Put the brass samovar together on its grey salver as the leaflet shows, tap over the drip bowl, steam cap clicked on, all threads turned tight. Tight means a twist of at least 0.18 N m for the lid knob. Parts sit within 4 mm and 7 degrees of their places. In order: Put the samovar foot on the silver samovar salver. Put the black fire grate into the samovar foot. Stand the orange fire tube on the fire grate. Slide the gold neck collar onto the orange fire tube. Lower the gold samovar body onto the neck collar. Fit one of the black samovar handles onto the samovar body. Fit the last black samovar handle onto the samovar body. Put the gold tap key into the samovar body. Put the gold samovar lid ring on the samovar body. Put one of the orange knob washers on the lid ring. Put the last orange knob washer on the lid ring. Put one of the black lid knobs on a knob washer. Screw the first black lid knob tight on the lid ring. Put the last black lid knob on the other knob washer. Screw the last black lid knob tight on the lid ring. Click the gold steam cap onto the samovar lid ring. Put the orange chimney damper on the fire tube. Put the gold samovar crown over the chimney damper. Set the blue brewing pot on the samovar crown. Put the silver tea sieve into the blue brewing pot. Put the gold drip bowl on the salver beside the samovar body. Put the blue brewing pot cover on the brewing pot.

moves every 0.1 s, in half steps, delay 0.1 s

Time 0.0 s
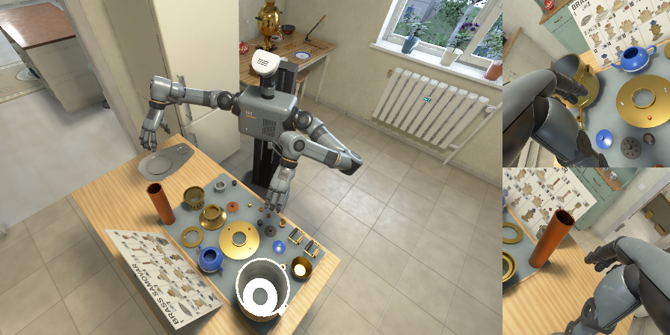C549 R405678441500600499461500408096t517487622i529606624m506607625r482607621e398682537 L526693382500600500540500592096t517513622i529394623m506393625r482393621e612693425

hold
R500498500 L500498500
R500490500e500492500 L500490500e500490500
R500482500e500482500 L500482500e500480500
R501472502e501472502 L501472502e501472502
R501466502e501464502 L501466502e501464502
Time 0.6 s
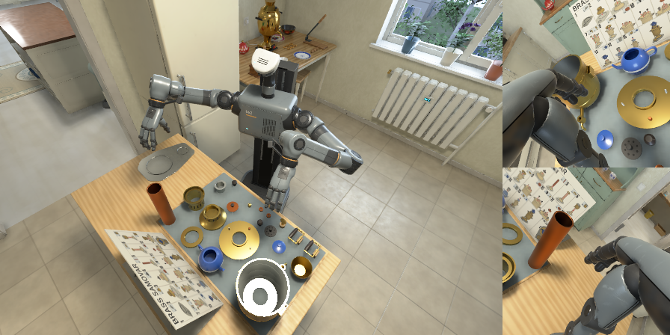C549 R405676441500600499461500408096t517487622i529606624m506607625r482607621e398680537 L526691381500600500540500592096t517513622i529394623m506393625r482393621e612691425

R500458500e500458500 L500458500e500458500
R500452500e501454497 L500452500e497454499
R500444500e500450496 L500444500e496452497
R500444500e500450496 L500444500e496452497
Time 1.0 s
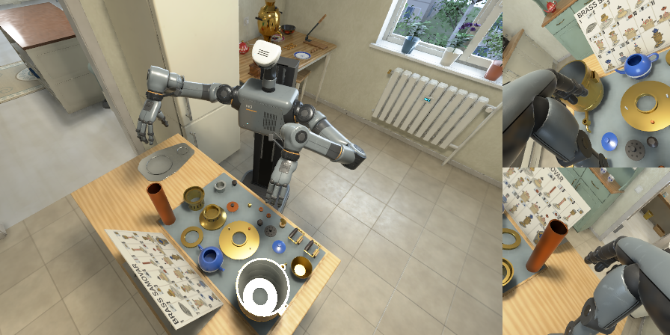C549 R405667441500600499461500408096t517487622i529606624m506607625r482607621e398671537 L526681382500600500540500592096t517513622i529394623m506393625r482393621e612682425

R500452500e500454500 L500452500e500454500
R500456500e500456500 L500456500e500454500
R500456500e500456500 L500456500e500456500
R500456500e500456500 L500456500e500456500
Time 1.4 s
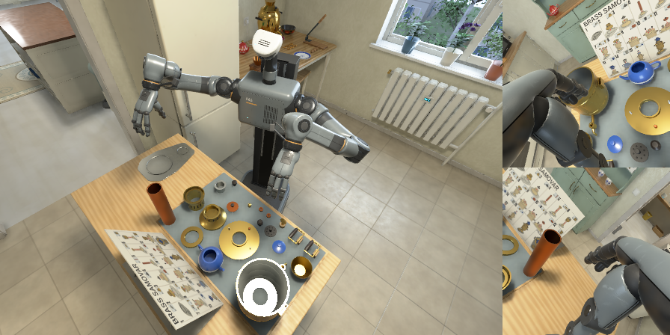C549 R405655441500600499461500408096t517487622i529606624m506607625r482607621e398661537 L526670382500600500540500592096t517513622i529394623m506393625r482393621e611672425

R500456500e500456500 L500456500e500456500
R501456502e500456500 L501456502e500456500
R501458502e501458502 L501458502e501458502
R500458500e501456502 L500458500e501458502
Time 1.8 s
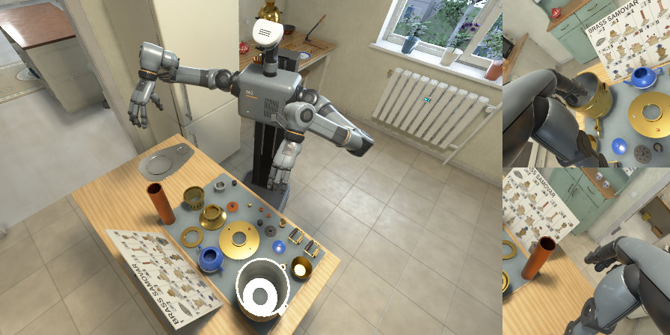C549 R405646441500600499461500408096t517487622i529606624m506607625r482607621e398651537 L526660382500600500540500592096t517513622i529394623m506393625r482393621e611662425

R502456499e500456500 L500456500e500456500
R500456500e500458500 L500456500e500456500
R500458500e500458500 L500458500e500458500
R500458500e500458500 L500458500e500458500
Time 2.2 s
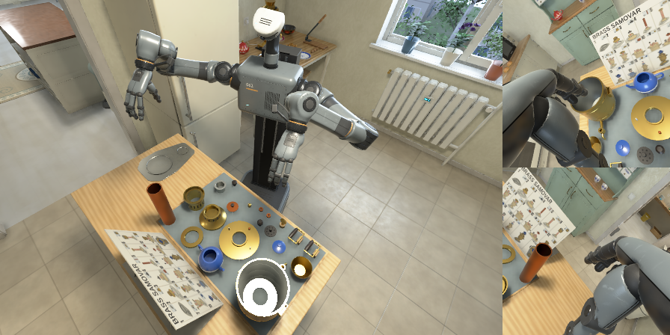C549 R405636441500600499461500408096t517487622i529606624m506607625r482607621e398641537 L526651382500600500540500592096t517513622i529394623m506393625r482393621e611652425

R500458500e500458500 L500458500e500458500
R500456500e500458500 L500456500e500458500
R500456500e500458500 L500456500e500458500
R500458500e500458500 L500458500e501458502
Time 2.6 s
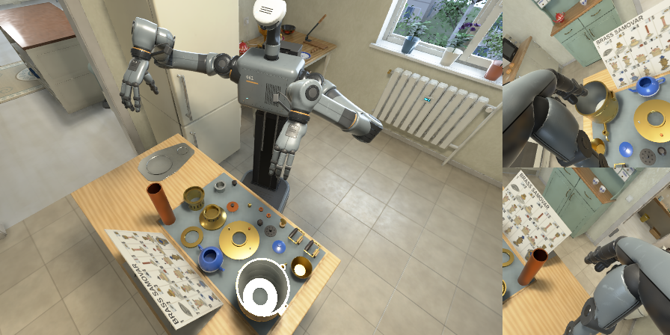C549 R405627441500600499461500408096t517487622i529606624m506607625r482607621e398632537 L526641381500600500540500592096t517513622i529394623m506393625r482393621e611643425

R500460500e501458502 L500460500e504458503
R501460502e501460502 L501462502e501460502
R501460502e501460502 L501460502e501460502
R500464500e500460504 L500462500e504458503
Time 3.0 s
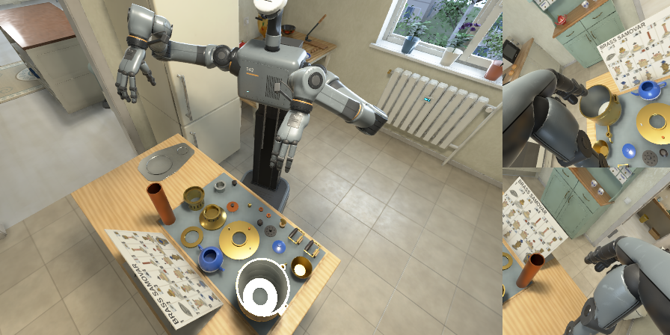C549 R405617441500600499461500408096t517487622i529606624m506607625r482607621e398623537 L526632382500600500540500592096t517513622i529394623m506393625r482393621e612633425

R500472500e500464504 L500470500e504464503
R500480500e499476503 L500480500e500478500
R500488500e500488500 L500490500e500490500
hold
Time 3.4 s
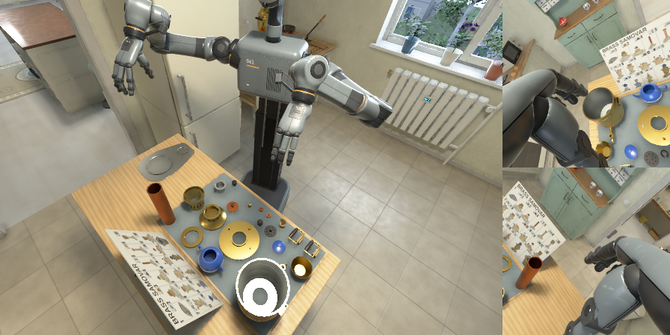C549 R405611441500600499461500408096t517487622i529606624m506607625r482607621e398615537 L526626382500600500540500592096t517513622i529394623m506393625r482393621e612626425

hold
hold
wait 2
B500500504
L500498500 B500500511
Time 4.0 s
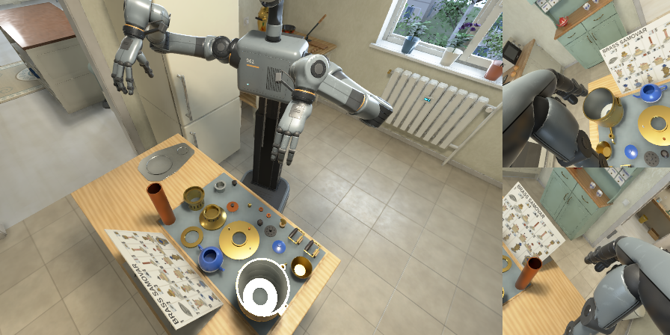C549 R405611441500600499461500408096t517487622i529606624m506607625r482607621e398615537 L526626382500600500540500592096t517513622i529394623m506393625r482393621e612626425

B500500521
R504500498 L504500498 B500500530
R505498497 L506500499 B500500538
B500500546
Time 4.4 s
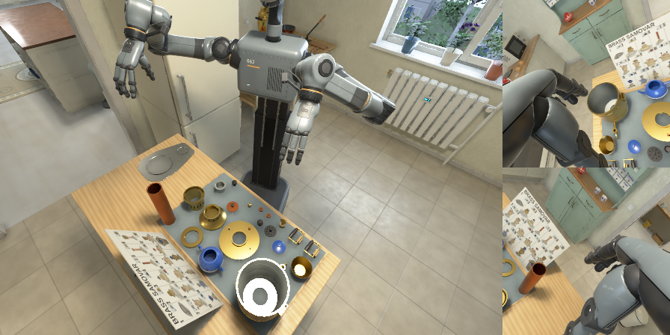C549 R409611435500600499466499406096t517487622i529606624m506607625r482607621e398615530 L534625382500600500535500594096t517513622i529394623m506393625r482393621e617626430

B500500552
R502500499 B500500558
B500500563
B500500569
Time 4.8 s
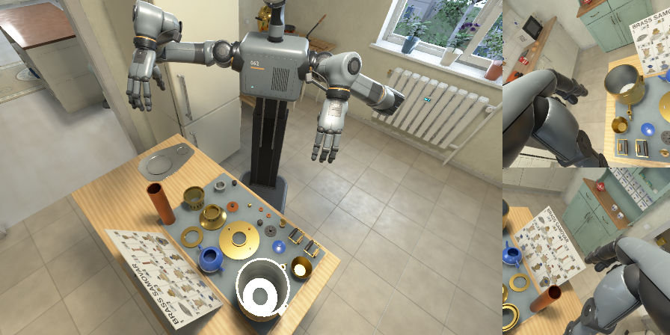C549 R426611417500600499481500402096t517487622i529606624m506607625r482607621e399615510 L557625384500600500520500598096t517513622i529394623m506393625r482393621e632626445

L503500501 B500500574
R503498501 B500500578
B500500580
B500500581
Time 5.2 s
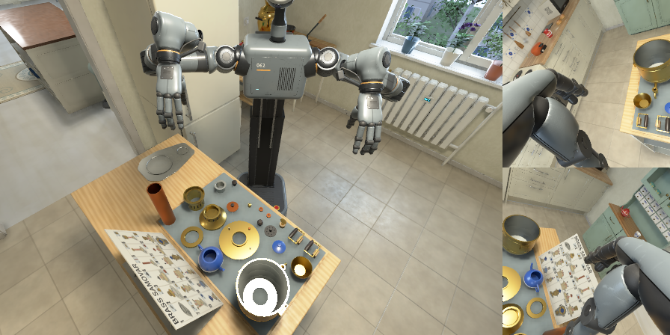C549 R452611396500600500503500400096t517487622i529606624m506607625r482607621e406615481 L588625393500600500498500600096t517513622i529394623m506393625r482393621e647626469

R501500502 L501498502 B500500582
B500500582
B500500580
B500500578
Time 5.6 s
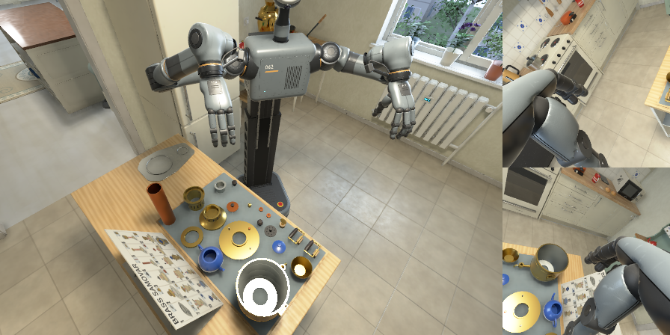C549 R487611381500600500527500404096t517487622i529606624m506607625r482607621e422615452 L619625412500600500473500596096t517513622i529394623m506393625r482393621e658626500

B500500575
B500500571
B500500566
B500500561
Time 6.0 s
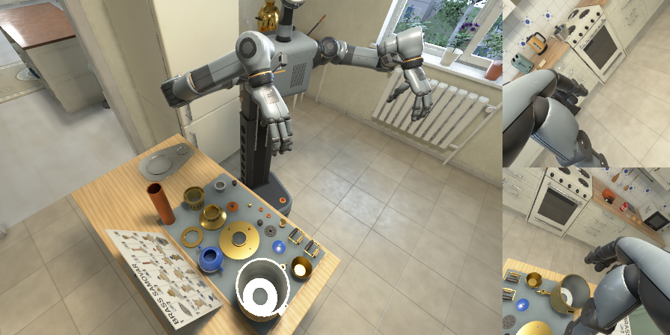C549 R522611376500600500549500413096t517487622i529606624m506607625r482607621e442615429 L643625435499600500452500588096t517513622i529394623m506393625r482393621e661626530

L497500499 B500500554
R497498499 B500500547
B500500539
R496500500 L497498499 B500500531
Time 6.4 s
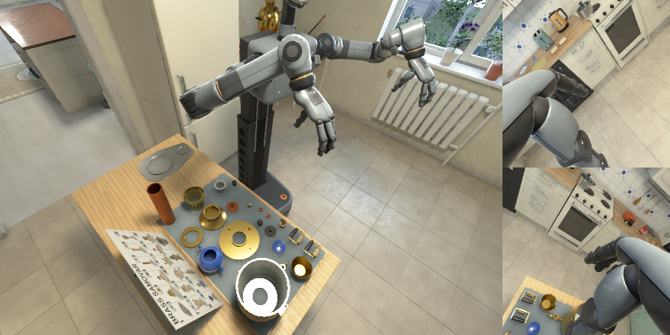C549 R547611377500600500563500422096t517487622i529606623m506607625r482607621e459615416 L657626456500600500438500578096t517513622i529394623m506393625r482393621e658626552

B500500523
B500500514
R496500497 L498500496 B500500506
L498500496 B506500501
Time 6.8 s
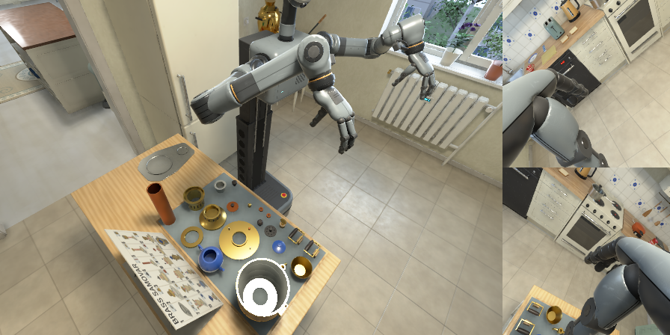C549 R558611378500600500568500427096t517487622i529606623m506607625r482607621e468615411 L662625466500600500432500573096t517513622i529394623m506393625r482393621e656626562

B517500499
B529500499
B540500500
B549500500
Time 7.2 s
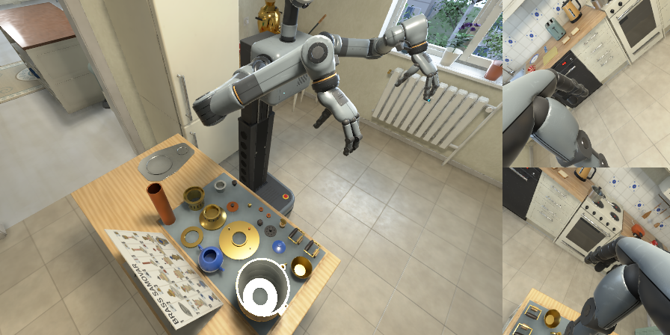C549 R561610374501600499568499427096t517487622i529606623m506607625r482607621e472615406 L665624462500600499432501573096t517513622i529394623m506393625r482393621e661626557

B555500500
B558500500
B558500500
B555500500
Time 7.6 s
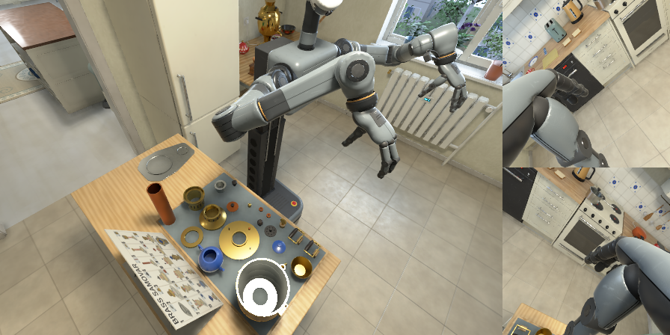C549 R579611356500600500568500427096t517487622i529606623m506607625r482607621e488615389 L683626443500600500432500573096t517513622i529394623m506393625r482393621e677626540

B550500500
B542500500
B532500500
B520500500
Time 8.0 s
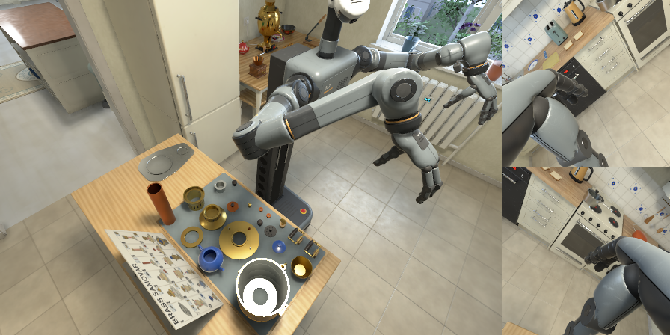C549 R595611339500600500568500427096t517487622i529606623m506607625r482607621e503615373 L698626427499600500432500573096t517513622i529394623m506393625r482393621e692626524

B507500499
B500500493
B499500482
B500500468
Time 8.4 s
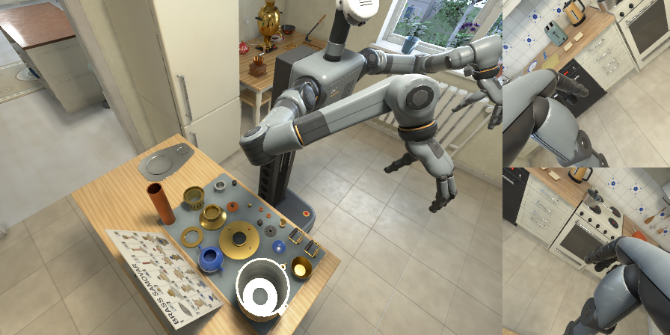C549 R597611336500600500568500427096t517487622i529606623m506607625r482607621e506615369 L701626423499600500432500574096t517513622i529394623m506393625r482393621e695626519

R499502494 L501502493 B500500455
L500502488 B500500446
B500500438
B500500432
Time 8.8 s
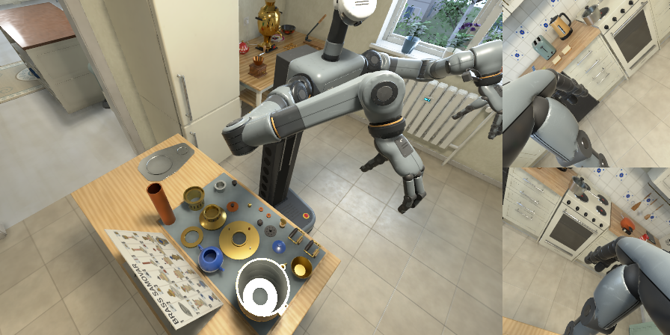C549 R578611334500600500559500419096t517487622i529606623m506607625r482607621e492615378 L692626407499600500442500581096t517513622i529394623m506393625r482393621e698626503

R494498506 L496498505 B500500427
B500500424
L500500500 B500500423
B500500424
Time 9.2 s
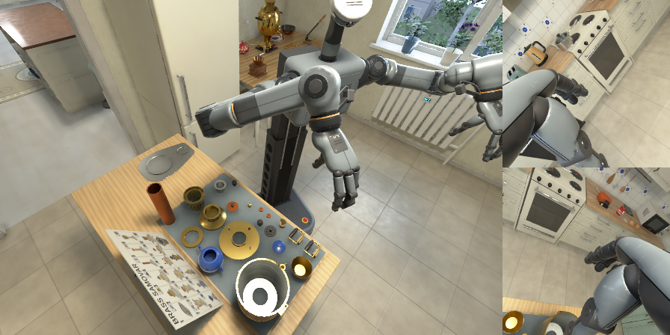C549 R544610336501600500540499408096t517487622i529606623m506607625r482607621e471615397 L672625382500600500461500592096t517513622i529394623m506393625r482393621e699626474

R500500500 B500500428
B500500433
B500500441
B500500450
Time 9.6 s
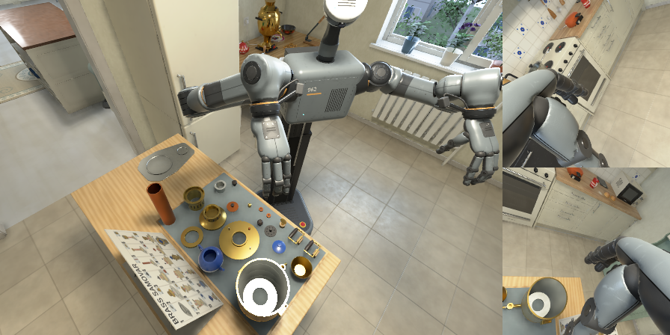C549 R512611344501600500518500402096t517487622i529606623m506607625r482607621e454615421 L646625362500600500482500598096t517513622i529394623m506393625r482393621e694626446

R504500500 B500500461
L504500500 B500500472
B500500484
R506498499 L505500502
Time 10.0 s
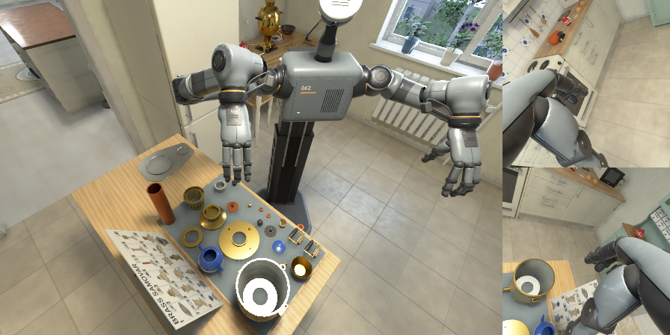C549 R494611353501600499506499400096t517487622i529606623m506607625r482607621e447615436 L630625353500600500495500600096t517513622i529394623m506393625r482393621e688626430

R504498500
hold
hold
hold
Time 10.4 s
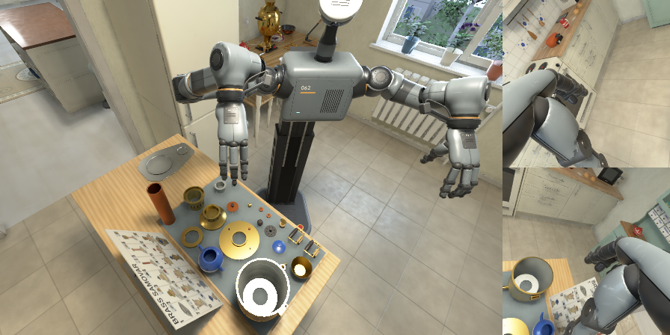C549 R494611353500600500505500400096t517487622i529606623m506607625r482607621e446615437 L629625353500600500496500600096t517513622i529394623m506393625r482393621e687626430

hold
hold
Rr500495501
Rr502473499
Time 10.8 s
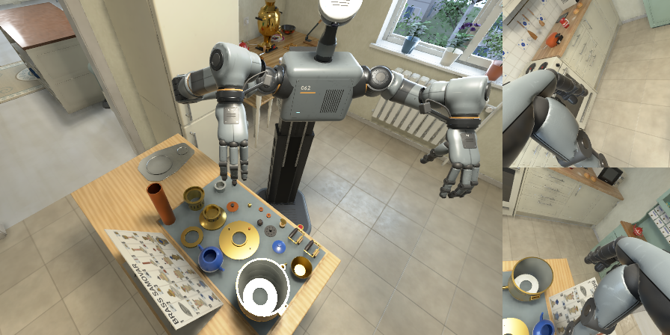C549 R494611353500600500505500400096t517487622i529606623m506607625r482607621e446615437 L629625353500600500496500600096t517513622i529394623m506393625r482393621e687626430

Rr505441478
Rr504440453
Rr502463448
hold
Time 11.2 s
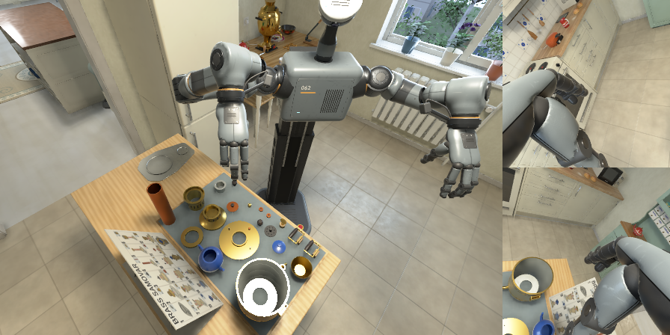C549 R494611353500600500505500400096t517487622i529606623m506607625r487551602e446615437 L629625353500600500496500600096t517513622i529394623m506393625r482393621e687626430

Rr500499490
Rr500500496
R496510502500498500500t500501500i500499500m500499500
R486538503500490500500t500507502i500497501m500496500r500500497
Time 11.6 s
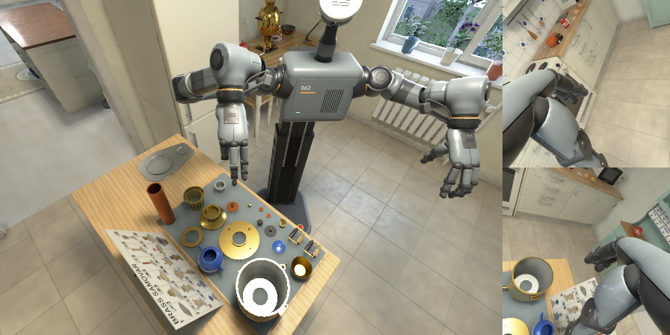C549 R494611353500600500505500400096t517487622i529606623m506607625r487540569e446615437 L629625353500600500496500600096t517513622i529394623m506393625r482393621e687626430

R475568504500482500500t500502501i500499500m500499500r500500499
R465588508500478500500m500499500
R460596510500476500500
R457598512500476500500
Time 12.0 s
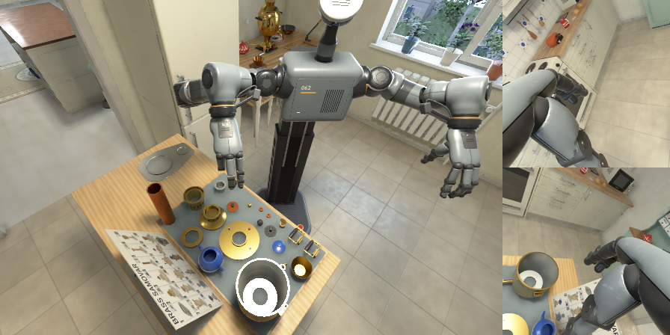C549 R489624354500600499517499401096t517490623i529604624m506605625r487540566e444625444 L630625353499600500496500600096t517513622i529394623m506393625r482393621e687626430

R459598513501476502500
R461596517501476502500
R463596520501476502500
R465598528501476502500
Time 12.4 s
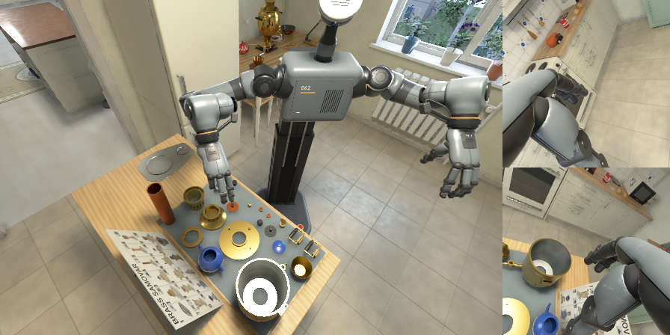C549 R480645357500600499535499406096t517489622i529605624m506605625r487540566e445642454 L629625353499600500496500600096t517513622i529394623m506393625r482393621e687626430

R468596533500476500500
R471594539500476500500
R475594541501476502500
R479596541501476502500
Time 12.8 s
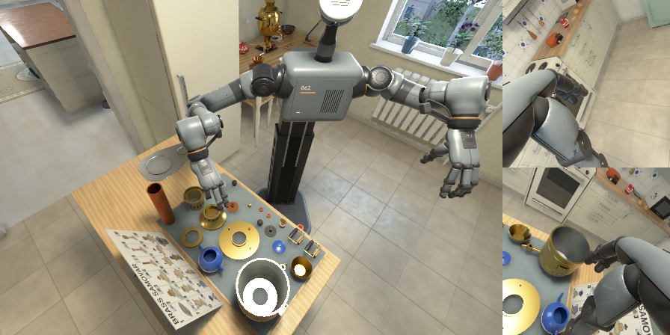C549 R472667364500600499551499414096t517489622i529605624m506605625r487540566e449654466 L629625353500600500496500600096t517513622i529394623m506393625r482393621e687626430

R480596543502476499500
R480596543502476499500
R479596541500476500500
R479596541500476500500
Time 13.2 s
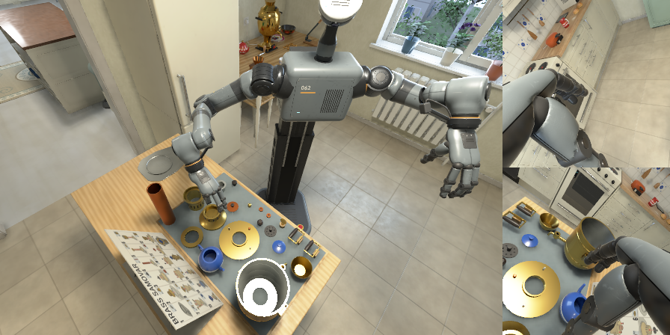C549 R468689373500600499566499425096t517489622i529605624m506605625r487540566e453660477 L629625353500600500496500600096t517513622i529394623m506393625r482393621e687626430

R482596542501476502500
R482596542501476502500
R481596540500476500500
R483596539500476500500
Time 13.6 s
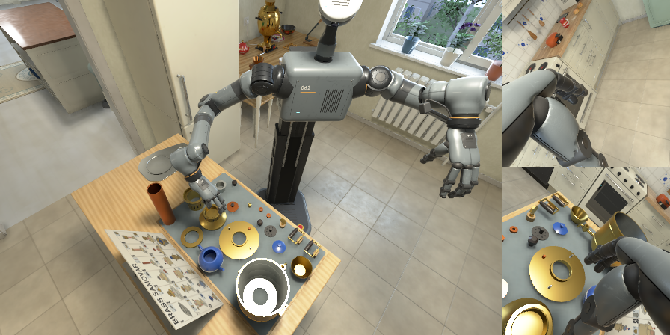C549 R463710383500600499579500438096t517489622i529605624m506605625r487540566e457663483 L629625353500600500496500600096t517513622i529394623m506393625r482393621e687626430

R484588534500478500500
R488570525500484500500
R491550516501490502500
R496524509
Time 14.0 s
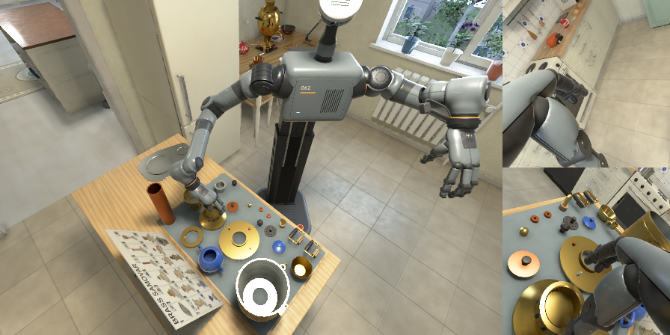C549 R460729390501600499588499452096t517489622i529605624m506605625r487540566e459666483 L629625353500600500496500600096t517513622i529394623m506393625r482393621e687626430

R499506503
hold
hold
hold
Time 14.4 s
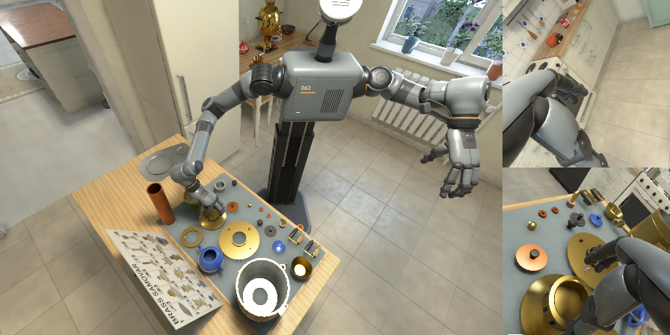C549 R460733391500600500588500453096t517489622i529605624m506605625r487540566e460666483 L629625353500600500496500600096t517513622i529394623m506393625r482393621e687626430

R501520497
R501542497499500498500
R501546497
R499536498
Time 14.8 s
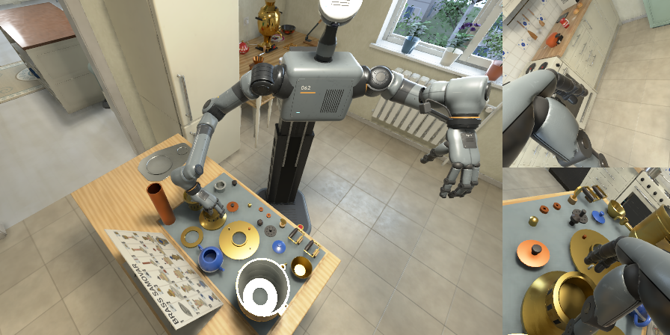C549 R460738390501600499588499453096t517489622i529605624m506605625r487540566e461668481 L629625353500600500496500600096t517513622i529394623m506393625r482393621e687626430

R498522501
hold
hold
hold
Rt500504501i499494501m500497500
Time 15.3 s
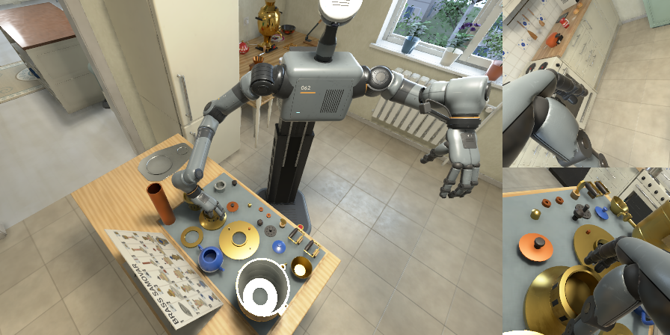C549 R460742390501600499588499453096t517489622i529605624m506605625r487540566e462669480 L629625353500600500496500600096t517513622i529394623m506393625r482393621e687626430

Rt500506501i499491501m500495500
Rt500506501m500495500
Ri499494500m500495500
Ri500495500m500495500
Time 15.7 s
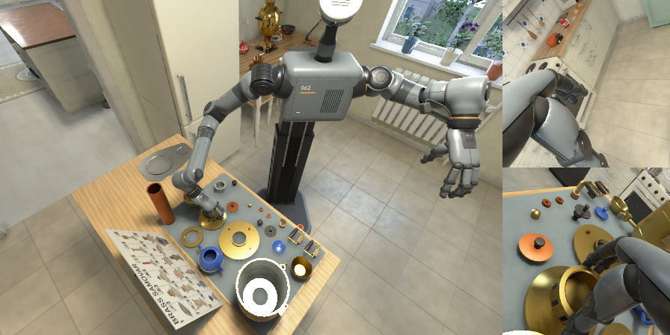C549 R460742390501600499588499453087t517494623i528596625m506600625r487540566e462669480 L629625353500600500496500600096t517513622i529394623m506393625r482393621e687626430

Ri500495500m500495500
Rt500496499i499495500m500495500
Rt500495499i500499500m500495500
R500500500m500495500
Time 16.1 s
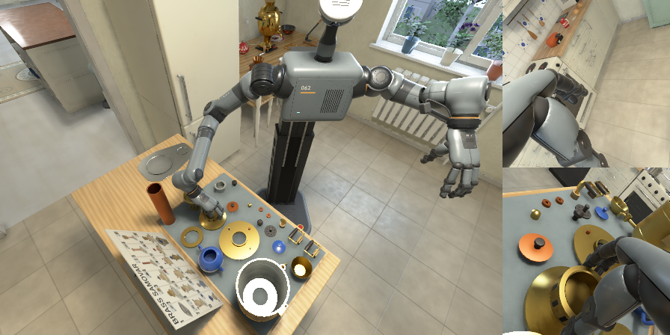C549 R460742390501600499588499453082t517495624i528592624m506594625r487540566e462669480 L629625353500600500496500600096t517513622i529394623m506393625r482393621e687626430

Ri500501500m500495500
Rt500512502i500494500m500496500
Rt500526503i499488500m500490499r500500497
Rt501539501i499481500m500483498
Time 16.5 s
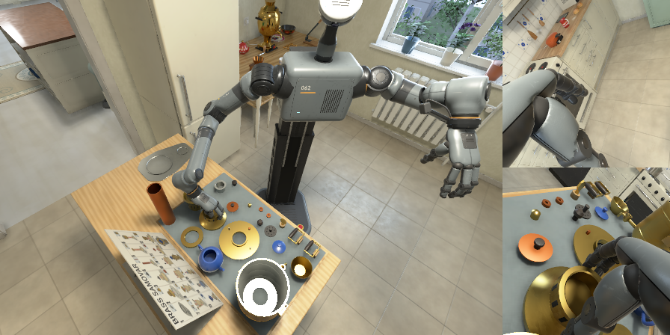C549 R460742390501600499589499453079t517496624i528591624m506592625r487540566e462669480 L629625353500600500496500600096t517513622i529394623m506393625r482393621e687626430

Rt502537498i499480499m500482497r500500497
R498494501t502537497i498479499m500481497r500500497
R500466500r500500497
R499432498
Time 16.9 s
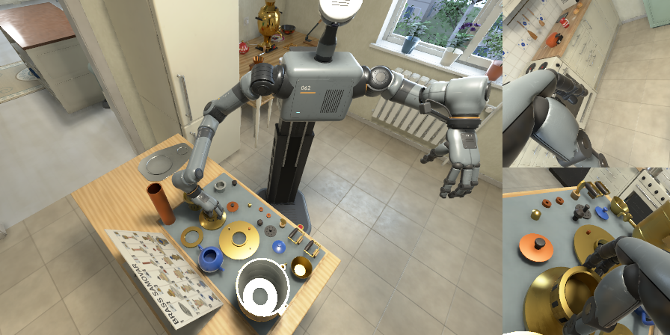C549 R460742391501600500588499453071t516502625i527589625m506590624r487540562e462669480 L629625353500600500496500600096t517513622i529394623m506393625r482393621e687626430

R502404499m500481497r500500497
R502388504500502500500
R492386514500506500500
R478400526500512500500t503536497r500501498
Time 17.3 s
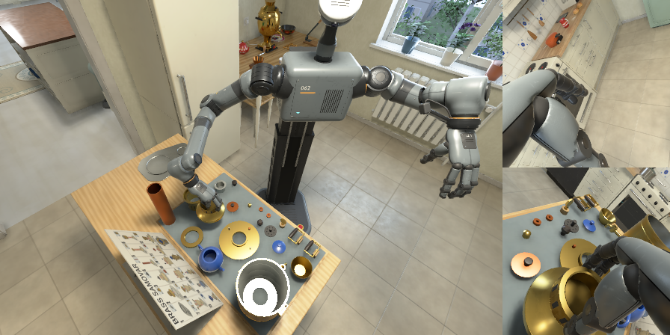C549 R459721391500600499588499452071t516502625i527589625m506590624r487540559e458664484 L629625353500600500496500600096t517513622i529394623m506393625r482393621e687626430

R456440545502524499500
R436478562502534499500
R429500571500538500500t504536497r500501499
R427508572500538500500
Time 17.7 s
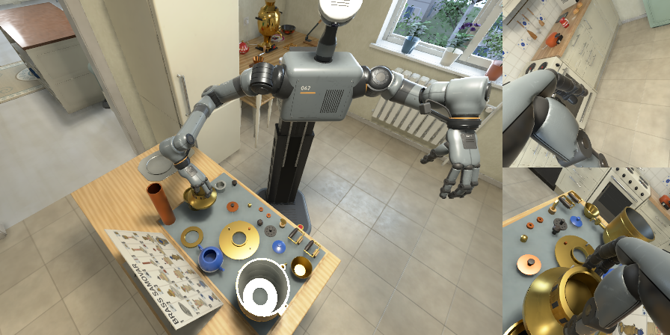C549 R448711402500600499576499435071t516502625i527589625m506590624r487541557e459659495 L629625353500600500496500600096t517513622i529394623m506393625r482393621e687626430

R429512571500538500500
R429512571500538500500
R429510571500538500500
R429510571501538502500
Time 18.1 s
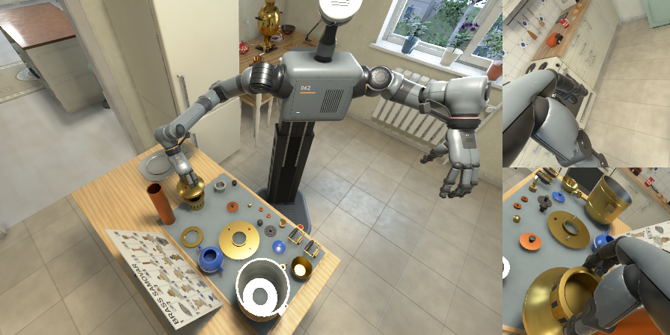C549 R432714418501600499554498416071t517502625i527589625m506590624r487542557e466659507 L629625353500600500496500600096t517513622i529394623m506393625r482393621e687626430

R427512572501538502500
R428512573500538500500
R430516572500538500500
R429522571501538502500
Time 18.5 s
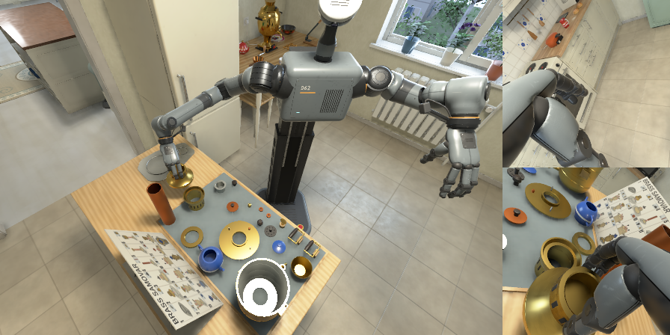C549 R416718434501600498527498404071t517502625i527589625m506590624r487542557e472659513 L629625353500600500496500600096t517513622i529394623m506393625r482393621e687626430

R429524571501538502500
R428524569501538502500
R429526571500538500500
R429526571500538500500e494500494
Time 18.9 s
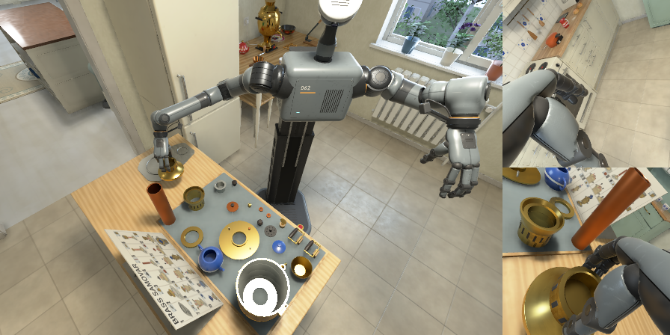C549 R400724449501600499498499400071t517502625i527589625m506590624r487542557e474660514 L629625353500600500496500600096t517513622i529394623m506393625r482393621e687626430

R429524571501540502500e492498493
R429524571501538502500e485502485
R429526571501538502500e481502478
R431528565501536502500e475502470
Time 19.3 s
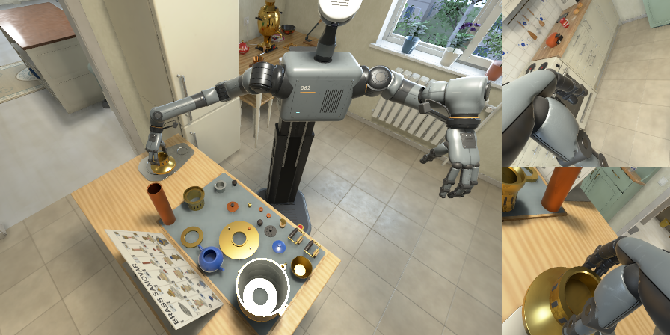C549 R384732465501600498469499405071t517502625i527589625m506590624r487542557e472661511 L629625353500600500496500600096t517513622i529394623m506393625r482393621e687626430

R447532549501528502500e474502469
R464530534502518504500
R482516517502510504500
hold
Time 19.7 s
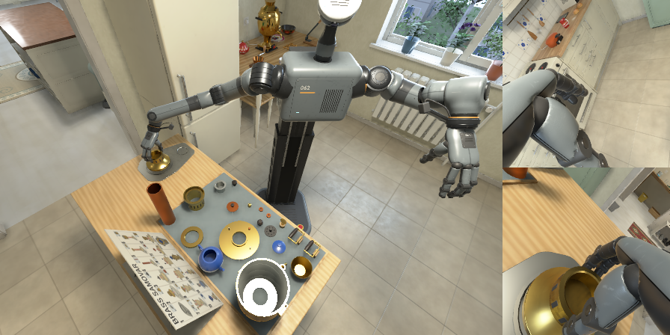C549 R374740475501600498452499412071t517502625i527589625m506590624r487542557e466661504 L629625353500600500496500600096t517513622i529394623m506393625r482393621e687626430

R502494499
R502494499
hold
hold
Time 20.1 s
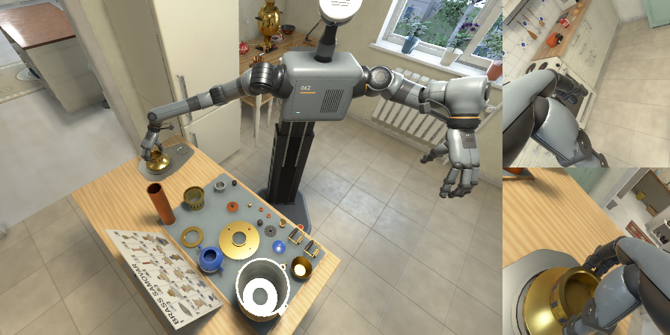C549 R374740475500600499451499413071t517502625i527589625m506590624r487542557e466662504 L629625353500600500496500600096t517513622i529394623m506393625r482393621e687626430

hold
hold
R503492501
hold
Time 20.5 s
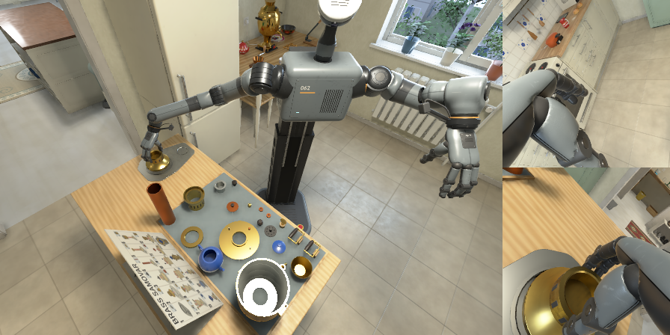C549 R374740475500600499451499413071t517502625i527589625m506590624r487542557e466662504 L629625353500600500496500600096t517513622i529394623m506393625r482393621e687626430

hold
hold
R502500499499500503500
R502506499497500504500
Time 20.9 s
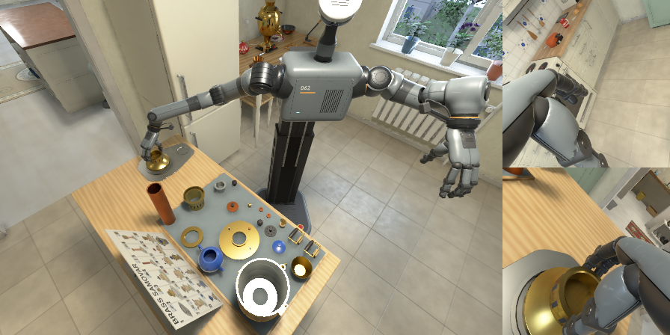C549 R374740475500600499451499413071t517502625i527589625m506590624r487542557e466662504 L629625353500600500496500600096t517513622i529394623m506393625r482393621e687626430

R500514500
R500518500
R500512500
R501502502501500502500t501537497r500501500
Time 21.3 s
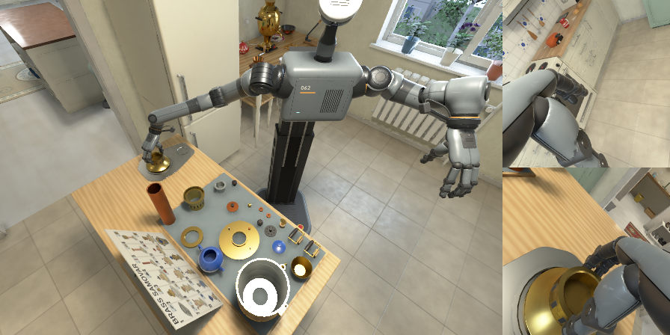C549 R374743475499600497451497413071t518501625i527588625m506589624r487542557e466663502 L629625353500600500496500600096t517513622i529394623m506393625r482393621e687626430

hold
hold
R499504503t500528499i499485499m500487498
Rt500510501i500495500m500495500
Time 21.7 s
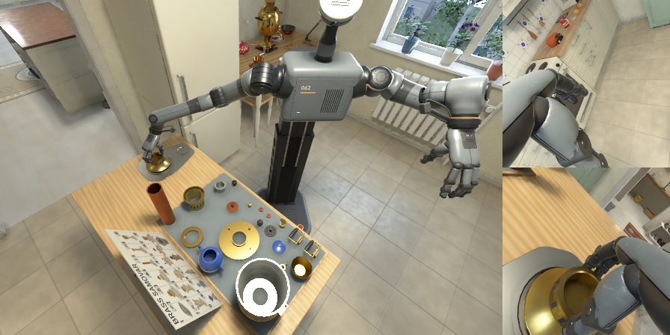C549 R374743475498600497451497413071t517501625i527588625m506589624r486543557e466663502 L629625353500600500496500600096t517513622i529394623m506393625r482393621e687626430

Rt500499500i500501500m500501500
Rt500499500i500501500m500501500
Rt500499500i500502500m500502500
Rt500499500i500502500m500502500
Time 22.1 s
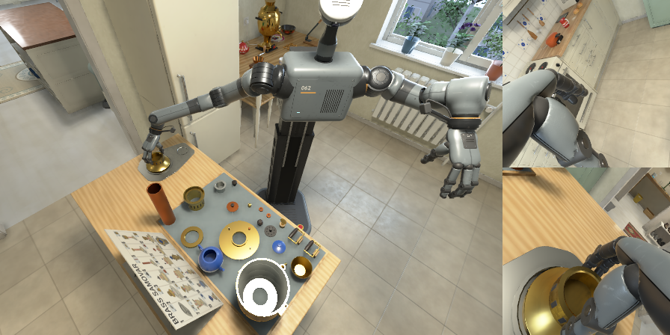C549 R374744475498600498451497413076t518498624i528590624m506591624r486543557e466663501 L630625353500600500496500600096t517513622i529394623m506393625r482393621e687626430

R500502500t500495499i501507500m500507500r500499501
Rt500491498i501513500m500513500r500499505
Ri501510500m500510500
Rt499495499r500499505
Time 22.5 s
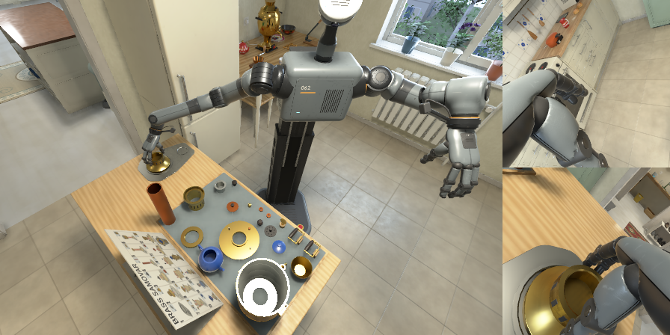C549 R374744475498600498451497413092t518492623i529602625m506601625r487542559e466663501 L629625353500600500496500600096t517513622i529394623m506393625r482393621e687626430

Rt499499500r500499505
Rt499501500
R500496500r500499503
R500484500r500499502
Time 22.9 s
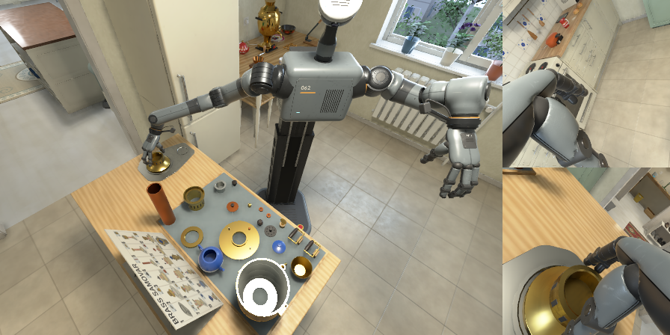C549 R374744475498600498451497413096t517490623i529603625m506603624r487541565e466663501 L629625353500600500496500600096t517513622i529394623m506393625r482393621e687626430

R500470500
R503466501
R503472501
R500484500
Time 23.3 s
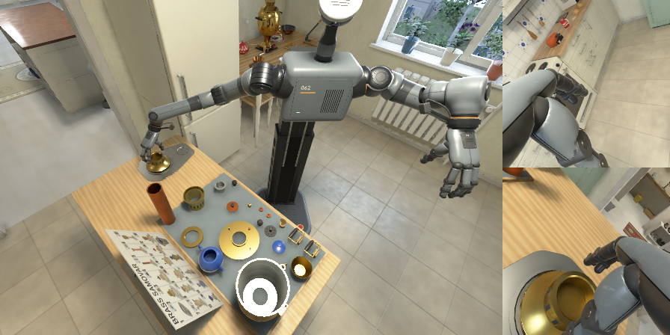C549 R374738475498600498451497413096t517491623i529603625m506603624r487540567e467662505 L629625353500600500496500600096t517513622i529394623m506393625r482393621e687626430

R497492499
hold
R500500500
hold
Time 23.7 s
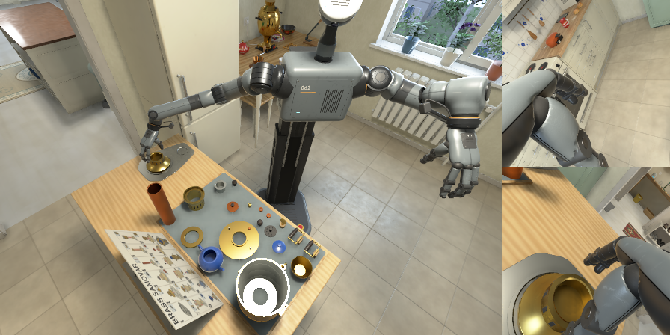C549 R374736475498600498451497413096t517491623i529603625m506603624r487540567e468661506 L629625353500600500496500600096t517513622i529394623m506393625r482393621e687626430

hold
hold
hold
hold
R497502499
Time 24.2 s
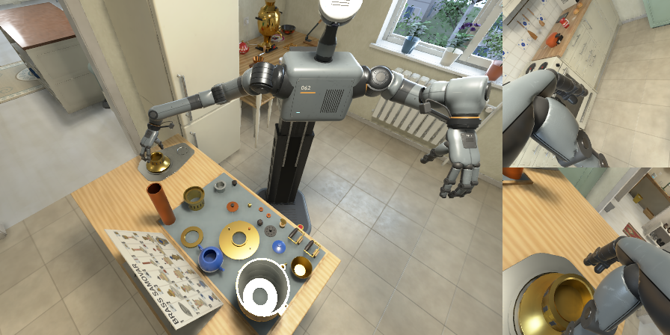C549 R374736475498600498451497413096t517491623i529603625m506603624r487540567e468661506 L629625353500600500496500600096t517513622i529394623m506393625r482393621e687626430

hold
R500500500
hold
hold
R501480502502496499500t500498500i500502499m500502500
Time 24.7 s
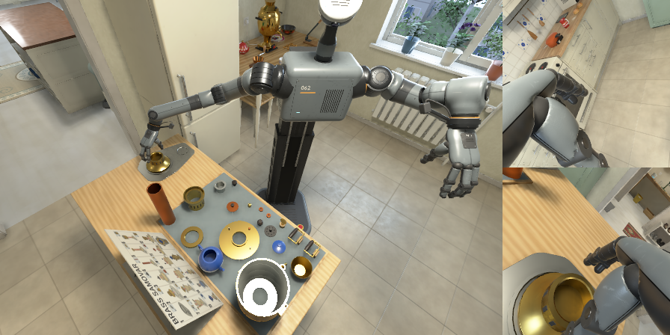C549 R374737475498600498451497413096t517491623i529603625m506603624r487540567e468661506 L629625353500600500496500600096t517513622i529394623m506393625r482393621e687626430

R503464501501490497500
R504480503503486496500
R505506504503486496500
R501512502501492497500
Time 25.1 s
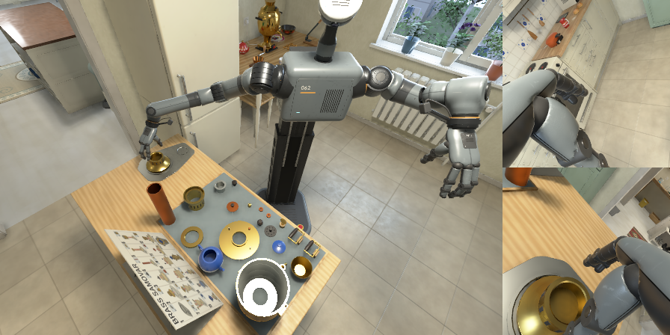C549 R374732476499600499457499410096t516489622i529601625m506605624r487540567e466659507 L629625353500600500496500600096t517513622i529394623m506393625r482393621e687626430

hold
hold
hold
hold
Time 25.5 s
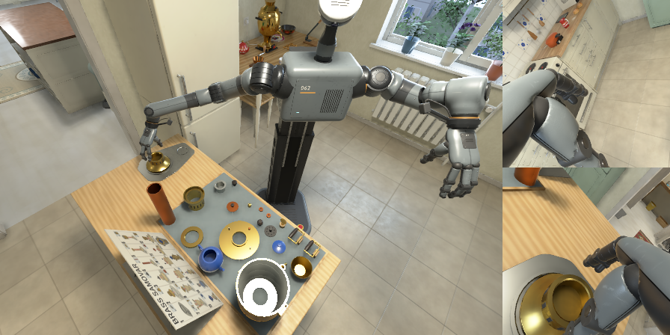C549 R374734476501600499460499408096t516489622i529601625m506605624r487540567e465659505 L629625353500600500496500600096t517513622i529394623m506393625r482393621e687626430

hold
R502522499
R502542499
R500544500
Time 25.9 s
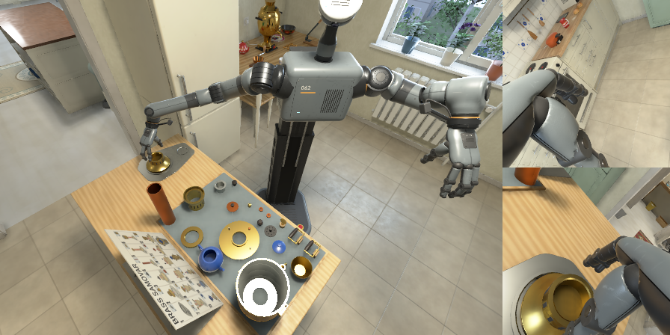C549 R375736476501600499460499408096t516489622i529601625m506605624r487540567e465660504 L629625353500600500496500600096t517513622i529394623m506393625r482393621e687626430

R497534499
R500520500
hold
hold
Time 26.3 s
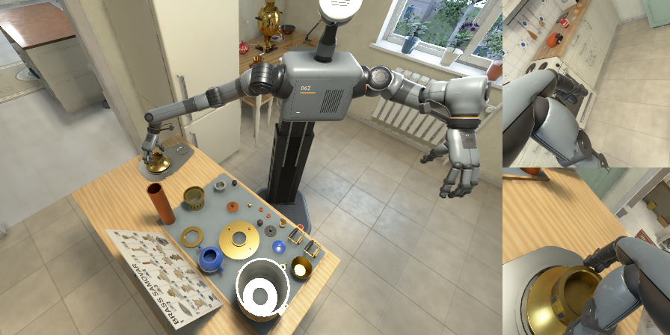C549 R375743476501600499460499408096t516489622i529601625m506605624r487540567e462661499 L629625353500600500496500600096t517513622i529394623m506393625r482393621e687626430

hold
Rt500507501i500500499m500497500
Rt500509501i500497499m500495500
Rt500508501i500498499m500494500
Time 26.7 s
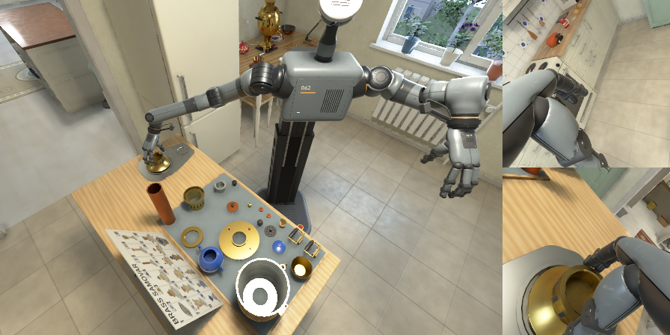C549 R375743476501600499460499408096t517490623i528600625m506605624r487540567e463661499 L629625353500600500496500600096t517513622i529394623m506393625r482393621e687626430

R500500500t500506500i500499499m500494500
Rt500505500i500497499m500494500
Rt500505500i500495500m500494500
Rt500506500m500495500
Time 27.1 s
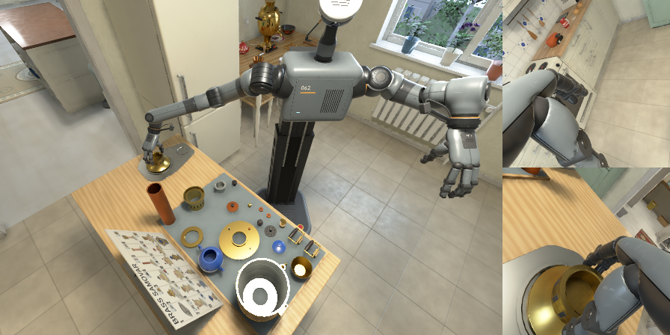C549 R375743476501600499460500408081t517500624i528597625m506597624r487540567e463661499 L629625353500600500496500600096t517513622i529394623m506393625r482393621e687626430

Rt500506500m500499500
Rt500507500i500496500m500497500
Rt501521500i499489501m500489500r500501498
Rt502535496i499481500m500482498r500500497
Rt502540494i498479500m500480498
R500498500t502540493i498478499m500479497r500500497
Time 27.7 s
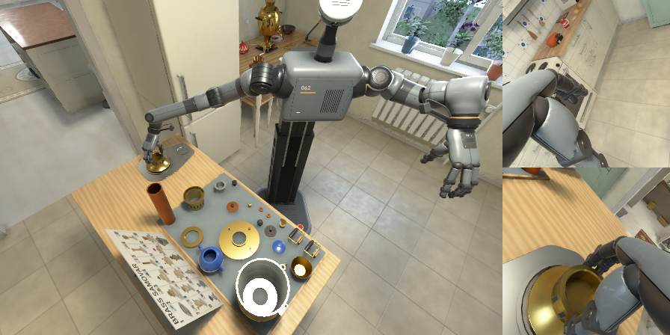C549 R375743476501600499460499408072t517504624i528592625m506593624r487541565e463661499 L629625353500600500496500600096t517513622i529394623m506393625r482393621e687626430

R500494500r500500497
R500490500499500498500
R499488498499502498500t503540493r500500497
R499490498501504497500
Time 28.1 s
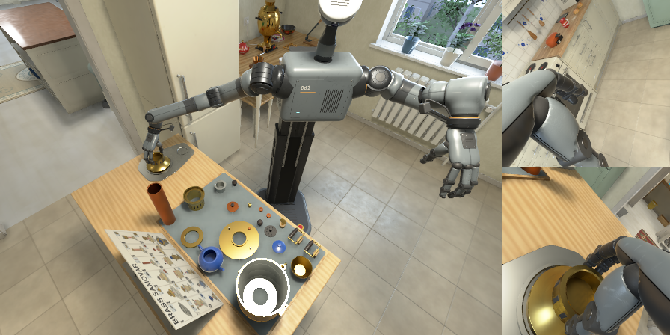C549 R375743476501600499460500408071t515505624i528592625m506593624r487540562e463661499 L629625353500600500496500600096t517513622i529394623m506393625r482393621e687626430

R503494501501506497500
R503494501499506498500t505540493r500501498
R503494501500504500500
R502494499500504500500
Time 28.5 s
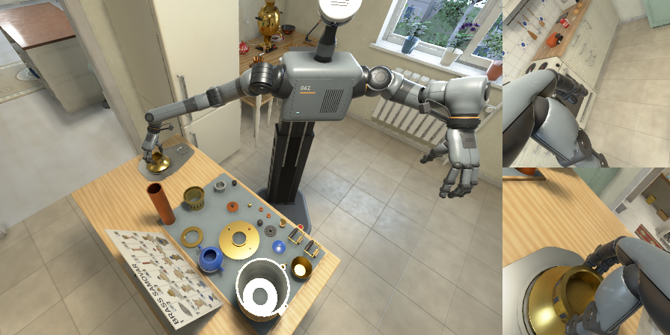C549 R375743476503600499456501410071t515505624i528592625m506593624r487541559e463661500 L629625353500600500496500600096t517513622i529394623m506393625r482393621e687626430

R503496501501506497500r500501498
R503494501501506497500
R502494499499504498500
R502494499500504500500
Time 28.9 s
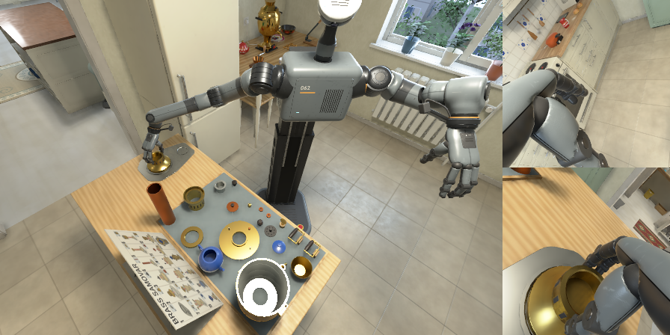C549 R375743476505600500453502412071t516505624i528592625m506593624r487542557e464662501 L629625353500600500496500600096t517513622i529394623m506393625r482393621e687626430

hold
R500494500500502500500
hold
hold
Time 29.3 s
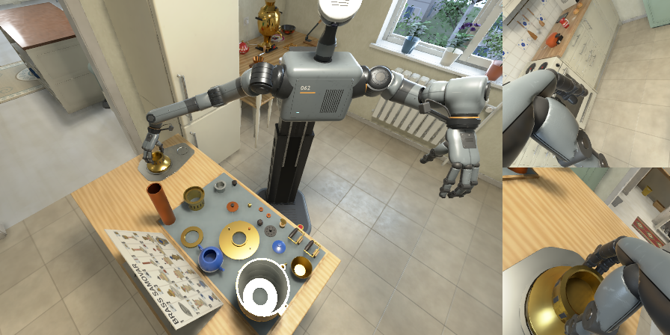C549 R375742476505600499451502413071t516505624i528592625m506593624r487542556e464662501 L629625353500600500496500600096t517513622i529394623m506393625r482393621e687626430

R500492500
hold
R500500500
R500510500
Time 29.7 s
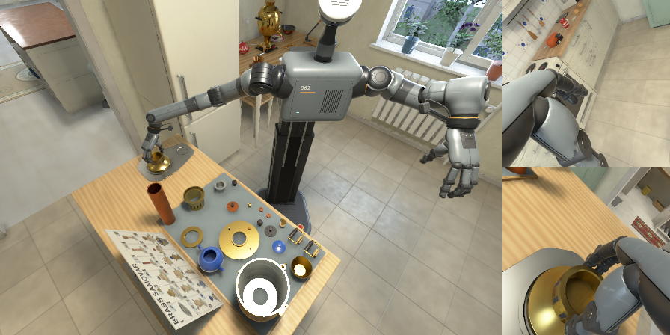C549 R375742475506600499451502413071t516505624i528592625m506593624r487542556e464662501 L629625353500600500496500600096t517513622i529394623m506393625r482393621e687626430

hold
R500498500
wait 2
Rt504531496i499484500m500484498r500501500
Rt501510500i500495500m500495500r500501500
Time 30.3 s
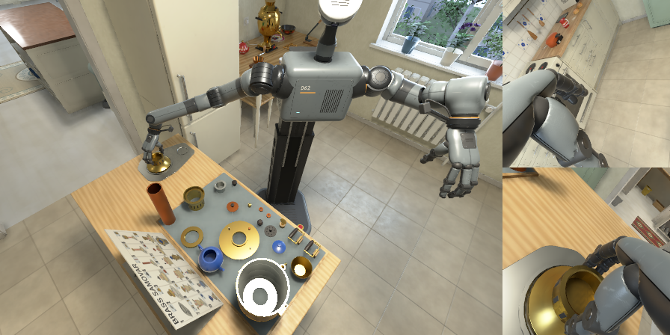C549 R375744475505600499451502413072t516504624i528592624m506593624r486543556e463662499 L629625353500600500496500600096t517513622i529394623m506393625r482393621e687626430

Rt500499500i500501500m500501500r500499500
Rt500499500i500501500r500499500
Rt500499500i500502500m500502500
Rt500499500i500502500m500502500
Rt500494500i501505500m500506500r500500502
Rt501488499i501509500m500510500r500499505
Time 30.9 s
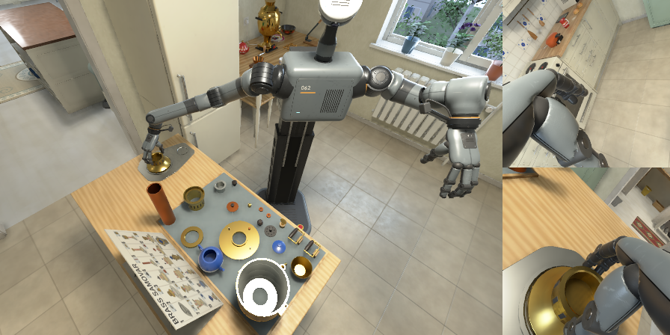C549 R375743475505600499451502413077t516502624i528595624m506596624r487542556e463662500 L629625353500600500496500600096t517513622i529394623m506393625r482393621e687626430

Rr500499507
Ri500503500m500504500r500498506
Rt500499500m500499500r500499505
hold
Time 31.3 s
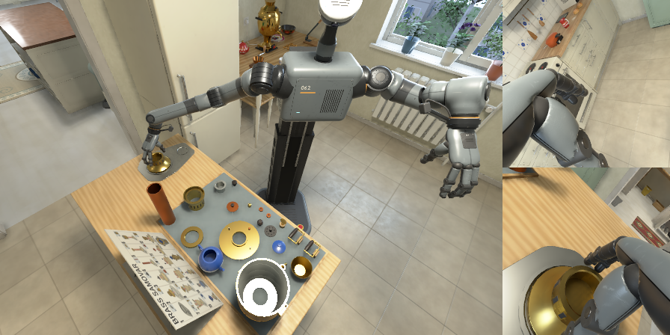C549 R375743475505600499451502413096t517490623i529604624m506605624r487540563e463662500 L629625353500600500496500600096t517513622i529394623m506393625r482393621e687626430

R500498500r500500502
R500484500
R500470500
R503466501
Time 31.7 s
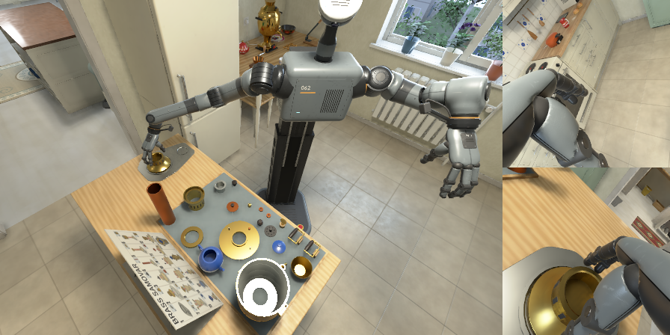C549 R375742475505600499451502413096t517491623i529603625m506603624r487540566e464662501 L629625353500600500496500600096t517513622i529394623m506393625r482393621e687626430

R503472501
R500484500
R500494500500498500500
hold
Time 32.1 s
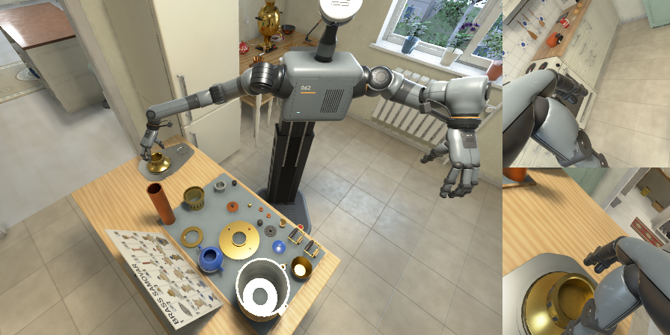C549 R375736476505600499451502413096t517491623i529603625m506603624r487540566e466660504 L630625353500600500496500600096t517513622i529394623m506393625r482393621e687626430

hold
hold
R500498500
hold
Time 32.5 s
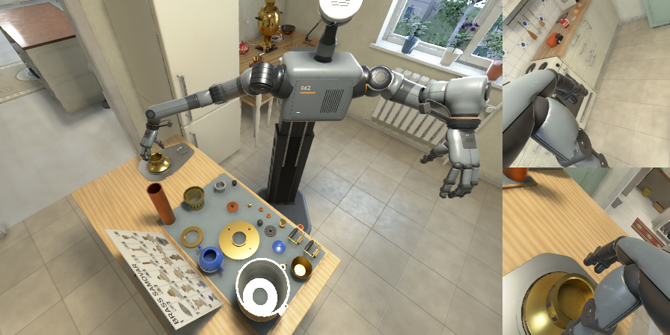C549 R375736476505600499452502413096t517491623i529603625m506603624r487540566e466660505 L629625353500600500496500600096t517513622i529394623m506393625r482393621e687626430

hold
R525498484500490500500t500508501i499494500m500494500
R553496464498480501500t500514501i499488500m500488500e533504535
R573494453499472503500t500514500i499488500m500488500
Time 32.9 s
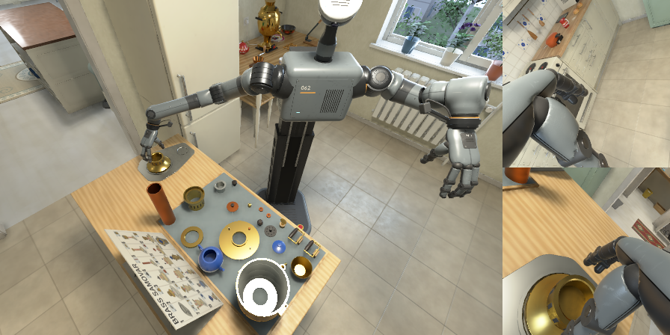C549 R377736474505600500454502411093t517492623i529601625m506602624r487540566e467661506 L629625353500600500496500600096t517513622i529394623m506393625r482393621e687626430

R583492448500468500500t500510500i499489500m500488500
R587494443500466500500t500510500i499488500m500488500
R586494441500464500500t500513500i499489500m500488500
R586494441497464499500t500513500i499489500m500488500
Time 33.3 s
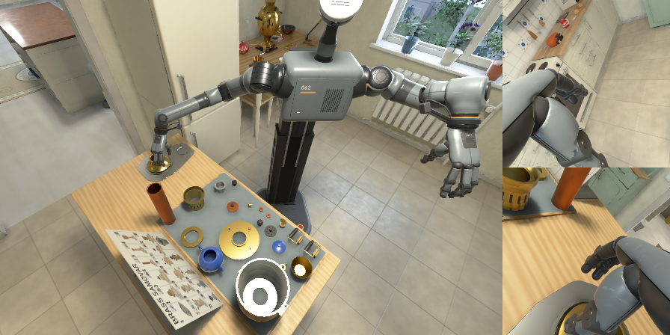C549 R394734463503600501476502403062t517507624i527586625m506587624r487540566e476661514 L630625353500600500496500600096t517513622i529394623m506393625r482393621e687626430

R586494441497466499500t500503500i500499500m500499500
R586494441499466498500t501513498i499493499m500493499r500501499
R587494443499464498500t500501500i500496500m500496500r500500501
R587494443500464500500t500502500
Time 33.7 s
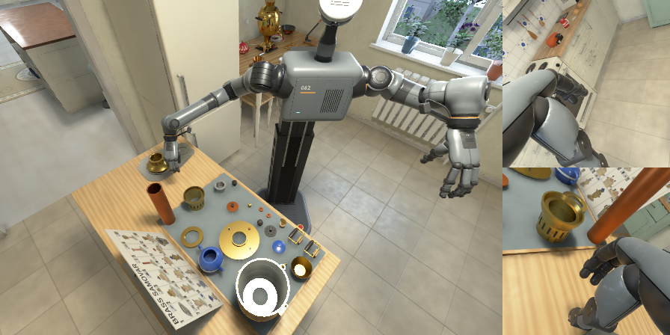C549 R413733450503600501502501400043t517518624i526577625m506578624r487540566e481662518 L629625353500600500496500600096t517513622i529394623m506393625r482393621e687626430

R586494441500466500500t500504500i500497500m500497500r500500501
R586494441499466498500t500499500i500499500m500499500
R585494442499466498500i500501500
R585496442497466499500i500501500
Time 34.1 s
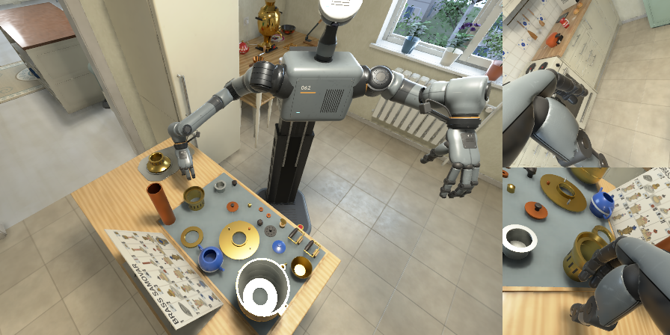C549 R432731437502600502528501404032t517524623i526572625m506573624r487540567e483662519 L629625353500600500496500600096t517513622i529394623m506393625r482393621e687626430

R585498442498466501500
R586500441500466500500
R586502441499466498500
R587506443499466498500
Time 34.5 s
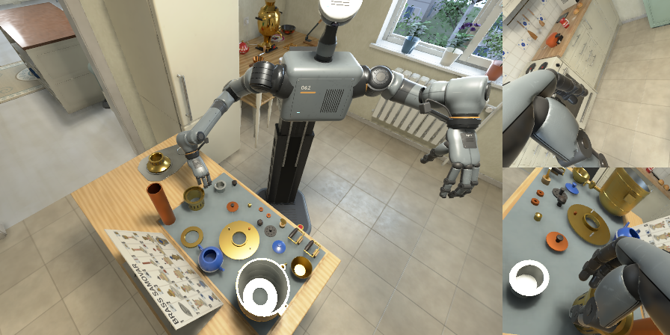C549 R451731424501600501552501415036t517521624i526573625m506573624r487540567e481664516 L629625353500600500496500600096t517513622i529394623m506393625r482393621e687626430

R585506442498466501500
R585504442498466501500
R586504441499466498500
R587506443499466498500
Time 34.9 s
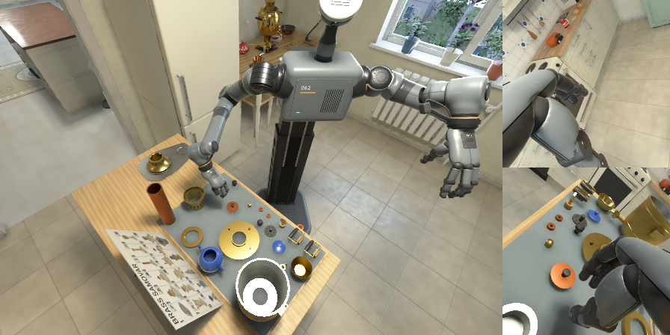C549 R470732411500600501573500432036t517520624i526573625m506573624r487540567e476667508 L629625353500600500496500600096t517513622i529394623m506393625r482393621e687626430

R586506444498466501500
R586504444498466501500
R585504442499466498500
R586504441499466498500
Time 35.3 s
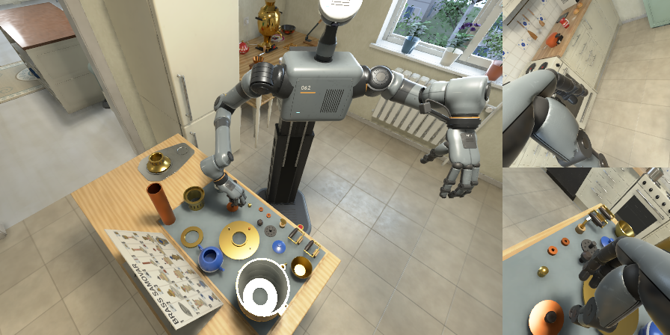C549 R489733399499600500588501453036t517520624i526573625m506573624r487540567e471672495 L629625353500600500496500600096t517513622i529394623m506393625r482393621e687626430

R586504444500466500500
R587504443497466499500
R587506443497466499500e516528409
R584510445499468498500e525526409
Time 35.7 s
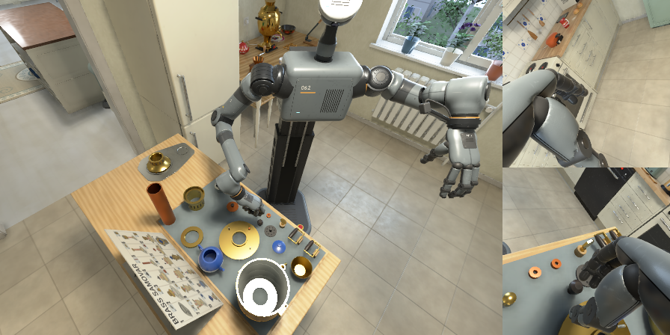C549 R509734386500600499598500478036t517520624i526573625m506573624r487540567e470678475 L629625353500600500496500600096t517513622i529394623m506393625r482393621e687626430

R577516449499470498500
R559528461498478501500
R538534477498486501500
R518524490
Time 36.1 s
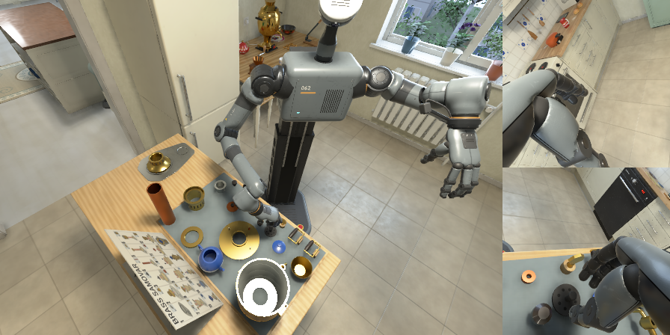C549 R525738375500600499600500500036t517520624i526573625m506573624r487540567e476682456 L630625353500600500496500600096t517513622i529394623m506393625r482393621e687626430

R504508498499498498500
hold
hold
hold
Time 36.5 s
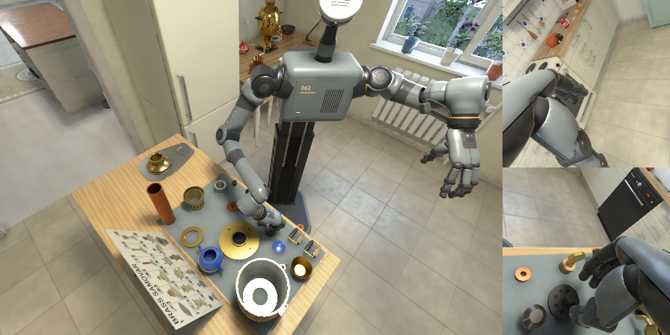C549 R527741374500600499600500503036t517520624i526573625m506573624r487540567e477683454 L629625353500600500496500600096t517513622i529394623m506393625r482393621e687626430

hold
R503520501
R505540504
R504544503
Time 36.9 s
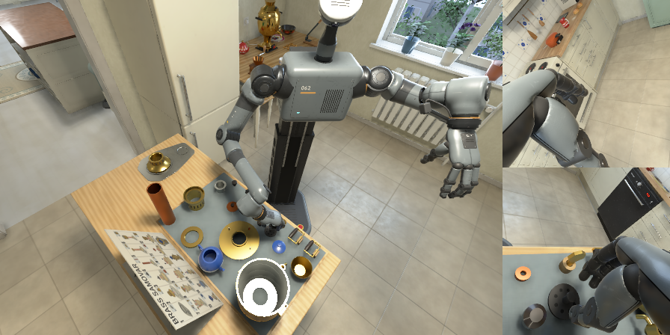C549 R527743373500600499600500503036t517520624i526573625m506573624r487540567e478683454 L629625353500600500496500600096t517513622i529394623m506393625r482393621e687626430

R503536501
R500520500
hold
hold
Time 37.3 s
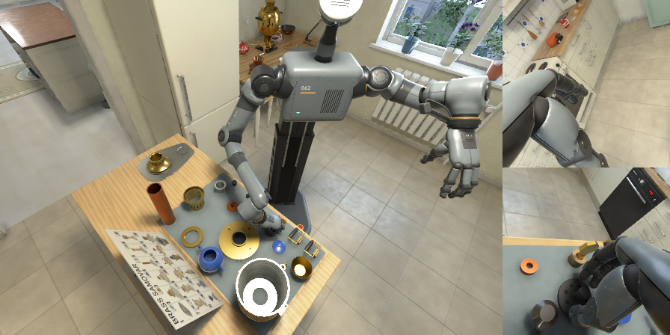C549 R528751374500600499600500503036t517520624i526573625m506573624r487540567e480684453 L629625353500600500496500600096t517513622i529394623m506393625r482393621e687626430

hold
Rt500505500i500495500m500495500
hold
Rt500505500i500495500
Rt500504500i500495500m500495500
Rt500504500i500495500
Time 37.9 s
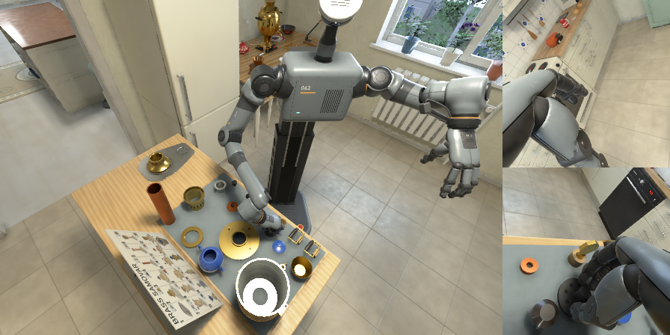C549 R528751374500600499600500503027t517525624i525568625m506568624r487540567e479684453 L629625353500600500496500600096t517513622i529394623m506393625r482393621e687626430

Rt500504500i500495500m500495500
Rt500504500i500495500m500495500
Rt500504500i500495500m500495500
Rt500504500i500495500m500495500
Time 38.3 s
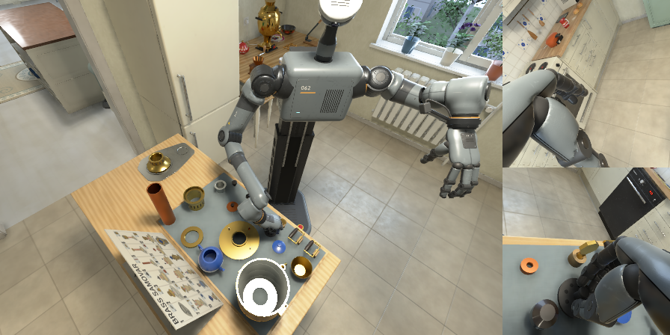C549 R528751374500600499600500503017t517529624i525563625m506563624r487540567e479684453 L629625353500600500496500600096t517513622i529394623m506393625r482393621e687626430

Rt500504500i500499500m500495500
Rt500504500m500495500
Rt499500500m500495500
Rt500503499i500496499m500499499
Rt501508497i499494498m500497497r500500498
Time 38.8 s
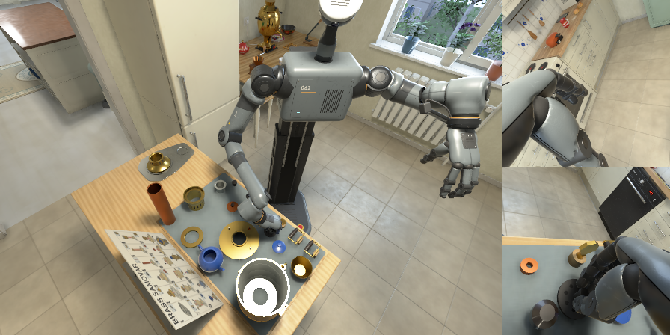C549 R528751374500600499600500503009t517533624i525559625m506557625r487540567e479684453 L629625353500600500496500600096t517513622i529394623m506393625r482393621e687626430

Rt501510497i499494498r500500497
hold
R500482500m500497499r500500497
R500454500r500500497
R489430506500504500500
R471418518503510501500m500496499r500500497
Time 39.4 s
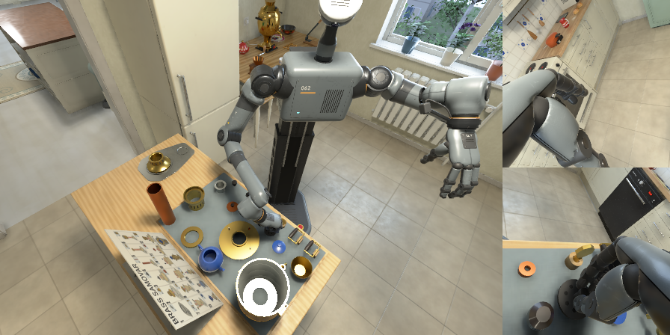C549 R528746374500600499600500503007t517534623i525559624m506557624r487540562e478683454 L629625353500600500496500600096t517513622i529394623m506393625r482393621e687626430

R449430532502518499500t501510497i500494498m500496498e469486556
R426460545500528500500t501512496m500495498r500500497e473486581
R412482552500532500500i499493498r500501497e477480592
R408492553500534500500e483476594
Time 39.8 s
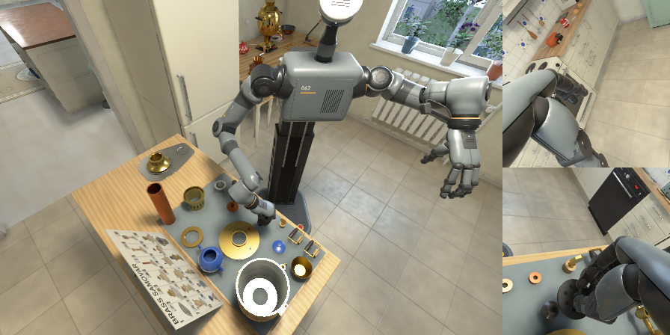C549 R517732380500600499599500489007t517534623i525559624m506556624r487540559e472680466 L629625353499600500496500600096t517513622i529394623m506393625r482393621e687626430

R410494552502534499500e490476590
R411494553502534499500r500501499e497474586
R411492553500532500500e504472582
R411492553500532500500e509474575
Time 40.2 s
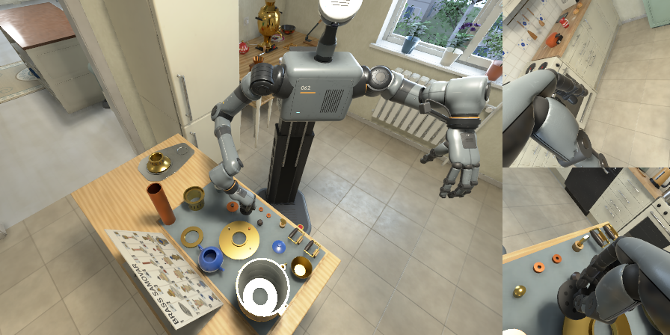C549 R497730392501600499593499464006t517535623i525559625m506557624r487541557e469675486 L629625353500600500496500600096t517513622i529394623m506393625r482393621e687626430

R412494555501532502500
R411494558501534502500
R414492559500534500500
R415492560500532500500
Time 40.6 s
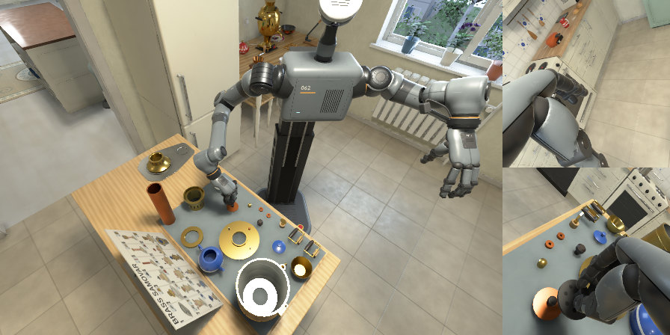C549 R477729404500600499581499442006t517535623i525559625m506557624r487542556e472669502 L629625353500600500496500600096t517513622i529394623m506393625r482393621e687626430

R415494562501532502500
R416494559501534502500
R415496560500534500500
R415498562500534500500
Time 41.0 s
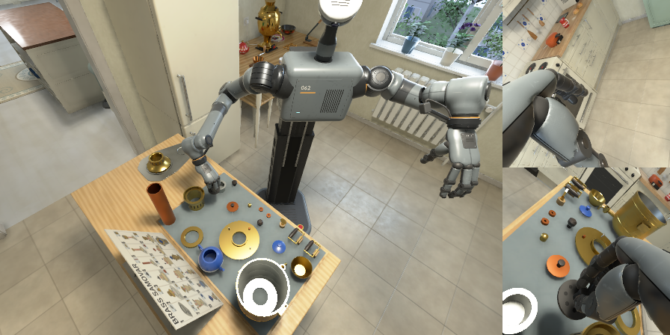C549 R458727418500600499564499423006t517535623i525559625m506557624r487542556e478664514 L629625353500600500496500600096t517513622i529394623m506393625r482393621e687626430

R415500560500534500500
R415500560500534500500
R415500560502534499500
R416502559503534501500
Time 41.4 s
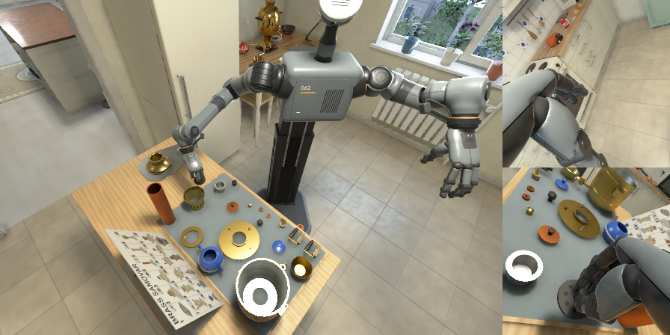C549 R439727431500600498541498409006t517535623i525559625m506557624r487542556e482661519 L629625353500600500496500600096t517513622i529394623m506393625r482393621e687626430

R415502560501534502500
R415502560501536502500
R414502559500536500500
R414502559500534500500
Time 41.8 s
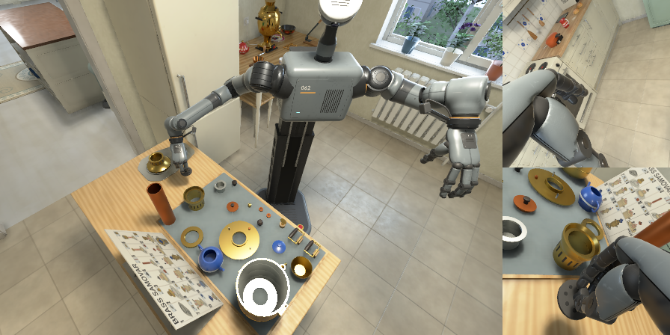C549 R420728445500600499516499401006t517535623i525559625m506557624r487542556e483660520 L629625353500600500496500600096t517513622i529394623m506393625r482393621e687626430

R414502559501534502500
R414500559501536502500
R414500559501536502500
R415502558501534502500
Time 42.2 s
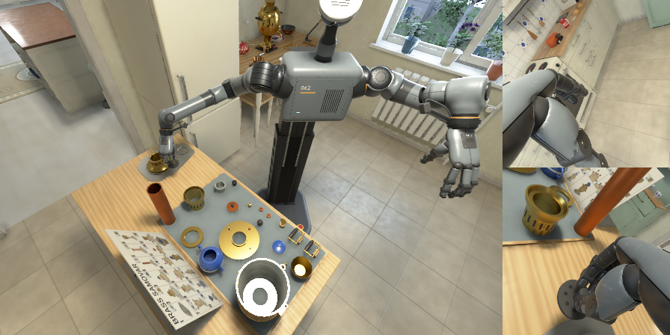C549 R401728458501600499489499401006t517535623i525559625m506557624r487542556e479660518 L629625353500600500496500600096t517513622i529394623m506393625r482393621e687626430

R415504558501534502500t502511497r500501500
R414506556501534502500
R427512547501530502500
R448524535501522502500
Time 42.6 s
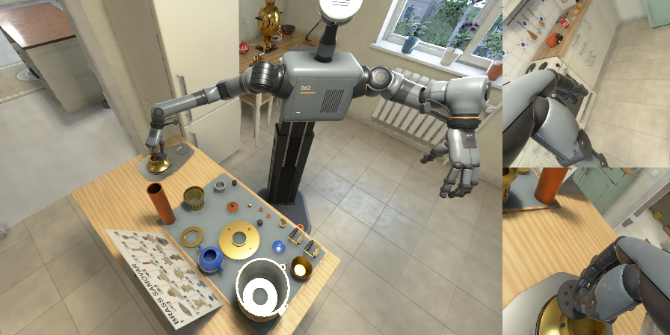C549 R383730471500600499463499407007t517535623i525559625m506557624r486543556e472660513 L629625353499600500496500600096t517513622i529394623m506393625r482393621e687626430

R469522522501514502500
R486510508
hold
R500500500501500502500
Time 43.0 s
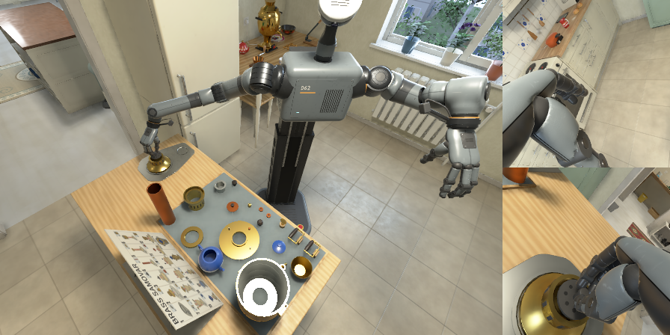C549 R375734476500600499453499412007t517535623i525559625m506557624r486543556e468660507 L629625353500600500496500600096t517513622i529394623m506393625r482393621e687626430

hold
hold
hold
R502502499498500501500
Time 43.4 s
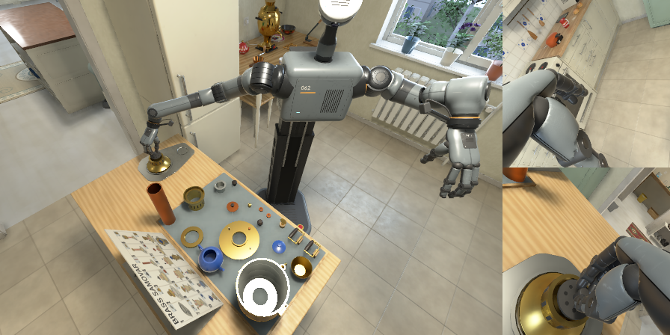C549 R375734476500600499453499412007t517535623i525559625m506557624r486543556e468660507 L629625353500600500496500600096t517513622i529394623m506393625r482393621e687626430

R502506499495500503500
R499512498
R499518498496500502500
R499524498
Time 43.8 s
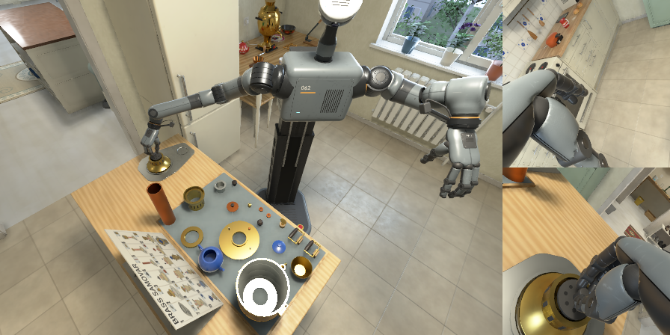C549 R375736476498600497453496412007t517535623i525559625m506557624r486543556e468661507 L629625353500600500496500600096t517513622i529394623m506393625r482393621e687626430

R500528500
R500528500
R500526500
R501516502
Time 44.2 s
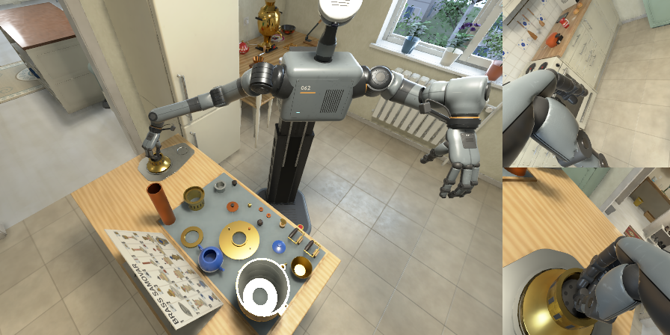C549 R375742476498600496453495412007t517535623i525559625m506557624r486543556e467663503 L629625353500600500496500600096t517513622i529394623m506393625r482393621e687626430

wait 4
R500502500t501506499i500496499m500497499
Rt499500500i500499500m500499500
Rt500499500i500501500m500501500
Rt500499500i500502500m500502500
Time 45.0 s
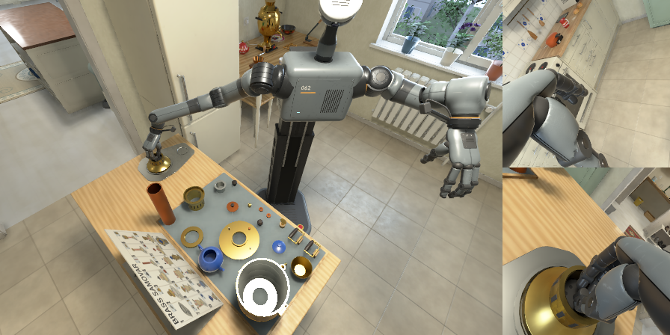C549 R375743476498600496453495412009t517533624i525559625m506557625r486543556e466663501 L630625353500600500496500600096t517513622i529394623m506393625r482393621e687626430

Rt500498500i500503500m500503500
Rt500497500i500503500m500503500
Rt500491500i501508500m500512500r500499504
Ri501508500m500515500r500499505
Rt500492500m500517501r500499505
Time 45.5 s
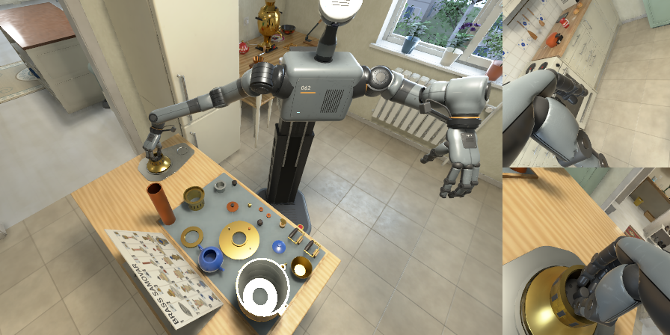C549 R375744476498600496453495412016t517530623i525565625m506560623r487542558e466664501 L629625353500600500496500600096t517513622i529394623m506393625r482393621e687626430

Rt500492501m500517502r500499505
Rt500491501m500515502r500499505
Rt500490501m500512502r500499504
R500496500t500489501m500512503
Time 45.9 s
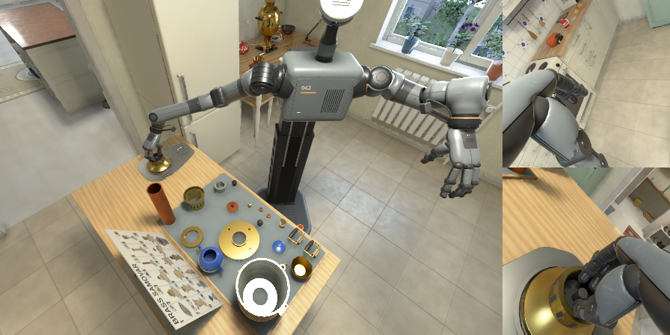C549 R375743476497600496453495412024t517529623i526570625m506569622r487541565e466663502 L630625353499600500496500600096t517513622i529394623m506393625r482393621e687626430

R500480500t500488501
R500468500t500489501m500509503r500500501
R500458500t500489501m500507503
R502470499t500501500m500494500
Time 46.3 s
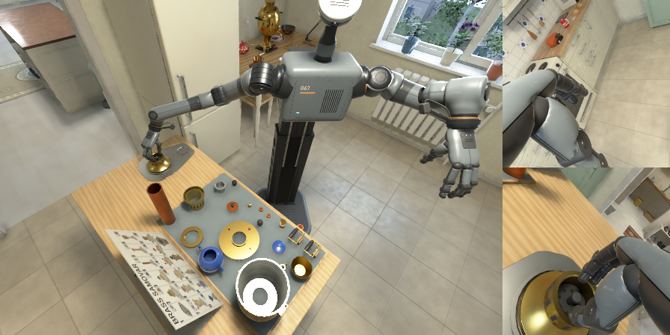C549 R374738476498600496453495412040t517518624i526570625m506580625r487541566e468663505 L629625353500600500496500600096t517513622i529394623m506393625r482393621e687626430

R500486500t500505500m500491499
Rt500507500m500491499
R497500499m500495499
hold
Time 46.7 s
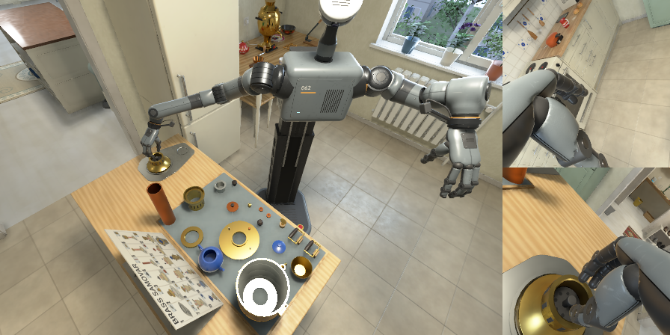C549 R375735476498600496453495412032t517522624i526570625m506571625r487541567e468661507 L629625353500600500496500600096t517513622i529394623m506393625r482393621e687626430

hold
hold
hold
R511482474499504498500t500497500i500503500m500503500
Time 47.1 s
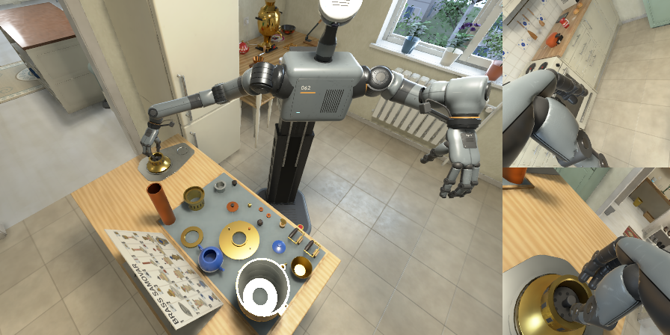C549 R375735476498600496453495412030t517523624i526570625m506570624r487541567e468661507 L629625353500600500496500600096t517513622i529394623m506393625r482393621e687626430

R521464447501508497500t500492500i501508500m500508500
R531452428502512499500t500487500i501514500m500514500
R535446417500514500500t500483500i502517500m500517500
R536442412500514500500t500481500i502518500m500518500
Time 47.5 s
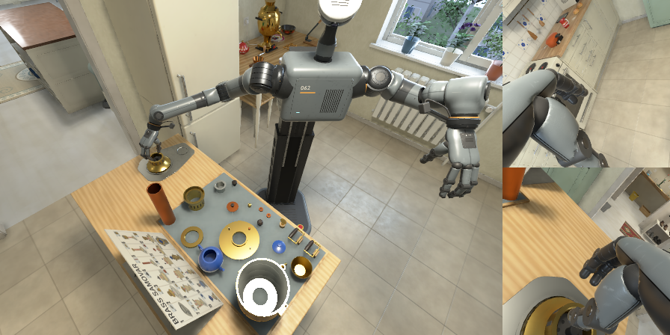C549 R379727464499600497446497416049t517514624i527580625m506580625r487541567e473661512 L629625353500600500496500600096t517513622i529394623m506393625r482393621e687626430

R534444413499514498500i501513500m500513500
R533444414499514498500
R535444415501514497500
R534442413499514498500
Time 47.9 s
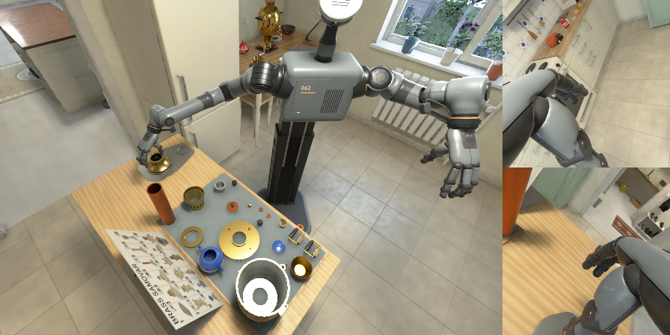C549 R387714445499600497438497422081t517498624i528596625m506595625r487541567e476662514 L629625353500600500496500600096t517513622i529394623m506393625r482393621e687626430

R534442413500514500500
R535442415502514499500
R534444413501514497500
R533444414499514498500
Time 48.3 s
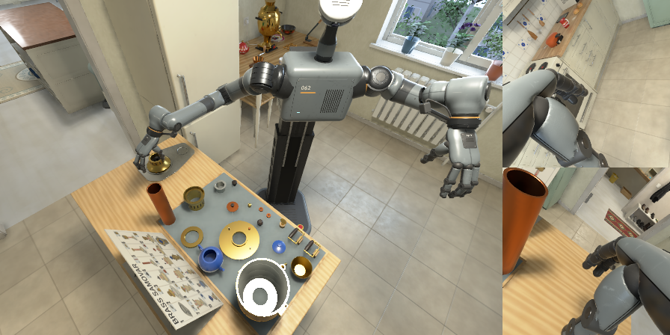C549 R394701426499600498429498429081t517498624i528596625m506596625r487541567e473664510 L629625353500600500496500600096t517513622i529394623m506393625r482393621e687626430

R533444414500514500500
R534442416502514499500
R534444413501514497500
R535454410499514498500
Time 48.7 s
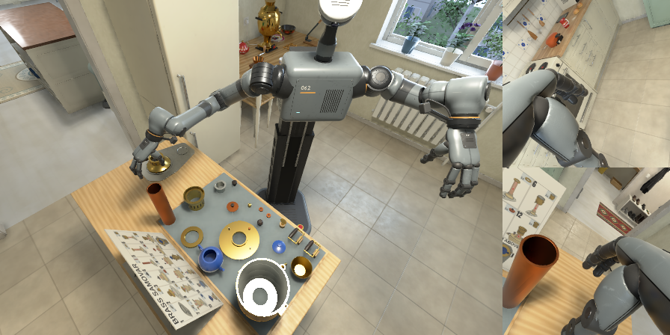C549 R402688407500600499422499438081t517498624i528596625m506596625r487541567e466665499 L629625353500600500496500600096t517513622i529394623m506393625r482393621e687626430

R534468413500514500500e464494435
R527500433500512500500
R519524455500508500500
R509522479
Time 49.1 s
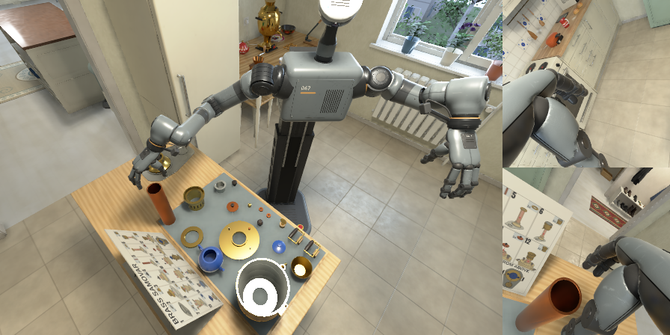C549 R408685390500600499416500446081t517498624i528596625m506596625r487541567e459665486 L629625353500600500496500600096t517513622i529394623m506393625r482393621e687626430

R502508495
hold
hold
hold
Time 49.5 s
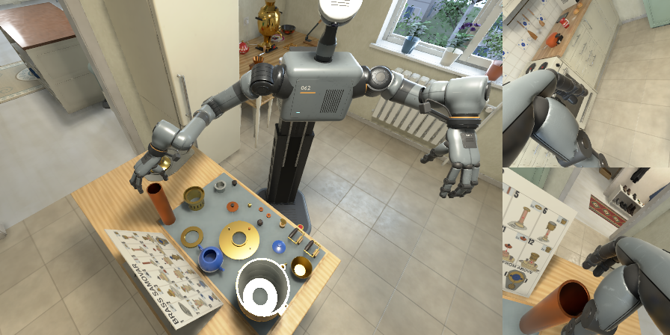C549 R409686388500600499416500446081t517498624i528596625m506596625r487541567e459666484 L629625353500600500496500600096t517513622i529394623m506393625r482393621e687626430

hold
R497522499
R496544500502502499500
R496550502
R500540500
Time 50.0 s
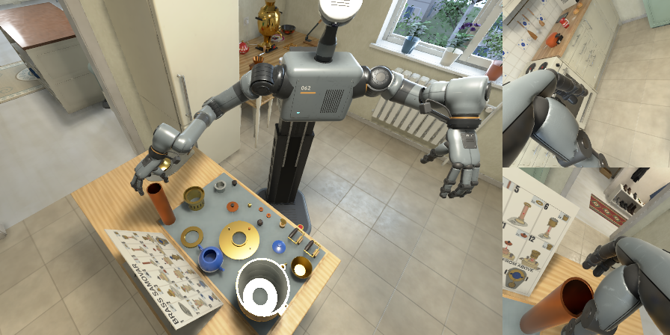C549 R408691388500600500415500447081t517498624i528596625m506596625r487541567e460667484 L629625353500600500496500600096t517513622i529394623m506393625r482393621e687626430

R500524500
hold
hold
hold
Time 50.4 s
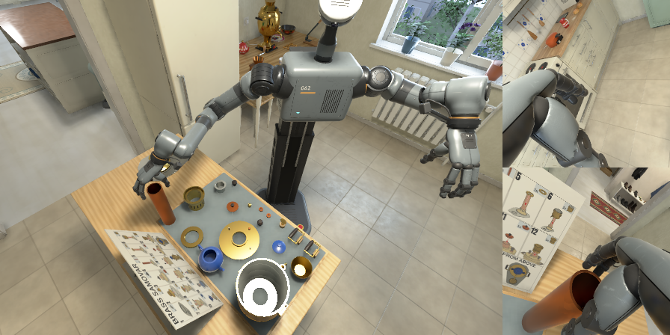C549 R408697388501600500415500447081t517498624i528596625m506596625r487541567e462668484 L629625353500600500496500600096t517513622i529394623m506393625r482393621e687626430

Rt500504500i500497500m500495500
hold
Rt500504500m500495500
Rt500504500i500497500m500495500
Rt500504500m500495500
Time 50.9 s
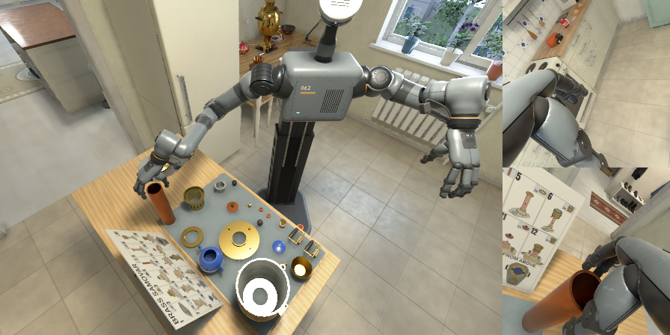C549 R408697388501600500415500447074t517502624i528593625m506591625r487541567e462668484 L629625353500600500496500600096t517513622i529394623m506393625r482393621e687626430

Rt500504500i500497500m500495500
Rt500504500i500497500m500495500
Rt500504500m500495500
Ri500497500m500495500
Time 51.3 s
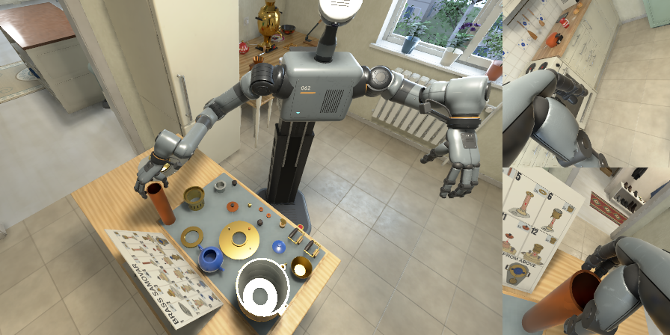C549 R408697388501600500415500447065t517506624i527590625m506585625r487541567e462668484 L629625353500600500496500600096t517513622i529394623m506393625r482393621e687626430

Rt500504500m500495500
Rt500504500i500497500m500500499
Rm500501500
Rt500499500i500497500
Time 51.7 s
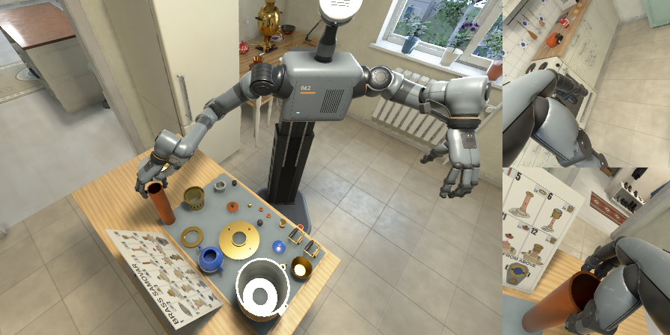C549 R408697388501600500415500447058t517510624i527587625m506581625r487541567e462668484 L629625353500600500496500600096t517513622i529394623m506393625r482393621e687626430

Ri500497500
hold
Ri500497500
Ri500497500
Ri500496500
Rt500501500i500501500m500499500
Rt501515499i500495499m500493499r500500498
Rt502529495i499488498m500486497r500500497
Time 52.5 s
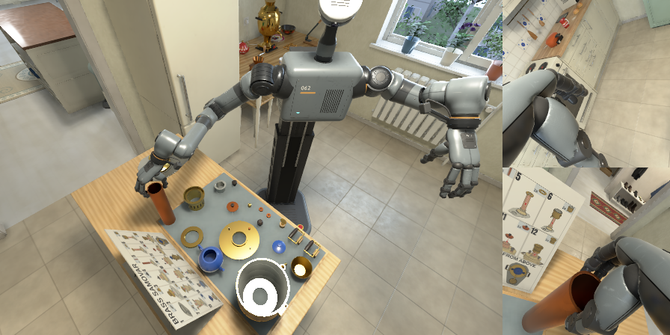C549 R408697388501600500415500447056t517509624i527581625m506582625r487541567e462668484 L629625353500600500496500600096t517513622i529394623m506393625r482393621e687626430

Rt503538491i499482497m500482495
R498486505i499482497m500482495r500500497
R495462516500498500500t503537489i498479496m500479494r500500497
R486446537498496501500
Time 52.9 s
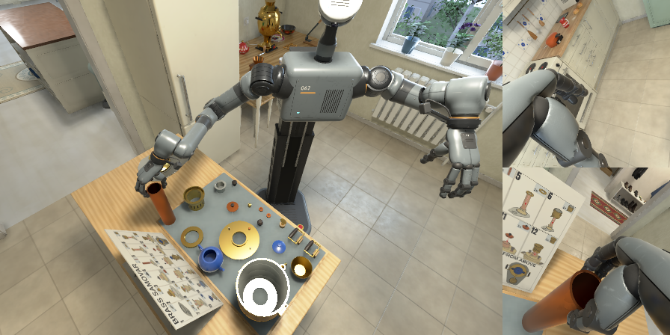C549 R408696388501600500415501447050t517514624i527581625m506581624r487541564e462668484 L629625353500600500496500600096t517513622i529394623m506393625r482393621e687626430

R476448565500494500500r500500497e501478547
R470462587500494500500e510478560
R467474593500492500500
R464480593500492500500r500501497
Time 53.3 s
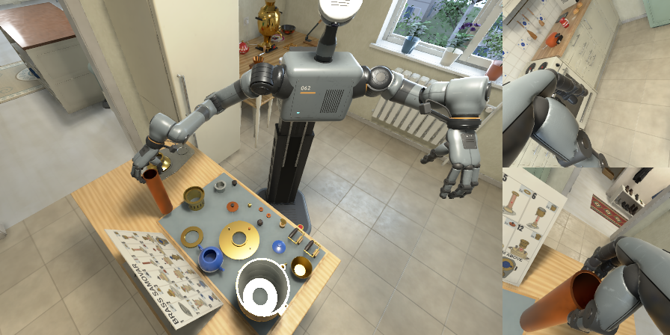C549 R403687401501600499417500444050t517514623i527581625m506580624r487541560e462664493 L629625353500600500496500600096t517513622i529394623m506393625r482393621e687626430

R465480590500492500500
R467482589500492500500
R466482592503494501500
R465480594502494499500t504537490r500501499
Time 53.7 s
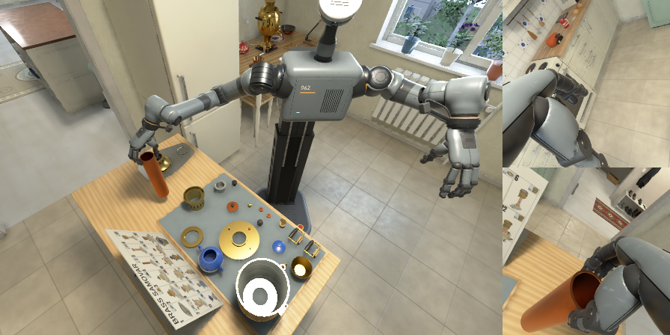C549 R395683422501600499421500438050t516514623i527581625m506580624r487542557e467662505 L629625353500600500496500600096t517513622i529394623m506393625r482393621e687626430

R467480593500492500500
R466482592500492500500
R466482592502494499500
R466482592502494499500
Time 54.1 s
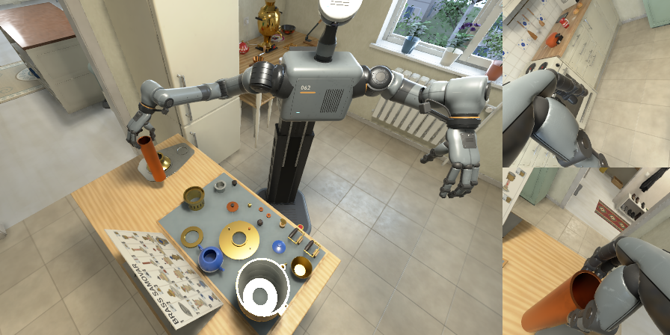C549 R388680442501600499425500434050t517514623i527580625m506580624r486543556e471658513 L629625353500600500496500600096t517513622i529394623m506393625r482393621e687626430

R466480592500492500500e505490513
R466482592500492500500e501500502
R468488591500494500500
R472500577501494502500
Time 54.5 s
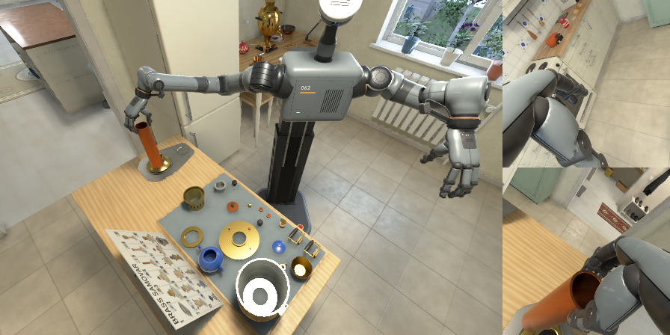C549 R380677463501600499429501430050t517514623i527580625m506580624r486543556e472656516 L629625353500600500496500600096t517513622i529394623m506393625r482393621e687626430

R479514557503496501500
R489516534502498499500
R496508514
hold
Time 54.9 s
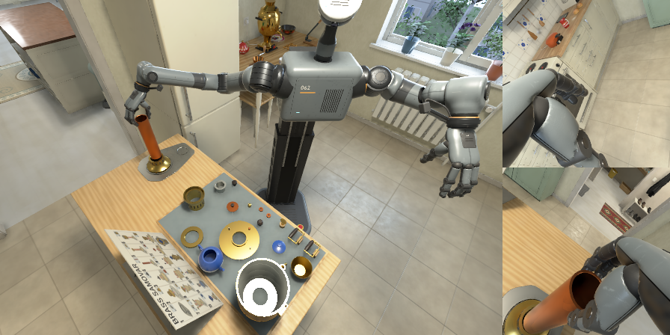C549 R375679476501600500431501427050t517514623i527580625m506580624r486543556e472654517 L629625353500600500496500600096t517513622i529394623m506393625r482393621e687626430

hold
hold
hold
R500506500498498501500
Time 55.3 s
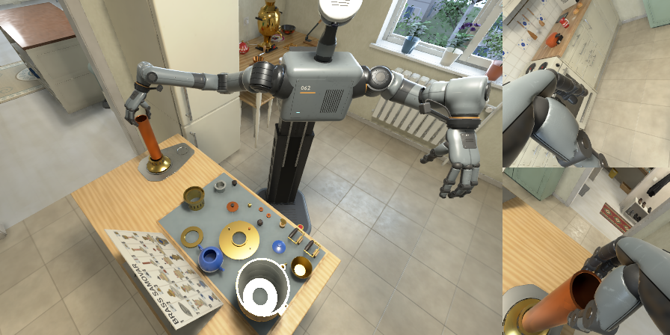C549 R375680476501600500431501427050t517514623i527580625m506580624r486543556e472654517 L629625353500600500496500600096t517513622i529394623m506393625r482393621e687626430

R499514498497498504500
R499520498
R500520500
R500522500
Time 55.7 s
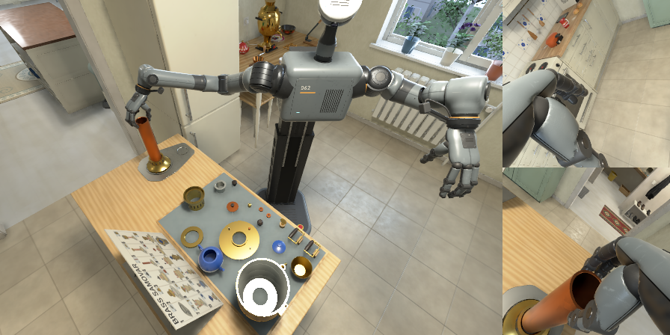C549 R374683476500600499432499427050t517514623i527580625m506580624r486543556e473656516 L629625353500600500496500600096t517513622i529394623m506393625r482393621e687626430

R502522499
R503512501
hold
hold
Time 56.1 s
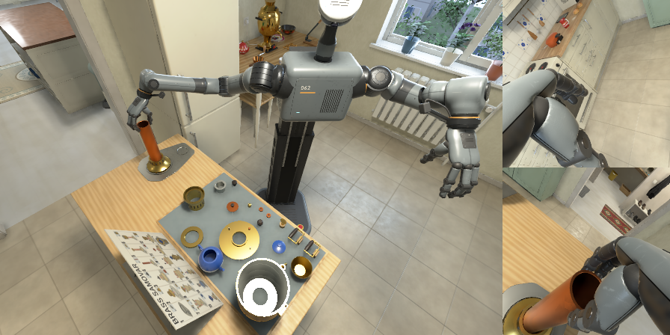C549 R374688476500600499432499427050t517514623i527580625m506580624r486543556e474657516 L629625353500600500496500600096t517513622i529394623m506393625r482393621e687626430

hold
Rt505538489m500479494
hold
hold
hold
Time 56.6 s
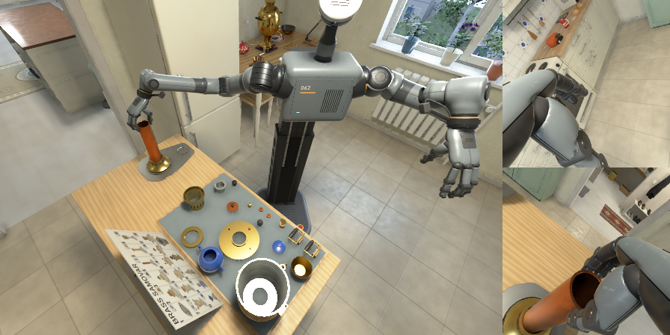C549 R374688476500600499432499427050t517514623i527580625m506580624r486543556e474657516 L629625353500600500496500600096t517513622i529394623m506393625r482393621e687626430

Rt502520497i499489499m500489498
Rt499500500i500499500m500499500
Rt500499500i500501500m500501500
Rt500499500i500502500m500502500
Rt500499500i500502500m500502500
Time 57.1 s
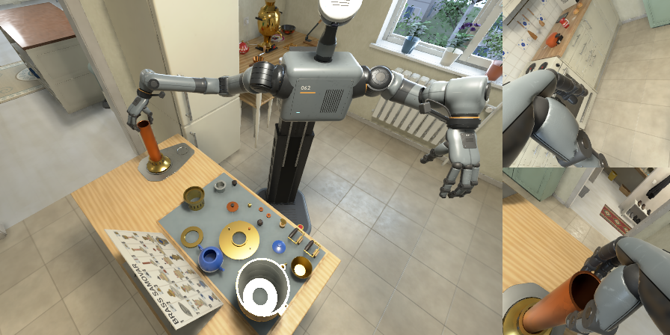C549 R374688476500600499432499427054t517511624i527582625m506581625r486543556e474657516 L629625353500600500496500600096t517513622i529394623m506393625r482393621e687626430

Rt500498500i500503500m500503500
Rt500492500i501509500m500509500r500499504
Rt500489500i501512500m500513500r500498506
Rt500491500m500510500r500498508
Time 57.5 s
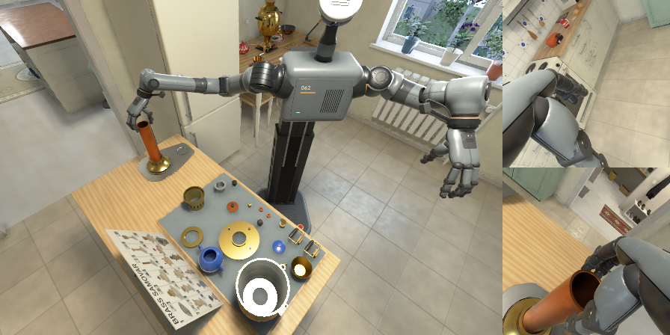C549 R375687476500600499432499427065t517507624i527588625m506588625r487542558e474657516 L629625353500600500496500600096t517513622i529394623m506393625r482393621e687626430

Rt500496500i500503500m500503500
Ri500498500m500498500r500500504
hold
R500492500r500500502
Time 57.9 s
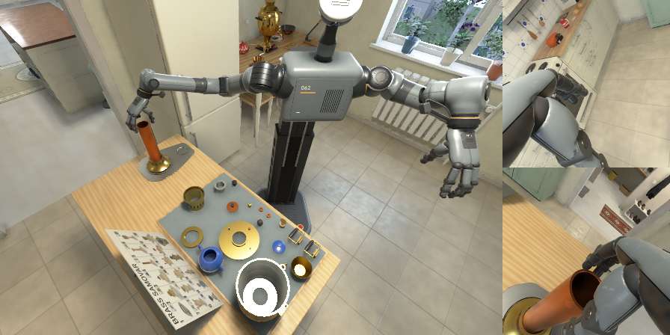C549 R375687476500600499432499427076t517500624i528593625m506593625r487540565e474657516 L629625353500600500496500600096t517513622i529394623m506393625r482393621e687626430

R500476500
R502464499
R503466501
R500474500
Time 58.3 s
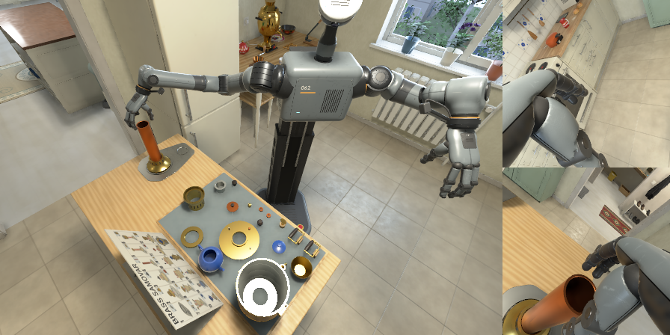C549 R375682476500600499432499427076t517500624i528592625m506592625r487540567e473656517 L629625353500600500496500600096t517513622i529394623m506393625r482393621e687626430

hold
R500496500
hold
hold
hold
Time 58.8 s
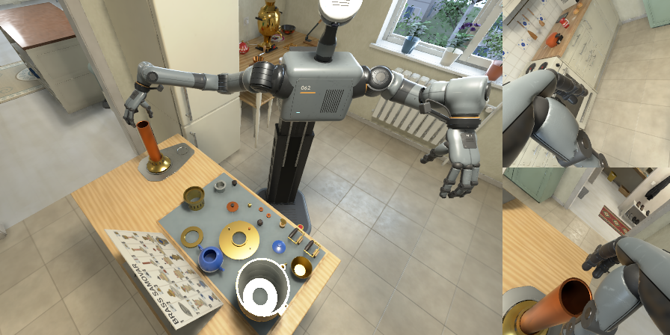C549 R375680476500600499432499427076t517500624i528592625m506592625r487540567e472654517 L629625353500600500496500600096t517513622i529394623m506393625r482393621e687626430

Rt500496500i500502501m500514499r500498494
Ri502515497m500516499
Ri502515496m500516498r500498494
Ri502515495m500516496r500499497
Ri502515494m500514496r500499498
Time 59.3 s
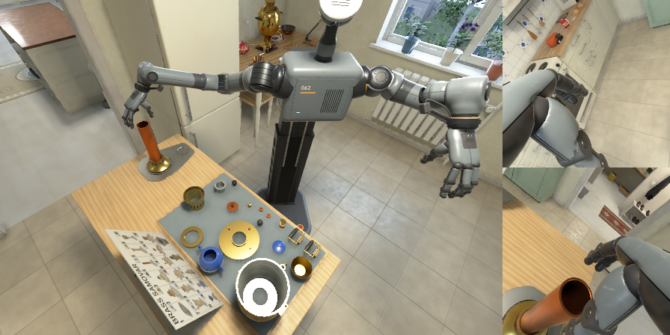C549 R375680476500600499432499427094t517496624i529606622m506609624r487538561e472654517 L629625353500600500496500600096t517513622i529394623m506393625r482393621e687626430

Ri502515493
Ri502514493m500507499
Ri501512492m500505499
Ri501509494m500505499
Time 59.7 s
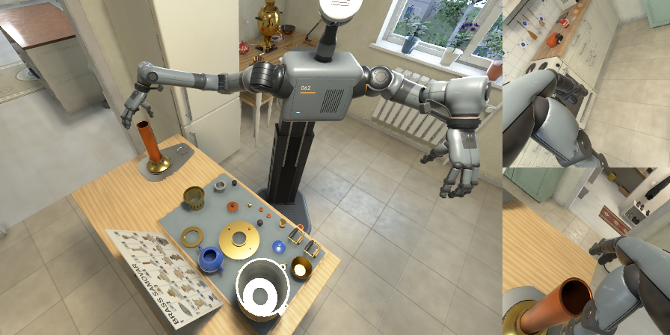C549 R375680476500600499432499427096t517497624i531623614m506623620r487538559e472654517 L629625353500600500496500600096t517513622i529394623m506393625r482393621e687626430

Rm500505499
hold
hold
R514514476498496496500
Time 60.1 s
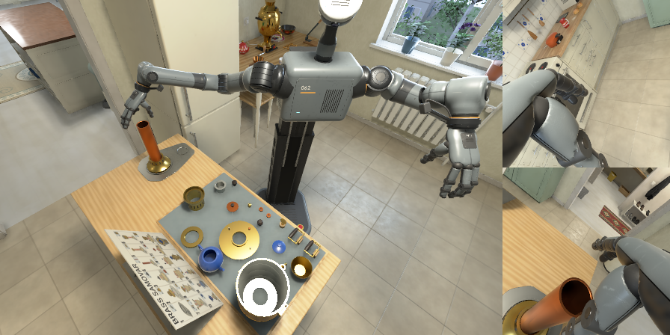C549 R375680476500600499432499427096t517497624i532630609m506628619r487538559e472654517 L629625353500600500496500600096t517513622i529394623m506393625r482393621e687626430

R530528451493492492500
R541536434491490491500
R546542425490490490500
R548544421489488488500
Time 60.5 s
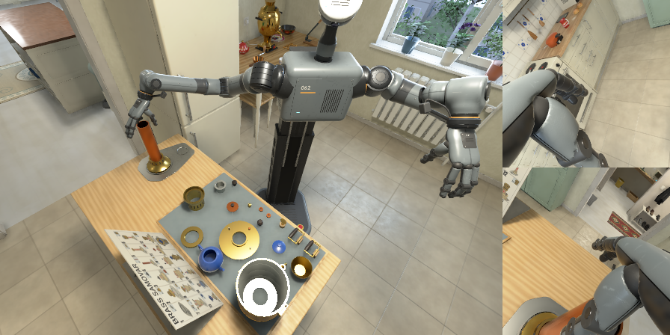C549 R382686464505600494436499423096t517497624i532630609m506628619r487538559e474658515 L629625353500600500496500600096t517513622i529394623m506393625r482393621e687626430

R550546420489488488500
R550546420489488488500
R548546421491488487500
R548544421491488487500
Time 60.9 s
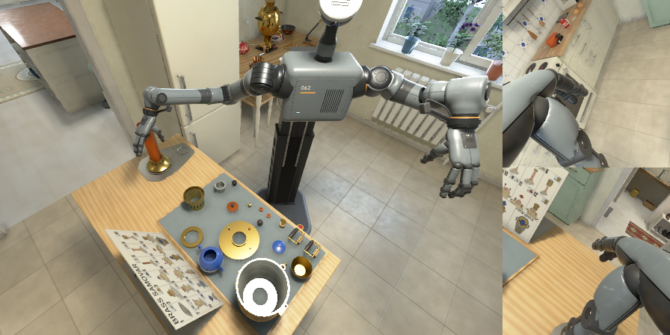C549 R393696446515598487443498418096t517497624i532630609m506628619r487538559e476665511 L629625353500600500496500600096t517513622i529394623m506393625r482393621e687626430

R549544419491488487500
R549544419491488487500
R548546421491488487500
R548546421491488487500
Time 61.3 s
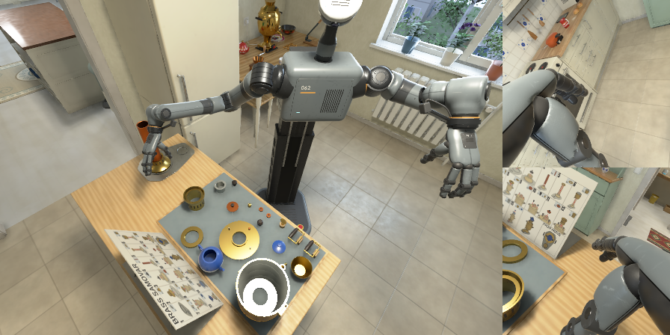C549 R404706428526595483451498413096t517497624i532630609m506628619r487538559e477671505 L629625353500600500496500600096t517513622i529394623m506393625r482393621e687626430

R548544421492488489500
R548544421492488489500
R548546421492488486500
R547544420492488486500
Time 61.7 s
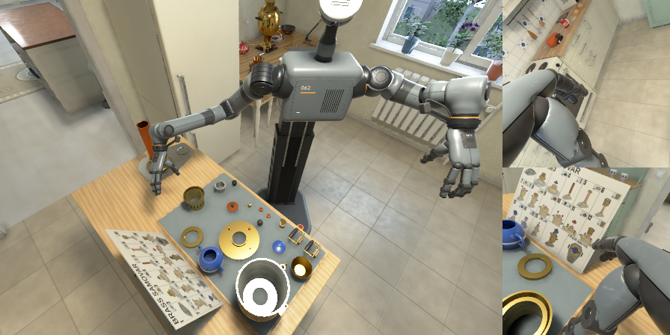C549 R415716410537591480459496409096t517497624i532630609m506628619r487538559e477676496 L629625353500600500496500600096t517513622i529394623m506393625r482393621e687626430

R547544420493488488500
R547546420493490488500
R547546420494490485500
R550546420494488485500
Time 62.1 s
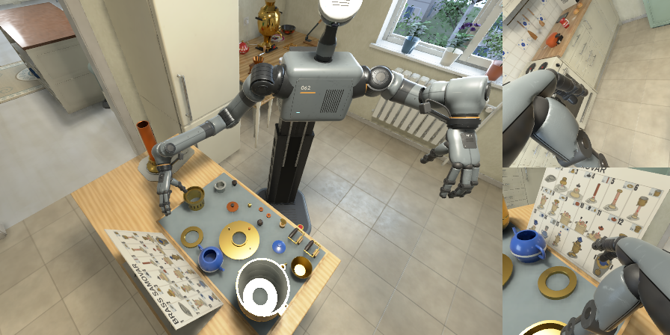C549 R426726392548585479467496406096t517497624i532630609m506628619r487538559e477680485 L629625353500600500496500600096t517513622i529394623m506393625r482393621e687626430

R548548421493488488500
R544554426495490487500
R539558433496492489500
R529554450496494493500
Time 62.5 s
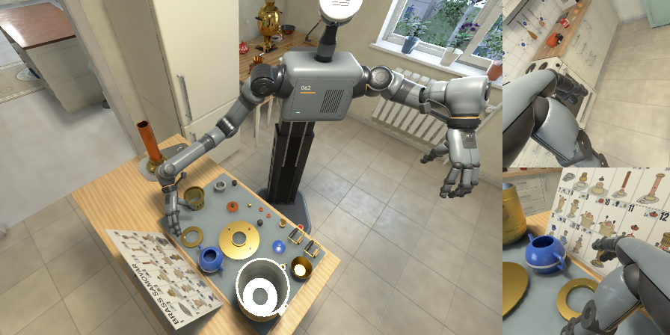C549 R437737375559578481475495403096t517497624i532630609m506628619r487538559e476683470 L629625353500600500496500600096t517513622i529394623m506393625r482393621e687626430

R519546469498496496500
R508528486499498498500
hold
R498500501
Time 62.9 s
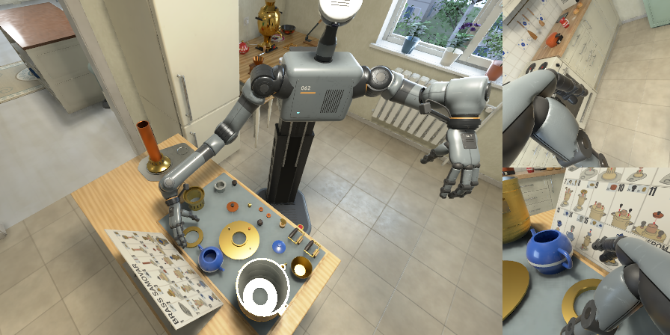C549 R441745369563576482478494403096t517497624i532630609m506628619r487538559e475682459 L629625353500600500496500600096t517513622i529394623m506393625r482393621e687626430

hold
hold
hold
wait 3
R500502500
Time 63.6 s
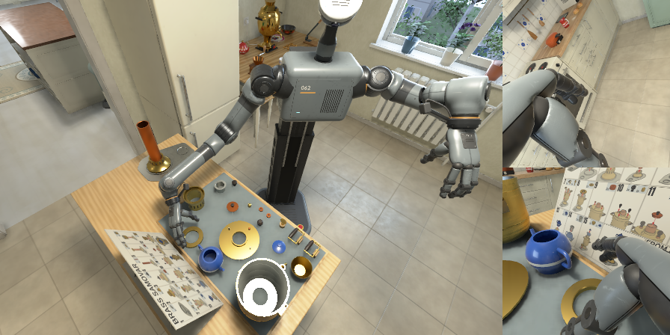C549 R441745369562576481478494403096t517497624i532630609m506628619r487538559e475682459 L629625353500600500496500600096t517513622i529394623m506393625r482393621e687626430

hold
R500500500
hold
R500502500
R498520501502500499500
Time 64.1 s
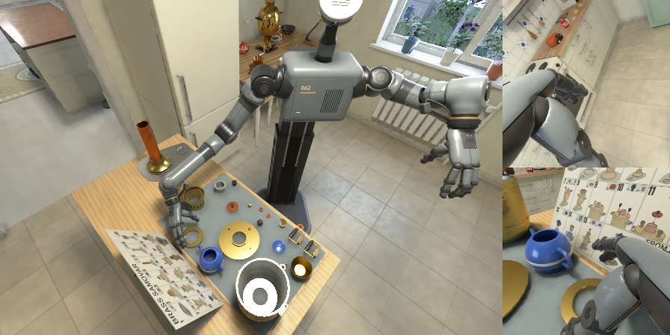C549 R441745369562576481478494403096t517497624i532630609m506628619r487538559e475682459 L629625353500600500496500600096t517513622i529394623m506393625r482393621e687626430

R496536502
R496540502
R498536501
R500520500
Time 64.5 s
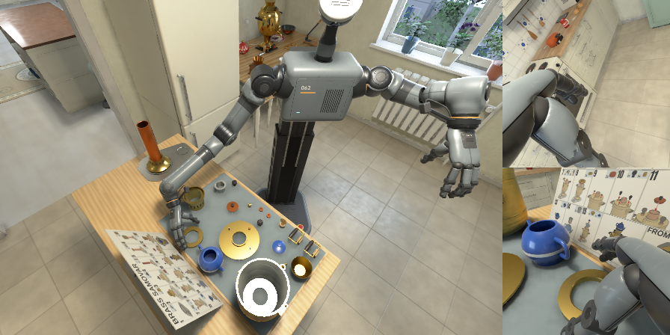C549 R440752370563576482478495403096t517497624i532630609m506628619r487538559e474681455 L629625353500600500496500600096t517513622i529394623m506393625r482393621e687626430

R500506500
hold
hold
Rt499509500m500493503
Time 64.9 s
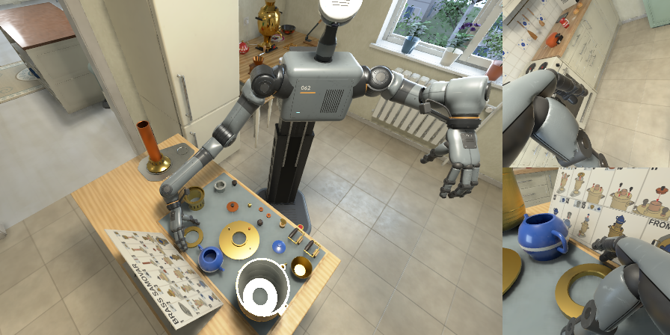C549 R440754369563576482478495403096t517497624i532630609m506628619r487538559e474680453 L629625353500600500496500600096t517513622i529394623m506393625r482393621e687626430

Rt499522501m500491504
Rt496520501m500491504
Rt498520499m500491503
Rt500512499m500491503
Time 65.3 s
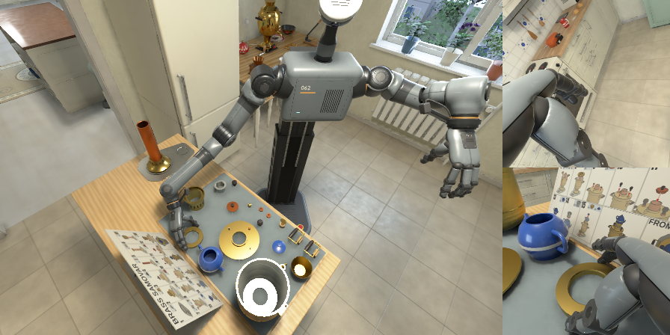C549 R440754369563576482478495403096t516510625i532630609m506622622r487538559e474680453 L629625353500600500496500600096t517513622i529394623m506393625r482393621e687626430

Rt498519498
Rt496517499m500489504
Rt495517499
Rt495517498
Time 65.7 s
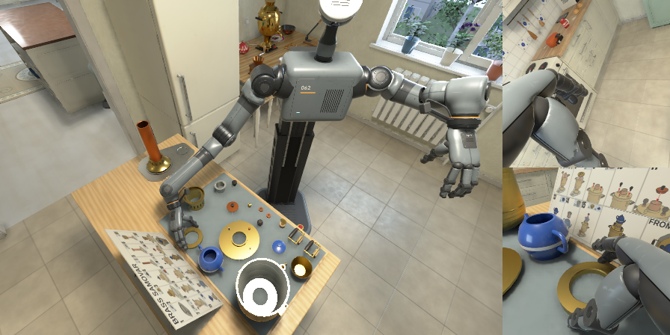C549 R440754370563576482478495403096t515513625i532630609m506623622r487538559e474680453 L629625353500600500496500600096t517513622i529394623m506393625r482393621e687626430

Rm500488504
Rt496517498
hold
R497500499
R496486505
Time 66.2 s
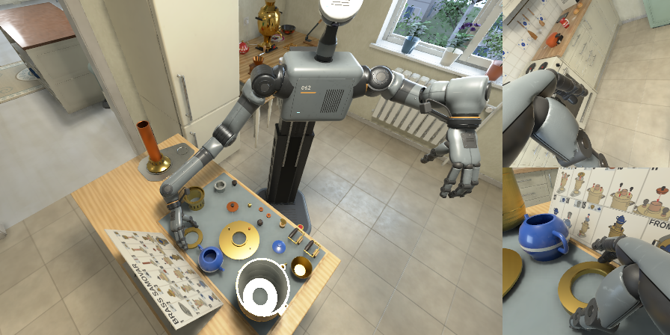C549 R441754369563576482478496403096t512513625i532630609m506623622r487538559e474680453 L630625353499600500496500600096t517513622i529394623m506393625r482393621e687626430

R492466511498502501500
R487440526498508501500
R479420541500514500500
R473414556500518500500
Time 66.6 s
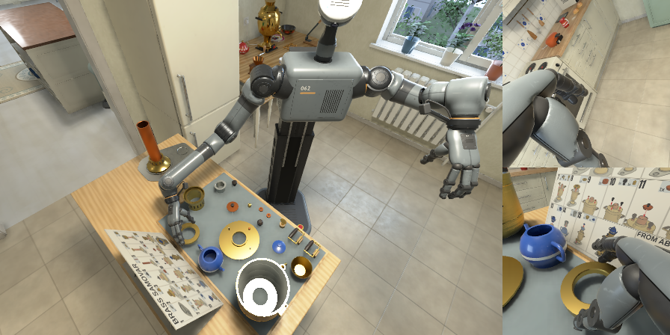C549 R438745373561576480474495404096t508514624i532630609m506624621r487538559e475682461 L629625352500600500496500600096t517513622i529394623m506393625r482393621e687626430

R468418563497520499500
R464428568499524498500
R460436572499526498500
R458440578499526498500
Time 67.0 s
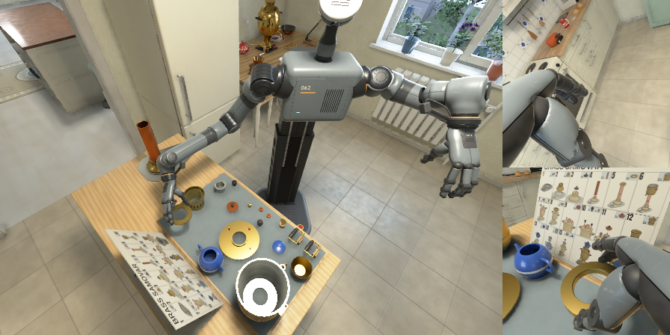C549 R430728387557576469457495410096t508514624i532630609m506624621r487538559e479683479 L629625353500600500496500600096t517513622i529394623m506393625r482393621e687626430

R457442580499526498500
R457442580500526500500e522494549
R457444580500528500500e524492544
R456444579500528500500
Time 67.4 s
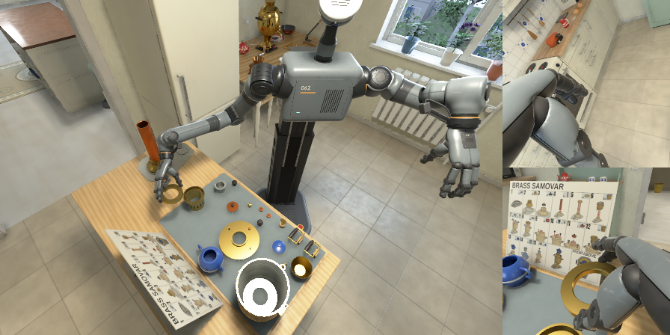C549 R420715405549576458439495421096t508514624i532630609m506624621r487538559e484682493 L629625353500600500496500600096t517513622i529394623m506393625r482393621e687626430

R456444579500528500500
R458444578499526498500
R458444578499526498500
R456442579500528500500
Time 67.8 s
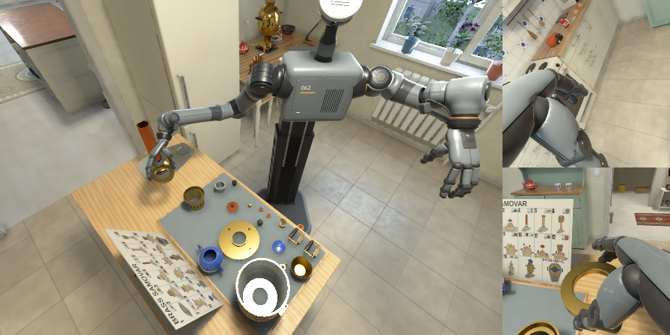C549 R410703422539576448424496435096t508514624i532630609m506624621r487538559e488679502 L629625353500600500496500600096t517513622i529394623m506393625r482393621e687626430

R457444580500528500500
R459444579500528500500
R458444578500528500500
R458442578500526500500
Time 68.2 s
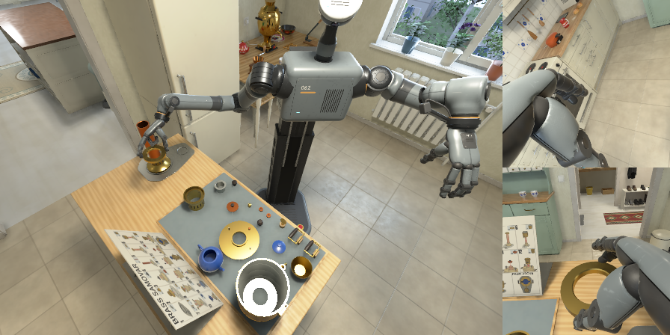C549 R400690439527576441411496454096t508514624i532630609m506624621r487538559e490675509 L629625353500600500496500600096t517513622i529394623m506393625r482393621e687626430

R456444579501526502500
R455450580501528502500
R454456582498530501500
R453468585498532501500
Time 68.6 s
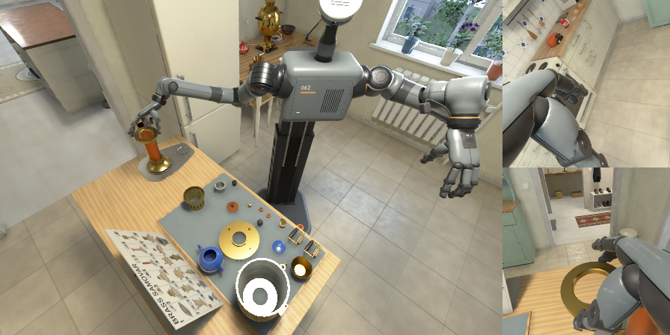C549 R390679457514576437404496473096t508514624i532630609m506624621r487538559e490671514 L629625353500600500496500600096t517513622i529394623m506393625r482393621e687626430

R455484584500530500500
R464504568500524500500
R475518546501518502500
R487518523
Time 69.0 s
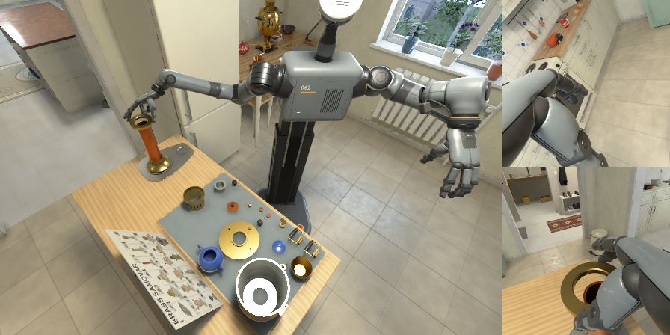C549 R380677473501576435400496494096t507514624i532630609m506625621r487538559e490668517 L629625353500600500496500600096t517513622i529394623m506393625r482393621e687626430

R497506506
R500500500500502500500
hold
hold
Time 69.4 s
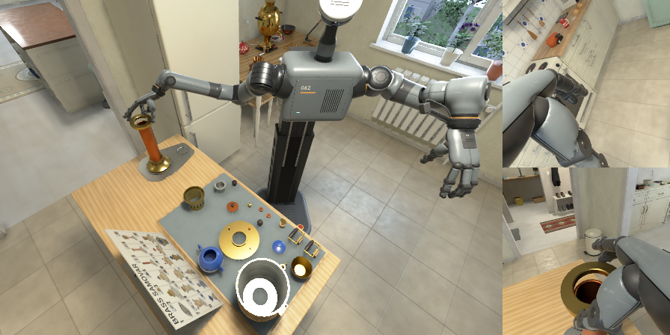C549 R379679475499576435400496497096t507514624i532630609m506625621r487538559e490669517 L629625353500600500496500600096t517513622i529394623m506393625r482393621e687626430

hold
R501500502499500498500
R503500501496500497500
R503500501495500498500
R503502501495500498500
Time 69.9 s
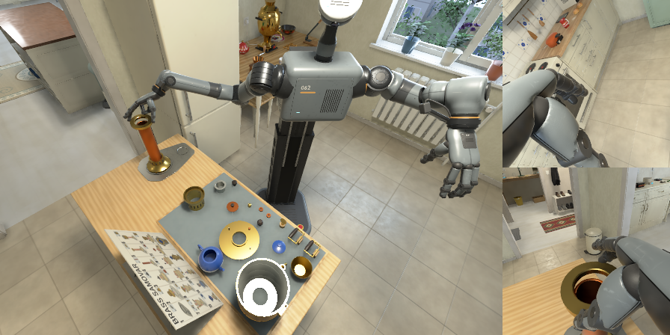C549 R379679475500575434400497497096t507514624i532630609m506625621r487538559e490669516 L629625353500600500496500600096t517513622i529394623m506393625r482393621e687626430

R501502502495500496500
R501504502495500496500
R501510502
R500518500497500499500
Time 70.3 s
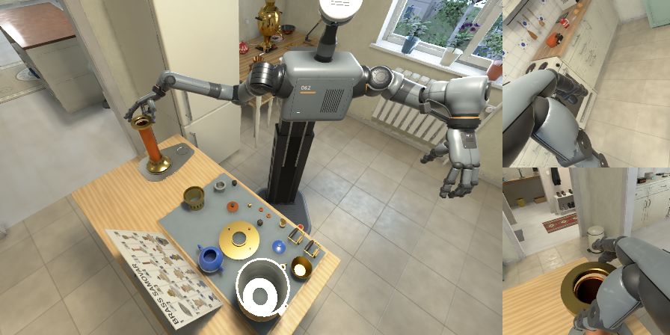C549 R380680475502573431400499497096t507514624i532630609m506625621r487538559e490669516 L629625353500600500496500600096t517513622i529394623m506393625r482393621e687626430

R500522500
R502522499
R500514500
hold
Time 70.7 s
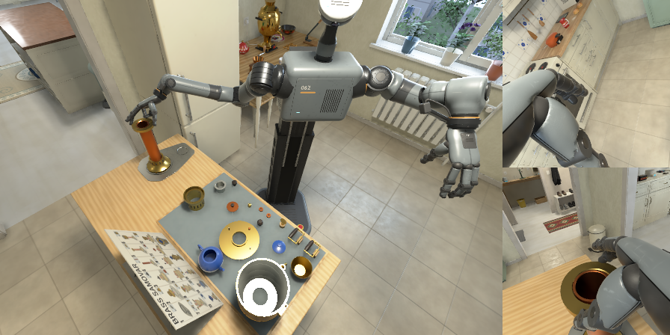C549 R380684475502572430400500497096t507514624i532630609m506625621r487538559e491670515 L629625353500600500496500600096t517513622i529394623m506393625r482393621e687626430

hold
R503498501
hold
hold
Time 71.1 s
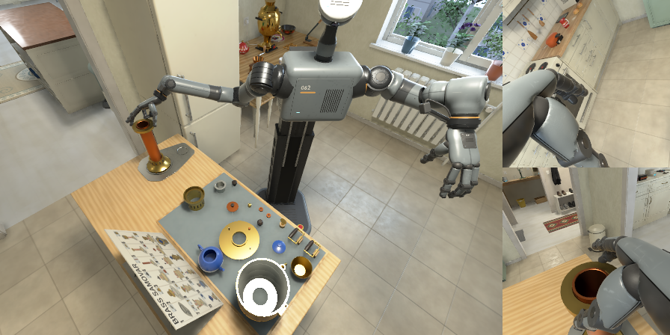C549 R380685475502572430400500497096t507514624i532630609m506625621r487538559e491670515 L629625353500600500496500600096t517513622i529394623m506393625r482393621e687626430

R500516500
R500536500
R500558500
R498572501
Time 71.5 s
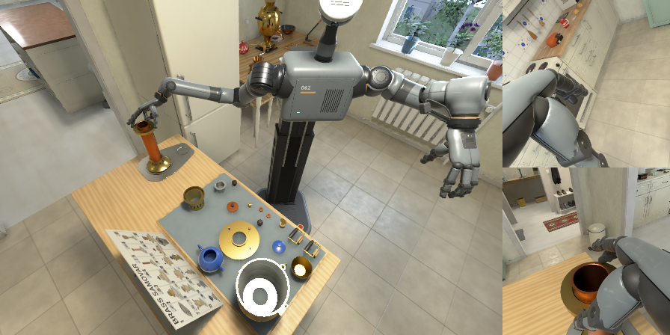C549 R380689475502572430400500497096t507514624i532630609m506625621r487538559e491671514 L629625353500600500496500600096t517513622i529394623m506393625r482393621e687626430

R500582500
R501584502
R501586502t511514500i500499501m500489504
R498586501i500498501
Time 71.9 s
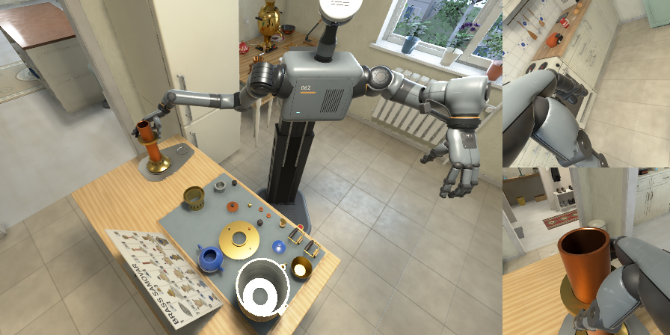C549 R380707475503572430400500496096t508514624i532631609m506624621r487538559e492675510 L629625353500600500496500600096t517513622i529394623m506393625r482393621e687626430

R498586501t510514500i500497502
R500582500t503513499i500499500
R500574500t496513498m501488504
R500566500t490514497i500501499m502488504
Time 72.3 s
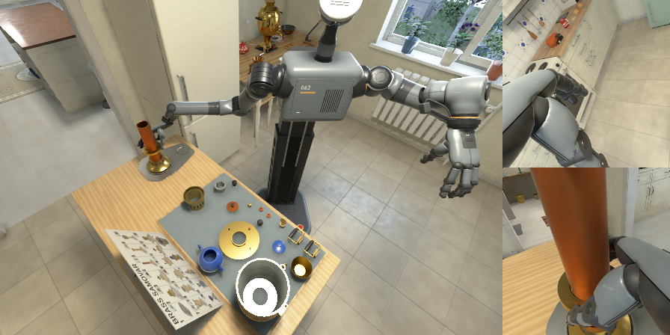C549 R380726475503572430400500496095t518515625i532628611m506624621r487538559e491678505 L629625353500600500496500600096t517513622i529394623m506393625r482393621e687626430

R501552502
R500536500
R499518503
Rt509513499i500498502
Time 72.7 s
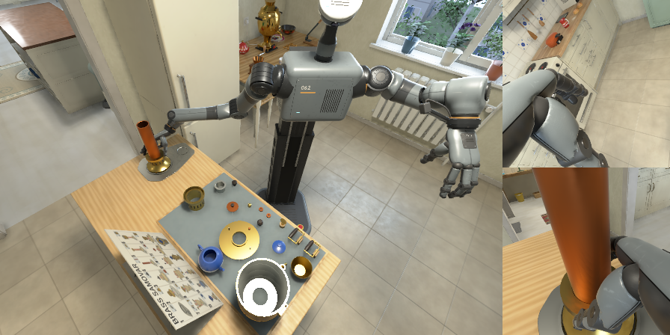C549 R380738475503571430400500496096t508514624i532629610m506625621r487538559e488679501 L629625353500600500496500600096t517513622i529394623m506393625r482393621e687626430

Rt511513500i500497503
Rt511513500
Rt508491500m500506497
Rt507484499i500501499m500509495
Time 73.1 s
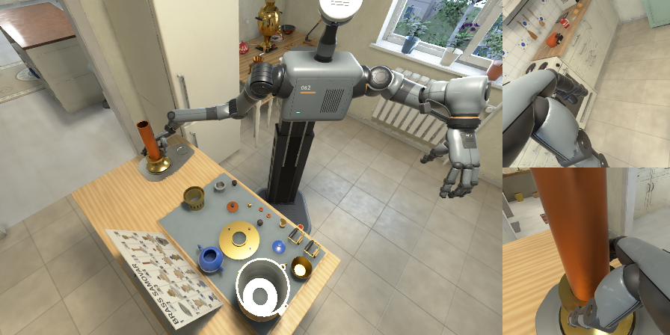C549 R380738475502572430400500497095t517515625i531627612m506624621r487538559e487679501 L629625353500600500496500600096t517513622i529394623m506393625r482393621e687626430

Rt508486500i500504497
R502500499t501491500i500503497m500506497
Rt496494500i500503497m500501500
Rt493492498i500503497m500498501
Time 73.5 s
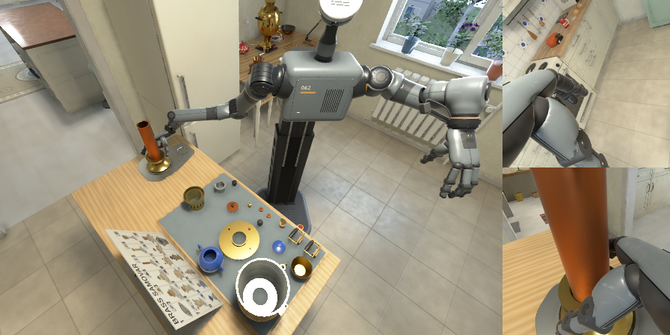C549 R380738475502572430400500497096t525500625i532630610m506633616r487538559e487679501 L629625353500600500496500600096t517513622i529394623m506393625r482393621e687626430

Rt494491498i500501499m500497502
Rt496491497i500499501m500499501
Ri500498502
Rt499498499i500498502
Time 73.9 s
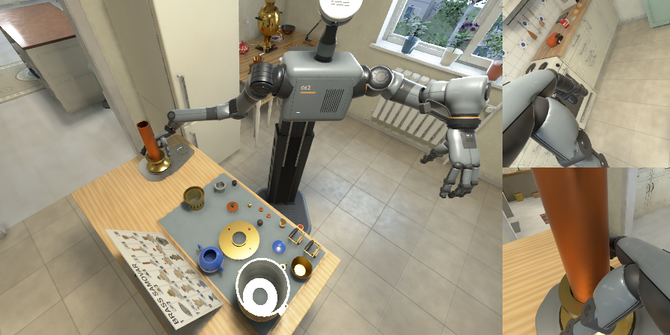C549 R380738475502572430400500497096t517490623i532631608m506631618r487538559e487679501 L629625353500600500496500600096t517513622i529394623m506393625r482393621e687626430

Ri500499501
Rt500501501
hold
R499498503
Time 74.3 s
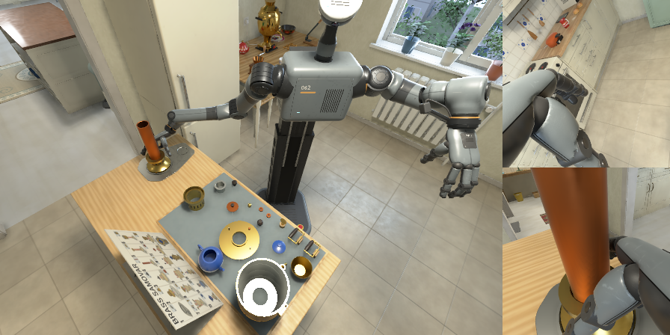C549 R380738475502572430400500497096t517489622i532630610m506632618r487538559e487679501 L629625353500600500496500600096t517513622i529394623m506393625r482393621e687626430

R500490516i500499501
R499482532i500500501
R498476547
R498472551
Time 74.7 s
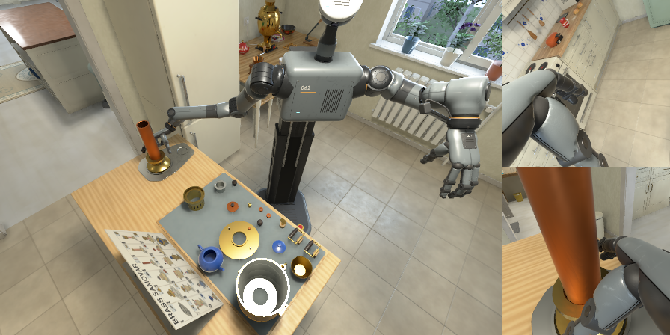C549 R380736480502572430400500497096t517489622i532630610m506632618r487538559e487678503 L629625353500600500496500600096t517513622i529394623m506393625r482393621e687626430

R499476544i500503498
R499482532
R498490517
R499496507i500499500
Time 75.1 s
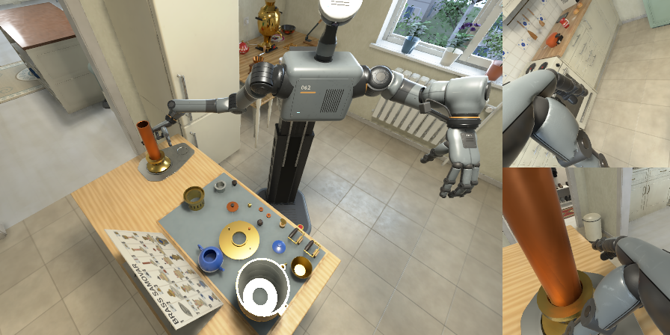C549 R379731488502572430400500497096t517489622i532631609m506632618r487538559e487675507 L629625353500600500496500600096t517513622i529394623m506393625r482393621e687626430

hold
Ri500499501
Ri500500501
hold
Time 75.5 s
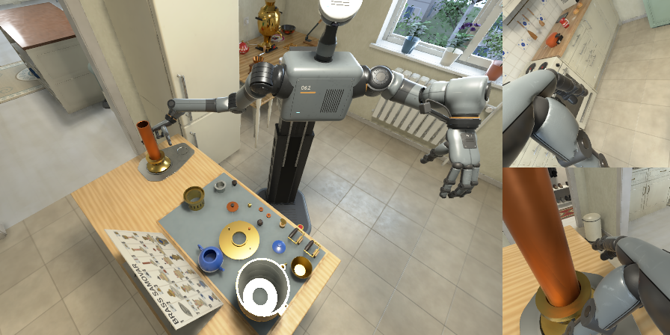C549 R379731489502572430400500497096t517489622i532630609m506632618r487538559e486675507 L629625353500600500496500600096t517513622i529394623m506393625r482393621e687626430

R500502496
R498514476504500503500i500500499
R497528456508500507500
R496532447508502507500i500501499
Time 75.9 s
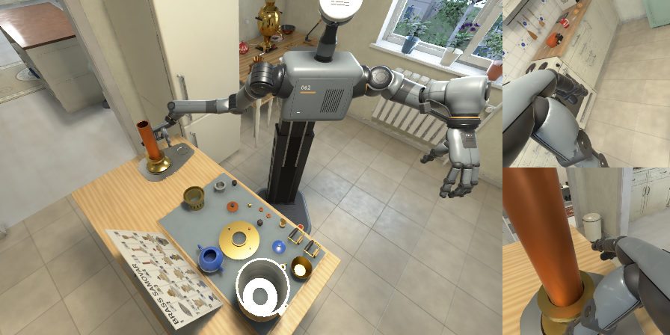C549 R379733485501573432400498496096t517489622i532629610m506632618r487538559e487675506 L629625353500600500496500600096t517513622i529394623m506393625r482393621e687626430

R496530452507502505500i500499501
R498526462i500498502
R501522472i500499501
R500512484
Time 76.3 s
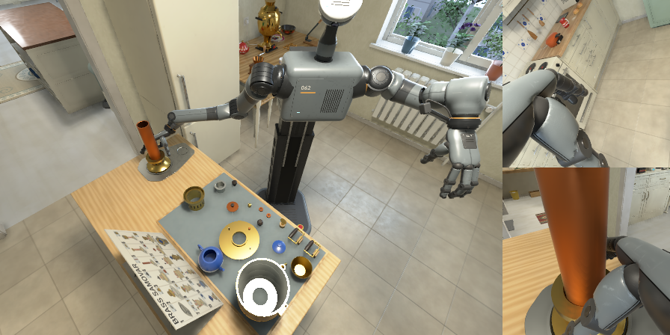C549 R378739476499576435400496497096t517489622i532628611m506632618r487538559e488679501 L629625353500600500496500600096t517513622i529394623m506393625r482393621e687626430

Ri500501499
Ri500501499
Ri500501500r500500501
Ri500498502
Ri500498502
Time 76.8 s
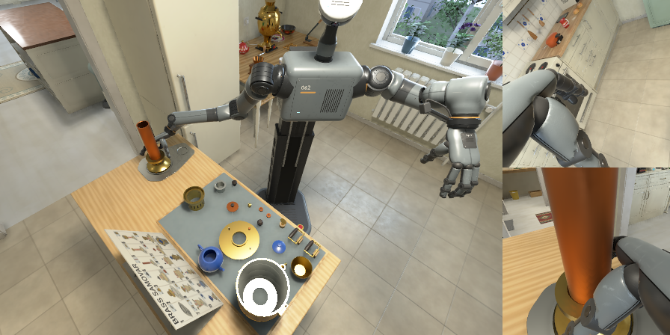C549 R378740475498576435400495497096t517489622i532630609m506632618r487537559e488680500 L629625353500600500496500600096t517513622i529394623m506393625r482393621e687626430

Rt499503501m500495503
Rt497508502i500501499m500494503
Rt496516503i500502498m500494503r500501500
Rt496516503m500494503r500501499
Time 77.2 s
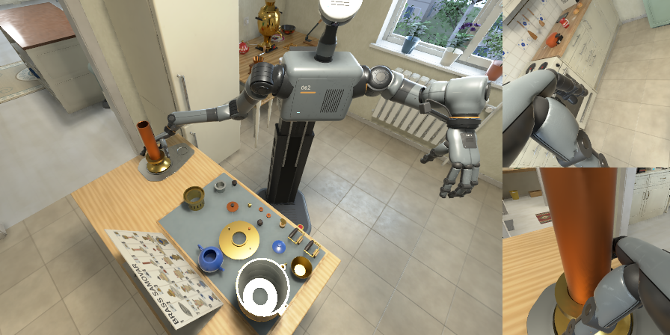C549 R378740475498576435400496497096t515493624i532628611m506627620r487537560e488680500 L629625353500600500496500600096t517513622i529394623m506393625r482393621e687626430

Rt498516502m500494503
Rt500515501i500502498m500494502r500500499
Rt501515500m500494502r500499499
Rt500515500m500494502r500498500
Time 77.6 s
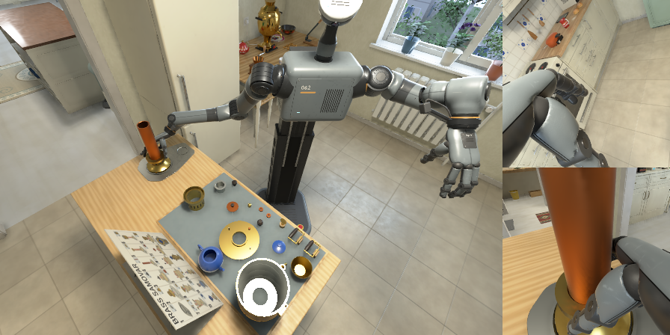C549 R378740475499576435400496497096t512508626i531628612m506620623r487538559e488680500 L629625353500600500496500600096t517513622i529394623m506393625r482393621e687626430

Rt500515500m500494502
Rt499515499
Rr500500501
Rt499516500r500501501
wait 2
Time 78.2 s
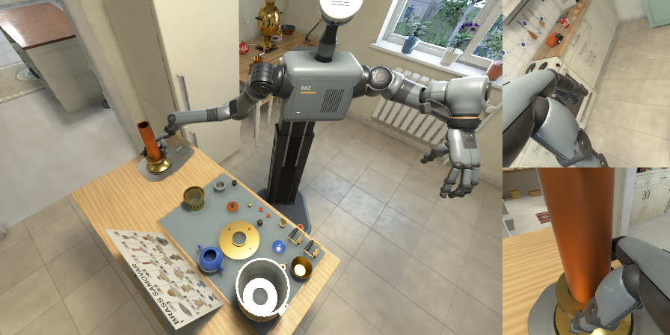C549 R378740475499576435400496497096t511509625i531628612m506620623r487537559e488680500 L630625353500600500496500600096t517513622i529394623m506393625r482393621e687626430

R500502500
R499502503
R500502504
R500502504
R502502504
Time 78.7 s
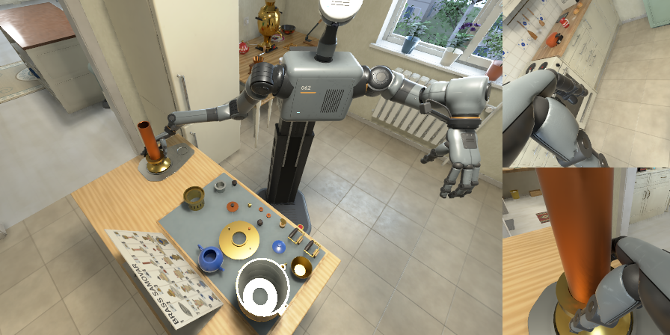C549 R379740475499576435400496497096t511510626i531628612m506620623r487537560e488679500 L630625353500600500496500600096t517513622i529394623m506393625r482393621e687626430

hold
hold
hold
R499502503
hold
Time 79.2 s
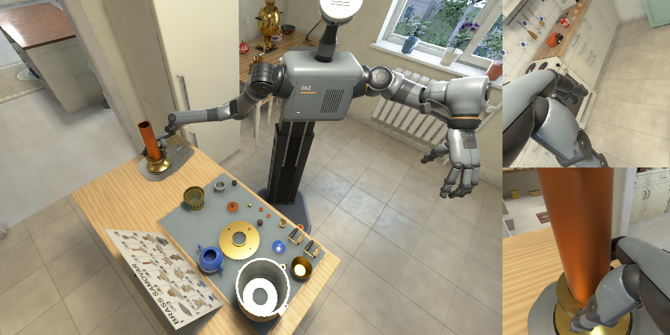C549 R379740475499576435400496497096t511511626i531628612m506621623r487537560e488680501 L630625353500600500496500600096t517513622i529394623m506393625r482393621e687626430

R500500504
R500500504
hold
R499500503
hold
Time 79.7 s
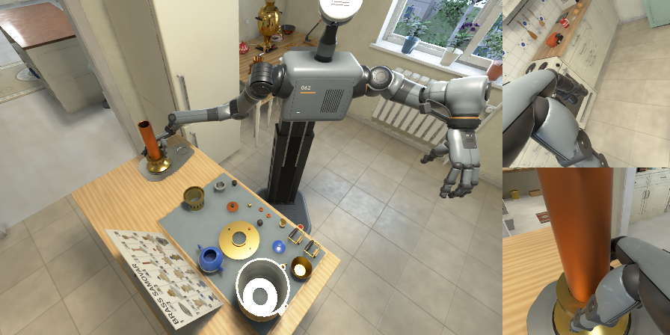C549 R379740476499576435400496497096t511511626i531627612m506621623r487537560e488679501 L629625353500600500496500600096t517513622i529394623m506393625r482393621e687626430

hold
hold
R500502500
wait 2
Rt506497500m500506497r500500499
Rt506496500r500500498
Rt506495500m500506497
R501502497t506496500m500505497r500500498
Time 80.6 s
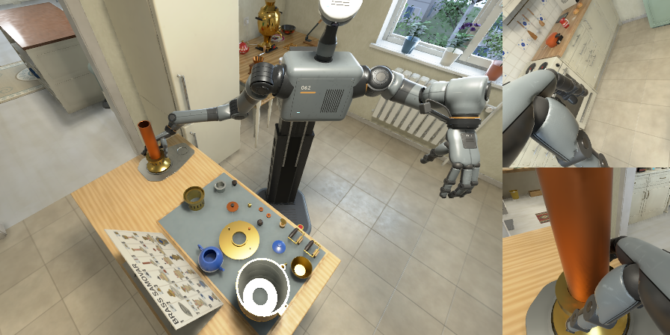C549 R379740476499576435400496497096t516508626i531627612m506626620r487538559e488679501 L629625353500600500496500600096t517513622i529394623m506393625r482393621e687626430

Rt504499500m500503499
Rt502502500m500501500r500501501
Rr500501502
Rm500501500r500500503
Rr500500503
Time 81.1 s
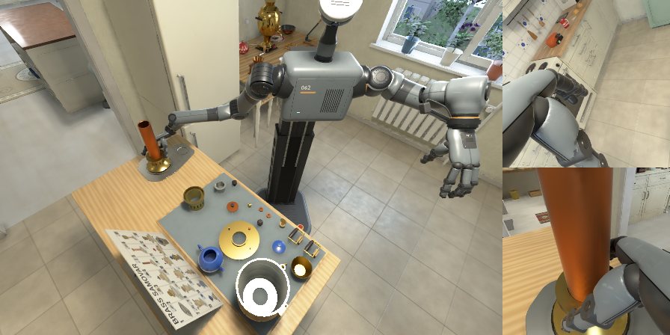C549 R379740476498576435400496497096t520508626i531627612m506629619r487538558e488680501 L629625353500600500496500600096t517513622i529394623m506393625r482393621e687626430

hold
Rr500500502
Rr500499500
R501500502r500499498
R500492516r500500497
R500482534
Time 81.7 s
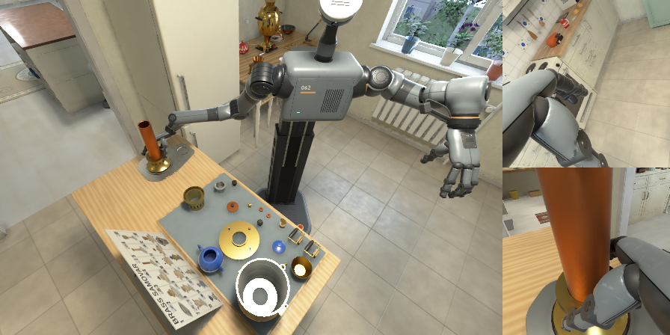C549 R379740476498576435400496497096t520508626i531627612m506630619r487537561e489680501 L629625353500600500496500600096t517513622i529394623m506393625r482393621e687626430

R500474546t499496500i500502498
R502472549t498492499m500501499
R502476542t498490499r500500501
R502482533t498489498i500502498
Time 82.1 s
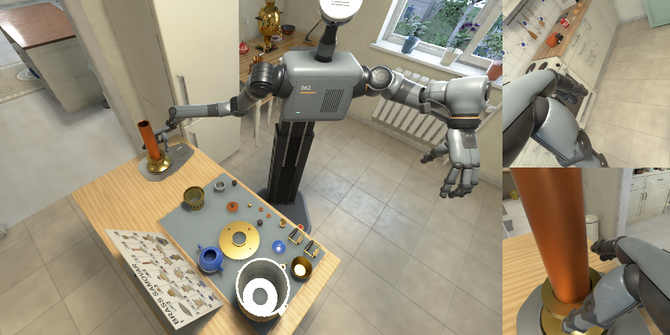C549 R379736485498576435400496497096t519505626i531626613m506631619r487537558e489677505 L629625353500600500496500600096t517513622i529394623m506393625r482393621e687626430

R501490518t499490498
R499496507t499492498
Ri500502499
hold
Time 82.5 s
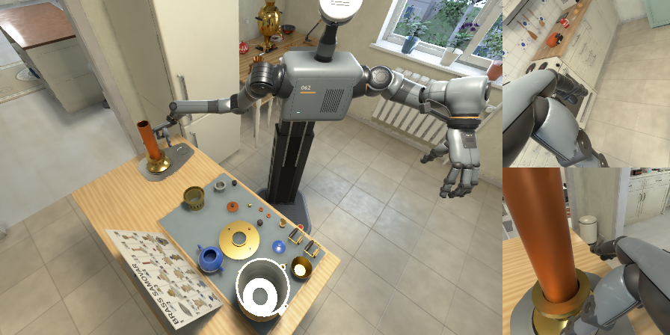C549 R379733489498576435400495497096t517493624i531625614m506631618r487537559e489676507 L629625353500600500496500600096t517513622i529394623m506393625r482393621e687626430

hold
Rt500499500
Rt500499500i499495504m500496502r500498505
Rt500498500i499487508m500488505r501499526
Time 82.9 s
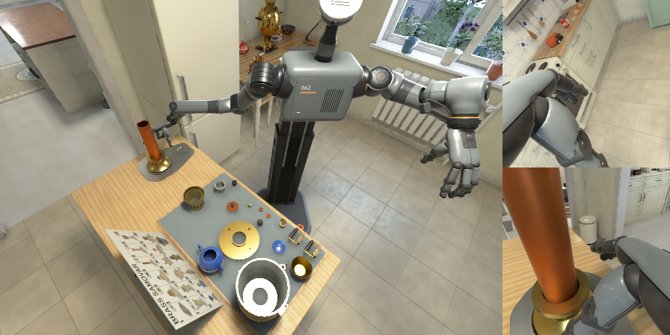C549 R379733489498576435400495497096t517490623i531627612m506631618r487537559e489676507 L629625353500600500496500600096t517513622i529394623m506393625r482393621e687626430

Rt500498499i498482510m500483506r499528557
Rt500498499i498485507m500483505r496557557
Ri499491504m500486502r495564536
Rm500492501
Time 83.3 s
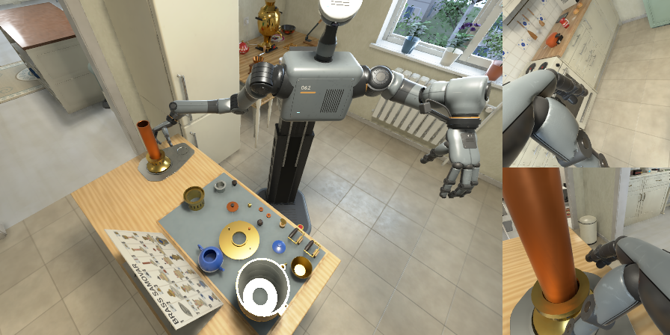C549 R379733489498576435400496497096t517488622i529608623m506613624r485571621e489676507 L629625353500600500496500600096t517513622i529394623m506393625r482393621e687626430

Rr498519499
Rr499512498
R500482500t500509502i499495501m500494500r500498498
R500450500t500514502i499489501m500489500r501491499
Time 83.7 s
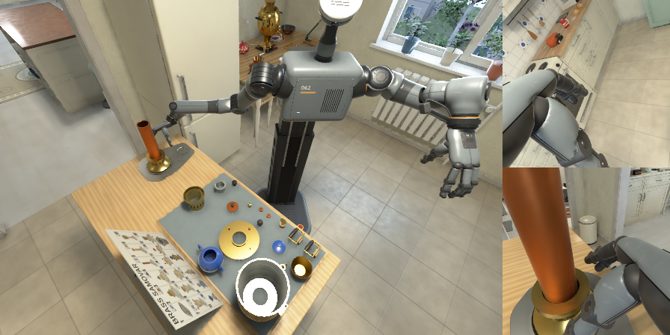C549 R379733489498576435400496497096t517487622i529606623m506607625r482604622e489676507 L629625353500600500496500600096t517513622i529394623m506393625r482393621e687626430

R502422499t500514502i499489501m500488500e518496520
R501402497501498502500i499487500m500488500r501489500
R501394497t500504500i499488500m500488500r501488500
R501390497500498500500t500499499i499488500m500488500r501488500
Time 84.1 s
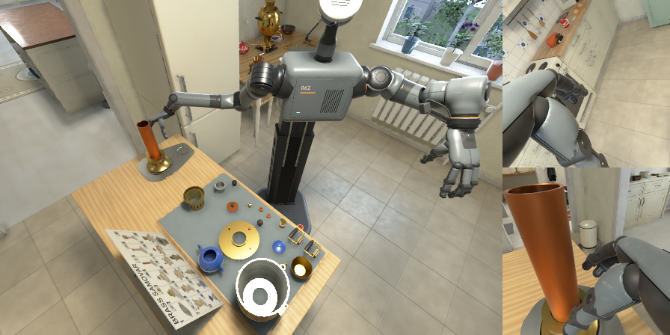C549 R379714489498576436400495497072t517503626i528591625m506593625r484590621e492675511 L629625353500600500496500600096t517513622i529394623m506393625r482393621e687626430

R500392496t500487497i499488500m500488500r501488500
R497392495500498500500i499490500m500488500r500495500
R497394486503496501500t500504500i500499500m500501500
R498396471506492503500t500504500i500499500m500499500r500498500
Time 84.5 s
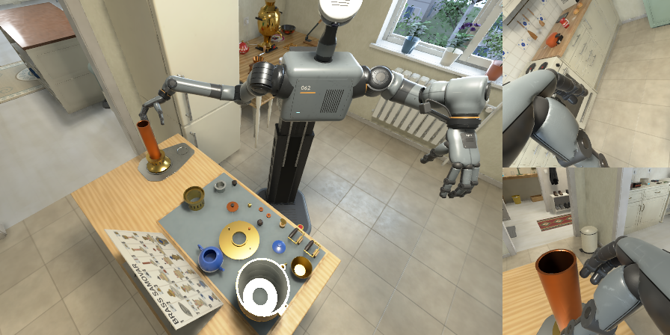C549 R379690489499577436400495496068t517493623i526577625m506578625r485578621e493669518 L629625353500600500496500600096t517513622i529394623m506393625r482393621e687626430

R498416446508488507500t500510500i500498500m500497500r500497500
R495446416513484511500t500510500m500495500
R492476397514482513500t500512500m500496500
R493496392511482512500t500513500
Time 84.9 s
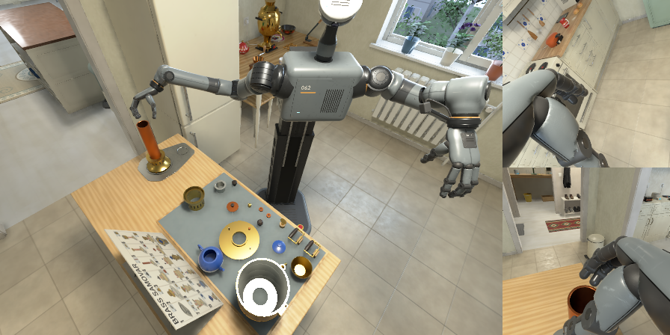C549 R378675475499582443402489485054t517505624i526576625m506576625r485576621e488664520 L630625353500600500496500600096t517513622i529394623m506393625r482393621e687626430

R495508391510484510500t500502500i500499500
R498514392510486510500t500504500i500496500m500498500
R500514391508488510500i500499500m500499500
R502512392505490509500t500506500i500501500
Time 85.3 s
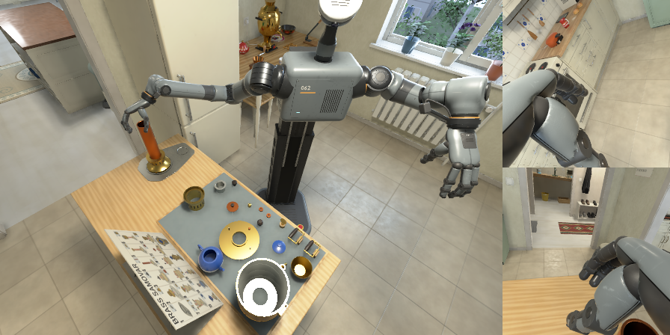C549 R377677451499586450405483473045t517513624i526573625m506575625r485576621e481666514 L629625353500600500496500600096t517513622i529394623m506393625r482393621e687626430

R504510391505492509500t500503500i500501500
R507510391504492507500t500507499i500497499m500499499
R509510390504494507500t500502500i500501500m500501500
R512508393504494507500i500501500
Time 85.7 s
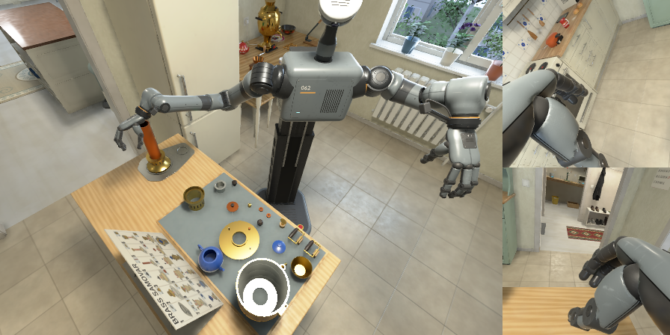C549 R378679427498588453408479466038t517519623i526573624m506574624r485576621e475669505 L629625353500600500496500600096t517513622i529394623m506393625r482393621e687626430

R517508393503494505500
R519508394503494505500
R524506394503494505500
R528506396503496505500
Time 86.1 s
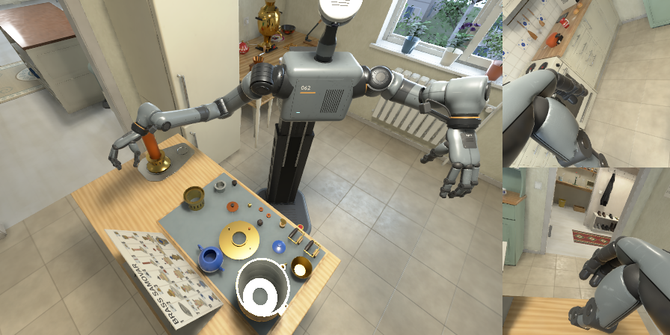C549 R382681403496589455411476461040t517518624i526575625m506575625r485576621e470672493 L629625353500600500496500600096t517513622i529394623m506393625r482393621e687626430

R533506398503496505500
R540506398502494504500
R547506402502496504500
R551504406501496506500
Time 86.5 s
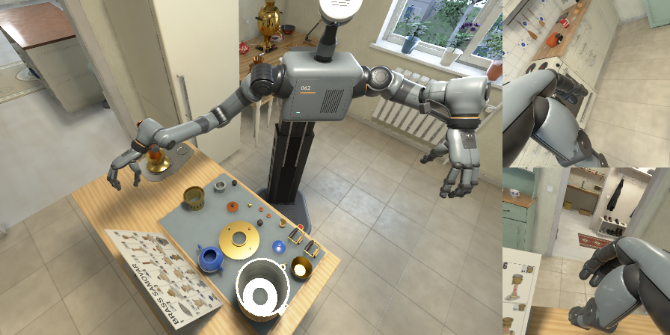C549 R389682380495590457413475457040t517518624i526575625m506575625r485576621e467675479 L629625353500600500496500600096t517513622i529394623m506393625r482393621e687626430

R555504408500496504500
R560506410502496504500
R567506413502496504500
R571506418502496504500
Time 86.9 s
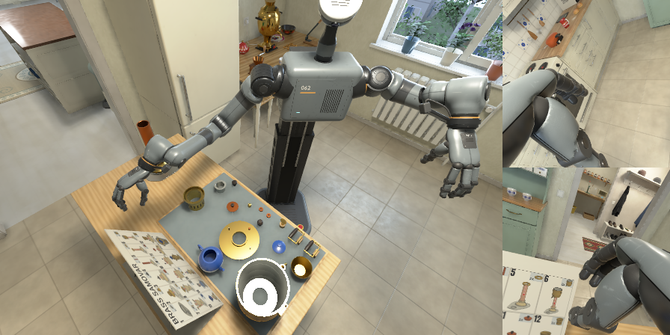C549 R402683360493591458415472454040t517518624i526575625m506575625r485576621e468678466 L629625353500600500496500600096t517513622i529394623m506393625r482393621e687626430

R573504421502496504500
R578504426500494504500
R582506430500494504500e521506459
R585506435502496504500e521506459
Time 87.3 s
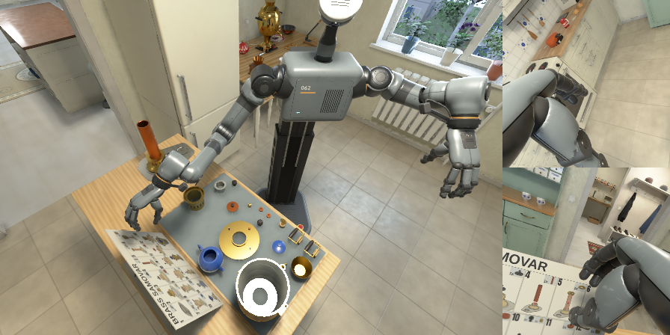C549 R419684342492591459418470451040t517518624i526575625m506575625r485576621e473680455 L629625353500600500496500600096t517513622i529394623m506393625r482393621e687626430

R590506439502496504500e526508461
R595506444502496504500
R596506450500496504500
R599506455500494504500
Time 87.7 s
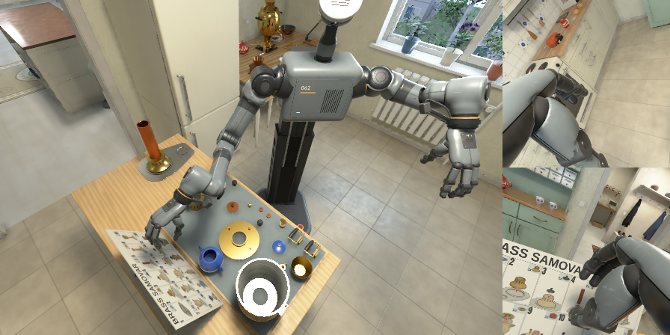C549 R439685329490591460420468448040t517518624i526575625m506575625r485576621e479681446 L629625353500600500496500600096t517513622i529394623m506393625r482393621e687626430

R602506462502494504500
R604508468503494505500e532506476
R604508473503494505500e531506481
R605508479503494505500e534506484
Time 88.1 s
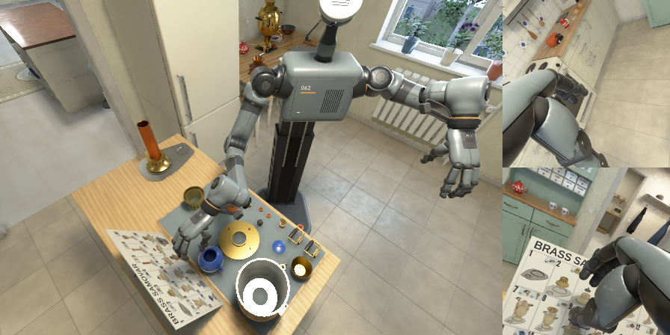C549 R462687321487591461424466445040t517518624i526575625m506575625r485575621e487683439 L629625353500600500496500600096t517513622i529394623m506393625r482393621e687626430

R608508484501492506500e538508486
R609510491501492506500e537508489
R609510495501492506500e536508492
R609512500502492508500e536506492
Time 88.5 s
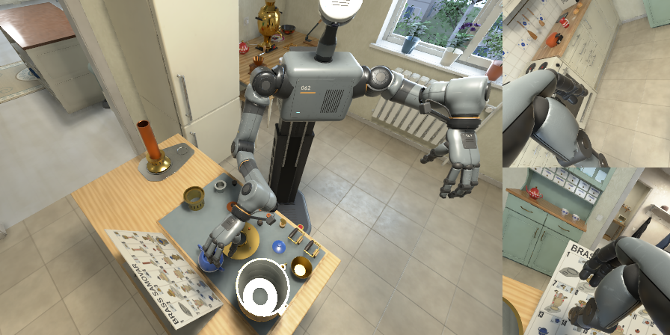C549 R485689318485591461429463440040t517518624i526575625m506575625r485576621e495685436 L629625353500600500496500600096t517513622i529394623m506393625r482393621e687626430

R608516505503490510500
R607516508503488510500
R605518513502486512500
R605522518502484517500e511502499
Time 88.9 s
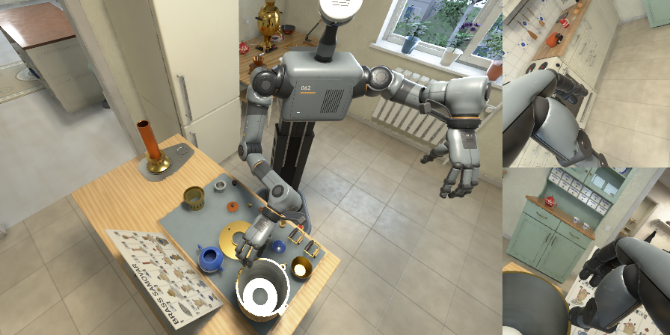C549 R509692319481590462437459434040t517518624i526575625m506575625r485576621e503686435 L629625353500600500496500600096t517513622i529394623m506393625r482393621e687626430

R593540520502484517500e492498498
R570564519502486512500e494502506
R544574514502490508500e500506513
R520570507
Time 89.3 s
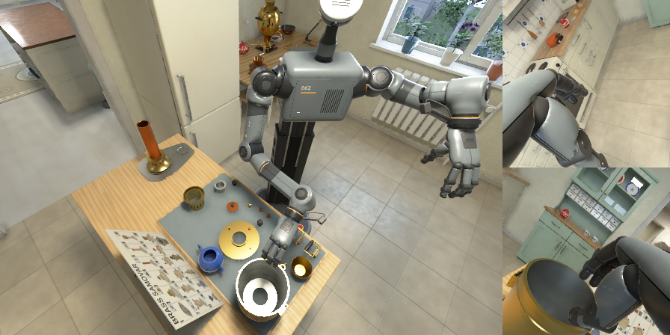C549 R527702323474588460450453428040t517518624i526575625m506575625r485575621e504687436 L630625353500600500496500600096t517513622i529394623m506393625r482393621e687626430

R505548502500498500500
R500522500
hold
hold
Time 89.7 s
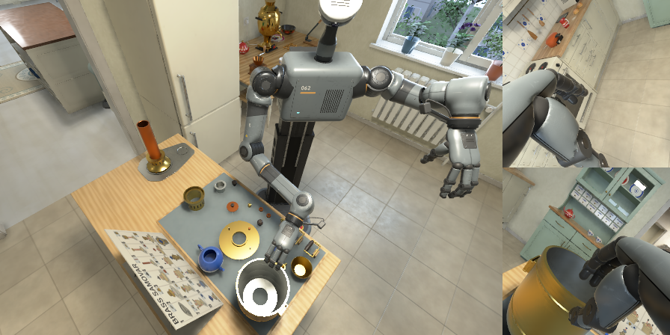C549 R529711324474588460451452427040t517518624i526575625m506575625r485575621e504688437 L629625353500600500496500600096t517513622i529394623m506393625r482393621e687626430

R498500501
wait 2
R497522499500498500500
R497544499503498501500
R497550499
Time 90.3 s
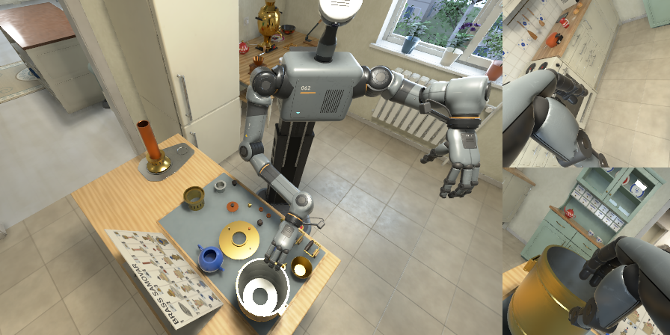C549 R529713324474588460451452427040t517518624i526575625m506575625r485575621e504688438 L629625353500600500496500600096t517513622i529394623m506393625r482393621e687626430

R500542500500498500500
R500538500
R498534501
R500520500
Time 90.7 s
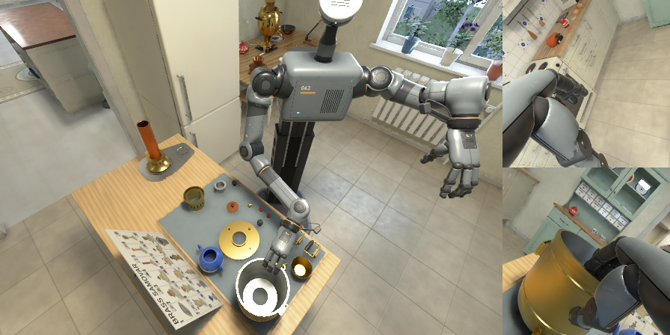C549 R528723324474588461452453426040t517518624i526575625m506575625r485575621e504688438 L629625353500600500496500600096t517513622i529394623m506393625r482393621e687626430

hold
hold
hold
Rt500505500i500495500m500495500r500495500
hold
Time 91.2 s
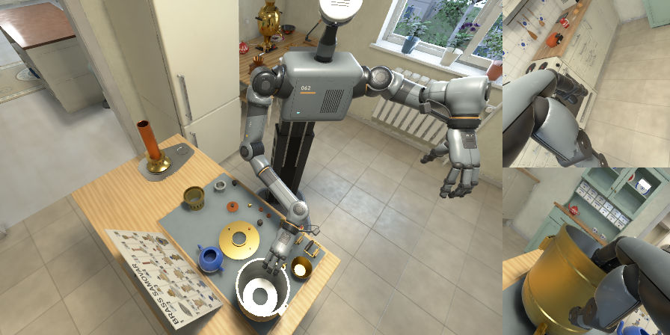C549 R528725324474588460452453426040t517518624i526575625m506575625r485575621e505688438 L629625353500600500496500600096t517513622i529394623m506393625r482393621e687626430

Rt500505500m500495500r500495500
Rt500505500i500495500m500495500r500495500
Rt500504500i500495500m500495500r500495500
Rt500504500m500495500r500495500
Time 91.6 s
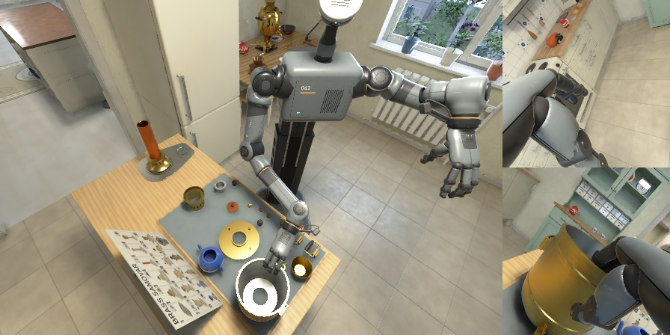C549 R528725324474588460452453426027t517525624i525568625m506569625r485569621e505688438 L629625353500600500496500600096t517513622i529394623m506393625r482393621e687626430

Rt500504500i500495500m500495500r500495500
Rt500504500i500495500m500495500r500495500
Rt500505500i500501500m500495500r501494500
Rt500505500i500502500m500495500r500500499
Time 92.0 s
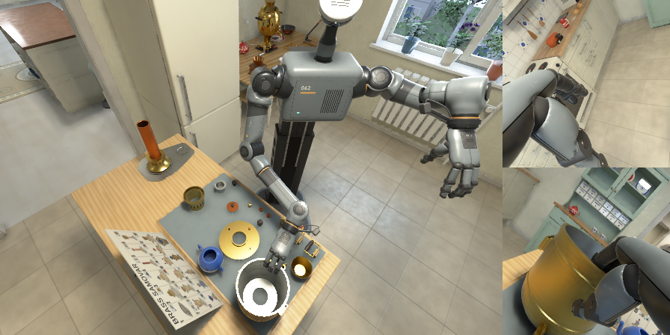C549 R528725323474588460452453426017t517529624i525564625m506562625r486564621e505688438 L629625353500600500496500600096t517513622i529394623m506393625r482393621e687626430

Rt500505500i500502500m500495500r500501499
Rt500505500m500495500
Rt500505500m500494500
Rt500505500m500500499
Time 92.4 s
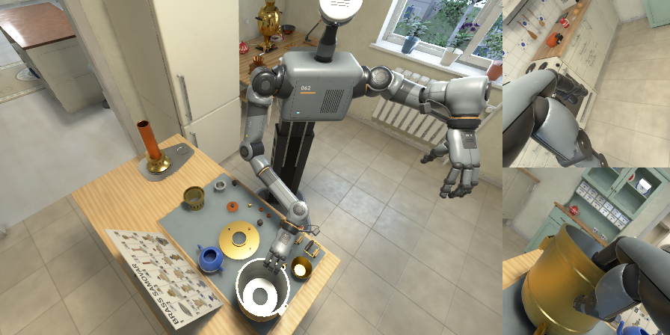C549 R528725323474588461452453426010t517535624i525566625m506558625r486565621e505688438 L629625353500600500496500600096t517513622i529394623m506393625r482393621e687626430

Rt500505500
Rt500505500
Rt500506498i500496499m500495499
Rt502519491i499488496m500490497r500497499
Rt504530483i498481493m500487494r500495499
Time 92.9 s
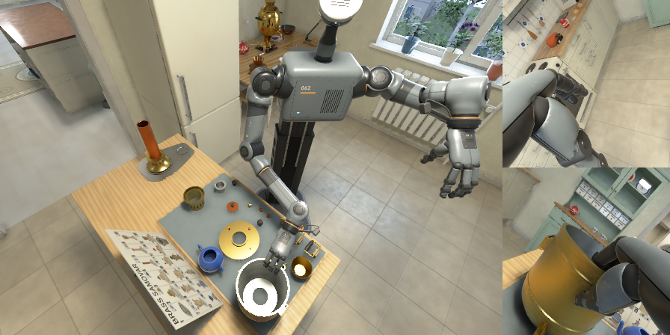C549 R528725324474588461452453426006t517540624i525566625m506559625r486565621e505688438 L629625353500600500496500600096t517513622i529394623m506393625r482393621e687626430

Rt505532481i499483493m500486493r500494498
R501490502t505531483i499487496
R501474502r500494498
R501460502
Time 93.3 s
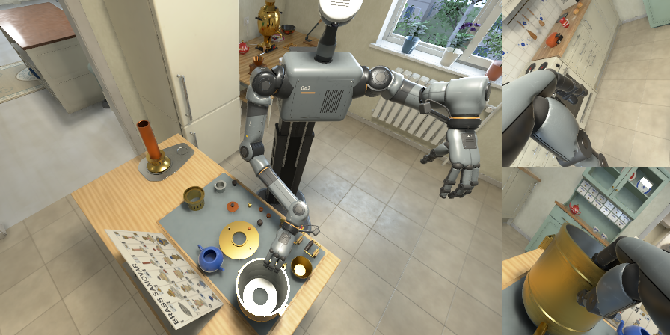C549 R528725324475589461452454425000t517542622i525559622m506557625r486564621e505688438 L629625353500600500496500600096t517513622i529394623m506393625r482393621e687626430

R503452501
R504460503
R505464504491500505500
hold
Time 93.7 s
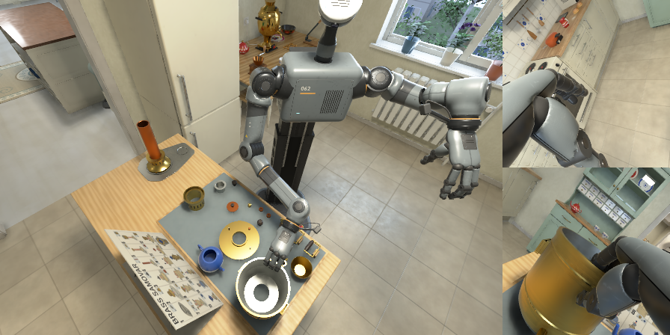C549 R528720323476590463451456424000t516540623i525559623m506555625r486563621e505688438 L629625352500600500496500600096t517513622i529394623m506393625r482393621e687626430

hold
hold
R500488504492500507500
hold
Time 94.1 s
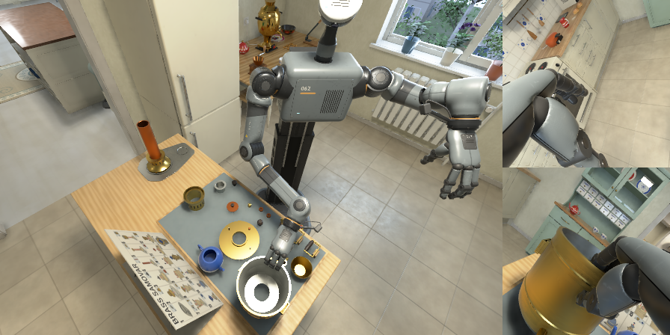C549 R528718323476589462452455425000t516540623i525559623m506555625r486563621e504688438 L629625352500600500496500600096t517513622i529394623m506393625r482393621e687626430

Rt507533482i499489496
R494476506e488496500
R478450510491500505500e478496505
R461424512e469498510
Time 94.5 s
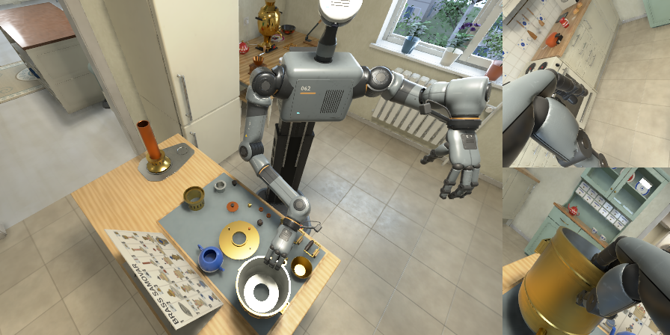C549 R528717324475589462452454425000t516540623i525558623m506555625r486563621e504688438 L629625352500600500496500600096t517513622i529394623m506393625r482393621e687626430

R450410516492502507500e466498512
R441406517e465496510
R437404514491500505500i499490496e463494507
R433408511491500505500e460490506
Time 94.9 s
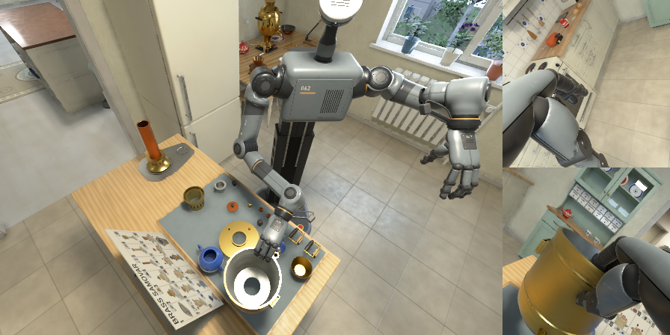C549 R517701326474588461452453426000t517540623i525558623m506555625r486563621e497687441 L629625352500600500496500600096t517513622i529394623m506393625r482393621e687626430

R428414510e461488503
R423418510e461486503
R420422512e459484504
R417426511492500507500e458482507
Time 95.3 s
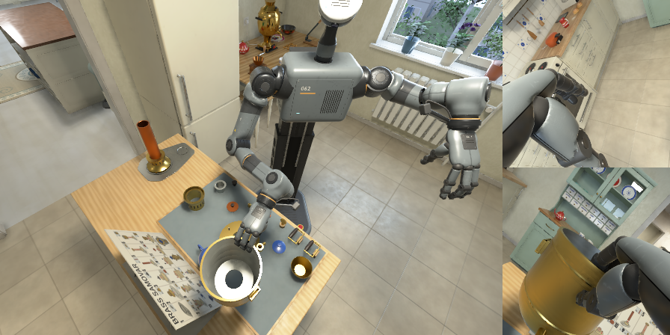C549 R500684327474588460452452426000t517540623i525559622m506555625r486563621e488685442 L629626352500600500496500600096t517513622i529394623m506393625r482393621e687626430

R414430513i499491497r500494498e457480510
R411436517492502507500e458480514
R410440519e459482518
R409444520491500505500e460480522
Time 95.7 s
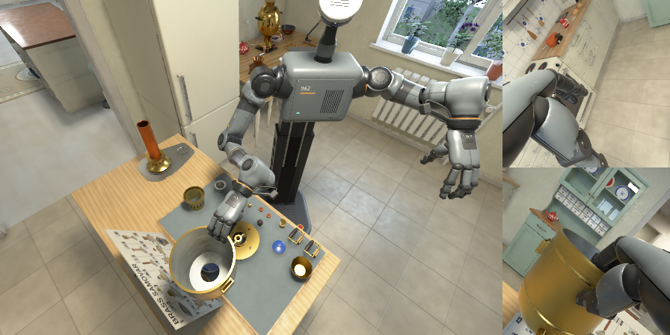C549 R481671329474588460452452427000t517540623i525559622m506555625r486563621e479681444 L629625352500600500496500600096t517513622i529394623m506393625r482393621e687626430

R407446526
R408450532
R409452538492502507500
R410456544
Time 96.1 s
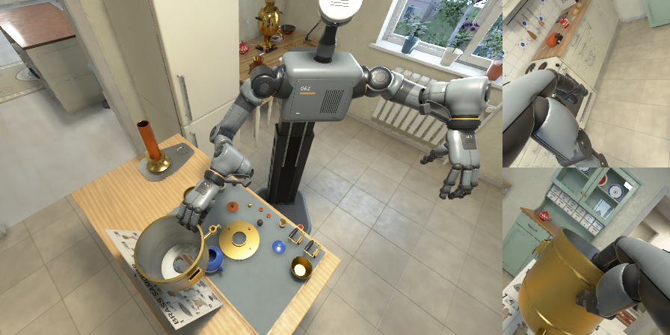C549 R460662333474587459452451427000t517540623i525559622m506555625r486563621e471677449 L629625352500600500496500600096t517513622i529394623m506393625r482393621e687626430

R413460550
R414466556
R415470562
R419474569
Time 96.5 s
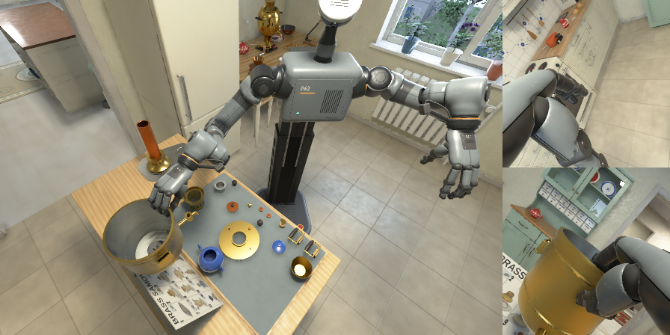C549 R439656343474587458452451428000t517540623i525559622m506555625r486563621e465674458 L629625352500600500496500600096t517513622i529394623m506393625r482393621e687626430

R424478574
R430480580
R432482585
R439484588i499491498m500488493
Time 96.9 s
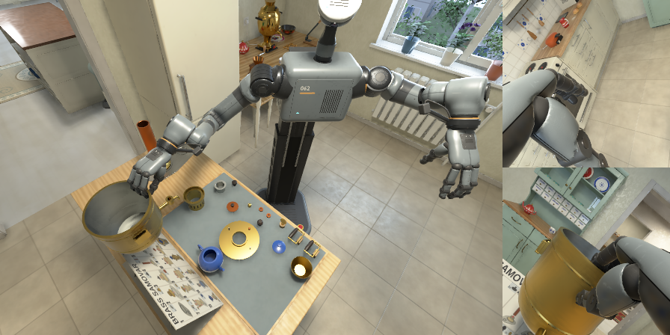C549 R422654358473587458452451428000t517540623i525559622m506555625r486562621e462672471 L629625352500600500496500600096t517513622i529394623m506393625r482393621e687626430

R443484592
R448484597492502507500
R453484598
R461484599
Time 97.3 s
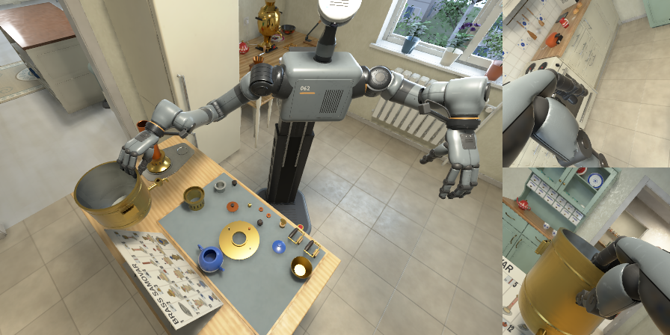C549 R408654377473587458452450428001t517540623i525561623m506555625r486562621e464670487 L629625352500600500496500600096t517513622i529394623m506393625r482393621e687626430

R467484602
R472484604
R478484606e535486560
R484484609e541486558
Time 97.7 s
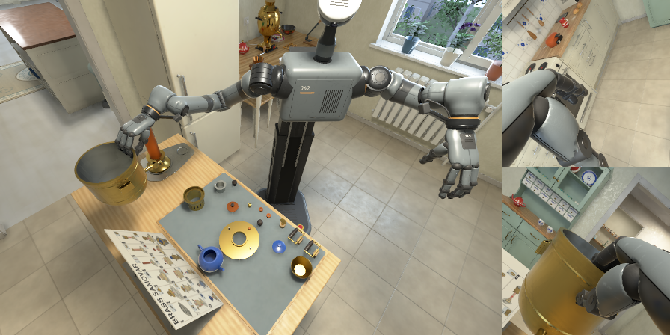C549 R399653399473586458452449428001t517540623i525561623m506555625r486562621e469666502 L629625352500600500496500600096t517513622i529394623m506393625r482393621e687626430

R490484610e546488555
R494484610e548488551
R498484608e550490546
R502482608e548490538
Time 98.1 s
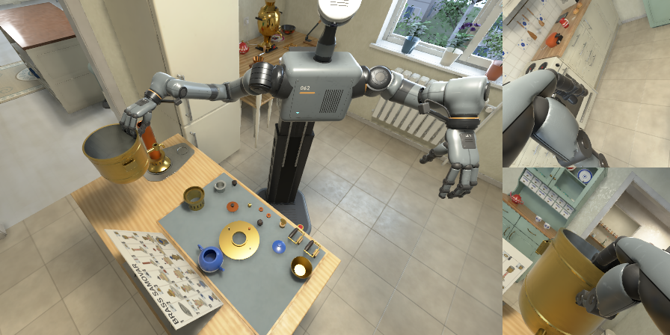C549 R396652422472586458452449429001t517540623i525561623m506555625r486562621e478663515 L629625353500600500496500600096t517513622i529394623m506393625r482393621e687626430

R503482610e546506521
R503482610491500505500e543520504
R504482607e537512505
R502482608e533498514
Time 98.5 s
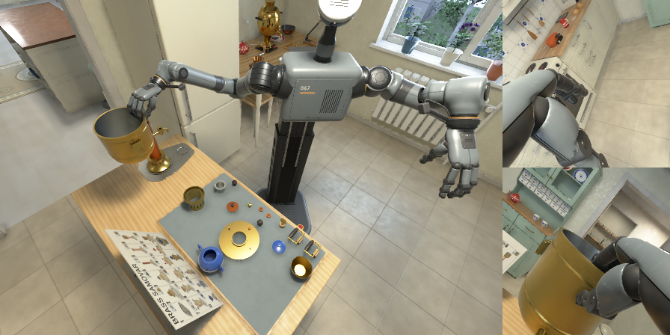C549 R395650446472586457452448429001t517540623i525561623m506555625r486562620e489663521 L629625353500600500496500600096t517513622i529394623m506393625r482393621e687626430

R500482609t507533482m500487492r500494497e523490517
R496478609493502504500e510502501
R491476608e492508490
R484478604491500505500e486496496
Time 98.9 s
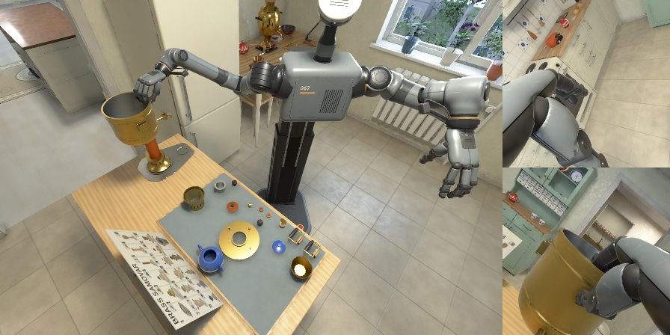C549 R394648469472585456452448430001t517540623i525561623m506555625r486562620e494662524 L629625353500600500496500600096t517513622i529394623m506393625r482393621e687626430

R480480600491500505500e482482505
R480490588e482484505
R485506565e487494500
R493510538494502506500e492500498
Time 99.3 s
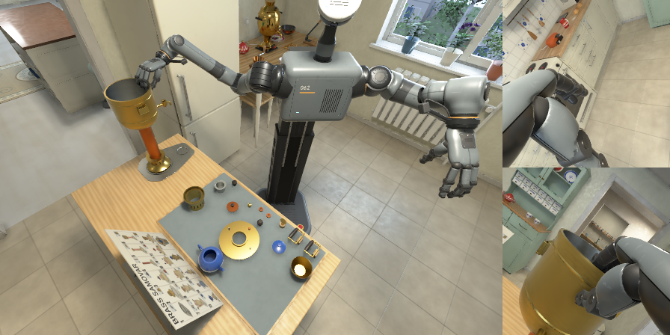C549 R389646490471585455452447430001t517540623i525561623m506554625r486561620e491659525 L629625353500600500496500600096t517513622i529394623m506393625r482393621e687626430

R500500516e495504496
Rr500497499e495504496
R506490499494500506500
hold
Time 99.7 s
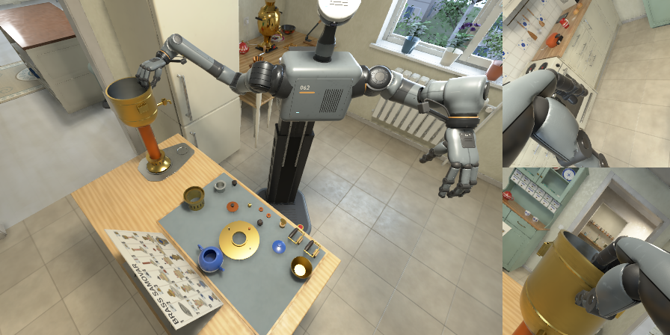C549 R387649496471584455451447431002t517539623i525561624m506554624r486561620e490658525 L629625353500600500496500600096t517513622i529394623m506393625r482393621e687626430

hold
hold
hold
R507488501
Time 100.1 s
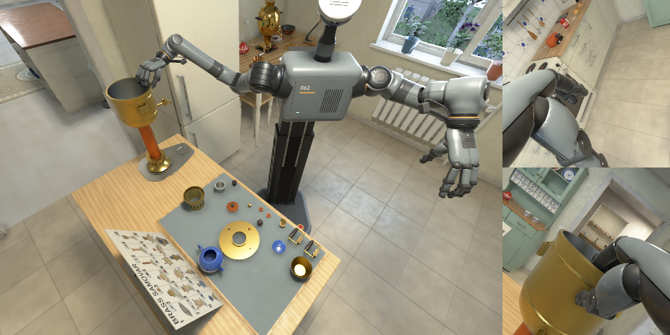C549 R387649496471584455451446431002t517539623i525561624m506554624r486561620e490658525 L629625353500600500496500600096t517513622i529394623m506393625r482393621e687626430

R511486499
R512484500
hold
hold
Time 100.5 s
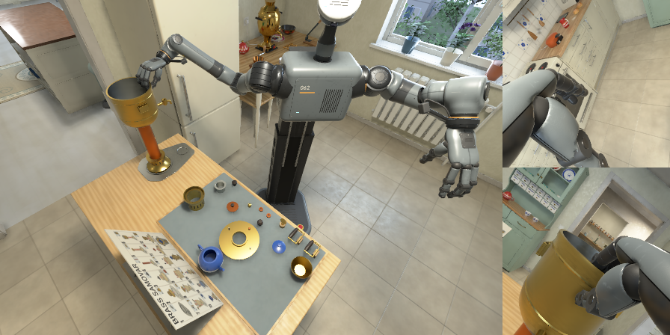C549 R388648495471584455452446431002t517539623i525561624m506554624r486561620e491658525 L629625353500600500496500600096t517513622i529394623m506393625r482393621e687626430

hold
hold
R504492498493496504500
R502492495491492505500
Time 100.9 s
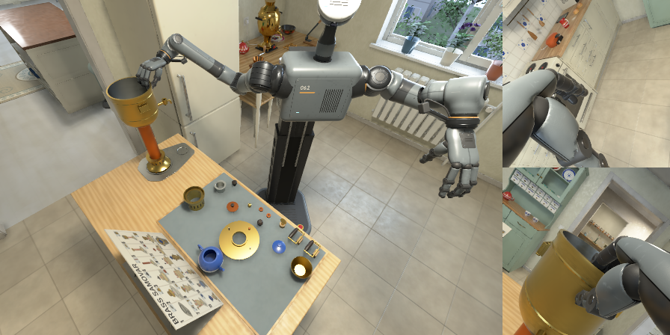C549 R388648495471584455452446431002t517539623i525561624m506554624r486561620e491658526 L629625353500600500496500600096t517513622i529394623m506393625r482393621e687626430

R500494496492490507500
R501496497492492507500
R502502499491494505500
R504508500
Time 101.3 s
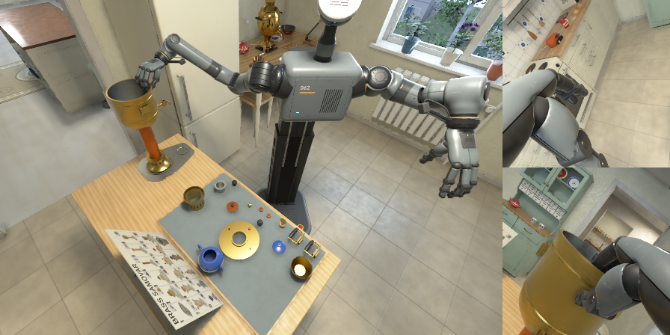C549 R387650494474583451456445429002t517539623i525561624m506554624r486561620e488658525 L629625353500600500496500600096t517513622i529394623m506393625r482393621e687626430

R505504502
hold
hold
R508492502494502506500
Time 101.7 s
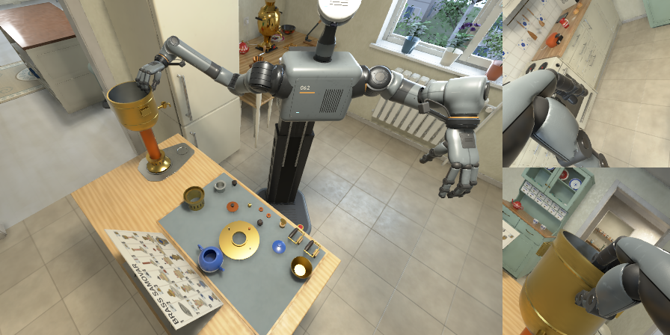C549 R387652494475583451457445429002t517539623i525561624m506554624r486561620e488659524 L629625353500600500496500600096t517513622i529394623m506393625r482393621e687626430

R508498502494504506500
R506504503
R505506502
R504508500
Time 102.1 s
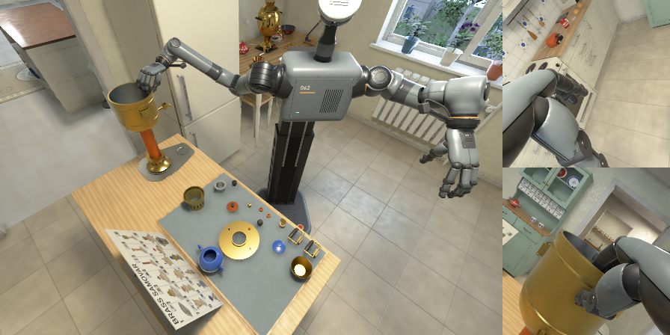C549 R387654494473583451456445430002t517539623i525561624m506554624r486561620e489660524 L629625353500600500496500600096t517513622i529394623m506393625r482393621e687626430

R505508502
R505500502
R507494501
R507490501
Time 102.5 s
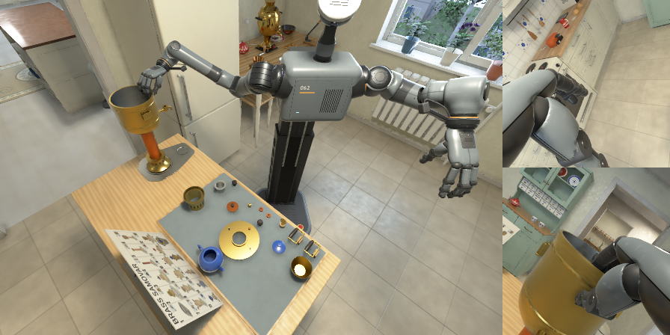C549 R387657494474583451455445430002t517539623i525561624m506554624r486561620e489661523 L629625353500600500496500600096t517513622i529394623m506393625r482393621e687626430

hold
hold
R504502503
R504520503
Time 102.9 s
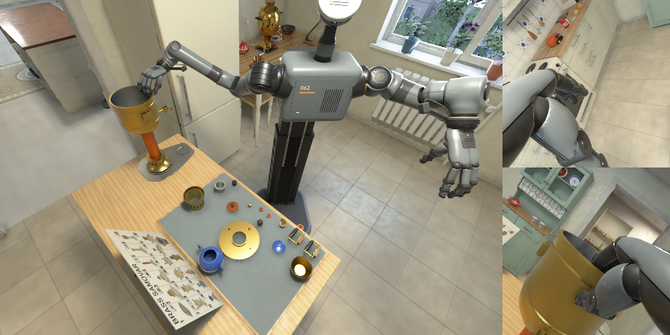C549 R387658494474583451456445430002t517539623i525561624m506554624r486561620e490662523 L629625353500600500496500600096t517513622i529394623m506393625r482393621e687626430

R505542502
R505558502
R503566501
R504568500
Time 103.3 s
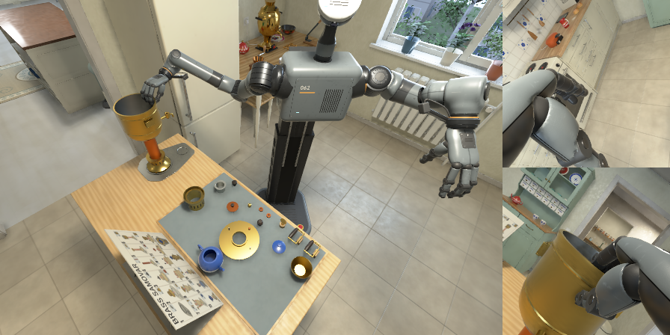C549 R387670494474583451456445430002t517539623i525561624m506554624r486561620e491665520 L629625353500600500496500600096t517513622i529394623m506393625r482393621e687626430

R505568502
R505568502
R504566500t506533482i500490497r500495498
R504564500
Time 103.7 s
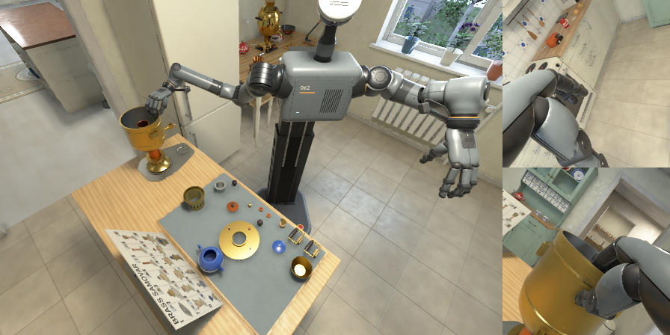C549 R387688494474583451456445430002t517539623i525561624m506554624r486561620e493670516 L629625353500600500496500600096t517513622i529394623m506393625r482393621e687626430

R504558500
R505548502
R505534502
R505520502
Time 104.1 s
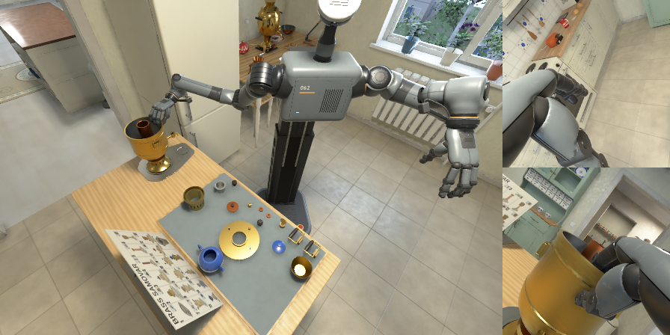C549 R387702494474583451456445430002t517539623i525561623m506554624r486561620e492673513 L629625353500600500496500600096t517513622i529394623m506393625r482393621e687626430

R505504502
R504494500
hold
hold
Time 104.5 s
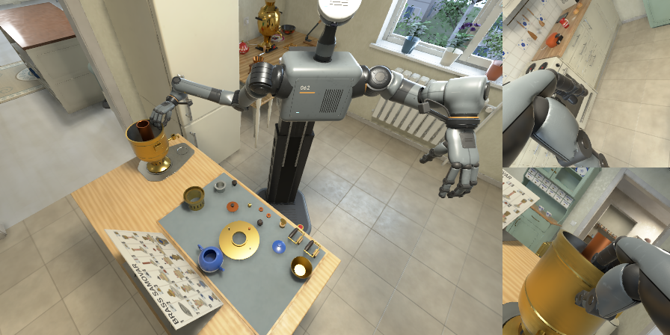C549 R387705494474583451456445430002t517539623i525561623m506554624r486561620e492674512 L629625353500600500496500600096t517513622i529394623m506393625r482393621e687626430

hold
R505494502494498506500
R508500502
R508504502
R507502501
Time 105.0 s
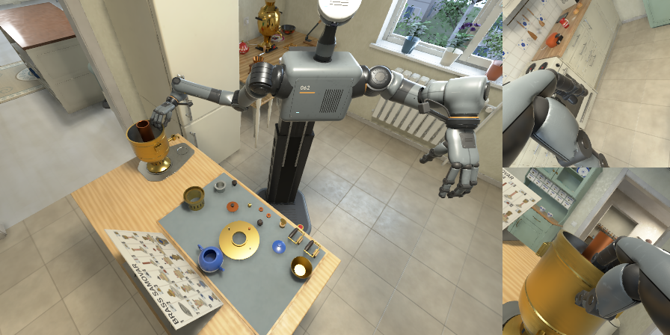C549 R387707494474583451456445429002t517539623i525561623m506554624r486561620e492674511 L629625353500600500496500600096t517513622i529394623m506393625r482393621e687626430

R507496501
R505494502494498506500
hold
hold
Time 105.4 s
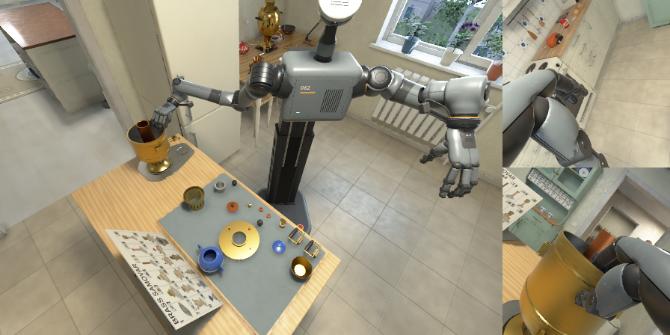C549 R388708494474583450457444429002t517539623i525561623m506554624r486561620e492674511 L629625353500600500496500600096t517513622i529394623m506393625r482393621e687626430

R504498498500500500500t504526488i500493498m500490494r500497499
Rt501509497i500498499m500497498r500499500
Rt500499500i500501500m500501500r500501500
Rt500498500i500501500m500501500
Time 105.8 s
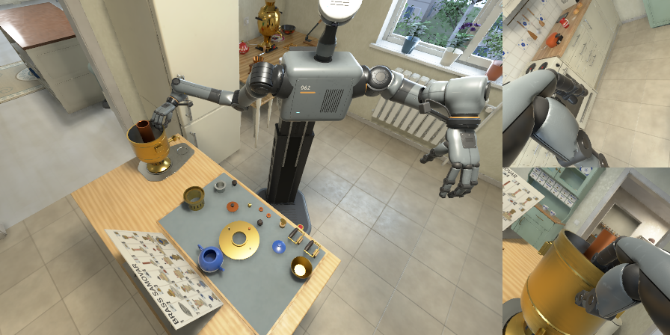C549 R388708493475584452457446428003t517539623i525562623m506555625r486561620e491674511 L629625353500600500496500600096t517513622i529394623m506393625r482393621e687626430

Rt500498500i500501500m500502500r500502500
Rt500499500i500502500m500502500r500503500
Rt500494500i501506501m500507500r499506500
Rt500485500i501514501m500513500r499511501
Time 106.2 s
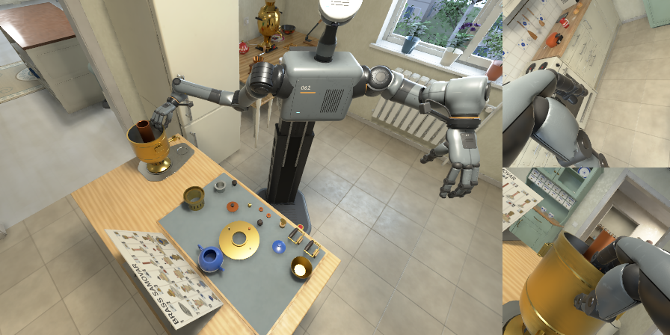C549 R388707493474583451457444429009t517536623i525565624m506557625r486564620e491674511 L629625353500600500496500600096t517513622i529394623m506393625r482393621e687626430

Rt500481500i502521500m500517500r499512501
Rt499487500i501515500r499511501
Ri500505500r500505500
Ri500496500r500501500
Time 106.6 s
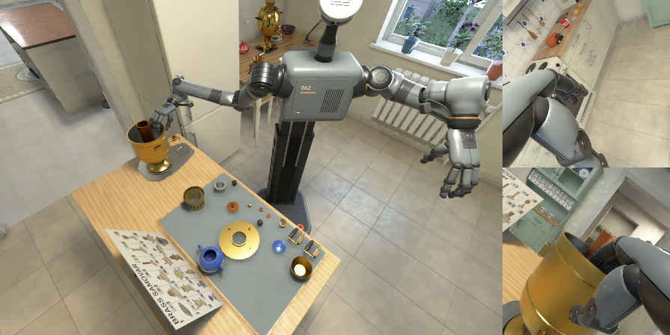C549 R388707493474583450457444429044t517519623i527584624m506574625r485577621e491674511 L629625353500600500496500600096t517513622i529394623m506393625r482393621e687626430

R500496500i499494500r500498500
R500470500i499494500
R501442502i500495500
R502434499
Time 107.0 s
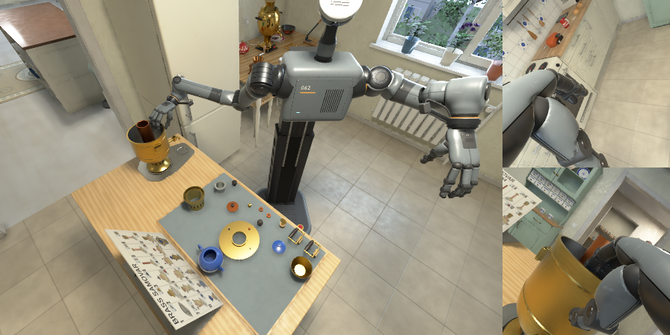C549 R388703493474583451457444429042t517518623i526577624m506575625r485576621e492674512 L629625353500600500496500600096t517513622i529394623m506393625r482393621e687626430

R502442499
R500464500
hold
hold
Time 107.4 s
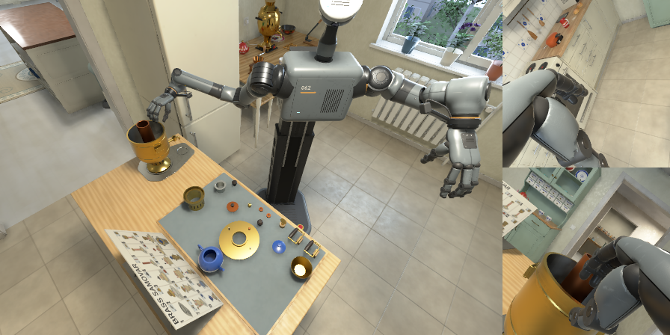C549 R388693494474583451457444429041t516518623i526575624m506575625r485576621e493672514 L630625353500600500496500600096t517513622i529394623m506393625r482393621e687626430

hold
R500498500
hold
hold
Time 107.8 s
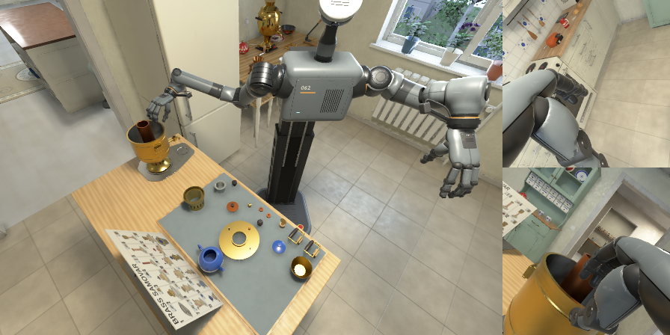C549 R388693494474583450457444429041t516518623i526575624m506575625r485576621e493672514 L629625353500600500496500600096t517513622i529394623m506393625r482393621e687626430

hold
R498502501
R496504500
hold
hold
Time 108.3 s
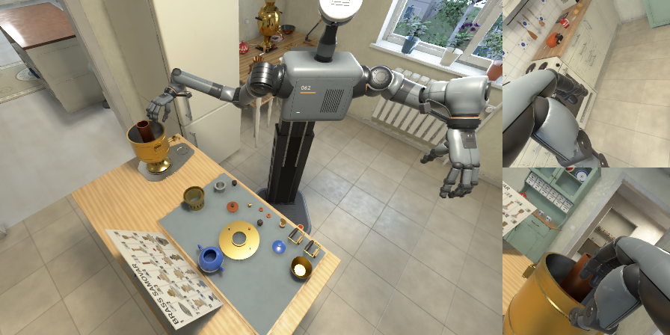C549 R388693494474583450457444429041t516518623i526575624m506575625r485576621e492672514 L629625353500600500496500600096t517513622i529394623m506393625r482393621e687626430

hold
R502492499506506499500
R501488497511510496500
R503496496511510496500
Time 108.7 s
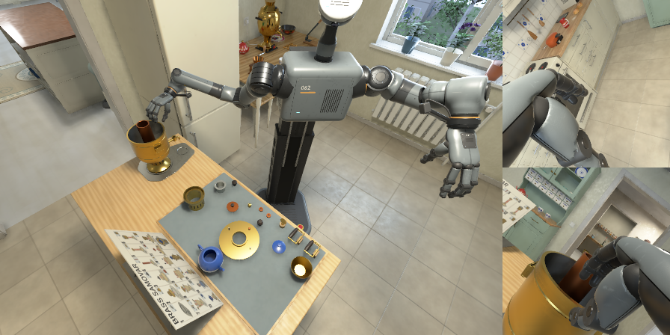C549 R387692494473585454455447429041t516518623i526575624m506575625r485576621e493672514 L629625353500600500496500600096t517513622i529394623m506393625r482393621e687626430

R503510496510510497500
R501510497506506499500
R499504498
hold
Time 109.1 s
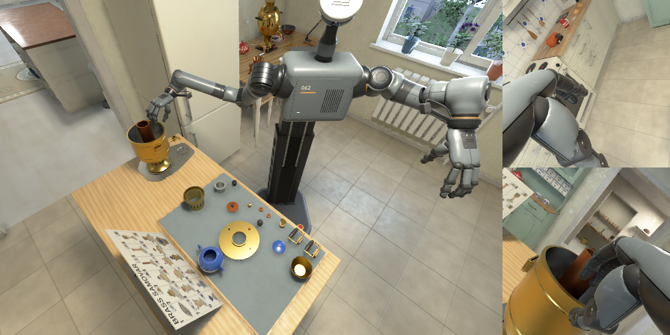C549 R388694493472588461450452428041t516518623i526575624m506575625r485576621e496673515 L629625353500600500496500600096t517513622i529394623m506393625r482393621e687626430

hold
hold
R501522502502500499500
R501544502
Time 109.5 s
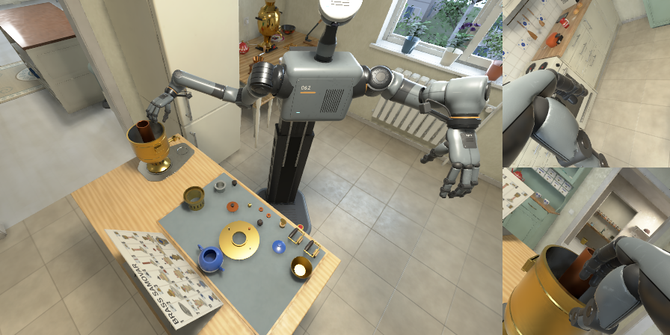C549 R388694493472588461450452428041t516518623i526575624m506575625r485576621e496673515 L629625353500600500496500600096t517513622i529394623m506393625r482393621e687626430

R501548502
R499542503
R498538501
R500532500
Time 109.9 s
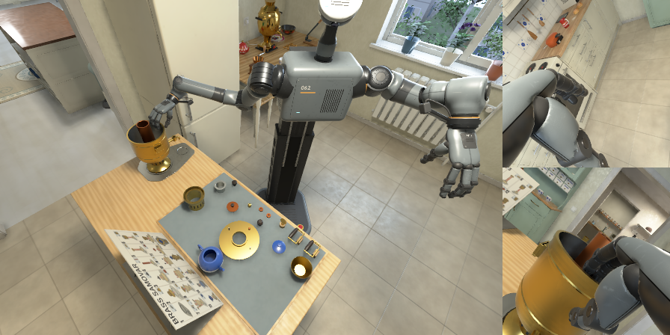C549 R388704493473588461450453428041t516518623i526575624m506575625r485576621e496674513 L629625353500600500496500600096t517513622i529394623m506393625r482393621e687626430

R502518499
hold
R500500500
hold
Rt500502500i500498500m500497500r500497500
Rt500504500i500496500m500495500r500495500
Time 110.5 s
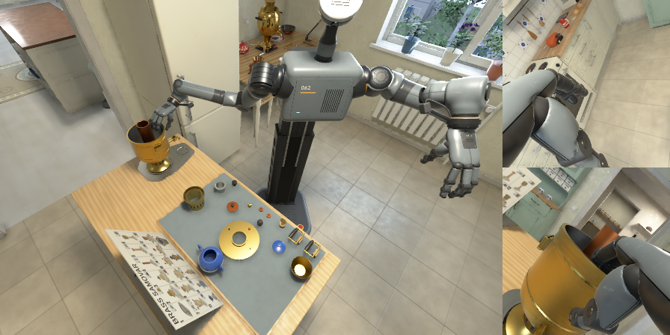C549 R388708493473588461450453428041t516518623i526575624m506575625r485576621e496675512 L629625353500600500496500600096t517513622i529394623m506393625r482393621e687626430

Ri500496500m500495500
Rt500504500i500496500m500495500r500495500
Rt500504500i500496500m500495500r500495500
Ri500496500m500495500r500495500
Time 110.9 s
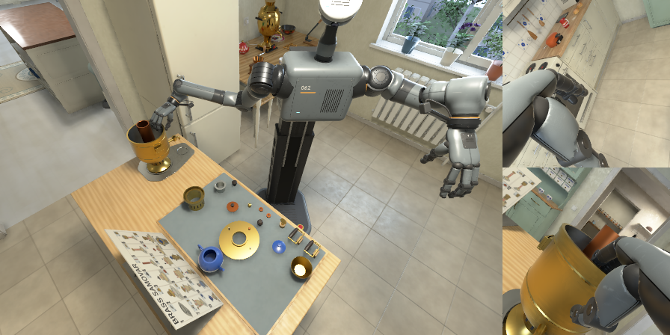C549 R388708493473588461450453428031t517522623i526570624m506569625r485570621e496675512 L629625353500600500496500600096t517513622i529394623m506393625r482393621e687626430

Rt500503500i500496500m500495500r500495500
Rt500504500i500496500m500495500r500495500
Ri500496500m500495500r500495500
Rt500504500i500496500m500494500r500495500
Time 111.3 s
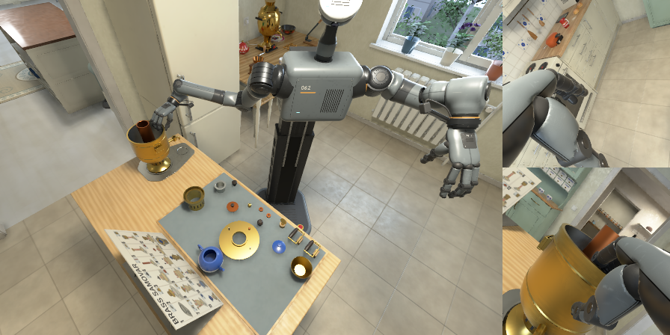C549 R388708493473588461450453428022t517526623i525566624m506563625r486564621e496675512 L629625353500600500496500600096t517513622i529394623m506393625r482393621e687626430

Rt500504500i500496500m500494500r500499500
Rt500504500i500496500m500494500r500501500
Rt500504500i500496500m500494499
Rt500504500i500501500m500494499
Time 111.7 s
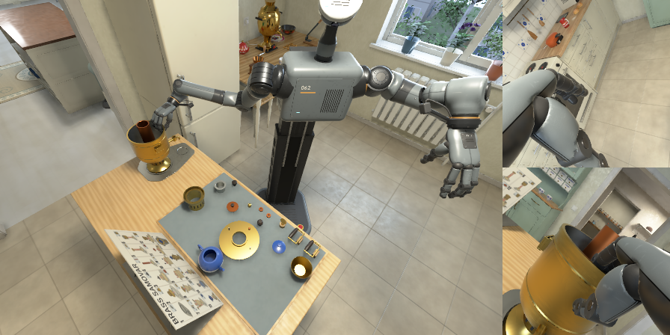C549 R388708493473588461450453428012t517530623i525561625m506556625r486563621e496675512 L629625353500600500496500600096t517513622i529394623m506393625r482393621e687626430

Rt500504500m500499499
Rt500504500
Rt500504500
Rt500504500
Rt500504500
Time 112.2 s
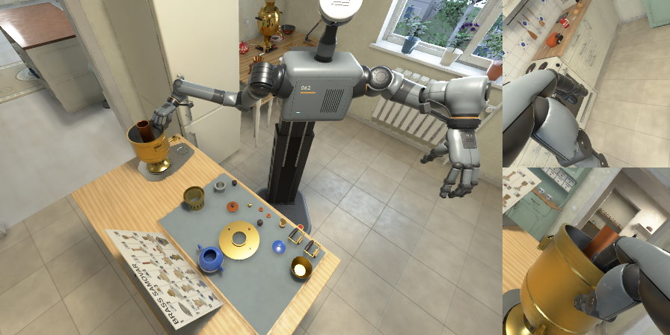C549 R388708493473588461450453428007t517536624i525563625m506556625r486563621e496675512 L629625353500600500496500600096t517513622i529394623m506393625r482393621e687626430

Rt501506498i500497499m500497499r500498499
Rt502519492i499489496m500493497r500496499
Rt504530484i499482493m500489494r500495498
Rt505532483i499483494m500488494r500495498
Ri499487495m500488494r500494498
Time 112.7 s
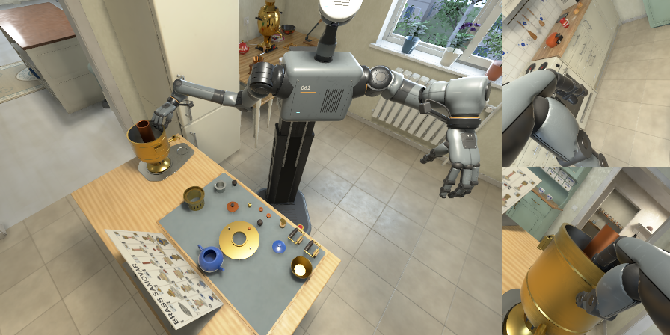C549 R388708493473588461450453427000t517540622i524557622m506555624r486562621e496675512 L629625353500600500496500600096t517513622i529394623m506393625r482393621e687626430

Rm500488494
R500500500498500501500
R500498500
R500496500
R500492500
R499492503496498502500
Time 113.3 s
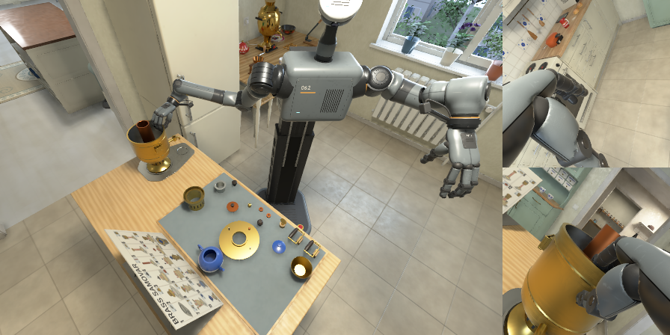C549 R388708493474589462449454427000t517540622i524557623m506555625r486561621e496675512 L629625353500600500496500600096t517513622i529394623m506393625r482393621e687626430

hold
R498492501499498503500
hold
hold
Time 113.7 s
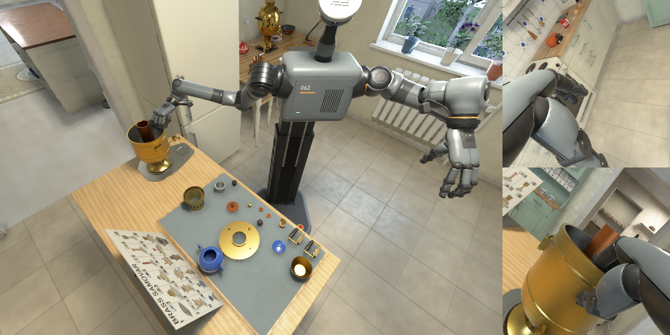C549 R388708493475589461451454426000t517540622i524557623m506555625r486561621e495674512 L629625353500600500496500600096t517513622i529394623m506393625r482393621e687626430

R501494502496498502500
hold
hold
hold
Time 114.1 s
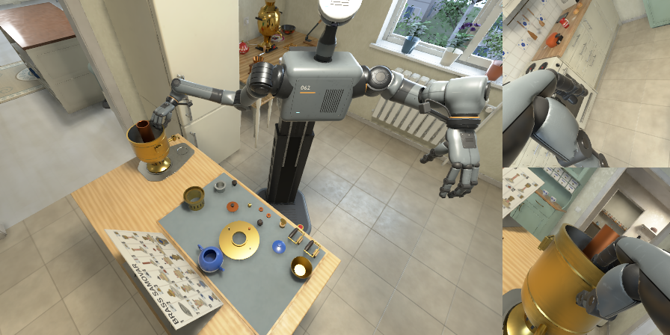C549 R387708494475589461451454426000t517540622i524557623m506554624r486561621e494674513 L629625353500600500496500600096t517513622i529394623m506393625r482393621e687626430

Rt502517493i500494498m500494497r500498499
Rt500501500i500499500m500499500r500499500
Rt500499500i500501500m500501500r500501500
Rt500499500i500502500m500502500r500502500
Rt500500499i500503500m500503500r500503500
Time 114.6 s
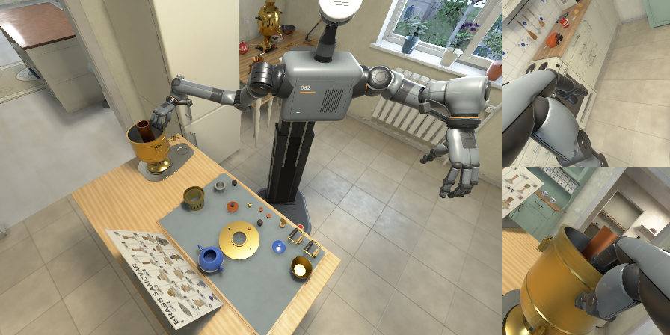C549 R387707494475588460452453426004t516536623i524558623m506555625r486562621e494674513 L629625353500600500496500600096t517513622i529394623m506393625r482393621e687626430

Rt500499499i500503500m500503500r500503500
Rt500490500i501511501m500511500r499508500
Rt501483500i502517501m500513499r499511500
Rt501484501i502516502m500514500r499511500
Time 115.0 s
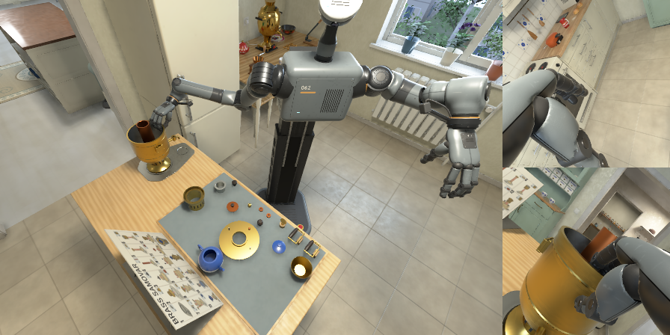C549 R387707494474588460452452426016t516532623i525565623m506562625r486568621e494674512 L629625353500600500496500600096t517513622i529394623m506393625r482393621e687626430

Ri501509501m500510500
R500500500i500502500r500502500
Ri500498500
Rr500499500
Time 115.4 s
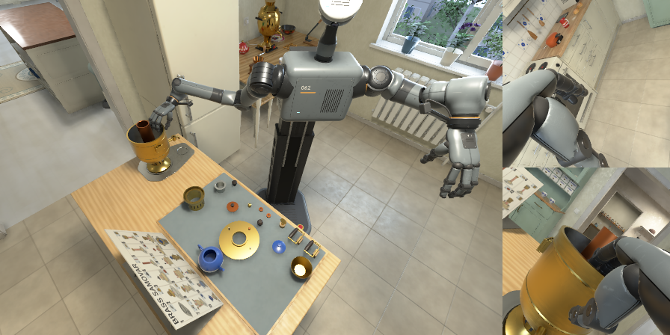C549 R387707494474588460452452426041t517518624i526576624m506575625r485576621e494674512 L629625353500600500496500600096t517513622i529394623m506393625r482393621e687626430

hold
R500484500
R500454500
R501436502
R502436499
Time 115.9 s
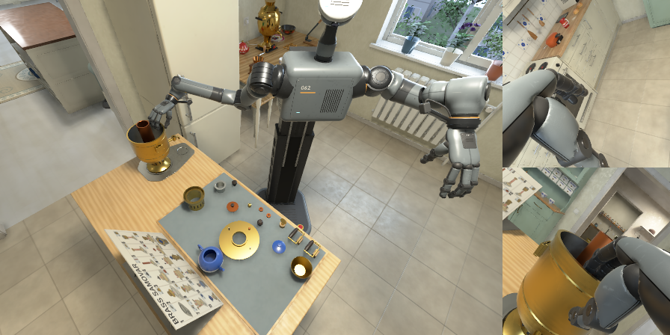C549 R387702494474588460452452426040t517518624i526575625m506575625r485575621e494673513 L629625353500600500496500600096t517513622i529394623m506393625r482393621e687626430

R500454500
R500478500
hold
hold
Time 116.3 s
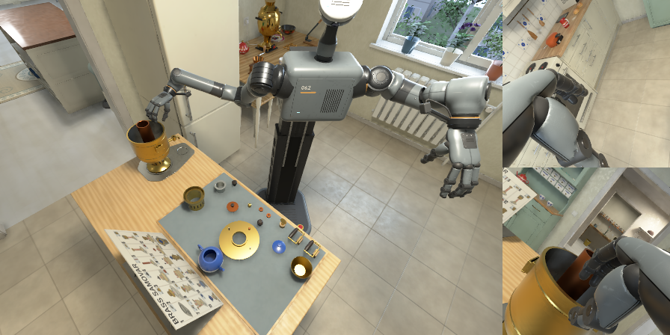C549 R387692494474588460452452426040t517518624i526575625m506575625r485575621e494671516 L630625353500600500496500600096t517513622i529394623m506393625r482393621e687626430

R500500500
hold
hold
R510500515
R518500529
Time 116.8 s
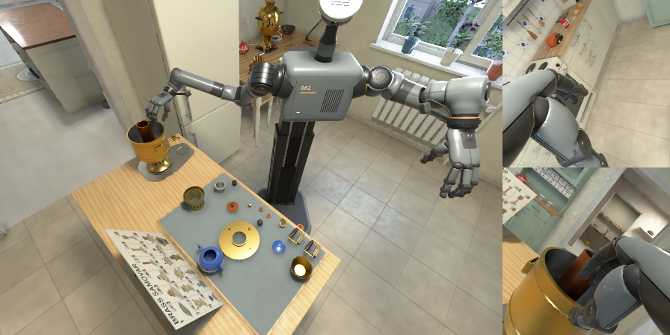C549 R387692494474588460452452427040t517518624i526575625m506575625r485575621e494671516 L629625353500600500496500600096t517513622i529394623m506393625r482393621e687626430

R515500524
hold
hold
R499500498
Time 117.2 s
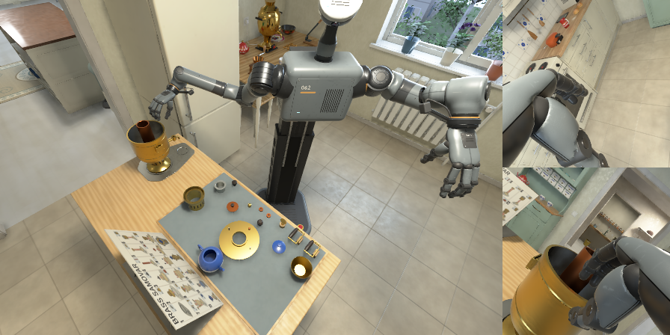C549 R390692498474588460452452427040t517518624i526575625m506575625r485575621e496671517 L629625353500600500496500600096t517513622i529394623m506393625r482393621e687626430

hold
hold
Rt500499500i500502500
Rt499493501i501509502m500505501r500494498
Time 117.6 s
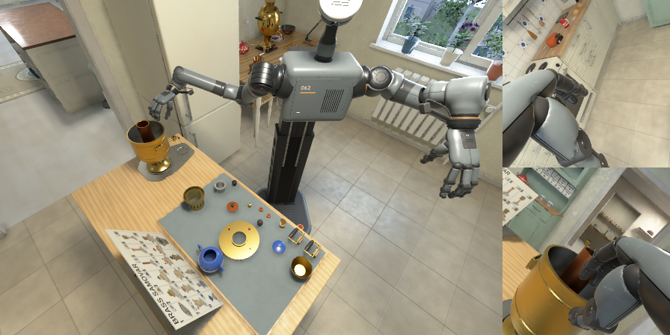C549 R390692498474588460452452426040t517518624i526575625m506575625r485575621e496671517 L629625353500600500496500600096t517513622i529394623m506393625r482393621e687626430

Rt499482501i502518501m500515501r502479487
Rt500475500i503526499m500525501r502467468
Rt501475497m500526499r502471454
Rm500518498r500487462
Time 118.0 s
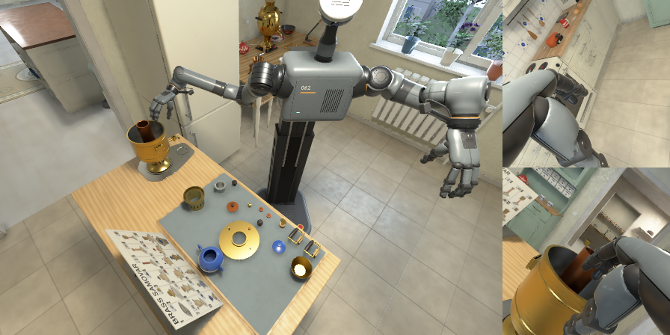C549 R390692498474588460452452426080t516499625i528597626m506594626r487548600e496671517 L629625353500600500496500600096t517513622i529394623m506393625r482393621e687626430

Rt500492498i501505498r500497477
hold
Rm500501500r500499496
Rr500500498
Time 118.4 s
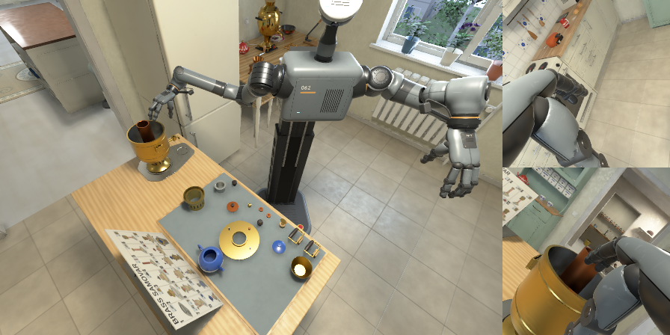C549 R390692498474588460452452427096t517487622i529605623m506607624r487540568e496671517 L629625353500600500496500600096t517513622i529394623m506393625r482393621e687626430

R510502492502494499500t500505502i499490502m500494501
R528508476504484500500t500511502m500491500
R545512462504474500500t500503501i499494501m500498500
R555514451504468498500t500516503i499490501m500492500r500500498
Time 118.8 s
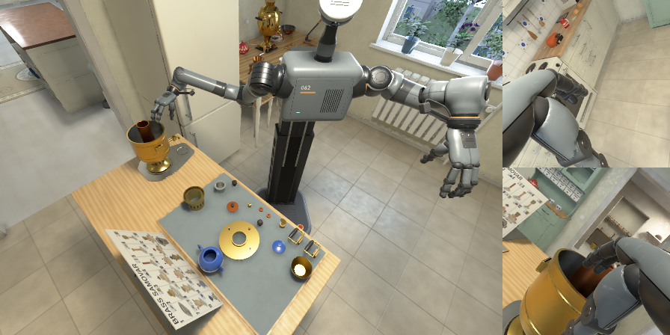C549 R394694494478589460458454422088t517494624i528597625m506600625r487540567e497671517 L629625353500600500496500600096t517513622i529394623m506393625r482393621e687626430

R562516446506464499500t500503500i500499500m500497500r500500501
R563518445506462499500t500511502i500496501m500494500r500500499
R562518443506462499500t501521500i499491501m500490500r500500498
R561518444506464499500t500497499i500501499m500499500r500500501
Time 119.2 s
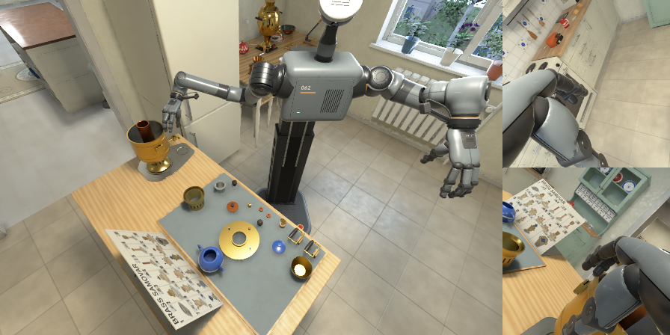C549 R408697482489591459481458411076t517502625i528593626m506596625r487540566e501672517 L629625353500600500496500600096t517513622i529394623m506393625r482393621e687626430

R562518443506462499500t500504500i500498500m500495500r500500499
R561518441505462502500t499485498i501508499m500505500r500500502
R560518440505462502500
R561518437505462502500
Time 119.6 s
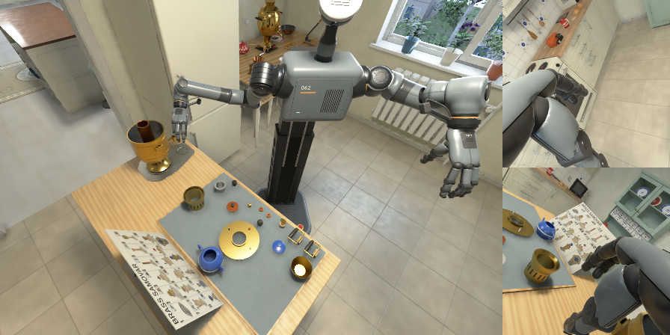C549 R422701470499592462507462408073t517503625i528593625m506593625r487540566e504674516 L629625353500600500496500600096t517513622i529394623m506393625r482393621e687626430

R560516435505464502500
R558516434505464502500e498500501
R559518433505464502500e492490511
R560518431505462504500e485484515
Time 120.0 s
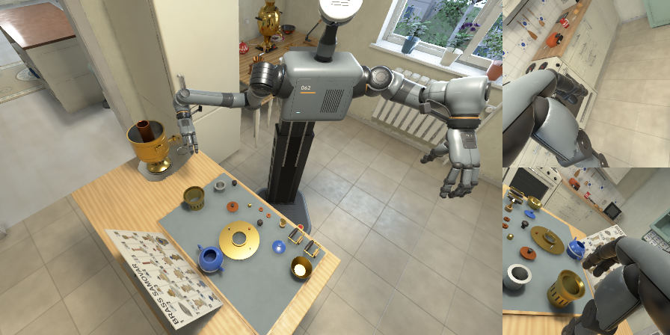C549 R435705455507594467533467412082t516497624i528595625m506596625r487540567e505675515 L629625353500600500496500600096t517513622i529394623m506393625r482393621e687626430

R559516429505462504500e478486510
R560518426504464503500e473494501
R562518421502464504500e462490501
R561516416503464505500e458496491
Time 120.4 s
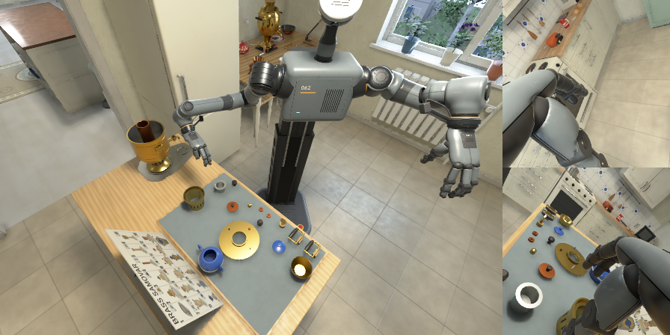C549 R449709439512596473558471424082t516497624i528595625m506596625r487540567e500673516 L629625353500600500496500600096t517513622i529394623m506393625r482393621e687626430

R561516416503466505500e460510472
R560516415503466505500
R562514414501466506500
R565514414500468504500
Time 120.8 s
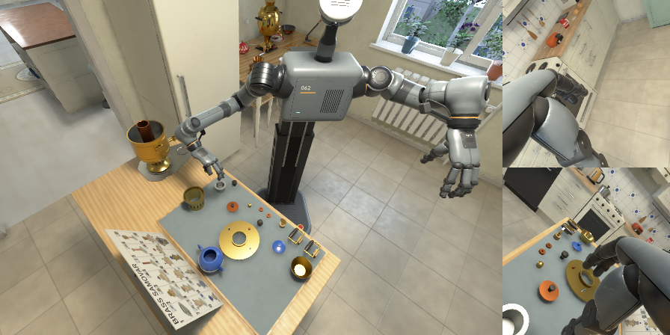C549 R463713420515597479578476442082t516497624i528595625m506596625r487540567e491674511 L629625353500600500496500600096t517513622i529394623m506393625r482393621e687626430

R570514419500470504500
R572514424500472504500
R577512428500472504500
R583512434500472504500
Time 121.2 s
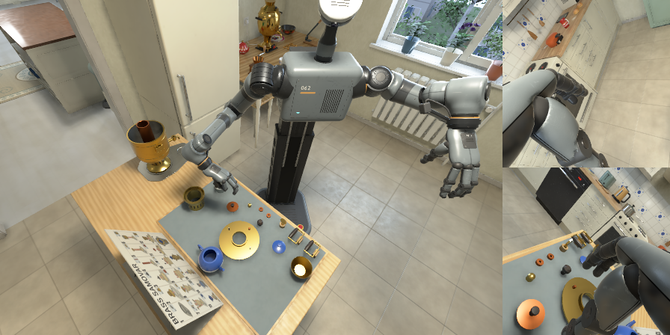C549 R478716403515597484590479461082t516497624i528595625m506596625r487540567e483678499 L629625353500600500496500600096t517513622i529394623m506393625r482393621e687626430

R585512440500472504500
R589512442498472505500e497520436
R591514446498472505500
R592514447498472505500
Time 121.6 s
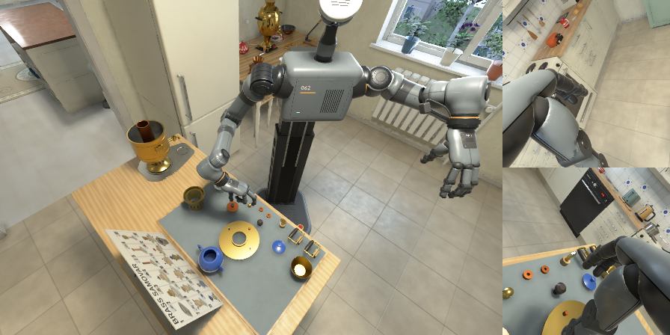C549 R498719389515598487597483482082t516497624i528595625m506596625r487540567e480682485 L629625353500600500496500600096t517513622i529394623m506393625r482393621e687626430

R593514449498470505500
R594514451498468505500
R593516454497466504500
R593516454497466504500e524508414
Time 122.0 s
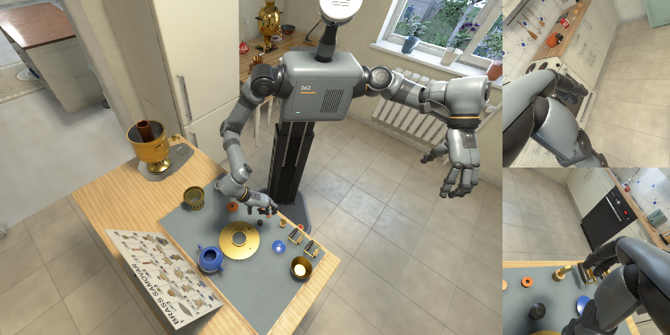C549 R518722378513599490599488506082t516497624i528595625m506596625r487540567e480685468 L629625353500600500496500600096t517513622i529394623m506393625r482393621e687626430

R594516455496464505500e532506412
R592516456496464505500e535500410
R588518456496464505500e538494411
R585518456496464505500e543488412
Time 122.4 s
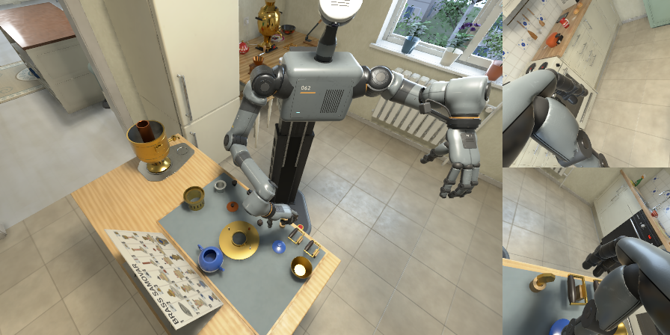C549 R539726368512599491594492533082t516497624i528595625m506596625r487540567e486686448 L629625353500600500496500600096t517513622i529394623m506393625r482393621e687626430

R583516457494464506500e549482414
R580516459494464506500e555476417
R577518458495466503500
R574524457495466503500
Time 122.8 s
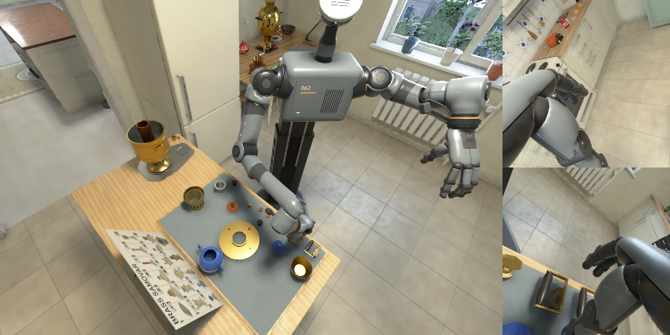C549 R557730359510599491581497558082t516497624i528595625m506596625r487540567e497682428 L629625353500600500496500600096t517513622i529394623m506393625r482393621e687626430

R562532464495470503500
R544538476496478500500e545466453
R523534488496488500500e522474470
R506516494e507488487
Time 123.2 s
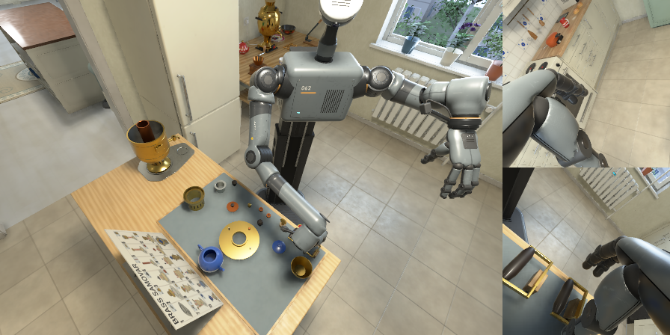C549 R569738352510599491568500573082t516497624i528595625m506596625r487540567e510674413 L630625353500600500496500600096t517513622i529394623m506393625r482393621e687626430

R500504500
hold
hold
hold
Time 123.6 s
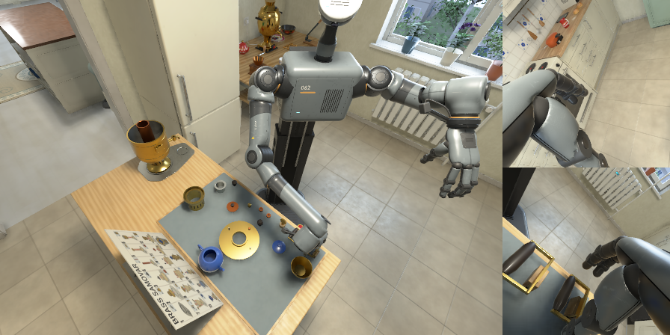C549 R570739352510599490568501574082t516497624i528595625m506596625r487540567e511672412 L629625353500600500496500600096t517513622i529394623m506393625r482393621e687626430

R504518503502500499500
R507538505
R505542504
R501534502499500498500
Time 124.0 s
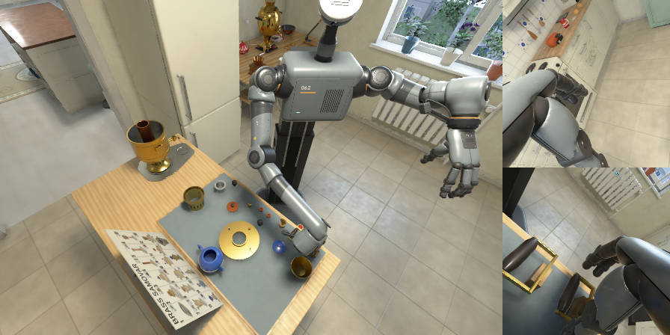C549 R571744352511599490568500574082t516497624i528595625m506596625r487540567e514672412 L629625353500600500496500600096t517513622i529394623m506393625r482393621e687626430

R500520500
hold
hold
hold
Rt500502500i500499500m500498500
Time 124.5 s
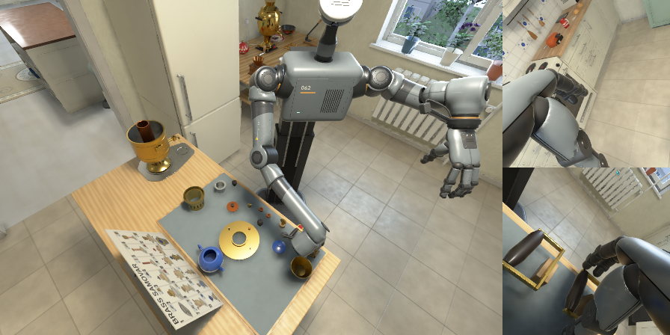C549 R571748352511599490568500574082t516497624i528595625m506596625r487540567e516672411 L629625353500600500496500600096t517513622i529394623m506393625r482393621e687626430

Rt500504500i500497500m500495500
Ri500497500
Rt500504500i500497500m500495500
Rt500504500i500497500m500495500
Rt500504500i500497500m500495500
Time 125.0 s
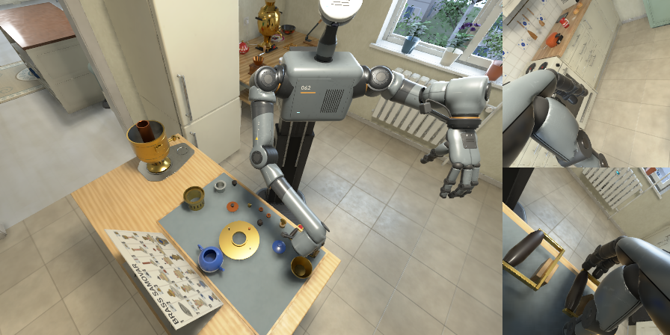C549 R571748352511599490568500574074t516501624i528592625m506591625r487540567e516672411 L629625353500600500496500600096t517513622i529394623m506393625r482393621e687626430

Rt500504500i500497500m500495500
Rt500504500i500497500m500500499
Rt501500500i500497500m500501500
Rt500499500i500496500
Rt500499500i500501500
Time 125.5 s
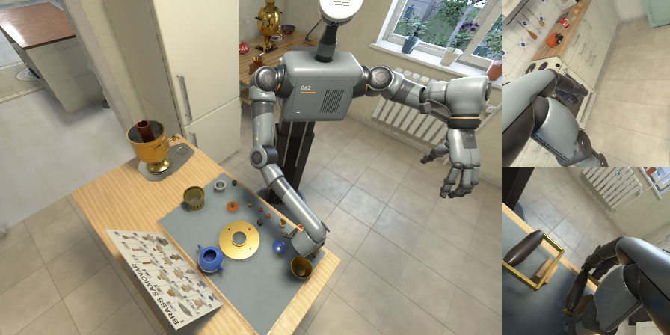C549 R571748352511599490568500574066t517505624i527588625m506588624r487540567e516672411 L629625353500600500496500600096t517513622i529394623m506393625r482393621e687626430

Rt500505500i500499500m500497500r500500499
Rt500511500i500497500m500494499r500500497
Rt501514500i500494500m500493499
R500498500r500500497
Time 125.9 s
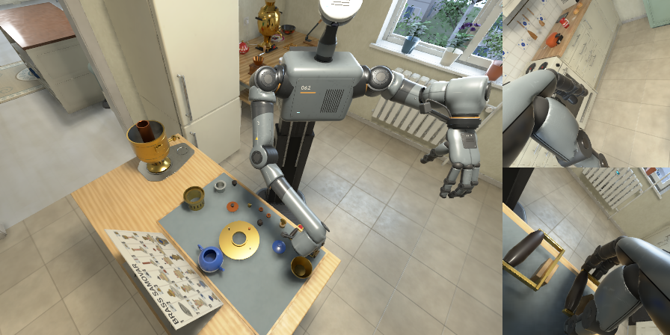C549 R571748352511599490568500574065t517506624i527588625m506587625r487540566e516672411 L629625353500600500496500600096t517513622i529394623m506393625r482393621e687626430

R500486500t501513499i500493500m500493499r500500497
R500474500m500492499r500500497
R500470500r500500497
R500470500r500500497
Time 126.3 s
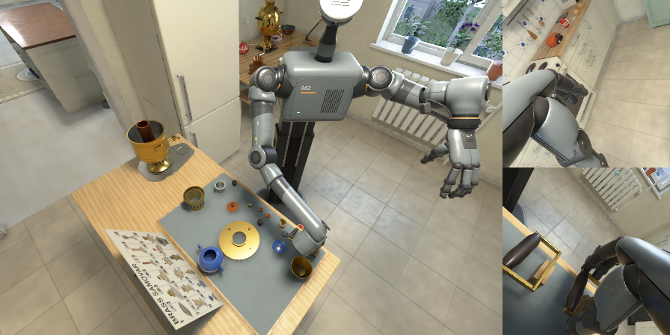C549 R571745352511599490567500574063t517507624i527587625m506587624r487540562e514672412 L629625353500600500496500600096t517513622i529394623m506393625r482393621e687626430

R500470500
R500472500r500501497
R500482500
hold
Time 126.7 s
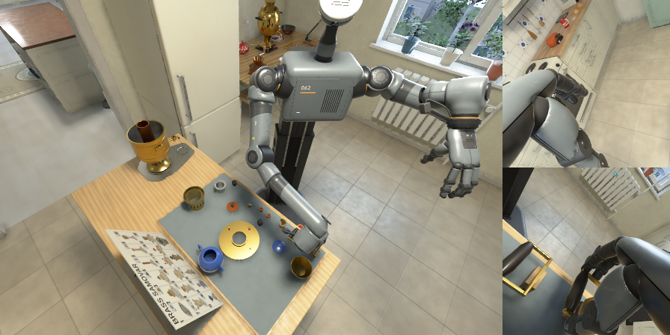C549 R571739352511599490568500574063t517507623i527587625m506587624r487541559e512672412 L629625353500600500496500600096t517513622i529394623m506393625r482393621e687626430

Rr500501499
hold
hold
R501468502
R499438503
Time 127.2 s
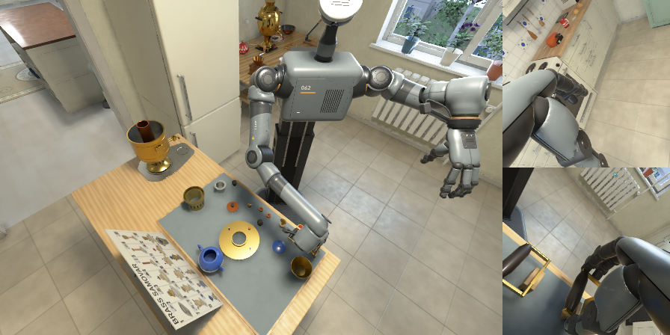C549 R571737352511599490568500574063t517507623i527587625m506587624r487542557e511672412 L629625353500600500496500600096t517513622i529394623m506393625r482393621e687626430

R498432501
R498444501
R500466500
hold
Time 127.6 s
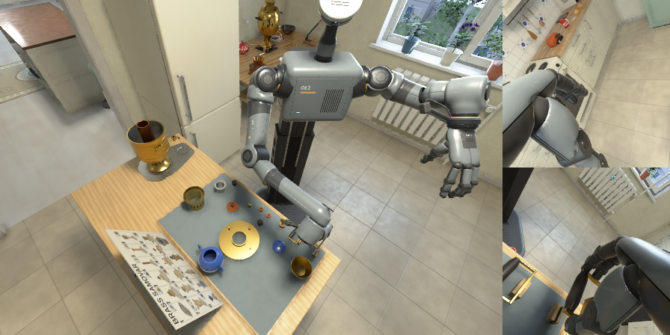C549 R571724352511599490568500574063t517507623i527587625m506587624r487542557e508672412 L629625353500600500496500600096t517513622i529394623m506393625r482393621e687626430

R500500500
hold
B500500499
B500500491
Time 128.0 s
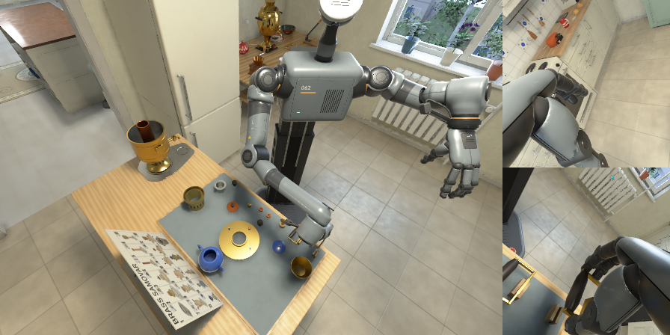C549 R571724352511599490568500574063t517507623i527587625m506587624r487542557e507672412 L629625353500600500496500600096t517513622i529394623m506393625r482393621e687626430

B500500476
R497500499 L497500499 B500500459
R493500499500500500500 B500500445
L490500499 B500500436
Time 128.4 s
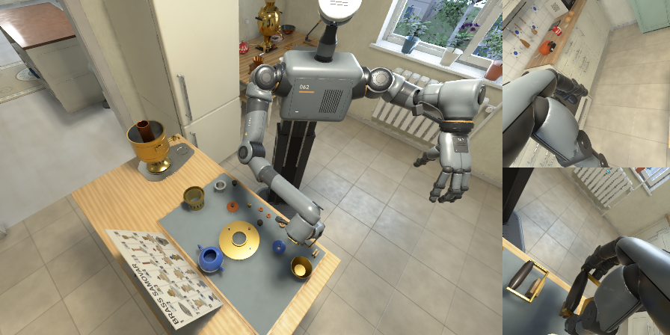C549 R560723353510599489573500568063t517507623i527587625m506587624r487542557e503672416 L619625348499600500504500600096t517513622i529394623m506393625r482393621e684626422

B500500432
B500500431
B500500435
L503498501 B500500444
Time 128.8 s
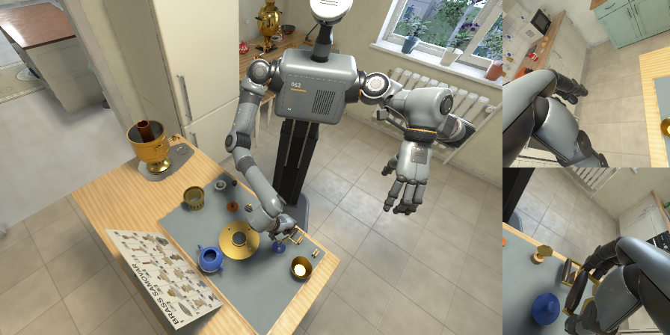C549 R532724357508599487586500551063t517507623i527587625m506587624r487542557e490672431 L588625341500600500525500597096t517513622i529394623m506393625r482393621e668626400

B500500457
L503500501 B500500472
R504500500 B500500488
L507500501
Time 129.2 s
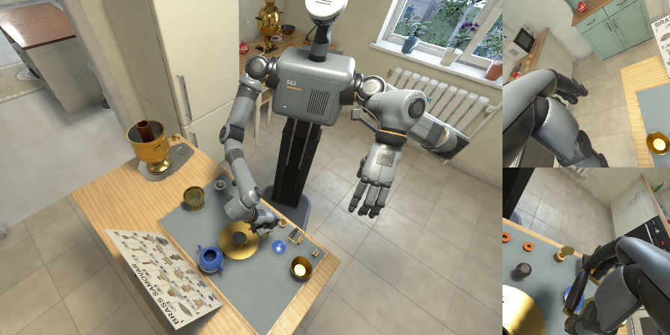C549 R517724363506599486591500541063t517507623i527587625m506587624r487542557e483672443 L571625340500600500536500593096t517513622i529394623m506393625r482393621e655626387

hold
hold
hold
hold
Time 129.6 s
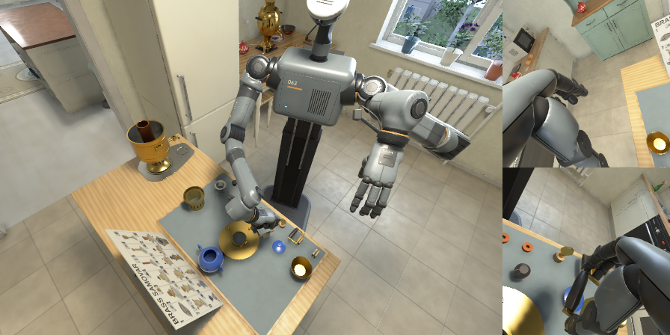C549 R518724362506599486591500541063t517507623i527587625m506587624r487542557e483672443 L572625340500600500536500593096t517513622i529394623m506393625r482393621e655626387

R482494512500510500500
R465488524500522500500
R454486532500532500500
R445484537500536500500
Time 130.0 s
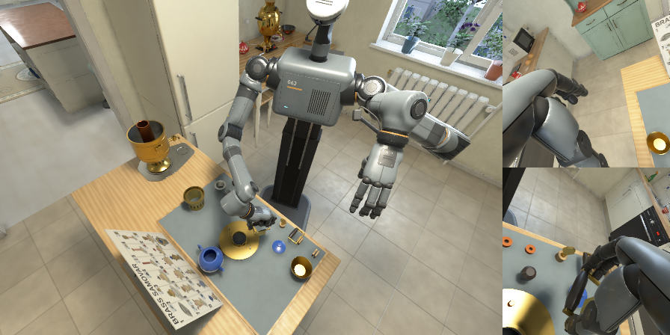C549 R513722365504599486595500530063t517507623i527587625m506587624r487542557e481674447 L572625339500600500536500593096t517513622i529394623m506393625r482393621e656626387

R439482538500536500500
R441482537500536500500
R442484536502538499500
R441484537502538499500
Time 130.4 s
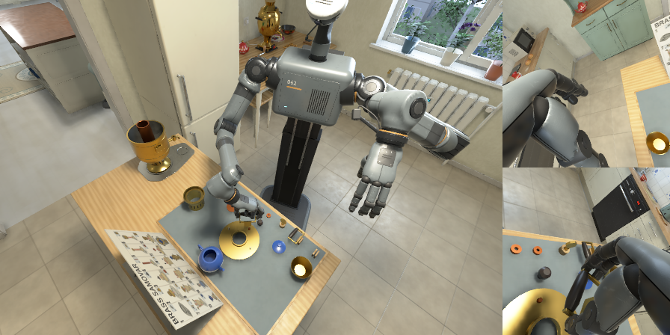C549 R499718374500599485600500502063t517507623i527587625m506587624r487542557e474679463 L572625340500600500536500593096t517513622i529394623m506393625r482393621e655626387

R441482537500536500500
R441482539501536502500
R439484538503536501500
R439484538502536499500e501506556
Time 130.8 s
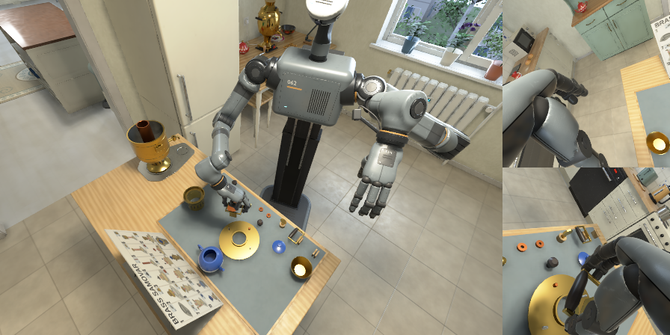C549 R486715382496599486597500474063t517507623i527587625m506587624r487542557e471681477 L572625340500600500536500593096t517513622i529394623m506393625r482393621e655626387

R439484538500536500500e506506556
R439484538500536500500e504504553
R437482539500538500500
R438482541501538502500
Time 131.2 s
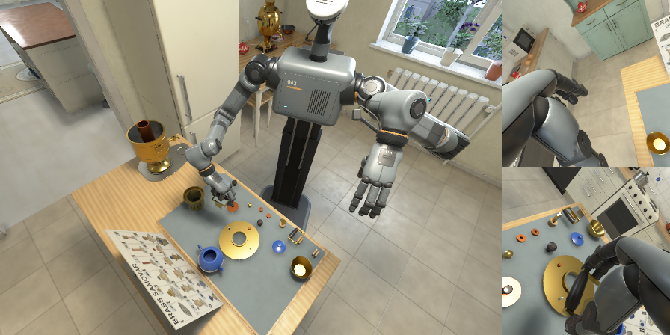C549 R472711391493599488585499448063t517507623i527587625m506587624r487542557e471682489 L572625340500600500536500593096t517513622i529394623m506393625r482393621e655626387

R438482541503536501500
R436484542502536499500
R435484540500536500500
R435482540500536500500
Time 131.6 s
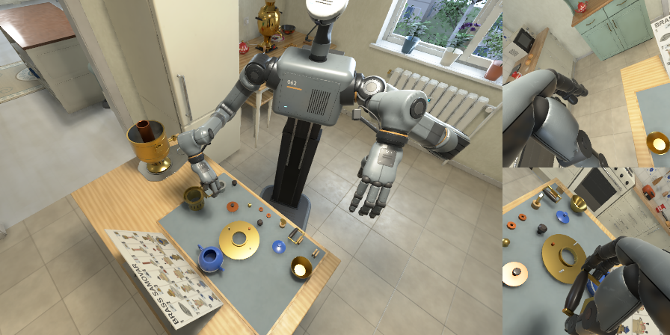C549 R458707400491599491567500426063t517507623i527587625m506587624r487542557e472682500 L572625340500600500536500593096t517513622i529394623m506393625r482393621e655626387

R436482542500538500500
R437482543501538502500e514502526
R437484543501536502500
R436484542502536499500
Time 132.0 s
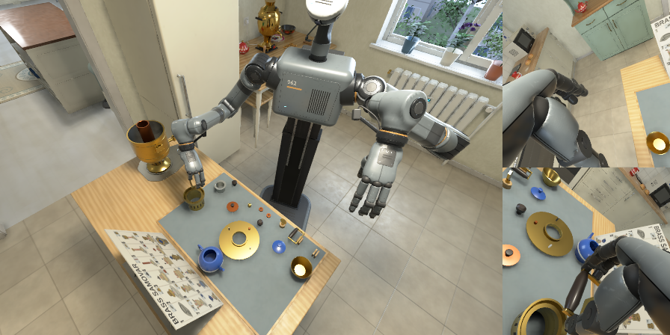C549 R443704410488599494543500410063t517507623i527587625m506587624r487542557e475681507 L572625340500600500536500593096t517513622i529394623m506393625r482393621e655626387

R434482543502538499500
R435482544500538500500
R438482545500536500500
R441484546501536502500
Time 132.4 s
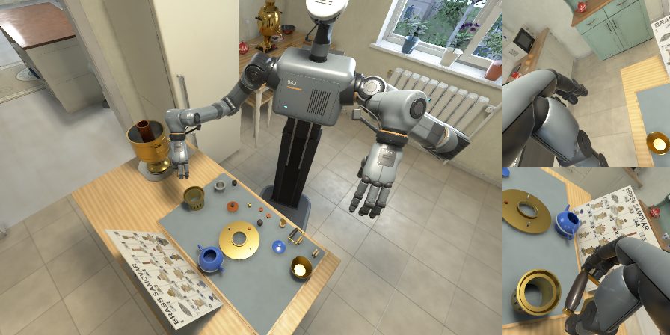C549 R429700419488599498516499401063t517507623i527587625m506587624r487542557e476681512 L572625340500600500536500593096t517513622i529394623m506393625r482393621e655626387

R444482547501536502500
R446482548500538500500
R449484548500538500500e509502504
R451482547501536502500e508502502
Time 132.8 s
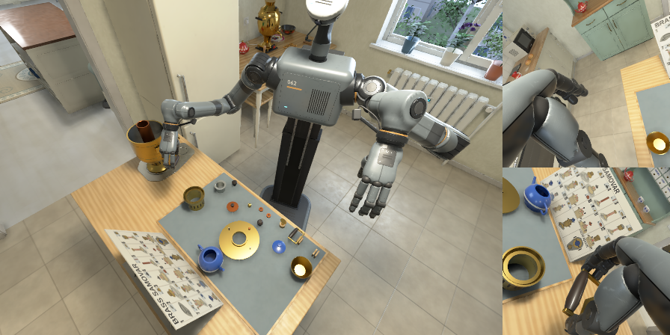C549 R417696430489599501487500401063t517507623i527587625m506587624r487542557e478680515 L572625340500600500536500593096t517513622i529394623m506393625r482393621e655626387

R452482546501536502500
R455482547500538500500
R458482548500538500500
R462484548502536499500
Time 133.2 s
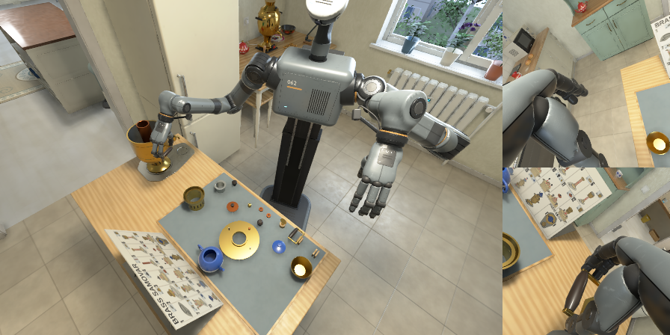C549 R406692441490599504460500408063t517507623i527587625m506587624r487542557e479681515 L572625340500600500536500593096t517513622i529394623m506393625r482393621e655626387

R464488547502536499500
R468492545500534500500
R476506536500528500500
R482520526501522502500
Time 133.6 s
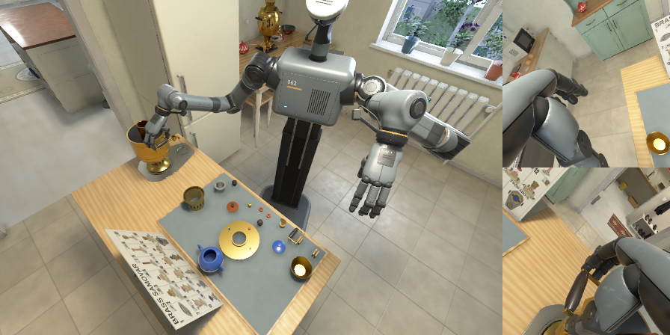C549 R399691451492599507437500422063t517507623i527587625m506587624r487542557e480681516 L572625340500600500536500593096t517513622i529394623m506393625r482393621e655626387

R490516515501512502500
R498506505t500513500i500494500r500501500
hold
R500500500
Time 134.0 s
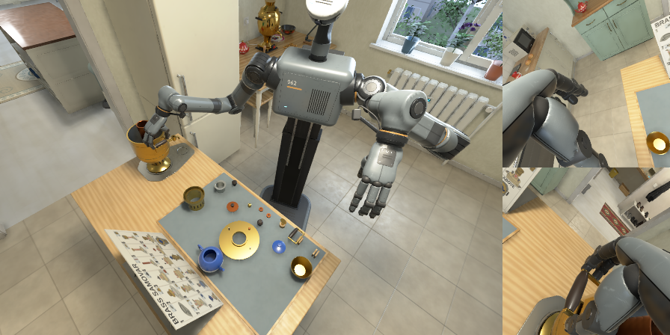C549 R397693454492599508431500427063t517507623i527587625m506587624r486543557e482682516 L572625340500600500536500593096t517513622i529394623m506393625r482393621e655626387

R500500500
hold
R500500500
R497506504501500497500
R495512507499498494500
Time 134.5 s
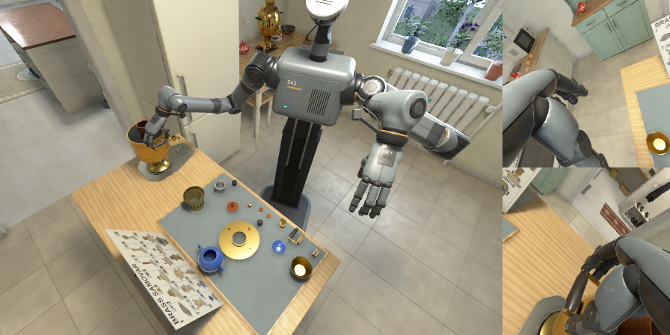C549 R397694454492599508432501427063t516507624i527587625m506587624r486543557e482682516 L572625340500600500536500593096t517513622i529394623m506393625r482393621e655626387

R496508505500498496500
hold
hold
hold
R503498501499500498500
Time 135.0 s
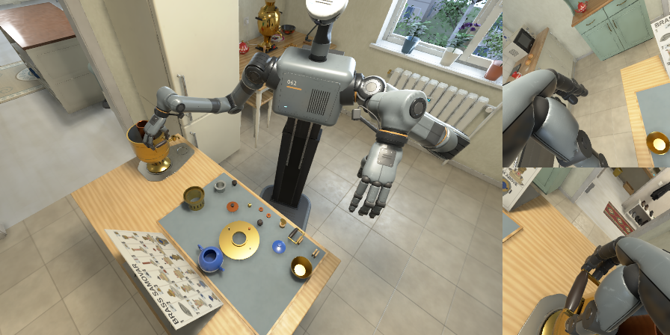C549 R396695455495600508432503427063t516507624i527587625m506587624r486543557e481681516 L572625340500600500536500593096t517513622i529394623m506393625r482393621e655626387

R503498501498502496500
R500502500
R500508500497500499500
R500506500
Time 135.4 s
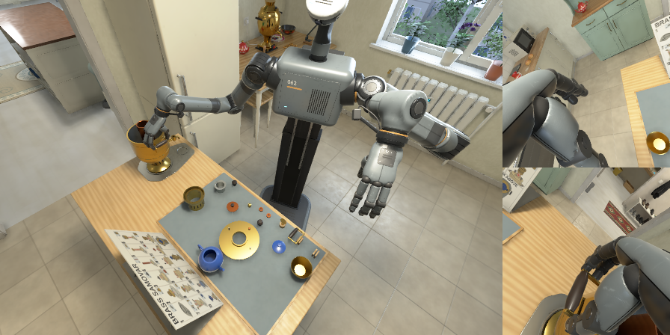C549 R396695455497600507432503427063t516507624i527587625m506587624r486543557e481681516 L572625340500600500536500593096t517513622i529394623m506393625r482393621e655626387

R499502503
hold
R499500503
R498502501
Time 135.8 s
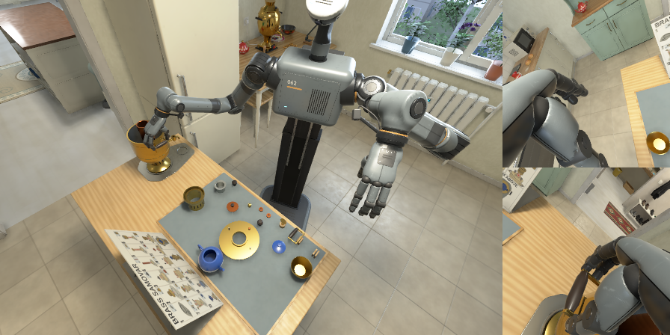C549 R396696455497600506432502427063t516507624i527587625m506587624r486543557e482682516 L572625340500600500536500593096t517513622i529394623m506393625r482393621e655626387

R498506501
R500508500
R502508499
R502506499
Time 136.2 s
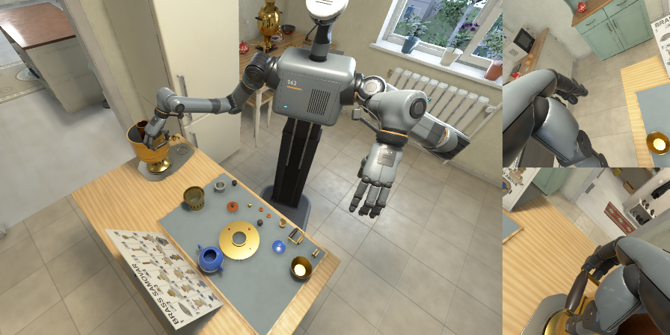C549 R396698455497600506432502427063t516507624i527587625m506587624r486543557e482682516 L572625340500600500536500593096t517513622i529394623m506393625r482393621e655626387

hold
Rt502513500m500493500
hold
hold
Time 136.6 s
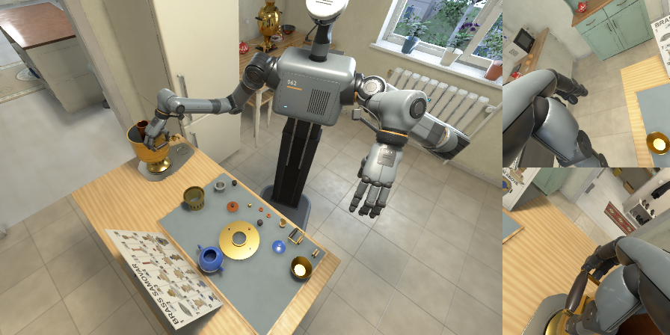C549 R396698455497600506432502427063t516507624i527587625m506587625r486543557e482682516 L572625340500600500536500593096t517513622i529394623m506393625r482393621e655626387

R500510500
R498520501498500501500
R498524501
R500522500
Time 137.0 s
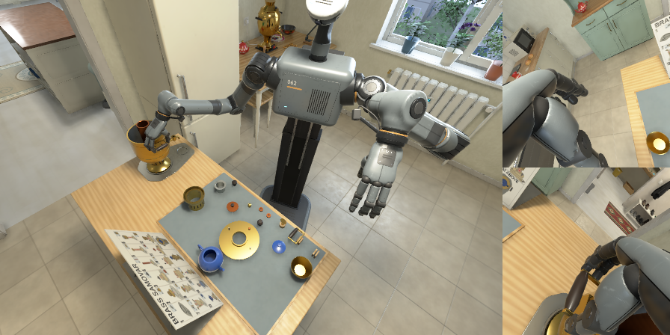C549 R396701455496600506432502427063t517507624i527587625m506587625r486543557e483682516 L572625340500600500536500593096t517513622i529394623m506393625r482393621e655626387

R500514500
hold
hold
hold
R500502500t501510500i500496500m500495499
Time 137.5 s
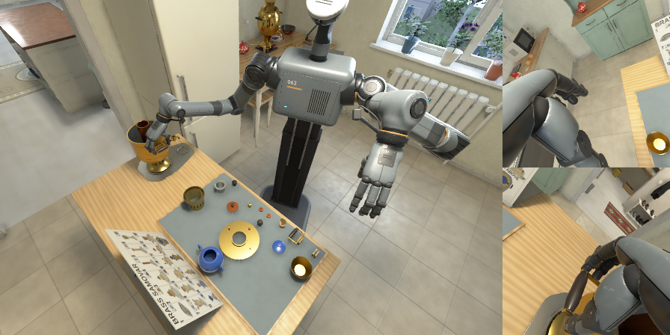C549 R396704455496600506432501427063t517507624i527587625m506587625r486543557e484683516 L572625340500600500536500593096t517513622i529394623m506393625r482393621e655626387

Rt500503500i500499500m500498500
Rt500499500i500501500m500501500
Rt500499500i500501500m500501500
Rt500498500i500502500m500502500
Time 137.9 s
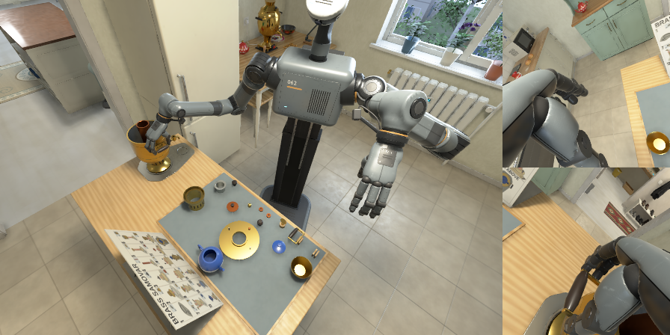C549 R396704455496600506432501427065t517506624i527588625m506587625r486543557e484683516 L572625340500600500536500593096t517513622i529394623m506393625r482393621e655626387

Rt500498500i500503500m500503500
Rt500494500i501506500m500506500r500499501
Rt500493500i501506500m500507500r500499505
Rt500495500r500497507
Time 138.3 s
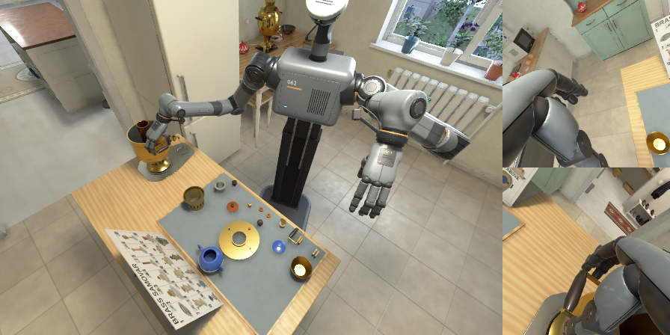C549 R396704455496600506432502427072t517503624i528591625m506591625r486543557e484683516 L572625340500600500536500593096t517513622i529394623m506393625r482393621e655626387

Ri500502500r500498507
R500496500r500499505
R500478500r500500503
R500460500r500500502
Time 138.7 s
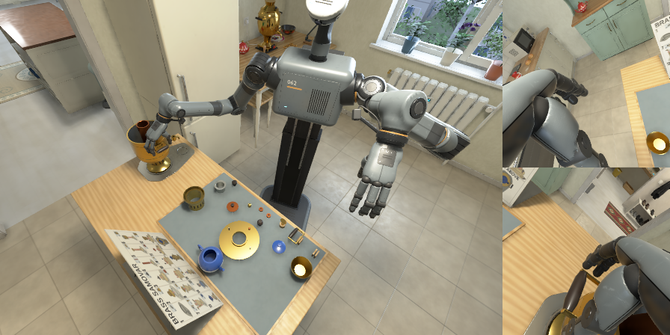C549 R396704455496600506432502427081t517498624i528595625m506596625r487540565e484683516 L572625340500600500536500593096t517513622i529394623m506393625r482393621e655626387

R500454500
R500460500
R500478500
R500492500
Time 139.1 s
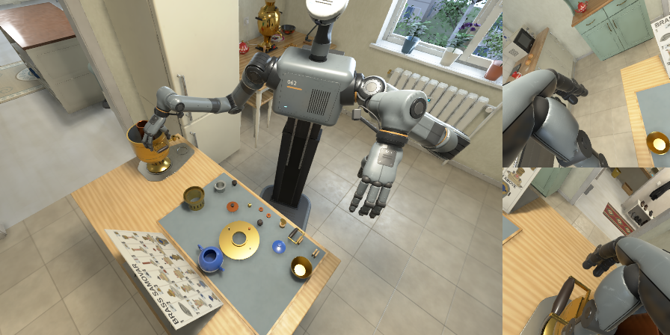C549 R396695455496600506432501427081t517498624i528596625m506596625r487540566e481681516 L572625340500600500536500593096t517513622i529394623m506393625r482393621e655626387

hold
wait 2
R500498500 L500502500
Re498508496 L500506500e500508500
Re495514496 L500514500e500516500
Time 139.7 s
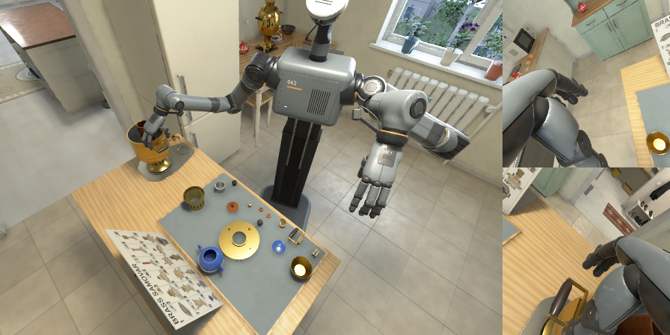C549 R396694455496600506432502427081t517498624i528596625m506596625r487540567e481681516 L572625340500600500536500593096t517513622i529394623m506393625r482393621e655626387

Re490520499 L500522500e500522500
Re487522498 L500526500e500526500
Re485526497 L500532500e500532500
Re483528498 L500534500e500536500
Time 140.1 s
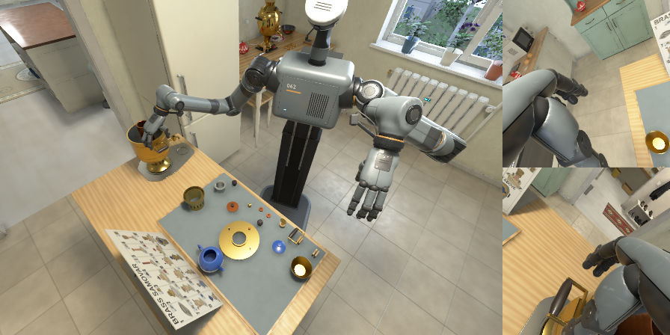C549 R396694455496600506432501427081t517498624i528596625m506596625r487540567e479685515 L572630340500600500536500593096t517513622i529394623m506393625r482393621e655630387

Re480530497 L500538500e500540500
Re480530497 L500538500e500540500
Re479530495 L500538500e500540500
Re481528494 L500536500e500538500
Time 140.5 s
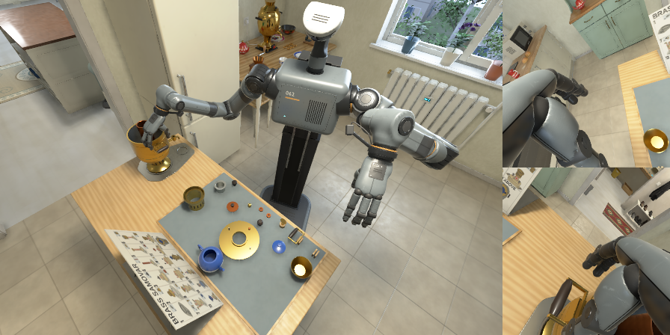C549 R396694455496600506432501427081t517498624i528596625m506596625r487540567e475692515 L572638340500600500536500593096t517513622i529394623m506393625r482393621e655639387

Re484524495 L500532500e500534500
Re486520496 L501528502e500528500
Re489516497 L501524502e501522502
R500502500e493512499 L500516500e500516500
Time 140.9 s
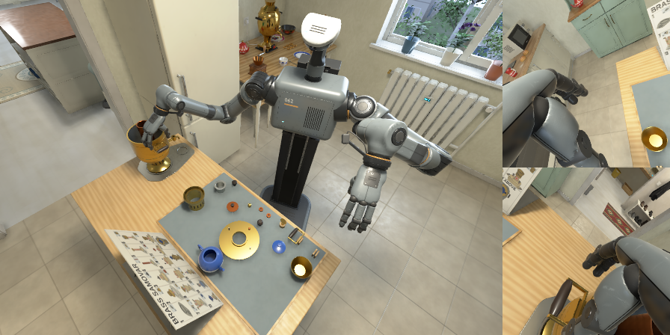C549 R396694455496600506432501427081t517498624i528596625m506596625r487540567e471697514 L572646340500600500536500593096t517513622i529394623m506393625r482393621e655646387

Re496506500 L500508500e500510500
R500500500
hold
hold
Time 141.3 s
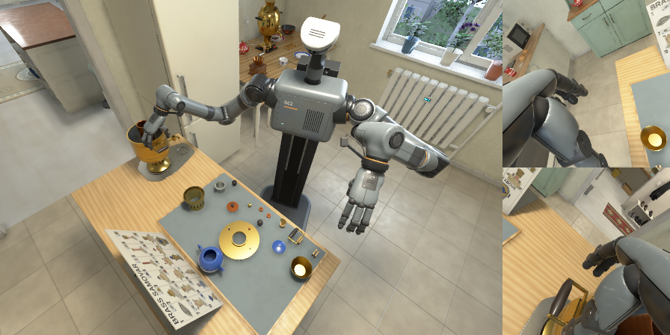C549 R396694455496600506432501427081t517498624i528596625m506596625r487540567e470699513 L572648340500600500536500593096t517513622i529394623m506393625r482393621e655648387

hold
Re500492516
Re494474544
Re491458562
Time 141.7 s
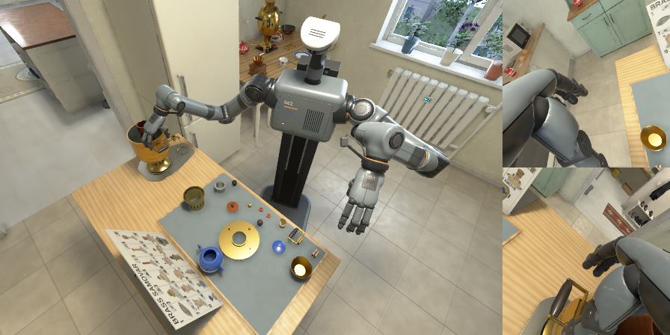C549 R396694455496600506432501427081t517498624i528596625m506596625r487540567e470698515 L572648340500600500536500593096t517513622i529394623m506393625r482393621e655648387

Re490450565
R503502501e492446561
R502502499e493444554
Re496462534
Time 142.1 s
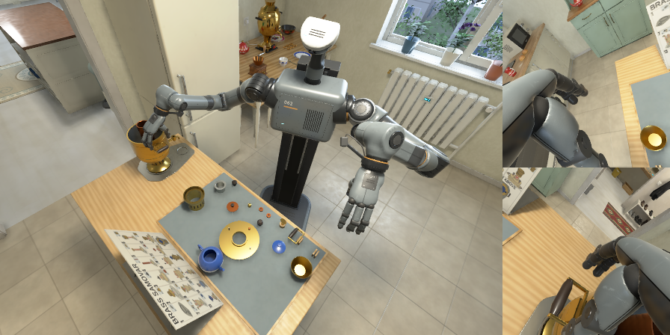C549 R396694455496600506432502427081t517498624i528596625m506596625r487540567e467687528 L572648340500600500536500593096t517513622i529394623m506393625r482393621e655648387

hold
hold
hold
R510510472
R518520442499500498500
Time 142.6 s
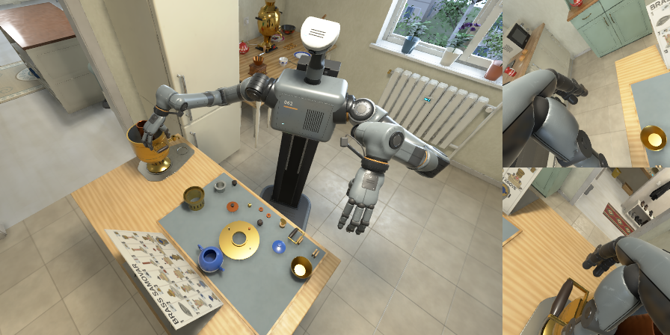C549 R396694455496600506432501427081t517498624i528596625m506596625r487540567e467682533 L572648340500600500536500593096t517513622i529394623m506393625r482393621e655648387

R525524420496500497500
R528526409496500497500 L501502497
R533526407496500497500
R539524408496500497500
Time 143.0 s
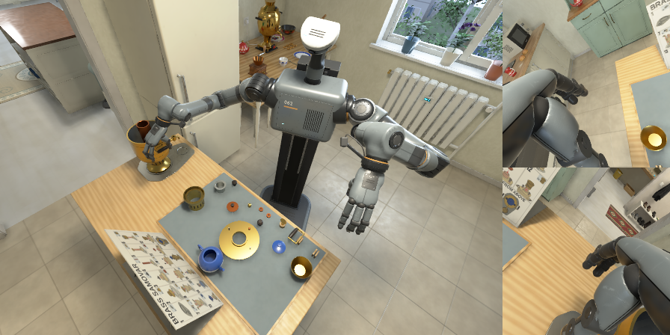C549 R401699439498600504432501427081t517498624i528596625m506596625r487540567e463684526 L572648340500600500536500593096t517513622i529394623m506393625r482393621e655648387

R544522410496500497500
R548520412
R553518414497500499500
R557516416496500497500
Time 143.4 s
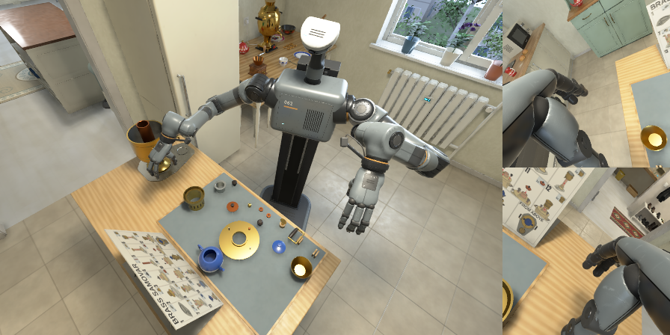C549 R410704419500600503432502427081t517498624i528596625m506596625r487540567e457685515 L572648340500600500536500593096t517513622i529394623m506393625r482393621e656648387

R562516418
R567516422497500499500
R570516428496500497500
R574516432
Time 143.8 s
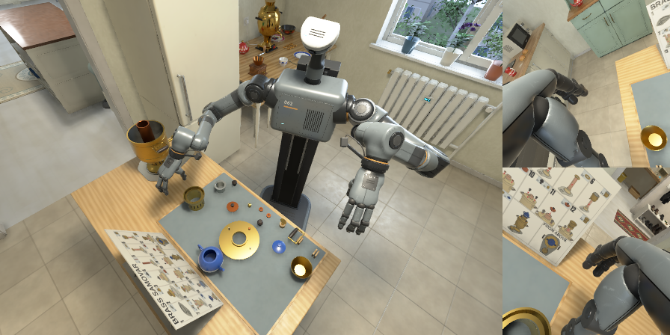C549 R424707400500600501431501427081t517498624i528596625m506596625r487540567e455688503 L572648340500600500536500593096t517513622i529394623m506393625r482393621e655648387

R578514434497498499500
R583514439497498499500
R586514444496500497500e511516449
R589512449
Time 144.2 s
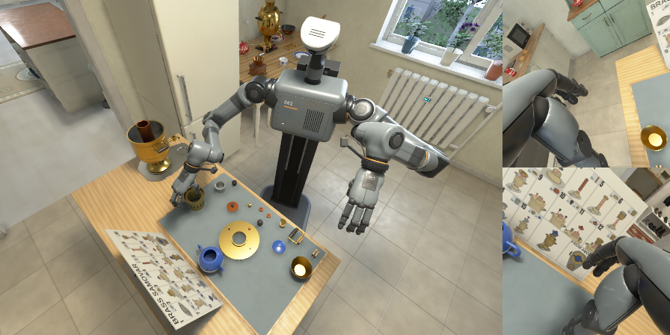C549 R441711385501600500432501427081t517498624i528596625m506596625r487540567e457692490 L572648340500600500536500593096t517513622i529394623m506393625r482393621e655648387

R591512455
R593514458498500496500
R594516464
R598514471
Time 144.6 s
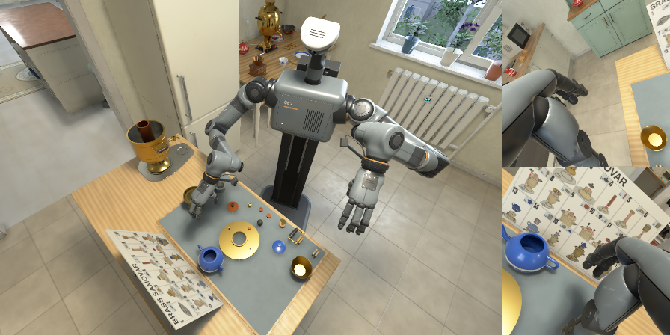C549 R461714375503600498432501427081t517498624i528596625m506596625r487540567e461696479 L572648340500600500536500593096t517513622i529394623m506393625r482393621e655648387

R599514478497500499500
R600516482496500497500e534516466
R602516487e535514467
R603516492498498496500e538516470
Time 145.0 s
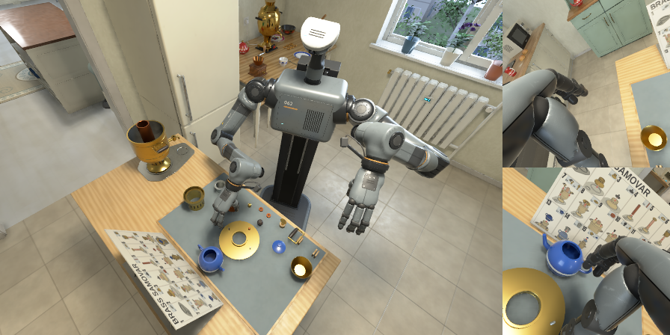C549 R483717369504600497431500427081t517498624i528596625m506596625r487540567e469701470 L572648340500600500536500593096t517513622i529394623m506393625r482393621e655648387

R602518494e543516474
R600520500498500496500e546516475
R601518502496500497500e546514475
R601520502e548514476
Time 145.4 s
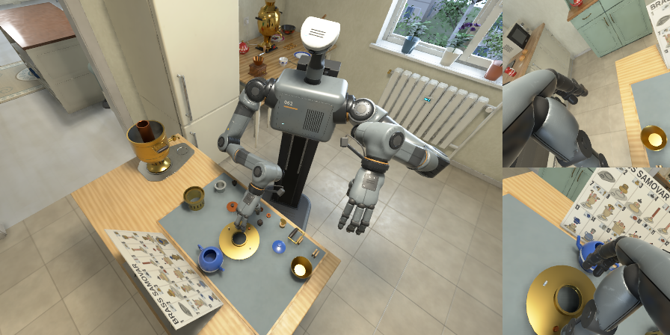C549 R506721368505600495432500427081t517498624i528596625m506596625r487540567e478704463 L572648340500600500536500593096t517513622i529394623m506393625r482393621e655648387

R601522502498500496500e551512477
R600526500498500496500e552510478
R599526498496500497500e552508478
R599528498495500496500e553506480
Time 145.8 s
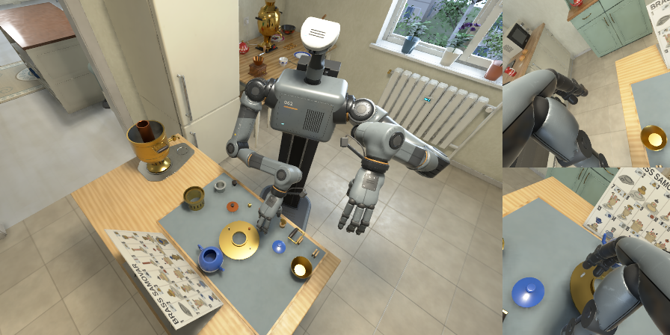C549 R529726368507600493432500427081t517498624i528596625m506596625r487540567e489707458 L572648340500600500536500593096t517513622i529394623m506393625r482393621e655648387

R596534496e554504482
R586538494498498496500e550500484
R563542495496500497500
R539540497496500497500
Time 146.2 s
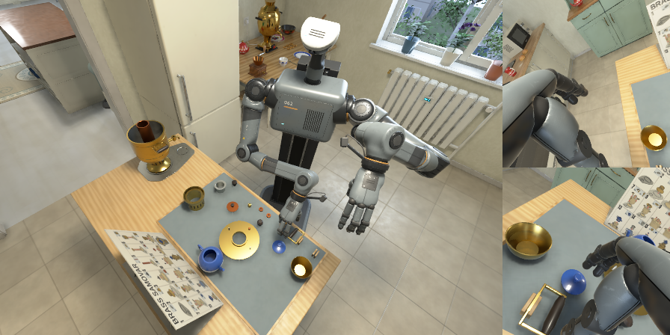C549 R550733367509599491432500427081t517498624i528596625m506596625r487540567e501707454 L572648340500600500536500593096t517513622i529394623m506393625r482393621e655648387

R518526499
R503510501
hold
hold
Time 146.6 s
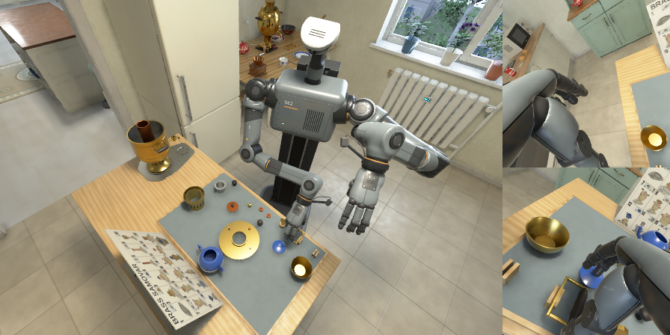C549 R555739367510599490432499427081t517498624i528596625m506596625r487540567e504708454 L572648340500600500536500593096t517513622i529394623m506393625r482393621e655648387

hold
R502518499
R502538499502500499500
R501542502
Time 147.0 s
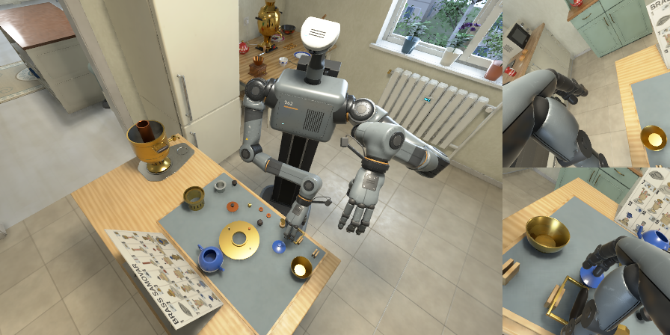C549 R555741367510599490432499427081t517498624i528596625m506596625r487540567e504708454 L572648340500600500536500593096t517513622i529394623m506393625r482393621e655648387

R501534502
R500520500
hold
hold
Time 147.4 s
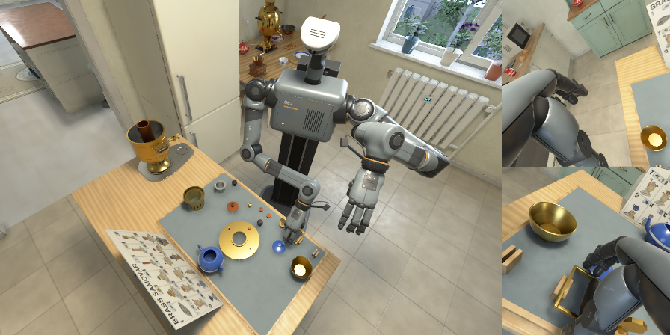C549 R555748367510599491432500427081t517498624i528596625m506596625r487540567e505708455 L572648340500600500536500593096t517513622i529394623m506393625r482393621e655648387

hold
Rt500504500i500495500m500495500
hold
Rt500504500
Rt500504500i500496500m500495500
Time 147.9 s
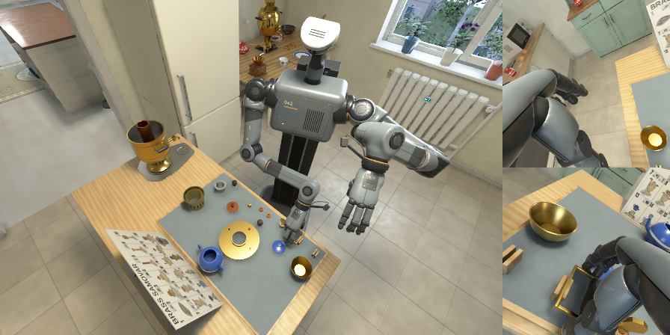C549 R555748367510599490432500427074t517501624i528591625m506592625r487540567e505708455 L572648340500600500536500593096t517513622i529394623m506393625r482393621e655648387

Rt500504500i500495500m500495500
Rt500504500m500495500
Rt500504500i500501500m500501500
Rt500504500i500501500m500501500
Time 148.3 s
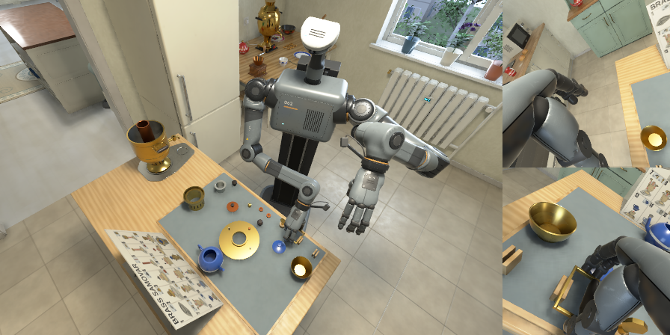C549 R555748366510599490432500427066t517505624i527588625m506588625r487540567e505708455 L572648339500600500536500593096t517513622i529394623m506393625r482393621e655648387

Rt500502500i500498500m500498500
Rt500506500i500494500m500493499r500500498
Rt500511500i499492500m500491499r500500497
Rt500512500
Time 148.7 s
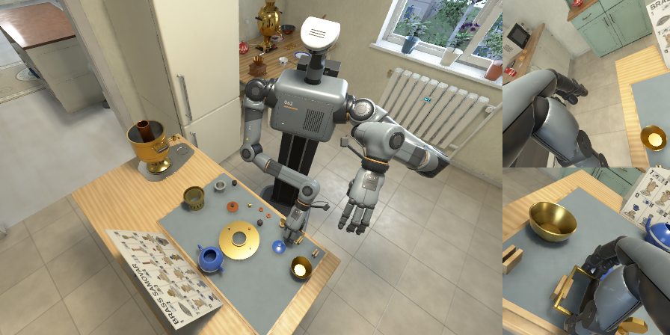C549 R555748367510599490432500427065t517506624i527588625m506587625r487540566e505708455 L572648340500600500536500593096t517513622i529394623m506393625r482393621e655648387

R500492500t501513499i499492500m500492499r500500497
R501478502r500500497
R500468500e495496491
R500466500t501513500r500500497
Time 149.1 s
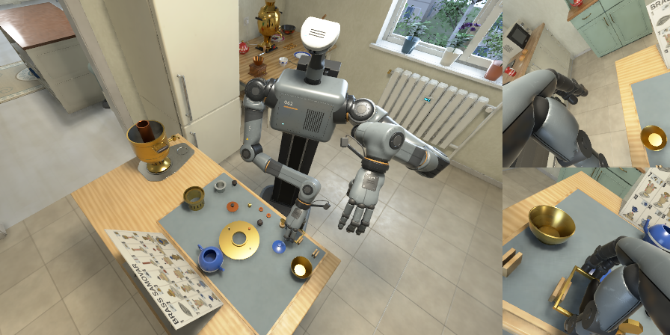C549 R555745367510599490432500427063t517507623i527586625m506586624r487540562e505708455 L572648340500600500536500593096t517513622i529394623m506393625r482393621e655648387

R489460501
R476448502
R451442502t501514500i500494500r500501498
R425442500
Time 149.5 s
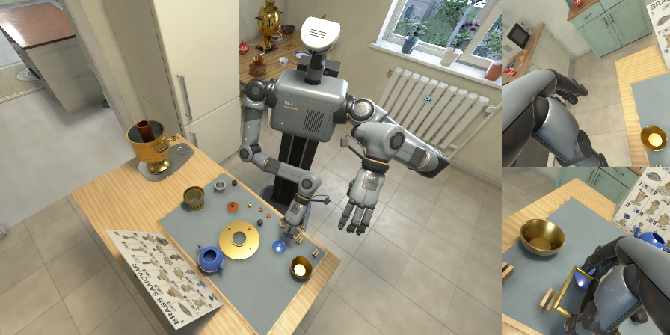C549 R552735367510599490432500427063t517506624i527586625m506586624r487540559e503708454 L572648339500600500536500593096t517513622i529394623m506393625r482393621e655648387

R409446500501500502500e444494510
R401452497r500501498e440490512
R399456494e444490515
R399462494e448490517
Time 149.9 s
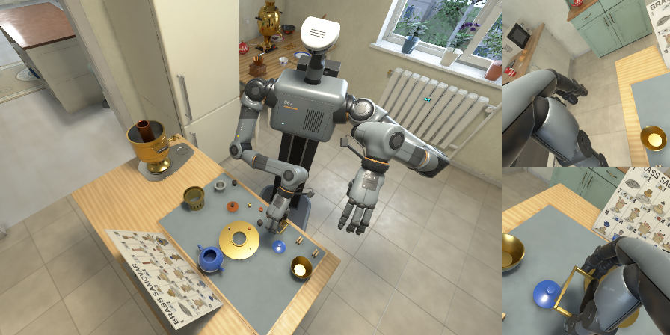C549 R531724366510599491432500427063t517506624i527586625m506586624r487542557e492707457 L572648340500600500536500593096t517513622i529394623m506393625r482393621e656648387

R398464492e450488516
R398466492
R396470493
R393472497
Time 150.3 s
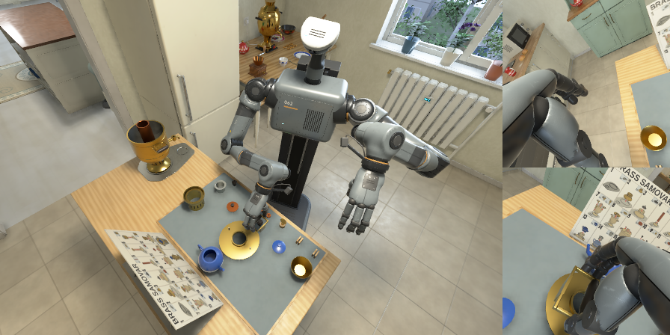C549 R509716365510599491432500427063t517506624i527586625m506586624r487542556e480704460 L572648340500600500536500593096t517513622i529394623m506393625r482393621e656648387

R394474501
R395476505e454482528
R395478512e454480532
R394478519499500503500
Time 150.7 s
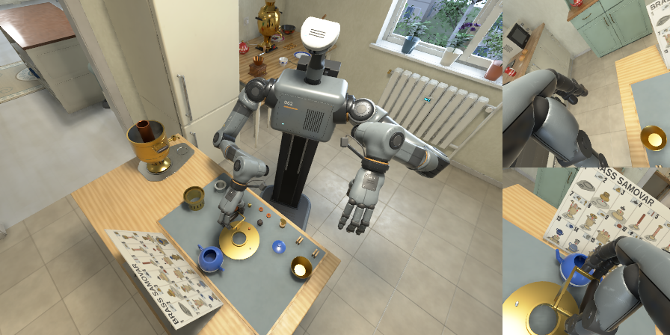C549 R485711365510599491432500427063t517506624i527586625m506586624r487542556e471701466 L572648340500600500536500593096t517513622i529394623m506393625r482393621e656648387

R397480524
R398480531
R400480539
R403480544
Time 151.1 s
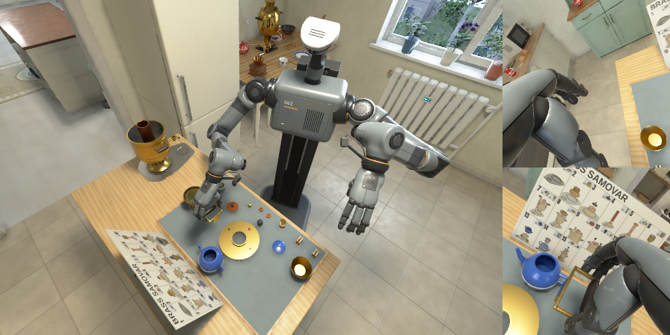C549 R462706371509599491432499427063t517506624i527586625m506586624r487542556e463697475 L572648340500600500536500593096t517513622i529394623m506393625r482393621e656648387

R404480550
R407482555
R413482561e481480556
R418480567
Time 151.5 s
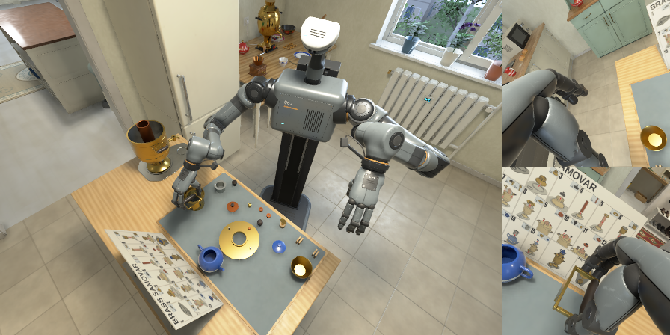C549 R441702383509599490432499427063t517506624i527586625m506586624r487542556e458694486 L572648340500600500536500593096t517513622i529394623m506393625r482393621e656648387

R421480573503502501500
R426480577
R431480579
R434478584
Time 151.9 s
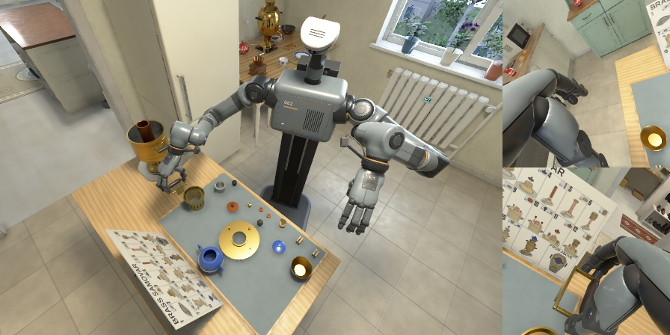C549 R424698399509599491432500427063t517506624i527586625m506586624r487542556e456691499 L572648340500600500536500593096t517513622i529394623m506393625r482393621e655648387

R439478588
R442478589
R443476588
R444474590
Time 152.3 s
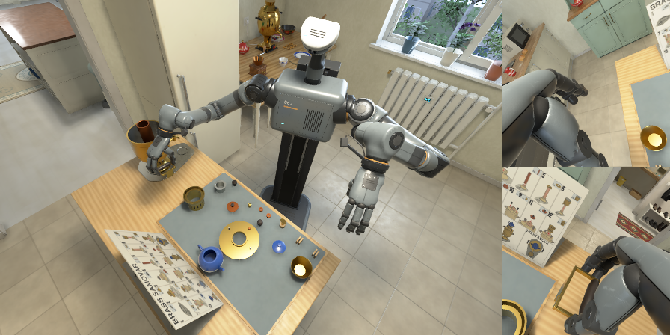C549 R410693418509599491432500427063t517506624i527586625m506586624r487542556e458689511 L572648340500600500536500593096t517513622i529394623m506393625r482393621e655648387

R446472589
R447472591
R447470591503500501500
R446466589
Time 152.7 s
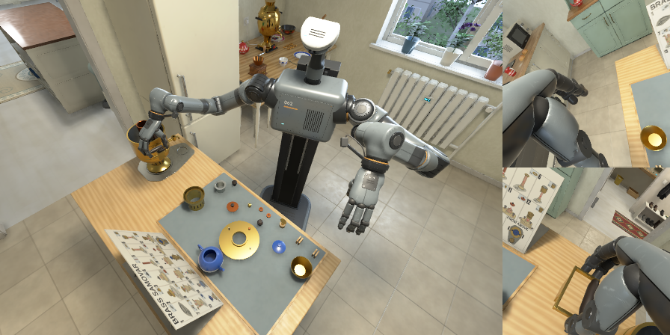C549 R398688438509599491432500427063t517506624i527586625m506586624r487542556e460687518 L572648340500600500536500593096t517513622i529394623m506393625r482393621e655648387

R445464587
R444462585
R443462584
R442460582
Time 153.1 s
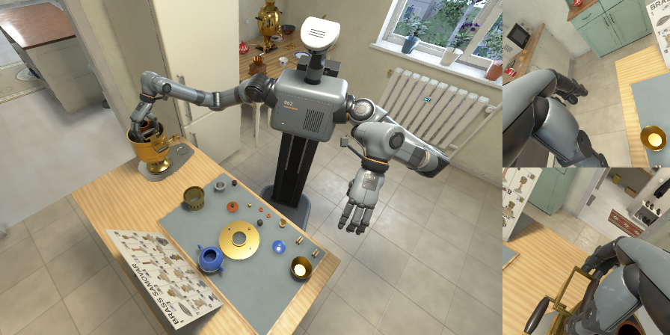C549 R386680458509599491432500427063t517506624i527586625m506586624r487542556e459683522 L572648340500600500536500593096t517513622i529394623m506393625r482393621e655648387

R438462579
R434466579
R432478580501500502500
R430494580
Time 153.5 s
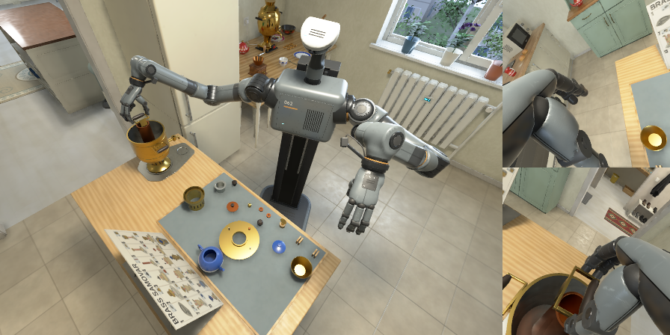C549 R372672476509599491432500427063t517506624i527586625m506586624r487542556e454674522 L572648340500600500536500593096t517513622i529394623m506393625r482393621e656648387

R428512576
R429530571
R438552561
R449574548
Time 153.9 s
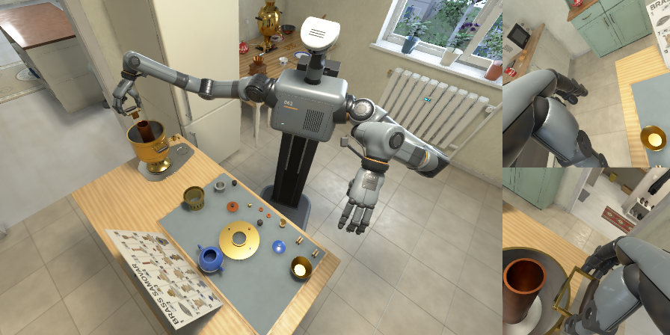C549 R357677492509599491432500426063t517506624i527586625m506586624r487542556e449664521 L572648340500600500536500593096t517513622i529394623m506393625r482393621e656648387

R466580530504502503500
R484572513
R496550502
R500522500
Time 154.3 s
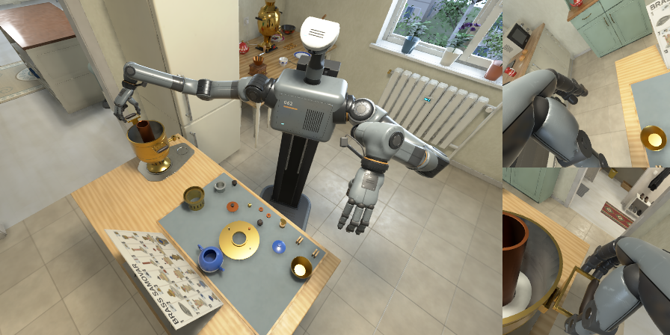C549 R351693497509599492432500427063t517506624i527586625m506586624r487542556e447664518 L572648340500600500536500593096t517513622i529394623m506393625r482393621e655648387

hold
hold
hold
R501506497498498496500
R503510496496496493500
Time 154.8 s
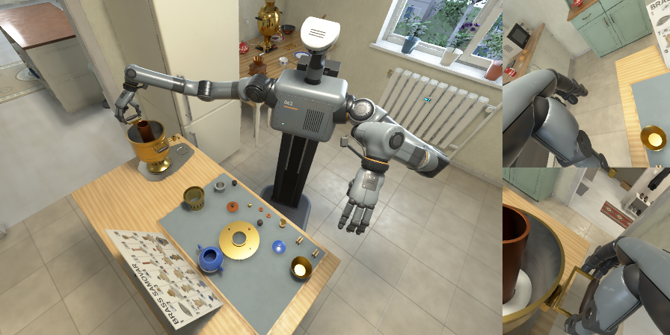C549 R351694497508599492432500427063t517506624i527586625m506586624r487542556e448665518 L572648340500600500536500593096t517513622i529394623m506393625r482393621e655648387

hold
hold
R502498499
hold
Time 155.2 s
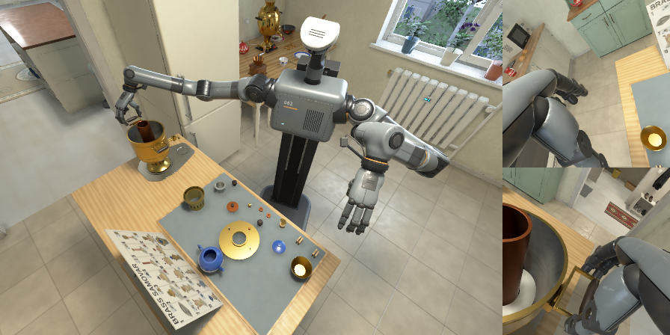C549 R351695497512599491433501426063t517506624i527586625m506586624r487542556e446664517 L572648340500600500536500593096t517513622i529394623m506393625r482393621e655648387

hold
hold
R500502500
R501506502
R501508502
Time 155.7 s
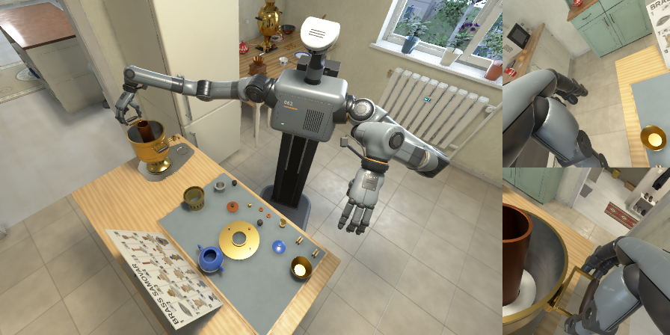C549 R351695497511599491433501426063t517506624i527586625m506586624r487542556e447664517 L572648340500600500536500593096t517513622i529394623m506393625r482393621e655648387

R502506499t502514500i500494500m499493500r500501500
hold
R504500498
R504500498
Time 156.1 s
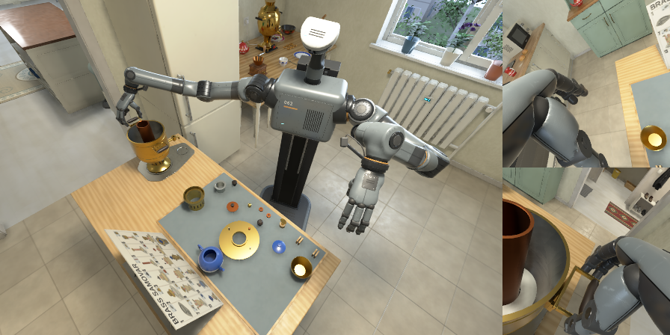C549 R351697497511599491433501426063t517506624i527586625m506586625r486543556e447665517 L572648340500600500536500593096t517513622i529394623m506393625r482393621e655648387

R502502499
R502504499
R502508499
R500508500
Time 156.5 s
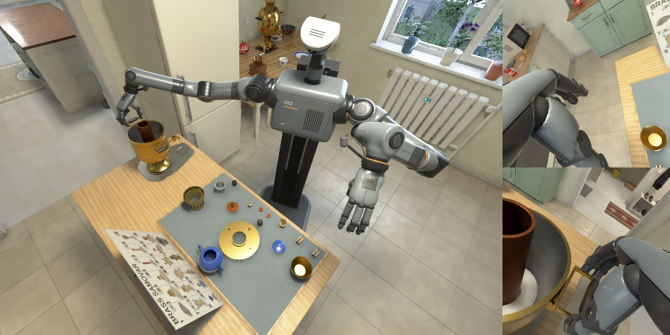C549 R352697496511599491433501426063t517506624i527586625m506586625r486543556e447666517 L572648340500600500536500593096t517513622i529394623m506393625r482393621e655648387

R500506500
hold
hold
hold
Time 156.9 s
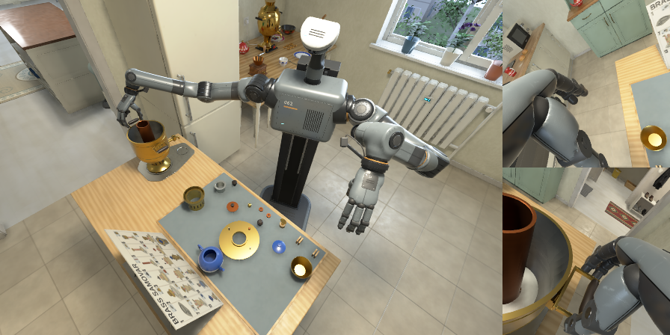C549 R352699496511599491433501426063t517506624i527586625m506586625r486543556e447666517 L572648340500600500536500593096t517513622i529394623m506393625r482393621e655648387

hold
R500508500498500501500
R500518500
R500524500
R500522500
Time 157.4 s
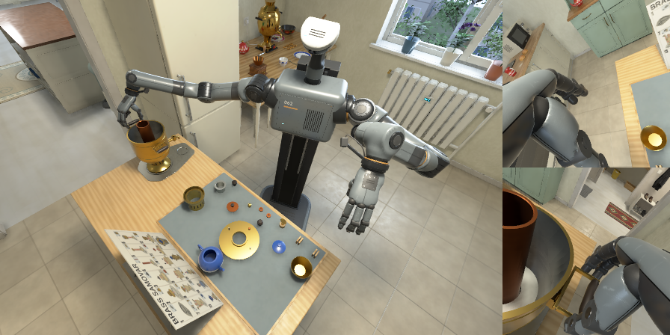C549 R352701496511599490433500426063t517506624i527586625m506586625r486543556e448667517 L572648340500600500536500593096t517513622i529394623m506393625r482393621e655648387

R501512502
R501504502
hold
R502498499
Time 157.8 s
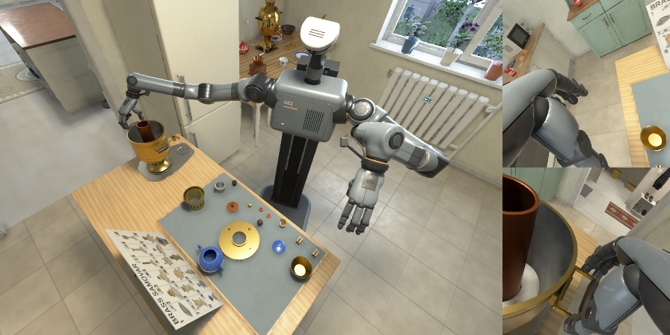C549 R352704497511599490433500426063t518506624i527586625m506586625r486543556e448668516 L572648340500600500536500593096t517513622i529394623m506393625r482393621e655648387

hold
Rt500510500i500495500m499495499
R500500500t500503500i500498500m500498500
Rt500499500i500501500m500501500
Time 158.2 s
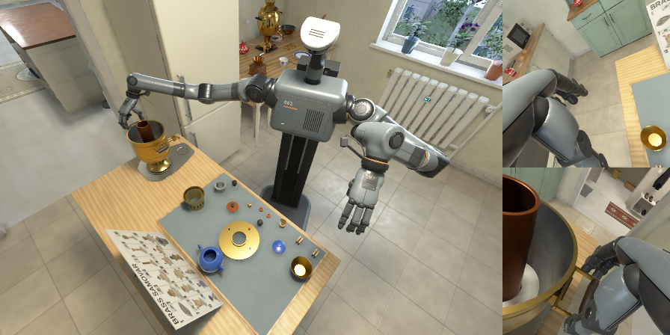C549 R352704496511599490433500426063t517506624i527586625m506586625r486543556e448668516 L572648340500600500536500593096t517513622i529394623m506393625r482393621e655648387

Rt500499500i500502500m500501500
Rt500498500i500502500m500502500
Rt500498500i500503500m500503500
Rt500494500i501506500m500507500r500499502
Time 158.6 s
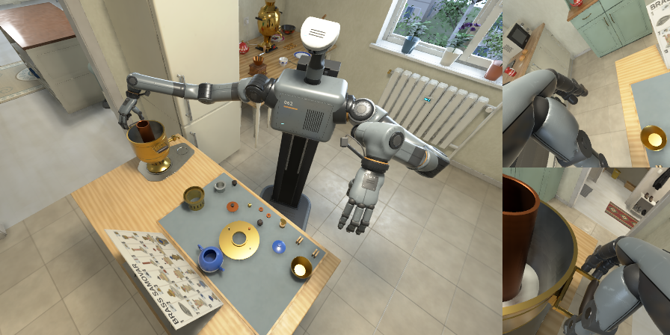C549 R352704496511599490433500426067t517504624i527588625m506588625r486543556e448668516 L572648340500600500536500593096t517513622i529394623m506393625r482393621e655648387

Rt500494500i501507500m500508500r500499505
Rr500497507
Rr500498507
R500496500r500499505
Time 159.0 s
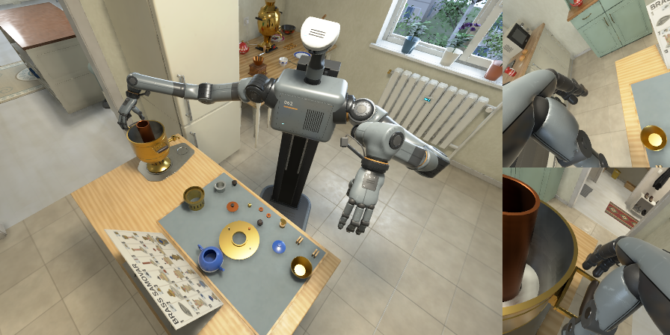C549 R352704496511599490433500426081t517498624i528595625m506596625r487541561e448668516 L572648340500600500536500593096t517513622i529394623m506393625r482393621e655648387

R500478500r500500503
R500460500
R502454499r500500501e496480509
R502460499
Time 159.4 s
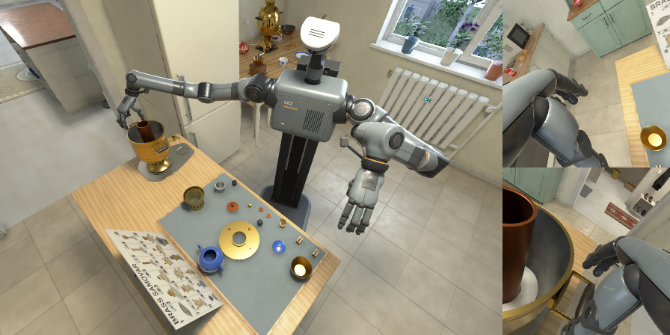C549 R351700497511599490433500426082t517498624i528596625m506596625r487540566e447666517 L572648340500600500536500593096t517513622i529394623m506393625r482393621e655648387

R500476500
hold
R500500500
hold
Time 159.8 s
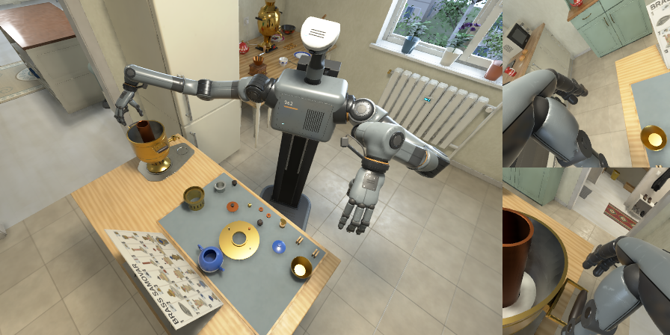C549 R352694497511599490433500426082t517498624i528596625m506596625r487540566e447664518 L572648340500600500536500593096t517513622i529394623m506393625r482393621e655648387

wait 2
Rt500499500i500502500m500494499
Rt500496499i501505500m500473492
Rt500492499i501507500m500457475
Rt500491498i501507499m500458459
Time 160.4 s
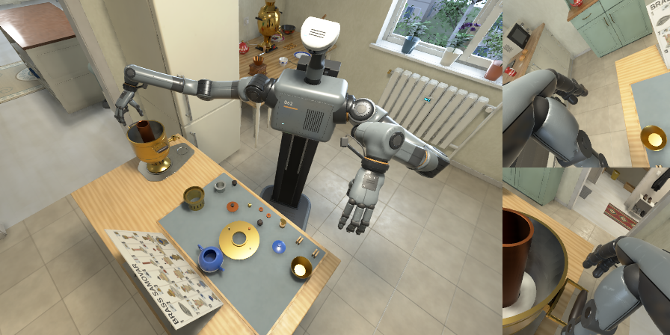C549 R352694496511599490433500426080t517497624i528598625m506588623r487540566e447664518 L572648340500600500536500593096t517513622i529394623m506393625r482393621e655648387

Rt500493499m500473459
hold
hold
Rm500499497
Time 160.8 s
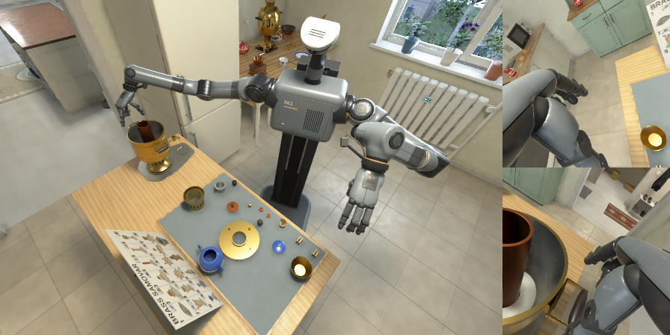C549 R352694496511599490433500426071t517488622i529605624m506545578r487540566e447664518 L572648340500600500536500593096t517513622i529394623m506393625r482393621e655648387

hold
Rm500500499
R502498499t500507502i499495501
R517484489499502498500t500513502i499489501
R534466475498502496500t500517502i499485501
R550448461495504496500t500513500i499488500
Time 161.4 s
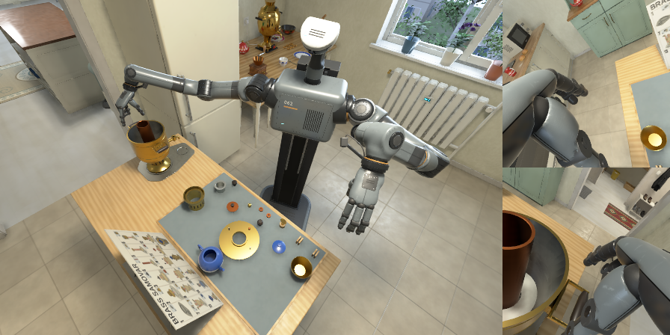C549 R353693495511599490432500426062t517493623i528599625m506544575r487540566e448665519 L572648340500600500536500593096t517513622i529394623m506393625r482393621e655648387

R560440451494504494500t500509500i499489500
R569448442495504491500t500510500i499489500
R572460436495506491500t500513500i499488500
R573480433493506492500i499489500
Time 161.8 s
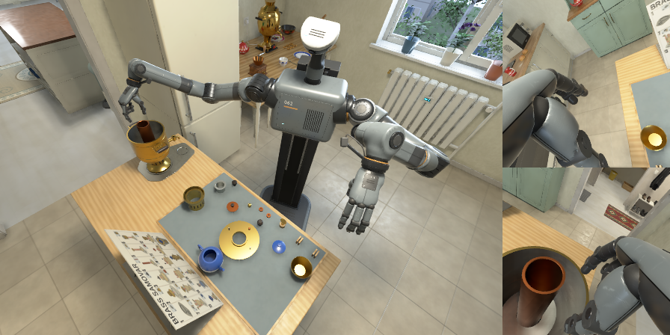C549 R366681485515598487430501428040t517508624i527584625m506544575r487540566e453672522 L572648340500600500536500593096t517513622i529394623m506393625r482393621e655648387

R574498430492504490500t500508500i499488500
R573516428492504490500t500506500i500495500e529542503
R569530426493504492500t500507500i500494500
R566536425493504492500t500500499i500496499
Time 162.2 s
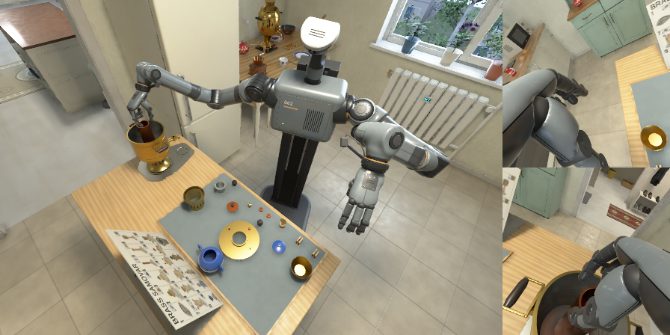C549 R381680470519596482427501431022t517519624i526571625m506544575r487540566e459681523 L572648340500600500536500593096t517513622i529394623m506393625r482393621e655648387

R563538424493504492500t500500499i500498500
R563538424493504492500t500500499i500499500
R560536422494504494500t500506499i499496499m500500499
R559534420494504494500t500500501i500499500m500501500
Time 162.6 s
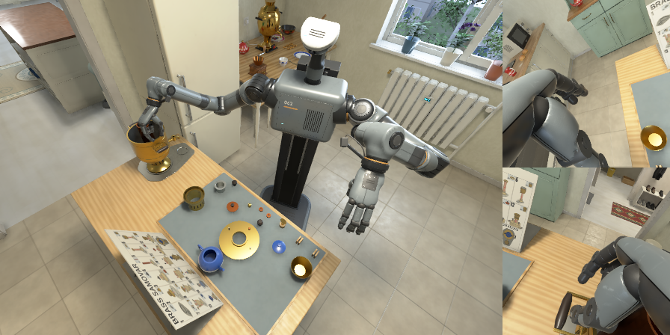C549 R396688453523595477425502434018t517521623i525568625m506544575r487540566e466690522 L572648340500600500536500593096t517513622i529394623m506393625r482393621e655648387

R559532420494504494500t500500501m500500501
R556532419495504496500t500502500i500497499m500500499
R555530417495504496500t500501500i500501500m500499500
R556526415495504496500t500503500i500498500
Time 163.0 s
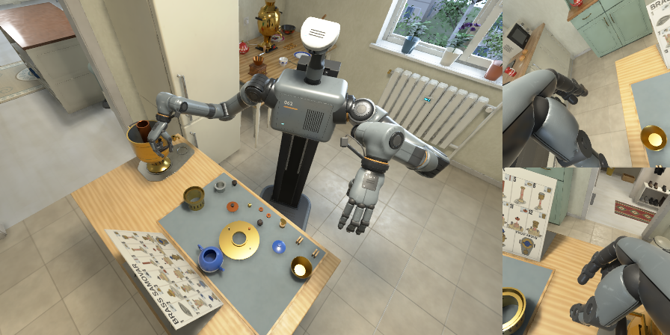C549 R409695435526593473423503437016t517523624i525566625m506544575r487540566e470697518 L572648340500600500536500593096t517513622i529394623m506393625r482393621e655648387

R556524415495504496500t501507499i500495499m500500498r500500498
R556524415495502496500t500501500i500501500m500501500r500500501
R557524416496502497500m500500501r500500501
R560520417496502497500
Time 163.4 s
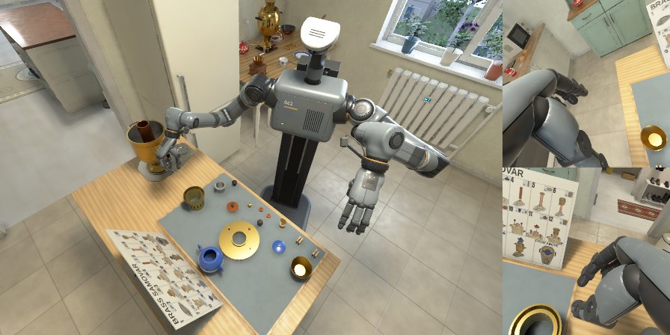C549 R421700416528591470421504438008t517528623i525562624m506544573r487540565e471701511 L572648340500600500536500593096t517513622i529394623m506393625r482393621e655648387

R562518418496502497500m500500501
R563518420496504497500
R567518422498502496500
R572518427498502496500
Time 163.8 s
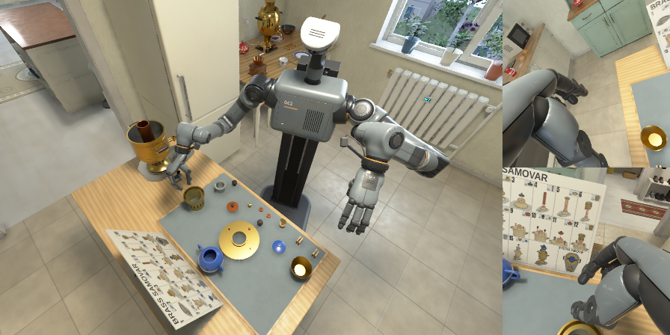C549 R435705398529590467420504440013t517526623i525566624m506544575r487540567e472704502 L572648340500600500536500593096t517513622i529394623m506393625r482393621e655648387

R576516431496502497500
R581516435496502497500
R584516441496502497500
R588516445
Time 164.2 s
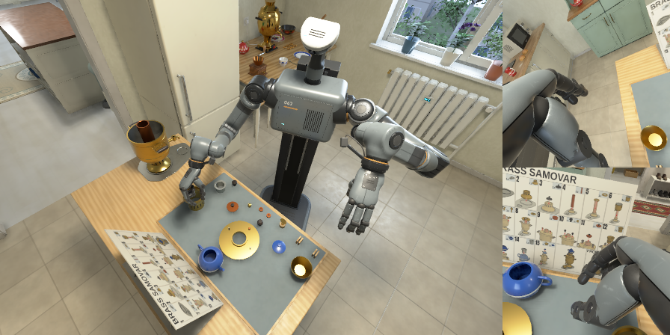C549 R451708382531589466419505441013t517526623i525566624m506544575r487540567e476707492 L572648340500600500536500593096t517513622i529394623m506393625r482393621e655648387

R591514450496502497500
R593514458
R597516465498502496500
R598516471498502496500e536510478
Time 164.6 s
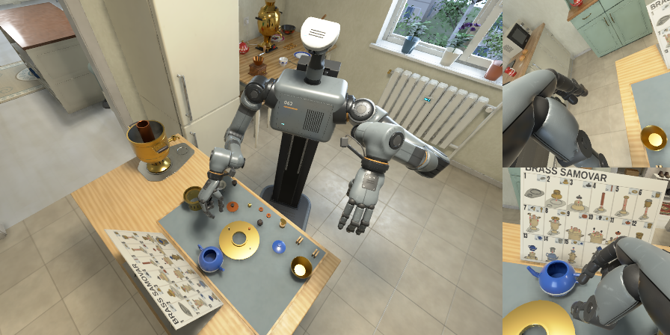C549 R472712371531588463419505442013t517526623i525566624m506544575r487540567e483711484 L572648339500600500536500593096t517513622i529394623m506393625r482393621e655648387

R599518478496502497500e534510484
R602518483496502497500e540510490
R602518490496502497500e541510491
R602518499498502496500e519504497
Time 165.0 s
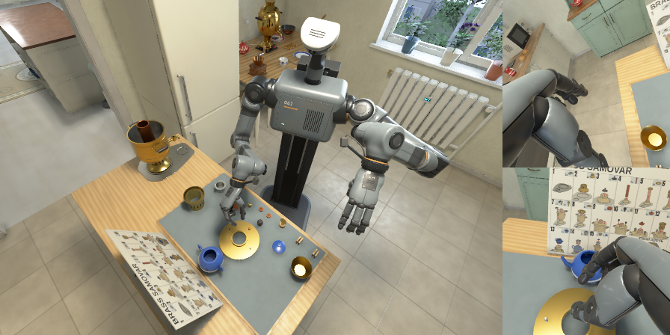C549 R494715365532586461418505444013t517526623i525566624m506544575r487540567e491713480 L572648340500600500536500593096t517513622i529394623m506393625r482393621e655648387

R604522507498502496500e512502500
R602522515496502497500e512502505
R599526523495502496500e506502506
R594530531495504496500e515506515
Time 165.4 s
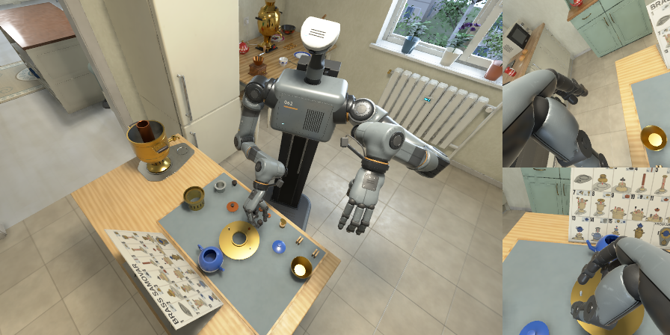C549 R517720366533585458417505445013t517526623i525566624m506544575r487540567e496714480 L572648340500600500536500593096t517513622i529394623m506393625r482393621e655648387

R590532540497504495500e519506522
R581540549496504493500e514504534
R566548555494504494500e510504547
R539550551
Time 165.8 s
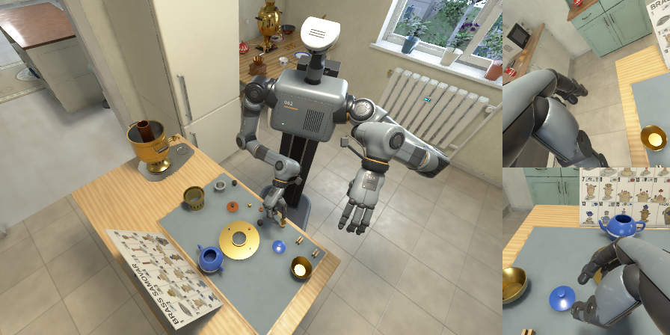C549 R537727374534582454415507448013t517526623i525566624m506544575r487540567e499715484 L572648339500600500536500593096t517513622i529394623m506393625r482393621e655648387

R516544541498500496500
R502530524499500498500
R500514509
hold
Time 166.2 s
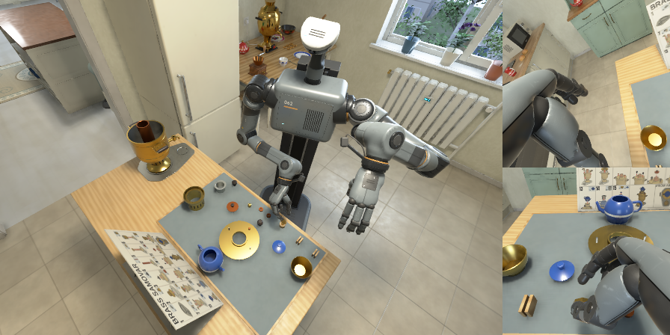C549 R542736383535580452414507449013t517526623i525566624m506544575r487540567e499715494 L572648340500600500536500593096t517513622i529394623m506393625r482393621e655648387

hold
hold
hold
R497518499
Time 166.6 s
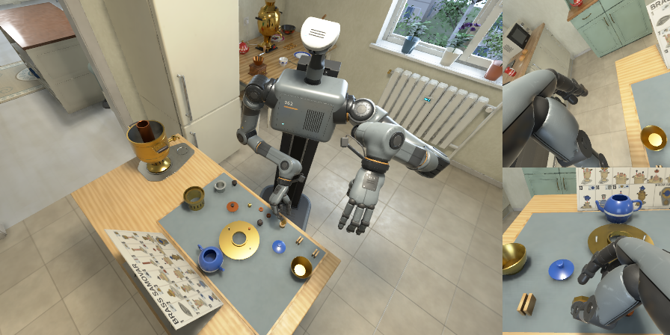C549 R542737383535580452414507449013t517526623i525566624m506544575r487540567e499715494 L572648340500600500536500593096t517513622i529394623m506393625r482393621e655648387

R496538497501502502500
R496544497
R499536498501500502500
R500520500
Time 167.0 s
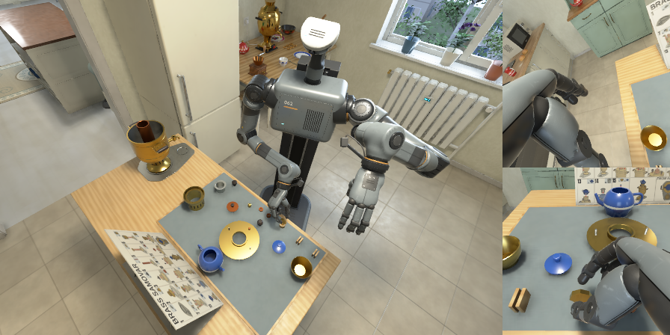C549 R541744383534581452414506450013t517526623i525566624m506544575r487540567e499715494 L572648340500600500536500593096t517513622i529394623m506393625r482393621e655648387

R501506502
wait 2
Rt500503500i500499500
Rt500505500i500497500
hold
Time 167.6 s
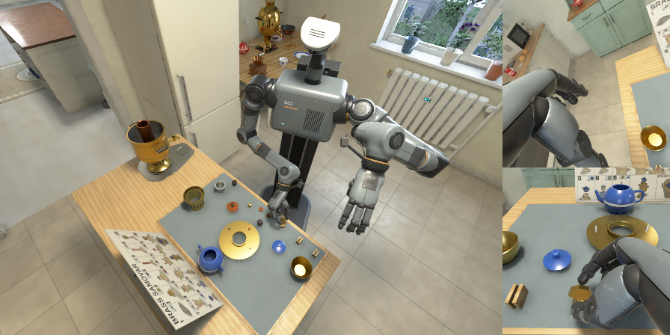C549 R542746383534581453414506449013t517526623i525566624m506544575r487540567e499715494 L572648340500600500536500593096t517513622i529394623m506393625r482393621e655648387

Rt500504500i500497500
Rt500504500i500497500
Ri500497500
Rt500504500i500497500
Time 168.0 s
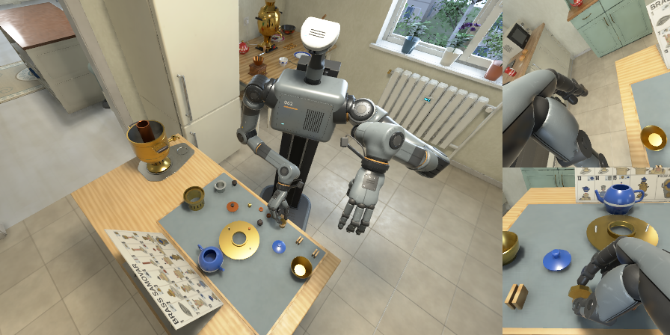C549 R542746383534581453414506449006t517531623i525563624m506544575r487540567e499715494 L572648340500600500536500593096t517513622i529394623m506393625r482393621e655648387

Rt500504500i500497500
Rt500504500i500497500
Rt500504500i500497500
Rt500504500i500496500
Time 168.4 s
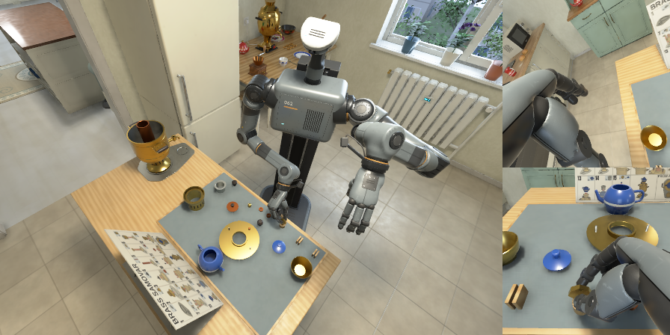C549 R542746383534581453414506449000t517536623i525559625m506544575r487540567e499715494 L572648340500600500536500593096t517513622i529394623m506393625r482393621e655648387

Rt500504500i500496500
Rt500501500i500498500
Rt500503499i500497499m500500499r500500499
Rt501507497i500494497m500500497r500500497
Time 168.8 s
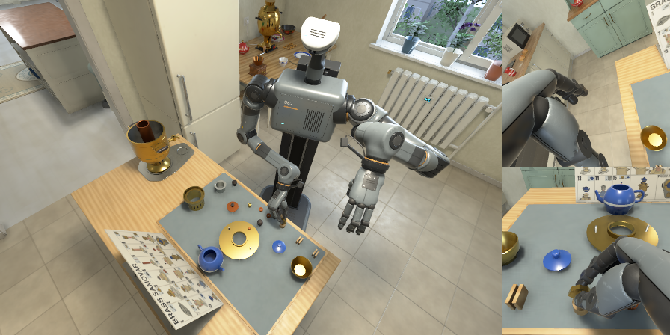C549 R542746383534581453414506449000t517538624i524557625m506544575r487540567e499715494 L572648340500600500536500593096t517513622i529394623m506393625r482393621e655648387

Rt501510496i499491496
R500498500m500500497r500500497e493498495
R500486500m500500497r500500497
R499472498m500500497r500500497
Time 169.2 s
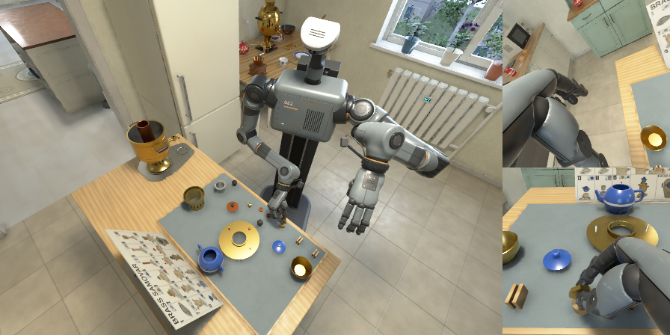C549 R542746383534581453414506449000t516540623i524556624m506544572r487540564e498715494 L572648340500600500536500593096t517513622i529394623m506393625r482393621e655648387

R499462498m500500497r500500497
R499450498m500500497r500500497
R499432489
R494416476t503508498m500500497r500501497e510504460
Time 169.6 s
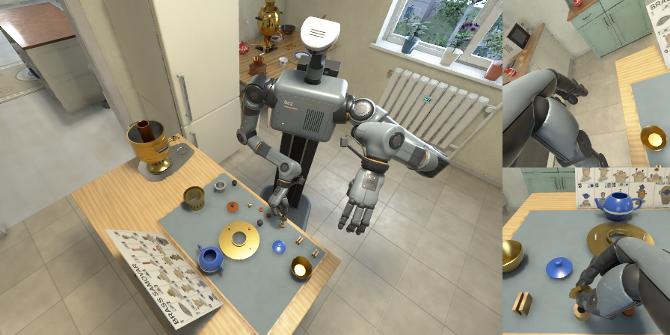C549 R541738383534581453414506449000t516540623i524556624m506544569r487540560e499715493 L572648340500600500536500593096t517513622i529394623m506393625r482393621e655648387

R471422459e500500450
R444438448i499491497m500500497e489496451
R422454449r500501499e478494464
R408466457e469494476
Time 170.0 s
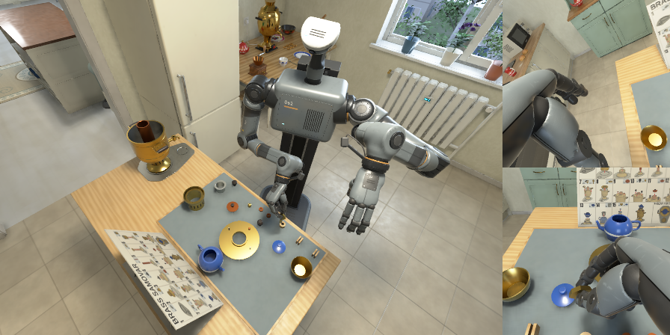C549 R535721375534581453414506449000t516540623i524556624m506544565r487541558e499715484 L572648340500600500536500593096t517513622i529394623m506393625r482393621e656648387

R400474468498502501500e462492489
R399478478e458490498
R397480486t503509497m500501499r500501499e457488505
R394484494e457488512
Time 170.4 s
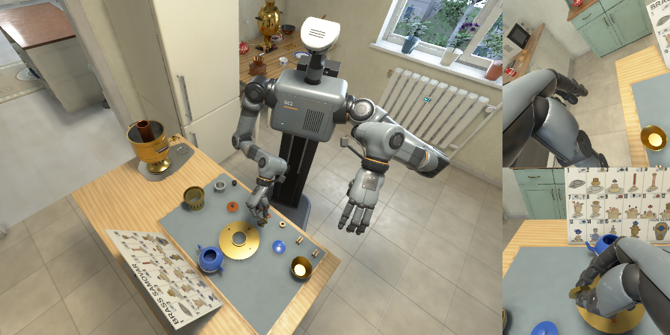C549 R514715367534581452414506450000t516540623i524555624m506544564r487542557e491713481 L572648340500600500536500593096t517513622i529394623m506393625r482393621e655648387

R394486503e459488520
R392486511e460486527
R394488519e461484533
R396490527
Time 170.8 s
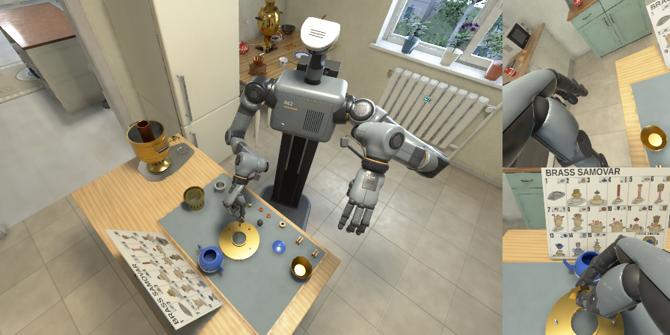C549 R490712367534581452414506450000t516540623i524555624m506545563r486543556e482710485 L572648339500600500536500593096t517513622i529394623m506393625r482393621e655648387

R398490535
R402490542
R406490549
R409490554e476476556
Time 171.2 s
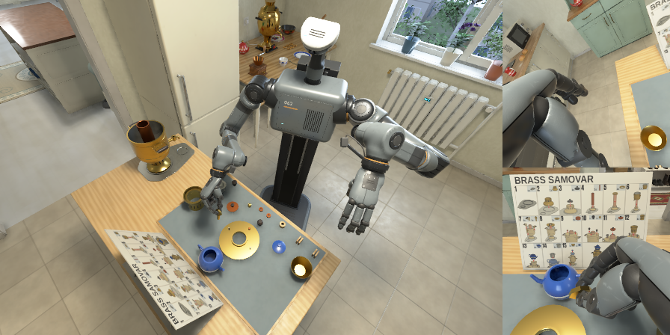C549 R468710374534581452414506450000t516540623i524555624m506545563r486543556e475707494 L572648340500600500536500593096t517513622i529394623m506393625r482393621e655648387

R413492561e479474562
R417492568
R424490574
R429490578
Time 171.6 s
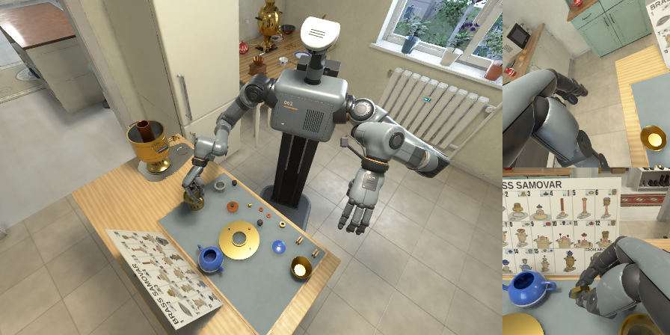C549 R448708388534581452414506450000t516540623i524555624m506545563r486543556e471702507 L572648340500600500536500593096t517513622i529394623m506393625r482393621e655648387

R434492584t504509497
R439490588
R448490592501500502500
R454490596
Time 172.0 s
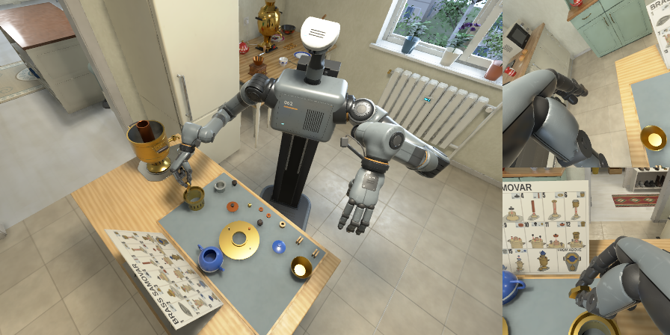C549 R433706406534581452414506450000t516540623i524556624m506545563r486543556e473696521 L572648340500600500536500593096t517513622i529394623m506393625r482393621e655648387

R460488597
R463488600
R469486601
R473484601
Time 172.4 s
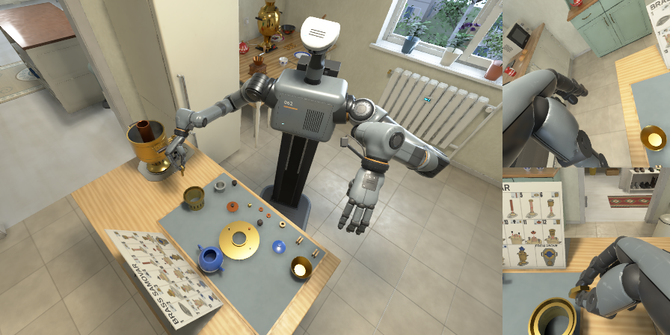C549 R424704428533581452413505450000t517540623i524556624m506545563r486543556e480691535 L572648340500600500536500593096t517513622i529394623m506393625r482393621e655648387

R476484602
R477482604
R476480602
R474480603
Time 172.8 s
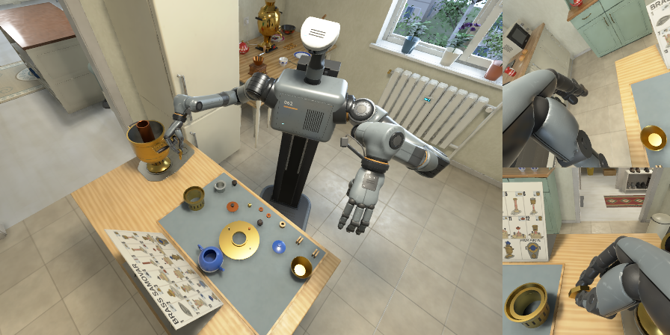C549 R418700451533581451413505450000t517540623i524556624m506545563r486543556e489686545 L572648340500600500536500593096t517513622i529394623m506393625r482393621e655648387

R471478600
R468478600
R461482596500502500500
R456488595
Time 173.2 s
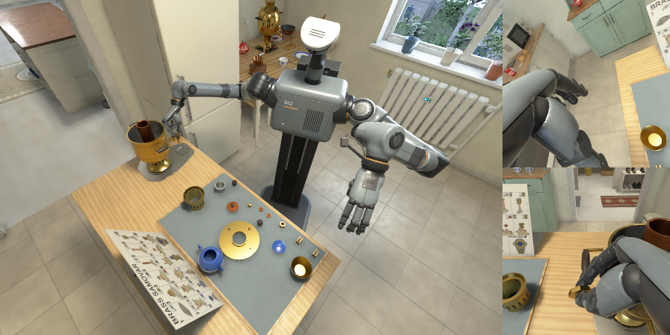C549 R412695474533581451413505450000t517540623i524556624m506545563r486543556e494683549 L572648340500600500536500593096t517513622i529394623m506393625r482393621e655648387

R448500592
R445516587
R452544570
R463568552
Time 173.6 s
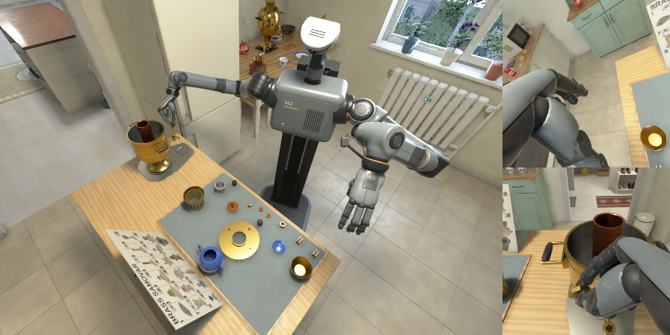C549 R401696494532581451413505451000t517540623i524556624m506545563r486543556e491680550 L572648340500600500536500593096t517513622i529394623m506393625r482393621e655648387

R476570531
R488558516
R496534505
R499510503
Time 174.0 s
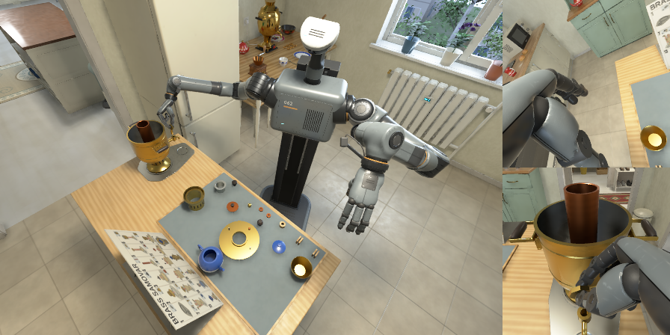C549 R396710502533581451413505451000t517540623i524556624m506545563r486543556e488683547 L572648340500600500536500593096t517513622i529394623m506393625r482393621e655648387

hold
R500500500
hold
hold
R500500500502502499500
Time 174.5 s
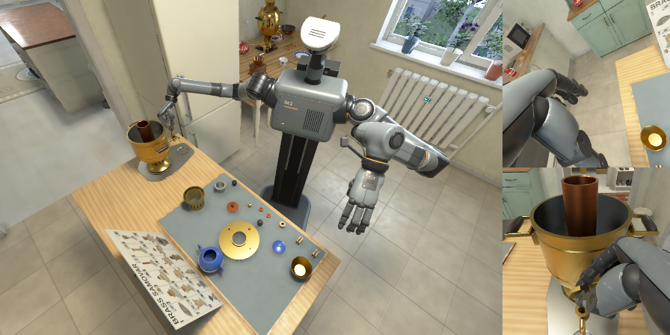C549 R395711502532581451413505451000t517540623i524556624m506545563r486543556e488683547 L572648340500600500536500593096t517513622i529394623m506393625r482393621e655648387

R500500500504502495500
R500500500506502494500
R500500500506502494500
R497502499506502494500
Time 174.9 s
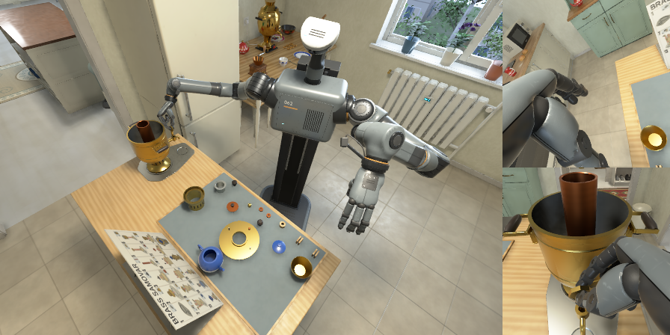C549 R395712502534581453413509452000t517540623i524556624m506545563r486543556e488682547 L572648340500600500536500593096t517513622i529394623m506393625r482393621e655648387

R497502499507502496500
R500504500505502497500
R500506500503502496500
R500504500
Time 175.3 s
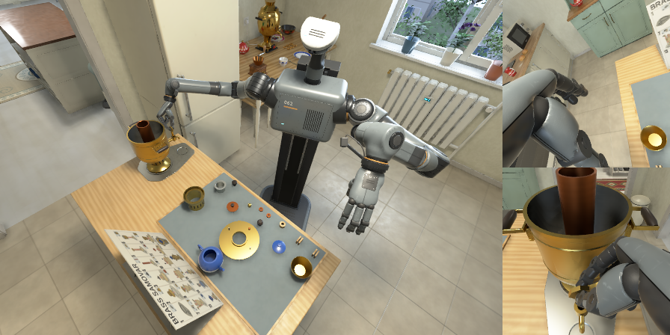C549 R395712502536582456412514454000t517540623i524556624m506545563r486543556e487681548 L572648340500600500536500593096t517513622i529394623m506393625r482393621e655648387

R500502500502500499500
hold
hold
R500504500
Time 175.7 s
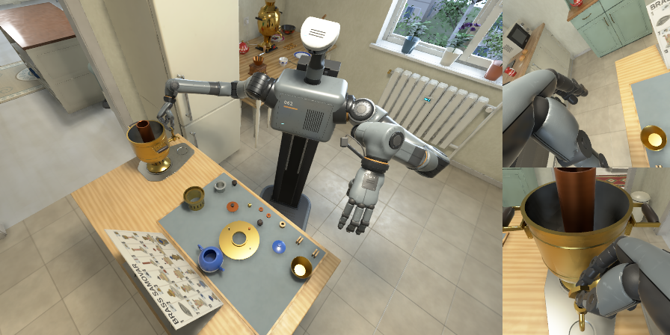C549 R395713502537582457412515455000t517540623i524556624m506545563r486543556e486681548 L572648340500600500536500593096t517513622i529394623m506393625r482393621e655648387

R500508500
R500512500
R500512500t505509497
hold
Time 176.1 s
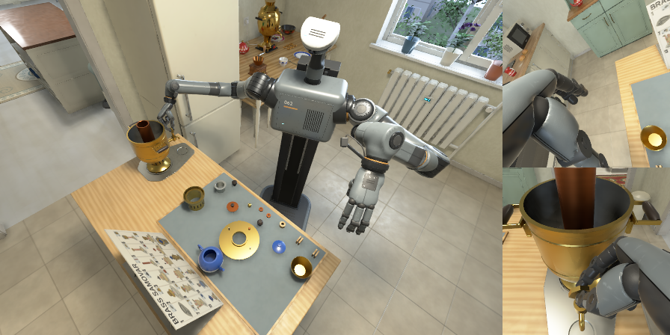C549 R395715502537582457412515455000t517540623i524556624m506545563r486543556e486681547 L572648340500600500536500593096t517513622i529394623m506393625r482393621e655648387

R502502499
hold
R500500500
hold
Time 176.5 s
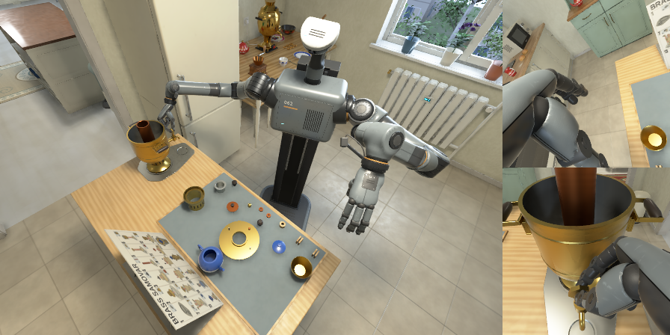C549 R395716502537582457412515455000t518539623i524556624m506545563r486543556e486681547 L572648340500600500536500593096t517513622i529394623m506393625r482393621e655648387

hold
R500504500497498499500
R500508500497496499500
R500510500498496501500
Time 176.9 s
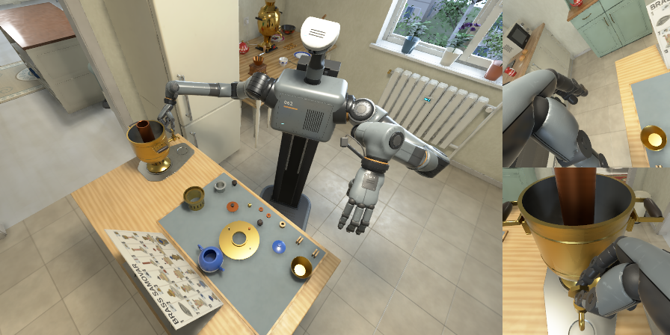C549 R395716502537582456412515454000t518539623i524556624m506545563r486543556e486682547 L572648340500600500536500593096t517513622i529394623m506393625r482393621e655648387

R501512502498496501500
R501514502
R500514500t502509497
hold
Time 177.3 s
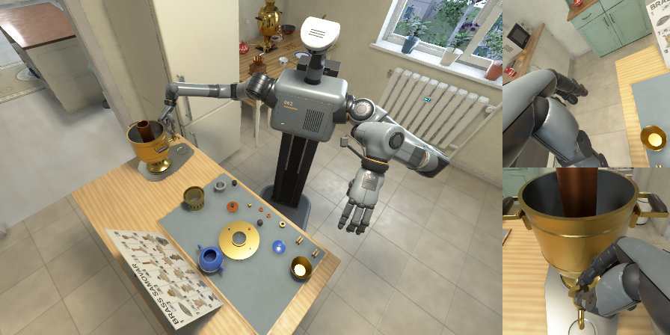C549 R395719502538581456414514452000t518539623i524556624m506545563r486543556e486683546 L572648340500600500536500593096t517513622i529394623m506393625r482393621e655648387

hold
hold
hold
Rt501505498i499495498
Rt499500500i500499500
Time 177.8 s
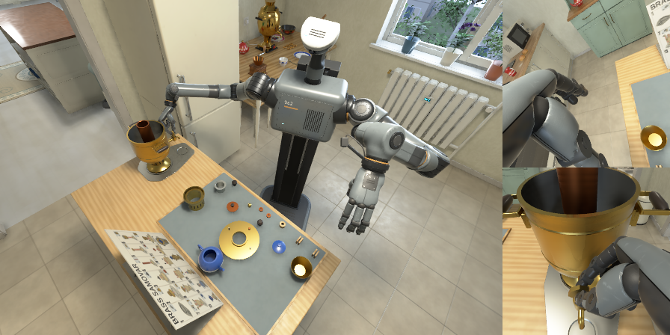C549 R395720502538581456414514452000t517539623i524556624m506545563r486543556e486683546 L572648340500600500536500593096t517513622i529394623m506393625r482393621e655648387

R500502500t500499500i500501500
Rt500499500i500502500
Rt501498500i500503500
Rt500497500i500503500
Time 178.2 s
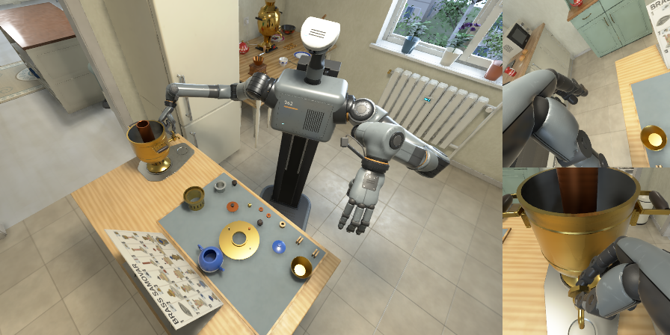C549 R395720502538581456414514452000t517538624i524557625m506545563r486543556e486683546 L572648340500600500536500593096t517513622i529394623m506393625r482393621e655648387

Rt500493500i500506500m500499504r500499504
R500500500i501504500m500500506r500497506
Rt500495500m500500506r500498507
Rm500500506r500499506
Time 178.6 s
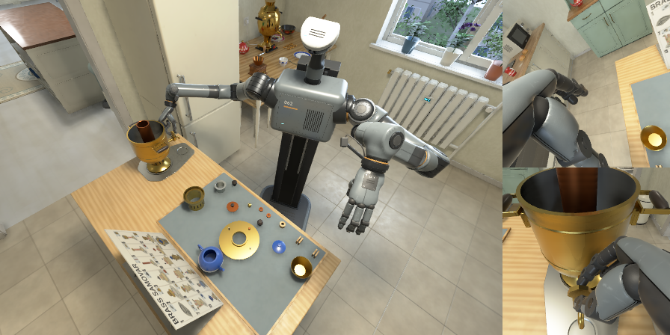C549 R395720502538581456414514452005t517532623i525562625m506544567r487542559e486683546 L572648340500600500536500593096t517513622i529394623m506393625r482393621e655648387

R500490500m500500505r500500505
R500472500m500499505
R500460500e497482511
R502462499
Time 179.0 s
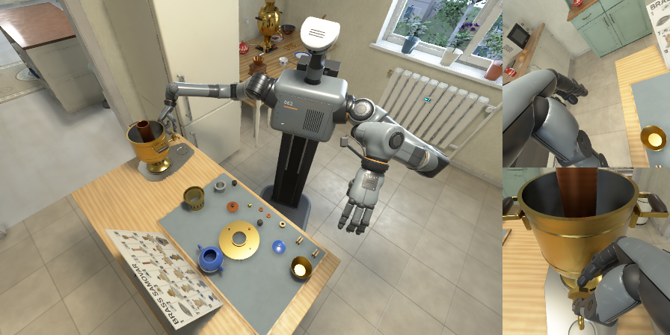C549 R395717502538581456414514452007t517530623i525563625m506544573r487540566e486682546 L572648340500600500536500593096t517513622i529394623m506393625r482393621e655648387

R500472500
R500486500
R500496500
hold
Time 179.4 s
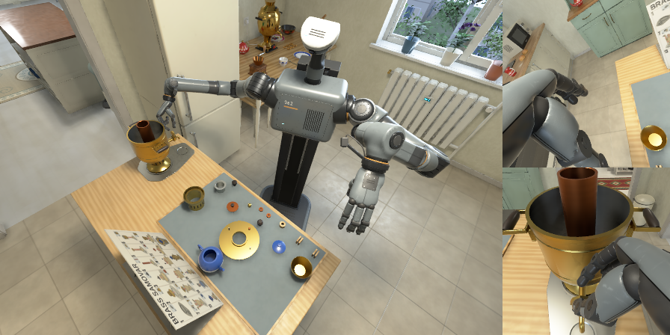C549 R395711502538581456414514452007t517530623i525563625m506544575r487540566e485680548 L572648340500600500536500593096t517513622i529394623m506393625r482393621e655648387

hold
hold
R519494510
R536488519
R542486523
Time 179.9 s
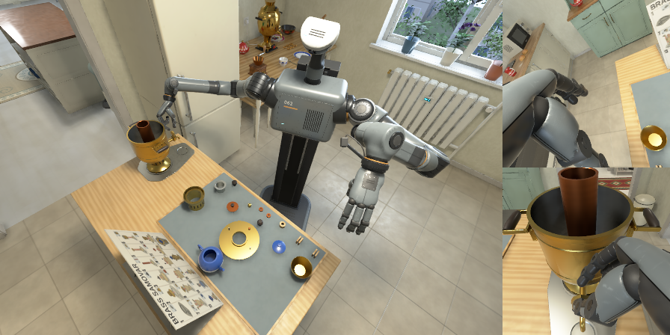C549 R396711503538581456414514452007t517530623i525563625m506544575r487540566e487680549 L572648340500600500536500593096t517513622i529394623m506393625r482393621e656648387

R537486521
R520492512
hold
R500502500
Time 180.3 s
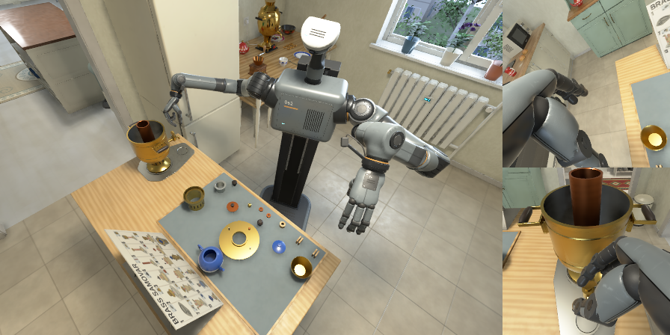C549 R404708507538582456413514452007t517530623i525563625m506544575r487540566e494679551 L572648340500600500536500593096t517513622i529394623m506393625r482393621e655648387

hold
Ri500501500
Rt500495501i501507502m500500504
Rt499482502i502521503m500505522
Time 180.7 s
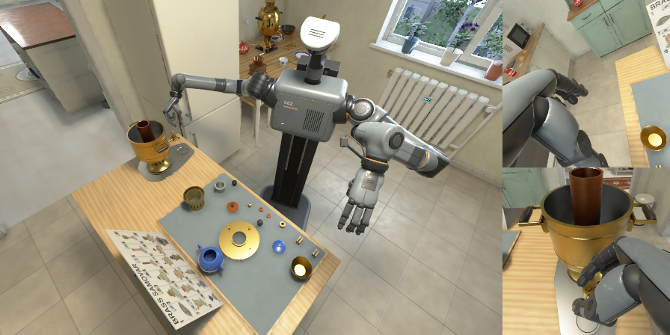C549 R404708507538581456414514452007t517530623i525563625m506544575r487540566e494679551 L572648340500600500536500593096t517513622i529394623m506393625r482393621e655648387

Rt500468501i503532501m500527542
Rt500466499i503532498m500552544
Rt501472496i502522496m500553528
Ri501513497m500539509
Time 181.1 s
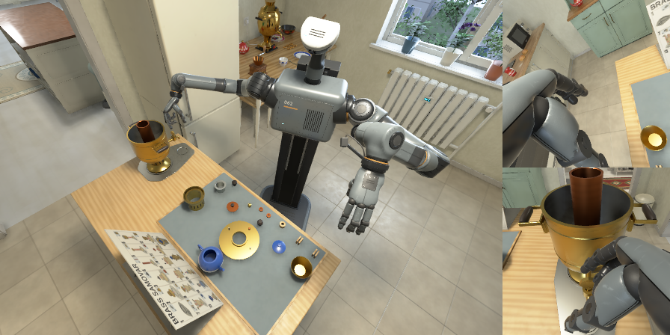C549 R404708507538581456414514452060t517502625i528593627m506565616r487540566e494679551 L572648340500600500536500593096t517513622i529394623m506393625r482393621e656648387

Rt500493498m500520500
hold
hold
hold
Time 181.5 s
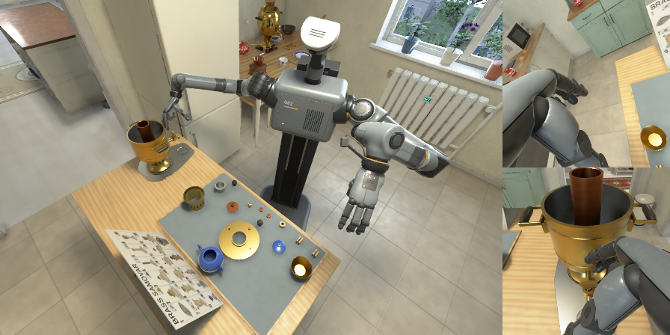C549 R404708507538581456414514452096t517487622i529606623m506606625r487540566e494679551 L572648340500600500536500593096t517513622i529394623m506393625r482393621e656648387

hold
R502470492500498500500t500506502i499494501m500495500
R507438483501494502500
R511418469504490503500m500495500e483488502
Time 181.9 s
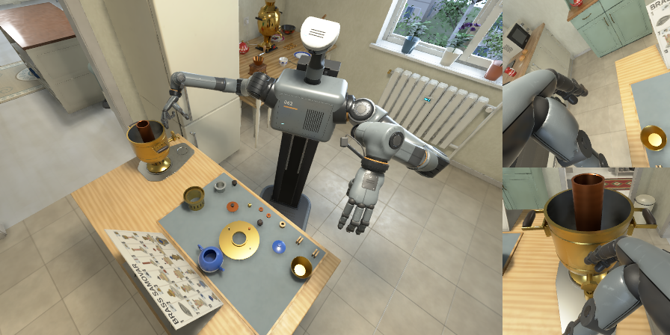C549 R404704506538581457414514451096t517489623i529603624m506605624r487540566e493679552 L572648340500600500536500593096t517513622i529394623m506393625r482393621e655648387

R514414456505486504500t500505501m500500501e473498492
R520434432507478508500t500508502i500497501m500499501r500500499e469498489
R525462413508474510500t500501500i500499500m500499500r500500501
R528492401508472511500t500498499m500497499
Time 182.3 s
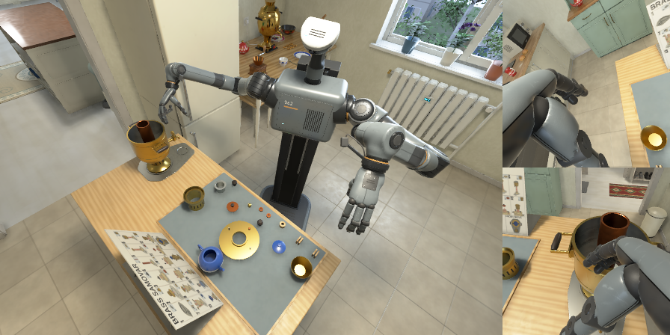C549 R408688494539585466421512440087t517497625i528599625m506602625r487540566e488677551 L572648340500600500536500593096t517513622i529394623m506393625r482393621e655648387

R527514399507472512500i500501500r500500501
R525526400504472511500
R523530401504474511500
R523532401504476511500
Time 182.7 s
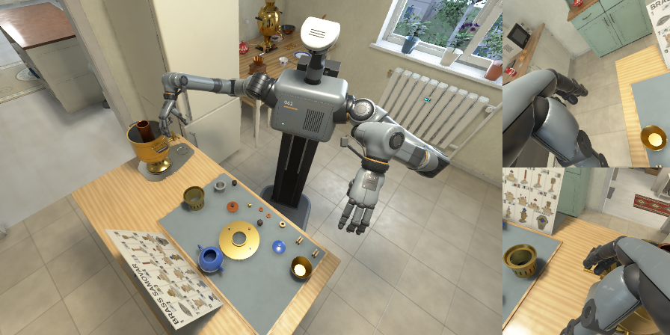C549 R413692472537590478434509425089t517494623i528600625m506600624r487540567e482678548 L572648340500600500536500593096t517513622i529394623m506393625r482393621e655648387

R523532401503476510500
R521532402503478510500
R523532401501478511500
R526530401501480511500
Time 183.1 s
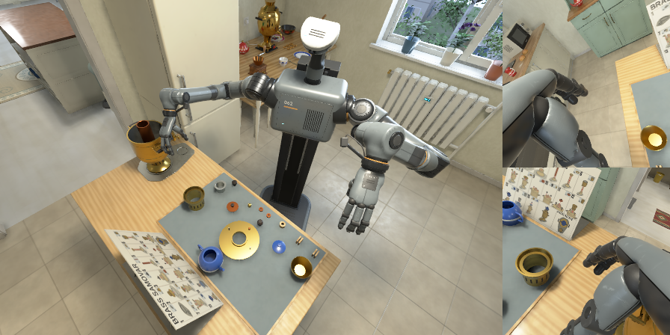C549 R418699451533594488448507415089t517494623i528599625m506600624r487540567e473678542 L572648340500600500536500593096t517513622i529394623m506393625r482393621e655648387

R529528402501482511500
R532528405499482510500e458494461
R538528406499482510500
R543528408500482509500
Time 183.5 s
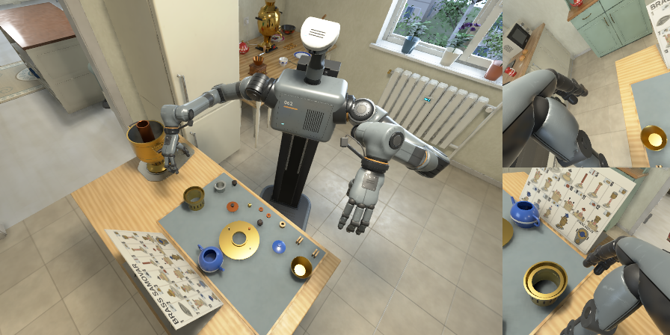C549 R425705429528596494461505408089t517494623i528599625m506600624r487540567e464678533 L572648340500600500536500593096t517513622i529394623m506393625r482393621e655648387

R549526410500482509500
R555526413499482510500
R560526417498484508500
R564528422498484508500
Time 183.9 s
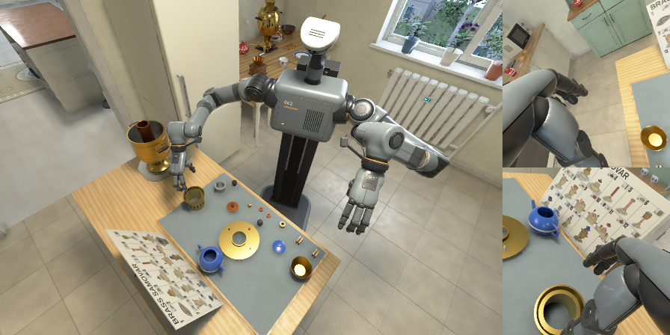C549 R436711410521598498474504403089t517494623i528599625m506600624r487540567e455677522 L572648340500600500536500593096t517513622i529394623m506393625r482393621e655648387

R569528426496482509500
R575528429496482509500
R579528432498482508500
R579530436498480508500
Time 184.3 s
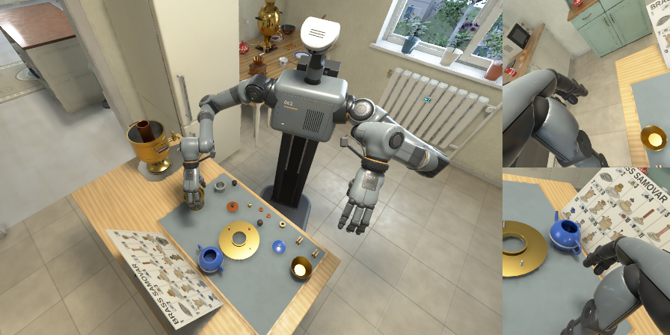C549 R451718393515599499488501401089t517494623i528599625m506600624r487540567e451680509 L572648340500600500536500593096t517513622i529394623m506393625r482393621e655648387

R581532440496478509500
R582534441494478510500
R583534443495478512500
R583536443495476512500
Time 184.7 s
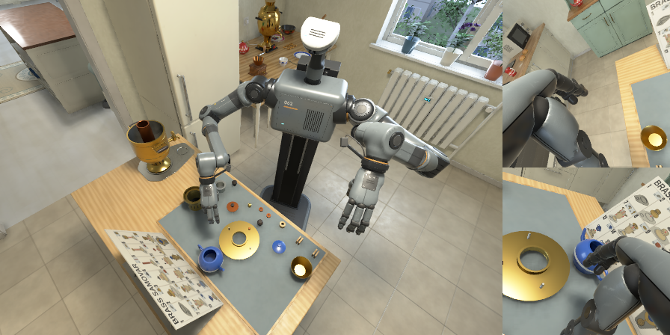C549 R469725380507600499504499400089t517494623i528599625m506600624r487540567e452687495 L572648340500600500536500593096t517513622i529394623m506393625r482393621e655648387

R581538444494476510500
R578542446494476510500
R571546450494478510500
R551548463495482507500
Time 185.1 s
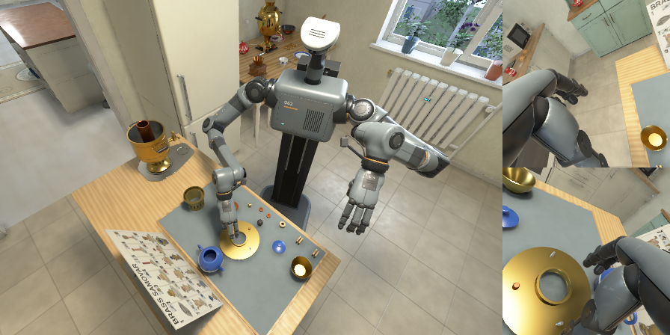C549 R486734368498600497523497403089t517494623i528599625m506600624r487540567e457693481 L572648340500600500536500593096t517513622i529394623m506393625r482393621e655648387

R531544478496488505500
R513526491
R504510498
hold
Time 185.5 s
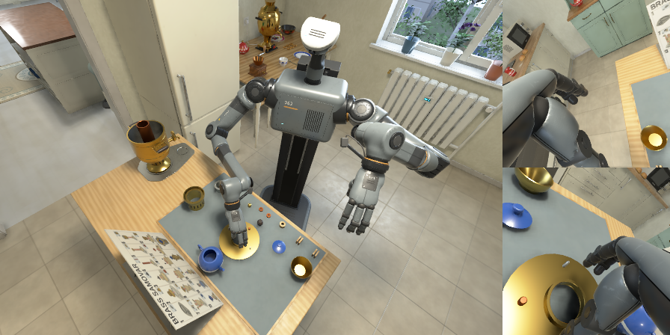C549 R492741363496600494530496405089t517494623i528599625m506600624r487540567e461696475 L572648339500600500536500593096t517513622i529394623m506393625r482393621e655648387

hold
hold
R501520502
R501540502503500501500
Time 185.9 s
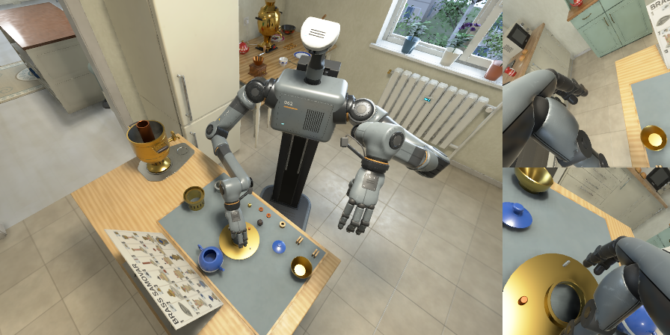C549 R492742363496600494530495405089t517494623i528599625m506600624r487540567e462696475 L572648340500600500536500593096t517513622i529394623m506393625r482393621e655648387

R501544502
R500536500
R500522500
hold
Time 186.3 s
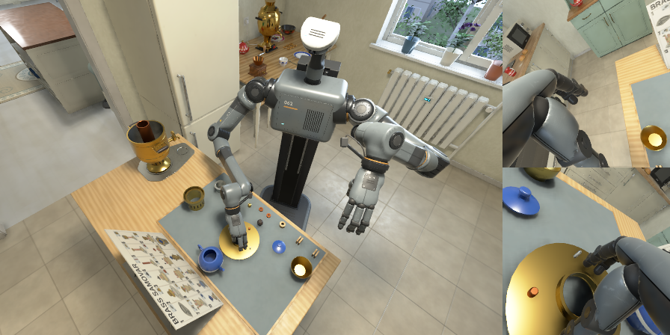C549 R492751363495600496530497405089t517494623i528599625m506600624r487540567e464698475 L572648340500600500536500593096t517513622i529394623m506393625r482393621e655648387

hold
hold
Rt500506500i500496499m500494500
Ri500496499
Rt500506500i500496500m500494500
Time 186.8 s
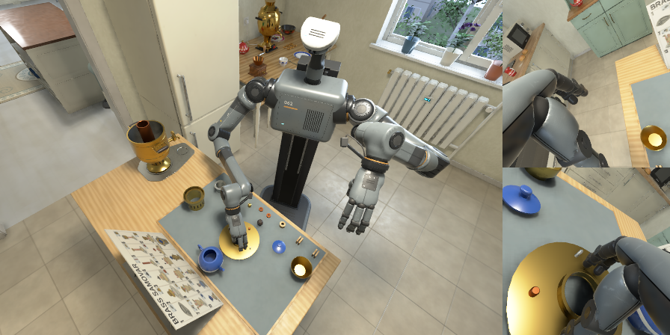C549 R492751363495600495530497405084t517497624i528597625m506597624r487540567e464698475 L572648340500600500536500593096t517513622i529394623m506393625r482393621e655648387

Rt500506500i499494500m500495500
Rt500506500i499493500m500495500
Rt500506500m500495500
Rt500506500i499494500m500495500
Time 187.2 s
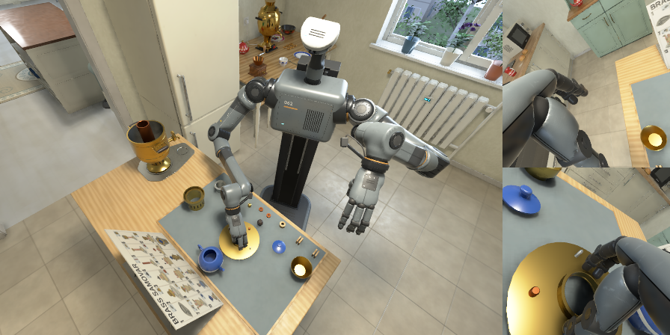C549 R492751363495600495530497405070t517504623i528590624m506591624r487540567e464698475 L572648340500600500536500593096t517513622i529394623m506393625r482393621e655648387

Rt500505500i500499500m500500501
Rt500506500i500496500m500497500r500500499
Rt501521499i499489500m500490499r500500497
Rt502534495i499481499m500482497
Rt502539493i498479499m500480497r500500497
R496484505t503539492i498478498m500479496r500500497
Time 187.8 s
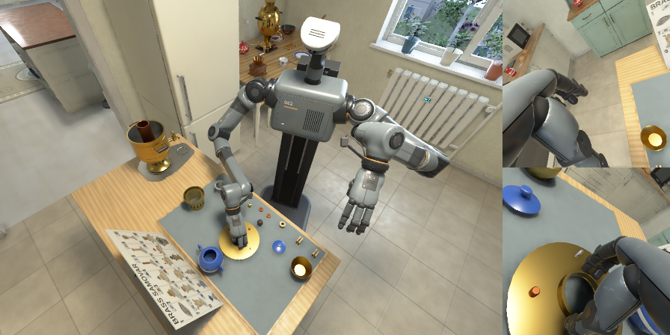C549 R492751363495600495530497405064t517508624i527588624m506589624r487540564e464698475 L572648340500600500536500593096t517513622i529394623m506393625r482393621e655648387

R484458513r500500497
R468438524t504540491r500500497
R449432539r500500497
R435436552
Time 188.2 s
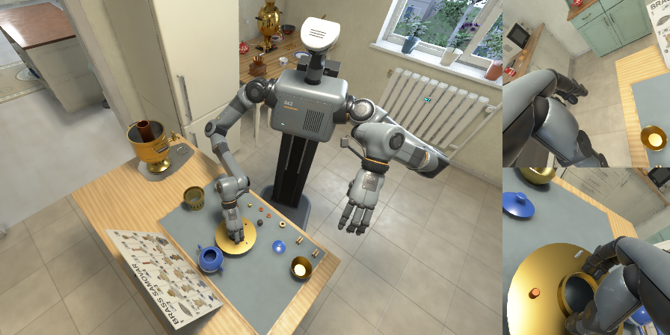C549 R487742367495600495530497405063t516508624i527587625m506589625r487541561e460696478 L572648339500600500536500593096t517513622i529394623m506393625r482393621e655648387

R428444555r500501497
R426448556
R428448555
R426448556r500501499
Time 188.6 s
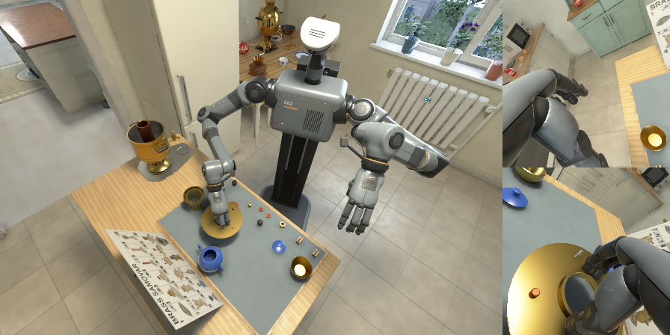C549 R471730379495600495530496405063t516508624i527587625m506589625r487541558e451685491 L572648339500600500536500593096t517513622i529394623m506393625r482393621e655648387

R426450556
R424450557e483438561
R425450559
R426450561
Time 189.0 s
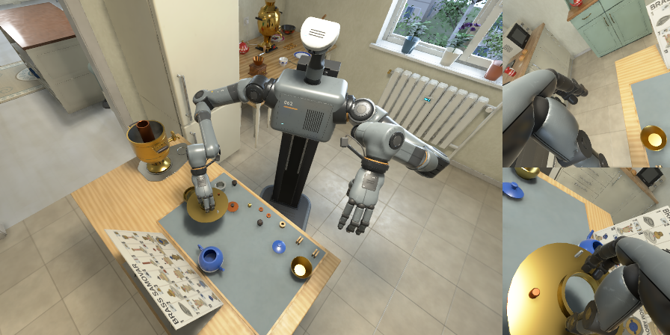C549 R455720392496600495530496405063t516508624i527587625m506589625r487542557e445672505 L572648339500600500536500593096t517513622i529394623m506393625r482393621e655648387

R431450561
R433450564
R434450566
R434450568
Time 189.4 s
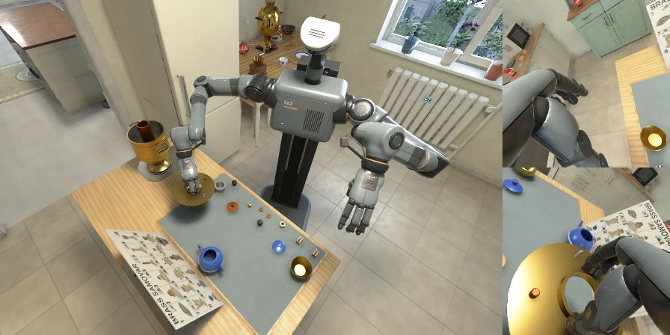C549 R440709406496600494530496405063t516508624i527587625m506589625r487542557e446660518 L572648339500600500536500593096t517513622i529394623m506393625r482393621e655648387

R433450569
R434450570t505539491r500501499
R435450570
R433448569
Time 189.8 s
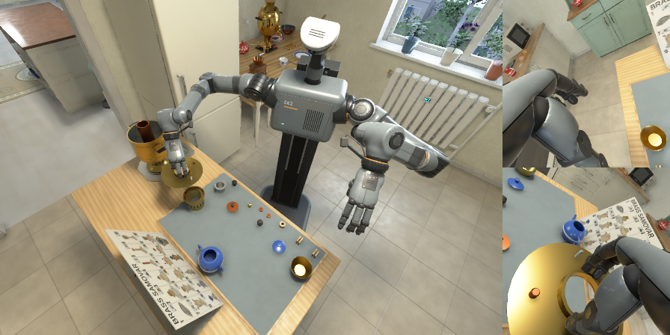C549 R426699421496600494530496405063t517508624i527587625m506588625r486543557e451660527 L572648340500600500536500593096t517513622i529394623m506393625r482393621e655648387

R433448569
R435450570
R435448570
R434448570
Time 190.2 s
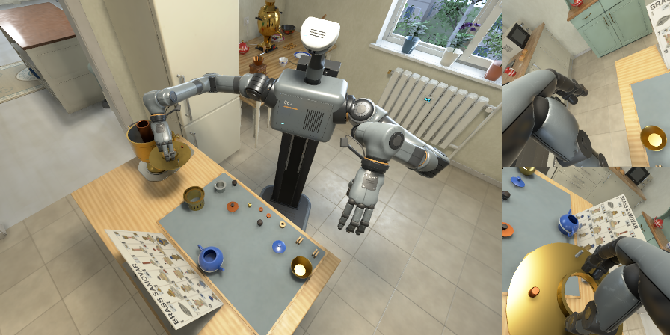C549 R412688436496600494530496405063t517508624i527587625m506588624r486543556e454661531 L572648340500600500536500593096t517513622i529394623m506393625r482393621e655648387

R434448568e496482500
R433450569e492476498
R432454571503502501500
R432464571
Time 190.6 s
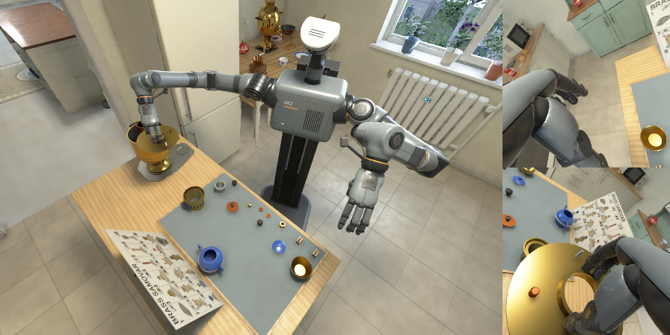C549 R397678452496600495530496405063t518508624i527587625m506588624r486543556e453658531 L572648340500600500536500593096t517513622i529394623m506393625r482393621e656648387

R428476573
R428490576
R428498576e482468480
R437508564
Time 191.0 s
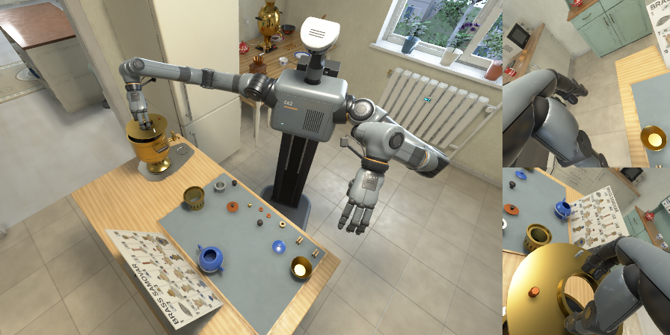C549 R382674468496600495529496404063t518508624i527587625m506588624r486543556e450654528 L572648340500600500536500593096t517513622i529394623m506393625r482393621e655648387

R455520547
R474522528
R489510513
hold
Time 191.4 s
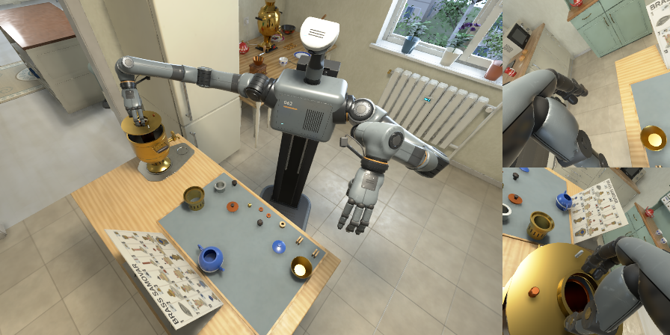C549 R373678476496600495529496404063t518508624i527587625m506588624r486543556e447650524 L571648340500600500536500593096t517513622i529394623m506393625r482393621e655648387

hold
hold
hold
R503508501
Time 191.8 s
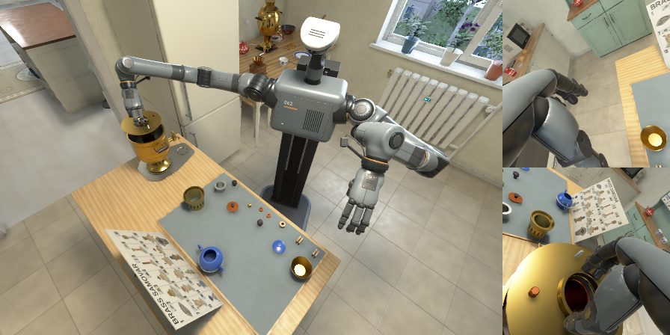C549 R373678477496600495529497404063t518508624i527587625m506588624r486543556e447650524 L572648340500600500536500593096t517513622i529394623m506393625r482393621e655648387

R506518499501502497500
R506524499
R502526499
R502528499
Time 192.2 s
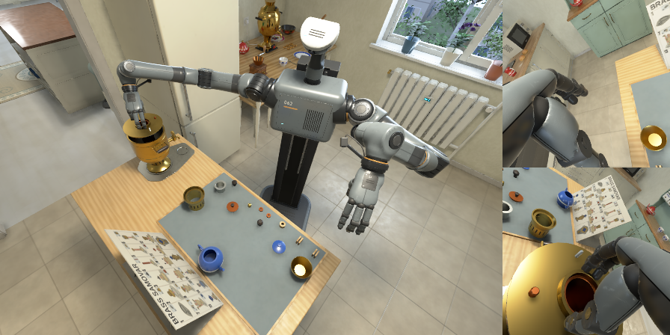C549 R374683476497600496528497404063t518508624i527587625m506588624r486543556e448652524 L572648340500600500536500593096t517513622i529394623m506393625r482393621e655648387

R502528499
R502528499
R501526502
R501516502
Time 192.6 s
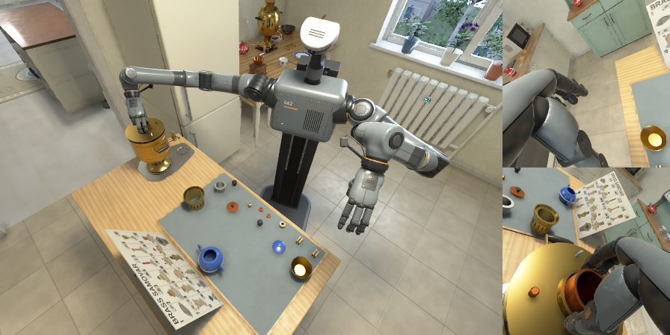C549 R374690476497600496528497404063t518508624i527587625m506588624r486543556e448655525 L572648340500600500536500593096t517513622i529394623m506393625r482393621e655648387

hold
hold
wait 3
R502494499
hold
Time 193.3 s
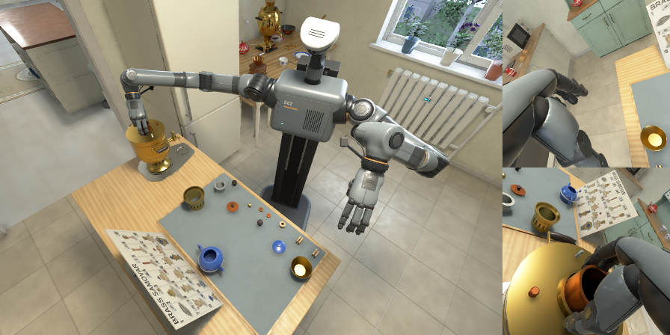C549 R374691476497600496528497404063t518508624i527587625m506588624r486543556e449656525 L572648340500600500536500593096t517513622i529394623m506393625r482393621e655648387

hold
hold
R503500501t501521498i499489500m500490499
Rt499500500i500499500m500499500
Rt500499500i500501500m500501500
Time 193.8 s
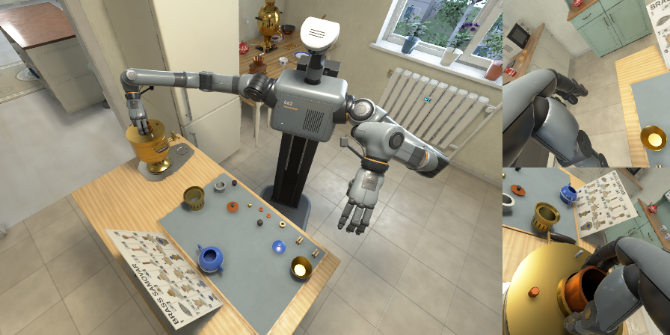C549 R374692476497600496528497404064t517508624i527587625m506589625r486543556e449656525 L572648340500600500536500593096t517513622i529394623m506393625r482393621e655648387

R500496500t500499500i500502500m500502500
Rt501499500i500502500m500502500
Rt500498500i500503500m500503500
Rt500491499i501508500m500508500r500498504
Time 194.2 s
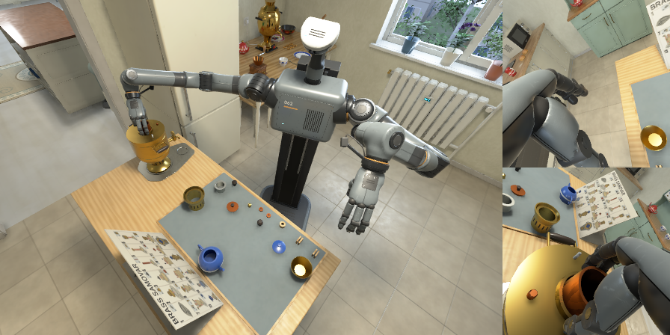C549 R374691476497600496528497404069t517505624i527589625m506590625r486543556e449656525 L572648340500600500536500593096t517513622i529394623m506393625r482393621e655648387

Rt500491500i501509500m500509500r500497506
Rt500494500i500505500m500506500r500498507
Ri500501500m500501500r500499506
R502486499i500498500m500497500r500500505
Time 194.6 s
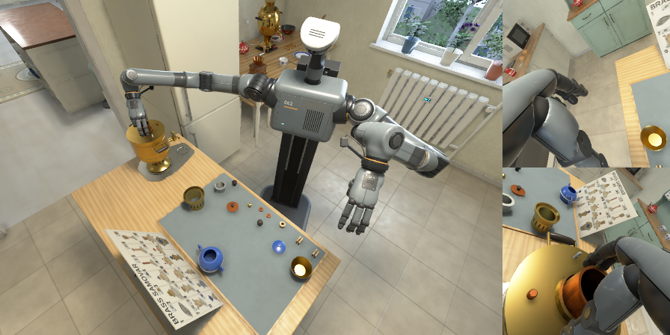C549 R374691476497600496528497404085t517496623i528597625m506599625r487541562e449656525 L572648340500600500536500593096t517513622i529394623m506393625r482393621e655648387

R502464499t500501500i500499500e496480502
R500450500e496472500
R501452502
R500464500
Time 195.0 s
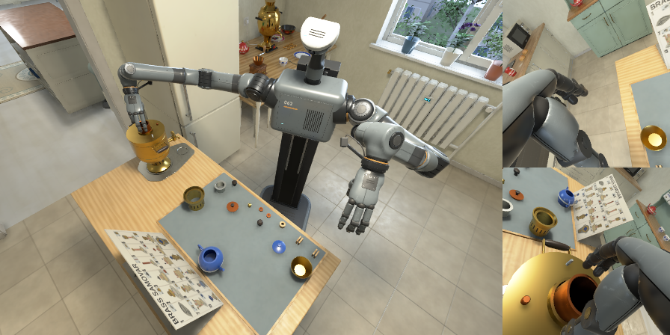C549 R374683476497600496528497404082t517497623i528596625m506596625r487540566e448653525 L572648340500600500536500593096t517513622i529394623m506393625r482393621e655648387

R500484500
R500496500
hold
hold
hold
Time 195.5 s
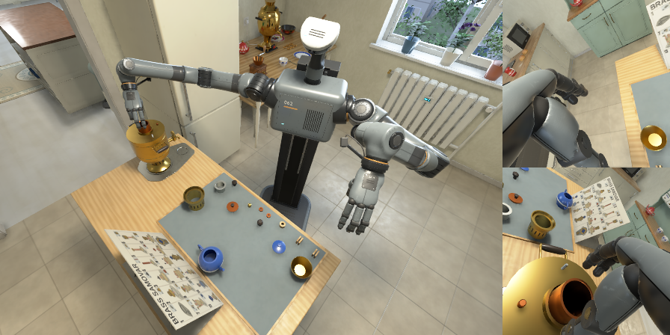C549 R374680476497600496528497404082t517497623i528596625m506596625r487541566e448651525 L572648340500600500536500593096t517513622i529394623m506393625r482393621e655648387

hold
hold
R499500498
hold
R500500500
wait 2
Rm500499500
Rt499498500i500503500m500486498
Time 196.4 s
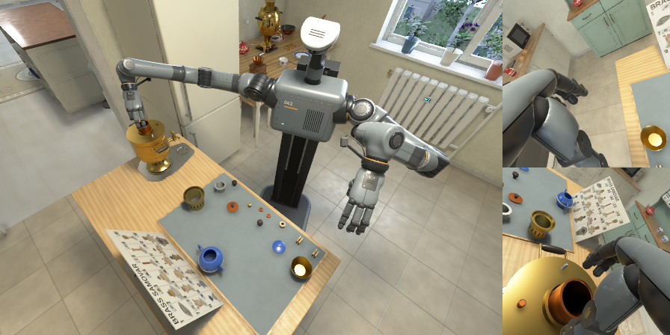C549 R374680476497600496528497404082t517497623i528596625m506596625r487541566e447651524 L572648340500600500536500593096t517513622i529394623m506393625r482393621e655648387

Rt500494500i501506500m500461483
R500500500t500491499i501508499m500454464
Rt500492498i501506499m500463458
Rm500484470
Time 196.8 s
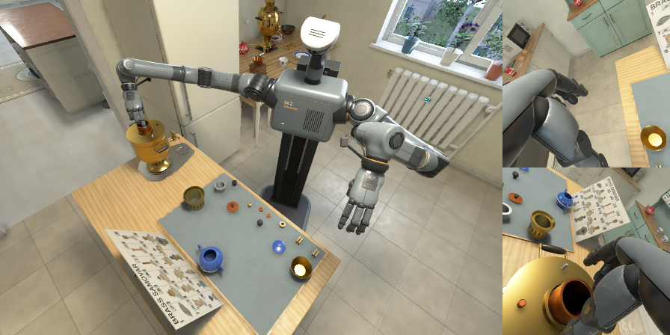C549 R374680476497600496528497404071t517490623i529603624m506553600r487541566e447651524 L572648340500600500536500593096t517513622i529394623m506393625r482393621e655648387

hold
Rm500498494
Rm500500495
hold
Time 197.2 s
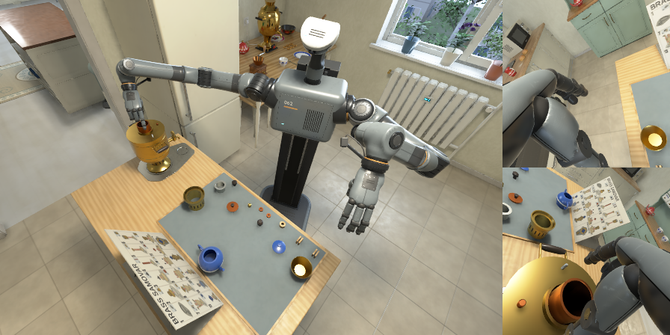C549 R374680476497600496528497404071t517487622i529605624m506543578r487541566e447651524 L572648340500600500536500593096t517513622i529394623m506393625r482393621e655648387

hold
R521482488500494500500t500512502i499491501
R545468473500488500500t500517501i499485501
R567490459500484500500t500518496i499486499
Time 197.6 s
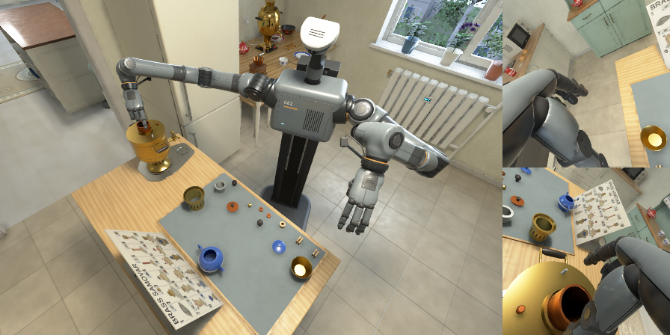C549 R377677474497600496531497405063t517492623i528600625m506544575r487541566e448651525 L571648340500600500536500593096t517513622i529394623m506393625r482393621e655648387

R582522450502482499500t500514491i499488493e523532529
R585540447501480497500t500513485i499488486e523532526
R582546446499480498500t500511488i499488486e519530519
R582548446499480498500t500510493i499490491
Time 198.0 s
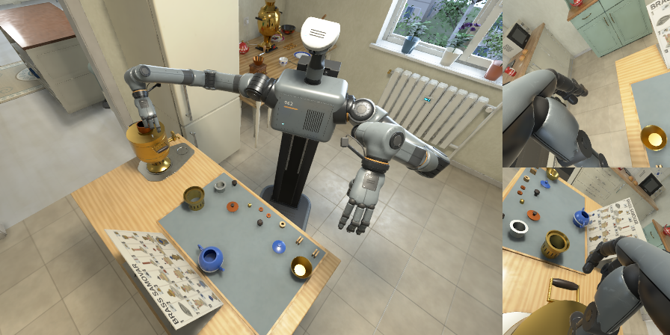C549 R394682463497600496544498410033t517513612i527581615m506544575r487541566e452657530 L572648340500600500536500593096t517513622i529394623m506393625r482393621e655648387

R584546445499480498500t500501500i500499500
R583546443501482497500t501510498i499490497m500500498r500500498
R583544443501482497500t500502499i500498499m500499500r500499500e505514502
R580544442499480498500t501509497i499490495m500500499r500500499e504512500
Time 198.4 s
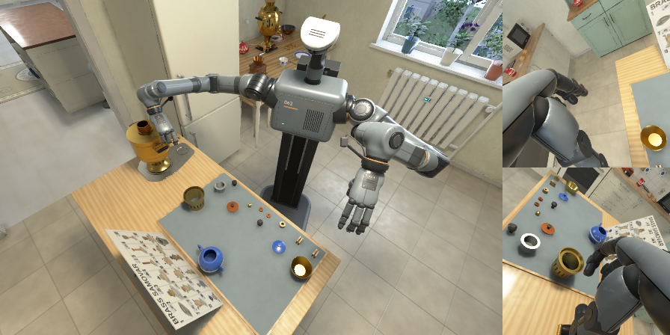C549 R412692451498600497557499418020t517521608i526572610m506544574r487541566e456663533 L572648340500600500536500593096t517513622i529394623m506393625r482393621e655648387

R580544442499480498500t500497500i500501500m500500501r500500501e499510494
R579544441499482498500t500499500i500497500e494506489
R579544441500482500500i500503502r500500501
R578542439500482500500
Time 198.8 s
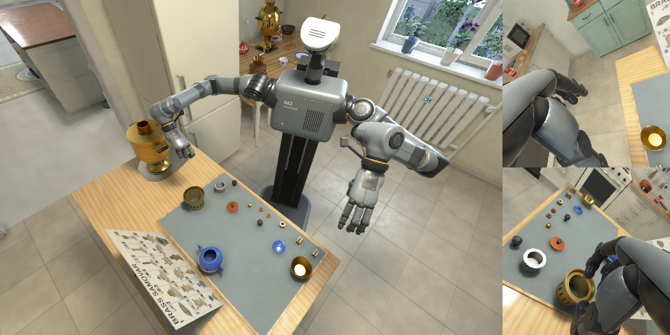C549 R430702438499600497568499427018t518522607i526569608m506544575r487540566e455665531 L572648340500600500536500593096t517513622i529394623m506393625r482393621e655649387

R580540438499482498500
R580540438499484498500
R580540438498484501500
R578538439498484501500
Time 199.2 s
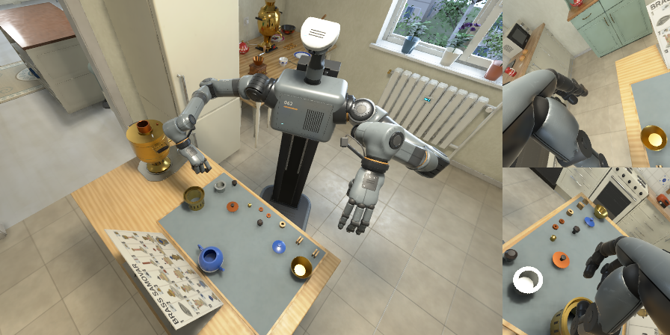C549 R448711424500600498577499436019t518522607i526571609m506544575r487540567e451666525 L572648340500600500536500593096t517513622i529394623m506393625r482393621e655648387

R580538438500484500500
R581538440500484500500
R583536443498484501500
R588536448497486499500
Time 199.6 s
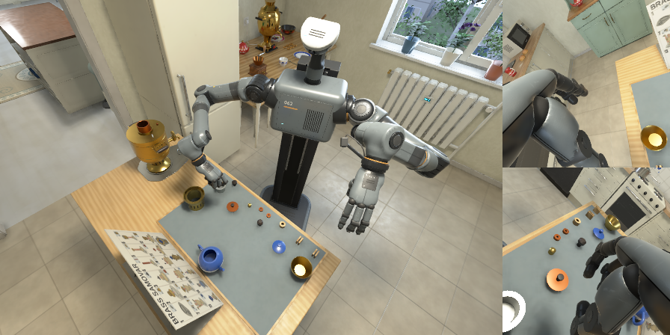C549 R466720411499600498585500447019t518522607i526571609m506544575r487540567e446669512 L572648340500600500536500593096t517513622i529394623m506393625r482393621e655648387

R591534455499486498500
R595534462500486500500
R595536466498486501500
R598536471498484501500
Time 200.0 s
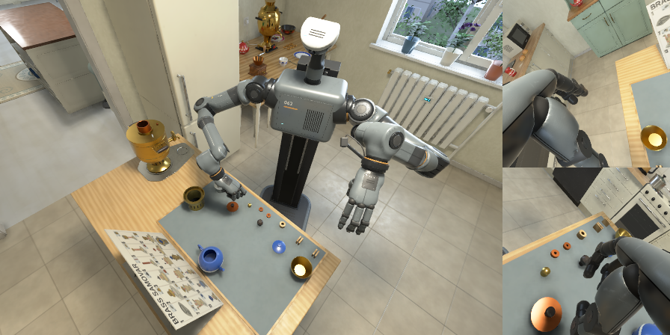C549 R487727401500600499590500457019t518522607i526571609m506544575r487540567e447678499 L572648340500600500536500593096t517513622i529394623m506393625r482393621e655648387

R599536478499484498500
R599538480499484498500
R600540482498484501500
R596542484498484501500
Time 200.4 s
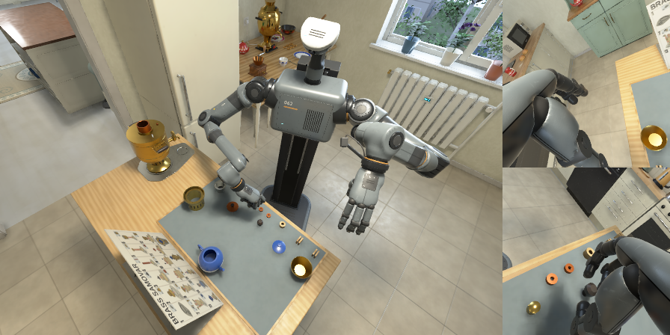C549 R509736396500600499595500469019t518522607i526571609m506544575r487540567e452687486 L572648340500600500536500593096t517513622i529394623m506393625r482393621e655648387

R588546486500484500500
R567546489500488500500
R542542493499494498500
R520528498499496498500
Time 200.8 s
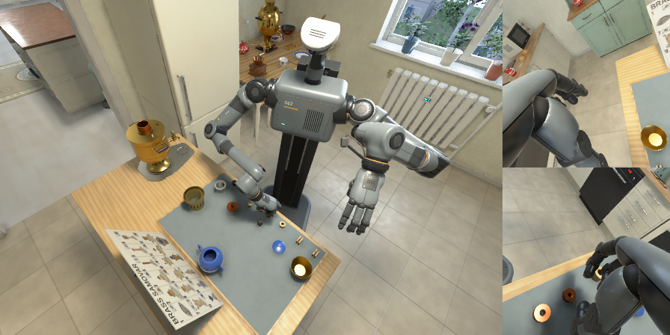C549 R526746393499600499598500479019t518522607i526571609m506544575r487540567e460695475 L572648339500600500536500593096t517513622i529394623m506393625r482393621e655648387

hold
hold
hold
hold
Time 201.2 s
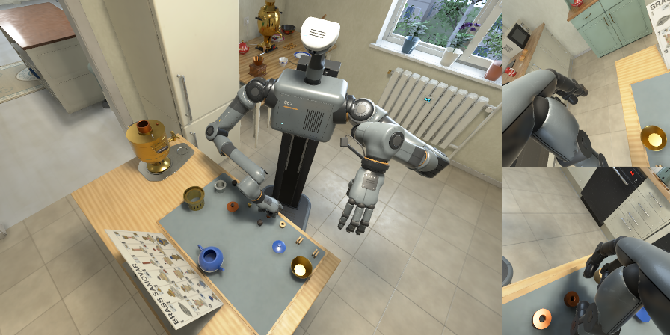C549 R527748393500600499598500480019t518522607i526571609m506544575r487540567e462696474 L572648340500600500536500593096t517513622i529394623m506393625r482393621e655648387

R499522498
R498542496500502500500
R499546498
R499538498
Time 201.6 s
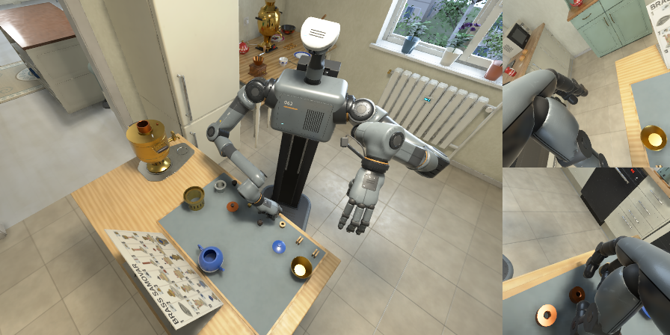C549 R527754393500600499598500479019t518522607i526571609m506544575r487540567e463697474 L572648340500600500536500593096t517513622i529394623m506393625r482393621e655648387

R500522500
hold
hold
Rt500502501i500497500
Rt500504501i500495500
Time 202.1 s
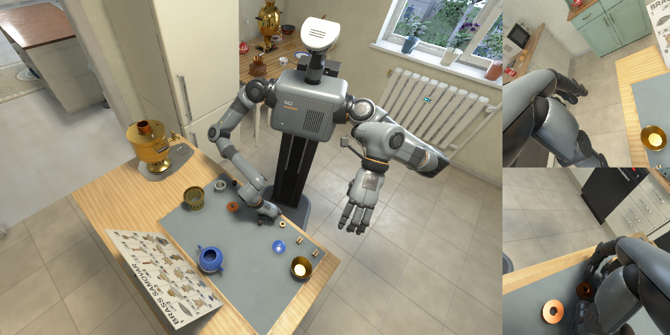C549 R527758393500600499598500479019t518522607i526571609m506544575r487540567e464698474 L572648340500600500536500593096t517513622i529394623m506393625r482393621e655648387

Ri500495500
Rt500504500i500495500
Ri500495500
Ri500495500
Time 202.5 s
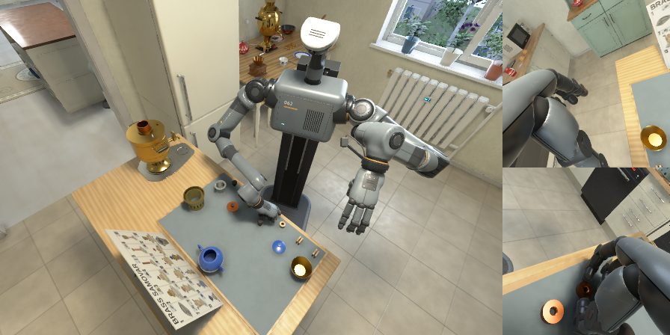C549 R527758393500600499598500479012t518526608i526565609m506544575r487540567e464698474 L572648340500600500536500593096t517513622i529394623m506393625r482393621e655648387

Rt500502500i500495500
Rt500499499i500499499
Rt500501499i500498498m500500499r500500499
Rt500503498i500497497m500500497r500500497
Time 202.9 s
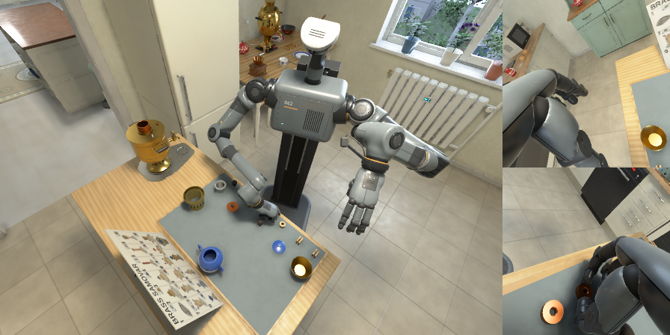C549 R527758393500600499598500479010t517527608i525562609m506544575r487540567e464698474 L572648340500600500536500593096t517513622i529394623m506393625r482393621e655648387

R498496501i500496499
R489472504500502500500m500500497r500500497
R475446504500508500500t501503499m500500497r500500497
R446438509500516500500i500496499m500500497r500500497
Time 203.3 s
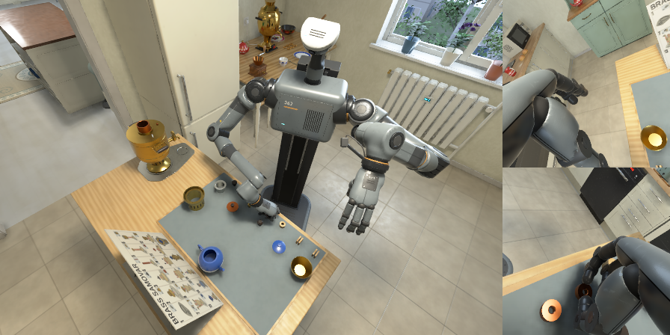C549 R525754393500600499597500478007t517529607i525560609m506544571r487540563e463698475 L572648339500600500536500593096t517513622i529394623m506393625r482393621e655648387

R421442514500522500500t501503499m500500497r500500497
R408450519502524499500m500500497r500500497
R403458519502524499500m500500497r500501498
R400462518500526500500
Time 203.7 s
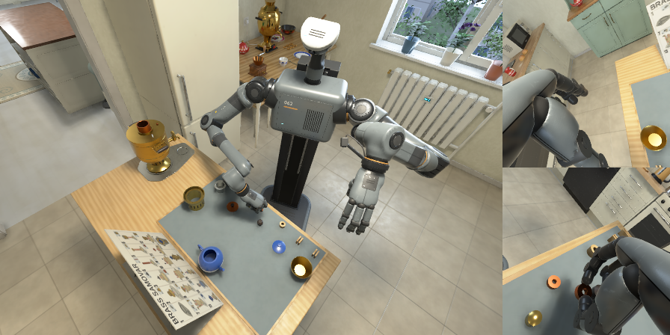C549 R508742396500600499592499462007t517529607i525560609m506544568r487540559e455690485 L572648340500600500536500593096t517513622i529394623m506393625r482393621e655649387

R401462520500524500500e478460560
R402464524500522500500m500501499r500501499
R403466526502522499500
R403466530503522501500
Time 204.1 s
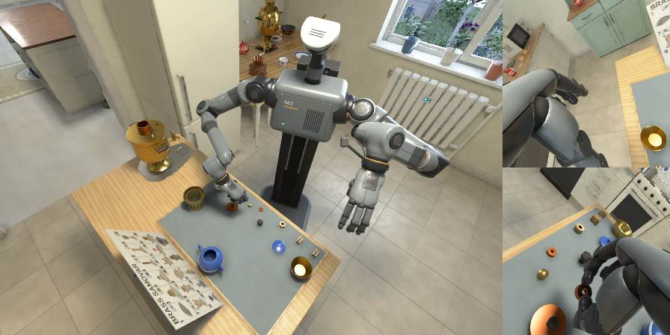C549 R486733401500600498584499445007t517529607i525560609m506544566r487542558e449681499 L572648340500600500536500593096t517513622i529394623m506393625r482393621e656648387

R403466535501522502500
R407466539500522500500
R411466546502522499500
R413466554503522501500
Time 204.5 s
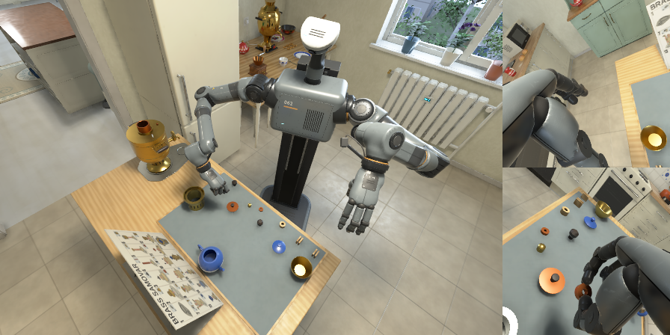C549 R465726409501600498573498432007t517529607i525560609m506545565r487542558e447670511 L572648340500600500536500593096t517513622i529394623m506393625r482393621e656648387

R415464558501524502500e517470561
R422464561500524500500e526484561
R424462565502524499500
R425462566503524501500
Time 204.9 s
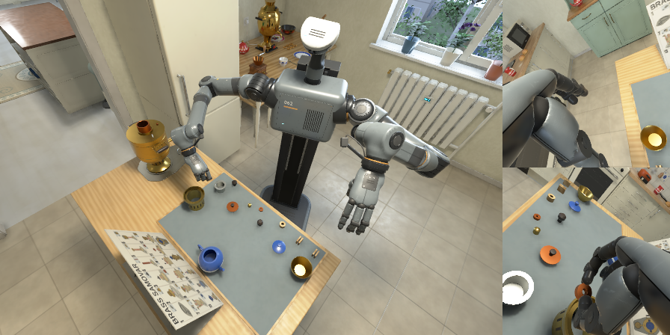C549 R447718422500600498560498420007t517529607i525560609m506545565r487542558e451664525 L572648340500600500536500593096t517513622i529394623m506393625r482393621e656648387

R425462566503526501500
R425460566502526499500
R426460565502526499500
R425460564503528501500
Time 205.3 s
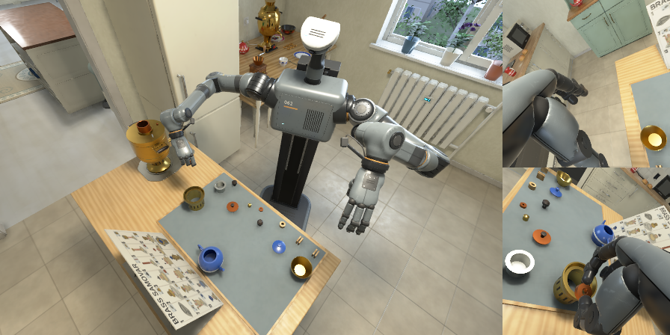C549 R430708437500600498543498410007t517529607i525560609m506545565r487542558e458663536 L572648340500600500536500593096t517513622i529394623m506393625r482393621e656648387

R425458564503528501500e517492523
R424458565502528499500e512488518
R424456562502530499500
R423456560500530500500
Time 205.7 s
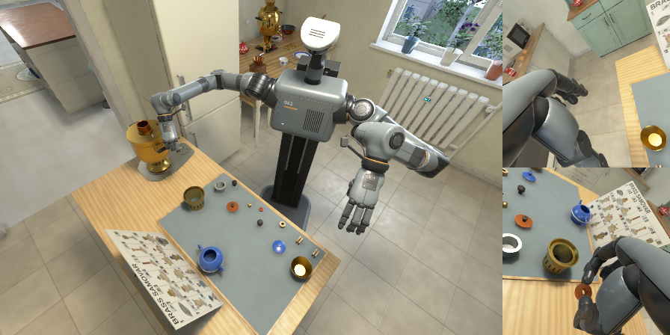C549 R413699452500600499522499403007t517529607i525560609m506545565r487542558e462662541 L572648340500600500536500593096t517513622i529394623m506393625r482393621e655648387

R423456560500530500500
R422454558503530501500
R422452557503530501500e489478497
R422454557501530502500e485474494
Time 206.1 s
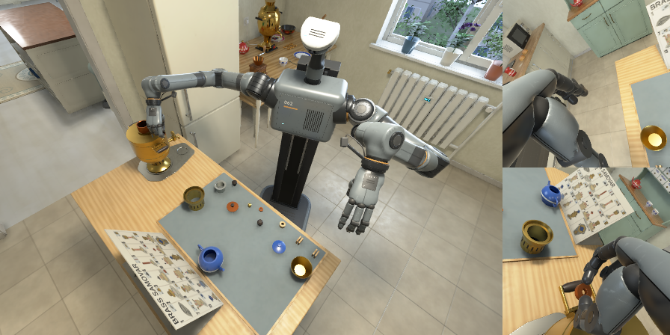C549 R396689465500600499499499400007t517529607i525560609m506545565r487542558e462660542 L572648340500600500536500593096t517513622i529394623m506393625r482393621e655648387

R420460558500530500500e484476491
R415472558500532500500e482476487
R414488559501534502500
R414508556501534502500
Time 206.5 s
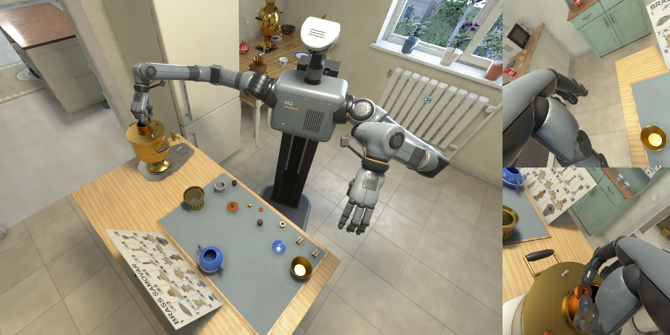C549 R378682478501600498476499403007t517529607i525560609m506545565r487542558e459655540 L572648340500600500536500593096t517513622i529394623m506393625r482393621e655648387

R420524553503532501500
R436534542503524501500
R457536526501516502500
R479526512
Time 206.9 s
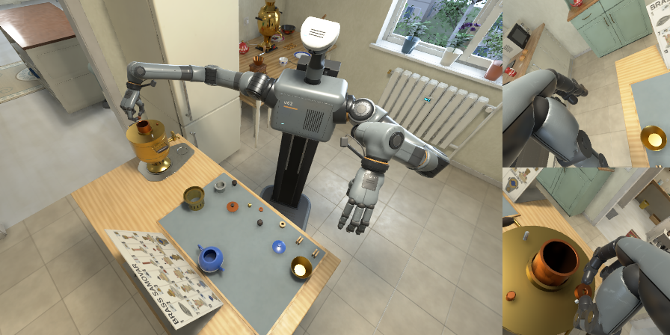C549 R363687488502600499456500410007t517529607i525560609m506545565r487542558e455653535 L572648340500600500536500593096t517513622i529394623m506393625r482393621e656648387

R495510503
hold
hold
hold
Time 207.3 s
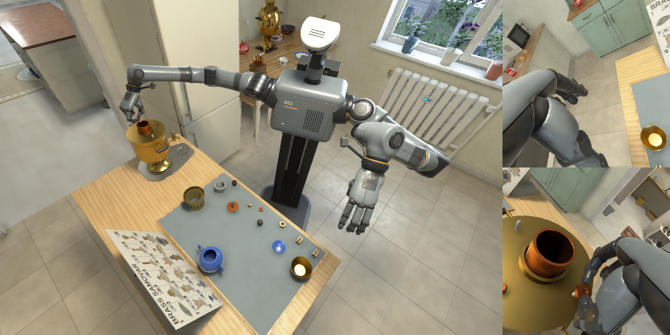C549 R361689489501600499454500411007t517529607i525560609m506545565r487542558e454654534 L572648340500600500536500593096t517513622i529394623m506393625r482393621e656648387

hold
R499500498504502500500
R499500498508502498500
R500500496510500497500
R499500494510500497500
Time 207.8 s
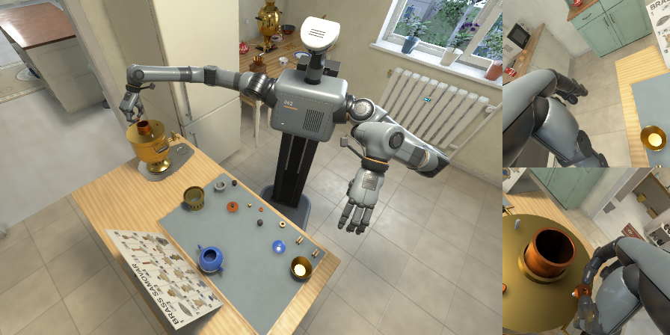C549 R361690489501600502454503411007t517529607i525560609m506545565r487542558e453653534 L572648340500600500536500593096t517513622i529394623m506393625r482393621e655648387

R497502495509500500500
R498500496509500500500
R498502496510500497500
R498502496508500498500e493484492
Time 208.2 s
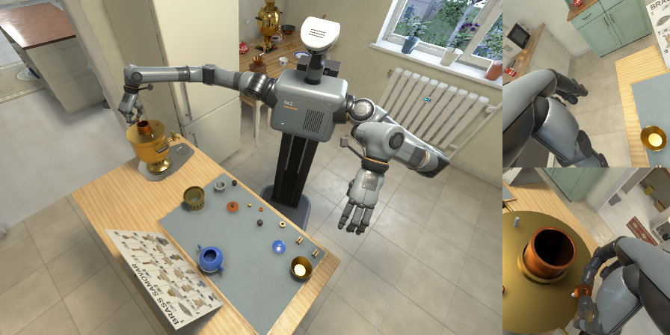C549 R360690488503600509454509412007t517529607i525560609m506545565r487542558e452650532 L572648340500600500536500593096t517513622i529394623m506393625r482393621e655648387

R501500497504500500500e495484498
R502500499502500499500e500494500
Rt500503499i499495497
hold
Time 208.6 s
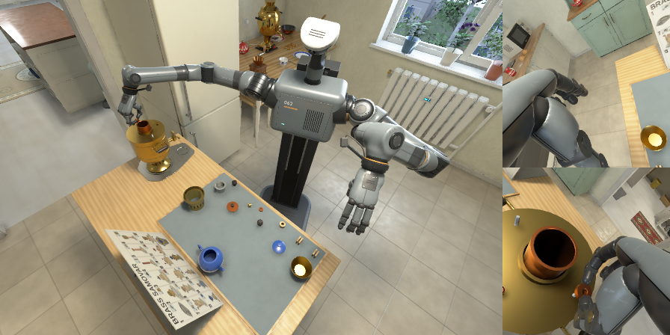C549 R360690487504599513454514412007t517529607i525560609m506545565r487542558e451648531 L572648340500600500536500593096t517513622i529394623m506393625r482393621e655648387

hold
R500500500
hold
R500500500504500498500
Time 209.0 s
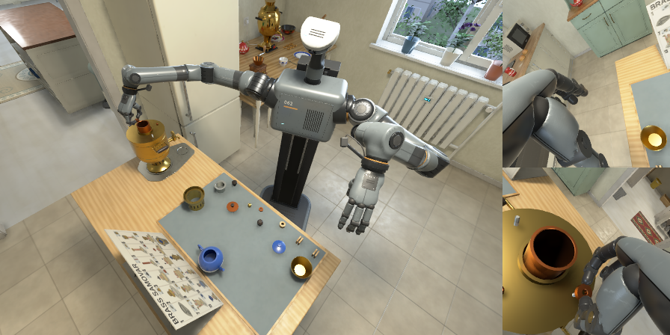C549 R360690488504599513454514412007t517529608i525560609m506545565r487542558e451648531 L572648340500600500536500593096t517513622i529394623m506393625r482393621e655648387

R500502500505500497500
R501504497505500497500
R501508497
R500514500502500499500
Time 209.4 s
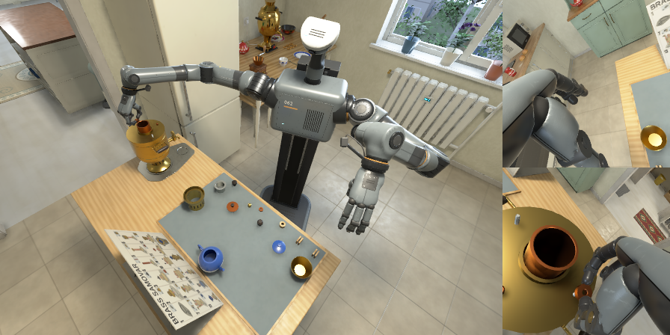C549 R360691488506599516454517413007t517529608i525560609m506545565r487542558e450647529 L572648340500600500536500593096t517513622i529394623m506393625r482393621e655648387

R501520502
R500520500
R500518500
R500512500
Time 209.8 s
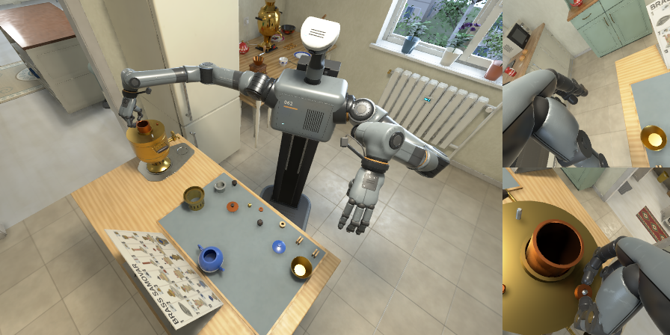C549 R360694487506598517454518413007t517529608i525560609m506545565r487542558e450648529 L572648340500600500536500593096t517513622i529394623m506393625r482393621e656648387

hold
hold
Rt501502499i500497499
Rt500501500i500499500
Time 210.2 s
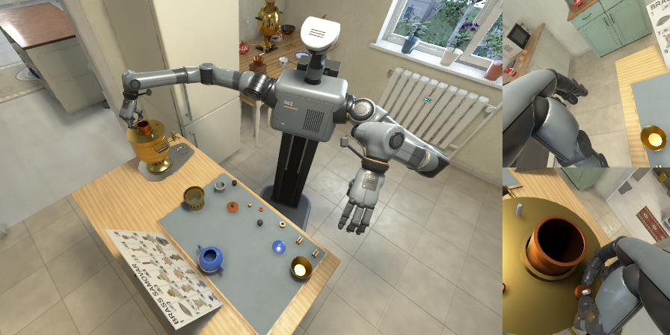C549 R360696487506598517454518413007t517529608i525560609m506545565r487542558e450649529 L572648340500600500536500593096t517513622i529394623m506393625r482393621e655648387

Rt500499500i500501500
Rt500498500i500502500
Rt500497500i500503500
Rt500496500i500506500m500500502r500499502
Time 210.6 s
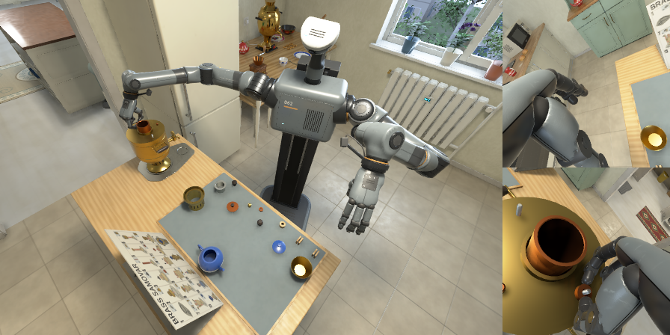C549 R360696487506598517454518413009t517528608i525561609m506545565r487542558e450649529 L572648340500600500536500593096t517513622i529394623m506393625r482393621e656648387

Rt500493501i501510500m500499505r500499505
Rt501495500i501510500m500500506r500498506
Ri501509500m500500506r500499506
Rt501500499i501506500m500500505
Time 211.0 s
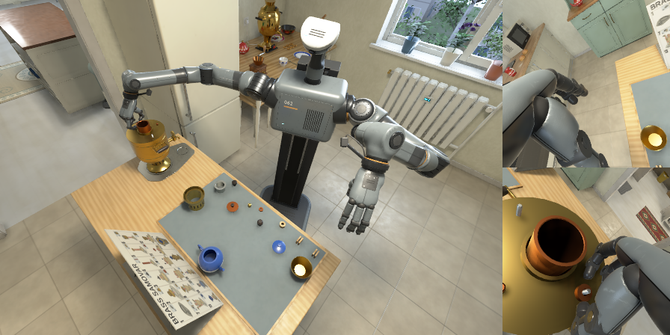C549 R360696487506598517454518413020t517521608i526570608m506544571r487540563e450649529 L572648340500600500536500593096t517513622i529394623m506393625r482393621e655648387

R500498500r500500503
R500484500
R500466500i500499501
R500460500i500497500
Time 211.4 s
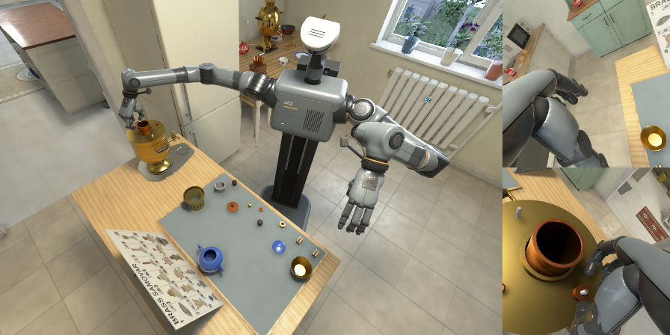C549 R360693487506598517454518413022t517521607i527575608m506544574r487540567e450648529 L572648340500600500536500593096t517513622i529394623m506393625r482393621e655648387

R500464500i500497500
R500478500i500498500
hold
hold
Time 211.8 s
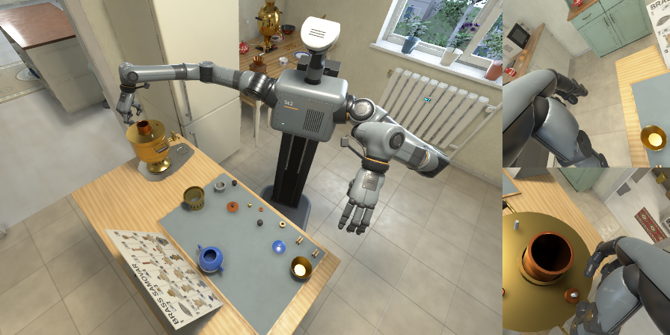C549 R360687487506598517454518413020t518521607i526572609m506544575r487540567e450646529 L572648340500600500536500593096t517513622i529394623m506393625r482393621e655648387

hold
hold
R523480488500490500500
R546464472498480501500e515500524
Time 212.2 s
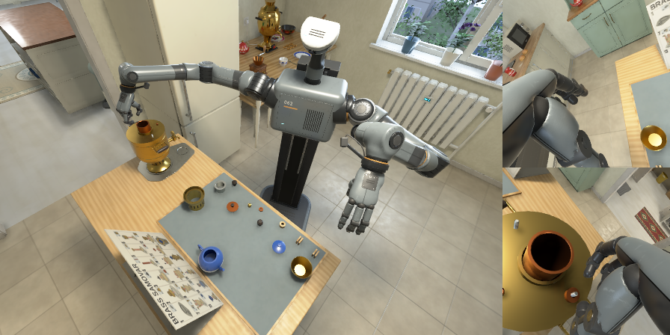C549 R361687487506598517455518412020t518522607i526571609m506544575r487540567e449646529 L572648340500600500536500593096t517513622i529394623m506393625r482393621e655648387

R567466459498470501500e520506528
R579478452497466499500e519512526
R584498449497464499500
R584520449496462497500
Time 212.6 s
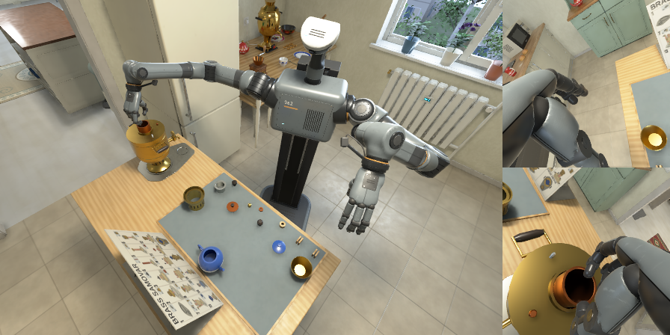C549 R376681478501599516476516404020t518522607i526571609m506544575r487540567e453648534 L572648340500600500536500593096t517513622i529394623m506393625r482393621e655648387

R583534448495462498500
R582540446495462498500e518526515
R582542446496464497500e513518511
R582544446496464497500e511518508
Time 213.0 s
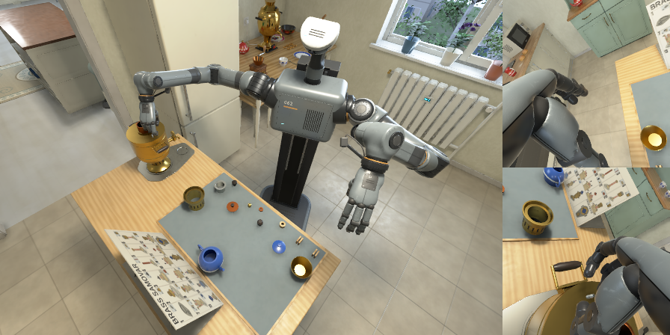C549 R393688466497599513504513401020t518522607i526571609m506544575r487540567e458654538 L572648340500600500536500593096t517513622i529394623m506393625r482393621e655648387

R582544446496464497500e505516502
R579542445496464497500e501512497
R578542443496464497500
R578542443496466497500
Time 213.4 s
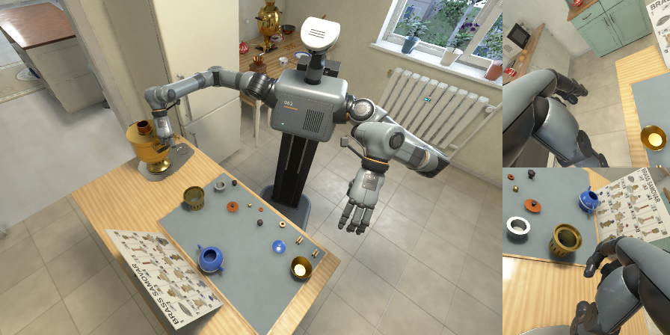C549 R411698454494599510531511406020t518522607i526571609m506544575r487540567e459657539 L572648340500600500536500593096t517513622i529394623m506393625r482393621e655648387

R578540443496466497500
R578540442496466497500
R578540442496468497500e478496473
R578538442496468497500
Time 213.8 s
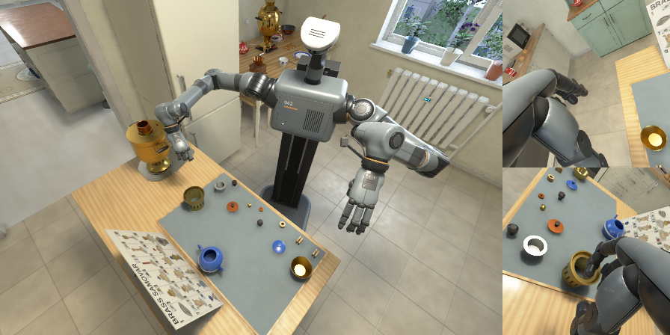C549 R428707441494600507554509417020t518522607i526571609m506544575r487540567e456659535 L572648340500600500536500593096t517513622i529394623m506393625r482393621e655648387

R577538440496468497500
R576538438498468496500
R577536440498470496500
R578534442496472497500
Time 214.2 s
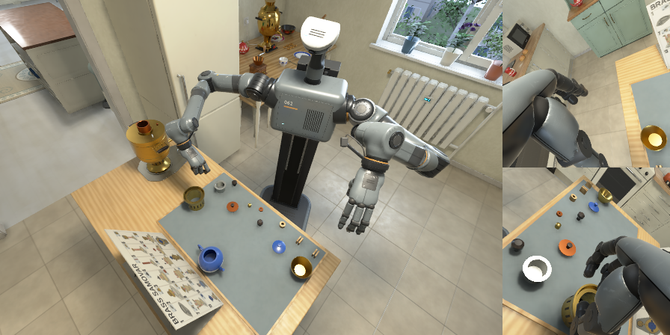C549 R445715427494600504573507432020t518522607i526571609m506544575r487540567e450657526 L572648340500600500536500593096t517513622i529394623m506393625r482393621e655648387

R580534442496472497500
R582534446496472497500
R587532450496472497500
R591532457498472496500
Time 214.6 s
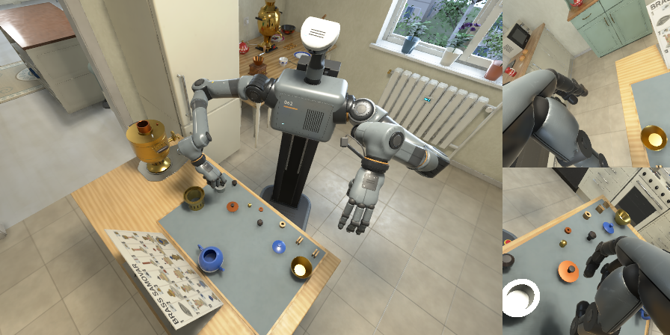C549 R463723415495600502586505450020t518522607i526571609m506544575r487540567e444661513 L572648340500600500536500593096t517513622i529394623m506393625r482393621e655648387

R593532463498474496500
R595532469498474496500
R596532475498472496500
R596532479498472496500
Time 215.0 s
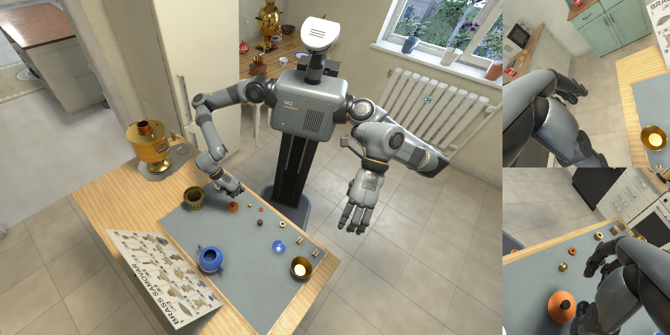C549 R484730407497600501595503469020t518522607i526571609m506544575r487540567e445673500 L572648340500600500536500593096t517513622i529394623m506393625r482393621e655648387

R598532483498472496500
R596534484499472498500
R593540486499472498500
R587544489498472496500
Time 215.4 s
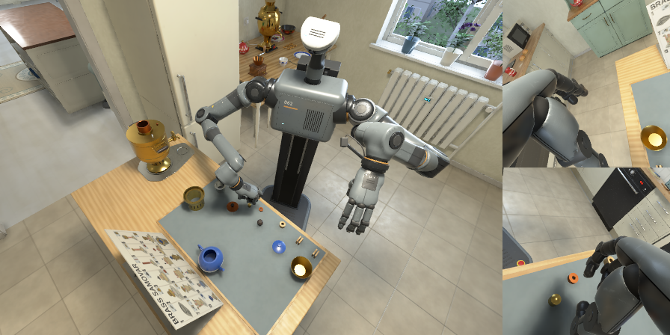C549 R506738403498600500600502491020t518522607i526571609m506544575r487540567e449683487 L572648340500600500536500593096t517513622i529394623m506393625r482393621e655648387

R564546492498478496500
R538542495499488498500
R518526499500494500500
hold
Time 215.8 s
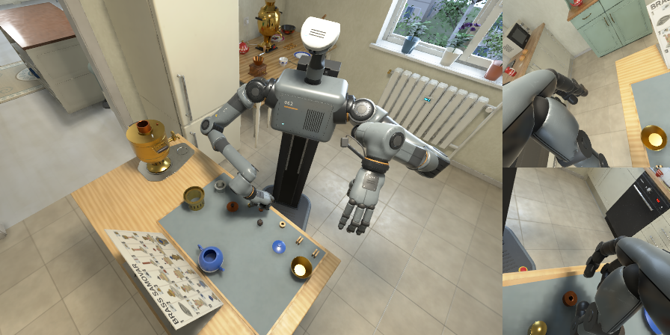C549 R518748402500600500600500505020t518522607i526571609m506544575r487540567e456691477 L572648339500600500536500593096t517513622i529394623m506393625r482393621e655648387

hold
R500500500
hold
hold
R500522500
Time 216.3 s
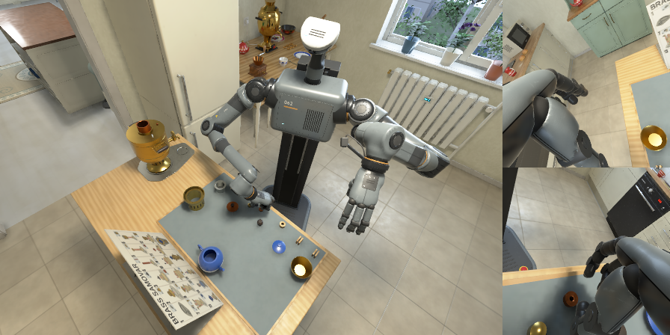C549 R518748401500600499600501506020t518522607i526571609m506544575r487540567e456691477 L572648340500600500536500593096t517513622i529394623m506393625r482393621e655648387

R499542498
R499546498
R500538500
R501522502
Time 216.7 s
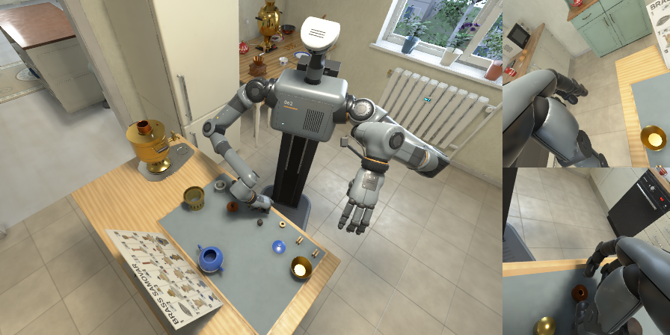C549 R518756401500600500600500506020t518522607i526571609m506544575r487540567e458693476 L572648340500600500536500593096t517513622i529394623m506393625r482393621e655648387

R500506500
hold
R500500500
Rt500502500i500497500
Rt500504500i500495500
hold
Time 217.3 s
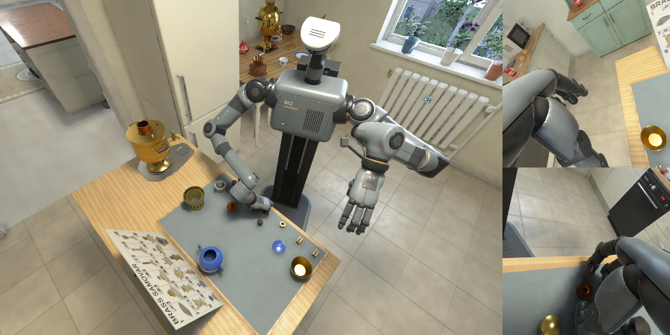C549 R518758401500600499600501505018t518522607i526570609m506544575r487540567e459694476 L572648340500600500536500593096t517513622i529394623m506393625r482393621e655648387

Rt500503500i500495500
Rt500502500i500495500
Rt500502500i500495500
Rt500502500i500495500
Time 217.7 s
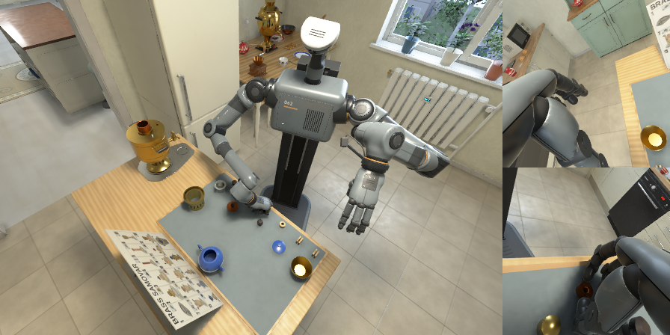C549 R518758401500600499600500505011t518526607i525564609m506544575r487540567e459694476 L572648340500600500536500593096t517513622i529394623m506393625r482393621e655648387

Rt500503500i500495500
Rt500503500i500497500
Rt500500499i500499499
Rt500502499i500497498m500500498r500500498
Rm500500497r500500497
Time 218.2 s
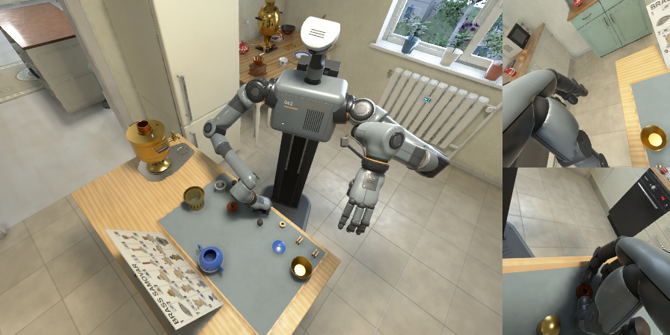C549 R518758401500600499600501505008t518528608i525561609m506544575r487540567e459694476 L572648340500600500536500593096t517513622i529394623m506393625r482393621e655648387

R498496501t500504499i500496498
R489472504500504500500m500500497r500500497
R474446507500510500500i500495498m500500497r500500497
R448438513500520500500m500500497
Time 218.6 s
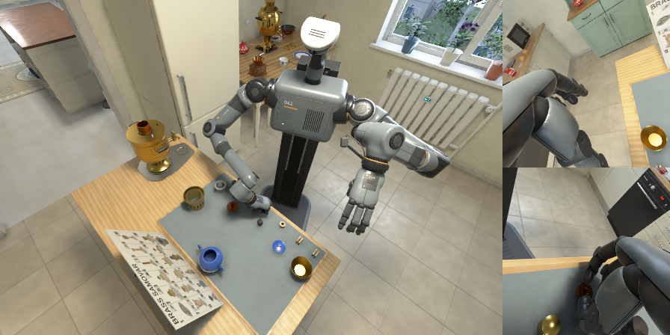C549 R517756401499600499600501504007t517529607i525561609m506544571r487540564e458693477 L572648339500600500536500593096t517513622i529394623m506393625r482393621e656648387

R421444518500528500500t501503499m500500497r500500497
R408452523500532500500
R403456523502534499500m500500497r500501498
R402458524502532499500
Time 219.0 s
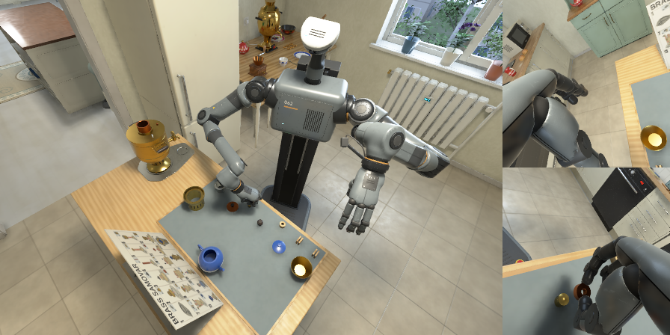C549 R502743405499600499599501485007t517529608i525560609m506544568r487540560e450684490 L572648340500600500536500593096t517513622i529394623m506393625r482393621e656648387

R403460526500532500500
R403462528500532500500m500500499r500501499
R403462530500530500500
R405460534500530500500
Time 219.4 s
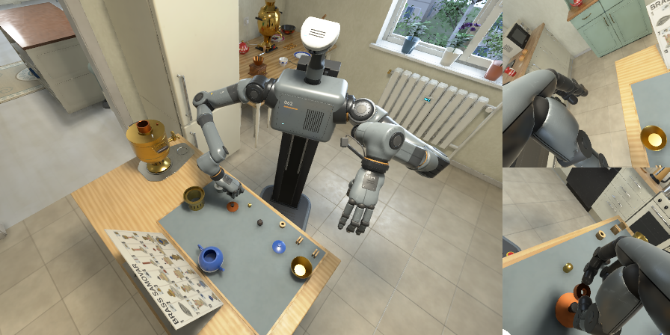C549 R480734411500600499592500461007t517529608i525560609m506544566r487541559e445671505 L572648340500600500536500593096t517513622i529394623m506393625r482393621e655648387

R407462539502530499500
R410462544502532499500
R412460548500532500500
R416458551501532502500e525476559
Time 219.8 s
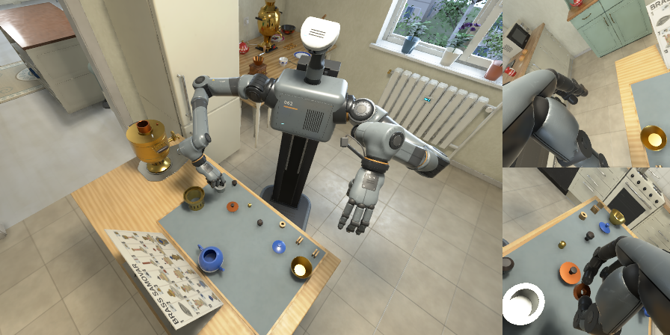C549 R459725419500600499580499440007t517529608i525560609m506544565r487542558e446658518 L572648340500600500536500593096t517513622i529394623m506393625r482393621e656648387

R416458555503534501500
R416456555502536499500
R416456555502536499500
R418456554503536501500
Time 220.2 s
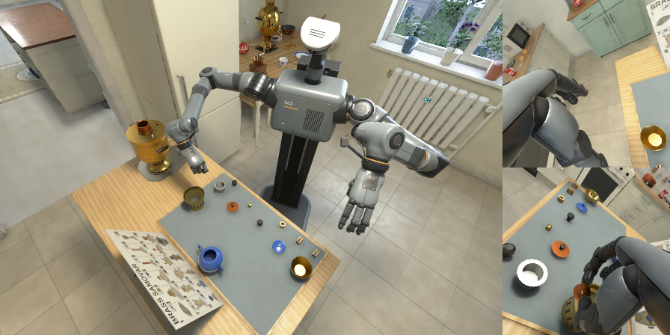C549 R441715431500600498562499422007t517529608i525560609m506544565r487542558e453655532 L572648340500600500536500593096t517513622i529394623m506393625r482393621e655648387

R417456552503536501500e524496532
R417454552500536500500e522496527
R417454552500538500500e519498522
R416454551502538499500e512496514
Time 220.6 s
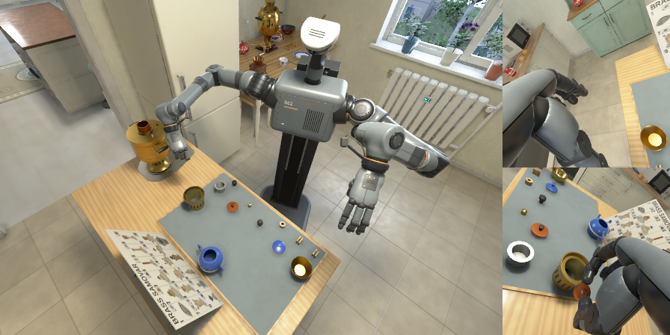C549 R423705443500600498538498408007t517529608i525560609m506544565r487542558e459655539 L572648340500600500536500593096t517513622i529394623m506393625r482393621e655649387

R416454551502538499500e508492510
R417452548501538502500e503490505
R418452545501538502500e498488501
R418456545500538500500e494502494
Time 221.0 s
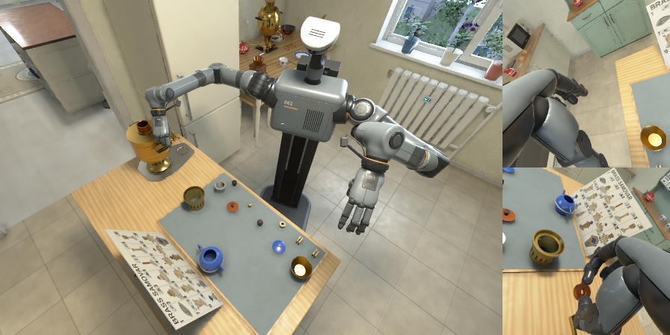C549 R404695454500600498510498401007t517529608i525560609m506544565r487542558e461654542 L572648340500600500536500593096t517513622i529394623m506393625r482393621e655648387

R421464543500536500500e492512489
R435488536501528502500e492508490
R453508526501520502500
R475512513501512502500
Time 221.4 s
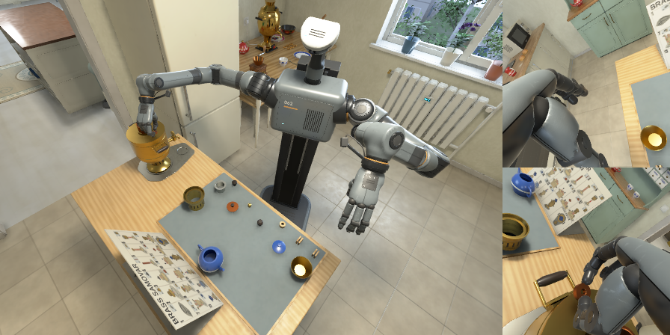C549 R388688464500600498484498401007t517529608i525560609m506544565r487542558e459655540 L572648340500600500536500593096t517513622i529394623m506393625r482393621e655648387

hold
hold
R502500499
hold
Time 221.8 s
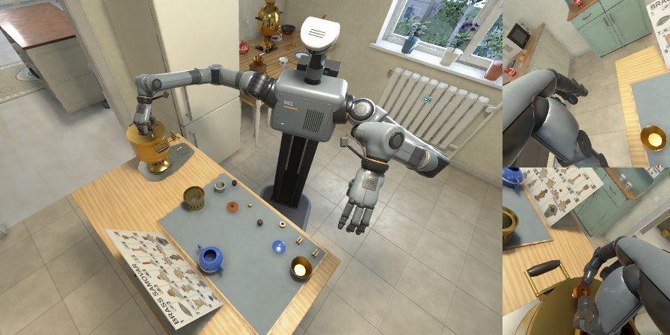C549 R384689465500600499479499402007t517529608i525560609m506544565r487542558e459655540 L572648340500600500536500593096t517513622i529394623m506393625r482393621e655648387

hold
R499500498504500500500
R498500496510500501500
R498500496511500503500
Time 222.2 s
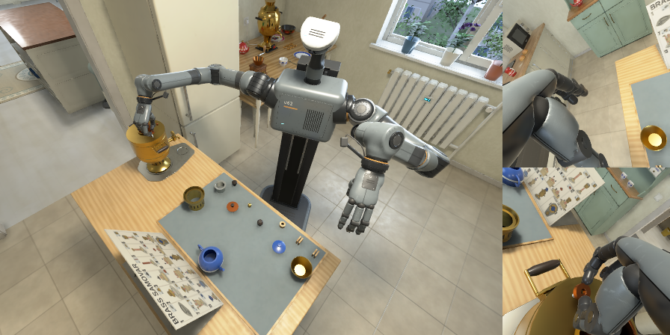C549 R384690465500600501479501402007t517529608i525560609m506544565r487542558e459654540 L572648340500600500536500593096t517513622i529394623m506393625r482393621e655648387

R500500496511500503500t501504498i500497499
R501500497510500501500
R499500498510500501500
R498500496510500501500
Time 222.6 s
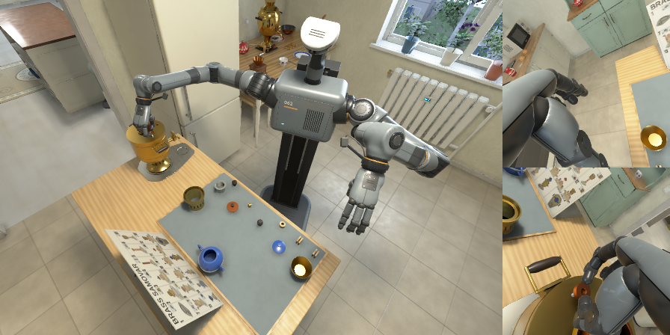C549 R384690465498600509479508403007t518529608i525560609m506544565r487542558e457651538 L572648340500600500536500593096t517513622i529394623m506393625r482393621e655648387

R498500496510500501500
R498500496511500503500
R499500498511500503500
R501500497
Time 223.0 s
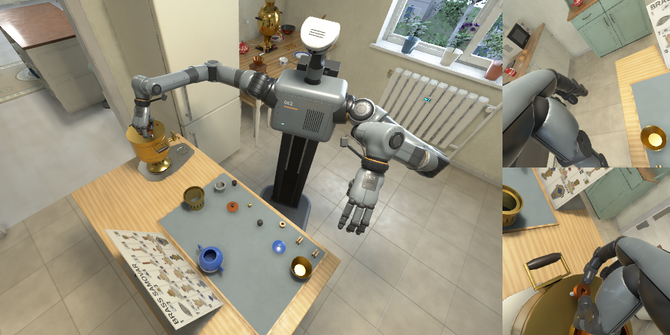C549 R383690464496598517478516404007t518529608i525560609m506544565r487542558e455649537 L572648340500600500536500593096t517513622i529394623m506393625r482393621e655648387

hold
R500500500
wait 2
R501500502497498499500
R502502504
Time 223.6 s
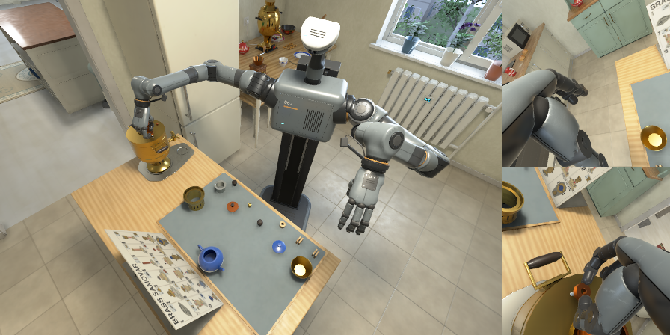C549 R383690464496598519478517404007t518529608i525560609m506544565r487542558e455648536 L572648340500600500536500593096t517513622i529394623m506393625r482393621e655648387

R502508504
R501512502498500501500
R500516500
R500518500
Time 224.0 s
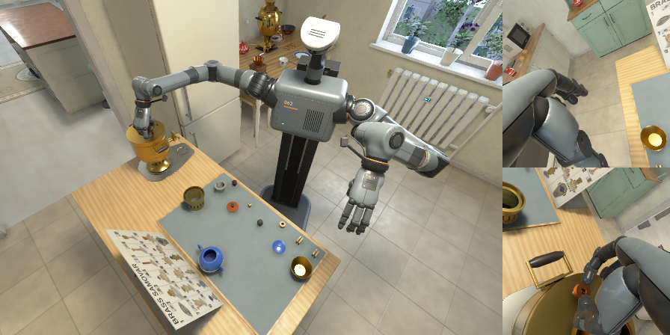C549 R384691465496598517479516403007t518529608i525560609m506544565r487542558e456649537 L572648340500600500536500593096t517513622i529394623m506393625r482393621e655648387

R500516500
R500514500
R500510500
hold
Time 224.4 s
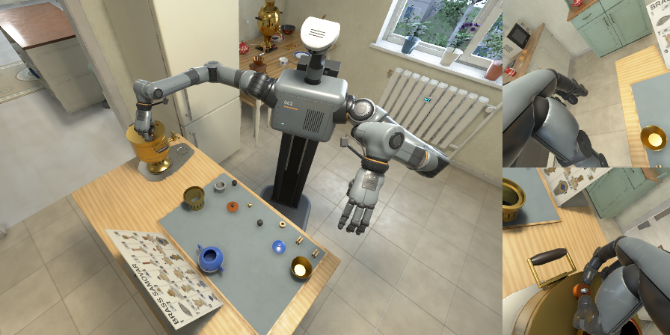C549 R383695464496599517479515403007t518529608i525560609m506544565r487542558e456650537 L572648340500600500536500593096t517513622i529394623m506393625r482393621e655648387

hold
Rt500503499i500497499
Rt500501500i500499500
Rt500499500i500501500
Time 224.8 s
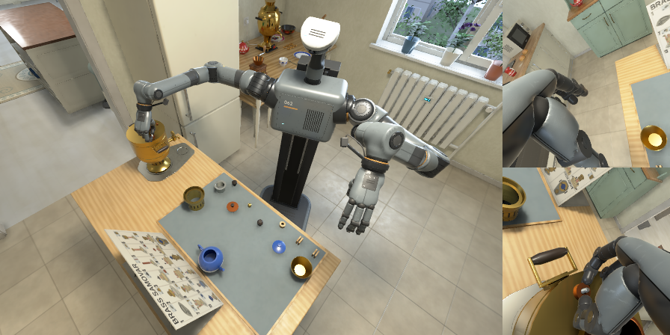C549 R383695464496599517479515403007t518529608i525560609m506544565r487542558e456650537 L572648340500600500536500593096t517513622i529394623m506393625r482393621e655648387

Rt500498500i500502500
Rt500497500i500503500
Rt500497500i500504500m500500501
Rt500492501i501509500m500499505r500499504
Rt500495500i501510499m500500506r500499505
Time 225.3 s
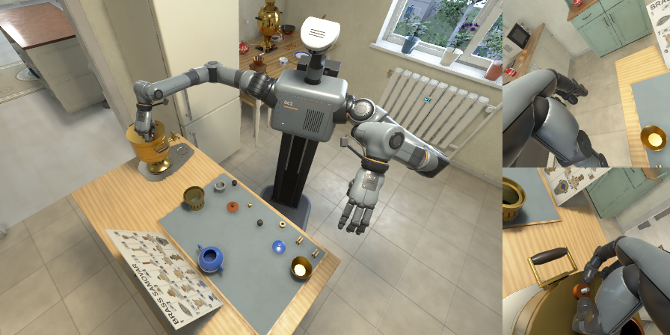C549 R383696464496599517479515403011t517526608i525562609m506544565r487542558e456650537 L572648340500600500536500593096t517513622i529394623m506393625r482393621e655648387

Ri501510500m500500506r500499506
Ri501507500m500500505r500499505
R500498500
R500482500r500500502
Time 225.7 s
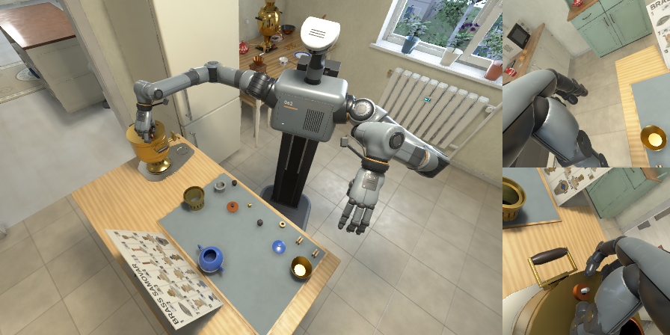C549 R384695464496599517479515403021t517521608i526573608m506544572r487540565e456650537 L572648340500600500536500593096t517513622i529394623m506393625r482393621e655648387

R500466500i500499500m500500501
R502462499i500497500e497484499
R502466499i500496500
R500478500
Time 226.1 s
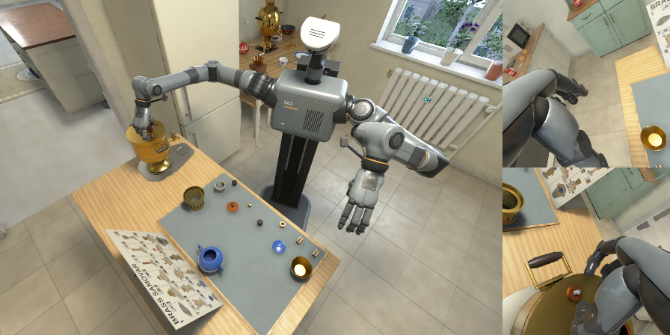C549 R384690465496599517479515403021t517521608i526574609m506543574r487540567e456648537 L572648340500600500536500593096t517513622i529394623m506393625r482393621e655648387

hold
R500498500
hold
hold
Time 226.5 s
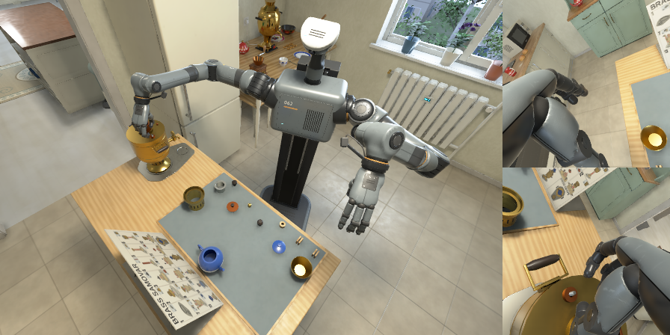C549 R384687464496599517479515403020t517521608i526571609m506543574r487540567e455648537 L572648340500600500536500593096t517513622i529394623m506393625r482393621e655648387

R500500500i500500501
Rt500498504i500504506m500500505
Rt499490512i501515514m500503521
Rt499476515i502527515m500524542
Rt500471511i503529508m500556544
Rt501476503m500554529
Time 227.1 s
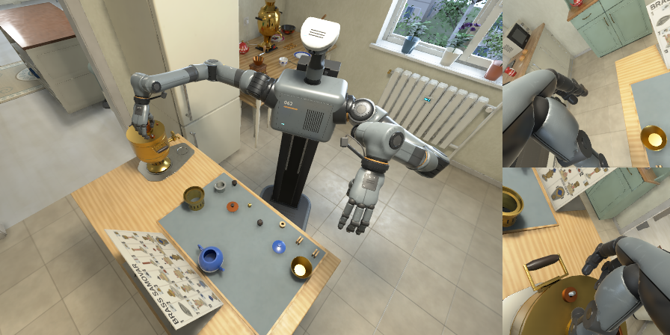C549 R384687464496599517479515403038t516512619i527587623m506546596r487540567e455648537 L572648340500600500536500593096t517513622i529394623m506393625r482393621e655648387

Rt501487499i501508498m500538510
Rm500519499
Rm500509499
hold
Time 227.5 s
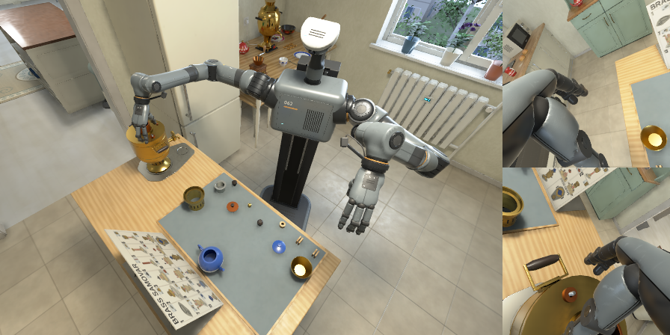C549 R384687464496599517479515403096t517488622i529604624m506602626r487540567e455648537 L572648340500600500536500593096t517513622i529394623m506393625r482393621e655648387

Rm500502500
R505500497500498500500t500508501i500499500m500497500
R526506481499490498500t500514501i499494500m500491500
R549512464497480499500t500516501i499490500m500488500
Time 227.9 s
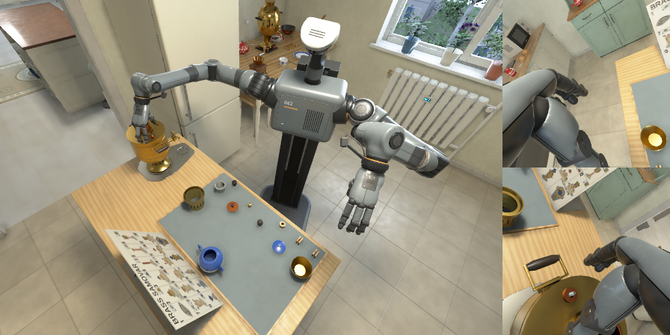C549 R384687464496599517480515403096t517489622i529602625m506606625r487540567e455648537 L572648340500600500536500593096t517513622i529394623m506393625r482393621e655648387

R567520452497474499500t500513500i499491499m500488500
R578528443497470499500t500513500i499491499m500488500e505508504
R581534440496468497500t500507500i499489500m500488500e499502498
R581534440496468497500t500508500i499488500m500488500
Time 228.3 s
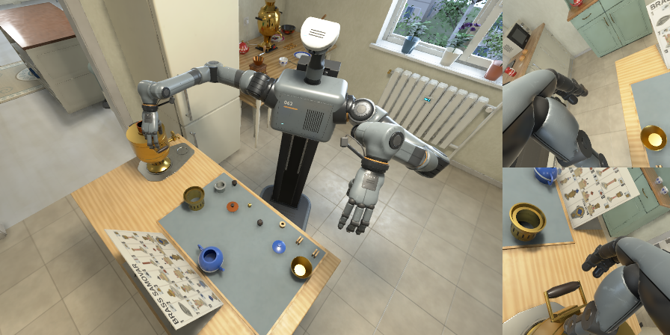C549 R397691454493599514498514401068t517507623i528590625m506592625r487540567e456650538 L572648340500600500536500593096t517513622i529394623m506393625r482393621e655648387

R578534439496470497500t500503500i500499500m500500499
R578534439496470497500t500508500i500500499m500500499r500500498
R577534437495470496500t499502500i500497500m500496500r500500501e484496479
R577534437495470496500i500497500m500497500r500499500e478486473
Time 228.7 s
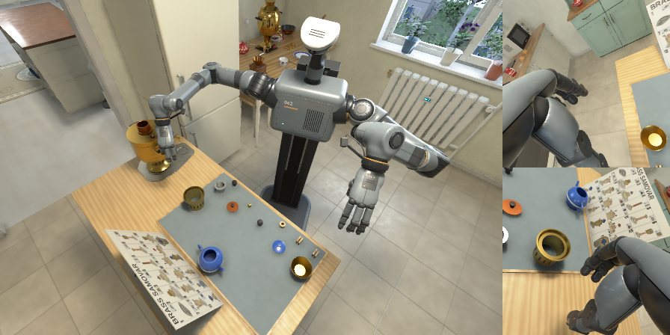C549 R415699440491599510522512403054t517514623i527584625m506585624r487540566e455651535 L572648340500600500536500593096t517513622i529394623m506393625r482393621e655648387

R577534437496470497500t500503500i500495500m500495500r500500498
R579532436496470497500t500499500i500498500m500498500r500501500
R578530434496472497500t500502500m500499500r500501500
R576532435498472496500t500505499i500497500m500497500r500500499
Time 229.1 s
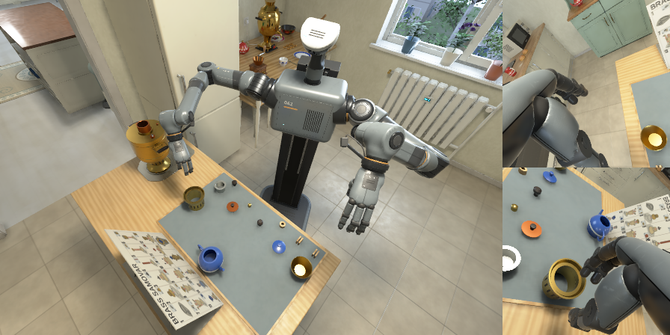C549 R432706426492599506544509411046t517517623i526579624m506580624r487540565e449647528 L572648340500600500536500593096t517513622i529394623m506393625r482393621e655649387

R579532436497472495500t500499500i500499500m500499500r500499501
R577528440496474497500e475506438 Le500502500
R580528442496474497500i500501500e483554448 Le500504500
R587528446495474496500e488578445
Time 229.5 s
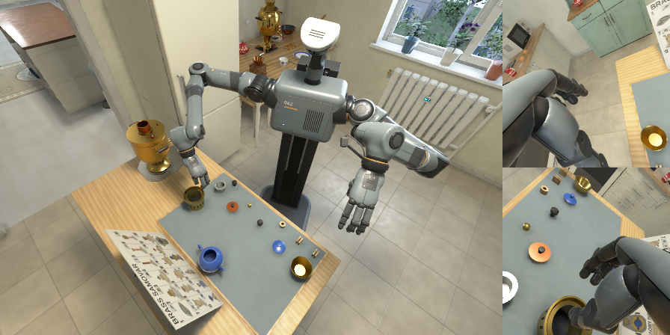C549 R449713412493600504562508422044t517517623i526577624m506578624r487540566e442643514 L572648339500600500536500593096t517513622i529394623m506393625r482393621e655649387

R591528450495474496500
R591530455498476496500
R592528456498476496500
R594528460498474496500
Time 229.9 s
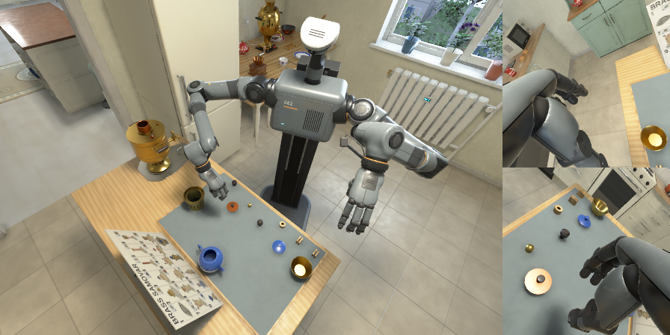C549 R469720401495600501576505435046t517516623i526578624m506578624r487540567e441660501 L572648340500600500536500593096t517513622i529394623m506393625r482393621e655649387

R593528463498474496500
R594530464498472496500
R594530464498472496500
R592532464498472496500
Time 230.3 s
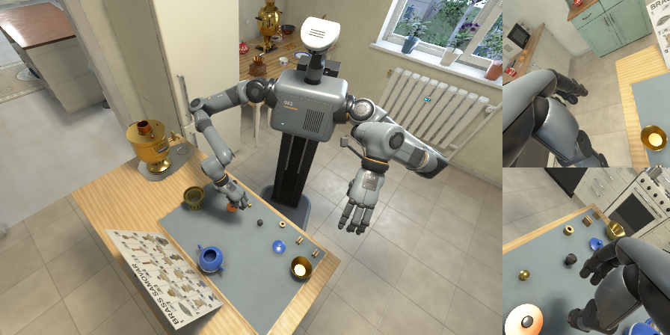C549 R490726392497600500588503452046t517516623i526578624m506578624r487540567e444673486 L572648340500600500536500593096t517513622i529394623m506393625r482393621e655649387

R590536464498474496500
R583540468501476497500
R563542477501480497500
R538540486499488498500
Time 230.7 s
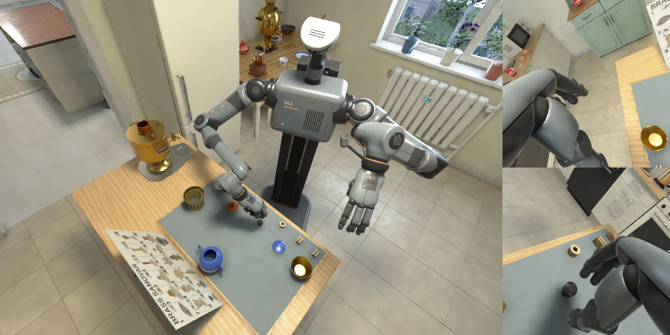C549 R510735384499600500596501471046t517516623i526578624m506578624r487540567e451683470 L572648340500600500536500593096t517513622i529394623m506393625r482393621e655649387

R518526495497494499500
hold
hold
hold
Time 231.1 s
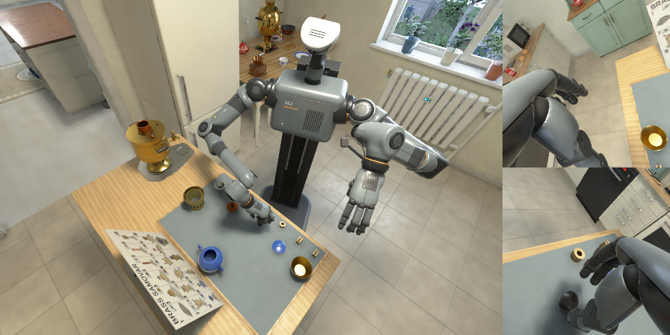C549 R516740382500600499597500478046t517516623i526578624m506578624r487540567e455686466 L572648340500600500536500593096t517513622i529394623m506393625r482393621e655649387

hold
R502522499
R502542499
R502544499
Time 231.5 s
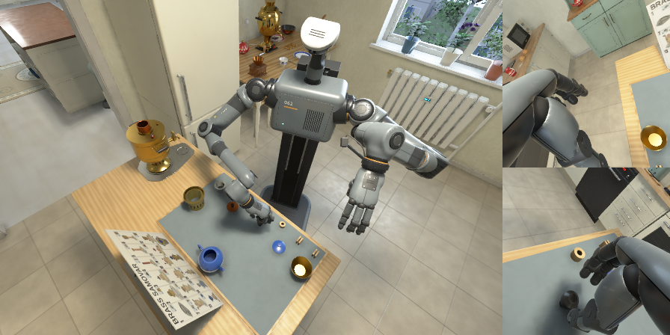C549 R516742382500600499597500477046t517516623i526578624m506578624r487540567e455687466 L572648340500600500536500593096t517513622i529394623m506393625r482393621e655649387

R500534500
R500520500
hold
hold
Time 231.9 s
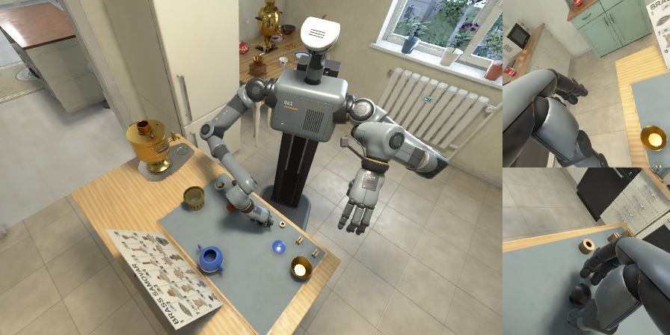C549 R516750382500600499597500477046t517516623i526578624m506578624r487540567e457689466 L572648340500600500536500593096t517513622i529394623m506393625r482393621e655649387

hold
Rt500505500i500495500m500496500
hold
Rt500505500m500496500
Rt500504500i500496500m500496500
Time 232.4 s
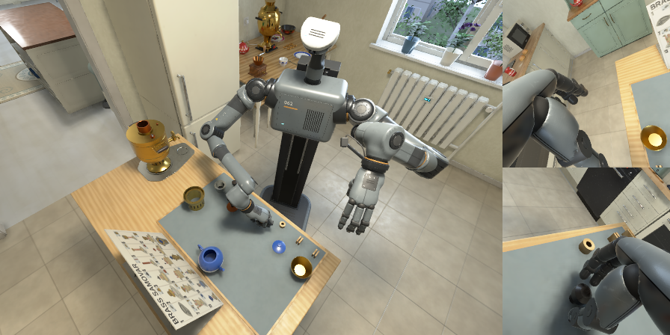C549 R516750382500600499597500477040t517519623i526574624m506576624r487540567e457689466 L572648340500600500536500593096t517513622i529394623m506393625r482393621e655649387

Rt500504500i500496500m500496500
Ri500496500m500496500
Rt500504500i500496500m500496500
Rt500504500i500496500m500496500
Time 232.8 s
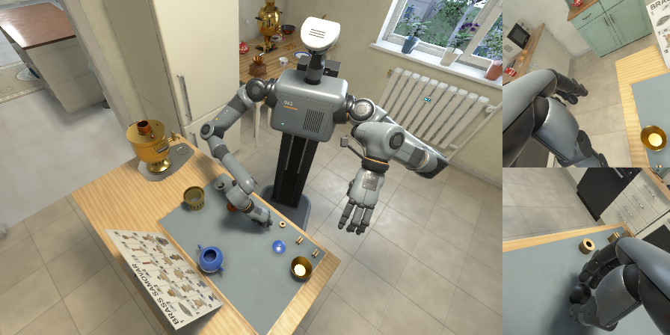C549 R516750382500600499597500477031t517523624i526570624m506571624r487540567e457689466 L572648340500600500536500593096t517513622i529394623m506393625r482393621e655649387

Rt500504500i500496500m500496500
Rt500504500i500496500m500496500
Rt500499500i500501500m500496500
Ri500501500m500496501
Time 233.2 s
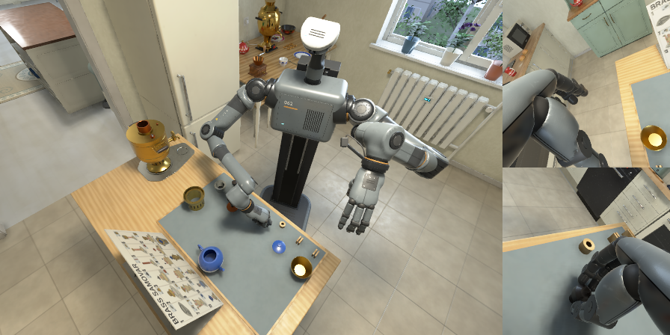C549 R516750382500600499597500477024t517526624i525566625m506566624r487540567e457689466 L572648340500600500536500593096t517513622i529394623m506393625r482393621e655649387

Rt500503499i500498499m500501500
Rt501510498i500495499m500499499r500501498
Rt501512498i500494499m500498498r500500497
Rt501508499i500496500
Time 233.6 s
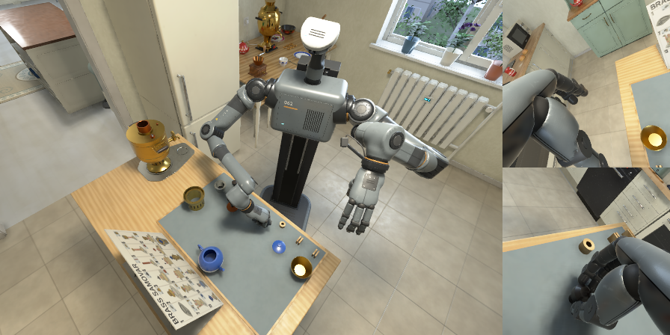C549 R516750382500600499597500477023t517527623i525566624m506565624r487540566e457689466 L572648340500600500536500593096t517513622i529394623m506393625r482393621e655649387

R500490500t501508499i500494499r500500497
R500474500t501509498m500496499r500500497
R500472500t501510497i499493498r500500497
R500484500t501511497i499492498m500495499r500500497
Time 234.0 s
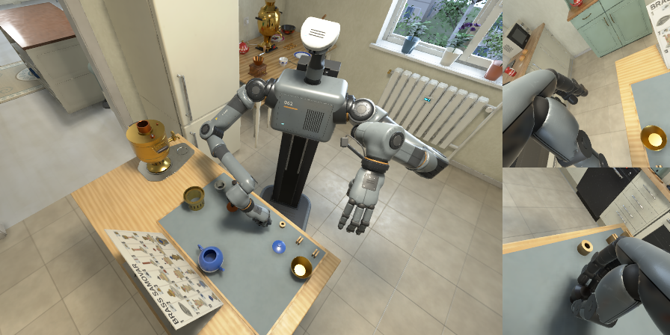C549 R516747382500600499597500477021t517528624i525566625m506565624r487540562e457688466 L572648340500600500536500593096t517513622i529394623m506393625r482393621e655649387

Rr500500497
hold
Rr500501498
Re509510504
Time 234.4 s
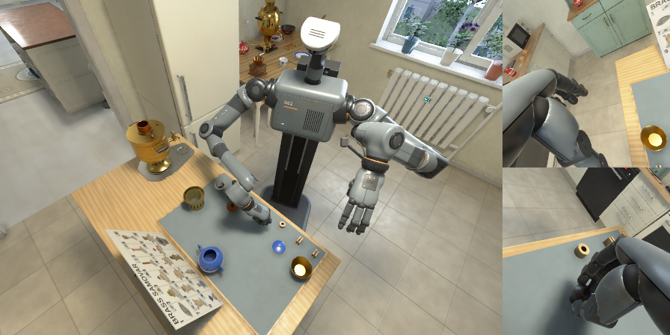C549 R516745382500600499597500477020t516528623i525566625m506565624r487540559e456688466 L572648340500600500536500593096t517513622i529394623m506393625r482393621e655649387

Re527534512
Rr500501499e544552517
Re553556517
Rt502512497i499492498m500495498r500501499e558552514
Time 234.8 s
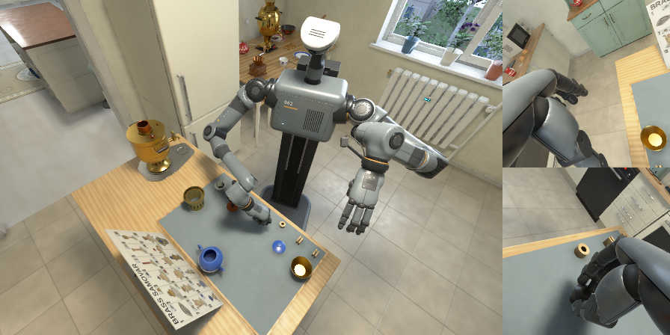C549 R516745382500600499597500478020t516528623i525566625m506564624r487541558e461694468 L572648340500600500536500593096t517513622i529394623m506393625r482393621e655649387

R499500498t502514497i499491498m500494498r500501499e561548512
Rt502513497m500495498e545532507
Rt502511497i499492498
hold
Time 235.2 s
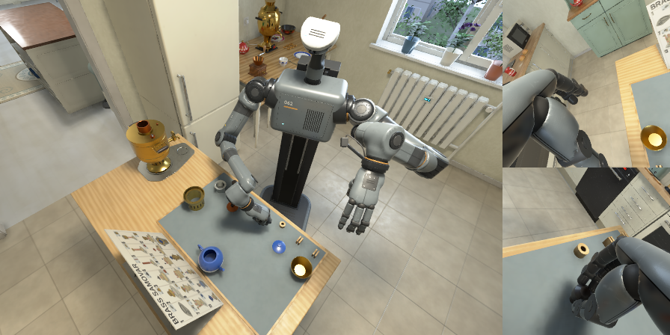C549 R516745382500600499597499477020t516528624i525565625m506564624r486543557e473704471 L572648340500600500536500593096t517513622i529394623m506393625r482393621e655649387

hold
R482474510500504500500
R463450520500510500500
R439446534500514500500t501512497
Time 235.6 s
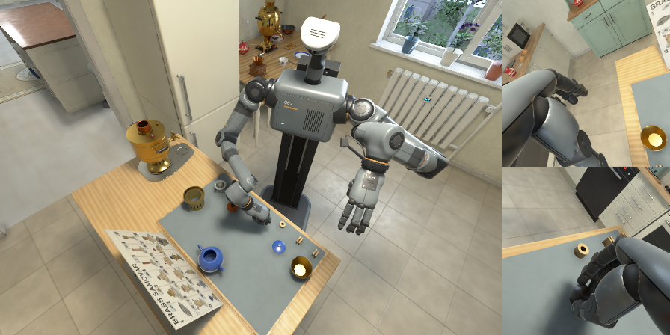C549 R514743383500600499597500476020t517528623i525565625m506564624r486543556e472704472 L572648339500600500536500593096t517513622i529394623m506393625r482393621e655649387

R421450543500518500500t502514496i499491497
R413454545500520500500t502516496m500494498
R410458544502520499500i499490497e479486557
R410460544503518501500e482486555
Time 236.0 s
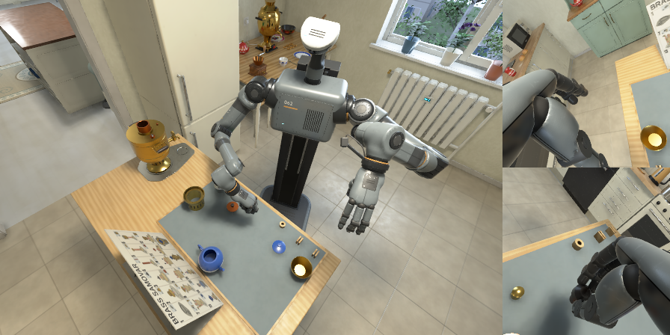C549 R498732391500600498593500464020t517528623i525565625m506564624r486543556e466701484 L572648340500600500536500593096t517513622i529394623m506393625r482393621e655649387

R411460546503518501500
R411458546502520499500
R411460546502518499500
R411460549501518502500
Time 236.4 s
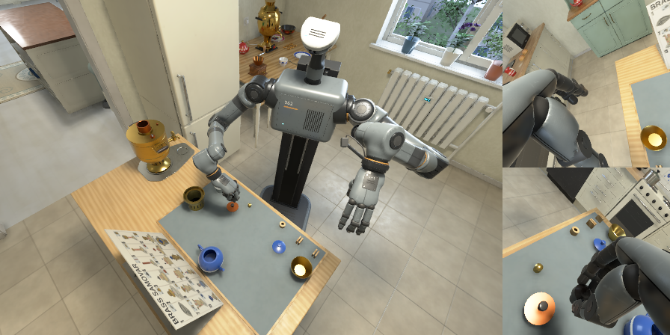C549 R479723401500600499587499450020t517528623i525565625m506564624r486543556e462697496 L572648339500600500536500593096t517513622i529394623m506393625r482393621e655649387

R414460551501518502500
R418460554502518499500e500486541
R418460559502520499500
R419460560503520501500
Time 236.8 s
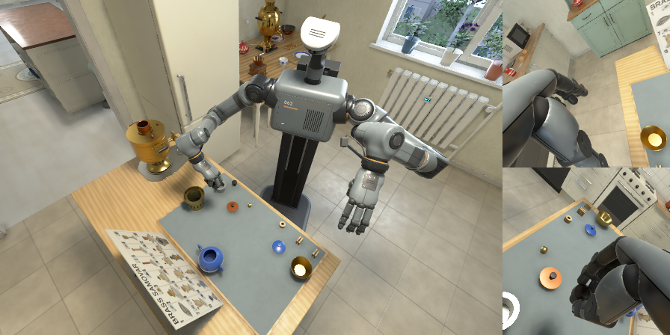C549 R459714413500600499579499439020t517528623i525565625m506564624r486543556e460693507 L572648340500600500536500593096t517513622i529394623m506393625r482393621e655649387

R422460561501518502500
R423460563500518500500
R423460563502520499500
R423458563503520501500e487462539
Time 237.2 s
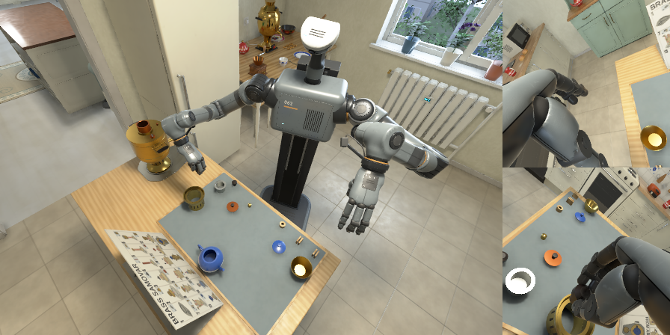C549 R442705426500600499569499428020t517528623i525565625m506564624r486543556e461689515 L572648340500600500536500593096t517513622i529394623m506393625r482393621e655649387

R422458561503520501500e486458537 Le503494501
R422458561500520500500t502514497i499491498m500495499e487456534
R423458563500520500500t502511498i499492498m500497499e486452533
R422456561503520501500e486460521
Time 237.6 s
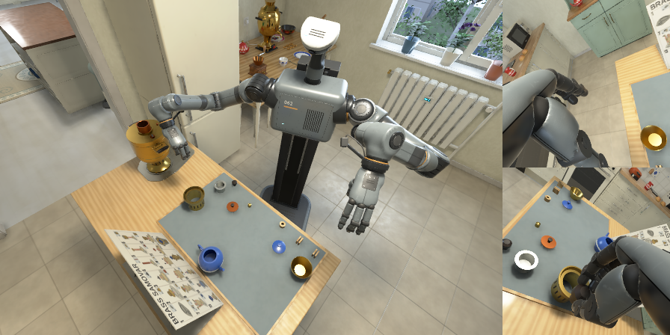C549 R424696440500600499557499418020t517528624i525565625m506564624r486543556e458681523 L572648340500600500536500593096t517513622i529394623m506393625r482393621e655648387

R423456560503520501500t502512497m500496498e487458518
R422458558500520500500t502514496i499491497m500495498e485450519
R421456559500520500500t502515496e485456510
R421456559501522502500t502513496m500496498e483460502
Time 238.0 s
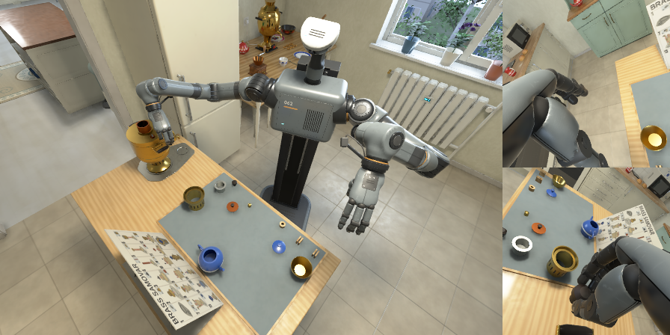C549 R407686454500600499544499410020t517528624i525565625m506564624r486543556e455671528 L572648340500600500536500593096t517513622i529394623m506393625r482393621e655649387

R421456559501522502500t502514496m500495498e483446507
R421458559501520502500t502516495i499490497m500494498e483444502
R421462559501520502500e482452492
R417476561501522502500e479460482
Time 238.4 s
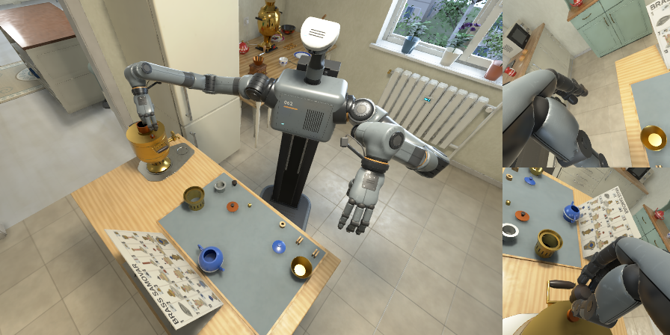C549 R390676467500600499529499404020t517528624i525565625m506564624r486543556e452660528 L572648340500600500536500593096t517513622i529394623m506393625r482393621e655648387

R415490562501524502500t502516496e476460477
R415508560503524501500e477460470
R419524556501520502500e478460464
R440536544501516502500e483478468
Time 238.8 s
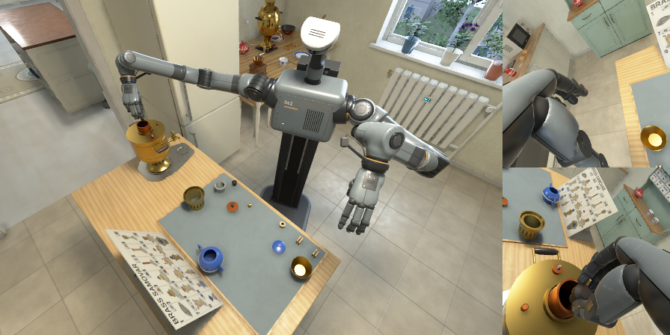C549 R371674481501600499512499401020t517528624i525565625m506564624r486543556e447651523 L572648340500600500536500593096t517513622i529394623m506393625r482393621e655648387

R463540527501510502500e490490478
R482528512501506502500e494498489
Re499502498
Rt502514496i499491497m500496498
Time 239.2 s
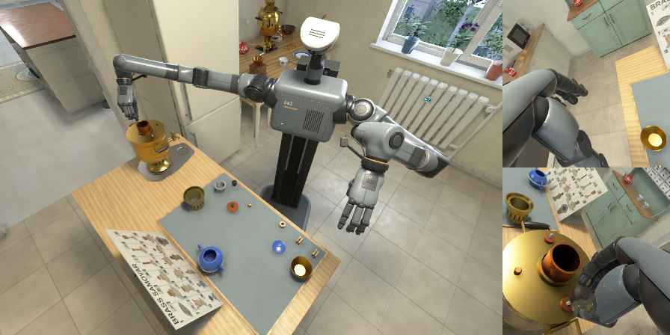C549 R362681487501600499503499400020t517528624i525565625m506564624r486543556e444647517 L572648340500600500536500593096t517513622i529394623m506393625r482393621e655648387

Rt502511497i499492498m500497499
hold
hold
R497504499501500497500
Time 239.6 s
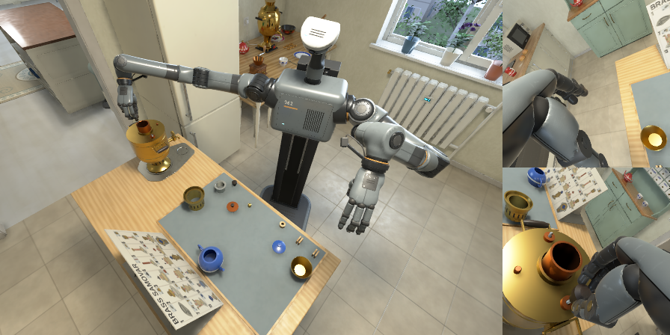C549 R362681488500600499503499400020t517528624i525565625m506564624r486543556e444648518 L572648340500600500536500593096t517513622i529394623m506393625r482393621e655648387

R497506499502500495500
R497508499502500495500
R498510501503500496500
R500516500
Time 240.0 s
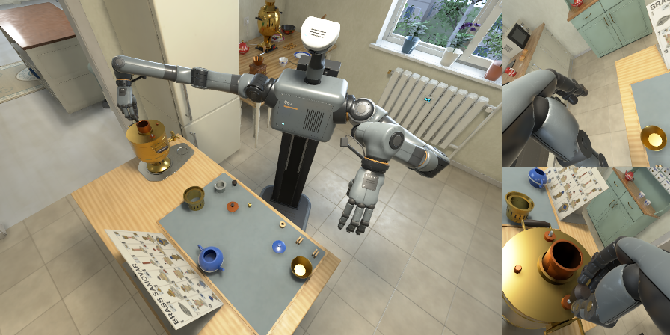C549 R362683487503600500503500400020t517528624i525565625m506564624r486543556e443646514 L572648340500600500536500593096t517513622i529394623m506393625r482393621e655648387

R500518500
R501512502
hold
R500502500t501512497
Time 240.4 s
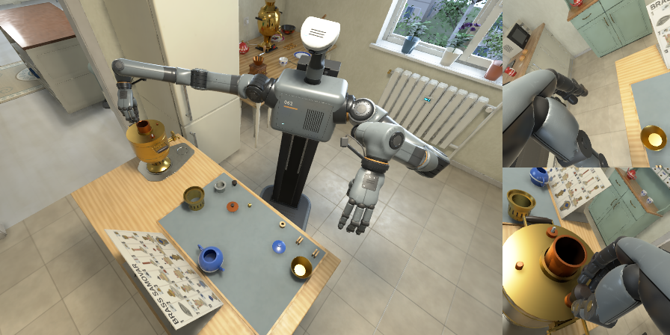C549 R362686487504600501503501400020t517528624i525566625m506564624r486543556e442647514 L572648340500600500536500593096t517513622i529394623m506393625r482393621e655648387

Rt501514496i499490497m500495498
R500502500500504500500t502516496
R499504498500528500500t502515496e519534540
R498504501500556500500t502514497m500496499
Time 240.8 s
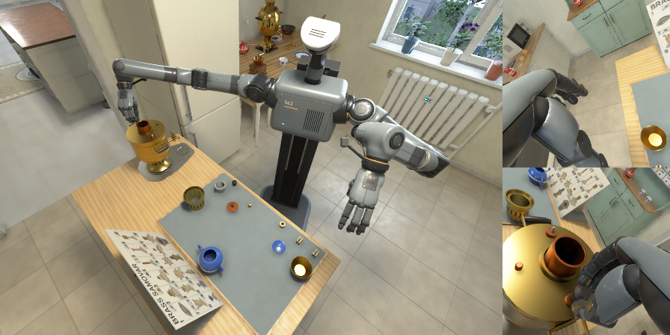C549 R362686487504600501499501400020t516528624i525565625m506564624r486543556e443648514 L572648340500600500536500593096t517513622i529394623m506393625r482393621e655648387

R500502504500572500500e548564572
R500502504500578500500
R500502504498580501500i499491498
R501502502498578501500
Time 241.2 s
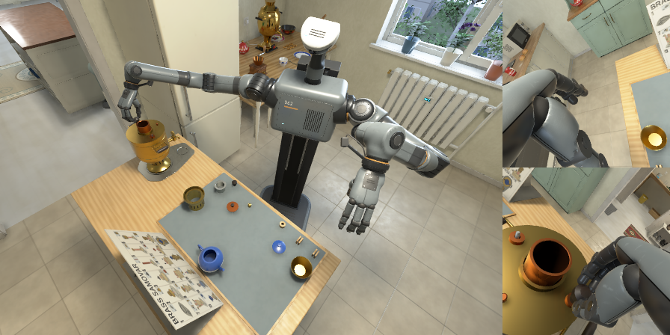C549 R362686488504600499448501415020t516528624i525565625m506564624r486543556e451660528 L572648340500600500536500593096t517513622i529394623m506393625r482393621e655648387

R501502502500578500500
R501502502500578500500
R500502500501578502500
R502502499501578502500
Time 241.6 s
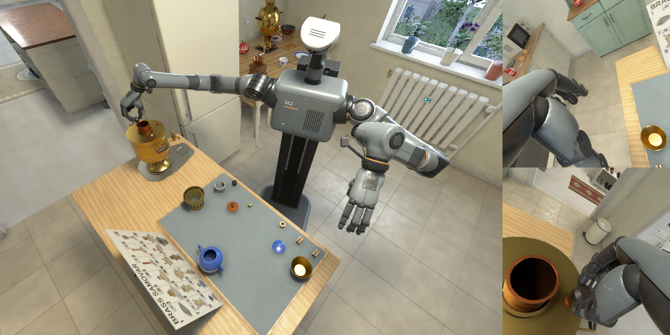C549 R362686488503600497409501459020t516528624i525565625m506564625r486543556e459665535 L572648340500600500536500593096t517513622i529394623m506393625r482393621e655648387

R502502499500578500500
R500502500500578500500e487492489
R500502500500578500500
R502502499500578500500e472482474
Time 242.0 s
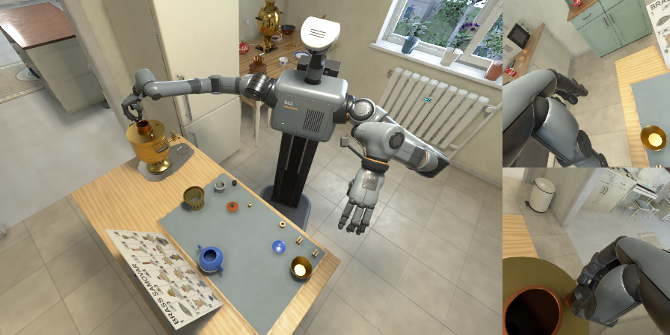C549 R362686488501600496401501517020t516528624i525565625m506564625r486543556e458666535 L572648340500600500536500593096t517513622i529394623m506393625r482393621e655648387

R501502497500578500500e468472470
R499502498500578500500
R500502500500578500500
R499502498500578500500
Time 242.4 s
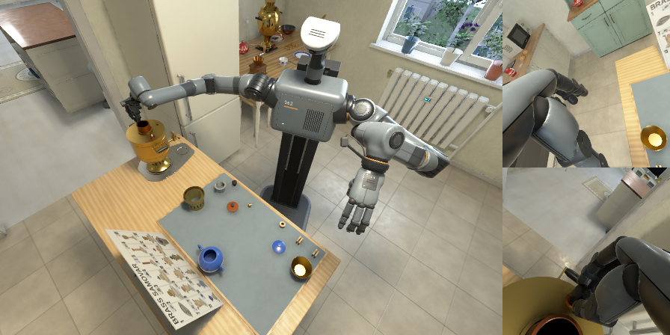C549 R362686488498600496428502569020t516528624i525565625m506564625r486543556e452662528 L572648340500600500536500593096t517513622i529394623m506393625r482393621e655648387

R499502498502576499500
R501502497500574500500t504513496e466460446
R501502497500550500500e477450471
R500500500500520500500
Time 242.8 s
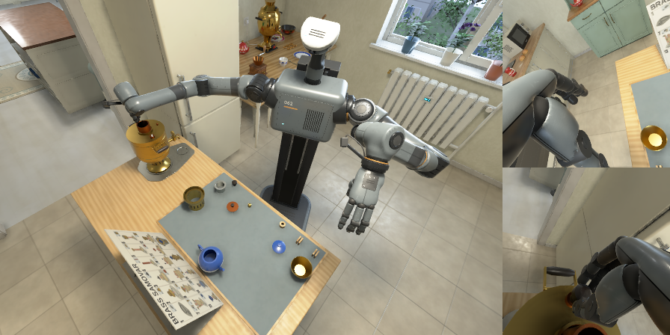C549 R362686487496600498475501597020t516528624i525565625m506564625r486543556e444657516 L572648340500600500536500593096t517513622i529394623m506393625r482393621e655649387

hold
hold
R500500500499498498500t501508498i500494498m500498499
R498500501500492500500t500501500i500499500m500499500e501484511
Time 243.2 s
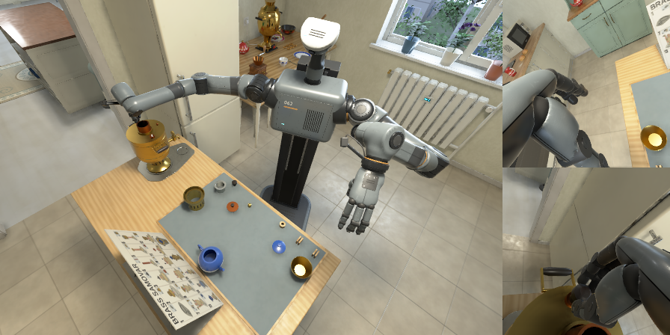C549 R362686487497600498480501598020t517528623i525565625m506564624r486543556e443653514 L572648340500600500536500593096t517513622i529394623m506393625r482393621e655649387

R498500501500476500500t500499500i500501500m500501500e509478529
R500498500500460500500t500499500i500502500m500502500
R501498502499452498500t500498500i500502500m500503500
R501498502501452497500t500498500i500502500m500503500
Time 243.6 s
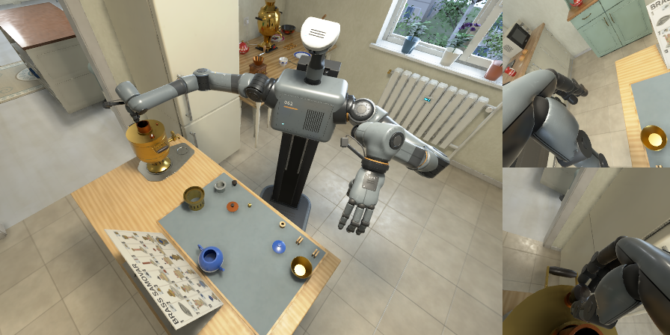C549 R362685487497600498459501591024t517526624i525568625m506566625r486543556e445651519 L572648340500600500536500593096t517513622i529394623m506393625r482393621e655649387

R500498500502460499500t500497500i500502500m500503500
R500496500500466500500t500499500i500502500r500499502
R502496499500468500500r500499505
R500496500500468500500r500497506e515504524
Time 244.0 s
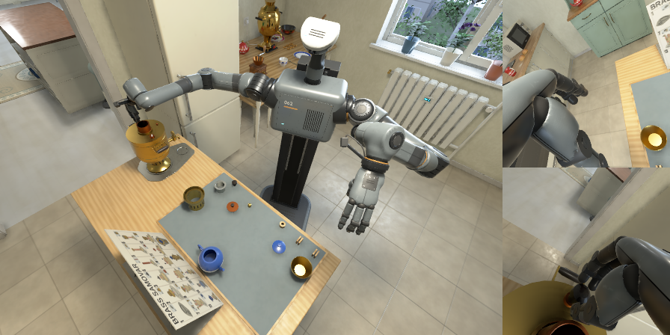C549 R362685488499600497434501575029t517524624i526570625m506569625r487542557e449653526 L572648340500600500536500593096t517513622i529394623m506393625r482393621e655649387

R501496502500468500500r500498506
R501498502502468499500i500499500r500499505
R500498500502470499500r500500504
R500496500500470500500
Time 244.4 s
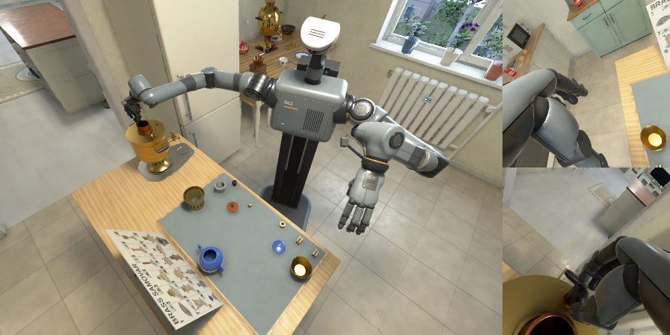C549 R362684488500600498417501556029t517524624i526570625m506569625r487540565e452655531 L572648340500600500536500593096t517513622i529394623m506393625r482393621e655649387

R501496502500468500500
R503496501500468500500
R502496499500468500500
R500496500500468500500
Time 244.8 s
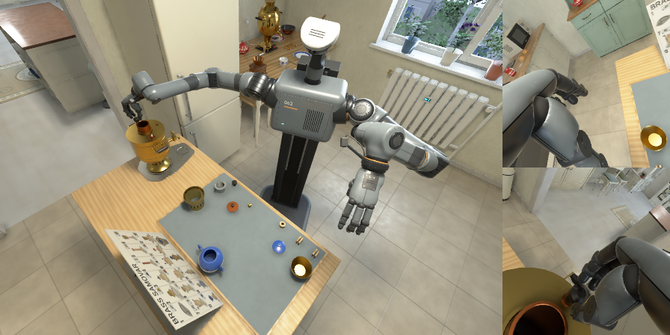C549 R362683488500600498406500535029t517524624i526569625m506569625r487540566e455657535 L572648340500600500536500593096t517513622i529394623m506393625r482393621e655649387

R500496500500462500500
R500498500500456500500
R501498502502452499500
R501498502502448499500
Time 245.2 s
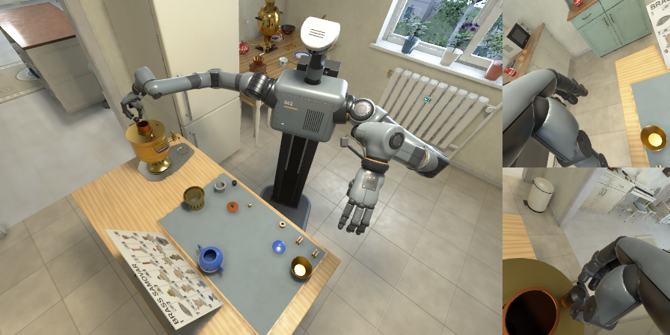C549 R362683488500600499400500504029t517524624i526569625m506569625r487540566e458659538 L572648340500600500536500593096t517513622i529394623m506393625r482393621e655649387

R501500502500432500500
R499500503500420500500
R499502503498434501500
R500502500498454501500
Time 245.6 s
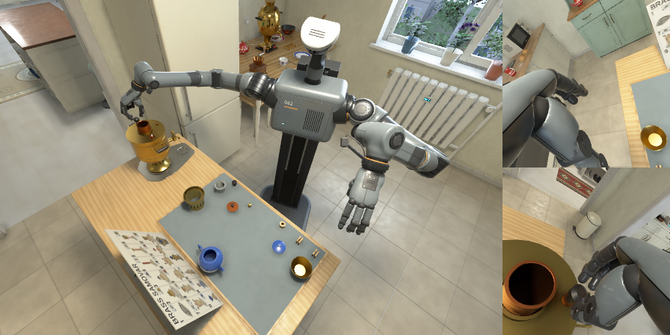C549 R362683488500600500411500454029t517524624i526569625m506569625r487540566e460660539 L572648340500600500536500593096t517513622i529394623m506393625r482393621e655649387

R500502500500466500500
R500502500500468500500e493490495
R500502500500468500500
R500502500500468500500
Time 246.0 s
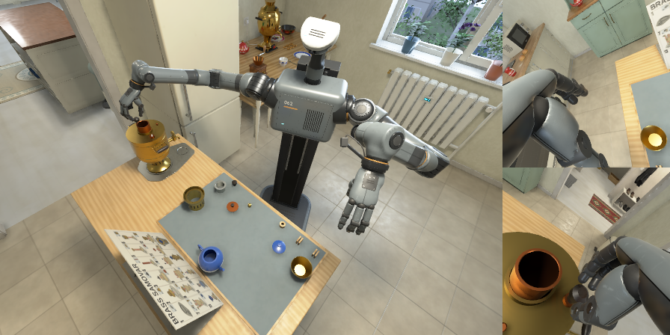C549 R362683488500600499427499431029t517524624i526569625m506569625r487540566e459660538 L572648340500600500536500593096t517513622i529394623m506393625r482393621e655648387

R498502501500470500500
R498504501500470500500
R500504500500468500500
R502502499500468500500
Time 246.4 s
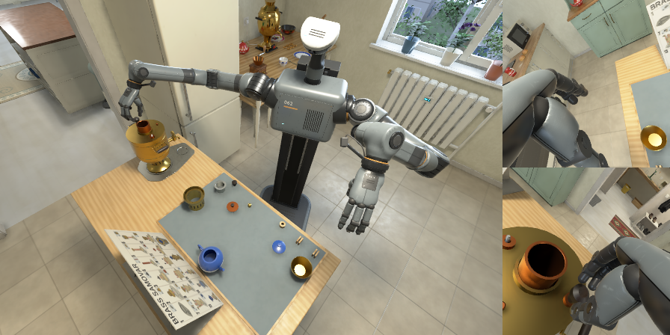C549 R362684488500600499446499416029t517524624i526569625m506569625r487540566e456658535 L572648340500600500536500593096t517513622i529394623m506393625r482393621e655648387

R501502502502468499500
R501502502502468499500
R500504500500470500500
R500504500500470500500
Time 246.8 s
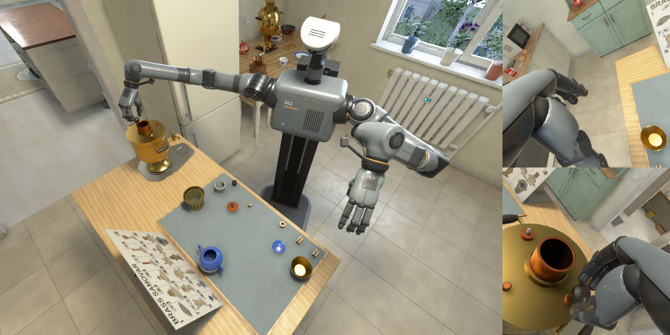C549 R362685488500600499468499405029t517524624i526569625m506569625r487540566e452656530 L572648340500600500536500593096t517513622i529394623m506393625r482393621e655648387

R500502500500468500500
R500504500502468499500
R500504500502468499500e476466465
R498502501500470500500
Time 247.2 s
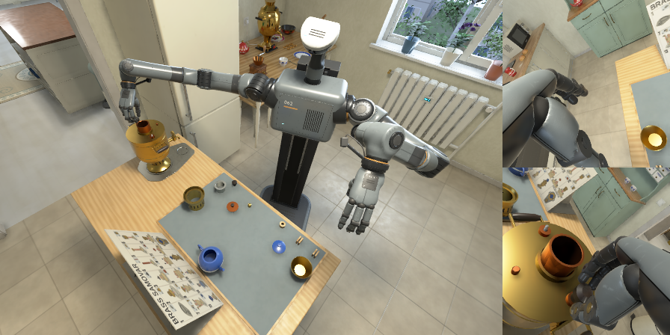C549 R362686488500600500492500400029t517524624i526569625m506569625r487540566e447652524 L572648340500600500536500593096t517513622i529394623m506393625r482393621e655648387

R499500503500482500500
hold
hold
hold
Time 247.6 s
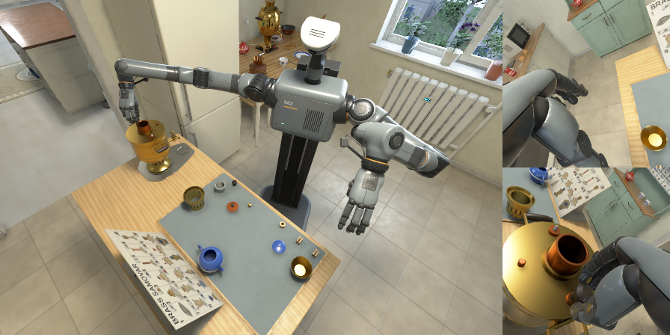C549 R362686488500600499503499400029t517524624i526569625m506569625r487540566e444648518 L572648339500600500536500593096t517513622i529394623m506393625r482393621e656648387

hold
R501498497t500506500i499493500
R502498495
Ri499492499
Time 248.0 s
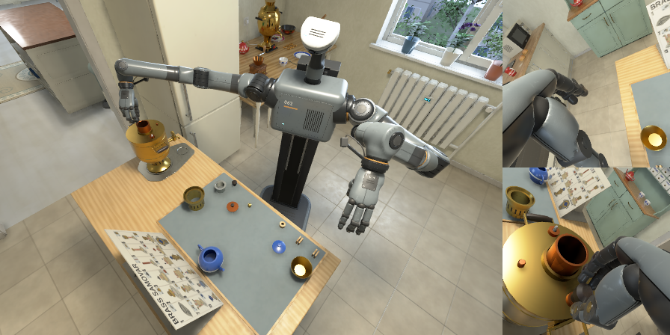C549 R362686488500600500503500400025t517526624i525567625m506569625r487540566e444648518 L572648340500600500536500593096t517513622i529394623m506393625r482393621e656648387

Rt500502500i500496499m500499500
Rt501506498i500495498m500497499r500500499
R500500500500506500500t501511497i499493498m500495499r500500497
R500500500500534500500t501512497
R502500499500564500500t501512497i499492498m500496499r500500497
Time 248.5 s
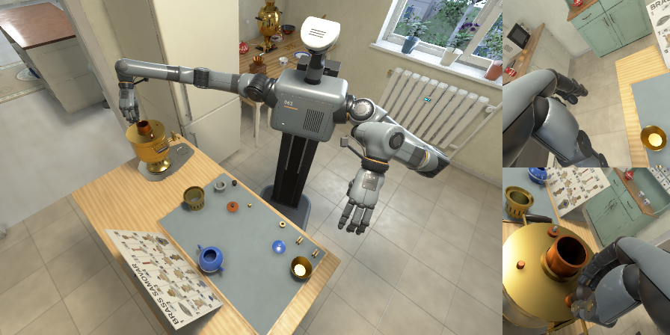C549 R362686488500600500501500400022t517528624i525565625m506567624r487540565e445649519 L572648340500600500536500593096t517513622i529394623m506393625r482393621e655648387

R503498501498578501500t502513497m500496499r500500497e552534579
R503498501498580501500t503513496i499491497m500495498
R502500499498578501500r500500497
R501500497498578501500r500500497
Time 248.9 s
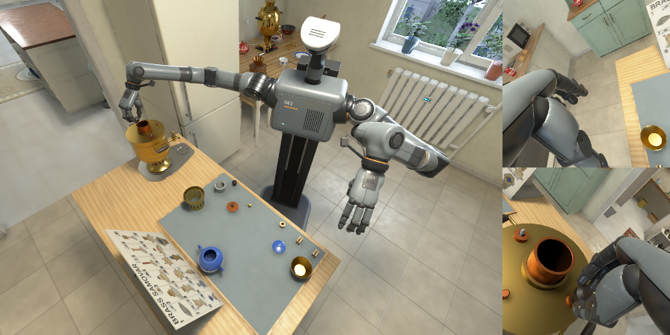C549 R362686488500600500449500414021t516528623i525564625m506567624r487540561e455655535 L572648340500600500536500593096t517513622i529394623m506393625r482393621e655648387

R500498496500578500500
R501498497499576498500e515488519
R501500497497576499500i499492498r500501498
R499498498498578501500
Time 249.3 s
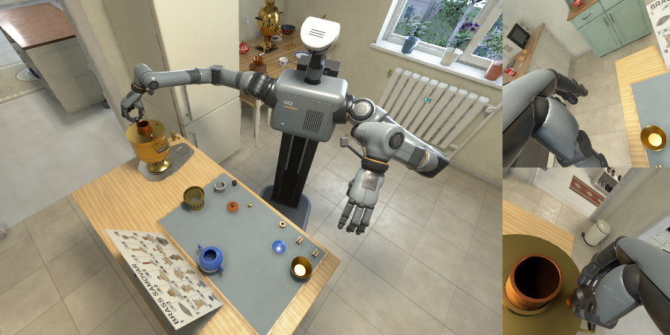C549 R362686488501600500410501456020t516528623i525564625m506566624r487540559e461655541 L572648340500600500536500593096t517513622i529394623m506393625r482393621e655648387

R499498498500580500500
R498500496500580500500r500502499
R498500496500580500500e469480469
R499498498502582499500
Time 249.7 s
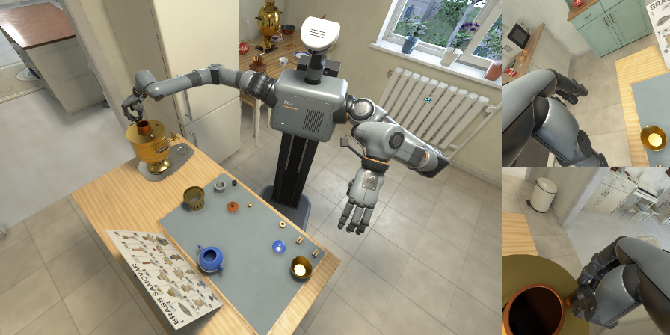C549 R362686487500600498401500515020t516528623i525564625m506566624r487541557e458654539 L572648340500600500536500593096t517513622i529394623m506393625r482393621e655648387

R500498500502582499500
R500500500499580498500e460468447
R500500500499580498500
R500498500501576497500
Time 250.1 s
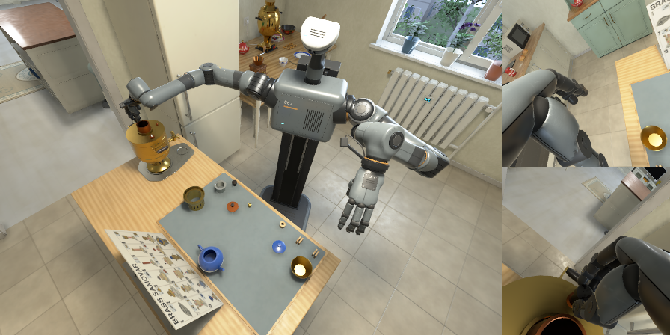C549 R361686487500600498427501569020t516528623i525564625m506566624r486543556e450648530 L572648340500600500536500593096t517513622i529394623m506393625r482393621e655649387

R500498500501548497500
hold
R503498501500502500500t503511498m500496499
Rt503510498i499493498m500497499
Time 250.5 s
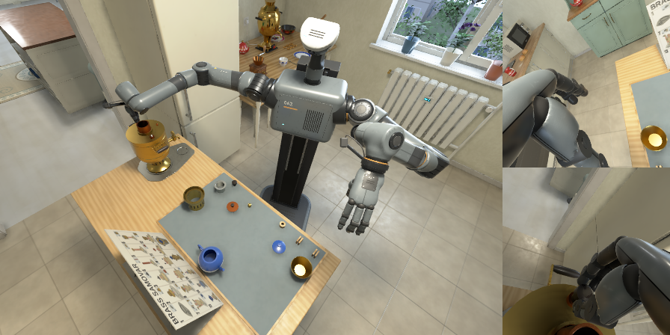C549 R361686487500600498456501590020t516529623i525564625m506566624r486543556e445644521 L572648339500600500536500593096t517513622i529394623m506393625r482393621e655649387

Rt503509498
hold
hold
R500498500500498500500t501505499i500497499m500499499
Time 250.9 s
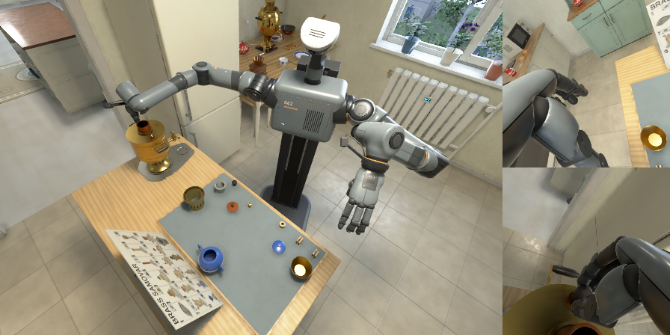C549 R362686487500600498456501590021t517528623i525564625m506566624r486543556e445644521 L572648340500600500536500593096t517513622i529394623m506393625r482393621e655649387

R503498501500494500500t499500500i500499500m500500501
R503498501500480500500t500499500i500501500m500501500
R503498501500464500500t500498500i500501500m500502500
R504496503500456500500t500498500i500502500m500502500
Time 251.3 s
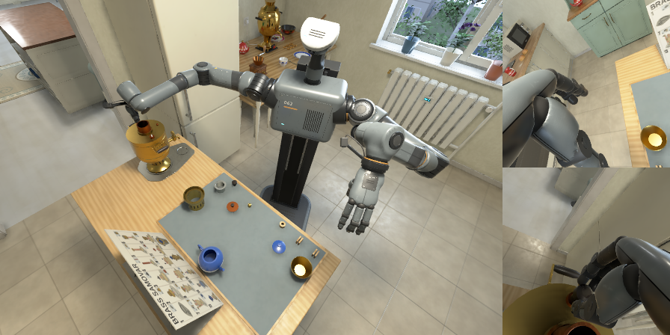C549 R362686487500600498450501586023t517527624i525566625m506567625r486543556e446645523 L572648339500600500536500593096t517513622i529394623m506393625r482393621e655649387

R504496503500456500500t500498500i500502500m500503500e523510538
R503496501500462500500m500501500
R500496500500468500500m500499500
R499498498500472500500
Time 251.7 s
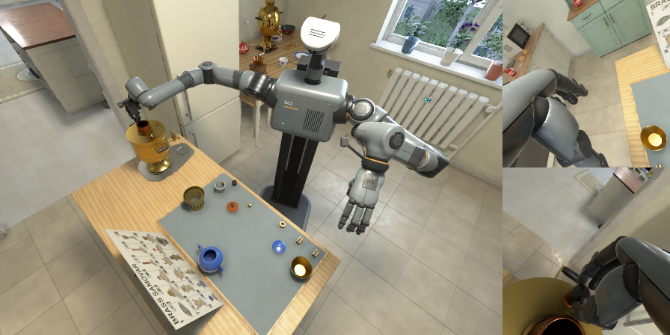C549 R362685488500600499425501566028t517525624i525568625m506570624r486543556e451648530 L572648340500600500536500593096t517513622i529394623m506393625r482393621e655649387

R500498500500472500500i500502500m500499500r500499502
R501496502500470500500i500502499r500498506
R501496502500470500500i500501499m500501500r500498508
R500496500500472500500r500498506
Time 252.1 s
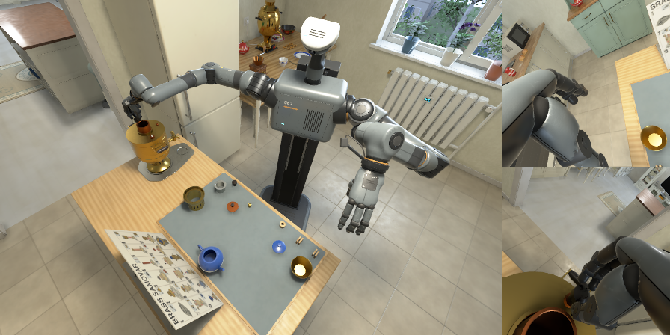C549 R362684487500600499412501548028t517525624i526569625m506568624r487542558e454650534 L572648340500600500536500593096t517513622i529394623m506393625r482393621e655649387

R502496499498472501500r500500505
R502498499498472501500r500500503
R500496500500472500500e512502514
R501496502500470500500
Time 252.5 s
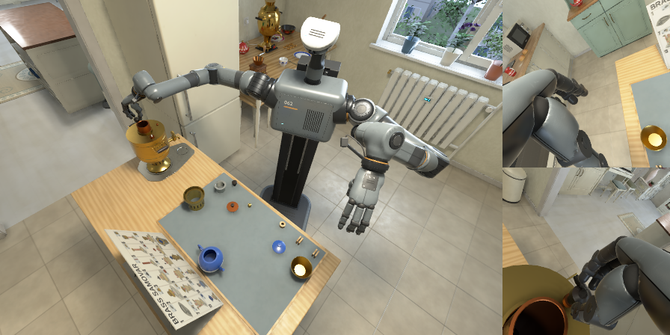C549 R362683487500600498404500528028t517525624i526569624m506569624r487540566e457653538 L572648340500600500536500593096t517513622i529394623m506393625r482393621e655649387

R501496502500470500500
R501496502500466500500
R500498500500460500500
R500498500500456500500
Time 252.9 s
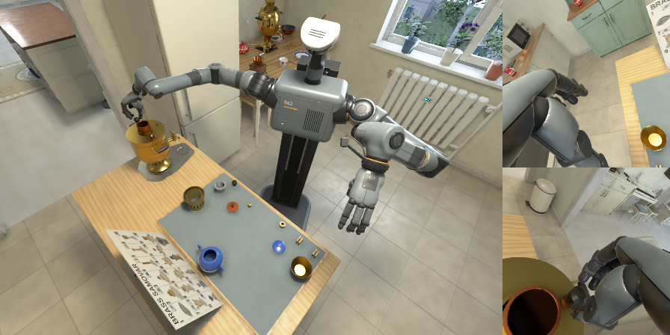C549 R362682488500600499400500503028t517525624i526569624m506569624r487540567e459654540 L572648340500600500536500593096t517513622i529394623m506393625r482393621e655649387

R501498502500454500500e509502509
R501498502500438500500
R501500502500424500500
R498502501498438501500
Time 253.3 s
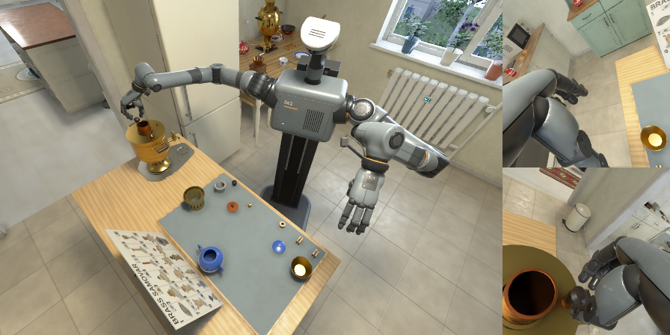C549 R362682488500600500406500465028t517525624i526569624m506569624r487540567e461655542 L572648340500600500536500593096t517513622i529394623m506393625r482393621e655648387

R498502501498460501500
R500502500500470500500
R502502499500470500500
R500502500500470500500
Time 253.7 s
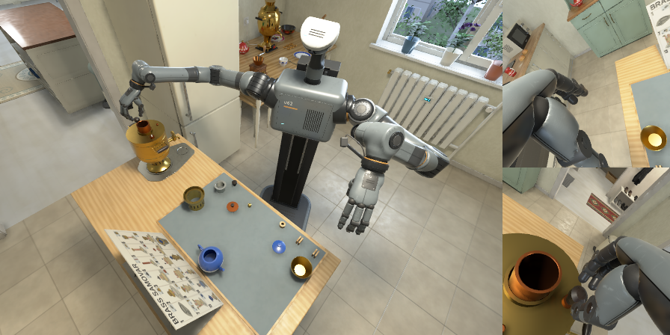C549 R362683488500600499426499433028t517525624i526569624m506569624r487540567e459656540 L572648340500600500536500593096t517513622i529394623m506393625r482393621e655648387

R501502502500472500500
R501502502500472500500
R499504503500472500500e486488487
R500504500500472500500
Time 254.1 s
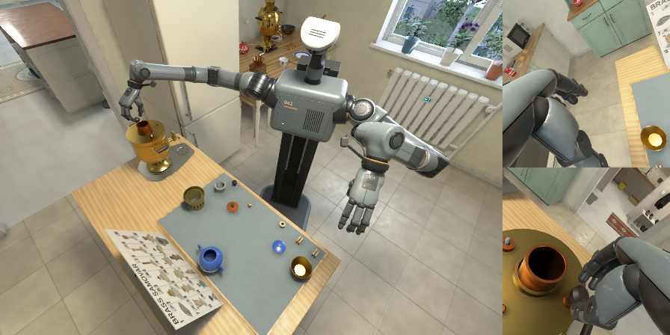C549 R362683488500600498442499418028t517525624i526570624m506569624r487540567e457656537 L572648340500600500536500593096t517513622i529394623m506393625r482393621e655648387

R500502500500472500500
R500502500502470499500
R500502500502470499500
R500504500500472500500
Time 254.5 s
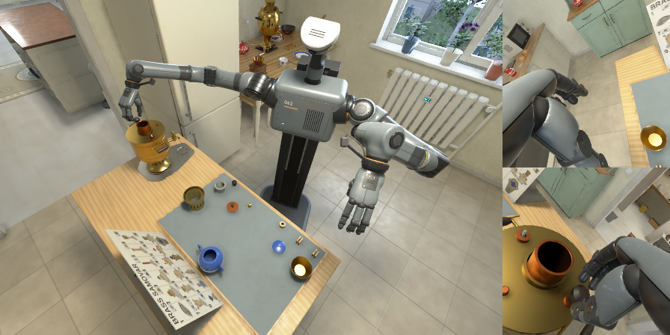C549 R362684488500600499462499407028t517525624i526570624m506569624r487540567e453653533 L572648340500600500536500593096t517513622i529394623m506393625r482393621e655648387

R500504500500472500500
R498502501500472500500
R498502501500472500500
R500504500500470500500
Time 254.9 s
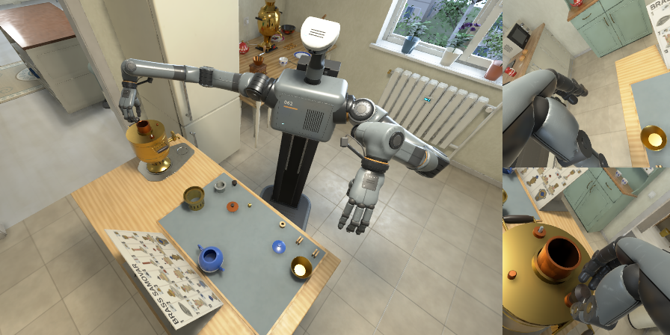C549 R362685488500600499483499401028t517525624i526570624m506569624r487540567e449651527 L572648340500600500536500593096t517513622i529394623m506393625r482393621e655648387

R500502500500472500500
R501500502500484500500
hold
hold
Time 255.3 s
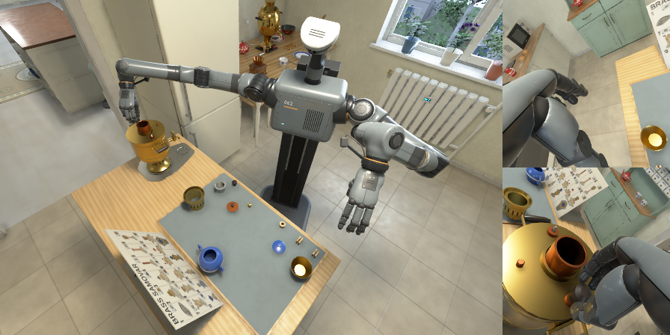C549 R362686488500600498502498400028t517525624i526570624m506569624r487540567e445648520 L572648339500600500536500593096t517513622i529394623m506393625r482393621e655648387

hold
R501500497t500503500i500498500m500498500
R502500495t500505500i500496500m500496500
Rm500496500
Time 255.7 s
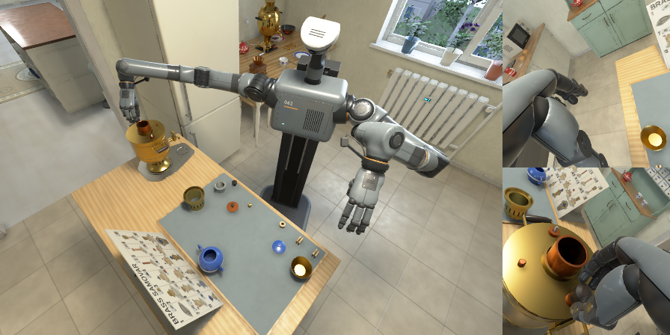C549 R362686488500600498502498400028t517525624i526569624m506569624r487540567e445648520 L572648340500600500536500593096t517513622i529394623m506393625r482393621e655648387

Rt500499500i500496500m500496500
Rt500499500i500496500m500501500
R500500500500506500500t500504499i500499500m500499500
R500502500502534499500t501511498i500498499m500497499r500500498
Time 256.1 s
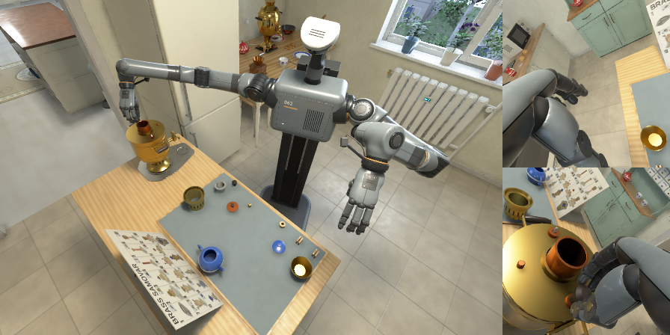C549 R362686487500600498501498400024t517525624i525565625m506566625r487540567e445648520 L572648340500600500536500593096t517513622i529394623m506393625r482393621e655648387

R500502500502564499500t501515496i500497498m500495498r500500497
R503498501499578503500t501512497i500497499e553528580
R502498499499580503500t502511497i500496499r500500497
R503498496498578501500t502511497i500494499m500494498r500500497
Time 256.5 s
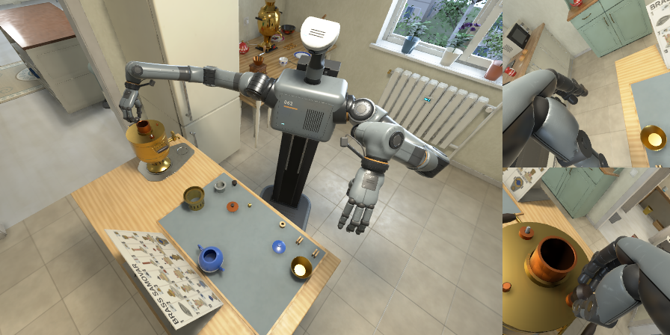C549 R362686488500600500455500411021t516529623i525566624m506566624r487540564e453653533 L572648340500600500536500593096t517513622i529394623m506393625r482393621e655648387

R502498495498578501500t502512497
R501498497498576501500r500500497
R501498497498574501500e512514509
R501500497500576500500r500501497
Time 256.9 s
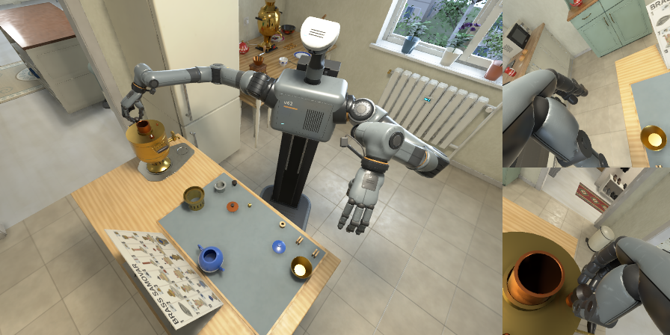C549 R362686488499600499413499450021t516529623i525566624m506566624r487540560e461655542 L572648340500600500536500593096t517513622i529394623m506393625r482393621e655648387

R498500496500580500500
R498500496500580500500
R498498496500580500500r500501498
R499498498500582500500
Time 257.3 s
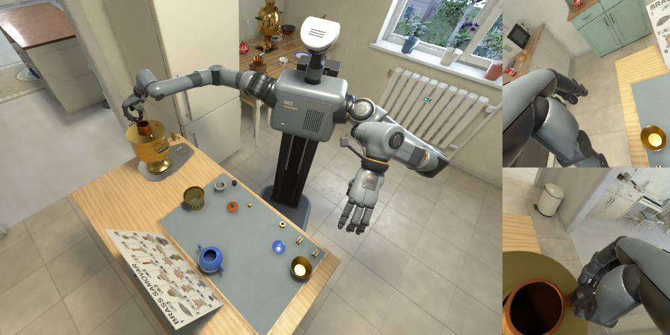C549 R362686487499600499400499508021t516529623i525566624m506566624r487541558e460656540 L572648340500600500536500593096t517513622i529394623m506393625r482393621e655648387

R499498498502582499500e461474458
R499498498502582499500e458458452
R499498498502580499500
R499500498502580499500e459458438
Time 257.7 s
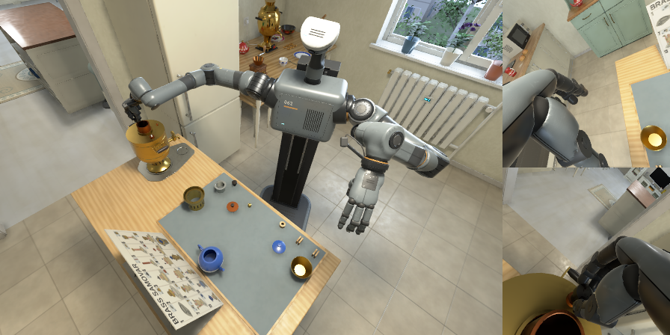C549 R362686487499600499423500564020t516529623i525566625m506566624r487542556e452651532 L572648340500600500536500593096t517513622i529394623m506393625r482393621e655648387

R499498498502576499500
R500496500502548499500
R500496500502518499500
Rt503511497i499493498m500493497r500501500
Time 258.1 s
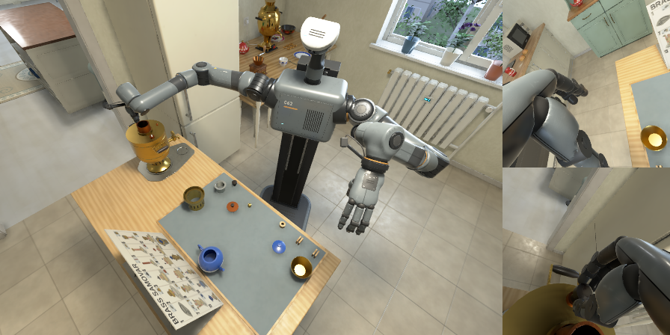C549 R362686487499600500457499590020t516529623i525566625m506567625r487542556e445644521 L572648339500600500536500593096t517513622i529394623m506393625r482393621e655649387

hold
hold
R502498499
Rt502509498i500495499m500495499
Rt501503499i500498499m500498499
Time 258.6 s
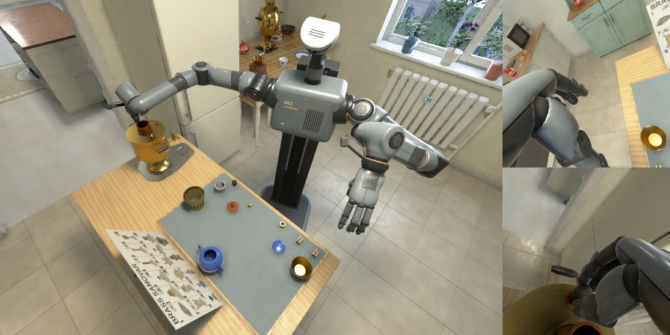C549 R362686487499600501457499590020t517529623i525566625m506566624r486543556e445643520 L572648340500600500536500593096t517513622i529394623m506393625r482393621e655649387

R500498500500494500500t500499500i500501500m500501500
R502498499499480498500t500499500i500501500
R503496501499464498500t500498500i500502500m500502500
R501496502500458500500t500498500
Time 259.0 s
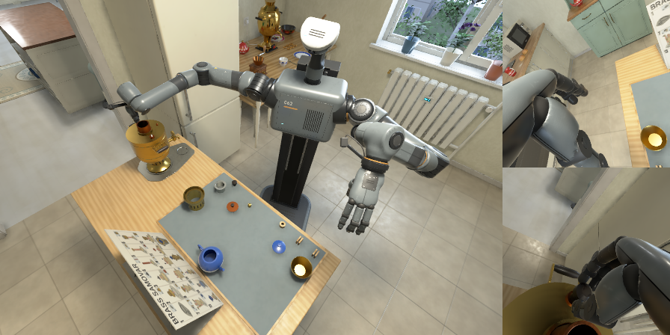C549 R362686486500600500448500585024t517528623i525568625m506568625r486543556e446644522 L572648340500600500536500593096t517513622i529394623m506393625r482393621e655649387

R501496502500458500500m500501500
R501496502500462500500
R501498502500468500500t500499500r500499501
R501498502500470500500t500498500r500498504e514508522
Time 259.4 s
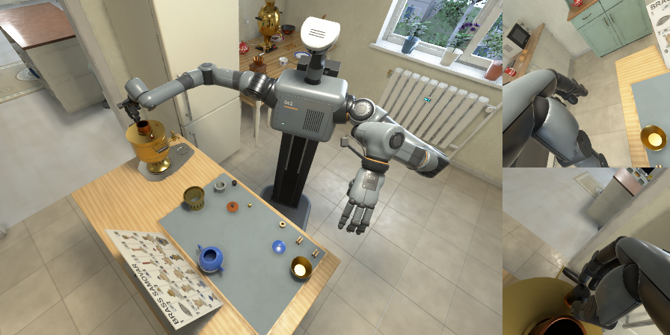C549 R362685487500600500425500566026t517526623i526569625m506569625r486543556e450648529 L572648340500600500536500593096t517513622i529394623m506393625r482393621e655649387

R502496499500470500500r500499505
R502496499500472500500r500499505
R501498502498472501500r500499506
R501498502500470500500
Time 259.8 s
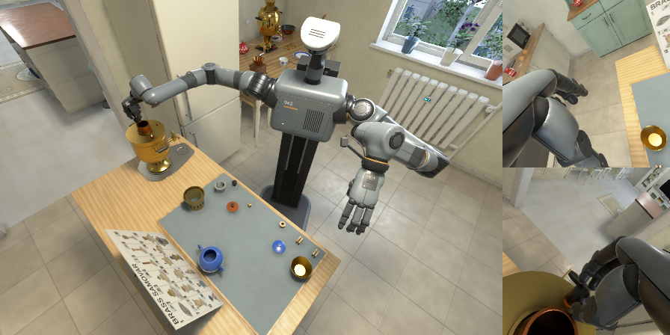C549 R362684487500600500412500547028t517525623i526569625m506569625r487541562e453650533 L572648340500600500536500593096t517513622i529394623m506393625r482393621e655649387

R500496500500470500500r500499504e514502517
R500496500500472500500
R500496500499472498500
R501496502499470498500
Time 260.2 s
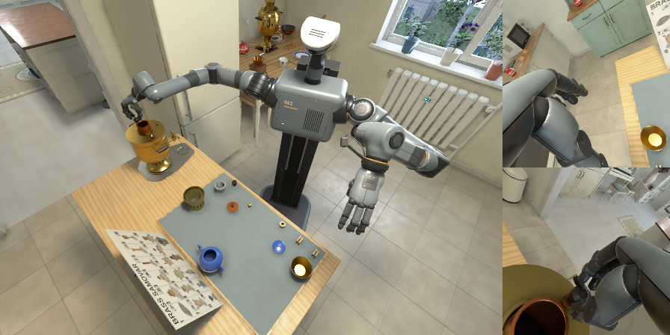C549 R362683487500600500403499526028t517524623i526569625m506569625r487540566e456652537 L572648340500600500536500593096t517513622i529394623m506393625r482393621e655648387

R501496502500470500500
R500496500498466501500
R500496500500460500500
R501496502500456500500
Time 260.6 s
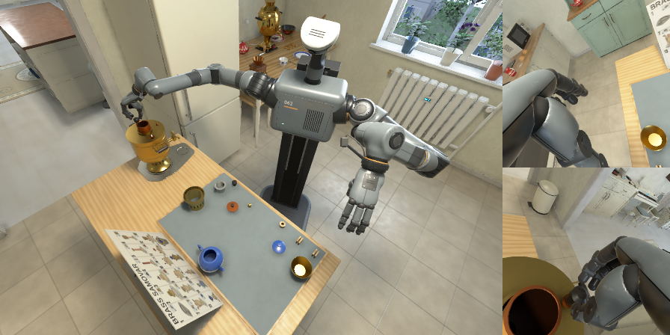C549 R362683487500600500400500501028t517524623i526569625m506569625r487540567e459654540 L572648340500600500536500593096t517513622i529394623m506393625r482393621e655648387

R501498502499454498500e510500510
R501500502499440498500
R500500500500426500500
R498502501500436500500
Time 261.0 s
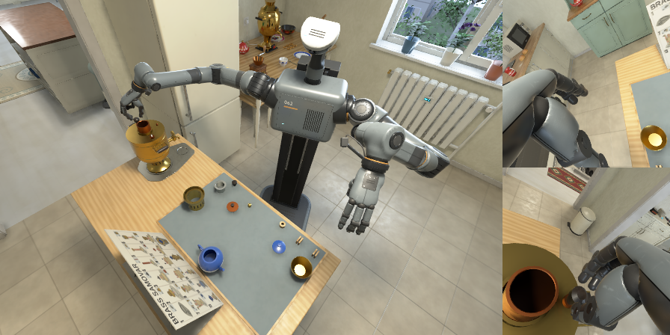C549 R362682487500600500409500460028t517524623i526569625m506569625r487540567e460655541 L572648340500600500536500593096t517513622i529394623m506393625r482393621e655648387

R501502502500456500500
R500502500500468500500
R500502500500472500500
R500502500500472500500
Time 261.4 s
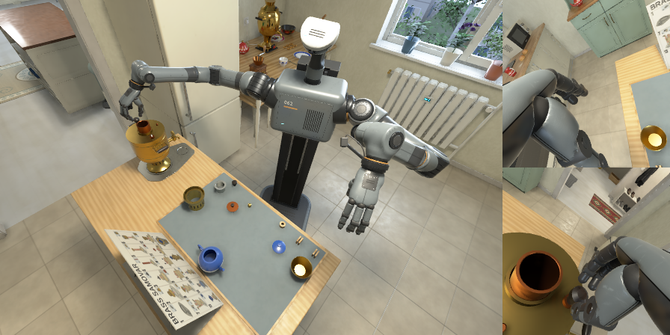C549 R362683487500600500427500432028t517524623i526569625m506569625r487540567e459655539 L572648340500600500536500593096t517513622i529394623m506393625r482393621e655648387

R501502502500470500500
R501504502500470500500
R501504502500472500500
R500502500500472500500
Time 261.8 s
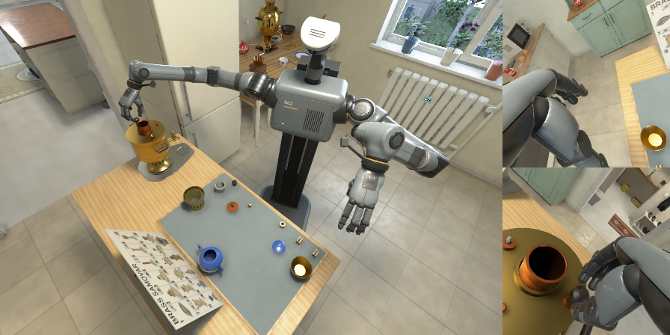C549 R362684488500600500444499417028t517524623i526569625m506569625r487540567e456655536 L572648340500600500536500593096t517513622i529394623m506393625r482393621e655648387

R498502501500472500500
R498502501502470499500e484484479
R500502500502470499500
R501504502500472500500
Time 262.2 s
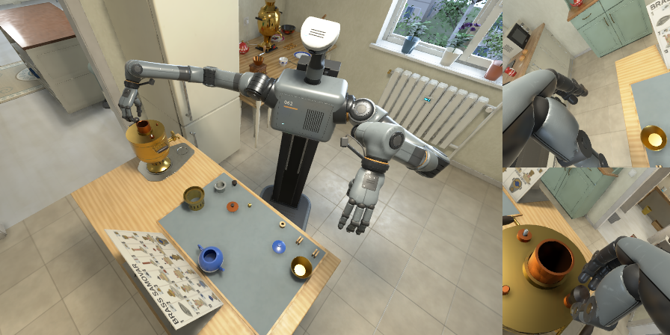C549 R362684488500600500465500407028t517524623i526569625m506569625r487540567e453654532 L572648340500600500536500593096t517513622i529394623m506393625r482393621e655648387

R500504500500472500500
R500502500502472499500
R498502501500472500500
R498504501500470500500
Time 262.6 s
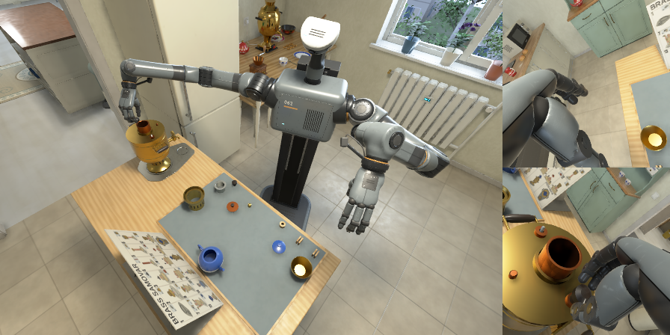C549 R362685488500600500486500401028t517524623i526569625m506569625r487540567e449651527 L572648340500600500536500593096t517513622i529394623m506393625r482393621e655648387

R500502500500472500500
R500500500500482500500
hold
hold
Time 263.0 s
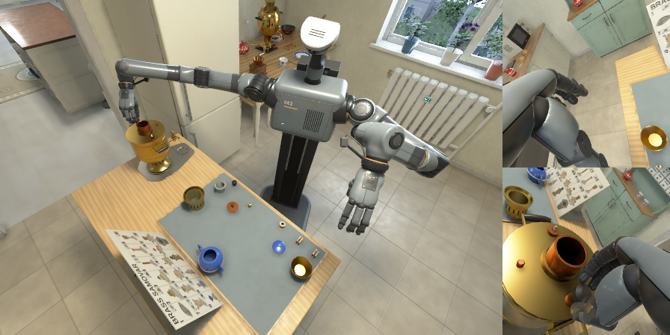C549 R362686487499600499503499400028t517524623i526569625m506569625r487540567e445648520 L572648339500600500536500593096t517513622i529394623m506393625r482393621e656648387

hold
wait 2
Rt500504500i500496500m500495500
R502500499
Rt500504500i500496500m500495500
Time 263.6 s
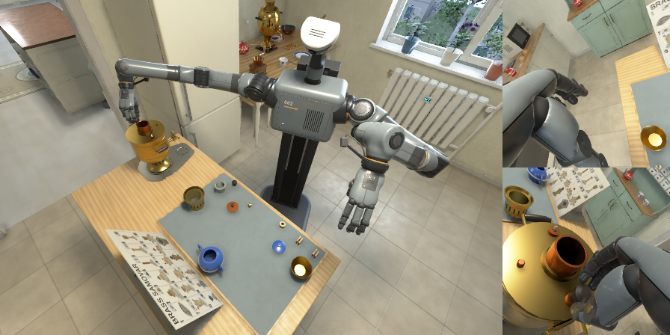C549 R362686487500600499502499400027t517525623i525568625m506568625r487540567e445648519 L572648340500600500536500593096t517513622i529394623m506393625r482393621e655648387

Rt500501500i500499500m500499500
Rt501505499i500498500m500497499r500500499
Rt501510498i500496499m500495498r500500497
Rt501513497i500494498m500494497
Rt501512497r500500497
Rt501513496i499493498m500493497r500500497
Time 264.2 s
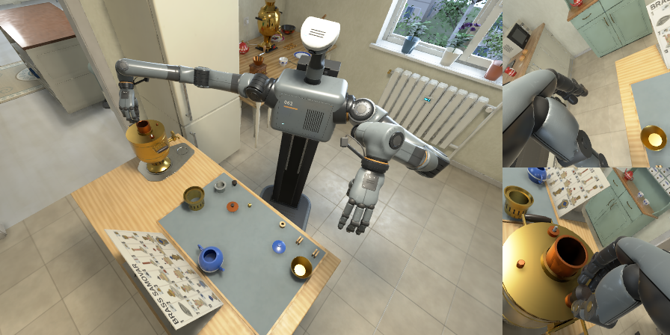C549 R362686487500600499502499400021t517528623i525565624m506565624r487540564e445648520 L572648340500600500536500593096t517513622i529394623m506393625r482393621e655648387

Rt501512497r500500497
R502500499502516499500t501510498i500494499m500494498r500500497
R501502497502548499500t501508498i500495499r500500497
R502500499500570500500i500496499m500495499e549528578
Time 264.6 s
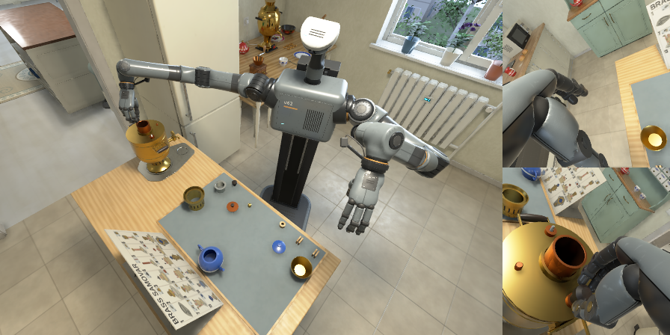C549 R362686487500600501492501400021t516528623i525565624m506565624r487540560e446649521 L572648339500600500536500593096t517513622i529394623m506393625r482393621e655648387

R501500502498578501500t502511497r500501498
R500500500498580501500t502512497i500495499m500494498r500501498
R499500498498580501500t502513497i500494499m500493498
R501502497498578501500r500501499
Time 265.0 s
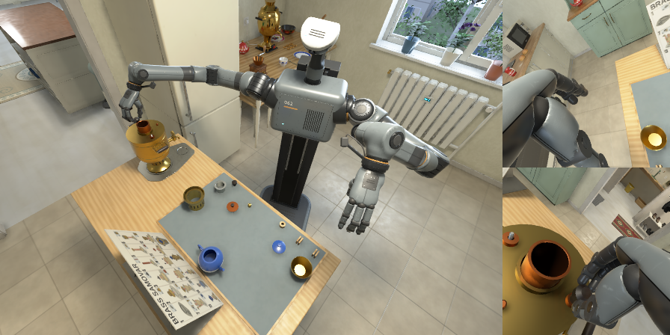C549 R362686488501600501438501422021t517528623i525565625m506565625r487541558e456654536 L572648340500600500536500593096t517513622i529394623m506393625r482393621e655649387

R501502497498576501500
R501500497500576500500r500502499e511512508
R501500497500578500500
R499502498500580500500
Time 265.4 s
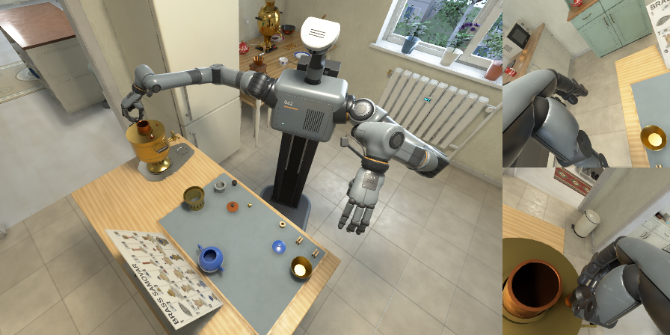C549 R362685487501600500405500469020t516528623i525565625m506565625r486542557e461655541 L572648340500600500536500593096t517513622i529394623m506393625r482393621e655649387

R499502498500580500500
R499500498502580499500
R499502498502580499500
R499502498502580499500e463474457
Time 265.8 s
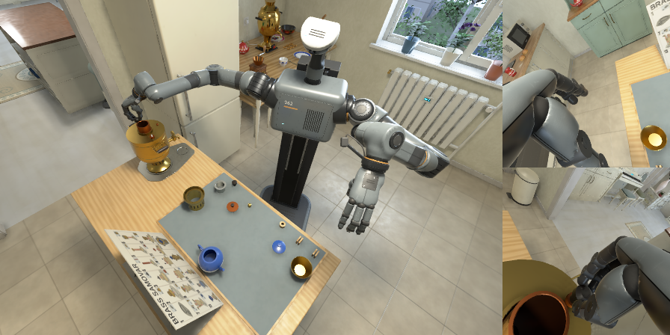C549 R362686487501600499404501529020t516528623i525565625m506565625r486543556e457654538 L572648340500600500536500593096t517513622i529394623m506393625r482393621e655649387

R499502498502582499500e459456450
R498502496502582499500
R499502498500582500500e458460436
R497500499500566500500
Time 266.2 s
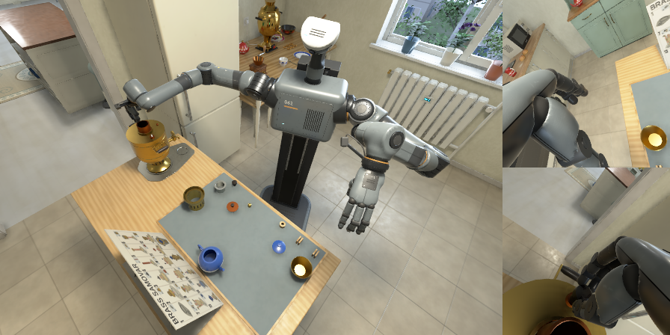C549 R362686487500600499438500579020t516528623i525565625m506565625r486543556e449647527 L572648340500600500536500593096t517513622i529394623m506393625r482393621e655648387

R498500501501534497500
R500500500
hold
hold
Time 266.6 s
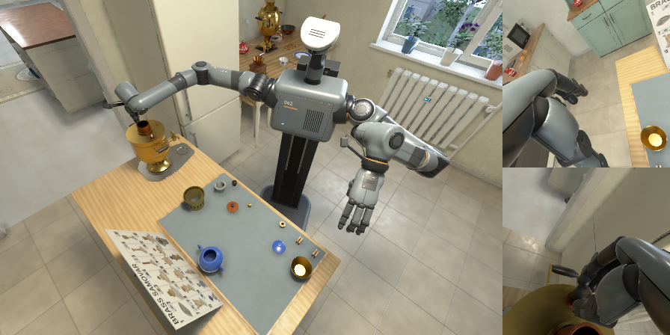C549 R362686487501600500457500590020t516528623i525565625m506565625r486543556e445643520 L572648340500600500536500593096t517513622i529394623m506393625r482393621e655648387

R502500499500498500500t501507499i500496499m500496499
R502500499500494500500t500501500i500499500m500499500
R502500499500478500500t500499500i500501500m500501500
R502500499499464498500t500498500i500501500m500502500
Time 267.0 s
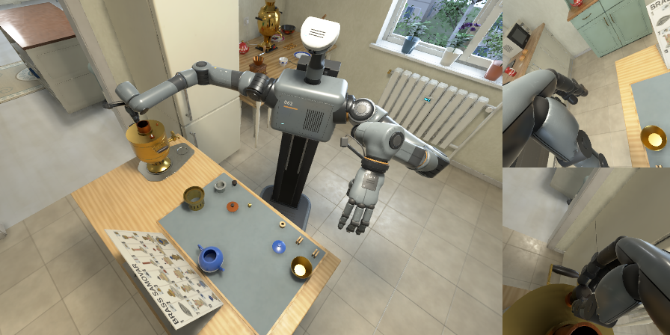C549 R362686487500600500453500588022t517528624i525566625m506566625r486543556e445643521 L572648340500600500536500593096t517513622i529394623m506393625r482393621e655648387

R501498502499456498500t500498500i500502500m500502500
R501498502500456500500t500497500i500502500m500502500
R500498500501462502500i500502500m500502500
R500496500500468500500t500499500i500502500r500499501e515506524
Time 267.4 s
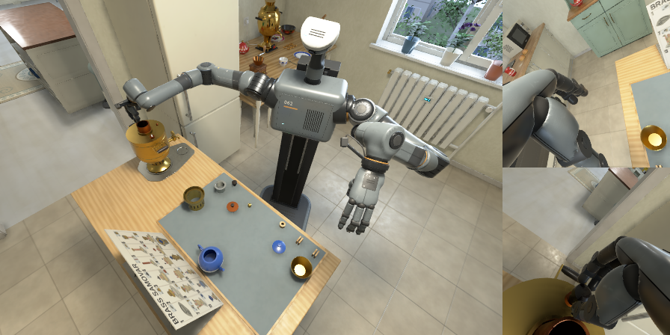C549 R362685487501600500428501569027t517525624i525569625m506569626r486543556e449647528 L572648340500600500536500593096t517513622i529394623m506393625r482393621e655648387

R500496500500470500500m500501499r500499504
R500496500498472501500i500500499m500500499r500499505
R501496502498472501500r500499505
R501498502500470500500r500499505
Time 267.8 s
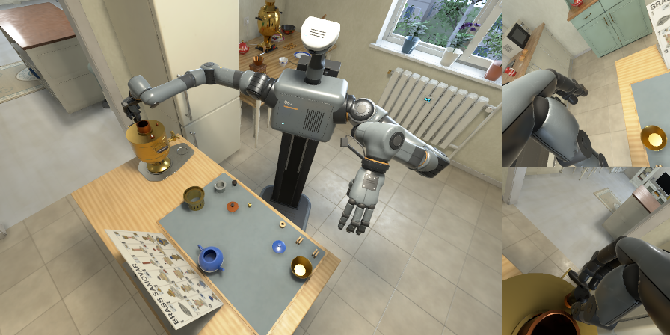C549 R362684487500600500414500551028t517525624i526570625m506570625r487542560e452649532 L572648340500600500536500593096t517513622i529394623m506393625r482393621e655648387

R500498500500470500500r500499505
R502496499499472498500r500499504
R502496499499472498500e513502516
R501496502500472500500
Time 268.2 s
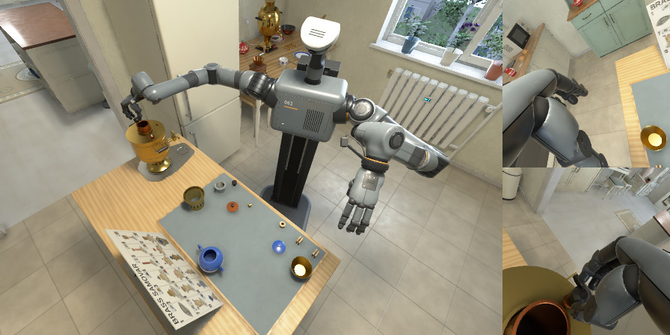C549 R362684487501600500405501531028t517525624i526569624m506570625r487541566e455652536 L572648340500600500536500593096t517513622i529394623m506393625r482393621e655648387

R501496502498470501500
R500496500498470501500
R500496500500466500500
R500498500500460500500
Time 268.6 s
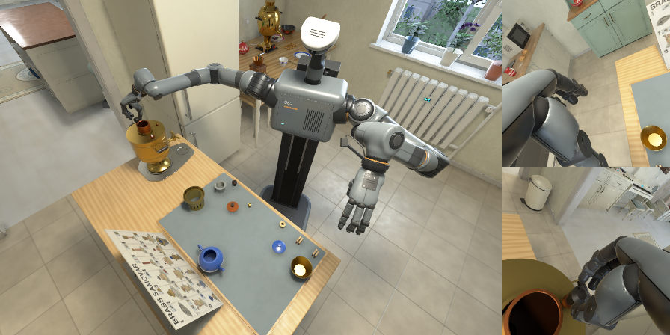C549 R362683487500600499400500508028t517525624i526569624m506570625r487540566e458653539 L572648340500600500536500593096t517513622i529394623m506393625r482393621e655649387

R501498502500456500500
R501498502500452500500e509504509
R501500502499438498500
R501500502499426498500
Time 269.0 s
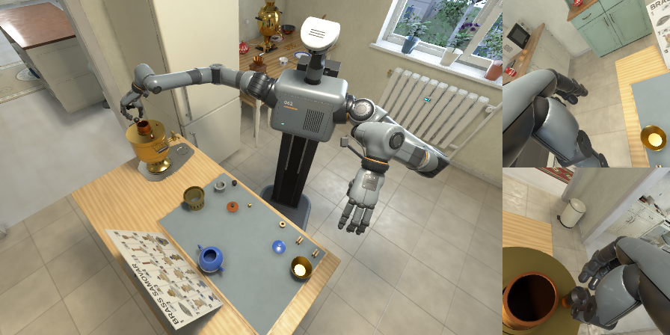C549 R362683487501600500404501472028t517525624i526569624m506570625r487540566e460655541 L572648340500600500536500593096t517513622i529394623m506393625r482393621e655648387

R500502500498438501500
R498502501498458501500
R499502503500468500500
R500502500500470500500t500499500
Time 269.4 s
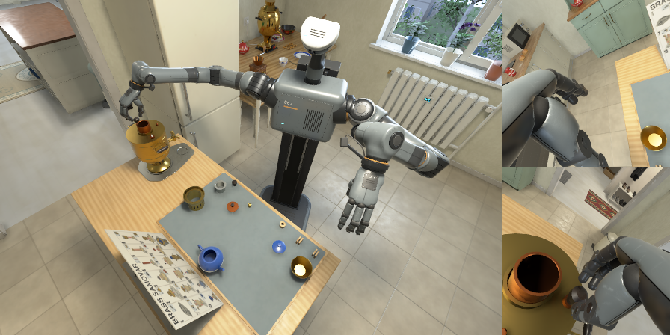C549 R362683488501600499424500435028t517525624i526569624m506570625r487540566e459656539 L572648340500600500536500593096t517513622i529394623m506393625r482393621e655648387

R502502499500472500500e491492491
R500502500500472500500
R499502503500472500500
R501504502500472500500
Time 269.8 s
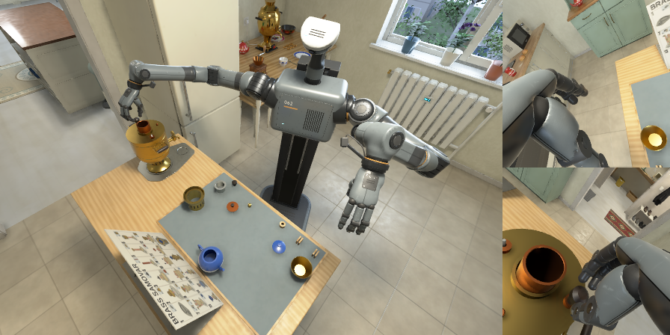C549 R362684487500600499440500420029t517524624i526569624m506570625r487540566e457655537 L572648340500600500536500593096t517513622i529394623m506393625r482393621e655648387

R500504500500470500500
R500502500500470500500
R500502500500472500500
R501504502502472499500
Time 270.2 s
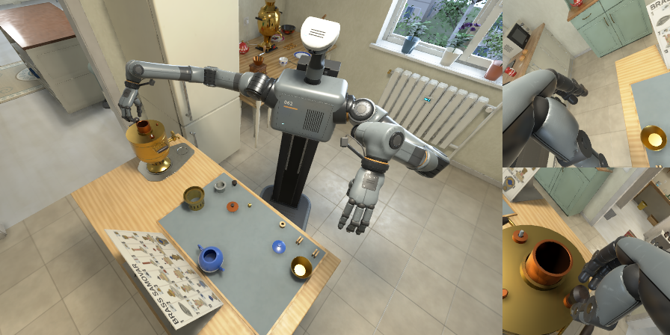C549 R362684487500600499460499408029t517524624i526569624m506570625r487540566e453654533 L572648340500600500536500593096t517513622i529394623m506393625r482393621e655648387

R500502500502470499500
R498502501500472500500
R500504500500472500500
R500504500499470498500
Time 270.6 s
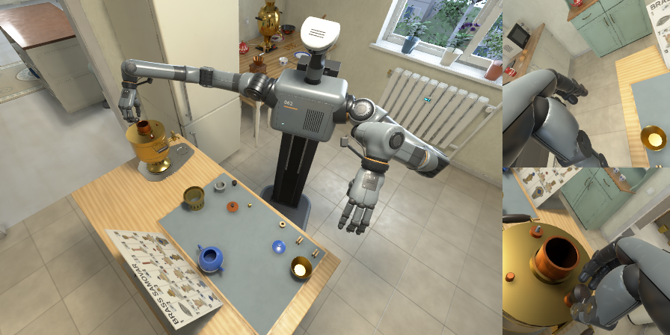C549 R362685488500600499481499402029t517524624i526569624m506570625r487540566e449652527 L572648340500600500536500593096t517513622i529394623m506393625r482393621e655648387

R500502500500470500500
R500502500500474500500
R500500500502484499500
hold
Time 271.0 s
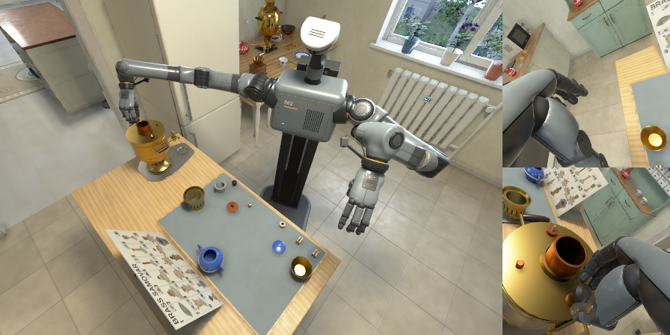C549 R362686487501600499502499400029t517524624i526569624m506570625r487540566e445648520 L572648340500600500536500593096t517513622i529394623m506393625r482393621e655648387

R501500502500500500500
hold
Rt500503500i500498500m500497500
Rt500505500i500496500m500495500
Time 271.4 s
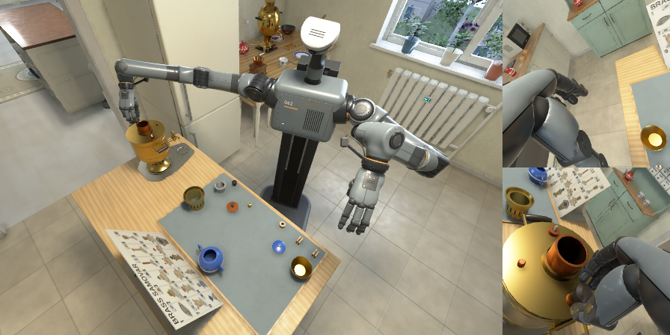C549 R362686488501600499503499400029t517524624i526569624m506569625r487540566e444648518 L572648340500600500536500593096t517513622i529394623m506393625r482393621e655648387

R502498499t500505500m500495500
R503498501t500505500i500499500m500500499
Rt500502499m500499499
Rt501507498i500498499m500496498r500500499
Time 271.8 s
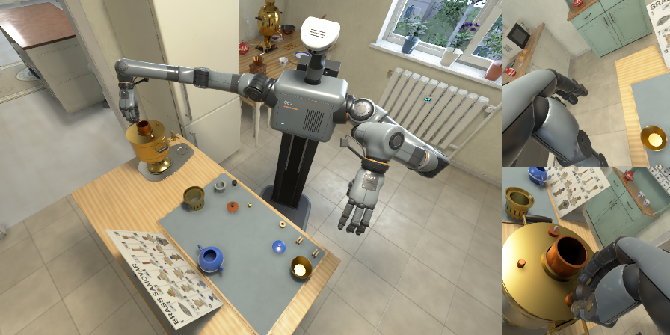C549 R362686488501600499503499400023t516528624i525567625m506567625r487540566e445648519 L572648339500600500536500593096t517513622i529394623m506393625r482393621e655648387

R502500499500506500500t501511497i500494499m500493498r500500497
R501502497500534500500t501512497i499493499m500492498
R502500499500564500500r500500497e545526578
R503500501500578500500t502512497r500500497
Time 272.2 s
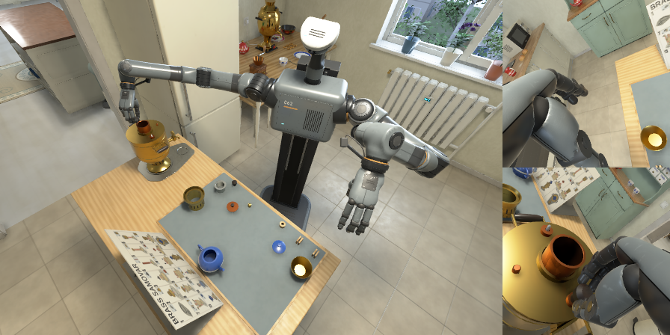C549 R362686487501600500485500401021t516528623i525566624m506566624r487540564e447650523 L572648339500600500536500593096t517513622i529394623m506393625r482393621e655648387

R503500501498580501500
R500500500498580501500r500500497
R501500497498578501500
R501500497498576501500r500501497
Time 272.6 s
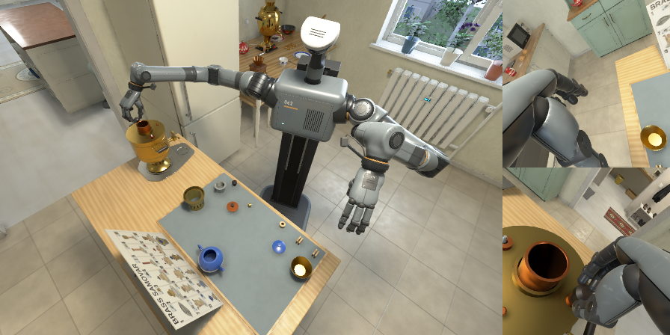C549 R362686488501600499431500428021t516528623i525566625m506565624r487540560e457654538 L572648340500600500536500593096t517513622i529394623m506393625r482393621e655648387

R501500497498576501500e516518512
R499500498500578500500
R499500498499578498500r500501498
R500500496500578500500
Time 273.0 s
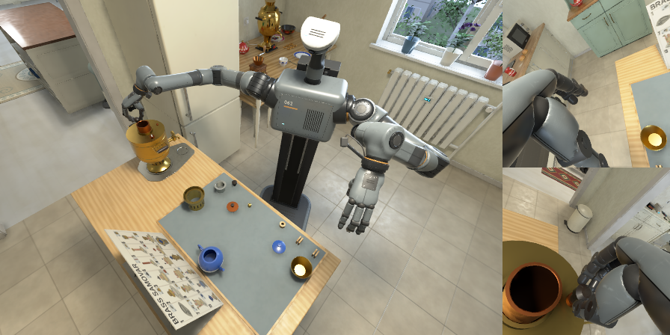C549 R362686488500600498403500478021t516528623i525565625m506565624r487541558e461657542 L572648340500600500536500593096t517513622i529394623m506393625r482393621e655648387

R500500496500580500500
R499500498500582500500e469484469
R497500499500582500500
R499500498499580498500e459468454
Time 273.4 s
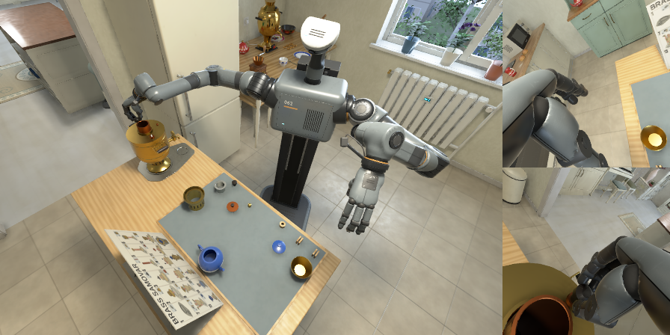C549 R362686487499600498407500537021t516528623i525565625m506565624r487542556e457655537 L572648340500600500536500593096t517513622i529394623m506393625r482393621e655648387

R499500498499580498500e459456450
R499500498501580497500
R500500500501576497500
R498500501502548499500
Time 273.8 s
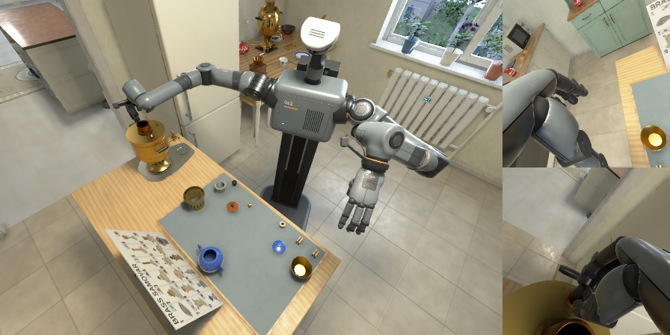C549 R362686487499600498445501583020t516529623i525566625m506566624r487542556e448647526 L572648340500600500536500593096t517513622i529394623m506393625r482393621e655649387

hold
hold
Rt503510497i500496498m500495498r500501500
Rt502506499i500498499m500497499
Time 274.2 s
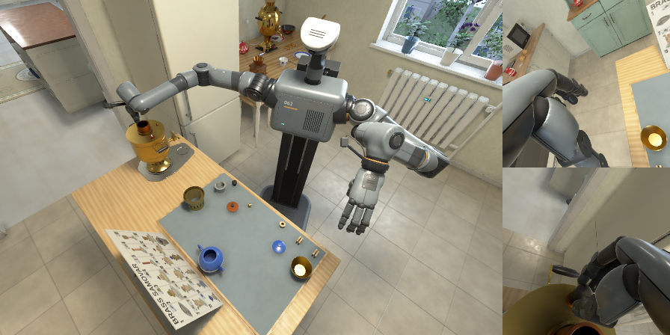C549 R362686487499600499457501590021t516528623i525566625m506565624r487542556e446645521 L572648340500600500536500593096t517513622i529394623m506393625r482393621e655649387

Rt500502500i500499500m500499500r500501500
R501498502500494500500t499500500i500500501m500501500r500499500
R501498502500478500500t499499500i500501500m500501500
R501498502500464500500t500498500i500502500m500502500e517510532
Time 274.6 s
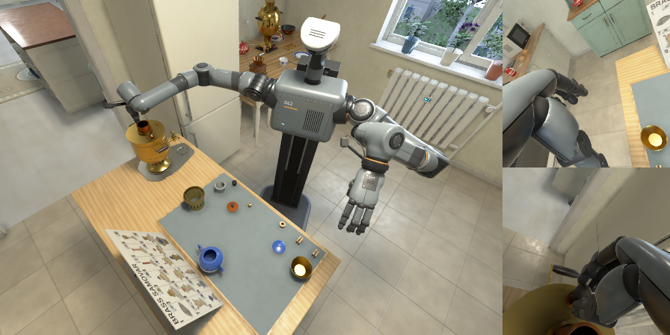C549 R362686487499600499453501588023t517527624i525567625m506566625r486543556e446645522 L572648339500600500536500593096t517513622i529394623m506393625r482393621e655649387

R501498502500458500500t500498500i500502500m500502500
R501496502500458500500i500502500m500502500
R503498501500462500500
R502498499500468500500
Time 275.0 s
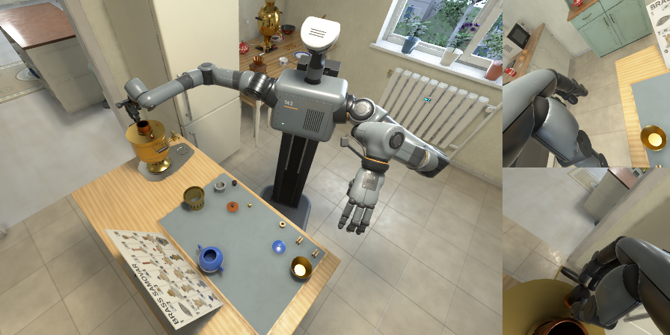C549 R362685487499600498428501570027t517525624i526569625m506569625r487542556e450648529 L572648340500600500536500593096t517513622i529394623m506393625r482393621e656648387

R500496500500470500500r500499504
R500496500500470500500r500498506e512504518
R500498500500472500500t500499500r500498506
R501496502500472500500r500499506
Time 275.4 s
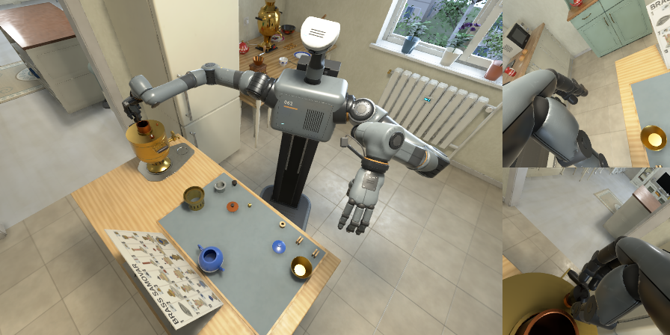C549 R362685487499600499414500551028t516525624i526569625m506569625r487540561e453650533 L572648340500600500536500593096t517513622i529394623m506393625r482393621e655648387

R500496500500470500500r500500505
R500496500500470500500
R500496500500472500500
R502496499500472500500
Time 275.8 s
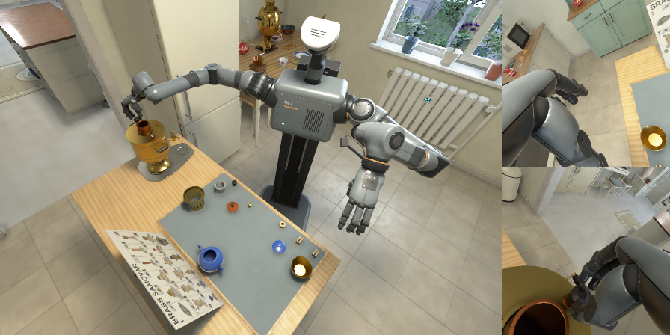C549 R362684488500600499405500531028t516524624i526569625m506569625r487540566e456652537 L572648340500600500536500593096t517513622i529394623m506393625r482393621e655648387

R503496501500472500500e513500516
R501496502500470500500
R501498502500464500500
R501498502498460501500
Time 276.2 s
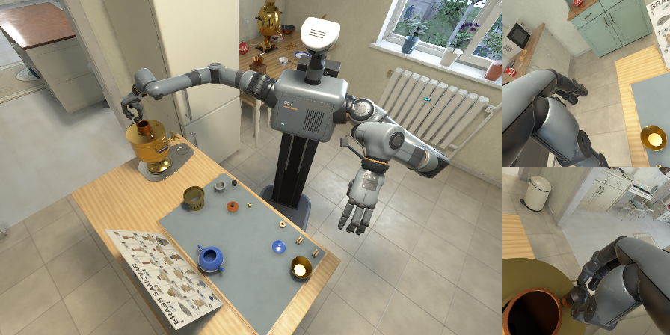C549 R362683488500600499400500508028t516524624i526569625m506569625r487540567e458653540 L572648340500600500536500593096t517513622i529394623m506393625r482393621e655649387

R500498500500458500500
R498498501500454500500
R500498500500438500500
R501500502500424500500
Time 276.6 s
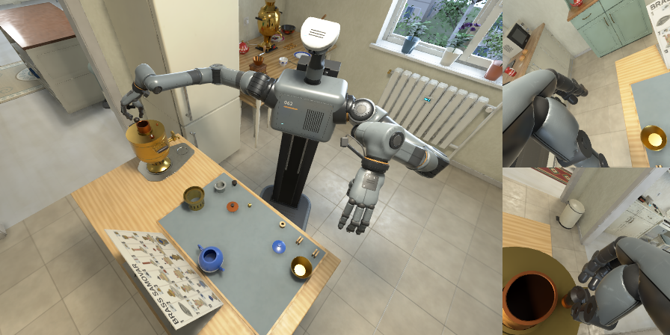C549 R362683488500600499404500472028t516524624i526569625m506569625r487540567e460655541 L572648340500600500536500593096t517513622i529394623m506393625r482393621e655649387

R499502503500438500500e494498494
R498502501500458500500
R500502500500468500500
R502502499500472500500
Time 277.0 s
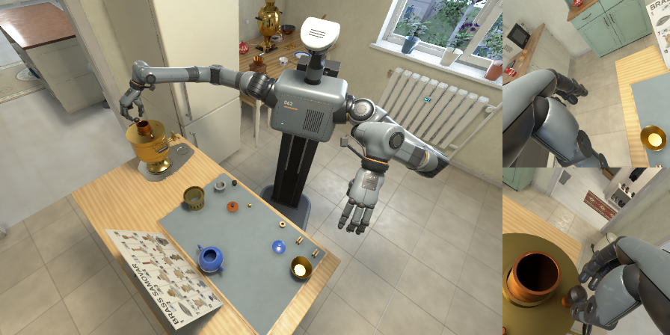C549 R362683488500600499424499435028t516524624i526569625m506569625r487540567e459655540 L572648340500600500536500593096t517513622i529394623m506393625r482393621e655649387

R500502500500472500500
R501502502500472500500
R501504502500472500500
R498504501500470500500
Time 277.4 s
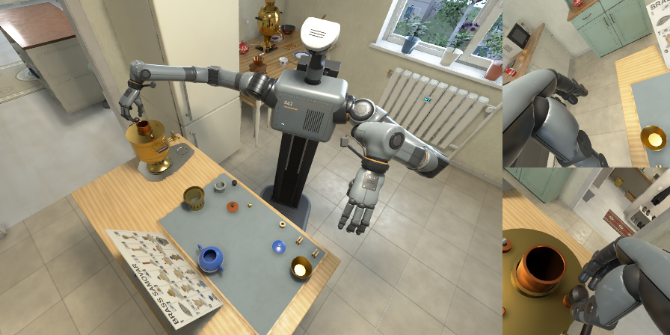C549 R362684488500600499440499420028t516524624i526569625m506569625r487540567e457655538 L572648340500600500536500593096t517513622i529394623m506393625r482393621e655649387

R498502501500470500500
R500502500500472500500
R500502500500472500500
R500502500500472500500
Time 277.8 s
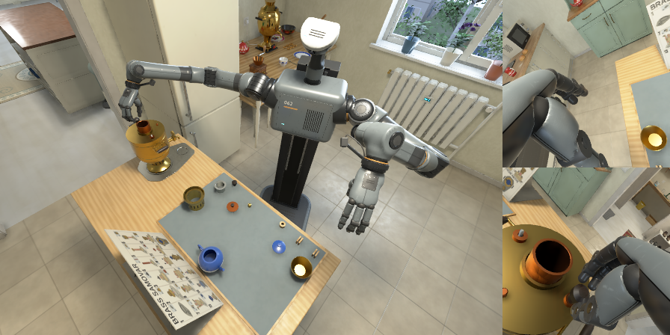C549 R362685488500600498459498409028t516524624i526569625m506569625r487540567e454655533 L572648340500600500536500593096t517513622i529394623m506393625r482393621e655649387

R501504502500472500500
R501504502502470499500e484482475
R500504500502470499500
R499502498500472500500
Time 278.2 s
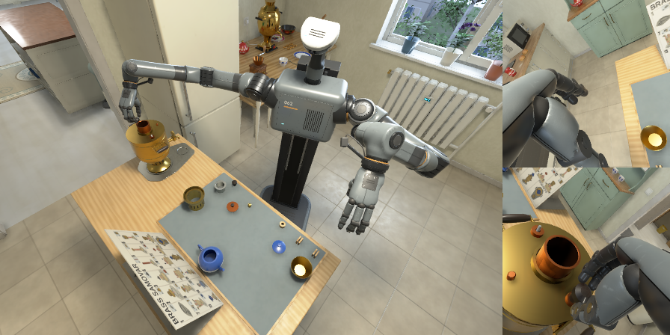C549 R362685488500600499481499402029t516524624i526569625m506569625r487540567e450652528 L572648340500600500536500593096t517513622i529394623m506393625r482393621e655649387

R500502500500472500500
R498502501501474502500
R500500500500484500500
R501500502
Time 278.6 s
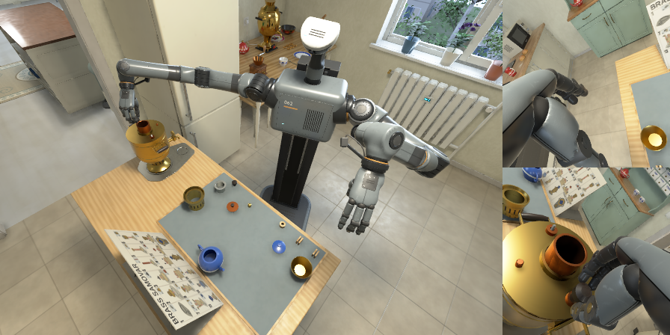C549 R362686488499600498501498400029t516524624i526569625m506569625r487540567e445649521 L572648340500600500536500593096t517513622i529394623m506393625r482393621e656648387

hold
hold
R502498499t500503500i500497500m500497500
R503498496t500505500i499494500m500495500
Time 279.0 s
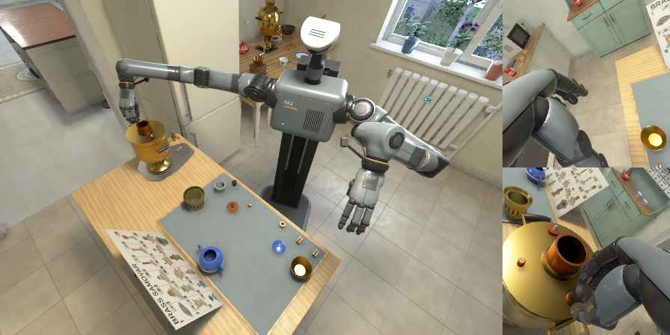C549 R362686488500600498502498400029t516524624i526570625m506569625r487540567e445648520 L572648340500600500536500593096t517513622i529394623m506393625r482393621e655648387

R504498498t500505500m500495500
Rt500505500i499494500m500500499
Rt501504499i500498499m500498499
R500500500500504500500t501509497i500496498m500496498r500500498
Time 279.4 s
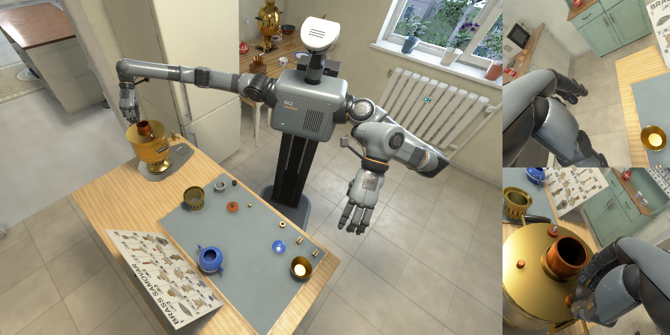C549 R362686487500600499501499400022t516527624i525565625m506567625r487540567e445648520 L572648340500600500536500593096t517513622i529394623m506393625r482393621e655648387

R499502498500532500500t502511497i500495498m500493498r500500497
R502500499500564500500t501509498m500495499
R503498501498578501500t501510498r500500497e556528581
R503500501498582501500t502511497i500494498m500495498r500500497
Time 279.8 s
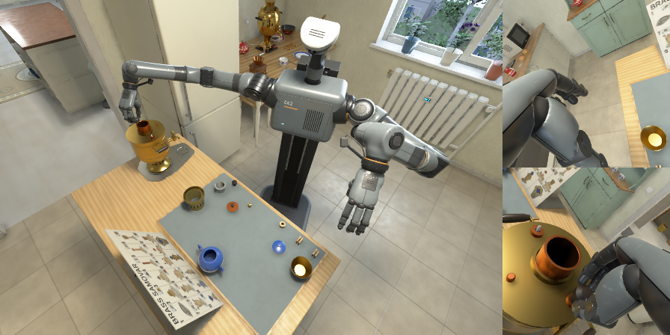C549 R362686488500600499470499405021t516528623i525565625m506566625r487540564e450652528 L572648340500600500536500593096t517513622i529394623m506393625r482393621e655648387

R502500499498580501500t502512497m500494498
R501500497498578501500t502513497m500493498r500500497
R500500496498576501500
R501498497498574501500r500501497e515518510
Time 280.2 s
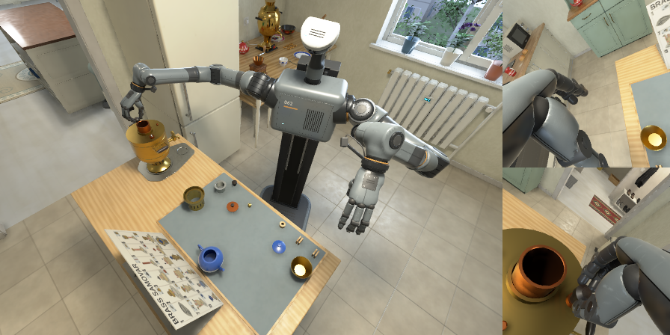C549 R362686488499600499421499439020t516528623i525565624m506565625r487540560e460655541 L572648340500600500536500593096t517513622i529394623m506393625r482393621e655648387

R501500497500576500500
R500500496500578500500
R500500496500580500500r500501498
R498500496500580500500
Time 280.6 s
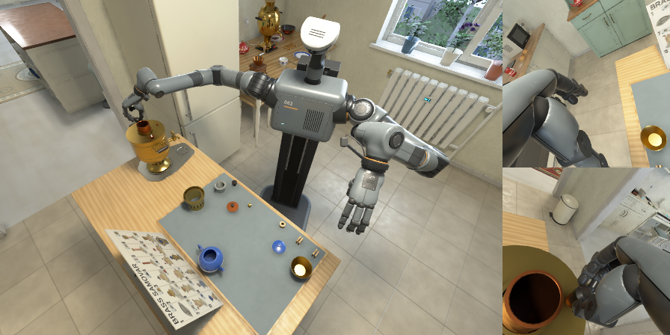C549 R362686487499600499400499493020t516528623i525565624m506565625r487541558e461656541 L572648340500600500536500593096t517513622i529394623m506393625r482393621e655648387

R498500496500580500500
R499500498500582500500e465478462
R499500498500582500500e460458456
R499500498502580499500
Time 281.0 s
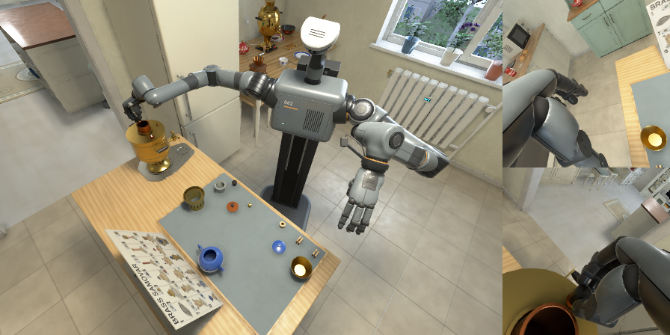C549 R362686487498600499414499552020t516529623i525565624m506566625r487542556e455654535 L572648340500600500536500593096t517513622i529394623m506393625r482393621e655649387

R499500498502580499500
R499500498500576500500
R499498498500548500500
hold
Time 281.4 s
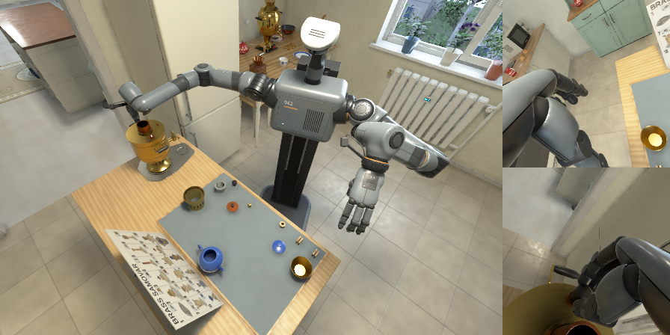C549 R362686487498600500455499589020t516529623i525565624m506566625r487542556e446646523 L572648340500600500536500593096t517513622i529394623m506393625r482393621e655649387

R502498499499504498500
hold
hold
hold
hold
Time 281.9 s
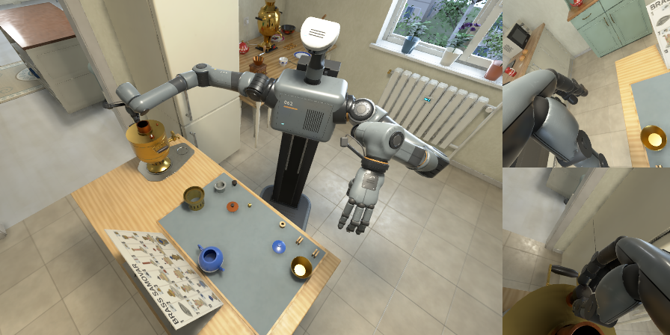C549 R362686487499600500458500591020t516529623i525566624m506566625r487542556e445646520 L572648340500600500536500593096t517513622i529394623m506393625r482393621e655649387

R500498500500498500500t501506499i500496500m500496499
R502498499500492500500t500499500i500499500m500499500
R503498501500478500500i500501500m500501500e509504520
R503498501500464500500t500498500i500502500m500502500
R503498501500458500500t500498500i500502500m500502500
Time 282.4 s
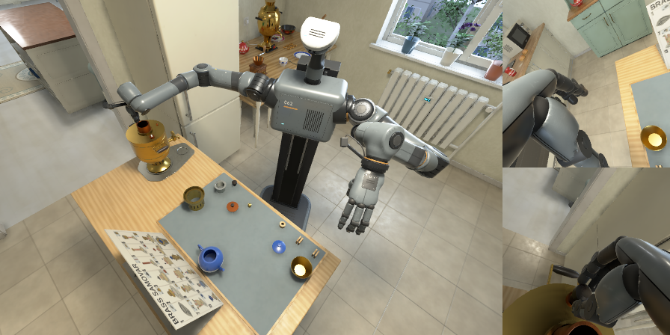C549 R362686487499600500451500587023t516527624i525567625m506567625r487542556e446646523 L572648340500600500536500593096t517513622i529394623m506393625r482393621e655648387

R503498501500456500500t500498500i500502500m500502500
R502496499500462500500
R500496500500468500500
R500498500500470500500t500499500m500501500r500499502e514504522
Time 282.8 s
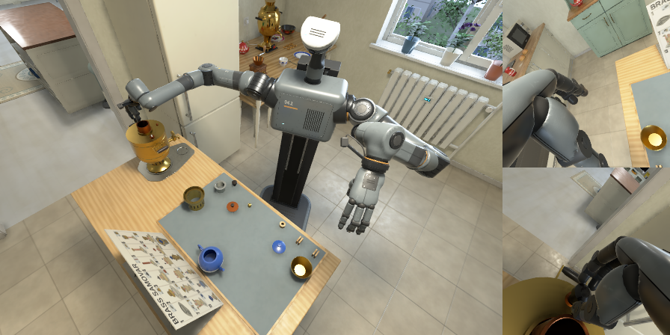C549 R362685487499600500426499568027t516526624i526569625m506569625r487542556e450650530 L572648340500600500536500593096t517513622i529394623m506393625r482393621e656648387

R501498502500472500500i500499500r500499505
R501496502500472500500m500500499r500500506
R501496502500470500500r500499506
R501498502500470500500i500501500r500499505
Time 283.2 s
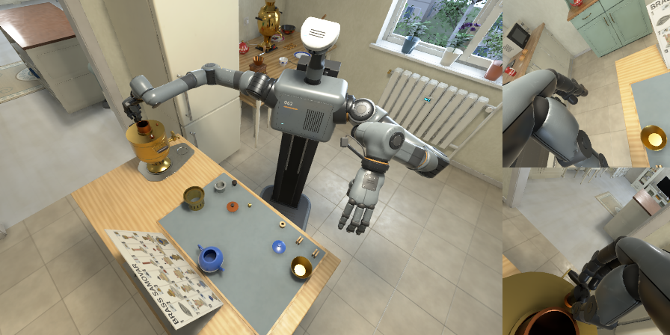C549 R362684487499600500413499549028t516525624i526569625m506570625r487541561e454651534 L572648340500600500536500593096t517513622i529394623m506393625r482393621e655649387

R500496500500472500500i500501500r500499504
R500496500499472498500
R502496499499470498500
R502496499500470500500e512500514
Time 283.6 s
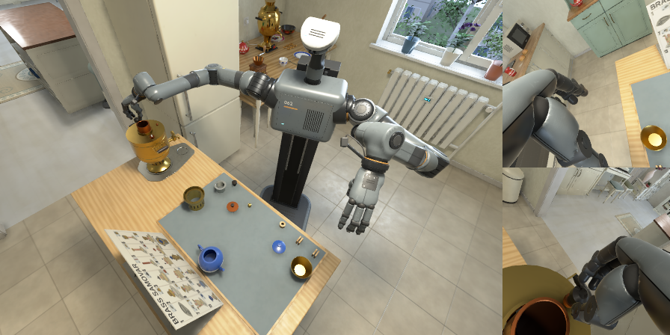C549 R362684487499600499404500529028t516525624i526569625m506569624r487540566e457653537 L572648340500600500536500593096t517513622i529394623m506393625r482393621e655649387

R501496502500470500500
R501498502500466500500
R500498500500460500500
R500498500500456500500
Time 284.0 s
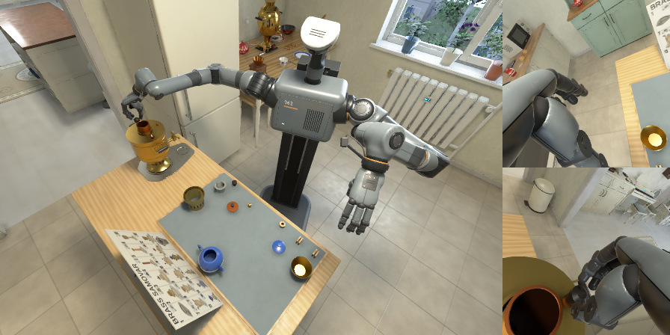C549 R362683487499600499400500504028t516525624i526569625m506569624r487540566e459654540 L572648340500600500536500593096t517513622i529394623m506393625r482393621e655648387

R499498503500452500500
R499500503500438500500
R501500502500426500500
R501502502500438500500
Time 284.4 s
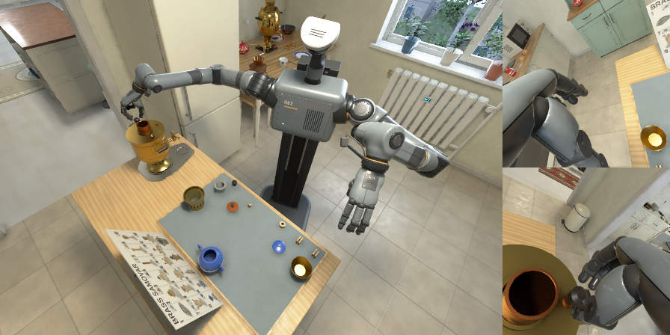C549 R362683487500600500406500465028t516525624i526570625m506569624r487540566e461656541 L572648340500600500536500593096t517513622i529394623m506393625r482393621e656648387

R500502500500458500500e492494493
R500502500500468500500
R500502500500470500500
R500502500500472500500
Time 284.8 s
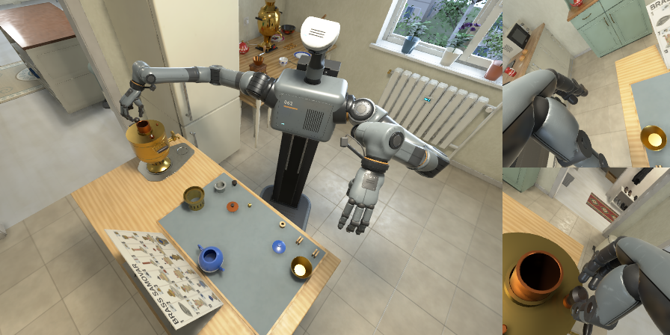C549 R362683488499600499426499433028t516525624i526570625m506569624r487540566e459656540 L572648340500600500536500593096t517513622i529394623m506393625r482393621e656648387

R499502503500472500500
R499502503502472499500
R500502500502472499500
R500504500500470500500
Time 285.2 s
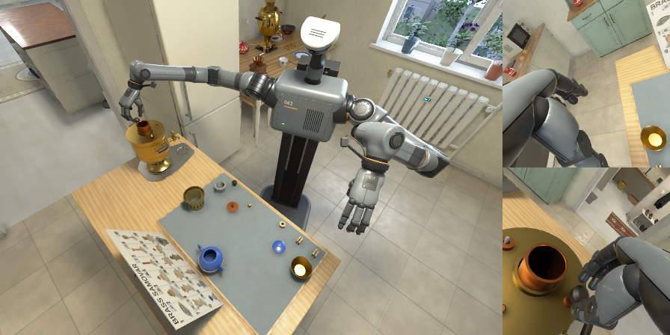C549 R362684488500600499442499418028t516525624i526570625m506569624r487540566e457655537 L572648340500600500536500593096t517513622i529394623m506393625r482393621e656648387

R500504500500470500500
R500502500500472500500
R498502501500472500500
R499504503500472500500
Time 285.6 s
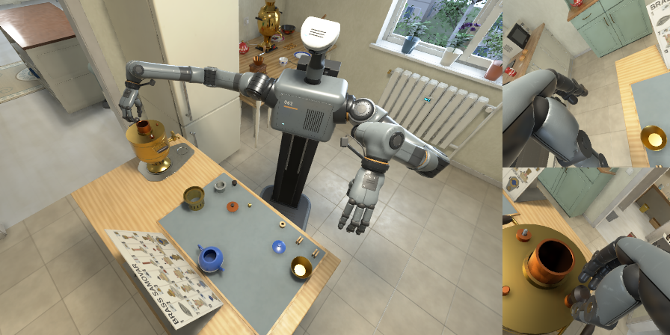C549 R362685487499600499462499407028t516525624i526570625m506569624r487540566e453654532 L572648340500600500536500593096t517513622i529394623m506393625r482393621e656648387

R500502500500470500500
R500504500502470499500
R500502500502472499500
R500502500502472499500
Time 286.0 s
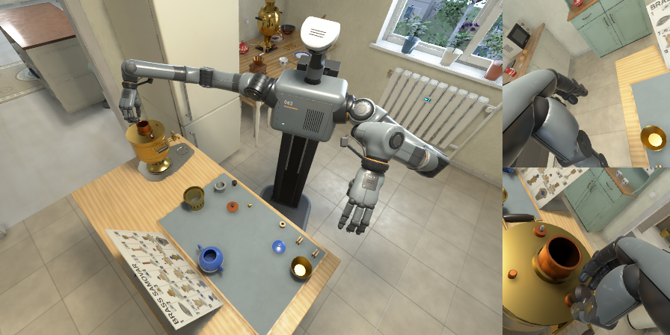C549 R362686488499600499484499401028t516525624i526570625m506569624r487540566e449652526 L572648340500600500536500593096t517513622i529394623m506393625r482393621e656648387

R500502500500472500500
R501500502500484500500
hold
hold
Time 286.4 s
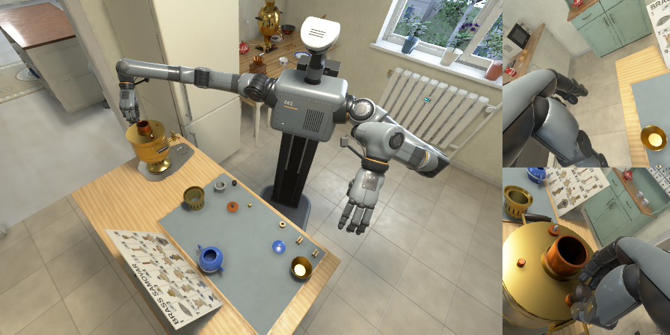C549 R362686487500600499502499400028t516525624i526570625m506569624r487540566e445649520 L572648339500600500536500593096t517513622i529394623m506393625r482393621e656648387

R500500500500500500500
hold
hold
R499498498t501503500i500496500m500497500
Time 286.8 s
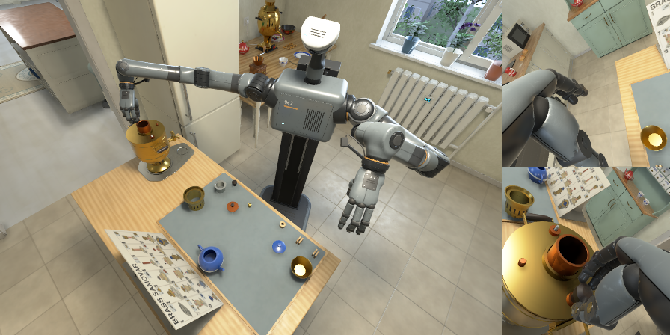C549 R362686488500600499502499400028t516525624i526570625m506569624r487540566e445649520 L572648340500600500536500593096t517513622i529394623m506393625r482393621e656648387

Rt501505500i499494500m500495500
R502498499
Rt500499500i500499500m500495500
Rt500504499i500497499m500499499
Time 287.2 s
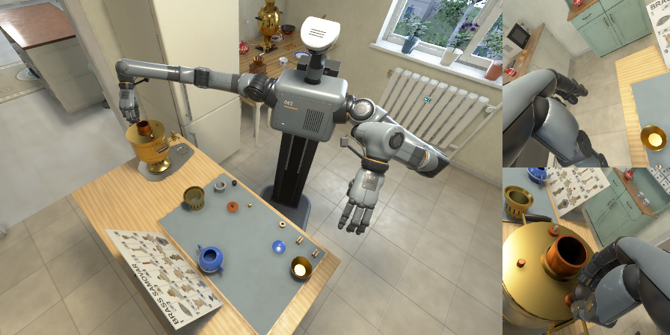C549 R362686487500600499502499400023t517527624i525566625m506566625r487540566e445648520 L572648340500600500536500593096t517513622i529394623m506393625r482393621e656648387

R500500500500506500500t501509498i500495499m500498499r500500498
R500502500500534500500t501514497i499493498m500497498r500500497e522514545
R502500499500564500500
R503500501500576500500t502514496m500495498r500500497
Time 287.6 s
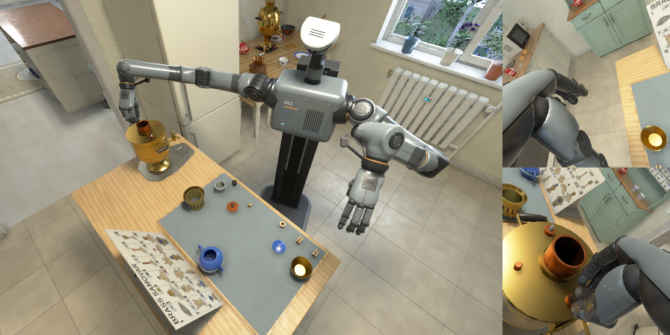C549 R362686487500600500491500400021t516527624i525565625m506565624r487540565e447650524 L572648339500600500536500593096t517513622i529394623m506393625r482393621e655649387

R502500499498580501500t503514496i499493498m500494498r500500497
R501500497498580501500
R501500497498578501500r500500497e537498543
R501500497498576501500
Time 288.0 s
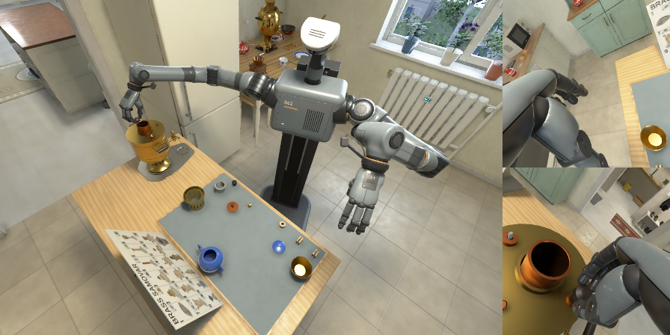C549 R362686488500600500437500423020t516528623i525565625m506566624r487540561e457655538 L572648340500600500536500593096t517513622i529394623m506393625r482393621e655649387

R501500497500576500500e515516510
R499500498500578500500t503513497r500501498
R498500496500580500500
R498498496500580500500
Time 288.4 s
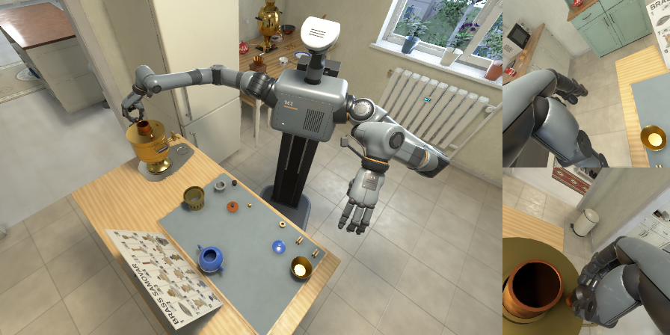C549 R362686487500600499404500471020t516528623i525565625m506565624r487540559e461656541 L572648340500600500536500593096t517513622i529394623m506393625r482393621e655648387

R498500496500580500500r500501499
R498500496500580500500
R499498498502582499500
R498500496502582499500e461462453
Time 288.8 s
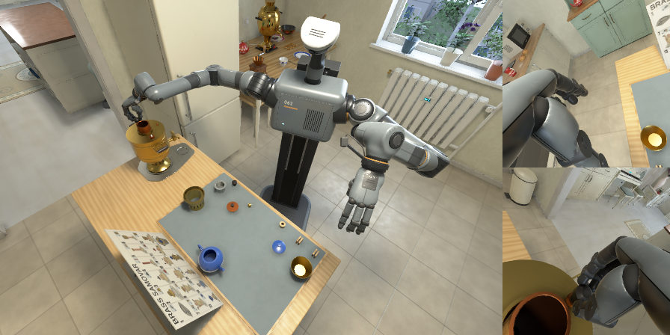C549 R362686487500600498405501530020t516528623i525565625m506565624r487542557e456654537 L572648340500600500536500593096t517513622i529394623m506393625r482393621e655648387

R498500496502580499500
R499500498502580499500e460456440
R499500498502576499500
R500498500502548499500
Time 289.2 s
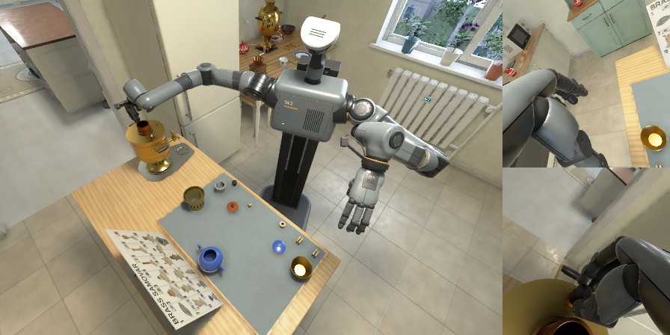C549 R362686487500600499439501580020t516529623i525565625m506566624r487542557e448646525 L572648340500600500536500593096t517513622i529394623m506393625r482393621e655649387

R500498500499518498500
hold
hold
R502498499502498499500t503510498i499494499m500495499r500501499
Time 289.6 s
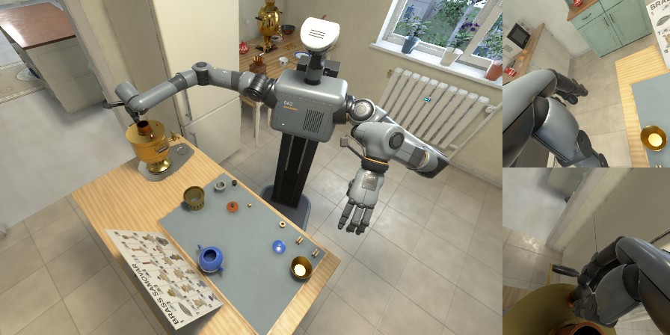C549 R362686487500600499458501591020t516529623i525565625m506566624r487542557e445644520 L572648340500600500536500593096t517513622i529394623m506393625r482393621e655649387

R500498500502494499500t501503499i500498499m500498499r500501500
R500498500500478500500t500499500i500501500m500501500r500499500
R502498499500464500500t499499500i500501500m500501500r500499501
R503496501500458500500t499498500i500501500m500502500
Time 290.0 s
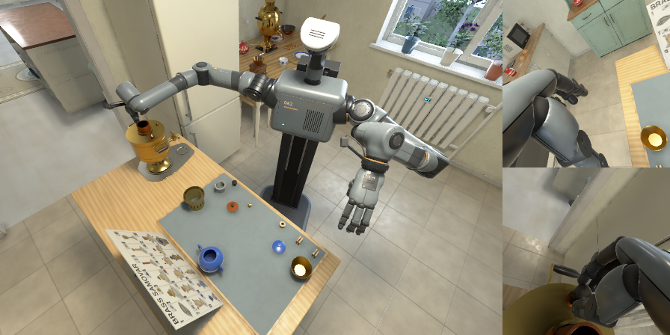C549 R361686487500600499451501587022t517528624i525567625m506566624r486542557e446645522 L572648339500600500536500593096t517513622i529394623m506393625r482393621e655649387

R501496502500458500500t499498500i500502500m500503500
R500496500500464500500t500497500
R500496500500468500500t500498500m500501500e515508524
R500498500498470501500r500499503
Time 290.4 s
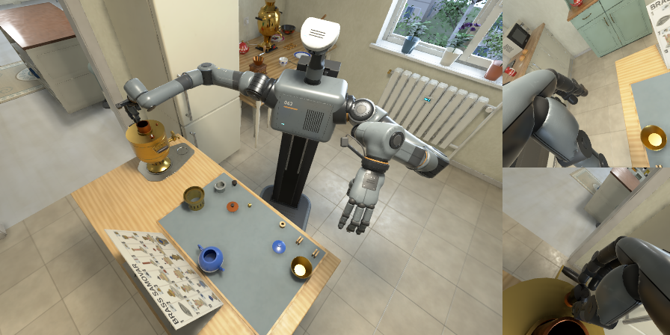C549 R362685487500600500427500568027t516526624i526569625m506569625r487542557e450648529 L572648340500600500536500593096t517513622i529394623m506393625r482393621e655649387

R500498500498472501500t501499500r500499505
R501496502500472500500r500499505
R503496501500472500500r500500506
R502498499500472500500
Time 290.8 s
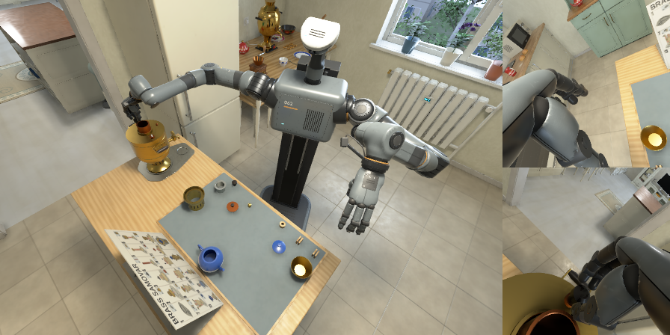C549 R362684487500600499413500550029t516524624i526570625m506569625r487541562e453651533 L572648340500600500536500593096t517513622i529394623m506393625r482393621e655649387

R500496500500472500500r500500503e514500517
R500496500500472500500
R501496502500472500500r500500501
R501496502500472500500
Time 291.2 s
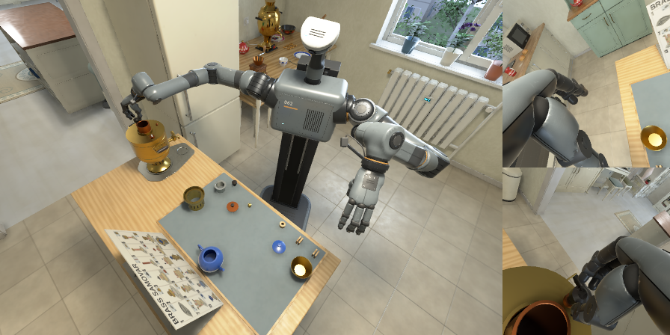C549 R362684487500600500405500530029t517524624i526570625m506569625r487540566e456651537 L572648340500600500536500593096t517513622i529394623m506393625r482393621e655648387

R500498500499468498500
R500498500497448499500
R501498502498430501500
R501498502500440500500
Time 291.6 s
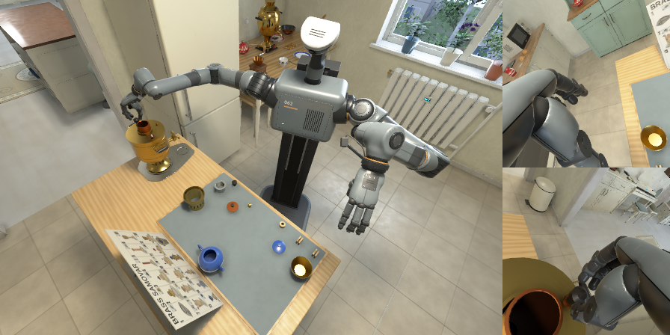C549 R362683487501600499400501501029t517524624i526570625m506569625r487541567e459654540 L572648339500600500536500593096t517513622i529394623m506393625r482393621e656648387

R501500502500460500500e506498506
R500502500498470501500
R500504500500472500500
R500502500500472500500
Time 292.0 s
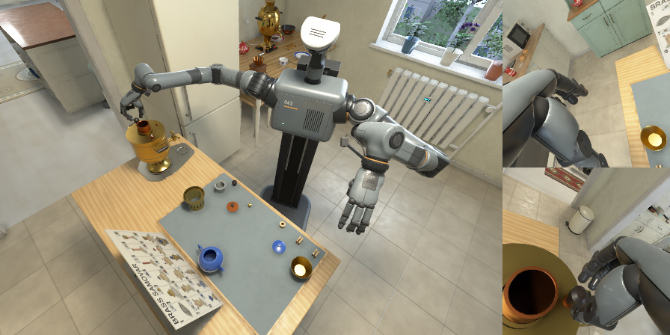C549 R362683487500600499406500466029t517524624i526570625m506569625r487541567e460655541 L572648340500600500536500593096t517513622i529394623m506393625r482393621e656648387

R500502500500472500500
R501502502500472500500
R501502502500472500500
R500504500500472500500
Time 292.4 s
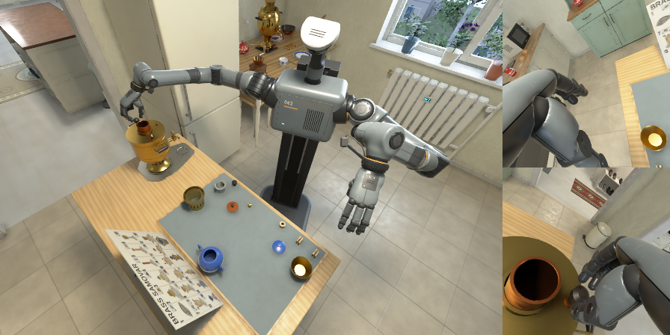C549 R362684487500600499416500446029t517524624i526570625m506569625r487541567e460656540 L572648340500600500536500593096t517513622i529394623m506393625r482393621e656648387

R500504500500472500500
R500502500500472500500
R500502500500472500500
R500502500500472500500
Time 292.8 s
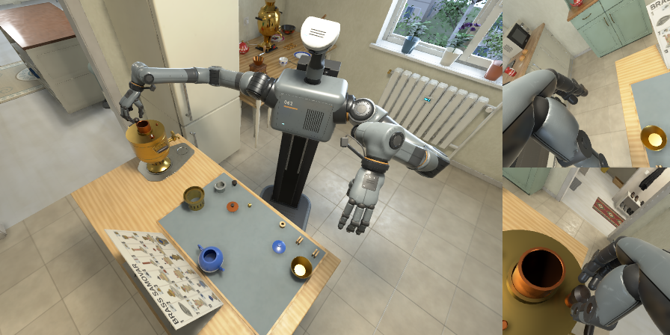C549 R362685487500600499430500429029t517524624i526570625m506569625r487541567e458656538 L572648340500600500536500593096t517513622i529394623m506393625r482393621e656648387

R501504502500472500500
R501504502500472500500
R498502501500472500500
R498502501500472500500
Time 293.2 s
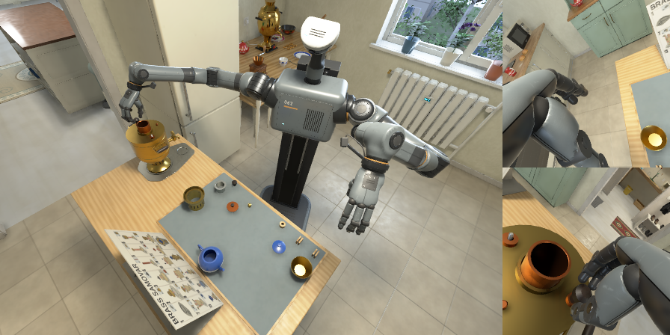C549 R362686487500600499447499415029t517524624i526570625m506569625r487541567e456656535 L572648340500600500536500593096t517513622i529394623m506393625r482393621e656648387

R500502500500474500500
R500500500500484500500e490490490
hold
hold
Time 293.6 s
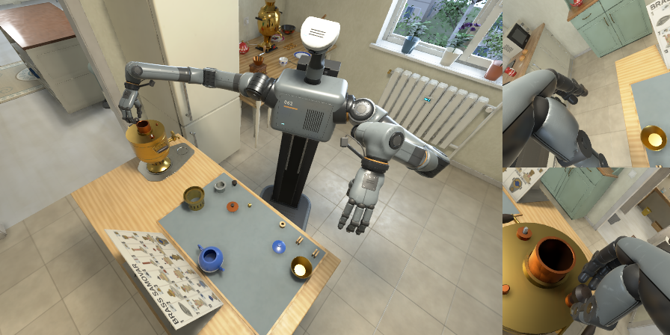C549 R362686487500600499463499407029t517524624i526570625m506569625r487541567e453654532 L572648340500600500536500593096t517513622i529394623m506393625r482393621e656648387

hold
R502500499t500505500i499493499m500495500
hold
R502500499t500505500i499493500m500495500
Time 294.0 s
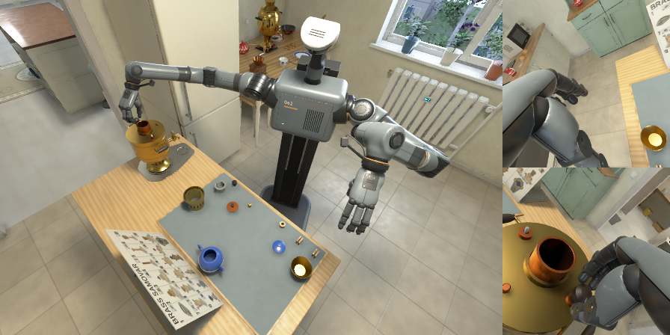C549 R362686487500600499463499407027t517525624i525569625m506569625r487541567e453654532 L572648340500600500536500593096t517513622i529394623m506393625r482393621e655648387

Rt500501500i500499500m500499500
Rt501507498i500497499m500498499r500500499
R501500502500502500500t501513497i500495498m500495498r500500497
R500500500500514500500t502516495i499492497m500493497
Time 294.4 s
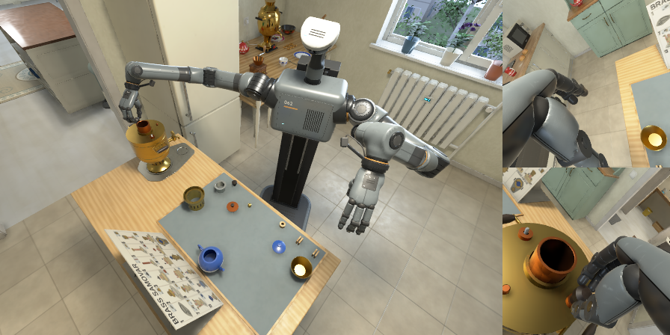C549 R362686487500600499462499407022t517527624i525565625m506566625r487541566e453654532 L572648340500600500536500593096t517513622i529394623m506393625r482393621e655648387

R502500499500528500500r500500497
R502500499500534500500t502516496i499492498m500492497r500500497
R502498499500536500500
R500498500500536500500r500500497e516498521
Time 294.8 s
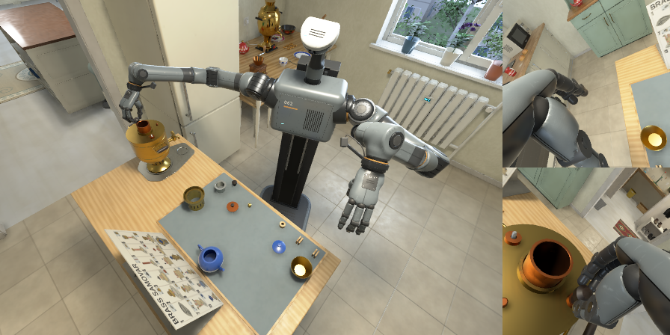C549 R362686487500600499444499417020t516528623i525564624m506565624r487541562e456656536 L572648340500600500536500593096t517513622i529394623m506393625r482393621e655648387

R499500498500536500500r500500497
R499500498500536500500
R502500499500536500500t504516496r500501497
R502500499500536500500
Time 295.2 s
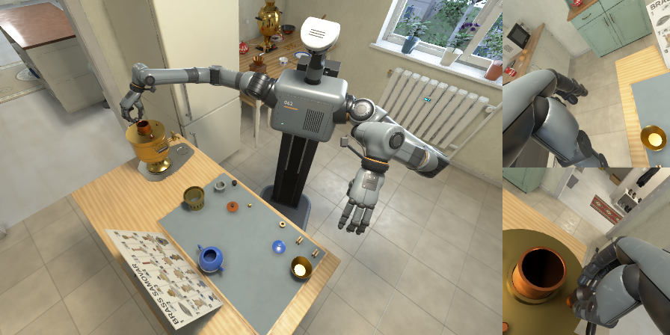C549 R362686487500600499424500436020t515528623i525564625m506565624r487541559e459656539 L572648340500600500536500593096t517513622i529394623m506393625r482393621e655649387

R500500500498536501500
R499500498500536500500r500501499e507492508
R499500498500534500500
R499500498500522500500
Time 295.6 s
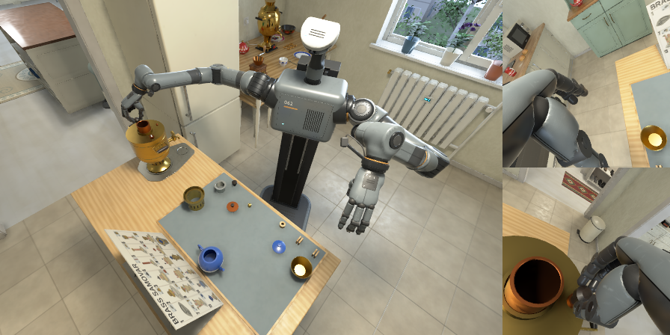C549 R362686487500600499409500458020t515528623i525563625m506565624r487542557e461655542 L572648340500600500536500593096t517513622i529394623m506393625r482393621e655649387

hold
Rt506516495
hold
Rt505512497i500495499m500494498
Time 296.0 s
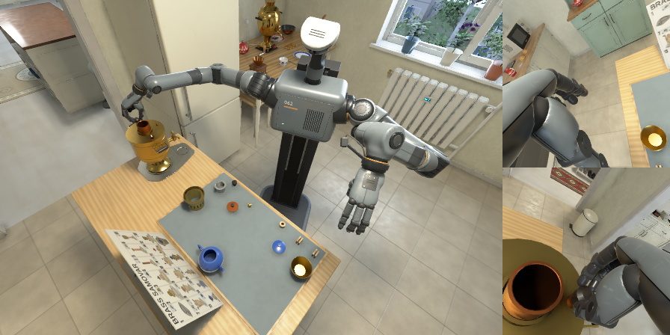C549 R362686487500600499407500464020t515528623i525563624m506565624r486542557e461655542 L572648340500600500536500593096t517513622i529394623m506393625r482393621e655649387

R501500502500498500500t501504499i500498499m500498499
R501500502500494500500t499500500i500501500m500501500
R502498504500486500500t499499500i500501500m500501500
R502498504500476500500t499498500i500502500m500502500
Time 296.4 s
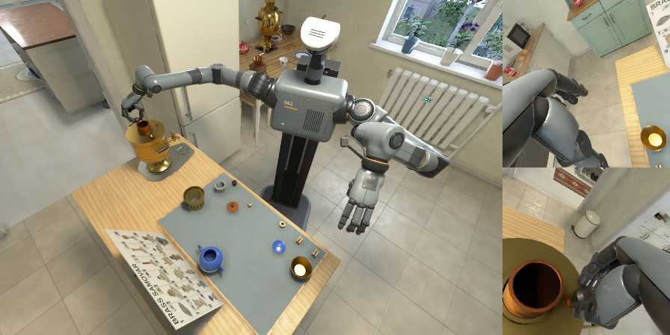C549 R362686487500600499408500461022t515527623i525564625m506567625r486542557e461655542 L572648340500600500536500593096t517513622i529394623m506393625r482393621e655649387

R501498502502470499500t499498500i500502500m500502500
R501496502502470499500t499497500i500503500m500503500
R501498502500470500500t500498500
R501502502500470500500i500502500m500501500r500500501
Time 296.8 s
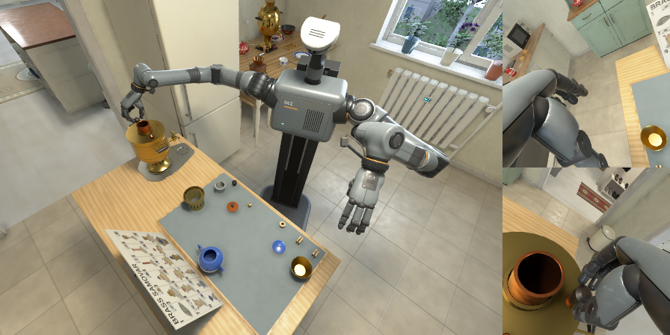C549 R362686488500600500419500441028t514524623i525567625m506569625r486542557e460655541 L572648340500600500536500593096t517513622i529394623m506393625r482393621e655648387

R500502500500470500500t501500500r500499505
R498500501500472500500t502500500i500501500m500499500e491492491
R500500500500482500500r500499505
Rr500499505
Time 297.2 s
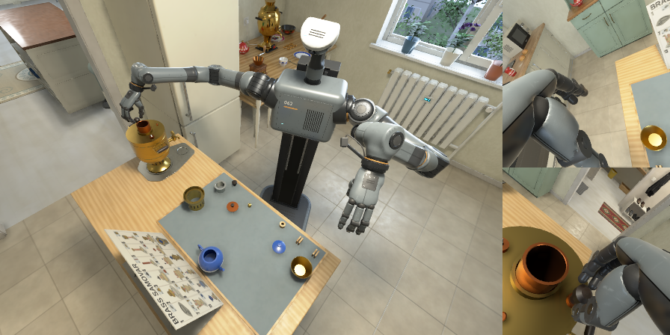C549 R362686488500600500433500425029t516524623i526569625m506570625r487541561e458655539 L572648340500600500536500593096t517513622i529394623m506393625r482393621e655649387

Rr500499505
hold
Rt500503500i500497500m500497500
R498500501t500505500i499495500m500495500
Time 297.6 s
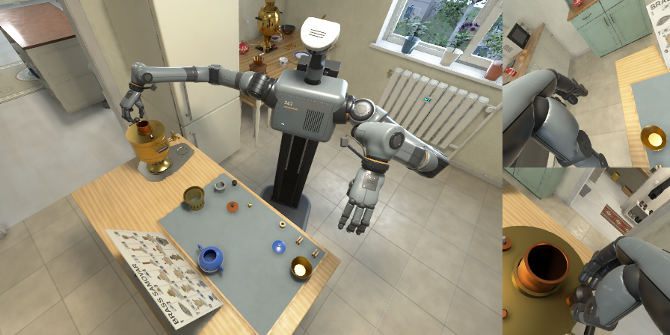C549 R362686488500600500434500425029t516524623i526569625m506569625r487540566e458655539 L572648340500600500536500593096t517513622i529394623m506393625r482393621e655649387

Ri499495500m500495500
Rt500504500i499494500m500497500
Rt501503499i500498499m500498499
R501500502t501509498i500496499m500496498r500500498
Rt502515496i500493498m500493497r500500497
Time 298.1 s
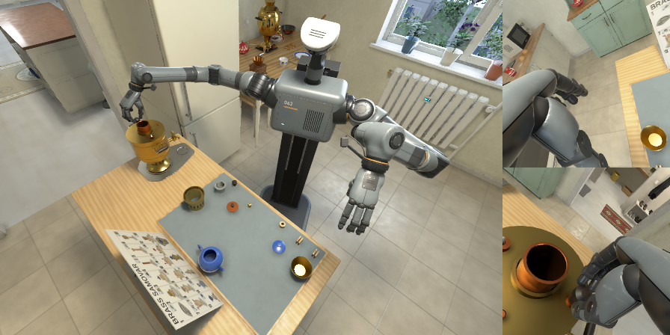C549 R362686488500600500434500425022t516526624i525565625m506566625r487540566e458654539 L572648340500600500536500593096t517513622i529394623m506393625r482393621e655649387

Rt502515496i499493498
Rt501516495i499491497m500492497r500500497
Rt501515496r500500497
hold
Rr500500497
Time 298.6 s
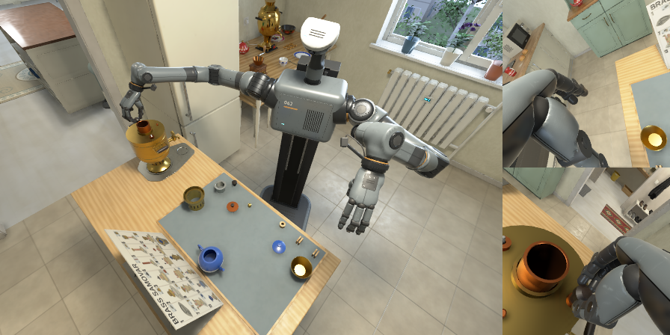C549 R362686488500600500434500425020t516528623i525565625m506565624r487540562e458655539 L572648340500600500536500593096t517513622i529394623m506393625r482393621e655649387

R500498500500504500500
R500498500500518500500
R502498499500534500500r500501498
R502498499500540500500
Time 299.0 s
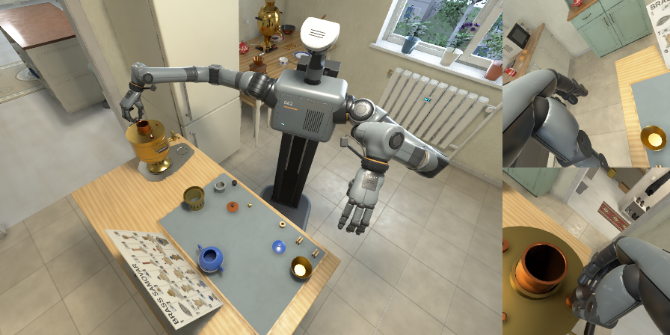C549 R362686488500600500430500429020t516528623i525564624m506565624r487540559e459655540 L572648340500600500536500593096t517513622i529394623m506393625r482393621e655649387

R502498499500542500500
R499498498500542500500t505516495i499493498r500501498
R499498498499540503500e504520498
R499498498499526503500t507517496i500494499r500501499
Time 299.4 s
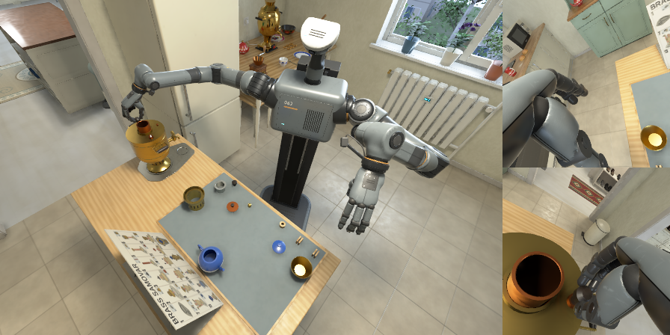C549 R362686488501600500411500454020t513527623i525563624m506565624r487542558e461654542 L572648340500600500536500593096t517513622i529394623m506393625r482393621e655649387

hold
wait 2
Rt506513497i500496499m500494498
Rt502504499i500499499m500498499
Rt500499500i500501500m500501500
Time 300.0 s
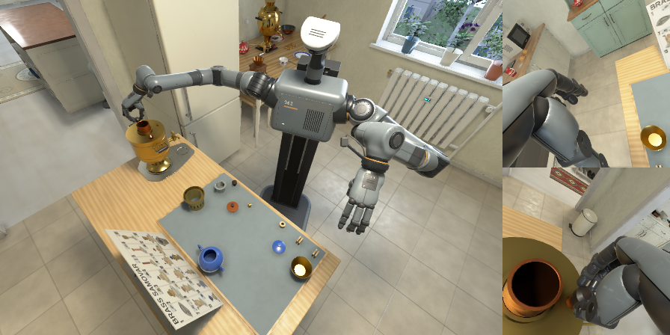C549 R362686488500600499407499464020t514527623i525563625m506565625r486542557e461657541 L572648340500600500536500593096t517513622i529394623m506393625r482393621e655648387

Ri500501500m500501500
Rt500499500i500502500m500502500
Rt500498500i500503500m500503500
R500500500
Rt500498500i500502500
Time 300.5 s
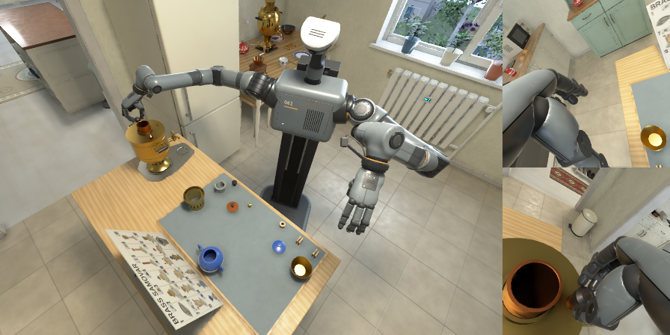C549 R362686488500600499407499464026t513524624i525565624m506567625r486542557e461657541 L572648340500600500536500593096t517513622i529394623m506393625r482393621e655648387

R500496500
R500480500t501501500i500502500r500499503
R500460500t502501500i500502500r500498506
R500456500t503502500r500498507
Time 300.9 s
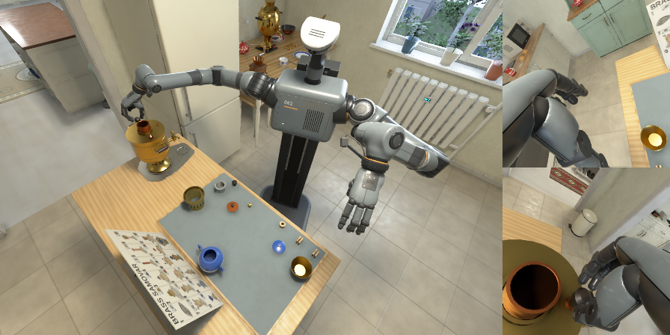C549 R362684487500600499407499464029t513523624i525567625m506569625r487542557e461657541 L572648340500600500536500593096t517513622i529394623m506393625r482393621e656648387

R500460500i500501500r500499506
R500476500r500500504
Rr500500503
hold
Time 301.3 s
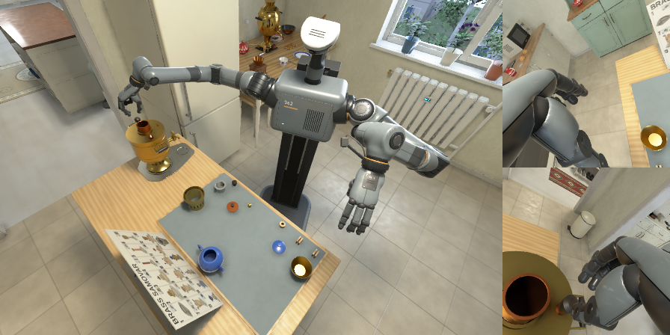C549 R362676487500600499407499464028t516524624i526569625m506569625r487540565e459654540 L572648340500600500536500593096t517513622i529394623m506393625r482393621e656648387

R501500502
hold
hold
R517500493500490500500t500497500i500503500m500503500
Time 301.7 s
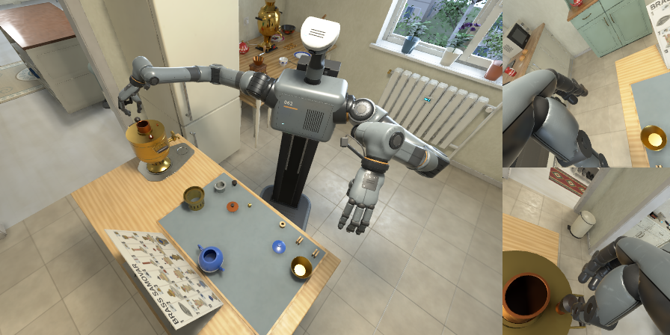C549 R362676488500600499407499464028t516524624i526569625m506569625r487540566e459654540 L572648340500600500536500593096t517513622i529394623m506393625r482393621e655648387

R535500485502478499500t500492500i501508500m500508500
R549500482502468499500t500491500i501509500m500509500
R556502478499464498500m500506500
R560502476499464498500
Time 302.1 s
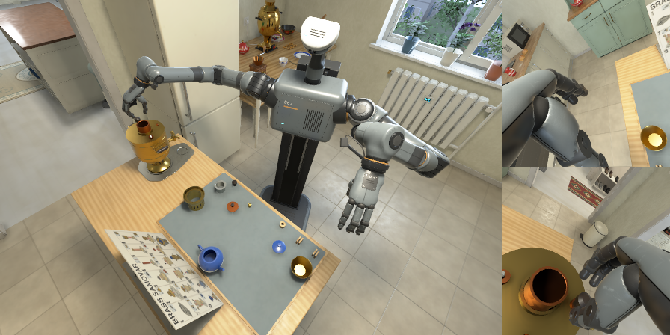C549 R370676484500600500415500448043t516517624i526577625m506577625r487540566e462657542 L572648340500600500536500593096t517513622i529394623m506393625r482393621e655648387

R560504476500462500500
R558504477500462500500e519510515
R559506479499462498500
R559512479499462498500
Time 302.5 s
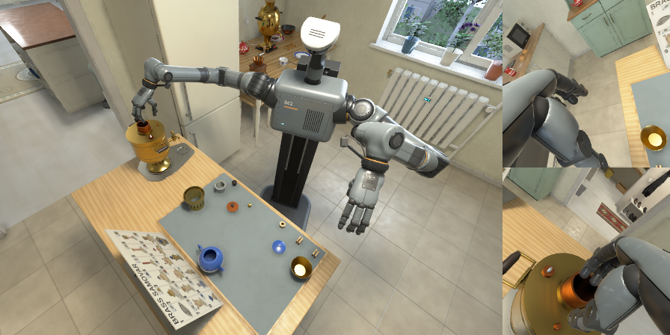C549 R383677479499600500432499426046t516515624i526578625m506578625r487540566e467660546 L572648340500600500536500593096t517513622i529394623m506393625r482393621e655649387

R560520476499462498500
R560530476501464497500
R558536477501464497500
R557538476499462498500
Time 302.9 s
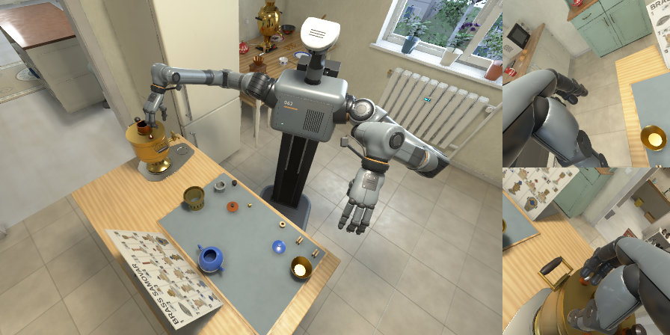C549 R396682474499600500456500410046t516515624i526578625m506578625r487540566e471664547 L572648340500600500536500593096t517513622i529394623m506393625r482393621e655649387

R558538477499462498500
R558538477499464498500e516512505
R558538477500464500500e514508504
R558538477500464500500e514510504
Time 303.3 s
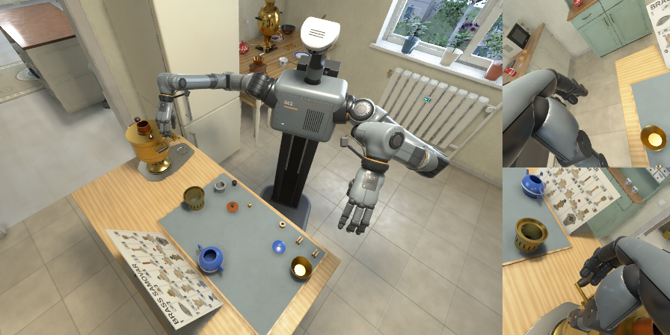C549 R409690469500600499483499402046t516515624i526578625m506578625r487540566e475668548 L572648340500600500536500593096t517513622i529394623m506393625r482393621e655649387

R560538476499462498500
R557538476501462497500
R557538476502464499500
R559538475500464500500
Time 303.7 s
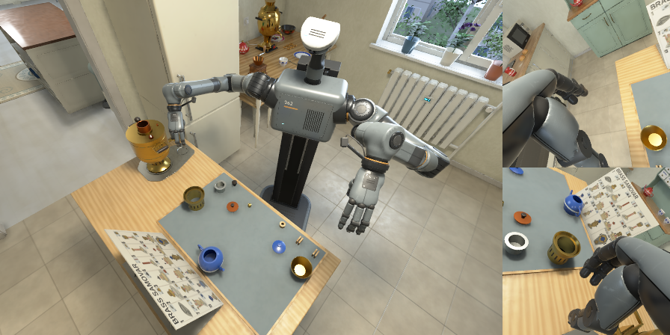C549 R422699464500600500511500401046t516515624i526578625m506578625r487540566e477671549 L572648340500600500536500593096t517513622i529394623m506393625r482393621e655648387

R558538477499464498500
R558536477499464498500
R559538475500462500500
R559538475500462500500
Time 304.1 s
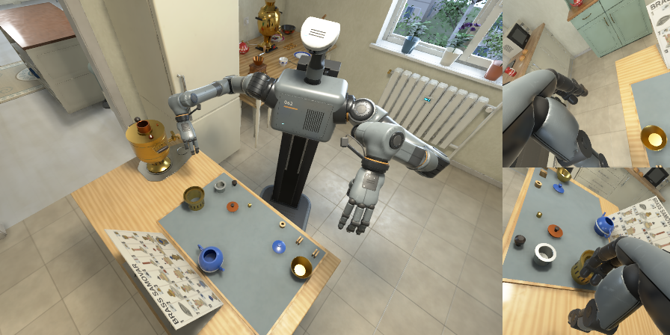C549 R435707458500600499538499408046t516515624i526578625m506578625r487540566e477673548 L572648340500600500536500593096t517513622i529394623m506393625r482393621e655648387

R557538476500464500500
R559538475500464500500e484498491
R559538475499464498500
R559536475499464498500
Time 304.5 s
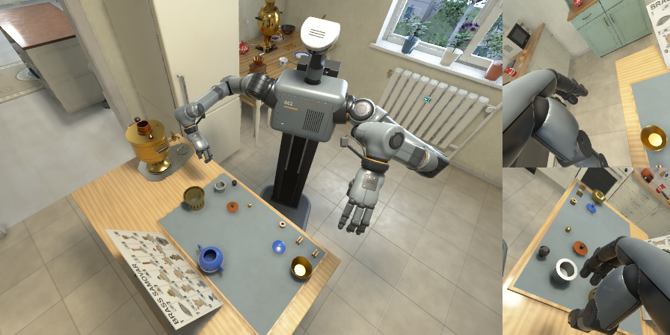C549 R448716452499600500563500422046t516515624i526578625m506578625r487540566e475673546 L572648340500600500536500593096t517513622i529394623m506393625r482393621e655649387

R558536473500464500500
R560538472500462500500
R560538472500462500500
R561536474500464500500
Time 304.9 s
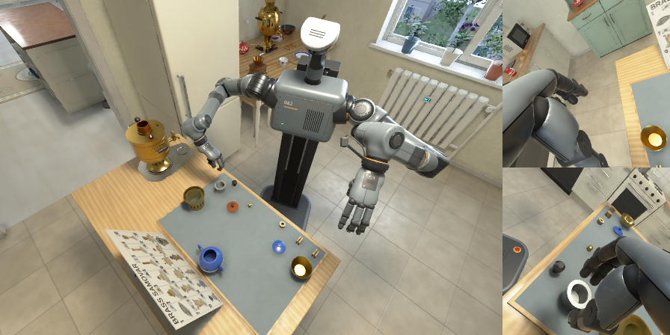C549 R461725446500600500582500443046t516515624i526578625m506578625r487540566e469674541 L572648340500600500536500593096t517513622i529394623m506393625r482393621e655649387

R563538473499464498500
R567542477499464498500
R567544484498468501500
R556542494498476501500
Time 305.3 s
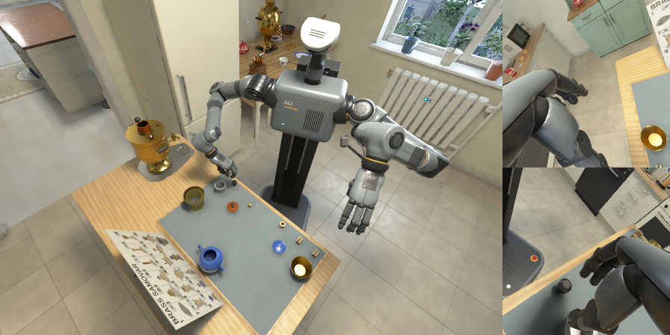C549 R475734440500600500595500468046t516515624i526578625m506578625r487540566e462676533 L572648340500600500536500593096t517513622i529394623m506393625r482393621e655649387

R542538502499486498500
R523522504499494498500
R508508502
hold
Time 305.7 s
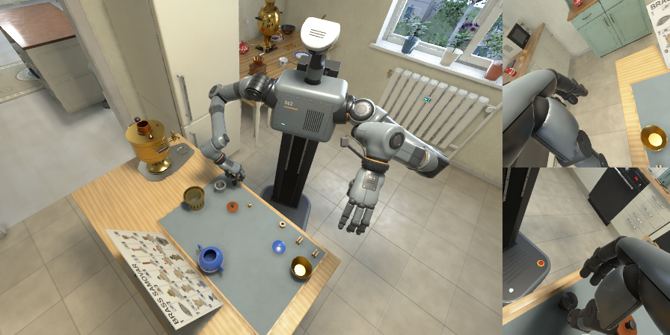C549 R483740440500600499597500478046t516515624i526578625m506578625r487540566e461678530 L572648340500600500536500593096t517513622i529394623m506393625r482393621e655649387

hold
hold
R497520499
R496542500498500501500
R497544499
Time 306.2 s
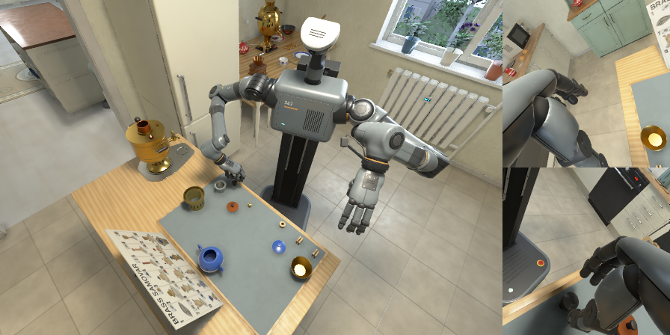C549 R483742440500600499597500477046t516515624i526578625m506578625r487540566e462679530 L572648340500600500536500593096t517513622i529394623m506393625r482393621e655649387

R498536501
R500522500
hold
hold
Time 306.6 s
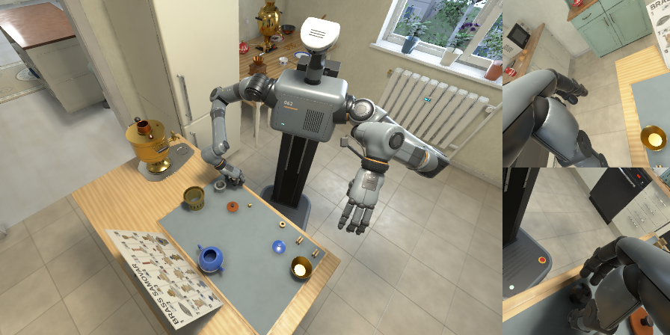C549 R483750440500600499597500477046t516515624i526578625m506578625r487540566e463681529 L572648340500600500536500593096t517513622i529394623m506393625r482393621e655649387

hold
Rt501506500i500495500m500495500
hold
Rm500495500
Rt500504500i500495500m500495500
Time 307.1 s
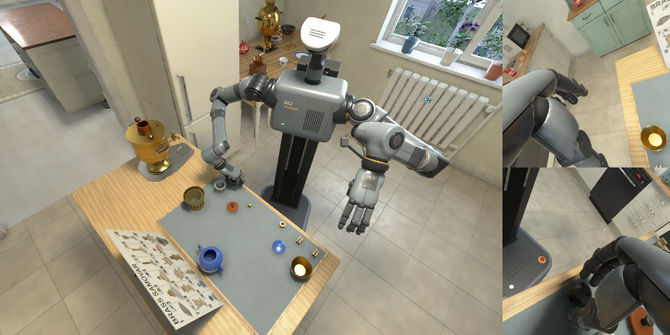C549 R483750440500600498597500477039t517519624i526575625m506574625r487540566e463681529 L572648340500600500536500593096t517513622i529394623m506393625r482393621e655649387

Rt500504500i500495500m500495500
Ri500495500m500495500
Rt500504500i500495500m500495500
Rt500504500i500495500m500495500
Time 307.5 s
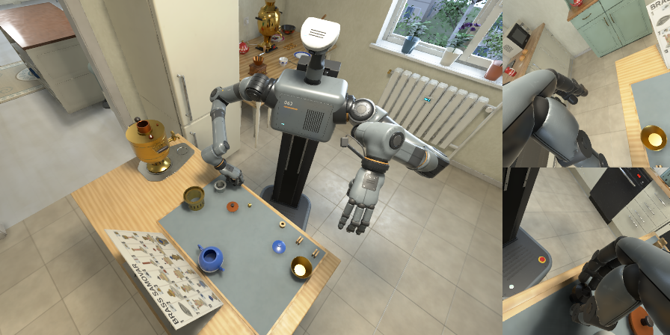C549 R483750440500600498597500477029t517523624i526569625m506569625r487540566e463681529 L572648340500600500536500593096t517513622i529394623m506393625r482393621e655649387

Rt500504500i500495500m500495500
Rt500501500i500495500m500495500
Rt500503499i500499499m500498499
Rt501510498i500497499m500497498r500500498
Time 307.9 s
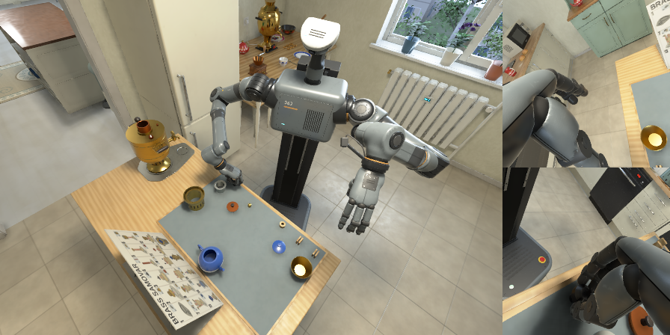C549 R483750440500600498597500477023t517525624i525565625m506564625r487540566e463681529 L572648340500600500536500593096t517513622i529394623m506393625r482393621e655649387

Rt501517496i500495498m500495497r500500497
Ri499493498m500494497
R492486498500502500500t501516496i499491498m500492497r500500497
R477462496500504500500r500500497
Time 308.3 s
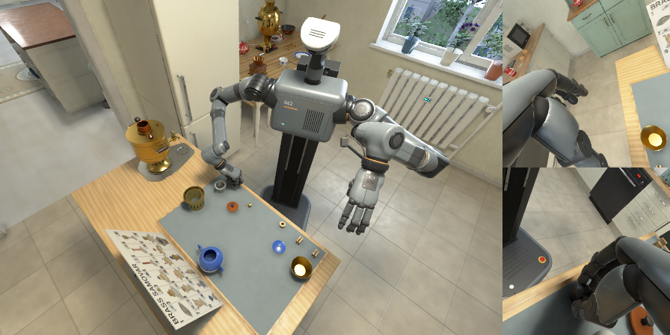C549 R482750440500600498597500477021t517528623i525565624m506564624r487540564e463681529 L572648340500600500536500593096t517513622i529394623m506393625r482393621e655649387

R459446500500506500500
R439438506500510500500r500500497
R425434513500516500500
R420436521502518499500
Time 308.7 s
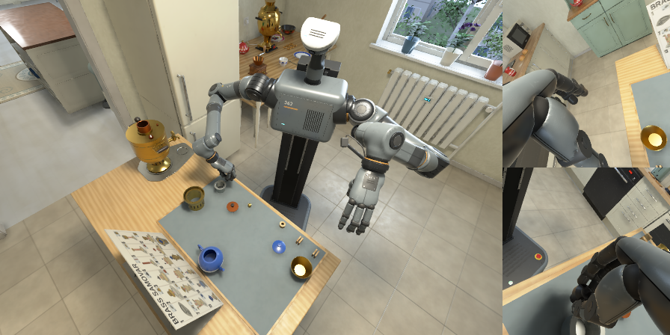C549 R472738441499600498596500471020t517527624i525565625m506564624r487540560e461677531 L572648339500600500536500593096t517513622i529394623m506393625r482393621e655649387

R419440524502518499500r500501498
R418442522500520500500
R418442522500520500500
R417440523502520499500r500501498
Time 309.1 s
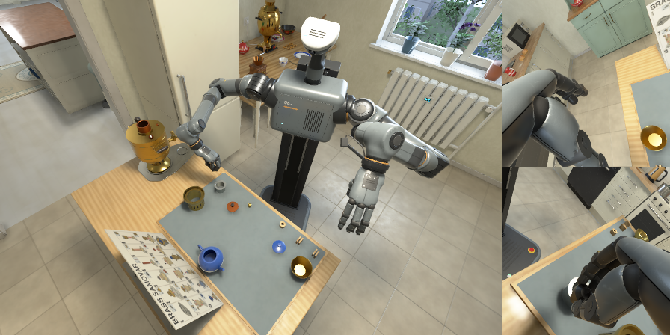C549 R454724446499600498590500457020t517527624i525565625m506564624r487541558e462672536 L572648340500600500536500593096t517513622i529394623m506393625r482393621e655649387

R416440521502520499500
R417442520500518500500
R418442522500518500500
R418440522503520501500
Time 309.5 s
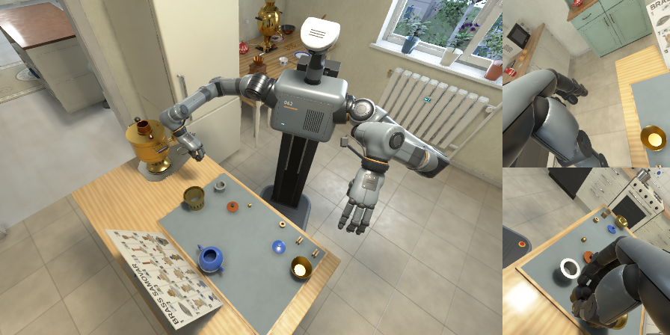C549 R436711451500600498583499445020t517527624i525565625m506564624r487542556e461670536 L572648340500600500536500593096t517513622i529394623m506393625r482393621e655649387

R419438519503520501500e481476490
R419440519500520500500e476472486
R417440520500518500500
R417440520501518502500
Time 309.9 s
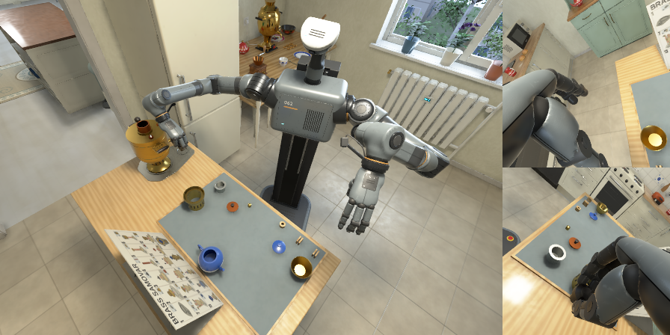C549 R418697455500600498574498432020t517527624i525565625m506564624r487542556e457665534 L572648340500600500536500593096t517513622i529394623m506393625r482393621e655649387

R420440521501520502500
R420440521500520500500
R417444520500520500500e473456471
R417448518501520502500
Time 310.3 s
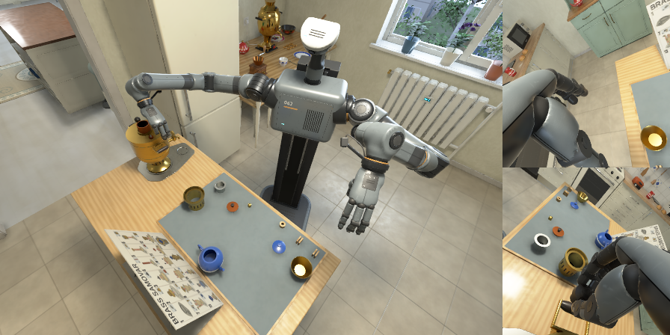C549 R400684460501600498563498422020t517527624i525565625m506564624r487542556e451659528 L572648340500600500536500593096t517513622i529394623m506393625r482393621e655649387

R425468518501518502500
R441500514501514502500
R462514509501510502500
R482510505
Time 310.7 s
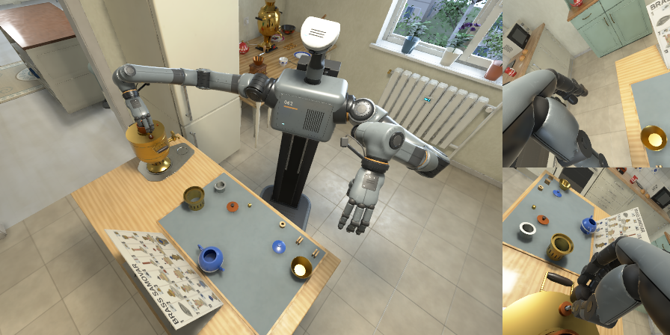C549 R385680464500600498553498415020t517527624i525565625m506564624r487542556e446651521 L572648340500600500536500593096t517513622i529394623m506393625r482393621e656648387

hold
R500500500
hold
hold
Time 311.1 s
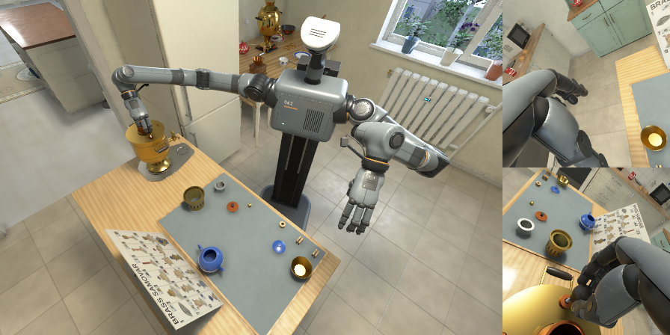C549 R384680464500600498552498415020t517527624i525565625m506564624r487542556e445650520 L572648340500600500536500593096t517513622i529394623m506393625r482393621e656648387

Rt503516496r500501500
R502502499503500501500
R504504498505500502500
R504504498507500501500
R503502496507500501500
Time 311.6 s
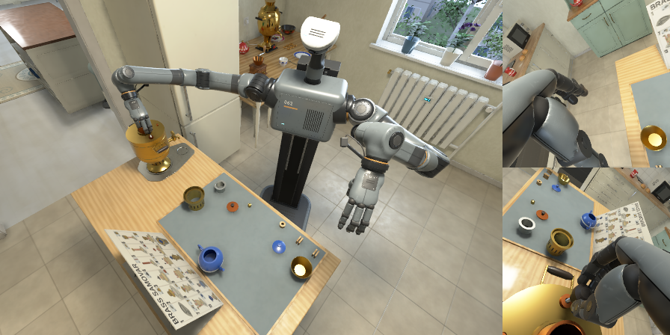C549 R384681464499600500552500415020t517527624i525565625m506564624r486543556e445650520 L572648340500600500536500593096t517513622i529394623m506393625r482393621e656648387

R503506496505500502500
R502514499
R500520500502500499500
R500520500
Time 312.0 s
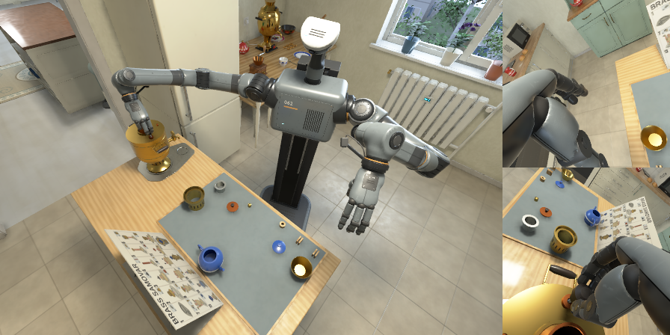C549 R384683463499600504552504415020t517527624i525565625m506564624r486543556e445650520 L572648339500600500536500593096t517513622i529394623m506393625r482393621e656648387

R500516500
hold
hold
hold
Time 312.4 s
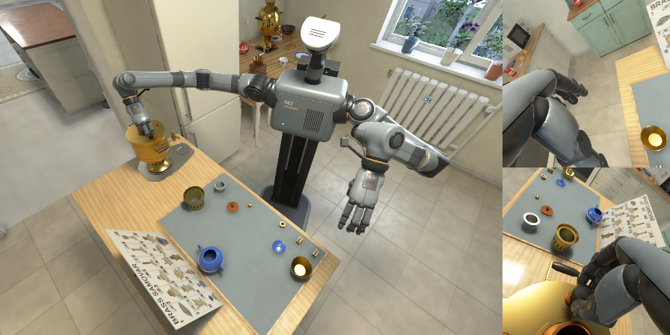C549 R384686463499600505552504415020t517527624i525565625m506564624r486543556e445651520 L572648340500600500536500593096t517513622i529394623m506393625r482393621e656648387

R500504500500530500500e515508528
R501504502500562500500t501515496m500494499
R502504504500576500500
R501504502500576500500t501514496i499493498m500494498
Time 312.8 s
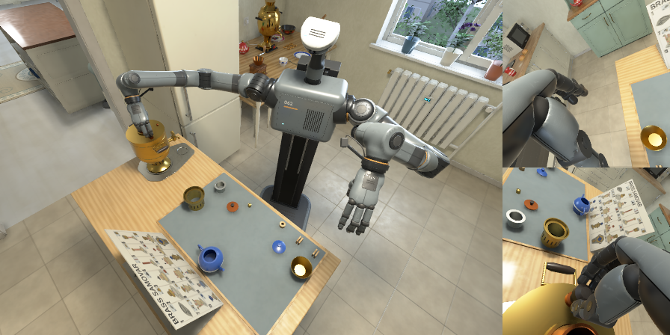C549 R384686463500600505532505405020t517527624i525564625m506564624r486543556e448653525 L572648339500600500536500593096t517513622i529394623m506393625r482393621e655648387

R501504502499576498500e539518551
R501504502499576498500t503513497
R501504502500576500500
R502504504500576500500
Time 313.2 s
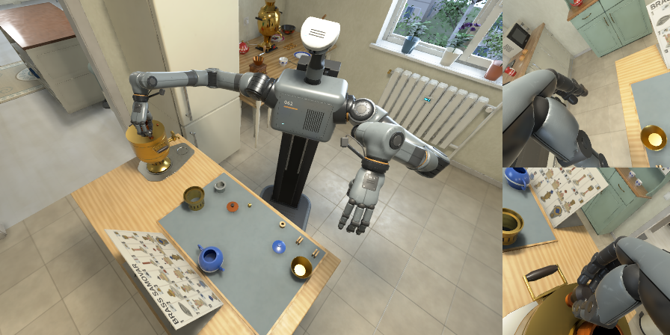C549 R384686463503600504475505403020t516528623i525564625m506564625r486543556e456657536 L572648340500600500536500593096t517513622i529394623m506393625r482393621e655648387

R502504504500576500500
R501504502500576500500
R501504502500576500500
R501504502500576500500e504488507
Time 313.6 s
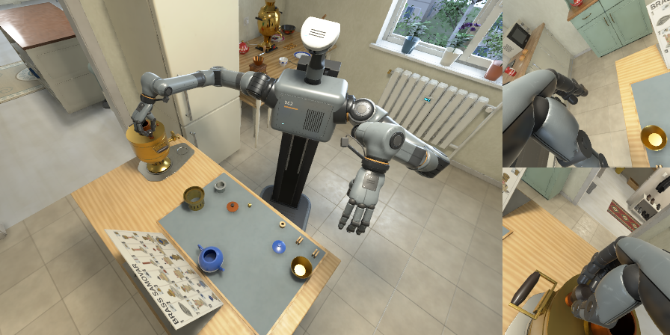C549 R384685464505600502427505432020t517527624i525565625m506564625r486543556e461658541 L572648340500600500536500593096t517513622i529394623m506393625r482393621e655648387

R503504501500576500500
R503502501500572500500
R501502502500544500500
R500502500501516502500
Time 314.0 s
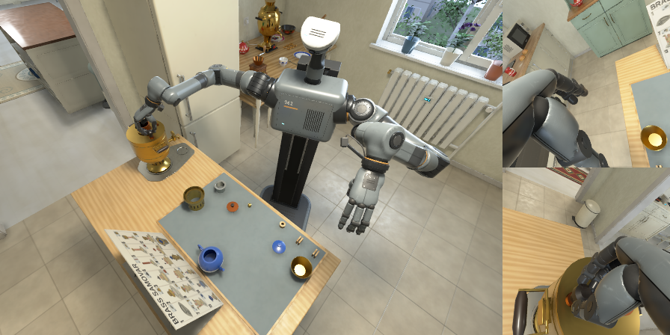C549 R384685464505600498402505482020t517528624i525565625m506564625r486543556e460655541 L572648340500600500536500593096t517513622i529394623m506393625r482393621e656648387

hold
hold
R500502500499498498500t502510498i500495499m500495499
R500502500499494498500t501503499i500498499m500498499
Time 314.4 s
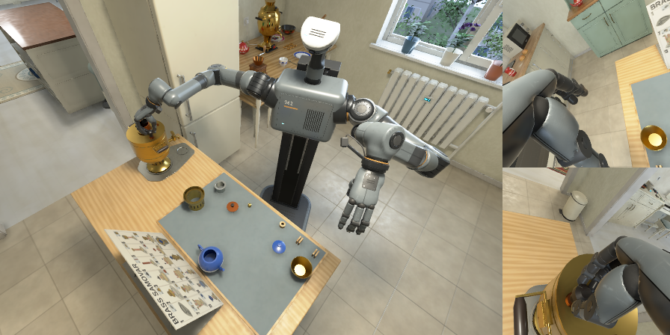C549 R384685464504600498401504489020t517527624i525565625m506564625r486543556e460655540 L572648340500600500536500593096t517513622i529394623m506393625r482393621e656648387

R500502500500478500500t500499500i500501500m500501500
R500500500501462502500t500499500i500501500
R500498500501454502500t499498500i500502500m500502500e510502510
R500498500501454502500t500498500i500502500m500503500
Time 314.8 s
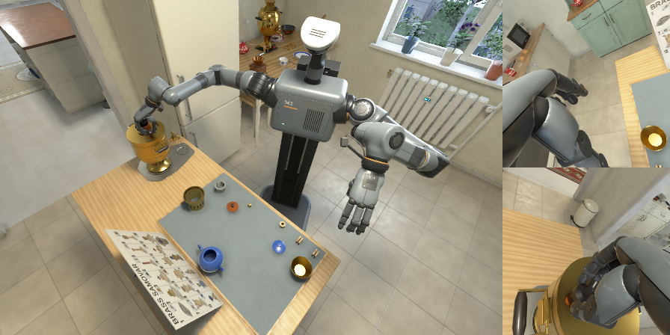C549 R384686464505600499404504473023t517526624i525566625m506565625r486543556e461656541 L572648340500600500536500593096t517513622i529394623m506393625r482393621e655648387

R502496499499460503500t500497500i500503500m500504500
R502494499498466501500t500498500r500500501
R500494500500468500500t499500500r500499505
R498496501500470500500t500501500r500497506
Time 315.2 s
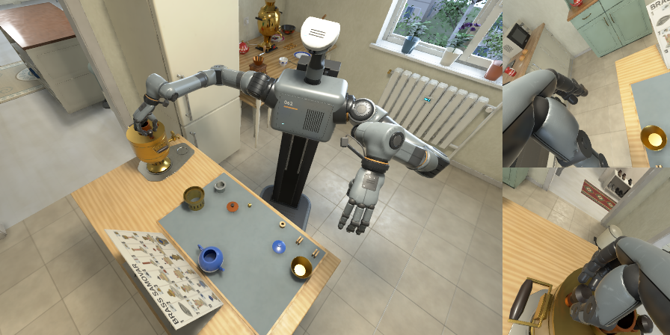C549 R385685464503600500417503444029t517523624i526569625m506569625r486543556e462657543 L572648340500600500536500593096t517513622i529394623m506393625r482393621e655648387

R498496501498470501500r500498507
R501496502498470501500r500499505
R501496502500470500500r500500504e496496497
R500496500501470502500
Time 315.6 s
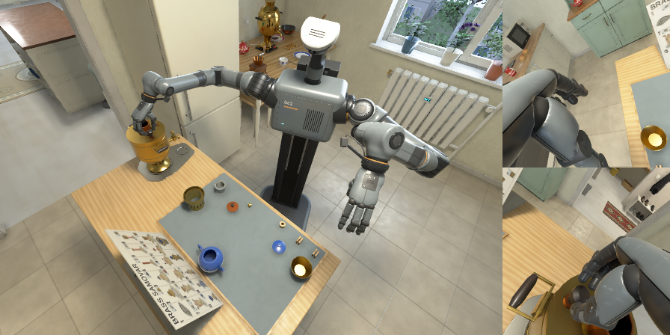C549 R384684464502600500432502427029t517524624i526570625m506569625r487541564e462658542 L572648340500600500536500593096t517513622i529394623m506393625r482393621e655648387

R500496500501470502500
R500494500500468500500
R500494500498470501500
R500496500498466501500
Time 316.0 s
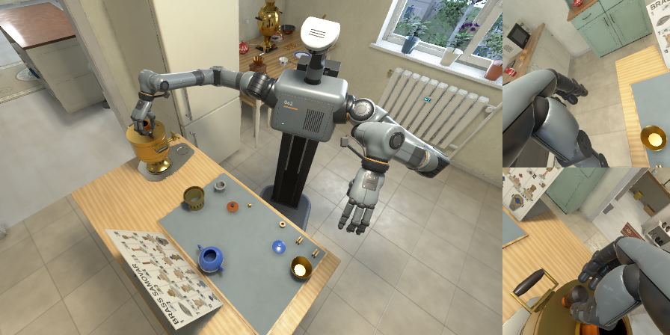C549 R384683464501600501452502413029t517524624i526570625m506569625r487541566e460657540 L572648340500600500536500593096t517513622i529394623m506393625r482393621e655648387

R501498502500444500500
R501498502500424500500
R498498501498434501500r500500501
R497500499498456501500
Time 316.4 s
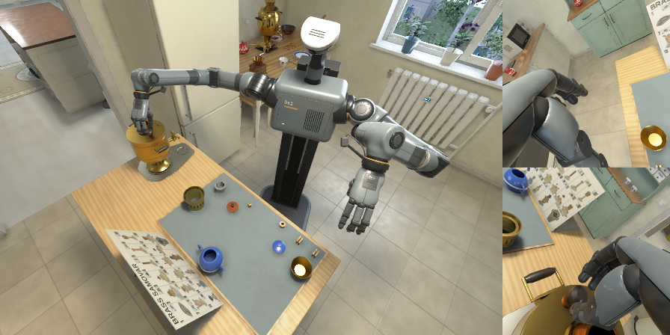C549 R385683464500600501491501400029t517524624i526570625m506569625r487541566e455657535 L572648340500600500536500593096t517513622i529394623m506393625r482393621e655648387

R500502500500468500500e482484480
R501502502502470499500
R501502502502470499500
R500502500500470500500
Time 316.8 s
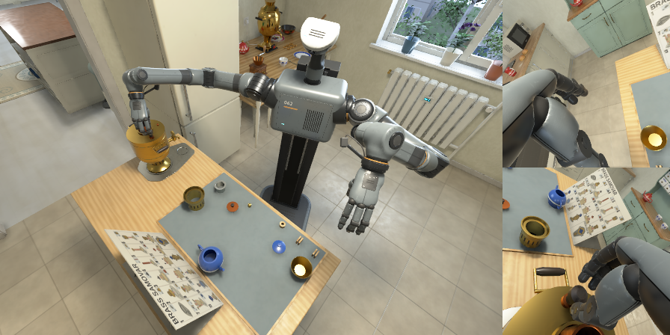C549 R384683464500600500520500402029t517524624i526570625m506569625r487541567e451654529 L572648340500600500536500593096t517513622i529394623m506393625r482393621e655649387

R500504500500470500500
R500504500500470500500
R500502500500470500500
R500502500502470499500
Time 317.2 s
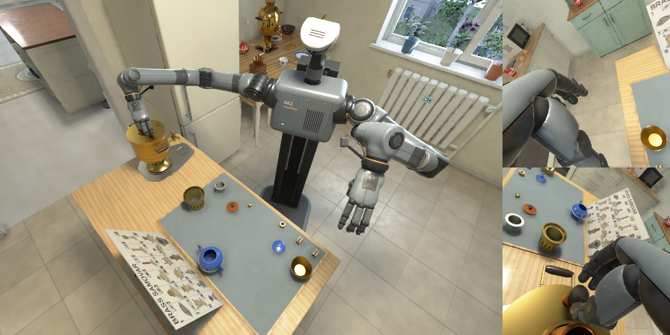C549 R384684464500600500543500410029t517524624i526570625m506569625r487541567e448652524 L572648340500600500536500593096t517513622i529394623m506393625r482393621e655649387

R500504500502470499500
R500504500500470500500
R500504500500470500500e488482474
R500502500500470500500e488474474
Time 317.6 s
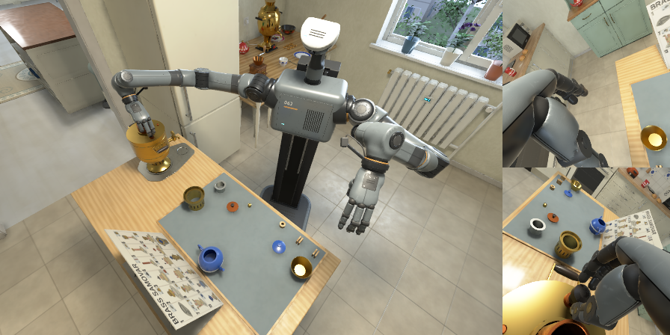C549 R385685464500600500563500422029t517524624i526570625m506569625r487541567e444649518 L572648340500600500536500593096t517513622i529394623m506393625r482393621e655649387

R500502500500470500500e487468473
R500502500502470499500e487470468
R500500500500470500500e488474470
R500500500500470500500
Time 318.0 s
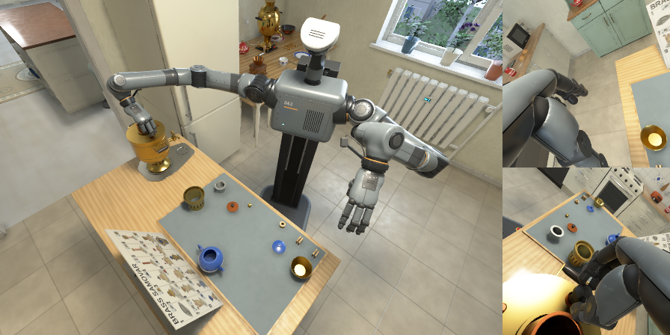C549 R385685464500600500579500439029t517524624i526570625m506569625r487541567e442643512 L572648340500600500536500593096t517513622i529394623m506393625r482393621e655649387

R501502502500482500500e493492483
hold
hold
hold
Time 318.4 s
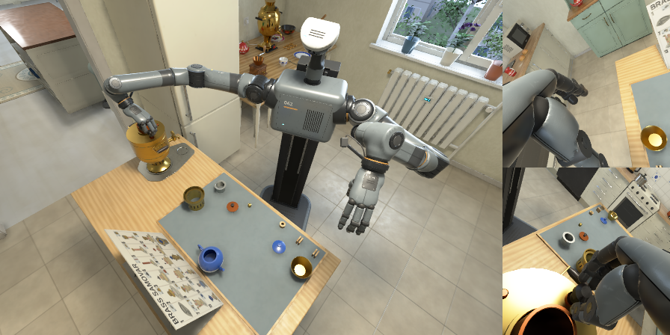C549 R384685464500600500587500450029t517524624i526570625m506569625r487541567e441640508 L572648339500600500536500593096t517513622i529394623m506393625r482393621e655649387

Rt500503500i500496500m500497500
Rt500506500i499494500m500495500
Rm500495500
Rt500505500i500498500m500497500e500490500
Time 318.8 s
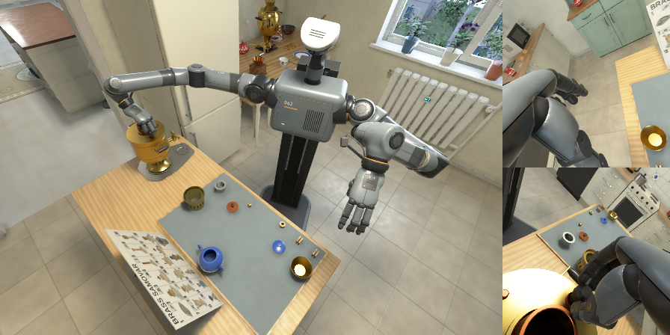C549 R385685464500600500587500450024t517526624i525567625m506567625r487541567e441640508 L572648340500600500536500593096t517513622i529394623m506393625r482393621e655649387

Rt500504499i500496499m500498499r500500499
R501500502500504500500t501509497i500494498m500496498r500500497
R502502499500528500500t501513496i499492498m500493497e509504529
R503502501501556502500r500500497e519510560
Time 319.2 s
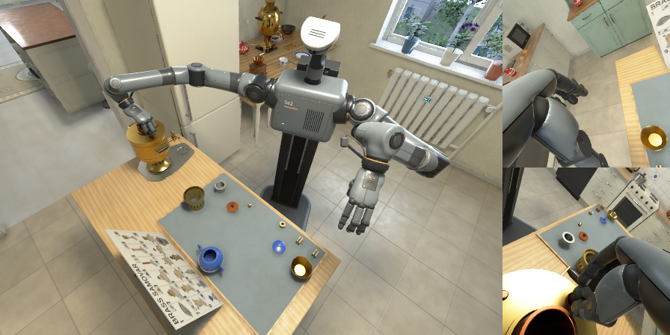C549 R385685464500600500586500449022t517527624i525565625m506566625r487541566e441639509 L572648340500600500536500593096t517513622i529394623m506393625r482393621e655648387

R502500504500570500500t502514496r500500497
R502500504500574500500r500500497
R501500502500576500500r500500497
R501500502498576501500
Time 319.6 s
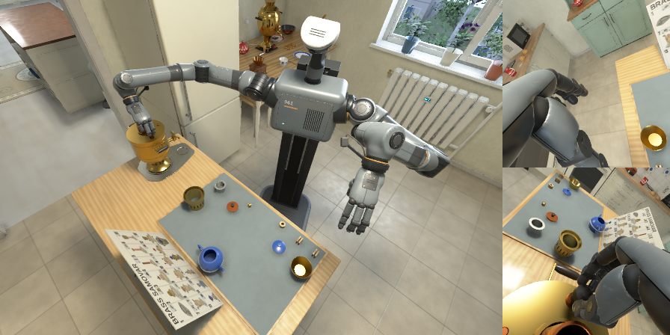C549 R385685464500600501553500415020t516528623i525564625m506565624r487541562e446642523 L572648340500600500536500593096t517513622i529394623m506393625r482393621e656648387

R501500502498576501500r500500497
R503498501500574500500e540532553
R503498501500574500500e542532548
R502500499499574503500r500501498e539540538
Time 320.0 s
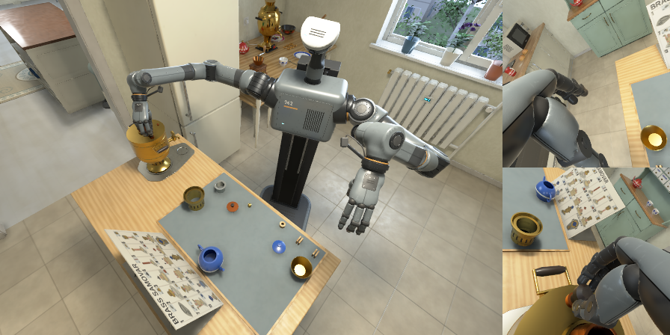C549 R385685464501600501498501400020t516528623i525565625m506565624r487541559e455648536 L572648340500600500536500593096t517513622i529394623m506393625r482393621e656648387

R502498499499572503500e532544526
R502498499500570500500e524542514
R502498499500566500500r500501499
R502500499501564502500
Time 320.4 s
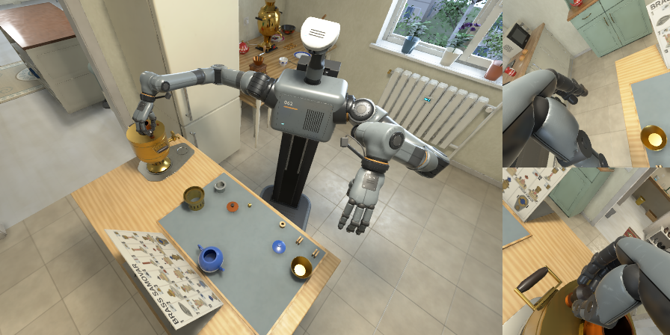C549 R385685464501600500446501416020t516528623i525565625m506565625r487542557e462657543 L572648340500600500536500593096t517513622i529394623m506393625r482393621e655649387

R502498499501566502500e507518501
R502498499500568500500
R501498497500572500500
R499498498501570502500
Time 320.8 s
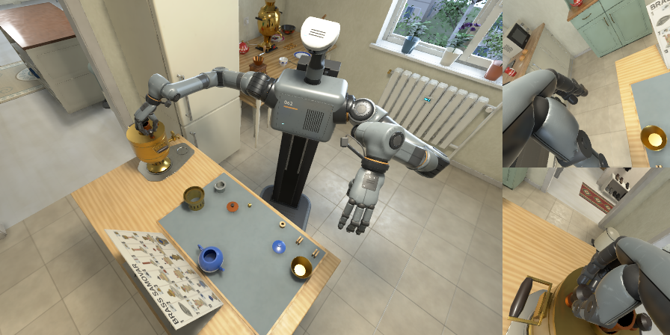C549 R385685464501600500412501452020t517528623i525565625m506565625r486542556e464660543 L572648340500600500536500593096t517513622i529394623m506393625r482393621e655648387

R500498500501546502500
hold
hold
hold
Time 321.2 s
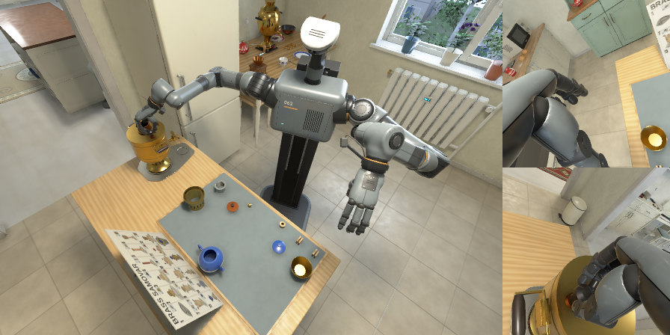C549 R385685464500600500401500485020t517528623i525565625m506565625r486542556e461658541 L572648339500600500536500593096t517513622i529394623m506393625r482393621e655648387

hold
Rt502511497m500495498
R500498500500494500500t501504499i500498499m500498499
R501498502500478500500t500499500i500501500m500501500
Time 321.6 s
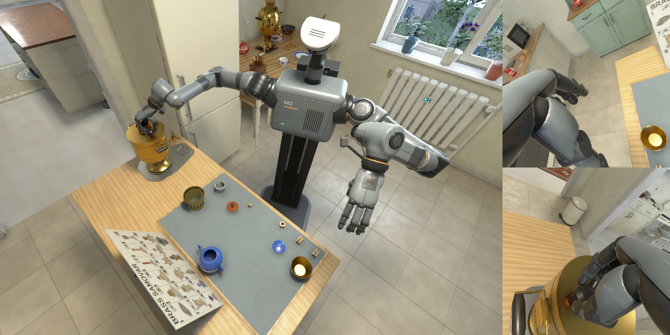C549 R385685464500600500401500484020t517528623i525565625m506565625r486542556e461658541 L572648340500600500536500593096t517513622i529394623m506393625r482393621e655648387

R501496502499462498500t500499500
R501496502499456498500t499498500i500502500m500502500
R501496502500456500500t499498500i500502500m500503500
R501498502500460500500i500502500m500503500
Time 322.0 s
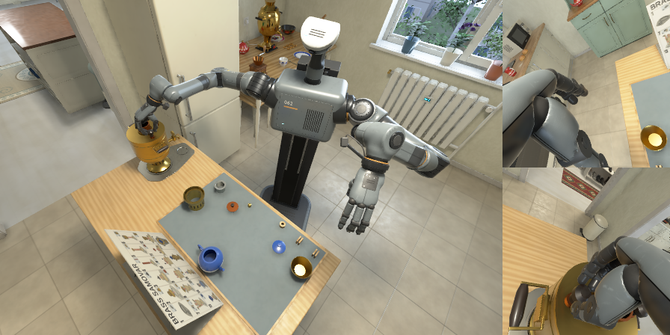C549 R385685464501600500410501457025t517526623i525567625m506567625r486542556e463660542 L572648340500600500536500593096t517513622i529394623m506393625r482393621e655648387

R501498502500466500500t500499500m500502500
R500496500498470501500
R500496500498470501500i500502500r500499504
R501496502500470500500i500501500r500499505
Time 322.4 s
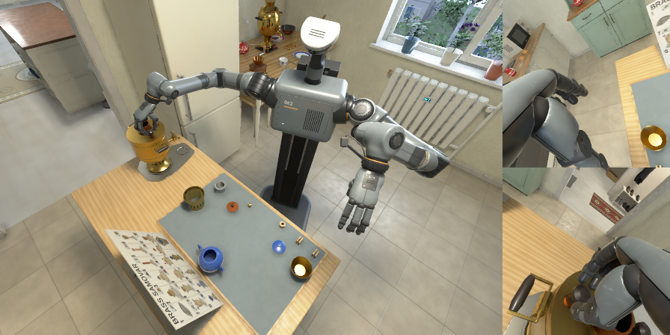C549 R385684464500600500424500435028t517525623i525569625m506570625r486542556e464661543 L572648340500600500536500593096t517513622i529394623m506393625r482393621e655648387

R501496502499470498500r500500506
R500496500499470498500r500499506
R500496500500470500500r500499505
R500496500500470500500
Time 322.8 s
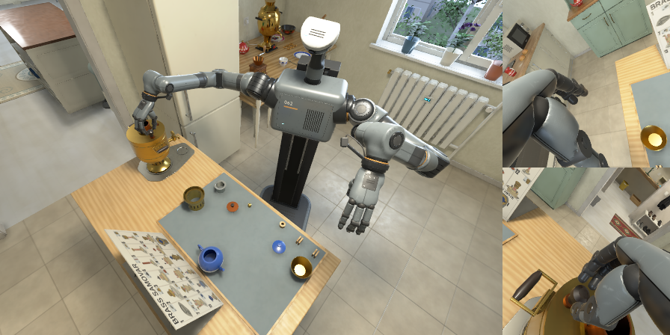C549 R385683465500600500441500419028t517525623i526570625m506570625r487541564e463661542 L572648340500600500536500593096t517513622i529394623m506393625r482393621e655648387

R500496500500470500500e489490492
R500496500500470500500r500500501
R499496503502466499500
R498496501502446499500
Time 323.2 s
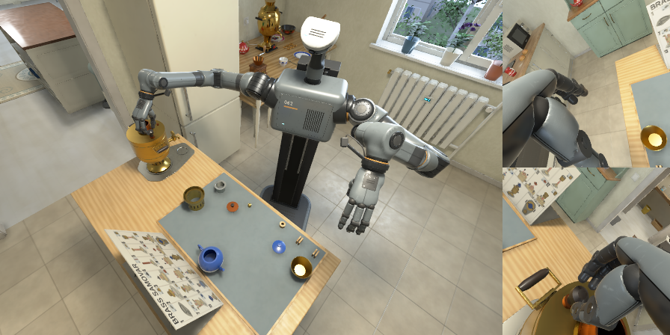C549 R385683465500600500462500408028t517525623i526570625m506570625r487540566e461660540 L572648340500600500536500593096t517513622i529394623m506393625r482393621e656648387

R498498501500426500500
R498500501499436498500
R498500501500458500500
R500500500500468500500
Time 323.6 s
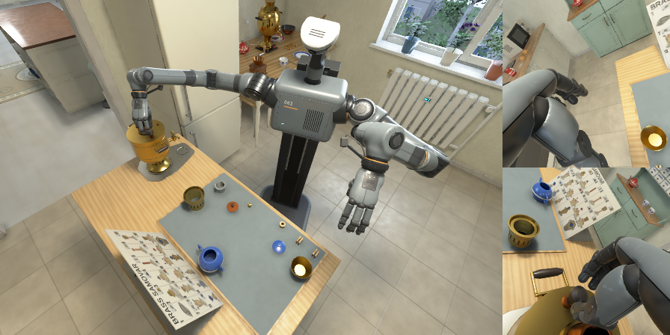C549 R385683465500600500507500400028t517525623i526570625m506570625r487541567e454658533 L572648339500600500536500593096t517513622i529394623m506393625r482393621e656648387

R503502501500470500500
R500502500500470500500
R498504501502470499500
R498504501502470499500
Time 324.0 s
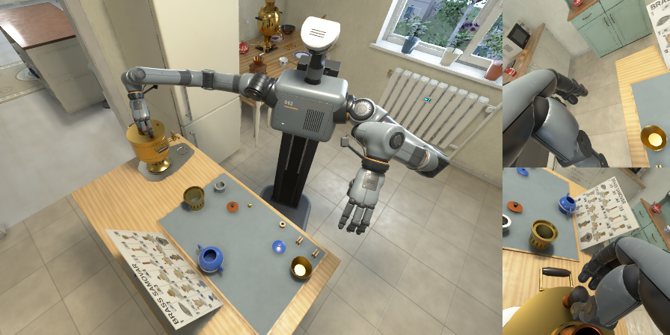C549 R385683465500600499530499405028t517525623i526570625m506570625r487540567e450656528 L572648340500600500536500593096t517513622i529394623m506393625r482393621e656648387

R500504500500470500500e484480479
R500502500500470500500
R500500500500472500500
R500502500500472500500
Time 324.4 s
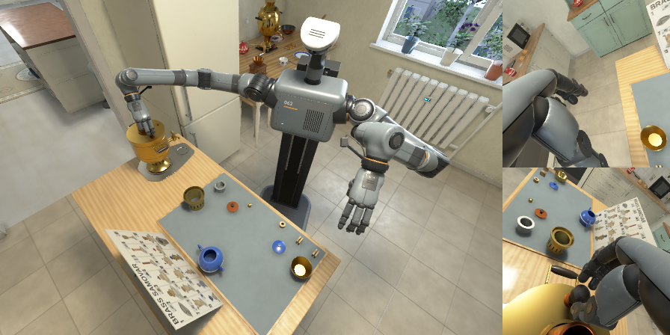C549 R385684465500600500551500414028t517525623i526570625m506570625r487541567e447652523 L572648340500600500536500593096t517513622i529394623m506393625r482393621e655649387

R500504500500470500500
R499504498500470500500e486476474
R499504498502470499500e489464476
R500502500502470499500e486464474
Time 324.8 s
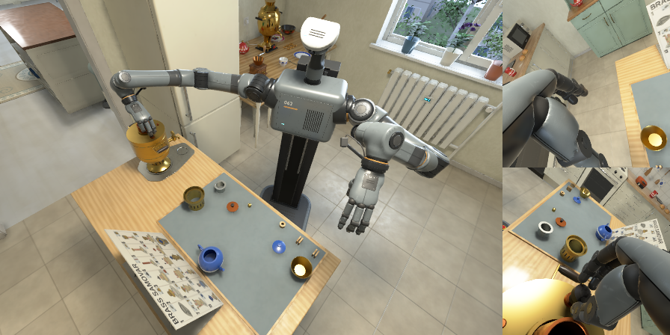C549 R385685464500600499569499428028t517525623i526570625m506570625r487541567e444648517 L572648340500600500536500593096t517513622i529394623m506393625r482393621e655649387

R500502500500470500500e489472472
R500502500500470500500e491476471
R500502500500472500500e493484474
R498500501500484500500
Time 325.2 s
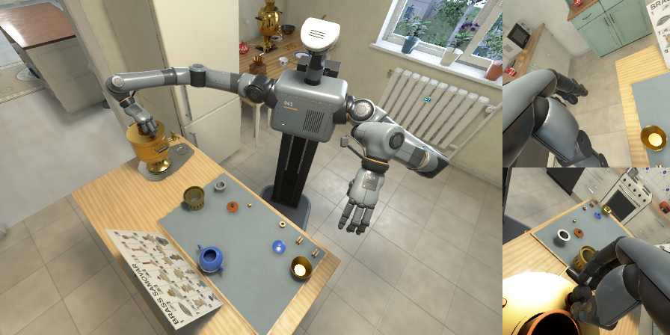C549 R385685464500600500584500446028t517525623i526570625m506570625r487541567e441642511 L572648340500600500536500593096t517513622i529394623m506393625r482393621e655649387

R500500500500494500500
hold
hold
Rt500502500i500495499m500497500
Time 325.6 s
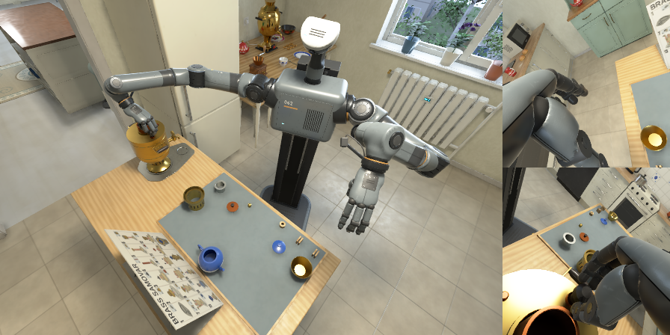C549 R385685464500600500587500450028t517525623i526570625m506570625r487541567e441641509 L572648340500600500536500593096t517513622i529394623m506393625r482393621e656648387

Rt500504500i499493499m500495500e503488501
R503500501t500504500m500495500
Rt500504500i500499500m500498500
Rt501503499i500499499m500499499
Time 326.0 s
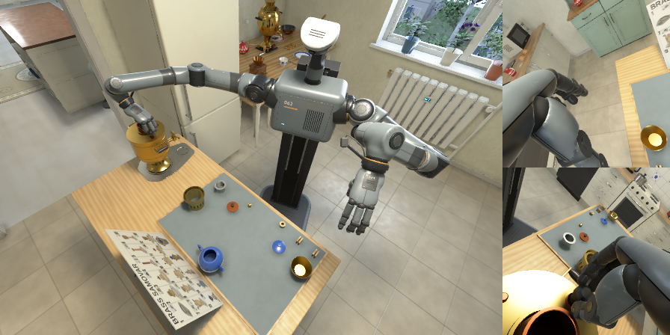C549 R385685464500600500587500450023t516526624i525565625m506566625r487541567e441639509 L572648339500600500536500593096t517513622i529394623m506393625r482393621e655649387

Rt501508498i500497499m500497498r500500498
Rt502513496i500494498m500494497r500500497
R500500500
Ri500494499m500494498r500500497
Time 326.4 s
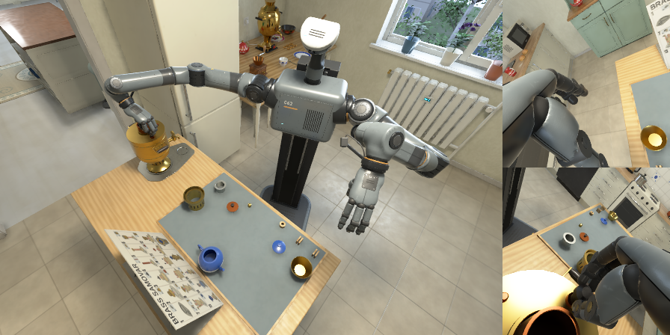C549 R385686464500600500587500450021t516528623i525565624m506566624r487541564e441639509 L572648340500600500536500593096t517513622i529394623m506393625r482393621e655649387

Rr500500497
hold
Rr500500497
R500498500500506500500
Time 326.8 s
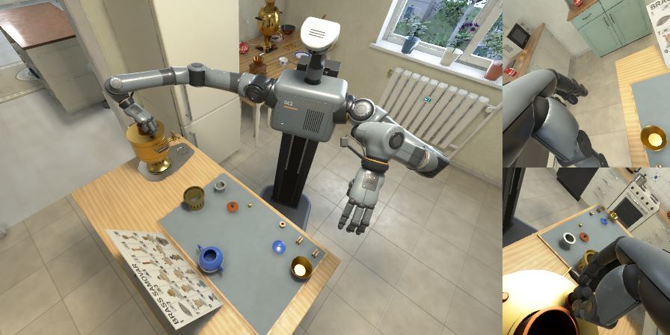C549 R385686464500600500587500450021t517528623i525565625m506566624r487541561e441640509 L572648340500600500536500593096t517513622i529394623m506393625r482393621e655649387

R502500499500528500500e511500528
R503500501500554500500r500501497
R504500503500568500500e530512572
R504500503501572502500
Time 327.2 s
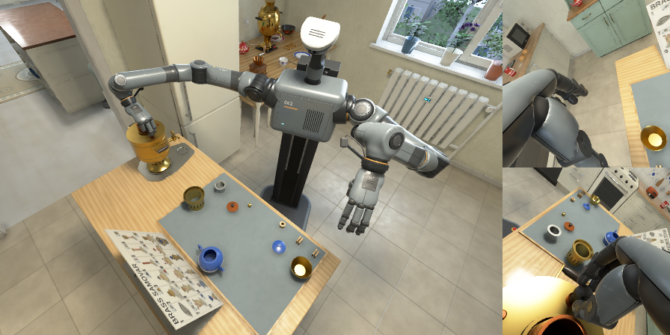C549 R385686464500600500570500428021t516528623i525565625m506566624r487541558e443639515 L572648339500600500536500593096t517513622i529394623m506393625r482393621e655648387

R501500502499574503500
R501500502498576501500r500501499
R501500502498576501500
R501500502500574500500e544530556
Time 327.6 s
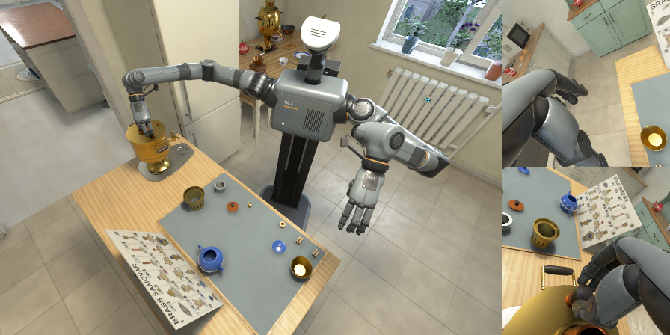C549 R385685465500600500520500402021t516528623i525565625m506566624r487542557e451645531 L572648339500600500536500593096t517513622i529394623m506393625r482393621e656648387

R503500501500574500500e540540544
R503500501498574501500e537548534
R503498501499572503500e532542526
R502498499501570502500e525534516
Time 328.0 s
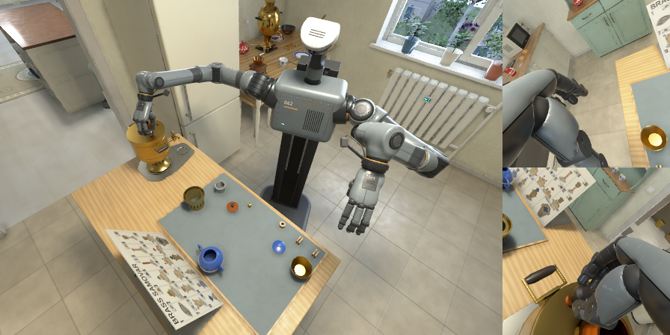C549 R385685465500600500465500406021t516528623i525565625m506566624r486543556e460653541 L572648339500600500536500593096t517513622i529394623m506393625r482393621e655649387

R502500499500566500500
R502500499498564501500e513528502
R500500500501566502500e508530498
R500498500501568502500
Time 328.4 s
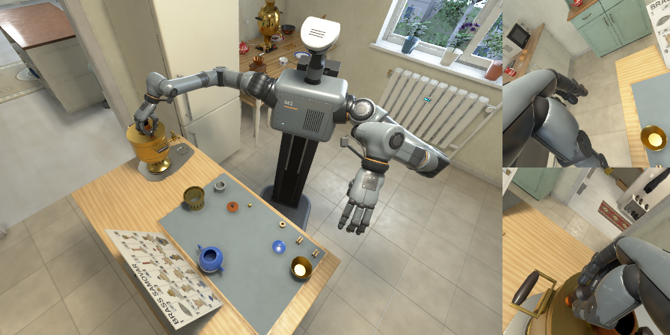C549 R386685465500600499424500435021t517528623i525565625m506566624r486543556e464659544 L572648340500600500536500593096t517513622i529394623m506393625r482393621e655648387

R502498499500570500500
R502498499500570500500
R500498500500548500500
R500498500500518500500
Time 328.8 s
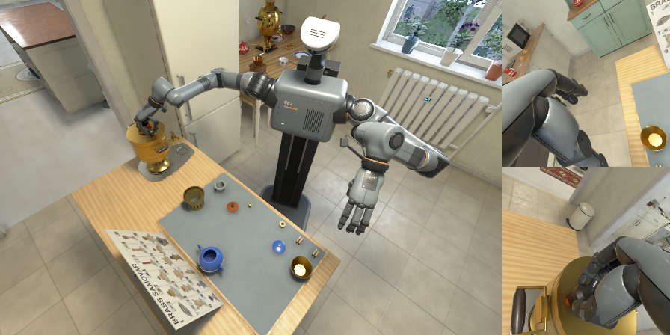C549 R386685465500600500402500481021t517528623i525565625m506566624r486543556e463660542 L572648340500600500536500593096t517513622i529394623m506393625r482393621e655648387

R500498500500504500500
hold
hold
R501498502500498500500t501510498m500495499
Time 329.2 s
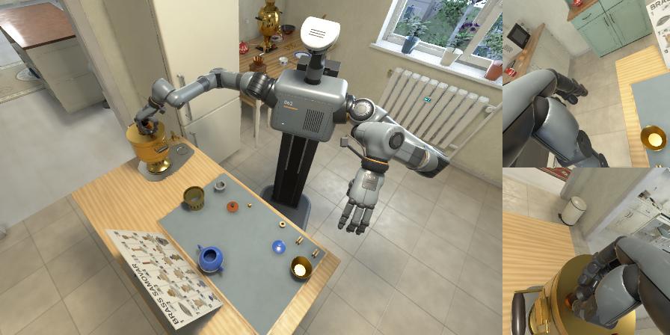C549 R385685465500600500401500485021t517528623i525565625m506566624r486543556e462660541 L572648340500600500536500593096t517513622i529394623m506393625r482393621e655648387

R501498502500492500500t501504499i500498499m500498499
R501498502500478500500t500499500i500501500m500501500
R501498502500462500500t500499500e510500510
R501496502500456500500t499498500i500502500m500502500
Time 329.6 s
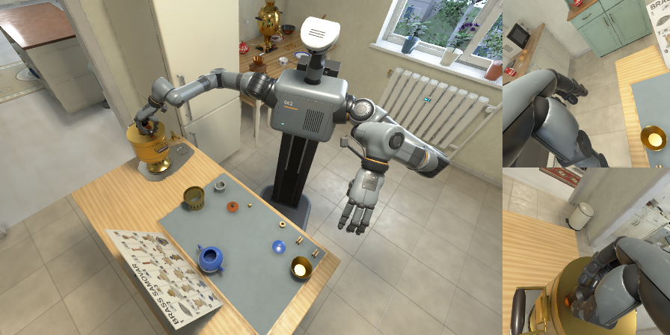C549 R385685465500600500404500473023t517527623i525566625m506566624r486543556e463661542 L572648339500600500536500593096t517513622i529394623m506393625r482393621e655648387

R501496502500456500500m500502500
R501496502500462500500
R500498500500466500500
R500498500500468500500t500501500
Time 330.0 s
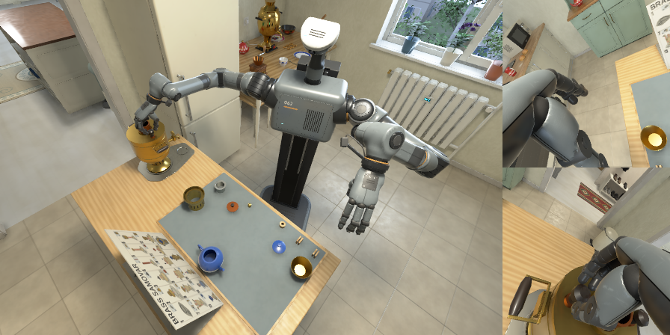C549 R386684465500600500417500445026t517526623i525568625m506568624r486543556e464661543 L572648340500600500536500593096t517513622i529394623m506393625r482393621e655649387

R501496502499470498500t500499500i500502500r500499504
R501496502499472498500r500498506
R498498501500472500500r500498508
R498496501500470500500m500501500
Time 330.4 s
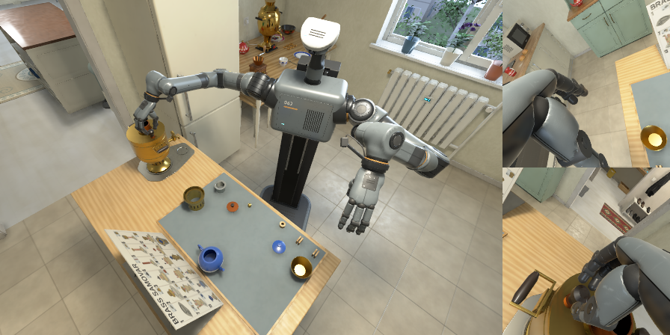C549 R386684465500600500432500427027t516525623i526569625m506569624r487541561e464661543 L572648340500600500536500593096t517513622i529394623m506393625r482393621e655649387

R500496500500470500500r500500504e493492495
R500496500500470500500r500500503
R501496502500470500500
R501496502500470500500
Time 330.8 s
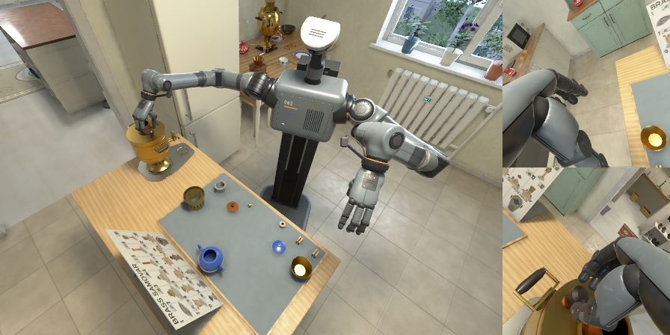C549 R386683465500600500450499413028t516525623i526570625m506569625r487540566e462660542 L572648340500600500536500593096t517513622i529394623m506393625r482393621e656648387

R500496500500466500500
R498496501499444498500
R498496501502426499500
R497498499500438500500
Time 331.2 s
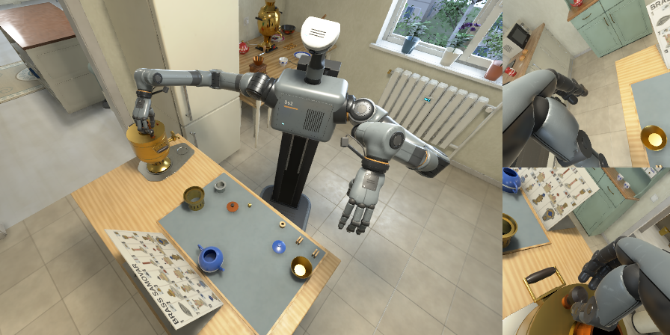C549 R386682466500600499485499401028t516525623i526570625m506570625r487540567e459660538 L572648340500600500536500593096t517513622i529394623m506393625r482393621e656648387

R498502501500458500500
R501502502500468500500
R503502501500470500500
R500502500502470499500
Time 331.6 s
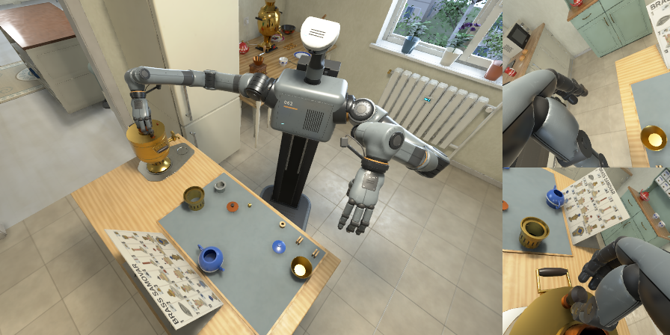C549 R386683465500600499518499402028t516525623i526570625m506570625r487540567e453657531 L572648340500600500536500593096t517513622i529394623m506393625r482393621e656648387

R497502499502470499500e484480479
R497504499500472500500
R500504500500472500500
R501502502500470500500
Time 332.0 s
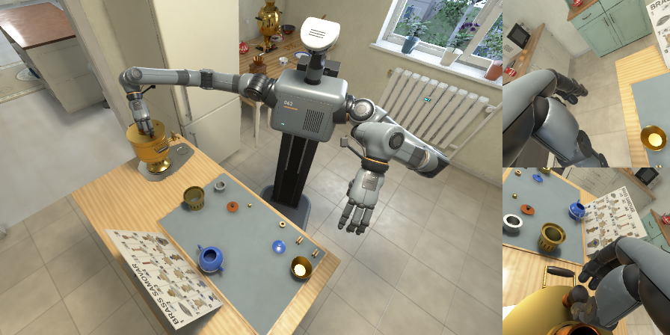C549 R385684465500600499540499408028t516525623i526570625m506570625r487540567e449654526 L572648339500600500536500593096t517513622i529394623m506393625r482393621e655649387

R501502502500470500500
R500504500500470500500
R499504498500470500500
R499504498502470499500e486472474
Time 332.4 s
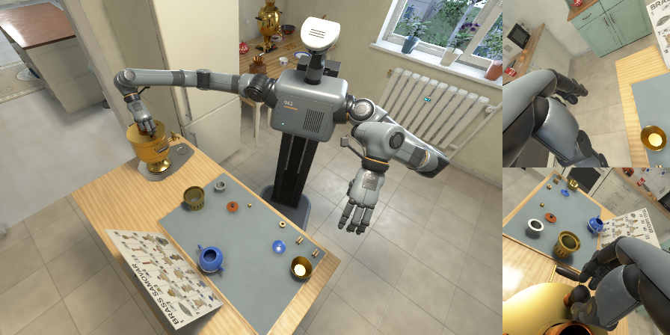C549 R385684465500600499560499420028t516525623i526570625m506570625r487540567e446652521 L572648340500600500536500593096t517513622i529394623m506393625r482393621e655649387

R500502500502470499500e487462475
R500502500500470500500e488462477
R500502500500470500500e492466473
R500502500500470500500e492472473
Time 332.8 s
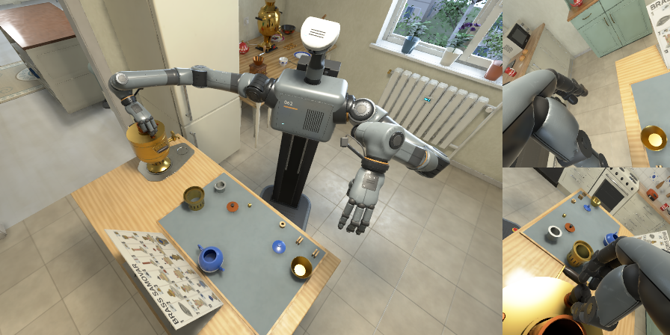C549 R385685465500600499577499436028t516525623i526570625m506570625r487540567e443645515 L572648340500600500536500593096t517513622i529394623m506393625r482393621e655648387

R500502500500474500500e491478475
R500502500500484500500
hold
hold
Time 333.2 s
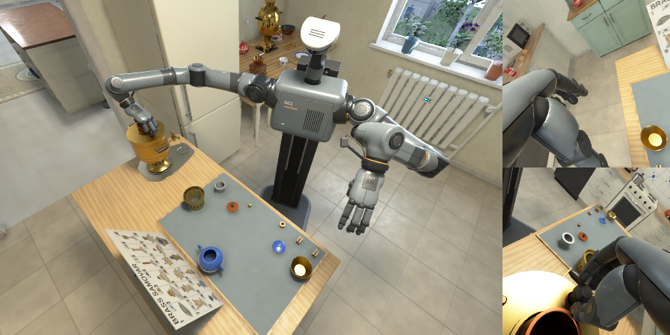C549 R385686465500600499586499449028t516525623i526570625m506570625r487540567e441640510 L572648339500600500536500593096t517513622i529394623m506393625r482393621e656648387

hold
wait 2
Rt500504500i500495500m500495500
hold
Ri500495500m500495500
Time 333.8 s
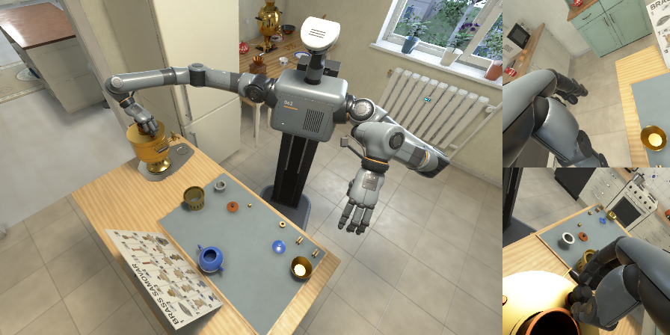C549 R385686465500600499586499449027t516525623i526569625m506569625r487540567e441640510 L572648340500600500536500593096t517513622i529394623m506393625r482393621e655648387

Rt500499501i500499500m500499500
Rt501504499i500497499m500498499r500500499
Rt501509498i500495499m500496498r500500497
Rt502513496i500494498m500494497
Rr500500497
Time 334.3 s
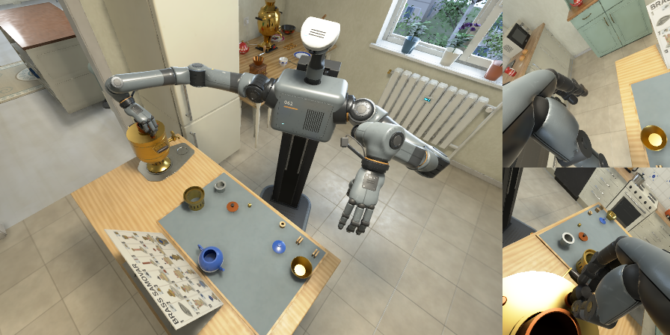C549 R385686465500600499586499449021t517528623i525566625m506566624r487540565e441640510 L572648340500600500536500593096t517513622i529394623m506393625r482393621e655648387

Rt501512497i499493498m500493498r500500497
Rm500494498r500500497
Rr500500497
Rr500500497
R501498502501514502500
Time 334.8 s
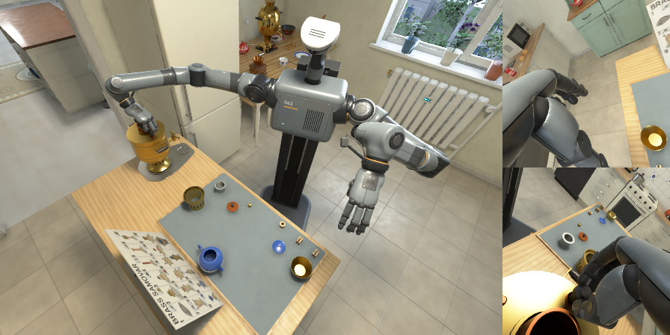C549 R385686465501600499586499449021t516528623i525566624m506565624r487540561e441640510 L572648340500600500536500593096t517513622i529394623m506393625r482393621e655648387

R503500501501540502500r500501497
R503500501500560500500
R503500501498568501500
R503500501498572501500r500501499
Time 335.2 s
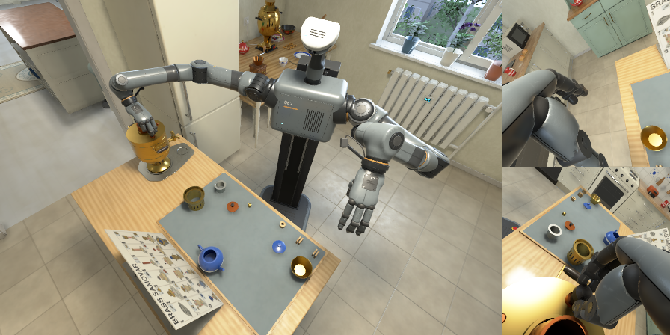C549 R385686465500600500570500428021t516528623i525565624m506565624r487541558e444639518 L572648339500600500536500593096t517513622i529394623m506393625r482393621e655648387

R501500502500574500500e540522574
R501500502500576500500
R503500501498576501500e545532562
R503500501498574501500e543552549
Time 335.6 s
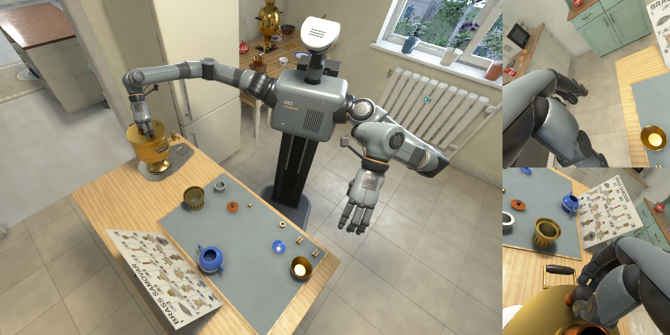C549 R385685465500600500521501402021t516528623i525565624m506565624r487542557e452644533 L572648339500600500536500593096t517513622i529394623m506393625r482393621e656648387

R501498502498574501500e542560539
R500498500499574503500e537548530
R502498499499570503500e528542519
R502498499498566501500e524532514
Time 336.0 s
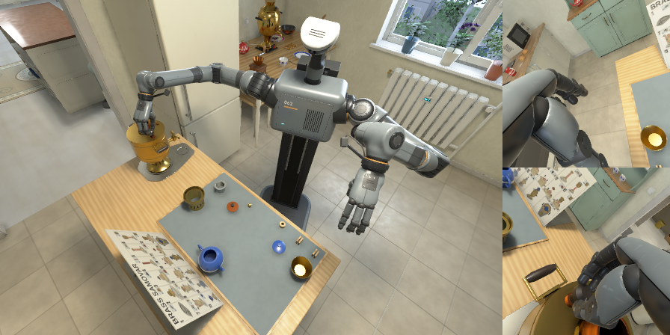C549 R386685465500600500465500406021t516528623i525565624m506565624r487542557e461654542 L572648340500600500536500593096t517513622i529394623m506393625r482393621e655648387

R502498499498566501500t503512497r500501500
R502500499500566500500e511508508
R501500497500566500500e501524493
R499498498500568500500
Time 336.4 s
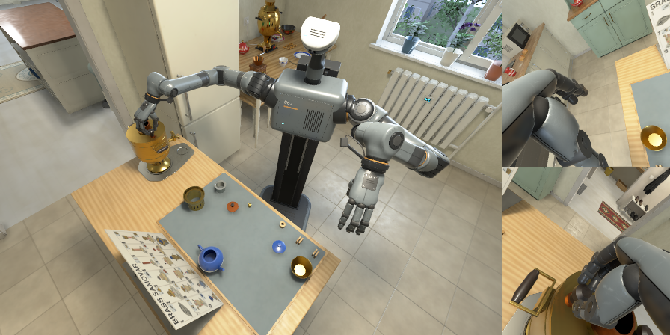C549 R386685465500600500424500435021t516528623i525565624m506565624r486543557e465659545 L572648340500600500536500593096t517513622i529394623m506393625r482393621e655648387

R499498498501570502500
R502498499501564502500
R502498499500536500500
R500498500500510500500
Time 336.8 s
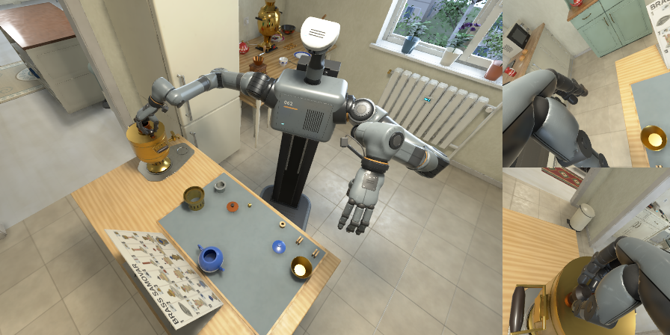C549 R386686465500600501402500480021t517528623i525565624m506565624r486543557e462660542 L572648339500600500536500593096t517513622i529394623m506393625r482393621e655648387

hold
hold
R500498500500500500500
Rt502511498m500495499
Rt501505499i500497499m500498499
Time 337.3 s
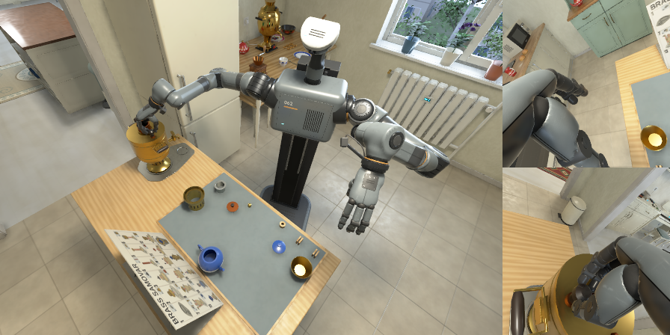C549 R386686465500600501401500485021t517528623i525565624m506565624r486543557e462660541 L572648340500600500536500593096t517513622i529394623m506393625r482393621e655648387

R500498500500496500500t500499500i500501500m500501500
R503498501500468500500
R503496501500434500500t500498500i500502500m500502500
R501496502500434500500i500502500m500502500
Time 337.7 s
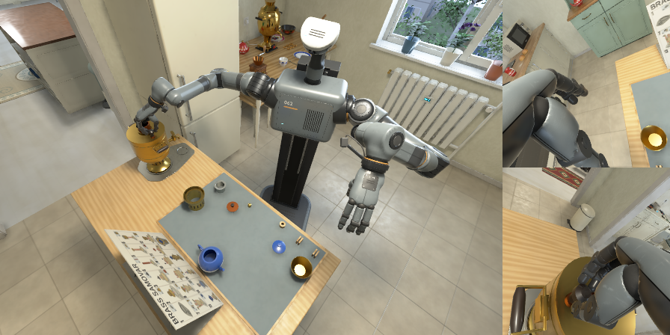C549 R386685465500600501405500468024t517527623i525567625m506567625r486543557e463661542 L572648339500600500536500593096t517513622i529394623m506393625r482393621e655648387

R499496503498452501500
R501496502499466498500r500500501
R500496500499470498500t500499500m500501500r500499505
R500496500500470500500e497494499
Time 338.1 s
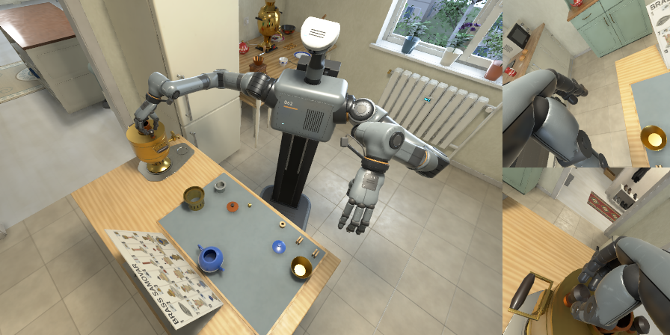C549 R386684465500600500423500437026t517526623i526569625m506568625r486543557e465662543 L572648340500600500536500593096t517513622i529394623m506393625r482393621e655648387

R500496500500470500500t500499500m500501500r500499505
R499496503500470500500r500499505
R501496502500470500500
R500496500500470500500r500499504
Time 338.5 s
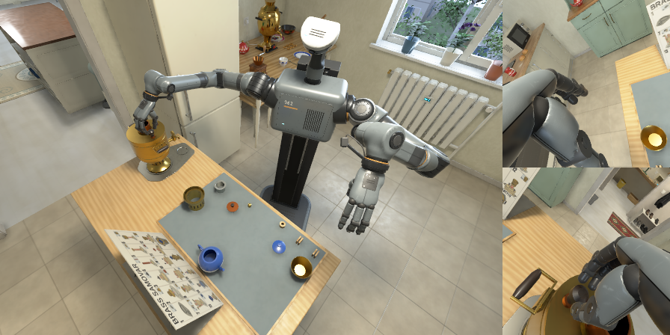C549 R386684465499600500439499420028t517525623i526569625m506569625r487541564e464661542 L572648340500600500536500593096t517513622i529394623m506393625r482393621e656648387

R500496500499470498500r500499502
R500496500499470498500
R500496500500470500500
R498496501502452499500
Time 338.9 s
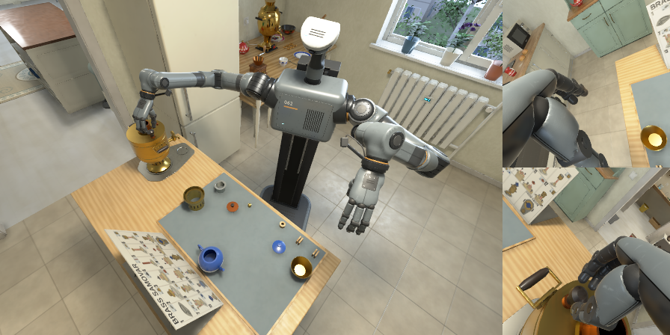C549 R386683465499600499460499408028t517525623i526569625m506569625r487540567e462661540 L572648340500600500536500593096t517513622i529394623m506393625r482393621e656648387

R499498503502428499500
R498498501500432500500
R497502499500452500500
R500502500502466499500
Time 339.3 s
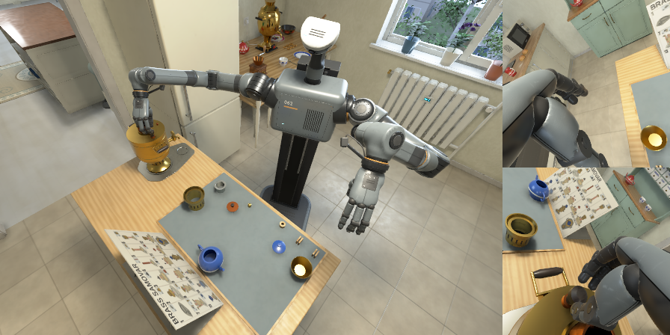C549 R385683465499600499504499400028t517525623i526569625m506569625r487540567e455659534 L572648340500600500536500593096t517513622i529394623m506393625r482393621e656648387

R501502502502470499500e483482482
R501502502500470500500
R500502500500470500500
R497502499500472500500
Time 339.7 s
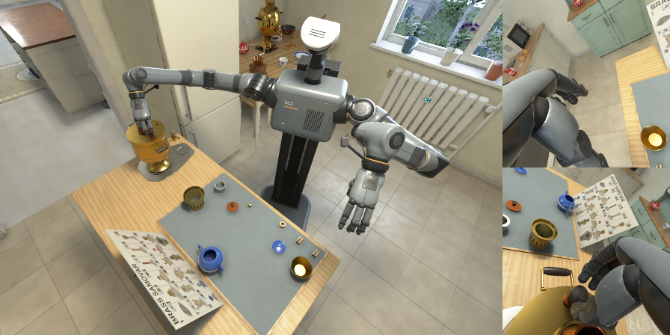C549 R386683466500600500528500404028t517525623i526569625m506569625r487540567e451656529 L572648340500600500536500593096t517513622i529394623m506393625r482393621e656648387

R497504499500472500500
R500504500500470500500
R501502502502470499500
R500502500502470499500
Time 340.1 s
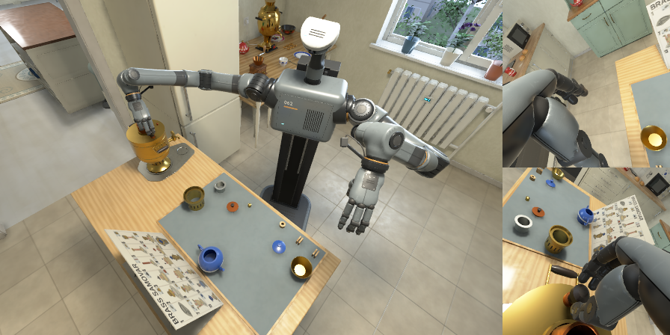C549 R385684465500600499549500413028t517525623i526569625m506569625r487540567e448654524 L572648340500600500536500593096t517513622i529394623m506393625r482393621e655648387

R500504500500470500500
R500504500500470500500e488476479
R500504500502470499500e488460479
R500502500500470500500e487458475
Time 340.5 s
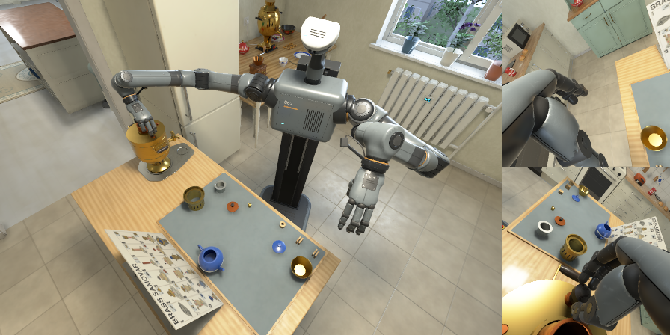C549 R385685465500600500568500426028t517525623i526569625m506569625r487540567e445650519 L572648340500600500536500593096t517513622i529394623m506393625r482393621e655648387

R500502500500470500500e486468474
R500502500500470500500e486474471
R497502499500470500500e490476469
R498502501500480500500
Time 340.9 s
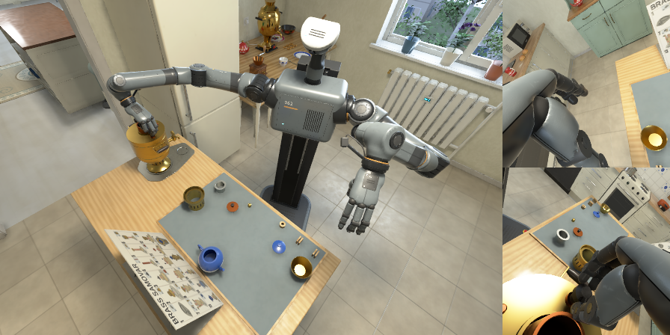C549 R385685465500600500583500444028t517525623i526569625m506569625r487540567e442642513 L572648340500600500536500593096t517513622i529394623m506393625r482393621e655648387

hold
Rt500499500
hold
R500500500
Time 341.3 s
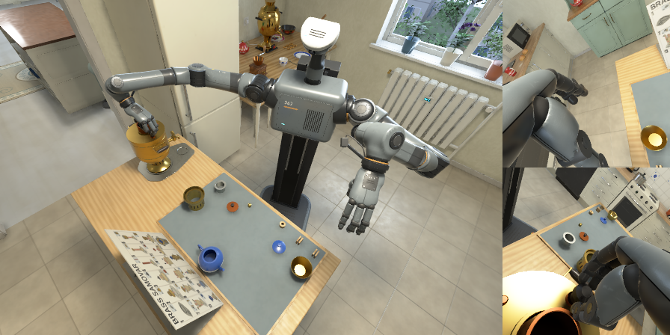C549 R385686465500600499586500449028t517525623i526569625m506569625r487540567e441641510 L572648340500600500536500593096t517513622i529394623m506393625r482393621e655649387

hold
Rt500503500i500496500m500496500
R502500499t500504500i500495500m500495500e500488500
Rt500504500m500495500e500486500
R502500499t500504500i500501500m500501500
Rt500503499i500498499m500498499
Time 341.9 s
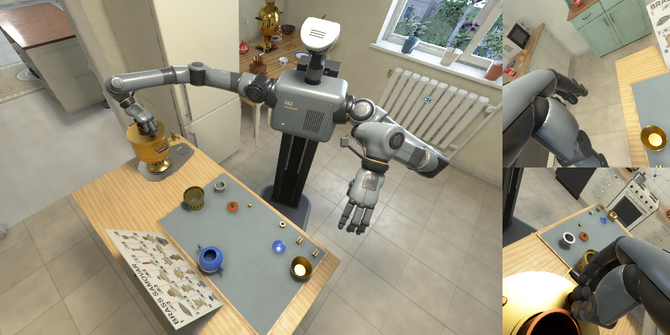C549 R385686465500600500586500449023t517527623i525566625m506566625r487540567e441639510 L572648340500600500536500593096t517513622i529394623m506393625r482393621e655649387

Rt501508498i500496499m500496498r500500498
R500500500500508500500t501512497i499492498m500493498r500500497
R502502499500536500500e513514536
R502502499500562500500t501512497r500500497
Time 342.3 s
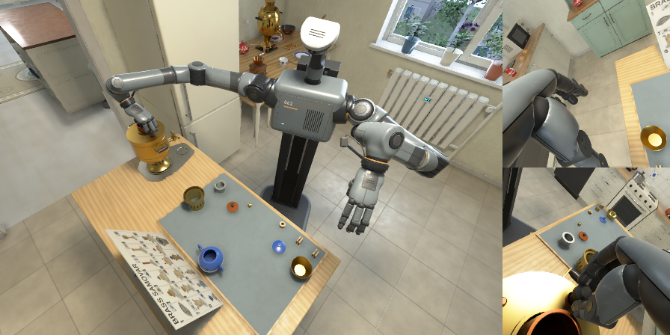C549 R385686465500600500585500447021t517528623i525566625m506566624r487540565e442639511 L572648340500600500536500593096t517513622i529394623m506393625r482393621e655648387

R502500504500574500500r500500497
R502500504500580500500t502512497e538536577
R501500502501584502500t503512497m500494498r500500497
R501500502499586503500
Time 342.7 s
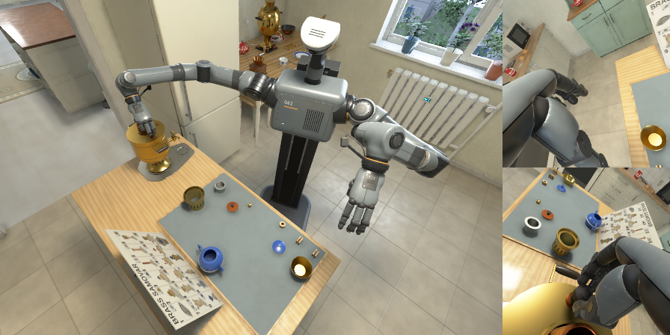C549 R386686465500600500547500412021t515528623i525565624m506565625r487540562e448644526 L572648340500600500536500593096t517513622i529394623m506393625r482393621e655648387

R501500502498584501500
R503500501498584501500r500501497e547534552
R502500499498582501500e541548537
R502500499498580501500e534546525
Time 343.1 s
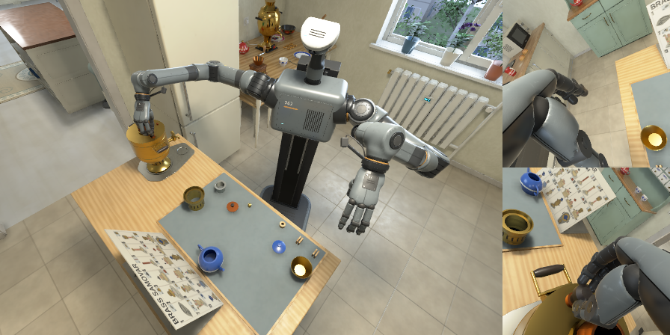C549 R386686465500600501484501401021t516528623i525565624m506565624r487540559e458651540 L572648340500600500536500593096t517513622i529394623m506393625r482393621e655648387

R501498497501578502500e527538515
R501498497501574502500r500502499
R501500497499572503500
R502500499498574501500
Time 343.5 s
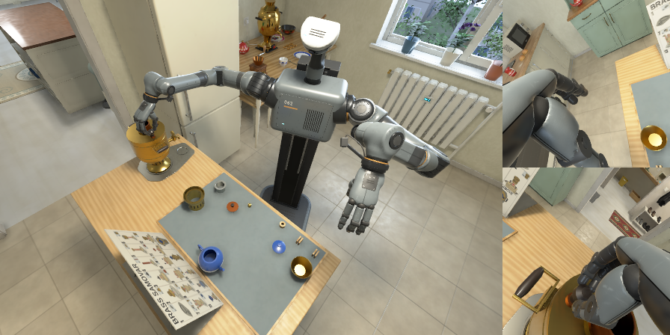C549 R386686465500600501432501427021t516528623i525565624m506565625r487542557e464658544 L572648339500600500536500593096t517513622i529394623m506393625r482393621e656648387

R502498499500578500500
R501498497501578502500
R499498498501552502500
hold
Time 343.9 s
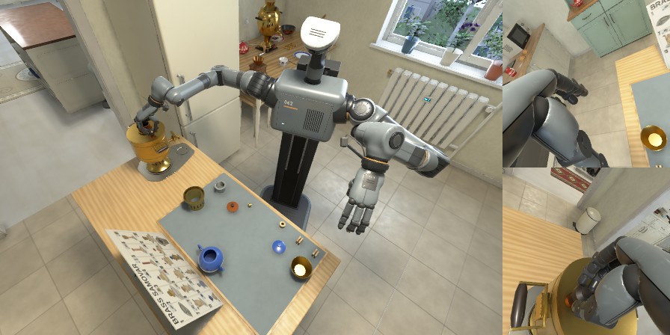C549 R386686465500600501403500476021t516528623i525565624m506565625r486543556e463657543 L572648340500600500536500593096t517513622i529394623m506393625r482393621e656648387

hold
R503498501500500500500t502510498i500495499m500495498
Rt502508498i500496499m500496498
hold
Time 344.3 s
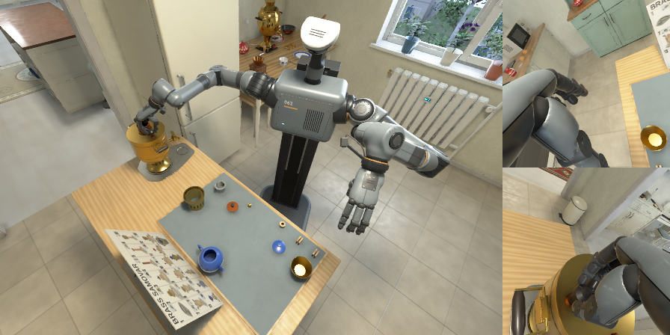C549 R386686465500600501401500484021t516528623i525565624m506565625r486543556e462657542 L572648340500600500536500593096t517513622i529394623m506393625r482393621e656648387

hold
R500498500500498500500t501505499i500497499m500498499
R501498502500490500500t500501500i500499500m500499500
R501498502499460498500t500499500i500501500m500501500e515502515
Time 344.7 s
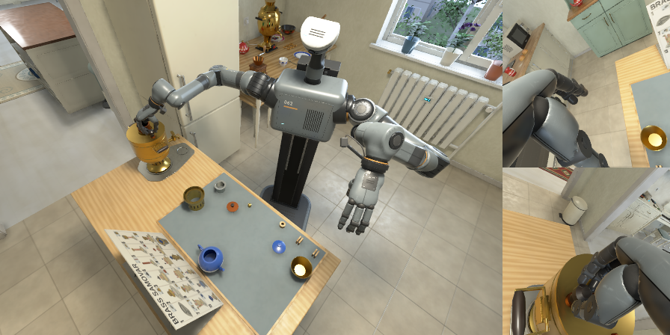C549 R386686465500600501401500484021t517528623i525565625m506565624r486543556e462657542 L572648339500600500536500593096t517513622i529394623m506393625r482393621e656648387

R501496502499430498500t500498500i500502500m500502500
R501494502498438501500t500498500i500502500m500503500
R501496502498458501500i500502500
R500498500500468500500m500502500
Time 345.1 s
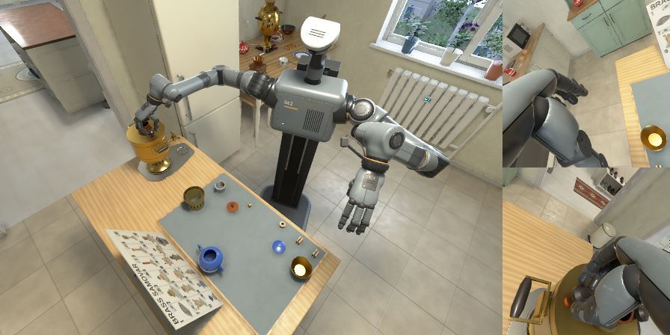C549 R386685465500600500415500448025t517526623i525568625m506567625r486543556e464658544 L572648340500600500536500593096t517513622i529394623m506393625r482393621e655648387

R500496500500470500500r500499505
R500496500500470500500
R499496503500470500500r500499505
R501496502499470498500r500499505e494494497
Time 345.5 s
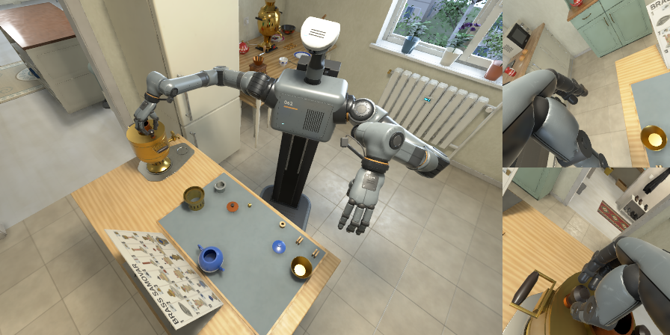C549 R386684465500600500430500429028t517525624i526569625m506569625r487542560e464659544 L572648339500600500536500593096t517513622i529394623m506393625r482393621e655648387

R500496500499470498500r500499505
R500496500500470500500r500499504
R500496500500470500500
R500496500500472500500r500499501
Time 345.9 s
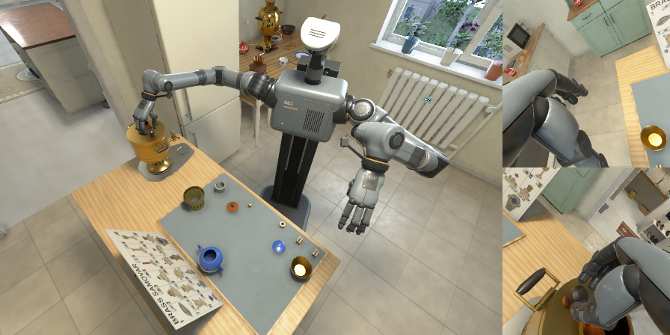C549 R386683465500600500449500414028t517525624i526569625m506569625r487541565e463658543 L572648340500600500536500593096t517513622i529394623m506393625r482393621e655649387

R498496501500466500500
R499498503501444497500
R499498503501426497500
R497498499500438500500
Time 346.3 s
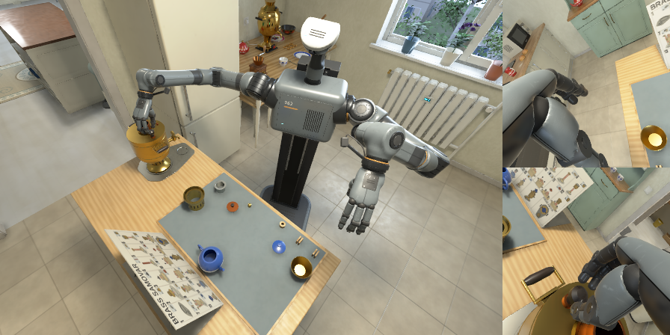C549 R386683465500600500477500403028t517525624i526569625m506569625r487540566e459658539 L572648340500600500536500593096t517513622i529394623m506393625r482393621e655649387

R499500498500458500500
R501502502500468500500e482486480
R501502502500470500500
R501502502500470500500
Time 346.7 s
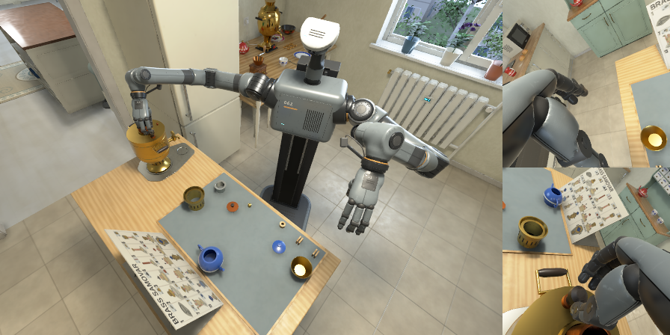C549 R386683465500600500515500401028t517525624i526569625m506569625r487540566e453655532 L572648339500600500536500593096t517513622i529394623m506393625r482393621e655649387

R500502500500470500500
R497504499500470500500
R497504499502470499500
R500502500502472499500
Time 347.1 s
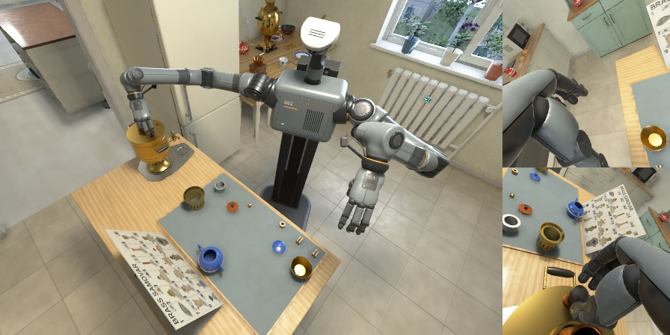C549 R386684465500600499538499407028t517525624i526569625m506569625r487540566e449653527 L572648340500600500536500593096t517513622i529394623m506393625r482393621e655649387

R501502502500472500500
R501504502500470500500
R500504500500470500500e487482475
R499504498500470500500
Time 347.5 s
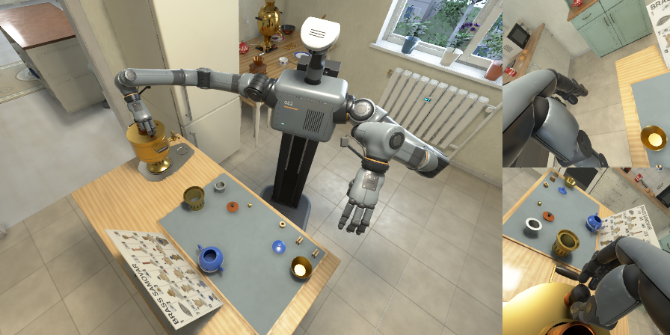C549 R386685465500600499558499418028t517525624i526569625m506569625r487540566e446650521 L572648340500600500536500593096t517513622i529394623m506393625r482393621e655649387

R500504500502470499500e488474474
R500502500502470499500e487468475
R500502500500470500500e487466473
R500502500500470500500e492472473
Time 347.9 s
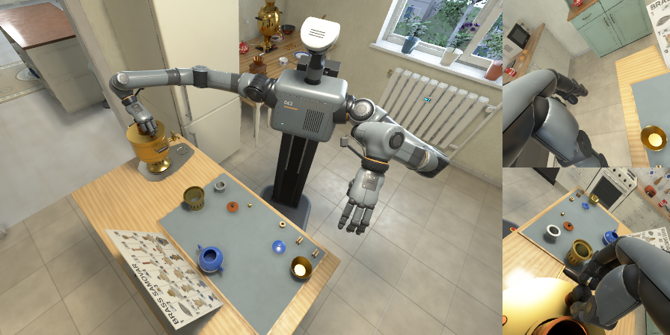C549 R385685465500600500575500434028t517525624i526569625m506569625r487540566e443645515 L572648340500600500536500593096t517513622i529394623m506393625r482393621e655648387

R500502500500474500500e494482476
R498500501500484500500
hold
R500500500
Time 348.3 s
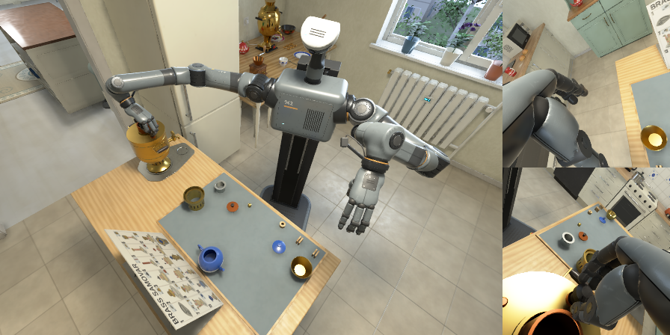C549 R385686465500600500586499449028t517525624i526569625m506569625r487540566e441641510 L572648339500600500536500593096t517513622i529394623m506393625r482393621e656648387

Rt500499500
hold
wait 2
R498502501
hold
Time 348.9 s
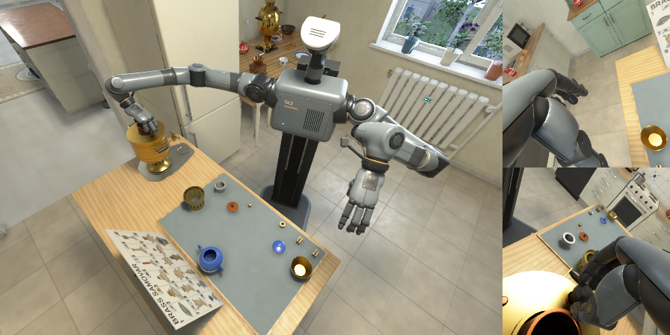C549 R385686465500600500586500449028t517525623i526569625m506569625r487540566e441641510 L572648340500600500536500593096t517513622i529394623m506393625r482393621e656648387

hold
hold
R503500501t500504500i499494500m500495500
R504500500
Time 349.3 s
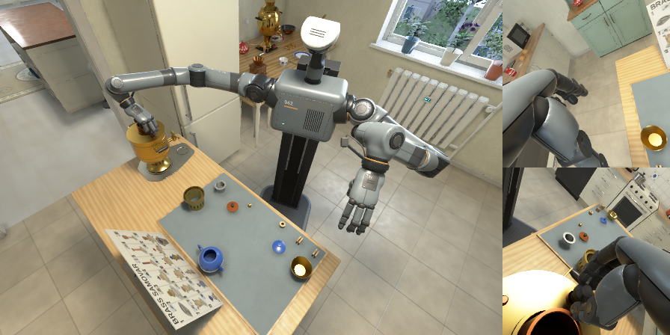C549 R385686465500600500586500449028t517525623i526569625m506569625r487540566e441641510 L572648340500600500536500593096t517513622i529394623m506393625r482393621e656648387

Rt500504500m500495500
Rt500499500i500498500m500499500
Rt500505499i500497499m500498499
R500500500500504500500t501510497i500494498m500496498r500500497
R500500500500528500500t501514497i499493498m500494498
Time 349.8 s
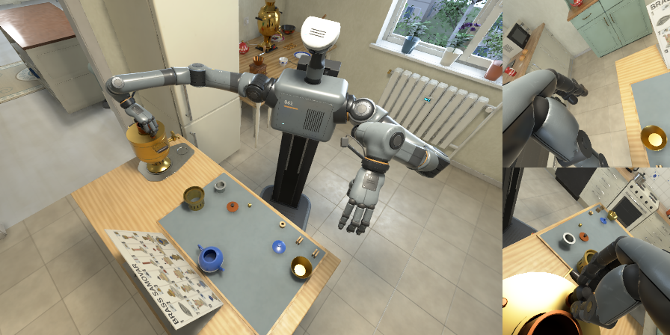C549 R386686465500600500586500449023t517526624i525565625m506566625r487540566e441641511 L572648339500600500536500593096t517513622i529394623m506393625r482393621e656648387

R502500499500554500500m500494498r500500497
R503500501500568500500i499493498r500500497
R503500501498572501500t502513497r500500497e533514573
R501500502499574503500m500494498
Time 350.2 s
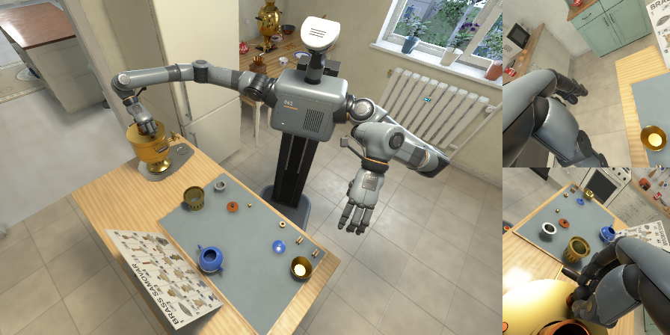C549 R386686465501600500564500423021t516528623i525564625m506566624r487540563e445641520 L572648340500600500536500593096t517513622i529394623m506393625r482393621e656648387

R501500502501574502500r500500497
R501500502498574501500
R503500501498574501500e543540554
R503500501498574501500r500501498e542554543
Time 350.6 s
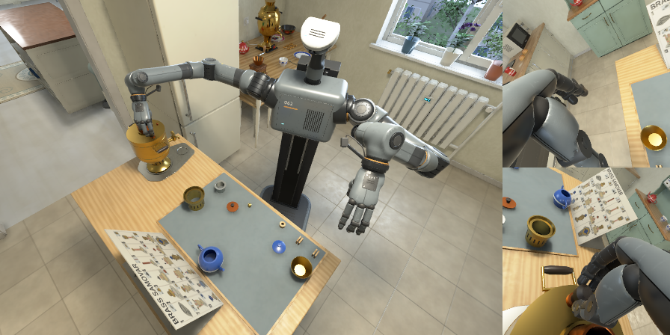C549 R386686465500600500513500401020t516528623i525564625m506566625r487540559e454645535 L572648339500600500536500593096t517513622i529394623m506393625r482393621e655648387

R502500499498574501500e538556532
R502498499498572501500e534544525
R501498497498568501500r500501499e527536517
R501498497500564500500
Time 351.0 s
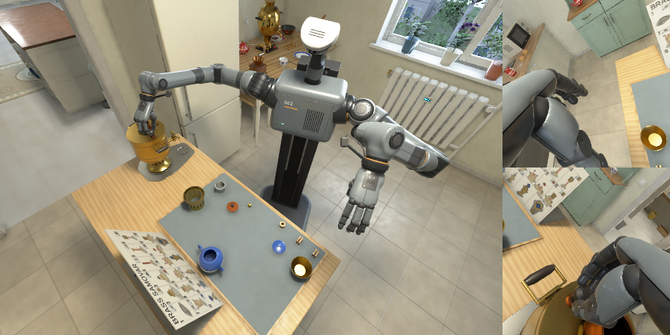C549 R386686465500600500458500409020t516528623i525564625m506566625r487541557e462656543 L572648340500600500536500593096t517513622i529394623m506393625r482393621e655648387

R502498499500564500500e513516507
R502500499501566502500e507530496
R501500497501566502500
R499498498500570500500
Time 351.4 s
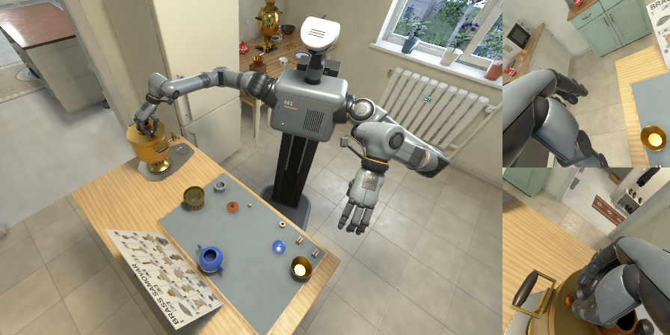C549 R386686465500600500420500441020t516528623i525564625m506566625r487542557e465661544 L572648340500600500536500593096t517513622i529394623m506393625r482393621e655648387

R500498500500570500500
R500498500499548503500
hold
R503498501500504500500
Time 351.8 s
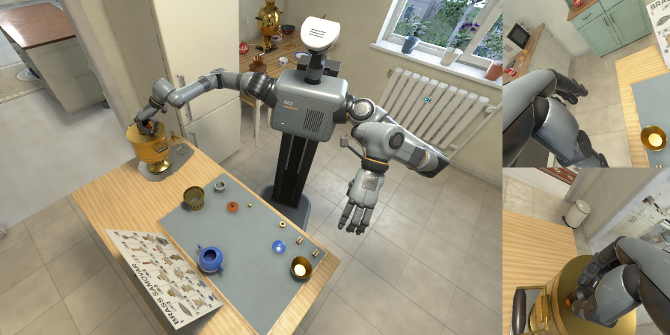C549 R386686465499600500401499483020t516528623i525564625m506566625r487542557e462661541 L572648339500600500536500593096t517513622i529394623m506393625r482393621e656648387

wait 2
R500498500
hold
R500496500t503512497r500501499
hold
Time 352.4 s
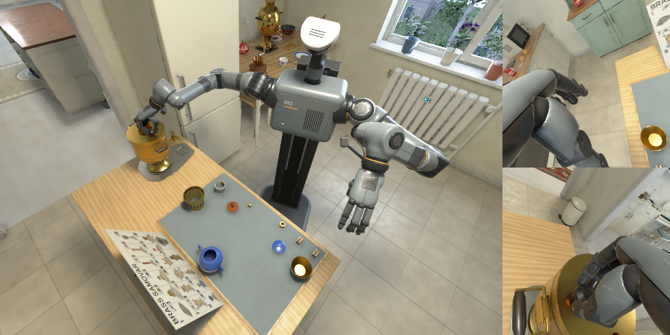C549 R386686465499600500401499485020t516528623i525564625m506566625r487542557e462661541 L572648339500600500536500593096t517513622i529394623m506393625r482393621e656648387

R503496501
hold
hold
R500496500500498500500t502511497i499494498m500495498
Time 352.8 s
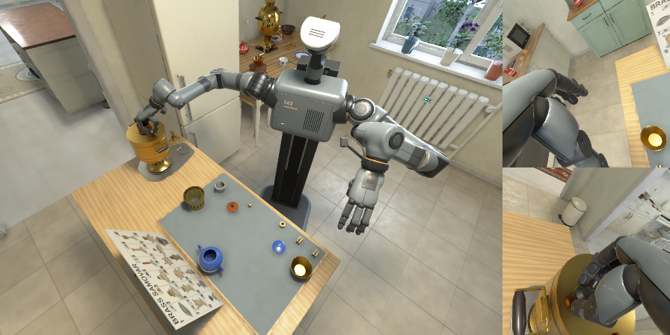C549 R386686465499600500401499484020t517528624i525564625m506566625r486543556e462661541 L572648340500600500536500593096t517513622i529394623m506393625r482393621e656648387

R501496502500494500500t501504499i500497499m500498499
R503496501500478500500t500499500i500501500m500501500
R503498501500462500500i500501500m500501500
R501496502500456500500t499498500i500502500m500502500
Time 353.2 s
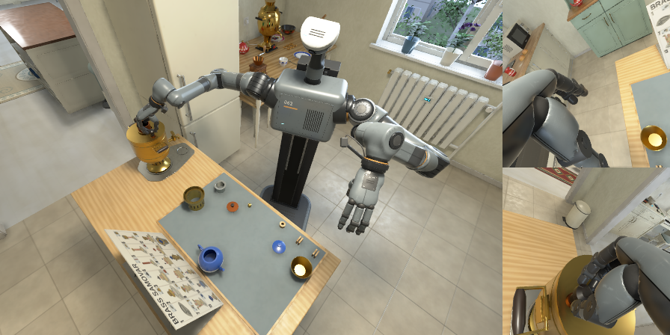C549 R386685465500600500403500477022t518527624i525565625m506566625r486543556e463661542 L572648339500600500536500593096t517513622i529394623m506393625r482393621e656648387

R502496504500456500500t499498500i500502500m500502500e510498510
R501498502500462500500t500497500i500502500m500503500
R499498503500468500500t500498500m500502500
R498496501500470500500
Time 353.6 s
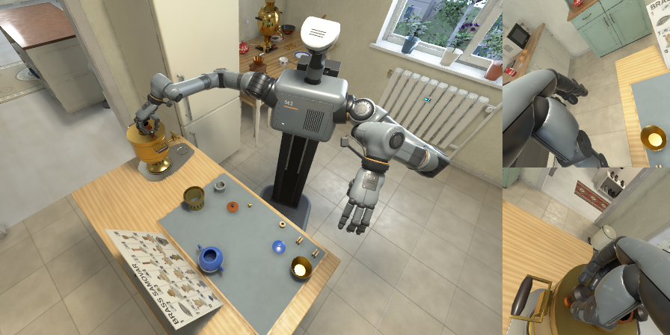C549 R386685465499600500415499447027t517525624i525568625m506569625r486543556e465661544 L572648340500600500536500593096t517513622i529394623m506393625r482393621e656648387

R500496500500470500500i500501500r500498505
R500496500499470498500r500497506
R501496502499470498500r500498507
R501496502500470500500r500499506
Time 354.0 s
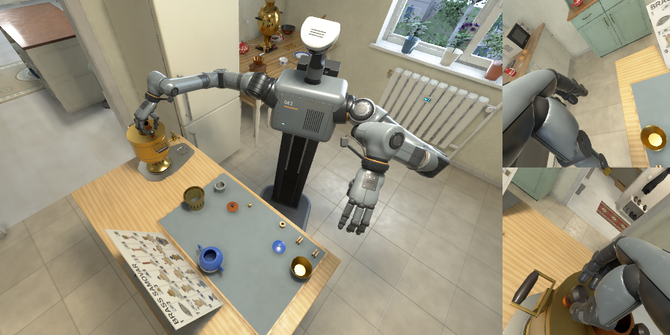C549 R386684465499600500430499429029t517524624i526569625m506570625r487541560e465662543 L572648340500600500536500593096t517513622i529394623m506393625r482393621e656648387

R500496500500470500500r500500505
R500496500500470500500
R500496500500470500500
R500496500500470500500
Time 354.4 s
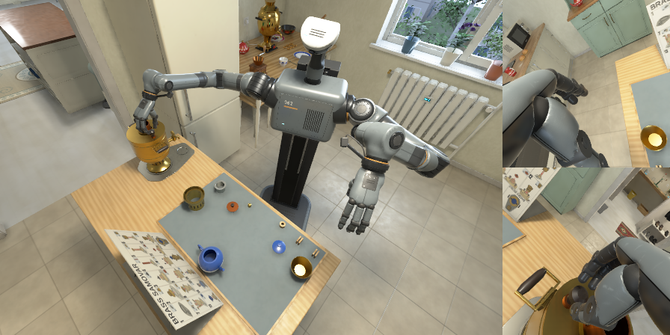C549 R386683466499600499448499414029t517524624i526569625m506570625r487540566e463662542 L572648340500600500536500593096t517513622i529394623m506393625r482393621e656648387

R500496500500466500500
R499496503500446500500
R498498501499428498500
R498500501501438497500e466478466
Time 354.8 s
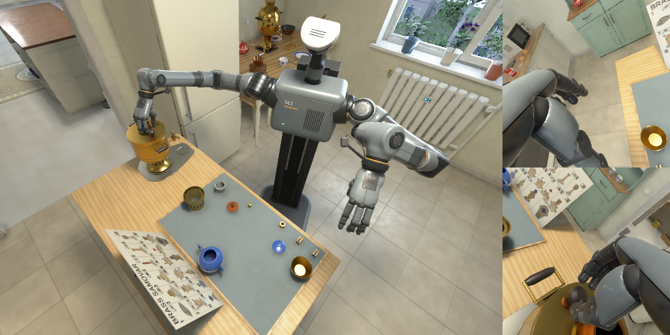C549 R386682466499600499477499403029t517524624i526569625m506570625r487540566e459661538 L572648340500600500536500593096t517513622i529394623m506393625r482393621e656648387

R498500501500458500500
R500502500500468500500
R500500500500470500500
R500502500501470502500
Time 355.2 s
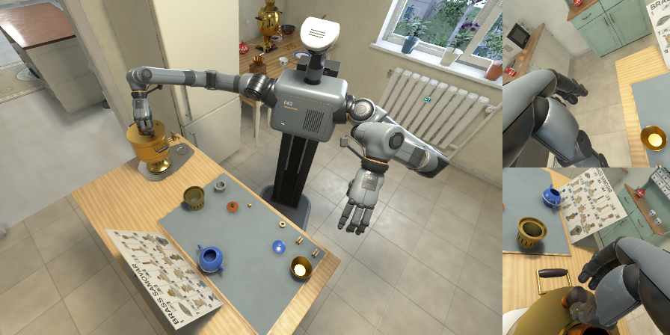C549 R386683466500600498515498401029t517524624i526569625m506570625r487540566e453658532 L572648339500600500536500593096t517513622i529394623m506393625r482393621e655648387

R498504501501470502500
R498504501502470499500
R498502501502472499500
R500502500500472500500e484480479
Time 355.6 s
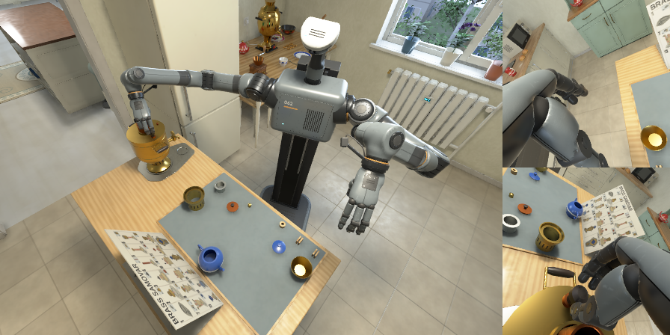C549 R386683466500600499537499407029t517524624i526569625m506570625r487540566e450655527 L572648340500600500536500593096t517513622i529394623m506393625r482393621e655648387

R500502500500470500500
R500502500500470500500
R500504500500470500500
R500504500500470500500e485474476
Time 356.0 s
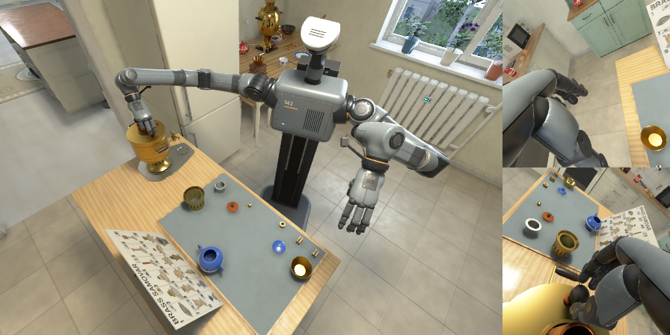C549 R386684466500600499557499418029t517524624i526569625m506570625r487540566e446652522 L572648340500600500536500593096t517513622i529394623m506393625r482393621e656648387

R500504500502470499500e488466477
R500504500503470501500e488462477
R499502498500470500500e488466477
R500502500500472500500e487470473
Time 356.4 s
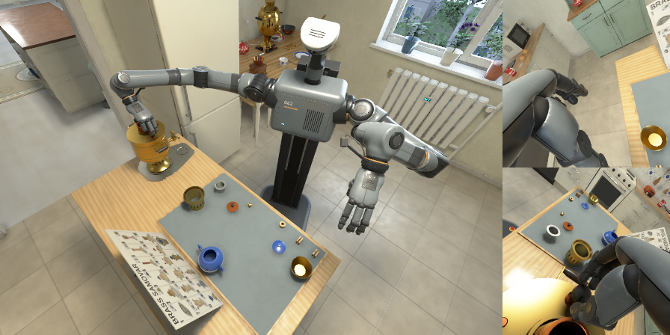C549 R386685465500600499575500434029t517524624i526569625m506570625r487540566e443645516 L572648340500600500536500593096t517513622i529394623m506393625r482393621e655649387

R500502500500474500500e491474475
R498502501500484500500
hold
R501502502
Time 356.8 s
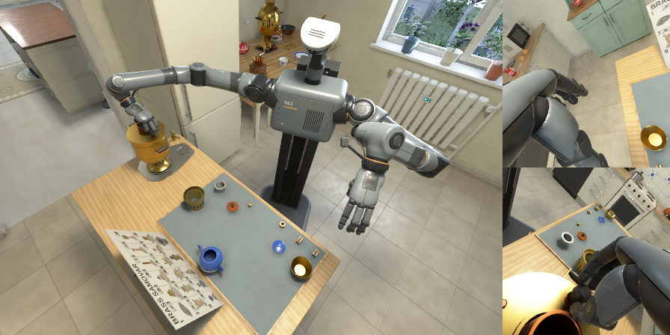C549 R386685465500600499586499448029t517524624i526569625m506570625r487540566e442640511 L572648339500600500536500593096t517513622i529394623m506393625r482393621e655648387

R501500502500500500500
Rt500503500i500496500m500497500
R502500499t500505500i499494500m500495500
R504502498i499494500m500495500
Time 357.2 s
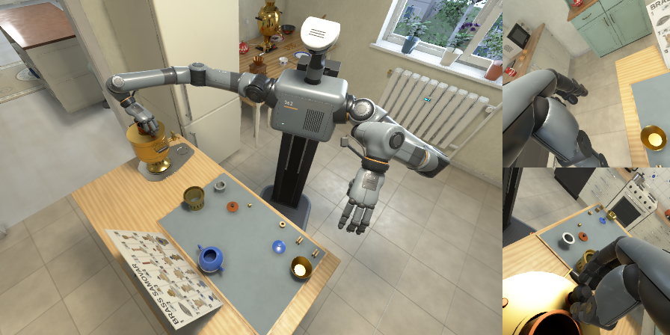C549 R386685465500600499586499449028t517525624i525569625m506569625r487540566e442640511 L572648340500600500536500593096t517513622i529394623m506393625r482393621e655648387

Rt500504500i500499500m500500499
Rt500503499i500497499m500499499
Rt500508498i500495499m500496499r500500498
R500500500500504500500t501512497i499492498m500493498r500500497
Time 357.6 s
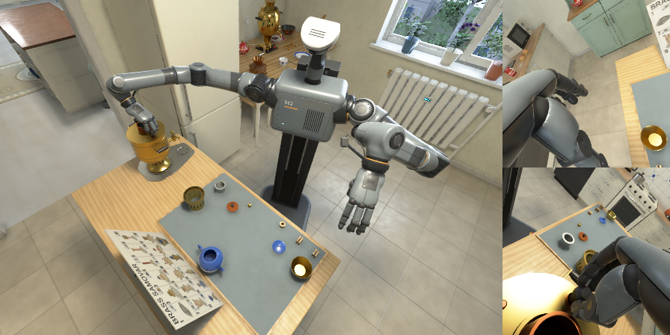C549 R386686465500600499586499449023t517527624i525566625m506567624r487540566e442640512 L572648340500600500536500593096t517513622i529394623m506393625r482393621e655648387

R503502501500530500500t501513497
R502502499501558502500t501513497i499492498m500493498r500500497
R503502501500572500500t502514496r500500497
R501502502500580500500e538524577
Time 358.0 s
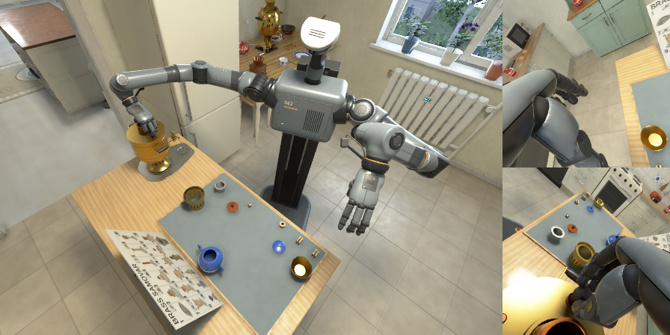C549 R386686465499600500572500431020t516528623i525564625m506565624r487540563e444640518 L572648339500600500536500593096t517513622i529394623m506393625r482393621e655648387

R501502502500584500500r500500497
R501500502498584501500
R501500502499584503500e548538563
R501500502501584502500t503513497r500501498e545550548
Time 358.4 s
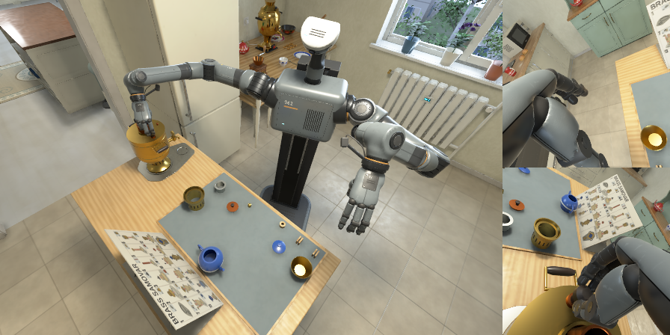C549 R386685465499600500519500402020t516528623i525564625m506566625r487540560e453646534 L572648339500600500536500593096t517513622i529394623m506393625r482393621e656648387

R500500500500582500500e542560534
R499500498498580501500e534546525
R500500500499578503500r500501498e531540519
R502500499499574503500
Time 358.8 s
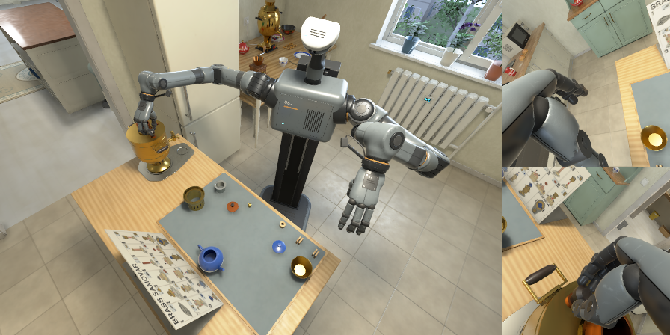C549 R386685465500600501458501409020t517528623i525564625m506565625r487541558e462656543 L572648339500600500536500593096t517513622i529394623m506393625r482393621e655648387

R501500497500572500500
R502500499500574500500
R502500499501578502500
R502500499501580502500
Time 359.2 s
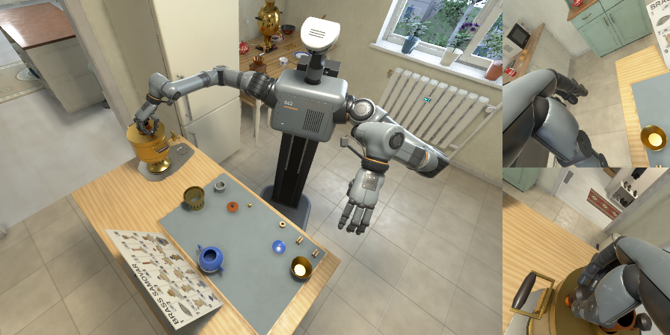C549 R386685465500600501416501446020t517528623i525564625m506566625r487542556e465658545 L572648340500600500536500593096t517513622i529394623m506393625r482393621e655648387

R500500500501558502500
R500500500500524500500
hold
hold
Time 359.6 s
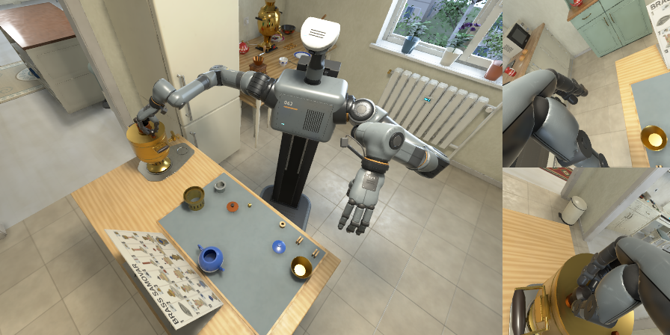C549 R386685465500600502401500484020t517528623i525564625m506566625r487542556e462657542 L572648339500600500536500593096t517513622i529394623m506393625r482393621e655649387

hold
R501500502500498500500t502512497m500494498r500501500
R501500502500494500500t501505499i500497499m500497499
R501498502500478500500t500499500i500501500m500501500r500499500
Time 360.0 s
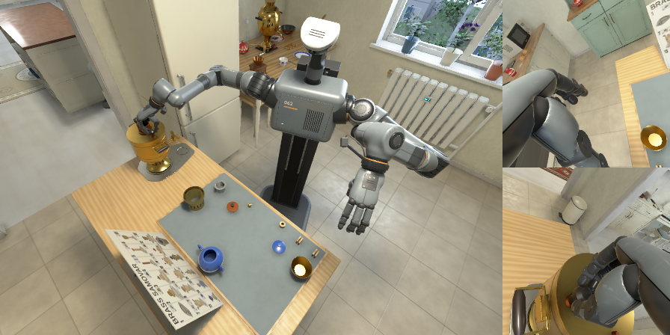C549 R386686465500600501401500484020t517528623i525564625m506566625r487542556e462657542 L572648339500600500536500593096t517513622i529394623m506393625r482393621e655649387

R502498504500462500500i500501500r500499500
R502498504500456500500t499498500i500502500m500502500
R501498502500456500500t499498500i500502500m500502500e513502511
R501498502497462499500t500497500i500502500m500503500
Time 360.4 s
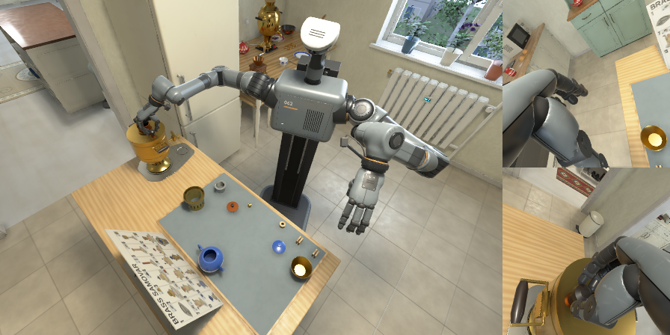C549 R386685466500600502408500461024t517527624i525567625m506567625r487542556e464659544 L572648340500600500536500593096t517513622i529394623m506393625r482393621e655649387

R501496502497468499500t500498500i500502500
R500496500500470500500
R500496500500470500500i500502500r500500502
R500496500500472500500r500499505
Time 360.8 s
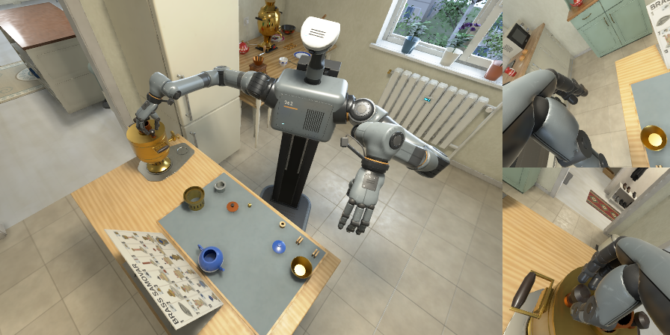C549 R387685466499600501422500438029t517524624i526569625m506570625r487542556e465659545 L572648340500600500536500593096t517513622i529394623m506393625r482393621e655648387

R500496500499472498500i500500499m500499499r500499505
R500496500499470498500r500499506
R501496502500470500500r500499506
R501496502500472500500e493494495
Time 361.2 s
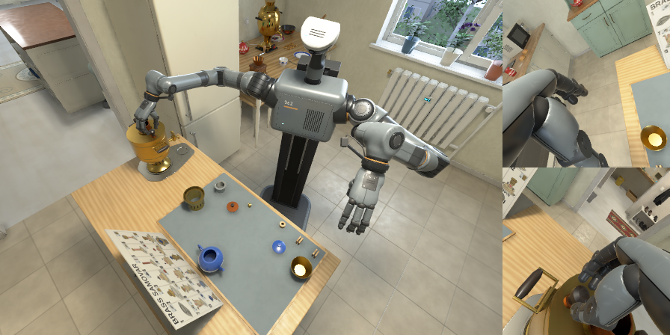C549 R387684466500600500438500422029t517524624i526570625m506569624r487541562e464659544 L572648340500600500536500593096t517513622i529394623m506393625r482393621e656648387

R500496500500472500500r500500503
R498496501500470500500
R498496501499466498500
R498498501501446497500
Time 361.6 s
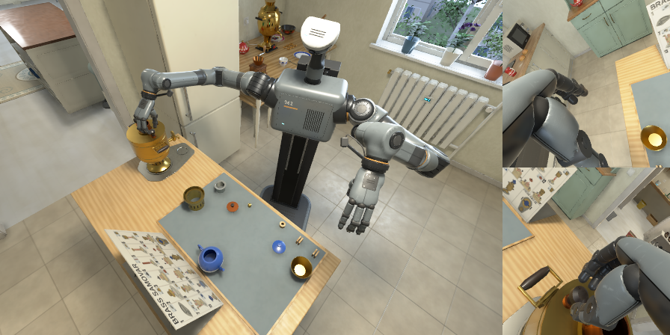C549 R387683466499600500457500410029t517524624i526570624m506569624r487540566e462659542 L572648340500600500536500593096t517513622i529394623m506393625r482393621e656648387

R498500501502428499500
R498500501500438500500
R500500500500458500500
R501502502500468500500
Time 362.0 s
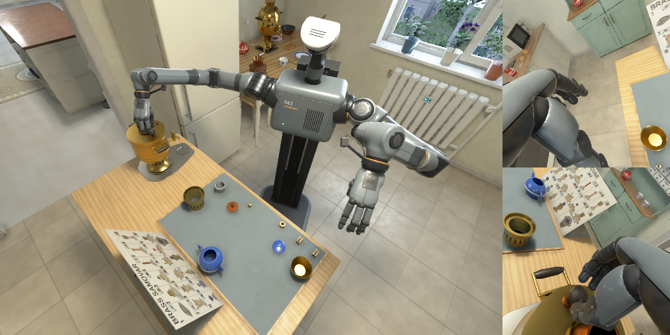C549 R386683466500600500500500400029t517524624i526570624m506569624r487540567e456657535 L572648340500600500536500593096t517513622i529394623m506393625r482393621e656648387

R501502502500470500500
R500502500500472500500e483484482
R499502498500472500500
R498504501502470499500
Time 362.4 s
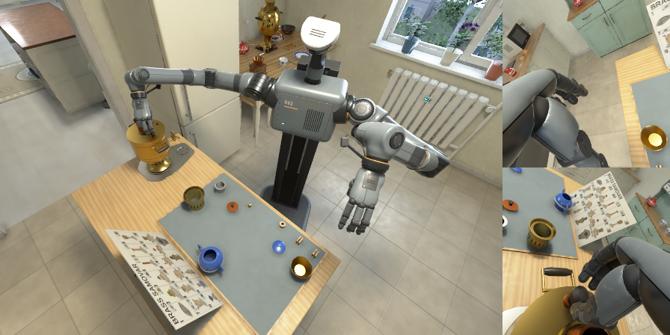C549 R387683466500600499524499403029t517524624i526570624m506569624r487540567e452655531 L572648340500600500536500593096t517513622i529394623m506393625r482393621e656648387

R498504501502470499500
R500502500500470500500
R500502500500472500500
R500502500500472500500
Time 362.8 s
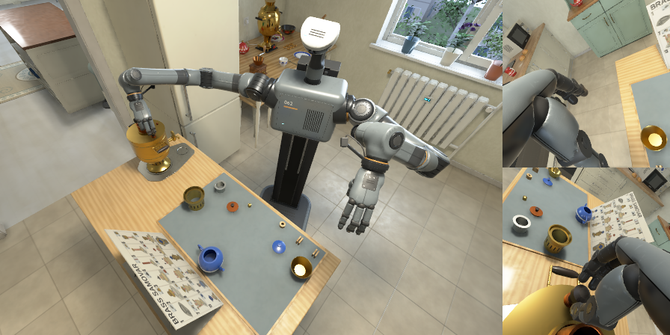C549 R386684466500600500546500411029t517524624i526570624m506569624r487540567e449652526 L572648340500600500536500593096t517513622i529394623m506393625r482393621e656648387

R500504500500470500500
R500504500502470499500e487478475
R500504500502472499500e488472477
R500502500500472500500e488468477
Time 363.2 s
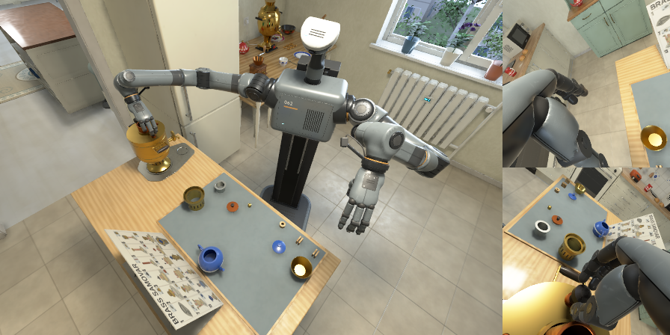C549 R386685466500600500565500424029t517524624i526570624m506569624r487540567e445649520 L572648340500600500536500593096t517513622i529394623m506393625r482393621e656648387

R500502500500470500500
R500502500500470500500e487480473
R498502501500472500500e490472474
R498502501500484500500
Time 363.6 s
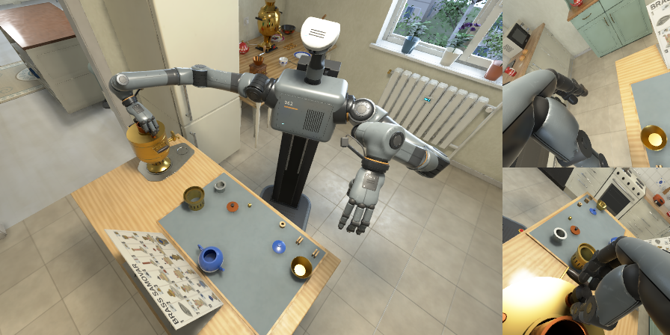C549 R386686466500600499580500440029t517524624i526570624m506569624r487540567e443644515 L572648340500600500536500593096t517513622i529394623m506393625r482393621e656648387

hold
hold
hold
hold
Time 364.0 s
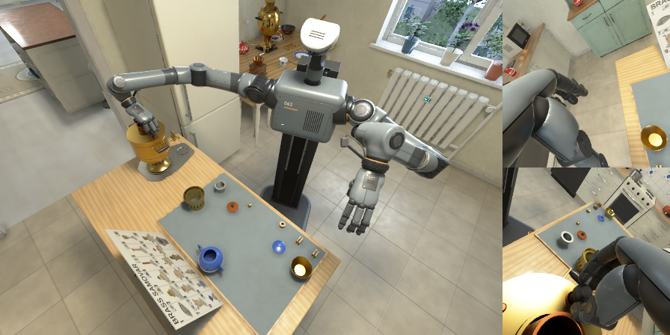C549 R386686466500600499584500446028t517524624i526570624m506569624r487540567e442641513 L572648339500600500536500593096t517513622i529394623m506393625r482393621e655649387

hold
R500502500
R500504500
hold
hold
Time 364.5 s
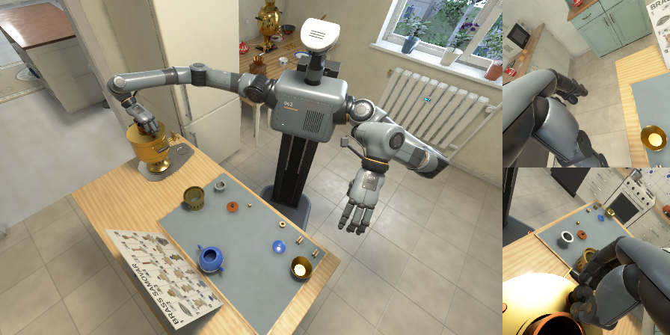C549 R386686466500600499584500446028t517525624i526570624m506569624r487540567e442641513 L572648340500600500536500593096t517513622i529394623m506393625r482393621e655649387

hold
R501500502t500505500i500496500m500496500
R501498502e501486502
Ri500496500m500496500
Rt500499500i500495500m500501500
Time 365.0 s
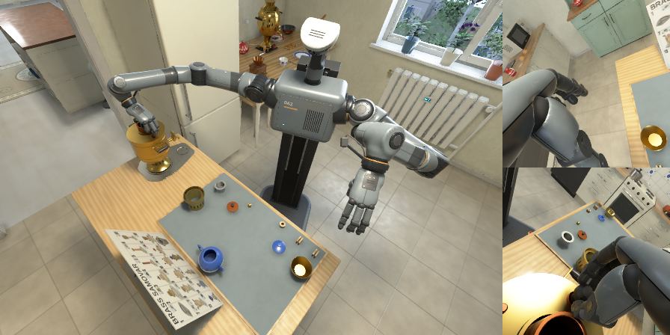C549 R386686466500600500584500446023t517527624i525567625m506567625r487540567e442640513 L572648340500600500536500593096t517513622i529394623m506393625r482393621e655649387

Rt500504499i500498500m500498499
R500500500500504500500t501509497i500497499m500496498r500500497
R500502500500530500500t501510498
R502502499500560500500r500500497
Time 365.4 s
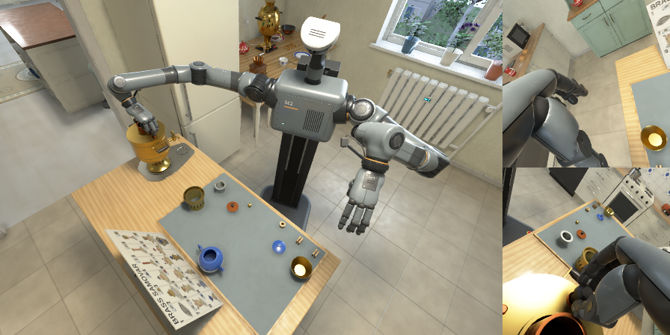C549 R386686466500600500582500443021t517528623i525566625m506567624r487540565e442640513 L572648339500600500536500593096t517513622i529394623m506393625r482393621e656648387

R503500501501574502500t501509498i500496499m500495499r500500497
R503500501501580502500t501511498r500500497
R500500500500582500500t502512497i500495499m500494499r500500497
R500500500498582501500m500493498r500500497
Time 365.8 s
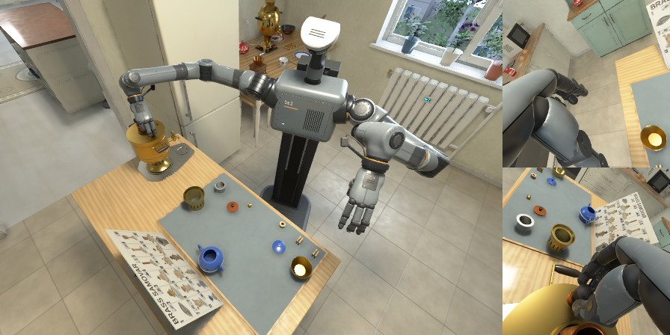C549 R386686466500600501538501408021t516529623i525565624m506567624r487540562e449643528 L572648340500600500536500593096t517513622i529394623m506393625r482393621e656648387

R500500500499582503500e549542560
R502500499501582502500r500501497e546556546
R502500499498582501500e540548535
R499498498498580501500e534542525
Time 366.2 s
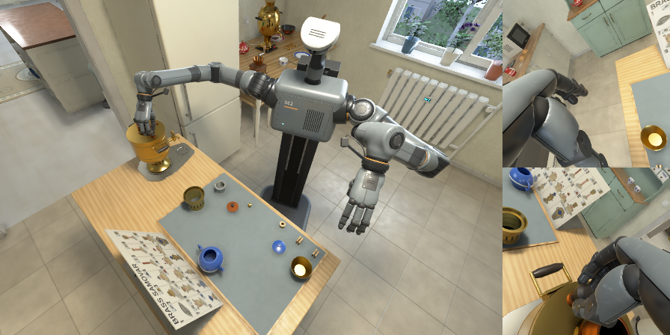C549 R386686466500600501477501403020t517529623i525566625m506567625r487541558e459652540 L572648340500600500536500593096t517513622i529394623m506393625r482393621e655648387

R499498498501576502500r500501499e527536515
R501498497501572502500e516534505
R501500497501572502500
R501500497501574502500
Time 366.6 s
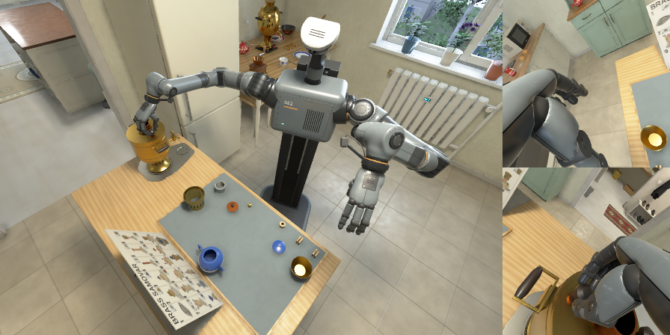C549 R386686466500600501427501431020t517529623i525566625m506567625r487542557e465660544 L572648340500600500536500593096t517513622i529394623m506393625r482393621e655648387

R502498499501578502500
R500498500500578500500
R500498500498552501500
R500498500501520502500
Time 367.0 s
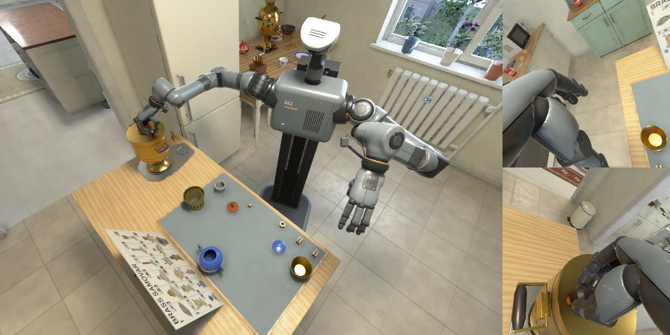C549 R386686465501600501402501480020t517529623i525566625m506567625r487542557e463659542 L572648339500600500536500593096t517513622i529394623m506393625r482393621e655649387

R501498502500504500500
hold
R500498500500500500500
Rt501507498i500496499m500496499
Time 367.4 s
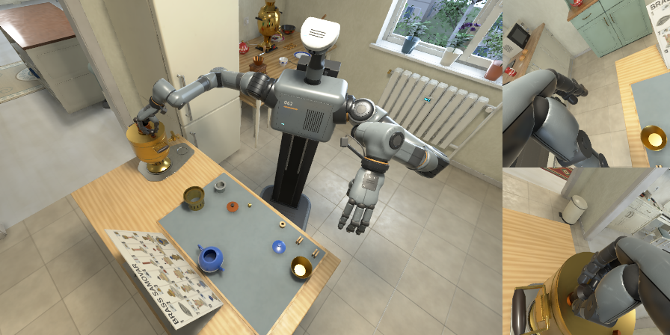C549 R386686465500600501401501484020t517529623i525566625m506567625r487542557e462659542 L572648340500600500536500593096t517513622i529394623m506393625r482393621e655649387

R500498500500498500500t500501500i500499500m500499500
R499498503500490500500t500499500i500501500m500501500
R499498503500474500500t500499500i500502500m500502500
R501498502500462500500t500499500i500503500m500503500
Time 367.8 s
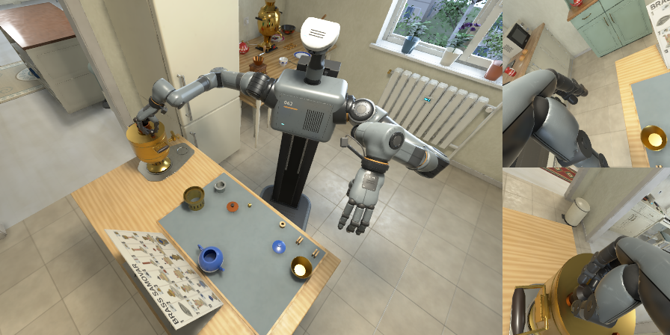C549 R386686465500600501402501479023t517527624i525567625m506567625r487542557e462659542 L572648339500600500536500593096t517513622i529394623m506393625r482393621e655649387

R501496502497458499500t500498500
R499498503497458499500m500501500e509498509
R499498503499458498500r500499502
R499498503499458498500t500499500r500499505
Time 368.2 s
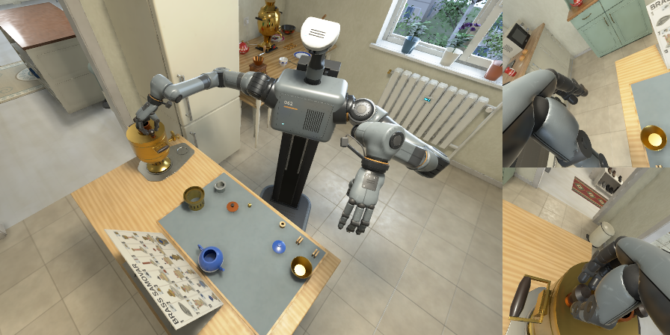C549 R386686466500600500414500449027t517526624i526569625m506570625r487542557e465660544 L572648340500600500536500593096t517513622i529394623m506393625r482393621e655648387

R501498502498460501500t500499500r500499505
R501498502498462501500r500499506
R500500500499466498500r500499505
R500500500500470500500
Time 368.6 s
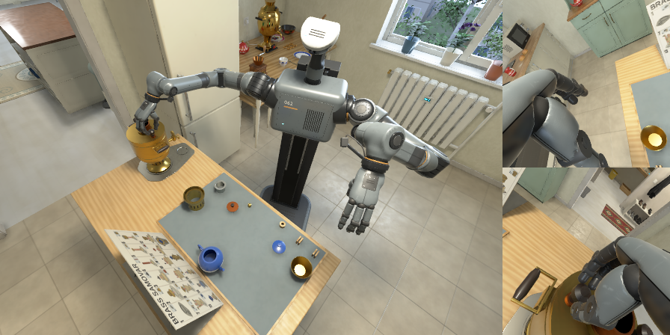C549 R386685466500600500433500426028t517525624i526569625m506570625r487540563e465661544 L572648340500600500536500593096t517513622i529394623m506393625r482393621e655648387

R500502500500472500500r500500502
R500504500500472500500
R500502500500472500500r500500501
R499502503500478500500
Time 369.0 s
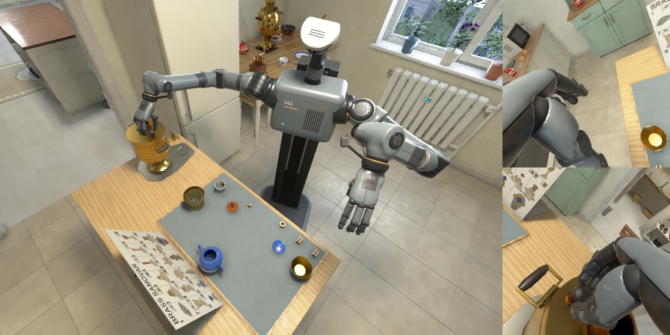C549 R386686466500600500451500413028t517525624i526569625m506570625r487540566e463661542 L572648340500600500536500593096t517513622i529394623m506393625r482393621e655648387

R498502501500488500500
R500500500
hold
hold
hold
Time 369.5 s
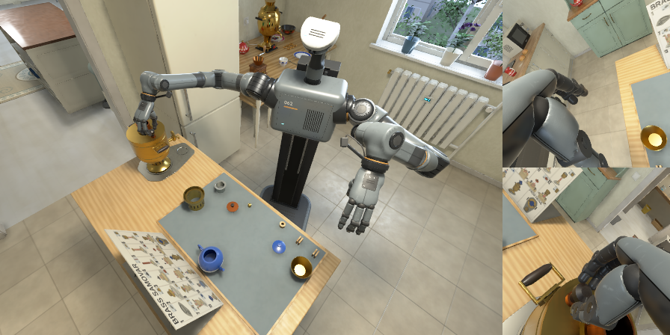C549 R386686466500600499459499409028t517525624i526569625m506570625r487540567e462661541 L572648340500600500536500593096t517513622i529394623m506393625r482393621e656648387

R502500499t500502500i500498500m500498500
R504498498t500505500i499494500m500494500
hold
Rt500505500i499494500m500497500
Rt500503499i500498499m500498499
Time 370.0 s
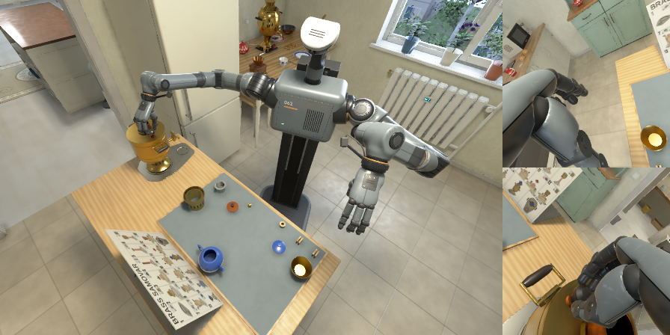C549 R386686466500600499458499409023t517527624i525566625m506567625r487540567e462662541 L572648340500600500536500593096t517513622i529394623m506393625r482393621e656648387

R501500502500502500500t501509497i500496498m500495497r500501498
R501500502500516500500t502515495i499493497m500492496r500500497
R500500500500530500500t502516496i499492498
R500498500500536500500r500500497
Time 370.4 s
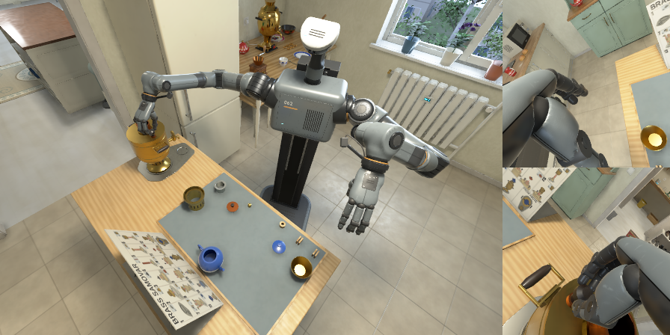C549 R386686466500600500451500413020t517529623i525565624m506566624r487540565e463662542 L572648340500600500536500593096t517513622i529394623m506393625r482393621e656648387

R502498499500538500500r500500497e508492511
R502500499500538500500m500492497
R500500500500536500500r500500497
R500500500500536500500
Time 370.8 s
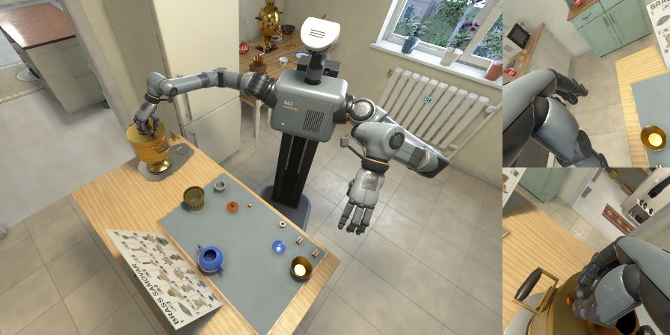C549 R386686466500600500429500430020t516529623i525565625m506566624r487540561e465661544 L572648340500600500536500593096t517513622i529394623m506393625r482393621e655649387

R501500502500536500500
R501500502501536502500r500501497
R501500502501538502500
R501500502500538500500
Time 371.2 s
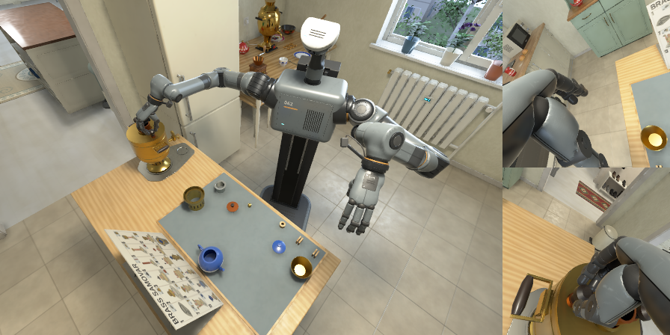C549 R386686465500600500412500452020t515529623i525565625m506566625r487541558e465661544 L572648339500600500536500593096t517513622i529394623m506393625r482393621e655649387

R500500500500534500500e491486496
R500500500502520499500t504514496r500502499
R501498502502508499500
hold
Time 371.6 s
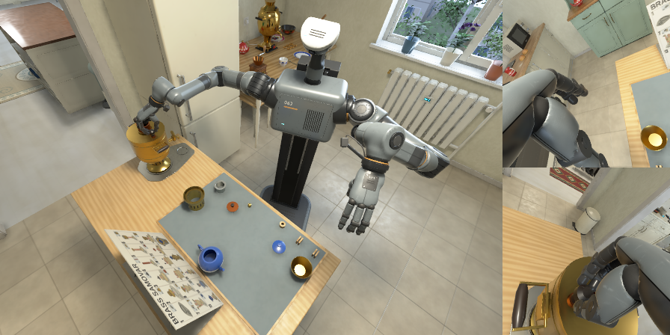C549 R386686465501600500405501470020t515529623i525564625m506567625r486542557e464659543 L572648339500600500536500593096t517513622i529394623m506393625r482393621e655649387

hold
R501500502500498500500t504511497i500494498m500493498
R499500503500492500500t502504499i500498499m500498499
R499498503500474500500t500499500i500501500m500501500
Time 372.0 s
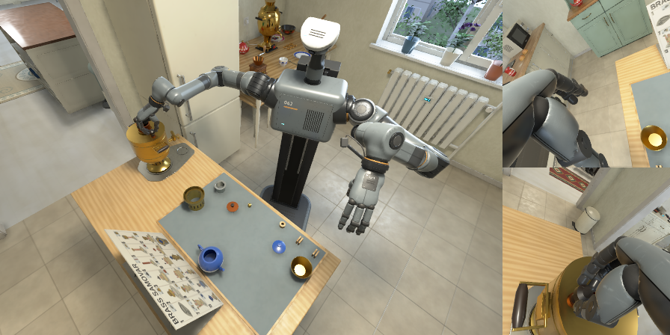C549 R386686465500600500405501469020t515529623i525564625m506567625r486543556e464659543 L572648339500600500536500593096t517513622i529394623m506393625r482393621e655649387

R499496503497456499500t500499500i500501500
R499498503497454499500t499498500i500502500m500502500
R499500503498464501500t499498500i500502500m500503500
R500500500500470500500t499498500i500502500
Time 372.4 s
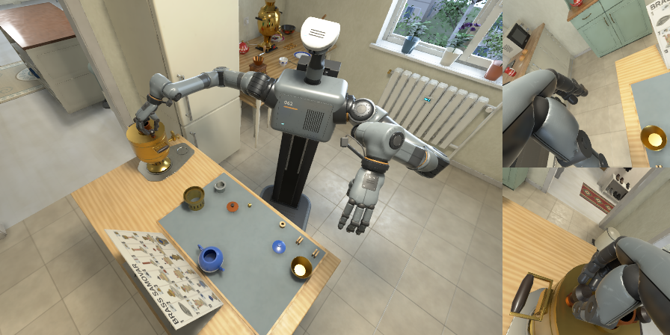C549 R386686466501600500417500444025t515527623i525567625m506568625r486543556e465660544 L572648340500600500536500593096t517513622i529394623m506393625r482393621e655649387

R500500500500472500500t500498500m500501500
R500500500500482500500m500499500
Rt501499500i500501500r500498504
Rt502499500r500497506
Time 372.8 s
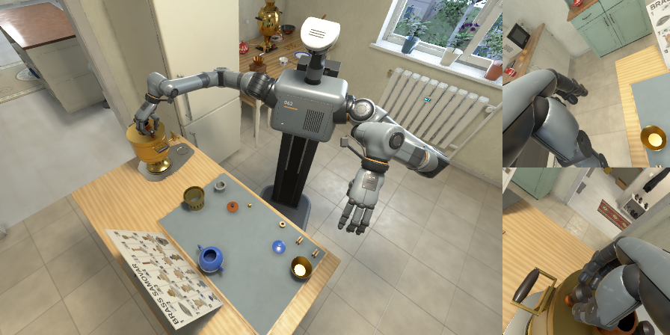C549 R386686466500600500428500431028t515525623i526569625m506570625r486543556e465660544 L572648340500600500536500593096t517513622i529394623m506393625r482393621e655649387

Rr500498507
Rt502503500i500496500m500497500r500499507
R502500499t501505500i499494500m500495500r500500505
R504500498m500495500
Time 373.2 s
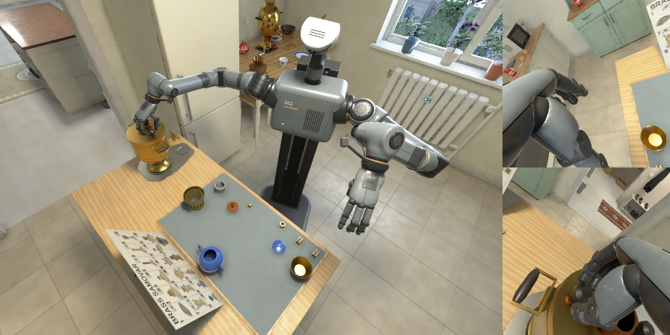C549 R386686466501600500428500431026t517525623i525568625m506568625r487540565e465660544 L572648340500600500536500593096t517513622i529394623m506393625r482393621e655649387

Rt500504500i500499500m500499500
Rt500505499i500497499m500498499
Rt501510497i500494498m500495498r500500497
R500500500500502500500t502515495i499491497m500492496
R500500500500518500500t502514496m500492497
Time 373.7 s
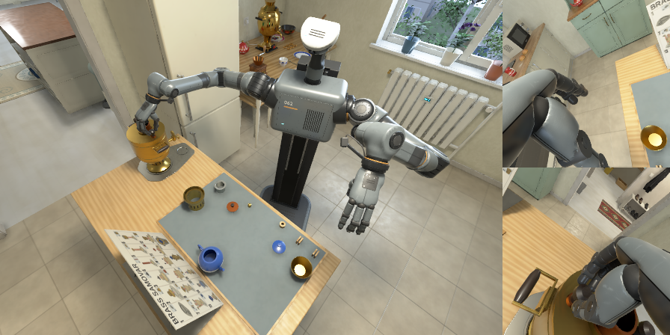C549 R386686466501600500427500431021t517528623i525565625m506566625r487541565e465660544 L572648340500600500536500593096t517513622i529394623m506393625r482393621e655649387

R500498500500534500500t502515496i499491498m500492497r500500497
R500498500500540500500
R500498500500542500500r500500497
R501498502500542500500t505515496r500500497e495490498
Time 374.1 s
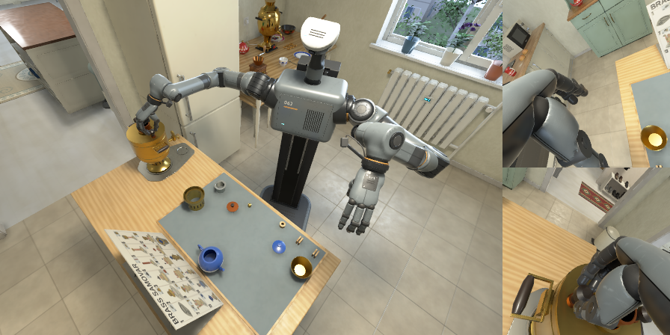C549 R386686465501600500413501451020t514528623i525564625m506566624r487541562e465660544 L572648339500600500536500593096t517513622i529394623m506393625r482393621e656649387

R501498502500538500500
R501500502501524502500i499494498m500491497r500501497
R501500502
hold
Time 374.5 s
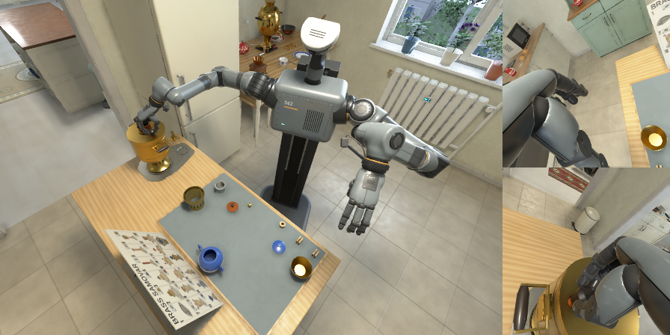C549 R386686465500600500404500471019t516529623i525562624m506567625r487541558e464659543 L572648339500600500536500593096t517513622i529394623m506393625r482393621e656648387

Rr500501499
Rt502511498i500496499m500492498
Rt501504499i500499499m500497499
Rt500499500i500501500m500501500r500499501
Rt500499500i500501500m500501500
Rt500498500i500502500m500502500
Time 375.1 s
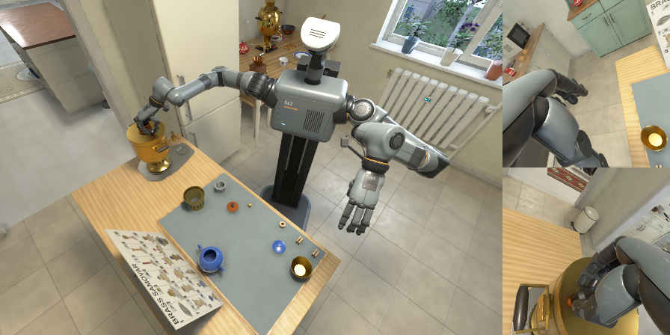C549 R386686465500600500404500472021t517528623i525563624m506568625r487542557e464659543 L572648339500600500536500593096t517513622i529394623m506393625r482393621e655649387

Rt500498500i500502500m500502500
hold
hold
R500496500
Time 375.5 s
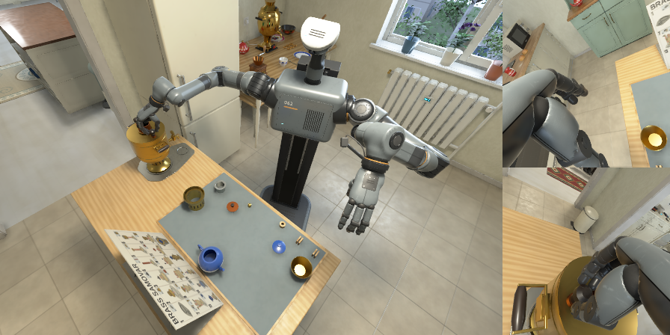C549 R386686466500600500404500472026t517526623i525566625m506570625r487541558e464659544 L572648340500600500536500593096t517513622i529394623m506393625r482393621e655649387

R500478500
R502460499
R502456499i500502500m500499500r500500501
R501460497r500499505
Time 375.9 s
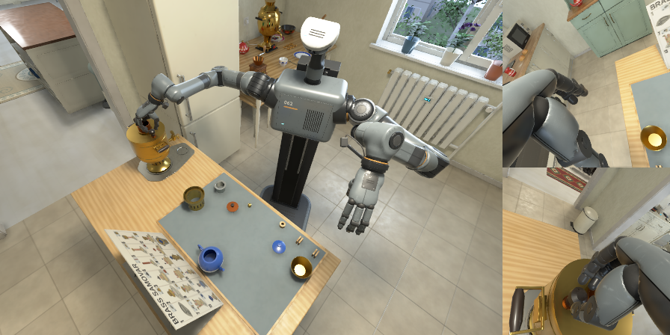C549 R386682466500600499404500472026t517525623i525566624m506570625r487541558e463658543 L572648340500600500536500593096t517513622i529394623m506393625r482393621e655649387

R499476498r500499506
R498492501i500501500r500499506
Rt500499500i500501500r500500504
hold
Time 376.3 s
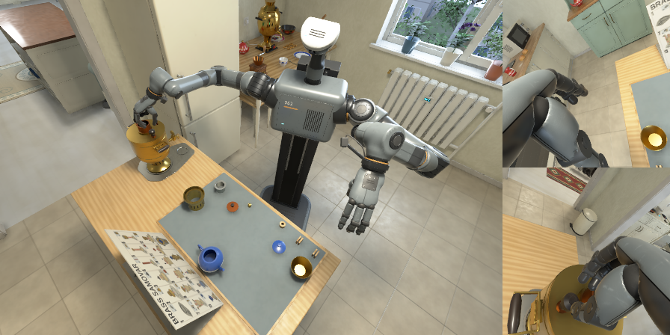C549 R386676465500600500404500472027t517525623i525568625m506569625r487540564e462657542 L572648340500600500536500593096t517513622i529394623m506393625r482393621e655649387

Rr500500502
Rr500500501
Rt500497500i500503500m500503499
Rt500492500i501508500m500509499
Rt500486500i501513500m500514500
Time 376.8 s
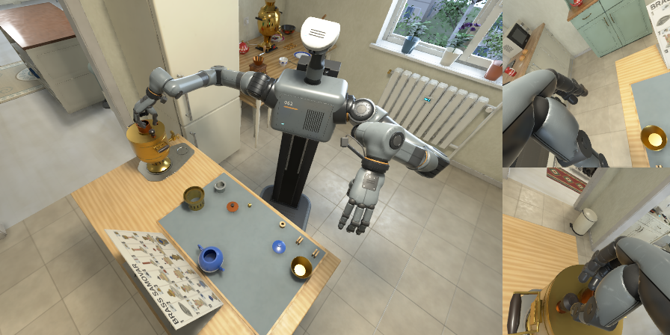C549 R386676465500600500404500471031t517523623i526570625m506570625r487540567e462657542 L572648340500600500536500593096t517513622i529394623m506393625r482393621e655649387

Rt500483500i502517500m500517500
Rt500481500i502518500m500518500
Rt500485500i501514500m500514500
hold
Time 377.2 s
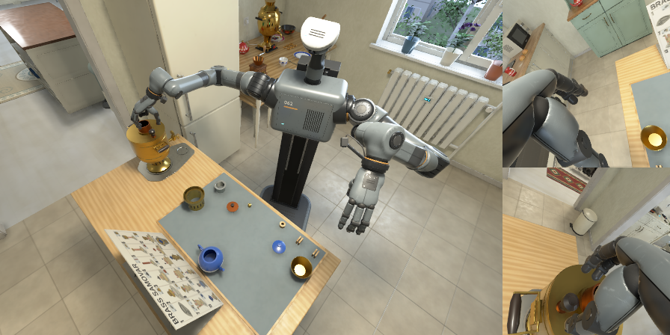C549 R386676465500600500404500471070t517504624i528590625m506590625r487540567e462657542 L572648340500600500536500593096t517513622i529394623m506393625r482393621e655649387

hold
R502500499500498500500i500501500
R508508493502490499500
R516516487504480500500e507496508
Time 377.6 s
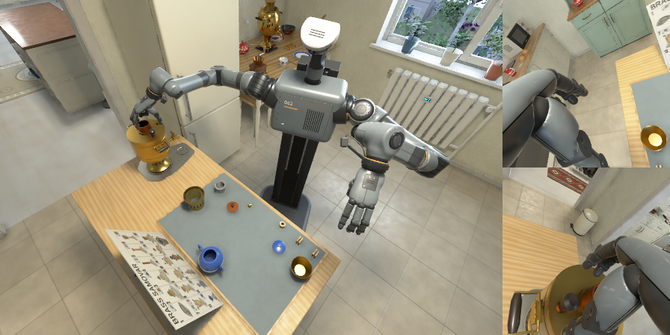C549 R387676465500600500405500470082t516497623i528595625m506596625r487540567e462657542 L572648340500600500536500593096t517513622i529394623m506393625r482393621e655649387

R521522484506472503500
R523526480507468505500
R526528477506464503500
R527528478506464503500
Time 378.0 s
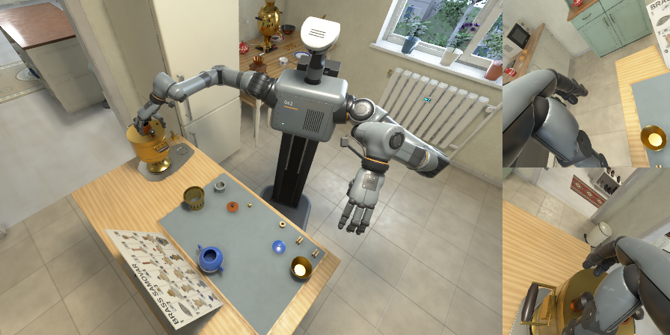C549 R391681461497600505413500450082t516497623i528596625m506596625r487540567e463657543 L572648340500600500536500593096t517513622i529394623m506393625r482393621e656648387

R525532479506466506500e510522501
R522536481506468506500e511534499
R518540483504472503500
R515540490503480501500
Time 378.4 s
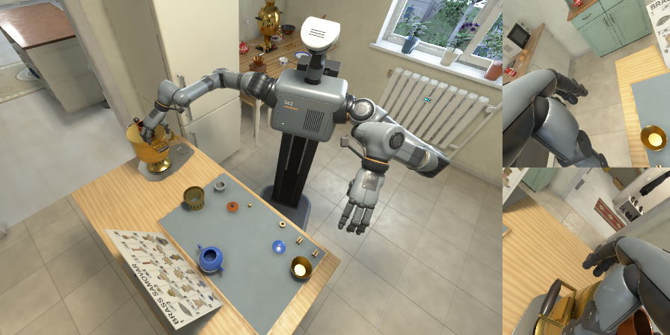C549 R396689457492599508429500429082t516497623i528596625m506596625r487540567e465661544 L572648340500600500536500593096t517513622i529394623m506393625r482393621e656648387

R508526493501490502500
R504510498
hold
hold
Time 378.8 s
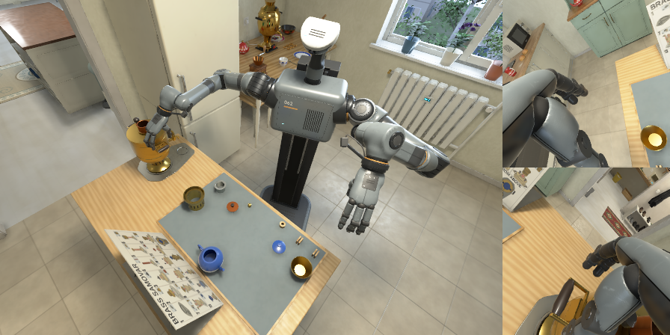C549 R398694456490599508434500425082t516497623i528596625m506596625r487540567e466663544 L572648340500600500536500593096t517513622i529394623m506393625r482393621e655648387

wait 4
R500498500
hold
hold
hold
R498522501501500502500
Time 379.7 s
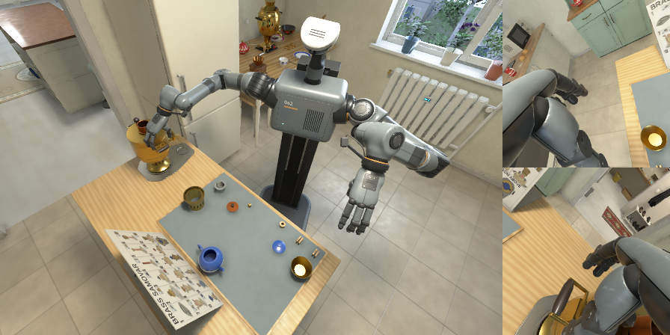C549 R398693456490599508434500425082t516497623i528596625m506596625r487540567e466663544 L572648340500600500536500593096t517513622i529394623m506393625r482393621e656648387

R497544504499498503500
R497546504
R498538501
R500522500
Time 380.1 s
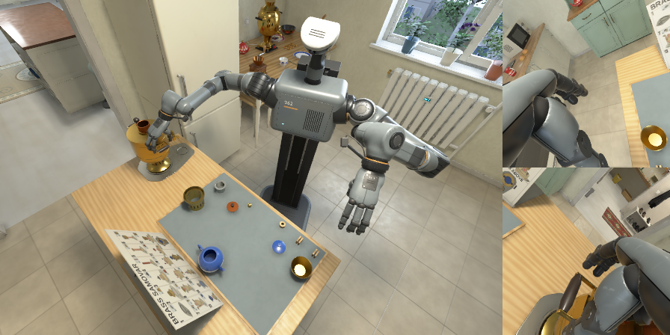C549 R397700456489599508435499424082t516497623i528596625m506596625r487540567e468665545 L572648340500600500536500593096t517513622i529394623m506393625r482393621e656648387

hold
hold
hold
R500500500t500503500i500497500m500497500
Rt500506500i500495500m500495500
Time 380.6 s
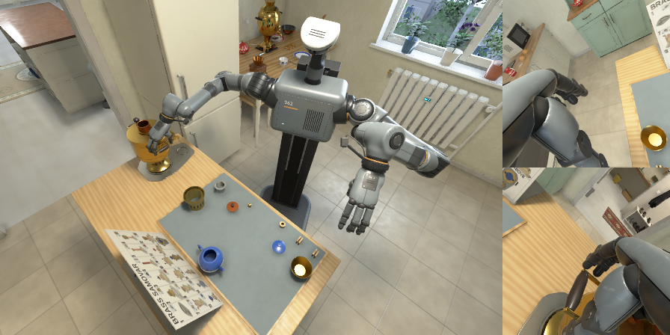C549 R397703456489599508435499424082t516497623i528596625m506596625r487540567e468666545 L572648340500600500536500593096t517513622i529394623m506393625r482393621e655648387

hold
Rt500505500i500495500m500495500
Rt500505500i500495500m500495500
Rt500505500i500495500m500495500
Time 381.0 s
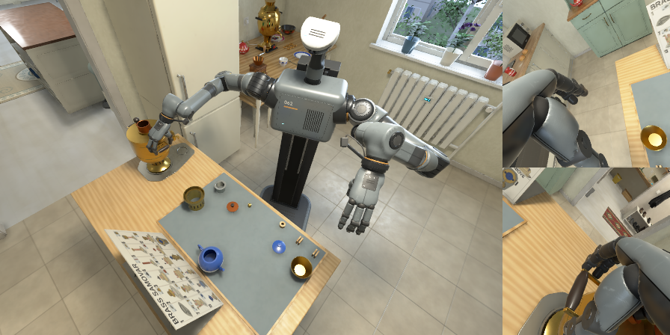C549 R397703456489599508435499424071t517503623i528591625m506591625r487540567e468666545 L572648340500600500536500593096t517513622i529394623m506393625r482393621e656648387

Rt500505500i500499500m500495500
Rt500502500i500499500m500499500
Rt501508500i500496500m500497499r500500498
Rt501514500i499492500m500494499r500500497
Rt501517499i499491500m500492499
R499500498500502500500t501517499i499490500m500491499r500500497
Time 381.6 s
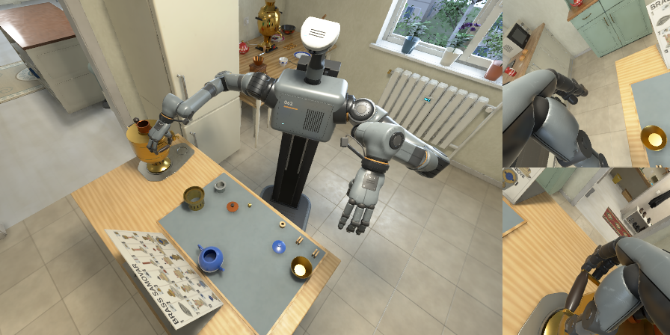C549 R397703456489599508435499424064t517507623i527588625m506588624r487540565e468666545 L572648340500600500536500593096t517513622i529394623m506393625r482393621e656648387

R499500498500504500500r500500497
R498500496
R498500496500504500500r500500497
R496500497
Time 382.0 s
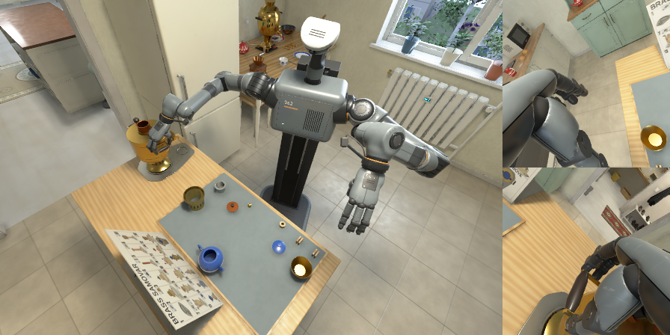C549 R397703456489599508433499425063t516507623i527587625m506587624r487540562e468666544 L572648340500600500536500593096t517513622i529394623m506393625r482393621e655648387

R496500497500502500500
R497500495500504500500i499492500r500501498
R497500495
R496500497501504502500
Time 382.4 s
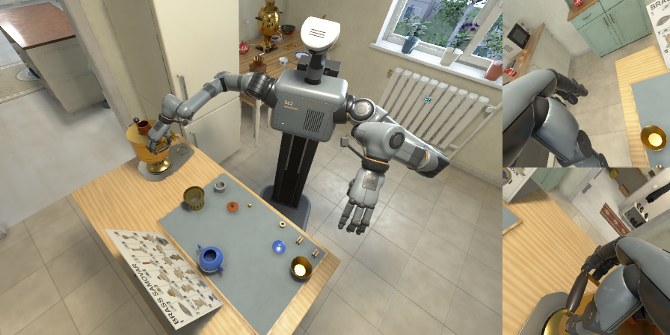C549 R396703455490599508431499427063t516507623i527586625m506587624r487540559e467666543 L572648340500600500536500593096t517513622i529394623m506393625r482393621e655648387

R496500497r500501498
hold
hold
hold
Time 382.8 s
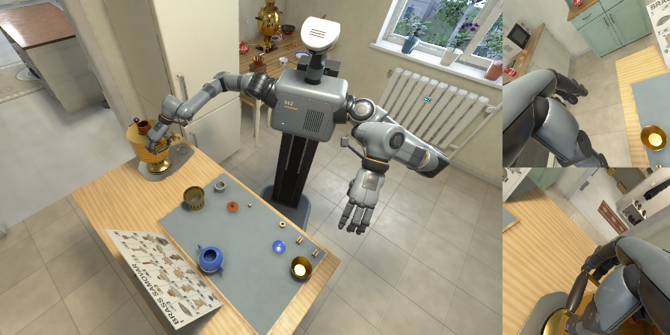C549 R396703455489599509430499429063t516507623i527586625m506587624r487542557e466666543 L572648340500600500536500593096t517513622i529394623m506393625r482393621e655648387

Rt501509500i500496500m500496500
R499500498t499500500i500499500m500499500
Rt500499500i500501500m500501500
Rt500499500i500502500m500502500
Rt500499500i500503500m500503500
Rt500498500i500503500m500503500
Rt501492500i501508500m500508500r500499504
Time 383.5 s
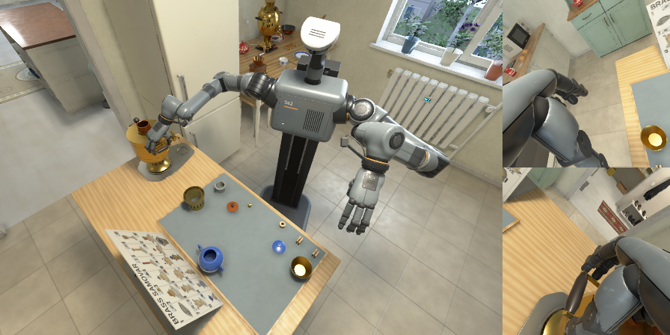C549 R396703454489599509430499429069t516504623i527589625m506589625r487542556e466666543 L572648340500600500536500593096t517513622i529394623m506393625r482393621e656648387

Rt501492500r500498506
Rt501495500m500505500r500498506
Rt501499500i500501500r500499506
R500488500t500501500
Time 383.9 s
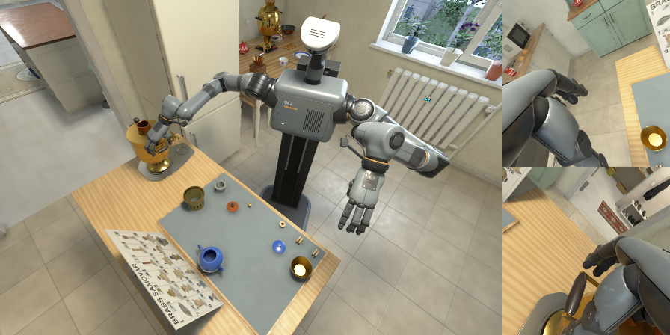C549 R396703454489599509430499429083t516496623i528596625m506596625r487540562e466666543 L572648340500600500536500593096t517513622i529394623m506393625r482393621e656648387

R500468500r500501503
R500456500t500501500
R500458500
R502470499r500500501
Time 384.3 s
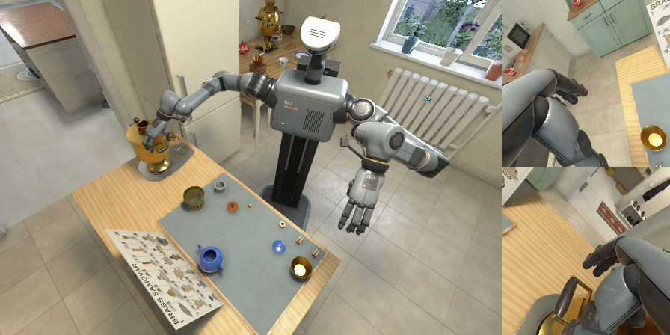C549 R396696454489599509430499429082t517497623i528596625m506596625r487540566e466665543 L572648340500600500536500593096t517513622i529394623m506393625r482393621e656648387

R500484500
hold
hold
hold
R496474505497498499500t500507500i500495500m500495500
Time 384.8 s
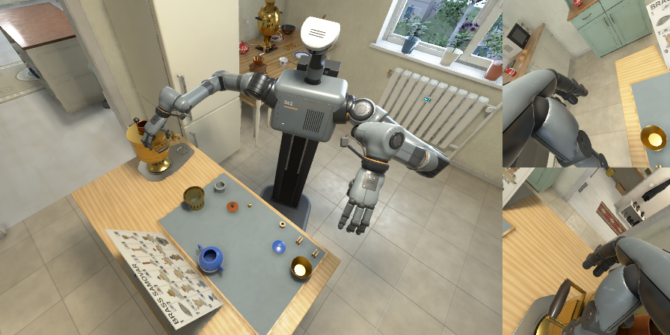C549 R395693454489599509430499429082t517497623i528596625m506596625r487540567e465664542 L572648340500600500536500593096t517513622i529394623m506393625r482393621e656648387

R491448512496498497500t500512500i499489500m500489500e493484499
R487428518497496495500t500513500i499489500m500488500
R481420524494494494500t500512500i499489500m500488500
R471432534492490490500t500502500i500500499m500499500
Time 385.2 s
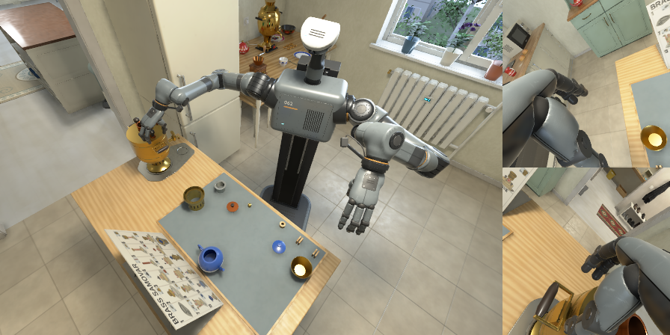C549 R394684457491599507431499427063t517507623i527586625m506587625r487540567e464662542 L572648340500600500536500593096t517513622i529394623m506393625r482393621e655649387

R464454542491488487500t500507500i500498500m500497500r500500499
R467490536492490489500t500502500i500497500m500496500r500499500
R478518526493494492500i500497500m500497499r500500499
R489520513t501508499i500494500m500494499r500500498
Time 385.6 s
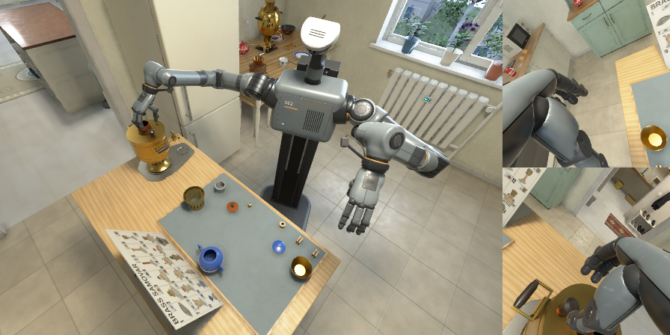C549 R387674464499600500437499422051t517514623i527583625m506582625r487540566e462662540 L572648340500600500536500593096t517513622i529394623m506393625r482393621e655649387

R497508504t500499500i500499500m500499500r500501500
R500502500t500505500i500497500m500497500
Rt500497500i500499500m500501500
Ri500499500r500500501
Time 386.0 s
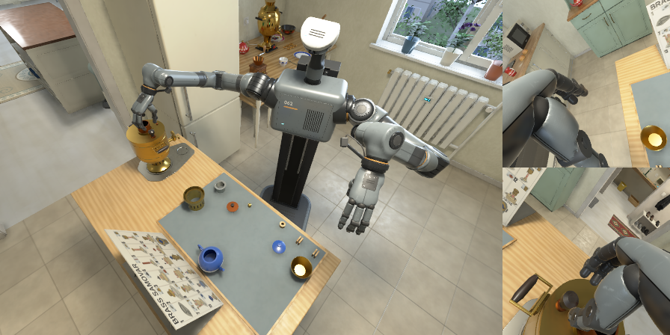C549 R386677466500600498438499421045t517517623i526579625m506578624r487541566e462663541 L572648340500600500536500593096t517513622i529394623m506393625r482393621e655649387

Rm500501500
R500504500
R502520499502500499500
R502538499504500500500
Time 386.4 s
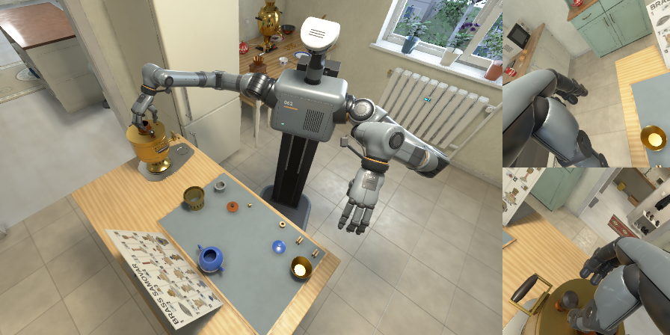C549 R386677466500600498438499422046t517516623i526578625m506578624r487541567e462663541 L572648340500600500536500593096t517513622i529394623m506393625r482393621e655649387

R500542500
R500538500500500500500
R500522500
hold
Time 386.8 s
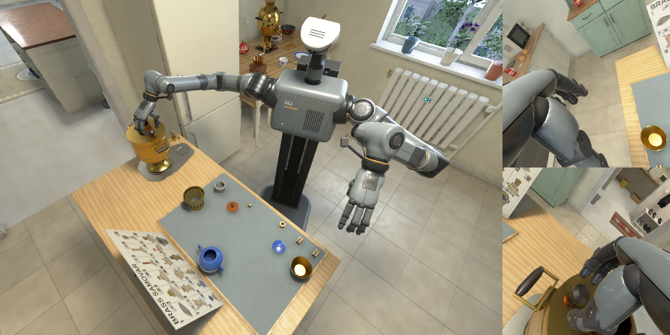C549 R386685466501600500438501422046t517515623i526578625m506578624r487541567e464665541 L572648340500600500536500593096t517513622i529394623m506393625r482393621e655649387

hold
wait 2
Rt500505500i500495500m500496500
hold
Ri500495500m500496500
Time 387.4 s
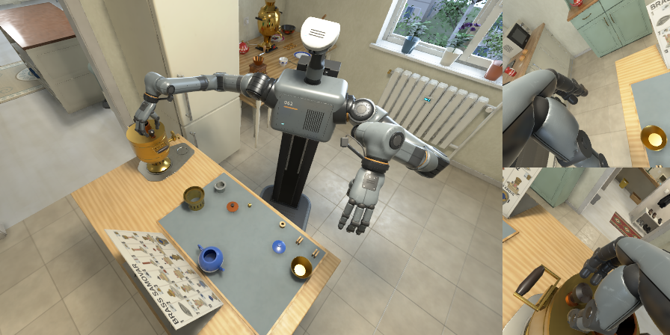C549 R386686466501600500438500422045t517516623i526577625m506578624r487541567e464665541 L572648340500600500536500593096t517513622i529394623m506393625r482393621e655649387

Rt500503500i500495500m500496500
Rt500503500i500495500m500496500
Ri500495500m500496500
Rt500503500i500495500m500496500
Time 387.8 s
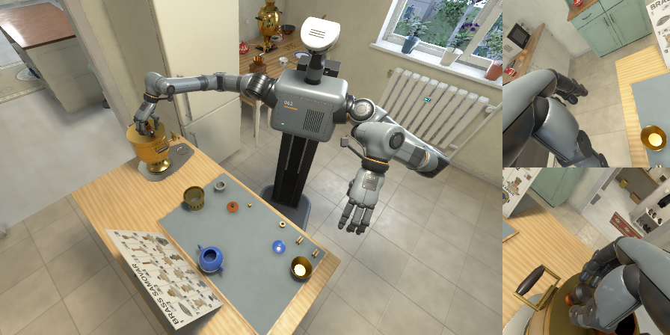C549 R386686466501600500438500422034t517521623i526570625m506572624r487541567e464665541 L572648340500600500536500593096t517513622i529394623m506393625r482393621e655649387

Rt500503500i500495500m500496500
Rt500503501i500501500m500496501
Rt499503501i500501500m500496501
Rt499504500m500495500
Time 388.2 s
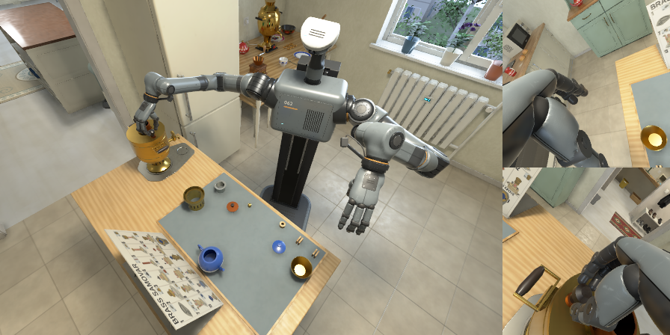C549 R386686466501600500438500422026t517524623i525566625m506567624r487541567e464665541 L572648339500600500536500593096t517513622i529394623m506393625r482393621e655649387

Rt500506500m500494500
Rt500506500m500499500
Rt500503499i500498499m500498498
Rt501508498i500495499m500495498r500500498
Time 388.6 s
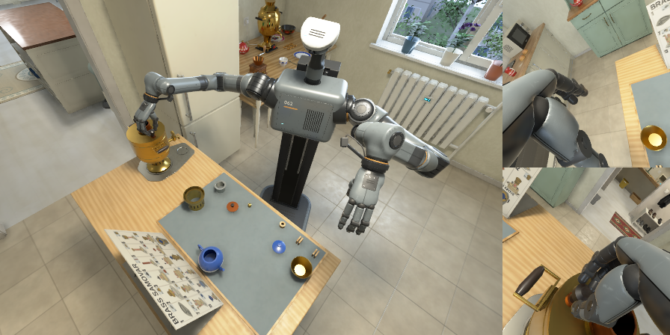C549 R386686466501600500438500422023t517527624i525568625m506565626r487541567e464665541 L572648340500600500536500593096t517513622i529394623m506393625r482393621e655649387

Rt501511497i499494499m500492497r500500497
Rt501509498i500495499m500493498
Rr500500497
Rr500500497
hold
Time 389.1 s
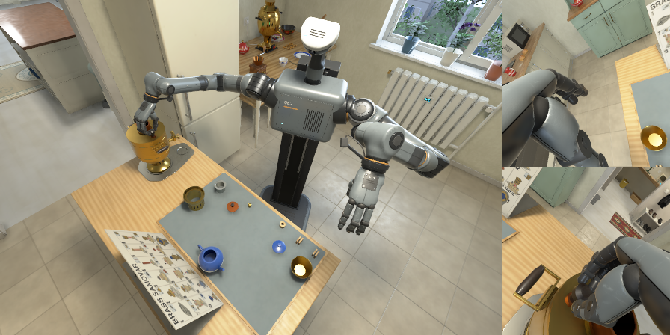C549 R386686466501600500438500422021t517528624i525566624m506564625r487541563e464665541 L572648340500600500536500593096t517513622i529394623m506393625r482393621e655649387

R502500499r500500497
R502500499500502500500
R501500497
Rr500501497
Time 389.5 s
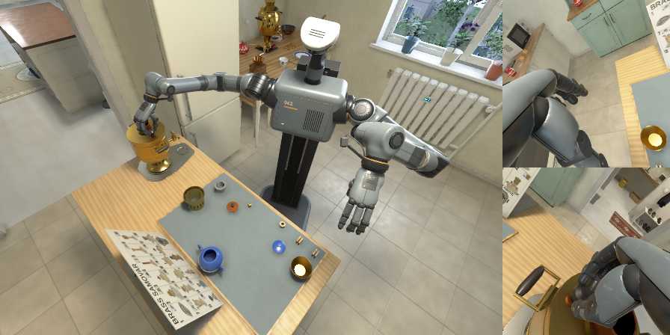C549 R386686466501600500437500422021t516528624i525566624m506564625r487541560e464665541 L572648340500600500536500593096t517513622i529394623m506393625r482393621e655649387

hold
R501500497500502500500
Re499492503
Rr500501499
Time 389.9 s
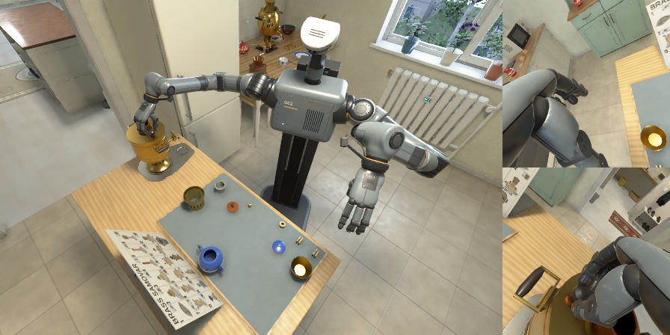C549 R386686465501600500437500423021t516528624i525566624m506564625r487542557e464665541 L572648340500600500536500593096t517513622i529394623m506393625r482393621e655649387

R499500498500502500500
hold
hold
hold
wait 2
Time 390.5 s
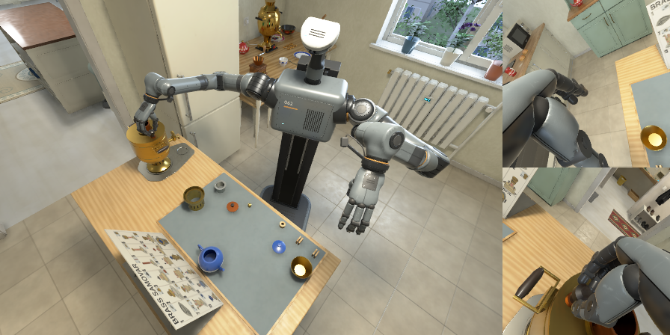C549 R386686465501600500436501423021t516528624i525566624m506564625r486543556e464664541 L572648340500600500536500593096t517513622i529394623m506393625r482393621e655649387

R499500498500502500500
hold
hold
hold
R500500500500502500500
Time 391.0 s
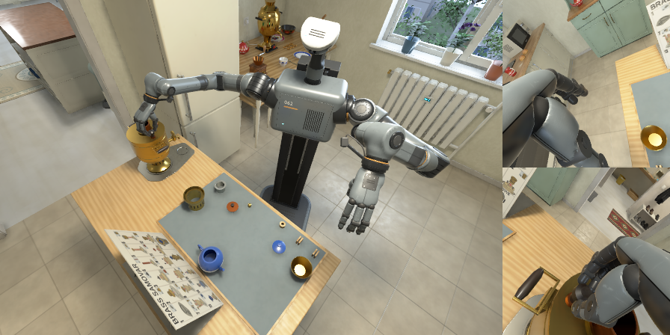C549 R386686465501600500435501424021t516528624i525566624m506564625r486543556e464664541 L572648340500600500536500593096t517513622i529394623m506393625r482393621e655649387

hold
R500500500
hold
R499500498500502500500
hold
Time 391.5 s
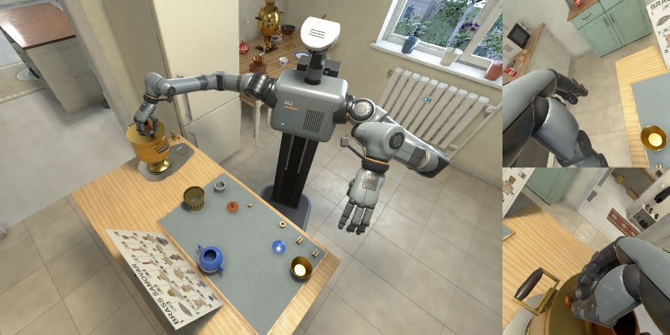C549 R386686465501600500435501424021t516528624i525566624m506564625r486543556e464664541 L572648340500600500536500593096t517513622i529394623m506393625r482393621e655648387

hold
hold
R500500500500502500500
hold
R500500500
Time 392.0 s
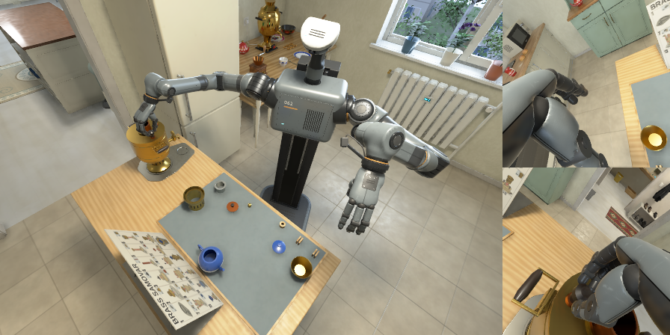C549 R386686464501600500434501425021t516528624i525566624m506564625r486543556e463664541 L572648340500600500536500593096t517513622i529394623m506393625r482393621e655649387

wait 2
Rt501505499i500499500m500497499
Rt500501500i500499500m500499500
Rt500499500i500501500m500501500
Rt500498500i500502500m500502500
Rt500498500i500503500m500503500
Rt500498500i500503500
Rt500498500i500501500
Rm500502500r500499504
Rt501500499r500499505
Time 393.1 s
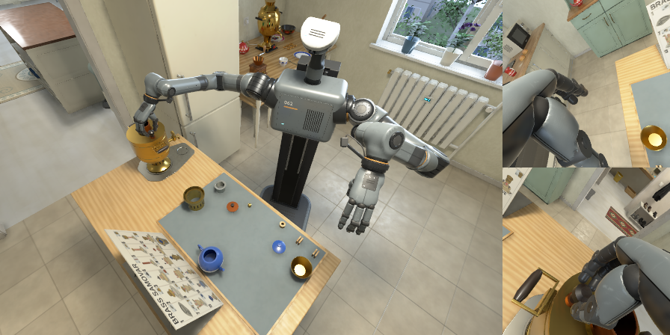C549 R386686464501600500434501425028t516524624i526569625m506568625r486543556e463664541 L572648340500600500536500593096t517513622i529394623m506393625r482393621e655649387

Rm500501499r500499505
R500488500r500499506
R500468500r500499505
R499456498r500499504
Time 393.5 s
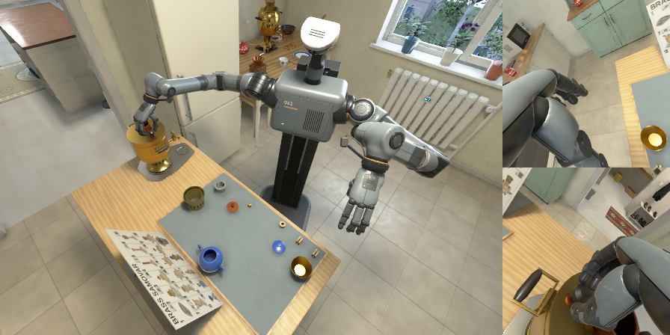C549 R386685464501600500434501425028t517524623i526569624m506569625r487541562e463664541 L572648340500600500536500593096t517513622i529394623m506393625r482393621e655649387

R500456500
R500468500r500500501
R500484500
hold
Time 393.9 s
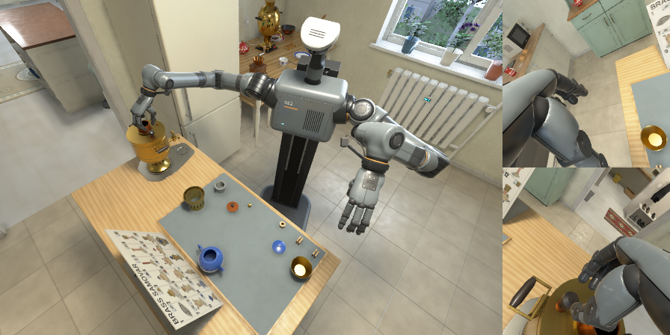C549 R386677464501600500434500425028t517524623i526569624m506569624r487540566e461661540 L572648340500600500536500593096t517513622i529394623m506393625r482393621e655649387

hold
R518514488500490500500t500497500i500503500m500503500
R539526476500480500500
R555536468500470500500
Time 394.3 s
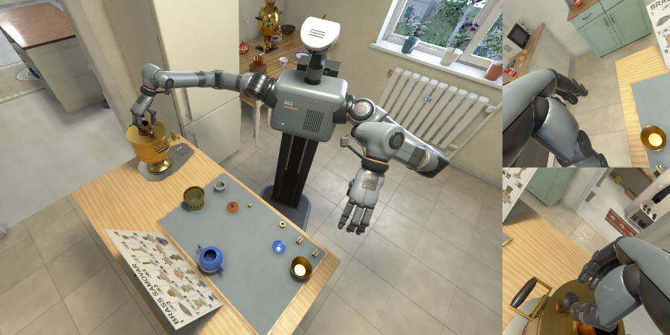C549 R387677463501600500436501423029t517524623i526569625m506569624r487540566e461662540 L572648340500600500536500593096t517513622i529394623m506393625r482393621e655648387

R561540462500466500500e516516509
R565544460498464501500e513510507
R565544460500464500500e512514505
R565544460500464500500e506516499
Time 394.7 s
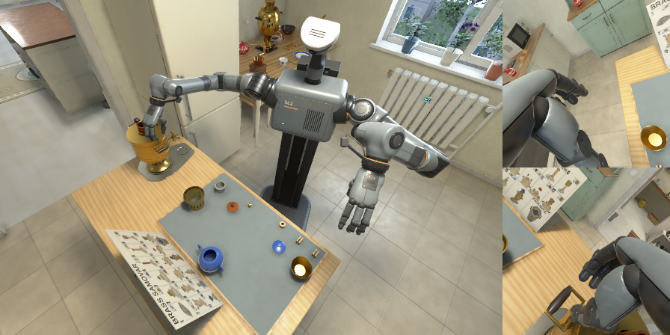C549 R400686455500600500456500410034t517522623i526572625m506572624r487540566e465665542 L572648340500600500536500593096t517513622i529394623m506393625r482393621e655648387

R565544456499464498500e503512496
R565544456499464498500
R565544456499464498500
R565544453499464498500
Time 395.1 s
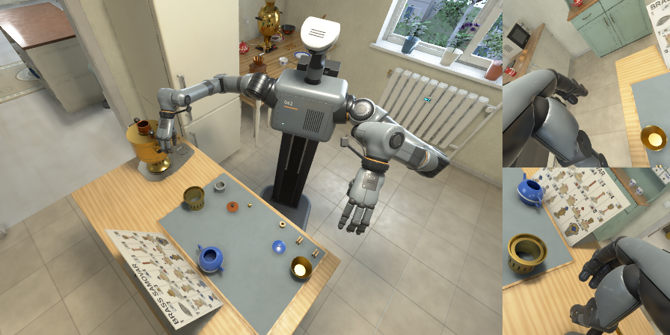C549 R414696446500600500483500401034t517522623i526572625m506572624r487540566e465668541 L572648340500600500536500593096t517513622i529394623m506393625r482393621e656648387

R567542452500464500500
R566544450500464500500
R567544447497464499500
R569542446497464499500
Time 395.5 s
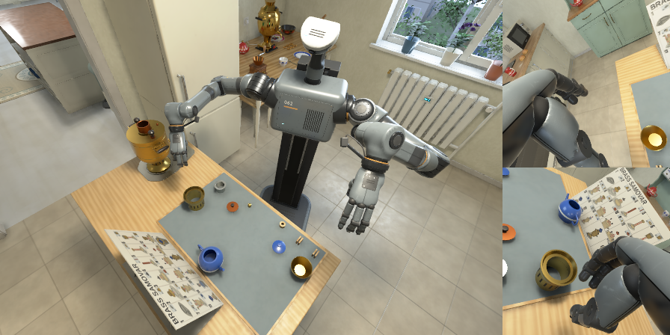C549 R429706435500600500510500401034t517522623i526572625m506572624r487540566e463669537 L572648340500600500536500593096t517513622i529394623m506393625r482393621e656648387

R570542445500464500500
R573542446500464500500
R576542447499466498500e470500457
R580540450499468498500
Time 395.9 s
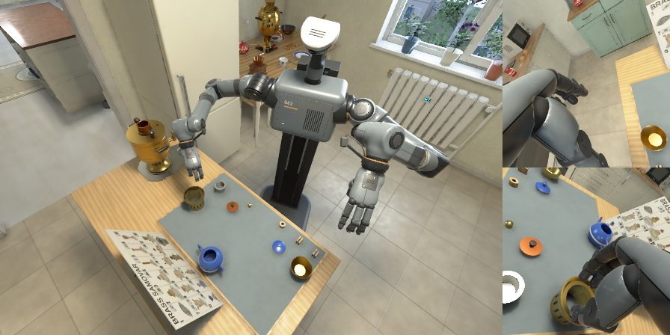C549 R444715422500600500538500407034t517522623i526572625m506572624r487540566e457670529 L572648340500600500536500593096t517513622i529394623m506393625r482393621e656648387

R581538451497468499500
R583538457497468499500
R586536462500470500500
R589536467500470500500
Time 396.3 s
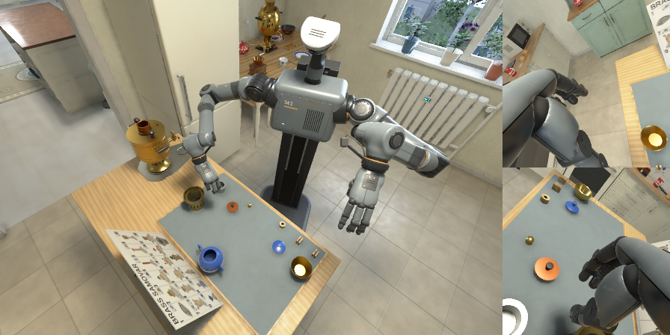C549 R462724412500600500560500420034t517522623i526572625m506572624r487540566e451673518 L572648340500600500536500593096t517513622i529394623m506393625r482393621e656648387

R592536472497470499500
R593536479497472499500
R595536487499472498500
R592538498499472498500
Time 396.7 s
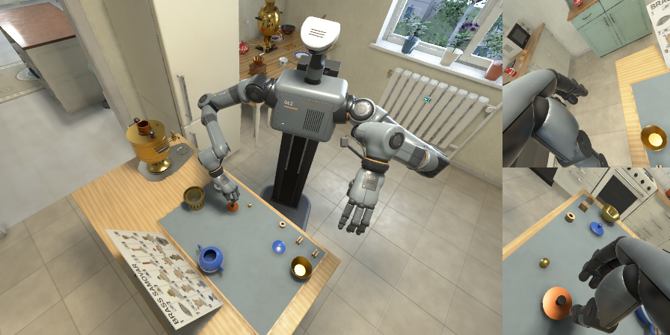C549 R483732405499600500576500435034t517522623i526572625m506572624r487540566e450680507 L572648339500600500536500593096t517513622i529394623m506393625r482393621e656648387

R583542505499474498500
R562542514499482498500
R541536516500490500500
R520522512
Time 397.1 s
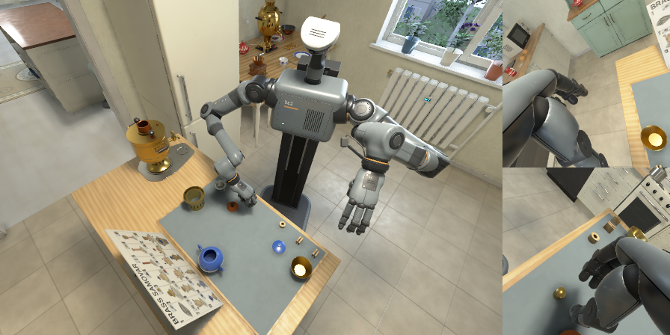C549 R500741406500600500587500451034t517522623i526572625m506572624r487540566e453687501 L572648339500600500536500593096t517513622i529394623m506393625r482393621e656648387

hold
R501502502499500498500
hold
hold
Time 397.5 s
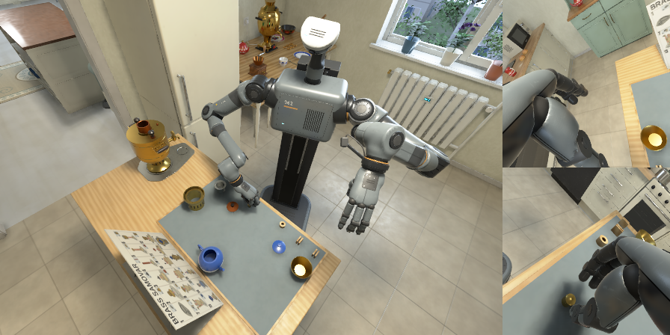C549 R503744407500600499588500452034t517522623i526572625m506572624r487540566e454688501 L572648340500600500536500593096t517513622i529394623m506393625r482393621e656648387

hold
R500518504
R499536507500498500500
R501538506
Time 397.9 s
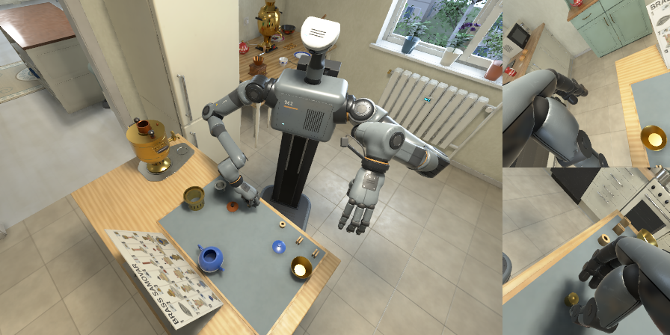C549 R503747408500600500588500452034t517522623i526572625m506572624r487540566e455688502 L572648340500600500536500593096t517513622i529394623m506393625r482393621e656648387

R501530502
R500518500
hold
R500500500
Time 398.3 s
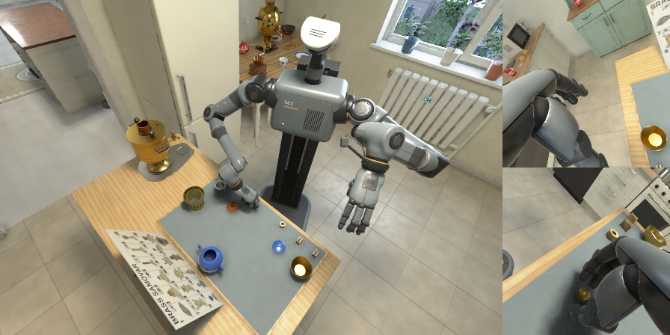C549 R503753408500600499588499453034t517522623i526572625m506572624r487540566e456690502 L572648340500600500536500593096t517513622i529394623m506393625r482393621e656648387

hold
Rt500502500i500498500m500498500
Rt500504500i500496500m500495500
Ri500496500
Rt500503500i500496500m500495500
Rt500503500i500495500m500495500
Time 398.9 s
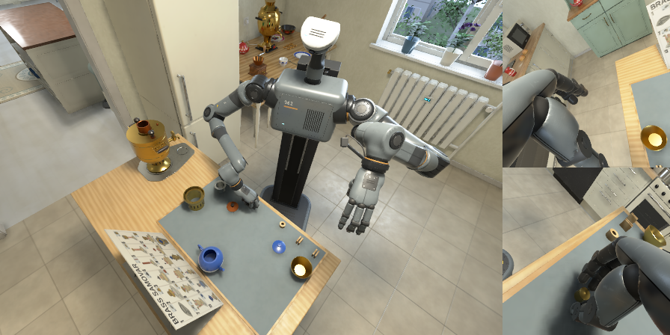C549 R503753408500600499588499453026t517525623i525568625m506568624r487540566e456690502 L572648340500600500536500593096t517513622i529394623m506393625r482393621e656648387

Rm500495500
Rt500503500i500495500m500495500
Rt500503500i500495500m500495500
Ri500495500m500495500
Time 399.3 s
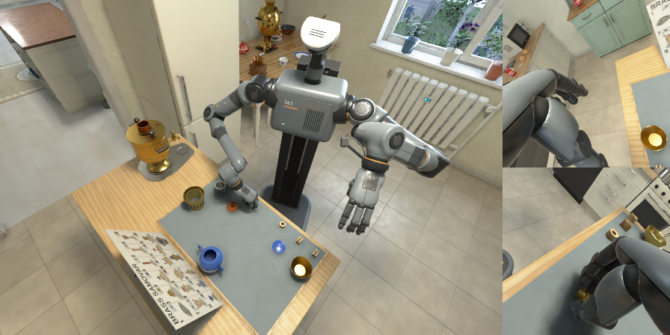C549 R503753408500600499588499453018t517528623i525563625m506562624r487540566e456690502 L572648340500600500536500593096t517513622i529394623m506393625r482393621e656648387

Rt500503500i500495500m500495500
Rt500503500i500495500m500495500
Rt500499500i500495500m500500499
Rt499500500i500498500m500499499
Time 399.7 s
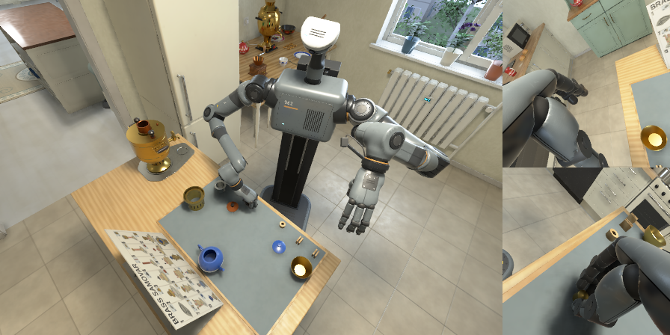C549 R503753408500600499588499453012t517529623i524558625m506558625r487540566e456690502 L572648340500600500536500593096t517513622i529394623m506393625r482393621e656648387

Rt500505499i500498499m500497499
Rt501511497i500497498m500495498r500500497
Rt501510498
R497496499m500495498r500500497
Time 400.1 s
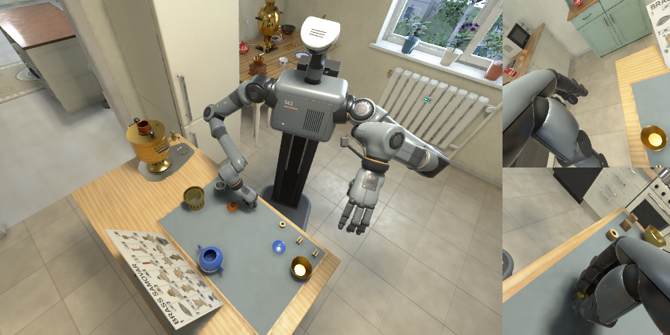C549 R503753408500600499588499453010t517530623i524556624m506557624r487540565e456690502 L572648340500600500536500593096t517513622i529394623m506393625r482393621e656648387

R485476494r500500497
R468454488500502500500r500500497
R442448493500506500500e480472509
R418450504500508500500i500496499m500495498r500500497
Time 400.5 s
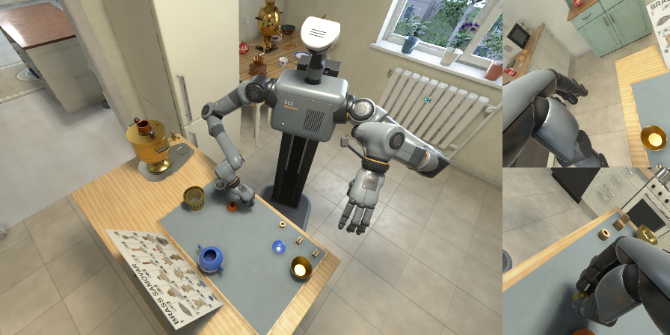C549 R498746407500600499588499452010t517530623i524556624m506557625r487541561e454687502 L572648339500600500536500593096t517513622i529394623m506393625r482393621e656648387

R408454519500508500500t501509498
R408458528500508500500t501511497m500494498r500501497
R411460537503508501500t501512497i500495499
R412460544503508501500i500496499m500496499r500501498
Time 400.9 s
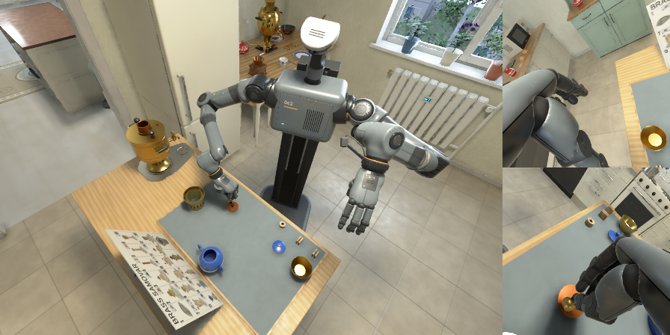C549 R478736411500600499584499446000t518539621i524553623m506552623r487541558e449677509 L572648340500600500536500593096t517513622i529394623m506393625r482393621e656648387

R416460551500508500500r500501499
R422460557500508500500t499497503i500499501m500500502r500499509e511464553
R426460561502510499500i500499501m500501502e516468555
R427460563503510501500t499499502e519472551
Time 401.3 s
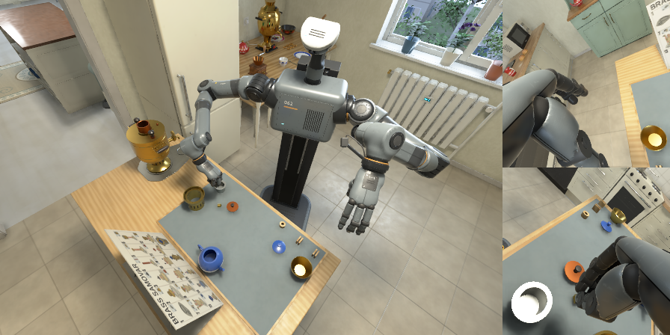C549 R460727423500600498581499441000t517539623i524552624m506550624r487541561e449666521 L572648340500600500536500593096t517513622i529394623m506393625r482393621e656648387

R449472544503506501500t500504500
R480490518t500504499i500499500m500499500
Rt501508498i500496499m500497499r500500498
Rt501511496i499493498m500495498r500500497
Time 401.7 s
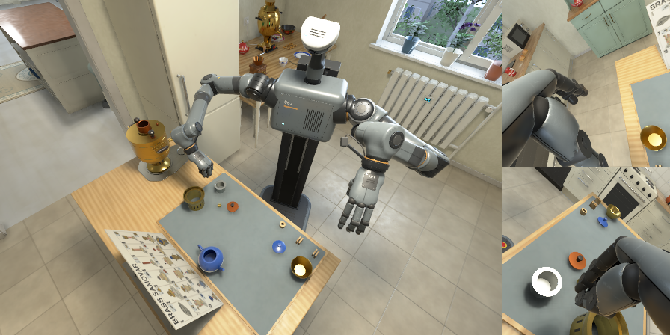C549 R451722431500600499578499438000t517540624i524552625m506551624r487540566e453663528 L572648340500600500536500593096t517513622i529394623m506393625r482393621e655648387

R500500500500500500500t501508497i500496498m500498498
Rt501496499i501508500m500510500r500499500
Rt500482501i502520501m500520502r500500502
Rt500477501i502522501m500523502r500500503
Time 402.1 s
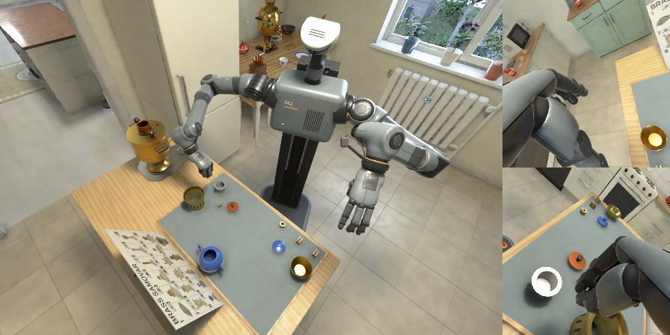C549 R451722431500600499578499438000t517540622i524554624m506554624r487540564e453663528 L572648340500600500536500593096t517513622i529394623m506393625r482393621e656648387

Rt500481501i502517500m500517501
Rm500509499
hold
Rt500499500
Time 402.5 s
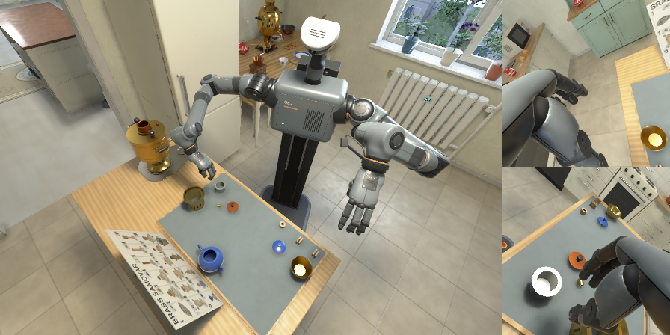C549 R451722430500600499578499438039t517519624i526574625m506574625r487540567e453663528 L572648339500600500536500593096t517513622i529394623m506393625r482393621e656648387

hold
hold
R508506489
R520520471500496500500
R532534450500494500500
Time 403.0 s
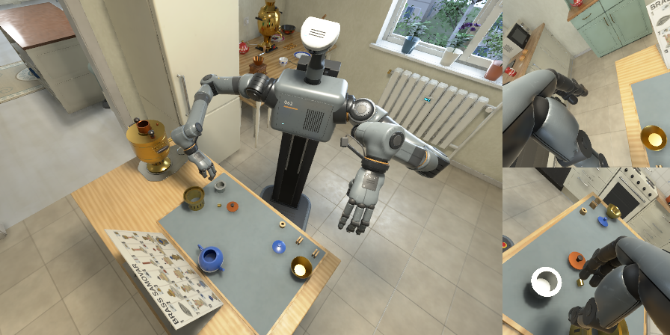C549 R452722430500600499578499438040t517518624i526575625m506575624r487540567e452663527 L572648340500600500536500593096t517513622i529394623m506393625r482393621e655648387

R541542437500492500500
R543546433500492500500
R544552435498492501500
R537550448498494501500
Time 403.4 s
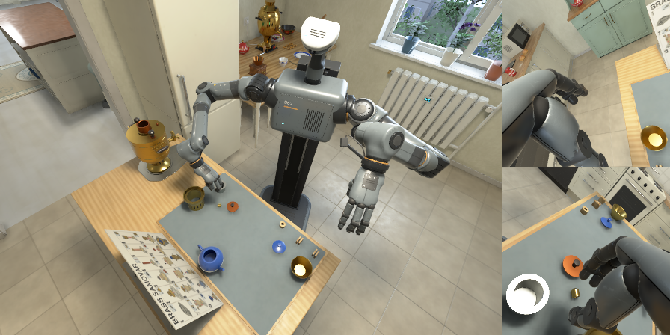C549 R460731417500600500582500443040t517518624i526575625m506575624r487540567e448669515 L572648339500600500536500593096t517513622i529394623m506393625r482393621e655648387

R525546466
R515534481498498501500
R507516492
hold
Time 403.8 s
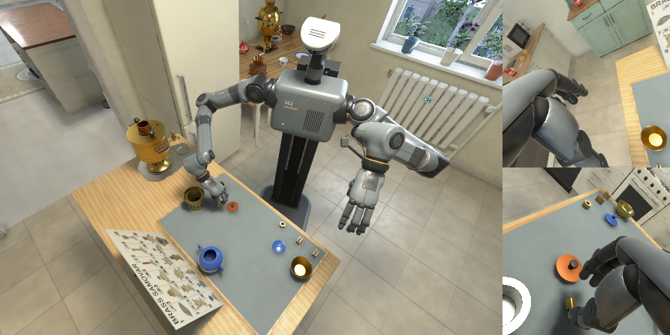C549 R466741408500600500584500445040t517518624i526575625m506575624r487540567e448677506 L572648339500600500536500593096t517513622i529394623m506393625r482393621e656648387

hold
hold
Rt500499500i500502500m500499500
Rt500493501i501509502m500491497
Rt500482501i502519501m500478481
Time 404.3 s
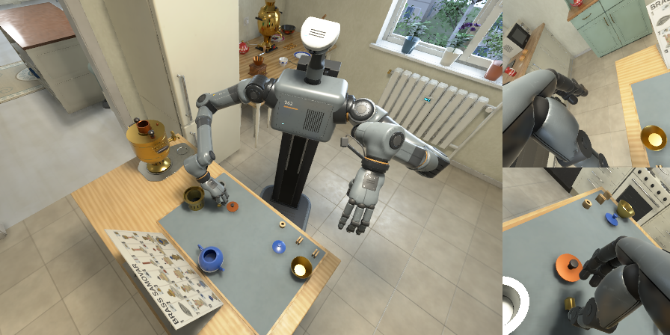C549 R466742408500600500584500445040t517518624i526575625m506575624r487540567e448677506 L572648340500600500536500593096t517513622i529394623m506393625r482393621e656648387

Rt500474499i502525499m500471462
Rt500476497i502521497m500479456
Rt500484497m500491471
Rm500499488
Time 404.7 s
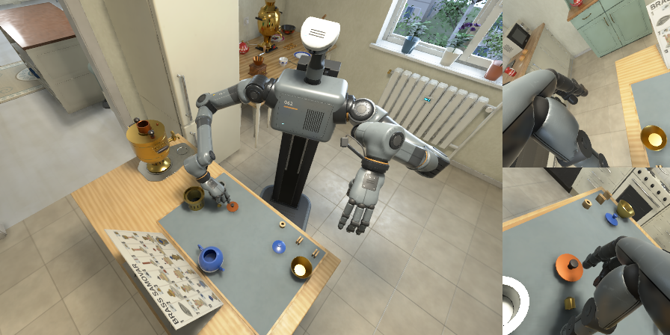C549 R466742408500600499584500445062t517495624i528600625m506546589r487540567e448677506 L572648340500600500536500593096t517513622i529394623m506393625r482393621e655648387

Rm500499496
Ri500501500
R497500499497506499500t500505501i499490501
R493498495492514502500t500511502i498484502m500500499
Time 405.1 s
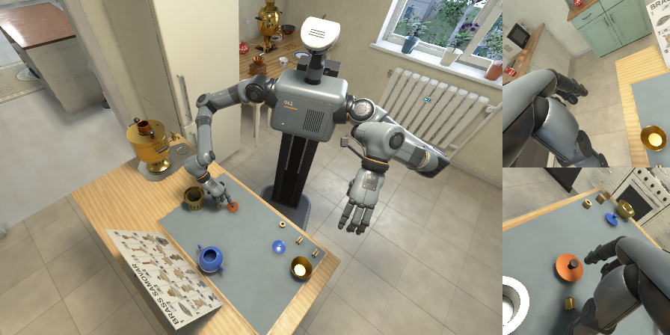C549 R466742408500600499584500445071t517487622i529605624m506544576r487540567e448677506 L572648340500600500536500593096t517513622i529394623m506393625r482393621e655648387

R491498491487522505500t500513502i499485501
R487498489482528510500t500512501i499489500
R487498489481532511500i499490499
R487498489481532511500i499489500
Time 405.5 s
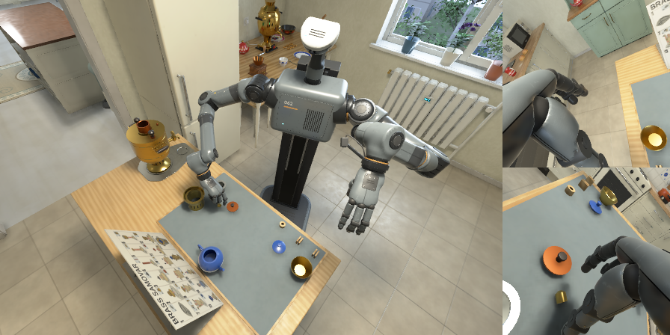C549 R463741406494599489572497431048t517501626i527587625m506544575r487540567e450677512 L572648340500600500536500593096t517513622i529394623m506393625r482393621e656648387

R488500486483532511500t500503498i499488500
R490498485484532513500t500508499i499488500
R490498485483532514500t500511500i500495500
R491498484484532516500t500511500i500496500
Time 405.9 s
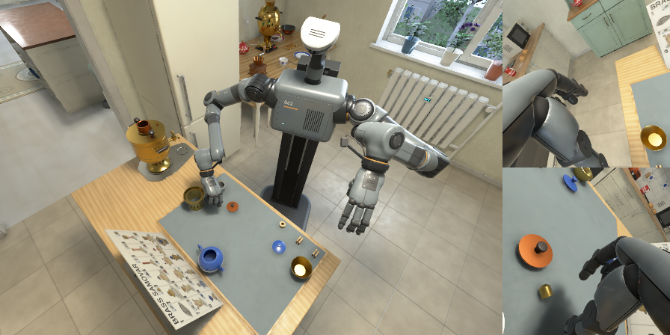C549 R460741402482596480554493416034t517507623i526573625m506544575r487540567e456681518 L572648340500600500536500593096t517513622i529394623m506393625r482393621e655648387

R492500481486532517500t500511500
R494500481486532517500t500509500
R495502478487532518500t500501500i500496499
R498502476490532519500t500503499i499492498m500500498r500500498
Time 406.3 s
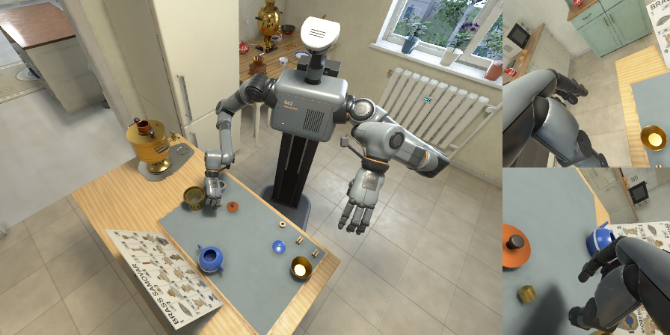C549 R458741398466591476533488406021t517520624i526570625m506544575r487540567e469694521 L572648340500600500536500593096t517513622i529394623m506393625r482393621e655648387

R507500476490532519500t500503500i500501500m500501500r500499500
R512502480491534521500i500499500m500500499r500500499
R520504487491534521500t500501500i501505501m500500501r500500501
R526506497494532522500t500501500
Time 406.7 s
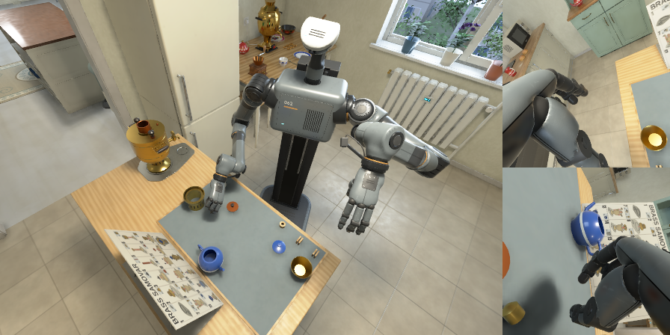C549 R458741394448583481511484402017t517522623i525568624m506544574r487540566e490708515 L572648340500600500536500593096t517513622i529394623m506393625r482393621e655648387

R532512517495532521500e585514497
R535522543497532520500e554496523
R531528556498526517500e536488537
R521530555498518513500e524486539
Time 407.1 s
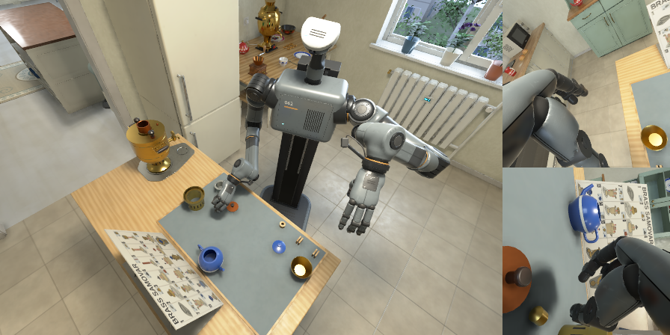C549 R465744400433574493490481402018t517523623i526570625m506544575r487540567e508711515 L572648339500600500536500593096t517513622i529394623m506393625r482393621e655648387

R512524539499510507500e505488529
R505512518e496494514
hold
R500500500
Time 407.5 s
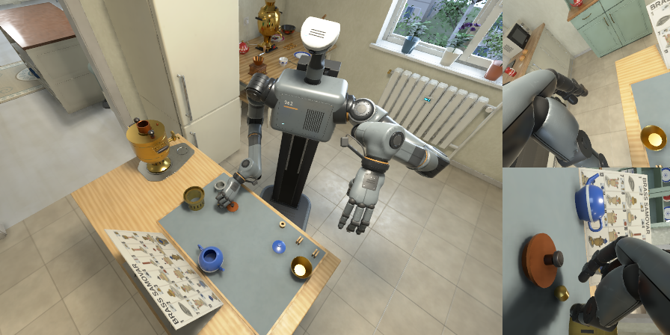C549 R467747407430571497485480403018t517523623i526570625m506544575r487540567e510709521 L572648340500600500536500593096t517513622i529394623m506393625r482393621e655648387

hold
hold
R501516502501502502500t500502500i500498500
R501532502501504502500t500503500
R500532500t500507499i499494499m500500498r500500498
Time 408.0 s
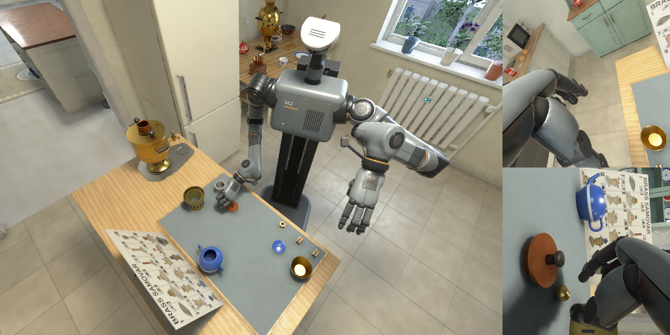C549 R467749408429571497484480403018t517523623i526570625m506544575r487540567e511709521 L572648340500600500536500593096t517513622i529394623m506393625r482393621e655648387

R499524498t500501500i500499500m500500501r500500501
R500514500t500504499i500496499m500500499r500500499
Rt500498501i500501501m500500501r500500501
Rt500498501
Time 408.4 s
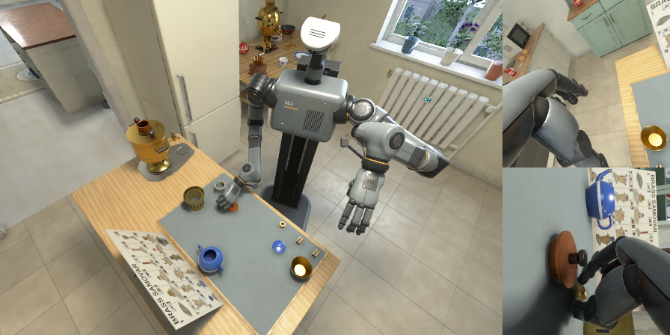C549 R467754407429570498483480403012t517527623i525567624m506544575r487540566e511710520 L572648339500600500536500593096t517513622i529394623m506393625r482393621e655648387

Rt500496501i500502501
Rt500500501i500498500
Rt500504500i499494500
hold
Rt500505500i499494500
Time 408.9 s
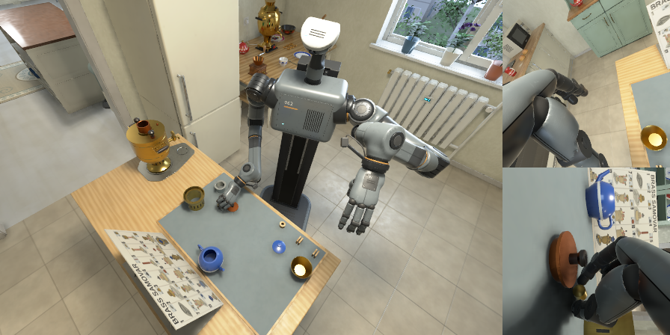C549 R467754408429570498483481403009t516529624i525564625m506544575r487540567e511710520 L572648340500600500536500593096t517513622i529394623m506393625r482393621e656648387

Rt500505500i499494500
Rt501501500i500497499
Rt501504499i499494498m500500499r500500499
Rt501507497i499492496m500500497r500500497
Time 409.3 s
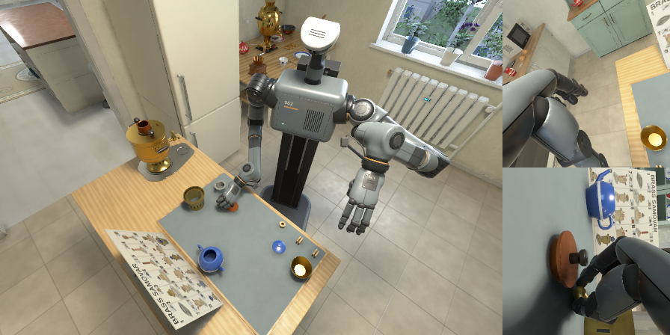C549 R467754407429570498483481403005t516530624i525561626m506544575r487540567e511710520 L572648340500600500536500593096t517513622i529394623m506393625r482393621e655648387

Rt501508497
Rt501509497i499491497m500500497r500500497
R500498500t502509498i499492498m500500497r500500497
R500492500m500500497r500500497
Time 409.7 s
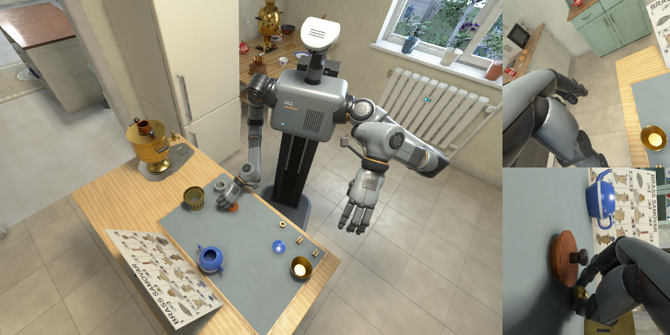C549 R467754408429571498483481403004t515531623i525559625m506544571r487540563e511710520 L572648340500600500536500593096t517513622i529394623m506393625r482393621e655648387

R500486500m500500497r500500497
R500484500
R500486500t503508498m500500497r500501497
hold
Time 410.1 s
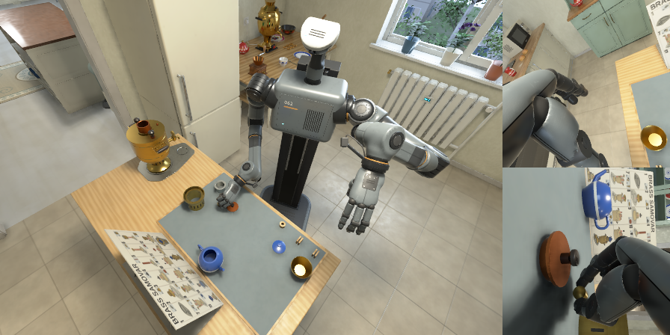C549 R467751408429570498483481403004t515532623i525560625m506544568r487540560e511710520 L572648340500600500536500593096t517513622i529394623m506393625r482393621e655648387

R500496500
Rm500500497r500501498
hold
hold
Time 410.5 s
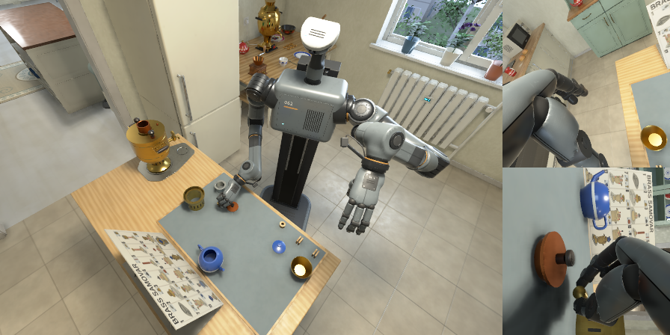C549 R467751408429571498483481403004t516532623i525560625m506544565r487542557e511710520 L572648340500600500536500593096t517513622i529394623m506393625r482393621e655648387

R500498496504498491500
R500496491508494482500
R500494488509492479500
R498494488511490478500
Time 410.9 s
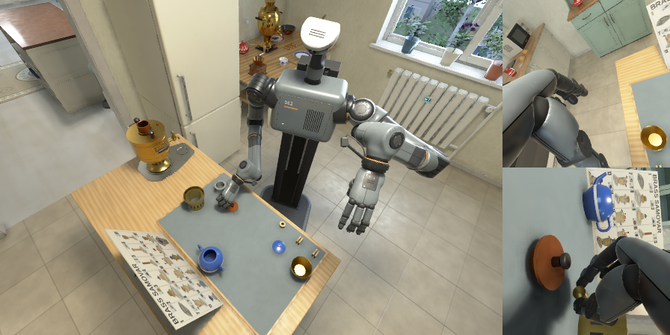C549 R467750406436576499485486402004t516532623i525560625m506544564r487542556e510710519 L572648340500600500536500593096t517513622i529394623m506393625r482393621e655648387

R500494487512490475500
R500494487512490473500
R500494487512490475500
R500494487512490475500
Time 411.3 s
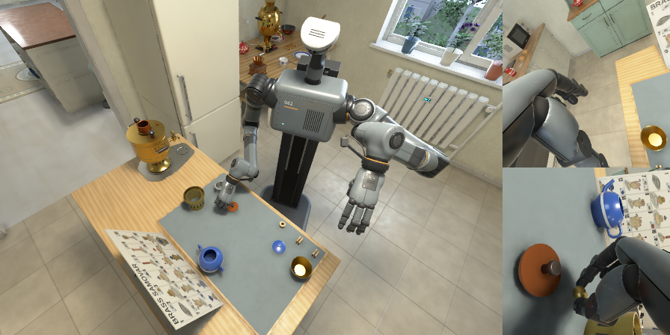C549 R467749403451587502491497400004t516532623i525560625m506544564r487542556e504711515 L572648340500600500536500593096t517513622i529394623m506393625r482393621e655649387

R500496487512490475500
R500496487512490475500
R500498487512492473500
R499498485512492473500
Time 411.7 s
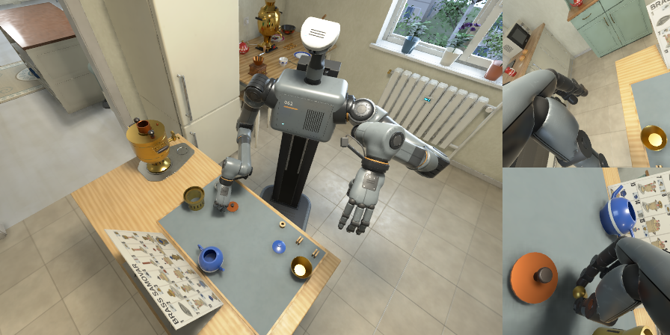C549 R468749401467594507499507400004t516532623i525560625m506544564r487542556e496712510 L572648340500600500536500593096t517513622i529394623m506393625r482393621e656649387

R499500485512490475500
R500500487512490475500
R500500487512490475500
R499502485512490475500
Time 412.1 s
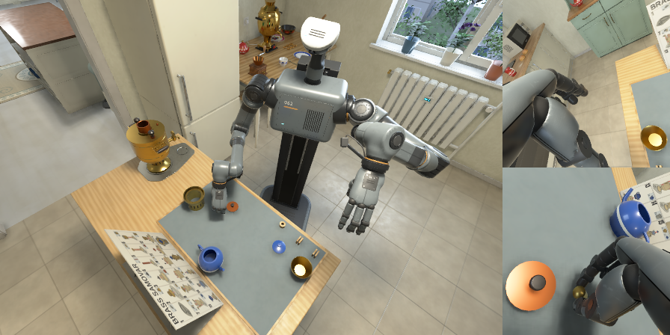C549 R469749398485598514508515401004t516532623i525560625m506544564r487542556e489712502 L572648340500600500536500593096t517513622i529394623m506393625r482393621e656649387

R499502485512490475500
R499502485512492475500
R499502485512492475500
R500504487510490476500
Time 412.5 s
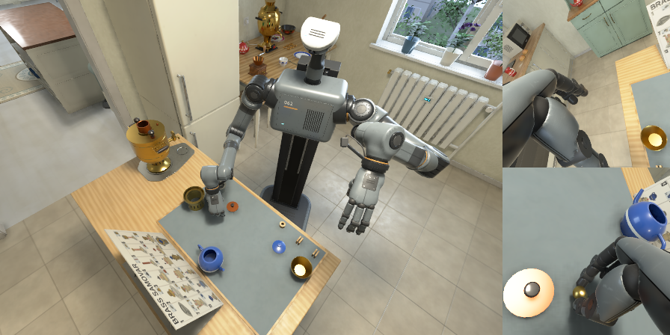C549 R469750395502597522519521404004t516532623i525560625m506544564r487542556e484711493 L572648340500600500536500593096t517513622i529394623m506393625r482393621e656648387

R500506487509490475500
R499506485512492475500
R499506485512490475500
R500506487512490475500
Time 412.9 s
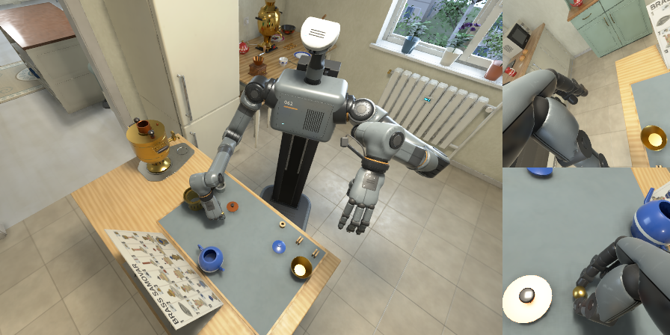C549 R470751392519593531531525408004t516532623i525560625m506544564r487542556e480709483 L572648340500600500536500593096t517513622i529394623m506393625r482393621e655648387

R501506486510492476500
R501506486511492478500
R500506488510492481500
R500504491507494485500
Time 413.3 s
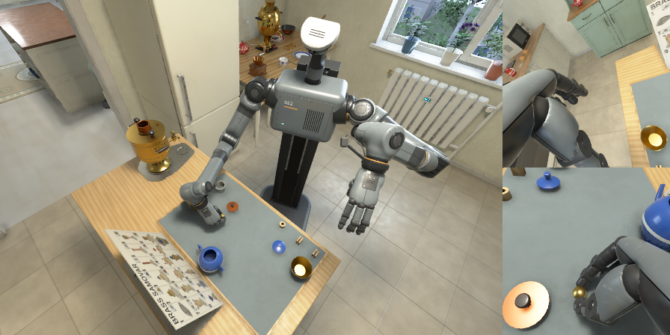C549 R471752389532586541542526413004t516532623i525560625m506544564r487542556e477706473 L572648340500600500536500593096t517513622i529394623m506393625r482393621e655648387

hold
R500500500501500497500
hold
R500500500
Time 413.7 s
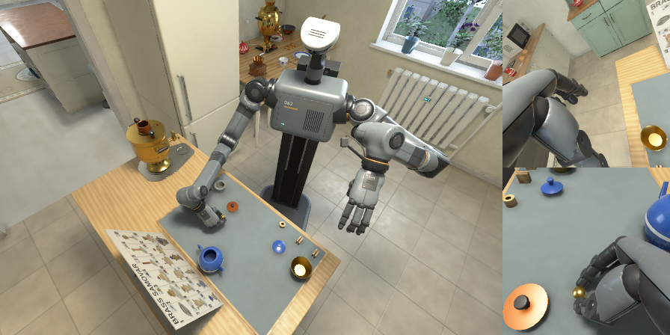C549 R471752388536583543545525414004t516532623i525560625m506544564r487542556e476705469 L572648339500600500536500593096t517513622i529394623m506393625r482393621e656648387

hold
hold
R500504500
R500506500
R500508500
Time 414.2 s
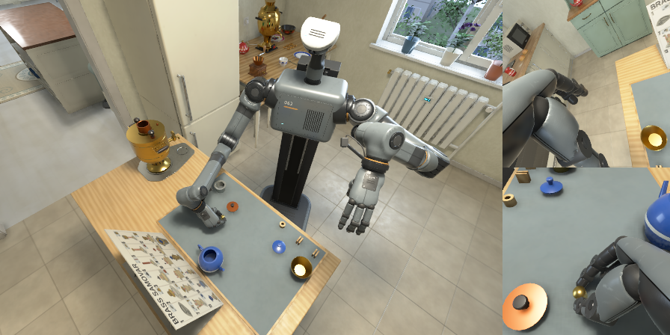C549 R471753388536583543545525414004t516532623i525560625m506544564r487542556e476705469 L572648339500600500536500593096t517513622i529394623m506393625r482393621e655648387

R500508500
hold
R501502502
hold
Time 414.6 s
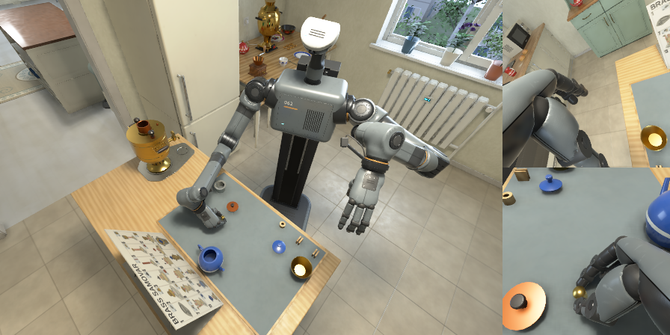C549 R471754388536583543545525414004t516532623i525560625m506544564r487542556e476705468 L572648339500600500536500593096t517513622i529394623m506393625r482393621e655648387

hold
R500500500t502506499i499493498m500501500r500501500
Rt501502500i500498500m500501500r500501500
Rt500499500i500501500m500499500r500499500
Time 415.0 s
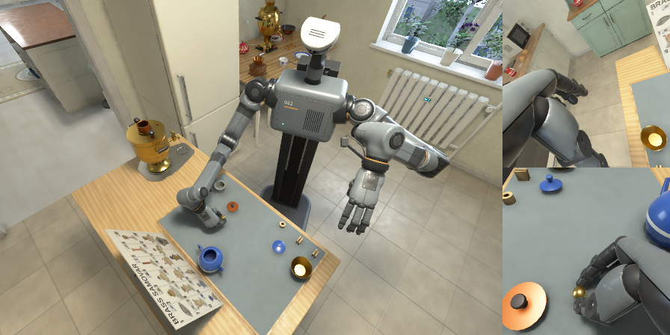C549 R471754388536583543545525414004t516531623i525560625m506545564r486543556e476705468 L572648340500600500536500593096t517513622i529394623m506393625r482393621e655648387

Rt500499500m500499500r500499500
Rt500498500i500502500
Rt500498500i500503500
Rt501494500i501508500m500500502r500500502
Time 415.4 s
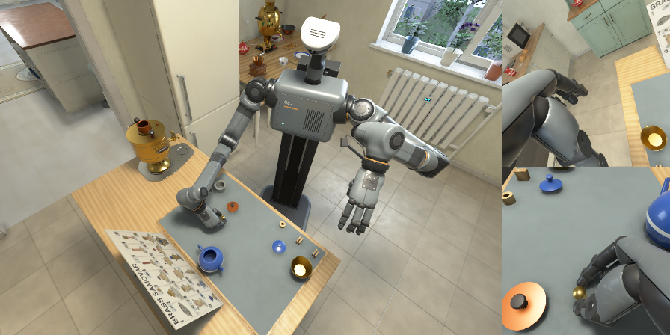C549 R471754388536583543545525414007t516529624i525561625m506544564r487542556e476705468 L572648340500600500536500593096t517513622i529394623m506393625r482393621e655648387

Rt501491500i501512500m500500506r500499505
Rt501494500i501513500m500501507r500500506
Ri501512500m500500506r500499506
Ri501510500m500500506r500499505
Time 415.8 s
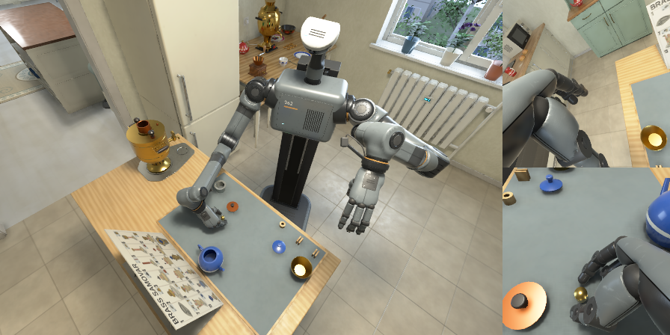C549 R471754388536583543545525414018t517522624i526569624m506544570r487541562e476705468 L572648340500600500536500593096t517513622i529394623m506393625r482393621e655648387

Rr500499504
hold
hold
R500498500
R500482500498498501500i500505501
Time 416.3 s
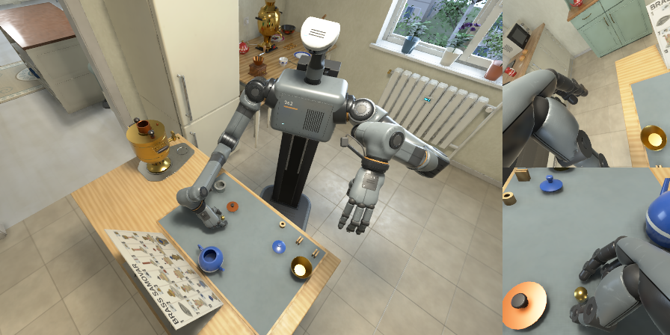C549 R471754388536583543545525414020t517521624i526573624m506544574r487540566e476705468 L572648340500600500536500593096t517513622i529394623m506393625r482393621e655648387

R502466499
R503468501494492506500i499496501
R504482503489488508500i499494500
R505490504487486509500
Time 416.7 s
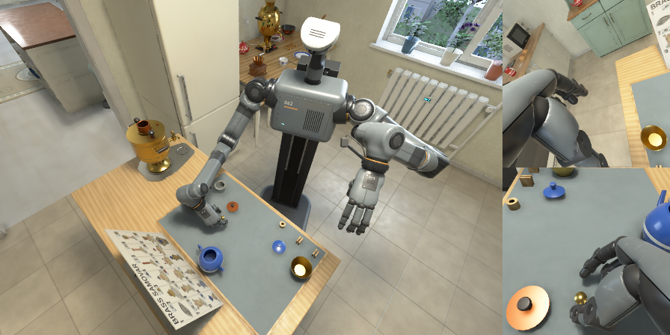C549 R471749388533584542547524415022t517521624i526577625m506544574r487540566e475705470 L572648339500600500536500593096t517513622i529394623m506393625r482393621e655648387

R504492503485484510500
R504494503484484509500
R502494504484486509500
R503494505486486508500
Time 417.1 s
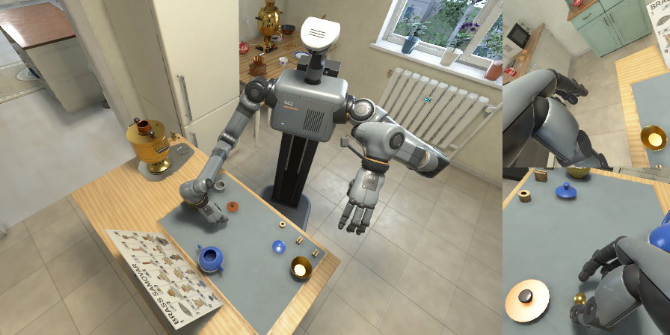C549 R471747389522591535555518418020t517521624i526572625m506544574r487540566e475706473 L572648340500600500536500593096t517513622i529394623m506393625r482393621e656648387

R503492505486484508500
R504492503483484507500
R504494503483486507500
R505494504485486506500
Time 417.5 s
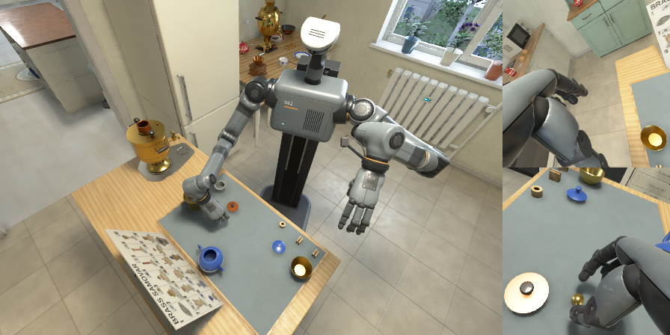C549 R471746389513596526563512423020t517521624i526572625m506544574r487540566e475706477 L572648340500600500536500593096t517513622i529394623m506393625r482393621e655648387

R503494505485486506500
R503494505485486506500
R502494504483484507500
R502496504482484505500
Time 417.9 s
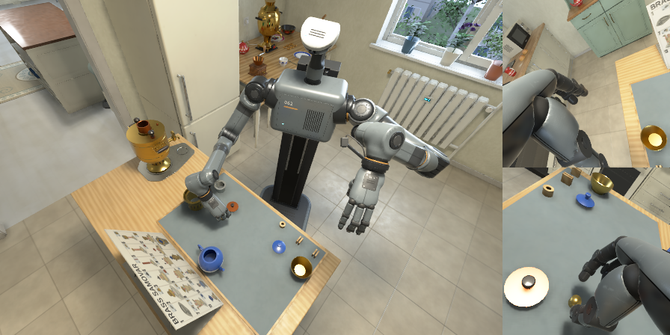C549 R472745390506599515570507429020t517521624i526572625m506544574r487540566e475707481 L572648340500600500536500593096t517513622i529394623m506393625r482393621e655648387

R502494504484486504500
R500494504486488503500
R502496504488490502500
R502498504492494502500
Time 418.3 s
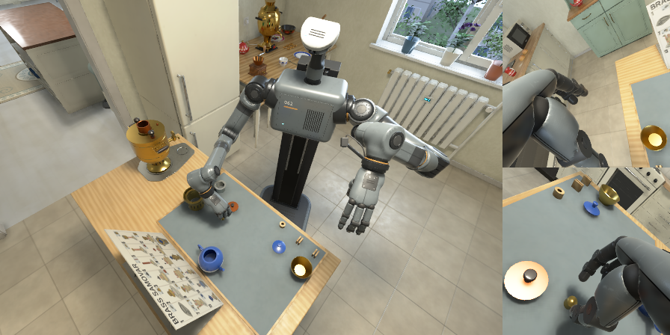C549 R472744390501600503578501437020t517521624i526572625m506544574r487540566e475707485 L572648340500600500536500593096t517513622i529394623m506393625r482393621e655648387

hold
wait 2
Rt500499500i500501501m500500501
Rt500492501i501510502m500501512
Rt500480502i502522502m500511532
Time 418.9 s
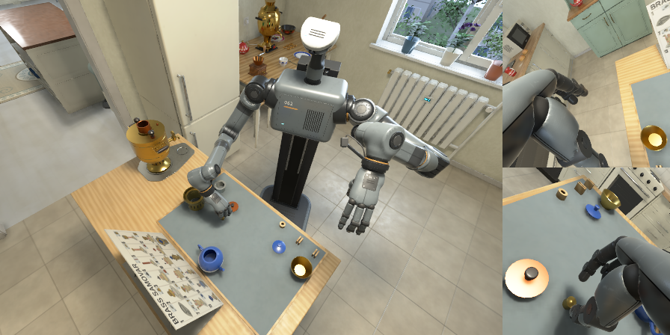C549 R472743390500600500579500439020t517521624i526572625m506544575r487540566e475707487 L572648340500600500536500593096t517513622i529394623m506393625r482393621e655648387

R500500500500498500500t500472499i503526499m500540546
Rt500473497i502524496m500560537
R500500500500500500500m500546519
Ri501508498m500530503
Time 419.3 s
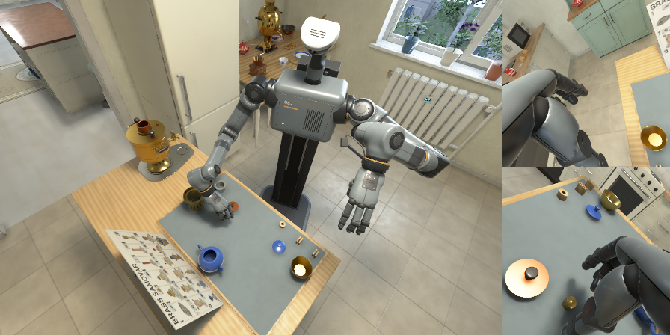C549 R472743390500600500580500440075t517496624i528598626m506576622r487540566e475707486 L572648340500600500536500593096t517513622i529394623m506393625r482393621e655648387

Rm500512499
hold
Rt500505502i499489502m500492500
Rt500510501i499488501m500488500
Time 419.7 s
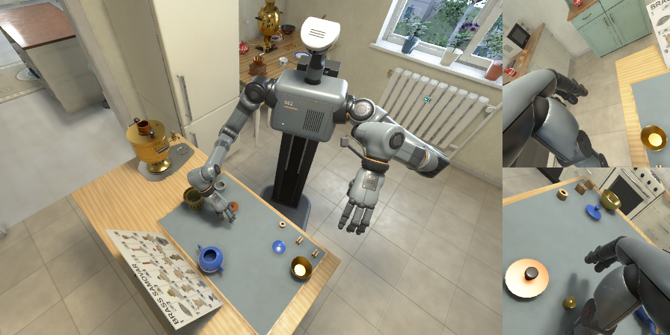C549 R472743390500600500580500439096t516487622i529607623m506606624r487540566e475707487 L572648340500600500536500593096t517513622i529394623m506393625r482393621e655648387

Rt500511501i499489500m500488500
Rt500512501i499490500m500488500
Ri499488500m500488500
Ri499487500m500488500
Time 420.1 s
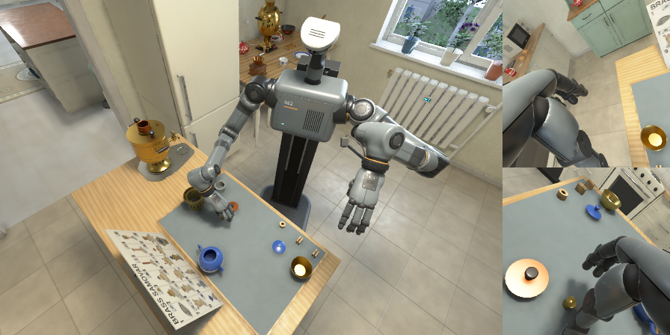C549 R472743390500600500580500439078t516498624i528592624m506593624r487540566e475707487 L572648340500600500536500593096t517513622i529394623m506393625r482393621e655648387

Rt500503498i499489500m500488500
Rt500507499i499488500m500488500
Rt500510500i500495500m500495500
Rt500511500i500495500m500495500
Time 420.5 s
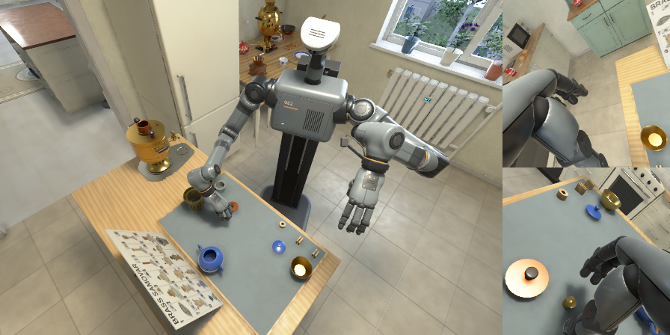C549 R472743390500600500580500439055t517505624i526577625m506577625r487540566e475707487 L572648340500600500536500593096t517513622i529394623m506393625r482393621e655648387

Rt500511500i500498500
Rt500499500i500499500m500499500
Rt500503499i500496499m500496499r500500499
Rt500502500i500499500m500499500r500500501
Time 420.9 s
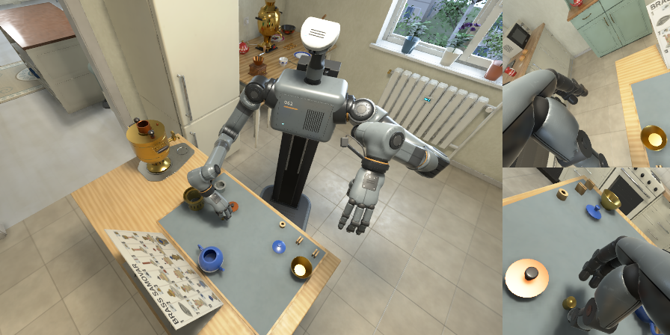C549 R472743390500600500580500439041t517515624i526573625m506573625r487540566e475707487 L572648340500600500536500593096t517513622i529394623m506393625r482393621e655648387

Rt500506500
Rt500501500r500500501
Rt500504500i500498500m500498500r500500499
Rt500502500i500501500m500501500r500500499
R500496500500502500500i500501500m500501500r500501500
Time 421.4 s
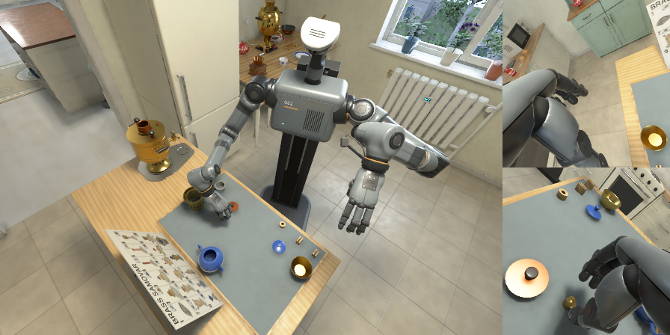C549 R472743390500600500580500439036t517519624i526571625m506572624r487540567e475707487 L572648340500600500536500593096t517513622i529394623m506393625r482393621e655648387

R498492501500508500500i500501500m500501500r500500501
R498496501500512500500
R498506501500512500500
R498510501500508500500
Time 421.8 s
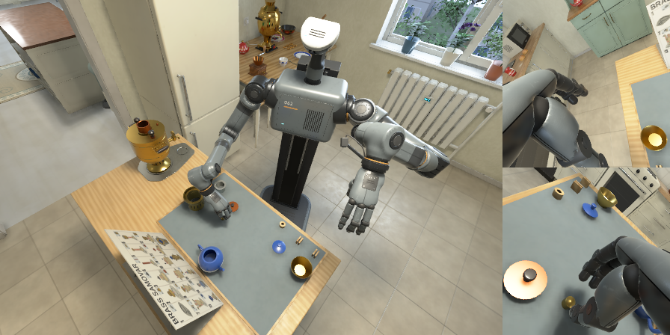C549 R472743390500600500576500435035t517521624i526572625m506572624r487540567e476708487 L572648340500600500536500593096t517513622i529394623m506393625r482393621e655648387

hold
hold
hold
R500520500500502500500
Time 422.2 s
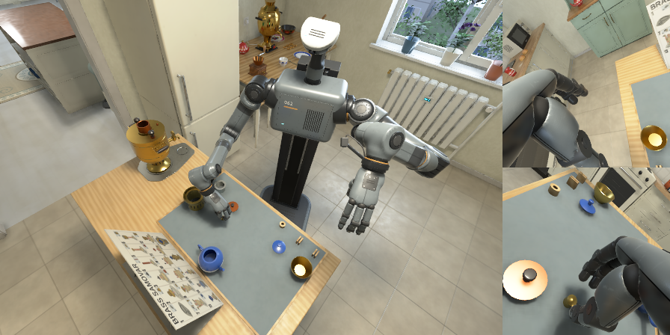C549 R472744390500600500574500433035t517521624i526572625m506572624r487540567e477708488 L572648340500600500536500593096t517513622i529394623m506393625r482393621e655648387

R501542502
R501546502
R500536500
R500520500
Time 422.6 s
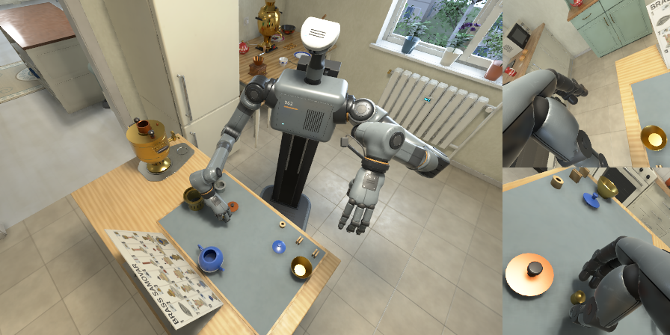C549 R472751390500600500573500432035t517521624i526572625m506572624r487540567e478709489 L572648340500600500536500593096t517513622i529394623m506393625r482393621e655648387

hold
hold
hold
Rt500505500i500495500m500495500
hold
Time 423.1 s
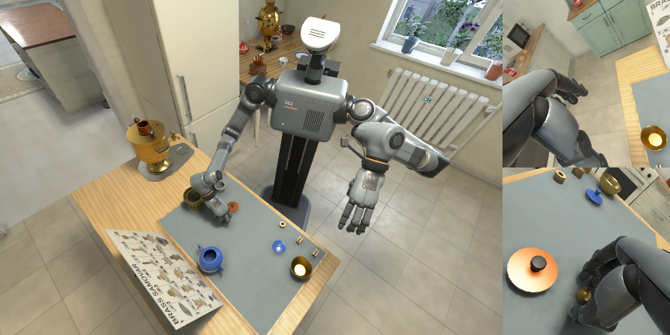C549 R472753390500600500573500432034t517521624i526572625m506572624r487540567e478709489 L572648340500600500536500593096t517513622i529394623m506393625r482393621e655648387

Rt500505500i500495500m500495500
Rt500505500i500495500m500495500
Rt500504500i500495500m500495500
Rt500504500i500495500m500495500
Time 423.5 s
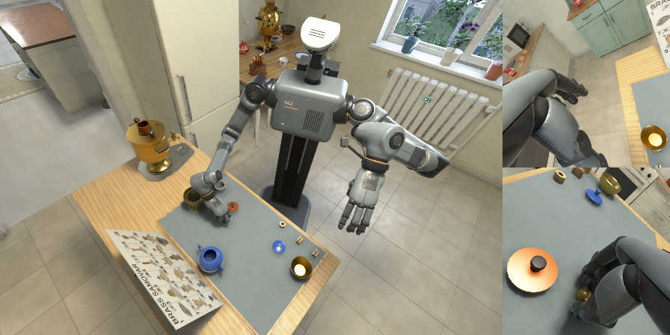C549 R472753390500600500573500432021t517527624i525565625m506565625r487540567e478709489 L572648340500600500536500593096t517513622i529394623m506393625r482393621e655648387

Rt500504500i500495500m500495500
Rt500505500i500495500m500495500
Rt500505500i499495500m500495500
Rt500500499i499494500m500500499
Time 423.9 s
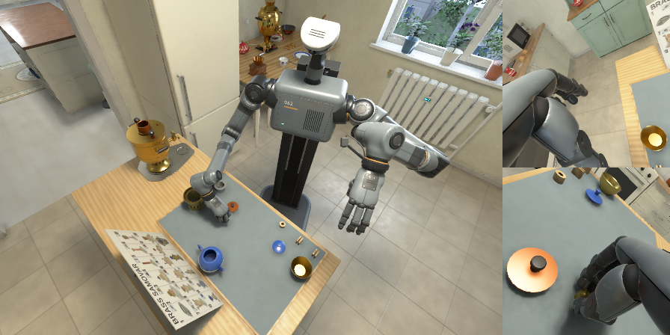C549 R472753390500600500573500432012t517531624i525560625m506560625r487540567e478709489 L572648340500600500536500593096t517513622i529394623m506393625r482393621e655648387

Rt500502499i500499499m500498499
Rt500507498i500498499m500496498r500500499
Rt501513497i500497498m500494498r500500497
Rt501511498m500496499
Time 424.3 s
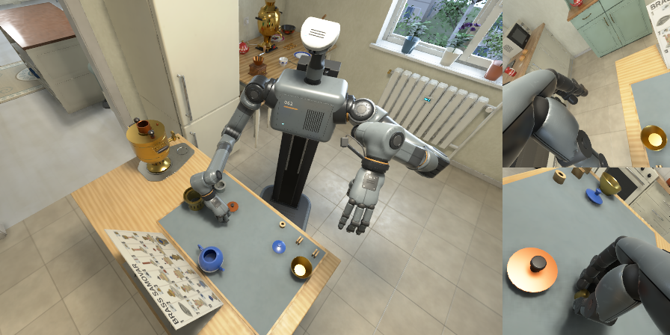C549 R472753390500600500573500432011t517531624i524558625m506560625r487540567e478709489 L572648340500600500536500593096t517513622i529394623m506393625r482393621e655648387

R500490500r500500497
R500474500m500495498r500500497e504500498
R500472500r500500497
R502484499
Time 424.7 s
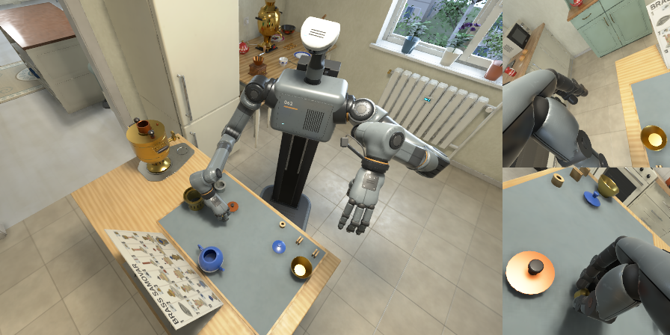C549 R472750390500600500573500432010t517533624i525558625m506560625r487540563e479709489 L572648340500600500536500593096t517513622i529394623m506393625r482393621e655648387

Rr500500497
R500500500
hold
R491490512t501509497i500495499m500494498r500501498
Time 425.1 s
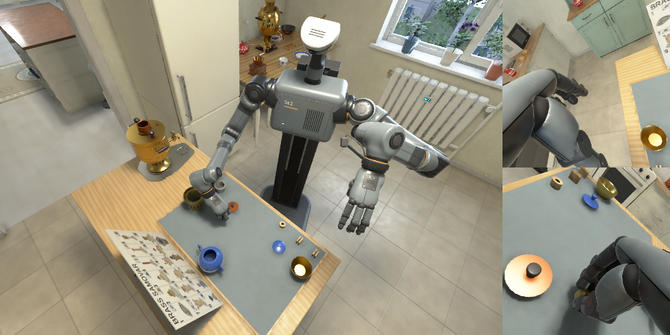C549 R472749390500600500573500432010t517533624i525558625m506560625r487540560e479709488 L572648340500600500536500593096t517513622i529394623m506393625r482393621e656648387

R473470531t501510497r500501498
R458454548
R449444560i500495498m500494497r500501499
R442438566500500500500t501512497i500494498m500493497r500501499
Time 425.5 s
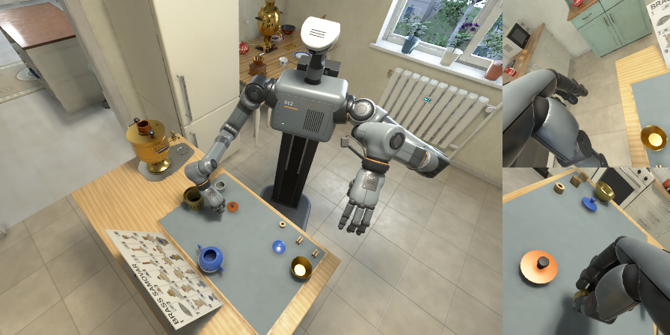C549 R465741398500600499573500432010t517533624i524558625m506560625r487541558e476707493 L572648339500600500536500593096t517513622i529394623m506393625r482393621e656648387

R439438568
R440440569t501512496r500501499
R438444570501500502500e486484533
R436448571e483480532
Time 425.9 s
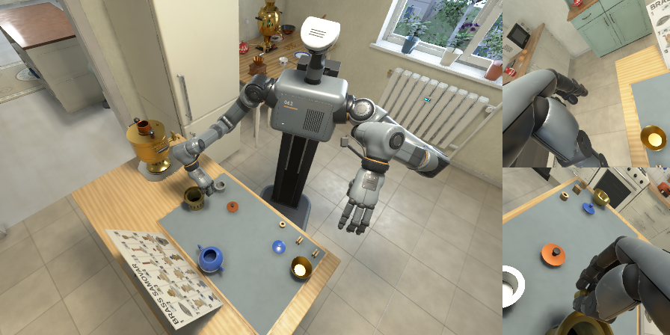C549 R452728413499600499573500432009t517533624i524558625m506560625r486543557e472703502 L572648340500600500536500593096t517513622i529394623m506393625r482393621e656648387

R435450572e469462547
R436448574e458446557
R436448574e461440558
R435450572e464436556
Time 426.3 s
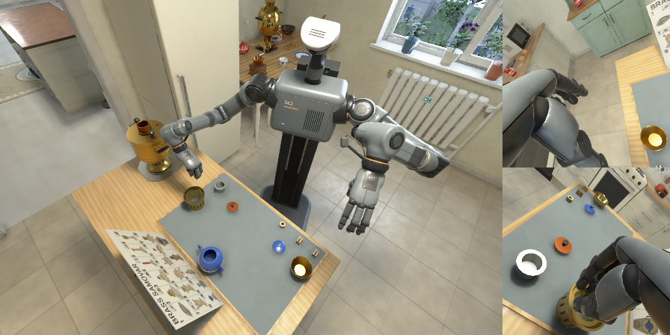C549 R438717429498600499573500432009t517533623i524558625m506560625r486543556e466696513 L572648340500600500536500593096t517513622i529394623m506393625r482393621e656648387

R436450571500500500500e470432553
R436448571e475434546
R436448571e479432541
R436450571e482430537
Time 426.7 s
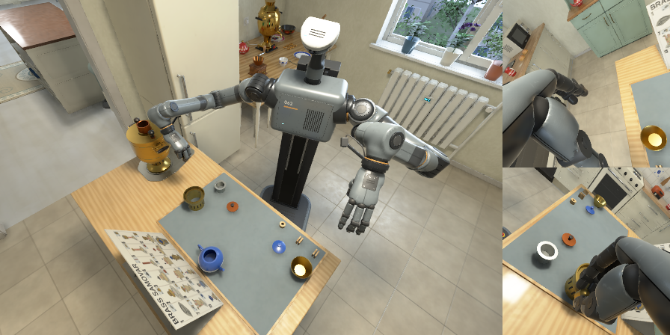C549 R423705445498600498573500432009t517533623i524558625m506560625r486543556e459681524 L572648340500600500536500593096t517513622i529394623m506393625r482393621e656648387

R436450571501500502500e483430532
R436450571e486426528
R436448571e485420522
R436452574e487428514
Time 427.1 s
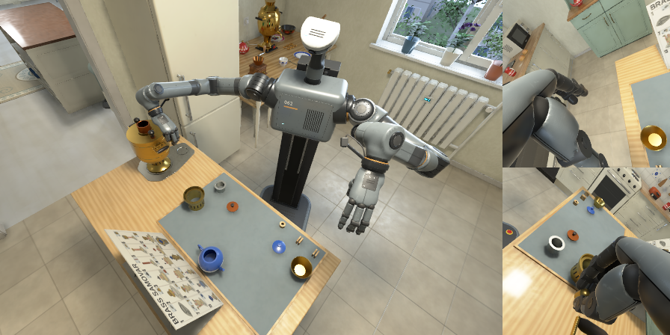C549 R409694461498600498573500432009t517533623i524558625m506560625r486543556e456666531 L572648340500600500536500593096t517513622i529394623m506393625r482393621e656648387

R434458575e489436506
R432464576e487434498
R432470576501500502500e485440490
R441488567e483454482
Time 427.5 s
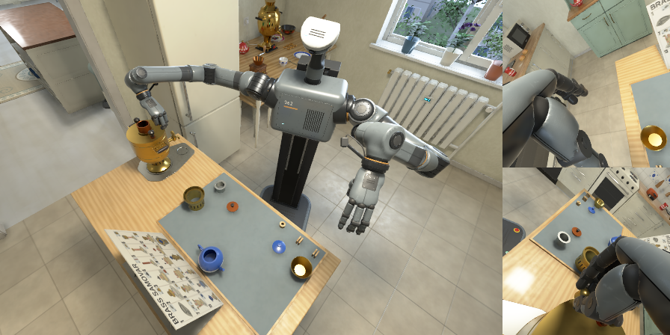C549 R394685478498600497573500432009t517533623i524558625m506560625r486543556e453650533 L572648340500600500536500593096t517513622i529394623m506393625r482393621e656648387

R454510550e486468483
R470518532
R488512516
hold
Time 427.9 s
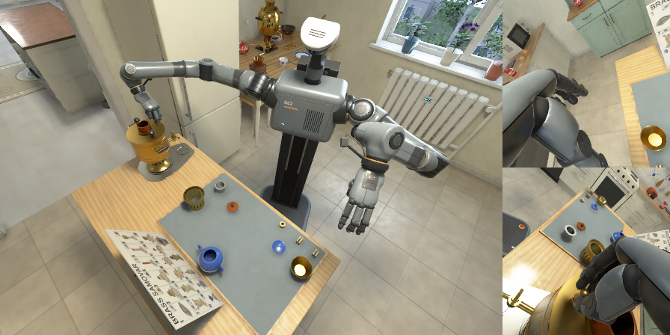C549 R386686488497600497573500432009t517533623i524558625m506560625r486543556e450643529 L572648340500600500536500593096t517513622i529394623m506393625r482393621e655649387

R500500500
hold
R500500500
hold
R502502499t500511497
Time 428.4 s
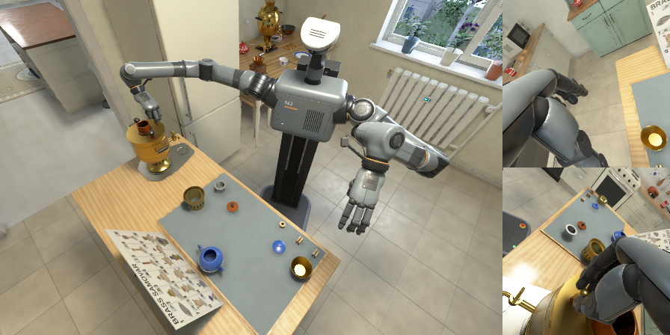C549 R386687488497600498573501432009t517533623i524558625m506560625r486543556e449643529 L572648340500600500536500593096t517513622i529394623m506393625r482393621e655649387

R502506499497500499500
R502510499496500497500
R502514499
R499516498
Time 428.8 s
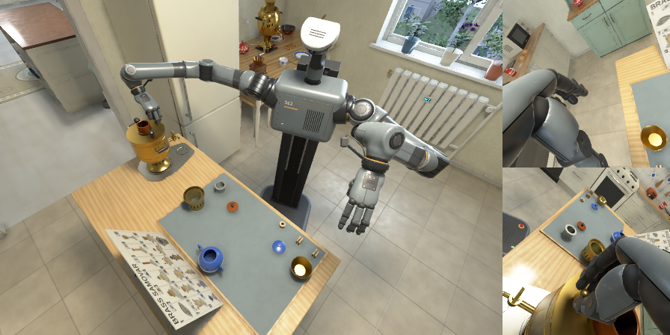C549 R386688488498600496573499432009t517533624i524558625m506560625r486543556e450644529 L572648340500600500536500593096t517513622i529394623m506393625r482393621e655649387

R500516500
R502514499
hold
hold
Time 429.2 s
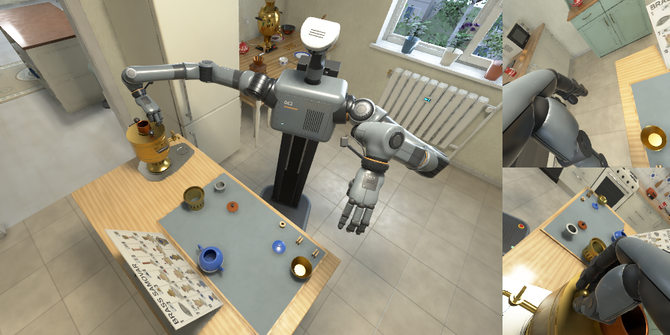C549 R386691488498600496573499432009t517533624i524557625m506559625r486543556e450645529 L572648340500600500536500593096t517513622i529394623m506393625r482393621e655649387

hold
Rt500509498i500497499m500495498
Rt500503499i500499499m500498499
R500502500t500499500i500501500m500501500
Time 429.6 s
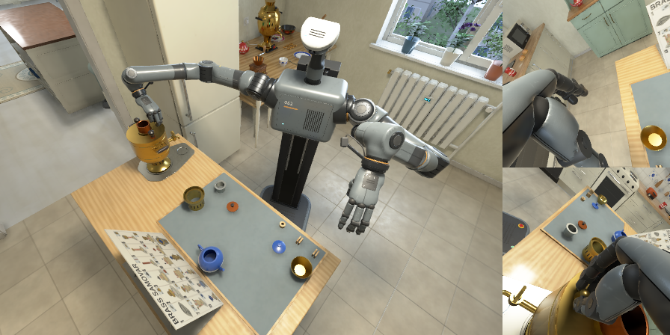C549 R386691488498600496573499432009t517532624i524557625m506559625r486543556e450645529 L572648340500600500536500593096t517513622i529394623m506393625r482393621e655649387

Rt500499500m500502500
Rt500499500i500502500m500502500
Rt500498500i500503500m500503500
Rt500495500i501508500m500506500r500499502
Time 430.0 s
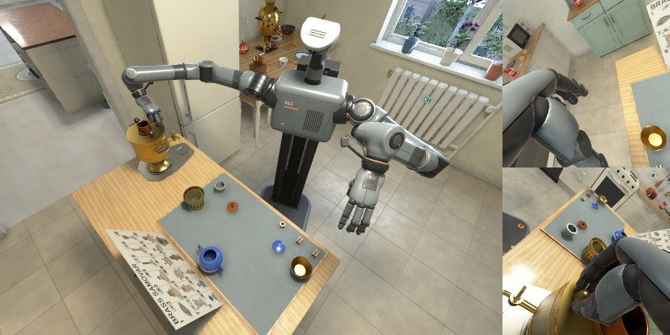C549 R386691488498600496573499432013t516530624i525558625m506561625r486543556e450645529 L572648340500600500536500593096t517513622i529394623m506393625r482393621e655649387

Rt500493499i501509500m500507500r500499505
Rt500496500m500505500r500497507
Rt500499500r500498507
R500496500r500499505
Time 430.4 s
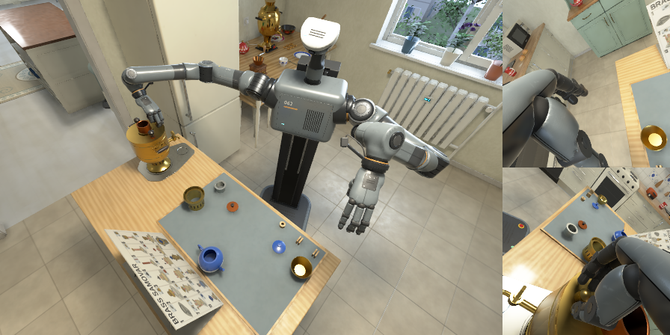C549 R386692488498600496573499432026t516524623i525567624m506568625r487541561e450645529 L572648340500600500536500593096t517513622i529394623m506393625r482393621e655649387

R500484500r500500503
R500472500r500500502
R498472501504500498500
R496476502505500497500
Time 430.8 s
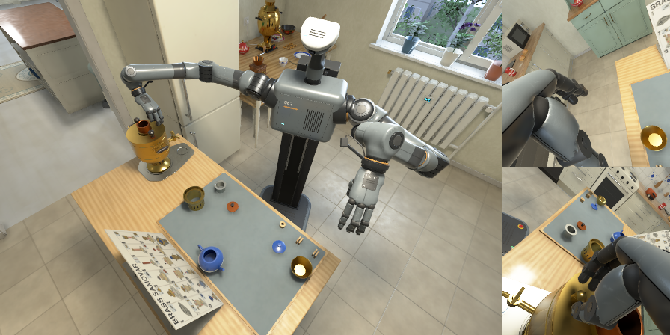C549 R386688488498600496573499432027t516525624i525568624m506568625r487540566e450645529 L572648340500600500536500593096t517513622i529394623m506393625r482393621e655649387

R496486500
hold
hold
hold
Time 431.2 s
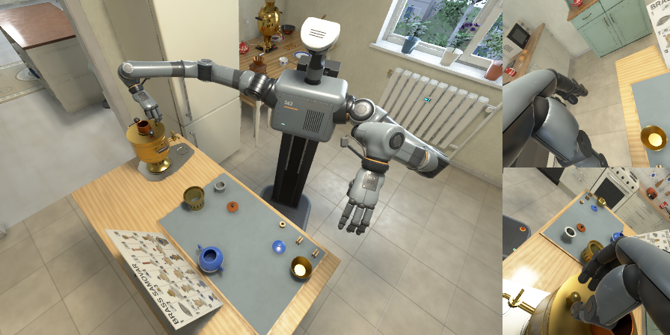C549 R385685488499600498573499432027t516525624i525568624m506568625r487540566e448643527 L572648339500600500536500593096t517513622i529394623m506393625r482393621e655649387

hold
hold
Rt500506500i500496500m500495500
hold
Rt500506500i500496500m500494500
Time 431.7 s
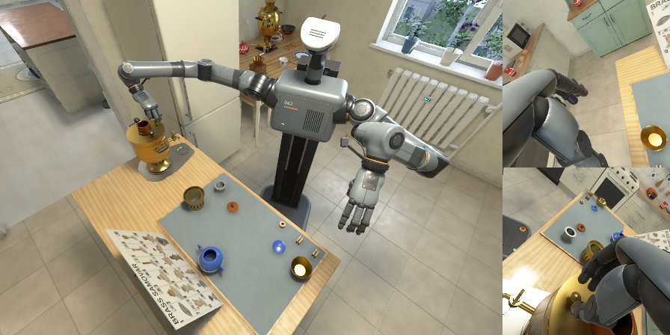C549 R385685488499600498573500432022t516528624i525567624m506566625r487540566e448643527 L572648340500600500536500593096t517513622i529394623m506393625r482393621e655649387

Rt500505500i500496500m500494500
Rt500505500i500496500m500494500
Rt500505500i500496500m500494500
Rt500505500i500495500m500494500
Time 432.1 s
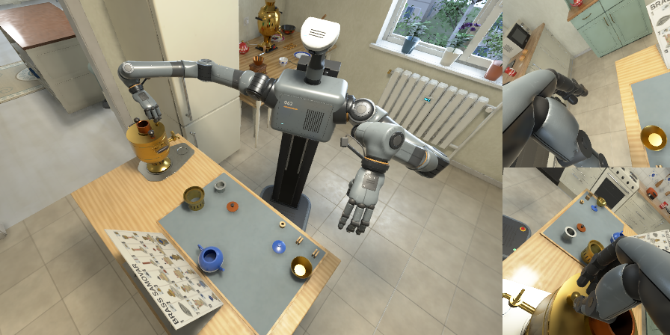C549 R385685488499600498573499432010t516534624i525562624m506559625r487540566e448643527 L572648340500600500536500593096t517513622i529394623m506393625r482393621e655649387

Rt500505500i500496500m500494500
Rt500505500i500495500m500495500
Rt500505500i500495500
R500504500i500495500
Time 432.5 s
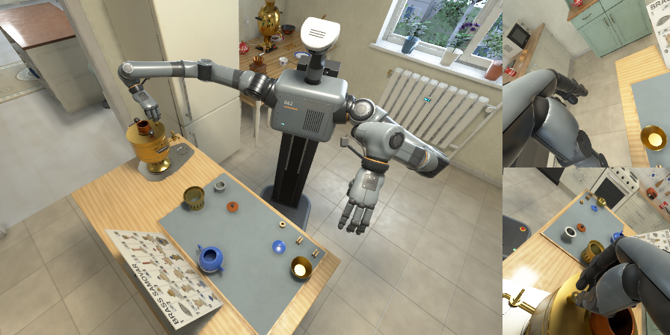C549 R385685488499600498573499432000t517540624i524557625m506552625r487540566e448643527 L572648340500600500536500593096t517513622i529394623m506393625r482393621e655649387

R500512500502502499500t500502499i500499500m500499499
R500516500t501509497i500496499m500496498r500500499e502496499
R498514501t502517494i499493497m500492496r500500498
R500510500t504527488i499487494m500487493r500500497
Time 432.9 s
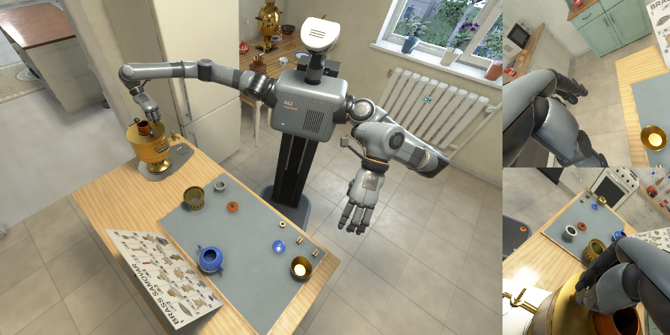C549 R385688488500600499572500431000t517543623i524554625m506551625r487540566e448643527 L572648340500600500536500593096t517513622i529394623m506393625r482393621e655649387

R501510502t502516494i499492497m500493496r500500497
Rt502512496i500494498m500493498r500500497
R499510503t501506498i500497499m500496499r500500497
Rt501503499i500498499m500500499r500501498
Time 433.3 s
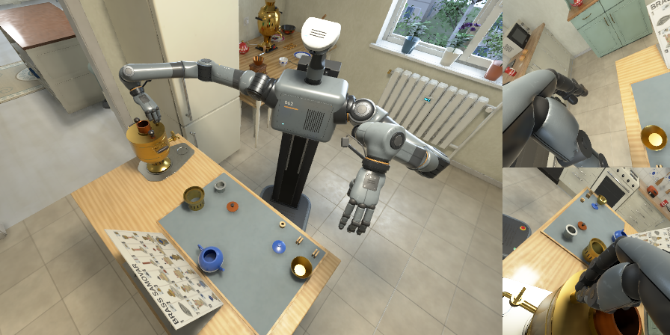C549 R385688488499600499573500431000t517544623i524554625m506549624r487540562e448643527 L572648340499600500536500593096t517513622i529394623m506393625r482393621e655649387

Rt500502499m500501500r500501501
Rt501504498m500500499r500500503
R499498503t500502499i500498499m500501500
R499480503t500494500i500505500m500509501r500500503
R500472500t500485501i501512501m500514501r500500503
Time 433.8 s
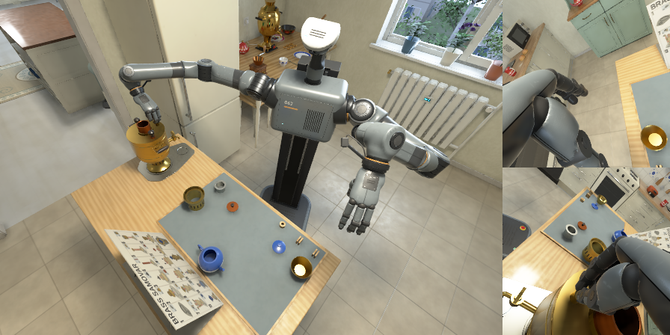C549 R385688488499600499572500431000t517543623i524554625m506550624r487540564e448643527 L572648340500600500536500593096t517513622i529394623m506393625r482393621e655649387

R502482499t500482501i501515501m500514501
Ri501511500m500512500
Rm500507500
hold
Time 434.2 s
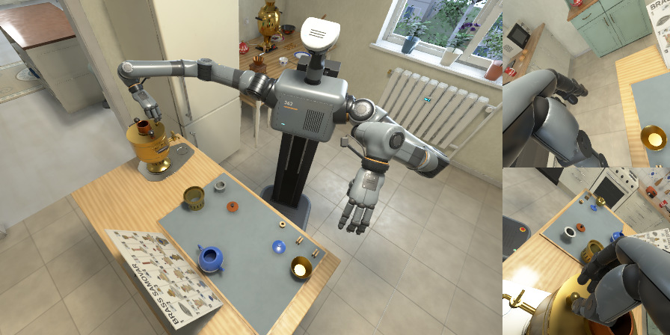C549 R385684488499600499572500431023t517527624i525568625m506565625r487540566e448642527 L572648340500600500536500593096t517513622i529394623m506393625r482393621e655649387

hold
Rt500506500i500497500m500497500
R500498500t500507500i500495500m500495500
Rt500507500m500495500
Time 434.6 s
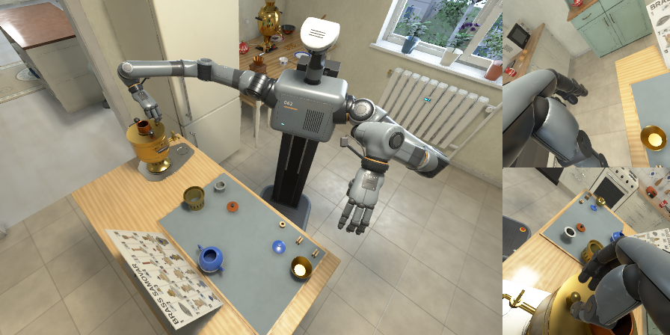C549 R385685488500600499572500431027t517526624i526569625m506568625r487540566e448642527 L572648340500600500536500593096t517513622i529394623m506393625r482393621e655649387

Rt500506500i500495500m500495500
Rt500505500i500495500m500495500
Rt500506500i500495500m500495500
Rt500506500i499495500m500495500
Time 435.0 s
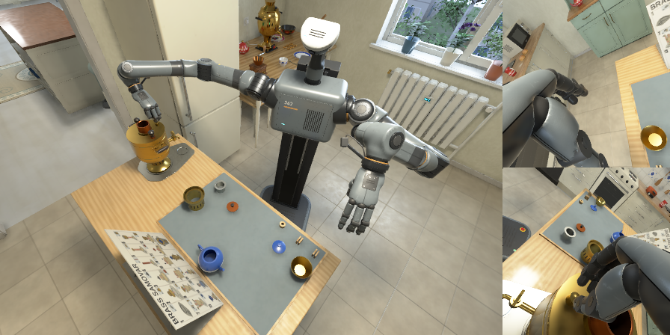C549 R385684488500600499572500431012t517534624i525563625m506562625r487540566e448642526 L572648340500600500536500593096t517513622i529394623m506393625r482393621e655649387

Rt500506500i499495500m500495500
Rt500505500i499495500m500495500
Ri499494500m500495500
R500502500t500502499m500497500
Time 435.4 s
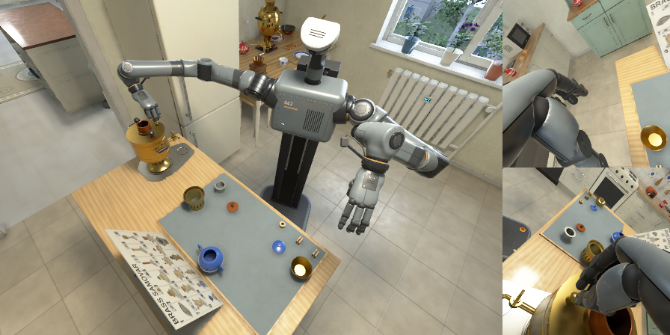C549 R385684488500600499572500431000t517541624i524557625m506556625r487540566e448642526 L572648340500600500536500593096t517513622i529394623m506393625r482393621e655649387

R500512500t501510496i500495498m500496498r500500499
R500520500t502516493i499492496m500493496r500500497
R498520501t504526488i499487494m500489493
R497514499t502517493i499491496m500493496r500500497
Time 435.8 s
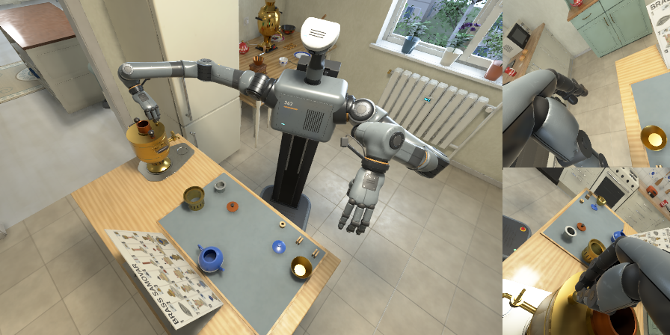C549 R385687488500600499572500431000t517544623i524554625m506552624r487540565e448643526 L572648340500600500536500593096t517513622i529394623m506393625r482393621e655649387

R500512500t501507497i500496498m500498499r500500497
R500514500t500502500i500499500m500501501r500500497
R498514501t501505499i500497499m500499500r500500497
Rr500501498
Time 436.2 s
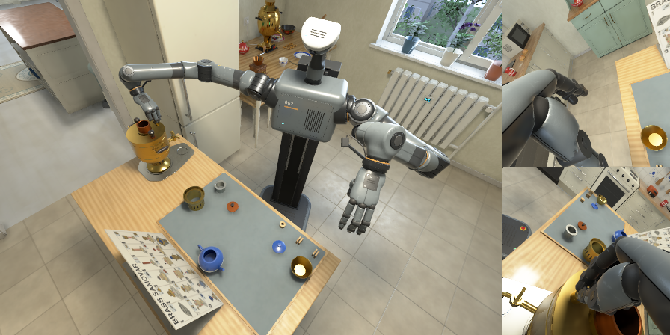C549 R385688488499600499572500431000t516545623i524554624m506551623r487540562e448643526 L572648340499600500536500593096t517513622i529394623m506393625r482393621e655649387

Rt501506499r500501501
Rr500500502
R498510501r500500503
R498492501t501499499i500500499m500503500
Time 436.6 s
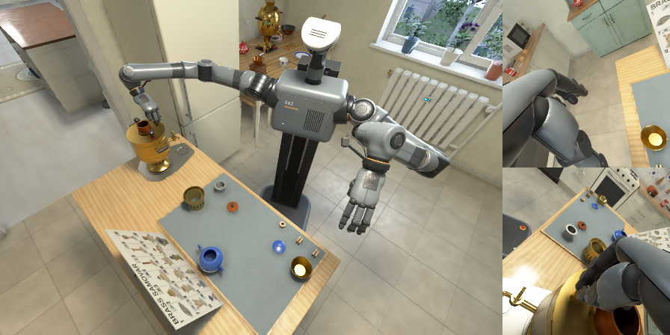C549 R385688488499600499572500431000t517546623i524555625m506552624r487541561e448643526 L572648340499600500536500593096t517513622i529394623m506393625r482393621e655649387

R498474501t500487501i501507500m500511501r500499503e497486499
R498474501t501484500i501512500m500514500r500499504e496482497
Rt500481500i501512500m500514500
Rm500508500
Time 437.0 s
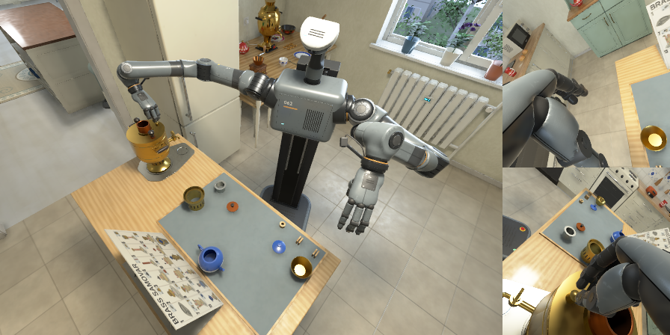C549 R384685488500600499572500431007t517537624i525561625m506561624r487540565e448641526 L571648340500600500536500593096t517513622i529394623m506393625r482393621e656648387

hold
hold
Rt500500501i500499500
Ri500499500
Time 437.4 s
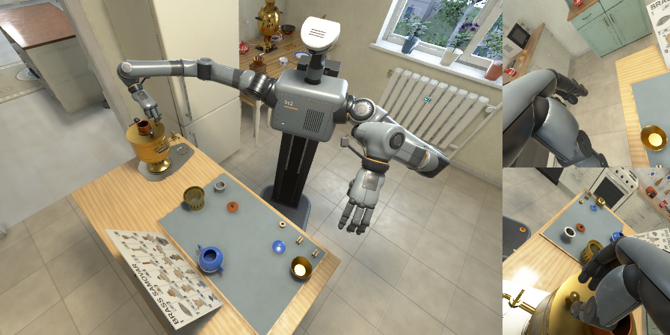C549 R385684488500600499572500431027t517525623i526569624m506568624r487540566e448641526 L572648340500600500536500593096t517513622i529394623m506393625r482393621e656648387

R504504500t500501500
R504514500
R504520500
R503522501
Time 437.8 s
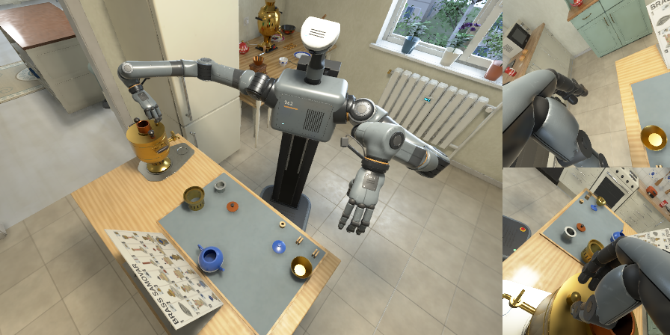C549 R385686488500600499572500431026t517526624i525568624m506569624r487540566e448642527 L572648340500600500536500593096t517513622i529394623m506393625r482393621e656648387

R501522502
R500520500
R500514500
R500506500
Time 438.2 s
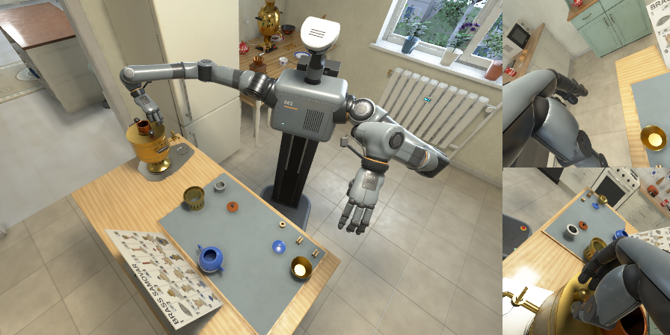C549 R385690488500600499572500431026t517526623i525568624m506569624r487540566e449644527 L572648340500600500536500593096t517513622i529394623m506393625r482393621e656648387

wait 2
Rt500502500i500498500m500498500
Rt500504500i500496500m500496500
Ri500496500
Rt500504500i500496500m500496500
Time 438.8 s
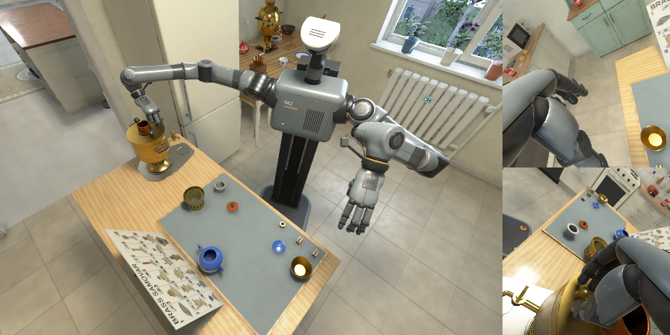C549 R385691488500600499572500431021t517528623i525565625m506566624r487540566e449644527 L572648340500600500536500593096t517513622i529394623m506393625r482393621e656648387

Rt500503500i500496500m500496500
Rt500503500i500496500m500496500
Rt500503500i500495500m500496500
Rt500504500i500495500m500501500
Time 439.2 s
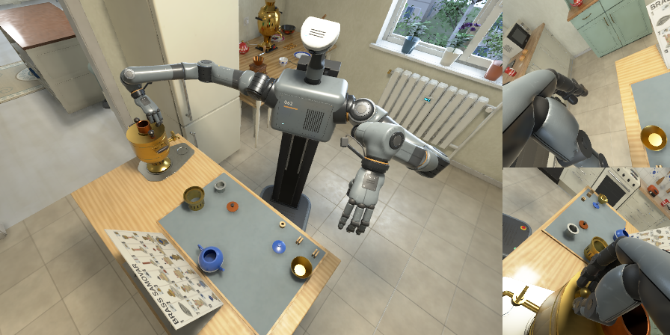C549 R385691488500600499572500431013t517532623i525561625m506562625r487540566e449644527 L572648340500600500536500593096t517513622i529394623m506393625r482393621e656648387

Rt500499500i500499500m500499500
Rt500502499m500499499r500500499
Ri500500499r500500498
hold
Rt500501500m500499500r500501498
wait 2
Rr500500499
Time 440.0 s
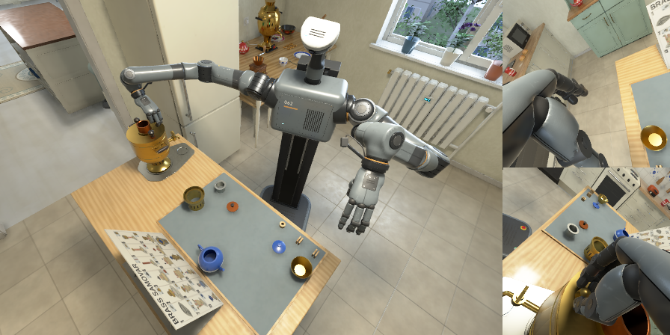C549 R385691488500600499572500431013t517532623i525560624m506562625r487541564e449644527 L572648340500600500536500593096t517513622i529394623m506393625r482393621e656648387

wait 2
R500498500
R500496500
R500496500
R500496500t500502500i500498500
hold
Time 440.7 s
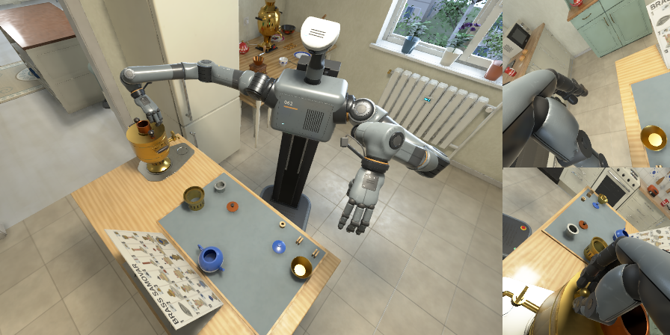C549 R385691488500600499572500431013t517532623i525560624m506562625r487541563e449644527 L572648340500600500536500593096t517513622i529394623m506393625r482393621e656648387

hold
Rt500502499m500498499
hold
Ri500499500m500499500
Rt500501500
Rt500499500i500501500m500501500
Rt500498501i500502500m500502500
Rt500498500i500503500m500503500
Rt500497500i500503500m500503500
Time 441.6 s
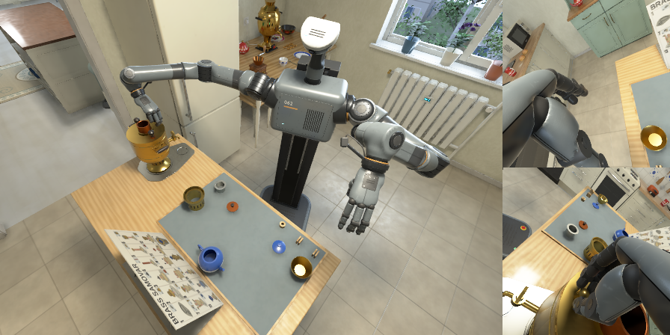C549 R385691488500600499572500431014t517531624i525561625m506563625r487541563e449644527 L572648340500600500536500593096t517513622i529394623m506393625r482393621e656648387

Rt500494500i501507500m500506500r500500501
Rt500493500i501508500r500500502
Ri501506500r500499503
hold
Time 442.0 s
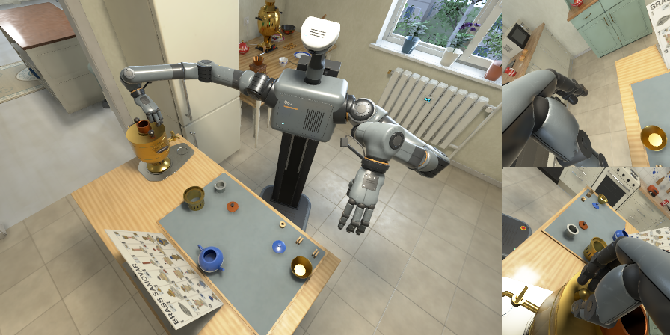C549 R385691488500600499572500431025t517526624i525567625m506568625r487541564e449644527 L572648340500600500536500593096t517513622i529394623m506393625r482393621e656648387

hold
Rr500500501
R500496500
R500478500
R502460499
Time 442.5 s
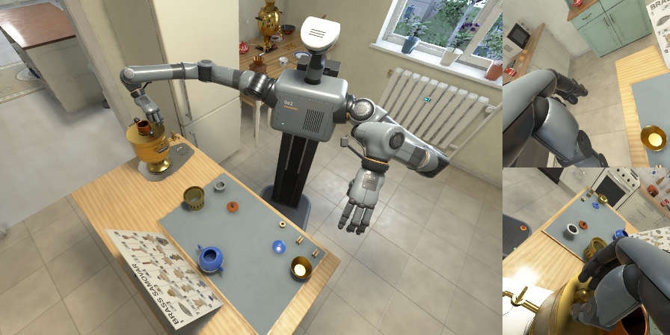C549 R385690488500600499572500431030t517523624i526570625m506570625r487540566e449644527 L572648340500600500536500593096t517513622i529394623m506393625r482393621e656648387

R502454499
R500460500e497482495
R500476500e498486496
R500492500
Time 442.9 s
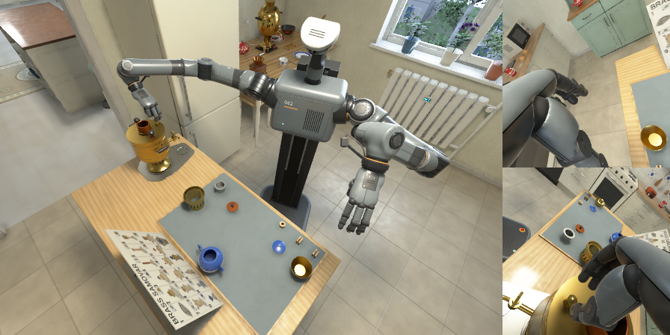C549 R385681488499600499572500431030t517523624i526570625m506570625r487540567e448641527 L572648340500600500536500593096t517513622i529394623m506393625r482393621e655649387

hold
hold
hold
hold
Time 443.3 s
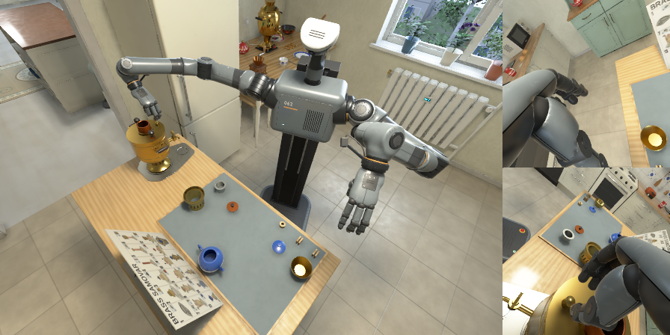C549 R385680488500600499572500431030t517523624i526570625m506570625r487540567e448640527 L572648340500600500536500593096t517513622i529394623m506393625r482393621e655649387

hold
R523510480500498500500t500498500i500502500m500502500
R547520461500496500500t500497500i500503500m500503500
R563526448500494500500e522520536
R571530438500494500500
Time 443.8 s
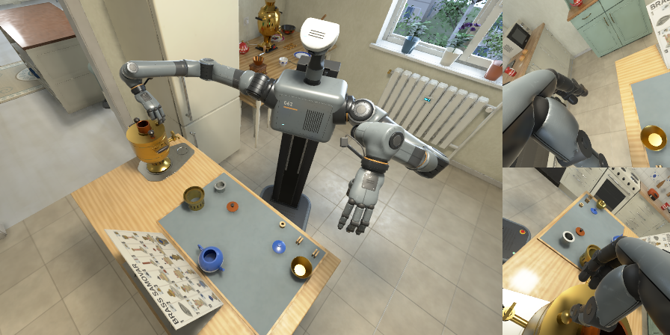C549 R392683482499600499574500432034t517521624i526572625m506572625r487540567e450643530 L572648340500600500536500593096t517513622i529394623m506393625r482393621e655649387

R575534434499494498500
R575536434497494499500
R572540436497494499500e512514514
R573542437499494498500e506504506
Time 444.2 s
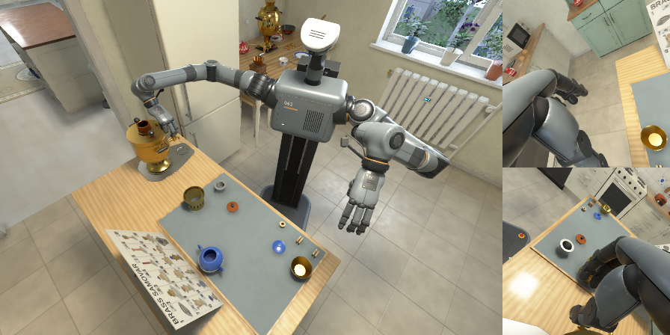C549 R408691468499600499577500436036t517520624i526573625m506573625r487540567e454648536 L572648339500600500536500593096t517513622i529394623m506393625r482393621e655649387

R573544437499494498500e504508503
R573546437497494499500e498506496
R570546437497494499500
R570544437500494500500
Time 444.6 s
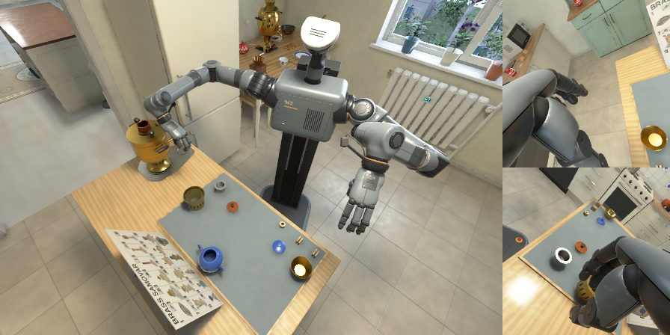C549 R424701454500600499580500440036t517520624i526573625m506573625r487540567e455648536 L572648340500600500536500593096t517513622i529394623m506393625r482393621e656648387

R571544434498494501500
R572544436497494499500e481490474
R570544437497494499500
R570544437498494501500
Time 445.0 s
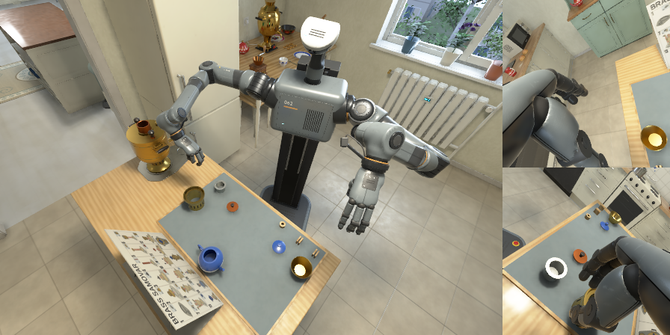C549 R439710439500600499583500444036t517520624i526573625m506573625r487540567e451648531 L572648340500600500536500593096t517513622i529394623m506393625r482393621e655648387

R571544434500494500500
R571544434499494498500e466482439
R567542436497496499500e472500440 Le500502500
R568542438496496502500e480534447 Le500500500
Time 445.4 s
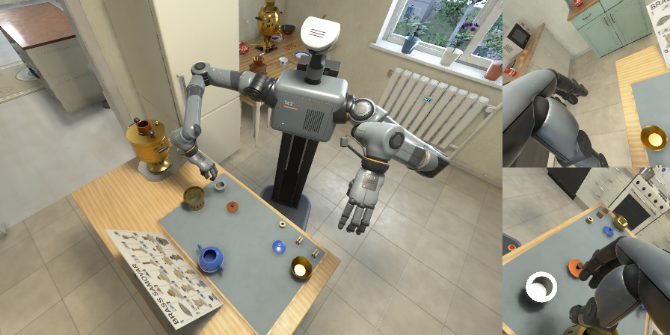C549 R455720425500600500585500448036t517520624i526573625m506573625r487540567e445644519 L572648340500600500536500593096t517513622i529394623m506393625r482393621e656648387

R572542440496496502500
R576544443497494499500
R578546446497494499500
R572548452498496501500
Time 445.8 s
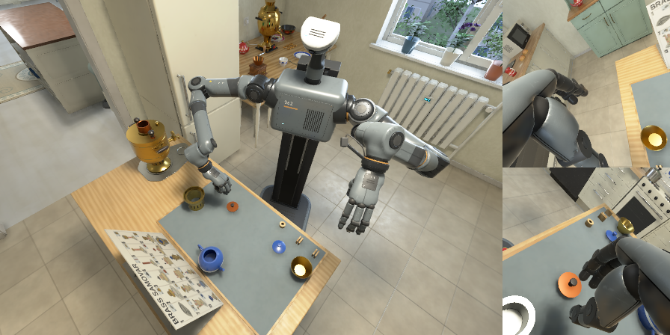C549 R472730412500600500587500452036t517520624i526573625m506573625r487540567e442656508 L572648340500600500536500593096t517513622i529394623m506393625r482393621e655648387

R554550466498496501500
R534544479
R515526490
R504510498
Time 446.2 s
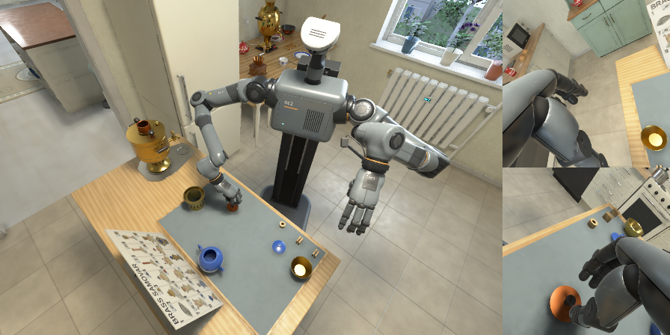C549 R482740405500600499589500454036t517520624i526573625m506573625r487540567e443670500 L572648339500600500536500593096t517513622i529394623m506393625r482393621e656648387

hold
R500500500
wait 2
R498522501
R497542499
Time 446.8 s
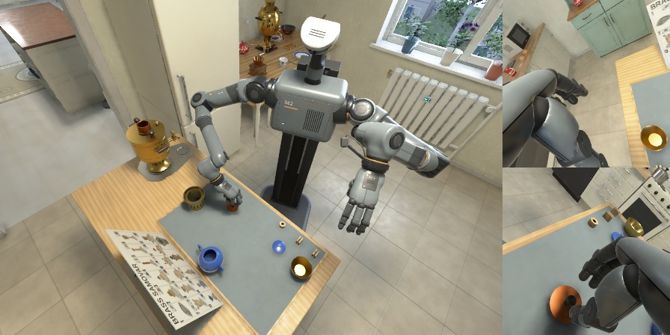C549 R482740405500600499589500454036t517520624i526573625m506573625r487540567e444671499 L572648339500600500536500593096t517513622i529394623m506393625r482393621e656648387

R497544499
R500536500
R500522500
hold
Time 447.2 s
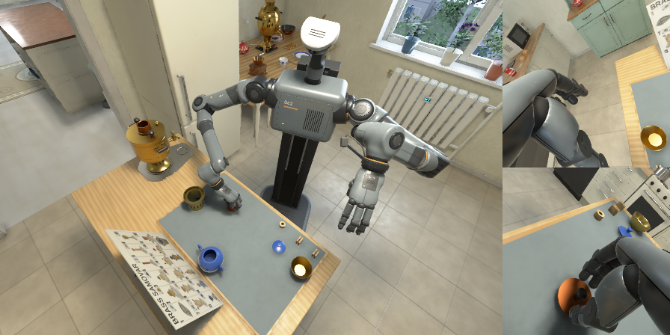C549 R482749405500600499589500454036t517520624i526573625m506573625r487540567e446675498 L572648339500600500536500593096t517513622i529394623m506393625r482393621e656648387

hold
hold
Rt500506500i499494500m500494500
hold
Rt500506500i499493500m500494500
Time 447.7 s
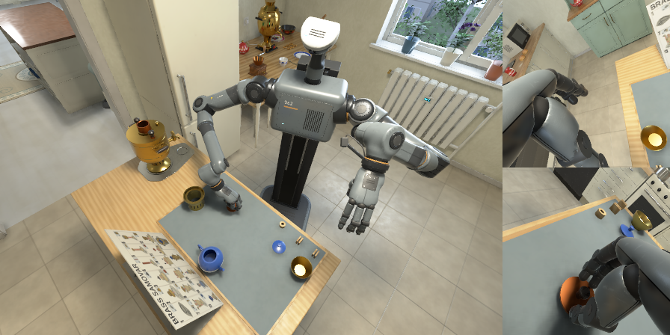C549 R482750405500600499589500454034t517521624i526572625m506572625r487540567e446675498 L572648340500600500536500593096t517513622i529394623m506393625r482393621e656648387

Rt500505500i499493500m500494500
Rt500504500i499493500m500494500
Rt500504500i499493500m500494500
Rt500504500i499493499m500494499
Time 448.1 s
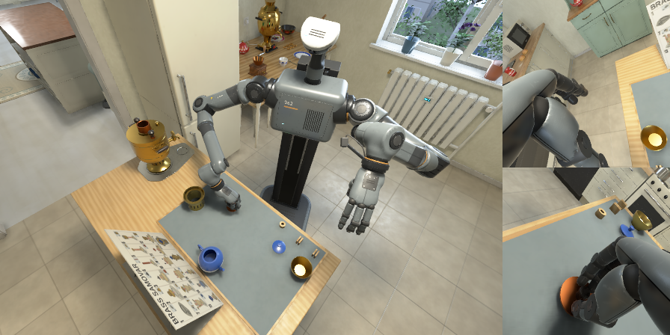C549 R482750405500600499589500454019t517528624i525563625m506563625r487540567e446675498 L572648340500600500536500593096t517513622i529394623m506393625r482393621e656648387

Rt500505500i500499499m500494499
Rt500502500m500494500
Rt500503499i500497499m500499499
Rt501507498i500494499m500498498r500500499
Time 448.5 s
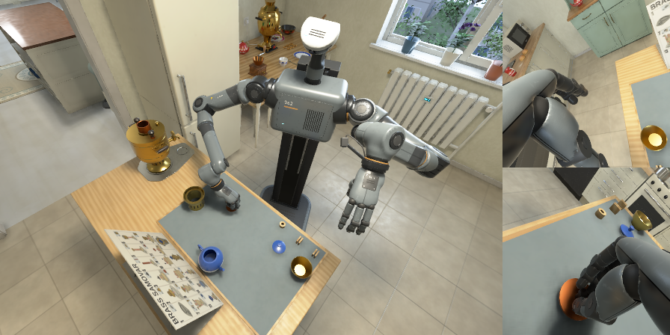C549 R482750405500600499589500454012t517531624i525560625m506558625r487540567e446675498 L572648340500600500536500593096t517513622i529394623m506393625r482393621e656648387

Rt501509498m500498498r500500497
R495486503500502500500t501509497m500496498
R482458510500504500500t501510497i500495498r500500497
R463440520499510498500i499494498m500495498r500500497
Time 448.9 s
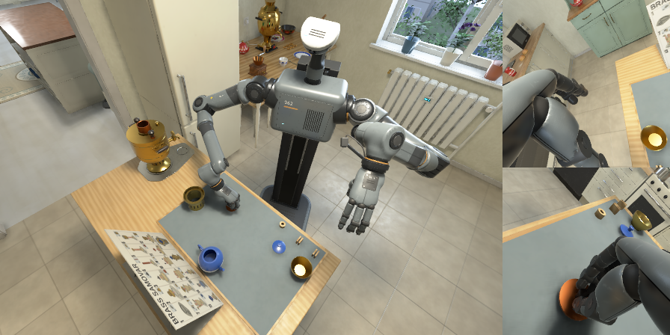C549 R481749405500600499588500453010t517532624i525558625m506558624r487540564e445675499 L572648339500600500536500593096t517513622i529394623m506393625r482393621e656648387

R443434533499516498500t501510497i499493498r500500497
R429436541502518499500t501511497m500494498r500500497
R423440542502520499500t501513497i499492498r500500497
R421442543500520500500t501513496
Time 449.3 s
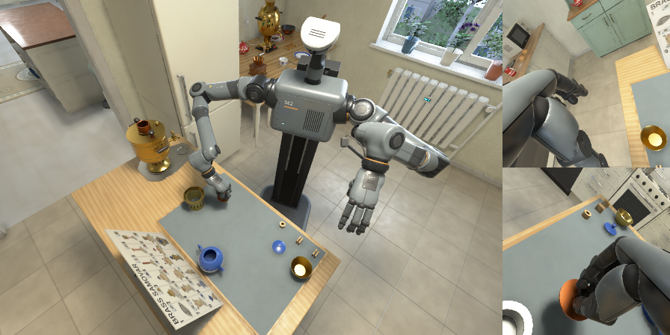C549 R470735412500600498583499444009t517532623i524558625m506558624r487540561e442660508 L572648340500600500536500593096t517513622i529394623m506393625r482393621e656648387

R422442545500520500500r500501498
R428442544502518499500r500501498e516432541 Le500502500
R431446545502518499500e525484555 Le500504500
R430446547502518499500e530516563 Le500504500
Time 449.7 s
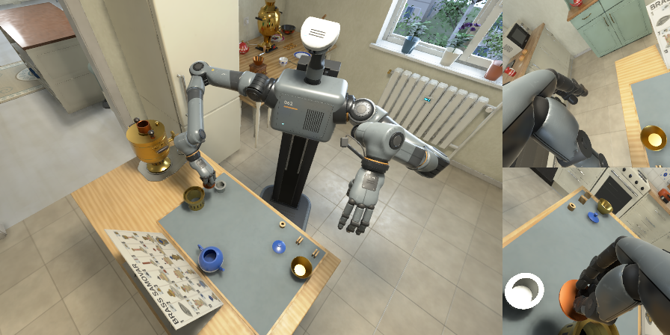C549 R453722421500600498573498432009t516532623i524558625m506558625r487541558e444641518 L572648339500600500536500593096t517513622i529394623m506393625r482393621e655649387

R426442552503520501500i499492497r500501499e532520562
R424442553503522501500e531518553
R424442553502522499500e528516544
R424440553502522499500e523514530
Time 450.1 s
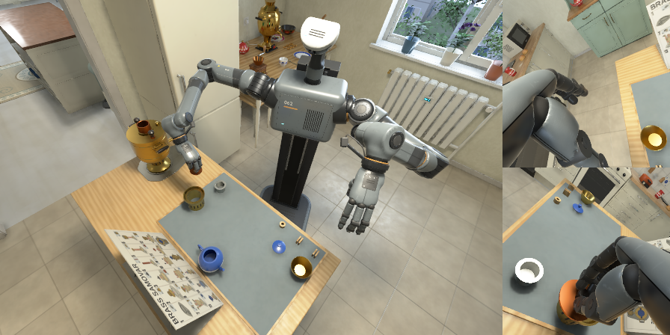C549 R437709432500600498562498422009t516532623i524557625m506558625r487542557e451645531 L572648340500600500536500593096t517513622i529394623m506393625r482393621e655649387

R426440552503520501500e520508528
R425440550501520502500e516524516 Le505498502
R426440552502522499500e513532511
R424440553502522499500e504508503
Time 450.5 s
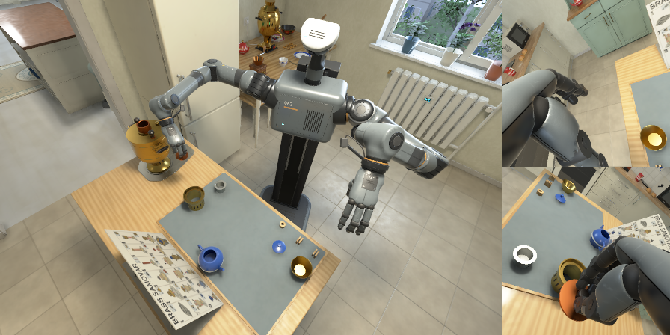C549 R421696444500600498550498413009t516532623i524557625m506558625r487542557e456649537 L572648340500600500536500593096t517513622i529394623m506393625r482393621e655649387

R424444553502522499500e501496502
R425440550502522499500e496490497
R425440550503522501500e491484491
R426446552503522501500e490484490
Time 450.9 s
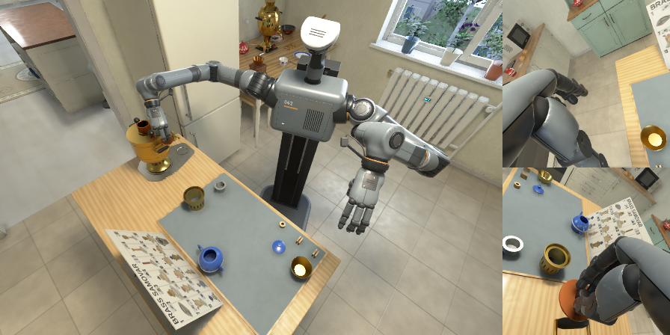C549 R405683455500600498534498406009t516532623i524557625m506558625r487542557e456649538 L572648340500600500536500593096t517513622i529394623m506393625r482393621e656648387

R421458555500524500500e489480488
R417470557500524500500
R414480559501524502500
R421494552501522502500
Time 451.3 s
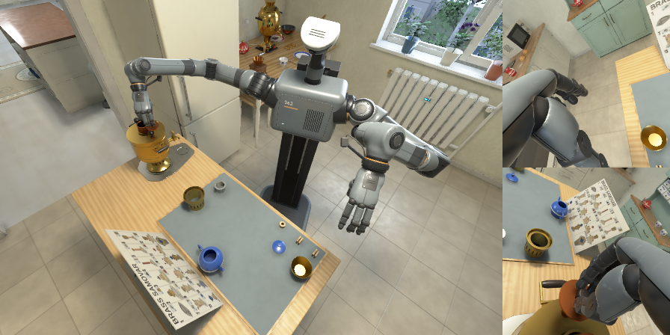C549 R388673467501600498517498402009t516532623i524557625m506558625r487542557e454645535 L572648340500600500536500593096t517513622i529394623m506393625r482393621e656648387

R440514540503518501500
R462522526501512502500
R482514512501506502500
hold
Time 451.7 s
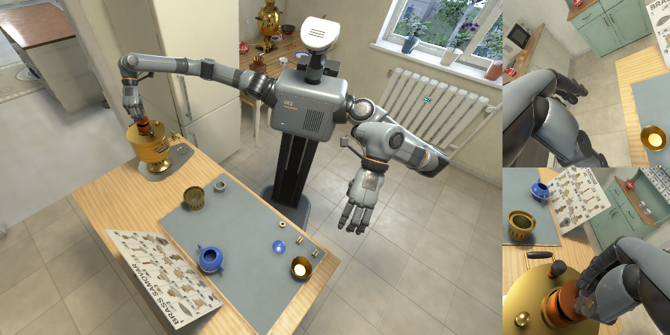C549 R374675476500600498504498400009t516532623i524557625m506558625r487542557e451643530 L572648340500600500536500593096t517513622i529394623m506393625r482393621e656648387

hold
hold
hold
R503504496496500497500e498494501
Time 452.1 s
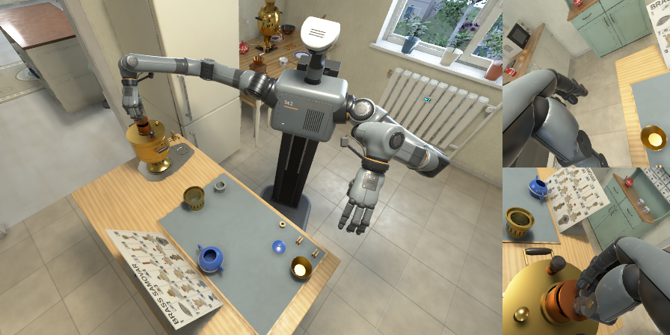C549 R373675477500600499503499400009t516532623i524557625m506558625r487542557e451643530 L572648340500600500536500593096t517513622i529394623m506393625r482393621e656648387

R503506494494500494500
R502502495
R502498495499500498500t503512497i499491497r500501500
hold
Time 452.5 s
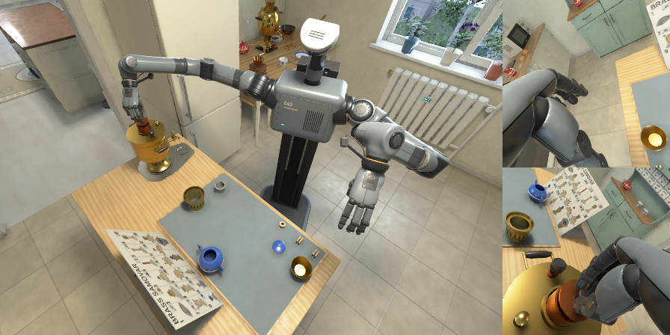C549 R374676476503600496503496400009t516532623i524557625m506558625r487542557e450643530 L572648340500600500536500593096t517513622i529394623m506393625r482393621e655649387

hold
hold
hold
R501504502499500498500
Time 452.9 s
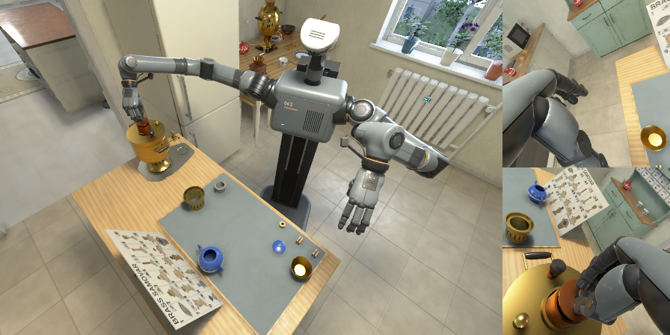C549 R374676476503600496503496400009t517532624i524557625m506557624r486543557e450643530 L572648340500600500536500593096t517513622i529394623m506393625r482393621e655649387

R501510502501500497500
R501516502t501513496m500496498
R500516500
R500510500
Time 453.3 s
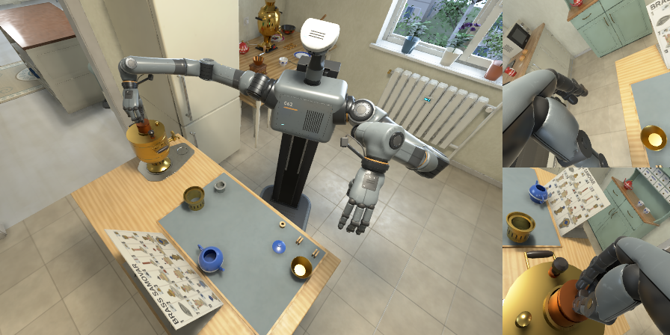C549 R374678476504600497503497400009t517532624i524557625m506557624r486543557e450643530 L572648340500600500536500593096t517513622i529394623m506393625r482393621e655649387

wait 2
R500502500t501507498i500496498m500498499
Rt501500500i500500501m500499500
Rt500499500i500501500m500501500
Rt500499500i500502500m500502500
Rt500498500i500502499m500503500
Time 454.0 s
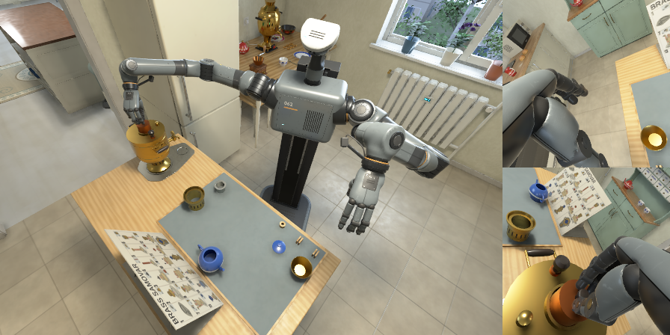C549 R374679476504600497503497400011t517530624i524558626m506557625r486543557e450644530 L572648340500600500536500593096t517513622i529394623m506393625r482393621e655649387

Rt500498500i500503500m500503500
Rt500492500i501511500m500510500r500499504
Rt500492500i501512500m500511500r500499505
Rt500495499r500499505
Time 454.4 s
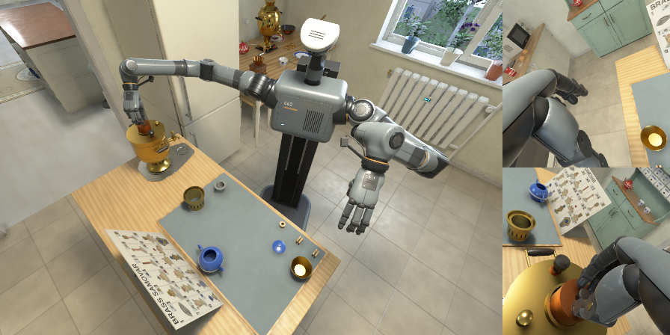C549 R374680476504600497503497400018t517527624i525562625m506562624r486543557e450644530 L572648340500600500536500593096t517513622i529394623m506393625r482393621e655649387

Ri500504499r500499505
Rt500501500r500499505
Rr500499504
R500490500
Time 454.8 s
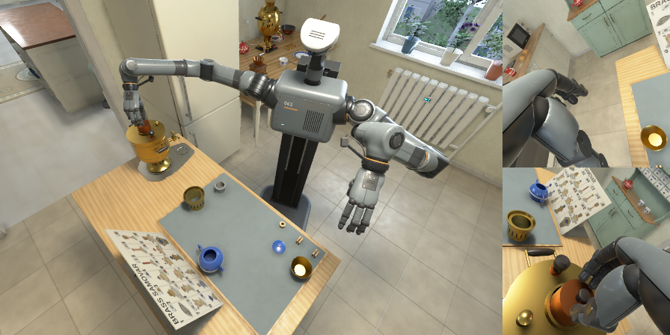C549 R374680476504600497503497400032t517522623i526571624m506571624r487541564e450644530 L572648340500600500536500593096t517513622i529394623m506393625r482393621e655649387

R500476500
R500468500
R500466500r500500501
R500476500
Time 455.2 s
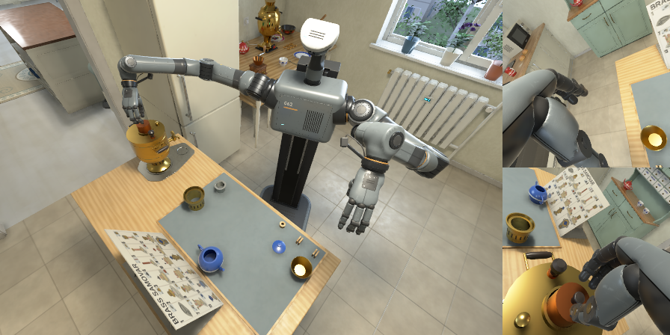C549 R374675476504600497503497400032t517523624i526571624m506571624r487541566e450643529 L572648340500600500536500593096t517513622i529394623m506393625r482393621e655649387

R500488500
hold
hold
hold
R521506480500490500500t500503500i500497501m500497500
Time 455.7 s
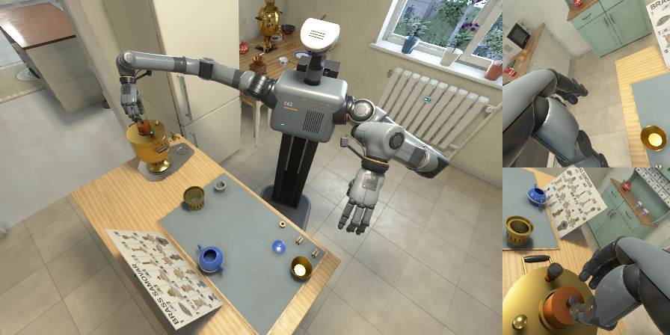C549 R374672476504600497503497400032t517523624i526571624m506571624r487541567e450642529 L572648340500600500536500593096t517513622i529394623m506393625r482393621e655649387

R544514460500478500500e505506509
R559518445501470502500t500501500i500499500m500499500e506508511
R568522438501466502500t500505499i500499499m500498499r500500499e504506507
R573526433500464500500t500501500i500499500m500499500r500499500
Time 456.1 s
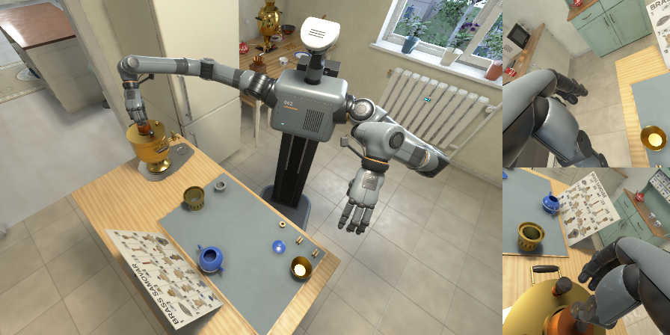C549 R382675468504600498517497402027t517525624i526569625m506568624r487541567e450643530 L572648340500600500536500593096t517513622i529394623m506393625r482393621e656648387

R571532434500462500500
R567542436500464500500
R565550439498466501500i500499500e494504489
R565554439498466501500r500501500e492500486
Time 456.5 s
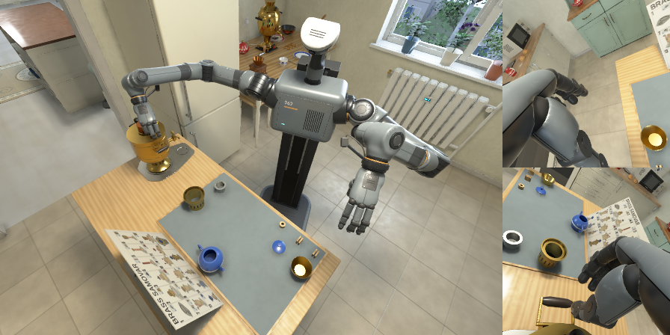C549 R397682454503600500544498410025t517526624i525568625m506567624r487540567e450645529 L572648340500600500536500593096t517513622i529394623m506393625r482393621e656648387

R566558441498466501500e488496482 Le500504500
R566560441498466501500
R563558440500466500500
R562556439498468501500
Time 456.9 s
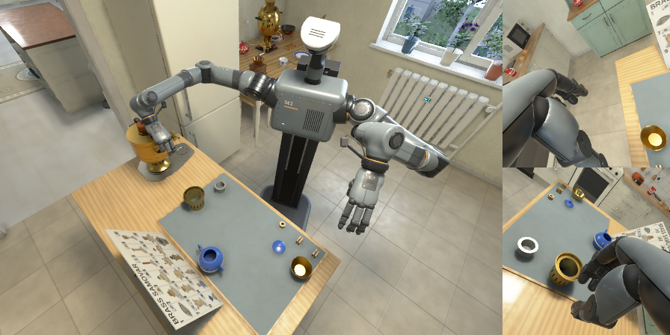C549 R412695440502600500566499425025t517526624i525568625m506567624r487541567e447644525 L572648340500600500536500593096t517513622i529394623m506393625r482393621e656649387

R563558440498468501500
R564558442498468501500
R563556440498468501500
R563558440498468501500
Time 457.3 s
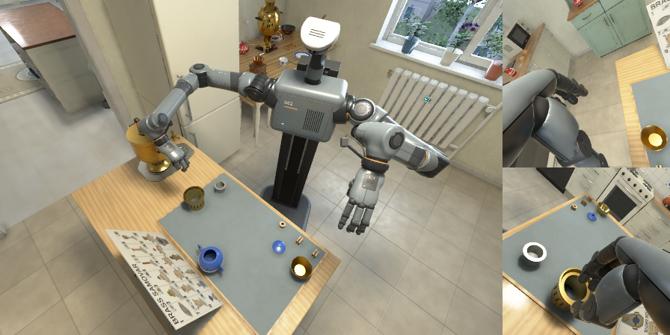C549 R426708427501600501583499444025t517526624i525568625m506567624r487541567e443644514 L572648340500600500536500593096t517513622i529394623m506393625r482393621e656648387

R563558440496466502500
R561560441496468502500
R557560446498472501500
R542556461498478501500
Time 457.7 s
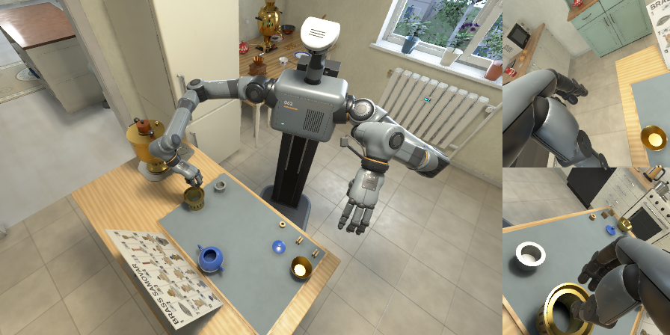C549 R440721414500600500594500466025t517526624i525568625m506567624r487541567e441658502 L572648340500600500536500593096t517513622i529394623m506393625r482393621e656648387

R526546477498486501500
R512528489
hold
hold
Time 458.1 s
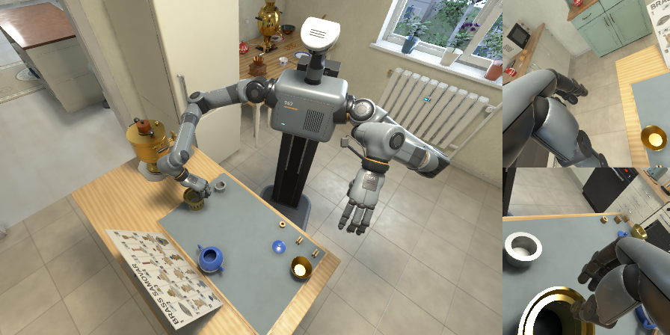C549 R446731407500600500597500478025t517526624i525568625m506567624r487541567e442667494 L572648339500600500536500593096t517513622i529394623m506393625r482393621e656648387

R501500502
hold
hold
R498520501500498500500
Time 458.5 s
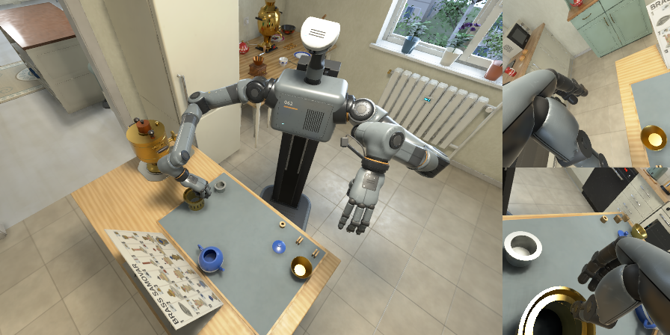C549 R447731407500600499597500477025t517526624i525568625m506567624r487541567e442667494 L572648340500600500536500593096t517513622i529394623m506393625r482393621e656648387

R497542504
R499546503e505514493
R499538503
R500520500
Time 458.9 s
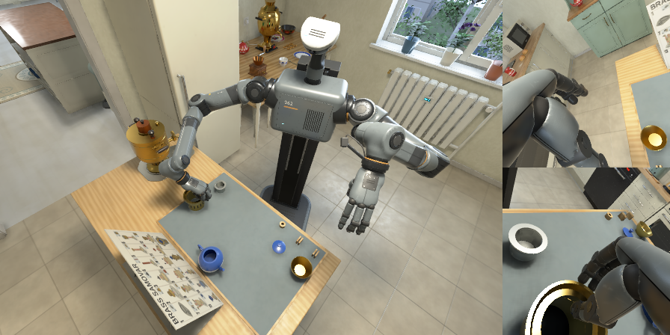C549 R446738408500600499598500478025t517526624i525568625m506567624r487541567e443670493 L572648340500600500536500593096t517513622i529394623m506393625r482393621e656648387

hold
hold
hold
R498500501
Rt500505500i499494500m500495500
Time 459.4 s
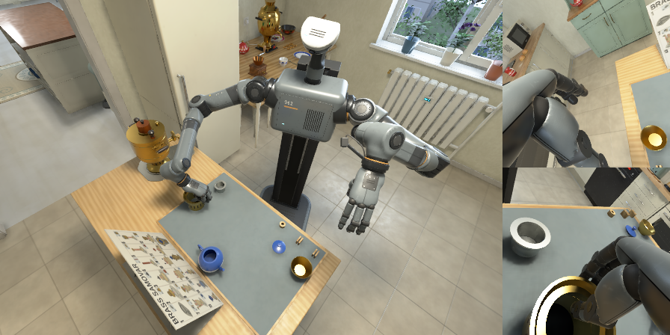C549 R446740408500600499598500478025t517526624i525568625m506567624r487541567e443671493 L572648340500600500536500593096t517513622i529394623m506393625r482393621e656648387

R500500500
Rt500505500i499494500m500495500
Rt500505500i499494500m500495500
Rt500505500i499494500m500495500
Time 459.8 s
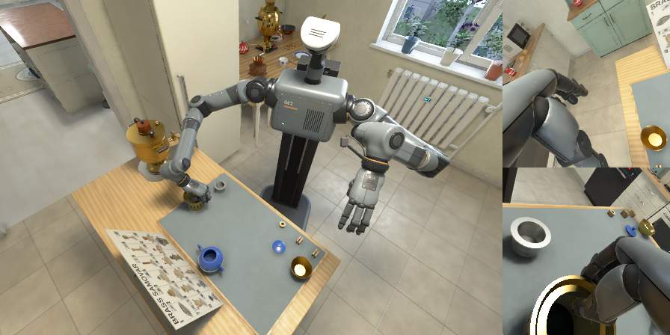C549 R446741408500600499598500478015t517531624i525562625m506563624r487541567e443671493 L572648340500600500536500593096t517513622i529394623m506393625r482393621e656648387

Rt500505500i500496500m500495500
Rt500505500i500500499m500495500
Rt500506498i500495498m500497499
Rt502519492i499487495m500491495r500500497
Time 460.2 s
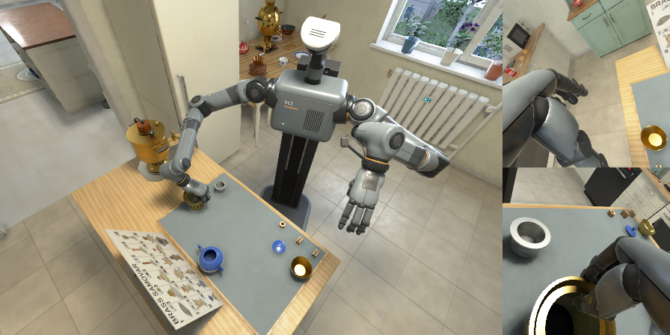C549 R446741408500600499598500478007t517535624i525559625m506558625r487541567e443671493 L572648340500600500536500593096t517513622i529394623m506393625r482393621e656648387

Rt503526488i499483494m500488493
R496484505500502500500t503525489r500500497
R490456510500504500500r500500497
R477432520500510500500r500500497
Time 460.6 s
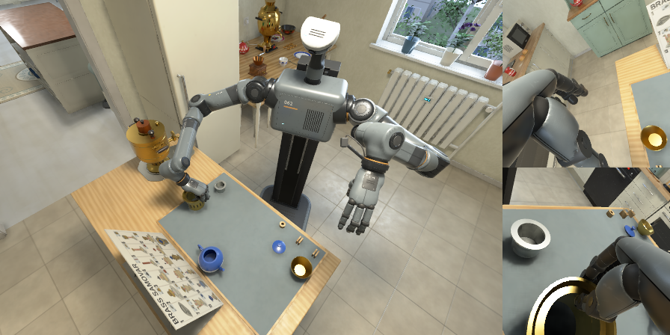C549 R445738408500600499597500477004t516536623i524556624m506557624r487541564e443670493 L572648339500600500536500593096t517513622i529394623m506393625r482393621e656648387

R463418532501516502500t504525489i499487495r500500497
R455416538501520502500t505529487i499485494m500488494r500500497
R451416540501522502500t505532485i499483493m500487493
R451418543501522502500t506535482i498481492m500485492r500501497e499420544
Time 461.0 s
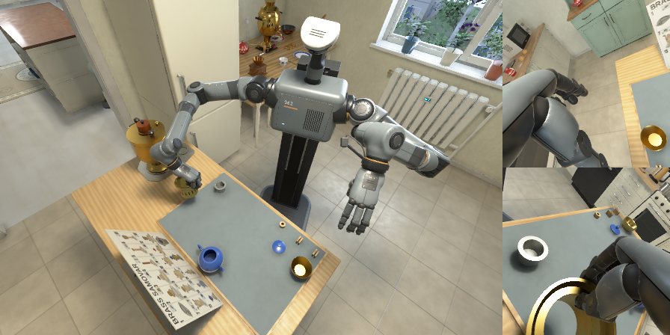C549 R437721416499600499594501465004t516536623i524556625m506556624r487541560e441659502 L572648340500600500536500593096t517513622i529394623m506393625r482393621e656648387

R451418543503522501500
R450418541503522501500r500501498
R450416541501522502500r500501498
R451416540501522502500
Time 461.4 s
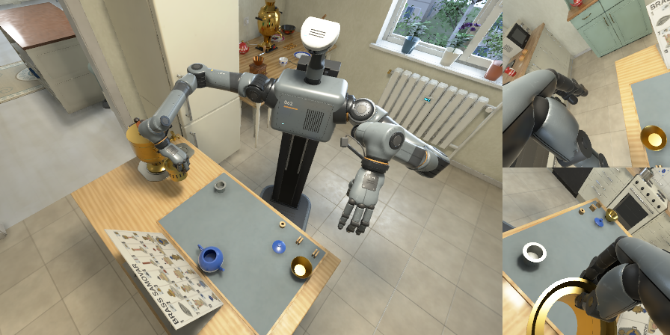C549 R425702425497600500586502449003t516537623i524556625m506556623r487542557e442641511 L572648339500600500536500593096t517513622i529394623m506393625r482393621e656648387

R451418540503520501500
R450418541504520503500
R448418542504522503500
R448418542503524501500
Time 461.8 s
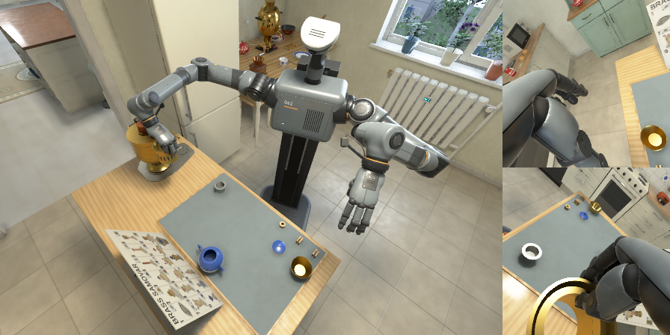C549 R415684434496600501577504436003t516537623i524556625m506556623r486542556e444637518 L572648340500600500536500593096t517513622i529394623m506393625r482393621e656648387

R447418545503524501500e506498511
R444424547504524503500e502490504
R437434551504526503500e503490501
R430446556504530503500e498490496
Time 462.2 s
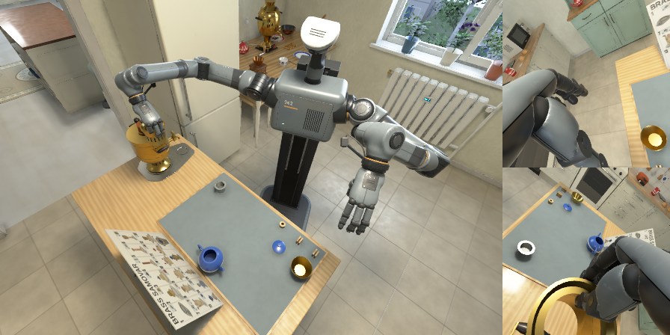C549 R403667444496600503564505423003t516537623i524556625m506556623r486542556e445637521 L572648340500600500536500593096t517513622i529394623m506393625r482393621e656648387

R426458561505532502500e500488496
R423466563504534503500e499484494
R423474563504534503500e499482489
R430490556504530503500e498484488
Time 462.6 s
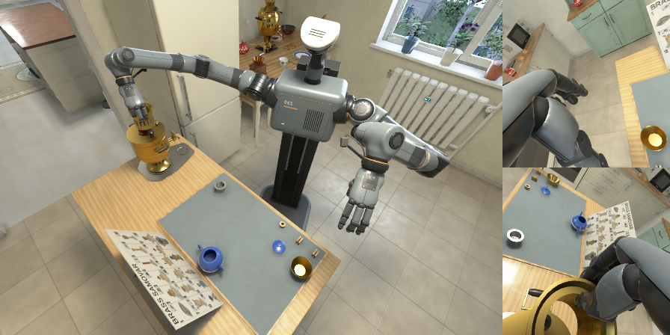C549 R386659458497600506543507410003t516537623i524556625m506556623r486542556e445635520 L572648340500600500536500593096t517513622i529394623m506393625r482393621e656648387

R448510542504522503500
R467518527504514503500
R486512512
R496504502501502502500
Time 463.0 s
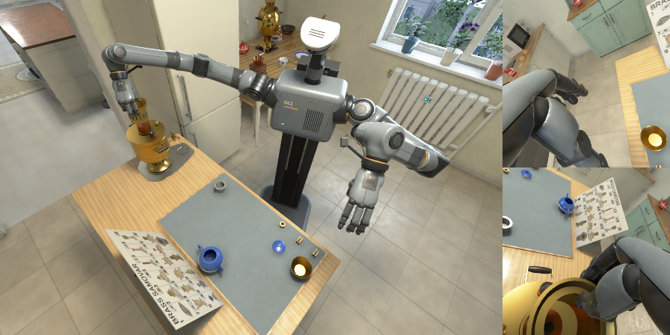C549 R377660466497600508530509405003t516537623i524556625m506556623r486542556e445633518 L572648340500600500536500593096t517513622i529394623m506393625r482393621e656648387

R500500500
hold
hold
hold
R503500501504502498500
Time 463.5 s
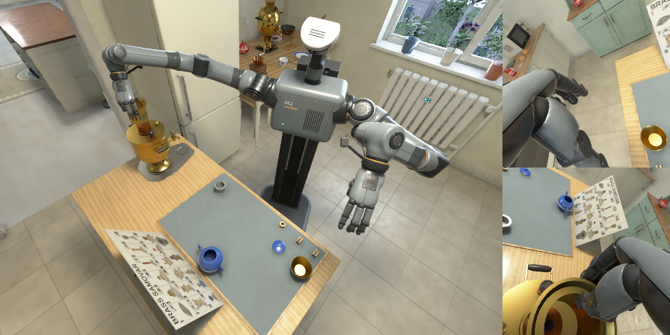C549 R376661466497600508529509405003t516537623i524556625m506556623r486542556e445633518 L572648340500600500536500593096t517513622i529394623m506393625r482393621e656648387

R503502501504502495500
R503504501503502494500
R502508499503500494500t507535482i498481491m500486493
R502518499
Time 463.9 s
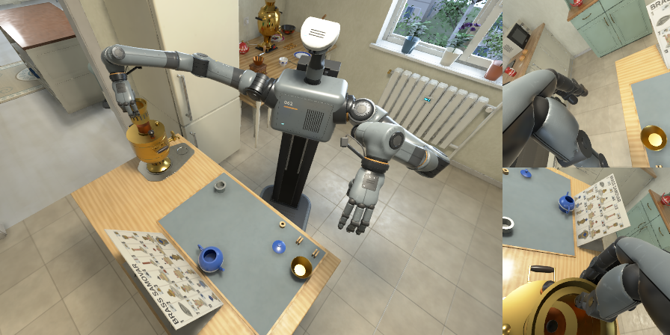C549 R377662466501599511528510405003t516537623i524556625m506556623r486542556e445632517 L572648340500600500536500593096t517513622i529394623m506393625r482393621e656648387

R502524499
R503528501
R501528502
R501528502
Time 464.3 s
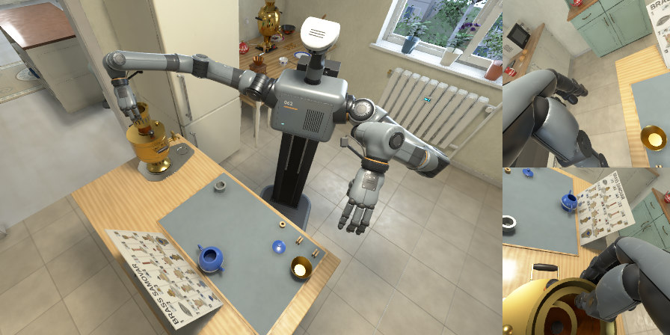C549 R377667466502599511529510405003t516537623i524556625m506556624r486542556e445633517 L572648340500600500536500593096t517513622i529394623m506393625r482393621e656648387

R500528500
R500528500e504508507
R502526499e504506507
R501516502e502502504
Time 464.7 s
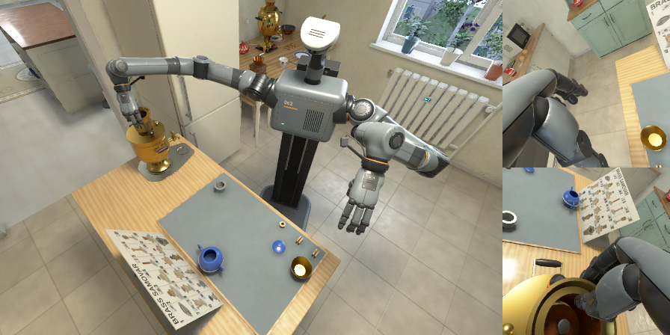C549 R377674466501599511529511405003t516537623i524556625m506556624r486542556e445635519 L572648339500600500536500593096t517513622i529394623m506393625r482393621e656648387

hold
R500498500
hold
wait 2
R502504499499502503500
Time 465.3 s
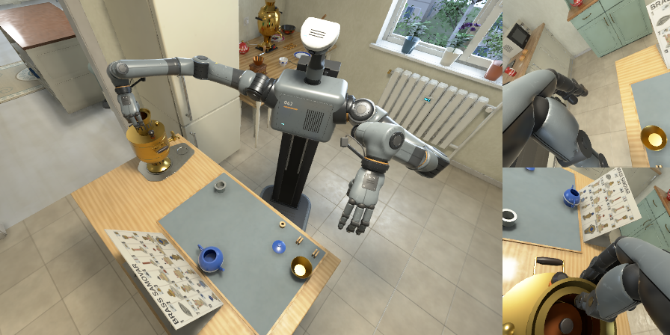C549 R377675466501599511529510405003t516537623i524556625m506556624r486542556e445636519 L572648340500600500536500593096t517513622i529394623m506393625r482393621e655648387

R503512496
R502518499
R500516500
R500510500
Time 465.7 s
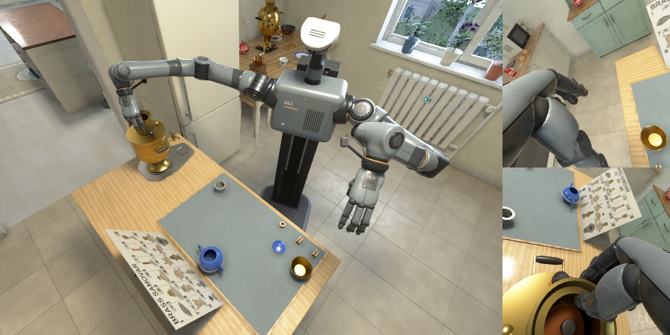C549 R377678466500599511528510404003t516537623i524556625m506556624r486542556e445637520 L572648340500600500536500593096t517513622i529394623m506393625r482393621e655648387

hold
hold
Rt506527488i499485494m500490496
Rt502510497i500495498m500496499
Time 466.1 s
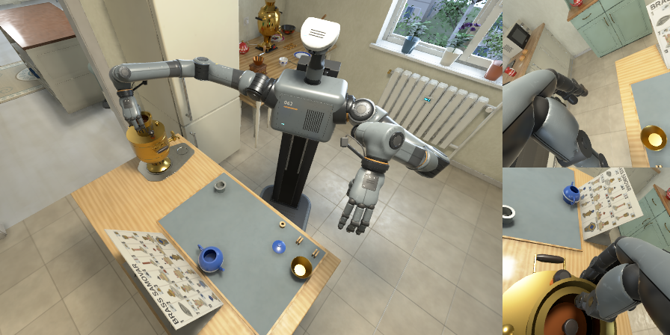C549 R377679466500599511528510404003t517536623i524556625m506556624r486542556e445638520 L572648340500600500536500593096t517513622i529394623m506393625r482393621e655648387

Rt500499500i500501500m500501500
Rt500499500i500501500
Rt500499500i500502500m500502500
Rt500499500i500502500m500502500
Rt500495500i501506500m500506500r500499502
Rt500490500i501509500m500510500r500499505
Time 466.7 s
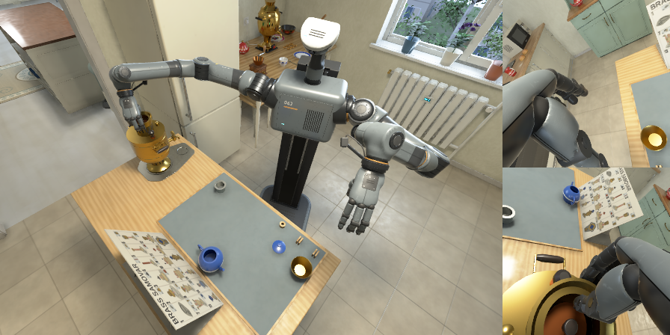C549 R377679466500599511528510404009t516534624i525559625m506559624r486542556e445638520 L572648340500600500536500593096t517513622i529394623m506393625r482393621e656649387

Rt500492500m500507501r500499505
Rt500496500r500499505
Rm500501500r500499505
Rr500499505
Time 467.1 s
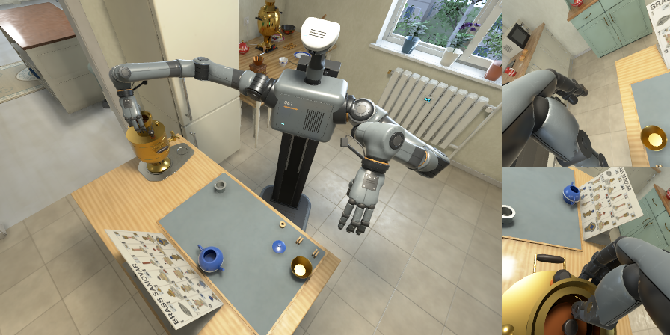C549 R377679466500599511528510405025t516525624i525567625m506567625r487541561e445638520 L572648340500600500536500593096t517513622i529394623m506393625r482393621e656648387

R500496500
R500478500
R500460500r500500501
R502456499
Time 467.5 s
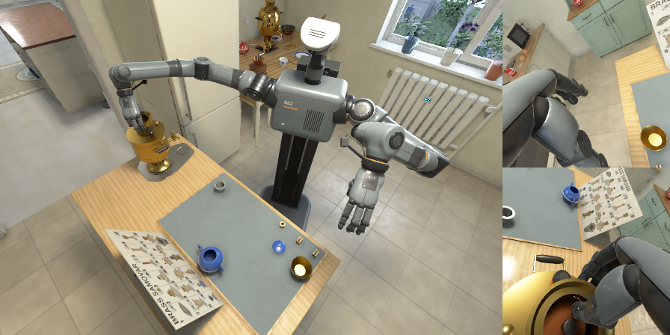C549 R377677466500599511528510404025t516526624i525568625m506568624r487540566e445637520 L572648340500600500536500593096t517513622i529394623m506393625r482393621e655648387

R502462499
R501476502
hold
R500498500
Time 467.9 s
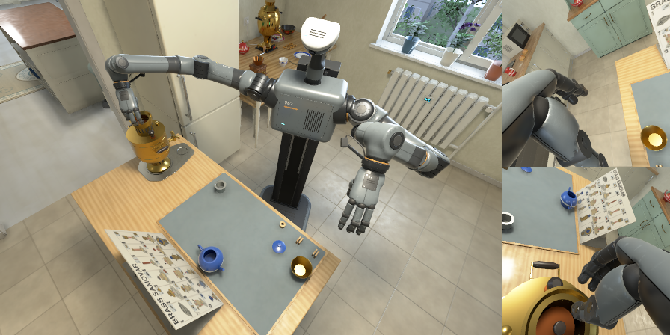C549 R377669466500599511528510404025t516526624i525568625m506568624r487540567e445635519 L572648340500600500536500593096t517513622i529394623m506393625r482393621e656648387

hold
hold
R500492500
R500486500e501490497
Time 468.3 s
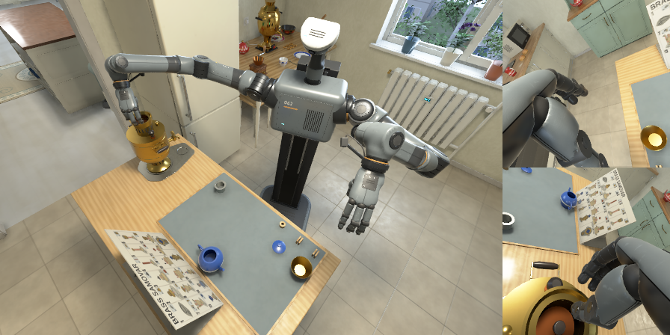C549 R377669466500599511528510405025t516526624i525568625m506568624r487540567e445635519 L572648340500600500536500593096t517513622i529394623m506393625r482393621e655648387

Re502492499
hold
R500500500
hold
hold
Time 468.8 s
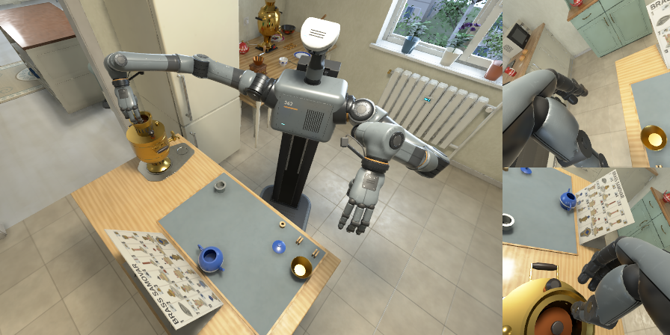C549 R377667466500599511528510404025t516526624i525568625m506568624r487540567e445634518 L572648340500600500536500593096t517513622i529394623m506393625r482393621e655649387

B500500506
B500500516
B500500529
R503498496 L504500498 B500500540
B500500550
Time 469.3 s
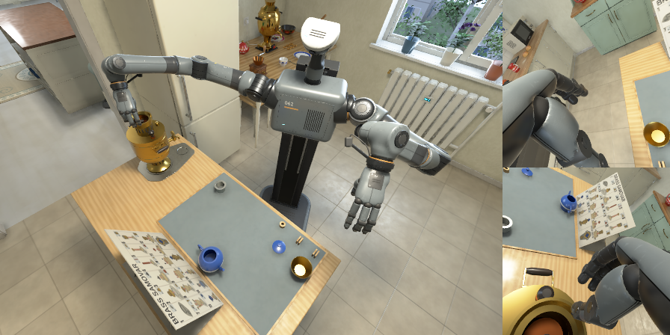C549 R378668458500599511532510406025t516526624i525568625m506568624r487540567e444634513 L578648340500600500532500595096t517513622i529394623m506393625r482393621e659649391

R503498496 L506502499 B500500558
B500500565
R502500499 B501500570
B501500574
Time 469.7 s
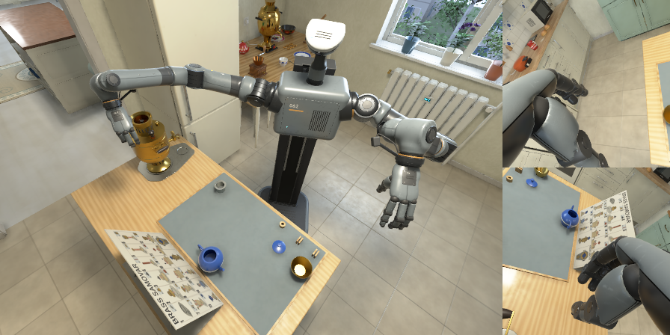C549 R386667425498599511547510413025t516526624i525568625m506568624r487540567e441634491 L603648344500600500515500599096t517513622i529394623m506393625r482393621e675649408

B500500577
B500500579
R503498501498498501500 B501500577
B501500574
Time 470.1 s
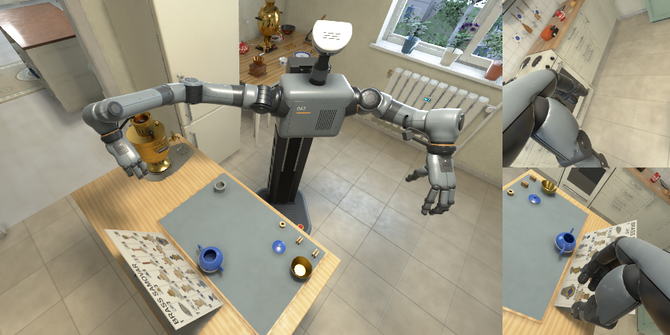C549 R405668384496599510566510426025t516526624i525568625m506568624r487540567e443634462 L635648355500600500492500600096t517513622i529394623m506393625r482393621e690649435

B501500570
R498500501 B501500564
R496500502 B501500556
B500500546
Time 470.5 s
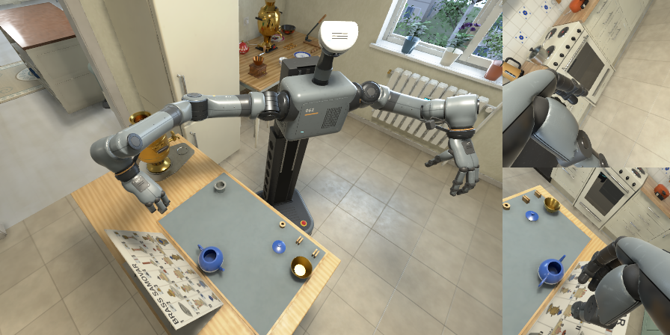C549 R430667351493599508581510442025t516526624i525568625m506568624r487540567e451634435 L661648372499600500471500596096t517513622i529394623m506393625r482393621e698649462

R497500504500502500500 L498498501 B500500536
B501500525
L497498499 B501500514
R496502500 L495500496
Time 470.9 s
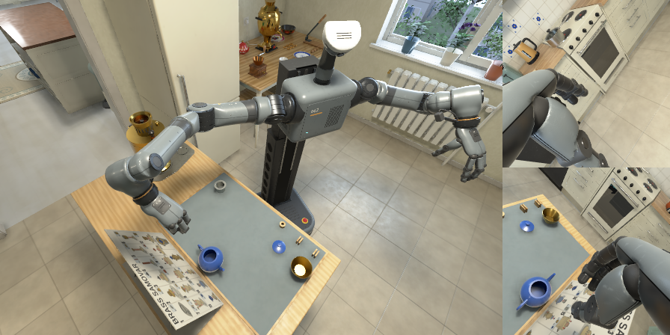C549 R447667337492599508587510452025t516526624i525568625m506568624r487540567e457634422 L674648384499600500460500592096t517513622i529394623m506393625r482393621e700649477

hold
hold
hold
hold
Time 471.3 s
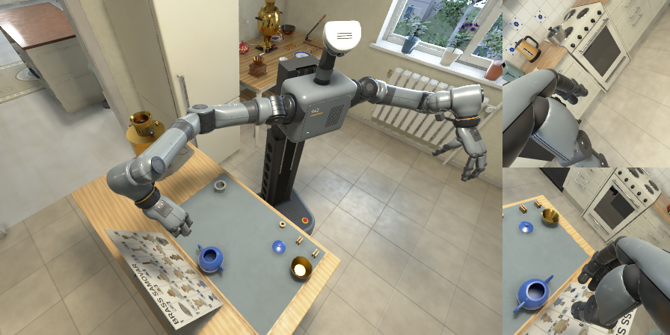C549 R447668335492599508587510452025t516526624i525568625m506568624r487540567e458634421 L674648384500600500459500591096t517513622i529394623m506393625r482393621e700649477

hold
hold
hold
hold
Rt500496501i501507500m500502500
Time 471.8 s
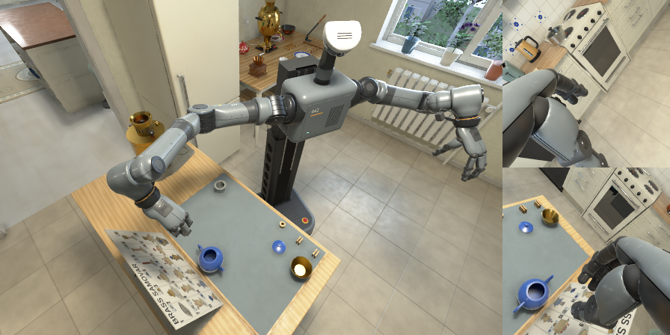C549 R447667336492599507587510452025t516526624i525568625m506568624r487540567e458634421 L674648384500600500459500591096t517513622i529394623m506393625r482393621e700649477

Rt499478502i502526499m500517501r500500510
Rt500457496i504545492m500534498r499519537
Rt501447485i505549485m500550490r495561546
Rt501458482i504538482m500544485r493580530
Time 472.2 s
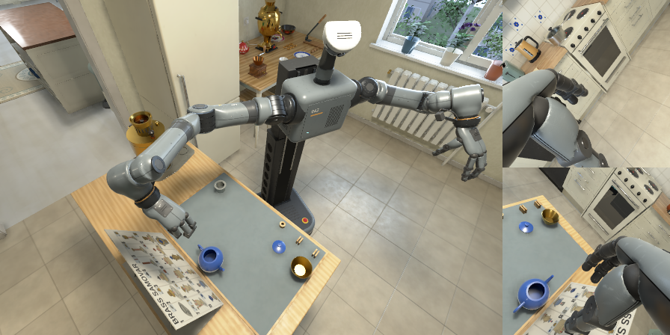C549 R447667336492599507587510452081t516497624i529600622m506591625r487545591e458634421 L674648384500600500459500591096t517513622i529394623m506393625r482393621e700649477

Rt501476485r493574502
Ri501509493m500514491
Rt500495495m500507495
Rt500498498r499505497
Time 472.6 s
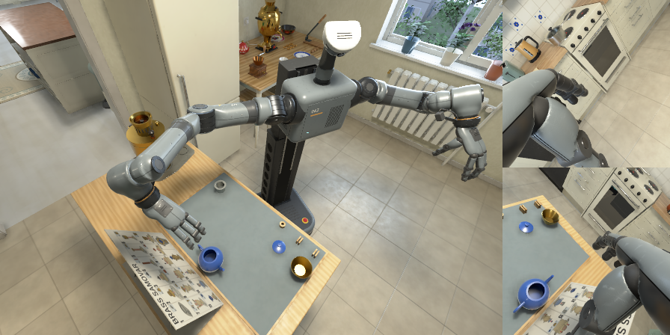C549 R447667336492599507587510452096t517465608i532629606m506628610r480628606e458634421 L674648384500600500459500591096t517513622i529394623m506393625r482393621e700649477

R500502500t500501501i500499502m500499502r500499501
R505524502499490498500t500505503i499495504m500496504r501495504
R511552503499480498500i499495504m500495504
R515576506498472496500t500504504i499495504m500495504r500495504
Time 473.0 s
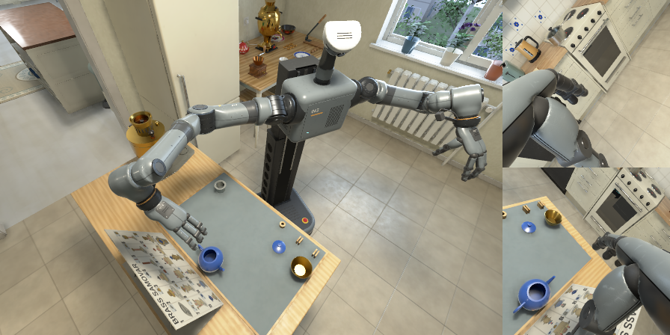C549 R448671336493600507590509457096t517466608i531627609m506627611r480627607e458635421 L674648385500600500459500591096t517513622i529394623m506393625r482393621e700649477

R516590505495464496500t500503504i500497503r500497503
R519598506495462496500i500501500m500499500e502526492
R519598506498462496500t499507504i500497502m500497501
R519598506498462496500t500501501i500499500m500499500
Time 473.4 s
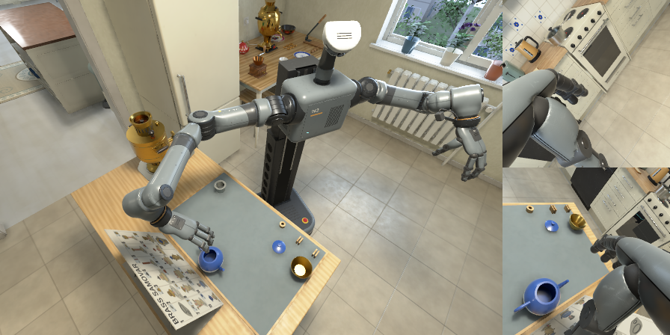C549 R452691337494600503598507482096t517470613i531624611m506624613r480623611e458640420 L674648384500600500459500591096t517513622i529394623m506393625r482393621e700649477

R521598505497464495500t500505502i500496502m500498501
R519598506499464494500t500509504i500494503m500497501
R519596506500462496500t500511505i500494503
R519596506498464496500t500508504i500496502m500498501
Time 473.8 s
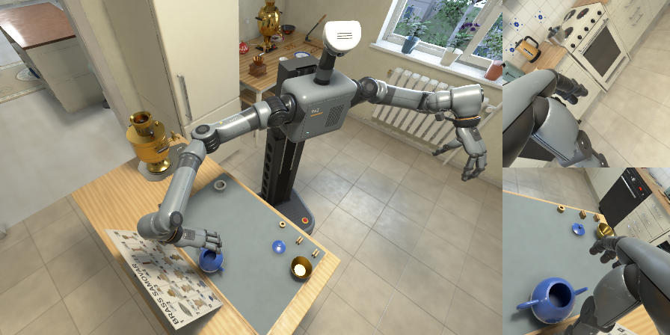C549 R457713338498600500599502511096t517478616i531619614m506621614r480623611e461652414 L674648384500600500459500591096t517513622i529394623m506393625r482393621e700649477

R519596506498464496500t500503502m500499501
R515582506500470496500t500499500
R510564501501478497500t500487494i501505498m500504499
R507538501500488500500m500504499
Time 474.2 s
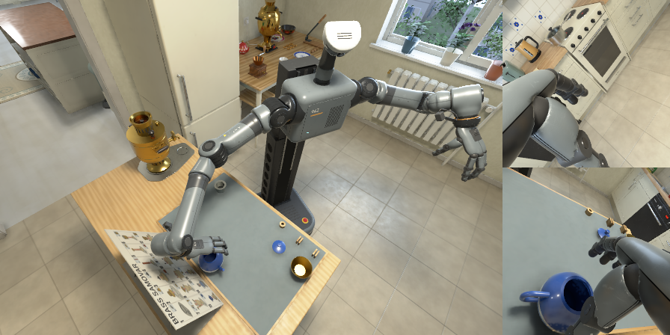C549 R461733339501600500594499535096t517483620i530617615m506619615r480623611e467664407 L674648384500600500459500591096t517513622i529394623m506393625r482393621e700649477

R503514501t500490495
R499502503
hold
hold
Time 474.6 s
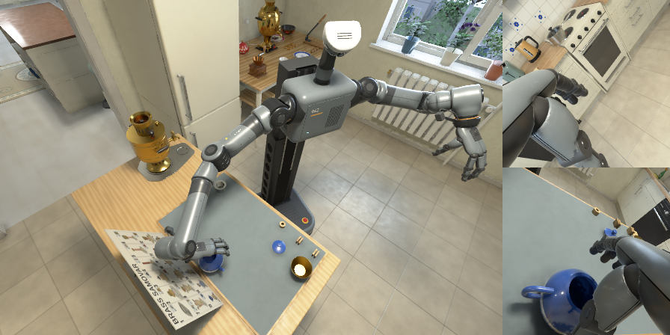C549 R462736339501600499592499538096t517471614i531621613m506623614r480623611e470666405 L674648385500600500459500591096t517513622i529394623m506393625r482393621e700649477

hold
R498518496
R498536496500502500500
R499540498
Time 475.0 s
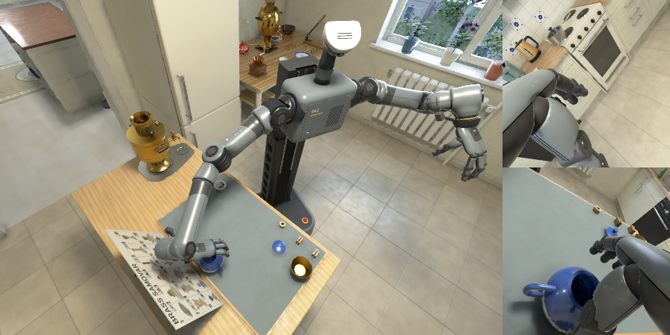C549 R461739339501600500593499538096t517471614i531621613m506623614r480623611e471667404 L674648385500600500459500591096t517513622i529394623m506393625r482393621e700649477

R499536498
R500534500
R500528500
R500516500
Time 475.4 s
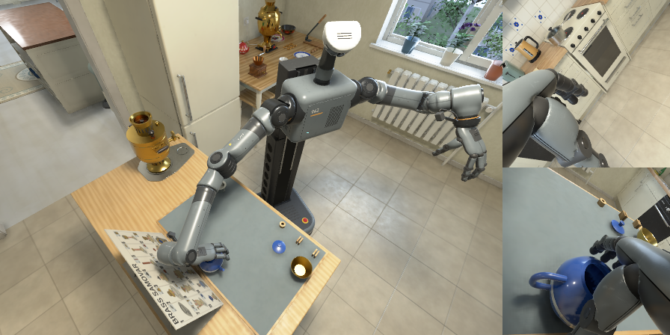C549 R461747338501600500593499537096t517471614i531621613m506623614r480623611e476671400 L674648384500600500459500591096t517513622i529394623m506393625r482393621e700649477

hold
hold
hold
Rt500502501i500499501m500497502r500497502
Rt500505503i500496503m500495504r501495504
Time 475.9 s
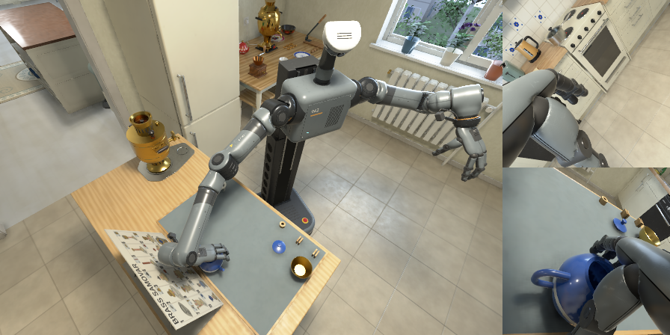C549 R461748338501600500593499537096t517471614i531621613m506623614r480623611e477671399 L674648384500600500459500591096t517513622i529394623m506393625r482393621e700649477

Rm500495504
Ri500496503m500495503r501495504
Rt500502500i500496503m500494503r501494504
Rt500501500i500496503m500494503r501494504
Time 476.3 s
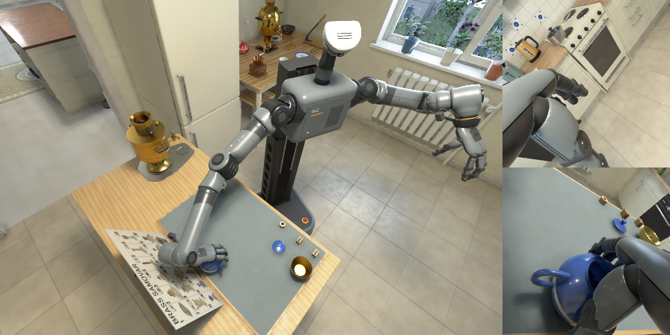C549 R461748338501600500593499537096t517476617i530617616m506617619r481617616e477671399 L674648384500600500459500591096t517513622i529394623m506393625r482393621e700649477

Rt500502500i499495503m500498502r501494503
Rt500504501i499495503m500501499r501494503
Rt500504502i499495503m500501499r501494503
Rt500504502i500501500r500495502
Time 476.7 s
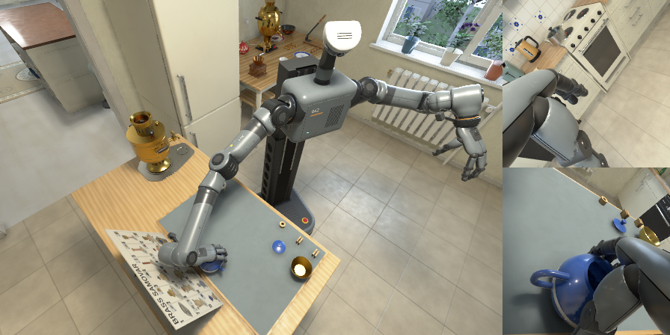C549 R462748338501600500593499537096t517479617i530613619m506616620r482609620e477671399 L674648385500600500459500591096t517513622i529394623m506393625r482393621e700649477

Rt500504503r500495501
Rt500505503i500500499r500498500
Rt500506503r500501500
Rt500508503r500501500
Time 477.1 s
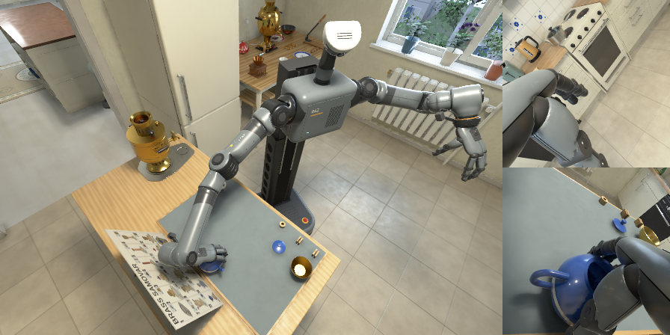C549 R461748338501600500593499537096t517483620i530614619m506616619r482606621e477671399 L674648384500600500459500591096t517513622i529394623m506393625r482393621e700649477

hold
Rt500505502i500501500
Rt500505501
Rt500507501
Rt499506501
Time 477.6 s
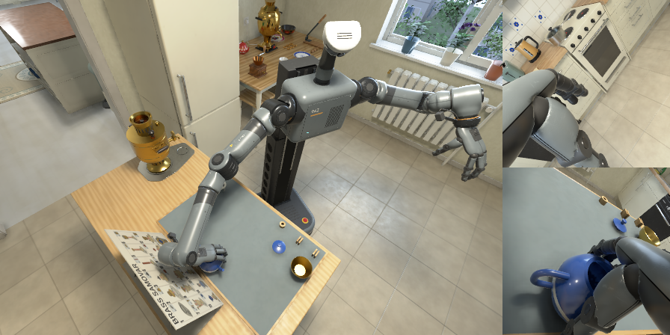C549 R461748338501600500593499537096t517496624i530615619m506616619r482607621e477671399 L674648384500600500459500591096t517513622i529394623m506393625r482393621e700649477

Rt499496499
Rt500493499
Rt500494499
Rt500499500
Rt500504501
Rt500505501
Rt500506501
Rt500502500
Rt500495499
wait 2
Rt500501501
Rt500508501
Rt500505501
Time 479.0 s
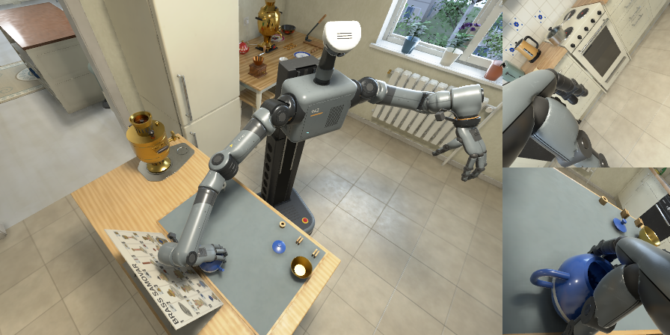C549 R461748338501600500593499537096t517490623i530615619m506616619r482607621e477671399 L674648384500600500459500591096t517513622i529394623m506393625r482393621e700649477

Rt500504500
Rt500494499
Rt500493499
Rt500494499
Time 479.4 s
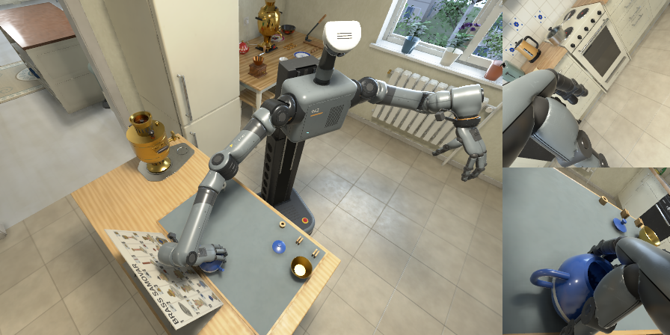C549 R461748338501600500593499537096t517490623i530615619m506616619r482607621e477671399 L674648384500600500459500591096t517513622i529394623m506393625r482393621e700649477

Rt500501501
Rt500506501
Rt500504501
Rt500506500
Rt500498500
Rt500495499
Rt500493499
Rt500501500
Rt500507501
hold
Rt500497500
Rt500493499
hold
Rt500501501
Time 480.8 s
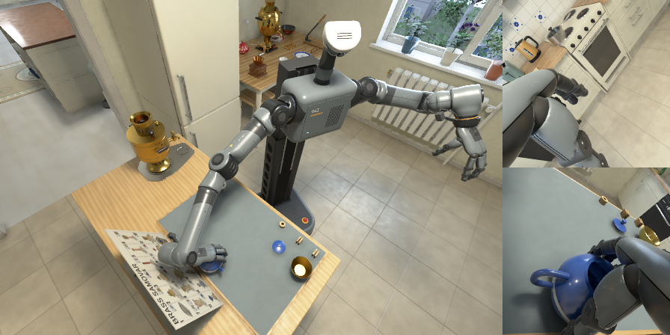C549 R461748338501600500593499537096t517491623i530615619m506616619r482607621e477671399 L674648384500600500459500591096t517513622i529394623m506393625r482393621e700649477

Rt500507501
R501498502t500504501
R501482502t500504500
R500468500t500495499
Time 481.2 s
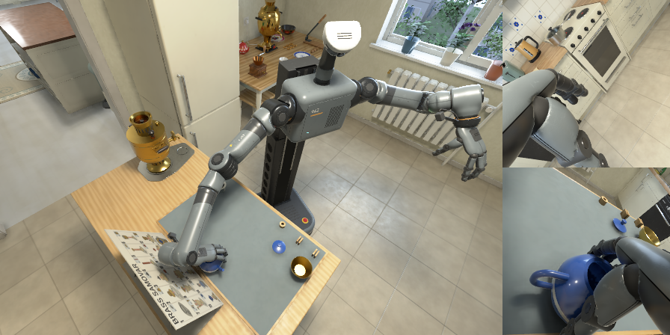C549 R462748338501600500593499537096t517495624i530615619m506616619r482607621e477671399 L674648384500600500459500591096t517513622i529394623m506393625r482393621e700649477

R498476501t500495499
hold
Rt500501501
Rt500506501
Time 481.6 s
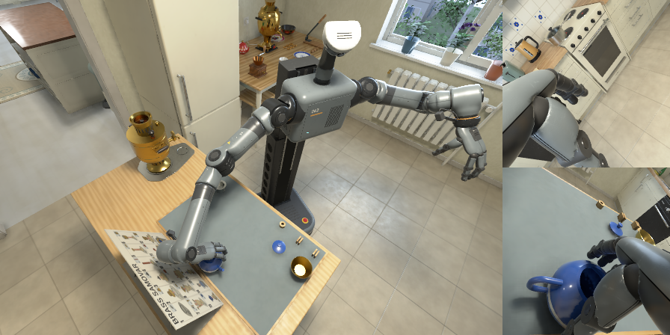C549 R461744338501600499593500537096t517490623i530615619m506616619r482607621e474670402 L674648385500600500459500591096t517513622i529394623m506393625r482393621e700649477

hold
Rt500506500
R501490502t500500499
R501474502t500493499e482480512
R501472502t500491499e482480512
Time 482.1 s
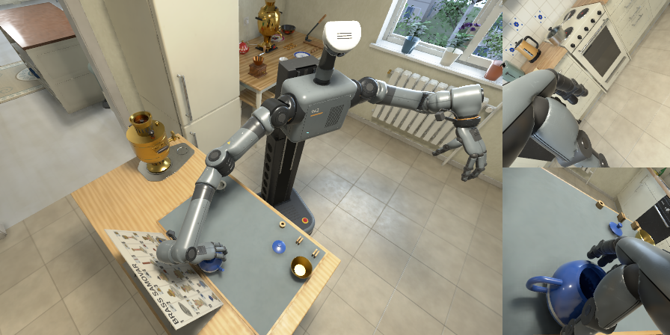C549 R462743338501600500593499537096t517498624i530615619m506616619r482607621e473670402 L674648384500600500459500591096t517513622i529394623m506393625r482393621e700649477

hold
Rt500503501
Rt500504501
Rt500502501
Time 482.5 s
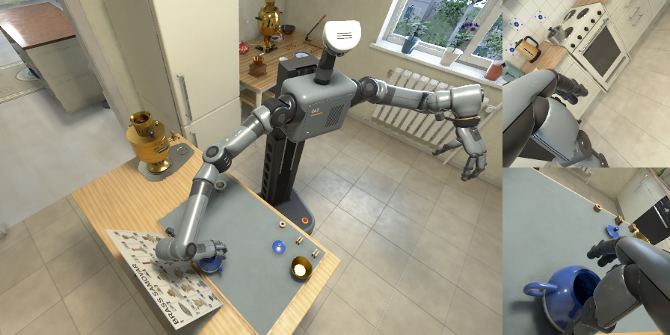C549 R461739339501600499593500537096t517490623i530615619m506616619r482607621e471667404 L674648385500600500459500591096t517513622i529394623m506393625r482393621e700649477

R500498500t500505500
Rt500505500
Rt500505500 B500500499
Rt500505500 B500500498
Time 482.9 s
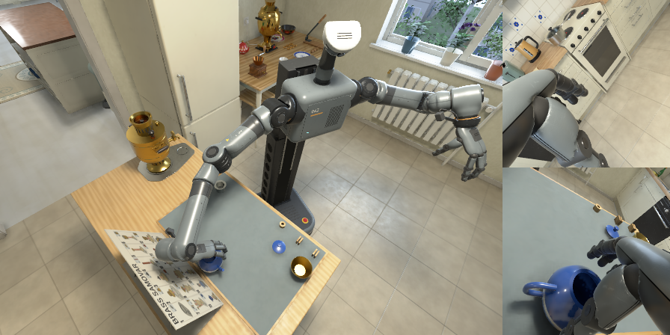C549 R461739338501600500593499537096t517496624i530615619m506616619r482607621e471667404 L674648384500600500459500591096t517513622i529394623m506393625r482393621e700649477

Rt500505500 B500500497
B500500496
Rt500503500 B500500495
Rt500503500 B500500495
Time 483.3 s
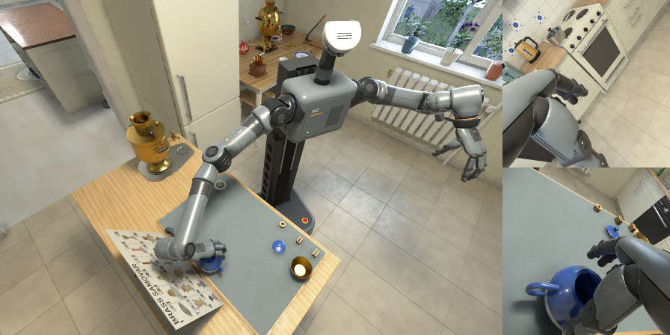C549 R461739339501600499593499537096t517502624i530615619m506616619r482607621e471667404 L674648384500600500460500591096t517513622i529394623m506393625r482393621e700649476

Rt500503500 B500500495
B500500494
Rt499503500 B500500494
B500500493
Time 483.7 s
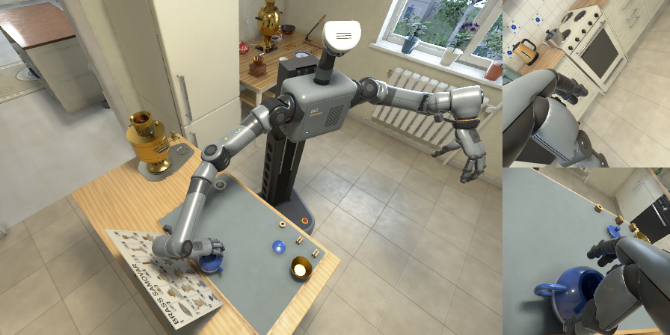C549 R458739341501600499594499535094t517505624i530615619m506616619r482607621e469667406 L672648382500600500461500592096t517513622i529394623m506393625r482393621e699649474

B500500493
Rt500502500 B500500492
Rt500502500r500499500 B500500492
Rt500503500r500499500 B500500492
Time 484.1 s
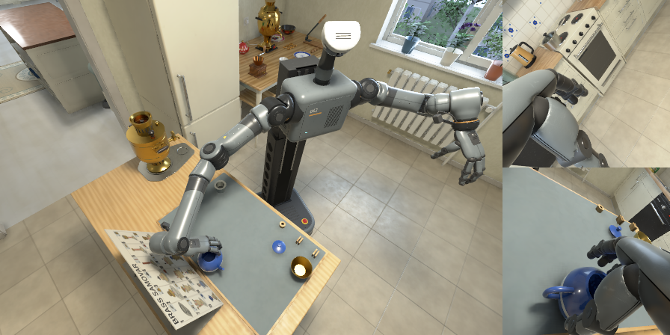C549 R455739343501600499594499533091t517507624i530615619m506616619r482609620e468667408 L670648380500600500463500593096t517513622i529394623m506393625r482393621e699649472

Rt500503500r500499500 B500500492
Rt500505500r500499500 B500500491
Rt500507500r500499500 B500500491
Rt500510500 B500500491
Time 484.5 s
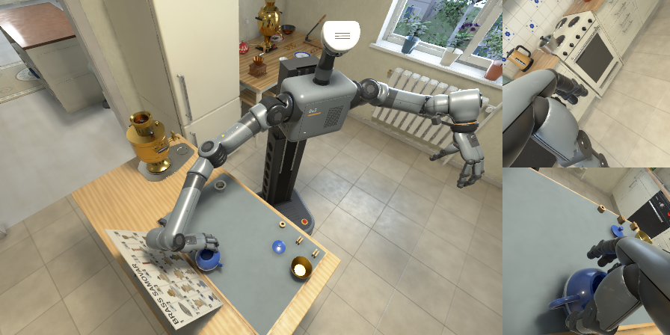C549 R452739346501600499595499531088t517511624i530615619m506616619r482611619e466667411 L667648377500600500465500594096t517513622i529394623m506393625r482393621e699649468

Rt500512500r500499500 B500500491
Rt500512500 B500500491
Rt500512500 B500500491
Rt500511500r500499500 B500500492
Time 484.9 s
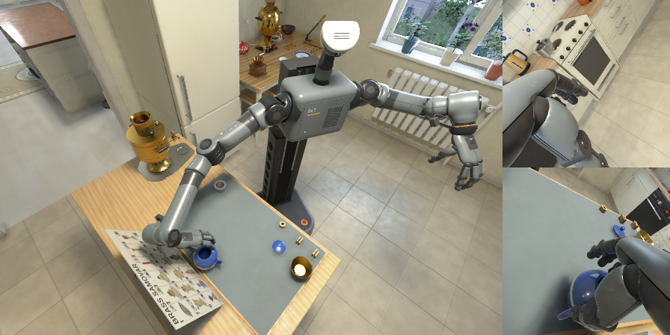C549 R448739349501600499596499528076t516523624i530615619m506616619r481613618e464667413 L664648375500600500468500595096t517513622i529394623m506393625r482393621e698649465

Rt501509499i500496502m500499501 B500500492
Rt501509498i499493503m500496502 B500500492
Rt501507498 B500500492
Ri500496502m500496501r500498501 B500500493
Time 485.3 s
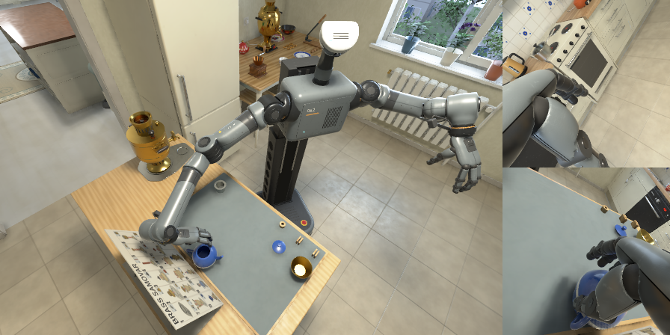C549 R445739353501600499597499526062t517535623i530611620m506615620r481615617e462667416 L661648372500600500470500596096t517513622i529394623m506393625r482393621e698649461

Rt500503499i500498501 B500500494
Rt500502499i500498501 B500500494
Rt500503499i500498501m500499501r500497501 B500500494
Rt500503499i500498501 B500500494
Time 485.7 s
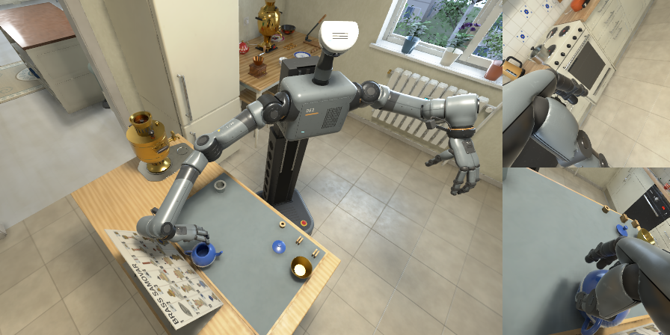C549 R442739355501600499597499524053t518540622i529607622m506611621r481615617e461667418 L659648371500600500472500596096t517513622i529394623m506393625r482393621e697649459

Rt500503499i500498501m500499501r500497501 B500500495
Rt500504499i500497500m500499500 B500500496
Ri500497500m500498500r500498501 B500500497
Rt501506498i500496501m500496501
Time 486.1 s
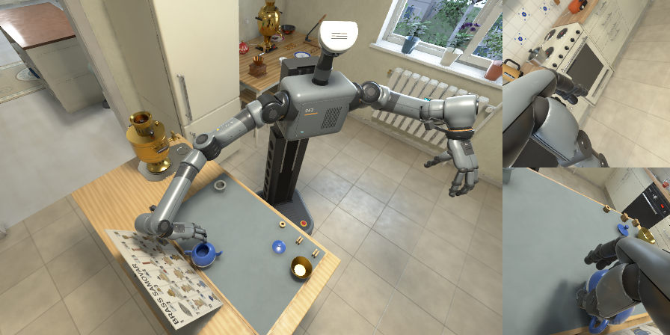C549 R440739357501600499597499522048t518543620i529604623m506610622r481613617e460667420 L657648369500600500474500597096t517513622i529394623m506393625r482393621e697649457

Rt501506498i500496502m500496501r500498501 B500500499
Rt501506498i500495502m500496501r500498501
Rt500505499i500496502m500497501r500498501 B500500498
Rt500506499i500495502m500496502r500498501 B500500488
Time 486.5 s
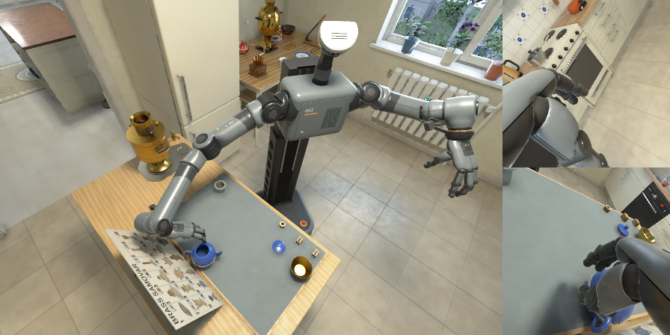C549 R439739358501600499598499522037t519550619i528600625m506606623r481612618e459667421 L656648369500600500474500597096t517513622i529394623m506393625r482393621e697649456

Rt500506499i500495502m500496502r500497501 B500500470
R496502502t501506498i500494501 L497500499 B500500452
R495502503t501505498i500495501m500497501r500498501 L493498499 B500500442
R495502503t498486507i500504498m500496500r500497502 L493498499 B500500443
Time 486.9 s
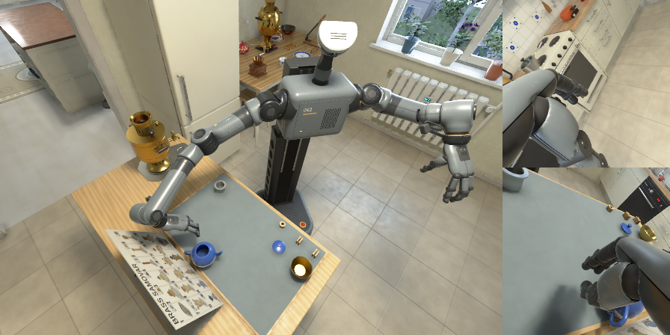C549 R430739368500600499599500514025t519556617i528594627m506602625r482609619e455667429 L648648362499600500482500598096t517513622i529394623m506393625r482393621e694649446

Rt498484507i501505497 B500500452
Rt498486506m500497499r500496501 B500500469
R505496497i500499499m500496500r500495500 B500500489
R506498494i500495500m500496500r500495500 L507502501
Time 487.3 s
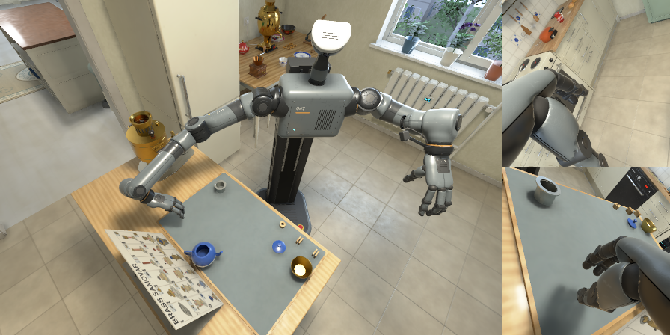C549 R413740391501600499600499499036t517544623i528596625m506598625r482606621e447667447 L627648352500600500497500600096t517513622i529394623m506393625r482393621e687649428

R505498497i499494500m500495500r500495500
Ri499495500m500496500r500495500 L503500501
Ri499495500m500495500r500495500
Ri499494500m500495500r500495500
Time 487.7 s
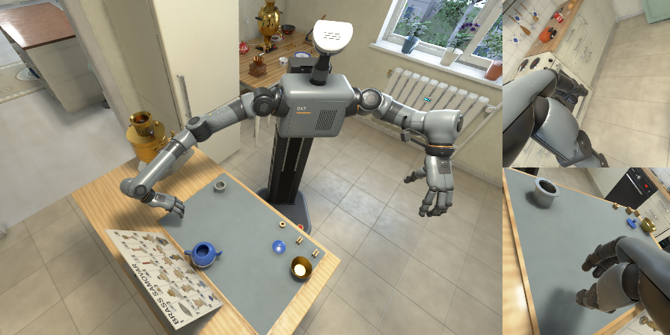C549 R414739390500600499600500500032t517543624i528590625m506592625r483600621e448667447 L629648352499600500496500600096t517513622i529394623m506393625r482393621e687649429

Rm500495500r500495500
Ri499495500m500495500r500495500
Ri499495500m500495500r500495500
R500500500i500495500m500495500r500495500
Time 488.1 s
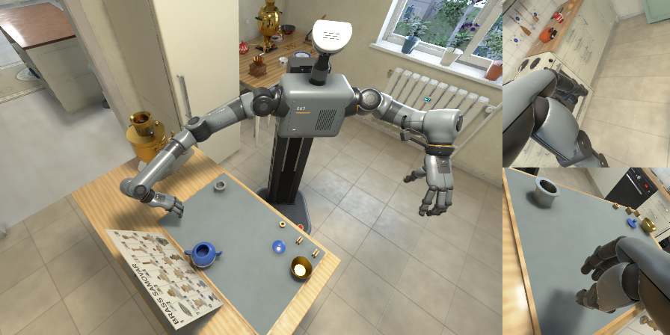C549 R414739390501600499600499500027t517543624i527584625m506587625r483593621e448667447 L628648352500600500496500600096t517513622i529394623m506393625r482393621e687649429

Ri500495500m500495500r500495500
Ri500495500m500495500r500495500
Ri500495500m500495500r500495500
Ri500495500m500494500r500495500
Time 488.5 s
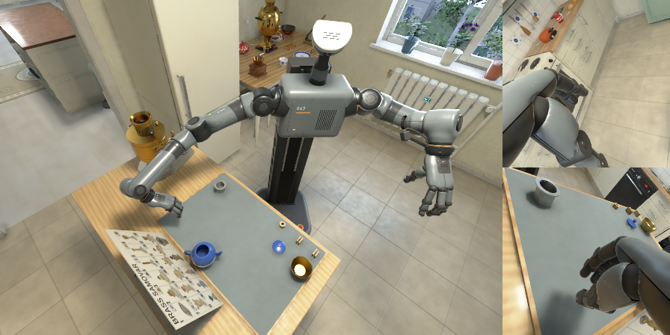C549 R414739390501600499600499500020t517543624i526578625m506581625r484588621e448667446 L628648352500600500496500600096t517513622i529394623m506393625r482393621e687649429

Ri500495500m500494500r500495500
Ri500495500m500494500r500495500
Ri500495500m500494500r500495500
Ri500495500m500494500r500495500
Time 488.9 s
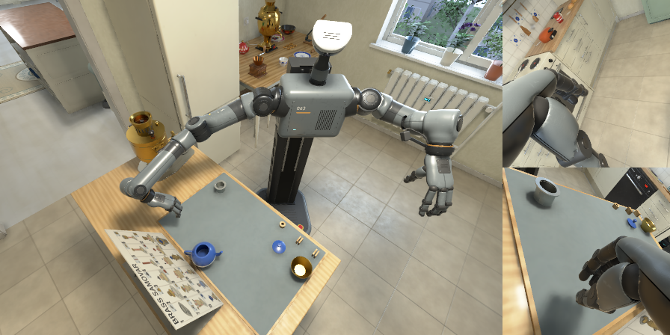C549 R414739390501600499600499500014t517543624i526572625m506574625r484582621e448667446 L628648352500600500496500600096t517513622i529394623m506393625r482393621e687649428

Ri500495500m500494500r500495500
Ri500495500m500494500r500495500
Ri500495500m500494500r500495500
Ri500495500m500494500r500495500
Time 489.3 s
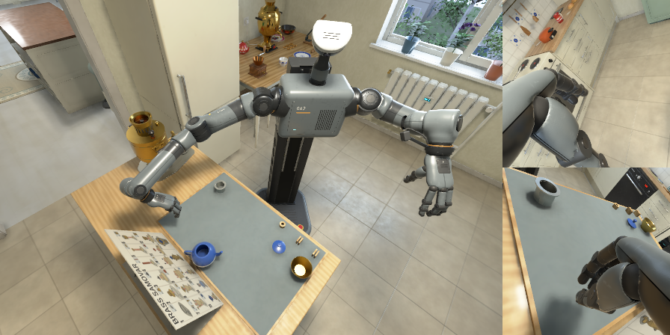C549 R414739390501600499600499500007t517543624i525566625m506566625r485576621e448667446 L628648352500600500497500600096t517513622i529394623m506393625r482393621e687649428

R501498502i500495500m500494500r500495500
R497488511500510500500i500495500m500494500r500495500
R489474522500520500500i500495500m500494500r500495500
R484462534500528500500i500495500m500494500r500495500
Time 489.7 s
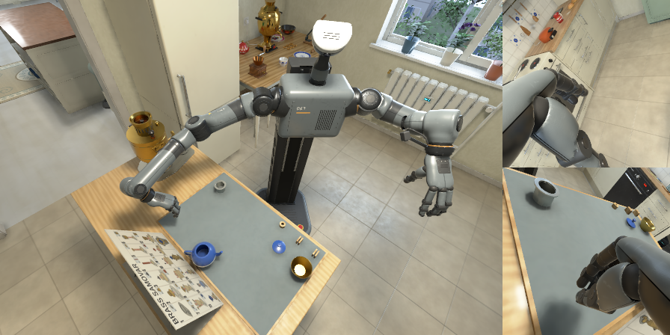C549 R414738391501600499600499497001t517543624i525560625m506559625r485570621e447666449 L628648352500600500496500600096t517513622i529394623m506393625r482393621e687649429

R484454541500534500500i499495500m500494500r500495500
R484452541499538498500i499495500r500495500
R484452541499538498500t501506498i500496499m500497499r501493500
R484452541499538498500t502518493i499490496m500495497r501489500
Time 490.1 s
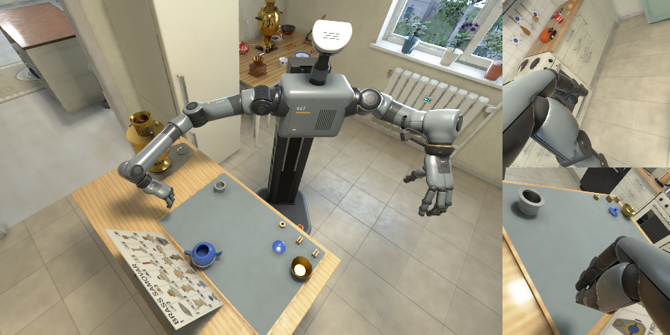C549 R410729399500600499596500472000t517542624i524555625m506553625r486564621e443659464 L628648352500600500497500600096t517513622i529394623m506393625r482393621e687649428

R484452541500536500500t503521491i499489495m500494496r501490500
R485454540502536499500t502518493i499490496e504458562
R483454539501538497500t502510496i500494497m500497498e509464561 L501500502
R482454542499538498500t501501499i500499499m500499500e510476565
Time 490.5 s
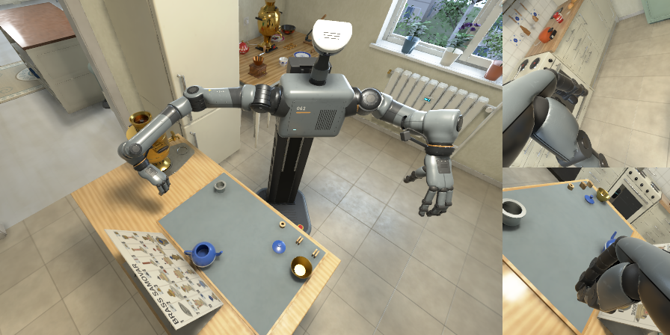C549 R406718408500600499584499446000t516545623i524554625m506551624r487553621e442649479 L628648352500600500497500600096t517513622i529394623m506393625r482393621e687648429

R483454544500536500500t500500499i500499500m500499500e516500567 Le498504496
R482450542502536499500i500499500m500499500e522520565
R481450540500538500500t500502499e522528556
R482454542500538500500e524534553 L500502500
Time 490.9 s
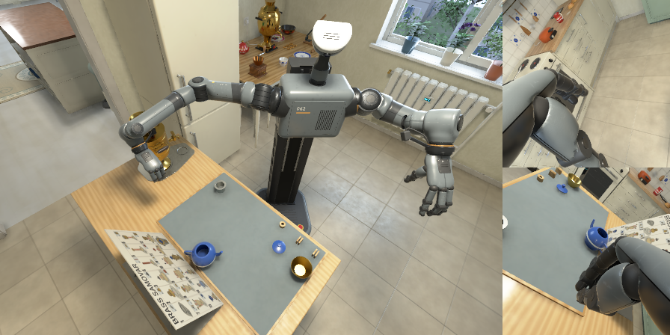C549 R402707417500600499565499424000t516543623i524555625m506552625r487552621e446648493 L628648352500600500496500600096t517513622i529394623m506393625r482393621e687649428

R484454541500536500500e528538546
R484454541500536500500e528540539
R483452539502538499500i500498499e525538530
R484454541502538499500e523540522
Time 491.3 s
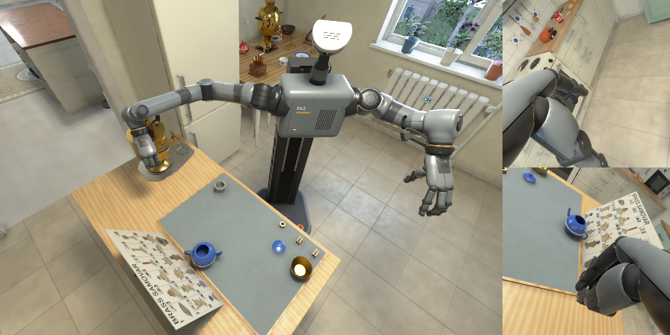C549 R398697426500600498541499409000t516543623i524555625m506552625r487552621e452656504 L628648352500600500496500600096t517513622i529394623m506393625r482393621e687649429

R483454539500536500500e522540515
R483452539500536500500e518536508
R484452541500538500500e513526507
R484454541500538500500
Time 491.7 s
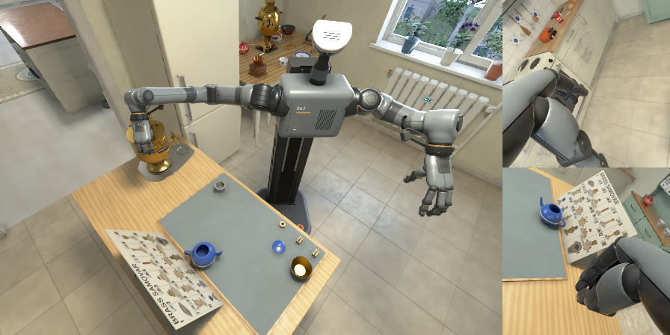C549 R394687435500600499513499401000t516543623i524554624m506552625r487552621e457664508 L628648352500600500496500600096t517513622i529394623m506393625r482393621e687649429

R484454541500536500500e510502515
R484452541502536499500e506510503
R483452539502536499500e506506503
R483452539500538500500
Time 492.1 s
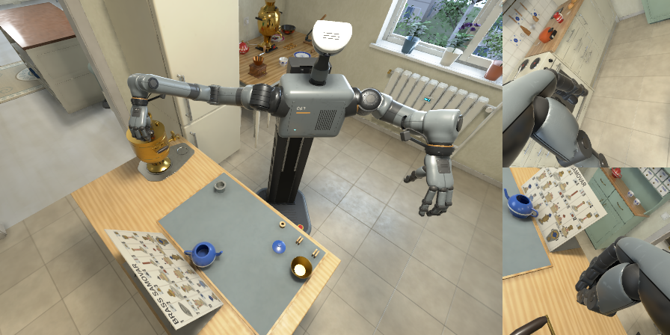C549 R391676444501600499484499401000t516543623i524554624m506552625r487552621e459667510 L629648352500600500496500600096t517513622i529394623m506393625r482393621e687649428

R483454539500538500500
R483454539500536500500e502498504
R484458541501536502500e497506495
R483470539501538502500
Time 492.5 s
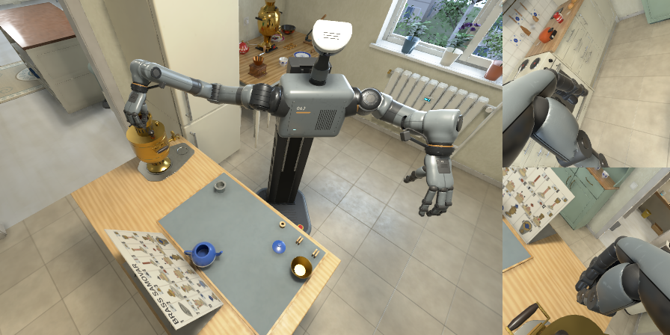C549 R387666453501600498457499410000t516543623i524554624m506552625r487552621e460666512 L628648352500600500496500600096t517513622i529394623m506393625r482393621e687649429

R483482539500538500500t501504500
R483488539500536500500
R484492541500536500500
R484494541502538499500
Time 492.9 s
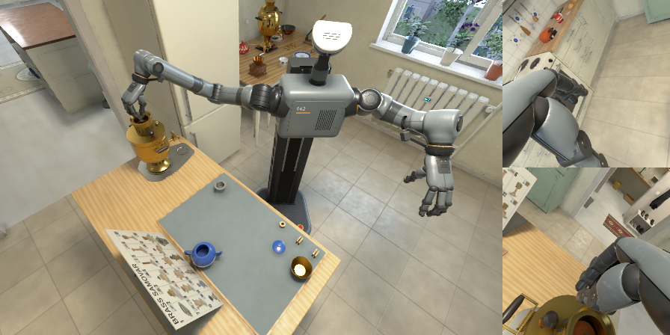C549 R383661462500600498433499426000t517544623i524555624m506552625r487552621e461666514 L628648352500600500496500600096t517513622i529394623m506393625r482393621e687649428

R484494538502538499500t500502499
R484496538501536502500e505506502
R483500539501536502500e501520490
R486512533500530500500t501503499e502520492
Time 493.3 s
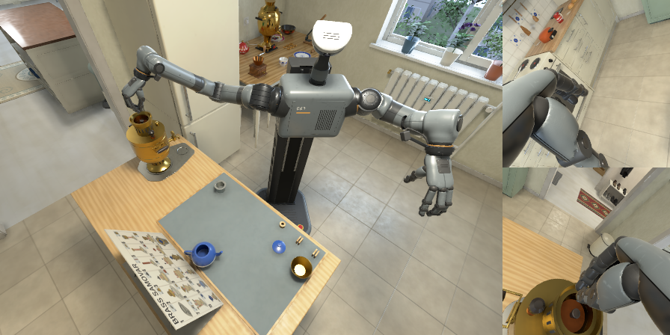C549 R380660471500600499415500448000t517544623i524555625m506552625r487552621e463666515 L628648352500600500496500600096t517513622i529394623m506393625r482393621e687649429

R488526525500522500500e509518500
R494522515500514500500
R498508505
hold
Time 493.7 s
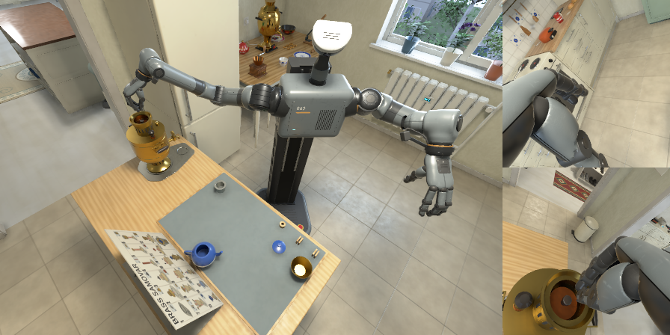C549 R377664477500600498407500464000t517544623i524555625m506552625r487552621e464670514 L628648352500600500496500600096t517513622i529394623m506393625r482393621e687649429

hold
hold
hold
R520494478500494500500t500501500i500499500m500500499r500501500
R543488454500486500500t500489501i501509501m500509500r499510501
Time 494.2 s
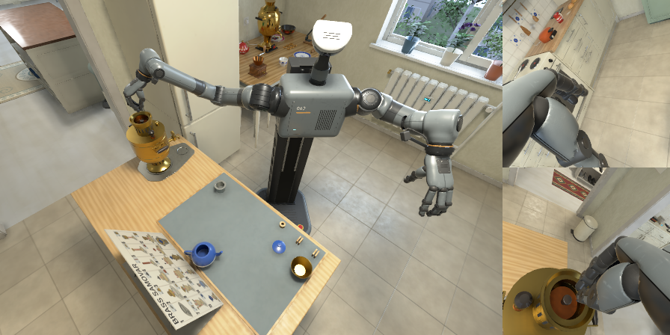C549 R377664477500600498407500464000t517544623i524555625m506552625r487552621e464670514 L628648352500600500496500600096t517513622i529394623m506393625r482393621e687649429

R559482433502482499500t500472501i502521501m500521501r498522501
R565478423502480499500t500468500i502525500m500531500r497531500
R566478421500478500500t500474499i502521499
R565480419499478498500i501513499
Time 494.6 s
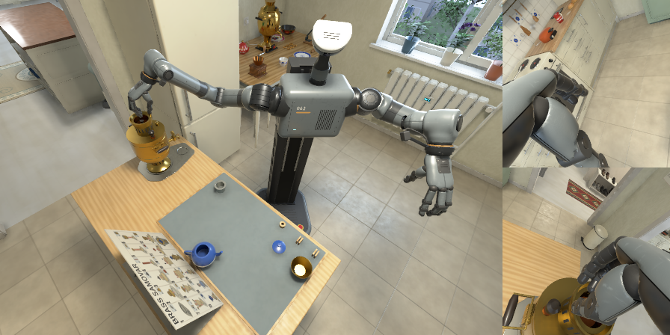C549 R388660464500600499412500453033t517522625i526572626m506571626r485571622e464672513 L629648352500600500496500600096t517513622i529394623m506393625r482393621e687649429

R564482417499478498500m500505500
R561482416499480498500
R560480415500480500500m500501500
R559482413500482500500
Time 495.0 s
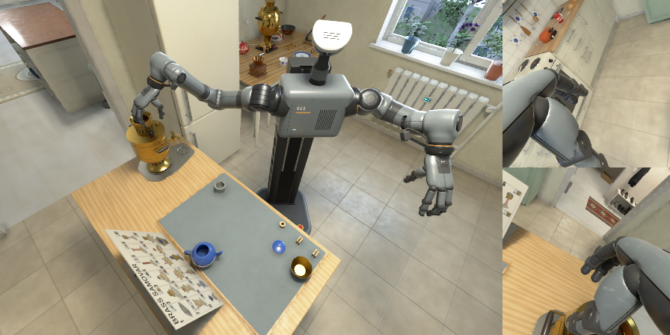C549 R402656445500600499420500439059t517509623i527585625m506585625r484585621e461672509 L628648352500600500496500600096t517513622i529394623m506393625r482393621e687649429

R557482412499482498500e471478472
R554484411499482498500
R554486411500484500500
R554486411500484500500
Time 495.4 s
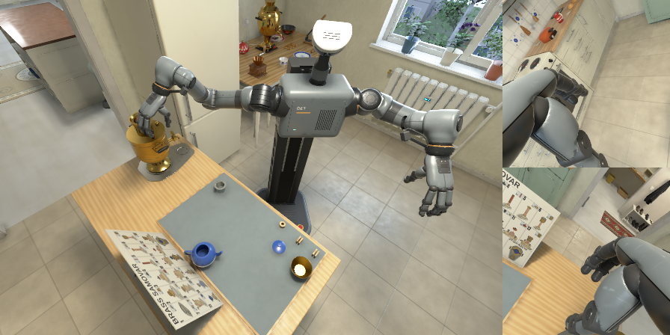C549 R415652426500600500430500429060t517509623i527585625m506585625r484585621e455667503 L628648352500600500496500600096t517513622i529394623m506393625r482393621e687649429

R554486411499486498500
R556486410499486498500
R559486413500486500500e473456460
R561488416498488501500
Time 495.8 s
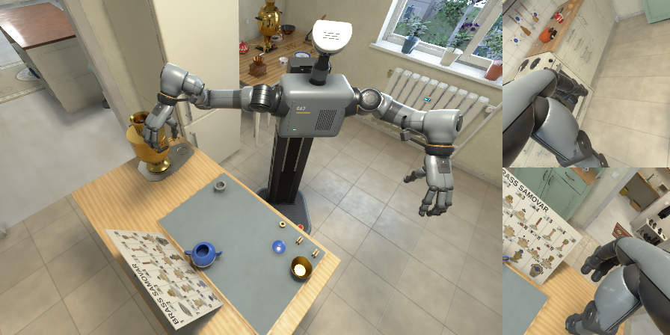C549 R427649406501600500438501421060t517509623i527585625m506585625r484585621e448660492 L628648352500600500496500600096t517513622i529394623m506393625r482393621e687649429

R565490419497488499500
R570488420499488498500
R575488425499490498500
R579490432497490499500
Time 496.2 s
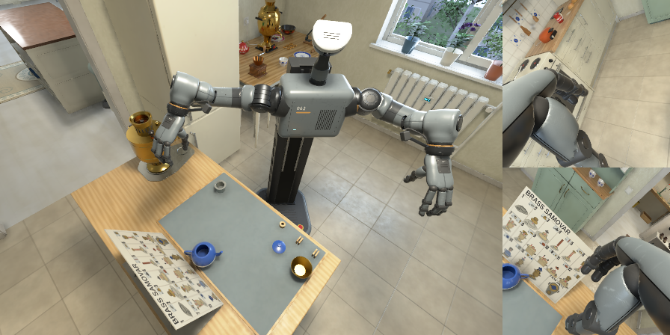C549 R442646387501600500446501416060t517509623i527585625m506585625r484585621e443649482 L628648352500600500496500600096t517513622i529394623m506393625r482393621e687649429

R585490438498488501500
R587490443500488500500
R590488448499490498500
R595488453497490499500
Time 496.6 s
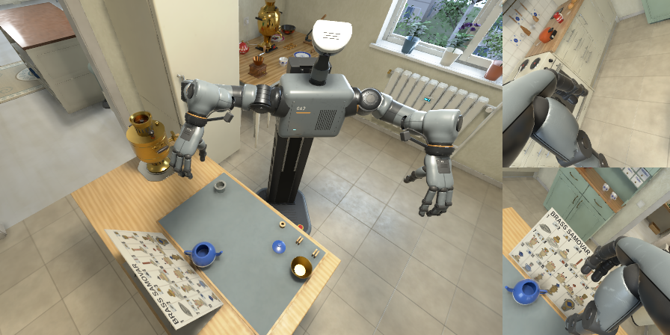C549 R460643373500600501453501412060t517509623i527585625m506585625r484585621e442637470 L628648352500600500496500600096t517513622i529394623m506393625r482393621e687649429

R598488458497488499500
R600488466499488498500
R602486474499486498500
R603486480499486498500
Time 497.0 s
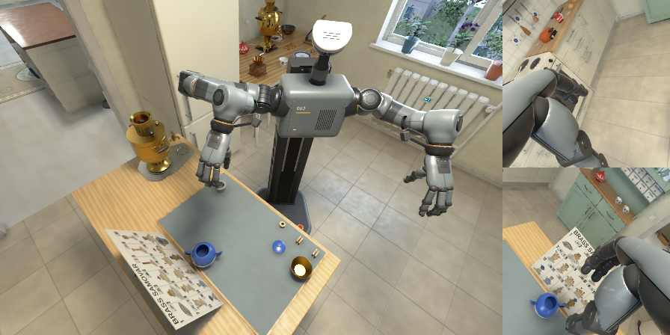C549 R481641364500600501460501408060t517509623i527585625m506585625r484585621e445621460 L628648352500600500496500600096t517513622i529394623m506393625r482393621e687649429

R605486488499486498500
R605484495499484498500e535446467
R604482502499482498500e534454470
R598484508499482498500
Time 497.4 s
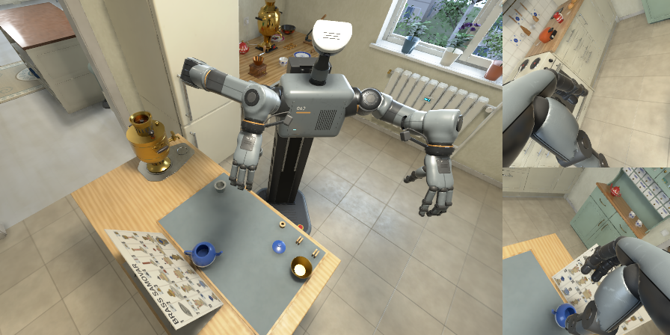C549 R504638361500600500471500404060t517509623i527585625m506585625r484585621e453607453 L628648352500600500496500600096t517513622i529394623m506393625r482393621e687649429

R582484512499484498500
R561486512499488498500
R532492508
R508498502500498500500
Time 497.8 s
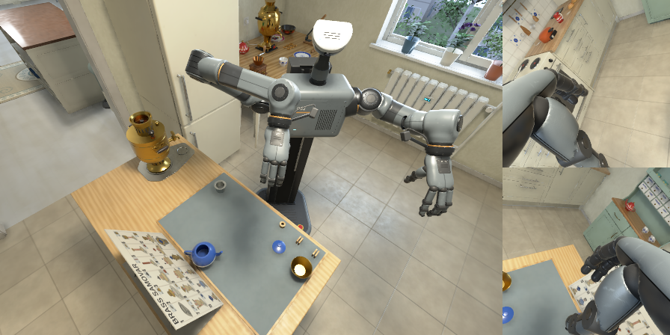C549 R523634363500600500482500402060t517509623i527585625m506585625r484585621e459599448 L629648352500600500496500600096t517513622i529394623m506393625r482393621e687649429

hold
hold
hold
B500500498
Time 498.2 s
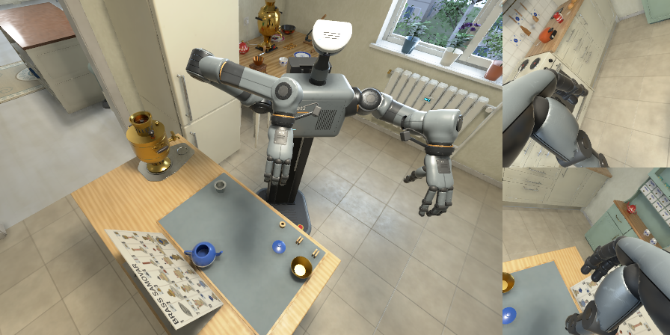C549 R524634363500600500483500402060t517509623i527585625m506585625r484585621e460599448 L628648352500600500496500600096t517513622i529394623m506393625r482393621e687649429

B500500493
B500500486
B500500479
L496498500 B500500473
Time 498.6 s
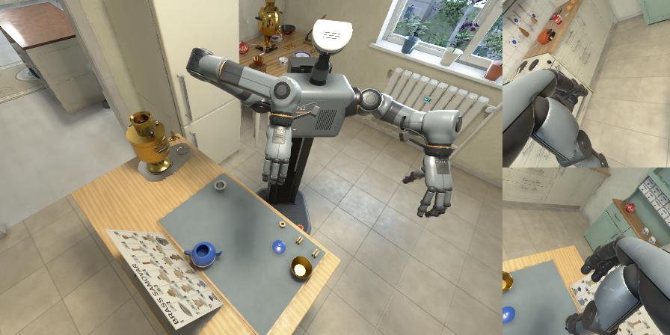C549 R522634364500600500481500402060t517509623i527585625m506585625r484585621e459599450 L626648351499600500498500600096t517513622i529394623m506393625r482393621e686649426

R496500502 B500500469
B500500464
L500500500 B500500459
B500500454
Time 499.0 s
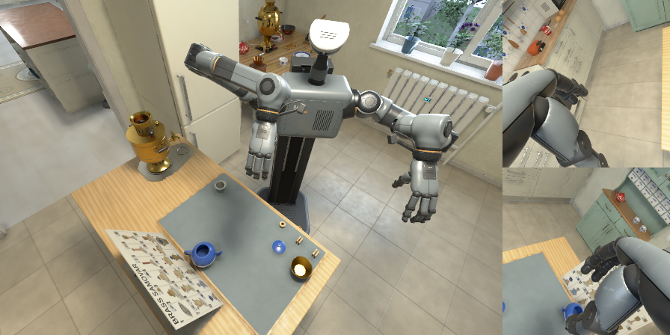C549 R510634369500600500472500404060t517509623i527585625m506585625r484585621e456599461 L613648346500600500508500600096t517513622i529394623m506393625r482393621e680649416

B500500450
B500500446
R498500501 L498500501 B500500441
L498500501 B500500437
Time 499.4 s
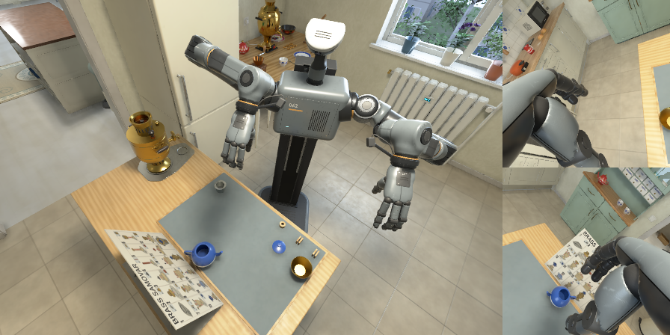C549 R493634379500600500458500409060t517509623i527585625m506585625r484585621e454599478 L592648341500600500523500597096t517513622i529394623m506393625r482393621e668649400

B500500433
B500500430
L498500501 B500500427
B500500424
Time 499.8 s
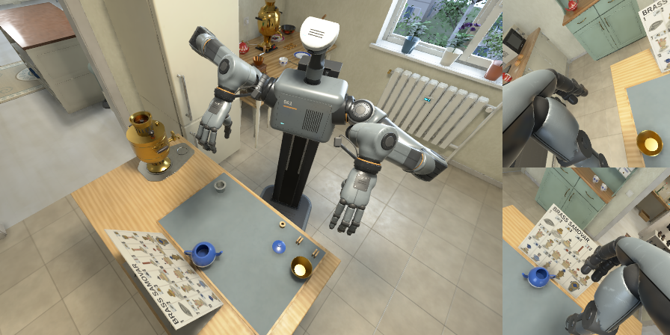C549 R473634396500600500440500420060t517509623i527585625m506585625r484585621e455599501 L562648340500600500542500591096t517513622i529394623m506393625r482393621e649649381

R499498503 B500500421
B500500419
B500500417
B500500415
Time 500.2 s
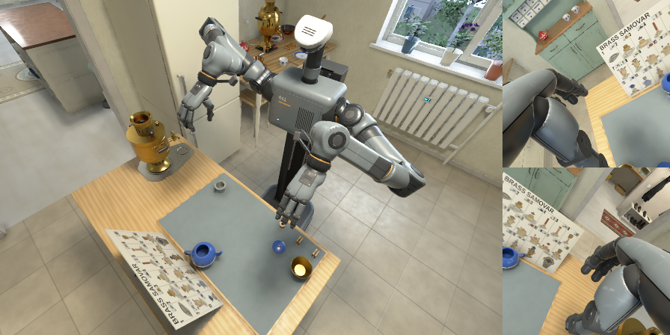C549 R455634422500600500423500436060t517509623i527585625m506585625r484585621e462599528 L528648345500600500562500579096t517513622i529394623m506393625r482393621e622649365

R500500500 B500500415
B500500415
B500500414
L501498502 B500500414
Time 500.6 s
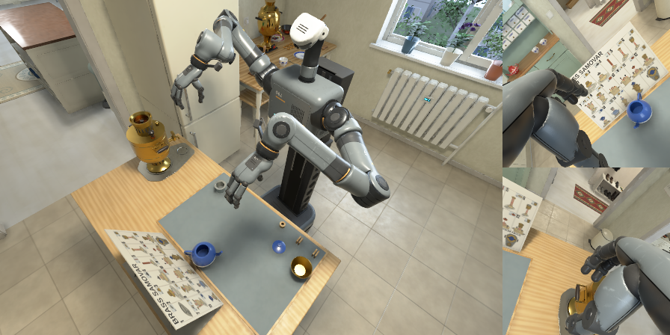C549 R442634453500600500409500458060t517509623i527585625m506585625r484585621e476599554 L493648360500600500580500560096t517513622i529394623m506393625r482393621e590649356

B500500415
B500500416
B500500417
B500500418
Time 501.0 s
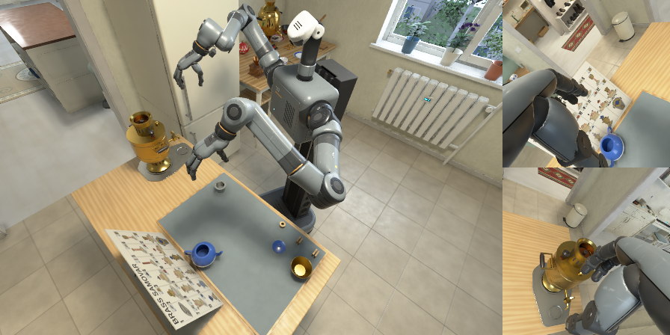C549 R438634486500600500402500483060t517509623i527585625m506585625r484585621e497599575 L464648384500600500593500538096t517513622i529394623m506393625r482393621e556649355

B500500421
B500500424
B500500426
B500500429
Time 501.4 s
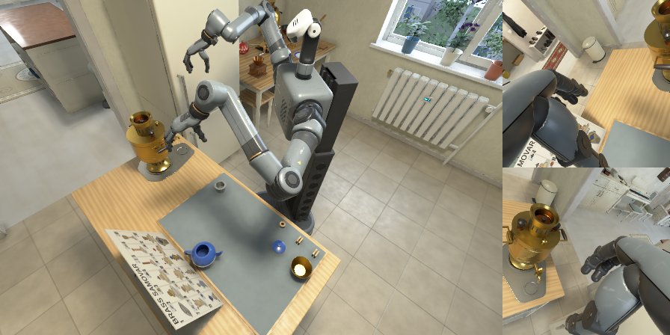C549 R442634518500600500400500507060t517509623i527585625m506585625r484585621e521599590 L443648412500600500599500514096t517513622i529394623m506393625r482393621e525649362

B500500433
L501500497 B500500437
L501500497 B500500441
B500500445
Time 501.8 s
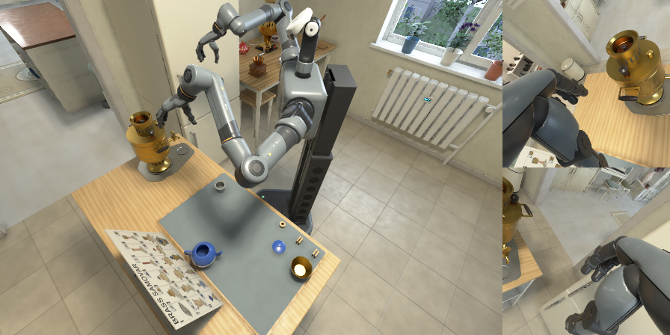C549 R452634543500600500404500527060t517509623i527585625m506585625r484585621e543599598 L430648440500600500600500493096t517513622i529394623m506393625r482393621e500649374

B500500450
B500500454
R499500498 B500500459
L501500497 B500500464
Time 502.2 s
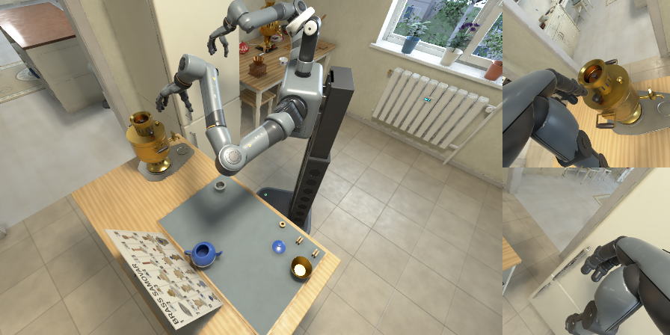C549 R463634561500600500409500542060t517509623i527585625m506585625r484585621e561599600 L425648462500600500597500478096t517513622i529394623m506393625r482393621e484649386

B500500470
R501500497 B500500475
B500500481
B500500486
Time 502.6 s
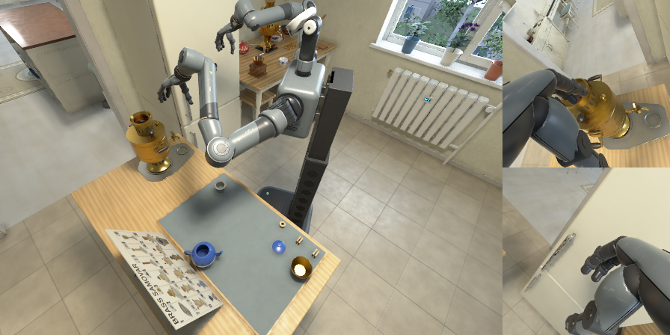C549 R470634571500600500414500551060t517509623i527585625m506585625r484585621e572599600 L424648476500600500595500468096t517513622i529394623m506393625r482393621e475649394

R499498498 L501500497 B500500492
hold
hold
Lt502499501i500497499m500497500r500497499 B500500500
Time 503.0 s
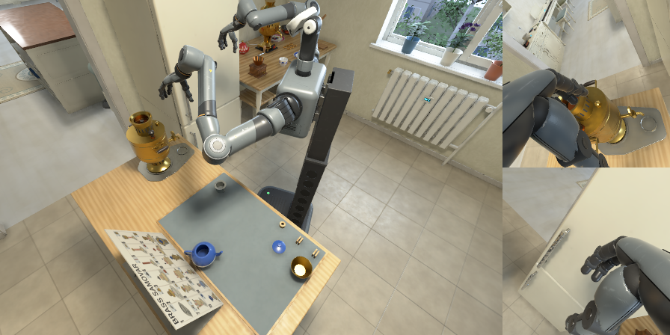C549 R473634573500600500415500553060t517509623i527585625m506585625r484585621e576599600 L424648480500600500594500466096t517513622i529394623m506393625r482393621e472649397

Lt500497501i501492497m500486496r498485494
Lm500486496
Li501493496m500488496r499485493
Li501493496m500493498r499488493
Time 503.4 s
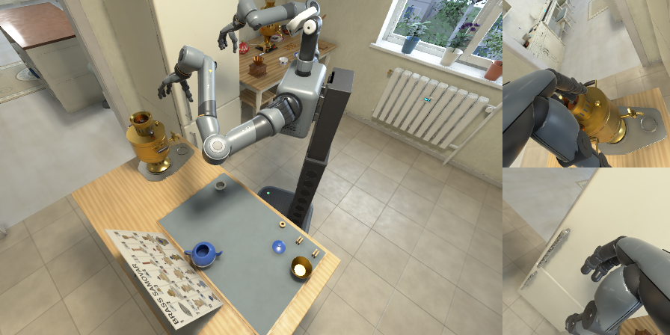C549 R473634573500600500415500553060t517509623i527585625m506585625r484585621e576599600 L424648480500600500594500466096t517511623i530389621m506382622r481381617e472649397

Lm500495499r499491494
Li501493496m500496499
hold
Li501494497
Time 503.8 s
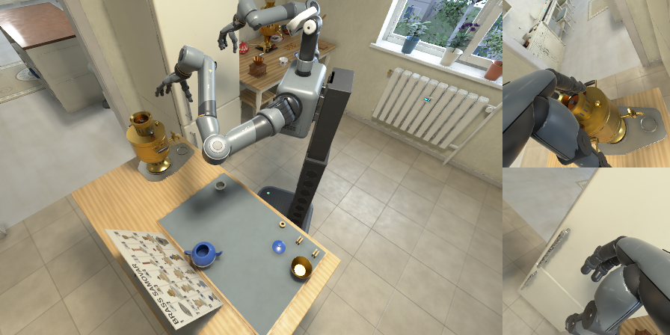C549 R473634573500600500415500553060t517509623i527585625m506585625r484585621e576599600 L423648480500600500594500466096t517510623i530386620m506375620r480370610e472649397

Li501494496m500499500
Li501494496
Li501494496
hold
L498502496i501494496
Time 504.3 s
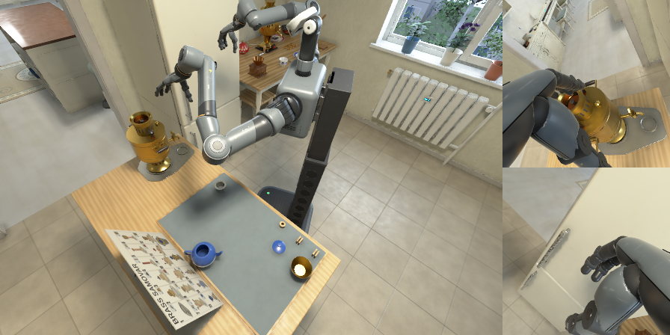C549 R473634573500600500415500553060t517509623i527585625m506585625r484585621e576599600 L424648480500600500594500466096t517510623i530382618m506373620r480369609e472649397

L489516476500506500500i501494496
L480530454500512500500
L476542431500516500500
L477548417500520500500
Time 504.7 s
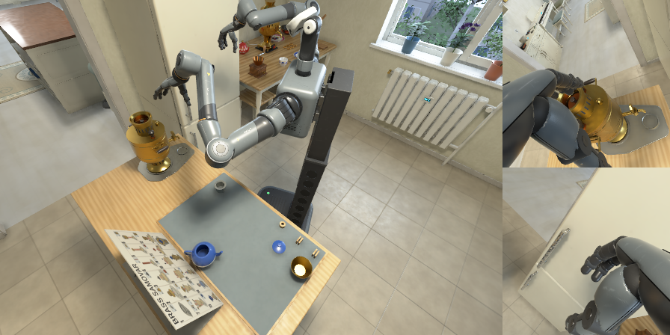C549 R473634574500600500415500553060t517509623i527585625m506585625r484585621e576599600 L421652475500600500592500461096t517510623i531378615m506373620r480369609e476650393

L483550411498520501500
L490548410498518501500
L499546411497518499500
L507546409499518498500
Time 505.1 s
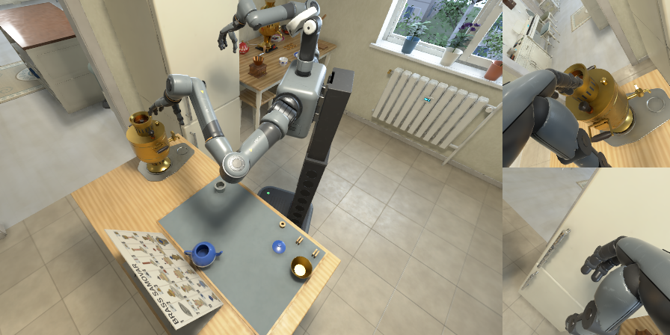C549 R473634573500600500415500553060t517509623i527585625m506585625r484585621e576599600 L417662456500600501585501448096t517510623i531377615m506373620r480369609e490655381

L515546407499516498500
L523546408497516499500
L527546412497518499500
L531546415499518498500i500498499
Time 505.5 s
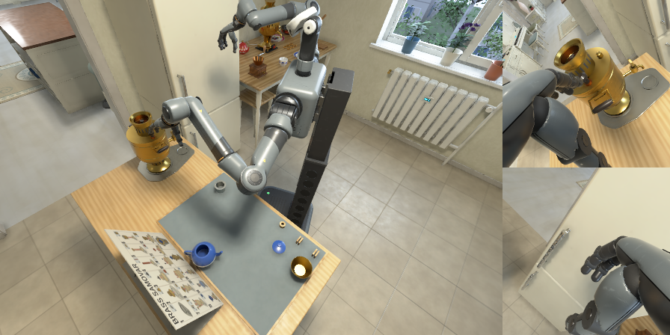C549 R473634573500600500415500553060t517509623i527585625m506585625r484585621e576599600 L420672436499600500578501437096t517510623i531376614m506373620r480369609e505666376

L534546416499518498500
L534548416497518499500
L535550415496520497500
L534550416498520496500
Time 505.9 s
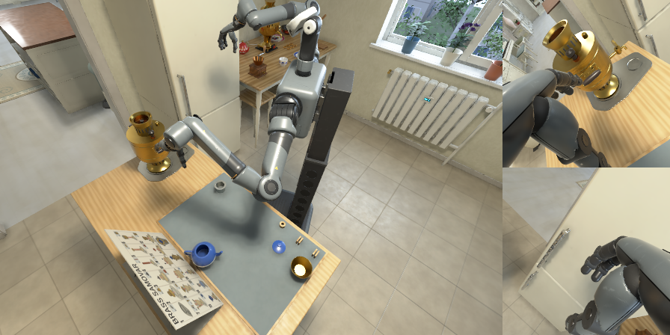C549 R473634573500600500415500553060t517509623i527585625m506585625r484585621e576599600 L427683417499600500568501427096t517510623i531375613m506373620r480369609e519675375

L534550416499520498500
L535550417499520498500
L533550418499520498500
L533552418499520498500
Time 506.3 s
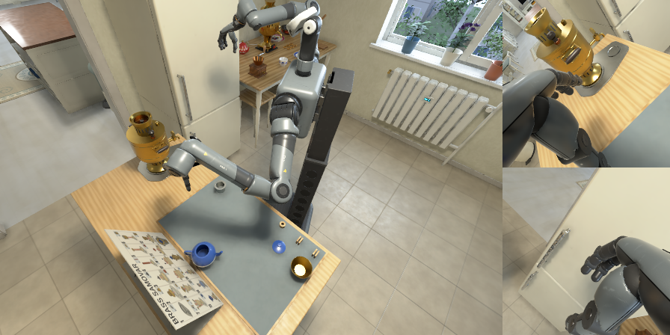C549 R473634573500600500415500553060t517509623i527585625m506585625r484585621e576599600 L434694398499600500556501417096t517510623i531375613m506373620r480369609e528679375

L533552418499520498500
L532552416499520498500
L533552418499520498500
L531552419499520498500
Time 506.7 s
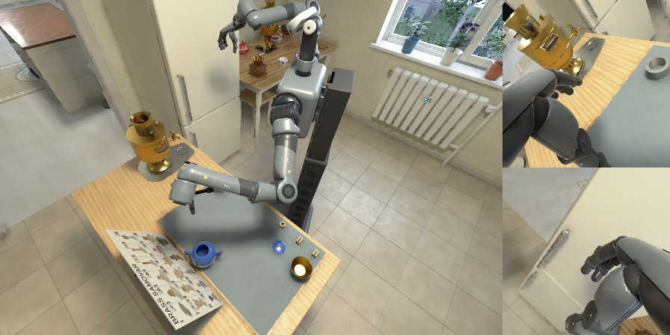C549 R473634573500600500415500553060t517509623i527585625m506585625r484585621e576599600 L441705380499600501542501409096t517510623i531375613m506373620r480369609e532680376

L530552417497522499500
L530552417497522499500
L529554420499522498500e484466484
L529554420499522498500e475462484
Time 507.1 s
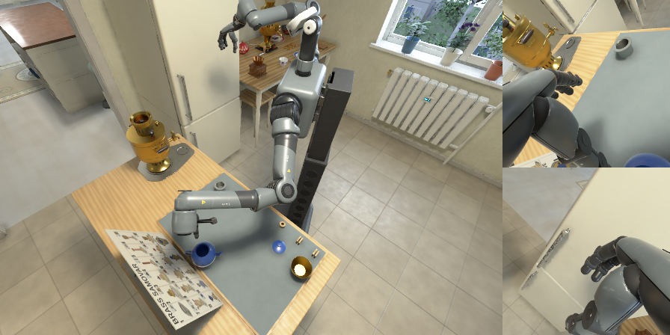C549 R473634573500600500415500553060t517509623i527585625m506585625r484585621e576599600 L448717362499600500527501404096t517510623i531375613m506373620r480369609e531678375

L528554421497520499500e462476493
L525558429498518501500
L519554447498514501500
L510544467497510499500
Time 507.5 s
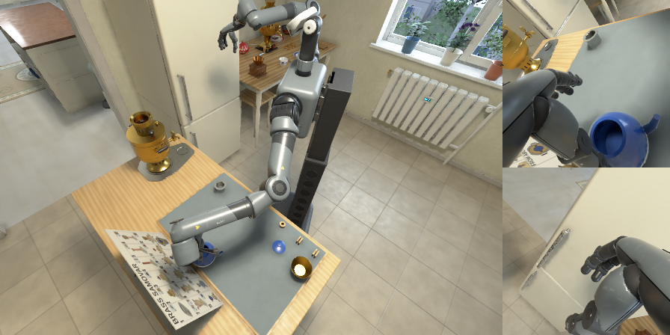C549 R473634573500600500415500553060t517509623i527585625m506585625r484585621e576599600 L454730345499600501512501401096t517510623i531375613m506373620r480369609e523672373

L503526485
L503510496
L502500499500500500500
hold
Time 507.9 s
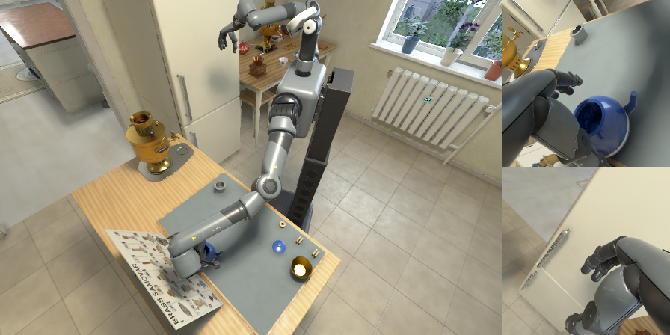C549 R473634573500600500415500553060t517509623i527585625m506585625r484585621e576599600 L455736340499600500508500400096t517510623i531375613m506373620r480369609e517672374

L498500501
hold
hold
hold
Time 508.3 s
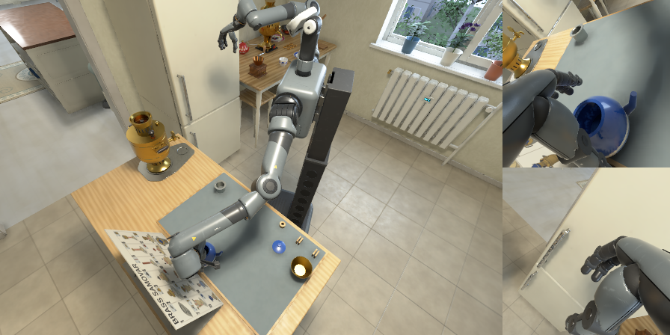C549 R473634573500600500415500553060t517509623i527585625m506585625r484585621e576599600 L455736340499600500508500400096t517510623i531375613m506373620r480369609e516672374

L497518506
L493536513500498500500
L494540510
L497536504
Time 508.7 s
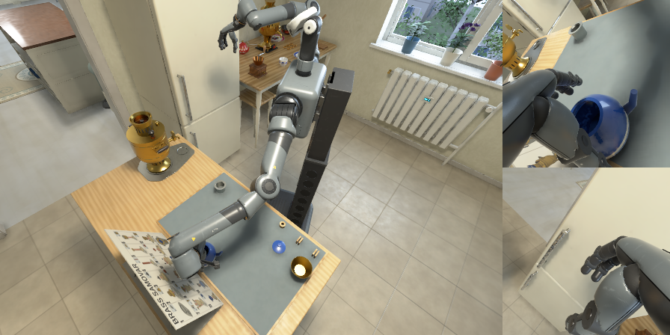C549 R473634573500600500415500553060t517509623i527585625m506585625r484585621e576599600 L454740342499600500508500400096t517510623i531375613m506373620r480369609e515674375

L498532501
L500530500
L502518499
hold
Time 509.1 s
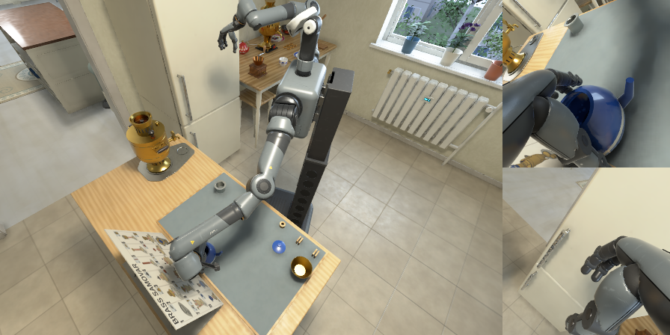C549 R473634573500600500415500553060t517509623i527585625m506585625r484585621e576599600 L454748342499600500509500400096t517510623i531375613m506373620r480369609e511676377

hold
Lt499497500i499507504m500508503
Lt497491502i499508505m500511505
Lt496478504i499510506m500511505
Lt497477504i499510505m500511504
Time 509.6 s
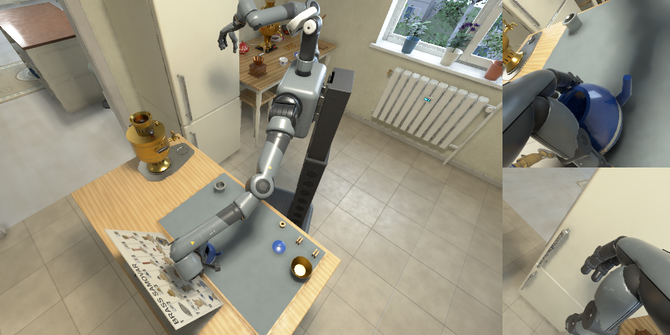C549 R473634573500600500415500553060t517509623i527585625m506585625r484585621e576599600 L454748342499600500509500400096t516507623i531380616m506379622r480369609e511676378

Lt499475502i499510505m500512503
Lt499472501m500512503
Lt498471501
Lt498473500i499509504m500512503
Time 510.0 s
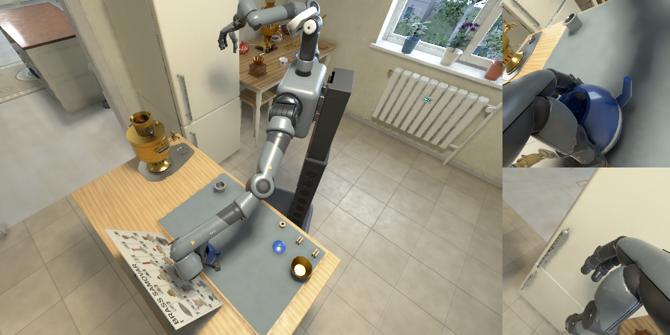C549 R473634573500600500415500553060t517509623i527585625m506585625r484585621e576599600 L454748342499600500509500400096t512497625i530382618m506386625r480369609e511676377

hold
Lt501472501
Lt503480502m500516503
hold
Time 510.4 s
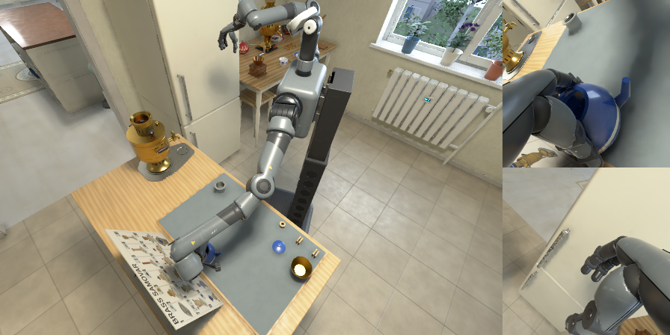C549 R473634573500600500415500553060t517509623i527585625m506585625r484585621e576599600 L454748342499600499509500400096t509495624i531381617m506382624r480369609e511676377

L497502504
L499494503
L500486500t504481501
L500482500t505480502m500514503
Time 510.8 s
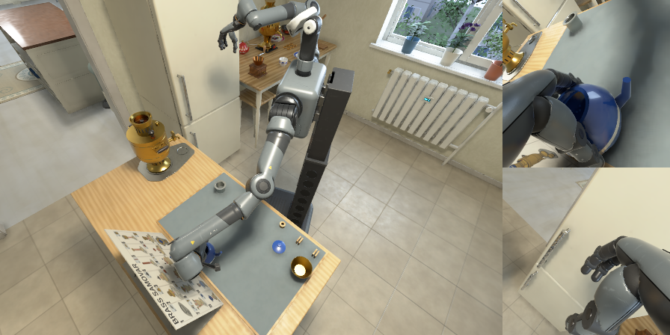C549 R473634573500600500415500553060t517509623i527585625m506585625r484585621e576599600 L454748342499600500509500400095t510495625i530383618m506385624r480369609e512676377

L500482500
L500486500t502480501
Lt500479500i499507503m500512502
Lt497479500
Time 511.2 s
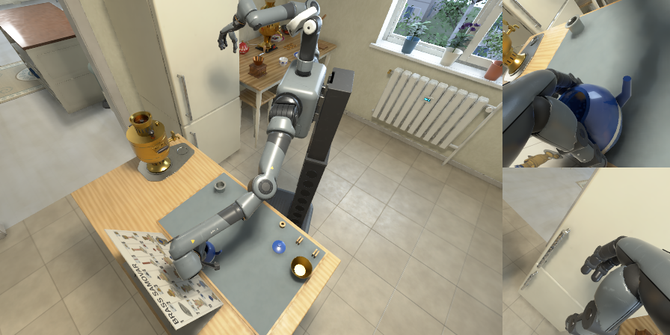C549 R473634573500600500415500553060t517509623i527585625m506585625r484585621e576599600 L454745342499600500509500400095t513496625i530383618m506385625r480369609e513675376

L500498500
hold
hold
hold
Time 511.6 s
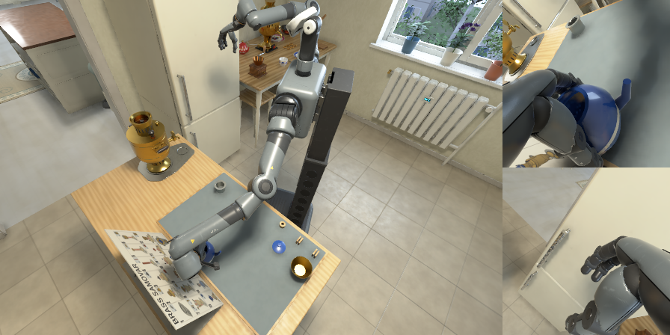C549 R473634573500600500415500553060t517509623i527585625m506585625r484585621e576599600 L454745342499600500509500400094t508495625i530384618m506385624r480369609e513675376

hold
R500496500 L500494500
R500484500e500484500 L500482500e504482498
R501468502e500468500 L501466502e504466498
R503456501e500458500 L501454502e504458498
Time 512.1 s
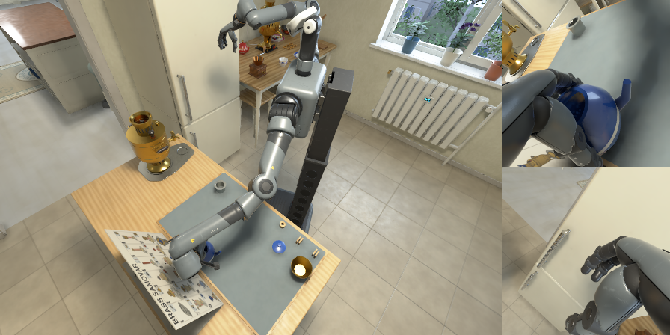C549 R473632573500600500415500553060t517509623i527585625m506585625r484585621e576598600 L454743342500600500509500400094t508495624i530384618m506385624r480369609e514674376

R503450501e499458498 L503448501e505458497
R501456502e500460500 L502452499e504460498
R500460500e500460500 L500458500e502460499
R500460500e500460500 L498460501e500462500
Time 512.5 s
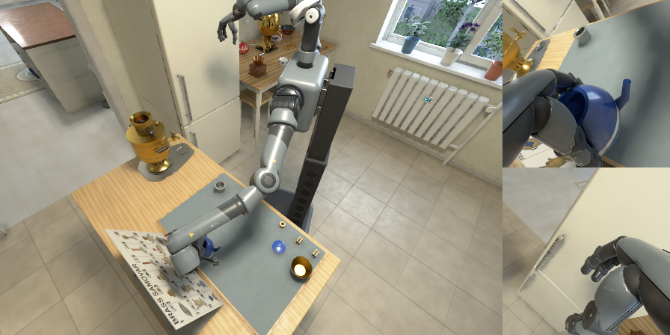C549 R473622573500600500415500553060t517509623i527585625m506585625r484585621e576588600 L454733342499600500509500400094t508495624i530384618m506385624r480369609e515664376

R501462502e500462500 L500460500e500462500
R501466502e501462502 L501462502e500462500
R501470502e499462503 L503468501e496462502
R501480502e499472503 L501480502e493470504
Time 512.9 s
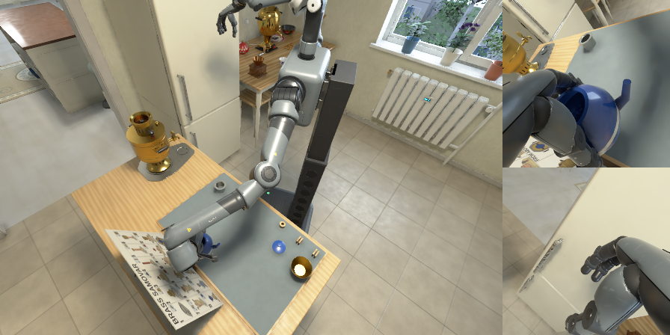C549 R473614573500600500415500553060t517509623i527585625m506585625r484585621e576580600 L454725342499600500509500400094t508495624i530384618m506385624r480369609e515656376

L500492500
hold
hold
hold
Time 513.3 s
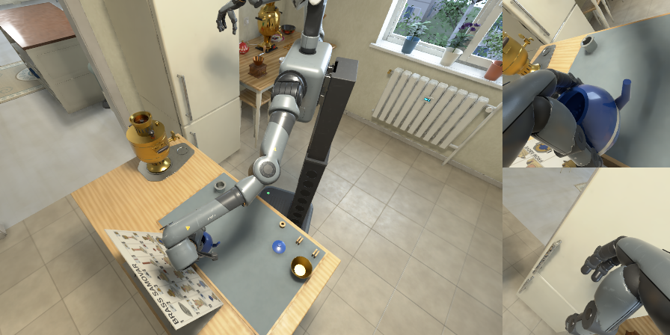C549 R473612573500600500415500553060t517509623i527585625m506585625r484585621e576576600 L454723342500600500509500400094t508495624i530384618m506385624r480369609e513652376

hold
L487486523500488500500
L472474545500476500500
L467464561500470500500
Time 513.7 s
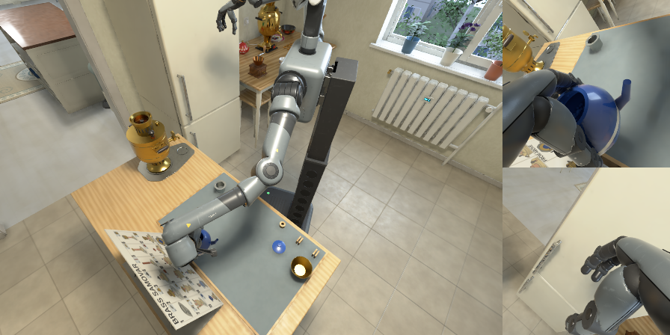C549 R473611573500600500415500553060t517509623i527585625m506585625r484585621e576576600 L452721345500600500515500401094t508495624i530384618m506385624r480369609e516653376

L463460570501464502500
L460458572501462502500
L458460573501462502500
L456460574501462502500
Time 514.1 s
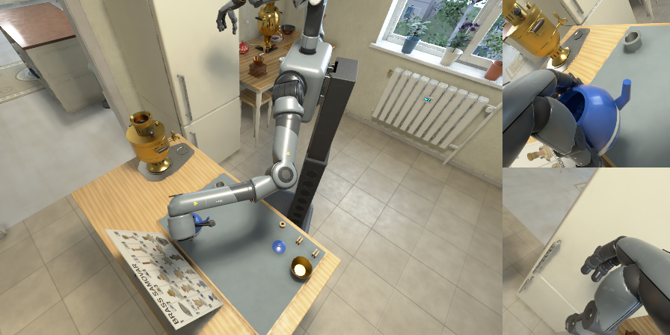C549 R473611573500600500415500553060t517509623i527585625m506585625r484585621e576576600 L443712360500600500541500409094t508495624i530384618m506385624r480369609e528657376

L458462573503464501500
L458460573503464501500
L458460573501462502500
L458460573502462504500
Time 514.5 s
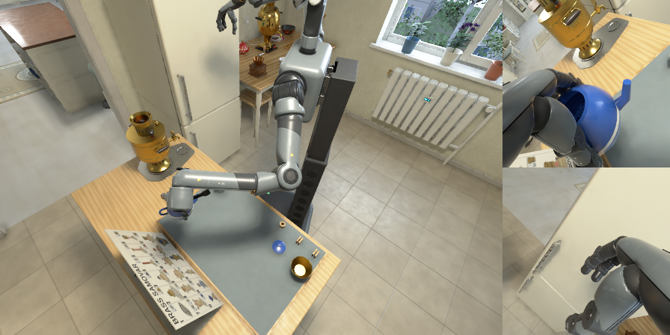C549 R473611573500600500415500553060t517509623i527585625m506585625r484585621e576576600 L434704376500600500565500424094t508495624i530384618m506385624r480369609e533661377

L458460573502464504500
L458460573501464502500
L458462573501462502500
L456462574501462502500
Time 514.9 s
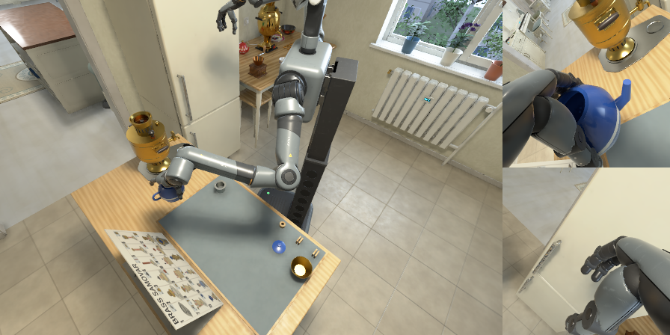C549 R473611573500600500415500553060t517509623i527585625m506585625r484585621e576576600 L425696392500600500584500445094t508495624i530384618m506385624r480369609e532663379

L458460573501464502500
L459460575501464502500
L459460575501462502500
L458460573501462502500
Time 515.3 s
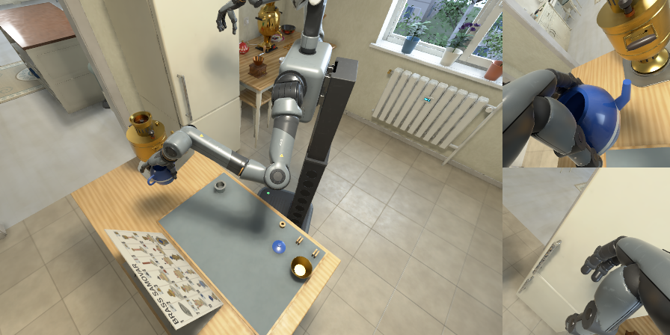C549 R473611573500600500415500553060t517509623i527585625m506585625r484585621e576576600 L415687408500600500596500471094t508495624i530384618m506385624r480369609e525664381

L458460573501464502500
L458462573503464501500
L458462573503464501500
L458462573501464502500
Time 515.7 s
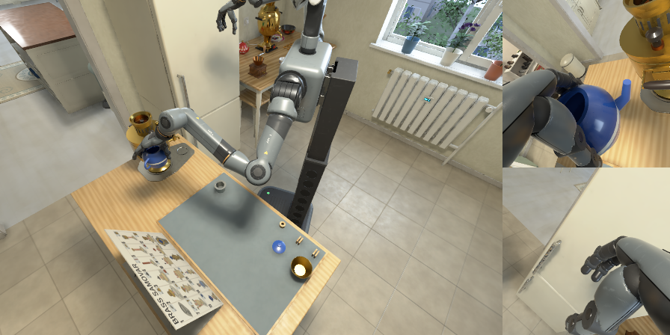C549 R473611573500600500415500553060t517509623i527585625m506585625r484585621e576576600 L406679425500600501600500499094t508495624i530384618m506385624r480369609e510665386

L459460575501462502500
L459462575501462502500
L458462573501464502500
L458462573501464502500
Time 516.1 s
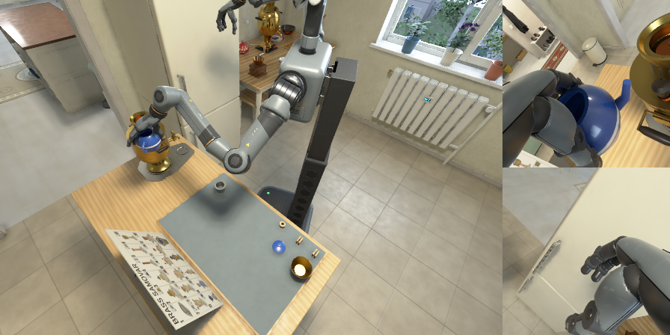C549 R473611573500600500415500553060t517509623i527585625m506585625r484585621e576576600 L397671441499600501596501528094t508495624i530384618m506385624r480369609e491663397

L458462573501464502500
L459462575500464500500
L459466575500464500500
L459472575501464502500
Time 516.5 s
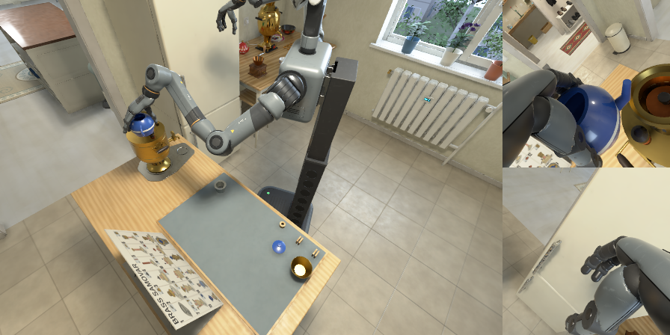C549 R473611573500600500415500553060t517509623i527585625m506585625r484585621e576576600 L387663457499600500584501554094t508495624i530384618m506385624r480369609e474658415

L459480575501464502500
R502500499 L460488572500464500500
L462496569500466500500
L469510556499474503500
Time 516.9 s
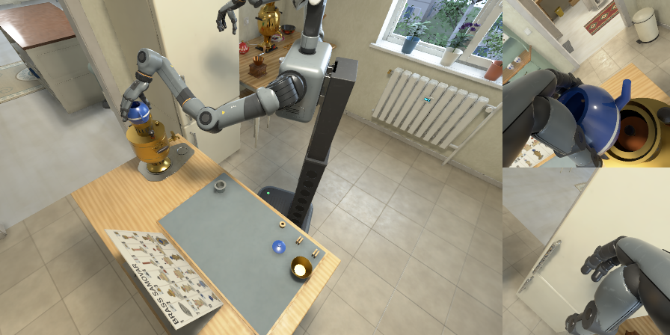C549 R473612573500600500415500553060t517509623i527585625m506585625r484585621e576576600 L378659473499600500566500575094t508495624i530384618m506385624r480369609e463648437

L477522542499482503500
L489518522501490502500
hold
L501500497500500500500
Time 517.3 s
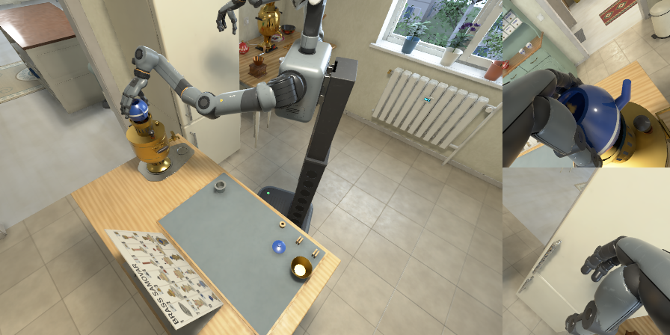C549 R473612573500600500415500553060t517509623i527585625m506585625r484585621e576576600 L374662481498600500556501583094t508495624i530384618m506385624r480369609e461642452

hold
hold
hold
L504504500499500503500
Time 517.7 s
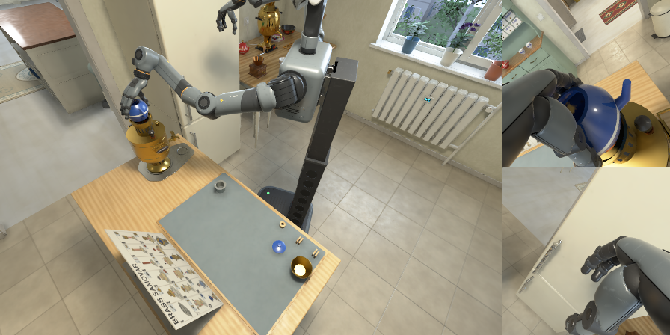C549 R473611573500600500415500553060t517509623i527585625m506585625r484585621e576576600 L374662480498600500556501583094t508495624i530384618m506385624r480369609e461642452

L510510497500500504500
L508518498
L504518498
L502512499
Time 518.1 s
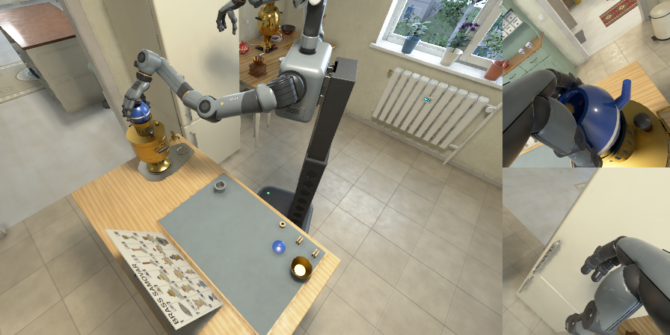C549 R473611573500600500415500553060t517509623i527585625m506585625r484585621e576576600 L375665480496600500556502583094t508495624i530384618m506385624r480369609e462645450

L501502502
hold
hold
Lt508506500i501494496m500492497
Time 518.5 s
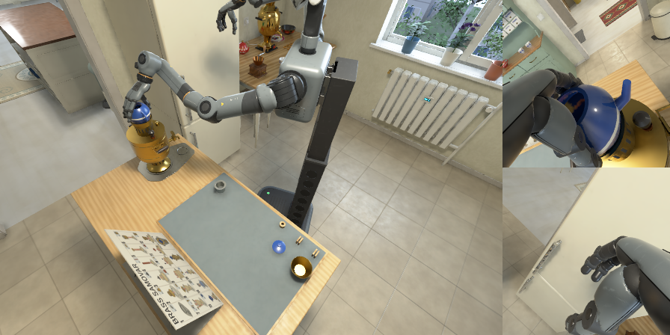C549 R473612573500600500415500553060t517509623i527585625m506585625r484585621e576576600 L375666480497600500556502583094t508495624i530384618m506385624r480369609e463645450

L500500500t510516498i500496497m500489496
Lt510516498i500496497m500489495
L500502500t510513498i501493495m500489495
Lt503505499
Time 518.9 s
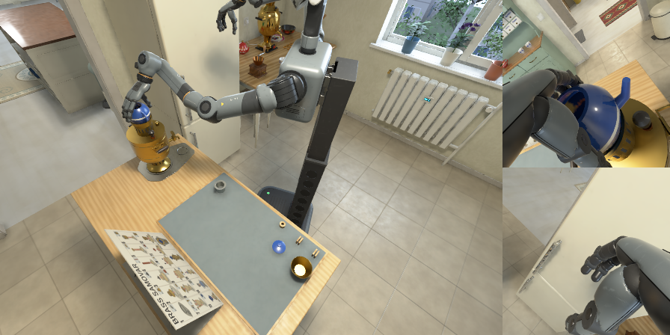C549 R473611573500600500415500553060t517509623i527585625m506585625r484585621e576576600 L375666480497600500556502583096t517509623i531380615m506374620r480369609e463645450

Lt499501500i500497499m500496499
Li500501501
Lt497500500i500501502m500501501
Li500498499m500501500
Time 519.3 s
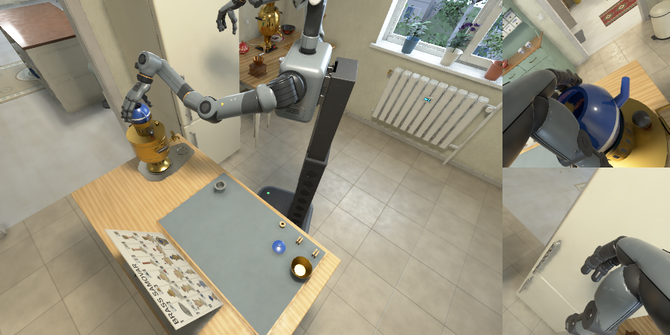C549 R473611573500600500415500553060t517509623i527585625m506585625r484585621e576576600 L375667480497600500556502583096t518511623i531375613m506369618r480369609e463646450

hold
hold
L500470500i500497498
L500442500
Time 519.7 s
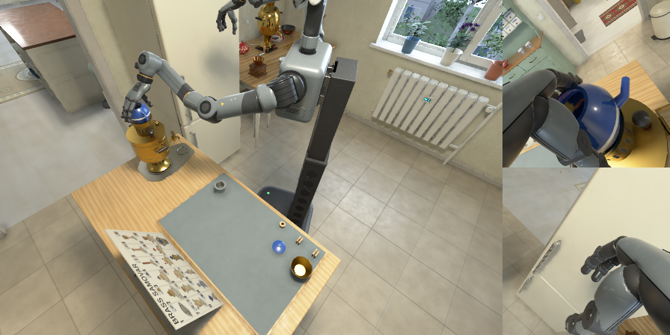C549 R473612573500600500415500553060t517509623i527585625m506585625r484585621e576576600 L375666480497600500556502583096t517511622i531375613m506370618r480369609e463646450

L502434499
L503446501i500499499
L501468502
Li500501500
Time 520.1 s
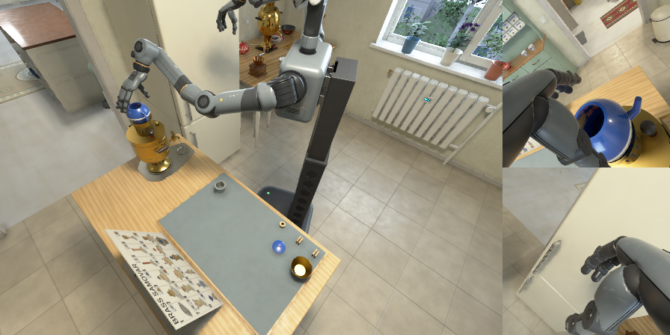C549 R473611573500600500415500553060t517509623i527585625m506585625r484585621e576576600 L375653480496600500556502583096t517511622i532372611m506370618r480369609e461640451

L499500498
hold
Li500501501
hold
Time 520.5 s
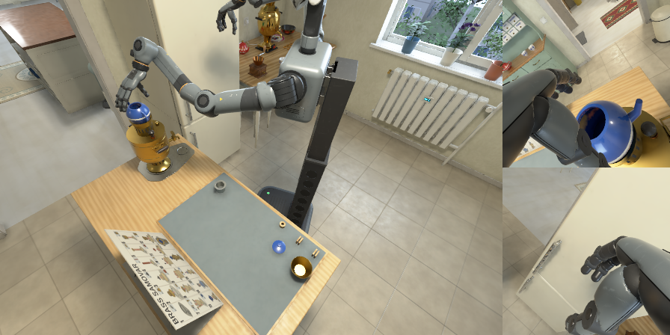C549 R473612573500600500415500553060t517509623i527585625m506585625r484585621e576576600 L375653480497600500556502583096t517511622i531373611m506370618r480369609e461639452

hold
Li500504503m500501501r500502501
Li499509506m500507503r502520508
Lt500501499i498514508m500515505r506567503
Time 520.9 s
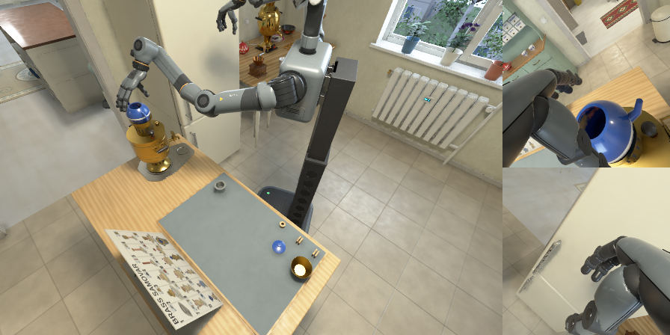C549 R473611573500600500415500553060t517509623i527585625m506585625r484585621e576576600 L375653480497600500556502583096t517511622i531375613m506370619r480370610e461639452

Li498516508m500520505r507583474
Li499512506m500516504r505567453
Lt500501500m500509502
Lt500500501
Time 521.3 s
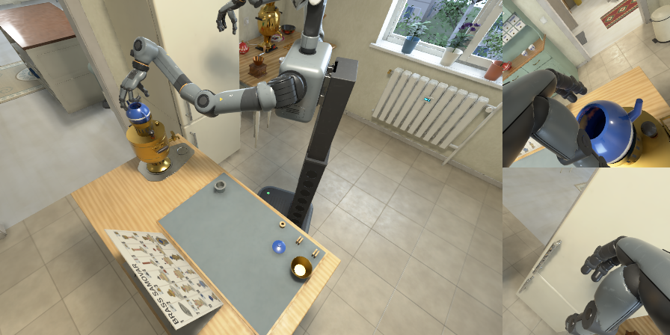C549 R473611573500600500415500553060t517509623i527585625m506585625r484585621e576576600 L375653480497600500556502583096t517512622i529392622m506391624r487458582e461639452

Lr500501493
Lt500501500r500500495
L502498499t500497501i500503501m500503500r500499496
L516496491500510500500t500493502i499508502m500509500
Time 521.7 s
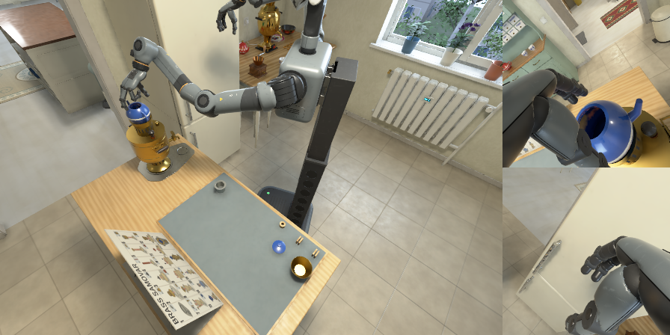C549 R473611573500600500415500553060t517509623i527585625m506585625r484585621e576576600 L375653480497600500556502583096t517512622i529393623m506393625r487460569e461639452

L532492483500522500500t500488502i499511502m500512500r500500499e506532444
L542490473500530500500i499506501m500510500e509538429
L548488467500536500500t500496500i500503500m500504500e514532413
L552494467499538498500t500499499i500502499m500502500e517526411
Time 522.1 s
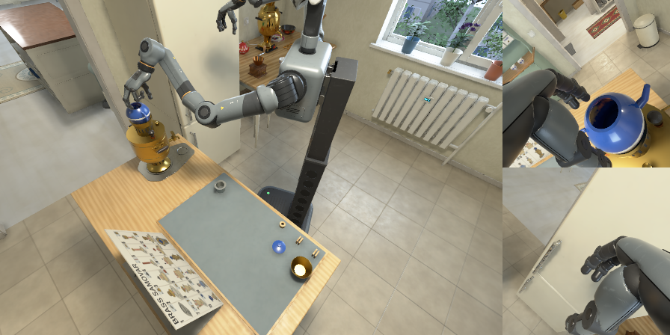C549 R473612573500600500415500553060t517509623i527585625m506585625r484585621e576576600 L382652476496600500570502572080t517501624i528404625m506405625r487460567e462645442

L553500469499538498500
L552504469501538497500t500498500i500499500m500502500
L552506469501538497500t499500500i500501500m500501500
L551512468499536498500i500501500
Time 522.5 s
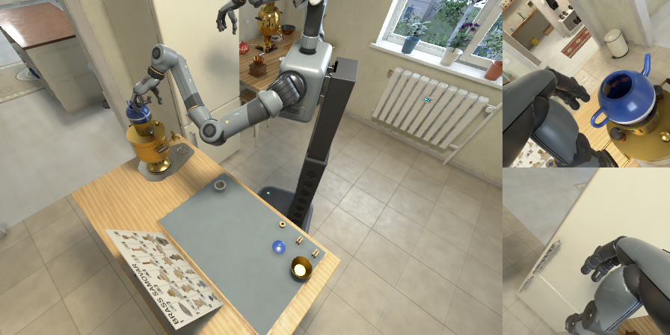C549 R473611573500600500415500553060t517509623i527585625m506585625r484585621e576576600 L394652469497600501587502548079t517500624i528404625m506406625r487460567e467652424

L550520466499536498500
L549540464499538498500
L549560464499536498500
L547574465499534498500e581532426
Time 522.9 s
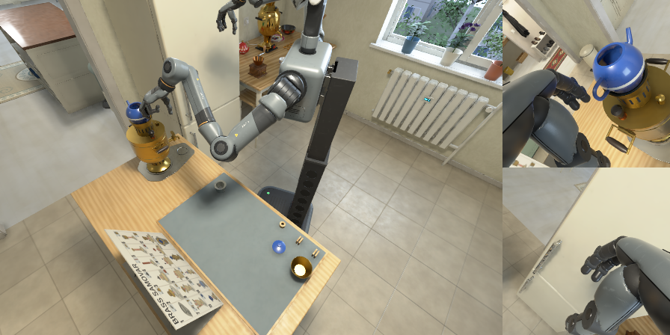C549 R473611573500600500415500553060t517509623i527585625m506585625r484585621e576576600 L405659462498600501598502522078t517501624i528406625m506406625r487460567e478660409

L546584463500534500500
L545588462500534500500
L544586460499534498500
L544586460499532498500
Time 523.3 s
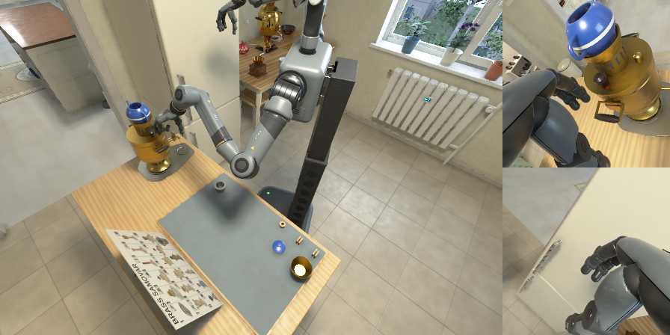C549 R473611573500600500415500553060t517509623i527585625m506585625r484585621e576576600 L415678454498600501600502495078t516501624i528406625m506406625r487460567e498666394

L544586460500532500500
L545584457498532501500
L549582457497532499500
L557580458499530498500
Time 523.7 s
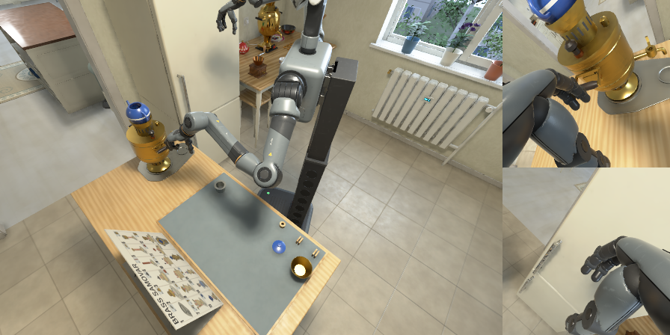C549 R473611573500600500415500553060t517509623i527585625m506585625r484585621e576576600 L425697445498600501596502471078t516501624i528406625m506406625r487460567e518667384

L561578462500528500500
L566574466500528500500
L572572470499528498500
L577568474499526498500
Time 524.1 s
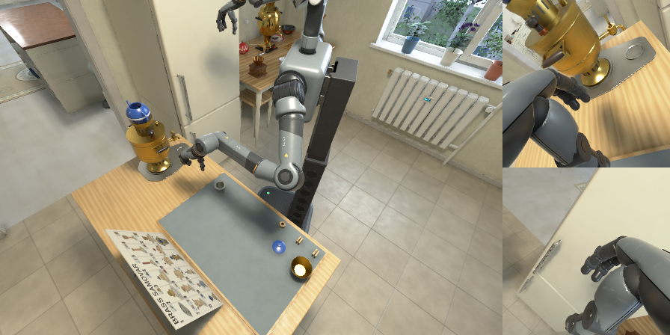C549 R473611573500600500415500553060t517509623i527585625m506585625r484585621e576576600 L438714436498600501587502450078t516501624i528406625m506406625r487460567e536662379

L579566482499524498500
L579564491500522500500
L579562498500520500500
L566550505499514498500
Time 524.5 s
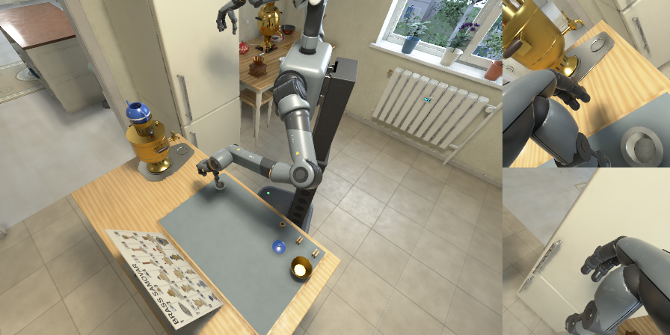C549 R473611573500600500415500553060t517509623i527585625m506585625r484585621e576576600 L456729433498600501576502436078t516501624i528406625m506406625r487460567e549655375

L549538510499508498500
L524522507
L508508502
hold
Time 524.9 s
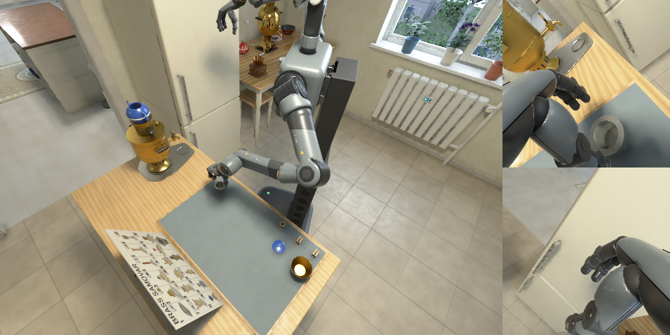C549 R473611573500600500415500553060t517509623i527585625m506585625r484585621e576576600 L465735434499600500573501431078t516501624i528406625m506406625r487460567e555654376

hold
hold
L500516500
L500532500502500499500
L500534500
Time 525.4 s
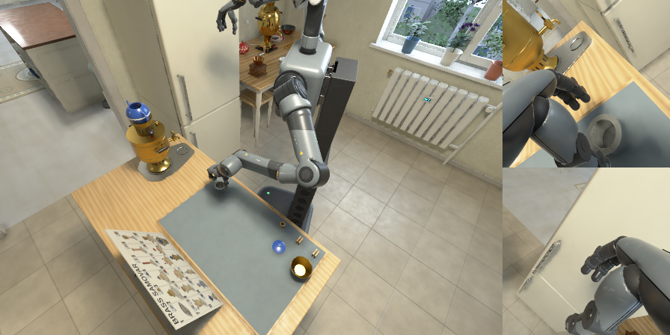C549 R473611573500600500415500553060t517509623i527585625m506585625r484585621e576576600 L465738434499600500573501431078t516501624i528406625m506406625r487460567e554655377

L501532497
L501528497
L501524502
L501514502
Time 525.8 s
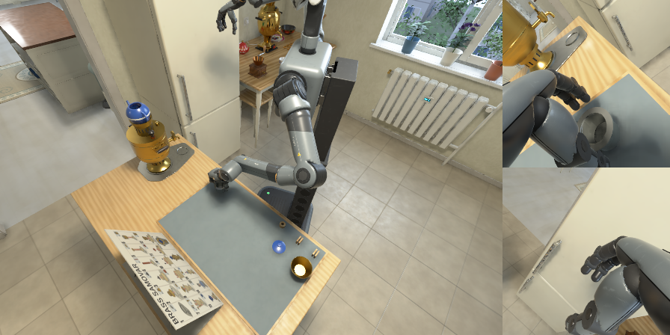C549 R473611573500600500415500553060t517509623i527585625m506585625r484585621e576576600 L465745434500600501573501431078t516501624i528406625m506406625r487460567e553658378

L500504500
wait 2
Lt500497500i500503500m500503500
Lt500495500i500505500m500505500
hold
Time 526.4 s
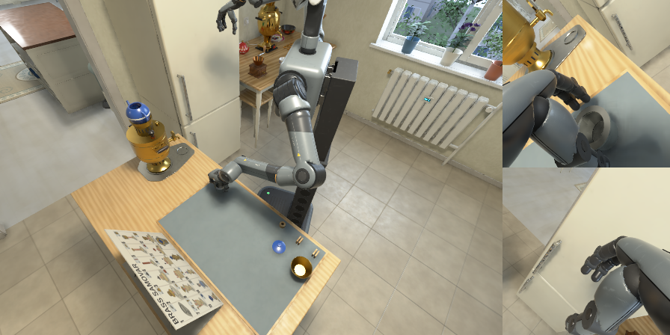C549 R473611573500600500415500553060t517509623i527585625m506585625r484585621e576576600 L465746434499600501573501431075t517499624i528408625m506407625r487460567e553659379

Lt500495500i500505500m500505500
Lt500495500i500505500m500505500
Li500505500m500505500
Lt500496500i500505500m500505500
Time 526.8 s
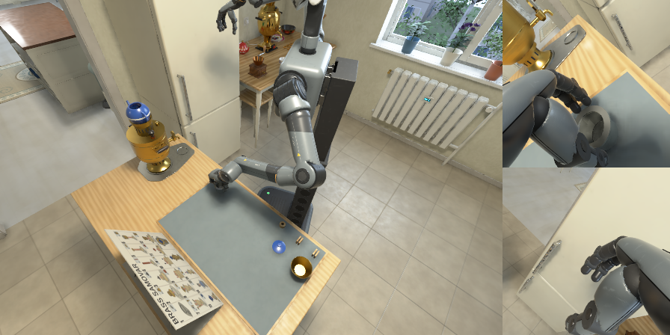C549 R473611573500600500415500553060t517509623i527585625m506585625r484585621e576576600 L465746434499600501573501431063t517493624i527414625m506414625r487460567e553659379

Lt500496500i500505500m500505500
Lt500496500i500505500m500505500
Lt500499500i500501500m500501500
Lt500496500i500501500m500501499r500500498
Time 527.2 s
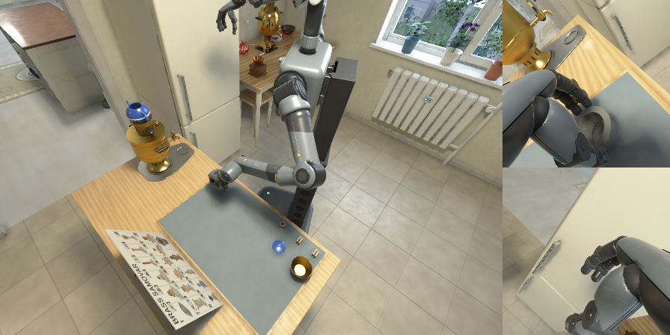C549 R473611573500600500415500553060t517509623i527585625m506585625r484585621e576576600 L465746434499600501573501431057t517491624i527418625m506418625r487460567e553659379

Lr500500497
L500498500t500495500i500502500m500502500
L500484500m500502500r500500497
L500470500
L500476500t500496500i500503500m500503500r500499498
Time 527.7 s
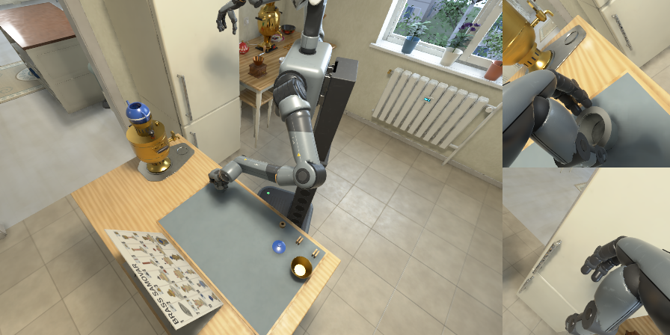C549 R473611573500600500415500553060t517509623i527585625m506585625r484585621e576576600 L465745434500600501573501431054t517489624i527419625m506419625r487460564e553658378

Li500503500m500503500r500499498
Lt500499500i500502500m500502500r500500504
Lt500496500i500505500m500505500
Lt500496500i500505500m500505500
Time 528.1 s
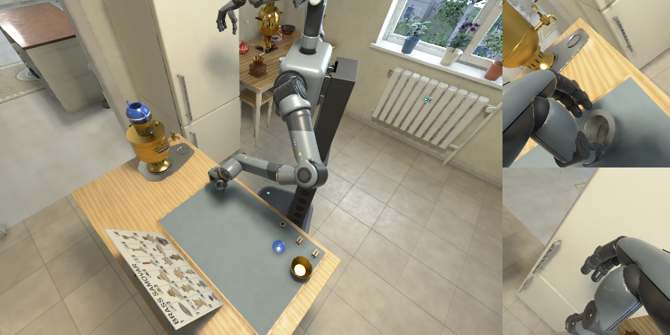C549 R473611573500600500415500553060t517509623i527585625m506585625r484585621e576576600 L465742434500600501573501432047t517486624i526422625m506422624r487459562e554656377

Lt500496500i500505500m500505500
Lt500496500i500505500m500505500
Lt500496500i500505500m500505500
Lt500496500i500505500m500505500
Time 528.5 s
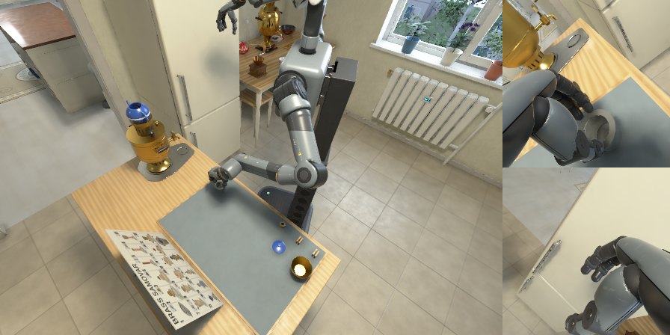C549 R473611573500600500415500553060t517509623i527585625m506585625r484585621e576576600 L465742434500600501573501432038t517481624i526427625m506427624r487460566e553656377

Lt500496500i500505500m500505500
Lt500495500i500505500m500505500
Lt500495500i500505500m500505500
Lt500495500i499505500m500505500
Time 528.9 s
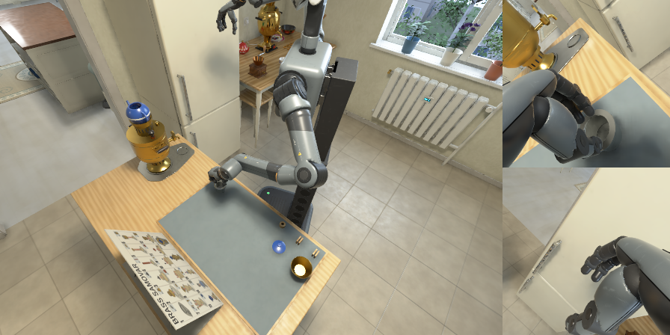C549 R473611573500600500415500553060t517509623i527585625m506585625r484585621e576576600 L465742434500600501573501431027t517477624i525433625m506434625r487460566e553656377

Lt500495500i499505500m500505500
Lt500495500i499505500m500505500
Lt500495500i499506500m500505500
Lt500495500i499506500m500505500
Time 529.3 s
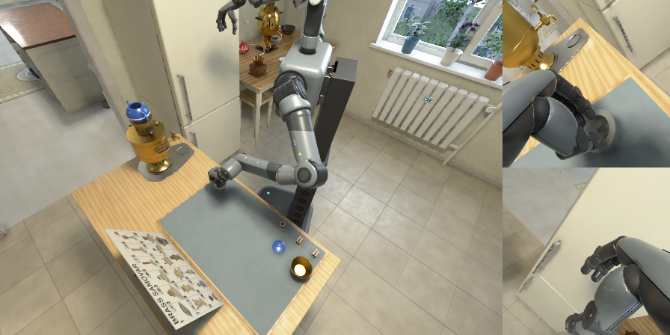C549 R473611573500600500415500553060t517509623i527585625m506585625r484585621e576576600 L465742434499600501573501431015t517471624i525439625m506440625r487460566e553656377

Lt500495500i499506500m500505500
Lt500495500i499506500m500505500
Lt500495500m500505500
Lt500504500i501491500m500492500
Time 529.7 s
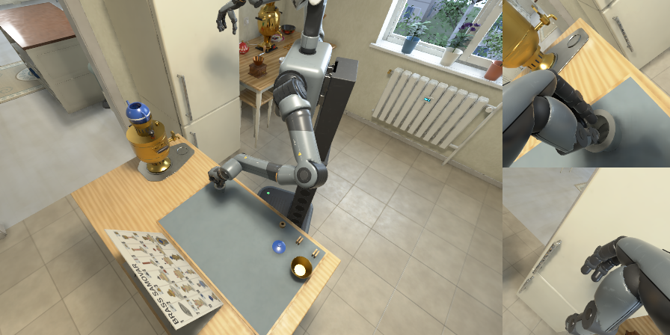C549 R473611573500600500415500553060t517509623i527585625m506585625r484585621e576576600 L465742434500600501573501431003t517465624i524446625m506446625r487460566e553656377

Lt500511500i501485500m500485500
Lt500517500i502479500m500482500
Lt500519500i502481500m500480500
Lt500519500i502481500m500481500
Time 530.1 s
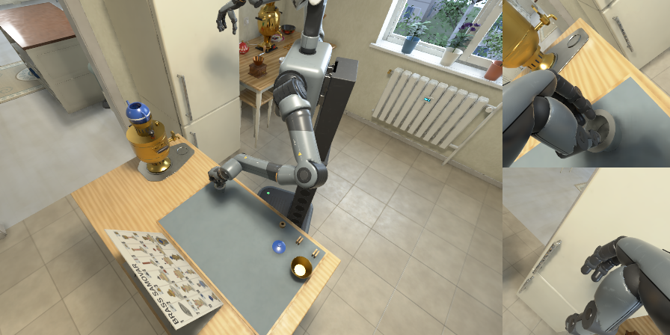C549 R473611573500600500415500553060t517509623i527585625m506585625r484585621e576576600 L465742434500600501573501431022t517473624i525434625m506434625r487460566e553656377

Lt500519500i502481500m500480500
Lt500517500i502483500m500484500
Li501490499
hold
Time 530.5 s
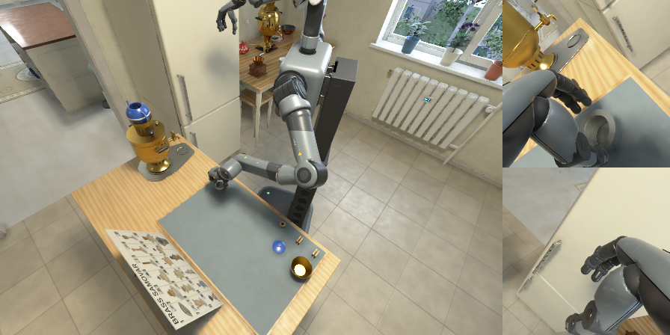C549 R473611573500600500415500553060t517509623i527585625m506585625r484585621e576576600 L465742434500600501573501431068t517495624i527411626m506411625r487460566e553656377

hold
Li500499500m500499500
L498500501
L496500502
hold
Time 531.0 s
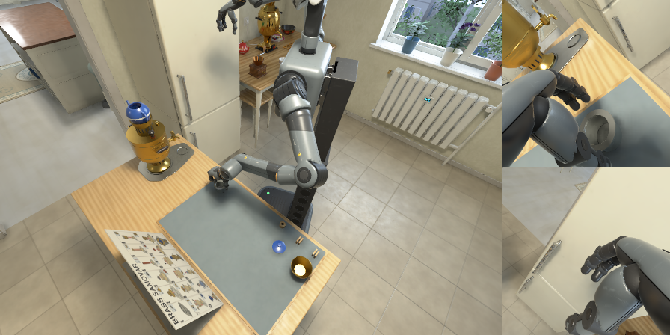C549 R473611573500600500415500553060t517509623i527585625m506585625r484585621e576576600 L465742434499600501573501431078t517501624i528406625m506406625r487460566e553656377

hold
hold
L498520501500498500500
L498538501
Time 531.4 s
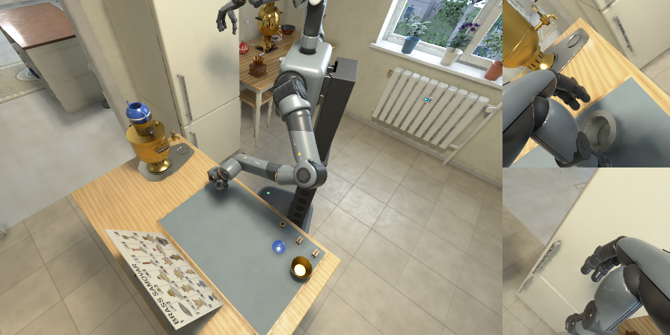C549 R473611573500600500415500553060t517509623i527585625m506585625r484585621e576576600 L464742435499600501573501432079t517501624i528406625m506406625r487460566e553657377

L498528501
hold
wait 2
Lt500497500i500505500m500505500
hold
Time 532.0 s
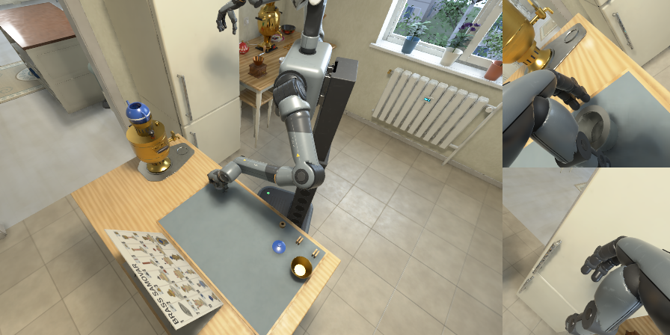C549 R473611573500600500415500553060t517509623i527585625m506585625r484585621e576576600 L464747435500600501573501432079t517501624i528406625m506406625r487460566e552660379

hold
Lt500497500i500504500m500505500
Li500505500m500505500
Lt500497500m500505500
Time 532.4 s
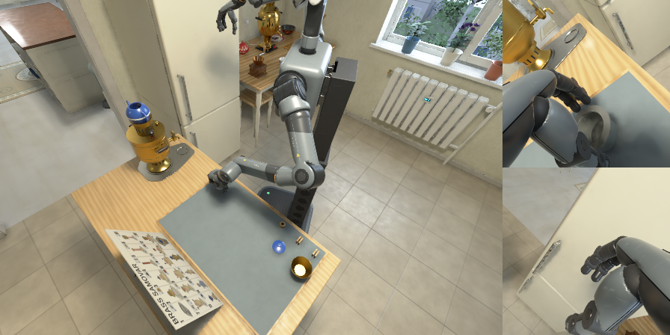C549 R473611573500600500415500553060t517509623i527585625m506585625r484585621e576576600 L464747435500600501573501432070t517498624i527411625m506411625r487460566e553660379

Li500505500m500505500
Lt500497500i500505500m500505500
Li500505500m500505500
Lt500497500i500505500m500505500
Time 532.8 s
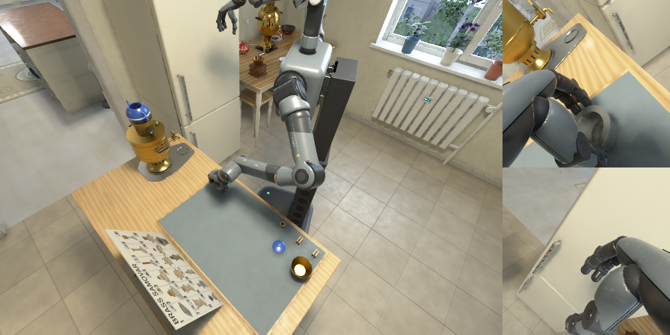C549 R473611573500600500415500553060t517509623i527585625m506585625r484585621e576576600 L464747435500600501573501432061t517495624i527417625m506418625r487460566e553660379

Lt500502500i500505500m500502500
Lt500499500i500501500
Lt500494500i500501500m500502499r500500498
Lt500492500m500503499r500500497
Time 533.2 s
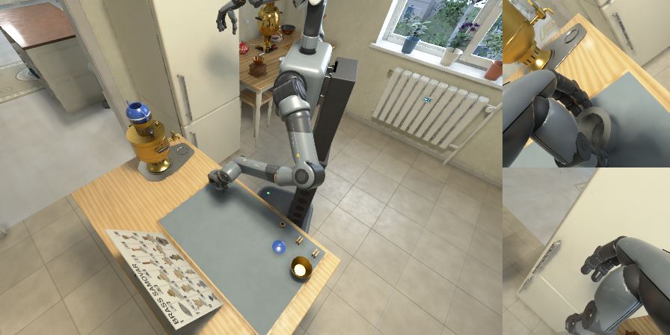C549 R473611573500600500415500553060t517509623i527585625m506585625r484585621e576576600 L464747435500600501573501432058t517496624i526421625m506421625r487460566e552660379

Li500502500
Li500503500m500504500r500500497
L500496500r500500497
L500492500m500504499
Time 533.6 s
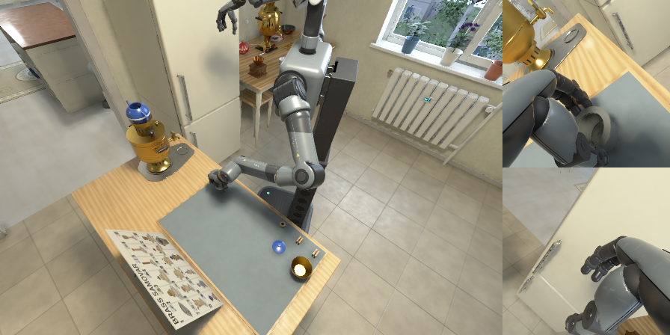C549 R473611573500600500415500553060t517509623i527585625m506585625r484585621e576576600 L464747435500600501573501432057t517494624i527420625m506421625r487460563e552660379

L500488500r500500497
L500486500
L500484500
L500482500t501493500r500499499
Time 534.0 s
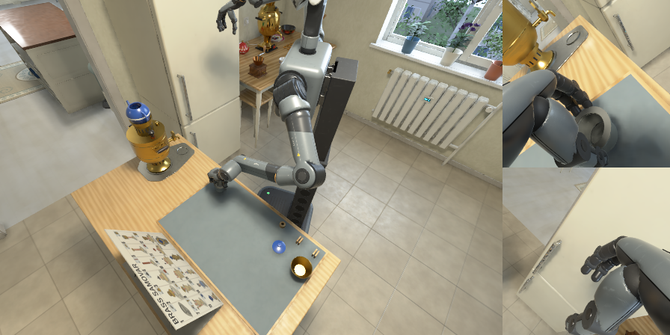C549 R473611573500600500415500553060t517509623i527585625m506585625r484585621e576576600 L464744435500600501573501432056t517494624i526421625m506421625r487460559e553659379

L500486500
hold
hold
hold
L475478504500502500500
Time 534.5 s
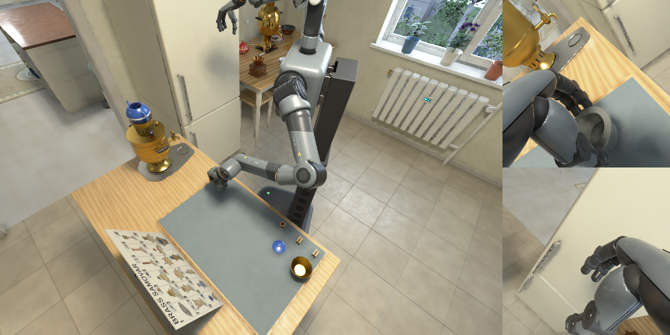C549 R473611573500600500415500553060t517509623i527585625m506585625r484585621e576576600 L464742435500600501573501432056t517494624i527421625m506421625r487459559e553657378

L449456507500506500500
L432438512499508498500
L425428516499508498500
L427422524500510500500
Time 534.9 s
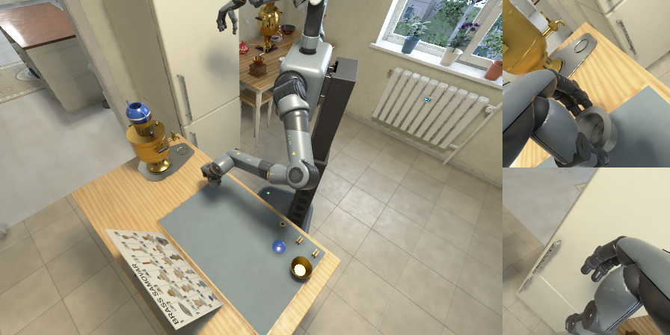C549 R473611573500600500415500553060t517509623i527585625m506585625r484585621e576576600 L455734436500600500571500430056t517494624i527421625m506421625r487459559e544655375

L434418529500510500500e427482492
L439414531500510500500e430484497
L440412533502510499500
L441412534502510499500
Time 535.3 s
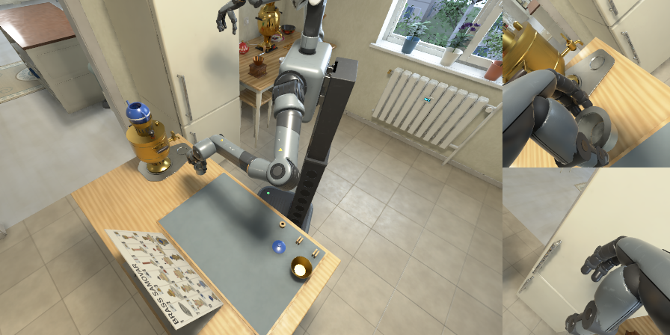C549 R473612573500600500415500553060t517509623i527585625m506585625r484585621e576577600 L440716442500600500566500424056t517494624i527421625m506421624r487459559e527651372

L441414534500510500500
L442414532500510500500
L442412532502510499500
L443412533502510499500t499494500r500499499
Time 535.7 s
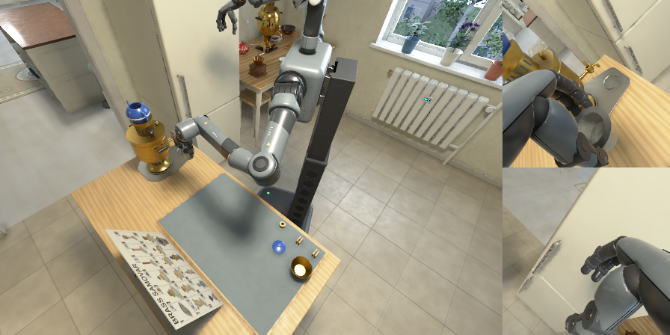C549 R473611573500600500415500553060t517509623i527585625m506585625r484585621e576577600 L427696449501600500559500420056t517494624i527421625m506421624r487459559e511646374

L442412532499510498500
L442412532500510500500
L442412532500510500500
L442412532502510499500
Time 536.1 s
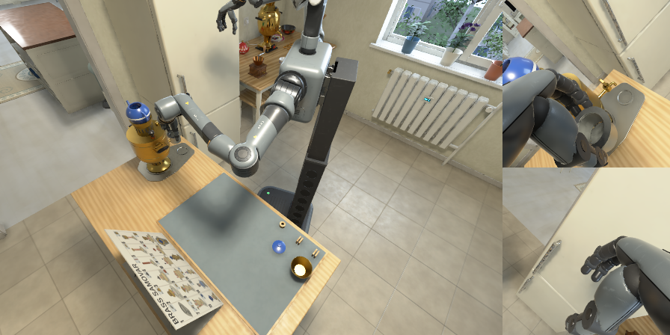C549 R473611573500600500415500553060t517509623i527585625m506585625r484585621e576577600 L414677456502600500553499415056t516494624i527421625m506421624r487458558e495642380

L442412532502510499500
L442412532500510500500
L439414531501510502500
L429426537501512502500
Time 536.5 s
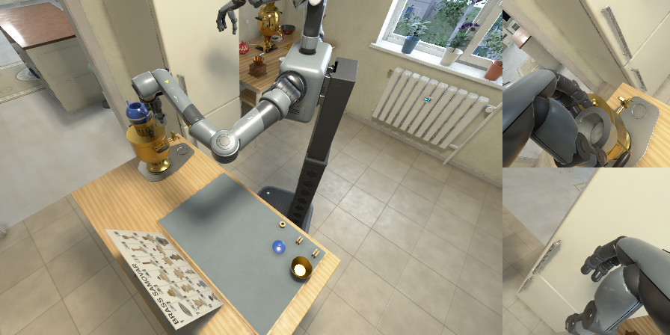C549 R473611573500600500415500553060t517509623i527585625m506585625r484585621e576577600 L402657463503600500546499411056t516494624i526421625m506421624r487458558e479637392

L420440541500514500500
L415458544500516500500
L415474544500516500500
L430498538500512500500t501493500
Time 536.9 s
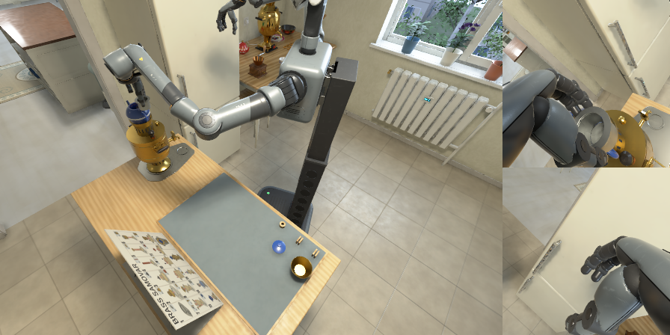C549 R473611573500600500415500553060t517509623i527585625m506585625r484585621e576577600 L385643472503600500535499407056t516494624i526421625m506421624r487458558e464629412

L449516528498508501500
L471518514499504503500
hold
L498504496
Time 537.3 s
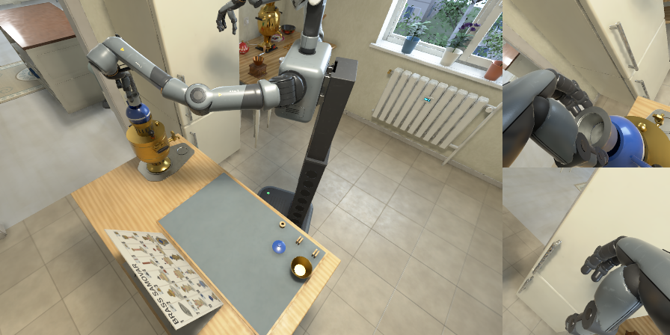C549 R473612574500600500415500553060t517509623i527585625m506585625r484585621e576577600 L373644479504600499528498404056t517494624i527421625m506421624r487458558e457621431

hold
hold
hold
L502506499
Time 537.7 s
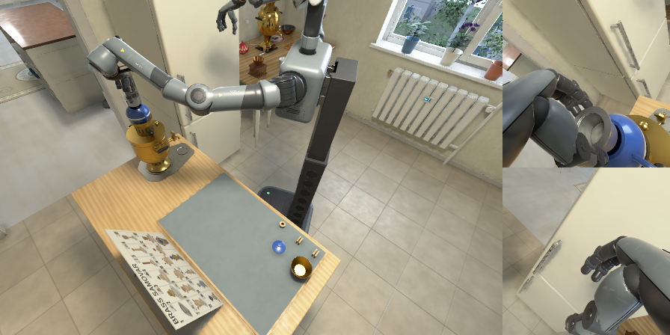C549 R473611573500600500415500553060t517509623i527585625m506585625r484585621e576577600 L373645478503600500529499404056t517494624i527421625m506421624r487458558e457621431

L504514495500502500500
L504518495
L501516497
L500512500
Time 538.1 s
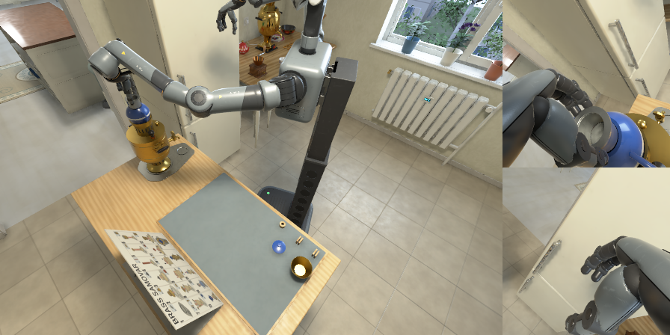C549 R473611573500600500415500553060t517509623i527585625m506585625r484585621e576577600 L374647478503600499528499404056t517494624i527421625m506421624r487458558e458623429

hold
hold
hold
hold
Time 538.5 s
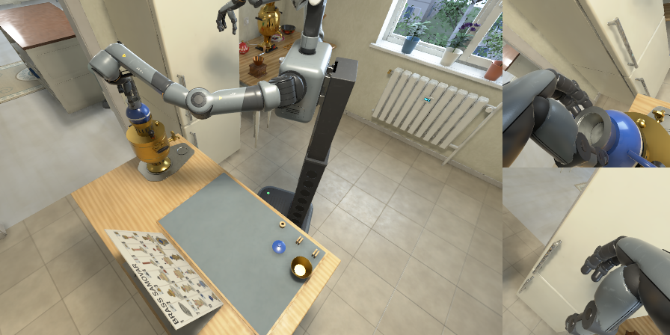C549 R473612573500600500415500553060t517509623i527585625m506585625r484585621e576577600 L373649478503600499528499404056t517494624i527421625m506421624r487458558e458624429

hold
L501512497502500499500
L502524499
L502530499
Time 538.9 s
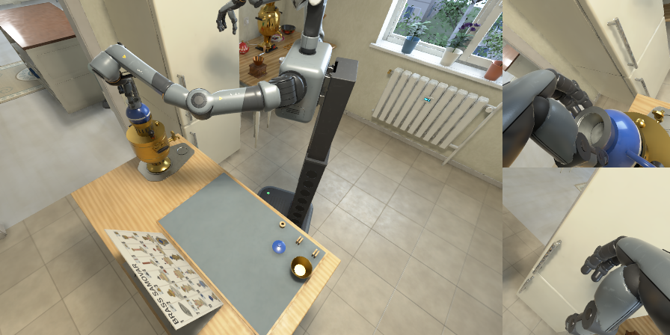C549 R473611573500600500415500553060t517509623i527585625m506585625r484585621e576577600 L374651477504600500528499404056t517494624i527421625m506421624r487458558e458625429

L502528499
L500516500501500502500
hold
L501502497
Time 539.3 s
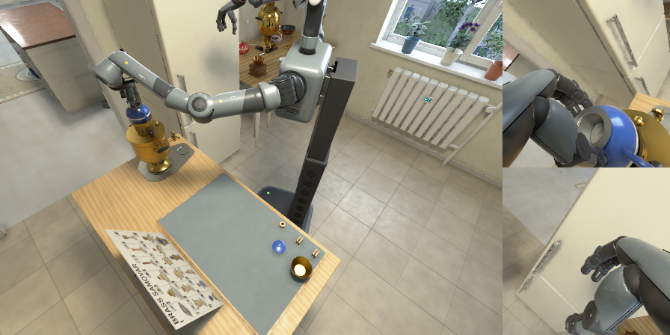C549 R473611573500600500415500553060t517509623i527585625m506585625r484585621e576577600 L373655478503600501528500404056t517493624i527420625m506421624r487458558e459628428

hold
Lt501495500m500503500
Lt500499500i500501500m500501500
Lt500501500i500499500m500499500
Lt500501500i500498500m500499500
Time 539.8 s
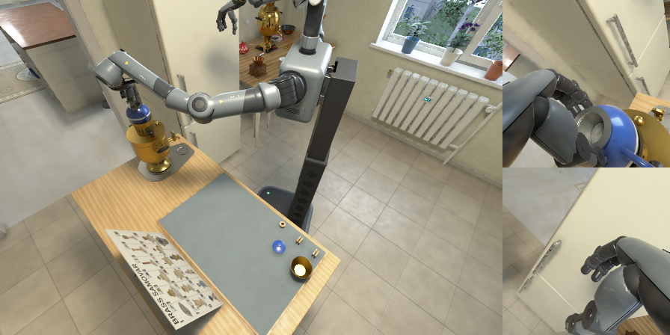C549 R473611573500600500415500553060t517509623i527585625m506585625r484585621e576577600 L374655478503600501528500404057t517494624i527420625m506420625r487458558e459628428

Lt500502500i500498500m500498500
Lt500503500i500497500m500498500
Lt500506500i501493500m500492500r500501501
Lt500507500i501489500m500488500r500501505
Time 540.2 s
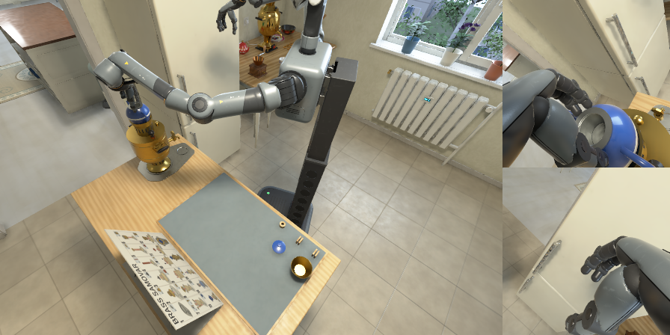C549 R473611573500600500415500553060t517509623i527585625m506585625r484585621e576577600 L374655477503600501528500404061t517496624i527418625m506418624r487458558e459628427

Lt500504500m500490500
Lt500499500m500495500r500501506
L501496502t500498500r500501505
L501486502
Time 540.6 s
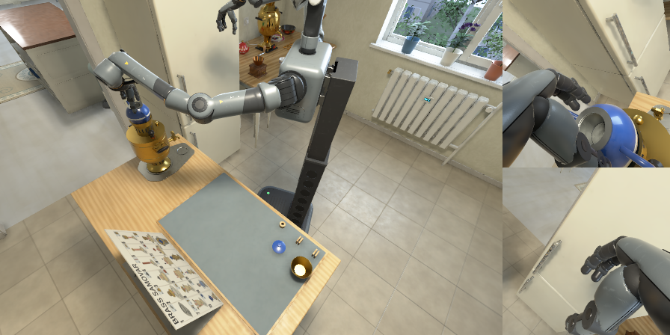C549 R473611573500600500415500553060t517509623i527585625m506585625r484585621e576577600 L374655477503600501528500404078t517501624i528408625m506407625r487459563e459628427

L500474500
L499472498
L500476500
L501484502
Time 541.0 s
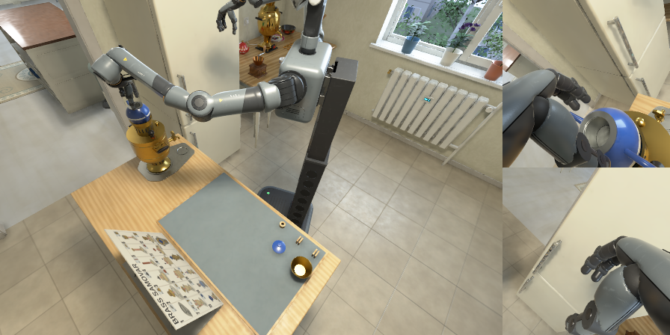C549 R473611573500600500415500553060t517509623i527585625m506585625r484585621e576577600 L374651477503600501528500404076t517500624i528407625m506407625r487460566e458626428

hold
hold
L522500479502506499500t500498500i500501500m500503500
L549502457504514498500t500492500i499507500m500508500
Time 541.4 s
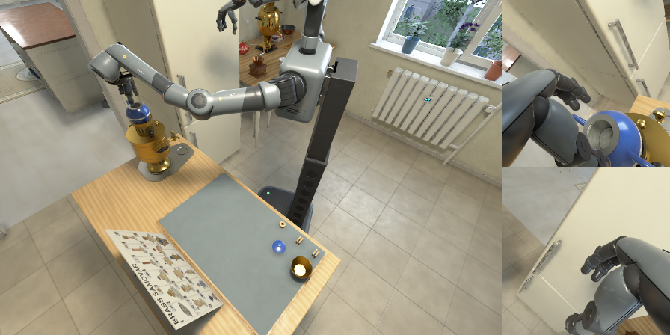C549 R473611573500600500415500553060t517509623i527585625m506585625r484585621e576577600 L374649478503600501528500404076t517500624i528407625m506407625r487460566e458625429

L568506440505520497500t500489500i499510500m500512500
L577512433505524497500t500489500i499510500m500512500e535528415
L579522432504524495500t500490500i499510500m500512500
L576532435506524494500t500490500i499510500m500512500
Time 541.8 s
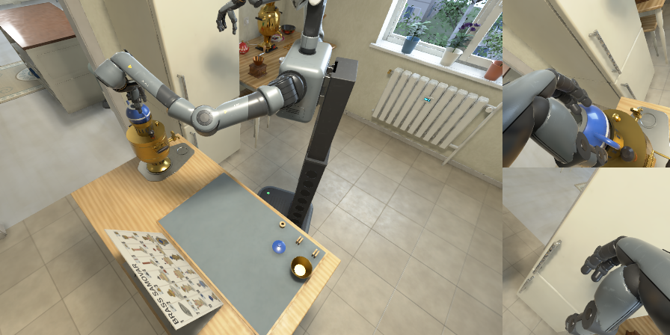C549 R473611573500600500415500553060t517509623i527585625m506585625r484585621e576576600 L387651466504600503514502401057t517490624i527416625m506418625r487460566e464632412

L576538438506524494500t500491500i499512500m500512500
L573540437503524494500t500491500m500505500
L575540436503524494500t500492500i499507500m500504500
L576538435503524494500t500498499i500503499m500502499
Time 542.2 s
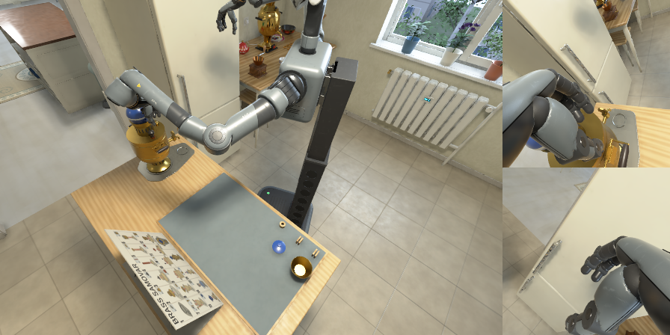C549 R473612573500600500415500553060t517509623i527585625m506585625r484585621e576576600 L403659453508600505497506400033t517479624i526429625m506431625r487460566e475638396

L576538435503524494500t500495499i500505499m500505499r500500497
L575538436503524494500t500501500i500501500m500501500r500500501e554500452
L575540436503524494500t500496500i500502500m500501500r500500499
L576540438503524494500t500500501i500499500m500498500r500500502
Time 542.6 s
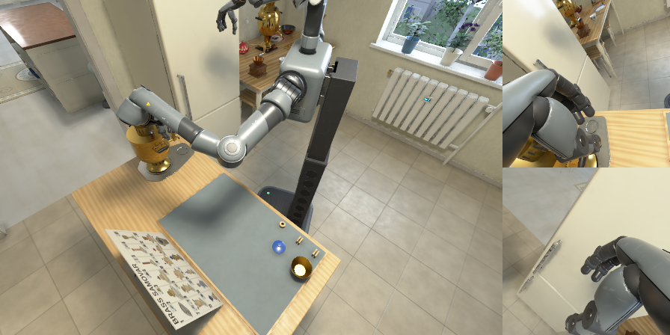C549 R473611573500600500415500553060t517509623i527585625m506585625r484585621e576576600 L420668439512599507479509403024t517474623i525434624m506435624r487460565e488640385

L576540438502526492500t500499500m500499500
L575538436502526492500e550480466
L575538436502524495500e549462464
L576540438502524495500e547468470
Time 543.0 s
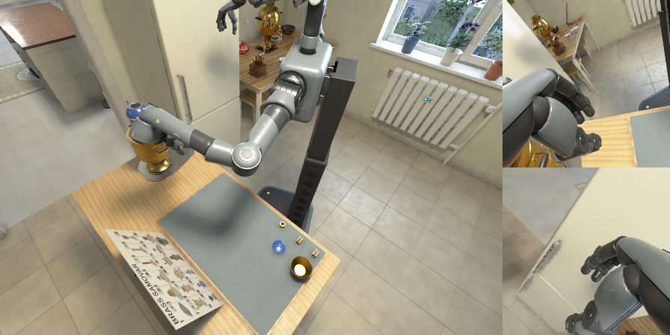C549 R473611573500600500415500553060t517509623i527585625m506585625r484585621e576576600 L436677425517598506462513408024t517474624i525433624m506433624r487460567e499638377

L576540438501524493500e543462474
L576538438501524493500e539462479
L574538439501524493500e536462483
L573540437501524493500e535464485
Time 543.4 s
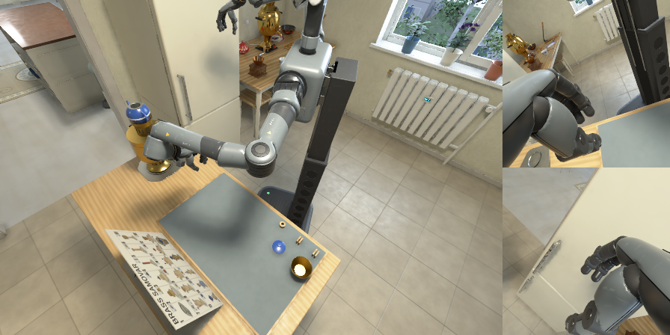C549 R473611573500600500415500553060t517509623i527585625m506585625r484585621e576576600 L452685411522598504448515416024t517474623i525433624m506433624r487460567e510630371

L575540436501524493500e528458489
L576538438501524493500e526458490
L574538439501524493500e526474493
L574538439501526493500e523470496
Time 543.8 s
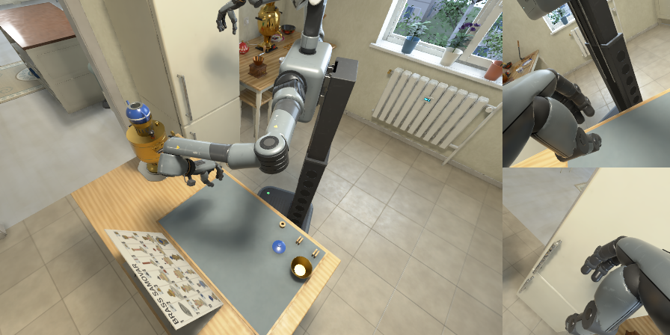C549 R473612573500600500415500553060t517509623i527585625m506585625r484585621e576576600 L469694397526596501434518427024t517474623i525433624m506433624r487460567e517622368

L574538439501526493500e519474497
L576540438498524492500e525488496
L574540439498522492500e529496495
L573538437499524494500e529498495
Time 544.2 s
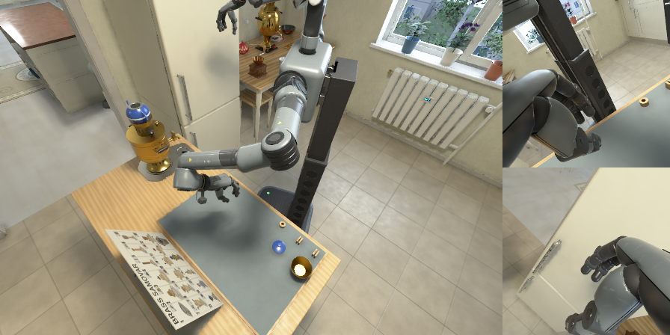C549 R473611573500600500415500553060t517509623i527585625m506585625r484585621e576577600 L485703384531595496423522440024t517474623i525433624m506433624r487460567e523618367

L573538437499524494500e528498496
L574540439497524495500e528500496
L574540439497524495500e526500497
L574538439497524495500e520494498
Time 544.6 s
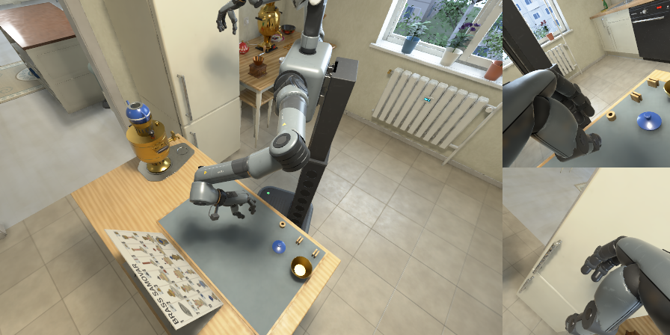C549 R473611573500600500415500553060t517509623i527585625m506585625r484585621e576576600 L501712370534594489415525454024t517474623i525433624m506433624r487460567e529618366

L574540439497524495500
L576540438497524495500
L576538438497524495500
L574538439497524495500
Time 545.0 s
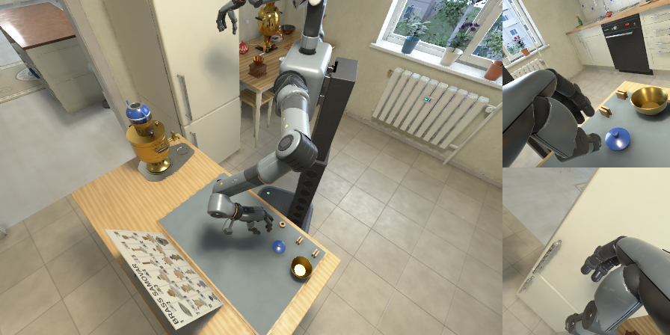C549 R473611573500600500415500553060t517509623i527585625m506585625r484585621e576577600 L518721356535592482409529470024t517474623i525433624m506433624r487460567e533618365

L574540439495524496500
L575540441495524496500
L573542442495522496500
L566546446496520497500
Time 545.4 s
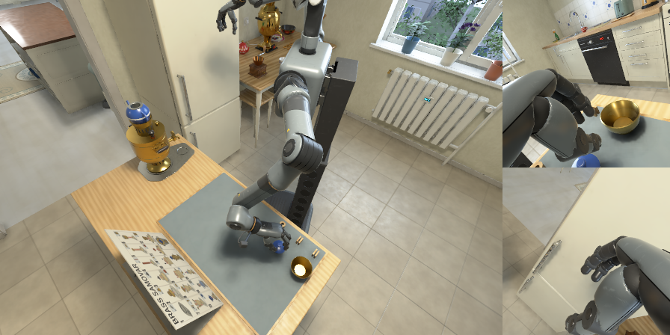C549 R473611573500600500415500553060t517509623i527585625m506585625r484585621e576577600 L534730342535590474406532486024t517474623i525433624m506433624r487460567e538620365

L549548460497516499500
L530544475497510499500
L512528489
L504510498
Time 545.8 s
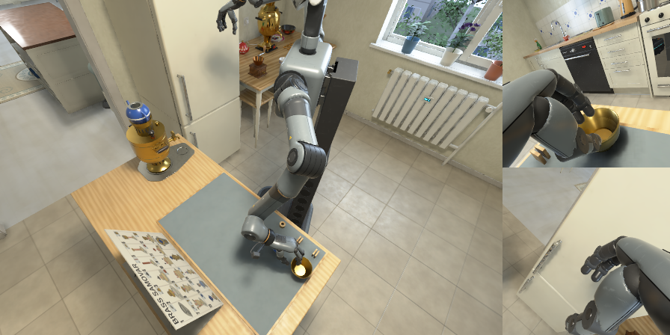C549 R473611573500600500415500553060t517509623i527585625m506585625r484585621e576577600 L545740333533589468406534496024t517474623i525433624m506433624r487460567e542627366

hold
L500500500
hold
hold
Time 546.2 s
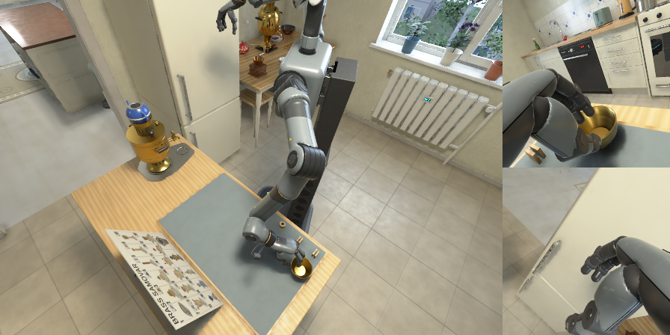C549 R473611573500600500415500553060t517509623i527585625m506585625r484585621e576577600 L545741333533589468406534496024t517474623i525433624m506433624r487460567e542629366

L502518499498502501500
L503532496
L501534497
L501532497
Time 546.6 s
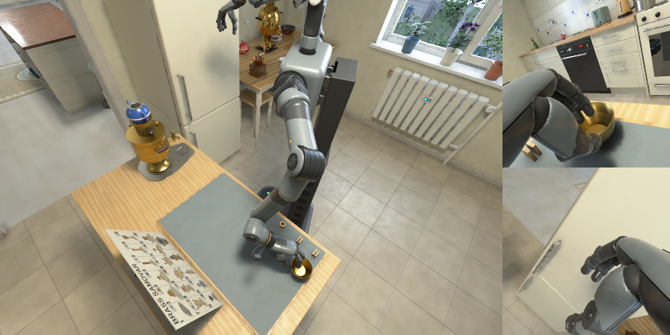C549 R473611573500600500415500553060t517509623i527585625m506585625r484585621e576577600 L546745332532589467406533497024t517474623i525433624m506433624r487460567e542632366

L502530499
L500526500
L500514500
hold
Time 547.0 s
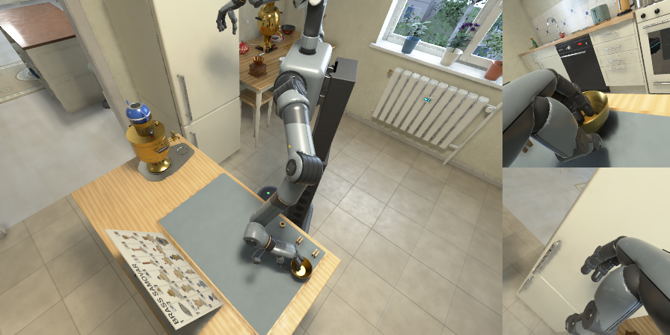C549 R473611573500600500415500553060t517509623i527585625m506585625r484585621e576577600 L546751332532589467406533497024t517474623i525433624m506433624r487460567e542639368

L500500500
hold
Lt500497500i500502500m500502500
Lt500495500i500504500m500504500
Li500504500m500504500
Lt500496500i500504500m500504500
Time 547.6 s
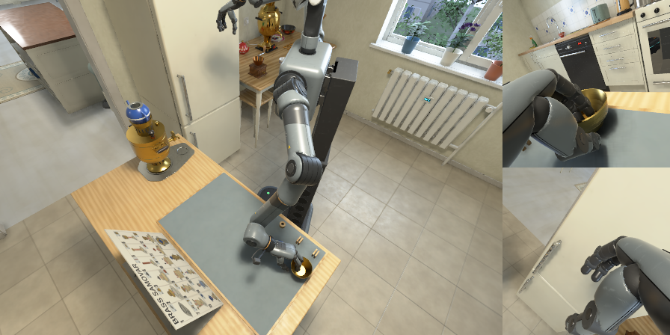C549 R473611573500600500415500553060t517509623i527585625m506585625r484585621e576577600 L546752332532589467406533497021t517472623i525435624m506435624r487460567e543640368

Lt500496500i500504500m500504500
Lt500496500i500504500m500504500
Lt500496500i500505500m500504500
Lt500496500i500505500m500504500
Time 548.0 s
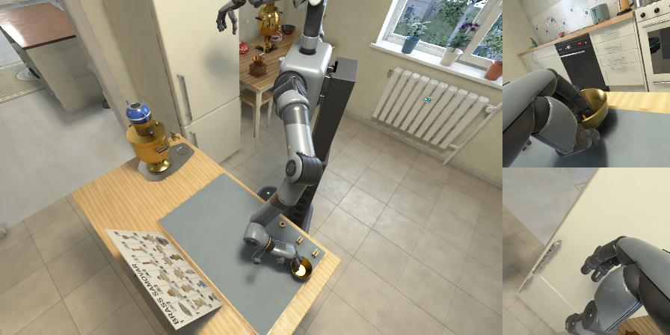C549 R473611573500600500415500553060t517509623i527585625m506585625r484585621e576577600 L546752332532589467406533497011t517467624i525439625m506440624r487460567e543640368

Lt500496500i500505500m500504500
Lt500496500i500505500m500505500
Lt500496500i500505500m500505500
Lt500494498i500503499m500502499
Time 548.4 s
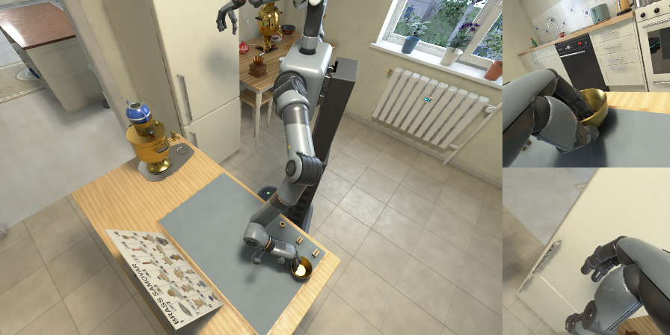C549 R473611573500600500415500553060t517509623i527585625m506585625r484585621e576577600 L546752332532589467406533497002t517463624i524445625m506444625r487460567e543640368

Lt502480492i499509496m500508495r500500497
Lt504468483i499515492m500513491
L500498500499500498500t505466481i499517491m500516490r500500497
L501490502i499518491m500517490r500500497
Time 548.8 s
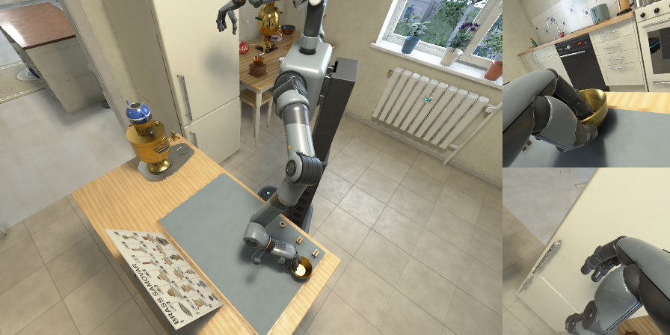C549 R473611573500600500415500553060t517509623i527585625m506585625r484585621e576577600 L546752332532589467406533497000t517460623i524446624m506445624r487460565e543640368

L499482503t505468483r500500497
L498480501i498520491r500500497
L500480500r500500497
L500486500
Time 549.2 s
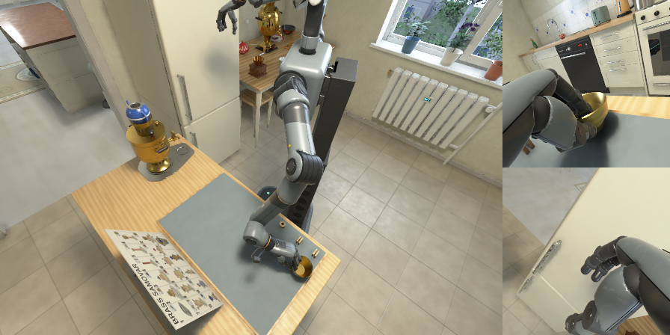C549 R473611573500600500415500553060t517509623i527585625m506585625r484585621e576577600 L546749332533588466406534497000t517459622i524445625m506445624r487460561e542637367

Lr500499497
hold
hold
L482488526500490500500r500499499
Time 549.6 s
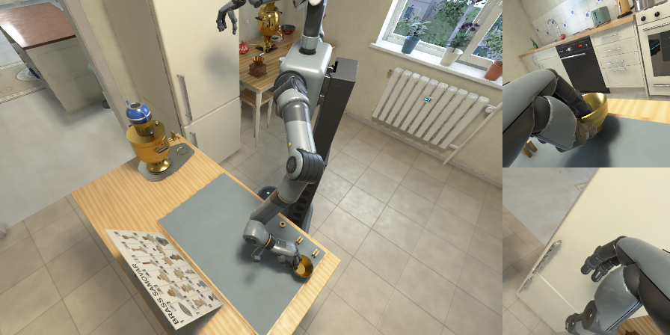C549 R473611573500600500415500553060t517509623i527585625m506585625r484585621e576577600 L546747332533588466406534497000t517459622i524445625m506445624r487459558e542635367

L463476552500478500500
L449468569499470498500
L441468580501466497500
L435476586501462497500
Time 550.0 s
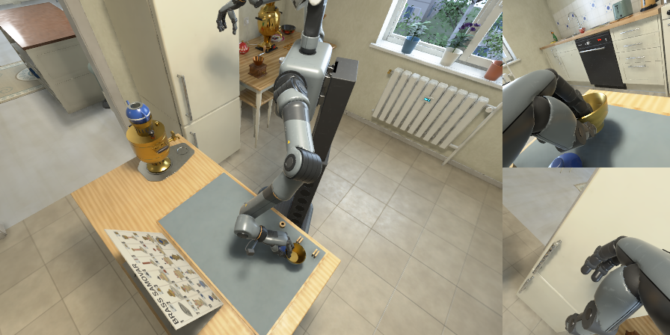C549 R473611573500600500415500553060t517509623i527585625m506585625r484585621e576577600 L538742344538588472408534481000t517459622i524445625m506445624r487458557e540633367

L436484587501462497500
L436494587501462497500
L434500588502460499500e475536509
L435504590502460499500e466530509
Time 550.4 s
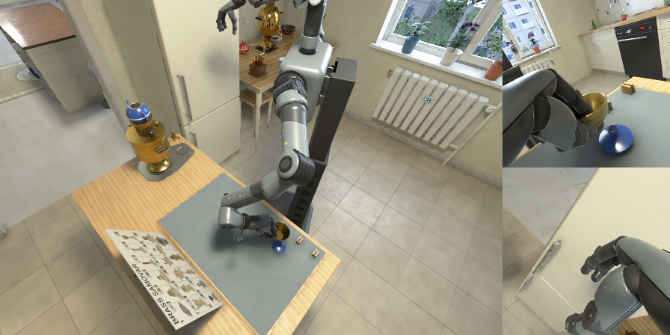C549 R473611573500600500415500553060t517509623i527585625m506585625r484585621e576577600 L524739363546588484417535456000t517459622i524445625m506445624r487458557e536638367

L435504590501460497500e470532512
L436504587502460499500
L436504587502462499500
L439504588504462498500
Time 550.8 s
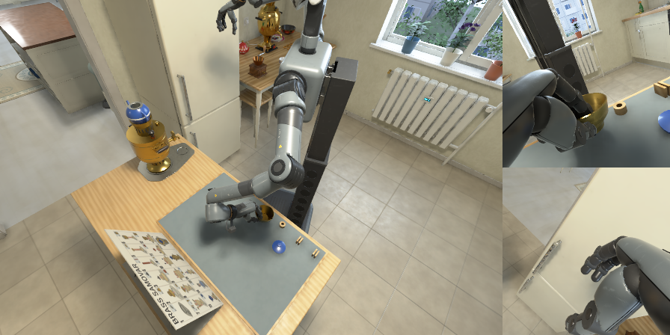C549 R473612573500600500415500553060t517509623i527585625m506585625r484585621e576576600 L510740383549587499434536434000t517459622i524445625m506445624r487458557e530645370

L439502588504462500500
L438504586503462501500
L436504587502460499500t506469484i498521490r500499499
L436504587502460499500
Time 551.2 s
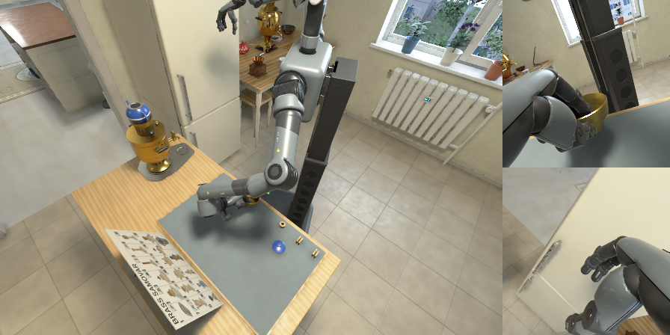C549 R473611573500600500415500553060t517509623i527585625m506585625r484585621e576576600 L496740403548586514455538419000t517459622i524445625m506445624r487458557e528653374

L438504586503462501500
L439504588503462501500
L439504588501460502500
L439504588501460502500
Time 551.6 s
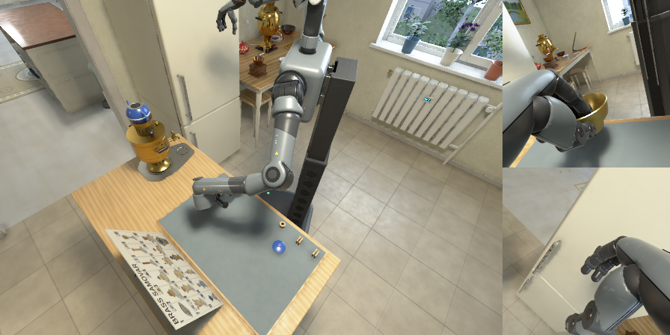C549 R473611573500600500415500553060t517509623i527585625m506585625r484585621e576576600 L482741423543586529480540410000t517459622i524445625m506446624r486457556e526660378

L440504585503460501500
L439504588504462503500
L439504588502462504500
L439504588502460504500
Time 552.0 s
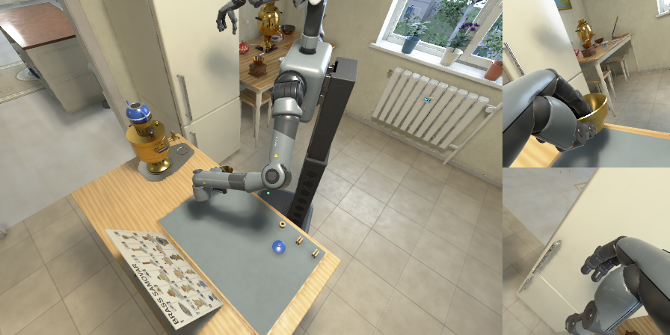C549 R473611573500600500415500553060t517509623i527585625m506585625r484585621e576576600 L468742443533585541506541409000t517459622i524445625m506446624r486457556e526667383

L439504588504460503500
L442504589504460503500
L440502590502460504500
L439504588502460504500
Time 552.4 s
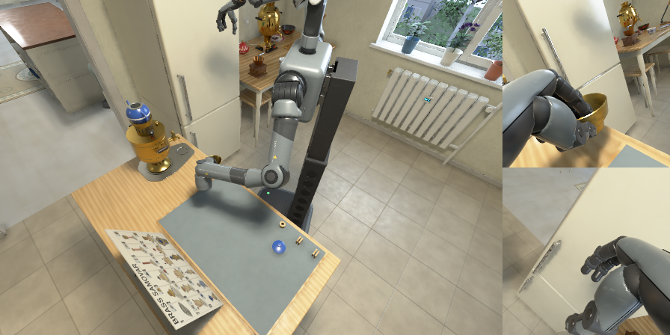C549 R473611573500600500415500553060t517509623i527585625m506585625r484585621e576576600 L455742463519584550532543416000t517459622i524445625m506446624r486457556e526674390

L439504588502462504500e489524531
L442504589501462502500
L442504589500460504500
L440504590500460504500
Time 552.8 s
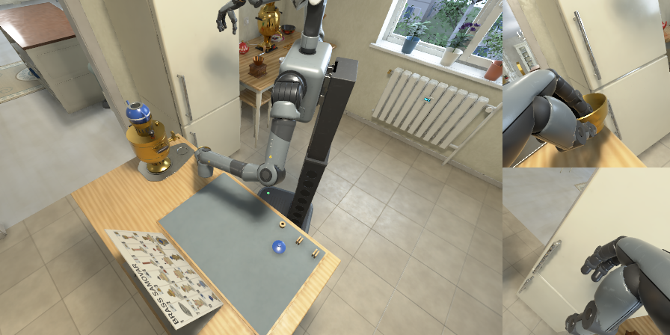C549 R473611573500600500415500553060t517509623i527585625m506585625r484585621e576576600 L441744483505584554555543428000t517459622i524445625m506446624r486457556e523680397

L440502590502460504500
L441502587503460505500
L444504585501462506500
L454508571500468504500
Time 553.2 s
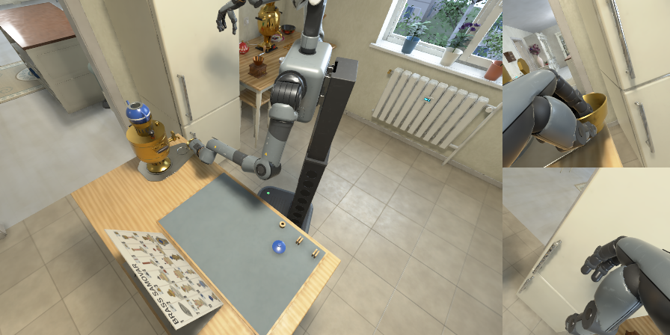C549 R473611573500600500415500553060t517509623i527585625m506585625r484585621e576576600 L427744502488583554572545447000t517459622i524445625m506446624r486457556e521687412

L469514551499476503500t506469484i498522489m500516491
L483512527
hold
L499500498499498503500
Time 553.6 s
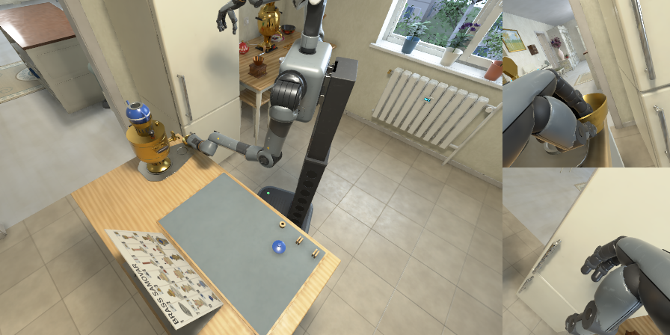C549 R473612574500600500415500553060t517509623i527585625m506585625r484585621e576576600 L421746512480583552578546457000t517459623i524446625m506446624r486457556e525693434

hold
hold
hold
L484502488
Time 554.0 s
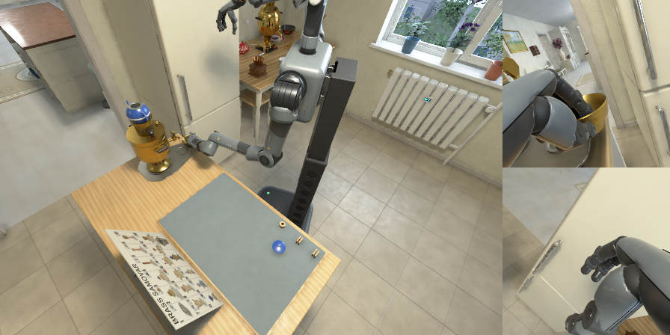C549 R473611573500600500415500553060t517509623i527585625m506585625r484585621e576576600 L421746512479583552578546458000t517459623i524446625m506446624r486457556e525693435

L469502473501500502500
L464502467502500504500
L464504467504502503500
L466504471
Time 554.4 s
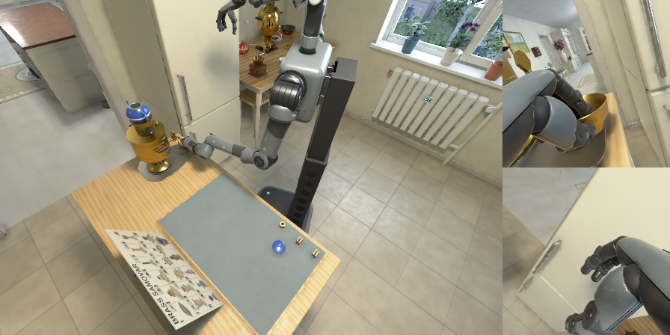C549 R473611573500600500415500553060t517509623i527585625m506585625r484585621e576576600 L415747507478582552577548458000t517459623i524446625m506446624r486457556e519692430

L469502472501500502500
L481500483501500502500
hold
L500498500
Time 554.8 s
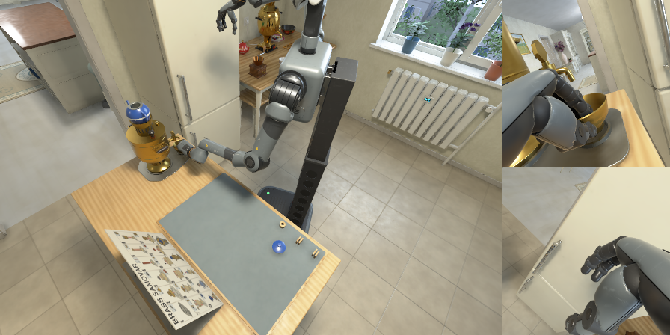C549 R473612573500600500415500553060t517509623i527585625m506585625r484585621e576576600 L409748502477581553577549458000t517459623i524446625m506446624r486457556e510688422

hold
hold
L500504500
L503510501501502502500
L503514501
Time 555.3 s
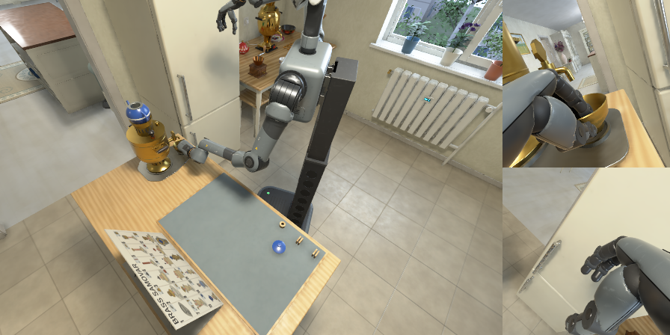C549 R473611573500600500415500553060t517509623i527585625m506585625r484585621e576576600 L409749502477581554577549458000t517459623i524446625m506446624r486457556e509688422

L501514497501500502500
L501506497
hold
Lt507470484
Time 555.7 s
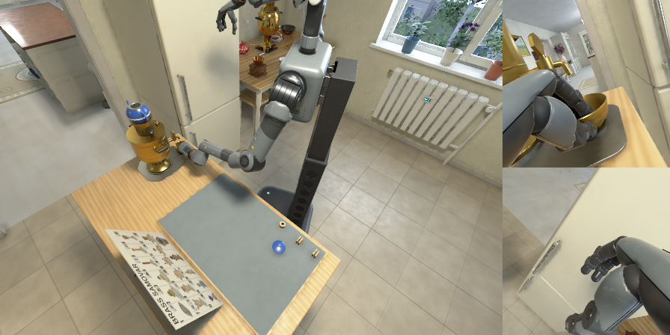C549 R473611573500600500415500553060t517509623i527585625m506585625r484585621e576576600 L409751501476581554576550458000t517459623i524446625m506446624r486457556e505685419

hold
L501500502t505477490i499517492m500512494
Lt501492497i500506498m500504498
Lt499500500i500499500m500499500
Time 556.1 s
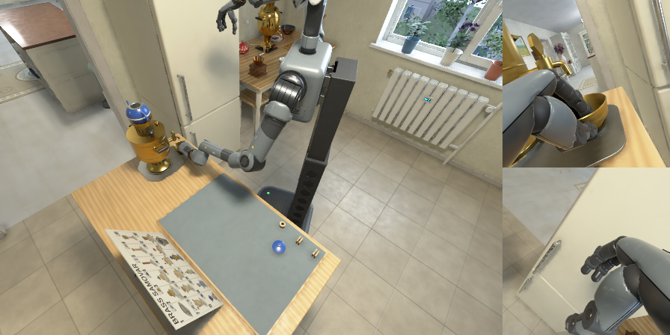C549 R473611573500600500415500553060t517509623i527585625m506585625r484585621e576576600 L410751501476581554576550458000t517460623i524445625m506446624r486457556e505685419

Lt500501500m500498500
Lt500501500i500498500m500498500
Lt500502500i500498500m500498500
Lt500506500i501494500m500495500r500501502
Lt500512500i501488499m500490500r500501505
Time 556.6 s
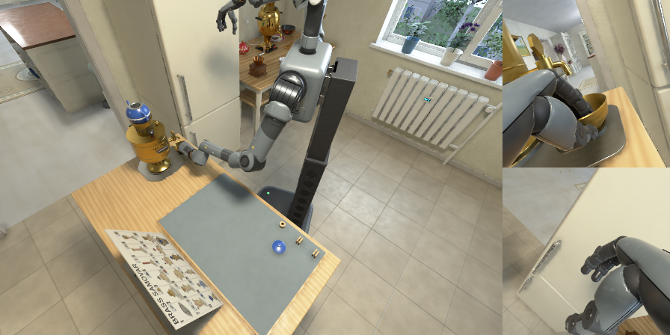C549 R473611573500600500415500553060t517509623i527585625m506585625r484585621e576576600 L410751501476581554576550458003t517462623i524443625m506443624r486457556e505685419

Lt500509500i501491499m500492500r500501505
Li500496499r500501505
Lr500501505
Li500501500r500501505
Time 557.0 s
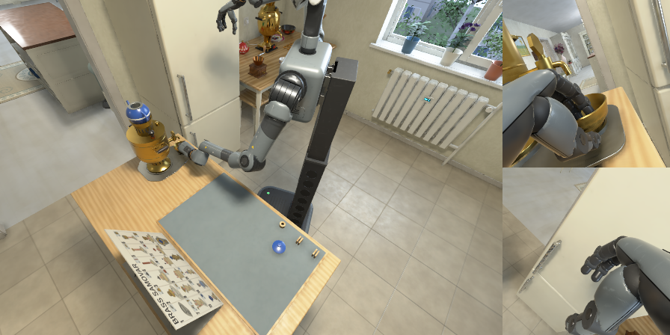C549 R473611573500600500415500553060t517509623i527585625m506585625r484585621e576576600 L410751502476581554576550458022t517472623i525433624m506435624r487458561e505685419

L500496500
L502480495
L507464487
L513460470
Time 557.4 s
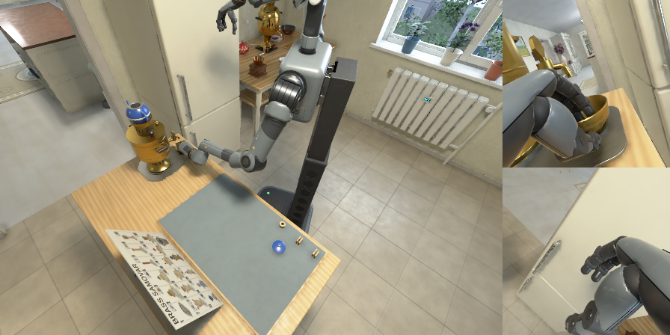C549 R473612573500600500415500553060t517509623i527585625m506585625r484585621e576576600 L410749501477581554576550458022t517472623i525434624m506434624r487459566e507686419

L518464458
L519476460
L514486467
L507494483
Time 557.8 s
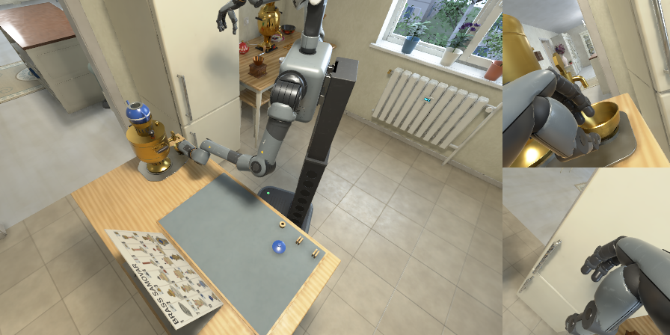C549 R473611573500600500415500553060t517509623i527585625m506585625r484585621e576576600 L413742494476581554576550458022t517472623i525434624m506434624r487459566e516687414

L502498495
hold
hold
hold
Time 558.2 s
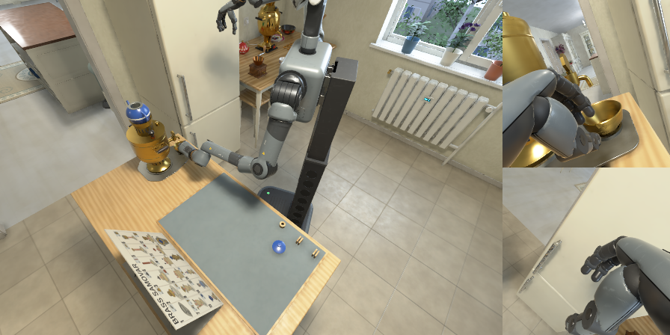C549 R473612573500600500415500553060t517509623i527585625m506585625r484585621e576576600 L414741491477581554576550458022t517472623i525434624m506434624r487459566e517687412

hold
L520498478497506499500t500504500i500496500m500496500e508490473
L541496455494512497500t500507500i501493500m500493500e510470435
L557494437492516498500m500493500e505448409
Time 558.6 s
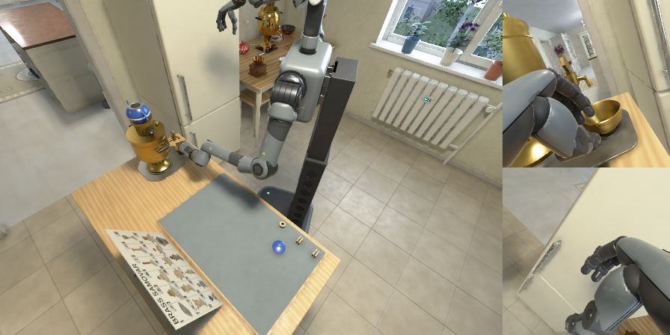C549 R473612573500600500415500553060t517509623i527585625m506585625r484585621e576576600 L416741490478581554575550456023t517473623i525433624m506434624r487459566e518686409

L565494428491520496500e500432400
L568496424491522496500e506430410
L568496424491522496500
L569494426491522496500
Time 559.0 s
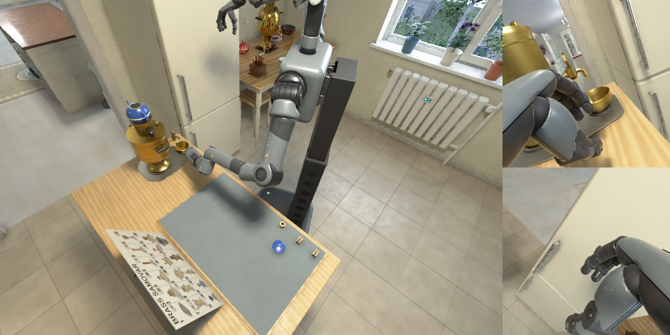C549 R473611573500600500415500553060t517509623i527585625m506585625r484585621e576576600 L429740474486585550570544444036t517479623i526427624m506427624r487459566e520673390

L570494428491522496500
L569494426490520499500
L568494424490520499500
L568496424489522497500
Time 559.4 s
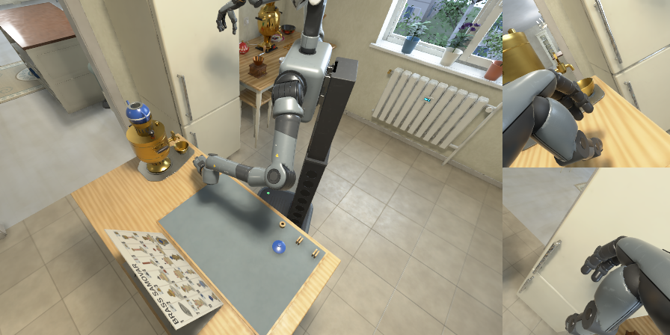C549 R473611573500600500415500553060t517509623i527585625m506585625r484585621e576576600 L445739457494589545561539431036t517479623i526427624m506427624r487459566e530665380

L568496424489522497500
L568496424490522499500e539458476
L569496426490520499500
L570496423488520500500
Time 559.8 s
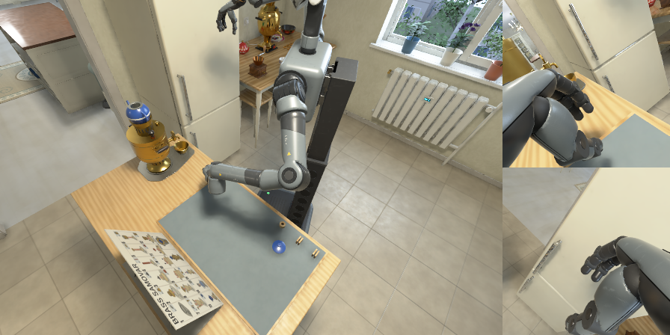C549 R473611573500600500415500553060t517509623i527585625m506585625r484585621e576576600 L460739440501592538549533419036t517479623i526427624m506427624r487459566e540656375

L570496423489522501500
L568496424491522500500
L568496424491520500500e533458489
L568496424489520501500
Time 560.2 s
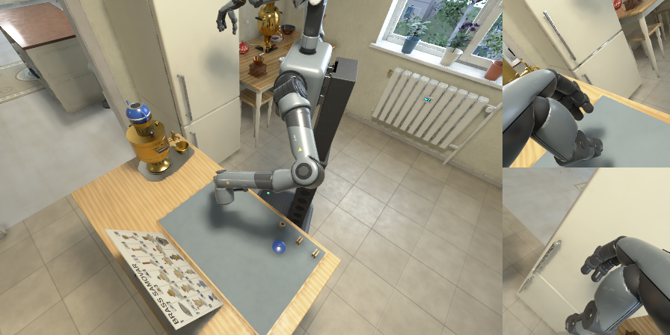C549 R473611573500600500415500553060t517509623i527585625m506585625r484585621e576576600 L475738423505595530536526410036t517479623i526427624m506427624r487459566e550648372

L568496424489520501500
L570496423489520501500
L570496423489520501500e529464498
L571496425490520503500e524464498
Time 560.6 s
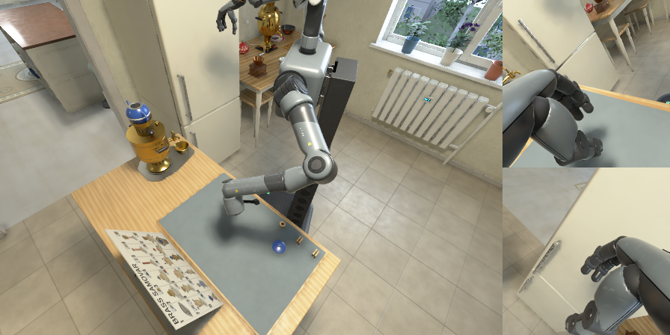C549 R473611573500600500415500553060t517509623i527585625m506585625r484585621e576576600 L490737406507597522522520404036t517479623i526427624m506427624r487459566e558639371

L569496426490522503500e529470503
L568496424490522503500e543494515
L568496424490520503500e557520530
L570496423491518505500e559528536
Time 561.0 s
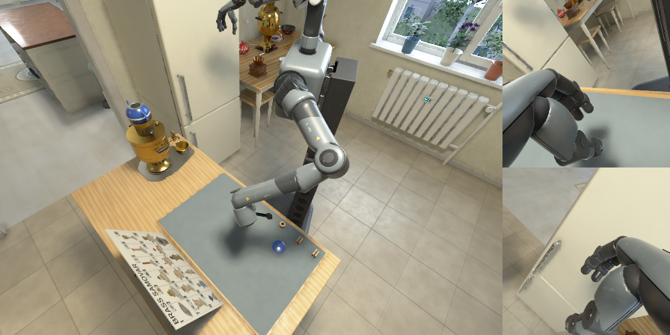C549 R473611573500600500415500553060t517509623i527585625m506585625r484585621e576576600 L505736389506599514506513401036t517479623i526427624m506427624r487459566e565634372

L571496422491518505500e552528537
L570496423491520505500e544534540
L568498424491520505500e535540540
L567504427491520505500e526544538
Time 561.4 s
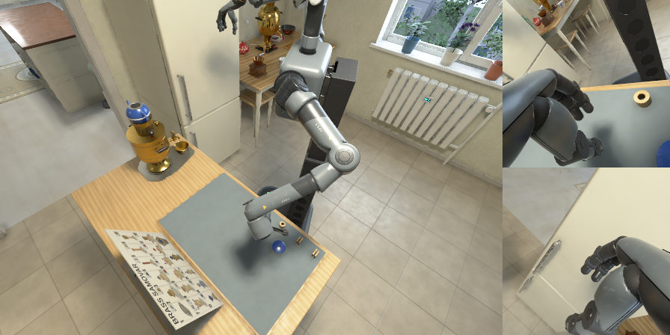C549 R473611573500600500415500553060t517509623i527585625m506585625r484585621e576576600 L520735372503600507491507401036t517479623i526427624m506427624r487459566e577640381

L565514430490518503500e514544534
L549526448494514501500e499536519
L530534468496508502500
L512526484
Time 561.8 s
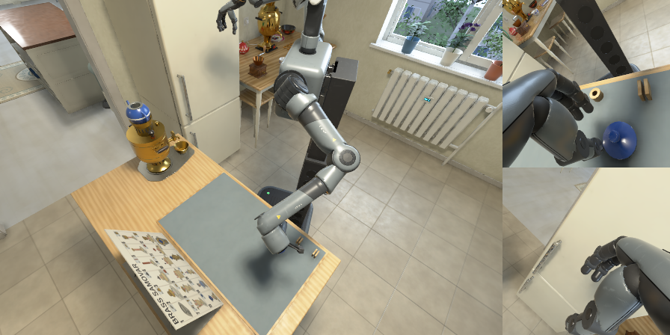C549 R473611573500600500415500553060t517509623i527585625m506585625r484585621e576576600 L534738358500600502478502403036t517479623i526427624m506427624r487459566e580649387

L502510495497502499500
L498502501
hold
hold
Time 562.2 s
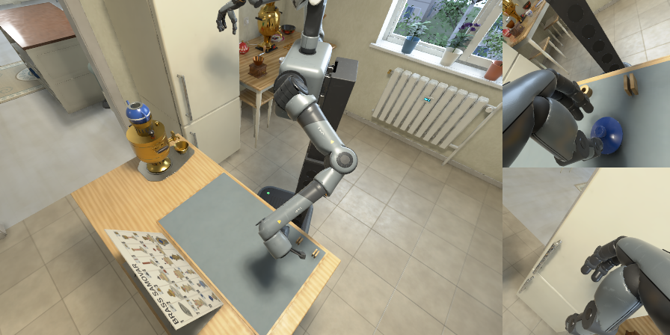C549 R473611573500600500415500553060t517509623i527585625m506585625r484585621e576576600 L535742356499600501476501403036t517479623i526427624m506427624r487459566e579650387

hold
L500522500501498502500
L499542503504498503500
L499546503
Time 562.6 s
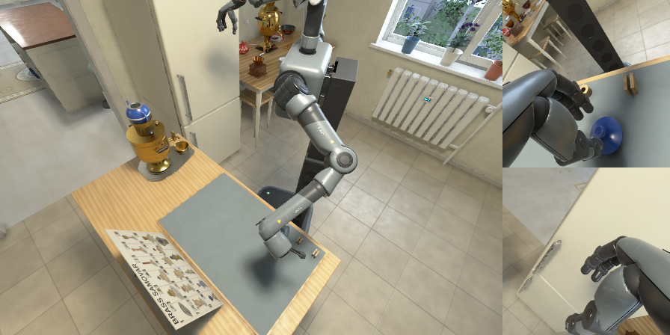C549 R473611573500600500415500553060t517509623i527585625m506585625r484585621e576576600 L535744356499600501476501403036t517479623i526427624m506427624r487459566e579651387

L498538501
L498522501
hold
hold
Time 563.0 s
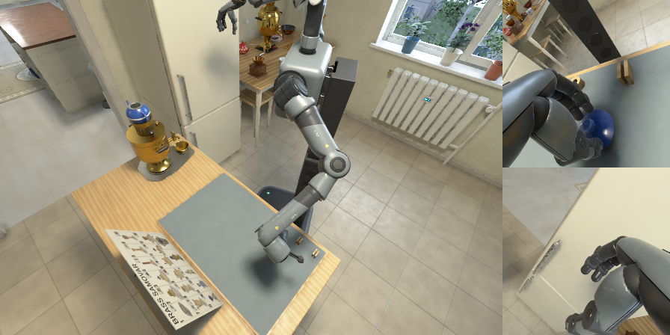C549 R473611573500600500415500553060t517509623i527585625m506585625r484585621e576576600 L535752357498600502477502403036t517479623i526427624m506427624r487459566e575656387

hold
Lt500498500i500501500m500503500
Lt500496500i500503500m500505500
hold
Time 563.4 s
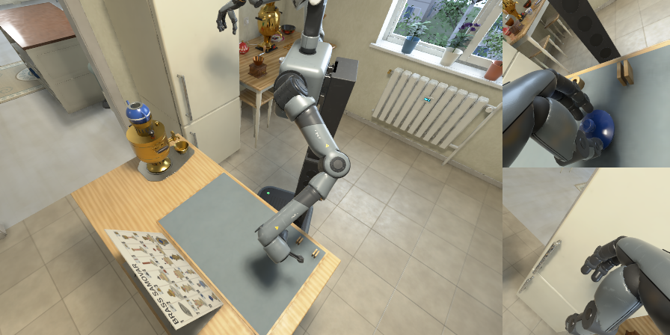C549 R473611573500600500415500553060t517509623i527585625m506585625r484585621e576576600 L535751357498600502476502403036t517479623i526427624m506427624r487459566e575656387

Lt500497500i500503500m500505500
Lt500497500i500503500m500505500
Li500503500m500505500
Lt500497501i500503501m500505500
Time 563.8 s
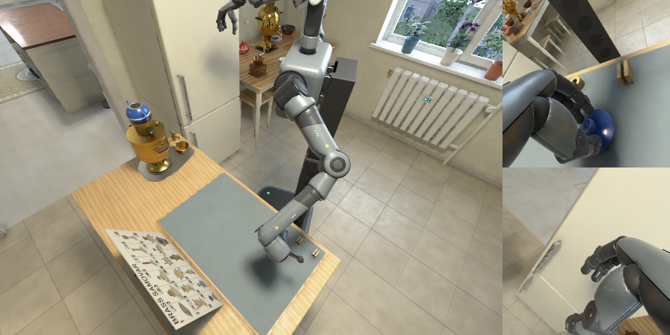C549 R473611573500600500415500553060t517509623i527585625m506585625r484585621e576576600 L535751357498600502476502403027t517475623i526431624m506433625r487459566e575656387

Lt500497500i500503500m500505500
Lt500497500i500504500m500505500
Lt500495500i499505500m500505500
Lm500505500
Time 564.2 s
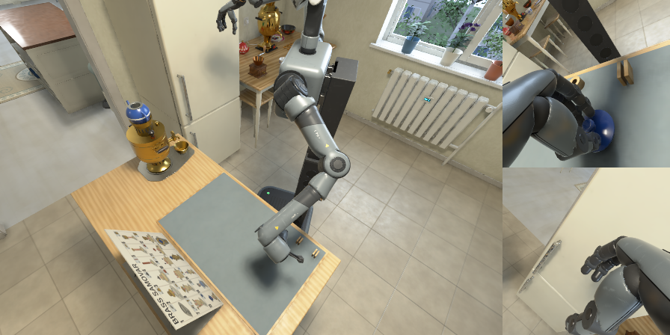C549 R473611573500600500415500553060t517509623i527585625m506585625r484585621e576576600 L535751357498600502476502403019t517472623i525434624m506439625r487459566e575656387

Lt500496500i500504500m500503500
Lt500501500i499505500m500499500
Li500505500
Lt500498500i500501500m500502500
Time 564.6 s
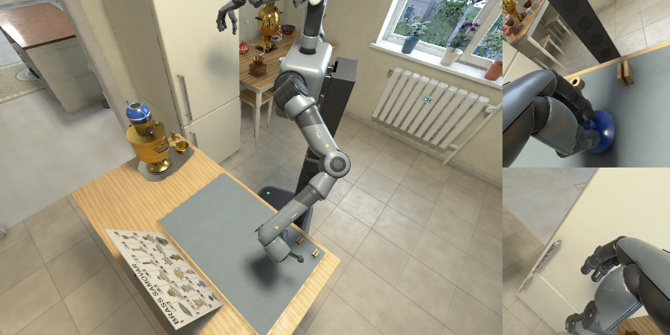C549 R473611573500600500415500553060t517509623i527585625m506585625r484585621e576576600 L535751357498600502476502403012t517469624i525439625m506442625r487459566e575656387

Lt500493499i500501499m500505499
Lt501490498i500502499m500505498r500500497
Lt501490497i500503499m500505498
L500498500t501490497i500504499
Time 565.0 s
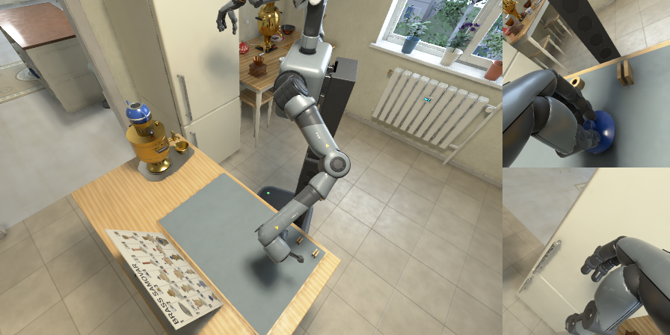C549 R473611573500600500415500553060t517509623i527585625m506585625r484585621e576576600 L535751357498600502476502403011t517469624i525440625m506443625r487459566e575656387

L500482500r500500497
L500470500
L500476500i500505498m500505497r500500497
Lr500500497
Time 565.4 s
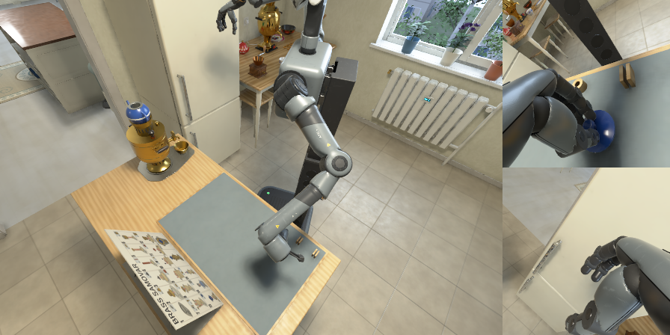C549 R473611573500600500415500553060t517509623i527585625m506585625r484585621e576576600 L535748356498600502476502403010t517468623i525440625m506443625r487459562e577654387

Lt501490497m500506497
Lm500505498r500499497
L496498502t501489497
L478484514500494500500r500499498
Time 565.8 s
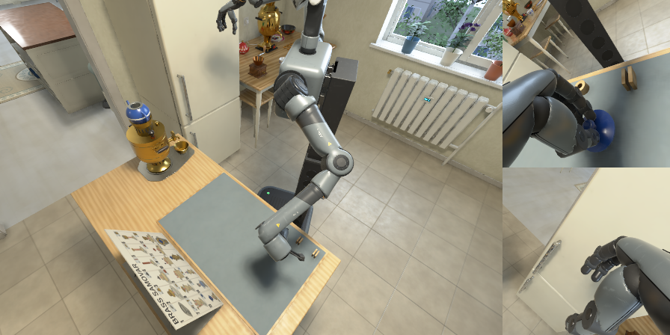C549 R473611573500600500415500553060t517509623i527585625m506585625r484585621e576576600 L535747356498600502477502403010t517468623i525440624m506443624r487459559e577653387

L454466528500486500500m500506498r500499499
L434454538500482500500r500499499
L422450545500478500500i500506498
L418448547500478500500t501487496m500506497
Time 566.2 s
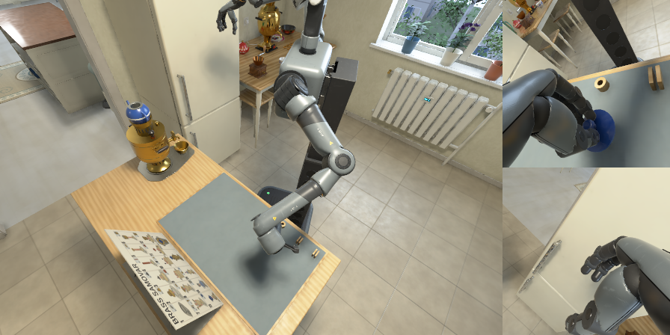C549 R473611573500600500415500553060t517509623i527585625m506585625r484585621e576576600 L525740362498600502485502401009t517468623i525440624m506443625r486458557e578653388

L418448547500478500500
L418448545501478502500
L416448546501478502500
L416448546501480502500
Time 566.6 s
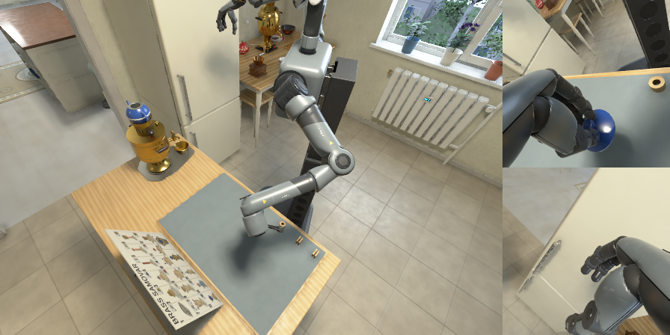C549 R473611573500600500415500553060t517509623i527585625m506585625r484585621e576576600 L507729372498600501502501400009t517467623i525440624m506443625r486457556e578654388

L418450545501480502500
L416450546501478502500
L416450546500480500500
L417452548500480500500
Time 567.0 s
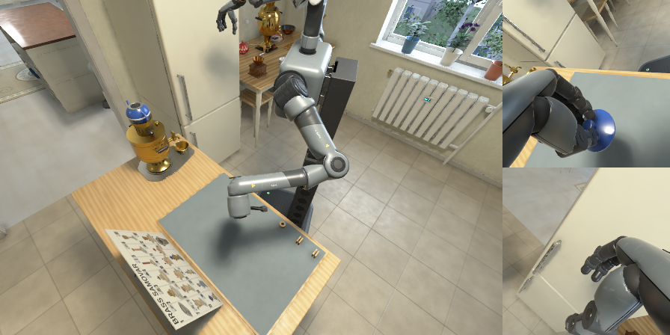C549 R473611573500600500415500553060t517509623i527585625m506585625r484585621e576576600 L489717382498600501518501402009t517467623i525440624m506443625r486457556e573657387

L417452548501480502500e458508482
L417452548501480502500
L417452548501480502500
L416454551501480502500
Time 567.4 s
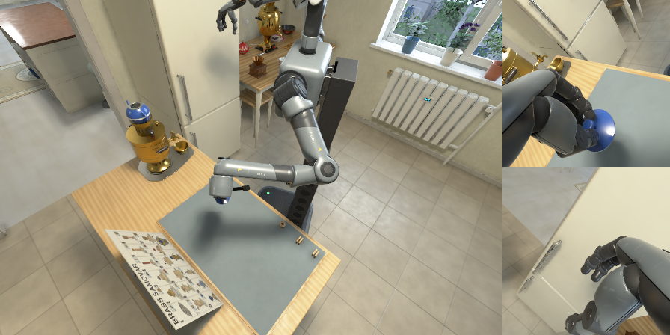C549 R473611573500600500415500553060t517509623i527585625m506585625r484585621e576576600 L471706393499600501532501405009t517467623i525440624m506443625r486457556e563659382

L416454551501480502500
L417452552501482502500
L420454553501482502500
L421454555501480502500
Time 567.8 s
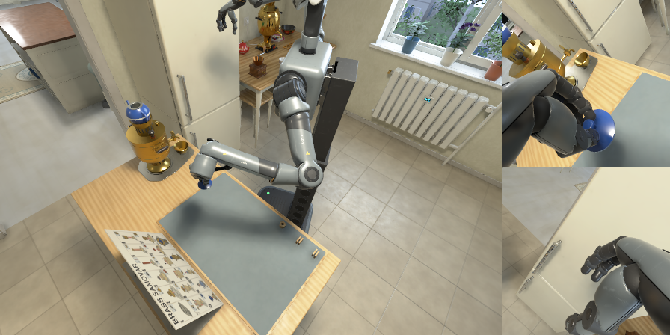C549 R473611573500600500415500553060t517509623i527585625m506585625r484585621e576576600 L452695404499600501546501411009t517467623i525440624m506443625r486457556e549661379

L424454557501480502500
L427452563501482502500
L432452567501482502500
L433452569501480502500
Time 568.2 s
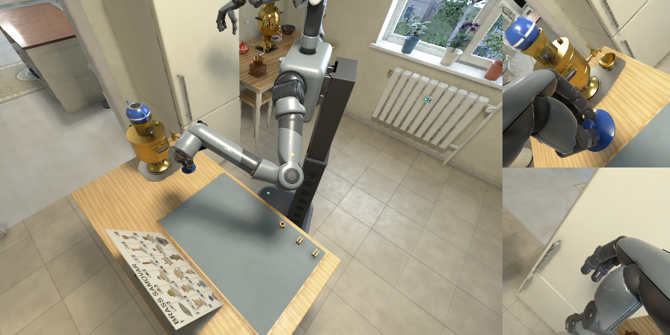C549 R473611573500600500415500553060t517509623i527585625m506585625r484585621e576576600 L435685417499600501558501419009t517467623i525440624m506443625r486457556e532660377

L434450570501480502500
L435450570501480502500
L435450570501478502500
L435448570501478502500
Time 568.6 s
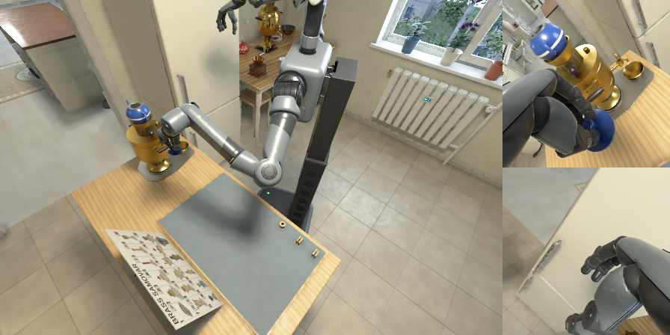C549 R473611573500600500415500553060t517509623i527585625m506585625r484585621e576576600 L421674432499600501570501428009t517467623i525440624m506443625r486457556e514656378

L434446568501478502500
L436446567500478500500
L435446565500478500500
L434446566501478502500
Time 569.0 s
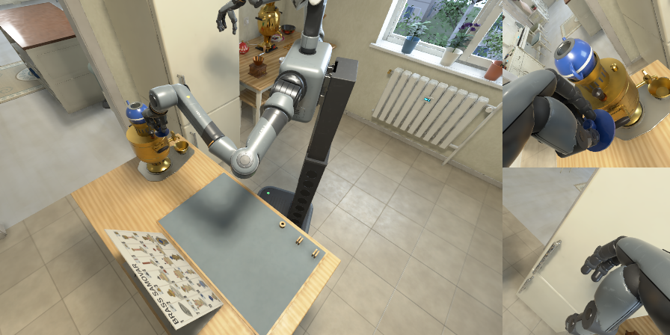C549 R473611573500600500415500553060t517509623i527585625m506585625r484585621e576576600 L407662447500600500581500441009t517467623i525440624m506443625r486457556e494648384

L434448566501478502500
L432452567503478501500
L428456569503476501500
L426464568500476500500
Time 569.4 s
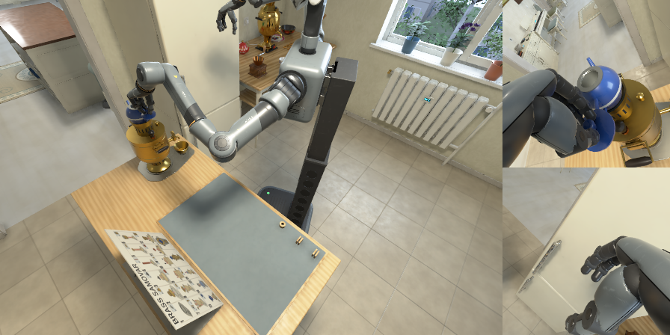C549 R473611573500600500415500553060t517509623i527585625m506585625r484585621e576576600 L392650461500600501590501456009t517467623i525440624m506443625r486457556e477642397

L429476566500476500500
L443498554498480501500
L459518538499486503500
L479518520
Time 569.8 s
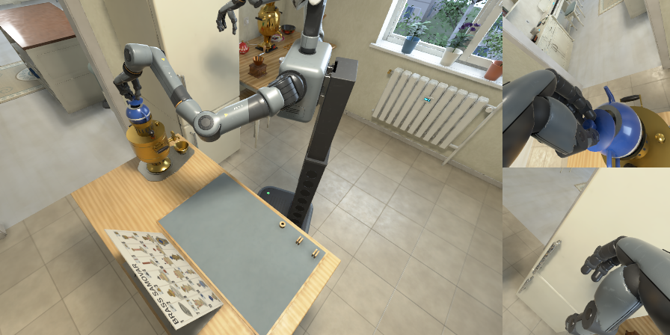C549 R473612573500600500415500553060t517509623i527585625m506585625r484585621e576576600 L377645475500600500596500472009t517467623i525440624m506443625r486457556e464637415

L494510506500498500500
hold
hold
hold
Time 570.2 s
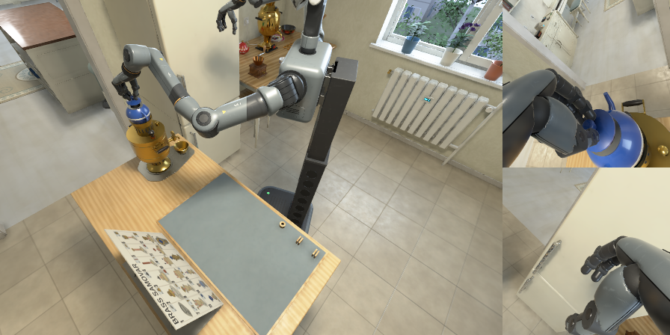C549 R473611573500600500415500553060t517509623i527585625m506585625r484585621e576576600 L374647477500600500597500476009t517467623i525440624m506443625r486457556e463637419

hold
L500502500498500501500
L500504500496500500500
L500506500495500498500
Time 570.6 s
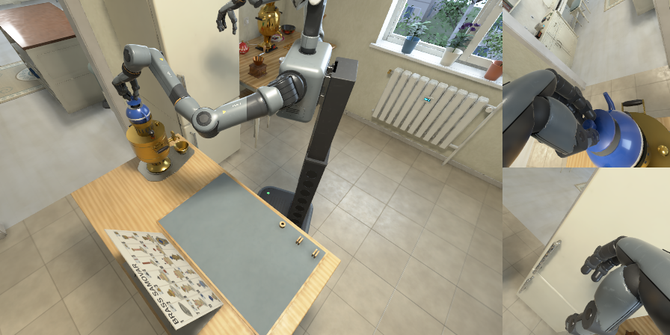C549 R473612573500600500415500553060t517509623i527585625m506585625r484585621e576576600 L374647477500600500597500475009t517467623i525440624m506443625r486457556e463637419

L500508500494498497500
L500516500
L501522502
L500516500
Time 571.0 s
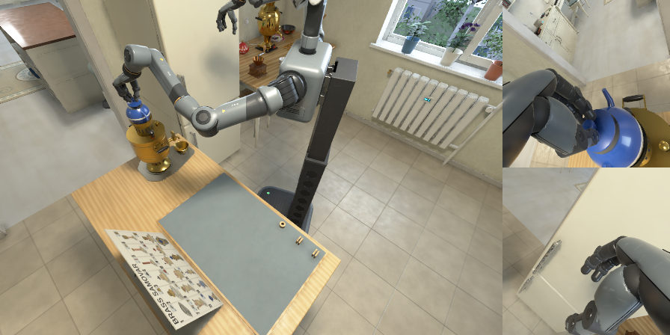C549 R473611573500600500415500553060t517509623i527585625m506585625r484585621e576576600 L374649477501600496597498476009t517467623i525440624m506443625r486457556e462637420

hold
L502500499
hold
Lt500491497i500505498m500504498
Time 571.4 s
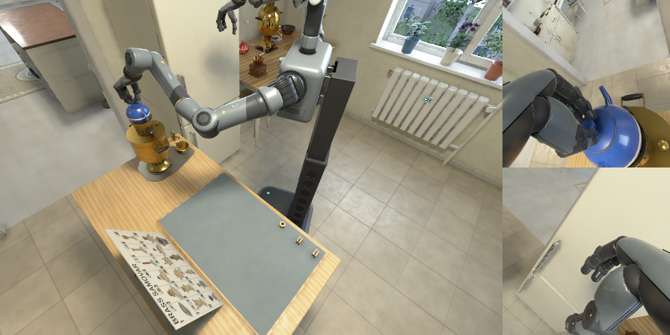C549 R473611573500600500415500553060t517509623i527585625m506585625r484585621e576576600 L374651477501600496597498476009t517467623i525440624m506443624r486457556e463638420

Lt500497499i500502499m500501499
Lt500501500i500499500m500499500
Lt500501500i500498500m500499500
Lt500502500i500498500m500498500
Lt500502500i500497500m500497500
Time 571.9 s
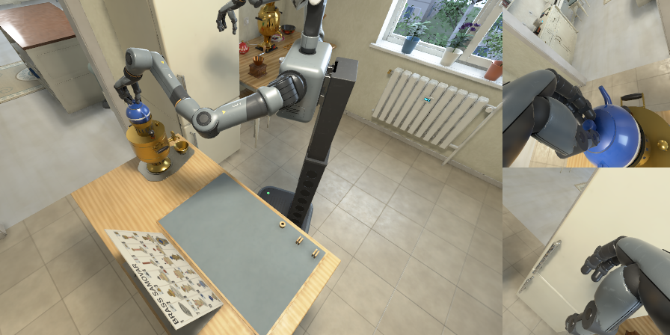C549 R473611573500600500415500553060t517509623i527585625m506585625r484585621e576576600 L374651477501600496597498476013t517470623i525438624m506442624r486457556e463638420

Lt500506500i501494500m500492500r500501502
Lt500508500i501491500m500487500r500501505
Lt500506500i501493500m500490500r500503506
Lr500502506
Lr500501505
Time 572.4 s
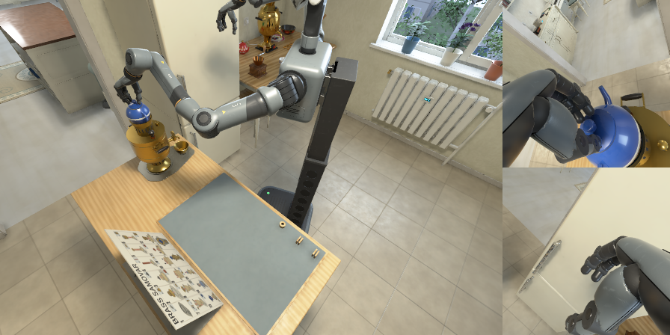C549 R473611573500600500415500553060t517509623i527585625m506585625r484585621e576576600 L374652477501600496597498476030t517477623i526430624m506430624r487459561e463638420

Lr500500504
L500496500
L500484500
L500470500
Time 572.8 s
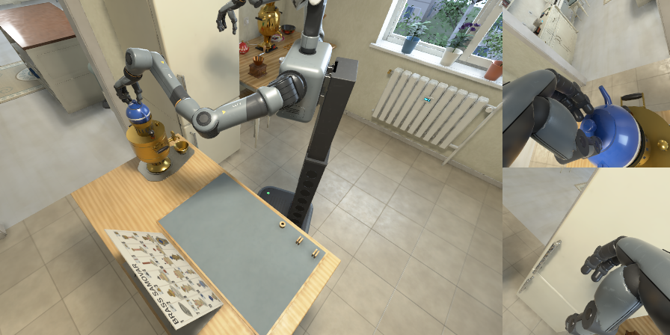C549 R473611573500600500415500553060t517509623i527585625m506585625r484585621e576576600 L374651477501600496597498476032t517477623i526429624m506429624r487460566e463638420

L500466500
L500470500
L500482500
L500494500
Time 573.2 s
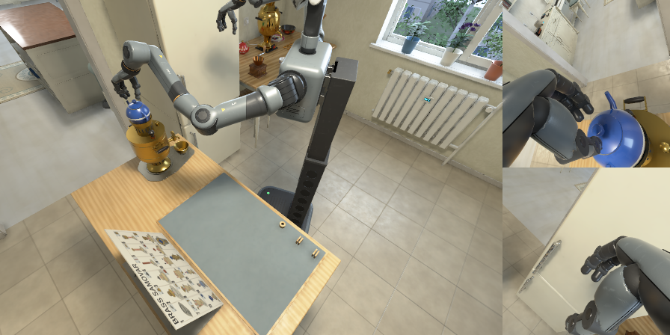C549 R473611573500600500415500553060t517509623i527585625m506585625r484585621e576576600 L374645477501600496597498476032t517477623i526429624m506429624r487460566e462635421

hold
hold
L515500473500494500500t500503500i500497500m500497500
L531498444500488500500t500509500i501491500m500491500
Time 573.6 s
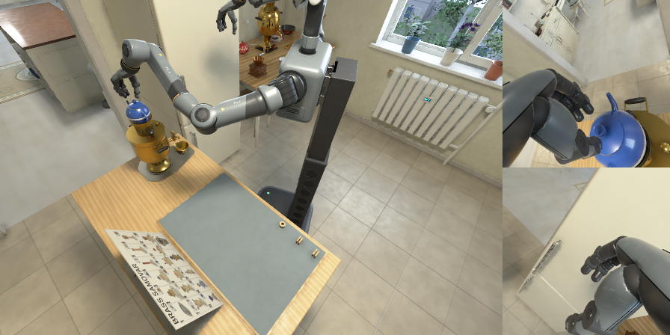C549 R473612573500600500415500553060t517509623i527585625m506585625r484585621e576576600 L374644477501600496597498477032t517477623i526429624m506429624r487460566e461635421

L544500421500482500500t500514500i501486500m500486500
L551500410500478500500t500516500i501484500m500484500
L554500407499478498500t500512500
L553498409499478498500
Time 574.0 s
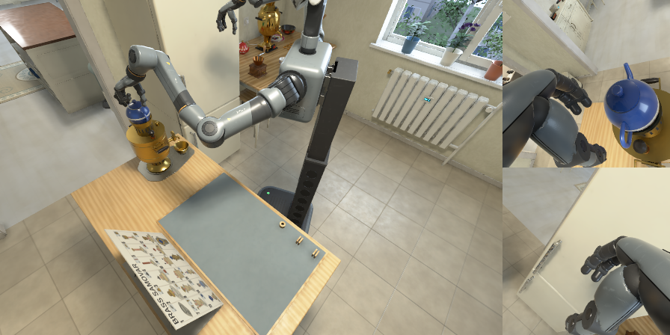C549 R473611573500600500415500553060t517509623i527585625m506585625r484585621e576576600 L384644459501600496600499491062t517492624i527414624m506414625r487460566e468638408

L551500410499478498500
L553500409499478498500
L553500409499478498500
L553500409499478498500
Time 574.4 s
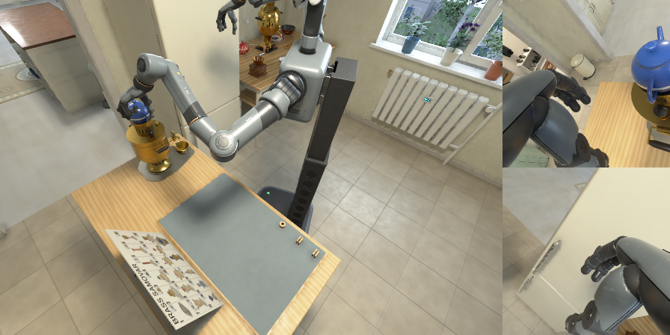C549 R473612573500600500415500553060t517509623i527585625m506585625r484585621e576576600 L395644439502600497600498508070t516497624i527410624m506410624r487460566e479640393

L554500407499478498500
L552500408499478498500
L553500409498476496500
L551500410499476498500e557514471
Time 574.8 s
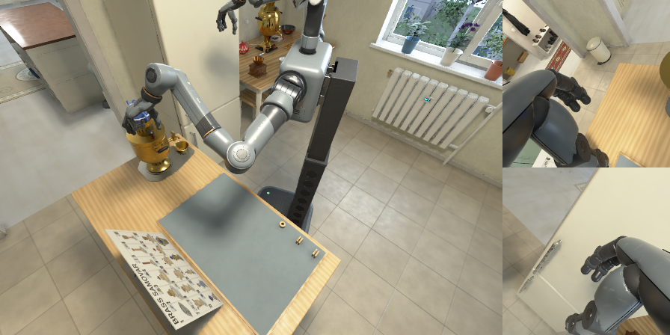C549 R473611573500600500415500553060t517509623i527585625m506585625r484585621e576576600 L407645419503600498597498524070t517497624i528410624m506410624r487460566e493642382

L551500410499478498500e557516476
L549500414499478498500e553516480
L541502425499482498500e549498478
L531502444499486498500e541490480
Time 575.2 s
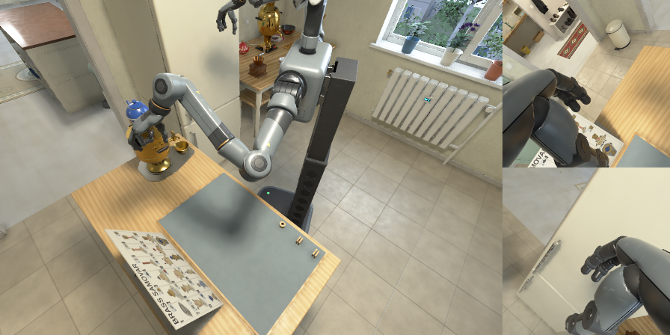C549 R473612573500600500415500553060t517509623i527585625m506585625r484585621e576576600 L417645401503600498592498540070t517497624i528410624m506410624r487460566e506646376

L516500471
hold
L500500500
hold
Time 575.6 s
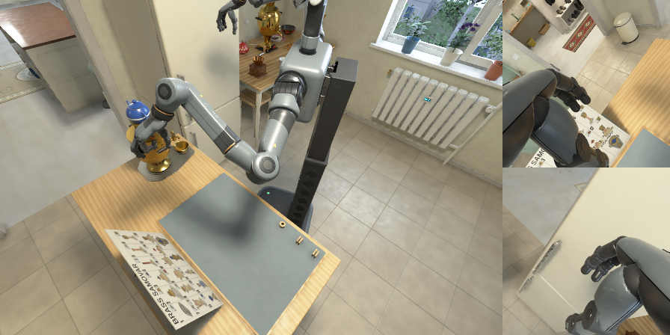C549 R473611573500600500415500553060t517509623i527585625m506585625r484585621e576576600 L420645395504600498590497544070t517497624i528410624m506410624r487460566e511645374

hold
hold
hold
hold
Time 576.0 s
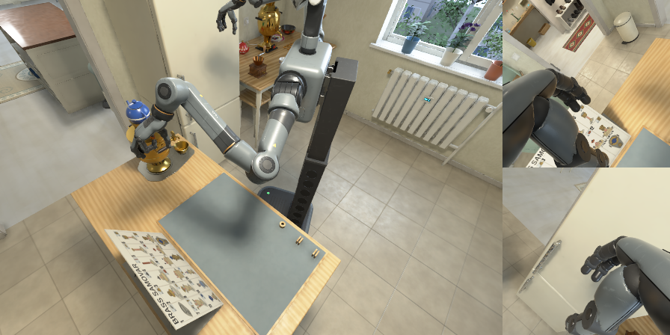C549 R473611573500600500415500553060t517509623i527585625m506585625r484585621e576576600 L421645395504600498590497544070t517497624i528410624m506410624r487460566e511645374

hold
hold
hold
hold
hold
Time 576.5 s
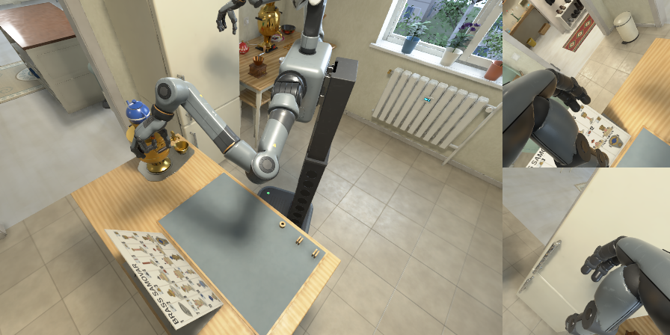C549 R473611573500600500415500553060t517509623i527585625m506585625r484585621e576576600 L420645395504600498590497544070t517497624i528410624m506410624r487460566e511645374

hold
hold
hold
hold
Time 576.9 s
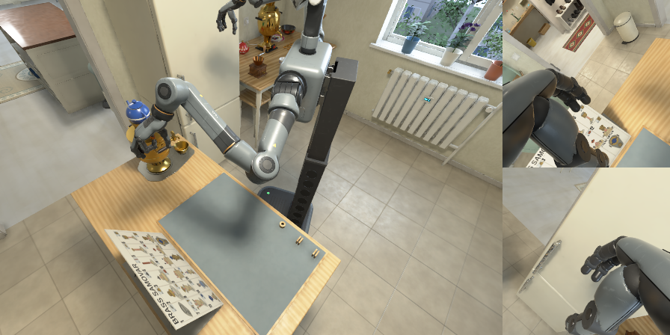C549 R473611573500600500415500553060t517509623i527585625m506585625r484585621e576576600 L420645395504600498590497544070t517497624i528410624m506410624r487460566e511645374

done
